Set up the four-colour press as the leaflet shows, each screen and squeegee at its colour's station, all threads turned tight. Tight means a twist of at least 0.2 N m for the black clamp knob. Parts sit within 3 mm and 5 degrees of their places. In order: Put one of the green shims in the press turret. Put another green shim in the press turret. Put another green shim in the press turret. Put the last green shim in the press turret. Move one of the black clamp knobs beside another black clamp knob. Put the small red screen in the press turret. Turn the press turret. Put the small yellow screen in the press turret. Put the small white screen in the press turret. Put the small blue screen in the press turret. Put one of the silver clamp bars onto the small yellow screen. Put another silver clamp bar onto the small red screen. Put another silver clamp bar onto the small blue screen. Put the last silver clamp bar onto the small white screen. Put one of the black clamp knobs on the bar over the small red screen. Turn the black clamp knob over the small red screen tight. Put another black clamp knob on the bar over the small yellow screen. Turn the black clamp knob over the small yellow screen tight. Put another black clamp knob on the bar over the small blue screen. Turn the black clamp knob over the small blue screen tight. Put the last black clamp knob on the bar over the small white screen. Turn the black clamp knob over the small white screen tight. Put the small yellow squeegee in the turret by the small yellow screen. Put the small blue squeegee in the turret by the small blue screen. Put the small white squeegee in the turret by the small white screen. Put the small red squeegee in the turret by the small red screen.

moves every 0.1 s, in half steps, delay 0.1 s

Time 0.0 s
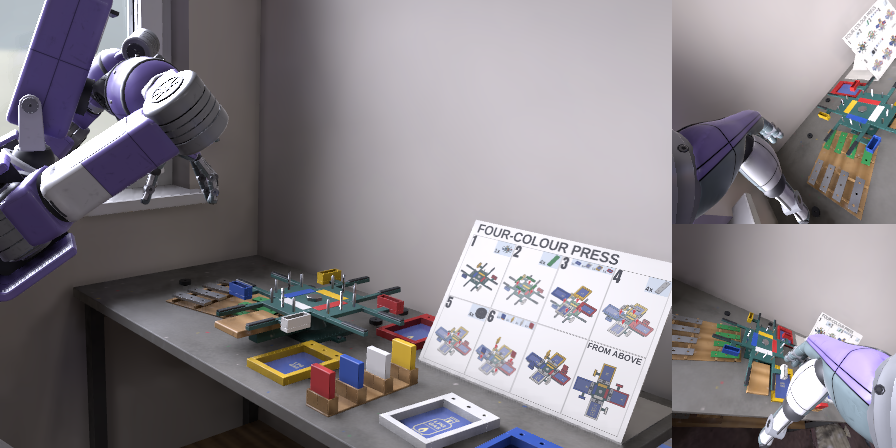C513 R429569599500600500594500534096t515488623i521606624m504606625r487607622e445525526 L419551687500600500406500465096t515512623i521394624m504394625r487393622e343552698

hold
B502498502
B506494508
B512487517
B518481525
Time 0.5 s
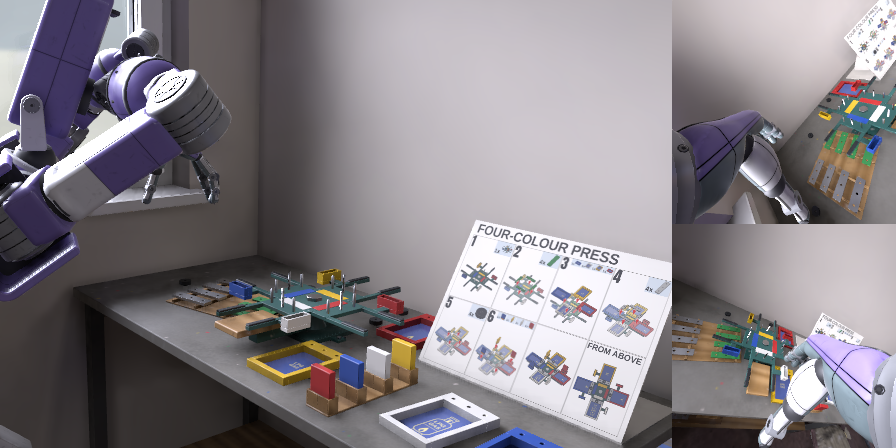C513 R430569599500600500593500536096t515488623i521606624m504606625r487607622e447525526 L419551688500600500407500464096t515512623i521394624m504394625r487393622e343552697

B523475532
B528470538
B532467543
B534466546
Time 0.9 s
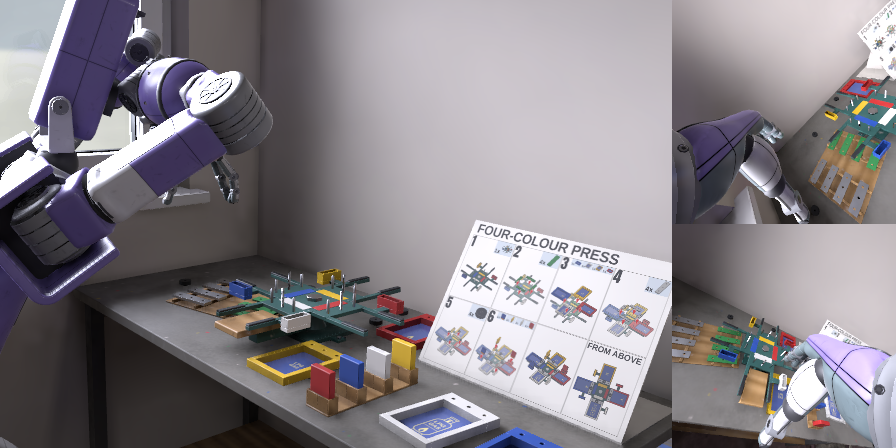C513 R440569601500600500590500544096t515488623i521606624m504606625r487607622e462525529 L420551688500600500410500455096t515512623i521394624m504394625r487393622e344552691

B535465547
B535464548
B534465546
B530469541
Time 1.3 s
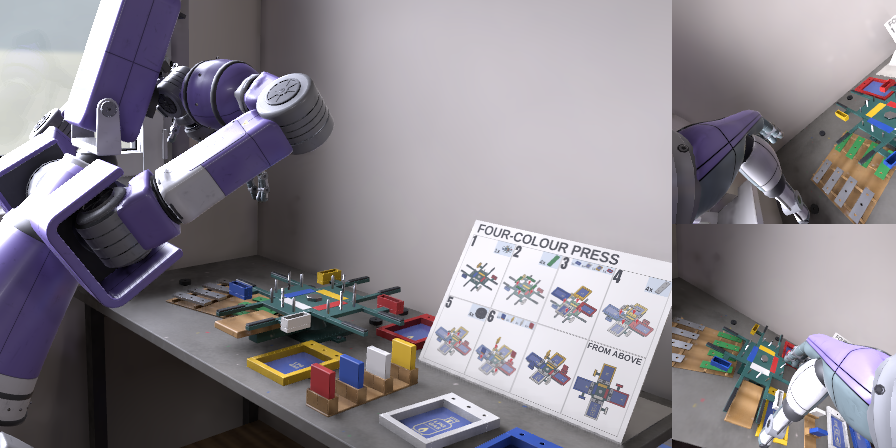C513 R454569605500600500583500556096t515488623i521606624m504606625r487607622e485525537 L422551689500600500417500444096t515512623i521394624m504394625r487393622e346552682

B526473536
B522477530
B516483523
B510489514
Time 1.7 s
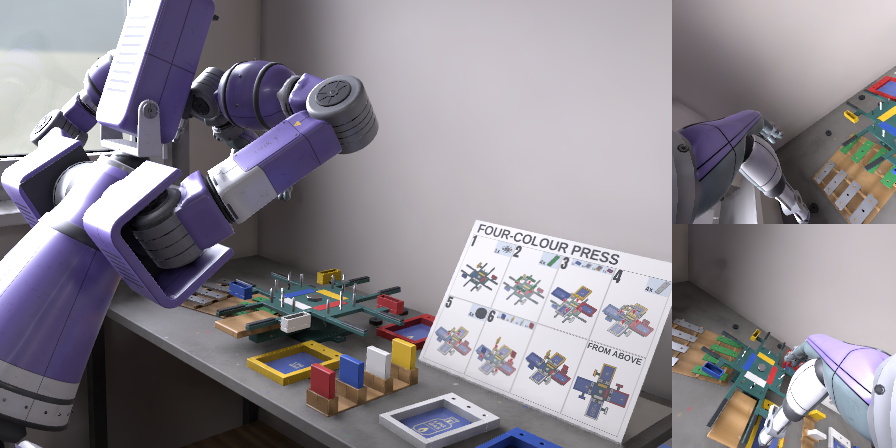C513 R463569609500600500577500564096t515488623i521606624m504606625r487607622e502525546 L424551689500600500423500436096t515512623i521394624m504394625r487393622e349552674

B504496506
hold
hold
hold
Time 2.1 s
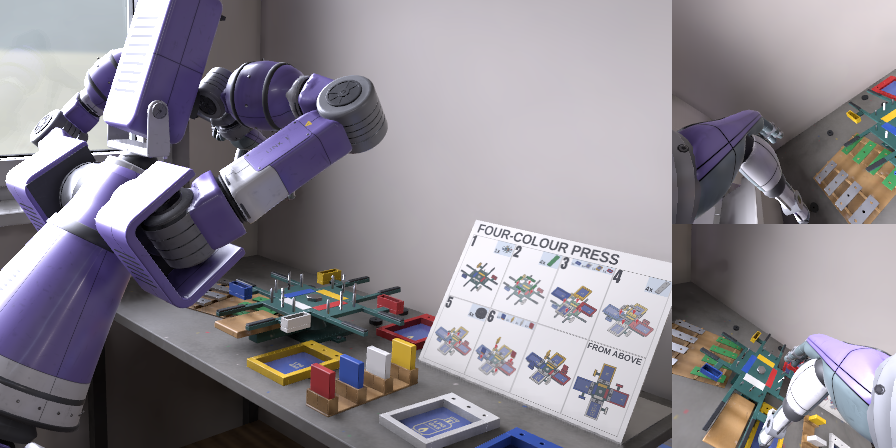C513 R465569610500600500576500565096t515488623i521606624m504606625r487607622e506525548 L424551690500600500424500435096t515512623i521394624m504394625r487393622e350552673

hold
hold
hold
hold
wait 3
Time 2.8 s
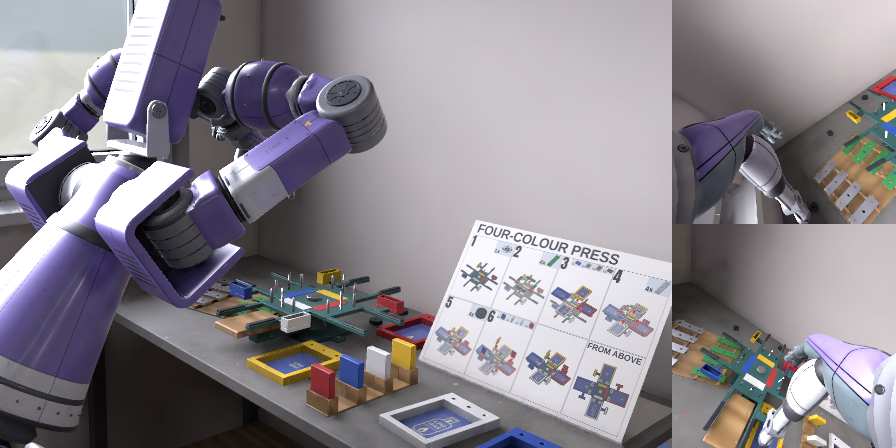C513 R465569610500600500576500565096t515488623i521606624m504606625r487607622e506525548 L424551690500600500424500435096t515512623i521394624m504394625r487393622e350552673

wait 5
R500492500e504504508 L500492500e507500504
R498478499e507504516 L498476499e513494506
R498462499e507496519 L498462499501500498500e518482507
R500450500501500498500e504484517 L498448499e522472508
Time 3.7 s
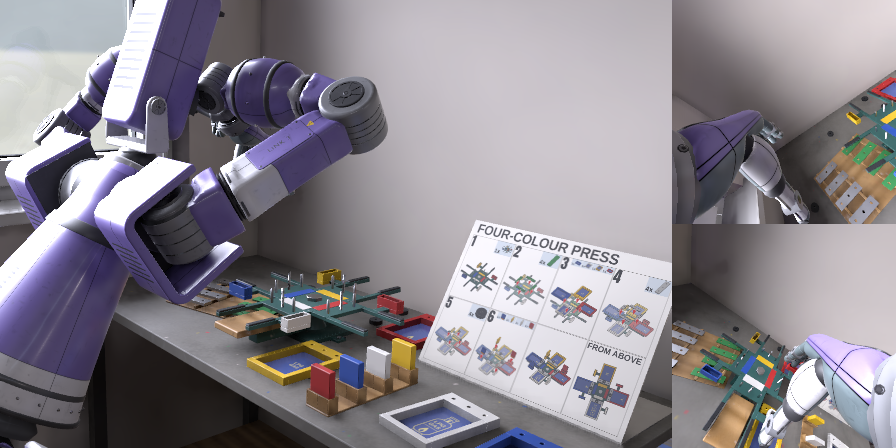C513 R464566610500600500576500565096t515488623i521606624m504606625r487607622e507526549 L424547689500600500424500435096t515512623i521394624m504394625r487393622e351552673

R500442500e501474511 L498442499e523466507
R500442500e498468506 L500442500e522460505
R500454500e497468503 L500454500e512464502
R498458499e499468502 L498456499e510464501
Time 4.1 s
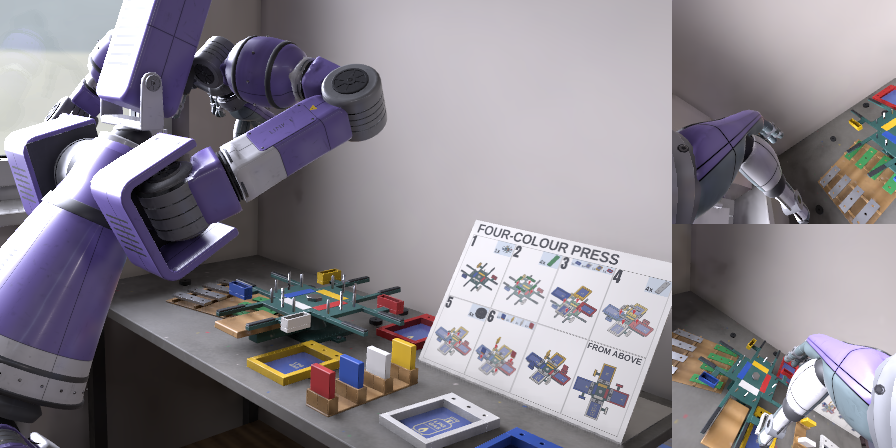C513 R464556610501600501576499565096t515488623i521606624m504606625r487607622e507521552 L424537689501600501424501435096t515512623i521394624m504394625r487393622e355545675

R498452499e497462500 L498450499e508460499
R500450500e494460498 L500450500e507458498
R500454500e494462498 L500456500e507462498
R500456500e495464496 L500456500e508462496
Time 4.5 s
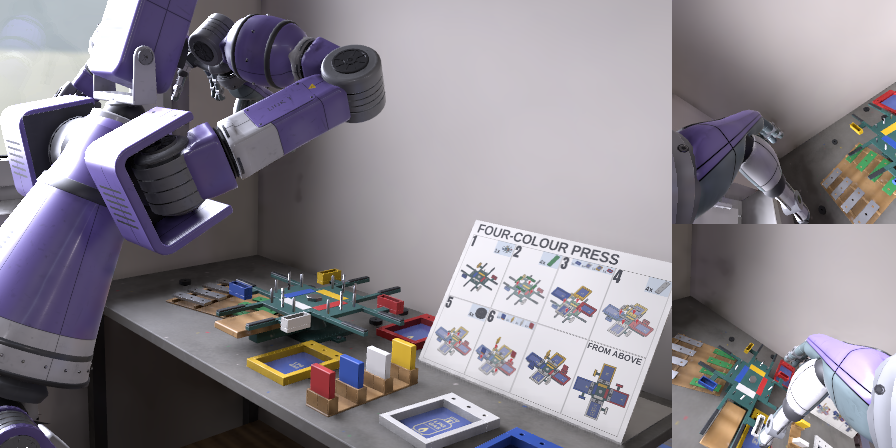C513 R464545610501600501576499565096t515488623i521606624m504606625r487607622e506513551 L423526689501600500424501434096t515512623i521394624m504394625r487393622e357537675

R500460500e494466495 L502460501e505462497
R502470501e497474495 L503470503e505470497
R503486503499500502500e498486496 L504488501499500502500e505484497
R503498503e500498500 L503500503e504498498
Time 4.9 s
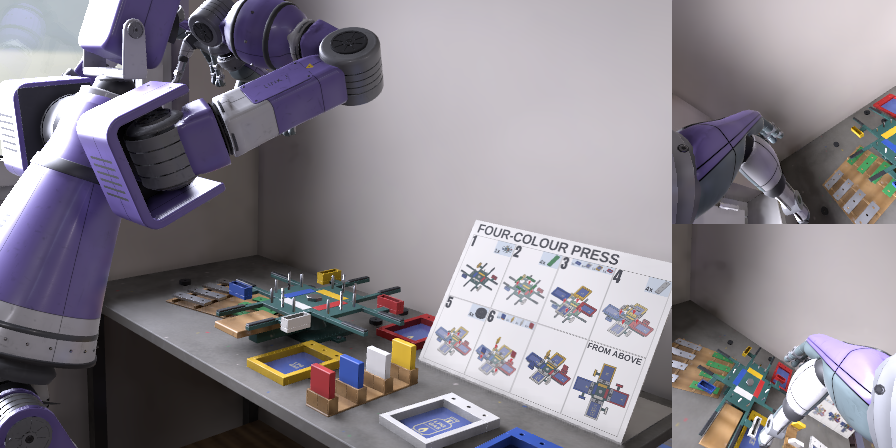C513 R464538610501600501576499565096t515488623i521606624m504606625r487607622e505507550 L424519689501600500424501435096t515512623i521394624m504394625r487393622e358530674

hold
hold
hold
hold
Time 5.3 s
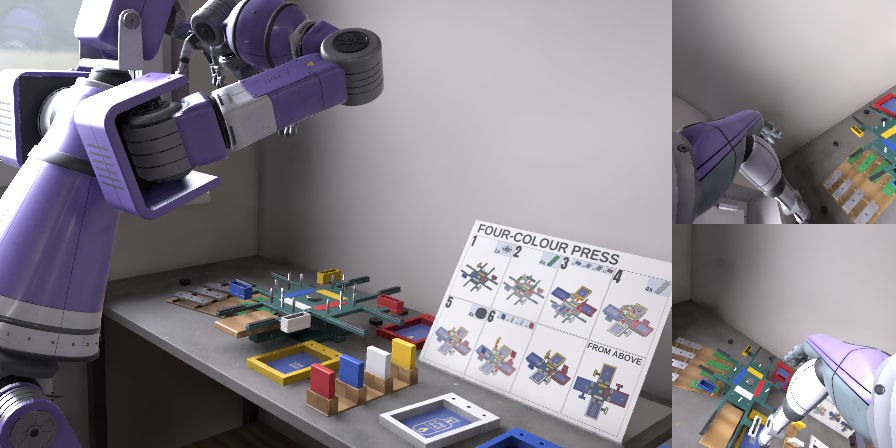C513 R465538610500600500576500565096t515488623i521606624m504606625r487607622e505507550 L424520690500600500424500435096t515512623i521394624m504394625r487393622e359530674

hold
R497502500499500504500
R490506499501502511500
R481512497502502520500e505504491
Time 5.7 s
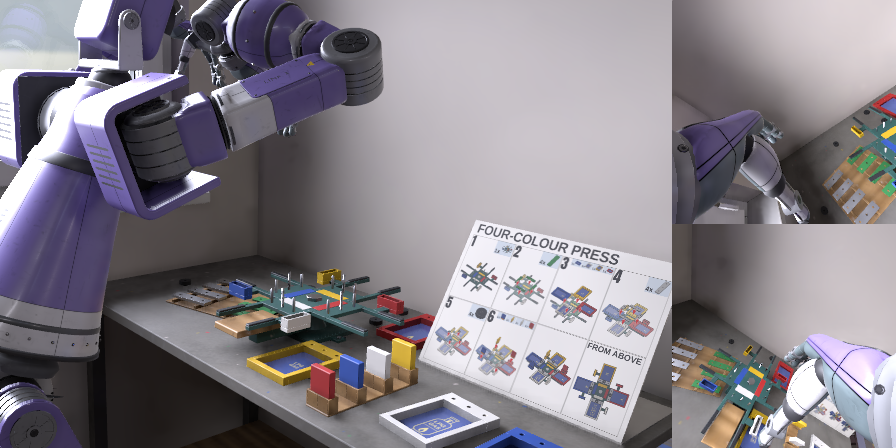C513 R464539610498600500576502565096t515488623i521606624m504606625r487607622e505507550 L424520690500600500424500435096t515512623i521394624m504394625r487393622e359529674

R471516497500504528500e506502487
R463518495499506538500e509506484
R454518492497510550500e512514479
R445516490496514557500e511516481
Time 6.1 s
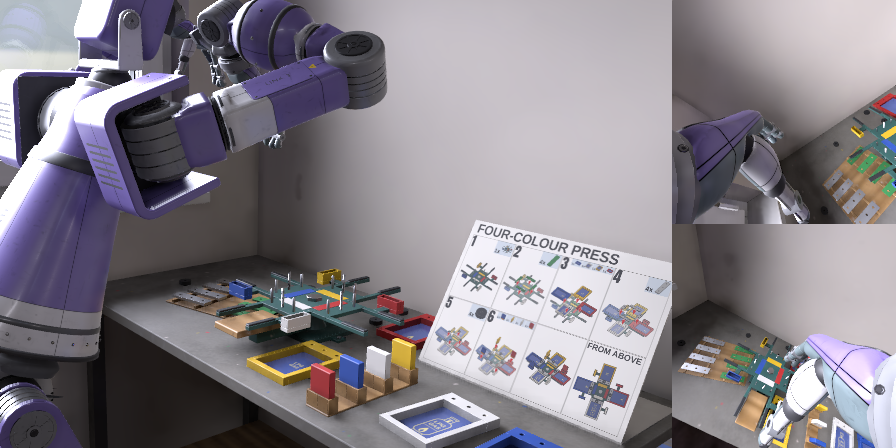C513 R457542609476597500576519562096t515488623i521606624m504606625r487607622e507508548 L424520690500600500424500435096t515512623i521394624m504394625r487393622e359529674

R434506488494518569500e514518475
R427500488492524577500e517526470
R424480488487530586500e516522466
R424460491482538595500e515524463
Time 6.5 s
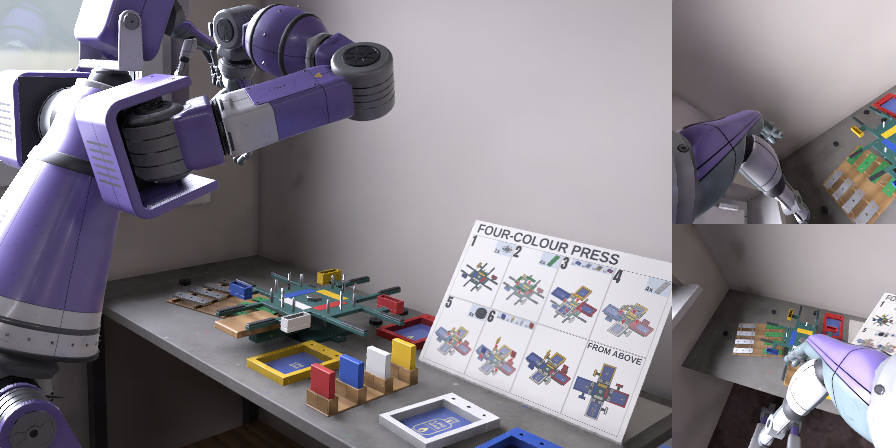C513 R441542607433574502565557550096t515488623i521606624m504606625r487607622e509512544 L424519690500600500424500435096t515512623i521394624m504394625r487393622e359530674

R433442496476544603500e514528462
R445420503471550609500e515532458
R466402516463554615500e513528454
R495392527456556620500e512530452
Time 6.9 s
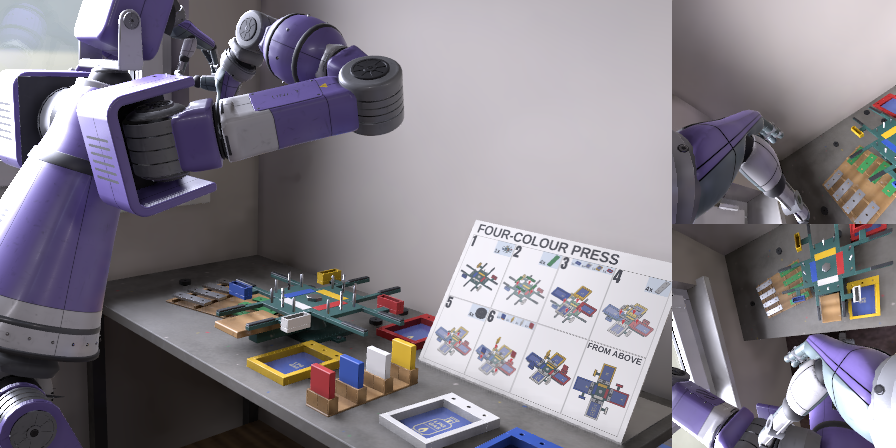C513 R428529607404523518527593525096t515488623i521606624m504606625r487607622e512517536 L424520690500600500424500435096t515512623i521394624m504394625r487393622e359529674

R529384540449560625500e510534451
R565390550443562630500e508534447
R604402557436562634500e505532444
R638428560435560636500e504532443
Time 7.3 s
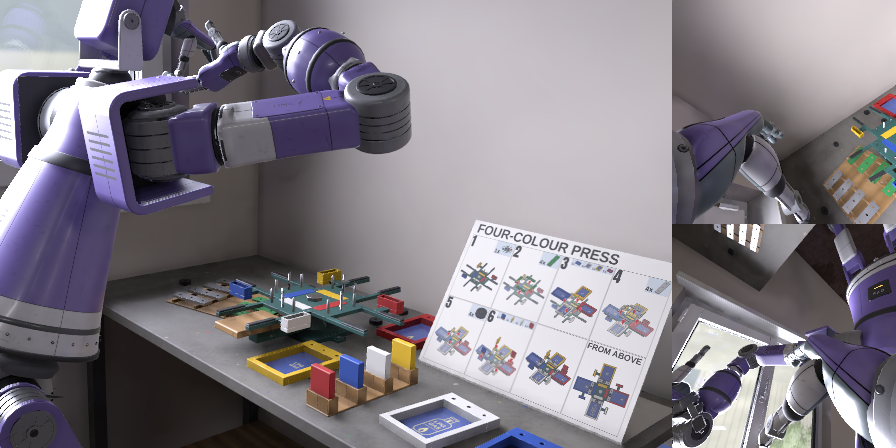C513 R436502618438457566439579494096t515488623i521606624m504606625r487607622e514523526 L424520690500600500424500435096t515512623i521394624m504394625r487393622e359529674

R668458558434560643500e501532443
R687498548435560644500
R693536532437558643500
R688568513441558641500
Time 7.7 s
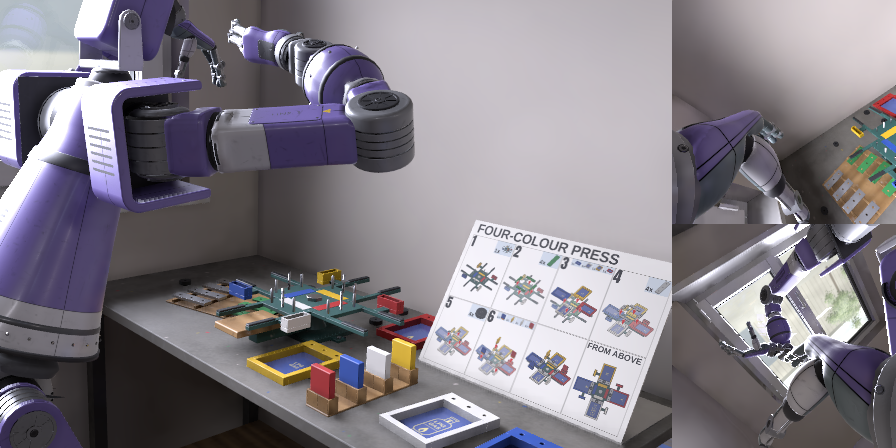C513 R473496630514474596401491513096t515488623i521606624m504606625r487607622e515528515 L424520690500600500424500435096t515512623i521394624m504394625r487393622e359529674

R667594492447558631500
R644614475449558622500
R614622458451556610500
R582620446454552597500
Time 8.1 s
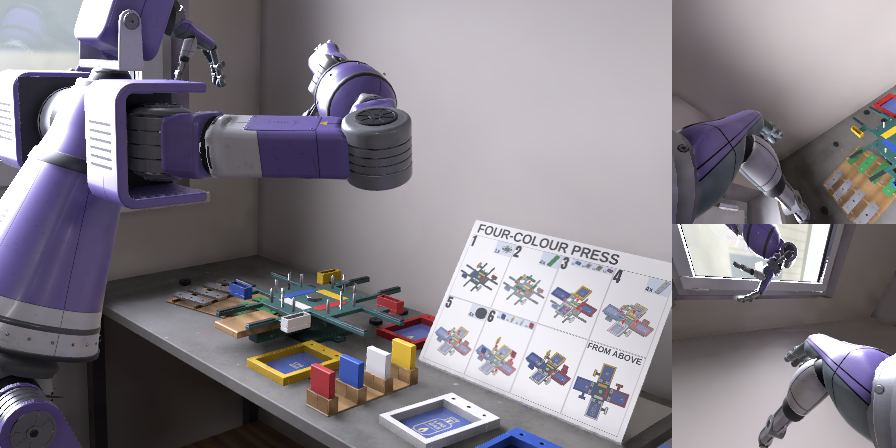C513 R506519627545541580454434560096t515488623i521606624m504606625r487607622e513533505 L424520690500600500424500435096t515512623i521394624m504394625r487393622e359529674

R553614437456550583500
R528604432456544570500
R509590431458538559500e494504485
R494576432460532547500e496506489
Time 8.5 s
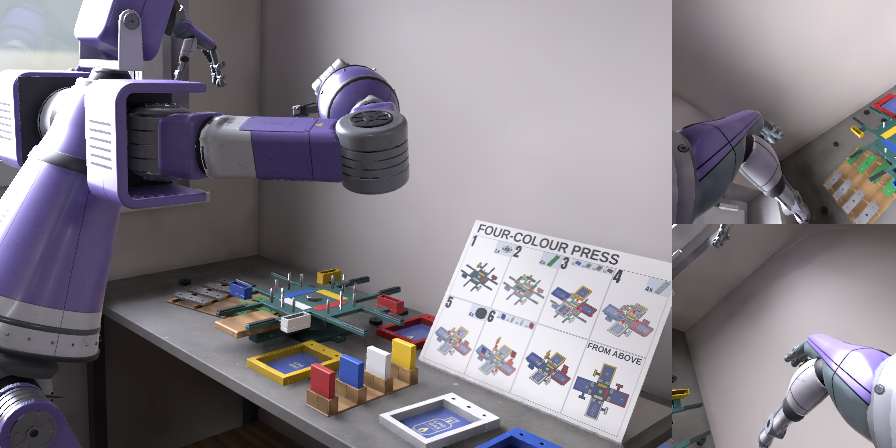C513 R516543613530583546514448584096t515488623i521606624m504606625r487607622e511533499 L424520690500600500424500435096t515512623i521394624m504394625r487393622e359529674

R486564433461528540500e498502493
R482552438464522533500e497498495
R480542443467518527500e498496496
R479532451472514521500e498496499
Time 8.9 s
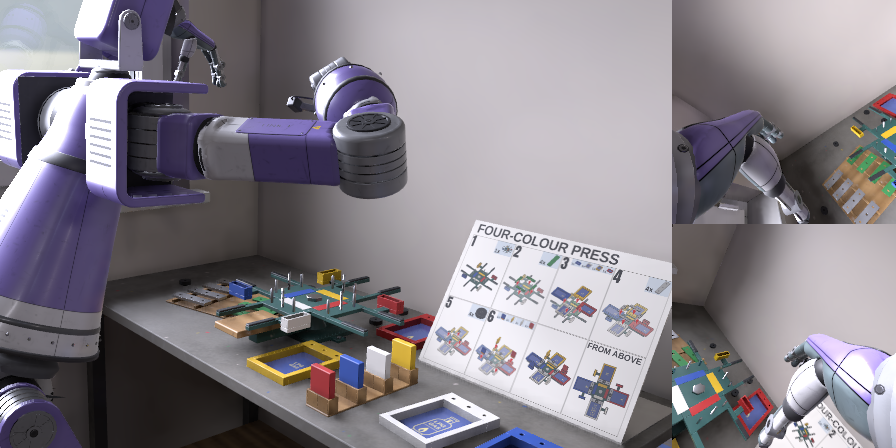C513 R512556599512597519540478589096t515488623i521606624m504606625r487607622e510534497 L424519690500600500424500435096t515512623i521394624m504394625r487393622e359529674

R479526456475512518500
R484518466481508513500
R489510475487504510500
R494506485490502505500
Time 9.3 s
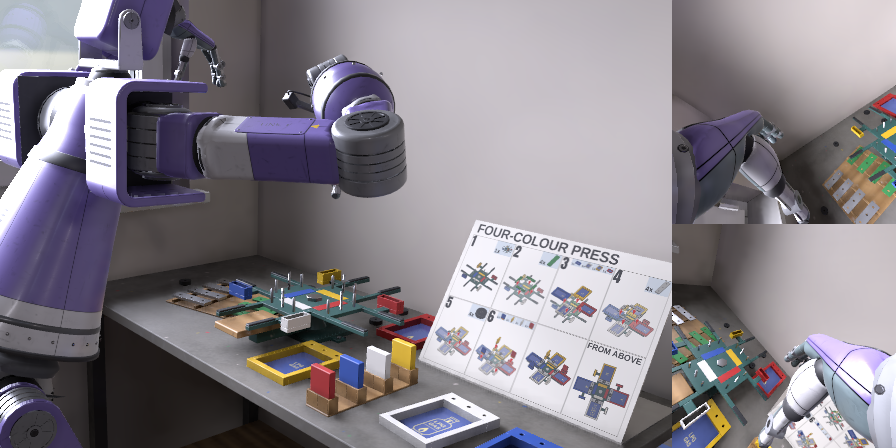C513 R508561590502600503548497588096t515488623i521606624m504606625r487607622e510533496 L424520690500600500424500435096t515512623i521394624m504394625r487393622e359529674

R498502493
hold
hold
E500501
R500500500 E500514
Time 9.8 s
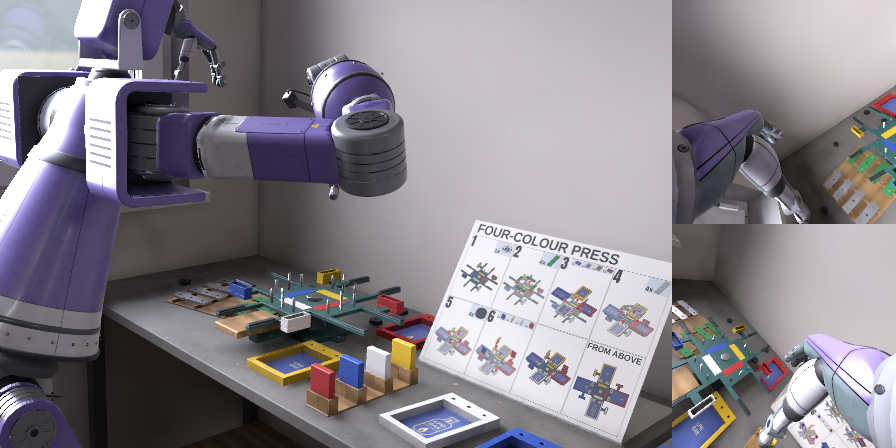C513 R508561589500600500549500587096t515488623i521606624m504606625r487607622e510533496 L424520690500600500424500435096t515512623i521394624m504394625r487393622e359529674

E500542
E500577
E500607
E500621
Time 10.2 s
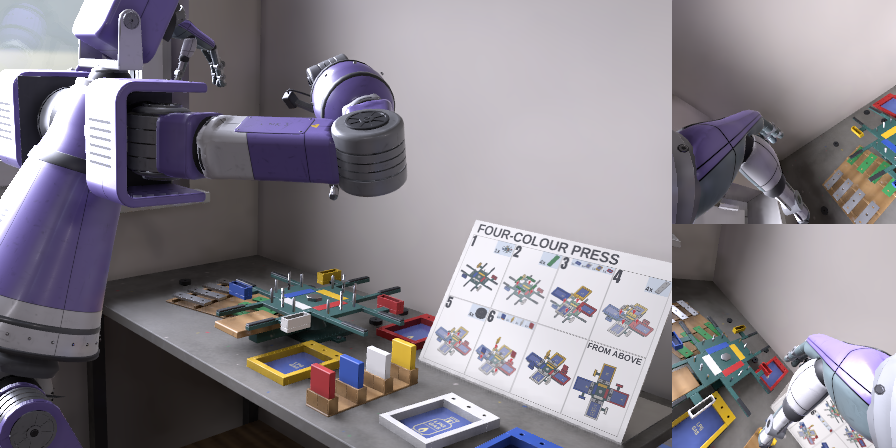C513 R507561589500600500549500587096t515488623i521606624m504606625r487607622e510533496 L424520690500600500424500435096t515512623i521394624m504394625r487393622e359529674

E500616
E500592
E500557
hold
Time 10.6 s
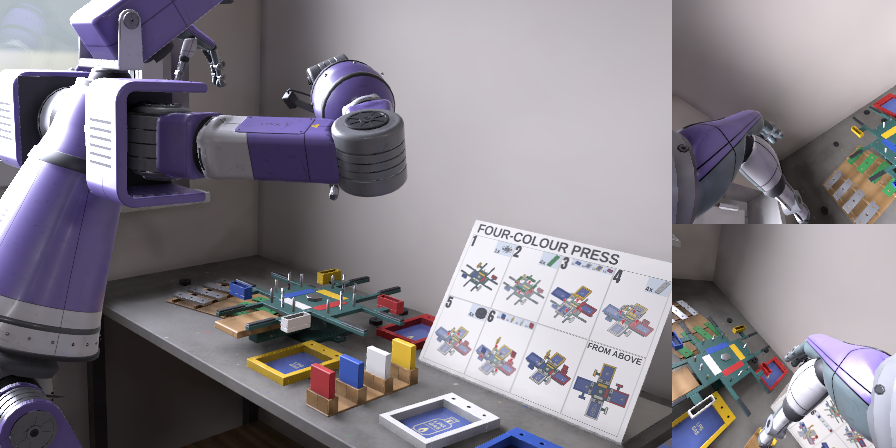C513 R508561589500600500549500587096t515488623i521606624m504606625r487607622e510533496 L424520690500600500424500435096t515512623i521394624m504394625r487393622e359529674

hold
hold
hold
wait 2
B502499500
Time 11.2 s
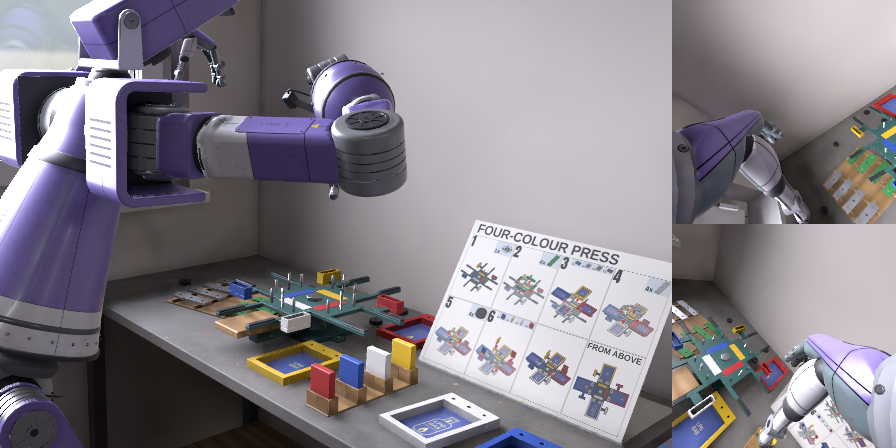C513 R508561589500600500549500587096t515488623i521606624m504606625r487607622e510533496 L424520690500600500424500435096t515512623i521394624m504394625r487393622e359529674

B510494500
B524486500
B537479500
B543475500
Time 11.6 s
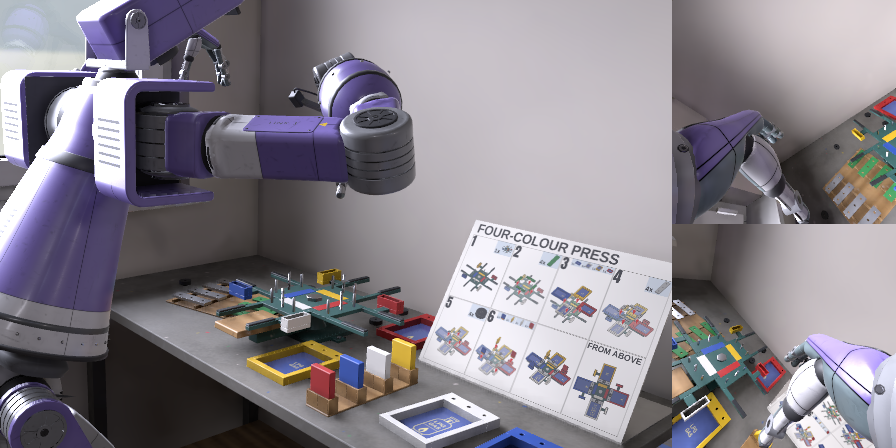C513 R513561590501600500549500587096t515488623i521606624m504606625r487607622e515533497 L429519691501600500424501434096t515512623i521394624m504394625r487393622e363529675

B541476500
B530483500
B515492500
hold
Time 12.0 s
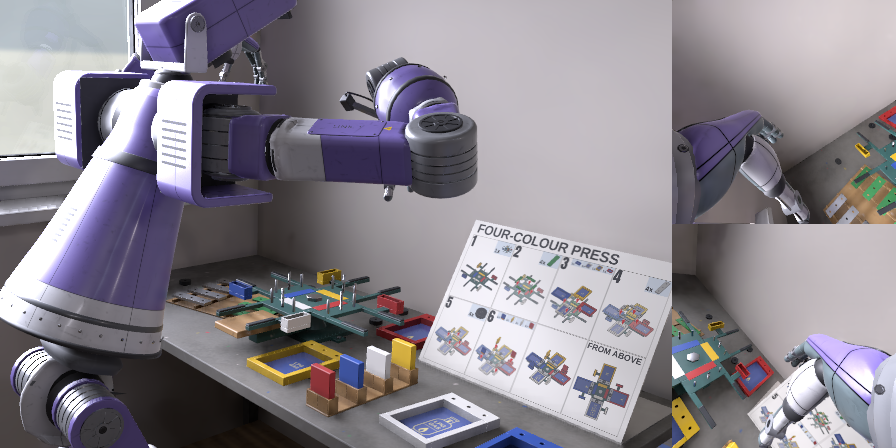C513 R532562593500600500549500587096t515488623i521606624m504606625r487607622e533533500 L449520694500600500424500435096t515512623i521394624m504394625r487393622e382529678

hold
L496498499
hold
hold
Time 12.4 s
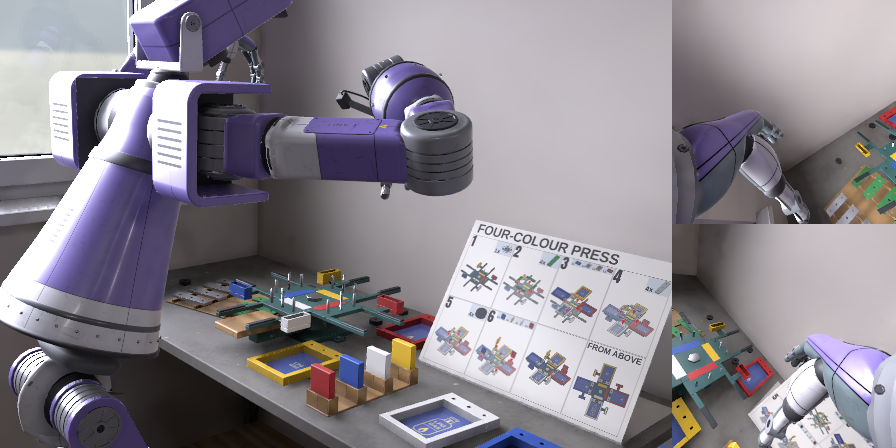C513 R530561593500600500549500587096t515488623i521606624m504606625r487607622e533533500 L447519694500600500424500434096t515512623i521394624m504394625r487393622e382529678

hold
hold
hold
hold
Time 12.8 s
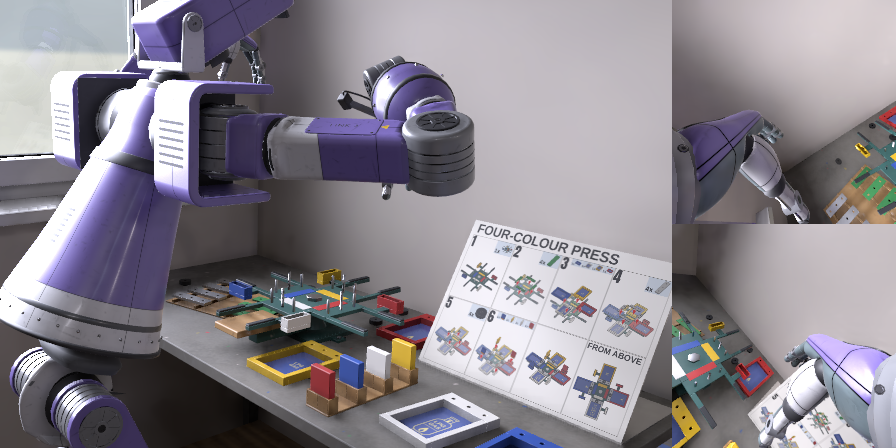C513 R531561593500600500549500587096t515488623i521606624m504606625r487607622e533533500 L447519694500600500424500435096t515512623i521394624m504394625r487393622e382529678

hold
Li499500500m500505500r500501500
Li497500500m500529496r500518501
Li496500500m501553477r500547490
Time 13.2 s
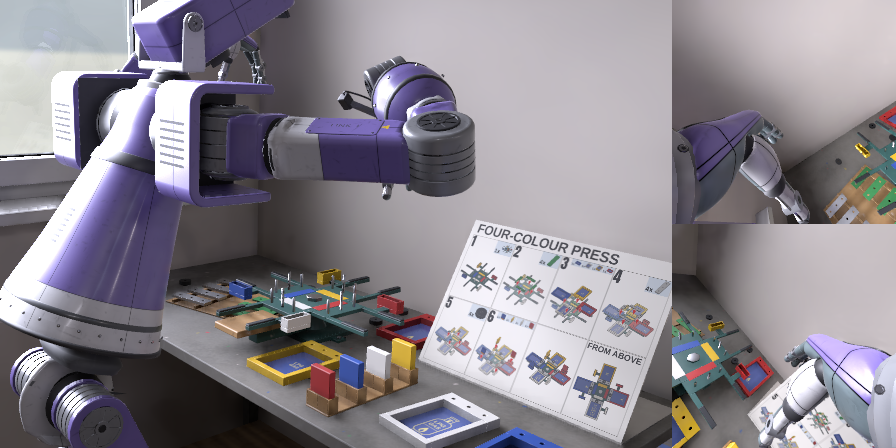C513 R531561593500600500549500587096t515488623i521606624m504606625r487607622e533533500 L447519694500600500424500435096t515512623i520394624m504398625r487394622e382529678

Li495500500m502551460r502562461
Lm502530456r503543450
Lr502516458
Lm500501490
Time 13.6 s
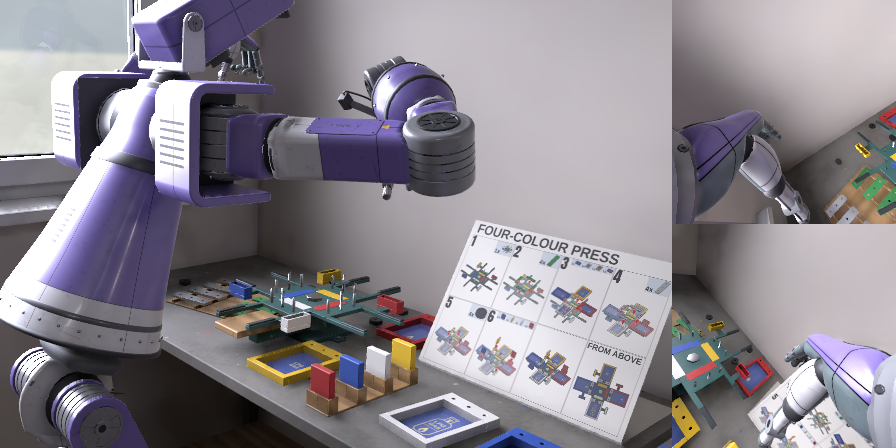C513 R531561593500600500549500587096t515488623i521606624m504606625r487607622e533533500 L447519694500600500424500435072t515512623i515395624m506456581r490460578e382529678

Lm500500497
hold
hold
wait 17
R504510493 L503516500498498499500t500499500i500504501e484502497
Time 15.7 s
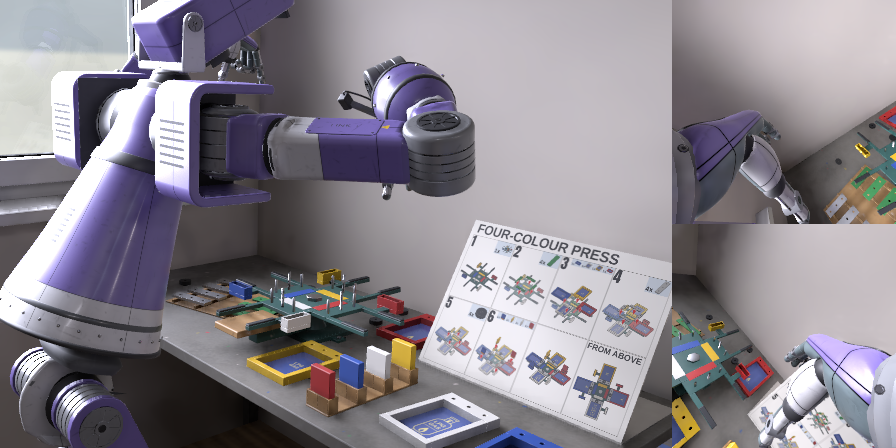C513 R531561593500600500549500587096t515488623i521606624m504606625r487607622e533533500 L447519694500600500424500435072t515512623i515395624m506456575r490460566e382529678

R510522482500498500500 L505534497497498497500t500494502i500510502e468510494
R515538470500496500500 L510558495497496495500t500491501i500510501e455522491
R518548460500494500500 L512576492495496493500t500489501i500507501e448528487
R523560451500492500500 L514594493494494492500t500489500i500505500e439530482
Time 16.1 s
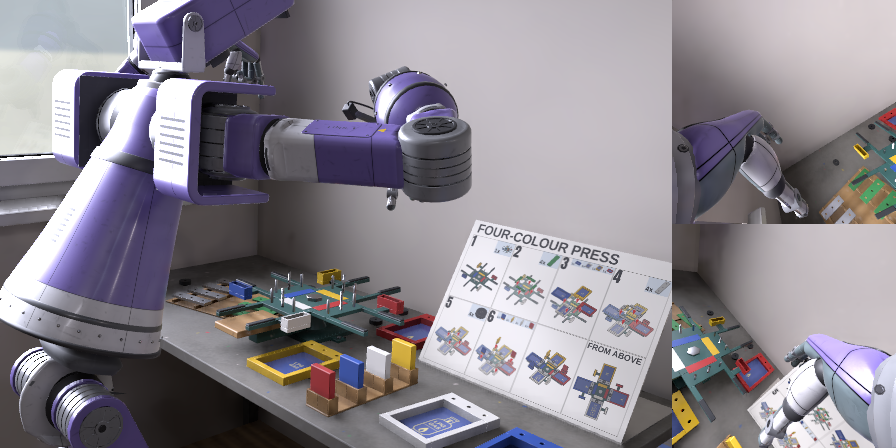C513 R533567589500600500547500588096t515488623i521606624m504606625r487607622e532535496 L449528694503600498426501433059t515505625i515405625m506456574r490460566e377531677

R526564448500492500500 L516600493492494491500t500490500i500505500
R524562450500494500500 L516606493492494491500t500496500
R521552457500496500500 L516606493492494491500t500496500i500505500
R516540469500496500500 L516606493493494489500t500496500i500505500
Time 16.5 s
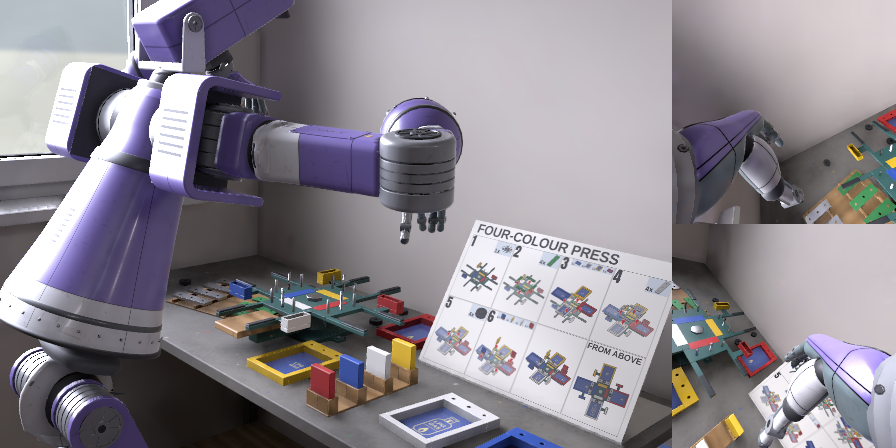C513 R538579579500600500543500590096t515488623i521606624m504606625r487607622e524537483 L453549692508599494429502430047t515495625i515410625m506456574r490460566e366537673

R511528478 L518606491493492489500i500505500
L518608491492492491500t500497500i500505500
R503504497 L516606493492494491500t500497500i500505500
L516608493491494489500t500497500i500505500
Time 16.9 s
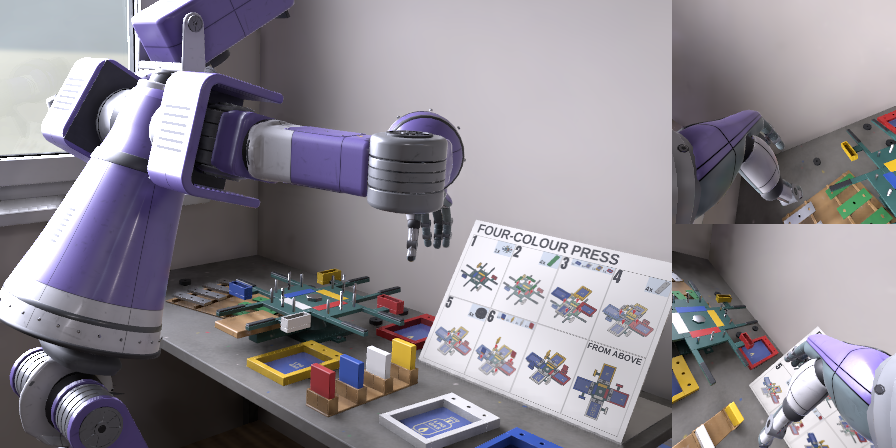C513 R540584575500600500541500591096t515488623i521606624m504606625r487607622e521537479 L456570690515598489432503426039t515491625i515417625m506456574r490460566e359538670

R500500500 L516606493492494491500t500494500i500505500
L518608491492492491500t500497500i500505500
L518608491492492491500t500495500i500505500
L518608491491494492500i500505500
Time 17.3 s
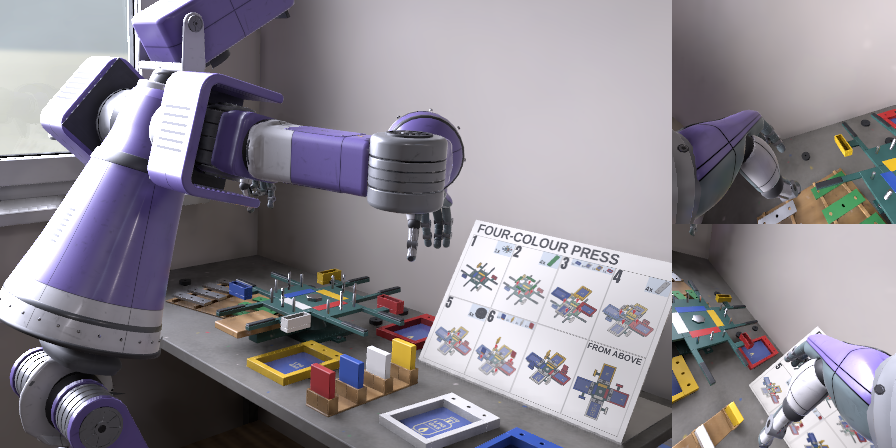C513 R540584575500600500541500591096t515488623i521606624m504606625r487607622e521537479 L460592688522596484436502423031t515486625i515423625m506456574r490460566e358542669

L516608493491494492500t500496500i500505500
L518606494492494491500t500496500e521542502
L516604493492494491500t500495500e523544501
L516596493494494492500t500499500i500502500
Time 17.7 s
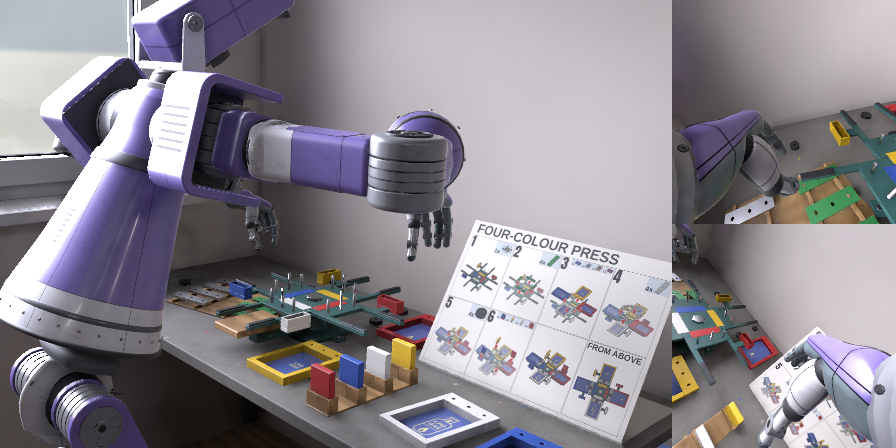C513 R540584575500600500541500591096t515488623i521606624m504606625r487607622e521536479 L464614687529593479439501421024t515481625i515429625m506456574r490460566e361551669

L512588492494494495500t500494499i500507499m500500499r500500499
L508564496495496496500t500498500i499500500m500501500r500500499
L504546498i500498500r500501500
L502522501m500500501r500500501
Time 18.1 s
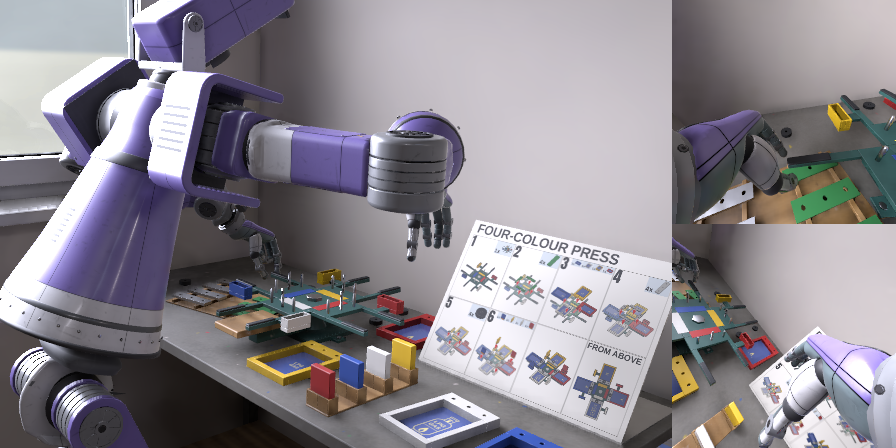C513 R540584575500600500541500591096t515488623i521606624m504606625r487607622e521537479 L467630685533591476442500419018t515477624i515431625m506457574r490460566e365560669

Li500499500
hold
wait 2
L502514501
L503528500
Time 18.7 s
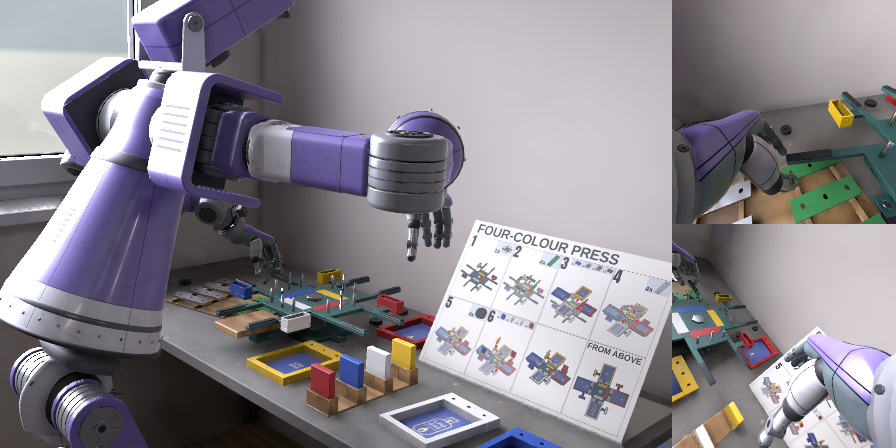C513 R540584575500600500541500591096t515488623i521606624m504606625r487607622e521536479 L467631685533591476442500419020t515477625i515429625m506457575r490460567e366561669

L507538501
L511534499
L515530497
L515522494
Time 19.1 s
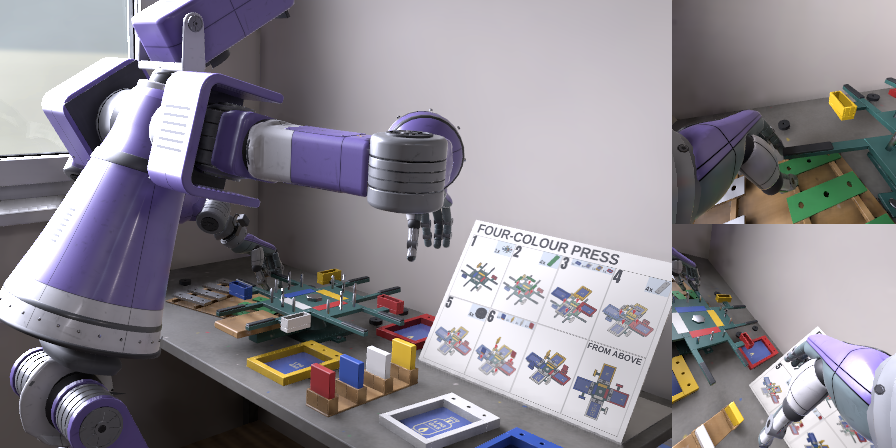C513 R540584575500600500541500591096t515488623i521606624m504606625r487607622e521537479 L468638686533591476442500419020t515477625i515429625m506457575r490460567e369566668

L511516496
L507516495
hold
Lt499500500
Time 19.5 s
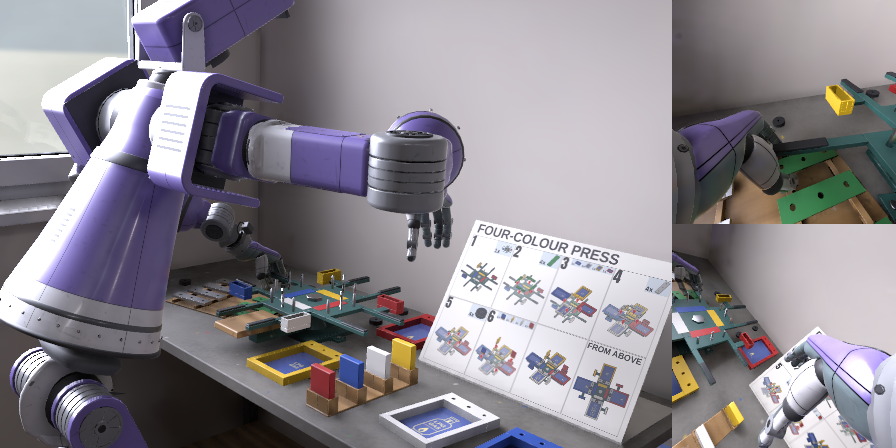C513 R540584575500600500541500591096t515488623i521606624m504606625r487607622e521537479 L471641684533591476442500419020t516477625i515429625m506457575r490460567e371569667

L500500500
Lt499496500i500502500
Lt499494500i500505500
hold
Lt499494500i500505500
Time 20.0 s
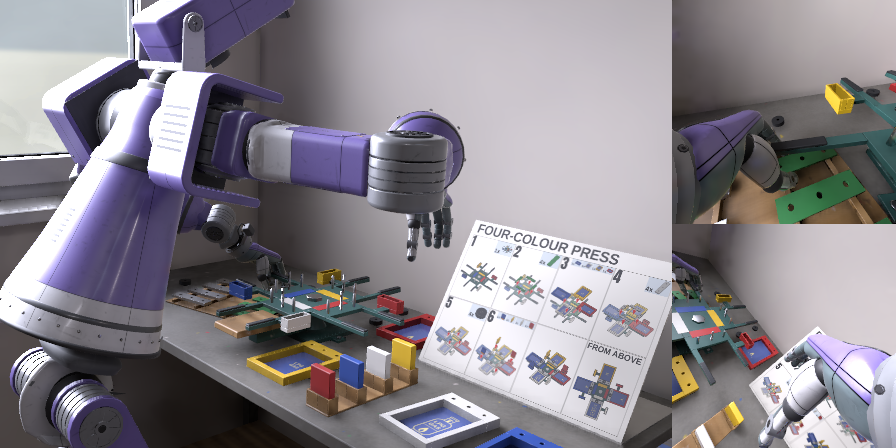C513 R540584575500600500541500591096t515488623i521606624m504606625r487607622e521537479 L471642684533591476442500419015t516474625i515432625m506457575r490460567e371570667

Lt499499500i500501500
Lt500493498i501507498m500500498r500500498
Lt500488496i502512496m500500497r500500497
Lt499492497i500507498m500500497r500500497
Lt499493498i500506499m500500497r500500497
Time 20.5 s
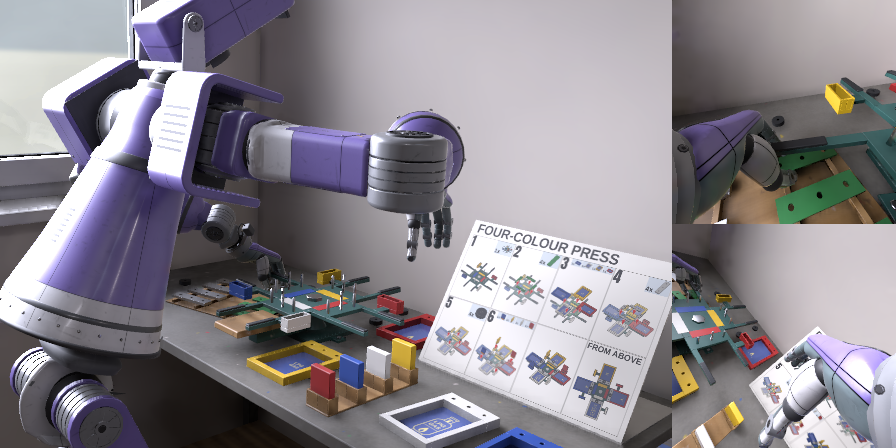C513 R540584575500600500541500591096t515488623i521606624m504606625r487607622e521537479 L471642684533591476442500419011t516471624i516435625m506456573r490460565e371570667

Lm500500497r500500497
Lm500500497r500500497
hold
Lm500500497r500499497
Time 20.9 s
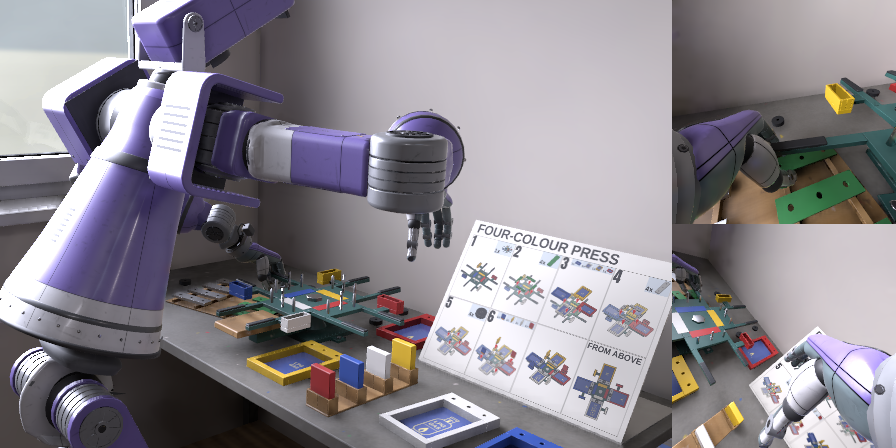C513 R540584575500600500541500591096t515488623i521606624m504606625r487607622e521536479 L471642684533591476442500419011t516471624i515435625m507456569r490460561e371570667

L499500502
L496494505m500500497r500499498
L494488508
L490484521m500499498r500499499
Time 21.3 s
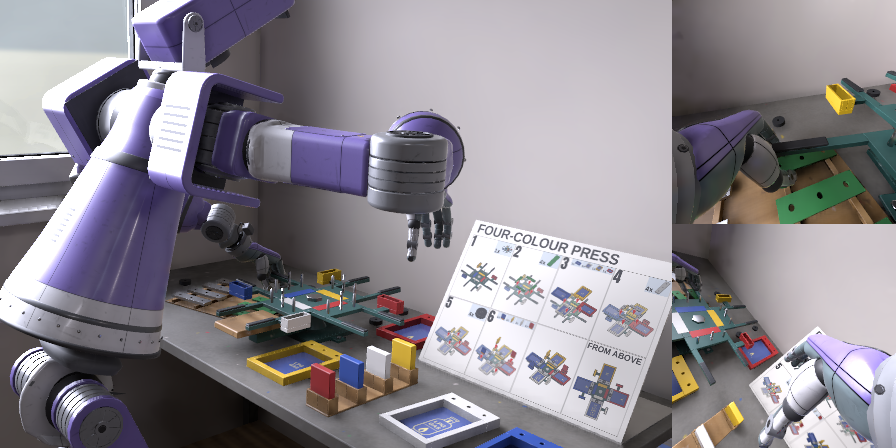C513 R540584575500600500541500591096t515488623i521606624m504606625r487607622e521537479 L470641685533591476442500419011t516471624i515435625m507456566r490458558e371569667

L490482533
L489468541t500492498i501508498m500499499r500499499
L493450533t501493499i501507498
L496424520e486450514
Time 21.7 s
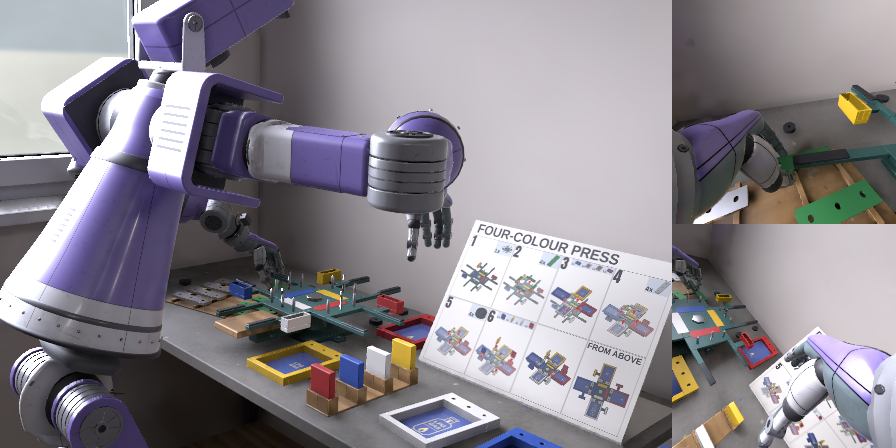C513 R540584575500600500541500591096t515488623i521606624m504606625r487607622e521537479 L468636691533591476442500419012t515471624i515435625m507455564r490457557e370565669

L502404504500504500500
L509404487504512501500
L519414471506520502500t501491498i502508498
L525448461507528504500t500493498i501506498m500500499
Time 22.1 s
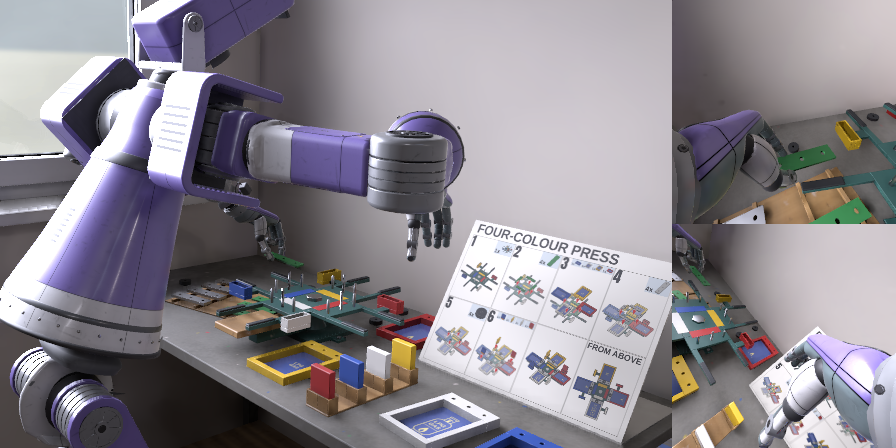C513 R540584575500600500541500591096t515488623i521606624m504606625r487607622e521537479 L469618691531592477438501422012t516471625i515435625m507455564r490457557e367555671

L529478456507534504500t501491498i501508498r500500499
L533496452507536504500t501493498i501506498
L534500453507536504500
L533500452507538504500
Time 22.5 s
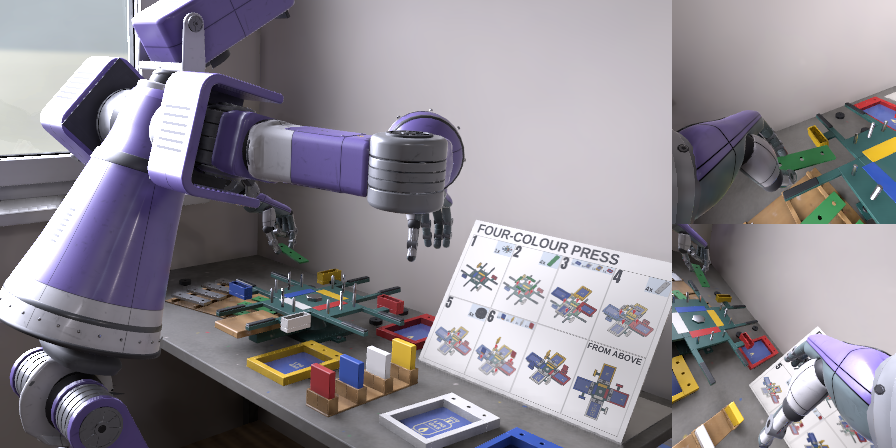C513 R540584575500600500541500591096t515488623i521606624m504606625r487607622e521537479 L475613682523594475421503438012t516471624i516434625m507455563r490457556e370555672

L533500452507538504500r500500501
L533500452505538504500
L532500453505536504500
L533500452505536504500e543506508
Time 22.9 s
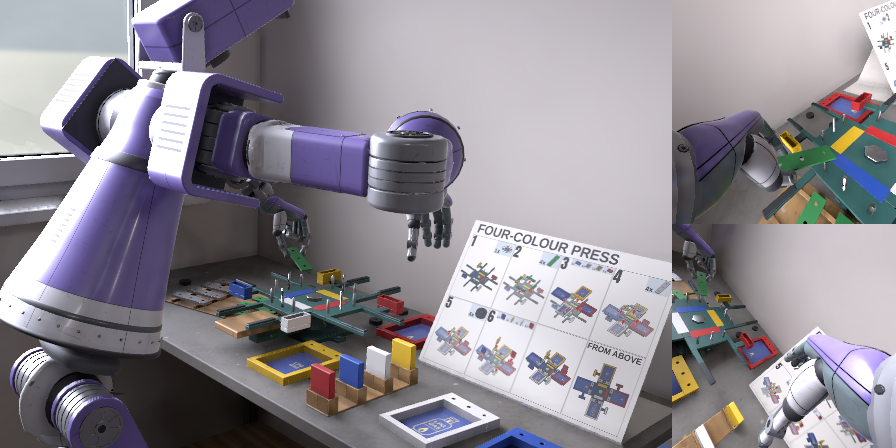C513 R540584575500600500541500591096t515488623i521606624m504606625r487607622e521537479 L481613673515596475409503458012t516471624i516434625m507455563r490457556e377558674

L533500452502538504500
L533500452502538504500
L533500452500538503500
L533500452500538503500
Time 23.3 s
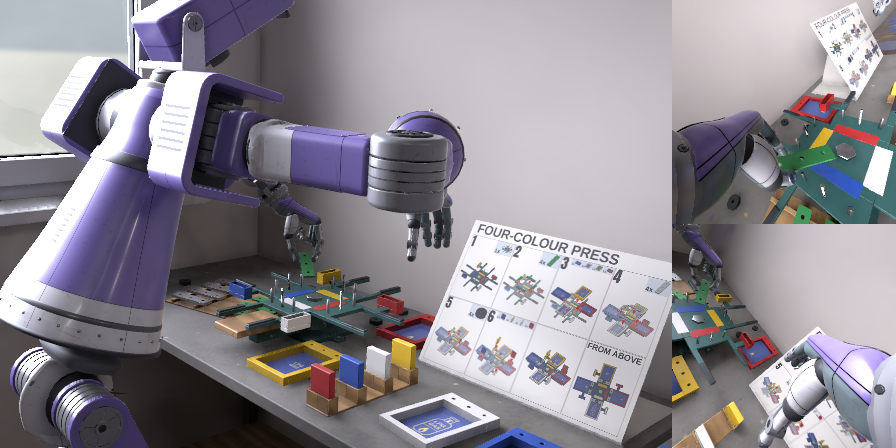C513 R540584575500600500541500591096t515488623i521606624m504606625r487607622e521536479 L488613662504597474401501487012t516471624i516434625m507455563r490457557e386559675

L532500453499536504500
L531500451499536504500
L533500452497538503500
L532502453497536503500
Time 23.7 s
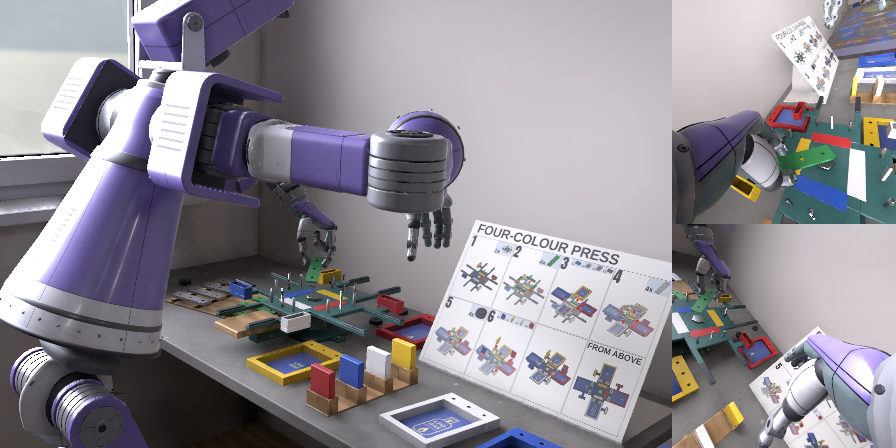C513 R540584575500600500541500591096t515488623i521606624m504606625r487607622e521536479 L494613653495596474401498513012t516471624i516434625m507455563r490457557e397562675

L534500453496536505500
L533500452496536505500i500507499
L532500453495536503500m500500501e568504484
L533500452492538504500t501492498i501509498e571502481
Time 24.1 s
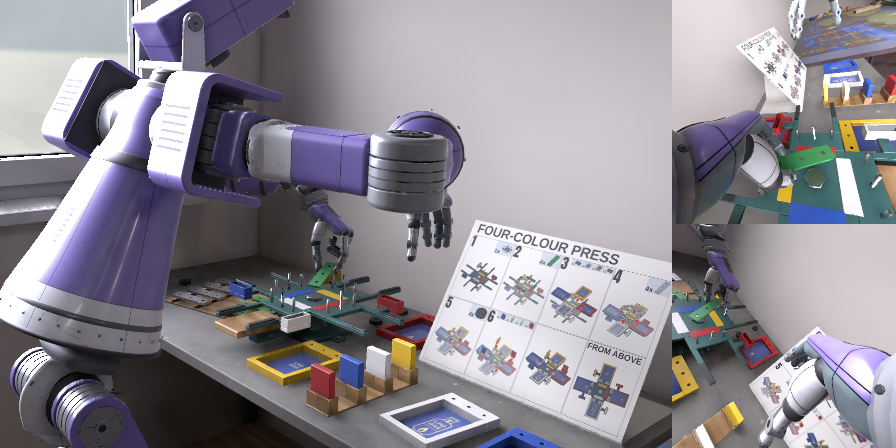C513 R540584575500600500541500591096t515488623i521606624m504606625r487607622e521536479 L500613643485595474408497538012t516471624i515434625m507455563r490457557e411564673

L532500453492536504500t501493498i501508498
L533500452492536504500t501491498i501510498m500500499r500500499
L533500452492536504500t501489497i502511497
L530500455492534504500t501487497i502513497
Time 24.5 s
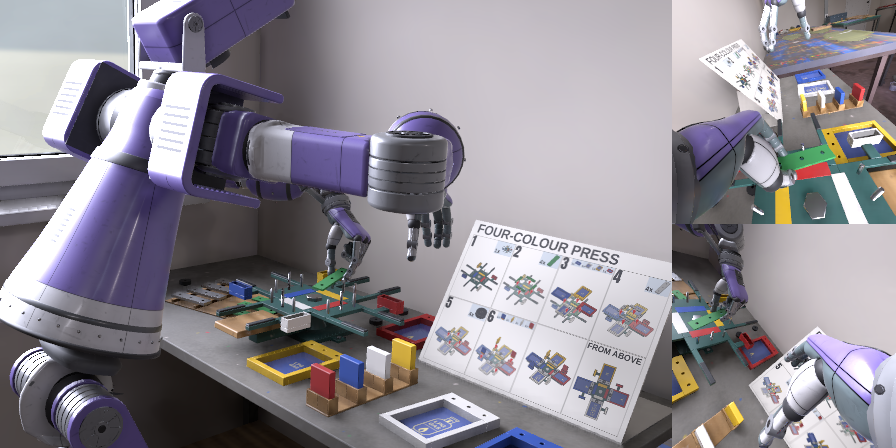C513 R540584575500600500541500591096t515488623i521606624m504606625r487607622e521537479 L507613633476593473421498561011t516471624i515435625m507455563r490457556e425565669

L525502461492528504500t501486496i502514496
L518510473493518502500t501484495i502516495
L509518484497510500500
L502516494t501487497i502513496
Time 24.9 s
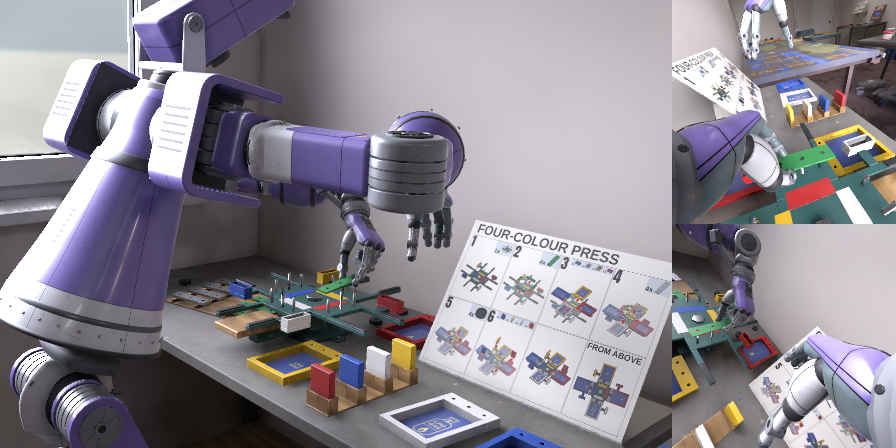C513 R540584575500600500541500591096t515488623i521606624m504606625r487607622e521537479 L511615627470591473433500574010t516470624i515435625m507455563r490457556e438566661

L501506498500502500500t500493498i501508497
L502500501t500494499i501506498
hold
Lm500500501
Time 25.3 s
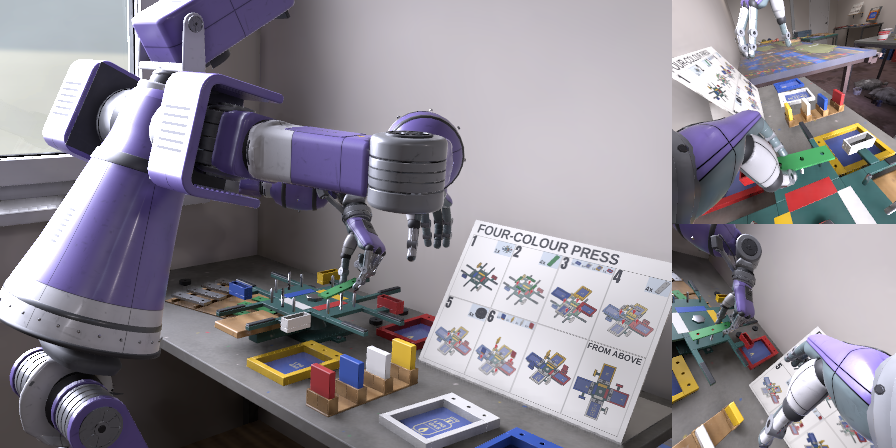C513 R540584575500600500541500591096t515488623i521606624m504606625r487607622e521537479 L511616626469591473434500575012t516471624i515435625m507455563r490457556e439567660

Lr500500501
hold
hold
L502502501496502505500
L502502501492502509500
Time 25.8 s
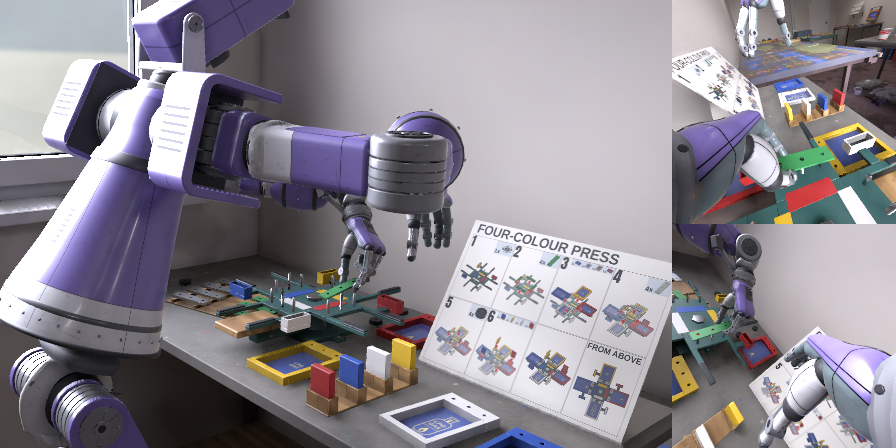C513 R540584575500600500541500591096t515488623i521606624m504606625r487607622e521537479 L511616626469591473434500575012t516471625i515435625m507455563r490457557e439567660

L504502501487502512500
L506502502487500515500
L504502501488500514500
L503500500491502511500t500493498
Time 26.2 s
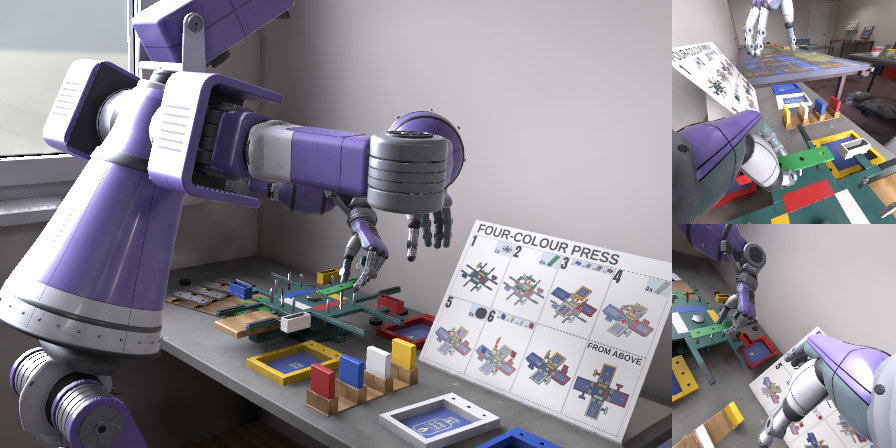C513 R540584575500600500541500591096t515488623i521606624m504606625r487607622e521537479 L512616626461585466434500576012t516471625i515435625m507455563r490457557e444567656

hold
L501500498497500503500
hold
hold
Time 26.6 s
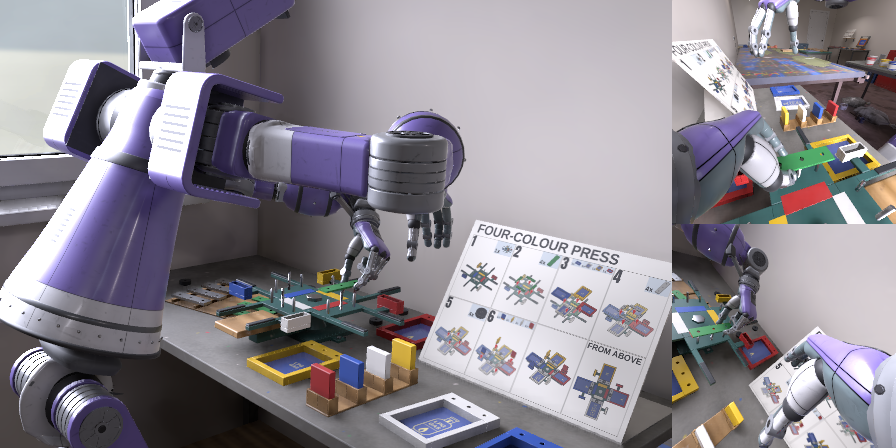C513 R540584575500600500541500591096t515488623i521606624m504606625r487607622e521537479 L512616626457583463435501576012t516471624i515434625m507455563r490457557e448566653

L500500500
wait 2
L500502500
L500504500501498498500
L500510500
L499516502
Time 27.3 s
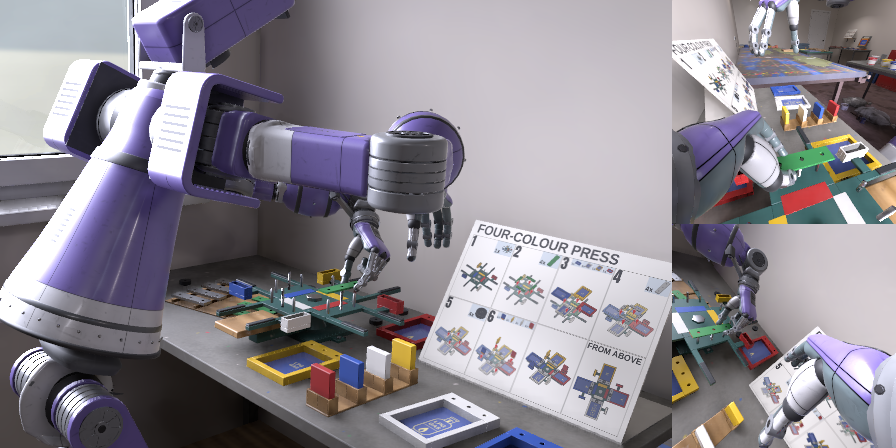C513 R540584575500600500541500591096t515488623i521606624m504606625r487607622e521537479 L512617626458583463434501575012t516471624i515434625m507455563r490457557e448567653

L499520502
L500520500
L501520498
L500522500
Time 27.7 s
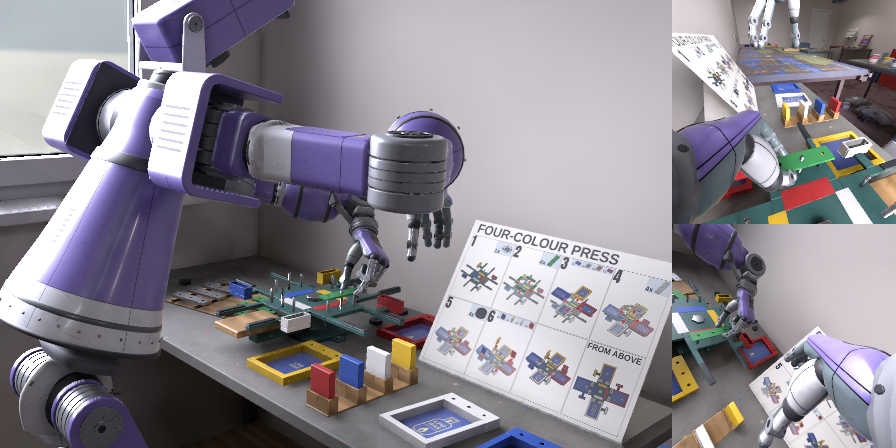C513 R540584575500600500541500591096t515488623i521606624m504606625r487607622e521537479 L512621626458583463434501575012t516471624i515434625m507455563r490457557e448568652

L500526500
L500526500t500495499i501505499
L500518500t500498500i500502500
Lt500501500i500499500
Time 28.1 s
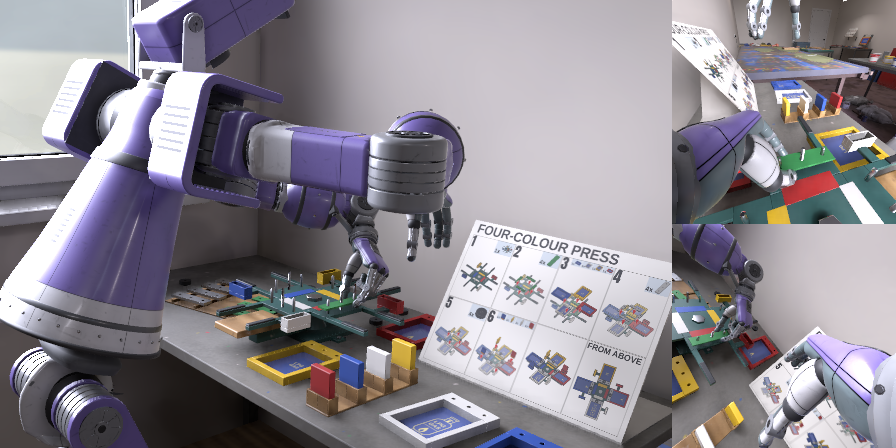C513 R540584575500600500541500591096t515488623i521606624m504606625r487607622e521537479 L512625626458583463434501575012t516471624i515434625m507455563r490457557e449570650

Lt500501500i500499500
Lt500502500i500498500
Lt500503500i500498500
Lt500503500i500498500
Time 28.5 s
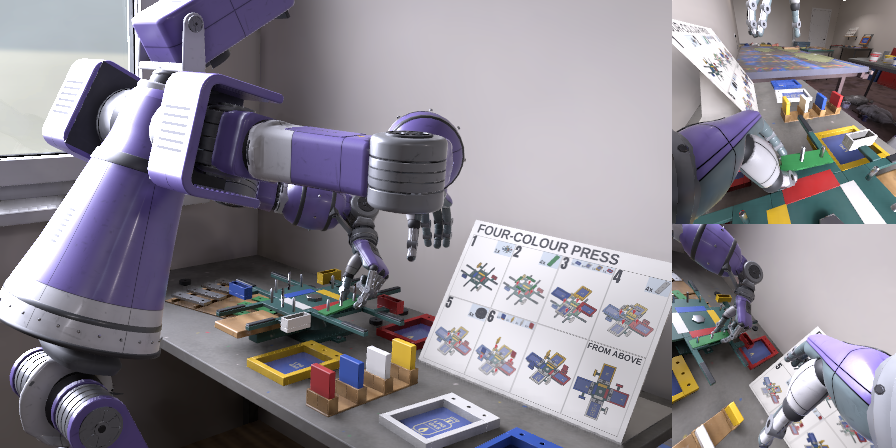C513 R540584575500600500541500591096t515488623i521606624m504606625r487607622e521537479 L512626626458583463434501575015t516473624i515432625m507455563r490457557e449570649

Li500500499
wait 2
Li500500501
hold
Lt500502500m500501503r500501502
Lt499502500i500499500m500501506r500501505
Lm500501507r500502506
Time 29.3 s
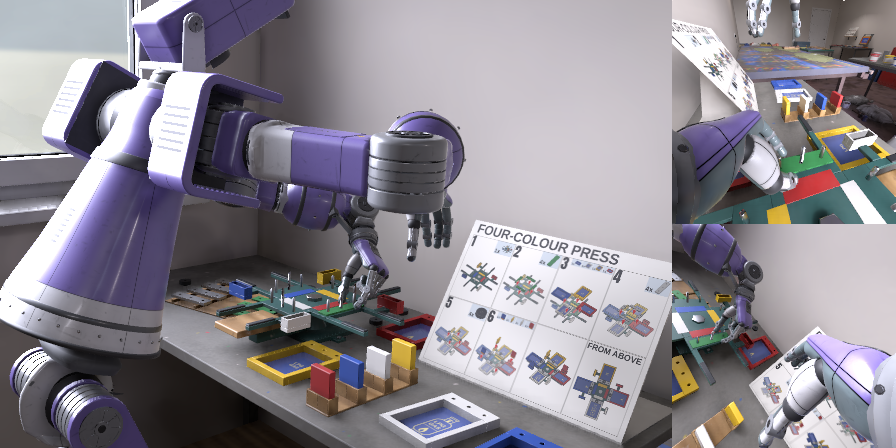C513 R540584575500600500541500591096t515488623i521606624m504606625r487607622e521537479 L512626626458583463434501575017t516476624i515431625m507456564r490457557e449570649

L500498500m500500502
L500482500m500500502
L497468497501500498500m500500502r500500501e485488524
L485466484506500492500r500500502
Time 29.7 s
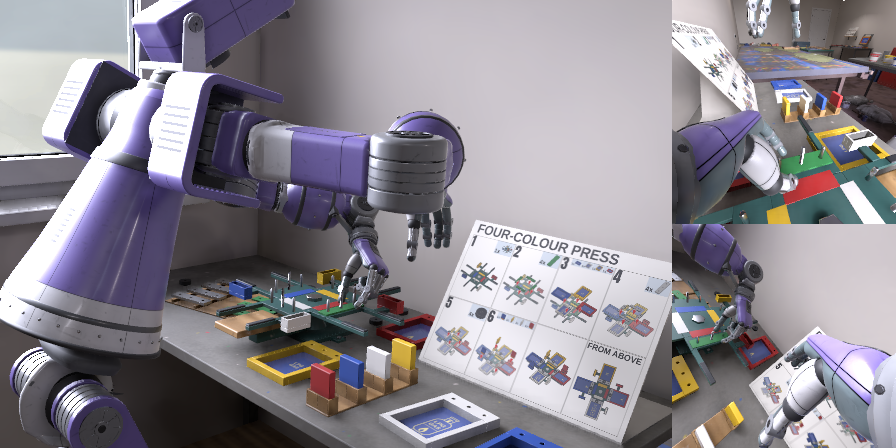C513 R540584575500600500541500591096t515488623i521606624m504606625r487607622e521537479 L512625626458583463434501575019t515477624i515430625m507456570r490459563e449570650

L469474466512500486500i500499500m499500502r500500502
L454484453517500480500m499500502r500500502
L443486441521500476500m500500502
L436490433523500473500
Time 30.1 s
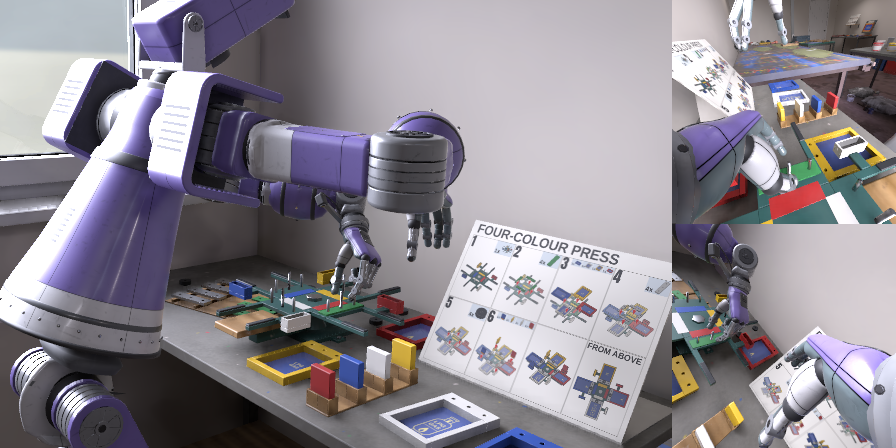C513 R540584575500600500541500591096t515488623i521606624m504606625r487607622e521537479 L507619621466589470434500575019t515477624i515429625m506457573r490459565e437570660

L432492429523500470500e429496537
L429492426524500468500
L429494426525502471500
L438502434522502474500
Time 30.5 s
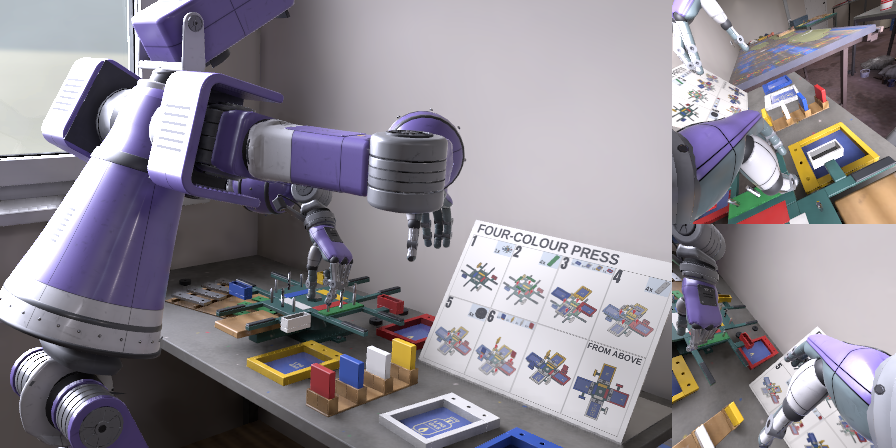C513 R540584575500600500541500591096t515488623i521606624m504606625r487607622e520536479 L496618609483597485434500575020t515477624i515429625m507457574r490459566e422570668

L456518453517500480500
L475530471508500488500
L488538487
L497532497501502498500
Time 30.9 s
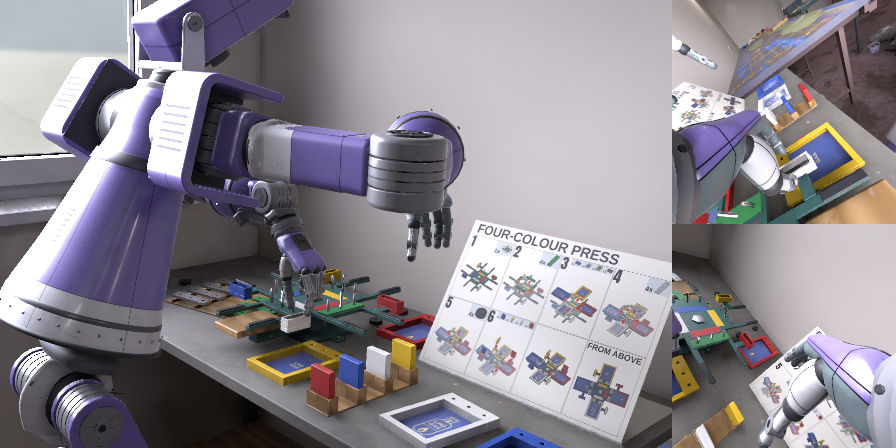C513 R540584575500600500541500591096t515488623i521606624m504606625r487607622e521536479 L485621598500600500434500575020t515477624i515429625m507457574r490459566e417573667

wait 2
L500500500
hold
L499500502t500495500i500505500
L496500502500502500500
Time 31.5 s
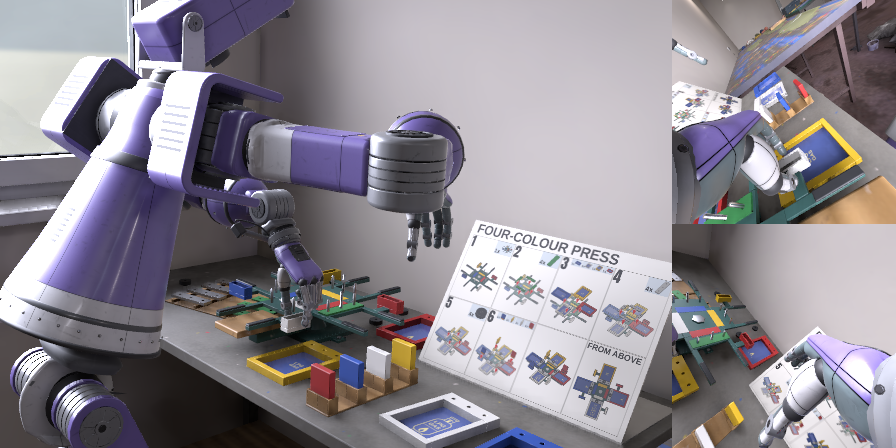C513 R540584575500600500541500591096t515488623i521606624m504606625r487607622e521536479 L485625597500600500435500576020t515477624i515429625m507457574r490459566e416575666

L490500502500508500500t500495500i500505500
L483500504500512500500
L479500506500514500500t500493498i501507498m500500498r500500498
L476500506499516502500t501490497i502512497m500500497r500500497
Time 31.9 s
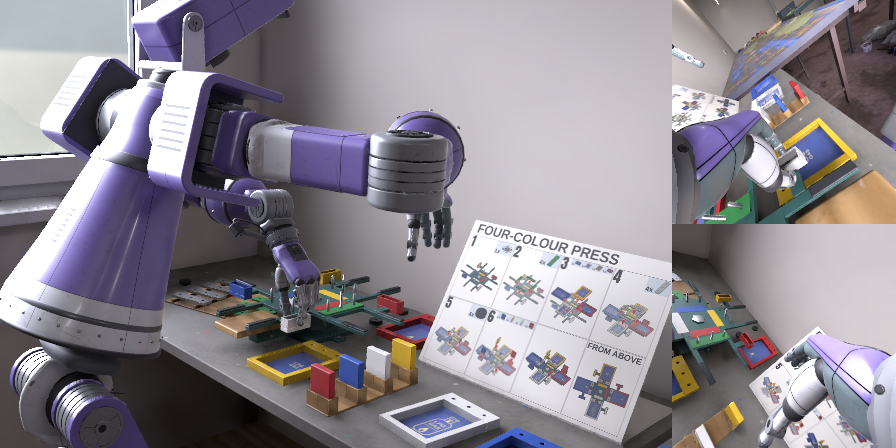C513 R540584575500600500541500591096t515488623i521606624m504606625r487607622e521536479 L484625598500600500437500578012t515472624i515433625m507457574r490459566e415574667

L474500509499518502500t501491498m500500497r500500497
L471500512500520500500i502512497m500500497r500500497
L471500512500520500500m500500497r500500497
L473500514500520500500m500500497
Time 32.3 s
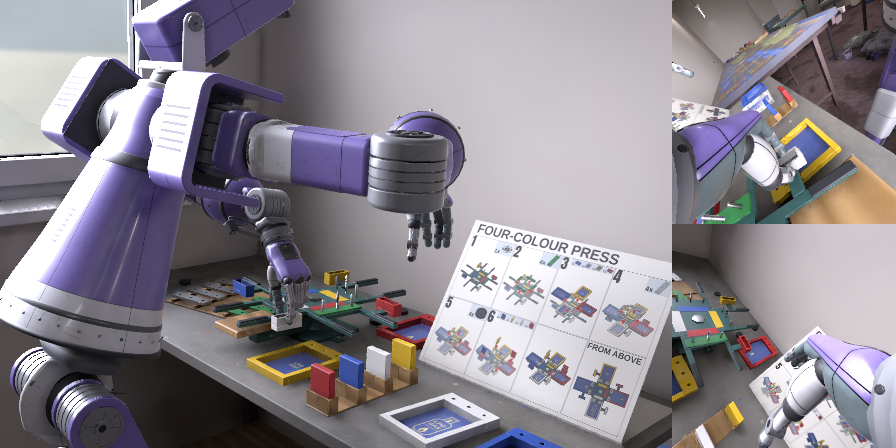C513 R540584575500600500541500591096t515488623i521606624m504606625r487607622e521536479 L478625599500600500448500586006t516466623i516434625m507457570r490459562e412572669

L476500513502520501500t500496499i501508498m500500497r500499497
L476500516502520501500t499498499i500507498m500500497e492482512
L478500513500518500500t499499499i500504499m500500499r500500499e492482509
L482500511500514500500t500499500i500501500m500500502r500501502
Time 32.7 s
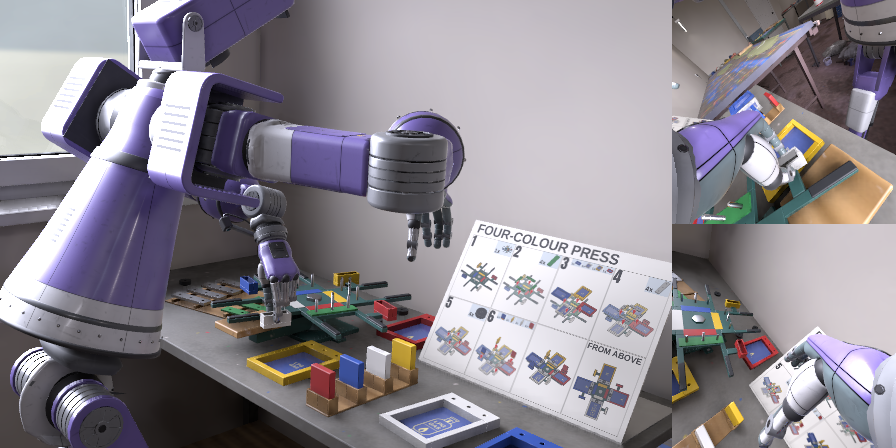C513 R540584575500600500541500591096t515488623i521606624m504606625r487607622e521536479 L473625602500600500461500592006t516466623i515434625m507457566r490459559e409569671

L489500509500510500500t501501500i501499500m500500502
Lt501502500i501499500
Lt500503500i500499499
Lt500503501i500499500
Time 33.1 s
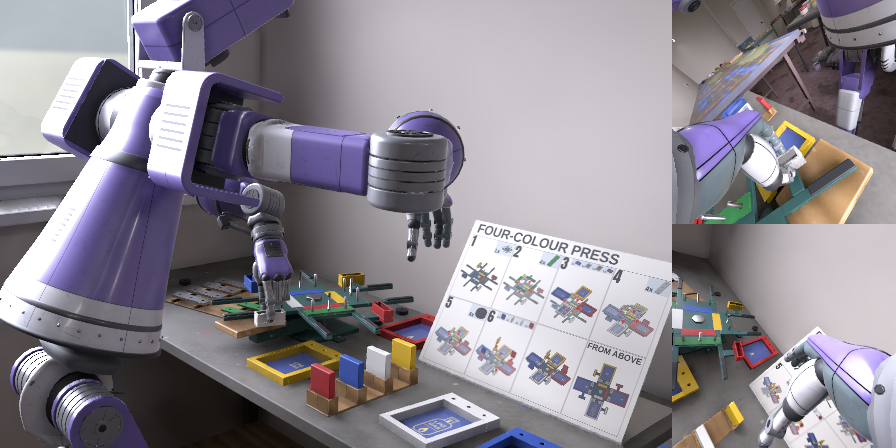C513 R540584575500600500541500591096t515488623i521606624m504606625r487607622e521536479 L470625603500600500468500595008t516467623i515432626m507457568r490459560e408567672

Lt500503501i500497500
L500492500t500502500
L499476502t500504500i500499500m500500502r500500501
L494468510497506497500t500505500i500501500m500500504r500500503
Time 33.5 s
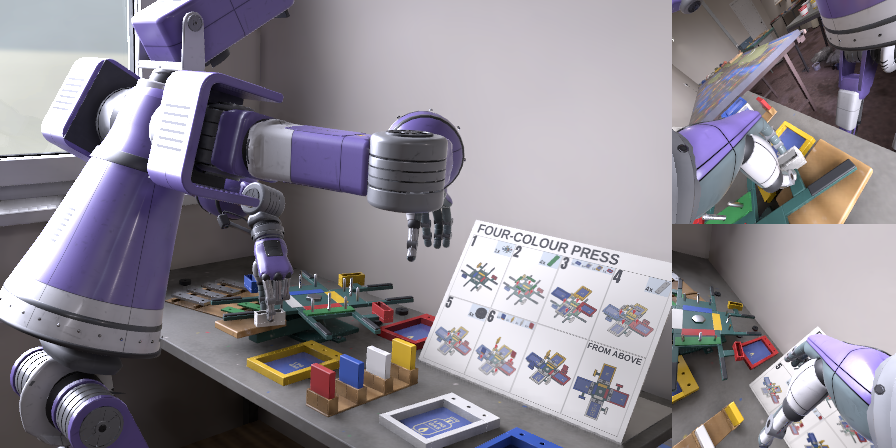C513 R540584575500600500541500591096t515488623i521606624m504606625r487607622e521536479 L470624603500600500468500595014t516471624i515428625m507457568r490459560e408567672

L487472528495514493500t499505501m499500505r500500504
L477482546492524488500r500500504
L471492556490528484500m500500502
L470500561490530481500m500500502
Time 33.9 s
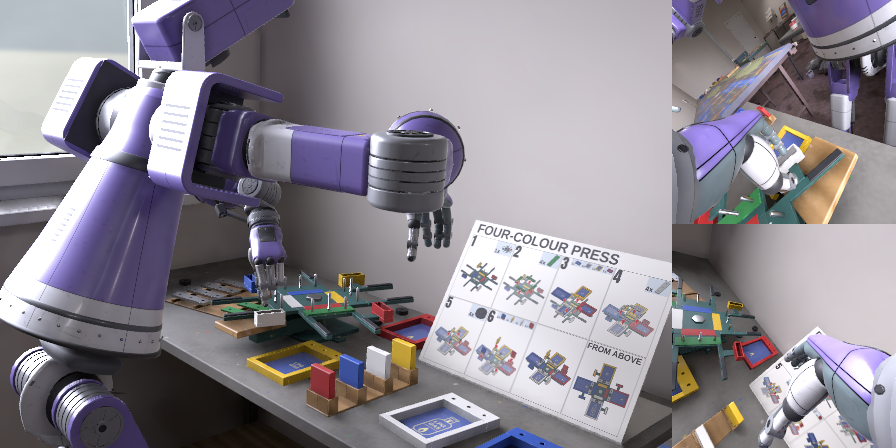C513 R540584575500600500541500591096t515488623i521606624m504606625r487607622e521536479 L467619610506600496479506598019t515477624i516429625m506457573r490460565e402564674

L470502564491532479500
L470502564493532481500
L470502564494532479500
L468502565495532478500
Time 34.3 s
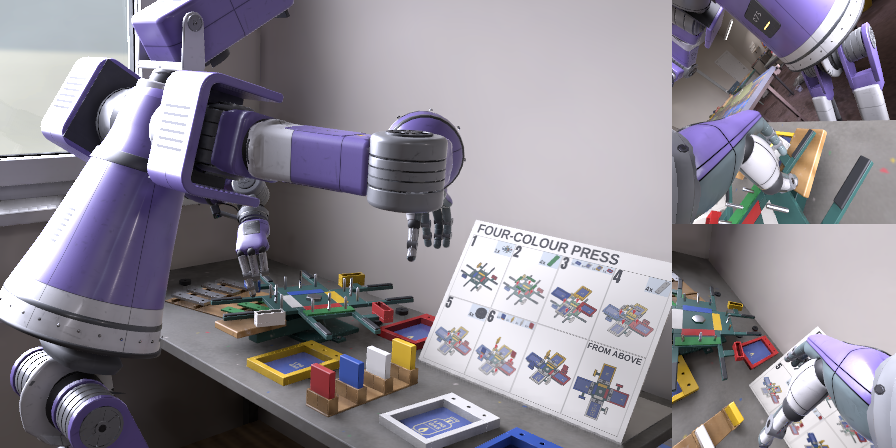C513 R540584575500600500541500591096t515488623i521606624m504606625r487607622e520536479 L462619620517598488499512599019t515477625i516429625m506457574r490460566e390561675

L468502565495532478500
L468502562497532476500
L470502561497530476500e473484501
L470502564498530475500
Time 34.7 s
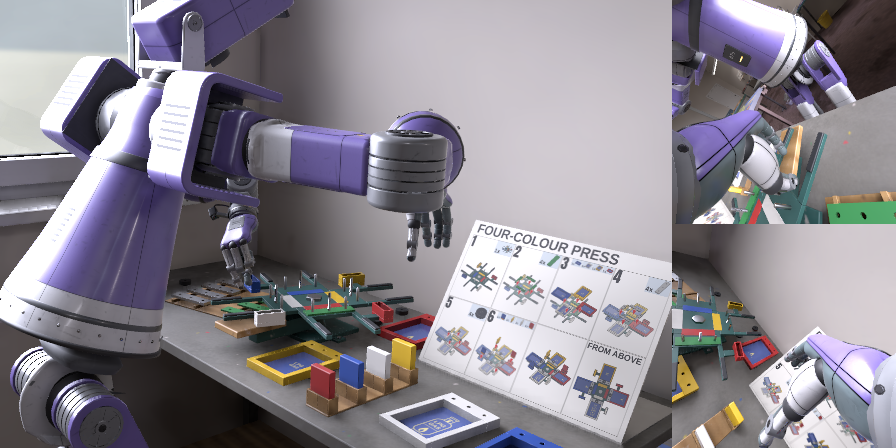C513 R540584575500600500541500591096t515488623i521606624m504606625r487607622e520536479 L455619634531593478526514596019t515477625i516429625m506457574r490460566e381559674

L470502564501530474500
L470504564501530474500
L468508562501528474500
L472522555502524476500
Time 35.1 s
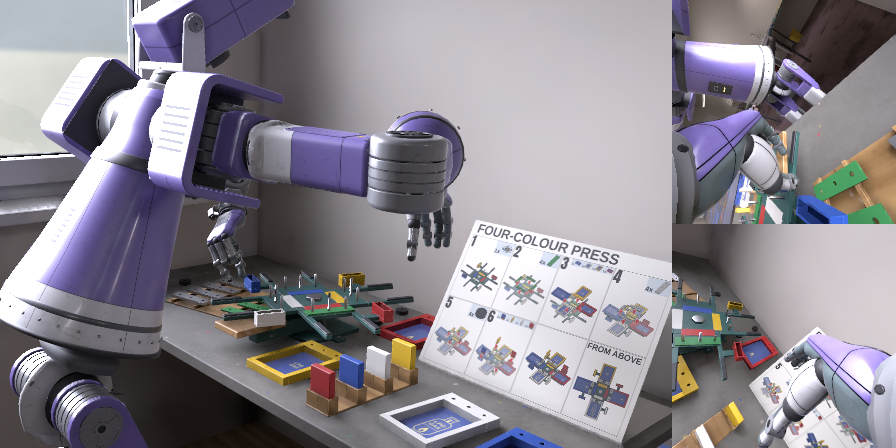C513 R540584575500600500541500591096t515488623i521606624m504606625r487607622e521537479 L449620647542586470547508588019t515477625i516429625m506457574r490460566e376556674

L479546543503518481500
L488560527502512488500
L495554512
L499536504
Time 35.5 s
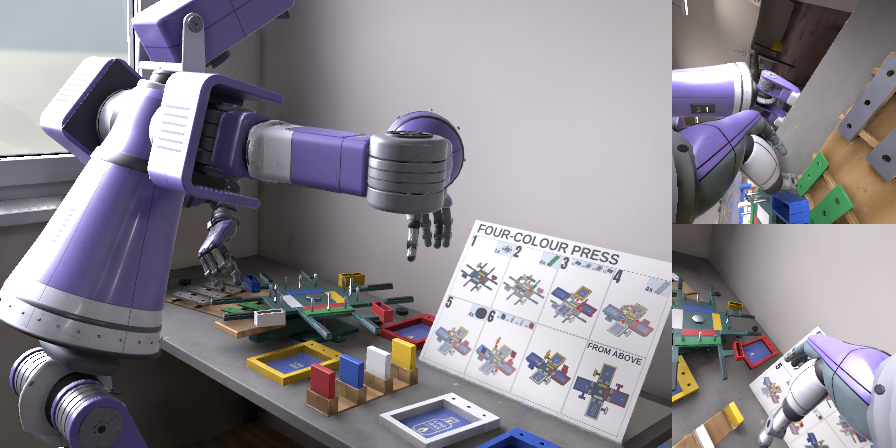C513 R540584575500600500541500591096t515488623i521606624m504606625r487607622e521537479 L445628655548581465558501582019t515477625i516429625m506457574r490460566e375558673

L500518500
hold
hold
hold
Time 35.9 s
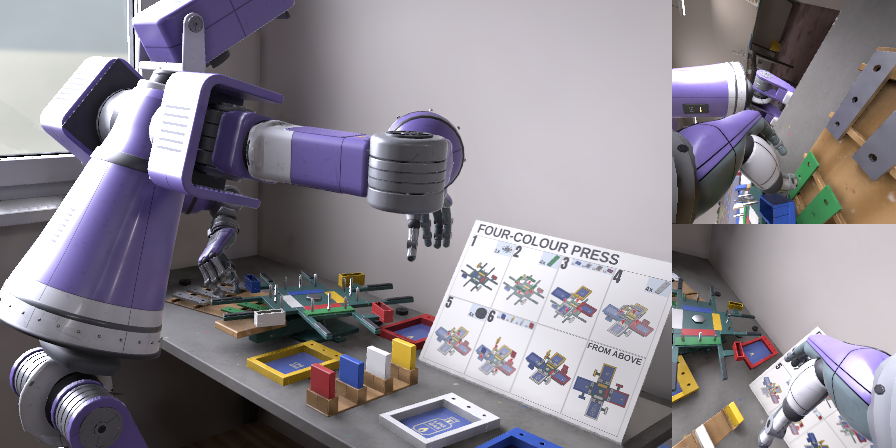C513 R540584575500600500541500591096t515488623i521606624m504606625r487607622e521537479 L445632655548581466558500582019t515477625i516429625m506457574r490460566e376560673

hold
L500514500
L503528500e513508500
L508536496
L515532494
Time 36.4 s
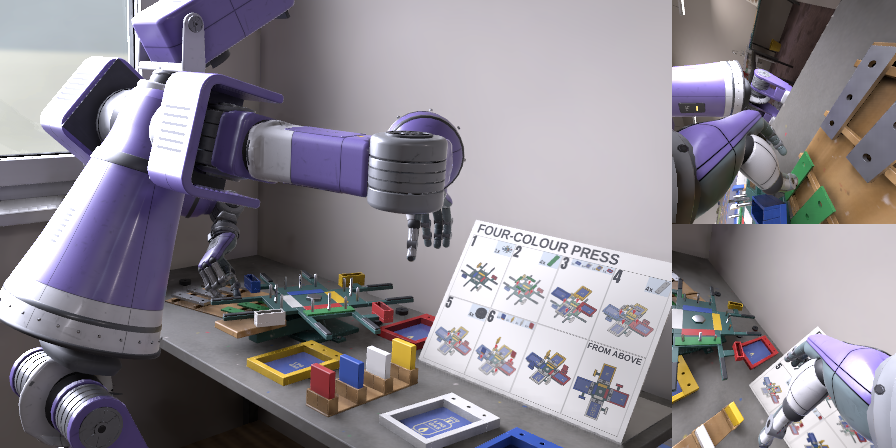C513 R540584575500600500541500591096t515488623i521606624m504606625r487607622e521537479 L446635655548581466558500582019t515477625i516429625m506457574r490460566e377561673

L516528490
L516520490
L511516493
L504514498
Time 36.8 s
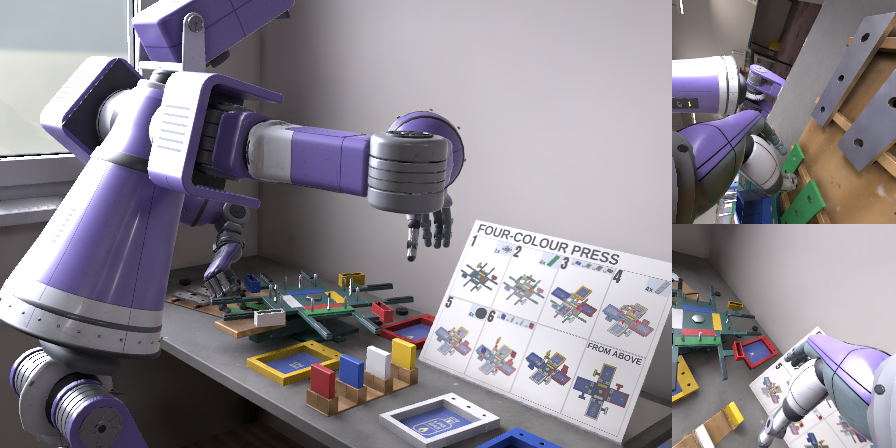C513 R540584575500600500541500591096t515488623i521606624m504606625r487607622e521537479 L449640653548581466558500582019t515477625i516429625m506457574r490460566e381565672

L500510500
hold
hold
Lt500494500i499505500
hold
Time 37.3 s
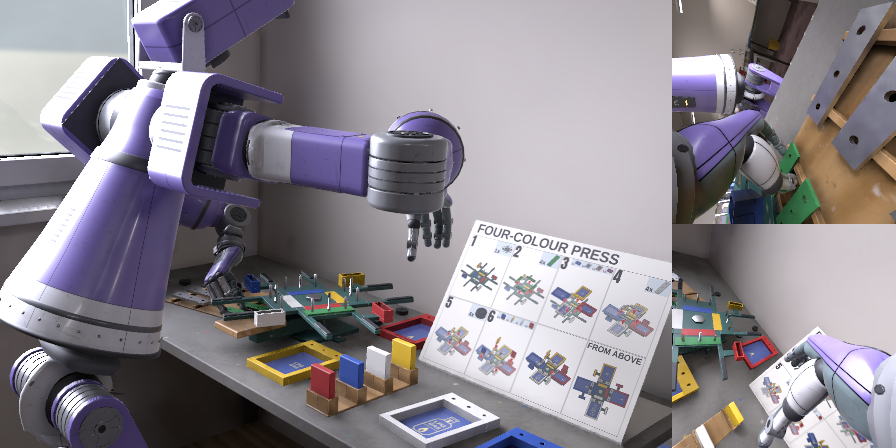C513 R540584575500600500541500591096t515488623i521606624m504606625r487607622e521537479 L449642653548581466558500582019t515477625i516430625m506457574r490460566e382566672

Lt501494500i500505500
Lt500499500i500501500
Lt501494498i501506498m500500499
Lt502488497i502512497m500500497r500500497
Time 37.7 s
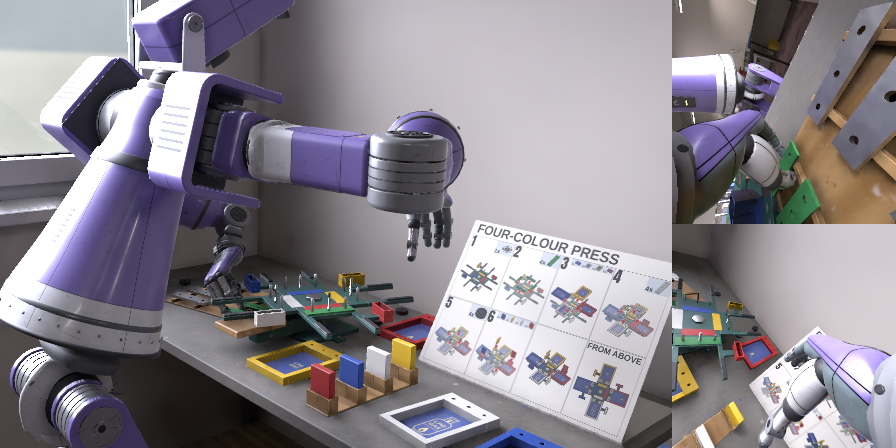C513 R540584575500600500541500591096t515488623i521606624m504606625r487607622e521537479 L449642653548581466558500582012t515472625i515433626m506457574r490460566e382566672

Lt502487497i502512497
Lt501493498i501507498m500500497r500500497
Lm500500497r500500497
Lm500500497
Lm500500497r500500497
hold
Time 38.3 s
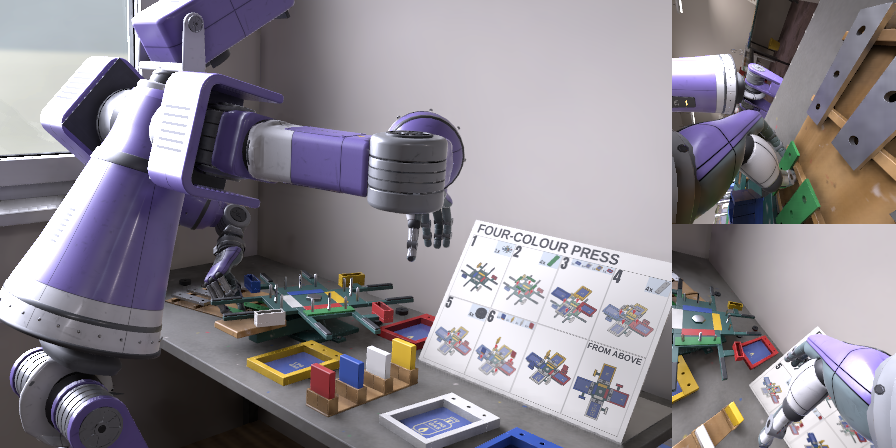C513 R540584575500600500541500591096t515488623i521606624m504606625r487607622e521537479 L449642653548581466558500582011t515471624i516435625m506457570r490459561e382566672

Li500506499m500500497r500499497
L500496500
L500488500
L492478504i501507498m500499498r500499499
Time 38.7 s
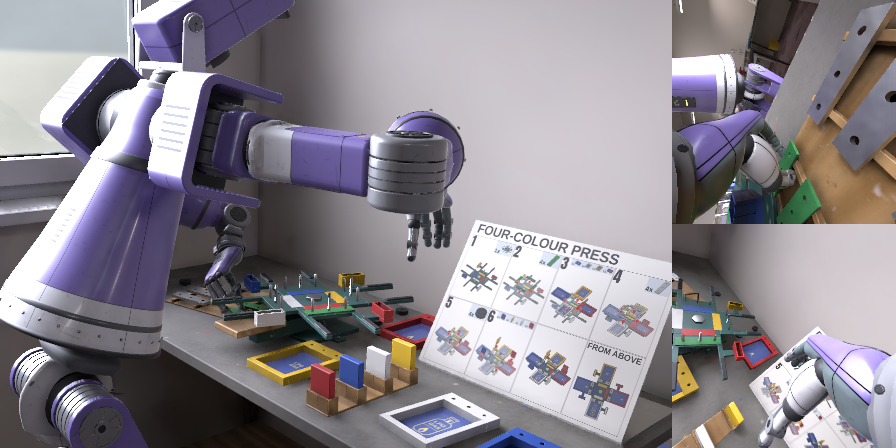C513 R540584575500600500541500591096t515488623i521606624m504606625r487607622e521537479 L449642653548581466558500582011t515471624i515434625m506457565r490459557e382566672

L481468507
L478448508
L486422504
L499402502500498500500e472452508
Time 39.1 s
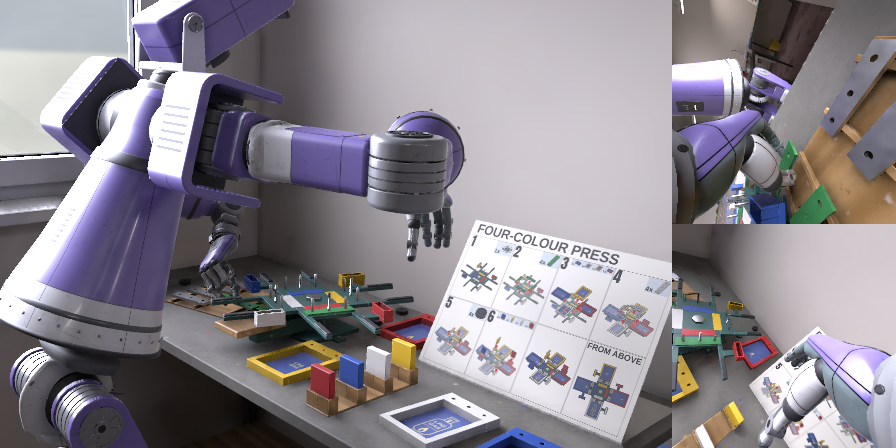C513 R540584575500600500541500591096t515488623i521606624m504606625r487607622e521537479 L446633654548581466557500582011t515471624i515434625m506456564r490458557e378562673

L511398499502492501500i501508498e478452507
L521414500500484503500t500491498i501510498m500499499r500499500
L531448497502474504500t501489497i502511497
L535478498502468504500t501487497i502513497r500499499
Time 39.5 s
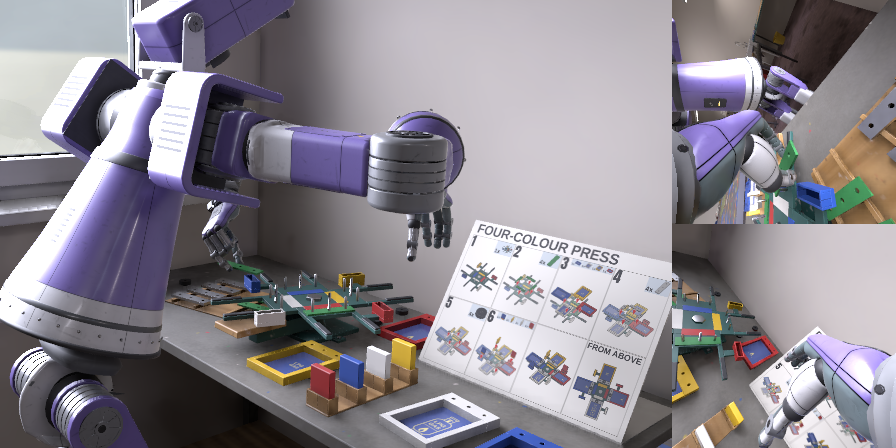C513 R540584575500600500541500591096t515488623i521606624m504606625r487607622e521537479 L448616654549582470553499585011t515471624i515434625m506455563r490457556e373553674

L538494498502468501500t500493498i501507498
L539500497502466501500
L539502497500466500500r500501500
L538500498501466498500t501492498
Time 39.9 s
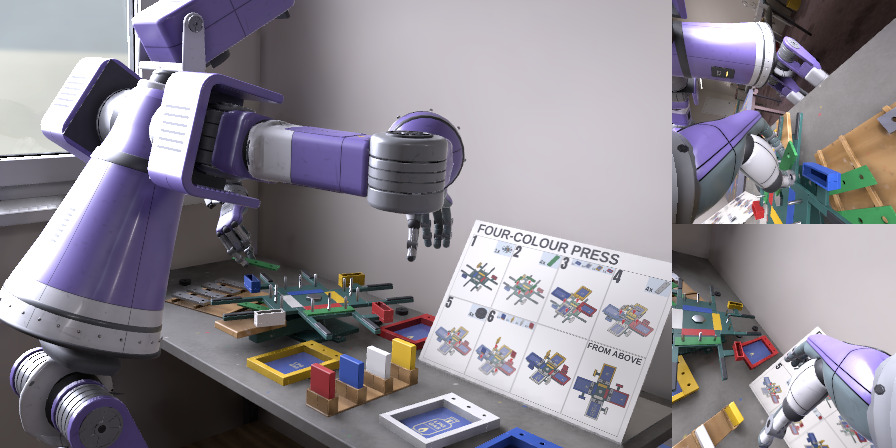C513 R540584575500600500541500591096t515488623i521606624m504606625r487607622e521537479 L457613654553584485529499596012t515471624i515435625m506455563r490456556e372553674

L538500498503468497500t501490498i501509498
L538500498501466496500t501492498i501507498
L538502498500466494500t501491498i501509498
L538502498501468493500t501489497i502511497r500499500
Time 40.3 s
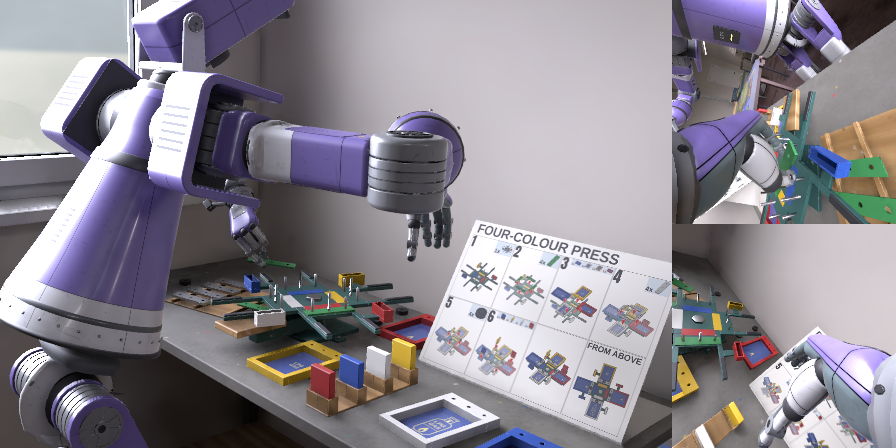C513 R540584575500600500541500591096t515488623i521606624m504606625r487607622e521537479 L465614655556583498506498600011t515471624i515434625m506455563r490457556e372553674

L538502498501468493500t501487497i502513497
L538500498502466491500t501486496i502514496
L538500498501468490500t502484495i502516495
L537502497499470489500e504500501
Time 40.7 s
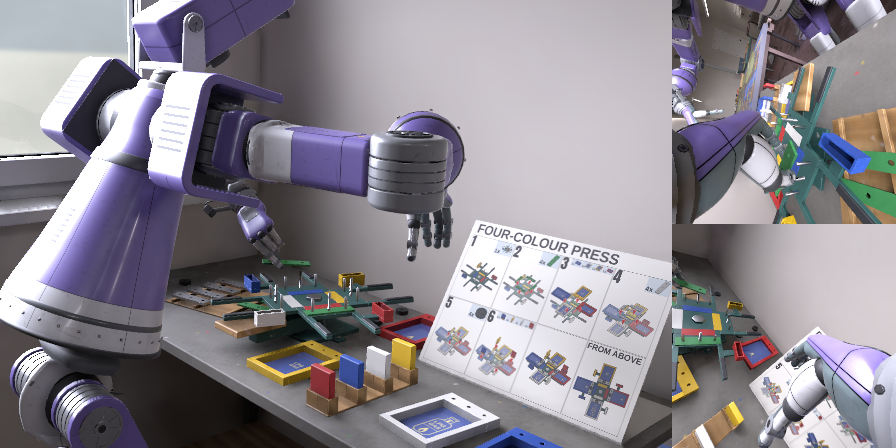C513 R540584575500600500541500591096t515488623i521606624m504606625r487607622e521537479 L473614655559580513482497598011t515470624i515435625m506455563r490456556e372554673

L534502497499472489500
L525504498501478490500
L517514499500486494500t501487497i502514496
L508518499500494497500t501489497i502512497
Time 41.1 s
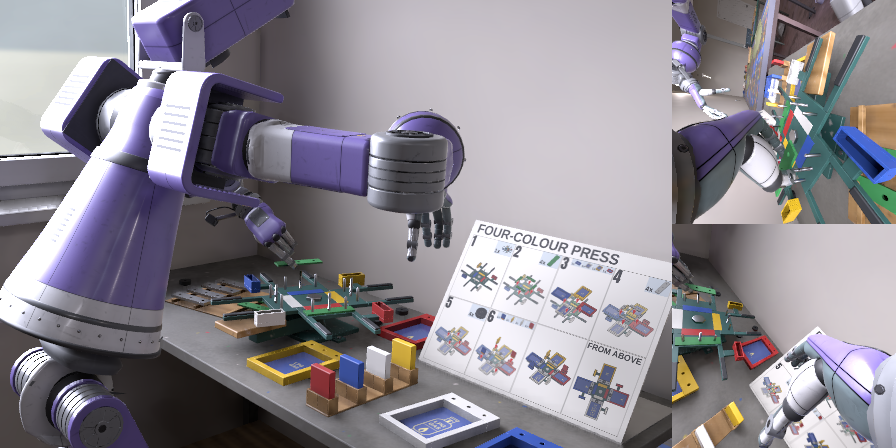C513 R540584575500600500541500591096t515488623i521606624m504606625r487607622e521536479 L479614655561576523465500594011t515470624i515435625m506455563r490456556e373555674

Lt500494499i501507499
hold
Li501507498
Lm500500501r500501501
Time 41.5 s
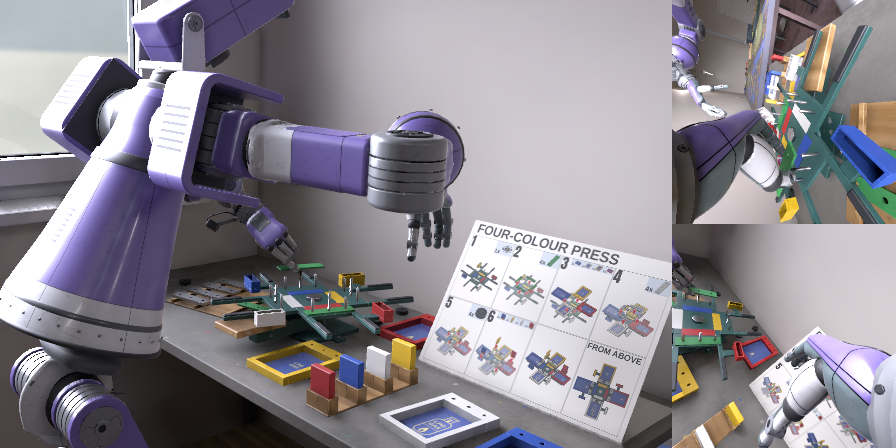C513 R540584575500600500541500591096t515488623i521606624m504606625r487607622e521536479 L480616655561575524464500593012t515471624i515434626m506455563r490456556e374556674

hold
hold
L499502502500500497500
L500502503498502496500
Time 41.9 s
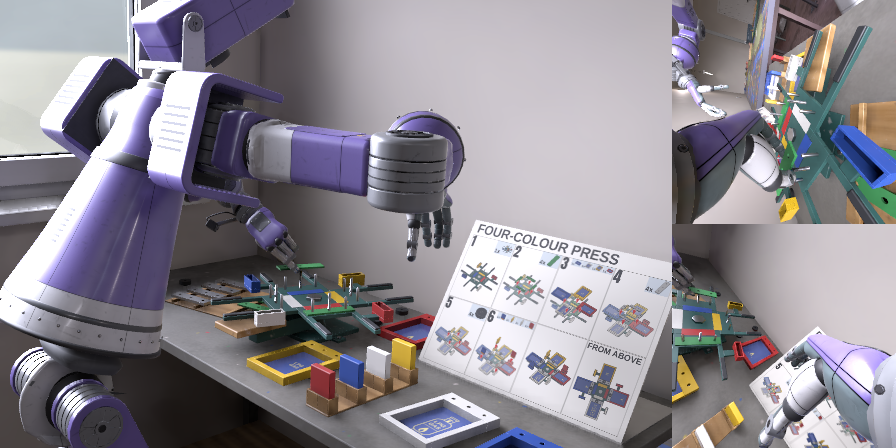C513 R540584575500600500541500591096t515488623i521606624m504606625r487607622e521536479 L480616655562575524464500593012t515471624i515435625m506455563r490457557e374556674

L500502503
L502502501498504499500
L500508500
L500516500
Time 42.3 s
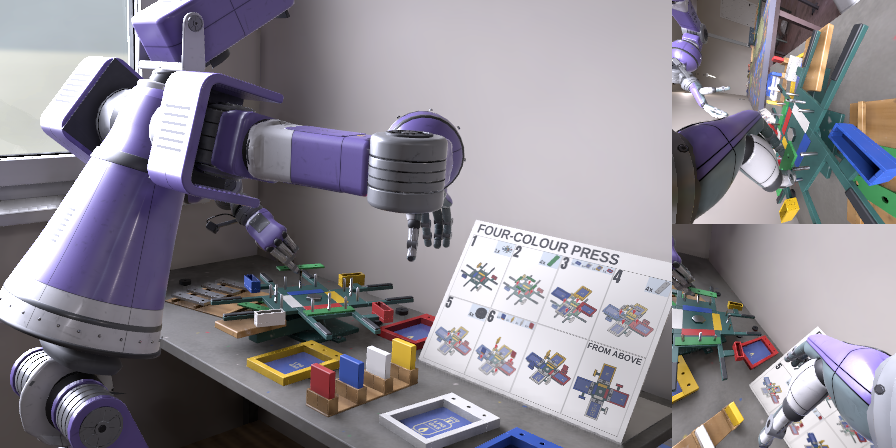C513 R540584575500600500541500591096t515488623i521606624m504606625r487607622e521536479 L480617655563574522466502594012t515471624i515435625m506455563r490457557e374557673

L500520500
L500520500
L500520500
L500522500
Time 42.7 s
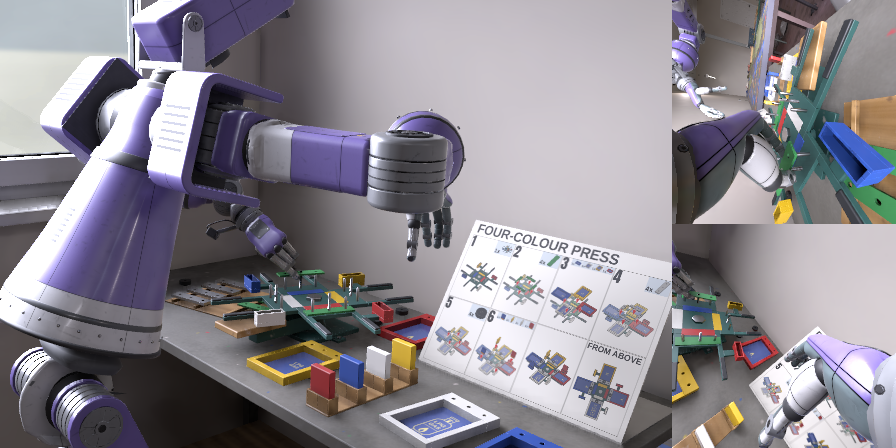C513 R540584575500600500541500591096t515488623i521606624m504606625r487607622e521536479 L480621655563574522466502594012t515471624i515435625m506455563r490457557e374558673

L500526500
L500526500t501495499i501505499
L500520500t500498500i500502500
Lt500501500i500499500
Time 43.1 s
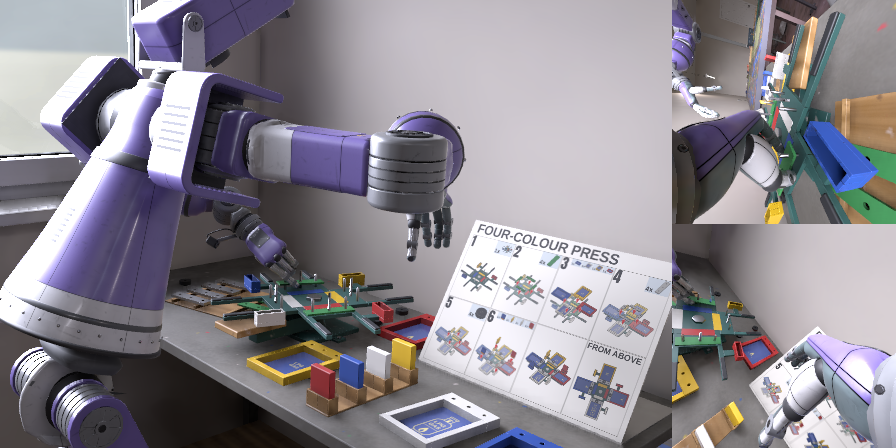C513 R540584575500600500541500591096t515488623i521606624m504606625r487607622e521536479 L480626655563574522466502594012t515471624i515434625m506455563r490457557e375561672

L500500500t500501500i500499500
Lt500502500i500498500
Lt500503500i500498500
Lt500503500i500497500
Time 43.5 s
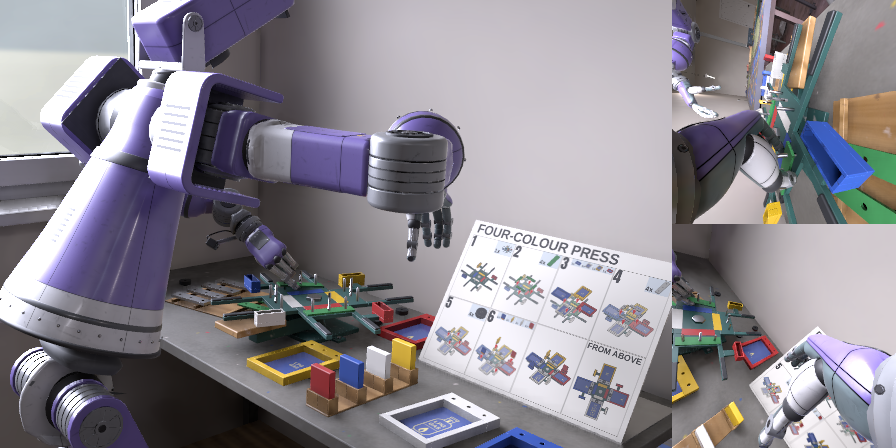C513 R540584575500600500541500591096t515488623i521606624m504606625r487607622e521536479 L480626655563574522466502594015t515473625i515432625m506455564r490457557e375562672

Lt500503500i500498500m500501505r500501504
Lm500502507r500502506
Lm500501507r500502506
Lm500500505r500501505
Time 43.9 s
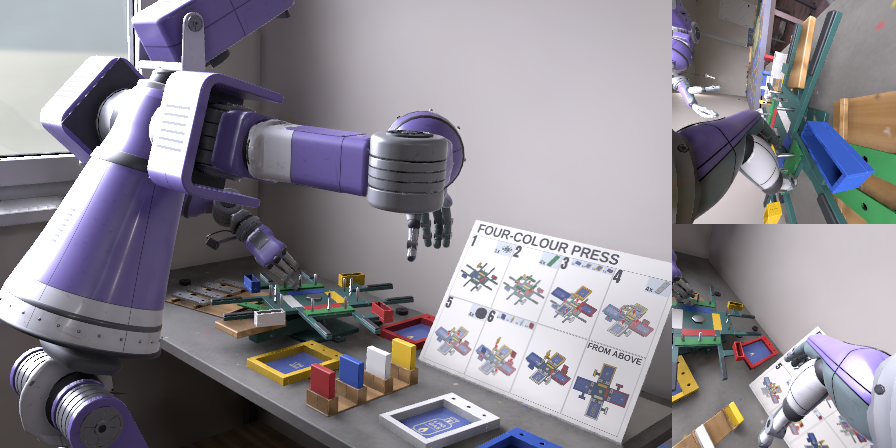C513 R540584575500600500541500591096t515488623i521606624m504606625r487607622e521536479 L480626655563574522466502594019t515477625i515430625m506457569r490459561e375562672

Lm500500502
Lm500500502r500500502
Lm500500502
Lr500500501
L500498500
L500482500
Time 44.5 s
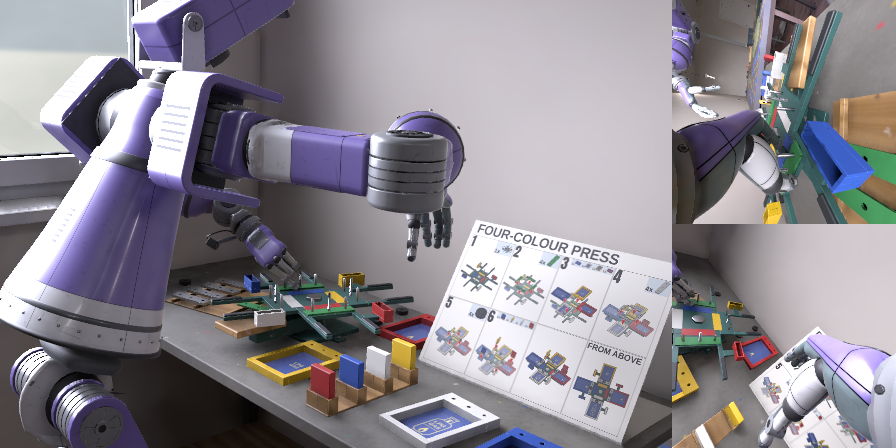C513 R540584575500600500541500591096t515488623i521606624m504606625r487607622e521536479 L480626655563574522466502594019t515477625i515430625m507457574r490460566e375562672

L499466502498498499500
L498462506490492497500
L494472510480486496500
L491484514471482497500
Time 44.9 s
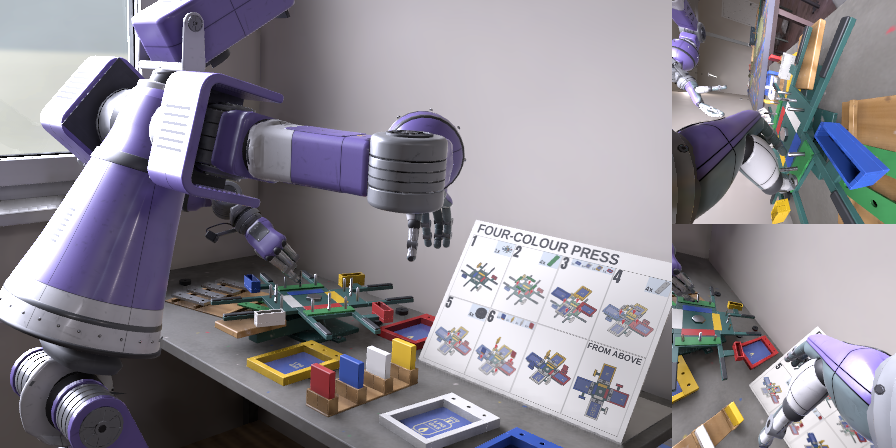C513 R540584575500600500541500591096t515488623i521606624m504606625r487607622e521536479 L480622656564574522465503594019t515477625i515430625m507457574r490460566e374559672

L490492515470478495500
L490496515469476497500
L491496516469478497500
L491496516469478497500
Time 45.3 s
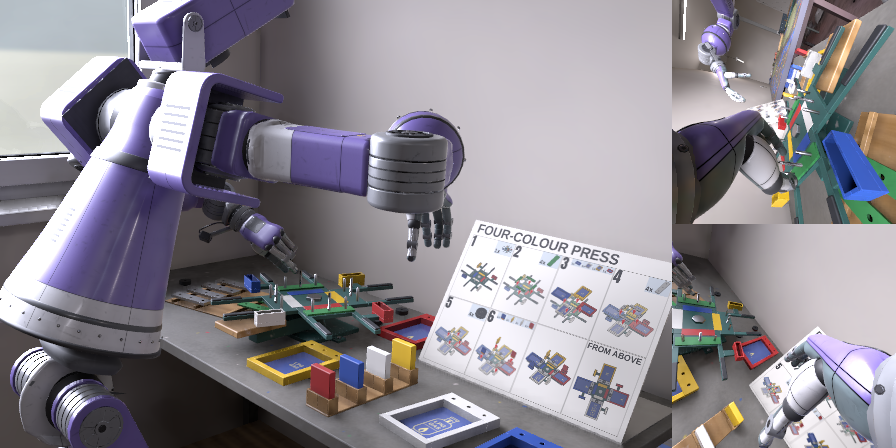C513 R540584575500600500541500591096t515488623i521606624m504606625r487607622e521536479 L478618658563576515451524584019t515477625i515430625m507457574r490460566e369560670

L490498515469476497500
L490498515469476497500
L490498515469478497500
L491496514469478500500
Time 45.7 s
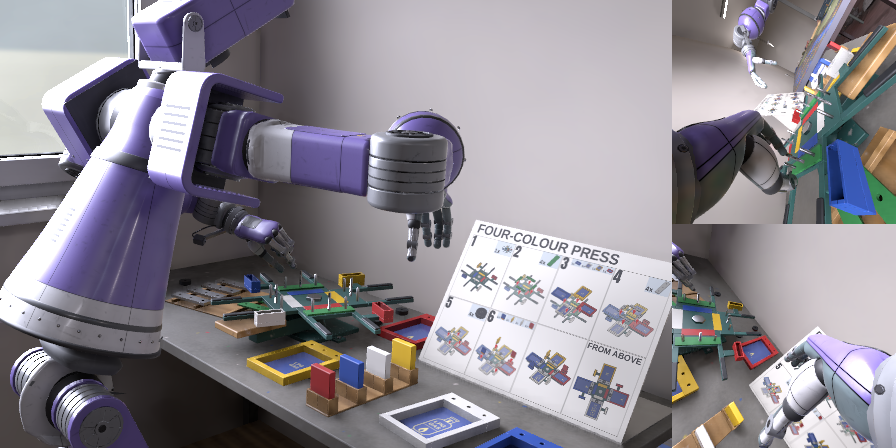C513 R540584575500600500541500591096t515488623i521606624m504606625r487607622e521536479 L476618661563578508439542567019t515477625i515430625m507457574r490460566e365562668

L491496514469476500500e482514484
L493496515470476501500e480518480
L491498514469476503500e483520480
L491496516469478503500e483514483
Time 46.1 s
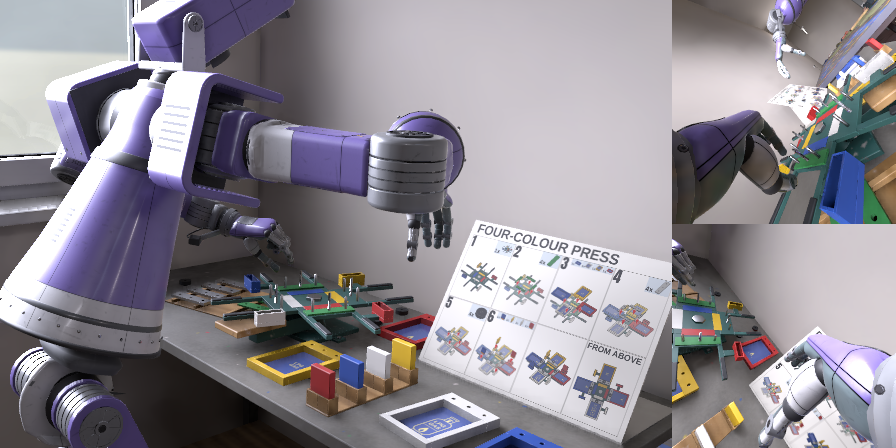C513 R540584575500600500541500591096t515488623i521606624m504606625r487607622e521536479 L474617664562578501430555545019t515477625i515430625m507457574r490460566e361565664

L490498515467476501500e483514483
L490498515469476503500e485510484
R500500500 L490498515469476503500e485510484
L491496516471476504500e485506487
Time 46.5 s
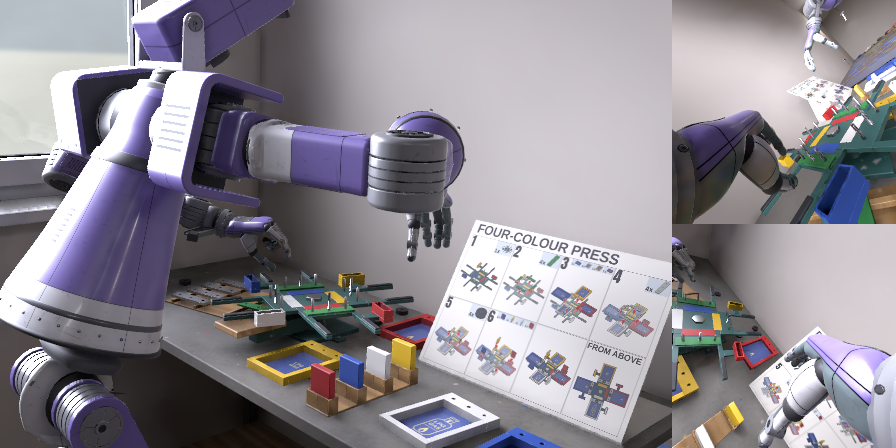C513 R540584575500600500541500591096t515488623i521606624m504606625r487607622e521536479 L472616666562579494424561523019t515477625i515430625m507457574r490460566e358567661

L491498514469476505500e486504488
L491496514469476505500e488498492
L490496515469476505500e490496494
L491498516471476507500e490492497
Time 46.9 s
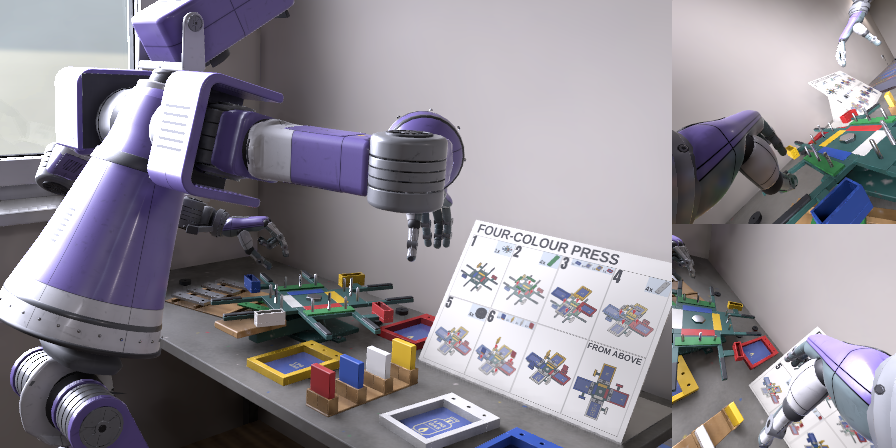C513 R540584575500600500541500591096t515488623i521606624m504606625r487607622e521536479 L470616669561578486421561493019t515477625i515430625m507457574r490460566e355568659

L491496516471478507500e492488501
L490496515469478508500e492484504
L490496515469476508500
L490496515469476508500
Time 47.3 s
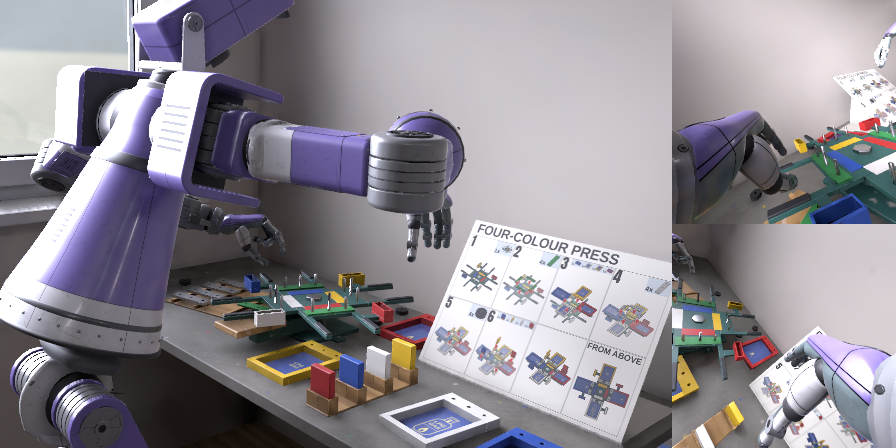C513 R540584575500600500541500591096t515488623i521606624m504606625r487607622e521537479 L468615672560577479421552468019t515477625i515430625m507457574r490460566e353565659

L491498514468478510500
L493498515470478511500
L493496515473478511500
L490496515473478511500
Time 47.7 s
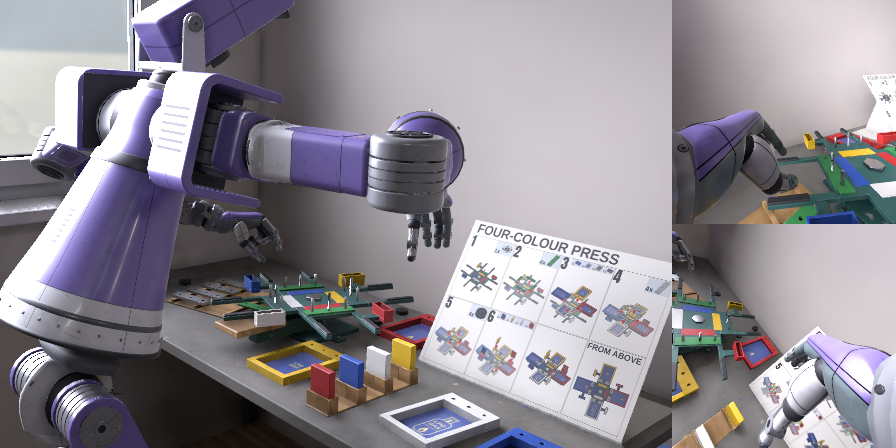C513 R540584575500600500541500591096t515488623i521606624m504606625r487607622e521537479 L466614674559576473424540448019t515477625i515430625m507457574r490460566e353559662

L491496514473480511500
L492498512477484509500
L494500510484488507500
L495502506486490507500
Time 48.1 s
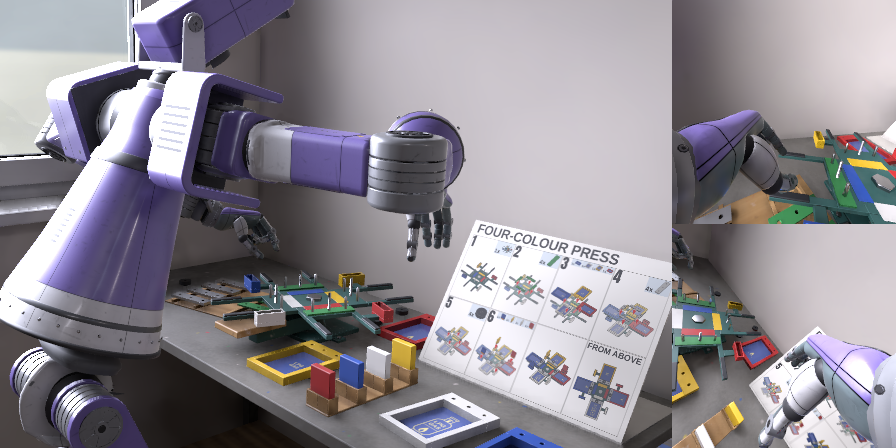C513 R540584575500600500541500591096t515488623i521606624m504606625r487607622e521537479 L464613677558574466432521430019t515477625i515430625m507457574r490460566e355550666

L496498505489492507500
L495504506489490507500
L491526511484488510500
L491550511480486512500
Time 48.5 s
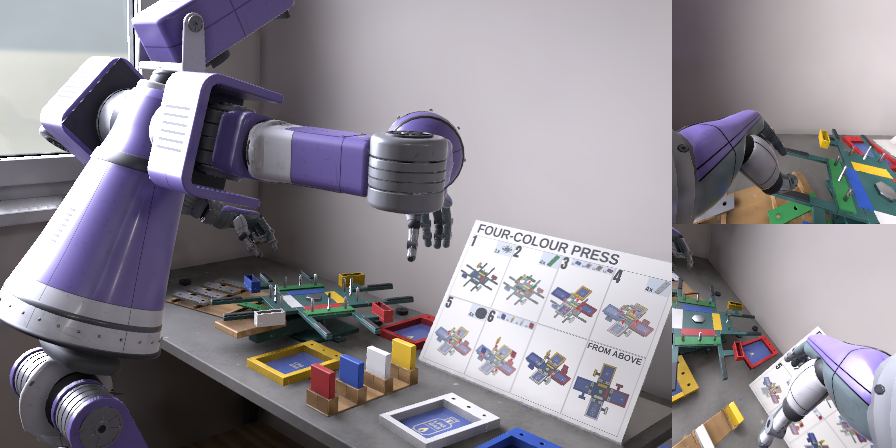C513 R540584575500600500541500591096t515488623i521606624m504606625r487607622e521537479 L463614679558573463437512424019t515477625i515430625m507457574r490460566e357545668

L495566509485490508500
L497576503492494504500e525542505
L498564499e514542499
L498546499e508534496
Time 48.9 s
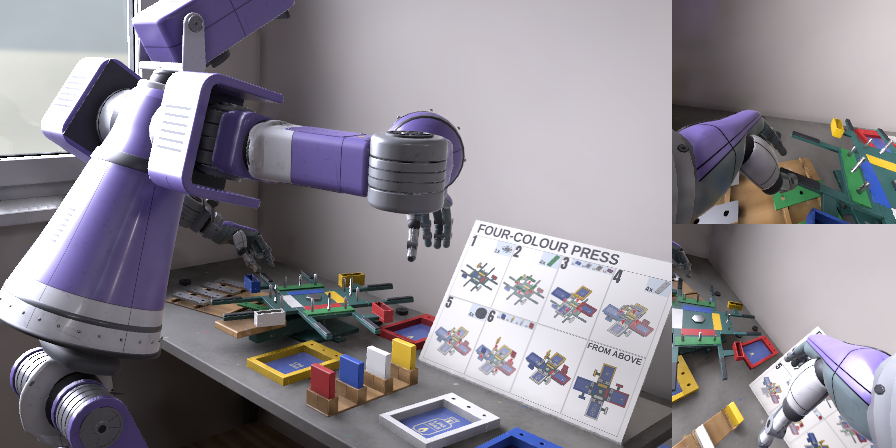C513 R540584575500600500541500591096t515488623i521606624m504606625r487607622e521537479 L462624680557572460442501419019t515477625i515430625m507457574r490460566e361549670

L497526500e503520497
Le501508498
L500500500
hold
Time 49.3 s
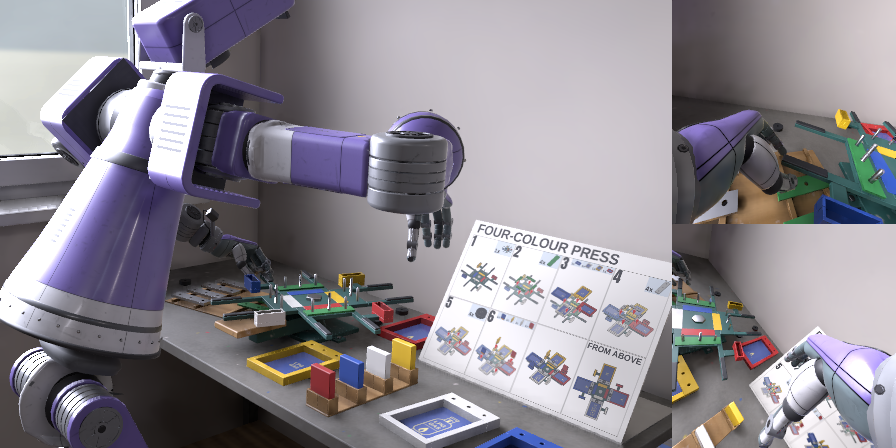C513 R540584575500600500541500591096t515488623i521606624m504606625r487607622e521537479 L462632680557572460442500419019t515477625i515430625m507457574r490460566e362554669

hold
hold
L502512501
L500526503
L500534497
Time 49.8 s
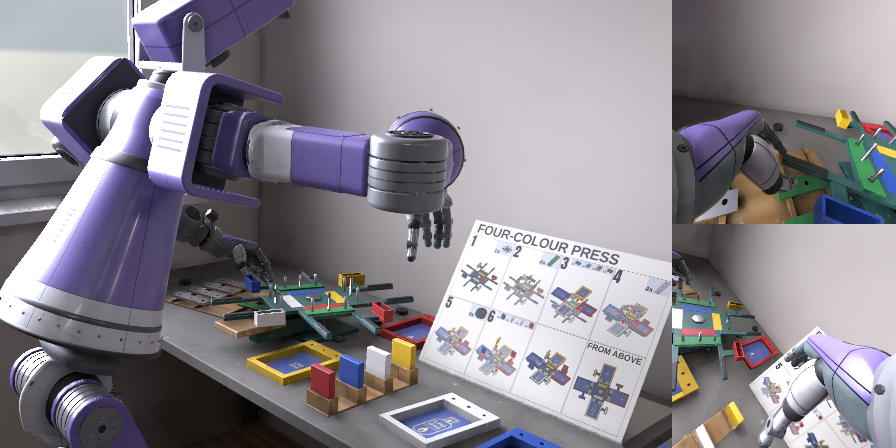C513 R540584575500600500541500591096t515488623i521606624m504606625r487607622e521537479 L462632680557572460442501418019t515477625i515430625m507457574r490460566e362554669

L499532492
L500524484500498500500
L500514479
L502510479
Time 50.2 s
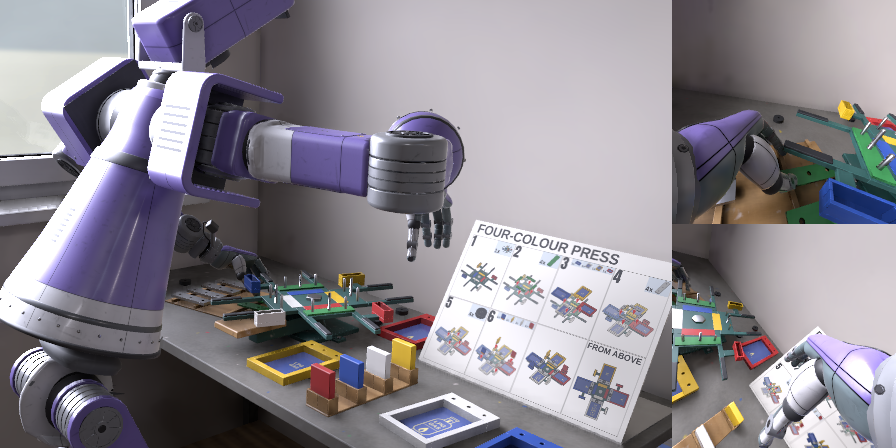C513 R540584575500600500541500591096t515488623i521606624m504606625r487607622e521537479 L462639679557572460442500418019t515477625i515430625m507457574r490460566e363560668

L503512481
L505514488
L506512492
L504508498
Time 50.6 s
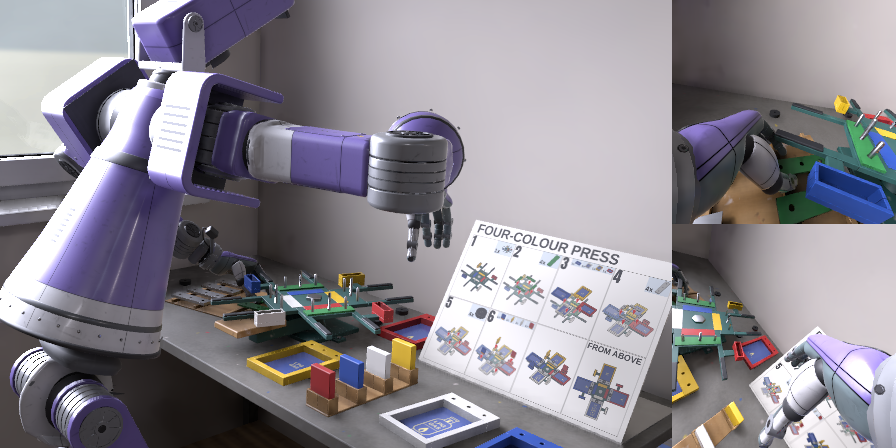C513 R540584575500600500541500591096t515488623i521606624m504606625r487607622e521537479 L463641675557572460443500418019t515477625i515430625m507457574r490460566e364561668

hold
hold
Lt500496500i500503500
L500500500t500494500i500505500
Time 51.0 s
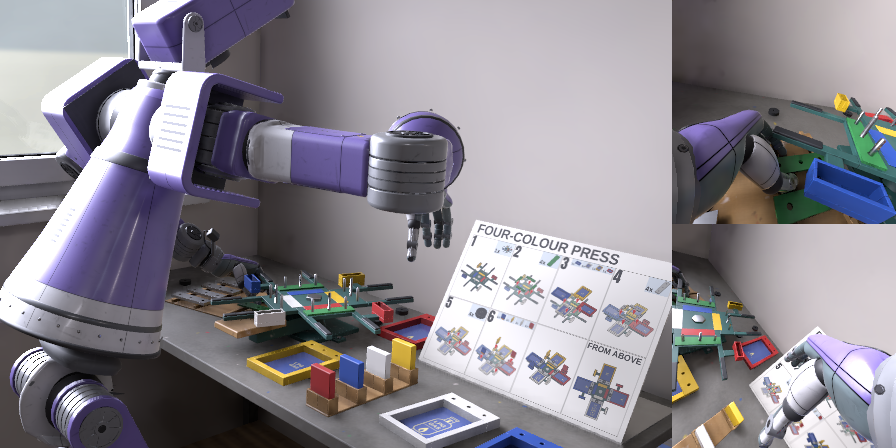C513 R540584575500600500541500591096t515488623i521606624m504606625r487607622e521537479 L463642675557572460443500418019t515477625i515430625m507457574r490460566e365562668

Lt500494500i500505500
Lt499495500i500505500
Lt500496499i501504499
Lt500492497i501508497m500500498r500500498
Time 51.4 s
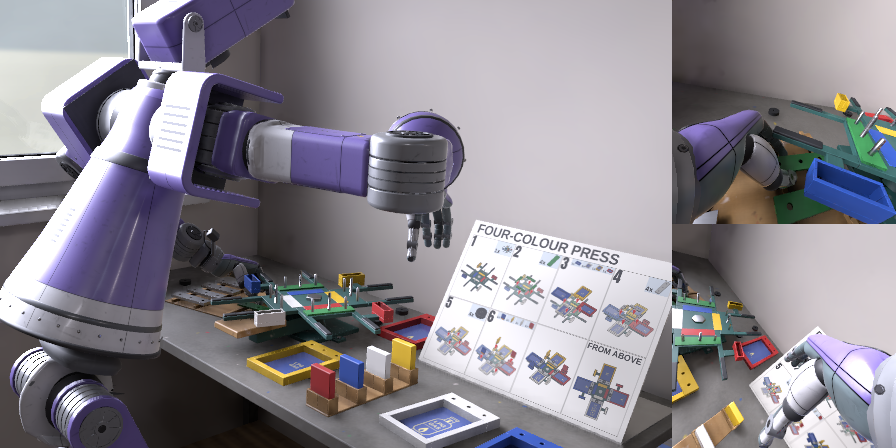C513 R540584575500600500541500591096t515488623i521606624m504606625r487607622e521537479 L463642675557572460443500418012t515472625i515434626m507457574r490460566e365562668

Lt501488496i502512496m500500497r500500497
Li501511497m500500497r500500497
Lt500493499i500506499m500500497r500500497
Lm500500497r500500497
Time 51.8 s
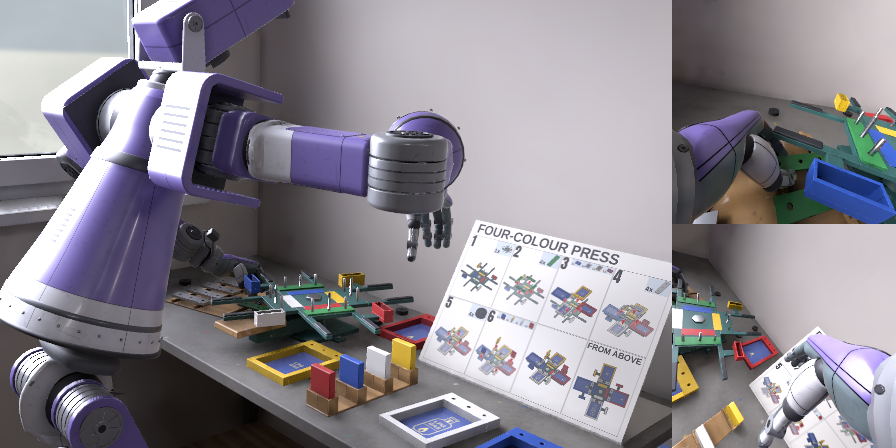C513 R540584575500600500541500591096t515488623i521606624m504606625r487607622e521537479 L463642675557572460443500418010t516471624i515435625m507457571r490460563e365562668

Lm500500497r500500497
Lt500493498i501507498m500500497r500500497
L496494502
L494488508m500500497r500499498
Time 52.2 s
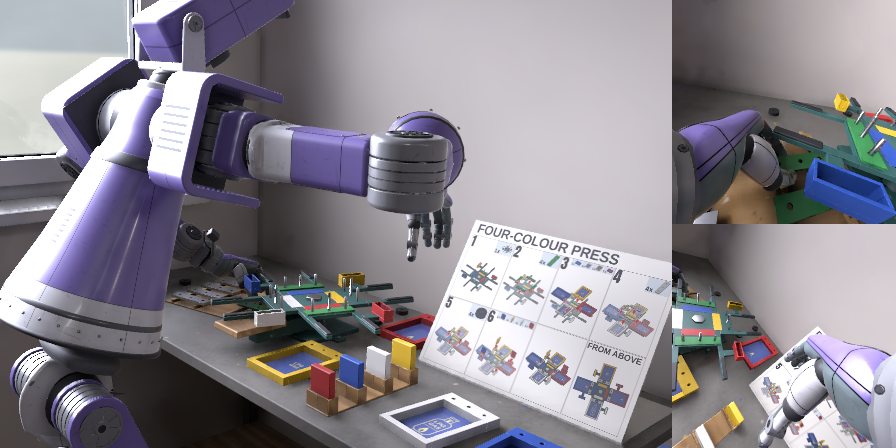C513 R540584575500600500541500591096t515488623i521606624m504606625r487607622e521537479 L463642675557572460443500418011t516471624i515434625m507456567r490460559e365562668

L492486522
L493488536
L494492550m500499499r500499499
L495492559
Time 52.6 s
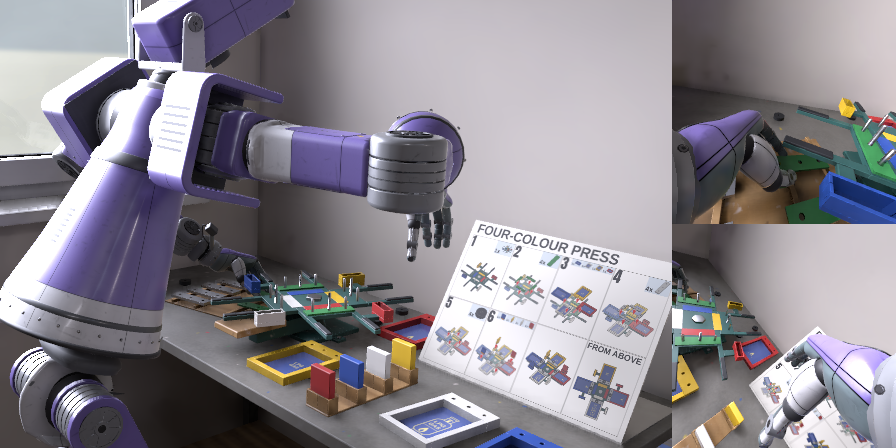C513 R540584575500600500541500591096t515488623i521606624m504606625r487607622e521537479 L462639680557572460443500418011t515471624i515435625m507456565r490459558e363560667

L492492562
L491484560e495516490
L496456541e497472510
L501424517e493432523
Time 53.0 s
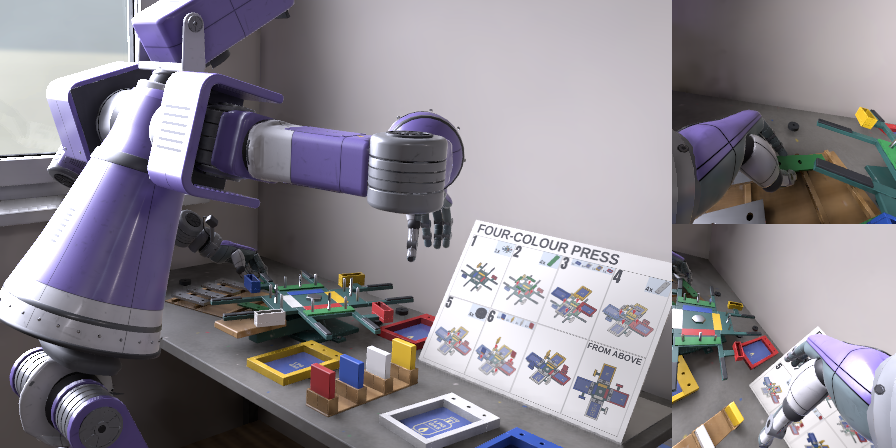C513 R540584575500600500541500591096t515488623i521606624m504606625r487607622e521537479 L460637692557572460443500418011t515471624i515434625m507455564r490458557e361565664

L506410484502506501500
L506414458500514500500
L513440429499522502500t501491498i502509498m500500499r500499499
L518470408497528500500t501489497i502510497
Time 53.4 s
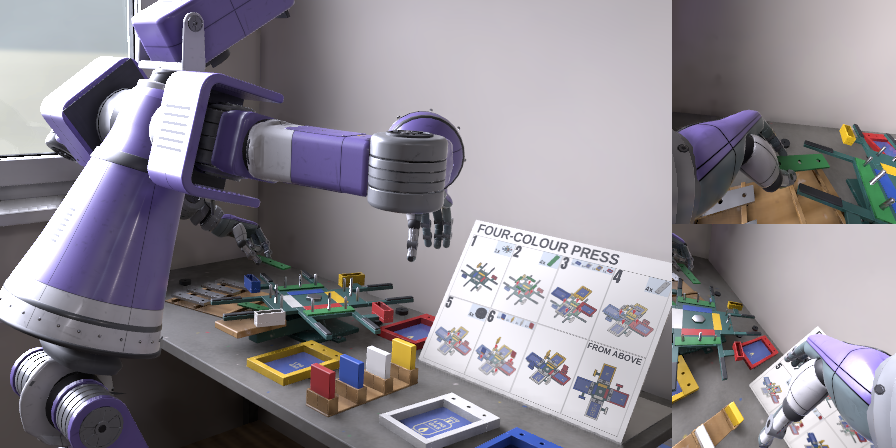C513 R540584575500600500541500591096t515488623i521606624m504606625r487607622e521536479 L461622689555572458439501421011t515471624i515434625m507455564r490458557e359551668

L522486400497530500500t501488497i502512497
L521490397496532499500t501486496i501513496
L523488399494530498500t501488497i501512497
L522490400493530496500t501490497i501510497
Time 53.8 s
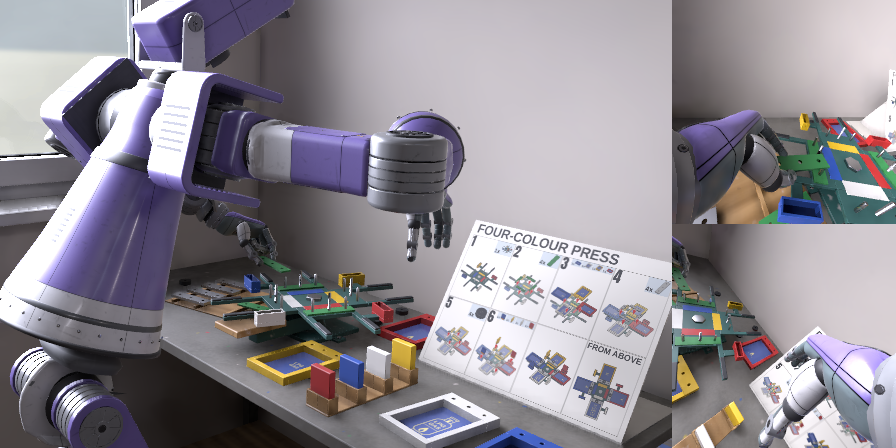C513 R540584575500600500541500591096t515488623i521606624m504606625r487607622e521537479 L465617667544571445423499436011t515471624i515435625m507455563r490457556e359549668

L521490397494530495500t501491498i501508498
L520490402494530495500t501492498i501507498e523518507
L518492408492528494500t501493499
L518494421492524494500
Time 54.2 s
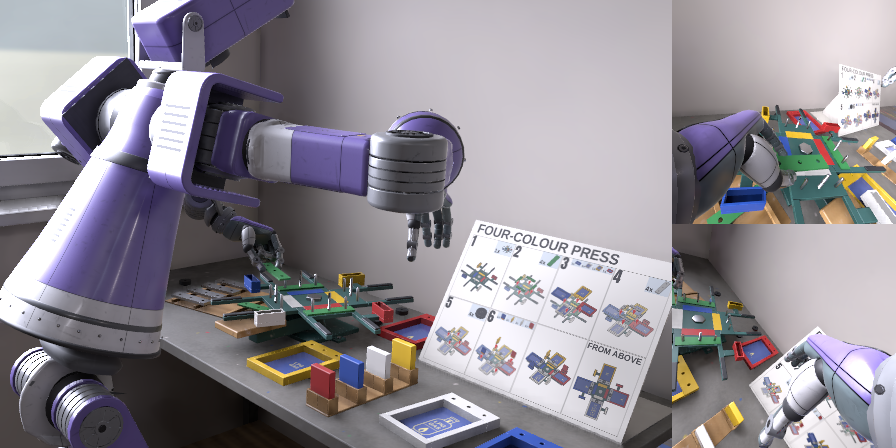C513 R540584575500600500541500591096t515488623i521606624m504606625r487607622e521536479 L469615646534567434411499454011t515471624i515434625m507455563r490457556e362553669

L511506444494516498500i501507499
L506512468497508497500
L502512486
L501506496
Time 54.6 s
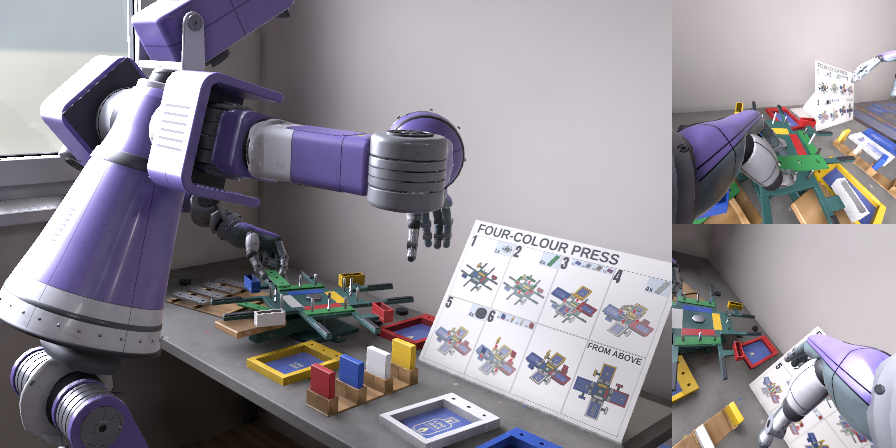C513 R540584575500600500541500591096t515488623i521606624m504606625r487607622e521536479 L470616636529564429407500463011t516471625i515434625m507456563r490457556e366557670

hold
hold
hold
L500502500498500499500
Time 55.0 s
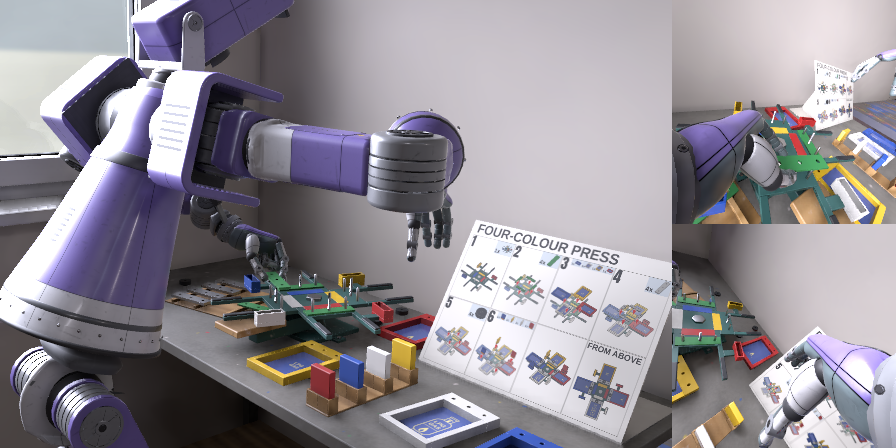C513 R540584575500600500541500591096t515488623i521606624m504606625r487607622e521536479 L471616636529564429407500463011t516471625i515434625m507456563r490457556e366558670

L499504502497500497500
L499504502497500497500
L499504502497500497500
L500508500
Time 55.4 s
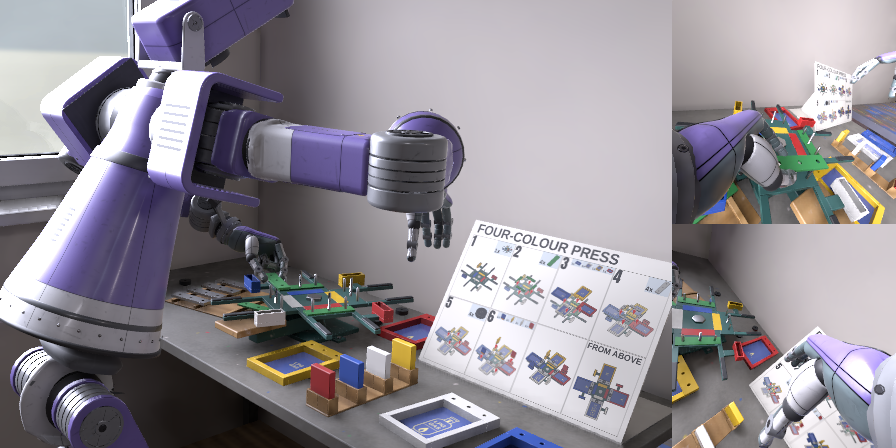C513 R540584575500600500541500591096t515488623i521606624m504606625r487607622e521536479 L471617636530562428407501463011t516471625i515434625m507456563r490457556e365559669

L500516500
L500520500
L498522499
L500520500
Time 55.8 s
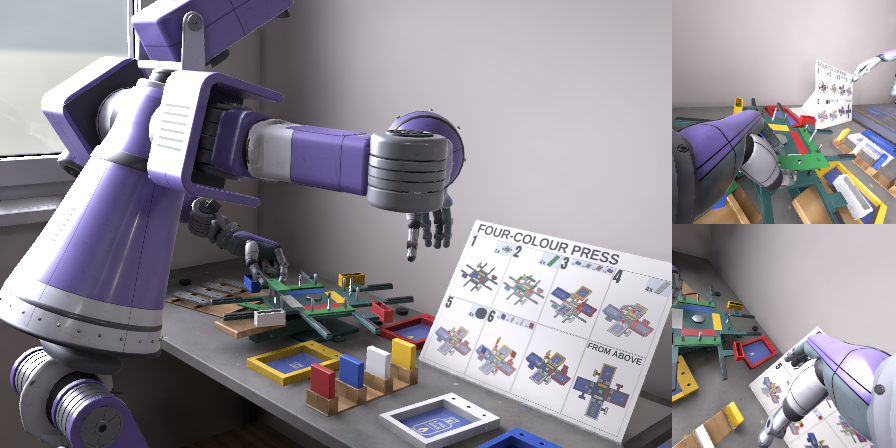C513 R540584575500600500541500591096t515488623i521606624m504606625r487607622e521536479 L470620636530562427407501463011t516471625i515434625m507456563r490457556e366562668

L500522500
L500524500
L500528500t500495499i501505499
L500518500t500498500i500502500
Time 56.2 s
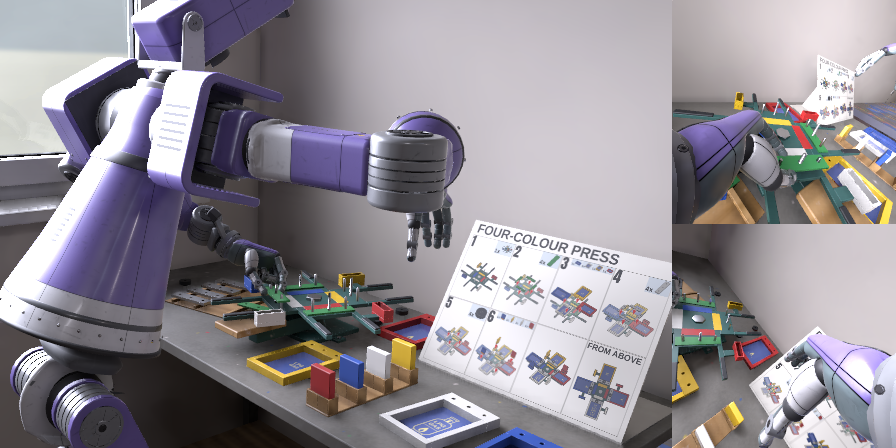C513 R540584575500600500541500591096t515488623i521606624m504606625r487607622e521536479 L470625636530562427407501463011t516471625i515434625m507456563r490457556e366565667

Lt500501500i500499500
Lt500501500i500499500
Lt500502500i500498500
Lt500502500i500498500
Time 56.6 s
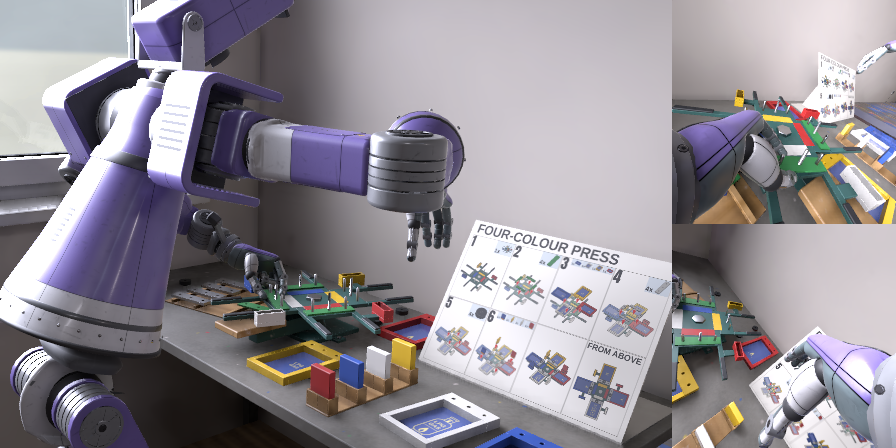C513 R540584575500600500541500591096t515488623i521606624m504606625r487607622e521536479 L470626636530562427407501463014t515473625i515433626m507456563r490457556e366567666

Lt500505500i500496500m500500502r500501501
Li500497500m500501506r500501505
Lm500502507r500503506
Lm499501507r500502506
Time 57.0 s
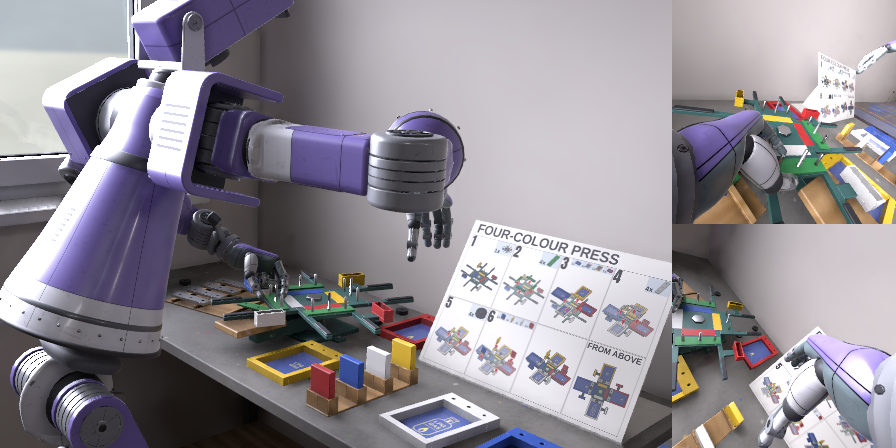C513 R540584575500600500541500591096t515488623i521606624m504606625r487607622e521536479 L470626636530562427407501463020t515477625i515429626m507456567r490458559e366567666

Lt500500499m499500505r500501505
Li500501500m500500502
Lm500499502r500500502
Lr500500501
hold
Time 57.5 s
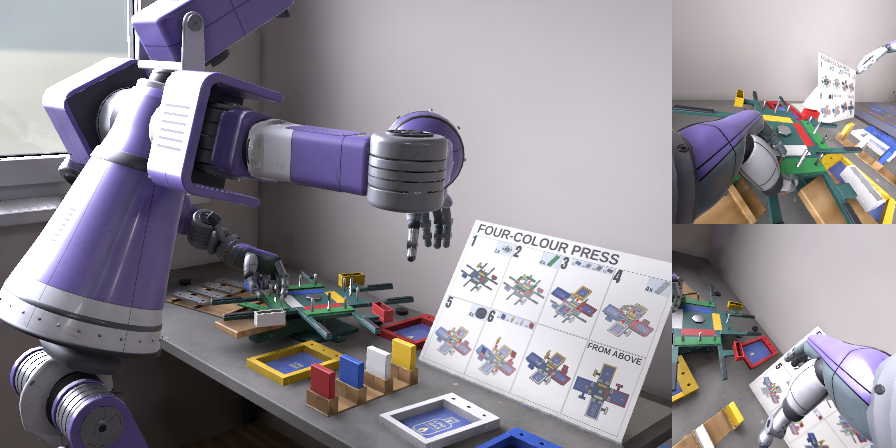C513 R540584575500600500541500591096t515488623i521606624m504606625r487607622e521536479 L470626636530562427407501463020t515478624i515429626m506457574r490460566e366567666

hold
L500484500
L500470503502498501500
L493464515505494507500
L484468525509488511500
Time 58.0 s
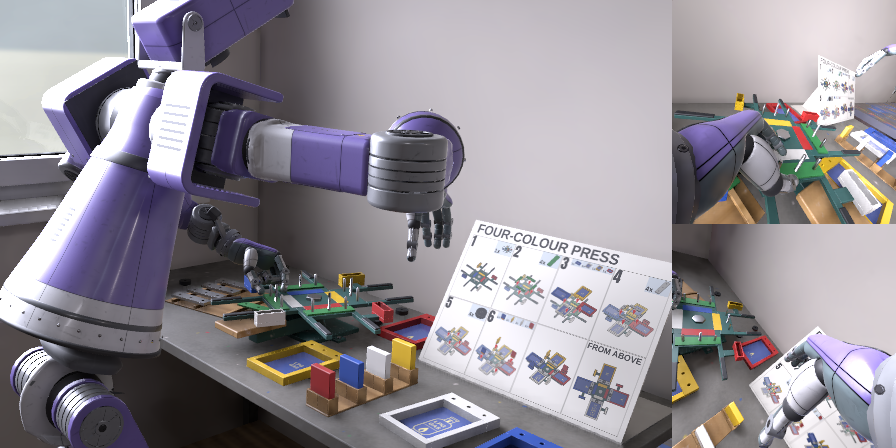C513 R540584575500600500541500591096t515488623i521606624m504606625r487607622e521536479 L470623636530563428407501462020t515478624i515429626m506456574r490460566e366564667

L479480534511484512500
L477490536512482513500
L476496537512478513500
L475496542515476513500
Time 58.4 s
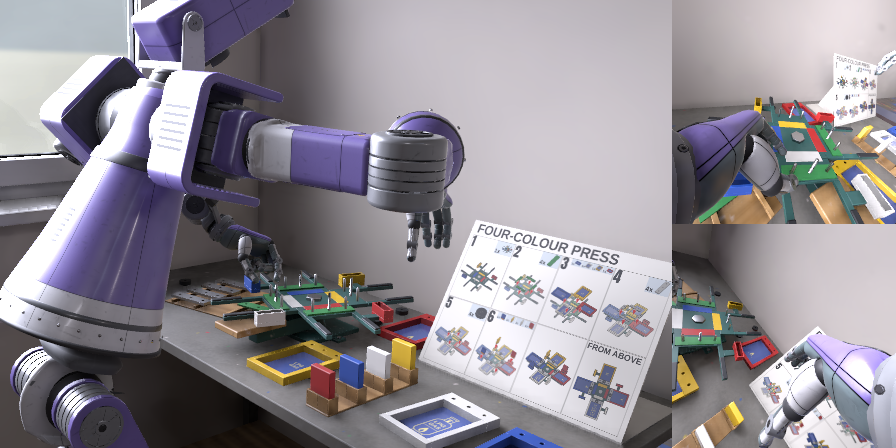C513 R540584575500600500541500591096t515488623i521606624m504606625r487607622e521536479 L466619643532571437412497452020t515478624i515429626m506456574r490460566e363553670

L471498546517474514500
L473498548517474514500
L473500548517472511500
L474500546515472510500
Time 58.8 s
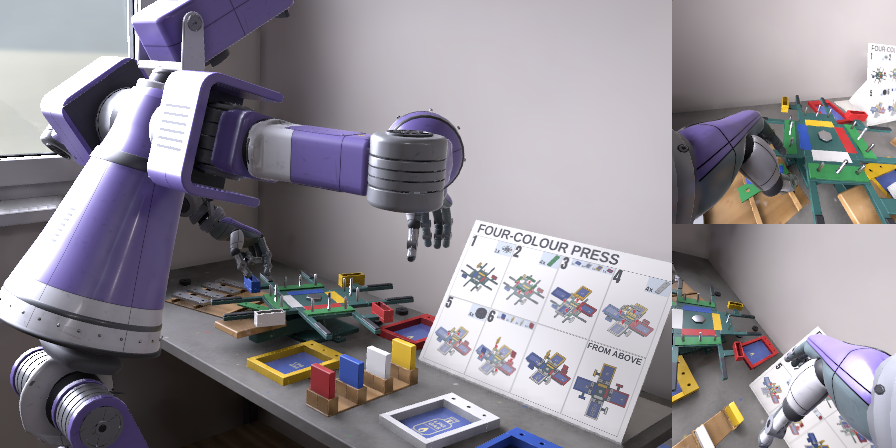C513 R540584575500600500541500591096t515488623i521606624m504606625r487607622e521536479 L460619653535580452423495436020t515478624i515429626m506456574r490460566e357550667

L472502545516472509500
L472504545516472509500
L475522539513476506500
L485544527507482504500
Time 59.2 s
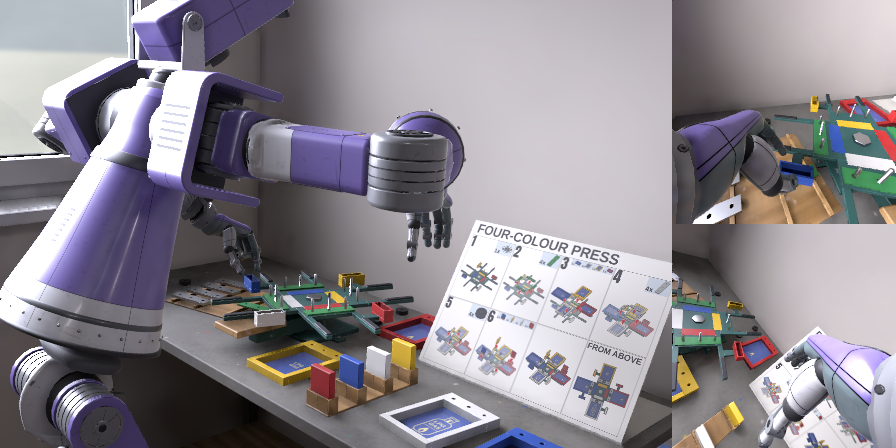C513 R540584575500600500541500591096t515488623i521606624m504606625r487607622e521536479 L455620663538587468437499422020t515478624i515429626m506456574r490460566e354546666

L491564514504490501500
L496570505
L498564499502500501500
L500550500
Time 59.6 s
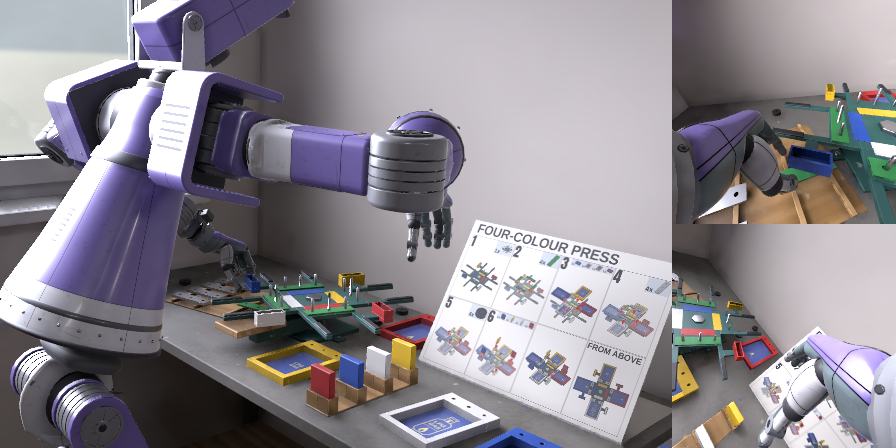C513 R540584575500600500541500591096t515488623i521606624m504606625r487607622e521536479 L453633666539588473442500418020t515478624i515429626m506456574r490460566e355552665

L500528500
L500512500
hold
hold
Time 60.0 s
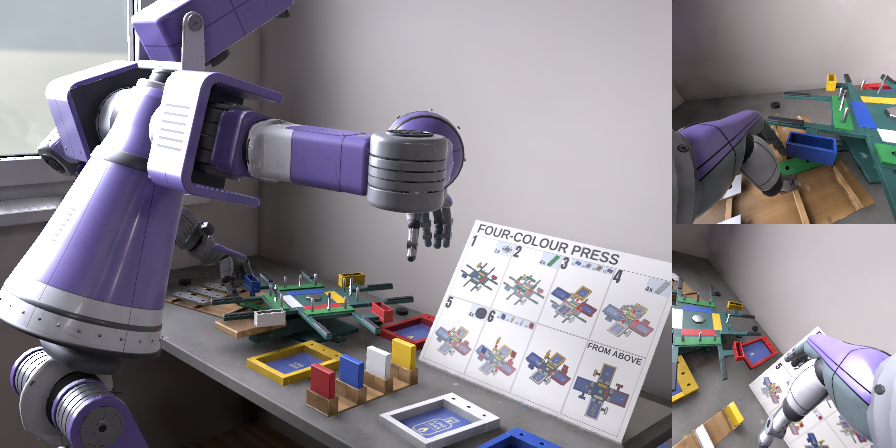C513 R540584575500600500541500591096t515488623i521606624m504606625r487607622e521536479 L453638666538588473442500419020t515478624i515429626m506456574r490460566e356557665

hold
L508504496e509504505
L515508494
L516512493
L514514493
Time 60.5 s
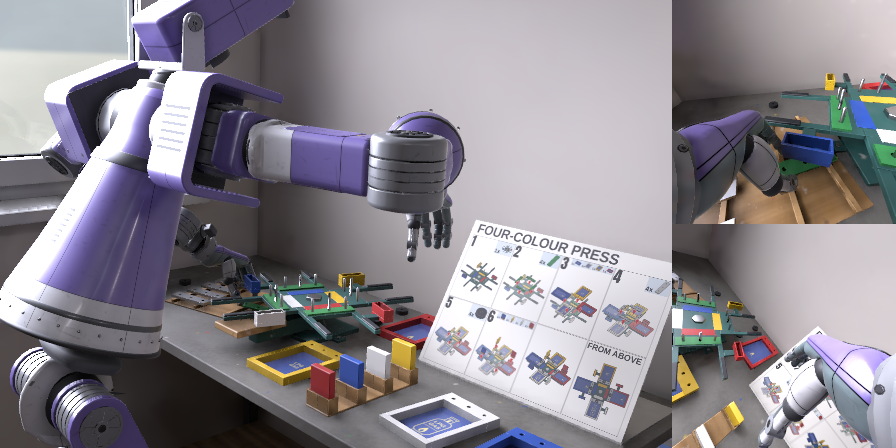C513 R540584575500600500541500591096t515488623i521606624m504606625r487607622e521537479 L455639665538588473442500419020t515478624i515429626m506456574r490460566e358558665

L507514495
L503514500
L500510500
hold
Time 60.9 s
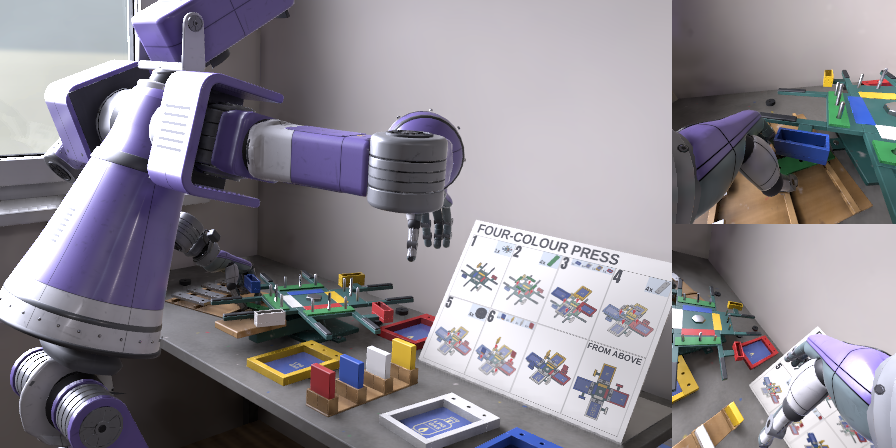C513 R540584575500600500541500591096t515488623i521606624m504606625r487607622e521536479 L456642664538588473442500419020t515478624i515429626m506456574r490460566e359561665

hold
Lt500498500i500505499
L500500500t500496500i500507499
Li500506500
Lt499497500i500504500
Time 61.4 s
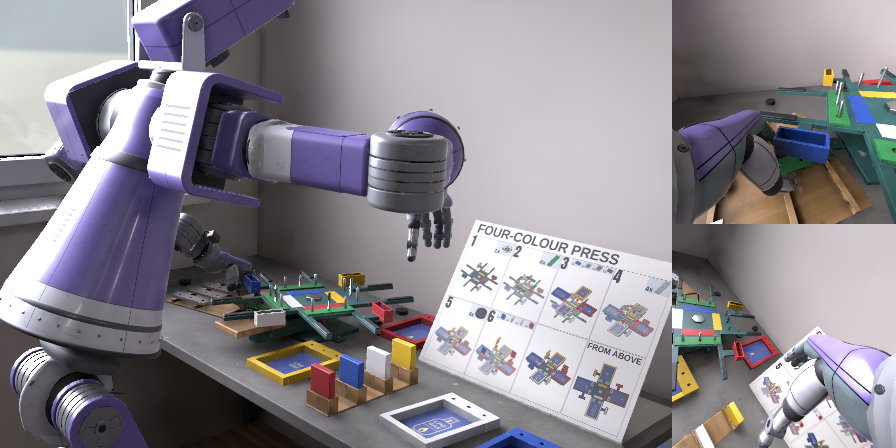C513 R540584575500600500541500591096t515488623i521606624m504606625r487607622e521536479 L456642664538588473442500419016t515476624i515433625m506456574r490460566e359562665

Lt499497500i500503500
Lt500498500i500504499
Lt501491498i501510497m500500498r500500498
Lt502485496i503516495m500500497r500500497
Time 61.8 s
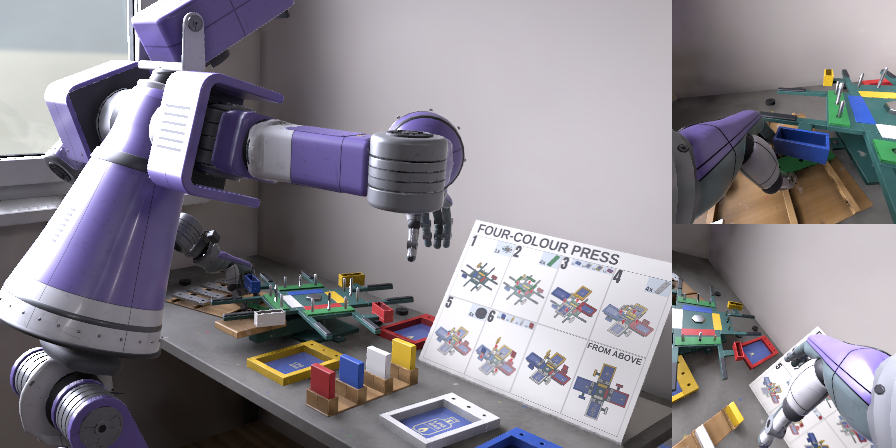C513 R540584575500600500541500591096t515488623i521606624m504606625r487607622e521536479 L456642664538588473442500419013t515474624i515436626m506456574r490460566e359562665

Lt502484496m500500497r500500497
Lt502483496i503516495m500500497r500500497
Li502516495m500500497r500500497
Lm500500497r500500497
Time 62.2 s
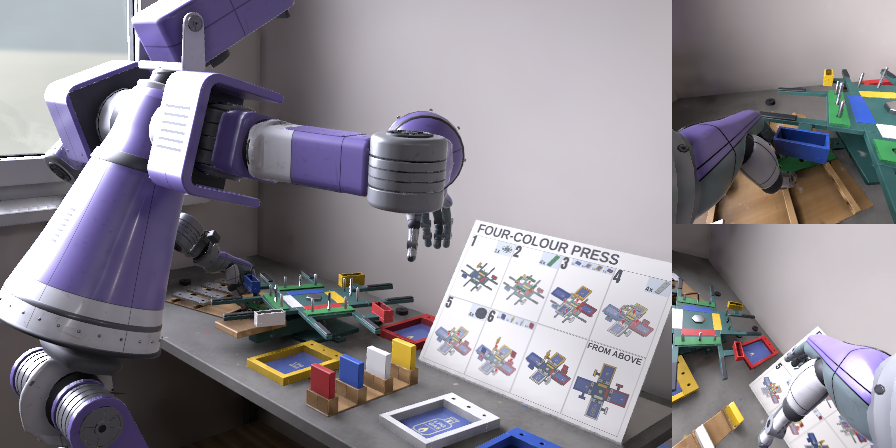C513 R540584575500600500541500591096t515488623i521606624m504606625r487607622e521536479 L456642664538588473442500419011t515473624i516437625m506456570r490460562e359562665

Lm500500497r500499497
L500498500
L497492500m500500497r500499498
L493486502
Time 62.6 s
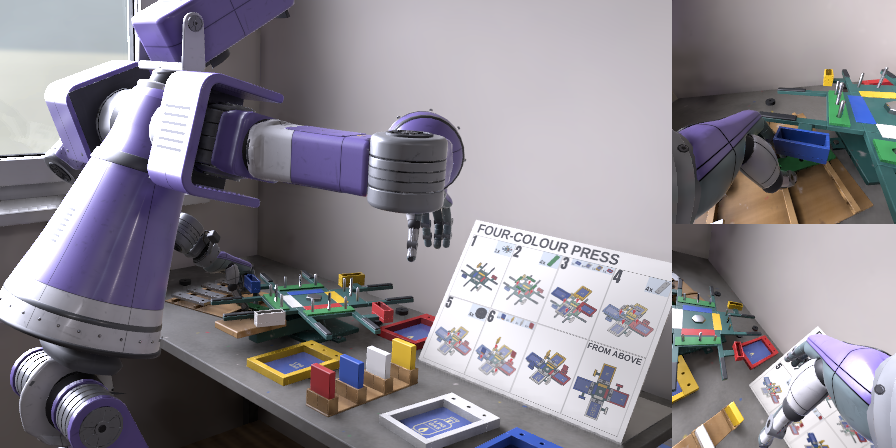C513 R540584575500600500541500591096t515488623i521606624m504606625r487607622e521536479 L456642664538588473442500419011t516473624i515437625m506456567r490459558e359562665

L476486503m500500497r500499498
L456490505
L443492509
L437490509m500499499r500499499
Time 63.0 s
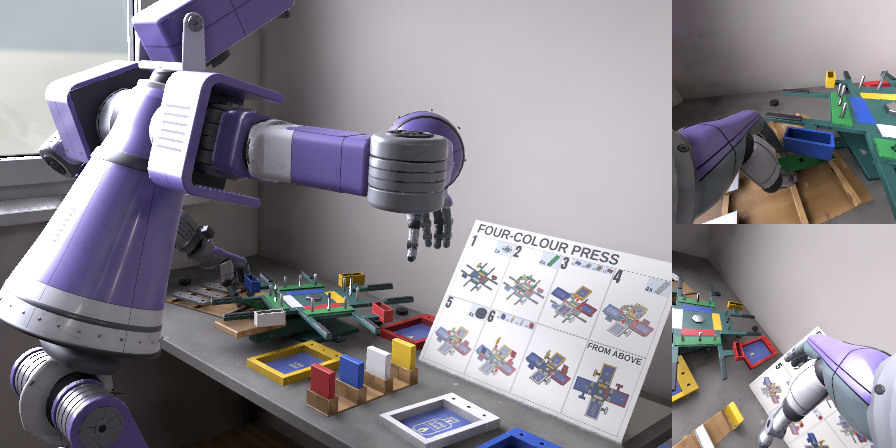C513 R540584575500600500541500591096t515488623i521606624m504606625r487607622e521536479 L452639665538588473442500419011t516473624i515437625m507456563r490458556e356557665

L437486509
L445476509
L466444506
L490414502
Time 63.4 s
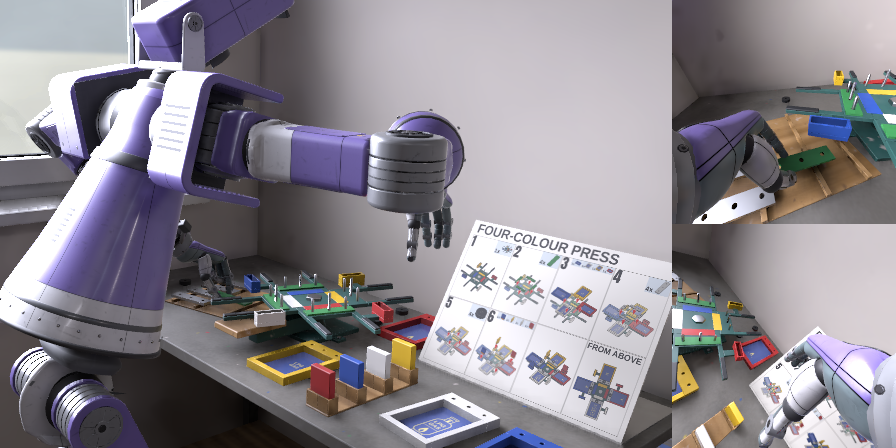C513 R540584575500600500541500591096t515488623i521606624m504606625r487607622e521536479 L440636667538588473442500419012t516473624i515437625m507455563r490457555e351545664

L515398497500502500500
L535402493500508500500
L567434486497516500500
L594466482497522500500
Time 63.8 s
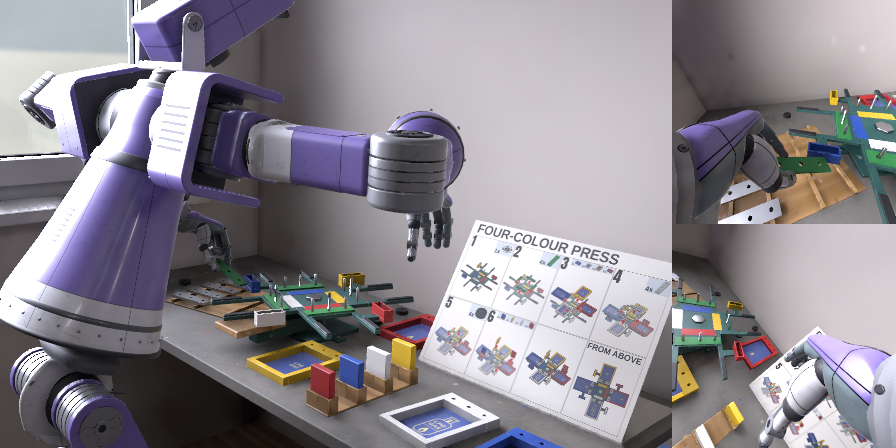C513 R540584575500600500541500591096t515488623i521606624m504606625r487607622e521536479 L441617666538589473440500420012t514473624i515437625m507455562r490457555e349530663

L609490480496524499500
L614496476497526497500e550648509
L614500474495528496500
L615500472497528497500
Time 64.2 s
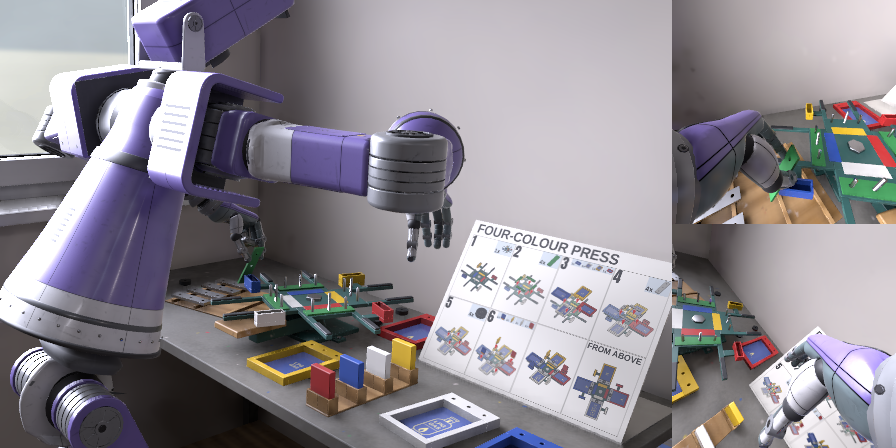C513 R540584575500600500541500591096t515488623i521606624m504606625r487607622e521536479 L461613662533588465429499430012t516473624i515437625m507455562r490457555e355552665

L613504475497526497500
L614500476495526496500
L613502475495526496500
L610500475497524495500t500485495i502515495
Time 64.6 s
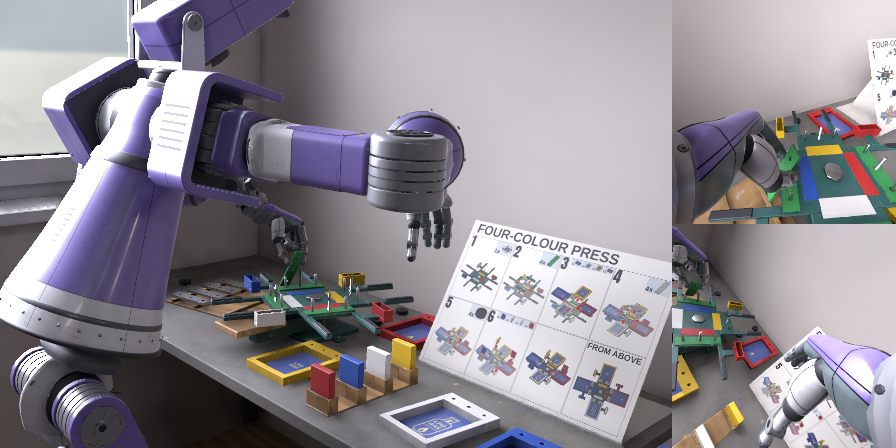C513 R540584575500600500541500591096t515488623i521606624m504606625r487607622e521536479 L485613657527586456416498445012t516473624i515437625m507455562r490457555e376571667

L603502477495522493500
L591502483495520493500
L569506493498512493500t499478494i502509497
L539520494498506499500t500490497i501505498
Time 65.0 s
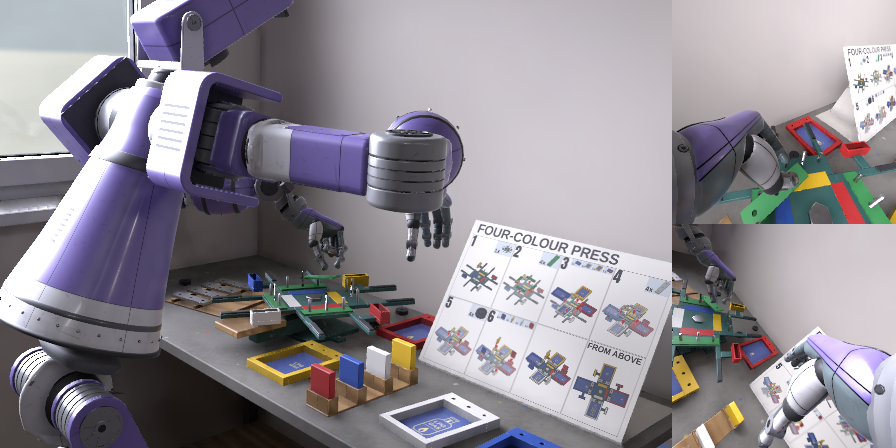C513 R540584575500600500541500591096t515488623i521606624m504606625r487607622e521536479 L505613652522583449408500460000t516466622i517449622m507455562r490457555e397578667

L514516499500502500500t500495499
Lt499510504i498489504m500501512r500503511
Lt499508503i498488504r500503510
hold
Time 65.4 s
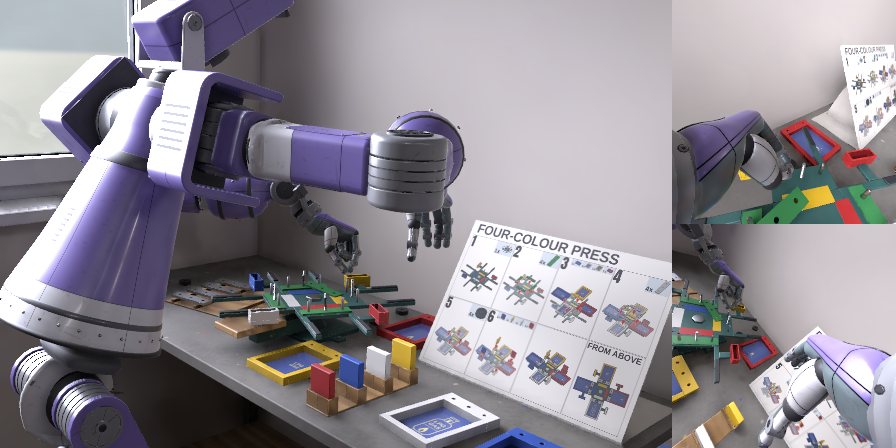C513 R540584575500600500541500591096t515488623i521606624m504606625r487607622e521536479 L511616651520583447407500464000t516462622i517448622m507456565r490458558e403580666

Lr500500502
Lr500500501
L500500500
Ri499500500m500493500r500498500
Ri497500500m500467494r500480501
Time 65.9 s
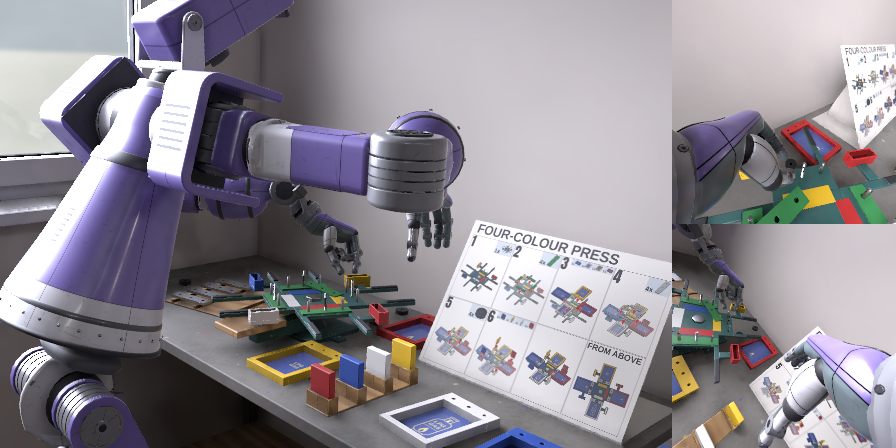C513 R540584575500600500541500591096t515488623i521606624m504606625r487607622e521536479 L510616651521583448407500463007t515469624i516438625m507456574r490460566e403580666

Ri495500500m501445473r501448487
Rm502450457r502439457
Ri497500500m502474462r502460448
Rm501492479r502487462
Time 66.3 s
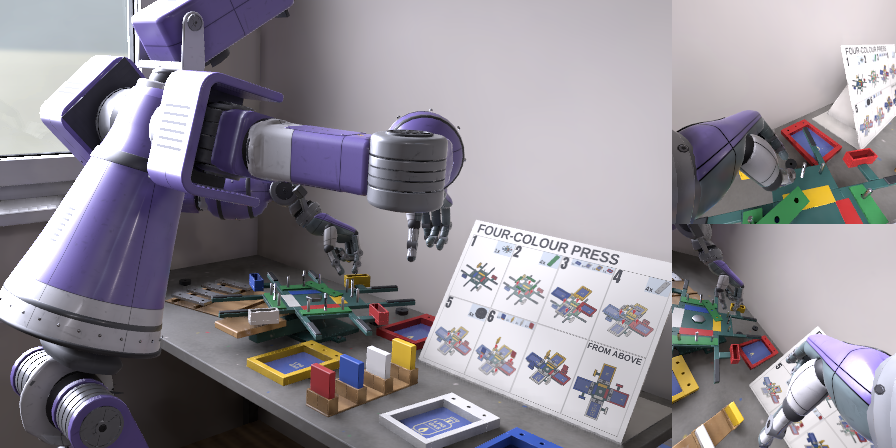C513 R540584575500600500541500591075t515488623i517604624m505551599r488553605e521536479 L510616651521583448407500463007t515469624i516438625m507456574r490460566e403580665

Rr501498488
Rm500500495r500500495
R499502502t500502501i500493502m500500496 L500498500
R493506515500502500500t500508501i500491501 L496484502502500501500
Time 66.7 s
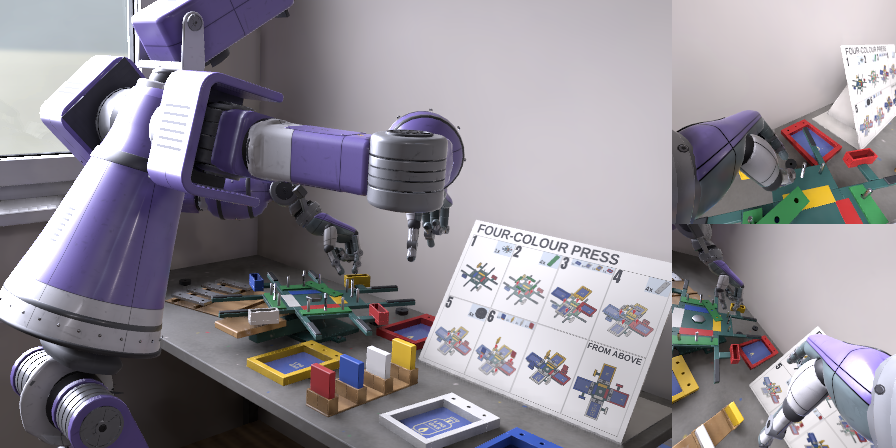C513 R540584575500600500541500591072t515488623i515605624m506543577r490539569e521536479 L510616651521583448407500463007t515469624i516438625m507456574r490460566e403580665

R484514531500504500500t500512501i500492501 L488470508504500501500
R473524550500508500500t500506501i500495500 L465464526512500505500
R463532568500510500500t500505501i500495500 L444468542522500508500
R456538583500512500500t500506499i500495500 L425468554528500510500
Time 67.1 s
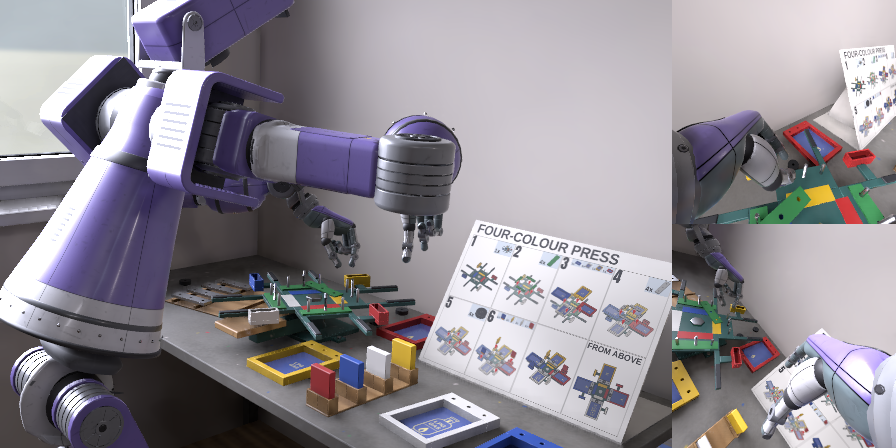C513 R537587581500600500544500590057t515497625i515595625m506543574r490540566e524538484 L507612653519585451407500463007t515469624i516438625m507456574r490460566e400577667

R452542591500512500500i500495497 L417468558529500512500
R451544592500514500500t500506494i500495495 L416468559531500513500
R451542592501514498500t500507500i500490497m500500499r500500499e533544619 L416468559531502513500
R452542591501514498500t500498500i500499497m500501500e521542620 L416468559531502513500
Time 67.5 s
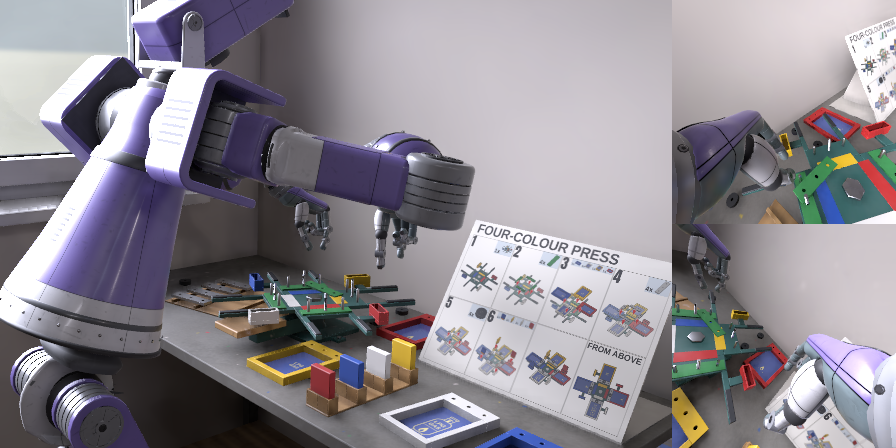C513 R527595598500600499552501586046t515505623i515587623m506543574r490540566e534547504 L491605666512595470407500463007t515469624i516438625m507456574r490460566e387568672

R451542592501512498500t500501497i500498492m500500501e509544623 L413468560531500513500
R451542592500512500500t500502492i500499492m500500501e496546622 L422470555529500512500
R451544592500514500500t500506489i500497492e486544619 L431478547525500511500
R452544591500514500500t499504491i500496493r500500501e475542616 L453494534518500507500
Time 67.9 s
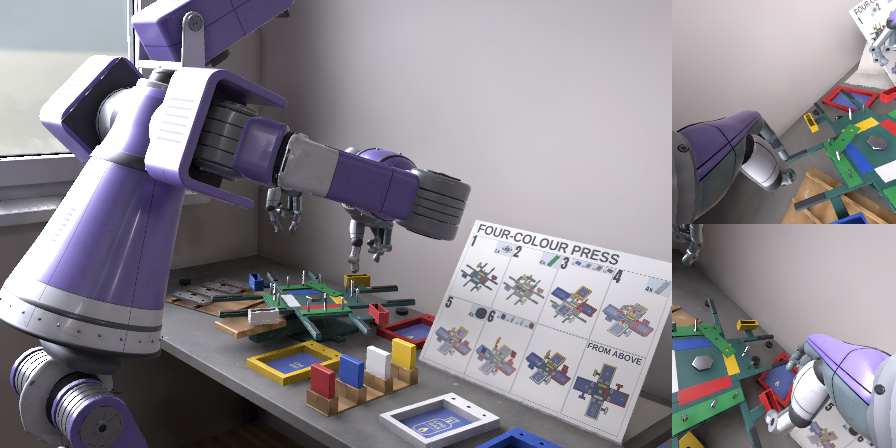C513 R517604617500600500559500580040t516508620i515582614m506544575r490540566e536556529 L473599678504600491407500463007t515469624i516438625m507456574r490460566e374557673

R451544592501514498500t500505492i501496495e467540613 L472506521510500503500
R450544594501512498500t501505494i501496497e459536610 L488510508503502503500
R451542592500512500500t501505496i501496499
R454538585500512500500t500505498i500496500 L500500500
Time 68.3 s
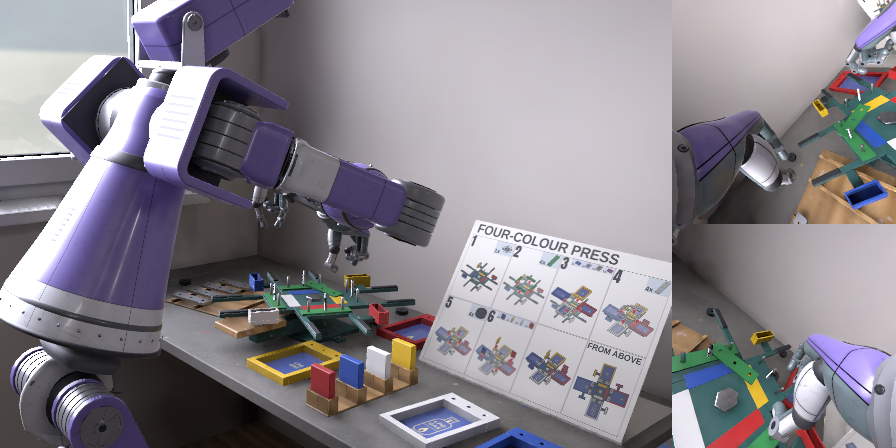C513 R507613636500600500567500574031t516515608i516577608m506544575r490540566e529564552 L466599683500600500407500463007t515469624i516438625m507456574r490460566e368553672

R463536571501512498500t500505499i500496500
R476534547i500499500
R487530528501504498500t501505499i501495499m500500498r500500498
R497518510t501500500i500499500m500500499r500500499
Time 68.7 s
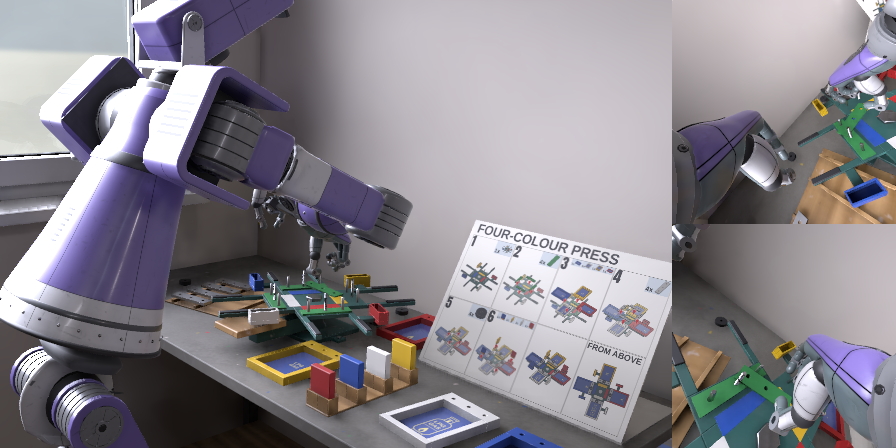C513 R499620650500600499572500569023t516520606i517573607m506544575r490540566e519570567 L466599683500600500407500464007t515469624i516438625m507456574r490460566e368553672

Rt500499500i500498500
R500502500t500506499i501494498m500500498r500500498
Rt500501500i500501500m500500501r500500501
R500500500m500500501
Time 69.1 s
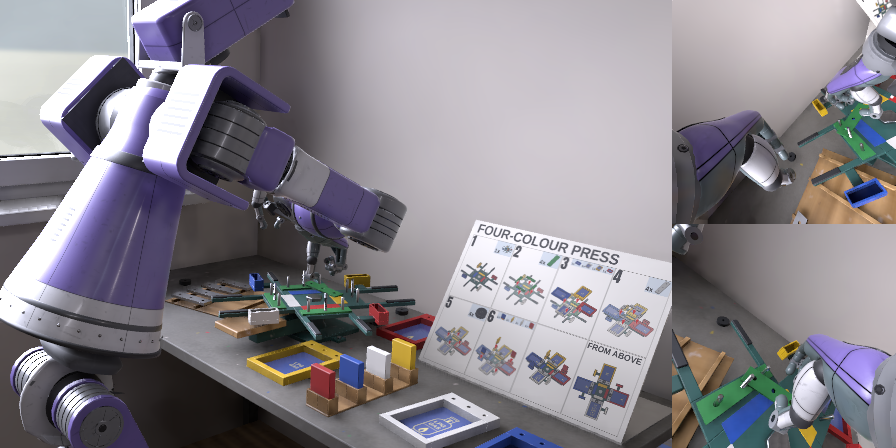C513 R499623652501600500573500568019t516523606i517569607m506544573r490540565e518571569 L466599683500600500407500464007t515469624i516438625m507456574r490460566e368553672

hold
hold
hold
R499510502
R497518500e497502500
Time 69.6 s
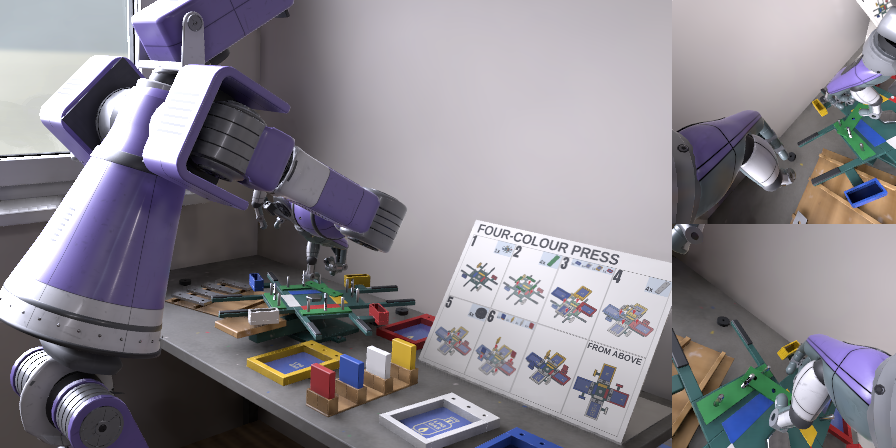C513 R499623652501600500573500568020t517523606i517572607m506544574r490540566e518571569 L466599683500600500407500464007t515469624i516438625m507456574r490460566e368553672

R497528500e497506500
R499526502
R497528500
R499522502
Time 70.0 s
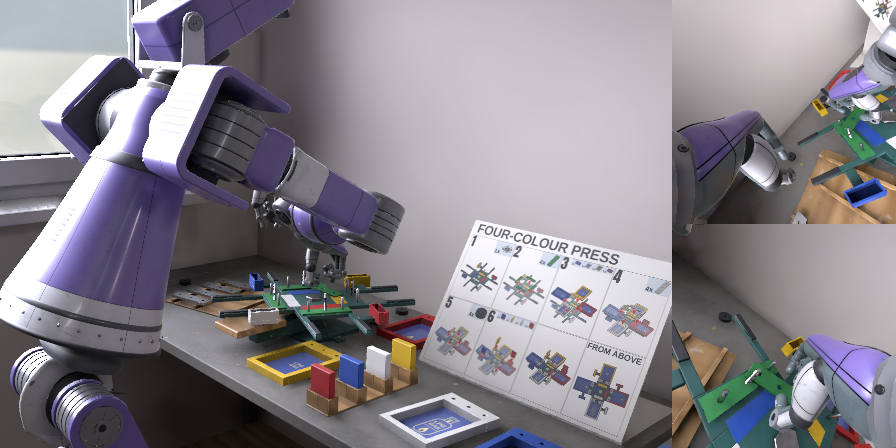C513 R498628652501600499573500568020t517523606i517572607m506544574r490540566e517572569 L466599683500600499407500464007t515469624i516438625m507456574r490460566e368554672

hold
hold
R500500500
Rt500504501i500496501
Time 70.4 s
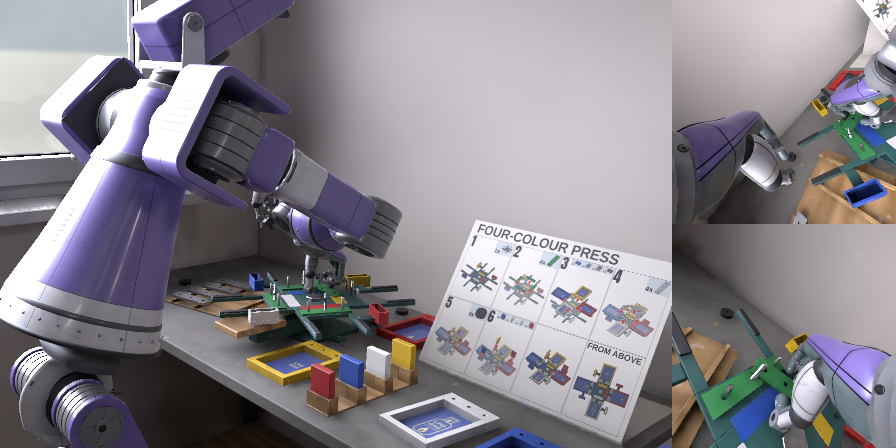C513 R498630652501600500573500568020t517523606i517572607m506544574r490540566e516574569 L466599683500600500407500464007t515469624i516438625m507456574r490460566e368553672

hold
Rt501504500i501495500
Ri501495500
Rt501502500i501495500
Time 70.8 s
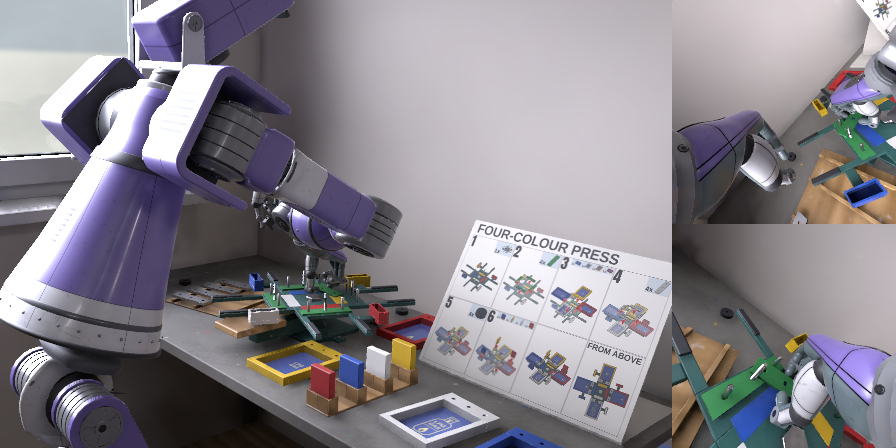C513 R498631652501600500573500568014t517527607i517567608m506544574r490540566e516574569 L466599683500600500407500464007t515469624i516438625m507456574r490460566e368553672

Rt500498500i500498500
Rt499500499i500499499m500500499r500500499
Rt499502498i500497498m500500497r500500497
Rt500503499
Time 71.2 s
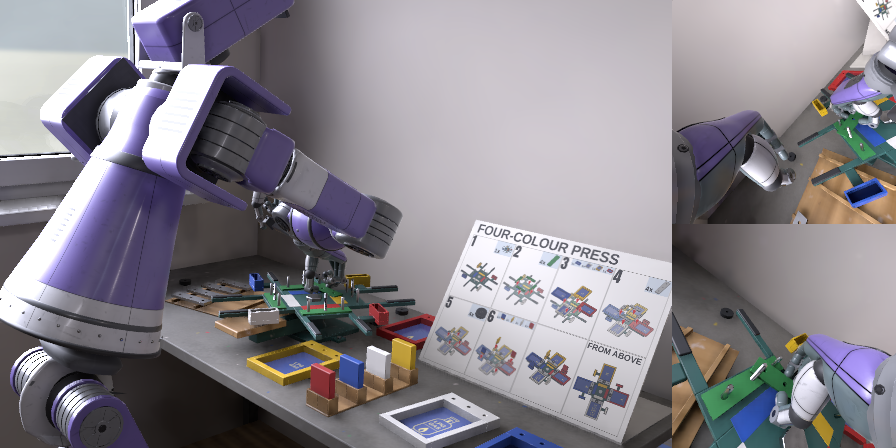C513 R498630652501600500573500568014t517526607i518565608m506544574r490540566e516574569 L466599683500600500407500464007t515469624i516438625m507456574r490460566e368553672

Rt500504499i500496499m500500497r500500497
Rm500500497r500500497
Rm500500497
Rm500500497r500500497
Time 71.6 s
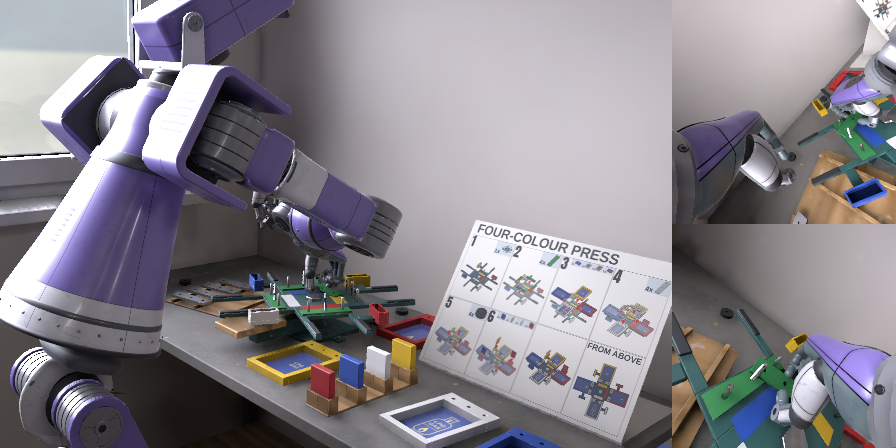C513 R498630652501600500573500568011t517528606i518564608m506544569r490540561e516574569 L466599683500600500407500464007t515469624i516438625m507456574r490460566e368553672

R500496500i501495498m500500497
R500488500
R500480500m500501498r500501498
R500478500
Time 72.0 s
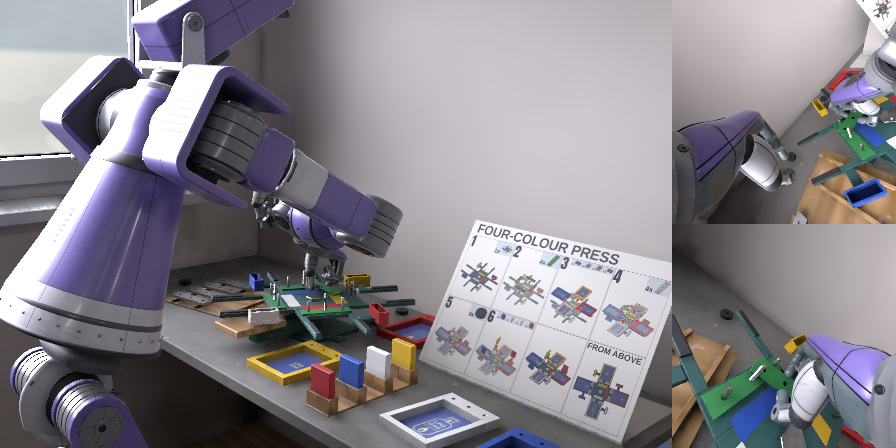C513 R498629652501600500573500568011t517528606i518564608m506544566r490540559e516573569 L466599683500600500407500464007t515469624i516438625m507456574r490460566e368553672

R500480500
R500480500m500500499r500502499
R500478500
R500478500
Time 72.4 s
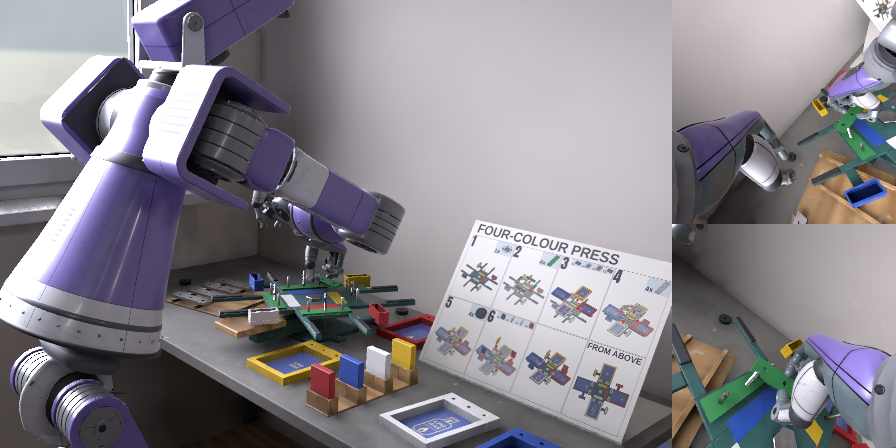C513 R498625652501600500573500568011t517528606i518564608m506545565r490542557e517572569 L466599683500600500407500464007t515469624i516438625m507456574r490460566e368553672

R502478501
R500476500
R504472498499502502500e509482502
R510466495499508502500e510478501
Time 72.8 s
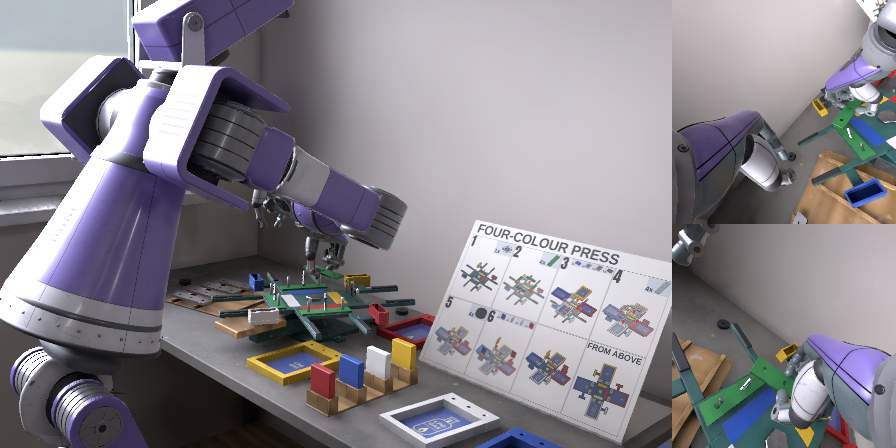C513 R498620652500600500573500568011t517528606i518564608m506545564r490543557e518570569 L466599683500600500407500464007t515469624i516438625m507456574r490460566e368553672

R522466487500518500500
R531478479500528500500
R542488472500536500500
R546490471500540500500
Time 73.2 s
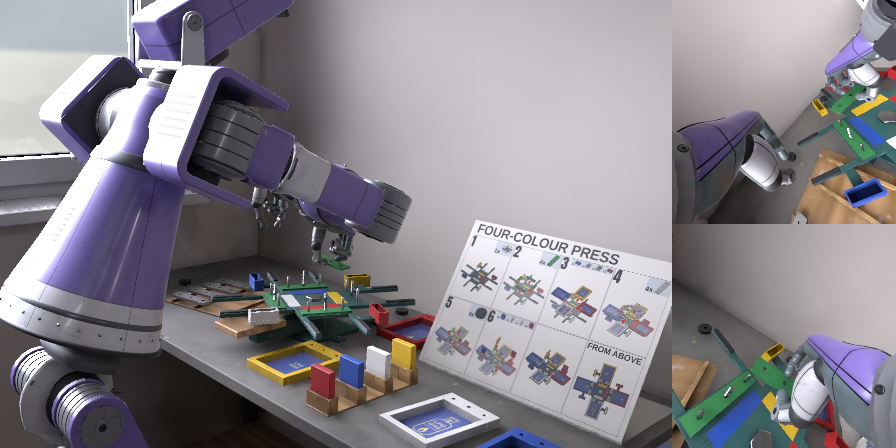C513 R502614650500600500580500560011t517528606i518564608m506545564r490543557e520567569 L466599683500600500407500464007t515469624i516438625m507456574r490460566e368553672

R546490471500538500500
R540492474498536499500
R532498480498528499500
R520510488498518499500
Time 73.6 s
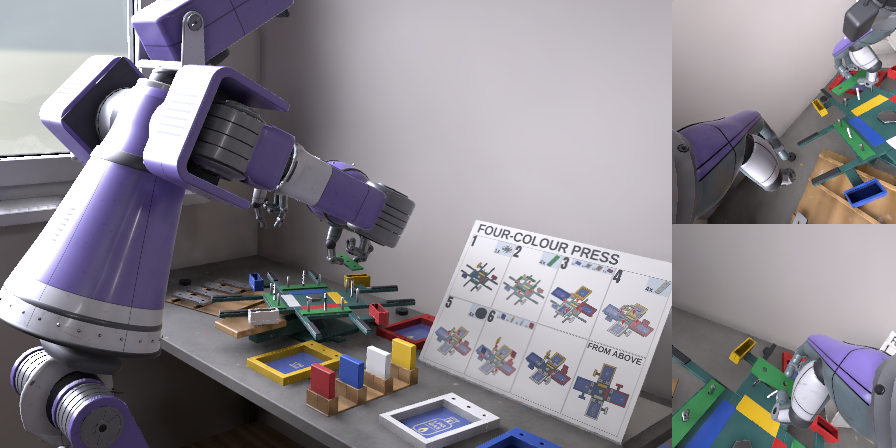C513 R512612643500600500594500534011t517528606i518564608m506545564r490543557e520568567 L466599683500600500407500464007t515469624i516438625m507456574r490460566e368553672

R512514492500510500500e501500498
R505510497
hold
hold
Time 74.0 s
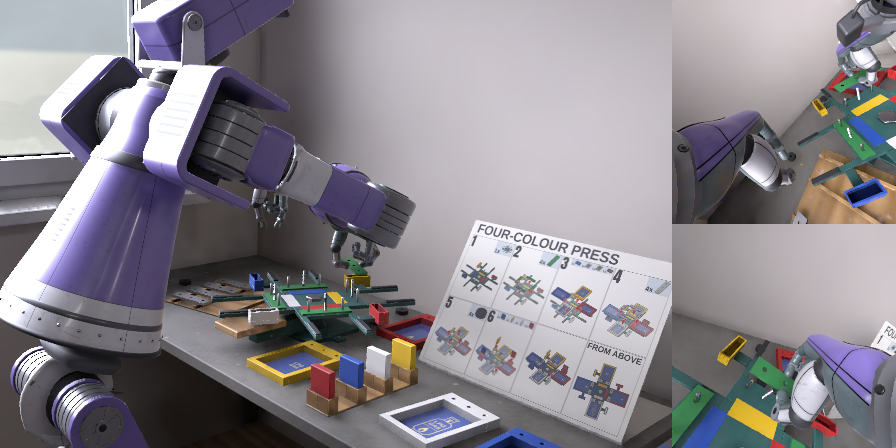C513 R514614642500600500596500528011t517528606i518564608m506545564r490543557e521568566 L466599683500600500407500464007t515469624i516438625m507456574r490460566e368553672

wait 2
R499514502496500502500
R497526503492500506500
R497528503492500506500
R499520504493500505500
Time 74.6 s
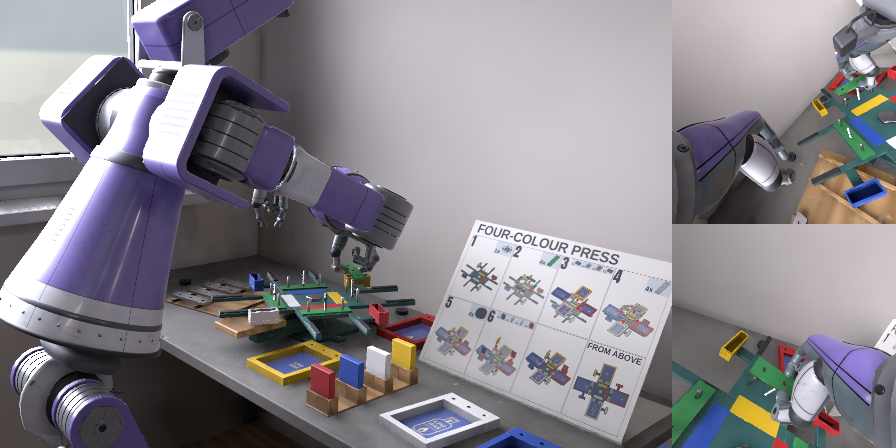C513 R514618642497600496596504528011t517528606i518564608m506545564r490543557e520569567 L466599683500600500407500464007t515469624i516438625m507456574r490460566e368553672

R499518502
R499520502
R500520500
R500518500
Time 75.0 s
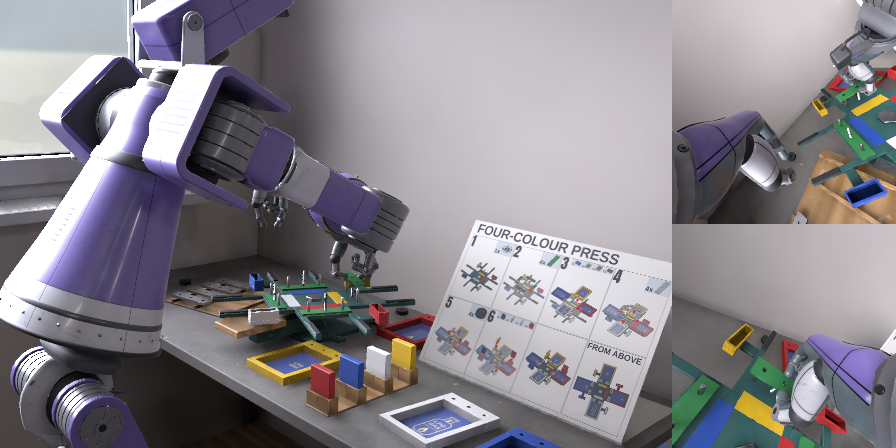C513 R513622643496600494596506528011t517528606i518564608m506545564r490543557e518570568 L466599683500600500407500464007t515469624i516438625m507456574r490460566e368553672

R500518500
R500520500
R500524500
R500524500t500502499i500497499
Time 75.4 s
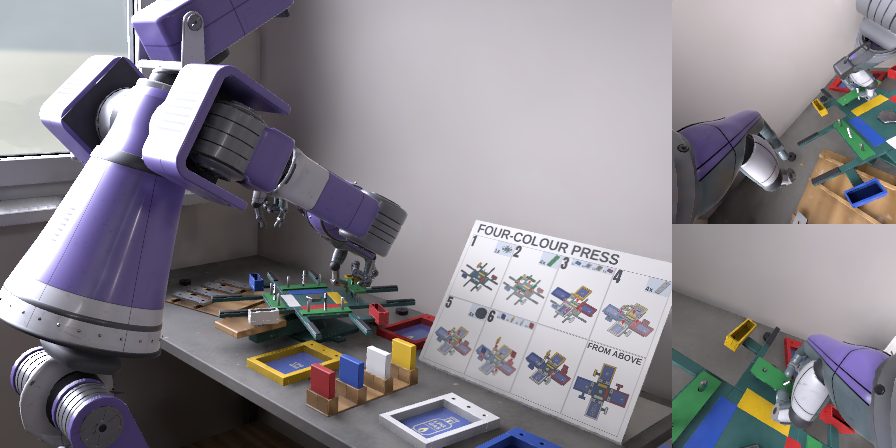C513 R513626643496600494596506528011t517528606i518564608m506545564r490543557e517572567 L466599683500600500407500464007t515469624i516438625m507456574r490460566e368553672

R500516500t500501500i500499500
Rt500499500i500501500
R500502500t500498500i500501500
Rt500497500i500502500
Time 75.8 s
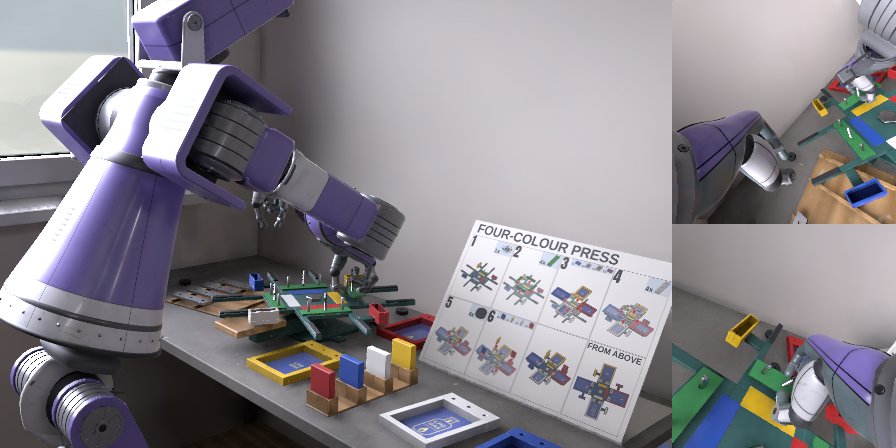C513 R513628643496600494596506528012t517528607i517565608m506545564r490543557e517574567 L466599683500600500407500464007t515469624i516438625m507456574r490460566e368553672

Ri500503500
Rt499495500i499505500m500500502r500499501
Rt499497500m500498504r500498505
Rm500498506r500498506
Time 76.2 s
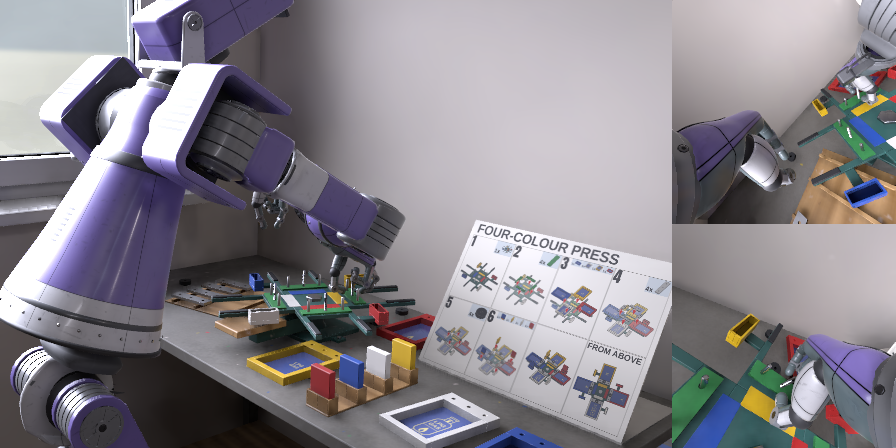C513 R513629643496600494596506528019t517523607i517570608m506544565r490542558e517574567 L466599683500600500407500464007t515469624i516438625m507456574r490460566e368553672

Rm500498507r500499506
Rm500501509r500499504
Rm500501504
Rr500500502
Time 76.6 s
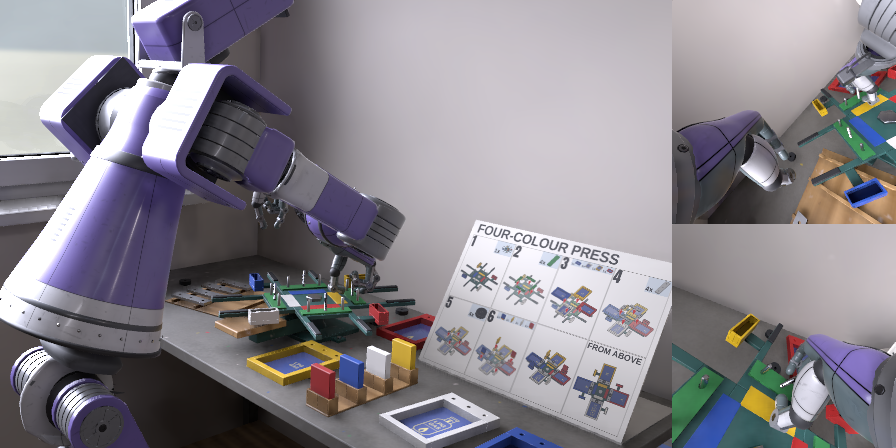C513 R513629643496600494596506528019t516522607i517571608m506543575r490540565e517574567 L466599683500600500407500464007t515469624i516438625m507456574r490460566e368553672

hold
hold
R503484497 L515506492502506501500
R506470490500498500500 L534512482502512501500t500502501i499498500
R520464470501494498500e534480466 L557518467500520503500
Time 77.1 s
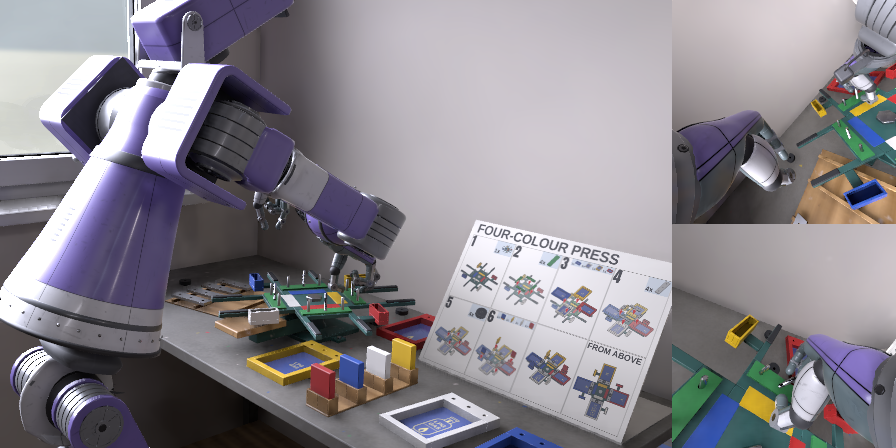C513 R514626642496600494596505528020t516522607i517571608m506543575r490540566e517573567 L468600682500600500406500466007t515469624i516438625m507456574r490460566e369554672

R534466448503488500500e546478439 L575524458499528504500t500503500i500497500
R547464429503486500500e553476416 L587528450500534506500i500498500
R553460419503484500500e552474402 L596530445500536506500i500498500
R553460416503482500500e547470395 L598532444500538506500t500502500i500498500
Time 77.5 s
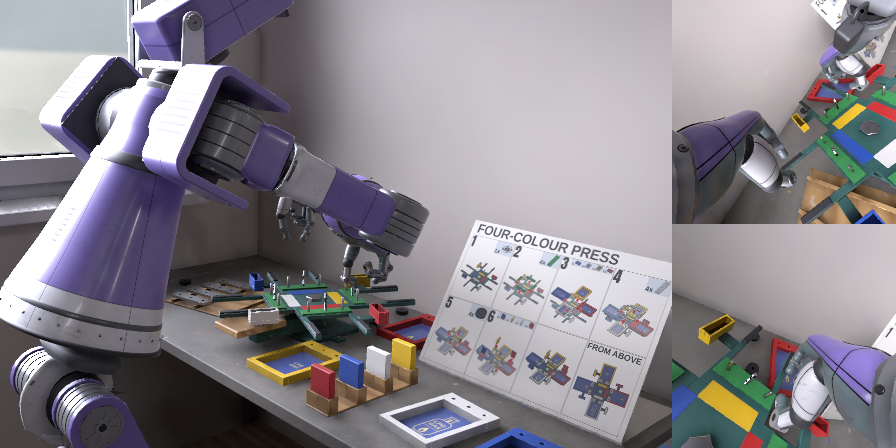C513 R521619631497600496593504536020t516522607i517571608m506543575r490540566e525569556 L483605674496600500401496486012t515472624i515435625m507456574r490460566e384562674

R553460416502482501500e536466392 L599530442499538504500t500502500i500497500
R553460416500482500500e526464391 L596530445499536504500t500503500i500497500
R554460415501482498500e519460388 L599532442499538504500
R553462416501484498500e512458387 L598534444499538504500t500503500i499497500
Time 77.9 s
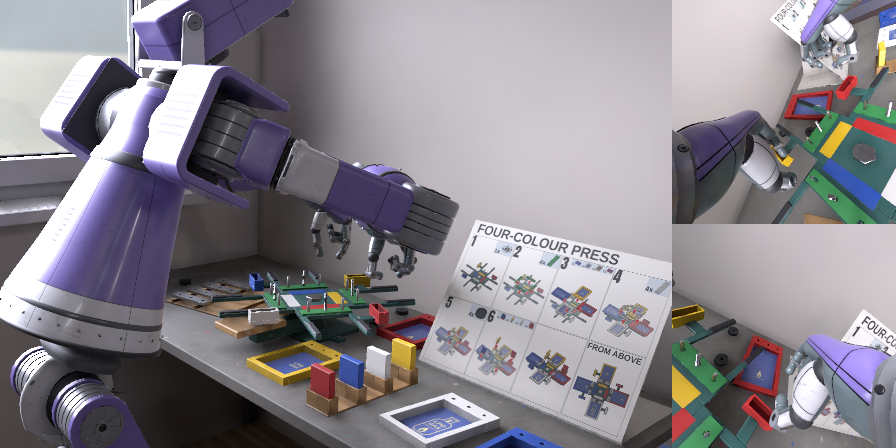C513 R532611614498600497588503548020t516522607i517571608m506543575r490540566e533563534 L503611662492600501401492512016t515475624i515432625m507456574r490460566e407569671

R553460419503484500500 L596532445497536503500
R554458417503482500500 L590542450497532503500t500502500i500498500
R551462418503482500500 L573554457499528502500t500502500i500498500
R546464424501484498500 L547568472499518502500
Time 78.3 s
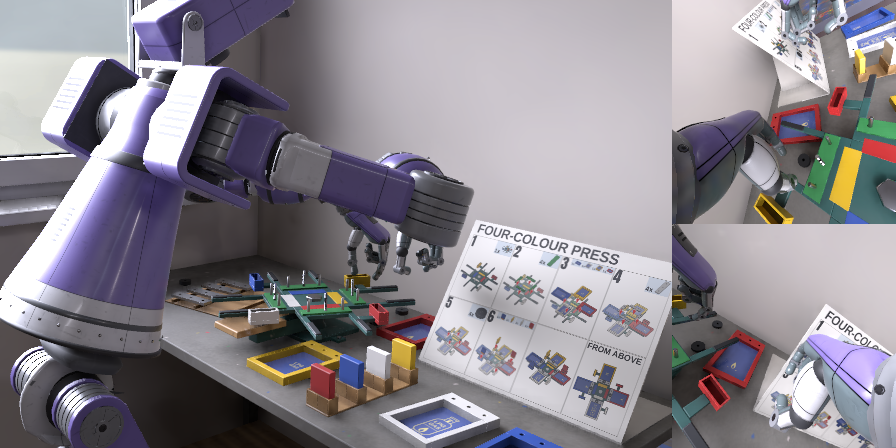C513 R543603597499600499581501558020t516522607i517571608m506543575r490540566e534554511 L522619652489599501408490537020t515477624i515429625m507456574r490460566e430570663

R543468434501488498500 L526576485500510500500
R529488454500492500500 L510568495
R518504473500494500500 L503548500
R508510488 L500526503
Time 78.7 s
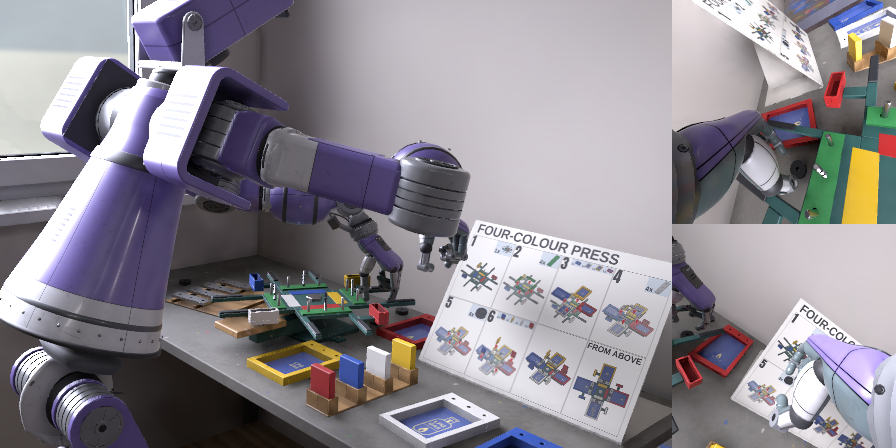C513 R550598586500600500576500564020t516522607i517571608m506543575r490540566e530547495 L527633649489599501410489543021t515478624i515428625m507456574r490460566e439574655

hold
L500502500500500500500
hold
hold
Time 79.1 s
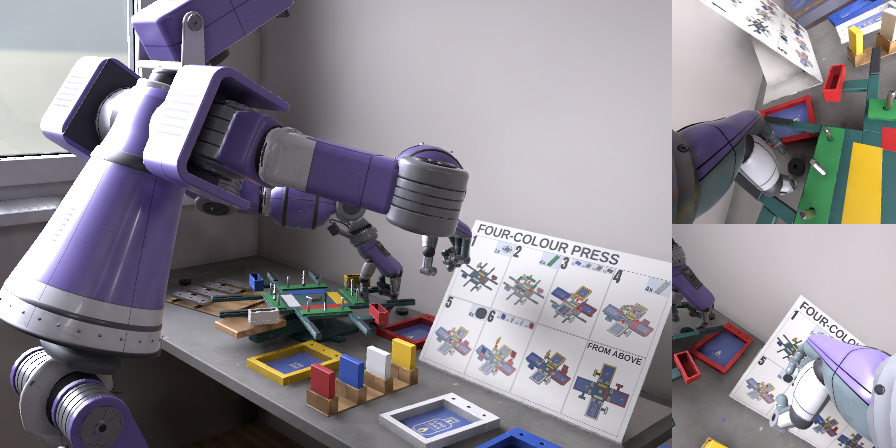C513 R551599585500600500576500565020t516522607i517571608m506543575r490540566e529546493 L527635649489599501410489543021t515478624i515428625m507456574r490460566e440575654

hold
L498508499
L500518497
L501528496
L503528497
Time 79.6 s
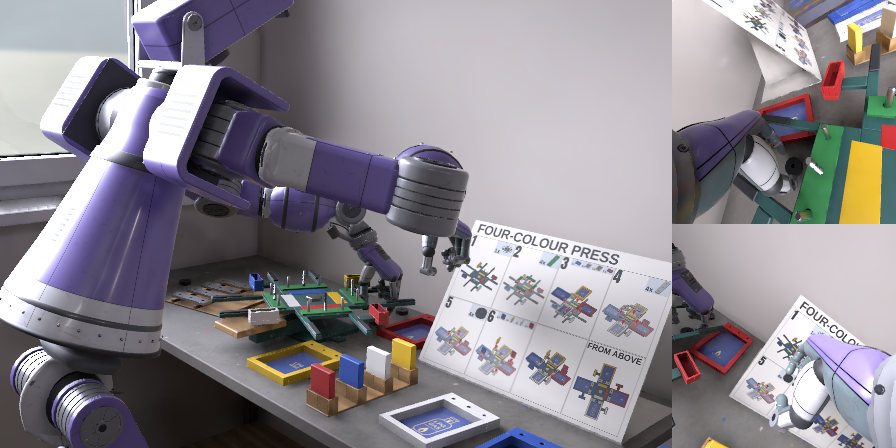C513 R551599585500600499576500565020t516522607i517571608m506543575r490540566e529547493 L527637648489599501410489543021t515478624i515428625m507456574r490460566e440576653

L501526498
L500524500
hold
L500506500
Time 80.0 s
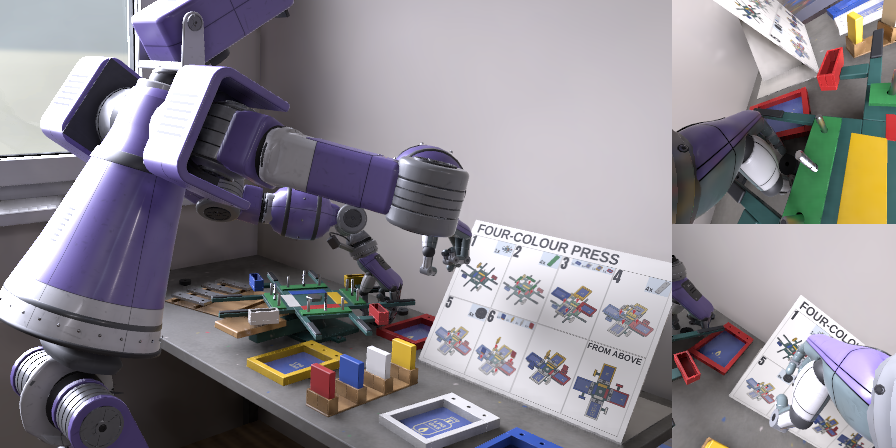C513 R551599585500600499576500565020t516522607i517571608m506543575r490540566e529547493 L528642648489599501410490543021t515478624i515429625m507456574r490460566e441577651

hold
Lt500495500i500505500
hold
L497504500t500495500i500505500
Lt500496500i500505500
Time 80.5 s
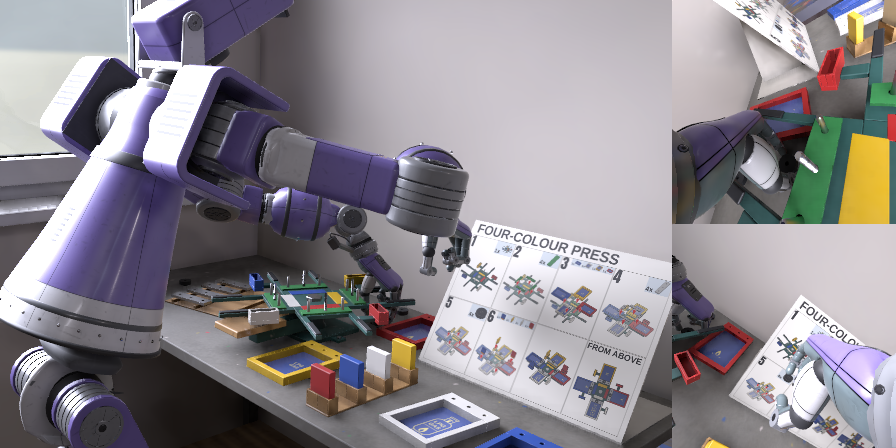C513 R551599585500600499576500565020t516522607i517571608m506543575r490540566e529547493 L528642648489599501410490543016t515475624i515431625m507456574r490460566e441578650

Lt501496499i501506499
Lt501489497i502513496m500500497r500500497
Lt502482495i503519494
Lt502482494m500500497r500500497
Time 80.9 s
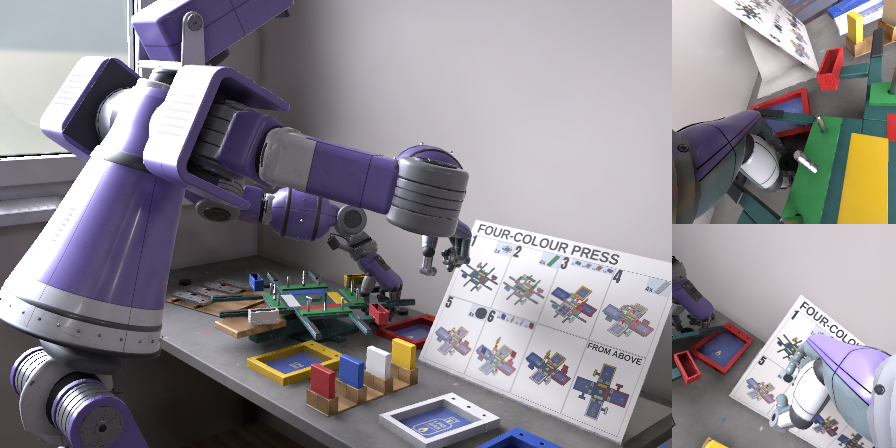C513 R551599585500600499576500565020t516522607i517571608m506543575r490540566e529547493 L528643648489599501410490543012t515472624i515434625m507456573r490460564e441578651

Lt502481494i503518494m500500497r500500497
Lm500500497
Lt501482495i503519494m500500497r500500497
hold
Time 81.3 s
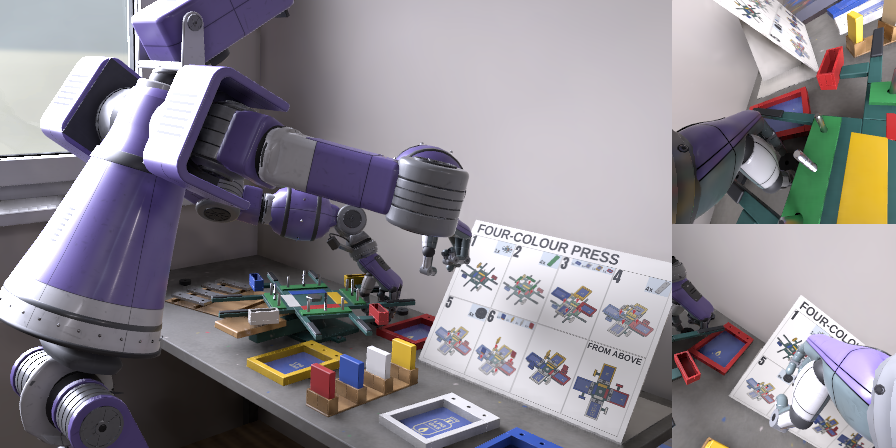C513 R551599585500600499576500565020t516522607i517571608m506543575r490540566e529547493 L528643648489599501410490543012t515471624i516434625m507456569r490460561e441578651

Lm500500497r500499497
L500494500
L500478500m500500497r500499498e496488515
L500452500e492480525
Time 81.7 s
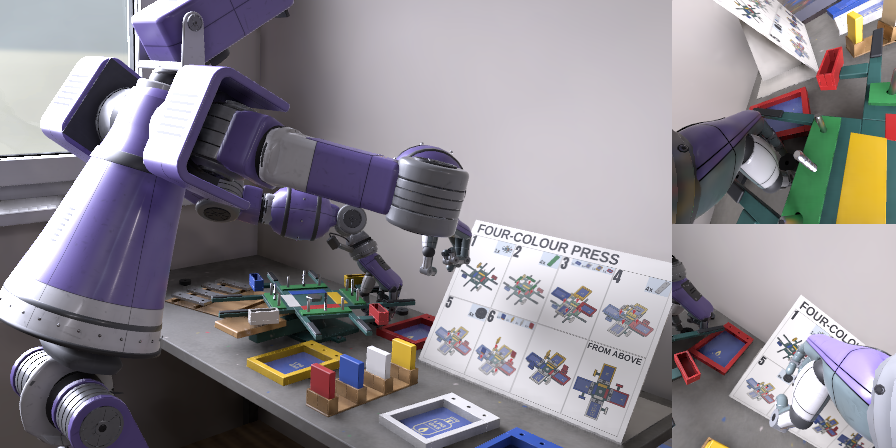C513 R551599585500600499576500565020t516522607i517571608m506543575r490540566e529547493 L528642648489599501410489543012t515472624i516434625m507456566r490459558e441578651

L499426502m500499498r500499499e490472528
L495410509500498500500e486468532
L488406529500494500500
L474422552499490502500
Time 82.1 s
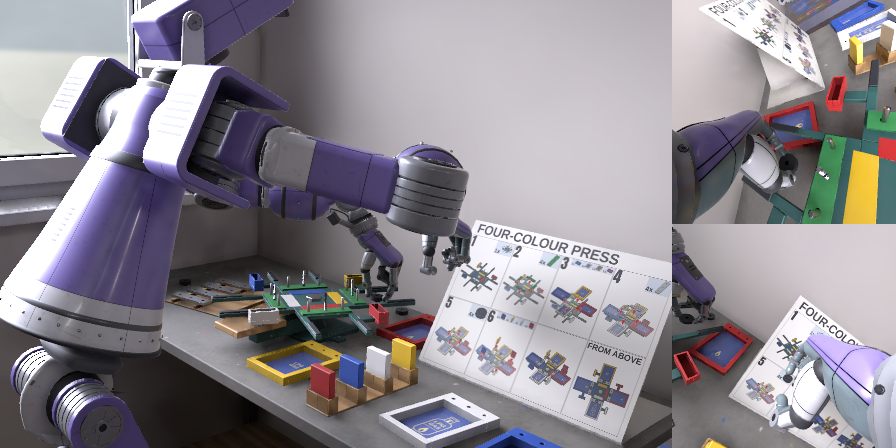C513 R551599585500600500576500565020t516522607i517571608m506543575r490540566e529546493 L527627649489599502410490542012t515472624i516434625m507455563r490458556e439573656

L465446578497484500500
L456472592500480500500
L454482600500478500500
L453484602500480500500
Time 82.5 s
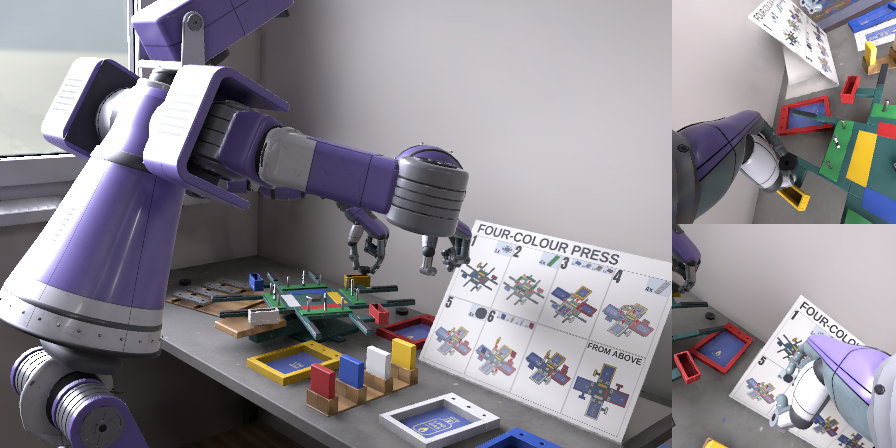C513 R551599585500600500576500565020t516522607i517571608m506543575r490540566e529547493 L521617663489599500406490533012t515472624i516434625m507455563r490458556e431568664

L454488600500480500500
L455494596500480500500
L456502592500480500500t503481494m500500499r500499499
L464520577500484500500e481492510
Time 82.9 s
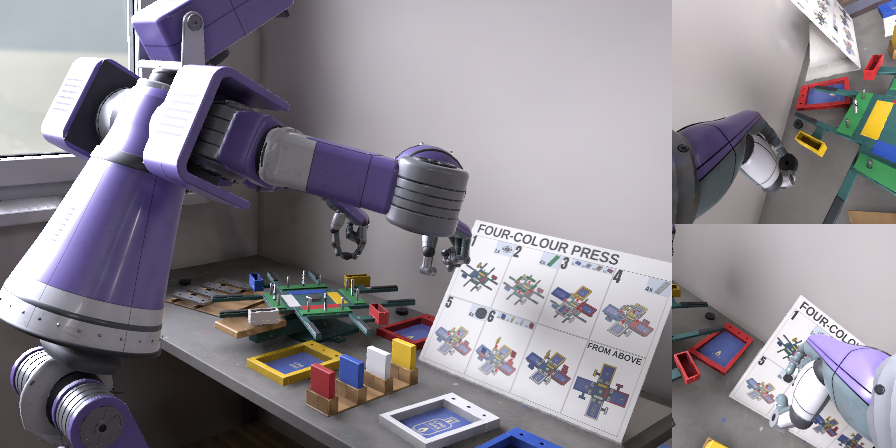C513 R551599585500600500576500565020t516522607i517571608m506543575r490540566e529546493 L510615685490599498402490517012t515472624i516434625m507455563r490458556e423566669

L475544555502488501500e493502502
L487558531502494501500
L494562510
L499556502
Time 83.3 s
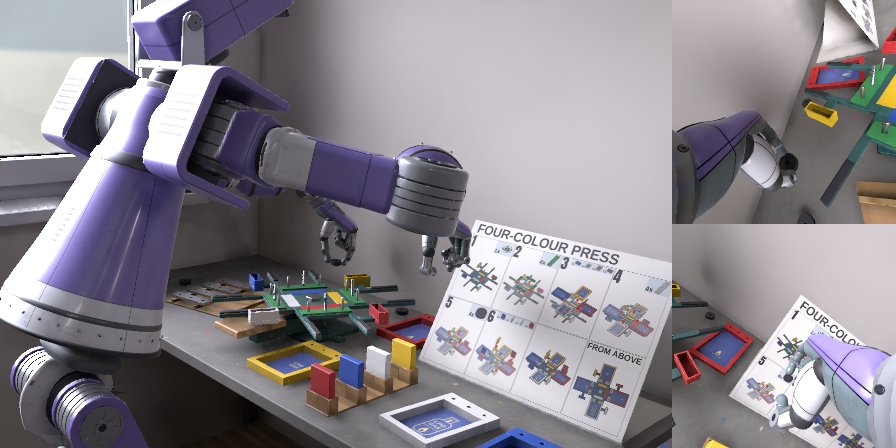C513 R551599585500600499576500565020t516522607i517571608m506543575r490540566e529547493 L505624695489599497401489510012t516472624i516434625m507455562r490457556e421566669

L500556500
L500552500
L500544500
L501536498
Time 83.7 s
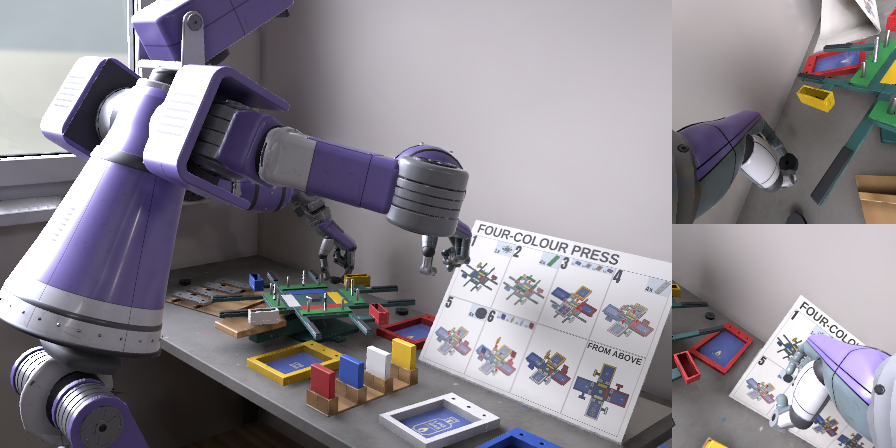C513 R551599585500600499576500565020t516522607i517571608m506543575r490540566e529546493 L505635695489599498401490510012t516472624i516434625m507455562r490457556e423570666

L500530500
L500528500500498500500
L500528500
L500520500t501491498i501510498
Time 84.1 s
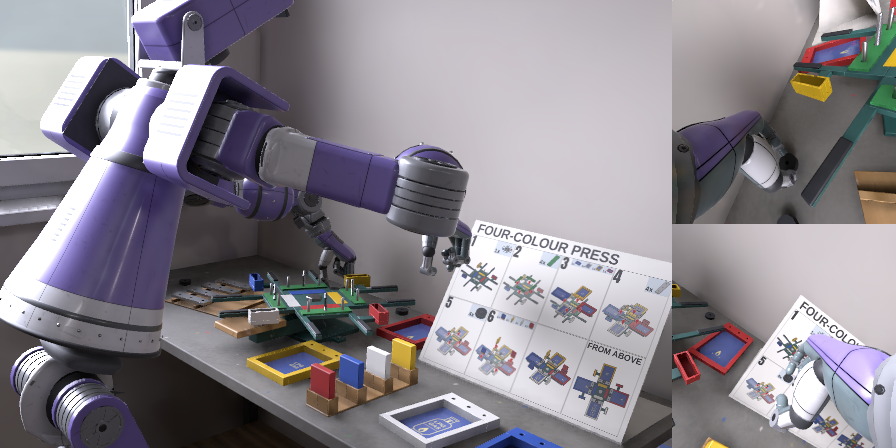C513 R551599585500600499576500565020t516522607i517571608m506543575r490540566e529546493 L505641695489599497401489510012t516472624i516434625m507455562r490457556e426573664

L500510500t501500500i500501500
Lt500501500i500499500
Lt500501500i500498500
Lt499501500i500497500
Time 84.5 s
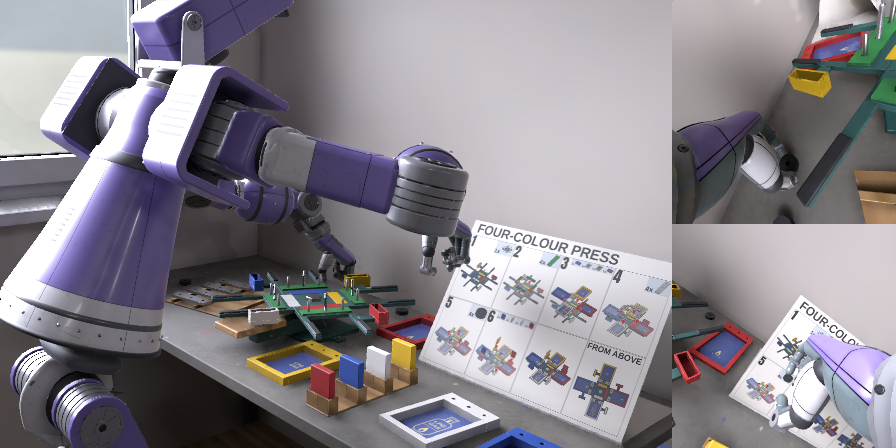C513 R551599585500600500576500565020t516522607i517571608m506543575r490540566e529546493 L505643695490599497401490510015t516474624i516434625m507455562r490457556e427573663

Lt500501499i500496500
Lt499505500i499492501m500501504r500502504
Lt499506500i499490501m500501506r500501505
Lt499504501i499489501m500500506r500501505
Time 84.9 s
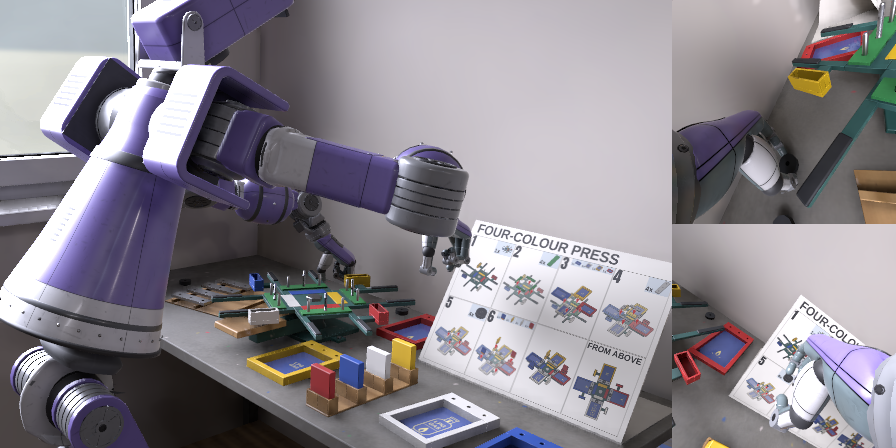C513 R551599585500600499576500565020t516522607i517571608m506543575r490540566e529546493 L505643695490599497401490510019t516478624i516432625m507456565r490458558e427573663

Li499490500m499500506r500501506
L500504500i499491500m499500505
Lm500501504r500501504
Li499494501
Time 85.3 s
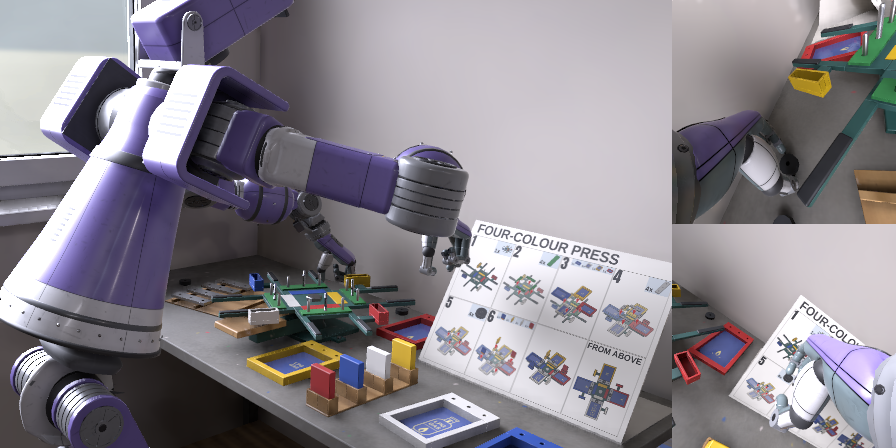C513 R551599585500600499576500565020t516522607i517571608m506543575r490540566e529546493 L505642695490599497401490510025t515481625i515425625m506456572r490459564e427573663

hold
Lm500500501
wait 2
Rt501499501i500502502
Rt501495508i500509510m499501511 Li499495501
Rt501483516i501521517m499515535
Rt501473515i505528513m499537546
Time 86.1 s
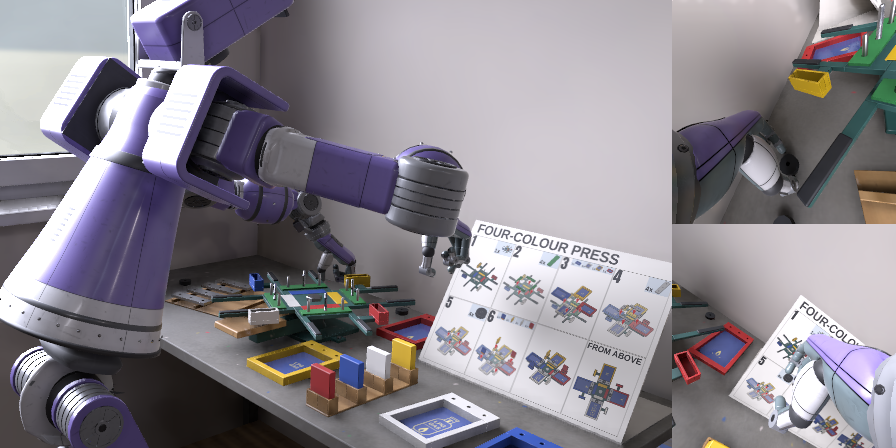C513 R551599585500600500576500565027t517519612i516578616m505543582r490540566e529546493 L505642695490599497401490510025t515481625i515425625m506457574r490460566e427573663

Rt499473507i506520505m501557535 Li499495500
Rt498483500i503511499m501542515
Rt498492499i503504499m501526502 Li499496500
Rm501511499
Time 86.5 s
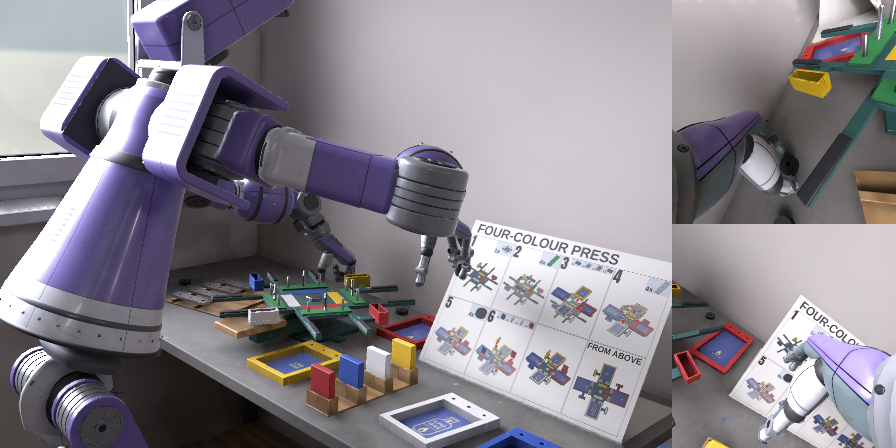C513 R551599585500600499576500565096t516490623i522604625m506598626r490540566e529546493 L505642695490599497401490510025t515481625i515425625m506457574r490460566e427573663

Rt499499500i502501500
Rm500503500
Li500496501
hold
R502490501i500498501 L499496502
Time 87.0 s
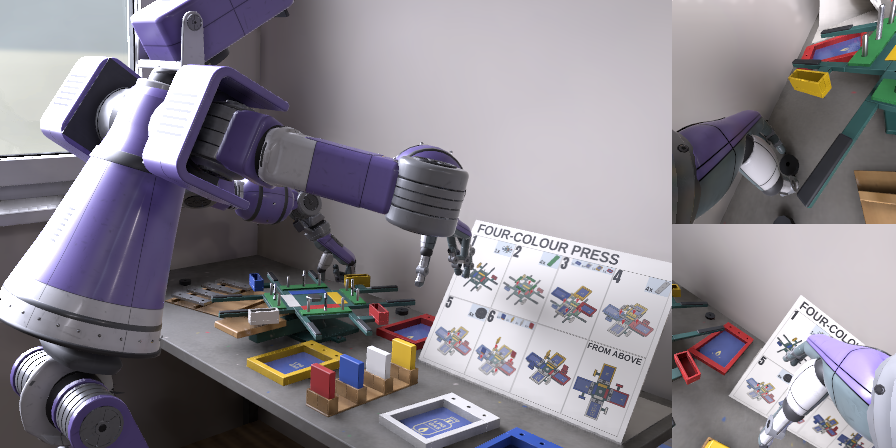C513 R551599585500600500576500565096t515488623i524605625m506607625r490540566e529546493 L505642695490599497401490510025t515481625i515425626m506457574r490460566e427573663

R502474501t500505501i500497501m500497500r500500499 L500482500
R500448503t500502501r501500500 L500456500
R500426500t500503501i500498501m500497500r501500500 L500430500i500503499
R499408504i500499500m500497500r500500501 L491414498i500505499
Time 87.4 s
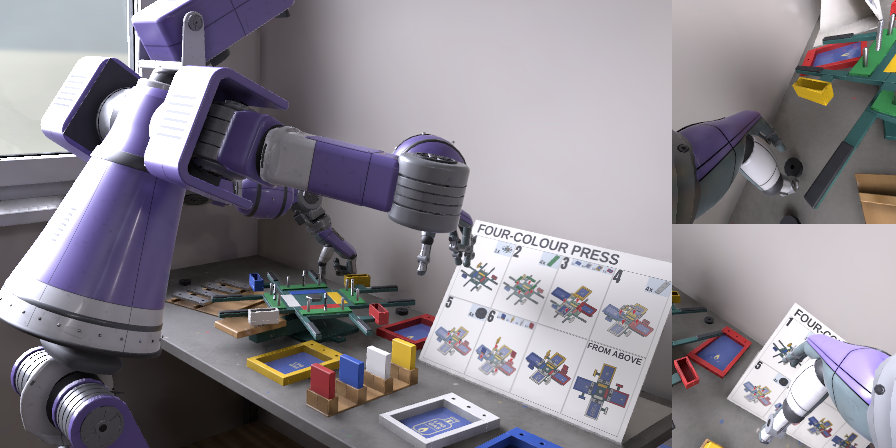C513 R551592585501600500576500565096t515491624i524602626m506604625r490540566e529545493 L505636695489599498401490509027t515481625i515421626m506457574r490460566e425572665

R501396511t500501500m500498500r499500500e513468519 L481404494500496500500e449468535
R503404537t500499500i500503499m501500500 L461406490500490497500e424470538
R507430569m500501500 L438420484501484496500
R509460597m500502500 L420434477502478494500
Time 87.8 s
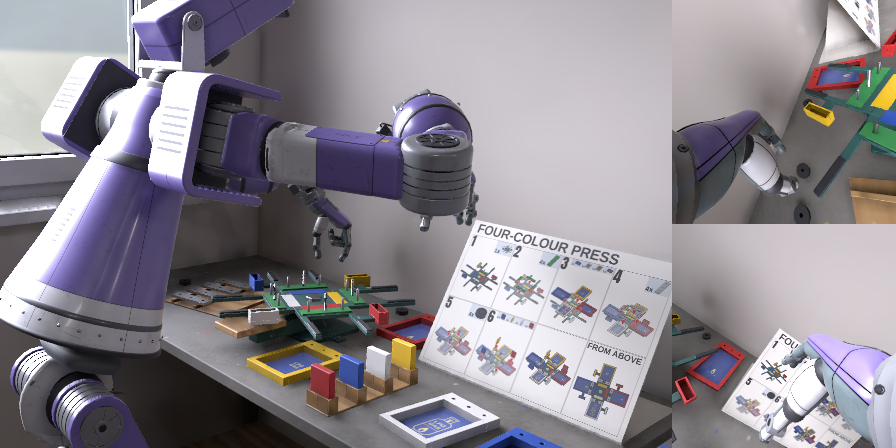C513 R552574588501600500576500565093t515492624i523598627m506602625r490540566e532540497 L502620694490600498401490506024t515481625i515426625m506457574r490460566e414567671

R512482610t500499500i500504499 L410442473502476494500
R512496613500500500500t500499500i500504499m500502500 L408448472501476493500
R512500613t500499500 L408450472500476494500
R514504614t500498499i500503499m500502500 L411452475500476494500
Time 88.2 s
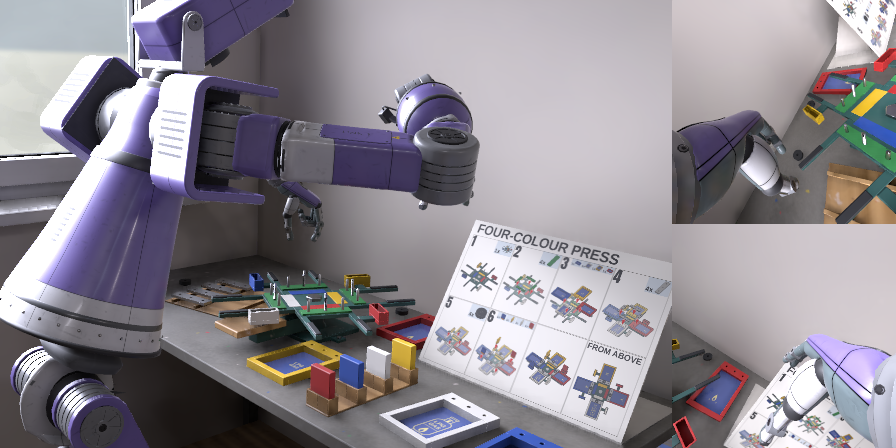C513 R554569612499600499576501565096t515490624i523603625m506604625r490540566e538540520 L482606688496600500401496488024t515481625i515426625m506457574r490460566e390563674

R512504615m500501500 L417456477500478494500
R513518603501498498500m500501500e491498594 L437472481498484496500
R512538588 L458492488500488497500
R511560562 L480504493
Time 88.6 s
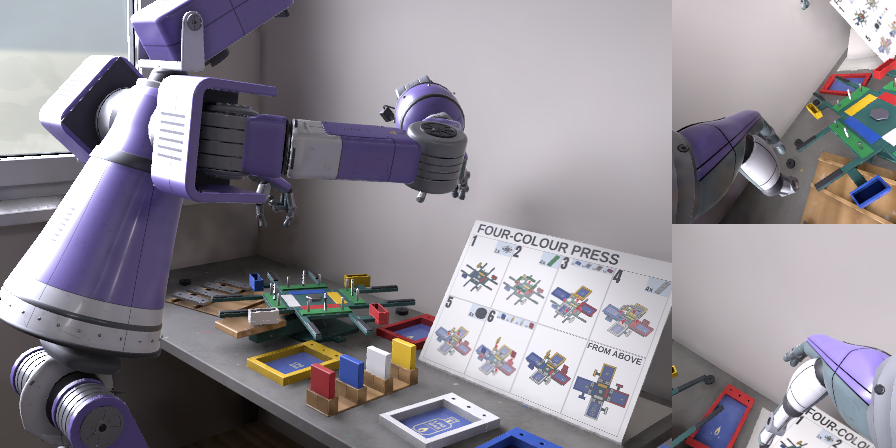C513 R556571633499600499575502566096t515488623i523606624m506606625r490540566e537540542 L468598684500600500403500474024t515481625i515426625m506457574r490460566e371554673

R504574535 L493504496
R502580513 L498502499
R502580501
R501580498
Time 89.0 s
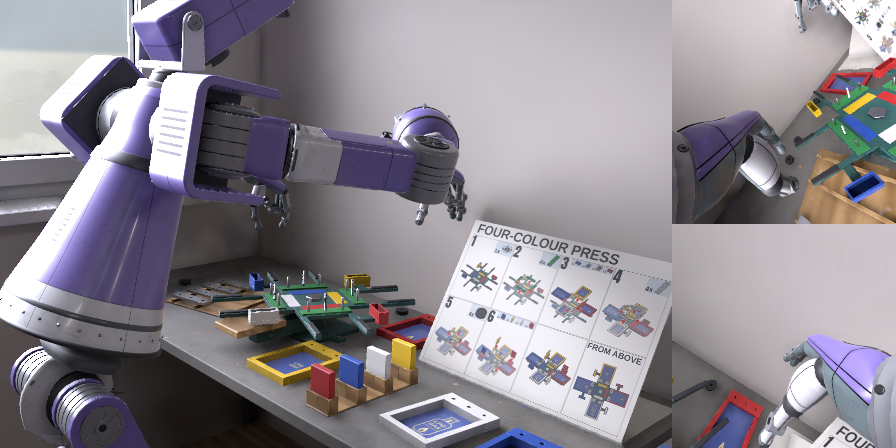C513 R557585640500600499575501566096t515488623i523606624m506606625r490540566e535546549 L466599683500600500404500473024t515481625i515426625m506457574r490460566e368553672

R500578500e495532493
R500578500e495530496
R500574500e493530499
R500576500
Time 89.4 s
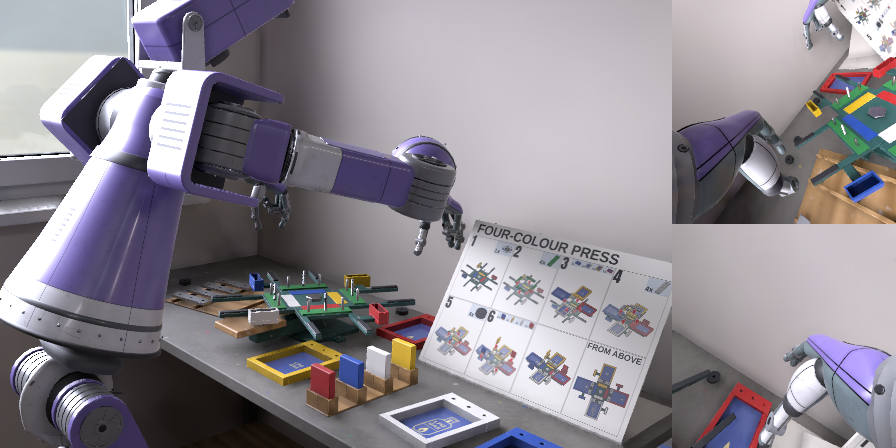C513 R557601640500600499575501566096t515488623i523606624m506606625r490540566e534553548 L466599683500600500404500473024t515481625i515426625m506457574r490460566e368553672

R500574500
R500580500
R500576500
R500576500
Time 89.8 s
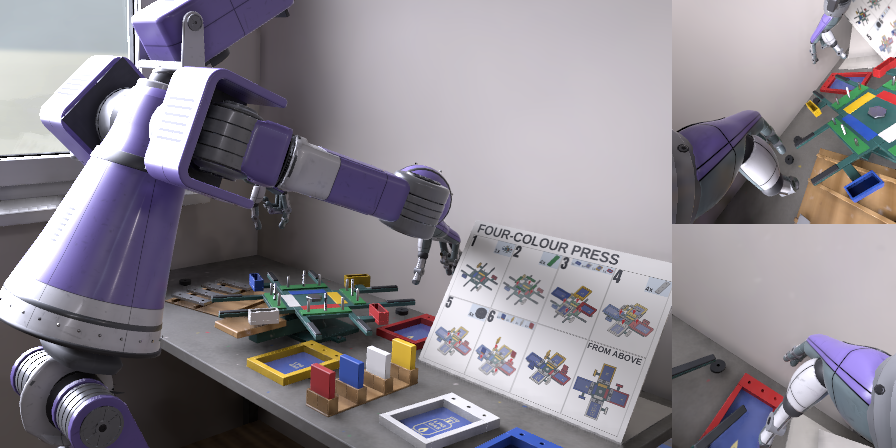C513 R557617640500600499575501566096t515488623i523606624m506606625r490540566e532560549 L466599683500600500404500473024t515481625i515426625m506457574r490460566e368553672

R500574500e486530507
R501568498e488524508
R500554500
R500536500
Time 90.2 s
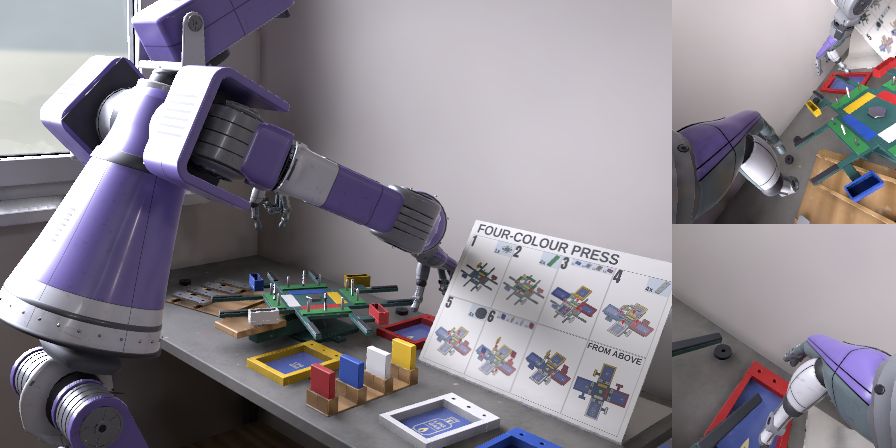C513 R557631640500600499575501566096t515488623i523606624m506606625r490540566e529566550 L466599683500600500404500473024t515481625i515426625m506457574r490460566e368553672

L500500500
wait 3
R500500500
hold
hold
R500514500
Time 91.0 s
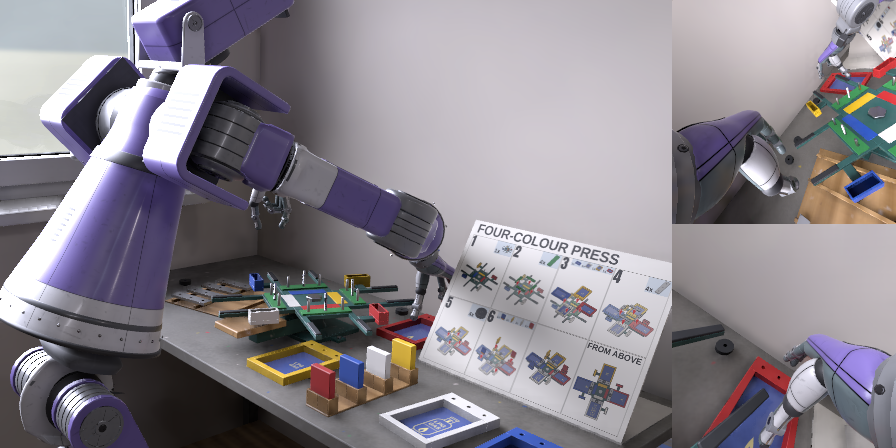C513 R557634640500600500575500566096t515488623i523606624m506606625r490540566e528568551 L466599683500600500404500473024t515481625i515426625m506457574r490460566e368553672

R500526500
R498536499
R497534497
R492524491
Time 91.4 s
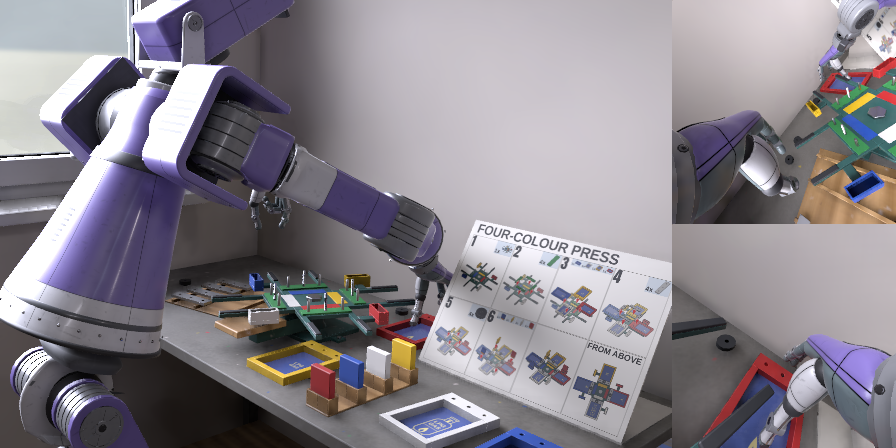C513 R557639640500600499575500566096t515488623i523606624m506606625r490540566e526570552 L466599683500600500404500473024t515481625i515426625m506457574r490460566e368553672

R485510484
R478502479
R474502478
R474500478
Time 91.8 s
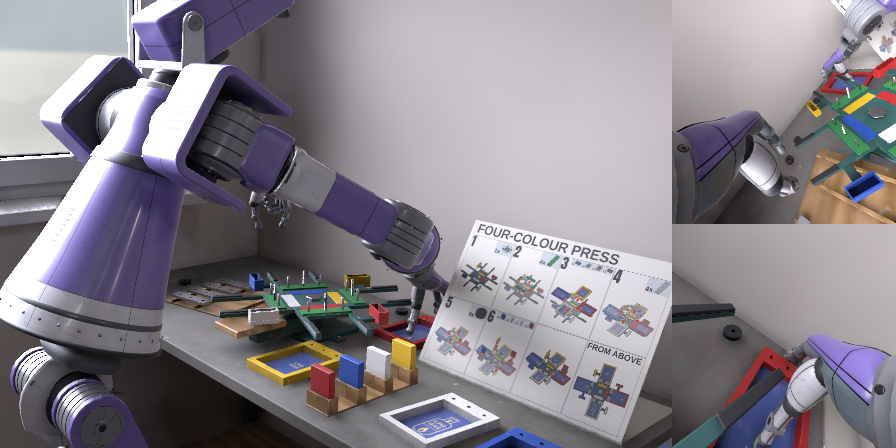C513 R554642637500600500575500566096t515488623i523607624m506606625r490540566e526572549 L466599683500600500404500473024t515481625i515426625m506457574r490460566e368553672

R476500479
R477500481e505498478
R479500482e506498481
R488500490i501499500e502498488
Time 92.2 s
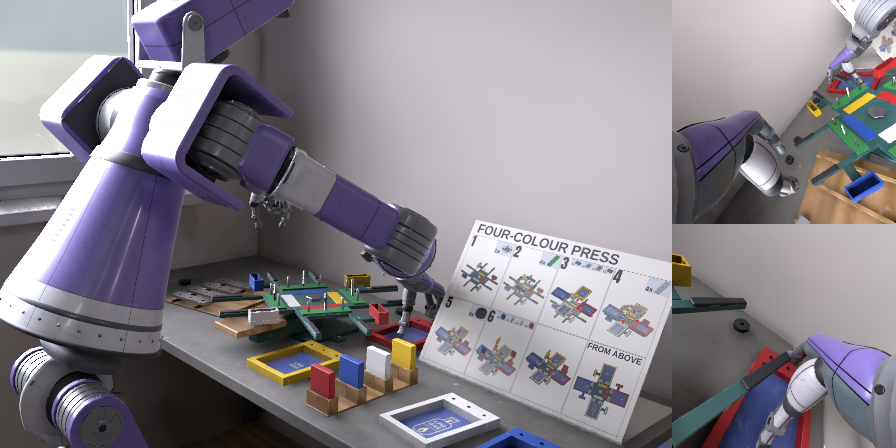C513 R549642633500600500575500566096t515488623i523607624m506606625r490540566e527573544 L466599683500600500404500473024t515481625i515426625m506457574r490460566e368553672

Rt500504502m500497500e500500497
R506500505t500506502i500498500m500498500
R514500509t500512503i500498501m500496501r500500498
R519498511t500517503i499496501m500493501r500500497
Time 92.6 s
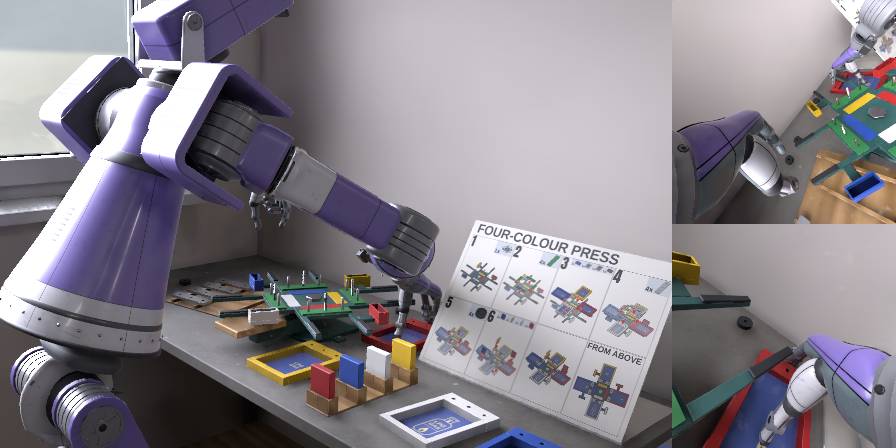C513 R548642632500600500575500566096t515491624i524602625m506604625r490540566e527573543 L466599683500600500404500473024t515481625i515426625m506457574r490460566e368553672

R522496511t500516502i500495501m500492500
R522498511t501517501i500493501m500492500r500500497
R521498512t500490497i500500499m500500499r500500503
R518498513t500486497i500501499m500498500
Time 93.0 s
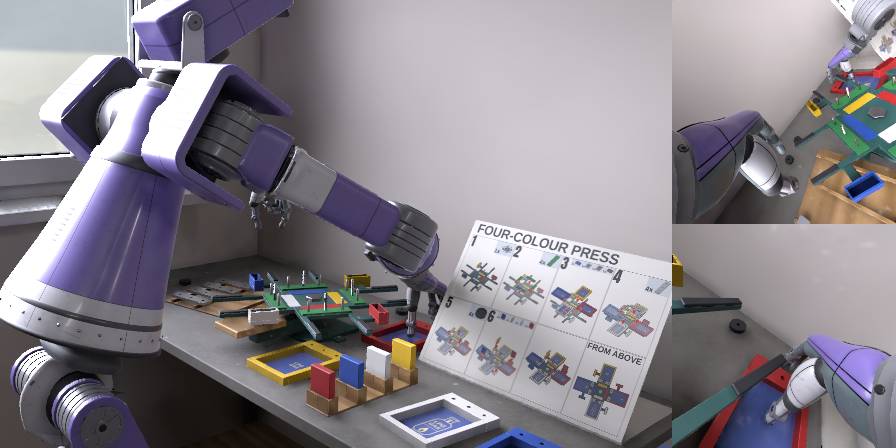C513 R552642634500600499575501566069t515512627i523595627m506596626r490540563e527572546 L466599683500600500404500473024t515481625i515426625m506457574r490460566e368553672

R518498510t500489498i500501499
R513498506i500498499m500497500
hold
Rt500503500i501500500m500498500r500500499
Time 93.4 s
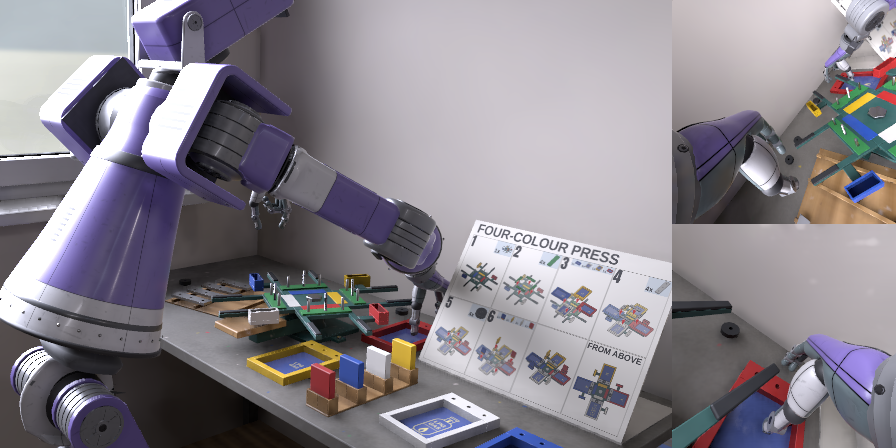C513 R555641636500600499575501566080t515500625i523595626m506594626r490540566e527572548 L466599683500600500404500473024t515481625i515426625m506457574r490460566e368553672

Rt500510501i500497501m500495500r500500497
Rt500502500i500496500m500498500r501500500
Rt500502500m500498500
Rt500510499i500494500m500494499r500500499
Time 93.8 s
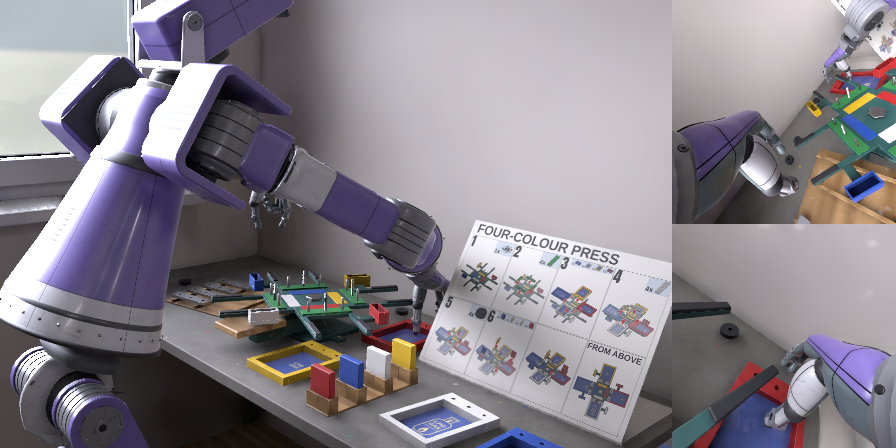C513 R555641636500600500575500566070t515506625i524592626m506590626r490540564e527572548 L466599683500600500404500473024t515481625i515426625m506457574r490460566e368553672

Rt500501499i500498500m500498500r500500501
Rm500499500r500500501
Rt500503500i500495500m500495500r500500499
Rt500501500i500499500m500498500r499500500
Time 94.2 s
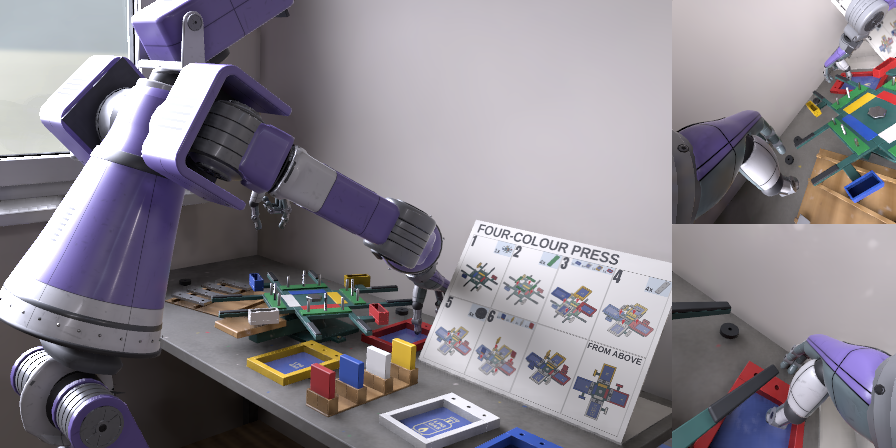C513 R555641636500600500575500566065t515508624i524588626m506587625r490540566e527572548 L466599683500600500404500473024t515481625i515426625m506457574r490460566e368553672

Rt500503500i500499500m500499500
Rt500498500i500499500r500500501
Rt500502500m500498500
Ri500500499m500499500
Rt500510499i500497499m500495499r500500499
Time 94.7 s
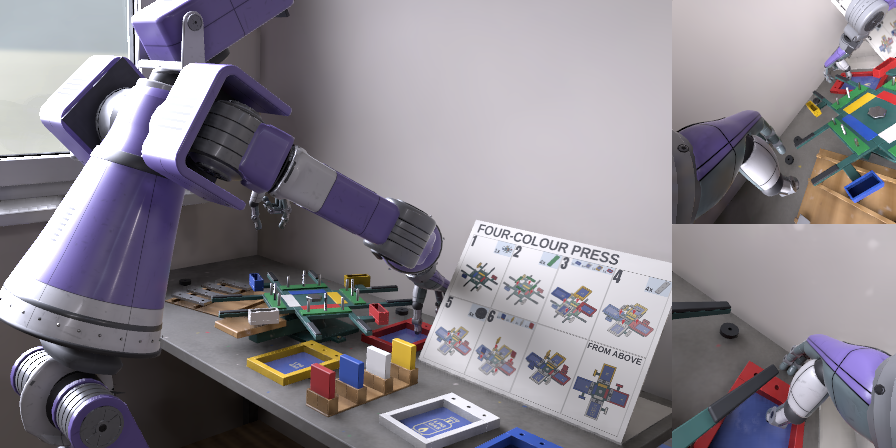C513 R555641636500600500575500566059t515511625i524584626m506584625r490540566e527572548 L466599683500600500404500473024t515481625i515426625m506457574r490460566e368553672

Rt500501500i500499500m500499500r500500501
Rt500507499i500495500m500495499r500500499
Rt500499500i500497500m500498500r500500501
Rt500503500i500498500m500499500
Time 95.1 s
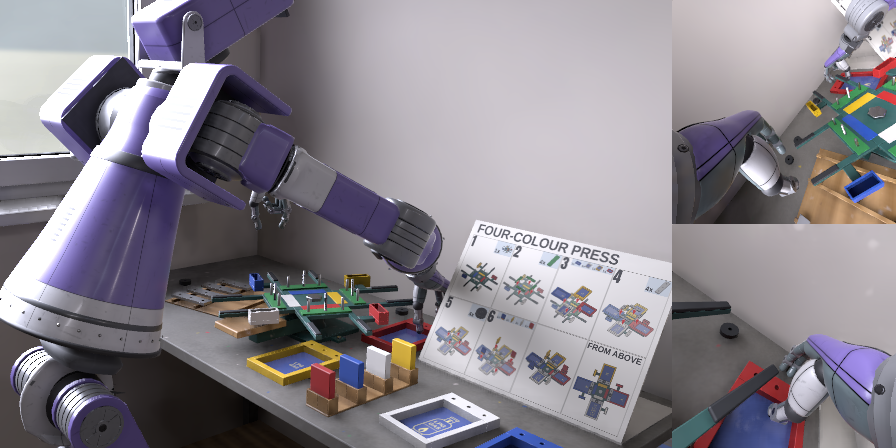C513 R555641636500600500575500566048t515517624i523581625m506580625r490540565e527572548 L466599683500600500404500473024t515481625i515426625m506457574r490460566e368553672

Rt500510499i500495500m500496500r500500498
Rt500499500i500499500m500500501r500499500
Rt500507499i500495500m500496500r500500499
Rt500507499i500495500m500495499r500500497
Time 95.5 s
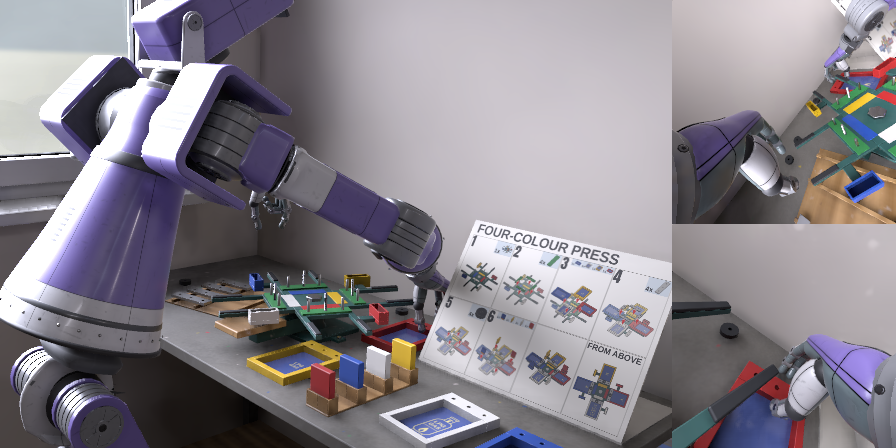C513 R555641636500600500575500566042t515520624i524578625m506578625r490540565e527572548 L466599683500600500404500473024t515481625i515426625m506457574r490460566e368553672

Rt501513498i500493499m500493498r500500497
Rt500494501i500500501m500500501r500500502
Rt499489502i500502501
hold
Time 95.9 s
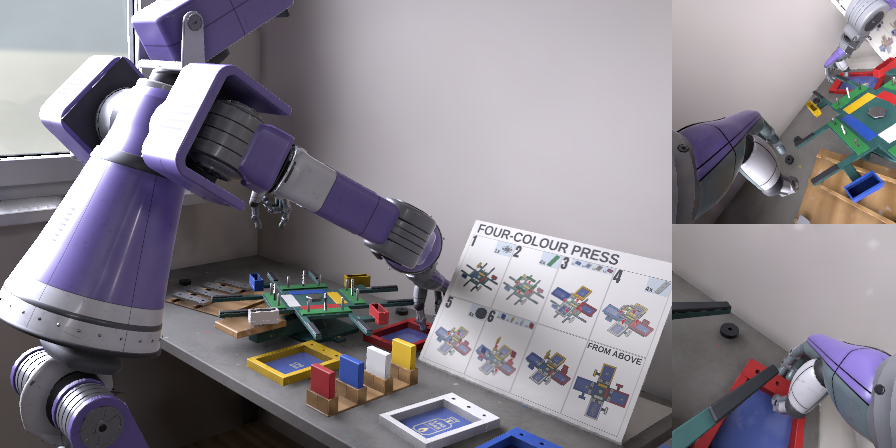C513 R555641636500600500575500566034t516525624i524573625m506573625r490540564e527572548 L466599683500600500404500473024t515481625i515426625m506457574r490460566e368553672

Rt500497500m500501500
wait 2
R502504501500498500500
R503506503500496500500
R503506503500494500500
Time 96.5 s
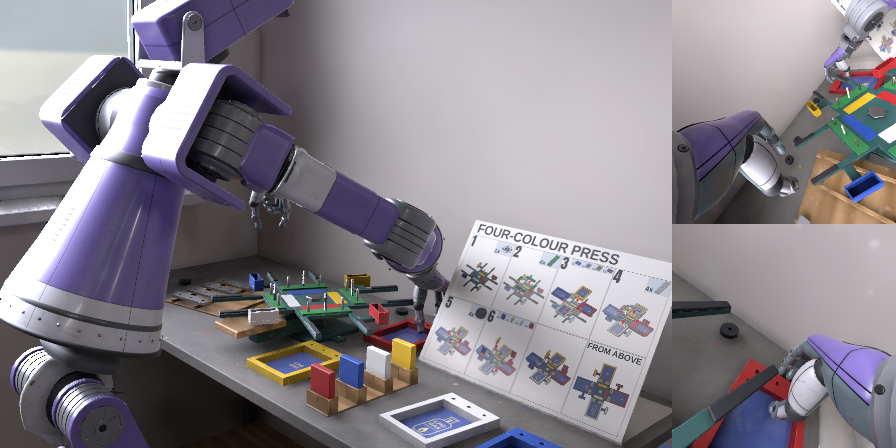C513 R556641636500600500575500566041t515519624i524574626m506575625r490540566e527572548 L466599683500600500404500473024t515481625i515426625m506457574r490460566e368553672

R503506503500494500500
hold
hold
hold
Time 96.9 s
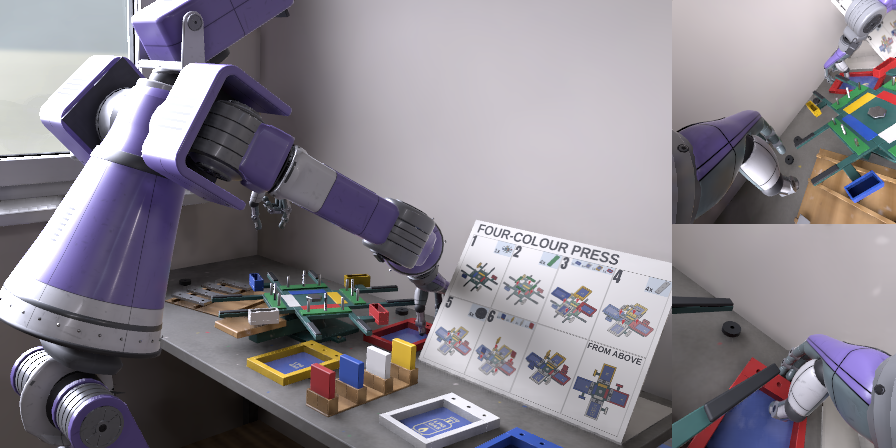C513 R556643637500600500572500569041t515519624i523574626m506575625r490540566e526572549 L466599683500600500404500473024t515481625i515426625m506457574r490460566e368553672

Rt500506500i500494500m500494500
Rt500511500m500489500
Ri500493500m500495500
Rt500504500i500494500m500495500
Rt500503499i500497499m500497499
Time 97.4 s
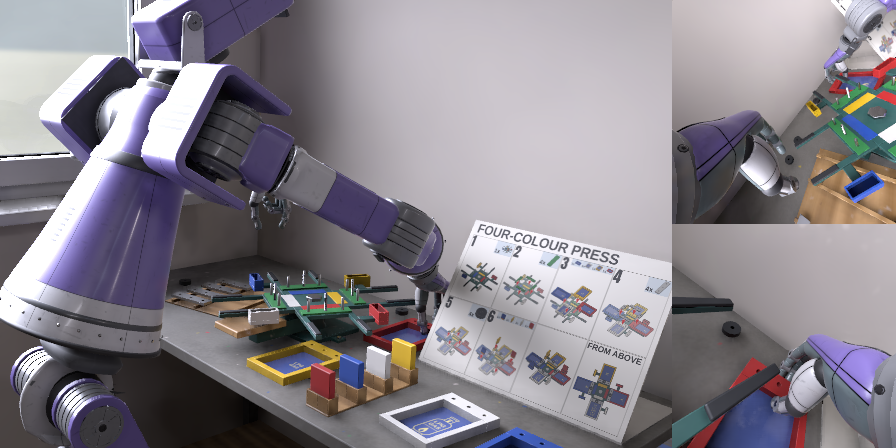C513 R556642637500600500572500569028t515526625i524568626m506568626r490540566e526572549 L466599683500600500404500473024t515481625i515426625m506457574r490460566e368553672

Rt501512497i499494498m500492497r500500498
Rt502521494i499490497m500490496r500500497
Rt502522493i499490497m499489496r500500497
Rt502523493i499488497m499488496r500500497
Rr500500497
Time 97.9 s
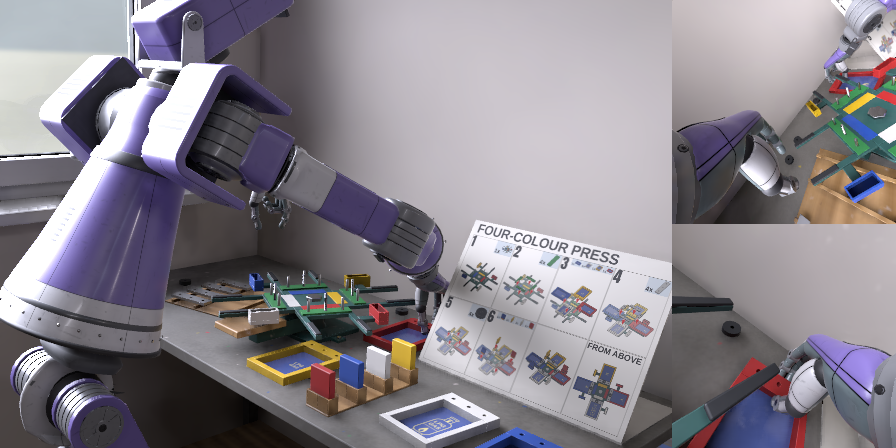C513 R556643637500600499572500569025t515527624i524566625m506567625r490540563e526572549 L466599683500600500404500473024t515481625i515426625m506457574r490460566e368553672

Rr500500497
Rr500501497
hold
R497494495501500498500t502521494i498490497m500489496r500501497
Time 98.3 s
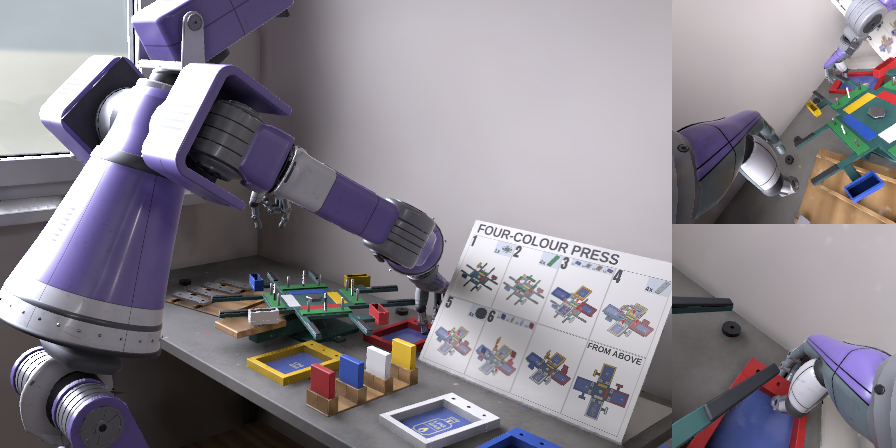C513 R556642637500600500572500569025t515527624i524566626m506566625r490541559e526572549 L466599683500600500404500473024t515481625i515426625m506457574r490460566e368553672

R490486484503502497500
R482480469505506494500
R472480455508510491500t502520494m499490496r500501499e512500442
R466482447509512489500
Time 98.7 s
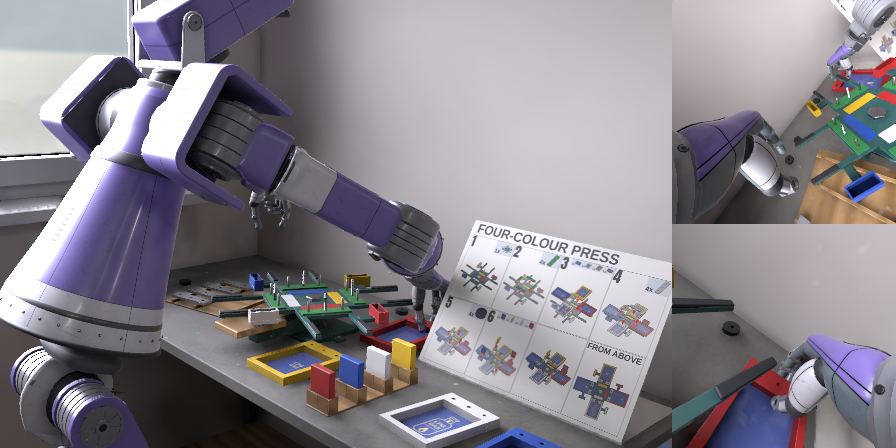C513 R554640633503600502574496567025t515526624i523566625m507566625r490542557e528572544 L466599683500600500404500473024t515481625i515426625m506457574r490460566e368553672

R466482445509514489500r500501499
R469480450510512488500
R474480460513508485500
R481474473515504479500t501521493
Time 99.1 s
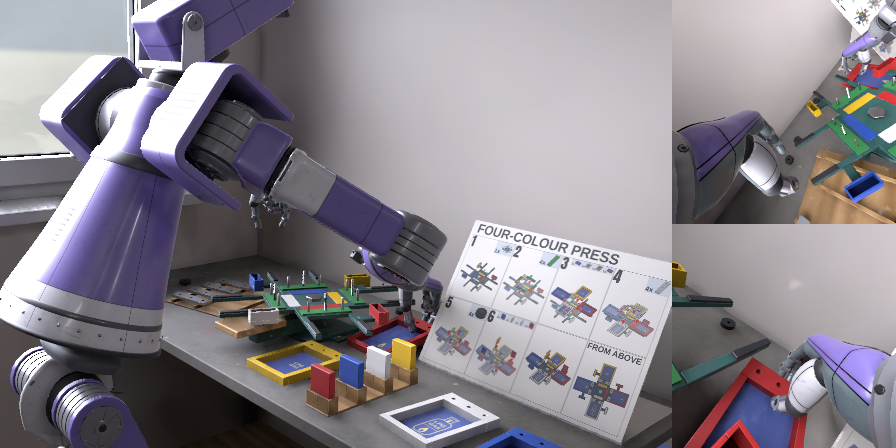C513 R548636622513599509579484560025t515526624i523566625m506566625r490543556e529573531 L466599683500600500404500473024t515481625i515426625m506457574r490460566e368553672

R488468487519502474500
R491464495522502471500
R493464499522500468500e491512482
R493462499523500467500t502523493i499489497m500489496e492512485
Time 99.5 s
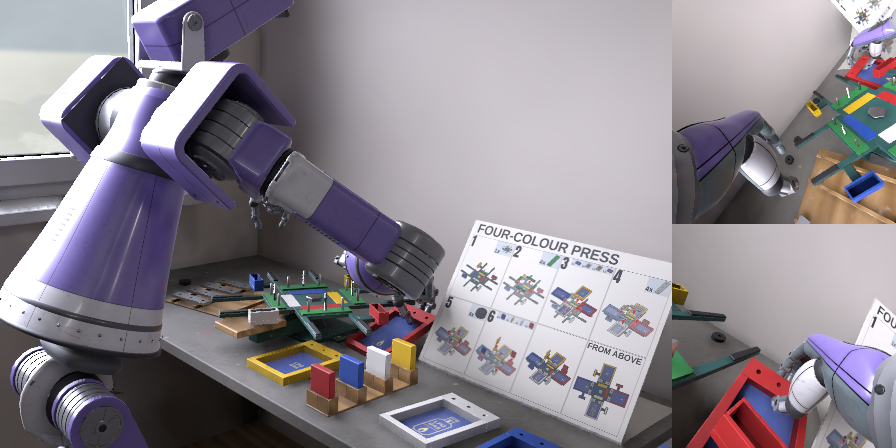C513 R546629620531593523575462554025t515526624i523566625m506566625r490543556e527576523 L466599683500600500404500473024t515481625i515426625m506457574r490460566e368553672

R493462499523500467500e489514485
R494466498523500467500e486516488
R494466498523500467500
R500470503520500473500t502522493
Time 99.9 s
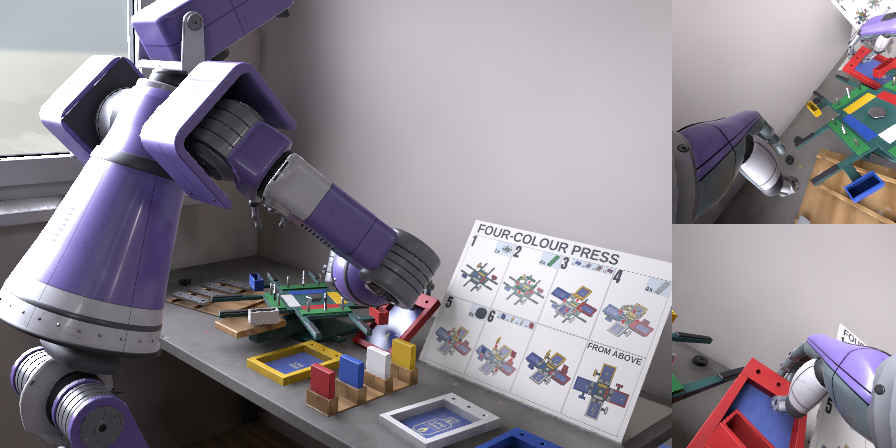C513 R545620620551578537563437546025t515526624i524566625m506566625r490543555e525579520 L466599683500600500404500473024t515481625i515426625m506457574r490460566e368553672

R512478510515500479500
R530486520510500488500
R544490529504500495500
R542468528e516482519
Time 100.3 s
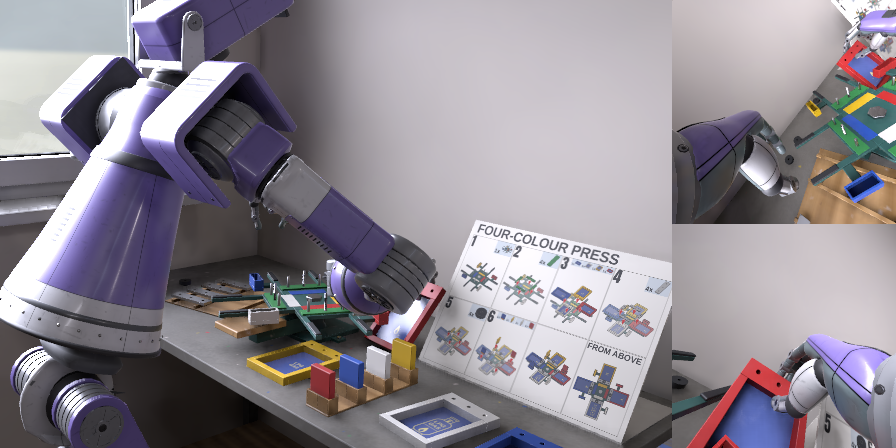C513 R549616623560567544554426539025t515526624i524566625m506566625r490543555e523581521 L466599683500600500404500473024t515481625i515426625m506457574r490460566e368553672

R523434517e523468507
R505404504e526460494
R498390499e525456489
R491392498494496500500e525452489
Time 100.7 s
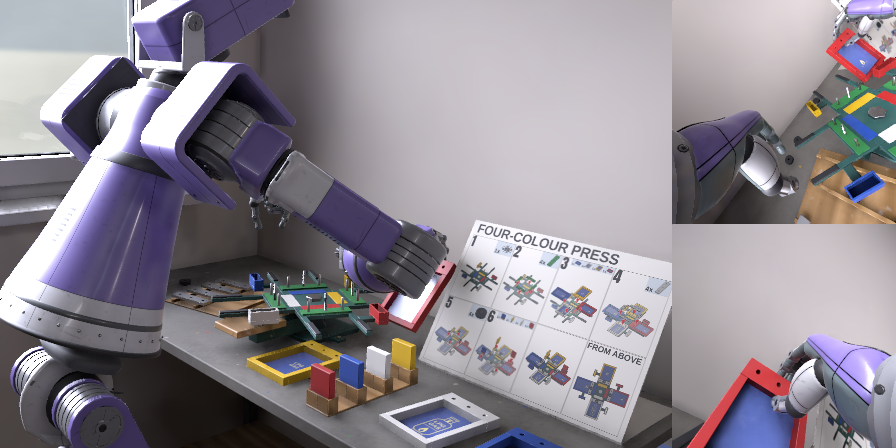C513 R553605626560567544554426539025t515526624i524566625m506566625r490543555e527576523 L466599683500600500404500473024t515481625i515426625m506457574r490460566e368553672

R480404496485490503500e525448489
R467430496476484503500e522452490
R459462496473478504500e518458491
R454488495472476505500
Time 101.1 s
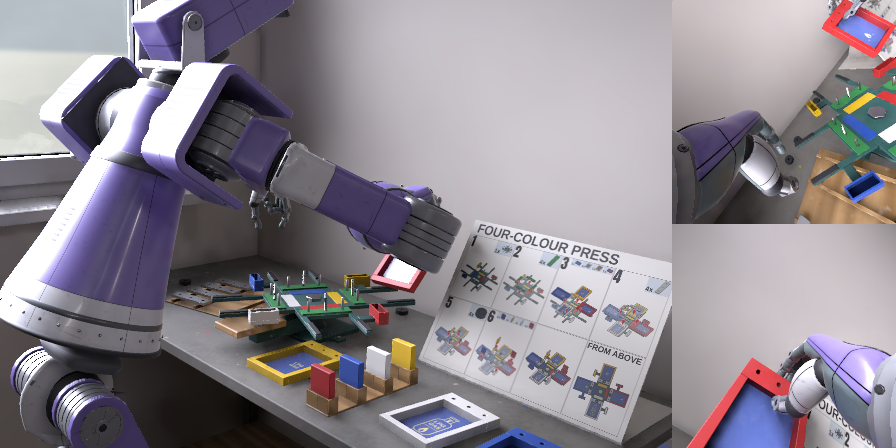C513 R550585626556572541552430549025t515526624i524566625m506566625r490543555e532566521 L466599683500600500404500473024t515481625i515426625m506457574r490460566e368553672

R455498494471474507500
R453496494471474507500
R453498494471474507500
R453498494472472508500
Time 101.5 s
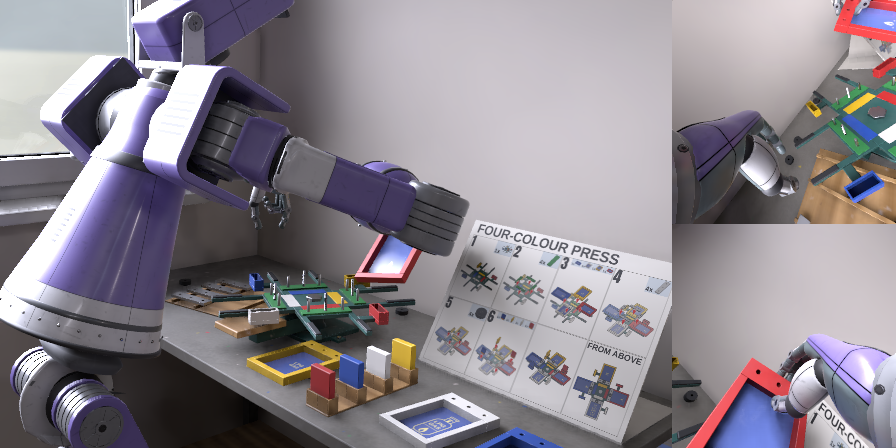C513 R538584624546582534542446573025t515526624i524566625m506566625r490543555e534559519 L466599683500600500404500473024t515481625i515426625m506457574r490460566e368553672

R455498494473472511500
R455496494473470511500
R454496495475470511500
R454498495477470512500
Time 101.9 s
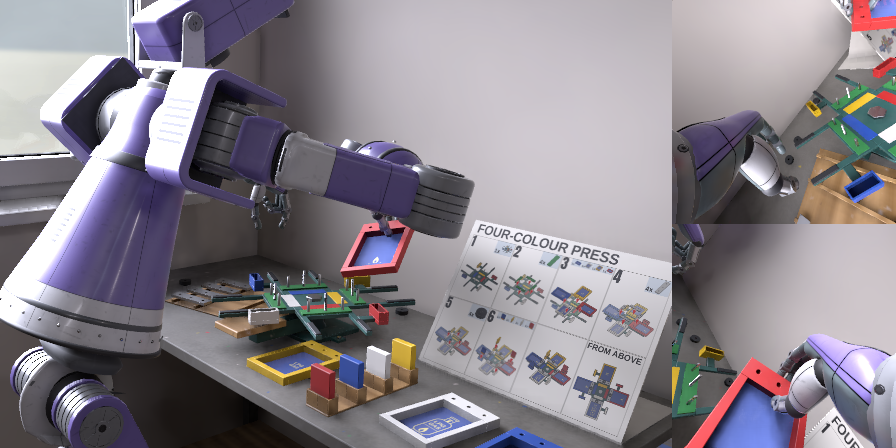C513 R529584622535590525528464589025t515526624i524566625m506566625r490543555e536553519 L466599683500600500404500473024t515481625i515426625m506457574r490460566e368553672

R451498496477468512500e506464508
R453498494477468512500
R454498495478468513500
R454500495479468516500
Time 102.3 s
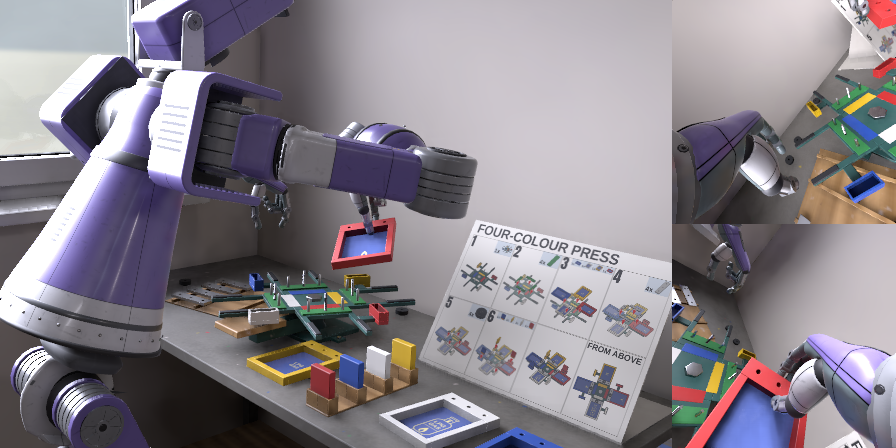C513 R519584621523596517510481598025t515526624i524566625m506566625r490543555e537546520 L466599683500600500404500473024t515481625i515426625m506457574r490460566e368553672

R454498495481468516500
R454498495481468516500
R454502495483468517500
R457514495486470517500
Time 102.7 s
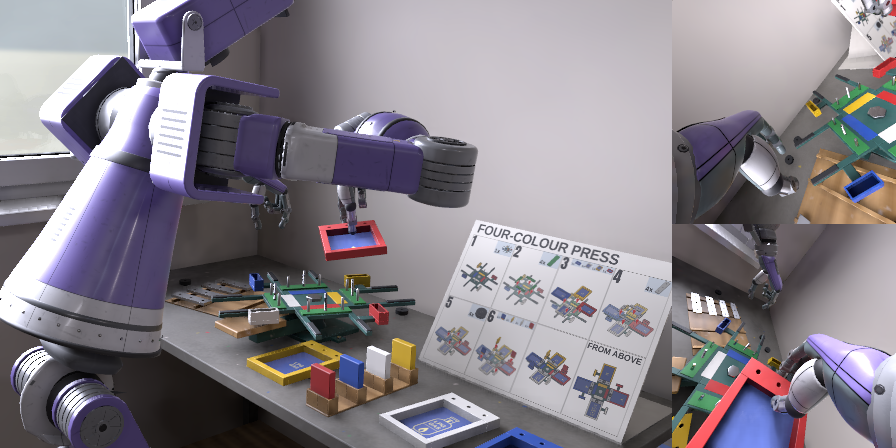C513 R509584619510599507488494599025t515526624i524566625m506566625r490543555e538543523 L466599683500600500404500473024t515481625i515426625m506457574r490460566e368553672

R464538496488474514500
R474556496491482511500
R486562498495490506500
R494562498e497524500
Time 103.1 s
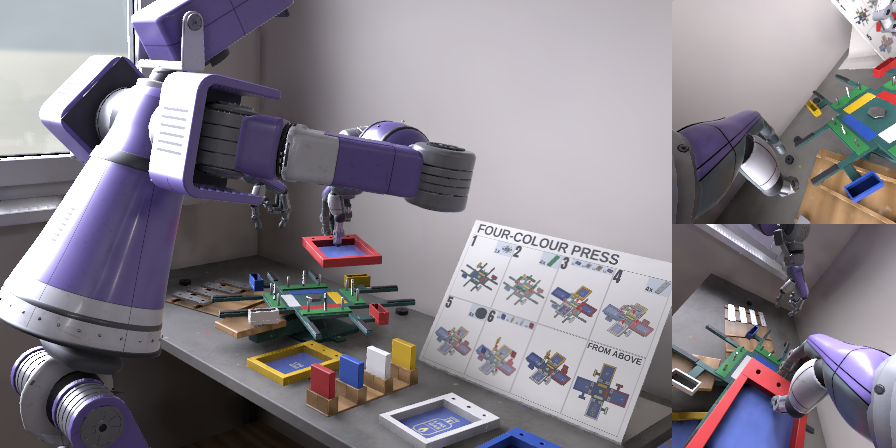C513 R502592618501600500472500596025t515526624i524566625m506566625r490543555e538545526 L466599683500600500404500473024t515481625i515426625m506457574r490460566e368553672

R498560499
R500556500
R500556500
R502552501
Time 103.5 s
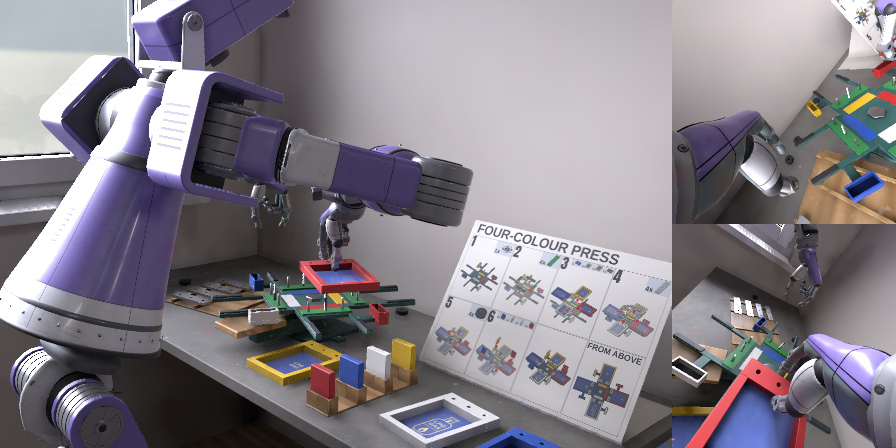C513 R501605618500600500472500596025t515526624i524566625m506566625r490543555e537551526 L466599683500600500404500473024t515481625i515426625m506457574r490460566e368553672

R500546500i499490497m499490496
R500532500
R500516500
hold
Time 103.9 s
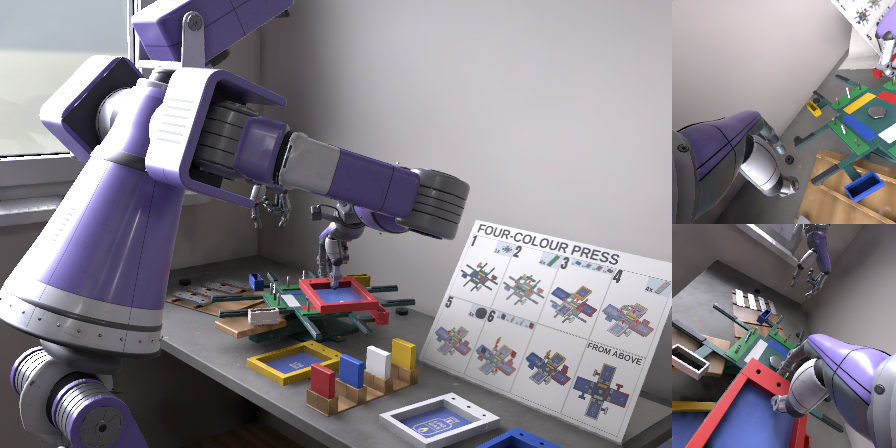C513 R501613618500600500472500596025t515526624i524566625m506566625r490543555e536555526 L466599683500600500404500473024t515481625i515426625m506457574r490460566e368553672

hold
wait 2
R498500499497498500500
R497500497496498502500
R497502497
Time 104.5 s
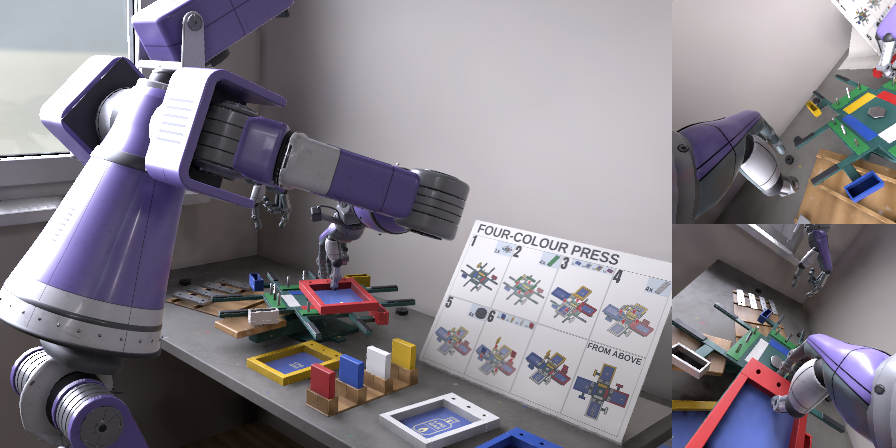C513 R501613618500600499471501596025t515526624i524566625m506566625r490543555e536556527 L466599683500600500404500473024t515481625i515426625m506457574r490460566e368553672

R497502497497500500500
R498510499
R497516500
R500522500499500502500
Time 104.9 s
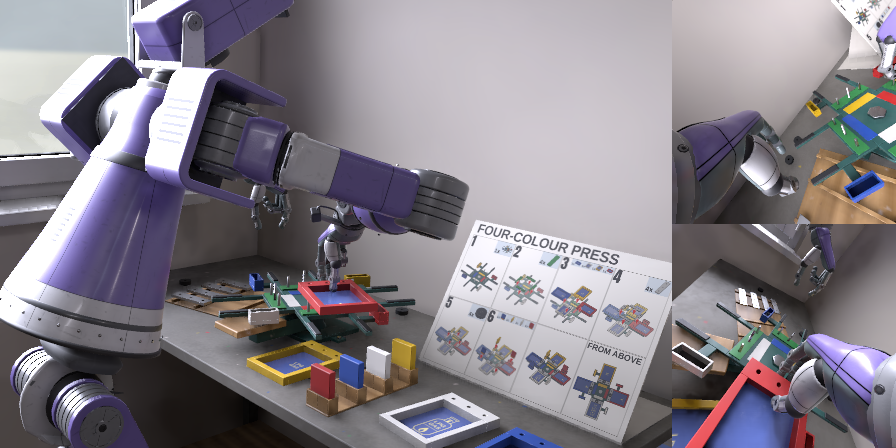C513 R501615618500600498471502596025t515526624i524566625m506566625r490543555e536556527 L466599683500600500404500473024t515481625i515426625m506457574r490460566e368553672

R500520500
R500524500
R498530499
R500532500
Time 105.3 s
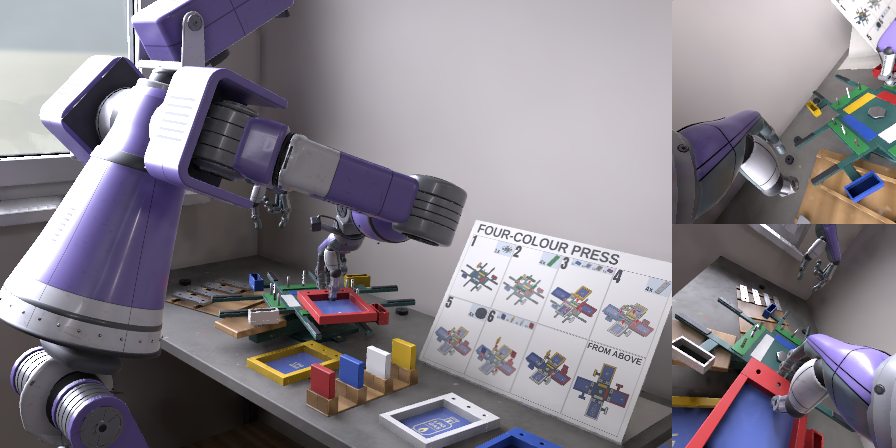C513 R501619618499600497471502596025t515526624i524566625m506566625r490543555e535558527 L466599683500600500404500473024t515481625i515426625m506457574r490460566e368553672

R500532500t501517495i499492498m500492497
R500522500t500506499i500497499m500497499e499504502
Rt500499500i500501500m500501500
Rt500499500i500501500
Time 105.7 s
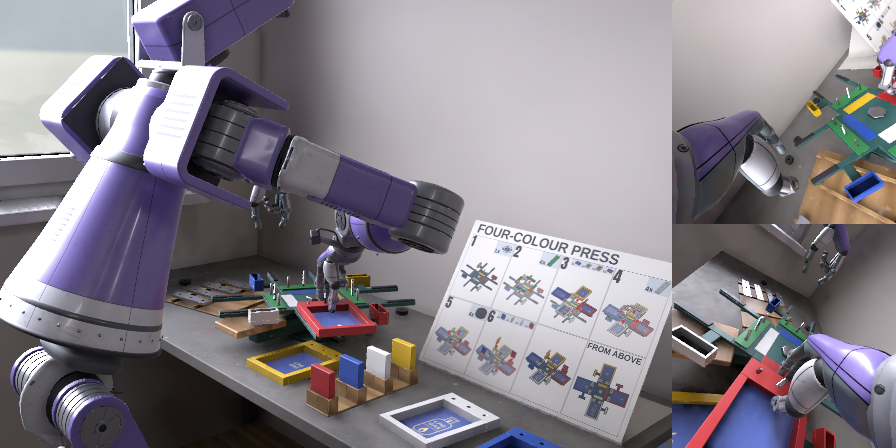C513 R500625618499600497471502596026t515525624i524566625m506566625r490543555e534561528 L466599683500600500404500473024t515481625i515426625m506457574r490460566e368553672

R500500500500500500500t500499500i500502500m500502500
Rt500498500i500502500m500502500
Rt500495500i500506500m500506500r500499502
Rt500494500i500506500m500507500r500499505
Rt500497500i500505500m500505500r500499506
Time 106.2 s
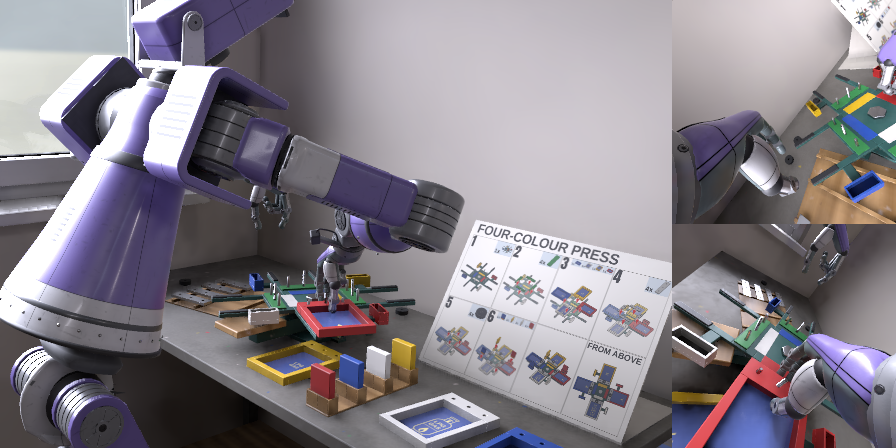C513 R500625618499600498471502596033t515522624i524570625m506570625r490542556e534560528 L466599683500600500404500473024t515481625i515426625m506457574r490460566e368553672

Rr500499506
Rr500499505
Rr500499504
hold
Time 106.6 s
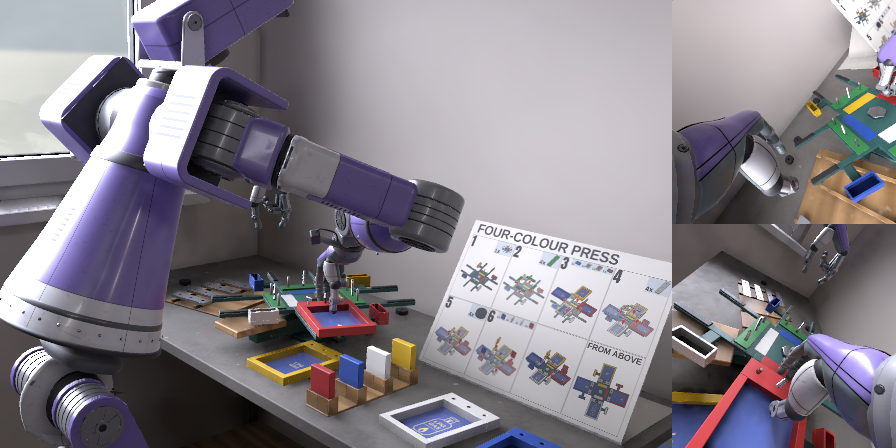C513 R500625618499600498471502596041t515519624i524575625m506575625r490541564e534560528 L466599683500600500404500473024t515481625i515426625m506457574r490460566e368553672

hold
R500482500
R501464498
R506446500500508500500
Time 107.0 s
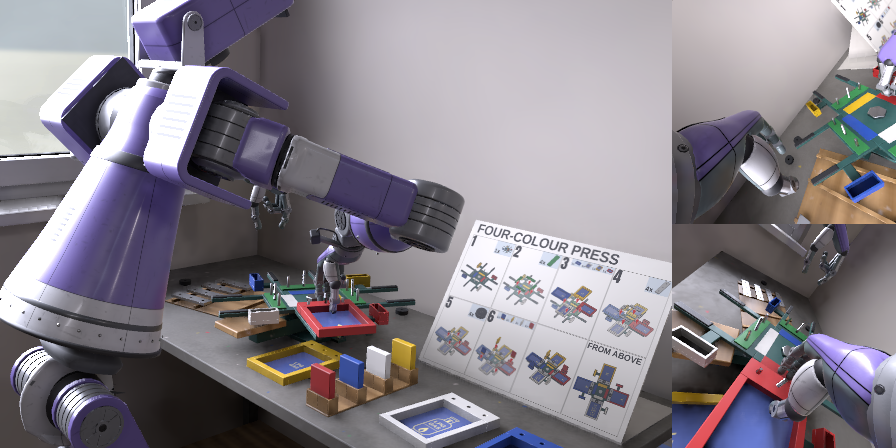C513 R500624618499600497471502596041t515519624i524575625m506575625r490540566e535560528 L466599683500600500404500473024t515481625i515426625m506457574r490460566e368553672

R510442498500518500500i500499500
R515460497501528498500
R521486497501536498500t500501500
R521504497500540500500m500499500
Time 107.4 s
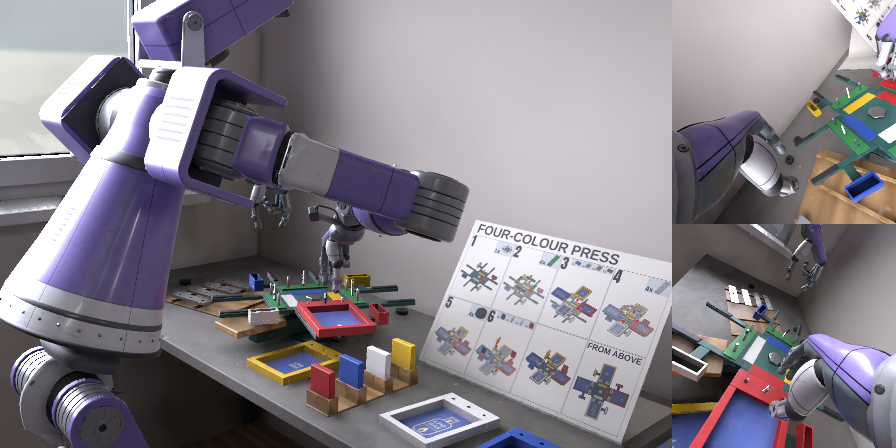C513 R503613617500600498482502598041t515519624i524574625m506575625r490540566e536556526 L466599683500600500404500473024t515481625i515426625m506457574r490460566e368553672

R524504497500542500500i500499500
R524504497498540499500
R521504497500540497500e497508500
R521504497500540497500t500501500m500499500
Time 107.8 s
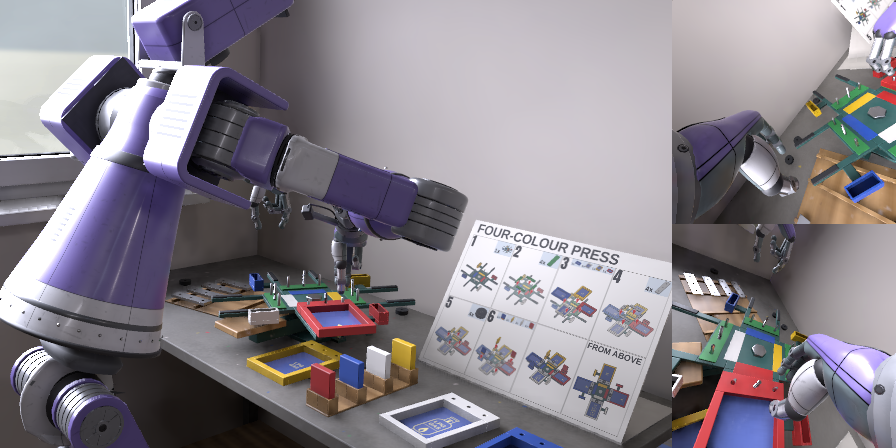C513 R507614617499600498510502599039t515520624i524573625m506574625r490540566e535559524 L466599683500600500404500473024t515481625i515426625m506457574r490460566e368553672

R522504495501540498500t500501500
R524504497500540500500
R522504495500542500500
R523504498500542497500t500501500i500499500
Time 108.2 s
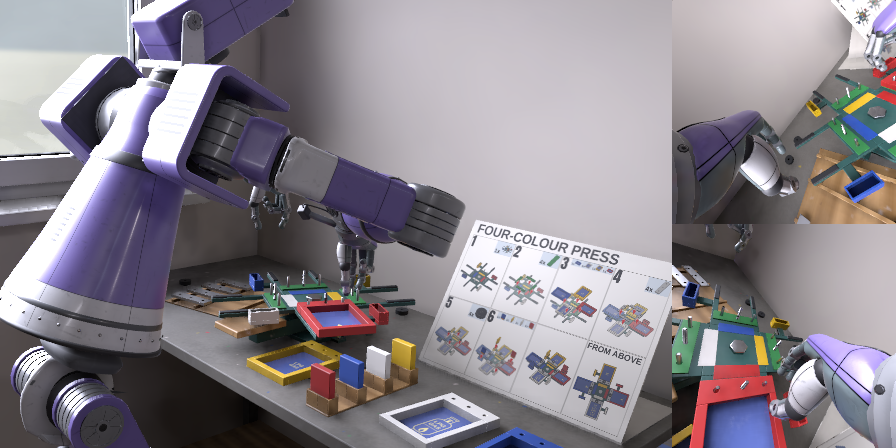C513 R512615616499600499538502592038t515520624i524573625m506573625r490540566e534561524 L466599683500600500404500473024t515481625i515426625m506457574r490460566e368553672

R522506495500540497500t499500500
R522504495501540498500t500505499i500497499m500498499
R524502497501540498500t500501500i500499500m500499500e497510519
R521504497500540500500t500503500i500498500m500498500e499508523
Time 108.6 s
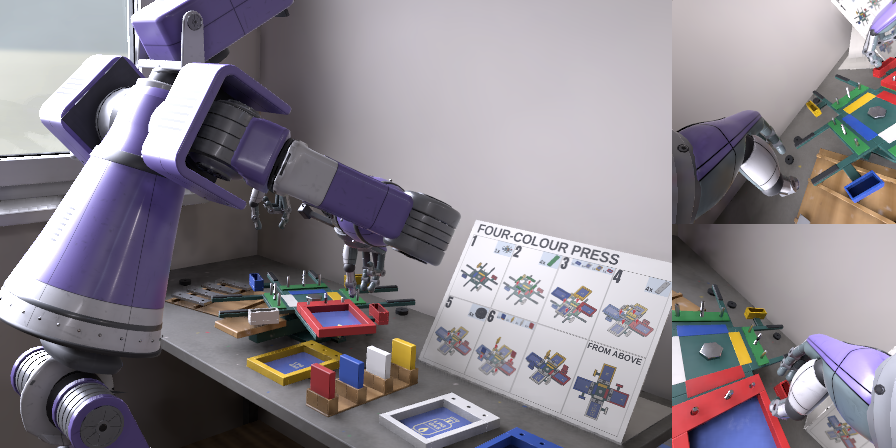C513 R517615615500600499563501578036t515522624i524572625m506573625r490540566e533565527 L466599683500600500404500473024t515481625i515426625m506457574r490460566e368553672

R523504498498542499500t500499500i500500501m500500501
R522504495498540499500
R522504495498540499500t500499500m501500500
R522504495501540498500
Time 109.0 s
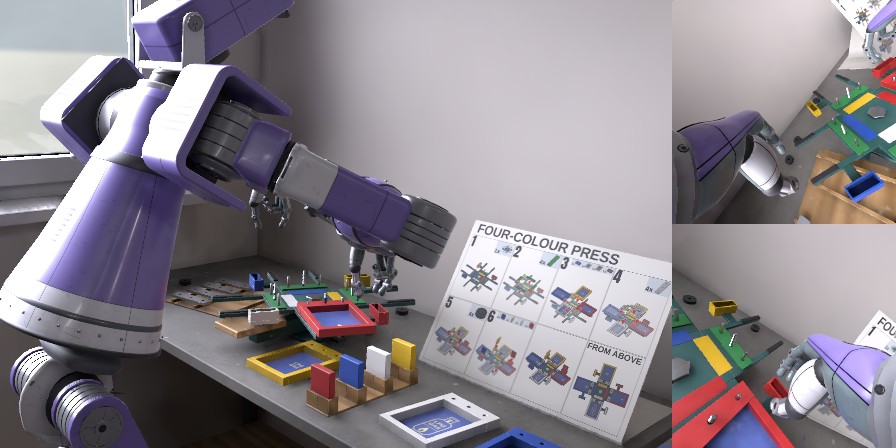C513 R521616614500600499583501556034t515523624i524571626m506572626r490540566e532567531 L466599683500600500404500473024t515481625i515426625m506457574r490460566e368553672

R521506497501538498500m500499500
R518520497500532500500
R511534499500520500500
R506540500500510500500
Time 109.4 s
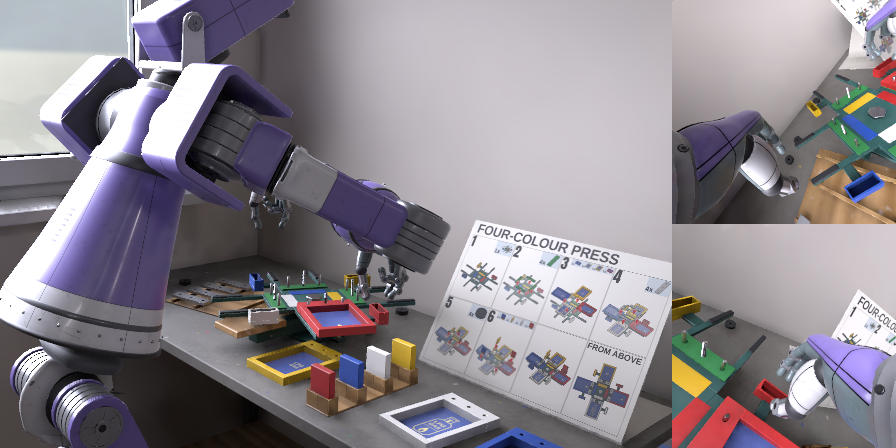C513 R525618614500600500594500533034t515522624i524571626m506571626r490540566e530570535 L466599683500600500404500473024t515481625i515426625m506457574r490460566e368553672

R501536498e495508503
R500522500
hold
hold
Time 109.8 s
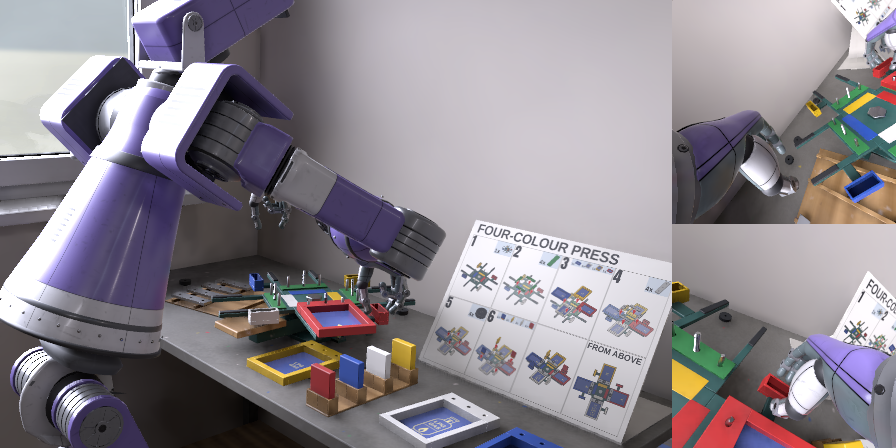C513 R526625614500600500596500529034t515522624i524571626m506571626r490540566e529573535 L466599683500600500404500473024t515481625i515426625m506457574r490460566e368553672

hold
R502500504500498500500t500504500i500494499m500494499
R505500510500494500500
R510500516500488500500t500504500m500495500
R514500520500484500500t500499500i500501500m500501500
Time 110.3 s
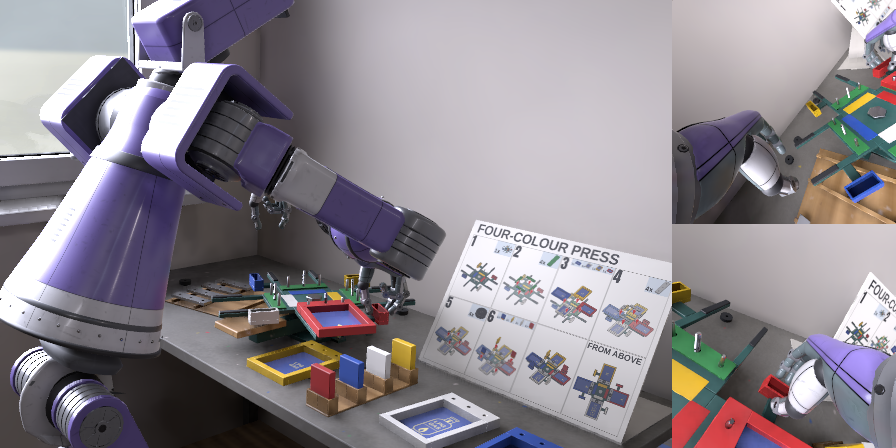C513 R527625614500600500595500531027t515525624i524566625m506566625r490540566e529573535 L466599683500600500404500473024t515481625i515426625m506457574r490460566e368553672

R518500525500480500500t501505499i499499500m500500499
R518500528500476500500t501510498i499497499m500498499r500500497
R517500533501474498500t502513498i499495499m500496499
R517500533501476498500r500500497
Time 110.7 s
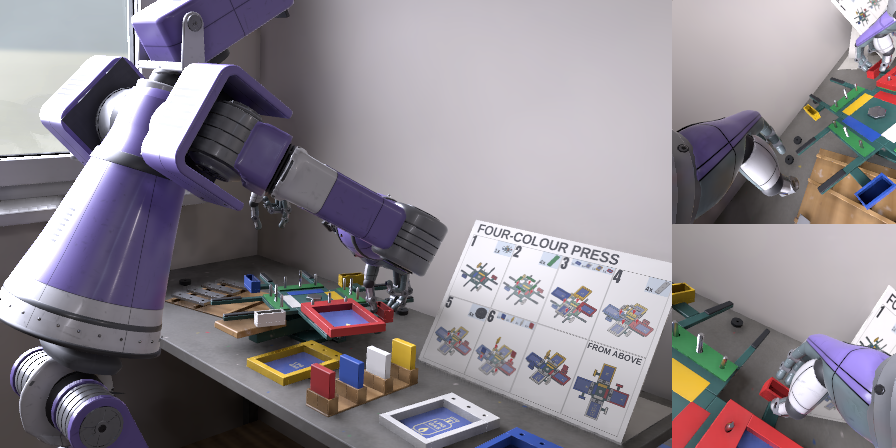C513 R529625619499600499590501543026t515524624i523565625m506565624r490540565e530571536 L466599683500600500404500473024t515481625i515426625m506457574r490460566e368553672

R514500533500476500500t500510498i500497500m500497500r500500497
R514500533500476500500t499509498i500496500m500497500
R514498533501476498500i500496499m500496499r500500497
R511500533501476498500t500507498i500497499m500498499r500501497
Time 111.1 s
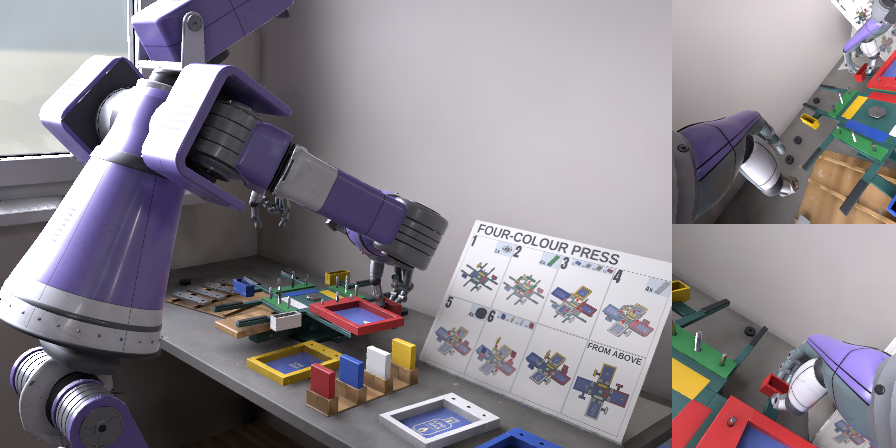C513 R532625626500600499581501558018t516529624i523561625m506562624r490540561e530569538 L466599683500600500404500473024t515481625i515426625m506457574r490460566e368553672

R508500533500476500500t499505499i500499500m500499500e504486514
R507500532500474500500t499503499m500500501e504484517
R507498535502474501500t500504500i500501501m500501501r500501500
R506500536502476501500t500503500i500504501m500504501r500499508
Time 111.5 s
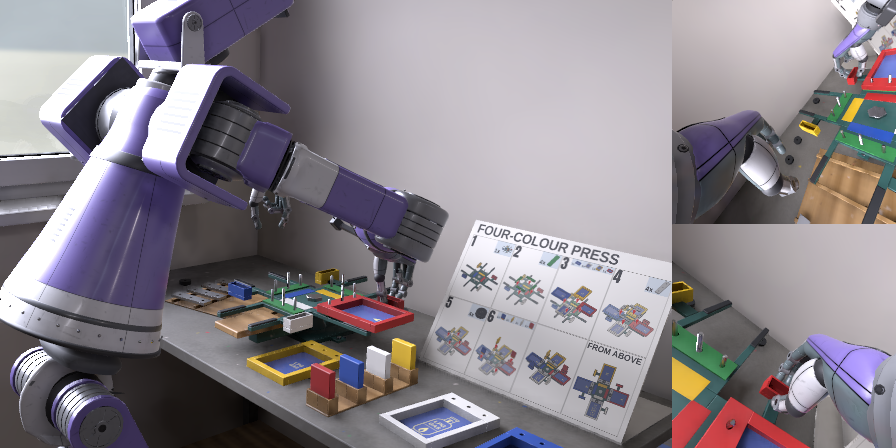C513 R533625633500600499570500572020t515526625i523560625m506561624r490541558e531567541 L466599683500600500404500473024t515481625i515426625m506457574r490460566e368553672

R505500538500476500500
R500502537501476498500t499504499
R499500536501476498500t499505499
R497500534502476501500t499506499
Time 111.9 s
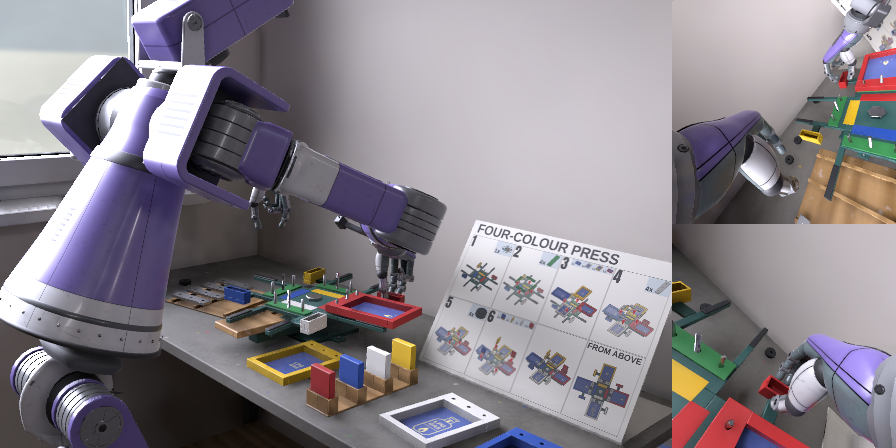C513 R534625640500600499556500583024t516526625i523564626m506565625r490540566e531565546 L466599683500600500404500473024t515481625i515426625m506457574r490460566e368553672

R496500536500476500500
R494500535500476500500t499506499
R494500535500474500500t499507499
R492500535502474501500
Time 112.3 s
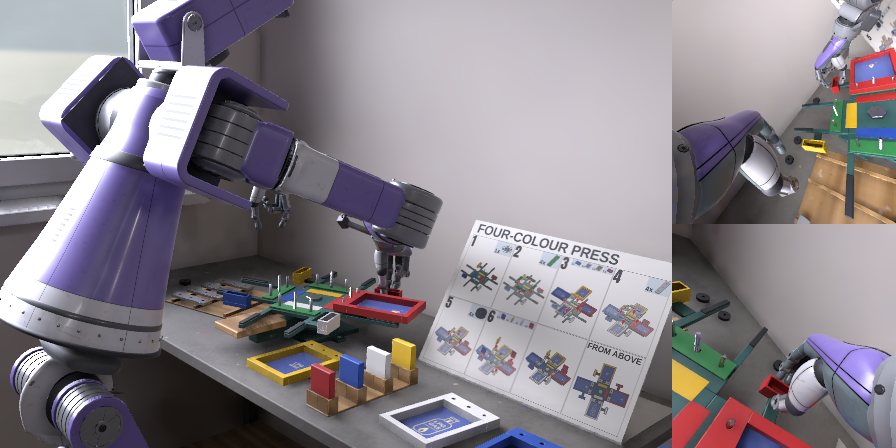C513 R532625647500600499541501591023t515527625i523564626m506565626r490540566e530564551 L466599683500600500404500473024t515481625i515426625m506457574r490460566e368553672

R490500533503476500500
R490500533501476498500t499506498
R487500534500476500500
R486500532500476500500t498504498i500502500m500501500e490488533
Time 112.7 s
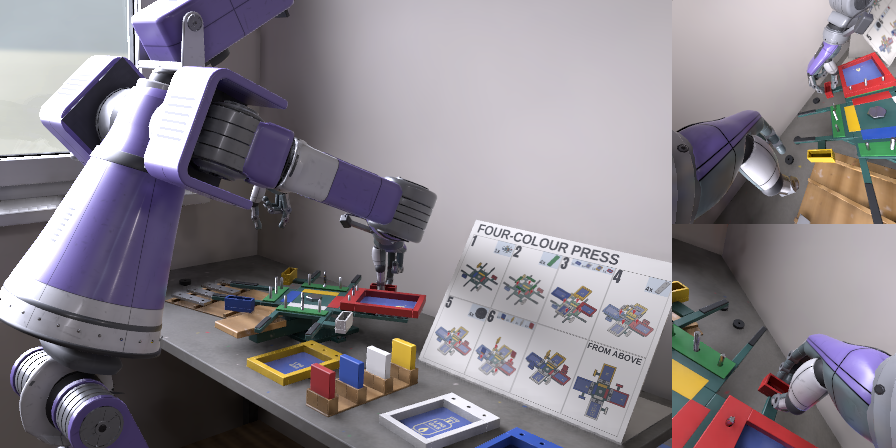C513 R531625653500600500527500596021t516528625i523564626m506565626r490540566e528563556 L466599683500600500404500473024t515481625i515426625m506457574r490460566e368553672

R487498528500480500500t498499499i500506500m500506500
R492498519500486500500t498497499
R494500510502492501500t499497499
R497500503t500498500
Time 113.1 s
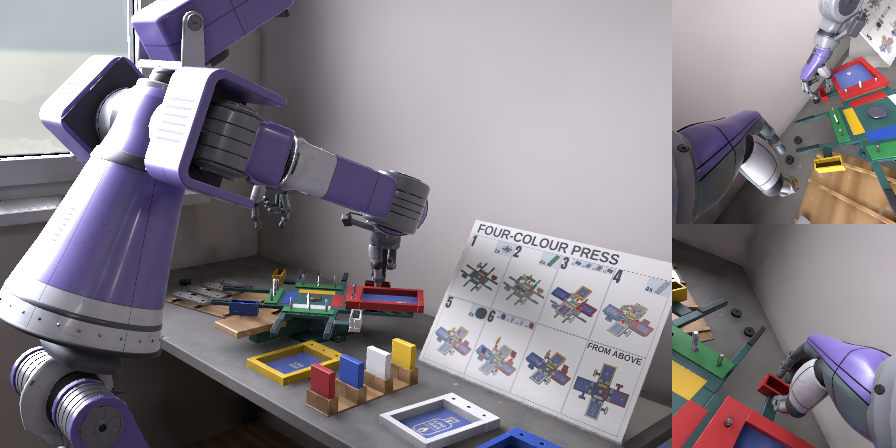C513 R528625659500600499511500599028t514526624i523569626m506570626r490540566e526562562 L466599683500600500404500473024t515481625i515426625m506457574r490460566e368553672

Rt501499500
hold
hold
Rt501499501 Lt500503500i501495501m500500504
Lt500513501i502486502m499496521
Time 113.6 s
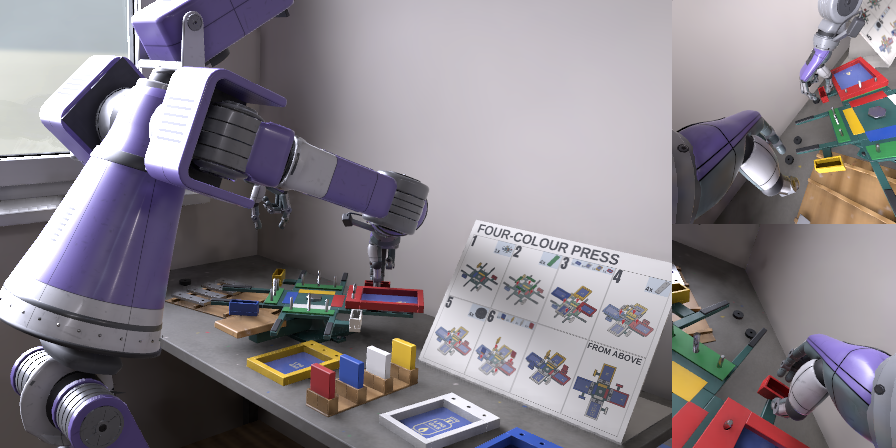C513 R528625659500600500510500600032t514524624i523570626m506571626r490540566e526562562 L466599683500600500404500473024t515481625i515426625m506457574r490460566e368553672

Lt500524500i505477500m498475542
Lt500526498i506479499m499451543
Lt500519497i506483497m500444526
Li504491498m502465507
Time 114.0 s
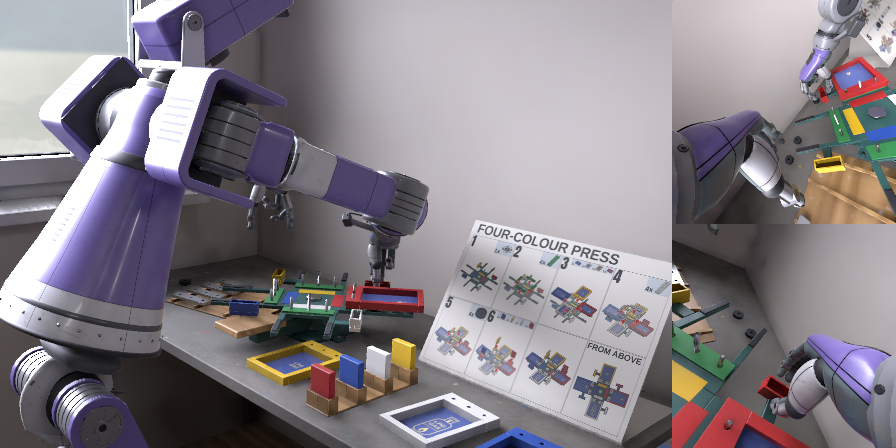C513 R528625659500600500510500600033t515523625i523570626m506571626r490540566e526562562 L466599683500600500404500473070t515503625i520403626m504433618r490460566e368553672

Lm502482500
Lm501493500
hold
R500496500 L501500496t500492501i500504501m500506500
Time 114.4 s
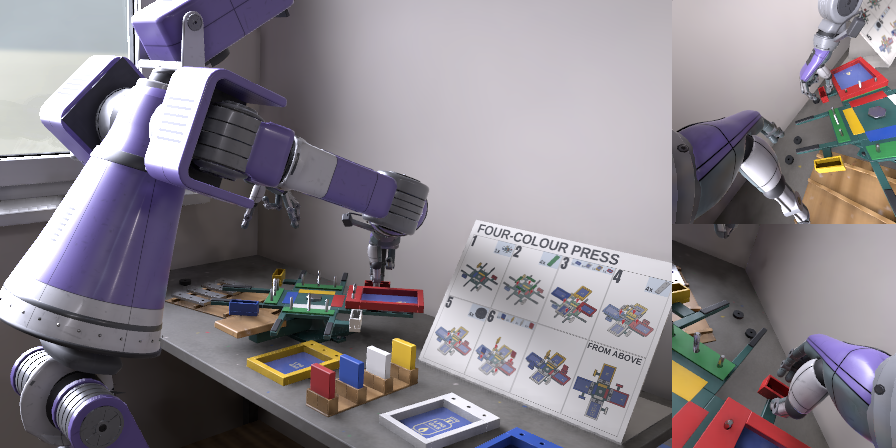C513 R528625659500600500510500600033t515523625i523570626m506571626r490540566e526562562 L466599683500600500404500473096t515512623i523394624m506395625r490460566e368553672

R502482494 L503504481500506500500t500491501i500510501m500512500
R507468480 L507508461500512500500t500489501i500512501m500512500
R516464450 L512512437500518500500i500510500m500505500
R522466424 L515514418500522500500t500494500i500504500m500505500
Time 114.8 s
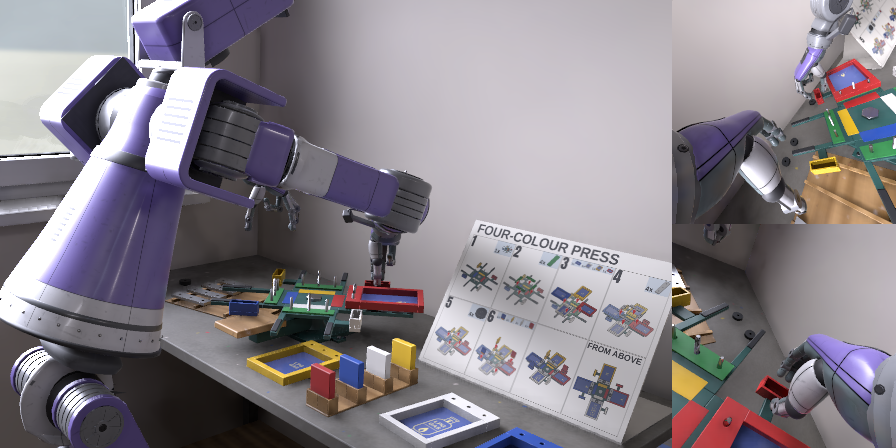C513 R528622658500600500510500600033t515523625i523570626m506571626r490540566e527560560 L467600679500600500403500477084t515503624i523404626m506405625r490460566e368553672

R530468405 L516518401500528500500t500495500i500504500m500505500
R531468398e532474401 L518518395500530500500t500495500i500504500m500505500e529524503
R532466394 L519520391499532502500t500494500m500505500
R531466395 L518518395499532502500t500495500i500504500m500505500
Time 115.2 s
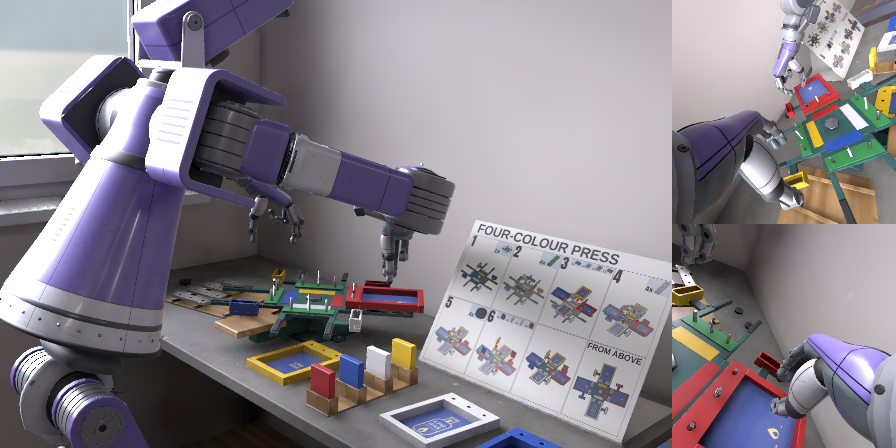C513 R534615640501600501510499600033t515523625i523570626m506571626r490540566e535557542 L470603660500600500400500495071t515496624i523411626m506410625r490460566e372558672

R533466397 L520518393500532500500t500495500i500504500m500505500
R532466394 L518520392500530500500t500495500i500504500m500505500
R532466394 L518520392500530500500t500496500i500504500m500505500
R531466395 L518518392498532499500t500496500i500504500m500505500
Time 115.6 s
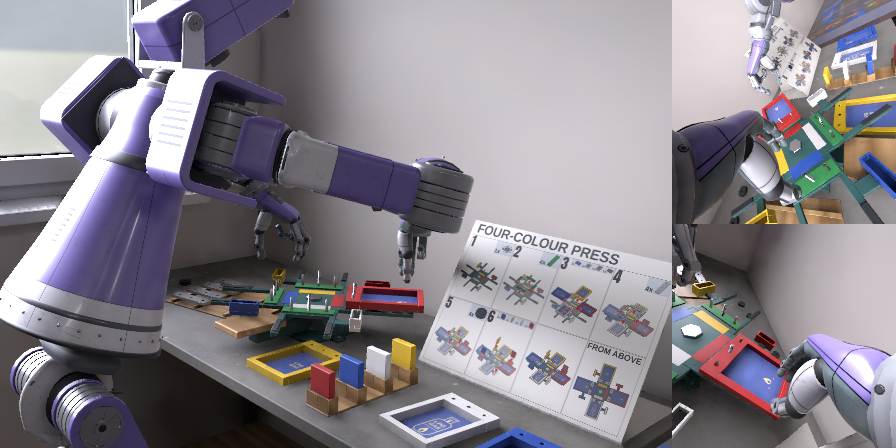C513 R540608619501600501510499600033t515523625i523570626m506571626r490540566e537551520 L474607638500600500401500517059t515490624i523416626m506417625r490460566e382566672

R533466397e481464408 L518518392498532499500t500496500i500505500m500505500
R534466395 L519520391500532500500t500496500i500505500m500505500
R530470402 L518520392500530500500t500496500i500505500m500505500
R524476419 L518520392499532502500t500496500i500505500m500505500
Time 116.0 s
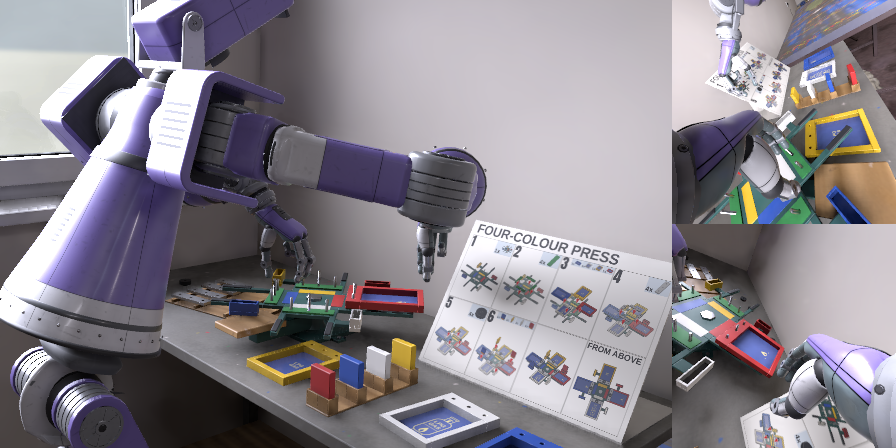C513 R547601598501600501510499600033t515523625i523570626m506571626r490540566e533545501 L478611617500600500408500538048t515485624i523422626m506423625r490460566e395576668

R517494446 L518518392499532502500t500496500i501505500m500504500e582534465
R512506468 L521518392500532500500t500496500i501506500m500505500e585530459
R506510487 L520518393500530500500t500496500i500505500m500504500
L517524396500530500500t500496500i500506500m500505500
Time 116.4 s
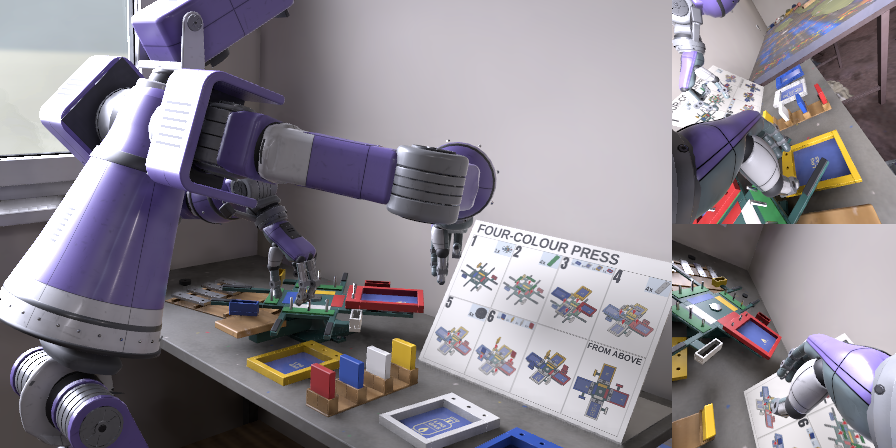C513 R551599585500600501510499600033t515523625i523570626m506571626r490540566e529542491 L482615594500600500419500558037t515480624i524428626m506429625r490460566e412584661

L515534405498528499500t500496500
L512548421498522499500t500496500i500502500
L509562450498514499500t500499500i500501500
L505568473500508500500t500494499i499503499m500503499r500500499
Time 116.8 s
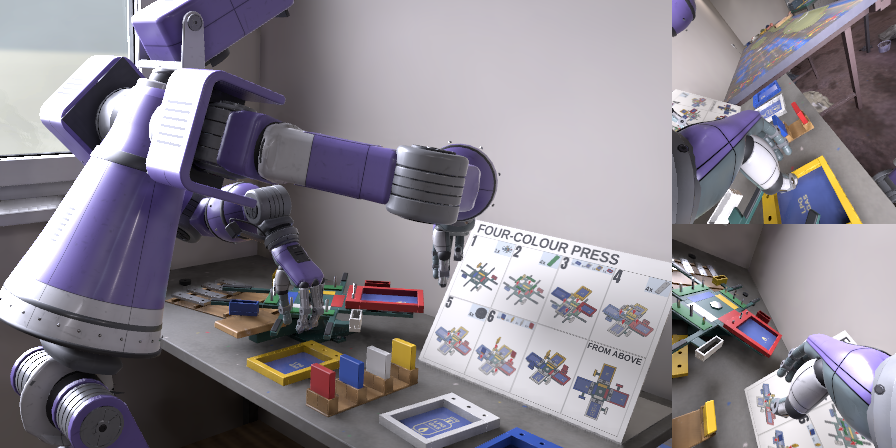C513 R551599585500600500510500600033t515523625i523570626m506571626r490540566e528542491 L486622575500600500431500572027t515476624i524434626m506434625r490460566e425590650

L502558491t500498500i500500499m501500500r500500501
L500540500i500499500m500499500r500500501
L499522502
hold
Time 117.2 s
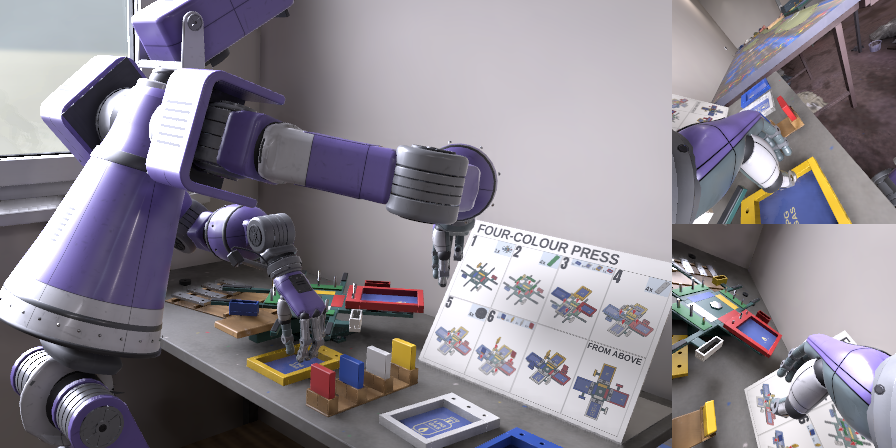C513 R551599585500600500510500600033t515523625i523570626m506571626r490540566e528542491 L486633571500600500434499575023t515472624i524435625m507435625r490460566e423594646

hold
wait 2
L501510498
L501520498500502500500
L500528497
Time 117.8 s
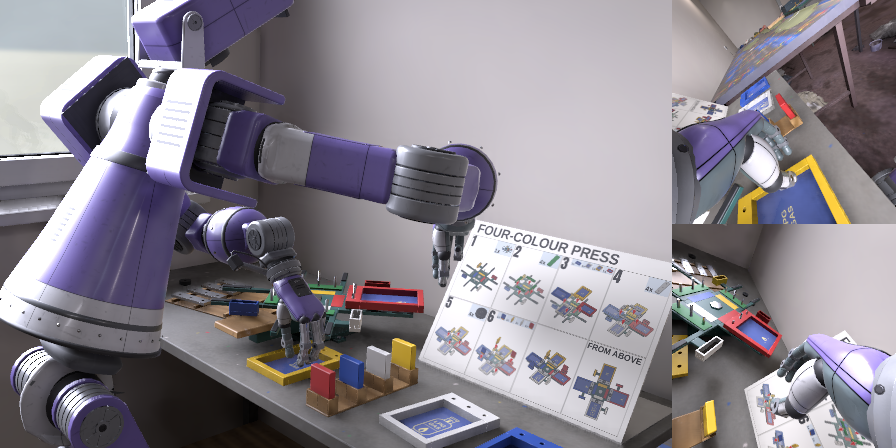C513 R551599585500600500510500600033t515523625i523570626m506571626r490540566e528542491 L486634572500600500434500575025t515473624i524434625m506434625r490460567e423594646

L501530498
L500528497
L500522500
L500512500
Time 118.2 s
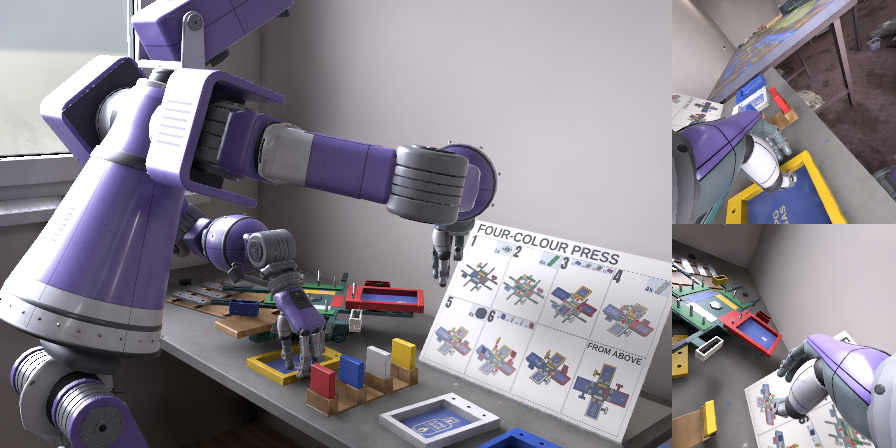C513 R551599585500600500510500600033t515523625i523570626m506571626r490540566e528542491 L487641571500600500434500575025t515473624i524434625m506434625r490460567e422596645

hold
hold
L500500500t500497500i500503500m500502500
Lt500495500i500505500m500505500
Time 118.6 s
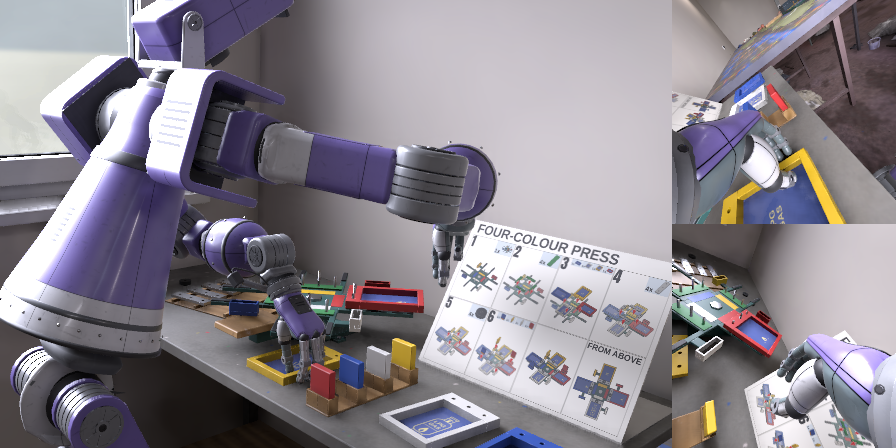C513 R551599585500600500510500600033t515523625i523570626m506571626r490540566e528542491 L487642571500600500434500575024t515473624i524434625m506434625r490460567e421596644

Lt500495500i500505500
Lt500496500i500505500m500505500
Lt500496500i500505500m500505500
Lt500496500i500505500m500505500
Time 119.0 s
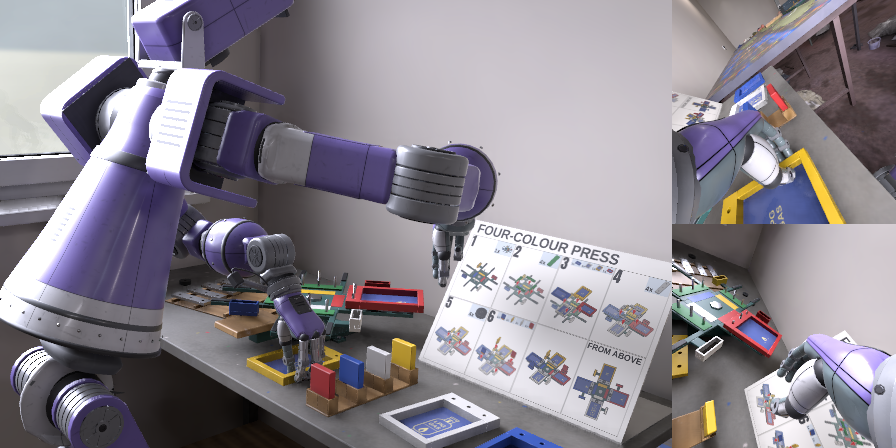C513 R551599585500600500510500600033t515523625i523570626m506571626r490540566e528542491 L487642571500600500434500575013t515467624i524440626m506440625r490460567e421596644

Lt500496500
Lt500496499i499502499m500501499r500500499
Lt501491497i499504498m500503498r500500497
Lt501487495i499506497m500505497
Lr500500497
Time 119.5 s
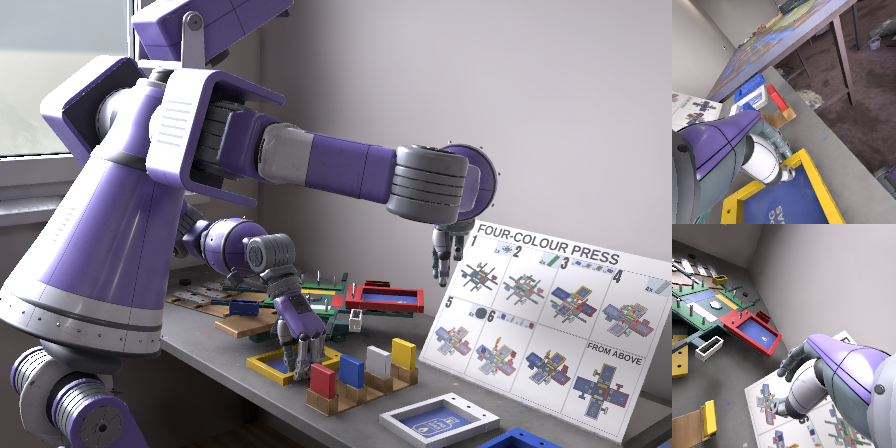C513 R551599585500600500510500600033t515523625i523570626m506571626r490540566e528542491 L487642571500600500434500575009t515465625i524442626m506442625r490460565e421596644

Lt501487496i499508498m499506498r500500497
Lr500500497
Lr500500497
Lr500500497
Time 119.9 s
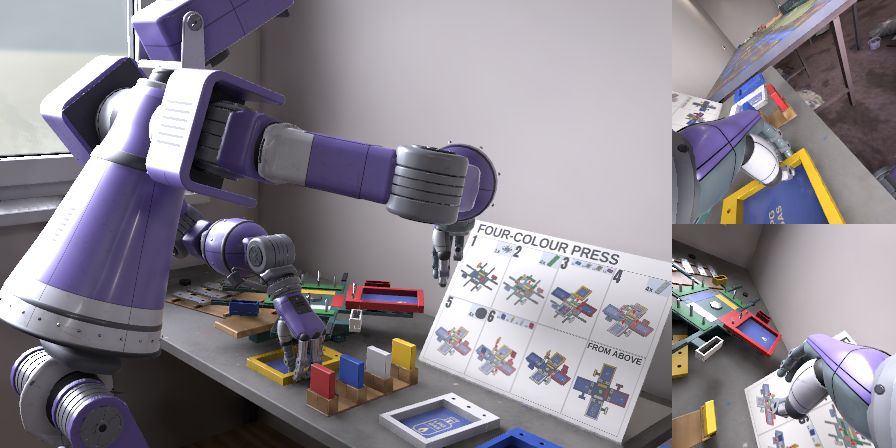C513 R551599585500600500510500600033t515523625i523570626m506571626r490540566e528542491 L487642571500600500434500575008t515465624i524443626m506442625r490460561e421596644

hold
L496500499500506500500r500499497
L491500498500512500500
L485500496500520500500
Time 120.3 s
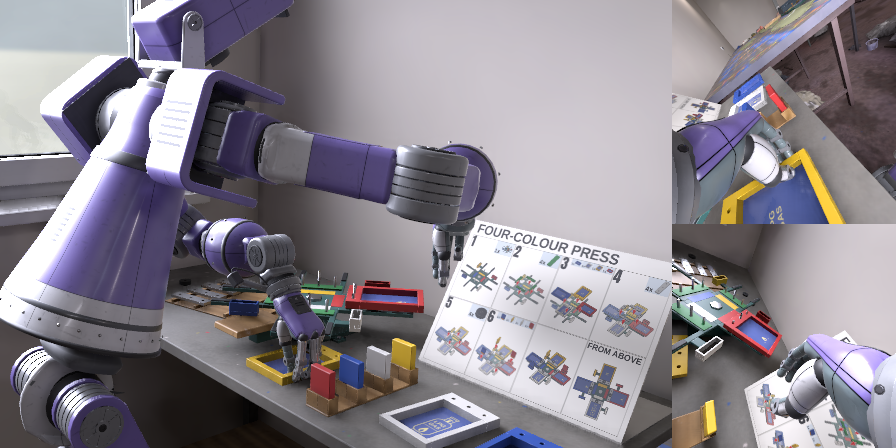C513 R551599585500600500510500600033t515523625i523570626m506571626r490540566e528542491 L486642571500600500436500577008t515465624i524443626m506443625r490459557e421596645

L481500494500526500500r500499499
L478500492500532500500
L475500492500536500500
L474500491499538502500
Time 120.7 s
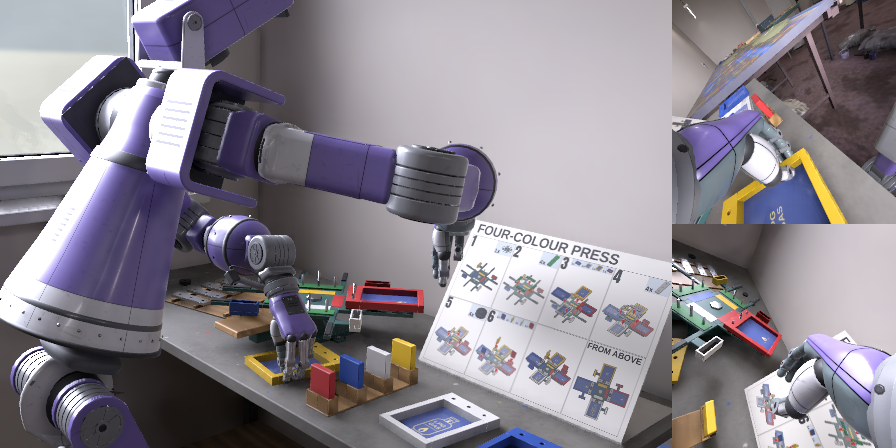C513 R551599585500600500510500600033t515523625i523570626m506571626r490540566e528542491 L482642570500600500452500588008t515465624i524443626m506443625r490458556e423593647

L474500491499536502500e524478512
L474500491500538500500
L475500492500536500500
L477500493500532500500
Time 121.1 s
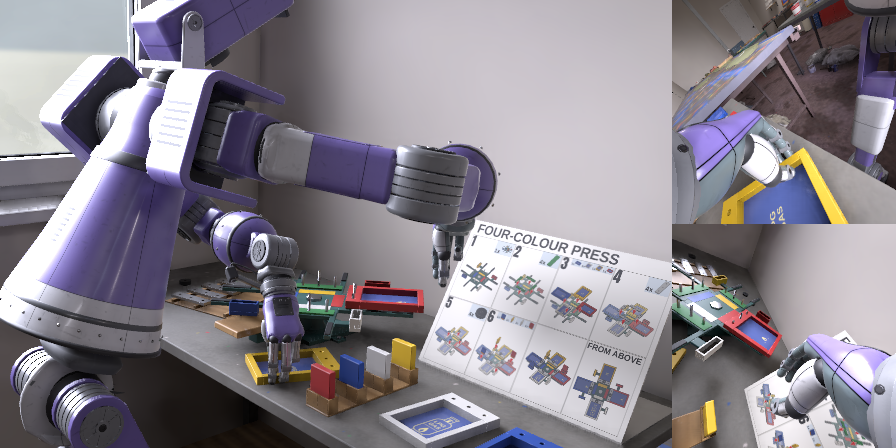C513 R551599585500600500510500600033t515523625i523570626m506571626r490540566e528542491 L477642568501600500477500597008t515465624i524443626m506443625r490458556e427589649

L478500495500528500500
L483500496502522501500
L488500495500516503500
hold
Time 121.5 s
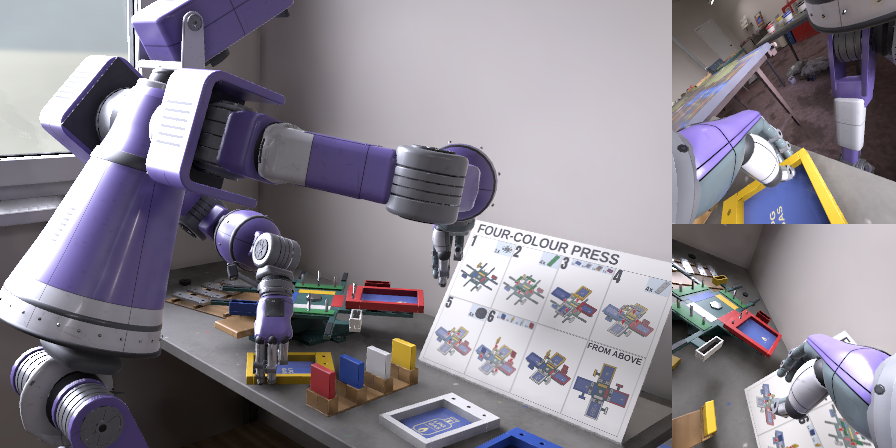C513 R551599585500600500510500600033t515523625i523570626m506571626r490540566e528542491 L473642567500600500494500600008t515465624i524443626m506443625r490458556e430587650

Lt501490497i498505498m500504498r500499500
Lt500497499i499502499m500501499
Lt500501500i500499500m500499500r500501500
Lt500501500i501499500m500499500r500501500
Lt500502500i501498500m500498500
Lt500502500i500498500m500497500
Lt500505500i500493500m500494500r500500502
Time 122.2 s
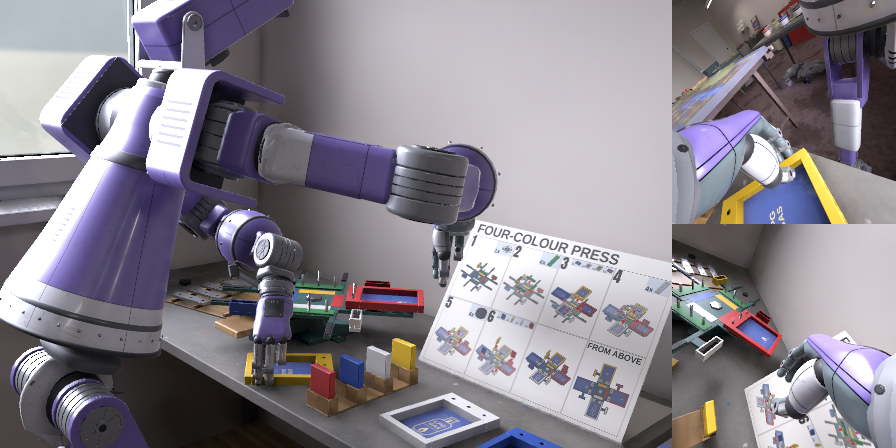C513 R551599585500600500510500600033t515523625i523570626m506571626r490540566e528542491 L472642566500600500497500600012t515468625i525441626m506441625r490458556e431587649

Lt500505500i499493500m500494500r500501505
Lr500502506
Lr500501506
L500498500r500500505
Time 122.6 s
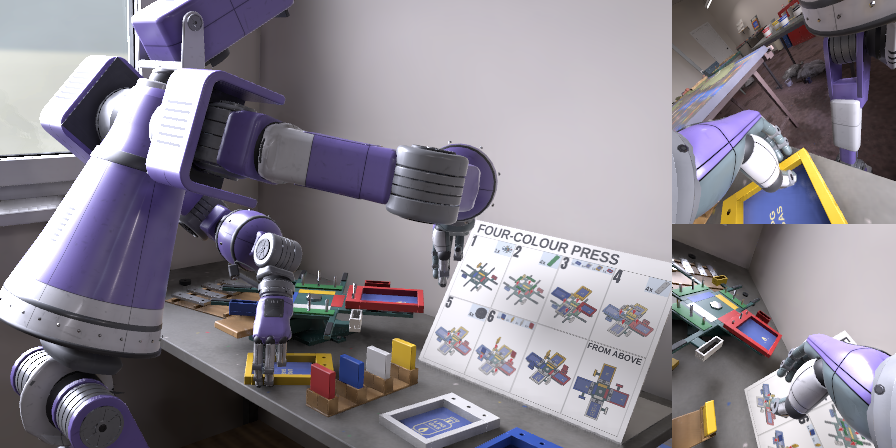C513 R551599585500600500510500600033t515523625i523570626m506571626r490540566e528542491 L472642566500600500497500600024t515473625i524434626m506434625r490460562e431587649

L500484500
L500468500r500500502
L500460500m501500500
L500464500
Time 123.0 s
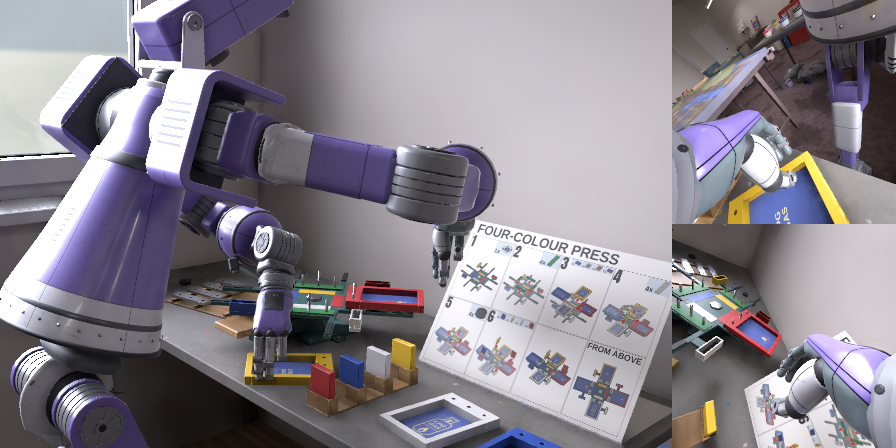C513 R551599585500600500510500600033t515523625i523570626m506571626r490540566e528542491 L472638566500600500497500600024t515473624i524433626m506434625r490460566e432586650

L500478500
L500492500
hold
hold
hold
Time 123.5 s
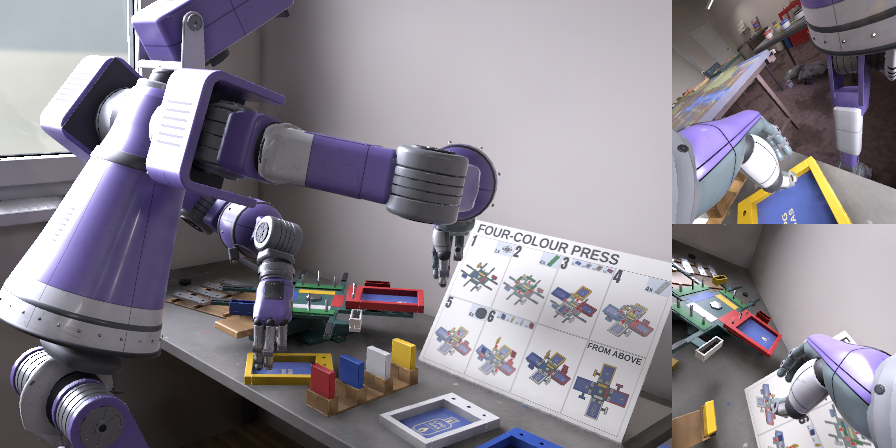C513 R551599585500600500510500600033t515523625i523570626m506571626r490540566e528542491 L472634566500600500497500600024t515473624i524433626m507434625r490460566e433584651

R494502498500494500500 L499482502
R485508496501486498500i500501500 L498464509500498500500
R475514495503478500500 L490458539500488500500
R468518494503470500500t500499500m500501500 L480462570500480500500
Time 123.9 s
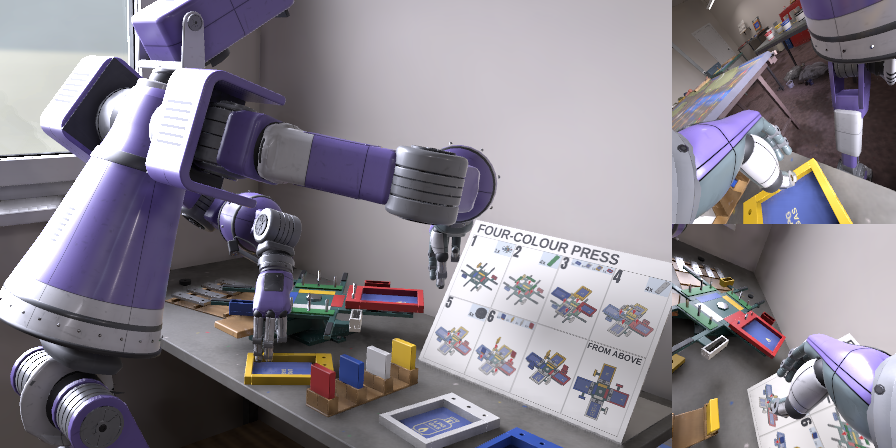C513 R549600584501600501503499600033t515523625i523571626m506571626r490540566e528542490 L472630568500600500496500600024t515473624i524433626m507434625r490460566e433583652

R464520493503464500500 L474464593500472500500
R460522492504462498500i500501500 L470466600500468500500
R458524491506462500500 L469466605500468500500
R458524491506462500500 L469466605500468500500
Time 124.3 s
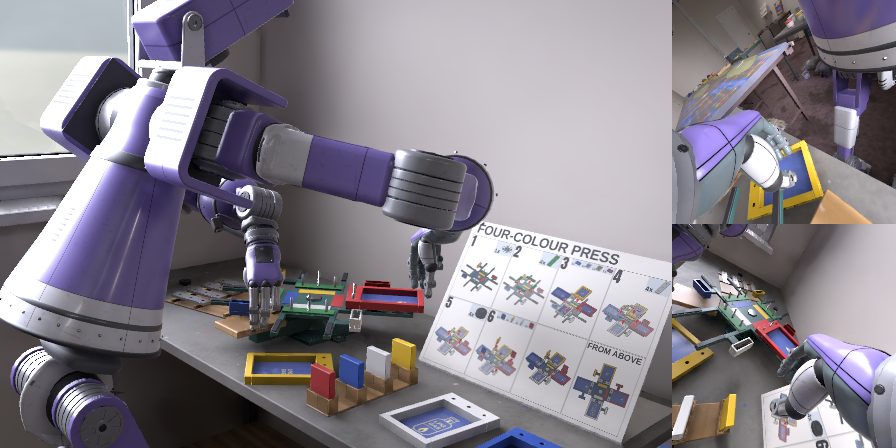C513 R542604583501600504478496598035t515522625i523572626m506572626r490540566e527544489 L466622587500600500476500597024t515473624i524433626m507434625r490460566e417577665

R458526491504460498500 L469464608500468500500
R458526491504460498500t500499500m500501500 L468466609502468501500
R460524492504460498500 L470466606502468501500
R460524492504460498500i500501500 L470466606502468501500e395428513
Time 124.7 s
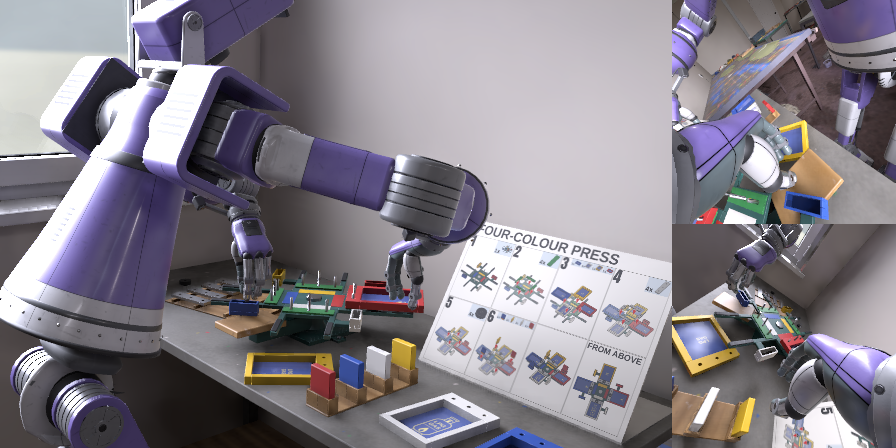C513 R533610581500600507452494588036t515522625i523572626m506572626r490540566e527546489 L460615609500600500454500589024t515473624i524433626m507434625r490460566e394566673

R460524492505460497500 L470466606499468502500
R458524491505460497500t500499500 L469464608499468502500
R458524491505462497500 L470466606500468500500
R458524491504462495500m500501500e507506514 L470466606502468501500
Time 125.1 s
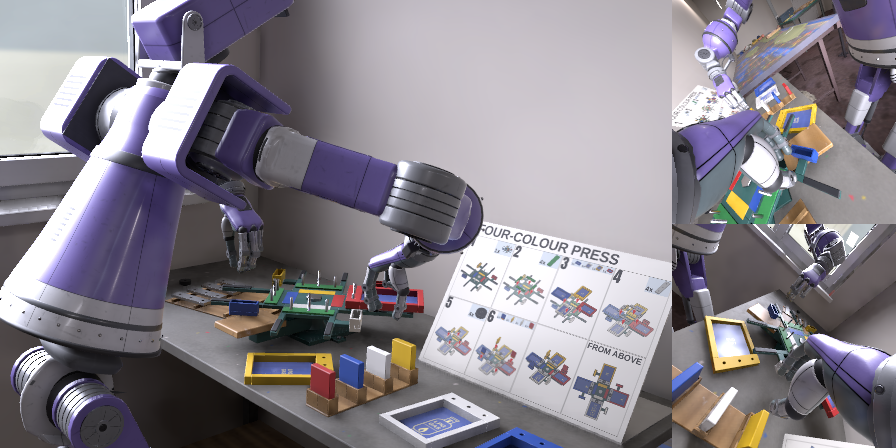C513 R525614579500599511429492570037t515521625i523573626m506573626r490540566e527548491 L453607630500600499435500576024t515473624i524433626m507434625r490460566e372552674

R459524489504462495500 L470466606502468501500
R461524490504462495500i500501500 L470466603500468500500
R458526491504460495500 L472466602500468500500
R458524491504460495500t500499500 L475474589500472500500
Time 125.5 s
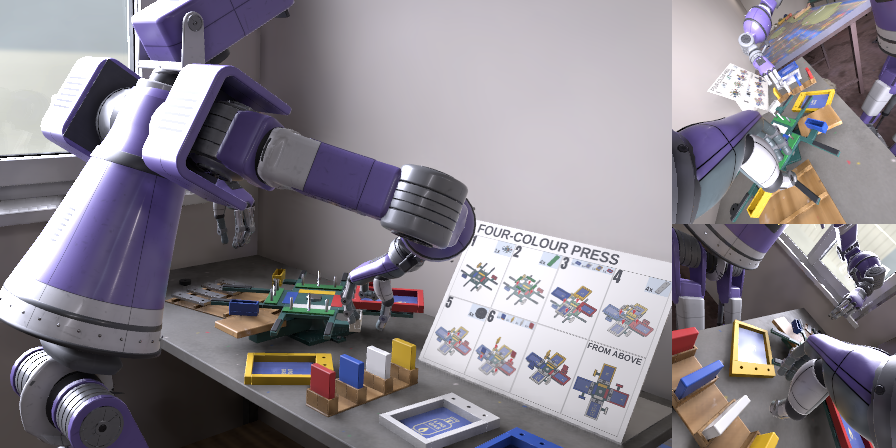C513 R516619577500599514413493548038t515520624i523574626m506574626r490540566e528550493 L447600652500600500420501559024t515473624i524433626m507434625r490460566e358541669

R458524491505460494500 L481490565502480501500
R458524491505462494500m500501500 L489506538502488501500
R460524492505462494500 L496510515
R460524492505462494500t501499500i500501500 L499504504
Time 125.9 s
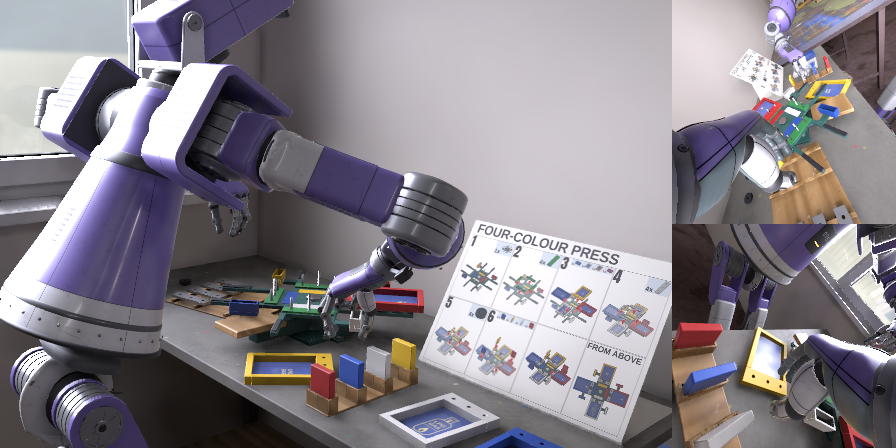C513 R508624576500598518403495522039t514520624i523574626m506574626r490540566e529553496 L443599663500600500413500549024t515473624i524433626m507434625r490460566e353537666

R462528492504464493500
R467530493502470494500 L500500500
R478534495501480496500
R490534497
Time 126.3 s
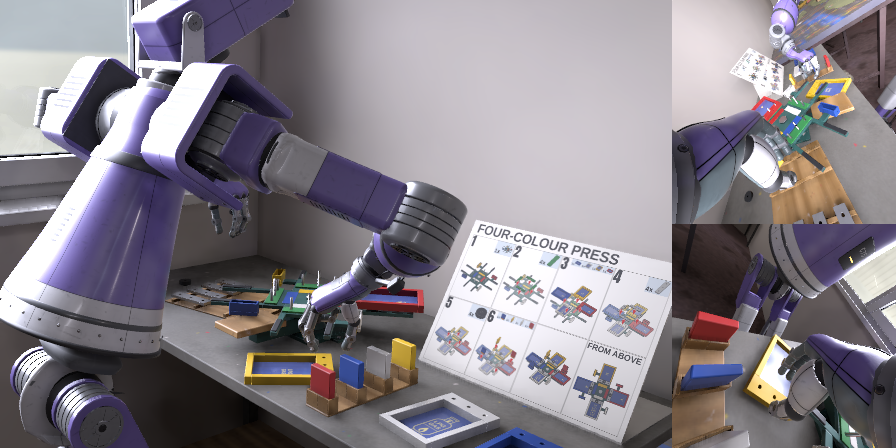C513 R500630574499598521400500498041t515519624i523575626m506575626r490540566e530557500 L443599664500600500413500549024t515473624i524433626m507434625r490460566e353537666

R498524499
hold
hold
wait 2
R500510500
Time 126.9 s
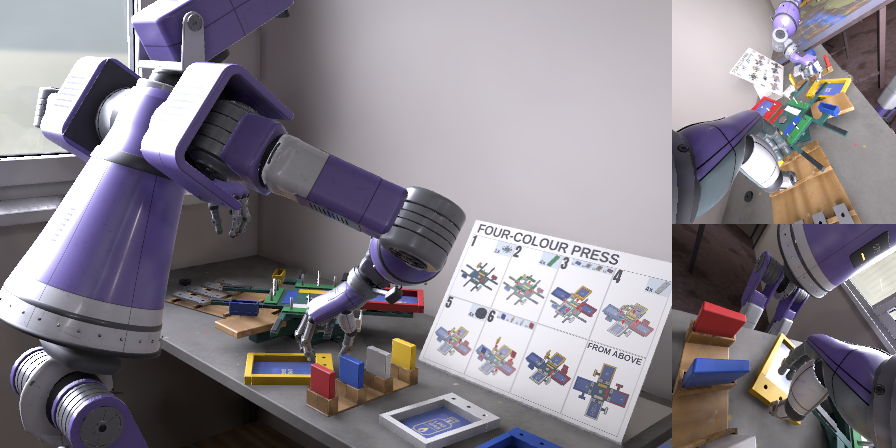C513 R500634574499598521400500497041t515519624i523575626m506575626r490540566e529559501 L443599664500600500413500549024t515473624i524433626m507434625r490460566e353537666

R500520500500498500500e502502507
R497528500
R499528502
R498528499
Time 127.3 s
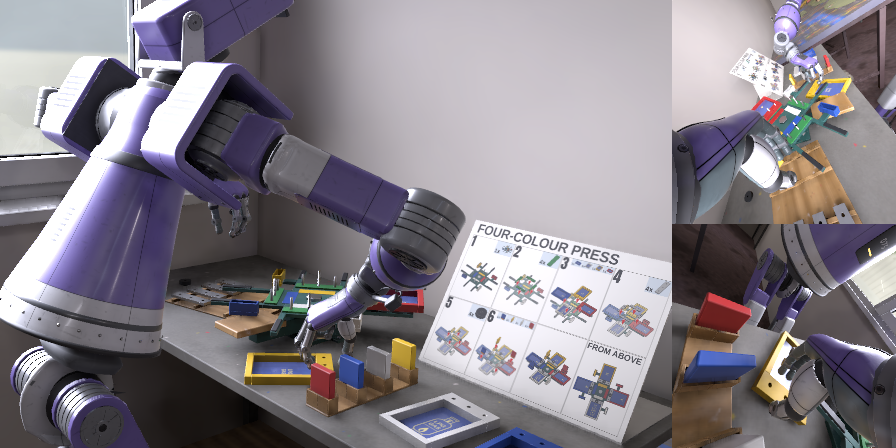C513 R500638574499598521400500496041t515519624i523575626m506575626r490540566e530560502 L443599664500600500413500549024t515473624i524433626m507434625r490460566e353537666

R500522500
R500512500
hold
R500502500
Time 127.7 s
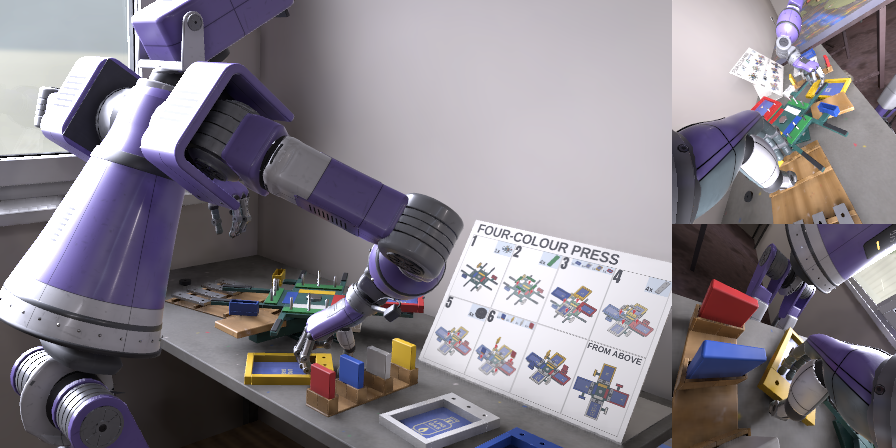C513 R499642574499598521400500496041t515519624i523575626m506575626r490540566e529562504 L443599664500600500413500549024t515473624i524433626m507434625r490460566e353537666

Rt500506500i500494500m500494500
Rt500511500
Rt500505500i500493500m500494500
Rt500505500i500493500m500494500
Rt500504499i500496499m500497499
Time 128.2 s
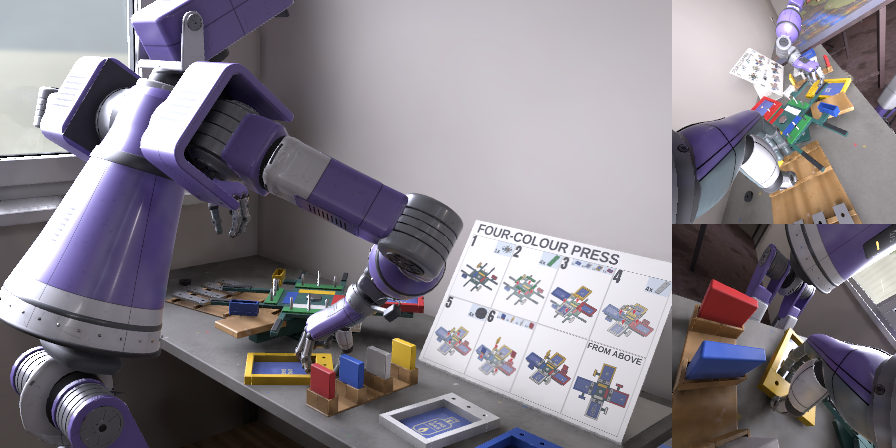C513 R499642574499598521400500496029t515525625i523570626m506568626r490540566e529562504 L443599664500600500413500549024t515473624i524433626m507434625r490460566e353537666

Rt501514496i500493498m500494497r500500498
Rt502522493i499491497m499491496r500500497
Rt502522493i499490497m499489496r500500497
Rt502523493i499489497m499488496r500500497
Rt501519494i499491497m500490496r500500497
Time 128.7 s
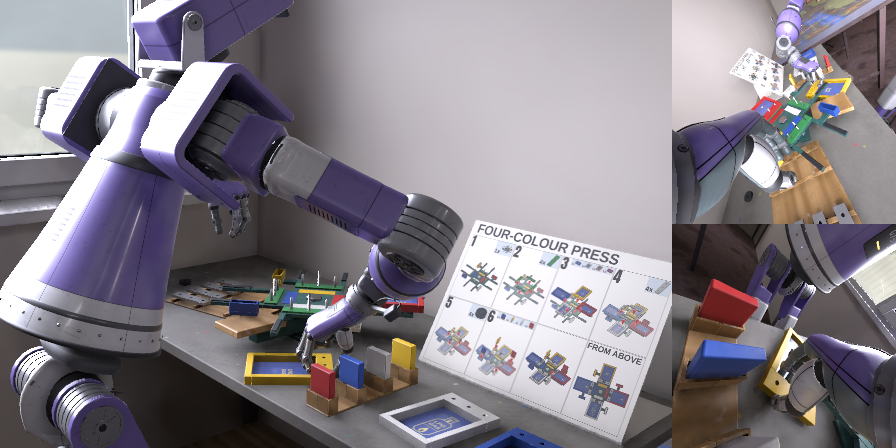C513 R499642574499598521400500496025t515528624i524567625m506567625r490540563e529562504 L443599664500600500413500549024t515473624i524433626m507434625r490460566e353537666

Rt501516496i499493498m500492497r500500497
Rr500501497
Rr500501497
R497496495r500501497
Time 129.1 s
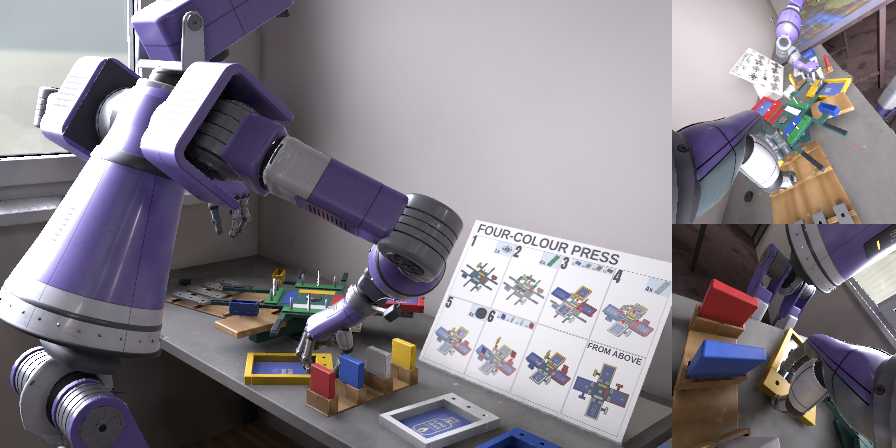C513 R499642574499598521400500496025t515527624i523567625m506567625r490541559e529562504 L443599664500600500413500549024t515473624i524433626m507434625r490460566e353537666

R488488487r500501498
R473486477
R459492465
R454492458t501517495i499492498m500491497r500501499
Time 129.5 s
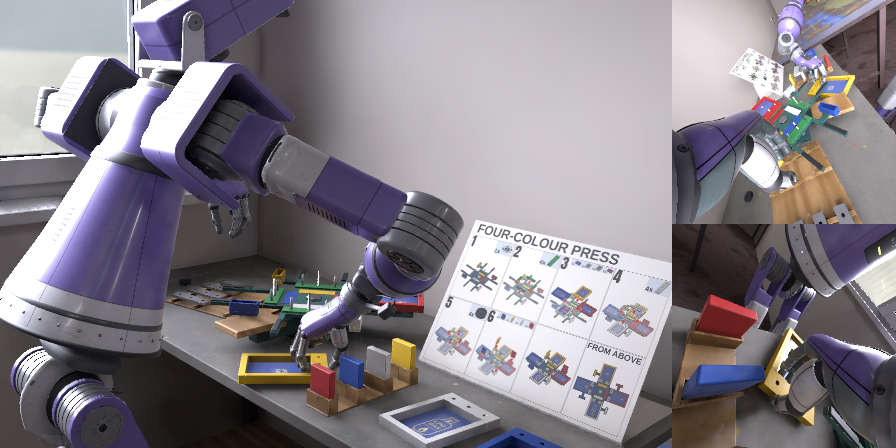C513 R496640571500598521400500496025t515527624i523567625m506567625r490542557e529561501 L443599664500600500413500549024t515473624i524433626m507434625r490460566e353537666

R456484460502500501500t502519494i499491498m500490496
R468460470t502522493i499490498m499489496
R485426487i499489497m499488495
R496398502499502502500
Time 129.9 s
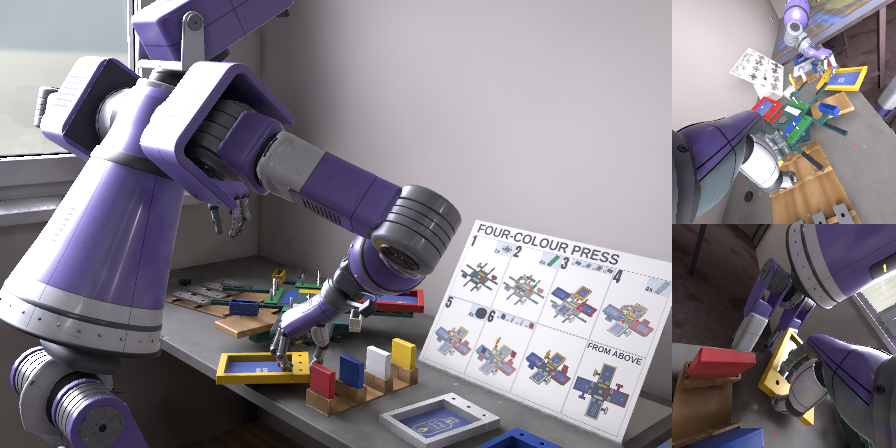C513 R488635563499598521400500496025t515528624i524567625m506568625r490543556e526558493 L443599664500600500413500549024t515473624i524433626m507434625r490460566e353537666

R500388513499506502500
R500406531497516503500e510470503
R500436555496528505500e518488531
R500470574495536503500
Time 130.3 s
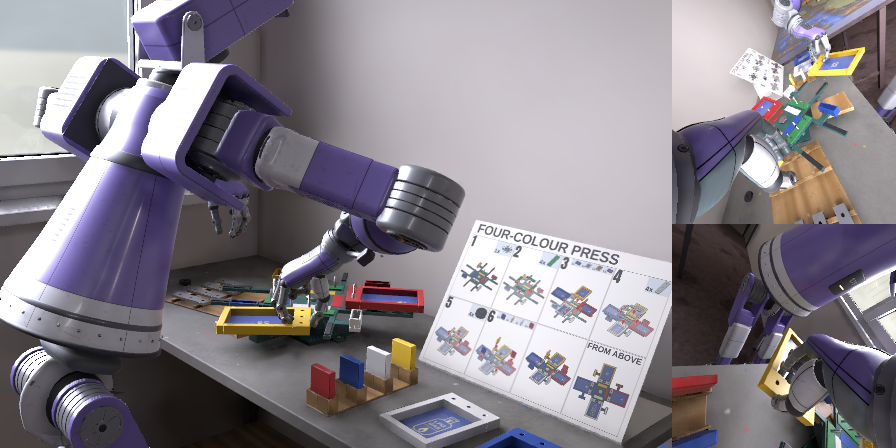C513 R488614567500598520400500504024t515528624i524567625m506567625r490543556e527550490 L443599664500600500413500549024t515473624i524433626m507434625r490460566e353537666

R501486579495538503500
R501492579497540503500
R501494579497542503500
R502496578497540500500
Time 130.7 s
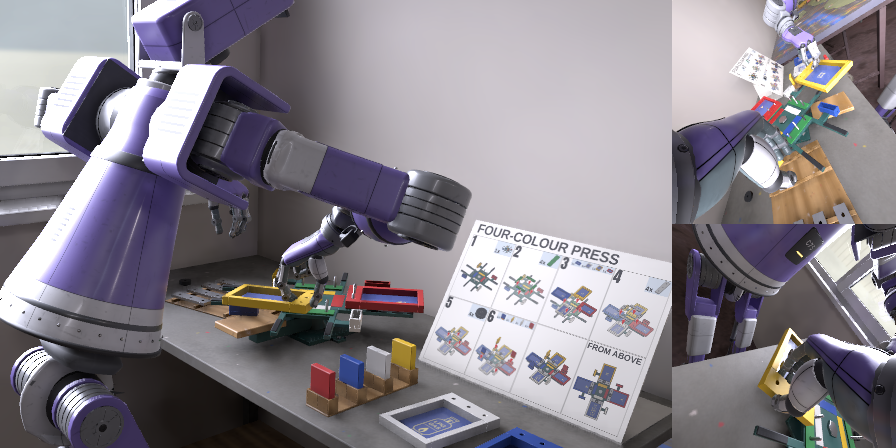C513 R488611583503599516405498530024t515528624i524567625m506567625r490543556e531553501 L443599664500600500413500549024t515473624i524433626m507434625r490460566e353537666

R501494579497540500500
R501494579500540500500
R501494577500540500500
R499494578498542499500
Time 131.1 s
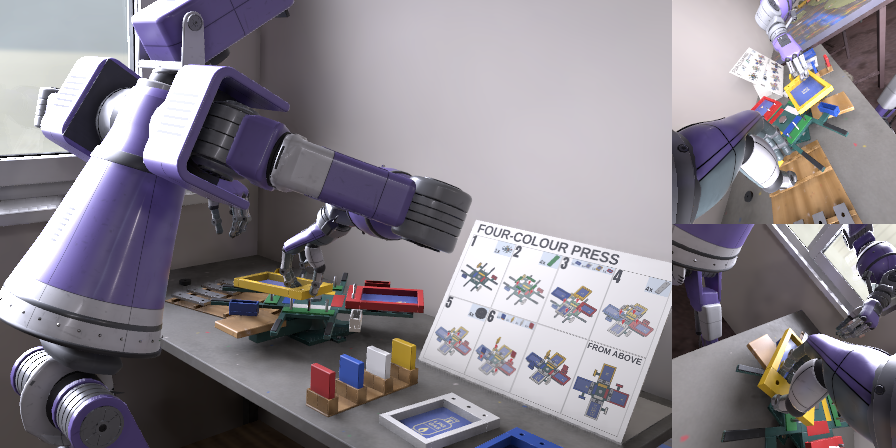C513 R488611599507599512417499556024t515528624i524567625m506567625r490543556e534556513 L443599664500600500413500549024t515473624i524433626m507434625r490460566e353537666

R499494578498540499500
R501494579500542500500e501514569
R502494578501540498500
R502494578500540497500
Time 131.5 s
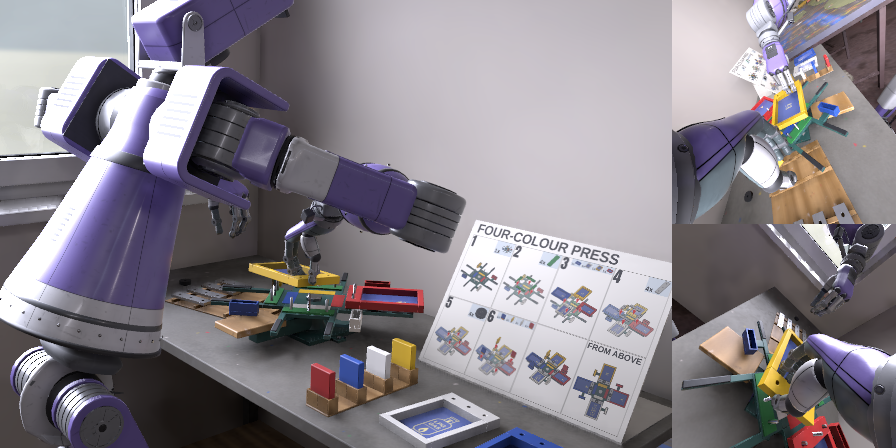C513 R488610613510599508434500575024t515528624i524567625m506567625r490543556e535560526 L443599664500600500413500549024t515473624i524433626m507434625r490460566e353537666

R501496579500540497500
R501496577501540496500
R499496578501542496500
R501494577501542496500
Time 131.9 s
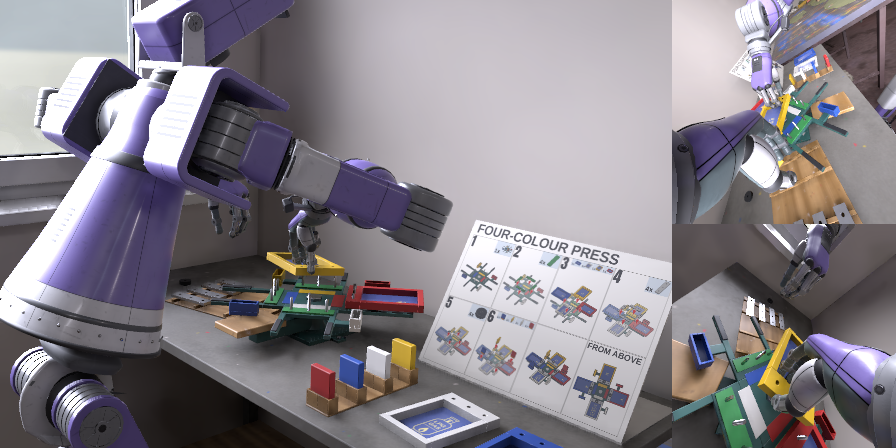C513 R489608631514599504460502592024t515528624i524567625m506567625r490543556e532563542 L443599664500600500413500549024t515473624i524433626m507434625r490460566e353537666

R501494577502540494500
R501494577502540494500
R501496579502540494500
R502500575502538494500
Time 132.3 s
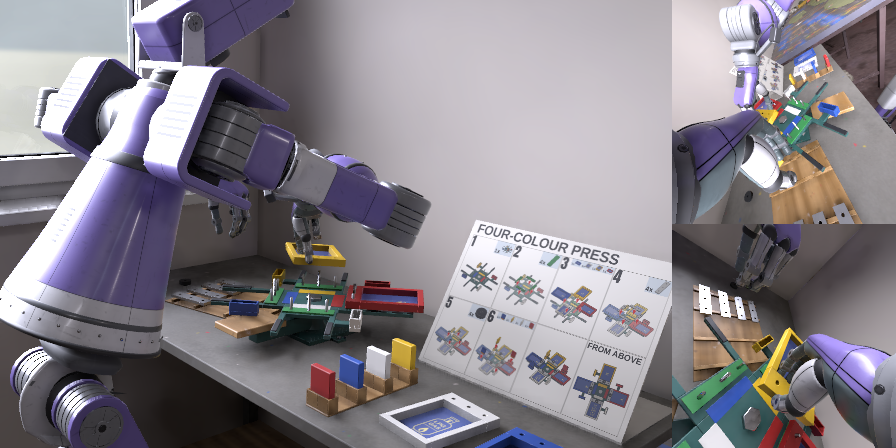C513 R489607647517598500488502599024t515528624i524567625m506567625r490543556e526566558 L443599664500600500413500549024t515473624i524433626m507434625r490460566e353537666

R501508567504534493500
R500518550502526494500
R501532527503514497500
R502530507e492508504
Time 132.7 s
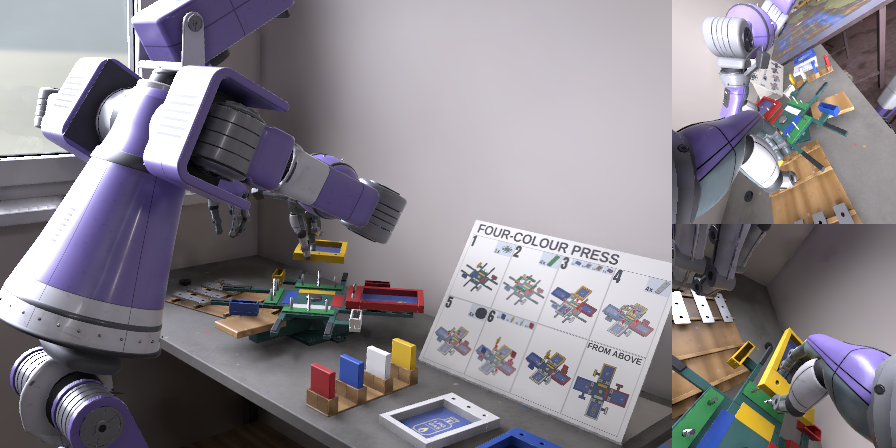C513 R488609659520598497510501600024t515528624i524567625m506567625r490543556e517568572 L443599664500600500413500549024t515473624i524433626m507434625r490460566e353537666

R503518500
hold
hold
hold
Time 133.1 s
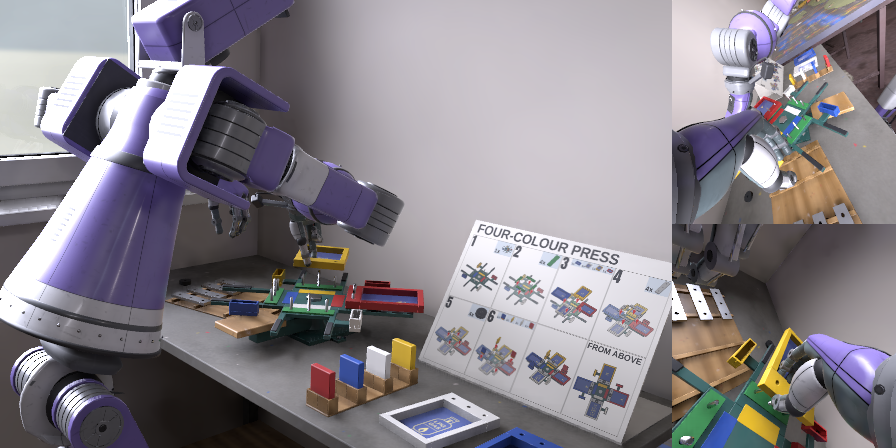C513 R489613659520598498511500599024t515528624i524567625m506567625r490543556e516569572 L443599664500600500413500549024t515473624i524433626m507434625r490460566e353537666

hold
R497500497500502497500
R495500496500502494500
R495500496501502493500
R498500496t503522493
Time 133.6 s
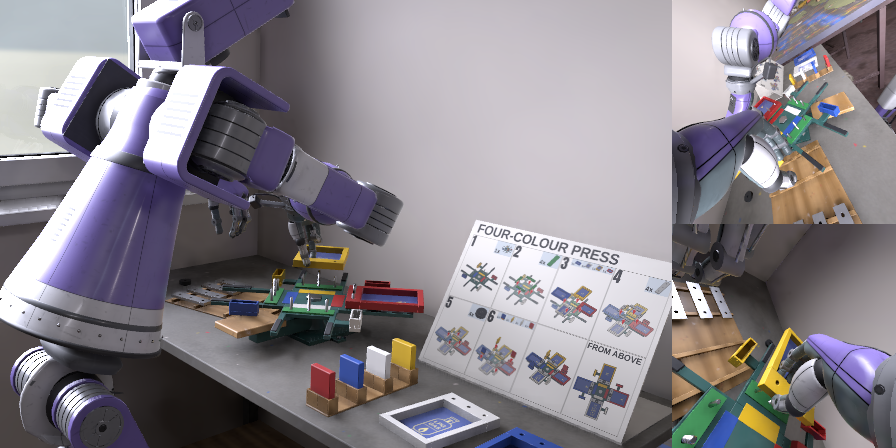C513 R488613659523597498511500599024t515528624i524567625m506567625r490543556e516569572 L443599664500600500413500549024t515473624i524433626m507434625r490460566e353537666

R498502496501502496500
R497502497501500496500
R496508499500500497500
R500514500
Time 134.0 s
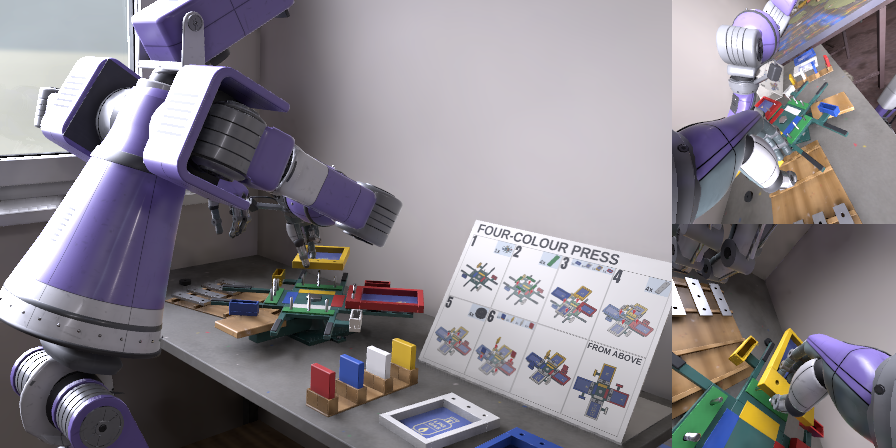C513 R488613658525597498512499599024t516528624i524567625m506567625r490543556e516569572 L443599664500600500413500549024t515473624i524433626m507434625r490460566e353537666

R500520500
R500520500
R500524500
R501532498
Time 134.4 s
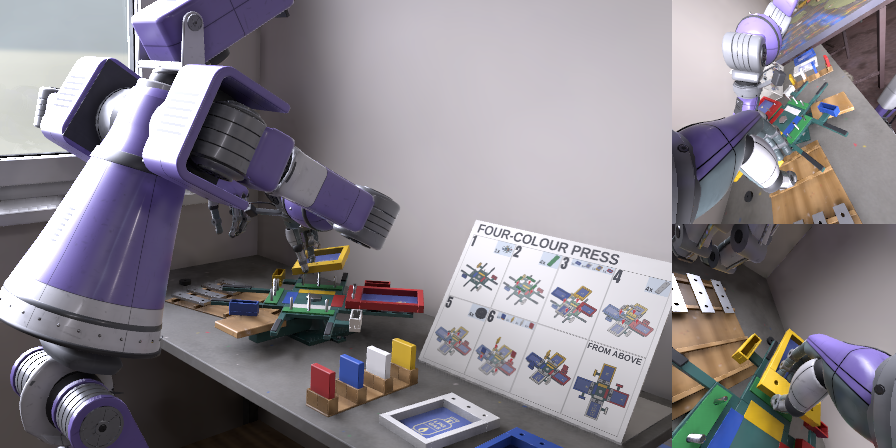C513 R488616658526597498512499599024t516528624i524567625m506567624r490543556e515571572 L443599664500600500413500549024t515473624i524433626m507434625r490460566e353537666

R501536498
R503540497t500517495i499491498m500492498
R502538494t500506499i500497500m500498501
Rt500501500i500501500m500501502
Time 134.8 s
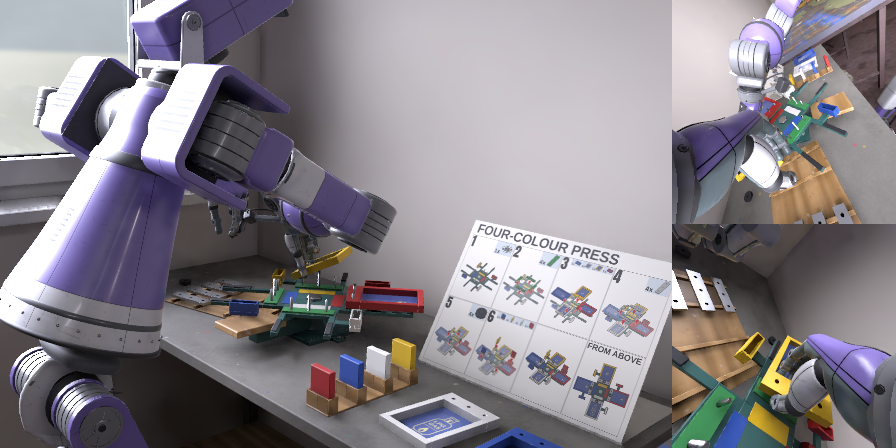C513 R488619659527596500512497599025t517526624i524567625m506566622r490543556e514572572 L443599663500600500413500549024t515473624i524433626m507434625r490460566e353537666

Rt500500499i500501500m500502502
Rt500498500i500501500m501501502
R503520490t500498500i500502500m501503502
Rt500494500i500506500m501506503r500499502
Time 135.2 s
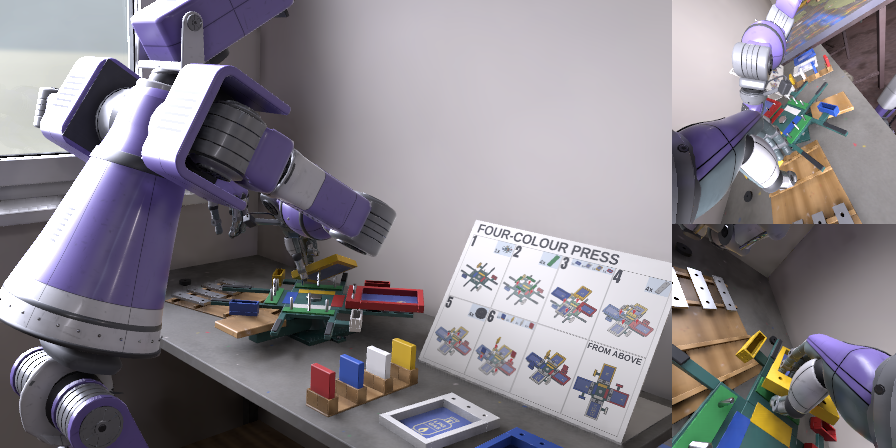C513 R488621659527596500512497599029t516525624i524570626m506569622r490543556e513573572 L443599663500600500413500549024t515473624i524433626m507434625r490460566e353537666

Rt499494500i500507499m501508503r500499505
Rm501509504r500497506
Ri500505500m501509505r500498506
Rm500508505r500499505
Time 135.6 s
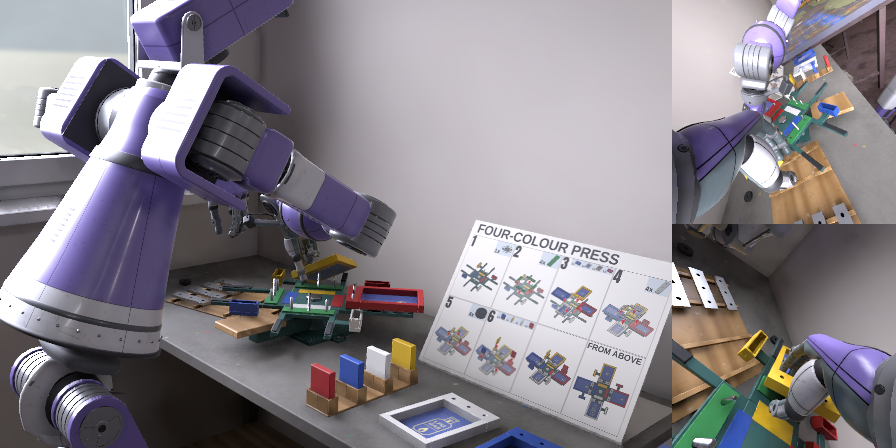C513 R487621659527596500512497599040t516519624i523576625m506574622r490541561e513574571 L443599663500600500413500549024t515473624i524433626m507434625r490460566e353537666

Rm500507505
Ri501502500r500500502
Rm500504504
Ri502501500r500500501
Rt500498500i502503500m500503502
R503512497i503503501 L500502506500494500500
R503508497497500500500m499502502 L499504510500486500500
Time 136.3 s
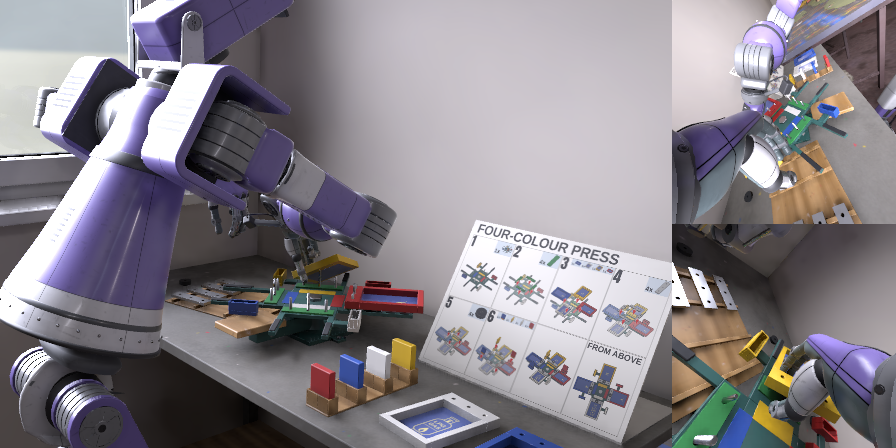C513 R488621659527596500512497599044t515519624i523576625m507579626r490540566e514574571 L443599663500600500413500549024t515473624i524433626m507434625r490460566e353537666

R503506500 L497508513500478500500
R500502500m499499500 L496512517500470500500
R502500501497502500500m499498499 L494514519498464499500
R500498503493504499500m499496499 L495512522498460499500
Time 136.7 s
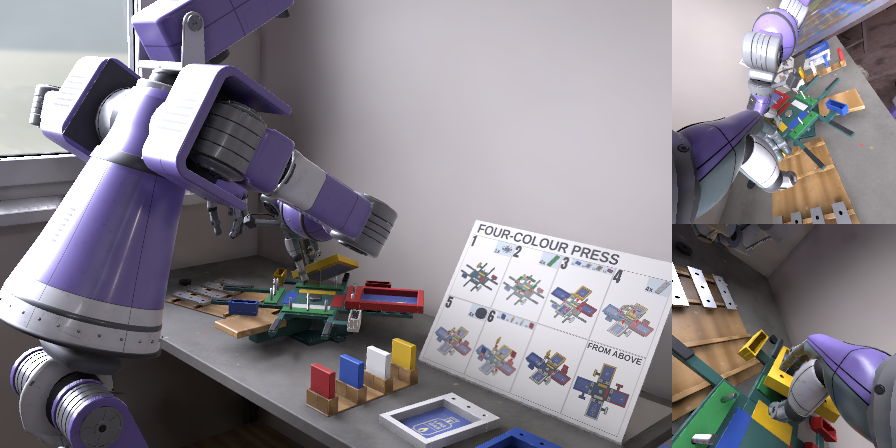C513 R488621659527596500512497599047t515517624i524577626m507582628r490540566e514574571 L443601666500600500407500536024t515473624i524433626m507434625r490460566e351536664

R502496504488506498500i501503500m499496499 L493512520500460500500
R503494505486506498500m499496499 L492514522502460501500
R506492505484508497500m500497499 L493516523500460500500
R506490505483508496500i499498500 L493516523500458500500
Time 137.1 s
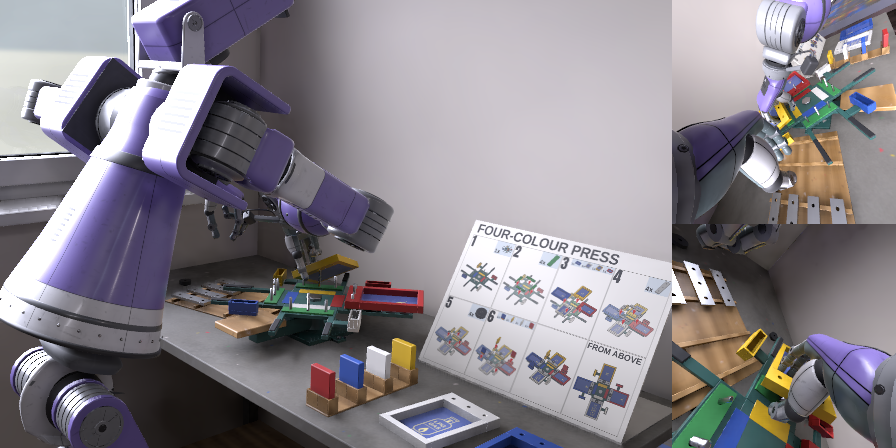C513 R488620659528596493515503599047t515517624i525579626m506578626r490540566e512572575 L441603670500600500400500508024t515473624i524433626m507434625r490460566e348534662

R506488505481508494500i499497500 L493514520501458498500
R508488506481508494500i499497500 L493512520501460498500
R506492505481508494500 L493514520500460500500
R506494505481510494500 L495514522500460500500
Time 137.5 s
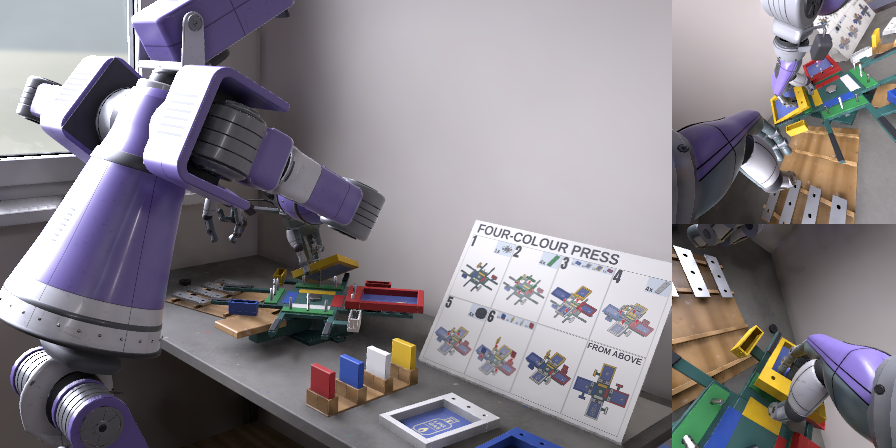C513 R490618660531593479521515597045t515517624i524577626m506577626r490540566e508568581 L440606675500600500402500479024t515473624i524433626m507434625r490460566e346532661

R507494504481510494500e478476532 L496512520500462500500
R507494504482508493500 L494512519500466500500
R510496503484506494500 L497518513500476500500
R506498502485506496500 L498522506500486500500
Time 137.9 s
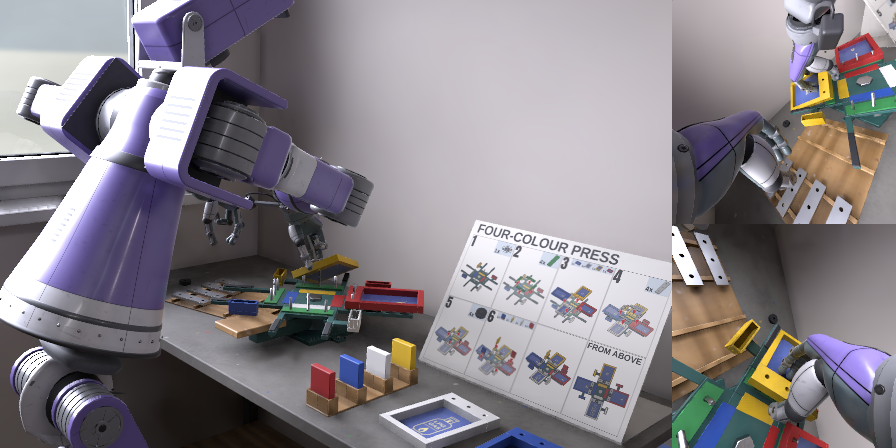C513 R492616660533588465528526592045t515517624i524576626m506577626r490540566e504564587 L439609679500600500411500454024t515473624i524433626m507434625r490460566e347533661

R506498502488506495500 L499518502
R504500501493504496500 L499508502
hold
R500500500
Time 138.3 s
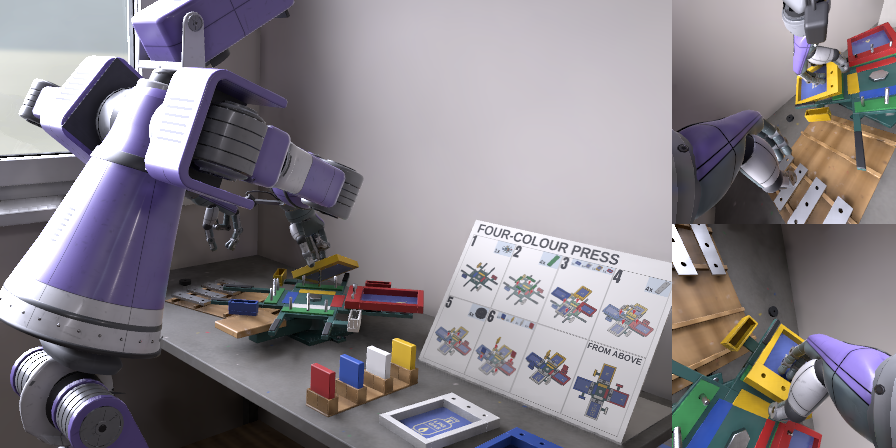C513 R493616660534584457533533589045t515517624i524576626m506577626r490540566e500562591 L438612680500600500414500449024t515473624i524433626m507434625r490460566e348535662

hold
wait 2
Rt500502500i499498499m500498499
R500502500500500503500t500507499i499496499m500496499r500500499e504492501
Rt500504500i500495500m500495500r501500500
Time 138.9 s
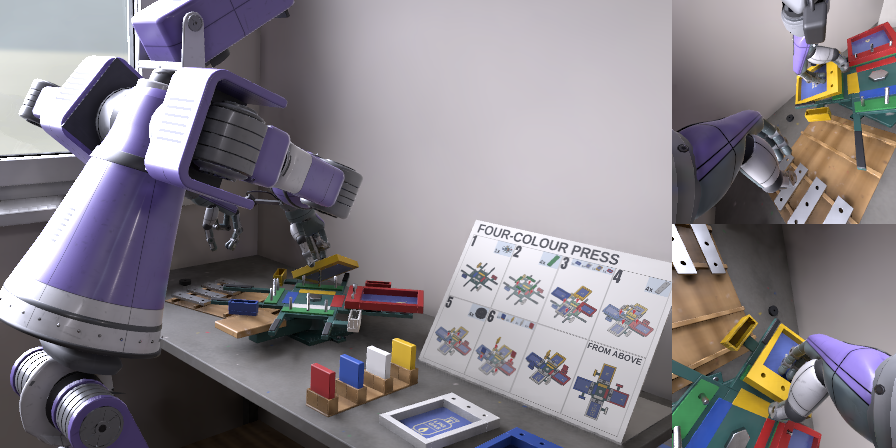C513 R493616660534583456533533589042t515518624i524575625m506576625r490540566e500562591 L438612680500600500414500449024t515473624i524433626m507434625r490460566e348535662

Rt500508500i500491500m500491500r500500501
Rt500501500i500500501m500499500r500500501
Rt500510498i500496499m500496498r500500498
Rt500498500i500496500m500496500r500500499
Rm500497501
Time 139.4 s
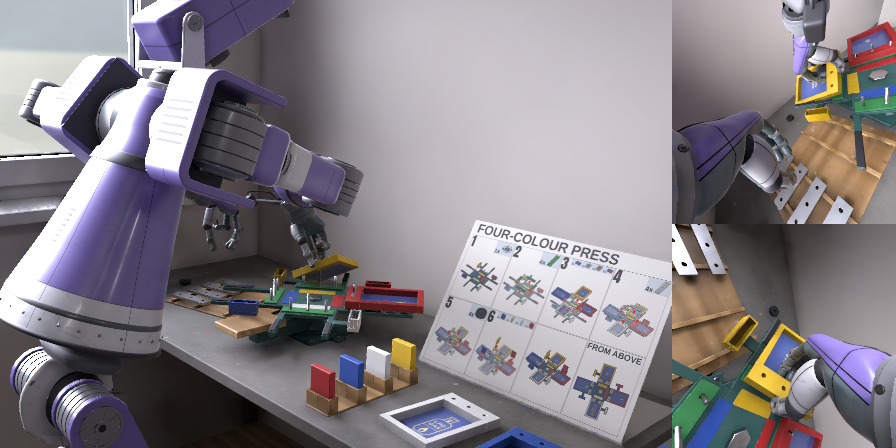C513 R493616660533584456532533589030t515525624i523570625m506570624r490540566e500561591 L438612680500600500414500449024t515473624i524433626m507434625r490460566e348535662

R500500500t500501500i500501500m500501501
Rt501511498i499497499m500498499r500500499
Rt501520495i499493498m500494497r500500497
Rt501521494i499490497m500491496
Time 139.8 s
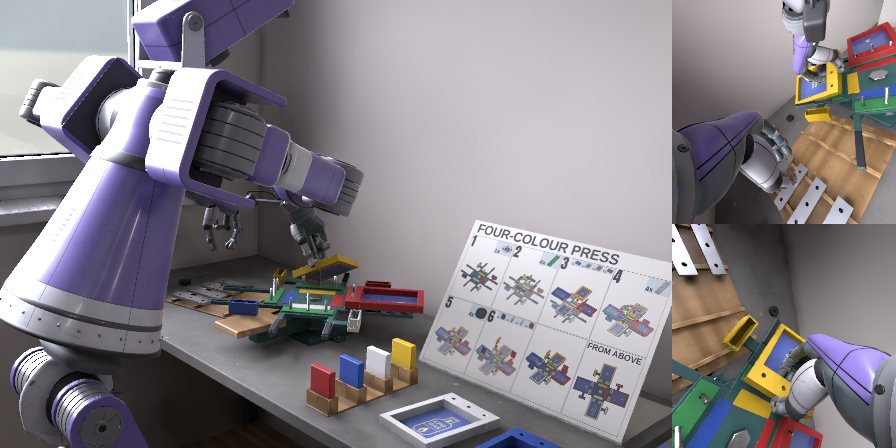C513 R493616660533584456532533589026t516526624i523568625m506568625r490540565e500561591 L438612680500600500414500449024t515473624i524433626m507434625r490460566e348535662

Rt501520494i499488497m500490496r500500497
Rr500500497
hold
Rt502520494r500500497
R500498500
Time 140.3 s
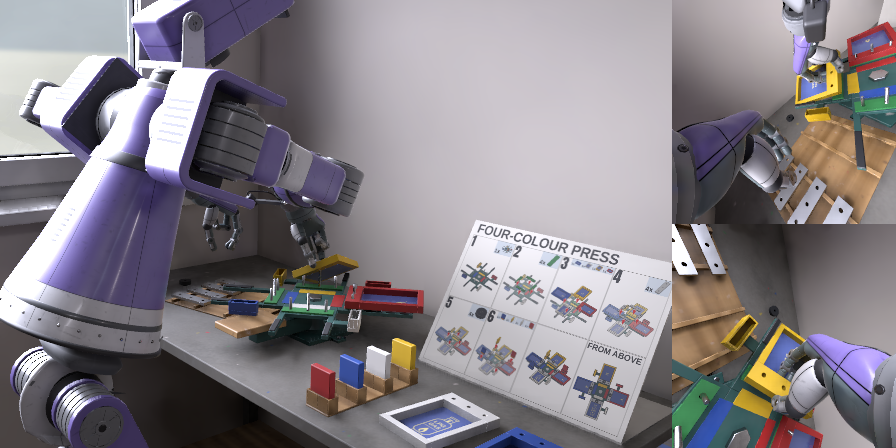C513 R493616660533584456532533589025t515527624i524567625m506567624r490540560e500561591 L438612680500600500414500449024t515473624i524433626m507434625r490460566e348535662

R500490500r500501497
R500482500
R501480498503500503500
R501484498506500505500m499491497r500501499e519484493
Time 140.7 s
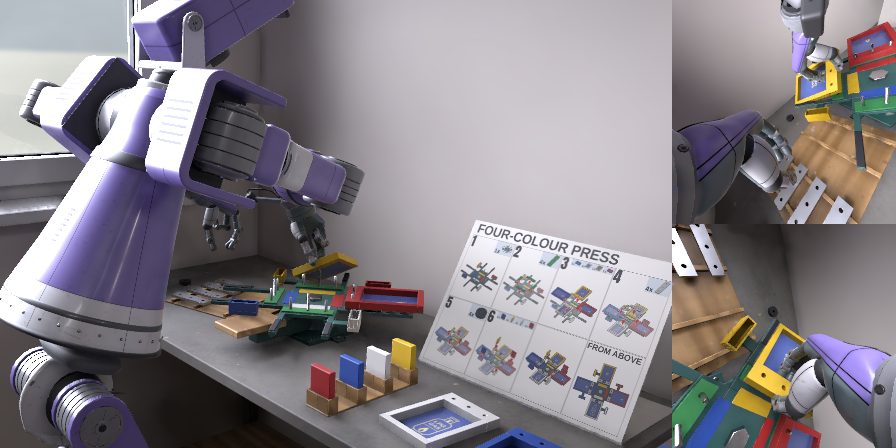C513 R493614660533584456532533589025t515527624i524567625m506567624r490541557e501560591 L438612680500600500414500449024t515473624i524433626m507434625r490460566e348535662

R504490498509498508500e527482486
R504494498512496510500e532492477
R505500494515494516500r499501499
R505502494519494518500
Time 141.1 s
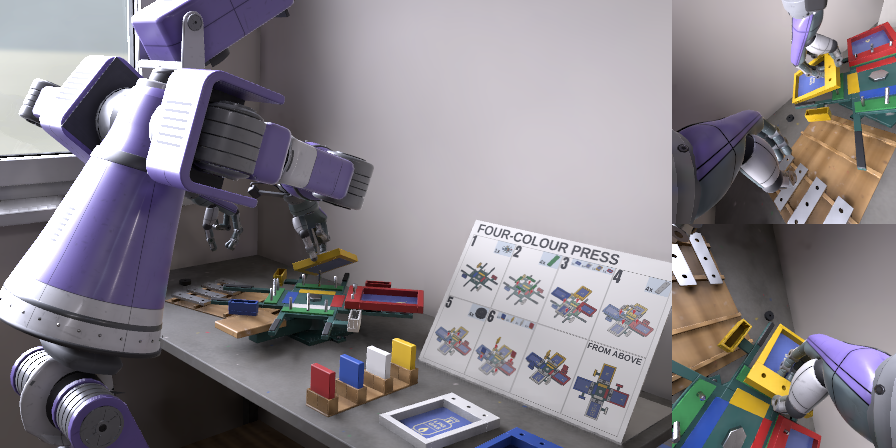C513 R493612660530587461530530590025t515527624i524567625m506567625r490542556e505558589 L438612680500600500414500449024t515473624i524433626m507434625r490460566e348534662

R507500495520494517500
R507500495520494517500
R507500495520494517500
R507500495520494517500
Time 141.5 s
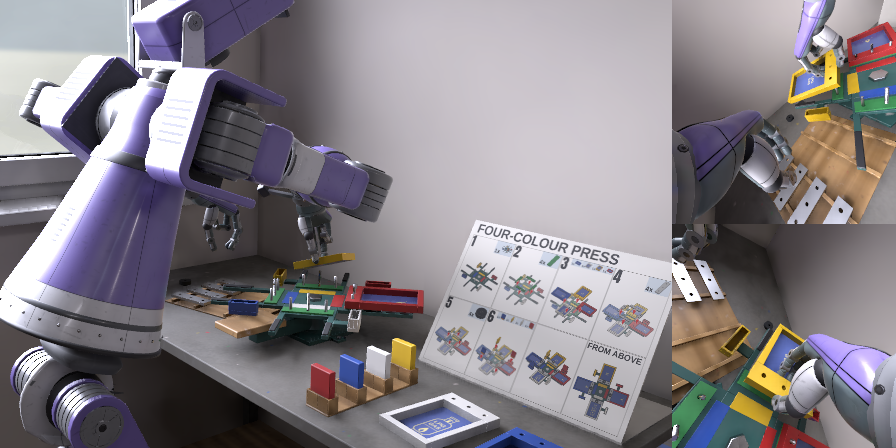C513 R494612659519595475522520595025t515527624i524567625m506567625r489543555e513561580 L438612680500600500414500449024t515473624i524433626m507434625r490460566e348534662

R507500495520494517500
R505500494520494517500
R505500494520494517500
R505502497517494514500
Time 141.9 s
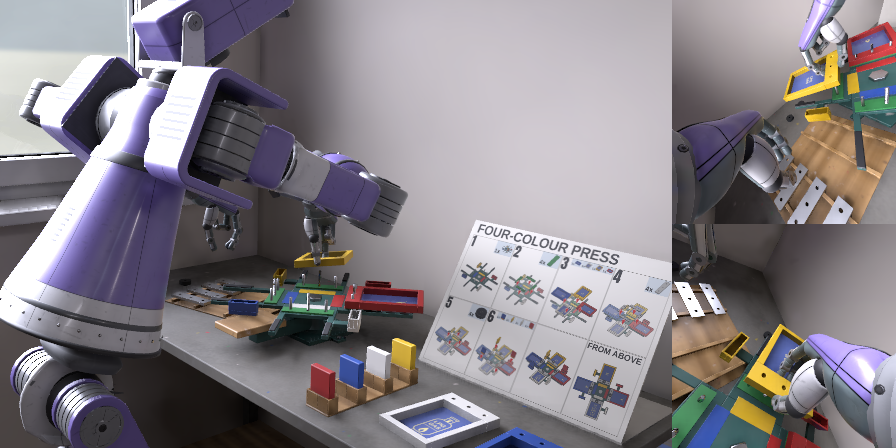C513 R495613659508599489516510598025t515527624i524567625m506567625r489543555e518566572 L438612680500600500414500449024t515473624i524433626m507434625r490460566e348534662

R505502497514496509500
R503500497510498506500
R501500498
hold
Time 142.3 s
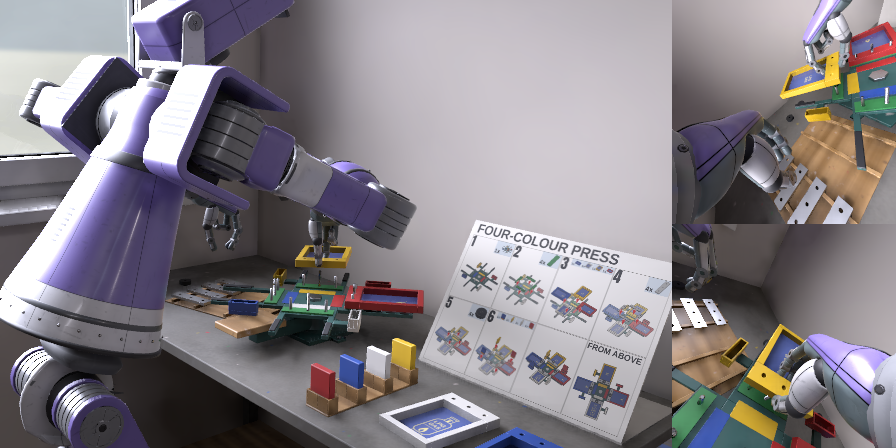C513 R495613659501600499513501599025t515527624i524567625m506567625r489543555e521569565 L438612680500600500414500449024t515473624i524433626m507434625r490460566e348534662

hold
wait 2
R498500499502500501500
R497502500506500502500
R498502499
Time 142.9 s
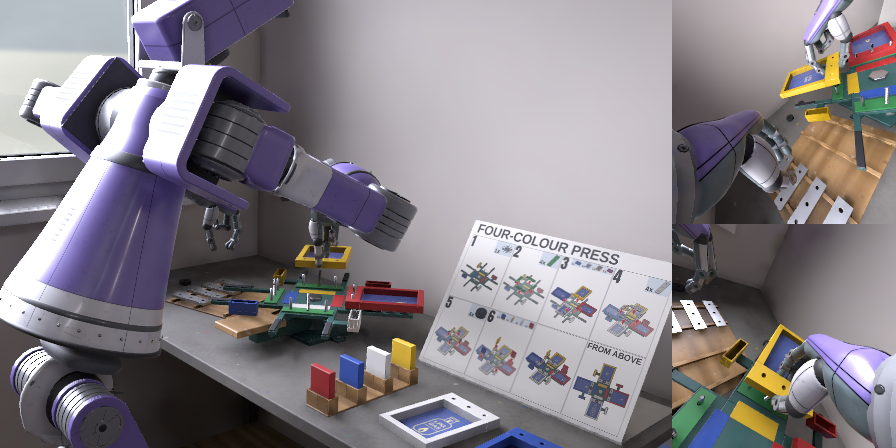C513 R495613659500600500513500599025t515527624i524567625m506567625r489543555e521569565 L438612680500600500414500449024t515473624i524433626m507434625r490460566e348534662

R498502499504500501500
R500508500
R500518500
R500522500
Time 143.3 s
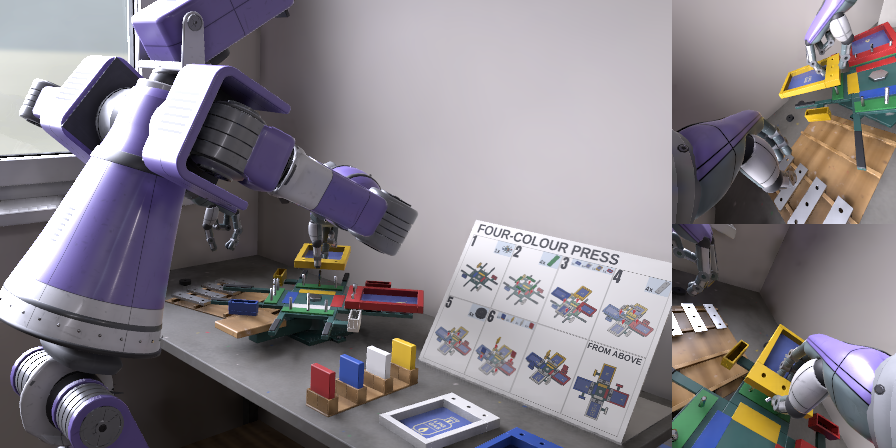C513 R495614659499600503513497599025t515527624i524567625m506567625r489543555e521570563 L438612680500600500414500449024t515473624i524433626m507434625r490460566e348534662

R500522500
R500524500
R500530500
R500534500
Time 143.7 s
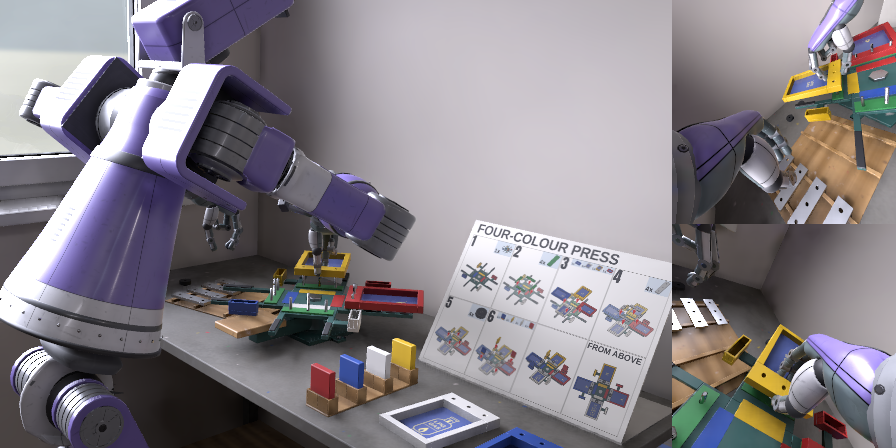C513 R495618659499600503513497599025t515527624i524567625m506567625r489543555e520573563 L438612680500600500414500449024t515473624i524433626m507434625r490460566e348534662

R500532500t502515496i499491498m500493498
R500520500t501505499i500497499m500498499
Rt500499500i500501500m500501500
Rt500499500
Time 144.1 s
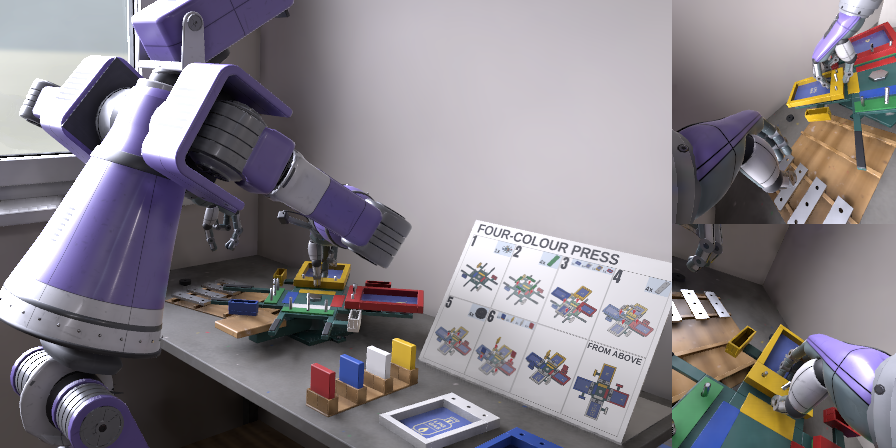C513 R495624659499600503513497599025t515527624i524567625m506567625r489543555e519575562 L438612680500600500414500449024t515473624i524433626m507434625r490460566e348534662

Rt500498500i500502500m500502500 L500500500
Rt500498500i500502500m500502500
Rt500495500i500506500m500505500r500499502
Ri500506500m500505500r500499505
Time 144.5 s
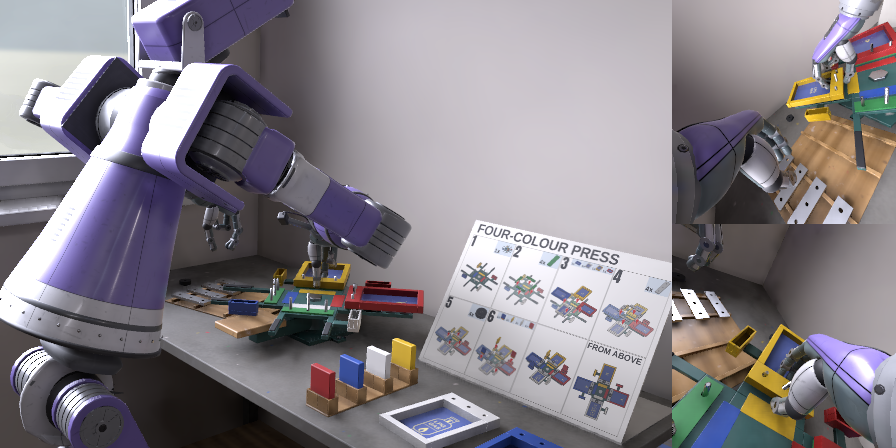C513 R495625659499600503513497599031t515524624i524570625m506570625r489543555e518576562 L438612680500600500414500449024t515473624i524433626m507434625r490460566e348534662

Rr501498508
Ri500501500r501498506
Rt500499500r500499505
Rr500500503
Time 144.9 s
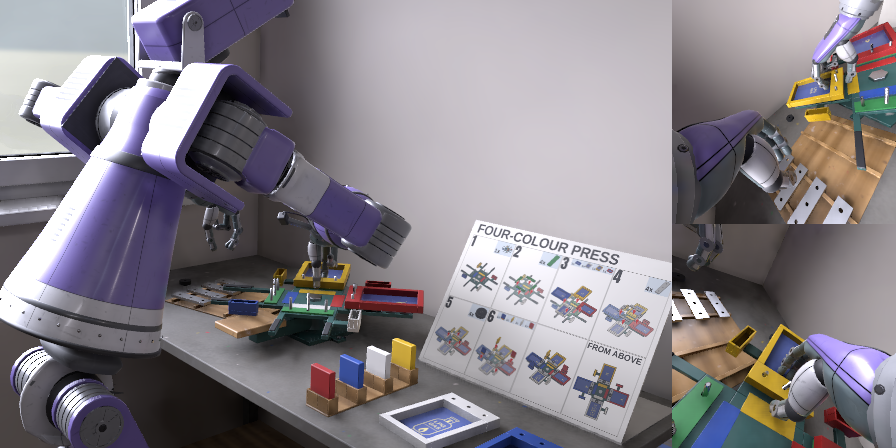C513 R495625659499600503513497599040t515520624i524575625m506574625r490540563e518576562 L438612680500600500414500449024t515473624i524433626m507434625r490460566e348534662

hold
hold
R500482500t500499501 L500488500
R500464497 L503474503
R509444484500504500500 L511460509
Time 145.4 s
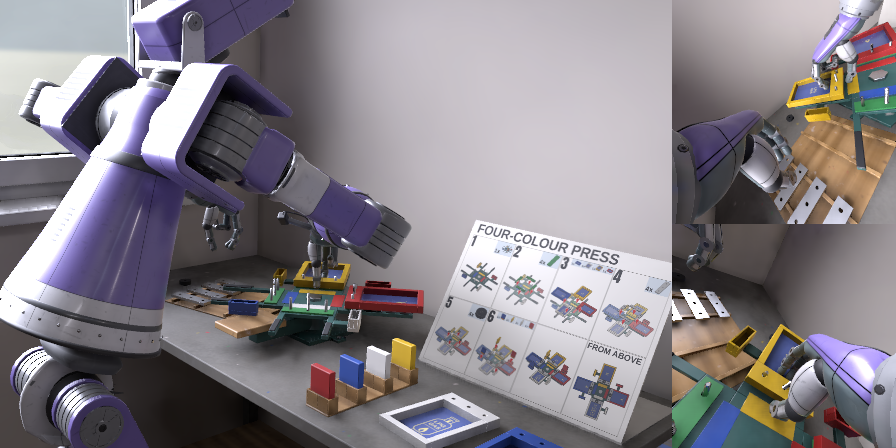C513 R495624659499600503513497599040t515519624i524575625m506574625r490540566e519575562 L438611680500600500414500449024t515473624i524433626m507434625r490460566e348534662

R518442463499508502500 L520452514
R535456438499514502500 L527450518
R547482414497518500500 L527454518
R553500401497520500500e533496405 L521474515
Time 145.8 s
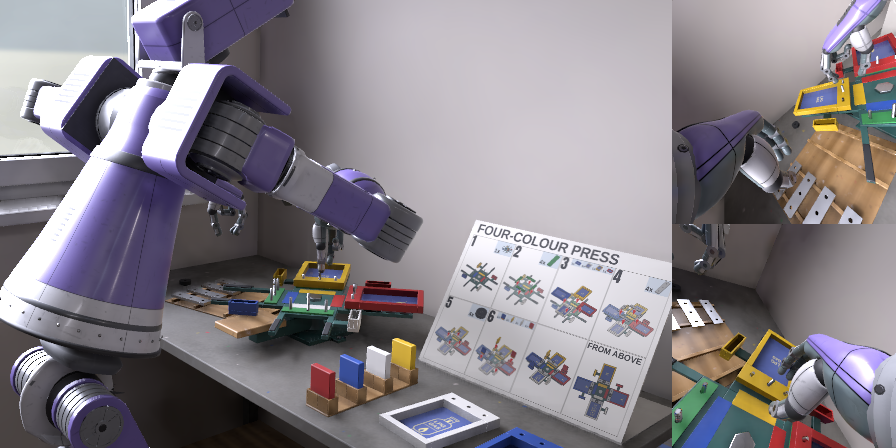C513 R499613652499600503518497598041t515519625i524575625m506575625r490540566e524572557 L442602682500600500414500449024t515473624i524433626m507434625r490460566e348534663

R554502399498520499500e530492400 L514492512
R551502399499520502500e523490399
R550502401499520502500e514488399 L502502501
R554500399497520500500
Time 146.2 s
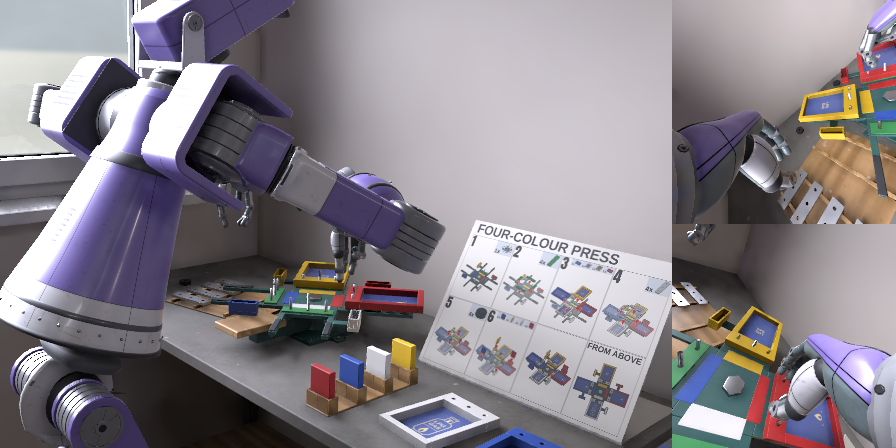C513 R508613634500600503530497595041t515519625i524575625m506575625r490540566e530571537 L445599685500600500414500449024t515473624i524433626m507434625r490460566e350535664

R553502398497520500500
R553502398497520500500
R552500402497520500500
R553500401497522500500
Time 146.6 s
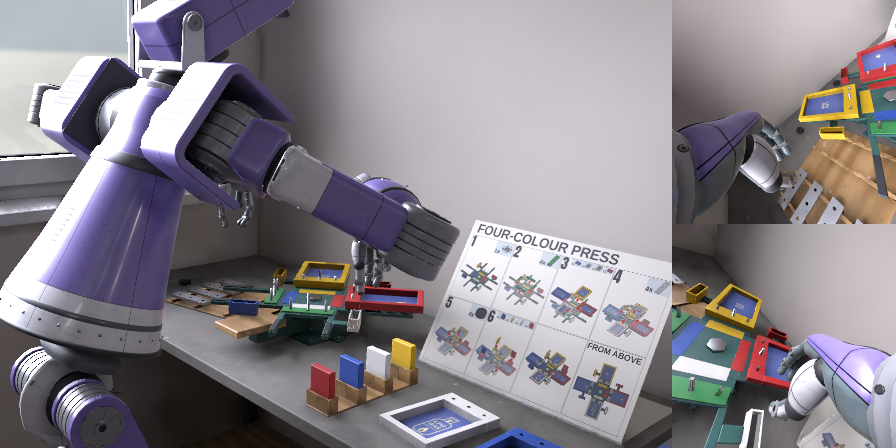C513 R520613611499600502545498589041t515519625i524575625m506575625r490540566e531567515 L445599685500600500414500449024t515473624i524433626m507434625r490460566e350535664

R553500401499522502500
R553500401500520500500e478442405
R553500401498520499500
R552500402498520499500
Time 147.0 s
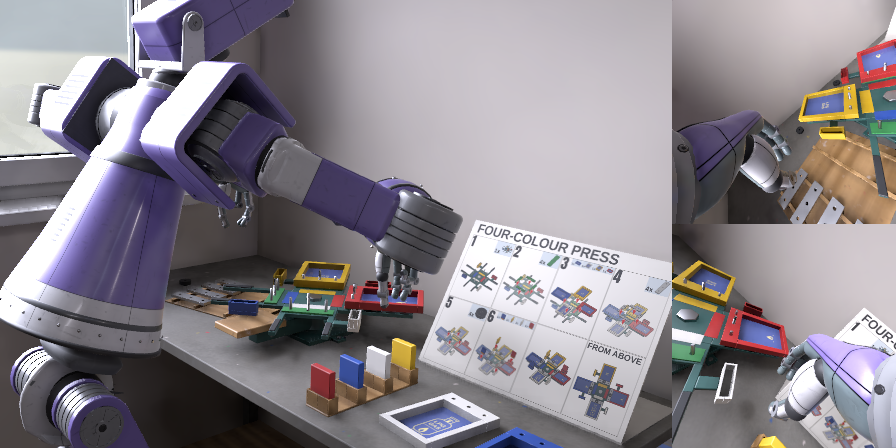C513 R531613591499600502558499582041t515519625i524575625m506575625r490540566e527558495 L445599685500600500414500449024t515473624i524433626m507434625r490460566e350535664

R554502399497520500500
R552500402499520502500
R553500401499520502500
R553500401500520500500
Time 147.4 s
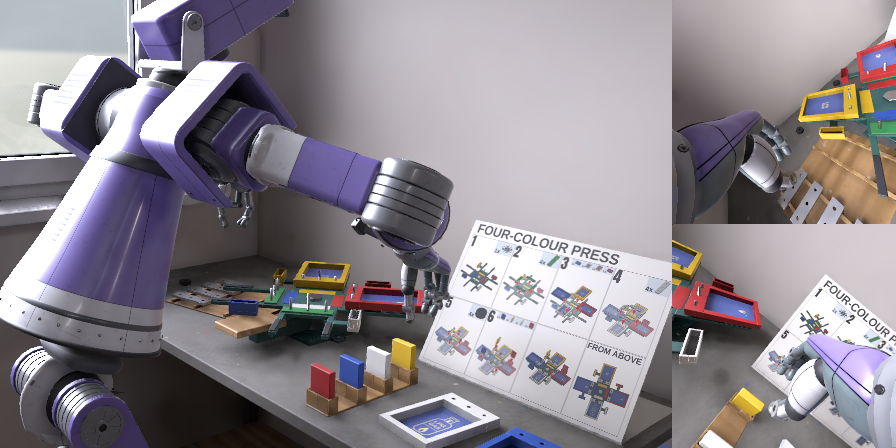C513 R542613571500600501569500573041t515519625i524575625m506575625r490540566e521545480 L445599685500600500414500449024t515473624i524433626m507434625r490460566e350535664

R552502402498520499500
R550510404498520499500
R547522411497518500500
R536544433500514500500
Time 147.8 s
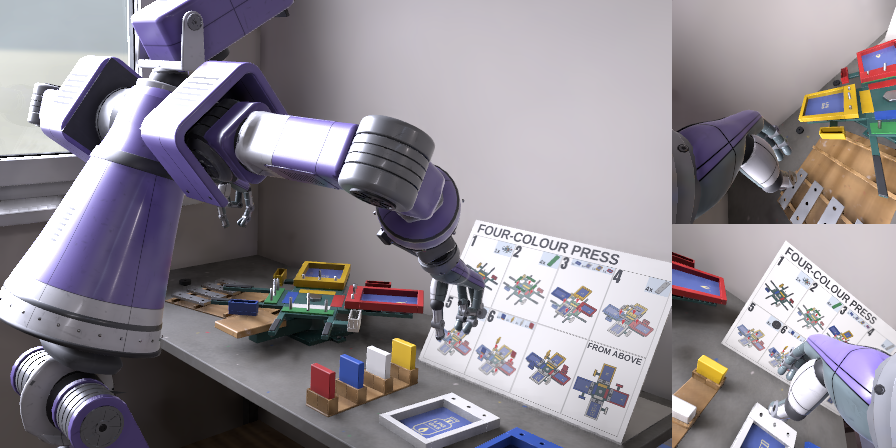C513 R553613551500600500578500563041t515519625i524575625m506575625r490540566e513532471 L445599685500600500414500449024t515473624i524433626m507434625r490460566e350535664

R521564460500510500500
R510576479
R504572493
R500560500
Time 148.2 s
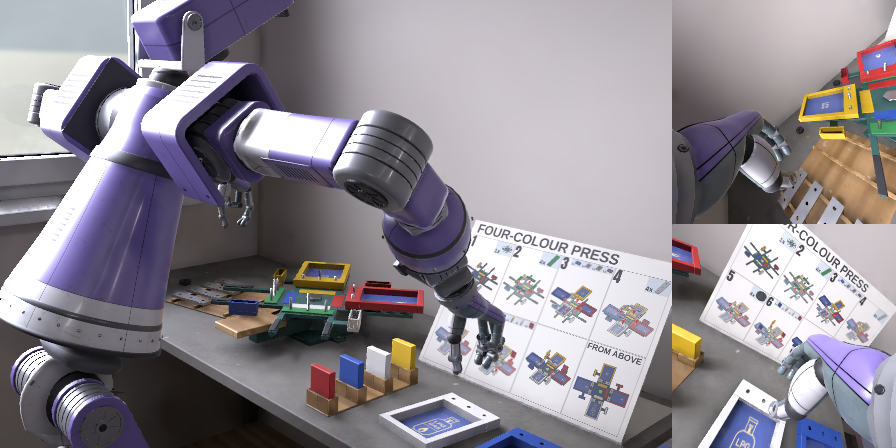C513 R558625541500600500583500556041t515519625i524575625m506575625r490540566e513533471 L445599685500600500414500449024t515473624i524433626m507434625r490460566e350535664

R499544502
R500524500
hold
hold
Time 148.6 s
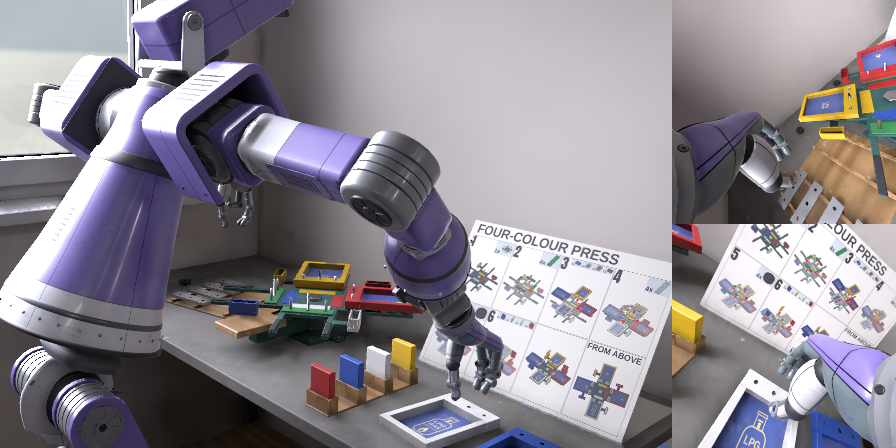C513 R558635541500600500583500556041t515518625i524575625m506575625r490540566e515539473 L445599685500600500414500449024t515473624i524433626m507434625r490460566e350535664

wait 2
R500510503
R500520503
R499526504
R500526503500498500500
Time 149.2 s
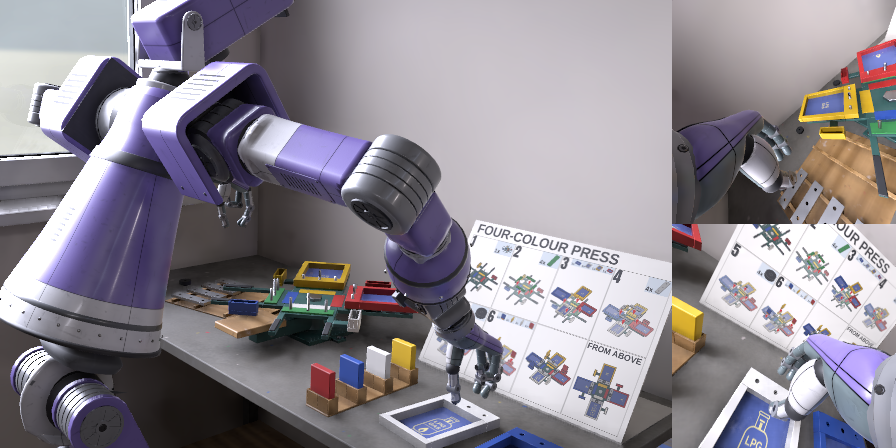C513 R558637541500600500583500556041t515518625i524575625m506575625r490540566e516541474 L445599685500600500414500449024t515473624i524433626m507434625r490460566e350535664

R500526500
R500524500
R500514500
hold
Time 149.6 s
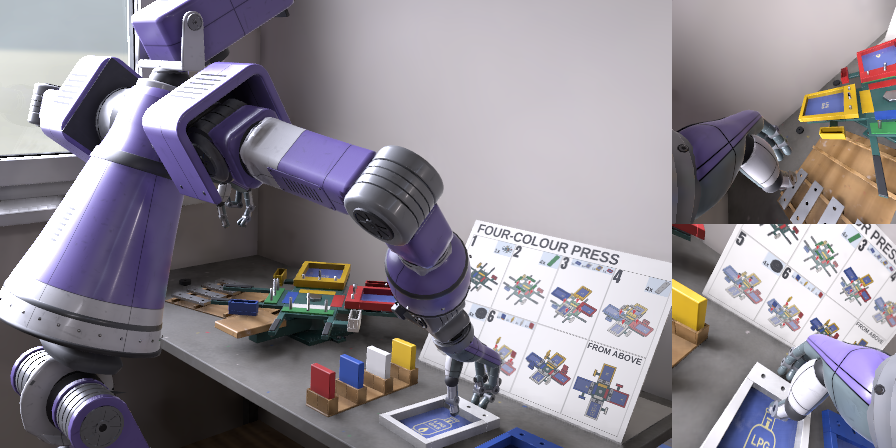C513 R558642541500600500582500557041t515518625i524575625m506575625r490540566e517544475 L445599685500600500414500449024t515473624i524433626m507434625r490460566e350535664

R500500500
Rt500504500i500497500m500498500
Rt500510500i500491500m500492500
Rt500506499i500493500m500490500
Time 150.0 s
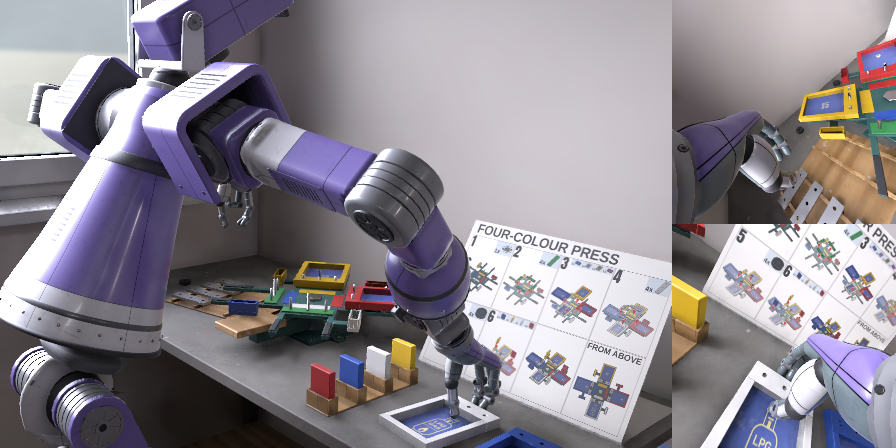C513 R558642541500600500582500557038t515520625i524573625m506573625r490540566e517544475 L445599685500600500414500449024t515473624i524433626m507434625r490460566e350535664

Rt500506499i500494500m500496500
Rt500501500i500499500
Rt501510498i499496499m500498499r500500499
Rt502519495i499492497m500493497r500500497
Rt502524492i498489496m500490496
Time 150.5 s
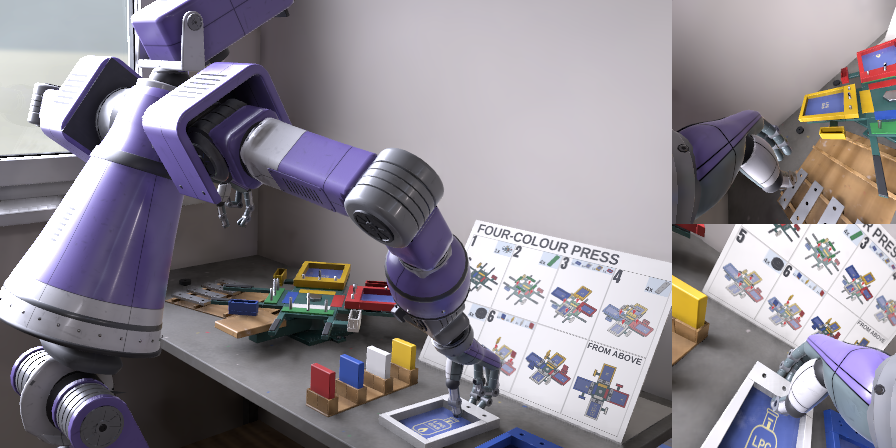C513 R558642541500600500582500557026t515526624i524567626m506567625r490541565e517544475 L445599685500600500414500449024t515473624i524433626m507434625r490460566e350535664

Rt502522493r500500497
Ri498488497m500490496r500500497
Ri499488497
Rr500500497
hold
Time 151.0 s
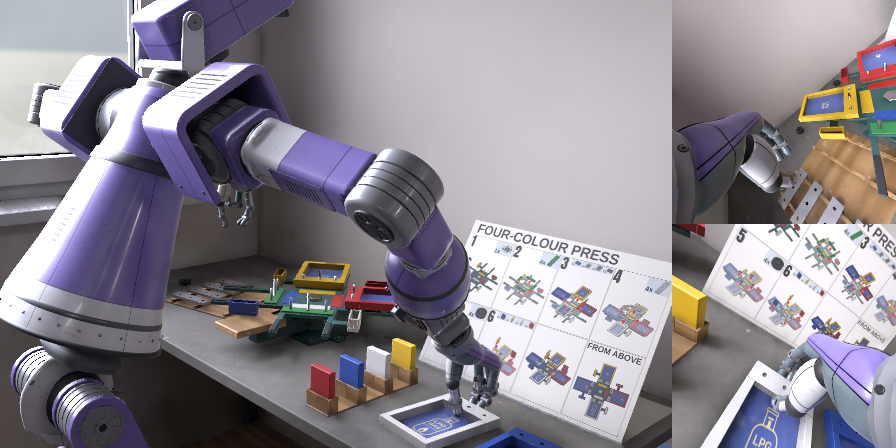C513 R558642541500600500582500557025t515527624i524567625m507567625r490541561e517544475 L445599685500600500414500449024t515473624i524433626m507434625r490460566e350535664

R500496500r500501497
R500482500
R500462500
R499434502m499490497r500501499
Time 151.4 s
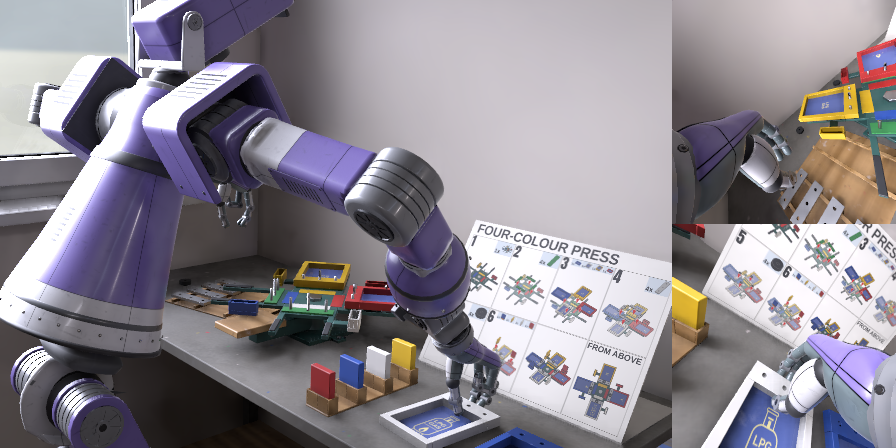C513 R558642541500600500582500557025t515527624i524567625m507567624r490541558e517544475 L445599685500600500414500449024t515473624i524433626m507434625r490460566e350535664

R496414505
R483408520500494500500 L500500500
R464414540500486500500
R444442563499480502500
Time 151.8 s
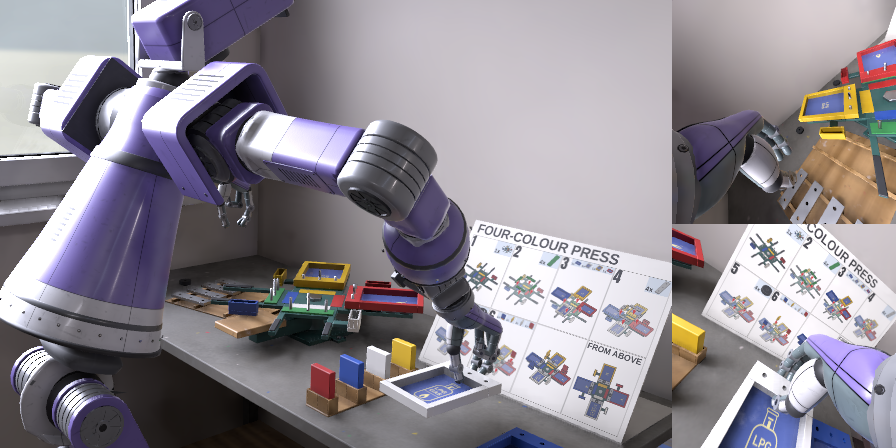C513 R557625543500600500581500558025t515527624i524567625m506567625r490542556e514534471 L445599685500600500414500449024t515473624i524433626m507434625r490460566e350535664

R430468580499476502500
R423486587500472500500
R425490586500472500500
R425492586500472500500
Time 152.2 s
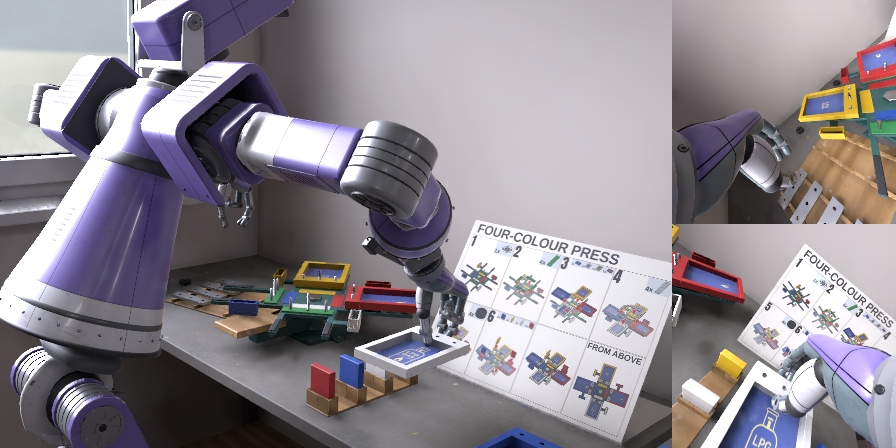C513 R544617557501600500571500571025t515527624i524567625m506567625r490542556e515536473 L445599685500600500414500449024t515473624i524433626m507434625r490460566e350535664

R422490589502472501500e534556547
R423490587500472503500
R425490586499472502500
R421490587500472500500
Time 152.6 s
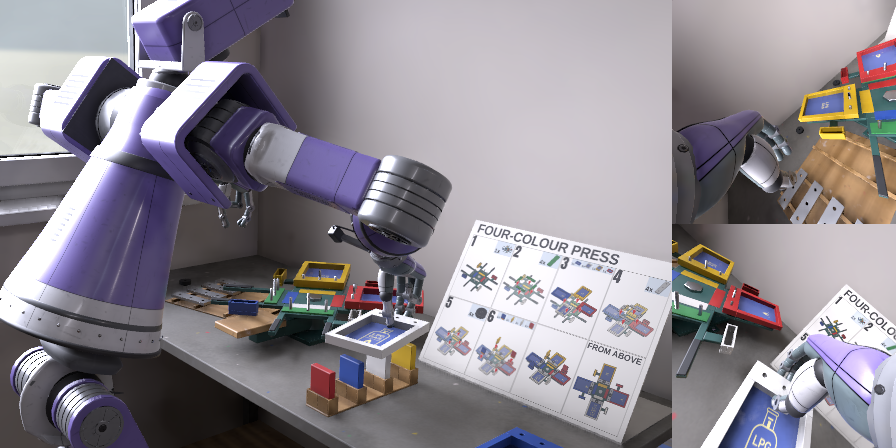C513 R530615573501600500558500581025t515527624i524567625m506567625r490542556e521548481 L445599685500600500414500449024t515473624i524433626m507434625r490460566e350535664

R421490587500472500500
R422490586502472501500e529556593
R423490587502472501500e526550603
R425488586500472500500e519546608
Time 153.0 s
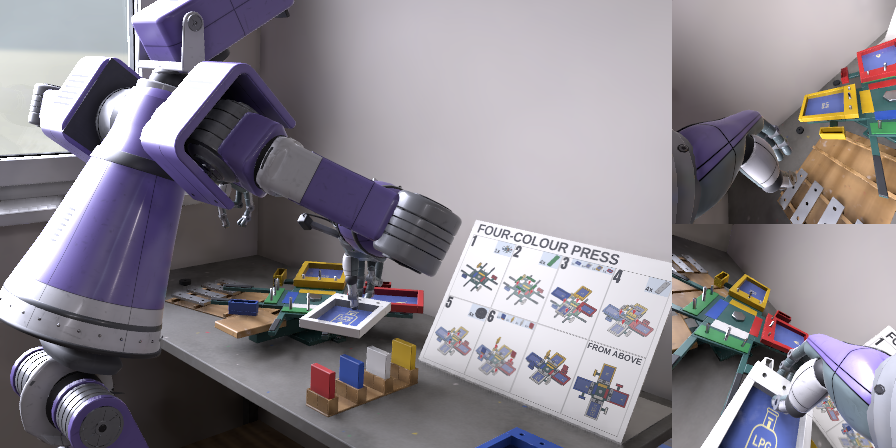C513 R512613592500600500538500592025t515527624i524567625m506567625r490542556e528561498 L445599685500600500414500449024t515473624i524433626m507434625r490460566e350535664

R425490586500474500500e511544611
R429490581500474500500e503534608
R439494569500478500500e499526594 L500502500
R455502551500484500500e496518567
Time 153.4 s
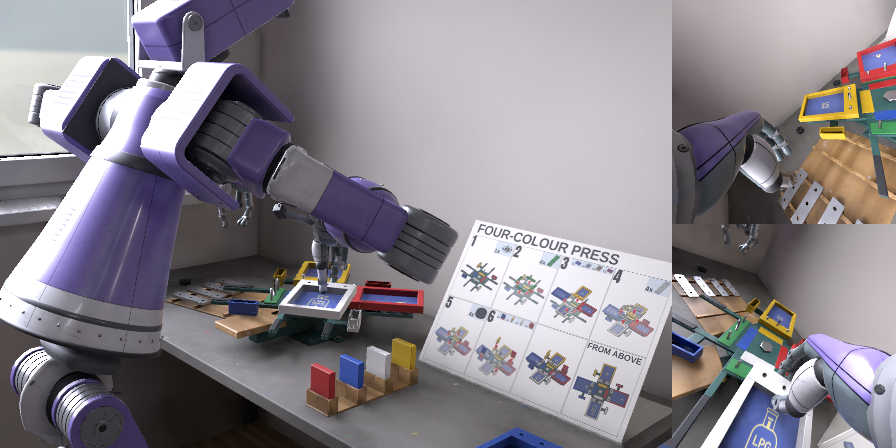C513 R498612607500600500523500597025t515527624i524567625m506567625r490542556e530569520 L445599685500600500414500449024t515473624i524433626m507434625r490460566e350535664

R473514529500490500500
R490510512502496501500
hold
hold
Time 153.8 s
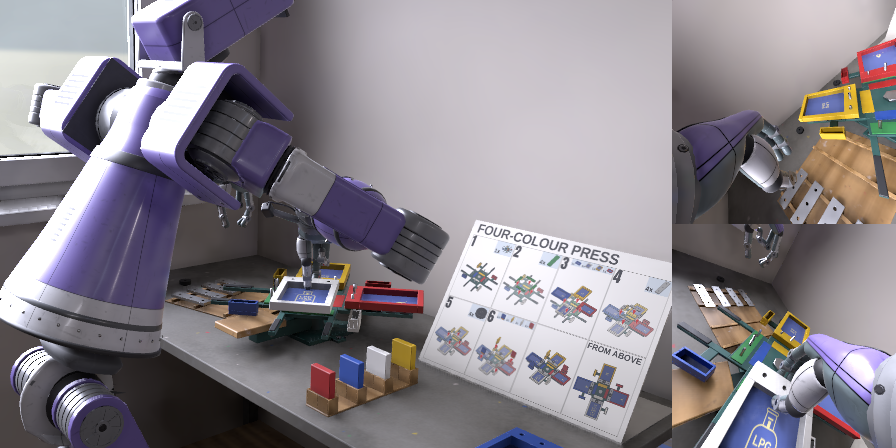C513 R490613617500600500512500599025t515527624i524567625m506567625r490542556e529572530 L445599685500600500414500449024t515473624i524433626m507434625r490460566e350535664

hold
hold
R498502499498500499500
R496502499
R496502499498500499500
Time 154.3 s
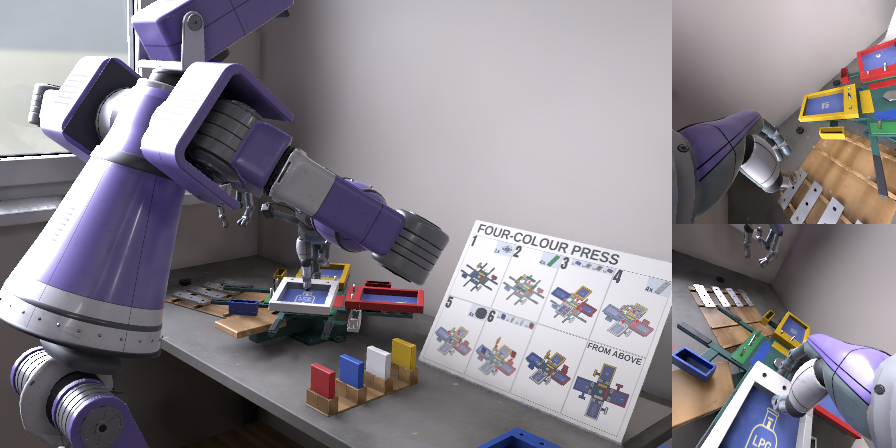C513 R490613616501600500512500599025t515527624i524567625m506567625r490542556e529573530 L445599685500600500414500449024t515473624i524433626m507434625r490460566e350535664

R496502499498500499500
R498508499
R500516500
R500522500
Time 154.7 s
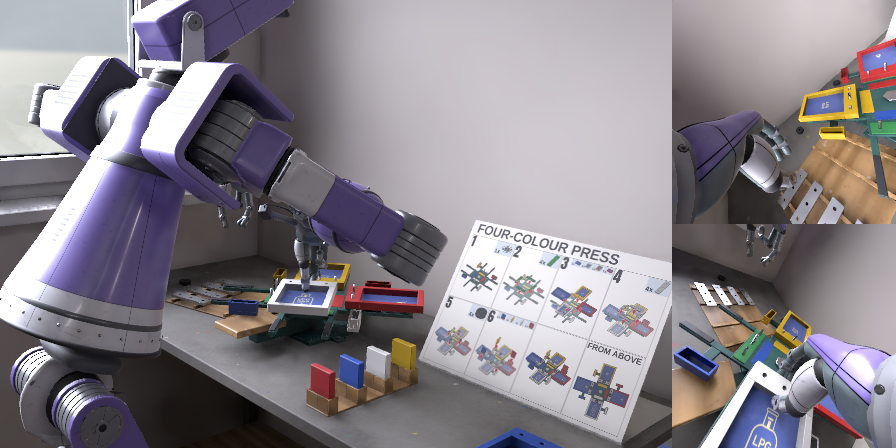C513 R489614616501600499512501599025t515527624i524567625m506567625r490542556e529573530 L445599685500600500414500449024t515473624i524433626m507434625r490460566e350535664

R500522500
R500526500
R500528500
R500532500
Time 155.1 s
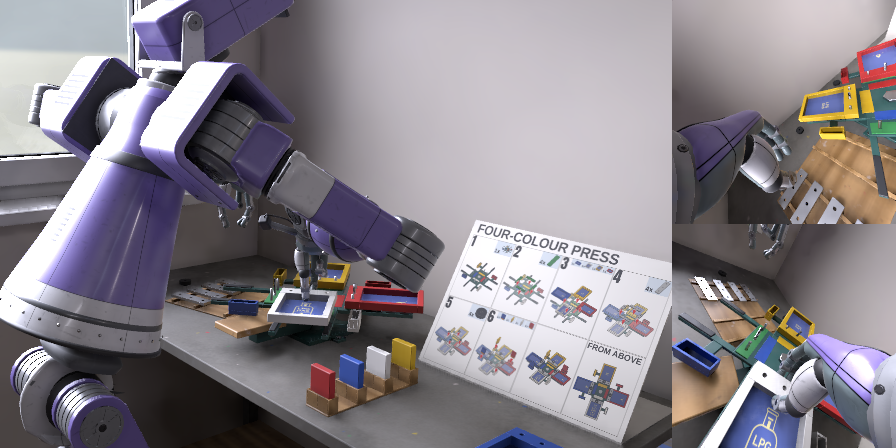C513 R489619616501600499512501599025t515527624i524567625m506567625r490542556e527575529 L445599685500600500414500449024t515473624i524433626m507434625r490460566e350535664

R500532500t502516496i499492498m500492497
R500522500t501506499i500497499m500497499
Rt500499500i500501500m500501500
Rt500499500
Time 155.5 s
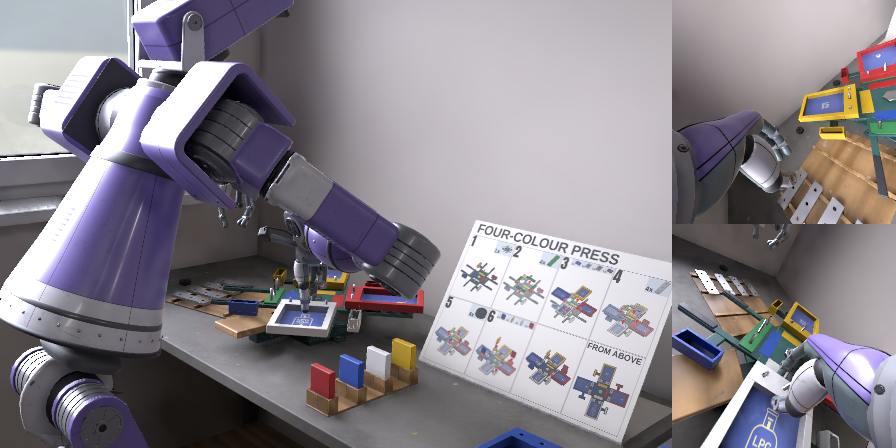C513 R489624616501600499512501599025t515526624i524567625m506567625r490542556e526578528 L445599685500600500414500449024t515473624i524433626m507434625r490460566e350535664

Rt500499500i500502500m500502500
Rt500498500i500503500m500502500
Rt500494500i500506500m500506500r500499501
Rt500492500r500499505
Rt500492500r500498506
Rt500494500r500499506
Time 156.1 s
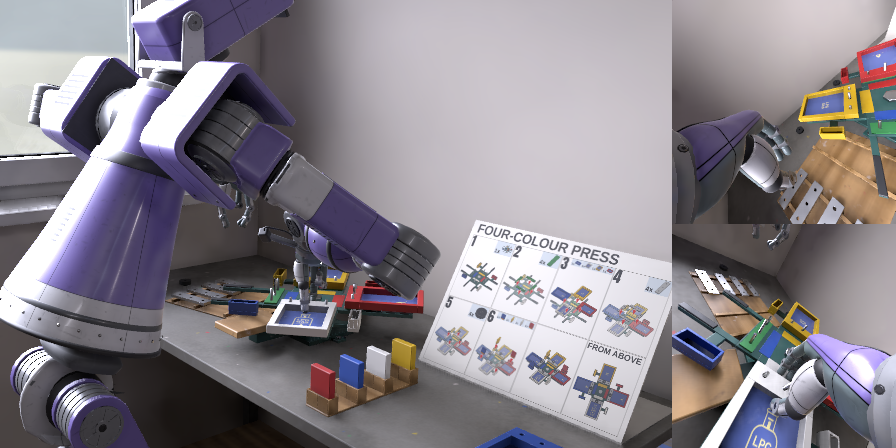C513 R489625616501600499512501599035t515523624i524572625m506572625r490542557e526578528 L445599685500600500414500449024t515473624i524433626m507434625r490460566e350535664

Rr500499505
hold
Rr500500502
Rt500500501
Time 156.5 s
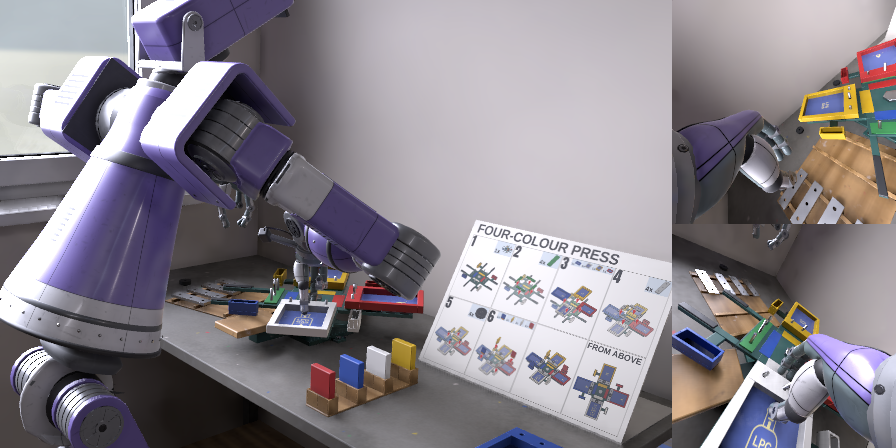C513 R489625616501600499512501599043t515516624i524574625m506574625r490540566e526578528 L445599685500600500414500449024t515473624i524433626m507434625r490460566e350535664

hold
R500498500t500501500
R500482500t500501500
R503464497t500501500
R514446483500504500500t500501500
R530444465499508502500t500501500e523458467
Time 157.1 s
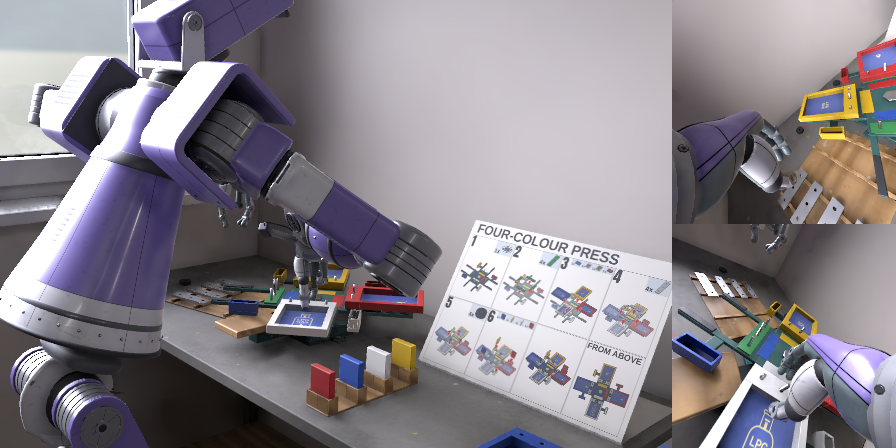C513 R490621616501600499512501599042t515517625i524574625m506574625r490540566e527577528 L445599685500600500414500449024t515473624i524433626m507434625r490460566e350535664

R550462440497512503500
R567488421497514503500
R576504410497518503500
R576506410497518503500
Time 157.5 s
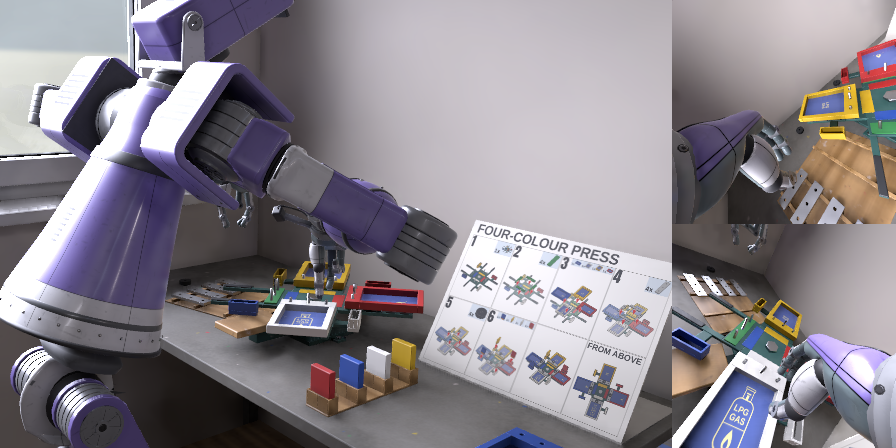C513 R499613605500600498520502598041t515518625i524574625m506574625r490540566e530568515 L445599685500600500414500449024t515473624i524433626m507434625r490460566e350535664

R576506410496518502500
R577506413496516502500
R578506411496518502500
R579506410499518502500
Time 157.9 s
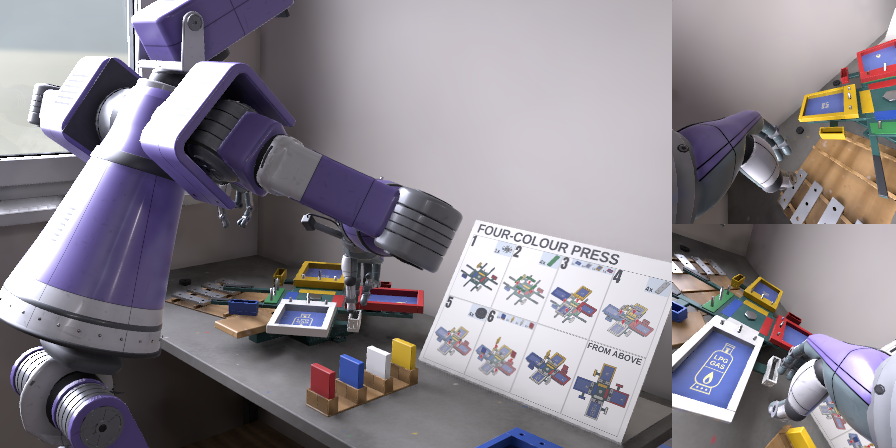C513 R514615587498600496532504595041t515518625i524574625m506574625r490540566e527557493 L445599685500600500414500449024t515473624i524433626m507434625r490460566e350535664

R576506410499518502500
R576506410497518503500
R577504413496518502500
R577504413496518502500
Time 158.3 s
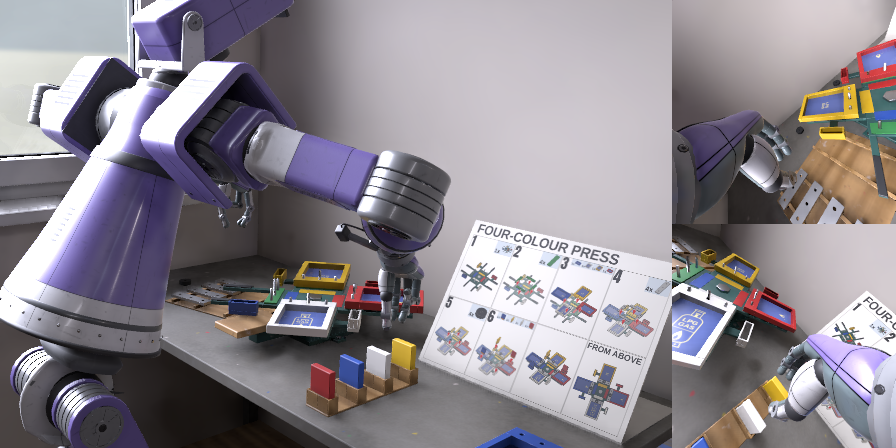C513 R530616569496600495544506590041t515518625i524574625m506574625r490540566e519543478 L445599685500600500414500449024t515473624i524433626m507434625r490460566e350535664

R575506411497518500500
R575506412497518500500
R575506411496516502500
R578504411496516502500e480482483
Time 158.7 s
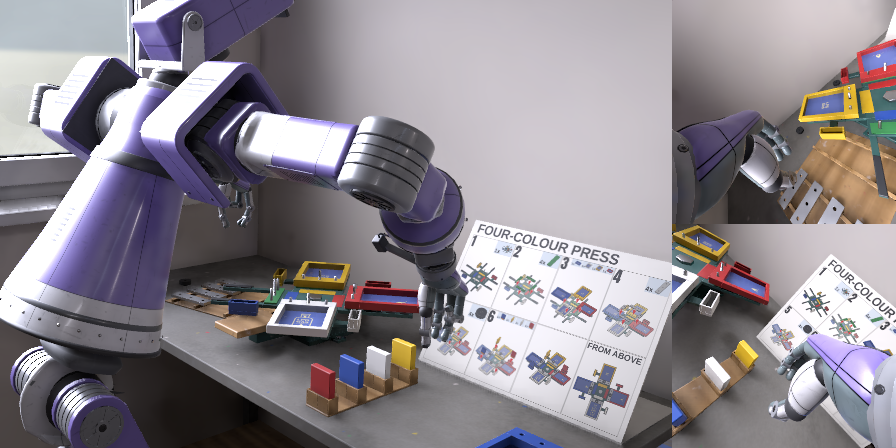C513 R546617551494600494555508583041t515518625i524574625m506574625r490540566e513533471 L445599685500600500414500449024t515473624i524433626m507434625r490460566e350535664

R579504410496518502500
R575506414497518500500
R576508410496518502500
R576508410496518502500
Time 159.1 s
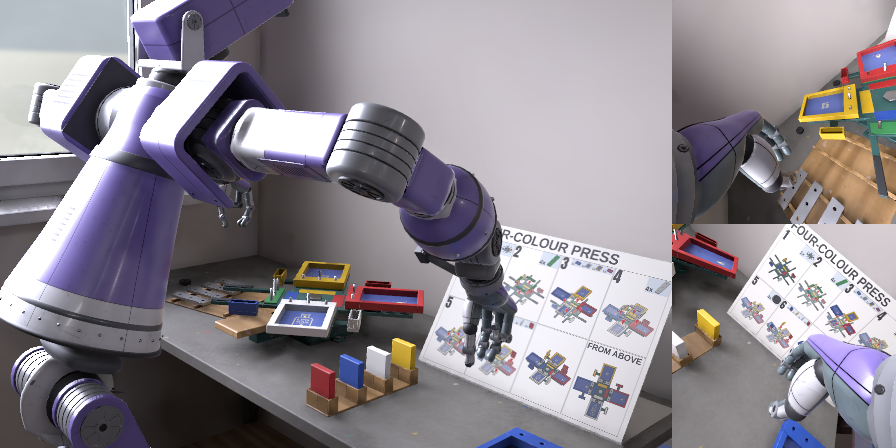C513 R562618533492599492564511576041t515518625i524574625m506574625r490540566e510530468 L445599685500600500414500449024t515473624i524433626m507434625r490460566e350535664

R571514416497516500500
R565528424497514500500
R548550444497510500500
R528566466497506500500
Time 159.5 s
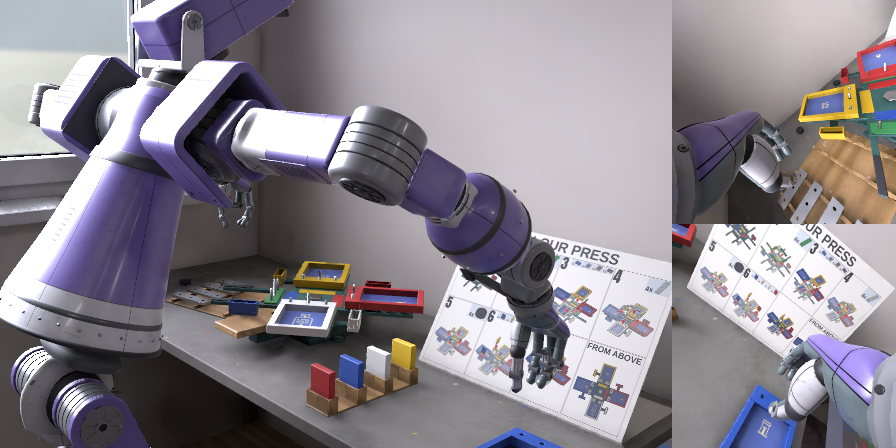C513 R577621516490599492572513568041t515518625i524574625m506574625r490540566e511532469 L445599685500600500414500449024t515473624i524433626m507434625r490460566e350535664

R514566483
R505550494498502499500
R501526498
hold
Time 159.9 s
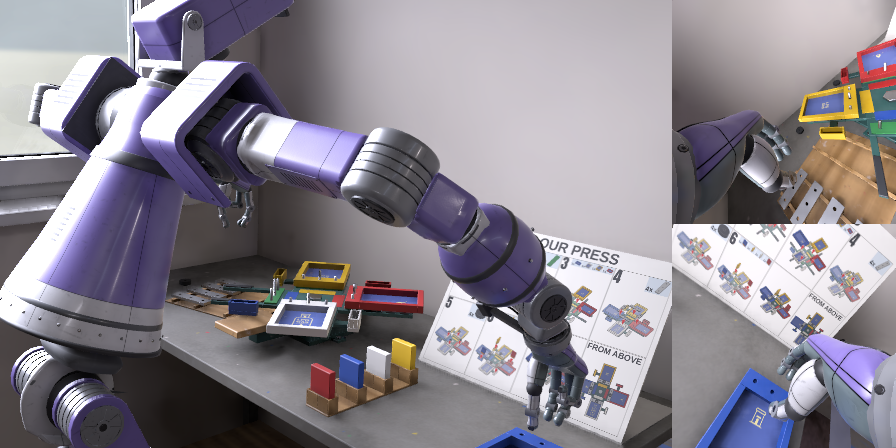C513 R581633511489599491574514566041t515518625i524574625m506574625r490540566e515538473 L445599685500600500414500449024t515473624i524433626m507434625r490460566e350535664

hold
R499500502
hold
hold
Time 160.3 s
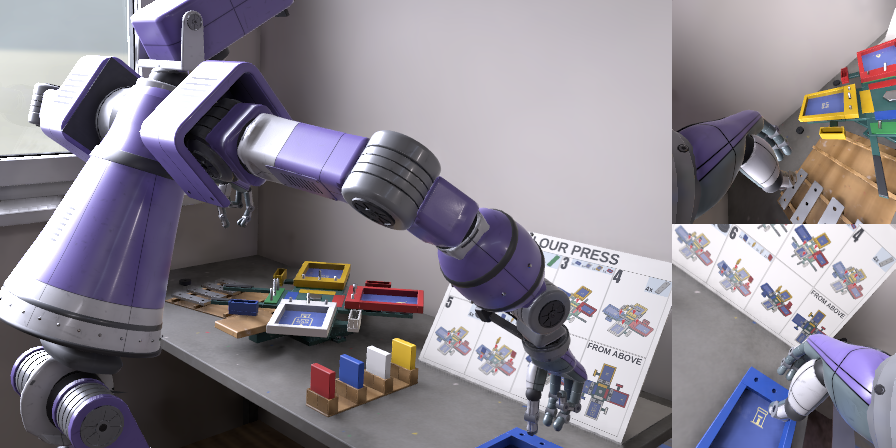C513 R581634511490599491574514565041t515518625i524574625m506574625r490540566e515539473 L445599685500600500414500449024t515473624i524433626m507434625r490460566e350535664

hold
R499510502
R500520503
R499528504
R500528503
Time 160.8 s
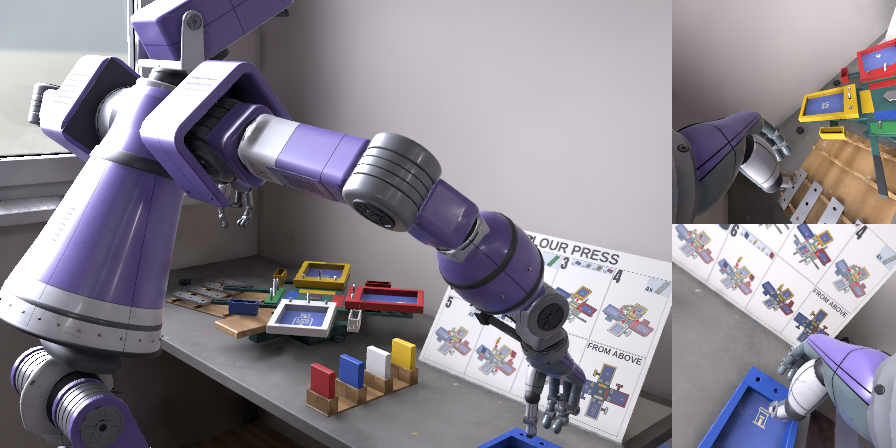C513 R580636511490599490574514565041t515518625i524574625m506574625r490540566e516540474 L445599685500600500414500449024t515473624i524433626m507434625r490460566e350535664

R500526500
R500524500
R500514500
hold
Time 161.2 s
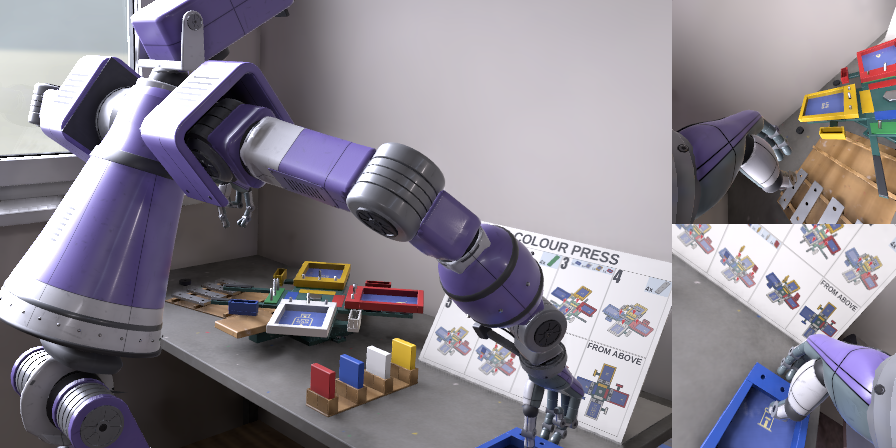C513 R580641512489599491574514565041t515518625i524574625m506574625r490540566e517543476 L445599685500600500414500449024t515473624i524433626m507434625r490460566e350535664

hold
Rt500503500i499497500m500498500
Rt500509500i499492500m500492500
Rt500503499i500499500m500499500
Rt500510498i500496499m500496499r500500499
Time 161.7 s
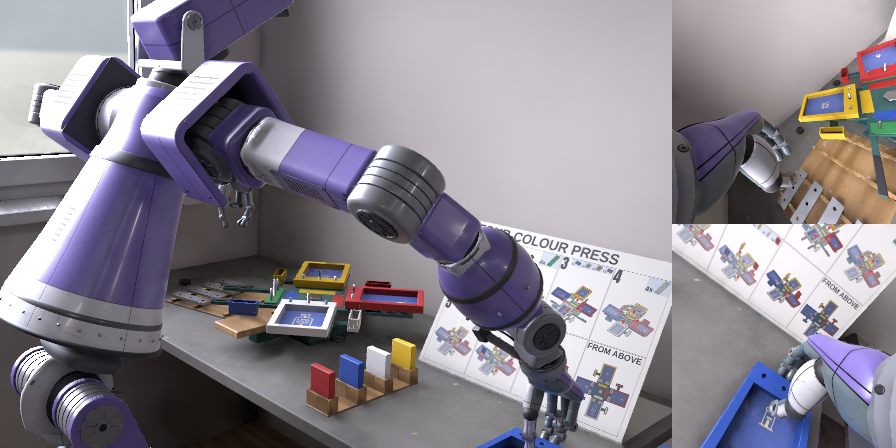C513 R580642512490599491574514565035t515522625i524571625m506572625r490540566e517543476 L445599685500600500414500449024t515473624i524433626m507434625r490460566e350535664

Rt500503500i500496500m500496500r500500501
Rt500497500i500496500m500496500r500500501
Rt500502500i500499500m500499500r500501500
Rt501513497i499497499m500497499r500500497
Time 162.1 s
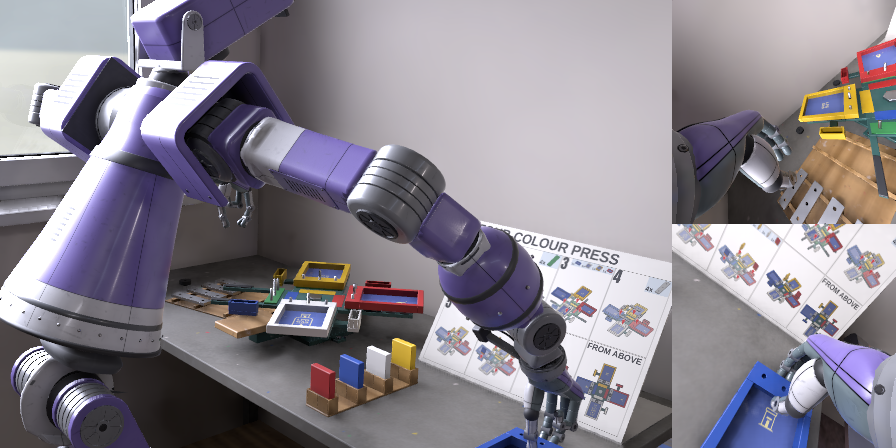C513 R581642512490599491574514565028t515525624i524568625m506568625r490540566e517543476 L445599685500600500414500449024t515473624i524433626m507434625r490460566e350535664

Rt502523494i499494498m499494497
Ri499492498m499492497r500500497
Rt502521493i499489497m499489496r500500497
Ri499488497r500500497
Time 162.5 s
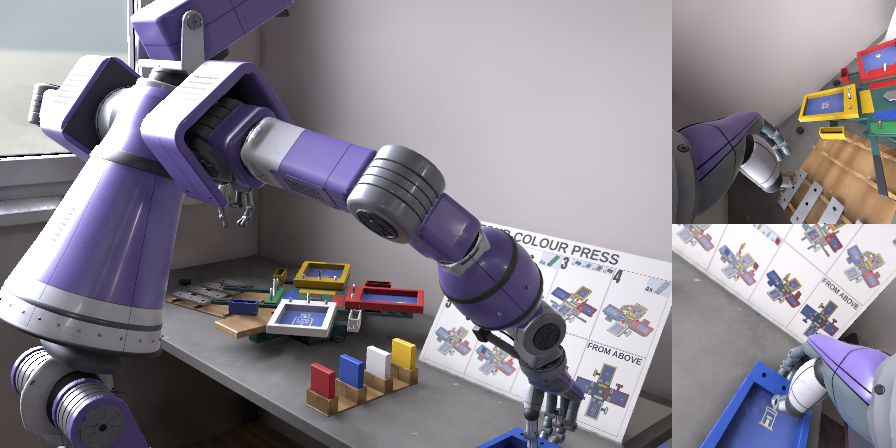C513 R580642512490599491574514565026t515528624i523568625m506568625r490540564e517543476 L445599685500600500414500449024t515473624i524433626m507434625r490460566e350535664

Rr500500497
Rr500500497
hold
R500496500r500501497
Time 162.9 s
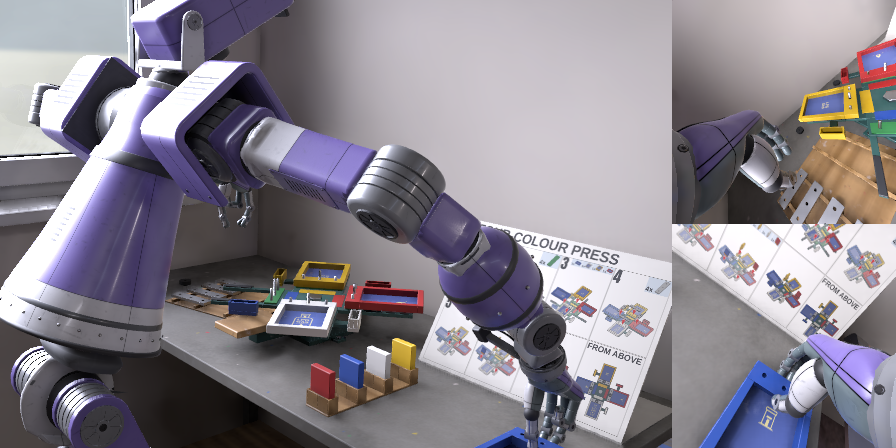C513 R581642512490599491574514565025t515528624i524568625m506568625r490540559e517543476 L445599685500600500414500449024t515473624i524433626m507434625r490460566e350535664

R500482500
R500460500
R500434500r500501499
R499412502
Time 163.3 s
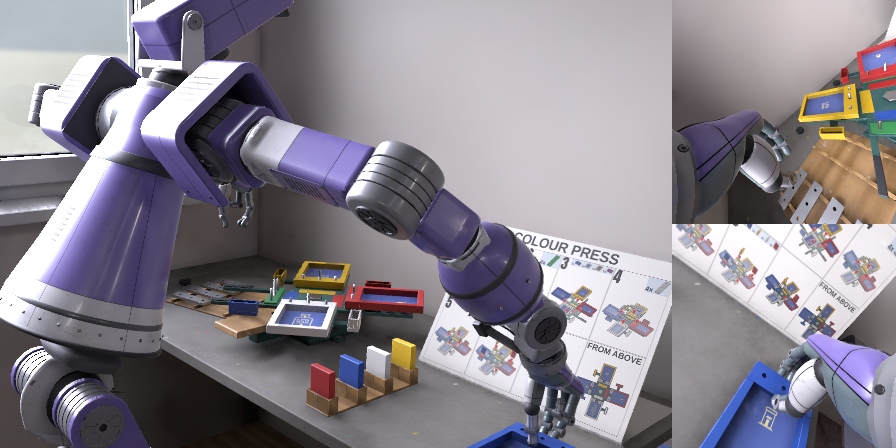C513 R580638512490599491574514565025t515528624i524568625m506568625r490541557e517541475 L445599685500600500414500449024t515473624i524433626m507434625r490460566e350535664

R494398508500502500500
R485396521500504500500
R464418546500508500500
R442452569499512502500e479480485
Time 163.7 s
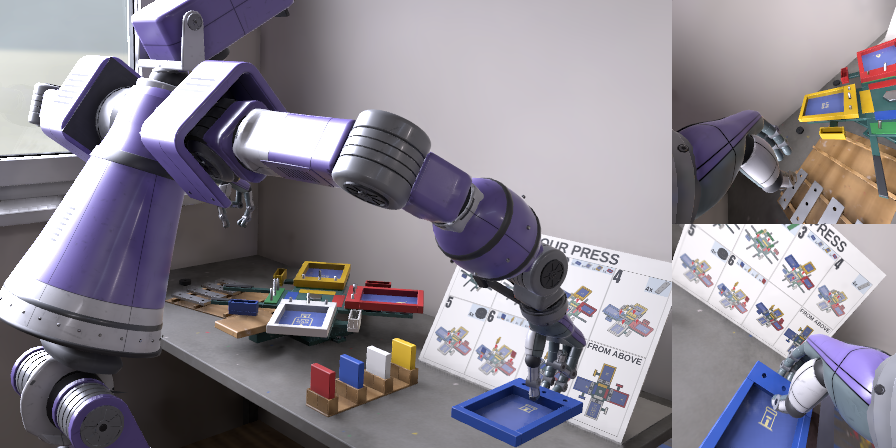C513 R580622513490599491575513565025t515528624i524568625m506568625r490542556e511531469 L445599685500600500414500449024t515473624i524433626m507434625r490460566e350535664

R430478582502516501500e488490492
R427490590502518501500e500502500
R426498587502518501500
R429498590500516500500
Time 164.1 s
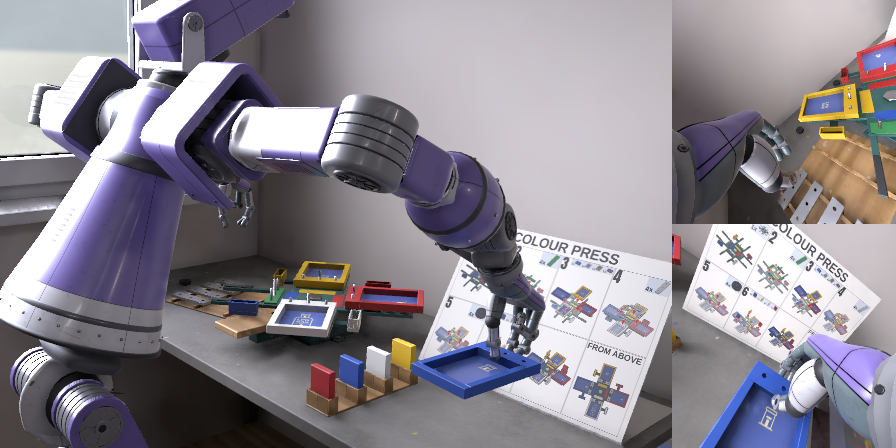C513 R568612527490599492581513558025t515528624i524568625m506568625r490542556e508528467 L445599685500600500414500449024t515473624i524433626m507434625r490460566e350536664

R427498590500516500500
R424498593500518500500t501521493r500501500
R427498590502518501500
R425498591502518501500
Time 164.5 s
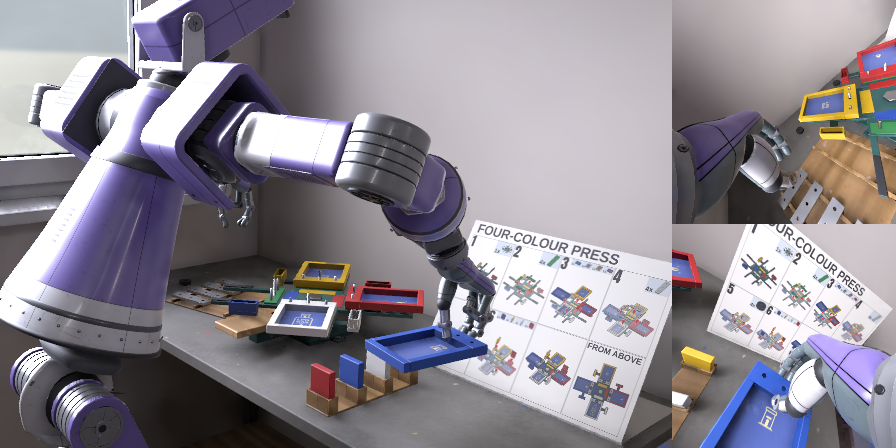C513 R551612547489599493588513547025t515528624i524568625m506568625r490543556e513534471 L445599685500600500414500449024t515473624i524433626m507434625r490460566e350536664

R427498590500516500500
R427498590500516500500e552574581
R424498590500516500500e551578598
R425498589499516502500e545580614
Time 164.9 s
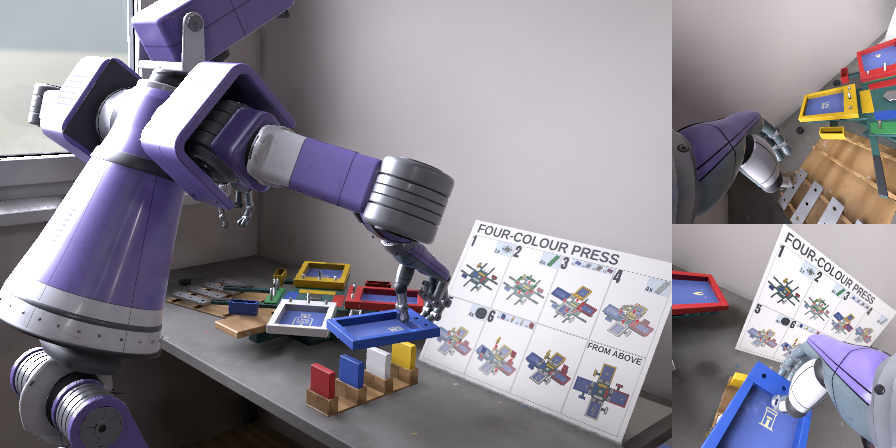C513 R535612565488599495593512536025t515528624i524568625m506568625r490543556e523548484 L445599685500600500414500449024t515473624i524433626m507434625r490460566e350535664

R426500587499516502500e536582628
R427498590499518502500e524576638
R425498589499518502500e512564644
R425498589500516500500e506538647
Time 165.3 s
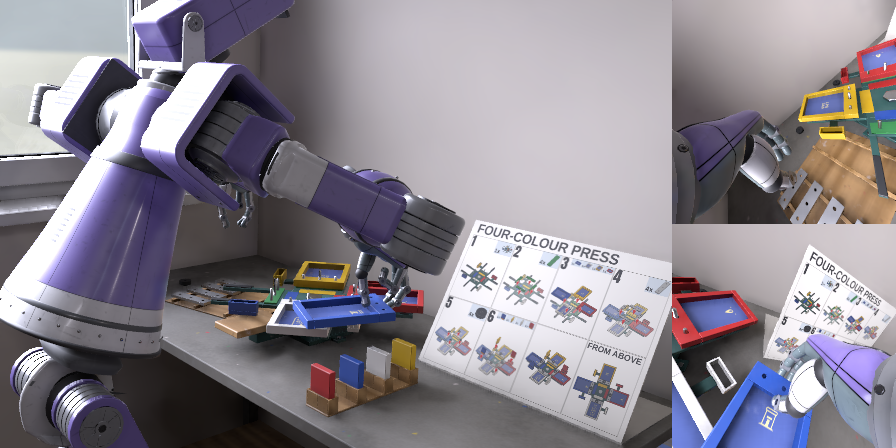C513 R522611581488599497596513526025t515528624i524568625m506568625r490543556e530564509 L445599685500600500414500449024t515473624i524433626m507434625r490460566e350536664

R425500589500516500500e505510651
R425498591499516502500e503476657
R425496591499516502500e494454655
R428496588500516500500e479452645
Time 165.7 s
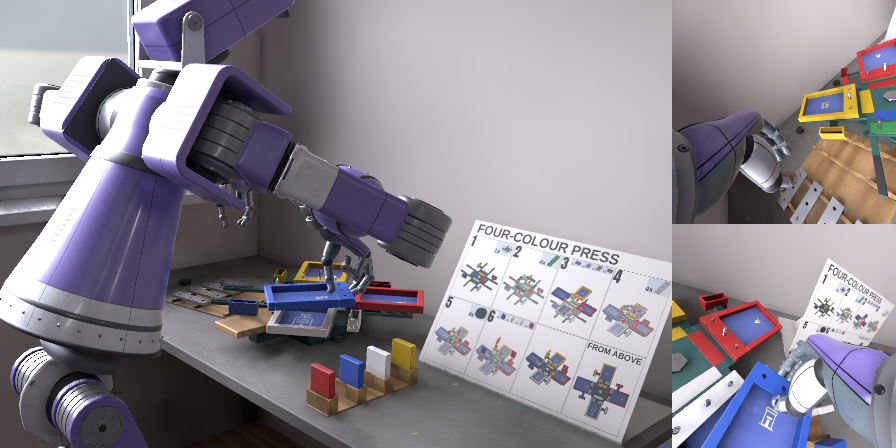C513 R504611602487599498598513513025t515528624i524568625m506568625r490543556e531567540 L445599685500600500414500449024t515473624i524433626m507434625r490460566e350535664

R426496587502516501500e464458635
R424496590500516503500e451454629
R424496590500516503500e442448621
R429496587500516503500e434458606
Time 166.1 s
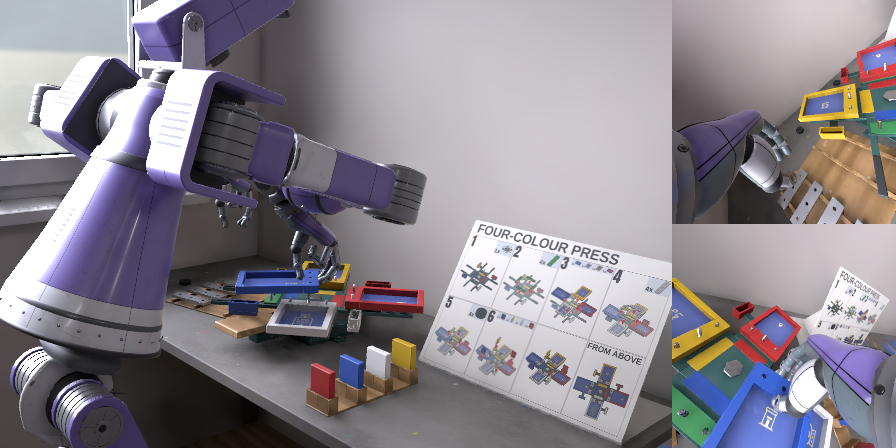C513 R489610620487599500599513501025t515528624i524568625m506568625r490543556e524558568 L445599685500600500414500449024t515473624i524433626m507434625r490460566e350536664

R431498581500516503500e428482588
R441498570502514501500e430498567
R456508552502510501500
R474516531
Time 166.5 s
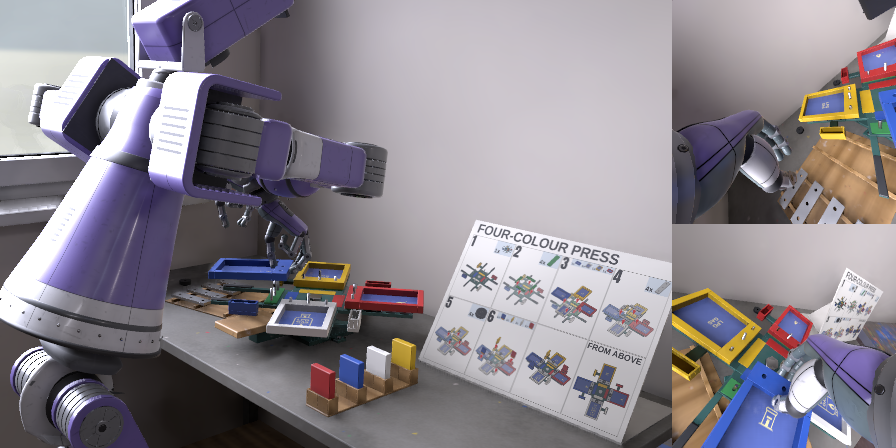C513 R475610636486599501599514490025t515528624i524568625m506568625r490543556e510552587 L445599685500600500414500449024t515473624i524433626m507434625r490460566e350535664

R490514512
hold
hold
hold
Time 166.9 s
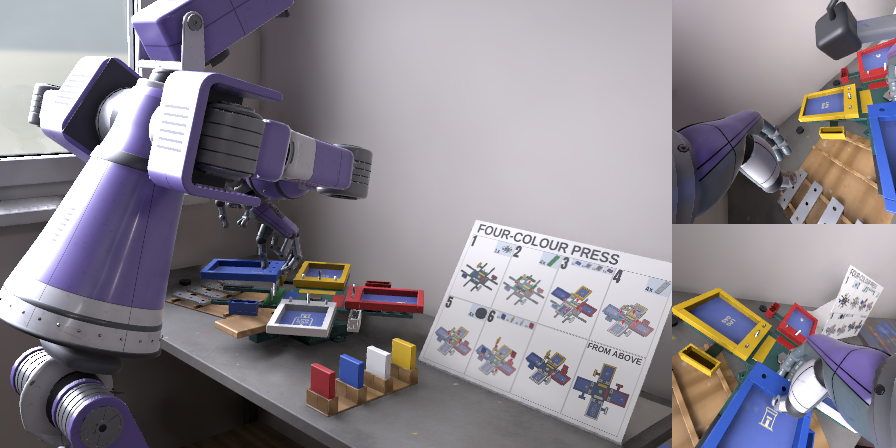C513 R472612640486599501598514488025t515528624i524568625m506568625r490543556e505554590 L445599685500600500414500449024t515473624i524433626m507434625r490460566e350535664

hold
R503500503502502501500
R505502504502502504500
hold
R503504503500500503500
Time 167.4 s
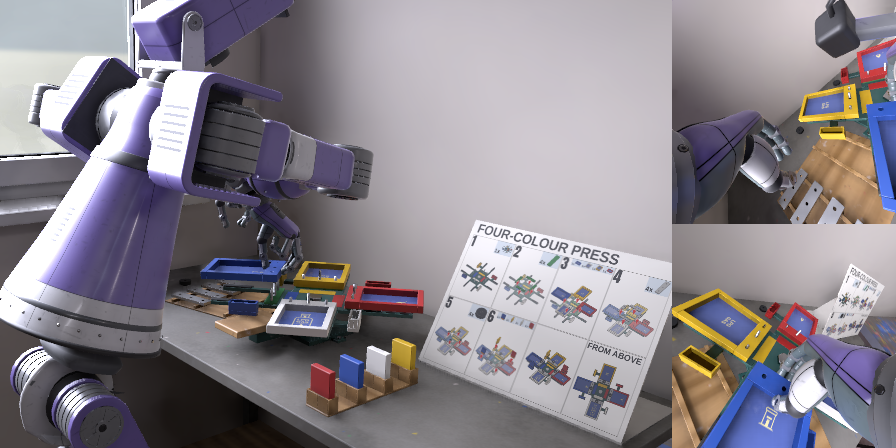C513 R472612641485599502598515487025t515528624i524568625m506568625r490543556e506554590 L445599685500600500414500449024t515473624i524433626m507434625r490460566e350535664

R502510501
R502516501
R500520500
R500522500
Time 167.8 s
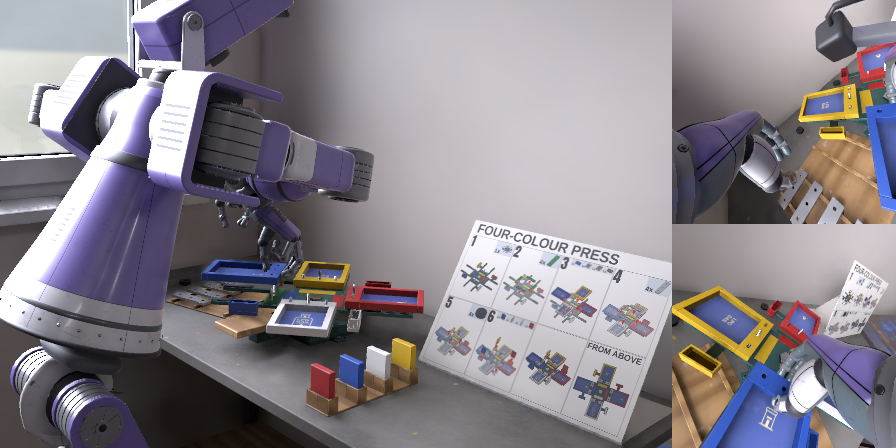C513 R472614641484599502598516487025t515528624i524568625m506568625r490543556e506555589 L445599685500600500414500449024t515473624i524433626m507434625r490460566e350535664

R500526500
R500528500e497524495
R500532500e494534492
R500532500t501516496i499492498m500493498e494532492
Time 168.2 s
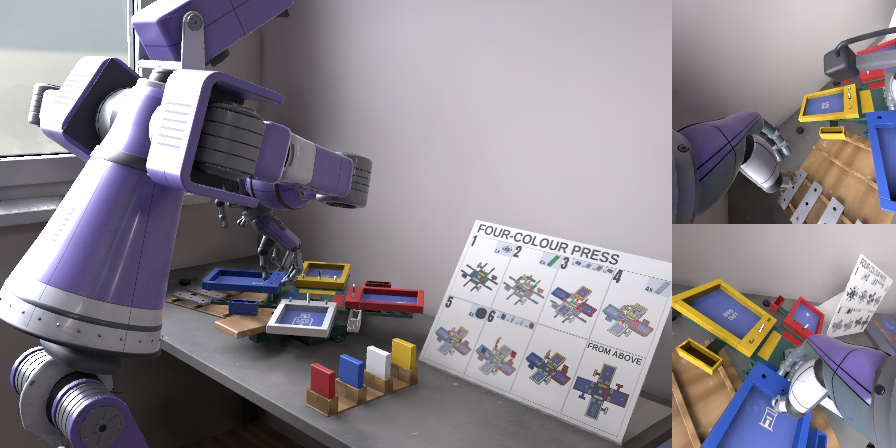C513 R472620641484599502598516487025t515528624i524567625m506568625r490543556e505558589 L445599685500600500414500449024t515473624i524433626m507434625r490460566e350535664

R500522500t500505499i500497499m500497499
Rt500499500i500501500m500501500
Rt500499500i500502500
Rt500499500i500502500m500502500
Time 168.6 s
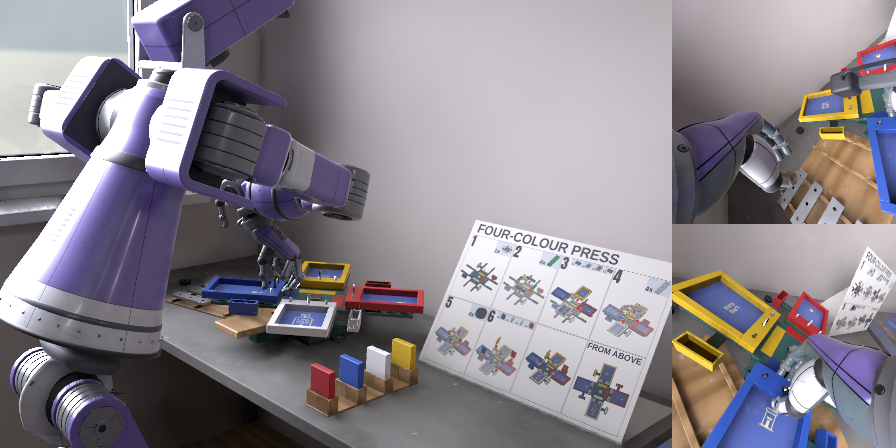C513 R472624641484599502598516487029t515525624i524569625m506569625r490543556e504563588 L445599685500600500414500449024t515473624i524433626m507434625r490460566e350536664

Rt500498500i500502500m500502500
Rt500494500i500505500m500506500r500499502
Rm500505500r500499505
Rm500503500r500497506
Rr500498506
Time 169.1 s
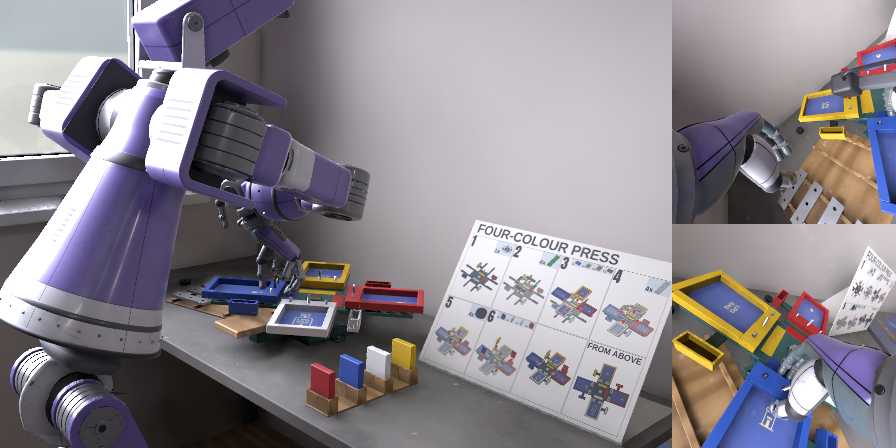C513 R472624641484599502598516487040t514520624i524574625m506575625r490542559e504563588 L445599685500600500414500449024t515473624i524433626m507434625r490460566e350536664

Rr500499505
hold
Rr500500502
hold
hold
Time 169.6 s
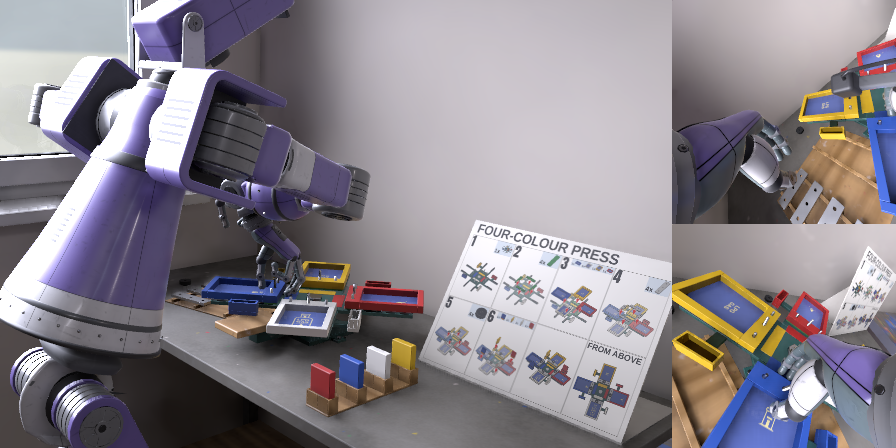C513 R472624641484599502598516487041t514519624i524574625m506575625r490540566e504563588 L445599685500600500414500449024t515473624i524433626m507434625r490460566e350536664

R500482500 L499516510500494500500m500499500
R503462497 L499534520501486498500t500502500i500498500m500497500
R515444489500496500500 L497556534503478500500
R532436477501490498500e544460479 L495572546504472498500t500502500
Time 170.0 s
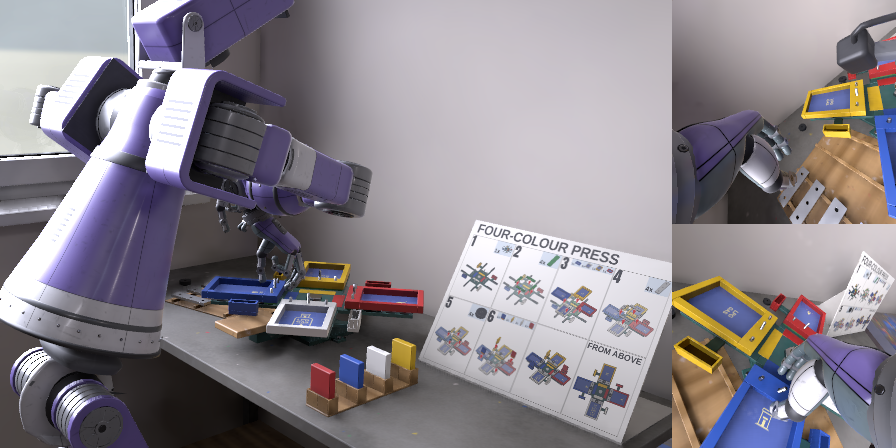C513 R472621641484599502598516487041t514519624i524574625m506575625r490540566e505561588 L445602687500600500416500445026t515473625i524433626m507433625r490460566e351537665

R558450460503482497500e566436462 L494586553503466497500t500502500i500498500m500498500
R579468444502476494500e582418444 L493592554503462497500t500502500
R591480433502474494500e584426422 L496592551503464497500t500502500i500498500m500498500e535540517
R592482431501472496500e578448408 L497584544504470498500t500502500e535536514
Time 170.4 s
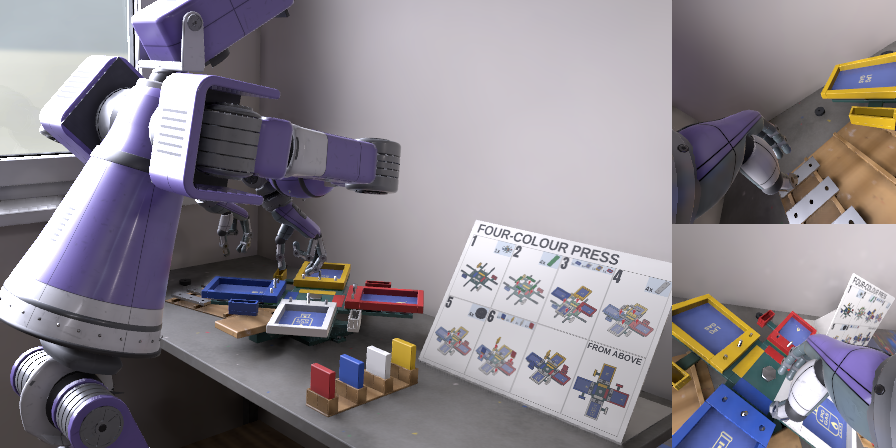C513 R483610634486599503599514499041t514519624i524575625m506575625r490540566e517550581 L443619697502600501431502428031t515476624i524430626m507430625r490460566e356543668

R590480434501472496500e568460398 L498562530504482498500
R590482434501472493500e558466392 L498548512
R590480434501472493500e549466384 L500524503
R591482433501472493500e541468375
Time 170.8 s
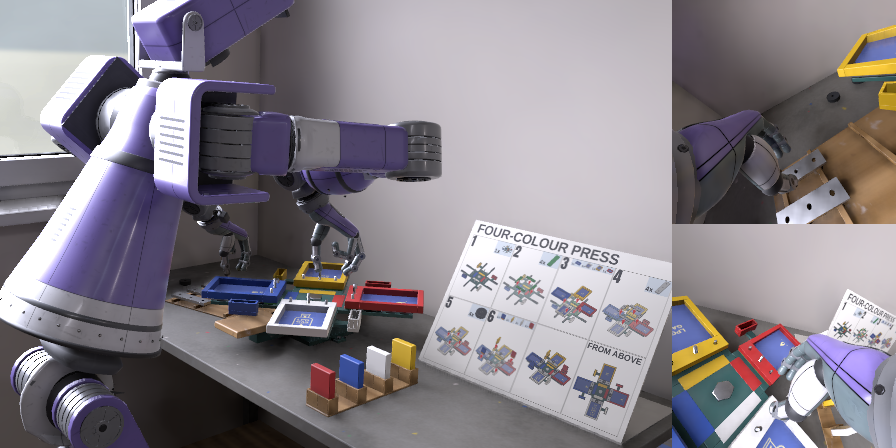C513 R504606618490600502597509521041t514519624i524575625m506575625r490540566e532540561 L443633703502600503442504419034t515478624i524429626m507429625r490460566e362549670

R591482433500472494500e530470368 L500500500
R592480434500472494500e519474364
R590482434501474496500e504480365
R590482434501474496500e493484366 L500500500500498500500
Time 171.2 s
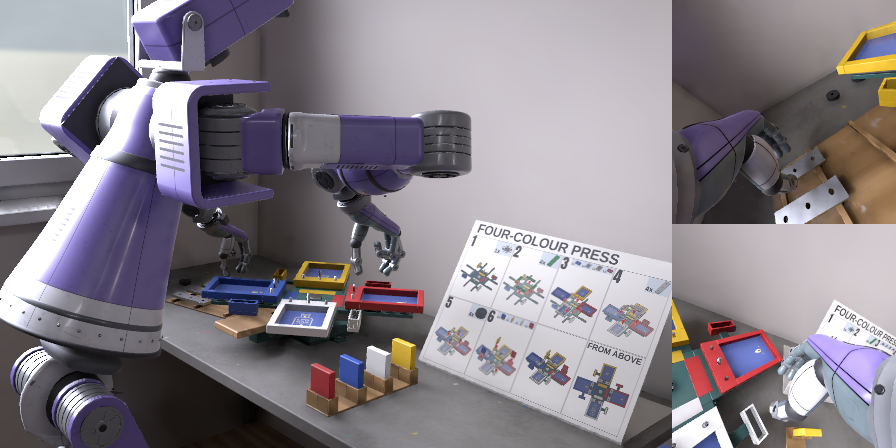C513 R521603607494600500592506538041t514519624i524575625m506575625r490540566e539534534 L443634703503600504442504419034t515478624i524429626m507429625r490460566e362550670

R590480434501472493500e481488371
R588482436500472494500e473492380 L500500500500500500500
R583482439500474494500
R575488446500478494500
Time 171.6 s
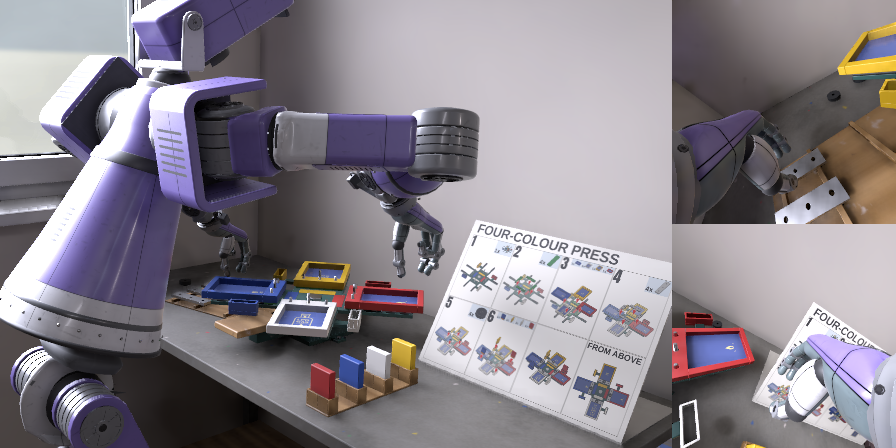C513 R542599592498600500582502557041t514519624i524575625m506575625r490540566e536531508 L443634703503600504442504418034t515478624i524429626m507429625r490460566e362550670

R549498463501484496500
R531510479500490497500
R513512490
hold
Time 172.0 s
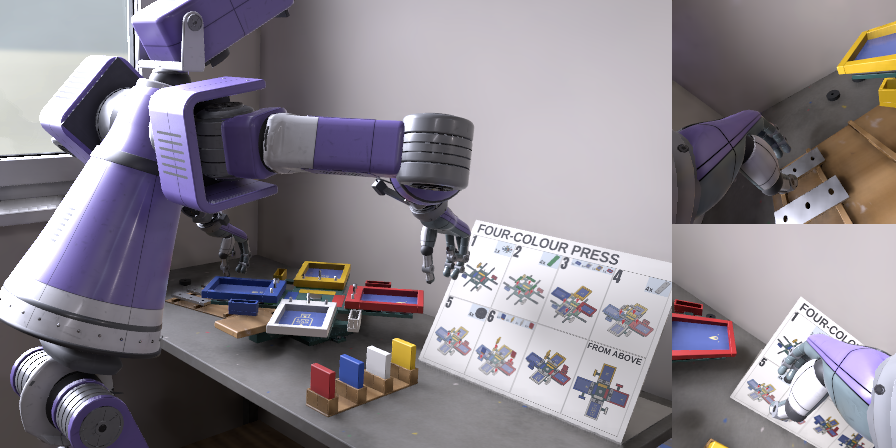C513 R551598585500600500576500565041t514519624i524575625m506575625r490540566e531532495 L443634703503600504442504419034t515478624i524429626m507429625r490460566e362550670

hold
R500500500
L500502500
L502510501
L500520503
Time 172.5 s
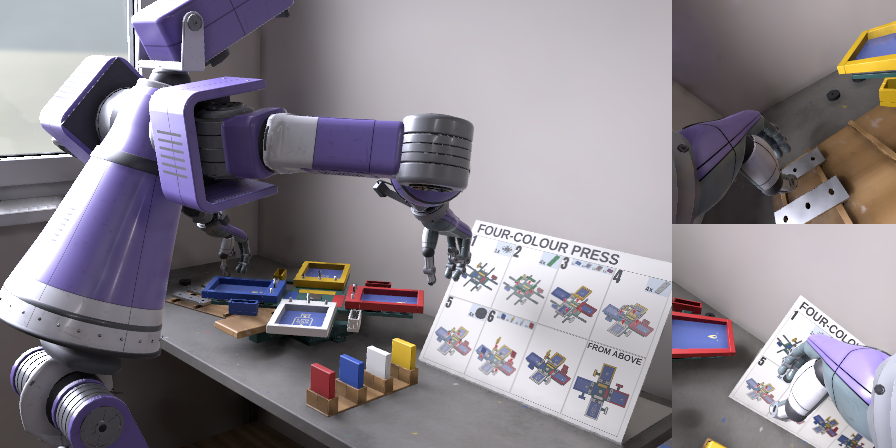C513 R551599585500600500576500565041t514519624i524575625m506575625r490540566e531533495 L443634703503600504442504419034t515478624i524429626m507429625r490460566e362550670

L500526503
L499528502
L500526500
L500522500
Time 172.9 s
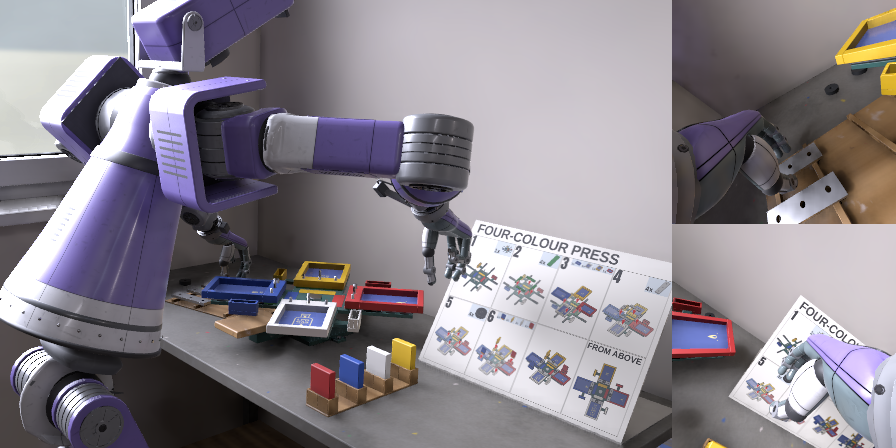C513 R551599585500600500576500565041t514519624i524575625m506575625r490540566e531533495 L443639704502600503442504419034t515478624i524429626m507429625r490460566e364552670

L500514500
hold
hold
Lt500496500i500504500m500503500
Lt500494500i500506500m500505500
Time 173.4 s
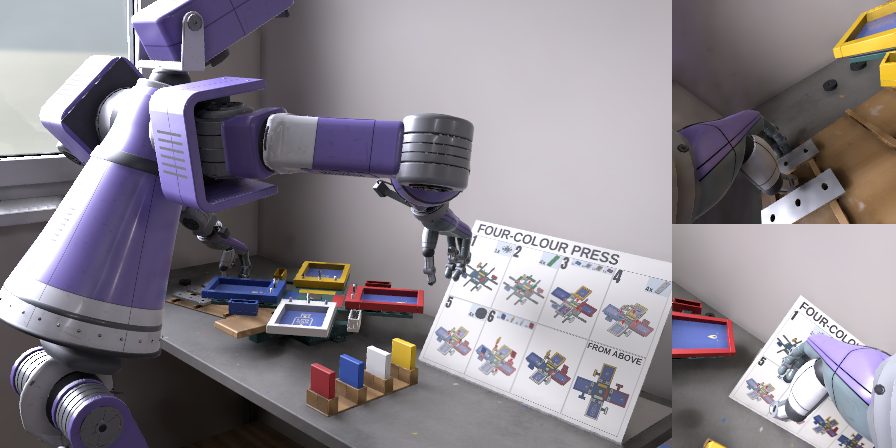C513 R551599585500600500576500565041t514519624i524575625m506575625r490540566e531533495 L443641704503600504442504419034t515477624i524429626m507429625r490460566e365554670

Li500506500m500505500
Lt500495500i500505500m500505500
Lt500497499i500503499m500501499
Lt501491497i499505498m499503498r500500498
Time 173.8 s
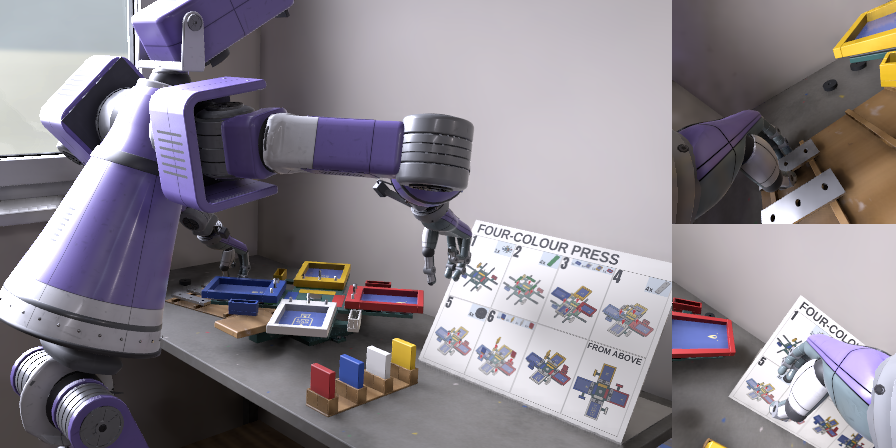C513 R551599585500600500576500565041t514519624i524575625m506575625r490540566e531533495 L443641704503600504442504419024t515473625i524435626m507434626r490460566e365554670

Lt502484495i499508497m499506497r500500497
Lt502483495i499509498m499507498r500500497
Lr500500497
Lr500500497
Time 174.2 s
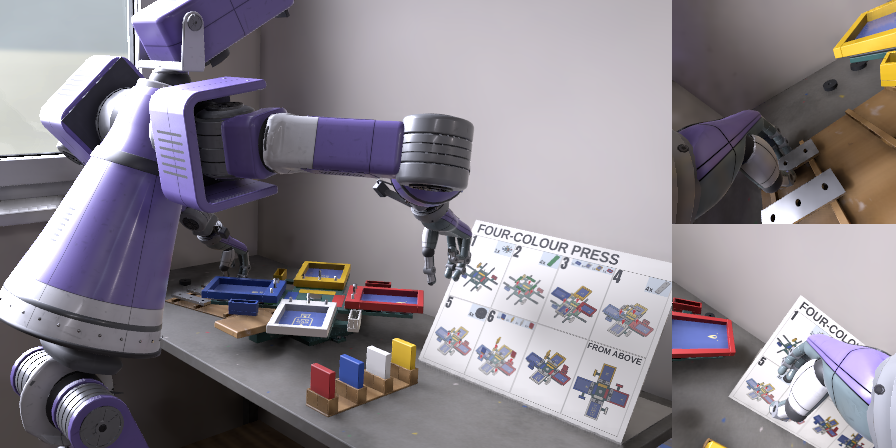C513 R551599585500600500576500565041t514519624i524575625m506575625r490540566e531533495 L443641704503600504442504419021t515471624i524435626m506435625r490460563e365554670

Li498509497r500500497
Lr500500497
hold
L500498500r500499497
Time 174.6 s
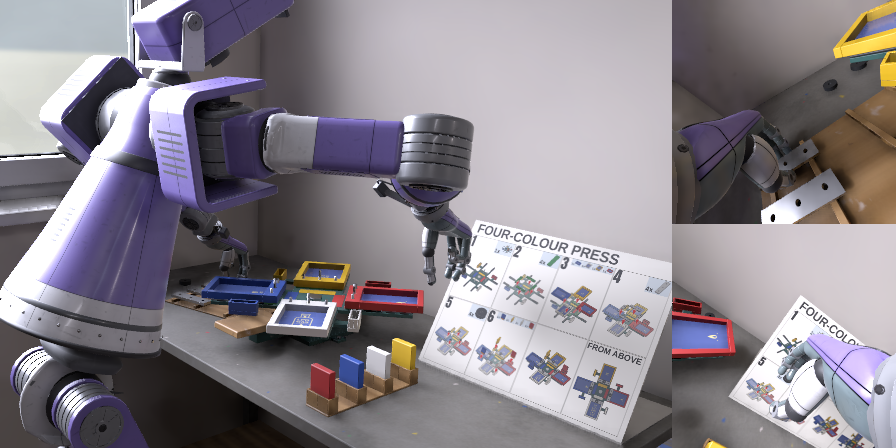C513 R551599585500600500576500565041t514519624i524575625m506575625r490540566e531533495 L443641704503600504442504419021t515471624i523436625m506435625r490460559e365554670

L500484500
L502466501
L502444501r500499499
L503426497
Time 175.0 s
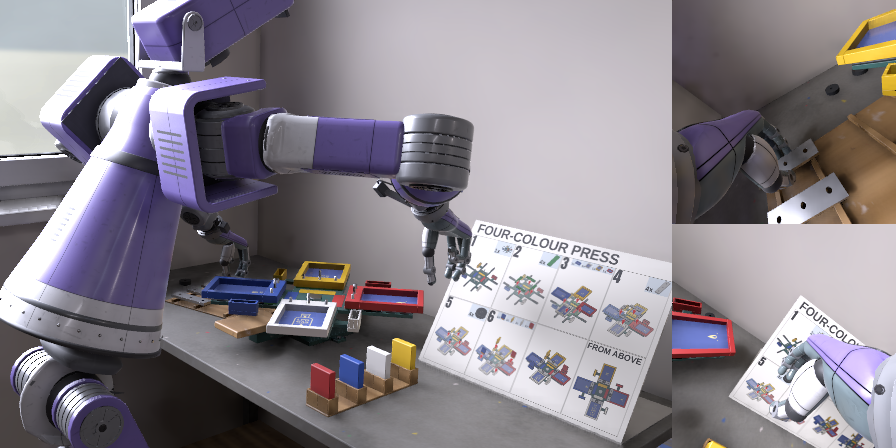C513 R551599585500600500576500565041t514519624i524575625m506575625r490540566e531533495 L443637704503600504442504418021t515471624i523436625m506435625r490459557e364552670

L513414488500496500500
L530414473500492500500
L552440455499486502500
L570466439499482502500
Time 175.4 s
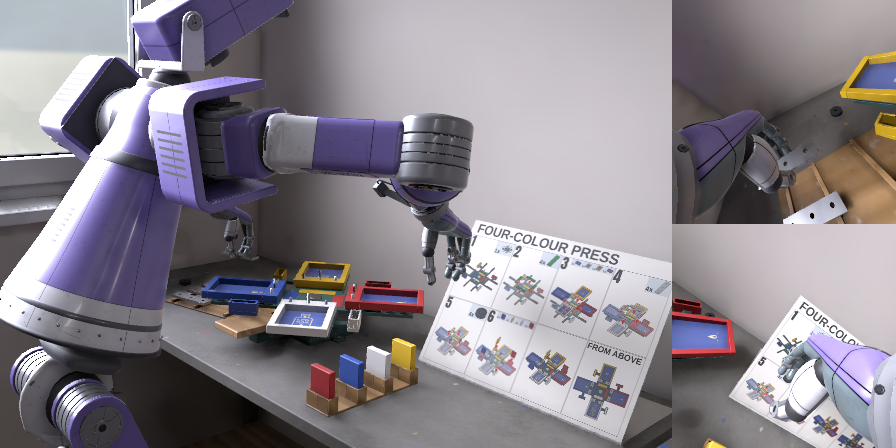C513 R551599585500600500576500565041t514519624i524575625m506575625r490540566e531533495 L447620701503600504445505416021t515471624i523436625m506435625r490458556e361547670

L581486429500478500500e580544523
L582490428500478500500e594546522
L581492429500478500500
L581492429500478500500
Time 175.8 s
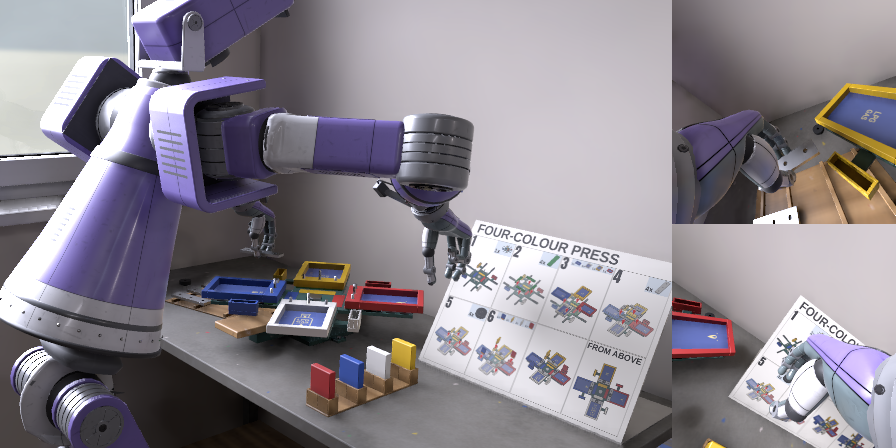C513 R551599585500600500576500565041t514519624i524575625m506575625r490540566e531533495 L463617687502600504459504409021t515471624i523436625m506435625r490458556e375554674

L581490429500478500500t501484496r500499500
L581492429500478500500
L582492428500478500500e623534481
L579492431500480500500e620526473
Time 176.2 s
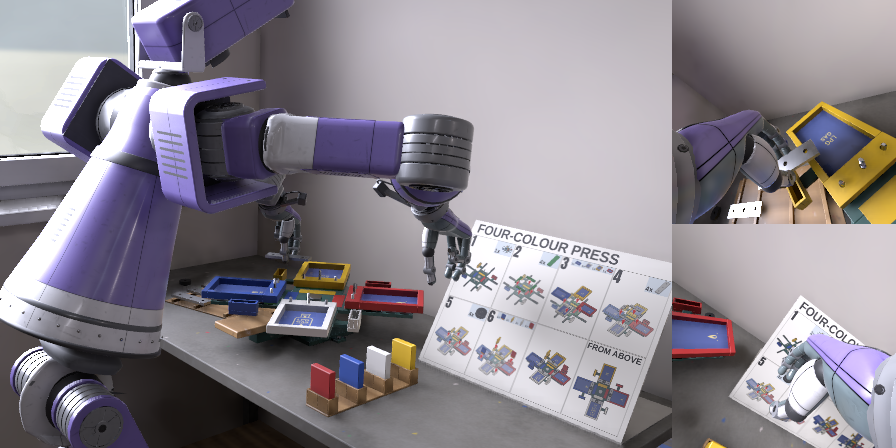C513 R551599585500600500576500565041t514519624i524575625m506575625r490540566e531533495 L479615673502600504473504404021t514471624i523436625m506435625r490457556e398565674

L573492436502482501500e612520467
L561496444500484500500
L542504462500488500500
L525514479
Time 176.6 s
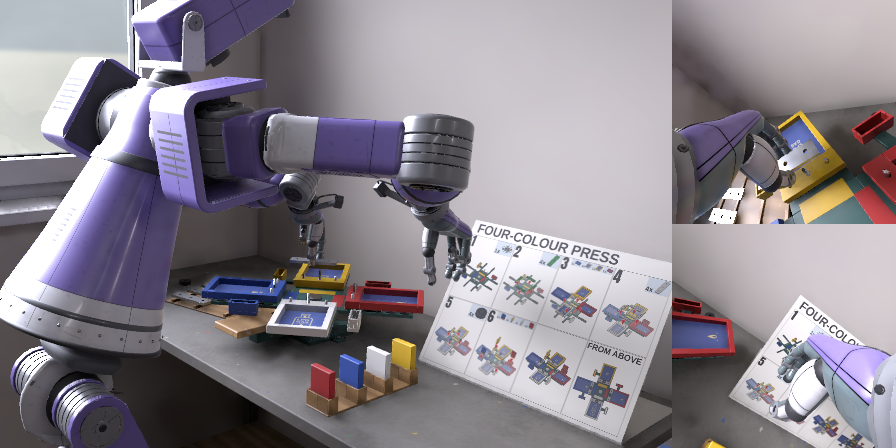C513 R551599585500600500576500565041t514519624i524575625m506575625r490540566e531533495 L493614660501600504486504401021t514471624i523436625m506435625r490457556e420569668

L509514492500498500500
hold
hold
hold
hold
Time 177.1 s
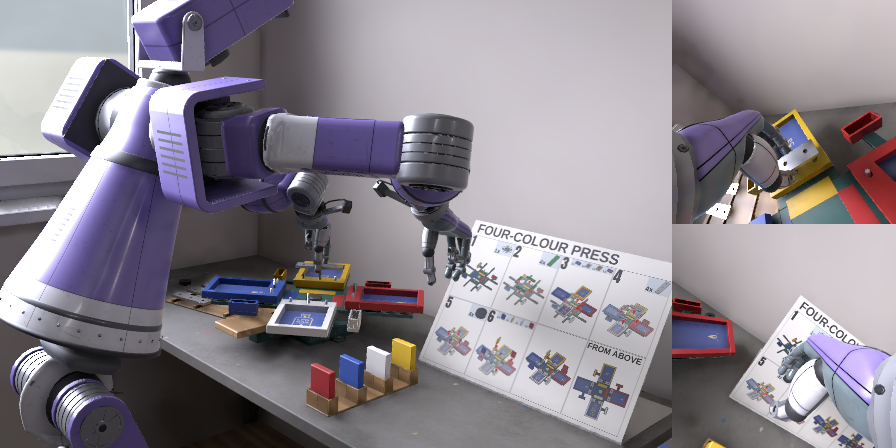C513 R551599585500600500576500565041t514519624i524575625m506575625r490540566e531533495 L495616659501600504488504401021t514471624i523436625m506435625r490457556e424571666

L500502500499498502500
L501502498
L503502497497498503500
hold
L501506498
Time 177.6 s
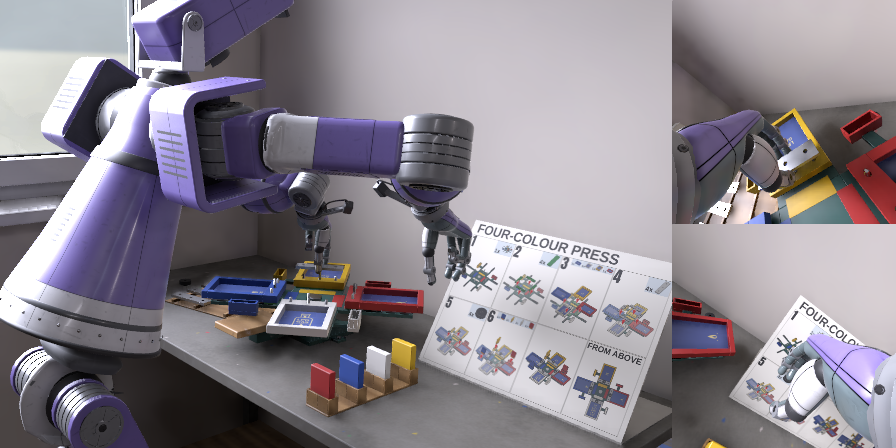C513 R551599585500600500576500565041t514519624i524575625m506575625r490540566e531533495 L495616658500600503489503401021t514471624i523436625m506435625r490457556e425571665

L500514500
L500518500
L500518500
L500518500
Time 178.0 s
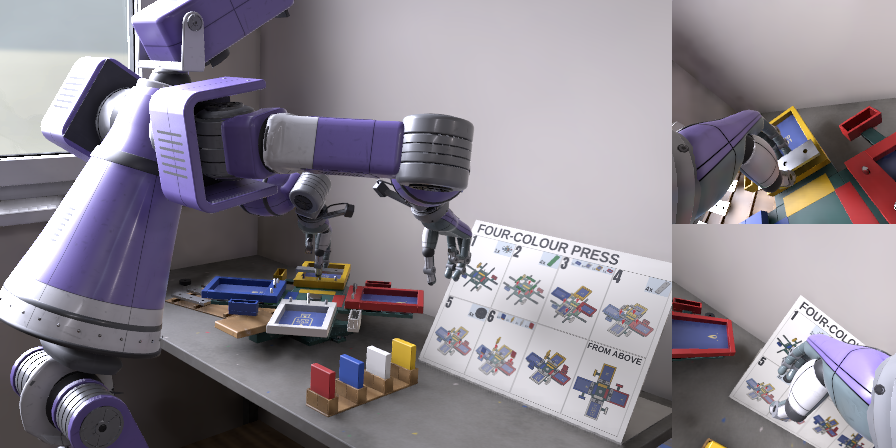C513 R551599585500600500576500565041t514519624i524575625m506575625r490540566e531533495 L495619658499600503489503401021t514471624i523436625m506435625r490457556e425572665

L500518500t501488496i499507498m500505498
L500510500t500496499i500502499m500502499
L500504500t500501500i500499500m500499500
Lt500501500i500498500m500498500
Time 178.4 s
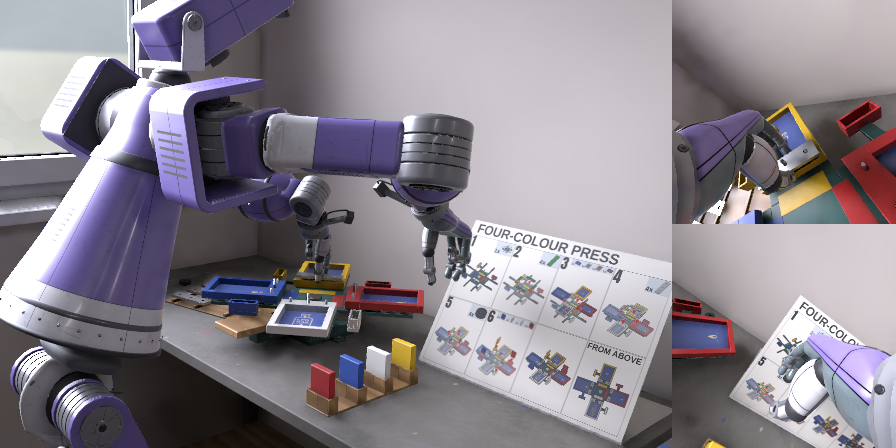C513 R551599585500600500576500565041t514519624i524575625m506575625r490540566e531533495 L496622658499600503489503401022t514472624i523436625m506435625r490457556e425574664

Lt500501500i500498500m500498500
Lt500502500i500498500m500498500
Lt500504500i500495500m500496500r500501501
Lt501504500r500501505
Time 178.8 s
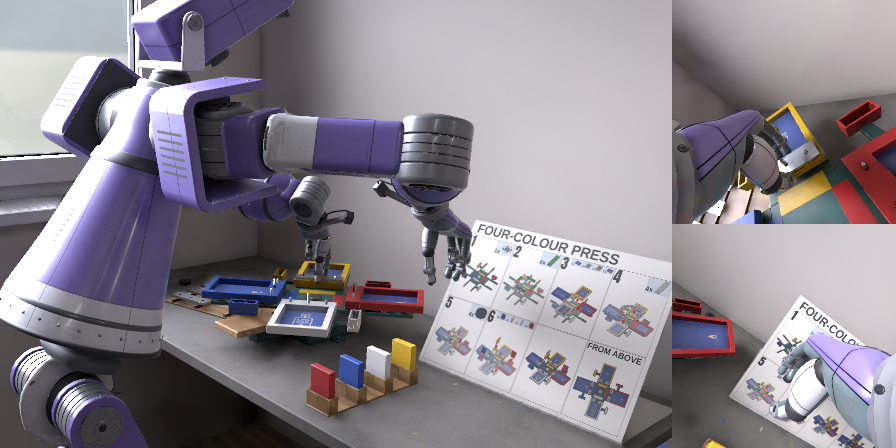C513 R551599585500600500576500565041t514519624i524575625m506575625r490540566e531533495 L496622658499600503489503401027t514474624i523433625m506432625r490457556e425574664

Lr500503506
Lr500502507
Lr500501505
hold
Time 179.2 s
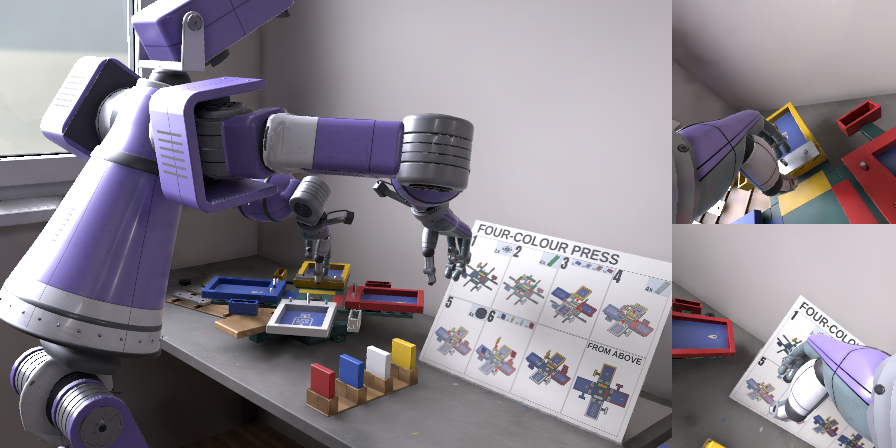C513 R551599585500600500576500565041t514519624i524575625m506575625r490540566e531533495 L496622658499600503489503401034t515478624i523429625m506429625r490460562e425574664

Lr500500502
hold
hold
L500482500
L496464502
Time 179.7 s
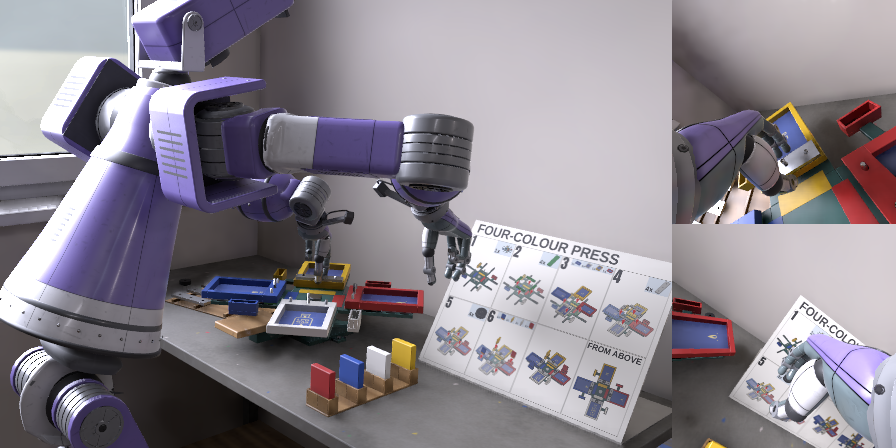C513 R551599585500600500576500565041t514519624i524575625m506575625r490540566e531533495 L495622658499600503489503401034t515478624i523429625m506429625r490460566e425574664

L474456515500506500500e474474525
L447464531500512500500e438470539
L420484548500518500500e399470545
L405500556500522500500e374472540
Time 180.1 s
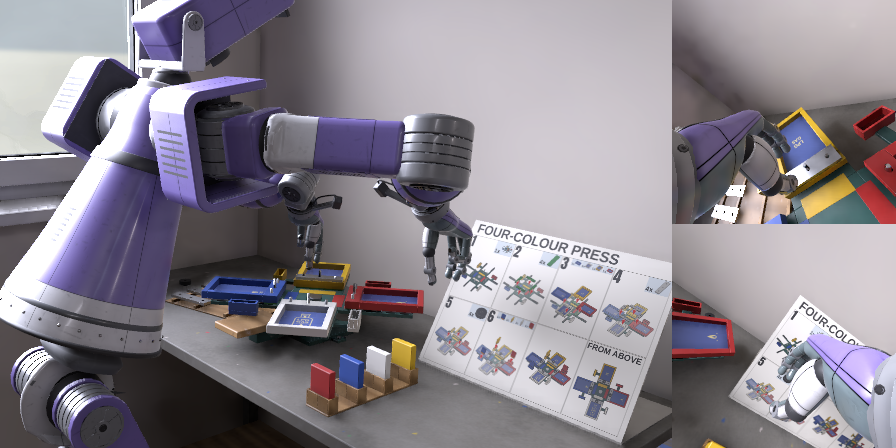C513 R552599585500600500576500565041t514519624i524575625m506575625r490540566e531533495 L491614661499600503485503401034t515478624i523429625m506429625r490460566e419570668

L400510559500524500500e361466531
L401510558500524500500e360458520
L401510558498524499500
L400510559498524499500
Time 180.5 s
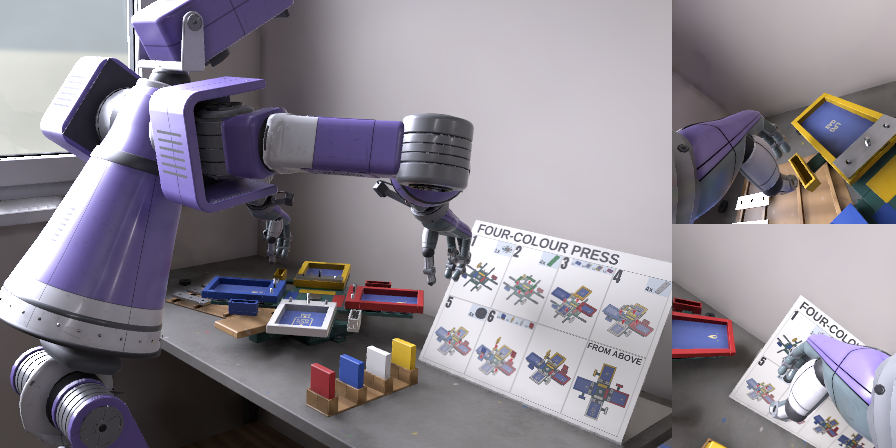C513 R551599585500600500576500565041t514519624i524575625m506575625r490540566e531533495 L468616674500600504467503406034t515478624i523429625m506429625r490460566e392563675

L399510561501524498500
L400512559501524498500
L405520556500524500500
L414532553500522500500
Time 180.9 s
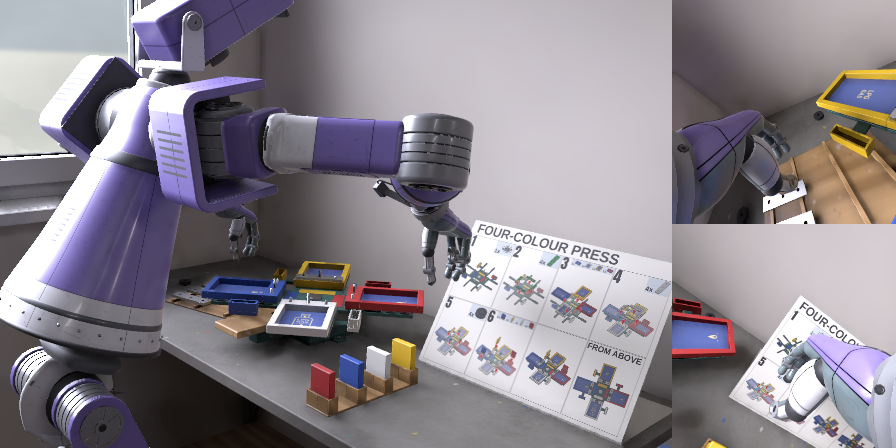C513 R551599585500600500576500565041t514519624i524575625m506575625r490540566e531533495 L448618686502600504451504413034t515478624i523429625m506429625r490460566e365550671

L435552539501516498500
L463566521500508497500
L484564510498504499500
L495548503
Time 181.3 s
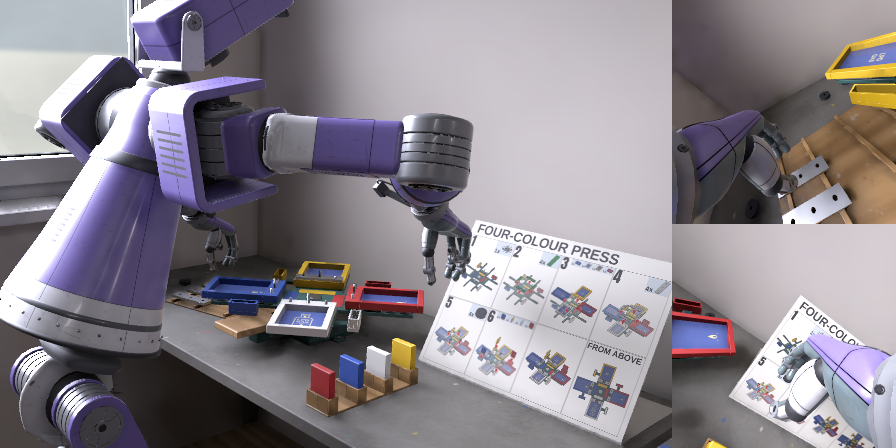C513 R551599585500600500576500565041t514519624i524575625m506575625r490540566e531533495 L436629693503600504442504418034t515478624i523429625m506429625r490460566e355544667

L500526500
hold
hold
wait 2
L502510501
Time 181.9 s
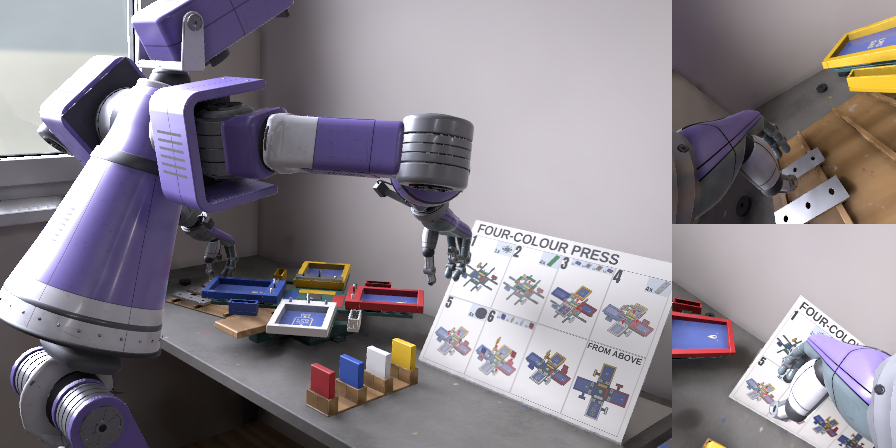C513 R551599585500600500576500565041t514519624i524575625m506575625r490540566e531533495 L436634693503600503442504419034t515478624i523429625m506429625r490460566e356546667

L500518503
L500526503
L500528503
L500528500
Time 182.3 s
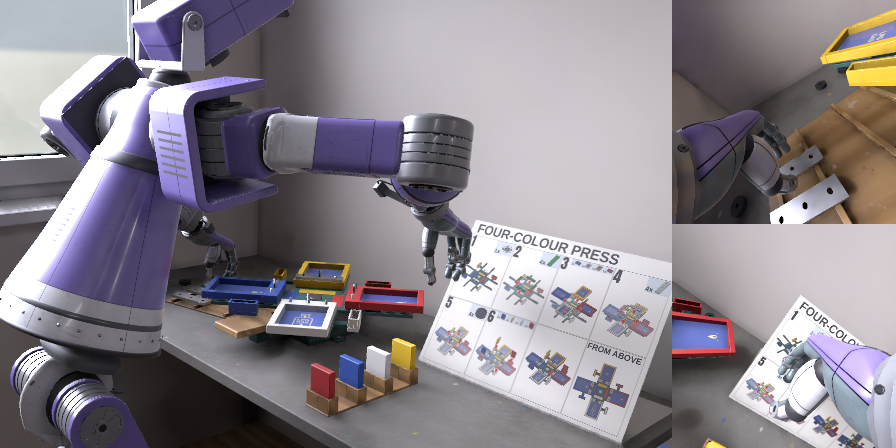C513 R551599585500600500576500565041t514519624i524575625m506575625r490540566e531533495 L436637694503600503442504419034t515478624i523429625m506429625r490460566e357548667

L500524500
L500514500
hold
hold
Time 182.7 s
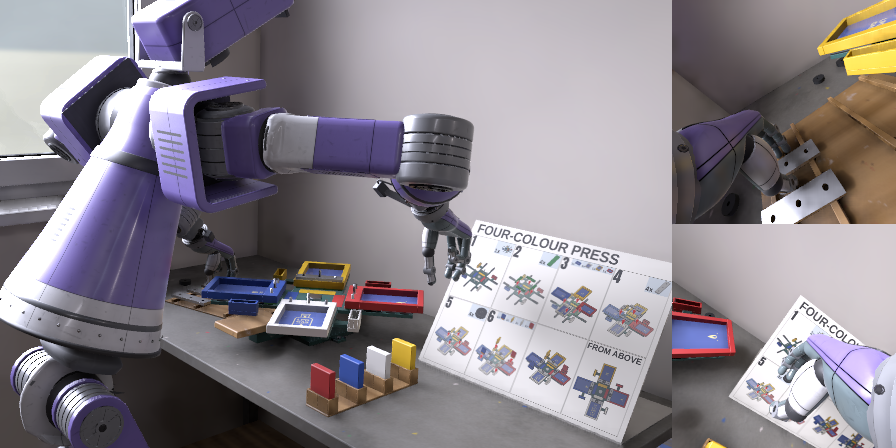C513 R551599585500600500576500565041t514519624i524575625m506575625r490540566e531533495 L436641694503600503442504419034t515478624i523429625m506429625r490460566e358551668

Lt500497500i500503500m500502500
Lt500495500i500505500m500504500
hold
Lt500496500i500505500m500504500
Lt500496500i500505500m500504500
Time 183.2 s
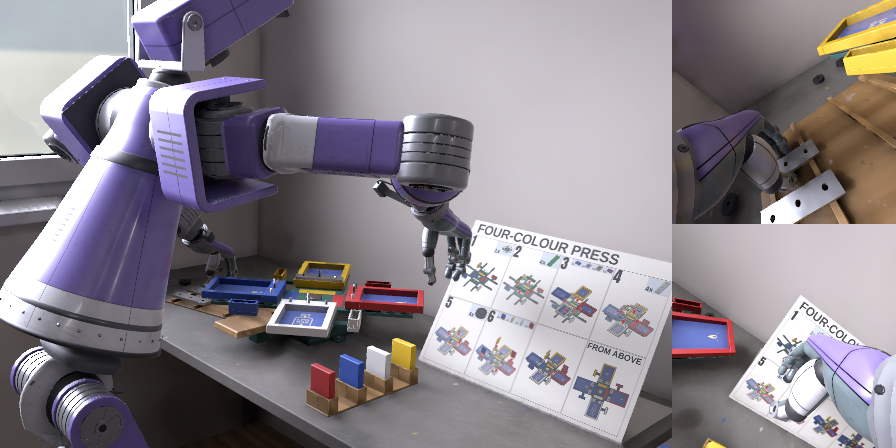C513 R551599585500600500576500565041t514519624i524575625m506575625r490540566e531533495 L436641694503600503442504419027t515474624i523433625m506432625r490460566e359551668

Lt500501500i501500500m500504500
Lt500497499i500502499m500501500
Lt501489497i499504498m500502498r500500498
Lt502482495i499508498m500505497r500500497
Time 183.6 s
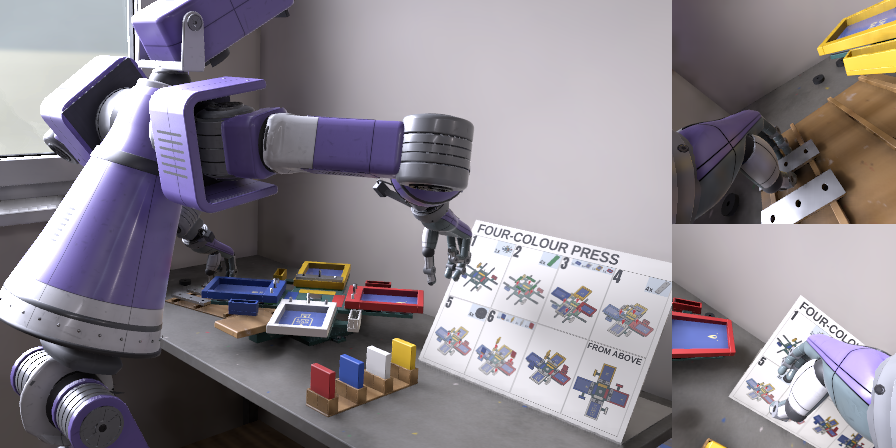C513 R551599585500600500576500565041t514519624i524575625m506575625r490540566e531533495 L436641694503600503442504419024t515474624i524435625m506435625r490460566e359551668

Lm500506497r500500497
Li499509498m500507498r500500497
Lr500500497
Lr500500497
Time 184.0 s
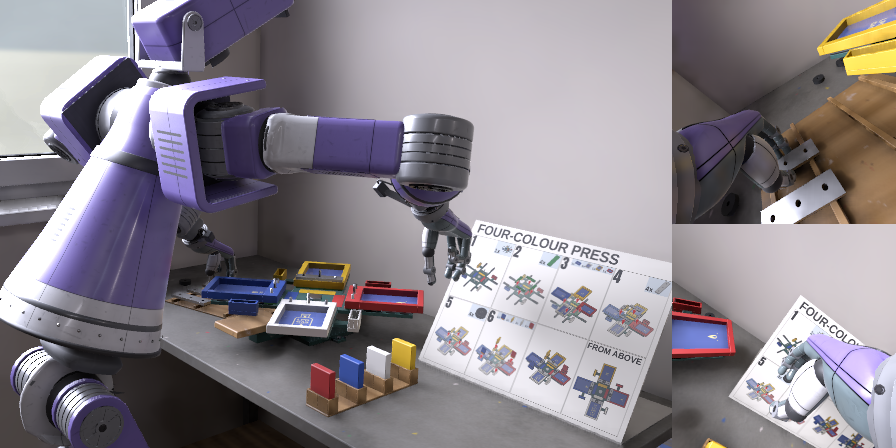C513 R551599585500600500576500565041t514519624i524575625m506575625r490540566e531533495 L436641694503600503442504418021t515471624i524435625m506435624r490460563e359551668

Lr500500497
hold
L500496500r500499497
L500482500
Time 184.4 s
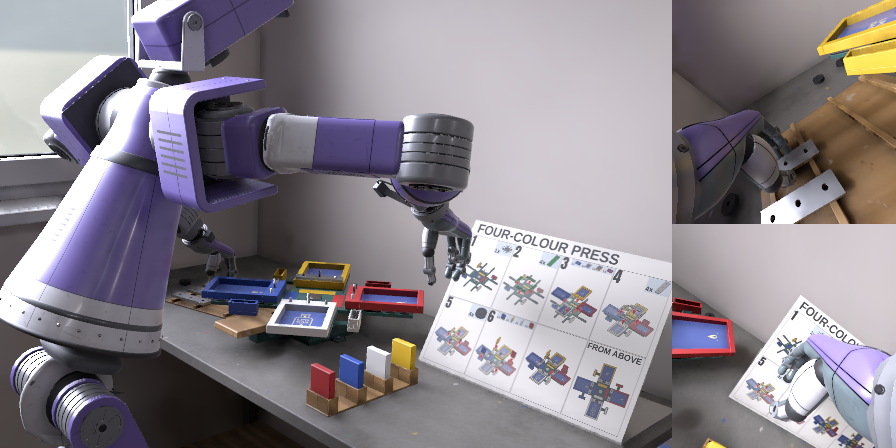C513 R551599585500600500576500565041t514519624i524575625m506575625r490540566e531533495 L436641694503600503442504418021t515471624i524435625m506435625r490460559e359551668

L500462500
L500434500r500499499
L500412500
L507396495500502500500
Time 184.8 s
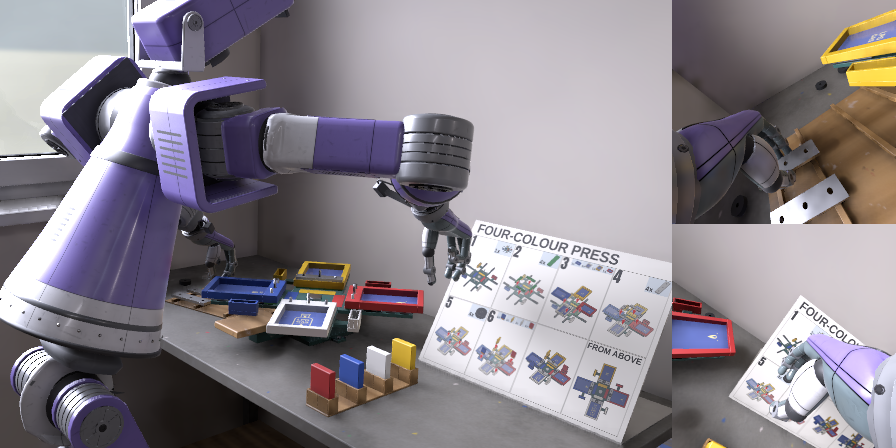C513 R551599585500600500576500565041t514519624i524575625m506575625r490540566e531533495 L436636693503600503442504418021t515471624i524435625m506435625r490459557e356547667

L521398484500508500500r500499499
L548424465499520502500
L573456444499530502500
L588484433499536502500e549536526
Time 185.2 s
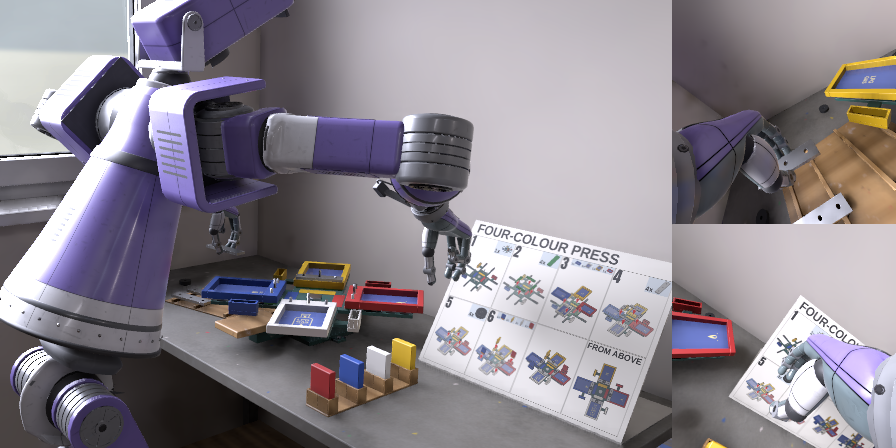C513 R551599585500600500576500565041t514519624i524575625m506575625r490540566e531533495 L439616691503600504439505421021t515471624i524435625m506435625r490457556e353540666

L591496430500536500500e560540528
L592500429500536500500e568540528
L592502429500538500500
L595500428498538499500
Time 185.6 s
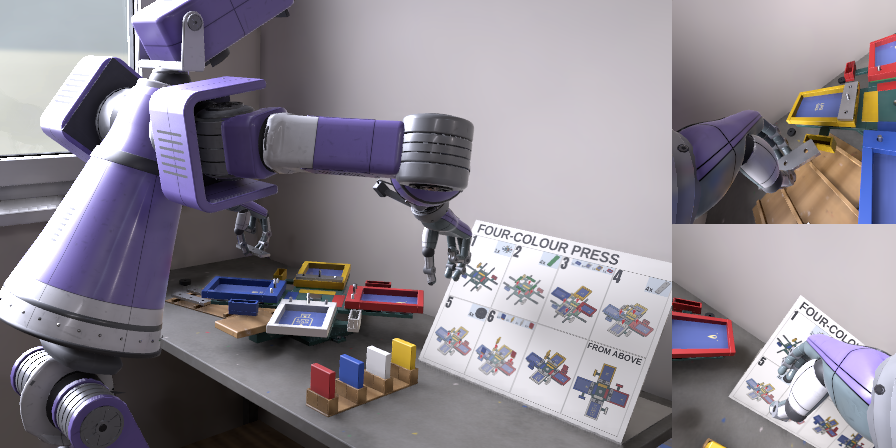C513 R551599585500600500576500565041t514519624i524575625m506575625r490540566e531533495 L459613676503600502420504440021t515471624i524435625m506435625r490457555e364548671

L594500430498538499500
L592500429498538499500
L592500429500538500500e594528509
L592500429501538498500e598522505
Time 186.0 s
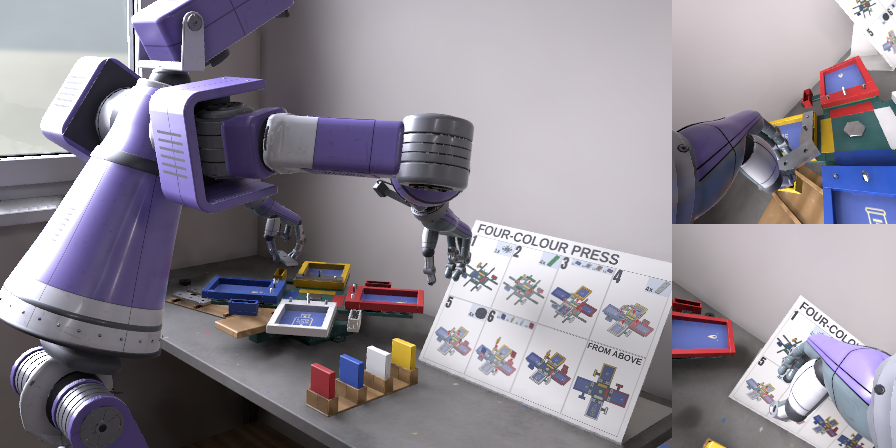C513 R551599585500600500576500565041t514519624i524575625m506575625r490540566e531533495 L478613662503600501407503464021t515471624i524435625m506435625r490457555e381557675

L591500430501536498500e598518499
L592502429498538499500e600518493
L589500432498536499500e597512488
L584500435500534497500e592508484
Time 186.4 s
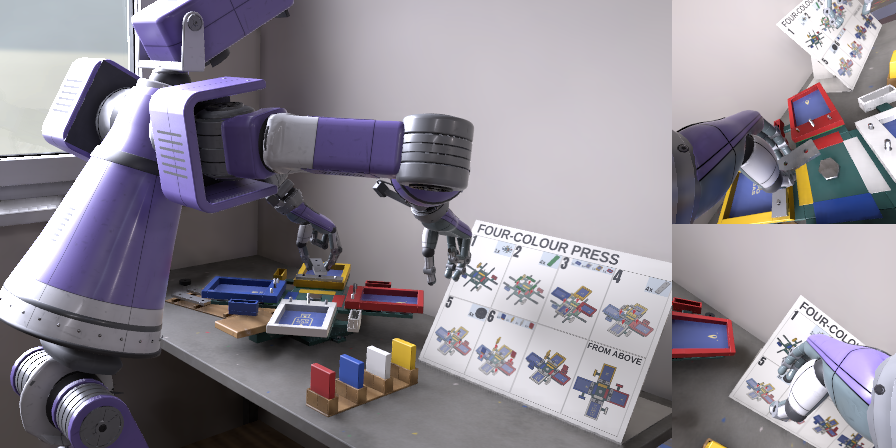C513 R551599585500600500576500565041t514519624i524575625m506575625r490540566e531533495 L497613648504600500401504490021t515471624i524435625m506435625r490457555e402561675

L576500441500530497500e582504480
L553508459501522498500
L529516478500512500500
L511516491
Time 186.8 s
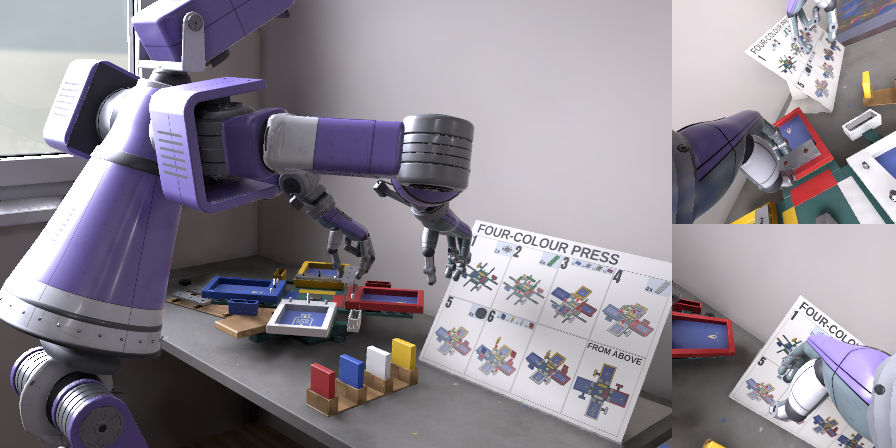C513 R551599585500600500576500565041t514519624i524575625m506575625r490540566e531533495 L512614636504600500401504511021t515471624i524435625m506435625r490457555e418562672

hold
hold
hold
hold
L500500500497500497500
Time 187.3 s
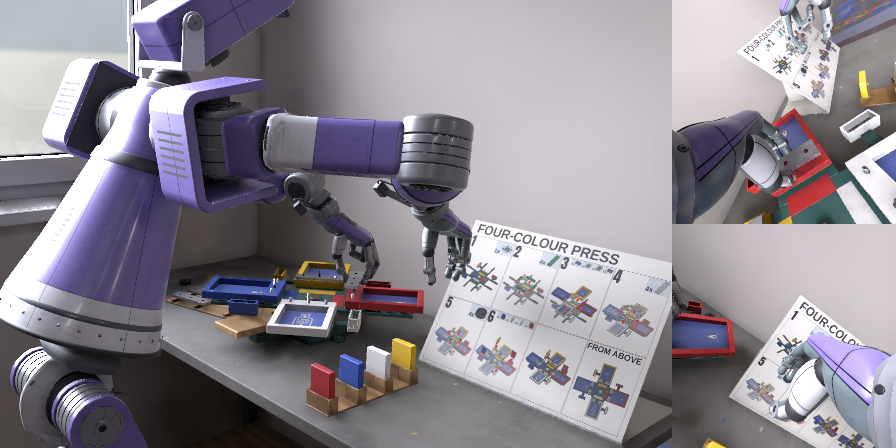C513 R551599585500600500576500565041t514519624i524575625m506575625r490540566e531533495 L514616635504600499401504513021t515471624i524435625m506435625r490457555e420563671

L501502498495500496500
L500502497495500496500
L500502500495502496500
L500508500
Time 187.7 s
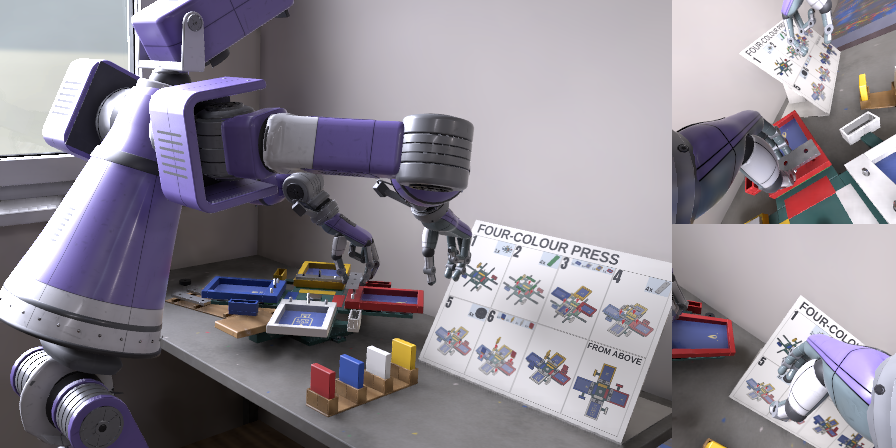C513 R551599585500600500576500565041t514519624i524575625m506575625r490540566e531533495 L514616634506600497401507513021t515471624i524435625m506435625r490457555e419564671

L500514500
L498518499
L500518500
L500518500
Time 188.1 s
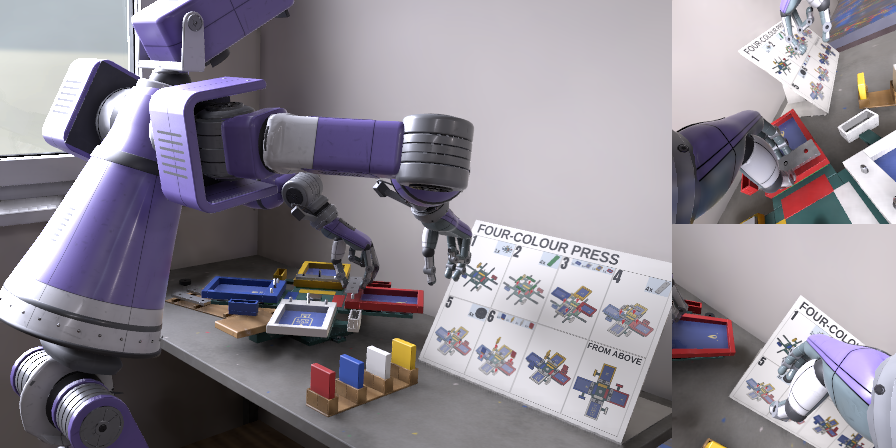C513 R551599585500600500576500565041t514519624i524575625m506575625r490540566e531533495 L514619635507600496401508513021t515471624i524435625m506435625r490457555e418565671

L500516500t501489497i499506498m500505498
L500510500t500496499i500502499m500502499
Lt500501500i500499500m500499500
Lt500501500i500499500m500499500
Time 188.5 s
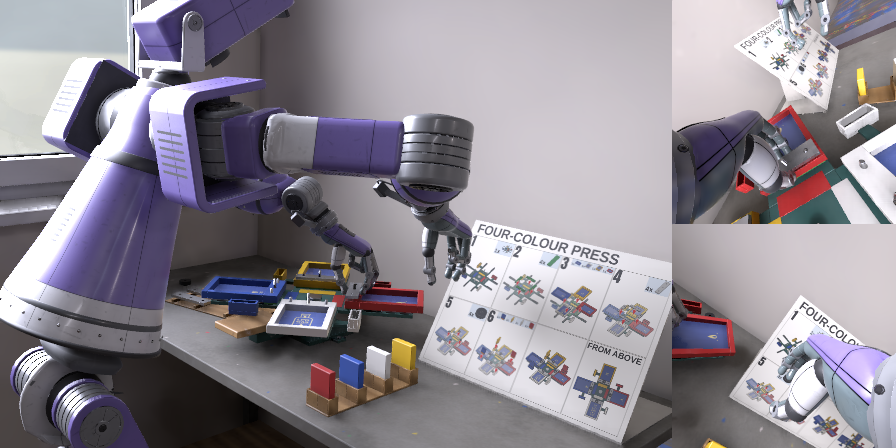C513 R551599585500600500576500565041t514519624i524575625m506575625r490540566e531533495 L514622635507600496401508513023t515472624i524435625m506435625r490457555e418566670

Lt500502500i500498500m500498500
Lt500502500i500498500m500498500
Lt500504500i500497500m500496500
Lt500503500i500496500r500501503
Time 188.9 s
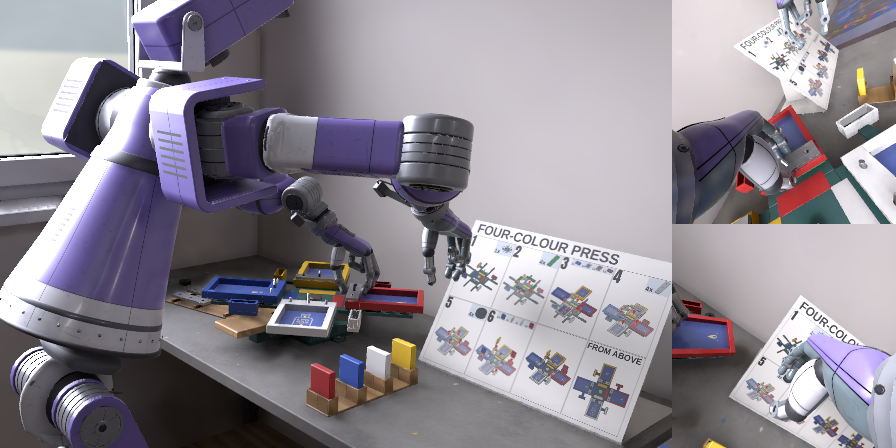C513 R551599585500600500576500565041t514519624i524575625m506575625r490540566e531533495 L514622635507600496401508513028t515474624i524432625m506432625r490457555e418566670

Lr500503506
Lr500503507
Lr500501506
Lt500501500r500500505
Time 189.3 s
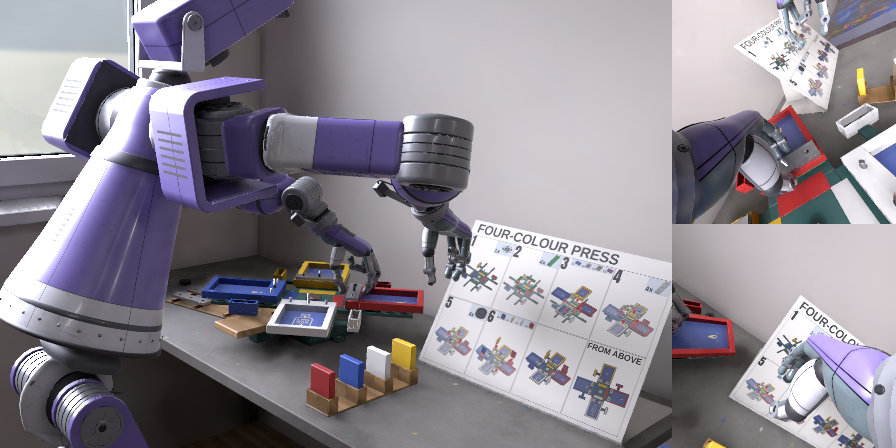C513 R551599585500600500576500565041t514519624i524575625m506575625r490540566e531533495 L514622635507600496401508513033t515477624i524429625m506429625r490460562e418566670

hold
hold
L500484500
L496466502500498500500
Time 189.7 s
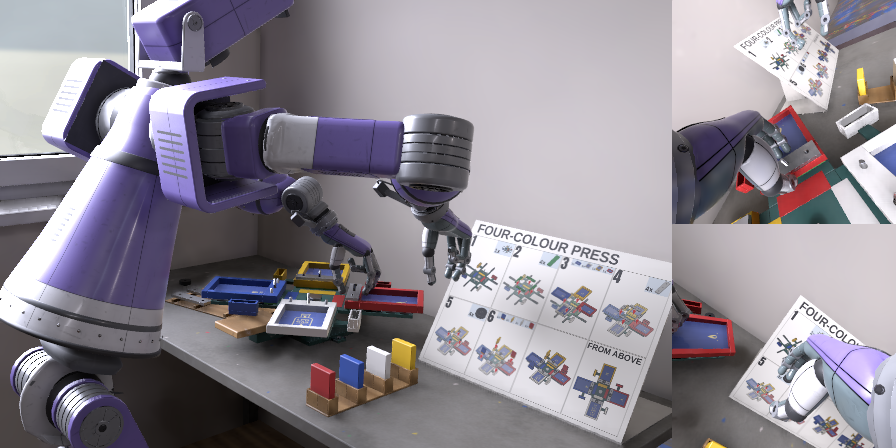C513 R551599585500600500576500565041t514519624i524575625m506575625r490540566e531533495 L514622635507600496401507513034t515477624i524429625m506429625r490460566e418566670

L478456513500490500500
L454462527502482501500
L431480541500474503500e432484521
L413496550500470503500e414488519
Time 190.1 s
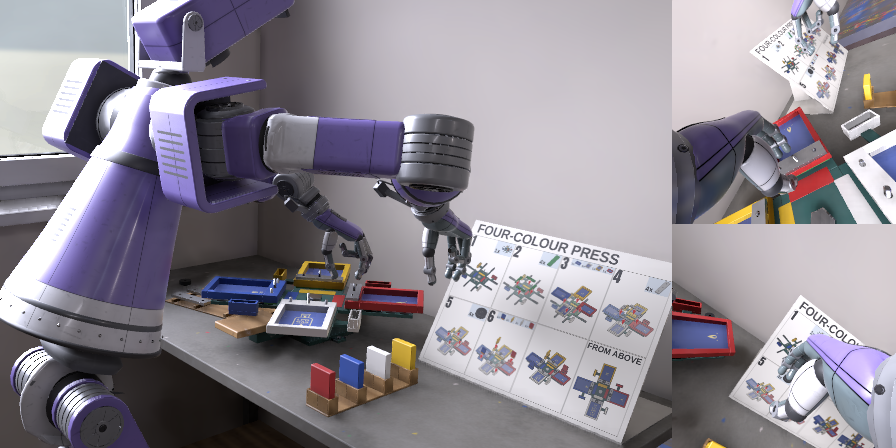C513 R551599585500600500576500565041t514519624i524575625m506575625r490540566e531533495 L509614637507600496401507507034t515478624i524429625m506429625r490460566e414564673

L405508556500466503500e402490514
L405508556500466503500
L404508558500464503500
L405508556500464503500
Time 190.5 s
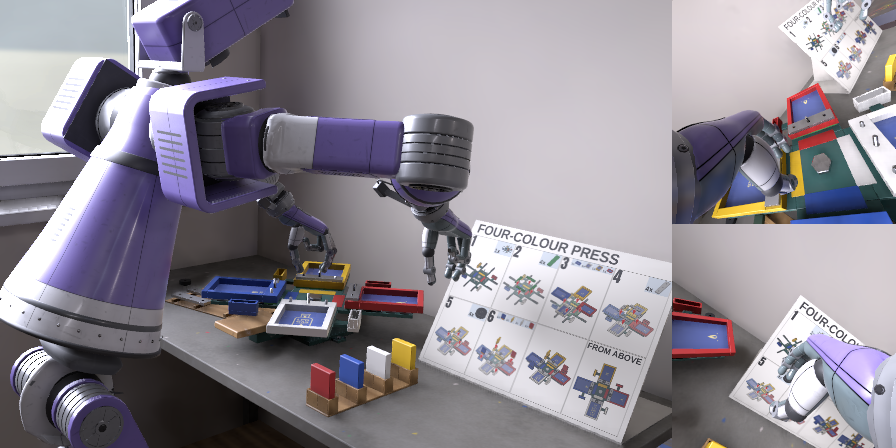C513 R551599585500600500576500565041t514519624i524575625m506575625r490540566e531533495 L488614649506600498402506481034t515478624i524429625m506429625r490460566e395561675

L405508556500464503500
L405508556500466503500
L402508556500464503500
L404508555500464503500
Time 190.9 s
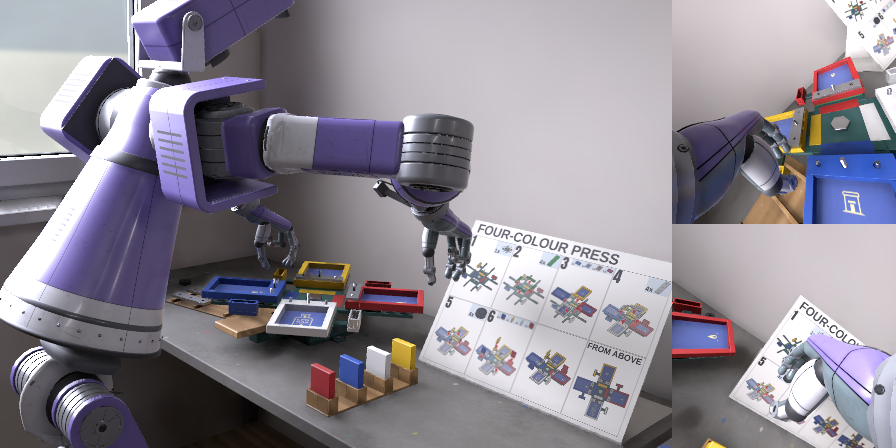C513 R551599585500600500576500565041t514519624i524575625m506575625r490540566e531533495 L469616661505600500410505457034t515478624i524429625m506429625r490460566e375557673

L404508555500464503500
L407508555502466501500
L404506558502466501500
L408510556502466501500
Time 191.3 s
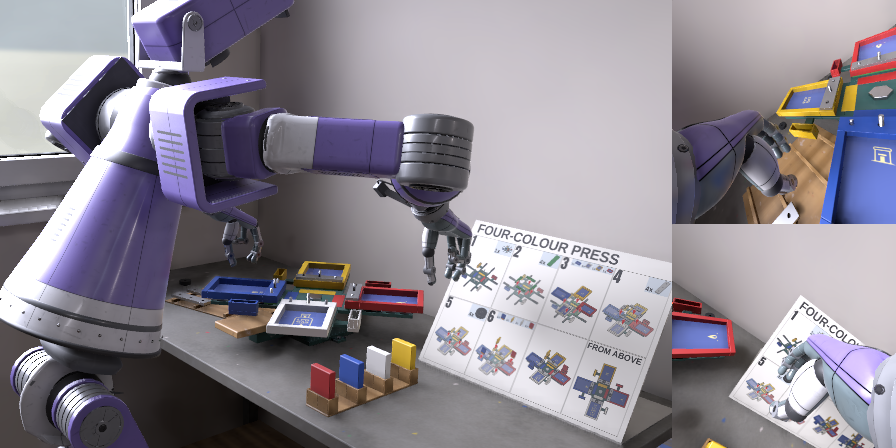C513 R551599585500600500576500565041t514519624i524575625m506575625r490540566e531533495 L449618672504600502423504436034t515478624i524429625m506429625r490460566e359547669

L411518553502466501500
L422532546502470501500
L445550534500480503500
L468566520500488503500
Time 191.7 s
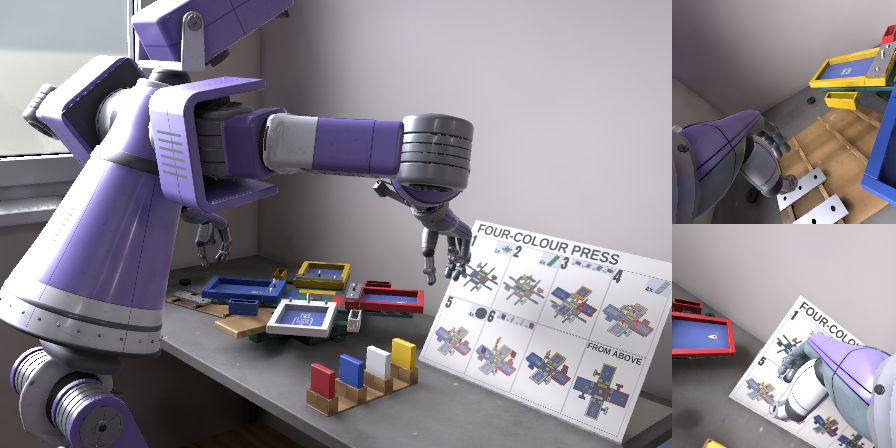C513 R551599585500600500576500565041t514519624i524575625m506575625r490540566e531533495 L432622682503600503440505420034t515478624i524429625m506429625r490460566e350538664

L489560507
L496546502
L500524500
hold
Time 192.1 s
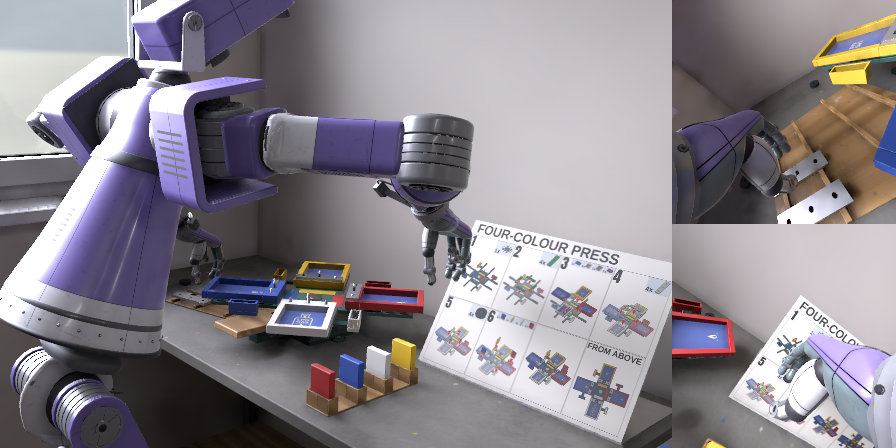C513 R551599585500600500576500565041t514519624i524575625m506575625r490540566e531533495 L429633684502600503442504419034t515478624i524429625m506429625r490460566e351542665

hold
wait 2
L500510500
L502520501
L502526501
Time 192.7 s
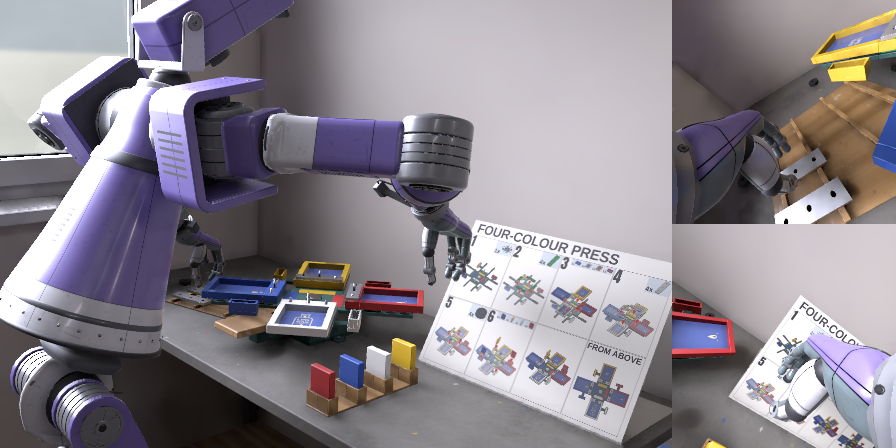C513 R551599585500600500576500565041t514519624i524575625m506575625r490540566e531533495 L429635684502600503442504419034t515478624i524429625m506429625r490460566e352543665

L502528501
L500528500
L499522502
L500512500
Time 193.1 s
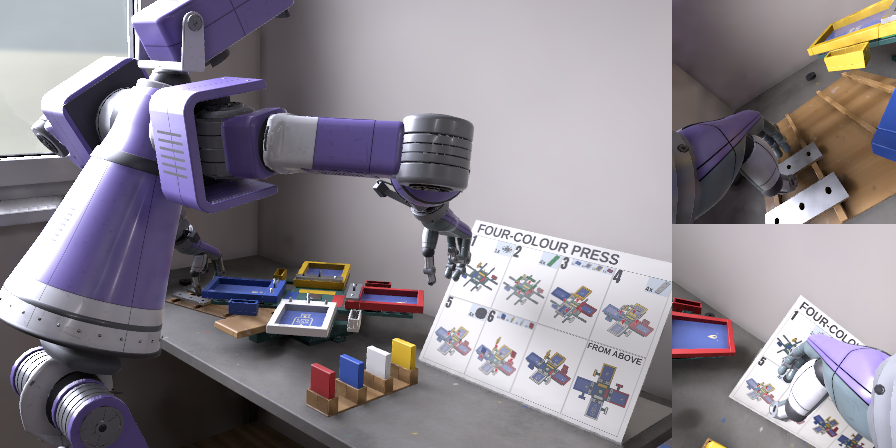C513 R551599585500600500576500565041t514519624i524575625m506575625r490540566e531533495 L429640684502600503442504419034t515478624i524429625m506429625r490460566e354547665

hold
hold
L500500500t500498500i500503500m500502500
Lt500496500i500505500m500504500
Li500505500m500504500
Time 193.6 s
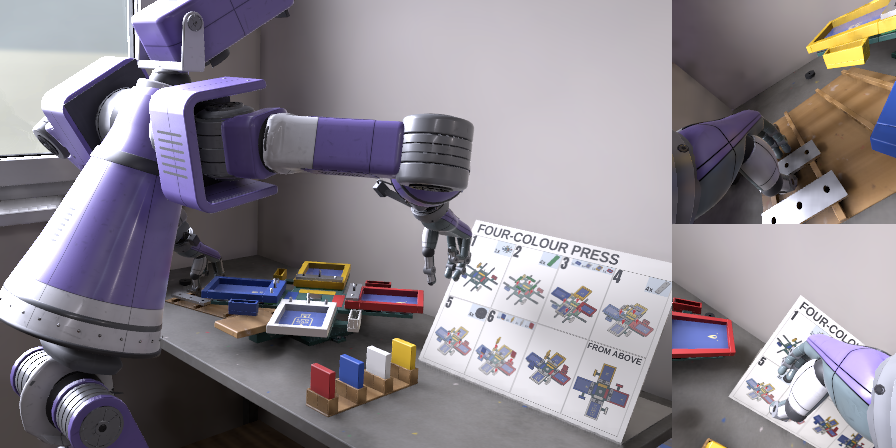C513 R551599585500600500576500565041t514519624i524575625m506575625r490540566e531533495 L429641684502600503442504419032t515477624i524430625m506430625r490460566e354548666

Lt500496500i500505500m500504500
Li500505500m500504500
Lt500500501m500504500
Lt501495499i499502499m500501499
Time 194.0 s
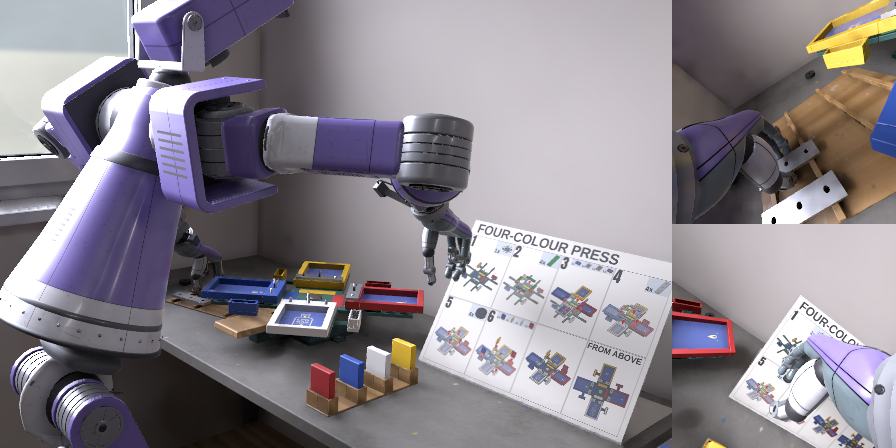C513 R551599585500600500576500565041t514519624i524575625m506575625r490540566e531533495 L429641684502600503442504419024t515474624i524435626m506435625r490460566e354548666

Lt501487496i499504498m500503498r500500497
Lt502482495i499506498m499505498
Lt501485496i499508498m499506498r500500497
Lt501485496i499509497m500508497r500500497
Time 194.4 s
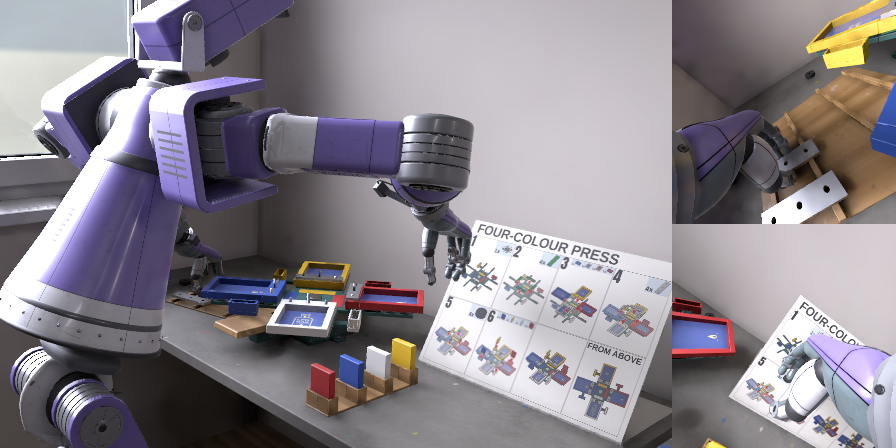C513 R551599585500600500576500565041t514519624i524575625m506575625r490540566e531533495 L429641684502600503442504419022t515471624i524435625m506435625r490460563e354548666

Li499510497m500508497
Lr500500497
L500498500t502485496i499508498r500499497
L500482500
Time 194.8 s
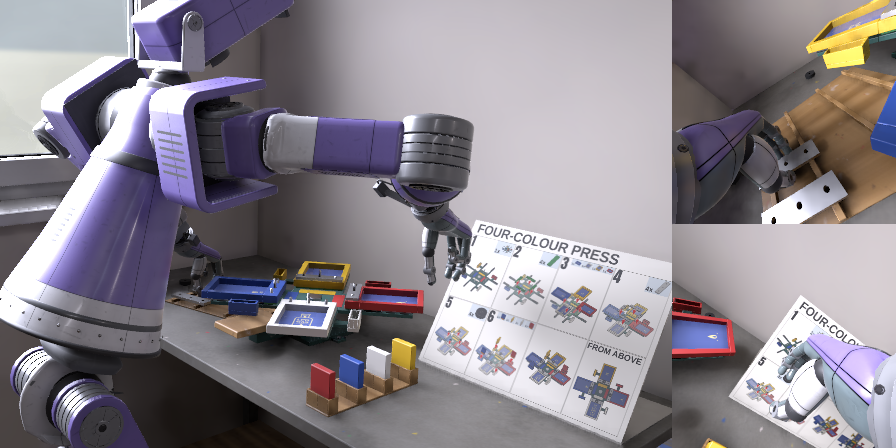C513 R551599585500600500576500565041t514519624i524575625m506575625r490540566e531533495 L429641684502600503442504419021t515472624i524436625m506435625r490460560e354548666

L500462500
L500436500r500499498
L503418497
L514410486500510500500
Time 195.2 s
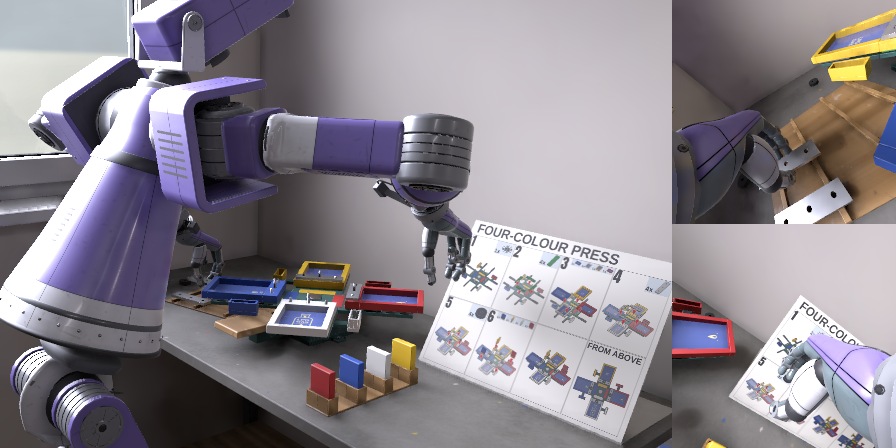C513 R551599585500600500576500565041t514519624i524575625m506575625r490540566e531533495 L429634684502600503442504419021t515472624i524436625m506435625r490459558e352543665

L530418471500522500500r500499499
L542446457500532500500
L550474448498536499500
L552492445497538500500
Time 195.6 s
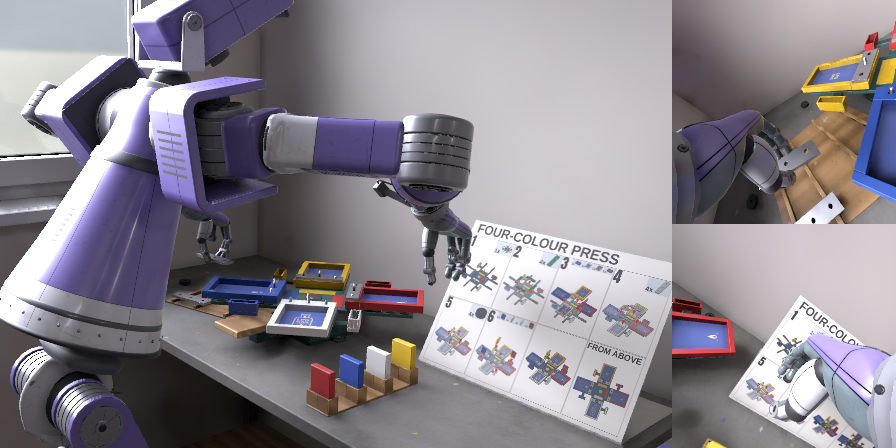C513 R551599585500600500576500565041t514519624i524575625m506575625r490540566e531533495 L436618677503600504430504429021t515472624i524436625m506435625r490457556e349536663

L554494446499540502500
L555492444500540500500
L554492446500540500500e530526517
L553492443498540499500
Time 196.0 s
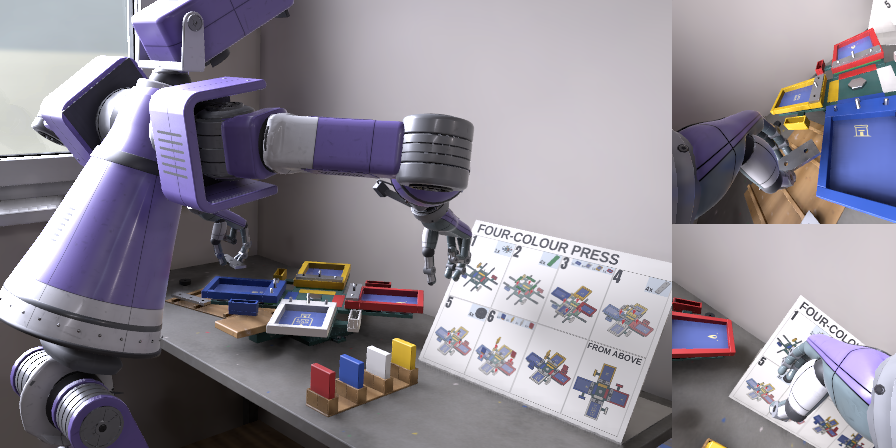C513 R551599585500600500576500565041t514519624i524575625m506575625r490540566e531533495 L447617666503600502413504451021t515472624i524436625m506435625r490457556e353542666

L554492446498540499500
L553494443498540499500
L554494446500540500500
L553492443500540500500
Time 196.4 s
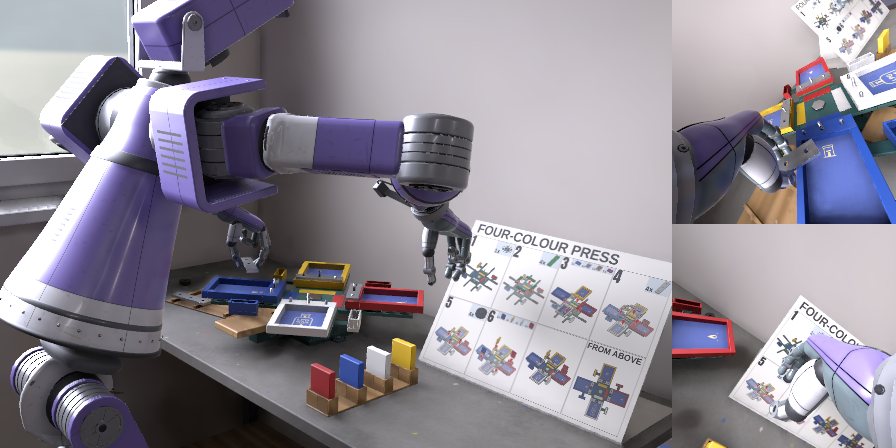C513 R551599585500600500576500565041t514519624i524575625m506575625r490540566e531533495 L458615655504600501403504478021t515472624i524436625m506435625r490457556e361548670

L552492445500538500500
L550492450498536499500
L542496457498532499500
L530506468500524497500
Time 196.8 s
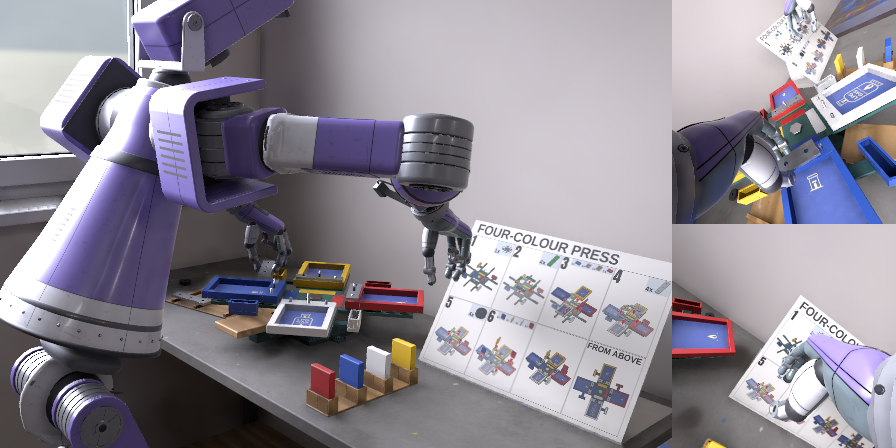C513 R551599585500600500576500565041t514519624i524575625m506575625r490540566e531533495 L468614644504600499400504504021t515472624i524436625m506435625r490457556e372554673

L517516480501514498500
L508514491
hold
hold
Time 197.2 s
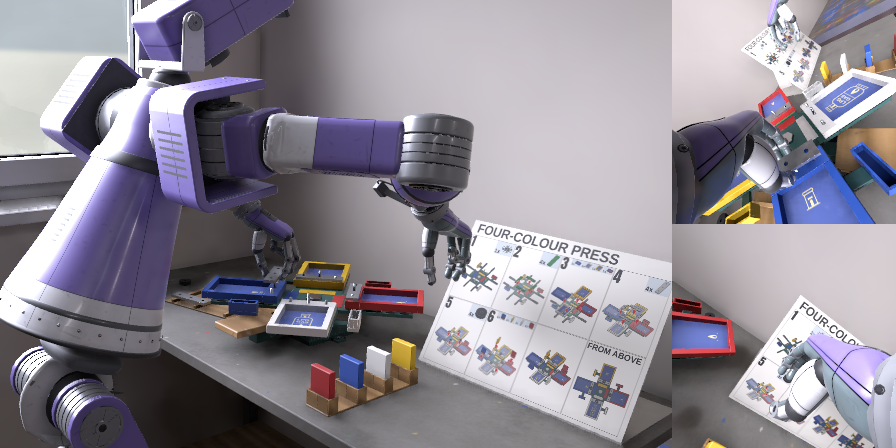C513 R551599585500600500576500565041t514519624i524575625m506575625r490540566e531533495 L472616640505600500401505513021t515472624i524436625m506435625r490457556e378558674

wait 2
L500500500500498500500
hold
L501502498498498499500
hold
L500508500500498500500
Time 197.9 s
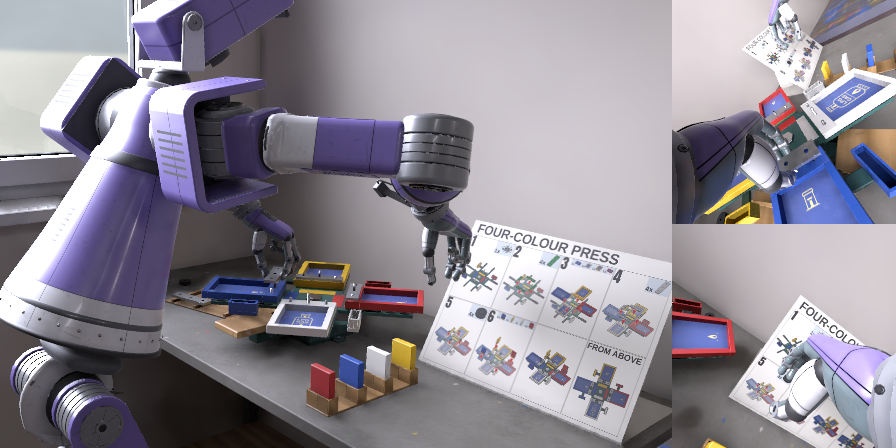C513 R551599585500600500576500565041t514519624i524575625m506575625r490540566e531533495 L472616640505600499401505512021t515472624i524436625m506435625r490457556e377558674

L500514500
L500518500e504502501
L500516500
L500516500
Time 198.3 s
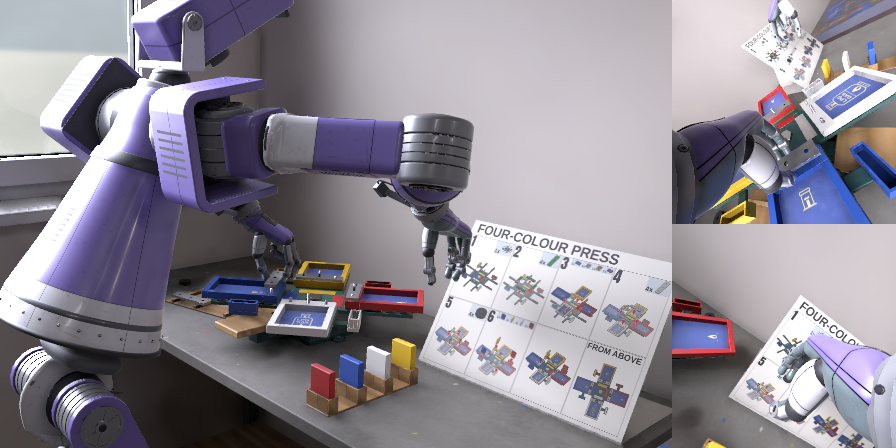C513 R551599585500600500576500565041t514519624i524575625m506575625r490540566e531533495 L472619640505600499401505511021t515472624i524436625m506435625r490457556e378559674

L500518500t501488497i499507498m500505498
L500512500t500496499i500502499m500502499
Lt500501500i500499500m500499500
Lt500501500i500498500m500499500
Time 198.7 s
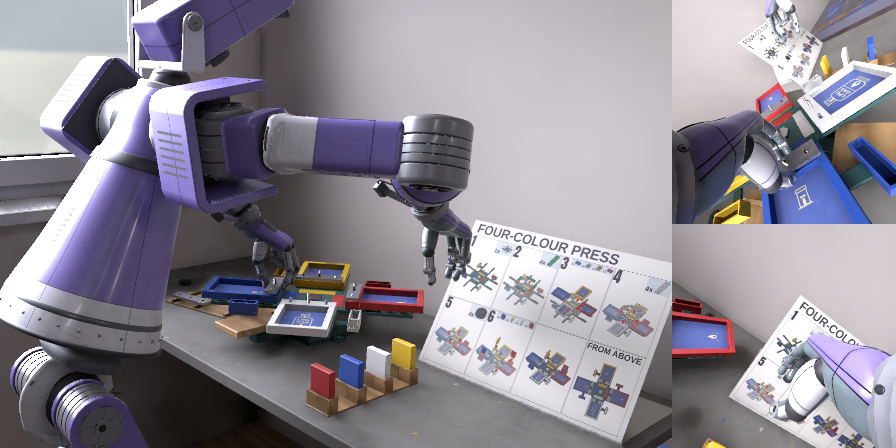C513 R551599585500600500576500565041t514519624i524575625m506575625r490540566e531533495 L472622640505600499401505511022t515472624i524436625m506435625r490457556e378560673

Lt500501500i500498500m500498500
Lt500502500i500498500m500498500
Lt500504500i500497500m500496500
Li500497500m500497500
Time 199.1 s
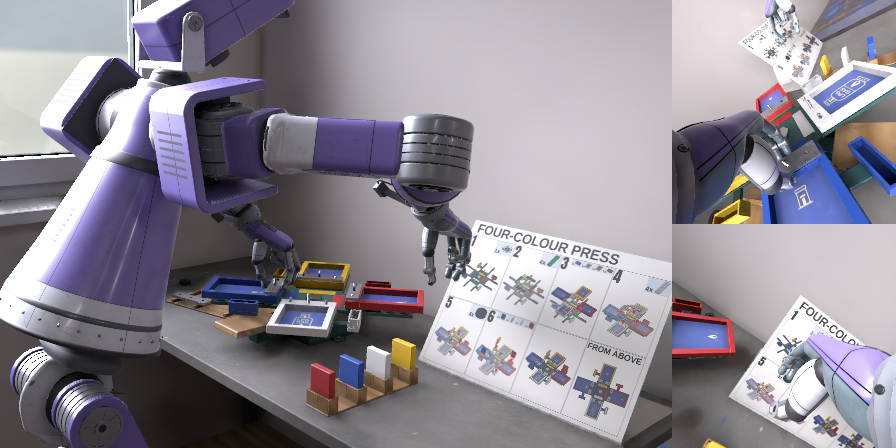C513 R551599585500600500576500565041t514519624i524575625m506575625r490540566e531533495 L472622640505600499401505511027t515474624i524433625m507433625r490457556e378560673

Li500497500r500502504
Lm500499500r500503506
Lr500502507
Li499499500m500499500r500500506
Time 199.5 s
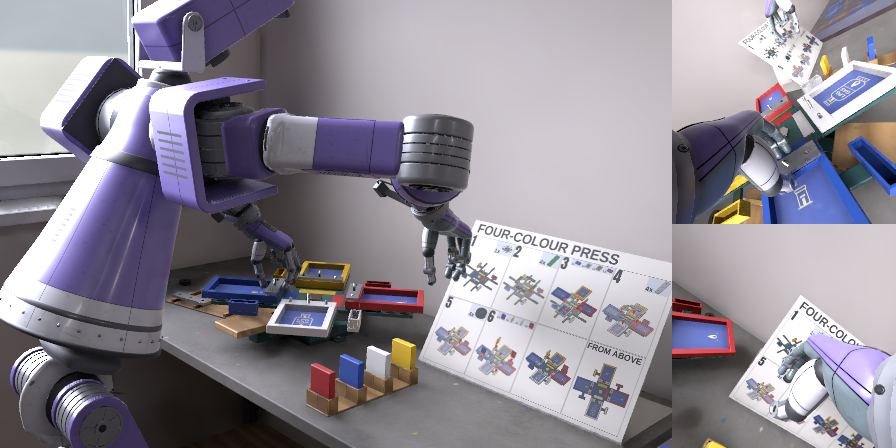C513 R551599585500600500576500565041t514519624i524575625m506575625r490540566e531533495 L472622640505600499401505511033t514478624i524430625m507430625r490459559e378560673

hold
hold
L500484500r500500501
L499466502500502500500
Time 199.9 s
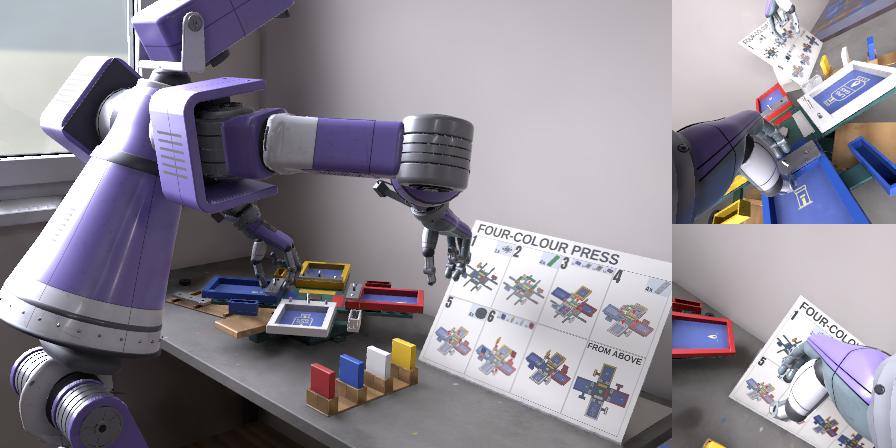C513 R551599585500600500576500565041t514519624i524575625m506575625r490540566e531533495 L472622640505600499401505511034t514478624i523429625m507429625r490459565e378560673

L492454506500510500500
L482460511499520502500
L475476518500530503500
L470494519502536501500
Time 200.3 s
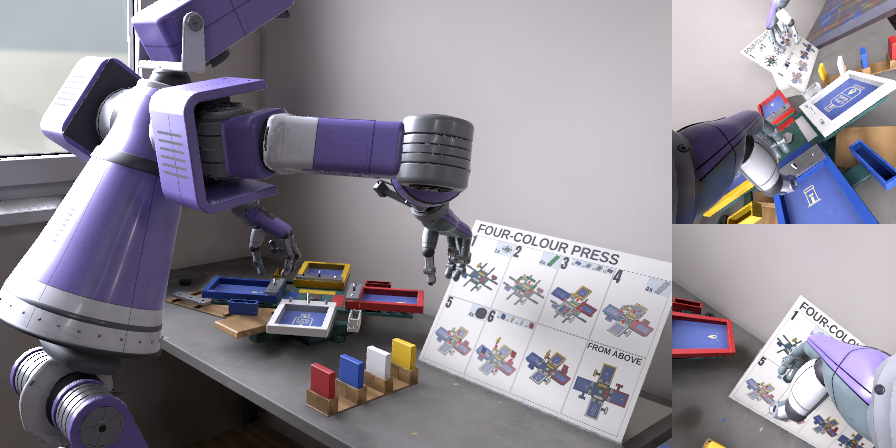C513 R551599585500600500576500565041t514519624i524575625m506575625r490540566e531533495 L470614641504600499402505518034t514478624i523429625m507429625r490460566e376555674

L469504521502538501500
L468504523500540500500
L468504523500540500500
L468504523502540501500
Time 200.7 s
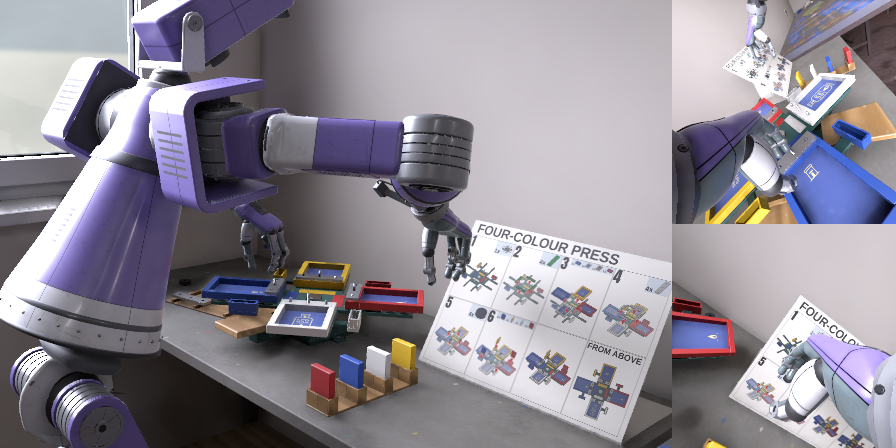C513 R551599585500600500576500565041t514519624i524575625m506575625r490540566e531533495 L465614645504600499408504540034t514478624i523429625m507429625r490460566e371550674

L468504523502538501500
L466504521500540503500
L466506521499540502500
L468506523500540500500
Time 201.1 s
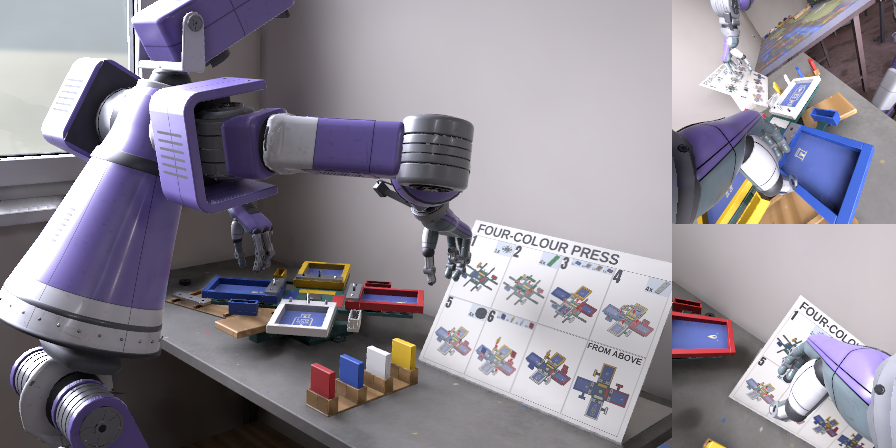C513 R551599585500600500576500565041t514519624i524575625m506575625r490540566e531533495 L457615650502600499425503566034t514478624i523429625m507429625r490460566e369548673

L468504523502540501500
L468504523502540501500
L469504521500540500500e510496503
L469504521499538502500
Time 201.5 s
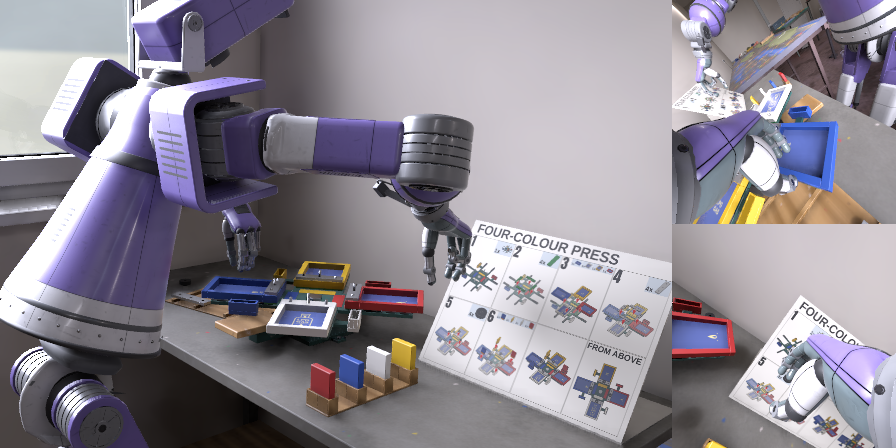C513 R551599585500600500576500565041t514519624i524575625m506575625r490540566e531533495 L450615654502600498446503584034t514478624i523429625m507429625r490460566e369548673

L469504521500538503500
L466506521500538503500
L468504523500538500500
L468504523500538500500
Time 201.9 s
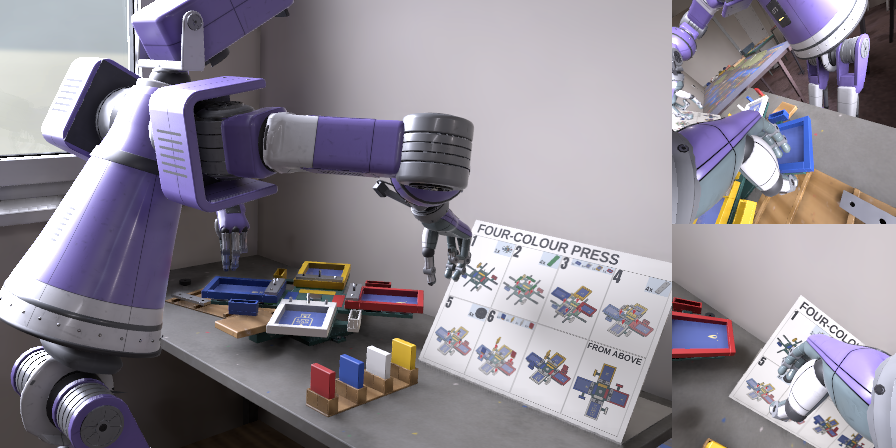C513 R551599585500600500576500565041t514519624i524575625m506575625r490540566e531533495 L443616659501600497471503596034t514478624i523429625m507429625r490460566e371548674

L468504523502540501500
L468504523500540503500
L468504523499540502500
L466506521499538502500
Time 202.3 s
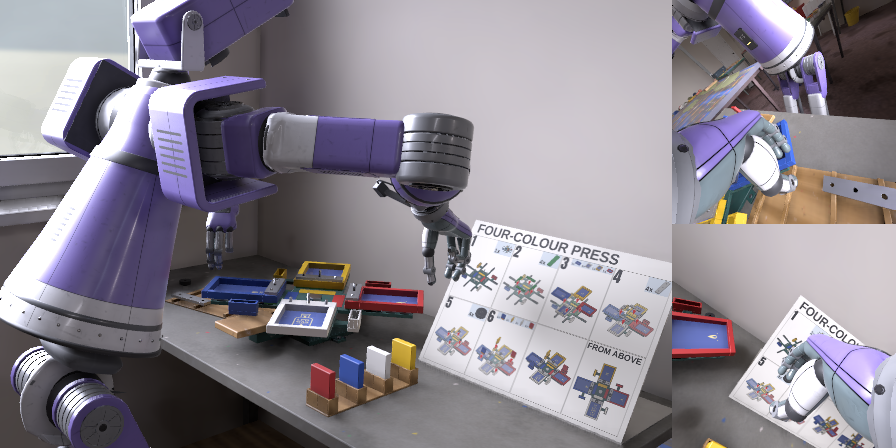C513 R551599585500600500576500565041t514519624i524575625m506575625r490540566e531533495 L437617663500600497499503600034t514478624i523429625m507429625r490460566e373549675

L468506520500538500500
L466504521502540501500
L469504521502538501500
L468506523499538502500
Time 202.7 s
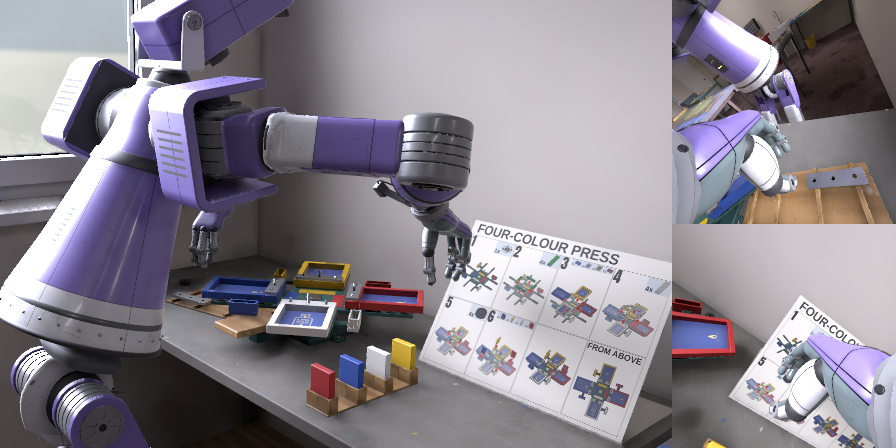C513 R551599585500600500576500565041t514519624i524575625m506575625r490540566e531533495 L430618667499600497526503596034t514478624i523429625m507429625r490460566e374549675

L468514523499538502500e507498504
L470528519499536502500
L477550515500528500500
L487566510500518500500
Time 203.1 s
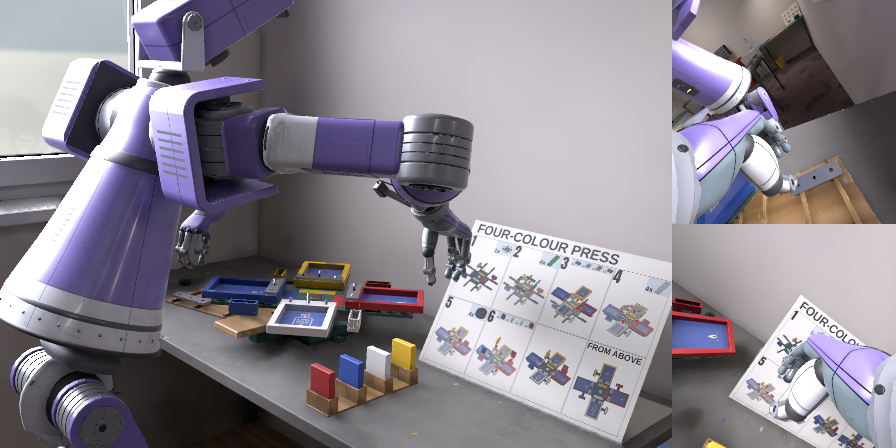C513 R551599585500600500576500565041t514519624i524575625m506575625r490540566e531533495 L423621672498600496551504586034t514478624i523429625m507429625r490460566e375550675

L493562505
L499546502
L500524500
hold
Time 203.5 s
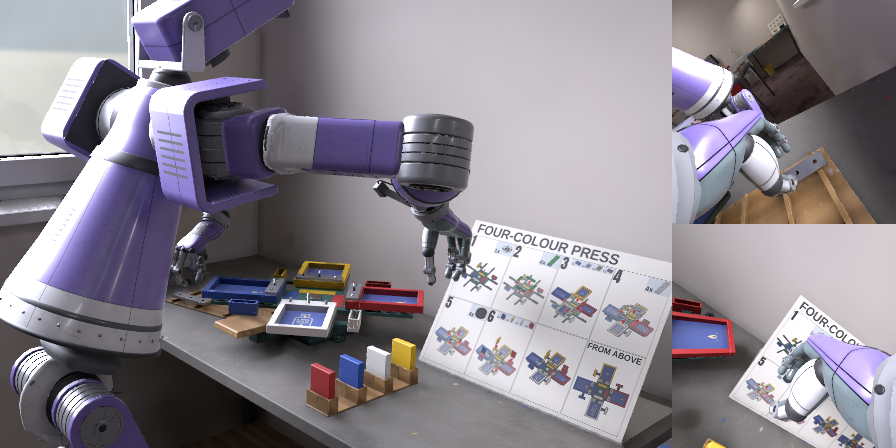C513 R551599585500600500576500565041t514519624i524575625m506575625r490540566e531533495 L421633673497600496558505582034t514478624i523429625m507429625r490460566e378554675

hold
hold
hold
L503508500
L503518500
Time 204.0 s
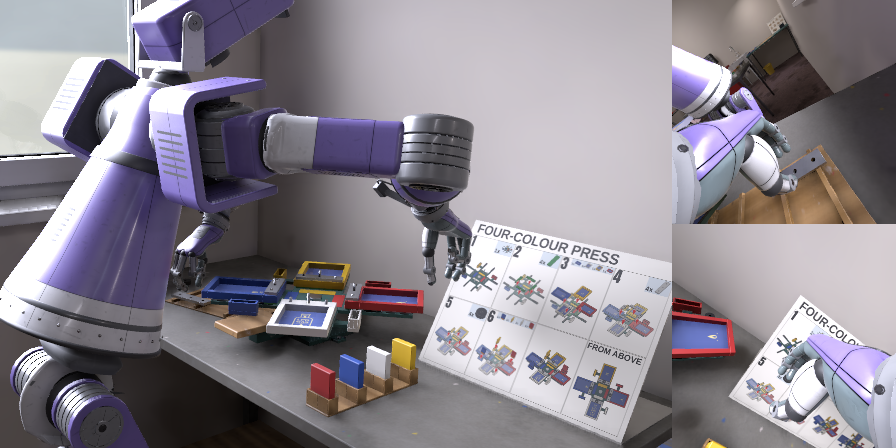C513 R551599585500600500576500565041t514519624i524575625m506575625r490540566e531533495 L421634673497600496557504582034t514478624i523429625m507429625r490460566e378555675

L503526500
L503528500
L500526500
L500524500
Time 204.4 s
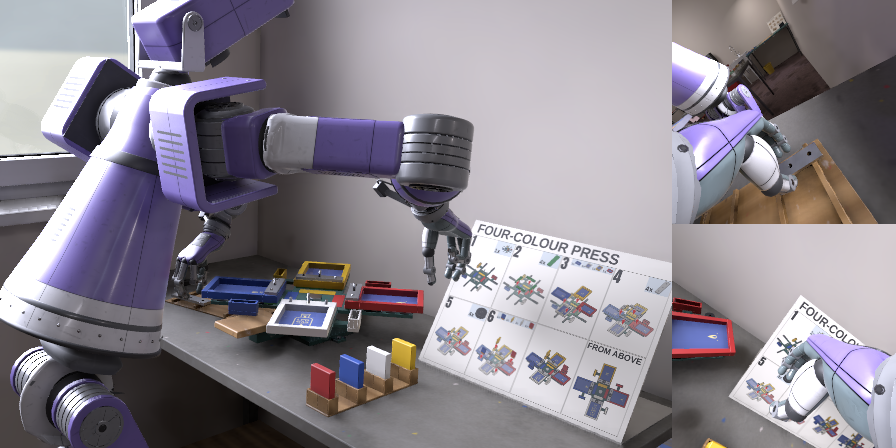C513 R551599585500600500576500565041t514519624i524575625m506575625r490540566e531533495 L422639673497600496557505582034t514478624i523429625m507429625r490460566e380557675

L500514500
hold
hold
Lt501498500i500502500m500502500
Lt501496500i500504500m500504500
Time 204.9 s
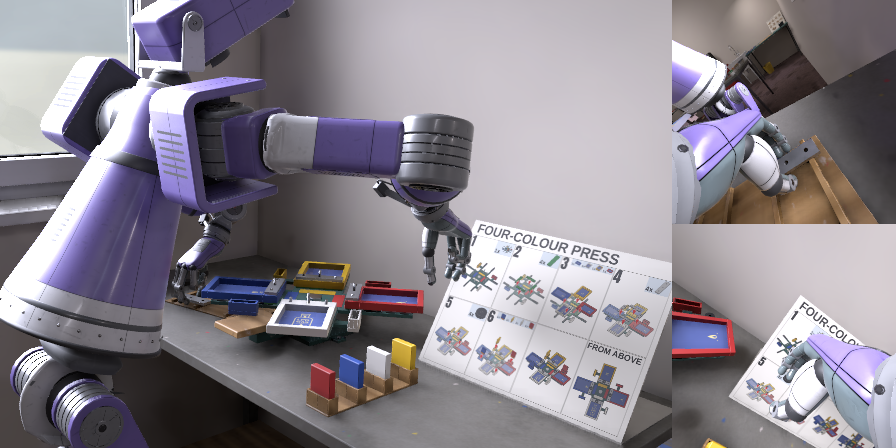C513 R551599585500600500576500565041t514519624i524575625m506575625r490540566e531533495 L422641673497600496557504582034t515478624i523429625m507429625r490460566e381558675

Li500504500
Lt500496500i500504500m500504500
Lt500497500i500504500m500504500
Lt500497500i500504500m500504500
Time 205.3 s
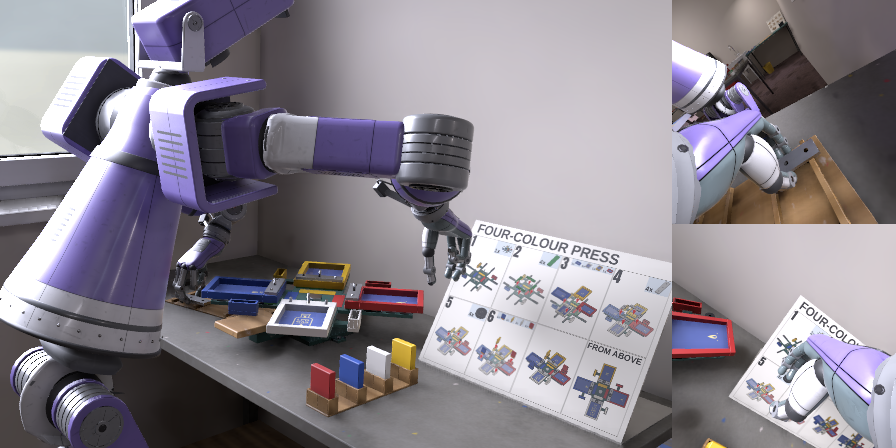C513 R551599585500600500576500565041t514519624i524575625m506575625r490540566e531533495 L422641673497600496557504582025t515473624i523433625m507434625r490460566e381558675

Li500501500m500501500
Lt501491498i500503499m499502499r500500498
Lt501485496i499506498m499505498r500500497
Lt501484495i499507498m500507497r500500497
Lt501484496i499509498m500509497r500500497
Lr500500497
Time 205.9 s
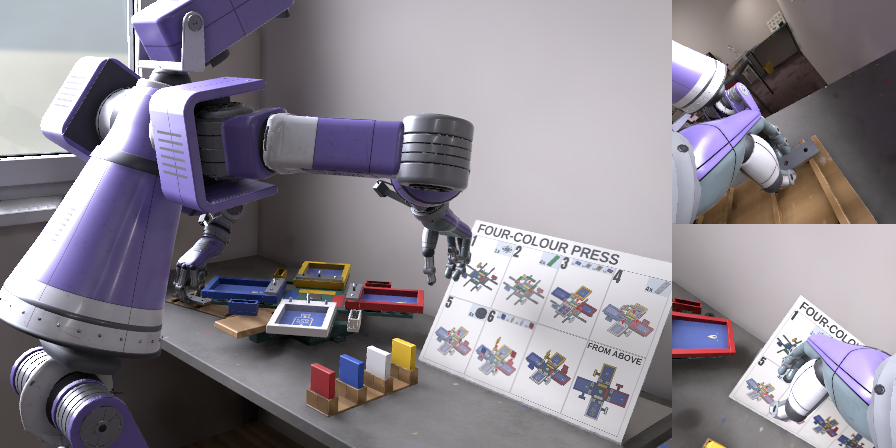C513 R551599585500600500576500565041t514519624i524575625m506575625r490540566e531533495 L422641673497600496557504582021t515471624i523435625m506435625r490460563e381558675

Lr500500497
Lt501484495r500500497
hold
L500498500r500499498
L500484500
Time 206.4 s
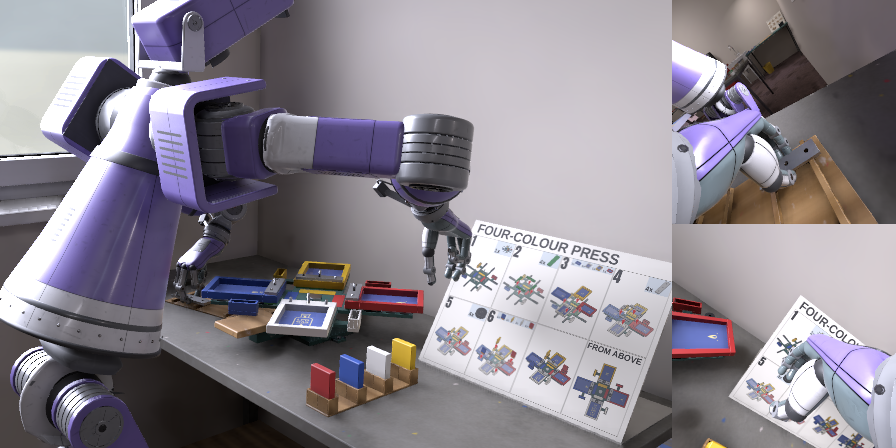C513 R551599585500600500576500565041t514519624i524575625m506575625r490540566e531533495 L422641673497600496557504582021t515471624i524435625m506435625r490459558e381558675

L500466500
L500440500r500499499
L501422498e481462504
L505406497
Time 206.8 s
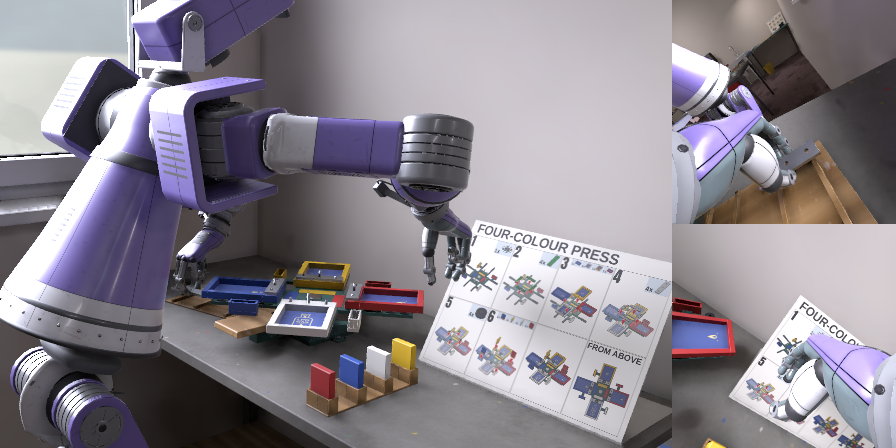C513 R551599585500600500576500565041t514519624i524575625m506575625r490540566e531533495 L422635673498600497558504582021t515471624i524435625m506435625r490458557e379556675

L515402489500498500500
L536420470499492502500
L558444450499488502500
L576472436499484502500
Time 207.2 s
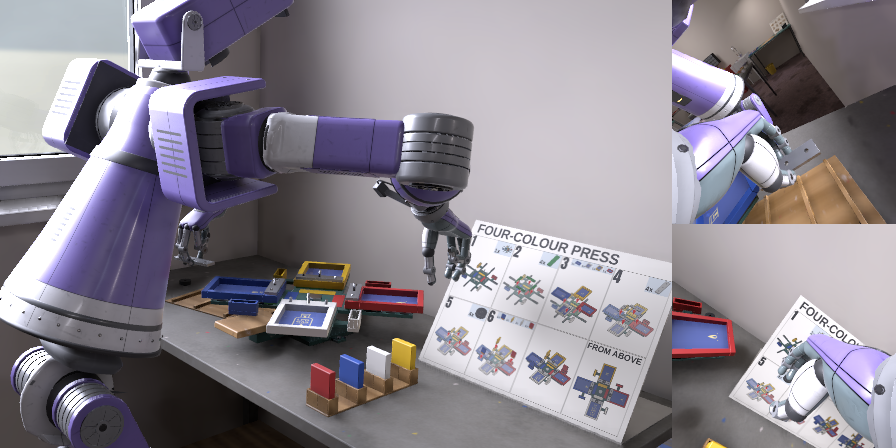C513 R551599585500600500576500565041t514519624i524575625m506575625r490540566e531533495 L425616670498600497556504583021t515471624i524435625m506435625r490458557e376549676

L581490432500484500500
L584500432498482499500e562516508
L584502429498482499500r500499499e566514506
L584502429500482500500
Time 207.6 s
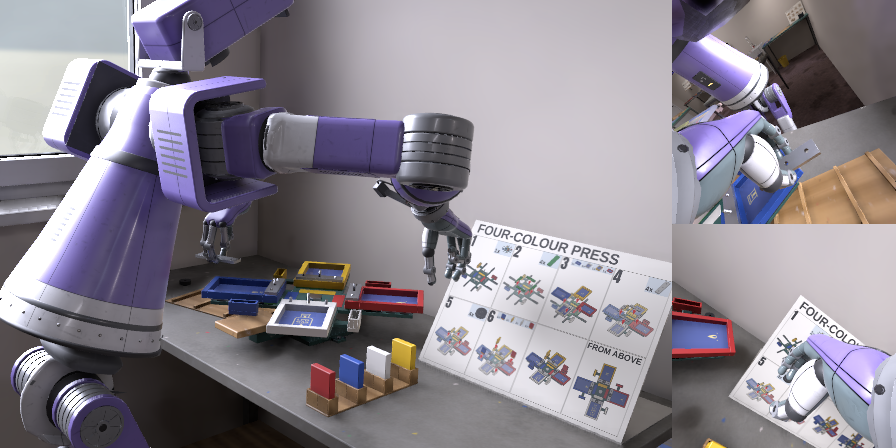C513 R551599585500600500576500565041t514519624i524575625m506575625r490540566e531533495 L441613657498600497546504589021t515471624i524435625m506435625r490458557e387552677

L582500431498484499500
L585500431498482499500
L585502431498482499500
L582502431501482498500e571514487
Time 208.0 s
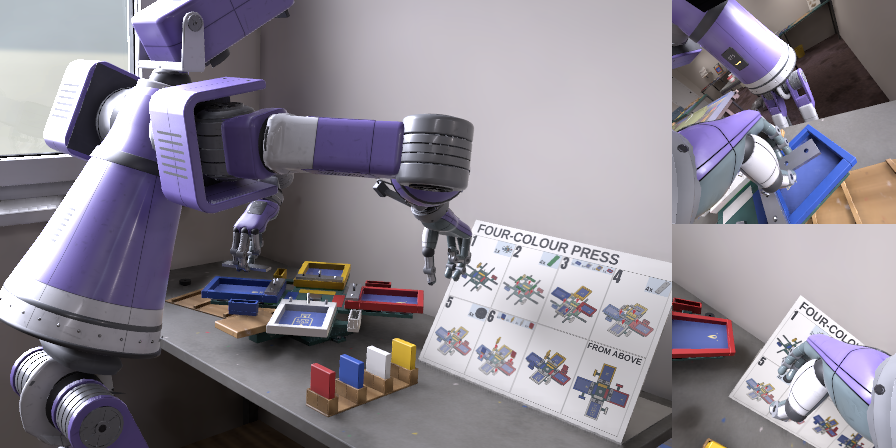C513 R551599585500600500576500565041t514519624i524575625m506575625r490540566e531533495 L456613644498600496536504593021t515471624i524435625m506435625r490457556e401556677

L584500429501484498500e574510484
L582500431500484497500e573510478
L581502432498484499500e572514474
L576500436498484499500e567512473
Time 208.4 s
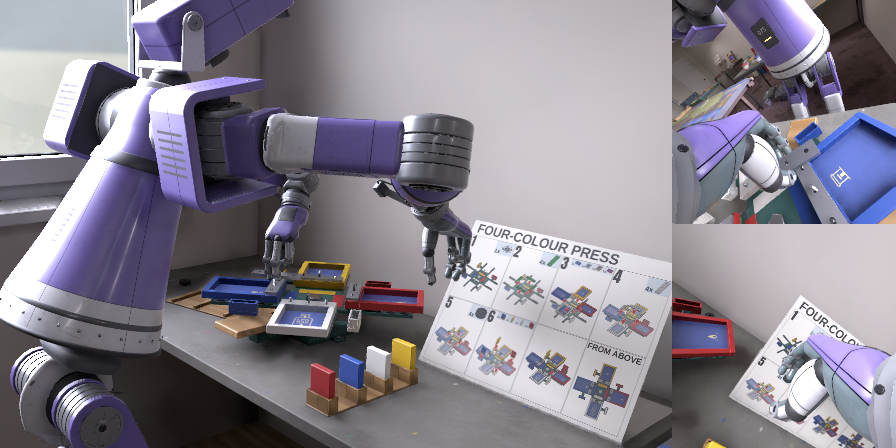C513 R551599585500600500576500565041t514519624i524575625m506575625r490540566e531533495 L475613629498600496524504597021t515471624i524435625m506435625r490457556e417559674

L565502445500486500500e558510475
L545510462500490497500e538508480
L525518479500494497500
L509514492
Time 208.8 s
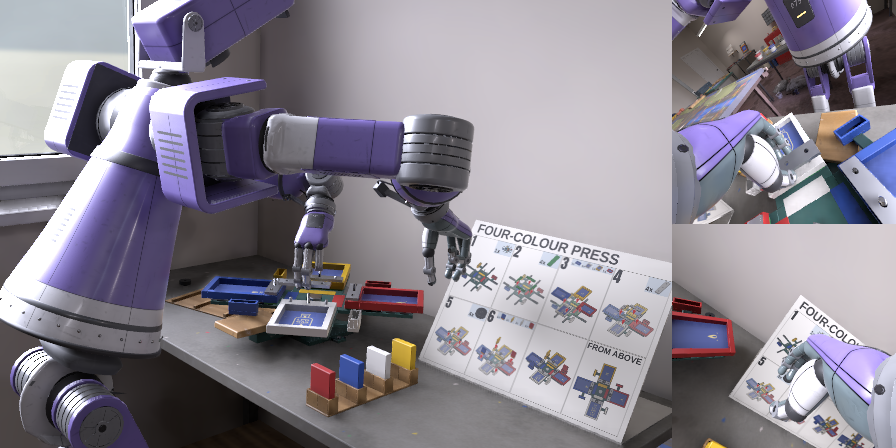C513 R551599585500600500576500565041t514519624i524575625m506575625r490540566e531533495 L488614618498600496515504599021t515471624i524435625m506435625r490457556e429561669

hold
hold
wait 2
L500502500
L501502498500500503500
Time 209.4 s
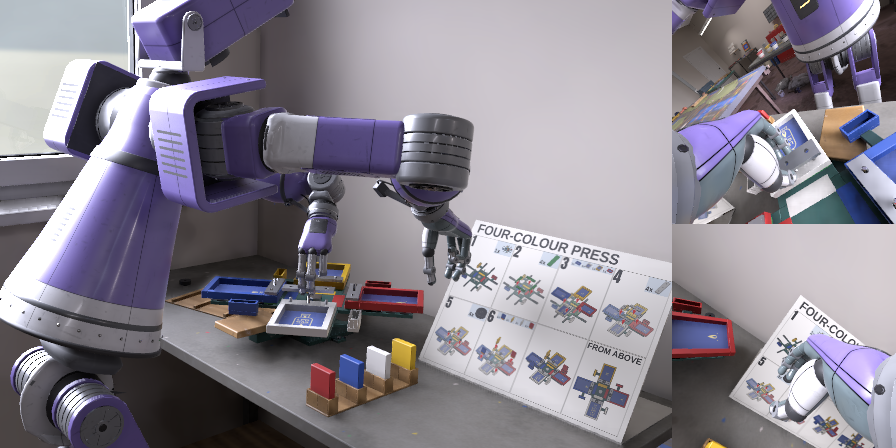C513 R551599585500600500576500565041t514519624i524575625m506575625r490540566e531533495 L490616616500600496513504599021t515471624i524435625m506435625r490457556e429562668

L501502498
L501502498
L500508500
L500514500
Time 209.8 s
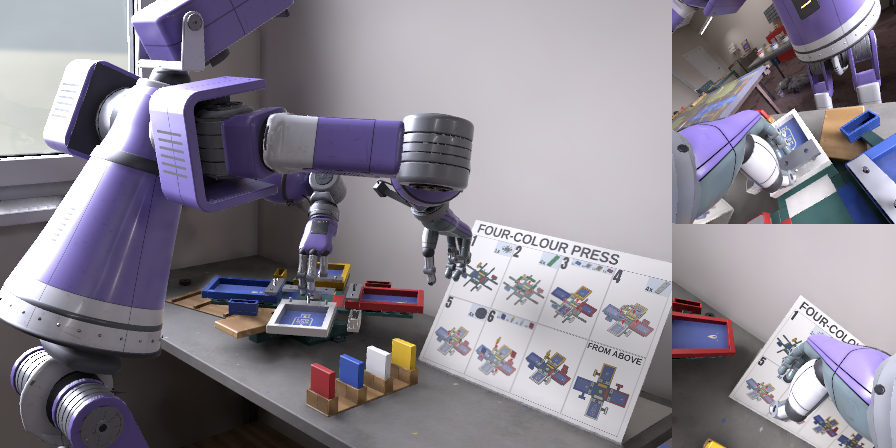C513 R551599585500600500576500565041t514519624i524575625m506575625r490540566e531533495 L490616616498600496513504599021t515471624i524435625m506435625r490457556e430562667

L500516500
L500516500502498501500
L500518500
L500516500500500500500t501488497i499506498m500506498
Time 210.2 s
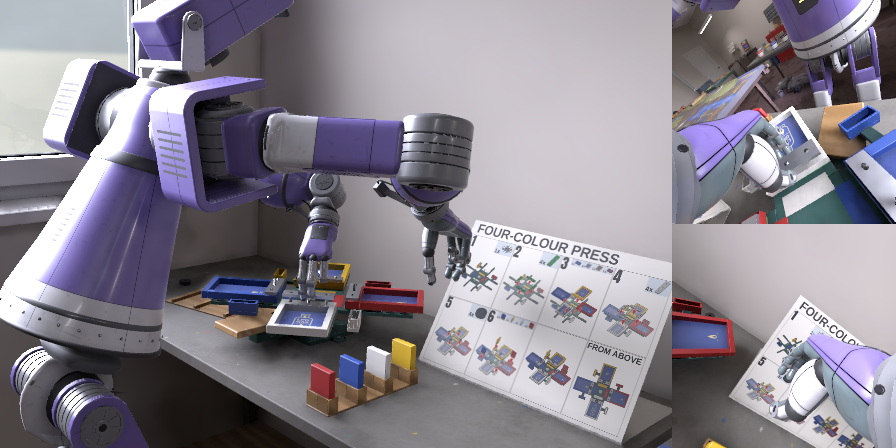C513 R551599585500600500576500565041t514519624i524575625m506575625r490540566e531533495 L490619616498600496513504599021t515471624i524435625m506435625r490457556e430563667

L500510500t500496499i500502499m500502499
L500504500t500501500i500499500m500499500
Lt500501500i500499500
Lt500501500i500498500m500498500
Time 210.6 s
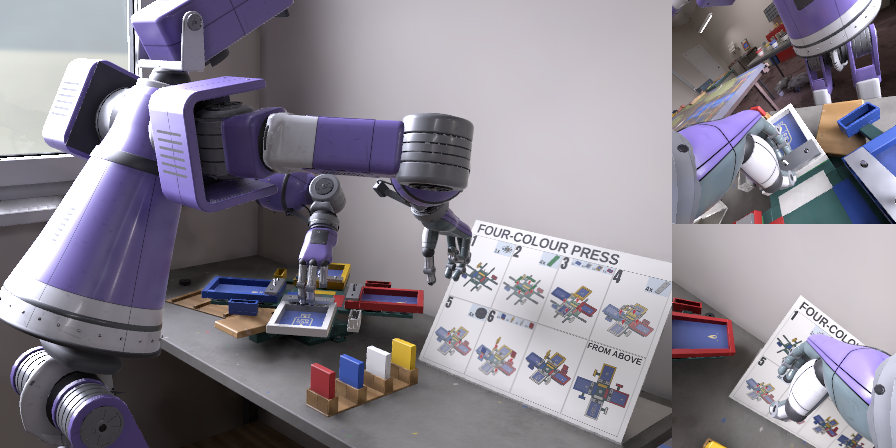C513 R551599585500600500576500565041t514519624i524575625m506575625r490540566e531533495 L490622616498600496513504599023t515473624i524435625m507435625r490457556e430564666

Lt500502500i500497500m500498500
Lt500505500i500495500m500495500r500501502
Lt500504500r500501505
Lr500501505
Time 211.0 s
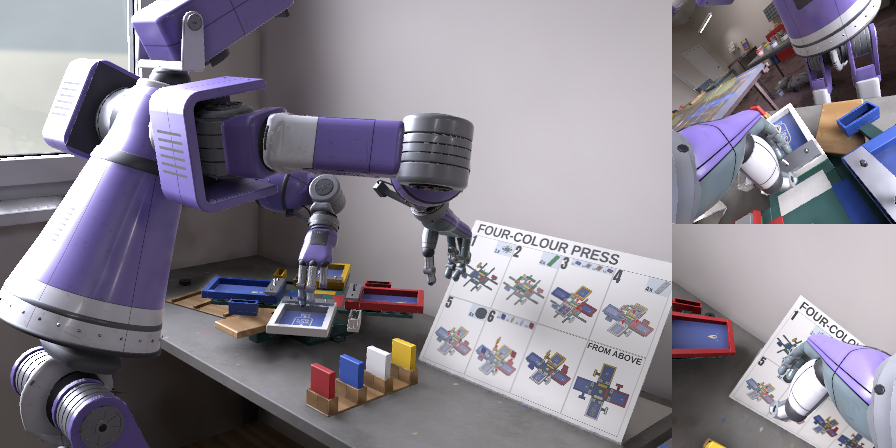C513 R551599585500600500576500565041t514519624i524575625m506575625r490540566e531533495 L490622616498600496513504599029t515475624i524431625m507431625r490457556e430564666

Lr500501505
Lr500501505
Lr500501504
Lr500501503
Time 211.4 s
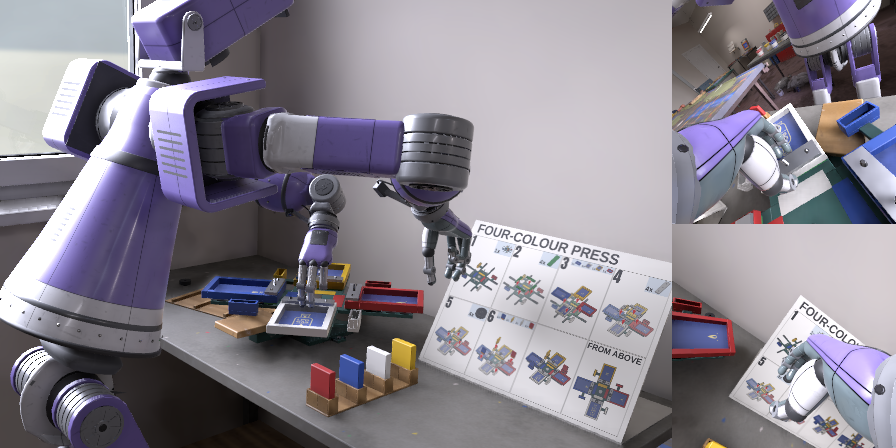C513 R551599585500600500576500565041t514519624i524575625m506575625r490540566e531533495 L490622616498600496513504599034t515478624i524429625m507429625r490459563e430564666

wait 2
Rt501499501i500502501m500499500
Rt500492501i498509502m500491496
Rt500482501i495520501m499476480
Rt500475499i493523499m500471460
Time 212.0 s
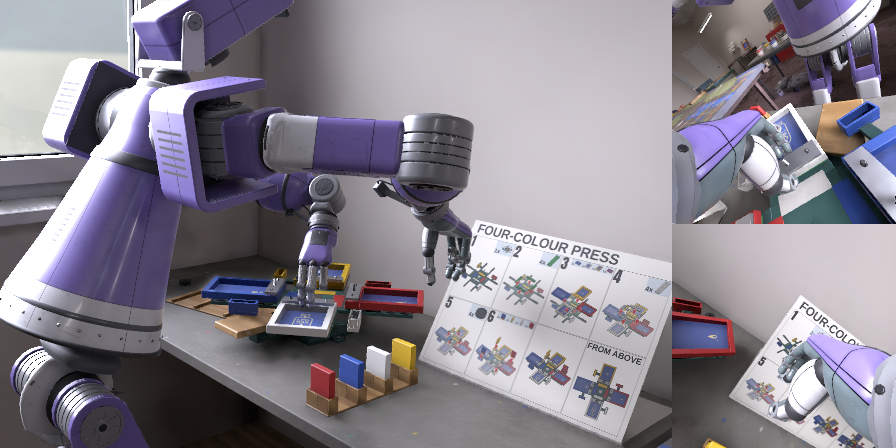C513 R551599585500600500576500565043t515517625i523578626m506572624r490540566e531533495 L490622616498600496513504599034t515478624i524429625m507429625r490460566e430564666

Rt501477498i494520497m501480460
Ri496511497m501494476
Rm501498491
Rm500500495
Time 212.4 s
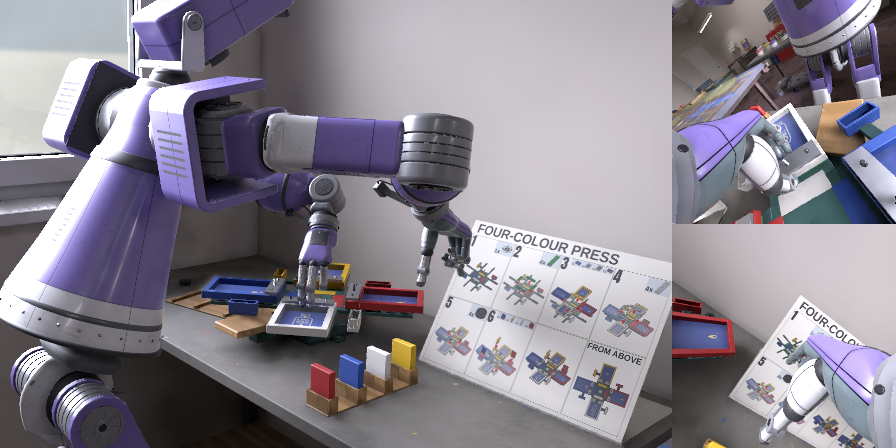C513 R551599585500600500576500565069t515489623i516604624m506543580r490540566e531533495 L490622616498600496513504599034t515478624i524429625m507429625r490460566e430564666

hold
Rt500505501i500499500
R497504513500496500500t500509501i500494501 L497488503500498500500
R491508529500492500500t500509501i500494501 L492472506500496500500
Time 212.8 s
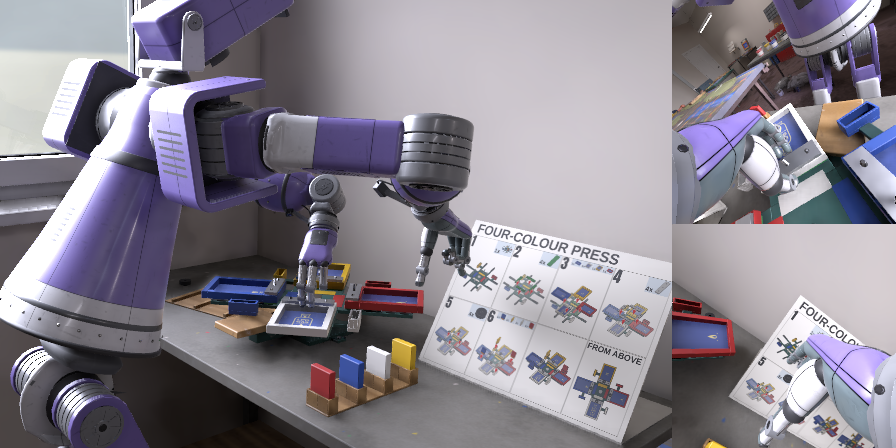C513 R551599585500600500576500565071t515488623i515605624m506543575r490540566e531533495 L490622616498600496513504599034t515478624i524429625m507429625r490460566e430564666

R483512554500486500500t500506500i500493500 L475462521500486500500
R477518577500478500500t500501500i500499499 L451462537502476501500
R471522593500472500500t500508501i500499500m500500498r500500499e528496587 L430464551502466501500e397470547
R467526603500470500500t500505500i500503499m500500499r500500501 L420462558502462501500
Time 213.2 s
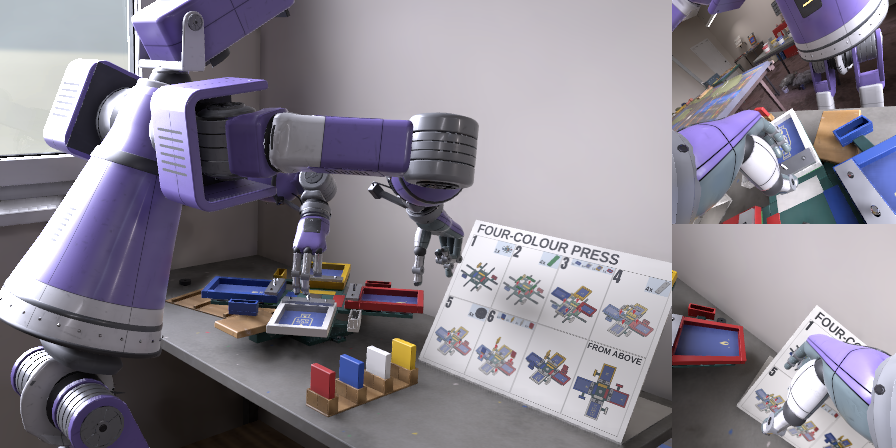C513 R548601595500600500569500572055t516498624i515593626m506543575r490540566e535533504 L485615620499600497504503600034t515478624i524429625m507429625r490460566e422561671

R468524609500470500500t500505500i500496499 L417460561502458501500
R466526608500470500500t499503500i500492499r500500501 L418458559502458501500
R466526608502470501500t499504500i500490500e504510603 L418460559502458501500
R466526608503470500500t500504500i500495500e498508601 L418460559500460500500
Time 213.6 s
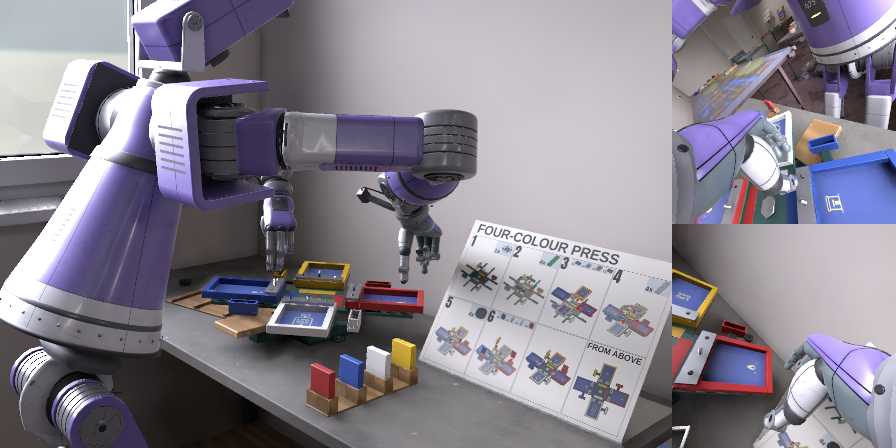C513 R542607616500600499552501585047t515504625i515590625m506543574r490540567e539534525 L469607632499600498475502597034t515478624i524429625m507429625r490460566e397554678

R468526609503468500500t500503500i500495500e491510603 L418460559500460500500
R468528606501468498500t500504500i500496500e484516602 L420462558500460503500
R468524609501468498500i500495500e475518604 L418458559502460501500
R468528606500470500500t500504500i500495500e467522603 L417460561502460501500
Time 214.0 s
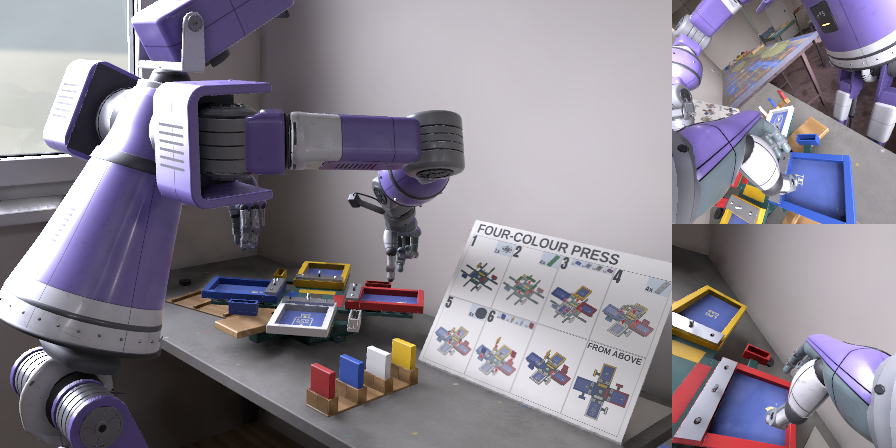C513 R535612638500600499532501595039t515509625i515582626m506543574r490540567e537536546 L452599644500600498448501586034t515478624i524429625m507429625r490460566e370545674

R476532587502476501500t500503500i500495500e467528585 L418460559500460500500
R483544564503482500500t500504500i500495500 L418460559500458500500
R493544533t500509500i500495500 L425460554502462501500
R497544510501496498500t500505499i500494499r500500499 L430466551502464501500
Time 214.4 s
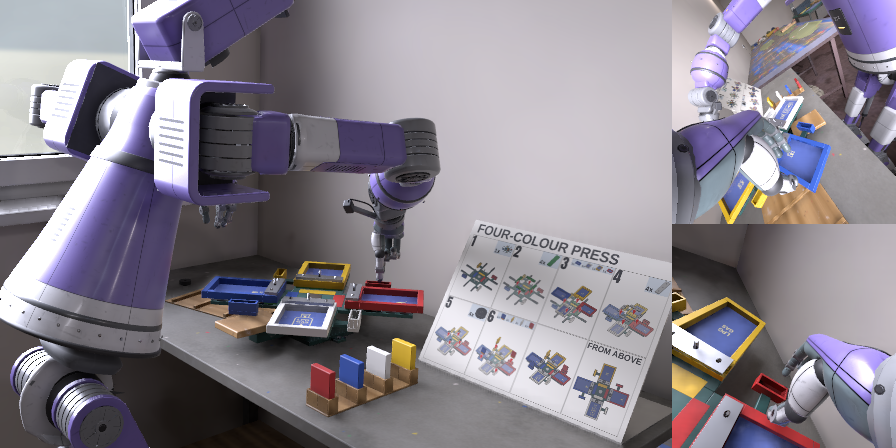C513 R529619656500600500515500599031t515513625i515576626m506543574r490540567e530541564 L435590656500600499426501567034t515478624i524429625m507429625r490460566e348534662

R502528501t500499500i500499500 L445474540502472501500
R501512498500500500500t500502500i500498500 L460480529500480500500
Rt500504500 L477488517500490500500
Rt500505500
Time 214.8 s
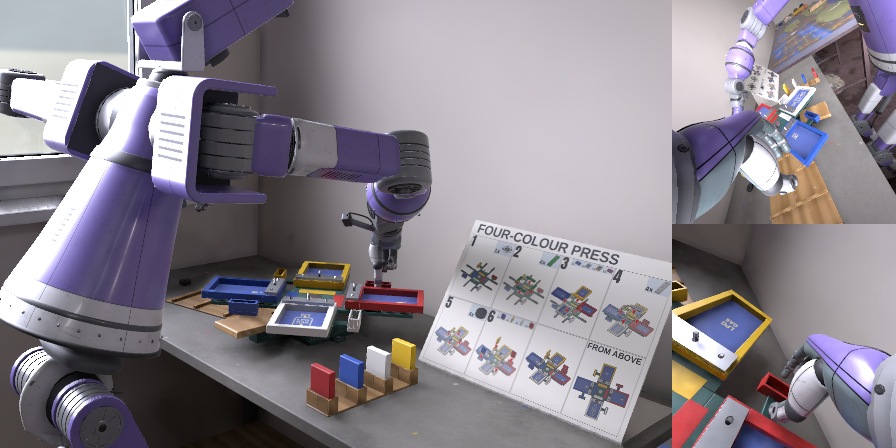C513 R528625658500600500513500599026t515517624i515573625m506543574r490540566e528546566 L423584664500600500414500550034t515478624i524429625m507429625r490460566e337527651

Rt500505499i500495499
Rt500499500i499500500
Rt500502500i500498500
R503500497500502500500t500499500i500501500
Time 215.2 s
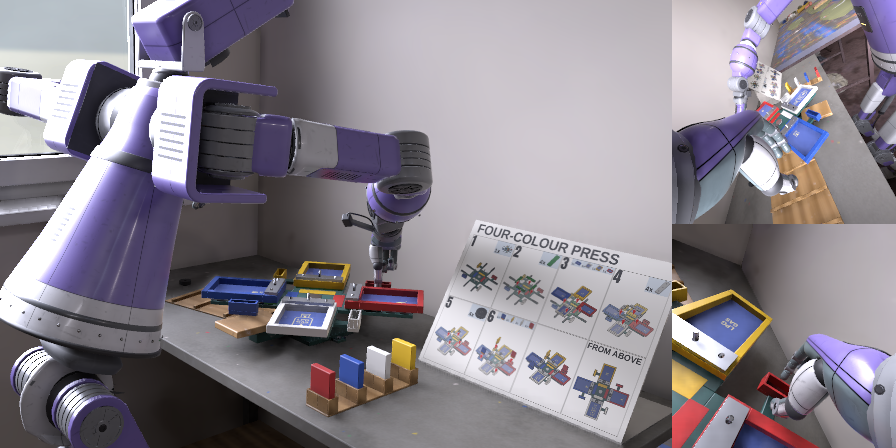C513 R529625658500600500513500599019t515523624i515569625m506543574r490540566e528546566 L422584665500600500413500549034t515478624i524429625m507429625r490460566e336527650

R505500494500506500500t500504500i500496500
R508500488500510500500t500504500
R509500484500514500500i500496500
R511500478500518500500t500504500i500497500
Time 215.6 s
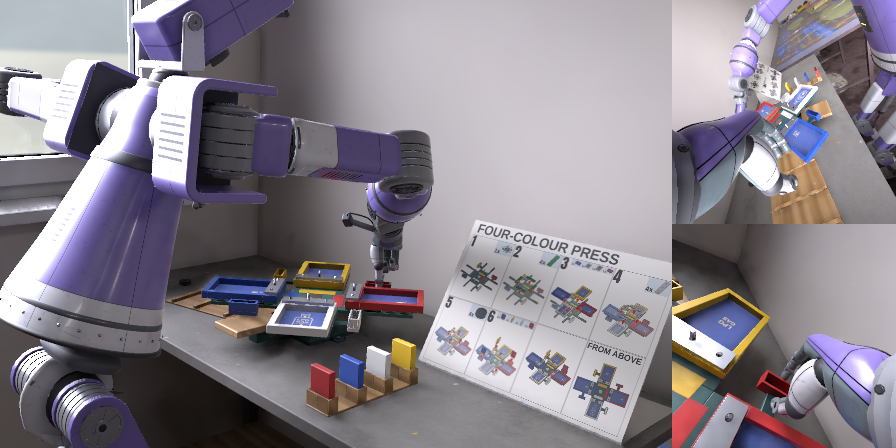C513 R529625657500600500516500599017t515524624i515569625m506543574r490540566e529545565 L422584665500600500413500549034t515478624i524429625m507429625r490460566e336527650

R512500473500520500500t500501500i500496499
R512500471500520500500t501505499i501492498m500501498r500500498
R509502471500520500500t501508498i502488497m500500497r500500497e510496479
R507500470500522500500i501489497m500500497r500500497
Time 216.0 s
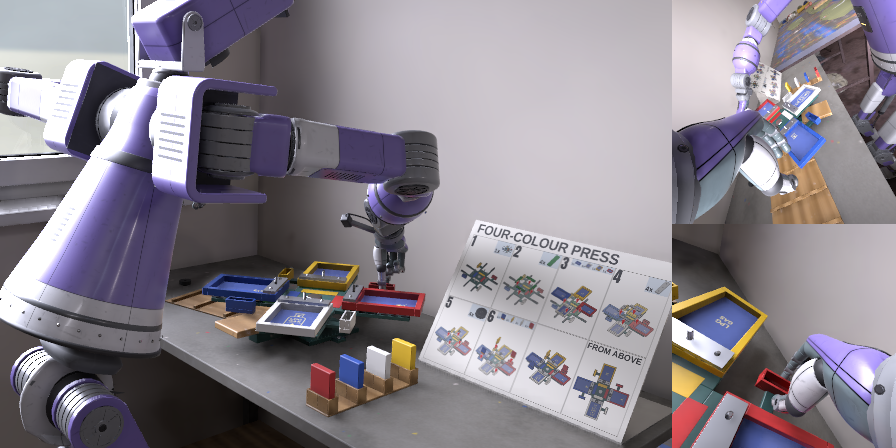C513 R532625652500600500530500595012t515528624i515567625m506543573r490540565e531545560 L422584665500600500413500549034t515478624i524429625m507429625r490460566e336527650

R505500470500522500500t500506498i501489497m500500498r500500497
R504500474500518500500t500503499i501492498r500500499
R501500480499514502500t499497501i500499500m500500502r500500502
R499500489t500492501i500505500m500499503r500500504
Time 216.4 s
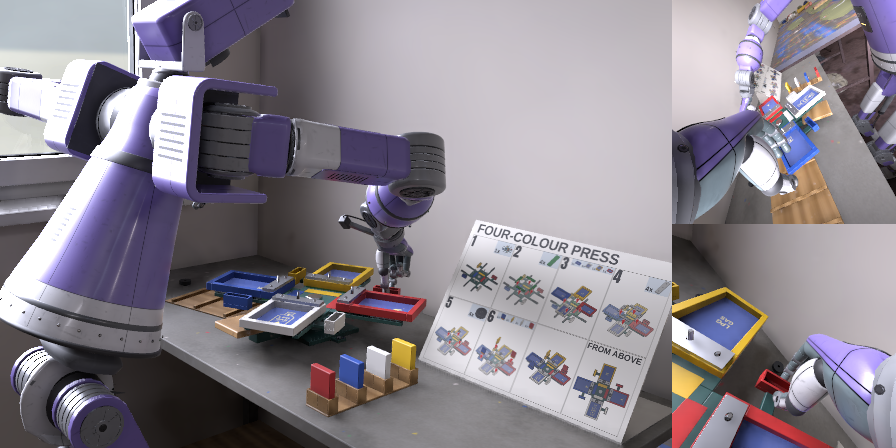C513 R534625646500600500544499590007t516532623i516564625m506543570r490540562e533545556 L422584665500600500413500549034t515478624i524429625m507429625r490460566e336527650

Rt499491501i499506500r500500504
R500500497500500500500t500493501i500505500m500500502
hold
Rm500501501
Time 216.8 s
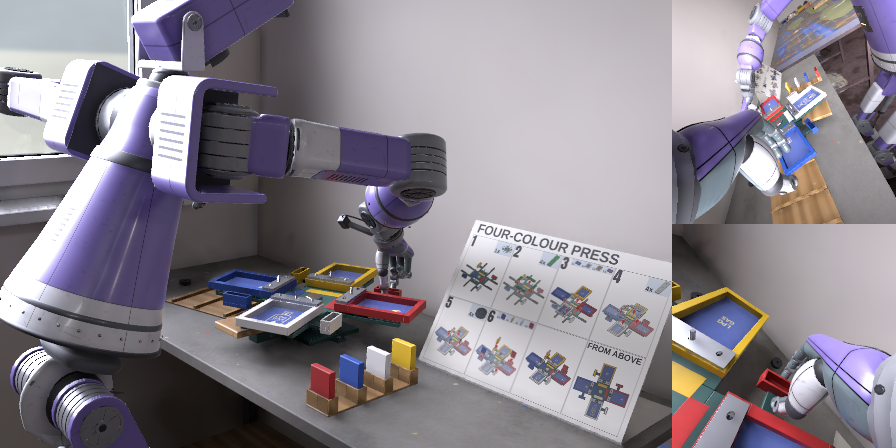C513 R533625645500600500546500589018t515524624i515570625m506543573r490540566e533546555 L422584665500600500413500549034t515478624i524429625m507429625r490460566e336527650

hold
R499488502i500499500
R500470503498500499500i499500500
R507464519498492493500
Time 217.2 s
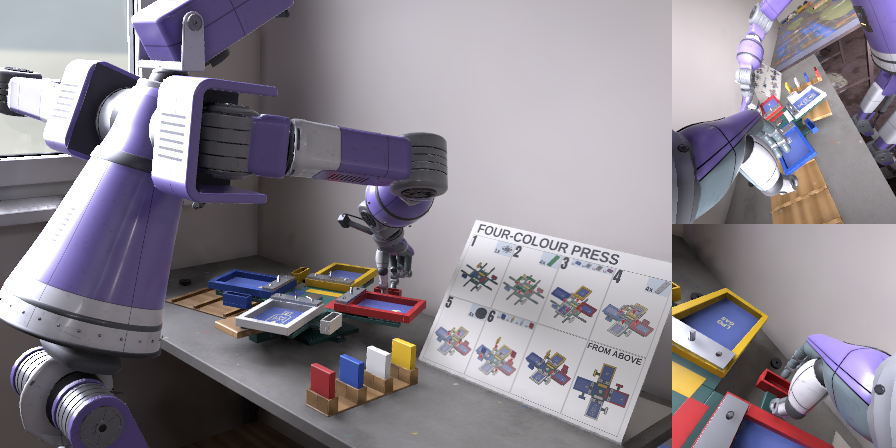C513 R533623645500600500546500589020t515522625i516571625m506543574r490540566e534545555 L422584665500600500413500549034t515478624i524429625m507429625r490460566e336527650

R516476540496484486500t500499500i500501500
R524488562496476481500i500501500e478486557
R527498570492472478500e469492571
R529510571491470477500t500498500i500501500e460506571
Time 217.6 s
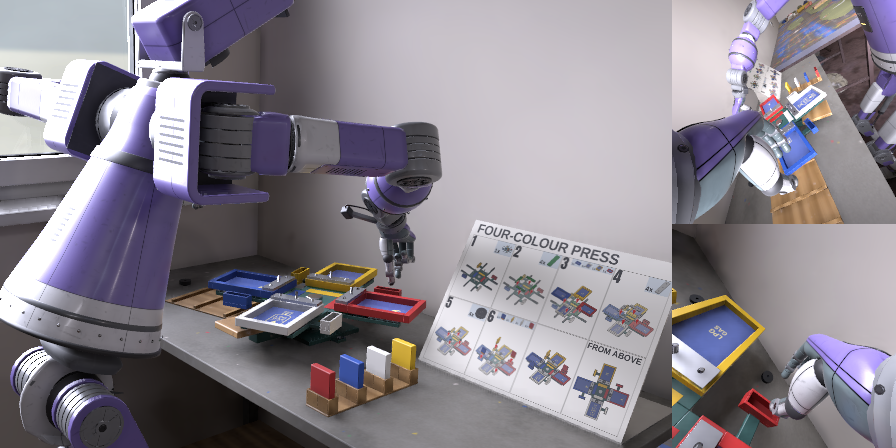C513 R537619653510599498535499594021t515522625i515572625m506543574r490540566e531542561 L422584665500600500413500549034t515478624i524429625m507429625r490460566e336527650

R528526569491472477500i500501500e452524575
R520548551494480482500e455540559
R511568530496488489500e458554543
R507566511500494494500e469550524
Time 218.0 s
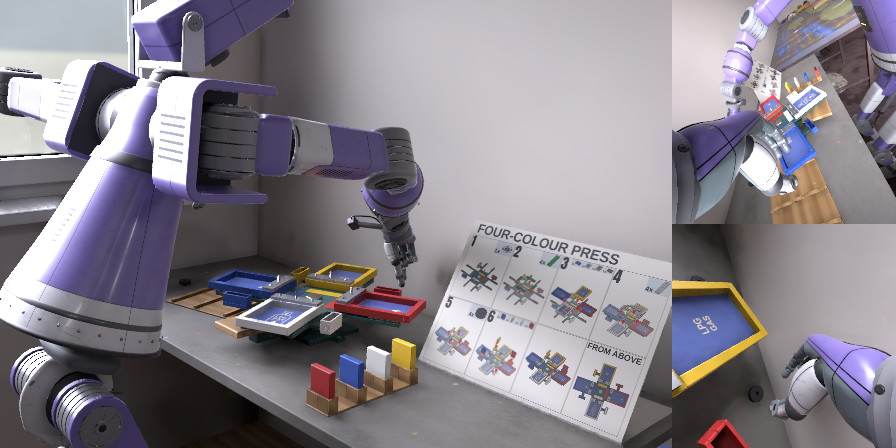C513 R543626665524597495519501598023t515520625i515573625m506544574r490540566e522545576 L422584665500600500413500549034t515478624i524429625m507429625r490460566e336527650

R503552505e477538515 Le498506499
R500534500e486524507
hold
hold
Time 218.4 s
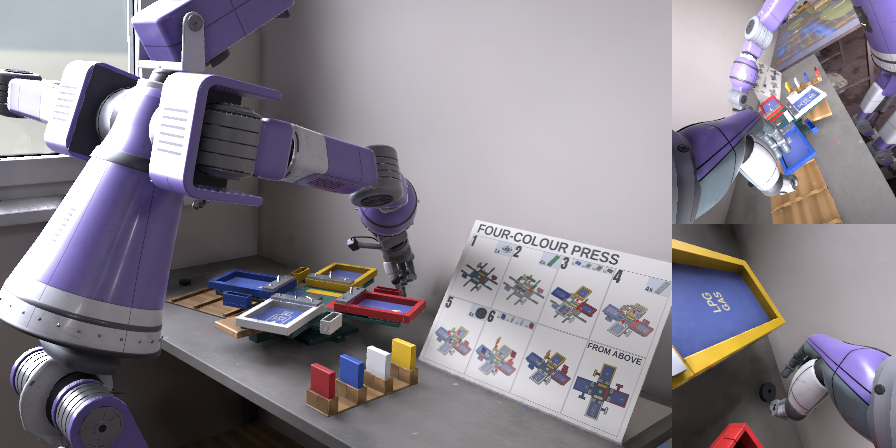C513 R543635666526597495517500599023t515520625i515573625m506544574r490540566e517554579 L422584665500600500413500549034t515478624i524429625m507429625r490460566e336528650

hold
hold
R500510500
R497520500
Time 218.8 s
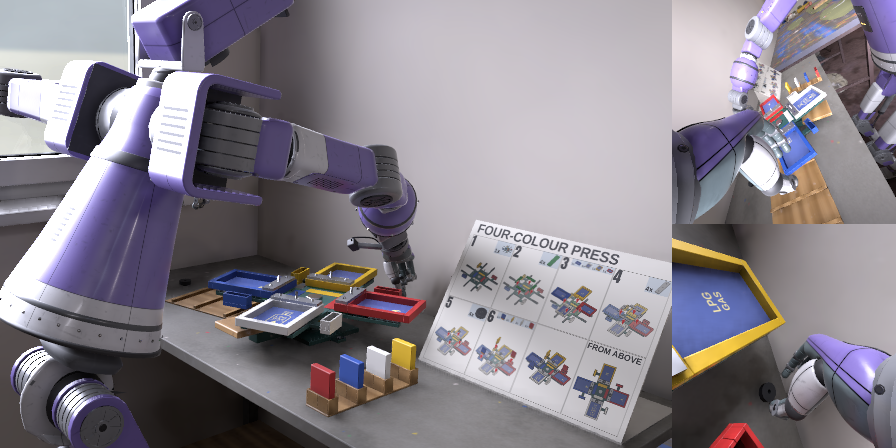C513 R543635666526596496517500599023t515520625i515573625m506544574r490540566e517554579 L422584665500600500413500549034t515478624i524429625m507429625r490460566e336528650

R496528499
R496528499
R498526499
R497524500
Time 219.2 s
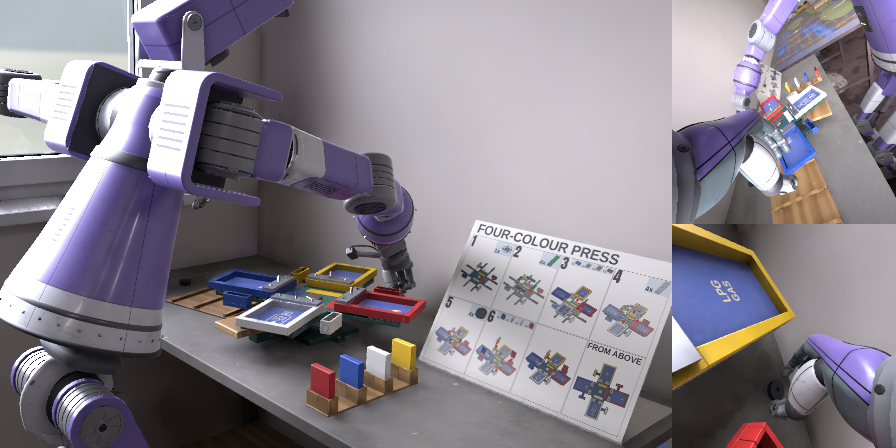C513 R542640666526596495517500599023t515520625i515573625m506544574r490540566e515557580 L422584665500600500413500549034t515478624i524429625m507429625r490460566e336528650

R500516500
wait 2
Rt500504500i500498500
Rt500506500i500496500
hold
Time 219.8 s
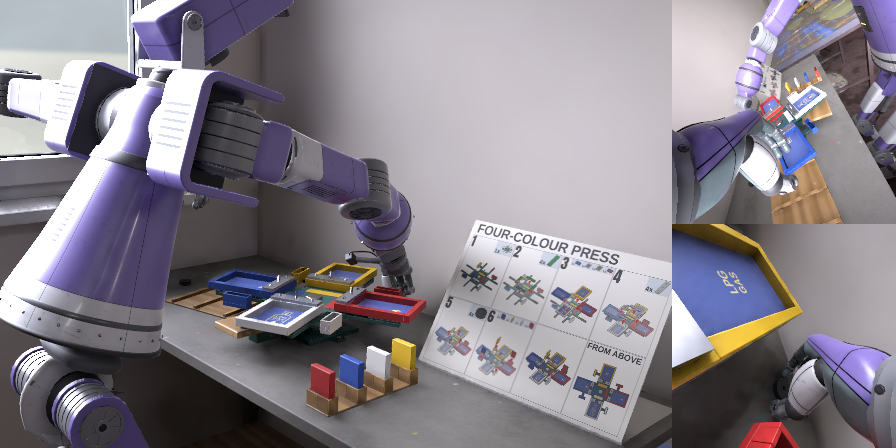C513 R542643666526596495517500599023t515520625i515573625m506544574r490540566e513560581 L422584665500600500413500549034t515478624i524429625m507429625r490460566e336527650

Rt501505500i500496500
Rt501505500i500496500
Ri500496500
Rt501501500i500498500
Rt501508498i501493498m500500499r500500499
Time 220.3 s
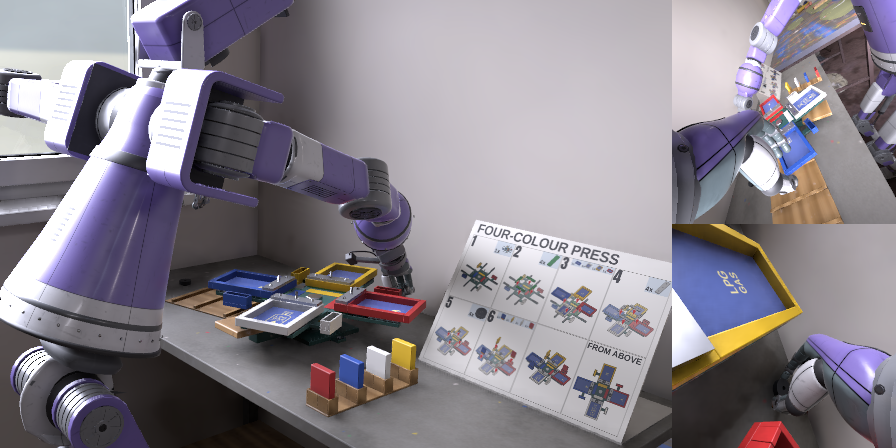C513 R542643666526596495517500599014t515526625i515568625m506544574r490540566e513560581 L422584665500600500413500549034t515478624i524429625m507429625r490460566e336528650

Rt502516495i502486496m500500497r500500497
Rt502521493i502481494m500500497
Rt502516495i502485495m500500497r500500497
Rt501509498i501490498m500500497r500500497
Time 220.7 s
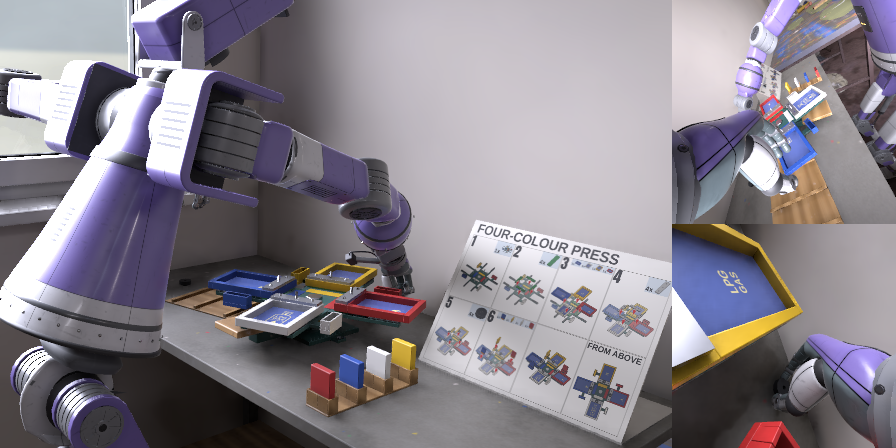C513 R542643666526596495517500599011t515529624i515566625m506544571r490540563e513560581 L422584665500600500413500549034t515478624i524429625m507429625r490460566e336528650

Rt500507498i501492498m500500497r500500497
Rm500500497r500500497
Rm500500497r500501497
R500498500m500500497
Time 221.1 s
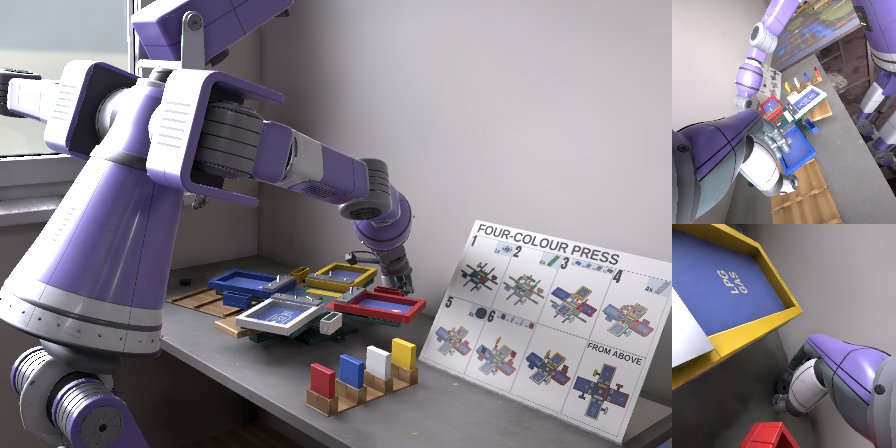C513 R542643666526596496517500599012t515528624i515567625m507544567r490540560e513560581 L422584665500600500413500549034t515478624i524429625m507429625r490460566e336528650

R500484500
R502464501m500501497r500501498
R502440501
R500420497e537436481
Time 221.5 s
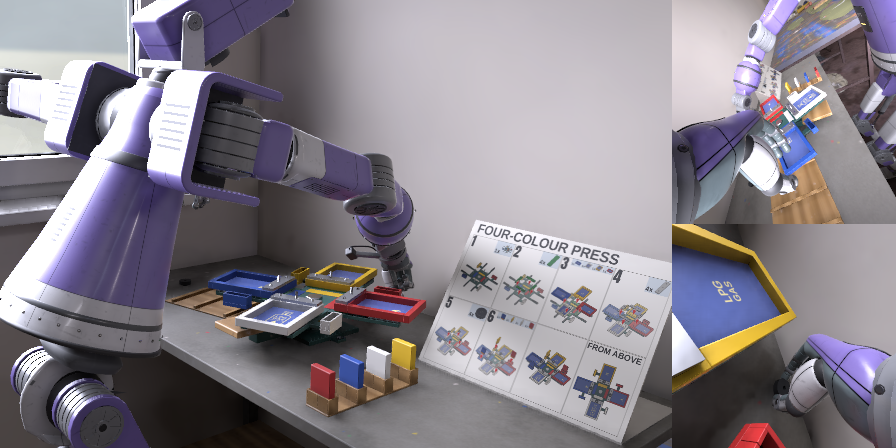C513 R542638666526596496517500599012t515528624i515566625m507544564r490542557e515558580 L422584665500600500413500549034t515478624i524429625m507429625r490460566e336528650

R487408484500502500500t501509498r500501499e545422472
R475410468499504502500t501511497i502489497e546420458
R456430447499508502500t501513497i502487497
R443454431499510502500t501515496i502486496
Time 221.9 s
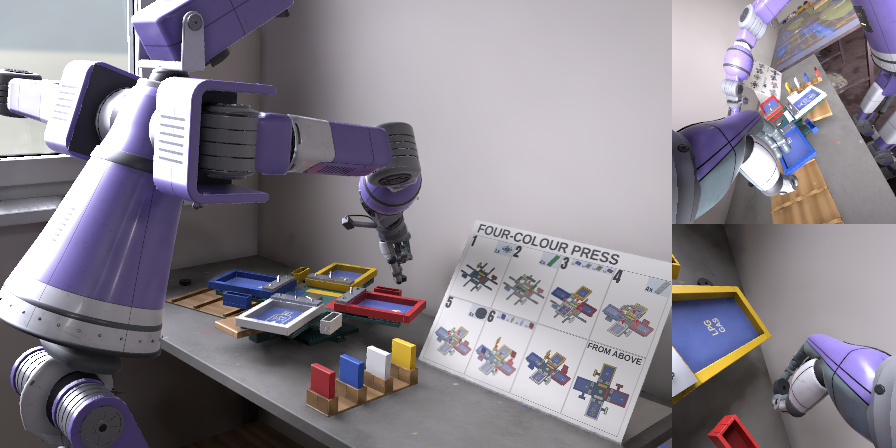C513 R539620662526596495519500598012t515528624i515566625m507545563r490543556e524543574 L422584665500600500413500549034t515478624i524429625m507429625r490460566e336528650

R434472420499510502500t502517495i503484495
R431480415499510502500t501519494i503482494e527476450
R429486414499510502500e522482453
R431484418499512502500e517486462
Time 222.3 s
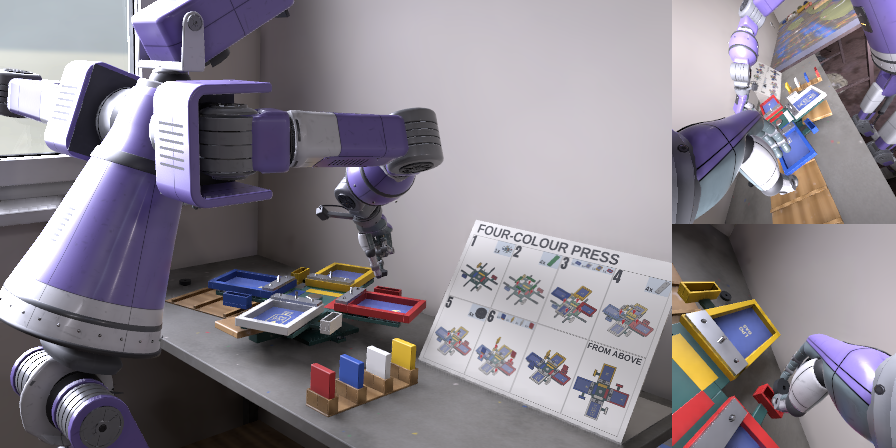C513 R526615646525597494526499597011t514529624i515566625m507545563r490543556e531536562 L422584665500600500413500549034t515478624i524429625m507429625r490460566e336528650

R437486426497510500500e512492471
R445490435497508500500e508496478
R461502454497506500500e503502490
R476514472499504502500
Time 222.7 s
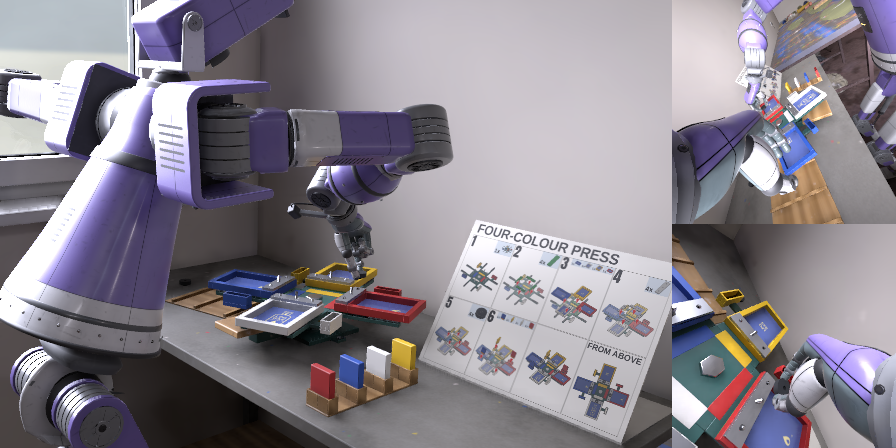C513 R514612631525597492532499595011t514529624i515566625m507545563r490543556e534534555 L422584665500600500413500549034t515478624i524429625m507429625r490460566e336528650

R490514487t502515496i502485496
R498506496t502509498i501491498
Rt502507498i501493498
hold
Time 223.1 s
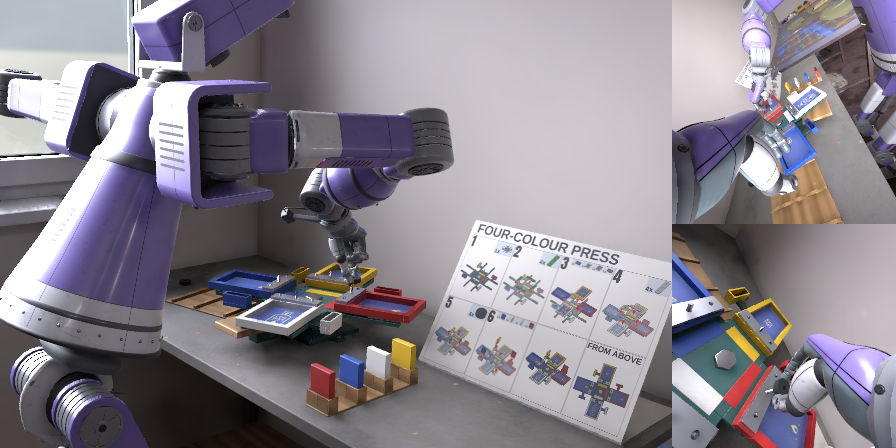C513 R512614629524597492533500594012t515529624i515566625m507545563r490543556e534536554 L422584665500600500413500549034t515478624i524429625m507429625r490460566e336528650

Rt500508498
hold
hold
R497500500501500498500
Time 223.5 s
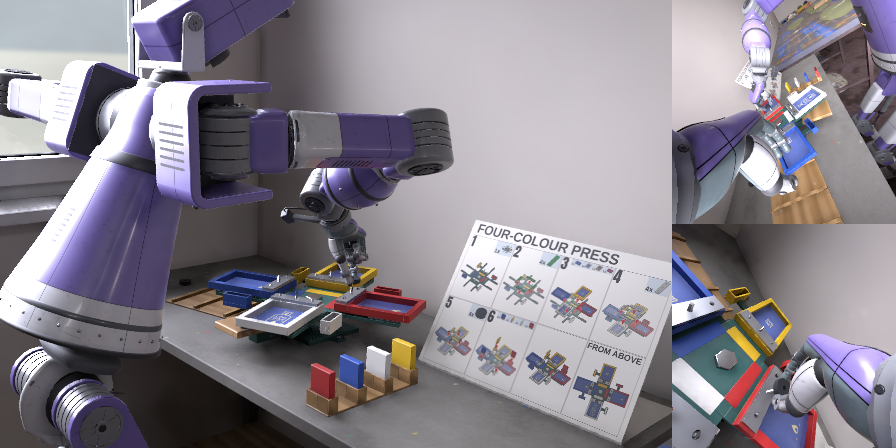C513 R512614629524597491533500594012t515528624i515566625m507545563r490543556e534536555 L422584665500600500413500549034t515478624i524429625m507429625r490460566e336528650

R496502499
R496504499501500498500
R498504499
R498506499501500498500
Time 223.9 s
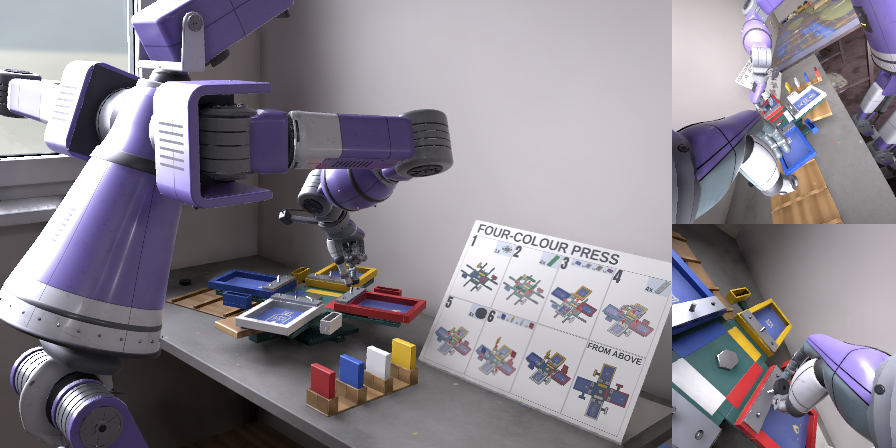C513 R511614629525596492533499594012t515528624i515566625m507545563r490543556e534536555 L422584665500600500413500549034t515478624i524429625m507429625r490460566e336528650

R498510499
R500512500
R502510501
R500506500
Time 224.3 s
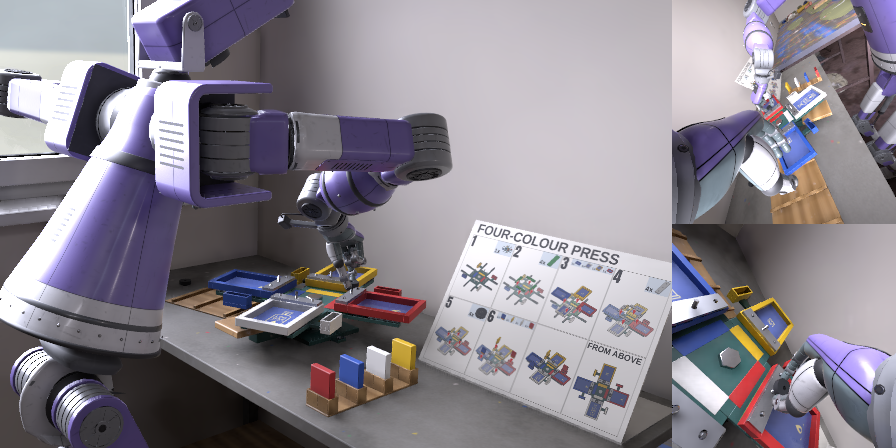C513 R511616629526596493533498594012t515528624i515566625m507545563r490543556e534538555 L422584665500600500413500549034t515478624i524429625m507429625r490460566e336528650

hold
hold
hold
R500508500
R500514500t500506499i501494499
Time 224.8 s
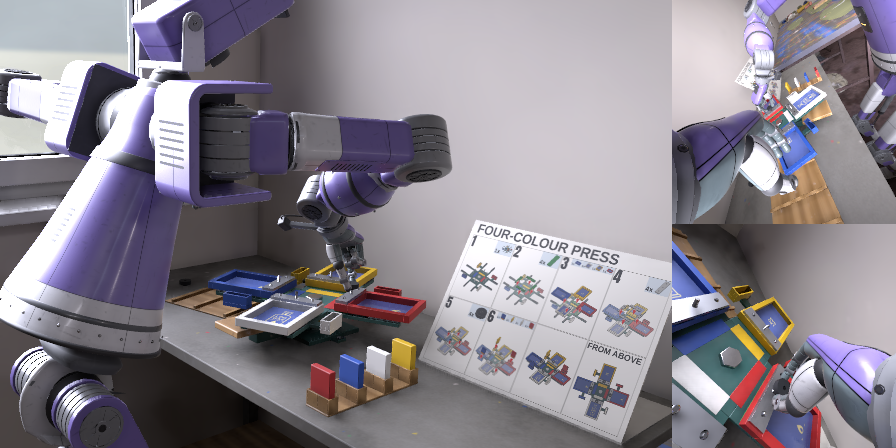C513 R511617629526596493533498594012t515528624i515566625m507545563r490543556e534538555 L422584665500600500413500549034t515478624i524429625m507429625r490460566e336528650

R500512500t500502500i500498500
Rt500499500i500501500
R500502500t500499500i500501500
Rt500498500i500502500
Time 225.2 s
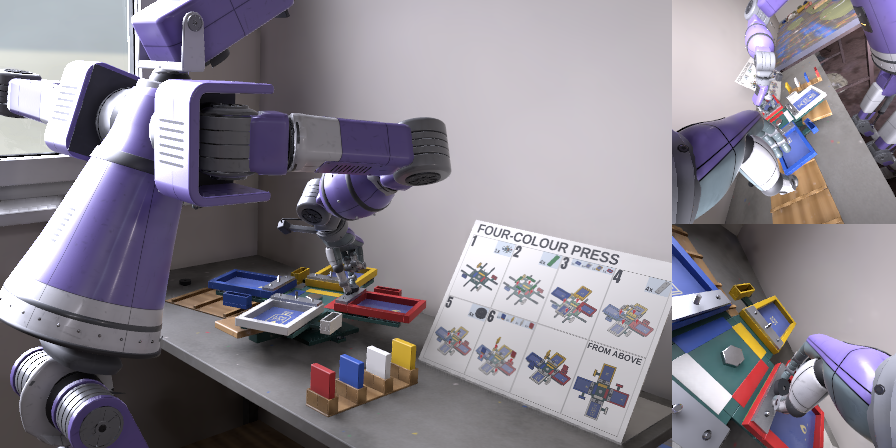C513 R511619629526596493533498594014t514527624i515568625m507545563r490543556e534540555 L422584665500600500413500549034t515478624i524429625m507429625r490460566e336528650

Rt500497500i500502500
Rt501493500i500506500m500500502r500499502
Rt501493500m500499506r500499505
Rr500499505
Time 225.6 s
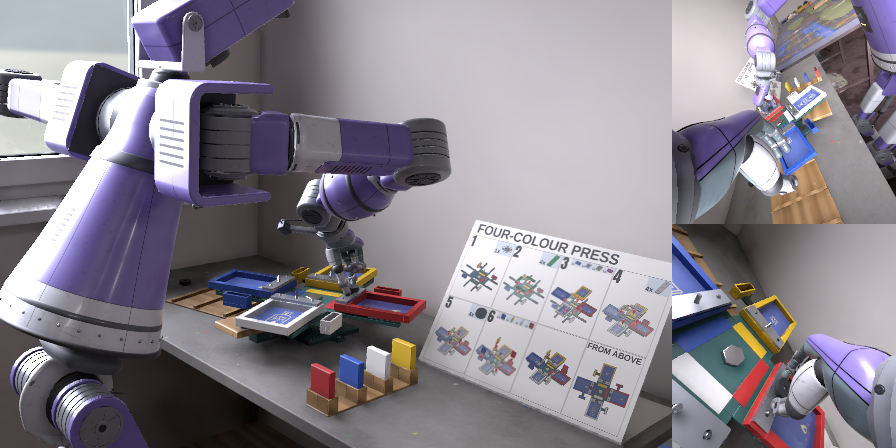C513 R511619629526596493533498594019t514524624i515571625m507545563r490543556e534540555 L422584665500600500413500549034t515478624i524429625m507429625r490460566e336528650

Rm500500506r500499506
Ri500501500m500500506r500499505
Rr500499504
hold
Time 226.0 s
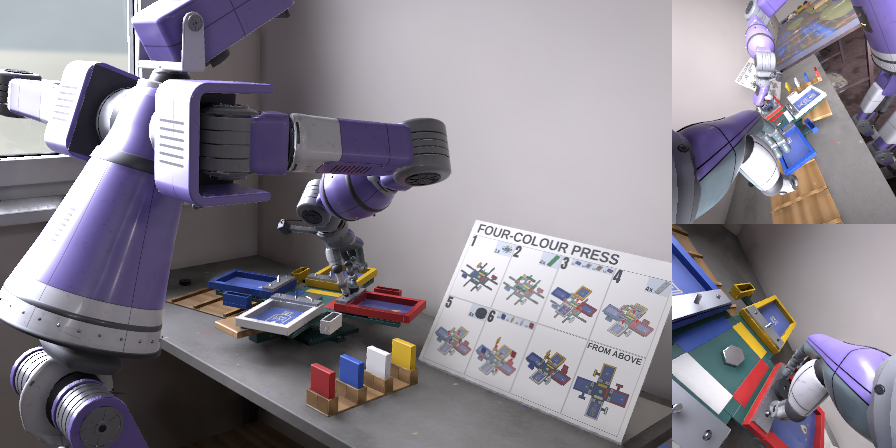C513 R511619629526596493533498594025t515519624i515575625m507544573r490541564e534540555 L422584665500600500413500549034t515478624i524429625m507429625r490460566e336528650

hold
R502484501
R505470504
R524468518502504507500t501504500i501496500e503474490
R547476534506506515500t501509499i501491499m500500497r500500498e504480485
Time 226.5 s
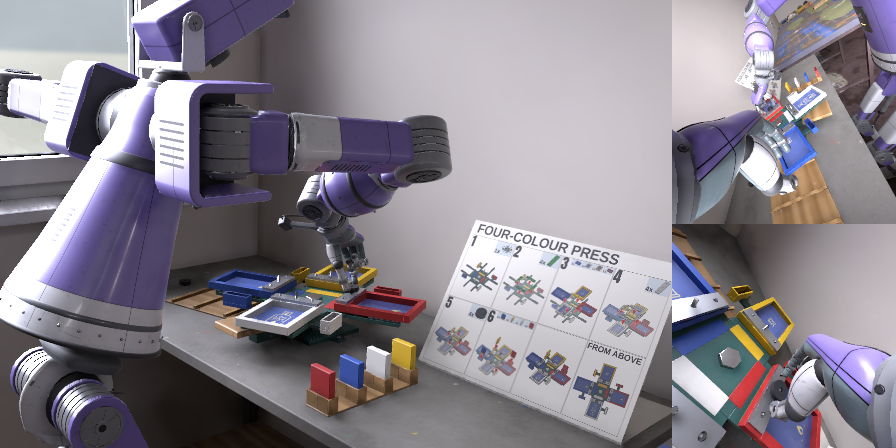C513 R512616629526596493533498594026t515519624i515575625m507544574r490540565e534538555 L422584665500600500413500549034t515478624i524429625m507429625r490460566e336528650

R570486554508508522500t500500501i500501500m500500501r500500501e505488488
R577498560509508526500t500505500i500496500m499500500r499500500e503502497
R580506563509508526500t499499501i499501501m500500502r500500501e498510506
R574516558509508523500t500504499i500495499m499500500e494518516
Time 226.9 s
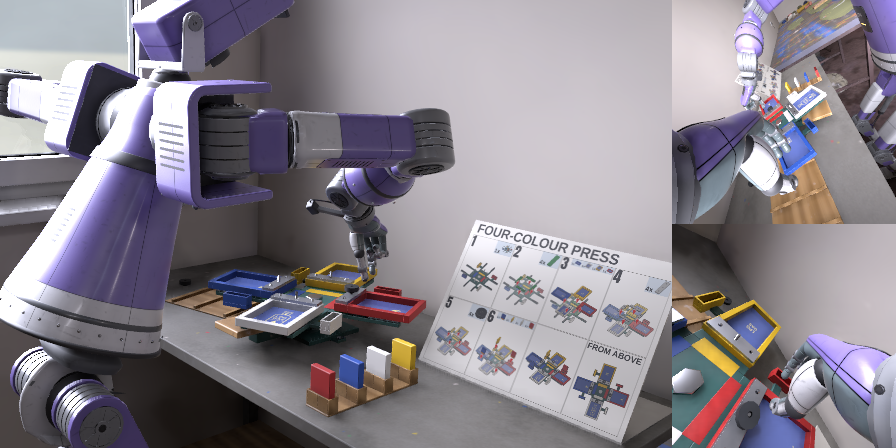C513 R523613639512599496538500593020t515523624i515572625m506544573r490540566e535536553 L422584665500600500413500549034t515478624i524429625m507429625r490460566e336528650

R546538536506506515500t500498500i500501500m500500501e493530518
R520556514t500498500i500501500e494538513
R502552501e494534508
R500540500e495526503
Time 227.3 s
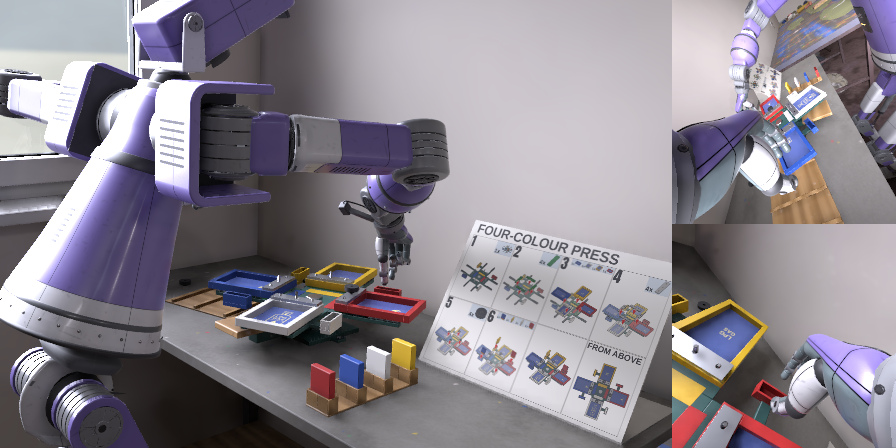C513 R533620647500600499542501591018t515524624i515570625m506543574r490540566e534541557 L422584665500600500413500549034t515478624i524429625m507429625r490460566e336528650

R500522500503500500500e497514500
hold
hold
hold
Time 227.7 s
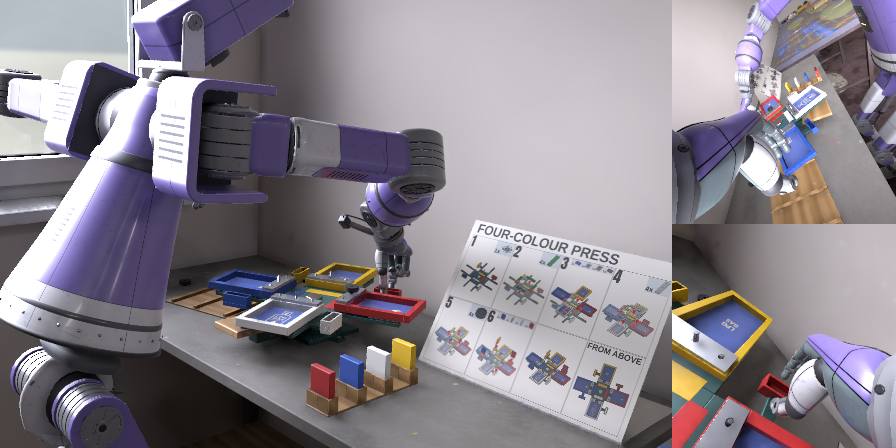C513 R533625647500600500542500591019t515523624i515571625m506543574r490540566e533544557 L422584665500600500413500549034t515478624i524429625m507429625r490460566e336528650

R501500496500502500500t500503500i500498500
R502500491500506500500t500505500i500496500
R503500484500512500500t500505500
R502500479500516500500i500496500
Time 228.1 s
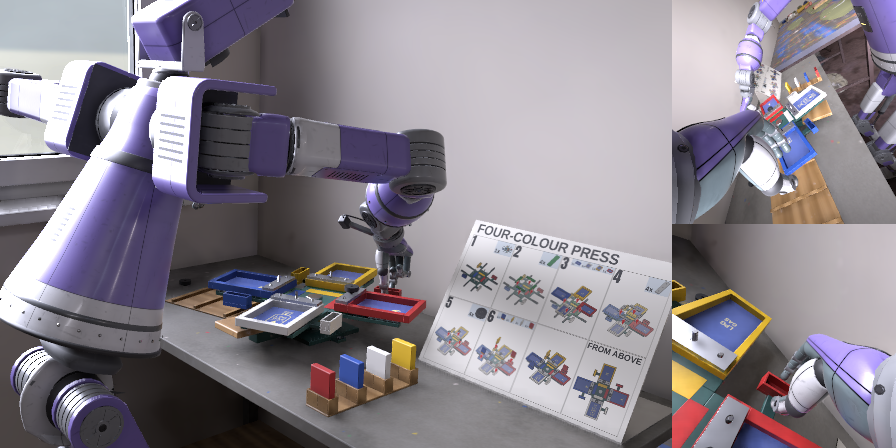C513 R533625646500600500544500590014t515526624i515568625m506543574r490540566e533544556 L422584665500600500413500549034t515478624i524429625m507429625r490460566e336528650

R502500473500520500500t500503499
R504502467498522499500t500506498i500492498m500500497r500500498
R503502466498522499500t500510498i501488497r500500497
R500500466500524500500t501508498m500500497r500500497
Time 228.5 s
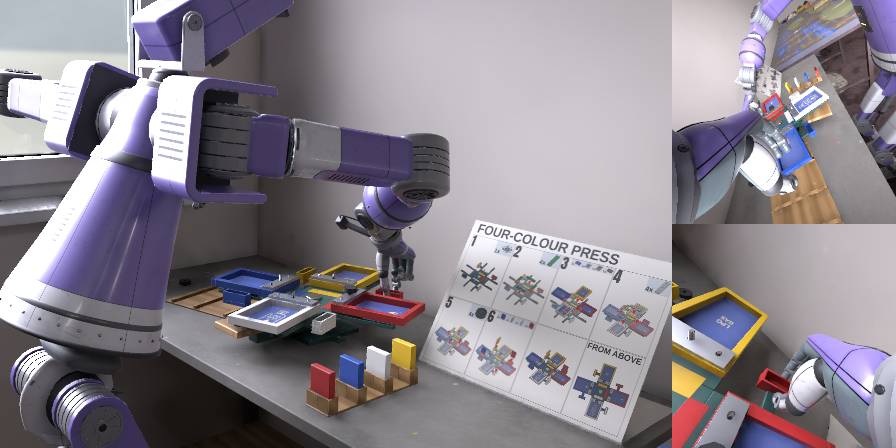C513 R534625640501600500556500583008t515532623i515567625m506543573r490540564e534545553 L422584665500600500413500549034t515478624i524429625m507429625r490460566e336528650

R496500468500524500500t501506499i502490498m500500497r500500497
R494500466499524502500t501506498m500500497r500500497
R494500466499522502500m500500497r500500497
R493500468500522500500t500504499i500492498e503498487
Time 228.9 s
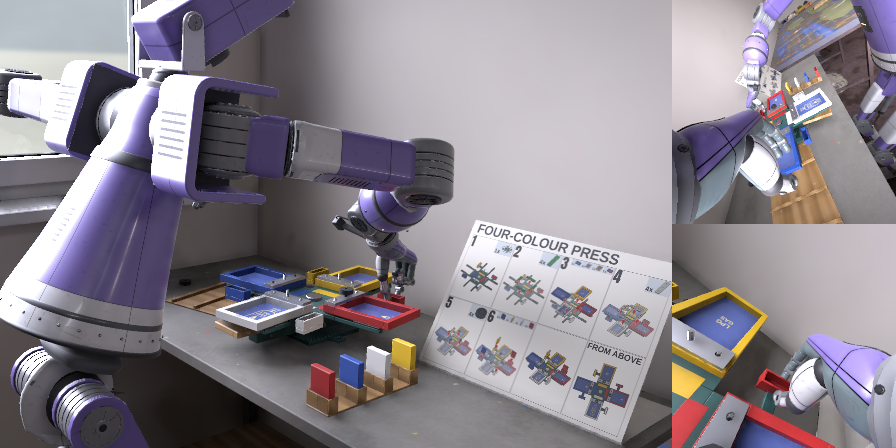C513 R534625633500600500569500572006t515534623i516566625m506544569r490540560e535547548 L422584665500600500413500549034t515478624i524429625m507429625r490460566e336528650

R494500474500518500500t500501500i500497499m500500501r500500501
R494500482500512500500t500499500i500501500r500500502
R496500492499506502500t500499500
Rt500499500i500502500
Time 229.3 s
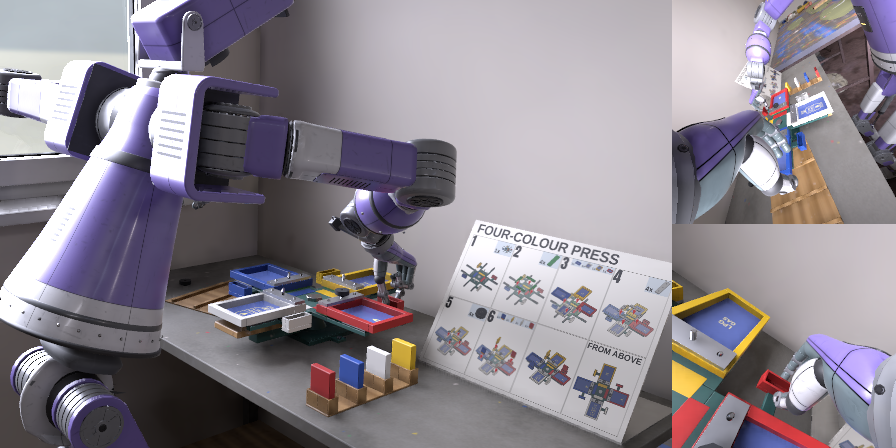C513 R533625628500600500577500564008t515532623i515566625m506543569r490540561e536547546 L422584665500600500413500549034t515478624i524429625m507429625r490460566e336528650

Rt500498500i500503500
Rt501496500i500504500
R500500500t501497500i500502500
Rt500496500m500500502r500500502
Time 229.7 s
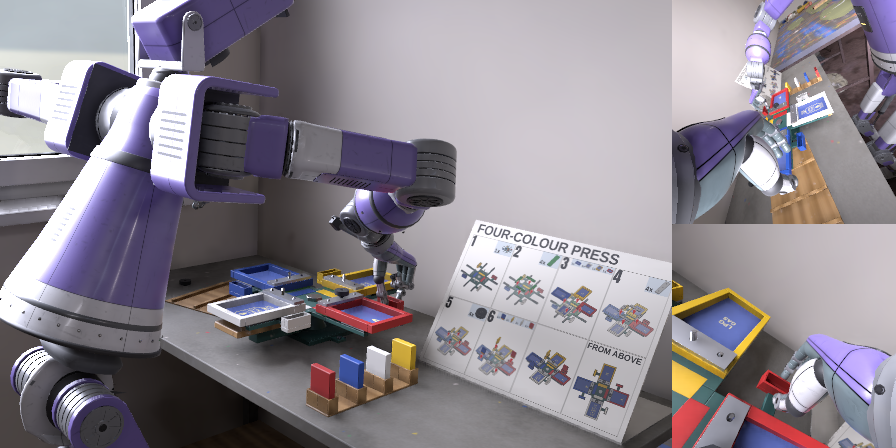C513 R533625628500600500577500563013t515529623i516570625m506544569r490540561e536547546 L422584665500600500413500549034t515478624i524429625m507429625r490460566e336528650

R498496499t500496501m500500503r500500503 L503502497
R496482499500498500500t500496501r500500503 L509510484497502503500
R491470498500492500500t500496501i500501500m500500502r500500503 L517522467495506506500t500498500i500501500m500501500
R478472495500482500500m500500502 L528534448494510508500t500494499i500503499m500503499r500500499
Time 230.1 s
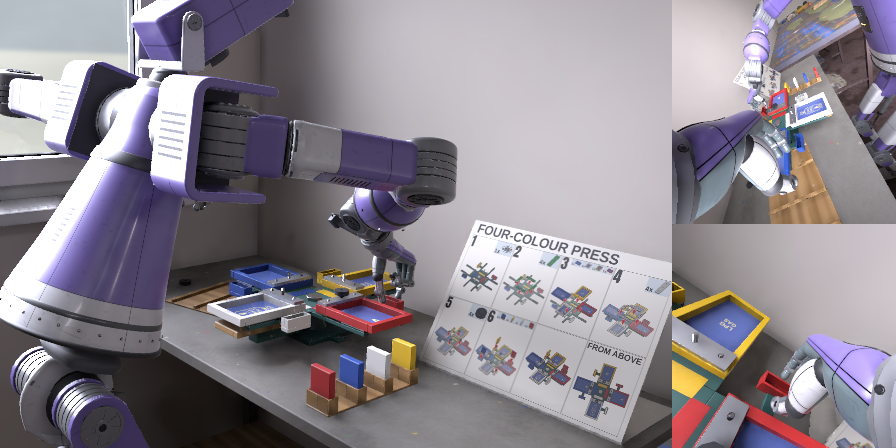C513 R532623628500600500577500564017t515525624i516570625m506543572r490540564e536546546 L423585663499600499413500550034t515478624i524429625m507429625r490460566e337528651

R467480490500474500500t500497500i500502500m500500502 L536542433491514511500t500499500i500501500m499500500r500500501
R457482489500466500500 L543550418488516511500t500496500i500502500m500502500r499500500
R455482488500462500500t500497500i499502500e506478481 L546554415487516512500t500502500i500499500m500499500r500500501
R452482488500462500500 L547556414487516510500t500496500i500501500m500502500r500500499
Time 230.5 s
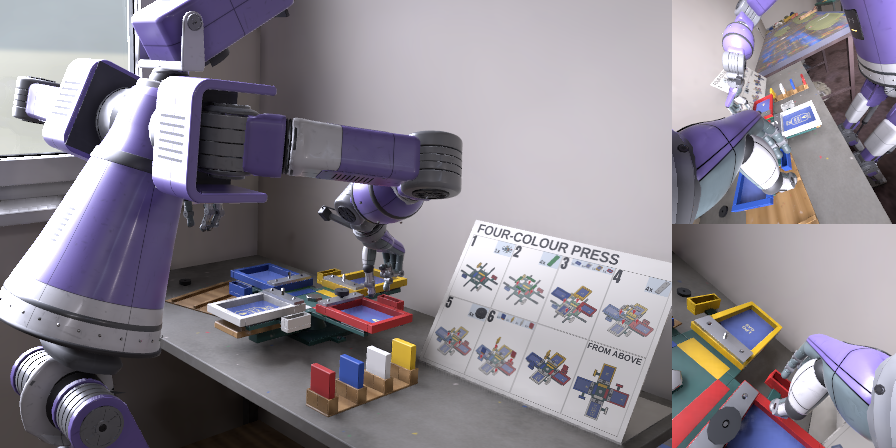C513 R525618626500600500563500578022t515521624i516572625m506543574r490540566e537543542 L431594649491599492419497558028t515474624i524431625m506430625r490460566e344531659

R452480488500462500500t500498500i500502500 L547556411487518510500t500501500i500499500m500499500r501500500
R452480488499462502500i500501500 L545556413485518511500t500496500i500502500m500502500r500500499
R452480488499460502500t500498500i500502500 L545556413485518511500t500501500r500500501
R452480488500460500500 L547556414485516508500t500497500i500501500r499500500e599564532
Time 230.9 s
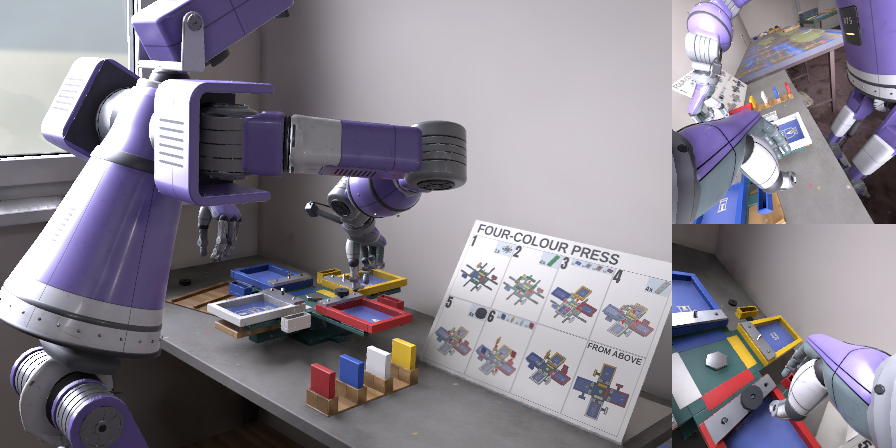C513 R515614624501600500539500592024t515519624i515574625m506543574r490540566e538539539 L440606631481597484427497568026t515472624i524431625m506431625r490460565e360543670

R457486489500466500500 L543556421486514507500t500502500e595558521
R468506491499474502500 L532556441489510507500i500501500
R480526496500484503500 L517556465495506503500
R490538497 L509550484r501500500
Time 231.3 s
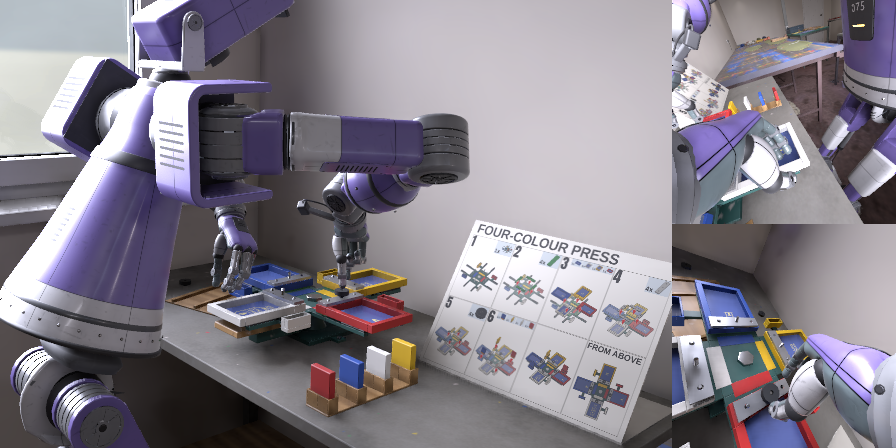C513 R508613622501600499518500598026t515518624i515576625m506543574r490540566e538536537 L447617616474594478434499575026t515474624i524432625m506432625r489460566e378555675

R496532499e499516507 L503536497
R500518500500500500500e499506507 L500518500500500500500
L500506500
hold
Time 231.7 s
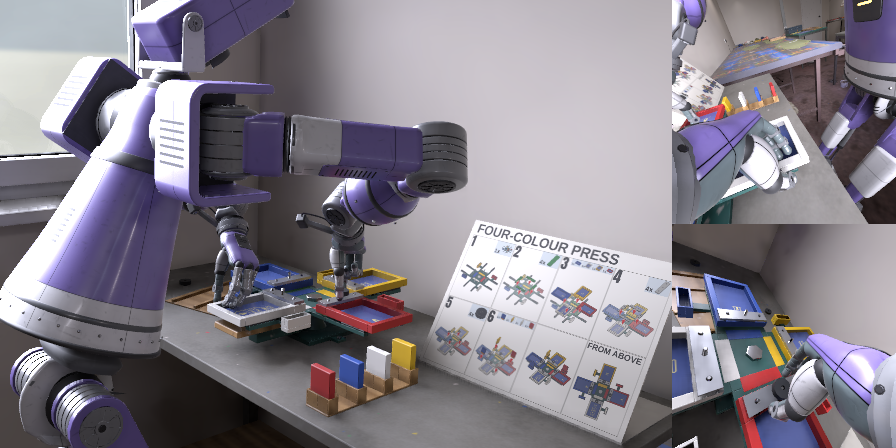C513 R507619622500600500516500599026t515518624i515576625m506543574r490540566e538540538 L448624615474594478434500575026t515474624i524433625m506433625r490460566e382560674

hold
Lm500500501
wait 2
R500500506513500498500t500498500i500502500 Lt500497500i500503500m500503500
R498498512525500495500 Lt500496500i500504500m500505500
R490498518521500497500 Li500504500
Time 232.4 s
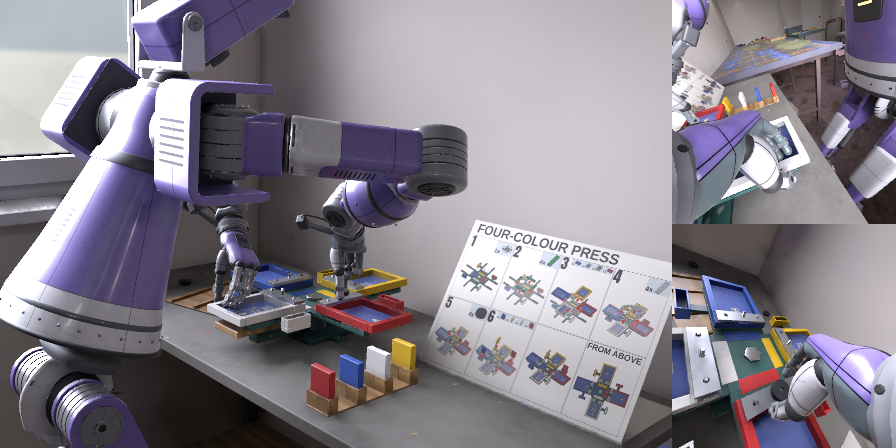C513 R507618622501600505516495599028t515517624i515577625m506543574r490540566e538541537 L448624615474594478434500575023t515473624i524435625m506434625r490460566e382560674

R485498524 Lt500496500i500504500m500505500
R483500535 Li500504500m500505500
R488500542t501503500 Lt500497500i500504500m500505500
R506500542t501507500 Lt500497500i500504500m500499500
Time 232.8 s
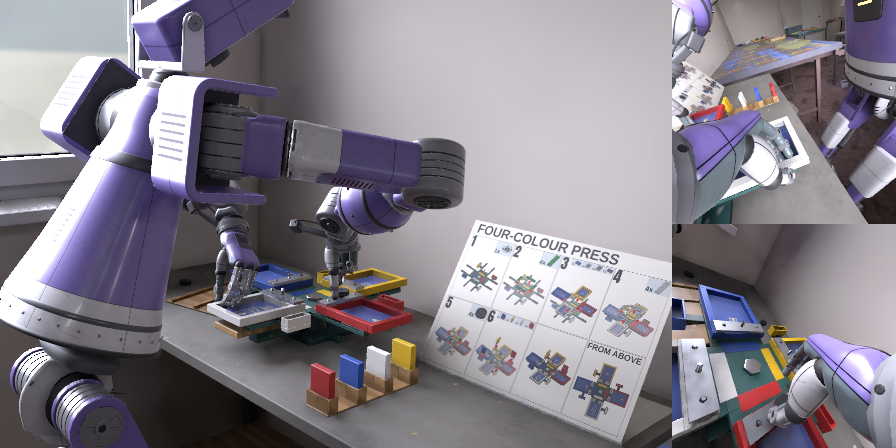C513 R504618628502599512516488598035t515510625i515577625m506543574r490540566e538546538 L448624615474594478434500575013t515468624i524440625m506440625r490460566e382560674

R528500535t500509500e498488521 Lt500496500i500505500
R542500512t498508499e501484498 Lt500496500i499500500m500498500
R546500489t494506499e505484478 Lt500498500
R534504466t492501499e507492461 Lt500494498i499505498m500504499
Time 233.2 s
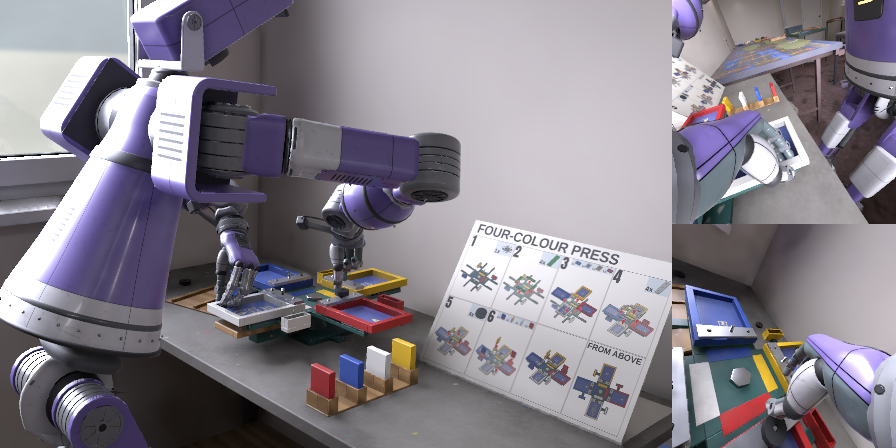C513 R508618633502599512516488598023t521522624i515577625m506543574r490540566e537544542 L448624615474594478434500575011t515465624i524441626m506439625r490460566e382560674

R512504455t492495500 Lt501486495i499510497m499507497r500500497
R485504459t495491501 L500500500t502480492i498513496m499510496
R464504472t498487502 Li498511496m499508497r500500497
R454504495t503487502 Li498512496r500500497
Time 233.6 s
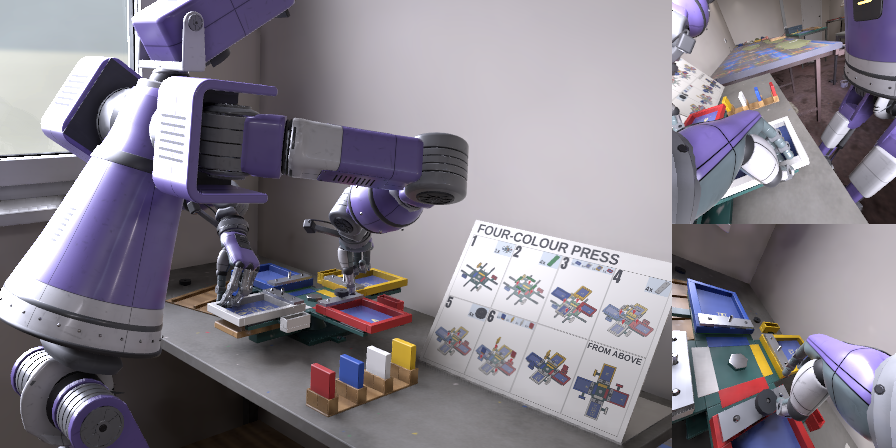C513 R511618626503599512516488598020t507525622i515577625m506543574r490540566e538544535 L448624615474594478434500575007t515464624i524443625m506442624r490460563e382560674

R456502518t509489502 Lm500507497
R473502538t513496502 Lt502480492i498511496r500500497
R498502546t516506502
R526500535t510512501e499490520 Lr500499497
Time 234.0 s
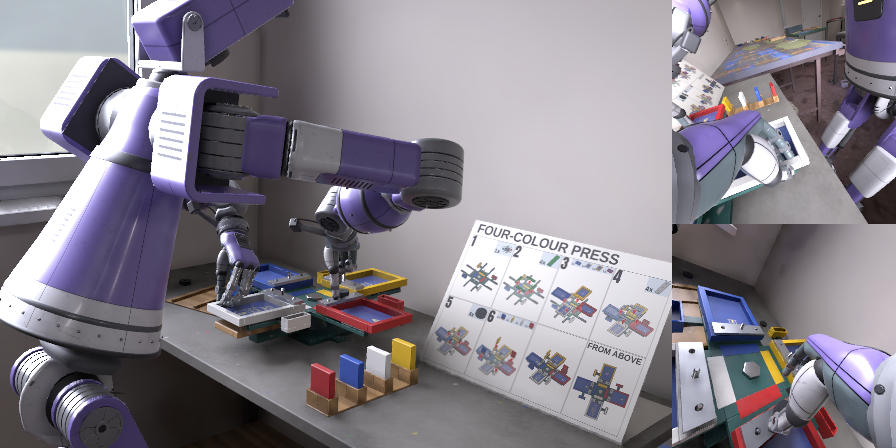C513 R504618629502599511516488598043t510503624i515577625m506543574r490540566e537546539 L448624615474594478434500575007t515464624i524443626m506442624r490460560e382560674

R542500515t504515500e502484501
R543500489t498513499e505486478
R536502467t496507499e507490461 Lr499499498
R511504457t493499500
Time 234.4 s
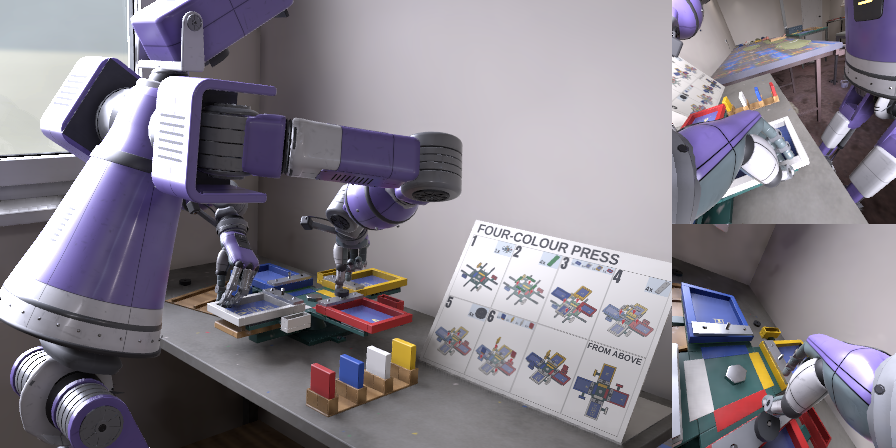C513 R510618632502599512516488598021t526524623i515577625m506543574r490540566e537544541 L448624615474594477434500575007t515464624i524443626m506442624r490459557e381560674

R488504456t491491502
R468506470t489485503
R459504486t489476504
R462504507t492469504
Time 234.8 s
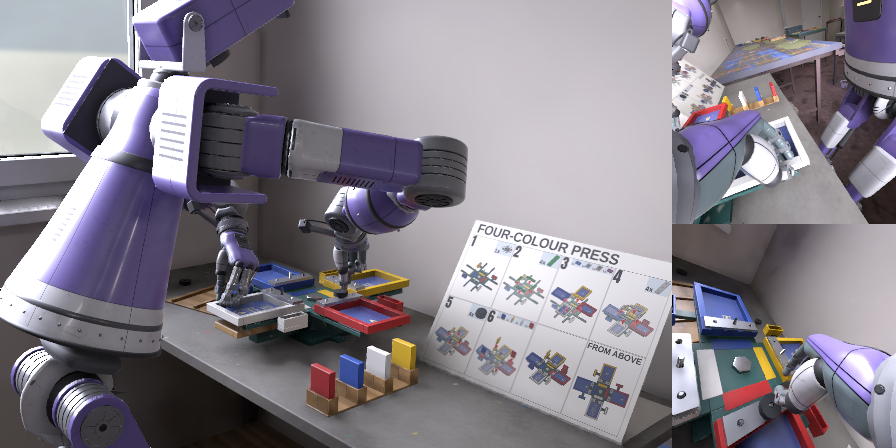C513 R508618628503599513516487598006t515540620i515577625m506543574r490540566e538545536 L448624616474594477434500575007t515464624i524443625m506442624r489458556e381560674

R476504522t496464504
R502508528t499463502
R523510522t502467501e499492520
R537514503t504472500e503490497
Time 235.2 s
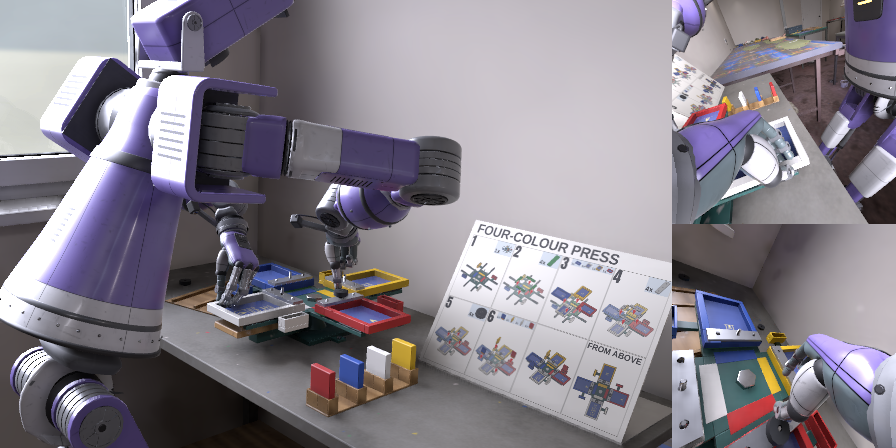C513 R505616632502599513516487598024t509521623i515577625m506543574r490540566e537545542 L448624615474594478434500575007t515464624i524443626m506442624r489458556e381560674

R542516481t502478499e504496474
R532516459t500481499e506502455
R514516446t493481498e505508451
R490514447e502512460
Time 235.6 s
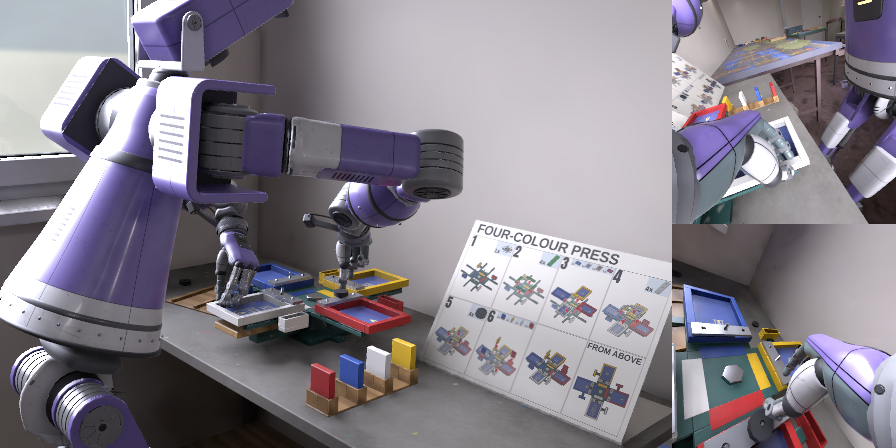C513 R511616633502599512516488598027t524518624i515577625m506543574r490540566e538543540 L448624615474594477434500575007t515464624i524443626m506442624r489458556e381560674

R472512458t487468499e500514479
R463512479t485462500e497514503
R466510497t487461500e496512523
R480512514t492462500e496504533
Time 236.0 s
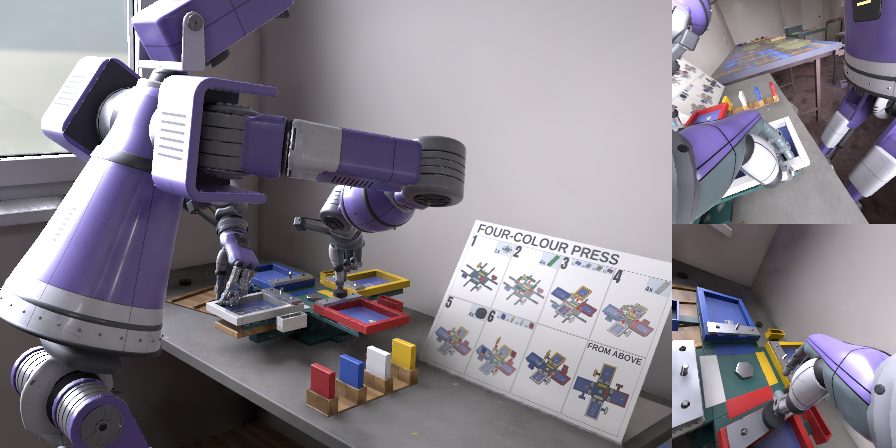C513 R506617629502599513516486598014t514531622i515577625m506543574r490540566e538545537 L448624616474594478434500575007t515465624i524444625m506443624r489458556e381560674

R502516523t496467500
R525516516t500473500
R541518501t503481499
R545518478t502488499
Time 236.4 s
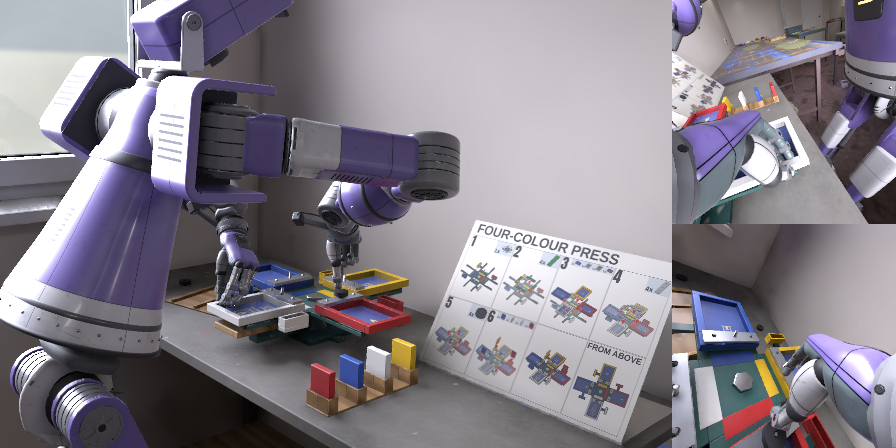C513 R506616634502599512516488598033t513513623i515577625m506543574r490540566e537544543 L448624615474594478434500575007t515465624i524443625m506443624r489458556e382560674

R535518462t499491499
R512516452t494490500
R489514451
R465512467t499485501 Lm500505498r500499500
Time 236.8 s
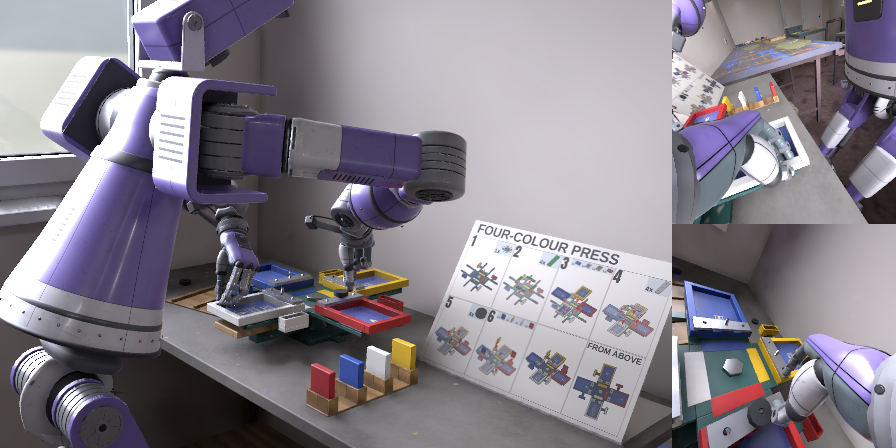C513 R512617628502599511517488598028t511517621i515577625m506543574r490540566e538543537 L448624615474594477434500575007t515465624i524443625m506443624r489458556e381560674

R455506494
R463502521t502503501e496508533
R483502535t502509502e495500543
R506500539t502510502e496494536
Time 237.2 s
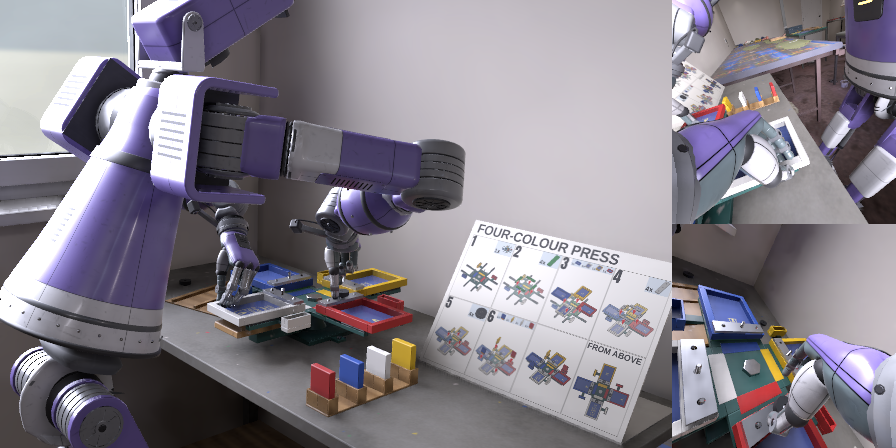C513 R504618628502599512516488598040t513505623i515577625m506543574r490540566e537546537 L448624615474594478434500575007t515464624i524443626m507442625r489457556e382560674

R528500532t501513501e497492519
R542500512t498512500e503488497
R546502489t494510500
R533502468t492503500
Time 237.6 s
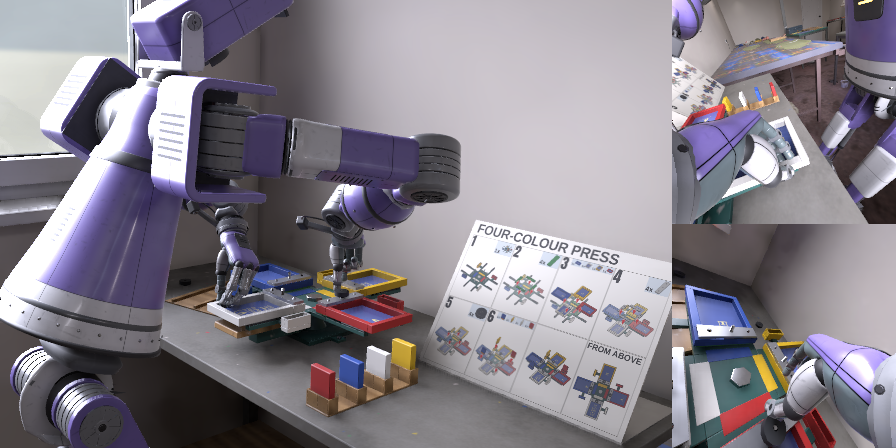C513 R508618633502599512516488598024t521521624i515577625m506543574r490540566e537545542 L448624615474594477434500575007t515464624i524443626m507442625r489457556e382560674

R512502455t492497500
R485504459t494492501
R466504472t498488501
R457504495t502485502
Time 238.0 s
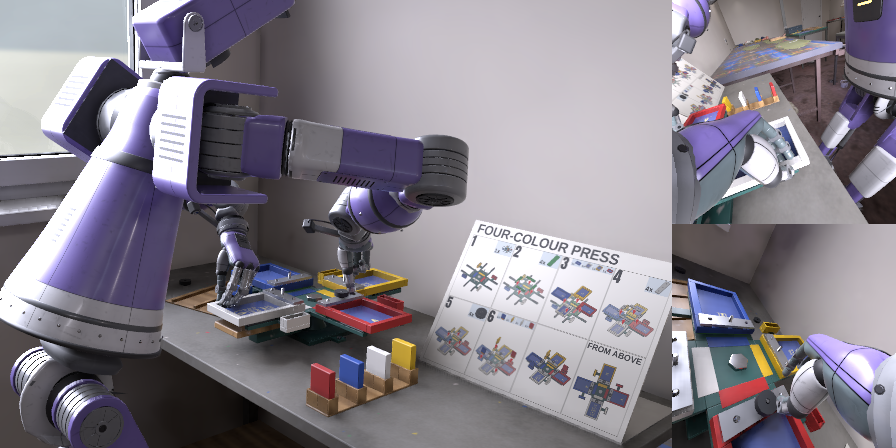C513 R510618627503599512516488598017t507528623i515577625m506543574r490540566e538544535 L448624615474594478434500575007t515464624i524443626m507442625r489457556e381560674

R456504518t508485502
R469504534t513490502e494506545
R489504541t519500503e495498540
R514500536t524511503
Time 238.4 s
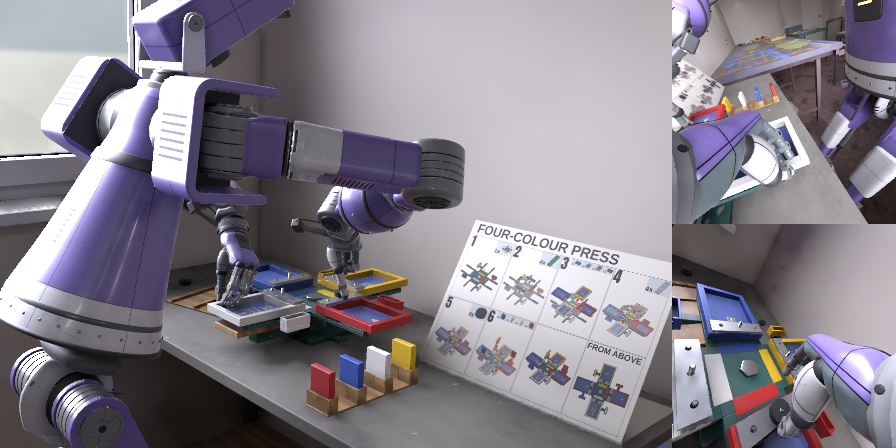C513 R506618629503599511516489598045t498500622i515577625m506543574r490540566e537546539 L448624615474594478434500575007t515464624i524443626m507442625r489457556e382560674

R532500524t525520502
R540500502t516528500
R537500481t504530499
R517500465t497523498 Lt502481493i497513495m499507497
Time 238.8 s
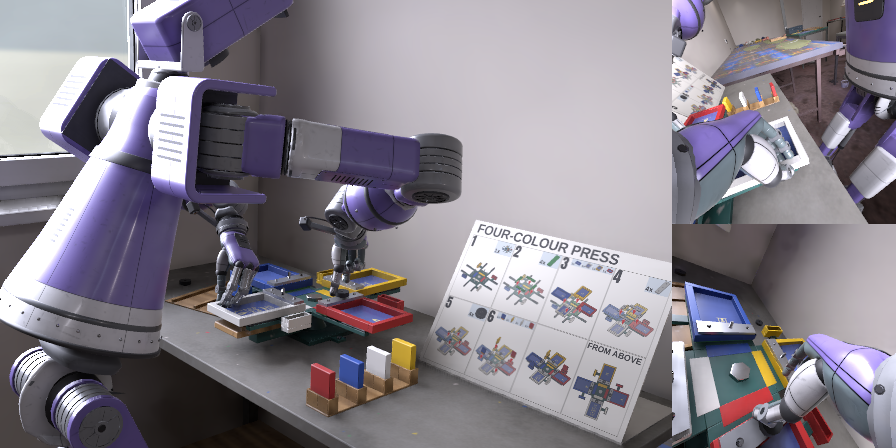C513 R509618632501599511516489598040t532505623i515577625m506543574r490540566e537544541 L448624615474594477434500575007t515463624i524442626m507441625r489457556e381560674

R500500460t489515499
R484500466t485507500
R481500473498500499500t479497503i500497500e500498487
R488508480486500501500t481492504i500496500
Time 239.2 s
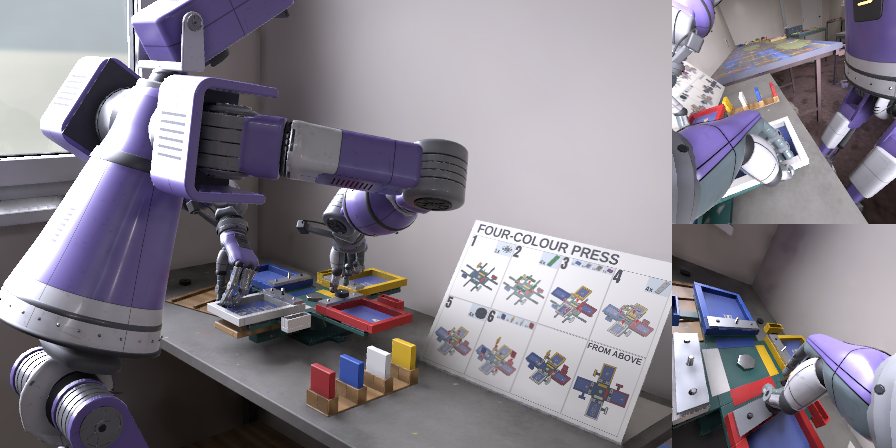C513 R507618625502599512516488598013t532533620i515577625m506543574r490540566e538546534 L448624615474594477434500575007t515464624i523442626m506441625r489457556e381560674

R501514483475500502500t488484504i500498500
R508514488477500502500t488483503
R507506495490498502500t488488501
Rt494496500
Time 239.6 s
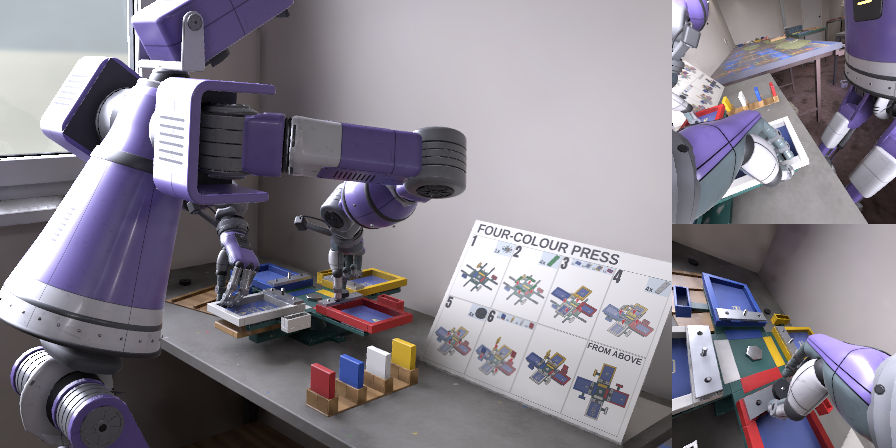C513 R507619622501600501517499599025t517519624i515575625m506543574r490540566e538542537 L448624615474594477434500575007t515464624i523442626m506442625r489457556e382560674

Rt500502500
R500498500501500498500t503501500i500502500
R502494504513500498500t503501500
R501490508524500497500i500502500
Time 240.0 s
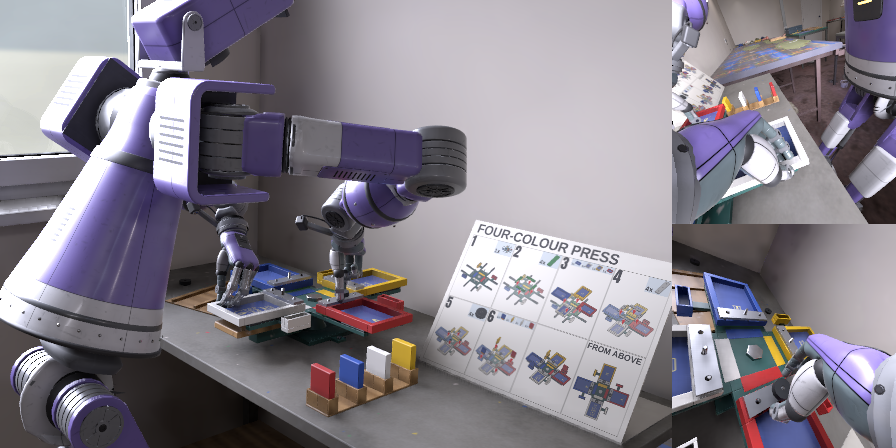C513 R507619622501600501516499599028t514516625i515576625m506543574r490540566e538541537 L448624615474594478434500575007t515464624i523442626m506442625r489457556e381560674

R494494513520500498500
R485498521
R483500533
R486500541
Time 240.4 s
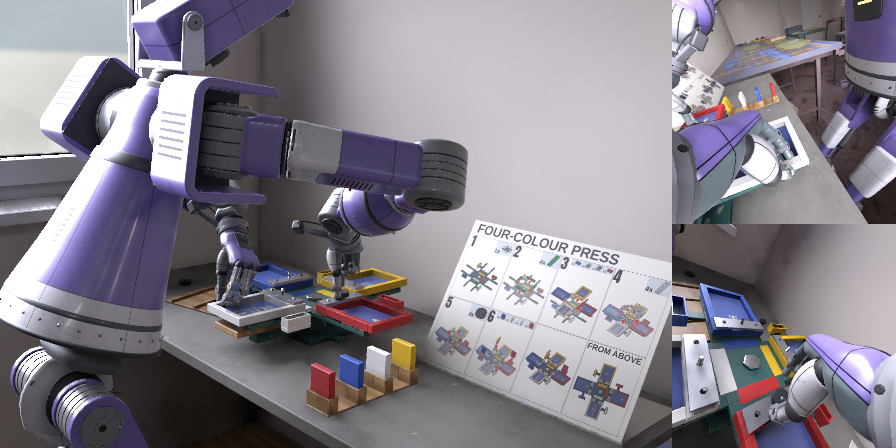C513 R505618625502599512516488598032t514513625i515577625m506543574r490540566e538546535 L448624615474594478434500575007t515464624i523442626m506442625r489457556e381560674

R505500541t502505500e496496539
R524500536t500508499e498488527
R540498518t498509499
R545500496t494508499
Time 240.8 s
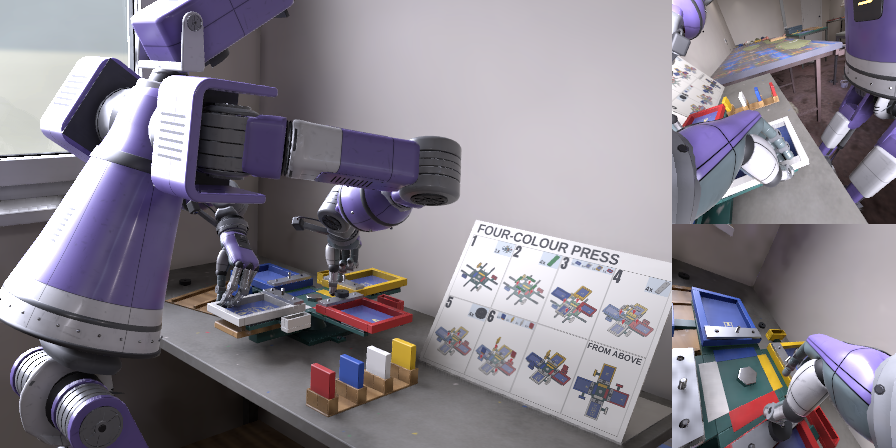C513 R506618633501599512516488598030t521516624i515577625m506543574r490540566e537546542 L448624615474594478434500575007t515464624i523442626m506442625r489457556e382560674

R536502473t492502500
R521504460t493497500
R494504458t495493501
R474504465t498489501
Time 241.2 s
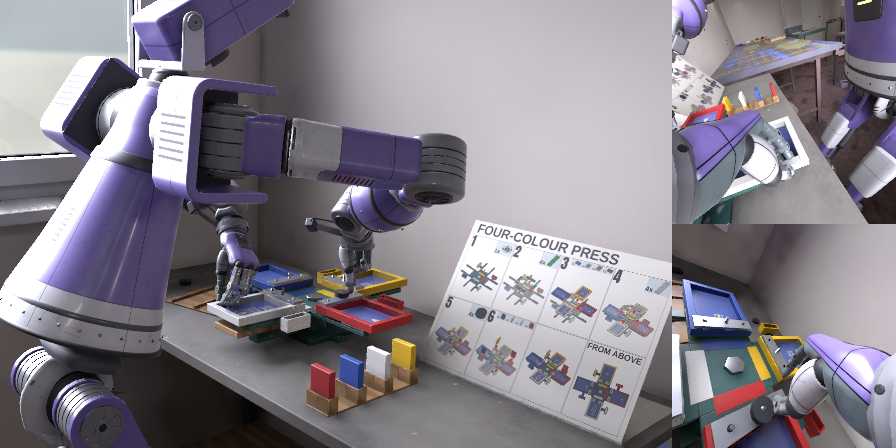C513 R512618628502599512516488598018t513527623i515577625m506543574r490540566e538544537 L448624615474594477434500575007t515464624i523442626m506442625r489457556e381560674

R459502486500500500500t501487502
R454502505t506486502e496510526
R462504526t511491502
R484502541t515500501
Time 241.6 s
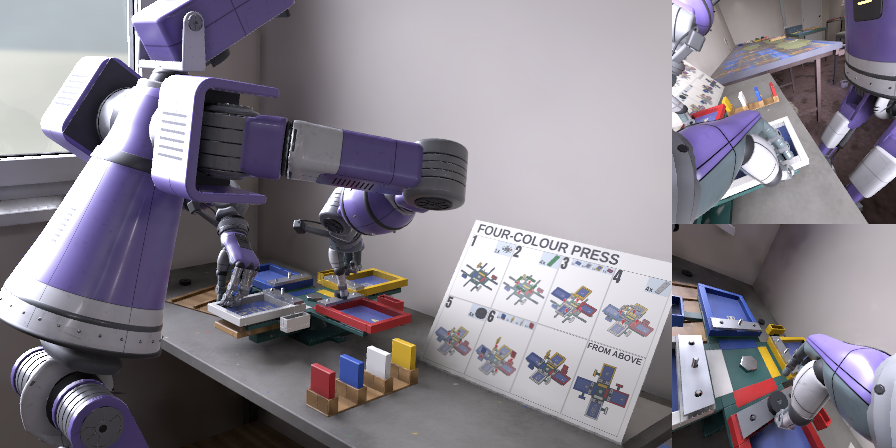C513 R505618626502599512516488598037t506508624i515577625m506543574r490540566e538546535 L448624615474594478434500575007t515464624i523442626m506442625r489457556e382560674

R510500540t511506501
R531500529t506511500
R542500506t501512500
R543500487t496511500
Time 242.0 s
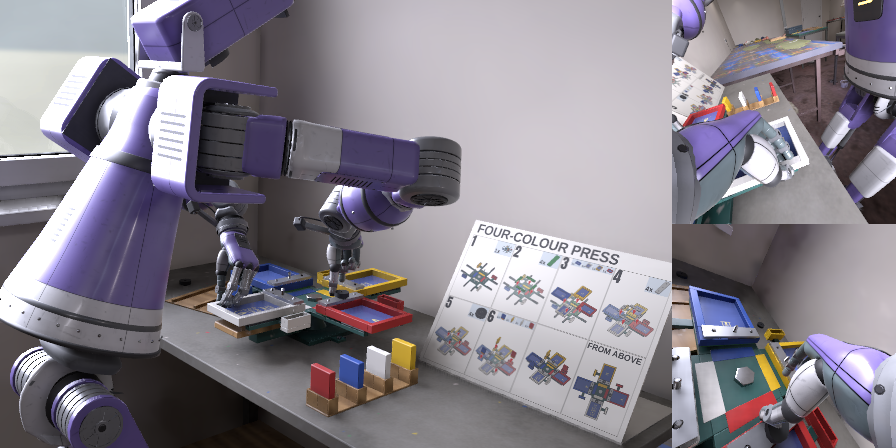C513 R507618633502599512516488598035t526511624i515577625m506543574r490540566e537546542 L448624615474594478434500575007t515464624i523442626m506442625r489457556e381560674

R533502468t491506500
R513504456t489499500
R487506457t489491501
R469506468t488483502e499504489
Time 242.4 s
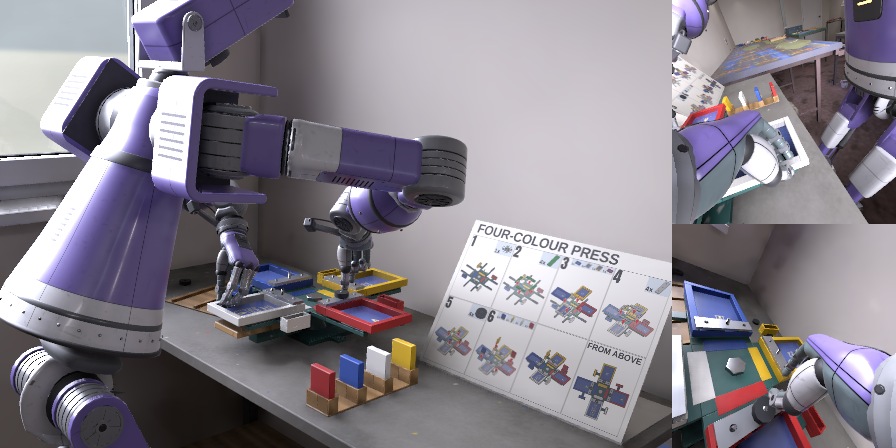C513 R511617628502599513516487598012t522534621i515577625m506543574r490540566e538545536 L448624615474594477434500575007t515464624i523443626m506442625r489457556e381560674

R461510490t489477504
R466512513t493476503
R478514529t497474503
R496516533t504475502
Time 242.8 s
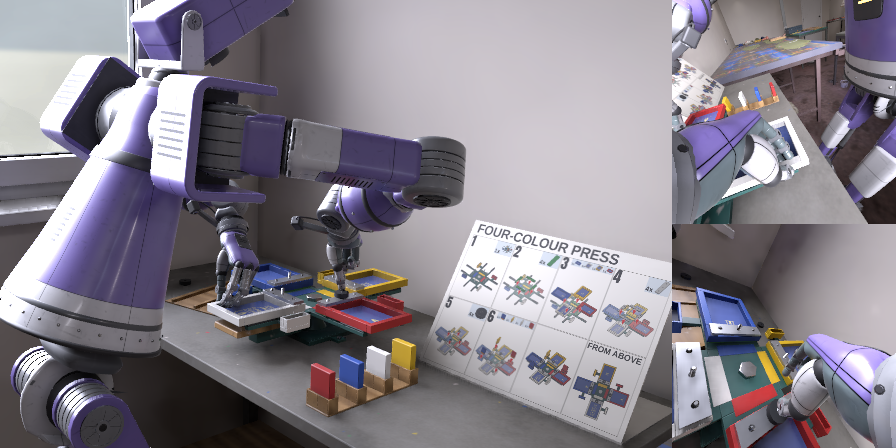C513 R505616628503599513516487598020t505525622i515577625m506543574r490540566e537545537 L448624615474594477434500575007t515464624i523443626m506442625r489457556e382559674

R518518525t508480502
R535518511t513486502
R540520490t514492502
R535522472t510498501
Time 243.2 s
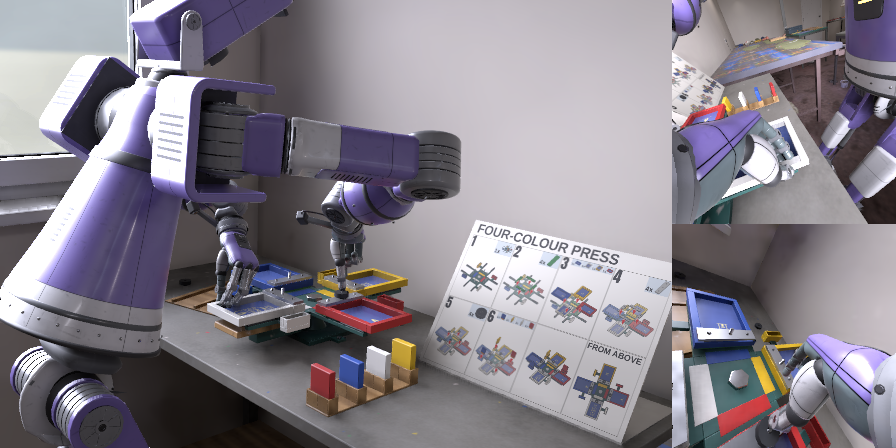C513 R508615633502599511516489598040t513505624i515577625m506543574r490540566e537543542 L448624615474594477434500575007t515464624i523442626m506442625r489457556e382560674

R518522457t503500500
R500524453t498498500e504516459
R479522463t495493500
R466520479t492486501
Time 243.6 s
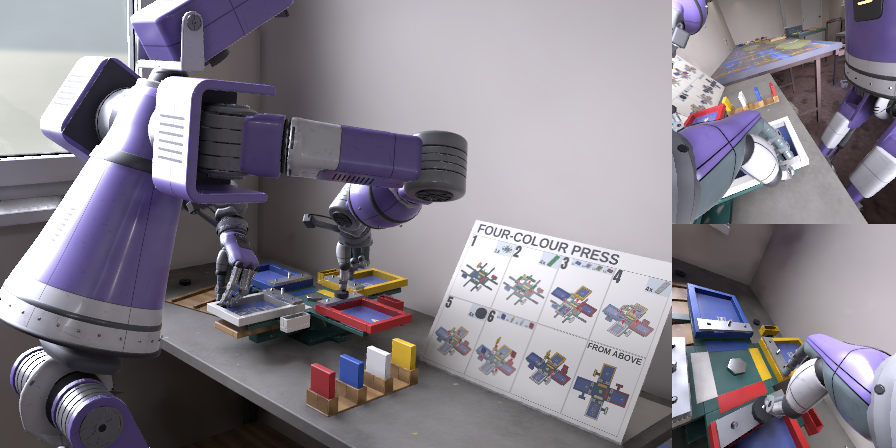C513 R510616627502599512516488598020t523525623i515577625m506543574r490540566e538543536 L448624615474594477434500575007t515464624i523443626m506442625r489457556e381560674

R462518502t493479502
R467516517t497475502
R485516530t501474502
R505518531t507476501
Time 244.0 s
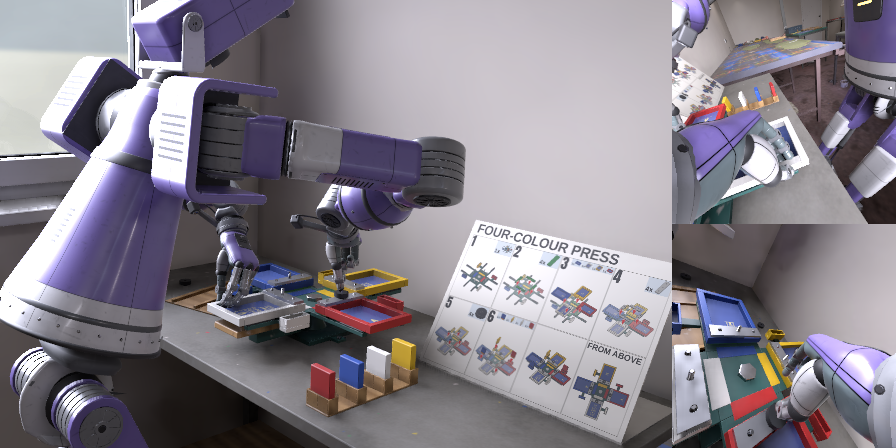C513 R505616629503599512516487598025t506521623i515577625m506543574r490540566e538545538 L448624615474594478434500575007t515464624i523443626m506442625r489457556e382560674

R526520519t512482501
R537522500t513489501
R537522479t511496501e503502471
R527522462t505500501
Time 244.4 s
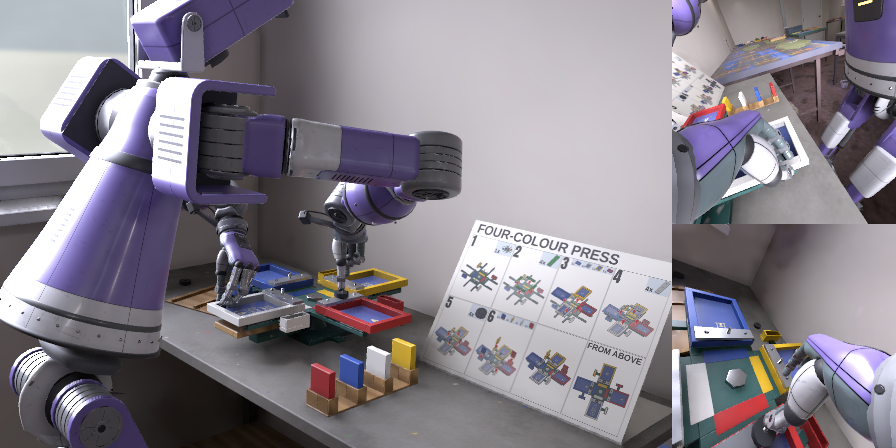C513 R509615633502599511516489598041t519504624i515577625m506543574r490540566e537543542 L448624615474594478434500575007t515464624i523443626m506442625r489457556e381560674

R508522454t499500501
R489522454t496496500
R477522459t493489501 Lt501481492i499512495m499506498
R473520467497500500500t491490501i500498500
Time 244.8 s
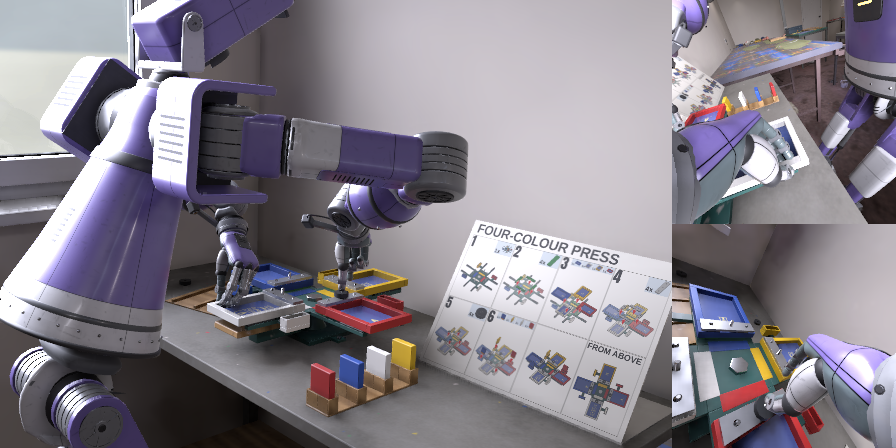C513 R510616627502599512516488598018t523527623i515577625m506543574r490540566e538543535 L448624615474594477434500575007t515464624i523443626m506442625r489457556e381560674

R479522472485500503500t493486502
R491524474475500505500t495480503i500498500 Lt501480492i498510496m500505498
R498522480479500503500t497473504
Rt497467505
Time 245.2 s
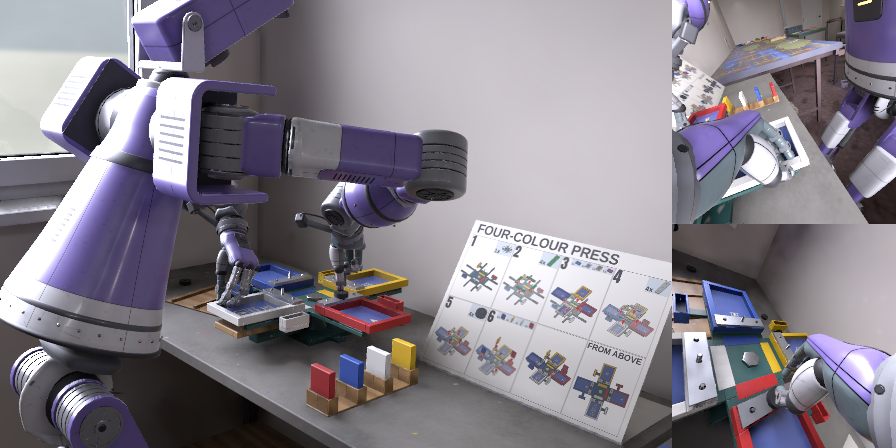C513 R507617623501600503516497599005t516540620i515575625m506543574r490540566e538542536 L448624615474594478434500575007t515465624i525443625m506442625r489457556e381560674

Rt497462505
Rt497457504
Rt496453503
Rt496450502
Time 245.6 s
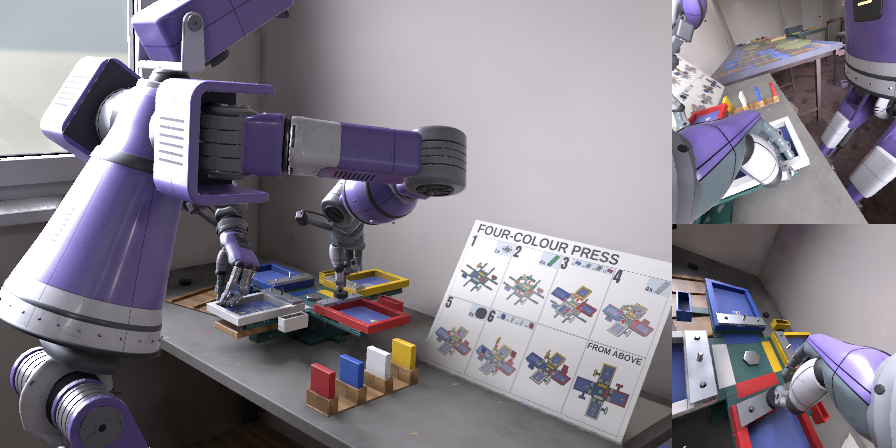C513 R507617624501600502516498599006t517538620i515575625m506543574r490540566e538541537 L448624615474594477434500575007t515465624i525443625m506442625r489457556e381560674

Rt496449501
Rt498460500
Rt501506501
Rt502523503
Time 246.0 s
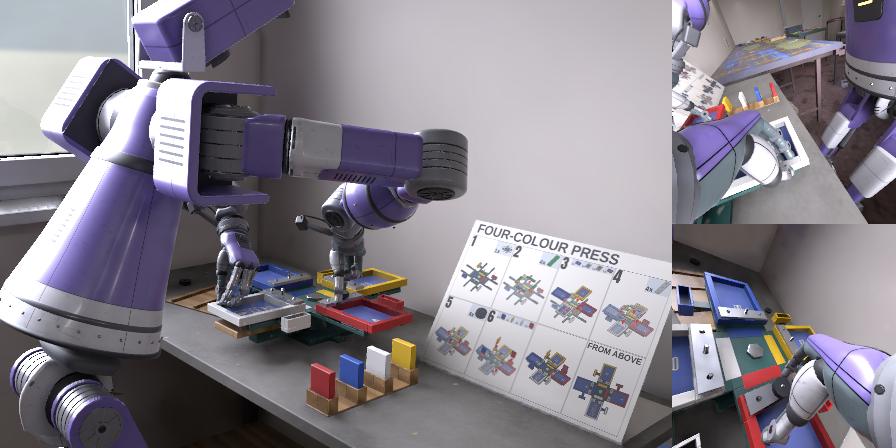C513 R507619621500600500517500599054t513491622i515575625m506543574r490540566e538542537 L448624615474594478434500575007t515464624i525443625m506442625r489457556e382560674

Rt501522502
Rt501515500
Rt500503499i500502500
R500498503508500499500t500498499i500497499 Lt502480492i497511496
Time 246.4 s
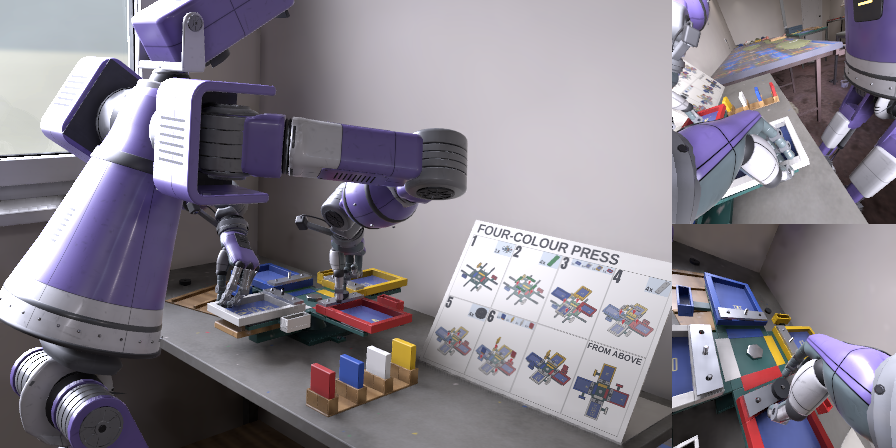C513 R507619621500600500516500599028t515516625i515575625m506543574r490540566e538542537 L448624615474594478434500575007t515464624i525443625m506442625r489457556e381560674

R499494507521500497500t500500499i500502500
R494494510521500497500e497524482
R487498518513500498500t500502500e496514507
R484500531
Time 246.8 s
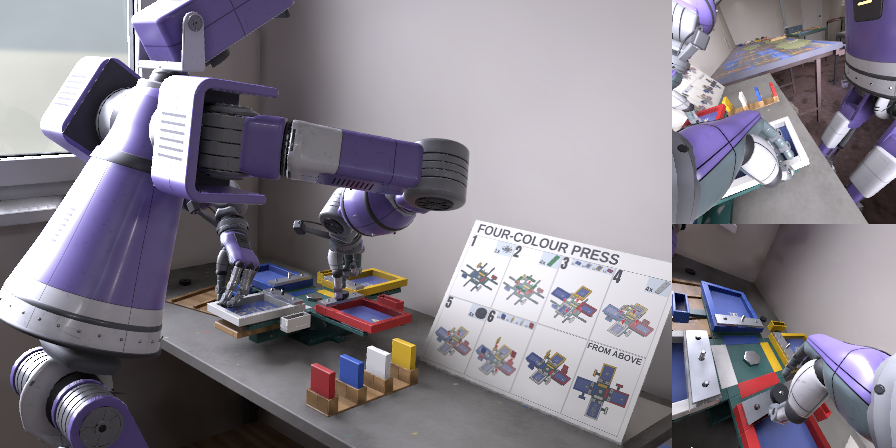C513 R506618623502599511516489598029t515516624i515577625m506543574r490540566e538546533 L448624615474594478434500575007t515464624i524443625m506442625r489457556e381560674

R485502540
R499500541
R520500538t500506500
R537500521t499507500
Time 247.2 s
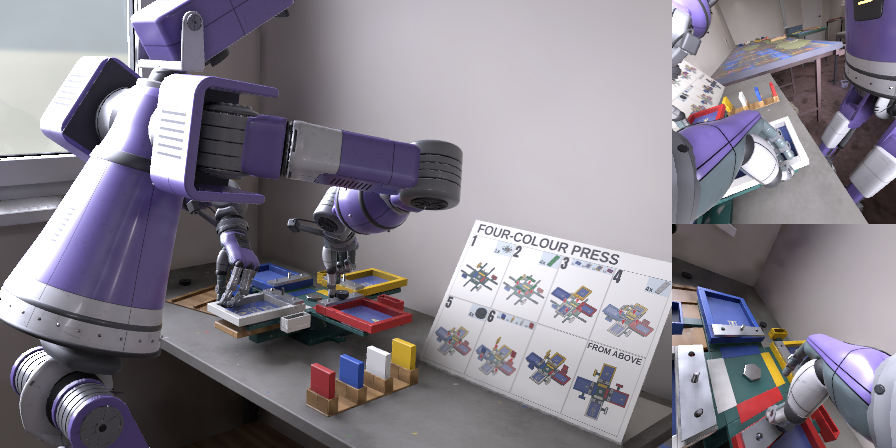C513 R504618631502599512516488598032t517513624i515577625m506543574r490540566e537547540 L448624615474594478434500575007t515464624i524443625m506442625r489457556e381560674

R545500499t496507500
R542500478
R530500462t488506500
R512500458t483502500
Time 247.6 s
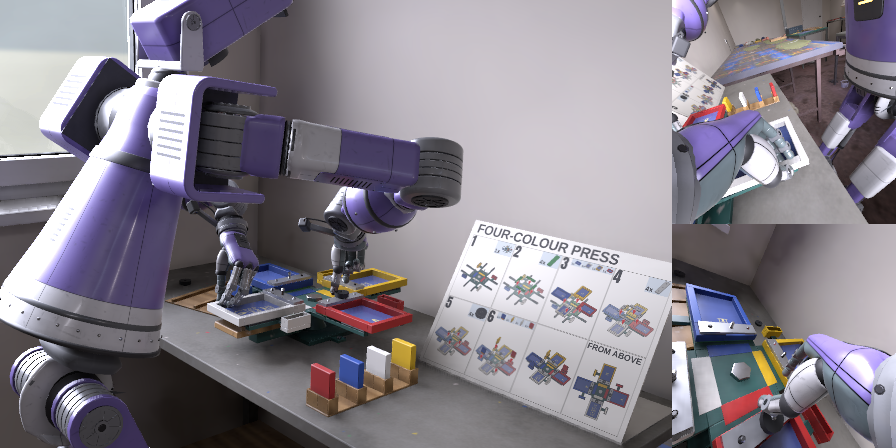C513 R509618630501599512517488598024t533521624i515577625m506543574r490540566e537546539 L448624615474594477434500575007t515464623i524442626m506441625r489457556e381560674

R494502464t479495501e502494479
R480502480t477487502e500498500
R475504502t476482502
R485506521t477479501
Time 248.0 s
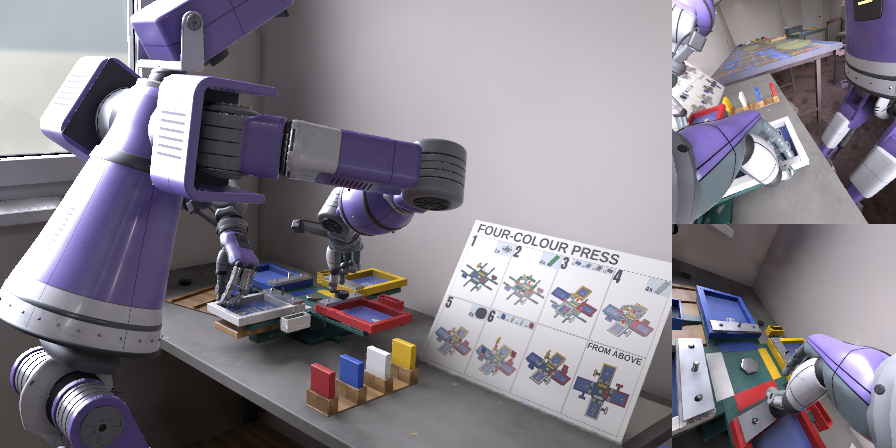C513 R505617626502599513517487598014t524531622i515577625m506543574r490540566e538546535 L448624615474594477434500575007t515464623i524442626m506441625r489457556e381560674

R503508534t477480499
R524508531t481483498 Lt503481493i497513495
R545506518t483489498
R554504496t484495498
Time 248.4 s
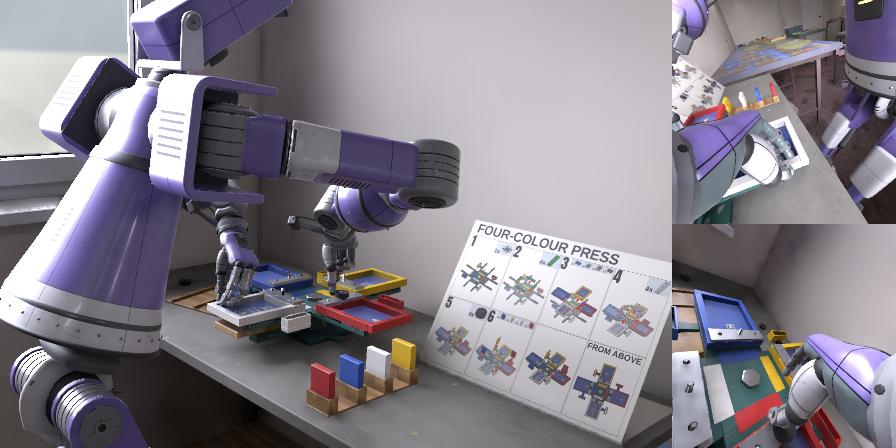C513 R504618632501599512517488598036t515509624i515577625m506543574r490540566e537547542 L448624615474594477434500575007t515464623i524442626m506441625r489457556e382560674

R556506474t480500498
R541506458t476502498
R522506453t471500498e505492457
R505506454t469496498
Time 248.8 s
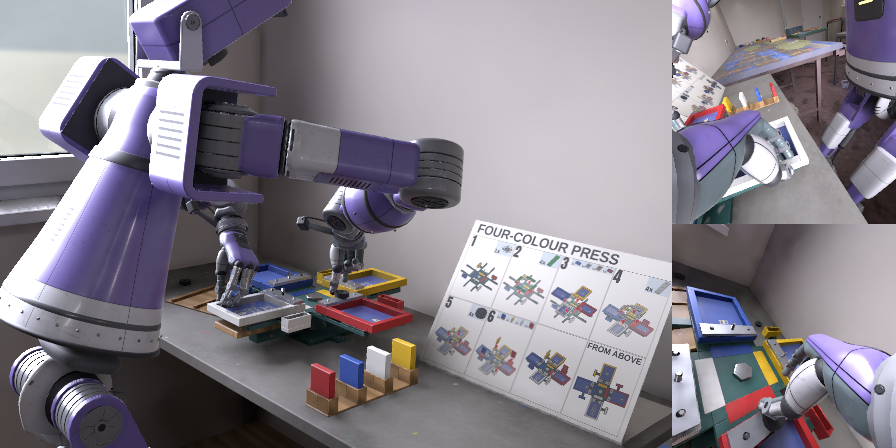C513 R507617629500599513518487598028t530517624i515577625m506543574r490540566e537546537 L448624615475594477434500575007t515463624i524442626m506441625r489457556e382560674

R497506463t467495497
R487508478492494501500t497504499i500498500
R489510485478496505500t513511501i501490499m500500498r500500498
R496508492476498503500t514503502i500498500m499500500r500499500
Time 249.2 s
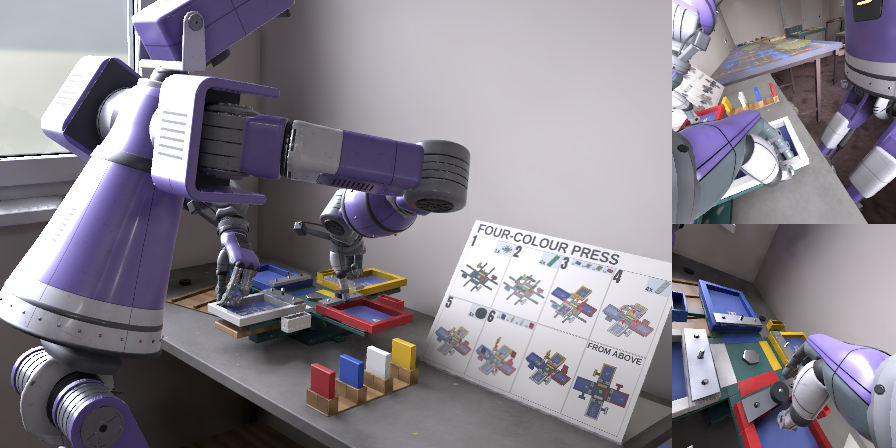C513 R507619622502599511517489598033t500512622i515577625m506543574r490540566e538546533 L448624615474594478434500575007t515464624i524442626m506442625r489457556e382560674

Rt507505501m500500501r500500501
Rr500500501
Rt501502500
hold
Rt501505500i500494500
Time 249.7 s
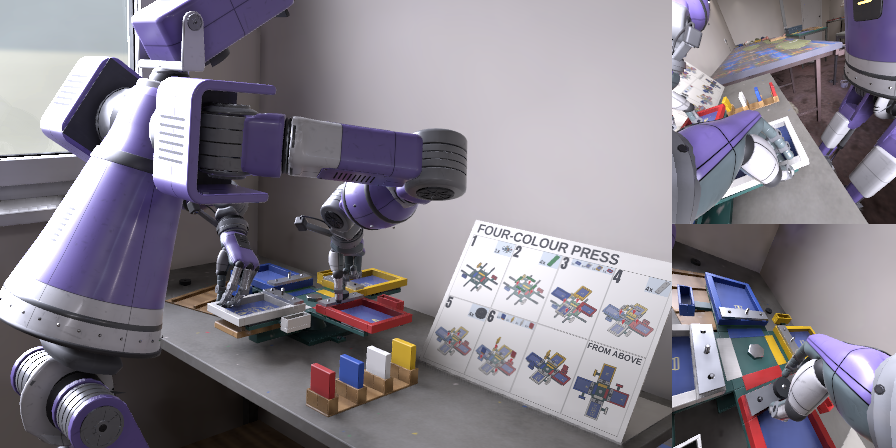C513 R506620621500600500516500599025t515519624i515575625m506543574r490540566e538542537 L448624615474594478434500575007t515464624i524442626m506442625r489457556e381560674

R502498501t500511500i500488500
R502498501500518500500t500512500i500488500
R502500501500546500500t500505499i500495499m500500499e496522520
R500502500500568500500t501505498i501493497m500500498r500500498
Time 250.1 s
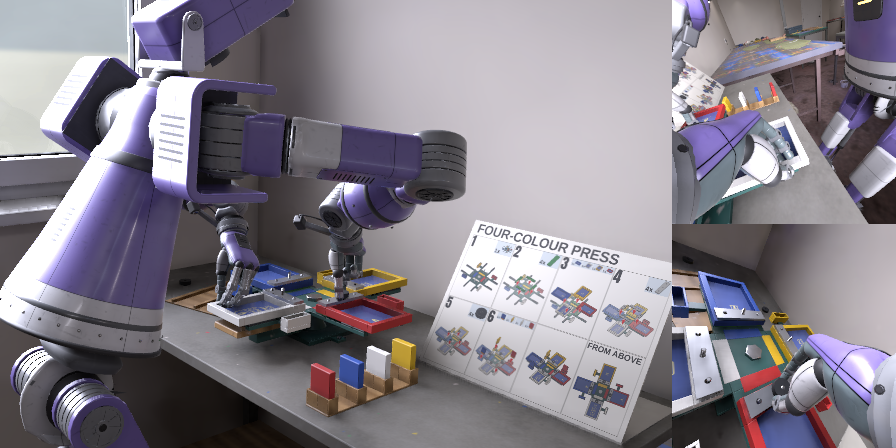C513 R507619621500600500520500598014t515527625i515567626m506543574r490540566e538543537 L448624615474594478434500575007t515464624i524442626m506442625r489457556e381560674

R498502499500576500500t502512497i502487496m500500497r500500497
R500500500500574500500t502513497i501486497m500500497r500500497e484534550
R498500499498572499500t502514497i501486497m500500497r500501498
R498500499498574499500t503514497i502485496r500501498
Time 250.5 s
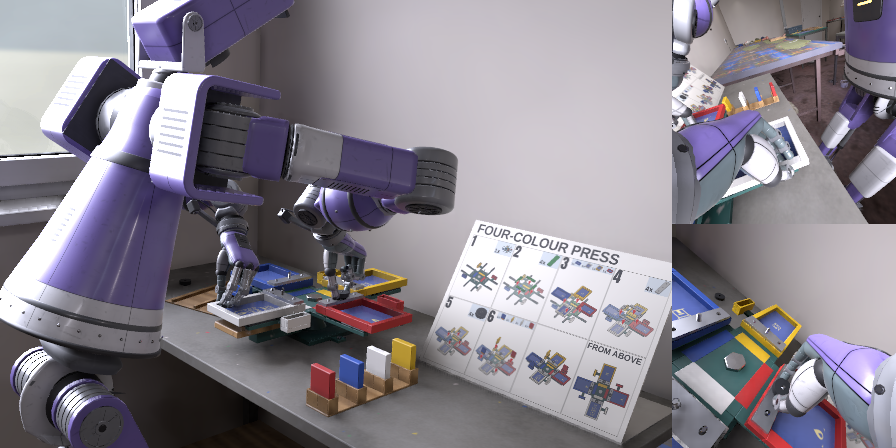C513 R507619621500600500569500573011t514528624i515566625m507543571r490540563e536550544 L448624615474594478434500575007t515464624i524442626m506442625r489457556e381560674

R500500497498576499500t503515496i503483495m500500498e475532560
R500502497500576500500t504516496i503482495
R498502499499574502500t503517495i502481494m500500498r500500499e471524556
R498502499497574500500t504518494i502480493r500500498e472504560
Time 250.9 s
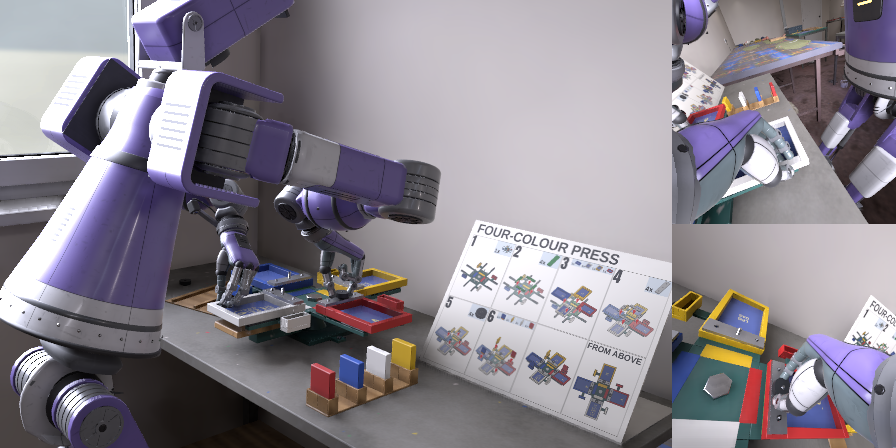C513 R507619622500600501596500528011t514529624i516566626m507544569r490541561e531556556 L448624615474594478434500575007t515464624i524443626m506442625r489457556e381560674

R500502497497574500500t505519494i502479493m500500498e475482563
R500500497498558499500t506520494i503478493r500501498e481480550
Rt506522493i503477492m500501498
R497500497499508502500t506523492r500501499
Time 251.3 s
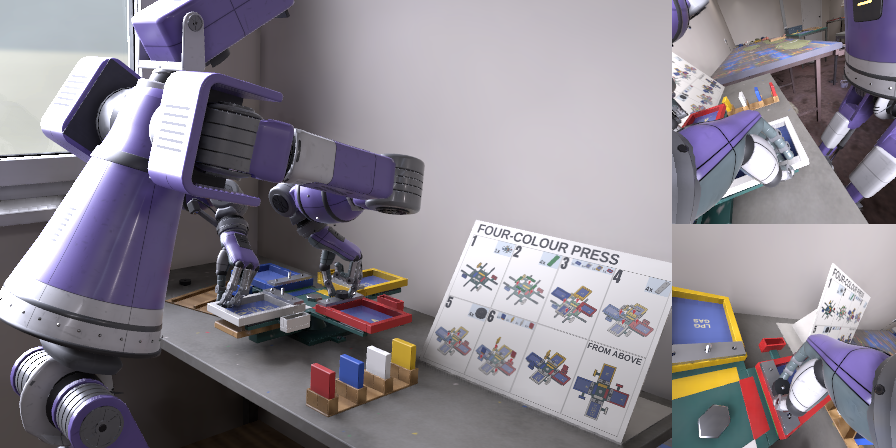C513 R507619622500600500599500485011t513529624i517566626m507544567r490542559e526555567 L448624615474594477434500575007t515464624i524443626m506442625r489457556e381560674

Rt507524492i502475491m500501498r500500499
R498500499499500502500
Rt503511497i501488497
Rt499500500i502500500m500500501r500500501
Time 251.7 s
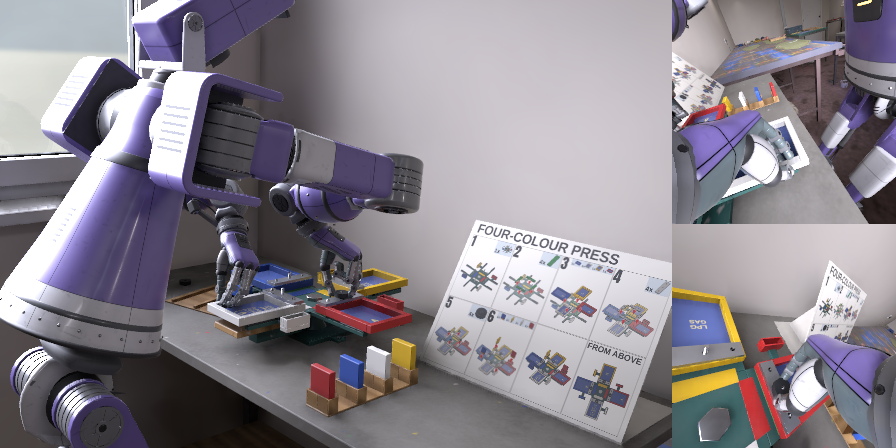C513 R507619622500600500599500483011t513529624i515565626m507545564r490542558e525555568 L448624615474594477434500575007t515464624i524443626m506442625r489457556e381560674

Rt500499500i502501500
Rt499498500i500501500
Rt500498500i500501500
Rt500497500i500503500
Rt501493500i499507499m500499504r500499503
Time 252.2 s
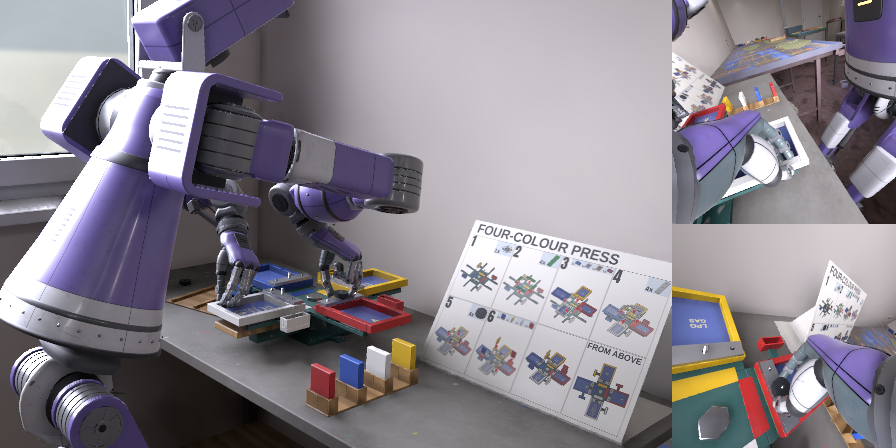C513 R506619621500600500599500484016t513526624i517569626m507545566r490542559e525555568 L448624615474594478434500575007t515464624i524443626m506442625r489457556e381560674

Ri498506499m500499505r500499505
Rt502496500i498503500m500500506r500499505
Ri499500500m500500505r500499504
R500500500500472500500e511468493
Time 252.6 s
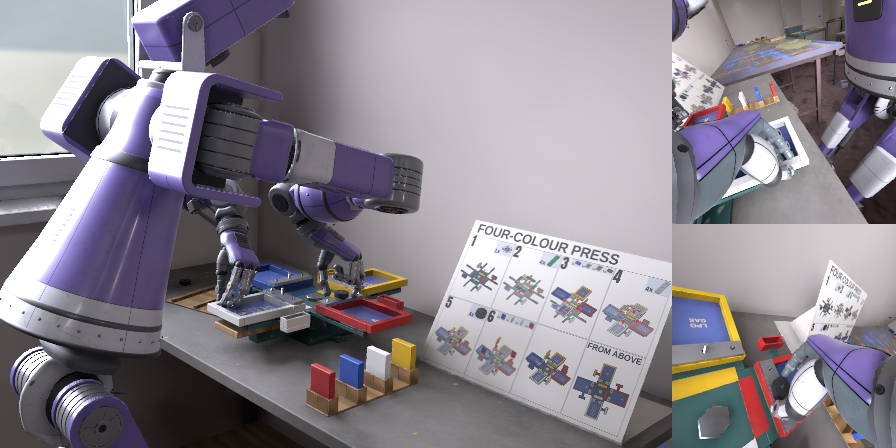C513 R506619621500600500599500484024t514520624i515575626m507544571r490541564e525555568 L448624615474594478434500575007t515464624i524443626m506442625r489457556e381560674

R500500500500430500500e526442475
R501500498500400500500
R500502497500390500500
R501500498502388501500
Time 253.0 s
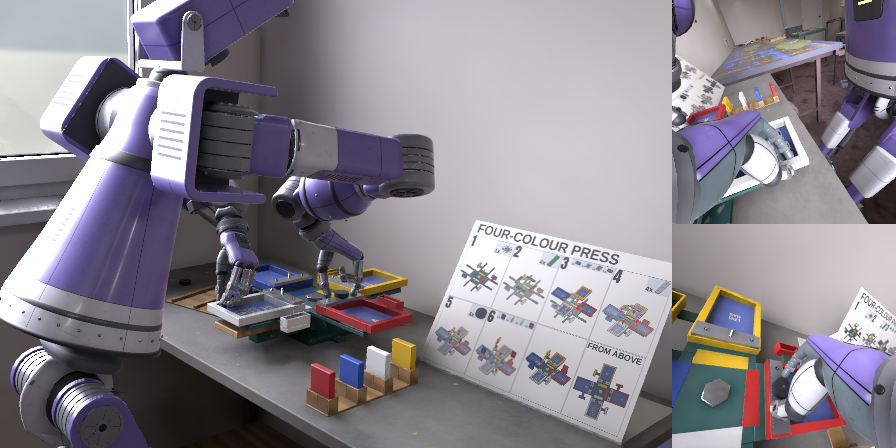C513 R506619621500600499594500533024t515520624i515574625m507544574r490540566e530547563 L448624615474594477434500575007t515464624i524443626m506442625r489457556e381560674

R500500500500388503500e533460415
R500500500499388502500
R500500500500388500500e516450438
R500500500502416501500
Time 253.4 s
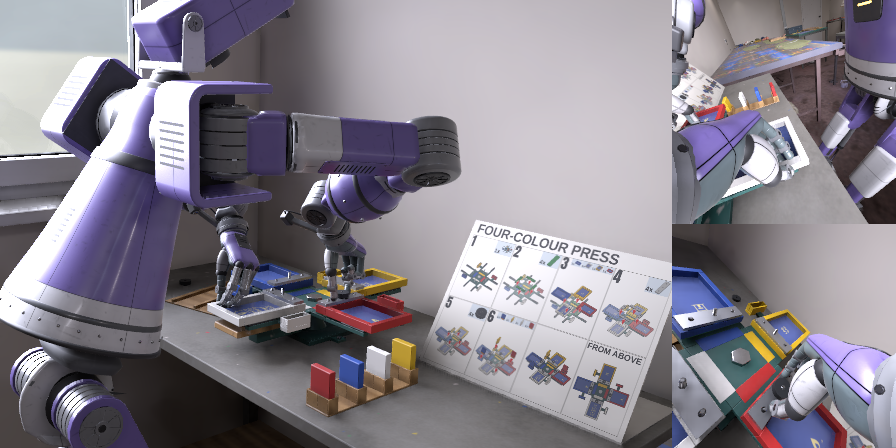C513 R506619621501600499543501590024t515520624i515574625m507544574r490540566e537538547 L448624615474594477434500575007t515464624i524443626m506442625r489457556e381560674

R503498500503460503500
R500500500
hold
R500500500500500500500t500506500i500494500
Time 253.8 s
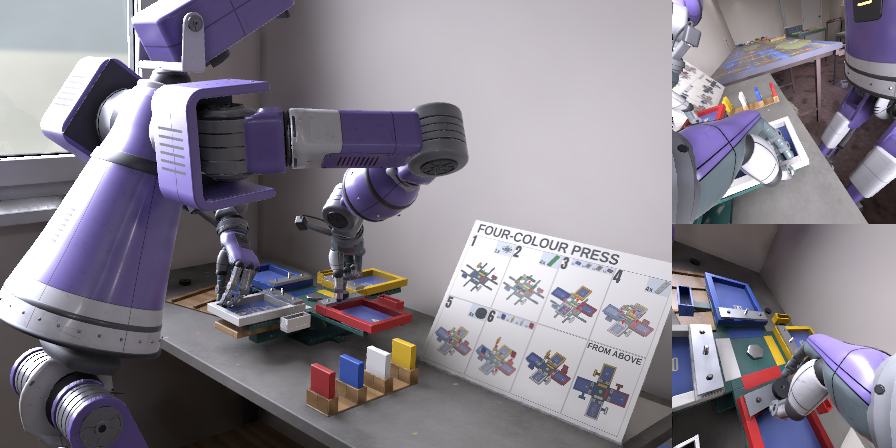C513 R507619621500600500516500599024t515520624i515574625m507544574r490540566e538533542 L448624615474594477434500575007t515464624i524443626m506442625r489457556e381560674

Rt500512500i500489500
Rt500505500i500494500
Rt501511497i501489497m500500499r500500499
Rt503525491i504475491m500500497r500500497
Rt504538483i506463482
R499500502500518500500t504538482i506463481m500500497r500500497
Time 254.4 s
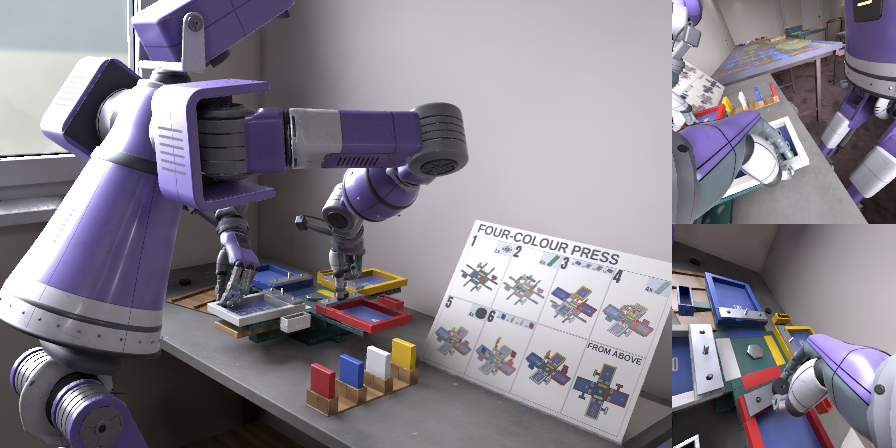C513 R507619621500600500516500599011t515529624i516566625m507544573r490540564e538533542 L448624615474594477434500575007t515464624i524443626m506442625r489457556e381560674

R499500502500546500500t505539482i506462481m500500497r500500497e497524516
R500500500500568500500i506463481m500500497
R500500500500574500500t508537483i505464482m500500497r500500497
R501500498500574500500t509535484i506466484m500500497e486534548
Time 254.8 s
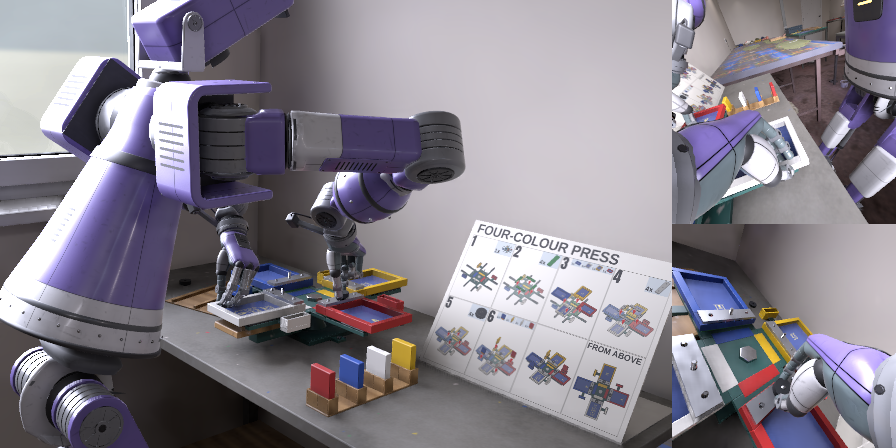C513 R506619621500600500542500591010t512529624i516565625m507544569r490540561e537538544 L448624615474594478434500575007t515464624i524442626m506442625r489457556e381560674

R501500498498574499500t509533486i505469486m500500497r500501497
R501500498498574499500t508531487i504470487m500500497e479526558 Lt501481493
R501500498498576499500t507530488i505471488
R500500497498574499500t507529489i504472489m500501498r500501499e475530555
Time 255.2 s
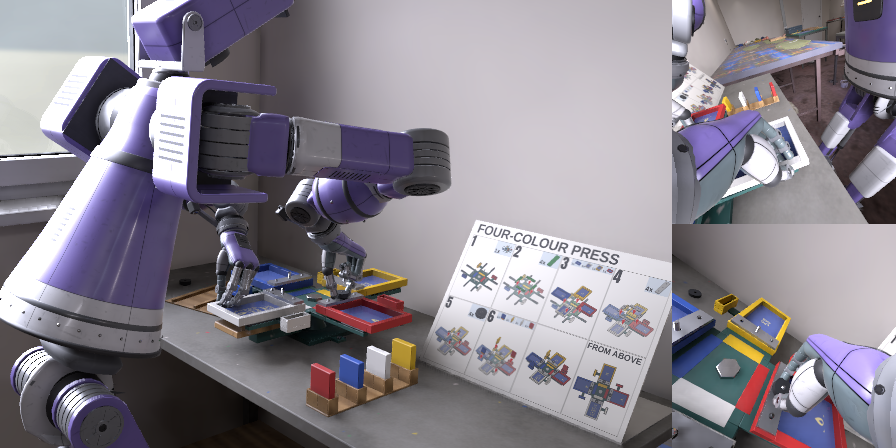C513 R506619621500600500582500558011t513529624i516565625m507544565r490541557e534544554 L448624615474594478434500575007t515464624i524443626m506442625r489457556e381560674

R500500500500576500500t509529489
R498500499500576500500r500501499e471532546
R500500497498574499500e471524544
R500500497498556499500e479510534
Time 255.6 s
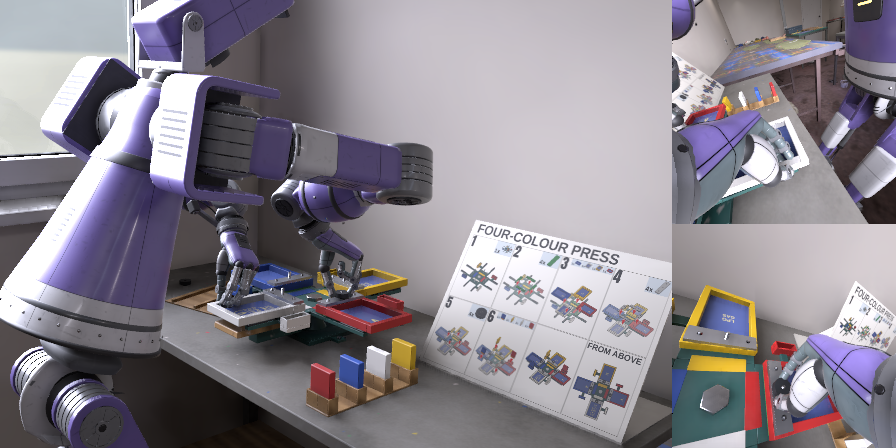C513 R507619622499600500599500515011t511529624i517566625m507545563r490542556e528551564 L448624615474594478434500575007t514464624i524443626m506442625r489457556e381560674

Rt511528489i502473489r499501500
R500500497499508502500t512528489
Ri504474490
R498500496t511526490i504476491 Lt502481493i498512495
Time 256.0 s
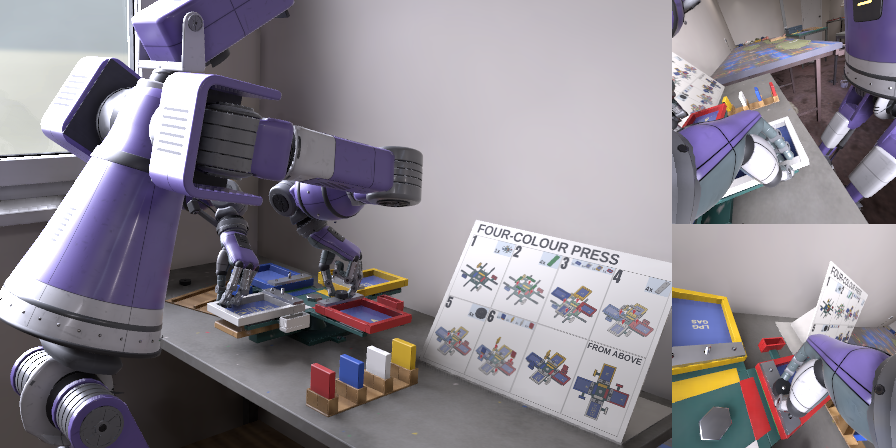C513 R507619622500600500599500484011t511529624i515566625m507545563r489543556e526552569 L448624615474594477434500575007t514464624i524443625m506442625r489457556e381560674

Rt506513497i502488497 Lt501491497i499506498m500502499
Rt499500500i500499500 Lt500501500i499500500m500499500
Rt500499500i500501500 Li500499500
Rt500499500i499501500 Lt500501500i500498500m500498500
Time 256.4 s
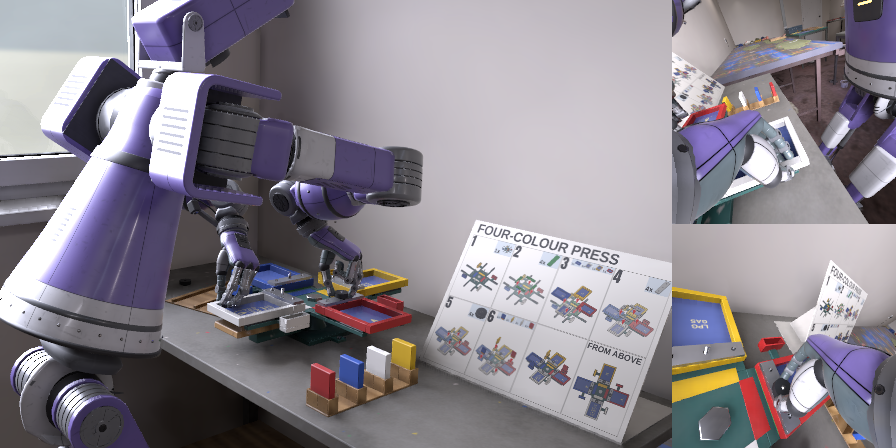C513 R507619622500600500599500484014t511527624i515567626m507545563r489543556e526552569 L448624615474594478434500575010t514466624i523442626m506441625r489457556e381560674

Rt500498500i499501500 Lt500501500i500498500m500498500
Rt500497500i500502500 Lt500503500i500497500m500496500
Rt501492500i500507499m500499505r501498504 Lt500507500i500492500m500491501r500502504
Rt502494500i500507499m500498507r500499505 Lr501503506
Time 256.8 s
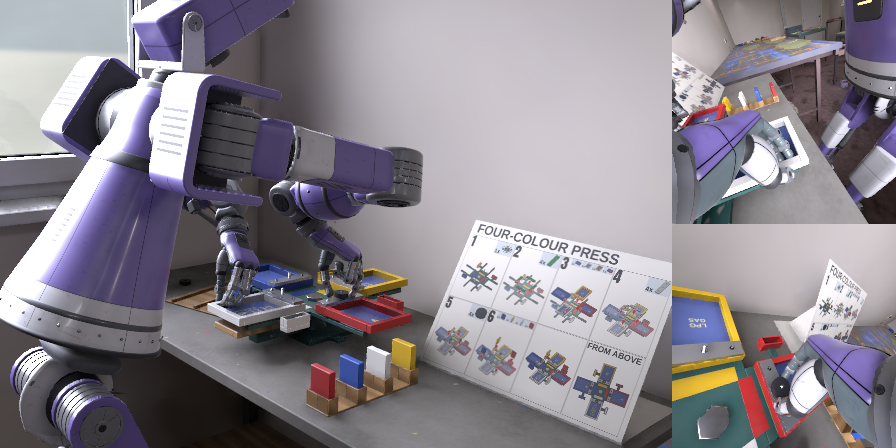C513 R506619621499600500599500483018t511525624i515570626m507545563r489543556e526552569 L448624615474594478434500575015t514468624i524439626m506438625r489457556e382560674

Rt503496500i500504500m500498507r500499505 Lm500492501r501503507
Ri500499500m499500506r500499505 Lr500501506
Rr500499504 Lm501495500
Ri500498500m500501503r500499504 Lt501500500
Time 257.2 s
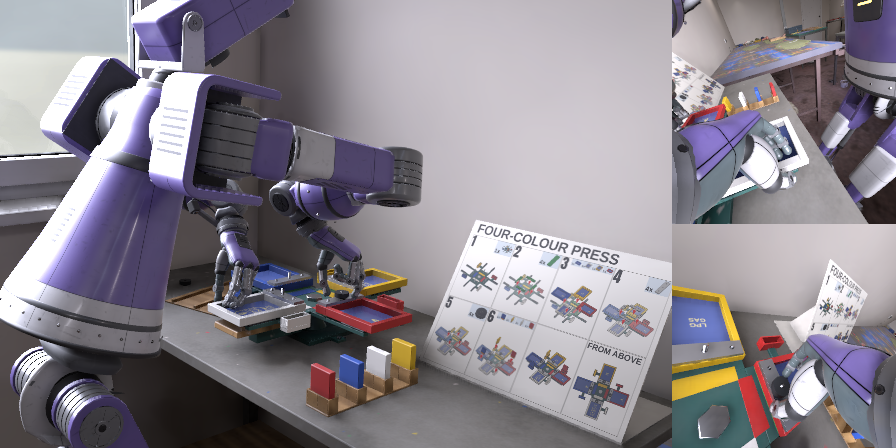C513 R506619621499600500599501484024t514520624i515575625m506543572r490541563e526552569 L448624615474594478434500575027t514473624i524433626m506431625r490460564e381560674

Lr500500501
Rm500500501 Lm500500501
Lm500501501
Lm500502501
hold
L500492500m500502500
L500478500m499502500
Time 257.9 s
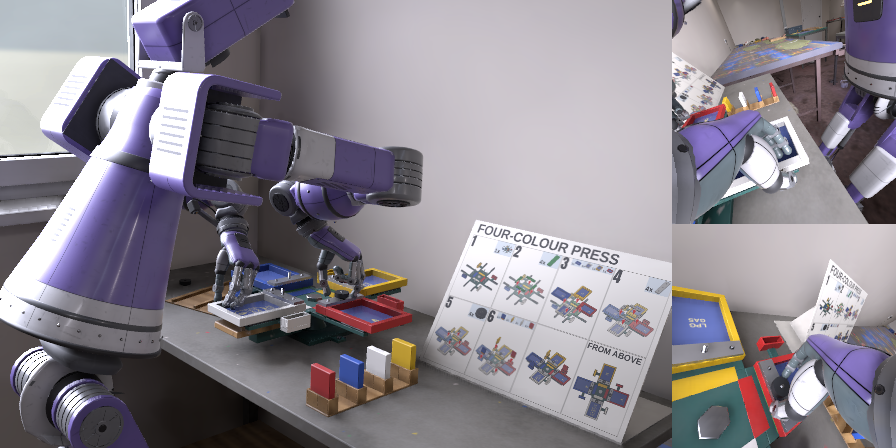C513 R506619621499600500599501484024t515520624i515574625m506543574r490540566e526552569 L448624615474594477434500575028t515473624i524432626m507429626r490460566e382560674

L500466500m499502500
L499464502m500502500
L500474500
L500488500
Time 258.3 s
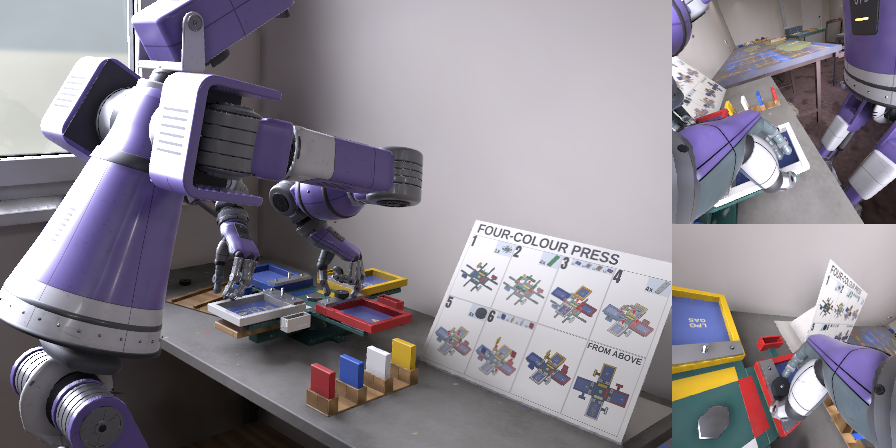C513 R506619621499600500599501484024t515520624i515574625m506543574r490540566e526552569 L448618615474594478434500575026t515473624i524432626m506432626r490460566e381557675

hold
L500500500
hold
Lt500502500i500498500m500501499
Lt500511502i499488502m499511492
Lt500524502i497474502m499522475
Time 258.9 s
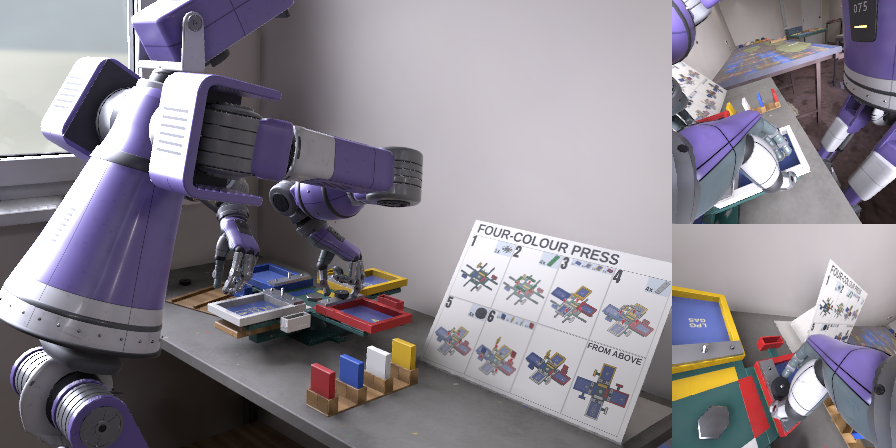C513 R506619621499600500599501484024t515520624i515574625m506543574r490540566e526552569 L448616615474594478434500575027t515474624i524432626m507433625r490460566e381557675

Lt500531500i495470499m499521461
Lt500527497i494476496m501510465
Li494488496m501501478
Lm501500489
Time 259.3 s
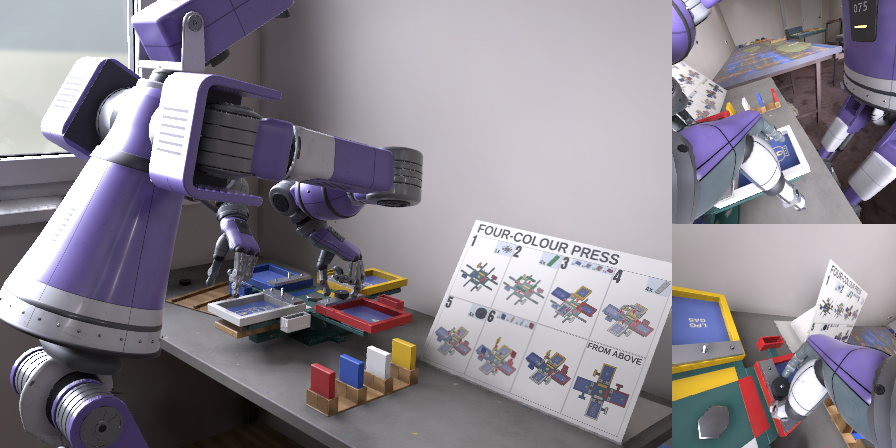C513 R506619621499600500599501484024t515520624i515574625m506543574r490540566e526552569 L448616615474594478434500575062t515505625i519400626m506457586r490460566e381557675

Lm500501494
Li499501500
R500490500e502486504 L502490501t500495501i500505501m500500499
R500474500e505464507 L505478507501498498500t500490501
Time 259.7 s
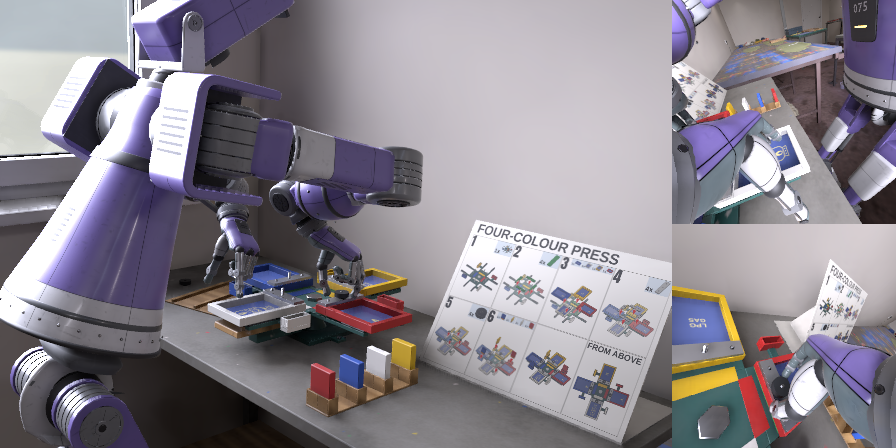C513 R506619621499600500599501484024t515520624i515574625m506543574r490540566e526552569 L448616615474594478434500575069t515512623i515398625m506457575r490460566e381557675

R508468496502494501500t501503500i501498500e512456492 L518478525504492498500t500492501
R519472490505484504500t501507499i501493499m500500498r500500498e523462470 L534490550508482499500t500495500i500498499
R531484485509474505500t500501500i500499500m500500501r501500500 L551502570511474499500t500495500i500503498
R538496483510468506500t500506499i500494499m500500499r500500499 L559508579514470499500t500495500i500503498
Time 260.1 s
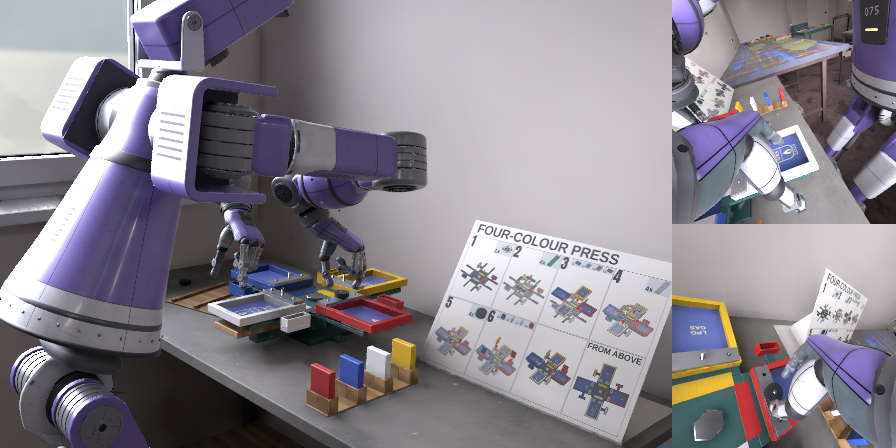C513 R507615621499600501599501487022t515521624i515573625m506543574r490540566e528545567 L450613619476595479431499573056t515503624i515407627m506457574r490460566e380555675

R541502482512466508500t500498501i500502501m500500501r500500501 L564506586515468497500t500495500i500503498
R541504480512466508500t500502500i500497500 L563506587514468496500t500495500e519490506
R541504480513466506500t500498501i500502501 L563506587514468496500t500495500i500505500
R541504480516464506500i499500500 L563506587514468496500t500495500
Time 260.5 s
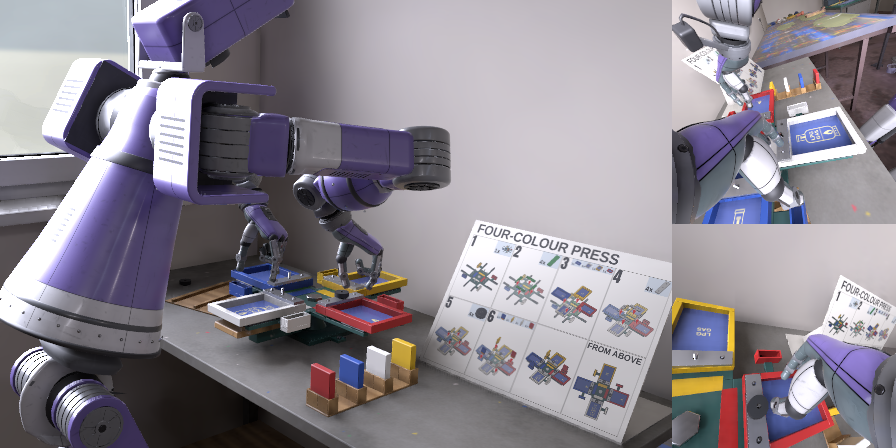C513 R516614617493599508599506512018t515524624i516570625m506543574r490540566e535542551 L464614637481597483416493554048t515496624i515410625m506456574r490460566e383554676

R541506480516464506500t500502500i500498500 L563508587514468496500t500496500i500505500
R541504480515466504500t500501500i500499500e508490410 L564508586512468495500t500496500i500505500
R542504481516466503500t500503499i500497499e503490413 L564508588512466495500t500496500i500505500
R542504481516466503500t500501500i499500500e497494416 L563506587512468495500t500496500i500505500
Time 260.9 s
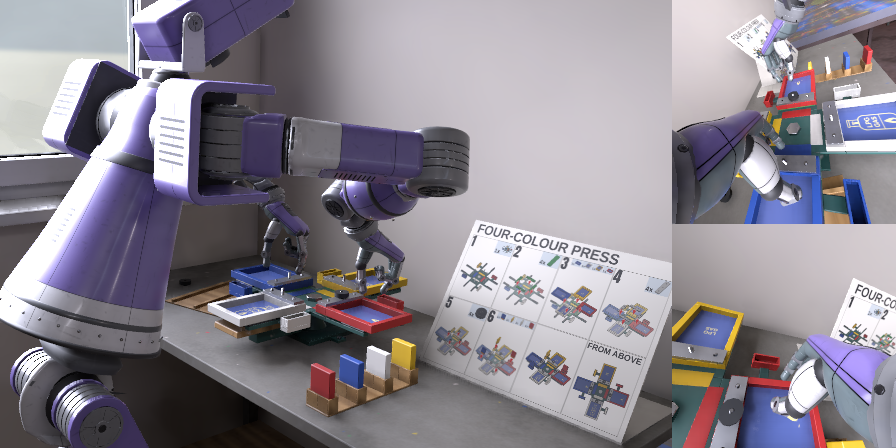C513 R524615613486598515593507537016t515525624i516569625m506543574r490540566e539540533 L477616656487598488406491533039t515491624i515417625m506456574r490460566e389554677

R541506480516468503500t500502500i500498500e493498421 L562508584512468495500t500496500i500505500
R541504480519468503500t501507499i501493499m500500498r500500498e490500428 L564506586512468492500t500497500i500504500
R533516483517474501500t500502500i500498500m500501500r501500500e491504445 L564508588512466492500t500497500i500505500
R520530488510482501500t499498500i499501500m500500501r500500501 L561508586512466492500t500496500
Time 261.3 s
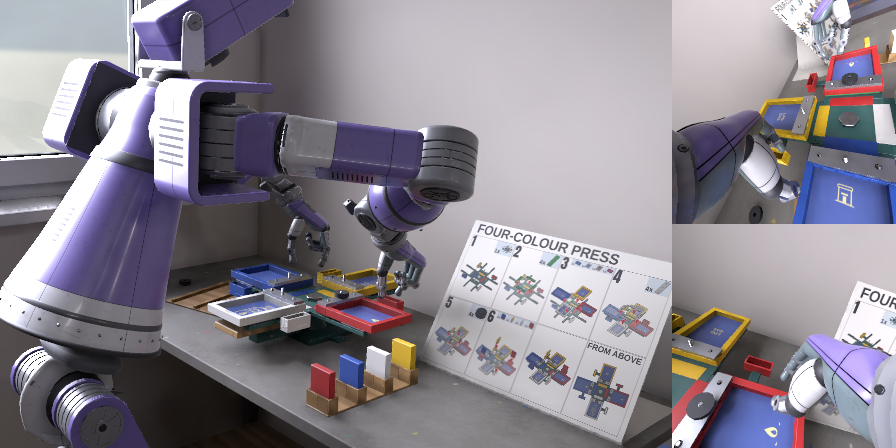C513 R532615610480595522581503559012t516528624i516566625m506543573r490540566e538539517 L490617674493599493401493509032t515486624i515423625m506456574r490460566e397555677

R511540493506490500500t499496501r500500501 L559518582509468492500t500496500
R505540497 L553536571506472492500t500499500
R503526500 L538554551507480495500t500495499i500507499m500500499
R499512502 L522568529505488497500t500498500i499500500m499500500
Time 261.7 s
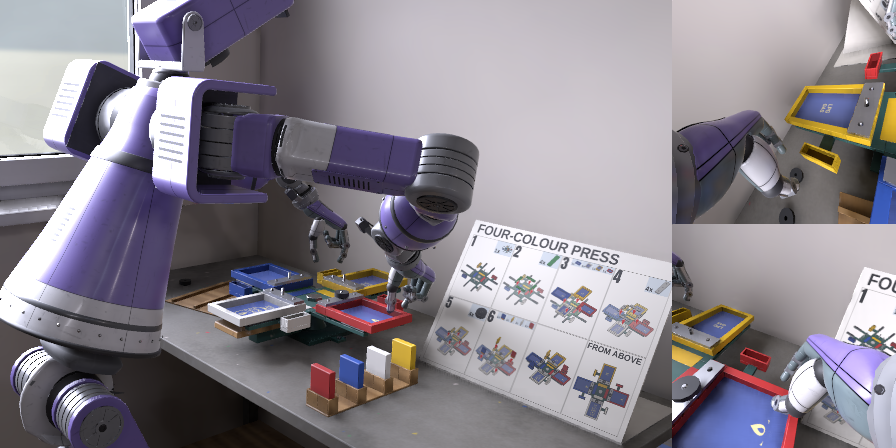C513 R535622608478594525575500566014t515526624i515567625m506543574r490540566e537543513 L502621690498600497401498487026t515482624i515426625m506456574r490460566e407558676

L508564512t500495500i500504500m500500499e520524488
L500554503t500500501i500497500m500500501e513518490
L499532502t500501500i500498500
L501514498
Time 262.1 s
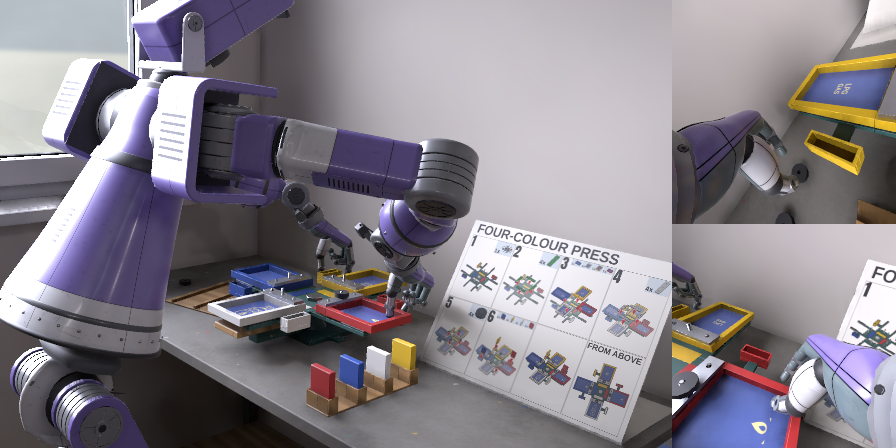C513 R535624608478594525575500566014t515526625i515567625m506543574r490540566e537544514 L505633695499600500402499482021t515478624i515429625m506457574r490460566e413563673

hold
hold
hold
L498510499
L498520499
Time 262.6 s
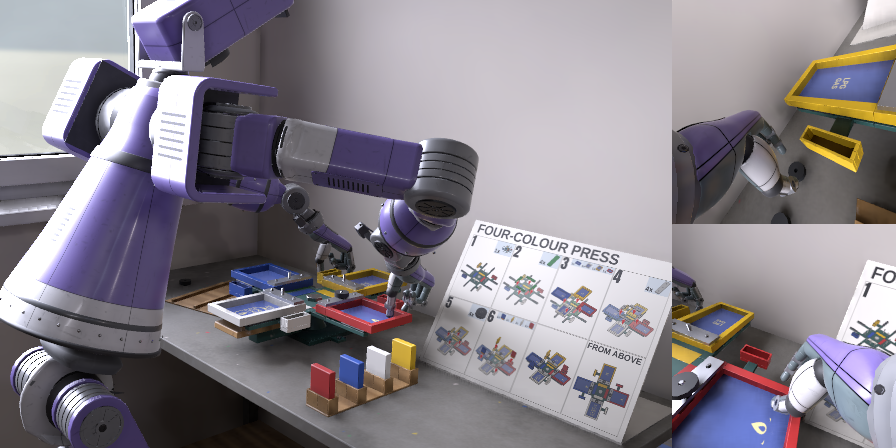C513 R535624608478594525576500566014t515526625i515567625m506543574r490540566e537544514 L505635695500600500402500482024t515480624i515427625m506457575r490460566e413564673

L500528500
L502528501
L501530498
L498524499
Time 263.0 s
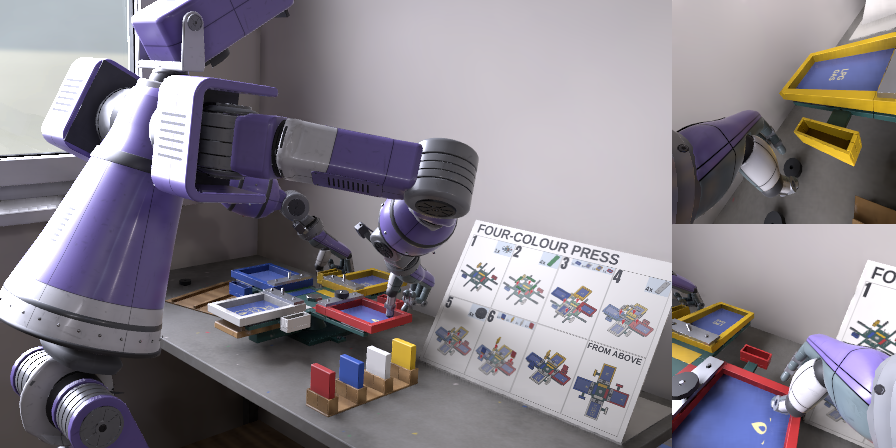C513 R535624608478594525576500566014t515526625i515567625m506543574r490540566e537544514 L505640695500600500402500482024t515480624i515427625m506457575r490460566e414566671

L499512502
L500506500
hold
Lt500497500i500502500
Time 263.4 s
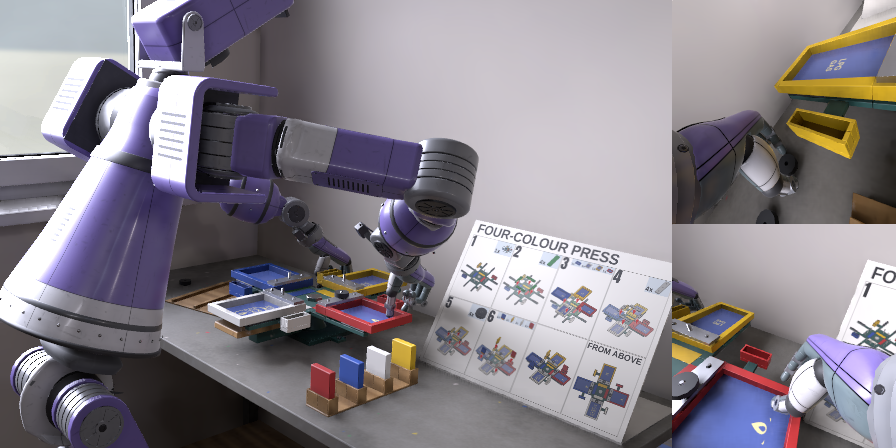C513 R535624608478594525576500566014t515526625i515567625m506543574r490540566e537544514 L505643695500600500402500482024t515480624i515427625m506457575r490460566e415568670

Lt500495500i500505500
Lt500495500
Lt500496500i500505500
Lt500496500i500505500
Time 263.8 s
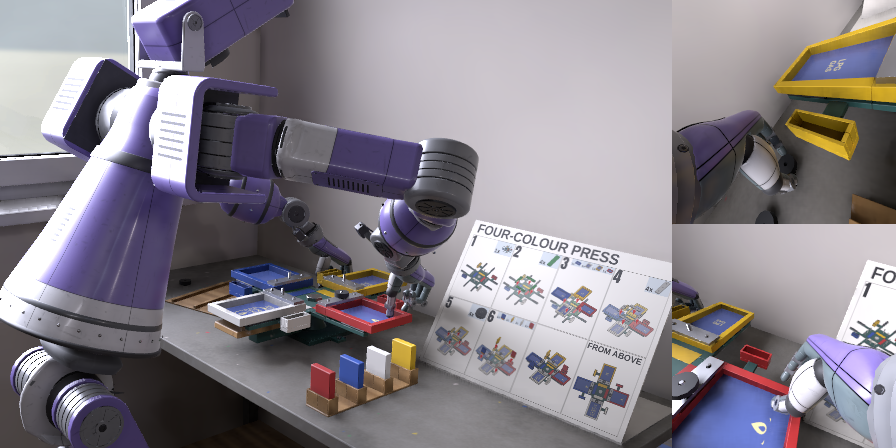C513 R535624608478594525576500566014t515526625i515567625m506543574r490540566e537544514 L505643694500600500402500482018t515476624i515430625m506457575r490460566e415568670

Lt500496500i500505500
Lt500498499i500504499
Lt500491498i501511497m500500498r500499499
Lt501483495i502517494m500500497r500500497
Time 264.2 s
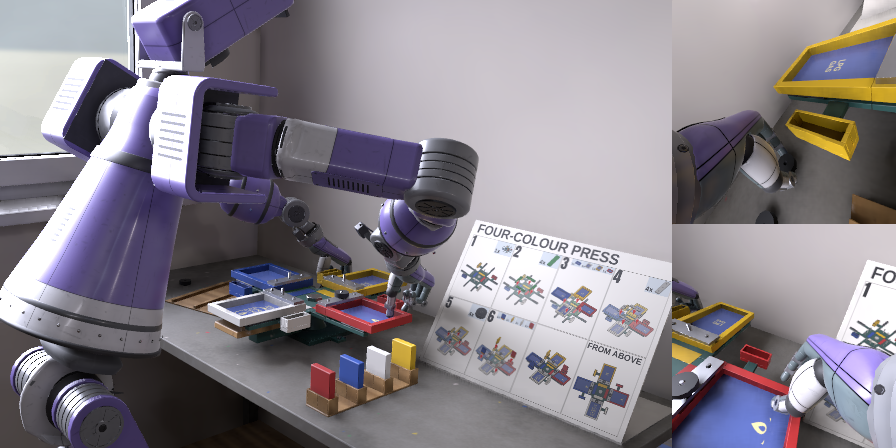C513 R535624608478594525576500566014t515526625i515567625m506543574r490540566e537544514 L505643694500600500402500482015t515474624i515432626m506457575r490460566e415568670

Lt502480494i503519494m500500497r500500497
Lm500500497r500500497
Lm500500497r500500497
L500500500t501481495m500500497
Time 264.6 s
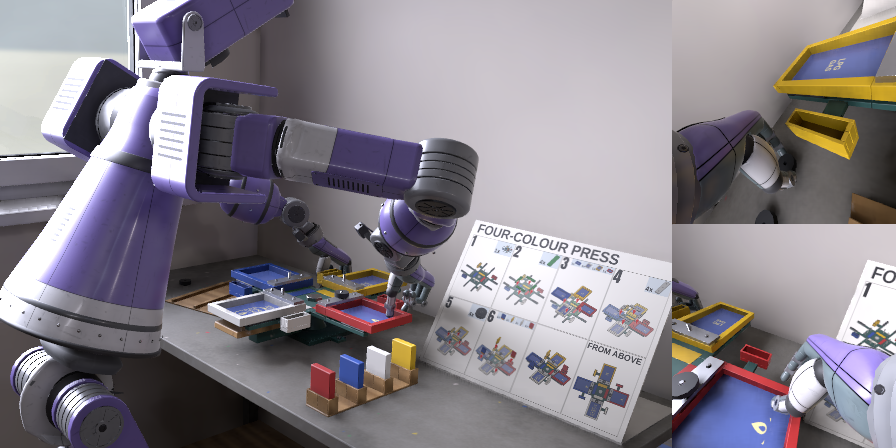C513 R535624608478594525576500566014t515526625i515567625m506543574r490540566e537544514 L505643695500600500402500482012t516472624i515434625m506456571r490460562e415568670

Lm500500497r500499497
hold
L500498500m500500497r500499497
L500484500
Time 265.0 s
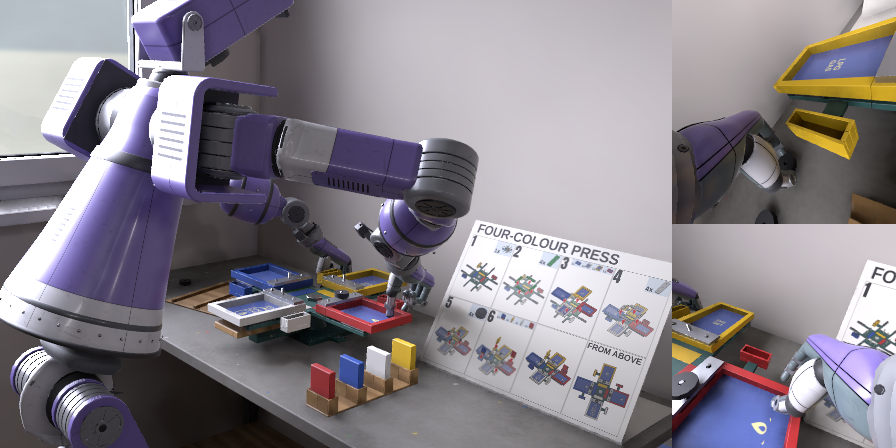C513 R535624608478594525576500566014t515526625i515567625m506543574r490540566e537544514 L505643695500600500402500482012t516472624i515434625m506456568r490459559e415568670

L500468500t500482494i503519494m500500497r500499498
L502446501
L501428498
L502412488500498500500m500499499r500499499
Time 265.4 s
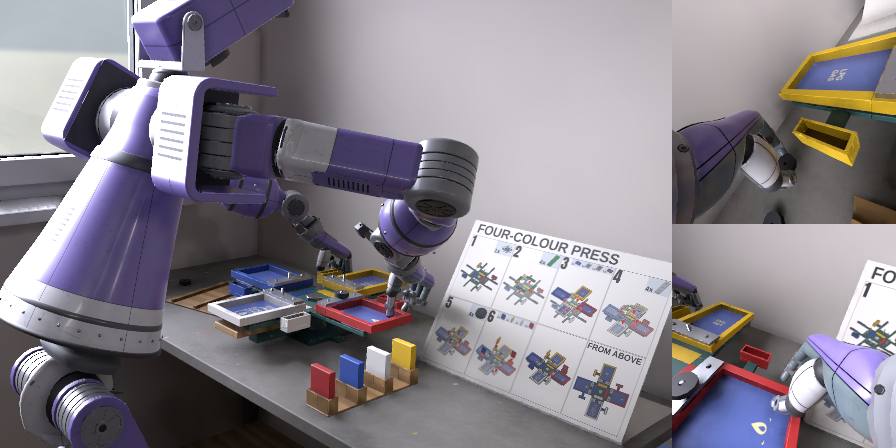C513 R535624608478594525576500566014t515526625i515567625m506543574r490540566e537544514 L505637694500600500402500482012t516472624i515434625m506456564r490458556e413565672

L500410472500496500500e476454522
L504426443500494500500
L506448421500490500500
L509466406499488502500
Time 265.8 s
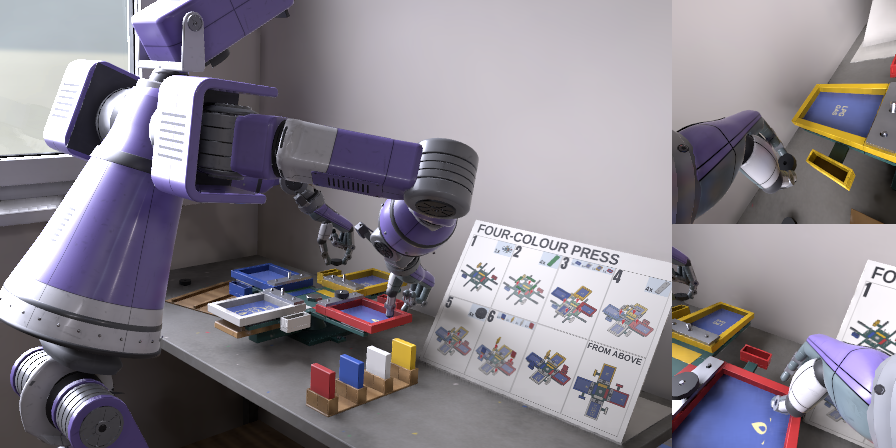C513 R535624608478594525576500566014t515526625i515567625m506543574r490540566e537544514 L505620689500600500402500479013t515472624i515434625m506455563r490457555e409557676

L509476400497488500500
L509484400497488500500
L510484398500488500500
L509484408500490500500
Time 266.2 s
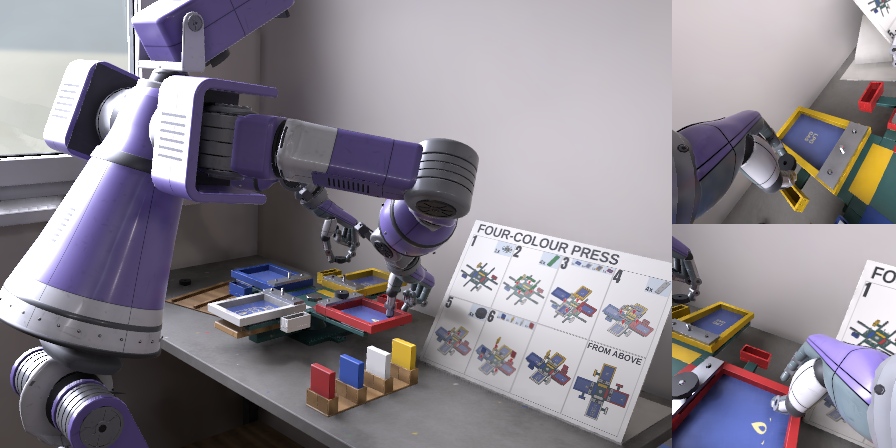C513 R535624608478594525576500566014t515526625i515567625m506543574r490540566e537544514 L507614669500600500404500471013t515472624i515434625m506455563r490457555e410558676

L507490424500492500500
L503502447499494502500
L503512469499496502500e516506493
L502512486
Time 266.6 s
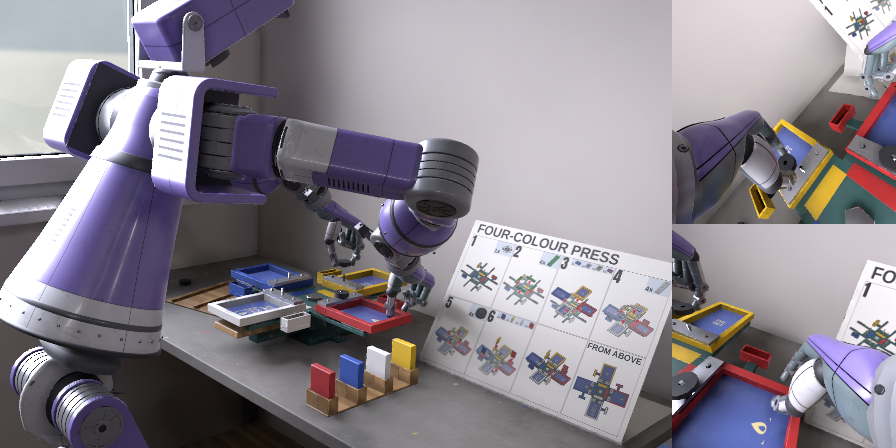C513 R535624608478594525576500566014t515526625i515567625m506543574r490540566e537544514 L509612653500600500406500465013t515472624i515434625m506455563r490457555e415561673

hold
hold
R500500500
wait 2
L500502500501500498500
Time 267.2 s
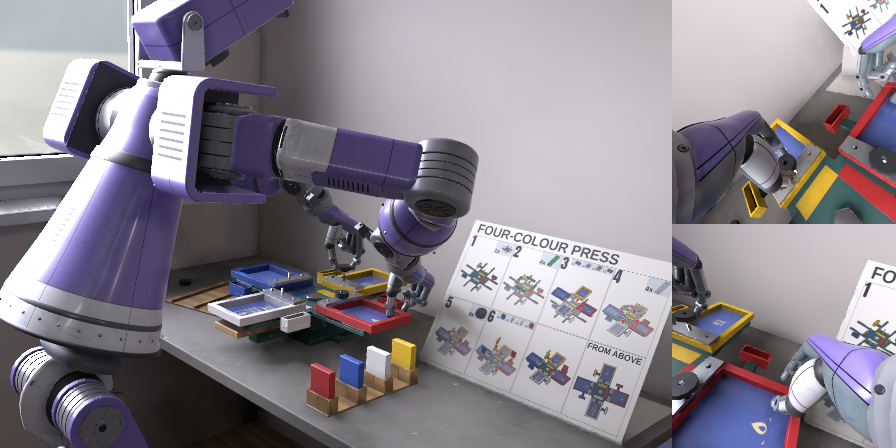C513 R535624608478594525576500566014t515526625i515567625m506543574r490540566e537544514 L509614651500600500407500464013t515472624i515434625m506455563r490457555e416561673

hold
L498504499500500497500
hold
L497506500
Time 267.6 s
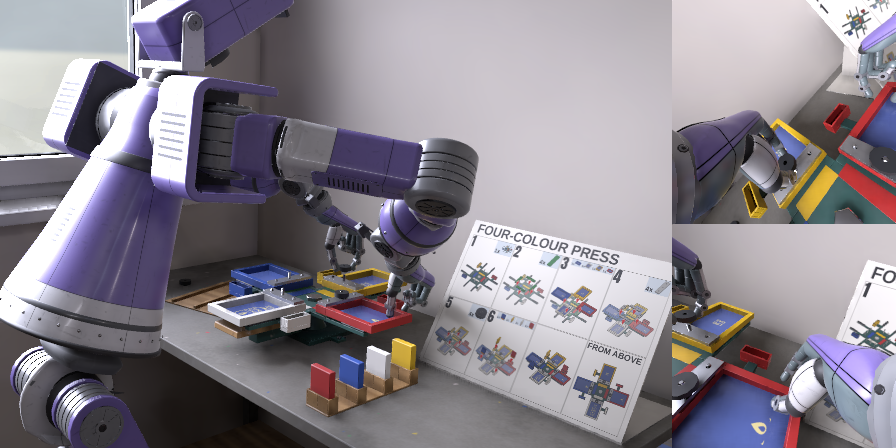C513 R535624608478594525576500566014t515526625i515567625m506543574r490540566e537544514 L509614651501600500407501464013t515472624i515434625m506455563r490457555e416561673

L500510500
L500512500
L500510500
L500506500
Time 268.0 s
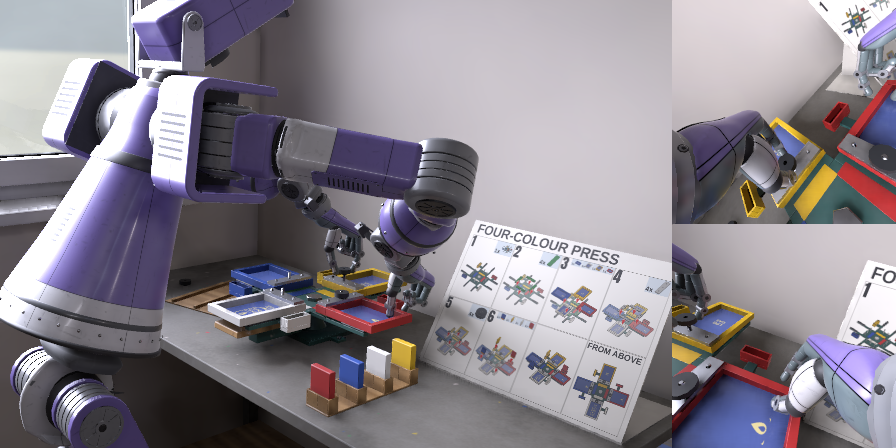C513 R535624608478594525576500566014t515526625i515567625m506543574r490540566e537544514 L509616651501600500407501464013t515472624i515434625m506455563r490457555e415562673

hold
hold
hold
L500508500
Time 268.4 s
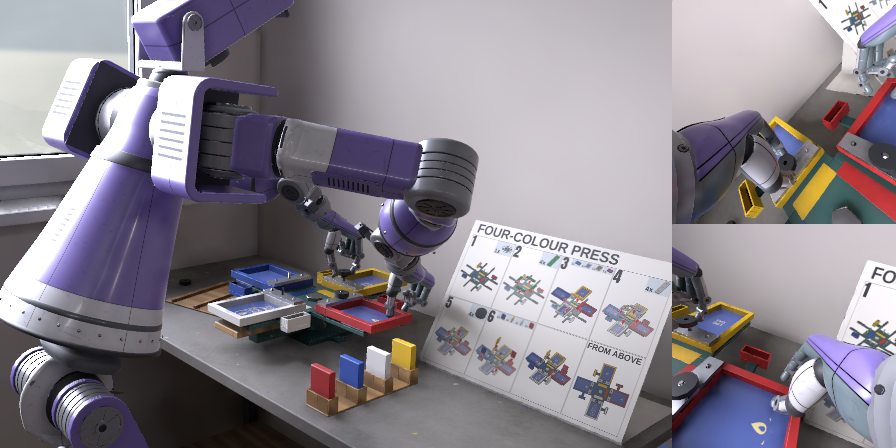C513 R535624608478594525576500566014t515526625i515567625m506543574r490540566e537544514 L509617651501600500407501464013t515472624i515434625m506455563r490457555e415563673

L500516500t500486496i502514496
Lt500495499i501505499
Lt500501500i500499500
Lt500501500i500499500
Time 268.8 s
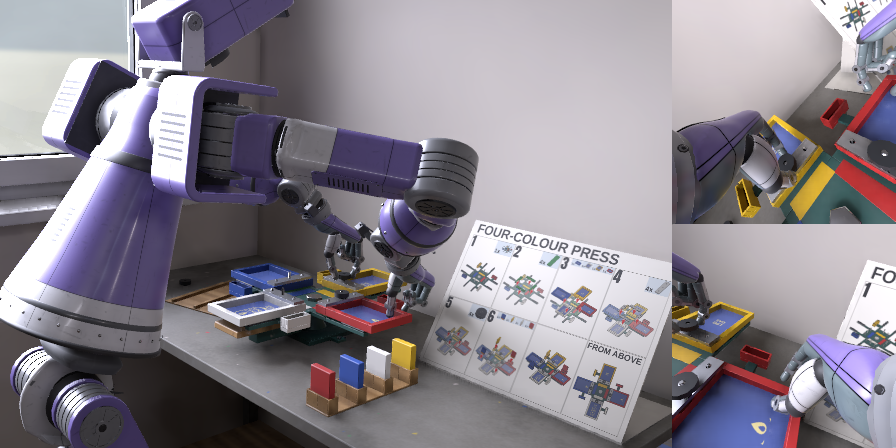C513 R535624608478594525576500566014t515526625i515567625m506543574r490540566e537544514 L509619651501600500407501464014t516473624i515433625m506455563r490457555e415564672

Lt500501500i500498500
Lt500502500i500498500
Lt500506500i500494500m500500502r500501502
Lt500507500m500501506r500501505
Li500496500m500502507r500501505
Lm500501507r500501505
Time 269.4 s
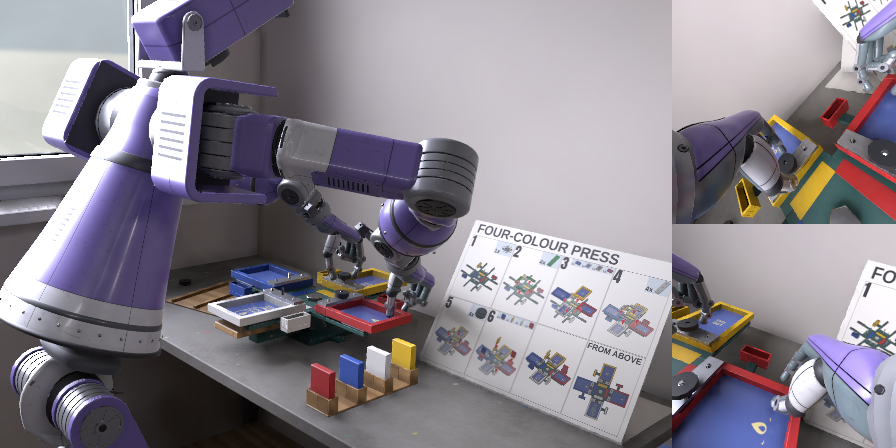C513 R535624608478594525576500566014t515526625i515567625m506543574r490540566e537544514 L509619651501600500407501464023t516479624i515427625m506456566r490458558e415564672

Li500499500m500500505r500501505
Lr500501505
Lr500501503
Lm500500501
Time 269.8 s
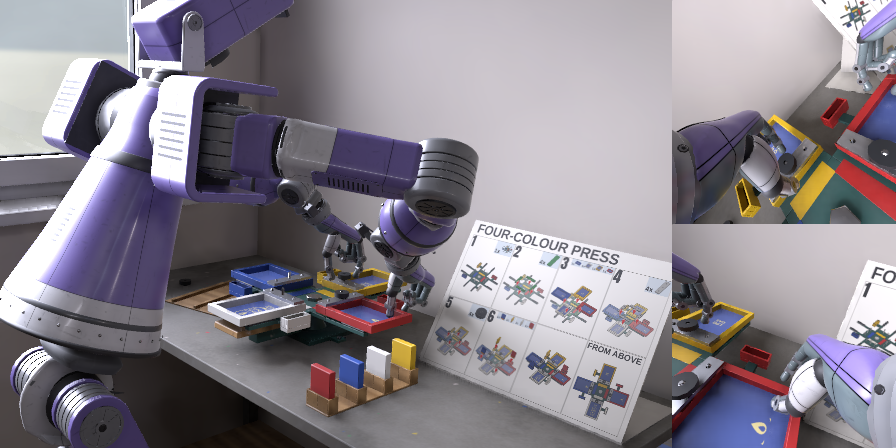C513 R535624608478594525576500566014t515526625i515567625m506543574r490540566e537544514 L509619651501600500407501464026t515482624i515425625m506457573r490459564e415564672

hold
Rt500505500i500498501 L500500500501500498500t500502500i500498500
Rt500507500i500496501 L506498502505500488500
Ri500495500 L512496505508500481500
Rt500505500i501492500 L514496514506500484500
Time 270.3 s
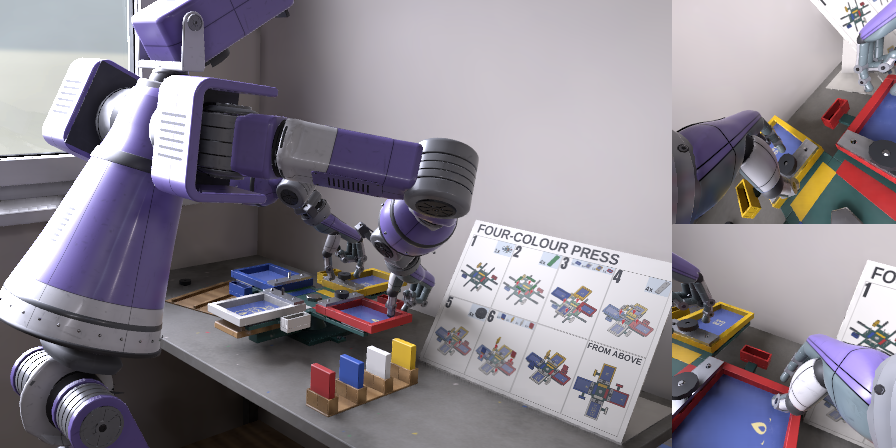C513 R535624608478594525576500566011t515528625i515566626m506543574r490540566e537544514 L509619652502600501407503464027t515483624i515424625m506457574r490460566e415564672

Rt500505500i501493500 L516498524
Rt500505500i501493500 L521500534
Rt500501499 L531500531t499497500
Rt501509497i502490496m500500499r500500499 L540500515t499493500e534492494
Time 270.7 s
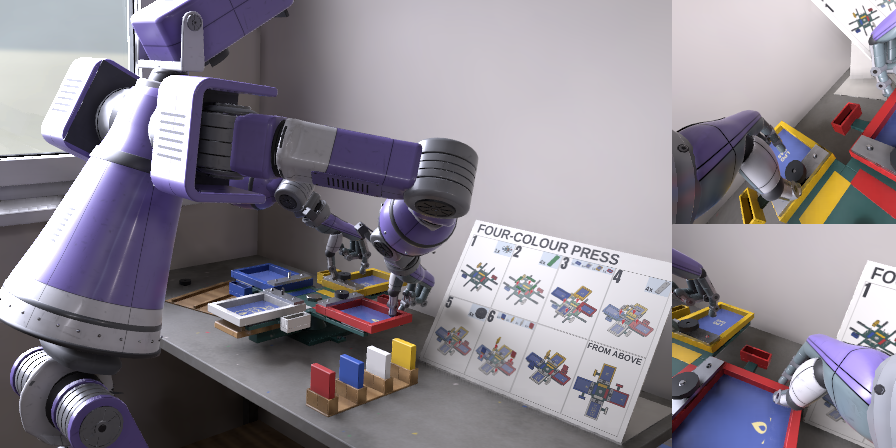C513 R535624608478594525576500566002t515534625i516559627m506543574r490540566e537544514 L512618656511599504407512465035t516490624i515423625m506457574r490460566e414565672

Rt502517494i503482493m500500497r500500497 L543500492t501491500
Rt503523491i504478490 L533498470t503491500
Ri504480491m500500497r500500497 L515498455t507492500
Rt503523491i504479491m500500497r500500497 L488500453t508498501
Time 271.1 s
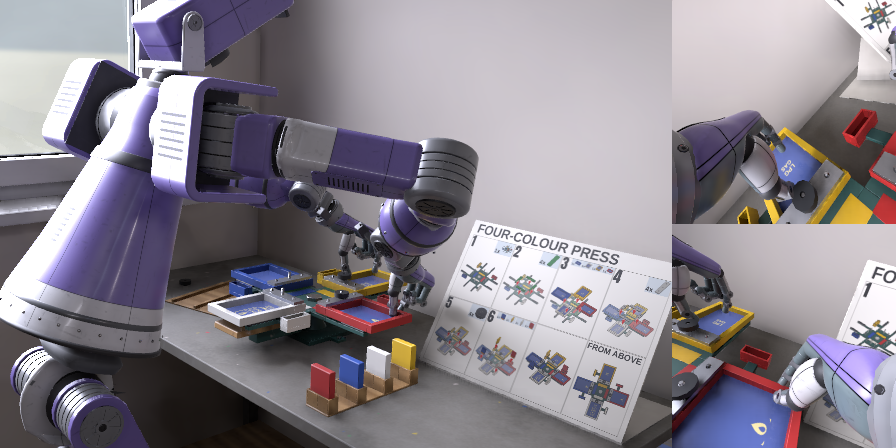C513 R535624609478594525576500566000t515534624i516556626m506543572r490540564e537544514 L520618657511599504407512465026t509481624i515423625m506457574r490460566e420565671

Rm500500497 L467504467t508504501
Rm500500497r500500497 L457506492t505508501
L459506518t501511501
Rm500500497r500501497 L473504538t496513501
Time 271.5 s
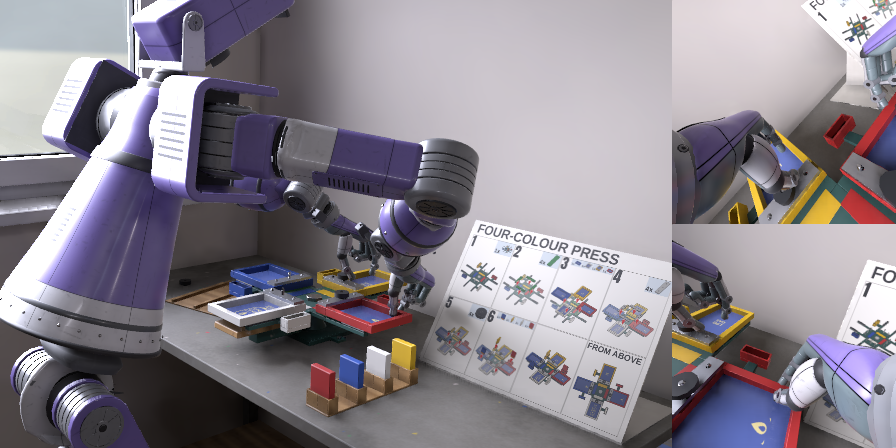C513 R535624608478594526576500566000t515535624i516556626m506544568r490540560e537544514 L516618650512599504407512465019t522473623i515423625m506457574r490460566e418566670

L494504547t492512501
Rm500500497r500501498 L519504545t490508501e510486503
L538502529t487498501
L543500499t489488500
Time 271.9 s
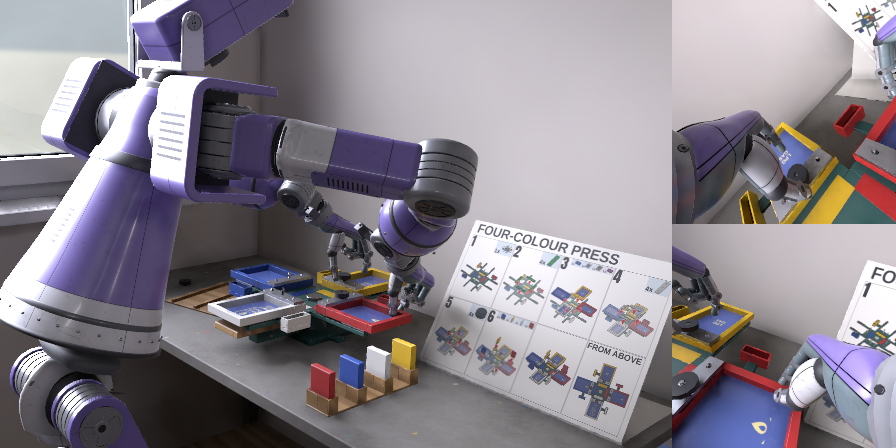C513 R535624608478594526576500566000t515536624i516557626m506544566r490541557e537544514 L513618656511599503407512465040t527495624i515423625m506457574r490460566e415565672

Rm500501498r500501499 L538502474t493481500
L516500456t501480500
L493500452t507484500
L470500464t510492501
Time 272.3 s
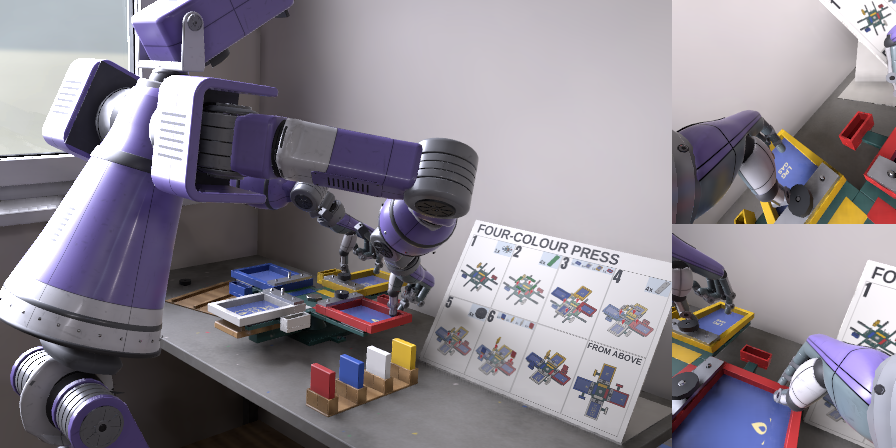C513 R535624608478594525576500566000t515535624i516556626m507545563r490543556e537544514 L520618655511599504407512465029t501484623i515423625m506457574r490460566e421565670

L458500485t510503502
L460502513t509511503
L473502529t507522504e473486514
L492500535t502529505
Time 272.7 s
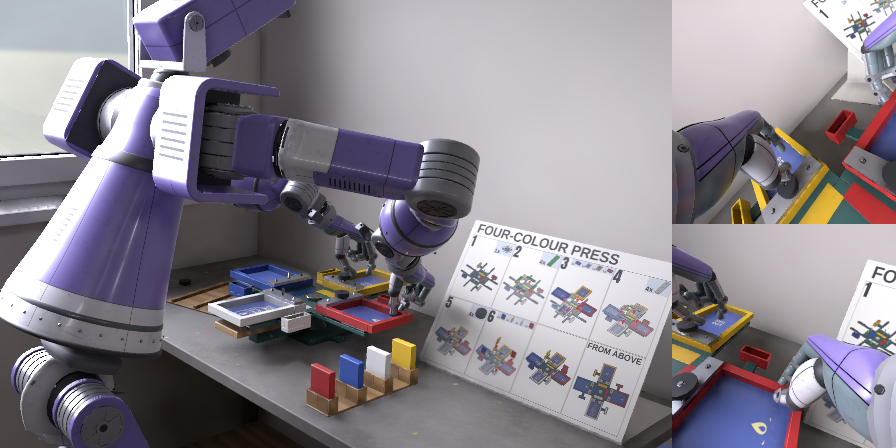C513 R535624609478594526576500566000t515535624i516556626m507545563r490543556e537544514 L515618652512599504407513465004t517459619i515423625m506457574r490460566e416566671

L508502533t497534505
L524502518t492537504
L529506496t490535502
L520508470t489530500
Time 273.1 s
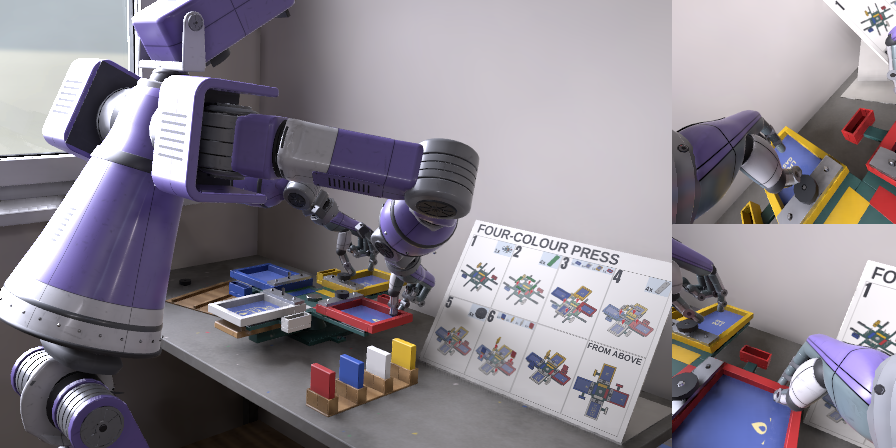C513 R535624609478594526576500566000t515535624i516556626m507545563r490543556e537544514 L517617658512599504407513464020t524475623i515423625m506457574r490460566e417564672

L503510456t492525498
L479510456t497522498
L460510464t503523499
L449512486t506527500
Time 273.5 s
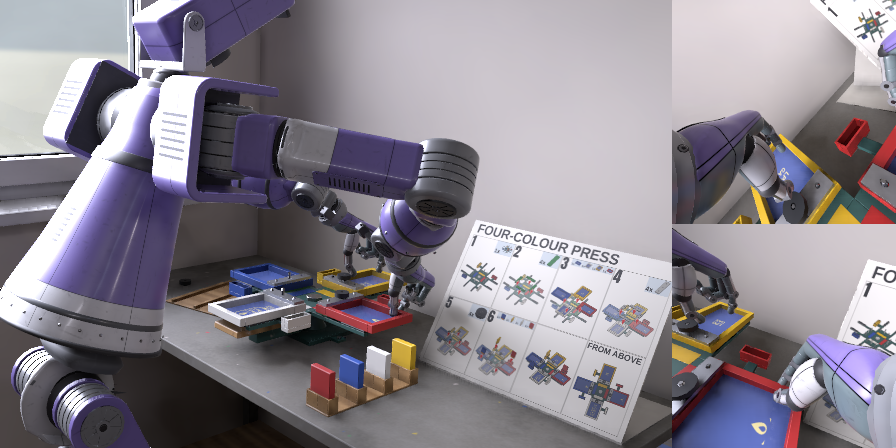C513 R535624609478594525575500566000t515535624i516556626m507545563r490543556e537544514 L521617653512599504407513465025t508479623i515423625m506457574r490460566e421565670

L448510506t506534500e459496515
L462508526t504541500e468488513
L479508534t500544501e482488509
L498508530t497544501e503494503
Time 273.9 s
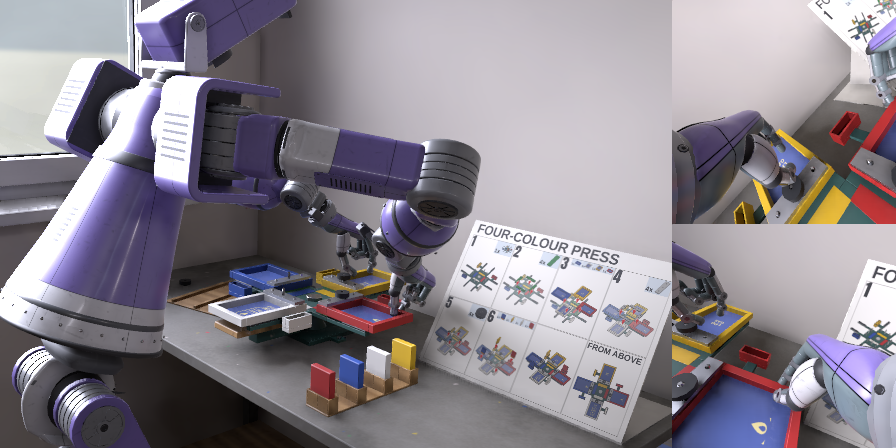C513 R535624609478594526575500566000t516535624i516556626m507545563r490543556e537544514 L516617654513599504407514465009t522464621i515423625m506457574r490460566e416565672

L515512513t495539500e521500497
L522514490t493532499e530506489
L519516469t491524499e529510485
L501518456t494517499e515514489
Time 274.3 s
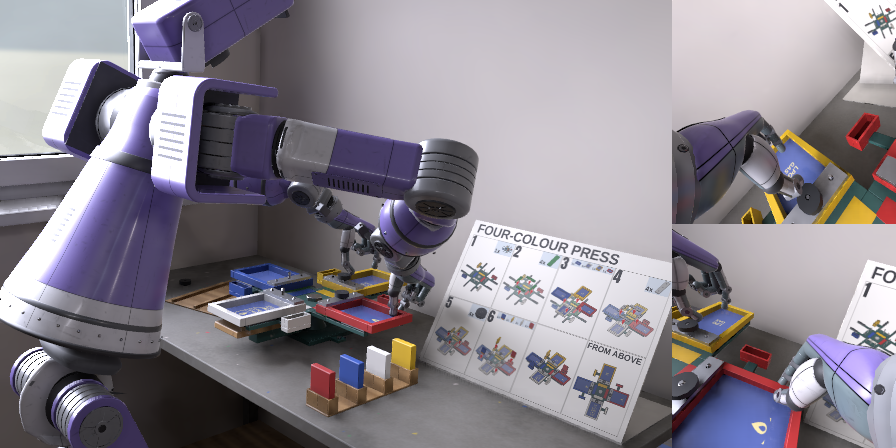C513 R535624609478594525576500566000t515535624i516556626m507545563r490543556e537544514 L519616658512599504408513464029t520483623i515423625m506457574r490460566e419563671

L481518455t498512499
L461516469t502510499
L450514491
L453514518t500515501
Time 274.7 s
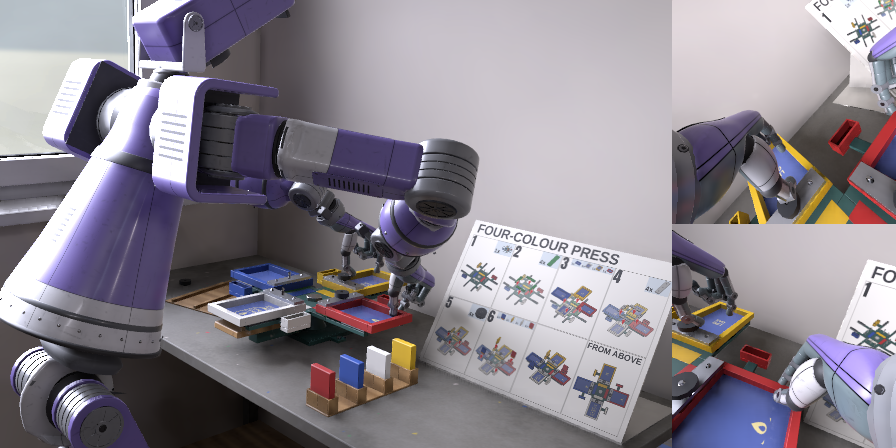C513 R535624608478594526576500566000t515535624i516556626m507545563r490543556e537544514 L519616651512599504407513465025t516480621i515423625m506457574r490460566e420565670

L472508539t495508500
L500502540t497497501
L521500534t499491502
L538498511t500490502
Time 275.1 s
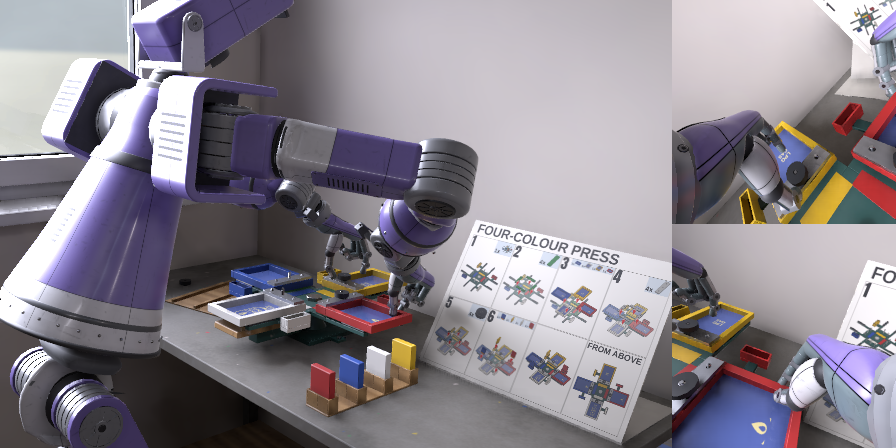C513 R535624608478594525576500565000t515535624i516556626m507545563r490543556e537544514 L513618656511599504407512464039t515493622i515423625m506457574r490460566e414565672

L542498491t502490502
L532500469t504490501
L513502456t507491501e522504490
L486504454t509497501
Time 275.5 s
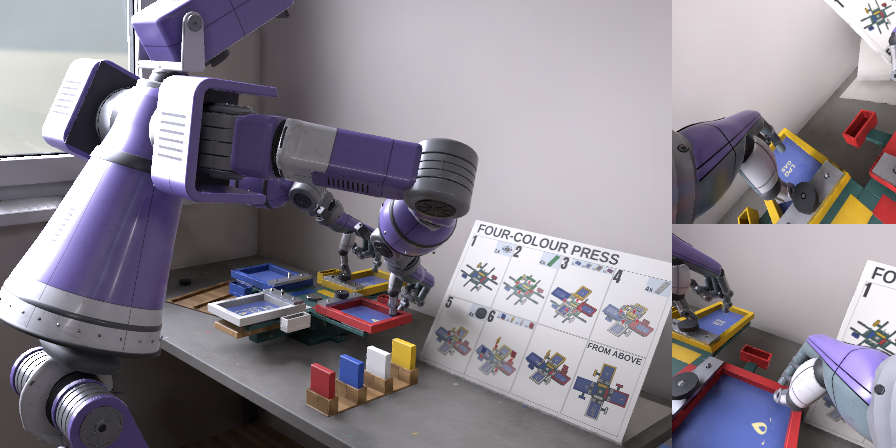C513 R535624609478594525576500565000t515535624i516556626m507545563r490543556e537544514 L520618657511599504407512465027t509482624i515423625m506457574r490460566e420565670

L467504467t508503501
L457506492t505507501
L457506516t501510501
L475504536t496512501
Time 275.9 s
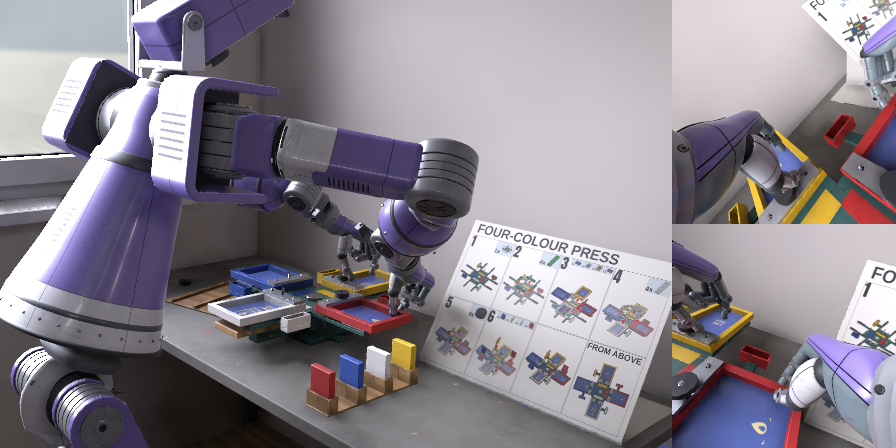C513 R535624608478594526576500566000t515535624i516556626m507545563r490543556e537544514 L516618650512599504407513465019t522474624i515423625m506457574r490460566e418566671

L495504546t492512501
L518504544t487508500
L534504531t484498500
L541502504t484487500
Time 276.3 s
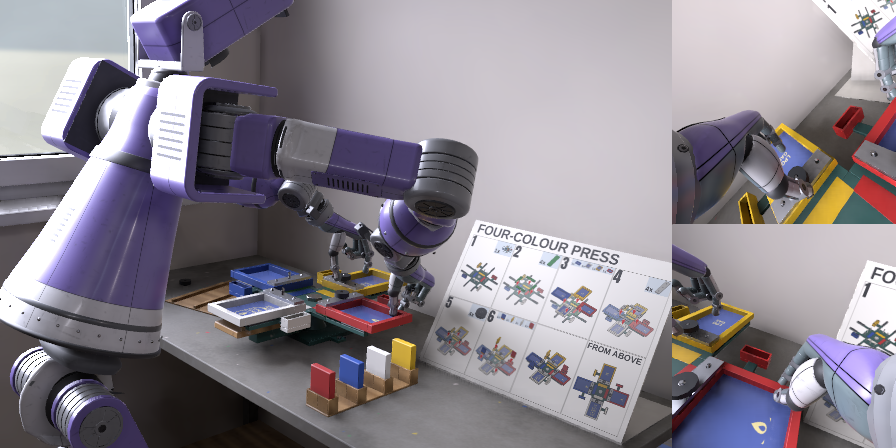C513 R535624608478594526576500565000t515535624i516556626m507545563r490543556e537544514 L514618656511599503407511465045t527499624i515423625m506457574r490460566e415565672

L538500480t490479499e536502489
L516502459t501479500e522504490
L492500454t507484500e504508495
L470500464t512492501e483508501
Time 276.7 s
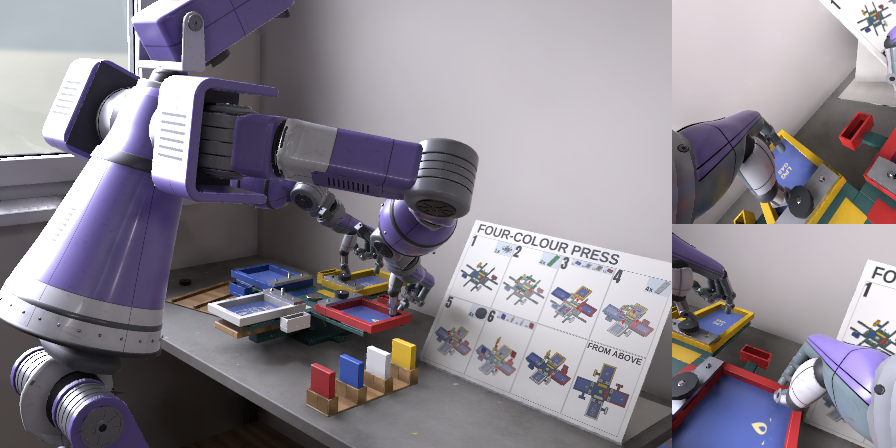C513 R535624608478594525576500566000t515535624i516556626m507545563r490543556e537544514 L520618655511599504407512465029t501483622i515423625m506457574r490460566e421565670

L455504482t512502502e467506508
L452504504t508510503e460500513
L456508512499498504500t504514503i500502500e464496511
L467516508496498515500t500521504
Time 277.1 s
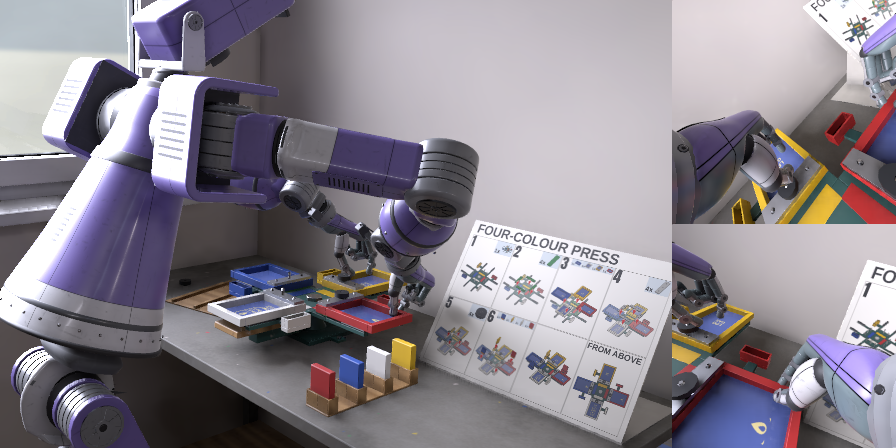C513 R535624609478594526576500566000t515535624i516556626m507545563r490543556e537544514 L514617651513599504407513465008t518463620i515423625m506457574r490460566e416565671

L479522500492500525500t497522504
L487524497493500523500t494524504
Lt493527504
Lt494529504
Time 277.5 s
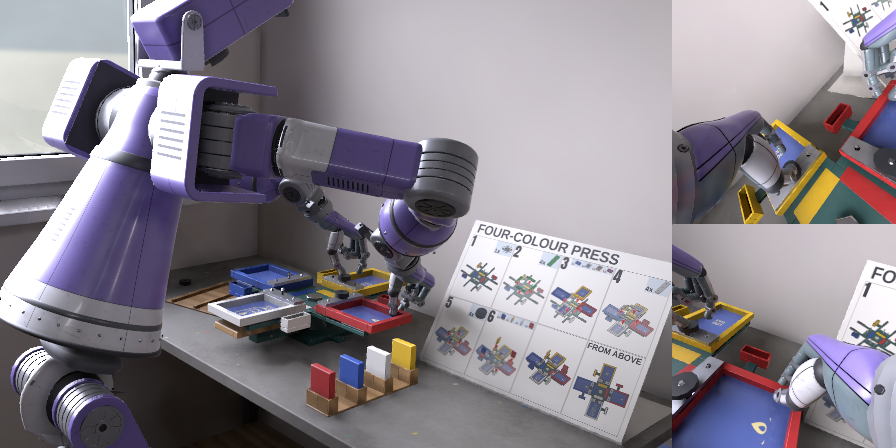C513 R535624608478594526576500566000t515535624i516556626m507545563r490543556e537544514 L510617652502600500407502464012t519467621i515425625m506457574r490460566e416562672

Lt495529503
Lt496529502
Lt498519501
L500498500501500496500t502495500i500498500
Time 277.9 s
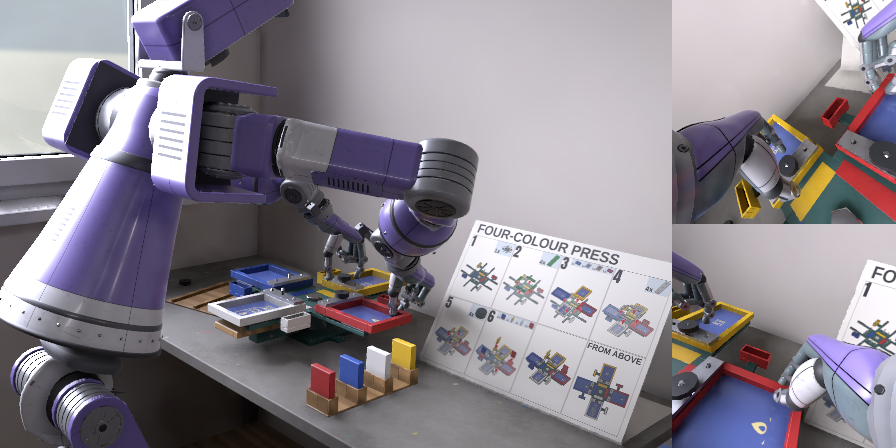C513 R535624609478594525576500565000t515535624i516556626m507545563r490543556e537544514 L509620652499600500407499464038t513493625i515425625m506457574r490460566e417563672

L504494501504500485500t502487500
L506490505509500477500
L508492515507500482500
L513498524t501497500
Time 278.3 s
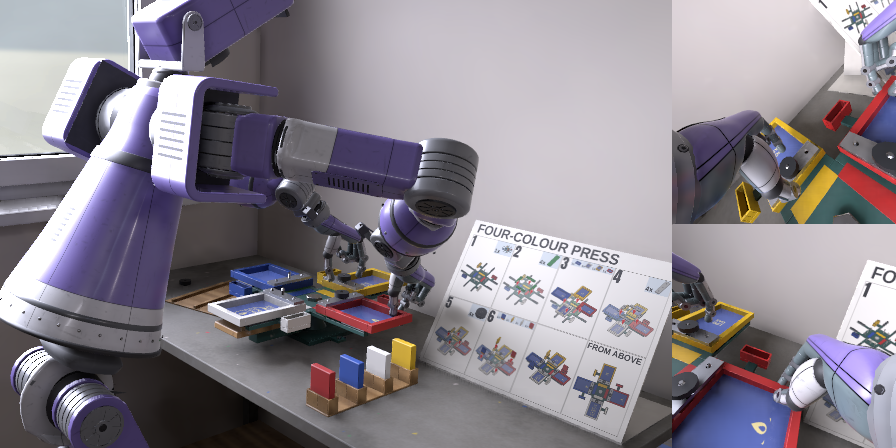C513 R535624608478594525576500566000t515535624i516556626m507545563r490543556e537544514 L510619652506600502407506464033t514488625i515423625m506457574r490460566e414565672

L523502532
L531500529t500497500
L541500511t500494499
L543500489t501492499e540498490
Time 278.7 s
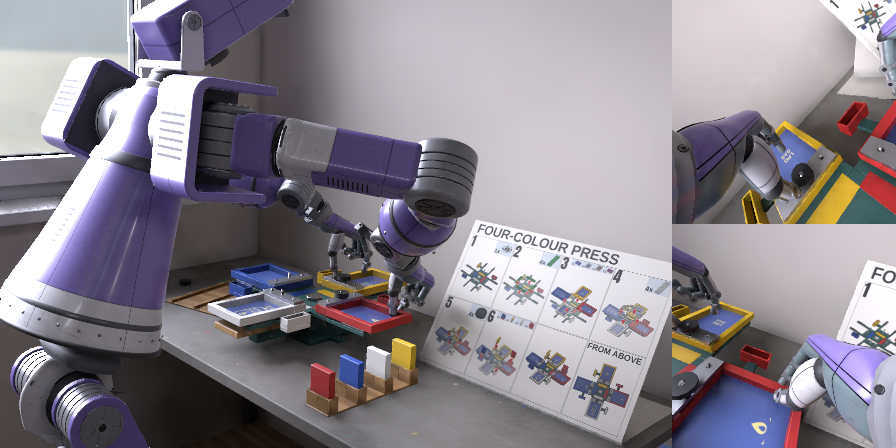C513 R535624608478594525576500565000t515535624i516556626m507545563r490543556e537544514 L514618658511599504407512465034t514489625i515423625m506457574r490460566e415564672

L530500468
L512500455t507494500
L485502456t509500501
L466504469t508505502
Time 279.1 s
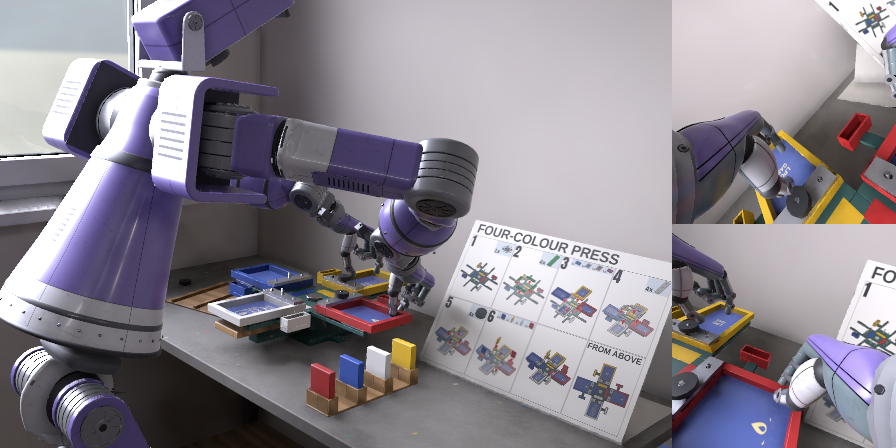C513 R535624608478594525576500566000t515535624i516556626m507545563r490543556e537544514 L520618654511599504407512465022t511476623i515423625m506457574r490460566e421564670

L457504495t505509502
L460504519t500512502
L476504540t495512501
L497504547t492512501
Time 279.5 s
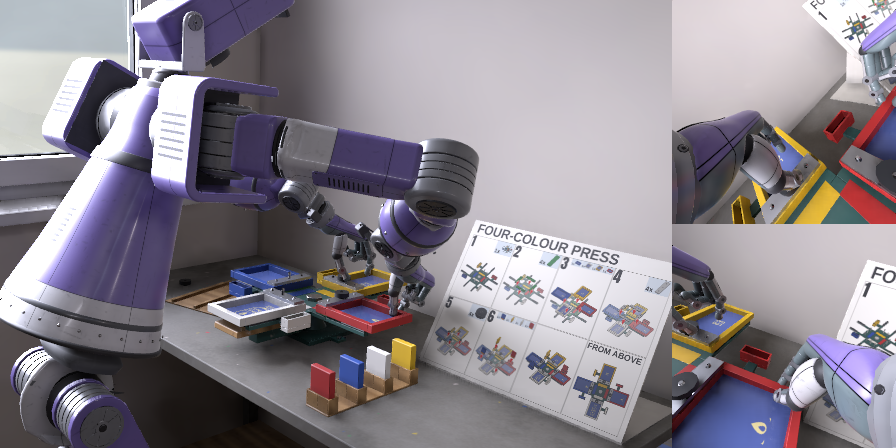C513 R535624608478594526576500566000t515535624i516556626m507545563r490543556e537544514 L514618651512599504407513465022t526477624i515423625m506457574r490460566e416566671

L518504544t485510500
L532506530t482504501e527490496
L535506508t475496501
L526506491t473487501
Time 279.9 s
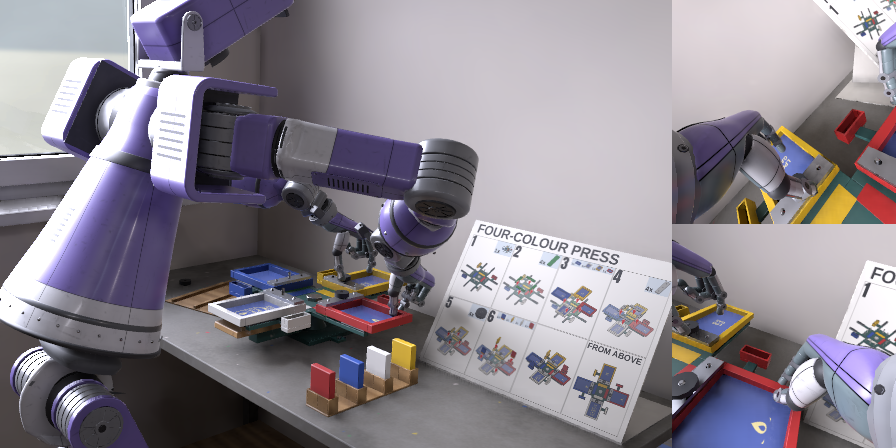C513 R535624608478594526576500565000t515536624i516557626m507545563r490543556e537544514 L517617655512599503407512464044t534499623i515423625m506457574r490460566e417564671

L508506478t475480500
L488506477t479475499
L471506488t484474498
L461504506t488476497
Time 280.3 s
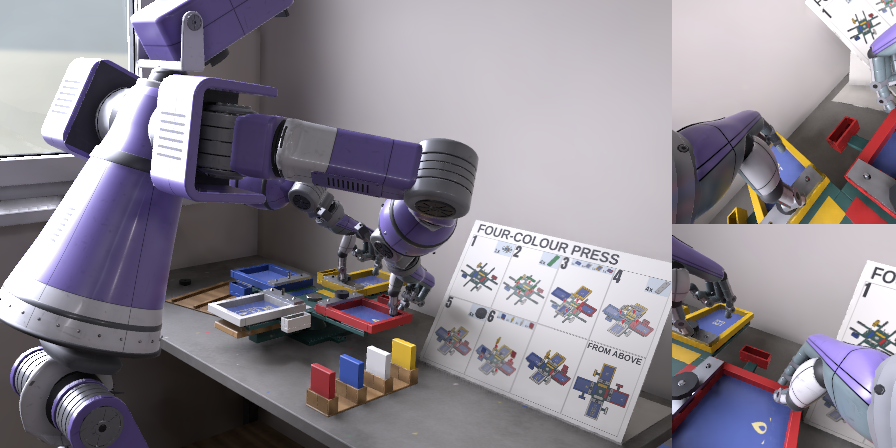C513 R535624608478594526576500565000t515536624i516556626m507545563r490543556e537544514 L518618650511599503407511464041t515496624i515423625m506457574r490460566e421565670

L464504530t490481497
L480502548
Rt502521492i504477490 L501502558t486492497
L519502558t481493497e508484506
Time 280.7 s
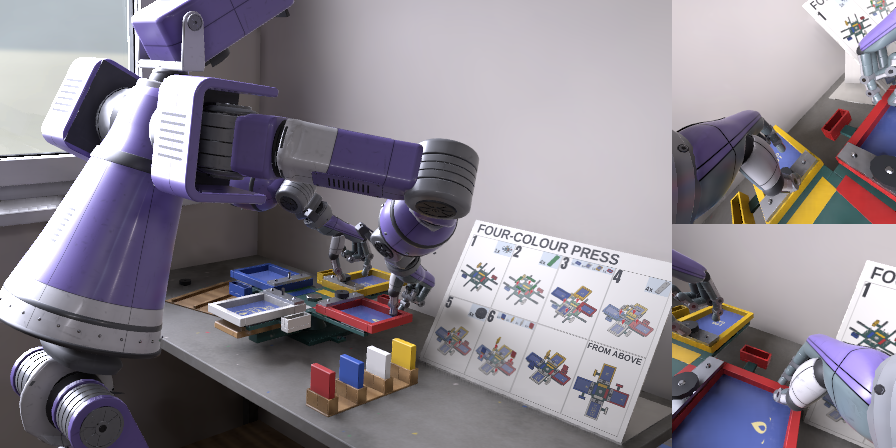C513 R535624608478594526576500566000t516536624i516557626m507545563r490543556e537544514 L513618650512599503407512465023t520478624i515423625m506457574r490460566e415566671

L533502544t477490497e524488499
L539504525t474484497e532494493
L529504503t472476497
L512506489t472470496
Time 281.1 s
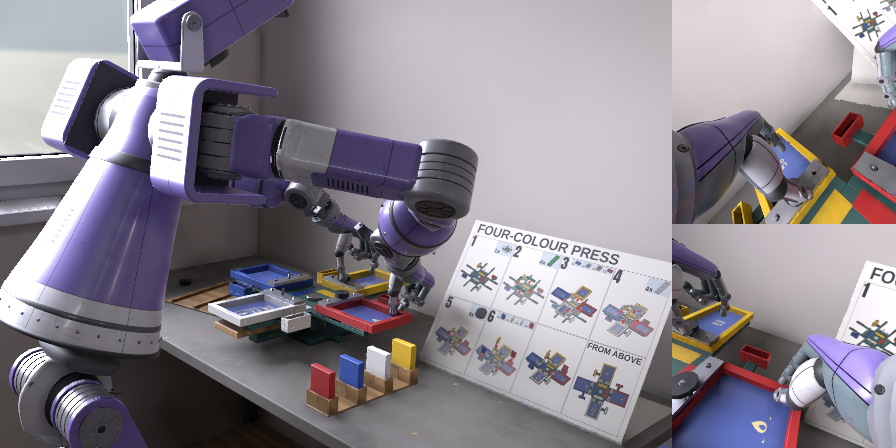C513 R535624608478594526576500565000t516536624i516557626m507545563r490543556e537544514 L518618653511599502407511464043t527498624i515423625m506457574r490460566e419564671

L483506486t475477494
L464502480t494497498
L459500496t509511503
L462502517t511520506
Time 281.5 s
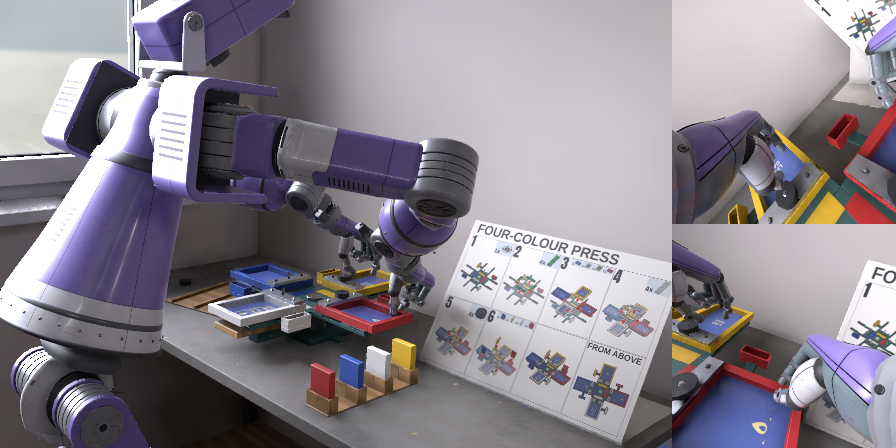C513 R535624609478594525576500565000t515536624i516557626m507545563r490543556e537544514 L517618651512599504407512464008t501463618i515423625m506457574r490460566e419566670

L476508535t510525506
L496512539t506527505
L520514532t502529504
L533516517t497528503e529496493
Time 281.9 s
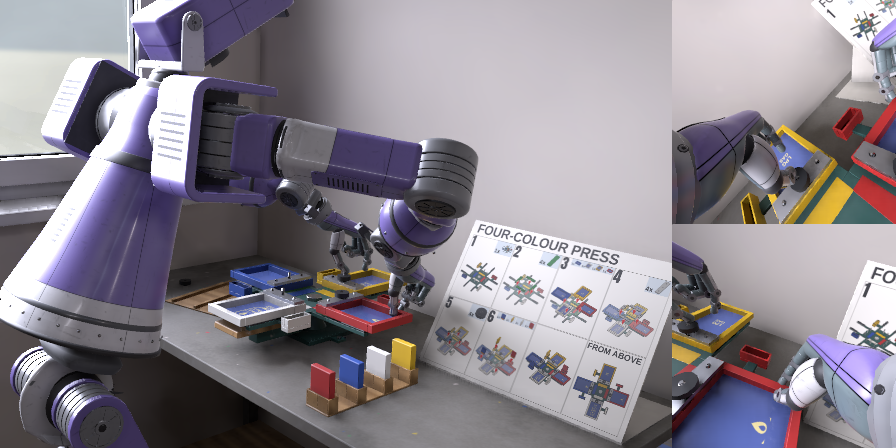C513 R535624608478594526576500565000t515536624i516557626m507545563r490543556e537544514 L513616656513599504407513465016t520470622i515423625m506457574r490460566e414564672

L531520495t494523501
L524524475t493517500
L503526463t495510499
L481526460t500507500
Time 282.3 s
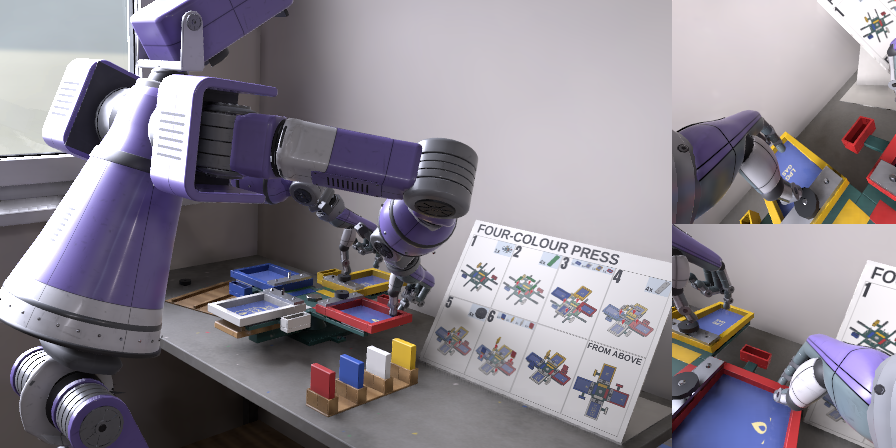C513 R535624608478594525576500565000t515536624i516556626m507545563r490543556e537544514 L520615656511599504407512465037t512492624i515423625m506457574r490460566e421562671

L462524470t507506501
L454522490t511509501
L460522513t513514502
L473520529t512521502
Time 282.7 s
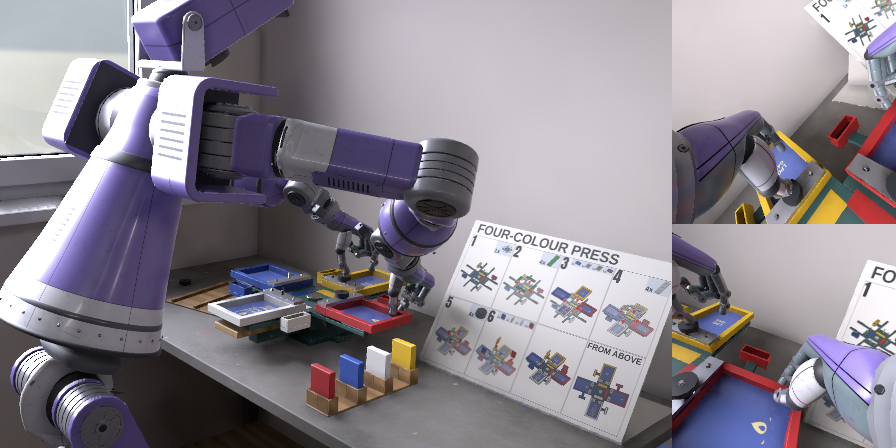C513 R535624608478594525576500565000t515536624i516556626m507545563r490543556e537544514 L516616652511599505407512465021t508476623i515423625m506457574r490460566e418564671

L494520535t507526502
L511520533t502528501e507496501
L528520513t496528500e526500494
L531524495t495523500e533508486
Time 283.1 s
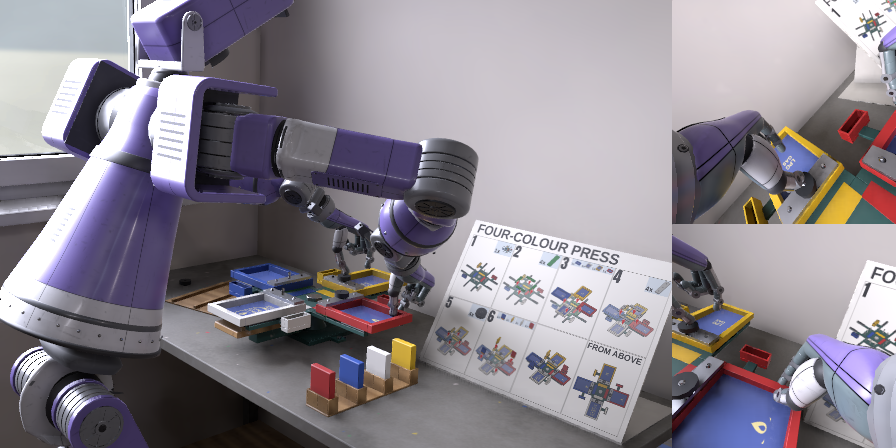C513 R535624608478594526576500565000t515536624i516557626m507545563r490543556e537544514 L515615657512599504407513465026t526481624i515423625m506457574r490460566e416563672

L520524473t493516500e526516485
L503526463t493509500
L480526459t496505500
L463526469t502504500
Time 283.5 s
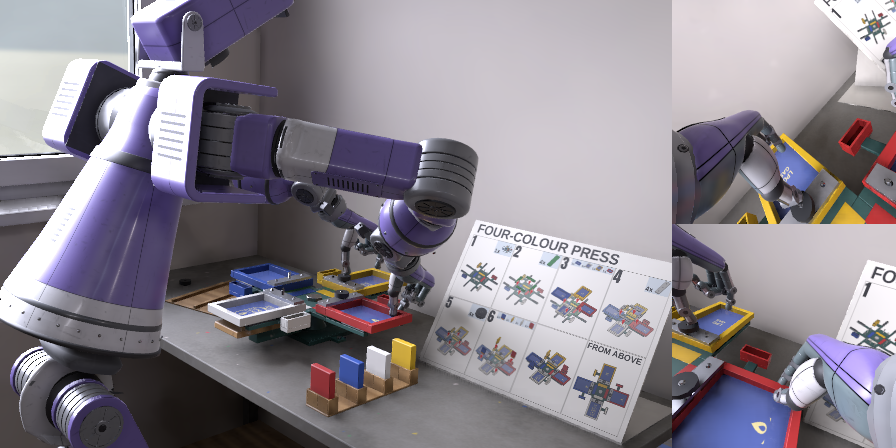C513 R535624608478594525576500565000t515536624i516556626m507545563r490543556e537544514 L520615654511599504407511465039t512494624i515423625m506457574r490460566e422563671

L454524490t507507500
L456524512t510513501
L471520531t510520501
L492520538t506526502
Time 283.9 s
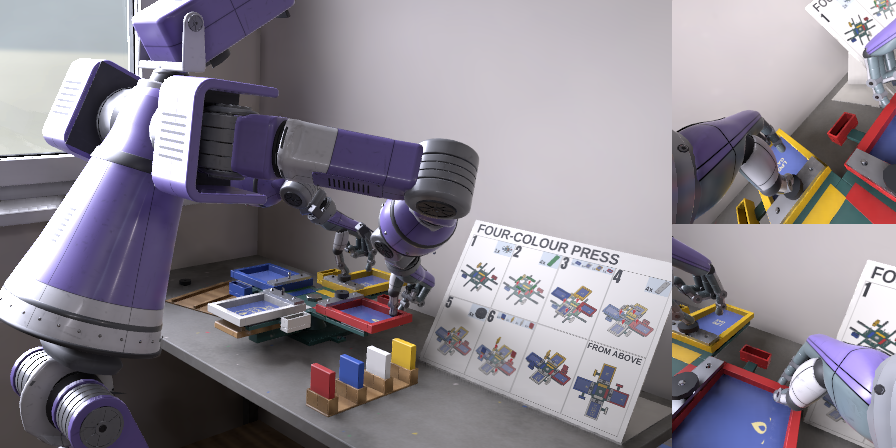C513 R535624608478594526576500566000t515536624i516557626m507545563r490543556e537544514 L514616652512599505407513465018t513473623i515423625m506457574r490460566e416564672

L514520533t500528501
L528520516t494527501e525500492
L531522495t493523500e534504487
L521524476t491515500
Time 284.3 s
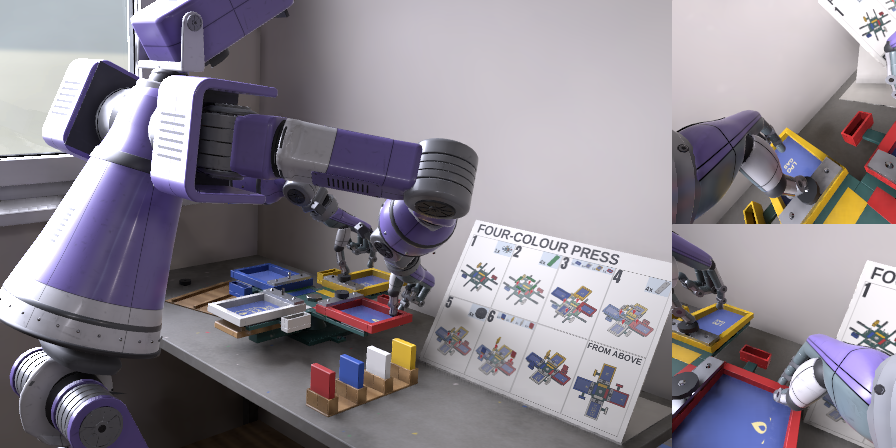C513 R535624608478594526576500565000t515536624i516557626m507545563r490543556e537544514 L517615657512599503407512465033t525488624i515423625m506457574r490460566e417563672

L501524462t491508500
L481524460t496503500
L464524472t502503500
L452524488t507506501
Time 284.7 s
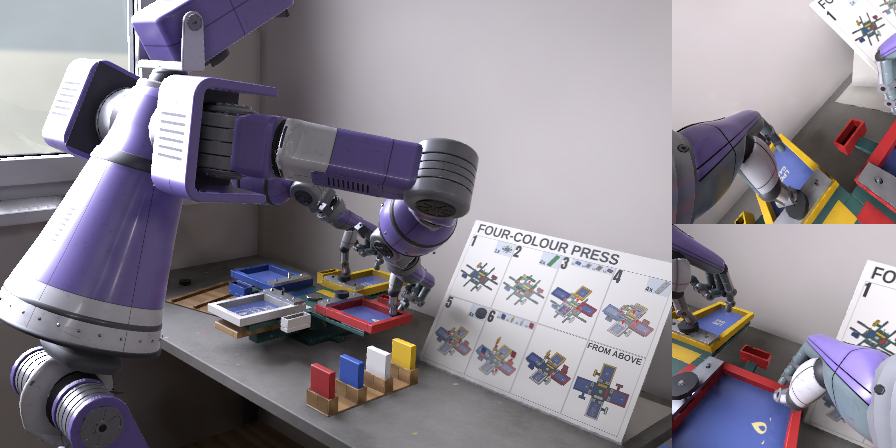C513 R535624608478594525576500565000t515536624i516556626m507545563r490543556e537544514 L519615652511599504407512465034t506488624i515423625m506457574r490460566e421563671

L451522503t510511501
L457522508497498503500t508510502i500502500
L466524503493498515500t503509503i500504500
L475526495491500523500t499516504i500502500
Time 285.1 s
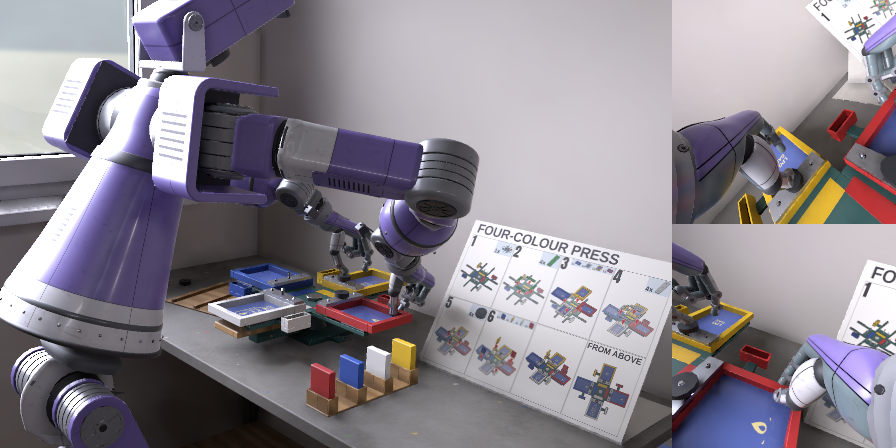C513 R535624609478594526576500566000t515536624i516556626m507545563r490543556e537544514 L512616652512599504407513465012t516467621i515423625m506457574r490460566e414564672

L485522493493500520500t497524505e516488500
Lt497531506
Lt497536506
L485520496t497541505
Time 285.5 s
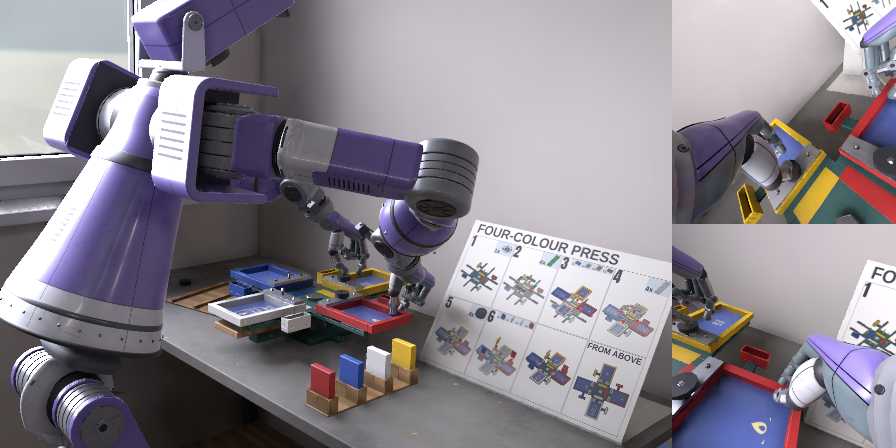C513 R535624609478594526576500565000t515536624i516556626m507545563r490543556e537544514 L510617652502600500407502464003t517459619i515426625m506457574r490460566e417562673

L487520497500500503500t497547504i500499500
L490516497505500491500t497552503i500497500
L500510503507500480500t499525500
L511494515506500481500t501489501
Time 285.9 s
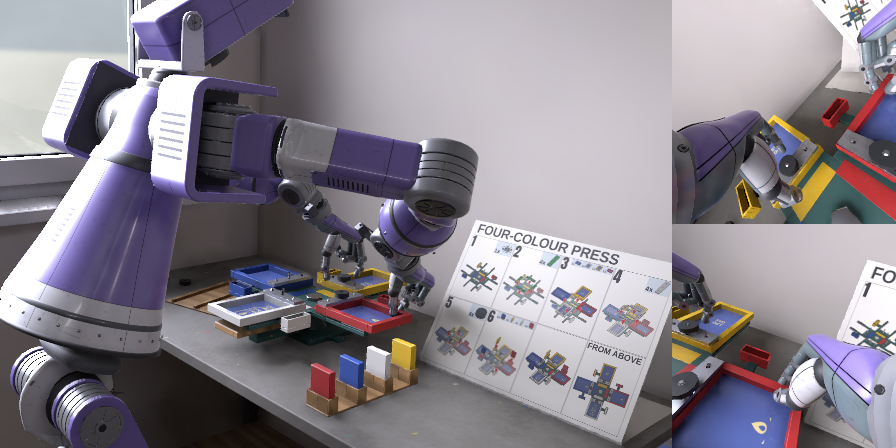C513 R535624608478594525576500565000t515536624i516557626m507545563r490543556e537544514 L509619652503600501407503464046t514501624i515424625m506457574r490460566e415563672

L513498524t501478501
R500500500 L523500532t501481500
L531498529
L538500511t501494500
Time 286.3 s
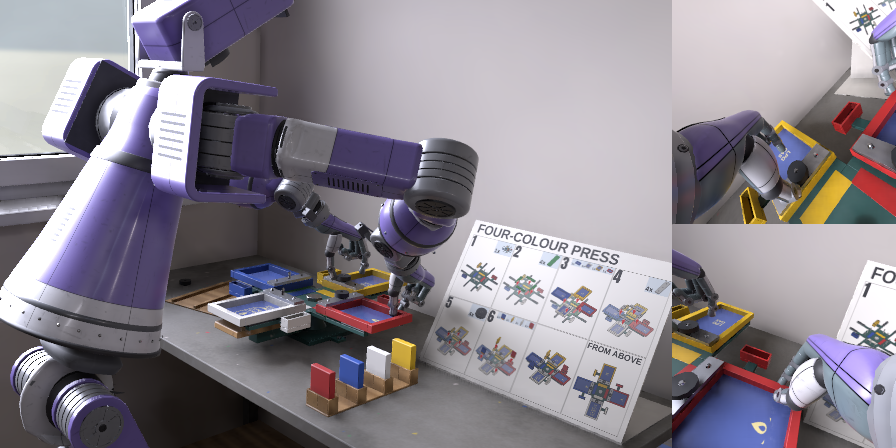C513 R535624608478594525576500565000t515536624i516556626m507545563r490543556e537544514 L512618656511599504407512465034t515489624i515423625m506457574r490460566e414564672

L543500489t502492500
L531500466t504491500
L513500454t508491500e523504491
L488502453t512494500
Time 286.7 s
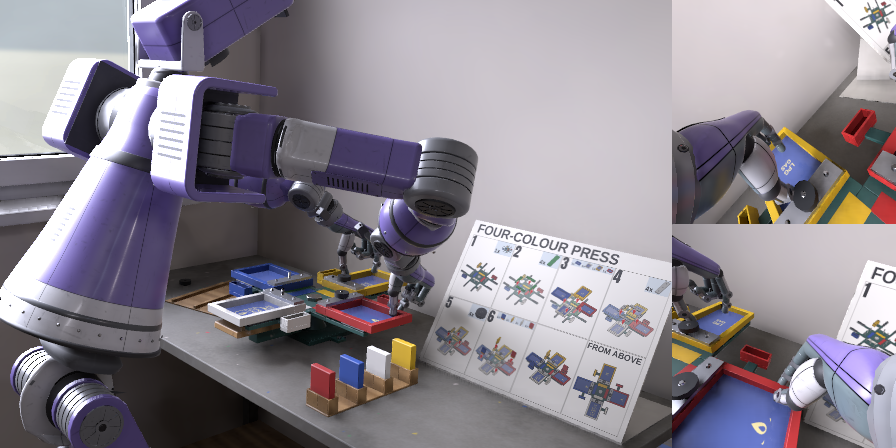C513 R535624608478594525576500565000t515535624i516556626m507545563r490543556e537544514 L519618657511599505407512465031t506485624i515423625m506457574r490460566e420564671

L467504464t515502501
L454506492t508508502
L459504518t503513502
L477504536t497513502
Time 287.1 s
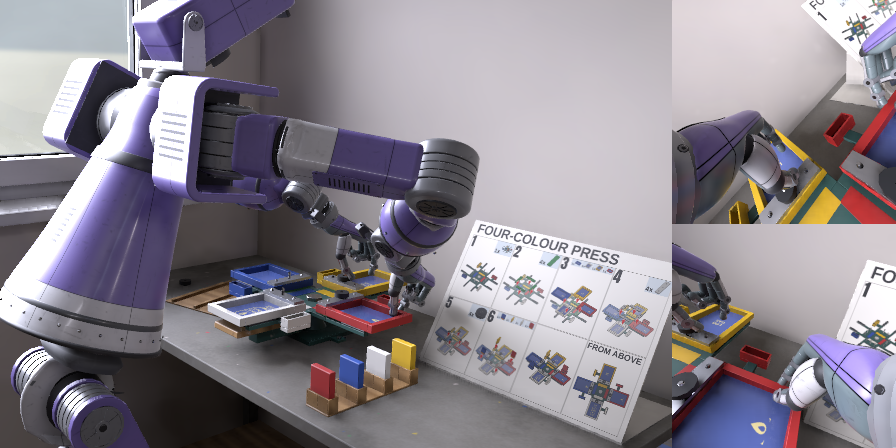C513 R535624608478594526576500566000t515535624i516556626m507545563r490543556e537544514 L515618650512599504407513465019t523474623i515423625m506457574r490460566e418565671

L497506544t491515502
L516506543t487517502
L528508529t479514502
L530510507t474509501
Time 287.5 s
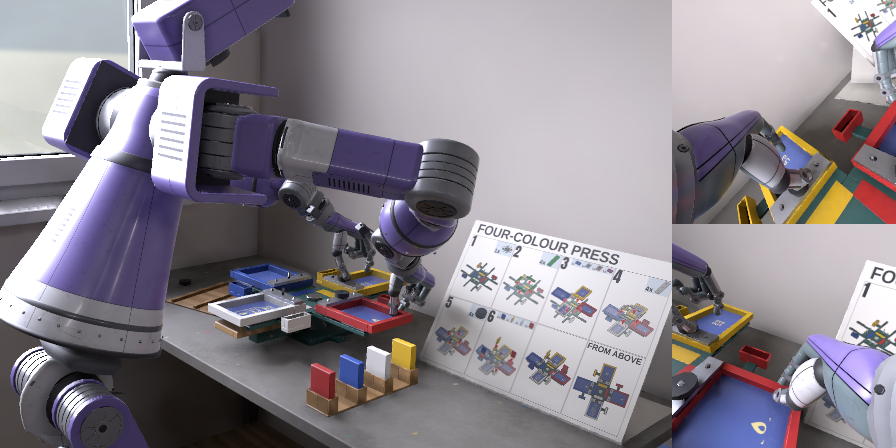C513 R535624608478594526576500566000t516535624i516556626m507545563r490543556e537544514 L515617655512599502407512465029t538484623i515423625m506457574r490460566e416564672

L523510488t472501501e529502490
L502510476t473494500
L482508474t477489499
L465508486t481487498
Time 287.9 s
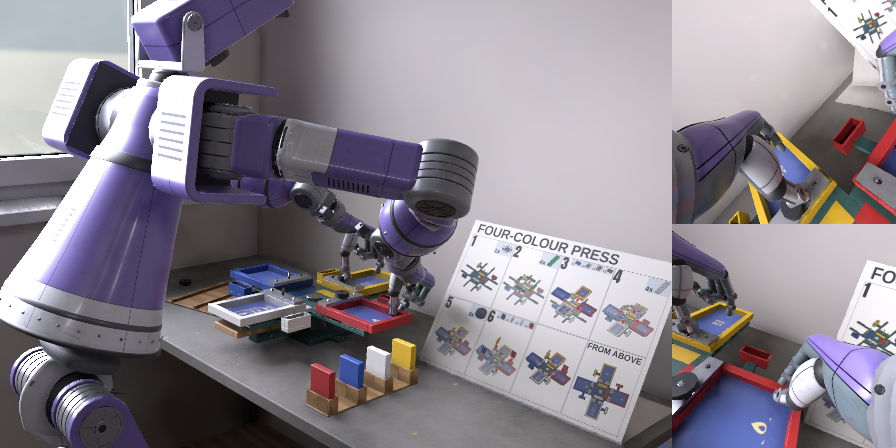C513 R535624609478594526576500565000t516535624i516556626m507545563r490543556e537544514 L520617652511599503407511464042t521496624i515423625m506457574r490460566e421564670

L456508502t485492498
L453506518t486498499
L457506523502500504500t493503500i500503500
L466510521497500516500t495504501i500504500
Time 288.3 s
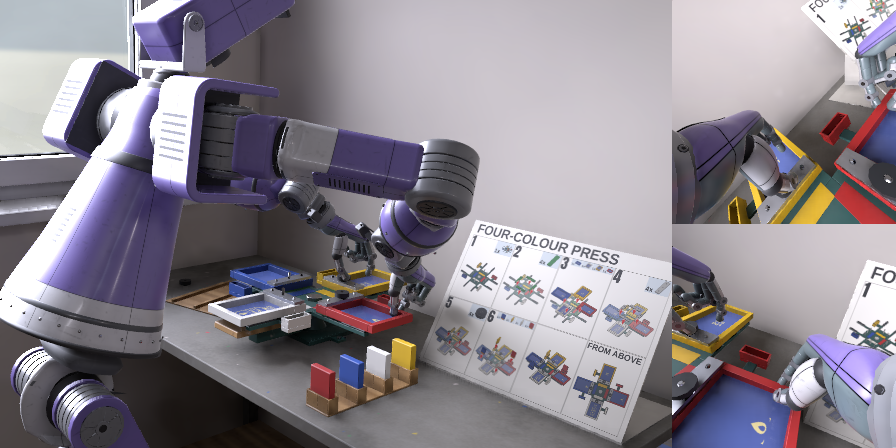C513 R535624609478594526576500566000t516535624i516556626m507545563r490543556e537544514 L514618649512599503407512464019t518474623i515423625m506457574r490460566e416565671

L477516515495500525500t494509501i500502500
L487516510496502520500t490512502
L497504497498502509500
Rt503521492i504477489 L498500499t500501500
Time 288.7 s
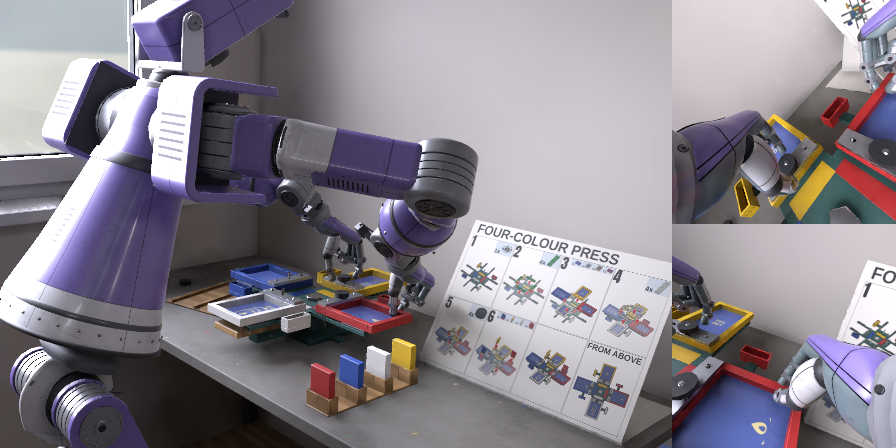C513 R535624609478594525576500565000t515535624i516556626m507545563r490543556e537544514 L509620652501600500407501464025t514481624i515425625m506457574r490460566e416563672

Lt502498500
Lt502494500i500503500
Lt501489500i500508500
L501500498500506500500t501488500i500511500
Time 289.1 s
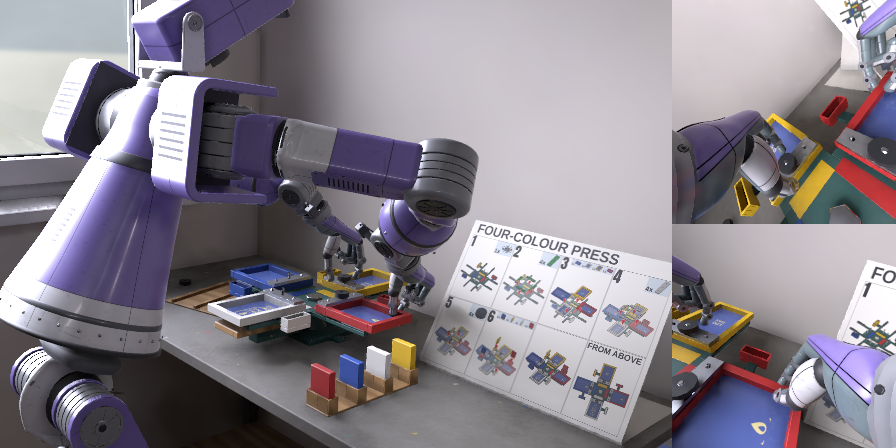C513 R535624608478594525576500565000t516535624i516556626m507545563r490543556e537544514 L509620652500600500407500464026t514482625i515425625m506457574r490460566e416563672

L501500498500532500500t500498500i500501500e492480509
L500500500500558500500t502487496i502512497m500500499r500500499
L500500500500572500500t503472489i504527490m500500497r500500497
L500500500500574500500t504461482i506537482
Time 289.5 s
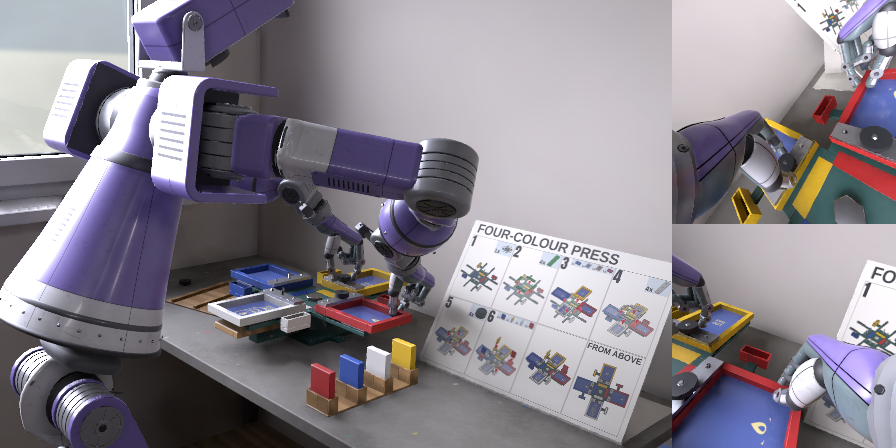C513 R535624608478594525576500565000t516535624i516556626m507545563r490543556e537544514 L509620651500600500402500478015t515474625i515432625m506457574r490460566e415560674

L500498500498576499500t503464483m500500497r500500497
L500500497497576500500t500463483i508538481m500500497r500500497
L501500493499576502500t495465483m500500497
L499498489499576502500t489467485i507538482m500500497r500499497
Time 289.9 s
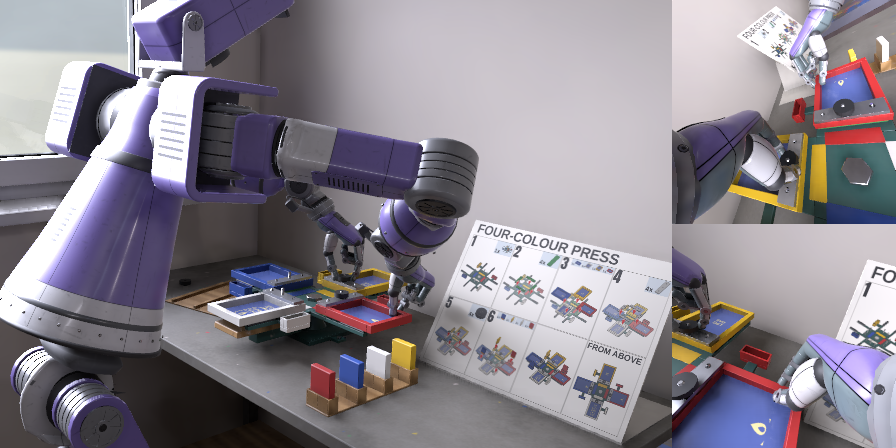C513 R535624608478594525576500565001t515534625i517555625m507545563r490543556e537544514 L509620653500600501406500534008t527468623i515433625m507457570r490460561e416555675

L497498485499580502500t484470486i507536483m500500497
Ri503479490 L496498481497582503500t481473488i507535484m500500497r500499497
L493498478496584505500t487476490i506531487m500500497
L486500473495576506500t497479491i505527489r500499498
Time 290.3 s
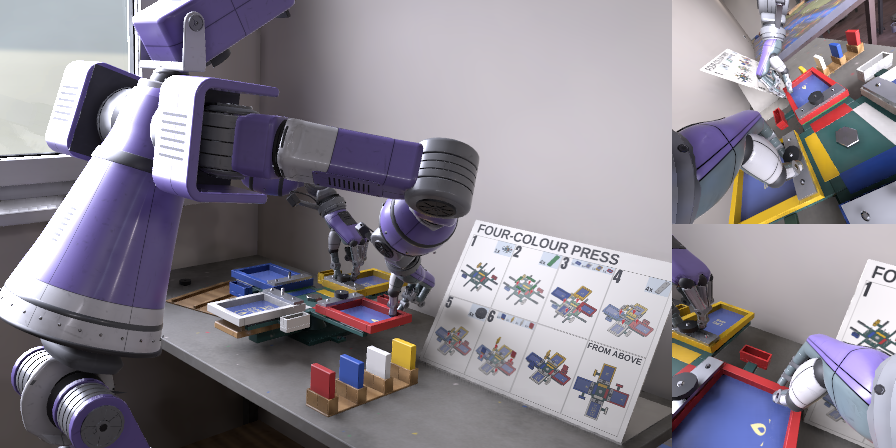C513 R535624608478594525576501565001t515534625i517555625m507545563r490543556e537544514 L510620655502600502429500571006t530465623i514433625m507457566r490459559e423557672

L481500482498550506500t506484494i504522491m500499498
L480500483t505486495i503519493r500499499
Lt506488496i503517494m500499499r500499499
L479500488t506490497i503514495
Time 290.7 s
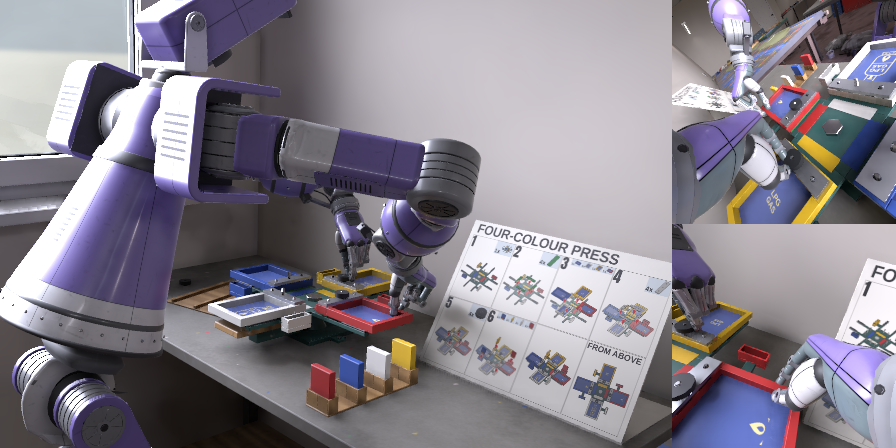C513 R536624609478594525576500565001t517534625i520555626m507545563r490543556e537544514 L512619653502600500463501593000t511462622i516439624m507456563r490458556e433558667

Rt501516495i500483493 Lt504494498i501509497
Rt500505499i499495499 Lt501497499i500503499
Rt500499500i499500500 Lt501499500i500500499r500501501
Rt500498500i499501500 Lt502499500i500500499
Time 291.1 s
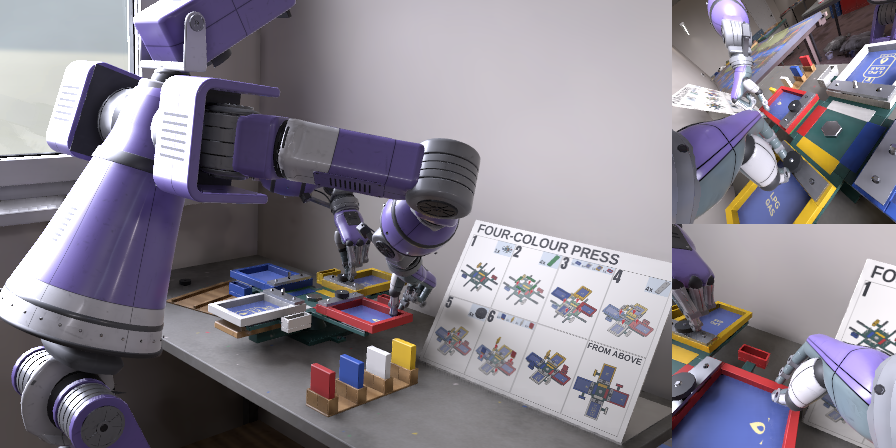C513 R535624608478594525576500565002t517534625i520557626m507545563r490543556e537544514 L511619652502600500463500593004t508465622i515437625m507455563r490457556e433558667

Rt500498500i500501499 Lt503500499i500501499
Rt500497500i501501499 Lt505500500i500501500
Rt500494500i500506499m500499502r500499502 Lt508506500i500496500m500501503r500500502
Rt499494500i499510499m500499506r500499505 Lt511513502i500490501m500501506r500501505
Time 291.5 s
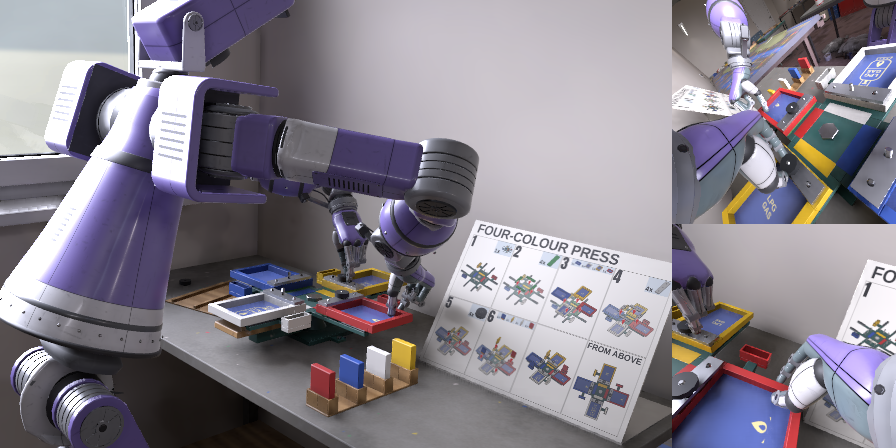C513 R535624609478594525576500566006t517531625i520560626m507545563r490543556e537544514 L510619651501600500464501593008t504468622i515434625m507456563r490458557e432558667

Ri497508500m500499508r500499505 Lt513514502i500489500m500500506r500501505
Rt499499500i497503500m500499507r500499506 Lt511511501i500495500m499500506r500501505
Rt499500500i497500500m500500505r500499505 Lt502503501i500501500m499500505r500501505
Rr500499504 Lt497498500m500500504
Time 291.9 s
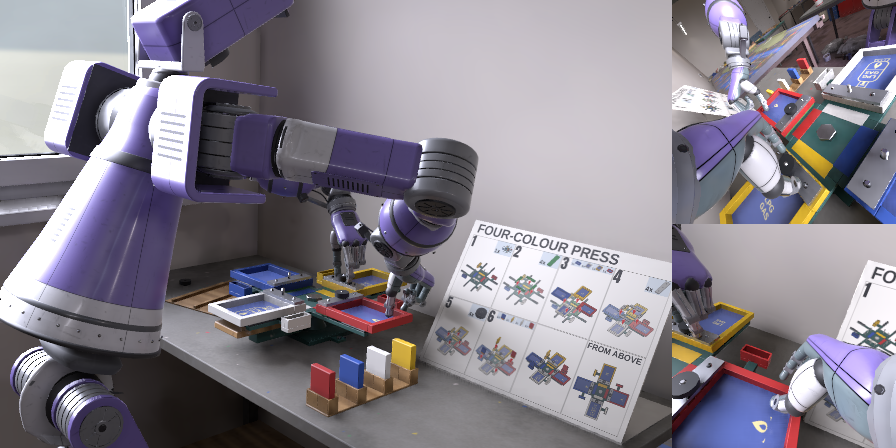C513 R535624608478594525575500566014t516526625i517568626m507543571r490541562e537544514 L509619651500600500464500593027t518482624i515424625m507456570r490459562e432559668

Rm500501502 Lm500500502
Lt498498500m500500501
Lm500500501
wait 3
L500484500e498486506
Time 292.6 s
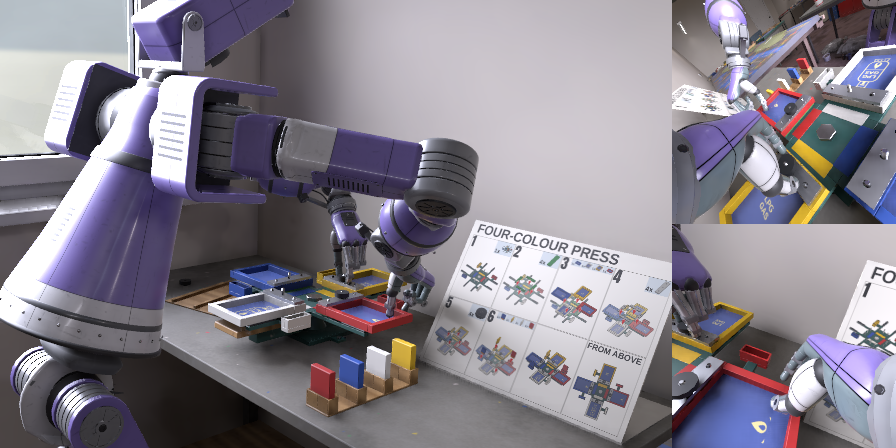C513 R535624608478594525576500566015t516526625i516568625m507544574r490540566e537544514 L509619651500600500464500593024t515480624i515426625m506457574r490460566e432559668

L498468506500498500500e494478510
L491464526504490498500e475476521
L480474551507478495500e457482526
L472486570510470495500e441486529
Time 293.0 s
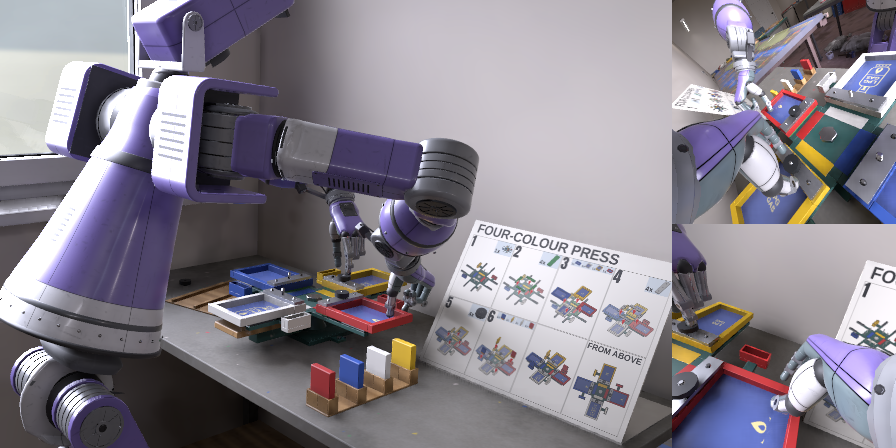C513 R535624608478594526576500566015t516526625i516568625m507544574r490540566e537544514 L508615653500600501462499592024t515480624i515426625m506457574r490460566e430555670

L469492583509464492500e434488528
L467502585509464492500
L467500585509464492500
L467500585509464492500
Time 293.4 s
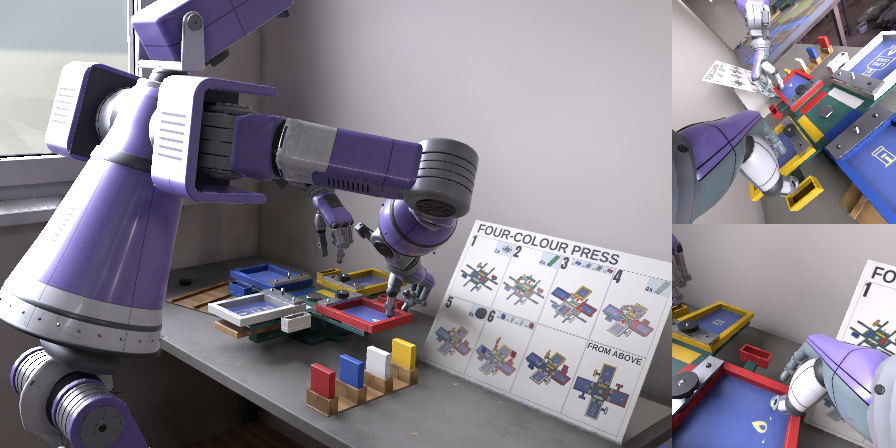C513 R535624608478594525576500566015t516526625i516568625m507544574r490540566e537544514 L501613671504600509439496579024t515480624i515426625m506457574r490460566e417553675

L465500588509462489500
L466500587509464489500
L467504585509464489500e449492507
L469512583508466488500e455496504
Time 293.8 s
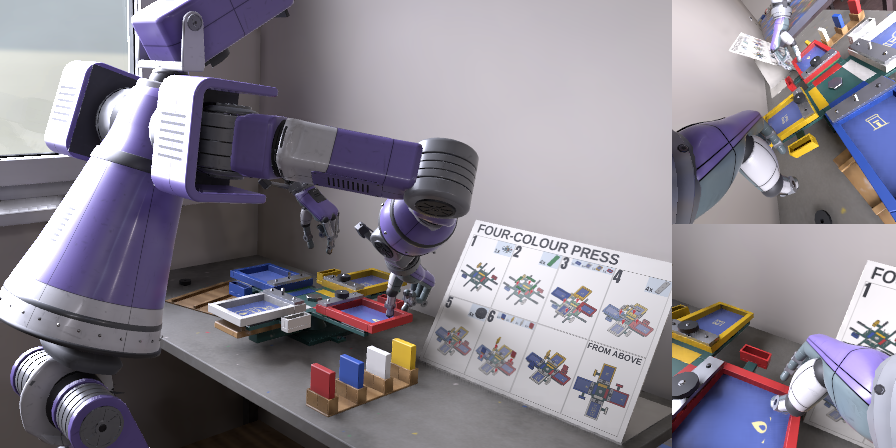C513 R535624608478594525576500566015t516526625i516568625m507544574r490540566e537544514 L494613689508598517420496560024t515480624i515426625m506457574r490460566e405552678

L471524578508468488500e462504502
L478548557505476491500
L487568534504486495500
L497574513
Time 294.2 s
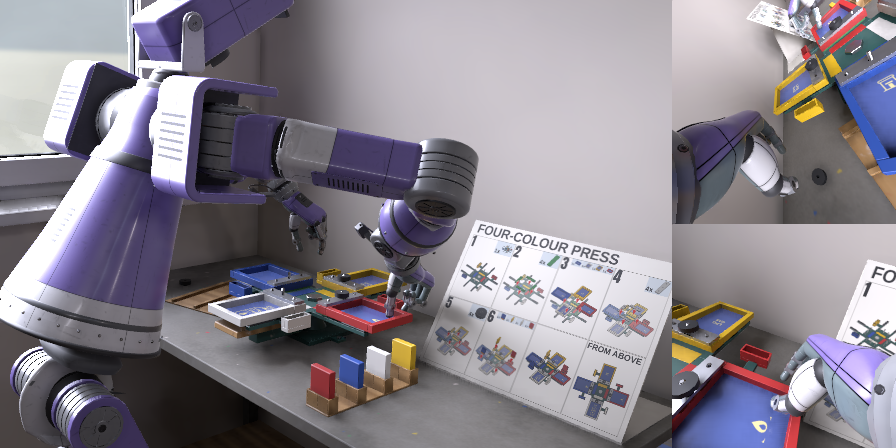C513 R535624608478594525576500566015t516526625i516568625m507544574r490540566e537544514 L489620703510597522410500543024t515480624i515426625m506457574r490460566e398553678

L500574503501498498500
L500560500
L498544499
L500522500
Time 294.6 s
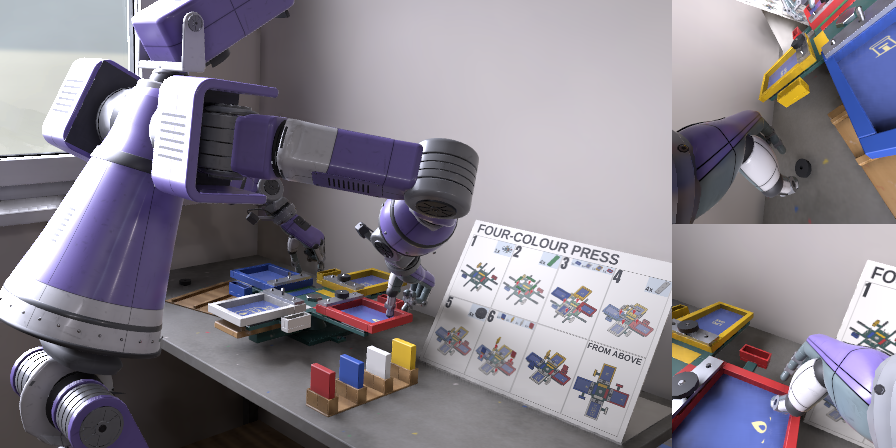C513 R535624608478594525576500566015t516526625i516568625m507544574r490540566e537544514 L489633704511597523409500542024t515480624i515426625m506457574r490460566e400561675

hold
hold
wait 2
L503510500
L504520501
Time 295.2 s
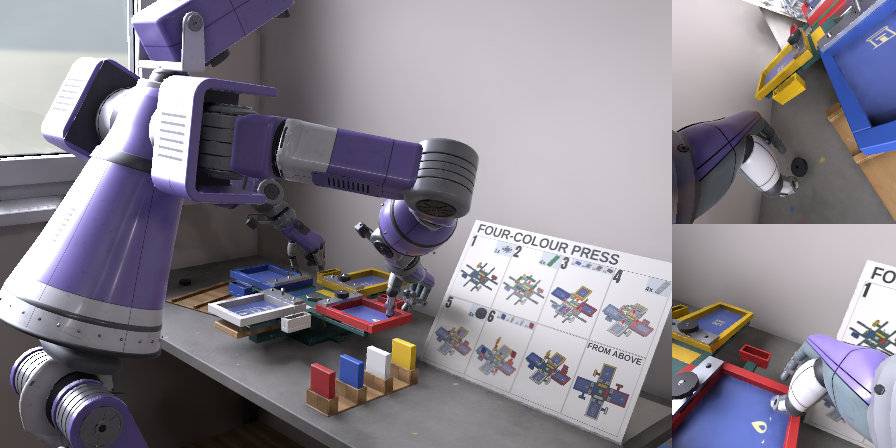C513 R535624608478594525576500566015t516526625i516568625m507544574r490540566e537544514 L489635704511597523409500542024t515480624i515426625m506457574r490460566e401563675

L506528500
L504528501
L503526500
L502522501
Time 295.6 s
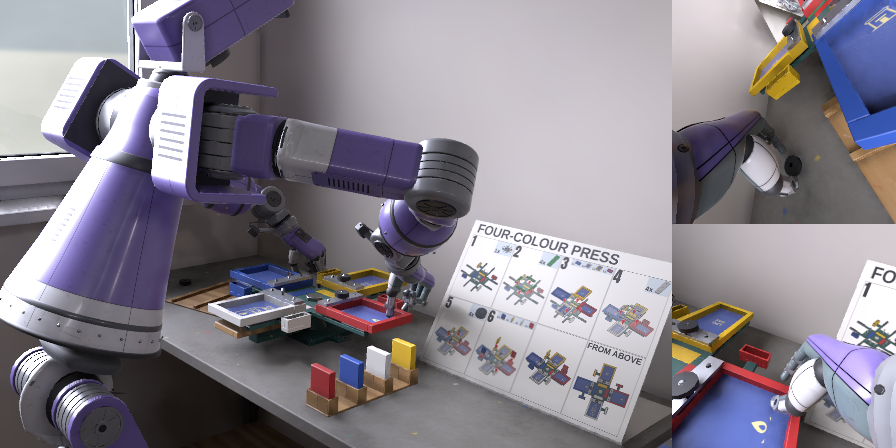C513 R535624608478594525576500566015t516526625i516568625m507544574r490540566e537544514 L490641704511597523409500542024t515480624i515426625m506457574r490460566e404565674

L500514500
L500506500
hold
Lt500498500i500503500
Lt500495500i500505500
Li500506500
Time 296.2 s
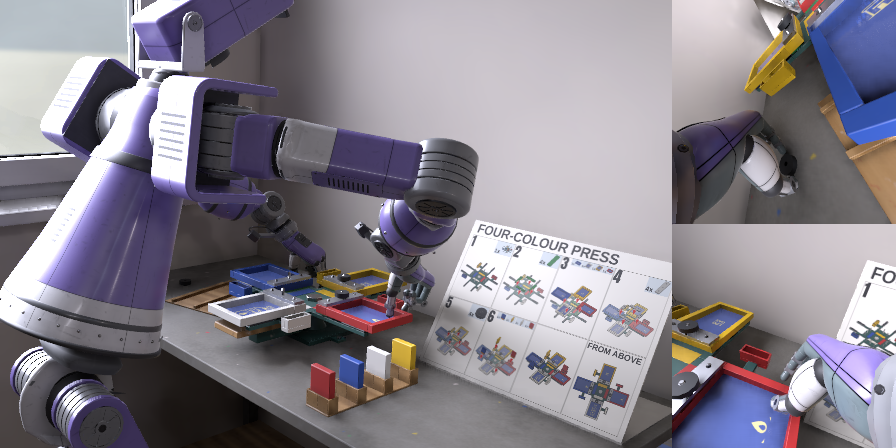C513 R535624608478594525576500566015t516526625i516568625m507544574r490540566e537544514 L490643704511597523409500542024t515480624i515426625m506457574r490460566e405567673

Lt500495500i500506500
Lt500496500i500506500
Lt500496500
Lt501500500
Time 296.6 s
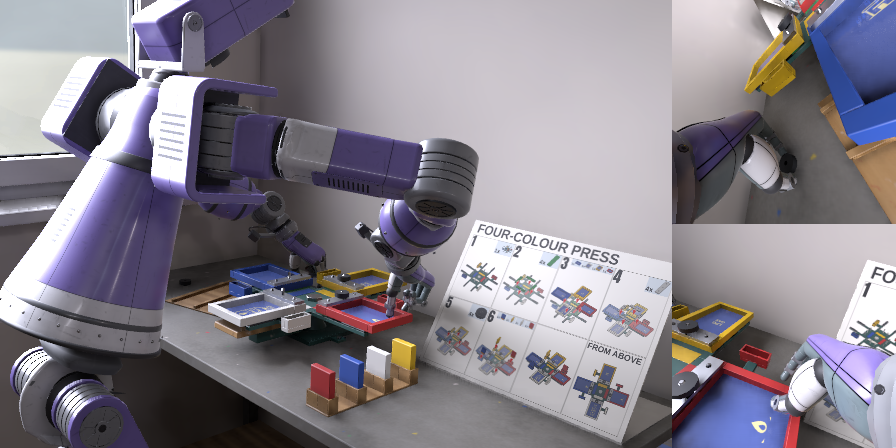C513 R535624608478594525576500566015t516526625i516568625m507544574r490540566e537544514 L490643704511597523409500542016t515475624i515432626m506457574r490460566e405567673

Lt501493498i502510497m500500499r500500499
Lt502486496i503516495m500500497r500500497
Lt502483495i503517494
Lt502481494i503517494m500500497r500500497
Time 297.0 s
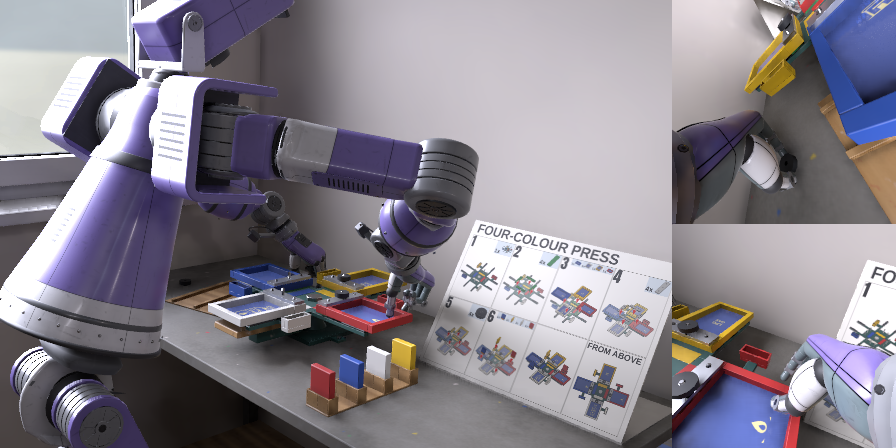C513 R535624608478594525576500566015t516526625i516568625m507544574r490540566e537544514 L490643704511597523409500542013t515474624i516435625m506457573r490460564e405567673

Lt502484496i502515496m500500497r500500497
Lt501486496i501513496m500500497
Lt501484496i501515496m500500497r500500497
Lt501486496i501513496m500500497
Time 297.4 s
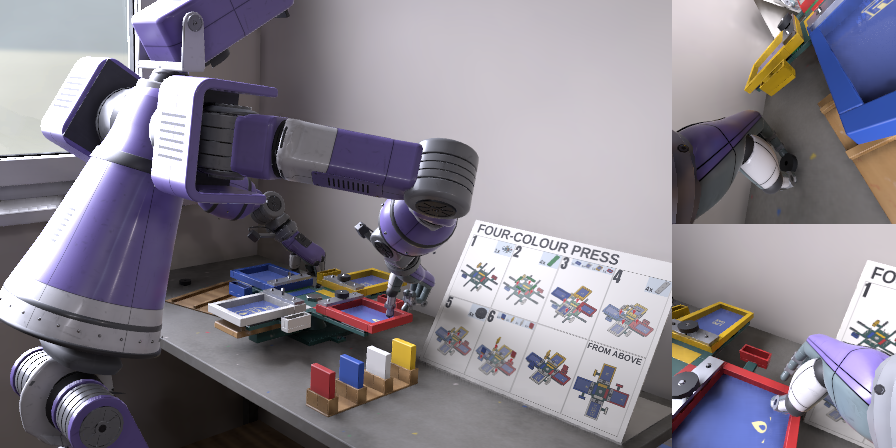C513 R535624608478594525576500566015t516526625i516568625m507544574r490540566e537544514 L490643704511597523409500542012t515473624i516436625m507456569r490460561e405567673

L502498501t501492498i501507498m500500497r500499497
L502484501m500500497e498484506
L500466500m500500497r500499498
L500442494m500499498r500499499
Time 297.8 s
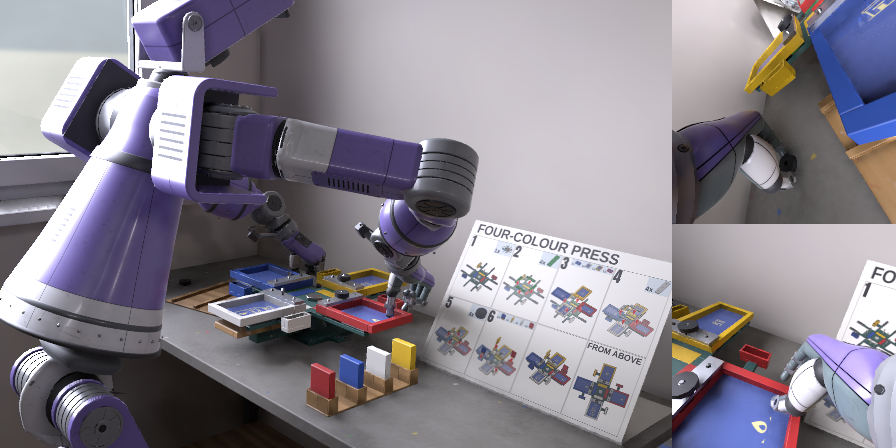C513 R535624608478594525576500566015t516526625i516568625m507544574r490540566e537544514 L490643704511597523409500542013t515473624i515435625m507456566r490459558e405566673

L494432482r500499499
L489432457t501491498i501509498r500498499
L483442428
L481456408t502489497i502511497
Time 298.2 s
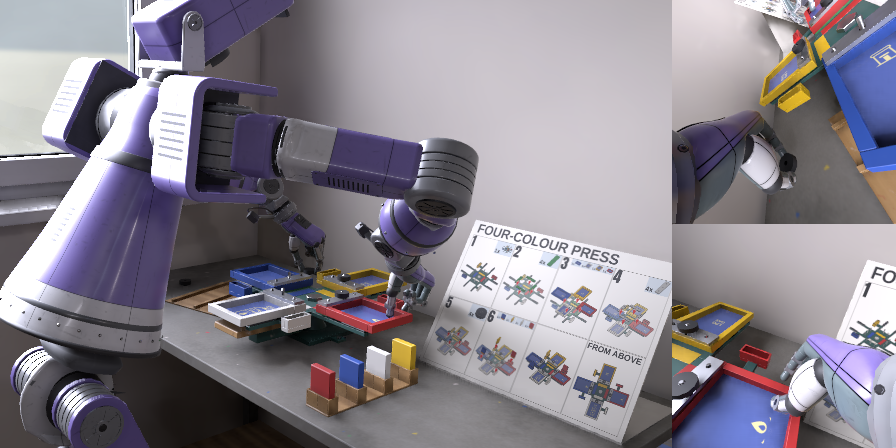C513 R535624608478594525576500566015t516526625i516568625m507544574r490540566e537544514 L489629700511597524409500542013t515473624i515435625m507455563r490457556e398559676

L479462404t502487497i502513496e455466507
L478466400t502485496i502515495
L478466400t502483495i503517495
L478468400t502481494i503518494
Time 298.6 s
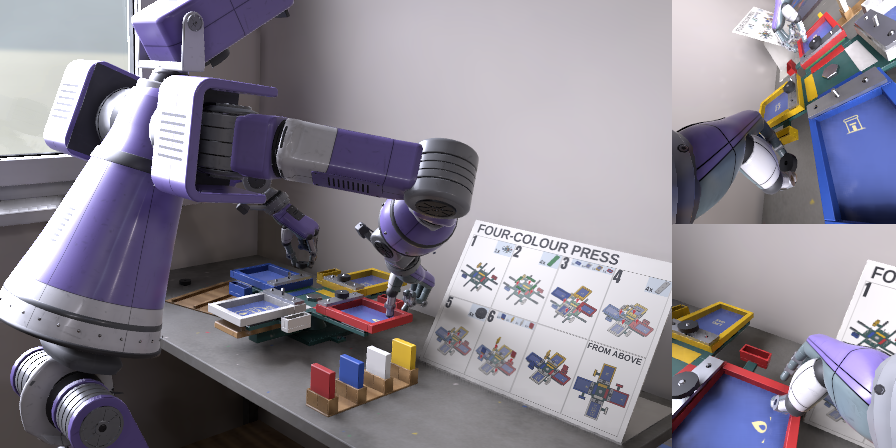C513 R535624608478594525576500566015t516526625i516568625m507544574r490540566e537544514 L485621681511596524409500542013t515473624i515435625m507455563r490456555e388552678

L478468403
L480470412
L484474423t502482495
L490492447
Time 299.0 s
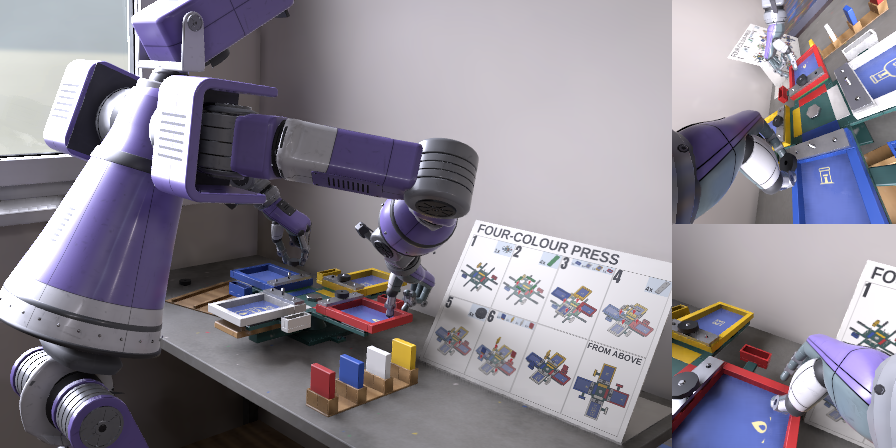C513 R535624608478594525576500566015t516526625i516568625m507544574r490540566e537544514 L480614661511596524409500542012t515472624i515435625m507455563r490456555e383551677

L494506466
L497510485t501484496i502515496
Lt501491498i502509498m500499499
Lt500493498i501507498
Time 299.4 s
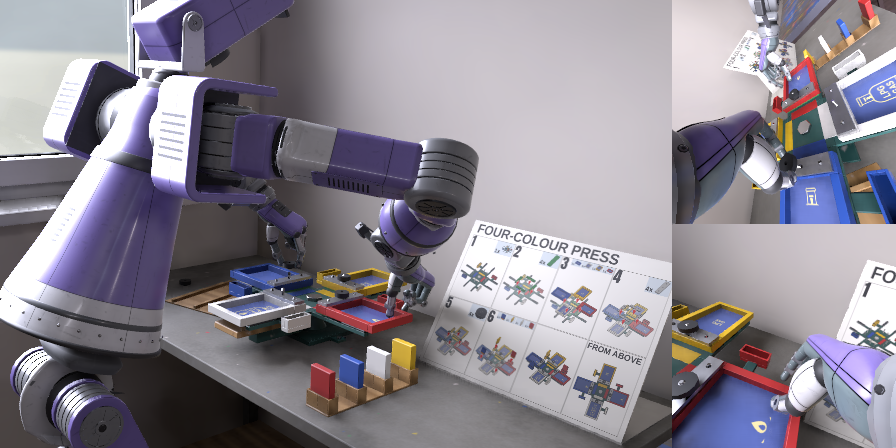C513 R535624608478594525576500566015t516526625i516568625m507544574r490540566e537544514 L479614653511597523409500541012t515473624i515435625m507455563r490456555e383552677

hold
hold
Lt501492498m500500501
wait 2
L500502500502500501500
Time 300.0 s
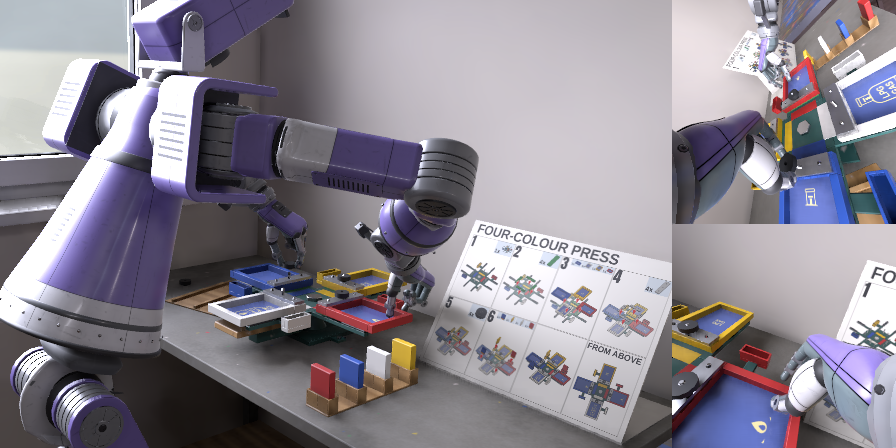C513 R535624608478594525576500566015t516526625i516568625m507544574r490540566e537544514 L479614653511597523409500542014t515473624i515435625m507455563r490456555e383552677

L500504500
L500508500
L500512500
L500512500
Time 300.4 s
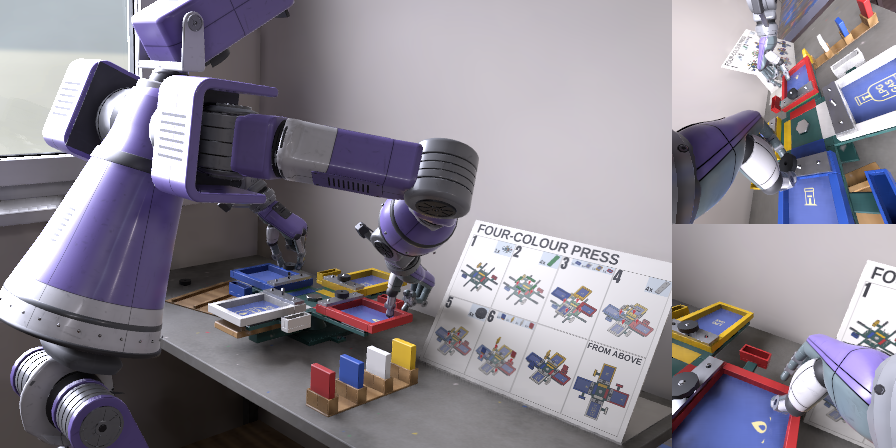C513 R535624608478594525576500566015t516526625i516568625m507544574r490540566e537544514 L479615653510597524409499542014t515473624i515435625m507455563r490456555e384552677

L500510500
L500506500
hold
hold
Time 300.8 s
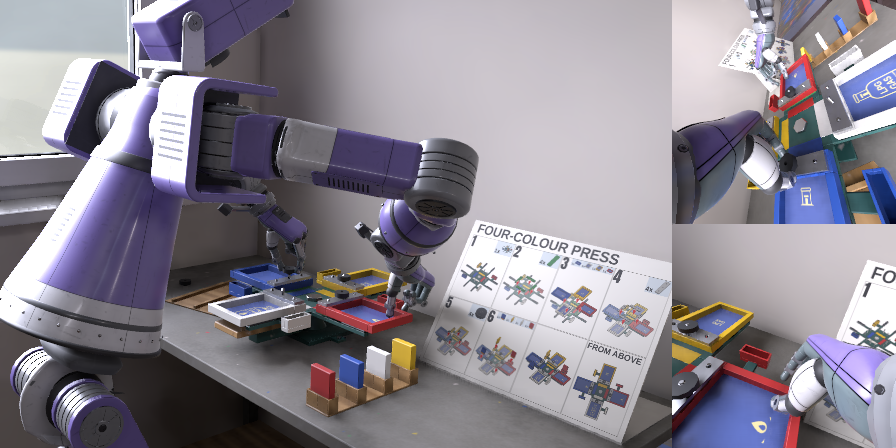C513 R535624608478594525576500566015t516526625i516568625m507544574r490540566e537544514 L479617653510597524409499542014t515473624i515435625m507455563r490456555e384553677

hold
L500508500
L500514500t501494499i501506499
L500512500t500498500i500502500
Lt500501500i500499500
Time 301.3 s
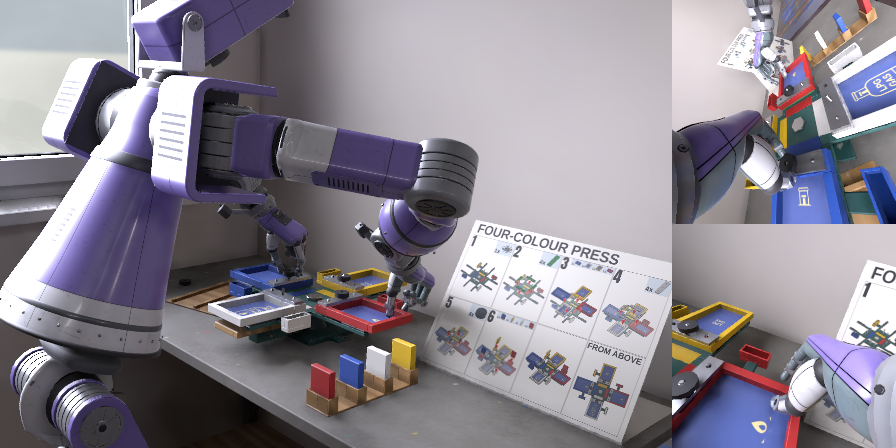C513 R535624608478594525576500566015t516526625i516568625m507544574r490540566e537544514 L479619653510597524409499542014t515474624i515435625m507455563r490456555e384554676

L500502500t500501500i500499500
Lt500502500i500498500
Lt500502500i500498500
Lt500506500i500494500m500501502r500501502
Li500493500m500501505r500502505
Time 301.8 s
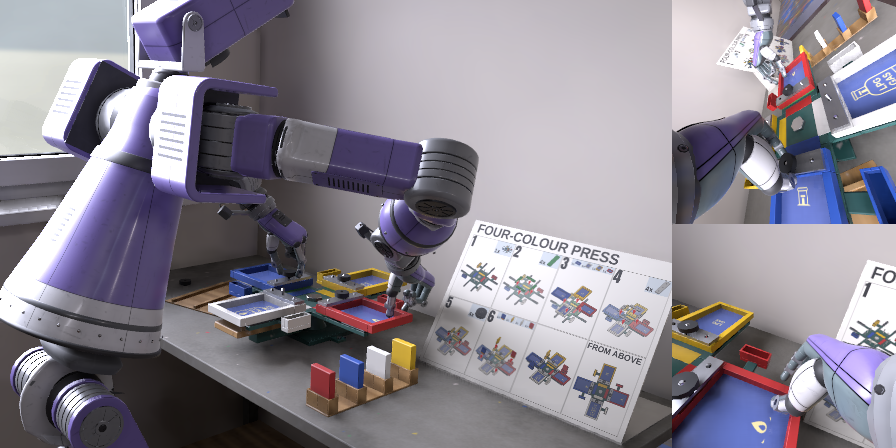C513 R535624608478594525576500566015t516526625i516568625m507544574r490540566e537544514 L479619653510597524409499542018t515476624i515432625m507454563r490456555e384554676

Lm500500506r500503506
Lm500500506r500502507
Li500499500m500501505r500501505
Lm499501504
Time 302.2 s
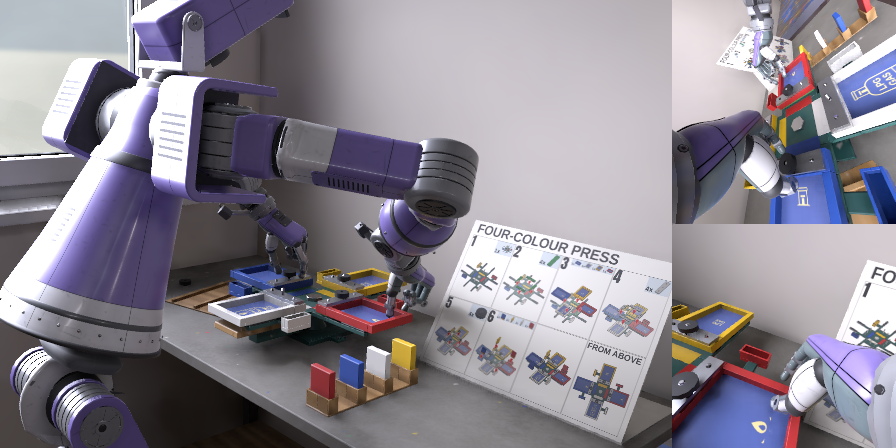C513 R535624608478594525576500566015t516526625i516568625m507544574r490540566e537544514 L479619653510597524409499542026t515481624i515426625m507455569r490459561e384554676

Lr500500502
Lm500500502
hold
Rt499504500i499498500 L500500500499500502500
Rt499506500i499496500 L499500502495500503500
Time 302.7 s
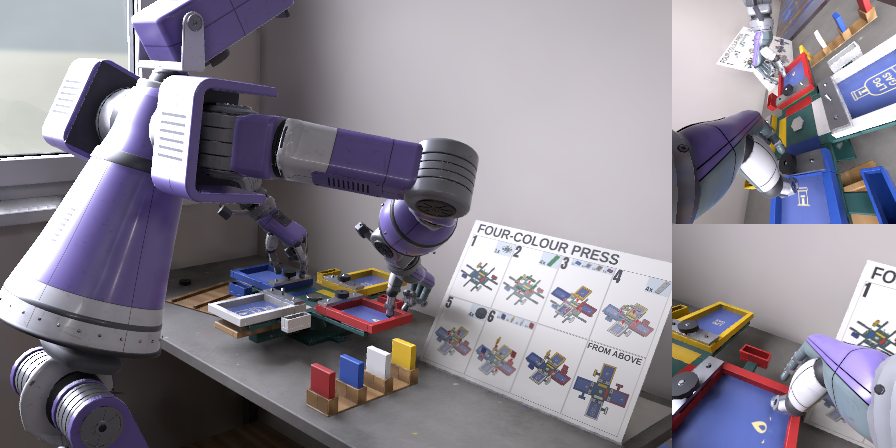C513 R535624608478594525576500566014t516526625i516568625m507544574r490540566e537544514 L479619653510597524409499542026t515481624i515425625m506456574r490460566e384554676

Rt500506500i500495500 L500500503490500505500
Rt500506500i500495500 L502500504485500506500
Rt500506500i501495500 L502498504479500509500t500501500
Rt500506500i501495500 L502498504478500510500e512486505
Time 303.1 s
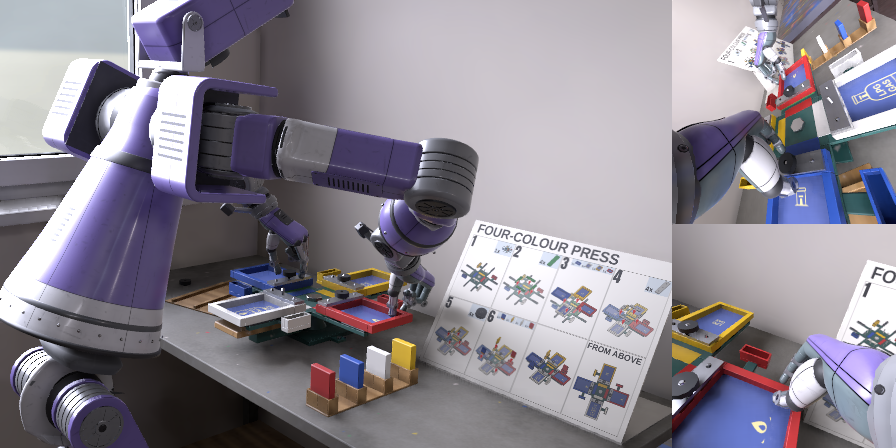C513 R535624608478594525576500566004t515534625i515562626m507544574r490540566e537544514 L479619653507599516409500542026t515481624i515425625m506456574r490460566e385554677

Rt500501499i501495500 L502498504478500510500
L502498504481500507500
Rt501511496i501493497m500500499 L500500503488500505500
Rt502520494i502486494m500500497r500500497 L502500501493500502500
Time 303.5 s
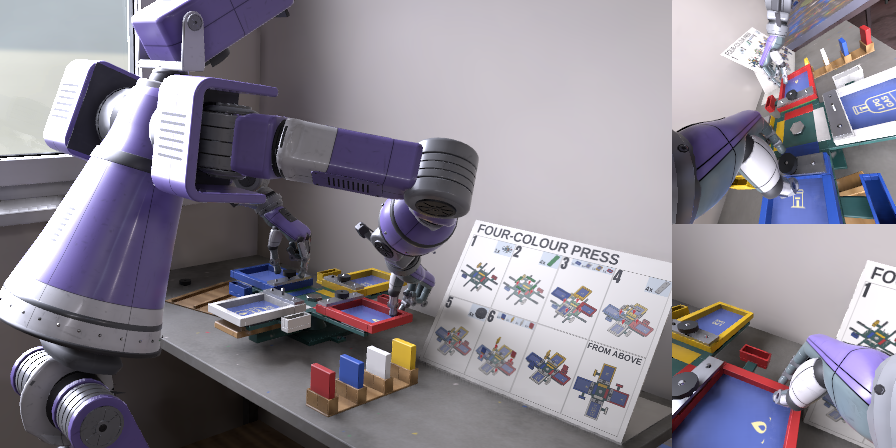C513 R535624608478594525576500566002t515534625i516558626m507544574r490540566e537544514 L479619654501600501409500542027t515482624i515425625m506456574r490460566e387552677

Rt502525491i503481491
Rm500500497r500500497
Ri504480492m500500497r500500497
Rm500500497 Lt500502500i500498500
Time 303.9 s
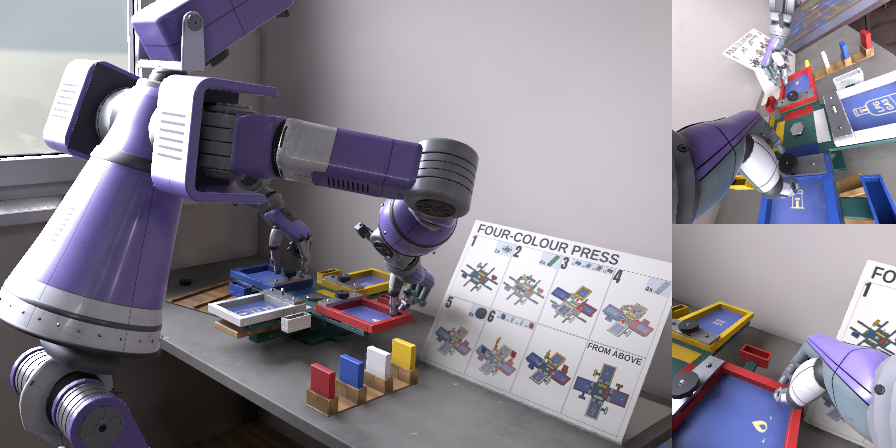C513 R535624608478594525576500566000t515537624i516558625m507544570r490540562e537544514 L479619654500600500409500542027t515482624i515425625m506456574r490460566e387552677

Rm500500497r500500497 L504498495495500488500
L511498493490500478500
Rm500500497r500501497 L520500501491500482500
L528500508496500492500
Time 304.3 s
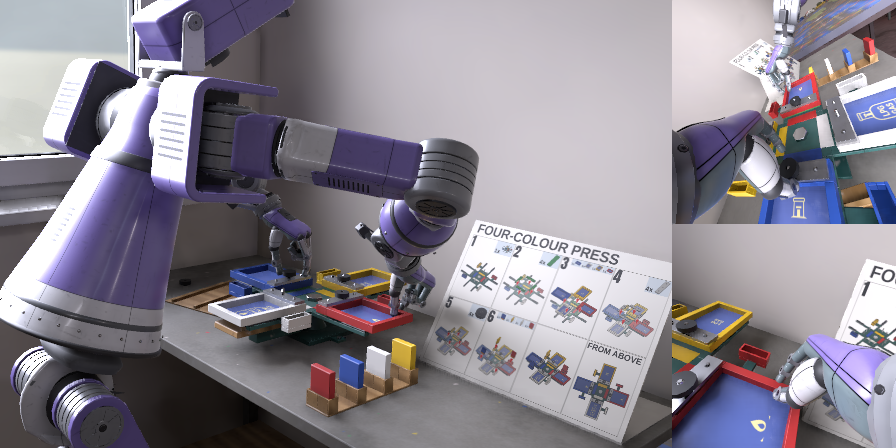C513 R535624608478594525576500565000t517537625i521558626m507544567r490540559e537544514 L480618653508600496409508542029t515484624i515423625m506456574r490460566e385553677

Rt501522491m500500497r500501498 L539500507
L544500501t499496500
L538500483t500493500
Rt502522491m500501499r500501499 L524500465t502491501
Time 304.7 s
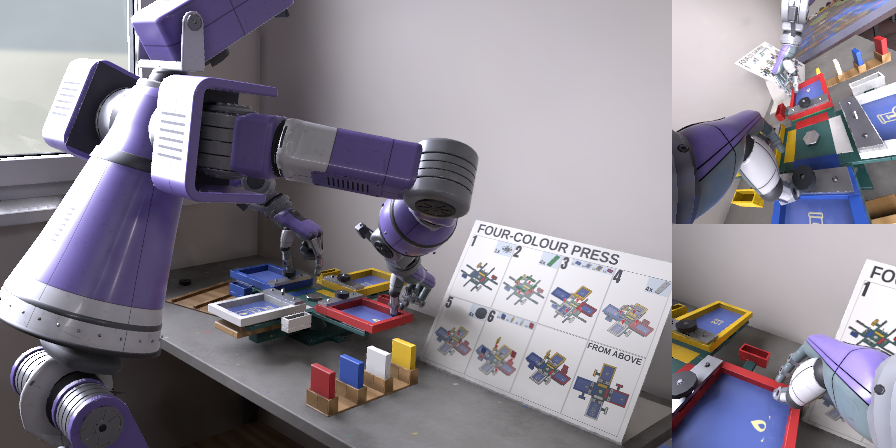C513 R535624608478594525576500565000t517537625i522558626m507544564r490541557e537544514 L488618654511599495410512542035t513489624i515423625m506456574r490460566e390555677

L501500456t503492500e509498502
L478500461t506494500
Rt502522491i498479490r500501500 L460502479t507499500
L453504502t506504501
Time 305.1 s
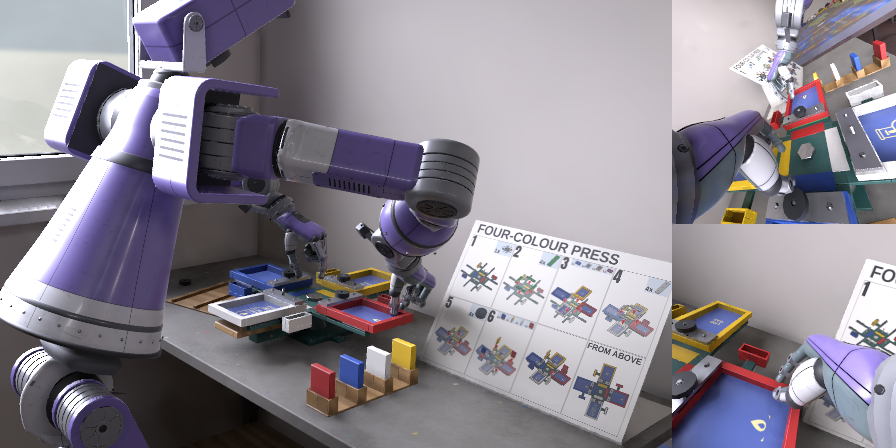C513 R535624608478594525576500565000t517537624i522558626m507545563r490542556e537544514 L489618647511599495410512542022t512477623i515423625m506456574r490460566e393555677

L464504527t504508502
L481504541t501512502
Rt502522491 L508504546t495514502
L527504539t492514501
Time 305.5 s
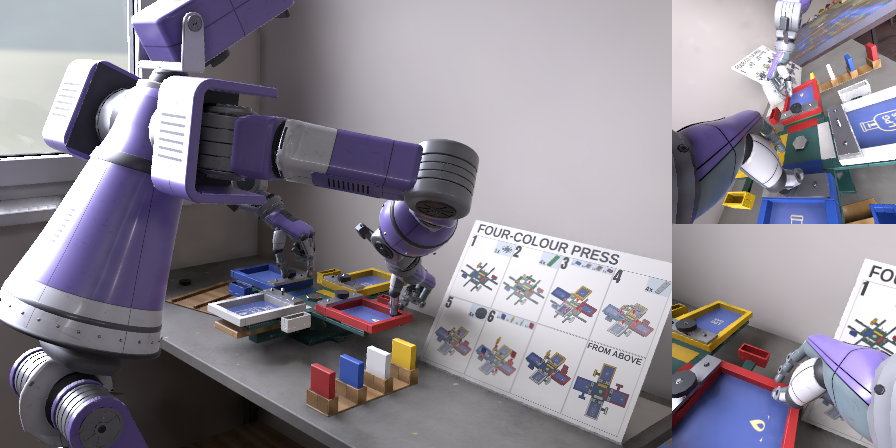C513 R535624608478594525576500565000t518537625i523558625m507545563r490543556e537544514 L483618650511599494410512541022t528477624i515423625m506456574r490460566e386553677

L541502519t485511501
Rt504523491 L544502498t482501500
L532502472t483489500
L511500457t489480500
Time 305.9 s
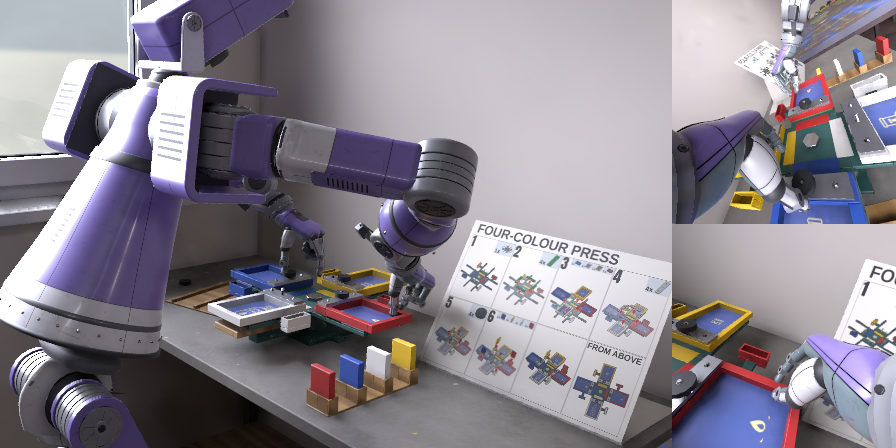C513 R535624608478594525576500565000t518536625i523557625m507545563r490543556e537544514 L489618653511599495410512541048t514503624i515423625m506456574r490460566e392554677

L482500459t499479500
L461500475t505484500e472490500
Rt505523491i497478490 L456502499t512491500
L461502522t513502501
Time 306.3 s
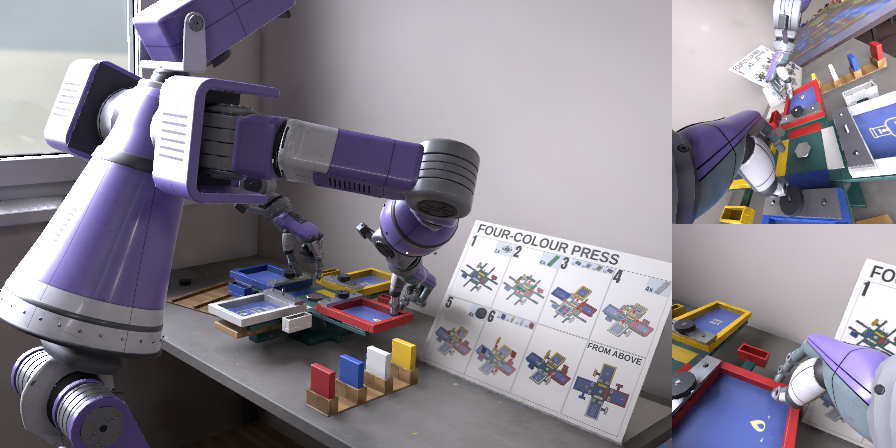C513 R536624608478594525576500565000t518537625i523558625m507545563r490543556e537544514 L486618646512599495410513542018t505472622i515423625m506456574r490460566e391555677

Rt506523491i499480491 L480504539t508510502
Ri503482493 L499504544t506520505
L518502534t503528506
L530502520t497533506
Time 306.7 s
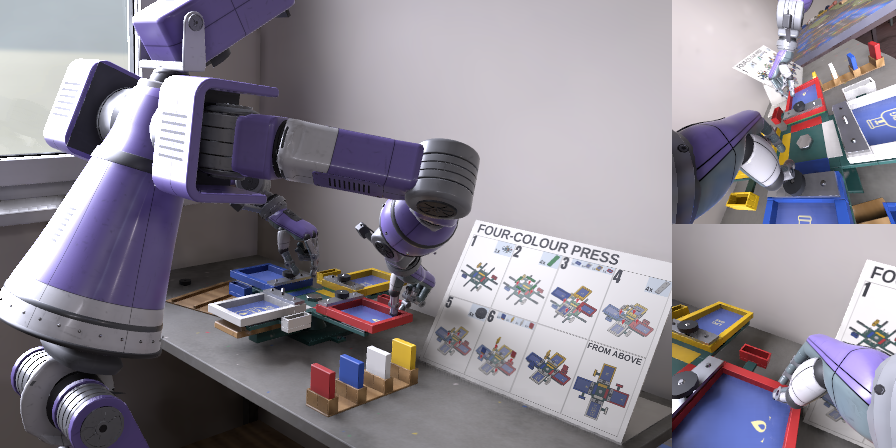C513 R535624608478594526575500566000t517537625i516558625m507545563r490543556e537544514 L485618651512599494410513542006t523460619i515423625m506456574r490460566e388553677

L528504498t492535504
L517506477t490533502
L494508464t492528500
L472510465t496522499
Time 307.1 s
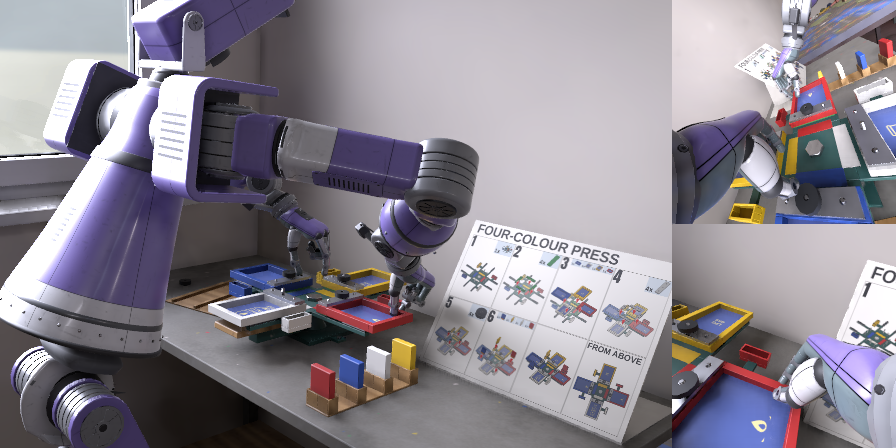C513 R535624608478594525575500566000t517537625i516558625m507545563r490543556e537544514 L491617650512599495410513541031t513485624i515423625m506456574r490460566e394554677

L455510482t502518499
L446510502t510518500
L454508524e463484500
Rt505521492 L466508537t517529501
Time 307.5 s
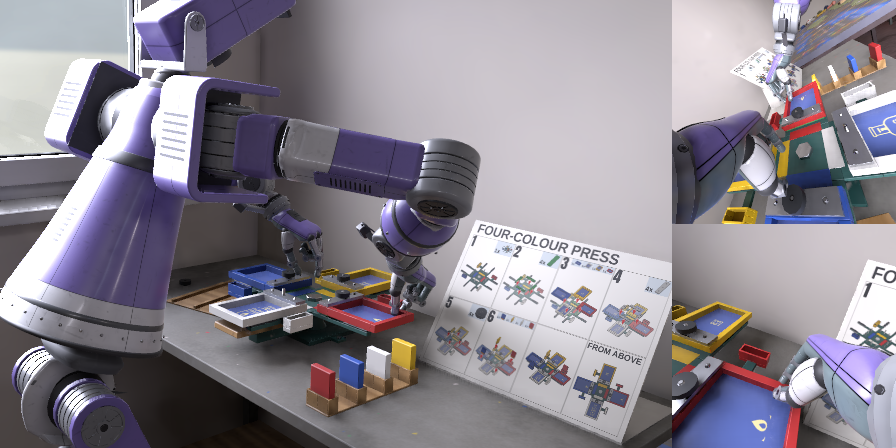C513 R536624609478594526575500566000t517538624i516559626m507545563r490543556e537544514 L486617647513599495411514543018t502472622i515423625m506456574r490460566e390554677

L488508542t518537502
Ri504479492 L507510529t517538501
L529508503t518520498
L539500485t499488501
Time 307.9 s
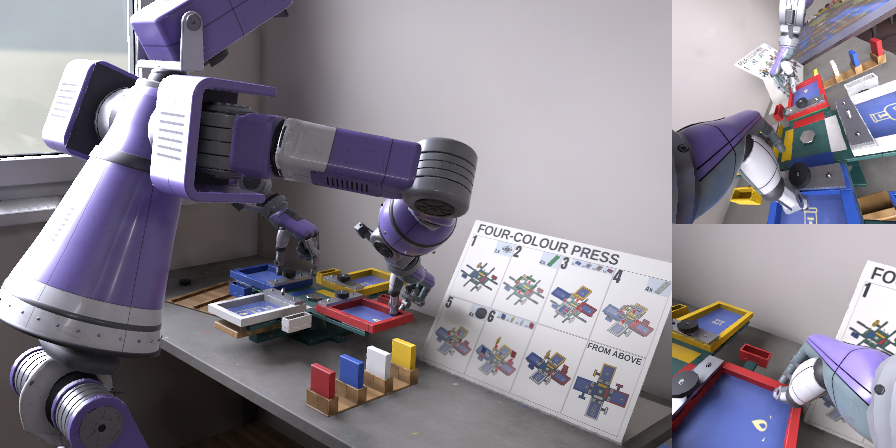C513 R535624608478594525576500565000t517538625i517559626m507545563r490543556e537544514 L486618654511599495410513542051t520506623i515423625m506456574r490460566e389553677

Ri502479490 L523500470t494479501
L502498460t494472502
L482498459t502470500
Rt505522491i503480492 L468498467t512472500
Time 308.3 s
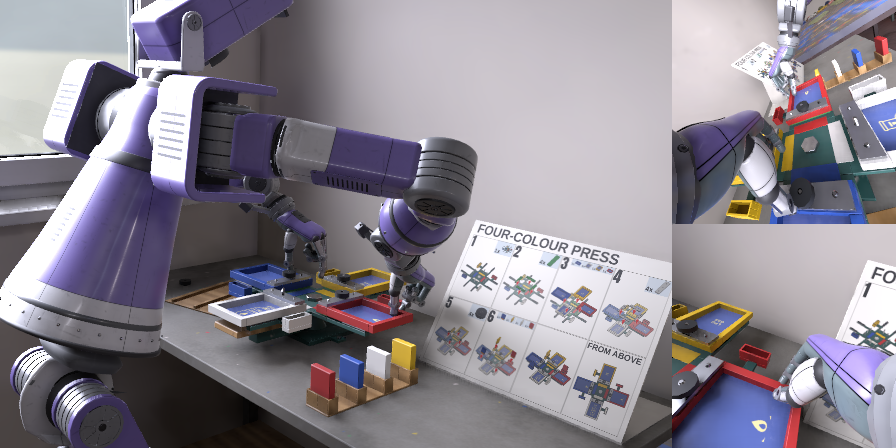C513 R535624609478594525576500565000t516538625i516559625m507545563r490543556e537544514 L489618650511599496410512542044t501499622i515423625m506456574r490460566e393554677

L461500488t519476500
L463500510t522487500
L477502530t519501502
L501502543t510511503
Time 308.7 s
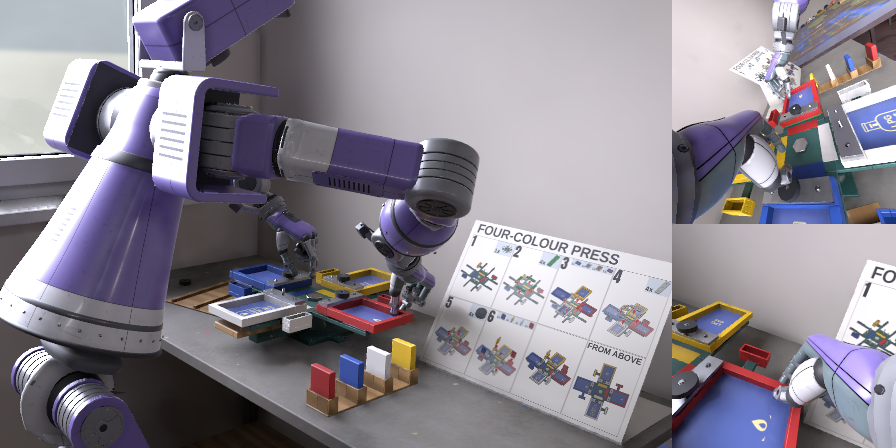C513 R535624608478594525575500566000t517538625i516559625m507545563r490543556e537544514 L484618649512599495410513542006t518460619i515423625m506456574r490460566e388553677

L524504533t503519505e523496504
L537508515t497524505
L532510490t496526505
L519512471t491525504
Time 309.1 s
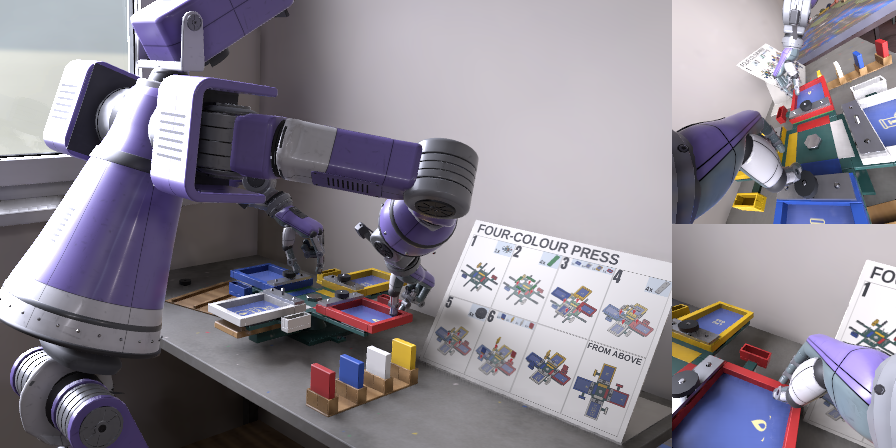C513 R535624608478594525575500566000t517538625i516559625m507545563r490543556e537544514 L489617653511599494410513541016t527471622i515423625m506456574r490460566e391552678

Rt504521491i504479491 L495510462t492522502
L474506465t492517500
L457508482t497515500
L451508505
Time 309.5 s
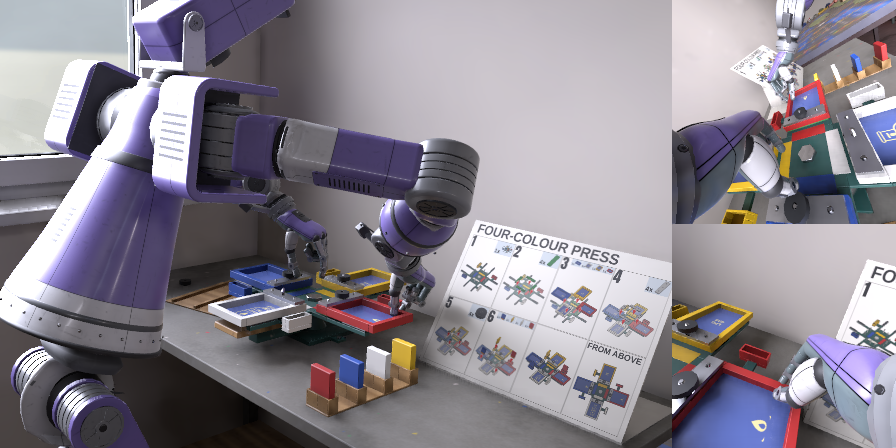C513 R535624608478594525575500566000t517537625i516558625m507545563r490543556e537544514 L489617646512599495410513542027t515482624i515423625m506456574r490460566e393553678

L460508532
L480504548t494515499
L511500543t494506499
L531500529t499493500
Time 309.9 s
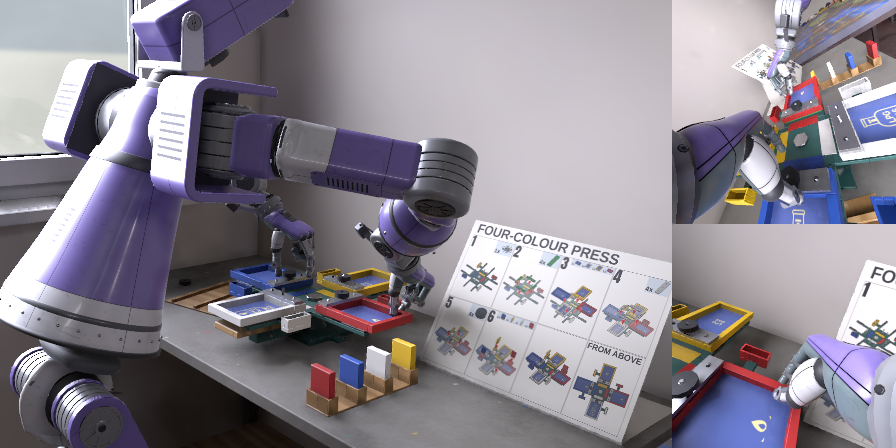C513 R535624608478594525576500565000t516537625i516558625m507545563r490543556e537544514 L483618652511599495410512541042t514497624i515423625m506456574r490460566e387552677

L540500505t501488500
Rt503522492 L536500486t502488500e537500503
L520500467t502491500
L502500457t504490500
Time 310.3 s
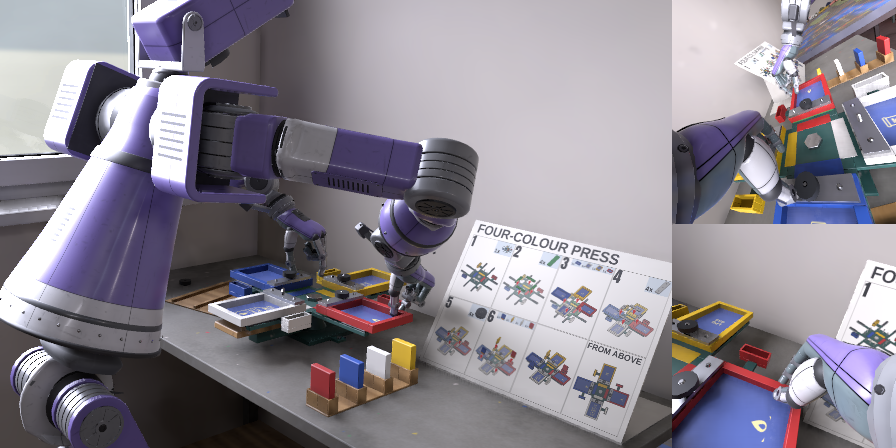C513 R535624608478594525576500565000t516537625i516558625m507545563r490543556e537544514 L490618652511599495410512542035t511489624i515423625m506456574r490460566e393553678

L477502462t507492500
L460502476t508497500
L455502504t507502501
L461504525t504507501
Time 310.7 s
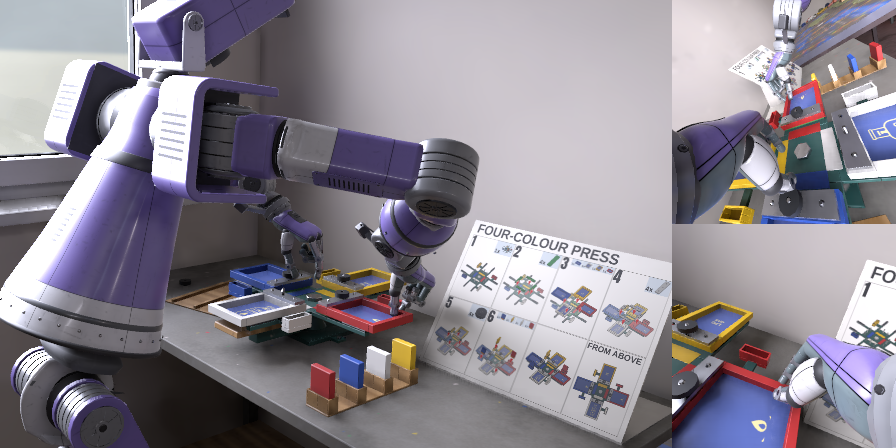C513 R535624608478594525576500566000t516537625i516558625m507545563r490543556e537544514 L486618646511599495410512542020t516474623i515423625m506456574r490460566e391553678

L472504536t500511502
L481506541500500503500t495512502i500502500
L486510532507500514500t492511501
L490512515510500522500t491506500i500502500
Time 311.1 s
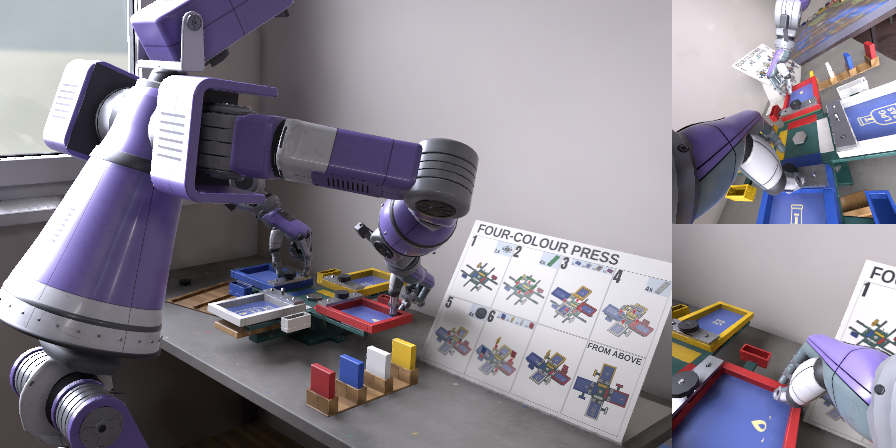C513 R535624608478594525576500565000t516537625i516558625m507545563r490543556e537544514 L481618652510599495410511541027t522482625i515424625m506456574r490460566e385551677

L493508502509500518500t494500500
Lt498497500
hold
hold
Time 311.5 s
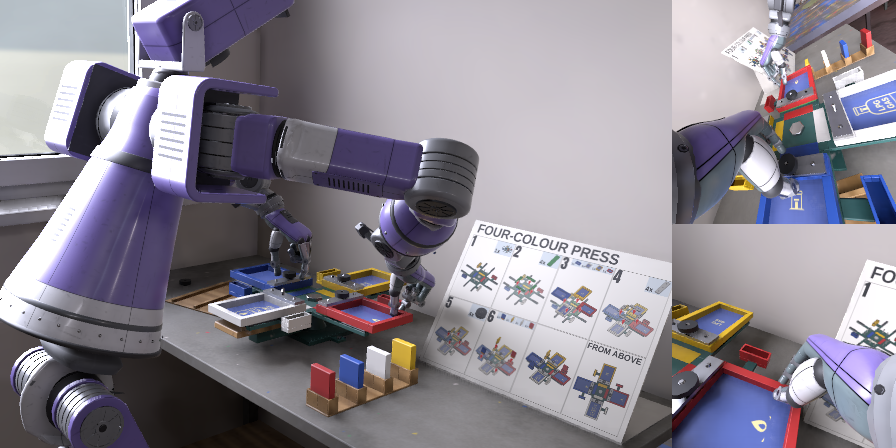C513 R535624608478594525576500566000t516537625i516558625m507545563r490543556e537544514 L479620653500600500409500542028t515484625i515425625m506456574r490460566e388551678

L504496495495500488500t500501500i500498500
Rt502522491 L510490495490500478500
L516492503491500482500
L525496511e514500502
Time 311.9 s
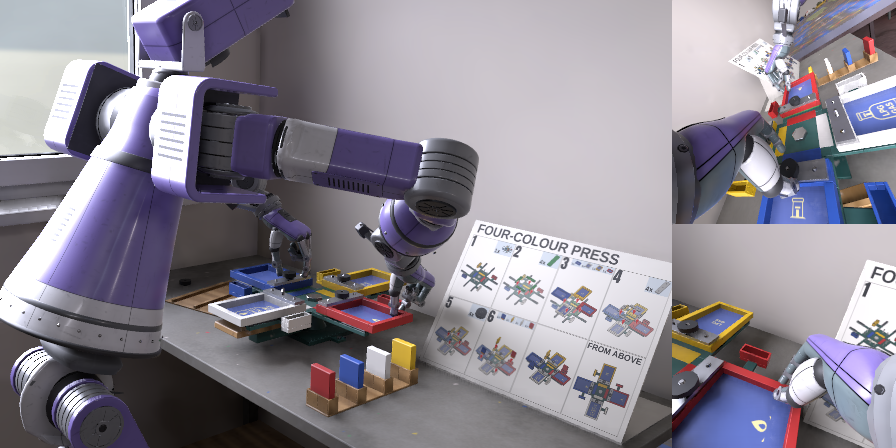C513 R535624608478594525576500566000t516537625i516558625m507545563r490543556e537544514 L480619652508600496409508542028t515483625i515424625m506456574r490460566e386551677

L538500508e533500504
L544500501
L540500481t499494499
L527500465t501492499
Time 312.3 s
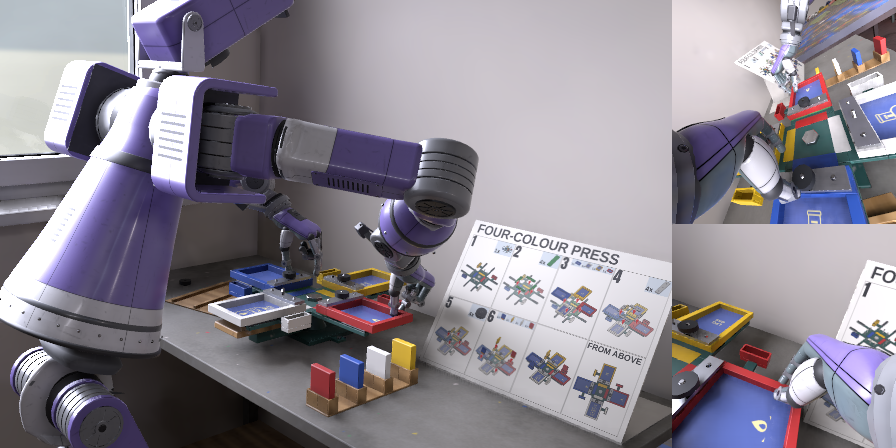C513 R535624608478594525576500565000t516537625i516558625m507545563r490543556e537544514 L488618654510599495410512541035t513489625i515423625m506456574r490460566e391552678

L504500459t504492499
L481500460t507493500
L461502478t508498501
L456504499t507503501
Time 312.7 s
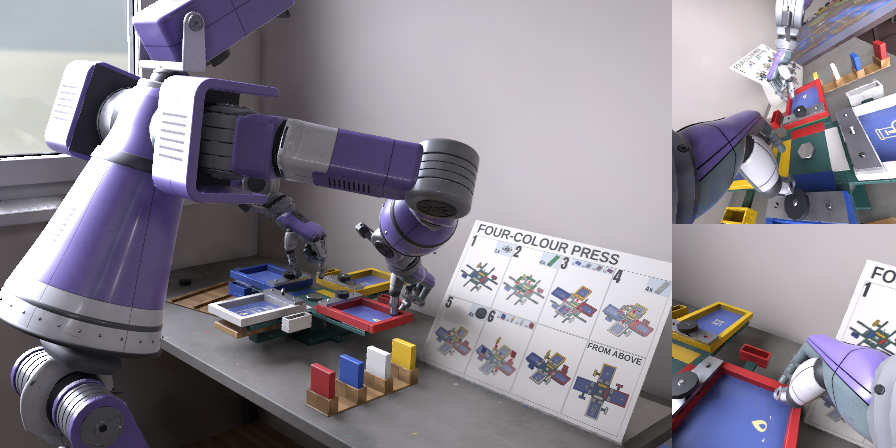C513 R535624608478594525576500566000t516537625i516558625m507545563r490543556e537544514 L488618646511599495410512542022t513476623i515423625m506456574r490460566e393553678

L465504523t504507501
L479504537t501511502
L502504544t496513502
L523502541t492514502e519496503
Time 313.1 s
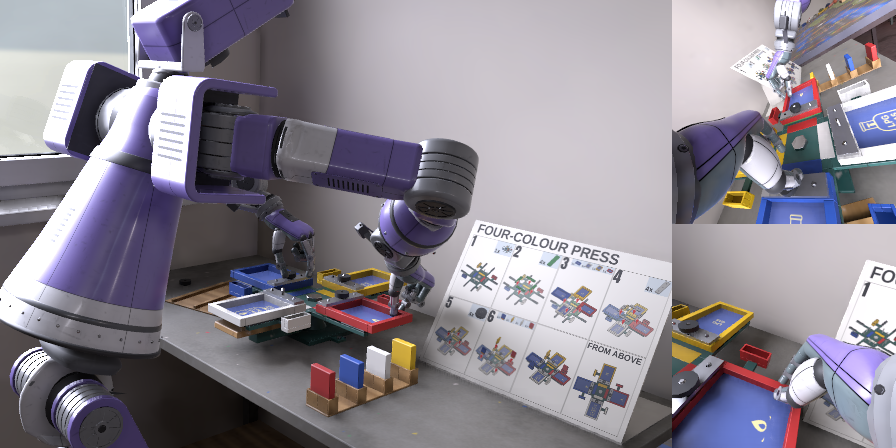C513 R535624608478594525576500566000t516537625i516558625m507545563r490543556e537544514 L482618650511599494410512541022t527476624i515423625m506456574r490460566e387552677

L539502522t486511501e534498503
L547502500t484501500
L533502473t488491500
L512500458t493485500
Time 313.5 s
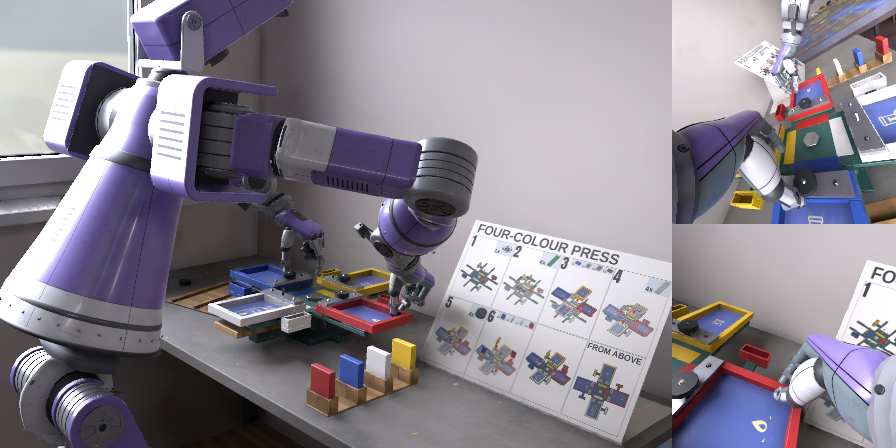C513 R535624608478594525576500565000t516537625i516558625m507545563r490543556e537544514 L489618653510599495410512541044t513498624i515423625m506456574r490460566e392551678

L485500459t500485500
L466500469t507487500
L457504492t510493500
L457504513t511502501
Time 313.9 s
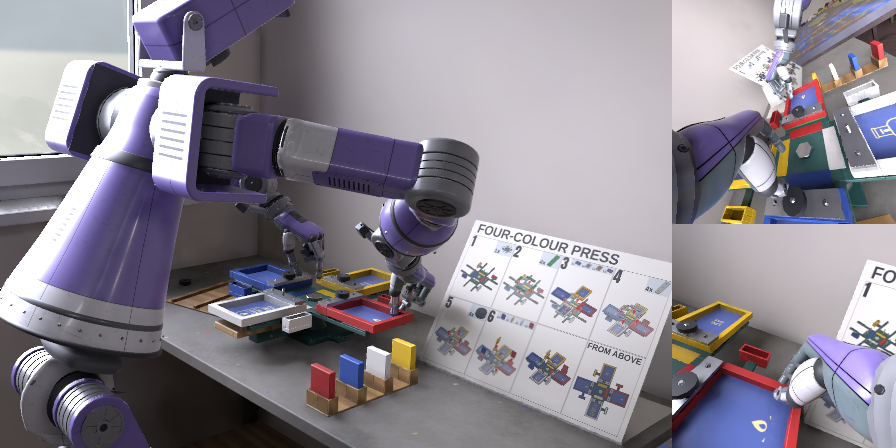C513 R535624609478594525576500566000t516537625i516558625m507545563r490543556e537544514 L487618646511599495410512542019t504473622i515423625m506456574r490460566e392552678

L472502534t511510503
L489502543t510519504
L515506539t506525505
Rt501521492 L529510525t501529504
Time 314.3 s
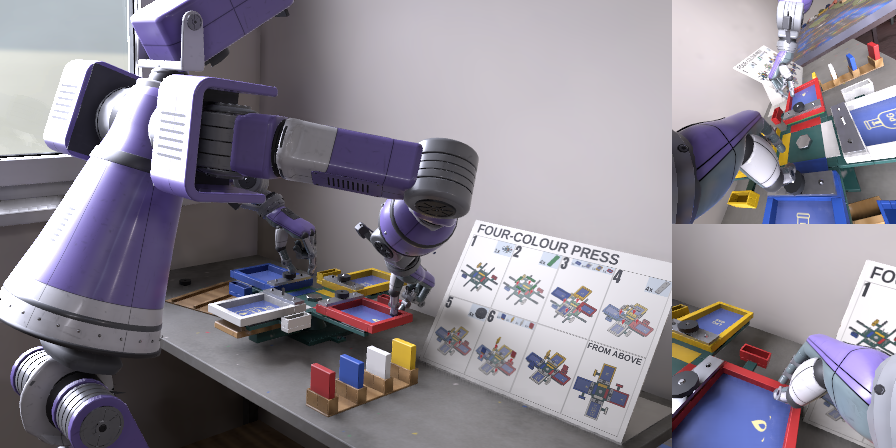C513 R535624608478594525576500566000t516537625i516558625m507545563r490543556e537544514 L484617652512599495410513541013t521467621i515423625m506456574r490460566e387551678

L535514498t496527503e539504504
L528518482t494524502
L510520469t492519501
L487522466t491512501
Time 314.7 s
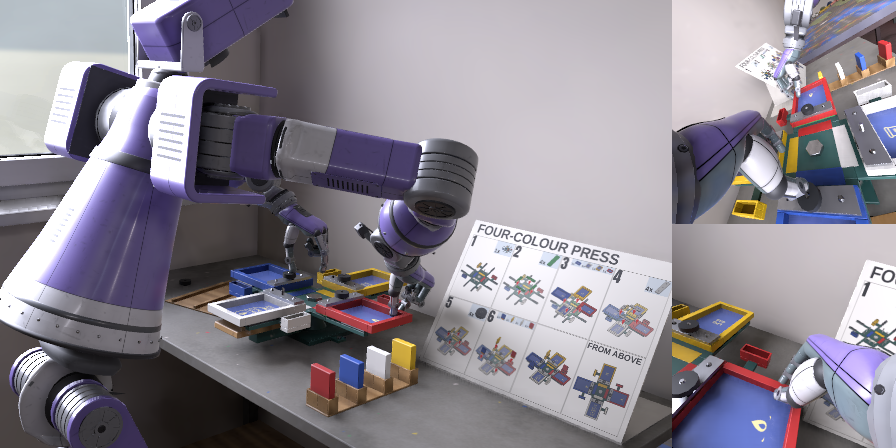C513 R535624608478594525576500565000t516537625i516558625m507545563r490543556e537544514 L490615650510599495410511541037t525491624i515423625m506456574r490460566e394550678

L465522476t489505500
L451524490t493502500
L453524512t499503500
L466522531t504508501
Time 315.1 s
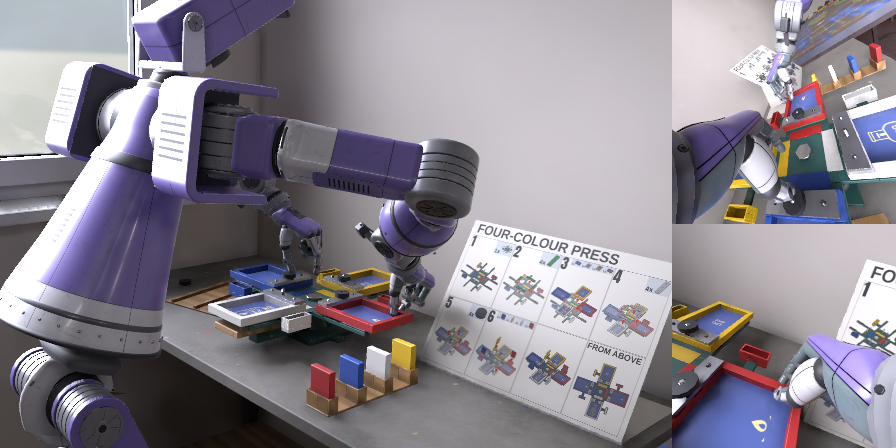C513 R535624608478594526576500566000t516537625i516558625m507545563r490543556e537544514 L487616646510599496410511542030t508485624i515423625m506456574r490460566e392550678

L488520542t506513502
L508518541t504519502
L525520526t500524502
L533518510500500500500t494526502
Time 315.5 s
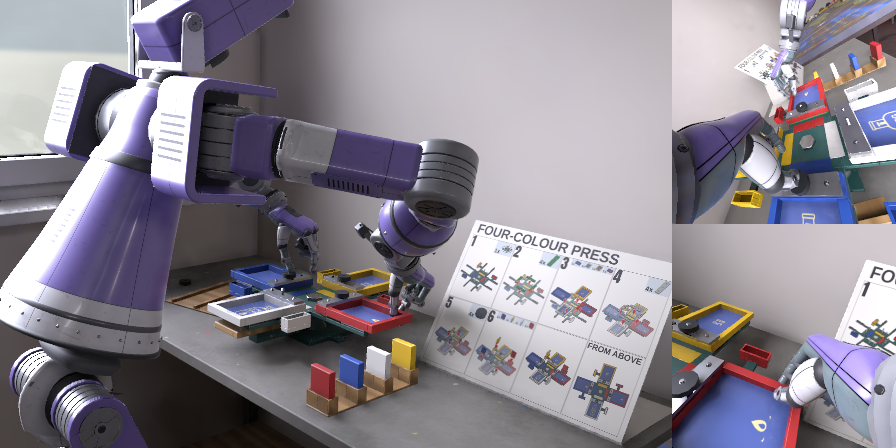C513 R535624608478594526576500566000t516537625i516558625m507545563r490543556e537544514 L485616652511599495410512542019t520473623i515423625m506456574r490460566e389550678

L524520487t490524501e531504500
L513522472t488519500
L490524468t487512499
L469524471t490506498
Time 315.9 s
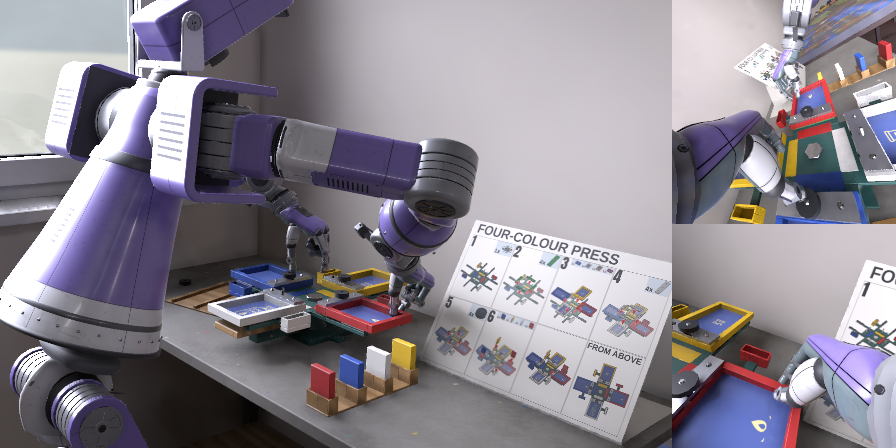C513 R535624608478594526576500565000t516537625i516558625m507545563r490543556e537544514 L491615649510599495410511541041t516495625i515423625m506456574r490460566e395550678

L454524490t494502499
L453524510t501502500
L464522530t507506501
L481520541t509512501
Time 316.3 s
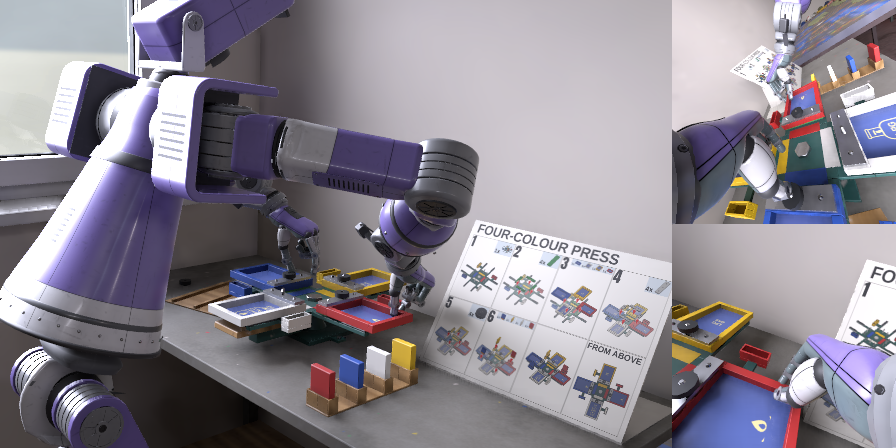C513 R535624608478594526576500566000t516537625i516558625m507545563r490543556e537544514 L485616647511599496410512542027t504482623i515423625m506456574r490460566e390550678

L503520539t509519502
L521518531t504524502
L529518509t498526502
L529518491t493525501
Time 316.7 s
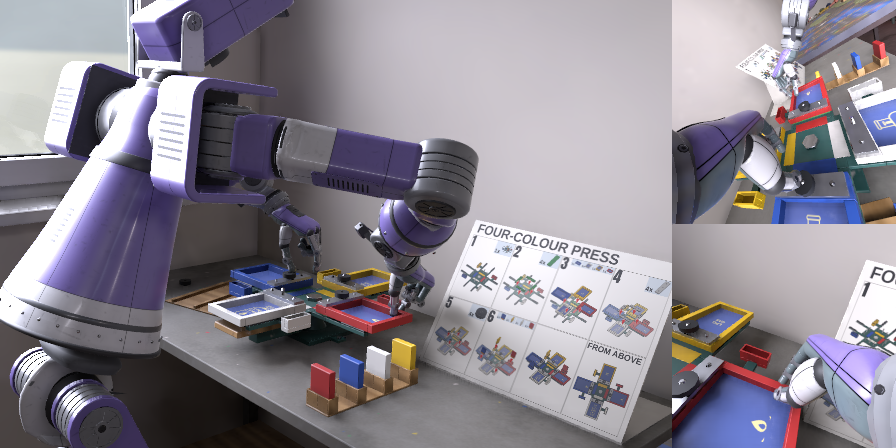C513 R535624608478594525576500565000t516537625i516558625m507545563r490543556e537544514 L487616653511599495410512541024t524478623i515423625m506456574r490460566e390550678

L515522473t490521500e523504501
L497524466t489514499
L473524470t490507499
L456524484t495502500
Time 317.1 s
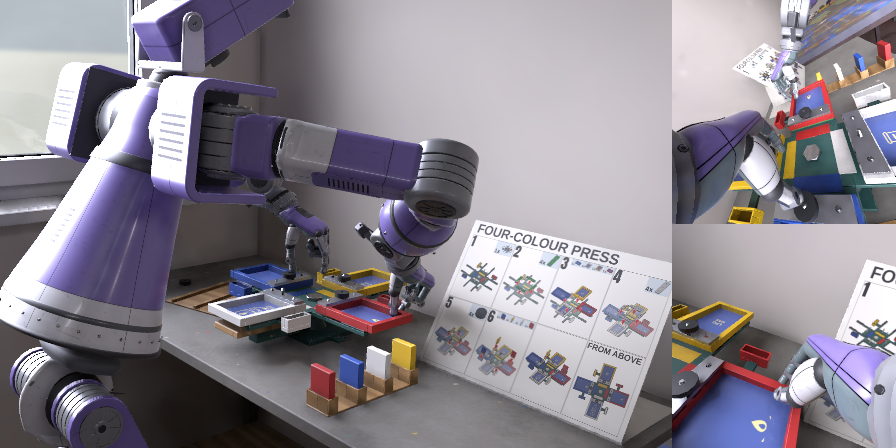C513 R535624608478594525576500565000t516537625i516558625m507545563r490543556e537544514 L490615648510599496410511541042t512496624i515423625m506456574r490460566e395549679

L451522505t502500501
L457522523t507504502
L466520534t510509502
L475520536497498503500t509510502i500502500
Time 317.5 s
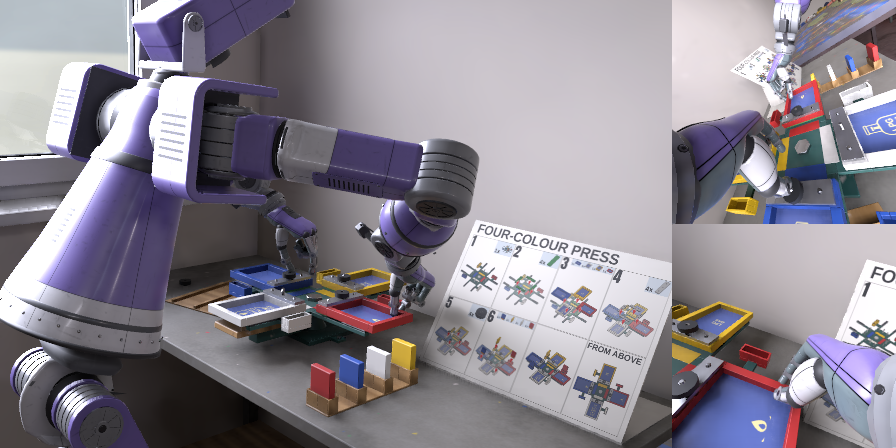C513 R535624608478594526576500566000t516537625i516558625m507545563r490543556e537544514 L484616649512599496410512542019t508474623i515423625m506456574r490460566e389549678

L475524526504498514500t505513502
L477526515509500523500t502519503
L481522507509500521500t500526505
Lt499532506
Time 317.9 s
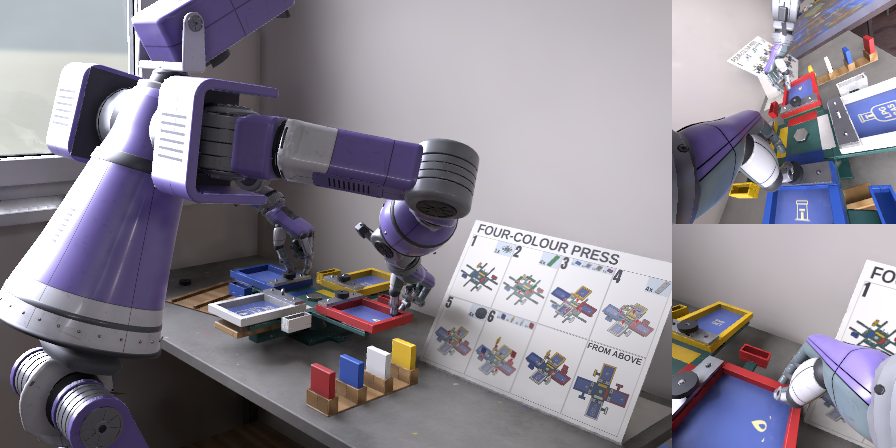C513 R535624608478594526576500566000t516537625i516558625m507545563r490543556e537544514 L481617652503600499409504542005t517461619i515425625m506456574r490460566e388548678

Rt500521492i504479491 Lt499537506
Lt499541505
L484520507500500503500t499547504
L485516506495500493500t499552502i500498500
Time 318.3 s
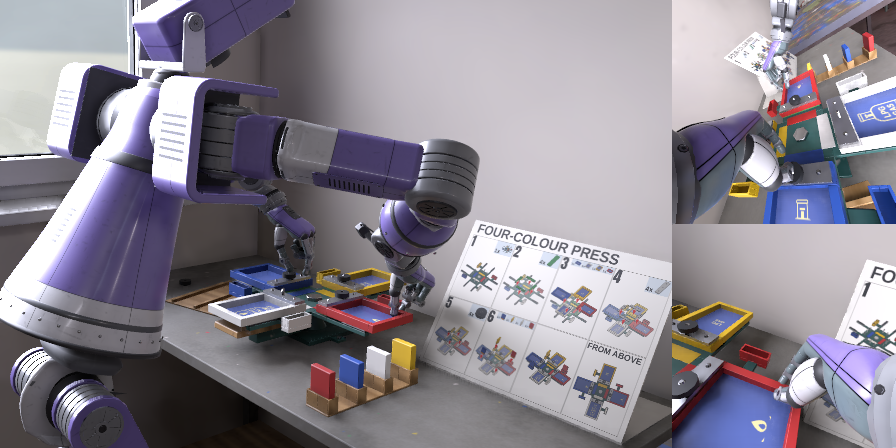C513 R535624608478594526576500566000t516537625i516558625m507545563r490543556e537544514 L481617652502600500409502542007t517462620i515425625m506456574r490460566e390548679

L488514505490500484500t498554500
L495518512492498488500t498552499
L519512511t499504499
L539500507500500497500t500476502e531500503
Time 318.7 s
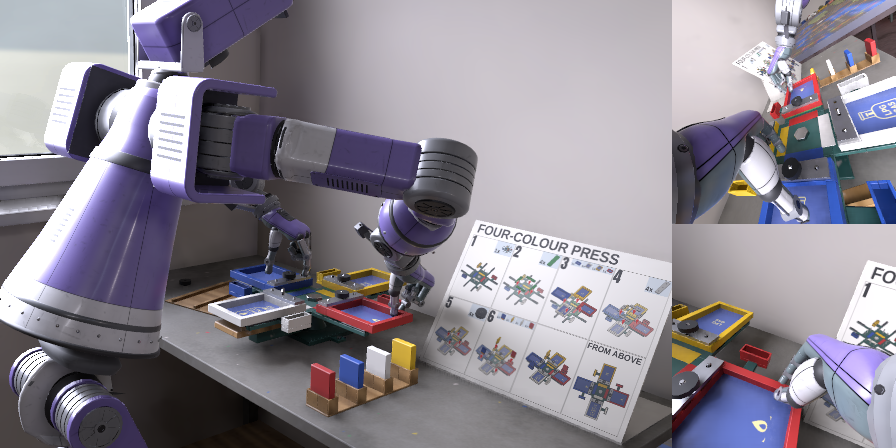C513 R535624608478594525576500565000t515537625i516558625m507545563r490543556e537544514 L481618654510599495410512541060t515514622i515423625m506456574r490460566e386549678

L543500499t500473502e540498502
L535500483t500482500
L523500467t500490500
L501500456t503489500
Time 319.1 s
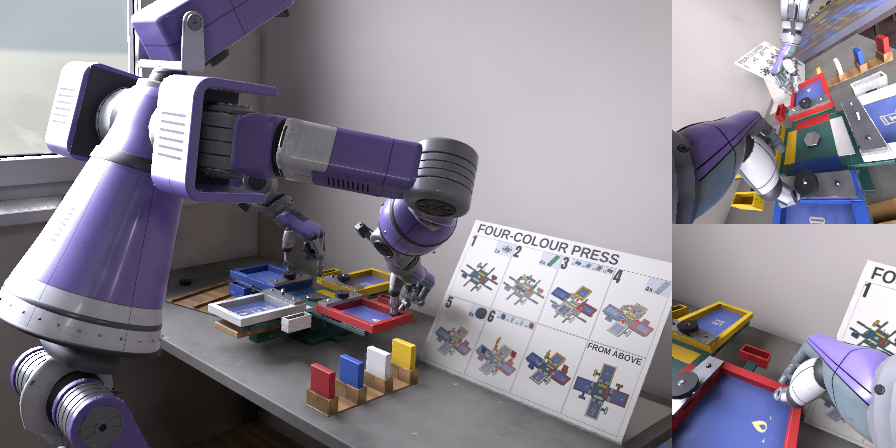C513 R535624608478594525576500565000t515537625i516558625m507545563r490543556e537544514 L488618653511599495410512541039t511494624i515423625m506456574r490460566e393550678

L483500455t508484500
L465500470t514481501
L458500485t520480501
L464500506t527481501
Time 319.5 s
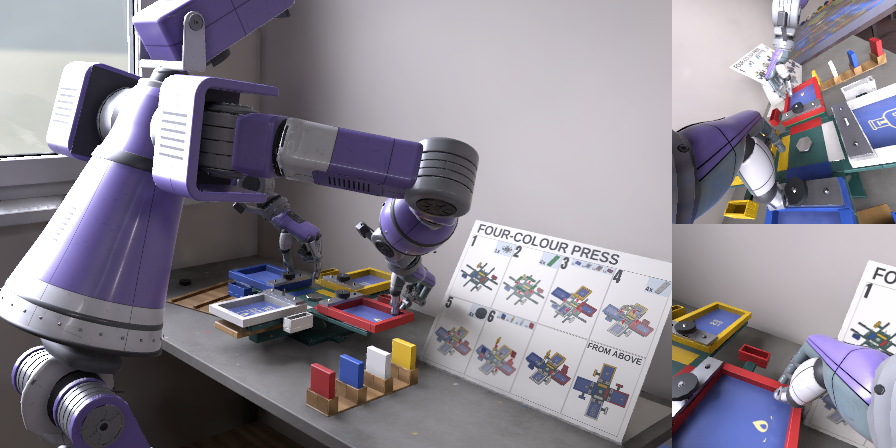C513 R535624609478594525576500565000t515538625i516559625m507545563r490543556e537544514 L486618649512599496410512542034t496488622i515423625m506456574r490460566e392550678

L479498519t529485500
L502498523t530491500
L520498514t526495499
L531498495t522498499
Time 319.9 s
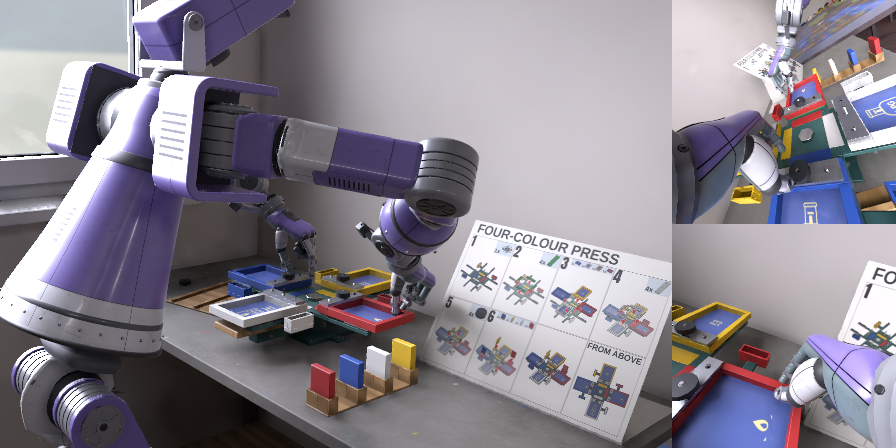C513 R535624609478594526576500565000t515539624i516560625m507545563r490543556e537544514 L484619654512599496410513542020t510475623i515423625m506456574r490460566e388549678

L532498475t517498499e539498504
L522498456t515495499
L504500446t514491498
L479502448t515487498
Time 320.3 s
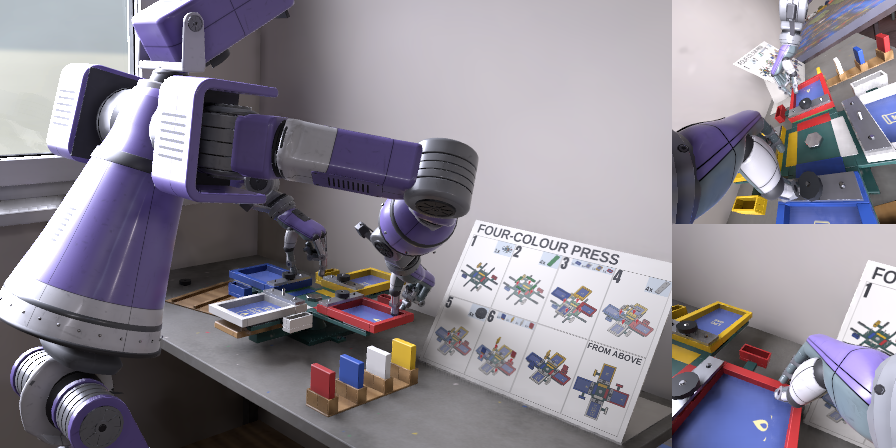C513 R535624609478594525576500565000t515539624i516560625m507545563r490543556e537544514 L489618652512599497410512542034t514488624i515423625m506456574r490460566e394549679

L460502461t520487498
L452502483t525488499
L453502500t529493499
Rt501517493i504476490 L458502512t530499500
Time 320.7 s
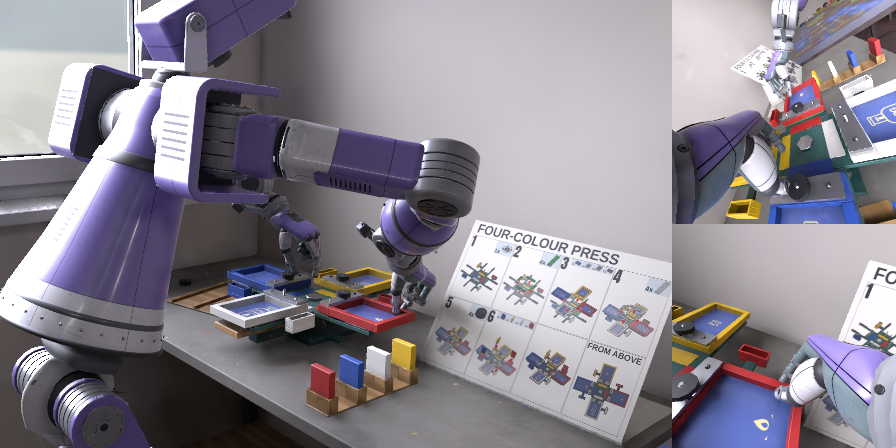C513 R536624610478594526576500566000t515540624i516560626m507545563r490543556e537544514 L485618651513599497411513543018t505473622i515423625m506456574r490460566e391549679

L466504516496496507500t529503501i500502500
L469510508501496517500t527511502
L470516495506498526500t524518503
L472514490506498524500t522525504
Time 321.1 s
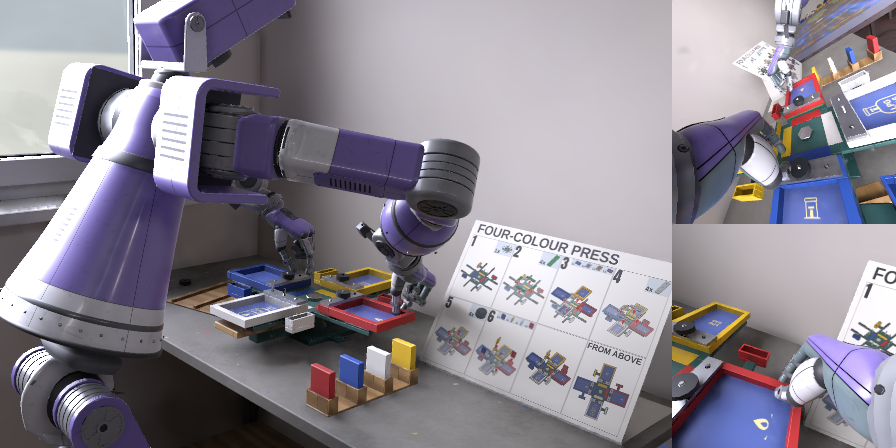C513 R536624609478594526576500566000t515540624i516561626m507545563r490543556e537544514 L482618655508600498410508542003t515458619i515425625m506456574r490460566e387548678

Lt522531505
Lt522536505
Lt522539504
L480516486499500504500t521533501
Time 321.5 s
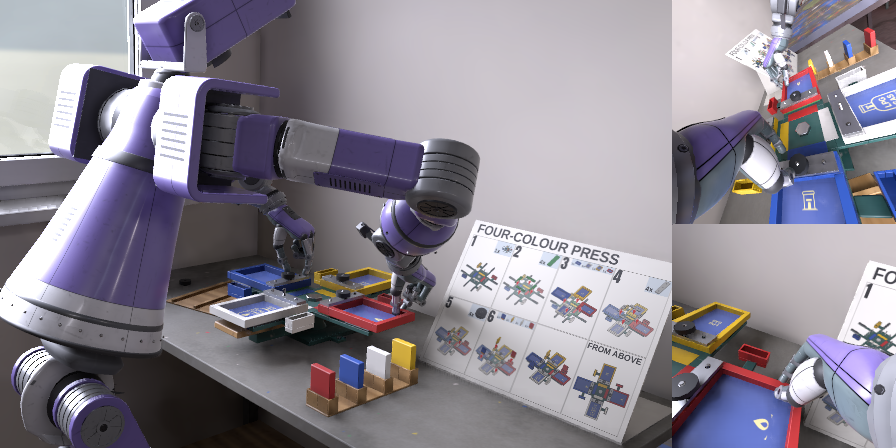C513 R535624609478594526576500566000t515539624i516560626m507545563r490543556e537544514 L480618655501600500409501542022t522477624i515425625m506456574r490460566e390547679

Lt497505500
Lt485489501
Rt501520492 Lt485485501
Lt488489500
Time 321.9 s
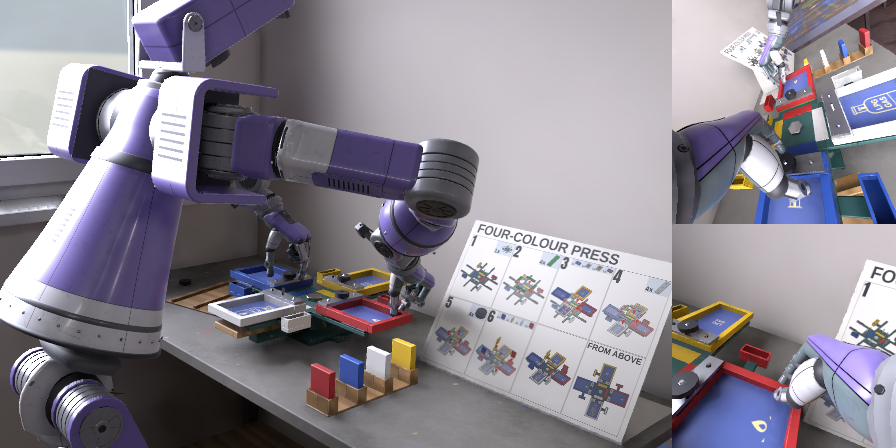C513 R535624608478594525576500565000t515537625i516558625m507545563r490543556e537544513 L479620653500600500409500542034t524489625i515425625m506456574r490460566e389547679

hold
Lt496501500
L500500500t499497500i500506500
L500500497t499491500i500512500
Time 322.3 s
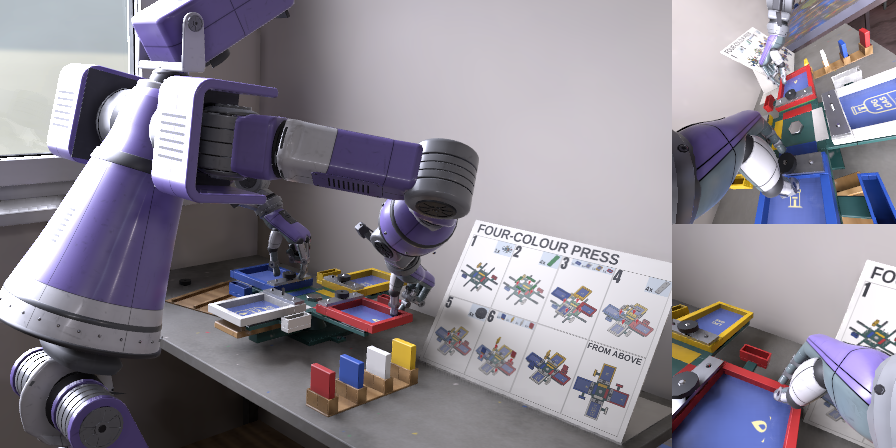C513 R535624608478594525576500565000t515537625i516558625m507545563r490543556e537544514 L479620653500600500409500542027t515483624i515425625m506456574r490460566e389547679

L500500497500518500500t500488500i500512500
L501502498500546500500t500489500i500506500
L500502500500566500500t500498499i501505498e538504501
L500500500500574500500t501484494i504520492m500500497r500500498
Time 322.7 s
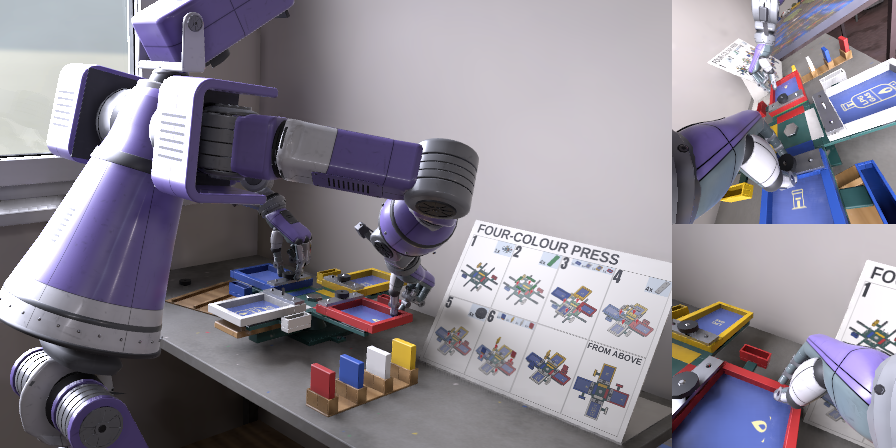C513 R535624608478594525576500565000t515537625i516558625m507545563r490543556e537544514 L479620653500600500419500559014t516473625i515433626m507456574r490460566e391548679

L501500498500574500500t502471488i506532486r500500497
L498500499500576500500m500500497r500500497
L498500499500576500500t501470488i505532486m500500497r500500497
L500500500500576500500t501472489i506530487m500500497r500500497e567504492
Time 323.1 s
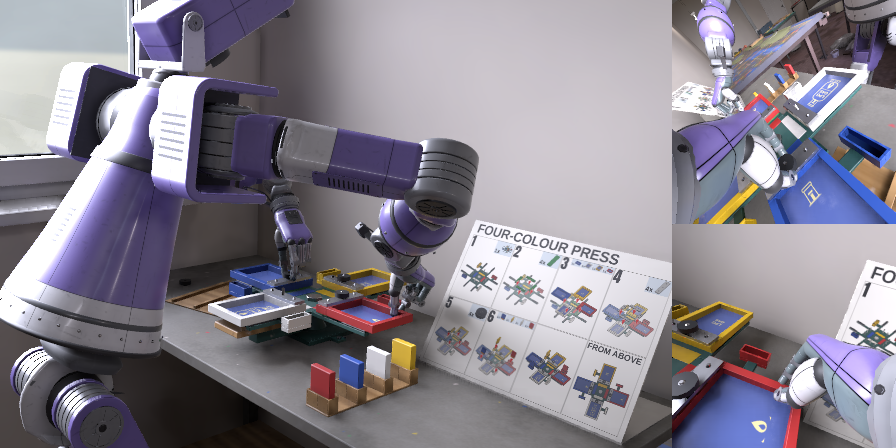C513 R535624608478594525576500565000t515537625i516558625m507545563r490543556e537544514 L479620653500600500459500591012t517472624i515435625m507456571r490460563e401550678

L500500500500576500500t499478492i504525490m500500497r500500497
L498498499502574501500t500474491i505527489m500500497r500500497
L498500499502574501500t499472489i506529487m500500497r500499497
L500500500502576501500t498470487i506532485m500500497
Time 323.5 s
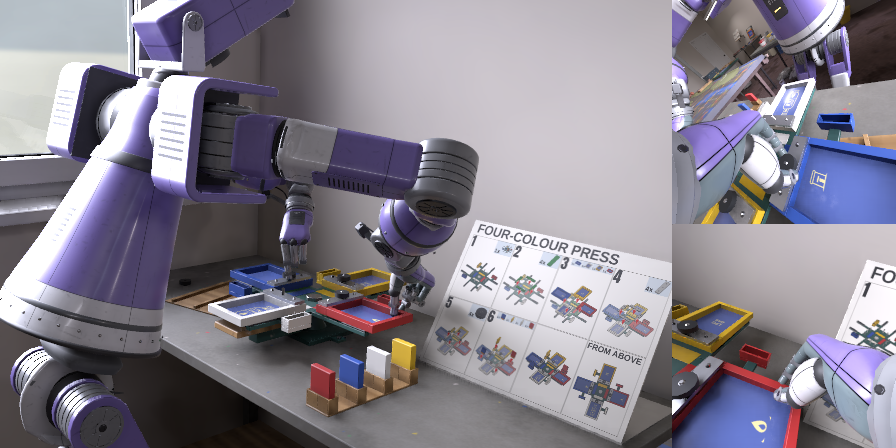C513 R535624608478594525576500565000t515537625i516558625m507545563r490543556e537544514 L479620653501600500510500599012t520473624i515435625m507456567r490460559e414551676

L496500502502558501500t494472489i506530487m500500497r500499498e550494485
L490500502500530503500t488472489i506531486r500499498
Lt486471489i506532485m500499498
Li506533486r500499499
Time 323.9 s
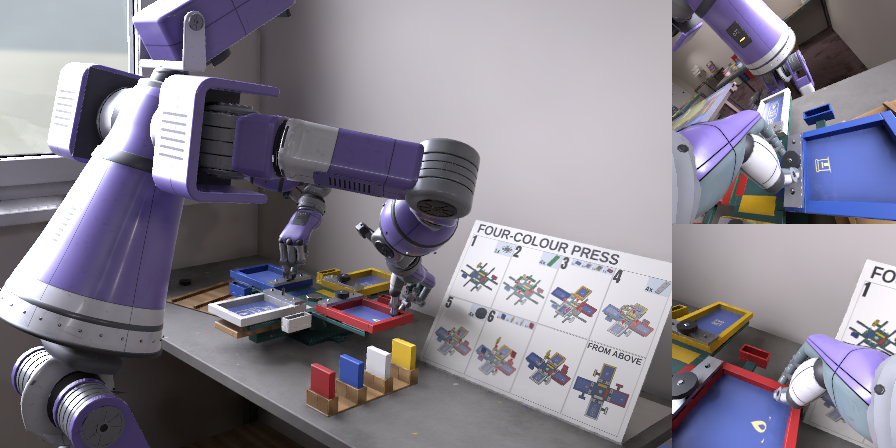C513 R535624608478594526576500565000t516537625i516558625m507545563r490543556e537544514 L480620652501600499541501591011t519471623i515435625m507456564r490458556e424551673

Lt497475491i506531487
Lt498488497i503515496
Lt501500500i500499500m500501501r500501500
Lt500501500i500498500
L488502505503502503500i500498499
Lt500500499i500500499
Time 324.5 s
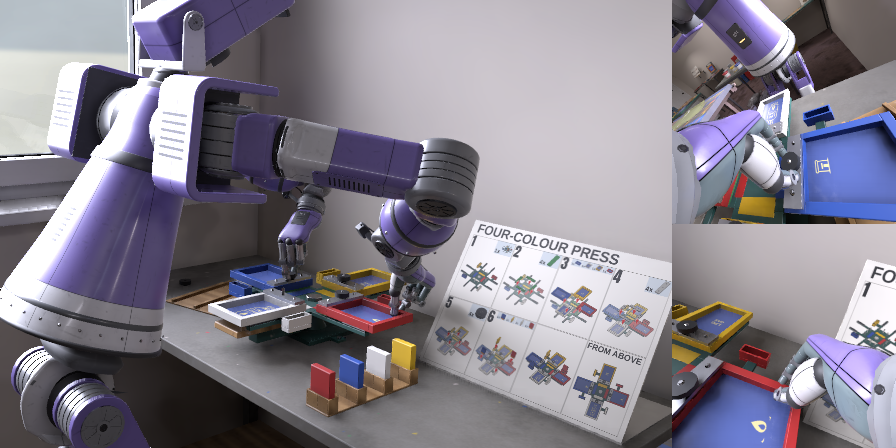C513 R535624608478594525576500565000t516537625i516558625m507545563r490543556e537544514 L480619652501600499541501591015t518474624i514432626m507456563r490458556e424551673

L493502505t501501499i500499499
Lt500506500i501496500m500500504r500501504
Lt498507501i501496500m500500506r500501505
Lt497505501m500500506r500502506
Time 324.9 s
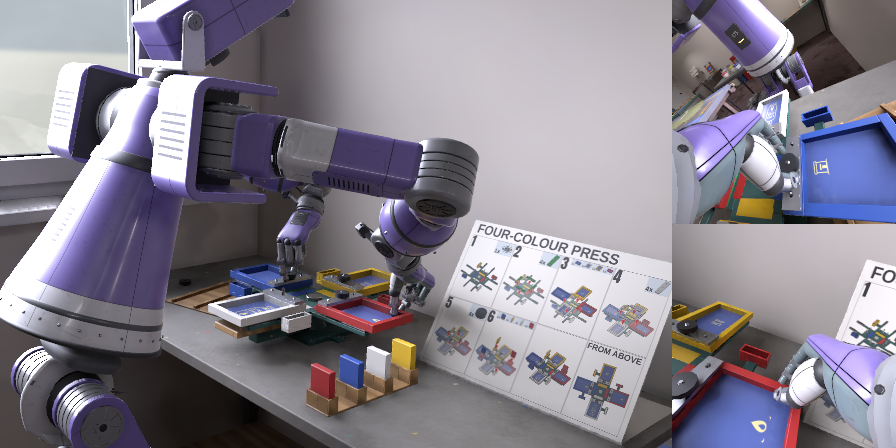C513 R535624608478594525576500565000t516537625i516558625m507545563r490543556e537544514 L479620652500600499542501591020t518476623i514427625m507456565r490459557e424551673

Lt498501501i502499500m499500506r500501506
L497502503502472501500t499500500r500500505
L499502502502430501500t499499500i501500500m500500503
L499502502500400500500i500501500e413498526
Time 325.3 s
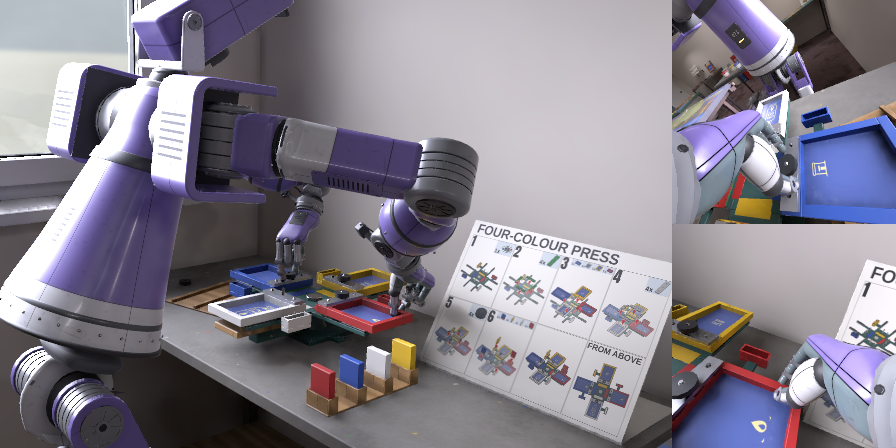C513 R535624608478594525576500565000t515537625i516558625m507545563r490543556e537544514 L479620653500600500536500593025t515481625i516424625m506456573r490460564e422551674

L499502502501390498500t500498500m500500501
L500500500501386498500t501493499i500506499m500500499r500500499
L500498500500386497500t500501500i499501500m500500501r500500501e404484511
L500498500498394496500t500502500r500500501
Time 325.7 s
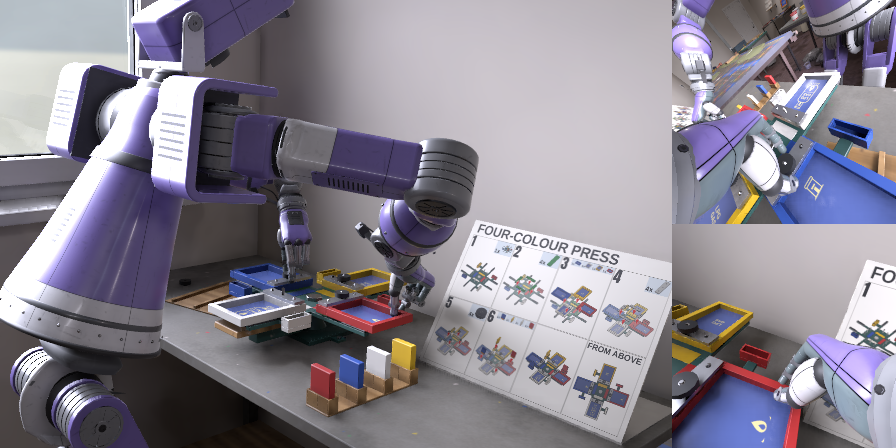C513 R535624608478594525576500565000t515537625i516558625m507545563r490543556e537544514 L479620653499600501465498594022t515478624i516427625m506456574r490460565e404550678

L500498500500408497500m500500501
L500500497498422499500
L501498498497444497500
L501498498497472497500
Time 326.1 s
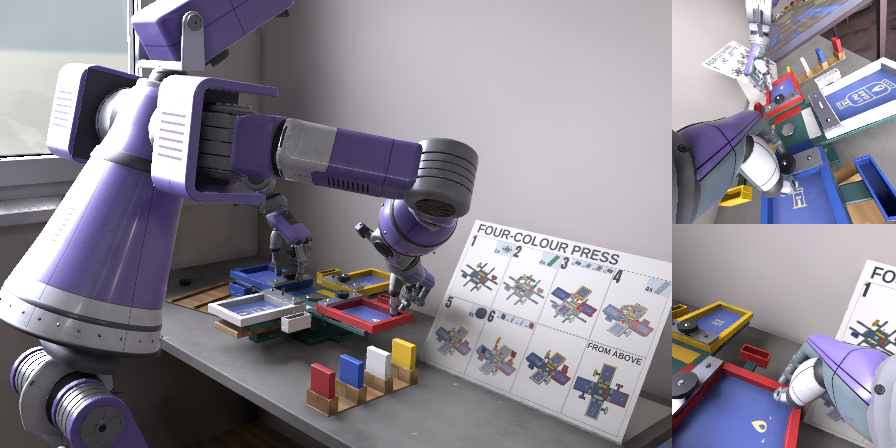C513 R535624608478594525576500565000t515537625i516558625m507545563r490543556e537544514 L479620653499600501415499552024t515480624i515426625m506457574r490460566e391547679

hold
Lt500499500i500501500
Lt500494500i500506500
Lt500488500i500512500
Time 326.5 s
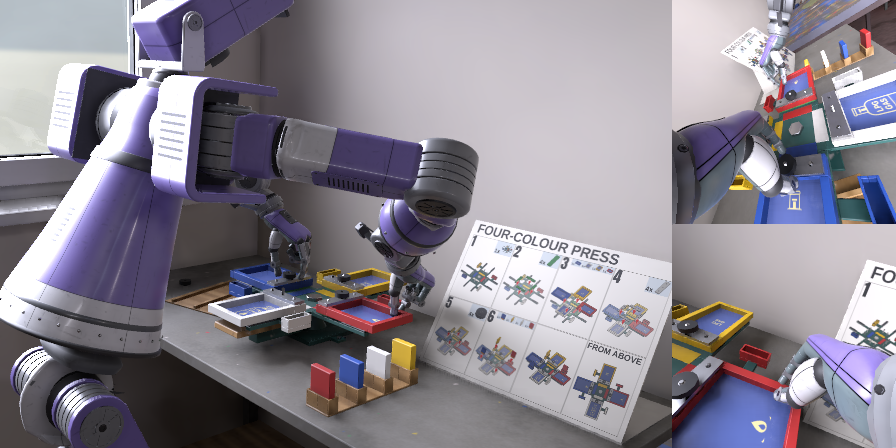C513 R535624608478594525576500565000t515537625i516558625m507545563r490543556e537544514 L479620653500600500409500541024t515480624i515426625m506457574r490460566e390546679

Lt500494499i500506499m500500499r500500499
Lt501482495i502517495m500500497r500500497
Lt503470488i505528488
Lt505463483i507534483m500500497r500500497
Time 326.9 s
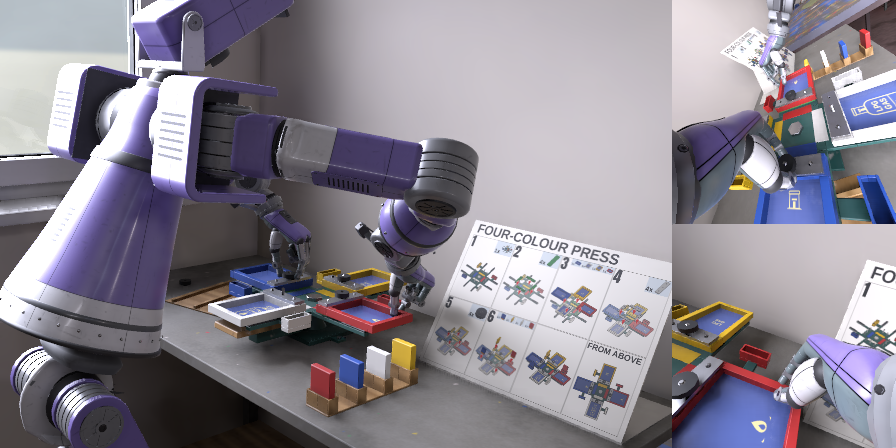C513 R535624608478594525576500565000t515537625i516558625m507545563r490543556e537544514 L479620653500600500409500542012t515473624i515434625m506456573r490460565e389546679

L500500500502518501500i506534483m500500497r500500497
L500500500502546501500t505462482i507536482m500500497r500500497
L500500500500566500500m500500497r500500497e536504501
L500500497498576499500t502464484i507535483m500500497r500499497
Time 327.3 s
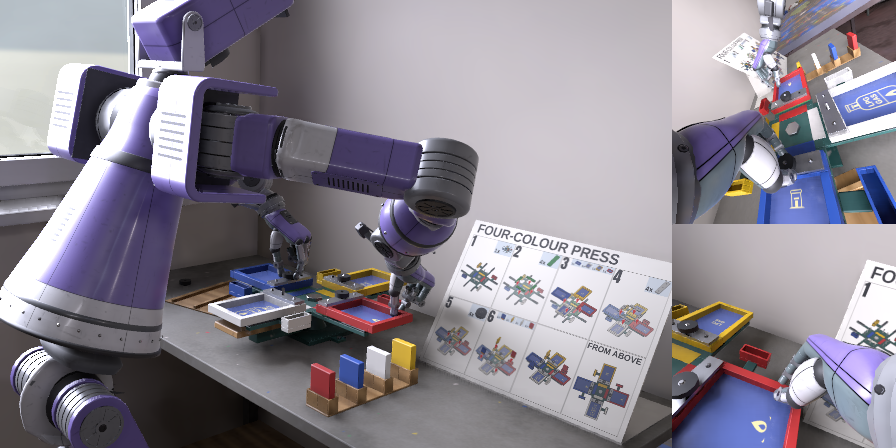C513 R535624608478594525576500565000t515537625i516558625m507545563r490543556e537544514 L479620653499600501415499553010t518471624i515435625m507456569r490460561e391547679

L498500496498576499500t498466485i506534484m500500497
L498500496500576500500t496467486i506533485m500500497r500499498
L498500496502576501500t495469487i506531486m500500497r500499498
L497500497502578501500t495470488i506530487m500499498e569504493
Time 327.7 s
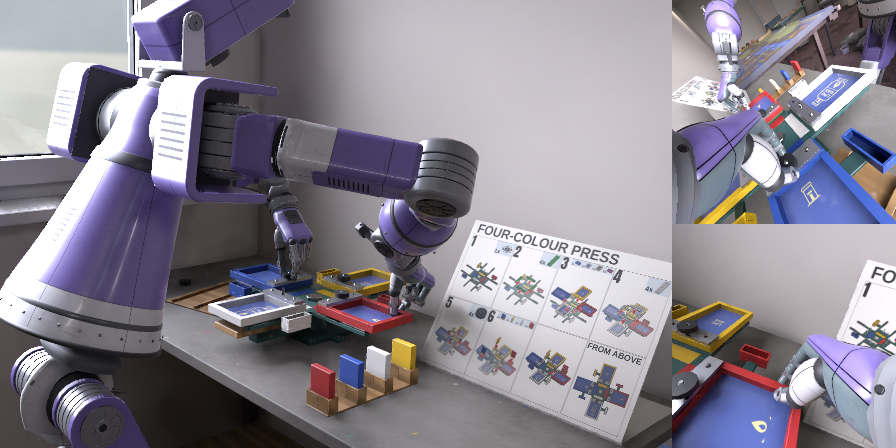C513 R535624608478594525576500565000t515537625i516558625m507545563r490543556e537544514 L479620653501600500453500588010t522470624i515435625m507456566r490459558e401549679

L497500497500576503500t493471488m500499498r500499499
L497500497500576503500i505529488r500499499
L497500497502578501500t491472489
L496500499502576501500e566496480
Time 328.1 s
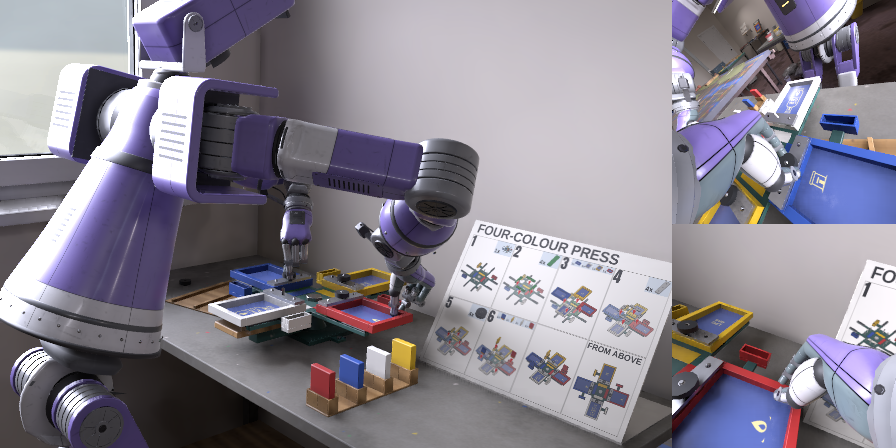C513 R535624608478594525576500565000t515537625i516558625m507545563r490543556e537544514 L479620653500600500504500600011t523470624i515435625m507455563r490457556e414551677

L494500500502558501500t487473489
L492500501502532504500t482474489
Lt478476490i505528488
Lt477478492i505526490
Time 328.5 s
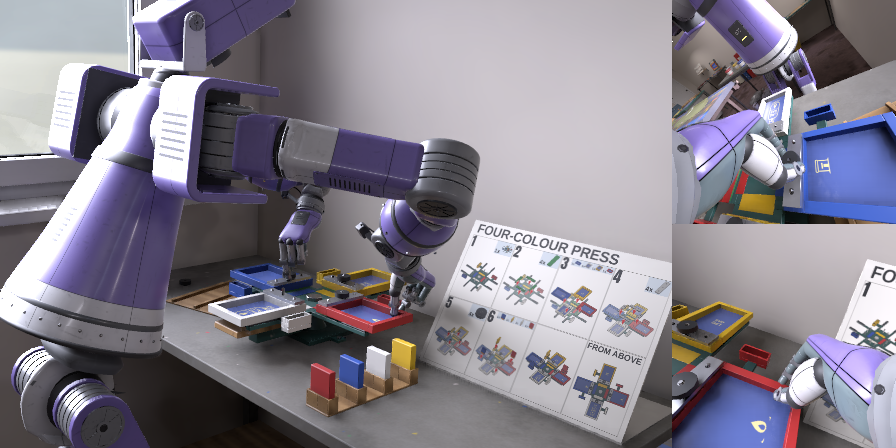C513 R535624608478594525576500566000t515537625i516558625m507545563r490543556e537544514 L480620652502600499539501592009t532469623i515435625m507455563r490457556e423551674

Ri503480491 Lt480479492i505525490
Rt500510497i501490497 Lt491490498i502512497
Rt500499500i501500500 Lt500500499i500499500
Ri500501500 Lt500501500
Rt500499500i500502500 Lt499501500i500499500
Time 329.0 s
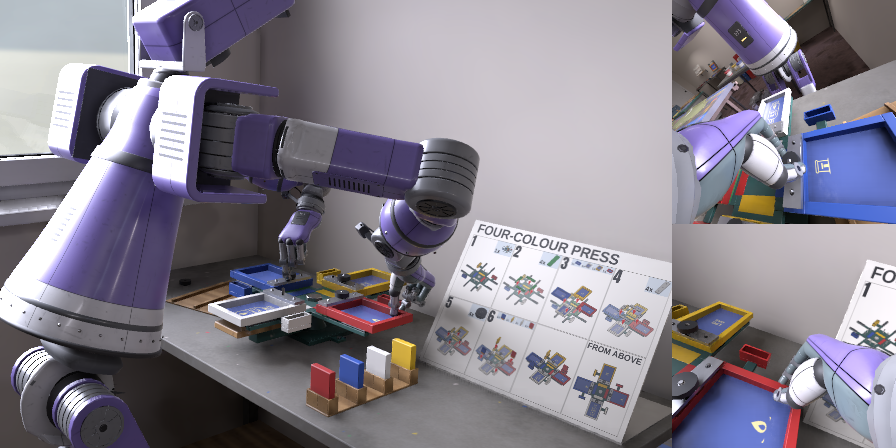C513 R535624608478594525576500566001t515536625i516558625m507545563r490543556e537544514 L480620652501600498539501592010t533470623i515434626m507455563r490457556e424551674

Rt500499500i500502500 Lt499501500i500500499
Rt500497500i500503500 L496502505t500502500i501498500
Rt500491499i500508500m500501503r500498504 Lt493508501i500492500m500501505r500502504
Ri499506500m500499507r500497506 Lt488508501m500502507r500503506
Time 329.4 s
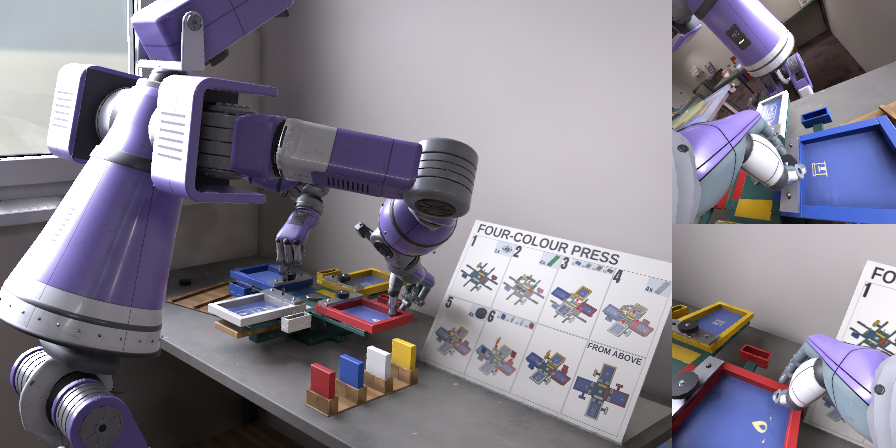C513 R535624608478594525576500566005t515533625i516561625m507545563r490543556e537544514 L479620653500600499541501591013t532472623i515432625m507455563r490457556e424550674

Rt500495500m500499504r500497507 Lt487506501i500493500m500502507r500503507
Rm499499507r500499506 Lt491503501m499500506r500501506
Lt495501500m499499504
Rm500499504 Lm500499503r500499502
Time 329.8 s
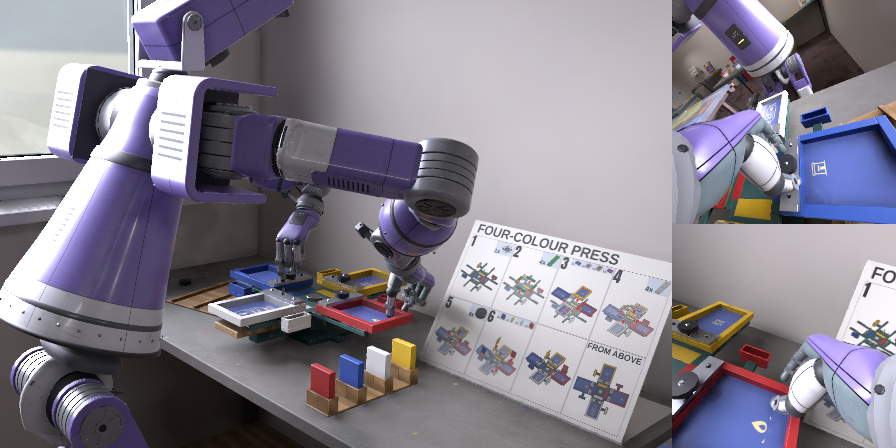C513 R535624608478594525576500566015t515526625i515567625m507544569r490540564e537544514 L479620653500600500542500591024t518480624i515424625m506457571r490460563e424550674

Rm500500502 Lt497500500
Rr500500501 Lt498499500r500500501
Rm500500501 Lt500494499i501506499r500500499
L499492502501498498500t501488498i501512498m500500497r500500497
L497478503500496500500t501486497i501515497
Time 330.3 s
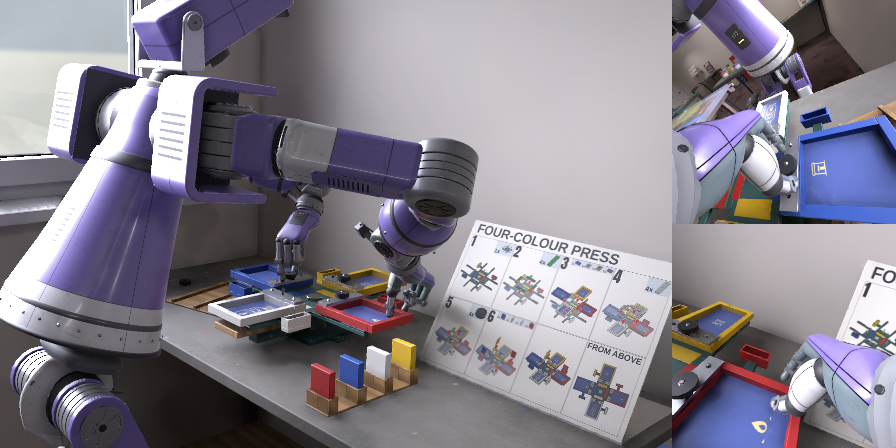C513 R535624608478594525576500566015t515526625i515567625m506543574r490540566e537544514 L479620653500600500542500591023t515478624i515425625m506456574r490460566e424550674

L489474509500486500500t499506501i499497501m500500501r500500502
L481484516500476500500t499510502i499492502
L478496520500472500500t499511502
L486500514500480500500t500504500
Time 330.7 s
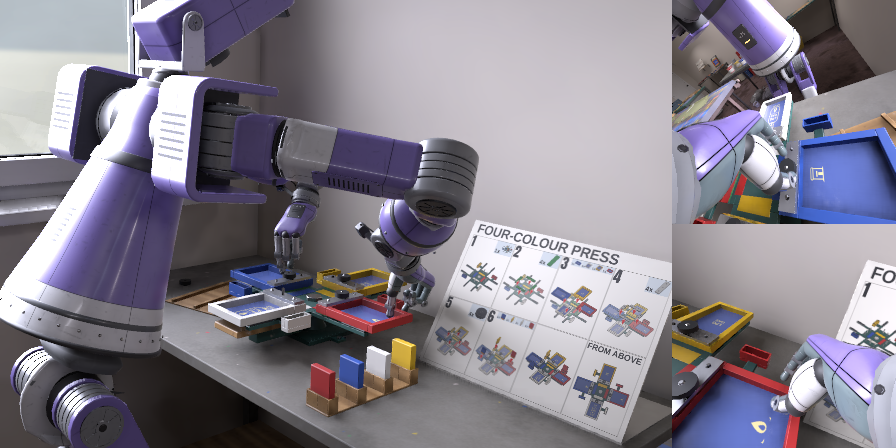C513 R535624608478594525576500566014t515526625i515567625m506543574r490540566e537544514 L477616655500600500533500594019t515477624i515429625m507457573r490460565e419549676

L495500503
Lt500499500
hold
L499492502500498500500
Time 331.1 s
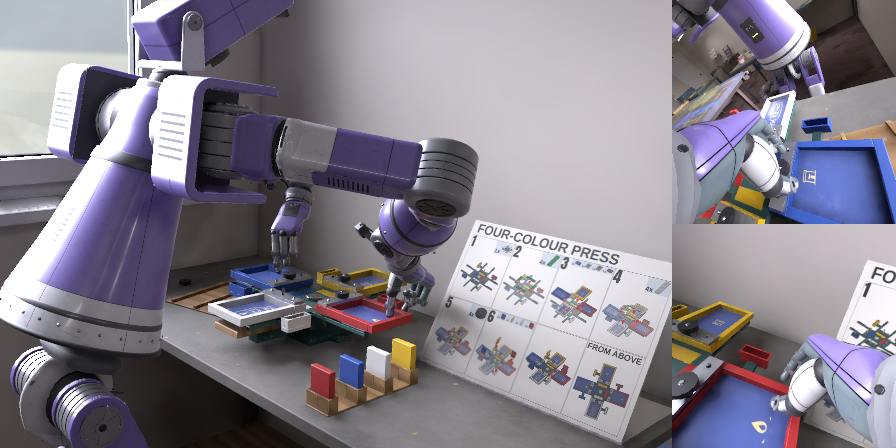C513 R535624608478594525576500566014t515526625i515567625m506543574r490540566e537544514 L475616656500600500525500597025t515481624i515426625m507456574r490460566e415549677

L497480503500496500500
L491476508500488500500
L481486516500478500500
L475498523500470500500
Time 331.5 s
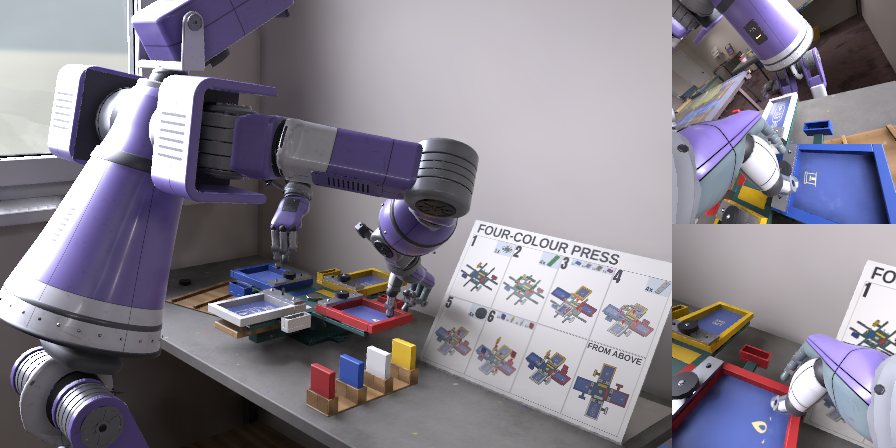C513 R535624608478594525576500566014t515526625i515567625m506543574r490540566e537544514 L474613657500600500521500598024t515480625i515426625m507456574r490460566e413547677

L470504527500464500500
L468504528500462500500
L465504528500460500500
L467504527498460499500e438490502
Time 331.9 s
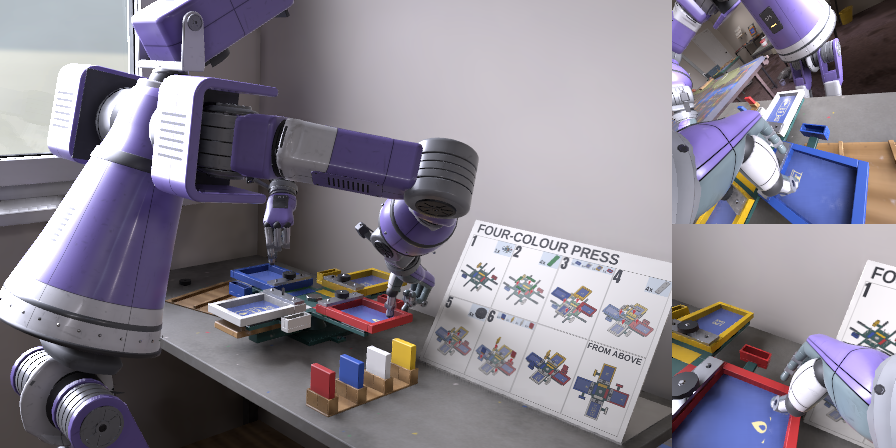C513 R535624608478594525576500566014t515526625i515567625m506543574r490540566e537544514 L468613662500600501497499600024t515480625i515426625m507456574r490460566e402547679

L468504528498460499500
L467502530500460500500
L467504527500460500500
L468504528500460500500
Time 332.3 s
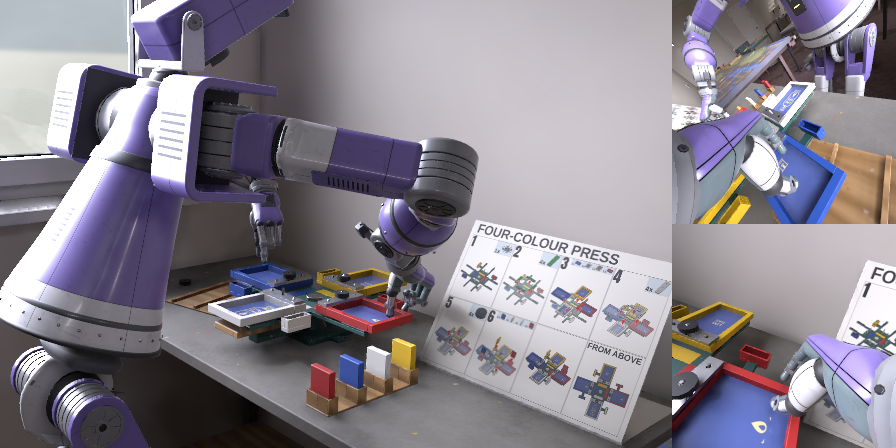C513 R535624608478594526576500566014t515526625i515567625m506543574r490540566e537544514 L462613667500600500472500596024t515480625i515426625m507456574r490460566e389545679

L468504528500460500500
L468504528500462500500
L467504527500462500500
L467504530500460500500
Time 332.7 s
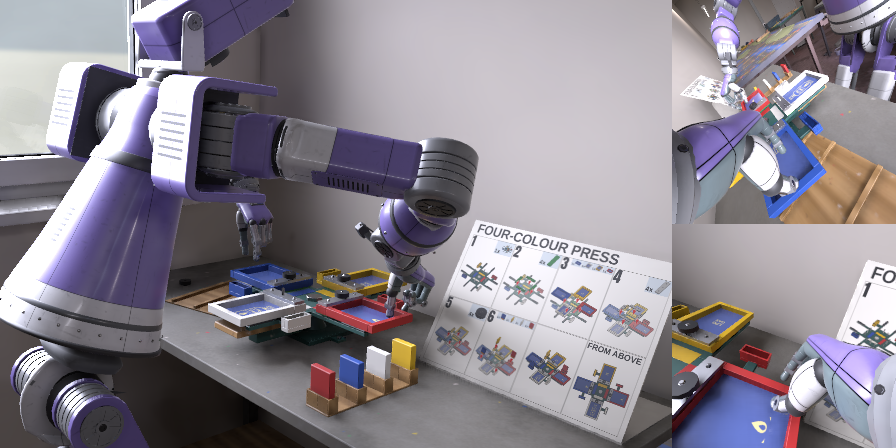C513 R535624608478594525576500566014t515526625i515567625m506543574r490540566e537544514 L455614673500600500444500583024t515480625i515426625m507456574r490460566e377544677

L467504530500460500500
L467504530501460498500
L470502527501462498500
L468502528500460500500
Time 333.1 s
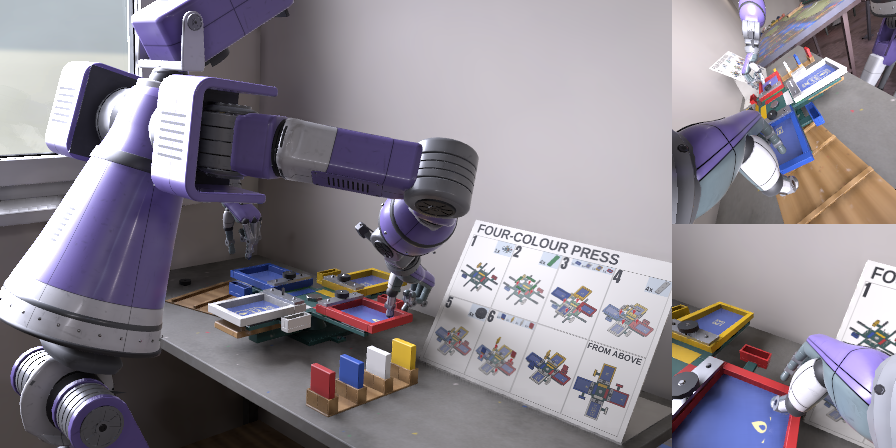C513 R535624608478594525576500566014t515526625i515567625m506543574r490540566e537544514 L448615679500600500423500564024t515480625i515426625m507456574r490460566e367543673

L467504527500460500500
L467504527500462500500
L468504528500462500500
L468504528500462500500
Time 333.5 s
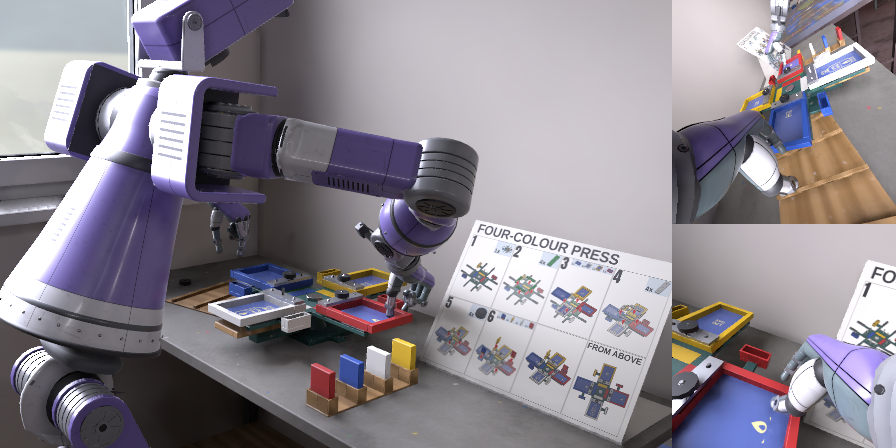C513 R535624608478594525576500566014t515526625i515567625m506543574r490540566e537544514 L441616685500600500408500540024t515480625i515426625m507456574r490460566e358540669

L467504530500460500500
L467504527500460500500
L467504527501460498500
L468504528501460498500
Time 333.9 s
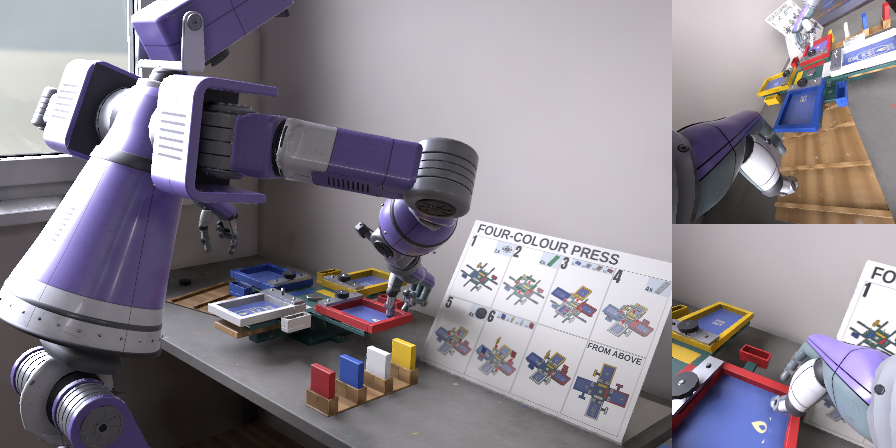C513 R535624608478594525576500566014t515526625i515567625m506543574r490540566e537544514 L435616690500600500401500513024t515480625i515426625m507456574r490460566e352538665

L468504528500460500500
L468504528500460500500
L465504528500460500500
L468502528500462500500
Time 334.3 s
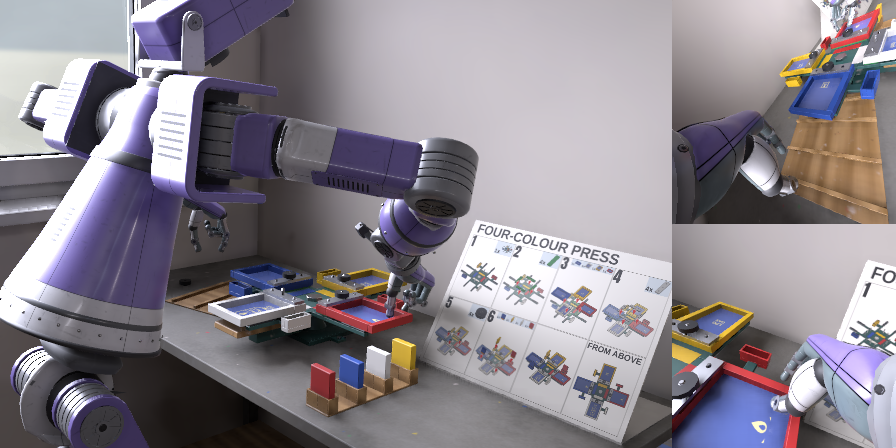C513 R535624608478594525576500566014t515526625i515567625m506543574r490540566e537544514 L429617695500600500401500488024t515480625i515426625m507456574r490460566e347536662

L468504528500462500500e483496486
L468504528500460500500e482500487
L467504527500460500500
L470498529501460498500
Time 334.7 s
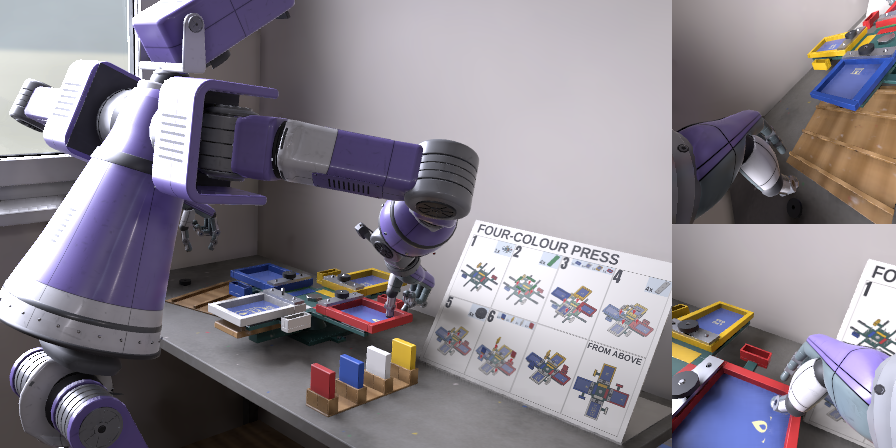C513 R535624608478594525575500566014t515526625i515567625m506543574r490540566e537544514 L421619702500600499409500458024t515480625i515426625m507456574r490460566e344535659

L465508528500460500500
L468512528500460500500
L470526527500462500500
L475544523502468501500
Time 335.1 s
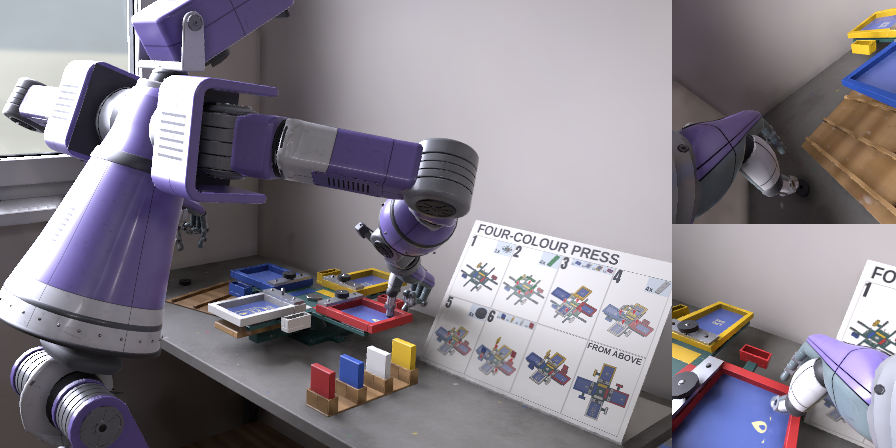C513 R535624608478594525576500566014t515526625i515567625m506543574r490540566e537544514 L415619707501600500424500434024t515480625i515426625m507456574r490460566e342534657

L483564514502480501500
L492568506500490500500
L499554502
L500536500
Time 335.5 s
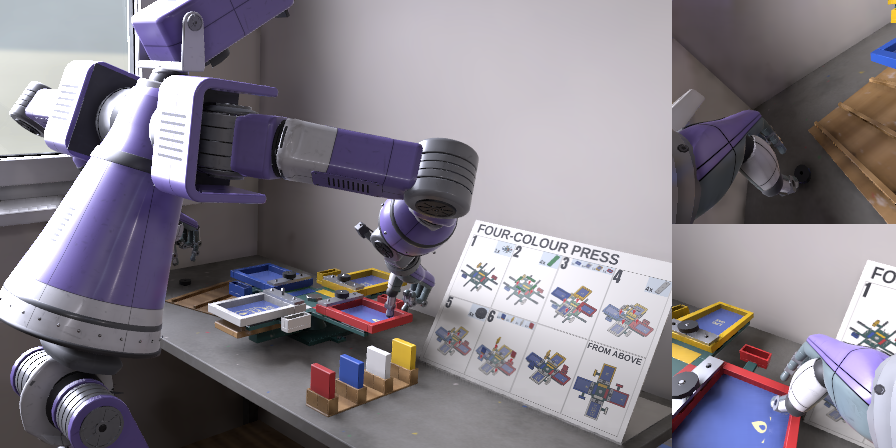C513 R535624608478594525576500566014t515526625i515567625m506543574r490540566e537544514 L411631711500600500436500423024t515480625i515426625m507456574r490460566e345537660

hold
hold
hold
hold
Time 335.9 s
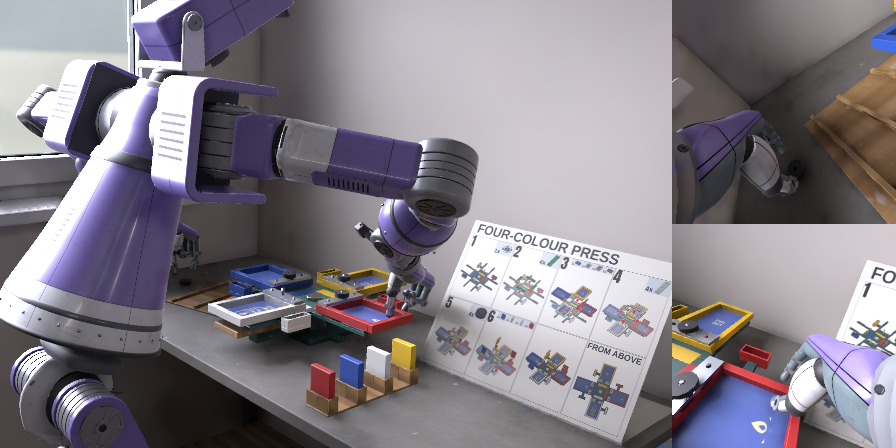C513 R535624608478594525576500566014t515526625i515567625m506543574r490540566e537544514 L411635711500600500436500423024t515480625i515426625m507456574r490460566e347538662

hold
L502510501
L503520503
L503528503
L503528503
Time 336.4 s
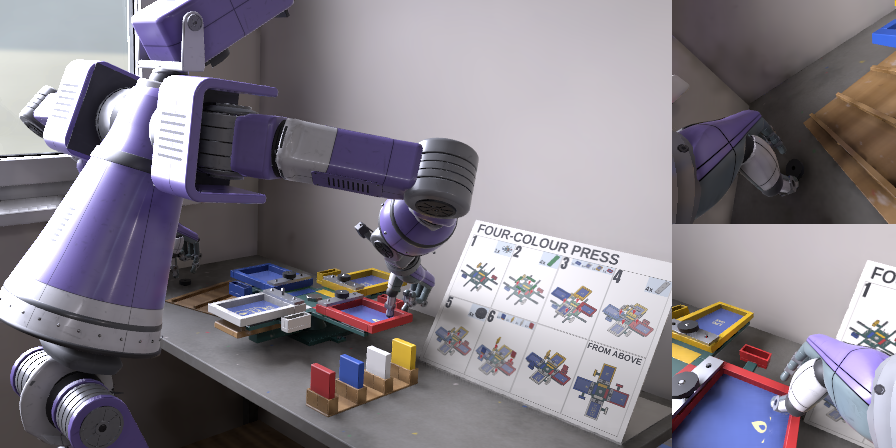C513 R535624608478594525576500566014t515526625i515567625m506543574r490540566e537544514 L411637711500600500436500423024t515480625i515426625m507456574r490460566e348539663

L500526500
L500522500
L500514500
L500506500
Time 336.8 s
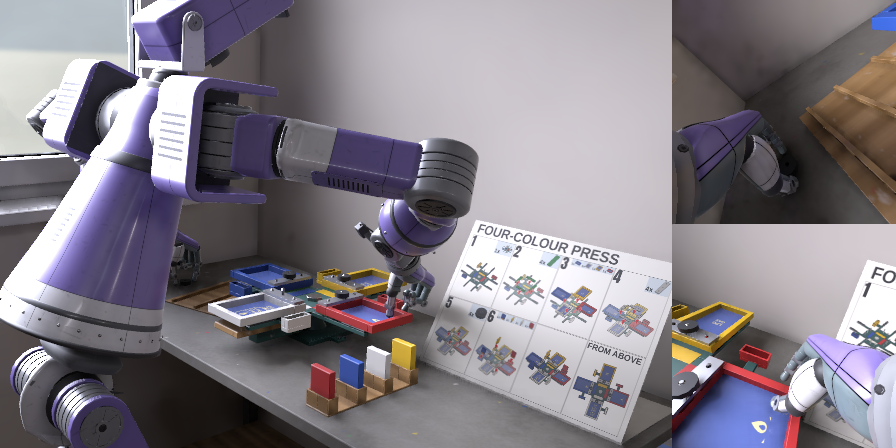C513 R535624608478594525576500566014t515526625i515567625m506543574r490540566e537544514 L411642711500600500436500423024t515480625i515426625m507456574r490460566e351541665

hold
Lt500497500i500503500
Lt500495500i500505500
Li500506500
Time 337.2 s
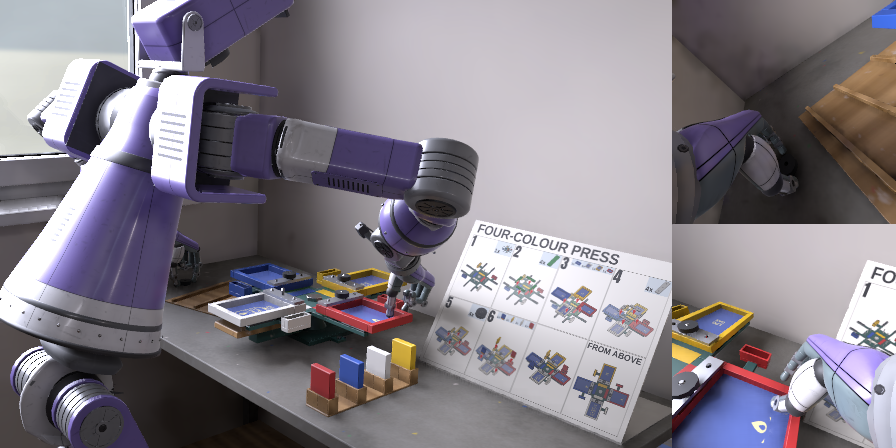C513 R535624608478594525576500566014t515526625i515567625m506543574r490540566e537544514 L411643711500600500436500423023t515479625i515427626m507456574r490460566e352541665

Lt500494500i500506500
Lt500495500i500506500
Lt500498499i500503499
Lt501491498i501510498m500500499r500500499
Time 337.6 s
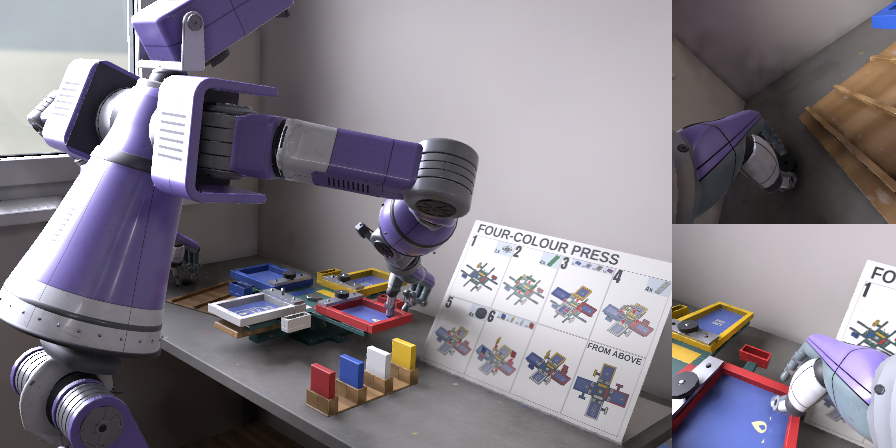C513 R535624608478594525576500566014t515526625i515567625m506543574r490540566e537544514 L411643711500600500436500423015t515474625i515432626m507456574r490460566e352541665

Lt502484495i503516495m500500497r500500497
Lt502480494i503520494
Lm500500497r500500497
Lm500500497r500500497
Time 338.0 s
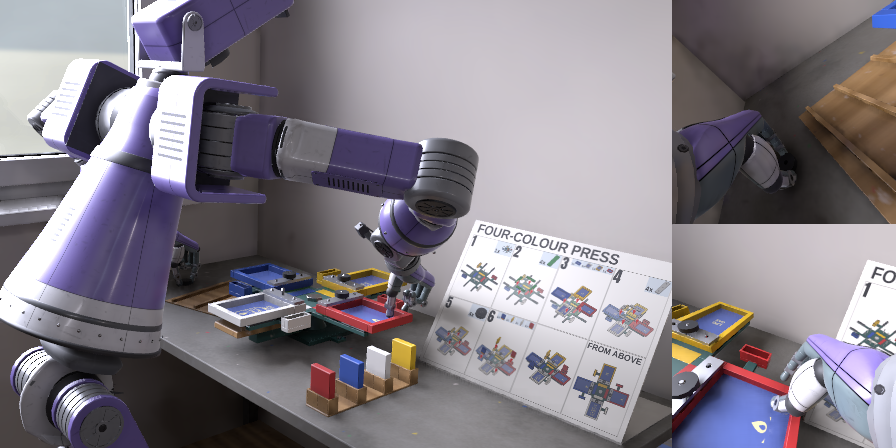C513 R535624608478594525576500566014t515526625i515567625m506543574r490540566e537544514 L411643711500600500436500423012t515472624i516434625m507456571r490460563e352541665

Lm500500497
Lm500500497r500500497
L500498500
L500484500t501482495m500500497r500499497
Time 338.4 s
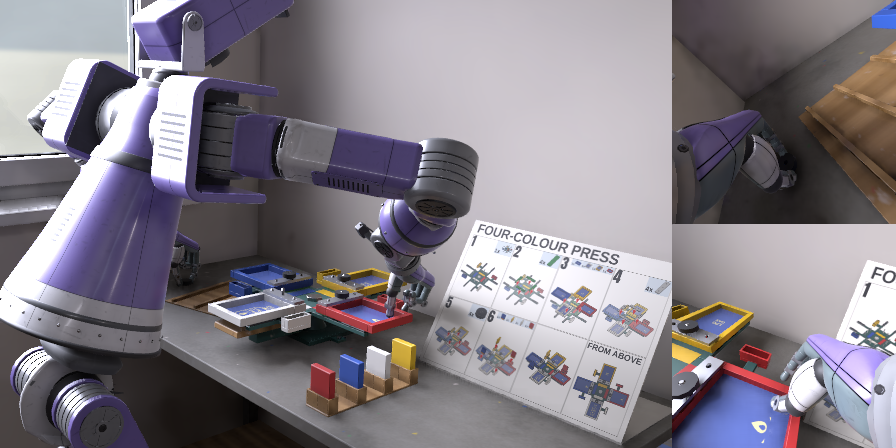C513 R535624608478594525576500566014t515526625i515567625m506543574r490540566e537544514 L411643711500600500436500423012t515472624i515434625m507456567r490460560e352541665

L502464501
L502436501t501483495i503518494m500500497r500499498
L501418496i503517495m500499498r500499498
L513406482500506500500t501484496i502516495m500499498
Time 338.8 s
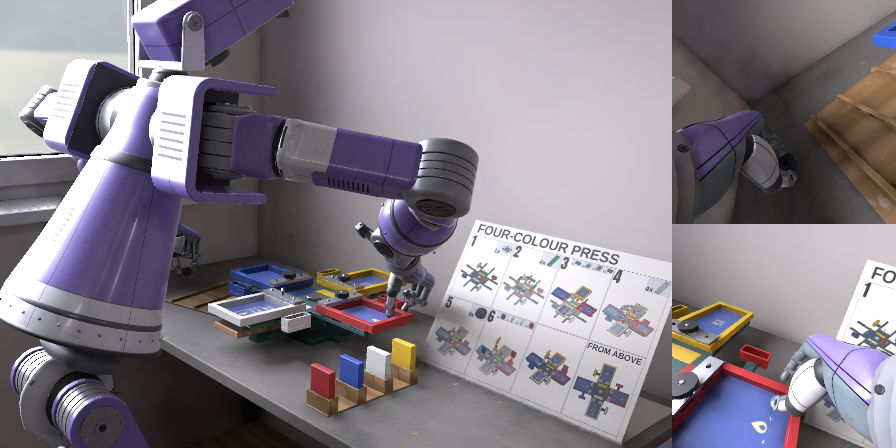C513 R535624608478594525576500566014t515526625i515567625m506543574r490540566e537544514 L412634711500600500436500423012t515472624i515435625m507456564r490458557e348539663

L525410464499514502500r500499499e462482468
L543438440499526502500t501485496
L560466420500532500500i503515496
L566490409500536500500t501486496i503514496
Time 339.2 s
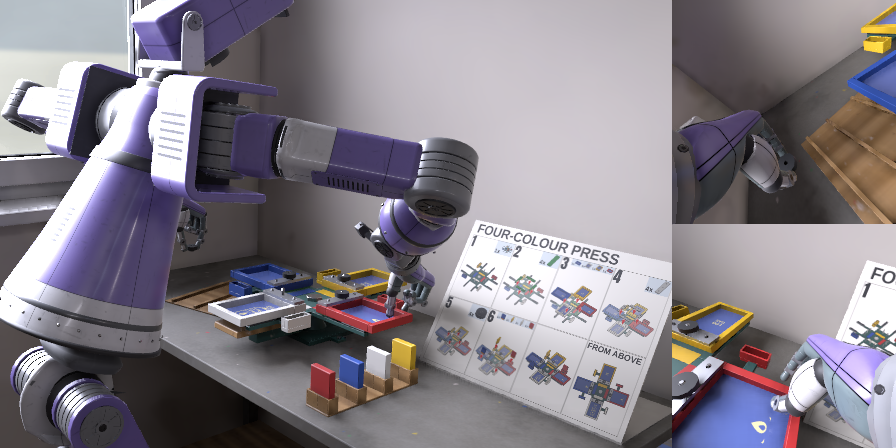C513 R535624608478594525576500566014t515526625i515567625m506543574r490540566e537544514 L418618702500600500427500432012t515472624i515435625m507455563r490457556e341535656

L569492409498536499500i502514496
L569492409498538499500
L566492409500536500500
L566494407499536502500
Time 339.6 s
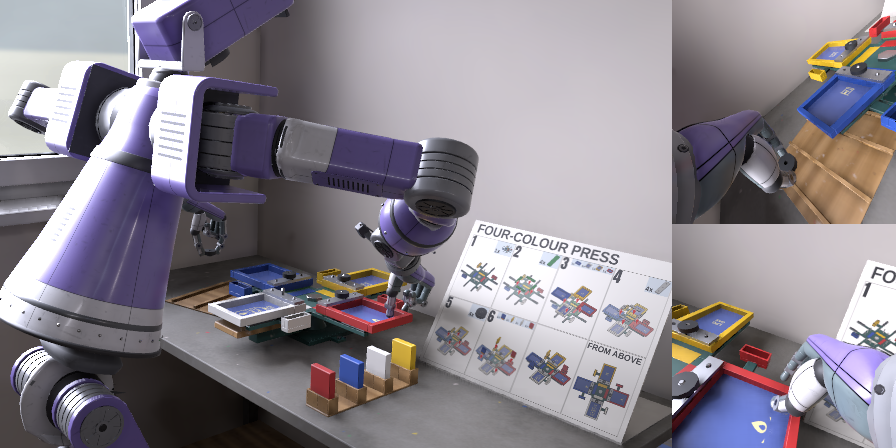C513 R535624608478594525576500566014t515526625i515567625m506543574r490540566e537544514 L432617684500600500412500452012t515472624i515434625m507455563r490457556e344535659

L566492409498536499500
L566494409498536499500
L566492409500536500500t500487496i502513496
L568492411500536500500
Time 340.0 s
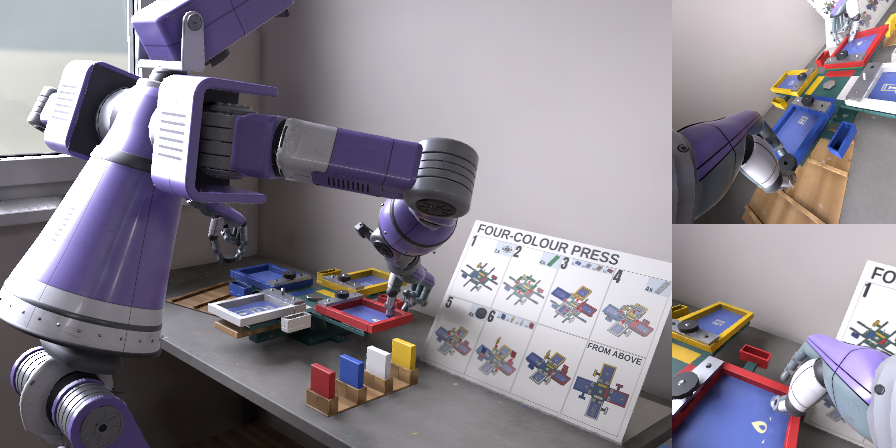C513 R535624608478594525576500566014t515526625i515567625m506543574r490540566e537544514 L446615665500600500403500476012t515472624i515434625m507455563r490457556e351538665

L566492409498536499500e577518539
L568492408498536499500t501485496i502515496e587516540
L566492409500536500500t502483495i503517495e595520536
L566492409499536502500t502482495i503518494e600524530
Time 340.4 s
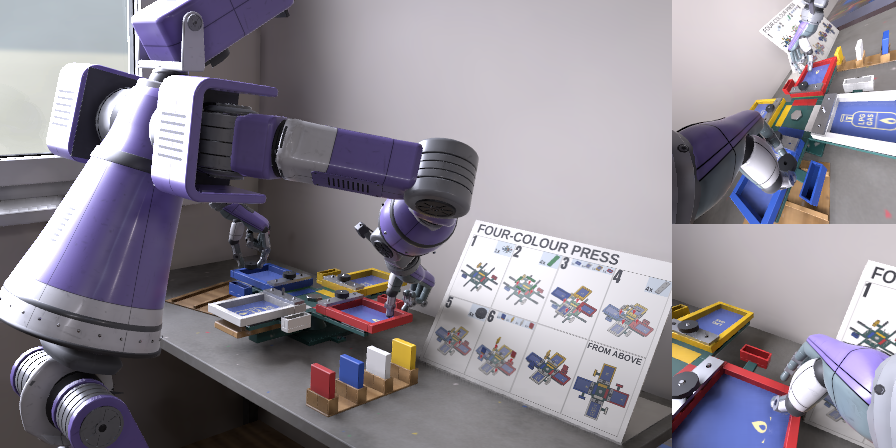C513 R535624608478594525576500566014t515526625i515567625m506543574r490540566e537544514 L458614649500600500400500498013t515472624i515435625m507455563r490457556e366542673

L566492409500536500500e608520524
L563492417498532499500t501483495i503517494
L554496427498528499500
L536506452500520500500
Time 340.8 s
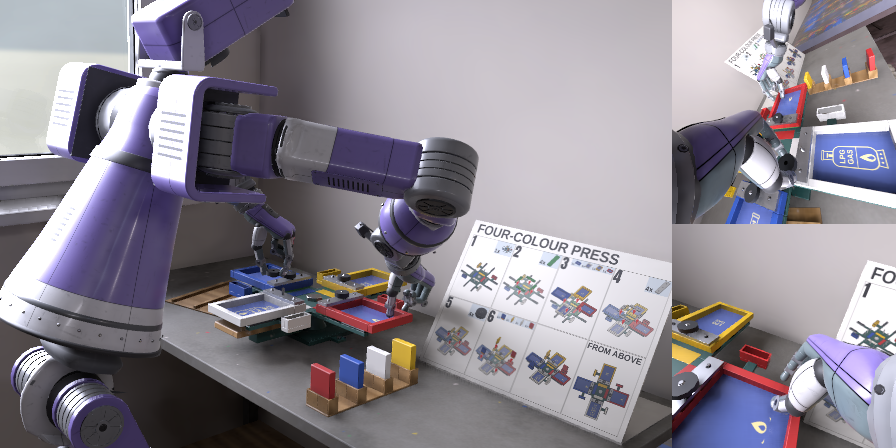C513 R535624608478594525576500566014t515526625i515567625m506543574r490540566e537544514 L473612629500600500403500525012t515472624i515435625m507455563r490457556e388547678

L520514470500512500500t501481494i502518494
L509512486
L503504497498502499500t502481494i503518494
L500500500
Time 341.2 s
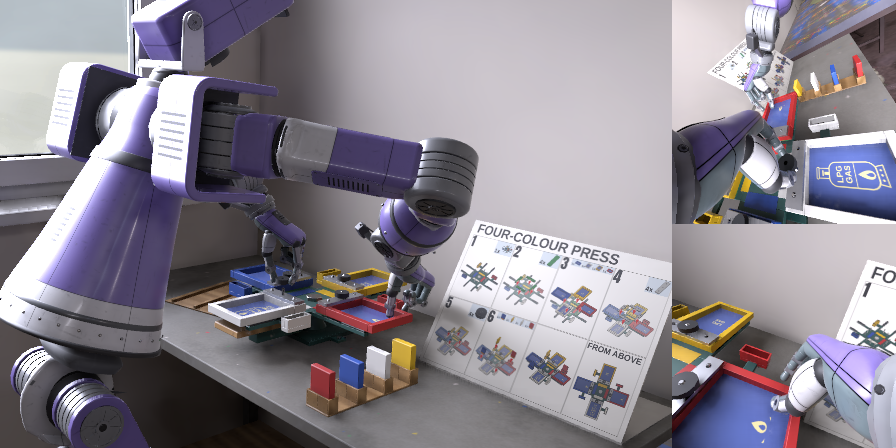C513 R535624608478594525576500566014t515526625i515567625m506543574r490540566e537544514 L477614624500600500405500533012t515472624i515435625m507455563r490457556e398549678

hold
hold
hold
L500502500502500501500
hold
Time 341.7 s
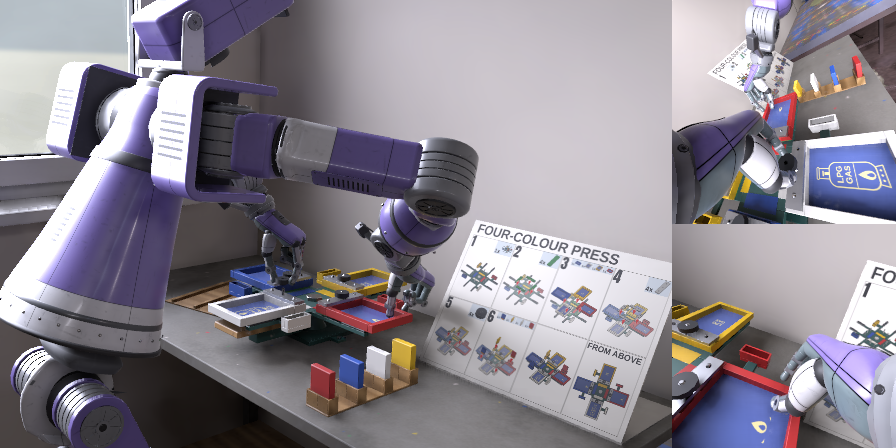C513 R535624608478594525576500566014t515526625i515567625m506543574r490540566e537544514 L477614624500600500406500533012t515472624i516435625m507455563r490457556e397549678

L501504498
L501508498
L500514500
L500512500
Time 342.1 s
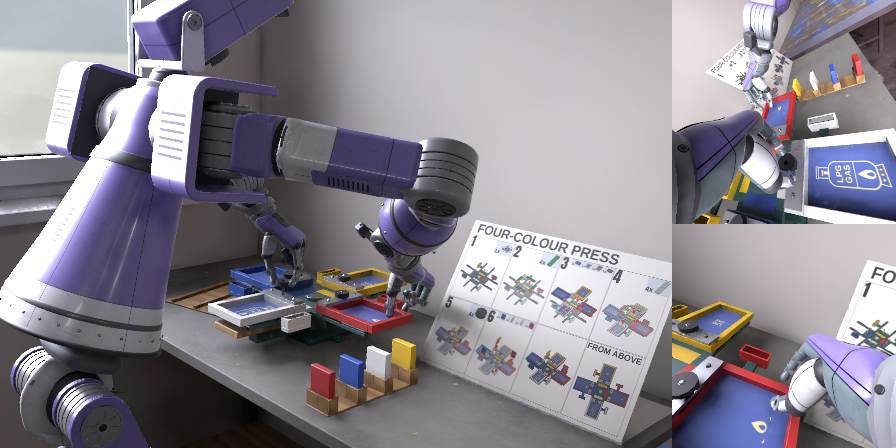C513 R535624608478594525576500566014t515526625i515567625m506543574r490540566e537544514 L477615623499600500406499533012t515472624i516435625m507455563r490457556e398550678

hold
hold
hold
L500508500
L500514500t501485496i501514496
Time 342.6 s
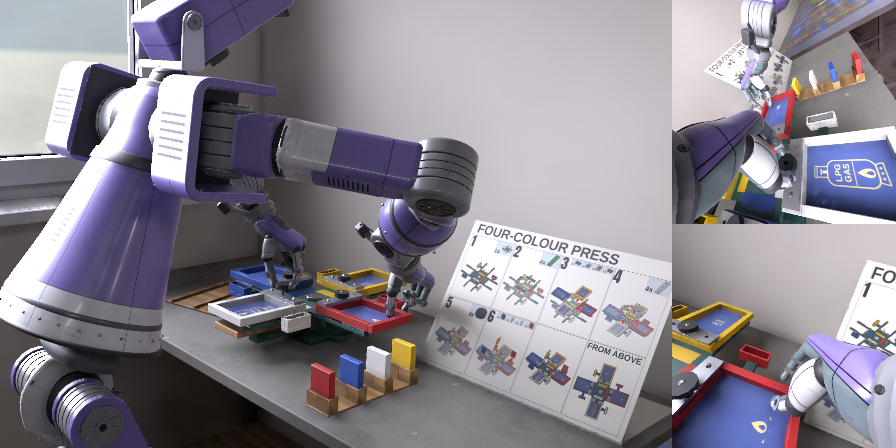C513 R535624608478594525576500566014t515526625i515567625m506543574r490540566e537544514 L477617623500600500406499533012t515472624i516435625m507455563r490457556e398551678

L500512500t500495499i500505499
Lt500501500i501500500
Lt500501500i501499500
Lt500501500i501498500
Lt500502500i500498500
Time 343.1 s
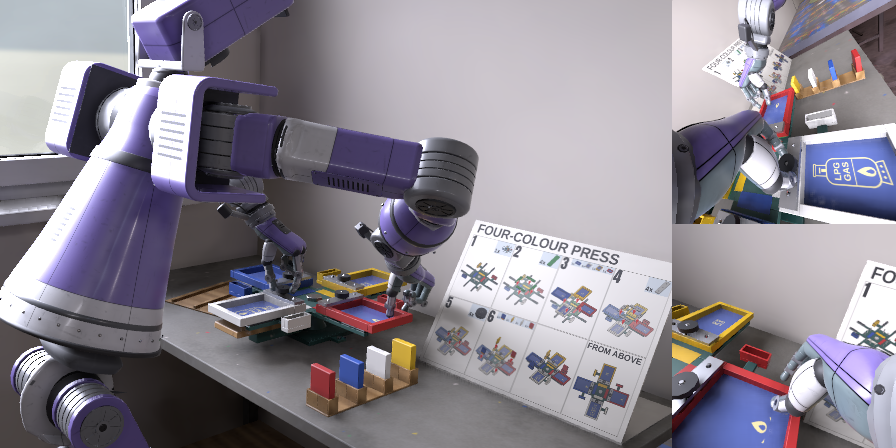C513 R535624608478594525576500566014t515526625i515567625m506543574r490540566e537544514 L477618623500600500406499533016t515474624i516432625m507455563r490457556e398552678

Lt500506500i500495500m500500502r500501502
Lt500507500i499494500m500501506r500501505
Li499495500r500501505
Lm499500506r500501506
Li500498500m499500506r500501505
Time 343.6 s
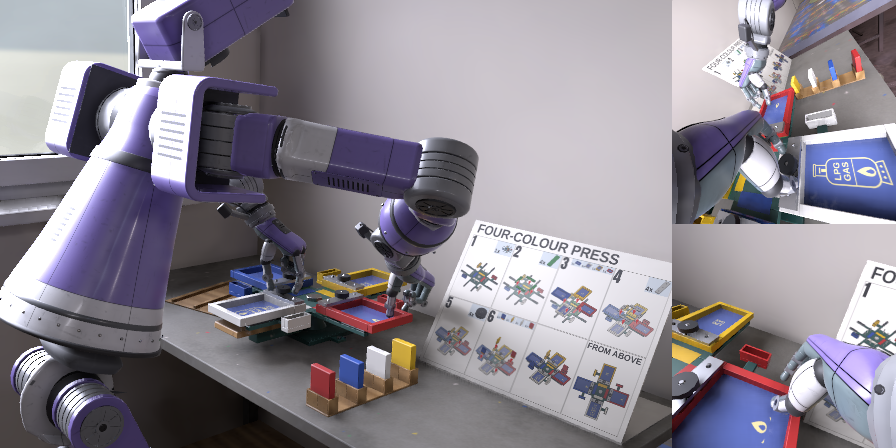C513 R535624608478594525576500566014t515526625i515567625m506543574r490540566e537544514 L477618623499600500406499533025t515481624i515426625m507456568r490458560e398552678

Li500499500r500501504
Lm500500502
Lm500500501
hold
hold
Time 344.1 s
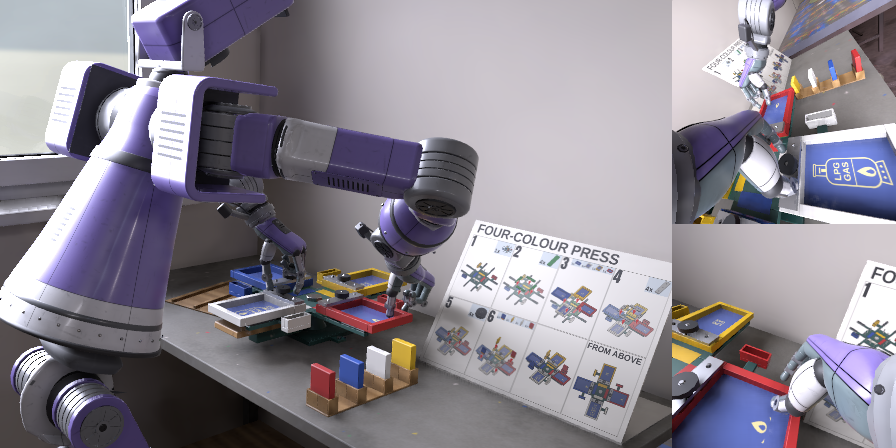C513 R535624608478594525576500566014t515526625i515567625m506543574r490540566e537544514 L477618623499600500406499533026t515482624i515425625m506456573r490460565e398552678

Rt500506500i500495500 L504500498495500488500t500502500i500498500
L510498498491500477500
Rt500506500i500495500 L517498504492500478500
Rt500506500i501495500 L526498509
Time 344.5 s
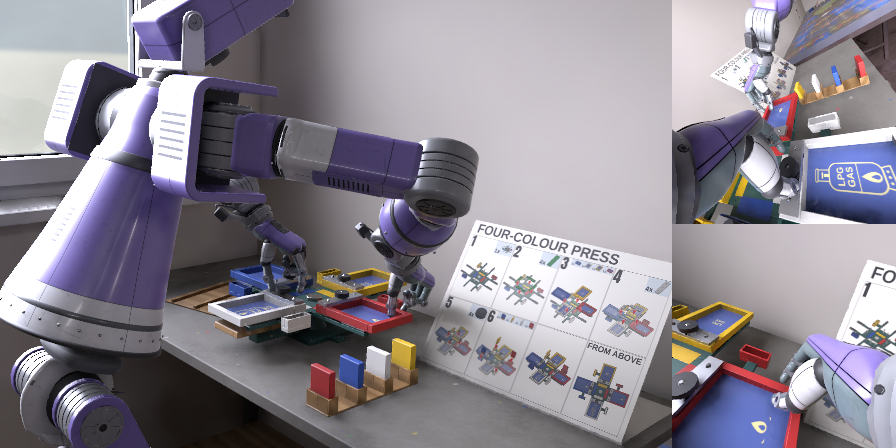C513 R535624608478594525576500566008t515530625i515564626m506543574r490540566e537544514 L478618623507600497406507533028t515483624i515423625m506456574r490460566e395554678

Rt500505500i501495500 L536502510e530494502
Rt499506500i500495500 L546500505
Rt500502499i500499499 L540500487t500494500
Rt501510497i501492497m500500499r500500499 L528500466t502492500
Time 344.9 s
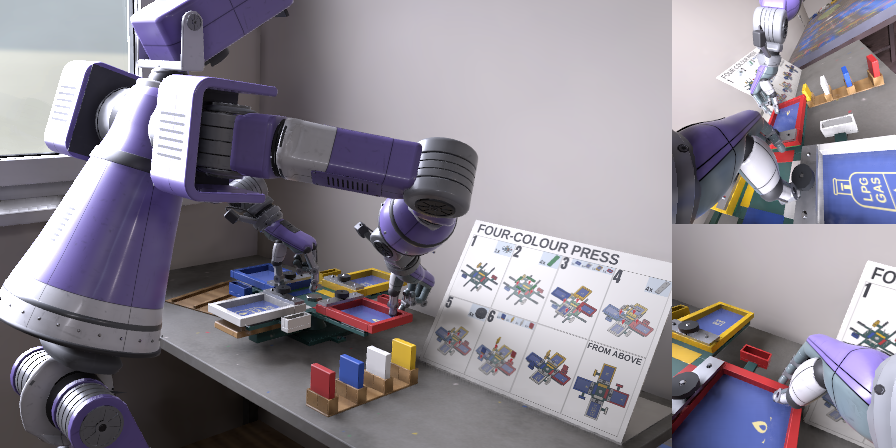C513 R535624609478594525576500566001t515535625i516559626m506543574r490540566e537544514 L486618625511599496406512533035t513489624i515423625m506456574r490460566e398553678

Rt502518493i503484494m500500497r500500497 L505500457t504492500
Rt502522491i503480492 L482500456t507493500
Rm500500497r500500497 L462502473t510498501
Rm500500497r500500497 L453504497t509505502
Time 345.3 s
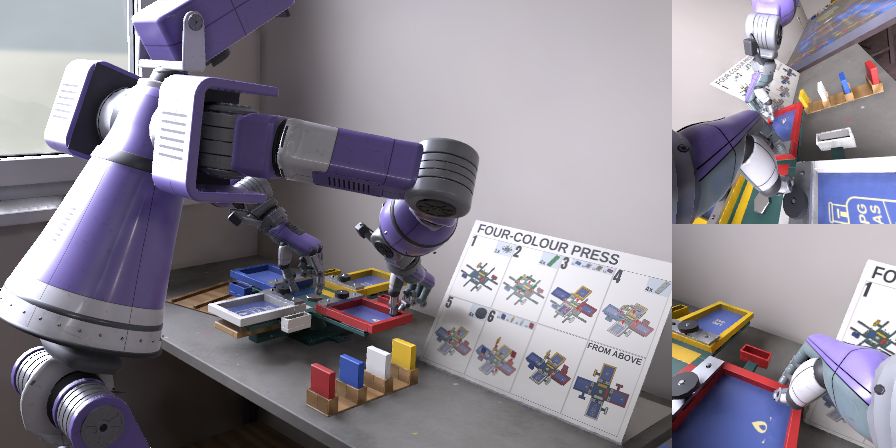C513 R535624608478594525575500566000t516536624i516558625m506543571r490540563e537544514 L487618617512599496407513534020t512475623i515423625m506456574r490460566e403557677

Rm500500497r500500497 L464504524t506509502
Rm500500497r500500497 L479504540t501512501
L507502545t496513501
Rm500500497r500501497 L527502539t493511501
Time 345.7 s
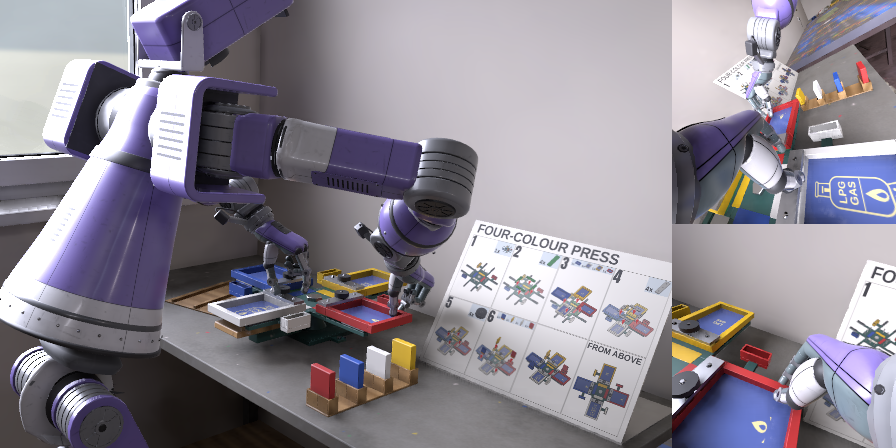C513 R535624608478594525576500566000t516536624i516558625m507544568r490540560e537544514 L480618621512599495406513533026t527480624i515423625m506456574r490460566e396556677

L541504519t491506500
Rm500500497r500501498 L545502496t490496500
L530500471t489488500e544512495
Rm500501498r500501499 L512498455t493482500e532516493
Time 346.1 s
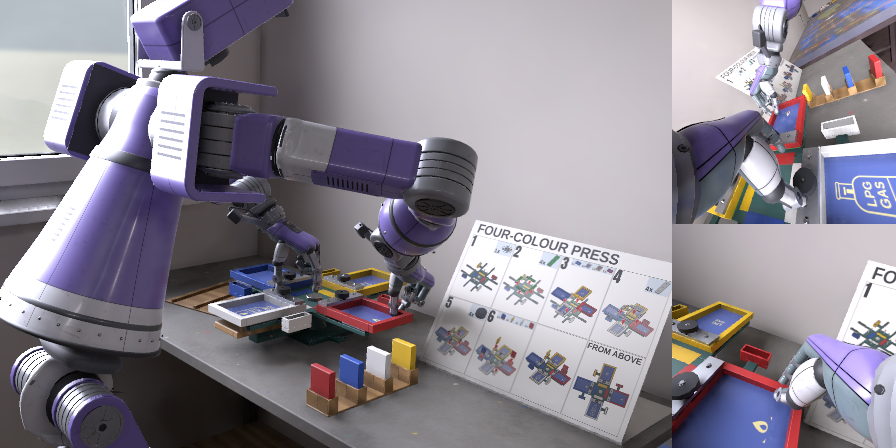C513 R535624609478594525576500565000t515537624i516558625m507544565r490541557e537544514 L487618624511599496406512533045t514500624i515423625m506456574r490460566e400555677

L485500456t500481500
L465500467t509483500
L455500491t512490500
L458500509t515501502
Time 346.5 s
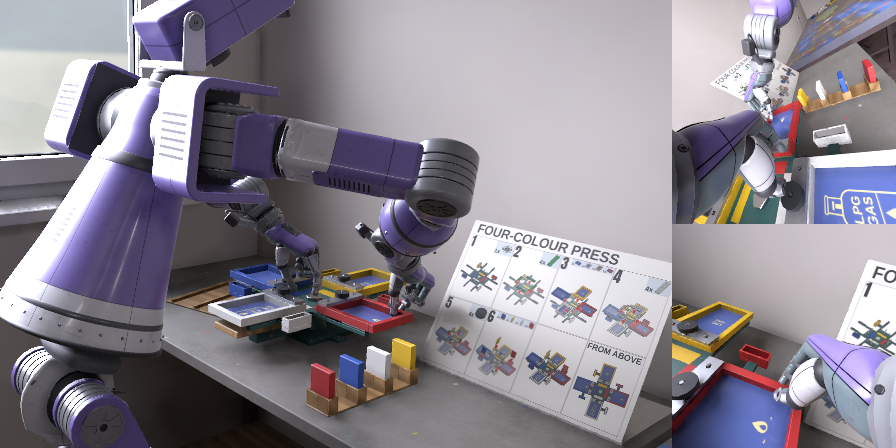C513 R535624609478594525575500566000t515536624i516557625m507545563r490542556e537544514 L485618618512599497407513534015t502470621i515423625m506456574r490460566e402557677

L477500533t512512504
L498502543t510521505
L517502535t506529506
L527504520t500534505
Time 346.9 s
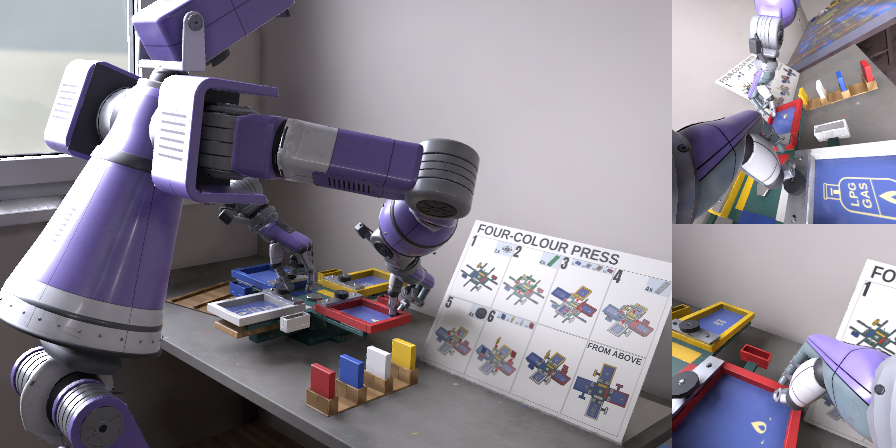C513 R535624608477594526575500566000t516536624i516557625m507545563r490542556e537544514 L483618622513599495407514533005t524460619i515423625m506456574r490460566e396555677

L530504499t494537504
L522506480t493535502
L500510469t492531501
L477512468t489525499e501516496
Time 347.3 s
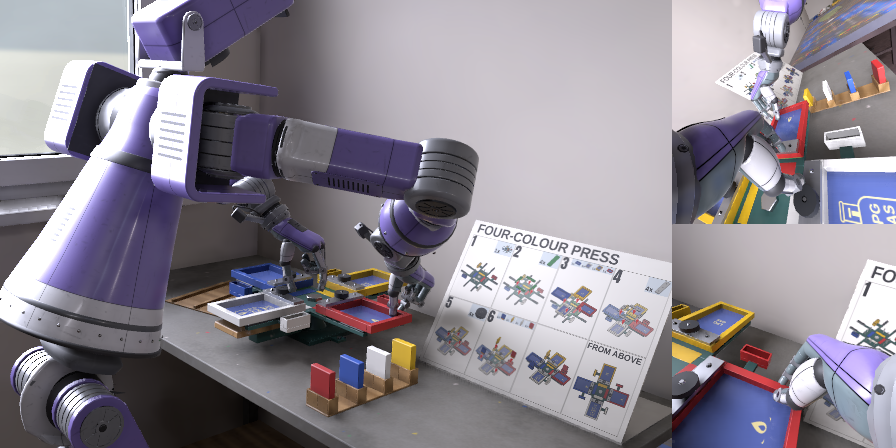C513 R535624608478594525576500566000t516536624i516557625m507545563r490542556e537544514 L489617620512599496406513533029t522484624i515423625m506456574r490460566e403555677

L456512481t492521498
L449512501t493522498
L460508532t491518498
L482502543t495501500
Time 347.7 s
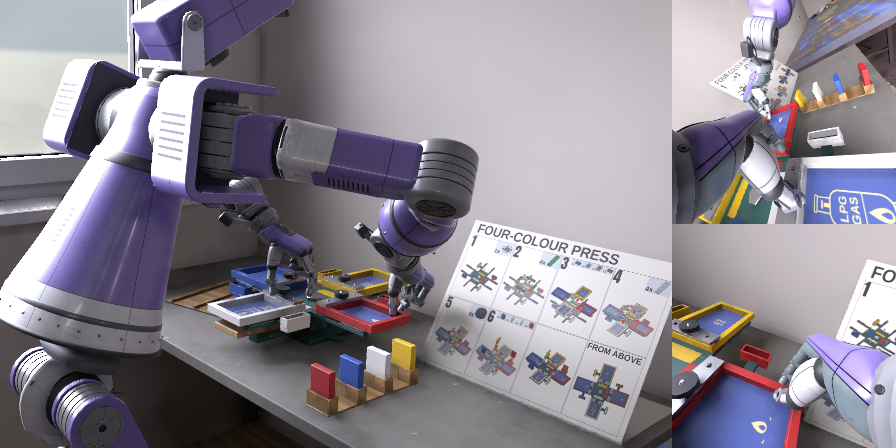C513 R535624608478594525576500566000t515536624i516557625m507545563r490542556e537544514 L482618618512599496406512533048t513502623i515423625m506456574r490460566e400557677

L509500539t502484501
L526500528t504481501
L538500508
L539500488t502492500
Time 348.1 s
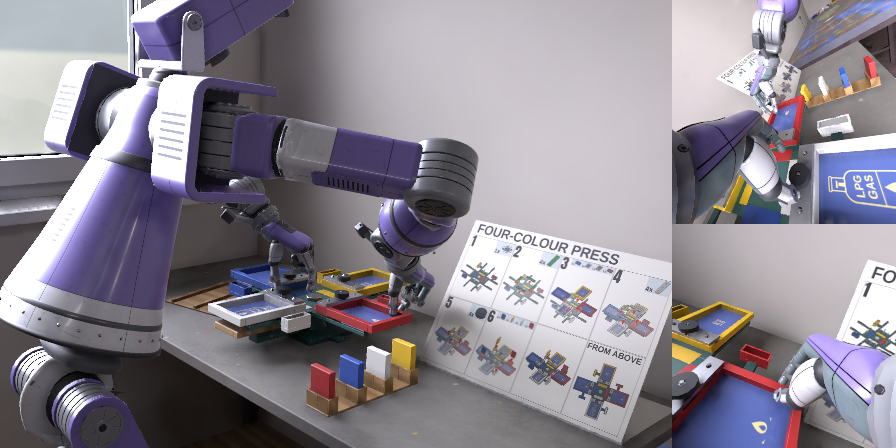C513 R535624608478594525576500566000t515536624i516557625m507545563r490542556e537544514 L484618625512599496406512533036t514490624i515423625m506456574r490460566e396554678

L526500467t502492500
L506500455t504491500
L481500458t507493500
L462500470t509499501e483508499
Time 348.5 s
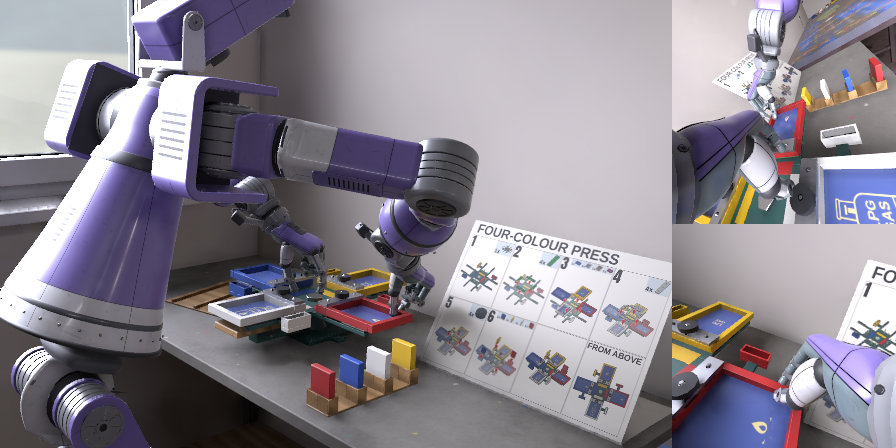C513 R535624609478594525576500566000t515536624i516557625m507545563r490542556e537544514 L488618619512599496407512533024t510479623i515423625m506456574r490460566e403556677

L454502498t508504501
L461504522t505508502
L480504539t500511501
L504504545t495513501
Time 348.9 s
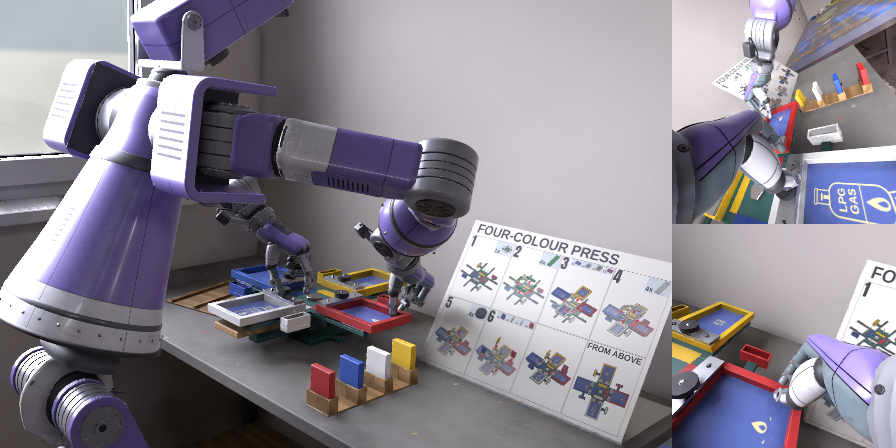C513 R535624608478594526576500566000t515536624i516557625m507545563r490542556e537544514 L481618619512599496406513533021t524475624i515423625m506456574r490460566e398556677

L529502537t492511501
L542502522t486506501
L545502493t486496500
L532500469t490488500
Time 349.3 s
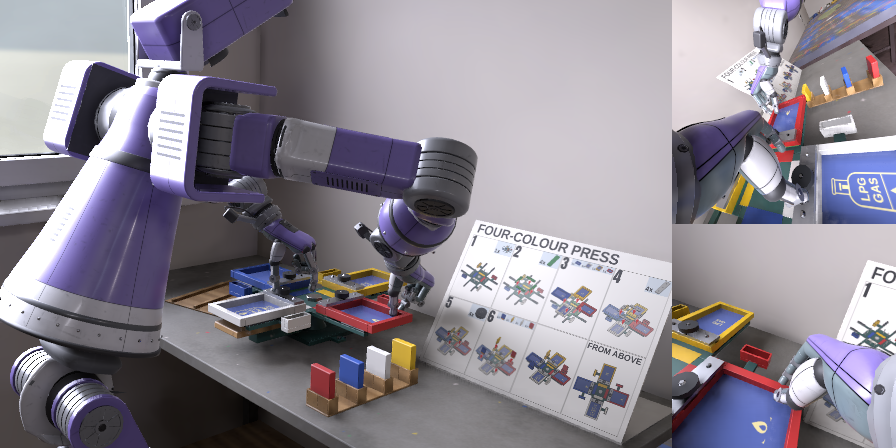C513 R535624609478594525576500565000t515536624i516557625m507545563r490542556e537544514 L485618625511599496406512533043t517498625i515423625m506456574r490460566e398554678

L506500455t496486500
L482498456t503486500
L464500472t510489500
L454502492
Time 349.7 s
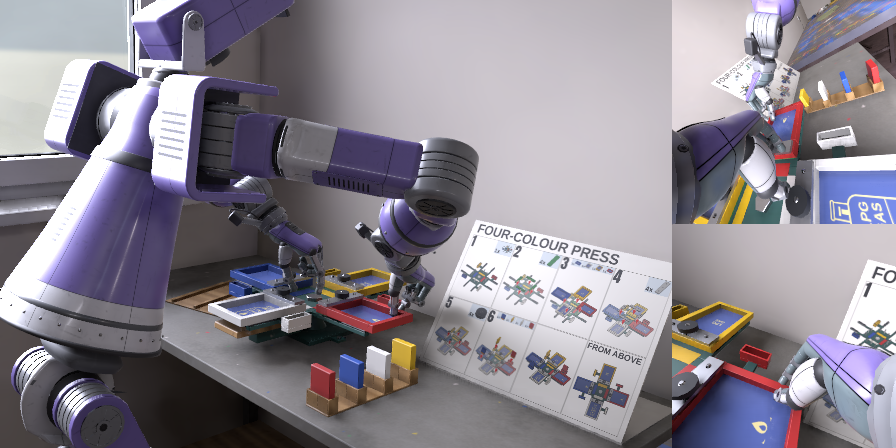C513 R535624609478594525576500566000t515536624i516557625m507545563r490542556e537544514 L488618619512599497407512533027t502481623i515423625m506456574r490460566e403557676

L460504519t511506502e458486506
L476506537t508513503
L501508543t505520504
L520508538t499527505
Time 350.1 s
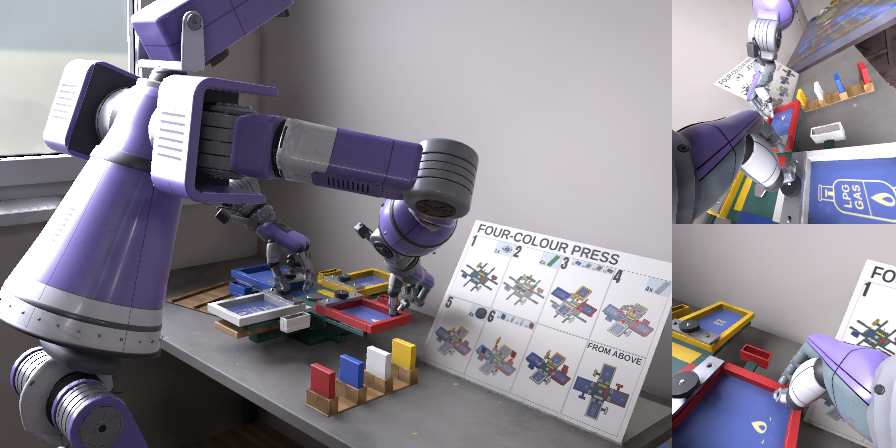C513 R535624608478594526575500566000t516536624i516557625m507545563r490542556e537544514 L482617620513599496407513534009t520463620i515423625m506456574r490460566e397555677

L533510520t493531505
L534512497t491533503
L521514476t489532502
L503516466t487527500
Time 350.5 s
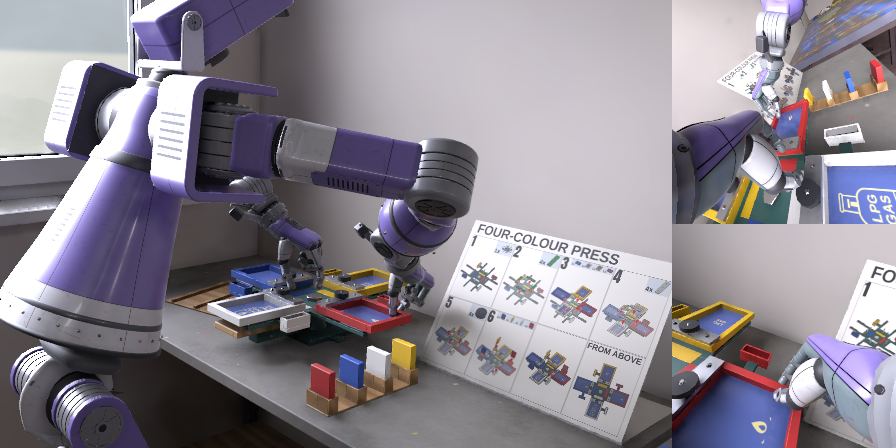C513 R535624608478594525576500566000t515536624i516557625m507545563r490542556e537544514 L488616622512599495406513533025t523480624i515423625m506456574r490460566e401554678

L477516468t489522499
L457516479t494520498
L451514503t499520499
L452512525t502525499
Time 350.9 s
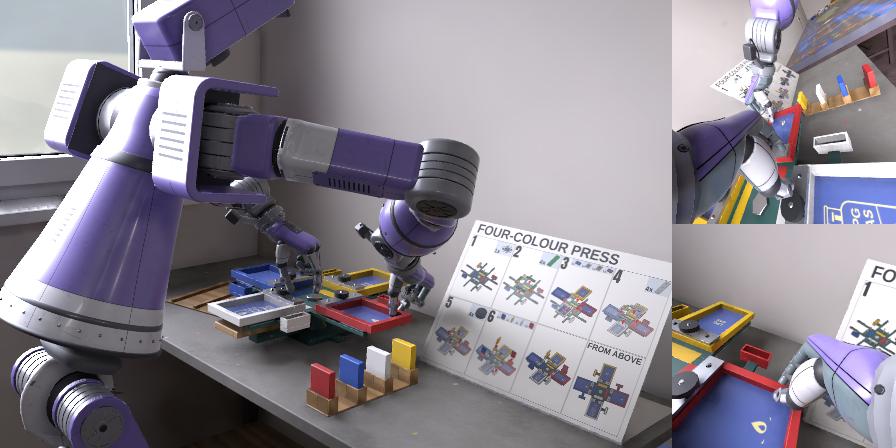C513 R535624608477594525575500566000t516536624i516557625m507545563r490542556e537544514 L486617616512599496407513534023t508478623i515423625m506456574r490460566e403557676

L461514540t503530500e449480507
L468516544500496506500t502523502i500502500
L477524533504498517500t498513502
L483532514508500525500t498507501i500503500
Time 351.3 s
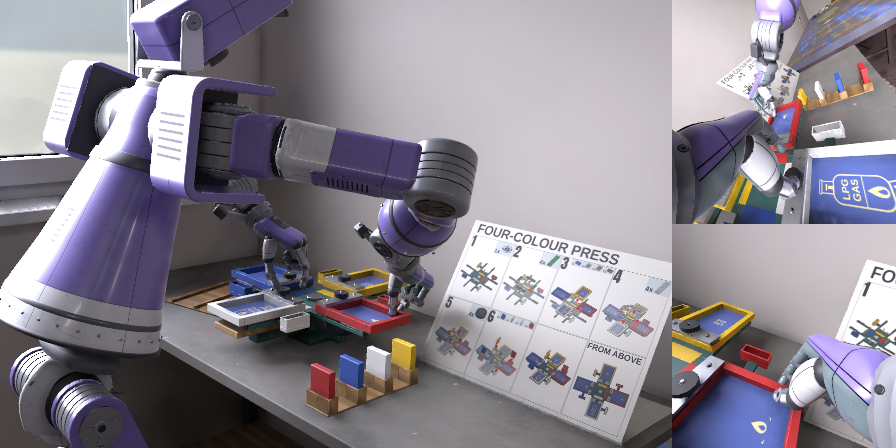C513 R535624608478594525576500566000t515536624i516557625m507545563r490542556e537544514 L480615621512599496406513533026t517481623i515423625m506456574r490460566e395553678

L494510500507500516500t501490500i501509499m500500498r500500499
Lt502481498i502518497m500500497r500500497
Lt502477496i502520495m500500497
Lt500502500i499492501m500500502r500500502
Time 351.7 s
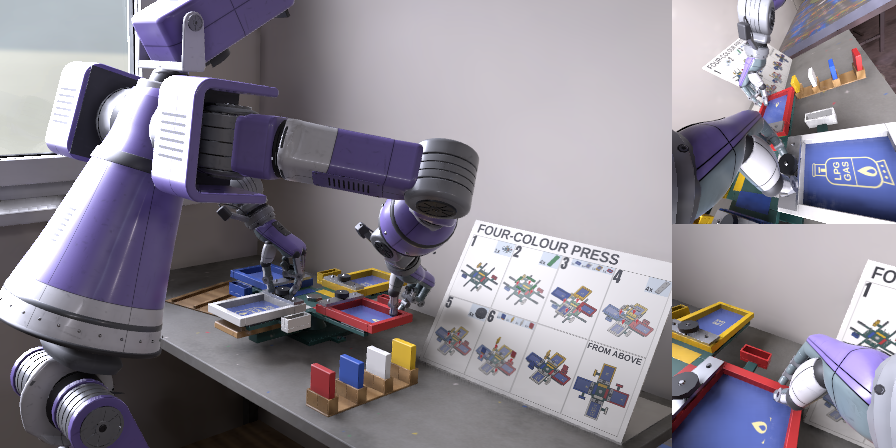C513 R535624609478594525576500566000t515536624i516557625m507545563r490542556e537544514 L477619623500600500405500533015t516475624i516435624m506456571r490460564e398552678

Li498488501m500500502
Lt499509501i499487501m500500502
Lt499504500i499496500m500500501
L501500498498500496500t500503500i500499500
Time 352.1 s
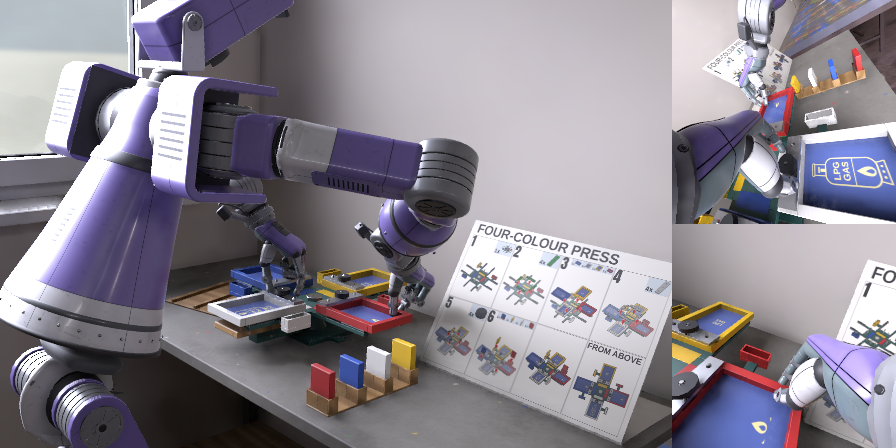C513 R535624608478594525576500566000t515536624i516557625m507545563r490542556e537544514 L477619623500600500406500533027t515482624i515423625m506457573r490460566e398552678

L507494498494500485500m500500501
L511492499493500478500
L519494506494500485500
L528500510
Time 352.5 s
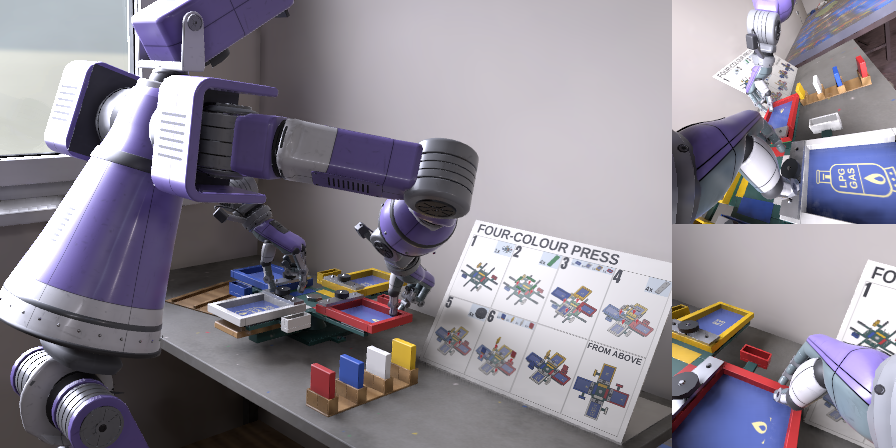C513 R535624608478594525576500566000t515536624i516557625m507545563r490542556e537544514 L479618623510599497406511533029t515484624i515423625m506457574r490460566e395554678

L539500510
L544500501t499496500
L538500483t499493500
L524500465t501491500
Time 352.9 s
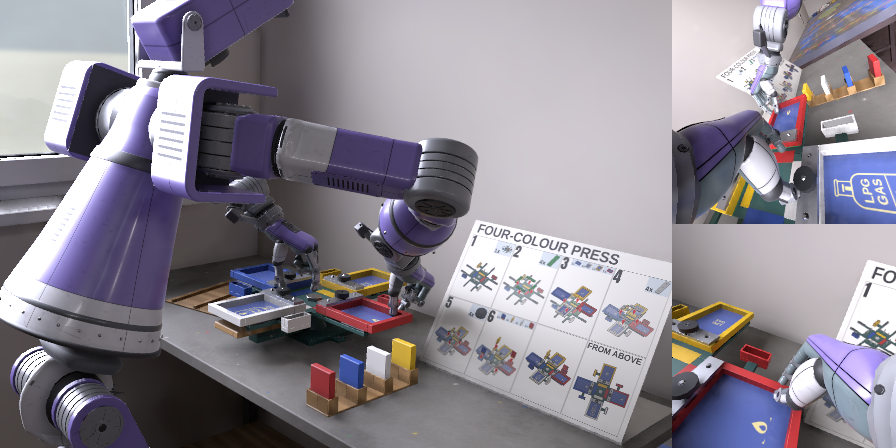C513 R535624609478594525576500565000t515536624i516557625m507545563r490542556e537544514 L486618625511599496406512533035t513489624i515423625m506457574r490460566e399554678

L501500456t504491500
L480500459498500499500t507494500e501514496
L463502476t508500501
L456502499t507504501
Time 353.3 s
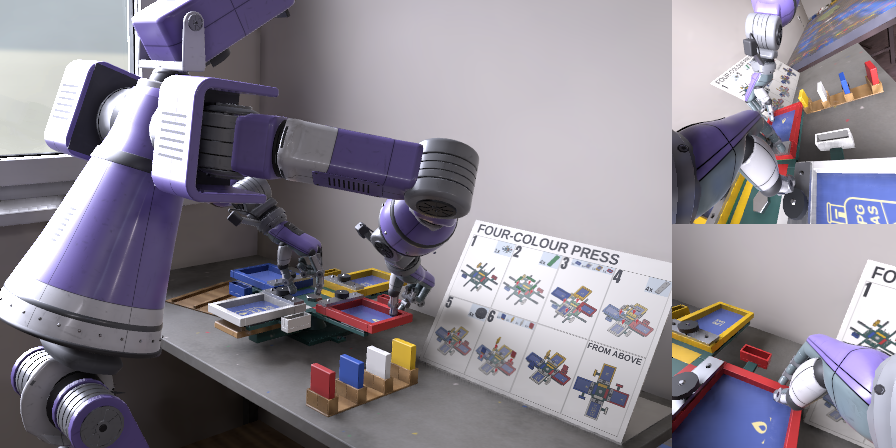C513 R535624609478594525576500566000t515536624i516557625m507545563r490542556e537544514 L487618618512599496406512533022t512476623i515423625m506457574r490460566e403557677

L464504524t504508501
L480504539t501512502
L504504545t496515502
L523506541t492519502
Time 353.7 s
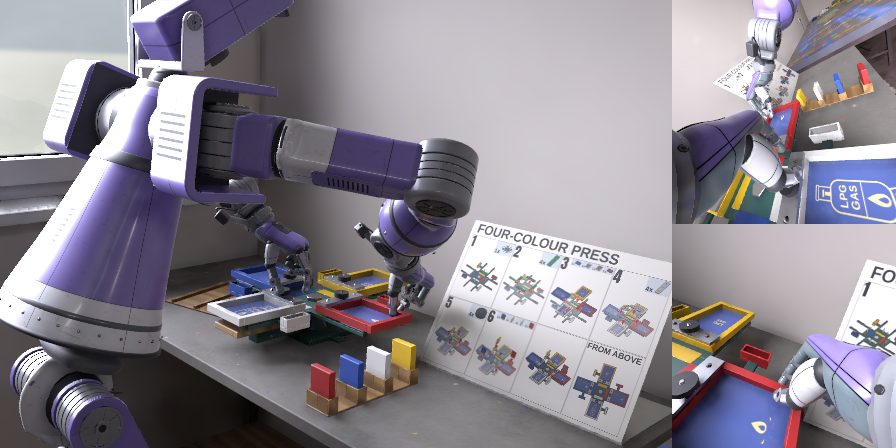C513 R535624608478594526576500566000t516536624i516557625m507545563r490542556e537544514 L481618620512599495406513533016t528471623i515423625m506457574r490460566e396555677

L536506528t485521502
Rt501523491r500501499 L541506511t477520502
L531508492t472515501
L513510482t469508500
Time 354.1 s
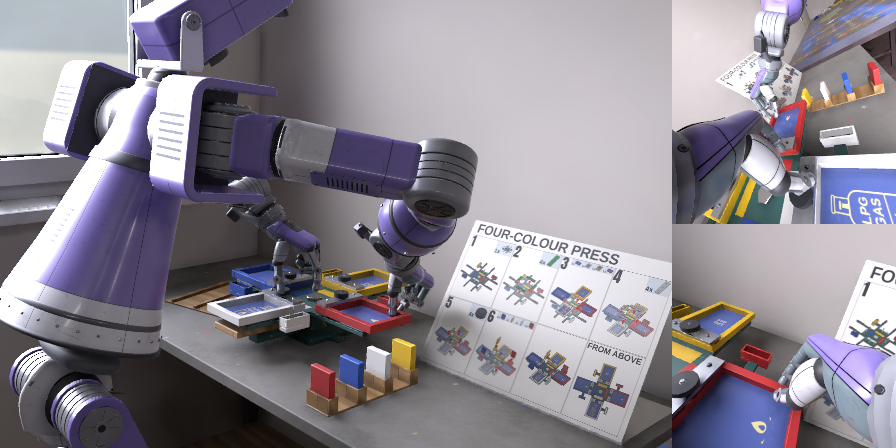C513 R534624608478594526576500566000t515536624i516557625m507545563r490542556e537544514 L486617621511599494406513532033t538487623i515423625m506457574r490460566e401554677

L491510479t469500500
L475510489t472495499
L464510506t476493498
L465508526t480495497e457484508
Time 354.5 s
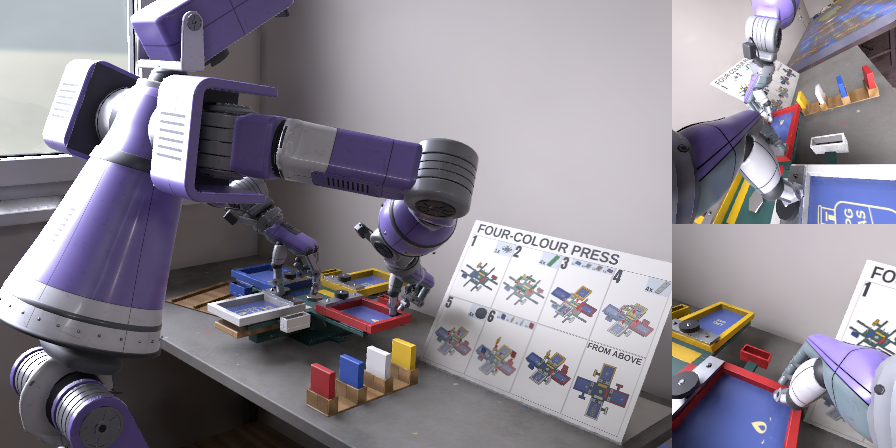C513 R535624608478594526576500566000t515536624i516557625m507545563r490543555e537544514 L485617616511599495406512532034t516488624i515423625m506457574r490460566e403558676

L478508544t482500498
L498504556
L520504556t480512499
L537506547t474515498
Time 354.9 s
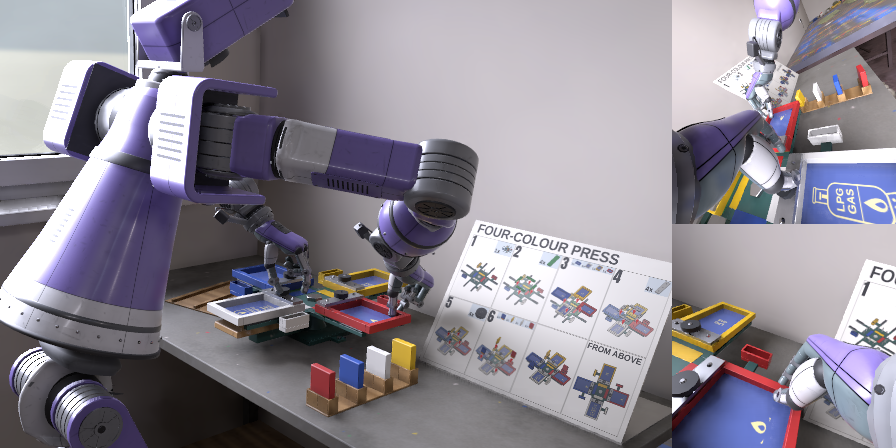C513 R534624608478594526576500566000t515536624i516557625m507545563r490543555e537544514 L481617619512599494406513532020t524474623i515423625m506457574r490460566e396555677

L546506529t468515498
L543508511t466512497
L528510495t465506497
L505510488t465498497
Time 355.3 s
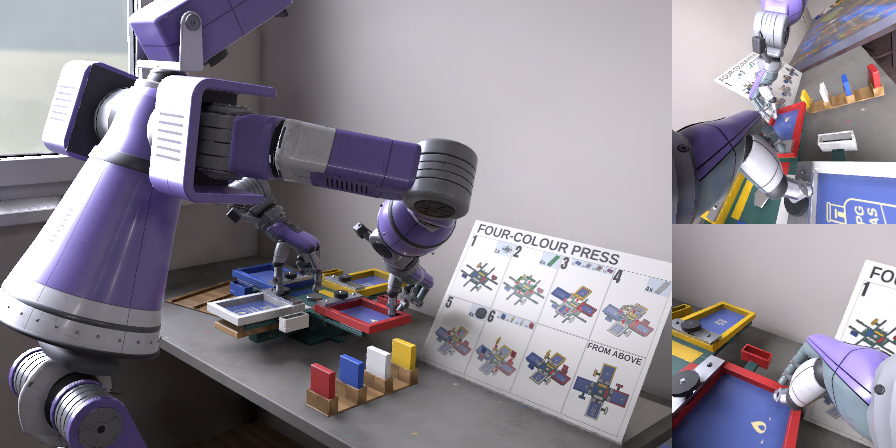C513 R534624608478594526576500565000t515536624i516557625m507545563r490543555e537544514 L486617619511599493406512531039t529494624i515423625m506457574r490460566e402555677

L482508493t467491497
L469508505t471488496
L467508524t475489496
L471508541t480494496
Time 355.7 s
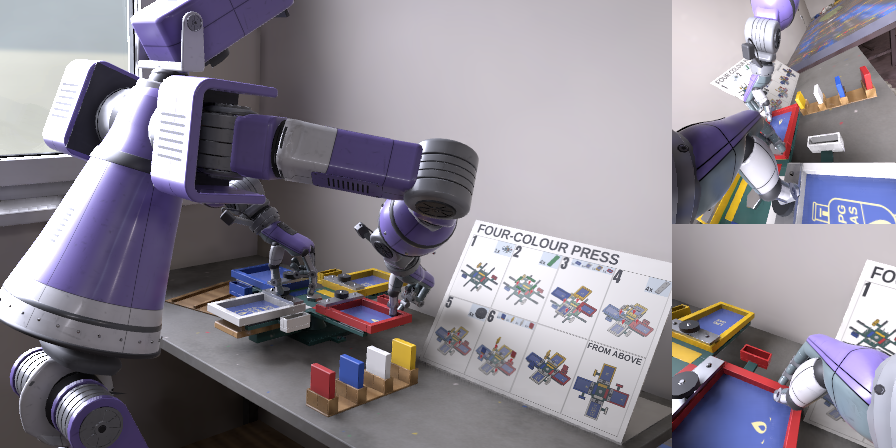C513 R535624608478594526576500566000t515536624i516557625m507545563r490543555e537544514 L483617615511599495406512531030t512485624i515423625m506457574r490460566e401558676

L480506551t481500497
L489506551506502505500t494505500i500501500
L491512542510502516500t497503501i500506500m500500499r500500499e512468508
L494518529512502523500t496510502i500502500m500499500r500500499e530472507
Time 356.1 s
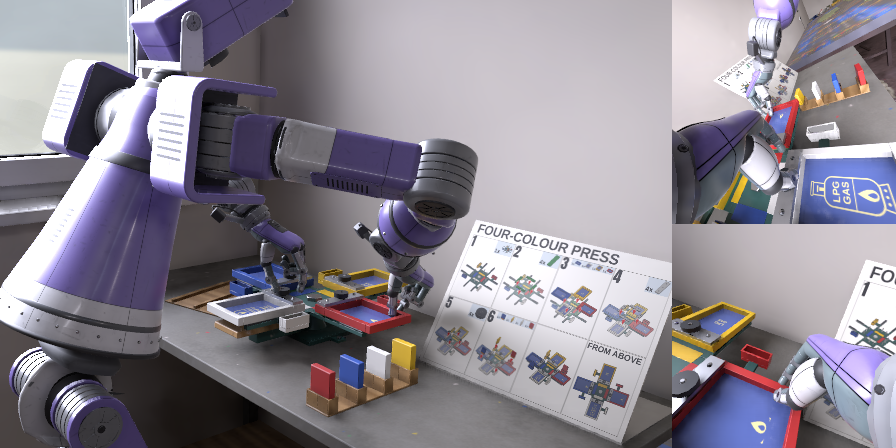C513 R534624608478594526576500566000t515536624i516557625m507545563r490543555e537544514 L478617620509599495406510532017t522471622i515423625m506457574r490460566e394555677

L496516517510502516500t490514503m500500501r500500501
L497514516t487520504m500500501r500500501
Lt487523504
Lt485525503
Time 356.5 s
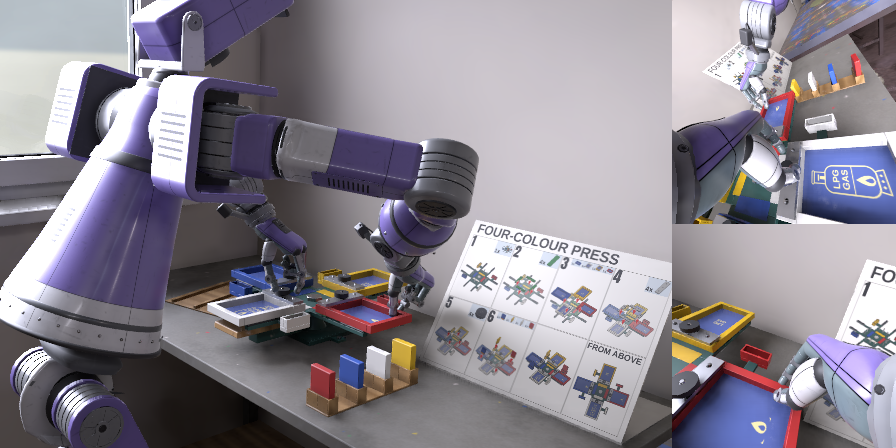C513 R535624608478594526576500566000t515536624i516557625m507545563r490543555e537544514 L478618622501600499406501533013t525468622i515425625m506457574r490460566e399551678

Lt487515500
Lt499497499
L500498497498500496500t503494500i500498500
L507494498494500485500t505494500
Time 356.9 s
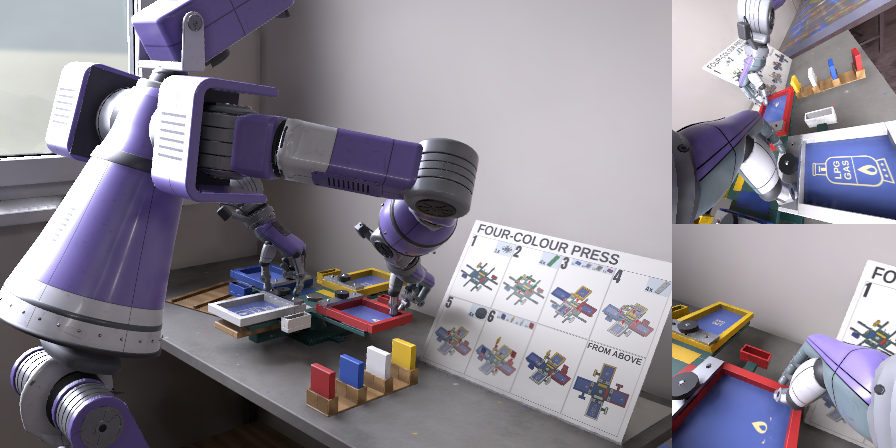C513 R535624609478594525576500566000t515536624i516557625m507545563r490543555e537544514 L477620624500600500406500533032t511488624i515425625m506457574r490460566e398552678

L513492500493500478500
L520494507494500485500
L528498510498500493500
L539500510
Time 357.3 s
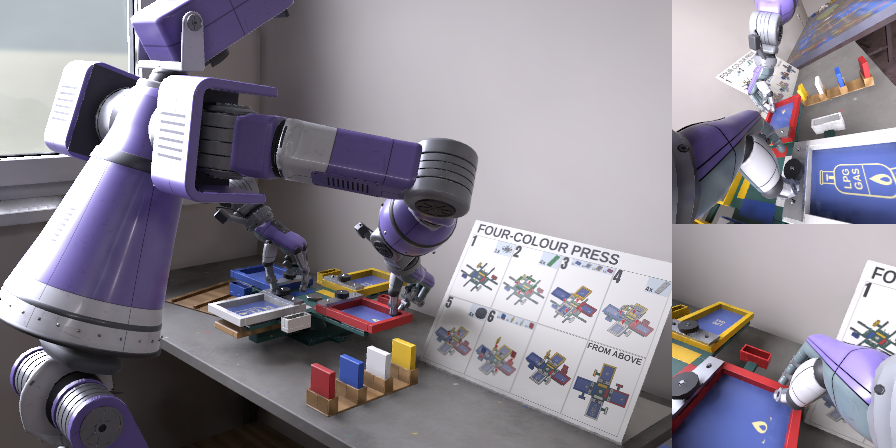C513 R535624609478594525576500565000t515536624i516557625m507545563r490543555e537544514 L480618624511599496406512533030t515485624i515423625m506457574r490460566e394553678

L544498501
L541500482t499492500
L525500464t501493500
L499500457t502495500
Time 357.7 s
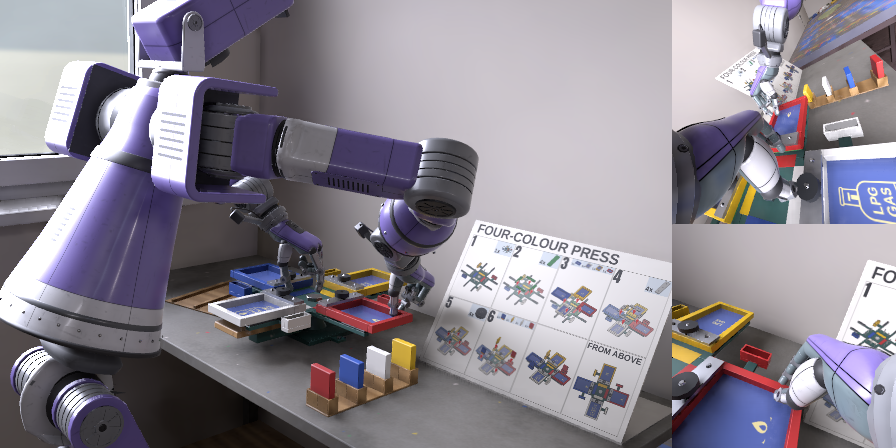C513 R535624609478594525576500566000t515536624i516557625m507545563r490543555e537544514 L488618623511599496406512533031t512486624i515423625m506457574r490460566e401554677

L477500459t506495500
L460502482t506501500e476504501
L455502504t505505501
L467504527t504510501
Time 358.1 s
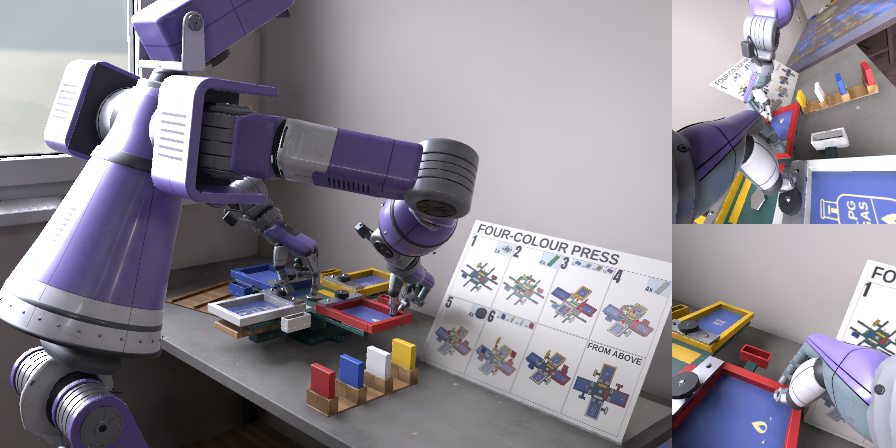C513 R535624608478594526576500566000t515536624i516557625m507545563r490543555e537544514 L484618617512599496407513533017t516471623i515423625m506457574r490460566e402557677

L479504540t502518503
L502502544t499526504
L520500538t493533504
L532502521t490538504
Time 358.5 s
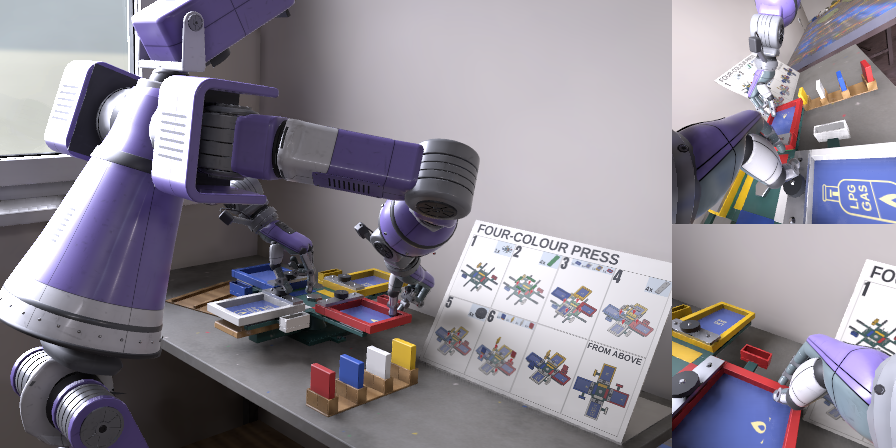C513 R535624608477594526575500566000t516536625i516557625m507545563r490543555e537544514 L483618621512599495407513533007t527461620i515423625m506457574r490460566e397555677

L530504502t488539502
L514506480t486537500
L495508472t481531498
L472510474t482526497
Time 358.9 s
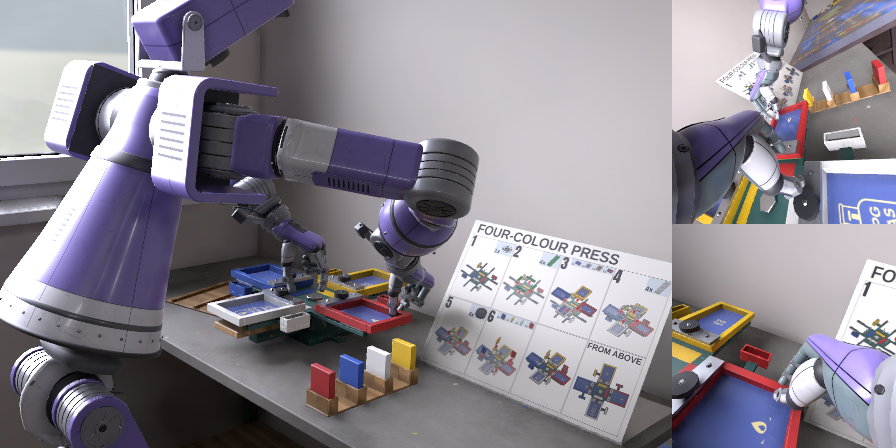C513 R535624608478594525576500566000t515536625i516557625m507545563r490543555e537544514 L489617620512599496406513533030t520485624i515423625m506457574r490460566e404555677

Rt502523491i503483493 L456510487t488523497
L448510511t495523497e454494505
L450508531t501525498e447482507
L458506540t504530500e449476507
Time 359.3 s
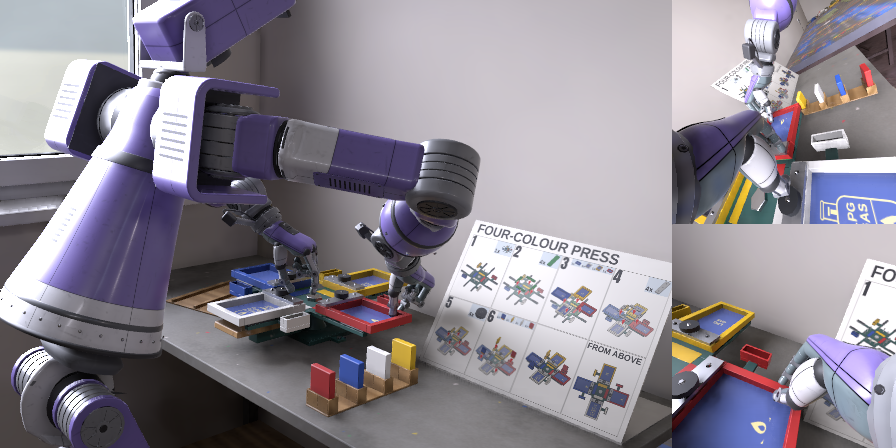C513 R535624608477594525575500566000t516535625i516557625m507545563r490543555e537544514 L485617617513599496407513534019t506473622i515423625m506457574r490460566e401557677

L464506540502496507500t504528503i500502500
Ri502486494 L467508530507496519500t502523505
L469510521509498526500t499526506i500501500
L473510514508498522500t498525506i500501500
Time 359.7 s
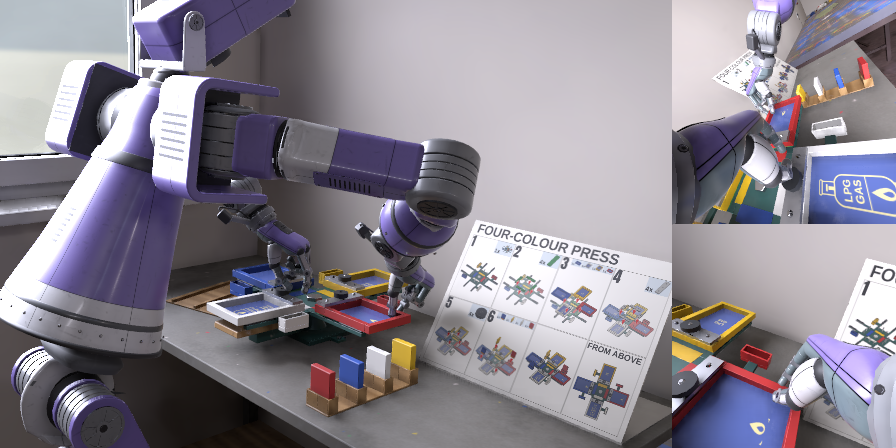C513 R535624608477594525575500566001t516535625i516556625m507545563r490543555e537544513 L480618622507600498406508533004t518459618i515424625m506457574r490460566e397554678

Lt497525505
Lt496532507
Lt496537507
L489514507500500500500t496544506i500498500
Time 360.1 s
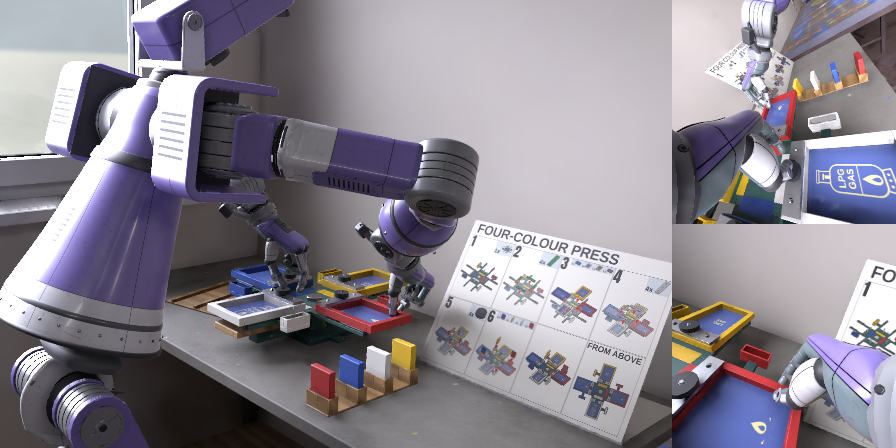C513 R535624608478594525575500566000t515535625i516557625m507545563r490543555e537544514 L479618623502600500406502533003t518459618i515425625m506457574r490460566e399551678

L490510505495500488500t495550505
L493508505493500481500t495553503
L500512513495498488500t496552500
L512518520t496550498
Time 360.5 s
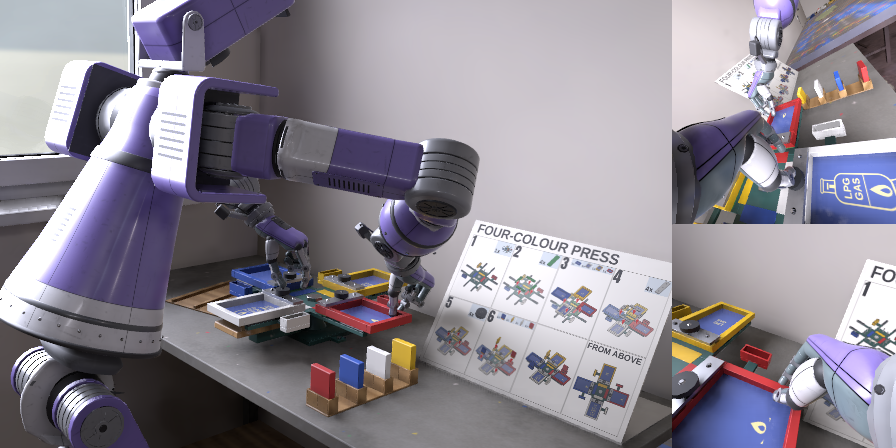C513 R535624608477594525575500566000t516535625i516557625m507545563r490543555e537544514 L481616622512599496407513534014t516469623i515423625m506457574r490460566e395552678

L524522521t497547497
L530524515t493541497
L525528498t490532497
L514526480t488525497e531520495
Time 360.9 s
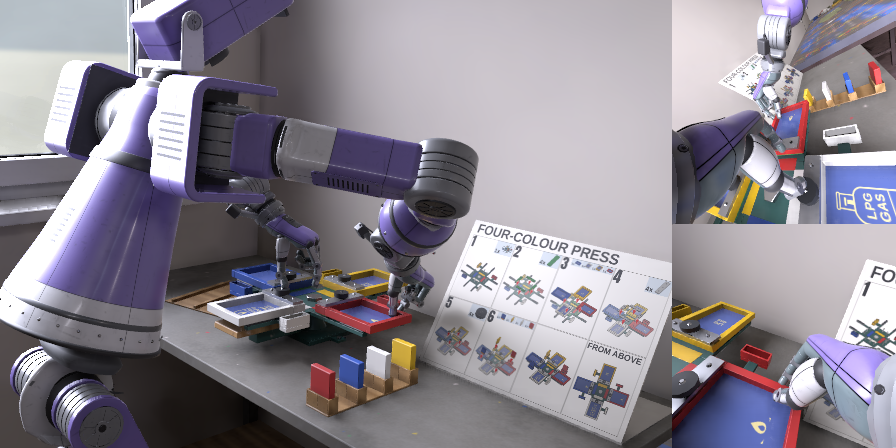C513 R535624608478594525575500566000t516535625i516557625m507545563r490543555e537544514 L486615623512599495406513533030t524485625i515423625m506457574r490460566e399553678

L492526472t488515497
L472526474t492508497
L456524487t497503498
L452522507t503502499
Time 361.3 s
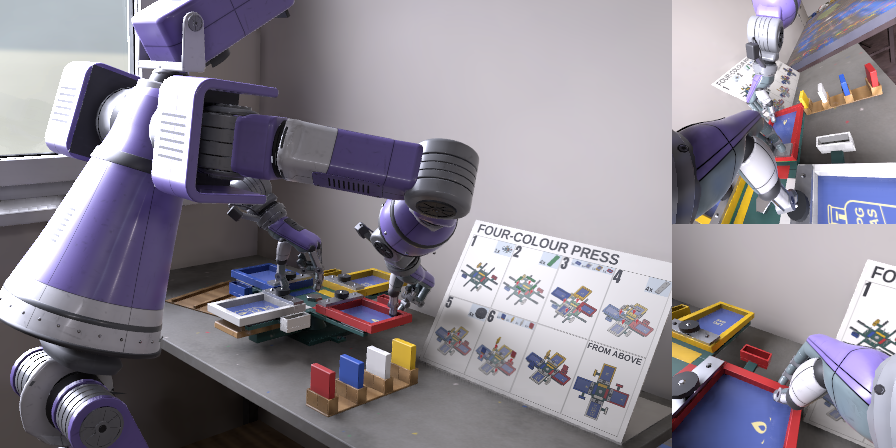C513 R535624608478594525575500566000t515536625i516557625m507545563r490543555e537544514 L486616617511599497406511533037t506491622i515423625m506457574r490460566e404555677

L461518527t508506501
L479516540t508512502
L502514544t507517502
L521514537t503520503
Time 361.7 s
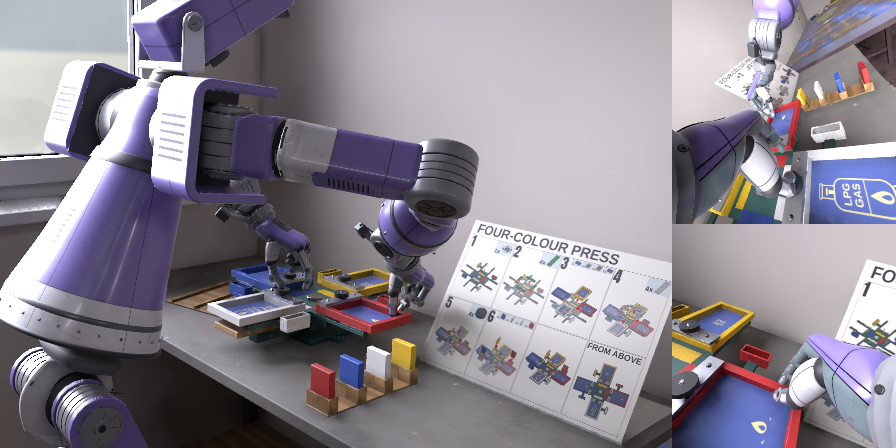C513 R535624608478594526575500566000t515536625i516557625m507545563r490543555e537544514 L481616621512599496407513533019t517474619i515423625m506457574r490460566e397554678

L533516517t498521503
L533516492t495519502
Rt502523490i503483493 L518514473t493515501
L499516465t493508501
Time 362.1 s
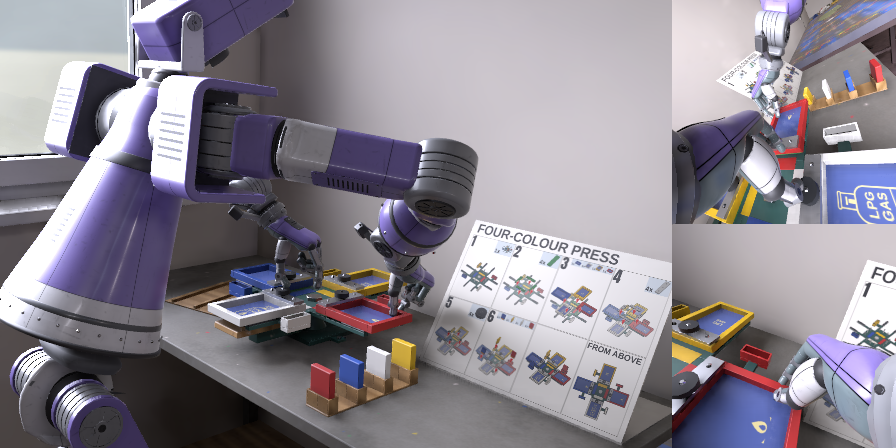C513 R535624608478594525576500566000t515536624i516557625m507545563r490543555e537544514 L488616622511599496406512533035t519490621i515423625m506457574r490460566e401553678

L476518467t496502501
L461518480t501499502e473516498
L456516502t508499502
L460514519t512503503
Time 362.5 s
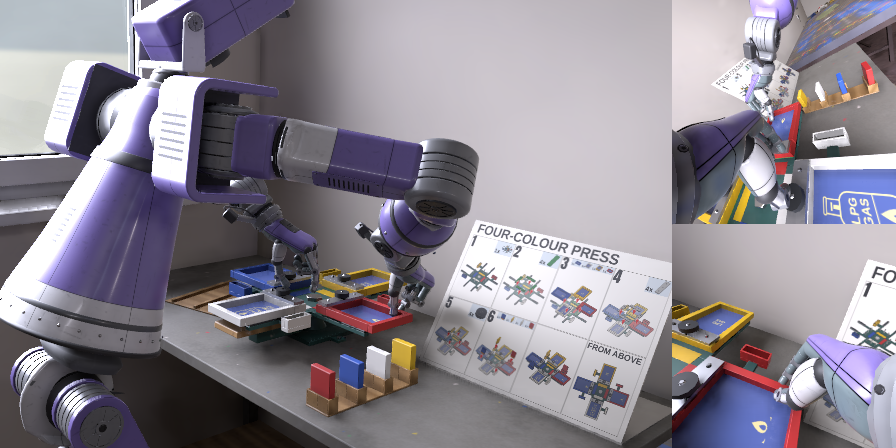C513 R535624609478594525575500566000t515536624i516558625m507545563r490543555e537544514 L484617618512599498406512533027t503482619i515423625m506457574r490460566e402556677

L477514533t513508504
L502512541t510513504
L524514533t506517504
L535514514t499519504
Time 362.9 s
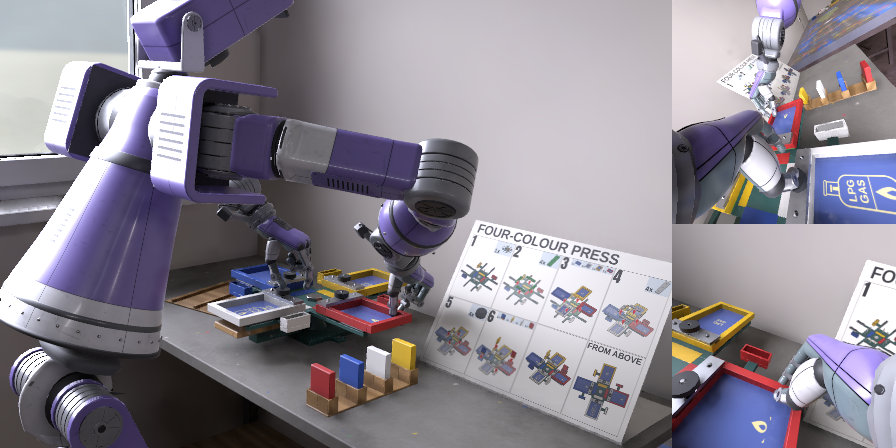C513 R535624608478594526576500566000t515536624i516557625m507545563r490543555e537544514 L482616623512599496406513533018t523472620i515423625m506457574r490460566e396553678

L532514490t495519503
L522516474t494515503
L500520466t493509502
L479520469t494503501
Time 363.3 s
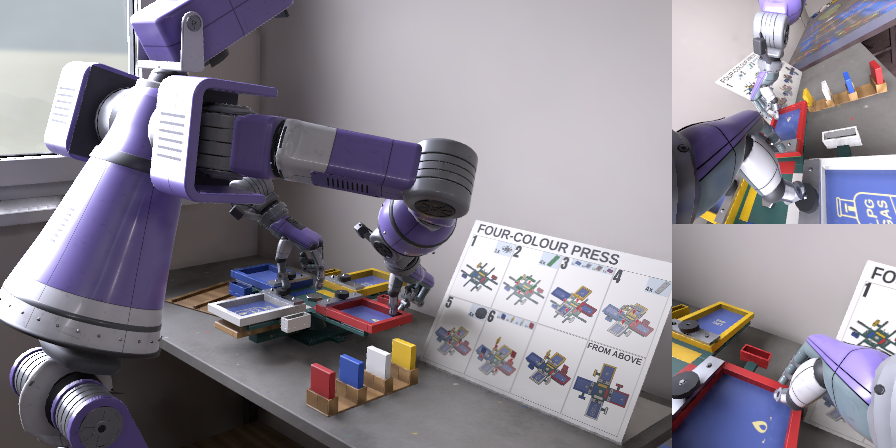C513 R535624608478594525576500566000t515537624i516558625m507545563r490543555e537544514 L488616620511599496406511533036t518491623i515423625m506457574r490460566e403553678

L460522482t498499501
L455522501t504500502e453506500
L462520523t509504503e448494503
L477518536t512511503e458488503
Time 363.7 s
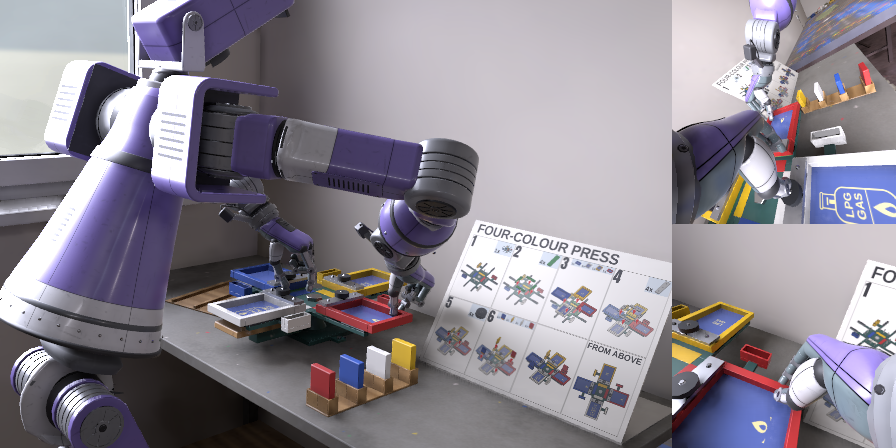C513 R535624608478594525576500566000t515536624i516558625m507545563r490543555e537544514 L482616619512599497406512533020t506474622i515423625m506457574r490460566e400555677

L500518540t511518503
L521516531t507524503
L532516512t502527503
L532518490t496525502
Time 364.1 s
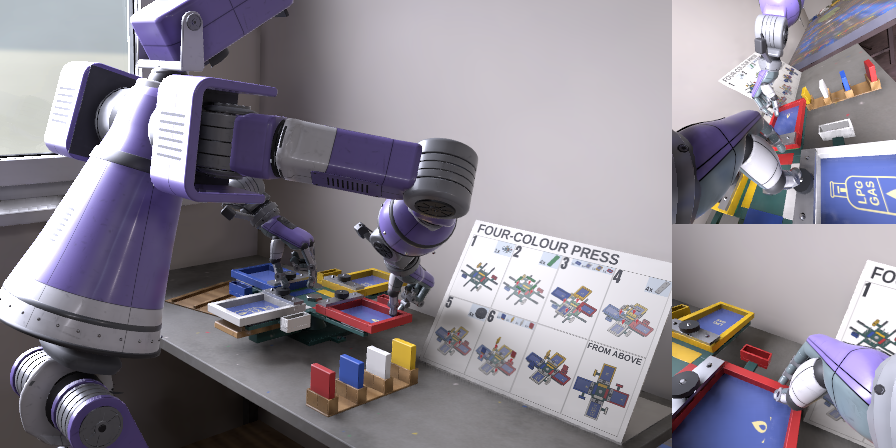C513 R535624608478594526576500566000t515537624i516558625m507545563r490543555e537544514 L484616624512599495406513533020t525475623i515423625m506457574r490460566e397552678

L519520474t494521501
L500522466t493515500
L476524469t494508500
L459524481t498505500
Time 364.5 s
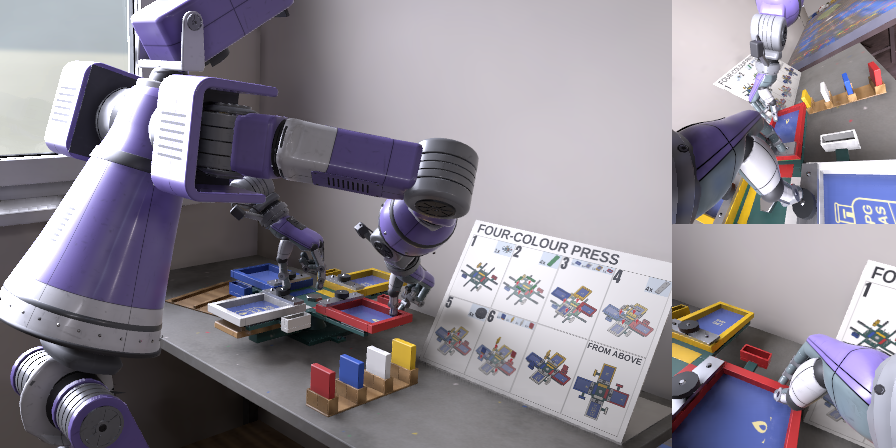C513 R535624608478594525576500566000t515536624i516558625m507545563r490543555e537544514 L488615619511599497406511533038t513492624i515423625m506457574r490460566e404554677

L452522504t504504501
L459522523t510509502
L476520537t512515503
L498518540t512522503
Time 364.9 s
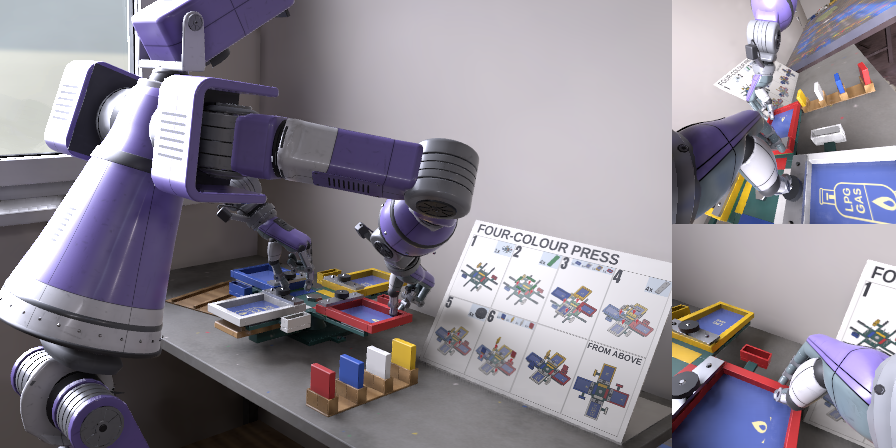C513 R535624608478594526575500566000t515536624i516557625m507545563r490543555e537544514 L482616619512599497407512533019t508473622i515423625m506457574r490460566e398555677

L519518530t508528503e510490503
L531518513t502530502
L531520492t496528501
L518522476t495523500
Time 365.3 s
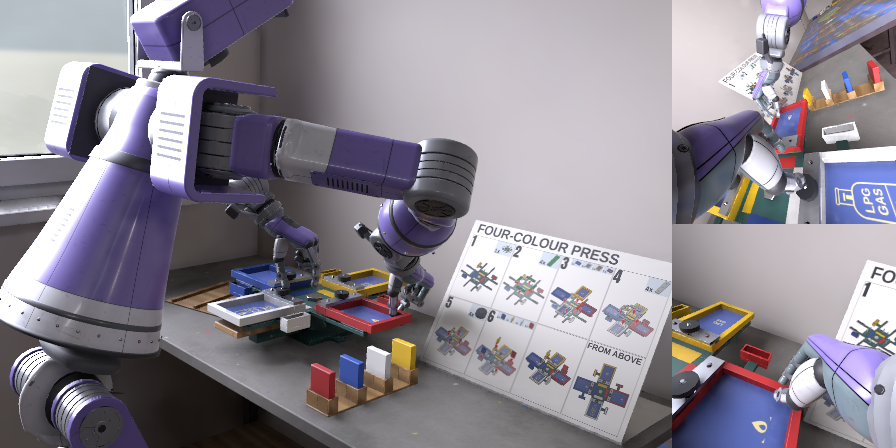C513 R535624608478594526576500566000t515536624i516558625m507545563r490543555e537544514 L486615623512599496406513533029t525483624i515423625m506457574r490460566e400552678

L496524468t494517499
L475524471t494511499
L456524484t498507499
L451524503t504507500
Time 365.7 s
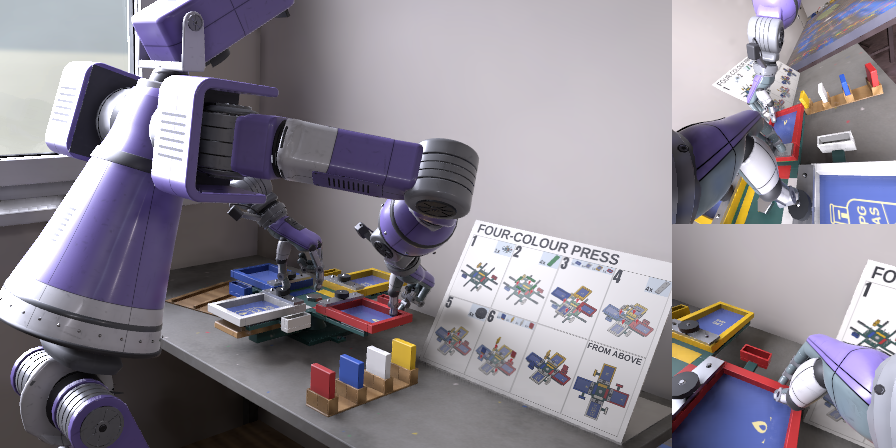C513 R535624608478594525576500566000t515536624i516557625m507545563r490543555e537544514 L486615618511599497406511533035t508490624i515423625m506457574r490460566e404554677

L460522526t510510501
L476520537t512515502
L499518541t511522503
L517518533t507527502
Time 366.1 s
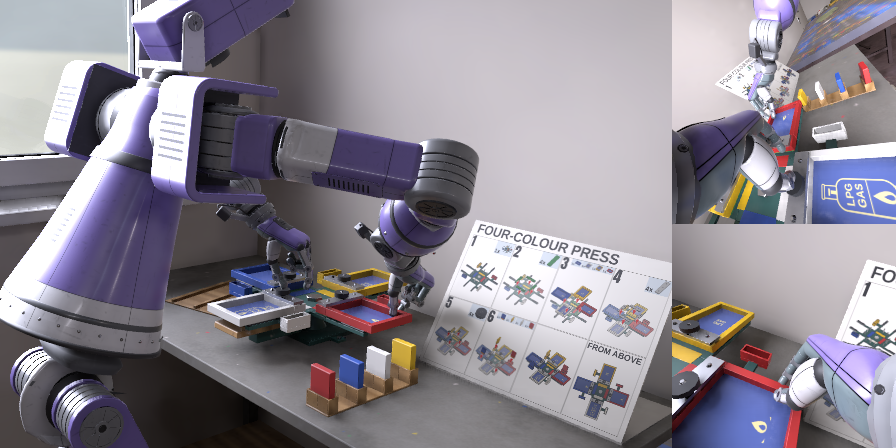C513 R535624608478594526575500566000t515536624i516557625m507545563r490543555e537544514 L482616621512599496407513533017t517472622i515423625m506457574r490460566e397554678

L530520515t501529502
L532520493t495528501e538510495
L518522476t495524500
L499524467t493517499
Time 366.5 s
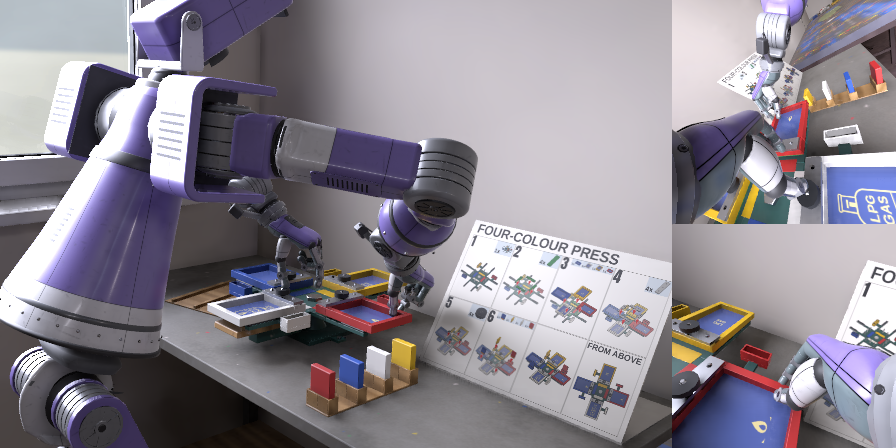C513 R535624608478594526576500566000t515536624i516558625m507545563r490543555e537544514 L488615622511599496406512533036t524490624i515423625m506457574r490460566e402552678

L473524470t492510499
L457524482t496505500
L451524505t502504501
L455522525t508507501
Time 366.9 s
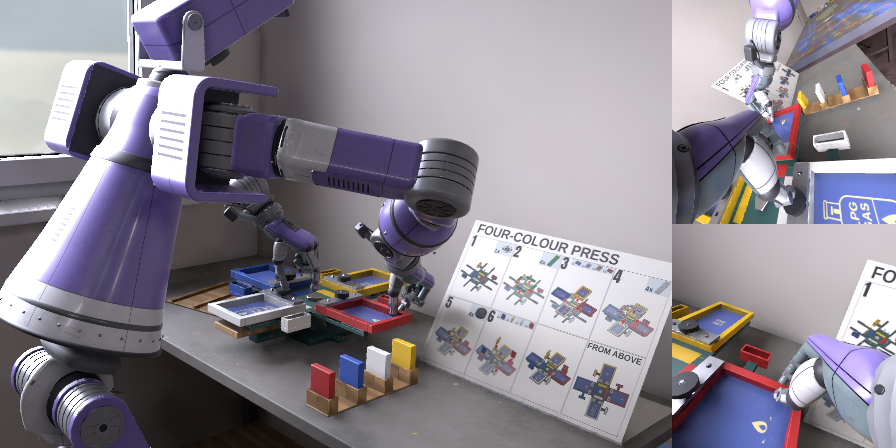C513 R535624608478594526575500566000t515536624i516557625m507545563r490543555e537544514 L484616617511599497406511533030t506485623i515423625m506457574r490460566e403555677

L463520534t510513502
L472520534499498504500t507511503i500502500
L477524525504498517500t502510503i500504500m500500499r500500499
L478526513508498525500t499518504i500502500m500500499
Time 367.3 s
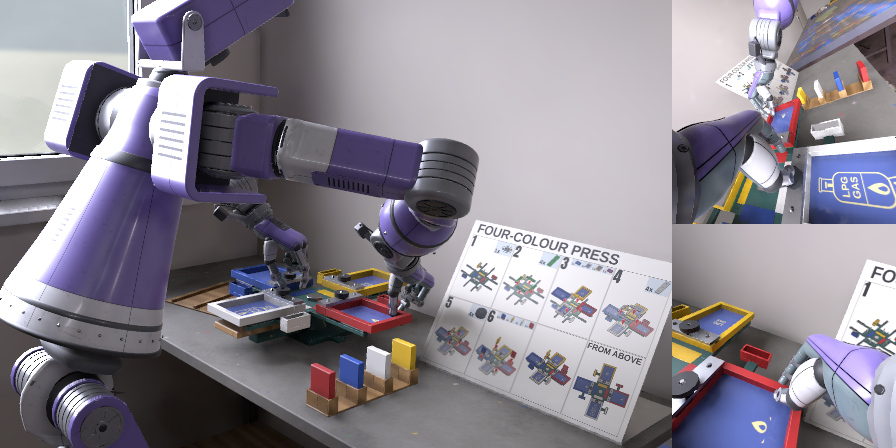C513 R535624608478594526575500566000t515536624i516557625m507545563r490543555e537544514 L480616622512599497407512533011t516466621i515423625m506457574r490460566e395553678

Lt497526505m500499500
L486518507502498510500t497533506m500500501
Lt497537507
Lt497541506r500500501
L489516507500500500500t496550505i500498500
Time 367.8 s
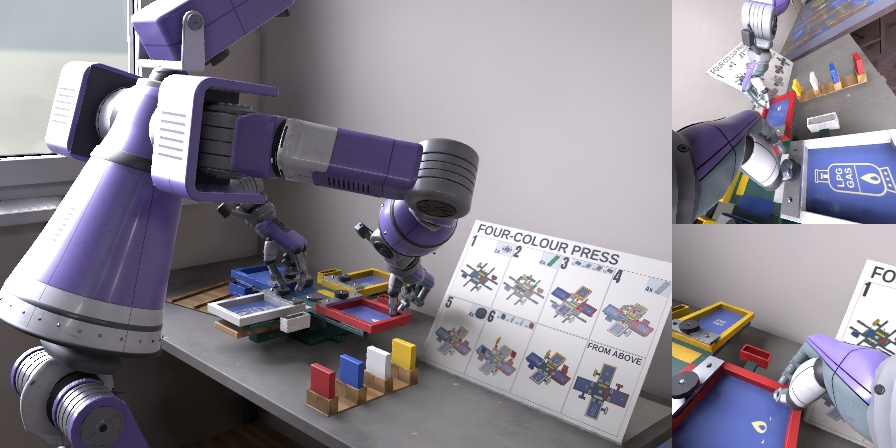C513 R535624608478594526575500566000t515536624i516557625m507545563r490543555e537544514 L478617623502600500406502533002t518458618i515425625m506457574r490460566e398551678

L493512505495500490500t496556503
L496512507491498482500t496555501i500498500
L516506509t500505499e484508500
L526498509498500493500t501478502
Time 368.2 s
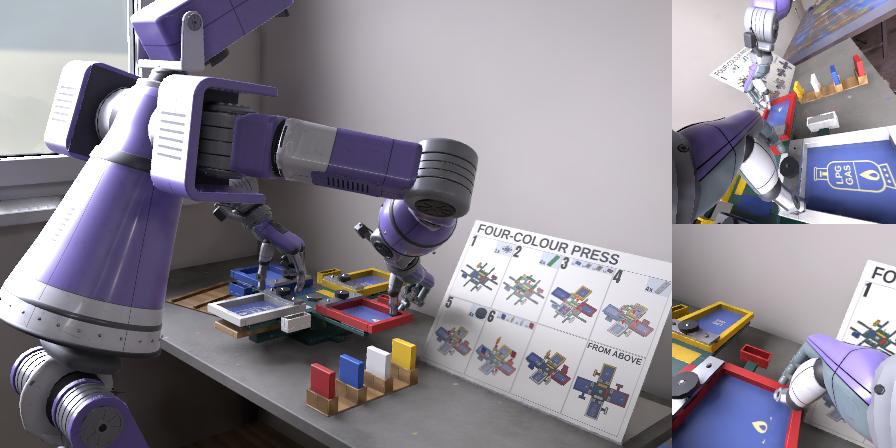C513 R535624609478594525576500565000t515536624i516557625m507545563r490543555e537544514 L478618623508600497406509533055t514510623i515423625m506457575r490460566e394553678

L539498507t502474502
L541500501t501483500
L535502483t500491499
L524500465t502491499
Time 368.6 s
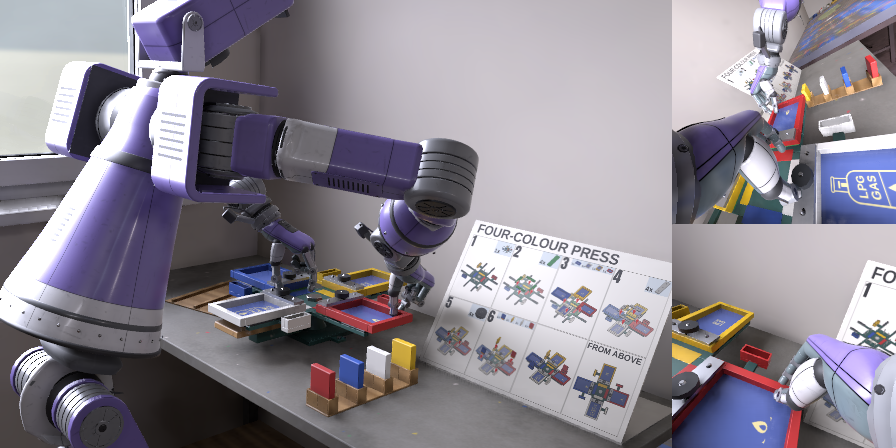C513 R535624609478594525576500566000t515536624i516558625m507545563r490543555e537544514 L485618625511599496406512533035t514490625i515423625m506457575r490460566e399553678

L503500456t504486500
L482498456t509480500
L466498469t515478501
Rt502521492i504481492 L458498485t521476501
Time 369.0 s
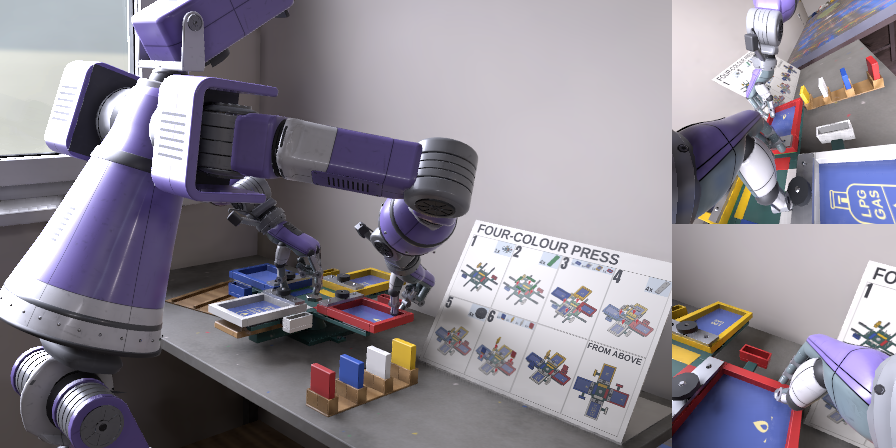C513 R535624609478594525576500565000t515537624i516558625m507545563r490543555e537544514 L486619620511599497406512533041t499495622i515423625m506457575r490460566e402556677

L465498504t527479500
L480498517t529483500
L504498519t528488499e496482505
L524496512t524492498e520486504
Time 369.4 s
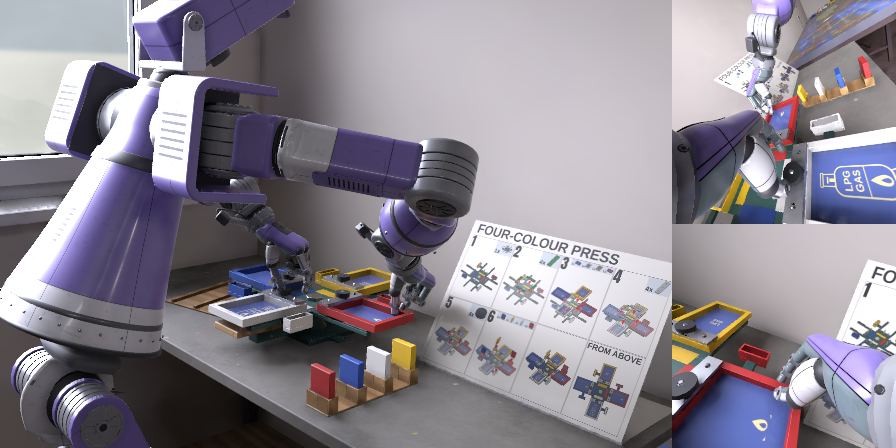C513 R535624609478594525576500565000t516538624i520559626m507545563r490543555e537544514 L481619623512599497407512533023t507477623i515423625m506457575r490460566e395554678

L536496491t519494498e540498500
L536498473t514493498
L525498455t511488498
Rt501518492 L505500444
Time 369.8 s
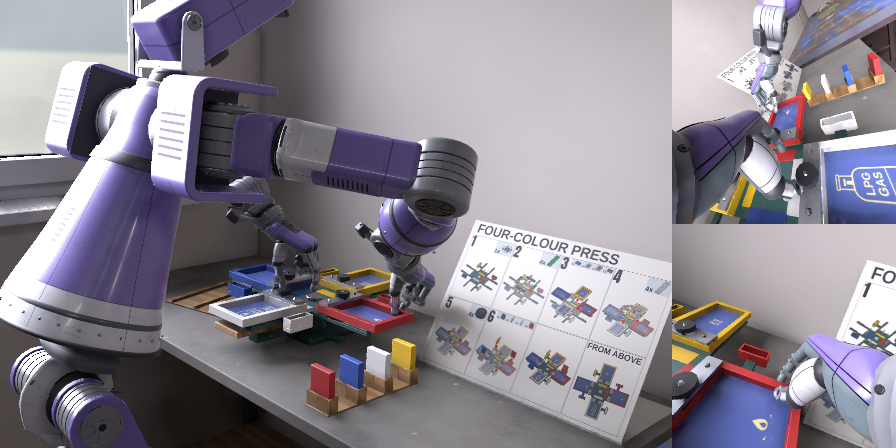C513 R535624609478594525576500565000t516539624i520560626m507545563r490543555e537544514 L486618625511599497406511533036t519490624i515423625m506457575r490460566e400552678

L482500448t514475498
L467500459t519471497
Rt501515494i499477491 L460500479t525470497
L463498497t529472496
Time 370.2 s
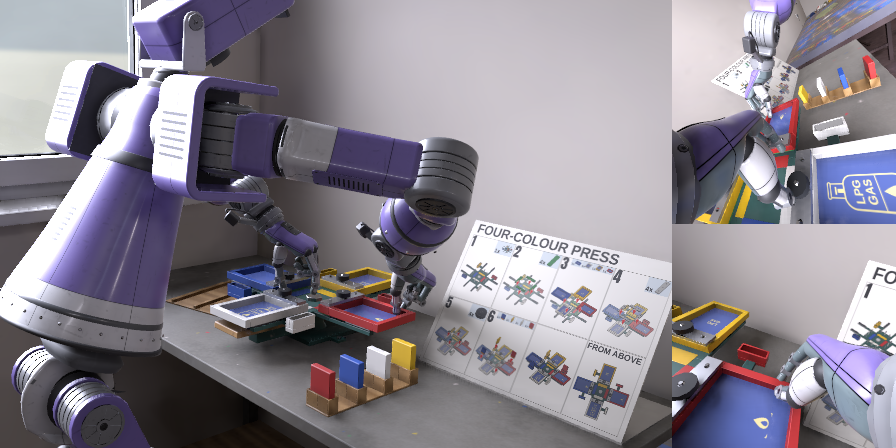C513 R536624609478594525576500565000t517541623i520562626m507545563r490543555e537544514 L485618621511599498407511534036t504491623i515423625m506457575r490460566e401555677

L481498510t530477496
Rt504516493 L502498513
L527498505t521485496
L539496491t516486496
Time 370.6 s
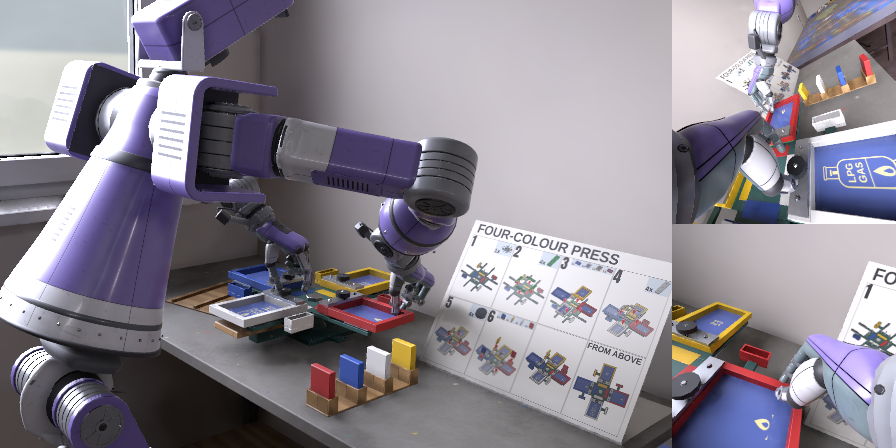C513 R535624609478594526576500566000t514540623i515561626m507545563r490543555e537544514 L481619625512599497406512533023t518478624i515423625m506457575r490460566e395553678

L539496470t512485496e548508496
L529498454
L508500444t509472496
L488500446t511466495
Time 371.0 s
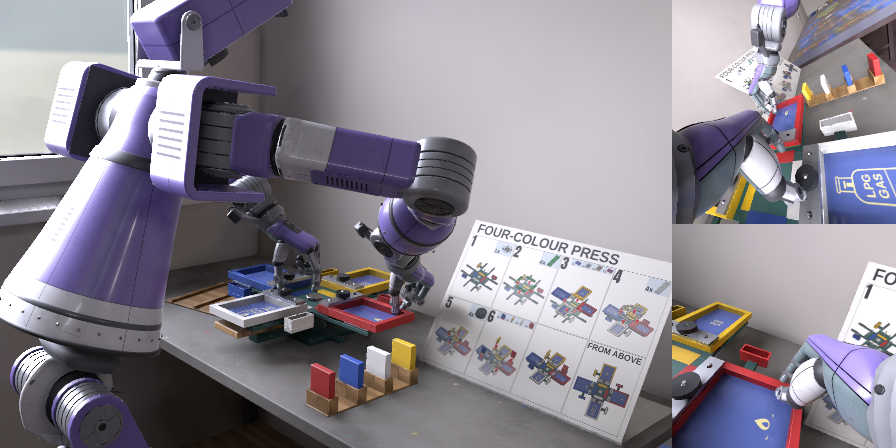C513 R535624609478594526576500566000t515540623i515562626m507545563r490543555e537544514 L486618624510599497406511533042t519497624i515423625m506457575r490460566e402552678

L470500459t515462495
L463500476t521460494
L470498498t525463494
Rt504515494 L490498515t524467493
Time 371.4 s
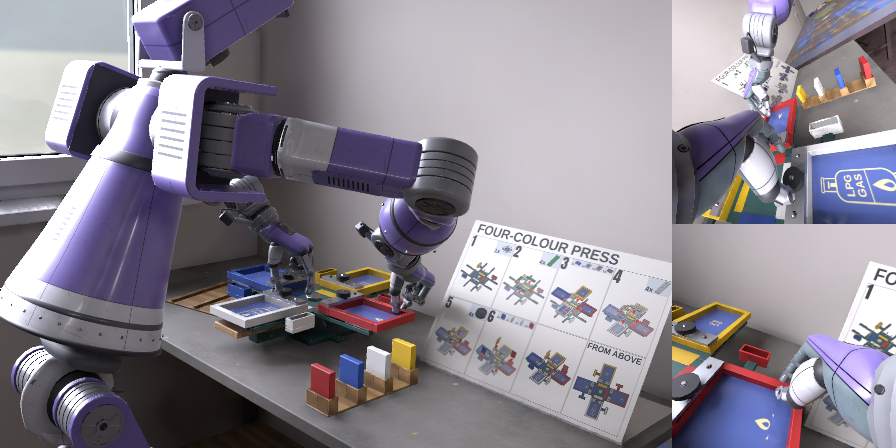C513 R535624610478594526575500566000t515541623i515562626m507545563r490543555e537544514 L482619621511599497407511534034t509488624i515423625m506457575r490460566e398555677

L516498521
Ri505476490 L536496523t504481494
L546498510t498492498
Rt503519492i504479491 L542500494t491502502
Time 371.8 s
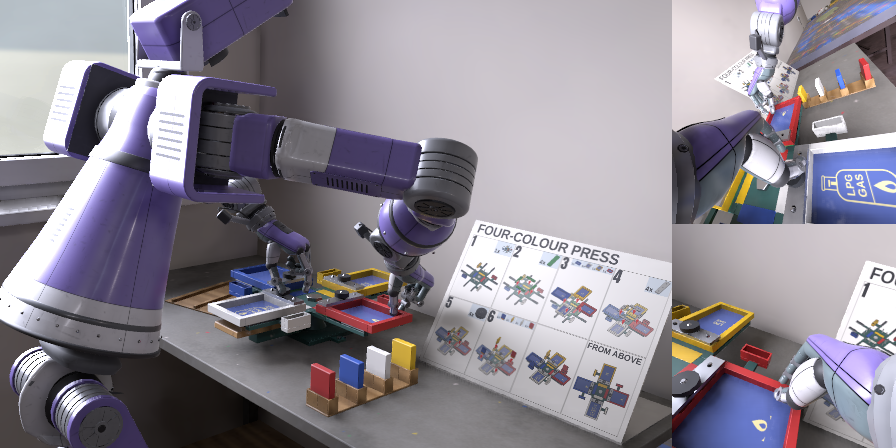C513 R535624608478594526575500566000t516538624i516559625m507545563r490543555e537544513 L482618623511599495406512533006t538461618i515423625m506457575r490460566e397553678

L520500467t486518506e538512495
L498500459t485523506
L476500467t487519503
L465500483t493510501
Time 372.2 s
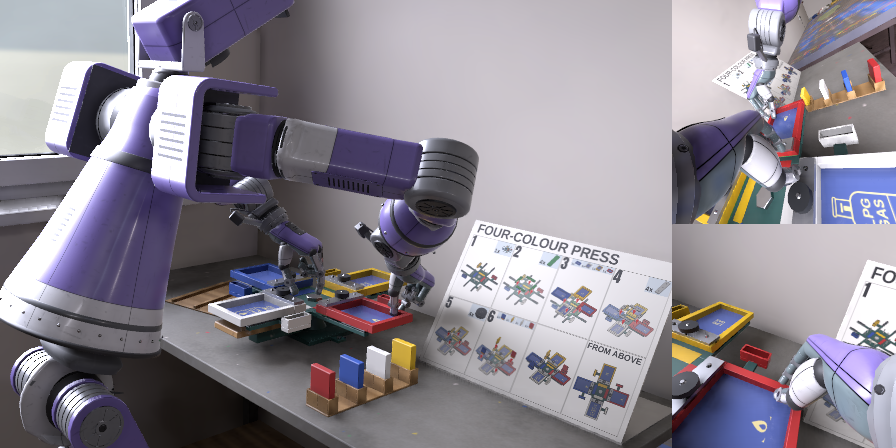C513 R535624608478594525575500566000t515537624i516558625m507545563r490543555e537544514 L487618619511599496406512533019t522473624i515423625m506457575r490460566e404555677

L459502508t496509500
L467502530t496511501
L485502545t494512501
L510502547t492511500
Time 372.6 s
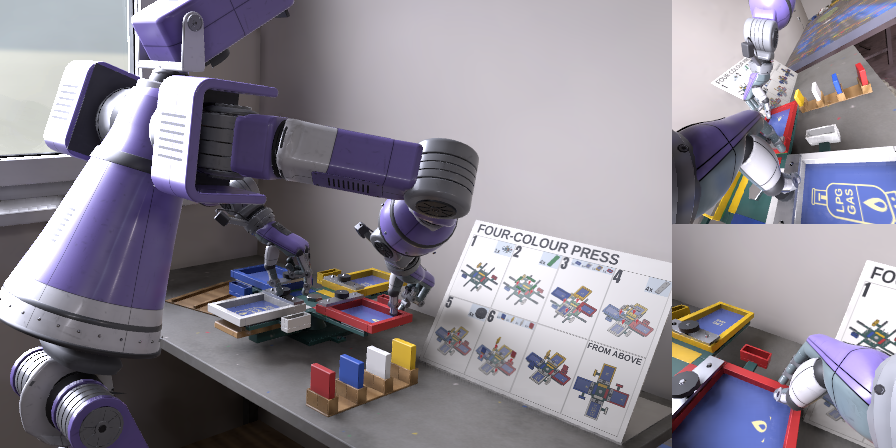C513 R535624608478594525575500566000t515537624i516558625m507545563r490543555e537544514 L480618618512599495406512533024t520478624i515423625m506457575r490460566e397555677

L533502533t491506500
L543502511t493501499
L537500484t498498500
L521500466t502495500
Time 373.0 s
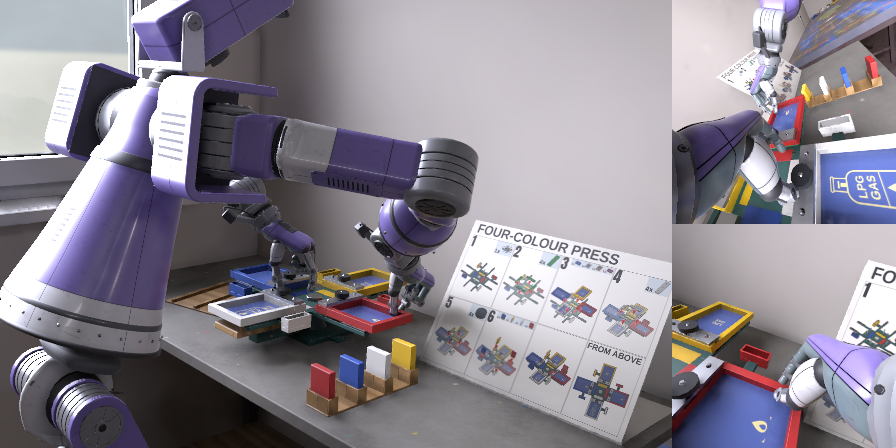C513 R535624608478594525576500566000t515537624i516558625m507545563r490543555e537544514 L484618625511599496406512532035t512490624i515423625m506457575r490460566e399553678

L498500459t506493501e521516494
L479500463t509493501e501512496
L461498475t515492501
L454500490t519493502
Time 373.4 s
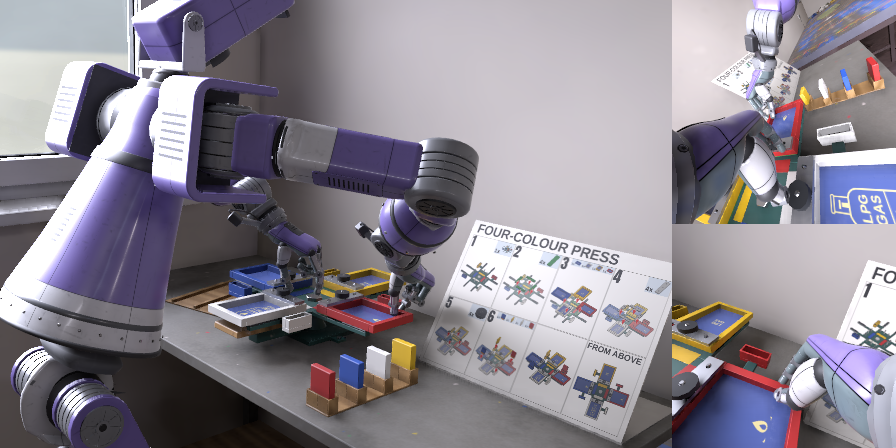C513 R535624609478594525576500566000t515537624i516558625m507545563r490543555e537544514 L487618620512599497406512533032t499487623i515423625m506457575r490460566e403555677

L461500506
L473500519t525504503
L498506524t526509503
L520508520t526512502
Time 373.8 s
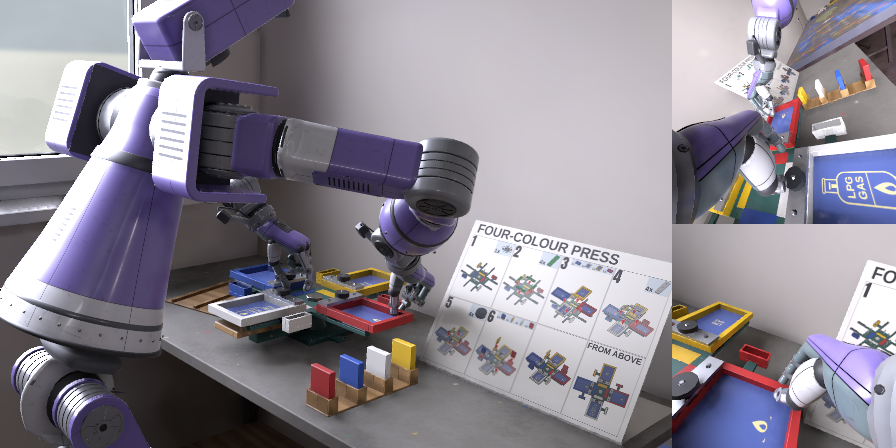C513 R535624609478594525576500566000t515537624i516558625m507545563r490543555e537544514 L481617623513599497407513534017t504472622i515423625m506457575r490460566e396553678

L533510499t524512501
L532512477t519510500
L518512460t515504500
L497514451t515497500
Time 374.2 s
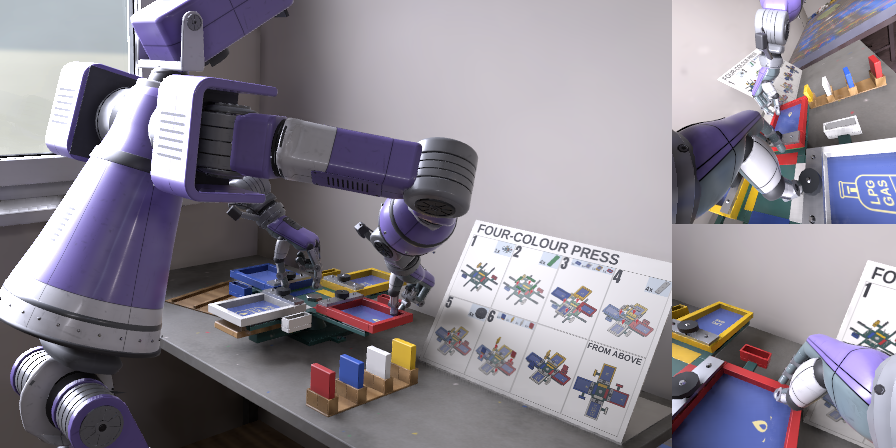C513 R535624609478594525576500566000t515537624i516558625m507545563r490543555e537544514 L486617625511599497406512533032t518487624i515423625m506457575r490460566e401552678

L473514451t517491500
L459514465t523488500
L452514486t529486501e456510499
L456514505t533485500
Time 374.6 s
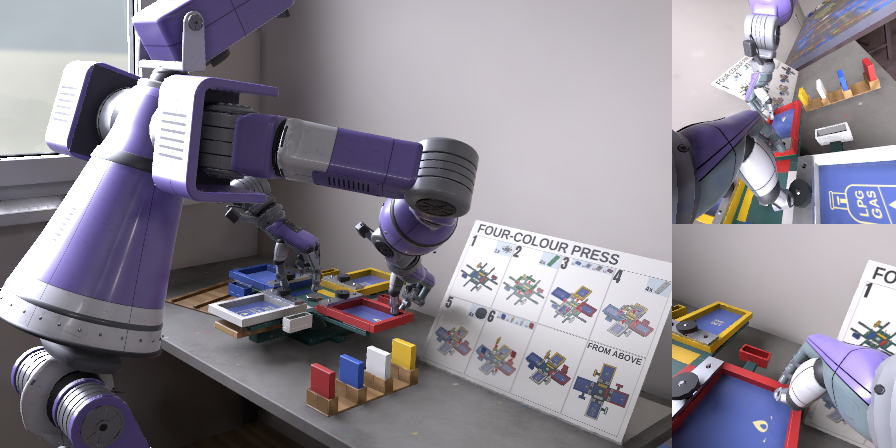C513 R535624609478594525576500566000t515538624i516559625m507545563r490543555e537544514 L485617620511599498407511535039t503494623i515423625m506457575r490460566e402554677

L471518525t525485499
L484510531497496500500t497498500i500502500
L488506521504498514500t483503501i500501500
L489508507508500522500t483498500i500507499m500500499r500500499
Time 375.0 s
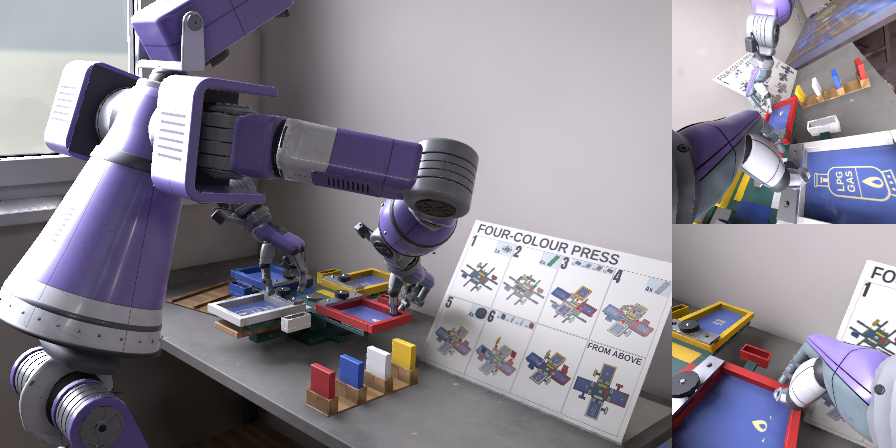C513 R535624608478594525575500566000t516537624i516558625m507545563r490543555e537544514 L479618622511599496406511533024t535479623i515423625m506457575r490460566e394553678

L494506500506500515500t490501500i499500500
Lt496495499i500505499m500500499r500500499
Lt498502501i500498501m500500501r500500501
Lm500500501r500500501
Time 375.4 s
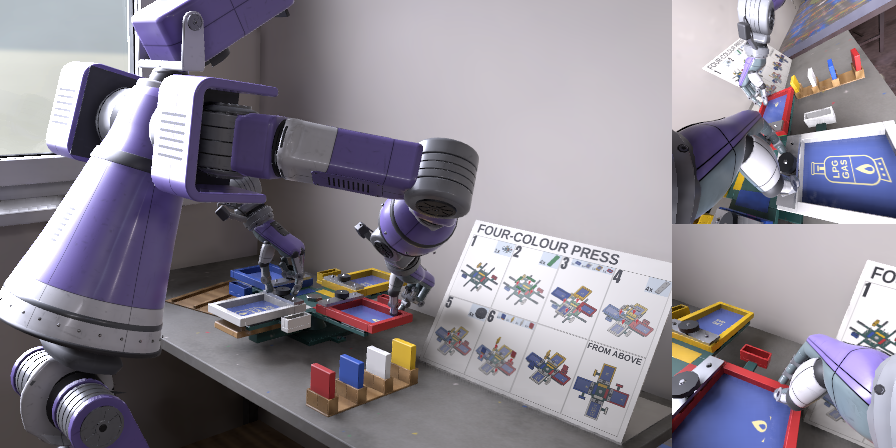C513 R535624608478594525575500566000t516537624i516558625m507545563r490543555e537544514 L477620624500600500406500533023t516480624i515427625m506457574r490460566e398551678

L504500498500500497500t500505501i500494501
L508496496494500485500t500504500
L515492497492500478500t500503500
L520494504493500484500
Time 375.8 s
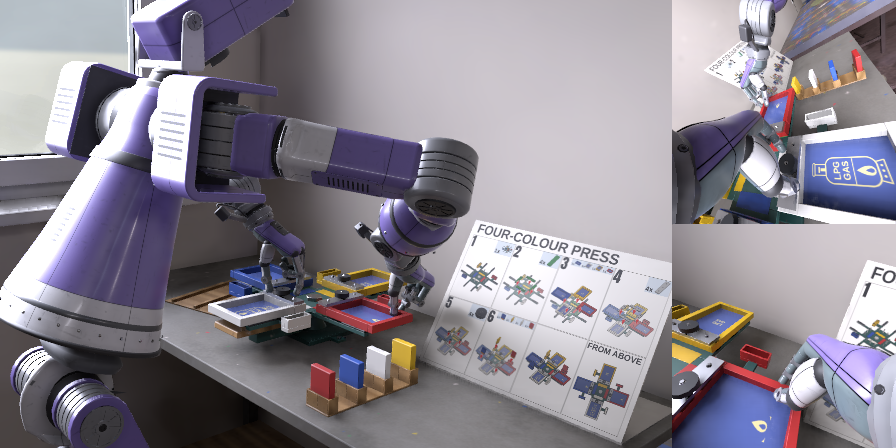C513 R535624608478594525576500566000t515537624i516558625m507545563r490543555e537544514 L477619623502600500406502533028t515483625i515424626m506457574r490460566e396552678

L529498509i500501500
L539498510t500499500
L543500502
L539500485
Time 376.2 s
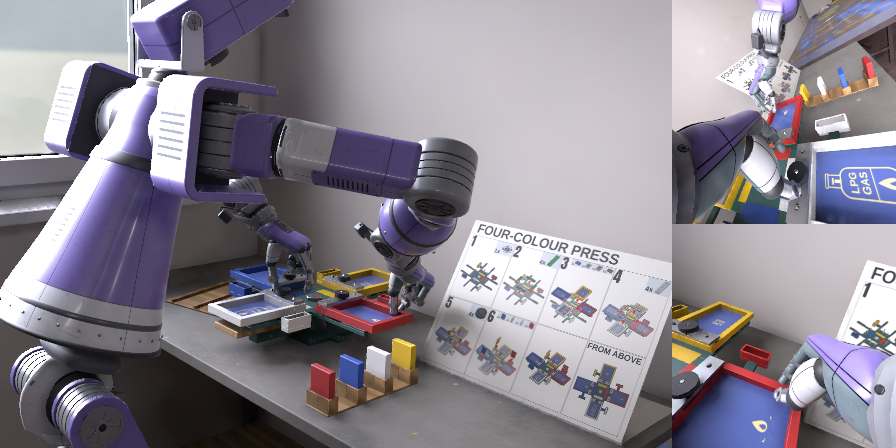C513 R535624608478594525576500566000t515537624i516558625m507545563r490543555e537544514 L483618624511599496406512533035t516490625i515423626m506457575r490460566e397553678

L526500467t502491499e541512495
L503500456t504491499
L481500458t507492499
L461502475t509498500
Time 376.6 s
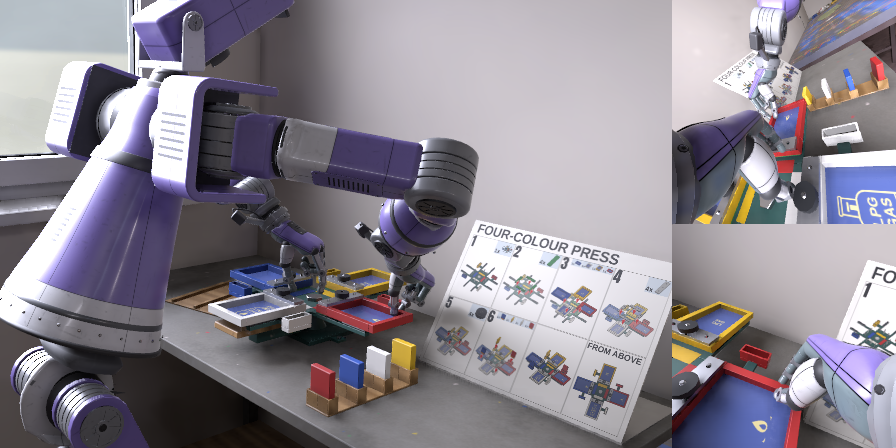C513 R535624609478594525575500566000t515537624i516558625m507545563r490543555e537544514 L489618620512599496406512533027t508481623i515423626m506457575r490460566e404554677

L456502497t507503501
L462504520t504507502
L477504536t502514503
L499502544t498520503
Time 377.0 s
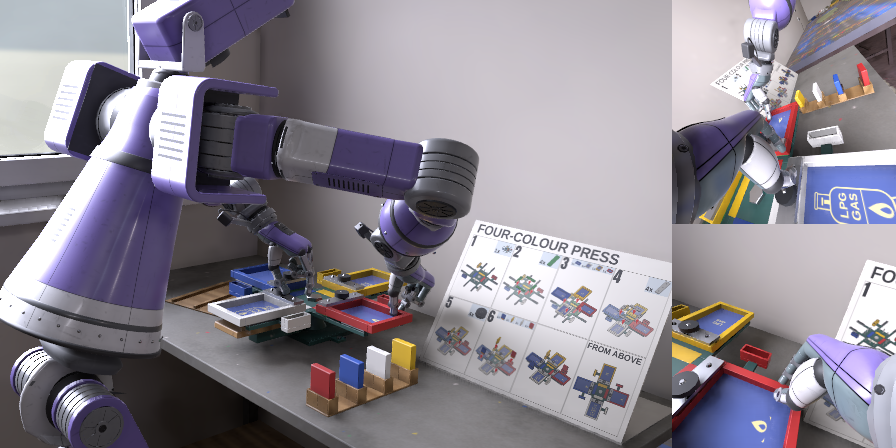C513 R535624608478594525575500566000t516537624i516558625m507545563r490543555e537544514 L482618618512599495407513533013t520467621i515423626m506457575r490460566e399555677

L518502544t492525504
L532504530t487529503
L538504514t479529503
L531506495t474526501
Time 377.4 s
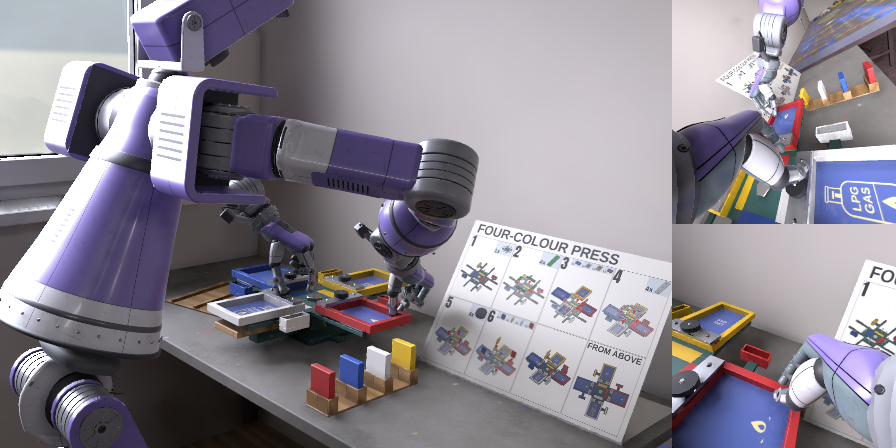C513 R534624608478594526575500566000t516536624i516557625m507545563r490543555e537544514 L484617622512599494406513532020t537474622i515423626m506457575r490460566e399553678

L514508483t470519500e528508495
L491508479t469513499
L471508488t472507498
L459508505t476505497
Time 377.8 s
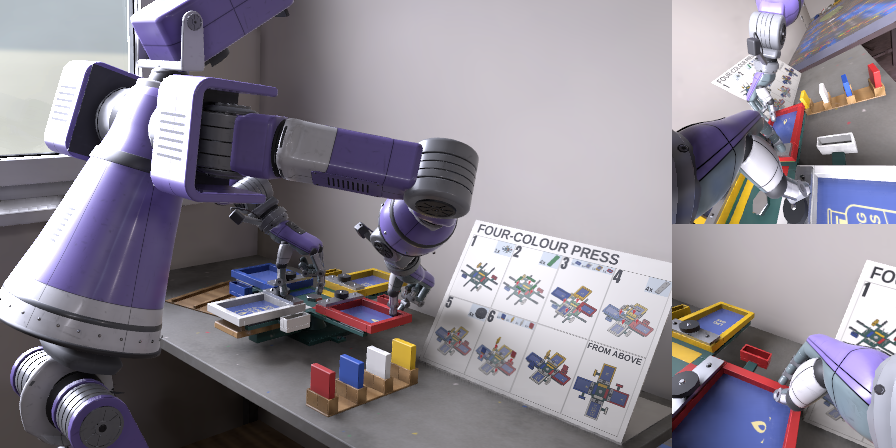C513 R535624608478594525575500566000t516536624i516557625m507545563r490543555e537544514 L487617617511599495406512531037t524492625i515423626m506457575r490460566e405555677

L458506525t480507497
L472506545t483513497
L490506555t482518498
L515506557t480523498
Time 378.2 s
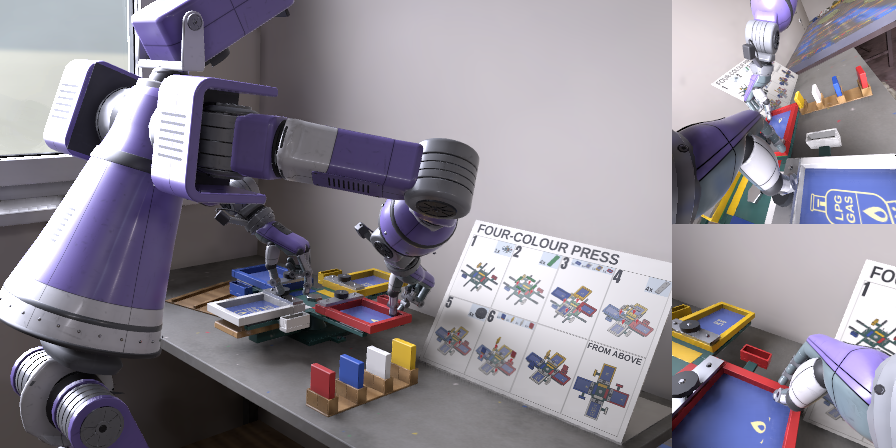C513 R535624608478594525575500566000t516536624i516557625m507545563r490543555e537544514 L481617617512599494406513533020t517475623i515423626m506457575r490460566e398555677

L531508550t475526498
L541510532t471526498
L538512514t464522496
L524514497t462515495
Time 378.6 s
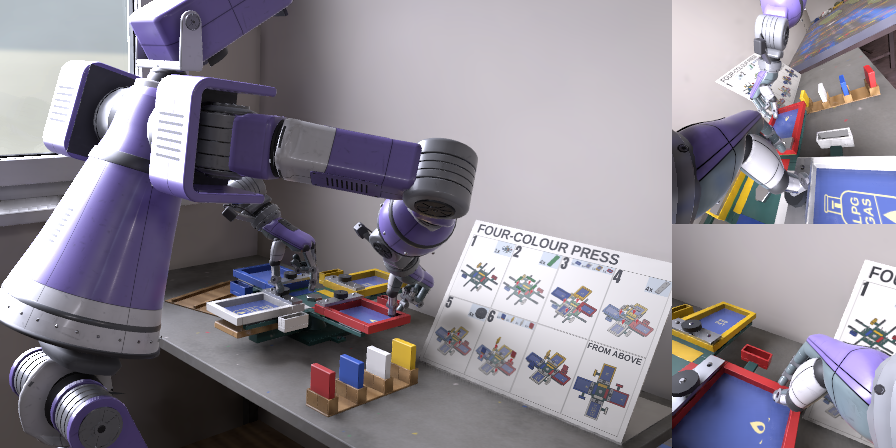C513 R534624607478594525576500566000t516535624i516556625m507545563r490543555e537544514 L485616620511599493406513531032t531487624i515423626m506457575r490460566e400553678

L502516488t462507495
L480514493t466500495e491510498
L466514506t472496496e472502502
L464512524t479497496e455492507
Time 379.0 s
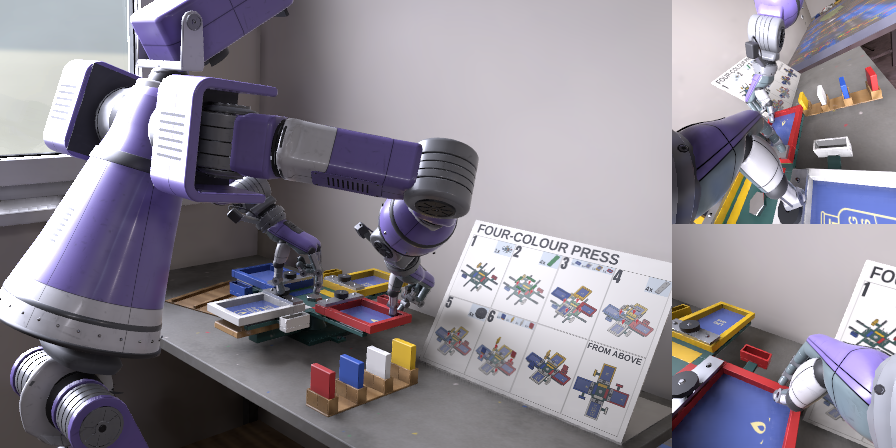C513 R535624608478594525575500566000t516535624i516556625m507545563r490543555e537544514 L486617615510599494406512531040t516494624i515423626m506457575r490460566e404556677

L468510541t482500496
L476508553t484506497
L482508553506502502500t493509502i500502500
L489512541510502513500t498505502i500504499r500500499
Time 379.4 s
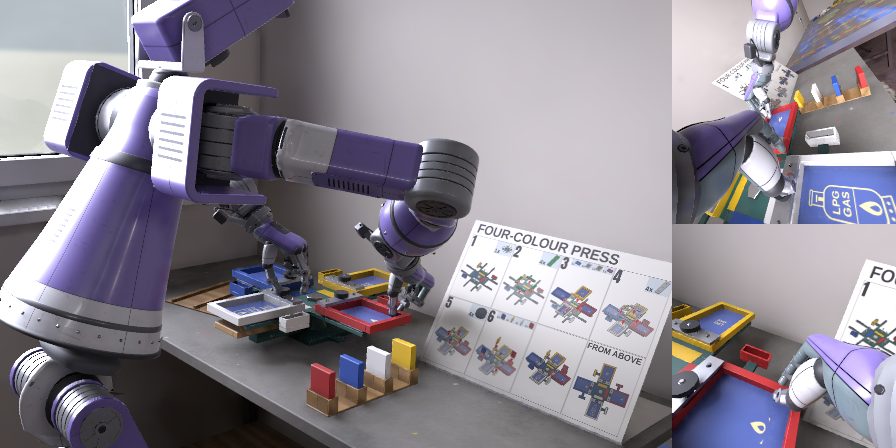C513 R535624608478594525575500566000t516535624i516556625m507545563r490543555e537544514 L479617618511599494406512532025t515479622i515423626m506457575r490460566e396554678

L492514512509502523500t506494501i500509498m500500498r500500498
L496508499t507491500i501509498m500500497r500500497
Lt504490499i501508499m500500497r500500497
L497500500t501501501i499494501m500500502r500500502
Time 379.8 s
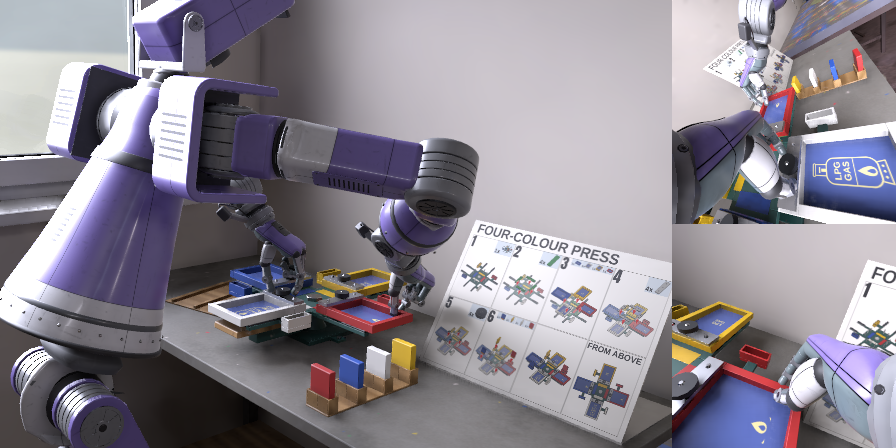C513 R535624609478594525575500566000t515536624i516557625m507545563r490543555e537544514 L477620623501600500405501532021t514480624i516431624m506457573r490460565e399551678

Lm500500502
Lt500500501i499496501m500500502
Lt500492500i500499500
Lt500496500i500502500
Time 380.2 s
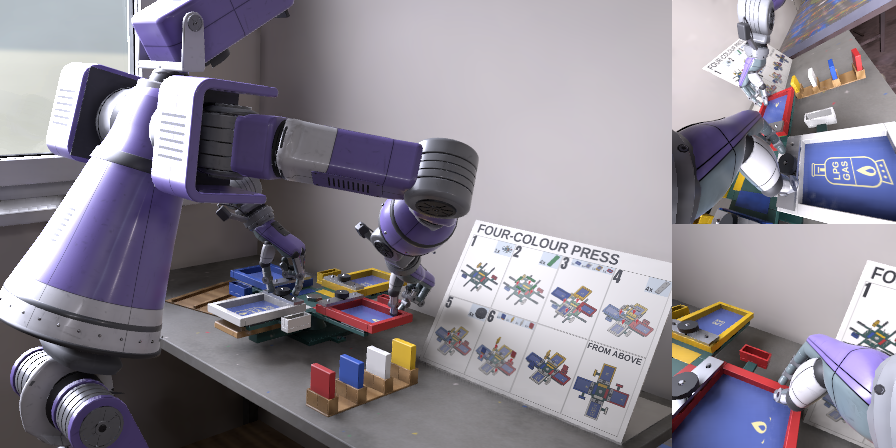C513 R535624608478594525576500566000t515536624i516557625m507545563r490543555e537544514 L477620623501600500405501533023t515479624i515426625m506457574r490460566e398551678

Lt501482495i502519496m500500498r500500498
L500500500t504469488i505533489m500500497r500500497
Lt505462483i506536484m500500497r500500497
L500500500499510502500m500500497r500500497
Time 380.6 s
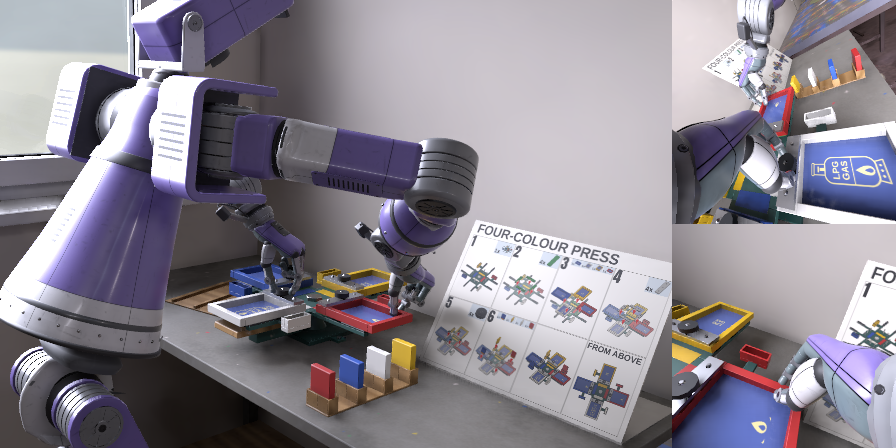C513 R535624608478594525576500566000t515536624i516557625m507545563r490543555e537544514 L477620623500600500405500533012t514471623i517433625m506457572r490460565e398551678

L498500496500536503500t505463483i502535483m500500497r500500497
L498500499502560501500t507463483m500500497r500500497e533442507
L500500500500570500500m500500497r500500497
L500500500500568500500
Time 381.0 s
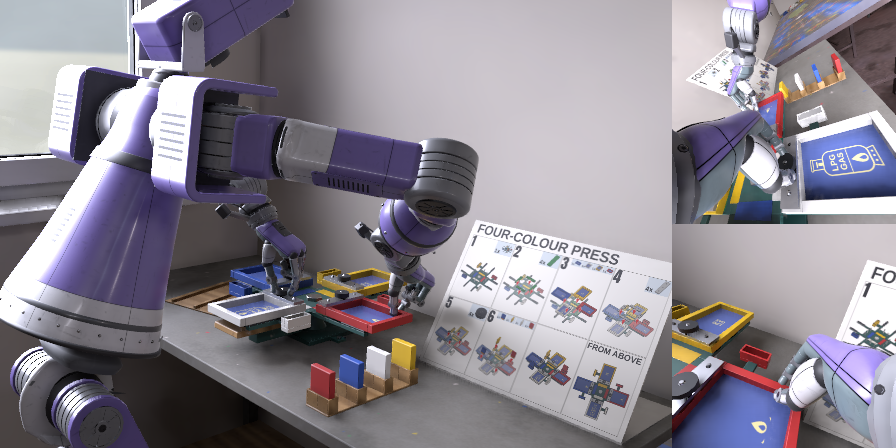C513 R535624608478594525576500566000t515536624i516557625m507545563r490543555e537544514 L477620623500600501415499553010t516470623i516434624m506457568r490460561e401545679

L500500500500568500500t501464483i505535483m500500497r500499497
L498500499499570502500
L497500497499574502500t495466483m500499498r500499498
L497500495499576502500t492467484m500499498r500499499
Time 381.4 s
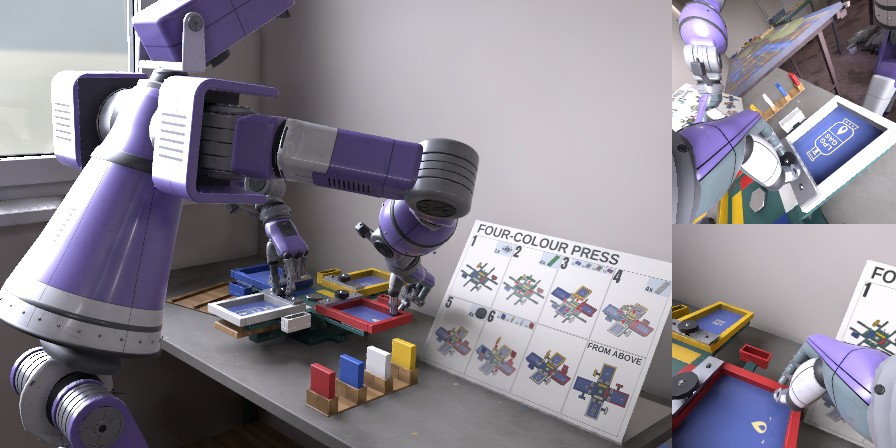C513 R535624608478594525575500566000t515536624i516557625m507545563r490543555e537544514 L477620624500600501448500585008t525468623i515434624m506457565r490459557e410539679

L495500496499576502500
L495500496499576502500t489468485m500499499r500499499e554514483
L494498498502576501500
L494498498502574501500t488469485i506534484
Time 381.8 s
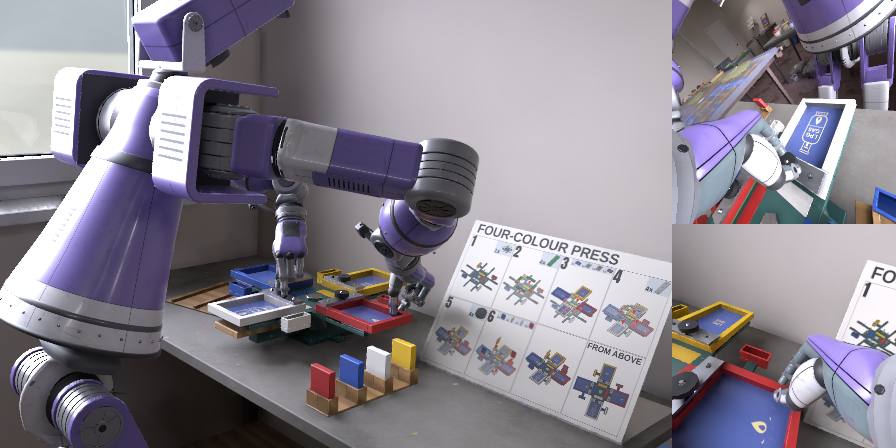C513 R535624608478594525576500566000t515536624i516557625m507545563r490543555e537544514 L477620624501600500491500600008t526468623i515434624m506456563r490458556e418544677

L496500499500552503500
Lt487470486i506533485
L494498500502508501500
Lt485470486
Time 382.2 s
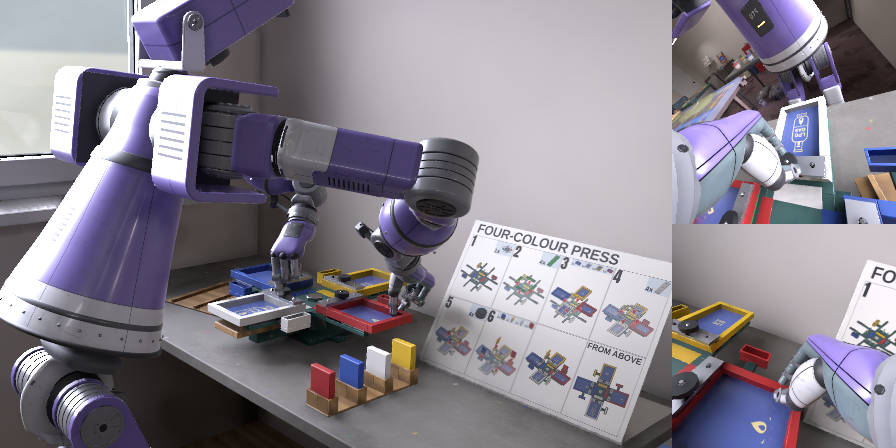C513 R535624608478594525575500566000t516536624i516557625m507545563r490543555e537544514 L477620623500600499531501595009t525468623i515434624m506455563r490457556e427545673

Lt491475490i505528489
Lt495490497i502511497
L496500499t501500500i500499500
Lt500501500
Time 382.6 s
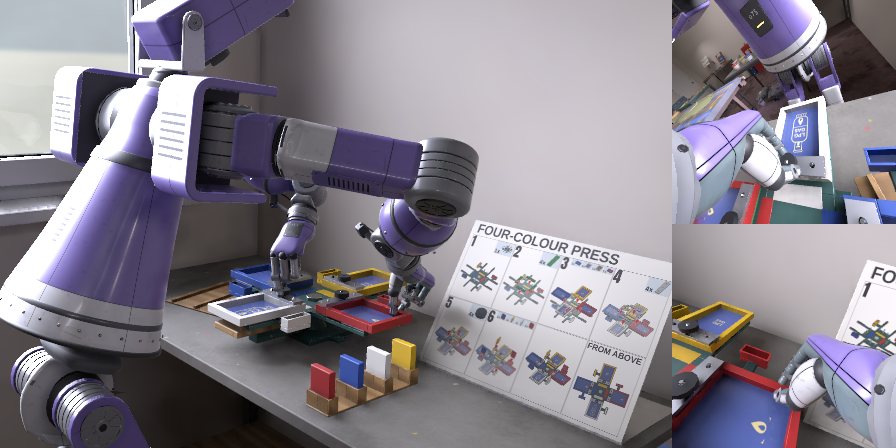C513 R535624608478594525575500566000t516536624i516557625m507545563r490543555e537544514 L477619623500600499532500595010t525469623i516433625m506455563r490457556e427545673

Lt500501500i500498500
Lt500501500i500498500
Lt499505500i500495500m500500501r500500501
Lt494510500i500495500m500501505r500501505
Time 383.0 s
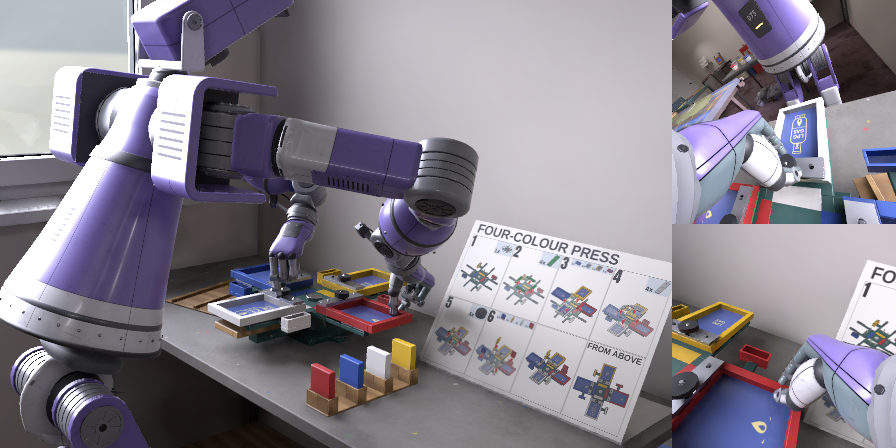C513 R535624608478594525576500566000t516536624i516557625m507545563r490543555e537544514 L477619623500600500533500594014t525472624i515430625m506455563r490457556e427545673

Lt492508500m500501506r500503506
Lt493504500i500499500m500500506r500502507
L500500500500494500500i500500501m500500506r500501505
L500500500500460500500t497500501m500500505r500500504e470492514
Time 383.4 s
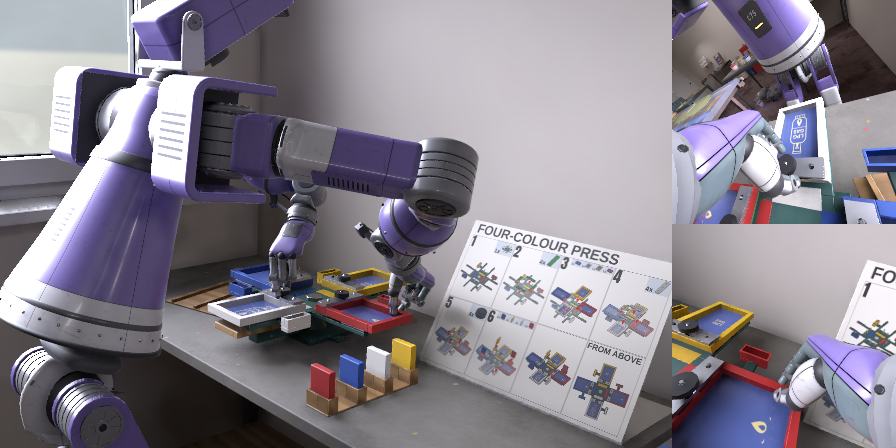C513 R535624608478594525576500566000t515536624i516557625m507545563r490543555e537544514 L477620623500600500533500594024t517480624i515426625m506456570r490460563e427545673

L499500502500420500500
L499500504500396500500t499500500e419480528
L500500503500388500500m500500501
L502498501501400498500
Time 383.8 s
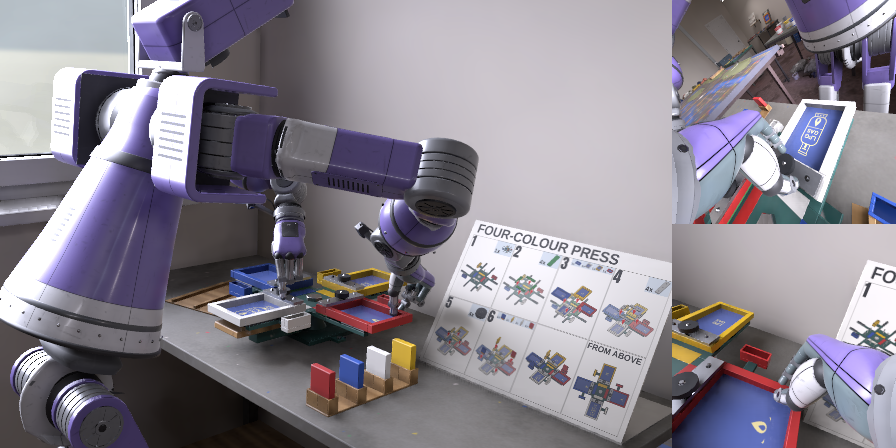C513 R535624608478594525576500566000t515536624i516557625m507545563r490543555e537544514 L476620623499600501478499598026t512481624i516424626m506456574r490460566e417543677

L506498502500418497500i497503499
Rt504519493 L507498504500426497500t510493500i496508498m500500499r500500499e458502506
L510498506500424497500t509491500i496510498m500500497r500500497e443548502
L514498512501418496500i495508498e433584496
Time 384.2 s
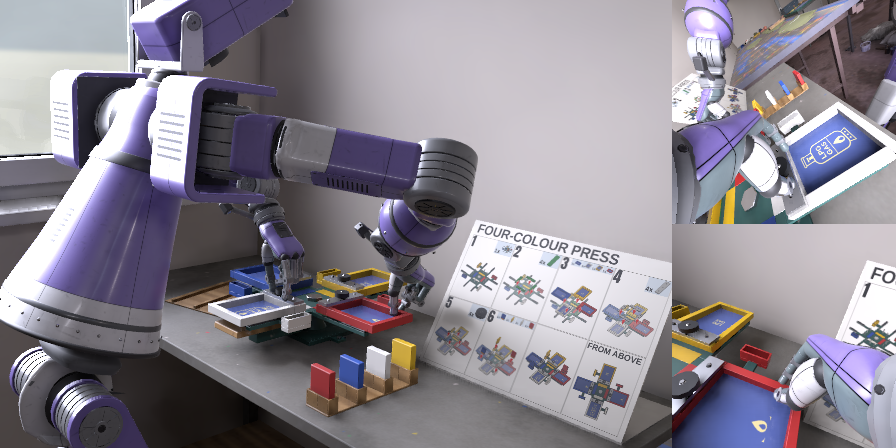C513 R535624608478594526576500566000t516537624i516558625m507545563r490543555e537544514 L475620621498600500435499576023t510479624i521425626m506456574r490460566e407539679

L517498520502418494500t503495499i496508498m500500497r500500497e442588488
L518496528505438494500t501495499i495508498m500500498r500499498e462558489
Lt501494499i497506499
Lt499493499i500507499m500500499
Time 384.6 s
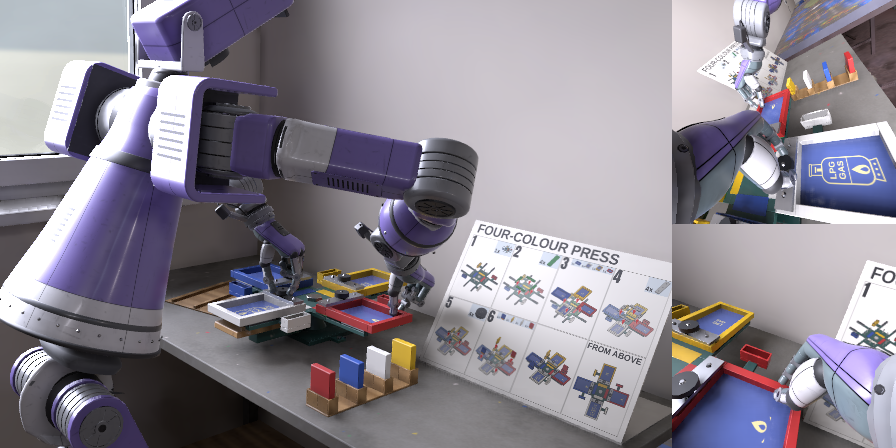C513 R535624608478594525576500566000t516536624i516558625m507545563r490543555e537544514 L476619623499600499406500535012t518471623i517433624m506456570r490459562e397554678

L503502505501500498500t497491498i500509498
L502502507500524500500t497488497i500511497
L502502507502554501500t498487497i501512497m500500499
L502502507503570500500t498486496i502514496r500500499
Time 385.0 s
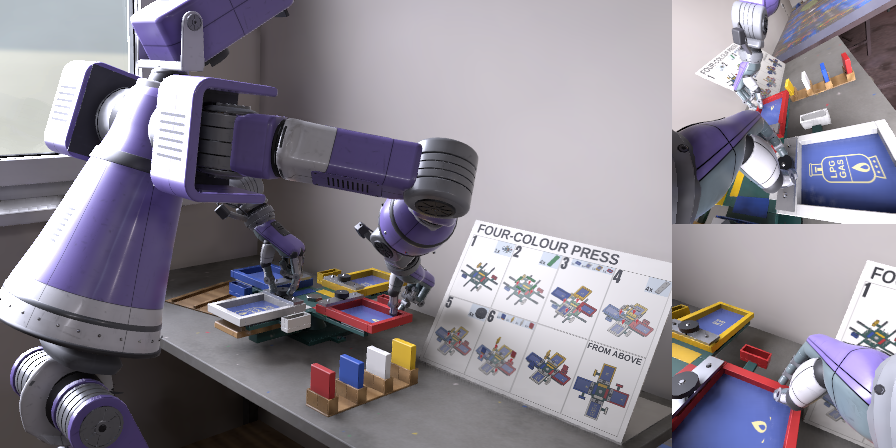C513 R535624608478594525576500566000t516536624i516558625m507545563r490543555e537544514 L476619622499600499410500544010t518470623i516434624m506456569r490459561e397553678

L503502505501574498500t495486496i502515496
L503502505500574500500t492486495i502517495
L503502505500576500500t490486495i503519494m500500499
L505502504500576500500t488485495i504520494r500500499
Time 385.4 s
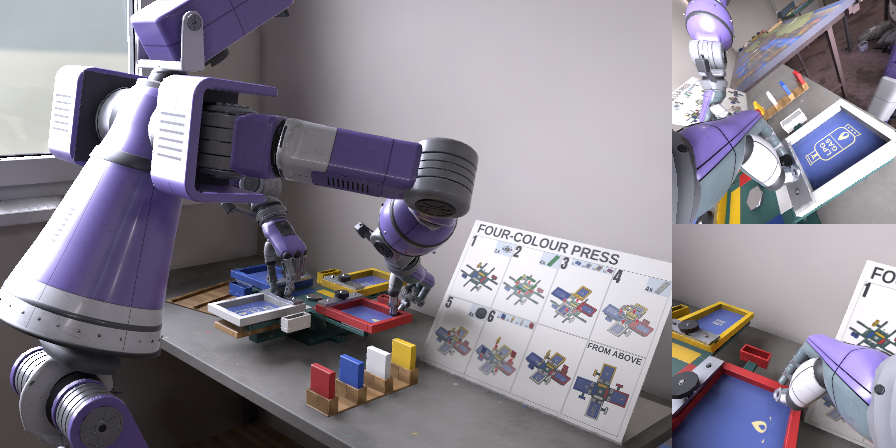C513 R535624608478594525576500566000t516536624i516558625m507545563r490543555e537544514 L476619623499600500442499582009t524468623i515433625m506456568r490459561e404546679

L506500505498578499500t488485495i504521493
L509500505498576499500t487485494
L509500505500578497500t486485494i503521492m500500499r500499499e564508483
L510498503501578498500t485485494i503522491e569502480
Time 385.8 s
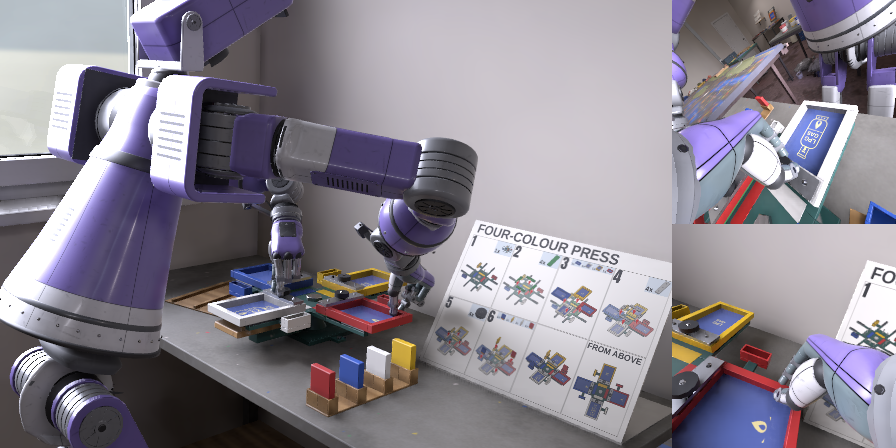C513 R535624608478594525576500566000t516537624i516558625m507545563r490543555e537544514 L475620623499600499491500600002t524464622i517438624m507456567r490459560e413549677

L515498504501574498500t495485494i502517493e569500477
L517496501500548497500t495486494i502517493m500500499e550500482
L517496501500520497500t494483493i503521491r500500499
Lt492483493i502523490m500499499
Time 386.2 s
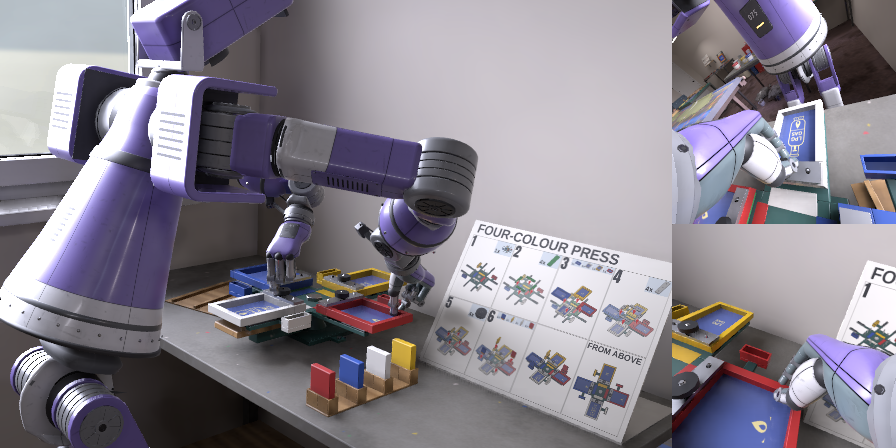C513 R535624608478594525576500566000t516537624i516558625m507545563r490543555e537544514 L475620623499600500532501595000t527459620i518440623m507456566r490458559e424549674

L512496502t492482492i502524489m500499498r500500498
Rt503516495i503483493 Lt493483492i498524489
Rt501506499i501493498 Lt495492497i498516493m500500501r500500501
Rt500499500i500499500 Lt492509502i499498500m500501505r500501505
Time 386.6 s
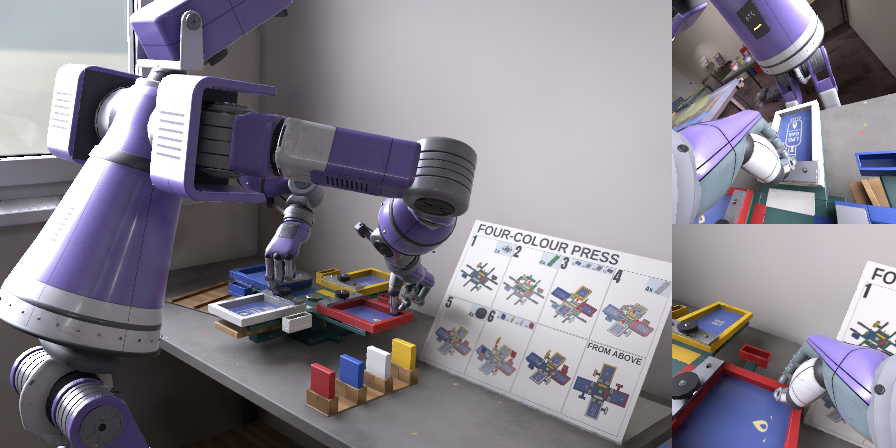C513 R535624609478594525576500565000t515538624i516559625m507545563r490543555e537544514 L474620624499600500533501594000t524455620i519444623m507455564r490458557e424549674

Rt500498500i499500500 Lt491522504i497485502m500502508r500502508
Rt500497500i500500499 Lt490524504i497482502m500501508r500502507
Rt500497500i500500499 Lt489524503i496482502
Rt500494500i500504500m500500501r500499501 Lt494513501i497492501
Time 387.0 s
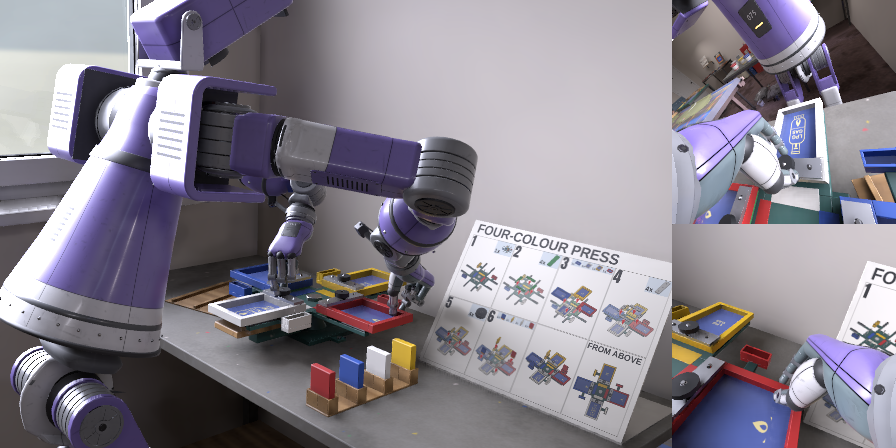C513 R535624609478594525575500566003t515534624i516560625m507545563r490543555e537544514 L477619623500600500532500595019t517477624i517429625m507457573r490460565e425549674

Rt500491500i499506500m500500502r500499505 Lt499502500i498499500
Rt500493500i499505500m500499507r500499505 Lt502497500i500503500
Rt500497500m500499504r500499505 Lt502496500
Rm500498505r500499505
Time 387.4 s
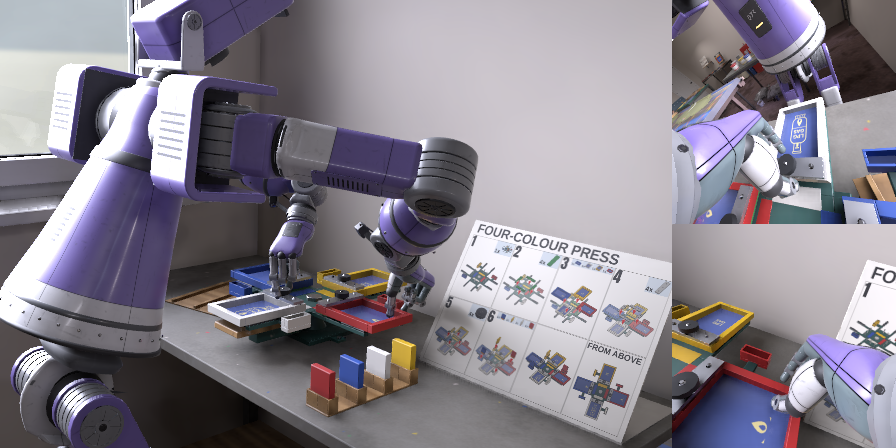C513 R535624608478594525576500566014t515526624i515566625m507544568r490542560e537544514 L477619623500600500532500595026t514482625i515425626m507457574r490460566e425549673

Rm500499504r500499505
hold
hold
R500486500m499501502
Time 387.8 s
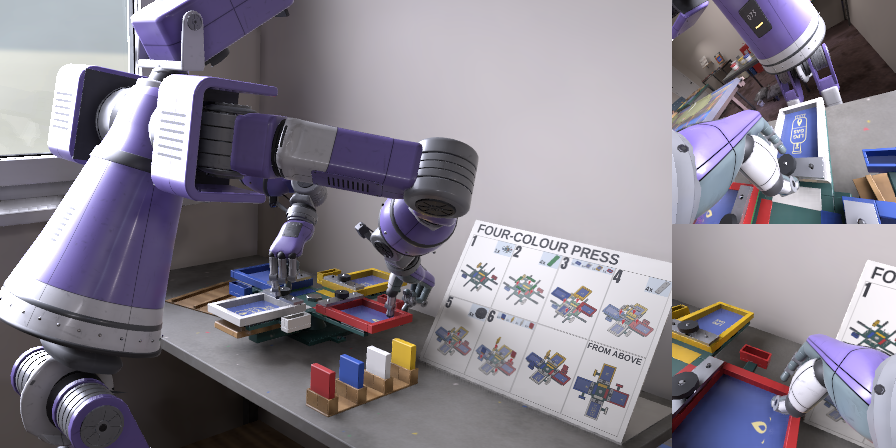C513 R535624608478594525576500566013t515526624i515567625m507542572r490541565e537544514 L477619623500600500532500595024t515481625i515426626m507457574r490460566e425549673

R500468500
R500446500r500500501
R500432500
R500424500
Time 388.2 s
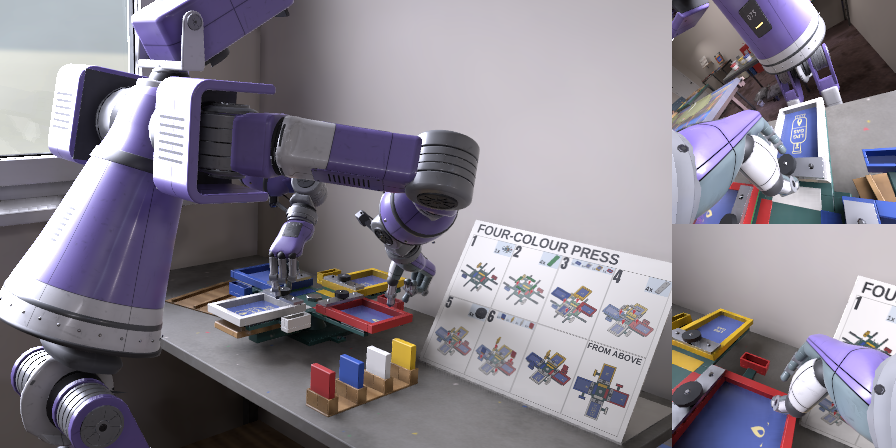C513 R535616608478594526576500565014t515526624i515567625m506543573r490541566e537541512 L477619623500600500532500595024t515481625i515426626m507457574r490460566e425549673

R500428500e498460487
R500442500e498464490
R500460500
R500480500
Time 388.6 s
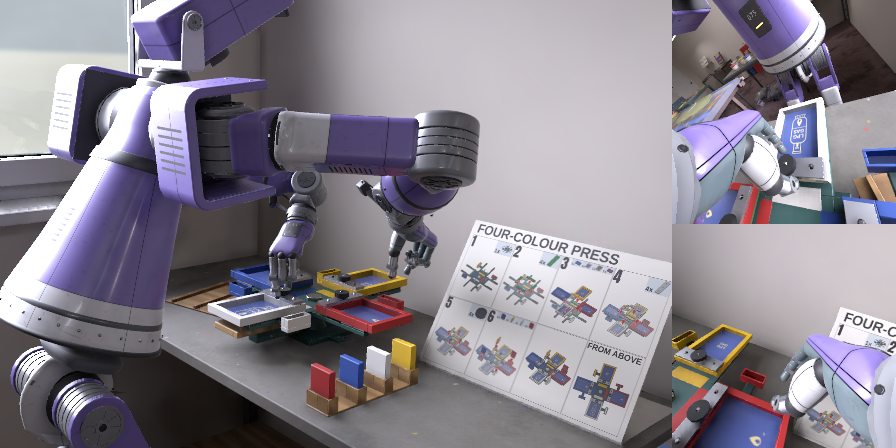C513 R535603608478594526576500565014t515527624i515567625m506543573r490541566e536533509 L477619623500600500532500595024t515481625i515426626m507457574r490460566e425549673

hold
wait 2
Rt500499501i500502501m500500502
Rt500491502i500512502m500501511
Rt500477502i504525502m499515535
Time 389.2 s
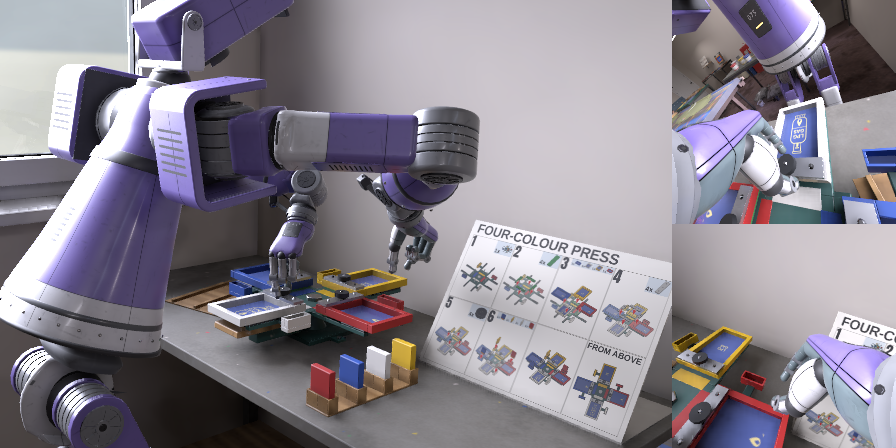C513 R535601608478594525576500566014t515526625i515568626m506543574r490541566e536532509 L477619623500600500532500595024t515481625i515426626m507457574r490460566e425549673

Rt500468499i504528499m498537546
Rt500471497i507524497m500557537
Ri506514497m501542516
Rm502526502
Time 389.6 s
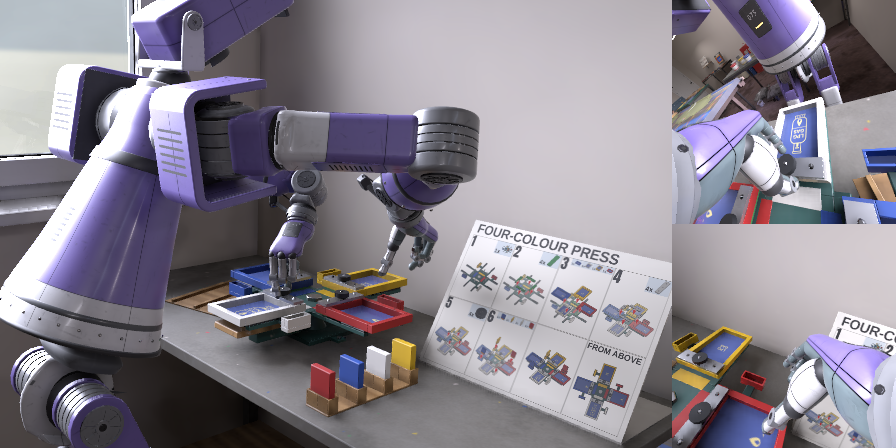C513 R535601608478594525576500566079t515495625i520599626m504579623r490541566e536532509 L477619623500600500532500595024t515481625i515426626m507457574r490460566e425549673

Rm501511499
Rt500499500
hold
hold
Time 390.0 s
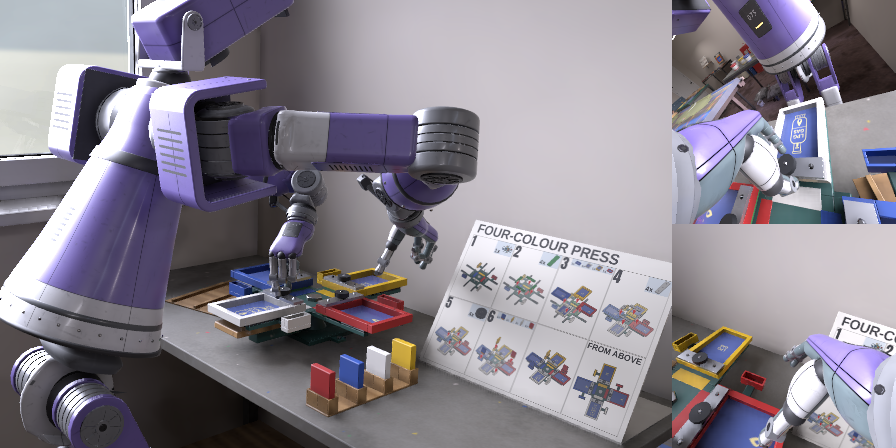C513 R535601608478594525576500566096t515488623i524606624m506605626r490541566e536532509 L477619623500600500532500595024t515481625i515426626m507457574r490460566e425549673

hold
R499504492495500496500t500510502i500495501m500495500 L497486503
R499508483491500492500t500512502i500489501m500489500 L492470506500496500500
R496516473485500487500t500512501i500488501m500489500 L479464516500484500500
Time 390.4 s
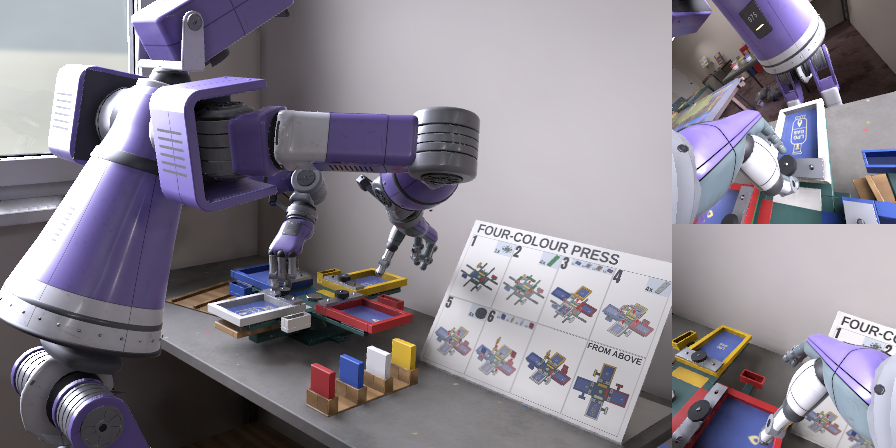C513 R535602607479595524576500566094t515493624i524602625m506603626r490541566e536532509 L476618624500600500532500595024t515481625i515426626m507457574r490460566e425549674

R494522466479500482500t500505500i500489500m500489500 L465470528500474500500
R492528459474500478500i500496500m500495500 L455472538500466500500
R493530455471498475500t500503500i500497500m500495500 L451472540500462500500
R493532452471498475500i500496500m500495500 L447470541499460502500e402474517
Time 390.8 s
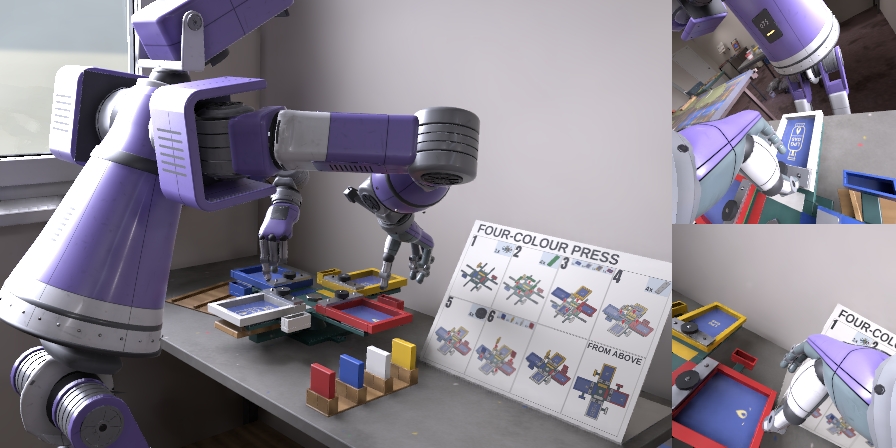C513 R535606601490599512576500565075t515501625i524590626m506591626r490541566e536532509 L470612628500600500517500599024t515481625i515426626m507457574r490460566e413545678

R493532452471498475500t500506500m500495500e506500524 L448470540499462502500
R493534449469500474500t500508500i500496500m500495500e506508526 L447468541500462500500
R493532452471500473500t500505500i500496500m500495500e505522525 L447468541500462500500
R492536451469500474500i500496500m500495500e505532528 L447470541500460500500
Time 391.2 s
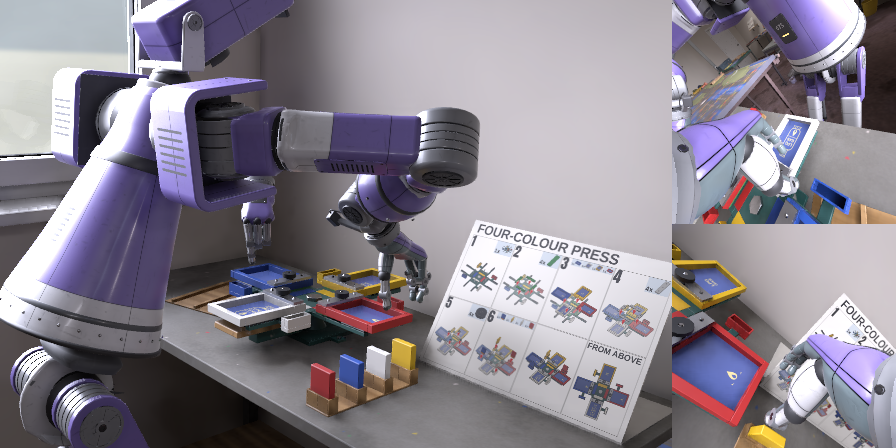C513 R534613588511599489575499566061t515508625i524585626m506585626r490541566e537533513 L458605638501600500486500599024t515481625i515426626m507457574r490460566e392540680

R493534452471500475500t500505500i500496500m500495500e505532528 L448472540499462502500
R495532456473500477500t500503500i500495500m500495500e505532525 L449470541499462502500
R495530462477498481500t500505500i500495500m500495500e500534521 L448468543500460500500
R496530473483498486500i500495500m500495500 L447468541500460500500
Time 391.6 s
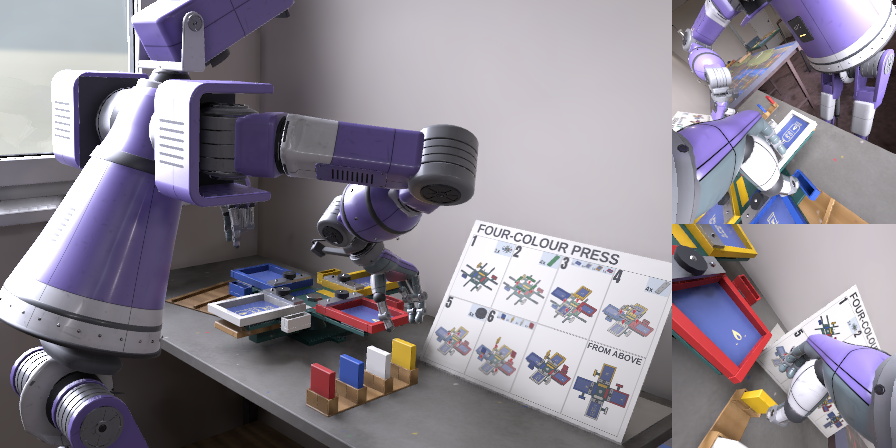C513 R534620579527592471575499566051t515512625i524579626m506578626r490541566e538540518 L447599646500600500459500591024t515481625i515426626m507457574r490460566e372537676

R497530485488500492500t500506500i500494500m500495500 L447470541500462500500
R498520493i500494500m500495500 L447470541499462502500
Rt500506500i500494500m500494500 L449470541499462502500
Rt500505500i500495500 L448470540502462501500
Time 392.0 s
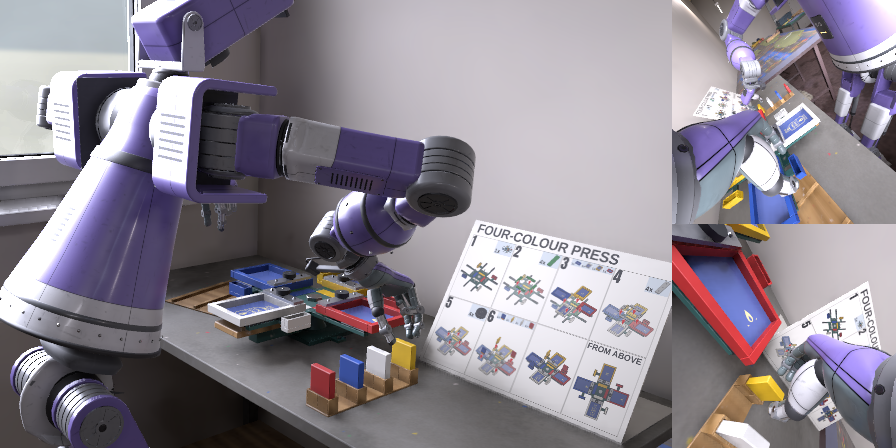C513 R533624575532588465574500567039t515518625i524572626m506572626r490541566e538544522 L436592654501600500436501577024t515481625i515426626m507457574r490460566e353536666

Rt500505500i500496500m500497500 L447470541502462501500
Rt500506500 L452474538500464500500
Rt500505499i500497499m500497499r500500499 L459476533500470500500
Rt500503500i500499500m500499500r500499500 L468482525499476502500
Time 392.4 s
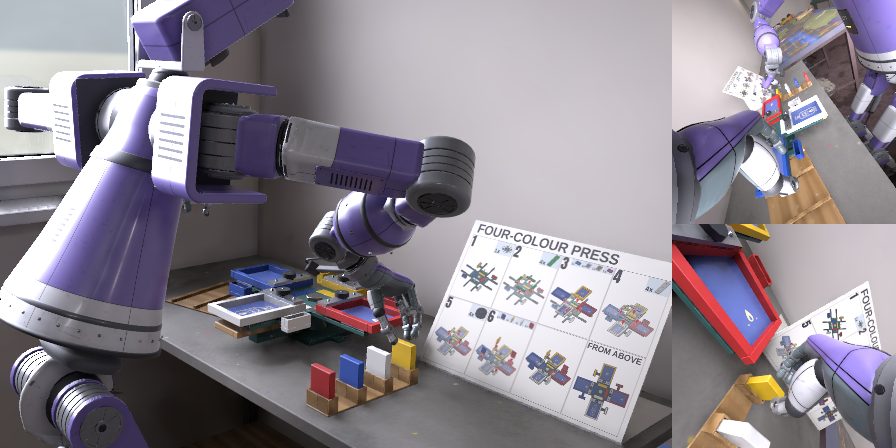C513 R533624575531588465574500567028t515525625i524567626m506568626r490541566e538544521 L426586662501600500418501557024t515481625i515426626m507457574r490460566e340536655

L479488516499484502500
Ri500501500 L489494509
hold
hold
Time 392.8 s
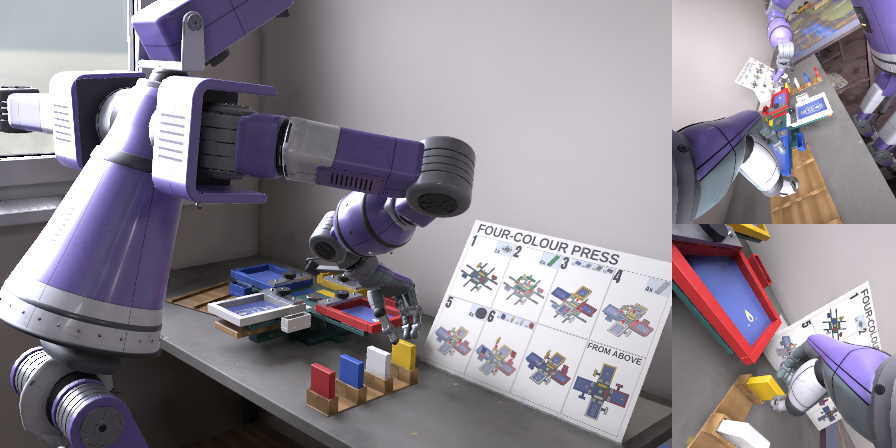C513 R533624575531588465574500567025t515527625i524567625m506567626r490540566e538544521 L422584665500600499413500549024t515481625i515426626m507457574r490460566e336536650

hold
R502510501
R502520504e497520500
R500526503e495528496
R502528501e495528496 L500500500500498500500
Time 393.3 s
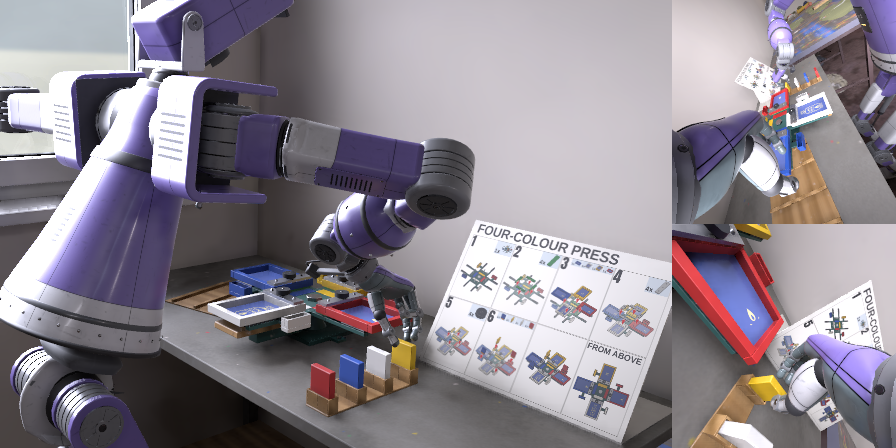C513 R534626576532588465574500567026t515526625i524567625m506567626r490540566e538546522 L422584665500600500413500549024t515481625i515426626m507457574r490460566e336536650

R500526500
R500522500
R500514500501498498500
hold
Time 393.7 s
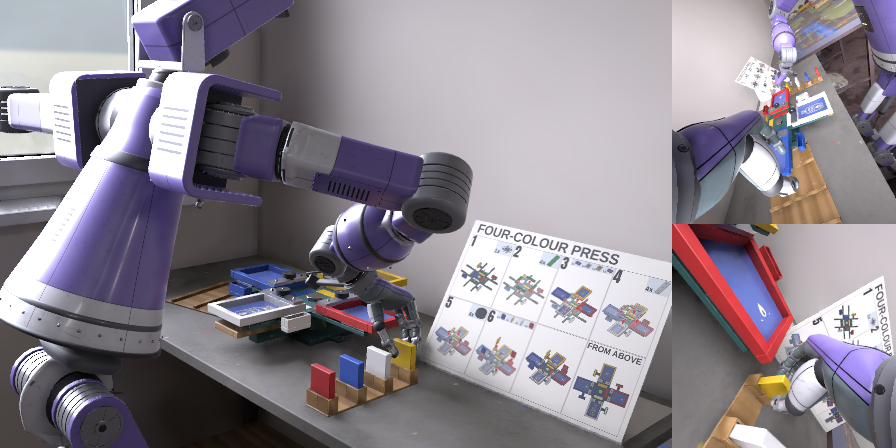C513 R534631576531588464574500567026t515526625i524567625m506567626r490540566e537551522 L422584665500600500413500548024t515481625i515426626m507457574r490460566e336536650

hold
Rt500505500i500498500m500497500
Rt500507500i500495500m500495500
Rm500494499
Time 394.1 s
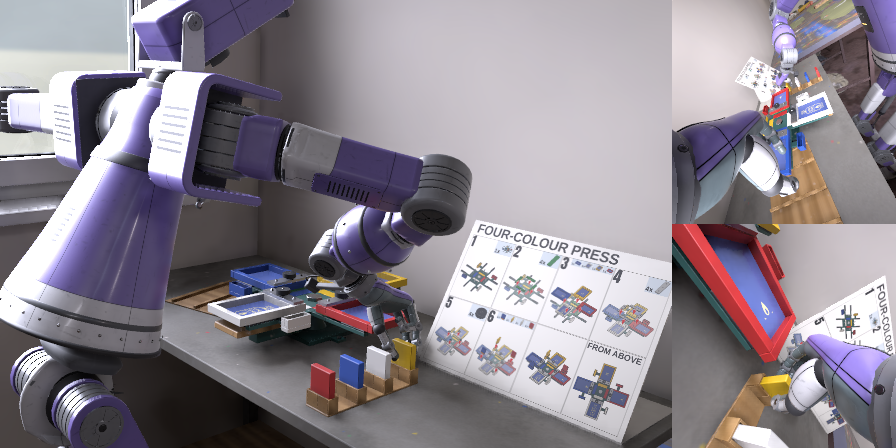C513 R534632576532588465574500567024t515528625i524567625m506566626r490540566e537551522 L422584665500600500413500548024t515481625i515426626m507457574r490460566e336536650

Rt500506499i500495500m500494499
Rt500506499i500495500m500495500
Ri500495500m500496500
Rt499500500i500499500m501500500
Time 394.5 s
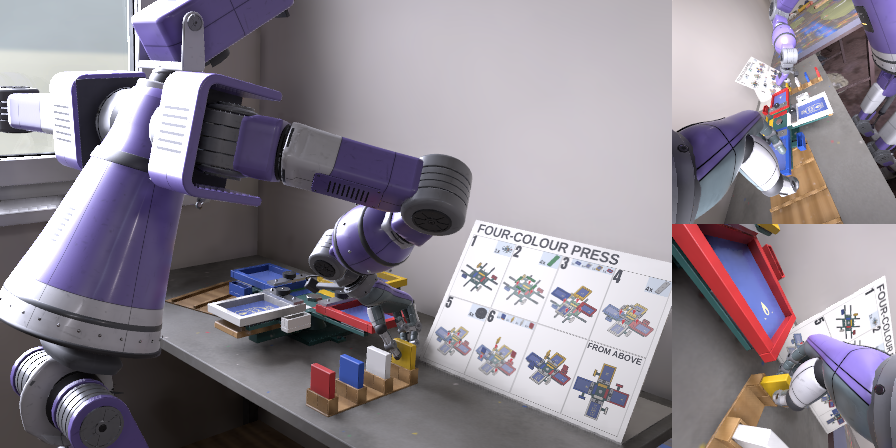C513 R534632576532588465574500567011t516534625i524561625m506560625r490540566e537551522 L422584665500600500413500548024t515481625i515426626m507457574r490460566e336536650

Rt500507497i499497498m500497498r500501499
Rt501515495i499494498m500494497r500500497
Rt502520493i499492497m499491496
Rt502518493r500500497
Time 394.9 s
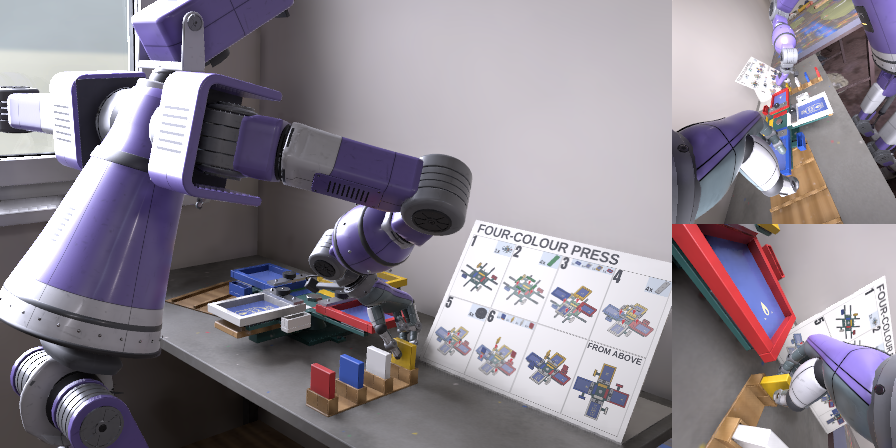C513 R534632576532588465574500567009t515535624i524559625m506559625r490540565e537551522 L422584665500600500413500548024t515481625i515426626m507457574r490460566e336536650

Rt502517494i498491497r500500497
Rr500500497
Rr500500497
hold
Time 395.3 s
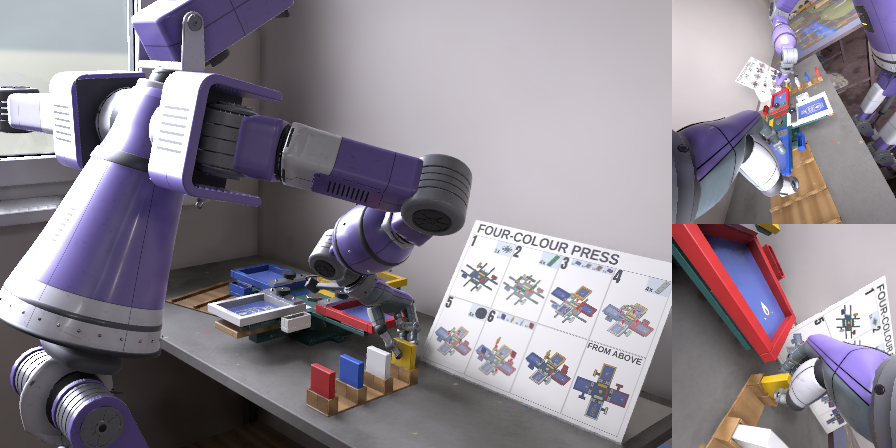C513 R534632576532588465574500567008t516536624i524559625m506559625r490540561e537551522 L422584665500600500413500548024t515481625i515426626m507457574r490460566e336536650

R500496500r500501497
R500482500
R500466500
R500448500r500501499
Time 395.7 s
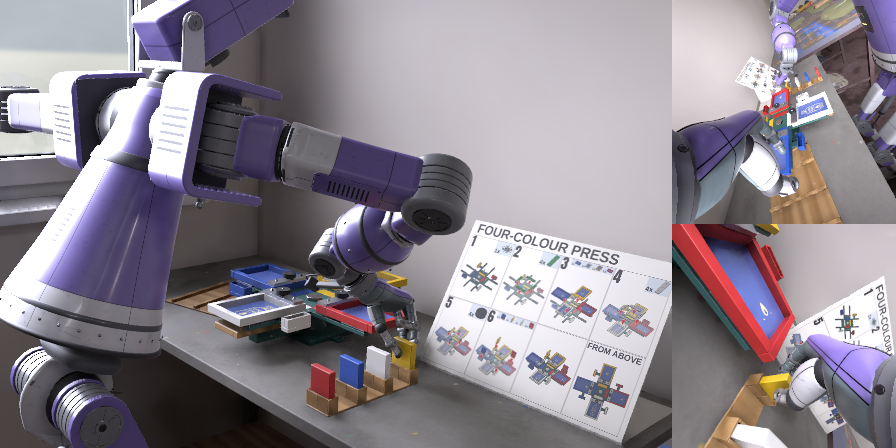C513 R534631576532588465574500567008t516536624i523559625m506559625r490541558e537551521 L422584665500600500413500548024t515481625i515426626m507457574r490460566e336536650

R502434501e504462485
R500416500e504452483
R499400504r500501499e503446481
R493402520500492503500e502450488 Le500506500
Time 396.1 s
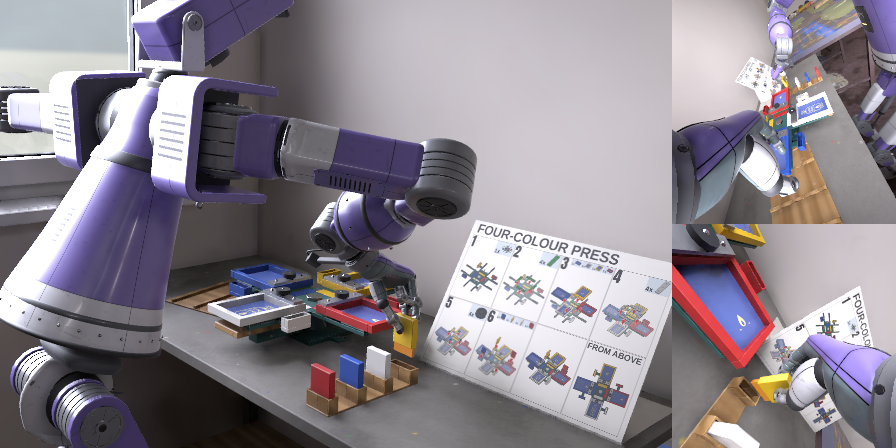C513 R534618576532588465574499567008t516536624i523559625m506559625r490542557e538543518 L422584665500600500413500548024t515481625i515426626m507457574r490460566e336536650

R488412539502484507500e502452501
R481448560502474510500
R478476573504468508500
R475496579504466508500
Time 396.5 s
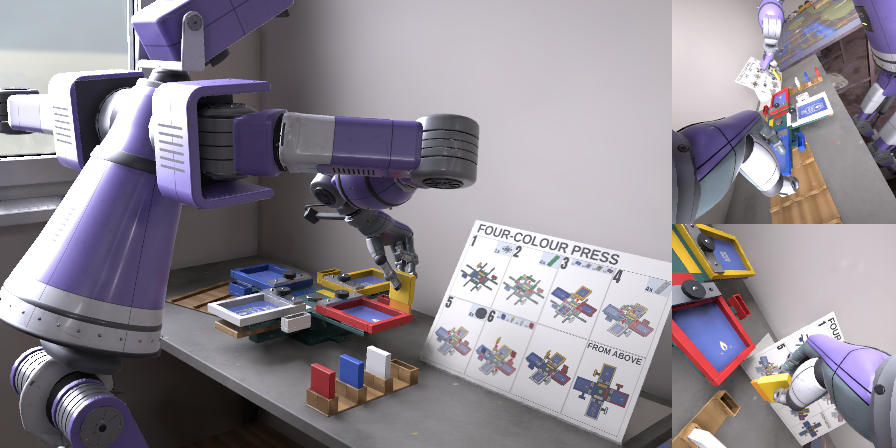C513 R531601583532590470566501575008t516536624i523559625m506559625r490543556e538534518 L422584665500600500413500548024t515481625i515426626m507457574r490460566e336537650

R475500579504466508500
R475500576504466508500e502492541
R474500577505464507500e501490543
R474498580506462505500
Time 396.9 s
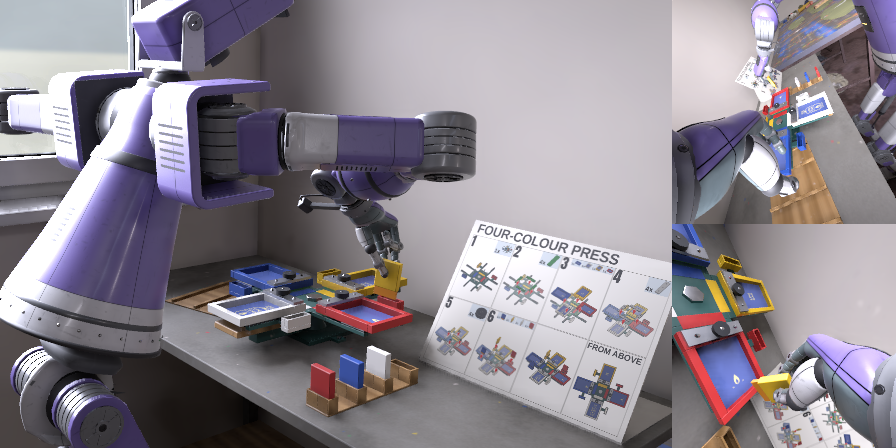C513 R527601597533592478549503587008t516536624i523559625m506559625r490543556e539534526 L422584665500600500413500548024t515481625i515426626m507457574r490460566e336537650

R474500580505464504500
R475500579505464504500
R475500579505464504500e497496544
R475500576504464501500e495494546
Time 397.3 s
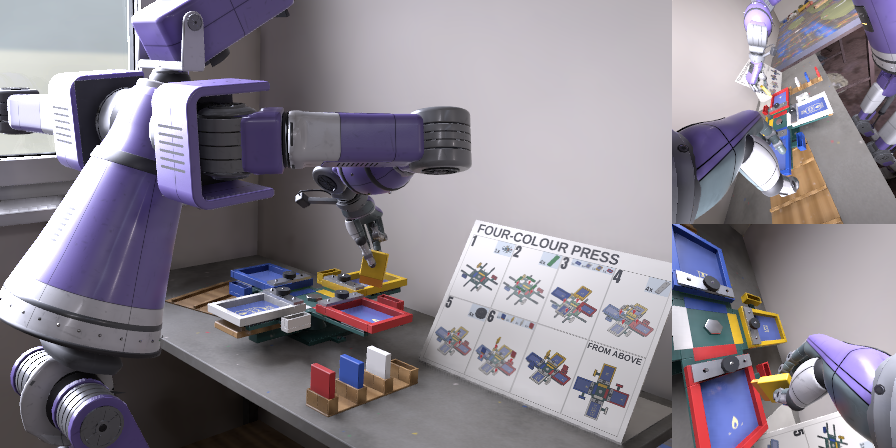C513 R521600614534593489525502597008t516536624i523559625m506559625r490543556e538533536 L422584665500600500413500548024t515481625i515426626m507457574r490460566e336536650

R475500576506464500500e492496546
R475500579504464498500
R475498579504464498500
R475500579504464498500
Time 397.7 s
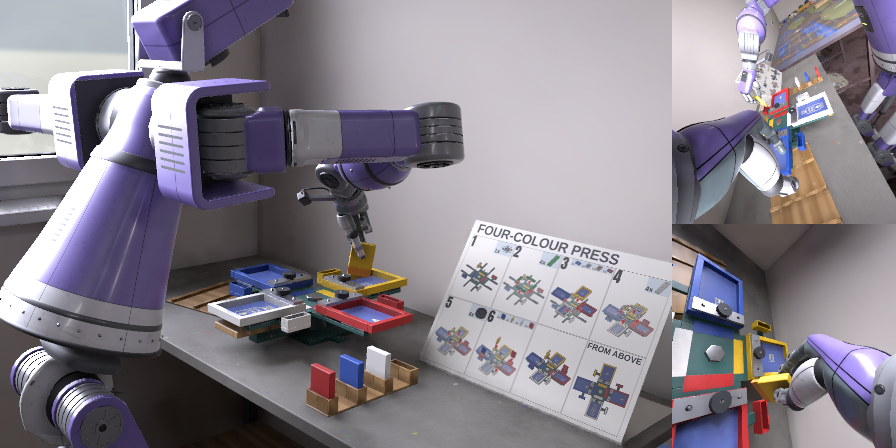C513 R516600630535594501500499600008t516536624i523559625m506559625r490543556e537532546 L422584665500600500413500548024t515481625i515426626m507457574r490460566e336536650

R475500579505464497500
R475500576504464495500e481492557
R474500577504464495500e476486559
R475500579504464493500
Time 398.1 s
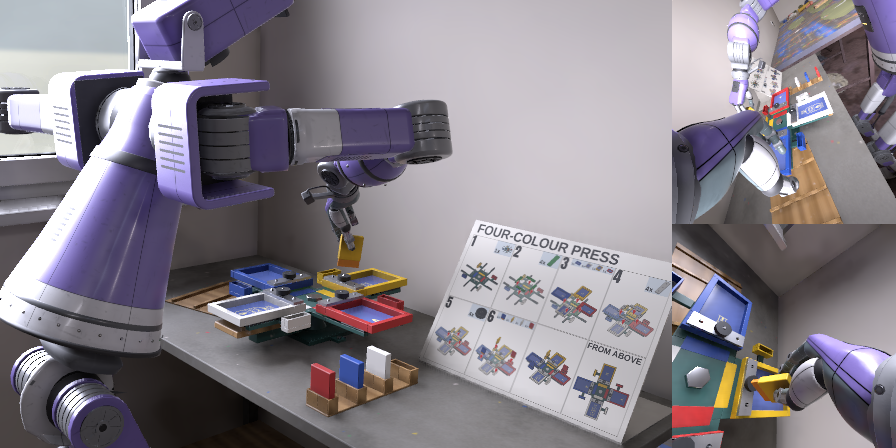C513 R511601647536593511475498597008t516536624i523559625m506559625r490543556e533531557 L422584665500600500413500548024t515481625i515426626m507457574r490460566e336536650

R475500579504466493500
R475502579502464491500
R475502576504466493500
R477518567505470491500
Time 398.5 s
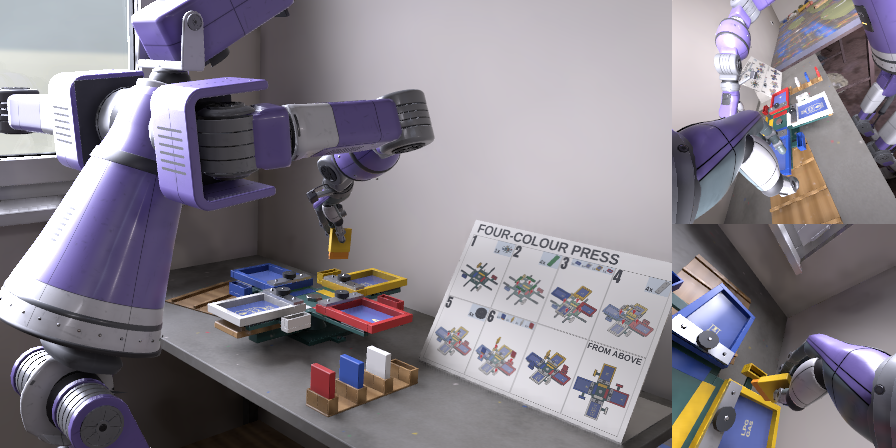C513 R505601665536591523448498586008t516536624i523559625m506559625r490543556e526529570 L422584665500600500413500548024t515481625i515426626m507457574r490460566e336536650

R483534551504478493500
R493542530502486494500e484544525
R497536513e495542509
R502526501
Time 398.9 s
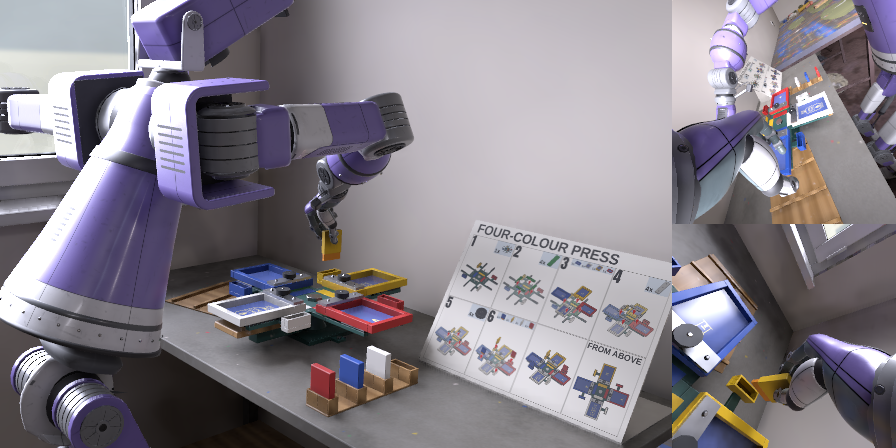C513 R501605676536588530435500576008t516536624i523559625m506559625r490543556e520533580 L422584665500600500413500548024t515481625i515426626m507457574r490460566e336536650

hold
hold
hold
hold
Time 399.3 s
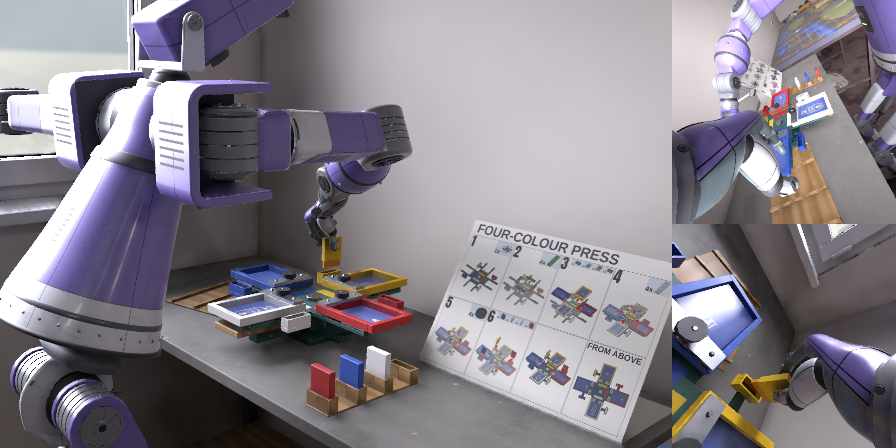C513 R501609677536588531435500576008t516536624i523559625m506559625r490543556e520536580 L422584665500600500413500548024t515481625i515426626m507457574r490460566e336537650

R498502499500496500500
R497502497502492501500
R498504499502492501500t501517494m500491496
R498504499502494501500
R498502499502494501500
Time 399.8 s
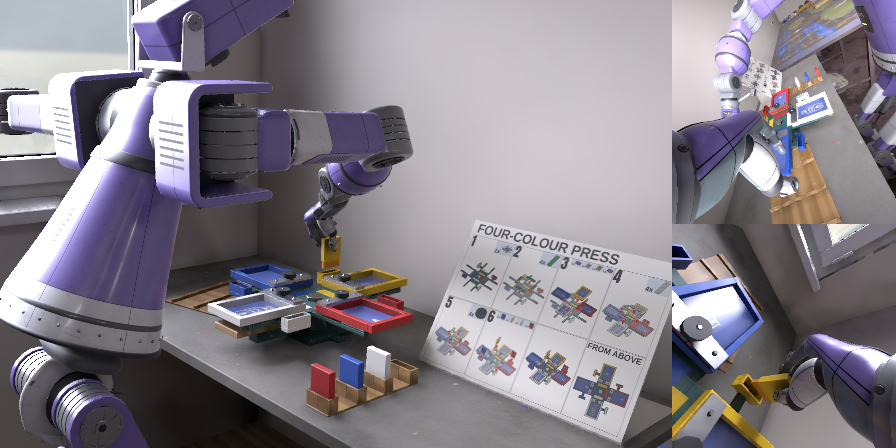C513 R501610677534588533432499573008t516536624i523559625m506559625r490543556e520537579 L422584665500600500413500548024t515481625i515426626m507457574r490460566e336537650

R498502499
R500508500
R500516500
R498520499
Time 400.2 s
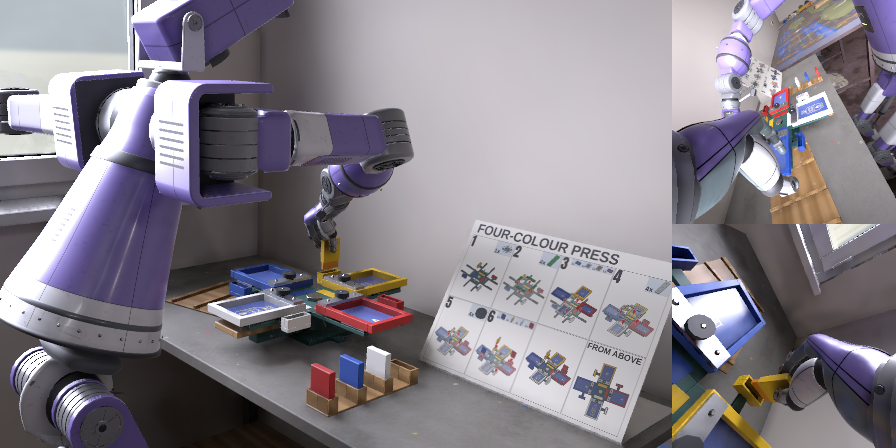C513 R500610677533588535430498571008t516536624i523559625m507559625r490543556e521538579 L422584665500600500413500548024t515481625i515426626m507457574r490460566e336537650

R498522499
R500524500
R500524500
R500518500
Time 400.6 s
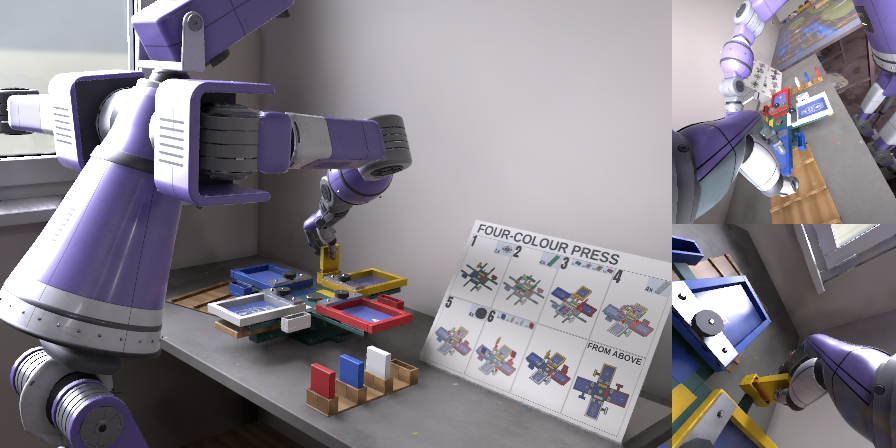C513 R500615677533588535430498571008t516536624i523559625m507559625r490543556e520541579 L422584665500600500413500548024t515481625i515426626m507457574r490460566e336537650

hold
hold
hold
R500490500
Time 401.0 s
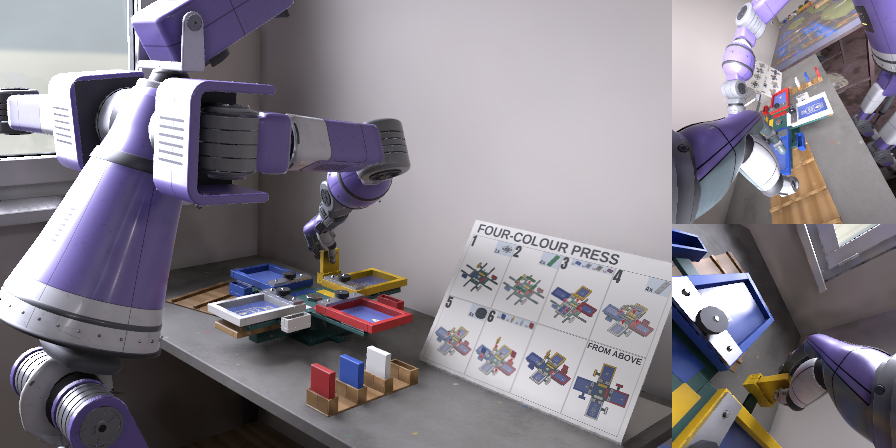C513 R500617677533588535430498571008t515536624i523559625m507559625r490543556e520542579 L422584665500600500413500548024t515481625i515426626m507457574r490460566e336537650

R500474500
R502464501e504472498
R500464500e503472497
R500478500e501482498
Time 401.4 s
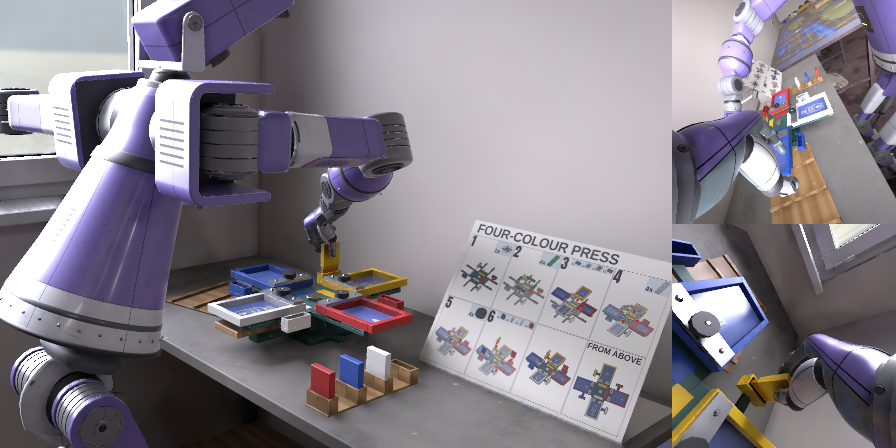C513 R500612677533588535430498571008t515536624i523559625m507559625r490543556e520539579 L422584665500600500413500548024t515481625i515426626m507457574r490460566e336537650

hold
hold
R500498500
hold
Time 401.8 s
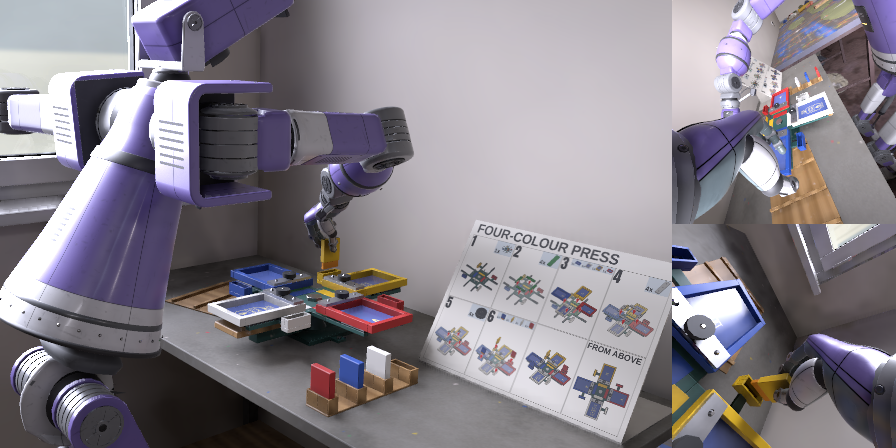C513 R500610677533588535430498571008t515536624i523559625m507559625r490543556e521537579 L422584665500600500413500548024t515481625i515426626m507457574r490460566e336537650

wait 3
R500502497
R500502497502502501500
R500504497
R498508499
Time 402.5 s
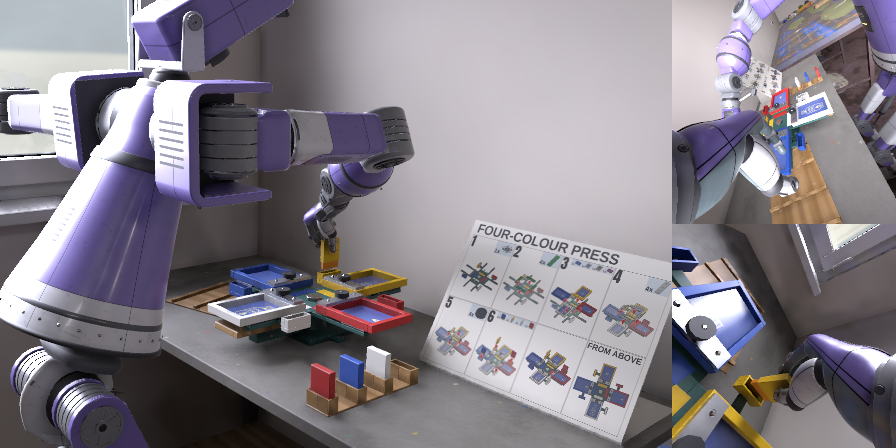C513 R500610676533588535430498571008t515536624i523559625m507559625r490543556e521537578 L422584665500600500413500548024t515481625i515426626m507457574r490460566e336537650

R498514499
R500518500
R500520500
R500522500
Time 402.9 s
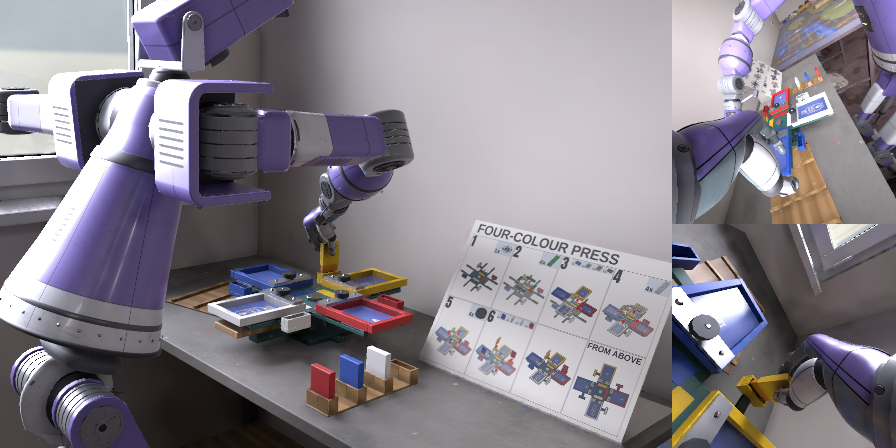C513 R500612676532588535430497572008t515536624i523559625m507559625r490543556e521539579 L422584665500600500413500548024t515481625i515426626m507457574r490460566e336537650

R500522500
R500516500
hold
hold
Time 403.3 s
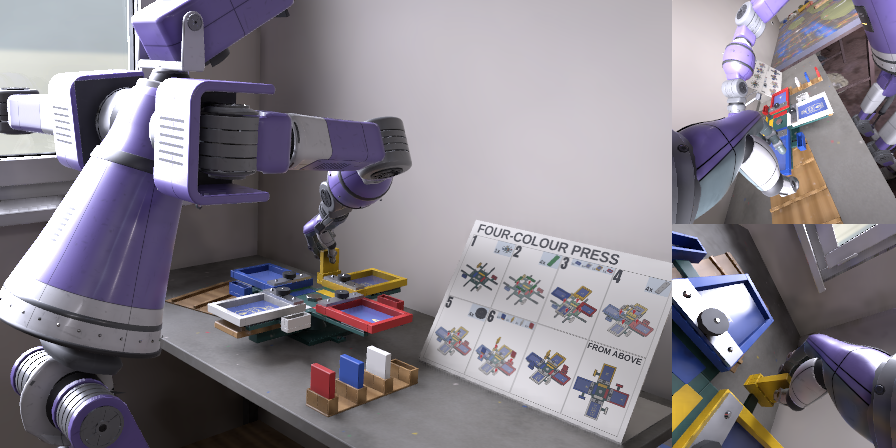C513 R500616676532588535430497572008t515536624i523559625m507559625r490543556e520542579 L422584665500600500413500548024t515481625i515426626m507457574r490460566e336537650

Rt502513496i499494498m499493497
Rt501504499i500498499m500497499
Rt500499500i500501500m500501500
Rt500499500i500501500
Rt500499500i500502500m500502500
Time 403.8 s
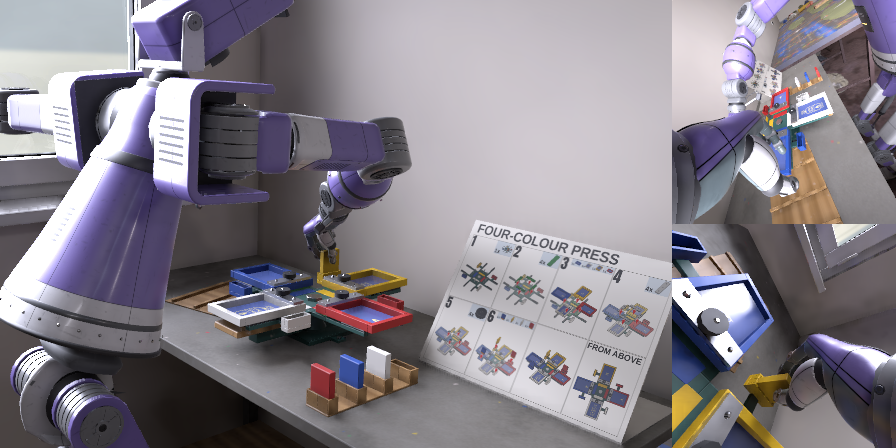C513 R500616676532588535430497572011t515534624i524560625m507560625r490543556e520542579 L422584665500600500413500548024t515481625i515426626m507457574r490460566e336537650

Rt500498500i500503500m500503500
Rt500494500i500506500m500506500r500499502
Rt500493500m500506500r500499505
Rr500498506
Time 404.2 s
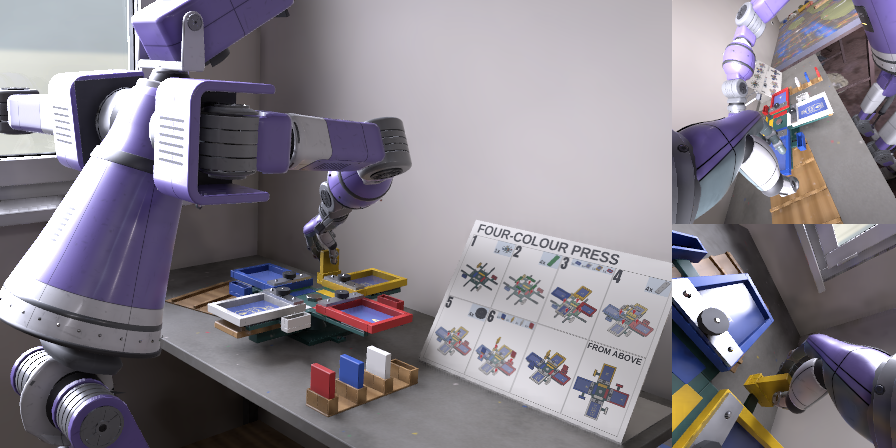C513 R500616676533588535430497572020t515530624i524565625m507565625r490542557e520542579 L422584665500600500413500548024t515481625i515426626m507457574r490460566e336537650

Rr500499506
Rr500499505
hold
Rr500500502
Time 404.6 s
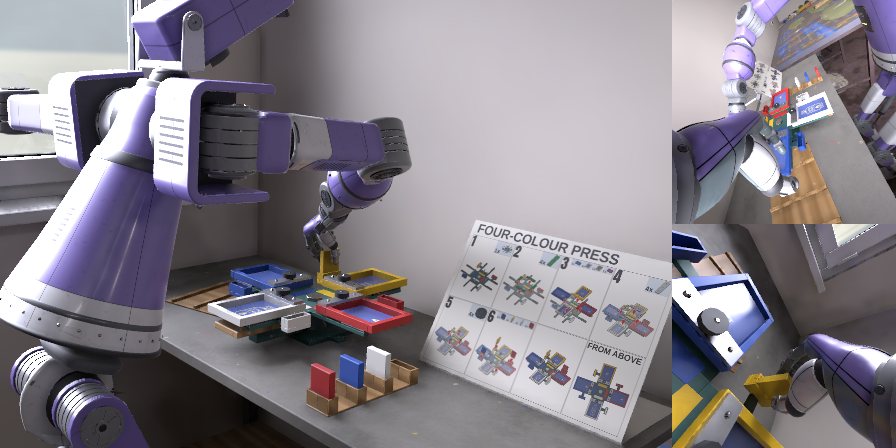C513 R500616676532588535430497572025t515527624i524567625m507567625r490540565e520542579 L422584665500600500413500548024t515481625i515426626m507457574r490460566e336537650

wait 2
R500482500
R501460498
R502434491498496499500e513452488
R501426477496492499500e518446479
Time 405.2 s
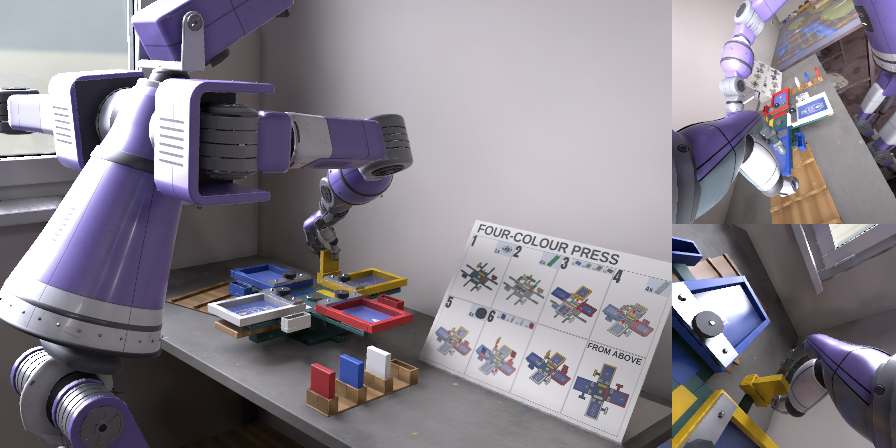C513 R500613676532588535430497572026t515526624i524567625m507567625r490540566e521539578 L422584665500600500413500548024t515481625i515426626m507457574r490460566e336537650

R503438447493482499500e532456453
R507466414487472500500e544480430
R510490396486466501500e547504419
R511496391485462503500 L501500498
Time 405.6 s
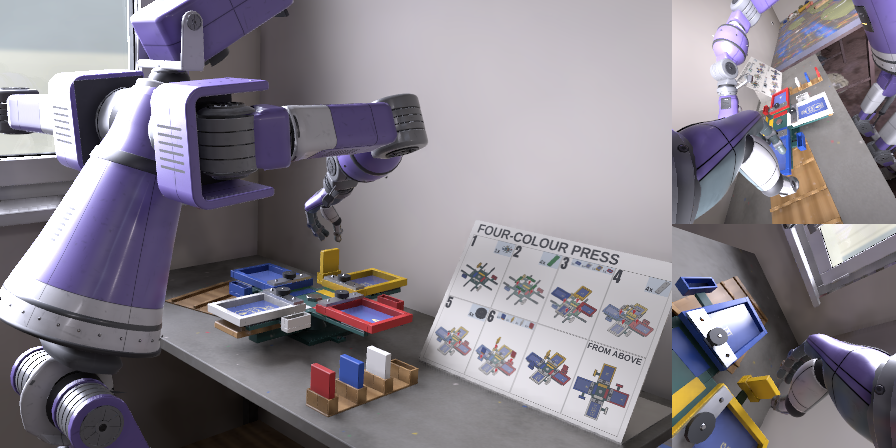C513 R501601669531589535424500566026t515526624i524567625m507567625r490540566e527531570 L422584665500600500413500548024t515481625i515426626m507457574r490460566e336536650

R508500391485462503500
R508502391486462501500
R510502393486462501500e522510427
R510502393486462501500e518506429
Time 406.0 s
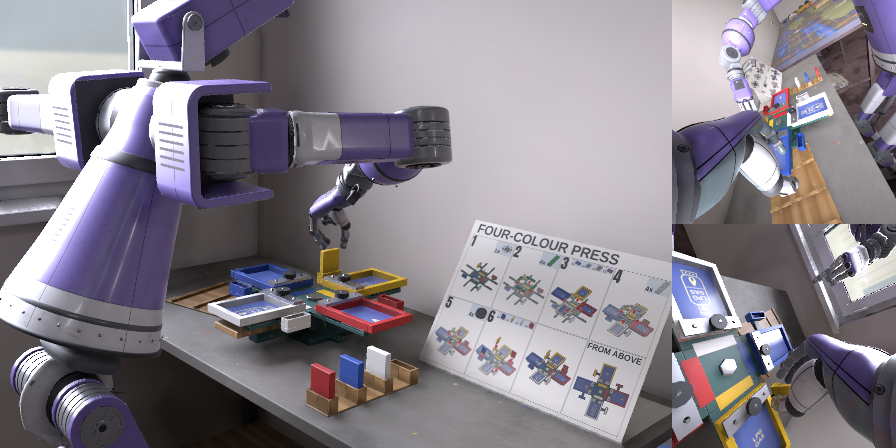C513 R503600644520592533409506541026t515526624i524567625m507567625r490540566e535534553 L422584665500600500413500548024t515481625i515426626m507457574r490460566e336537650

R509502390487462502500e514506428
R509504390487462502500e510510430
R510500393490460502500e506506434
R510502393490460502500e504504433
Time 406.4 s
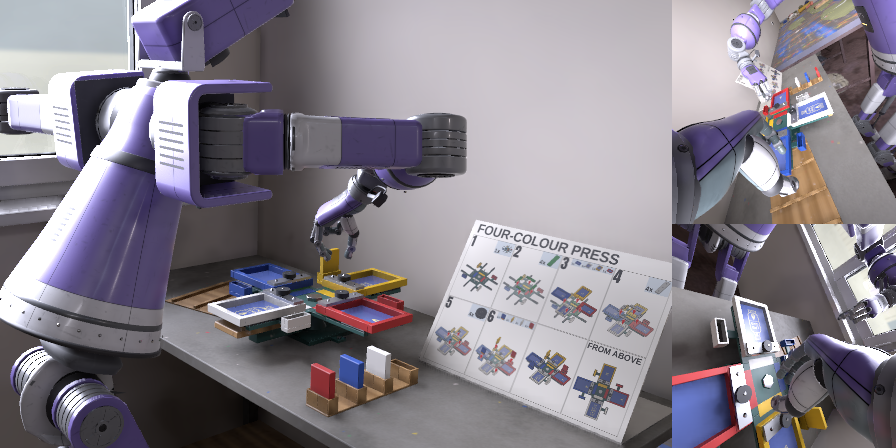C513 R505600622512595530401507515026t515526624i524567625m507567625r490540566e538535538 L422584665500600500413500548024t515481625i515426626m507457574r490460566e336536650

R510504393492460504500e502504433
R510502393492462504500e497502435
R510502393492462504500e495500435
R509502390493460502500e492500435
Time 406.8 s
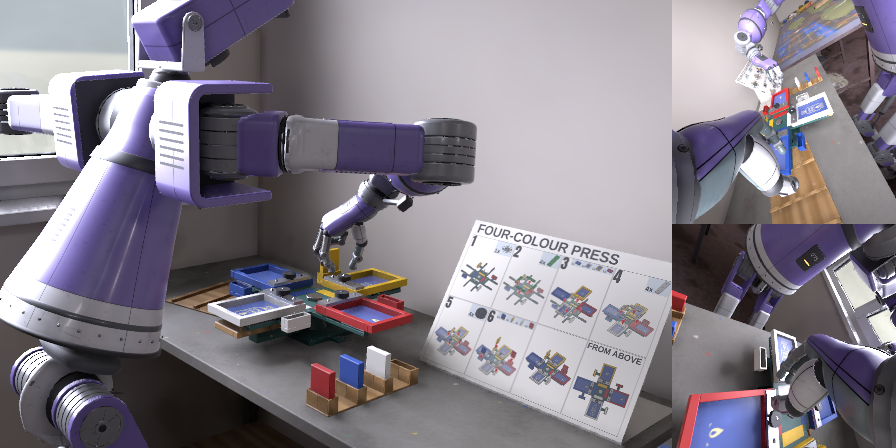C513 R506600601502596527401506487026t515526624i524567625m507567625r490540566e539536524 L422584665500600500413500548024t515481625i515426626m507457574r490460566e336537650

R509504390495460503500e489500433
R510502393496460505500
R510502393496460505500
R511504391496460505500
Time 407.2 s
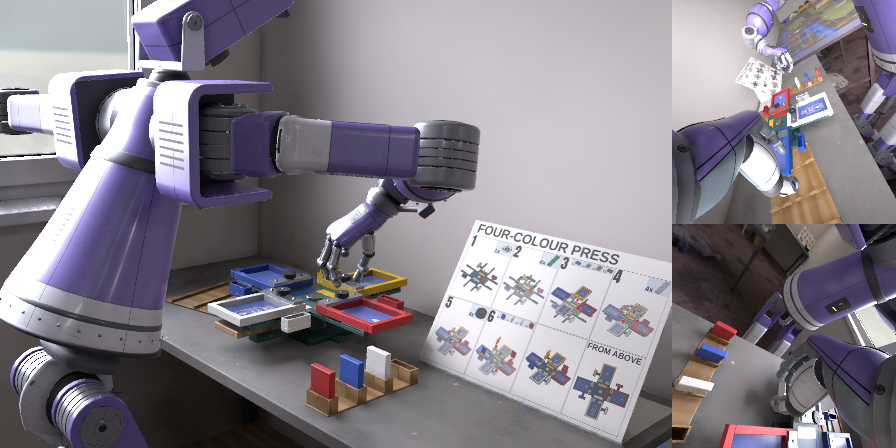C513 R508600579493597524408503461026t515526624i524567625m507567625r490540566e536536510 L422584665500600500413500548024t515481625i515426626m507457574r490460566e336537650

R509514397499464504500
R507530409499468504500
R506554434497476503500
R504572464499486502500e498512499
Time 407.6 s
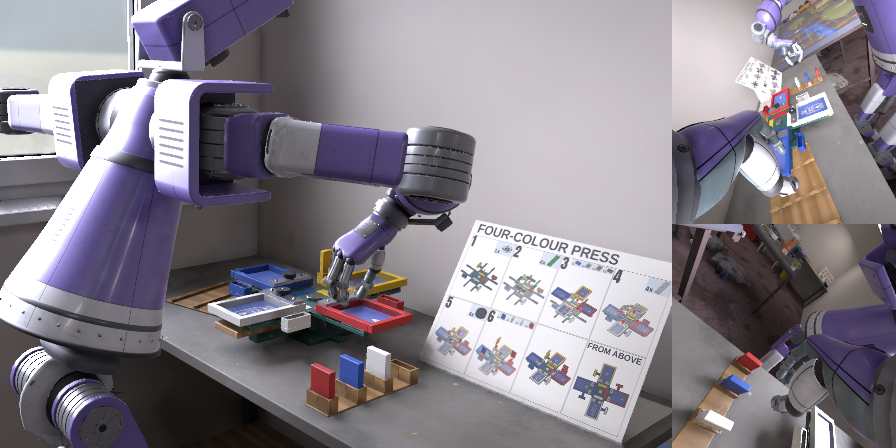C513 R509602560485596522419501441026t515526624i524567625m507567625r490540566e532537496 L422584665500600500413500548024t515481625i515426626m507457574r490460566e336537650

R502582486e504520511
R501576496498498499500e507522519
R500562497
R501544498
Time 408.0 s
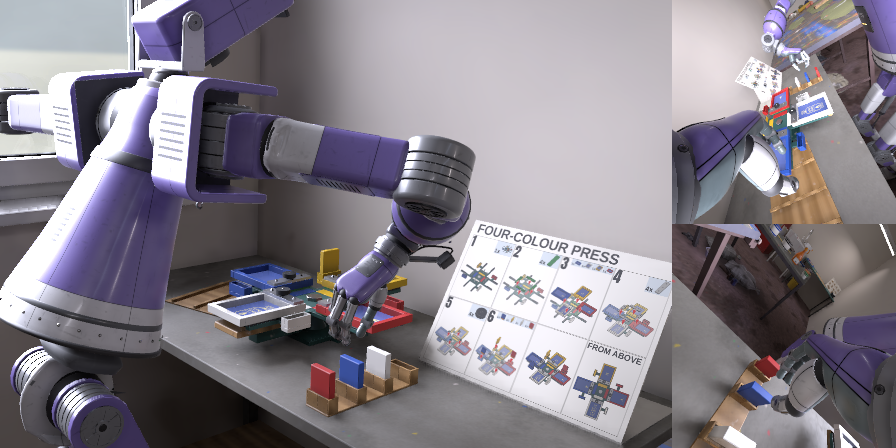C513 R510618553482596520425499434026t515526624i524567625m507567625r490540566e532541498 L422584665500600500413500548024t515481625i515426626m507457574r490460566e336537650

R500524500
hold
hold
hold
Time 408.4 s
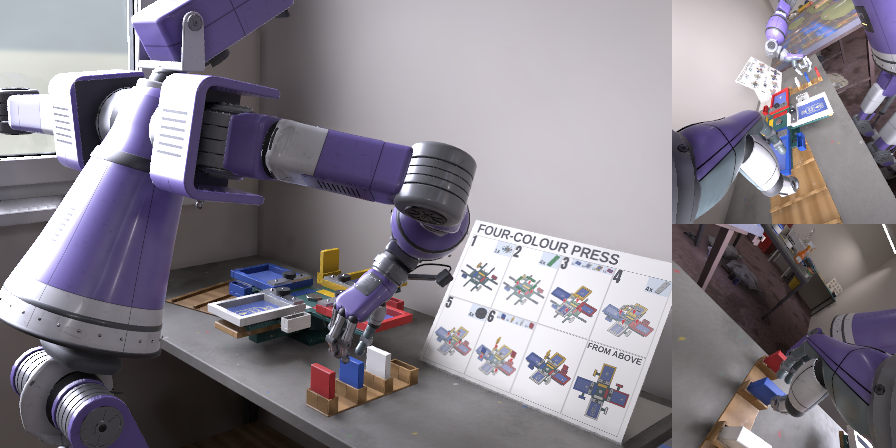C513 R510624553482597519425500433026t515526624i524567625m507567625r490540566e532544499 L422584665500600500413500548024t515481625i515426626m507457574r490460566e336537650

R500500500
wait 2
R503510500
R504520498
R506526500
R503528500500502500500
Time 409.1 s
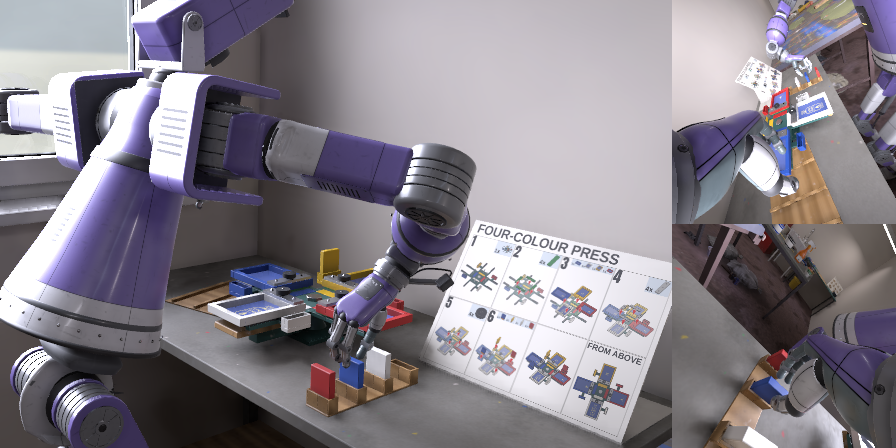C513 R510627553482597519425500434026t515526624i524567625m507567625r490540566e533544500 L422584665500600500413500548024t515481625i515426626m507457574r490460566e336537650

R502528501
R500524500
R500514500
hold
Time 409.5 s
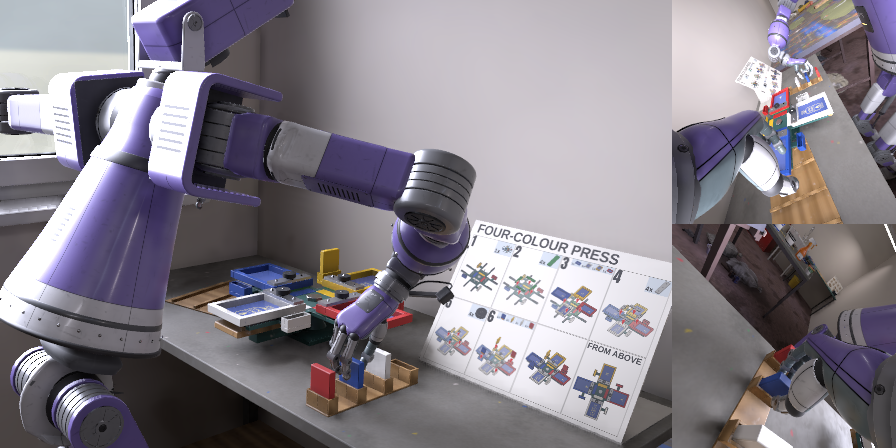C513 R511632553482597519425499434026t515526624i524567625m507567625r490540566e533547502 L422584665500600500413500548024t515481625i515426626m507457574r490460566e336537650

hold
Rt500503500i500498500m500497500
Rt500505500i500495500m500495500
Rt500505500m500495500
Rt500505500i500495500m500495500
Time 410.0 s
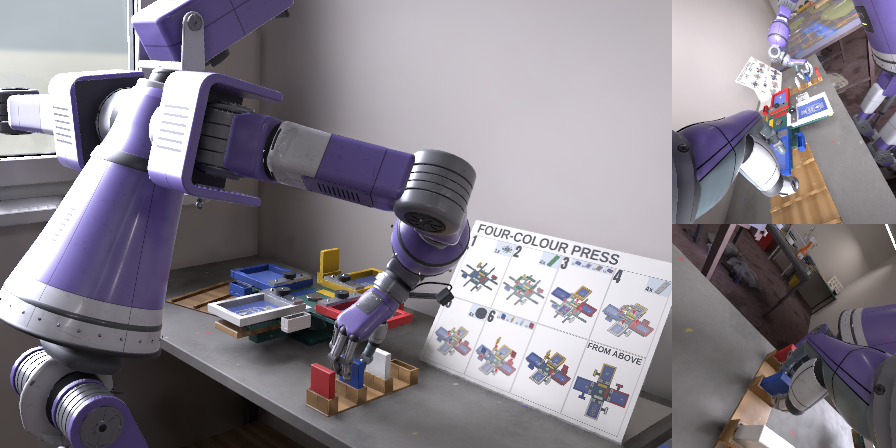C513 R511632553483597519425500434019t515530624i524564625m507564625r490540566e533547502 L422584665500600500413500548024t515481625i515426626m507457574r490460566e336537650

Rt500504500i500495500m500495500
Rt500504500i500495500m500495500
Ri500495500m500495500
Rt500504499i500498499m500498499
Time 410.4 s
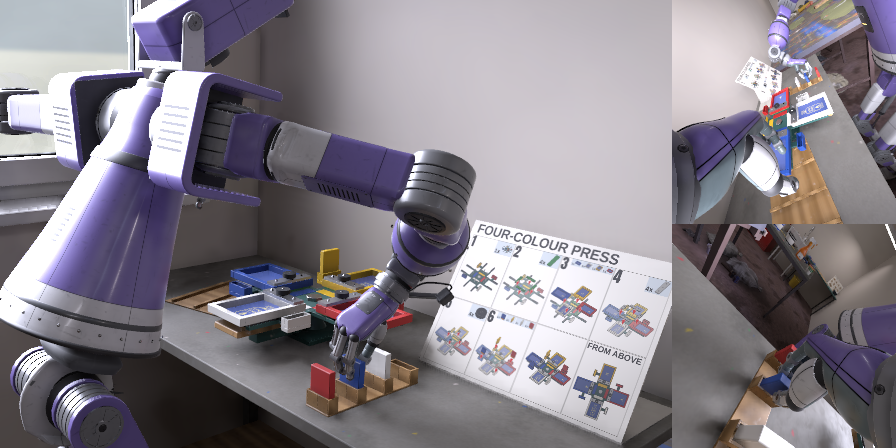C513 R511632553483597519425500434011t515533625i524559626m507559626r490540566e533547502 L422584665500600500413500548024t515481625i515426626m507457574r490460566e336537650

Rt501512496i499496498m499496497r500500498
Rt501518493i498493497m499493496r500500497
Rt502519493i498491497m499492496r500500497
Rm499491496r500500497
Ri499490497r500500497
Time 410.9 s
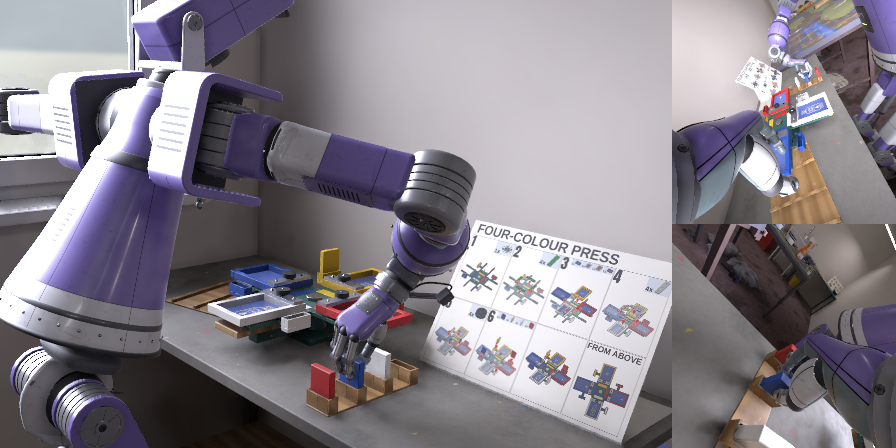C513 R511632553483597519425500434008t515536624i523559625m506559625r490540563e533547502 L422584665500600500413500548024t515481625i515426626m507457574r490460566e336537650

Rr500500497
Rm500491496r500500497
R500498500
R500482500r500501497
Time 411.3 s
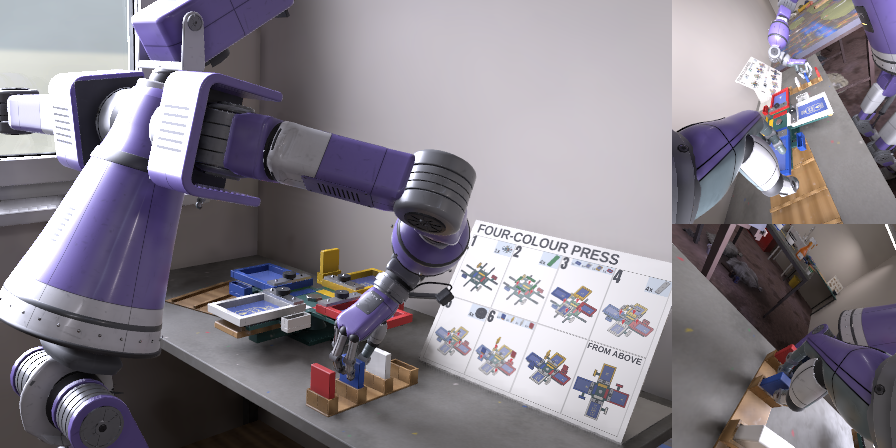C513 R511632553483597519425500434008t515535624i524558626m506558625r490541559e533547502 L422584665500600500413500548024t515481625i515426626m507457574r490460566e336537650

R500462500
R500442500
R499428502r500501499e496470481
R494412510e497466485
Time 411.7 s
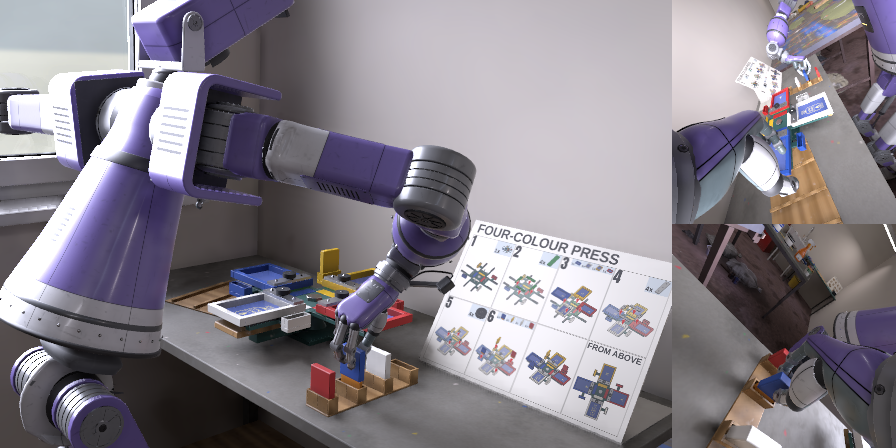C513 R511627553483597519425500434008t515535624i524558626m506558625r490541557e532544499 L422584665500600500413500548024t515481625i515426626m507457574r490460566e336537650

R485410524e501472498
R469432552e516480534
R454460579
R443486596
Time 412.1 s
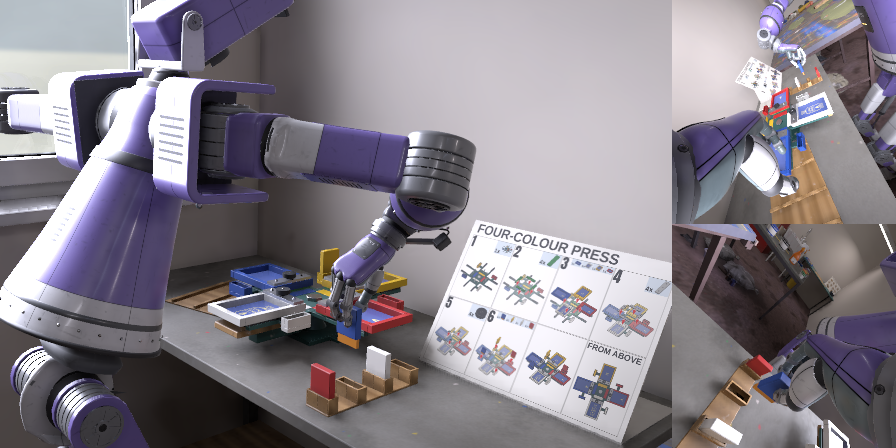C513 R508609558483597520425500434008t515535624i524558626m506558625r490542556e533538500 L422584665500600500413500548024t515481625i515426626m507457574r490460566e336536650

R440494599
R440500599502500501500e519508608
R439500600e511506614
R439500600e502508615
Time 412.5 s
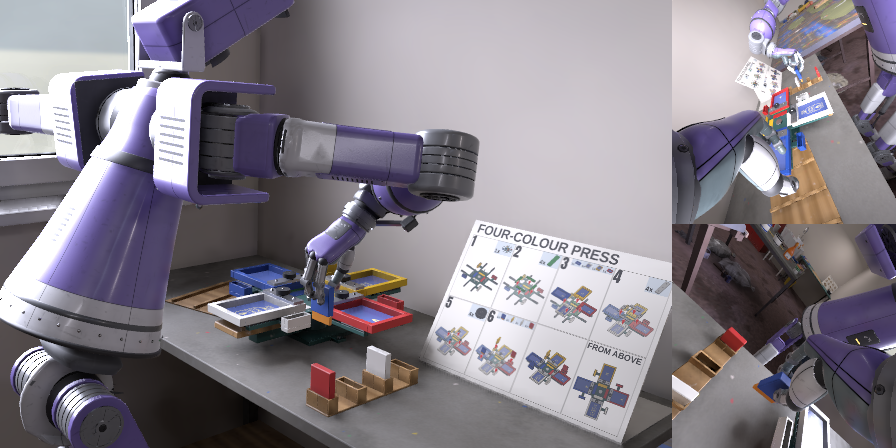C513 R496607577483597519425499434008t515535624i524558626m506558625r490542556e538540520 L422584665500600500413500548024t515481625i515426626m507457574r490460566e336537650

R440500599e493510610
R440500599e485510611
R440500601i497490496r500501500e477510611
R440500599e469510605
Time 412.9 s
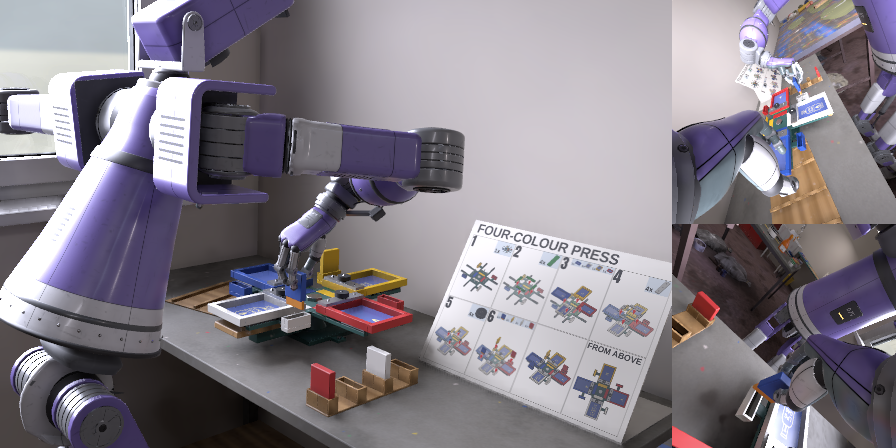C513 R483607598483597519425499434008t515535624i524558626m506558625r490542556e537541544 L422584665500600500413500548024t515481625i515426626m507457574r490460566e336537650

R440500599e462510604
R440500599e454508600
R440502599e448510595
R439498600e438510592
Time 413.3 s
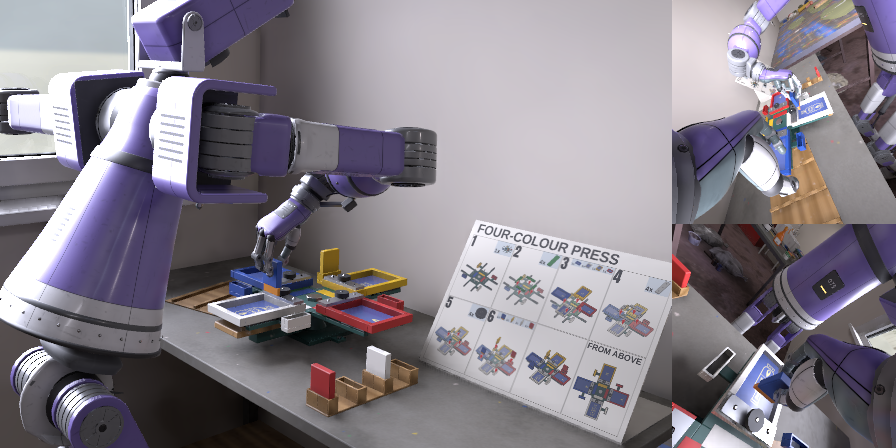C513 R471607618482597519425499434008t515535624i523558625m506558625r490543556e529543566 L422584665500600500413500548024t515481625i515426626m507457574r490460566e336537650

R441500597e432510587
R445500593
R453504581e433526564
R468510557e449538538
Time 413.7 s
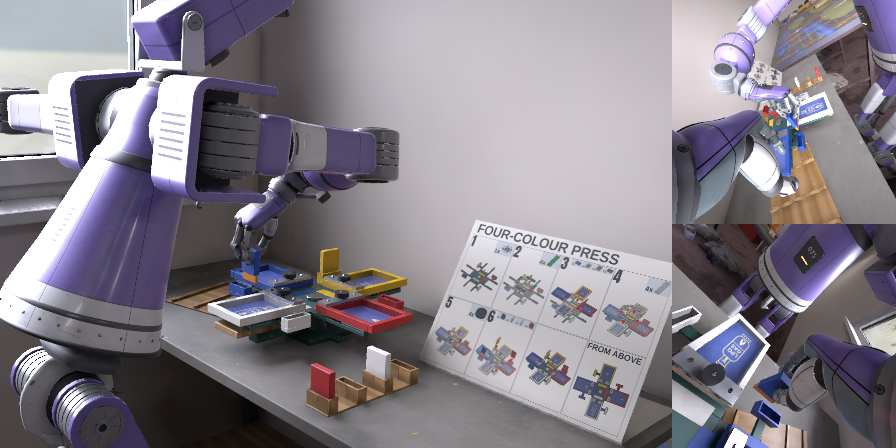C513 R458607637482597519425499434008t515535624i523558625m506558625r490543556e515545584 L422584665500600500413500548024t515481625i515426626m507457574r490460566e336537650

R483516533e466538518
R494514513e482524506
R499506504
hold
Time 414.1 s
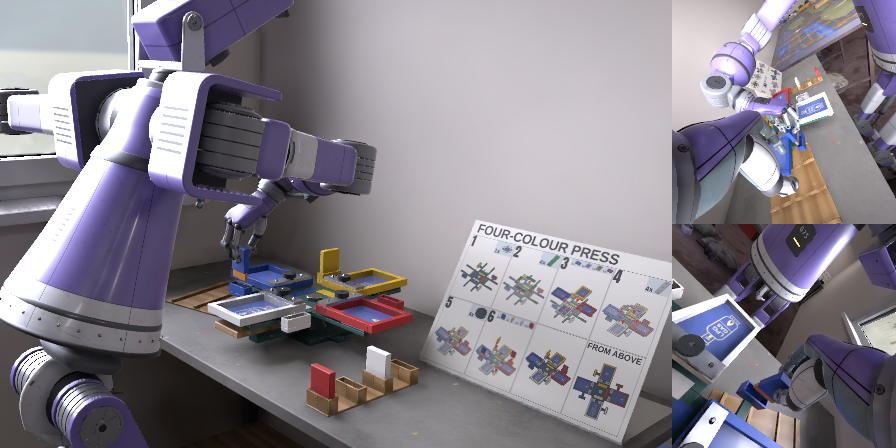C513 R453609645482597519425499434008t515535624i523558625m506558625r490543556e506552590 L422584665500600500413500548024t515481625i515426626m507457574r490460566e336536650

Rt501517494i499490496
hold
hold
R501502498
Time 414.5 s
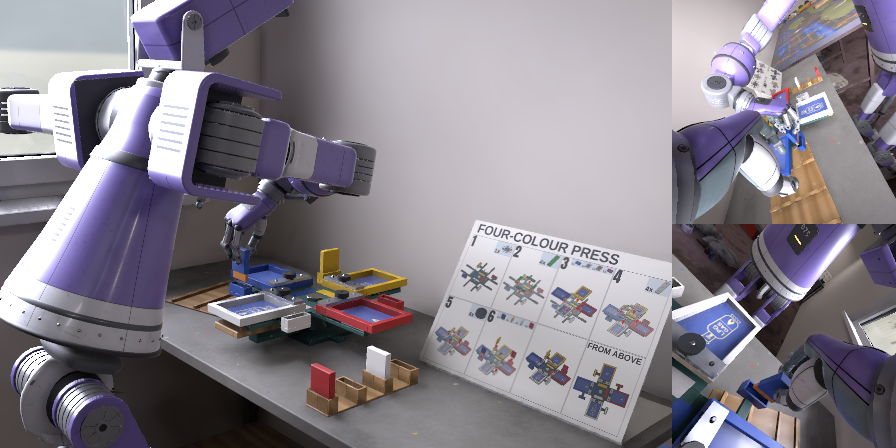C513 R453609646483596520425500434008t515535624i523558625m506558625r490543556e506552590 L422584665500600500413500548024t515481625i515426626m507457574r490460566e336536650

R501502498498498499500
R501504498
R501504498498498499500
R501510498498498499500
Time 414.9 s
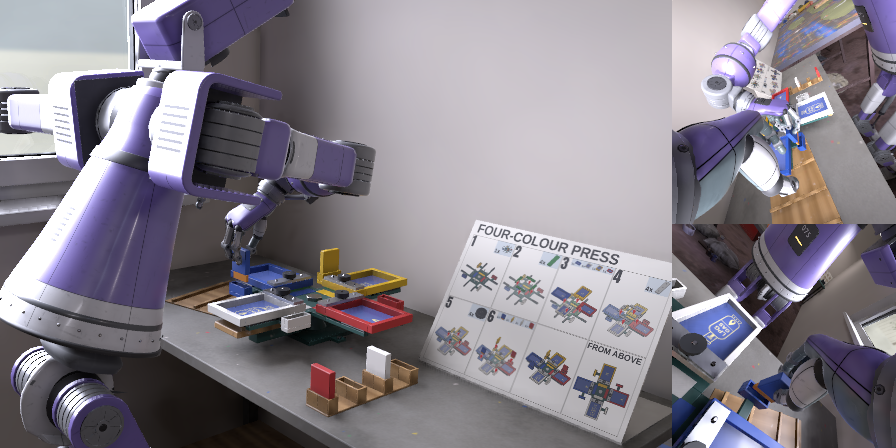C513 R453609645483597519425500433008t515535624i524558625m506558625r490543556e506552590 L422584665500600500413500548024t515481625i515426626m507457574r490460566e336536650

R500514500
R498518499
R498520499
R500524500e494526498
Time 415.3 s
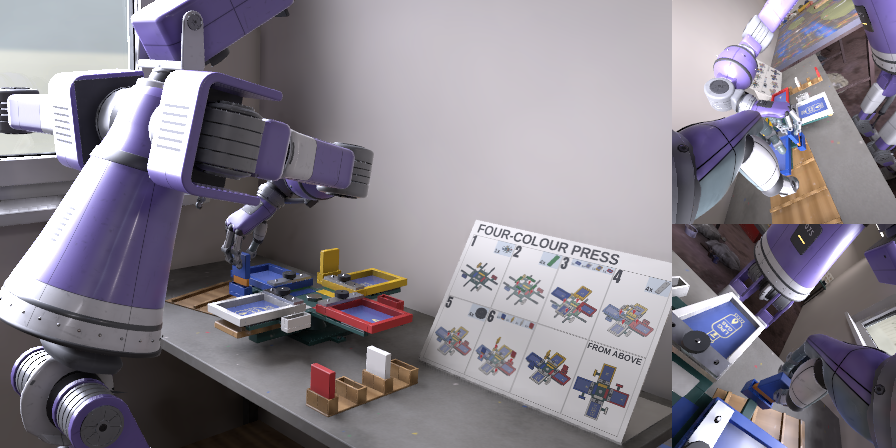C513 R454612645483597518426500433008t515535624i524558625m506558625r490543556e505554590 L422584665500600500413500548024t515481625i515426626m507457574r490460566e336536650

R500526500e493530496
R500516500
R500504500
hold
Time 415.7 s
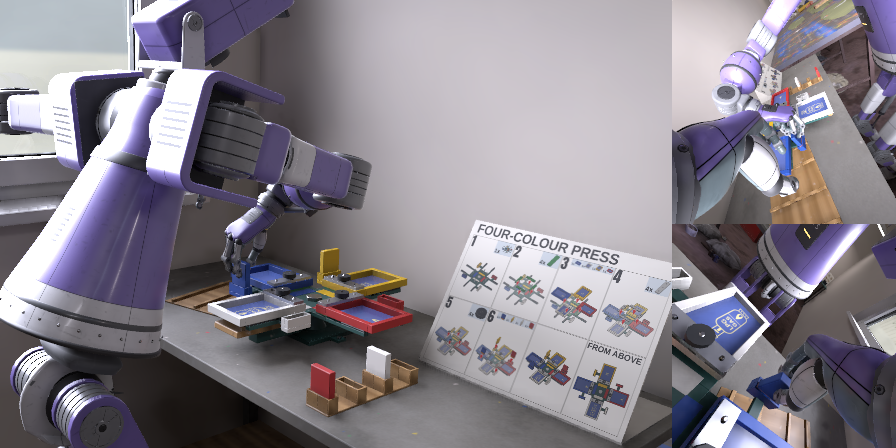C513 R454617645483597518426500433008t515535624i524558625m506558625r490543556e504558589 L422584665500600500413500548024t515481625i515426626m507457574r490460566e336537650

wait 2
Rt501509497i499495498m500496498
Rt501500500i500499500m500499500
Rt500499500i500501500m500501500
Rt500499500i500502500m500502500
Rt500499500i500502500m500503500
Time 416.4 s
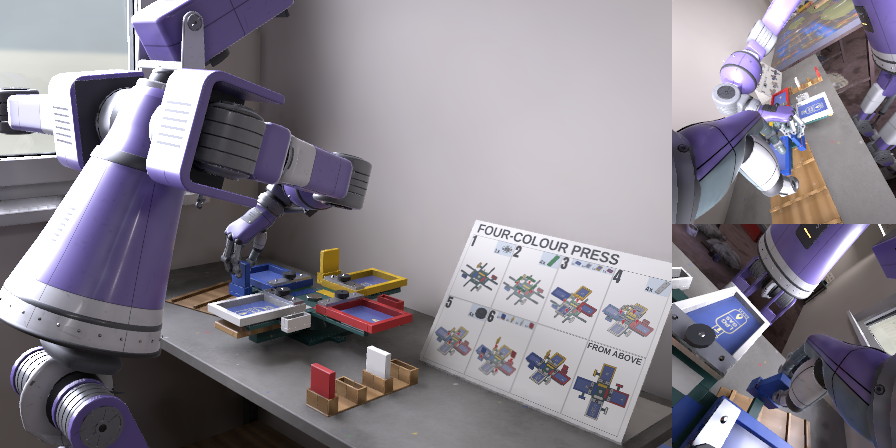C513 R454617645483597518426500433011t515533624i524559625m506559625r490543556e504558589 L422584665500600500413500548024t515481625i515426626m507457574r490460566e336537650

Rt500498500i500503500m500503500
Rt500494500i500507500m500507500r500498504
Rr500499505
Rr500499505
Rr500499505
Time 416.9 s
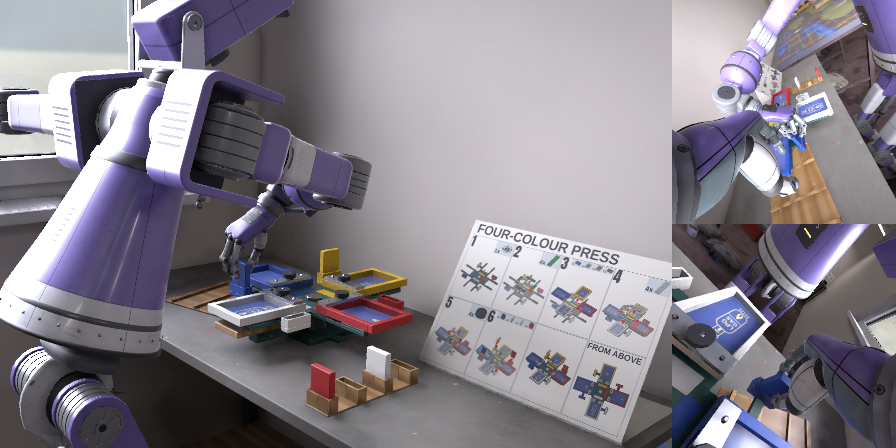C513 R454617645483597518426500433023t515528624i524566625m506566625r490542559e504558589 L422584665500600500413500548024t515481625i515426626m507457574r490460566e336537650

Rt500499500r500499505
Rr500499504
hold
hold
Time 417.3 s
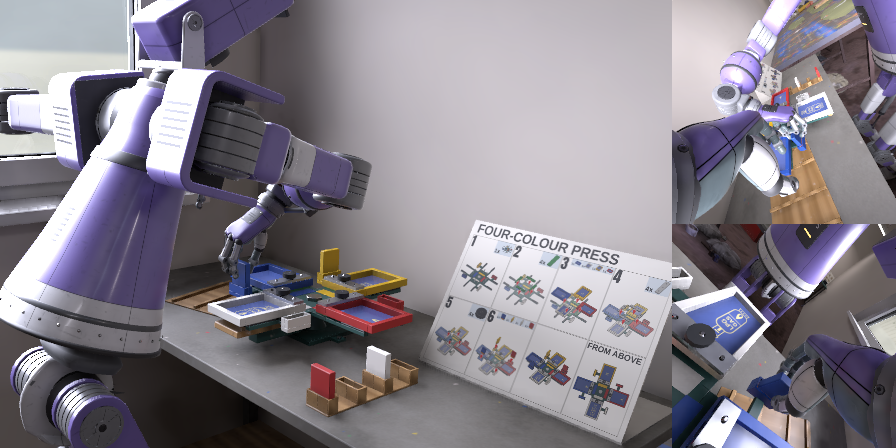C513 R454617645483597518426500433026t515526624i524567625m506567625r490540566e504558589 L422584665500600500413500548024t515481625i515426626m507457574r490460566e336537650

R500482500
R503464497
R517454480498500499500
R535458459497500497500
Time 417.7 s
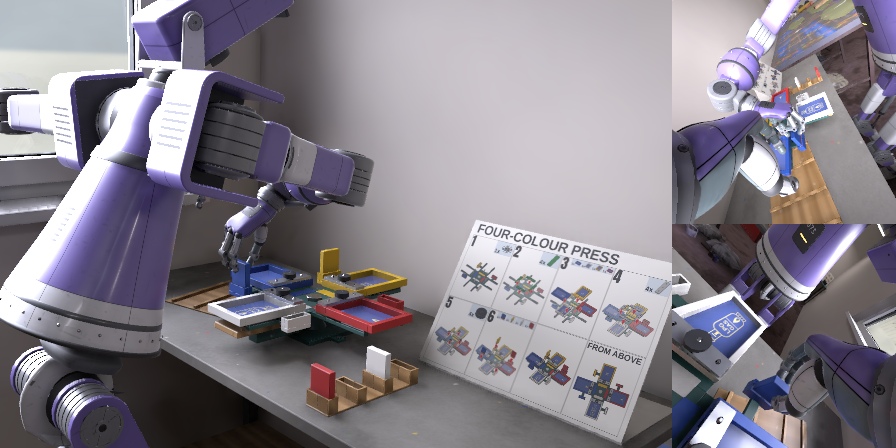C513 R454612644483597518426500433026t515526624i524567625m506567625r490540566e505557589 L422584665500600500413500548024t515481625i515426626m507457574r490460566e336537650

R556474434495500496500e564484446
R569494419494500495500e570490433
R571506413493500496500e565496427
R571508413493500496500e559498421
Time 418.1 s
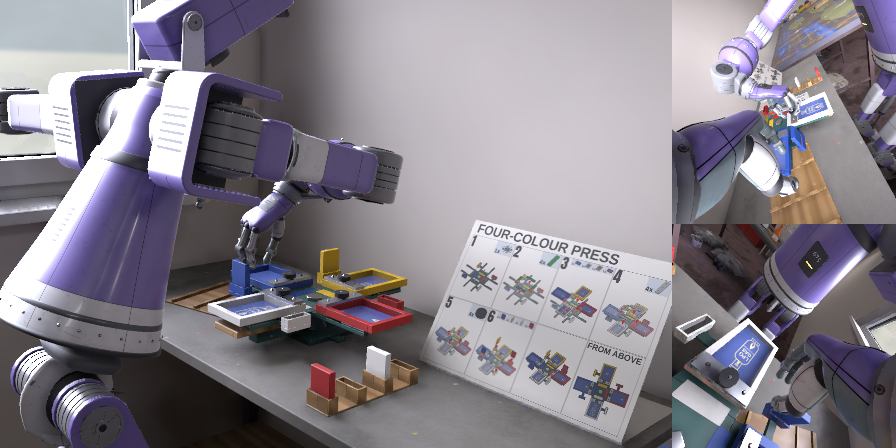C513 R466608631487598516426501433026t515526624i524567625m506567625r490540566e517553580 L422584665500600500413500548024t515481625i515426626m507457574r490460566e336537650

R572506415493500496500e553494419
R574508413493500496500e547494419
R572508412494500495500e541492417
R571508413492500494500e536490415
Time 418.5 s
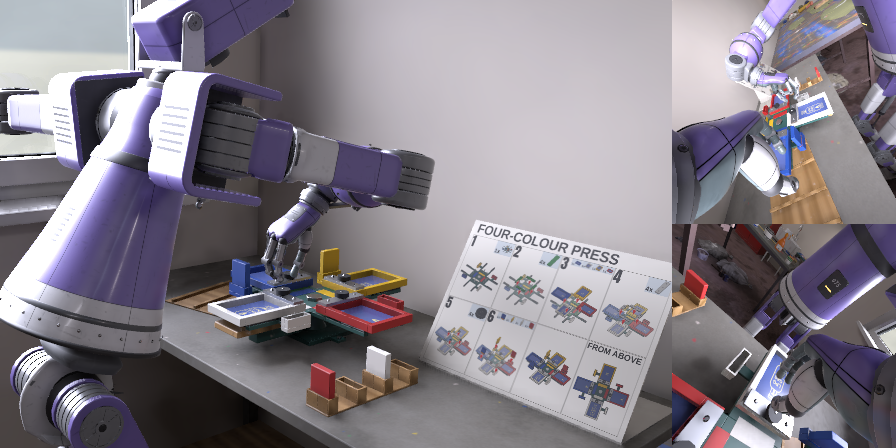C513 R481609613489599512426500433026t515526624i524567625m506567625r490540566e529552563 L422584665500600500413500548024t515481625i515426626m507457574r490460566e336537650

R571508413492500494500e529488417
R571508413493500496500e524490416
R571506413493500496500e520488415
R571508413494500495500e514488415
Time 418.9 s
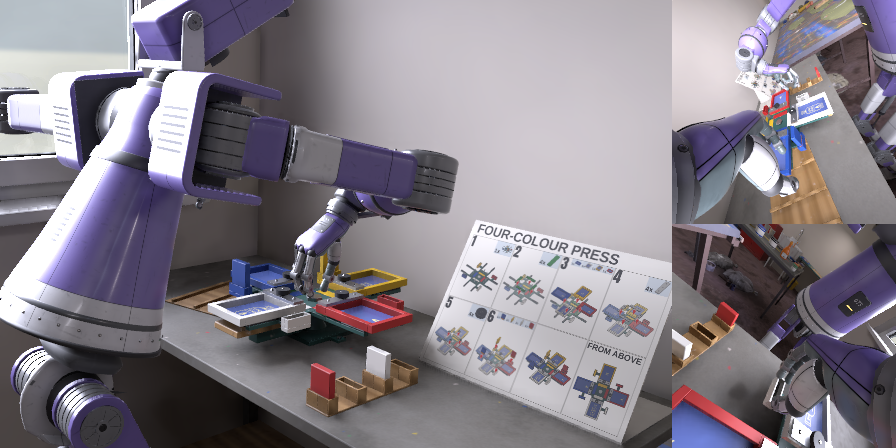C513 R496611595493599508425500433026t515526624i524567625m506567625r490540566e535550545 L422584665500600500413500548024t515481625i515426626m507457574r490460566e336536650

R574506413492500494500e509486416
R572506415492500494500e505486420
R572508415492500494500e499488423
R567516418494500495500e495492428
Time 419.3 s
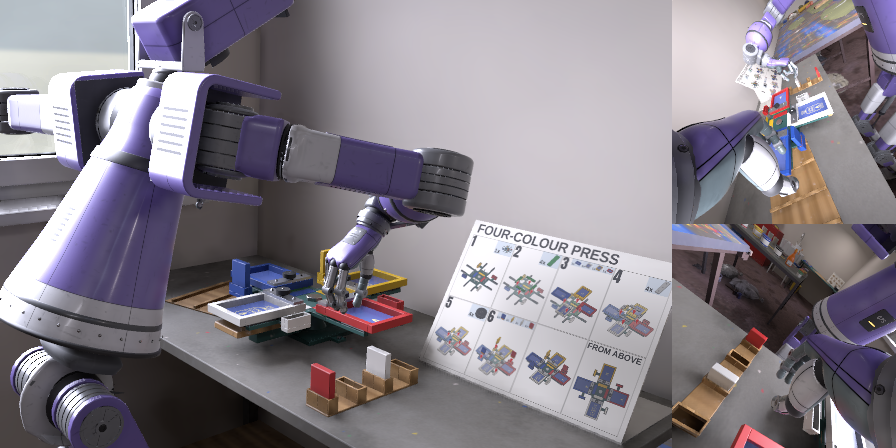C513 R511612577497600504425500434026t515526624i524567625m506567625r490540566e538547528 L422584665500600500413500548024t515481625i515426626m507457574r490460566e336537650

R554534433495500496500e493500447
R539554451495500496500
R522554474497500497500
R509544489
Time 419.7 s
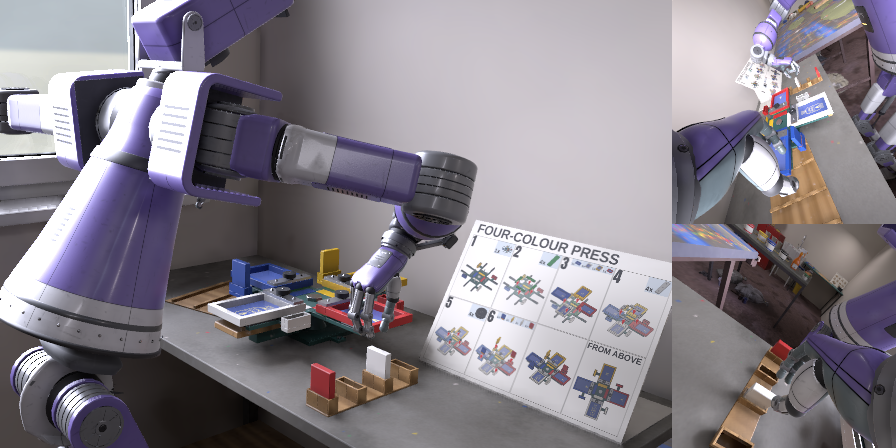C513 R521620565499600501425500434026t515526624i524567625m506567625r490540566e537548516 L422584665500600500413500548024t515481625i515426626m507457574r490460566e336537650

R501524498
hold
hold
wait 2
R503510500
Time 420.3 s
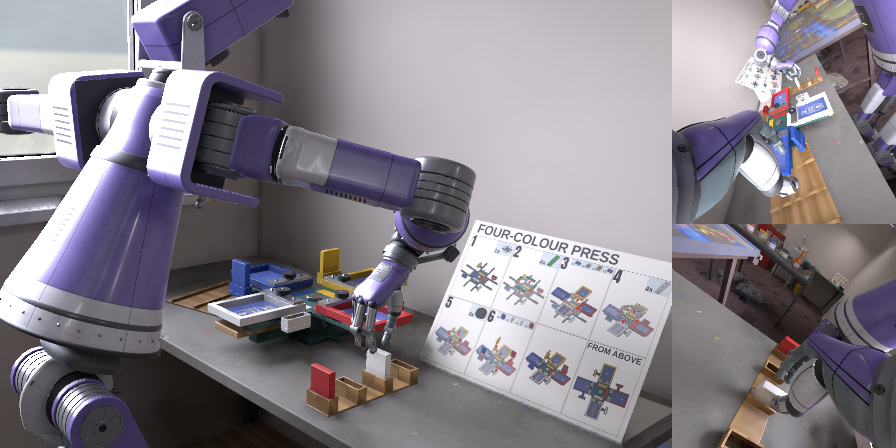C513 R522624564500600500425500434026t515526624i524567625m506567625r490540566e536550516 L422584665500600500413500548024t515481625i515426626m507457574r490460566e336537650

R506520500500502500500
R506528500
R504530501
R502528501
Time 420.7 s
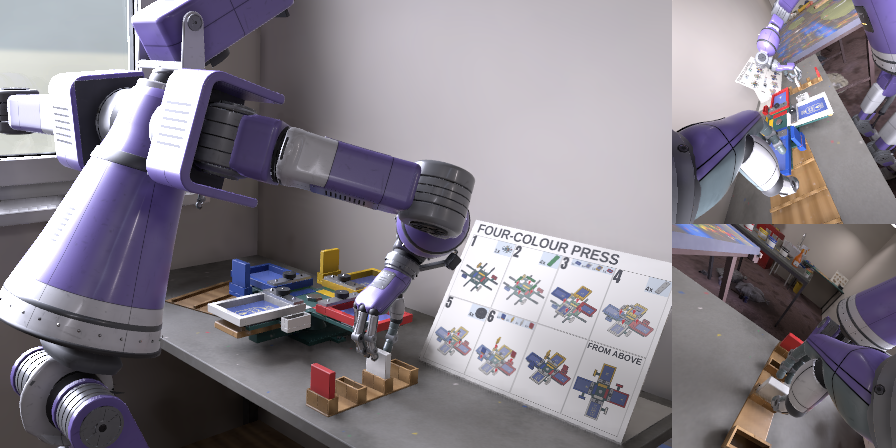C513 R523628564500600500425500434026t515526624i524567625m506567625r490540566e536551517 L422584665500600500413500548024t515481625i515426626m507457574r490460566e336537650

R500524500
R500514500
hold
hold
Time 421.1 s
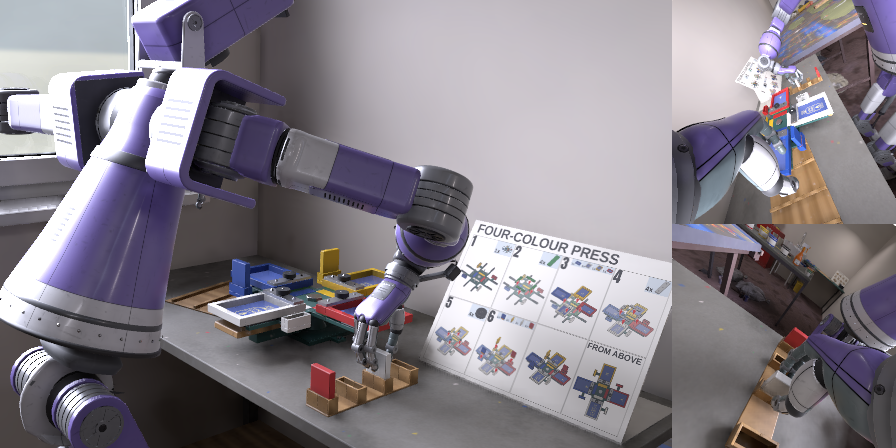C513 R523632564500600500425500434026t515526624i524567625m506567625r490540566e536554518 L422584665500600500413500548024t515481625i515426626m507457574r490460566e336537650

Rt500505500i500495500m500495500
hold
Rt500505500i500495500m500495500
Rt500504500i500495500m500495500
Rt500504500i500495500m500495500
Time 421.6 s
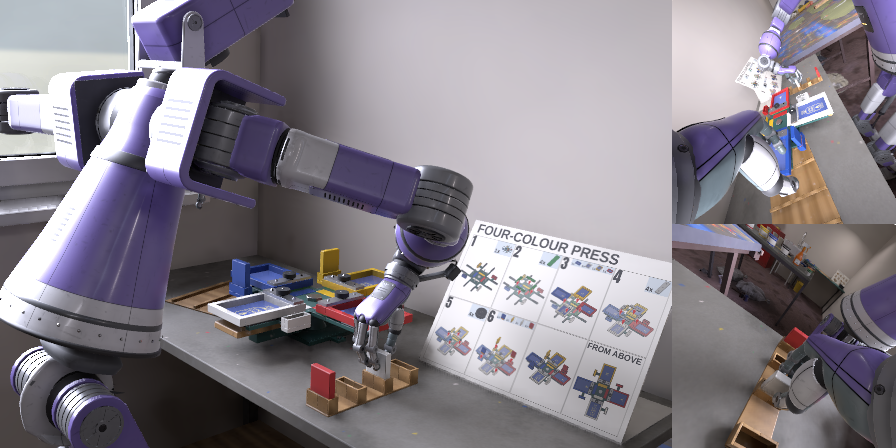C513 R523632564500600500425500434015t515532624i524562625m506562625r490540566e536554518 L422584665500600500413500548024t515481625i515426626m507457574r490460566e336537650

Rt500504500i500494500m500495500
Rt500501500i500498500m500499500
Rt501507497i499497498m500497498r500500499
Rt501514495i498494497m499494497r500500497
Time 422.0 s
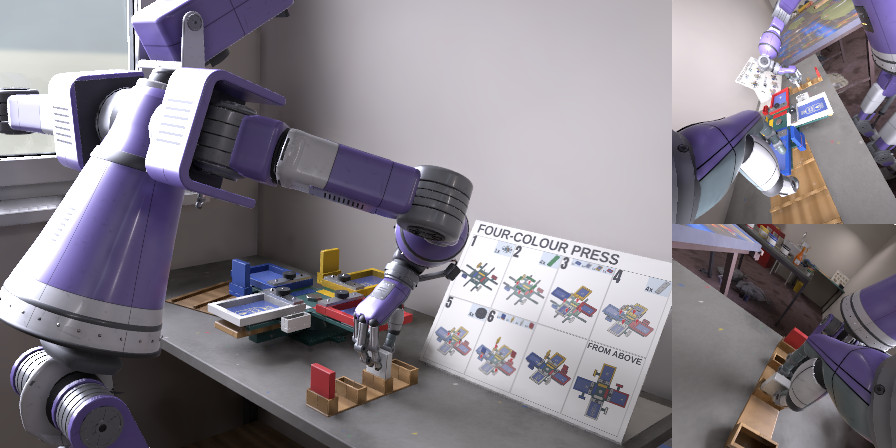C513 R523632564500600500425500434011t515533625i524558626m506559626r490540566e536554518 L422584665500600500413500548024t515481625i515426626m507457574r490460566e336537650

Rt502519493i498491496m499492496
Rr500500497
Rt502517494m500492496r500500497
Rr500500497
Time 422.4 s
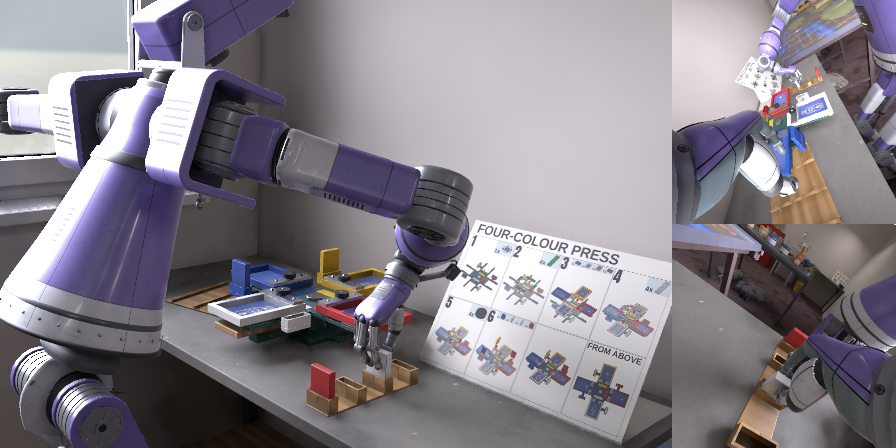C513 R523632564500600500425500434008t515535624i523558625m506558625r490540562e536554518 L422584665500600500413500548024t515481625i515426626m507457574r490460566e336537650

Rr500500497
hold
R500490500r500501497
R500474500
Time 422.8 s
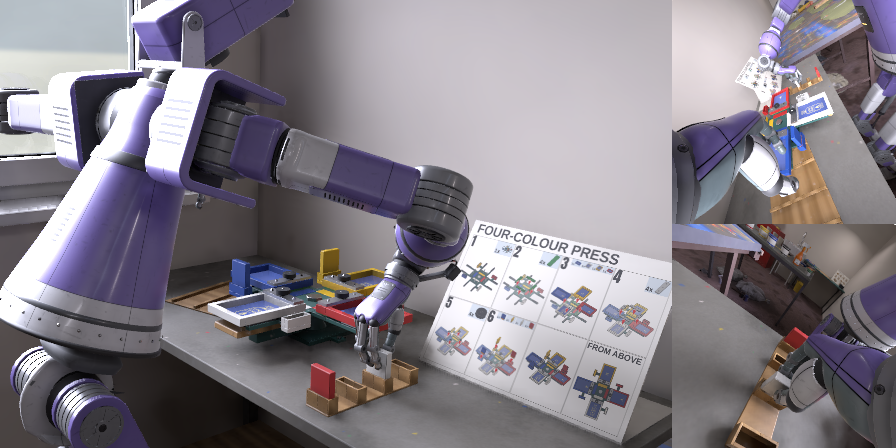C513 R523632564500600500425500434008t515535624i523558625m506558625r490540559e536554518 L422584665500600500413500548024t515481625i515426626m507457574r490460566e336537650

R500454500
R499438502500502500500r500501499e505468488
R491442508500512500500
R480460517499526502500
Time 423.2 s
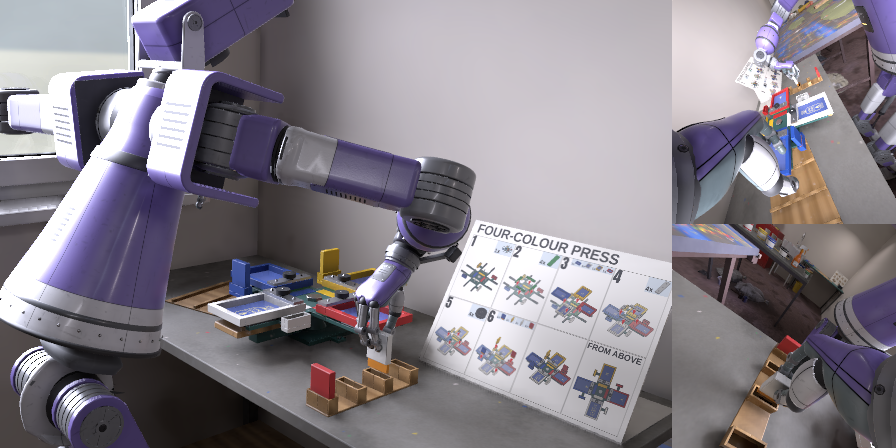C513 R523624564500600501424500435008t515535624i523558625m506558625r490542557e536550516 L422584665500600500413500548024t515481625i515426626m507457574r490460566e336537650

R471480525499536502500r499501499
R467488530500538500500
R466490531500540500500
R466488531500540500500
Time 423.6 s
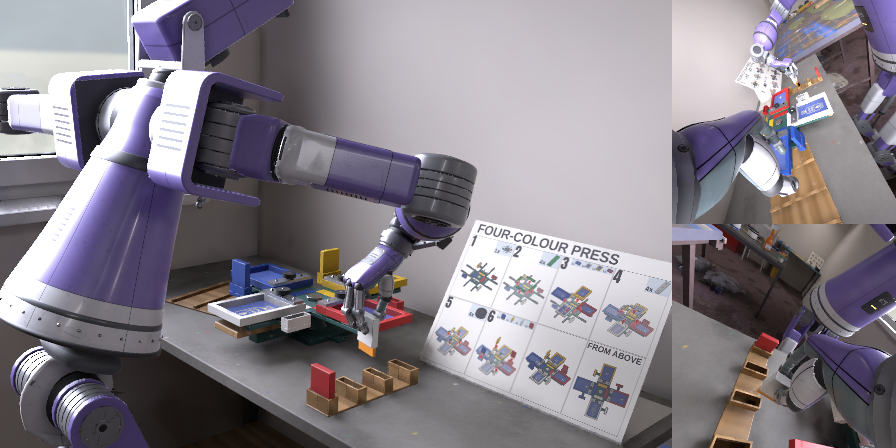C513 R517618569500600500411500455008t515535624i523558625m506558625r489543556e536548515 L422584665500600500413500548024t515481625i515426626m507457574r490460566e336537650

R467486530502540501500
R467488530502540501500
R467488530502540501500e499494492
R467488530500540500500
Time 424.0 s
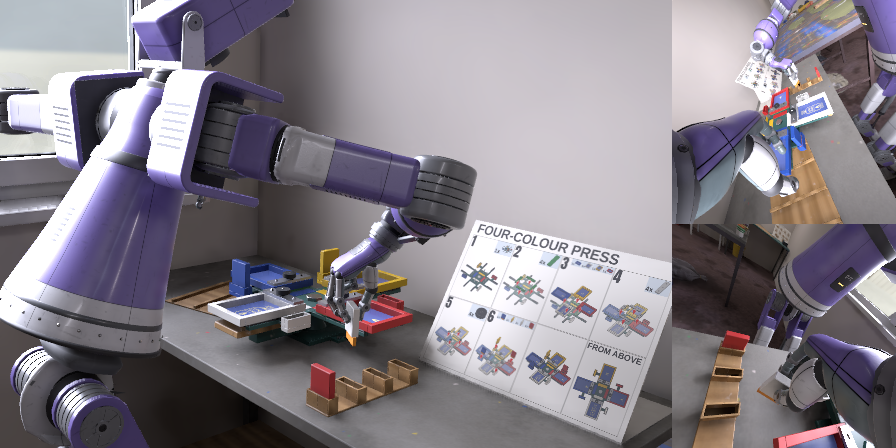C513 R510615576500600500402500483008t515535624i523558625m506558625r489543556e536549514 L422584665500600500413500548024t515481625i515426626m507457574r490460566e336537650

R467488530500540500500
R466488531502540501500
R468488528502540501500
R468488528500540500500
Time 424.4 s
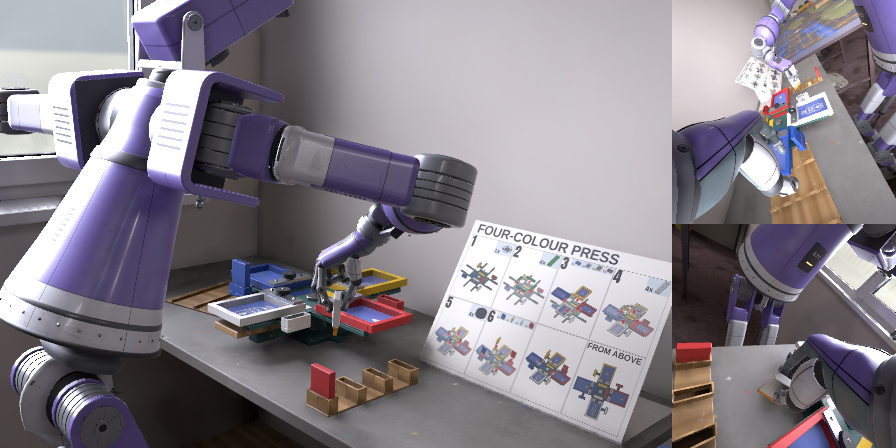C513 R503613582500600500401500511008t515535624i523558625m506558625r489543556e536548513 L422584665500600500413500548024t515481625i515426626m507457574r490460566e336537650

R467488530500540500500
R466488531502540501500
R467488530502540501500e501492498
R467488530502540501500
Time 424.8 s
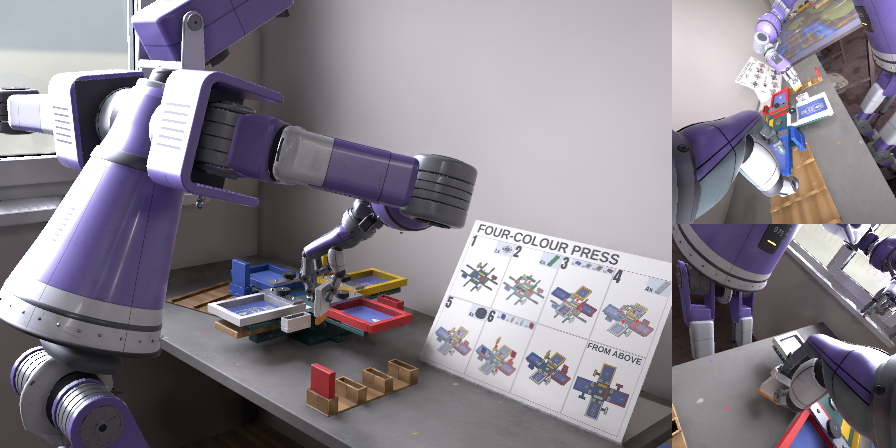C513 R497611587500600500406500535008t515535624i523558625m506558625r489543556e536548512 L422584665500600500413500548024t515481625i515426626m507457574r490460566e336537650

R467488530500540500500
R465488528500540500500
R468488528500538500500
R471490525500534500500
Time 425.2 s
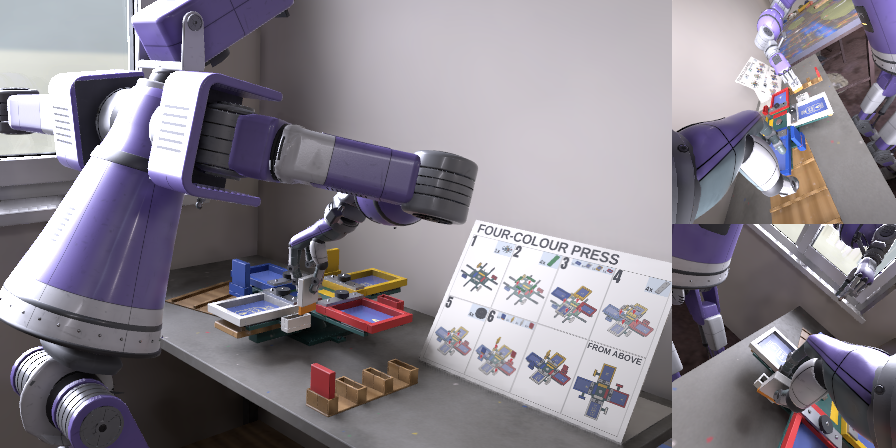C513 R489608594500600500422500563008t515535624i523558625m506558625r489543556e536547513 L422584665500600500413500548024t515481625i515426626m507457574r490460566e336537650

R478498520502528501500
R484508513502518501500
R491512508502510501500
R496508502
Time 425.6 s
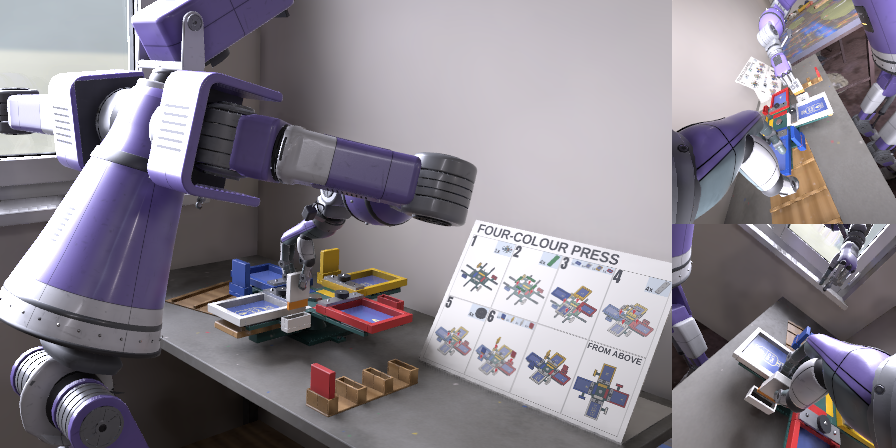C513 R485608597500600500434500575008t515535624i523558625m506558625r489543556e537548516 L422584665500600500413500548024t515481625i515426626m507457574r490460566e336537650

hold
hold
R500500500
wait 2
R500502500500502497500
R498502499500502494500
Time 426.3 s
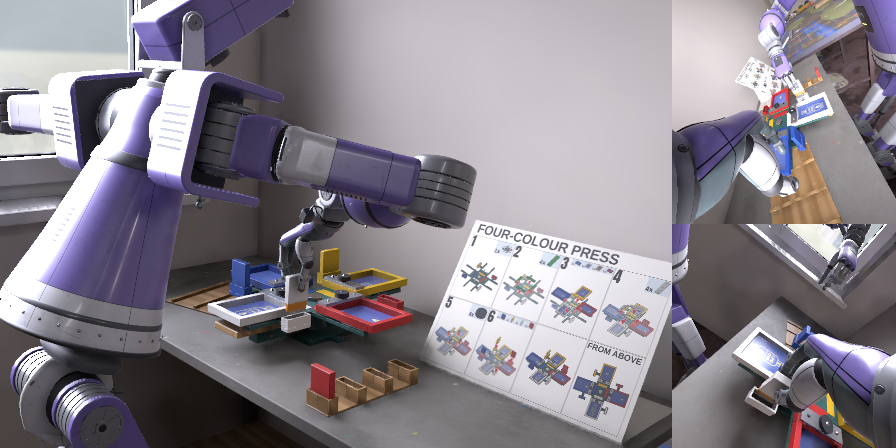C513 R485609598500600501434499575008t515535624i523558625m506558625r489543556e536549516 L422584665500600500413500548024t515481625i515426626m507457574r490460566e336537650

R498502499500502494500
R498504499
R500508500498500499500
R498514499
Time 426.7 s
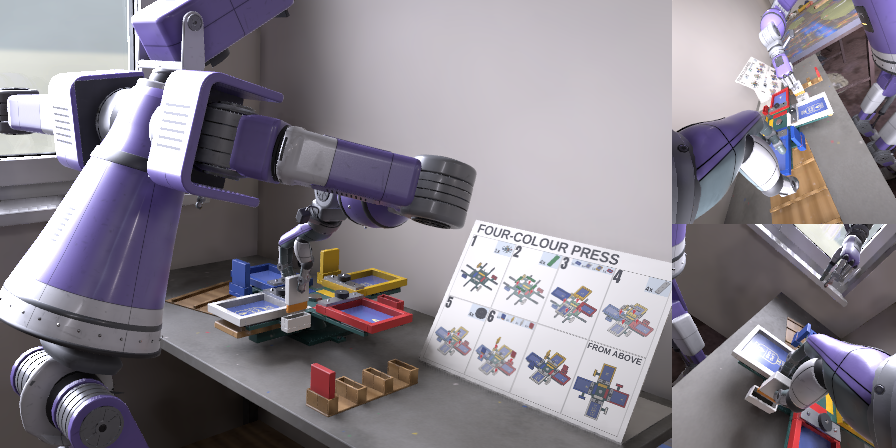C513 R485610597503600500435502576008t515535624i523558625m506558625r489543556e536549517 L422584665500600500413500548024t515481625i515426626m507457574r490460566e336537650

R500518500
R500522500
R500524500
R500526500
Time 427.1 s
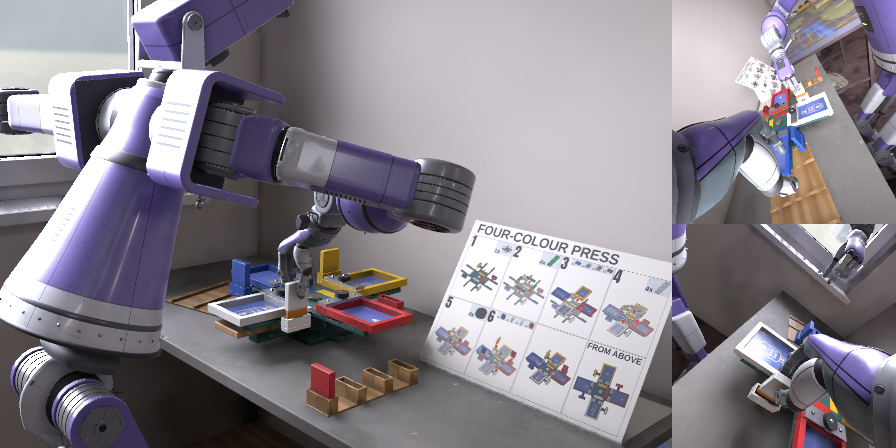C513 R484613597503600500435502576008t515535624i523558625m506558625r489543556e536551517 L422584665500600500413500548024t515481625i515426626m507457574r490460566e336537650

R500518500
hold
hold
Rt501513496i499494498m499494497
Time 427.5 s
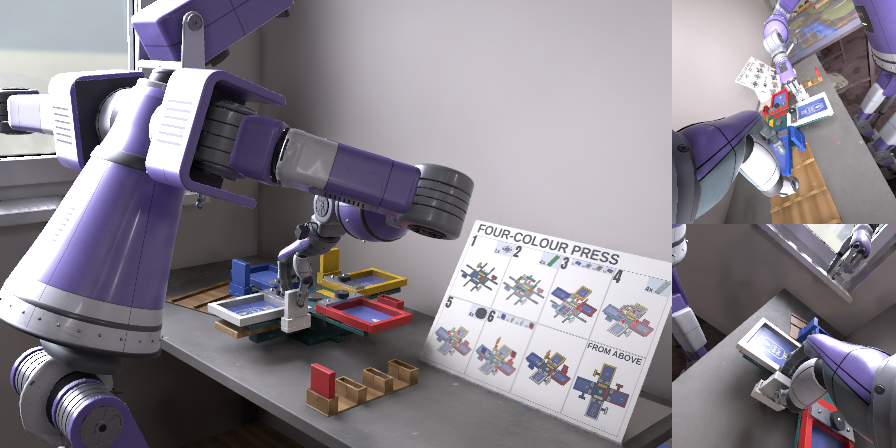C513 R484617597503600500435502576008t515535624i523558625m506558625r489543556e536553517 L422584665500600500413500548024t515481625i515426626m507457574r490460566e336537650

Rt500504499i500498499m500498499
Rt500499500i500501500m500501500
Rt500499500i500501500m500501500
Rt500498500i500502500m500502500
Rt500498500i500502500m500502500
Rt500494500i500506500m500506500r500499502
Ri500506500m500506500r500499505
Ri500505500m500505500r501497506
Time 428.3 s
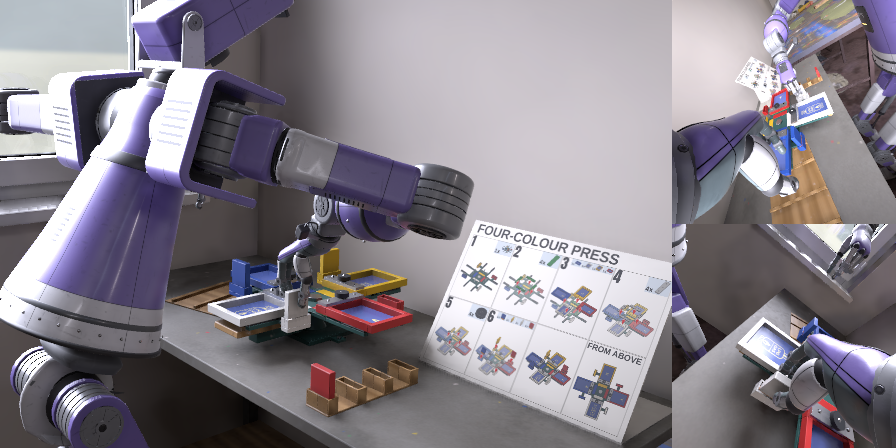C513 R484617597503600500435502576017t515531624i524562625m506562625r489543556e536553517 L422584665500600500413500548024t515481625i515426626m507457574r490460566e336537650

Rr501498506
Rr500499505
hold
Rr500500502
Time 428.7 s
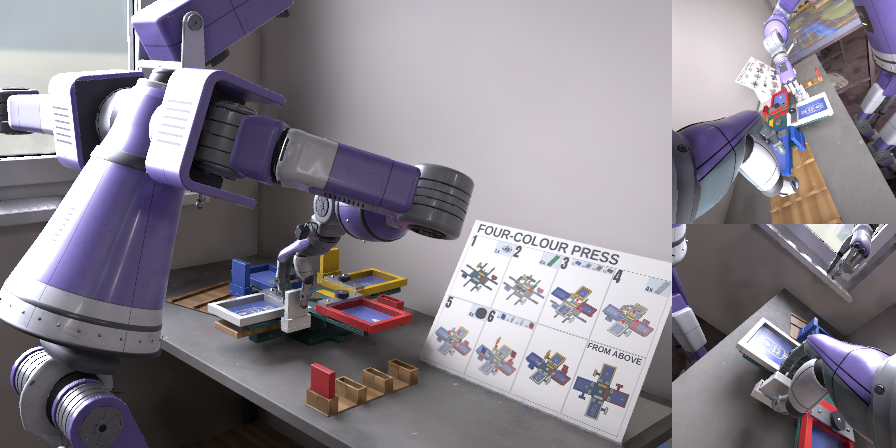C513 R484617597503600500435502576025t515527624i524567625m506567625r490540564e536553517 L422584665500600500413500548024t515481625i515426626m507457574r490460566e336537650

hold
hold
R500482500e504486498
R501464498e505474497
R503452487502492501500
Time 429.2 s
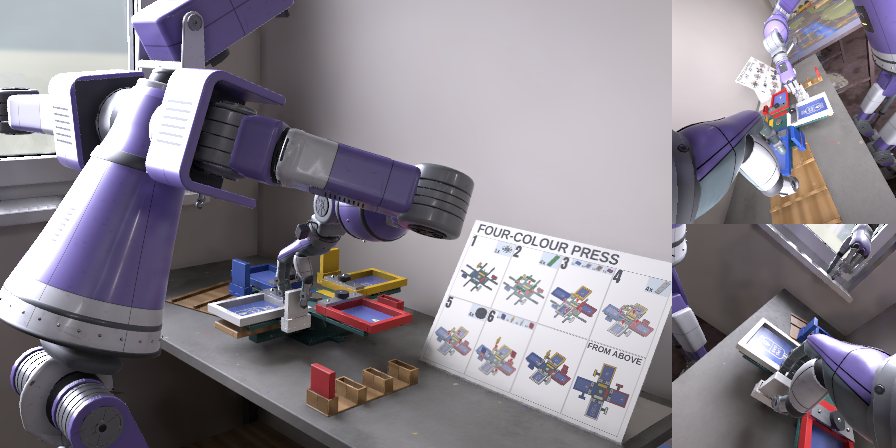C513 R484617597503600500435502576025t514527624i524567625m506567625r490540566e536552517 L422584665500600500413500548024t515481625i515426626m507457574r490460566e336537650

R505454475505480504500
R510468464508470506500
R511488457509464508500
R512498452509462508500
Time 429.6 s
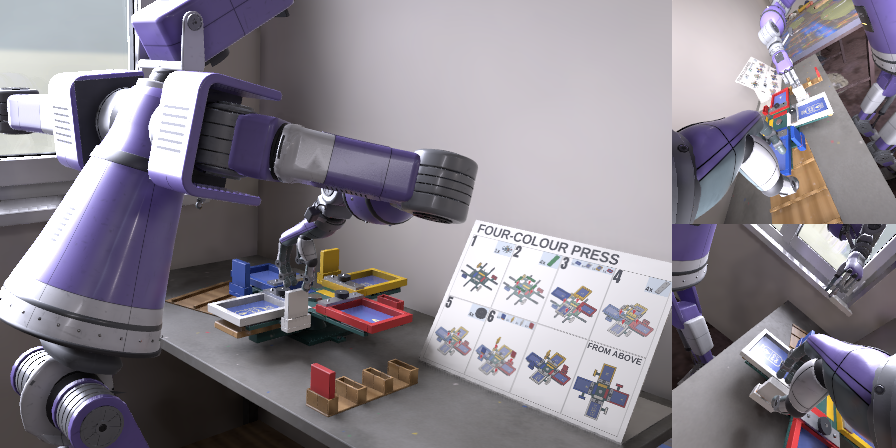C513 R485607593501600503427499568025t514527624i524567625m506567625r490540566e536546512 L422584665500600500413500548024t515481625i515426626m507457574r490460566e336536650

R512500452509462508500
R513502451509460505500
R512502452510460503500
R513502454512460505500
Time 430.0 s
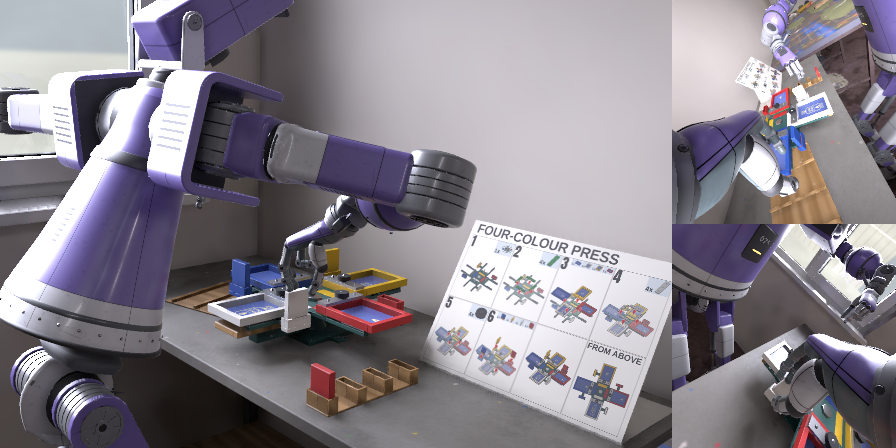C513 R488607583494599509412491546025t514527624i524567625m506567625r490540566e533546502 L422584665500600500413500548024t515481625i515426626m507457574r490460566e336536650

R513502454512462505500
R513500454513462503500
R512500452512462502500
R512500452513462500500
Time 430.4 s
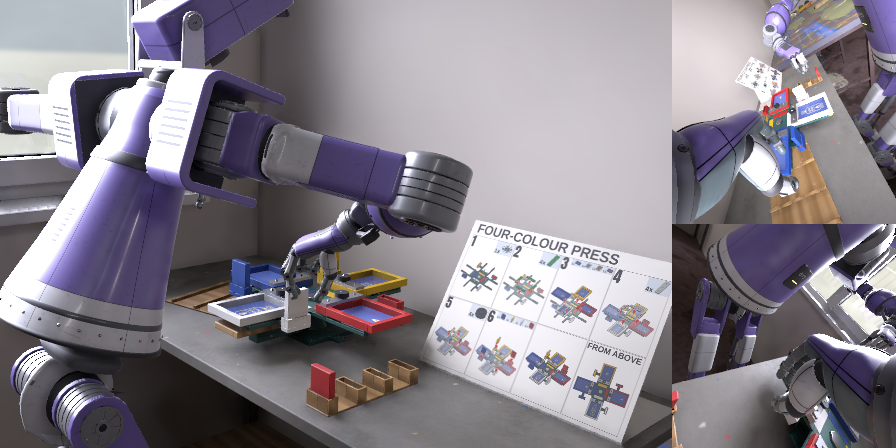C513 R490607574488598516403485519025t514527624i524567625m506567625r490540566e530545495 L422584665500600500413500548024t515481625i515426626m507457574r490460566e336536650

R512502452514462502500
R512502452516462500500
R512502452516462500500
R513500454514464499500
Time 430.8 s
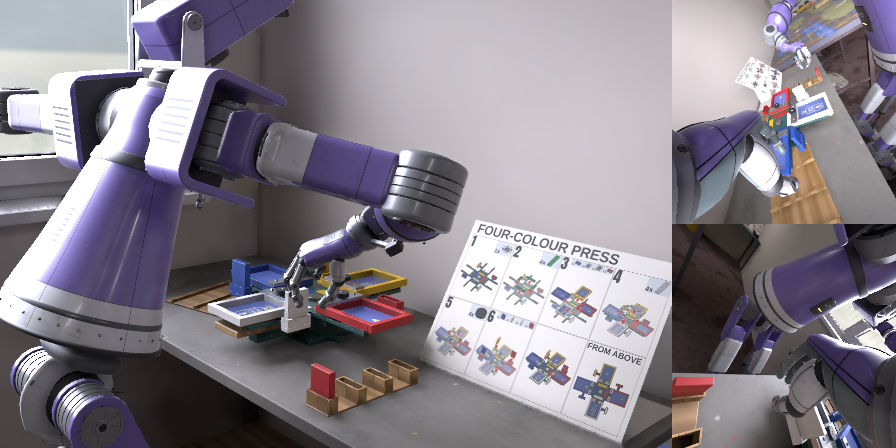C513 R492607564482596522402484491025t514527624i524567625m506567625r490540566e528545490 L422584665500600500413500548024t515481625i515426626m507457574r490460566e336536650

R513502454515464497500
R510502454517464499500
R510502454517464499500
R512500452518464497500
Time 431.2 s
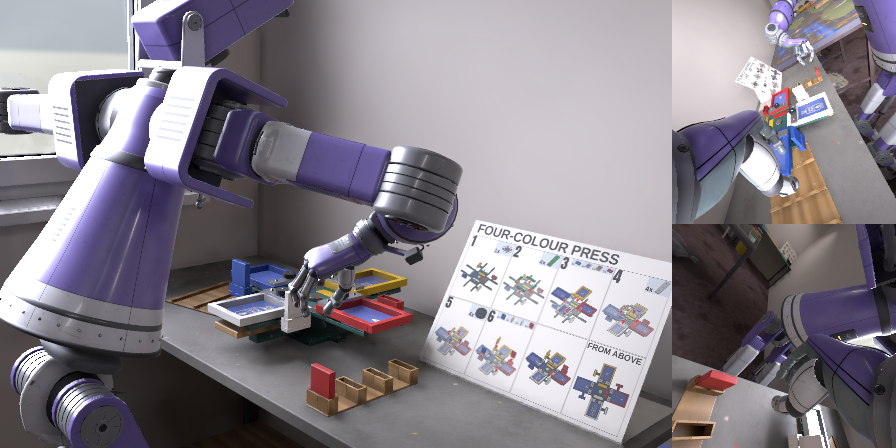C513 R495607555476593528408487464025t514527624i524567625m506567625r490540566e525543485 L422584665500600500413500548024t515481625i515426626m507457574r490460566e336536650

R512504452519464496500
R510522454518466494500
R510542461514472496500
R508562472510480498500
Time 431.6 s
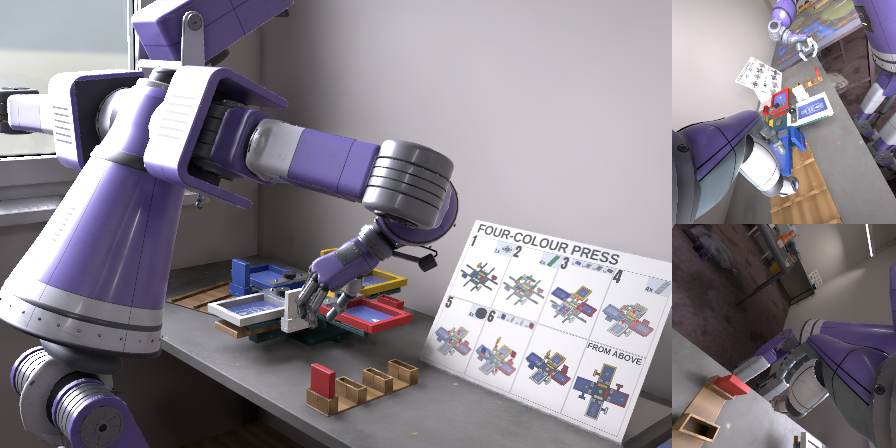C513 R497608546471589534419496441025t514527624i524567625m506567625r490540566e521541479 L422584665500600500413500548024t515481625i515426626m507457574r490460566e336536650

R505572488506490500500
R501564496
R500548500
R500524500500500497500
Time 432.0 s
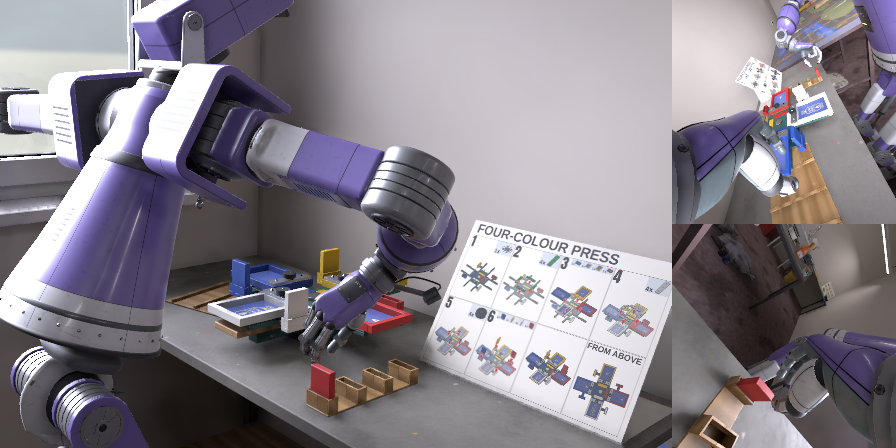C513 R498621542468588535425499434025t514527624i524567625m506567625r490540566e522544481 L422584665500600500413500548024t515481625i515426626m507457574r490460566e336537650

R500508500e505496504
hold
hold
hold
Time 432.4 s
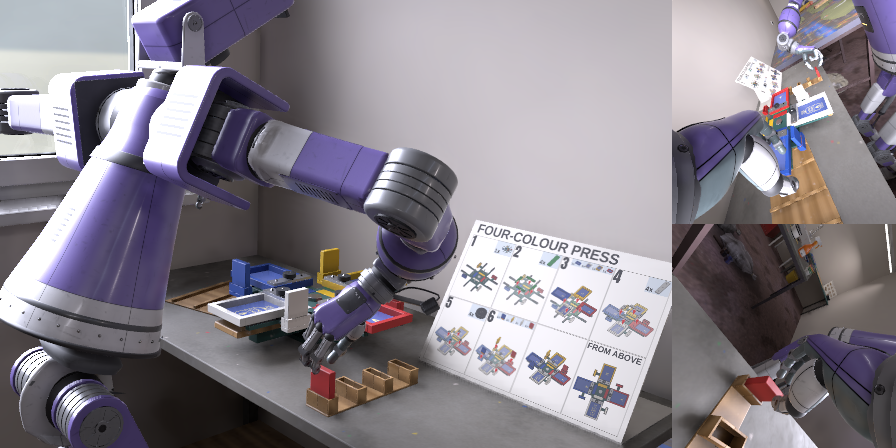C513 R498625542469588535425500434025t514527624i524567625m506567625r490540566e523544482 L422584665500600500413500548024t515481625i515426626m507457574r490460566e336537650

hold
R503510500
R504520501
R504526501
R503528500
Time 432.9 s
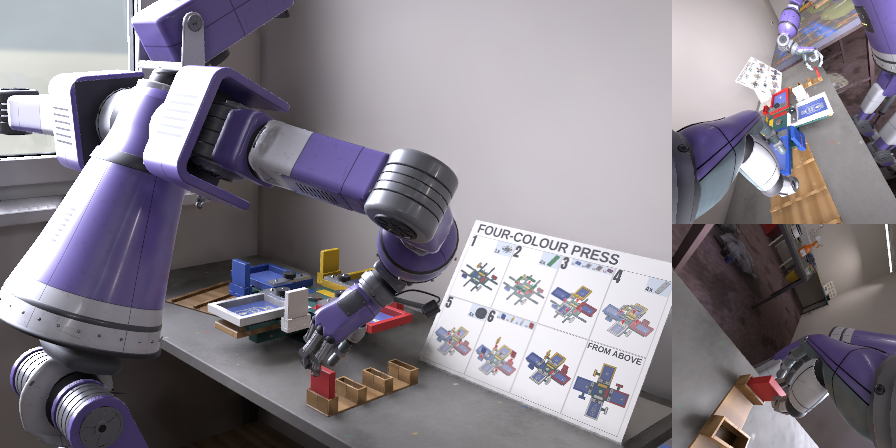C513 R498626542469588535425500434025t514527624i524567625m506567625r490540566e523545483 L422584665500600500413500548024t515481625i515426626m507457574r490460566e336537650

R501528498
R501524498
R500514500
hold
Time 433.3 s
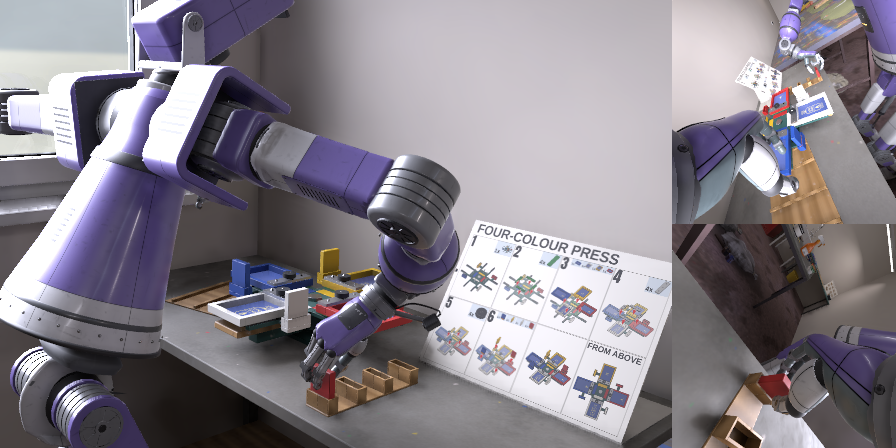C513 R499632542469588535425500434025t514527624i524567625m506567625r490540566e524547485 L422584665500600500413500548024t515481625i515426626m507457574r490460566e336537650

R500500500
Rt501502500i500498500m500498500
Rt501504500i500496500m500496500
Rt500504500m500496500
Rt500504500i500496500m500496500
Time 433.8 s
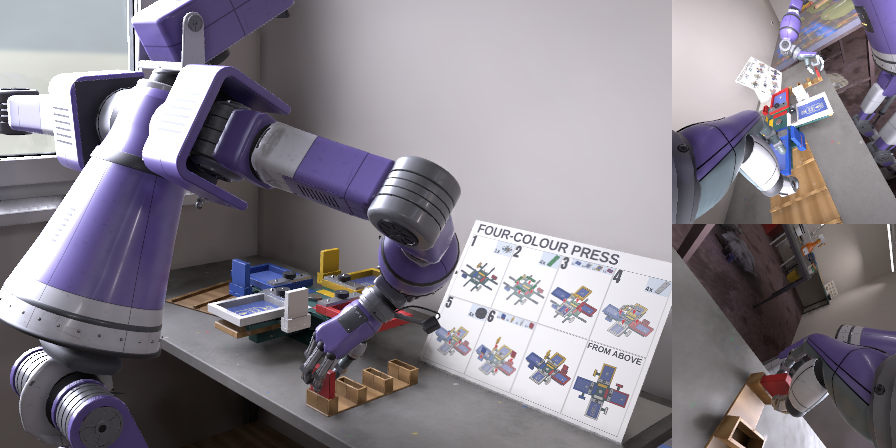C513 R499632542469588535425500434022t515528624i524565625m506565625r490540566e524547485 L422584665500600500413500548024t515481625i515426626m507457574r490460566e336537650

Rt500503500i500496500m500496500
Rt500503500i500496500m500496500
Rt500503500i500496500m500495500
Rt500503500i500496500m500495500
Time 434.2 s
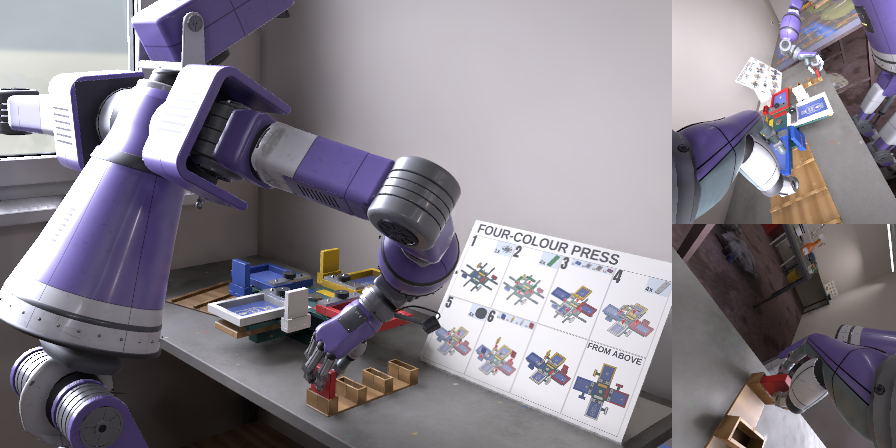C513 R499632542469588535425500434012t515533624i524560625m506560625r490540566e524547485 L422584665500600500413500548024t515481625i515426626m507457574r490460566e336537650

Rt499500500i499500500m500500499
Rt500507498i499497499m500498498
Rt501514495i499494497m500495497r500500497
Rt502518494i499492497m499492497
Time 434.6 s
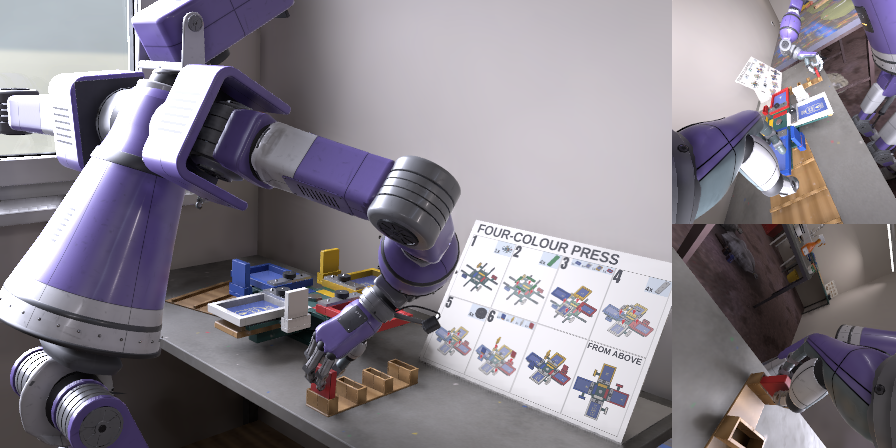C513 R499632542469588535425500434010t515534624i523559625m506559625r490540565e524547485 L422584665500600500413500548024t515481625i515426626m507457574r490460566e336537650

Ri499492497r500500497
Ri499491497r500500497
Rm500492496
Rr500500497
Ri498492497r500501497
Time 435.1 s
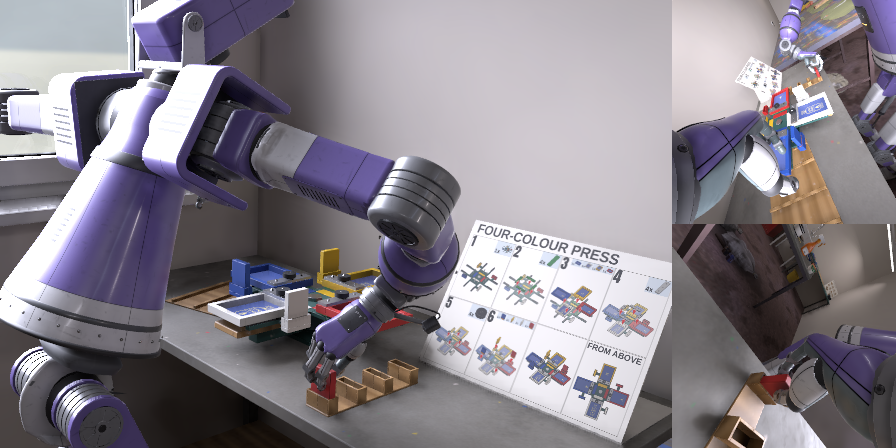C513 R499632542469588535425500434008t515535624i524558625m506558625r490540560e524547485 L422584665500600500413500548024t515481625i515426626m507457574r490460566e336537650

R500498500
R500482500
R500464500m499492497r500501498
R500444500
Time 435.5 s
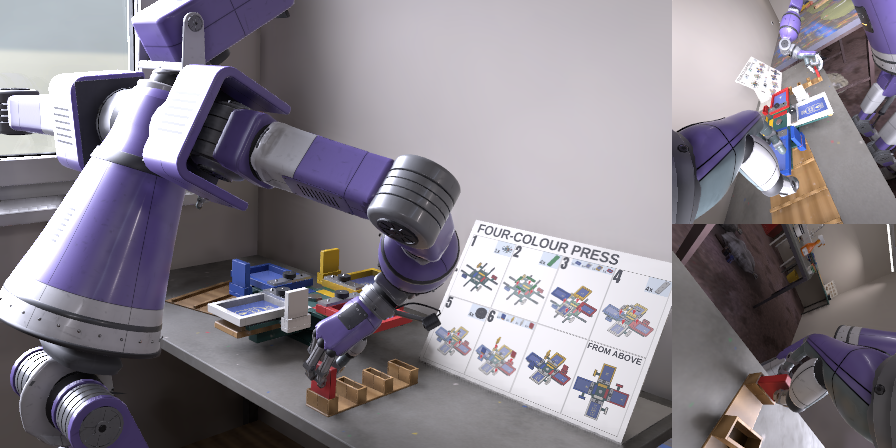C513 R499630542469588535425500434008t515535624i524558625m506558625r490541558e524547484 L422584665500600500413500548024t515481625i515426626m507457574r490460566e336537650

R502430501
R502412504499502502500r500501499
R502404510495508503500
R506426521489518504500
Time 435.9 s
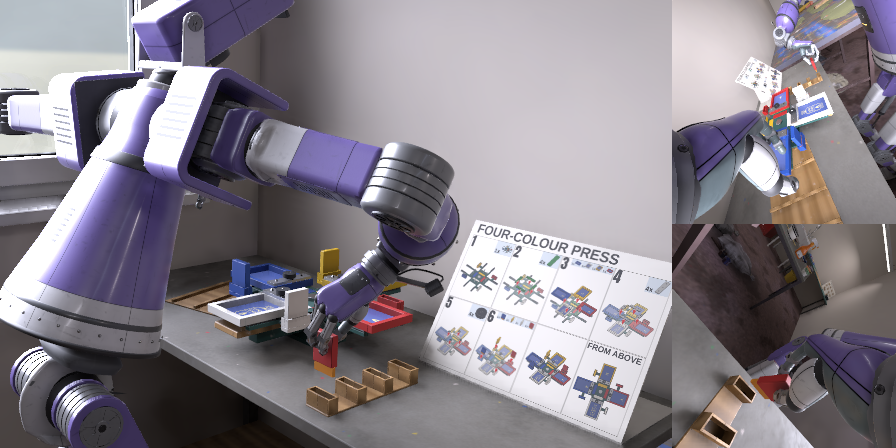C513 R499615542469588535424500435008t515535624i524558625m506558625r490542556e521542480 L422584665500600500413500548024t515481625i515426626m507457574r490460566e336537650

R510458532483528504500
R515486539481532504500
R515496539481534504500
R515500539482536506500
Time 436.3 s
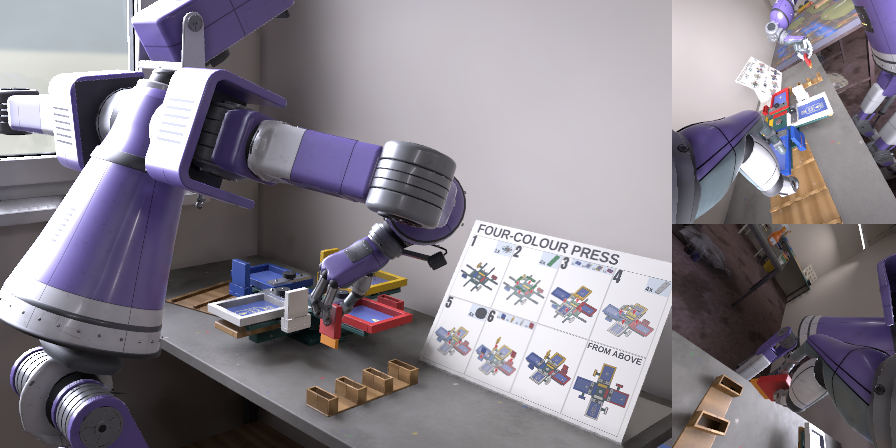C513 R501607549473592530413491451008t515535624i524558625m506558625r490543555e522541481 L422584665500600500413500548024t515481625i515426626m507457574r490460566e336537650

R513498537483536504500
R513500537483536501500
R513500537483536501500e513498519
R513500537483536501500
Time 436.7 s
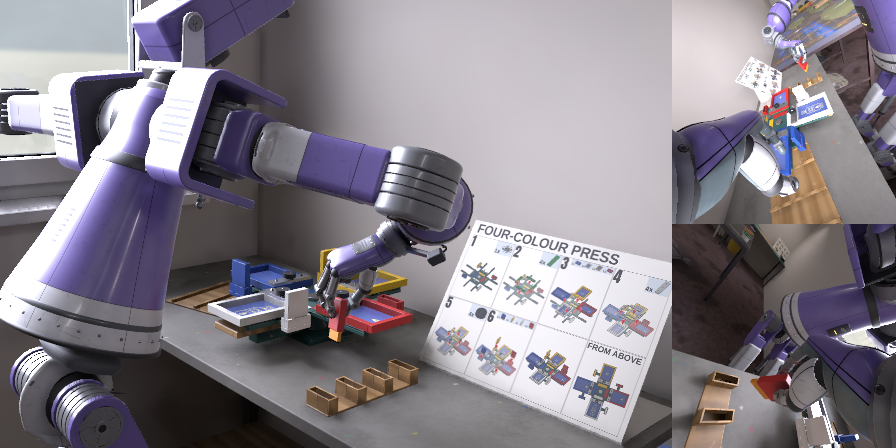C513 R504607556478595524404484476008t515535624i524558625m506558625r490543555e525543486 L422584665500600500413500548024t515481625i515426626m507457574r490460566e336537650

R515498539484538500500
R512498539484536500500
R513500537487536500500
R513500537487536500500
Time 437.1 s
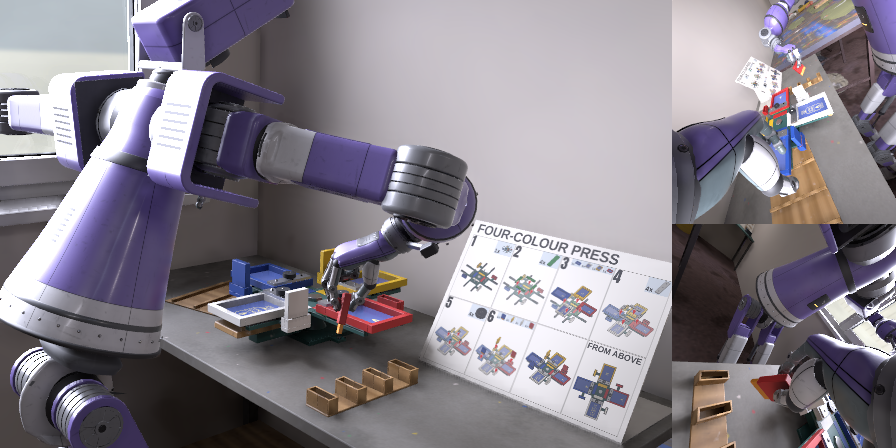C513 R507607564483597518402483503008t515535624i524558625m506558625r490543555e528543489 L422584665500600500413500548024t515481625i515426626m507457574r490460566e336537650

R515500539486538498500
R515498539487538497500
R513498537488538495500
R513500537488538495500
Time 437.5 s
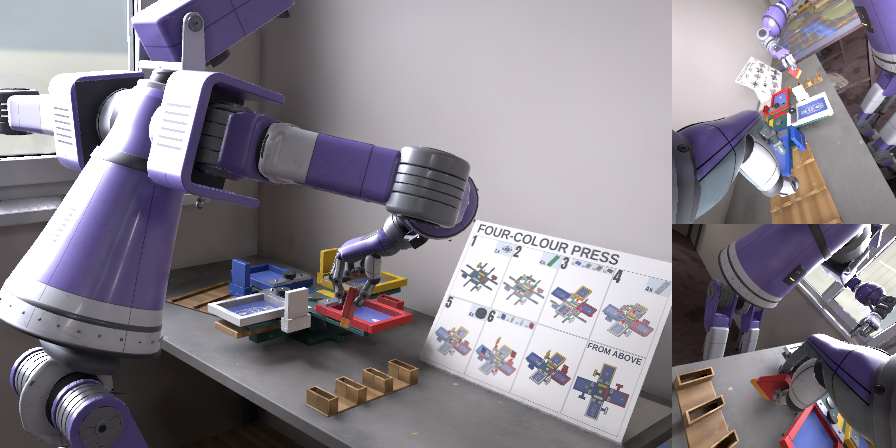C513 R510607570488598513405485527008t515535624i524558625m506558625r490543555e529543492 L422584665500600500413500548024t515481625i515426626m507457574r490460566e336537650

R513500537488538495500
R513500537488538495500
R513498537491538495500
R513498537491538495500e508490515
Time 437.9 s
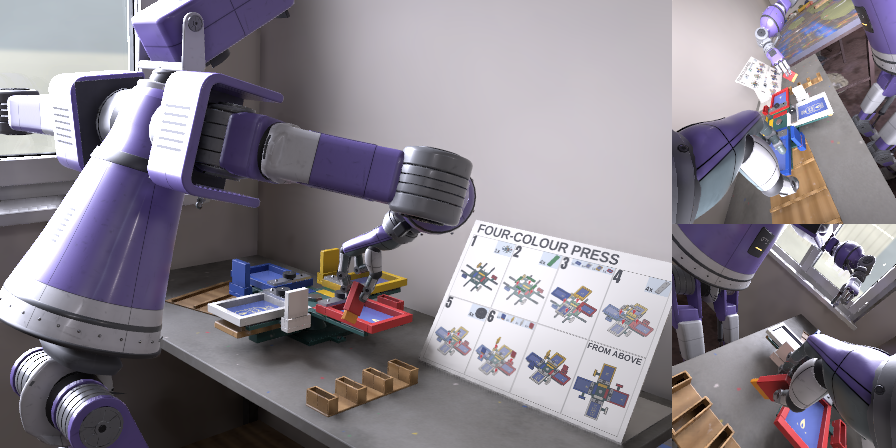C513 R513607579495600506417492555008t515535624i524558625m506558625r490543555e530543494 L422584665500600500413500548024t515481625i515426626m507457574r490460566e336537650

R513500537491538492500
R513500537491538492500
R512500539491538492500
R513498537492538491500
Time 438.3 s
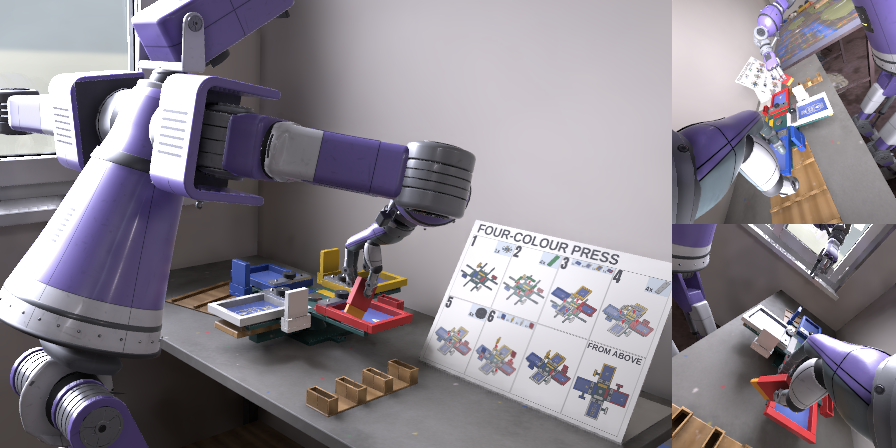C513 R516607586500600499435501576008t515535624i524558625m506558625r490543555e532542498 L422584665500600500413500548024t515481625i515426626m507457574r490460566e336537650

R513498537493538489500
R513500537493538489500
R512500539495538490500
R513500537495538490500
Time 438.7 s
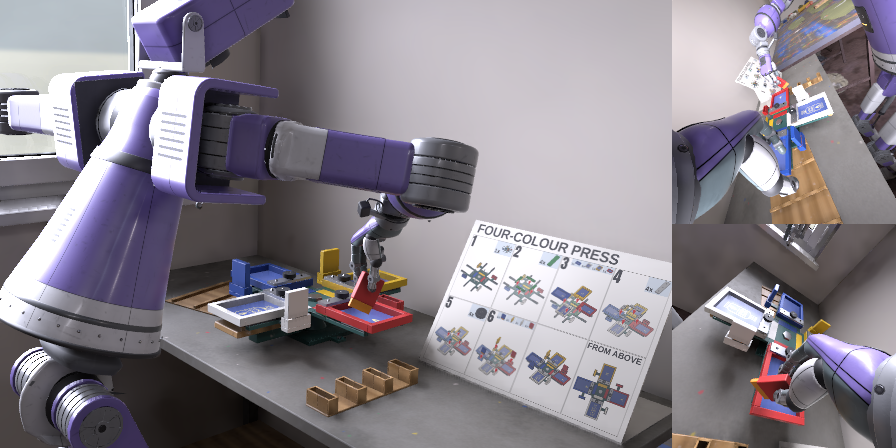C513 R519607594506600493458509590008t515535624i524558625m506558625r490543555e534541504 L422584665500600500413500548024t515481625i515426626m507457574r490460566e336537650

R515500539495540488500
R515500539495538488500
R512500539495538488500
R513500537496538486500e509498552
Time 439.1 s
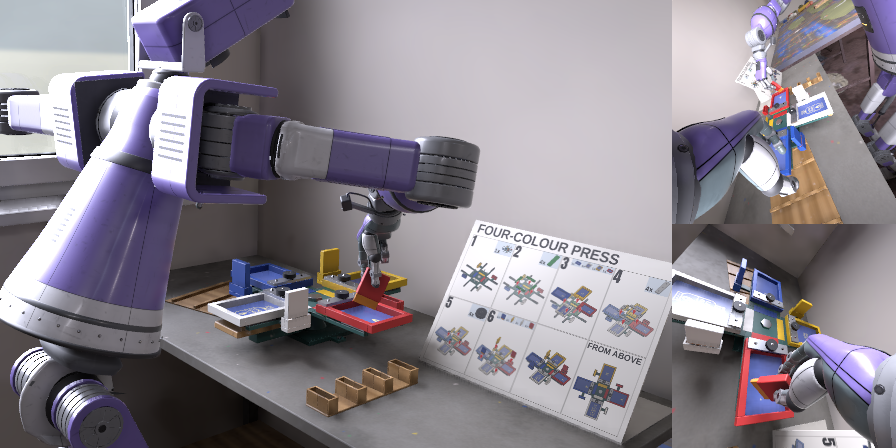C513 R522607601511599487484515598008t515535624i524558625m506558625r490543555e537541512 L422584665500600500413500548024t515481625i515426626m507457574r490460566e336537650

R513500537497538485500e507498556
R513498537497538485500
R513502537497538485500
R512498539497536485500
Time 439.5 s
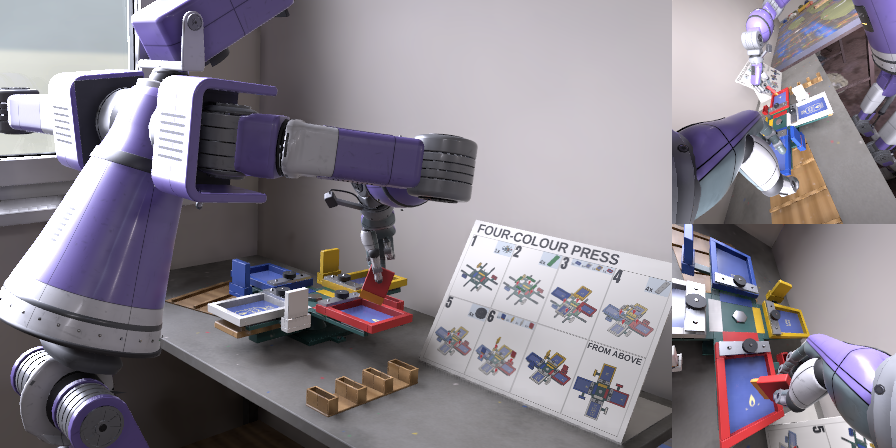C513 R524607609517597481512517598008t515535624i524558625m506558625r490543555e538542523 L422584665500600500413500548024t515481625i515426626m507457574r490460566e336536650

R512500539499536483500
R513500537499536483500
R513502537500536482500
R513500537500534482500
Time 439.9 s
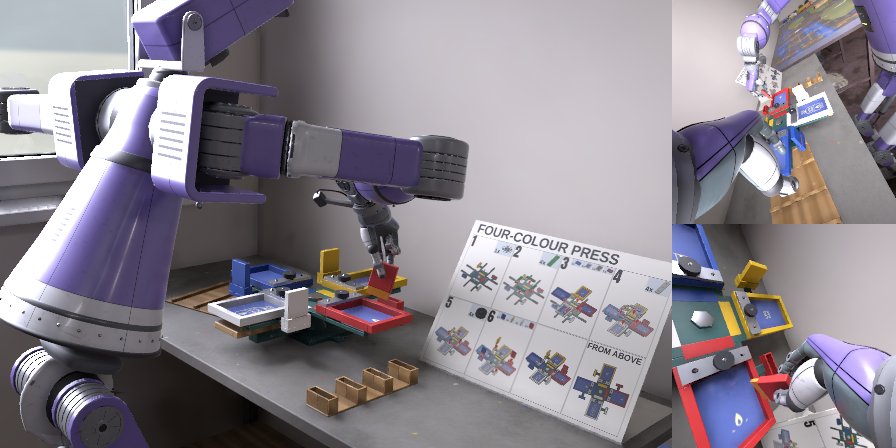C513 R527607616522594475539515591008t515535624i524558625m506558625r490543555e538543536 L422584665500600500413500548024t515481625i515426626m507457574r490460566e336536650

R512502539500534482500
R512502539501536480500e481504575
R511502536501534480500
R513498534501530480500
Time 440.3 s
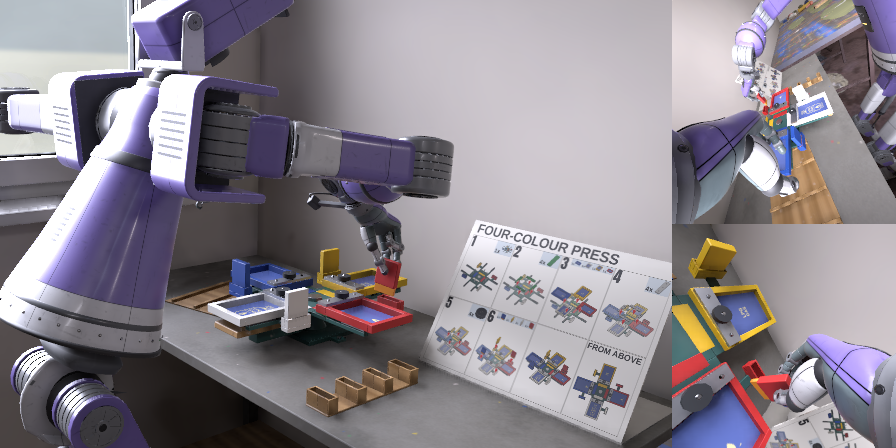C513 R530607624527591469562508578008t515535624i524558625m506558625r490543555e535545551 L422584665500600500413500548024t515481625i515426626m507457574r490460566e336536650

R509502529500526484500
R508510522500520487500
R505518512501512493500
R502514504501504496500
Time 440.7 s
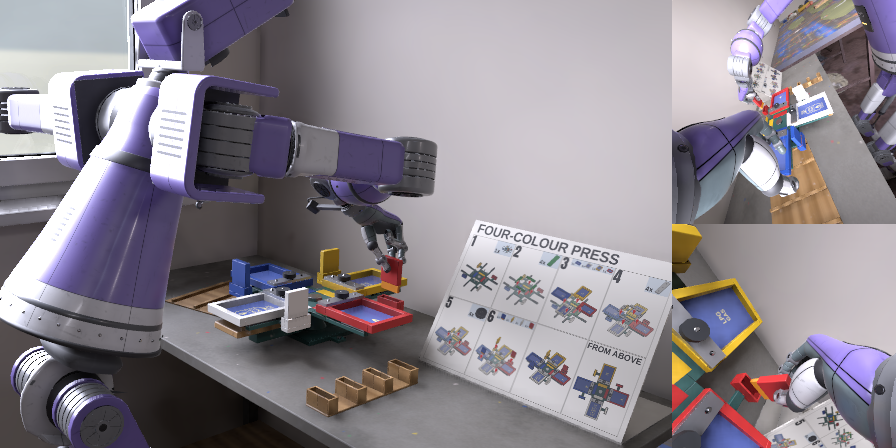C513 R532608629531588464575501567008t515535624i524558625m506558625r490543555e530547562 L422584665500600500413500548024t515481625i515426626m507457574r490460566e336536650

hold
R500500500
hold
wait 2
R499502502497500500500
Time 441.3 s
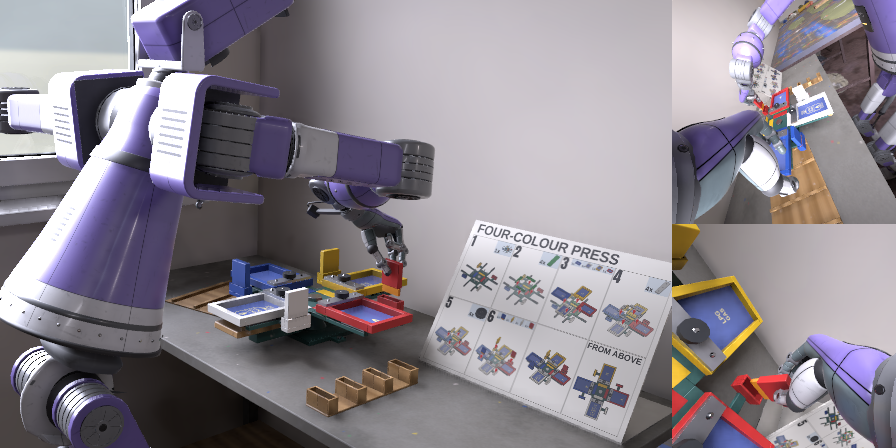C513 R532609630531588465575500566008t515535624i524558625m506558625r490543555e529548563 L422584665500600500413500548024t515481625i515426626m507457574r490460566e336536650

R500504503496498499500
R500504503
R500504503497498500500
R499508502
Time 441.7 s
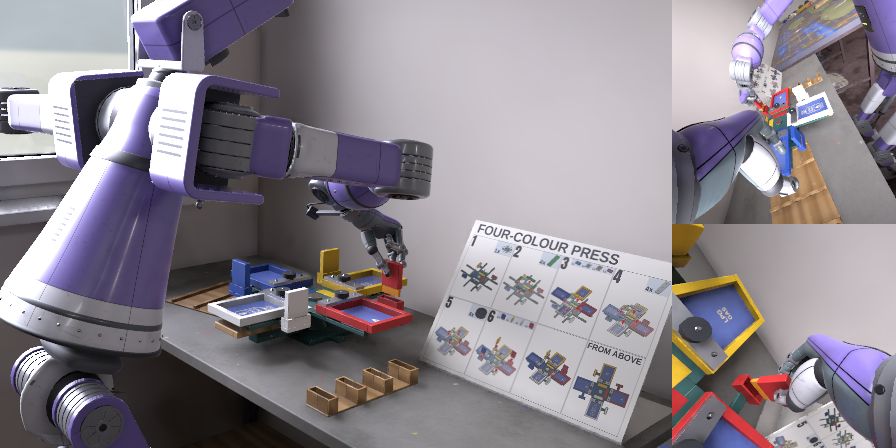C513 R532610630532587463575501567008t515535624i524558625m506558625r490543555e529548564 L422584665500600500413500548024t515481625i515426626m507457574r490460566e336536650

R500514500
R500518500
R500520500
R500524500
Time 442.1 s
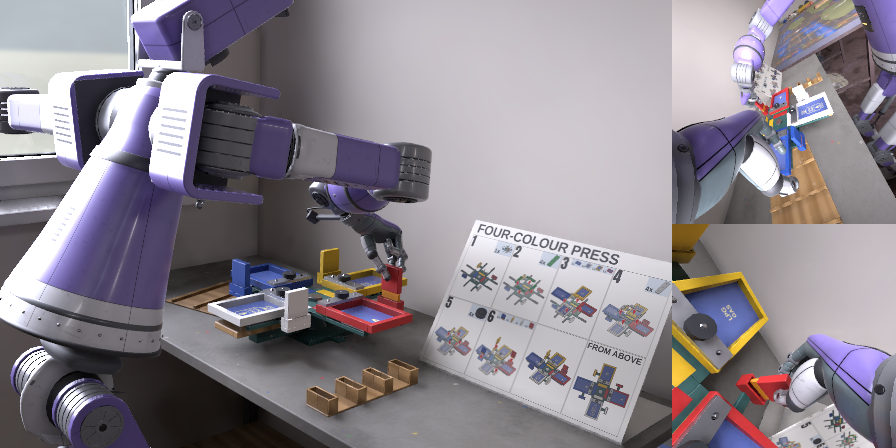C513 R532613630532587462574502567008t515535624i524558625m506558625r490543555e528550565 L422584665500600500413500548024t515481625i515426626m507457574r490460566e336536650

R500526500
R500518500
hold
hold
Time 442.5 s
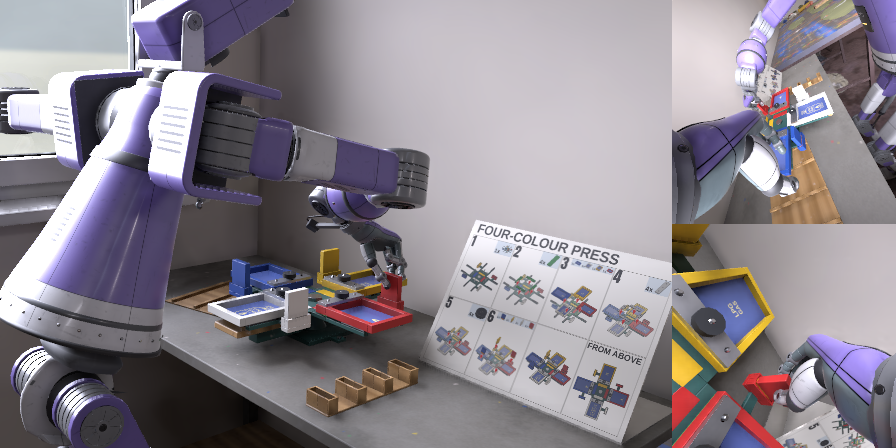C513 R532616630532587463574501567008t515535624i524558625m506558625r490543555e528552565 L422584665500600500413500548024t515481625i515426626m507457574r490460566e336536650

Rt501512496i499494498m500494497
Rt500504499i500498499m500498499
Rt500499500i500501500m500501500
Rt500499500i500501500m500501500
Rt500498500i500502500m500502500
Rt500498500i500502500m500503500
Rt500495500i500506500m500507500r500499502
Rt500495500i500506500r500499505
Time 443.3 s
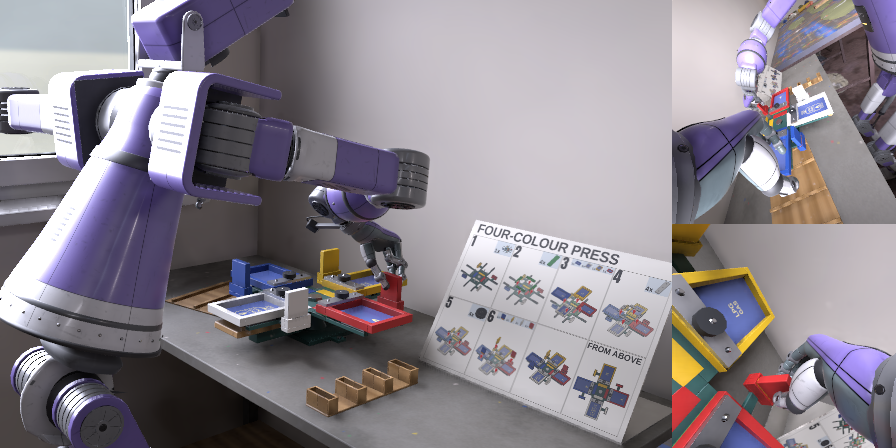C513 R532617630532587463574502567015t515531624i524561625m506561625r490543556e528552565 L422584665500600500413500548024t515481625i515426626m507457574r490460566e336536650

Rm500505500r500499506
Rr500499506
Rr500499505
Ri500501500r500499504
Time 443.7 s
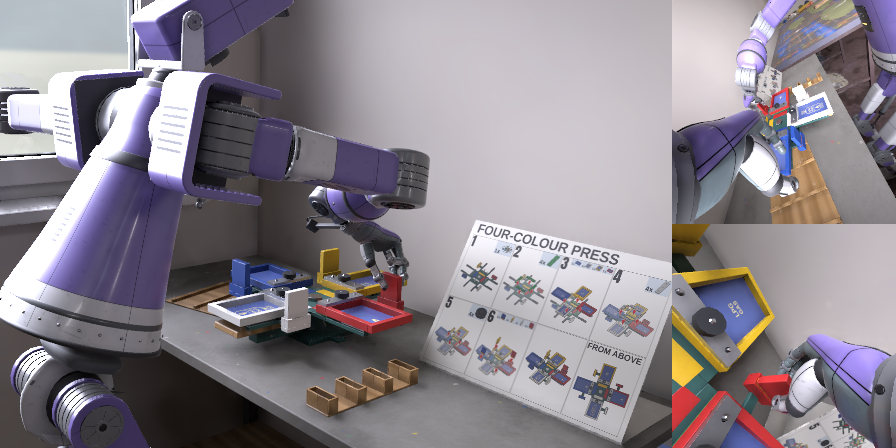C513 R532617630532587463574502567025t514527624i524567625m506567625r490541563e528552565 L422584665500600500413500548024t515481625i515426626m507457574r490460566e336536650

Rt501499500
hold
hold
R500482500e504484501
R501464496500498500500e510472495
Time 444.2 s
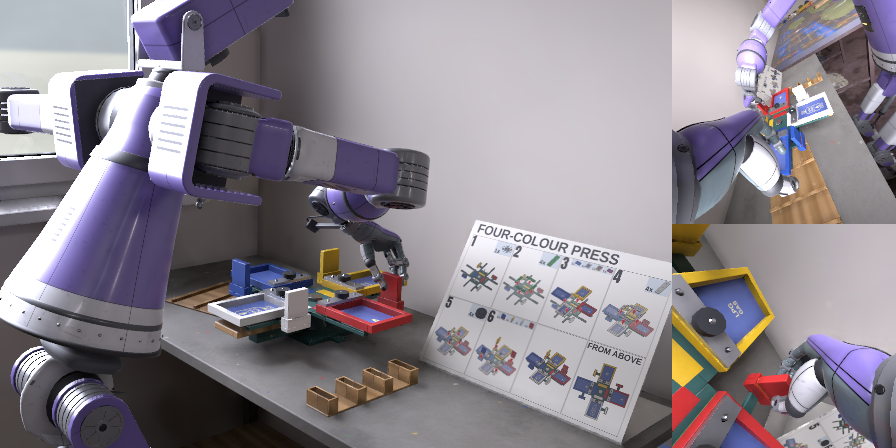C513 R532617630532587462574502567026t515526624i524567625m506568625r490540566e528552565 L422584665500600500413500548024t515481625i515426626m507457574r490460566e336536650

R510446479503494505500
R519442456508490512500
R532452428512486520500
R539466407515480526500
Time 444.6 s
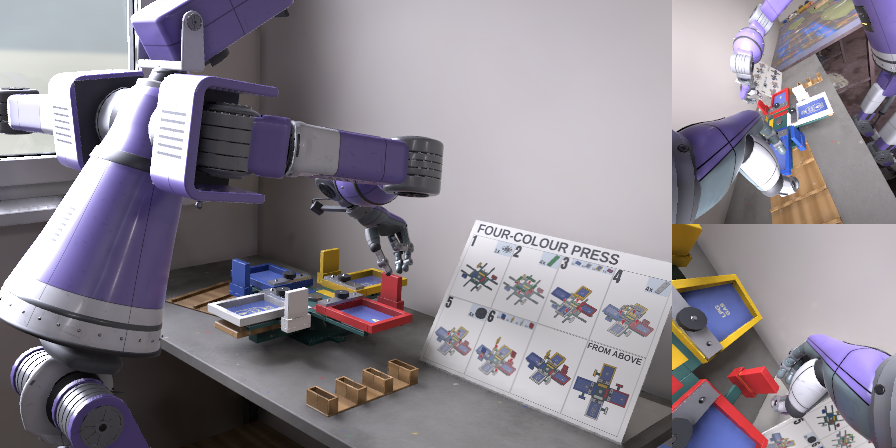C513 R535606625529590467571503571026t515526624i524567625m506568625r490540566e532546558 L422584665500600500413500548024t515481625i515426626m507457574r490460566e336536650

R543476397518476528500e528478325
R541478399519476527500e507478325
R544476396521476525500e487478321
R543478400521476525500
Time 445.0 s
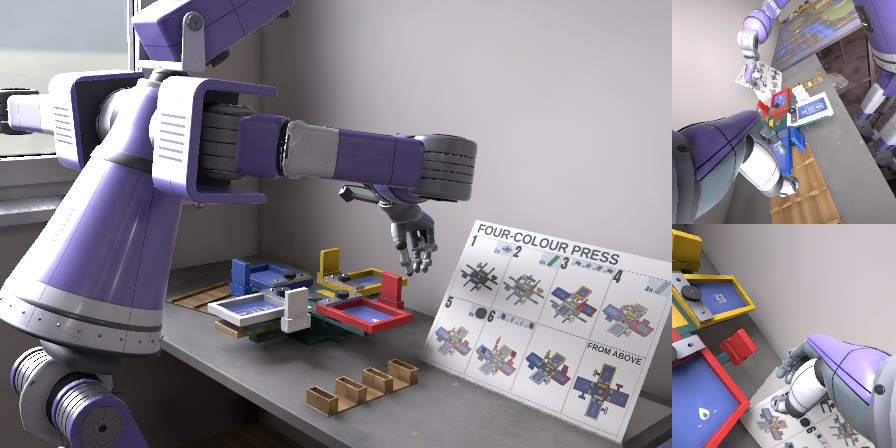C513 R543601605516597483557505582026t515526624i524567625m506568625r490540566e538542524 L422584665500600500413500548024t515481625i515426626m507457574r490460566e336537650

R539482405519478524500
R534484416519480521500
R526496441515486513500
R517510465509492508500
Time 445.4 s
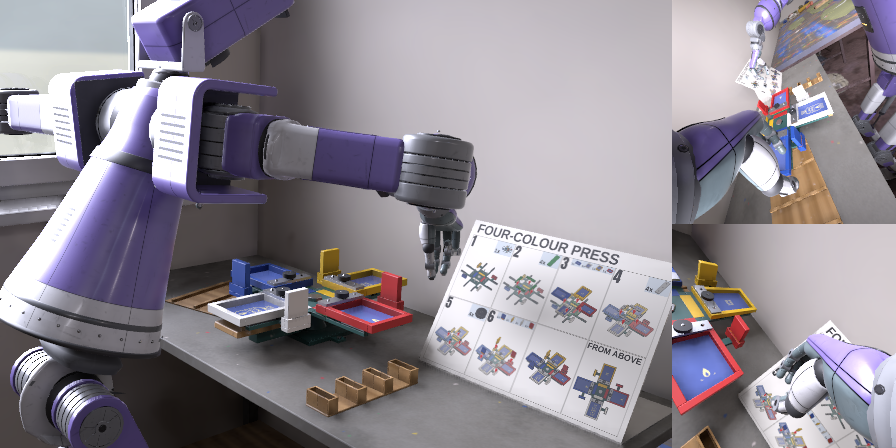C513 R550597588503600497543501590026t515526624i524567625m506568625r490540566e531539495 L422584665500600500413500548024t515481625i515426626m507457574r490460566e336537650

R507514485
hold
hold
R500500500
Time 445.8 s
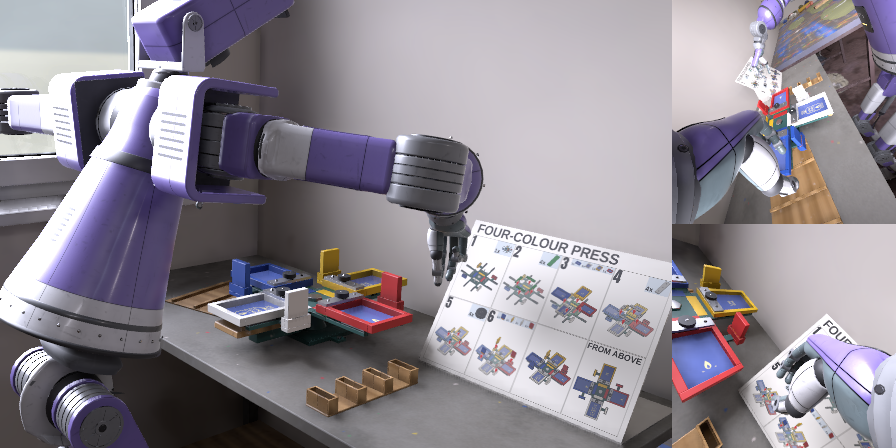C513 R551599585500600500541500591026t515526624i524567625m506568625r490540566e528539490 L422584665500600500413500548024t515481625i515426626m507457574r490460566e336537650

hold
hold
hold
hold
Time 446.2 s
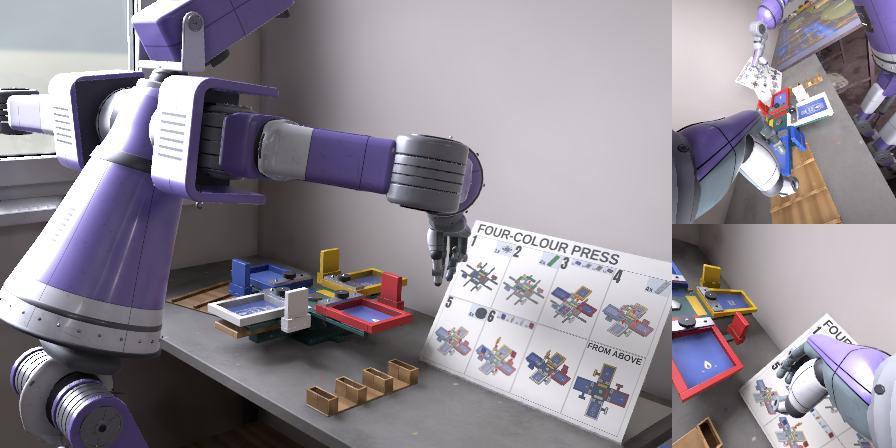C513 R551599585500600500541500591026t515526624i524567625m506568625r490540566e528539490 L422584665500600500413500548024t515481625i515426626m507457574r490460566e336537650

hold
hold
hold
hold
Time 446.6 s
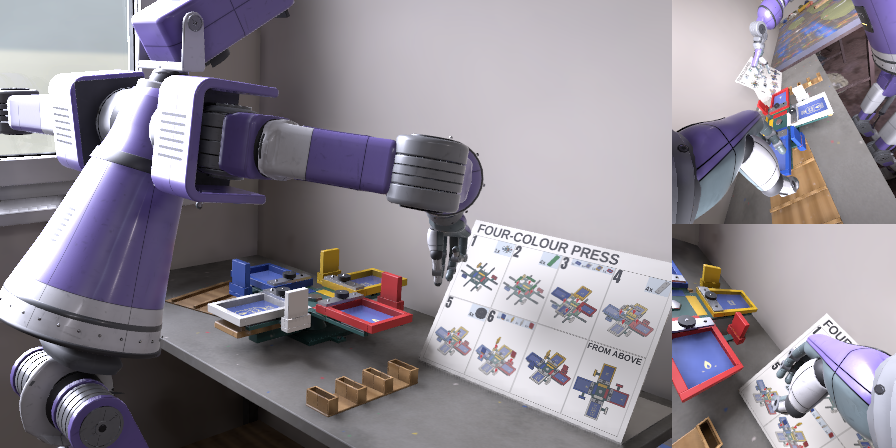C513 R551599585500600500542500591026t515526624i524567625m506568625r490540566e528539490 L422584665500600500413500548024t515481625i515426626m507457574r490460566e336537650

done
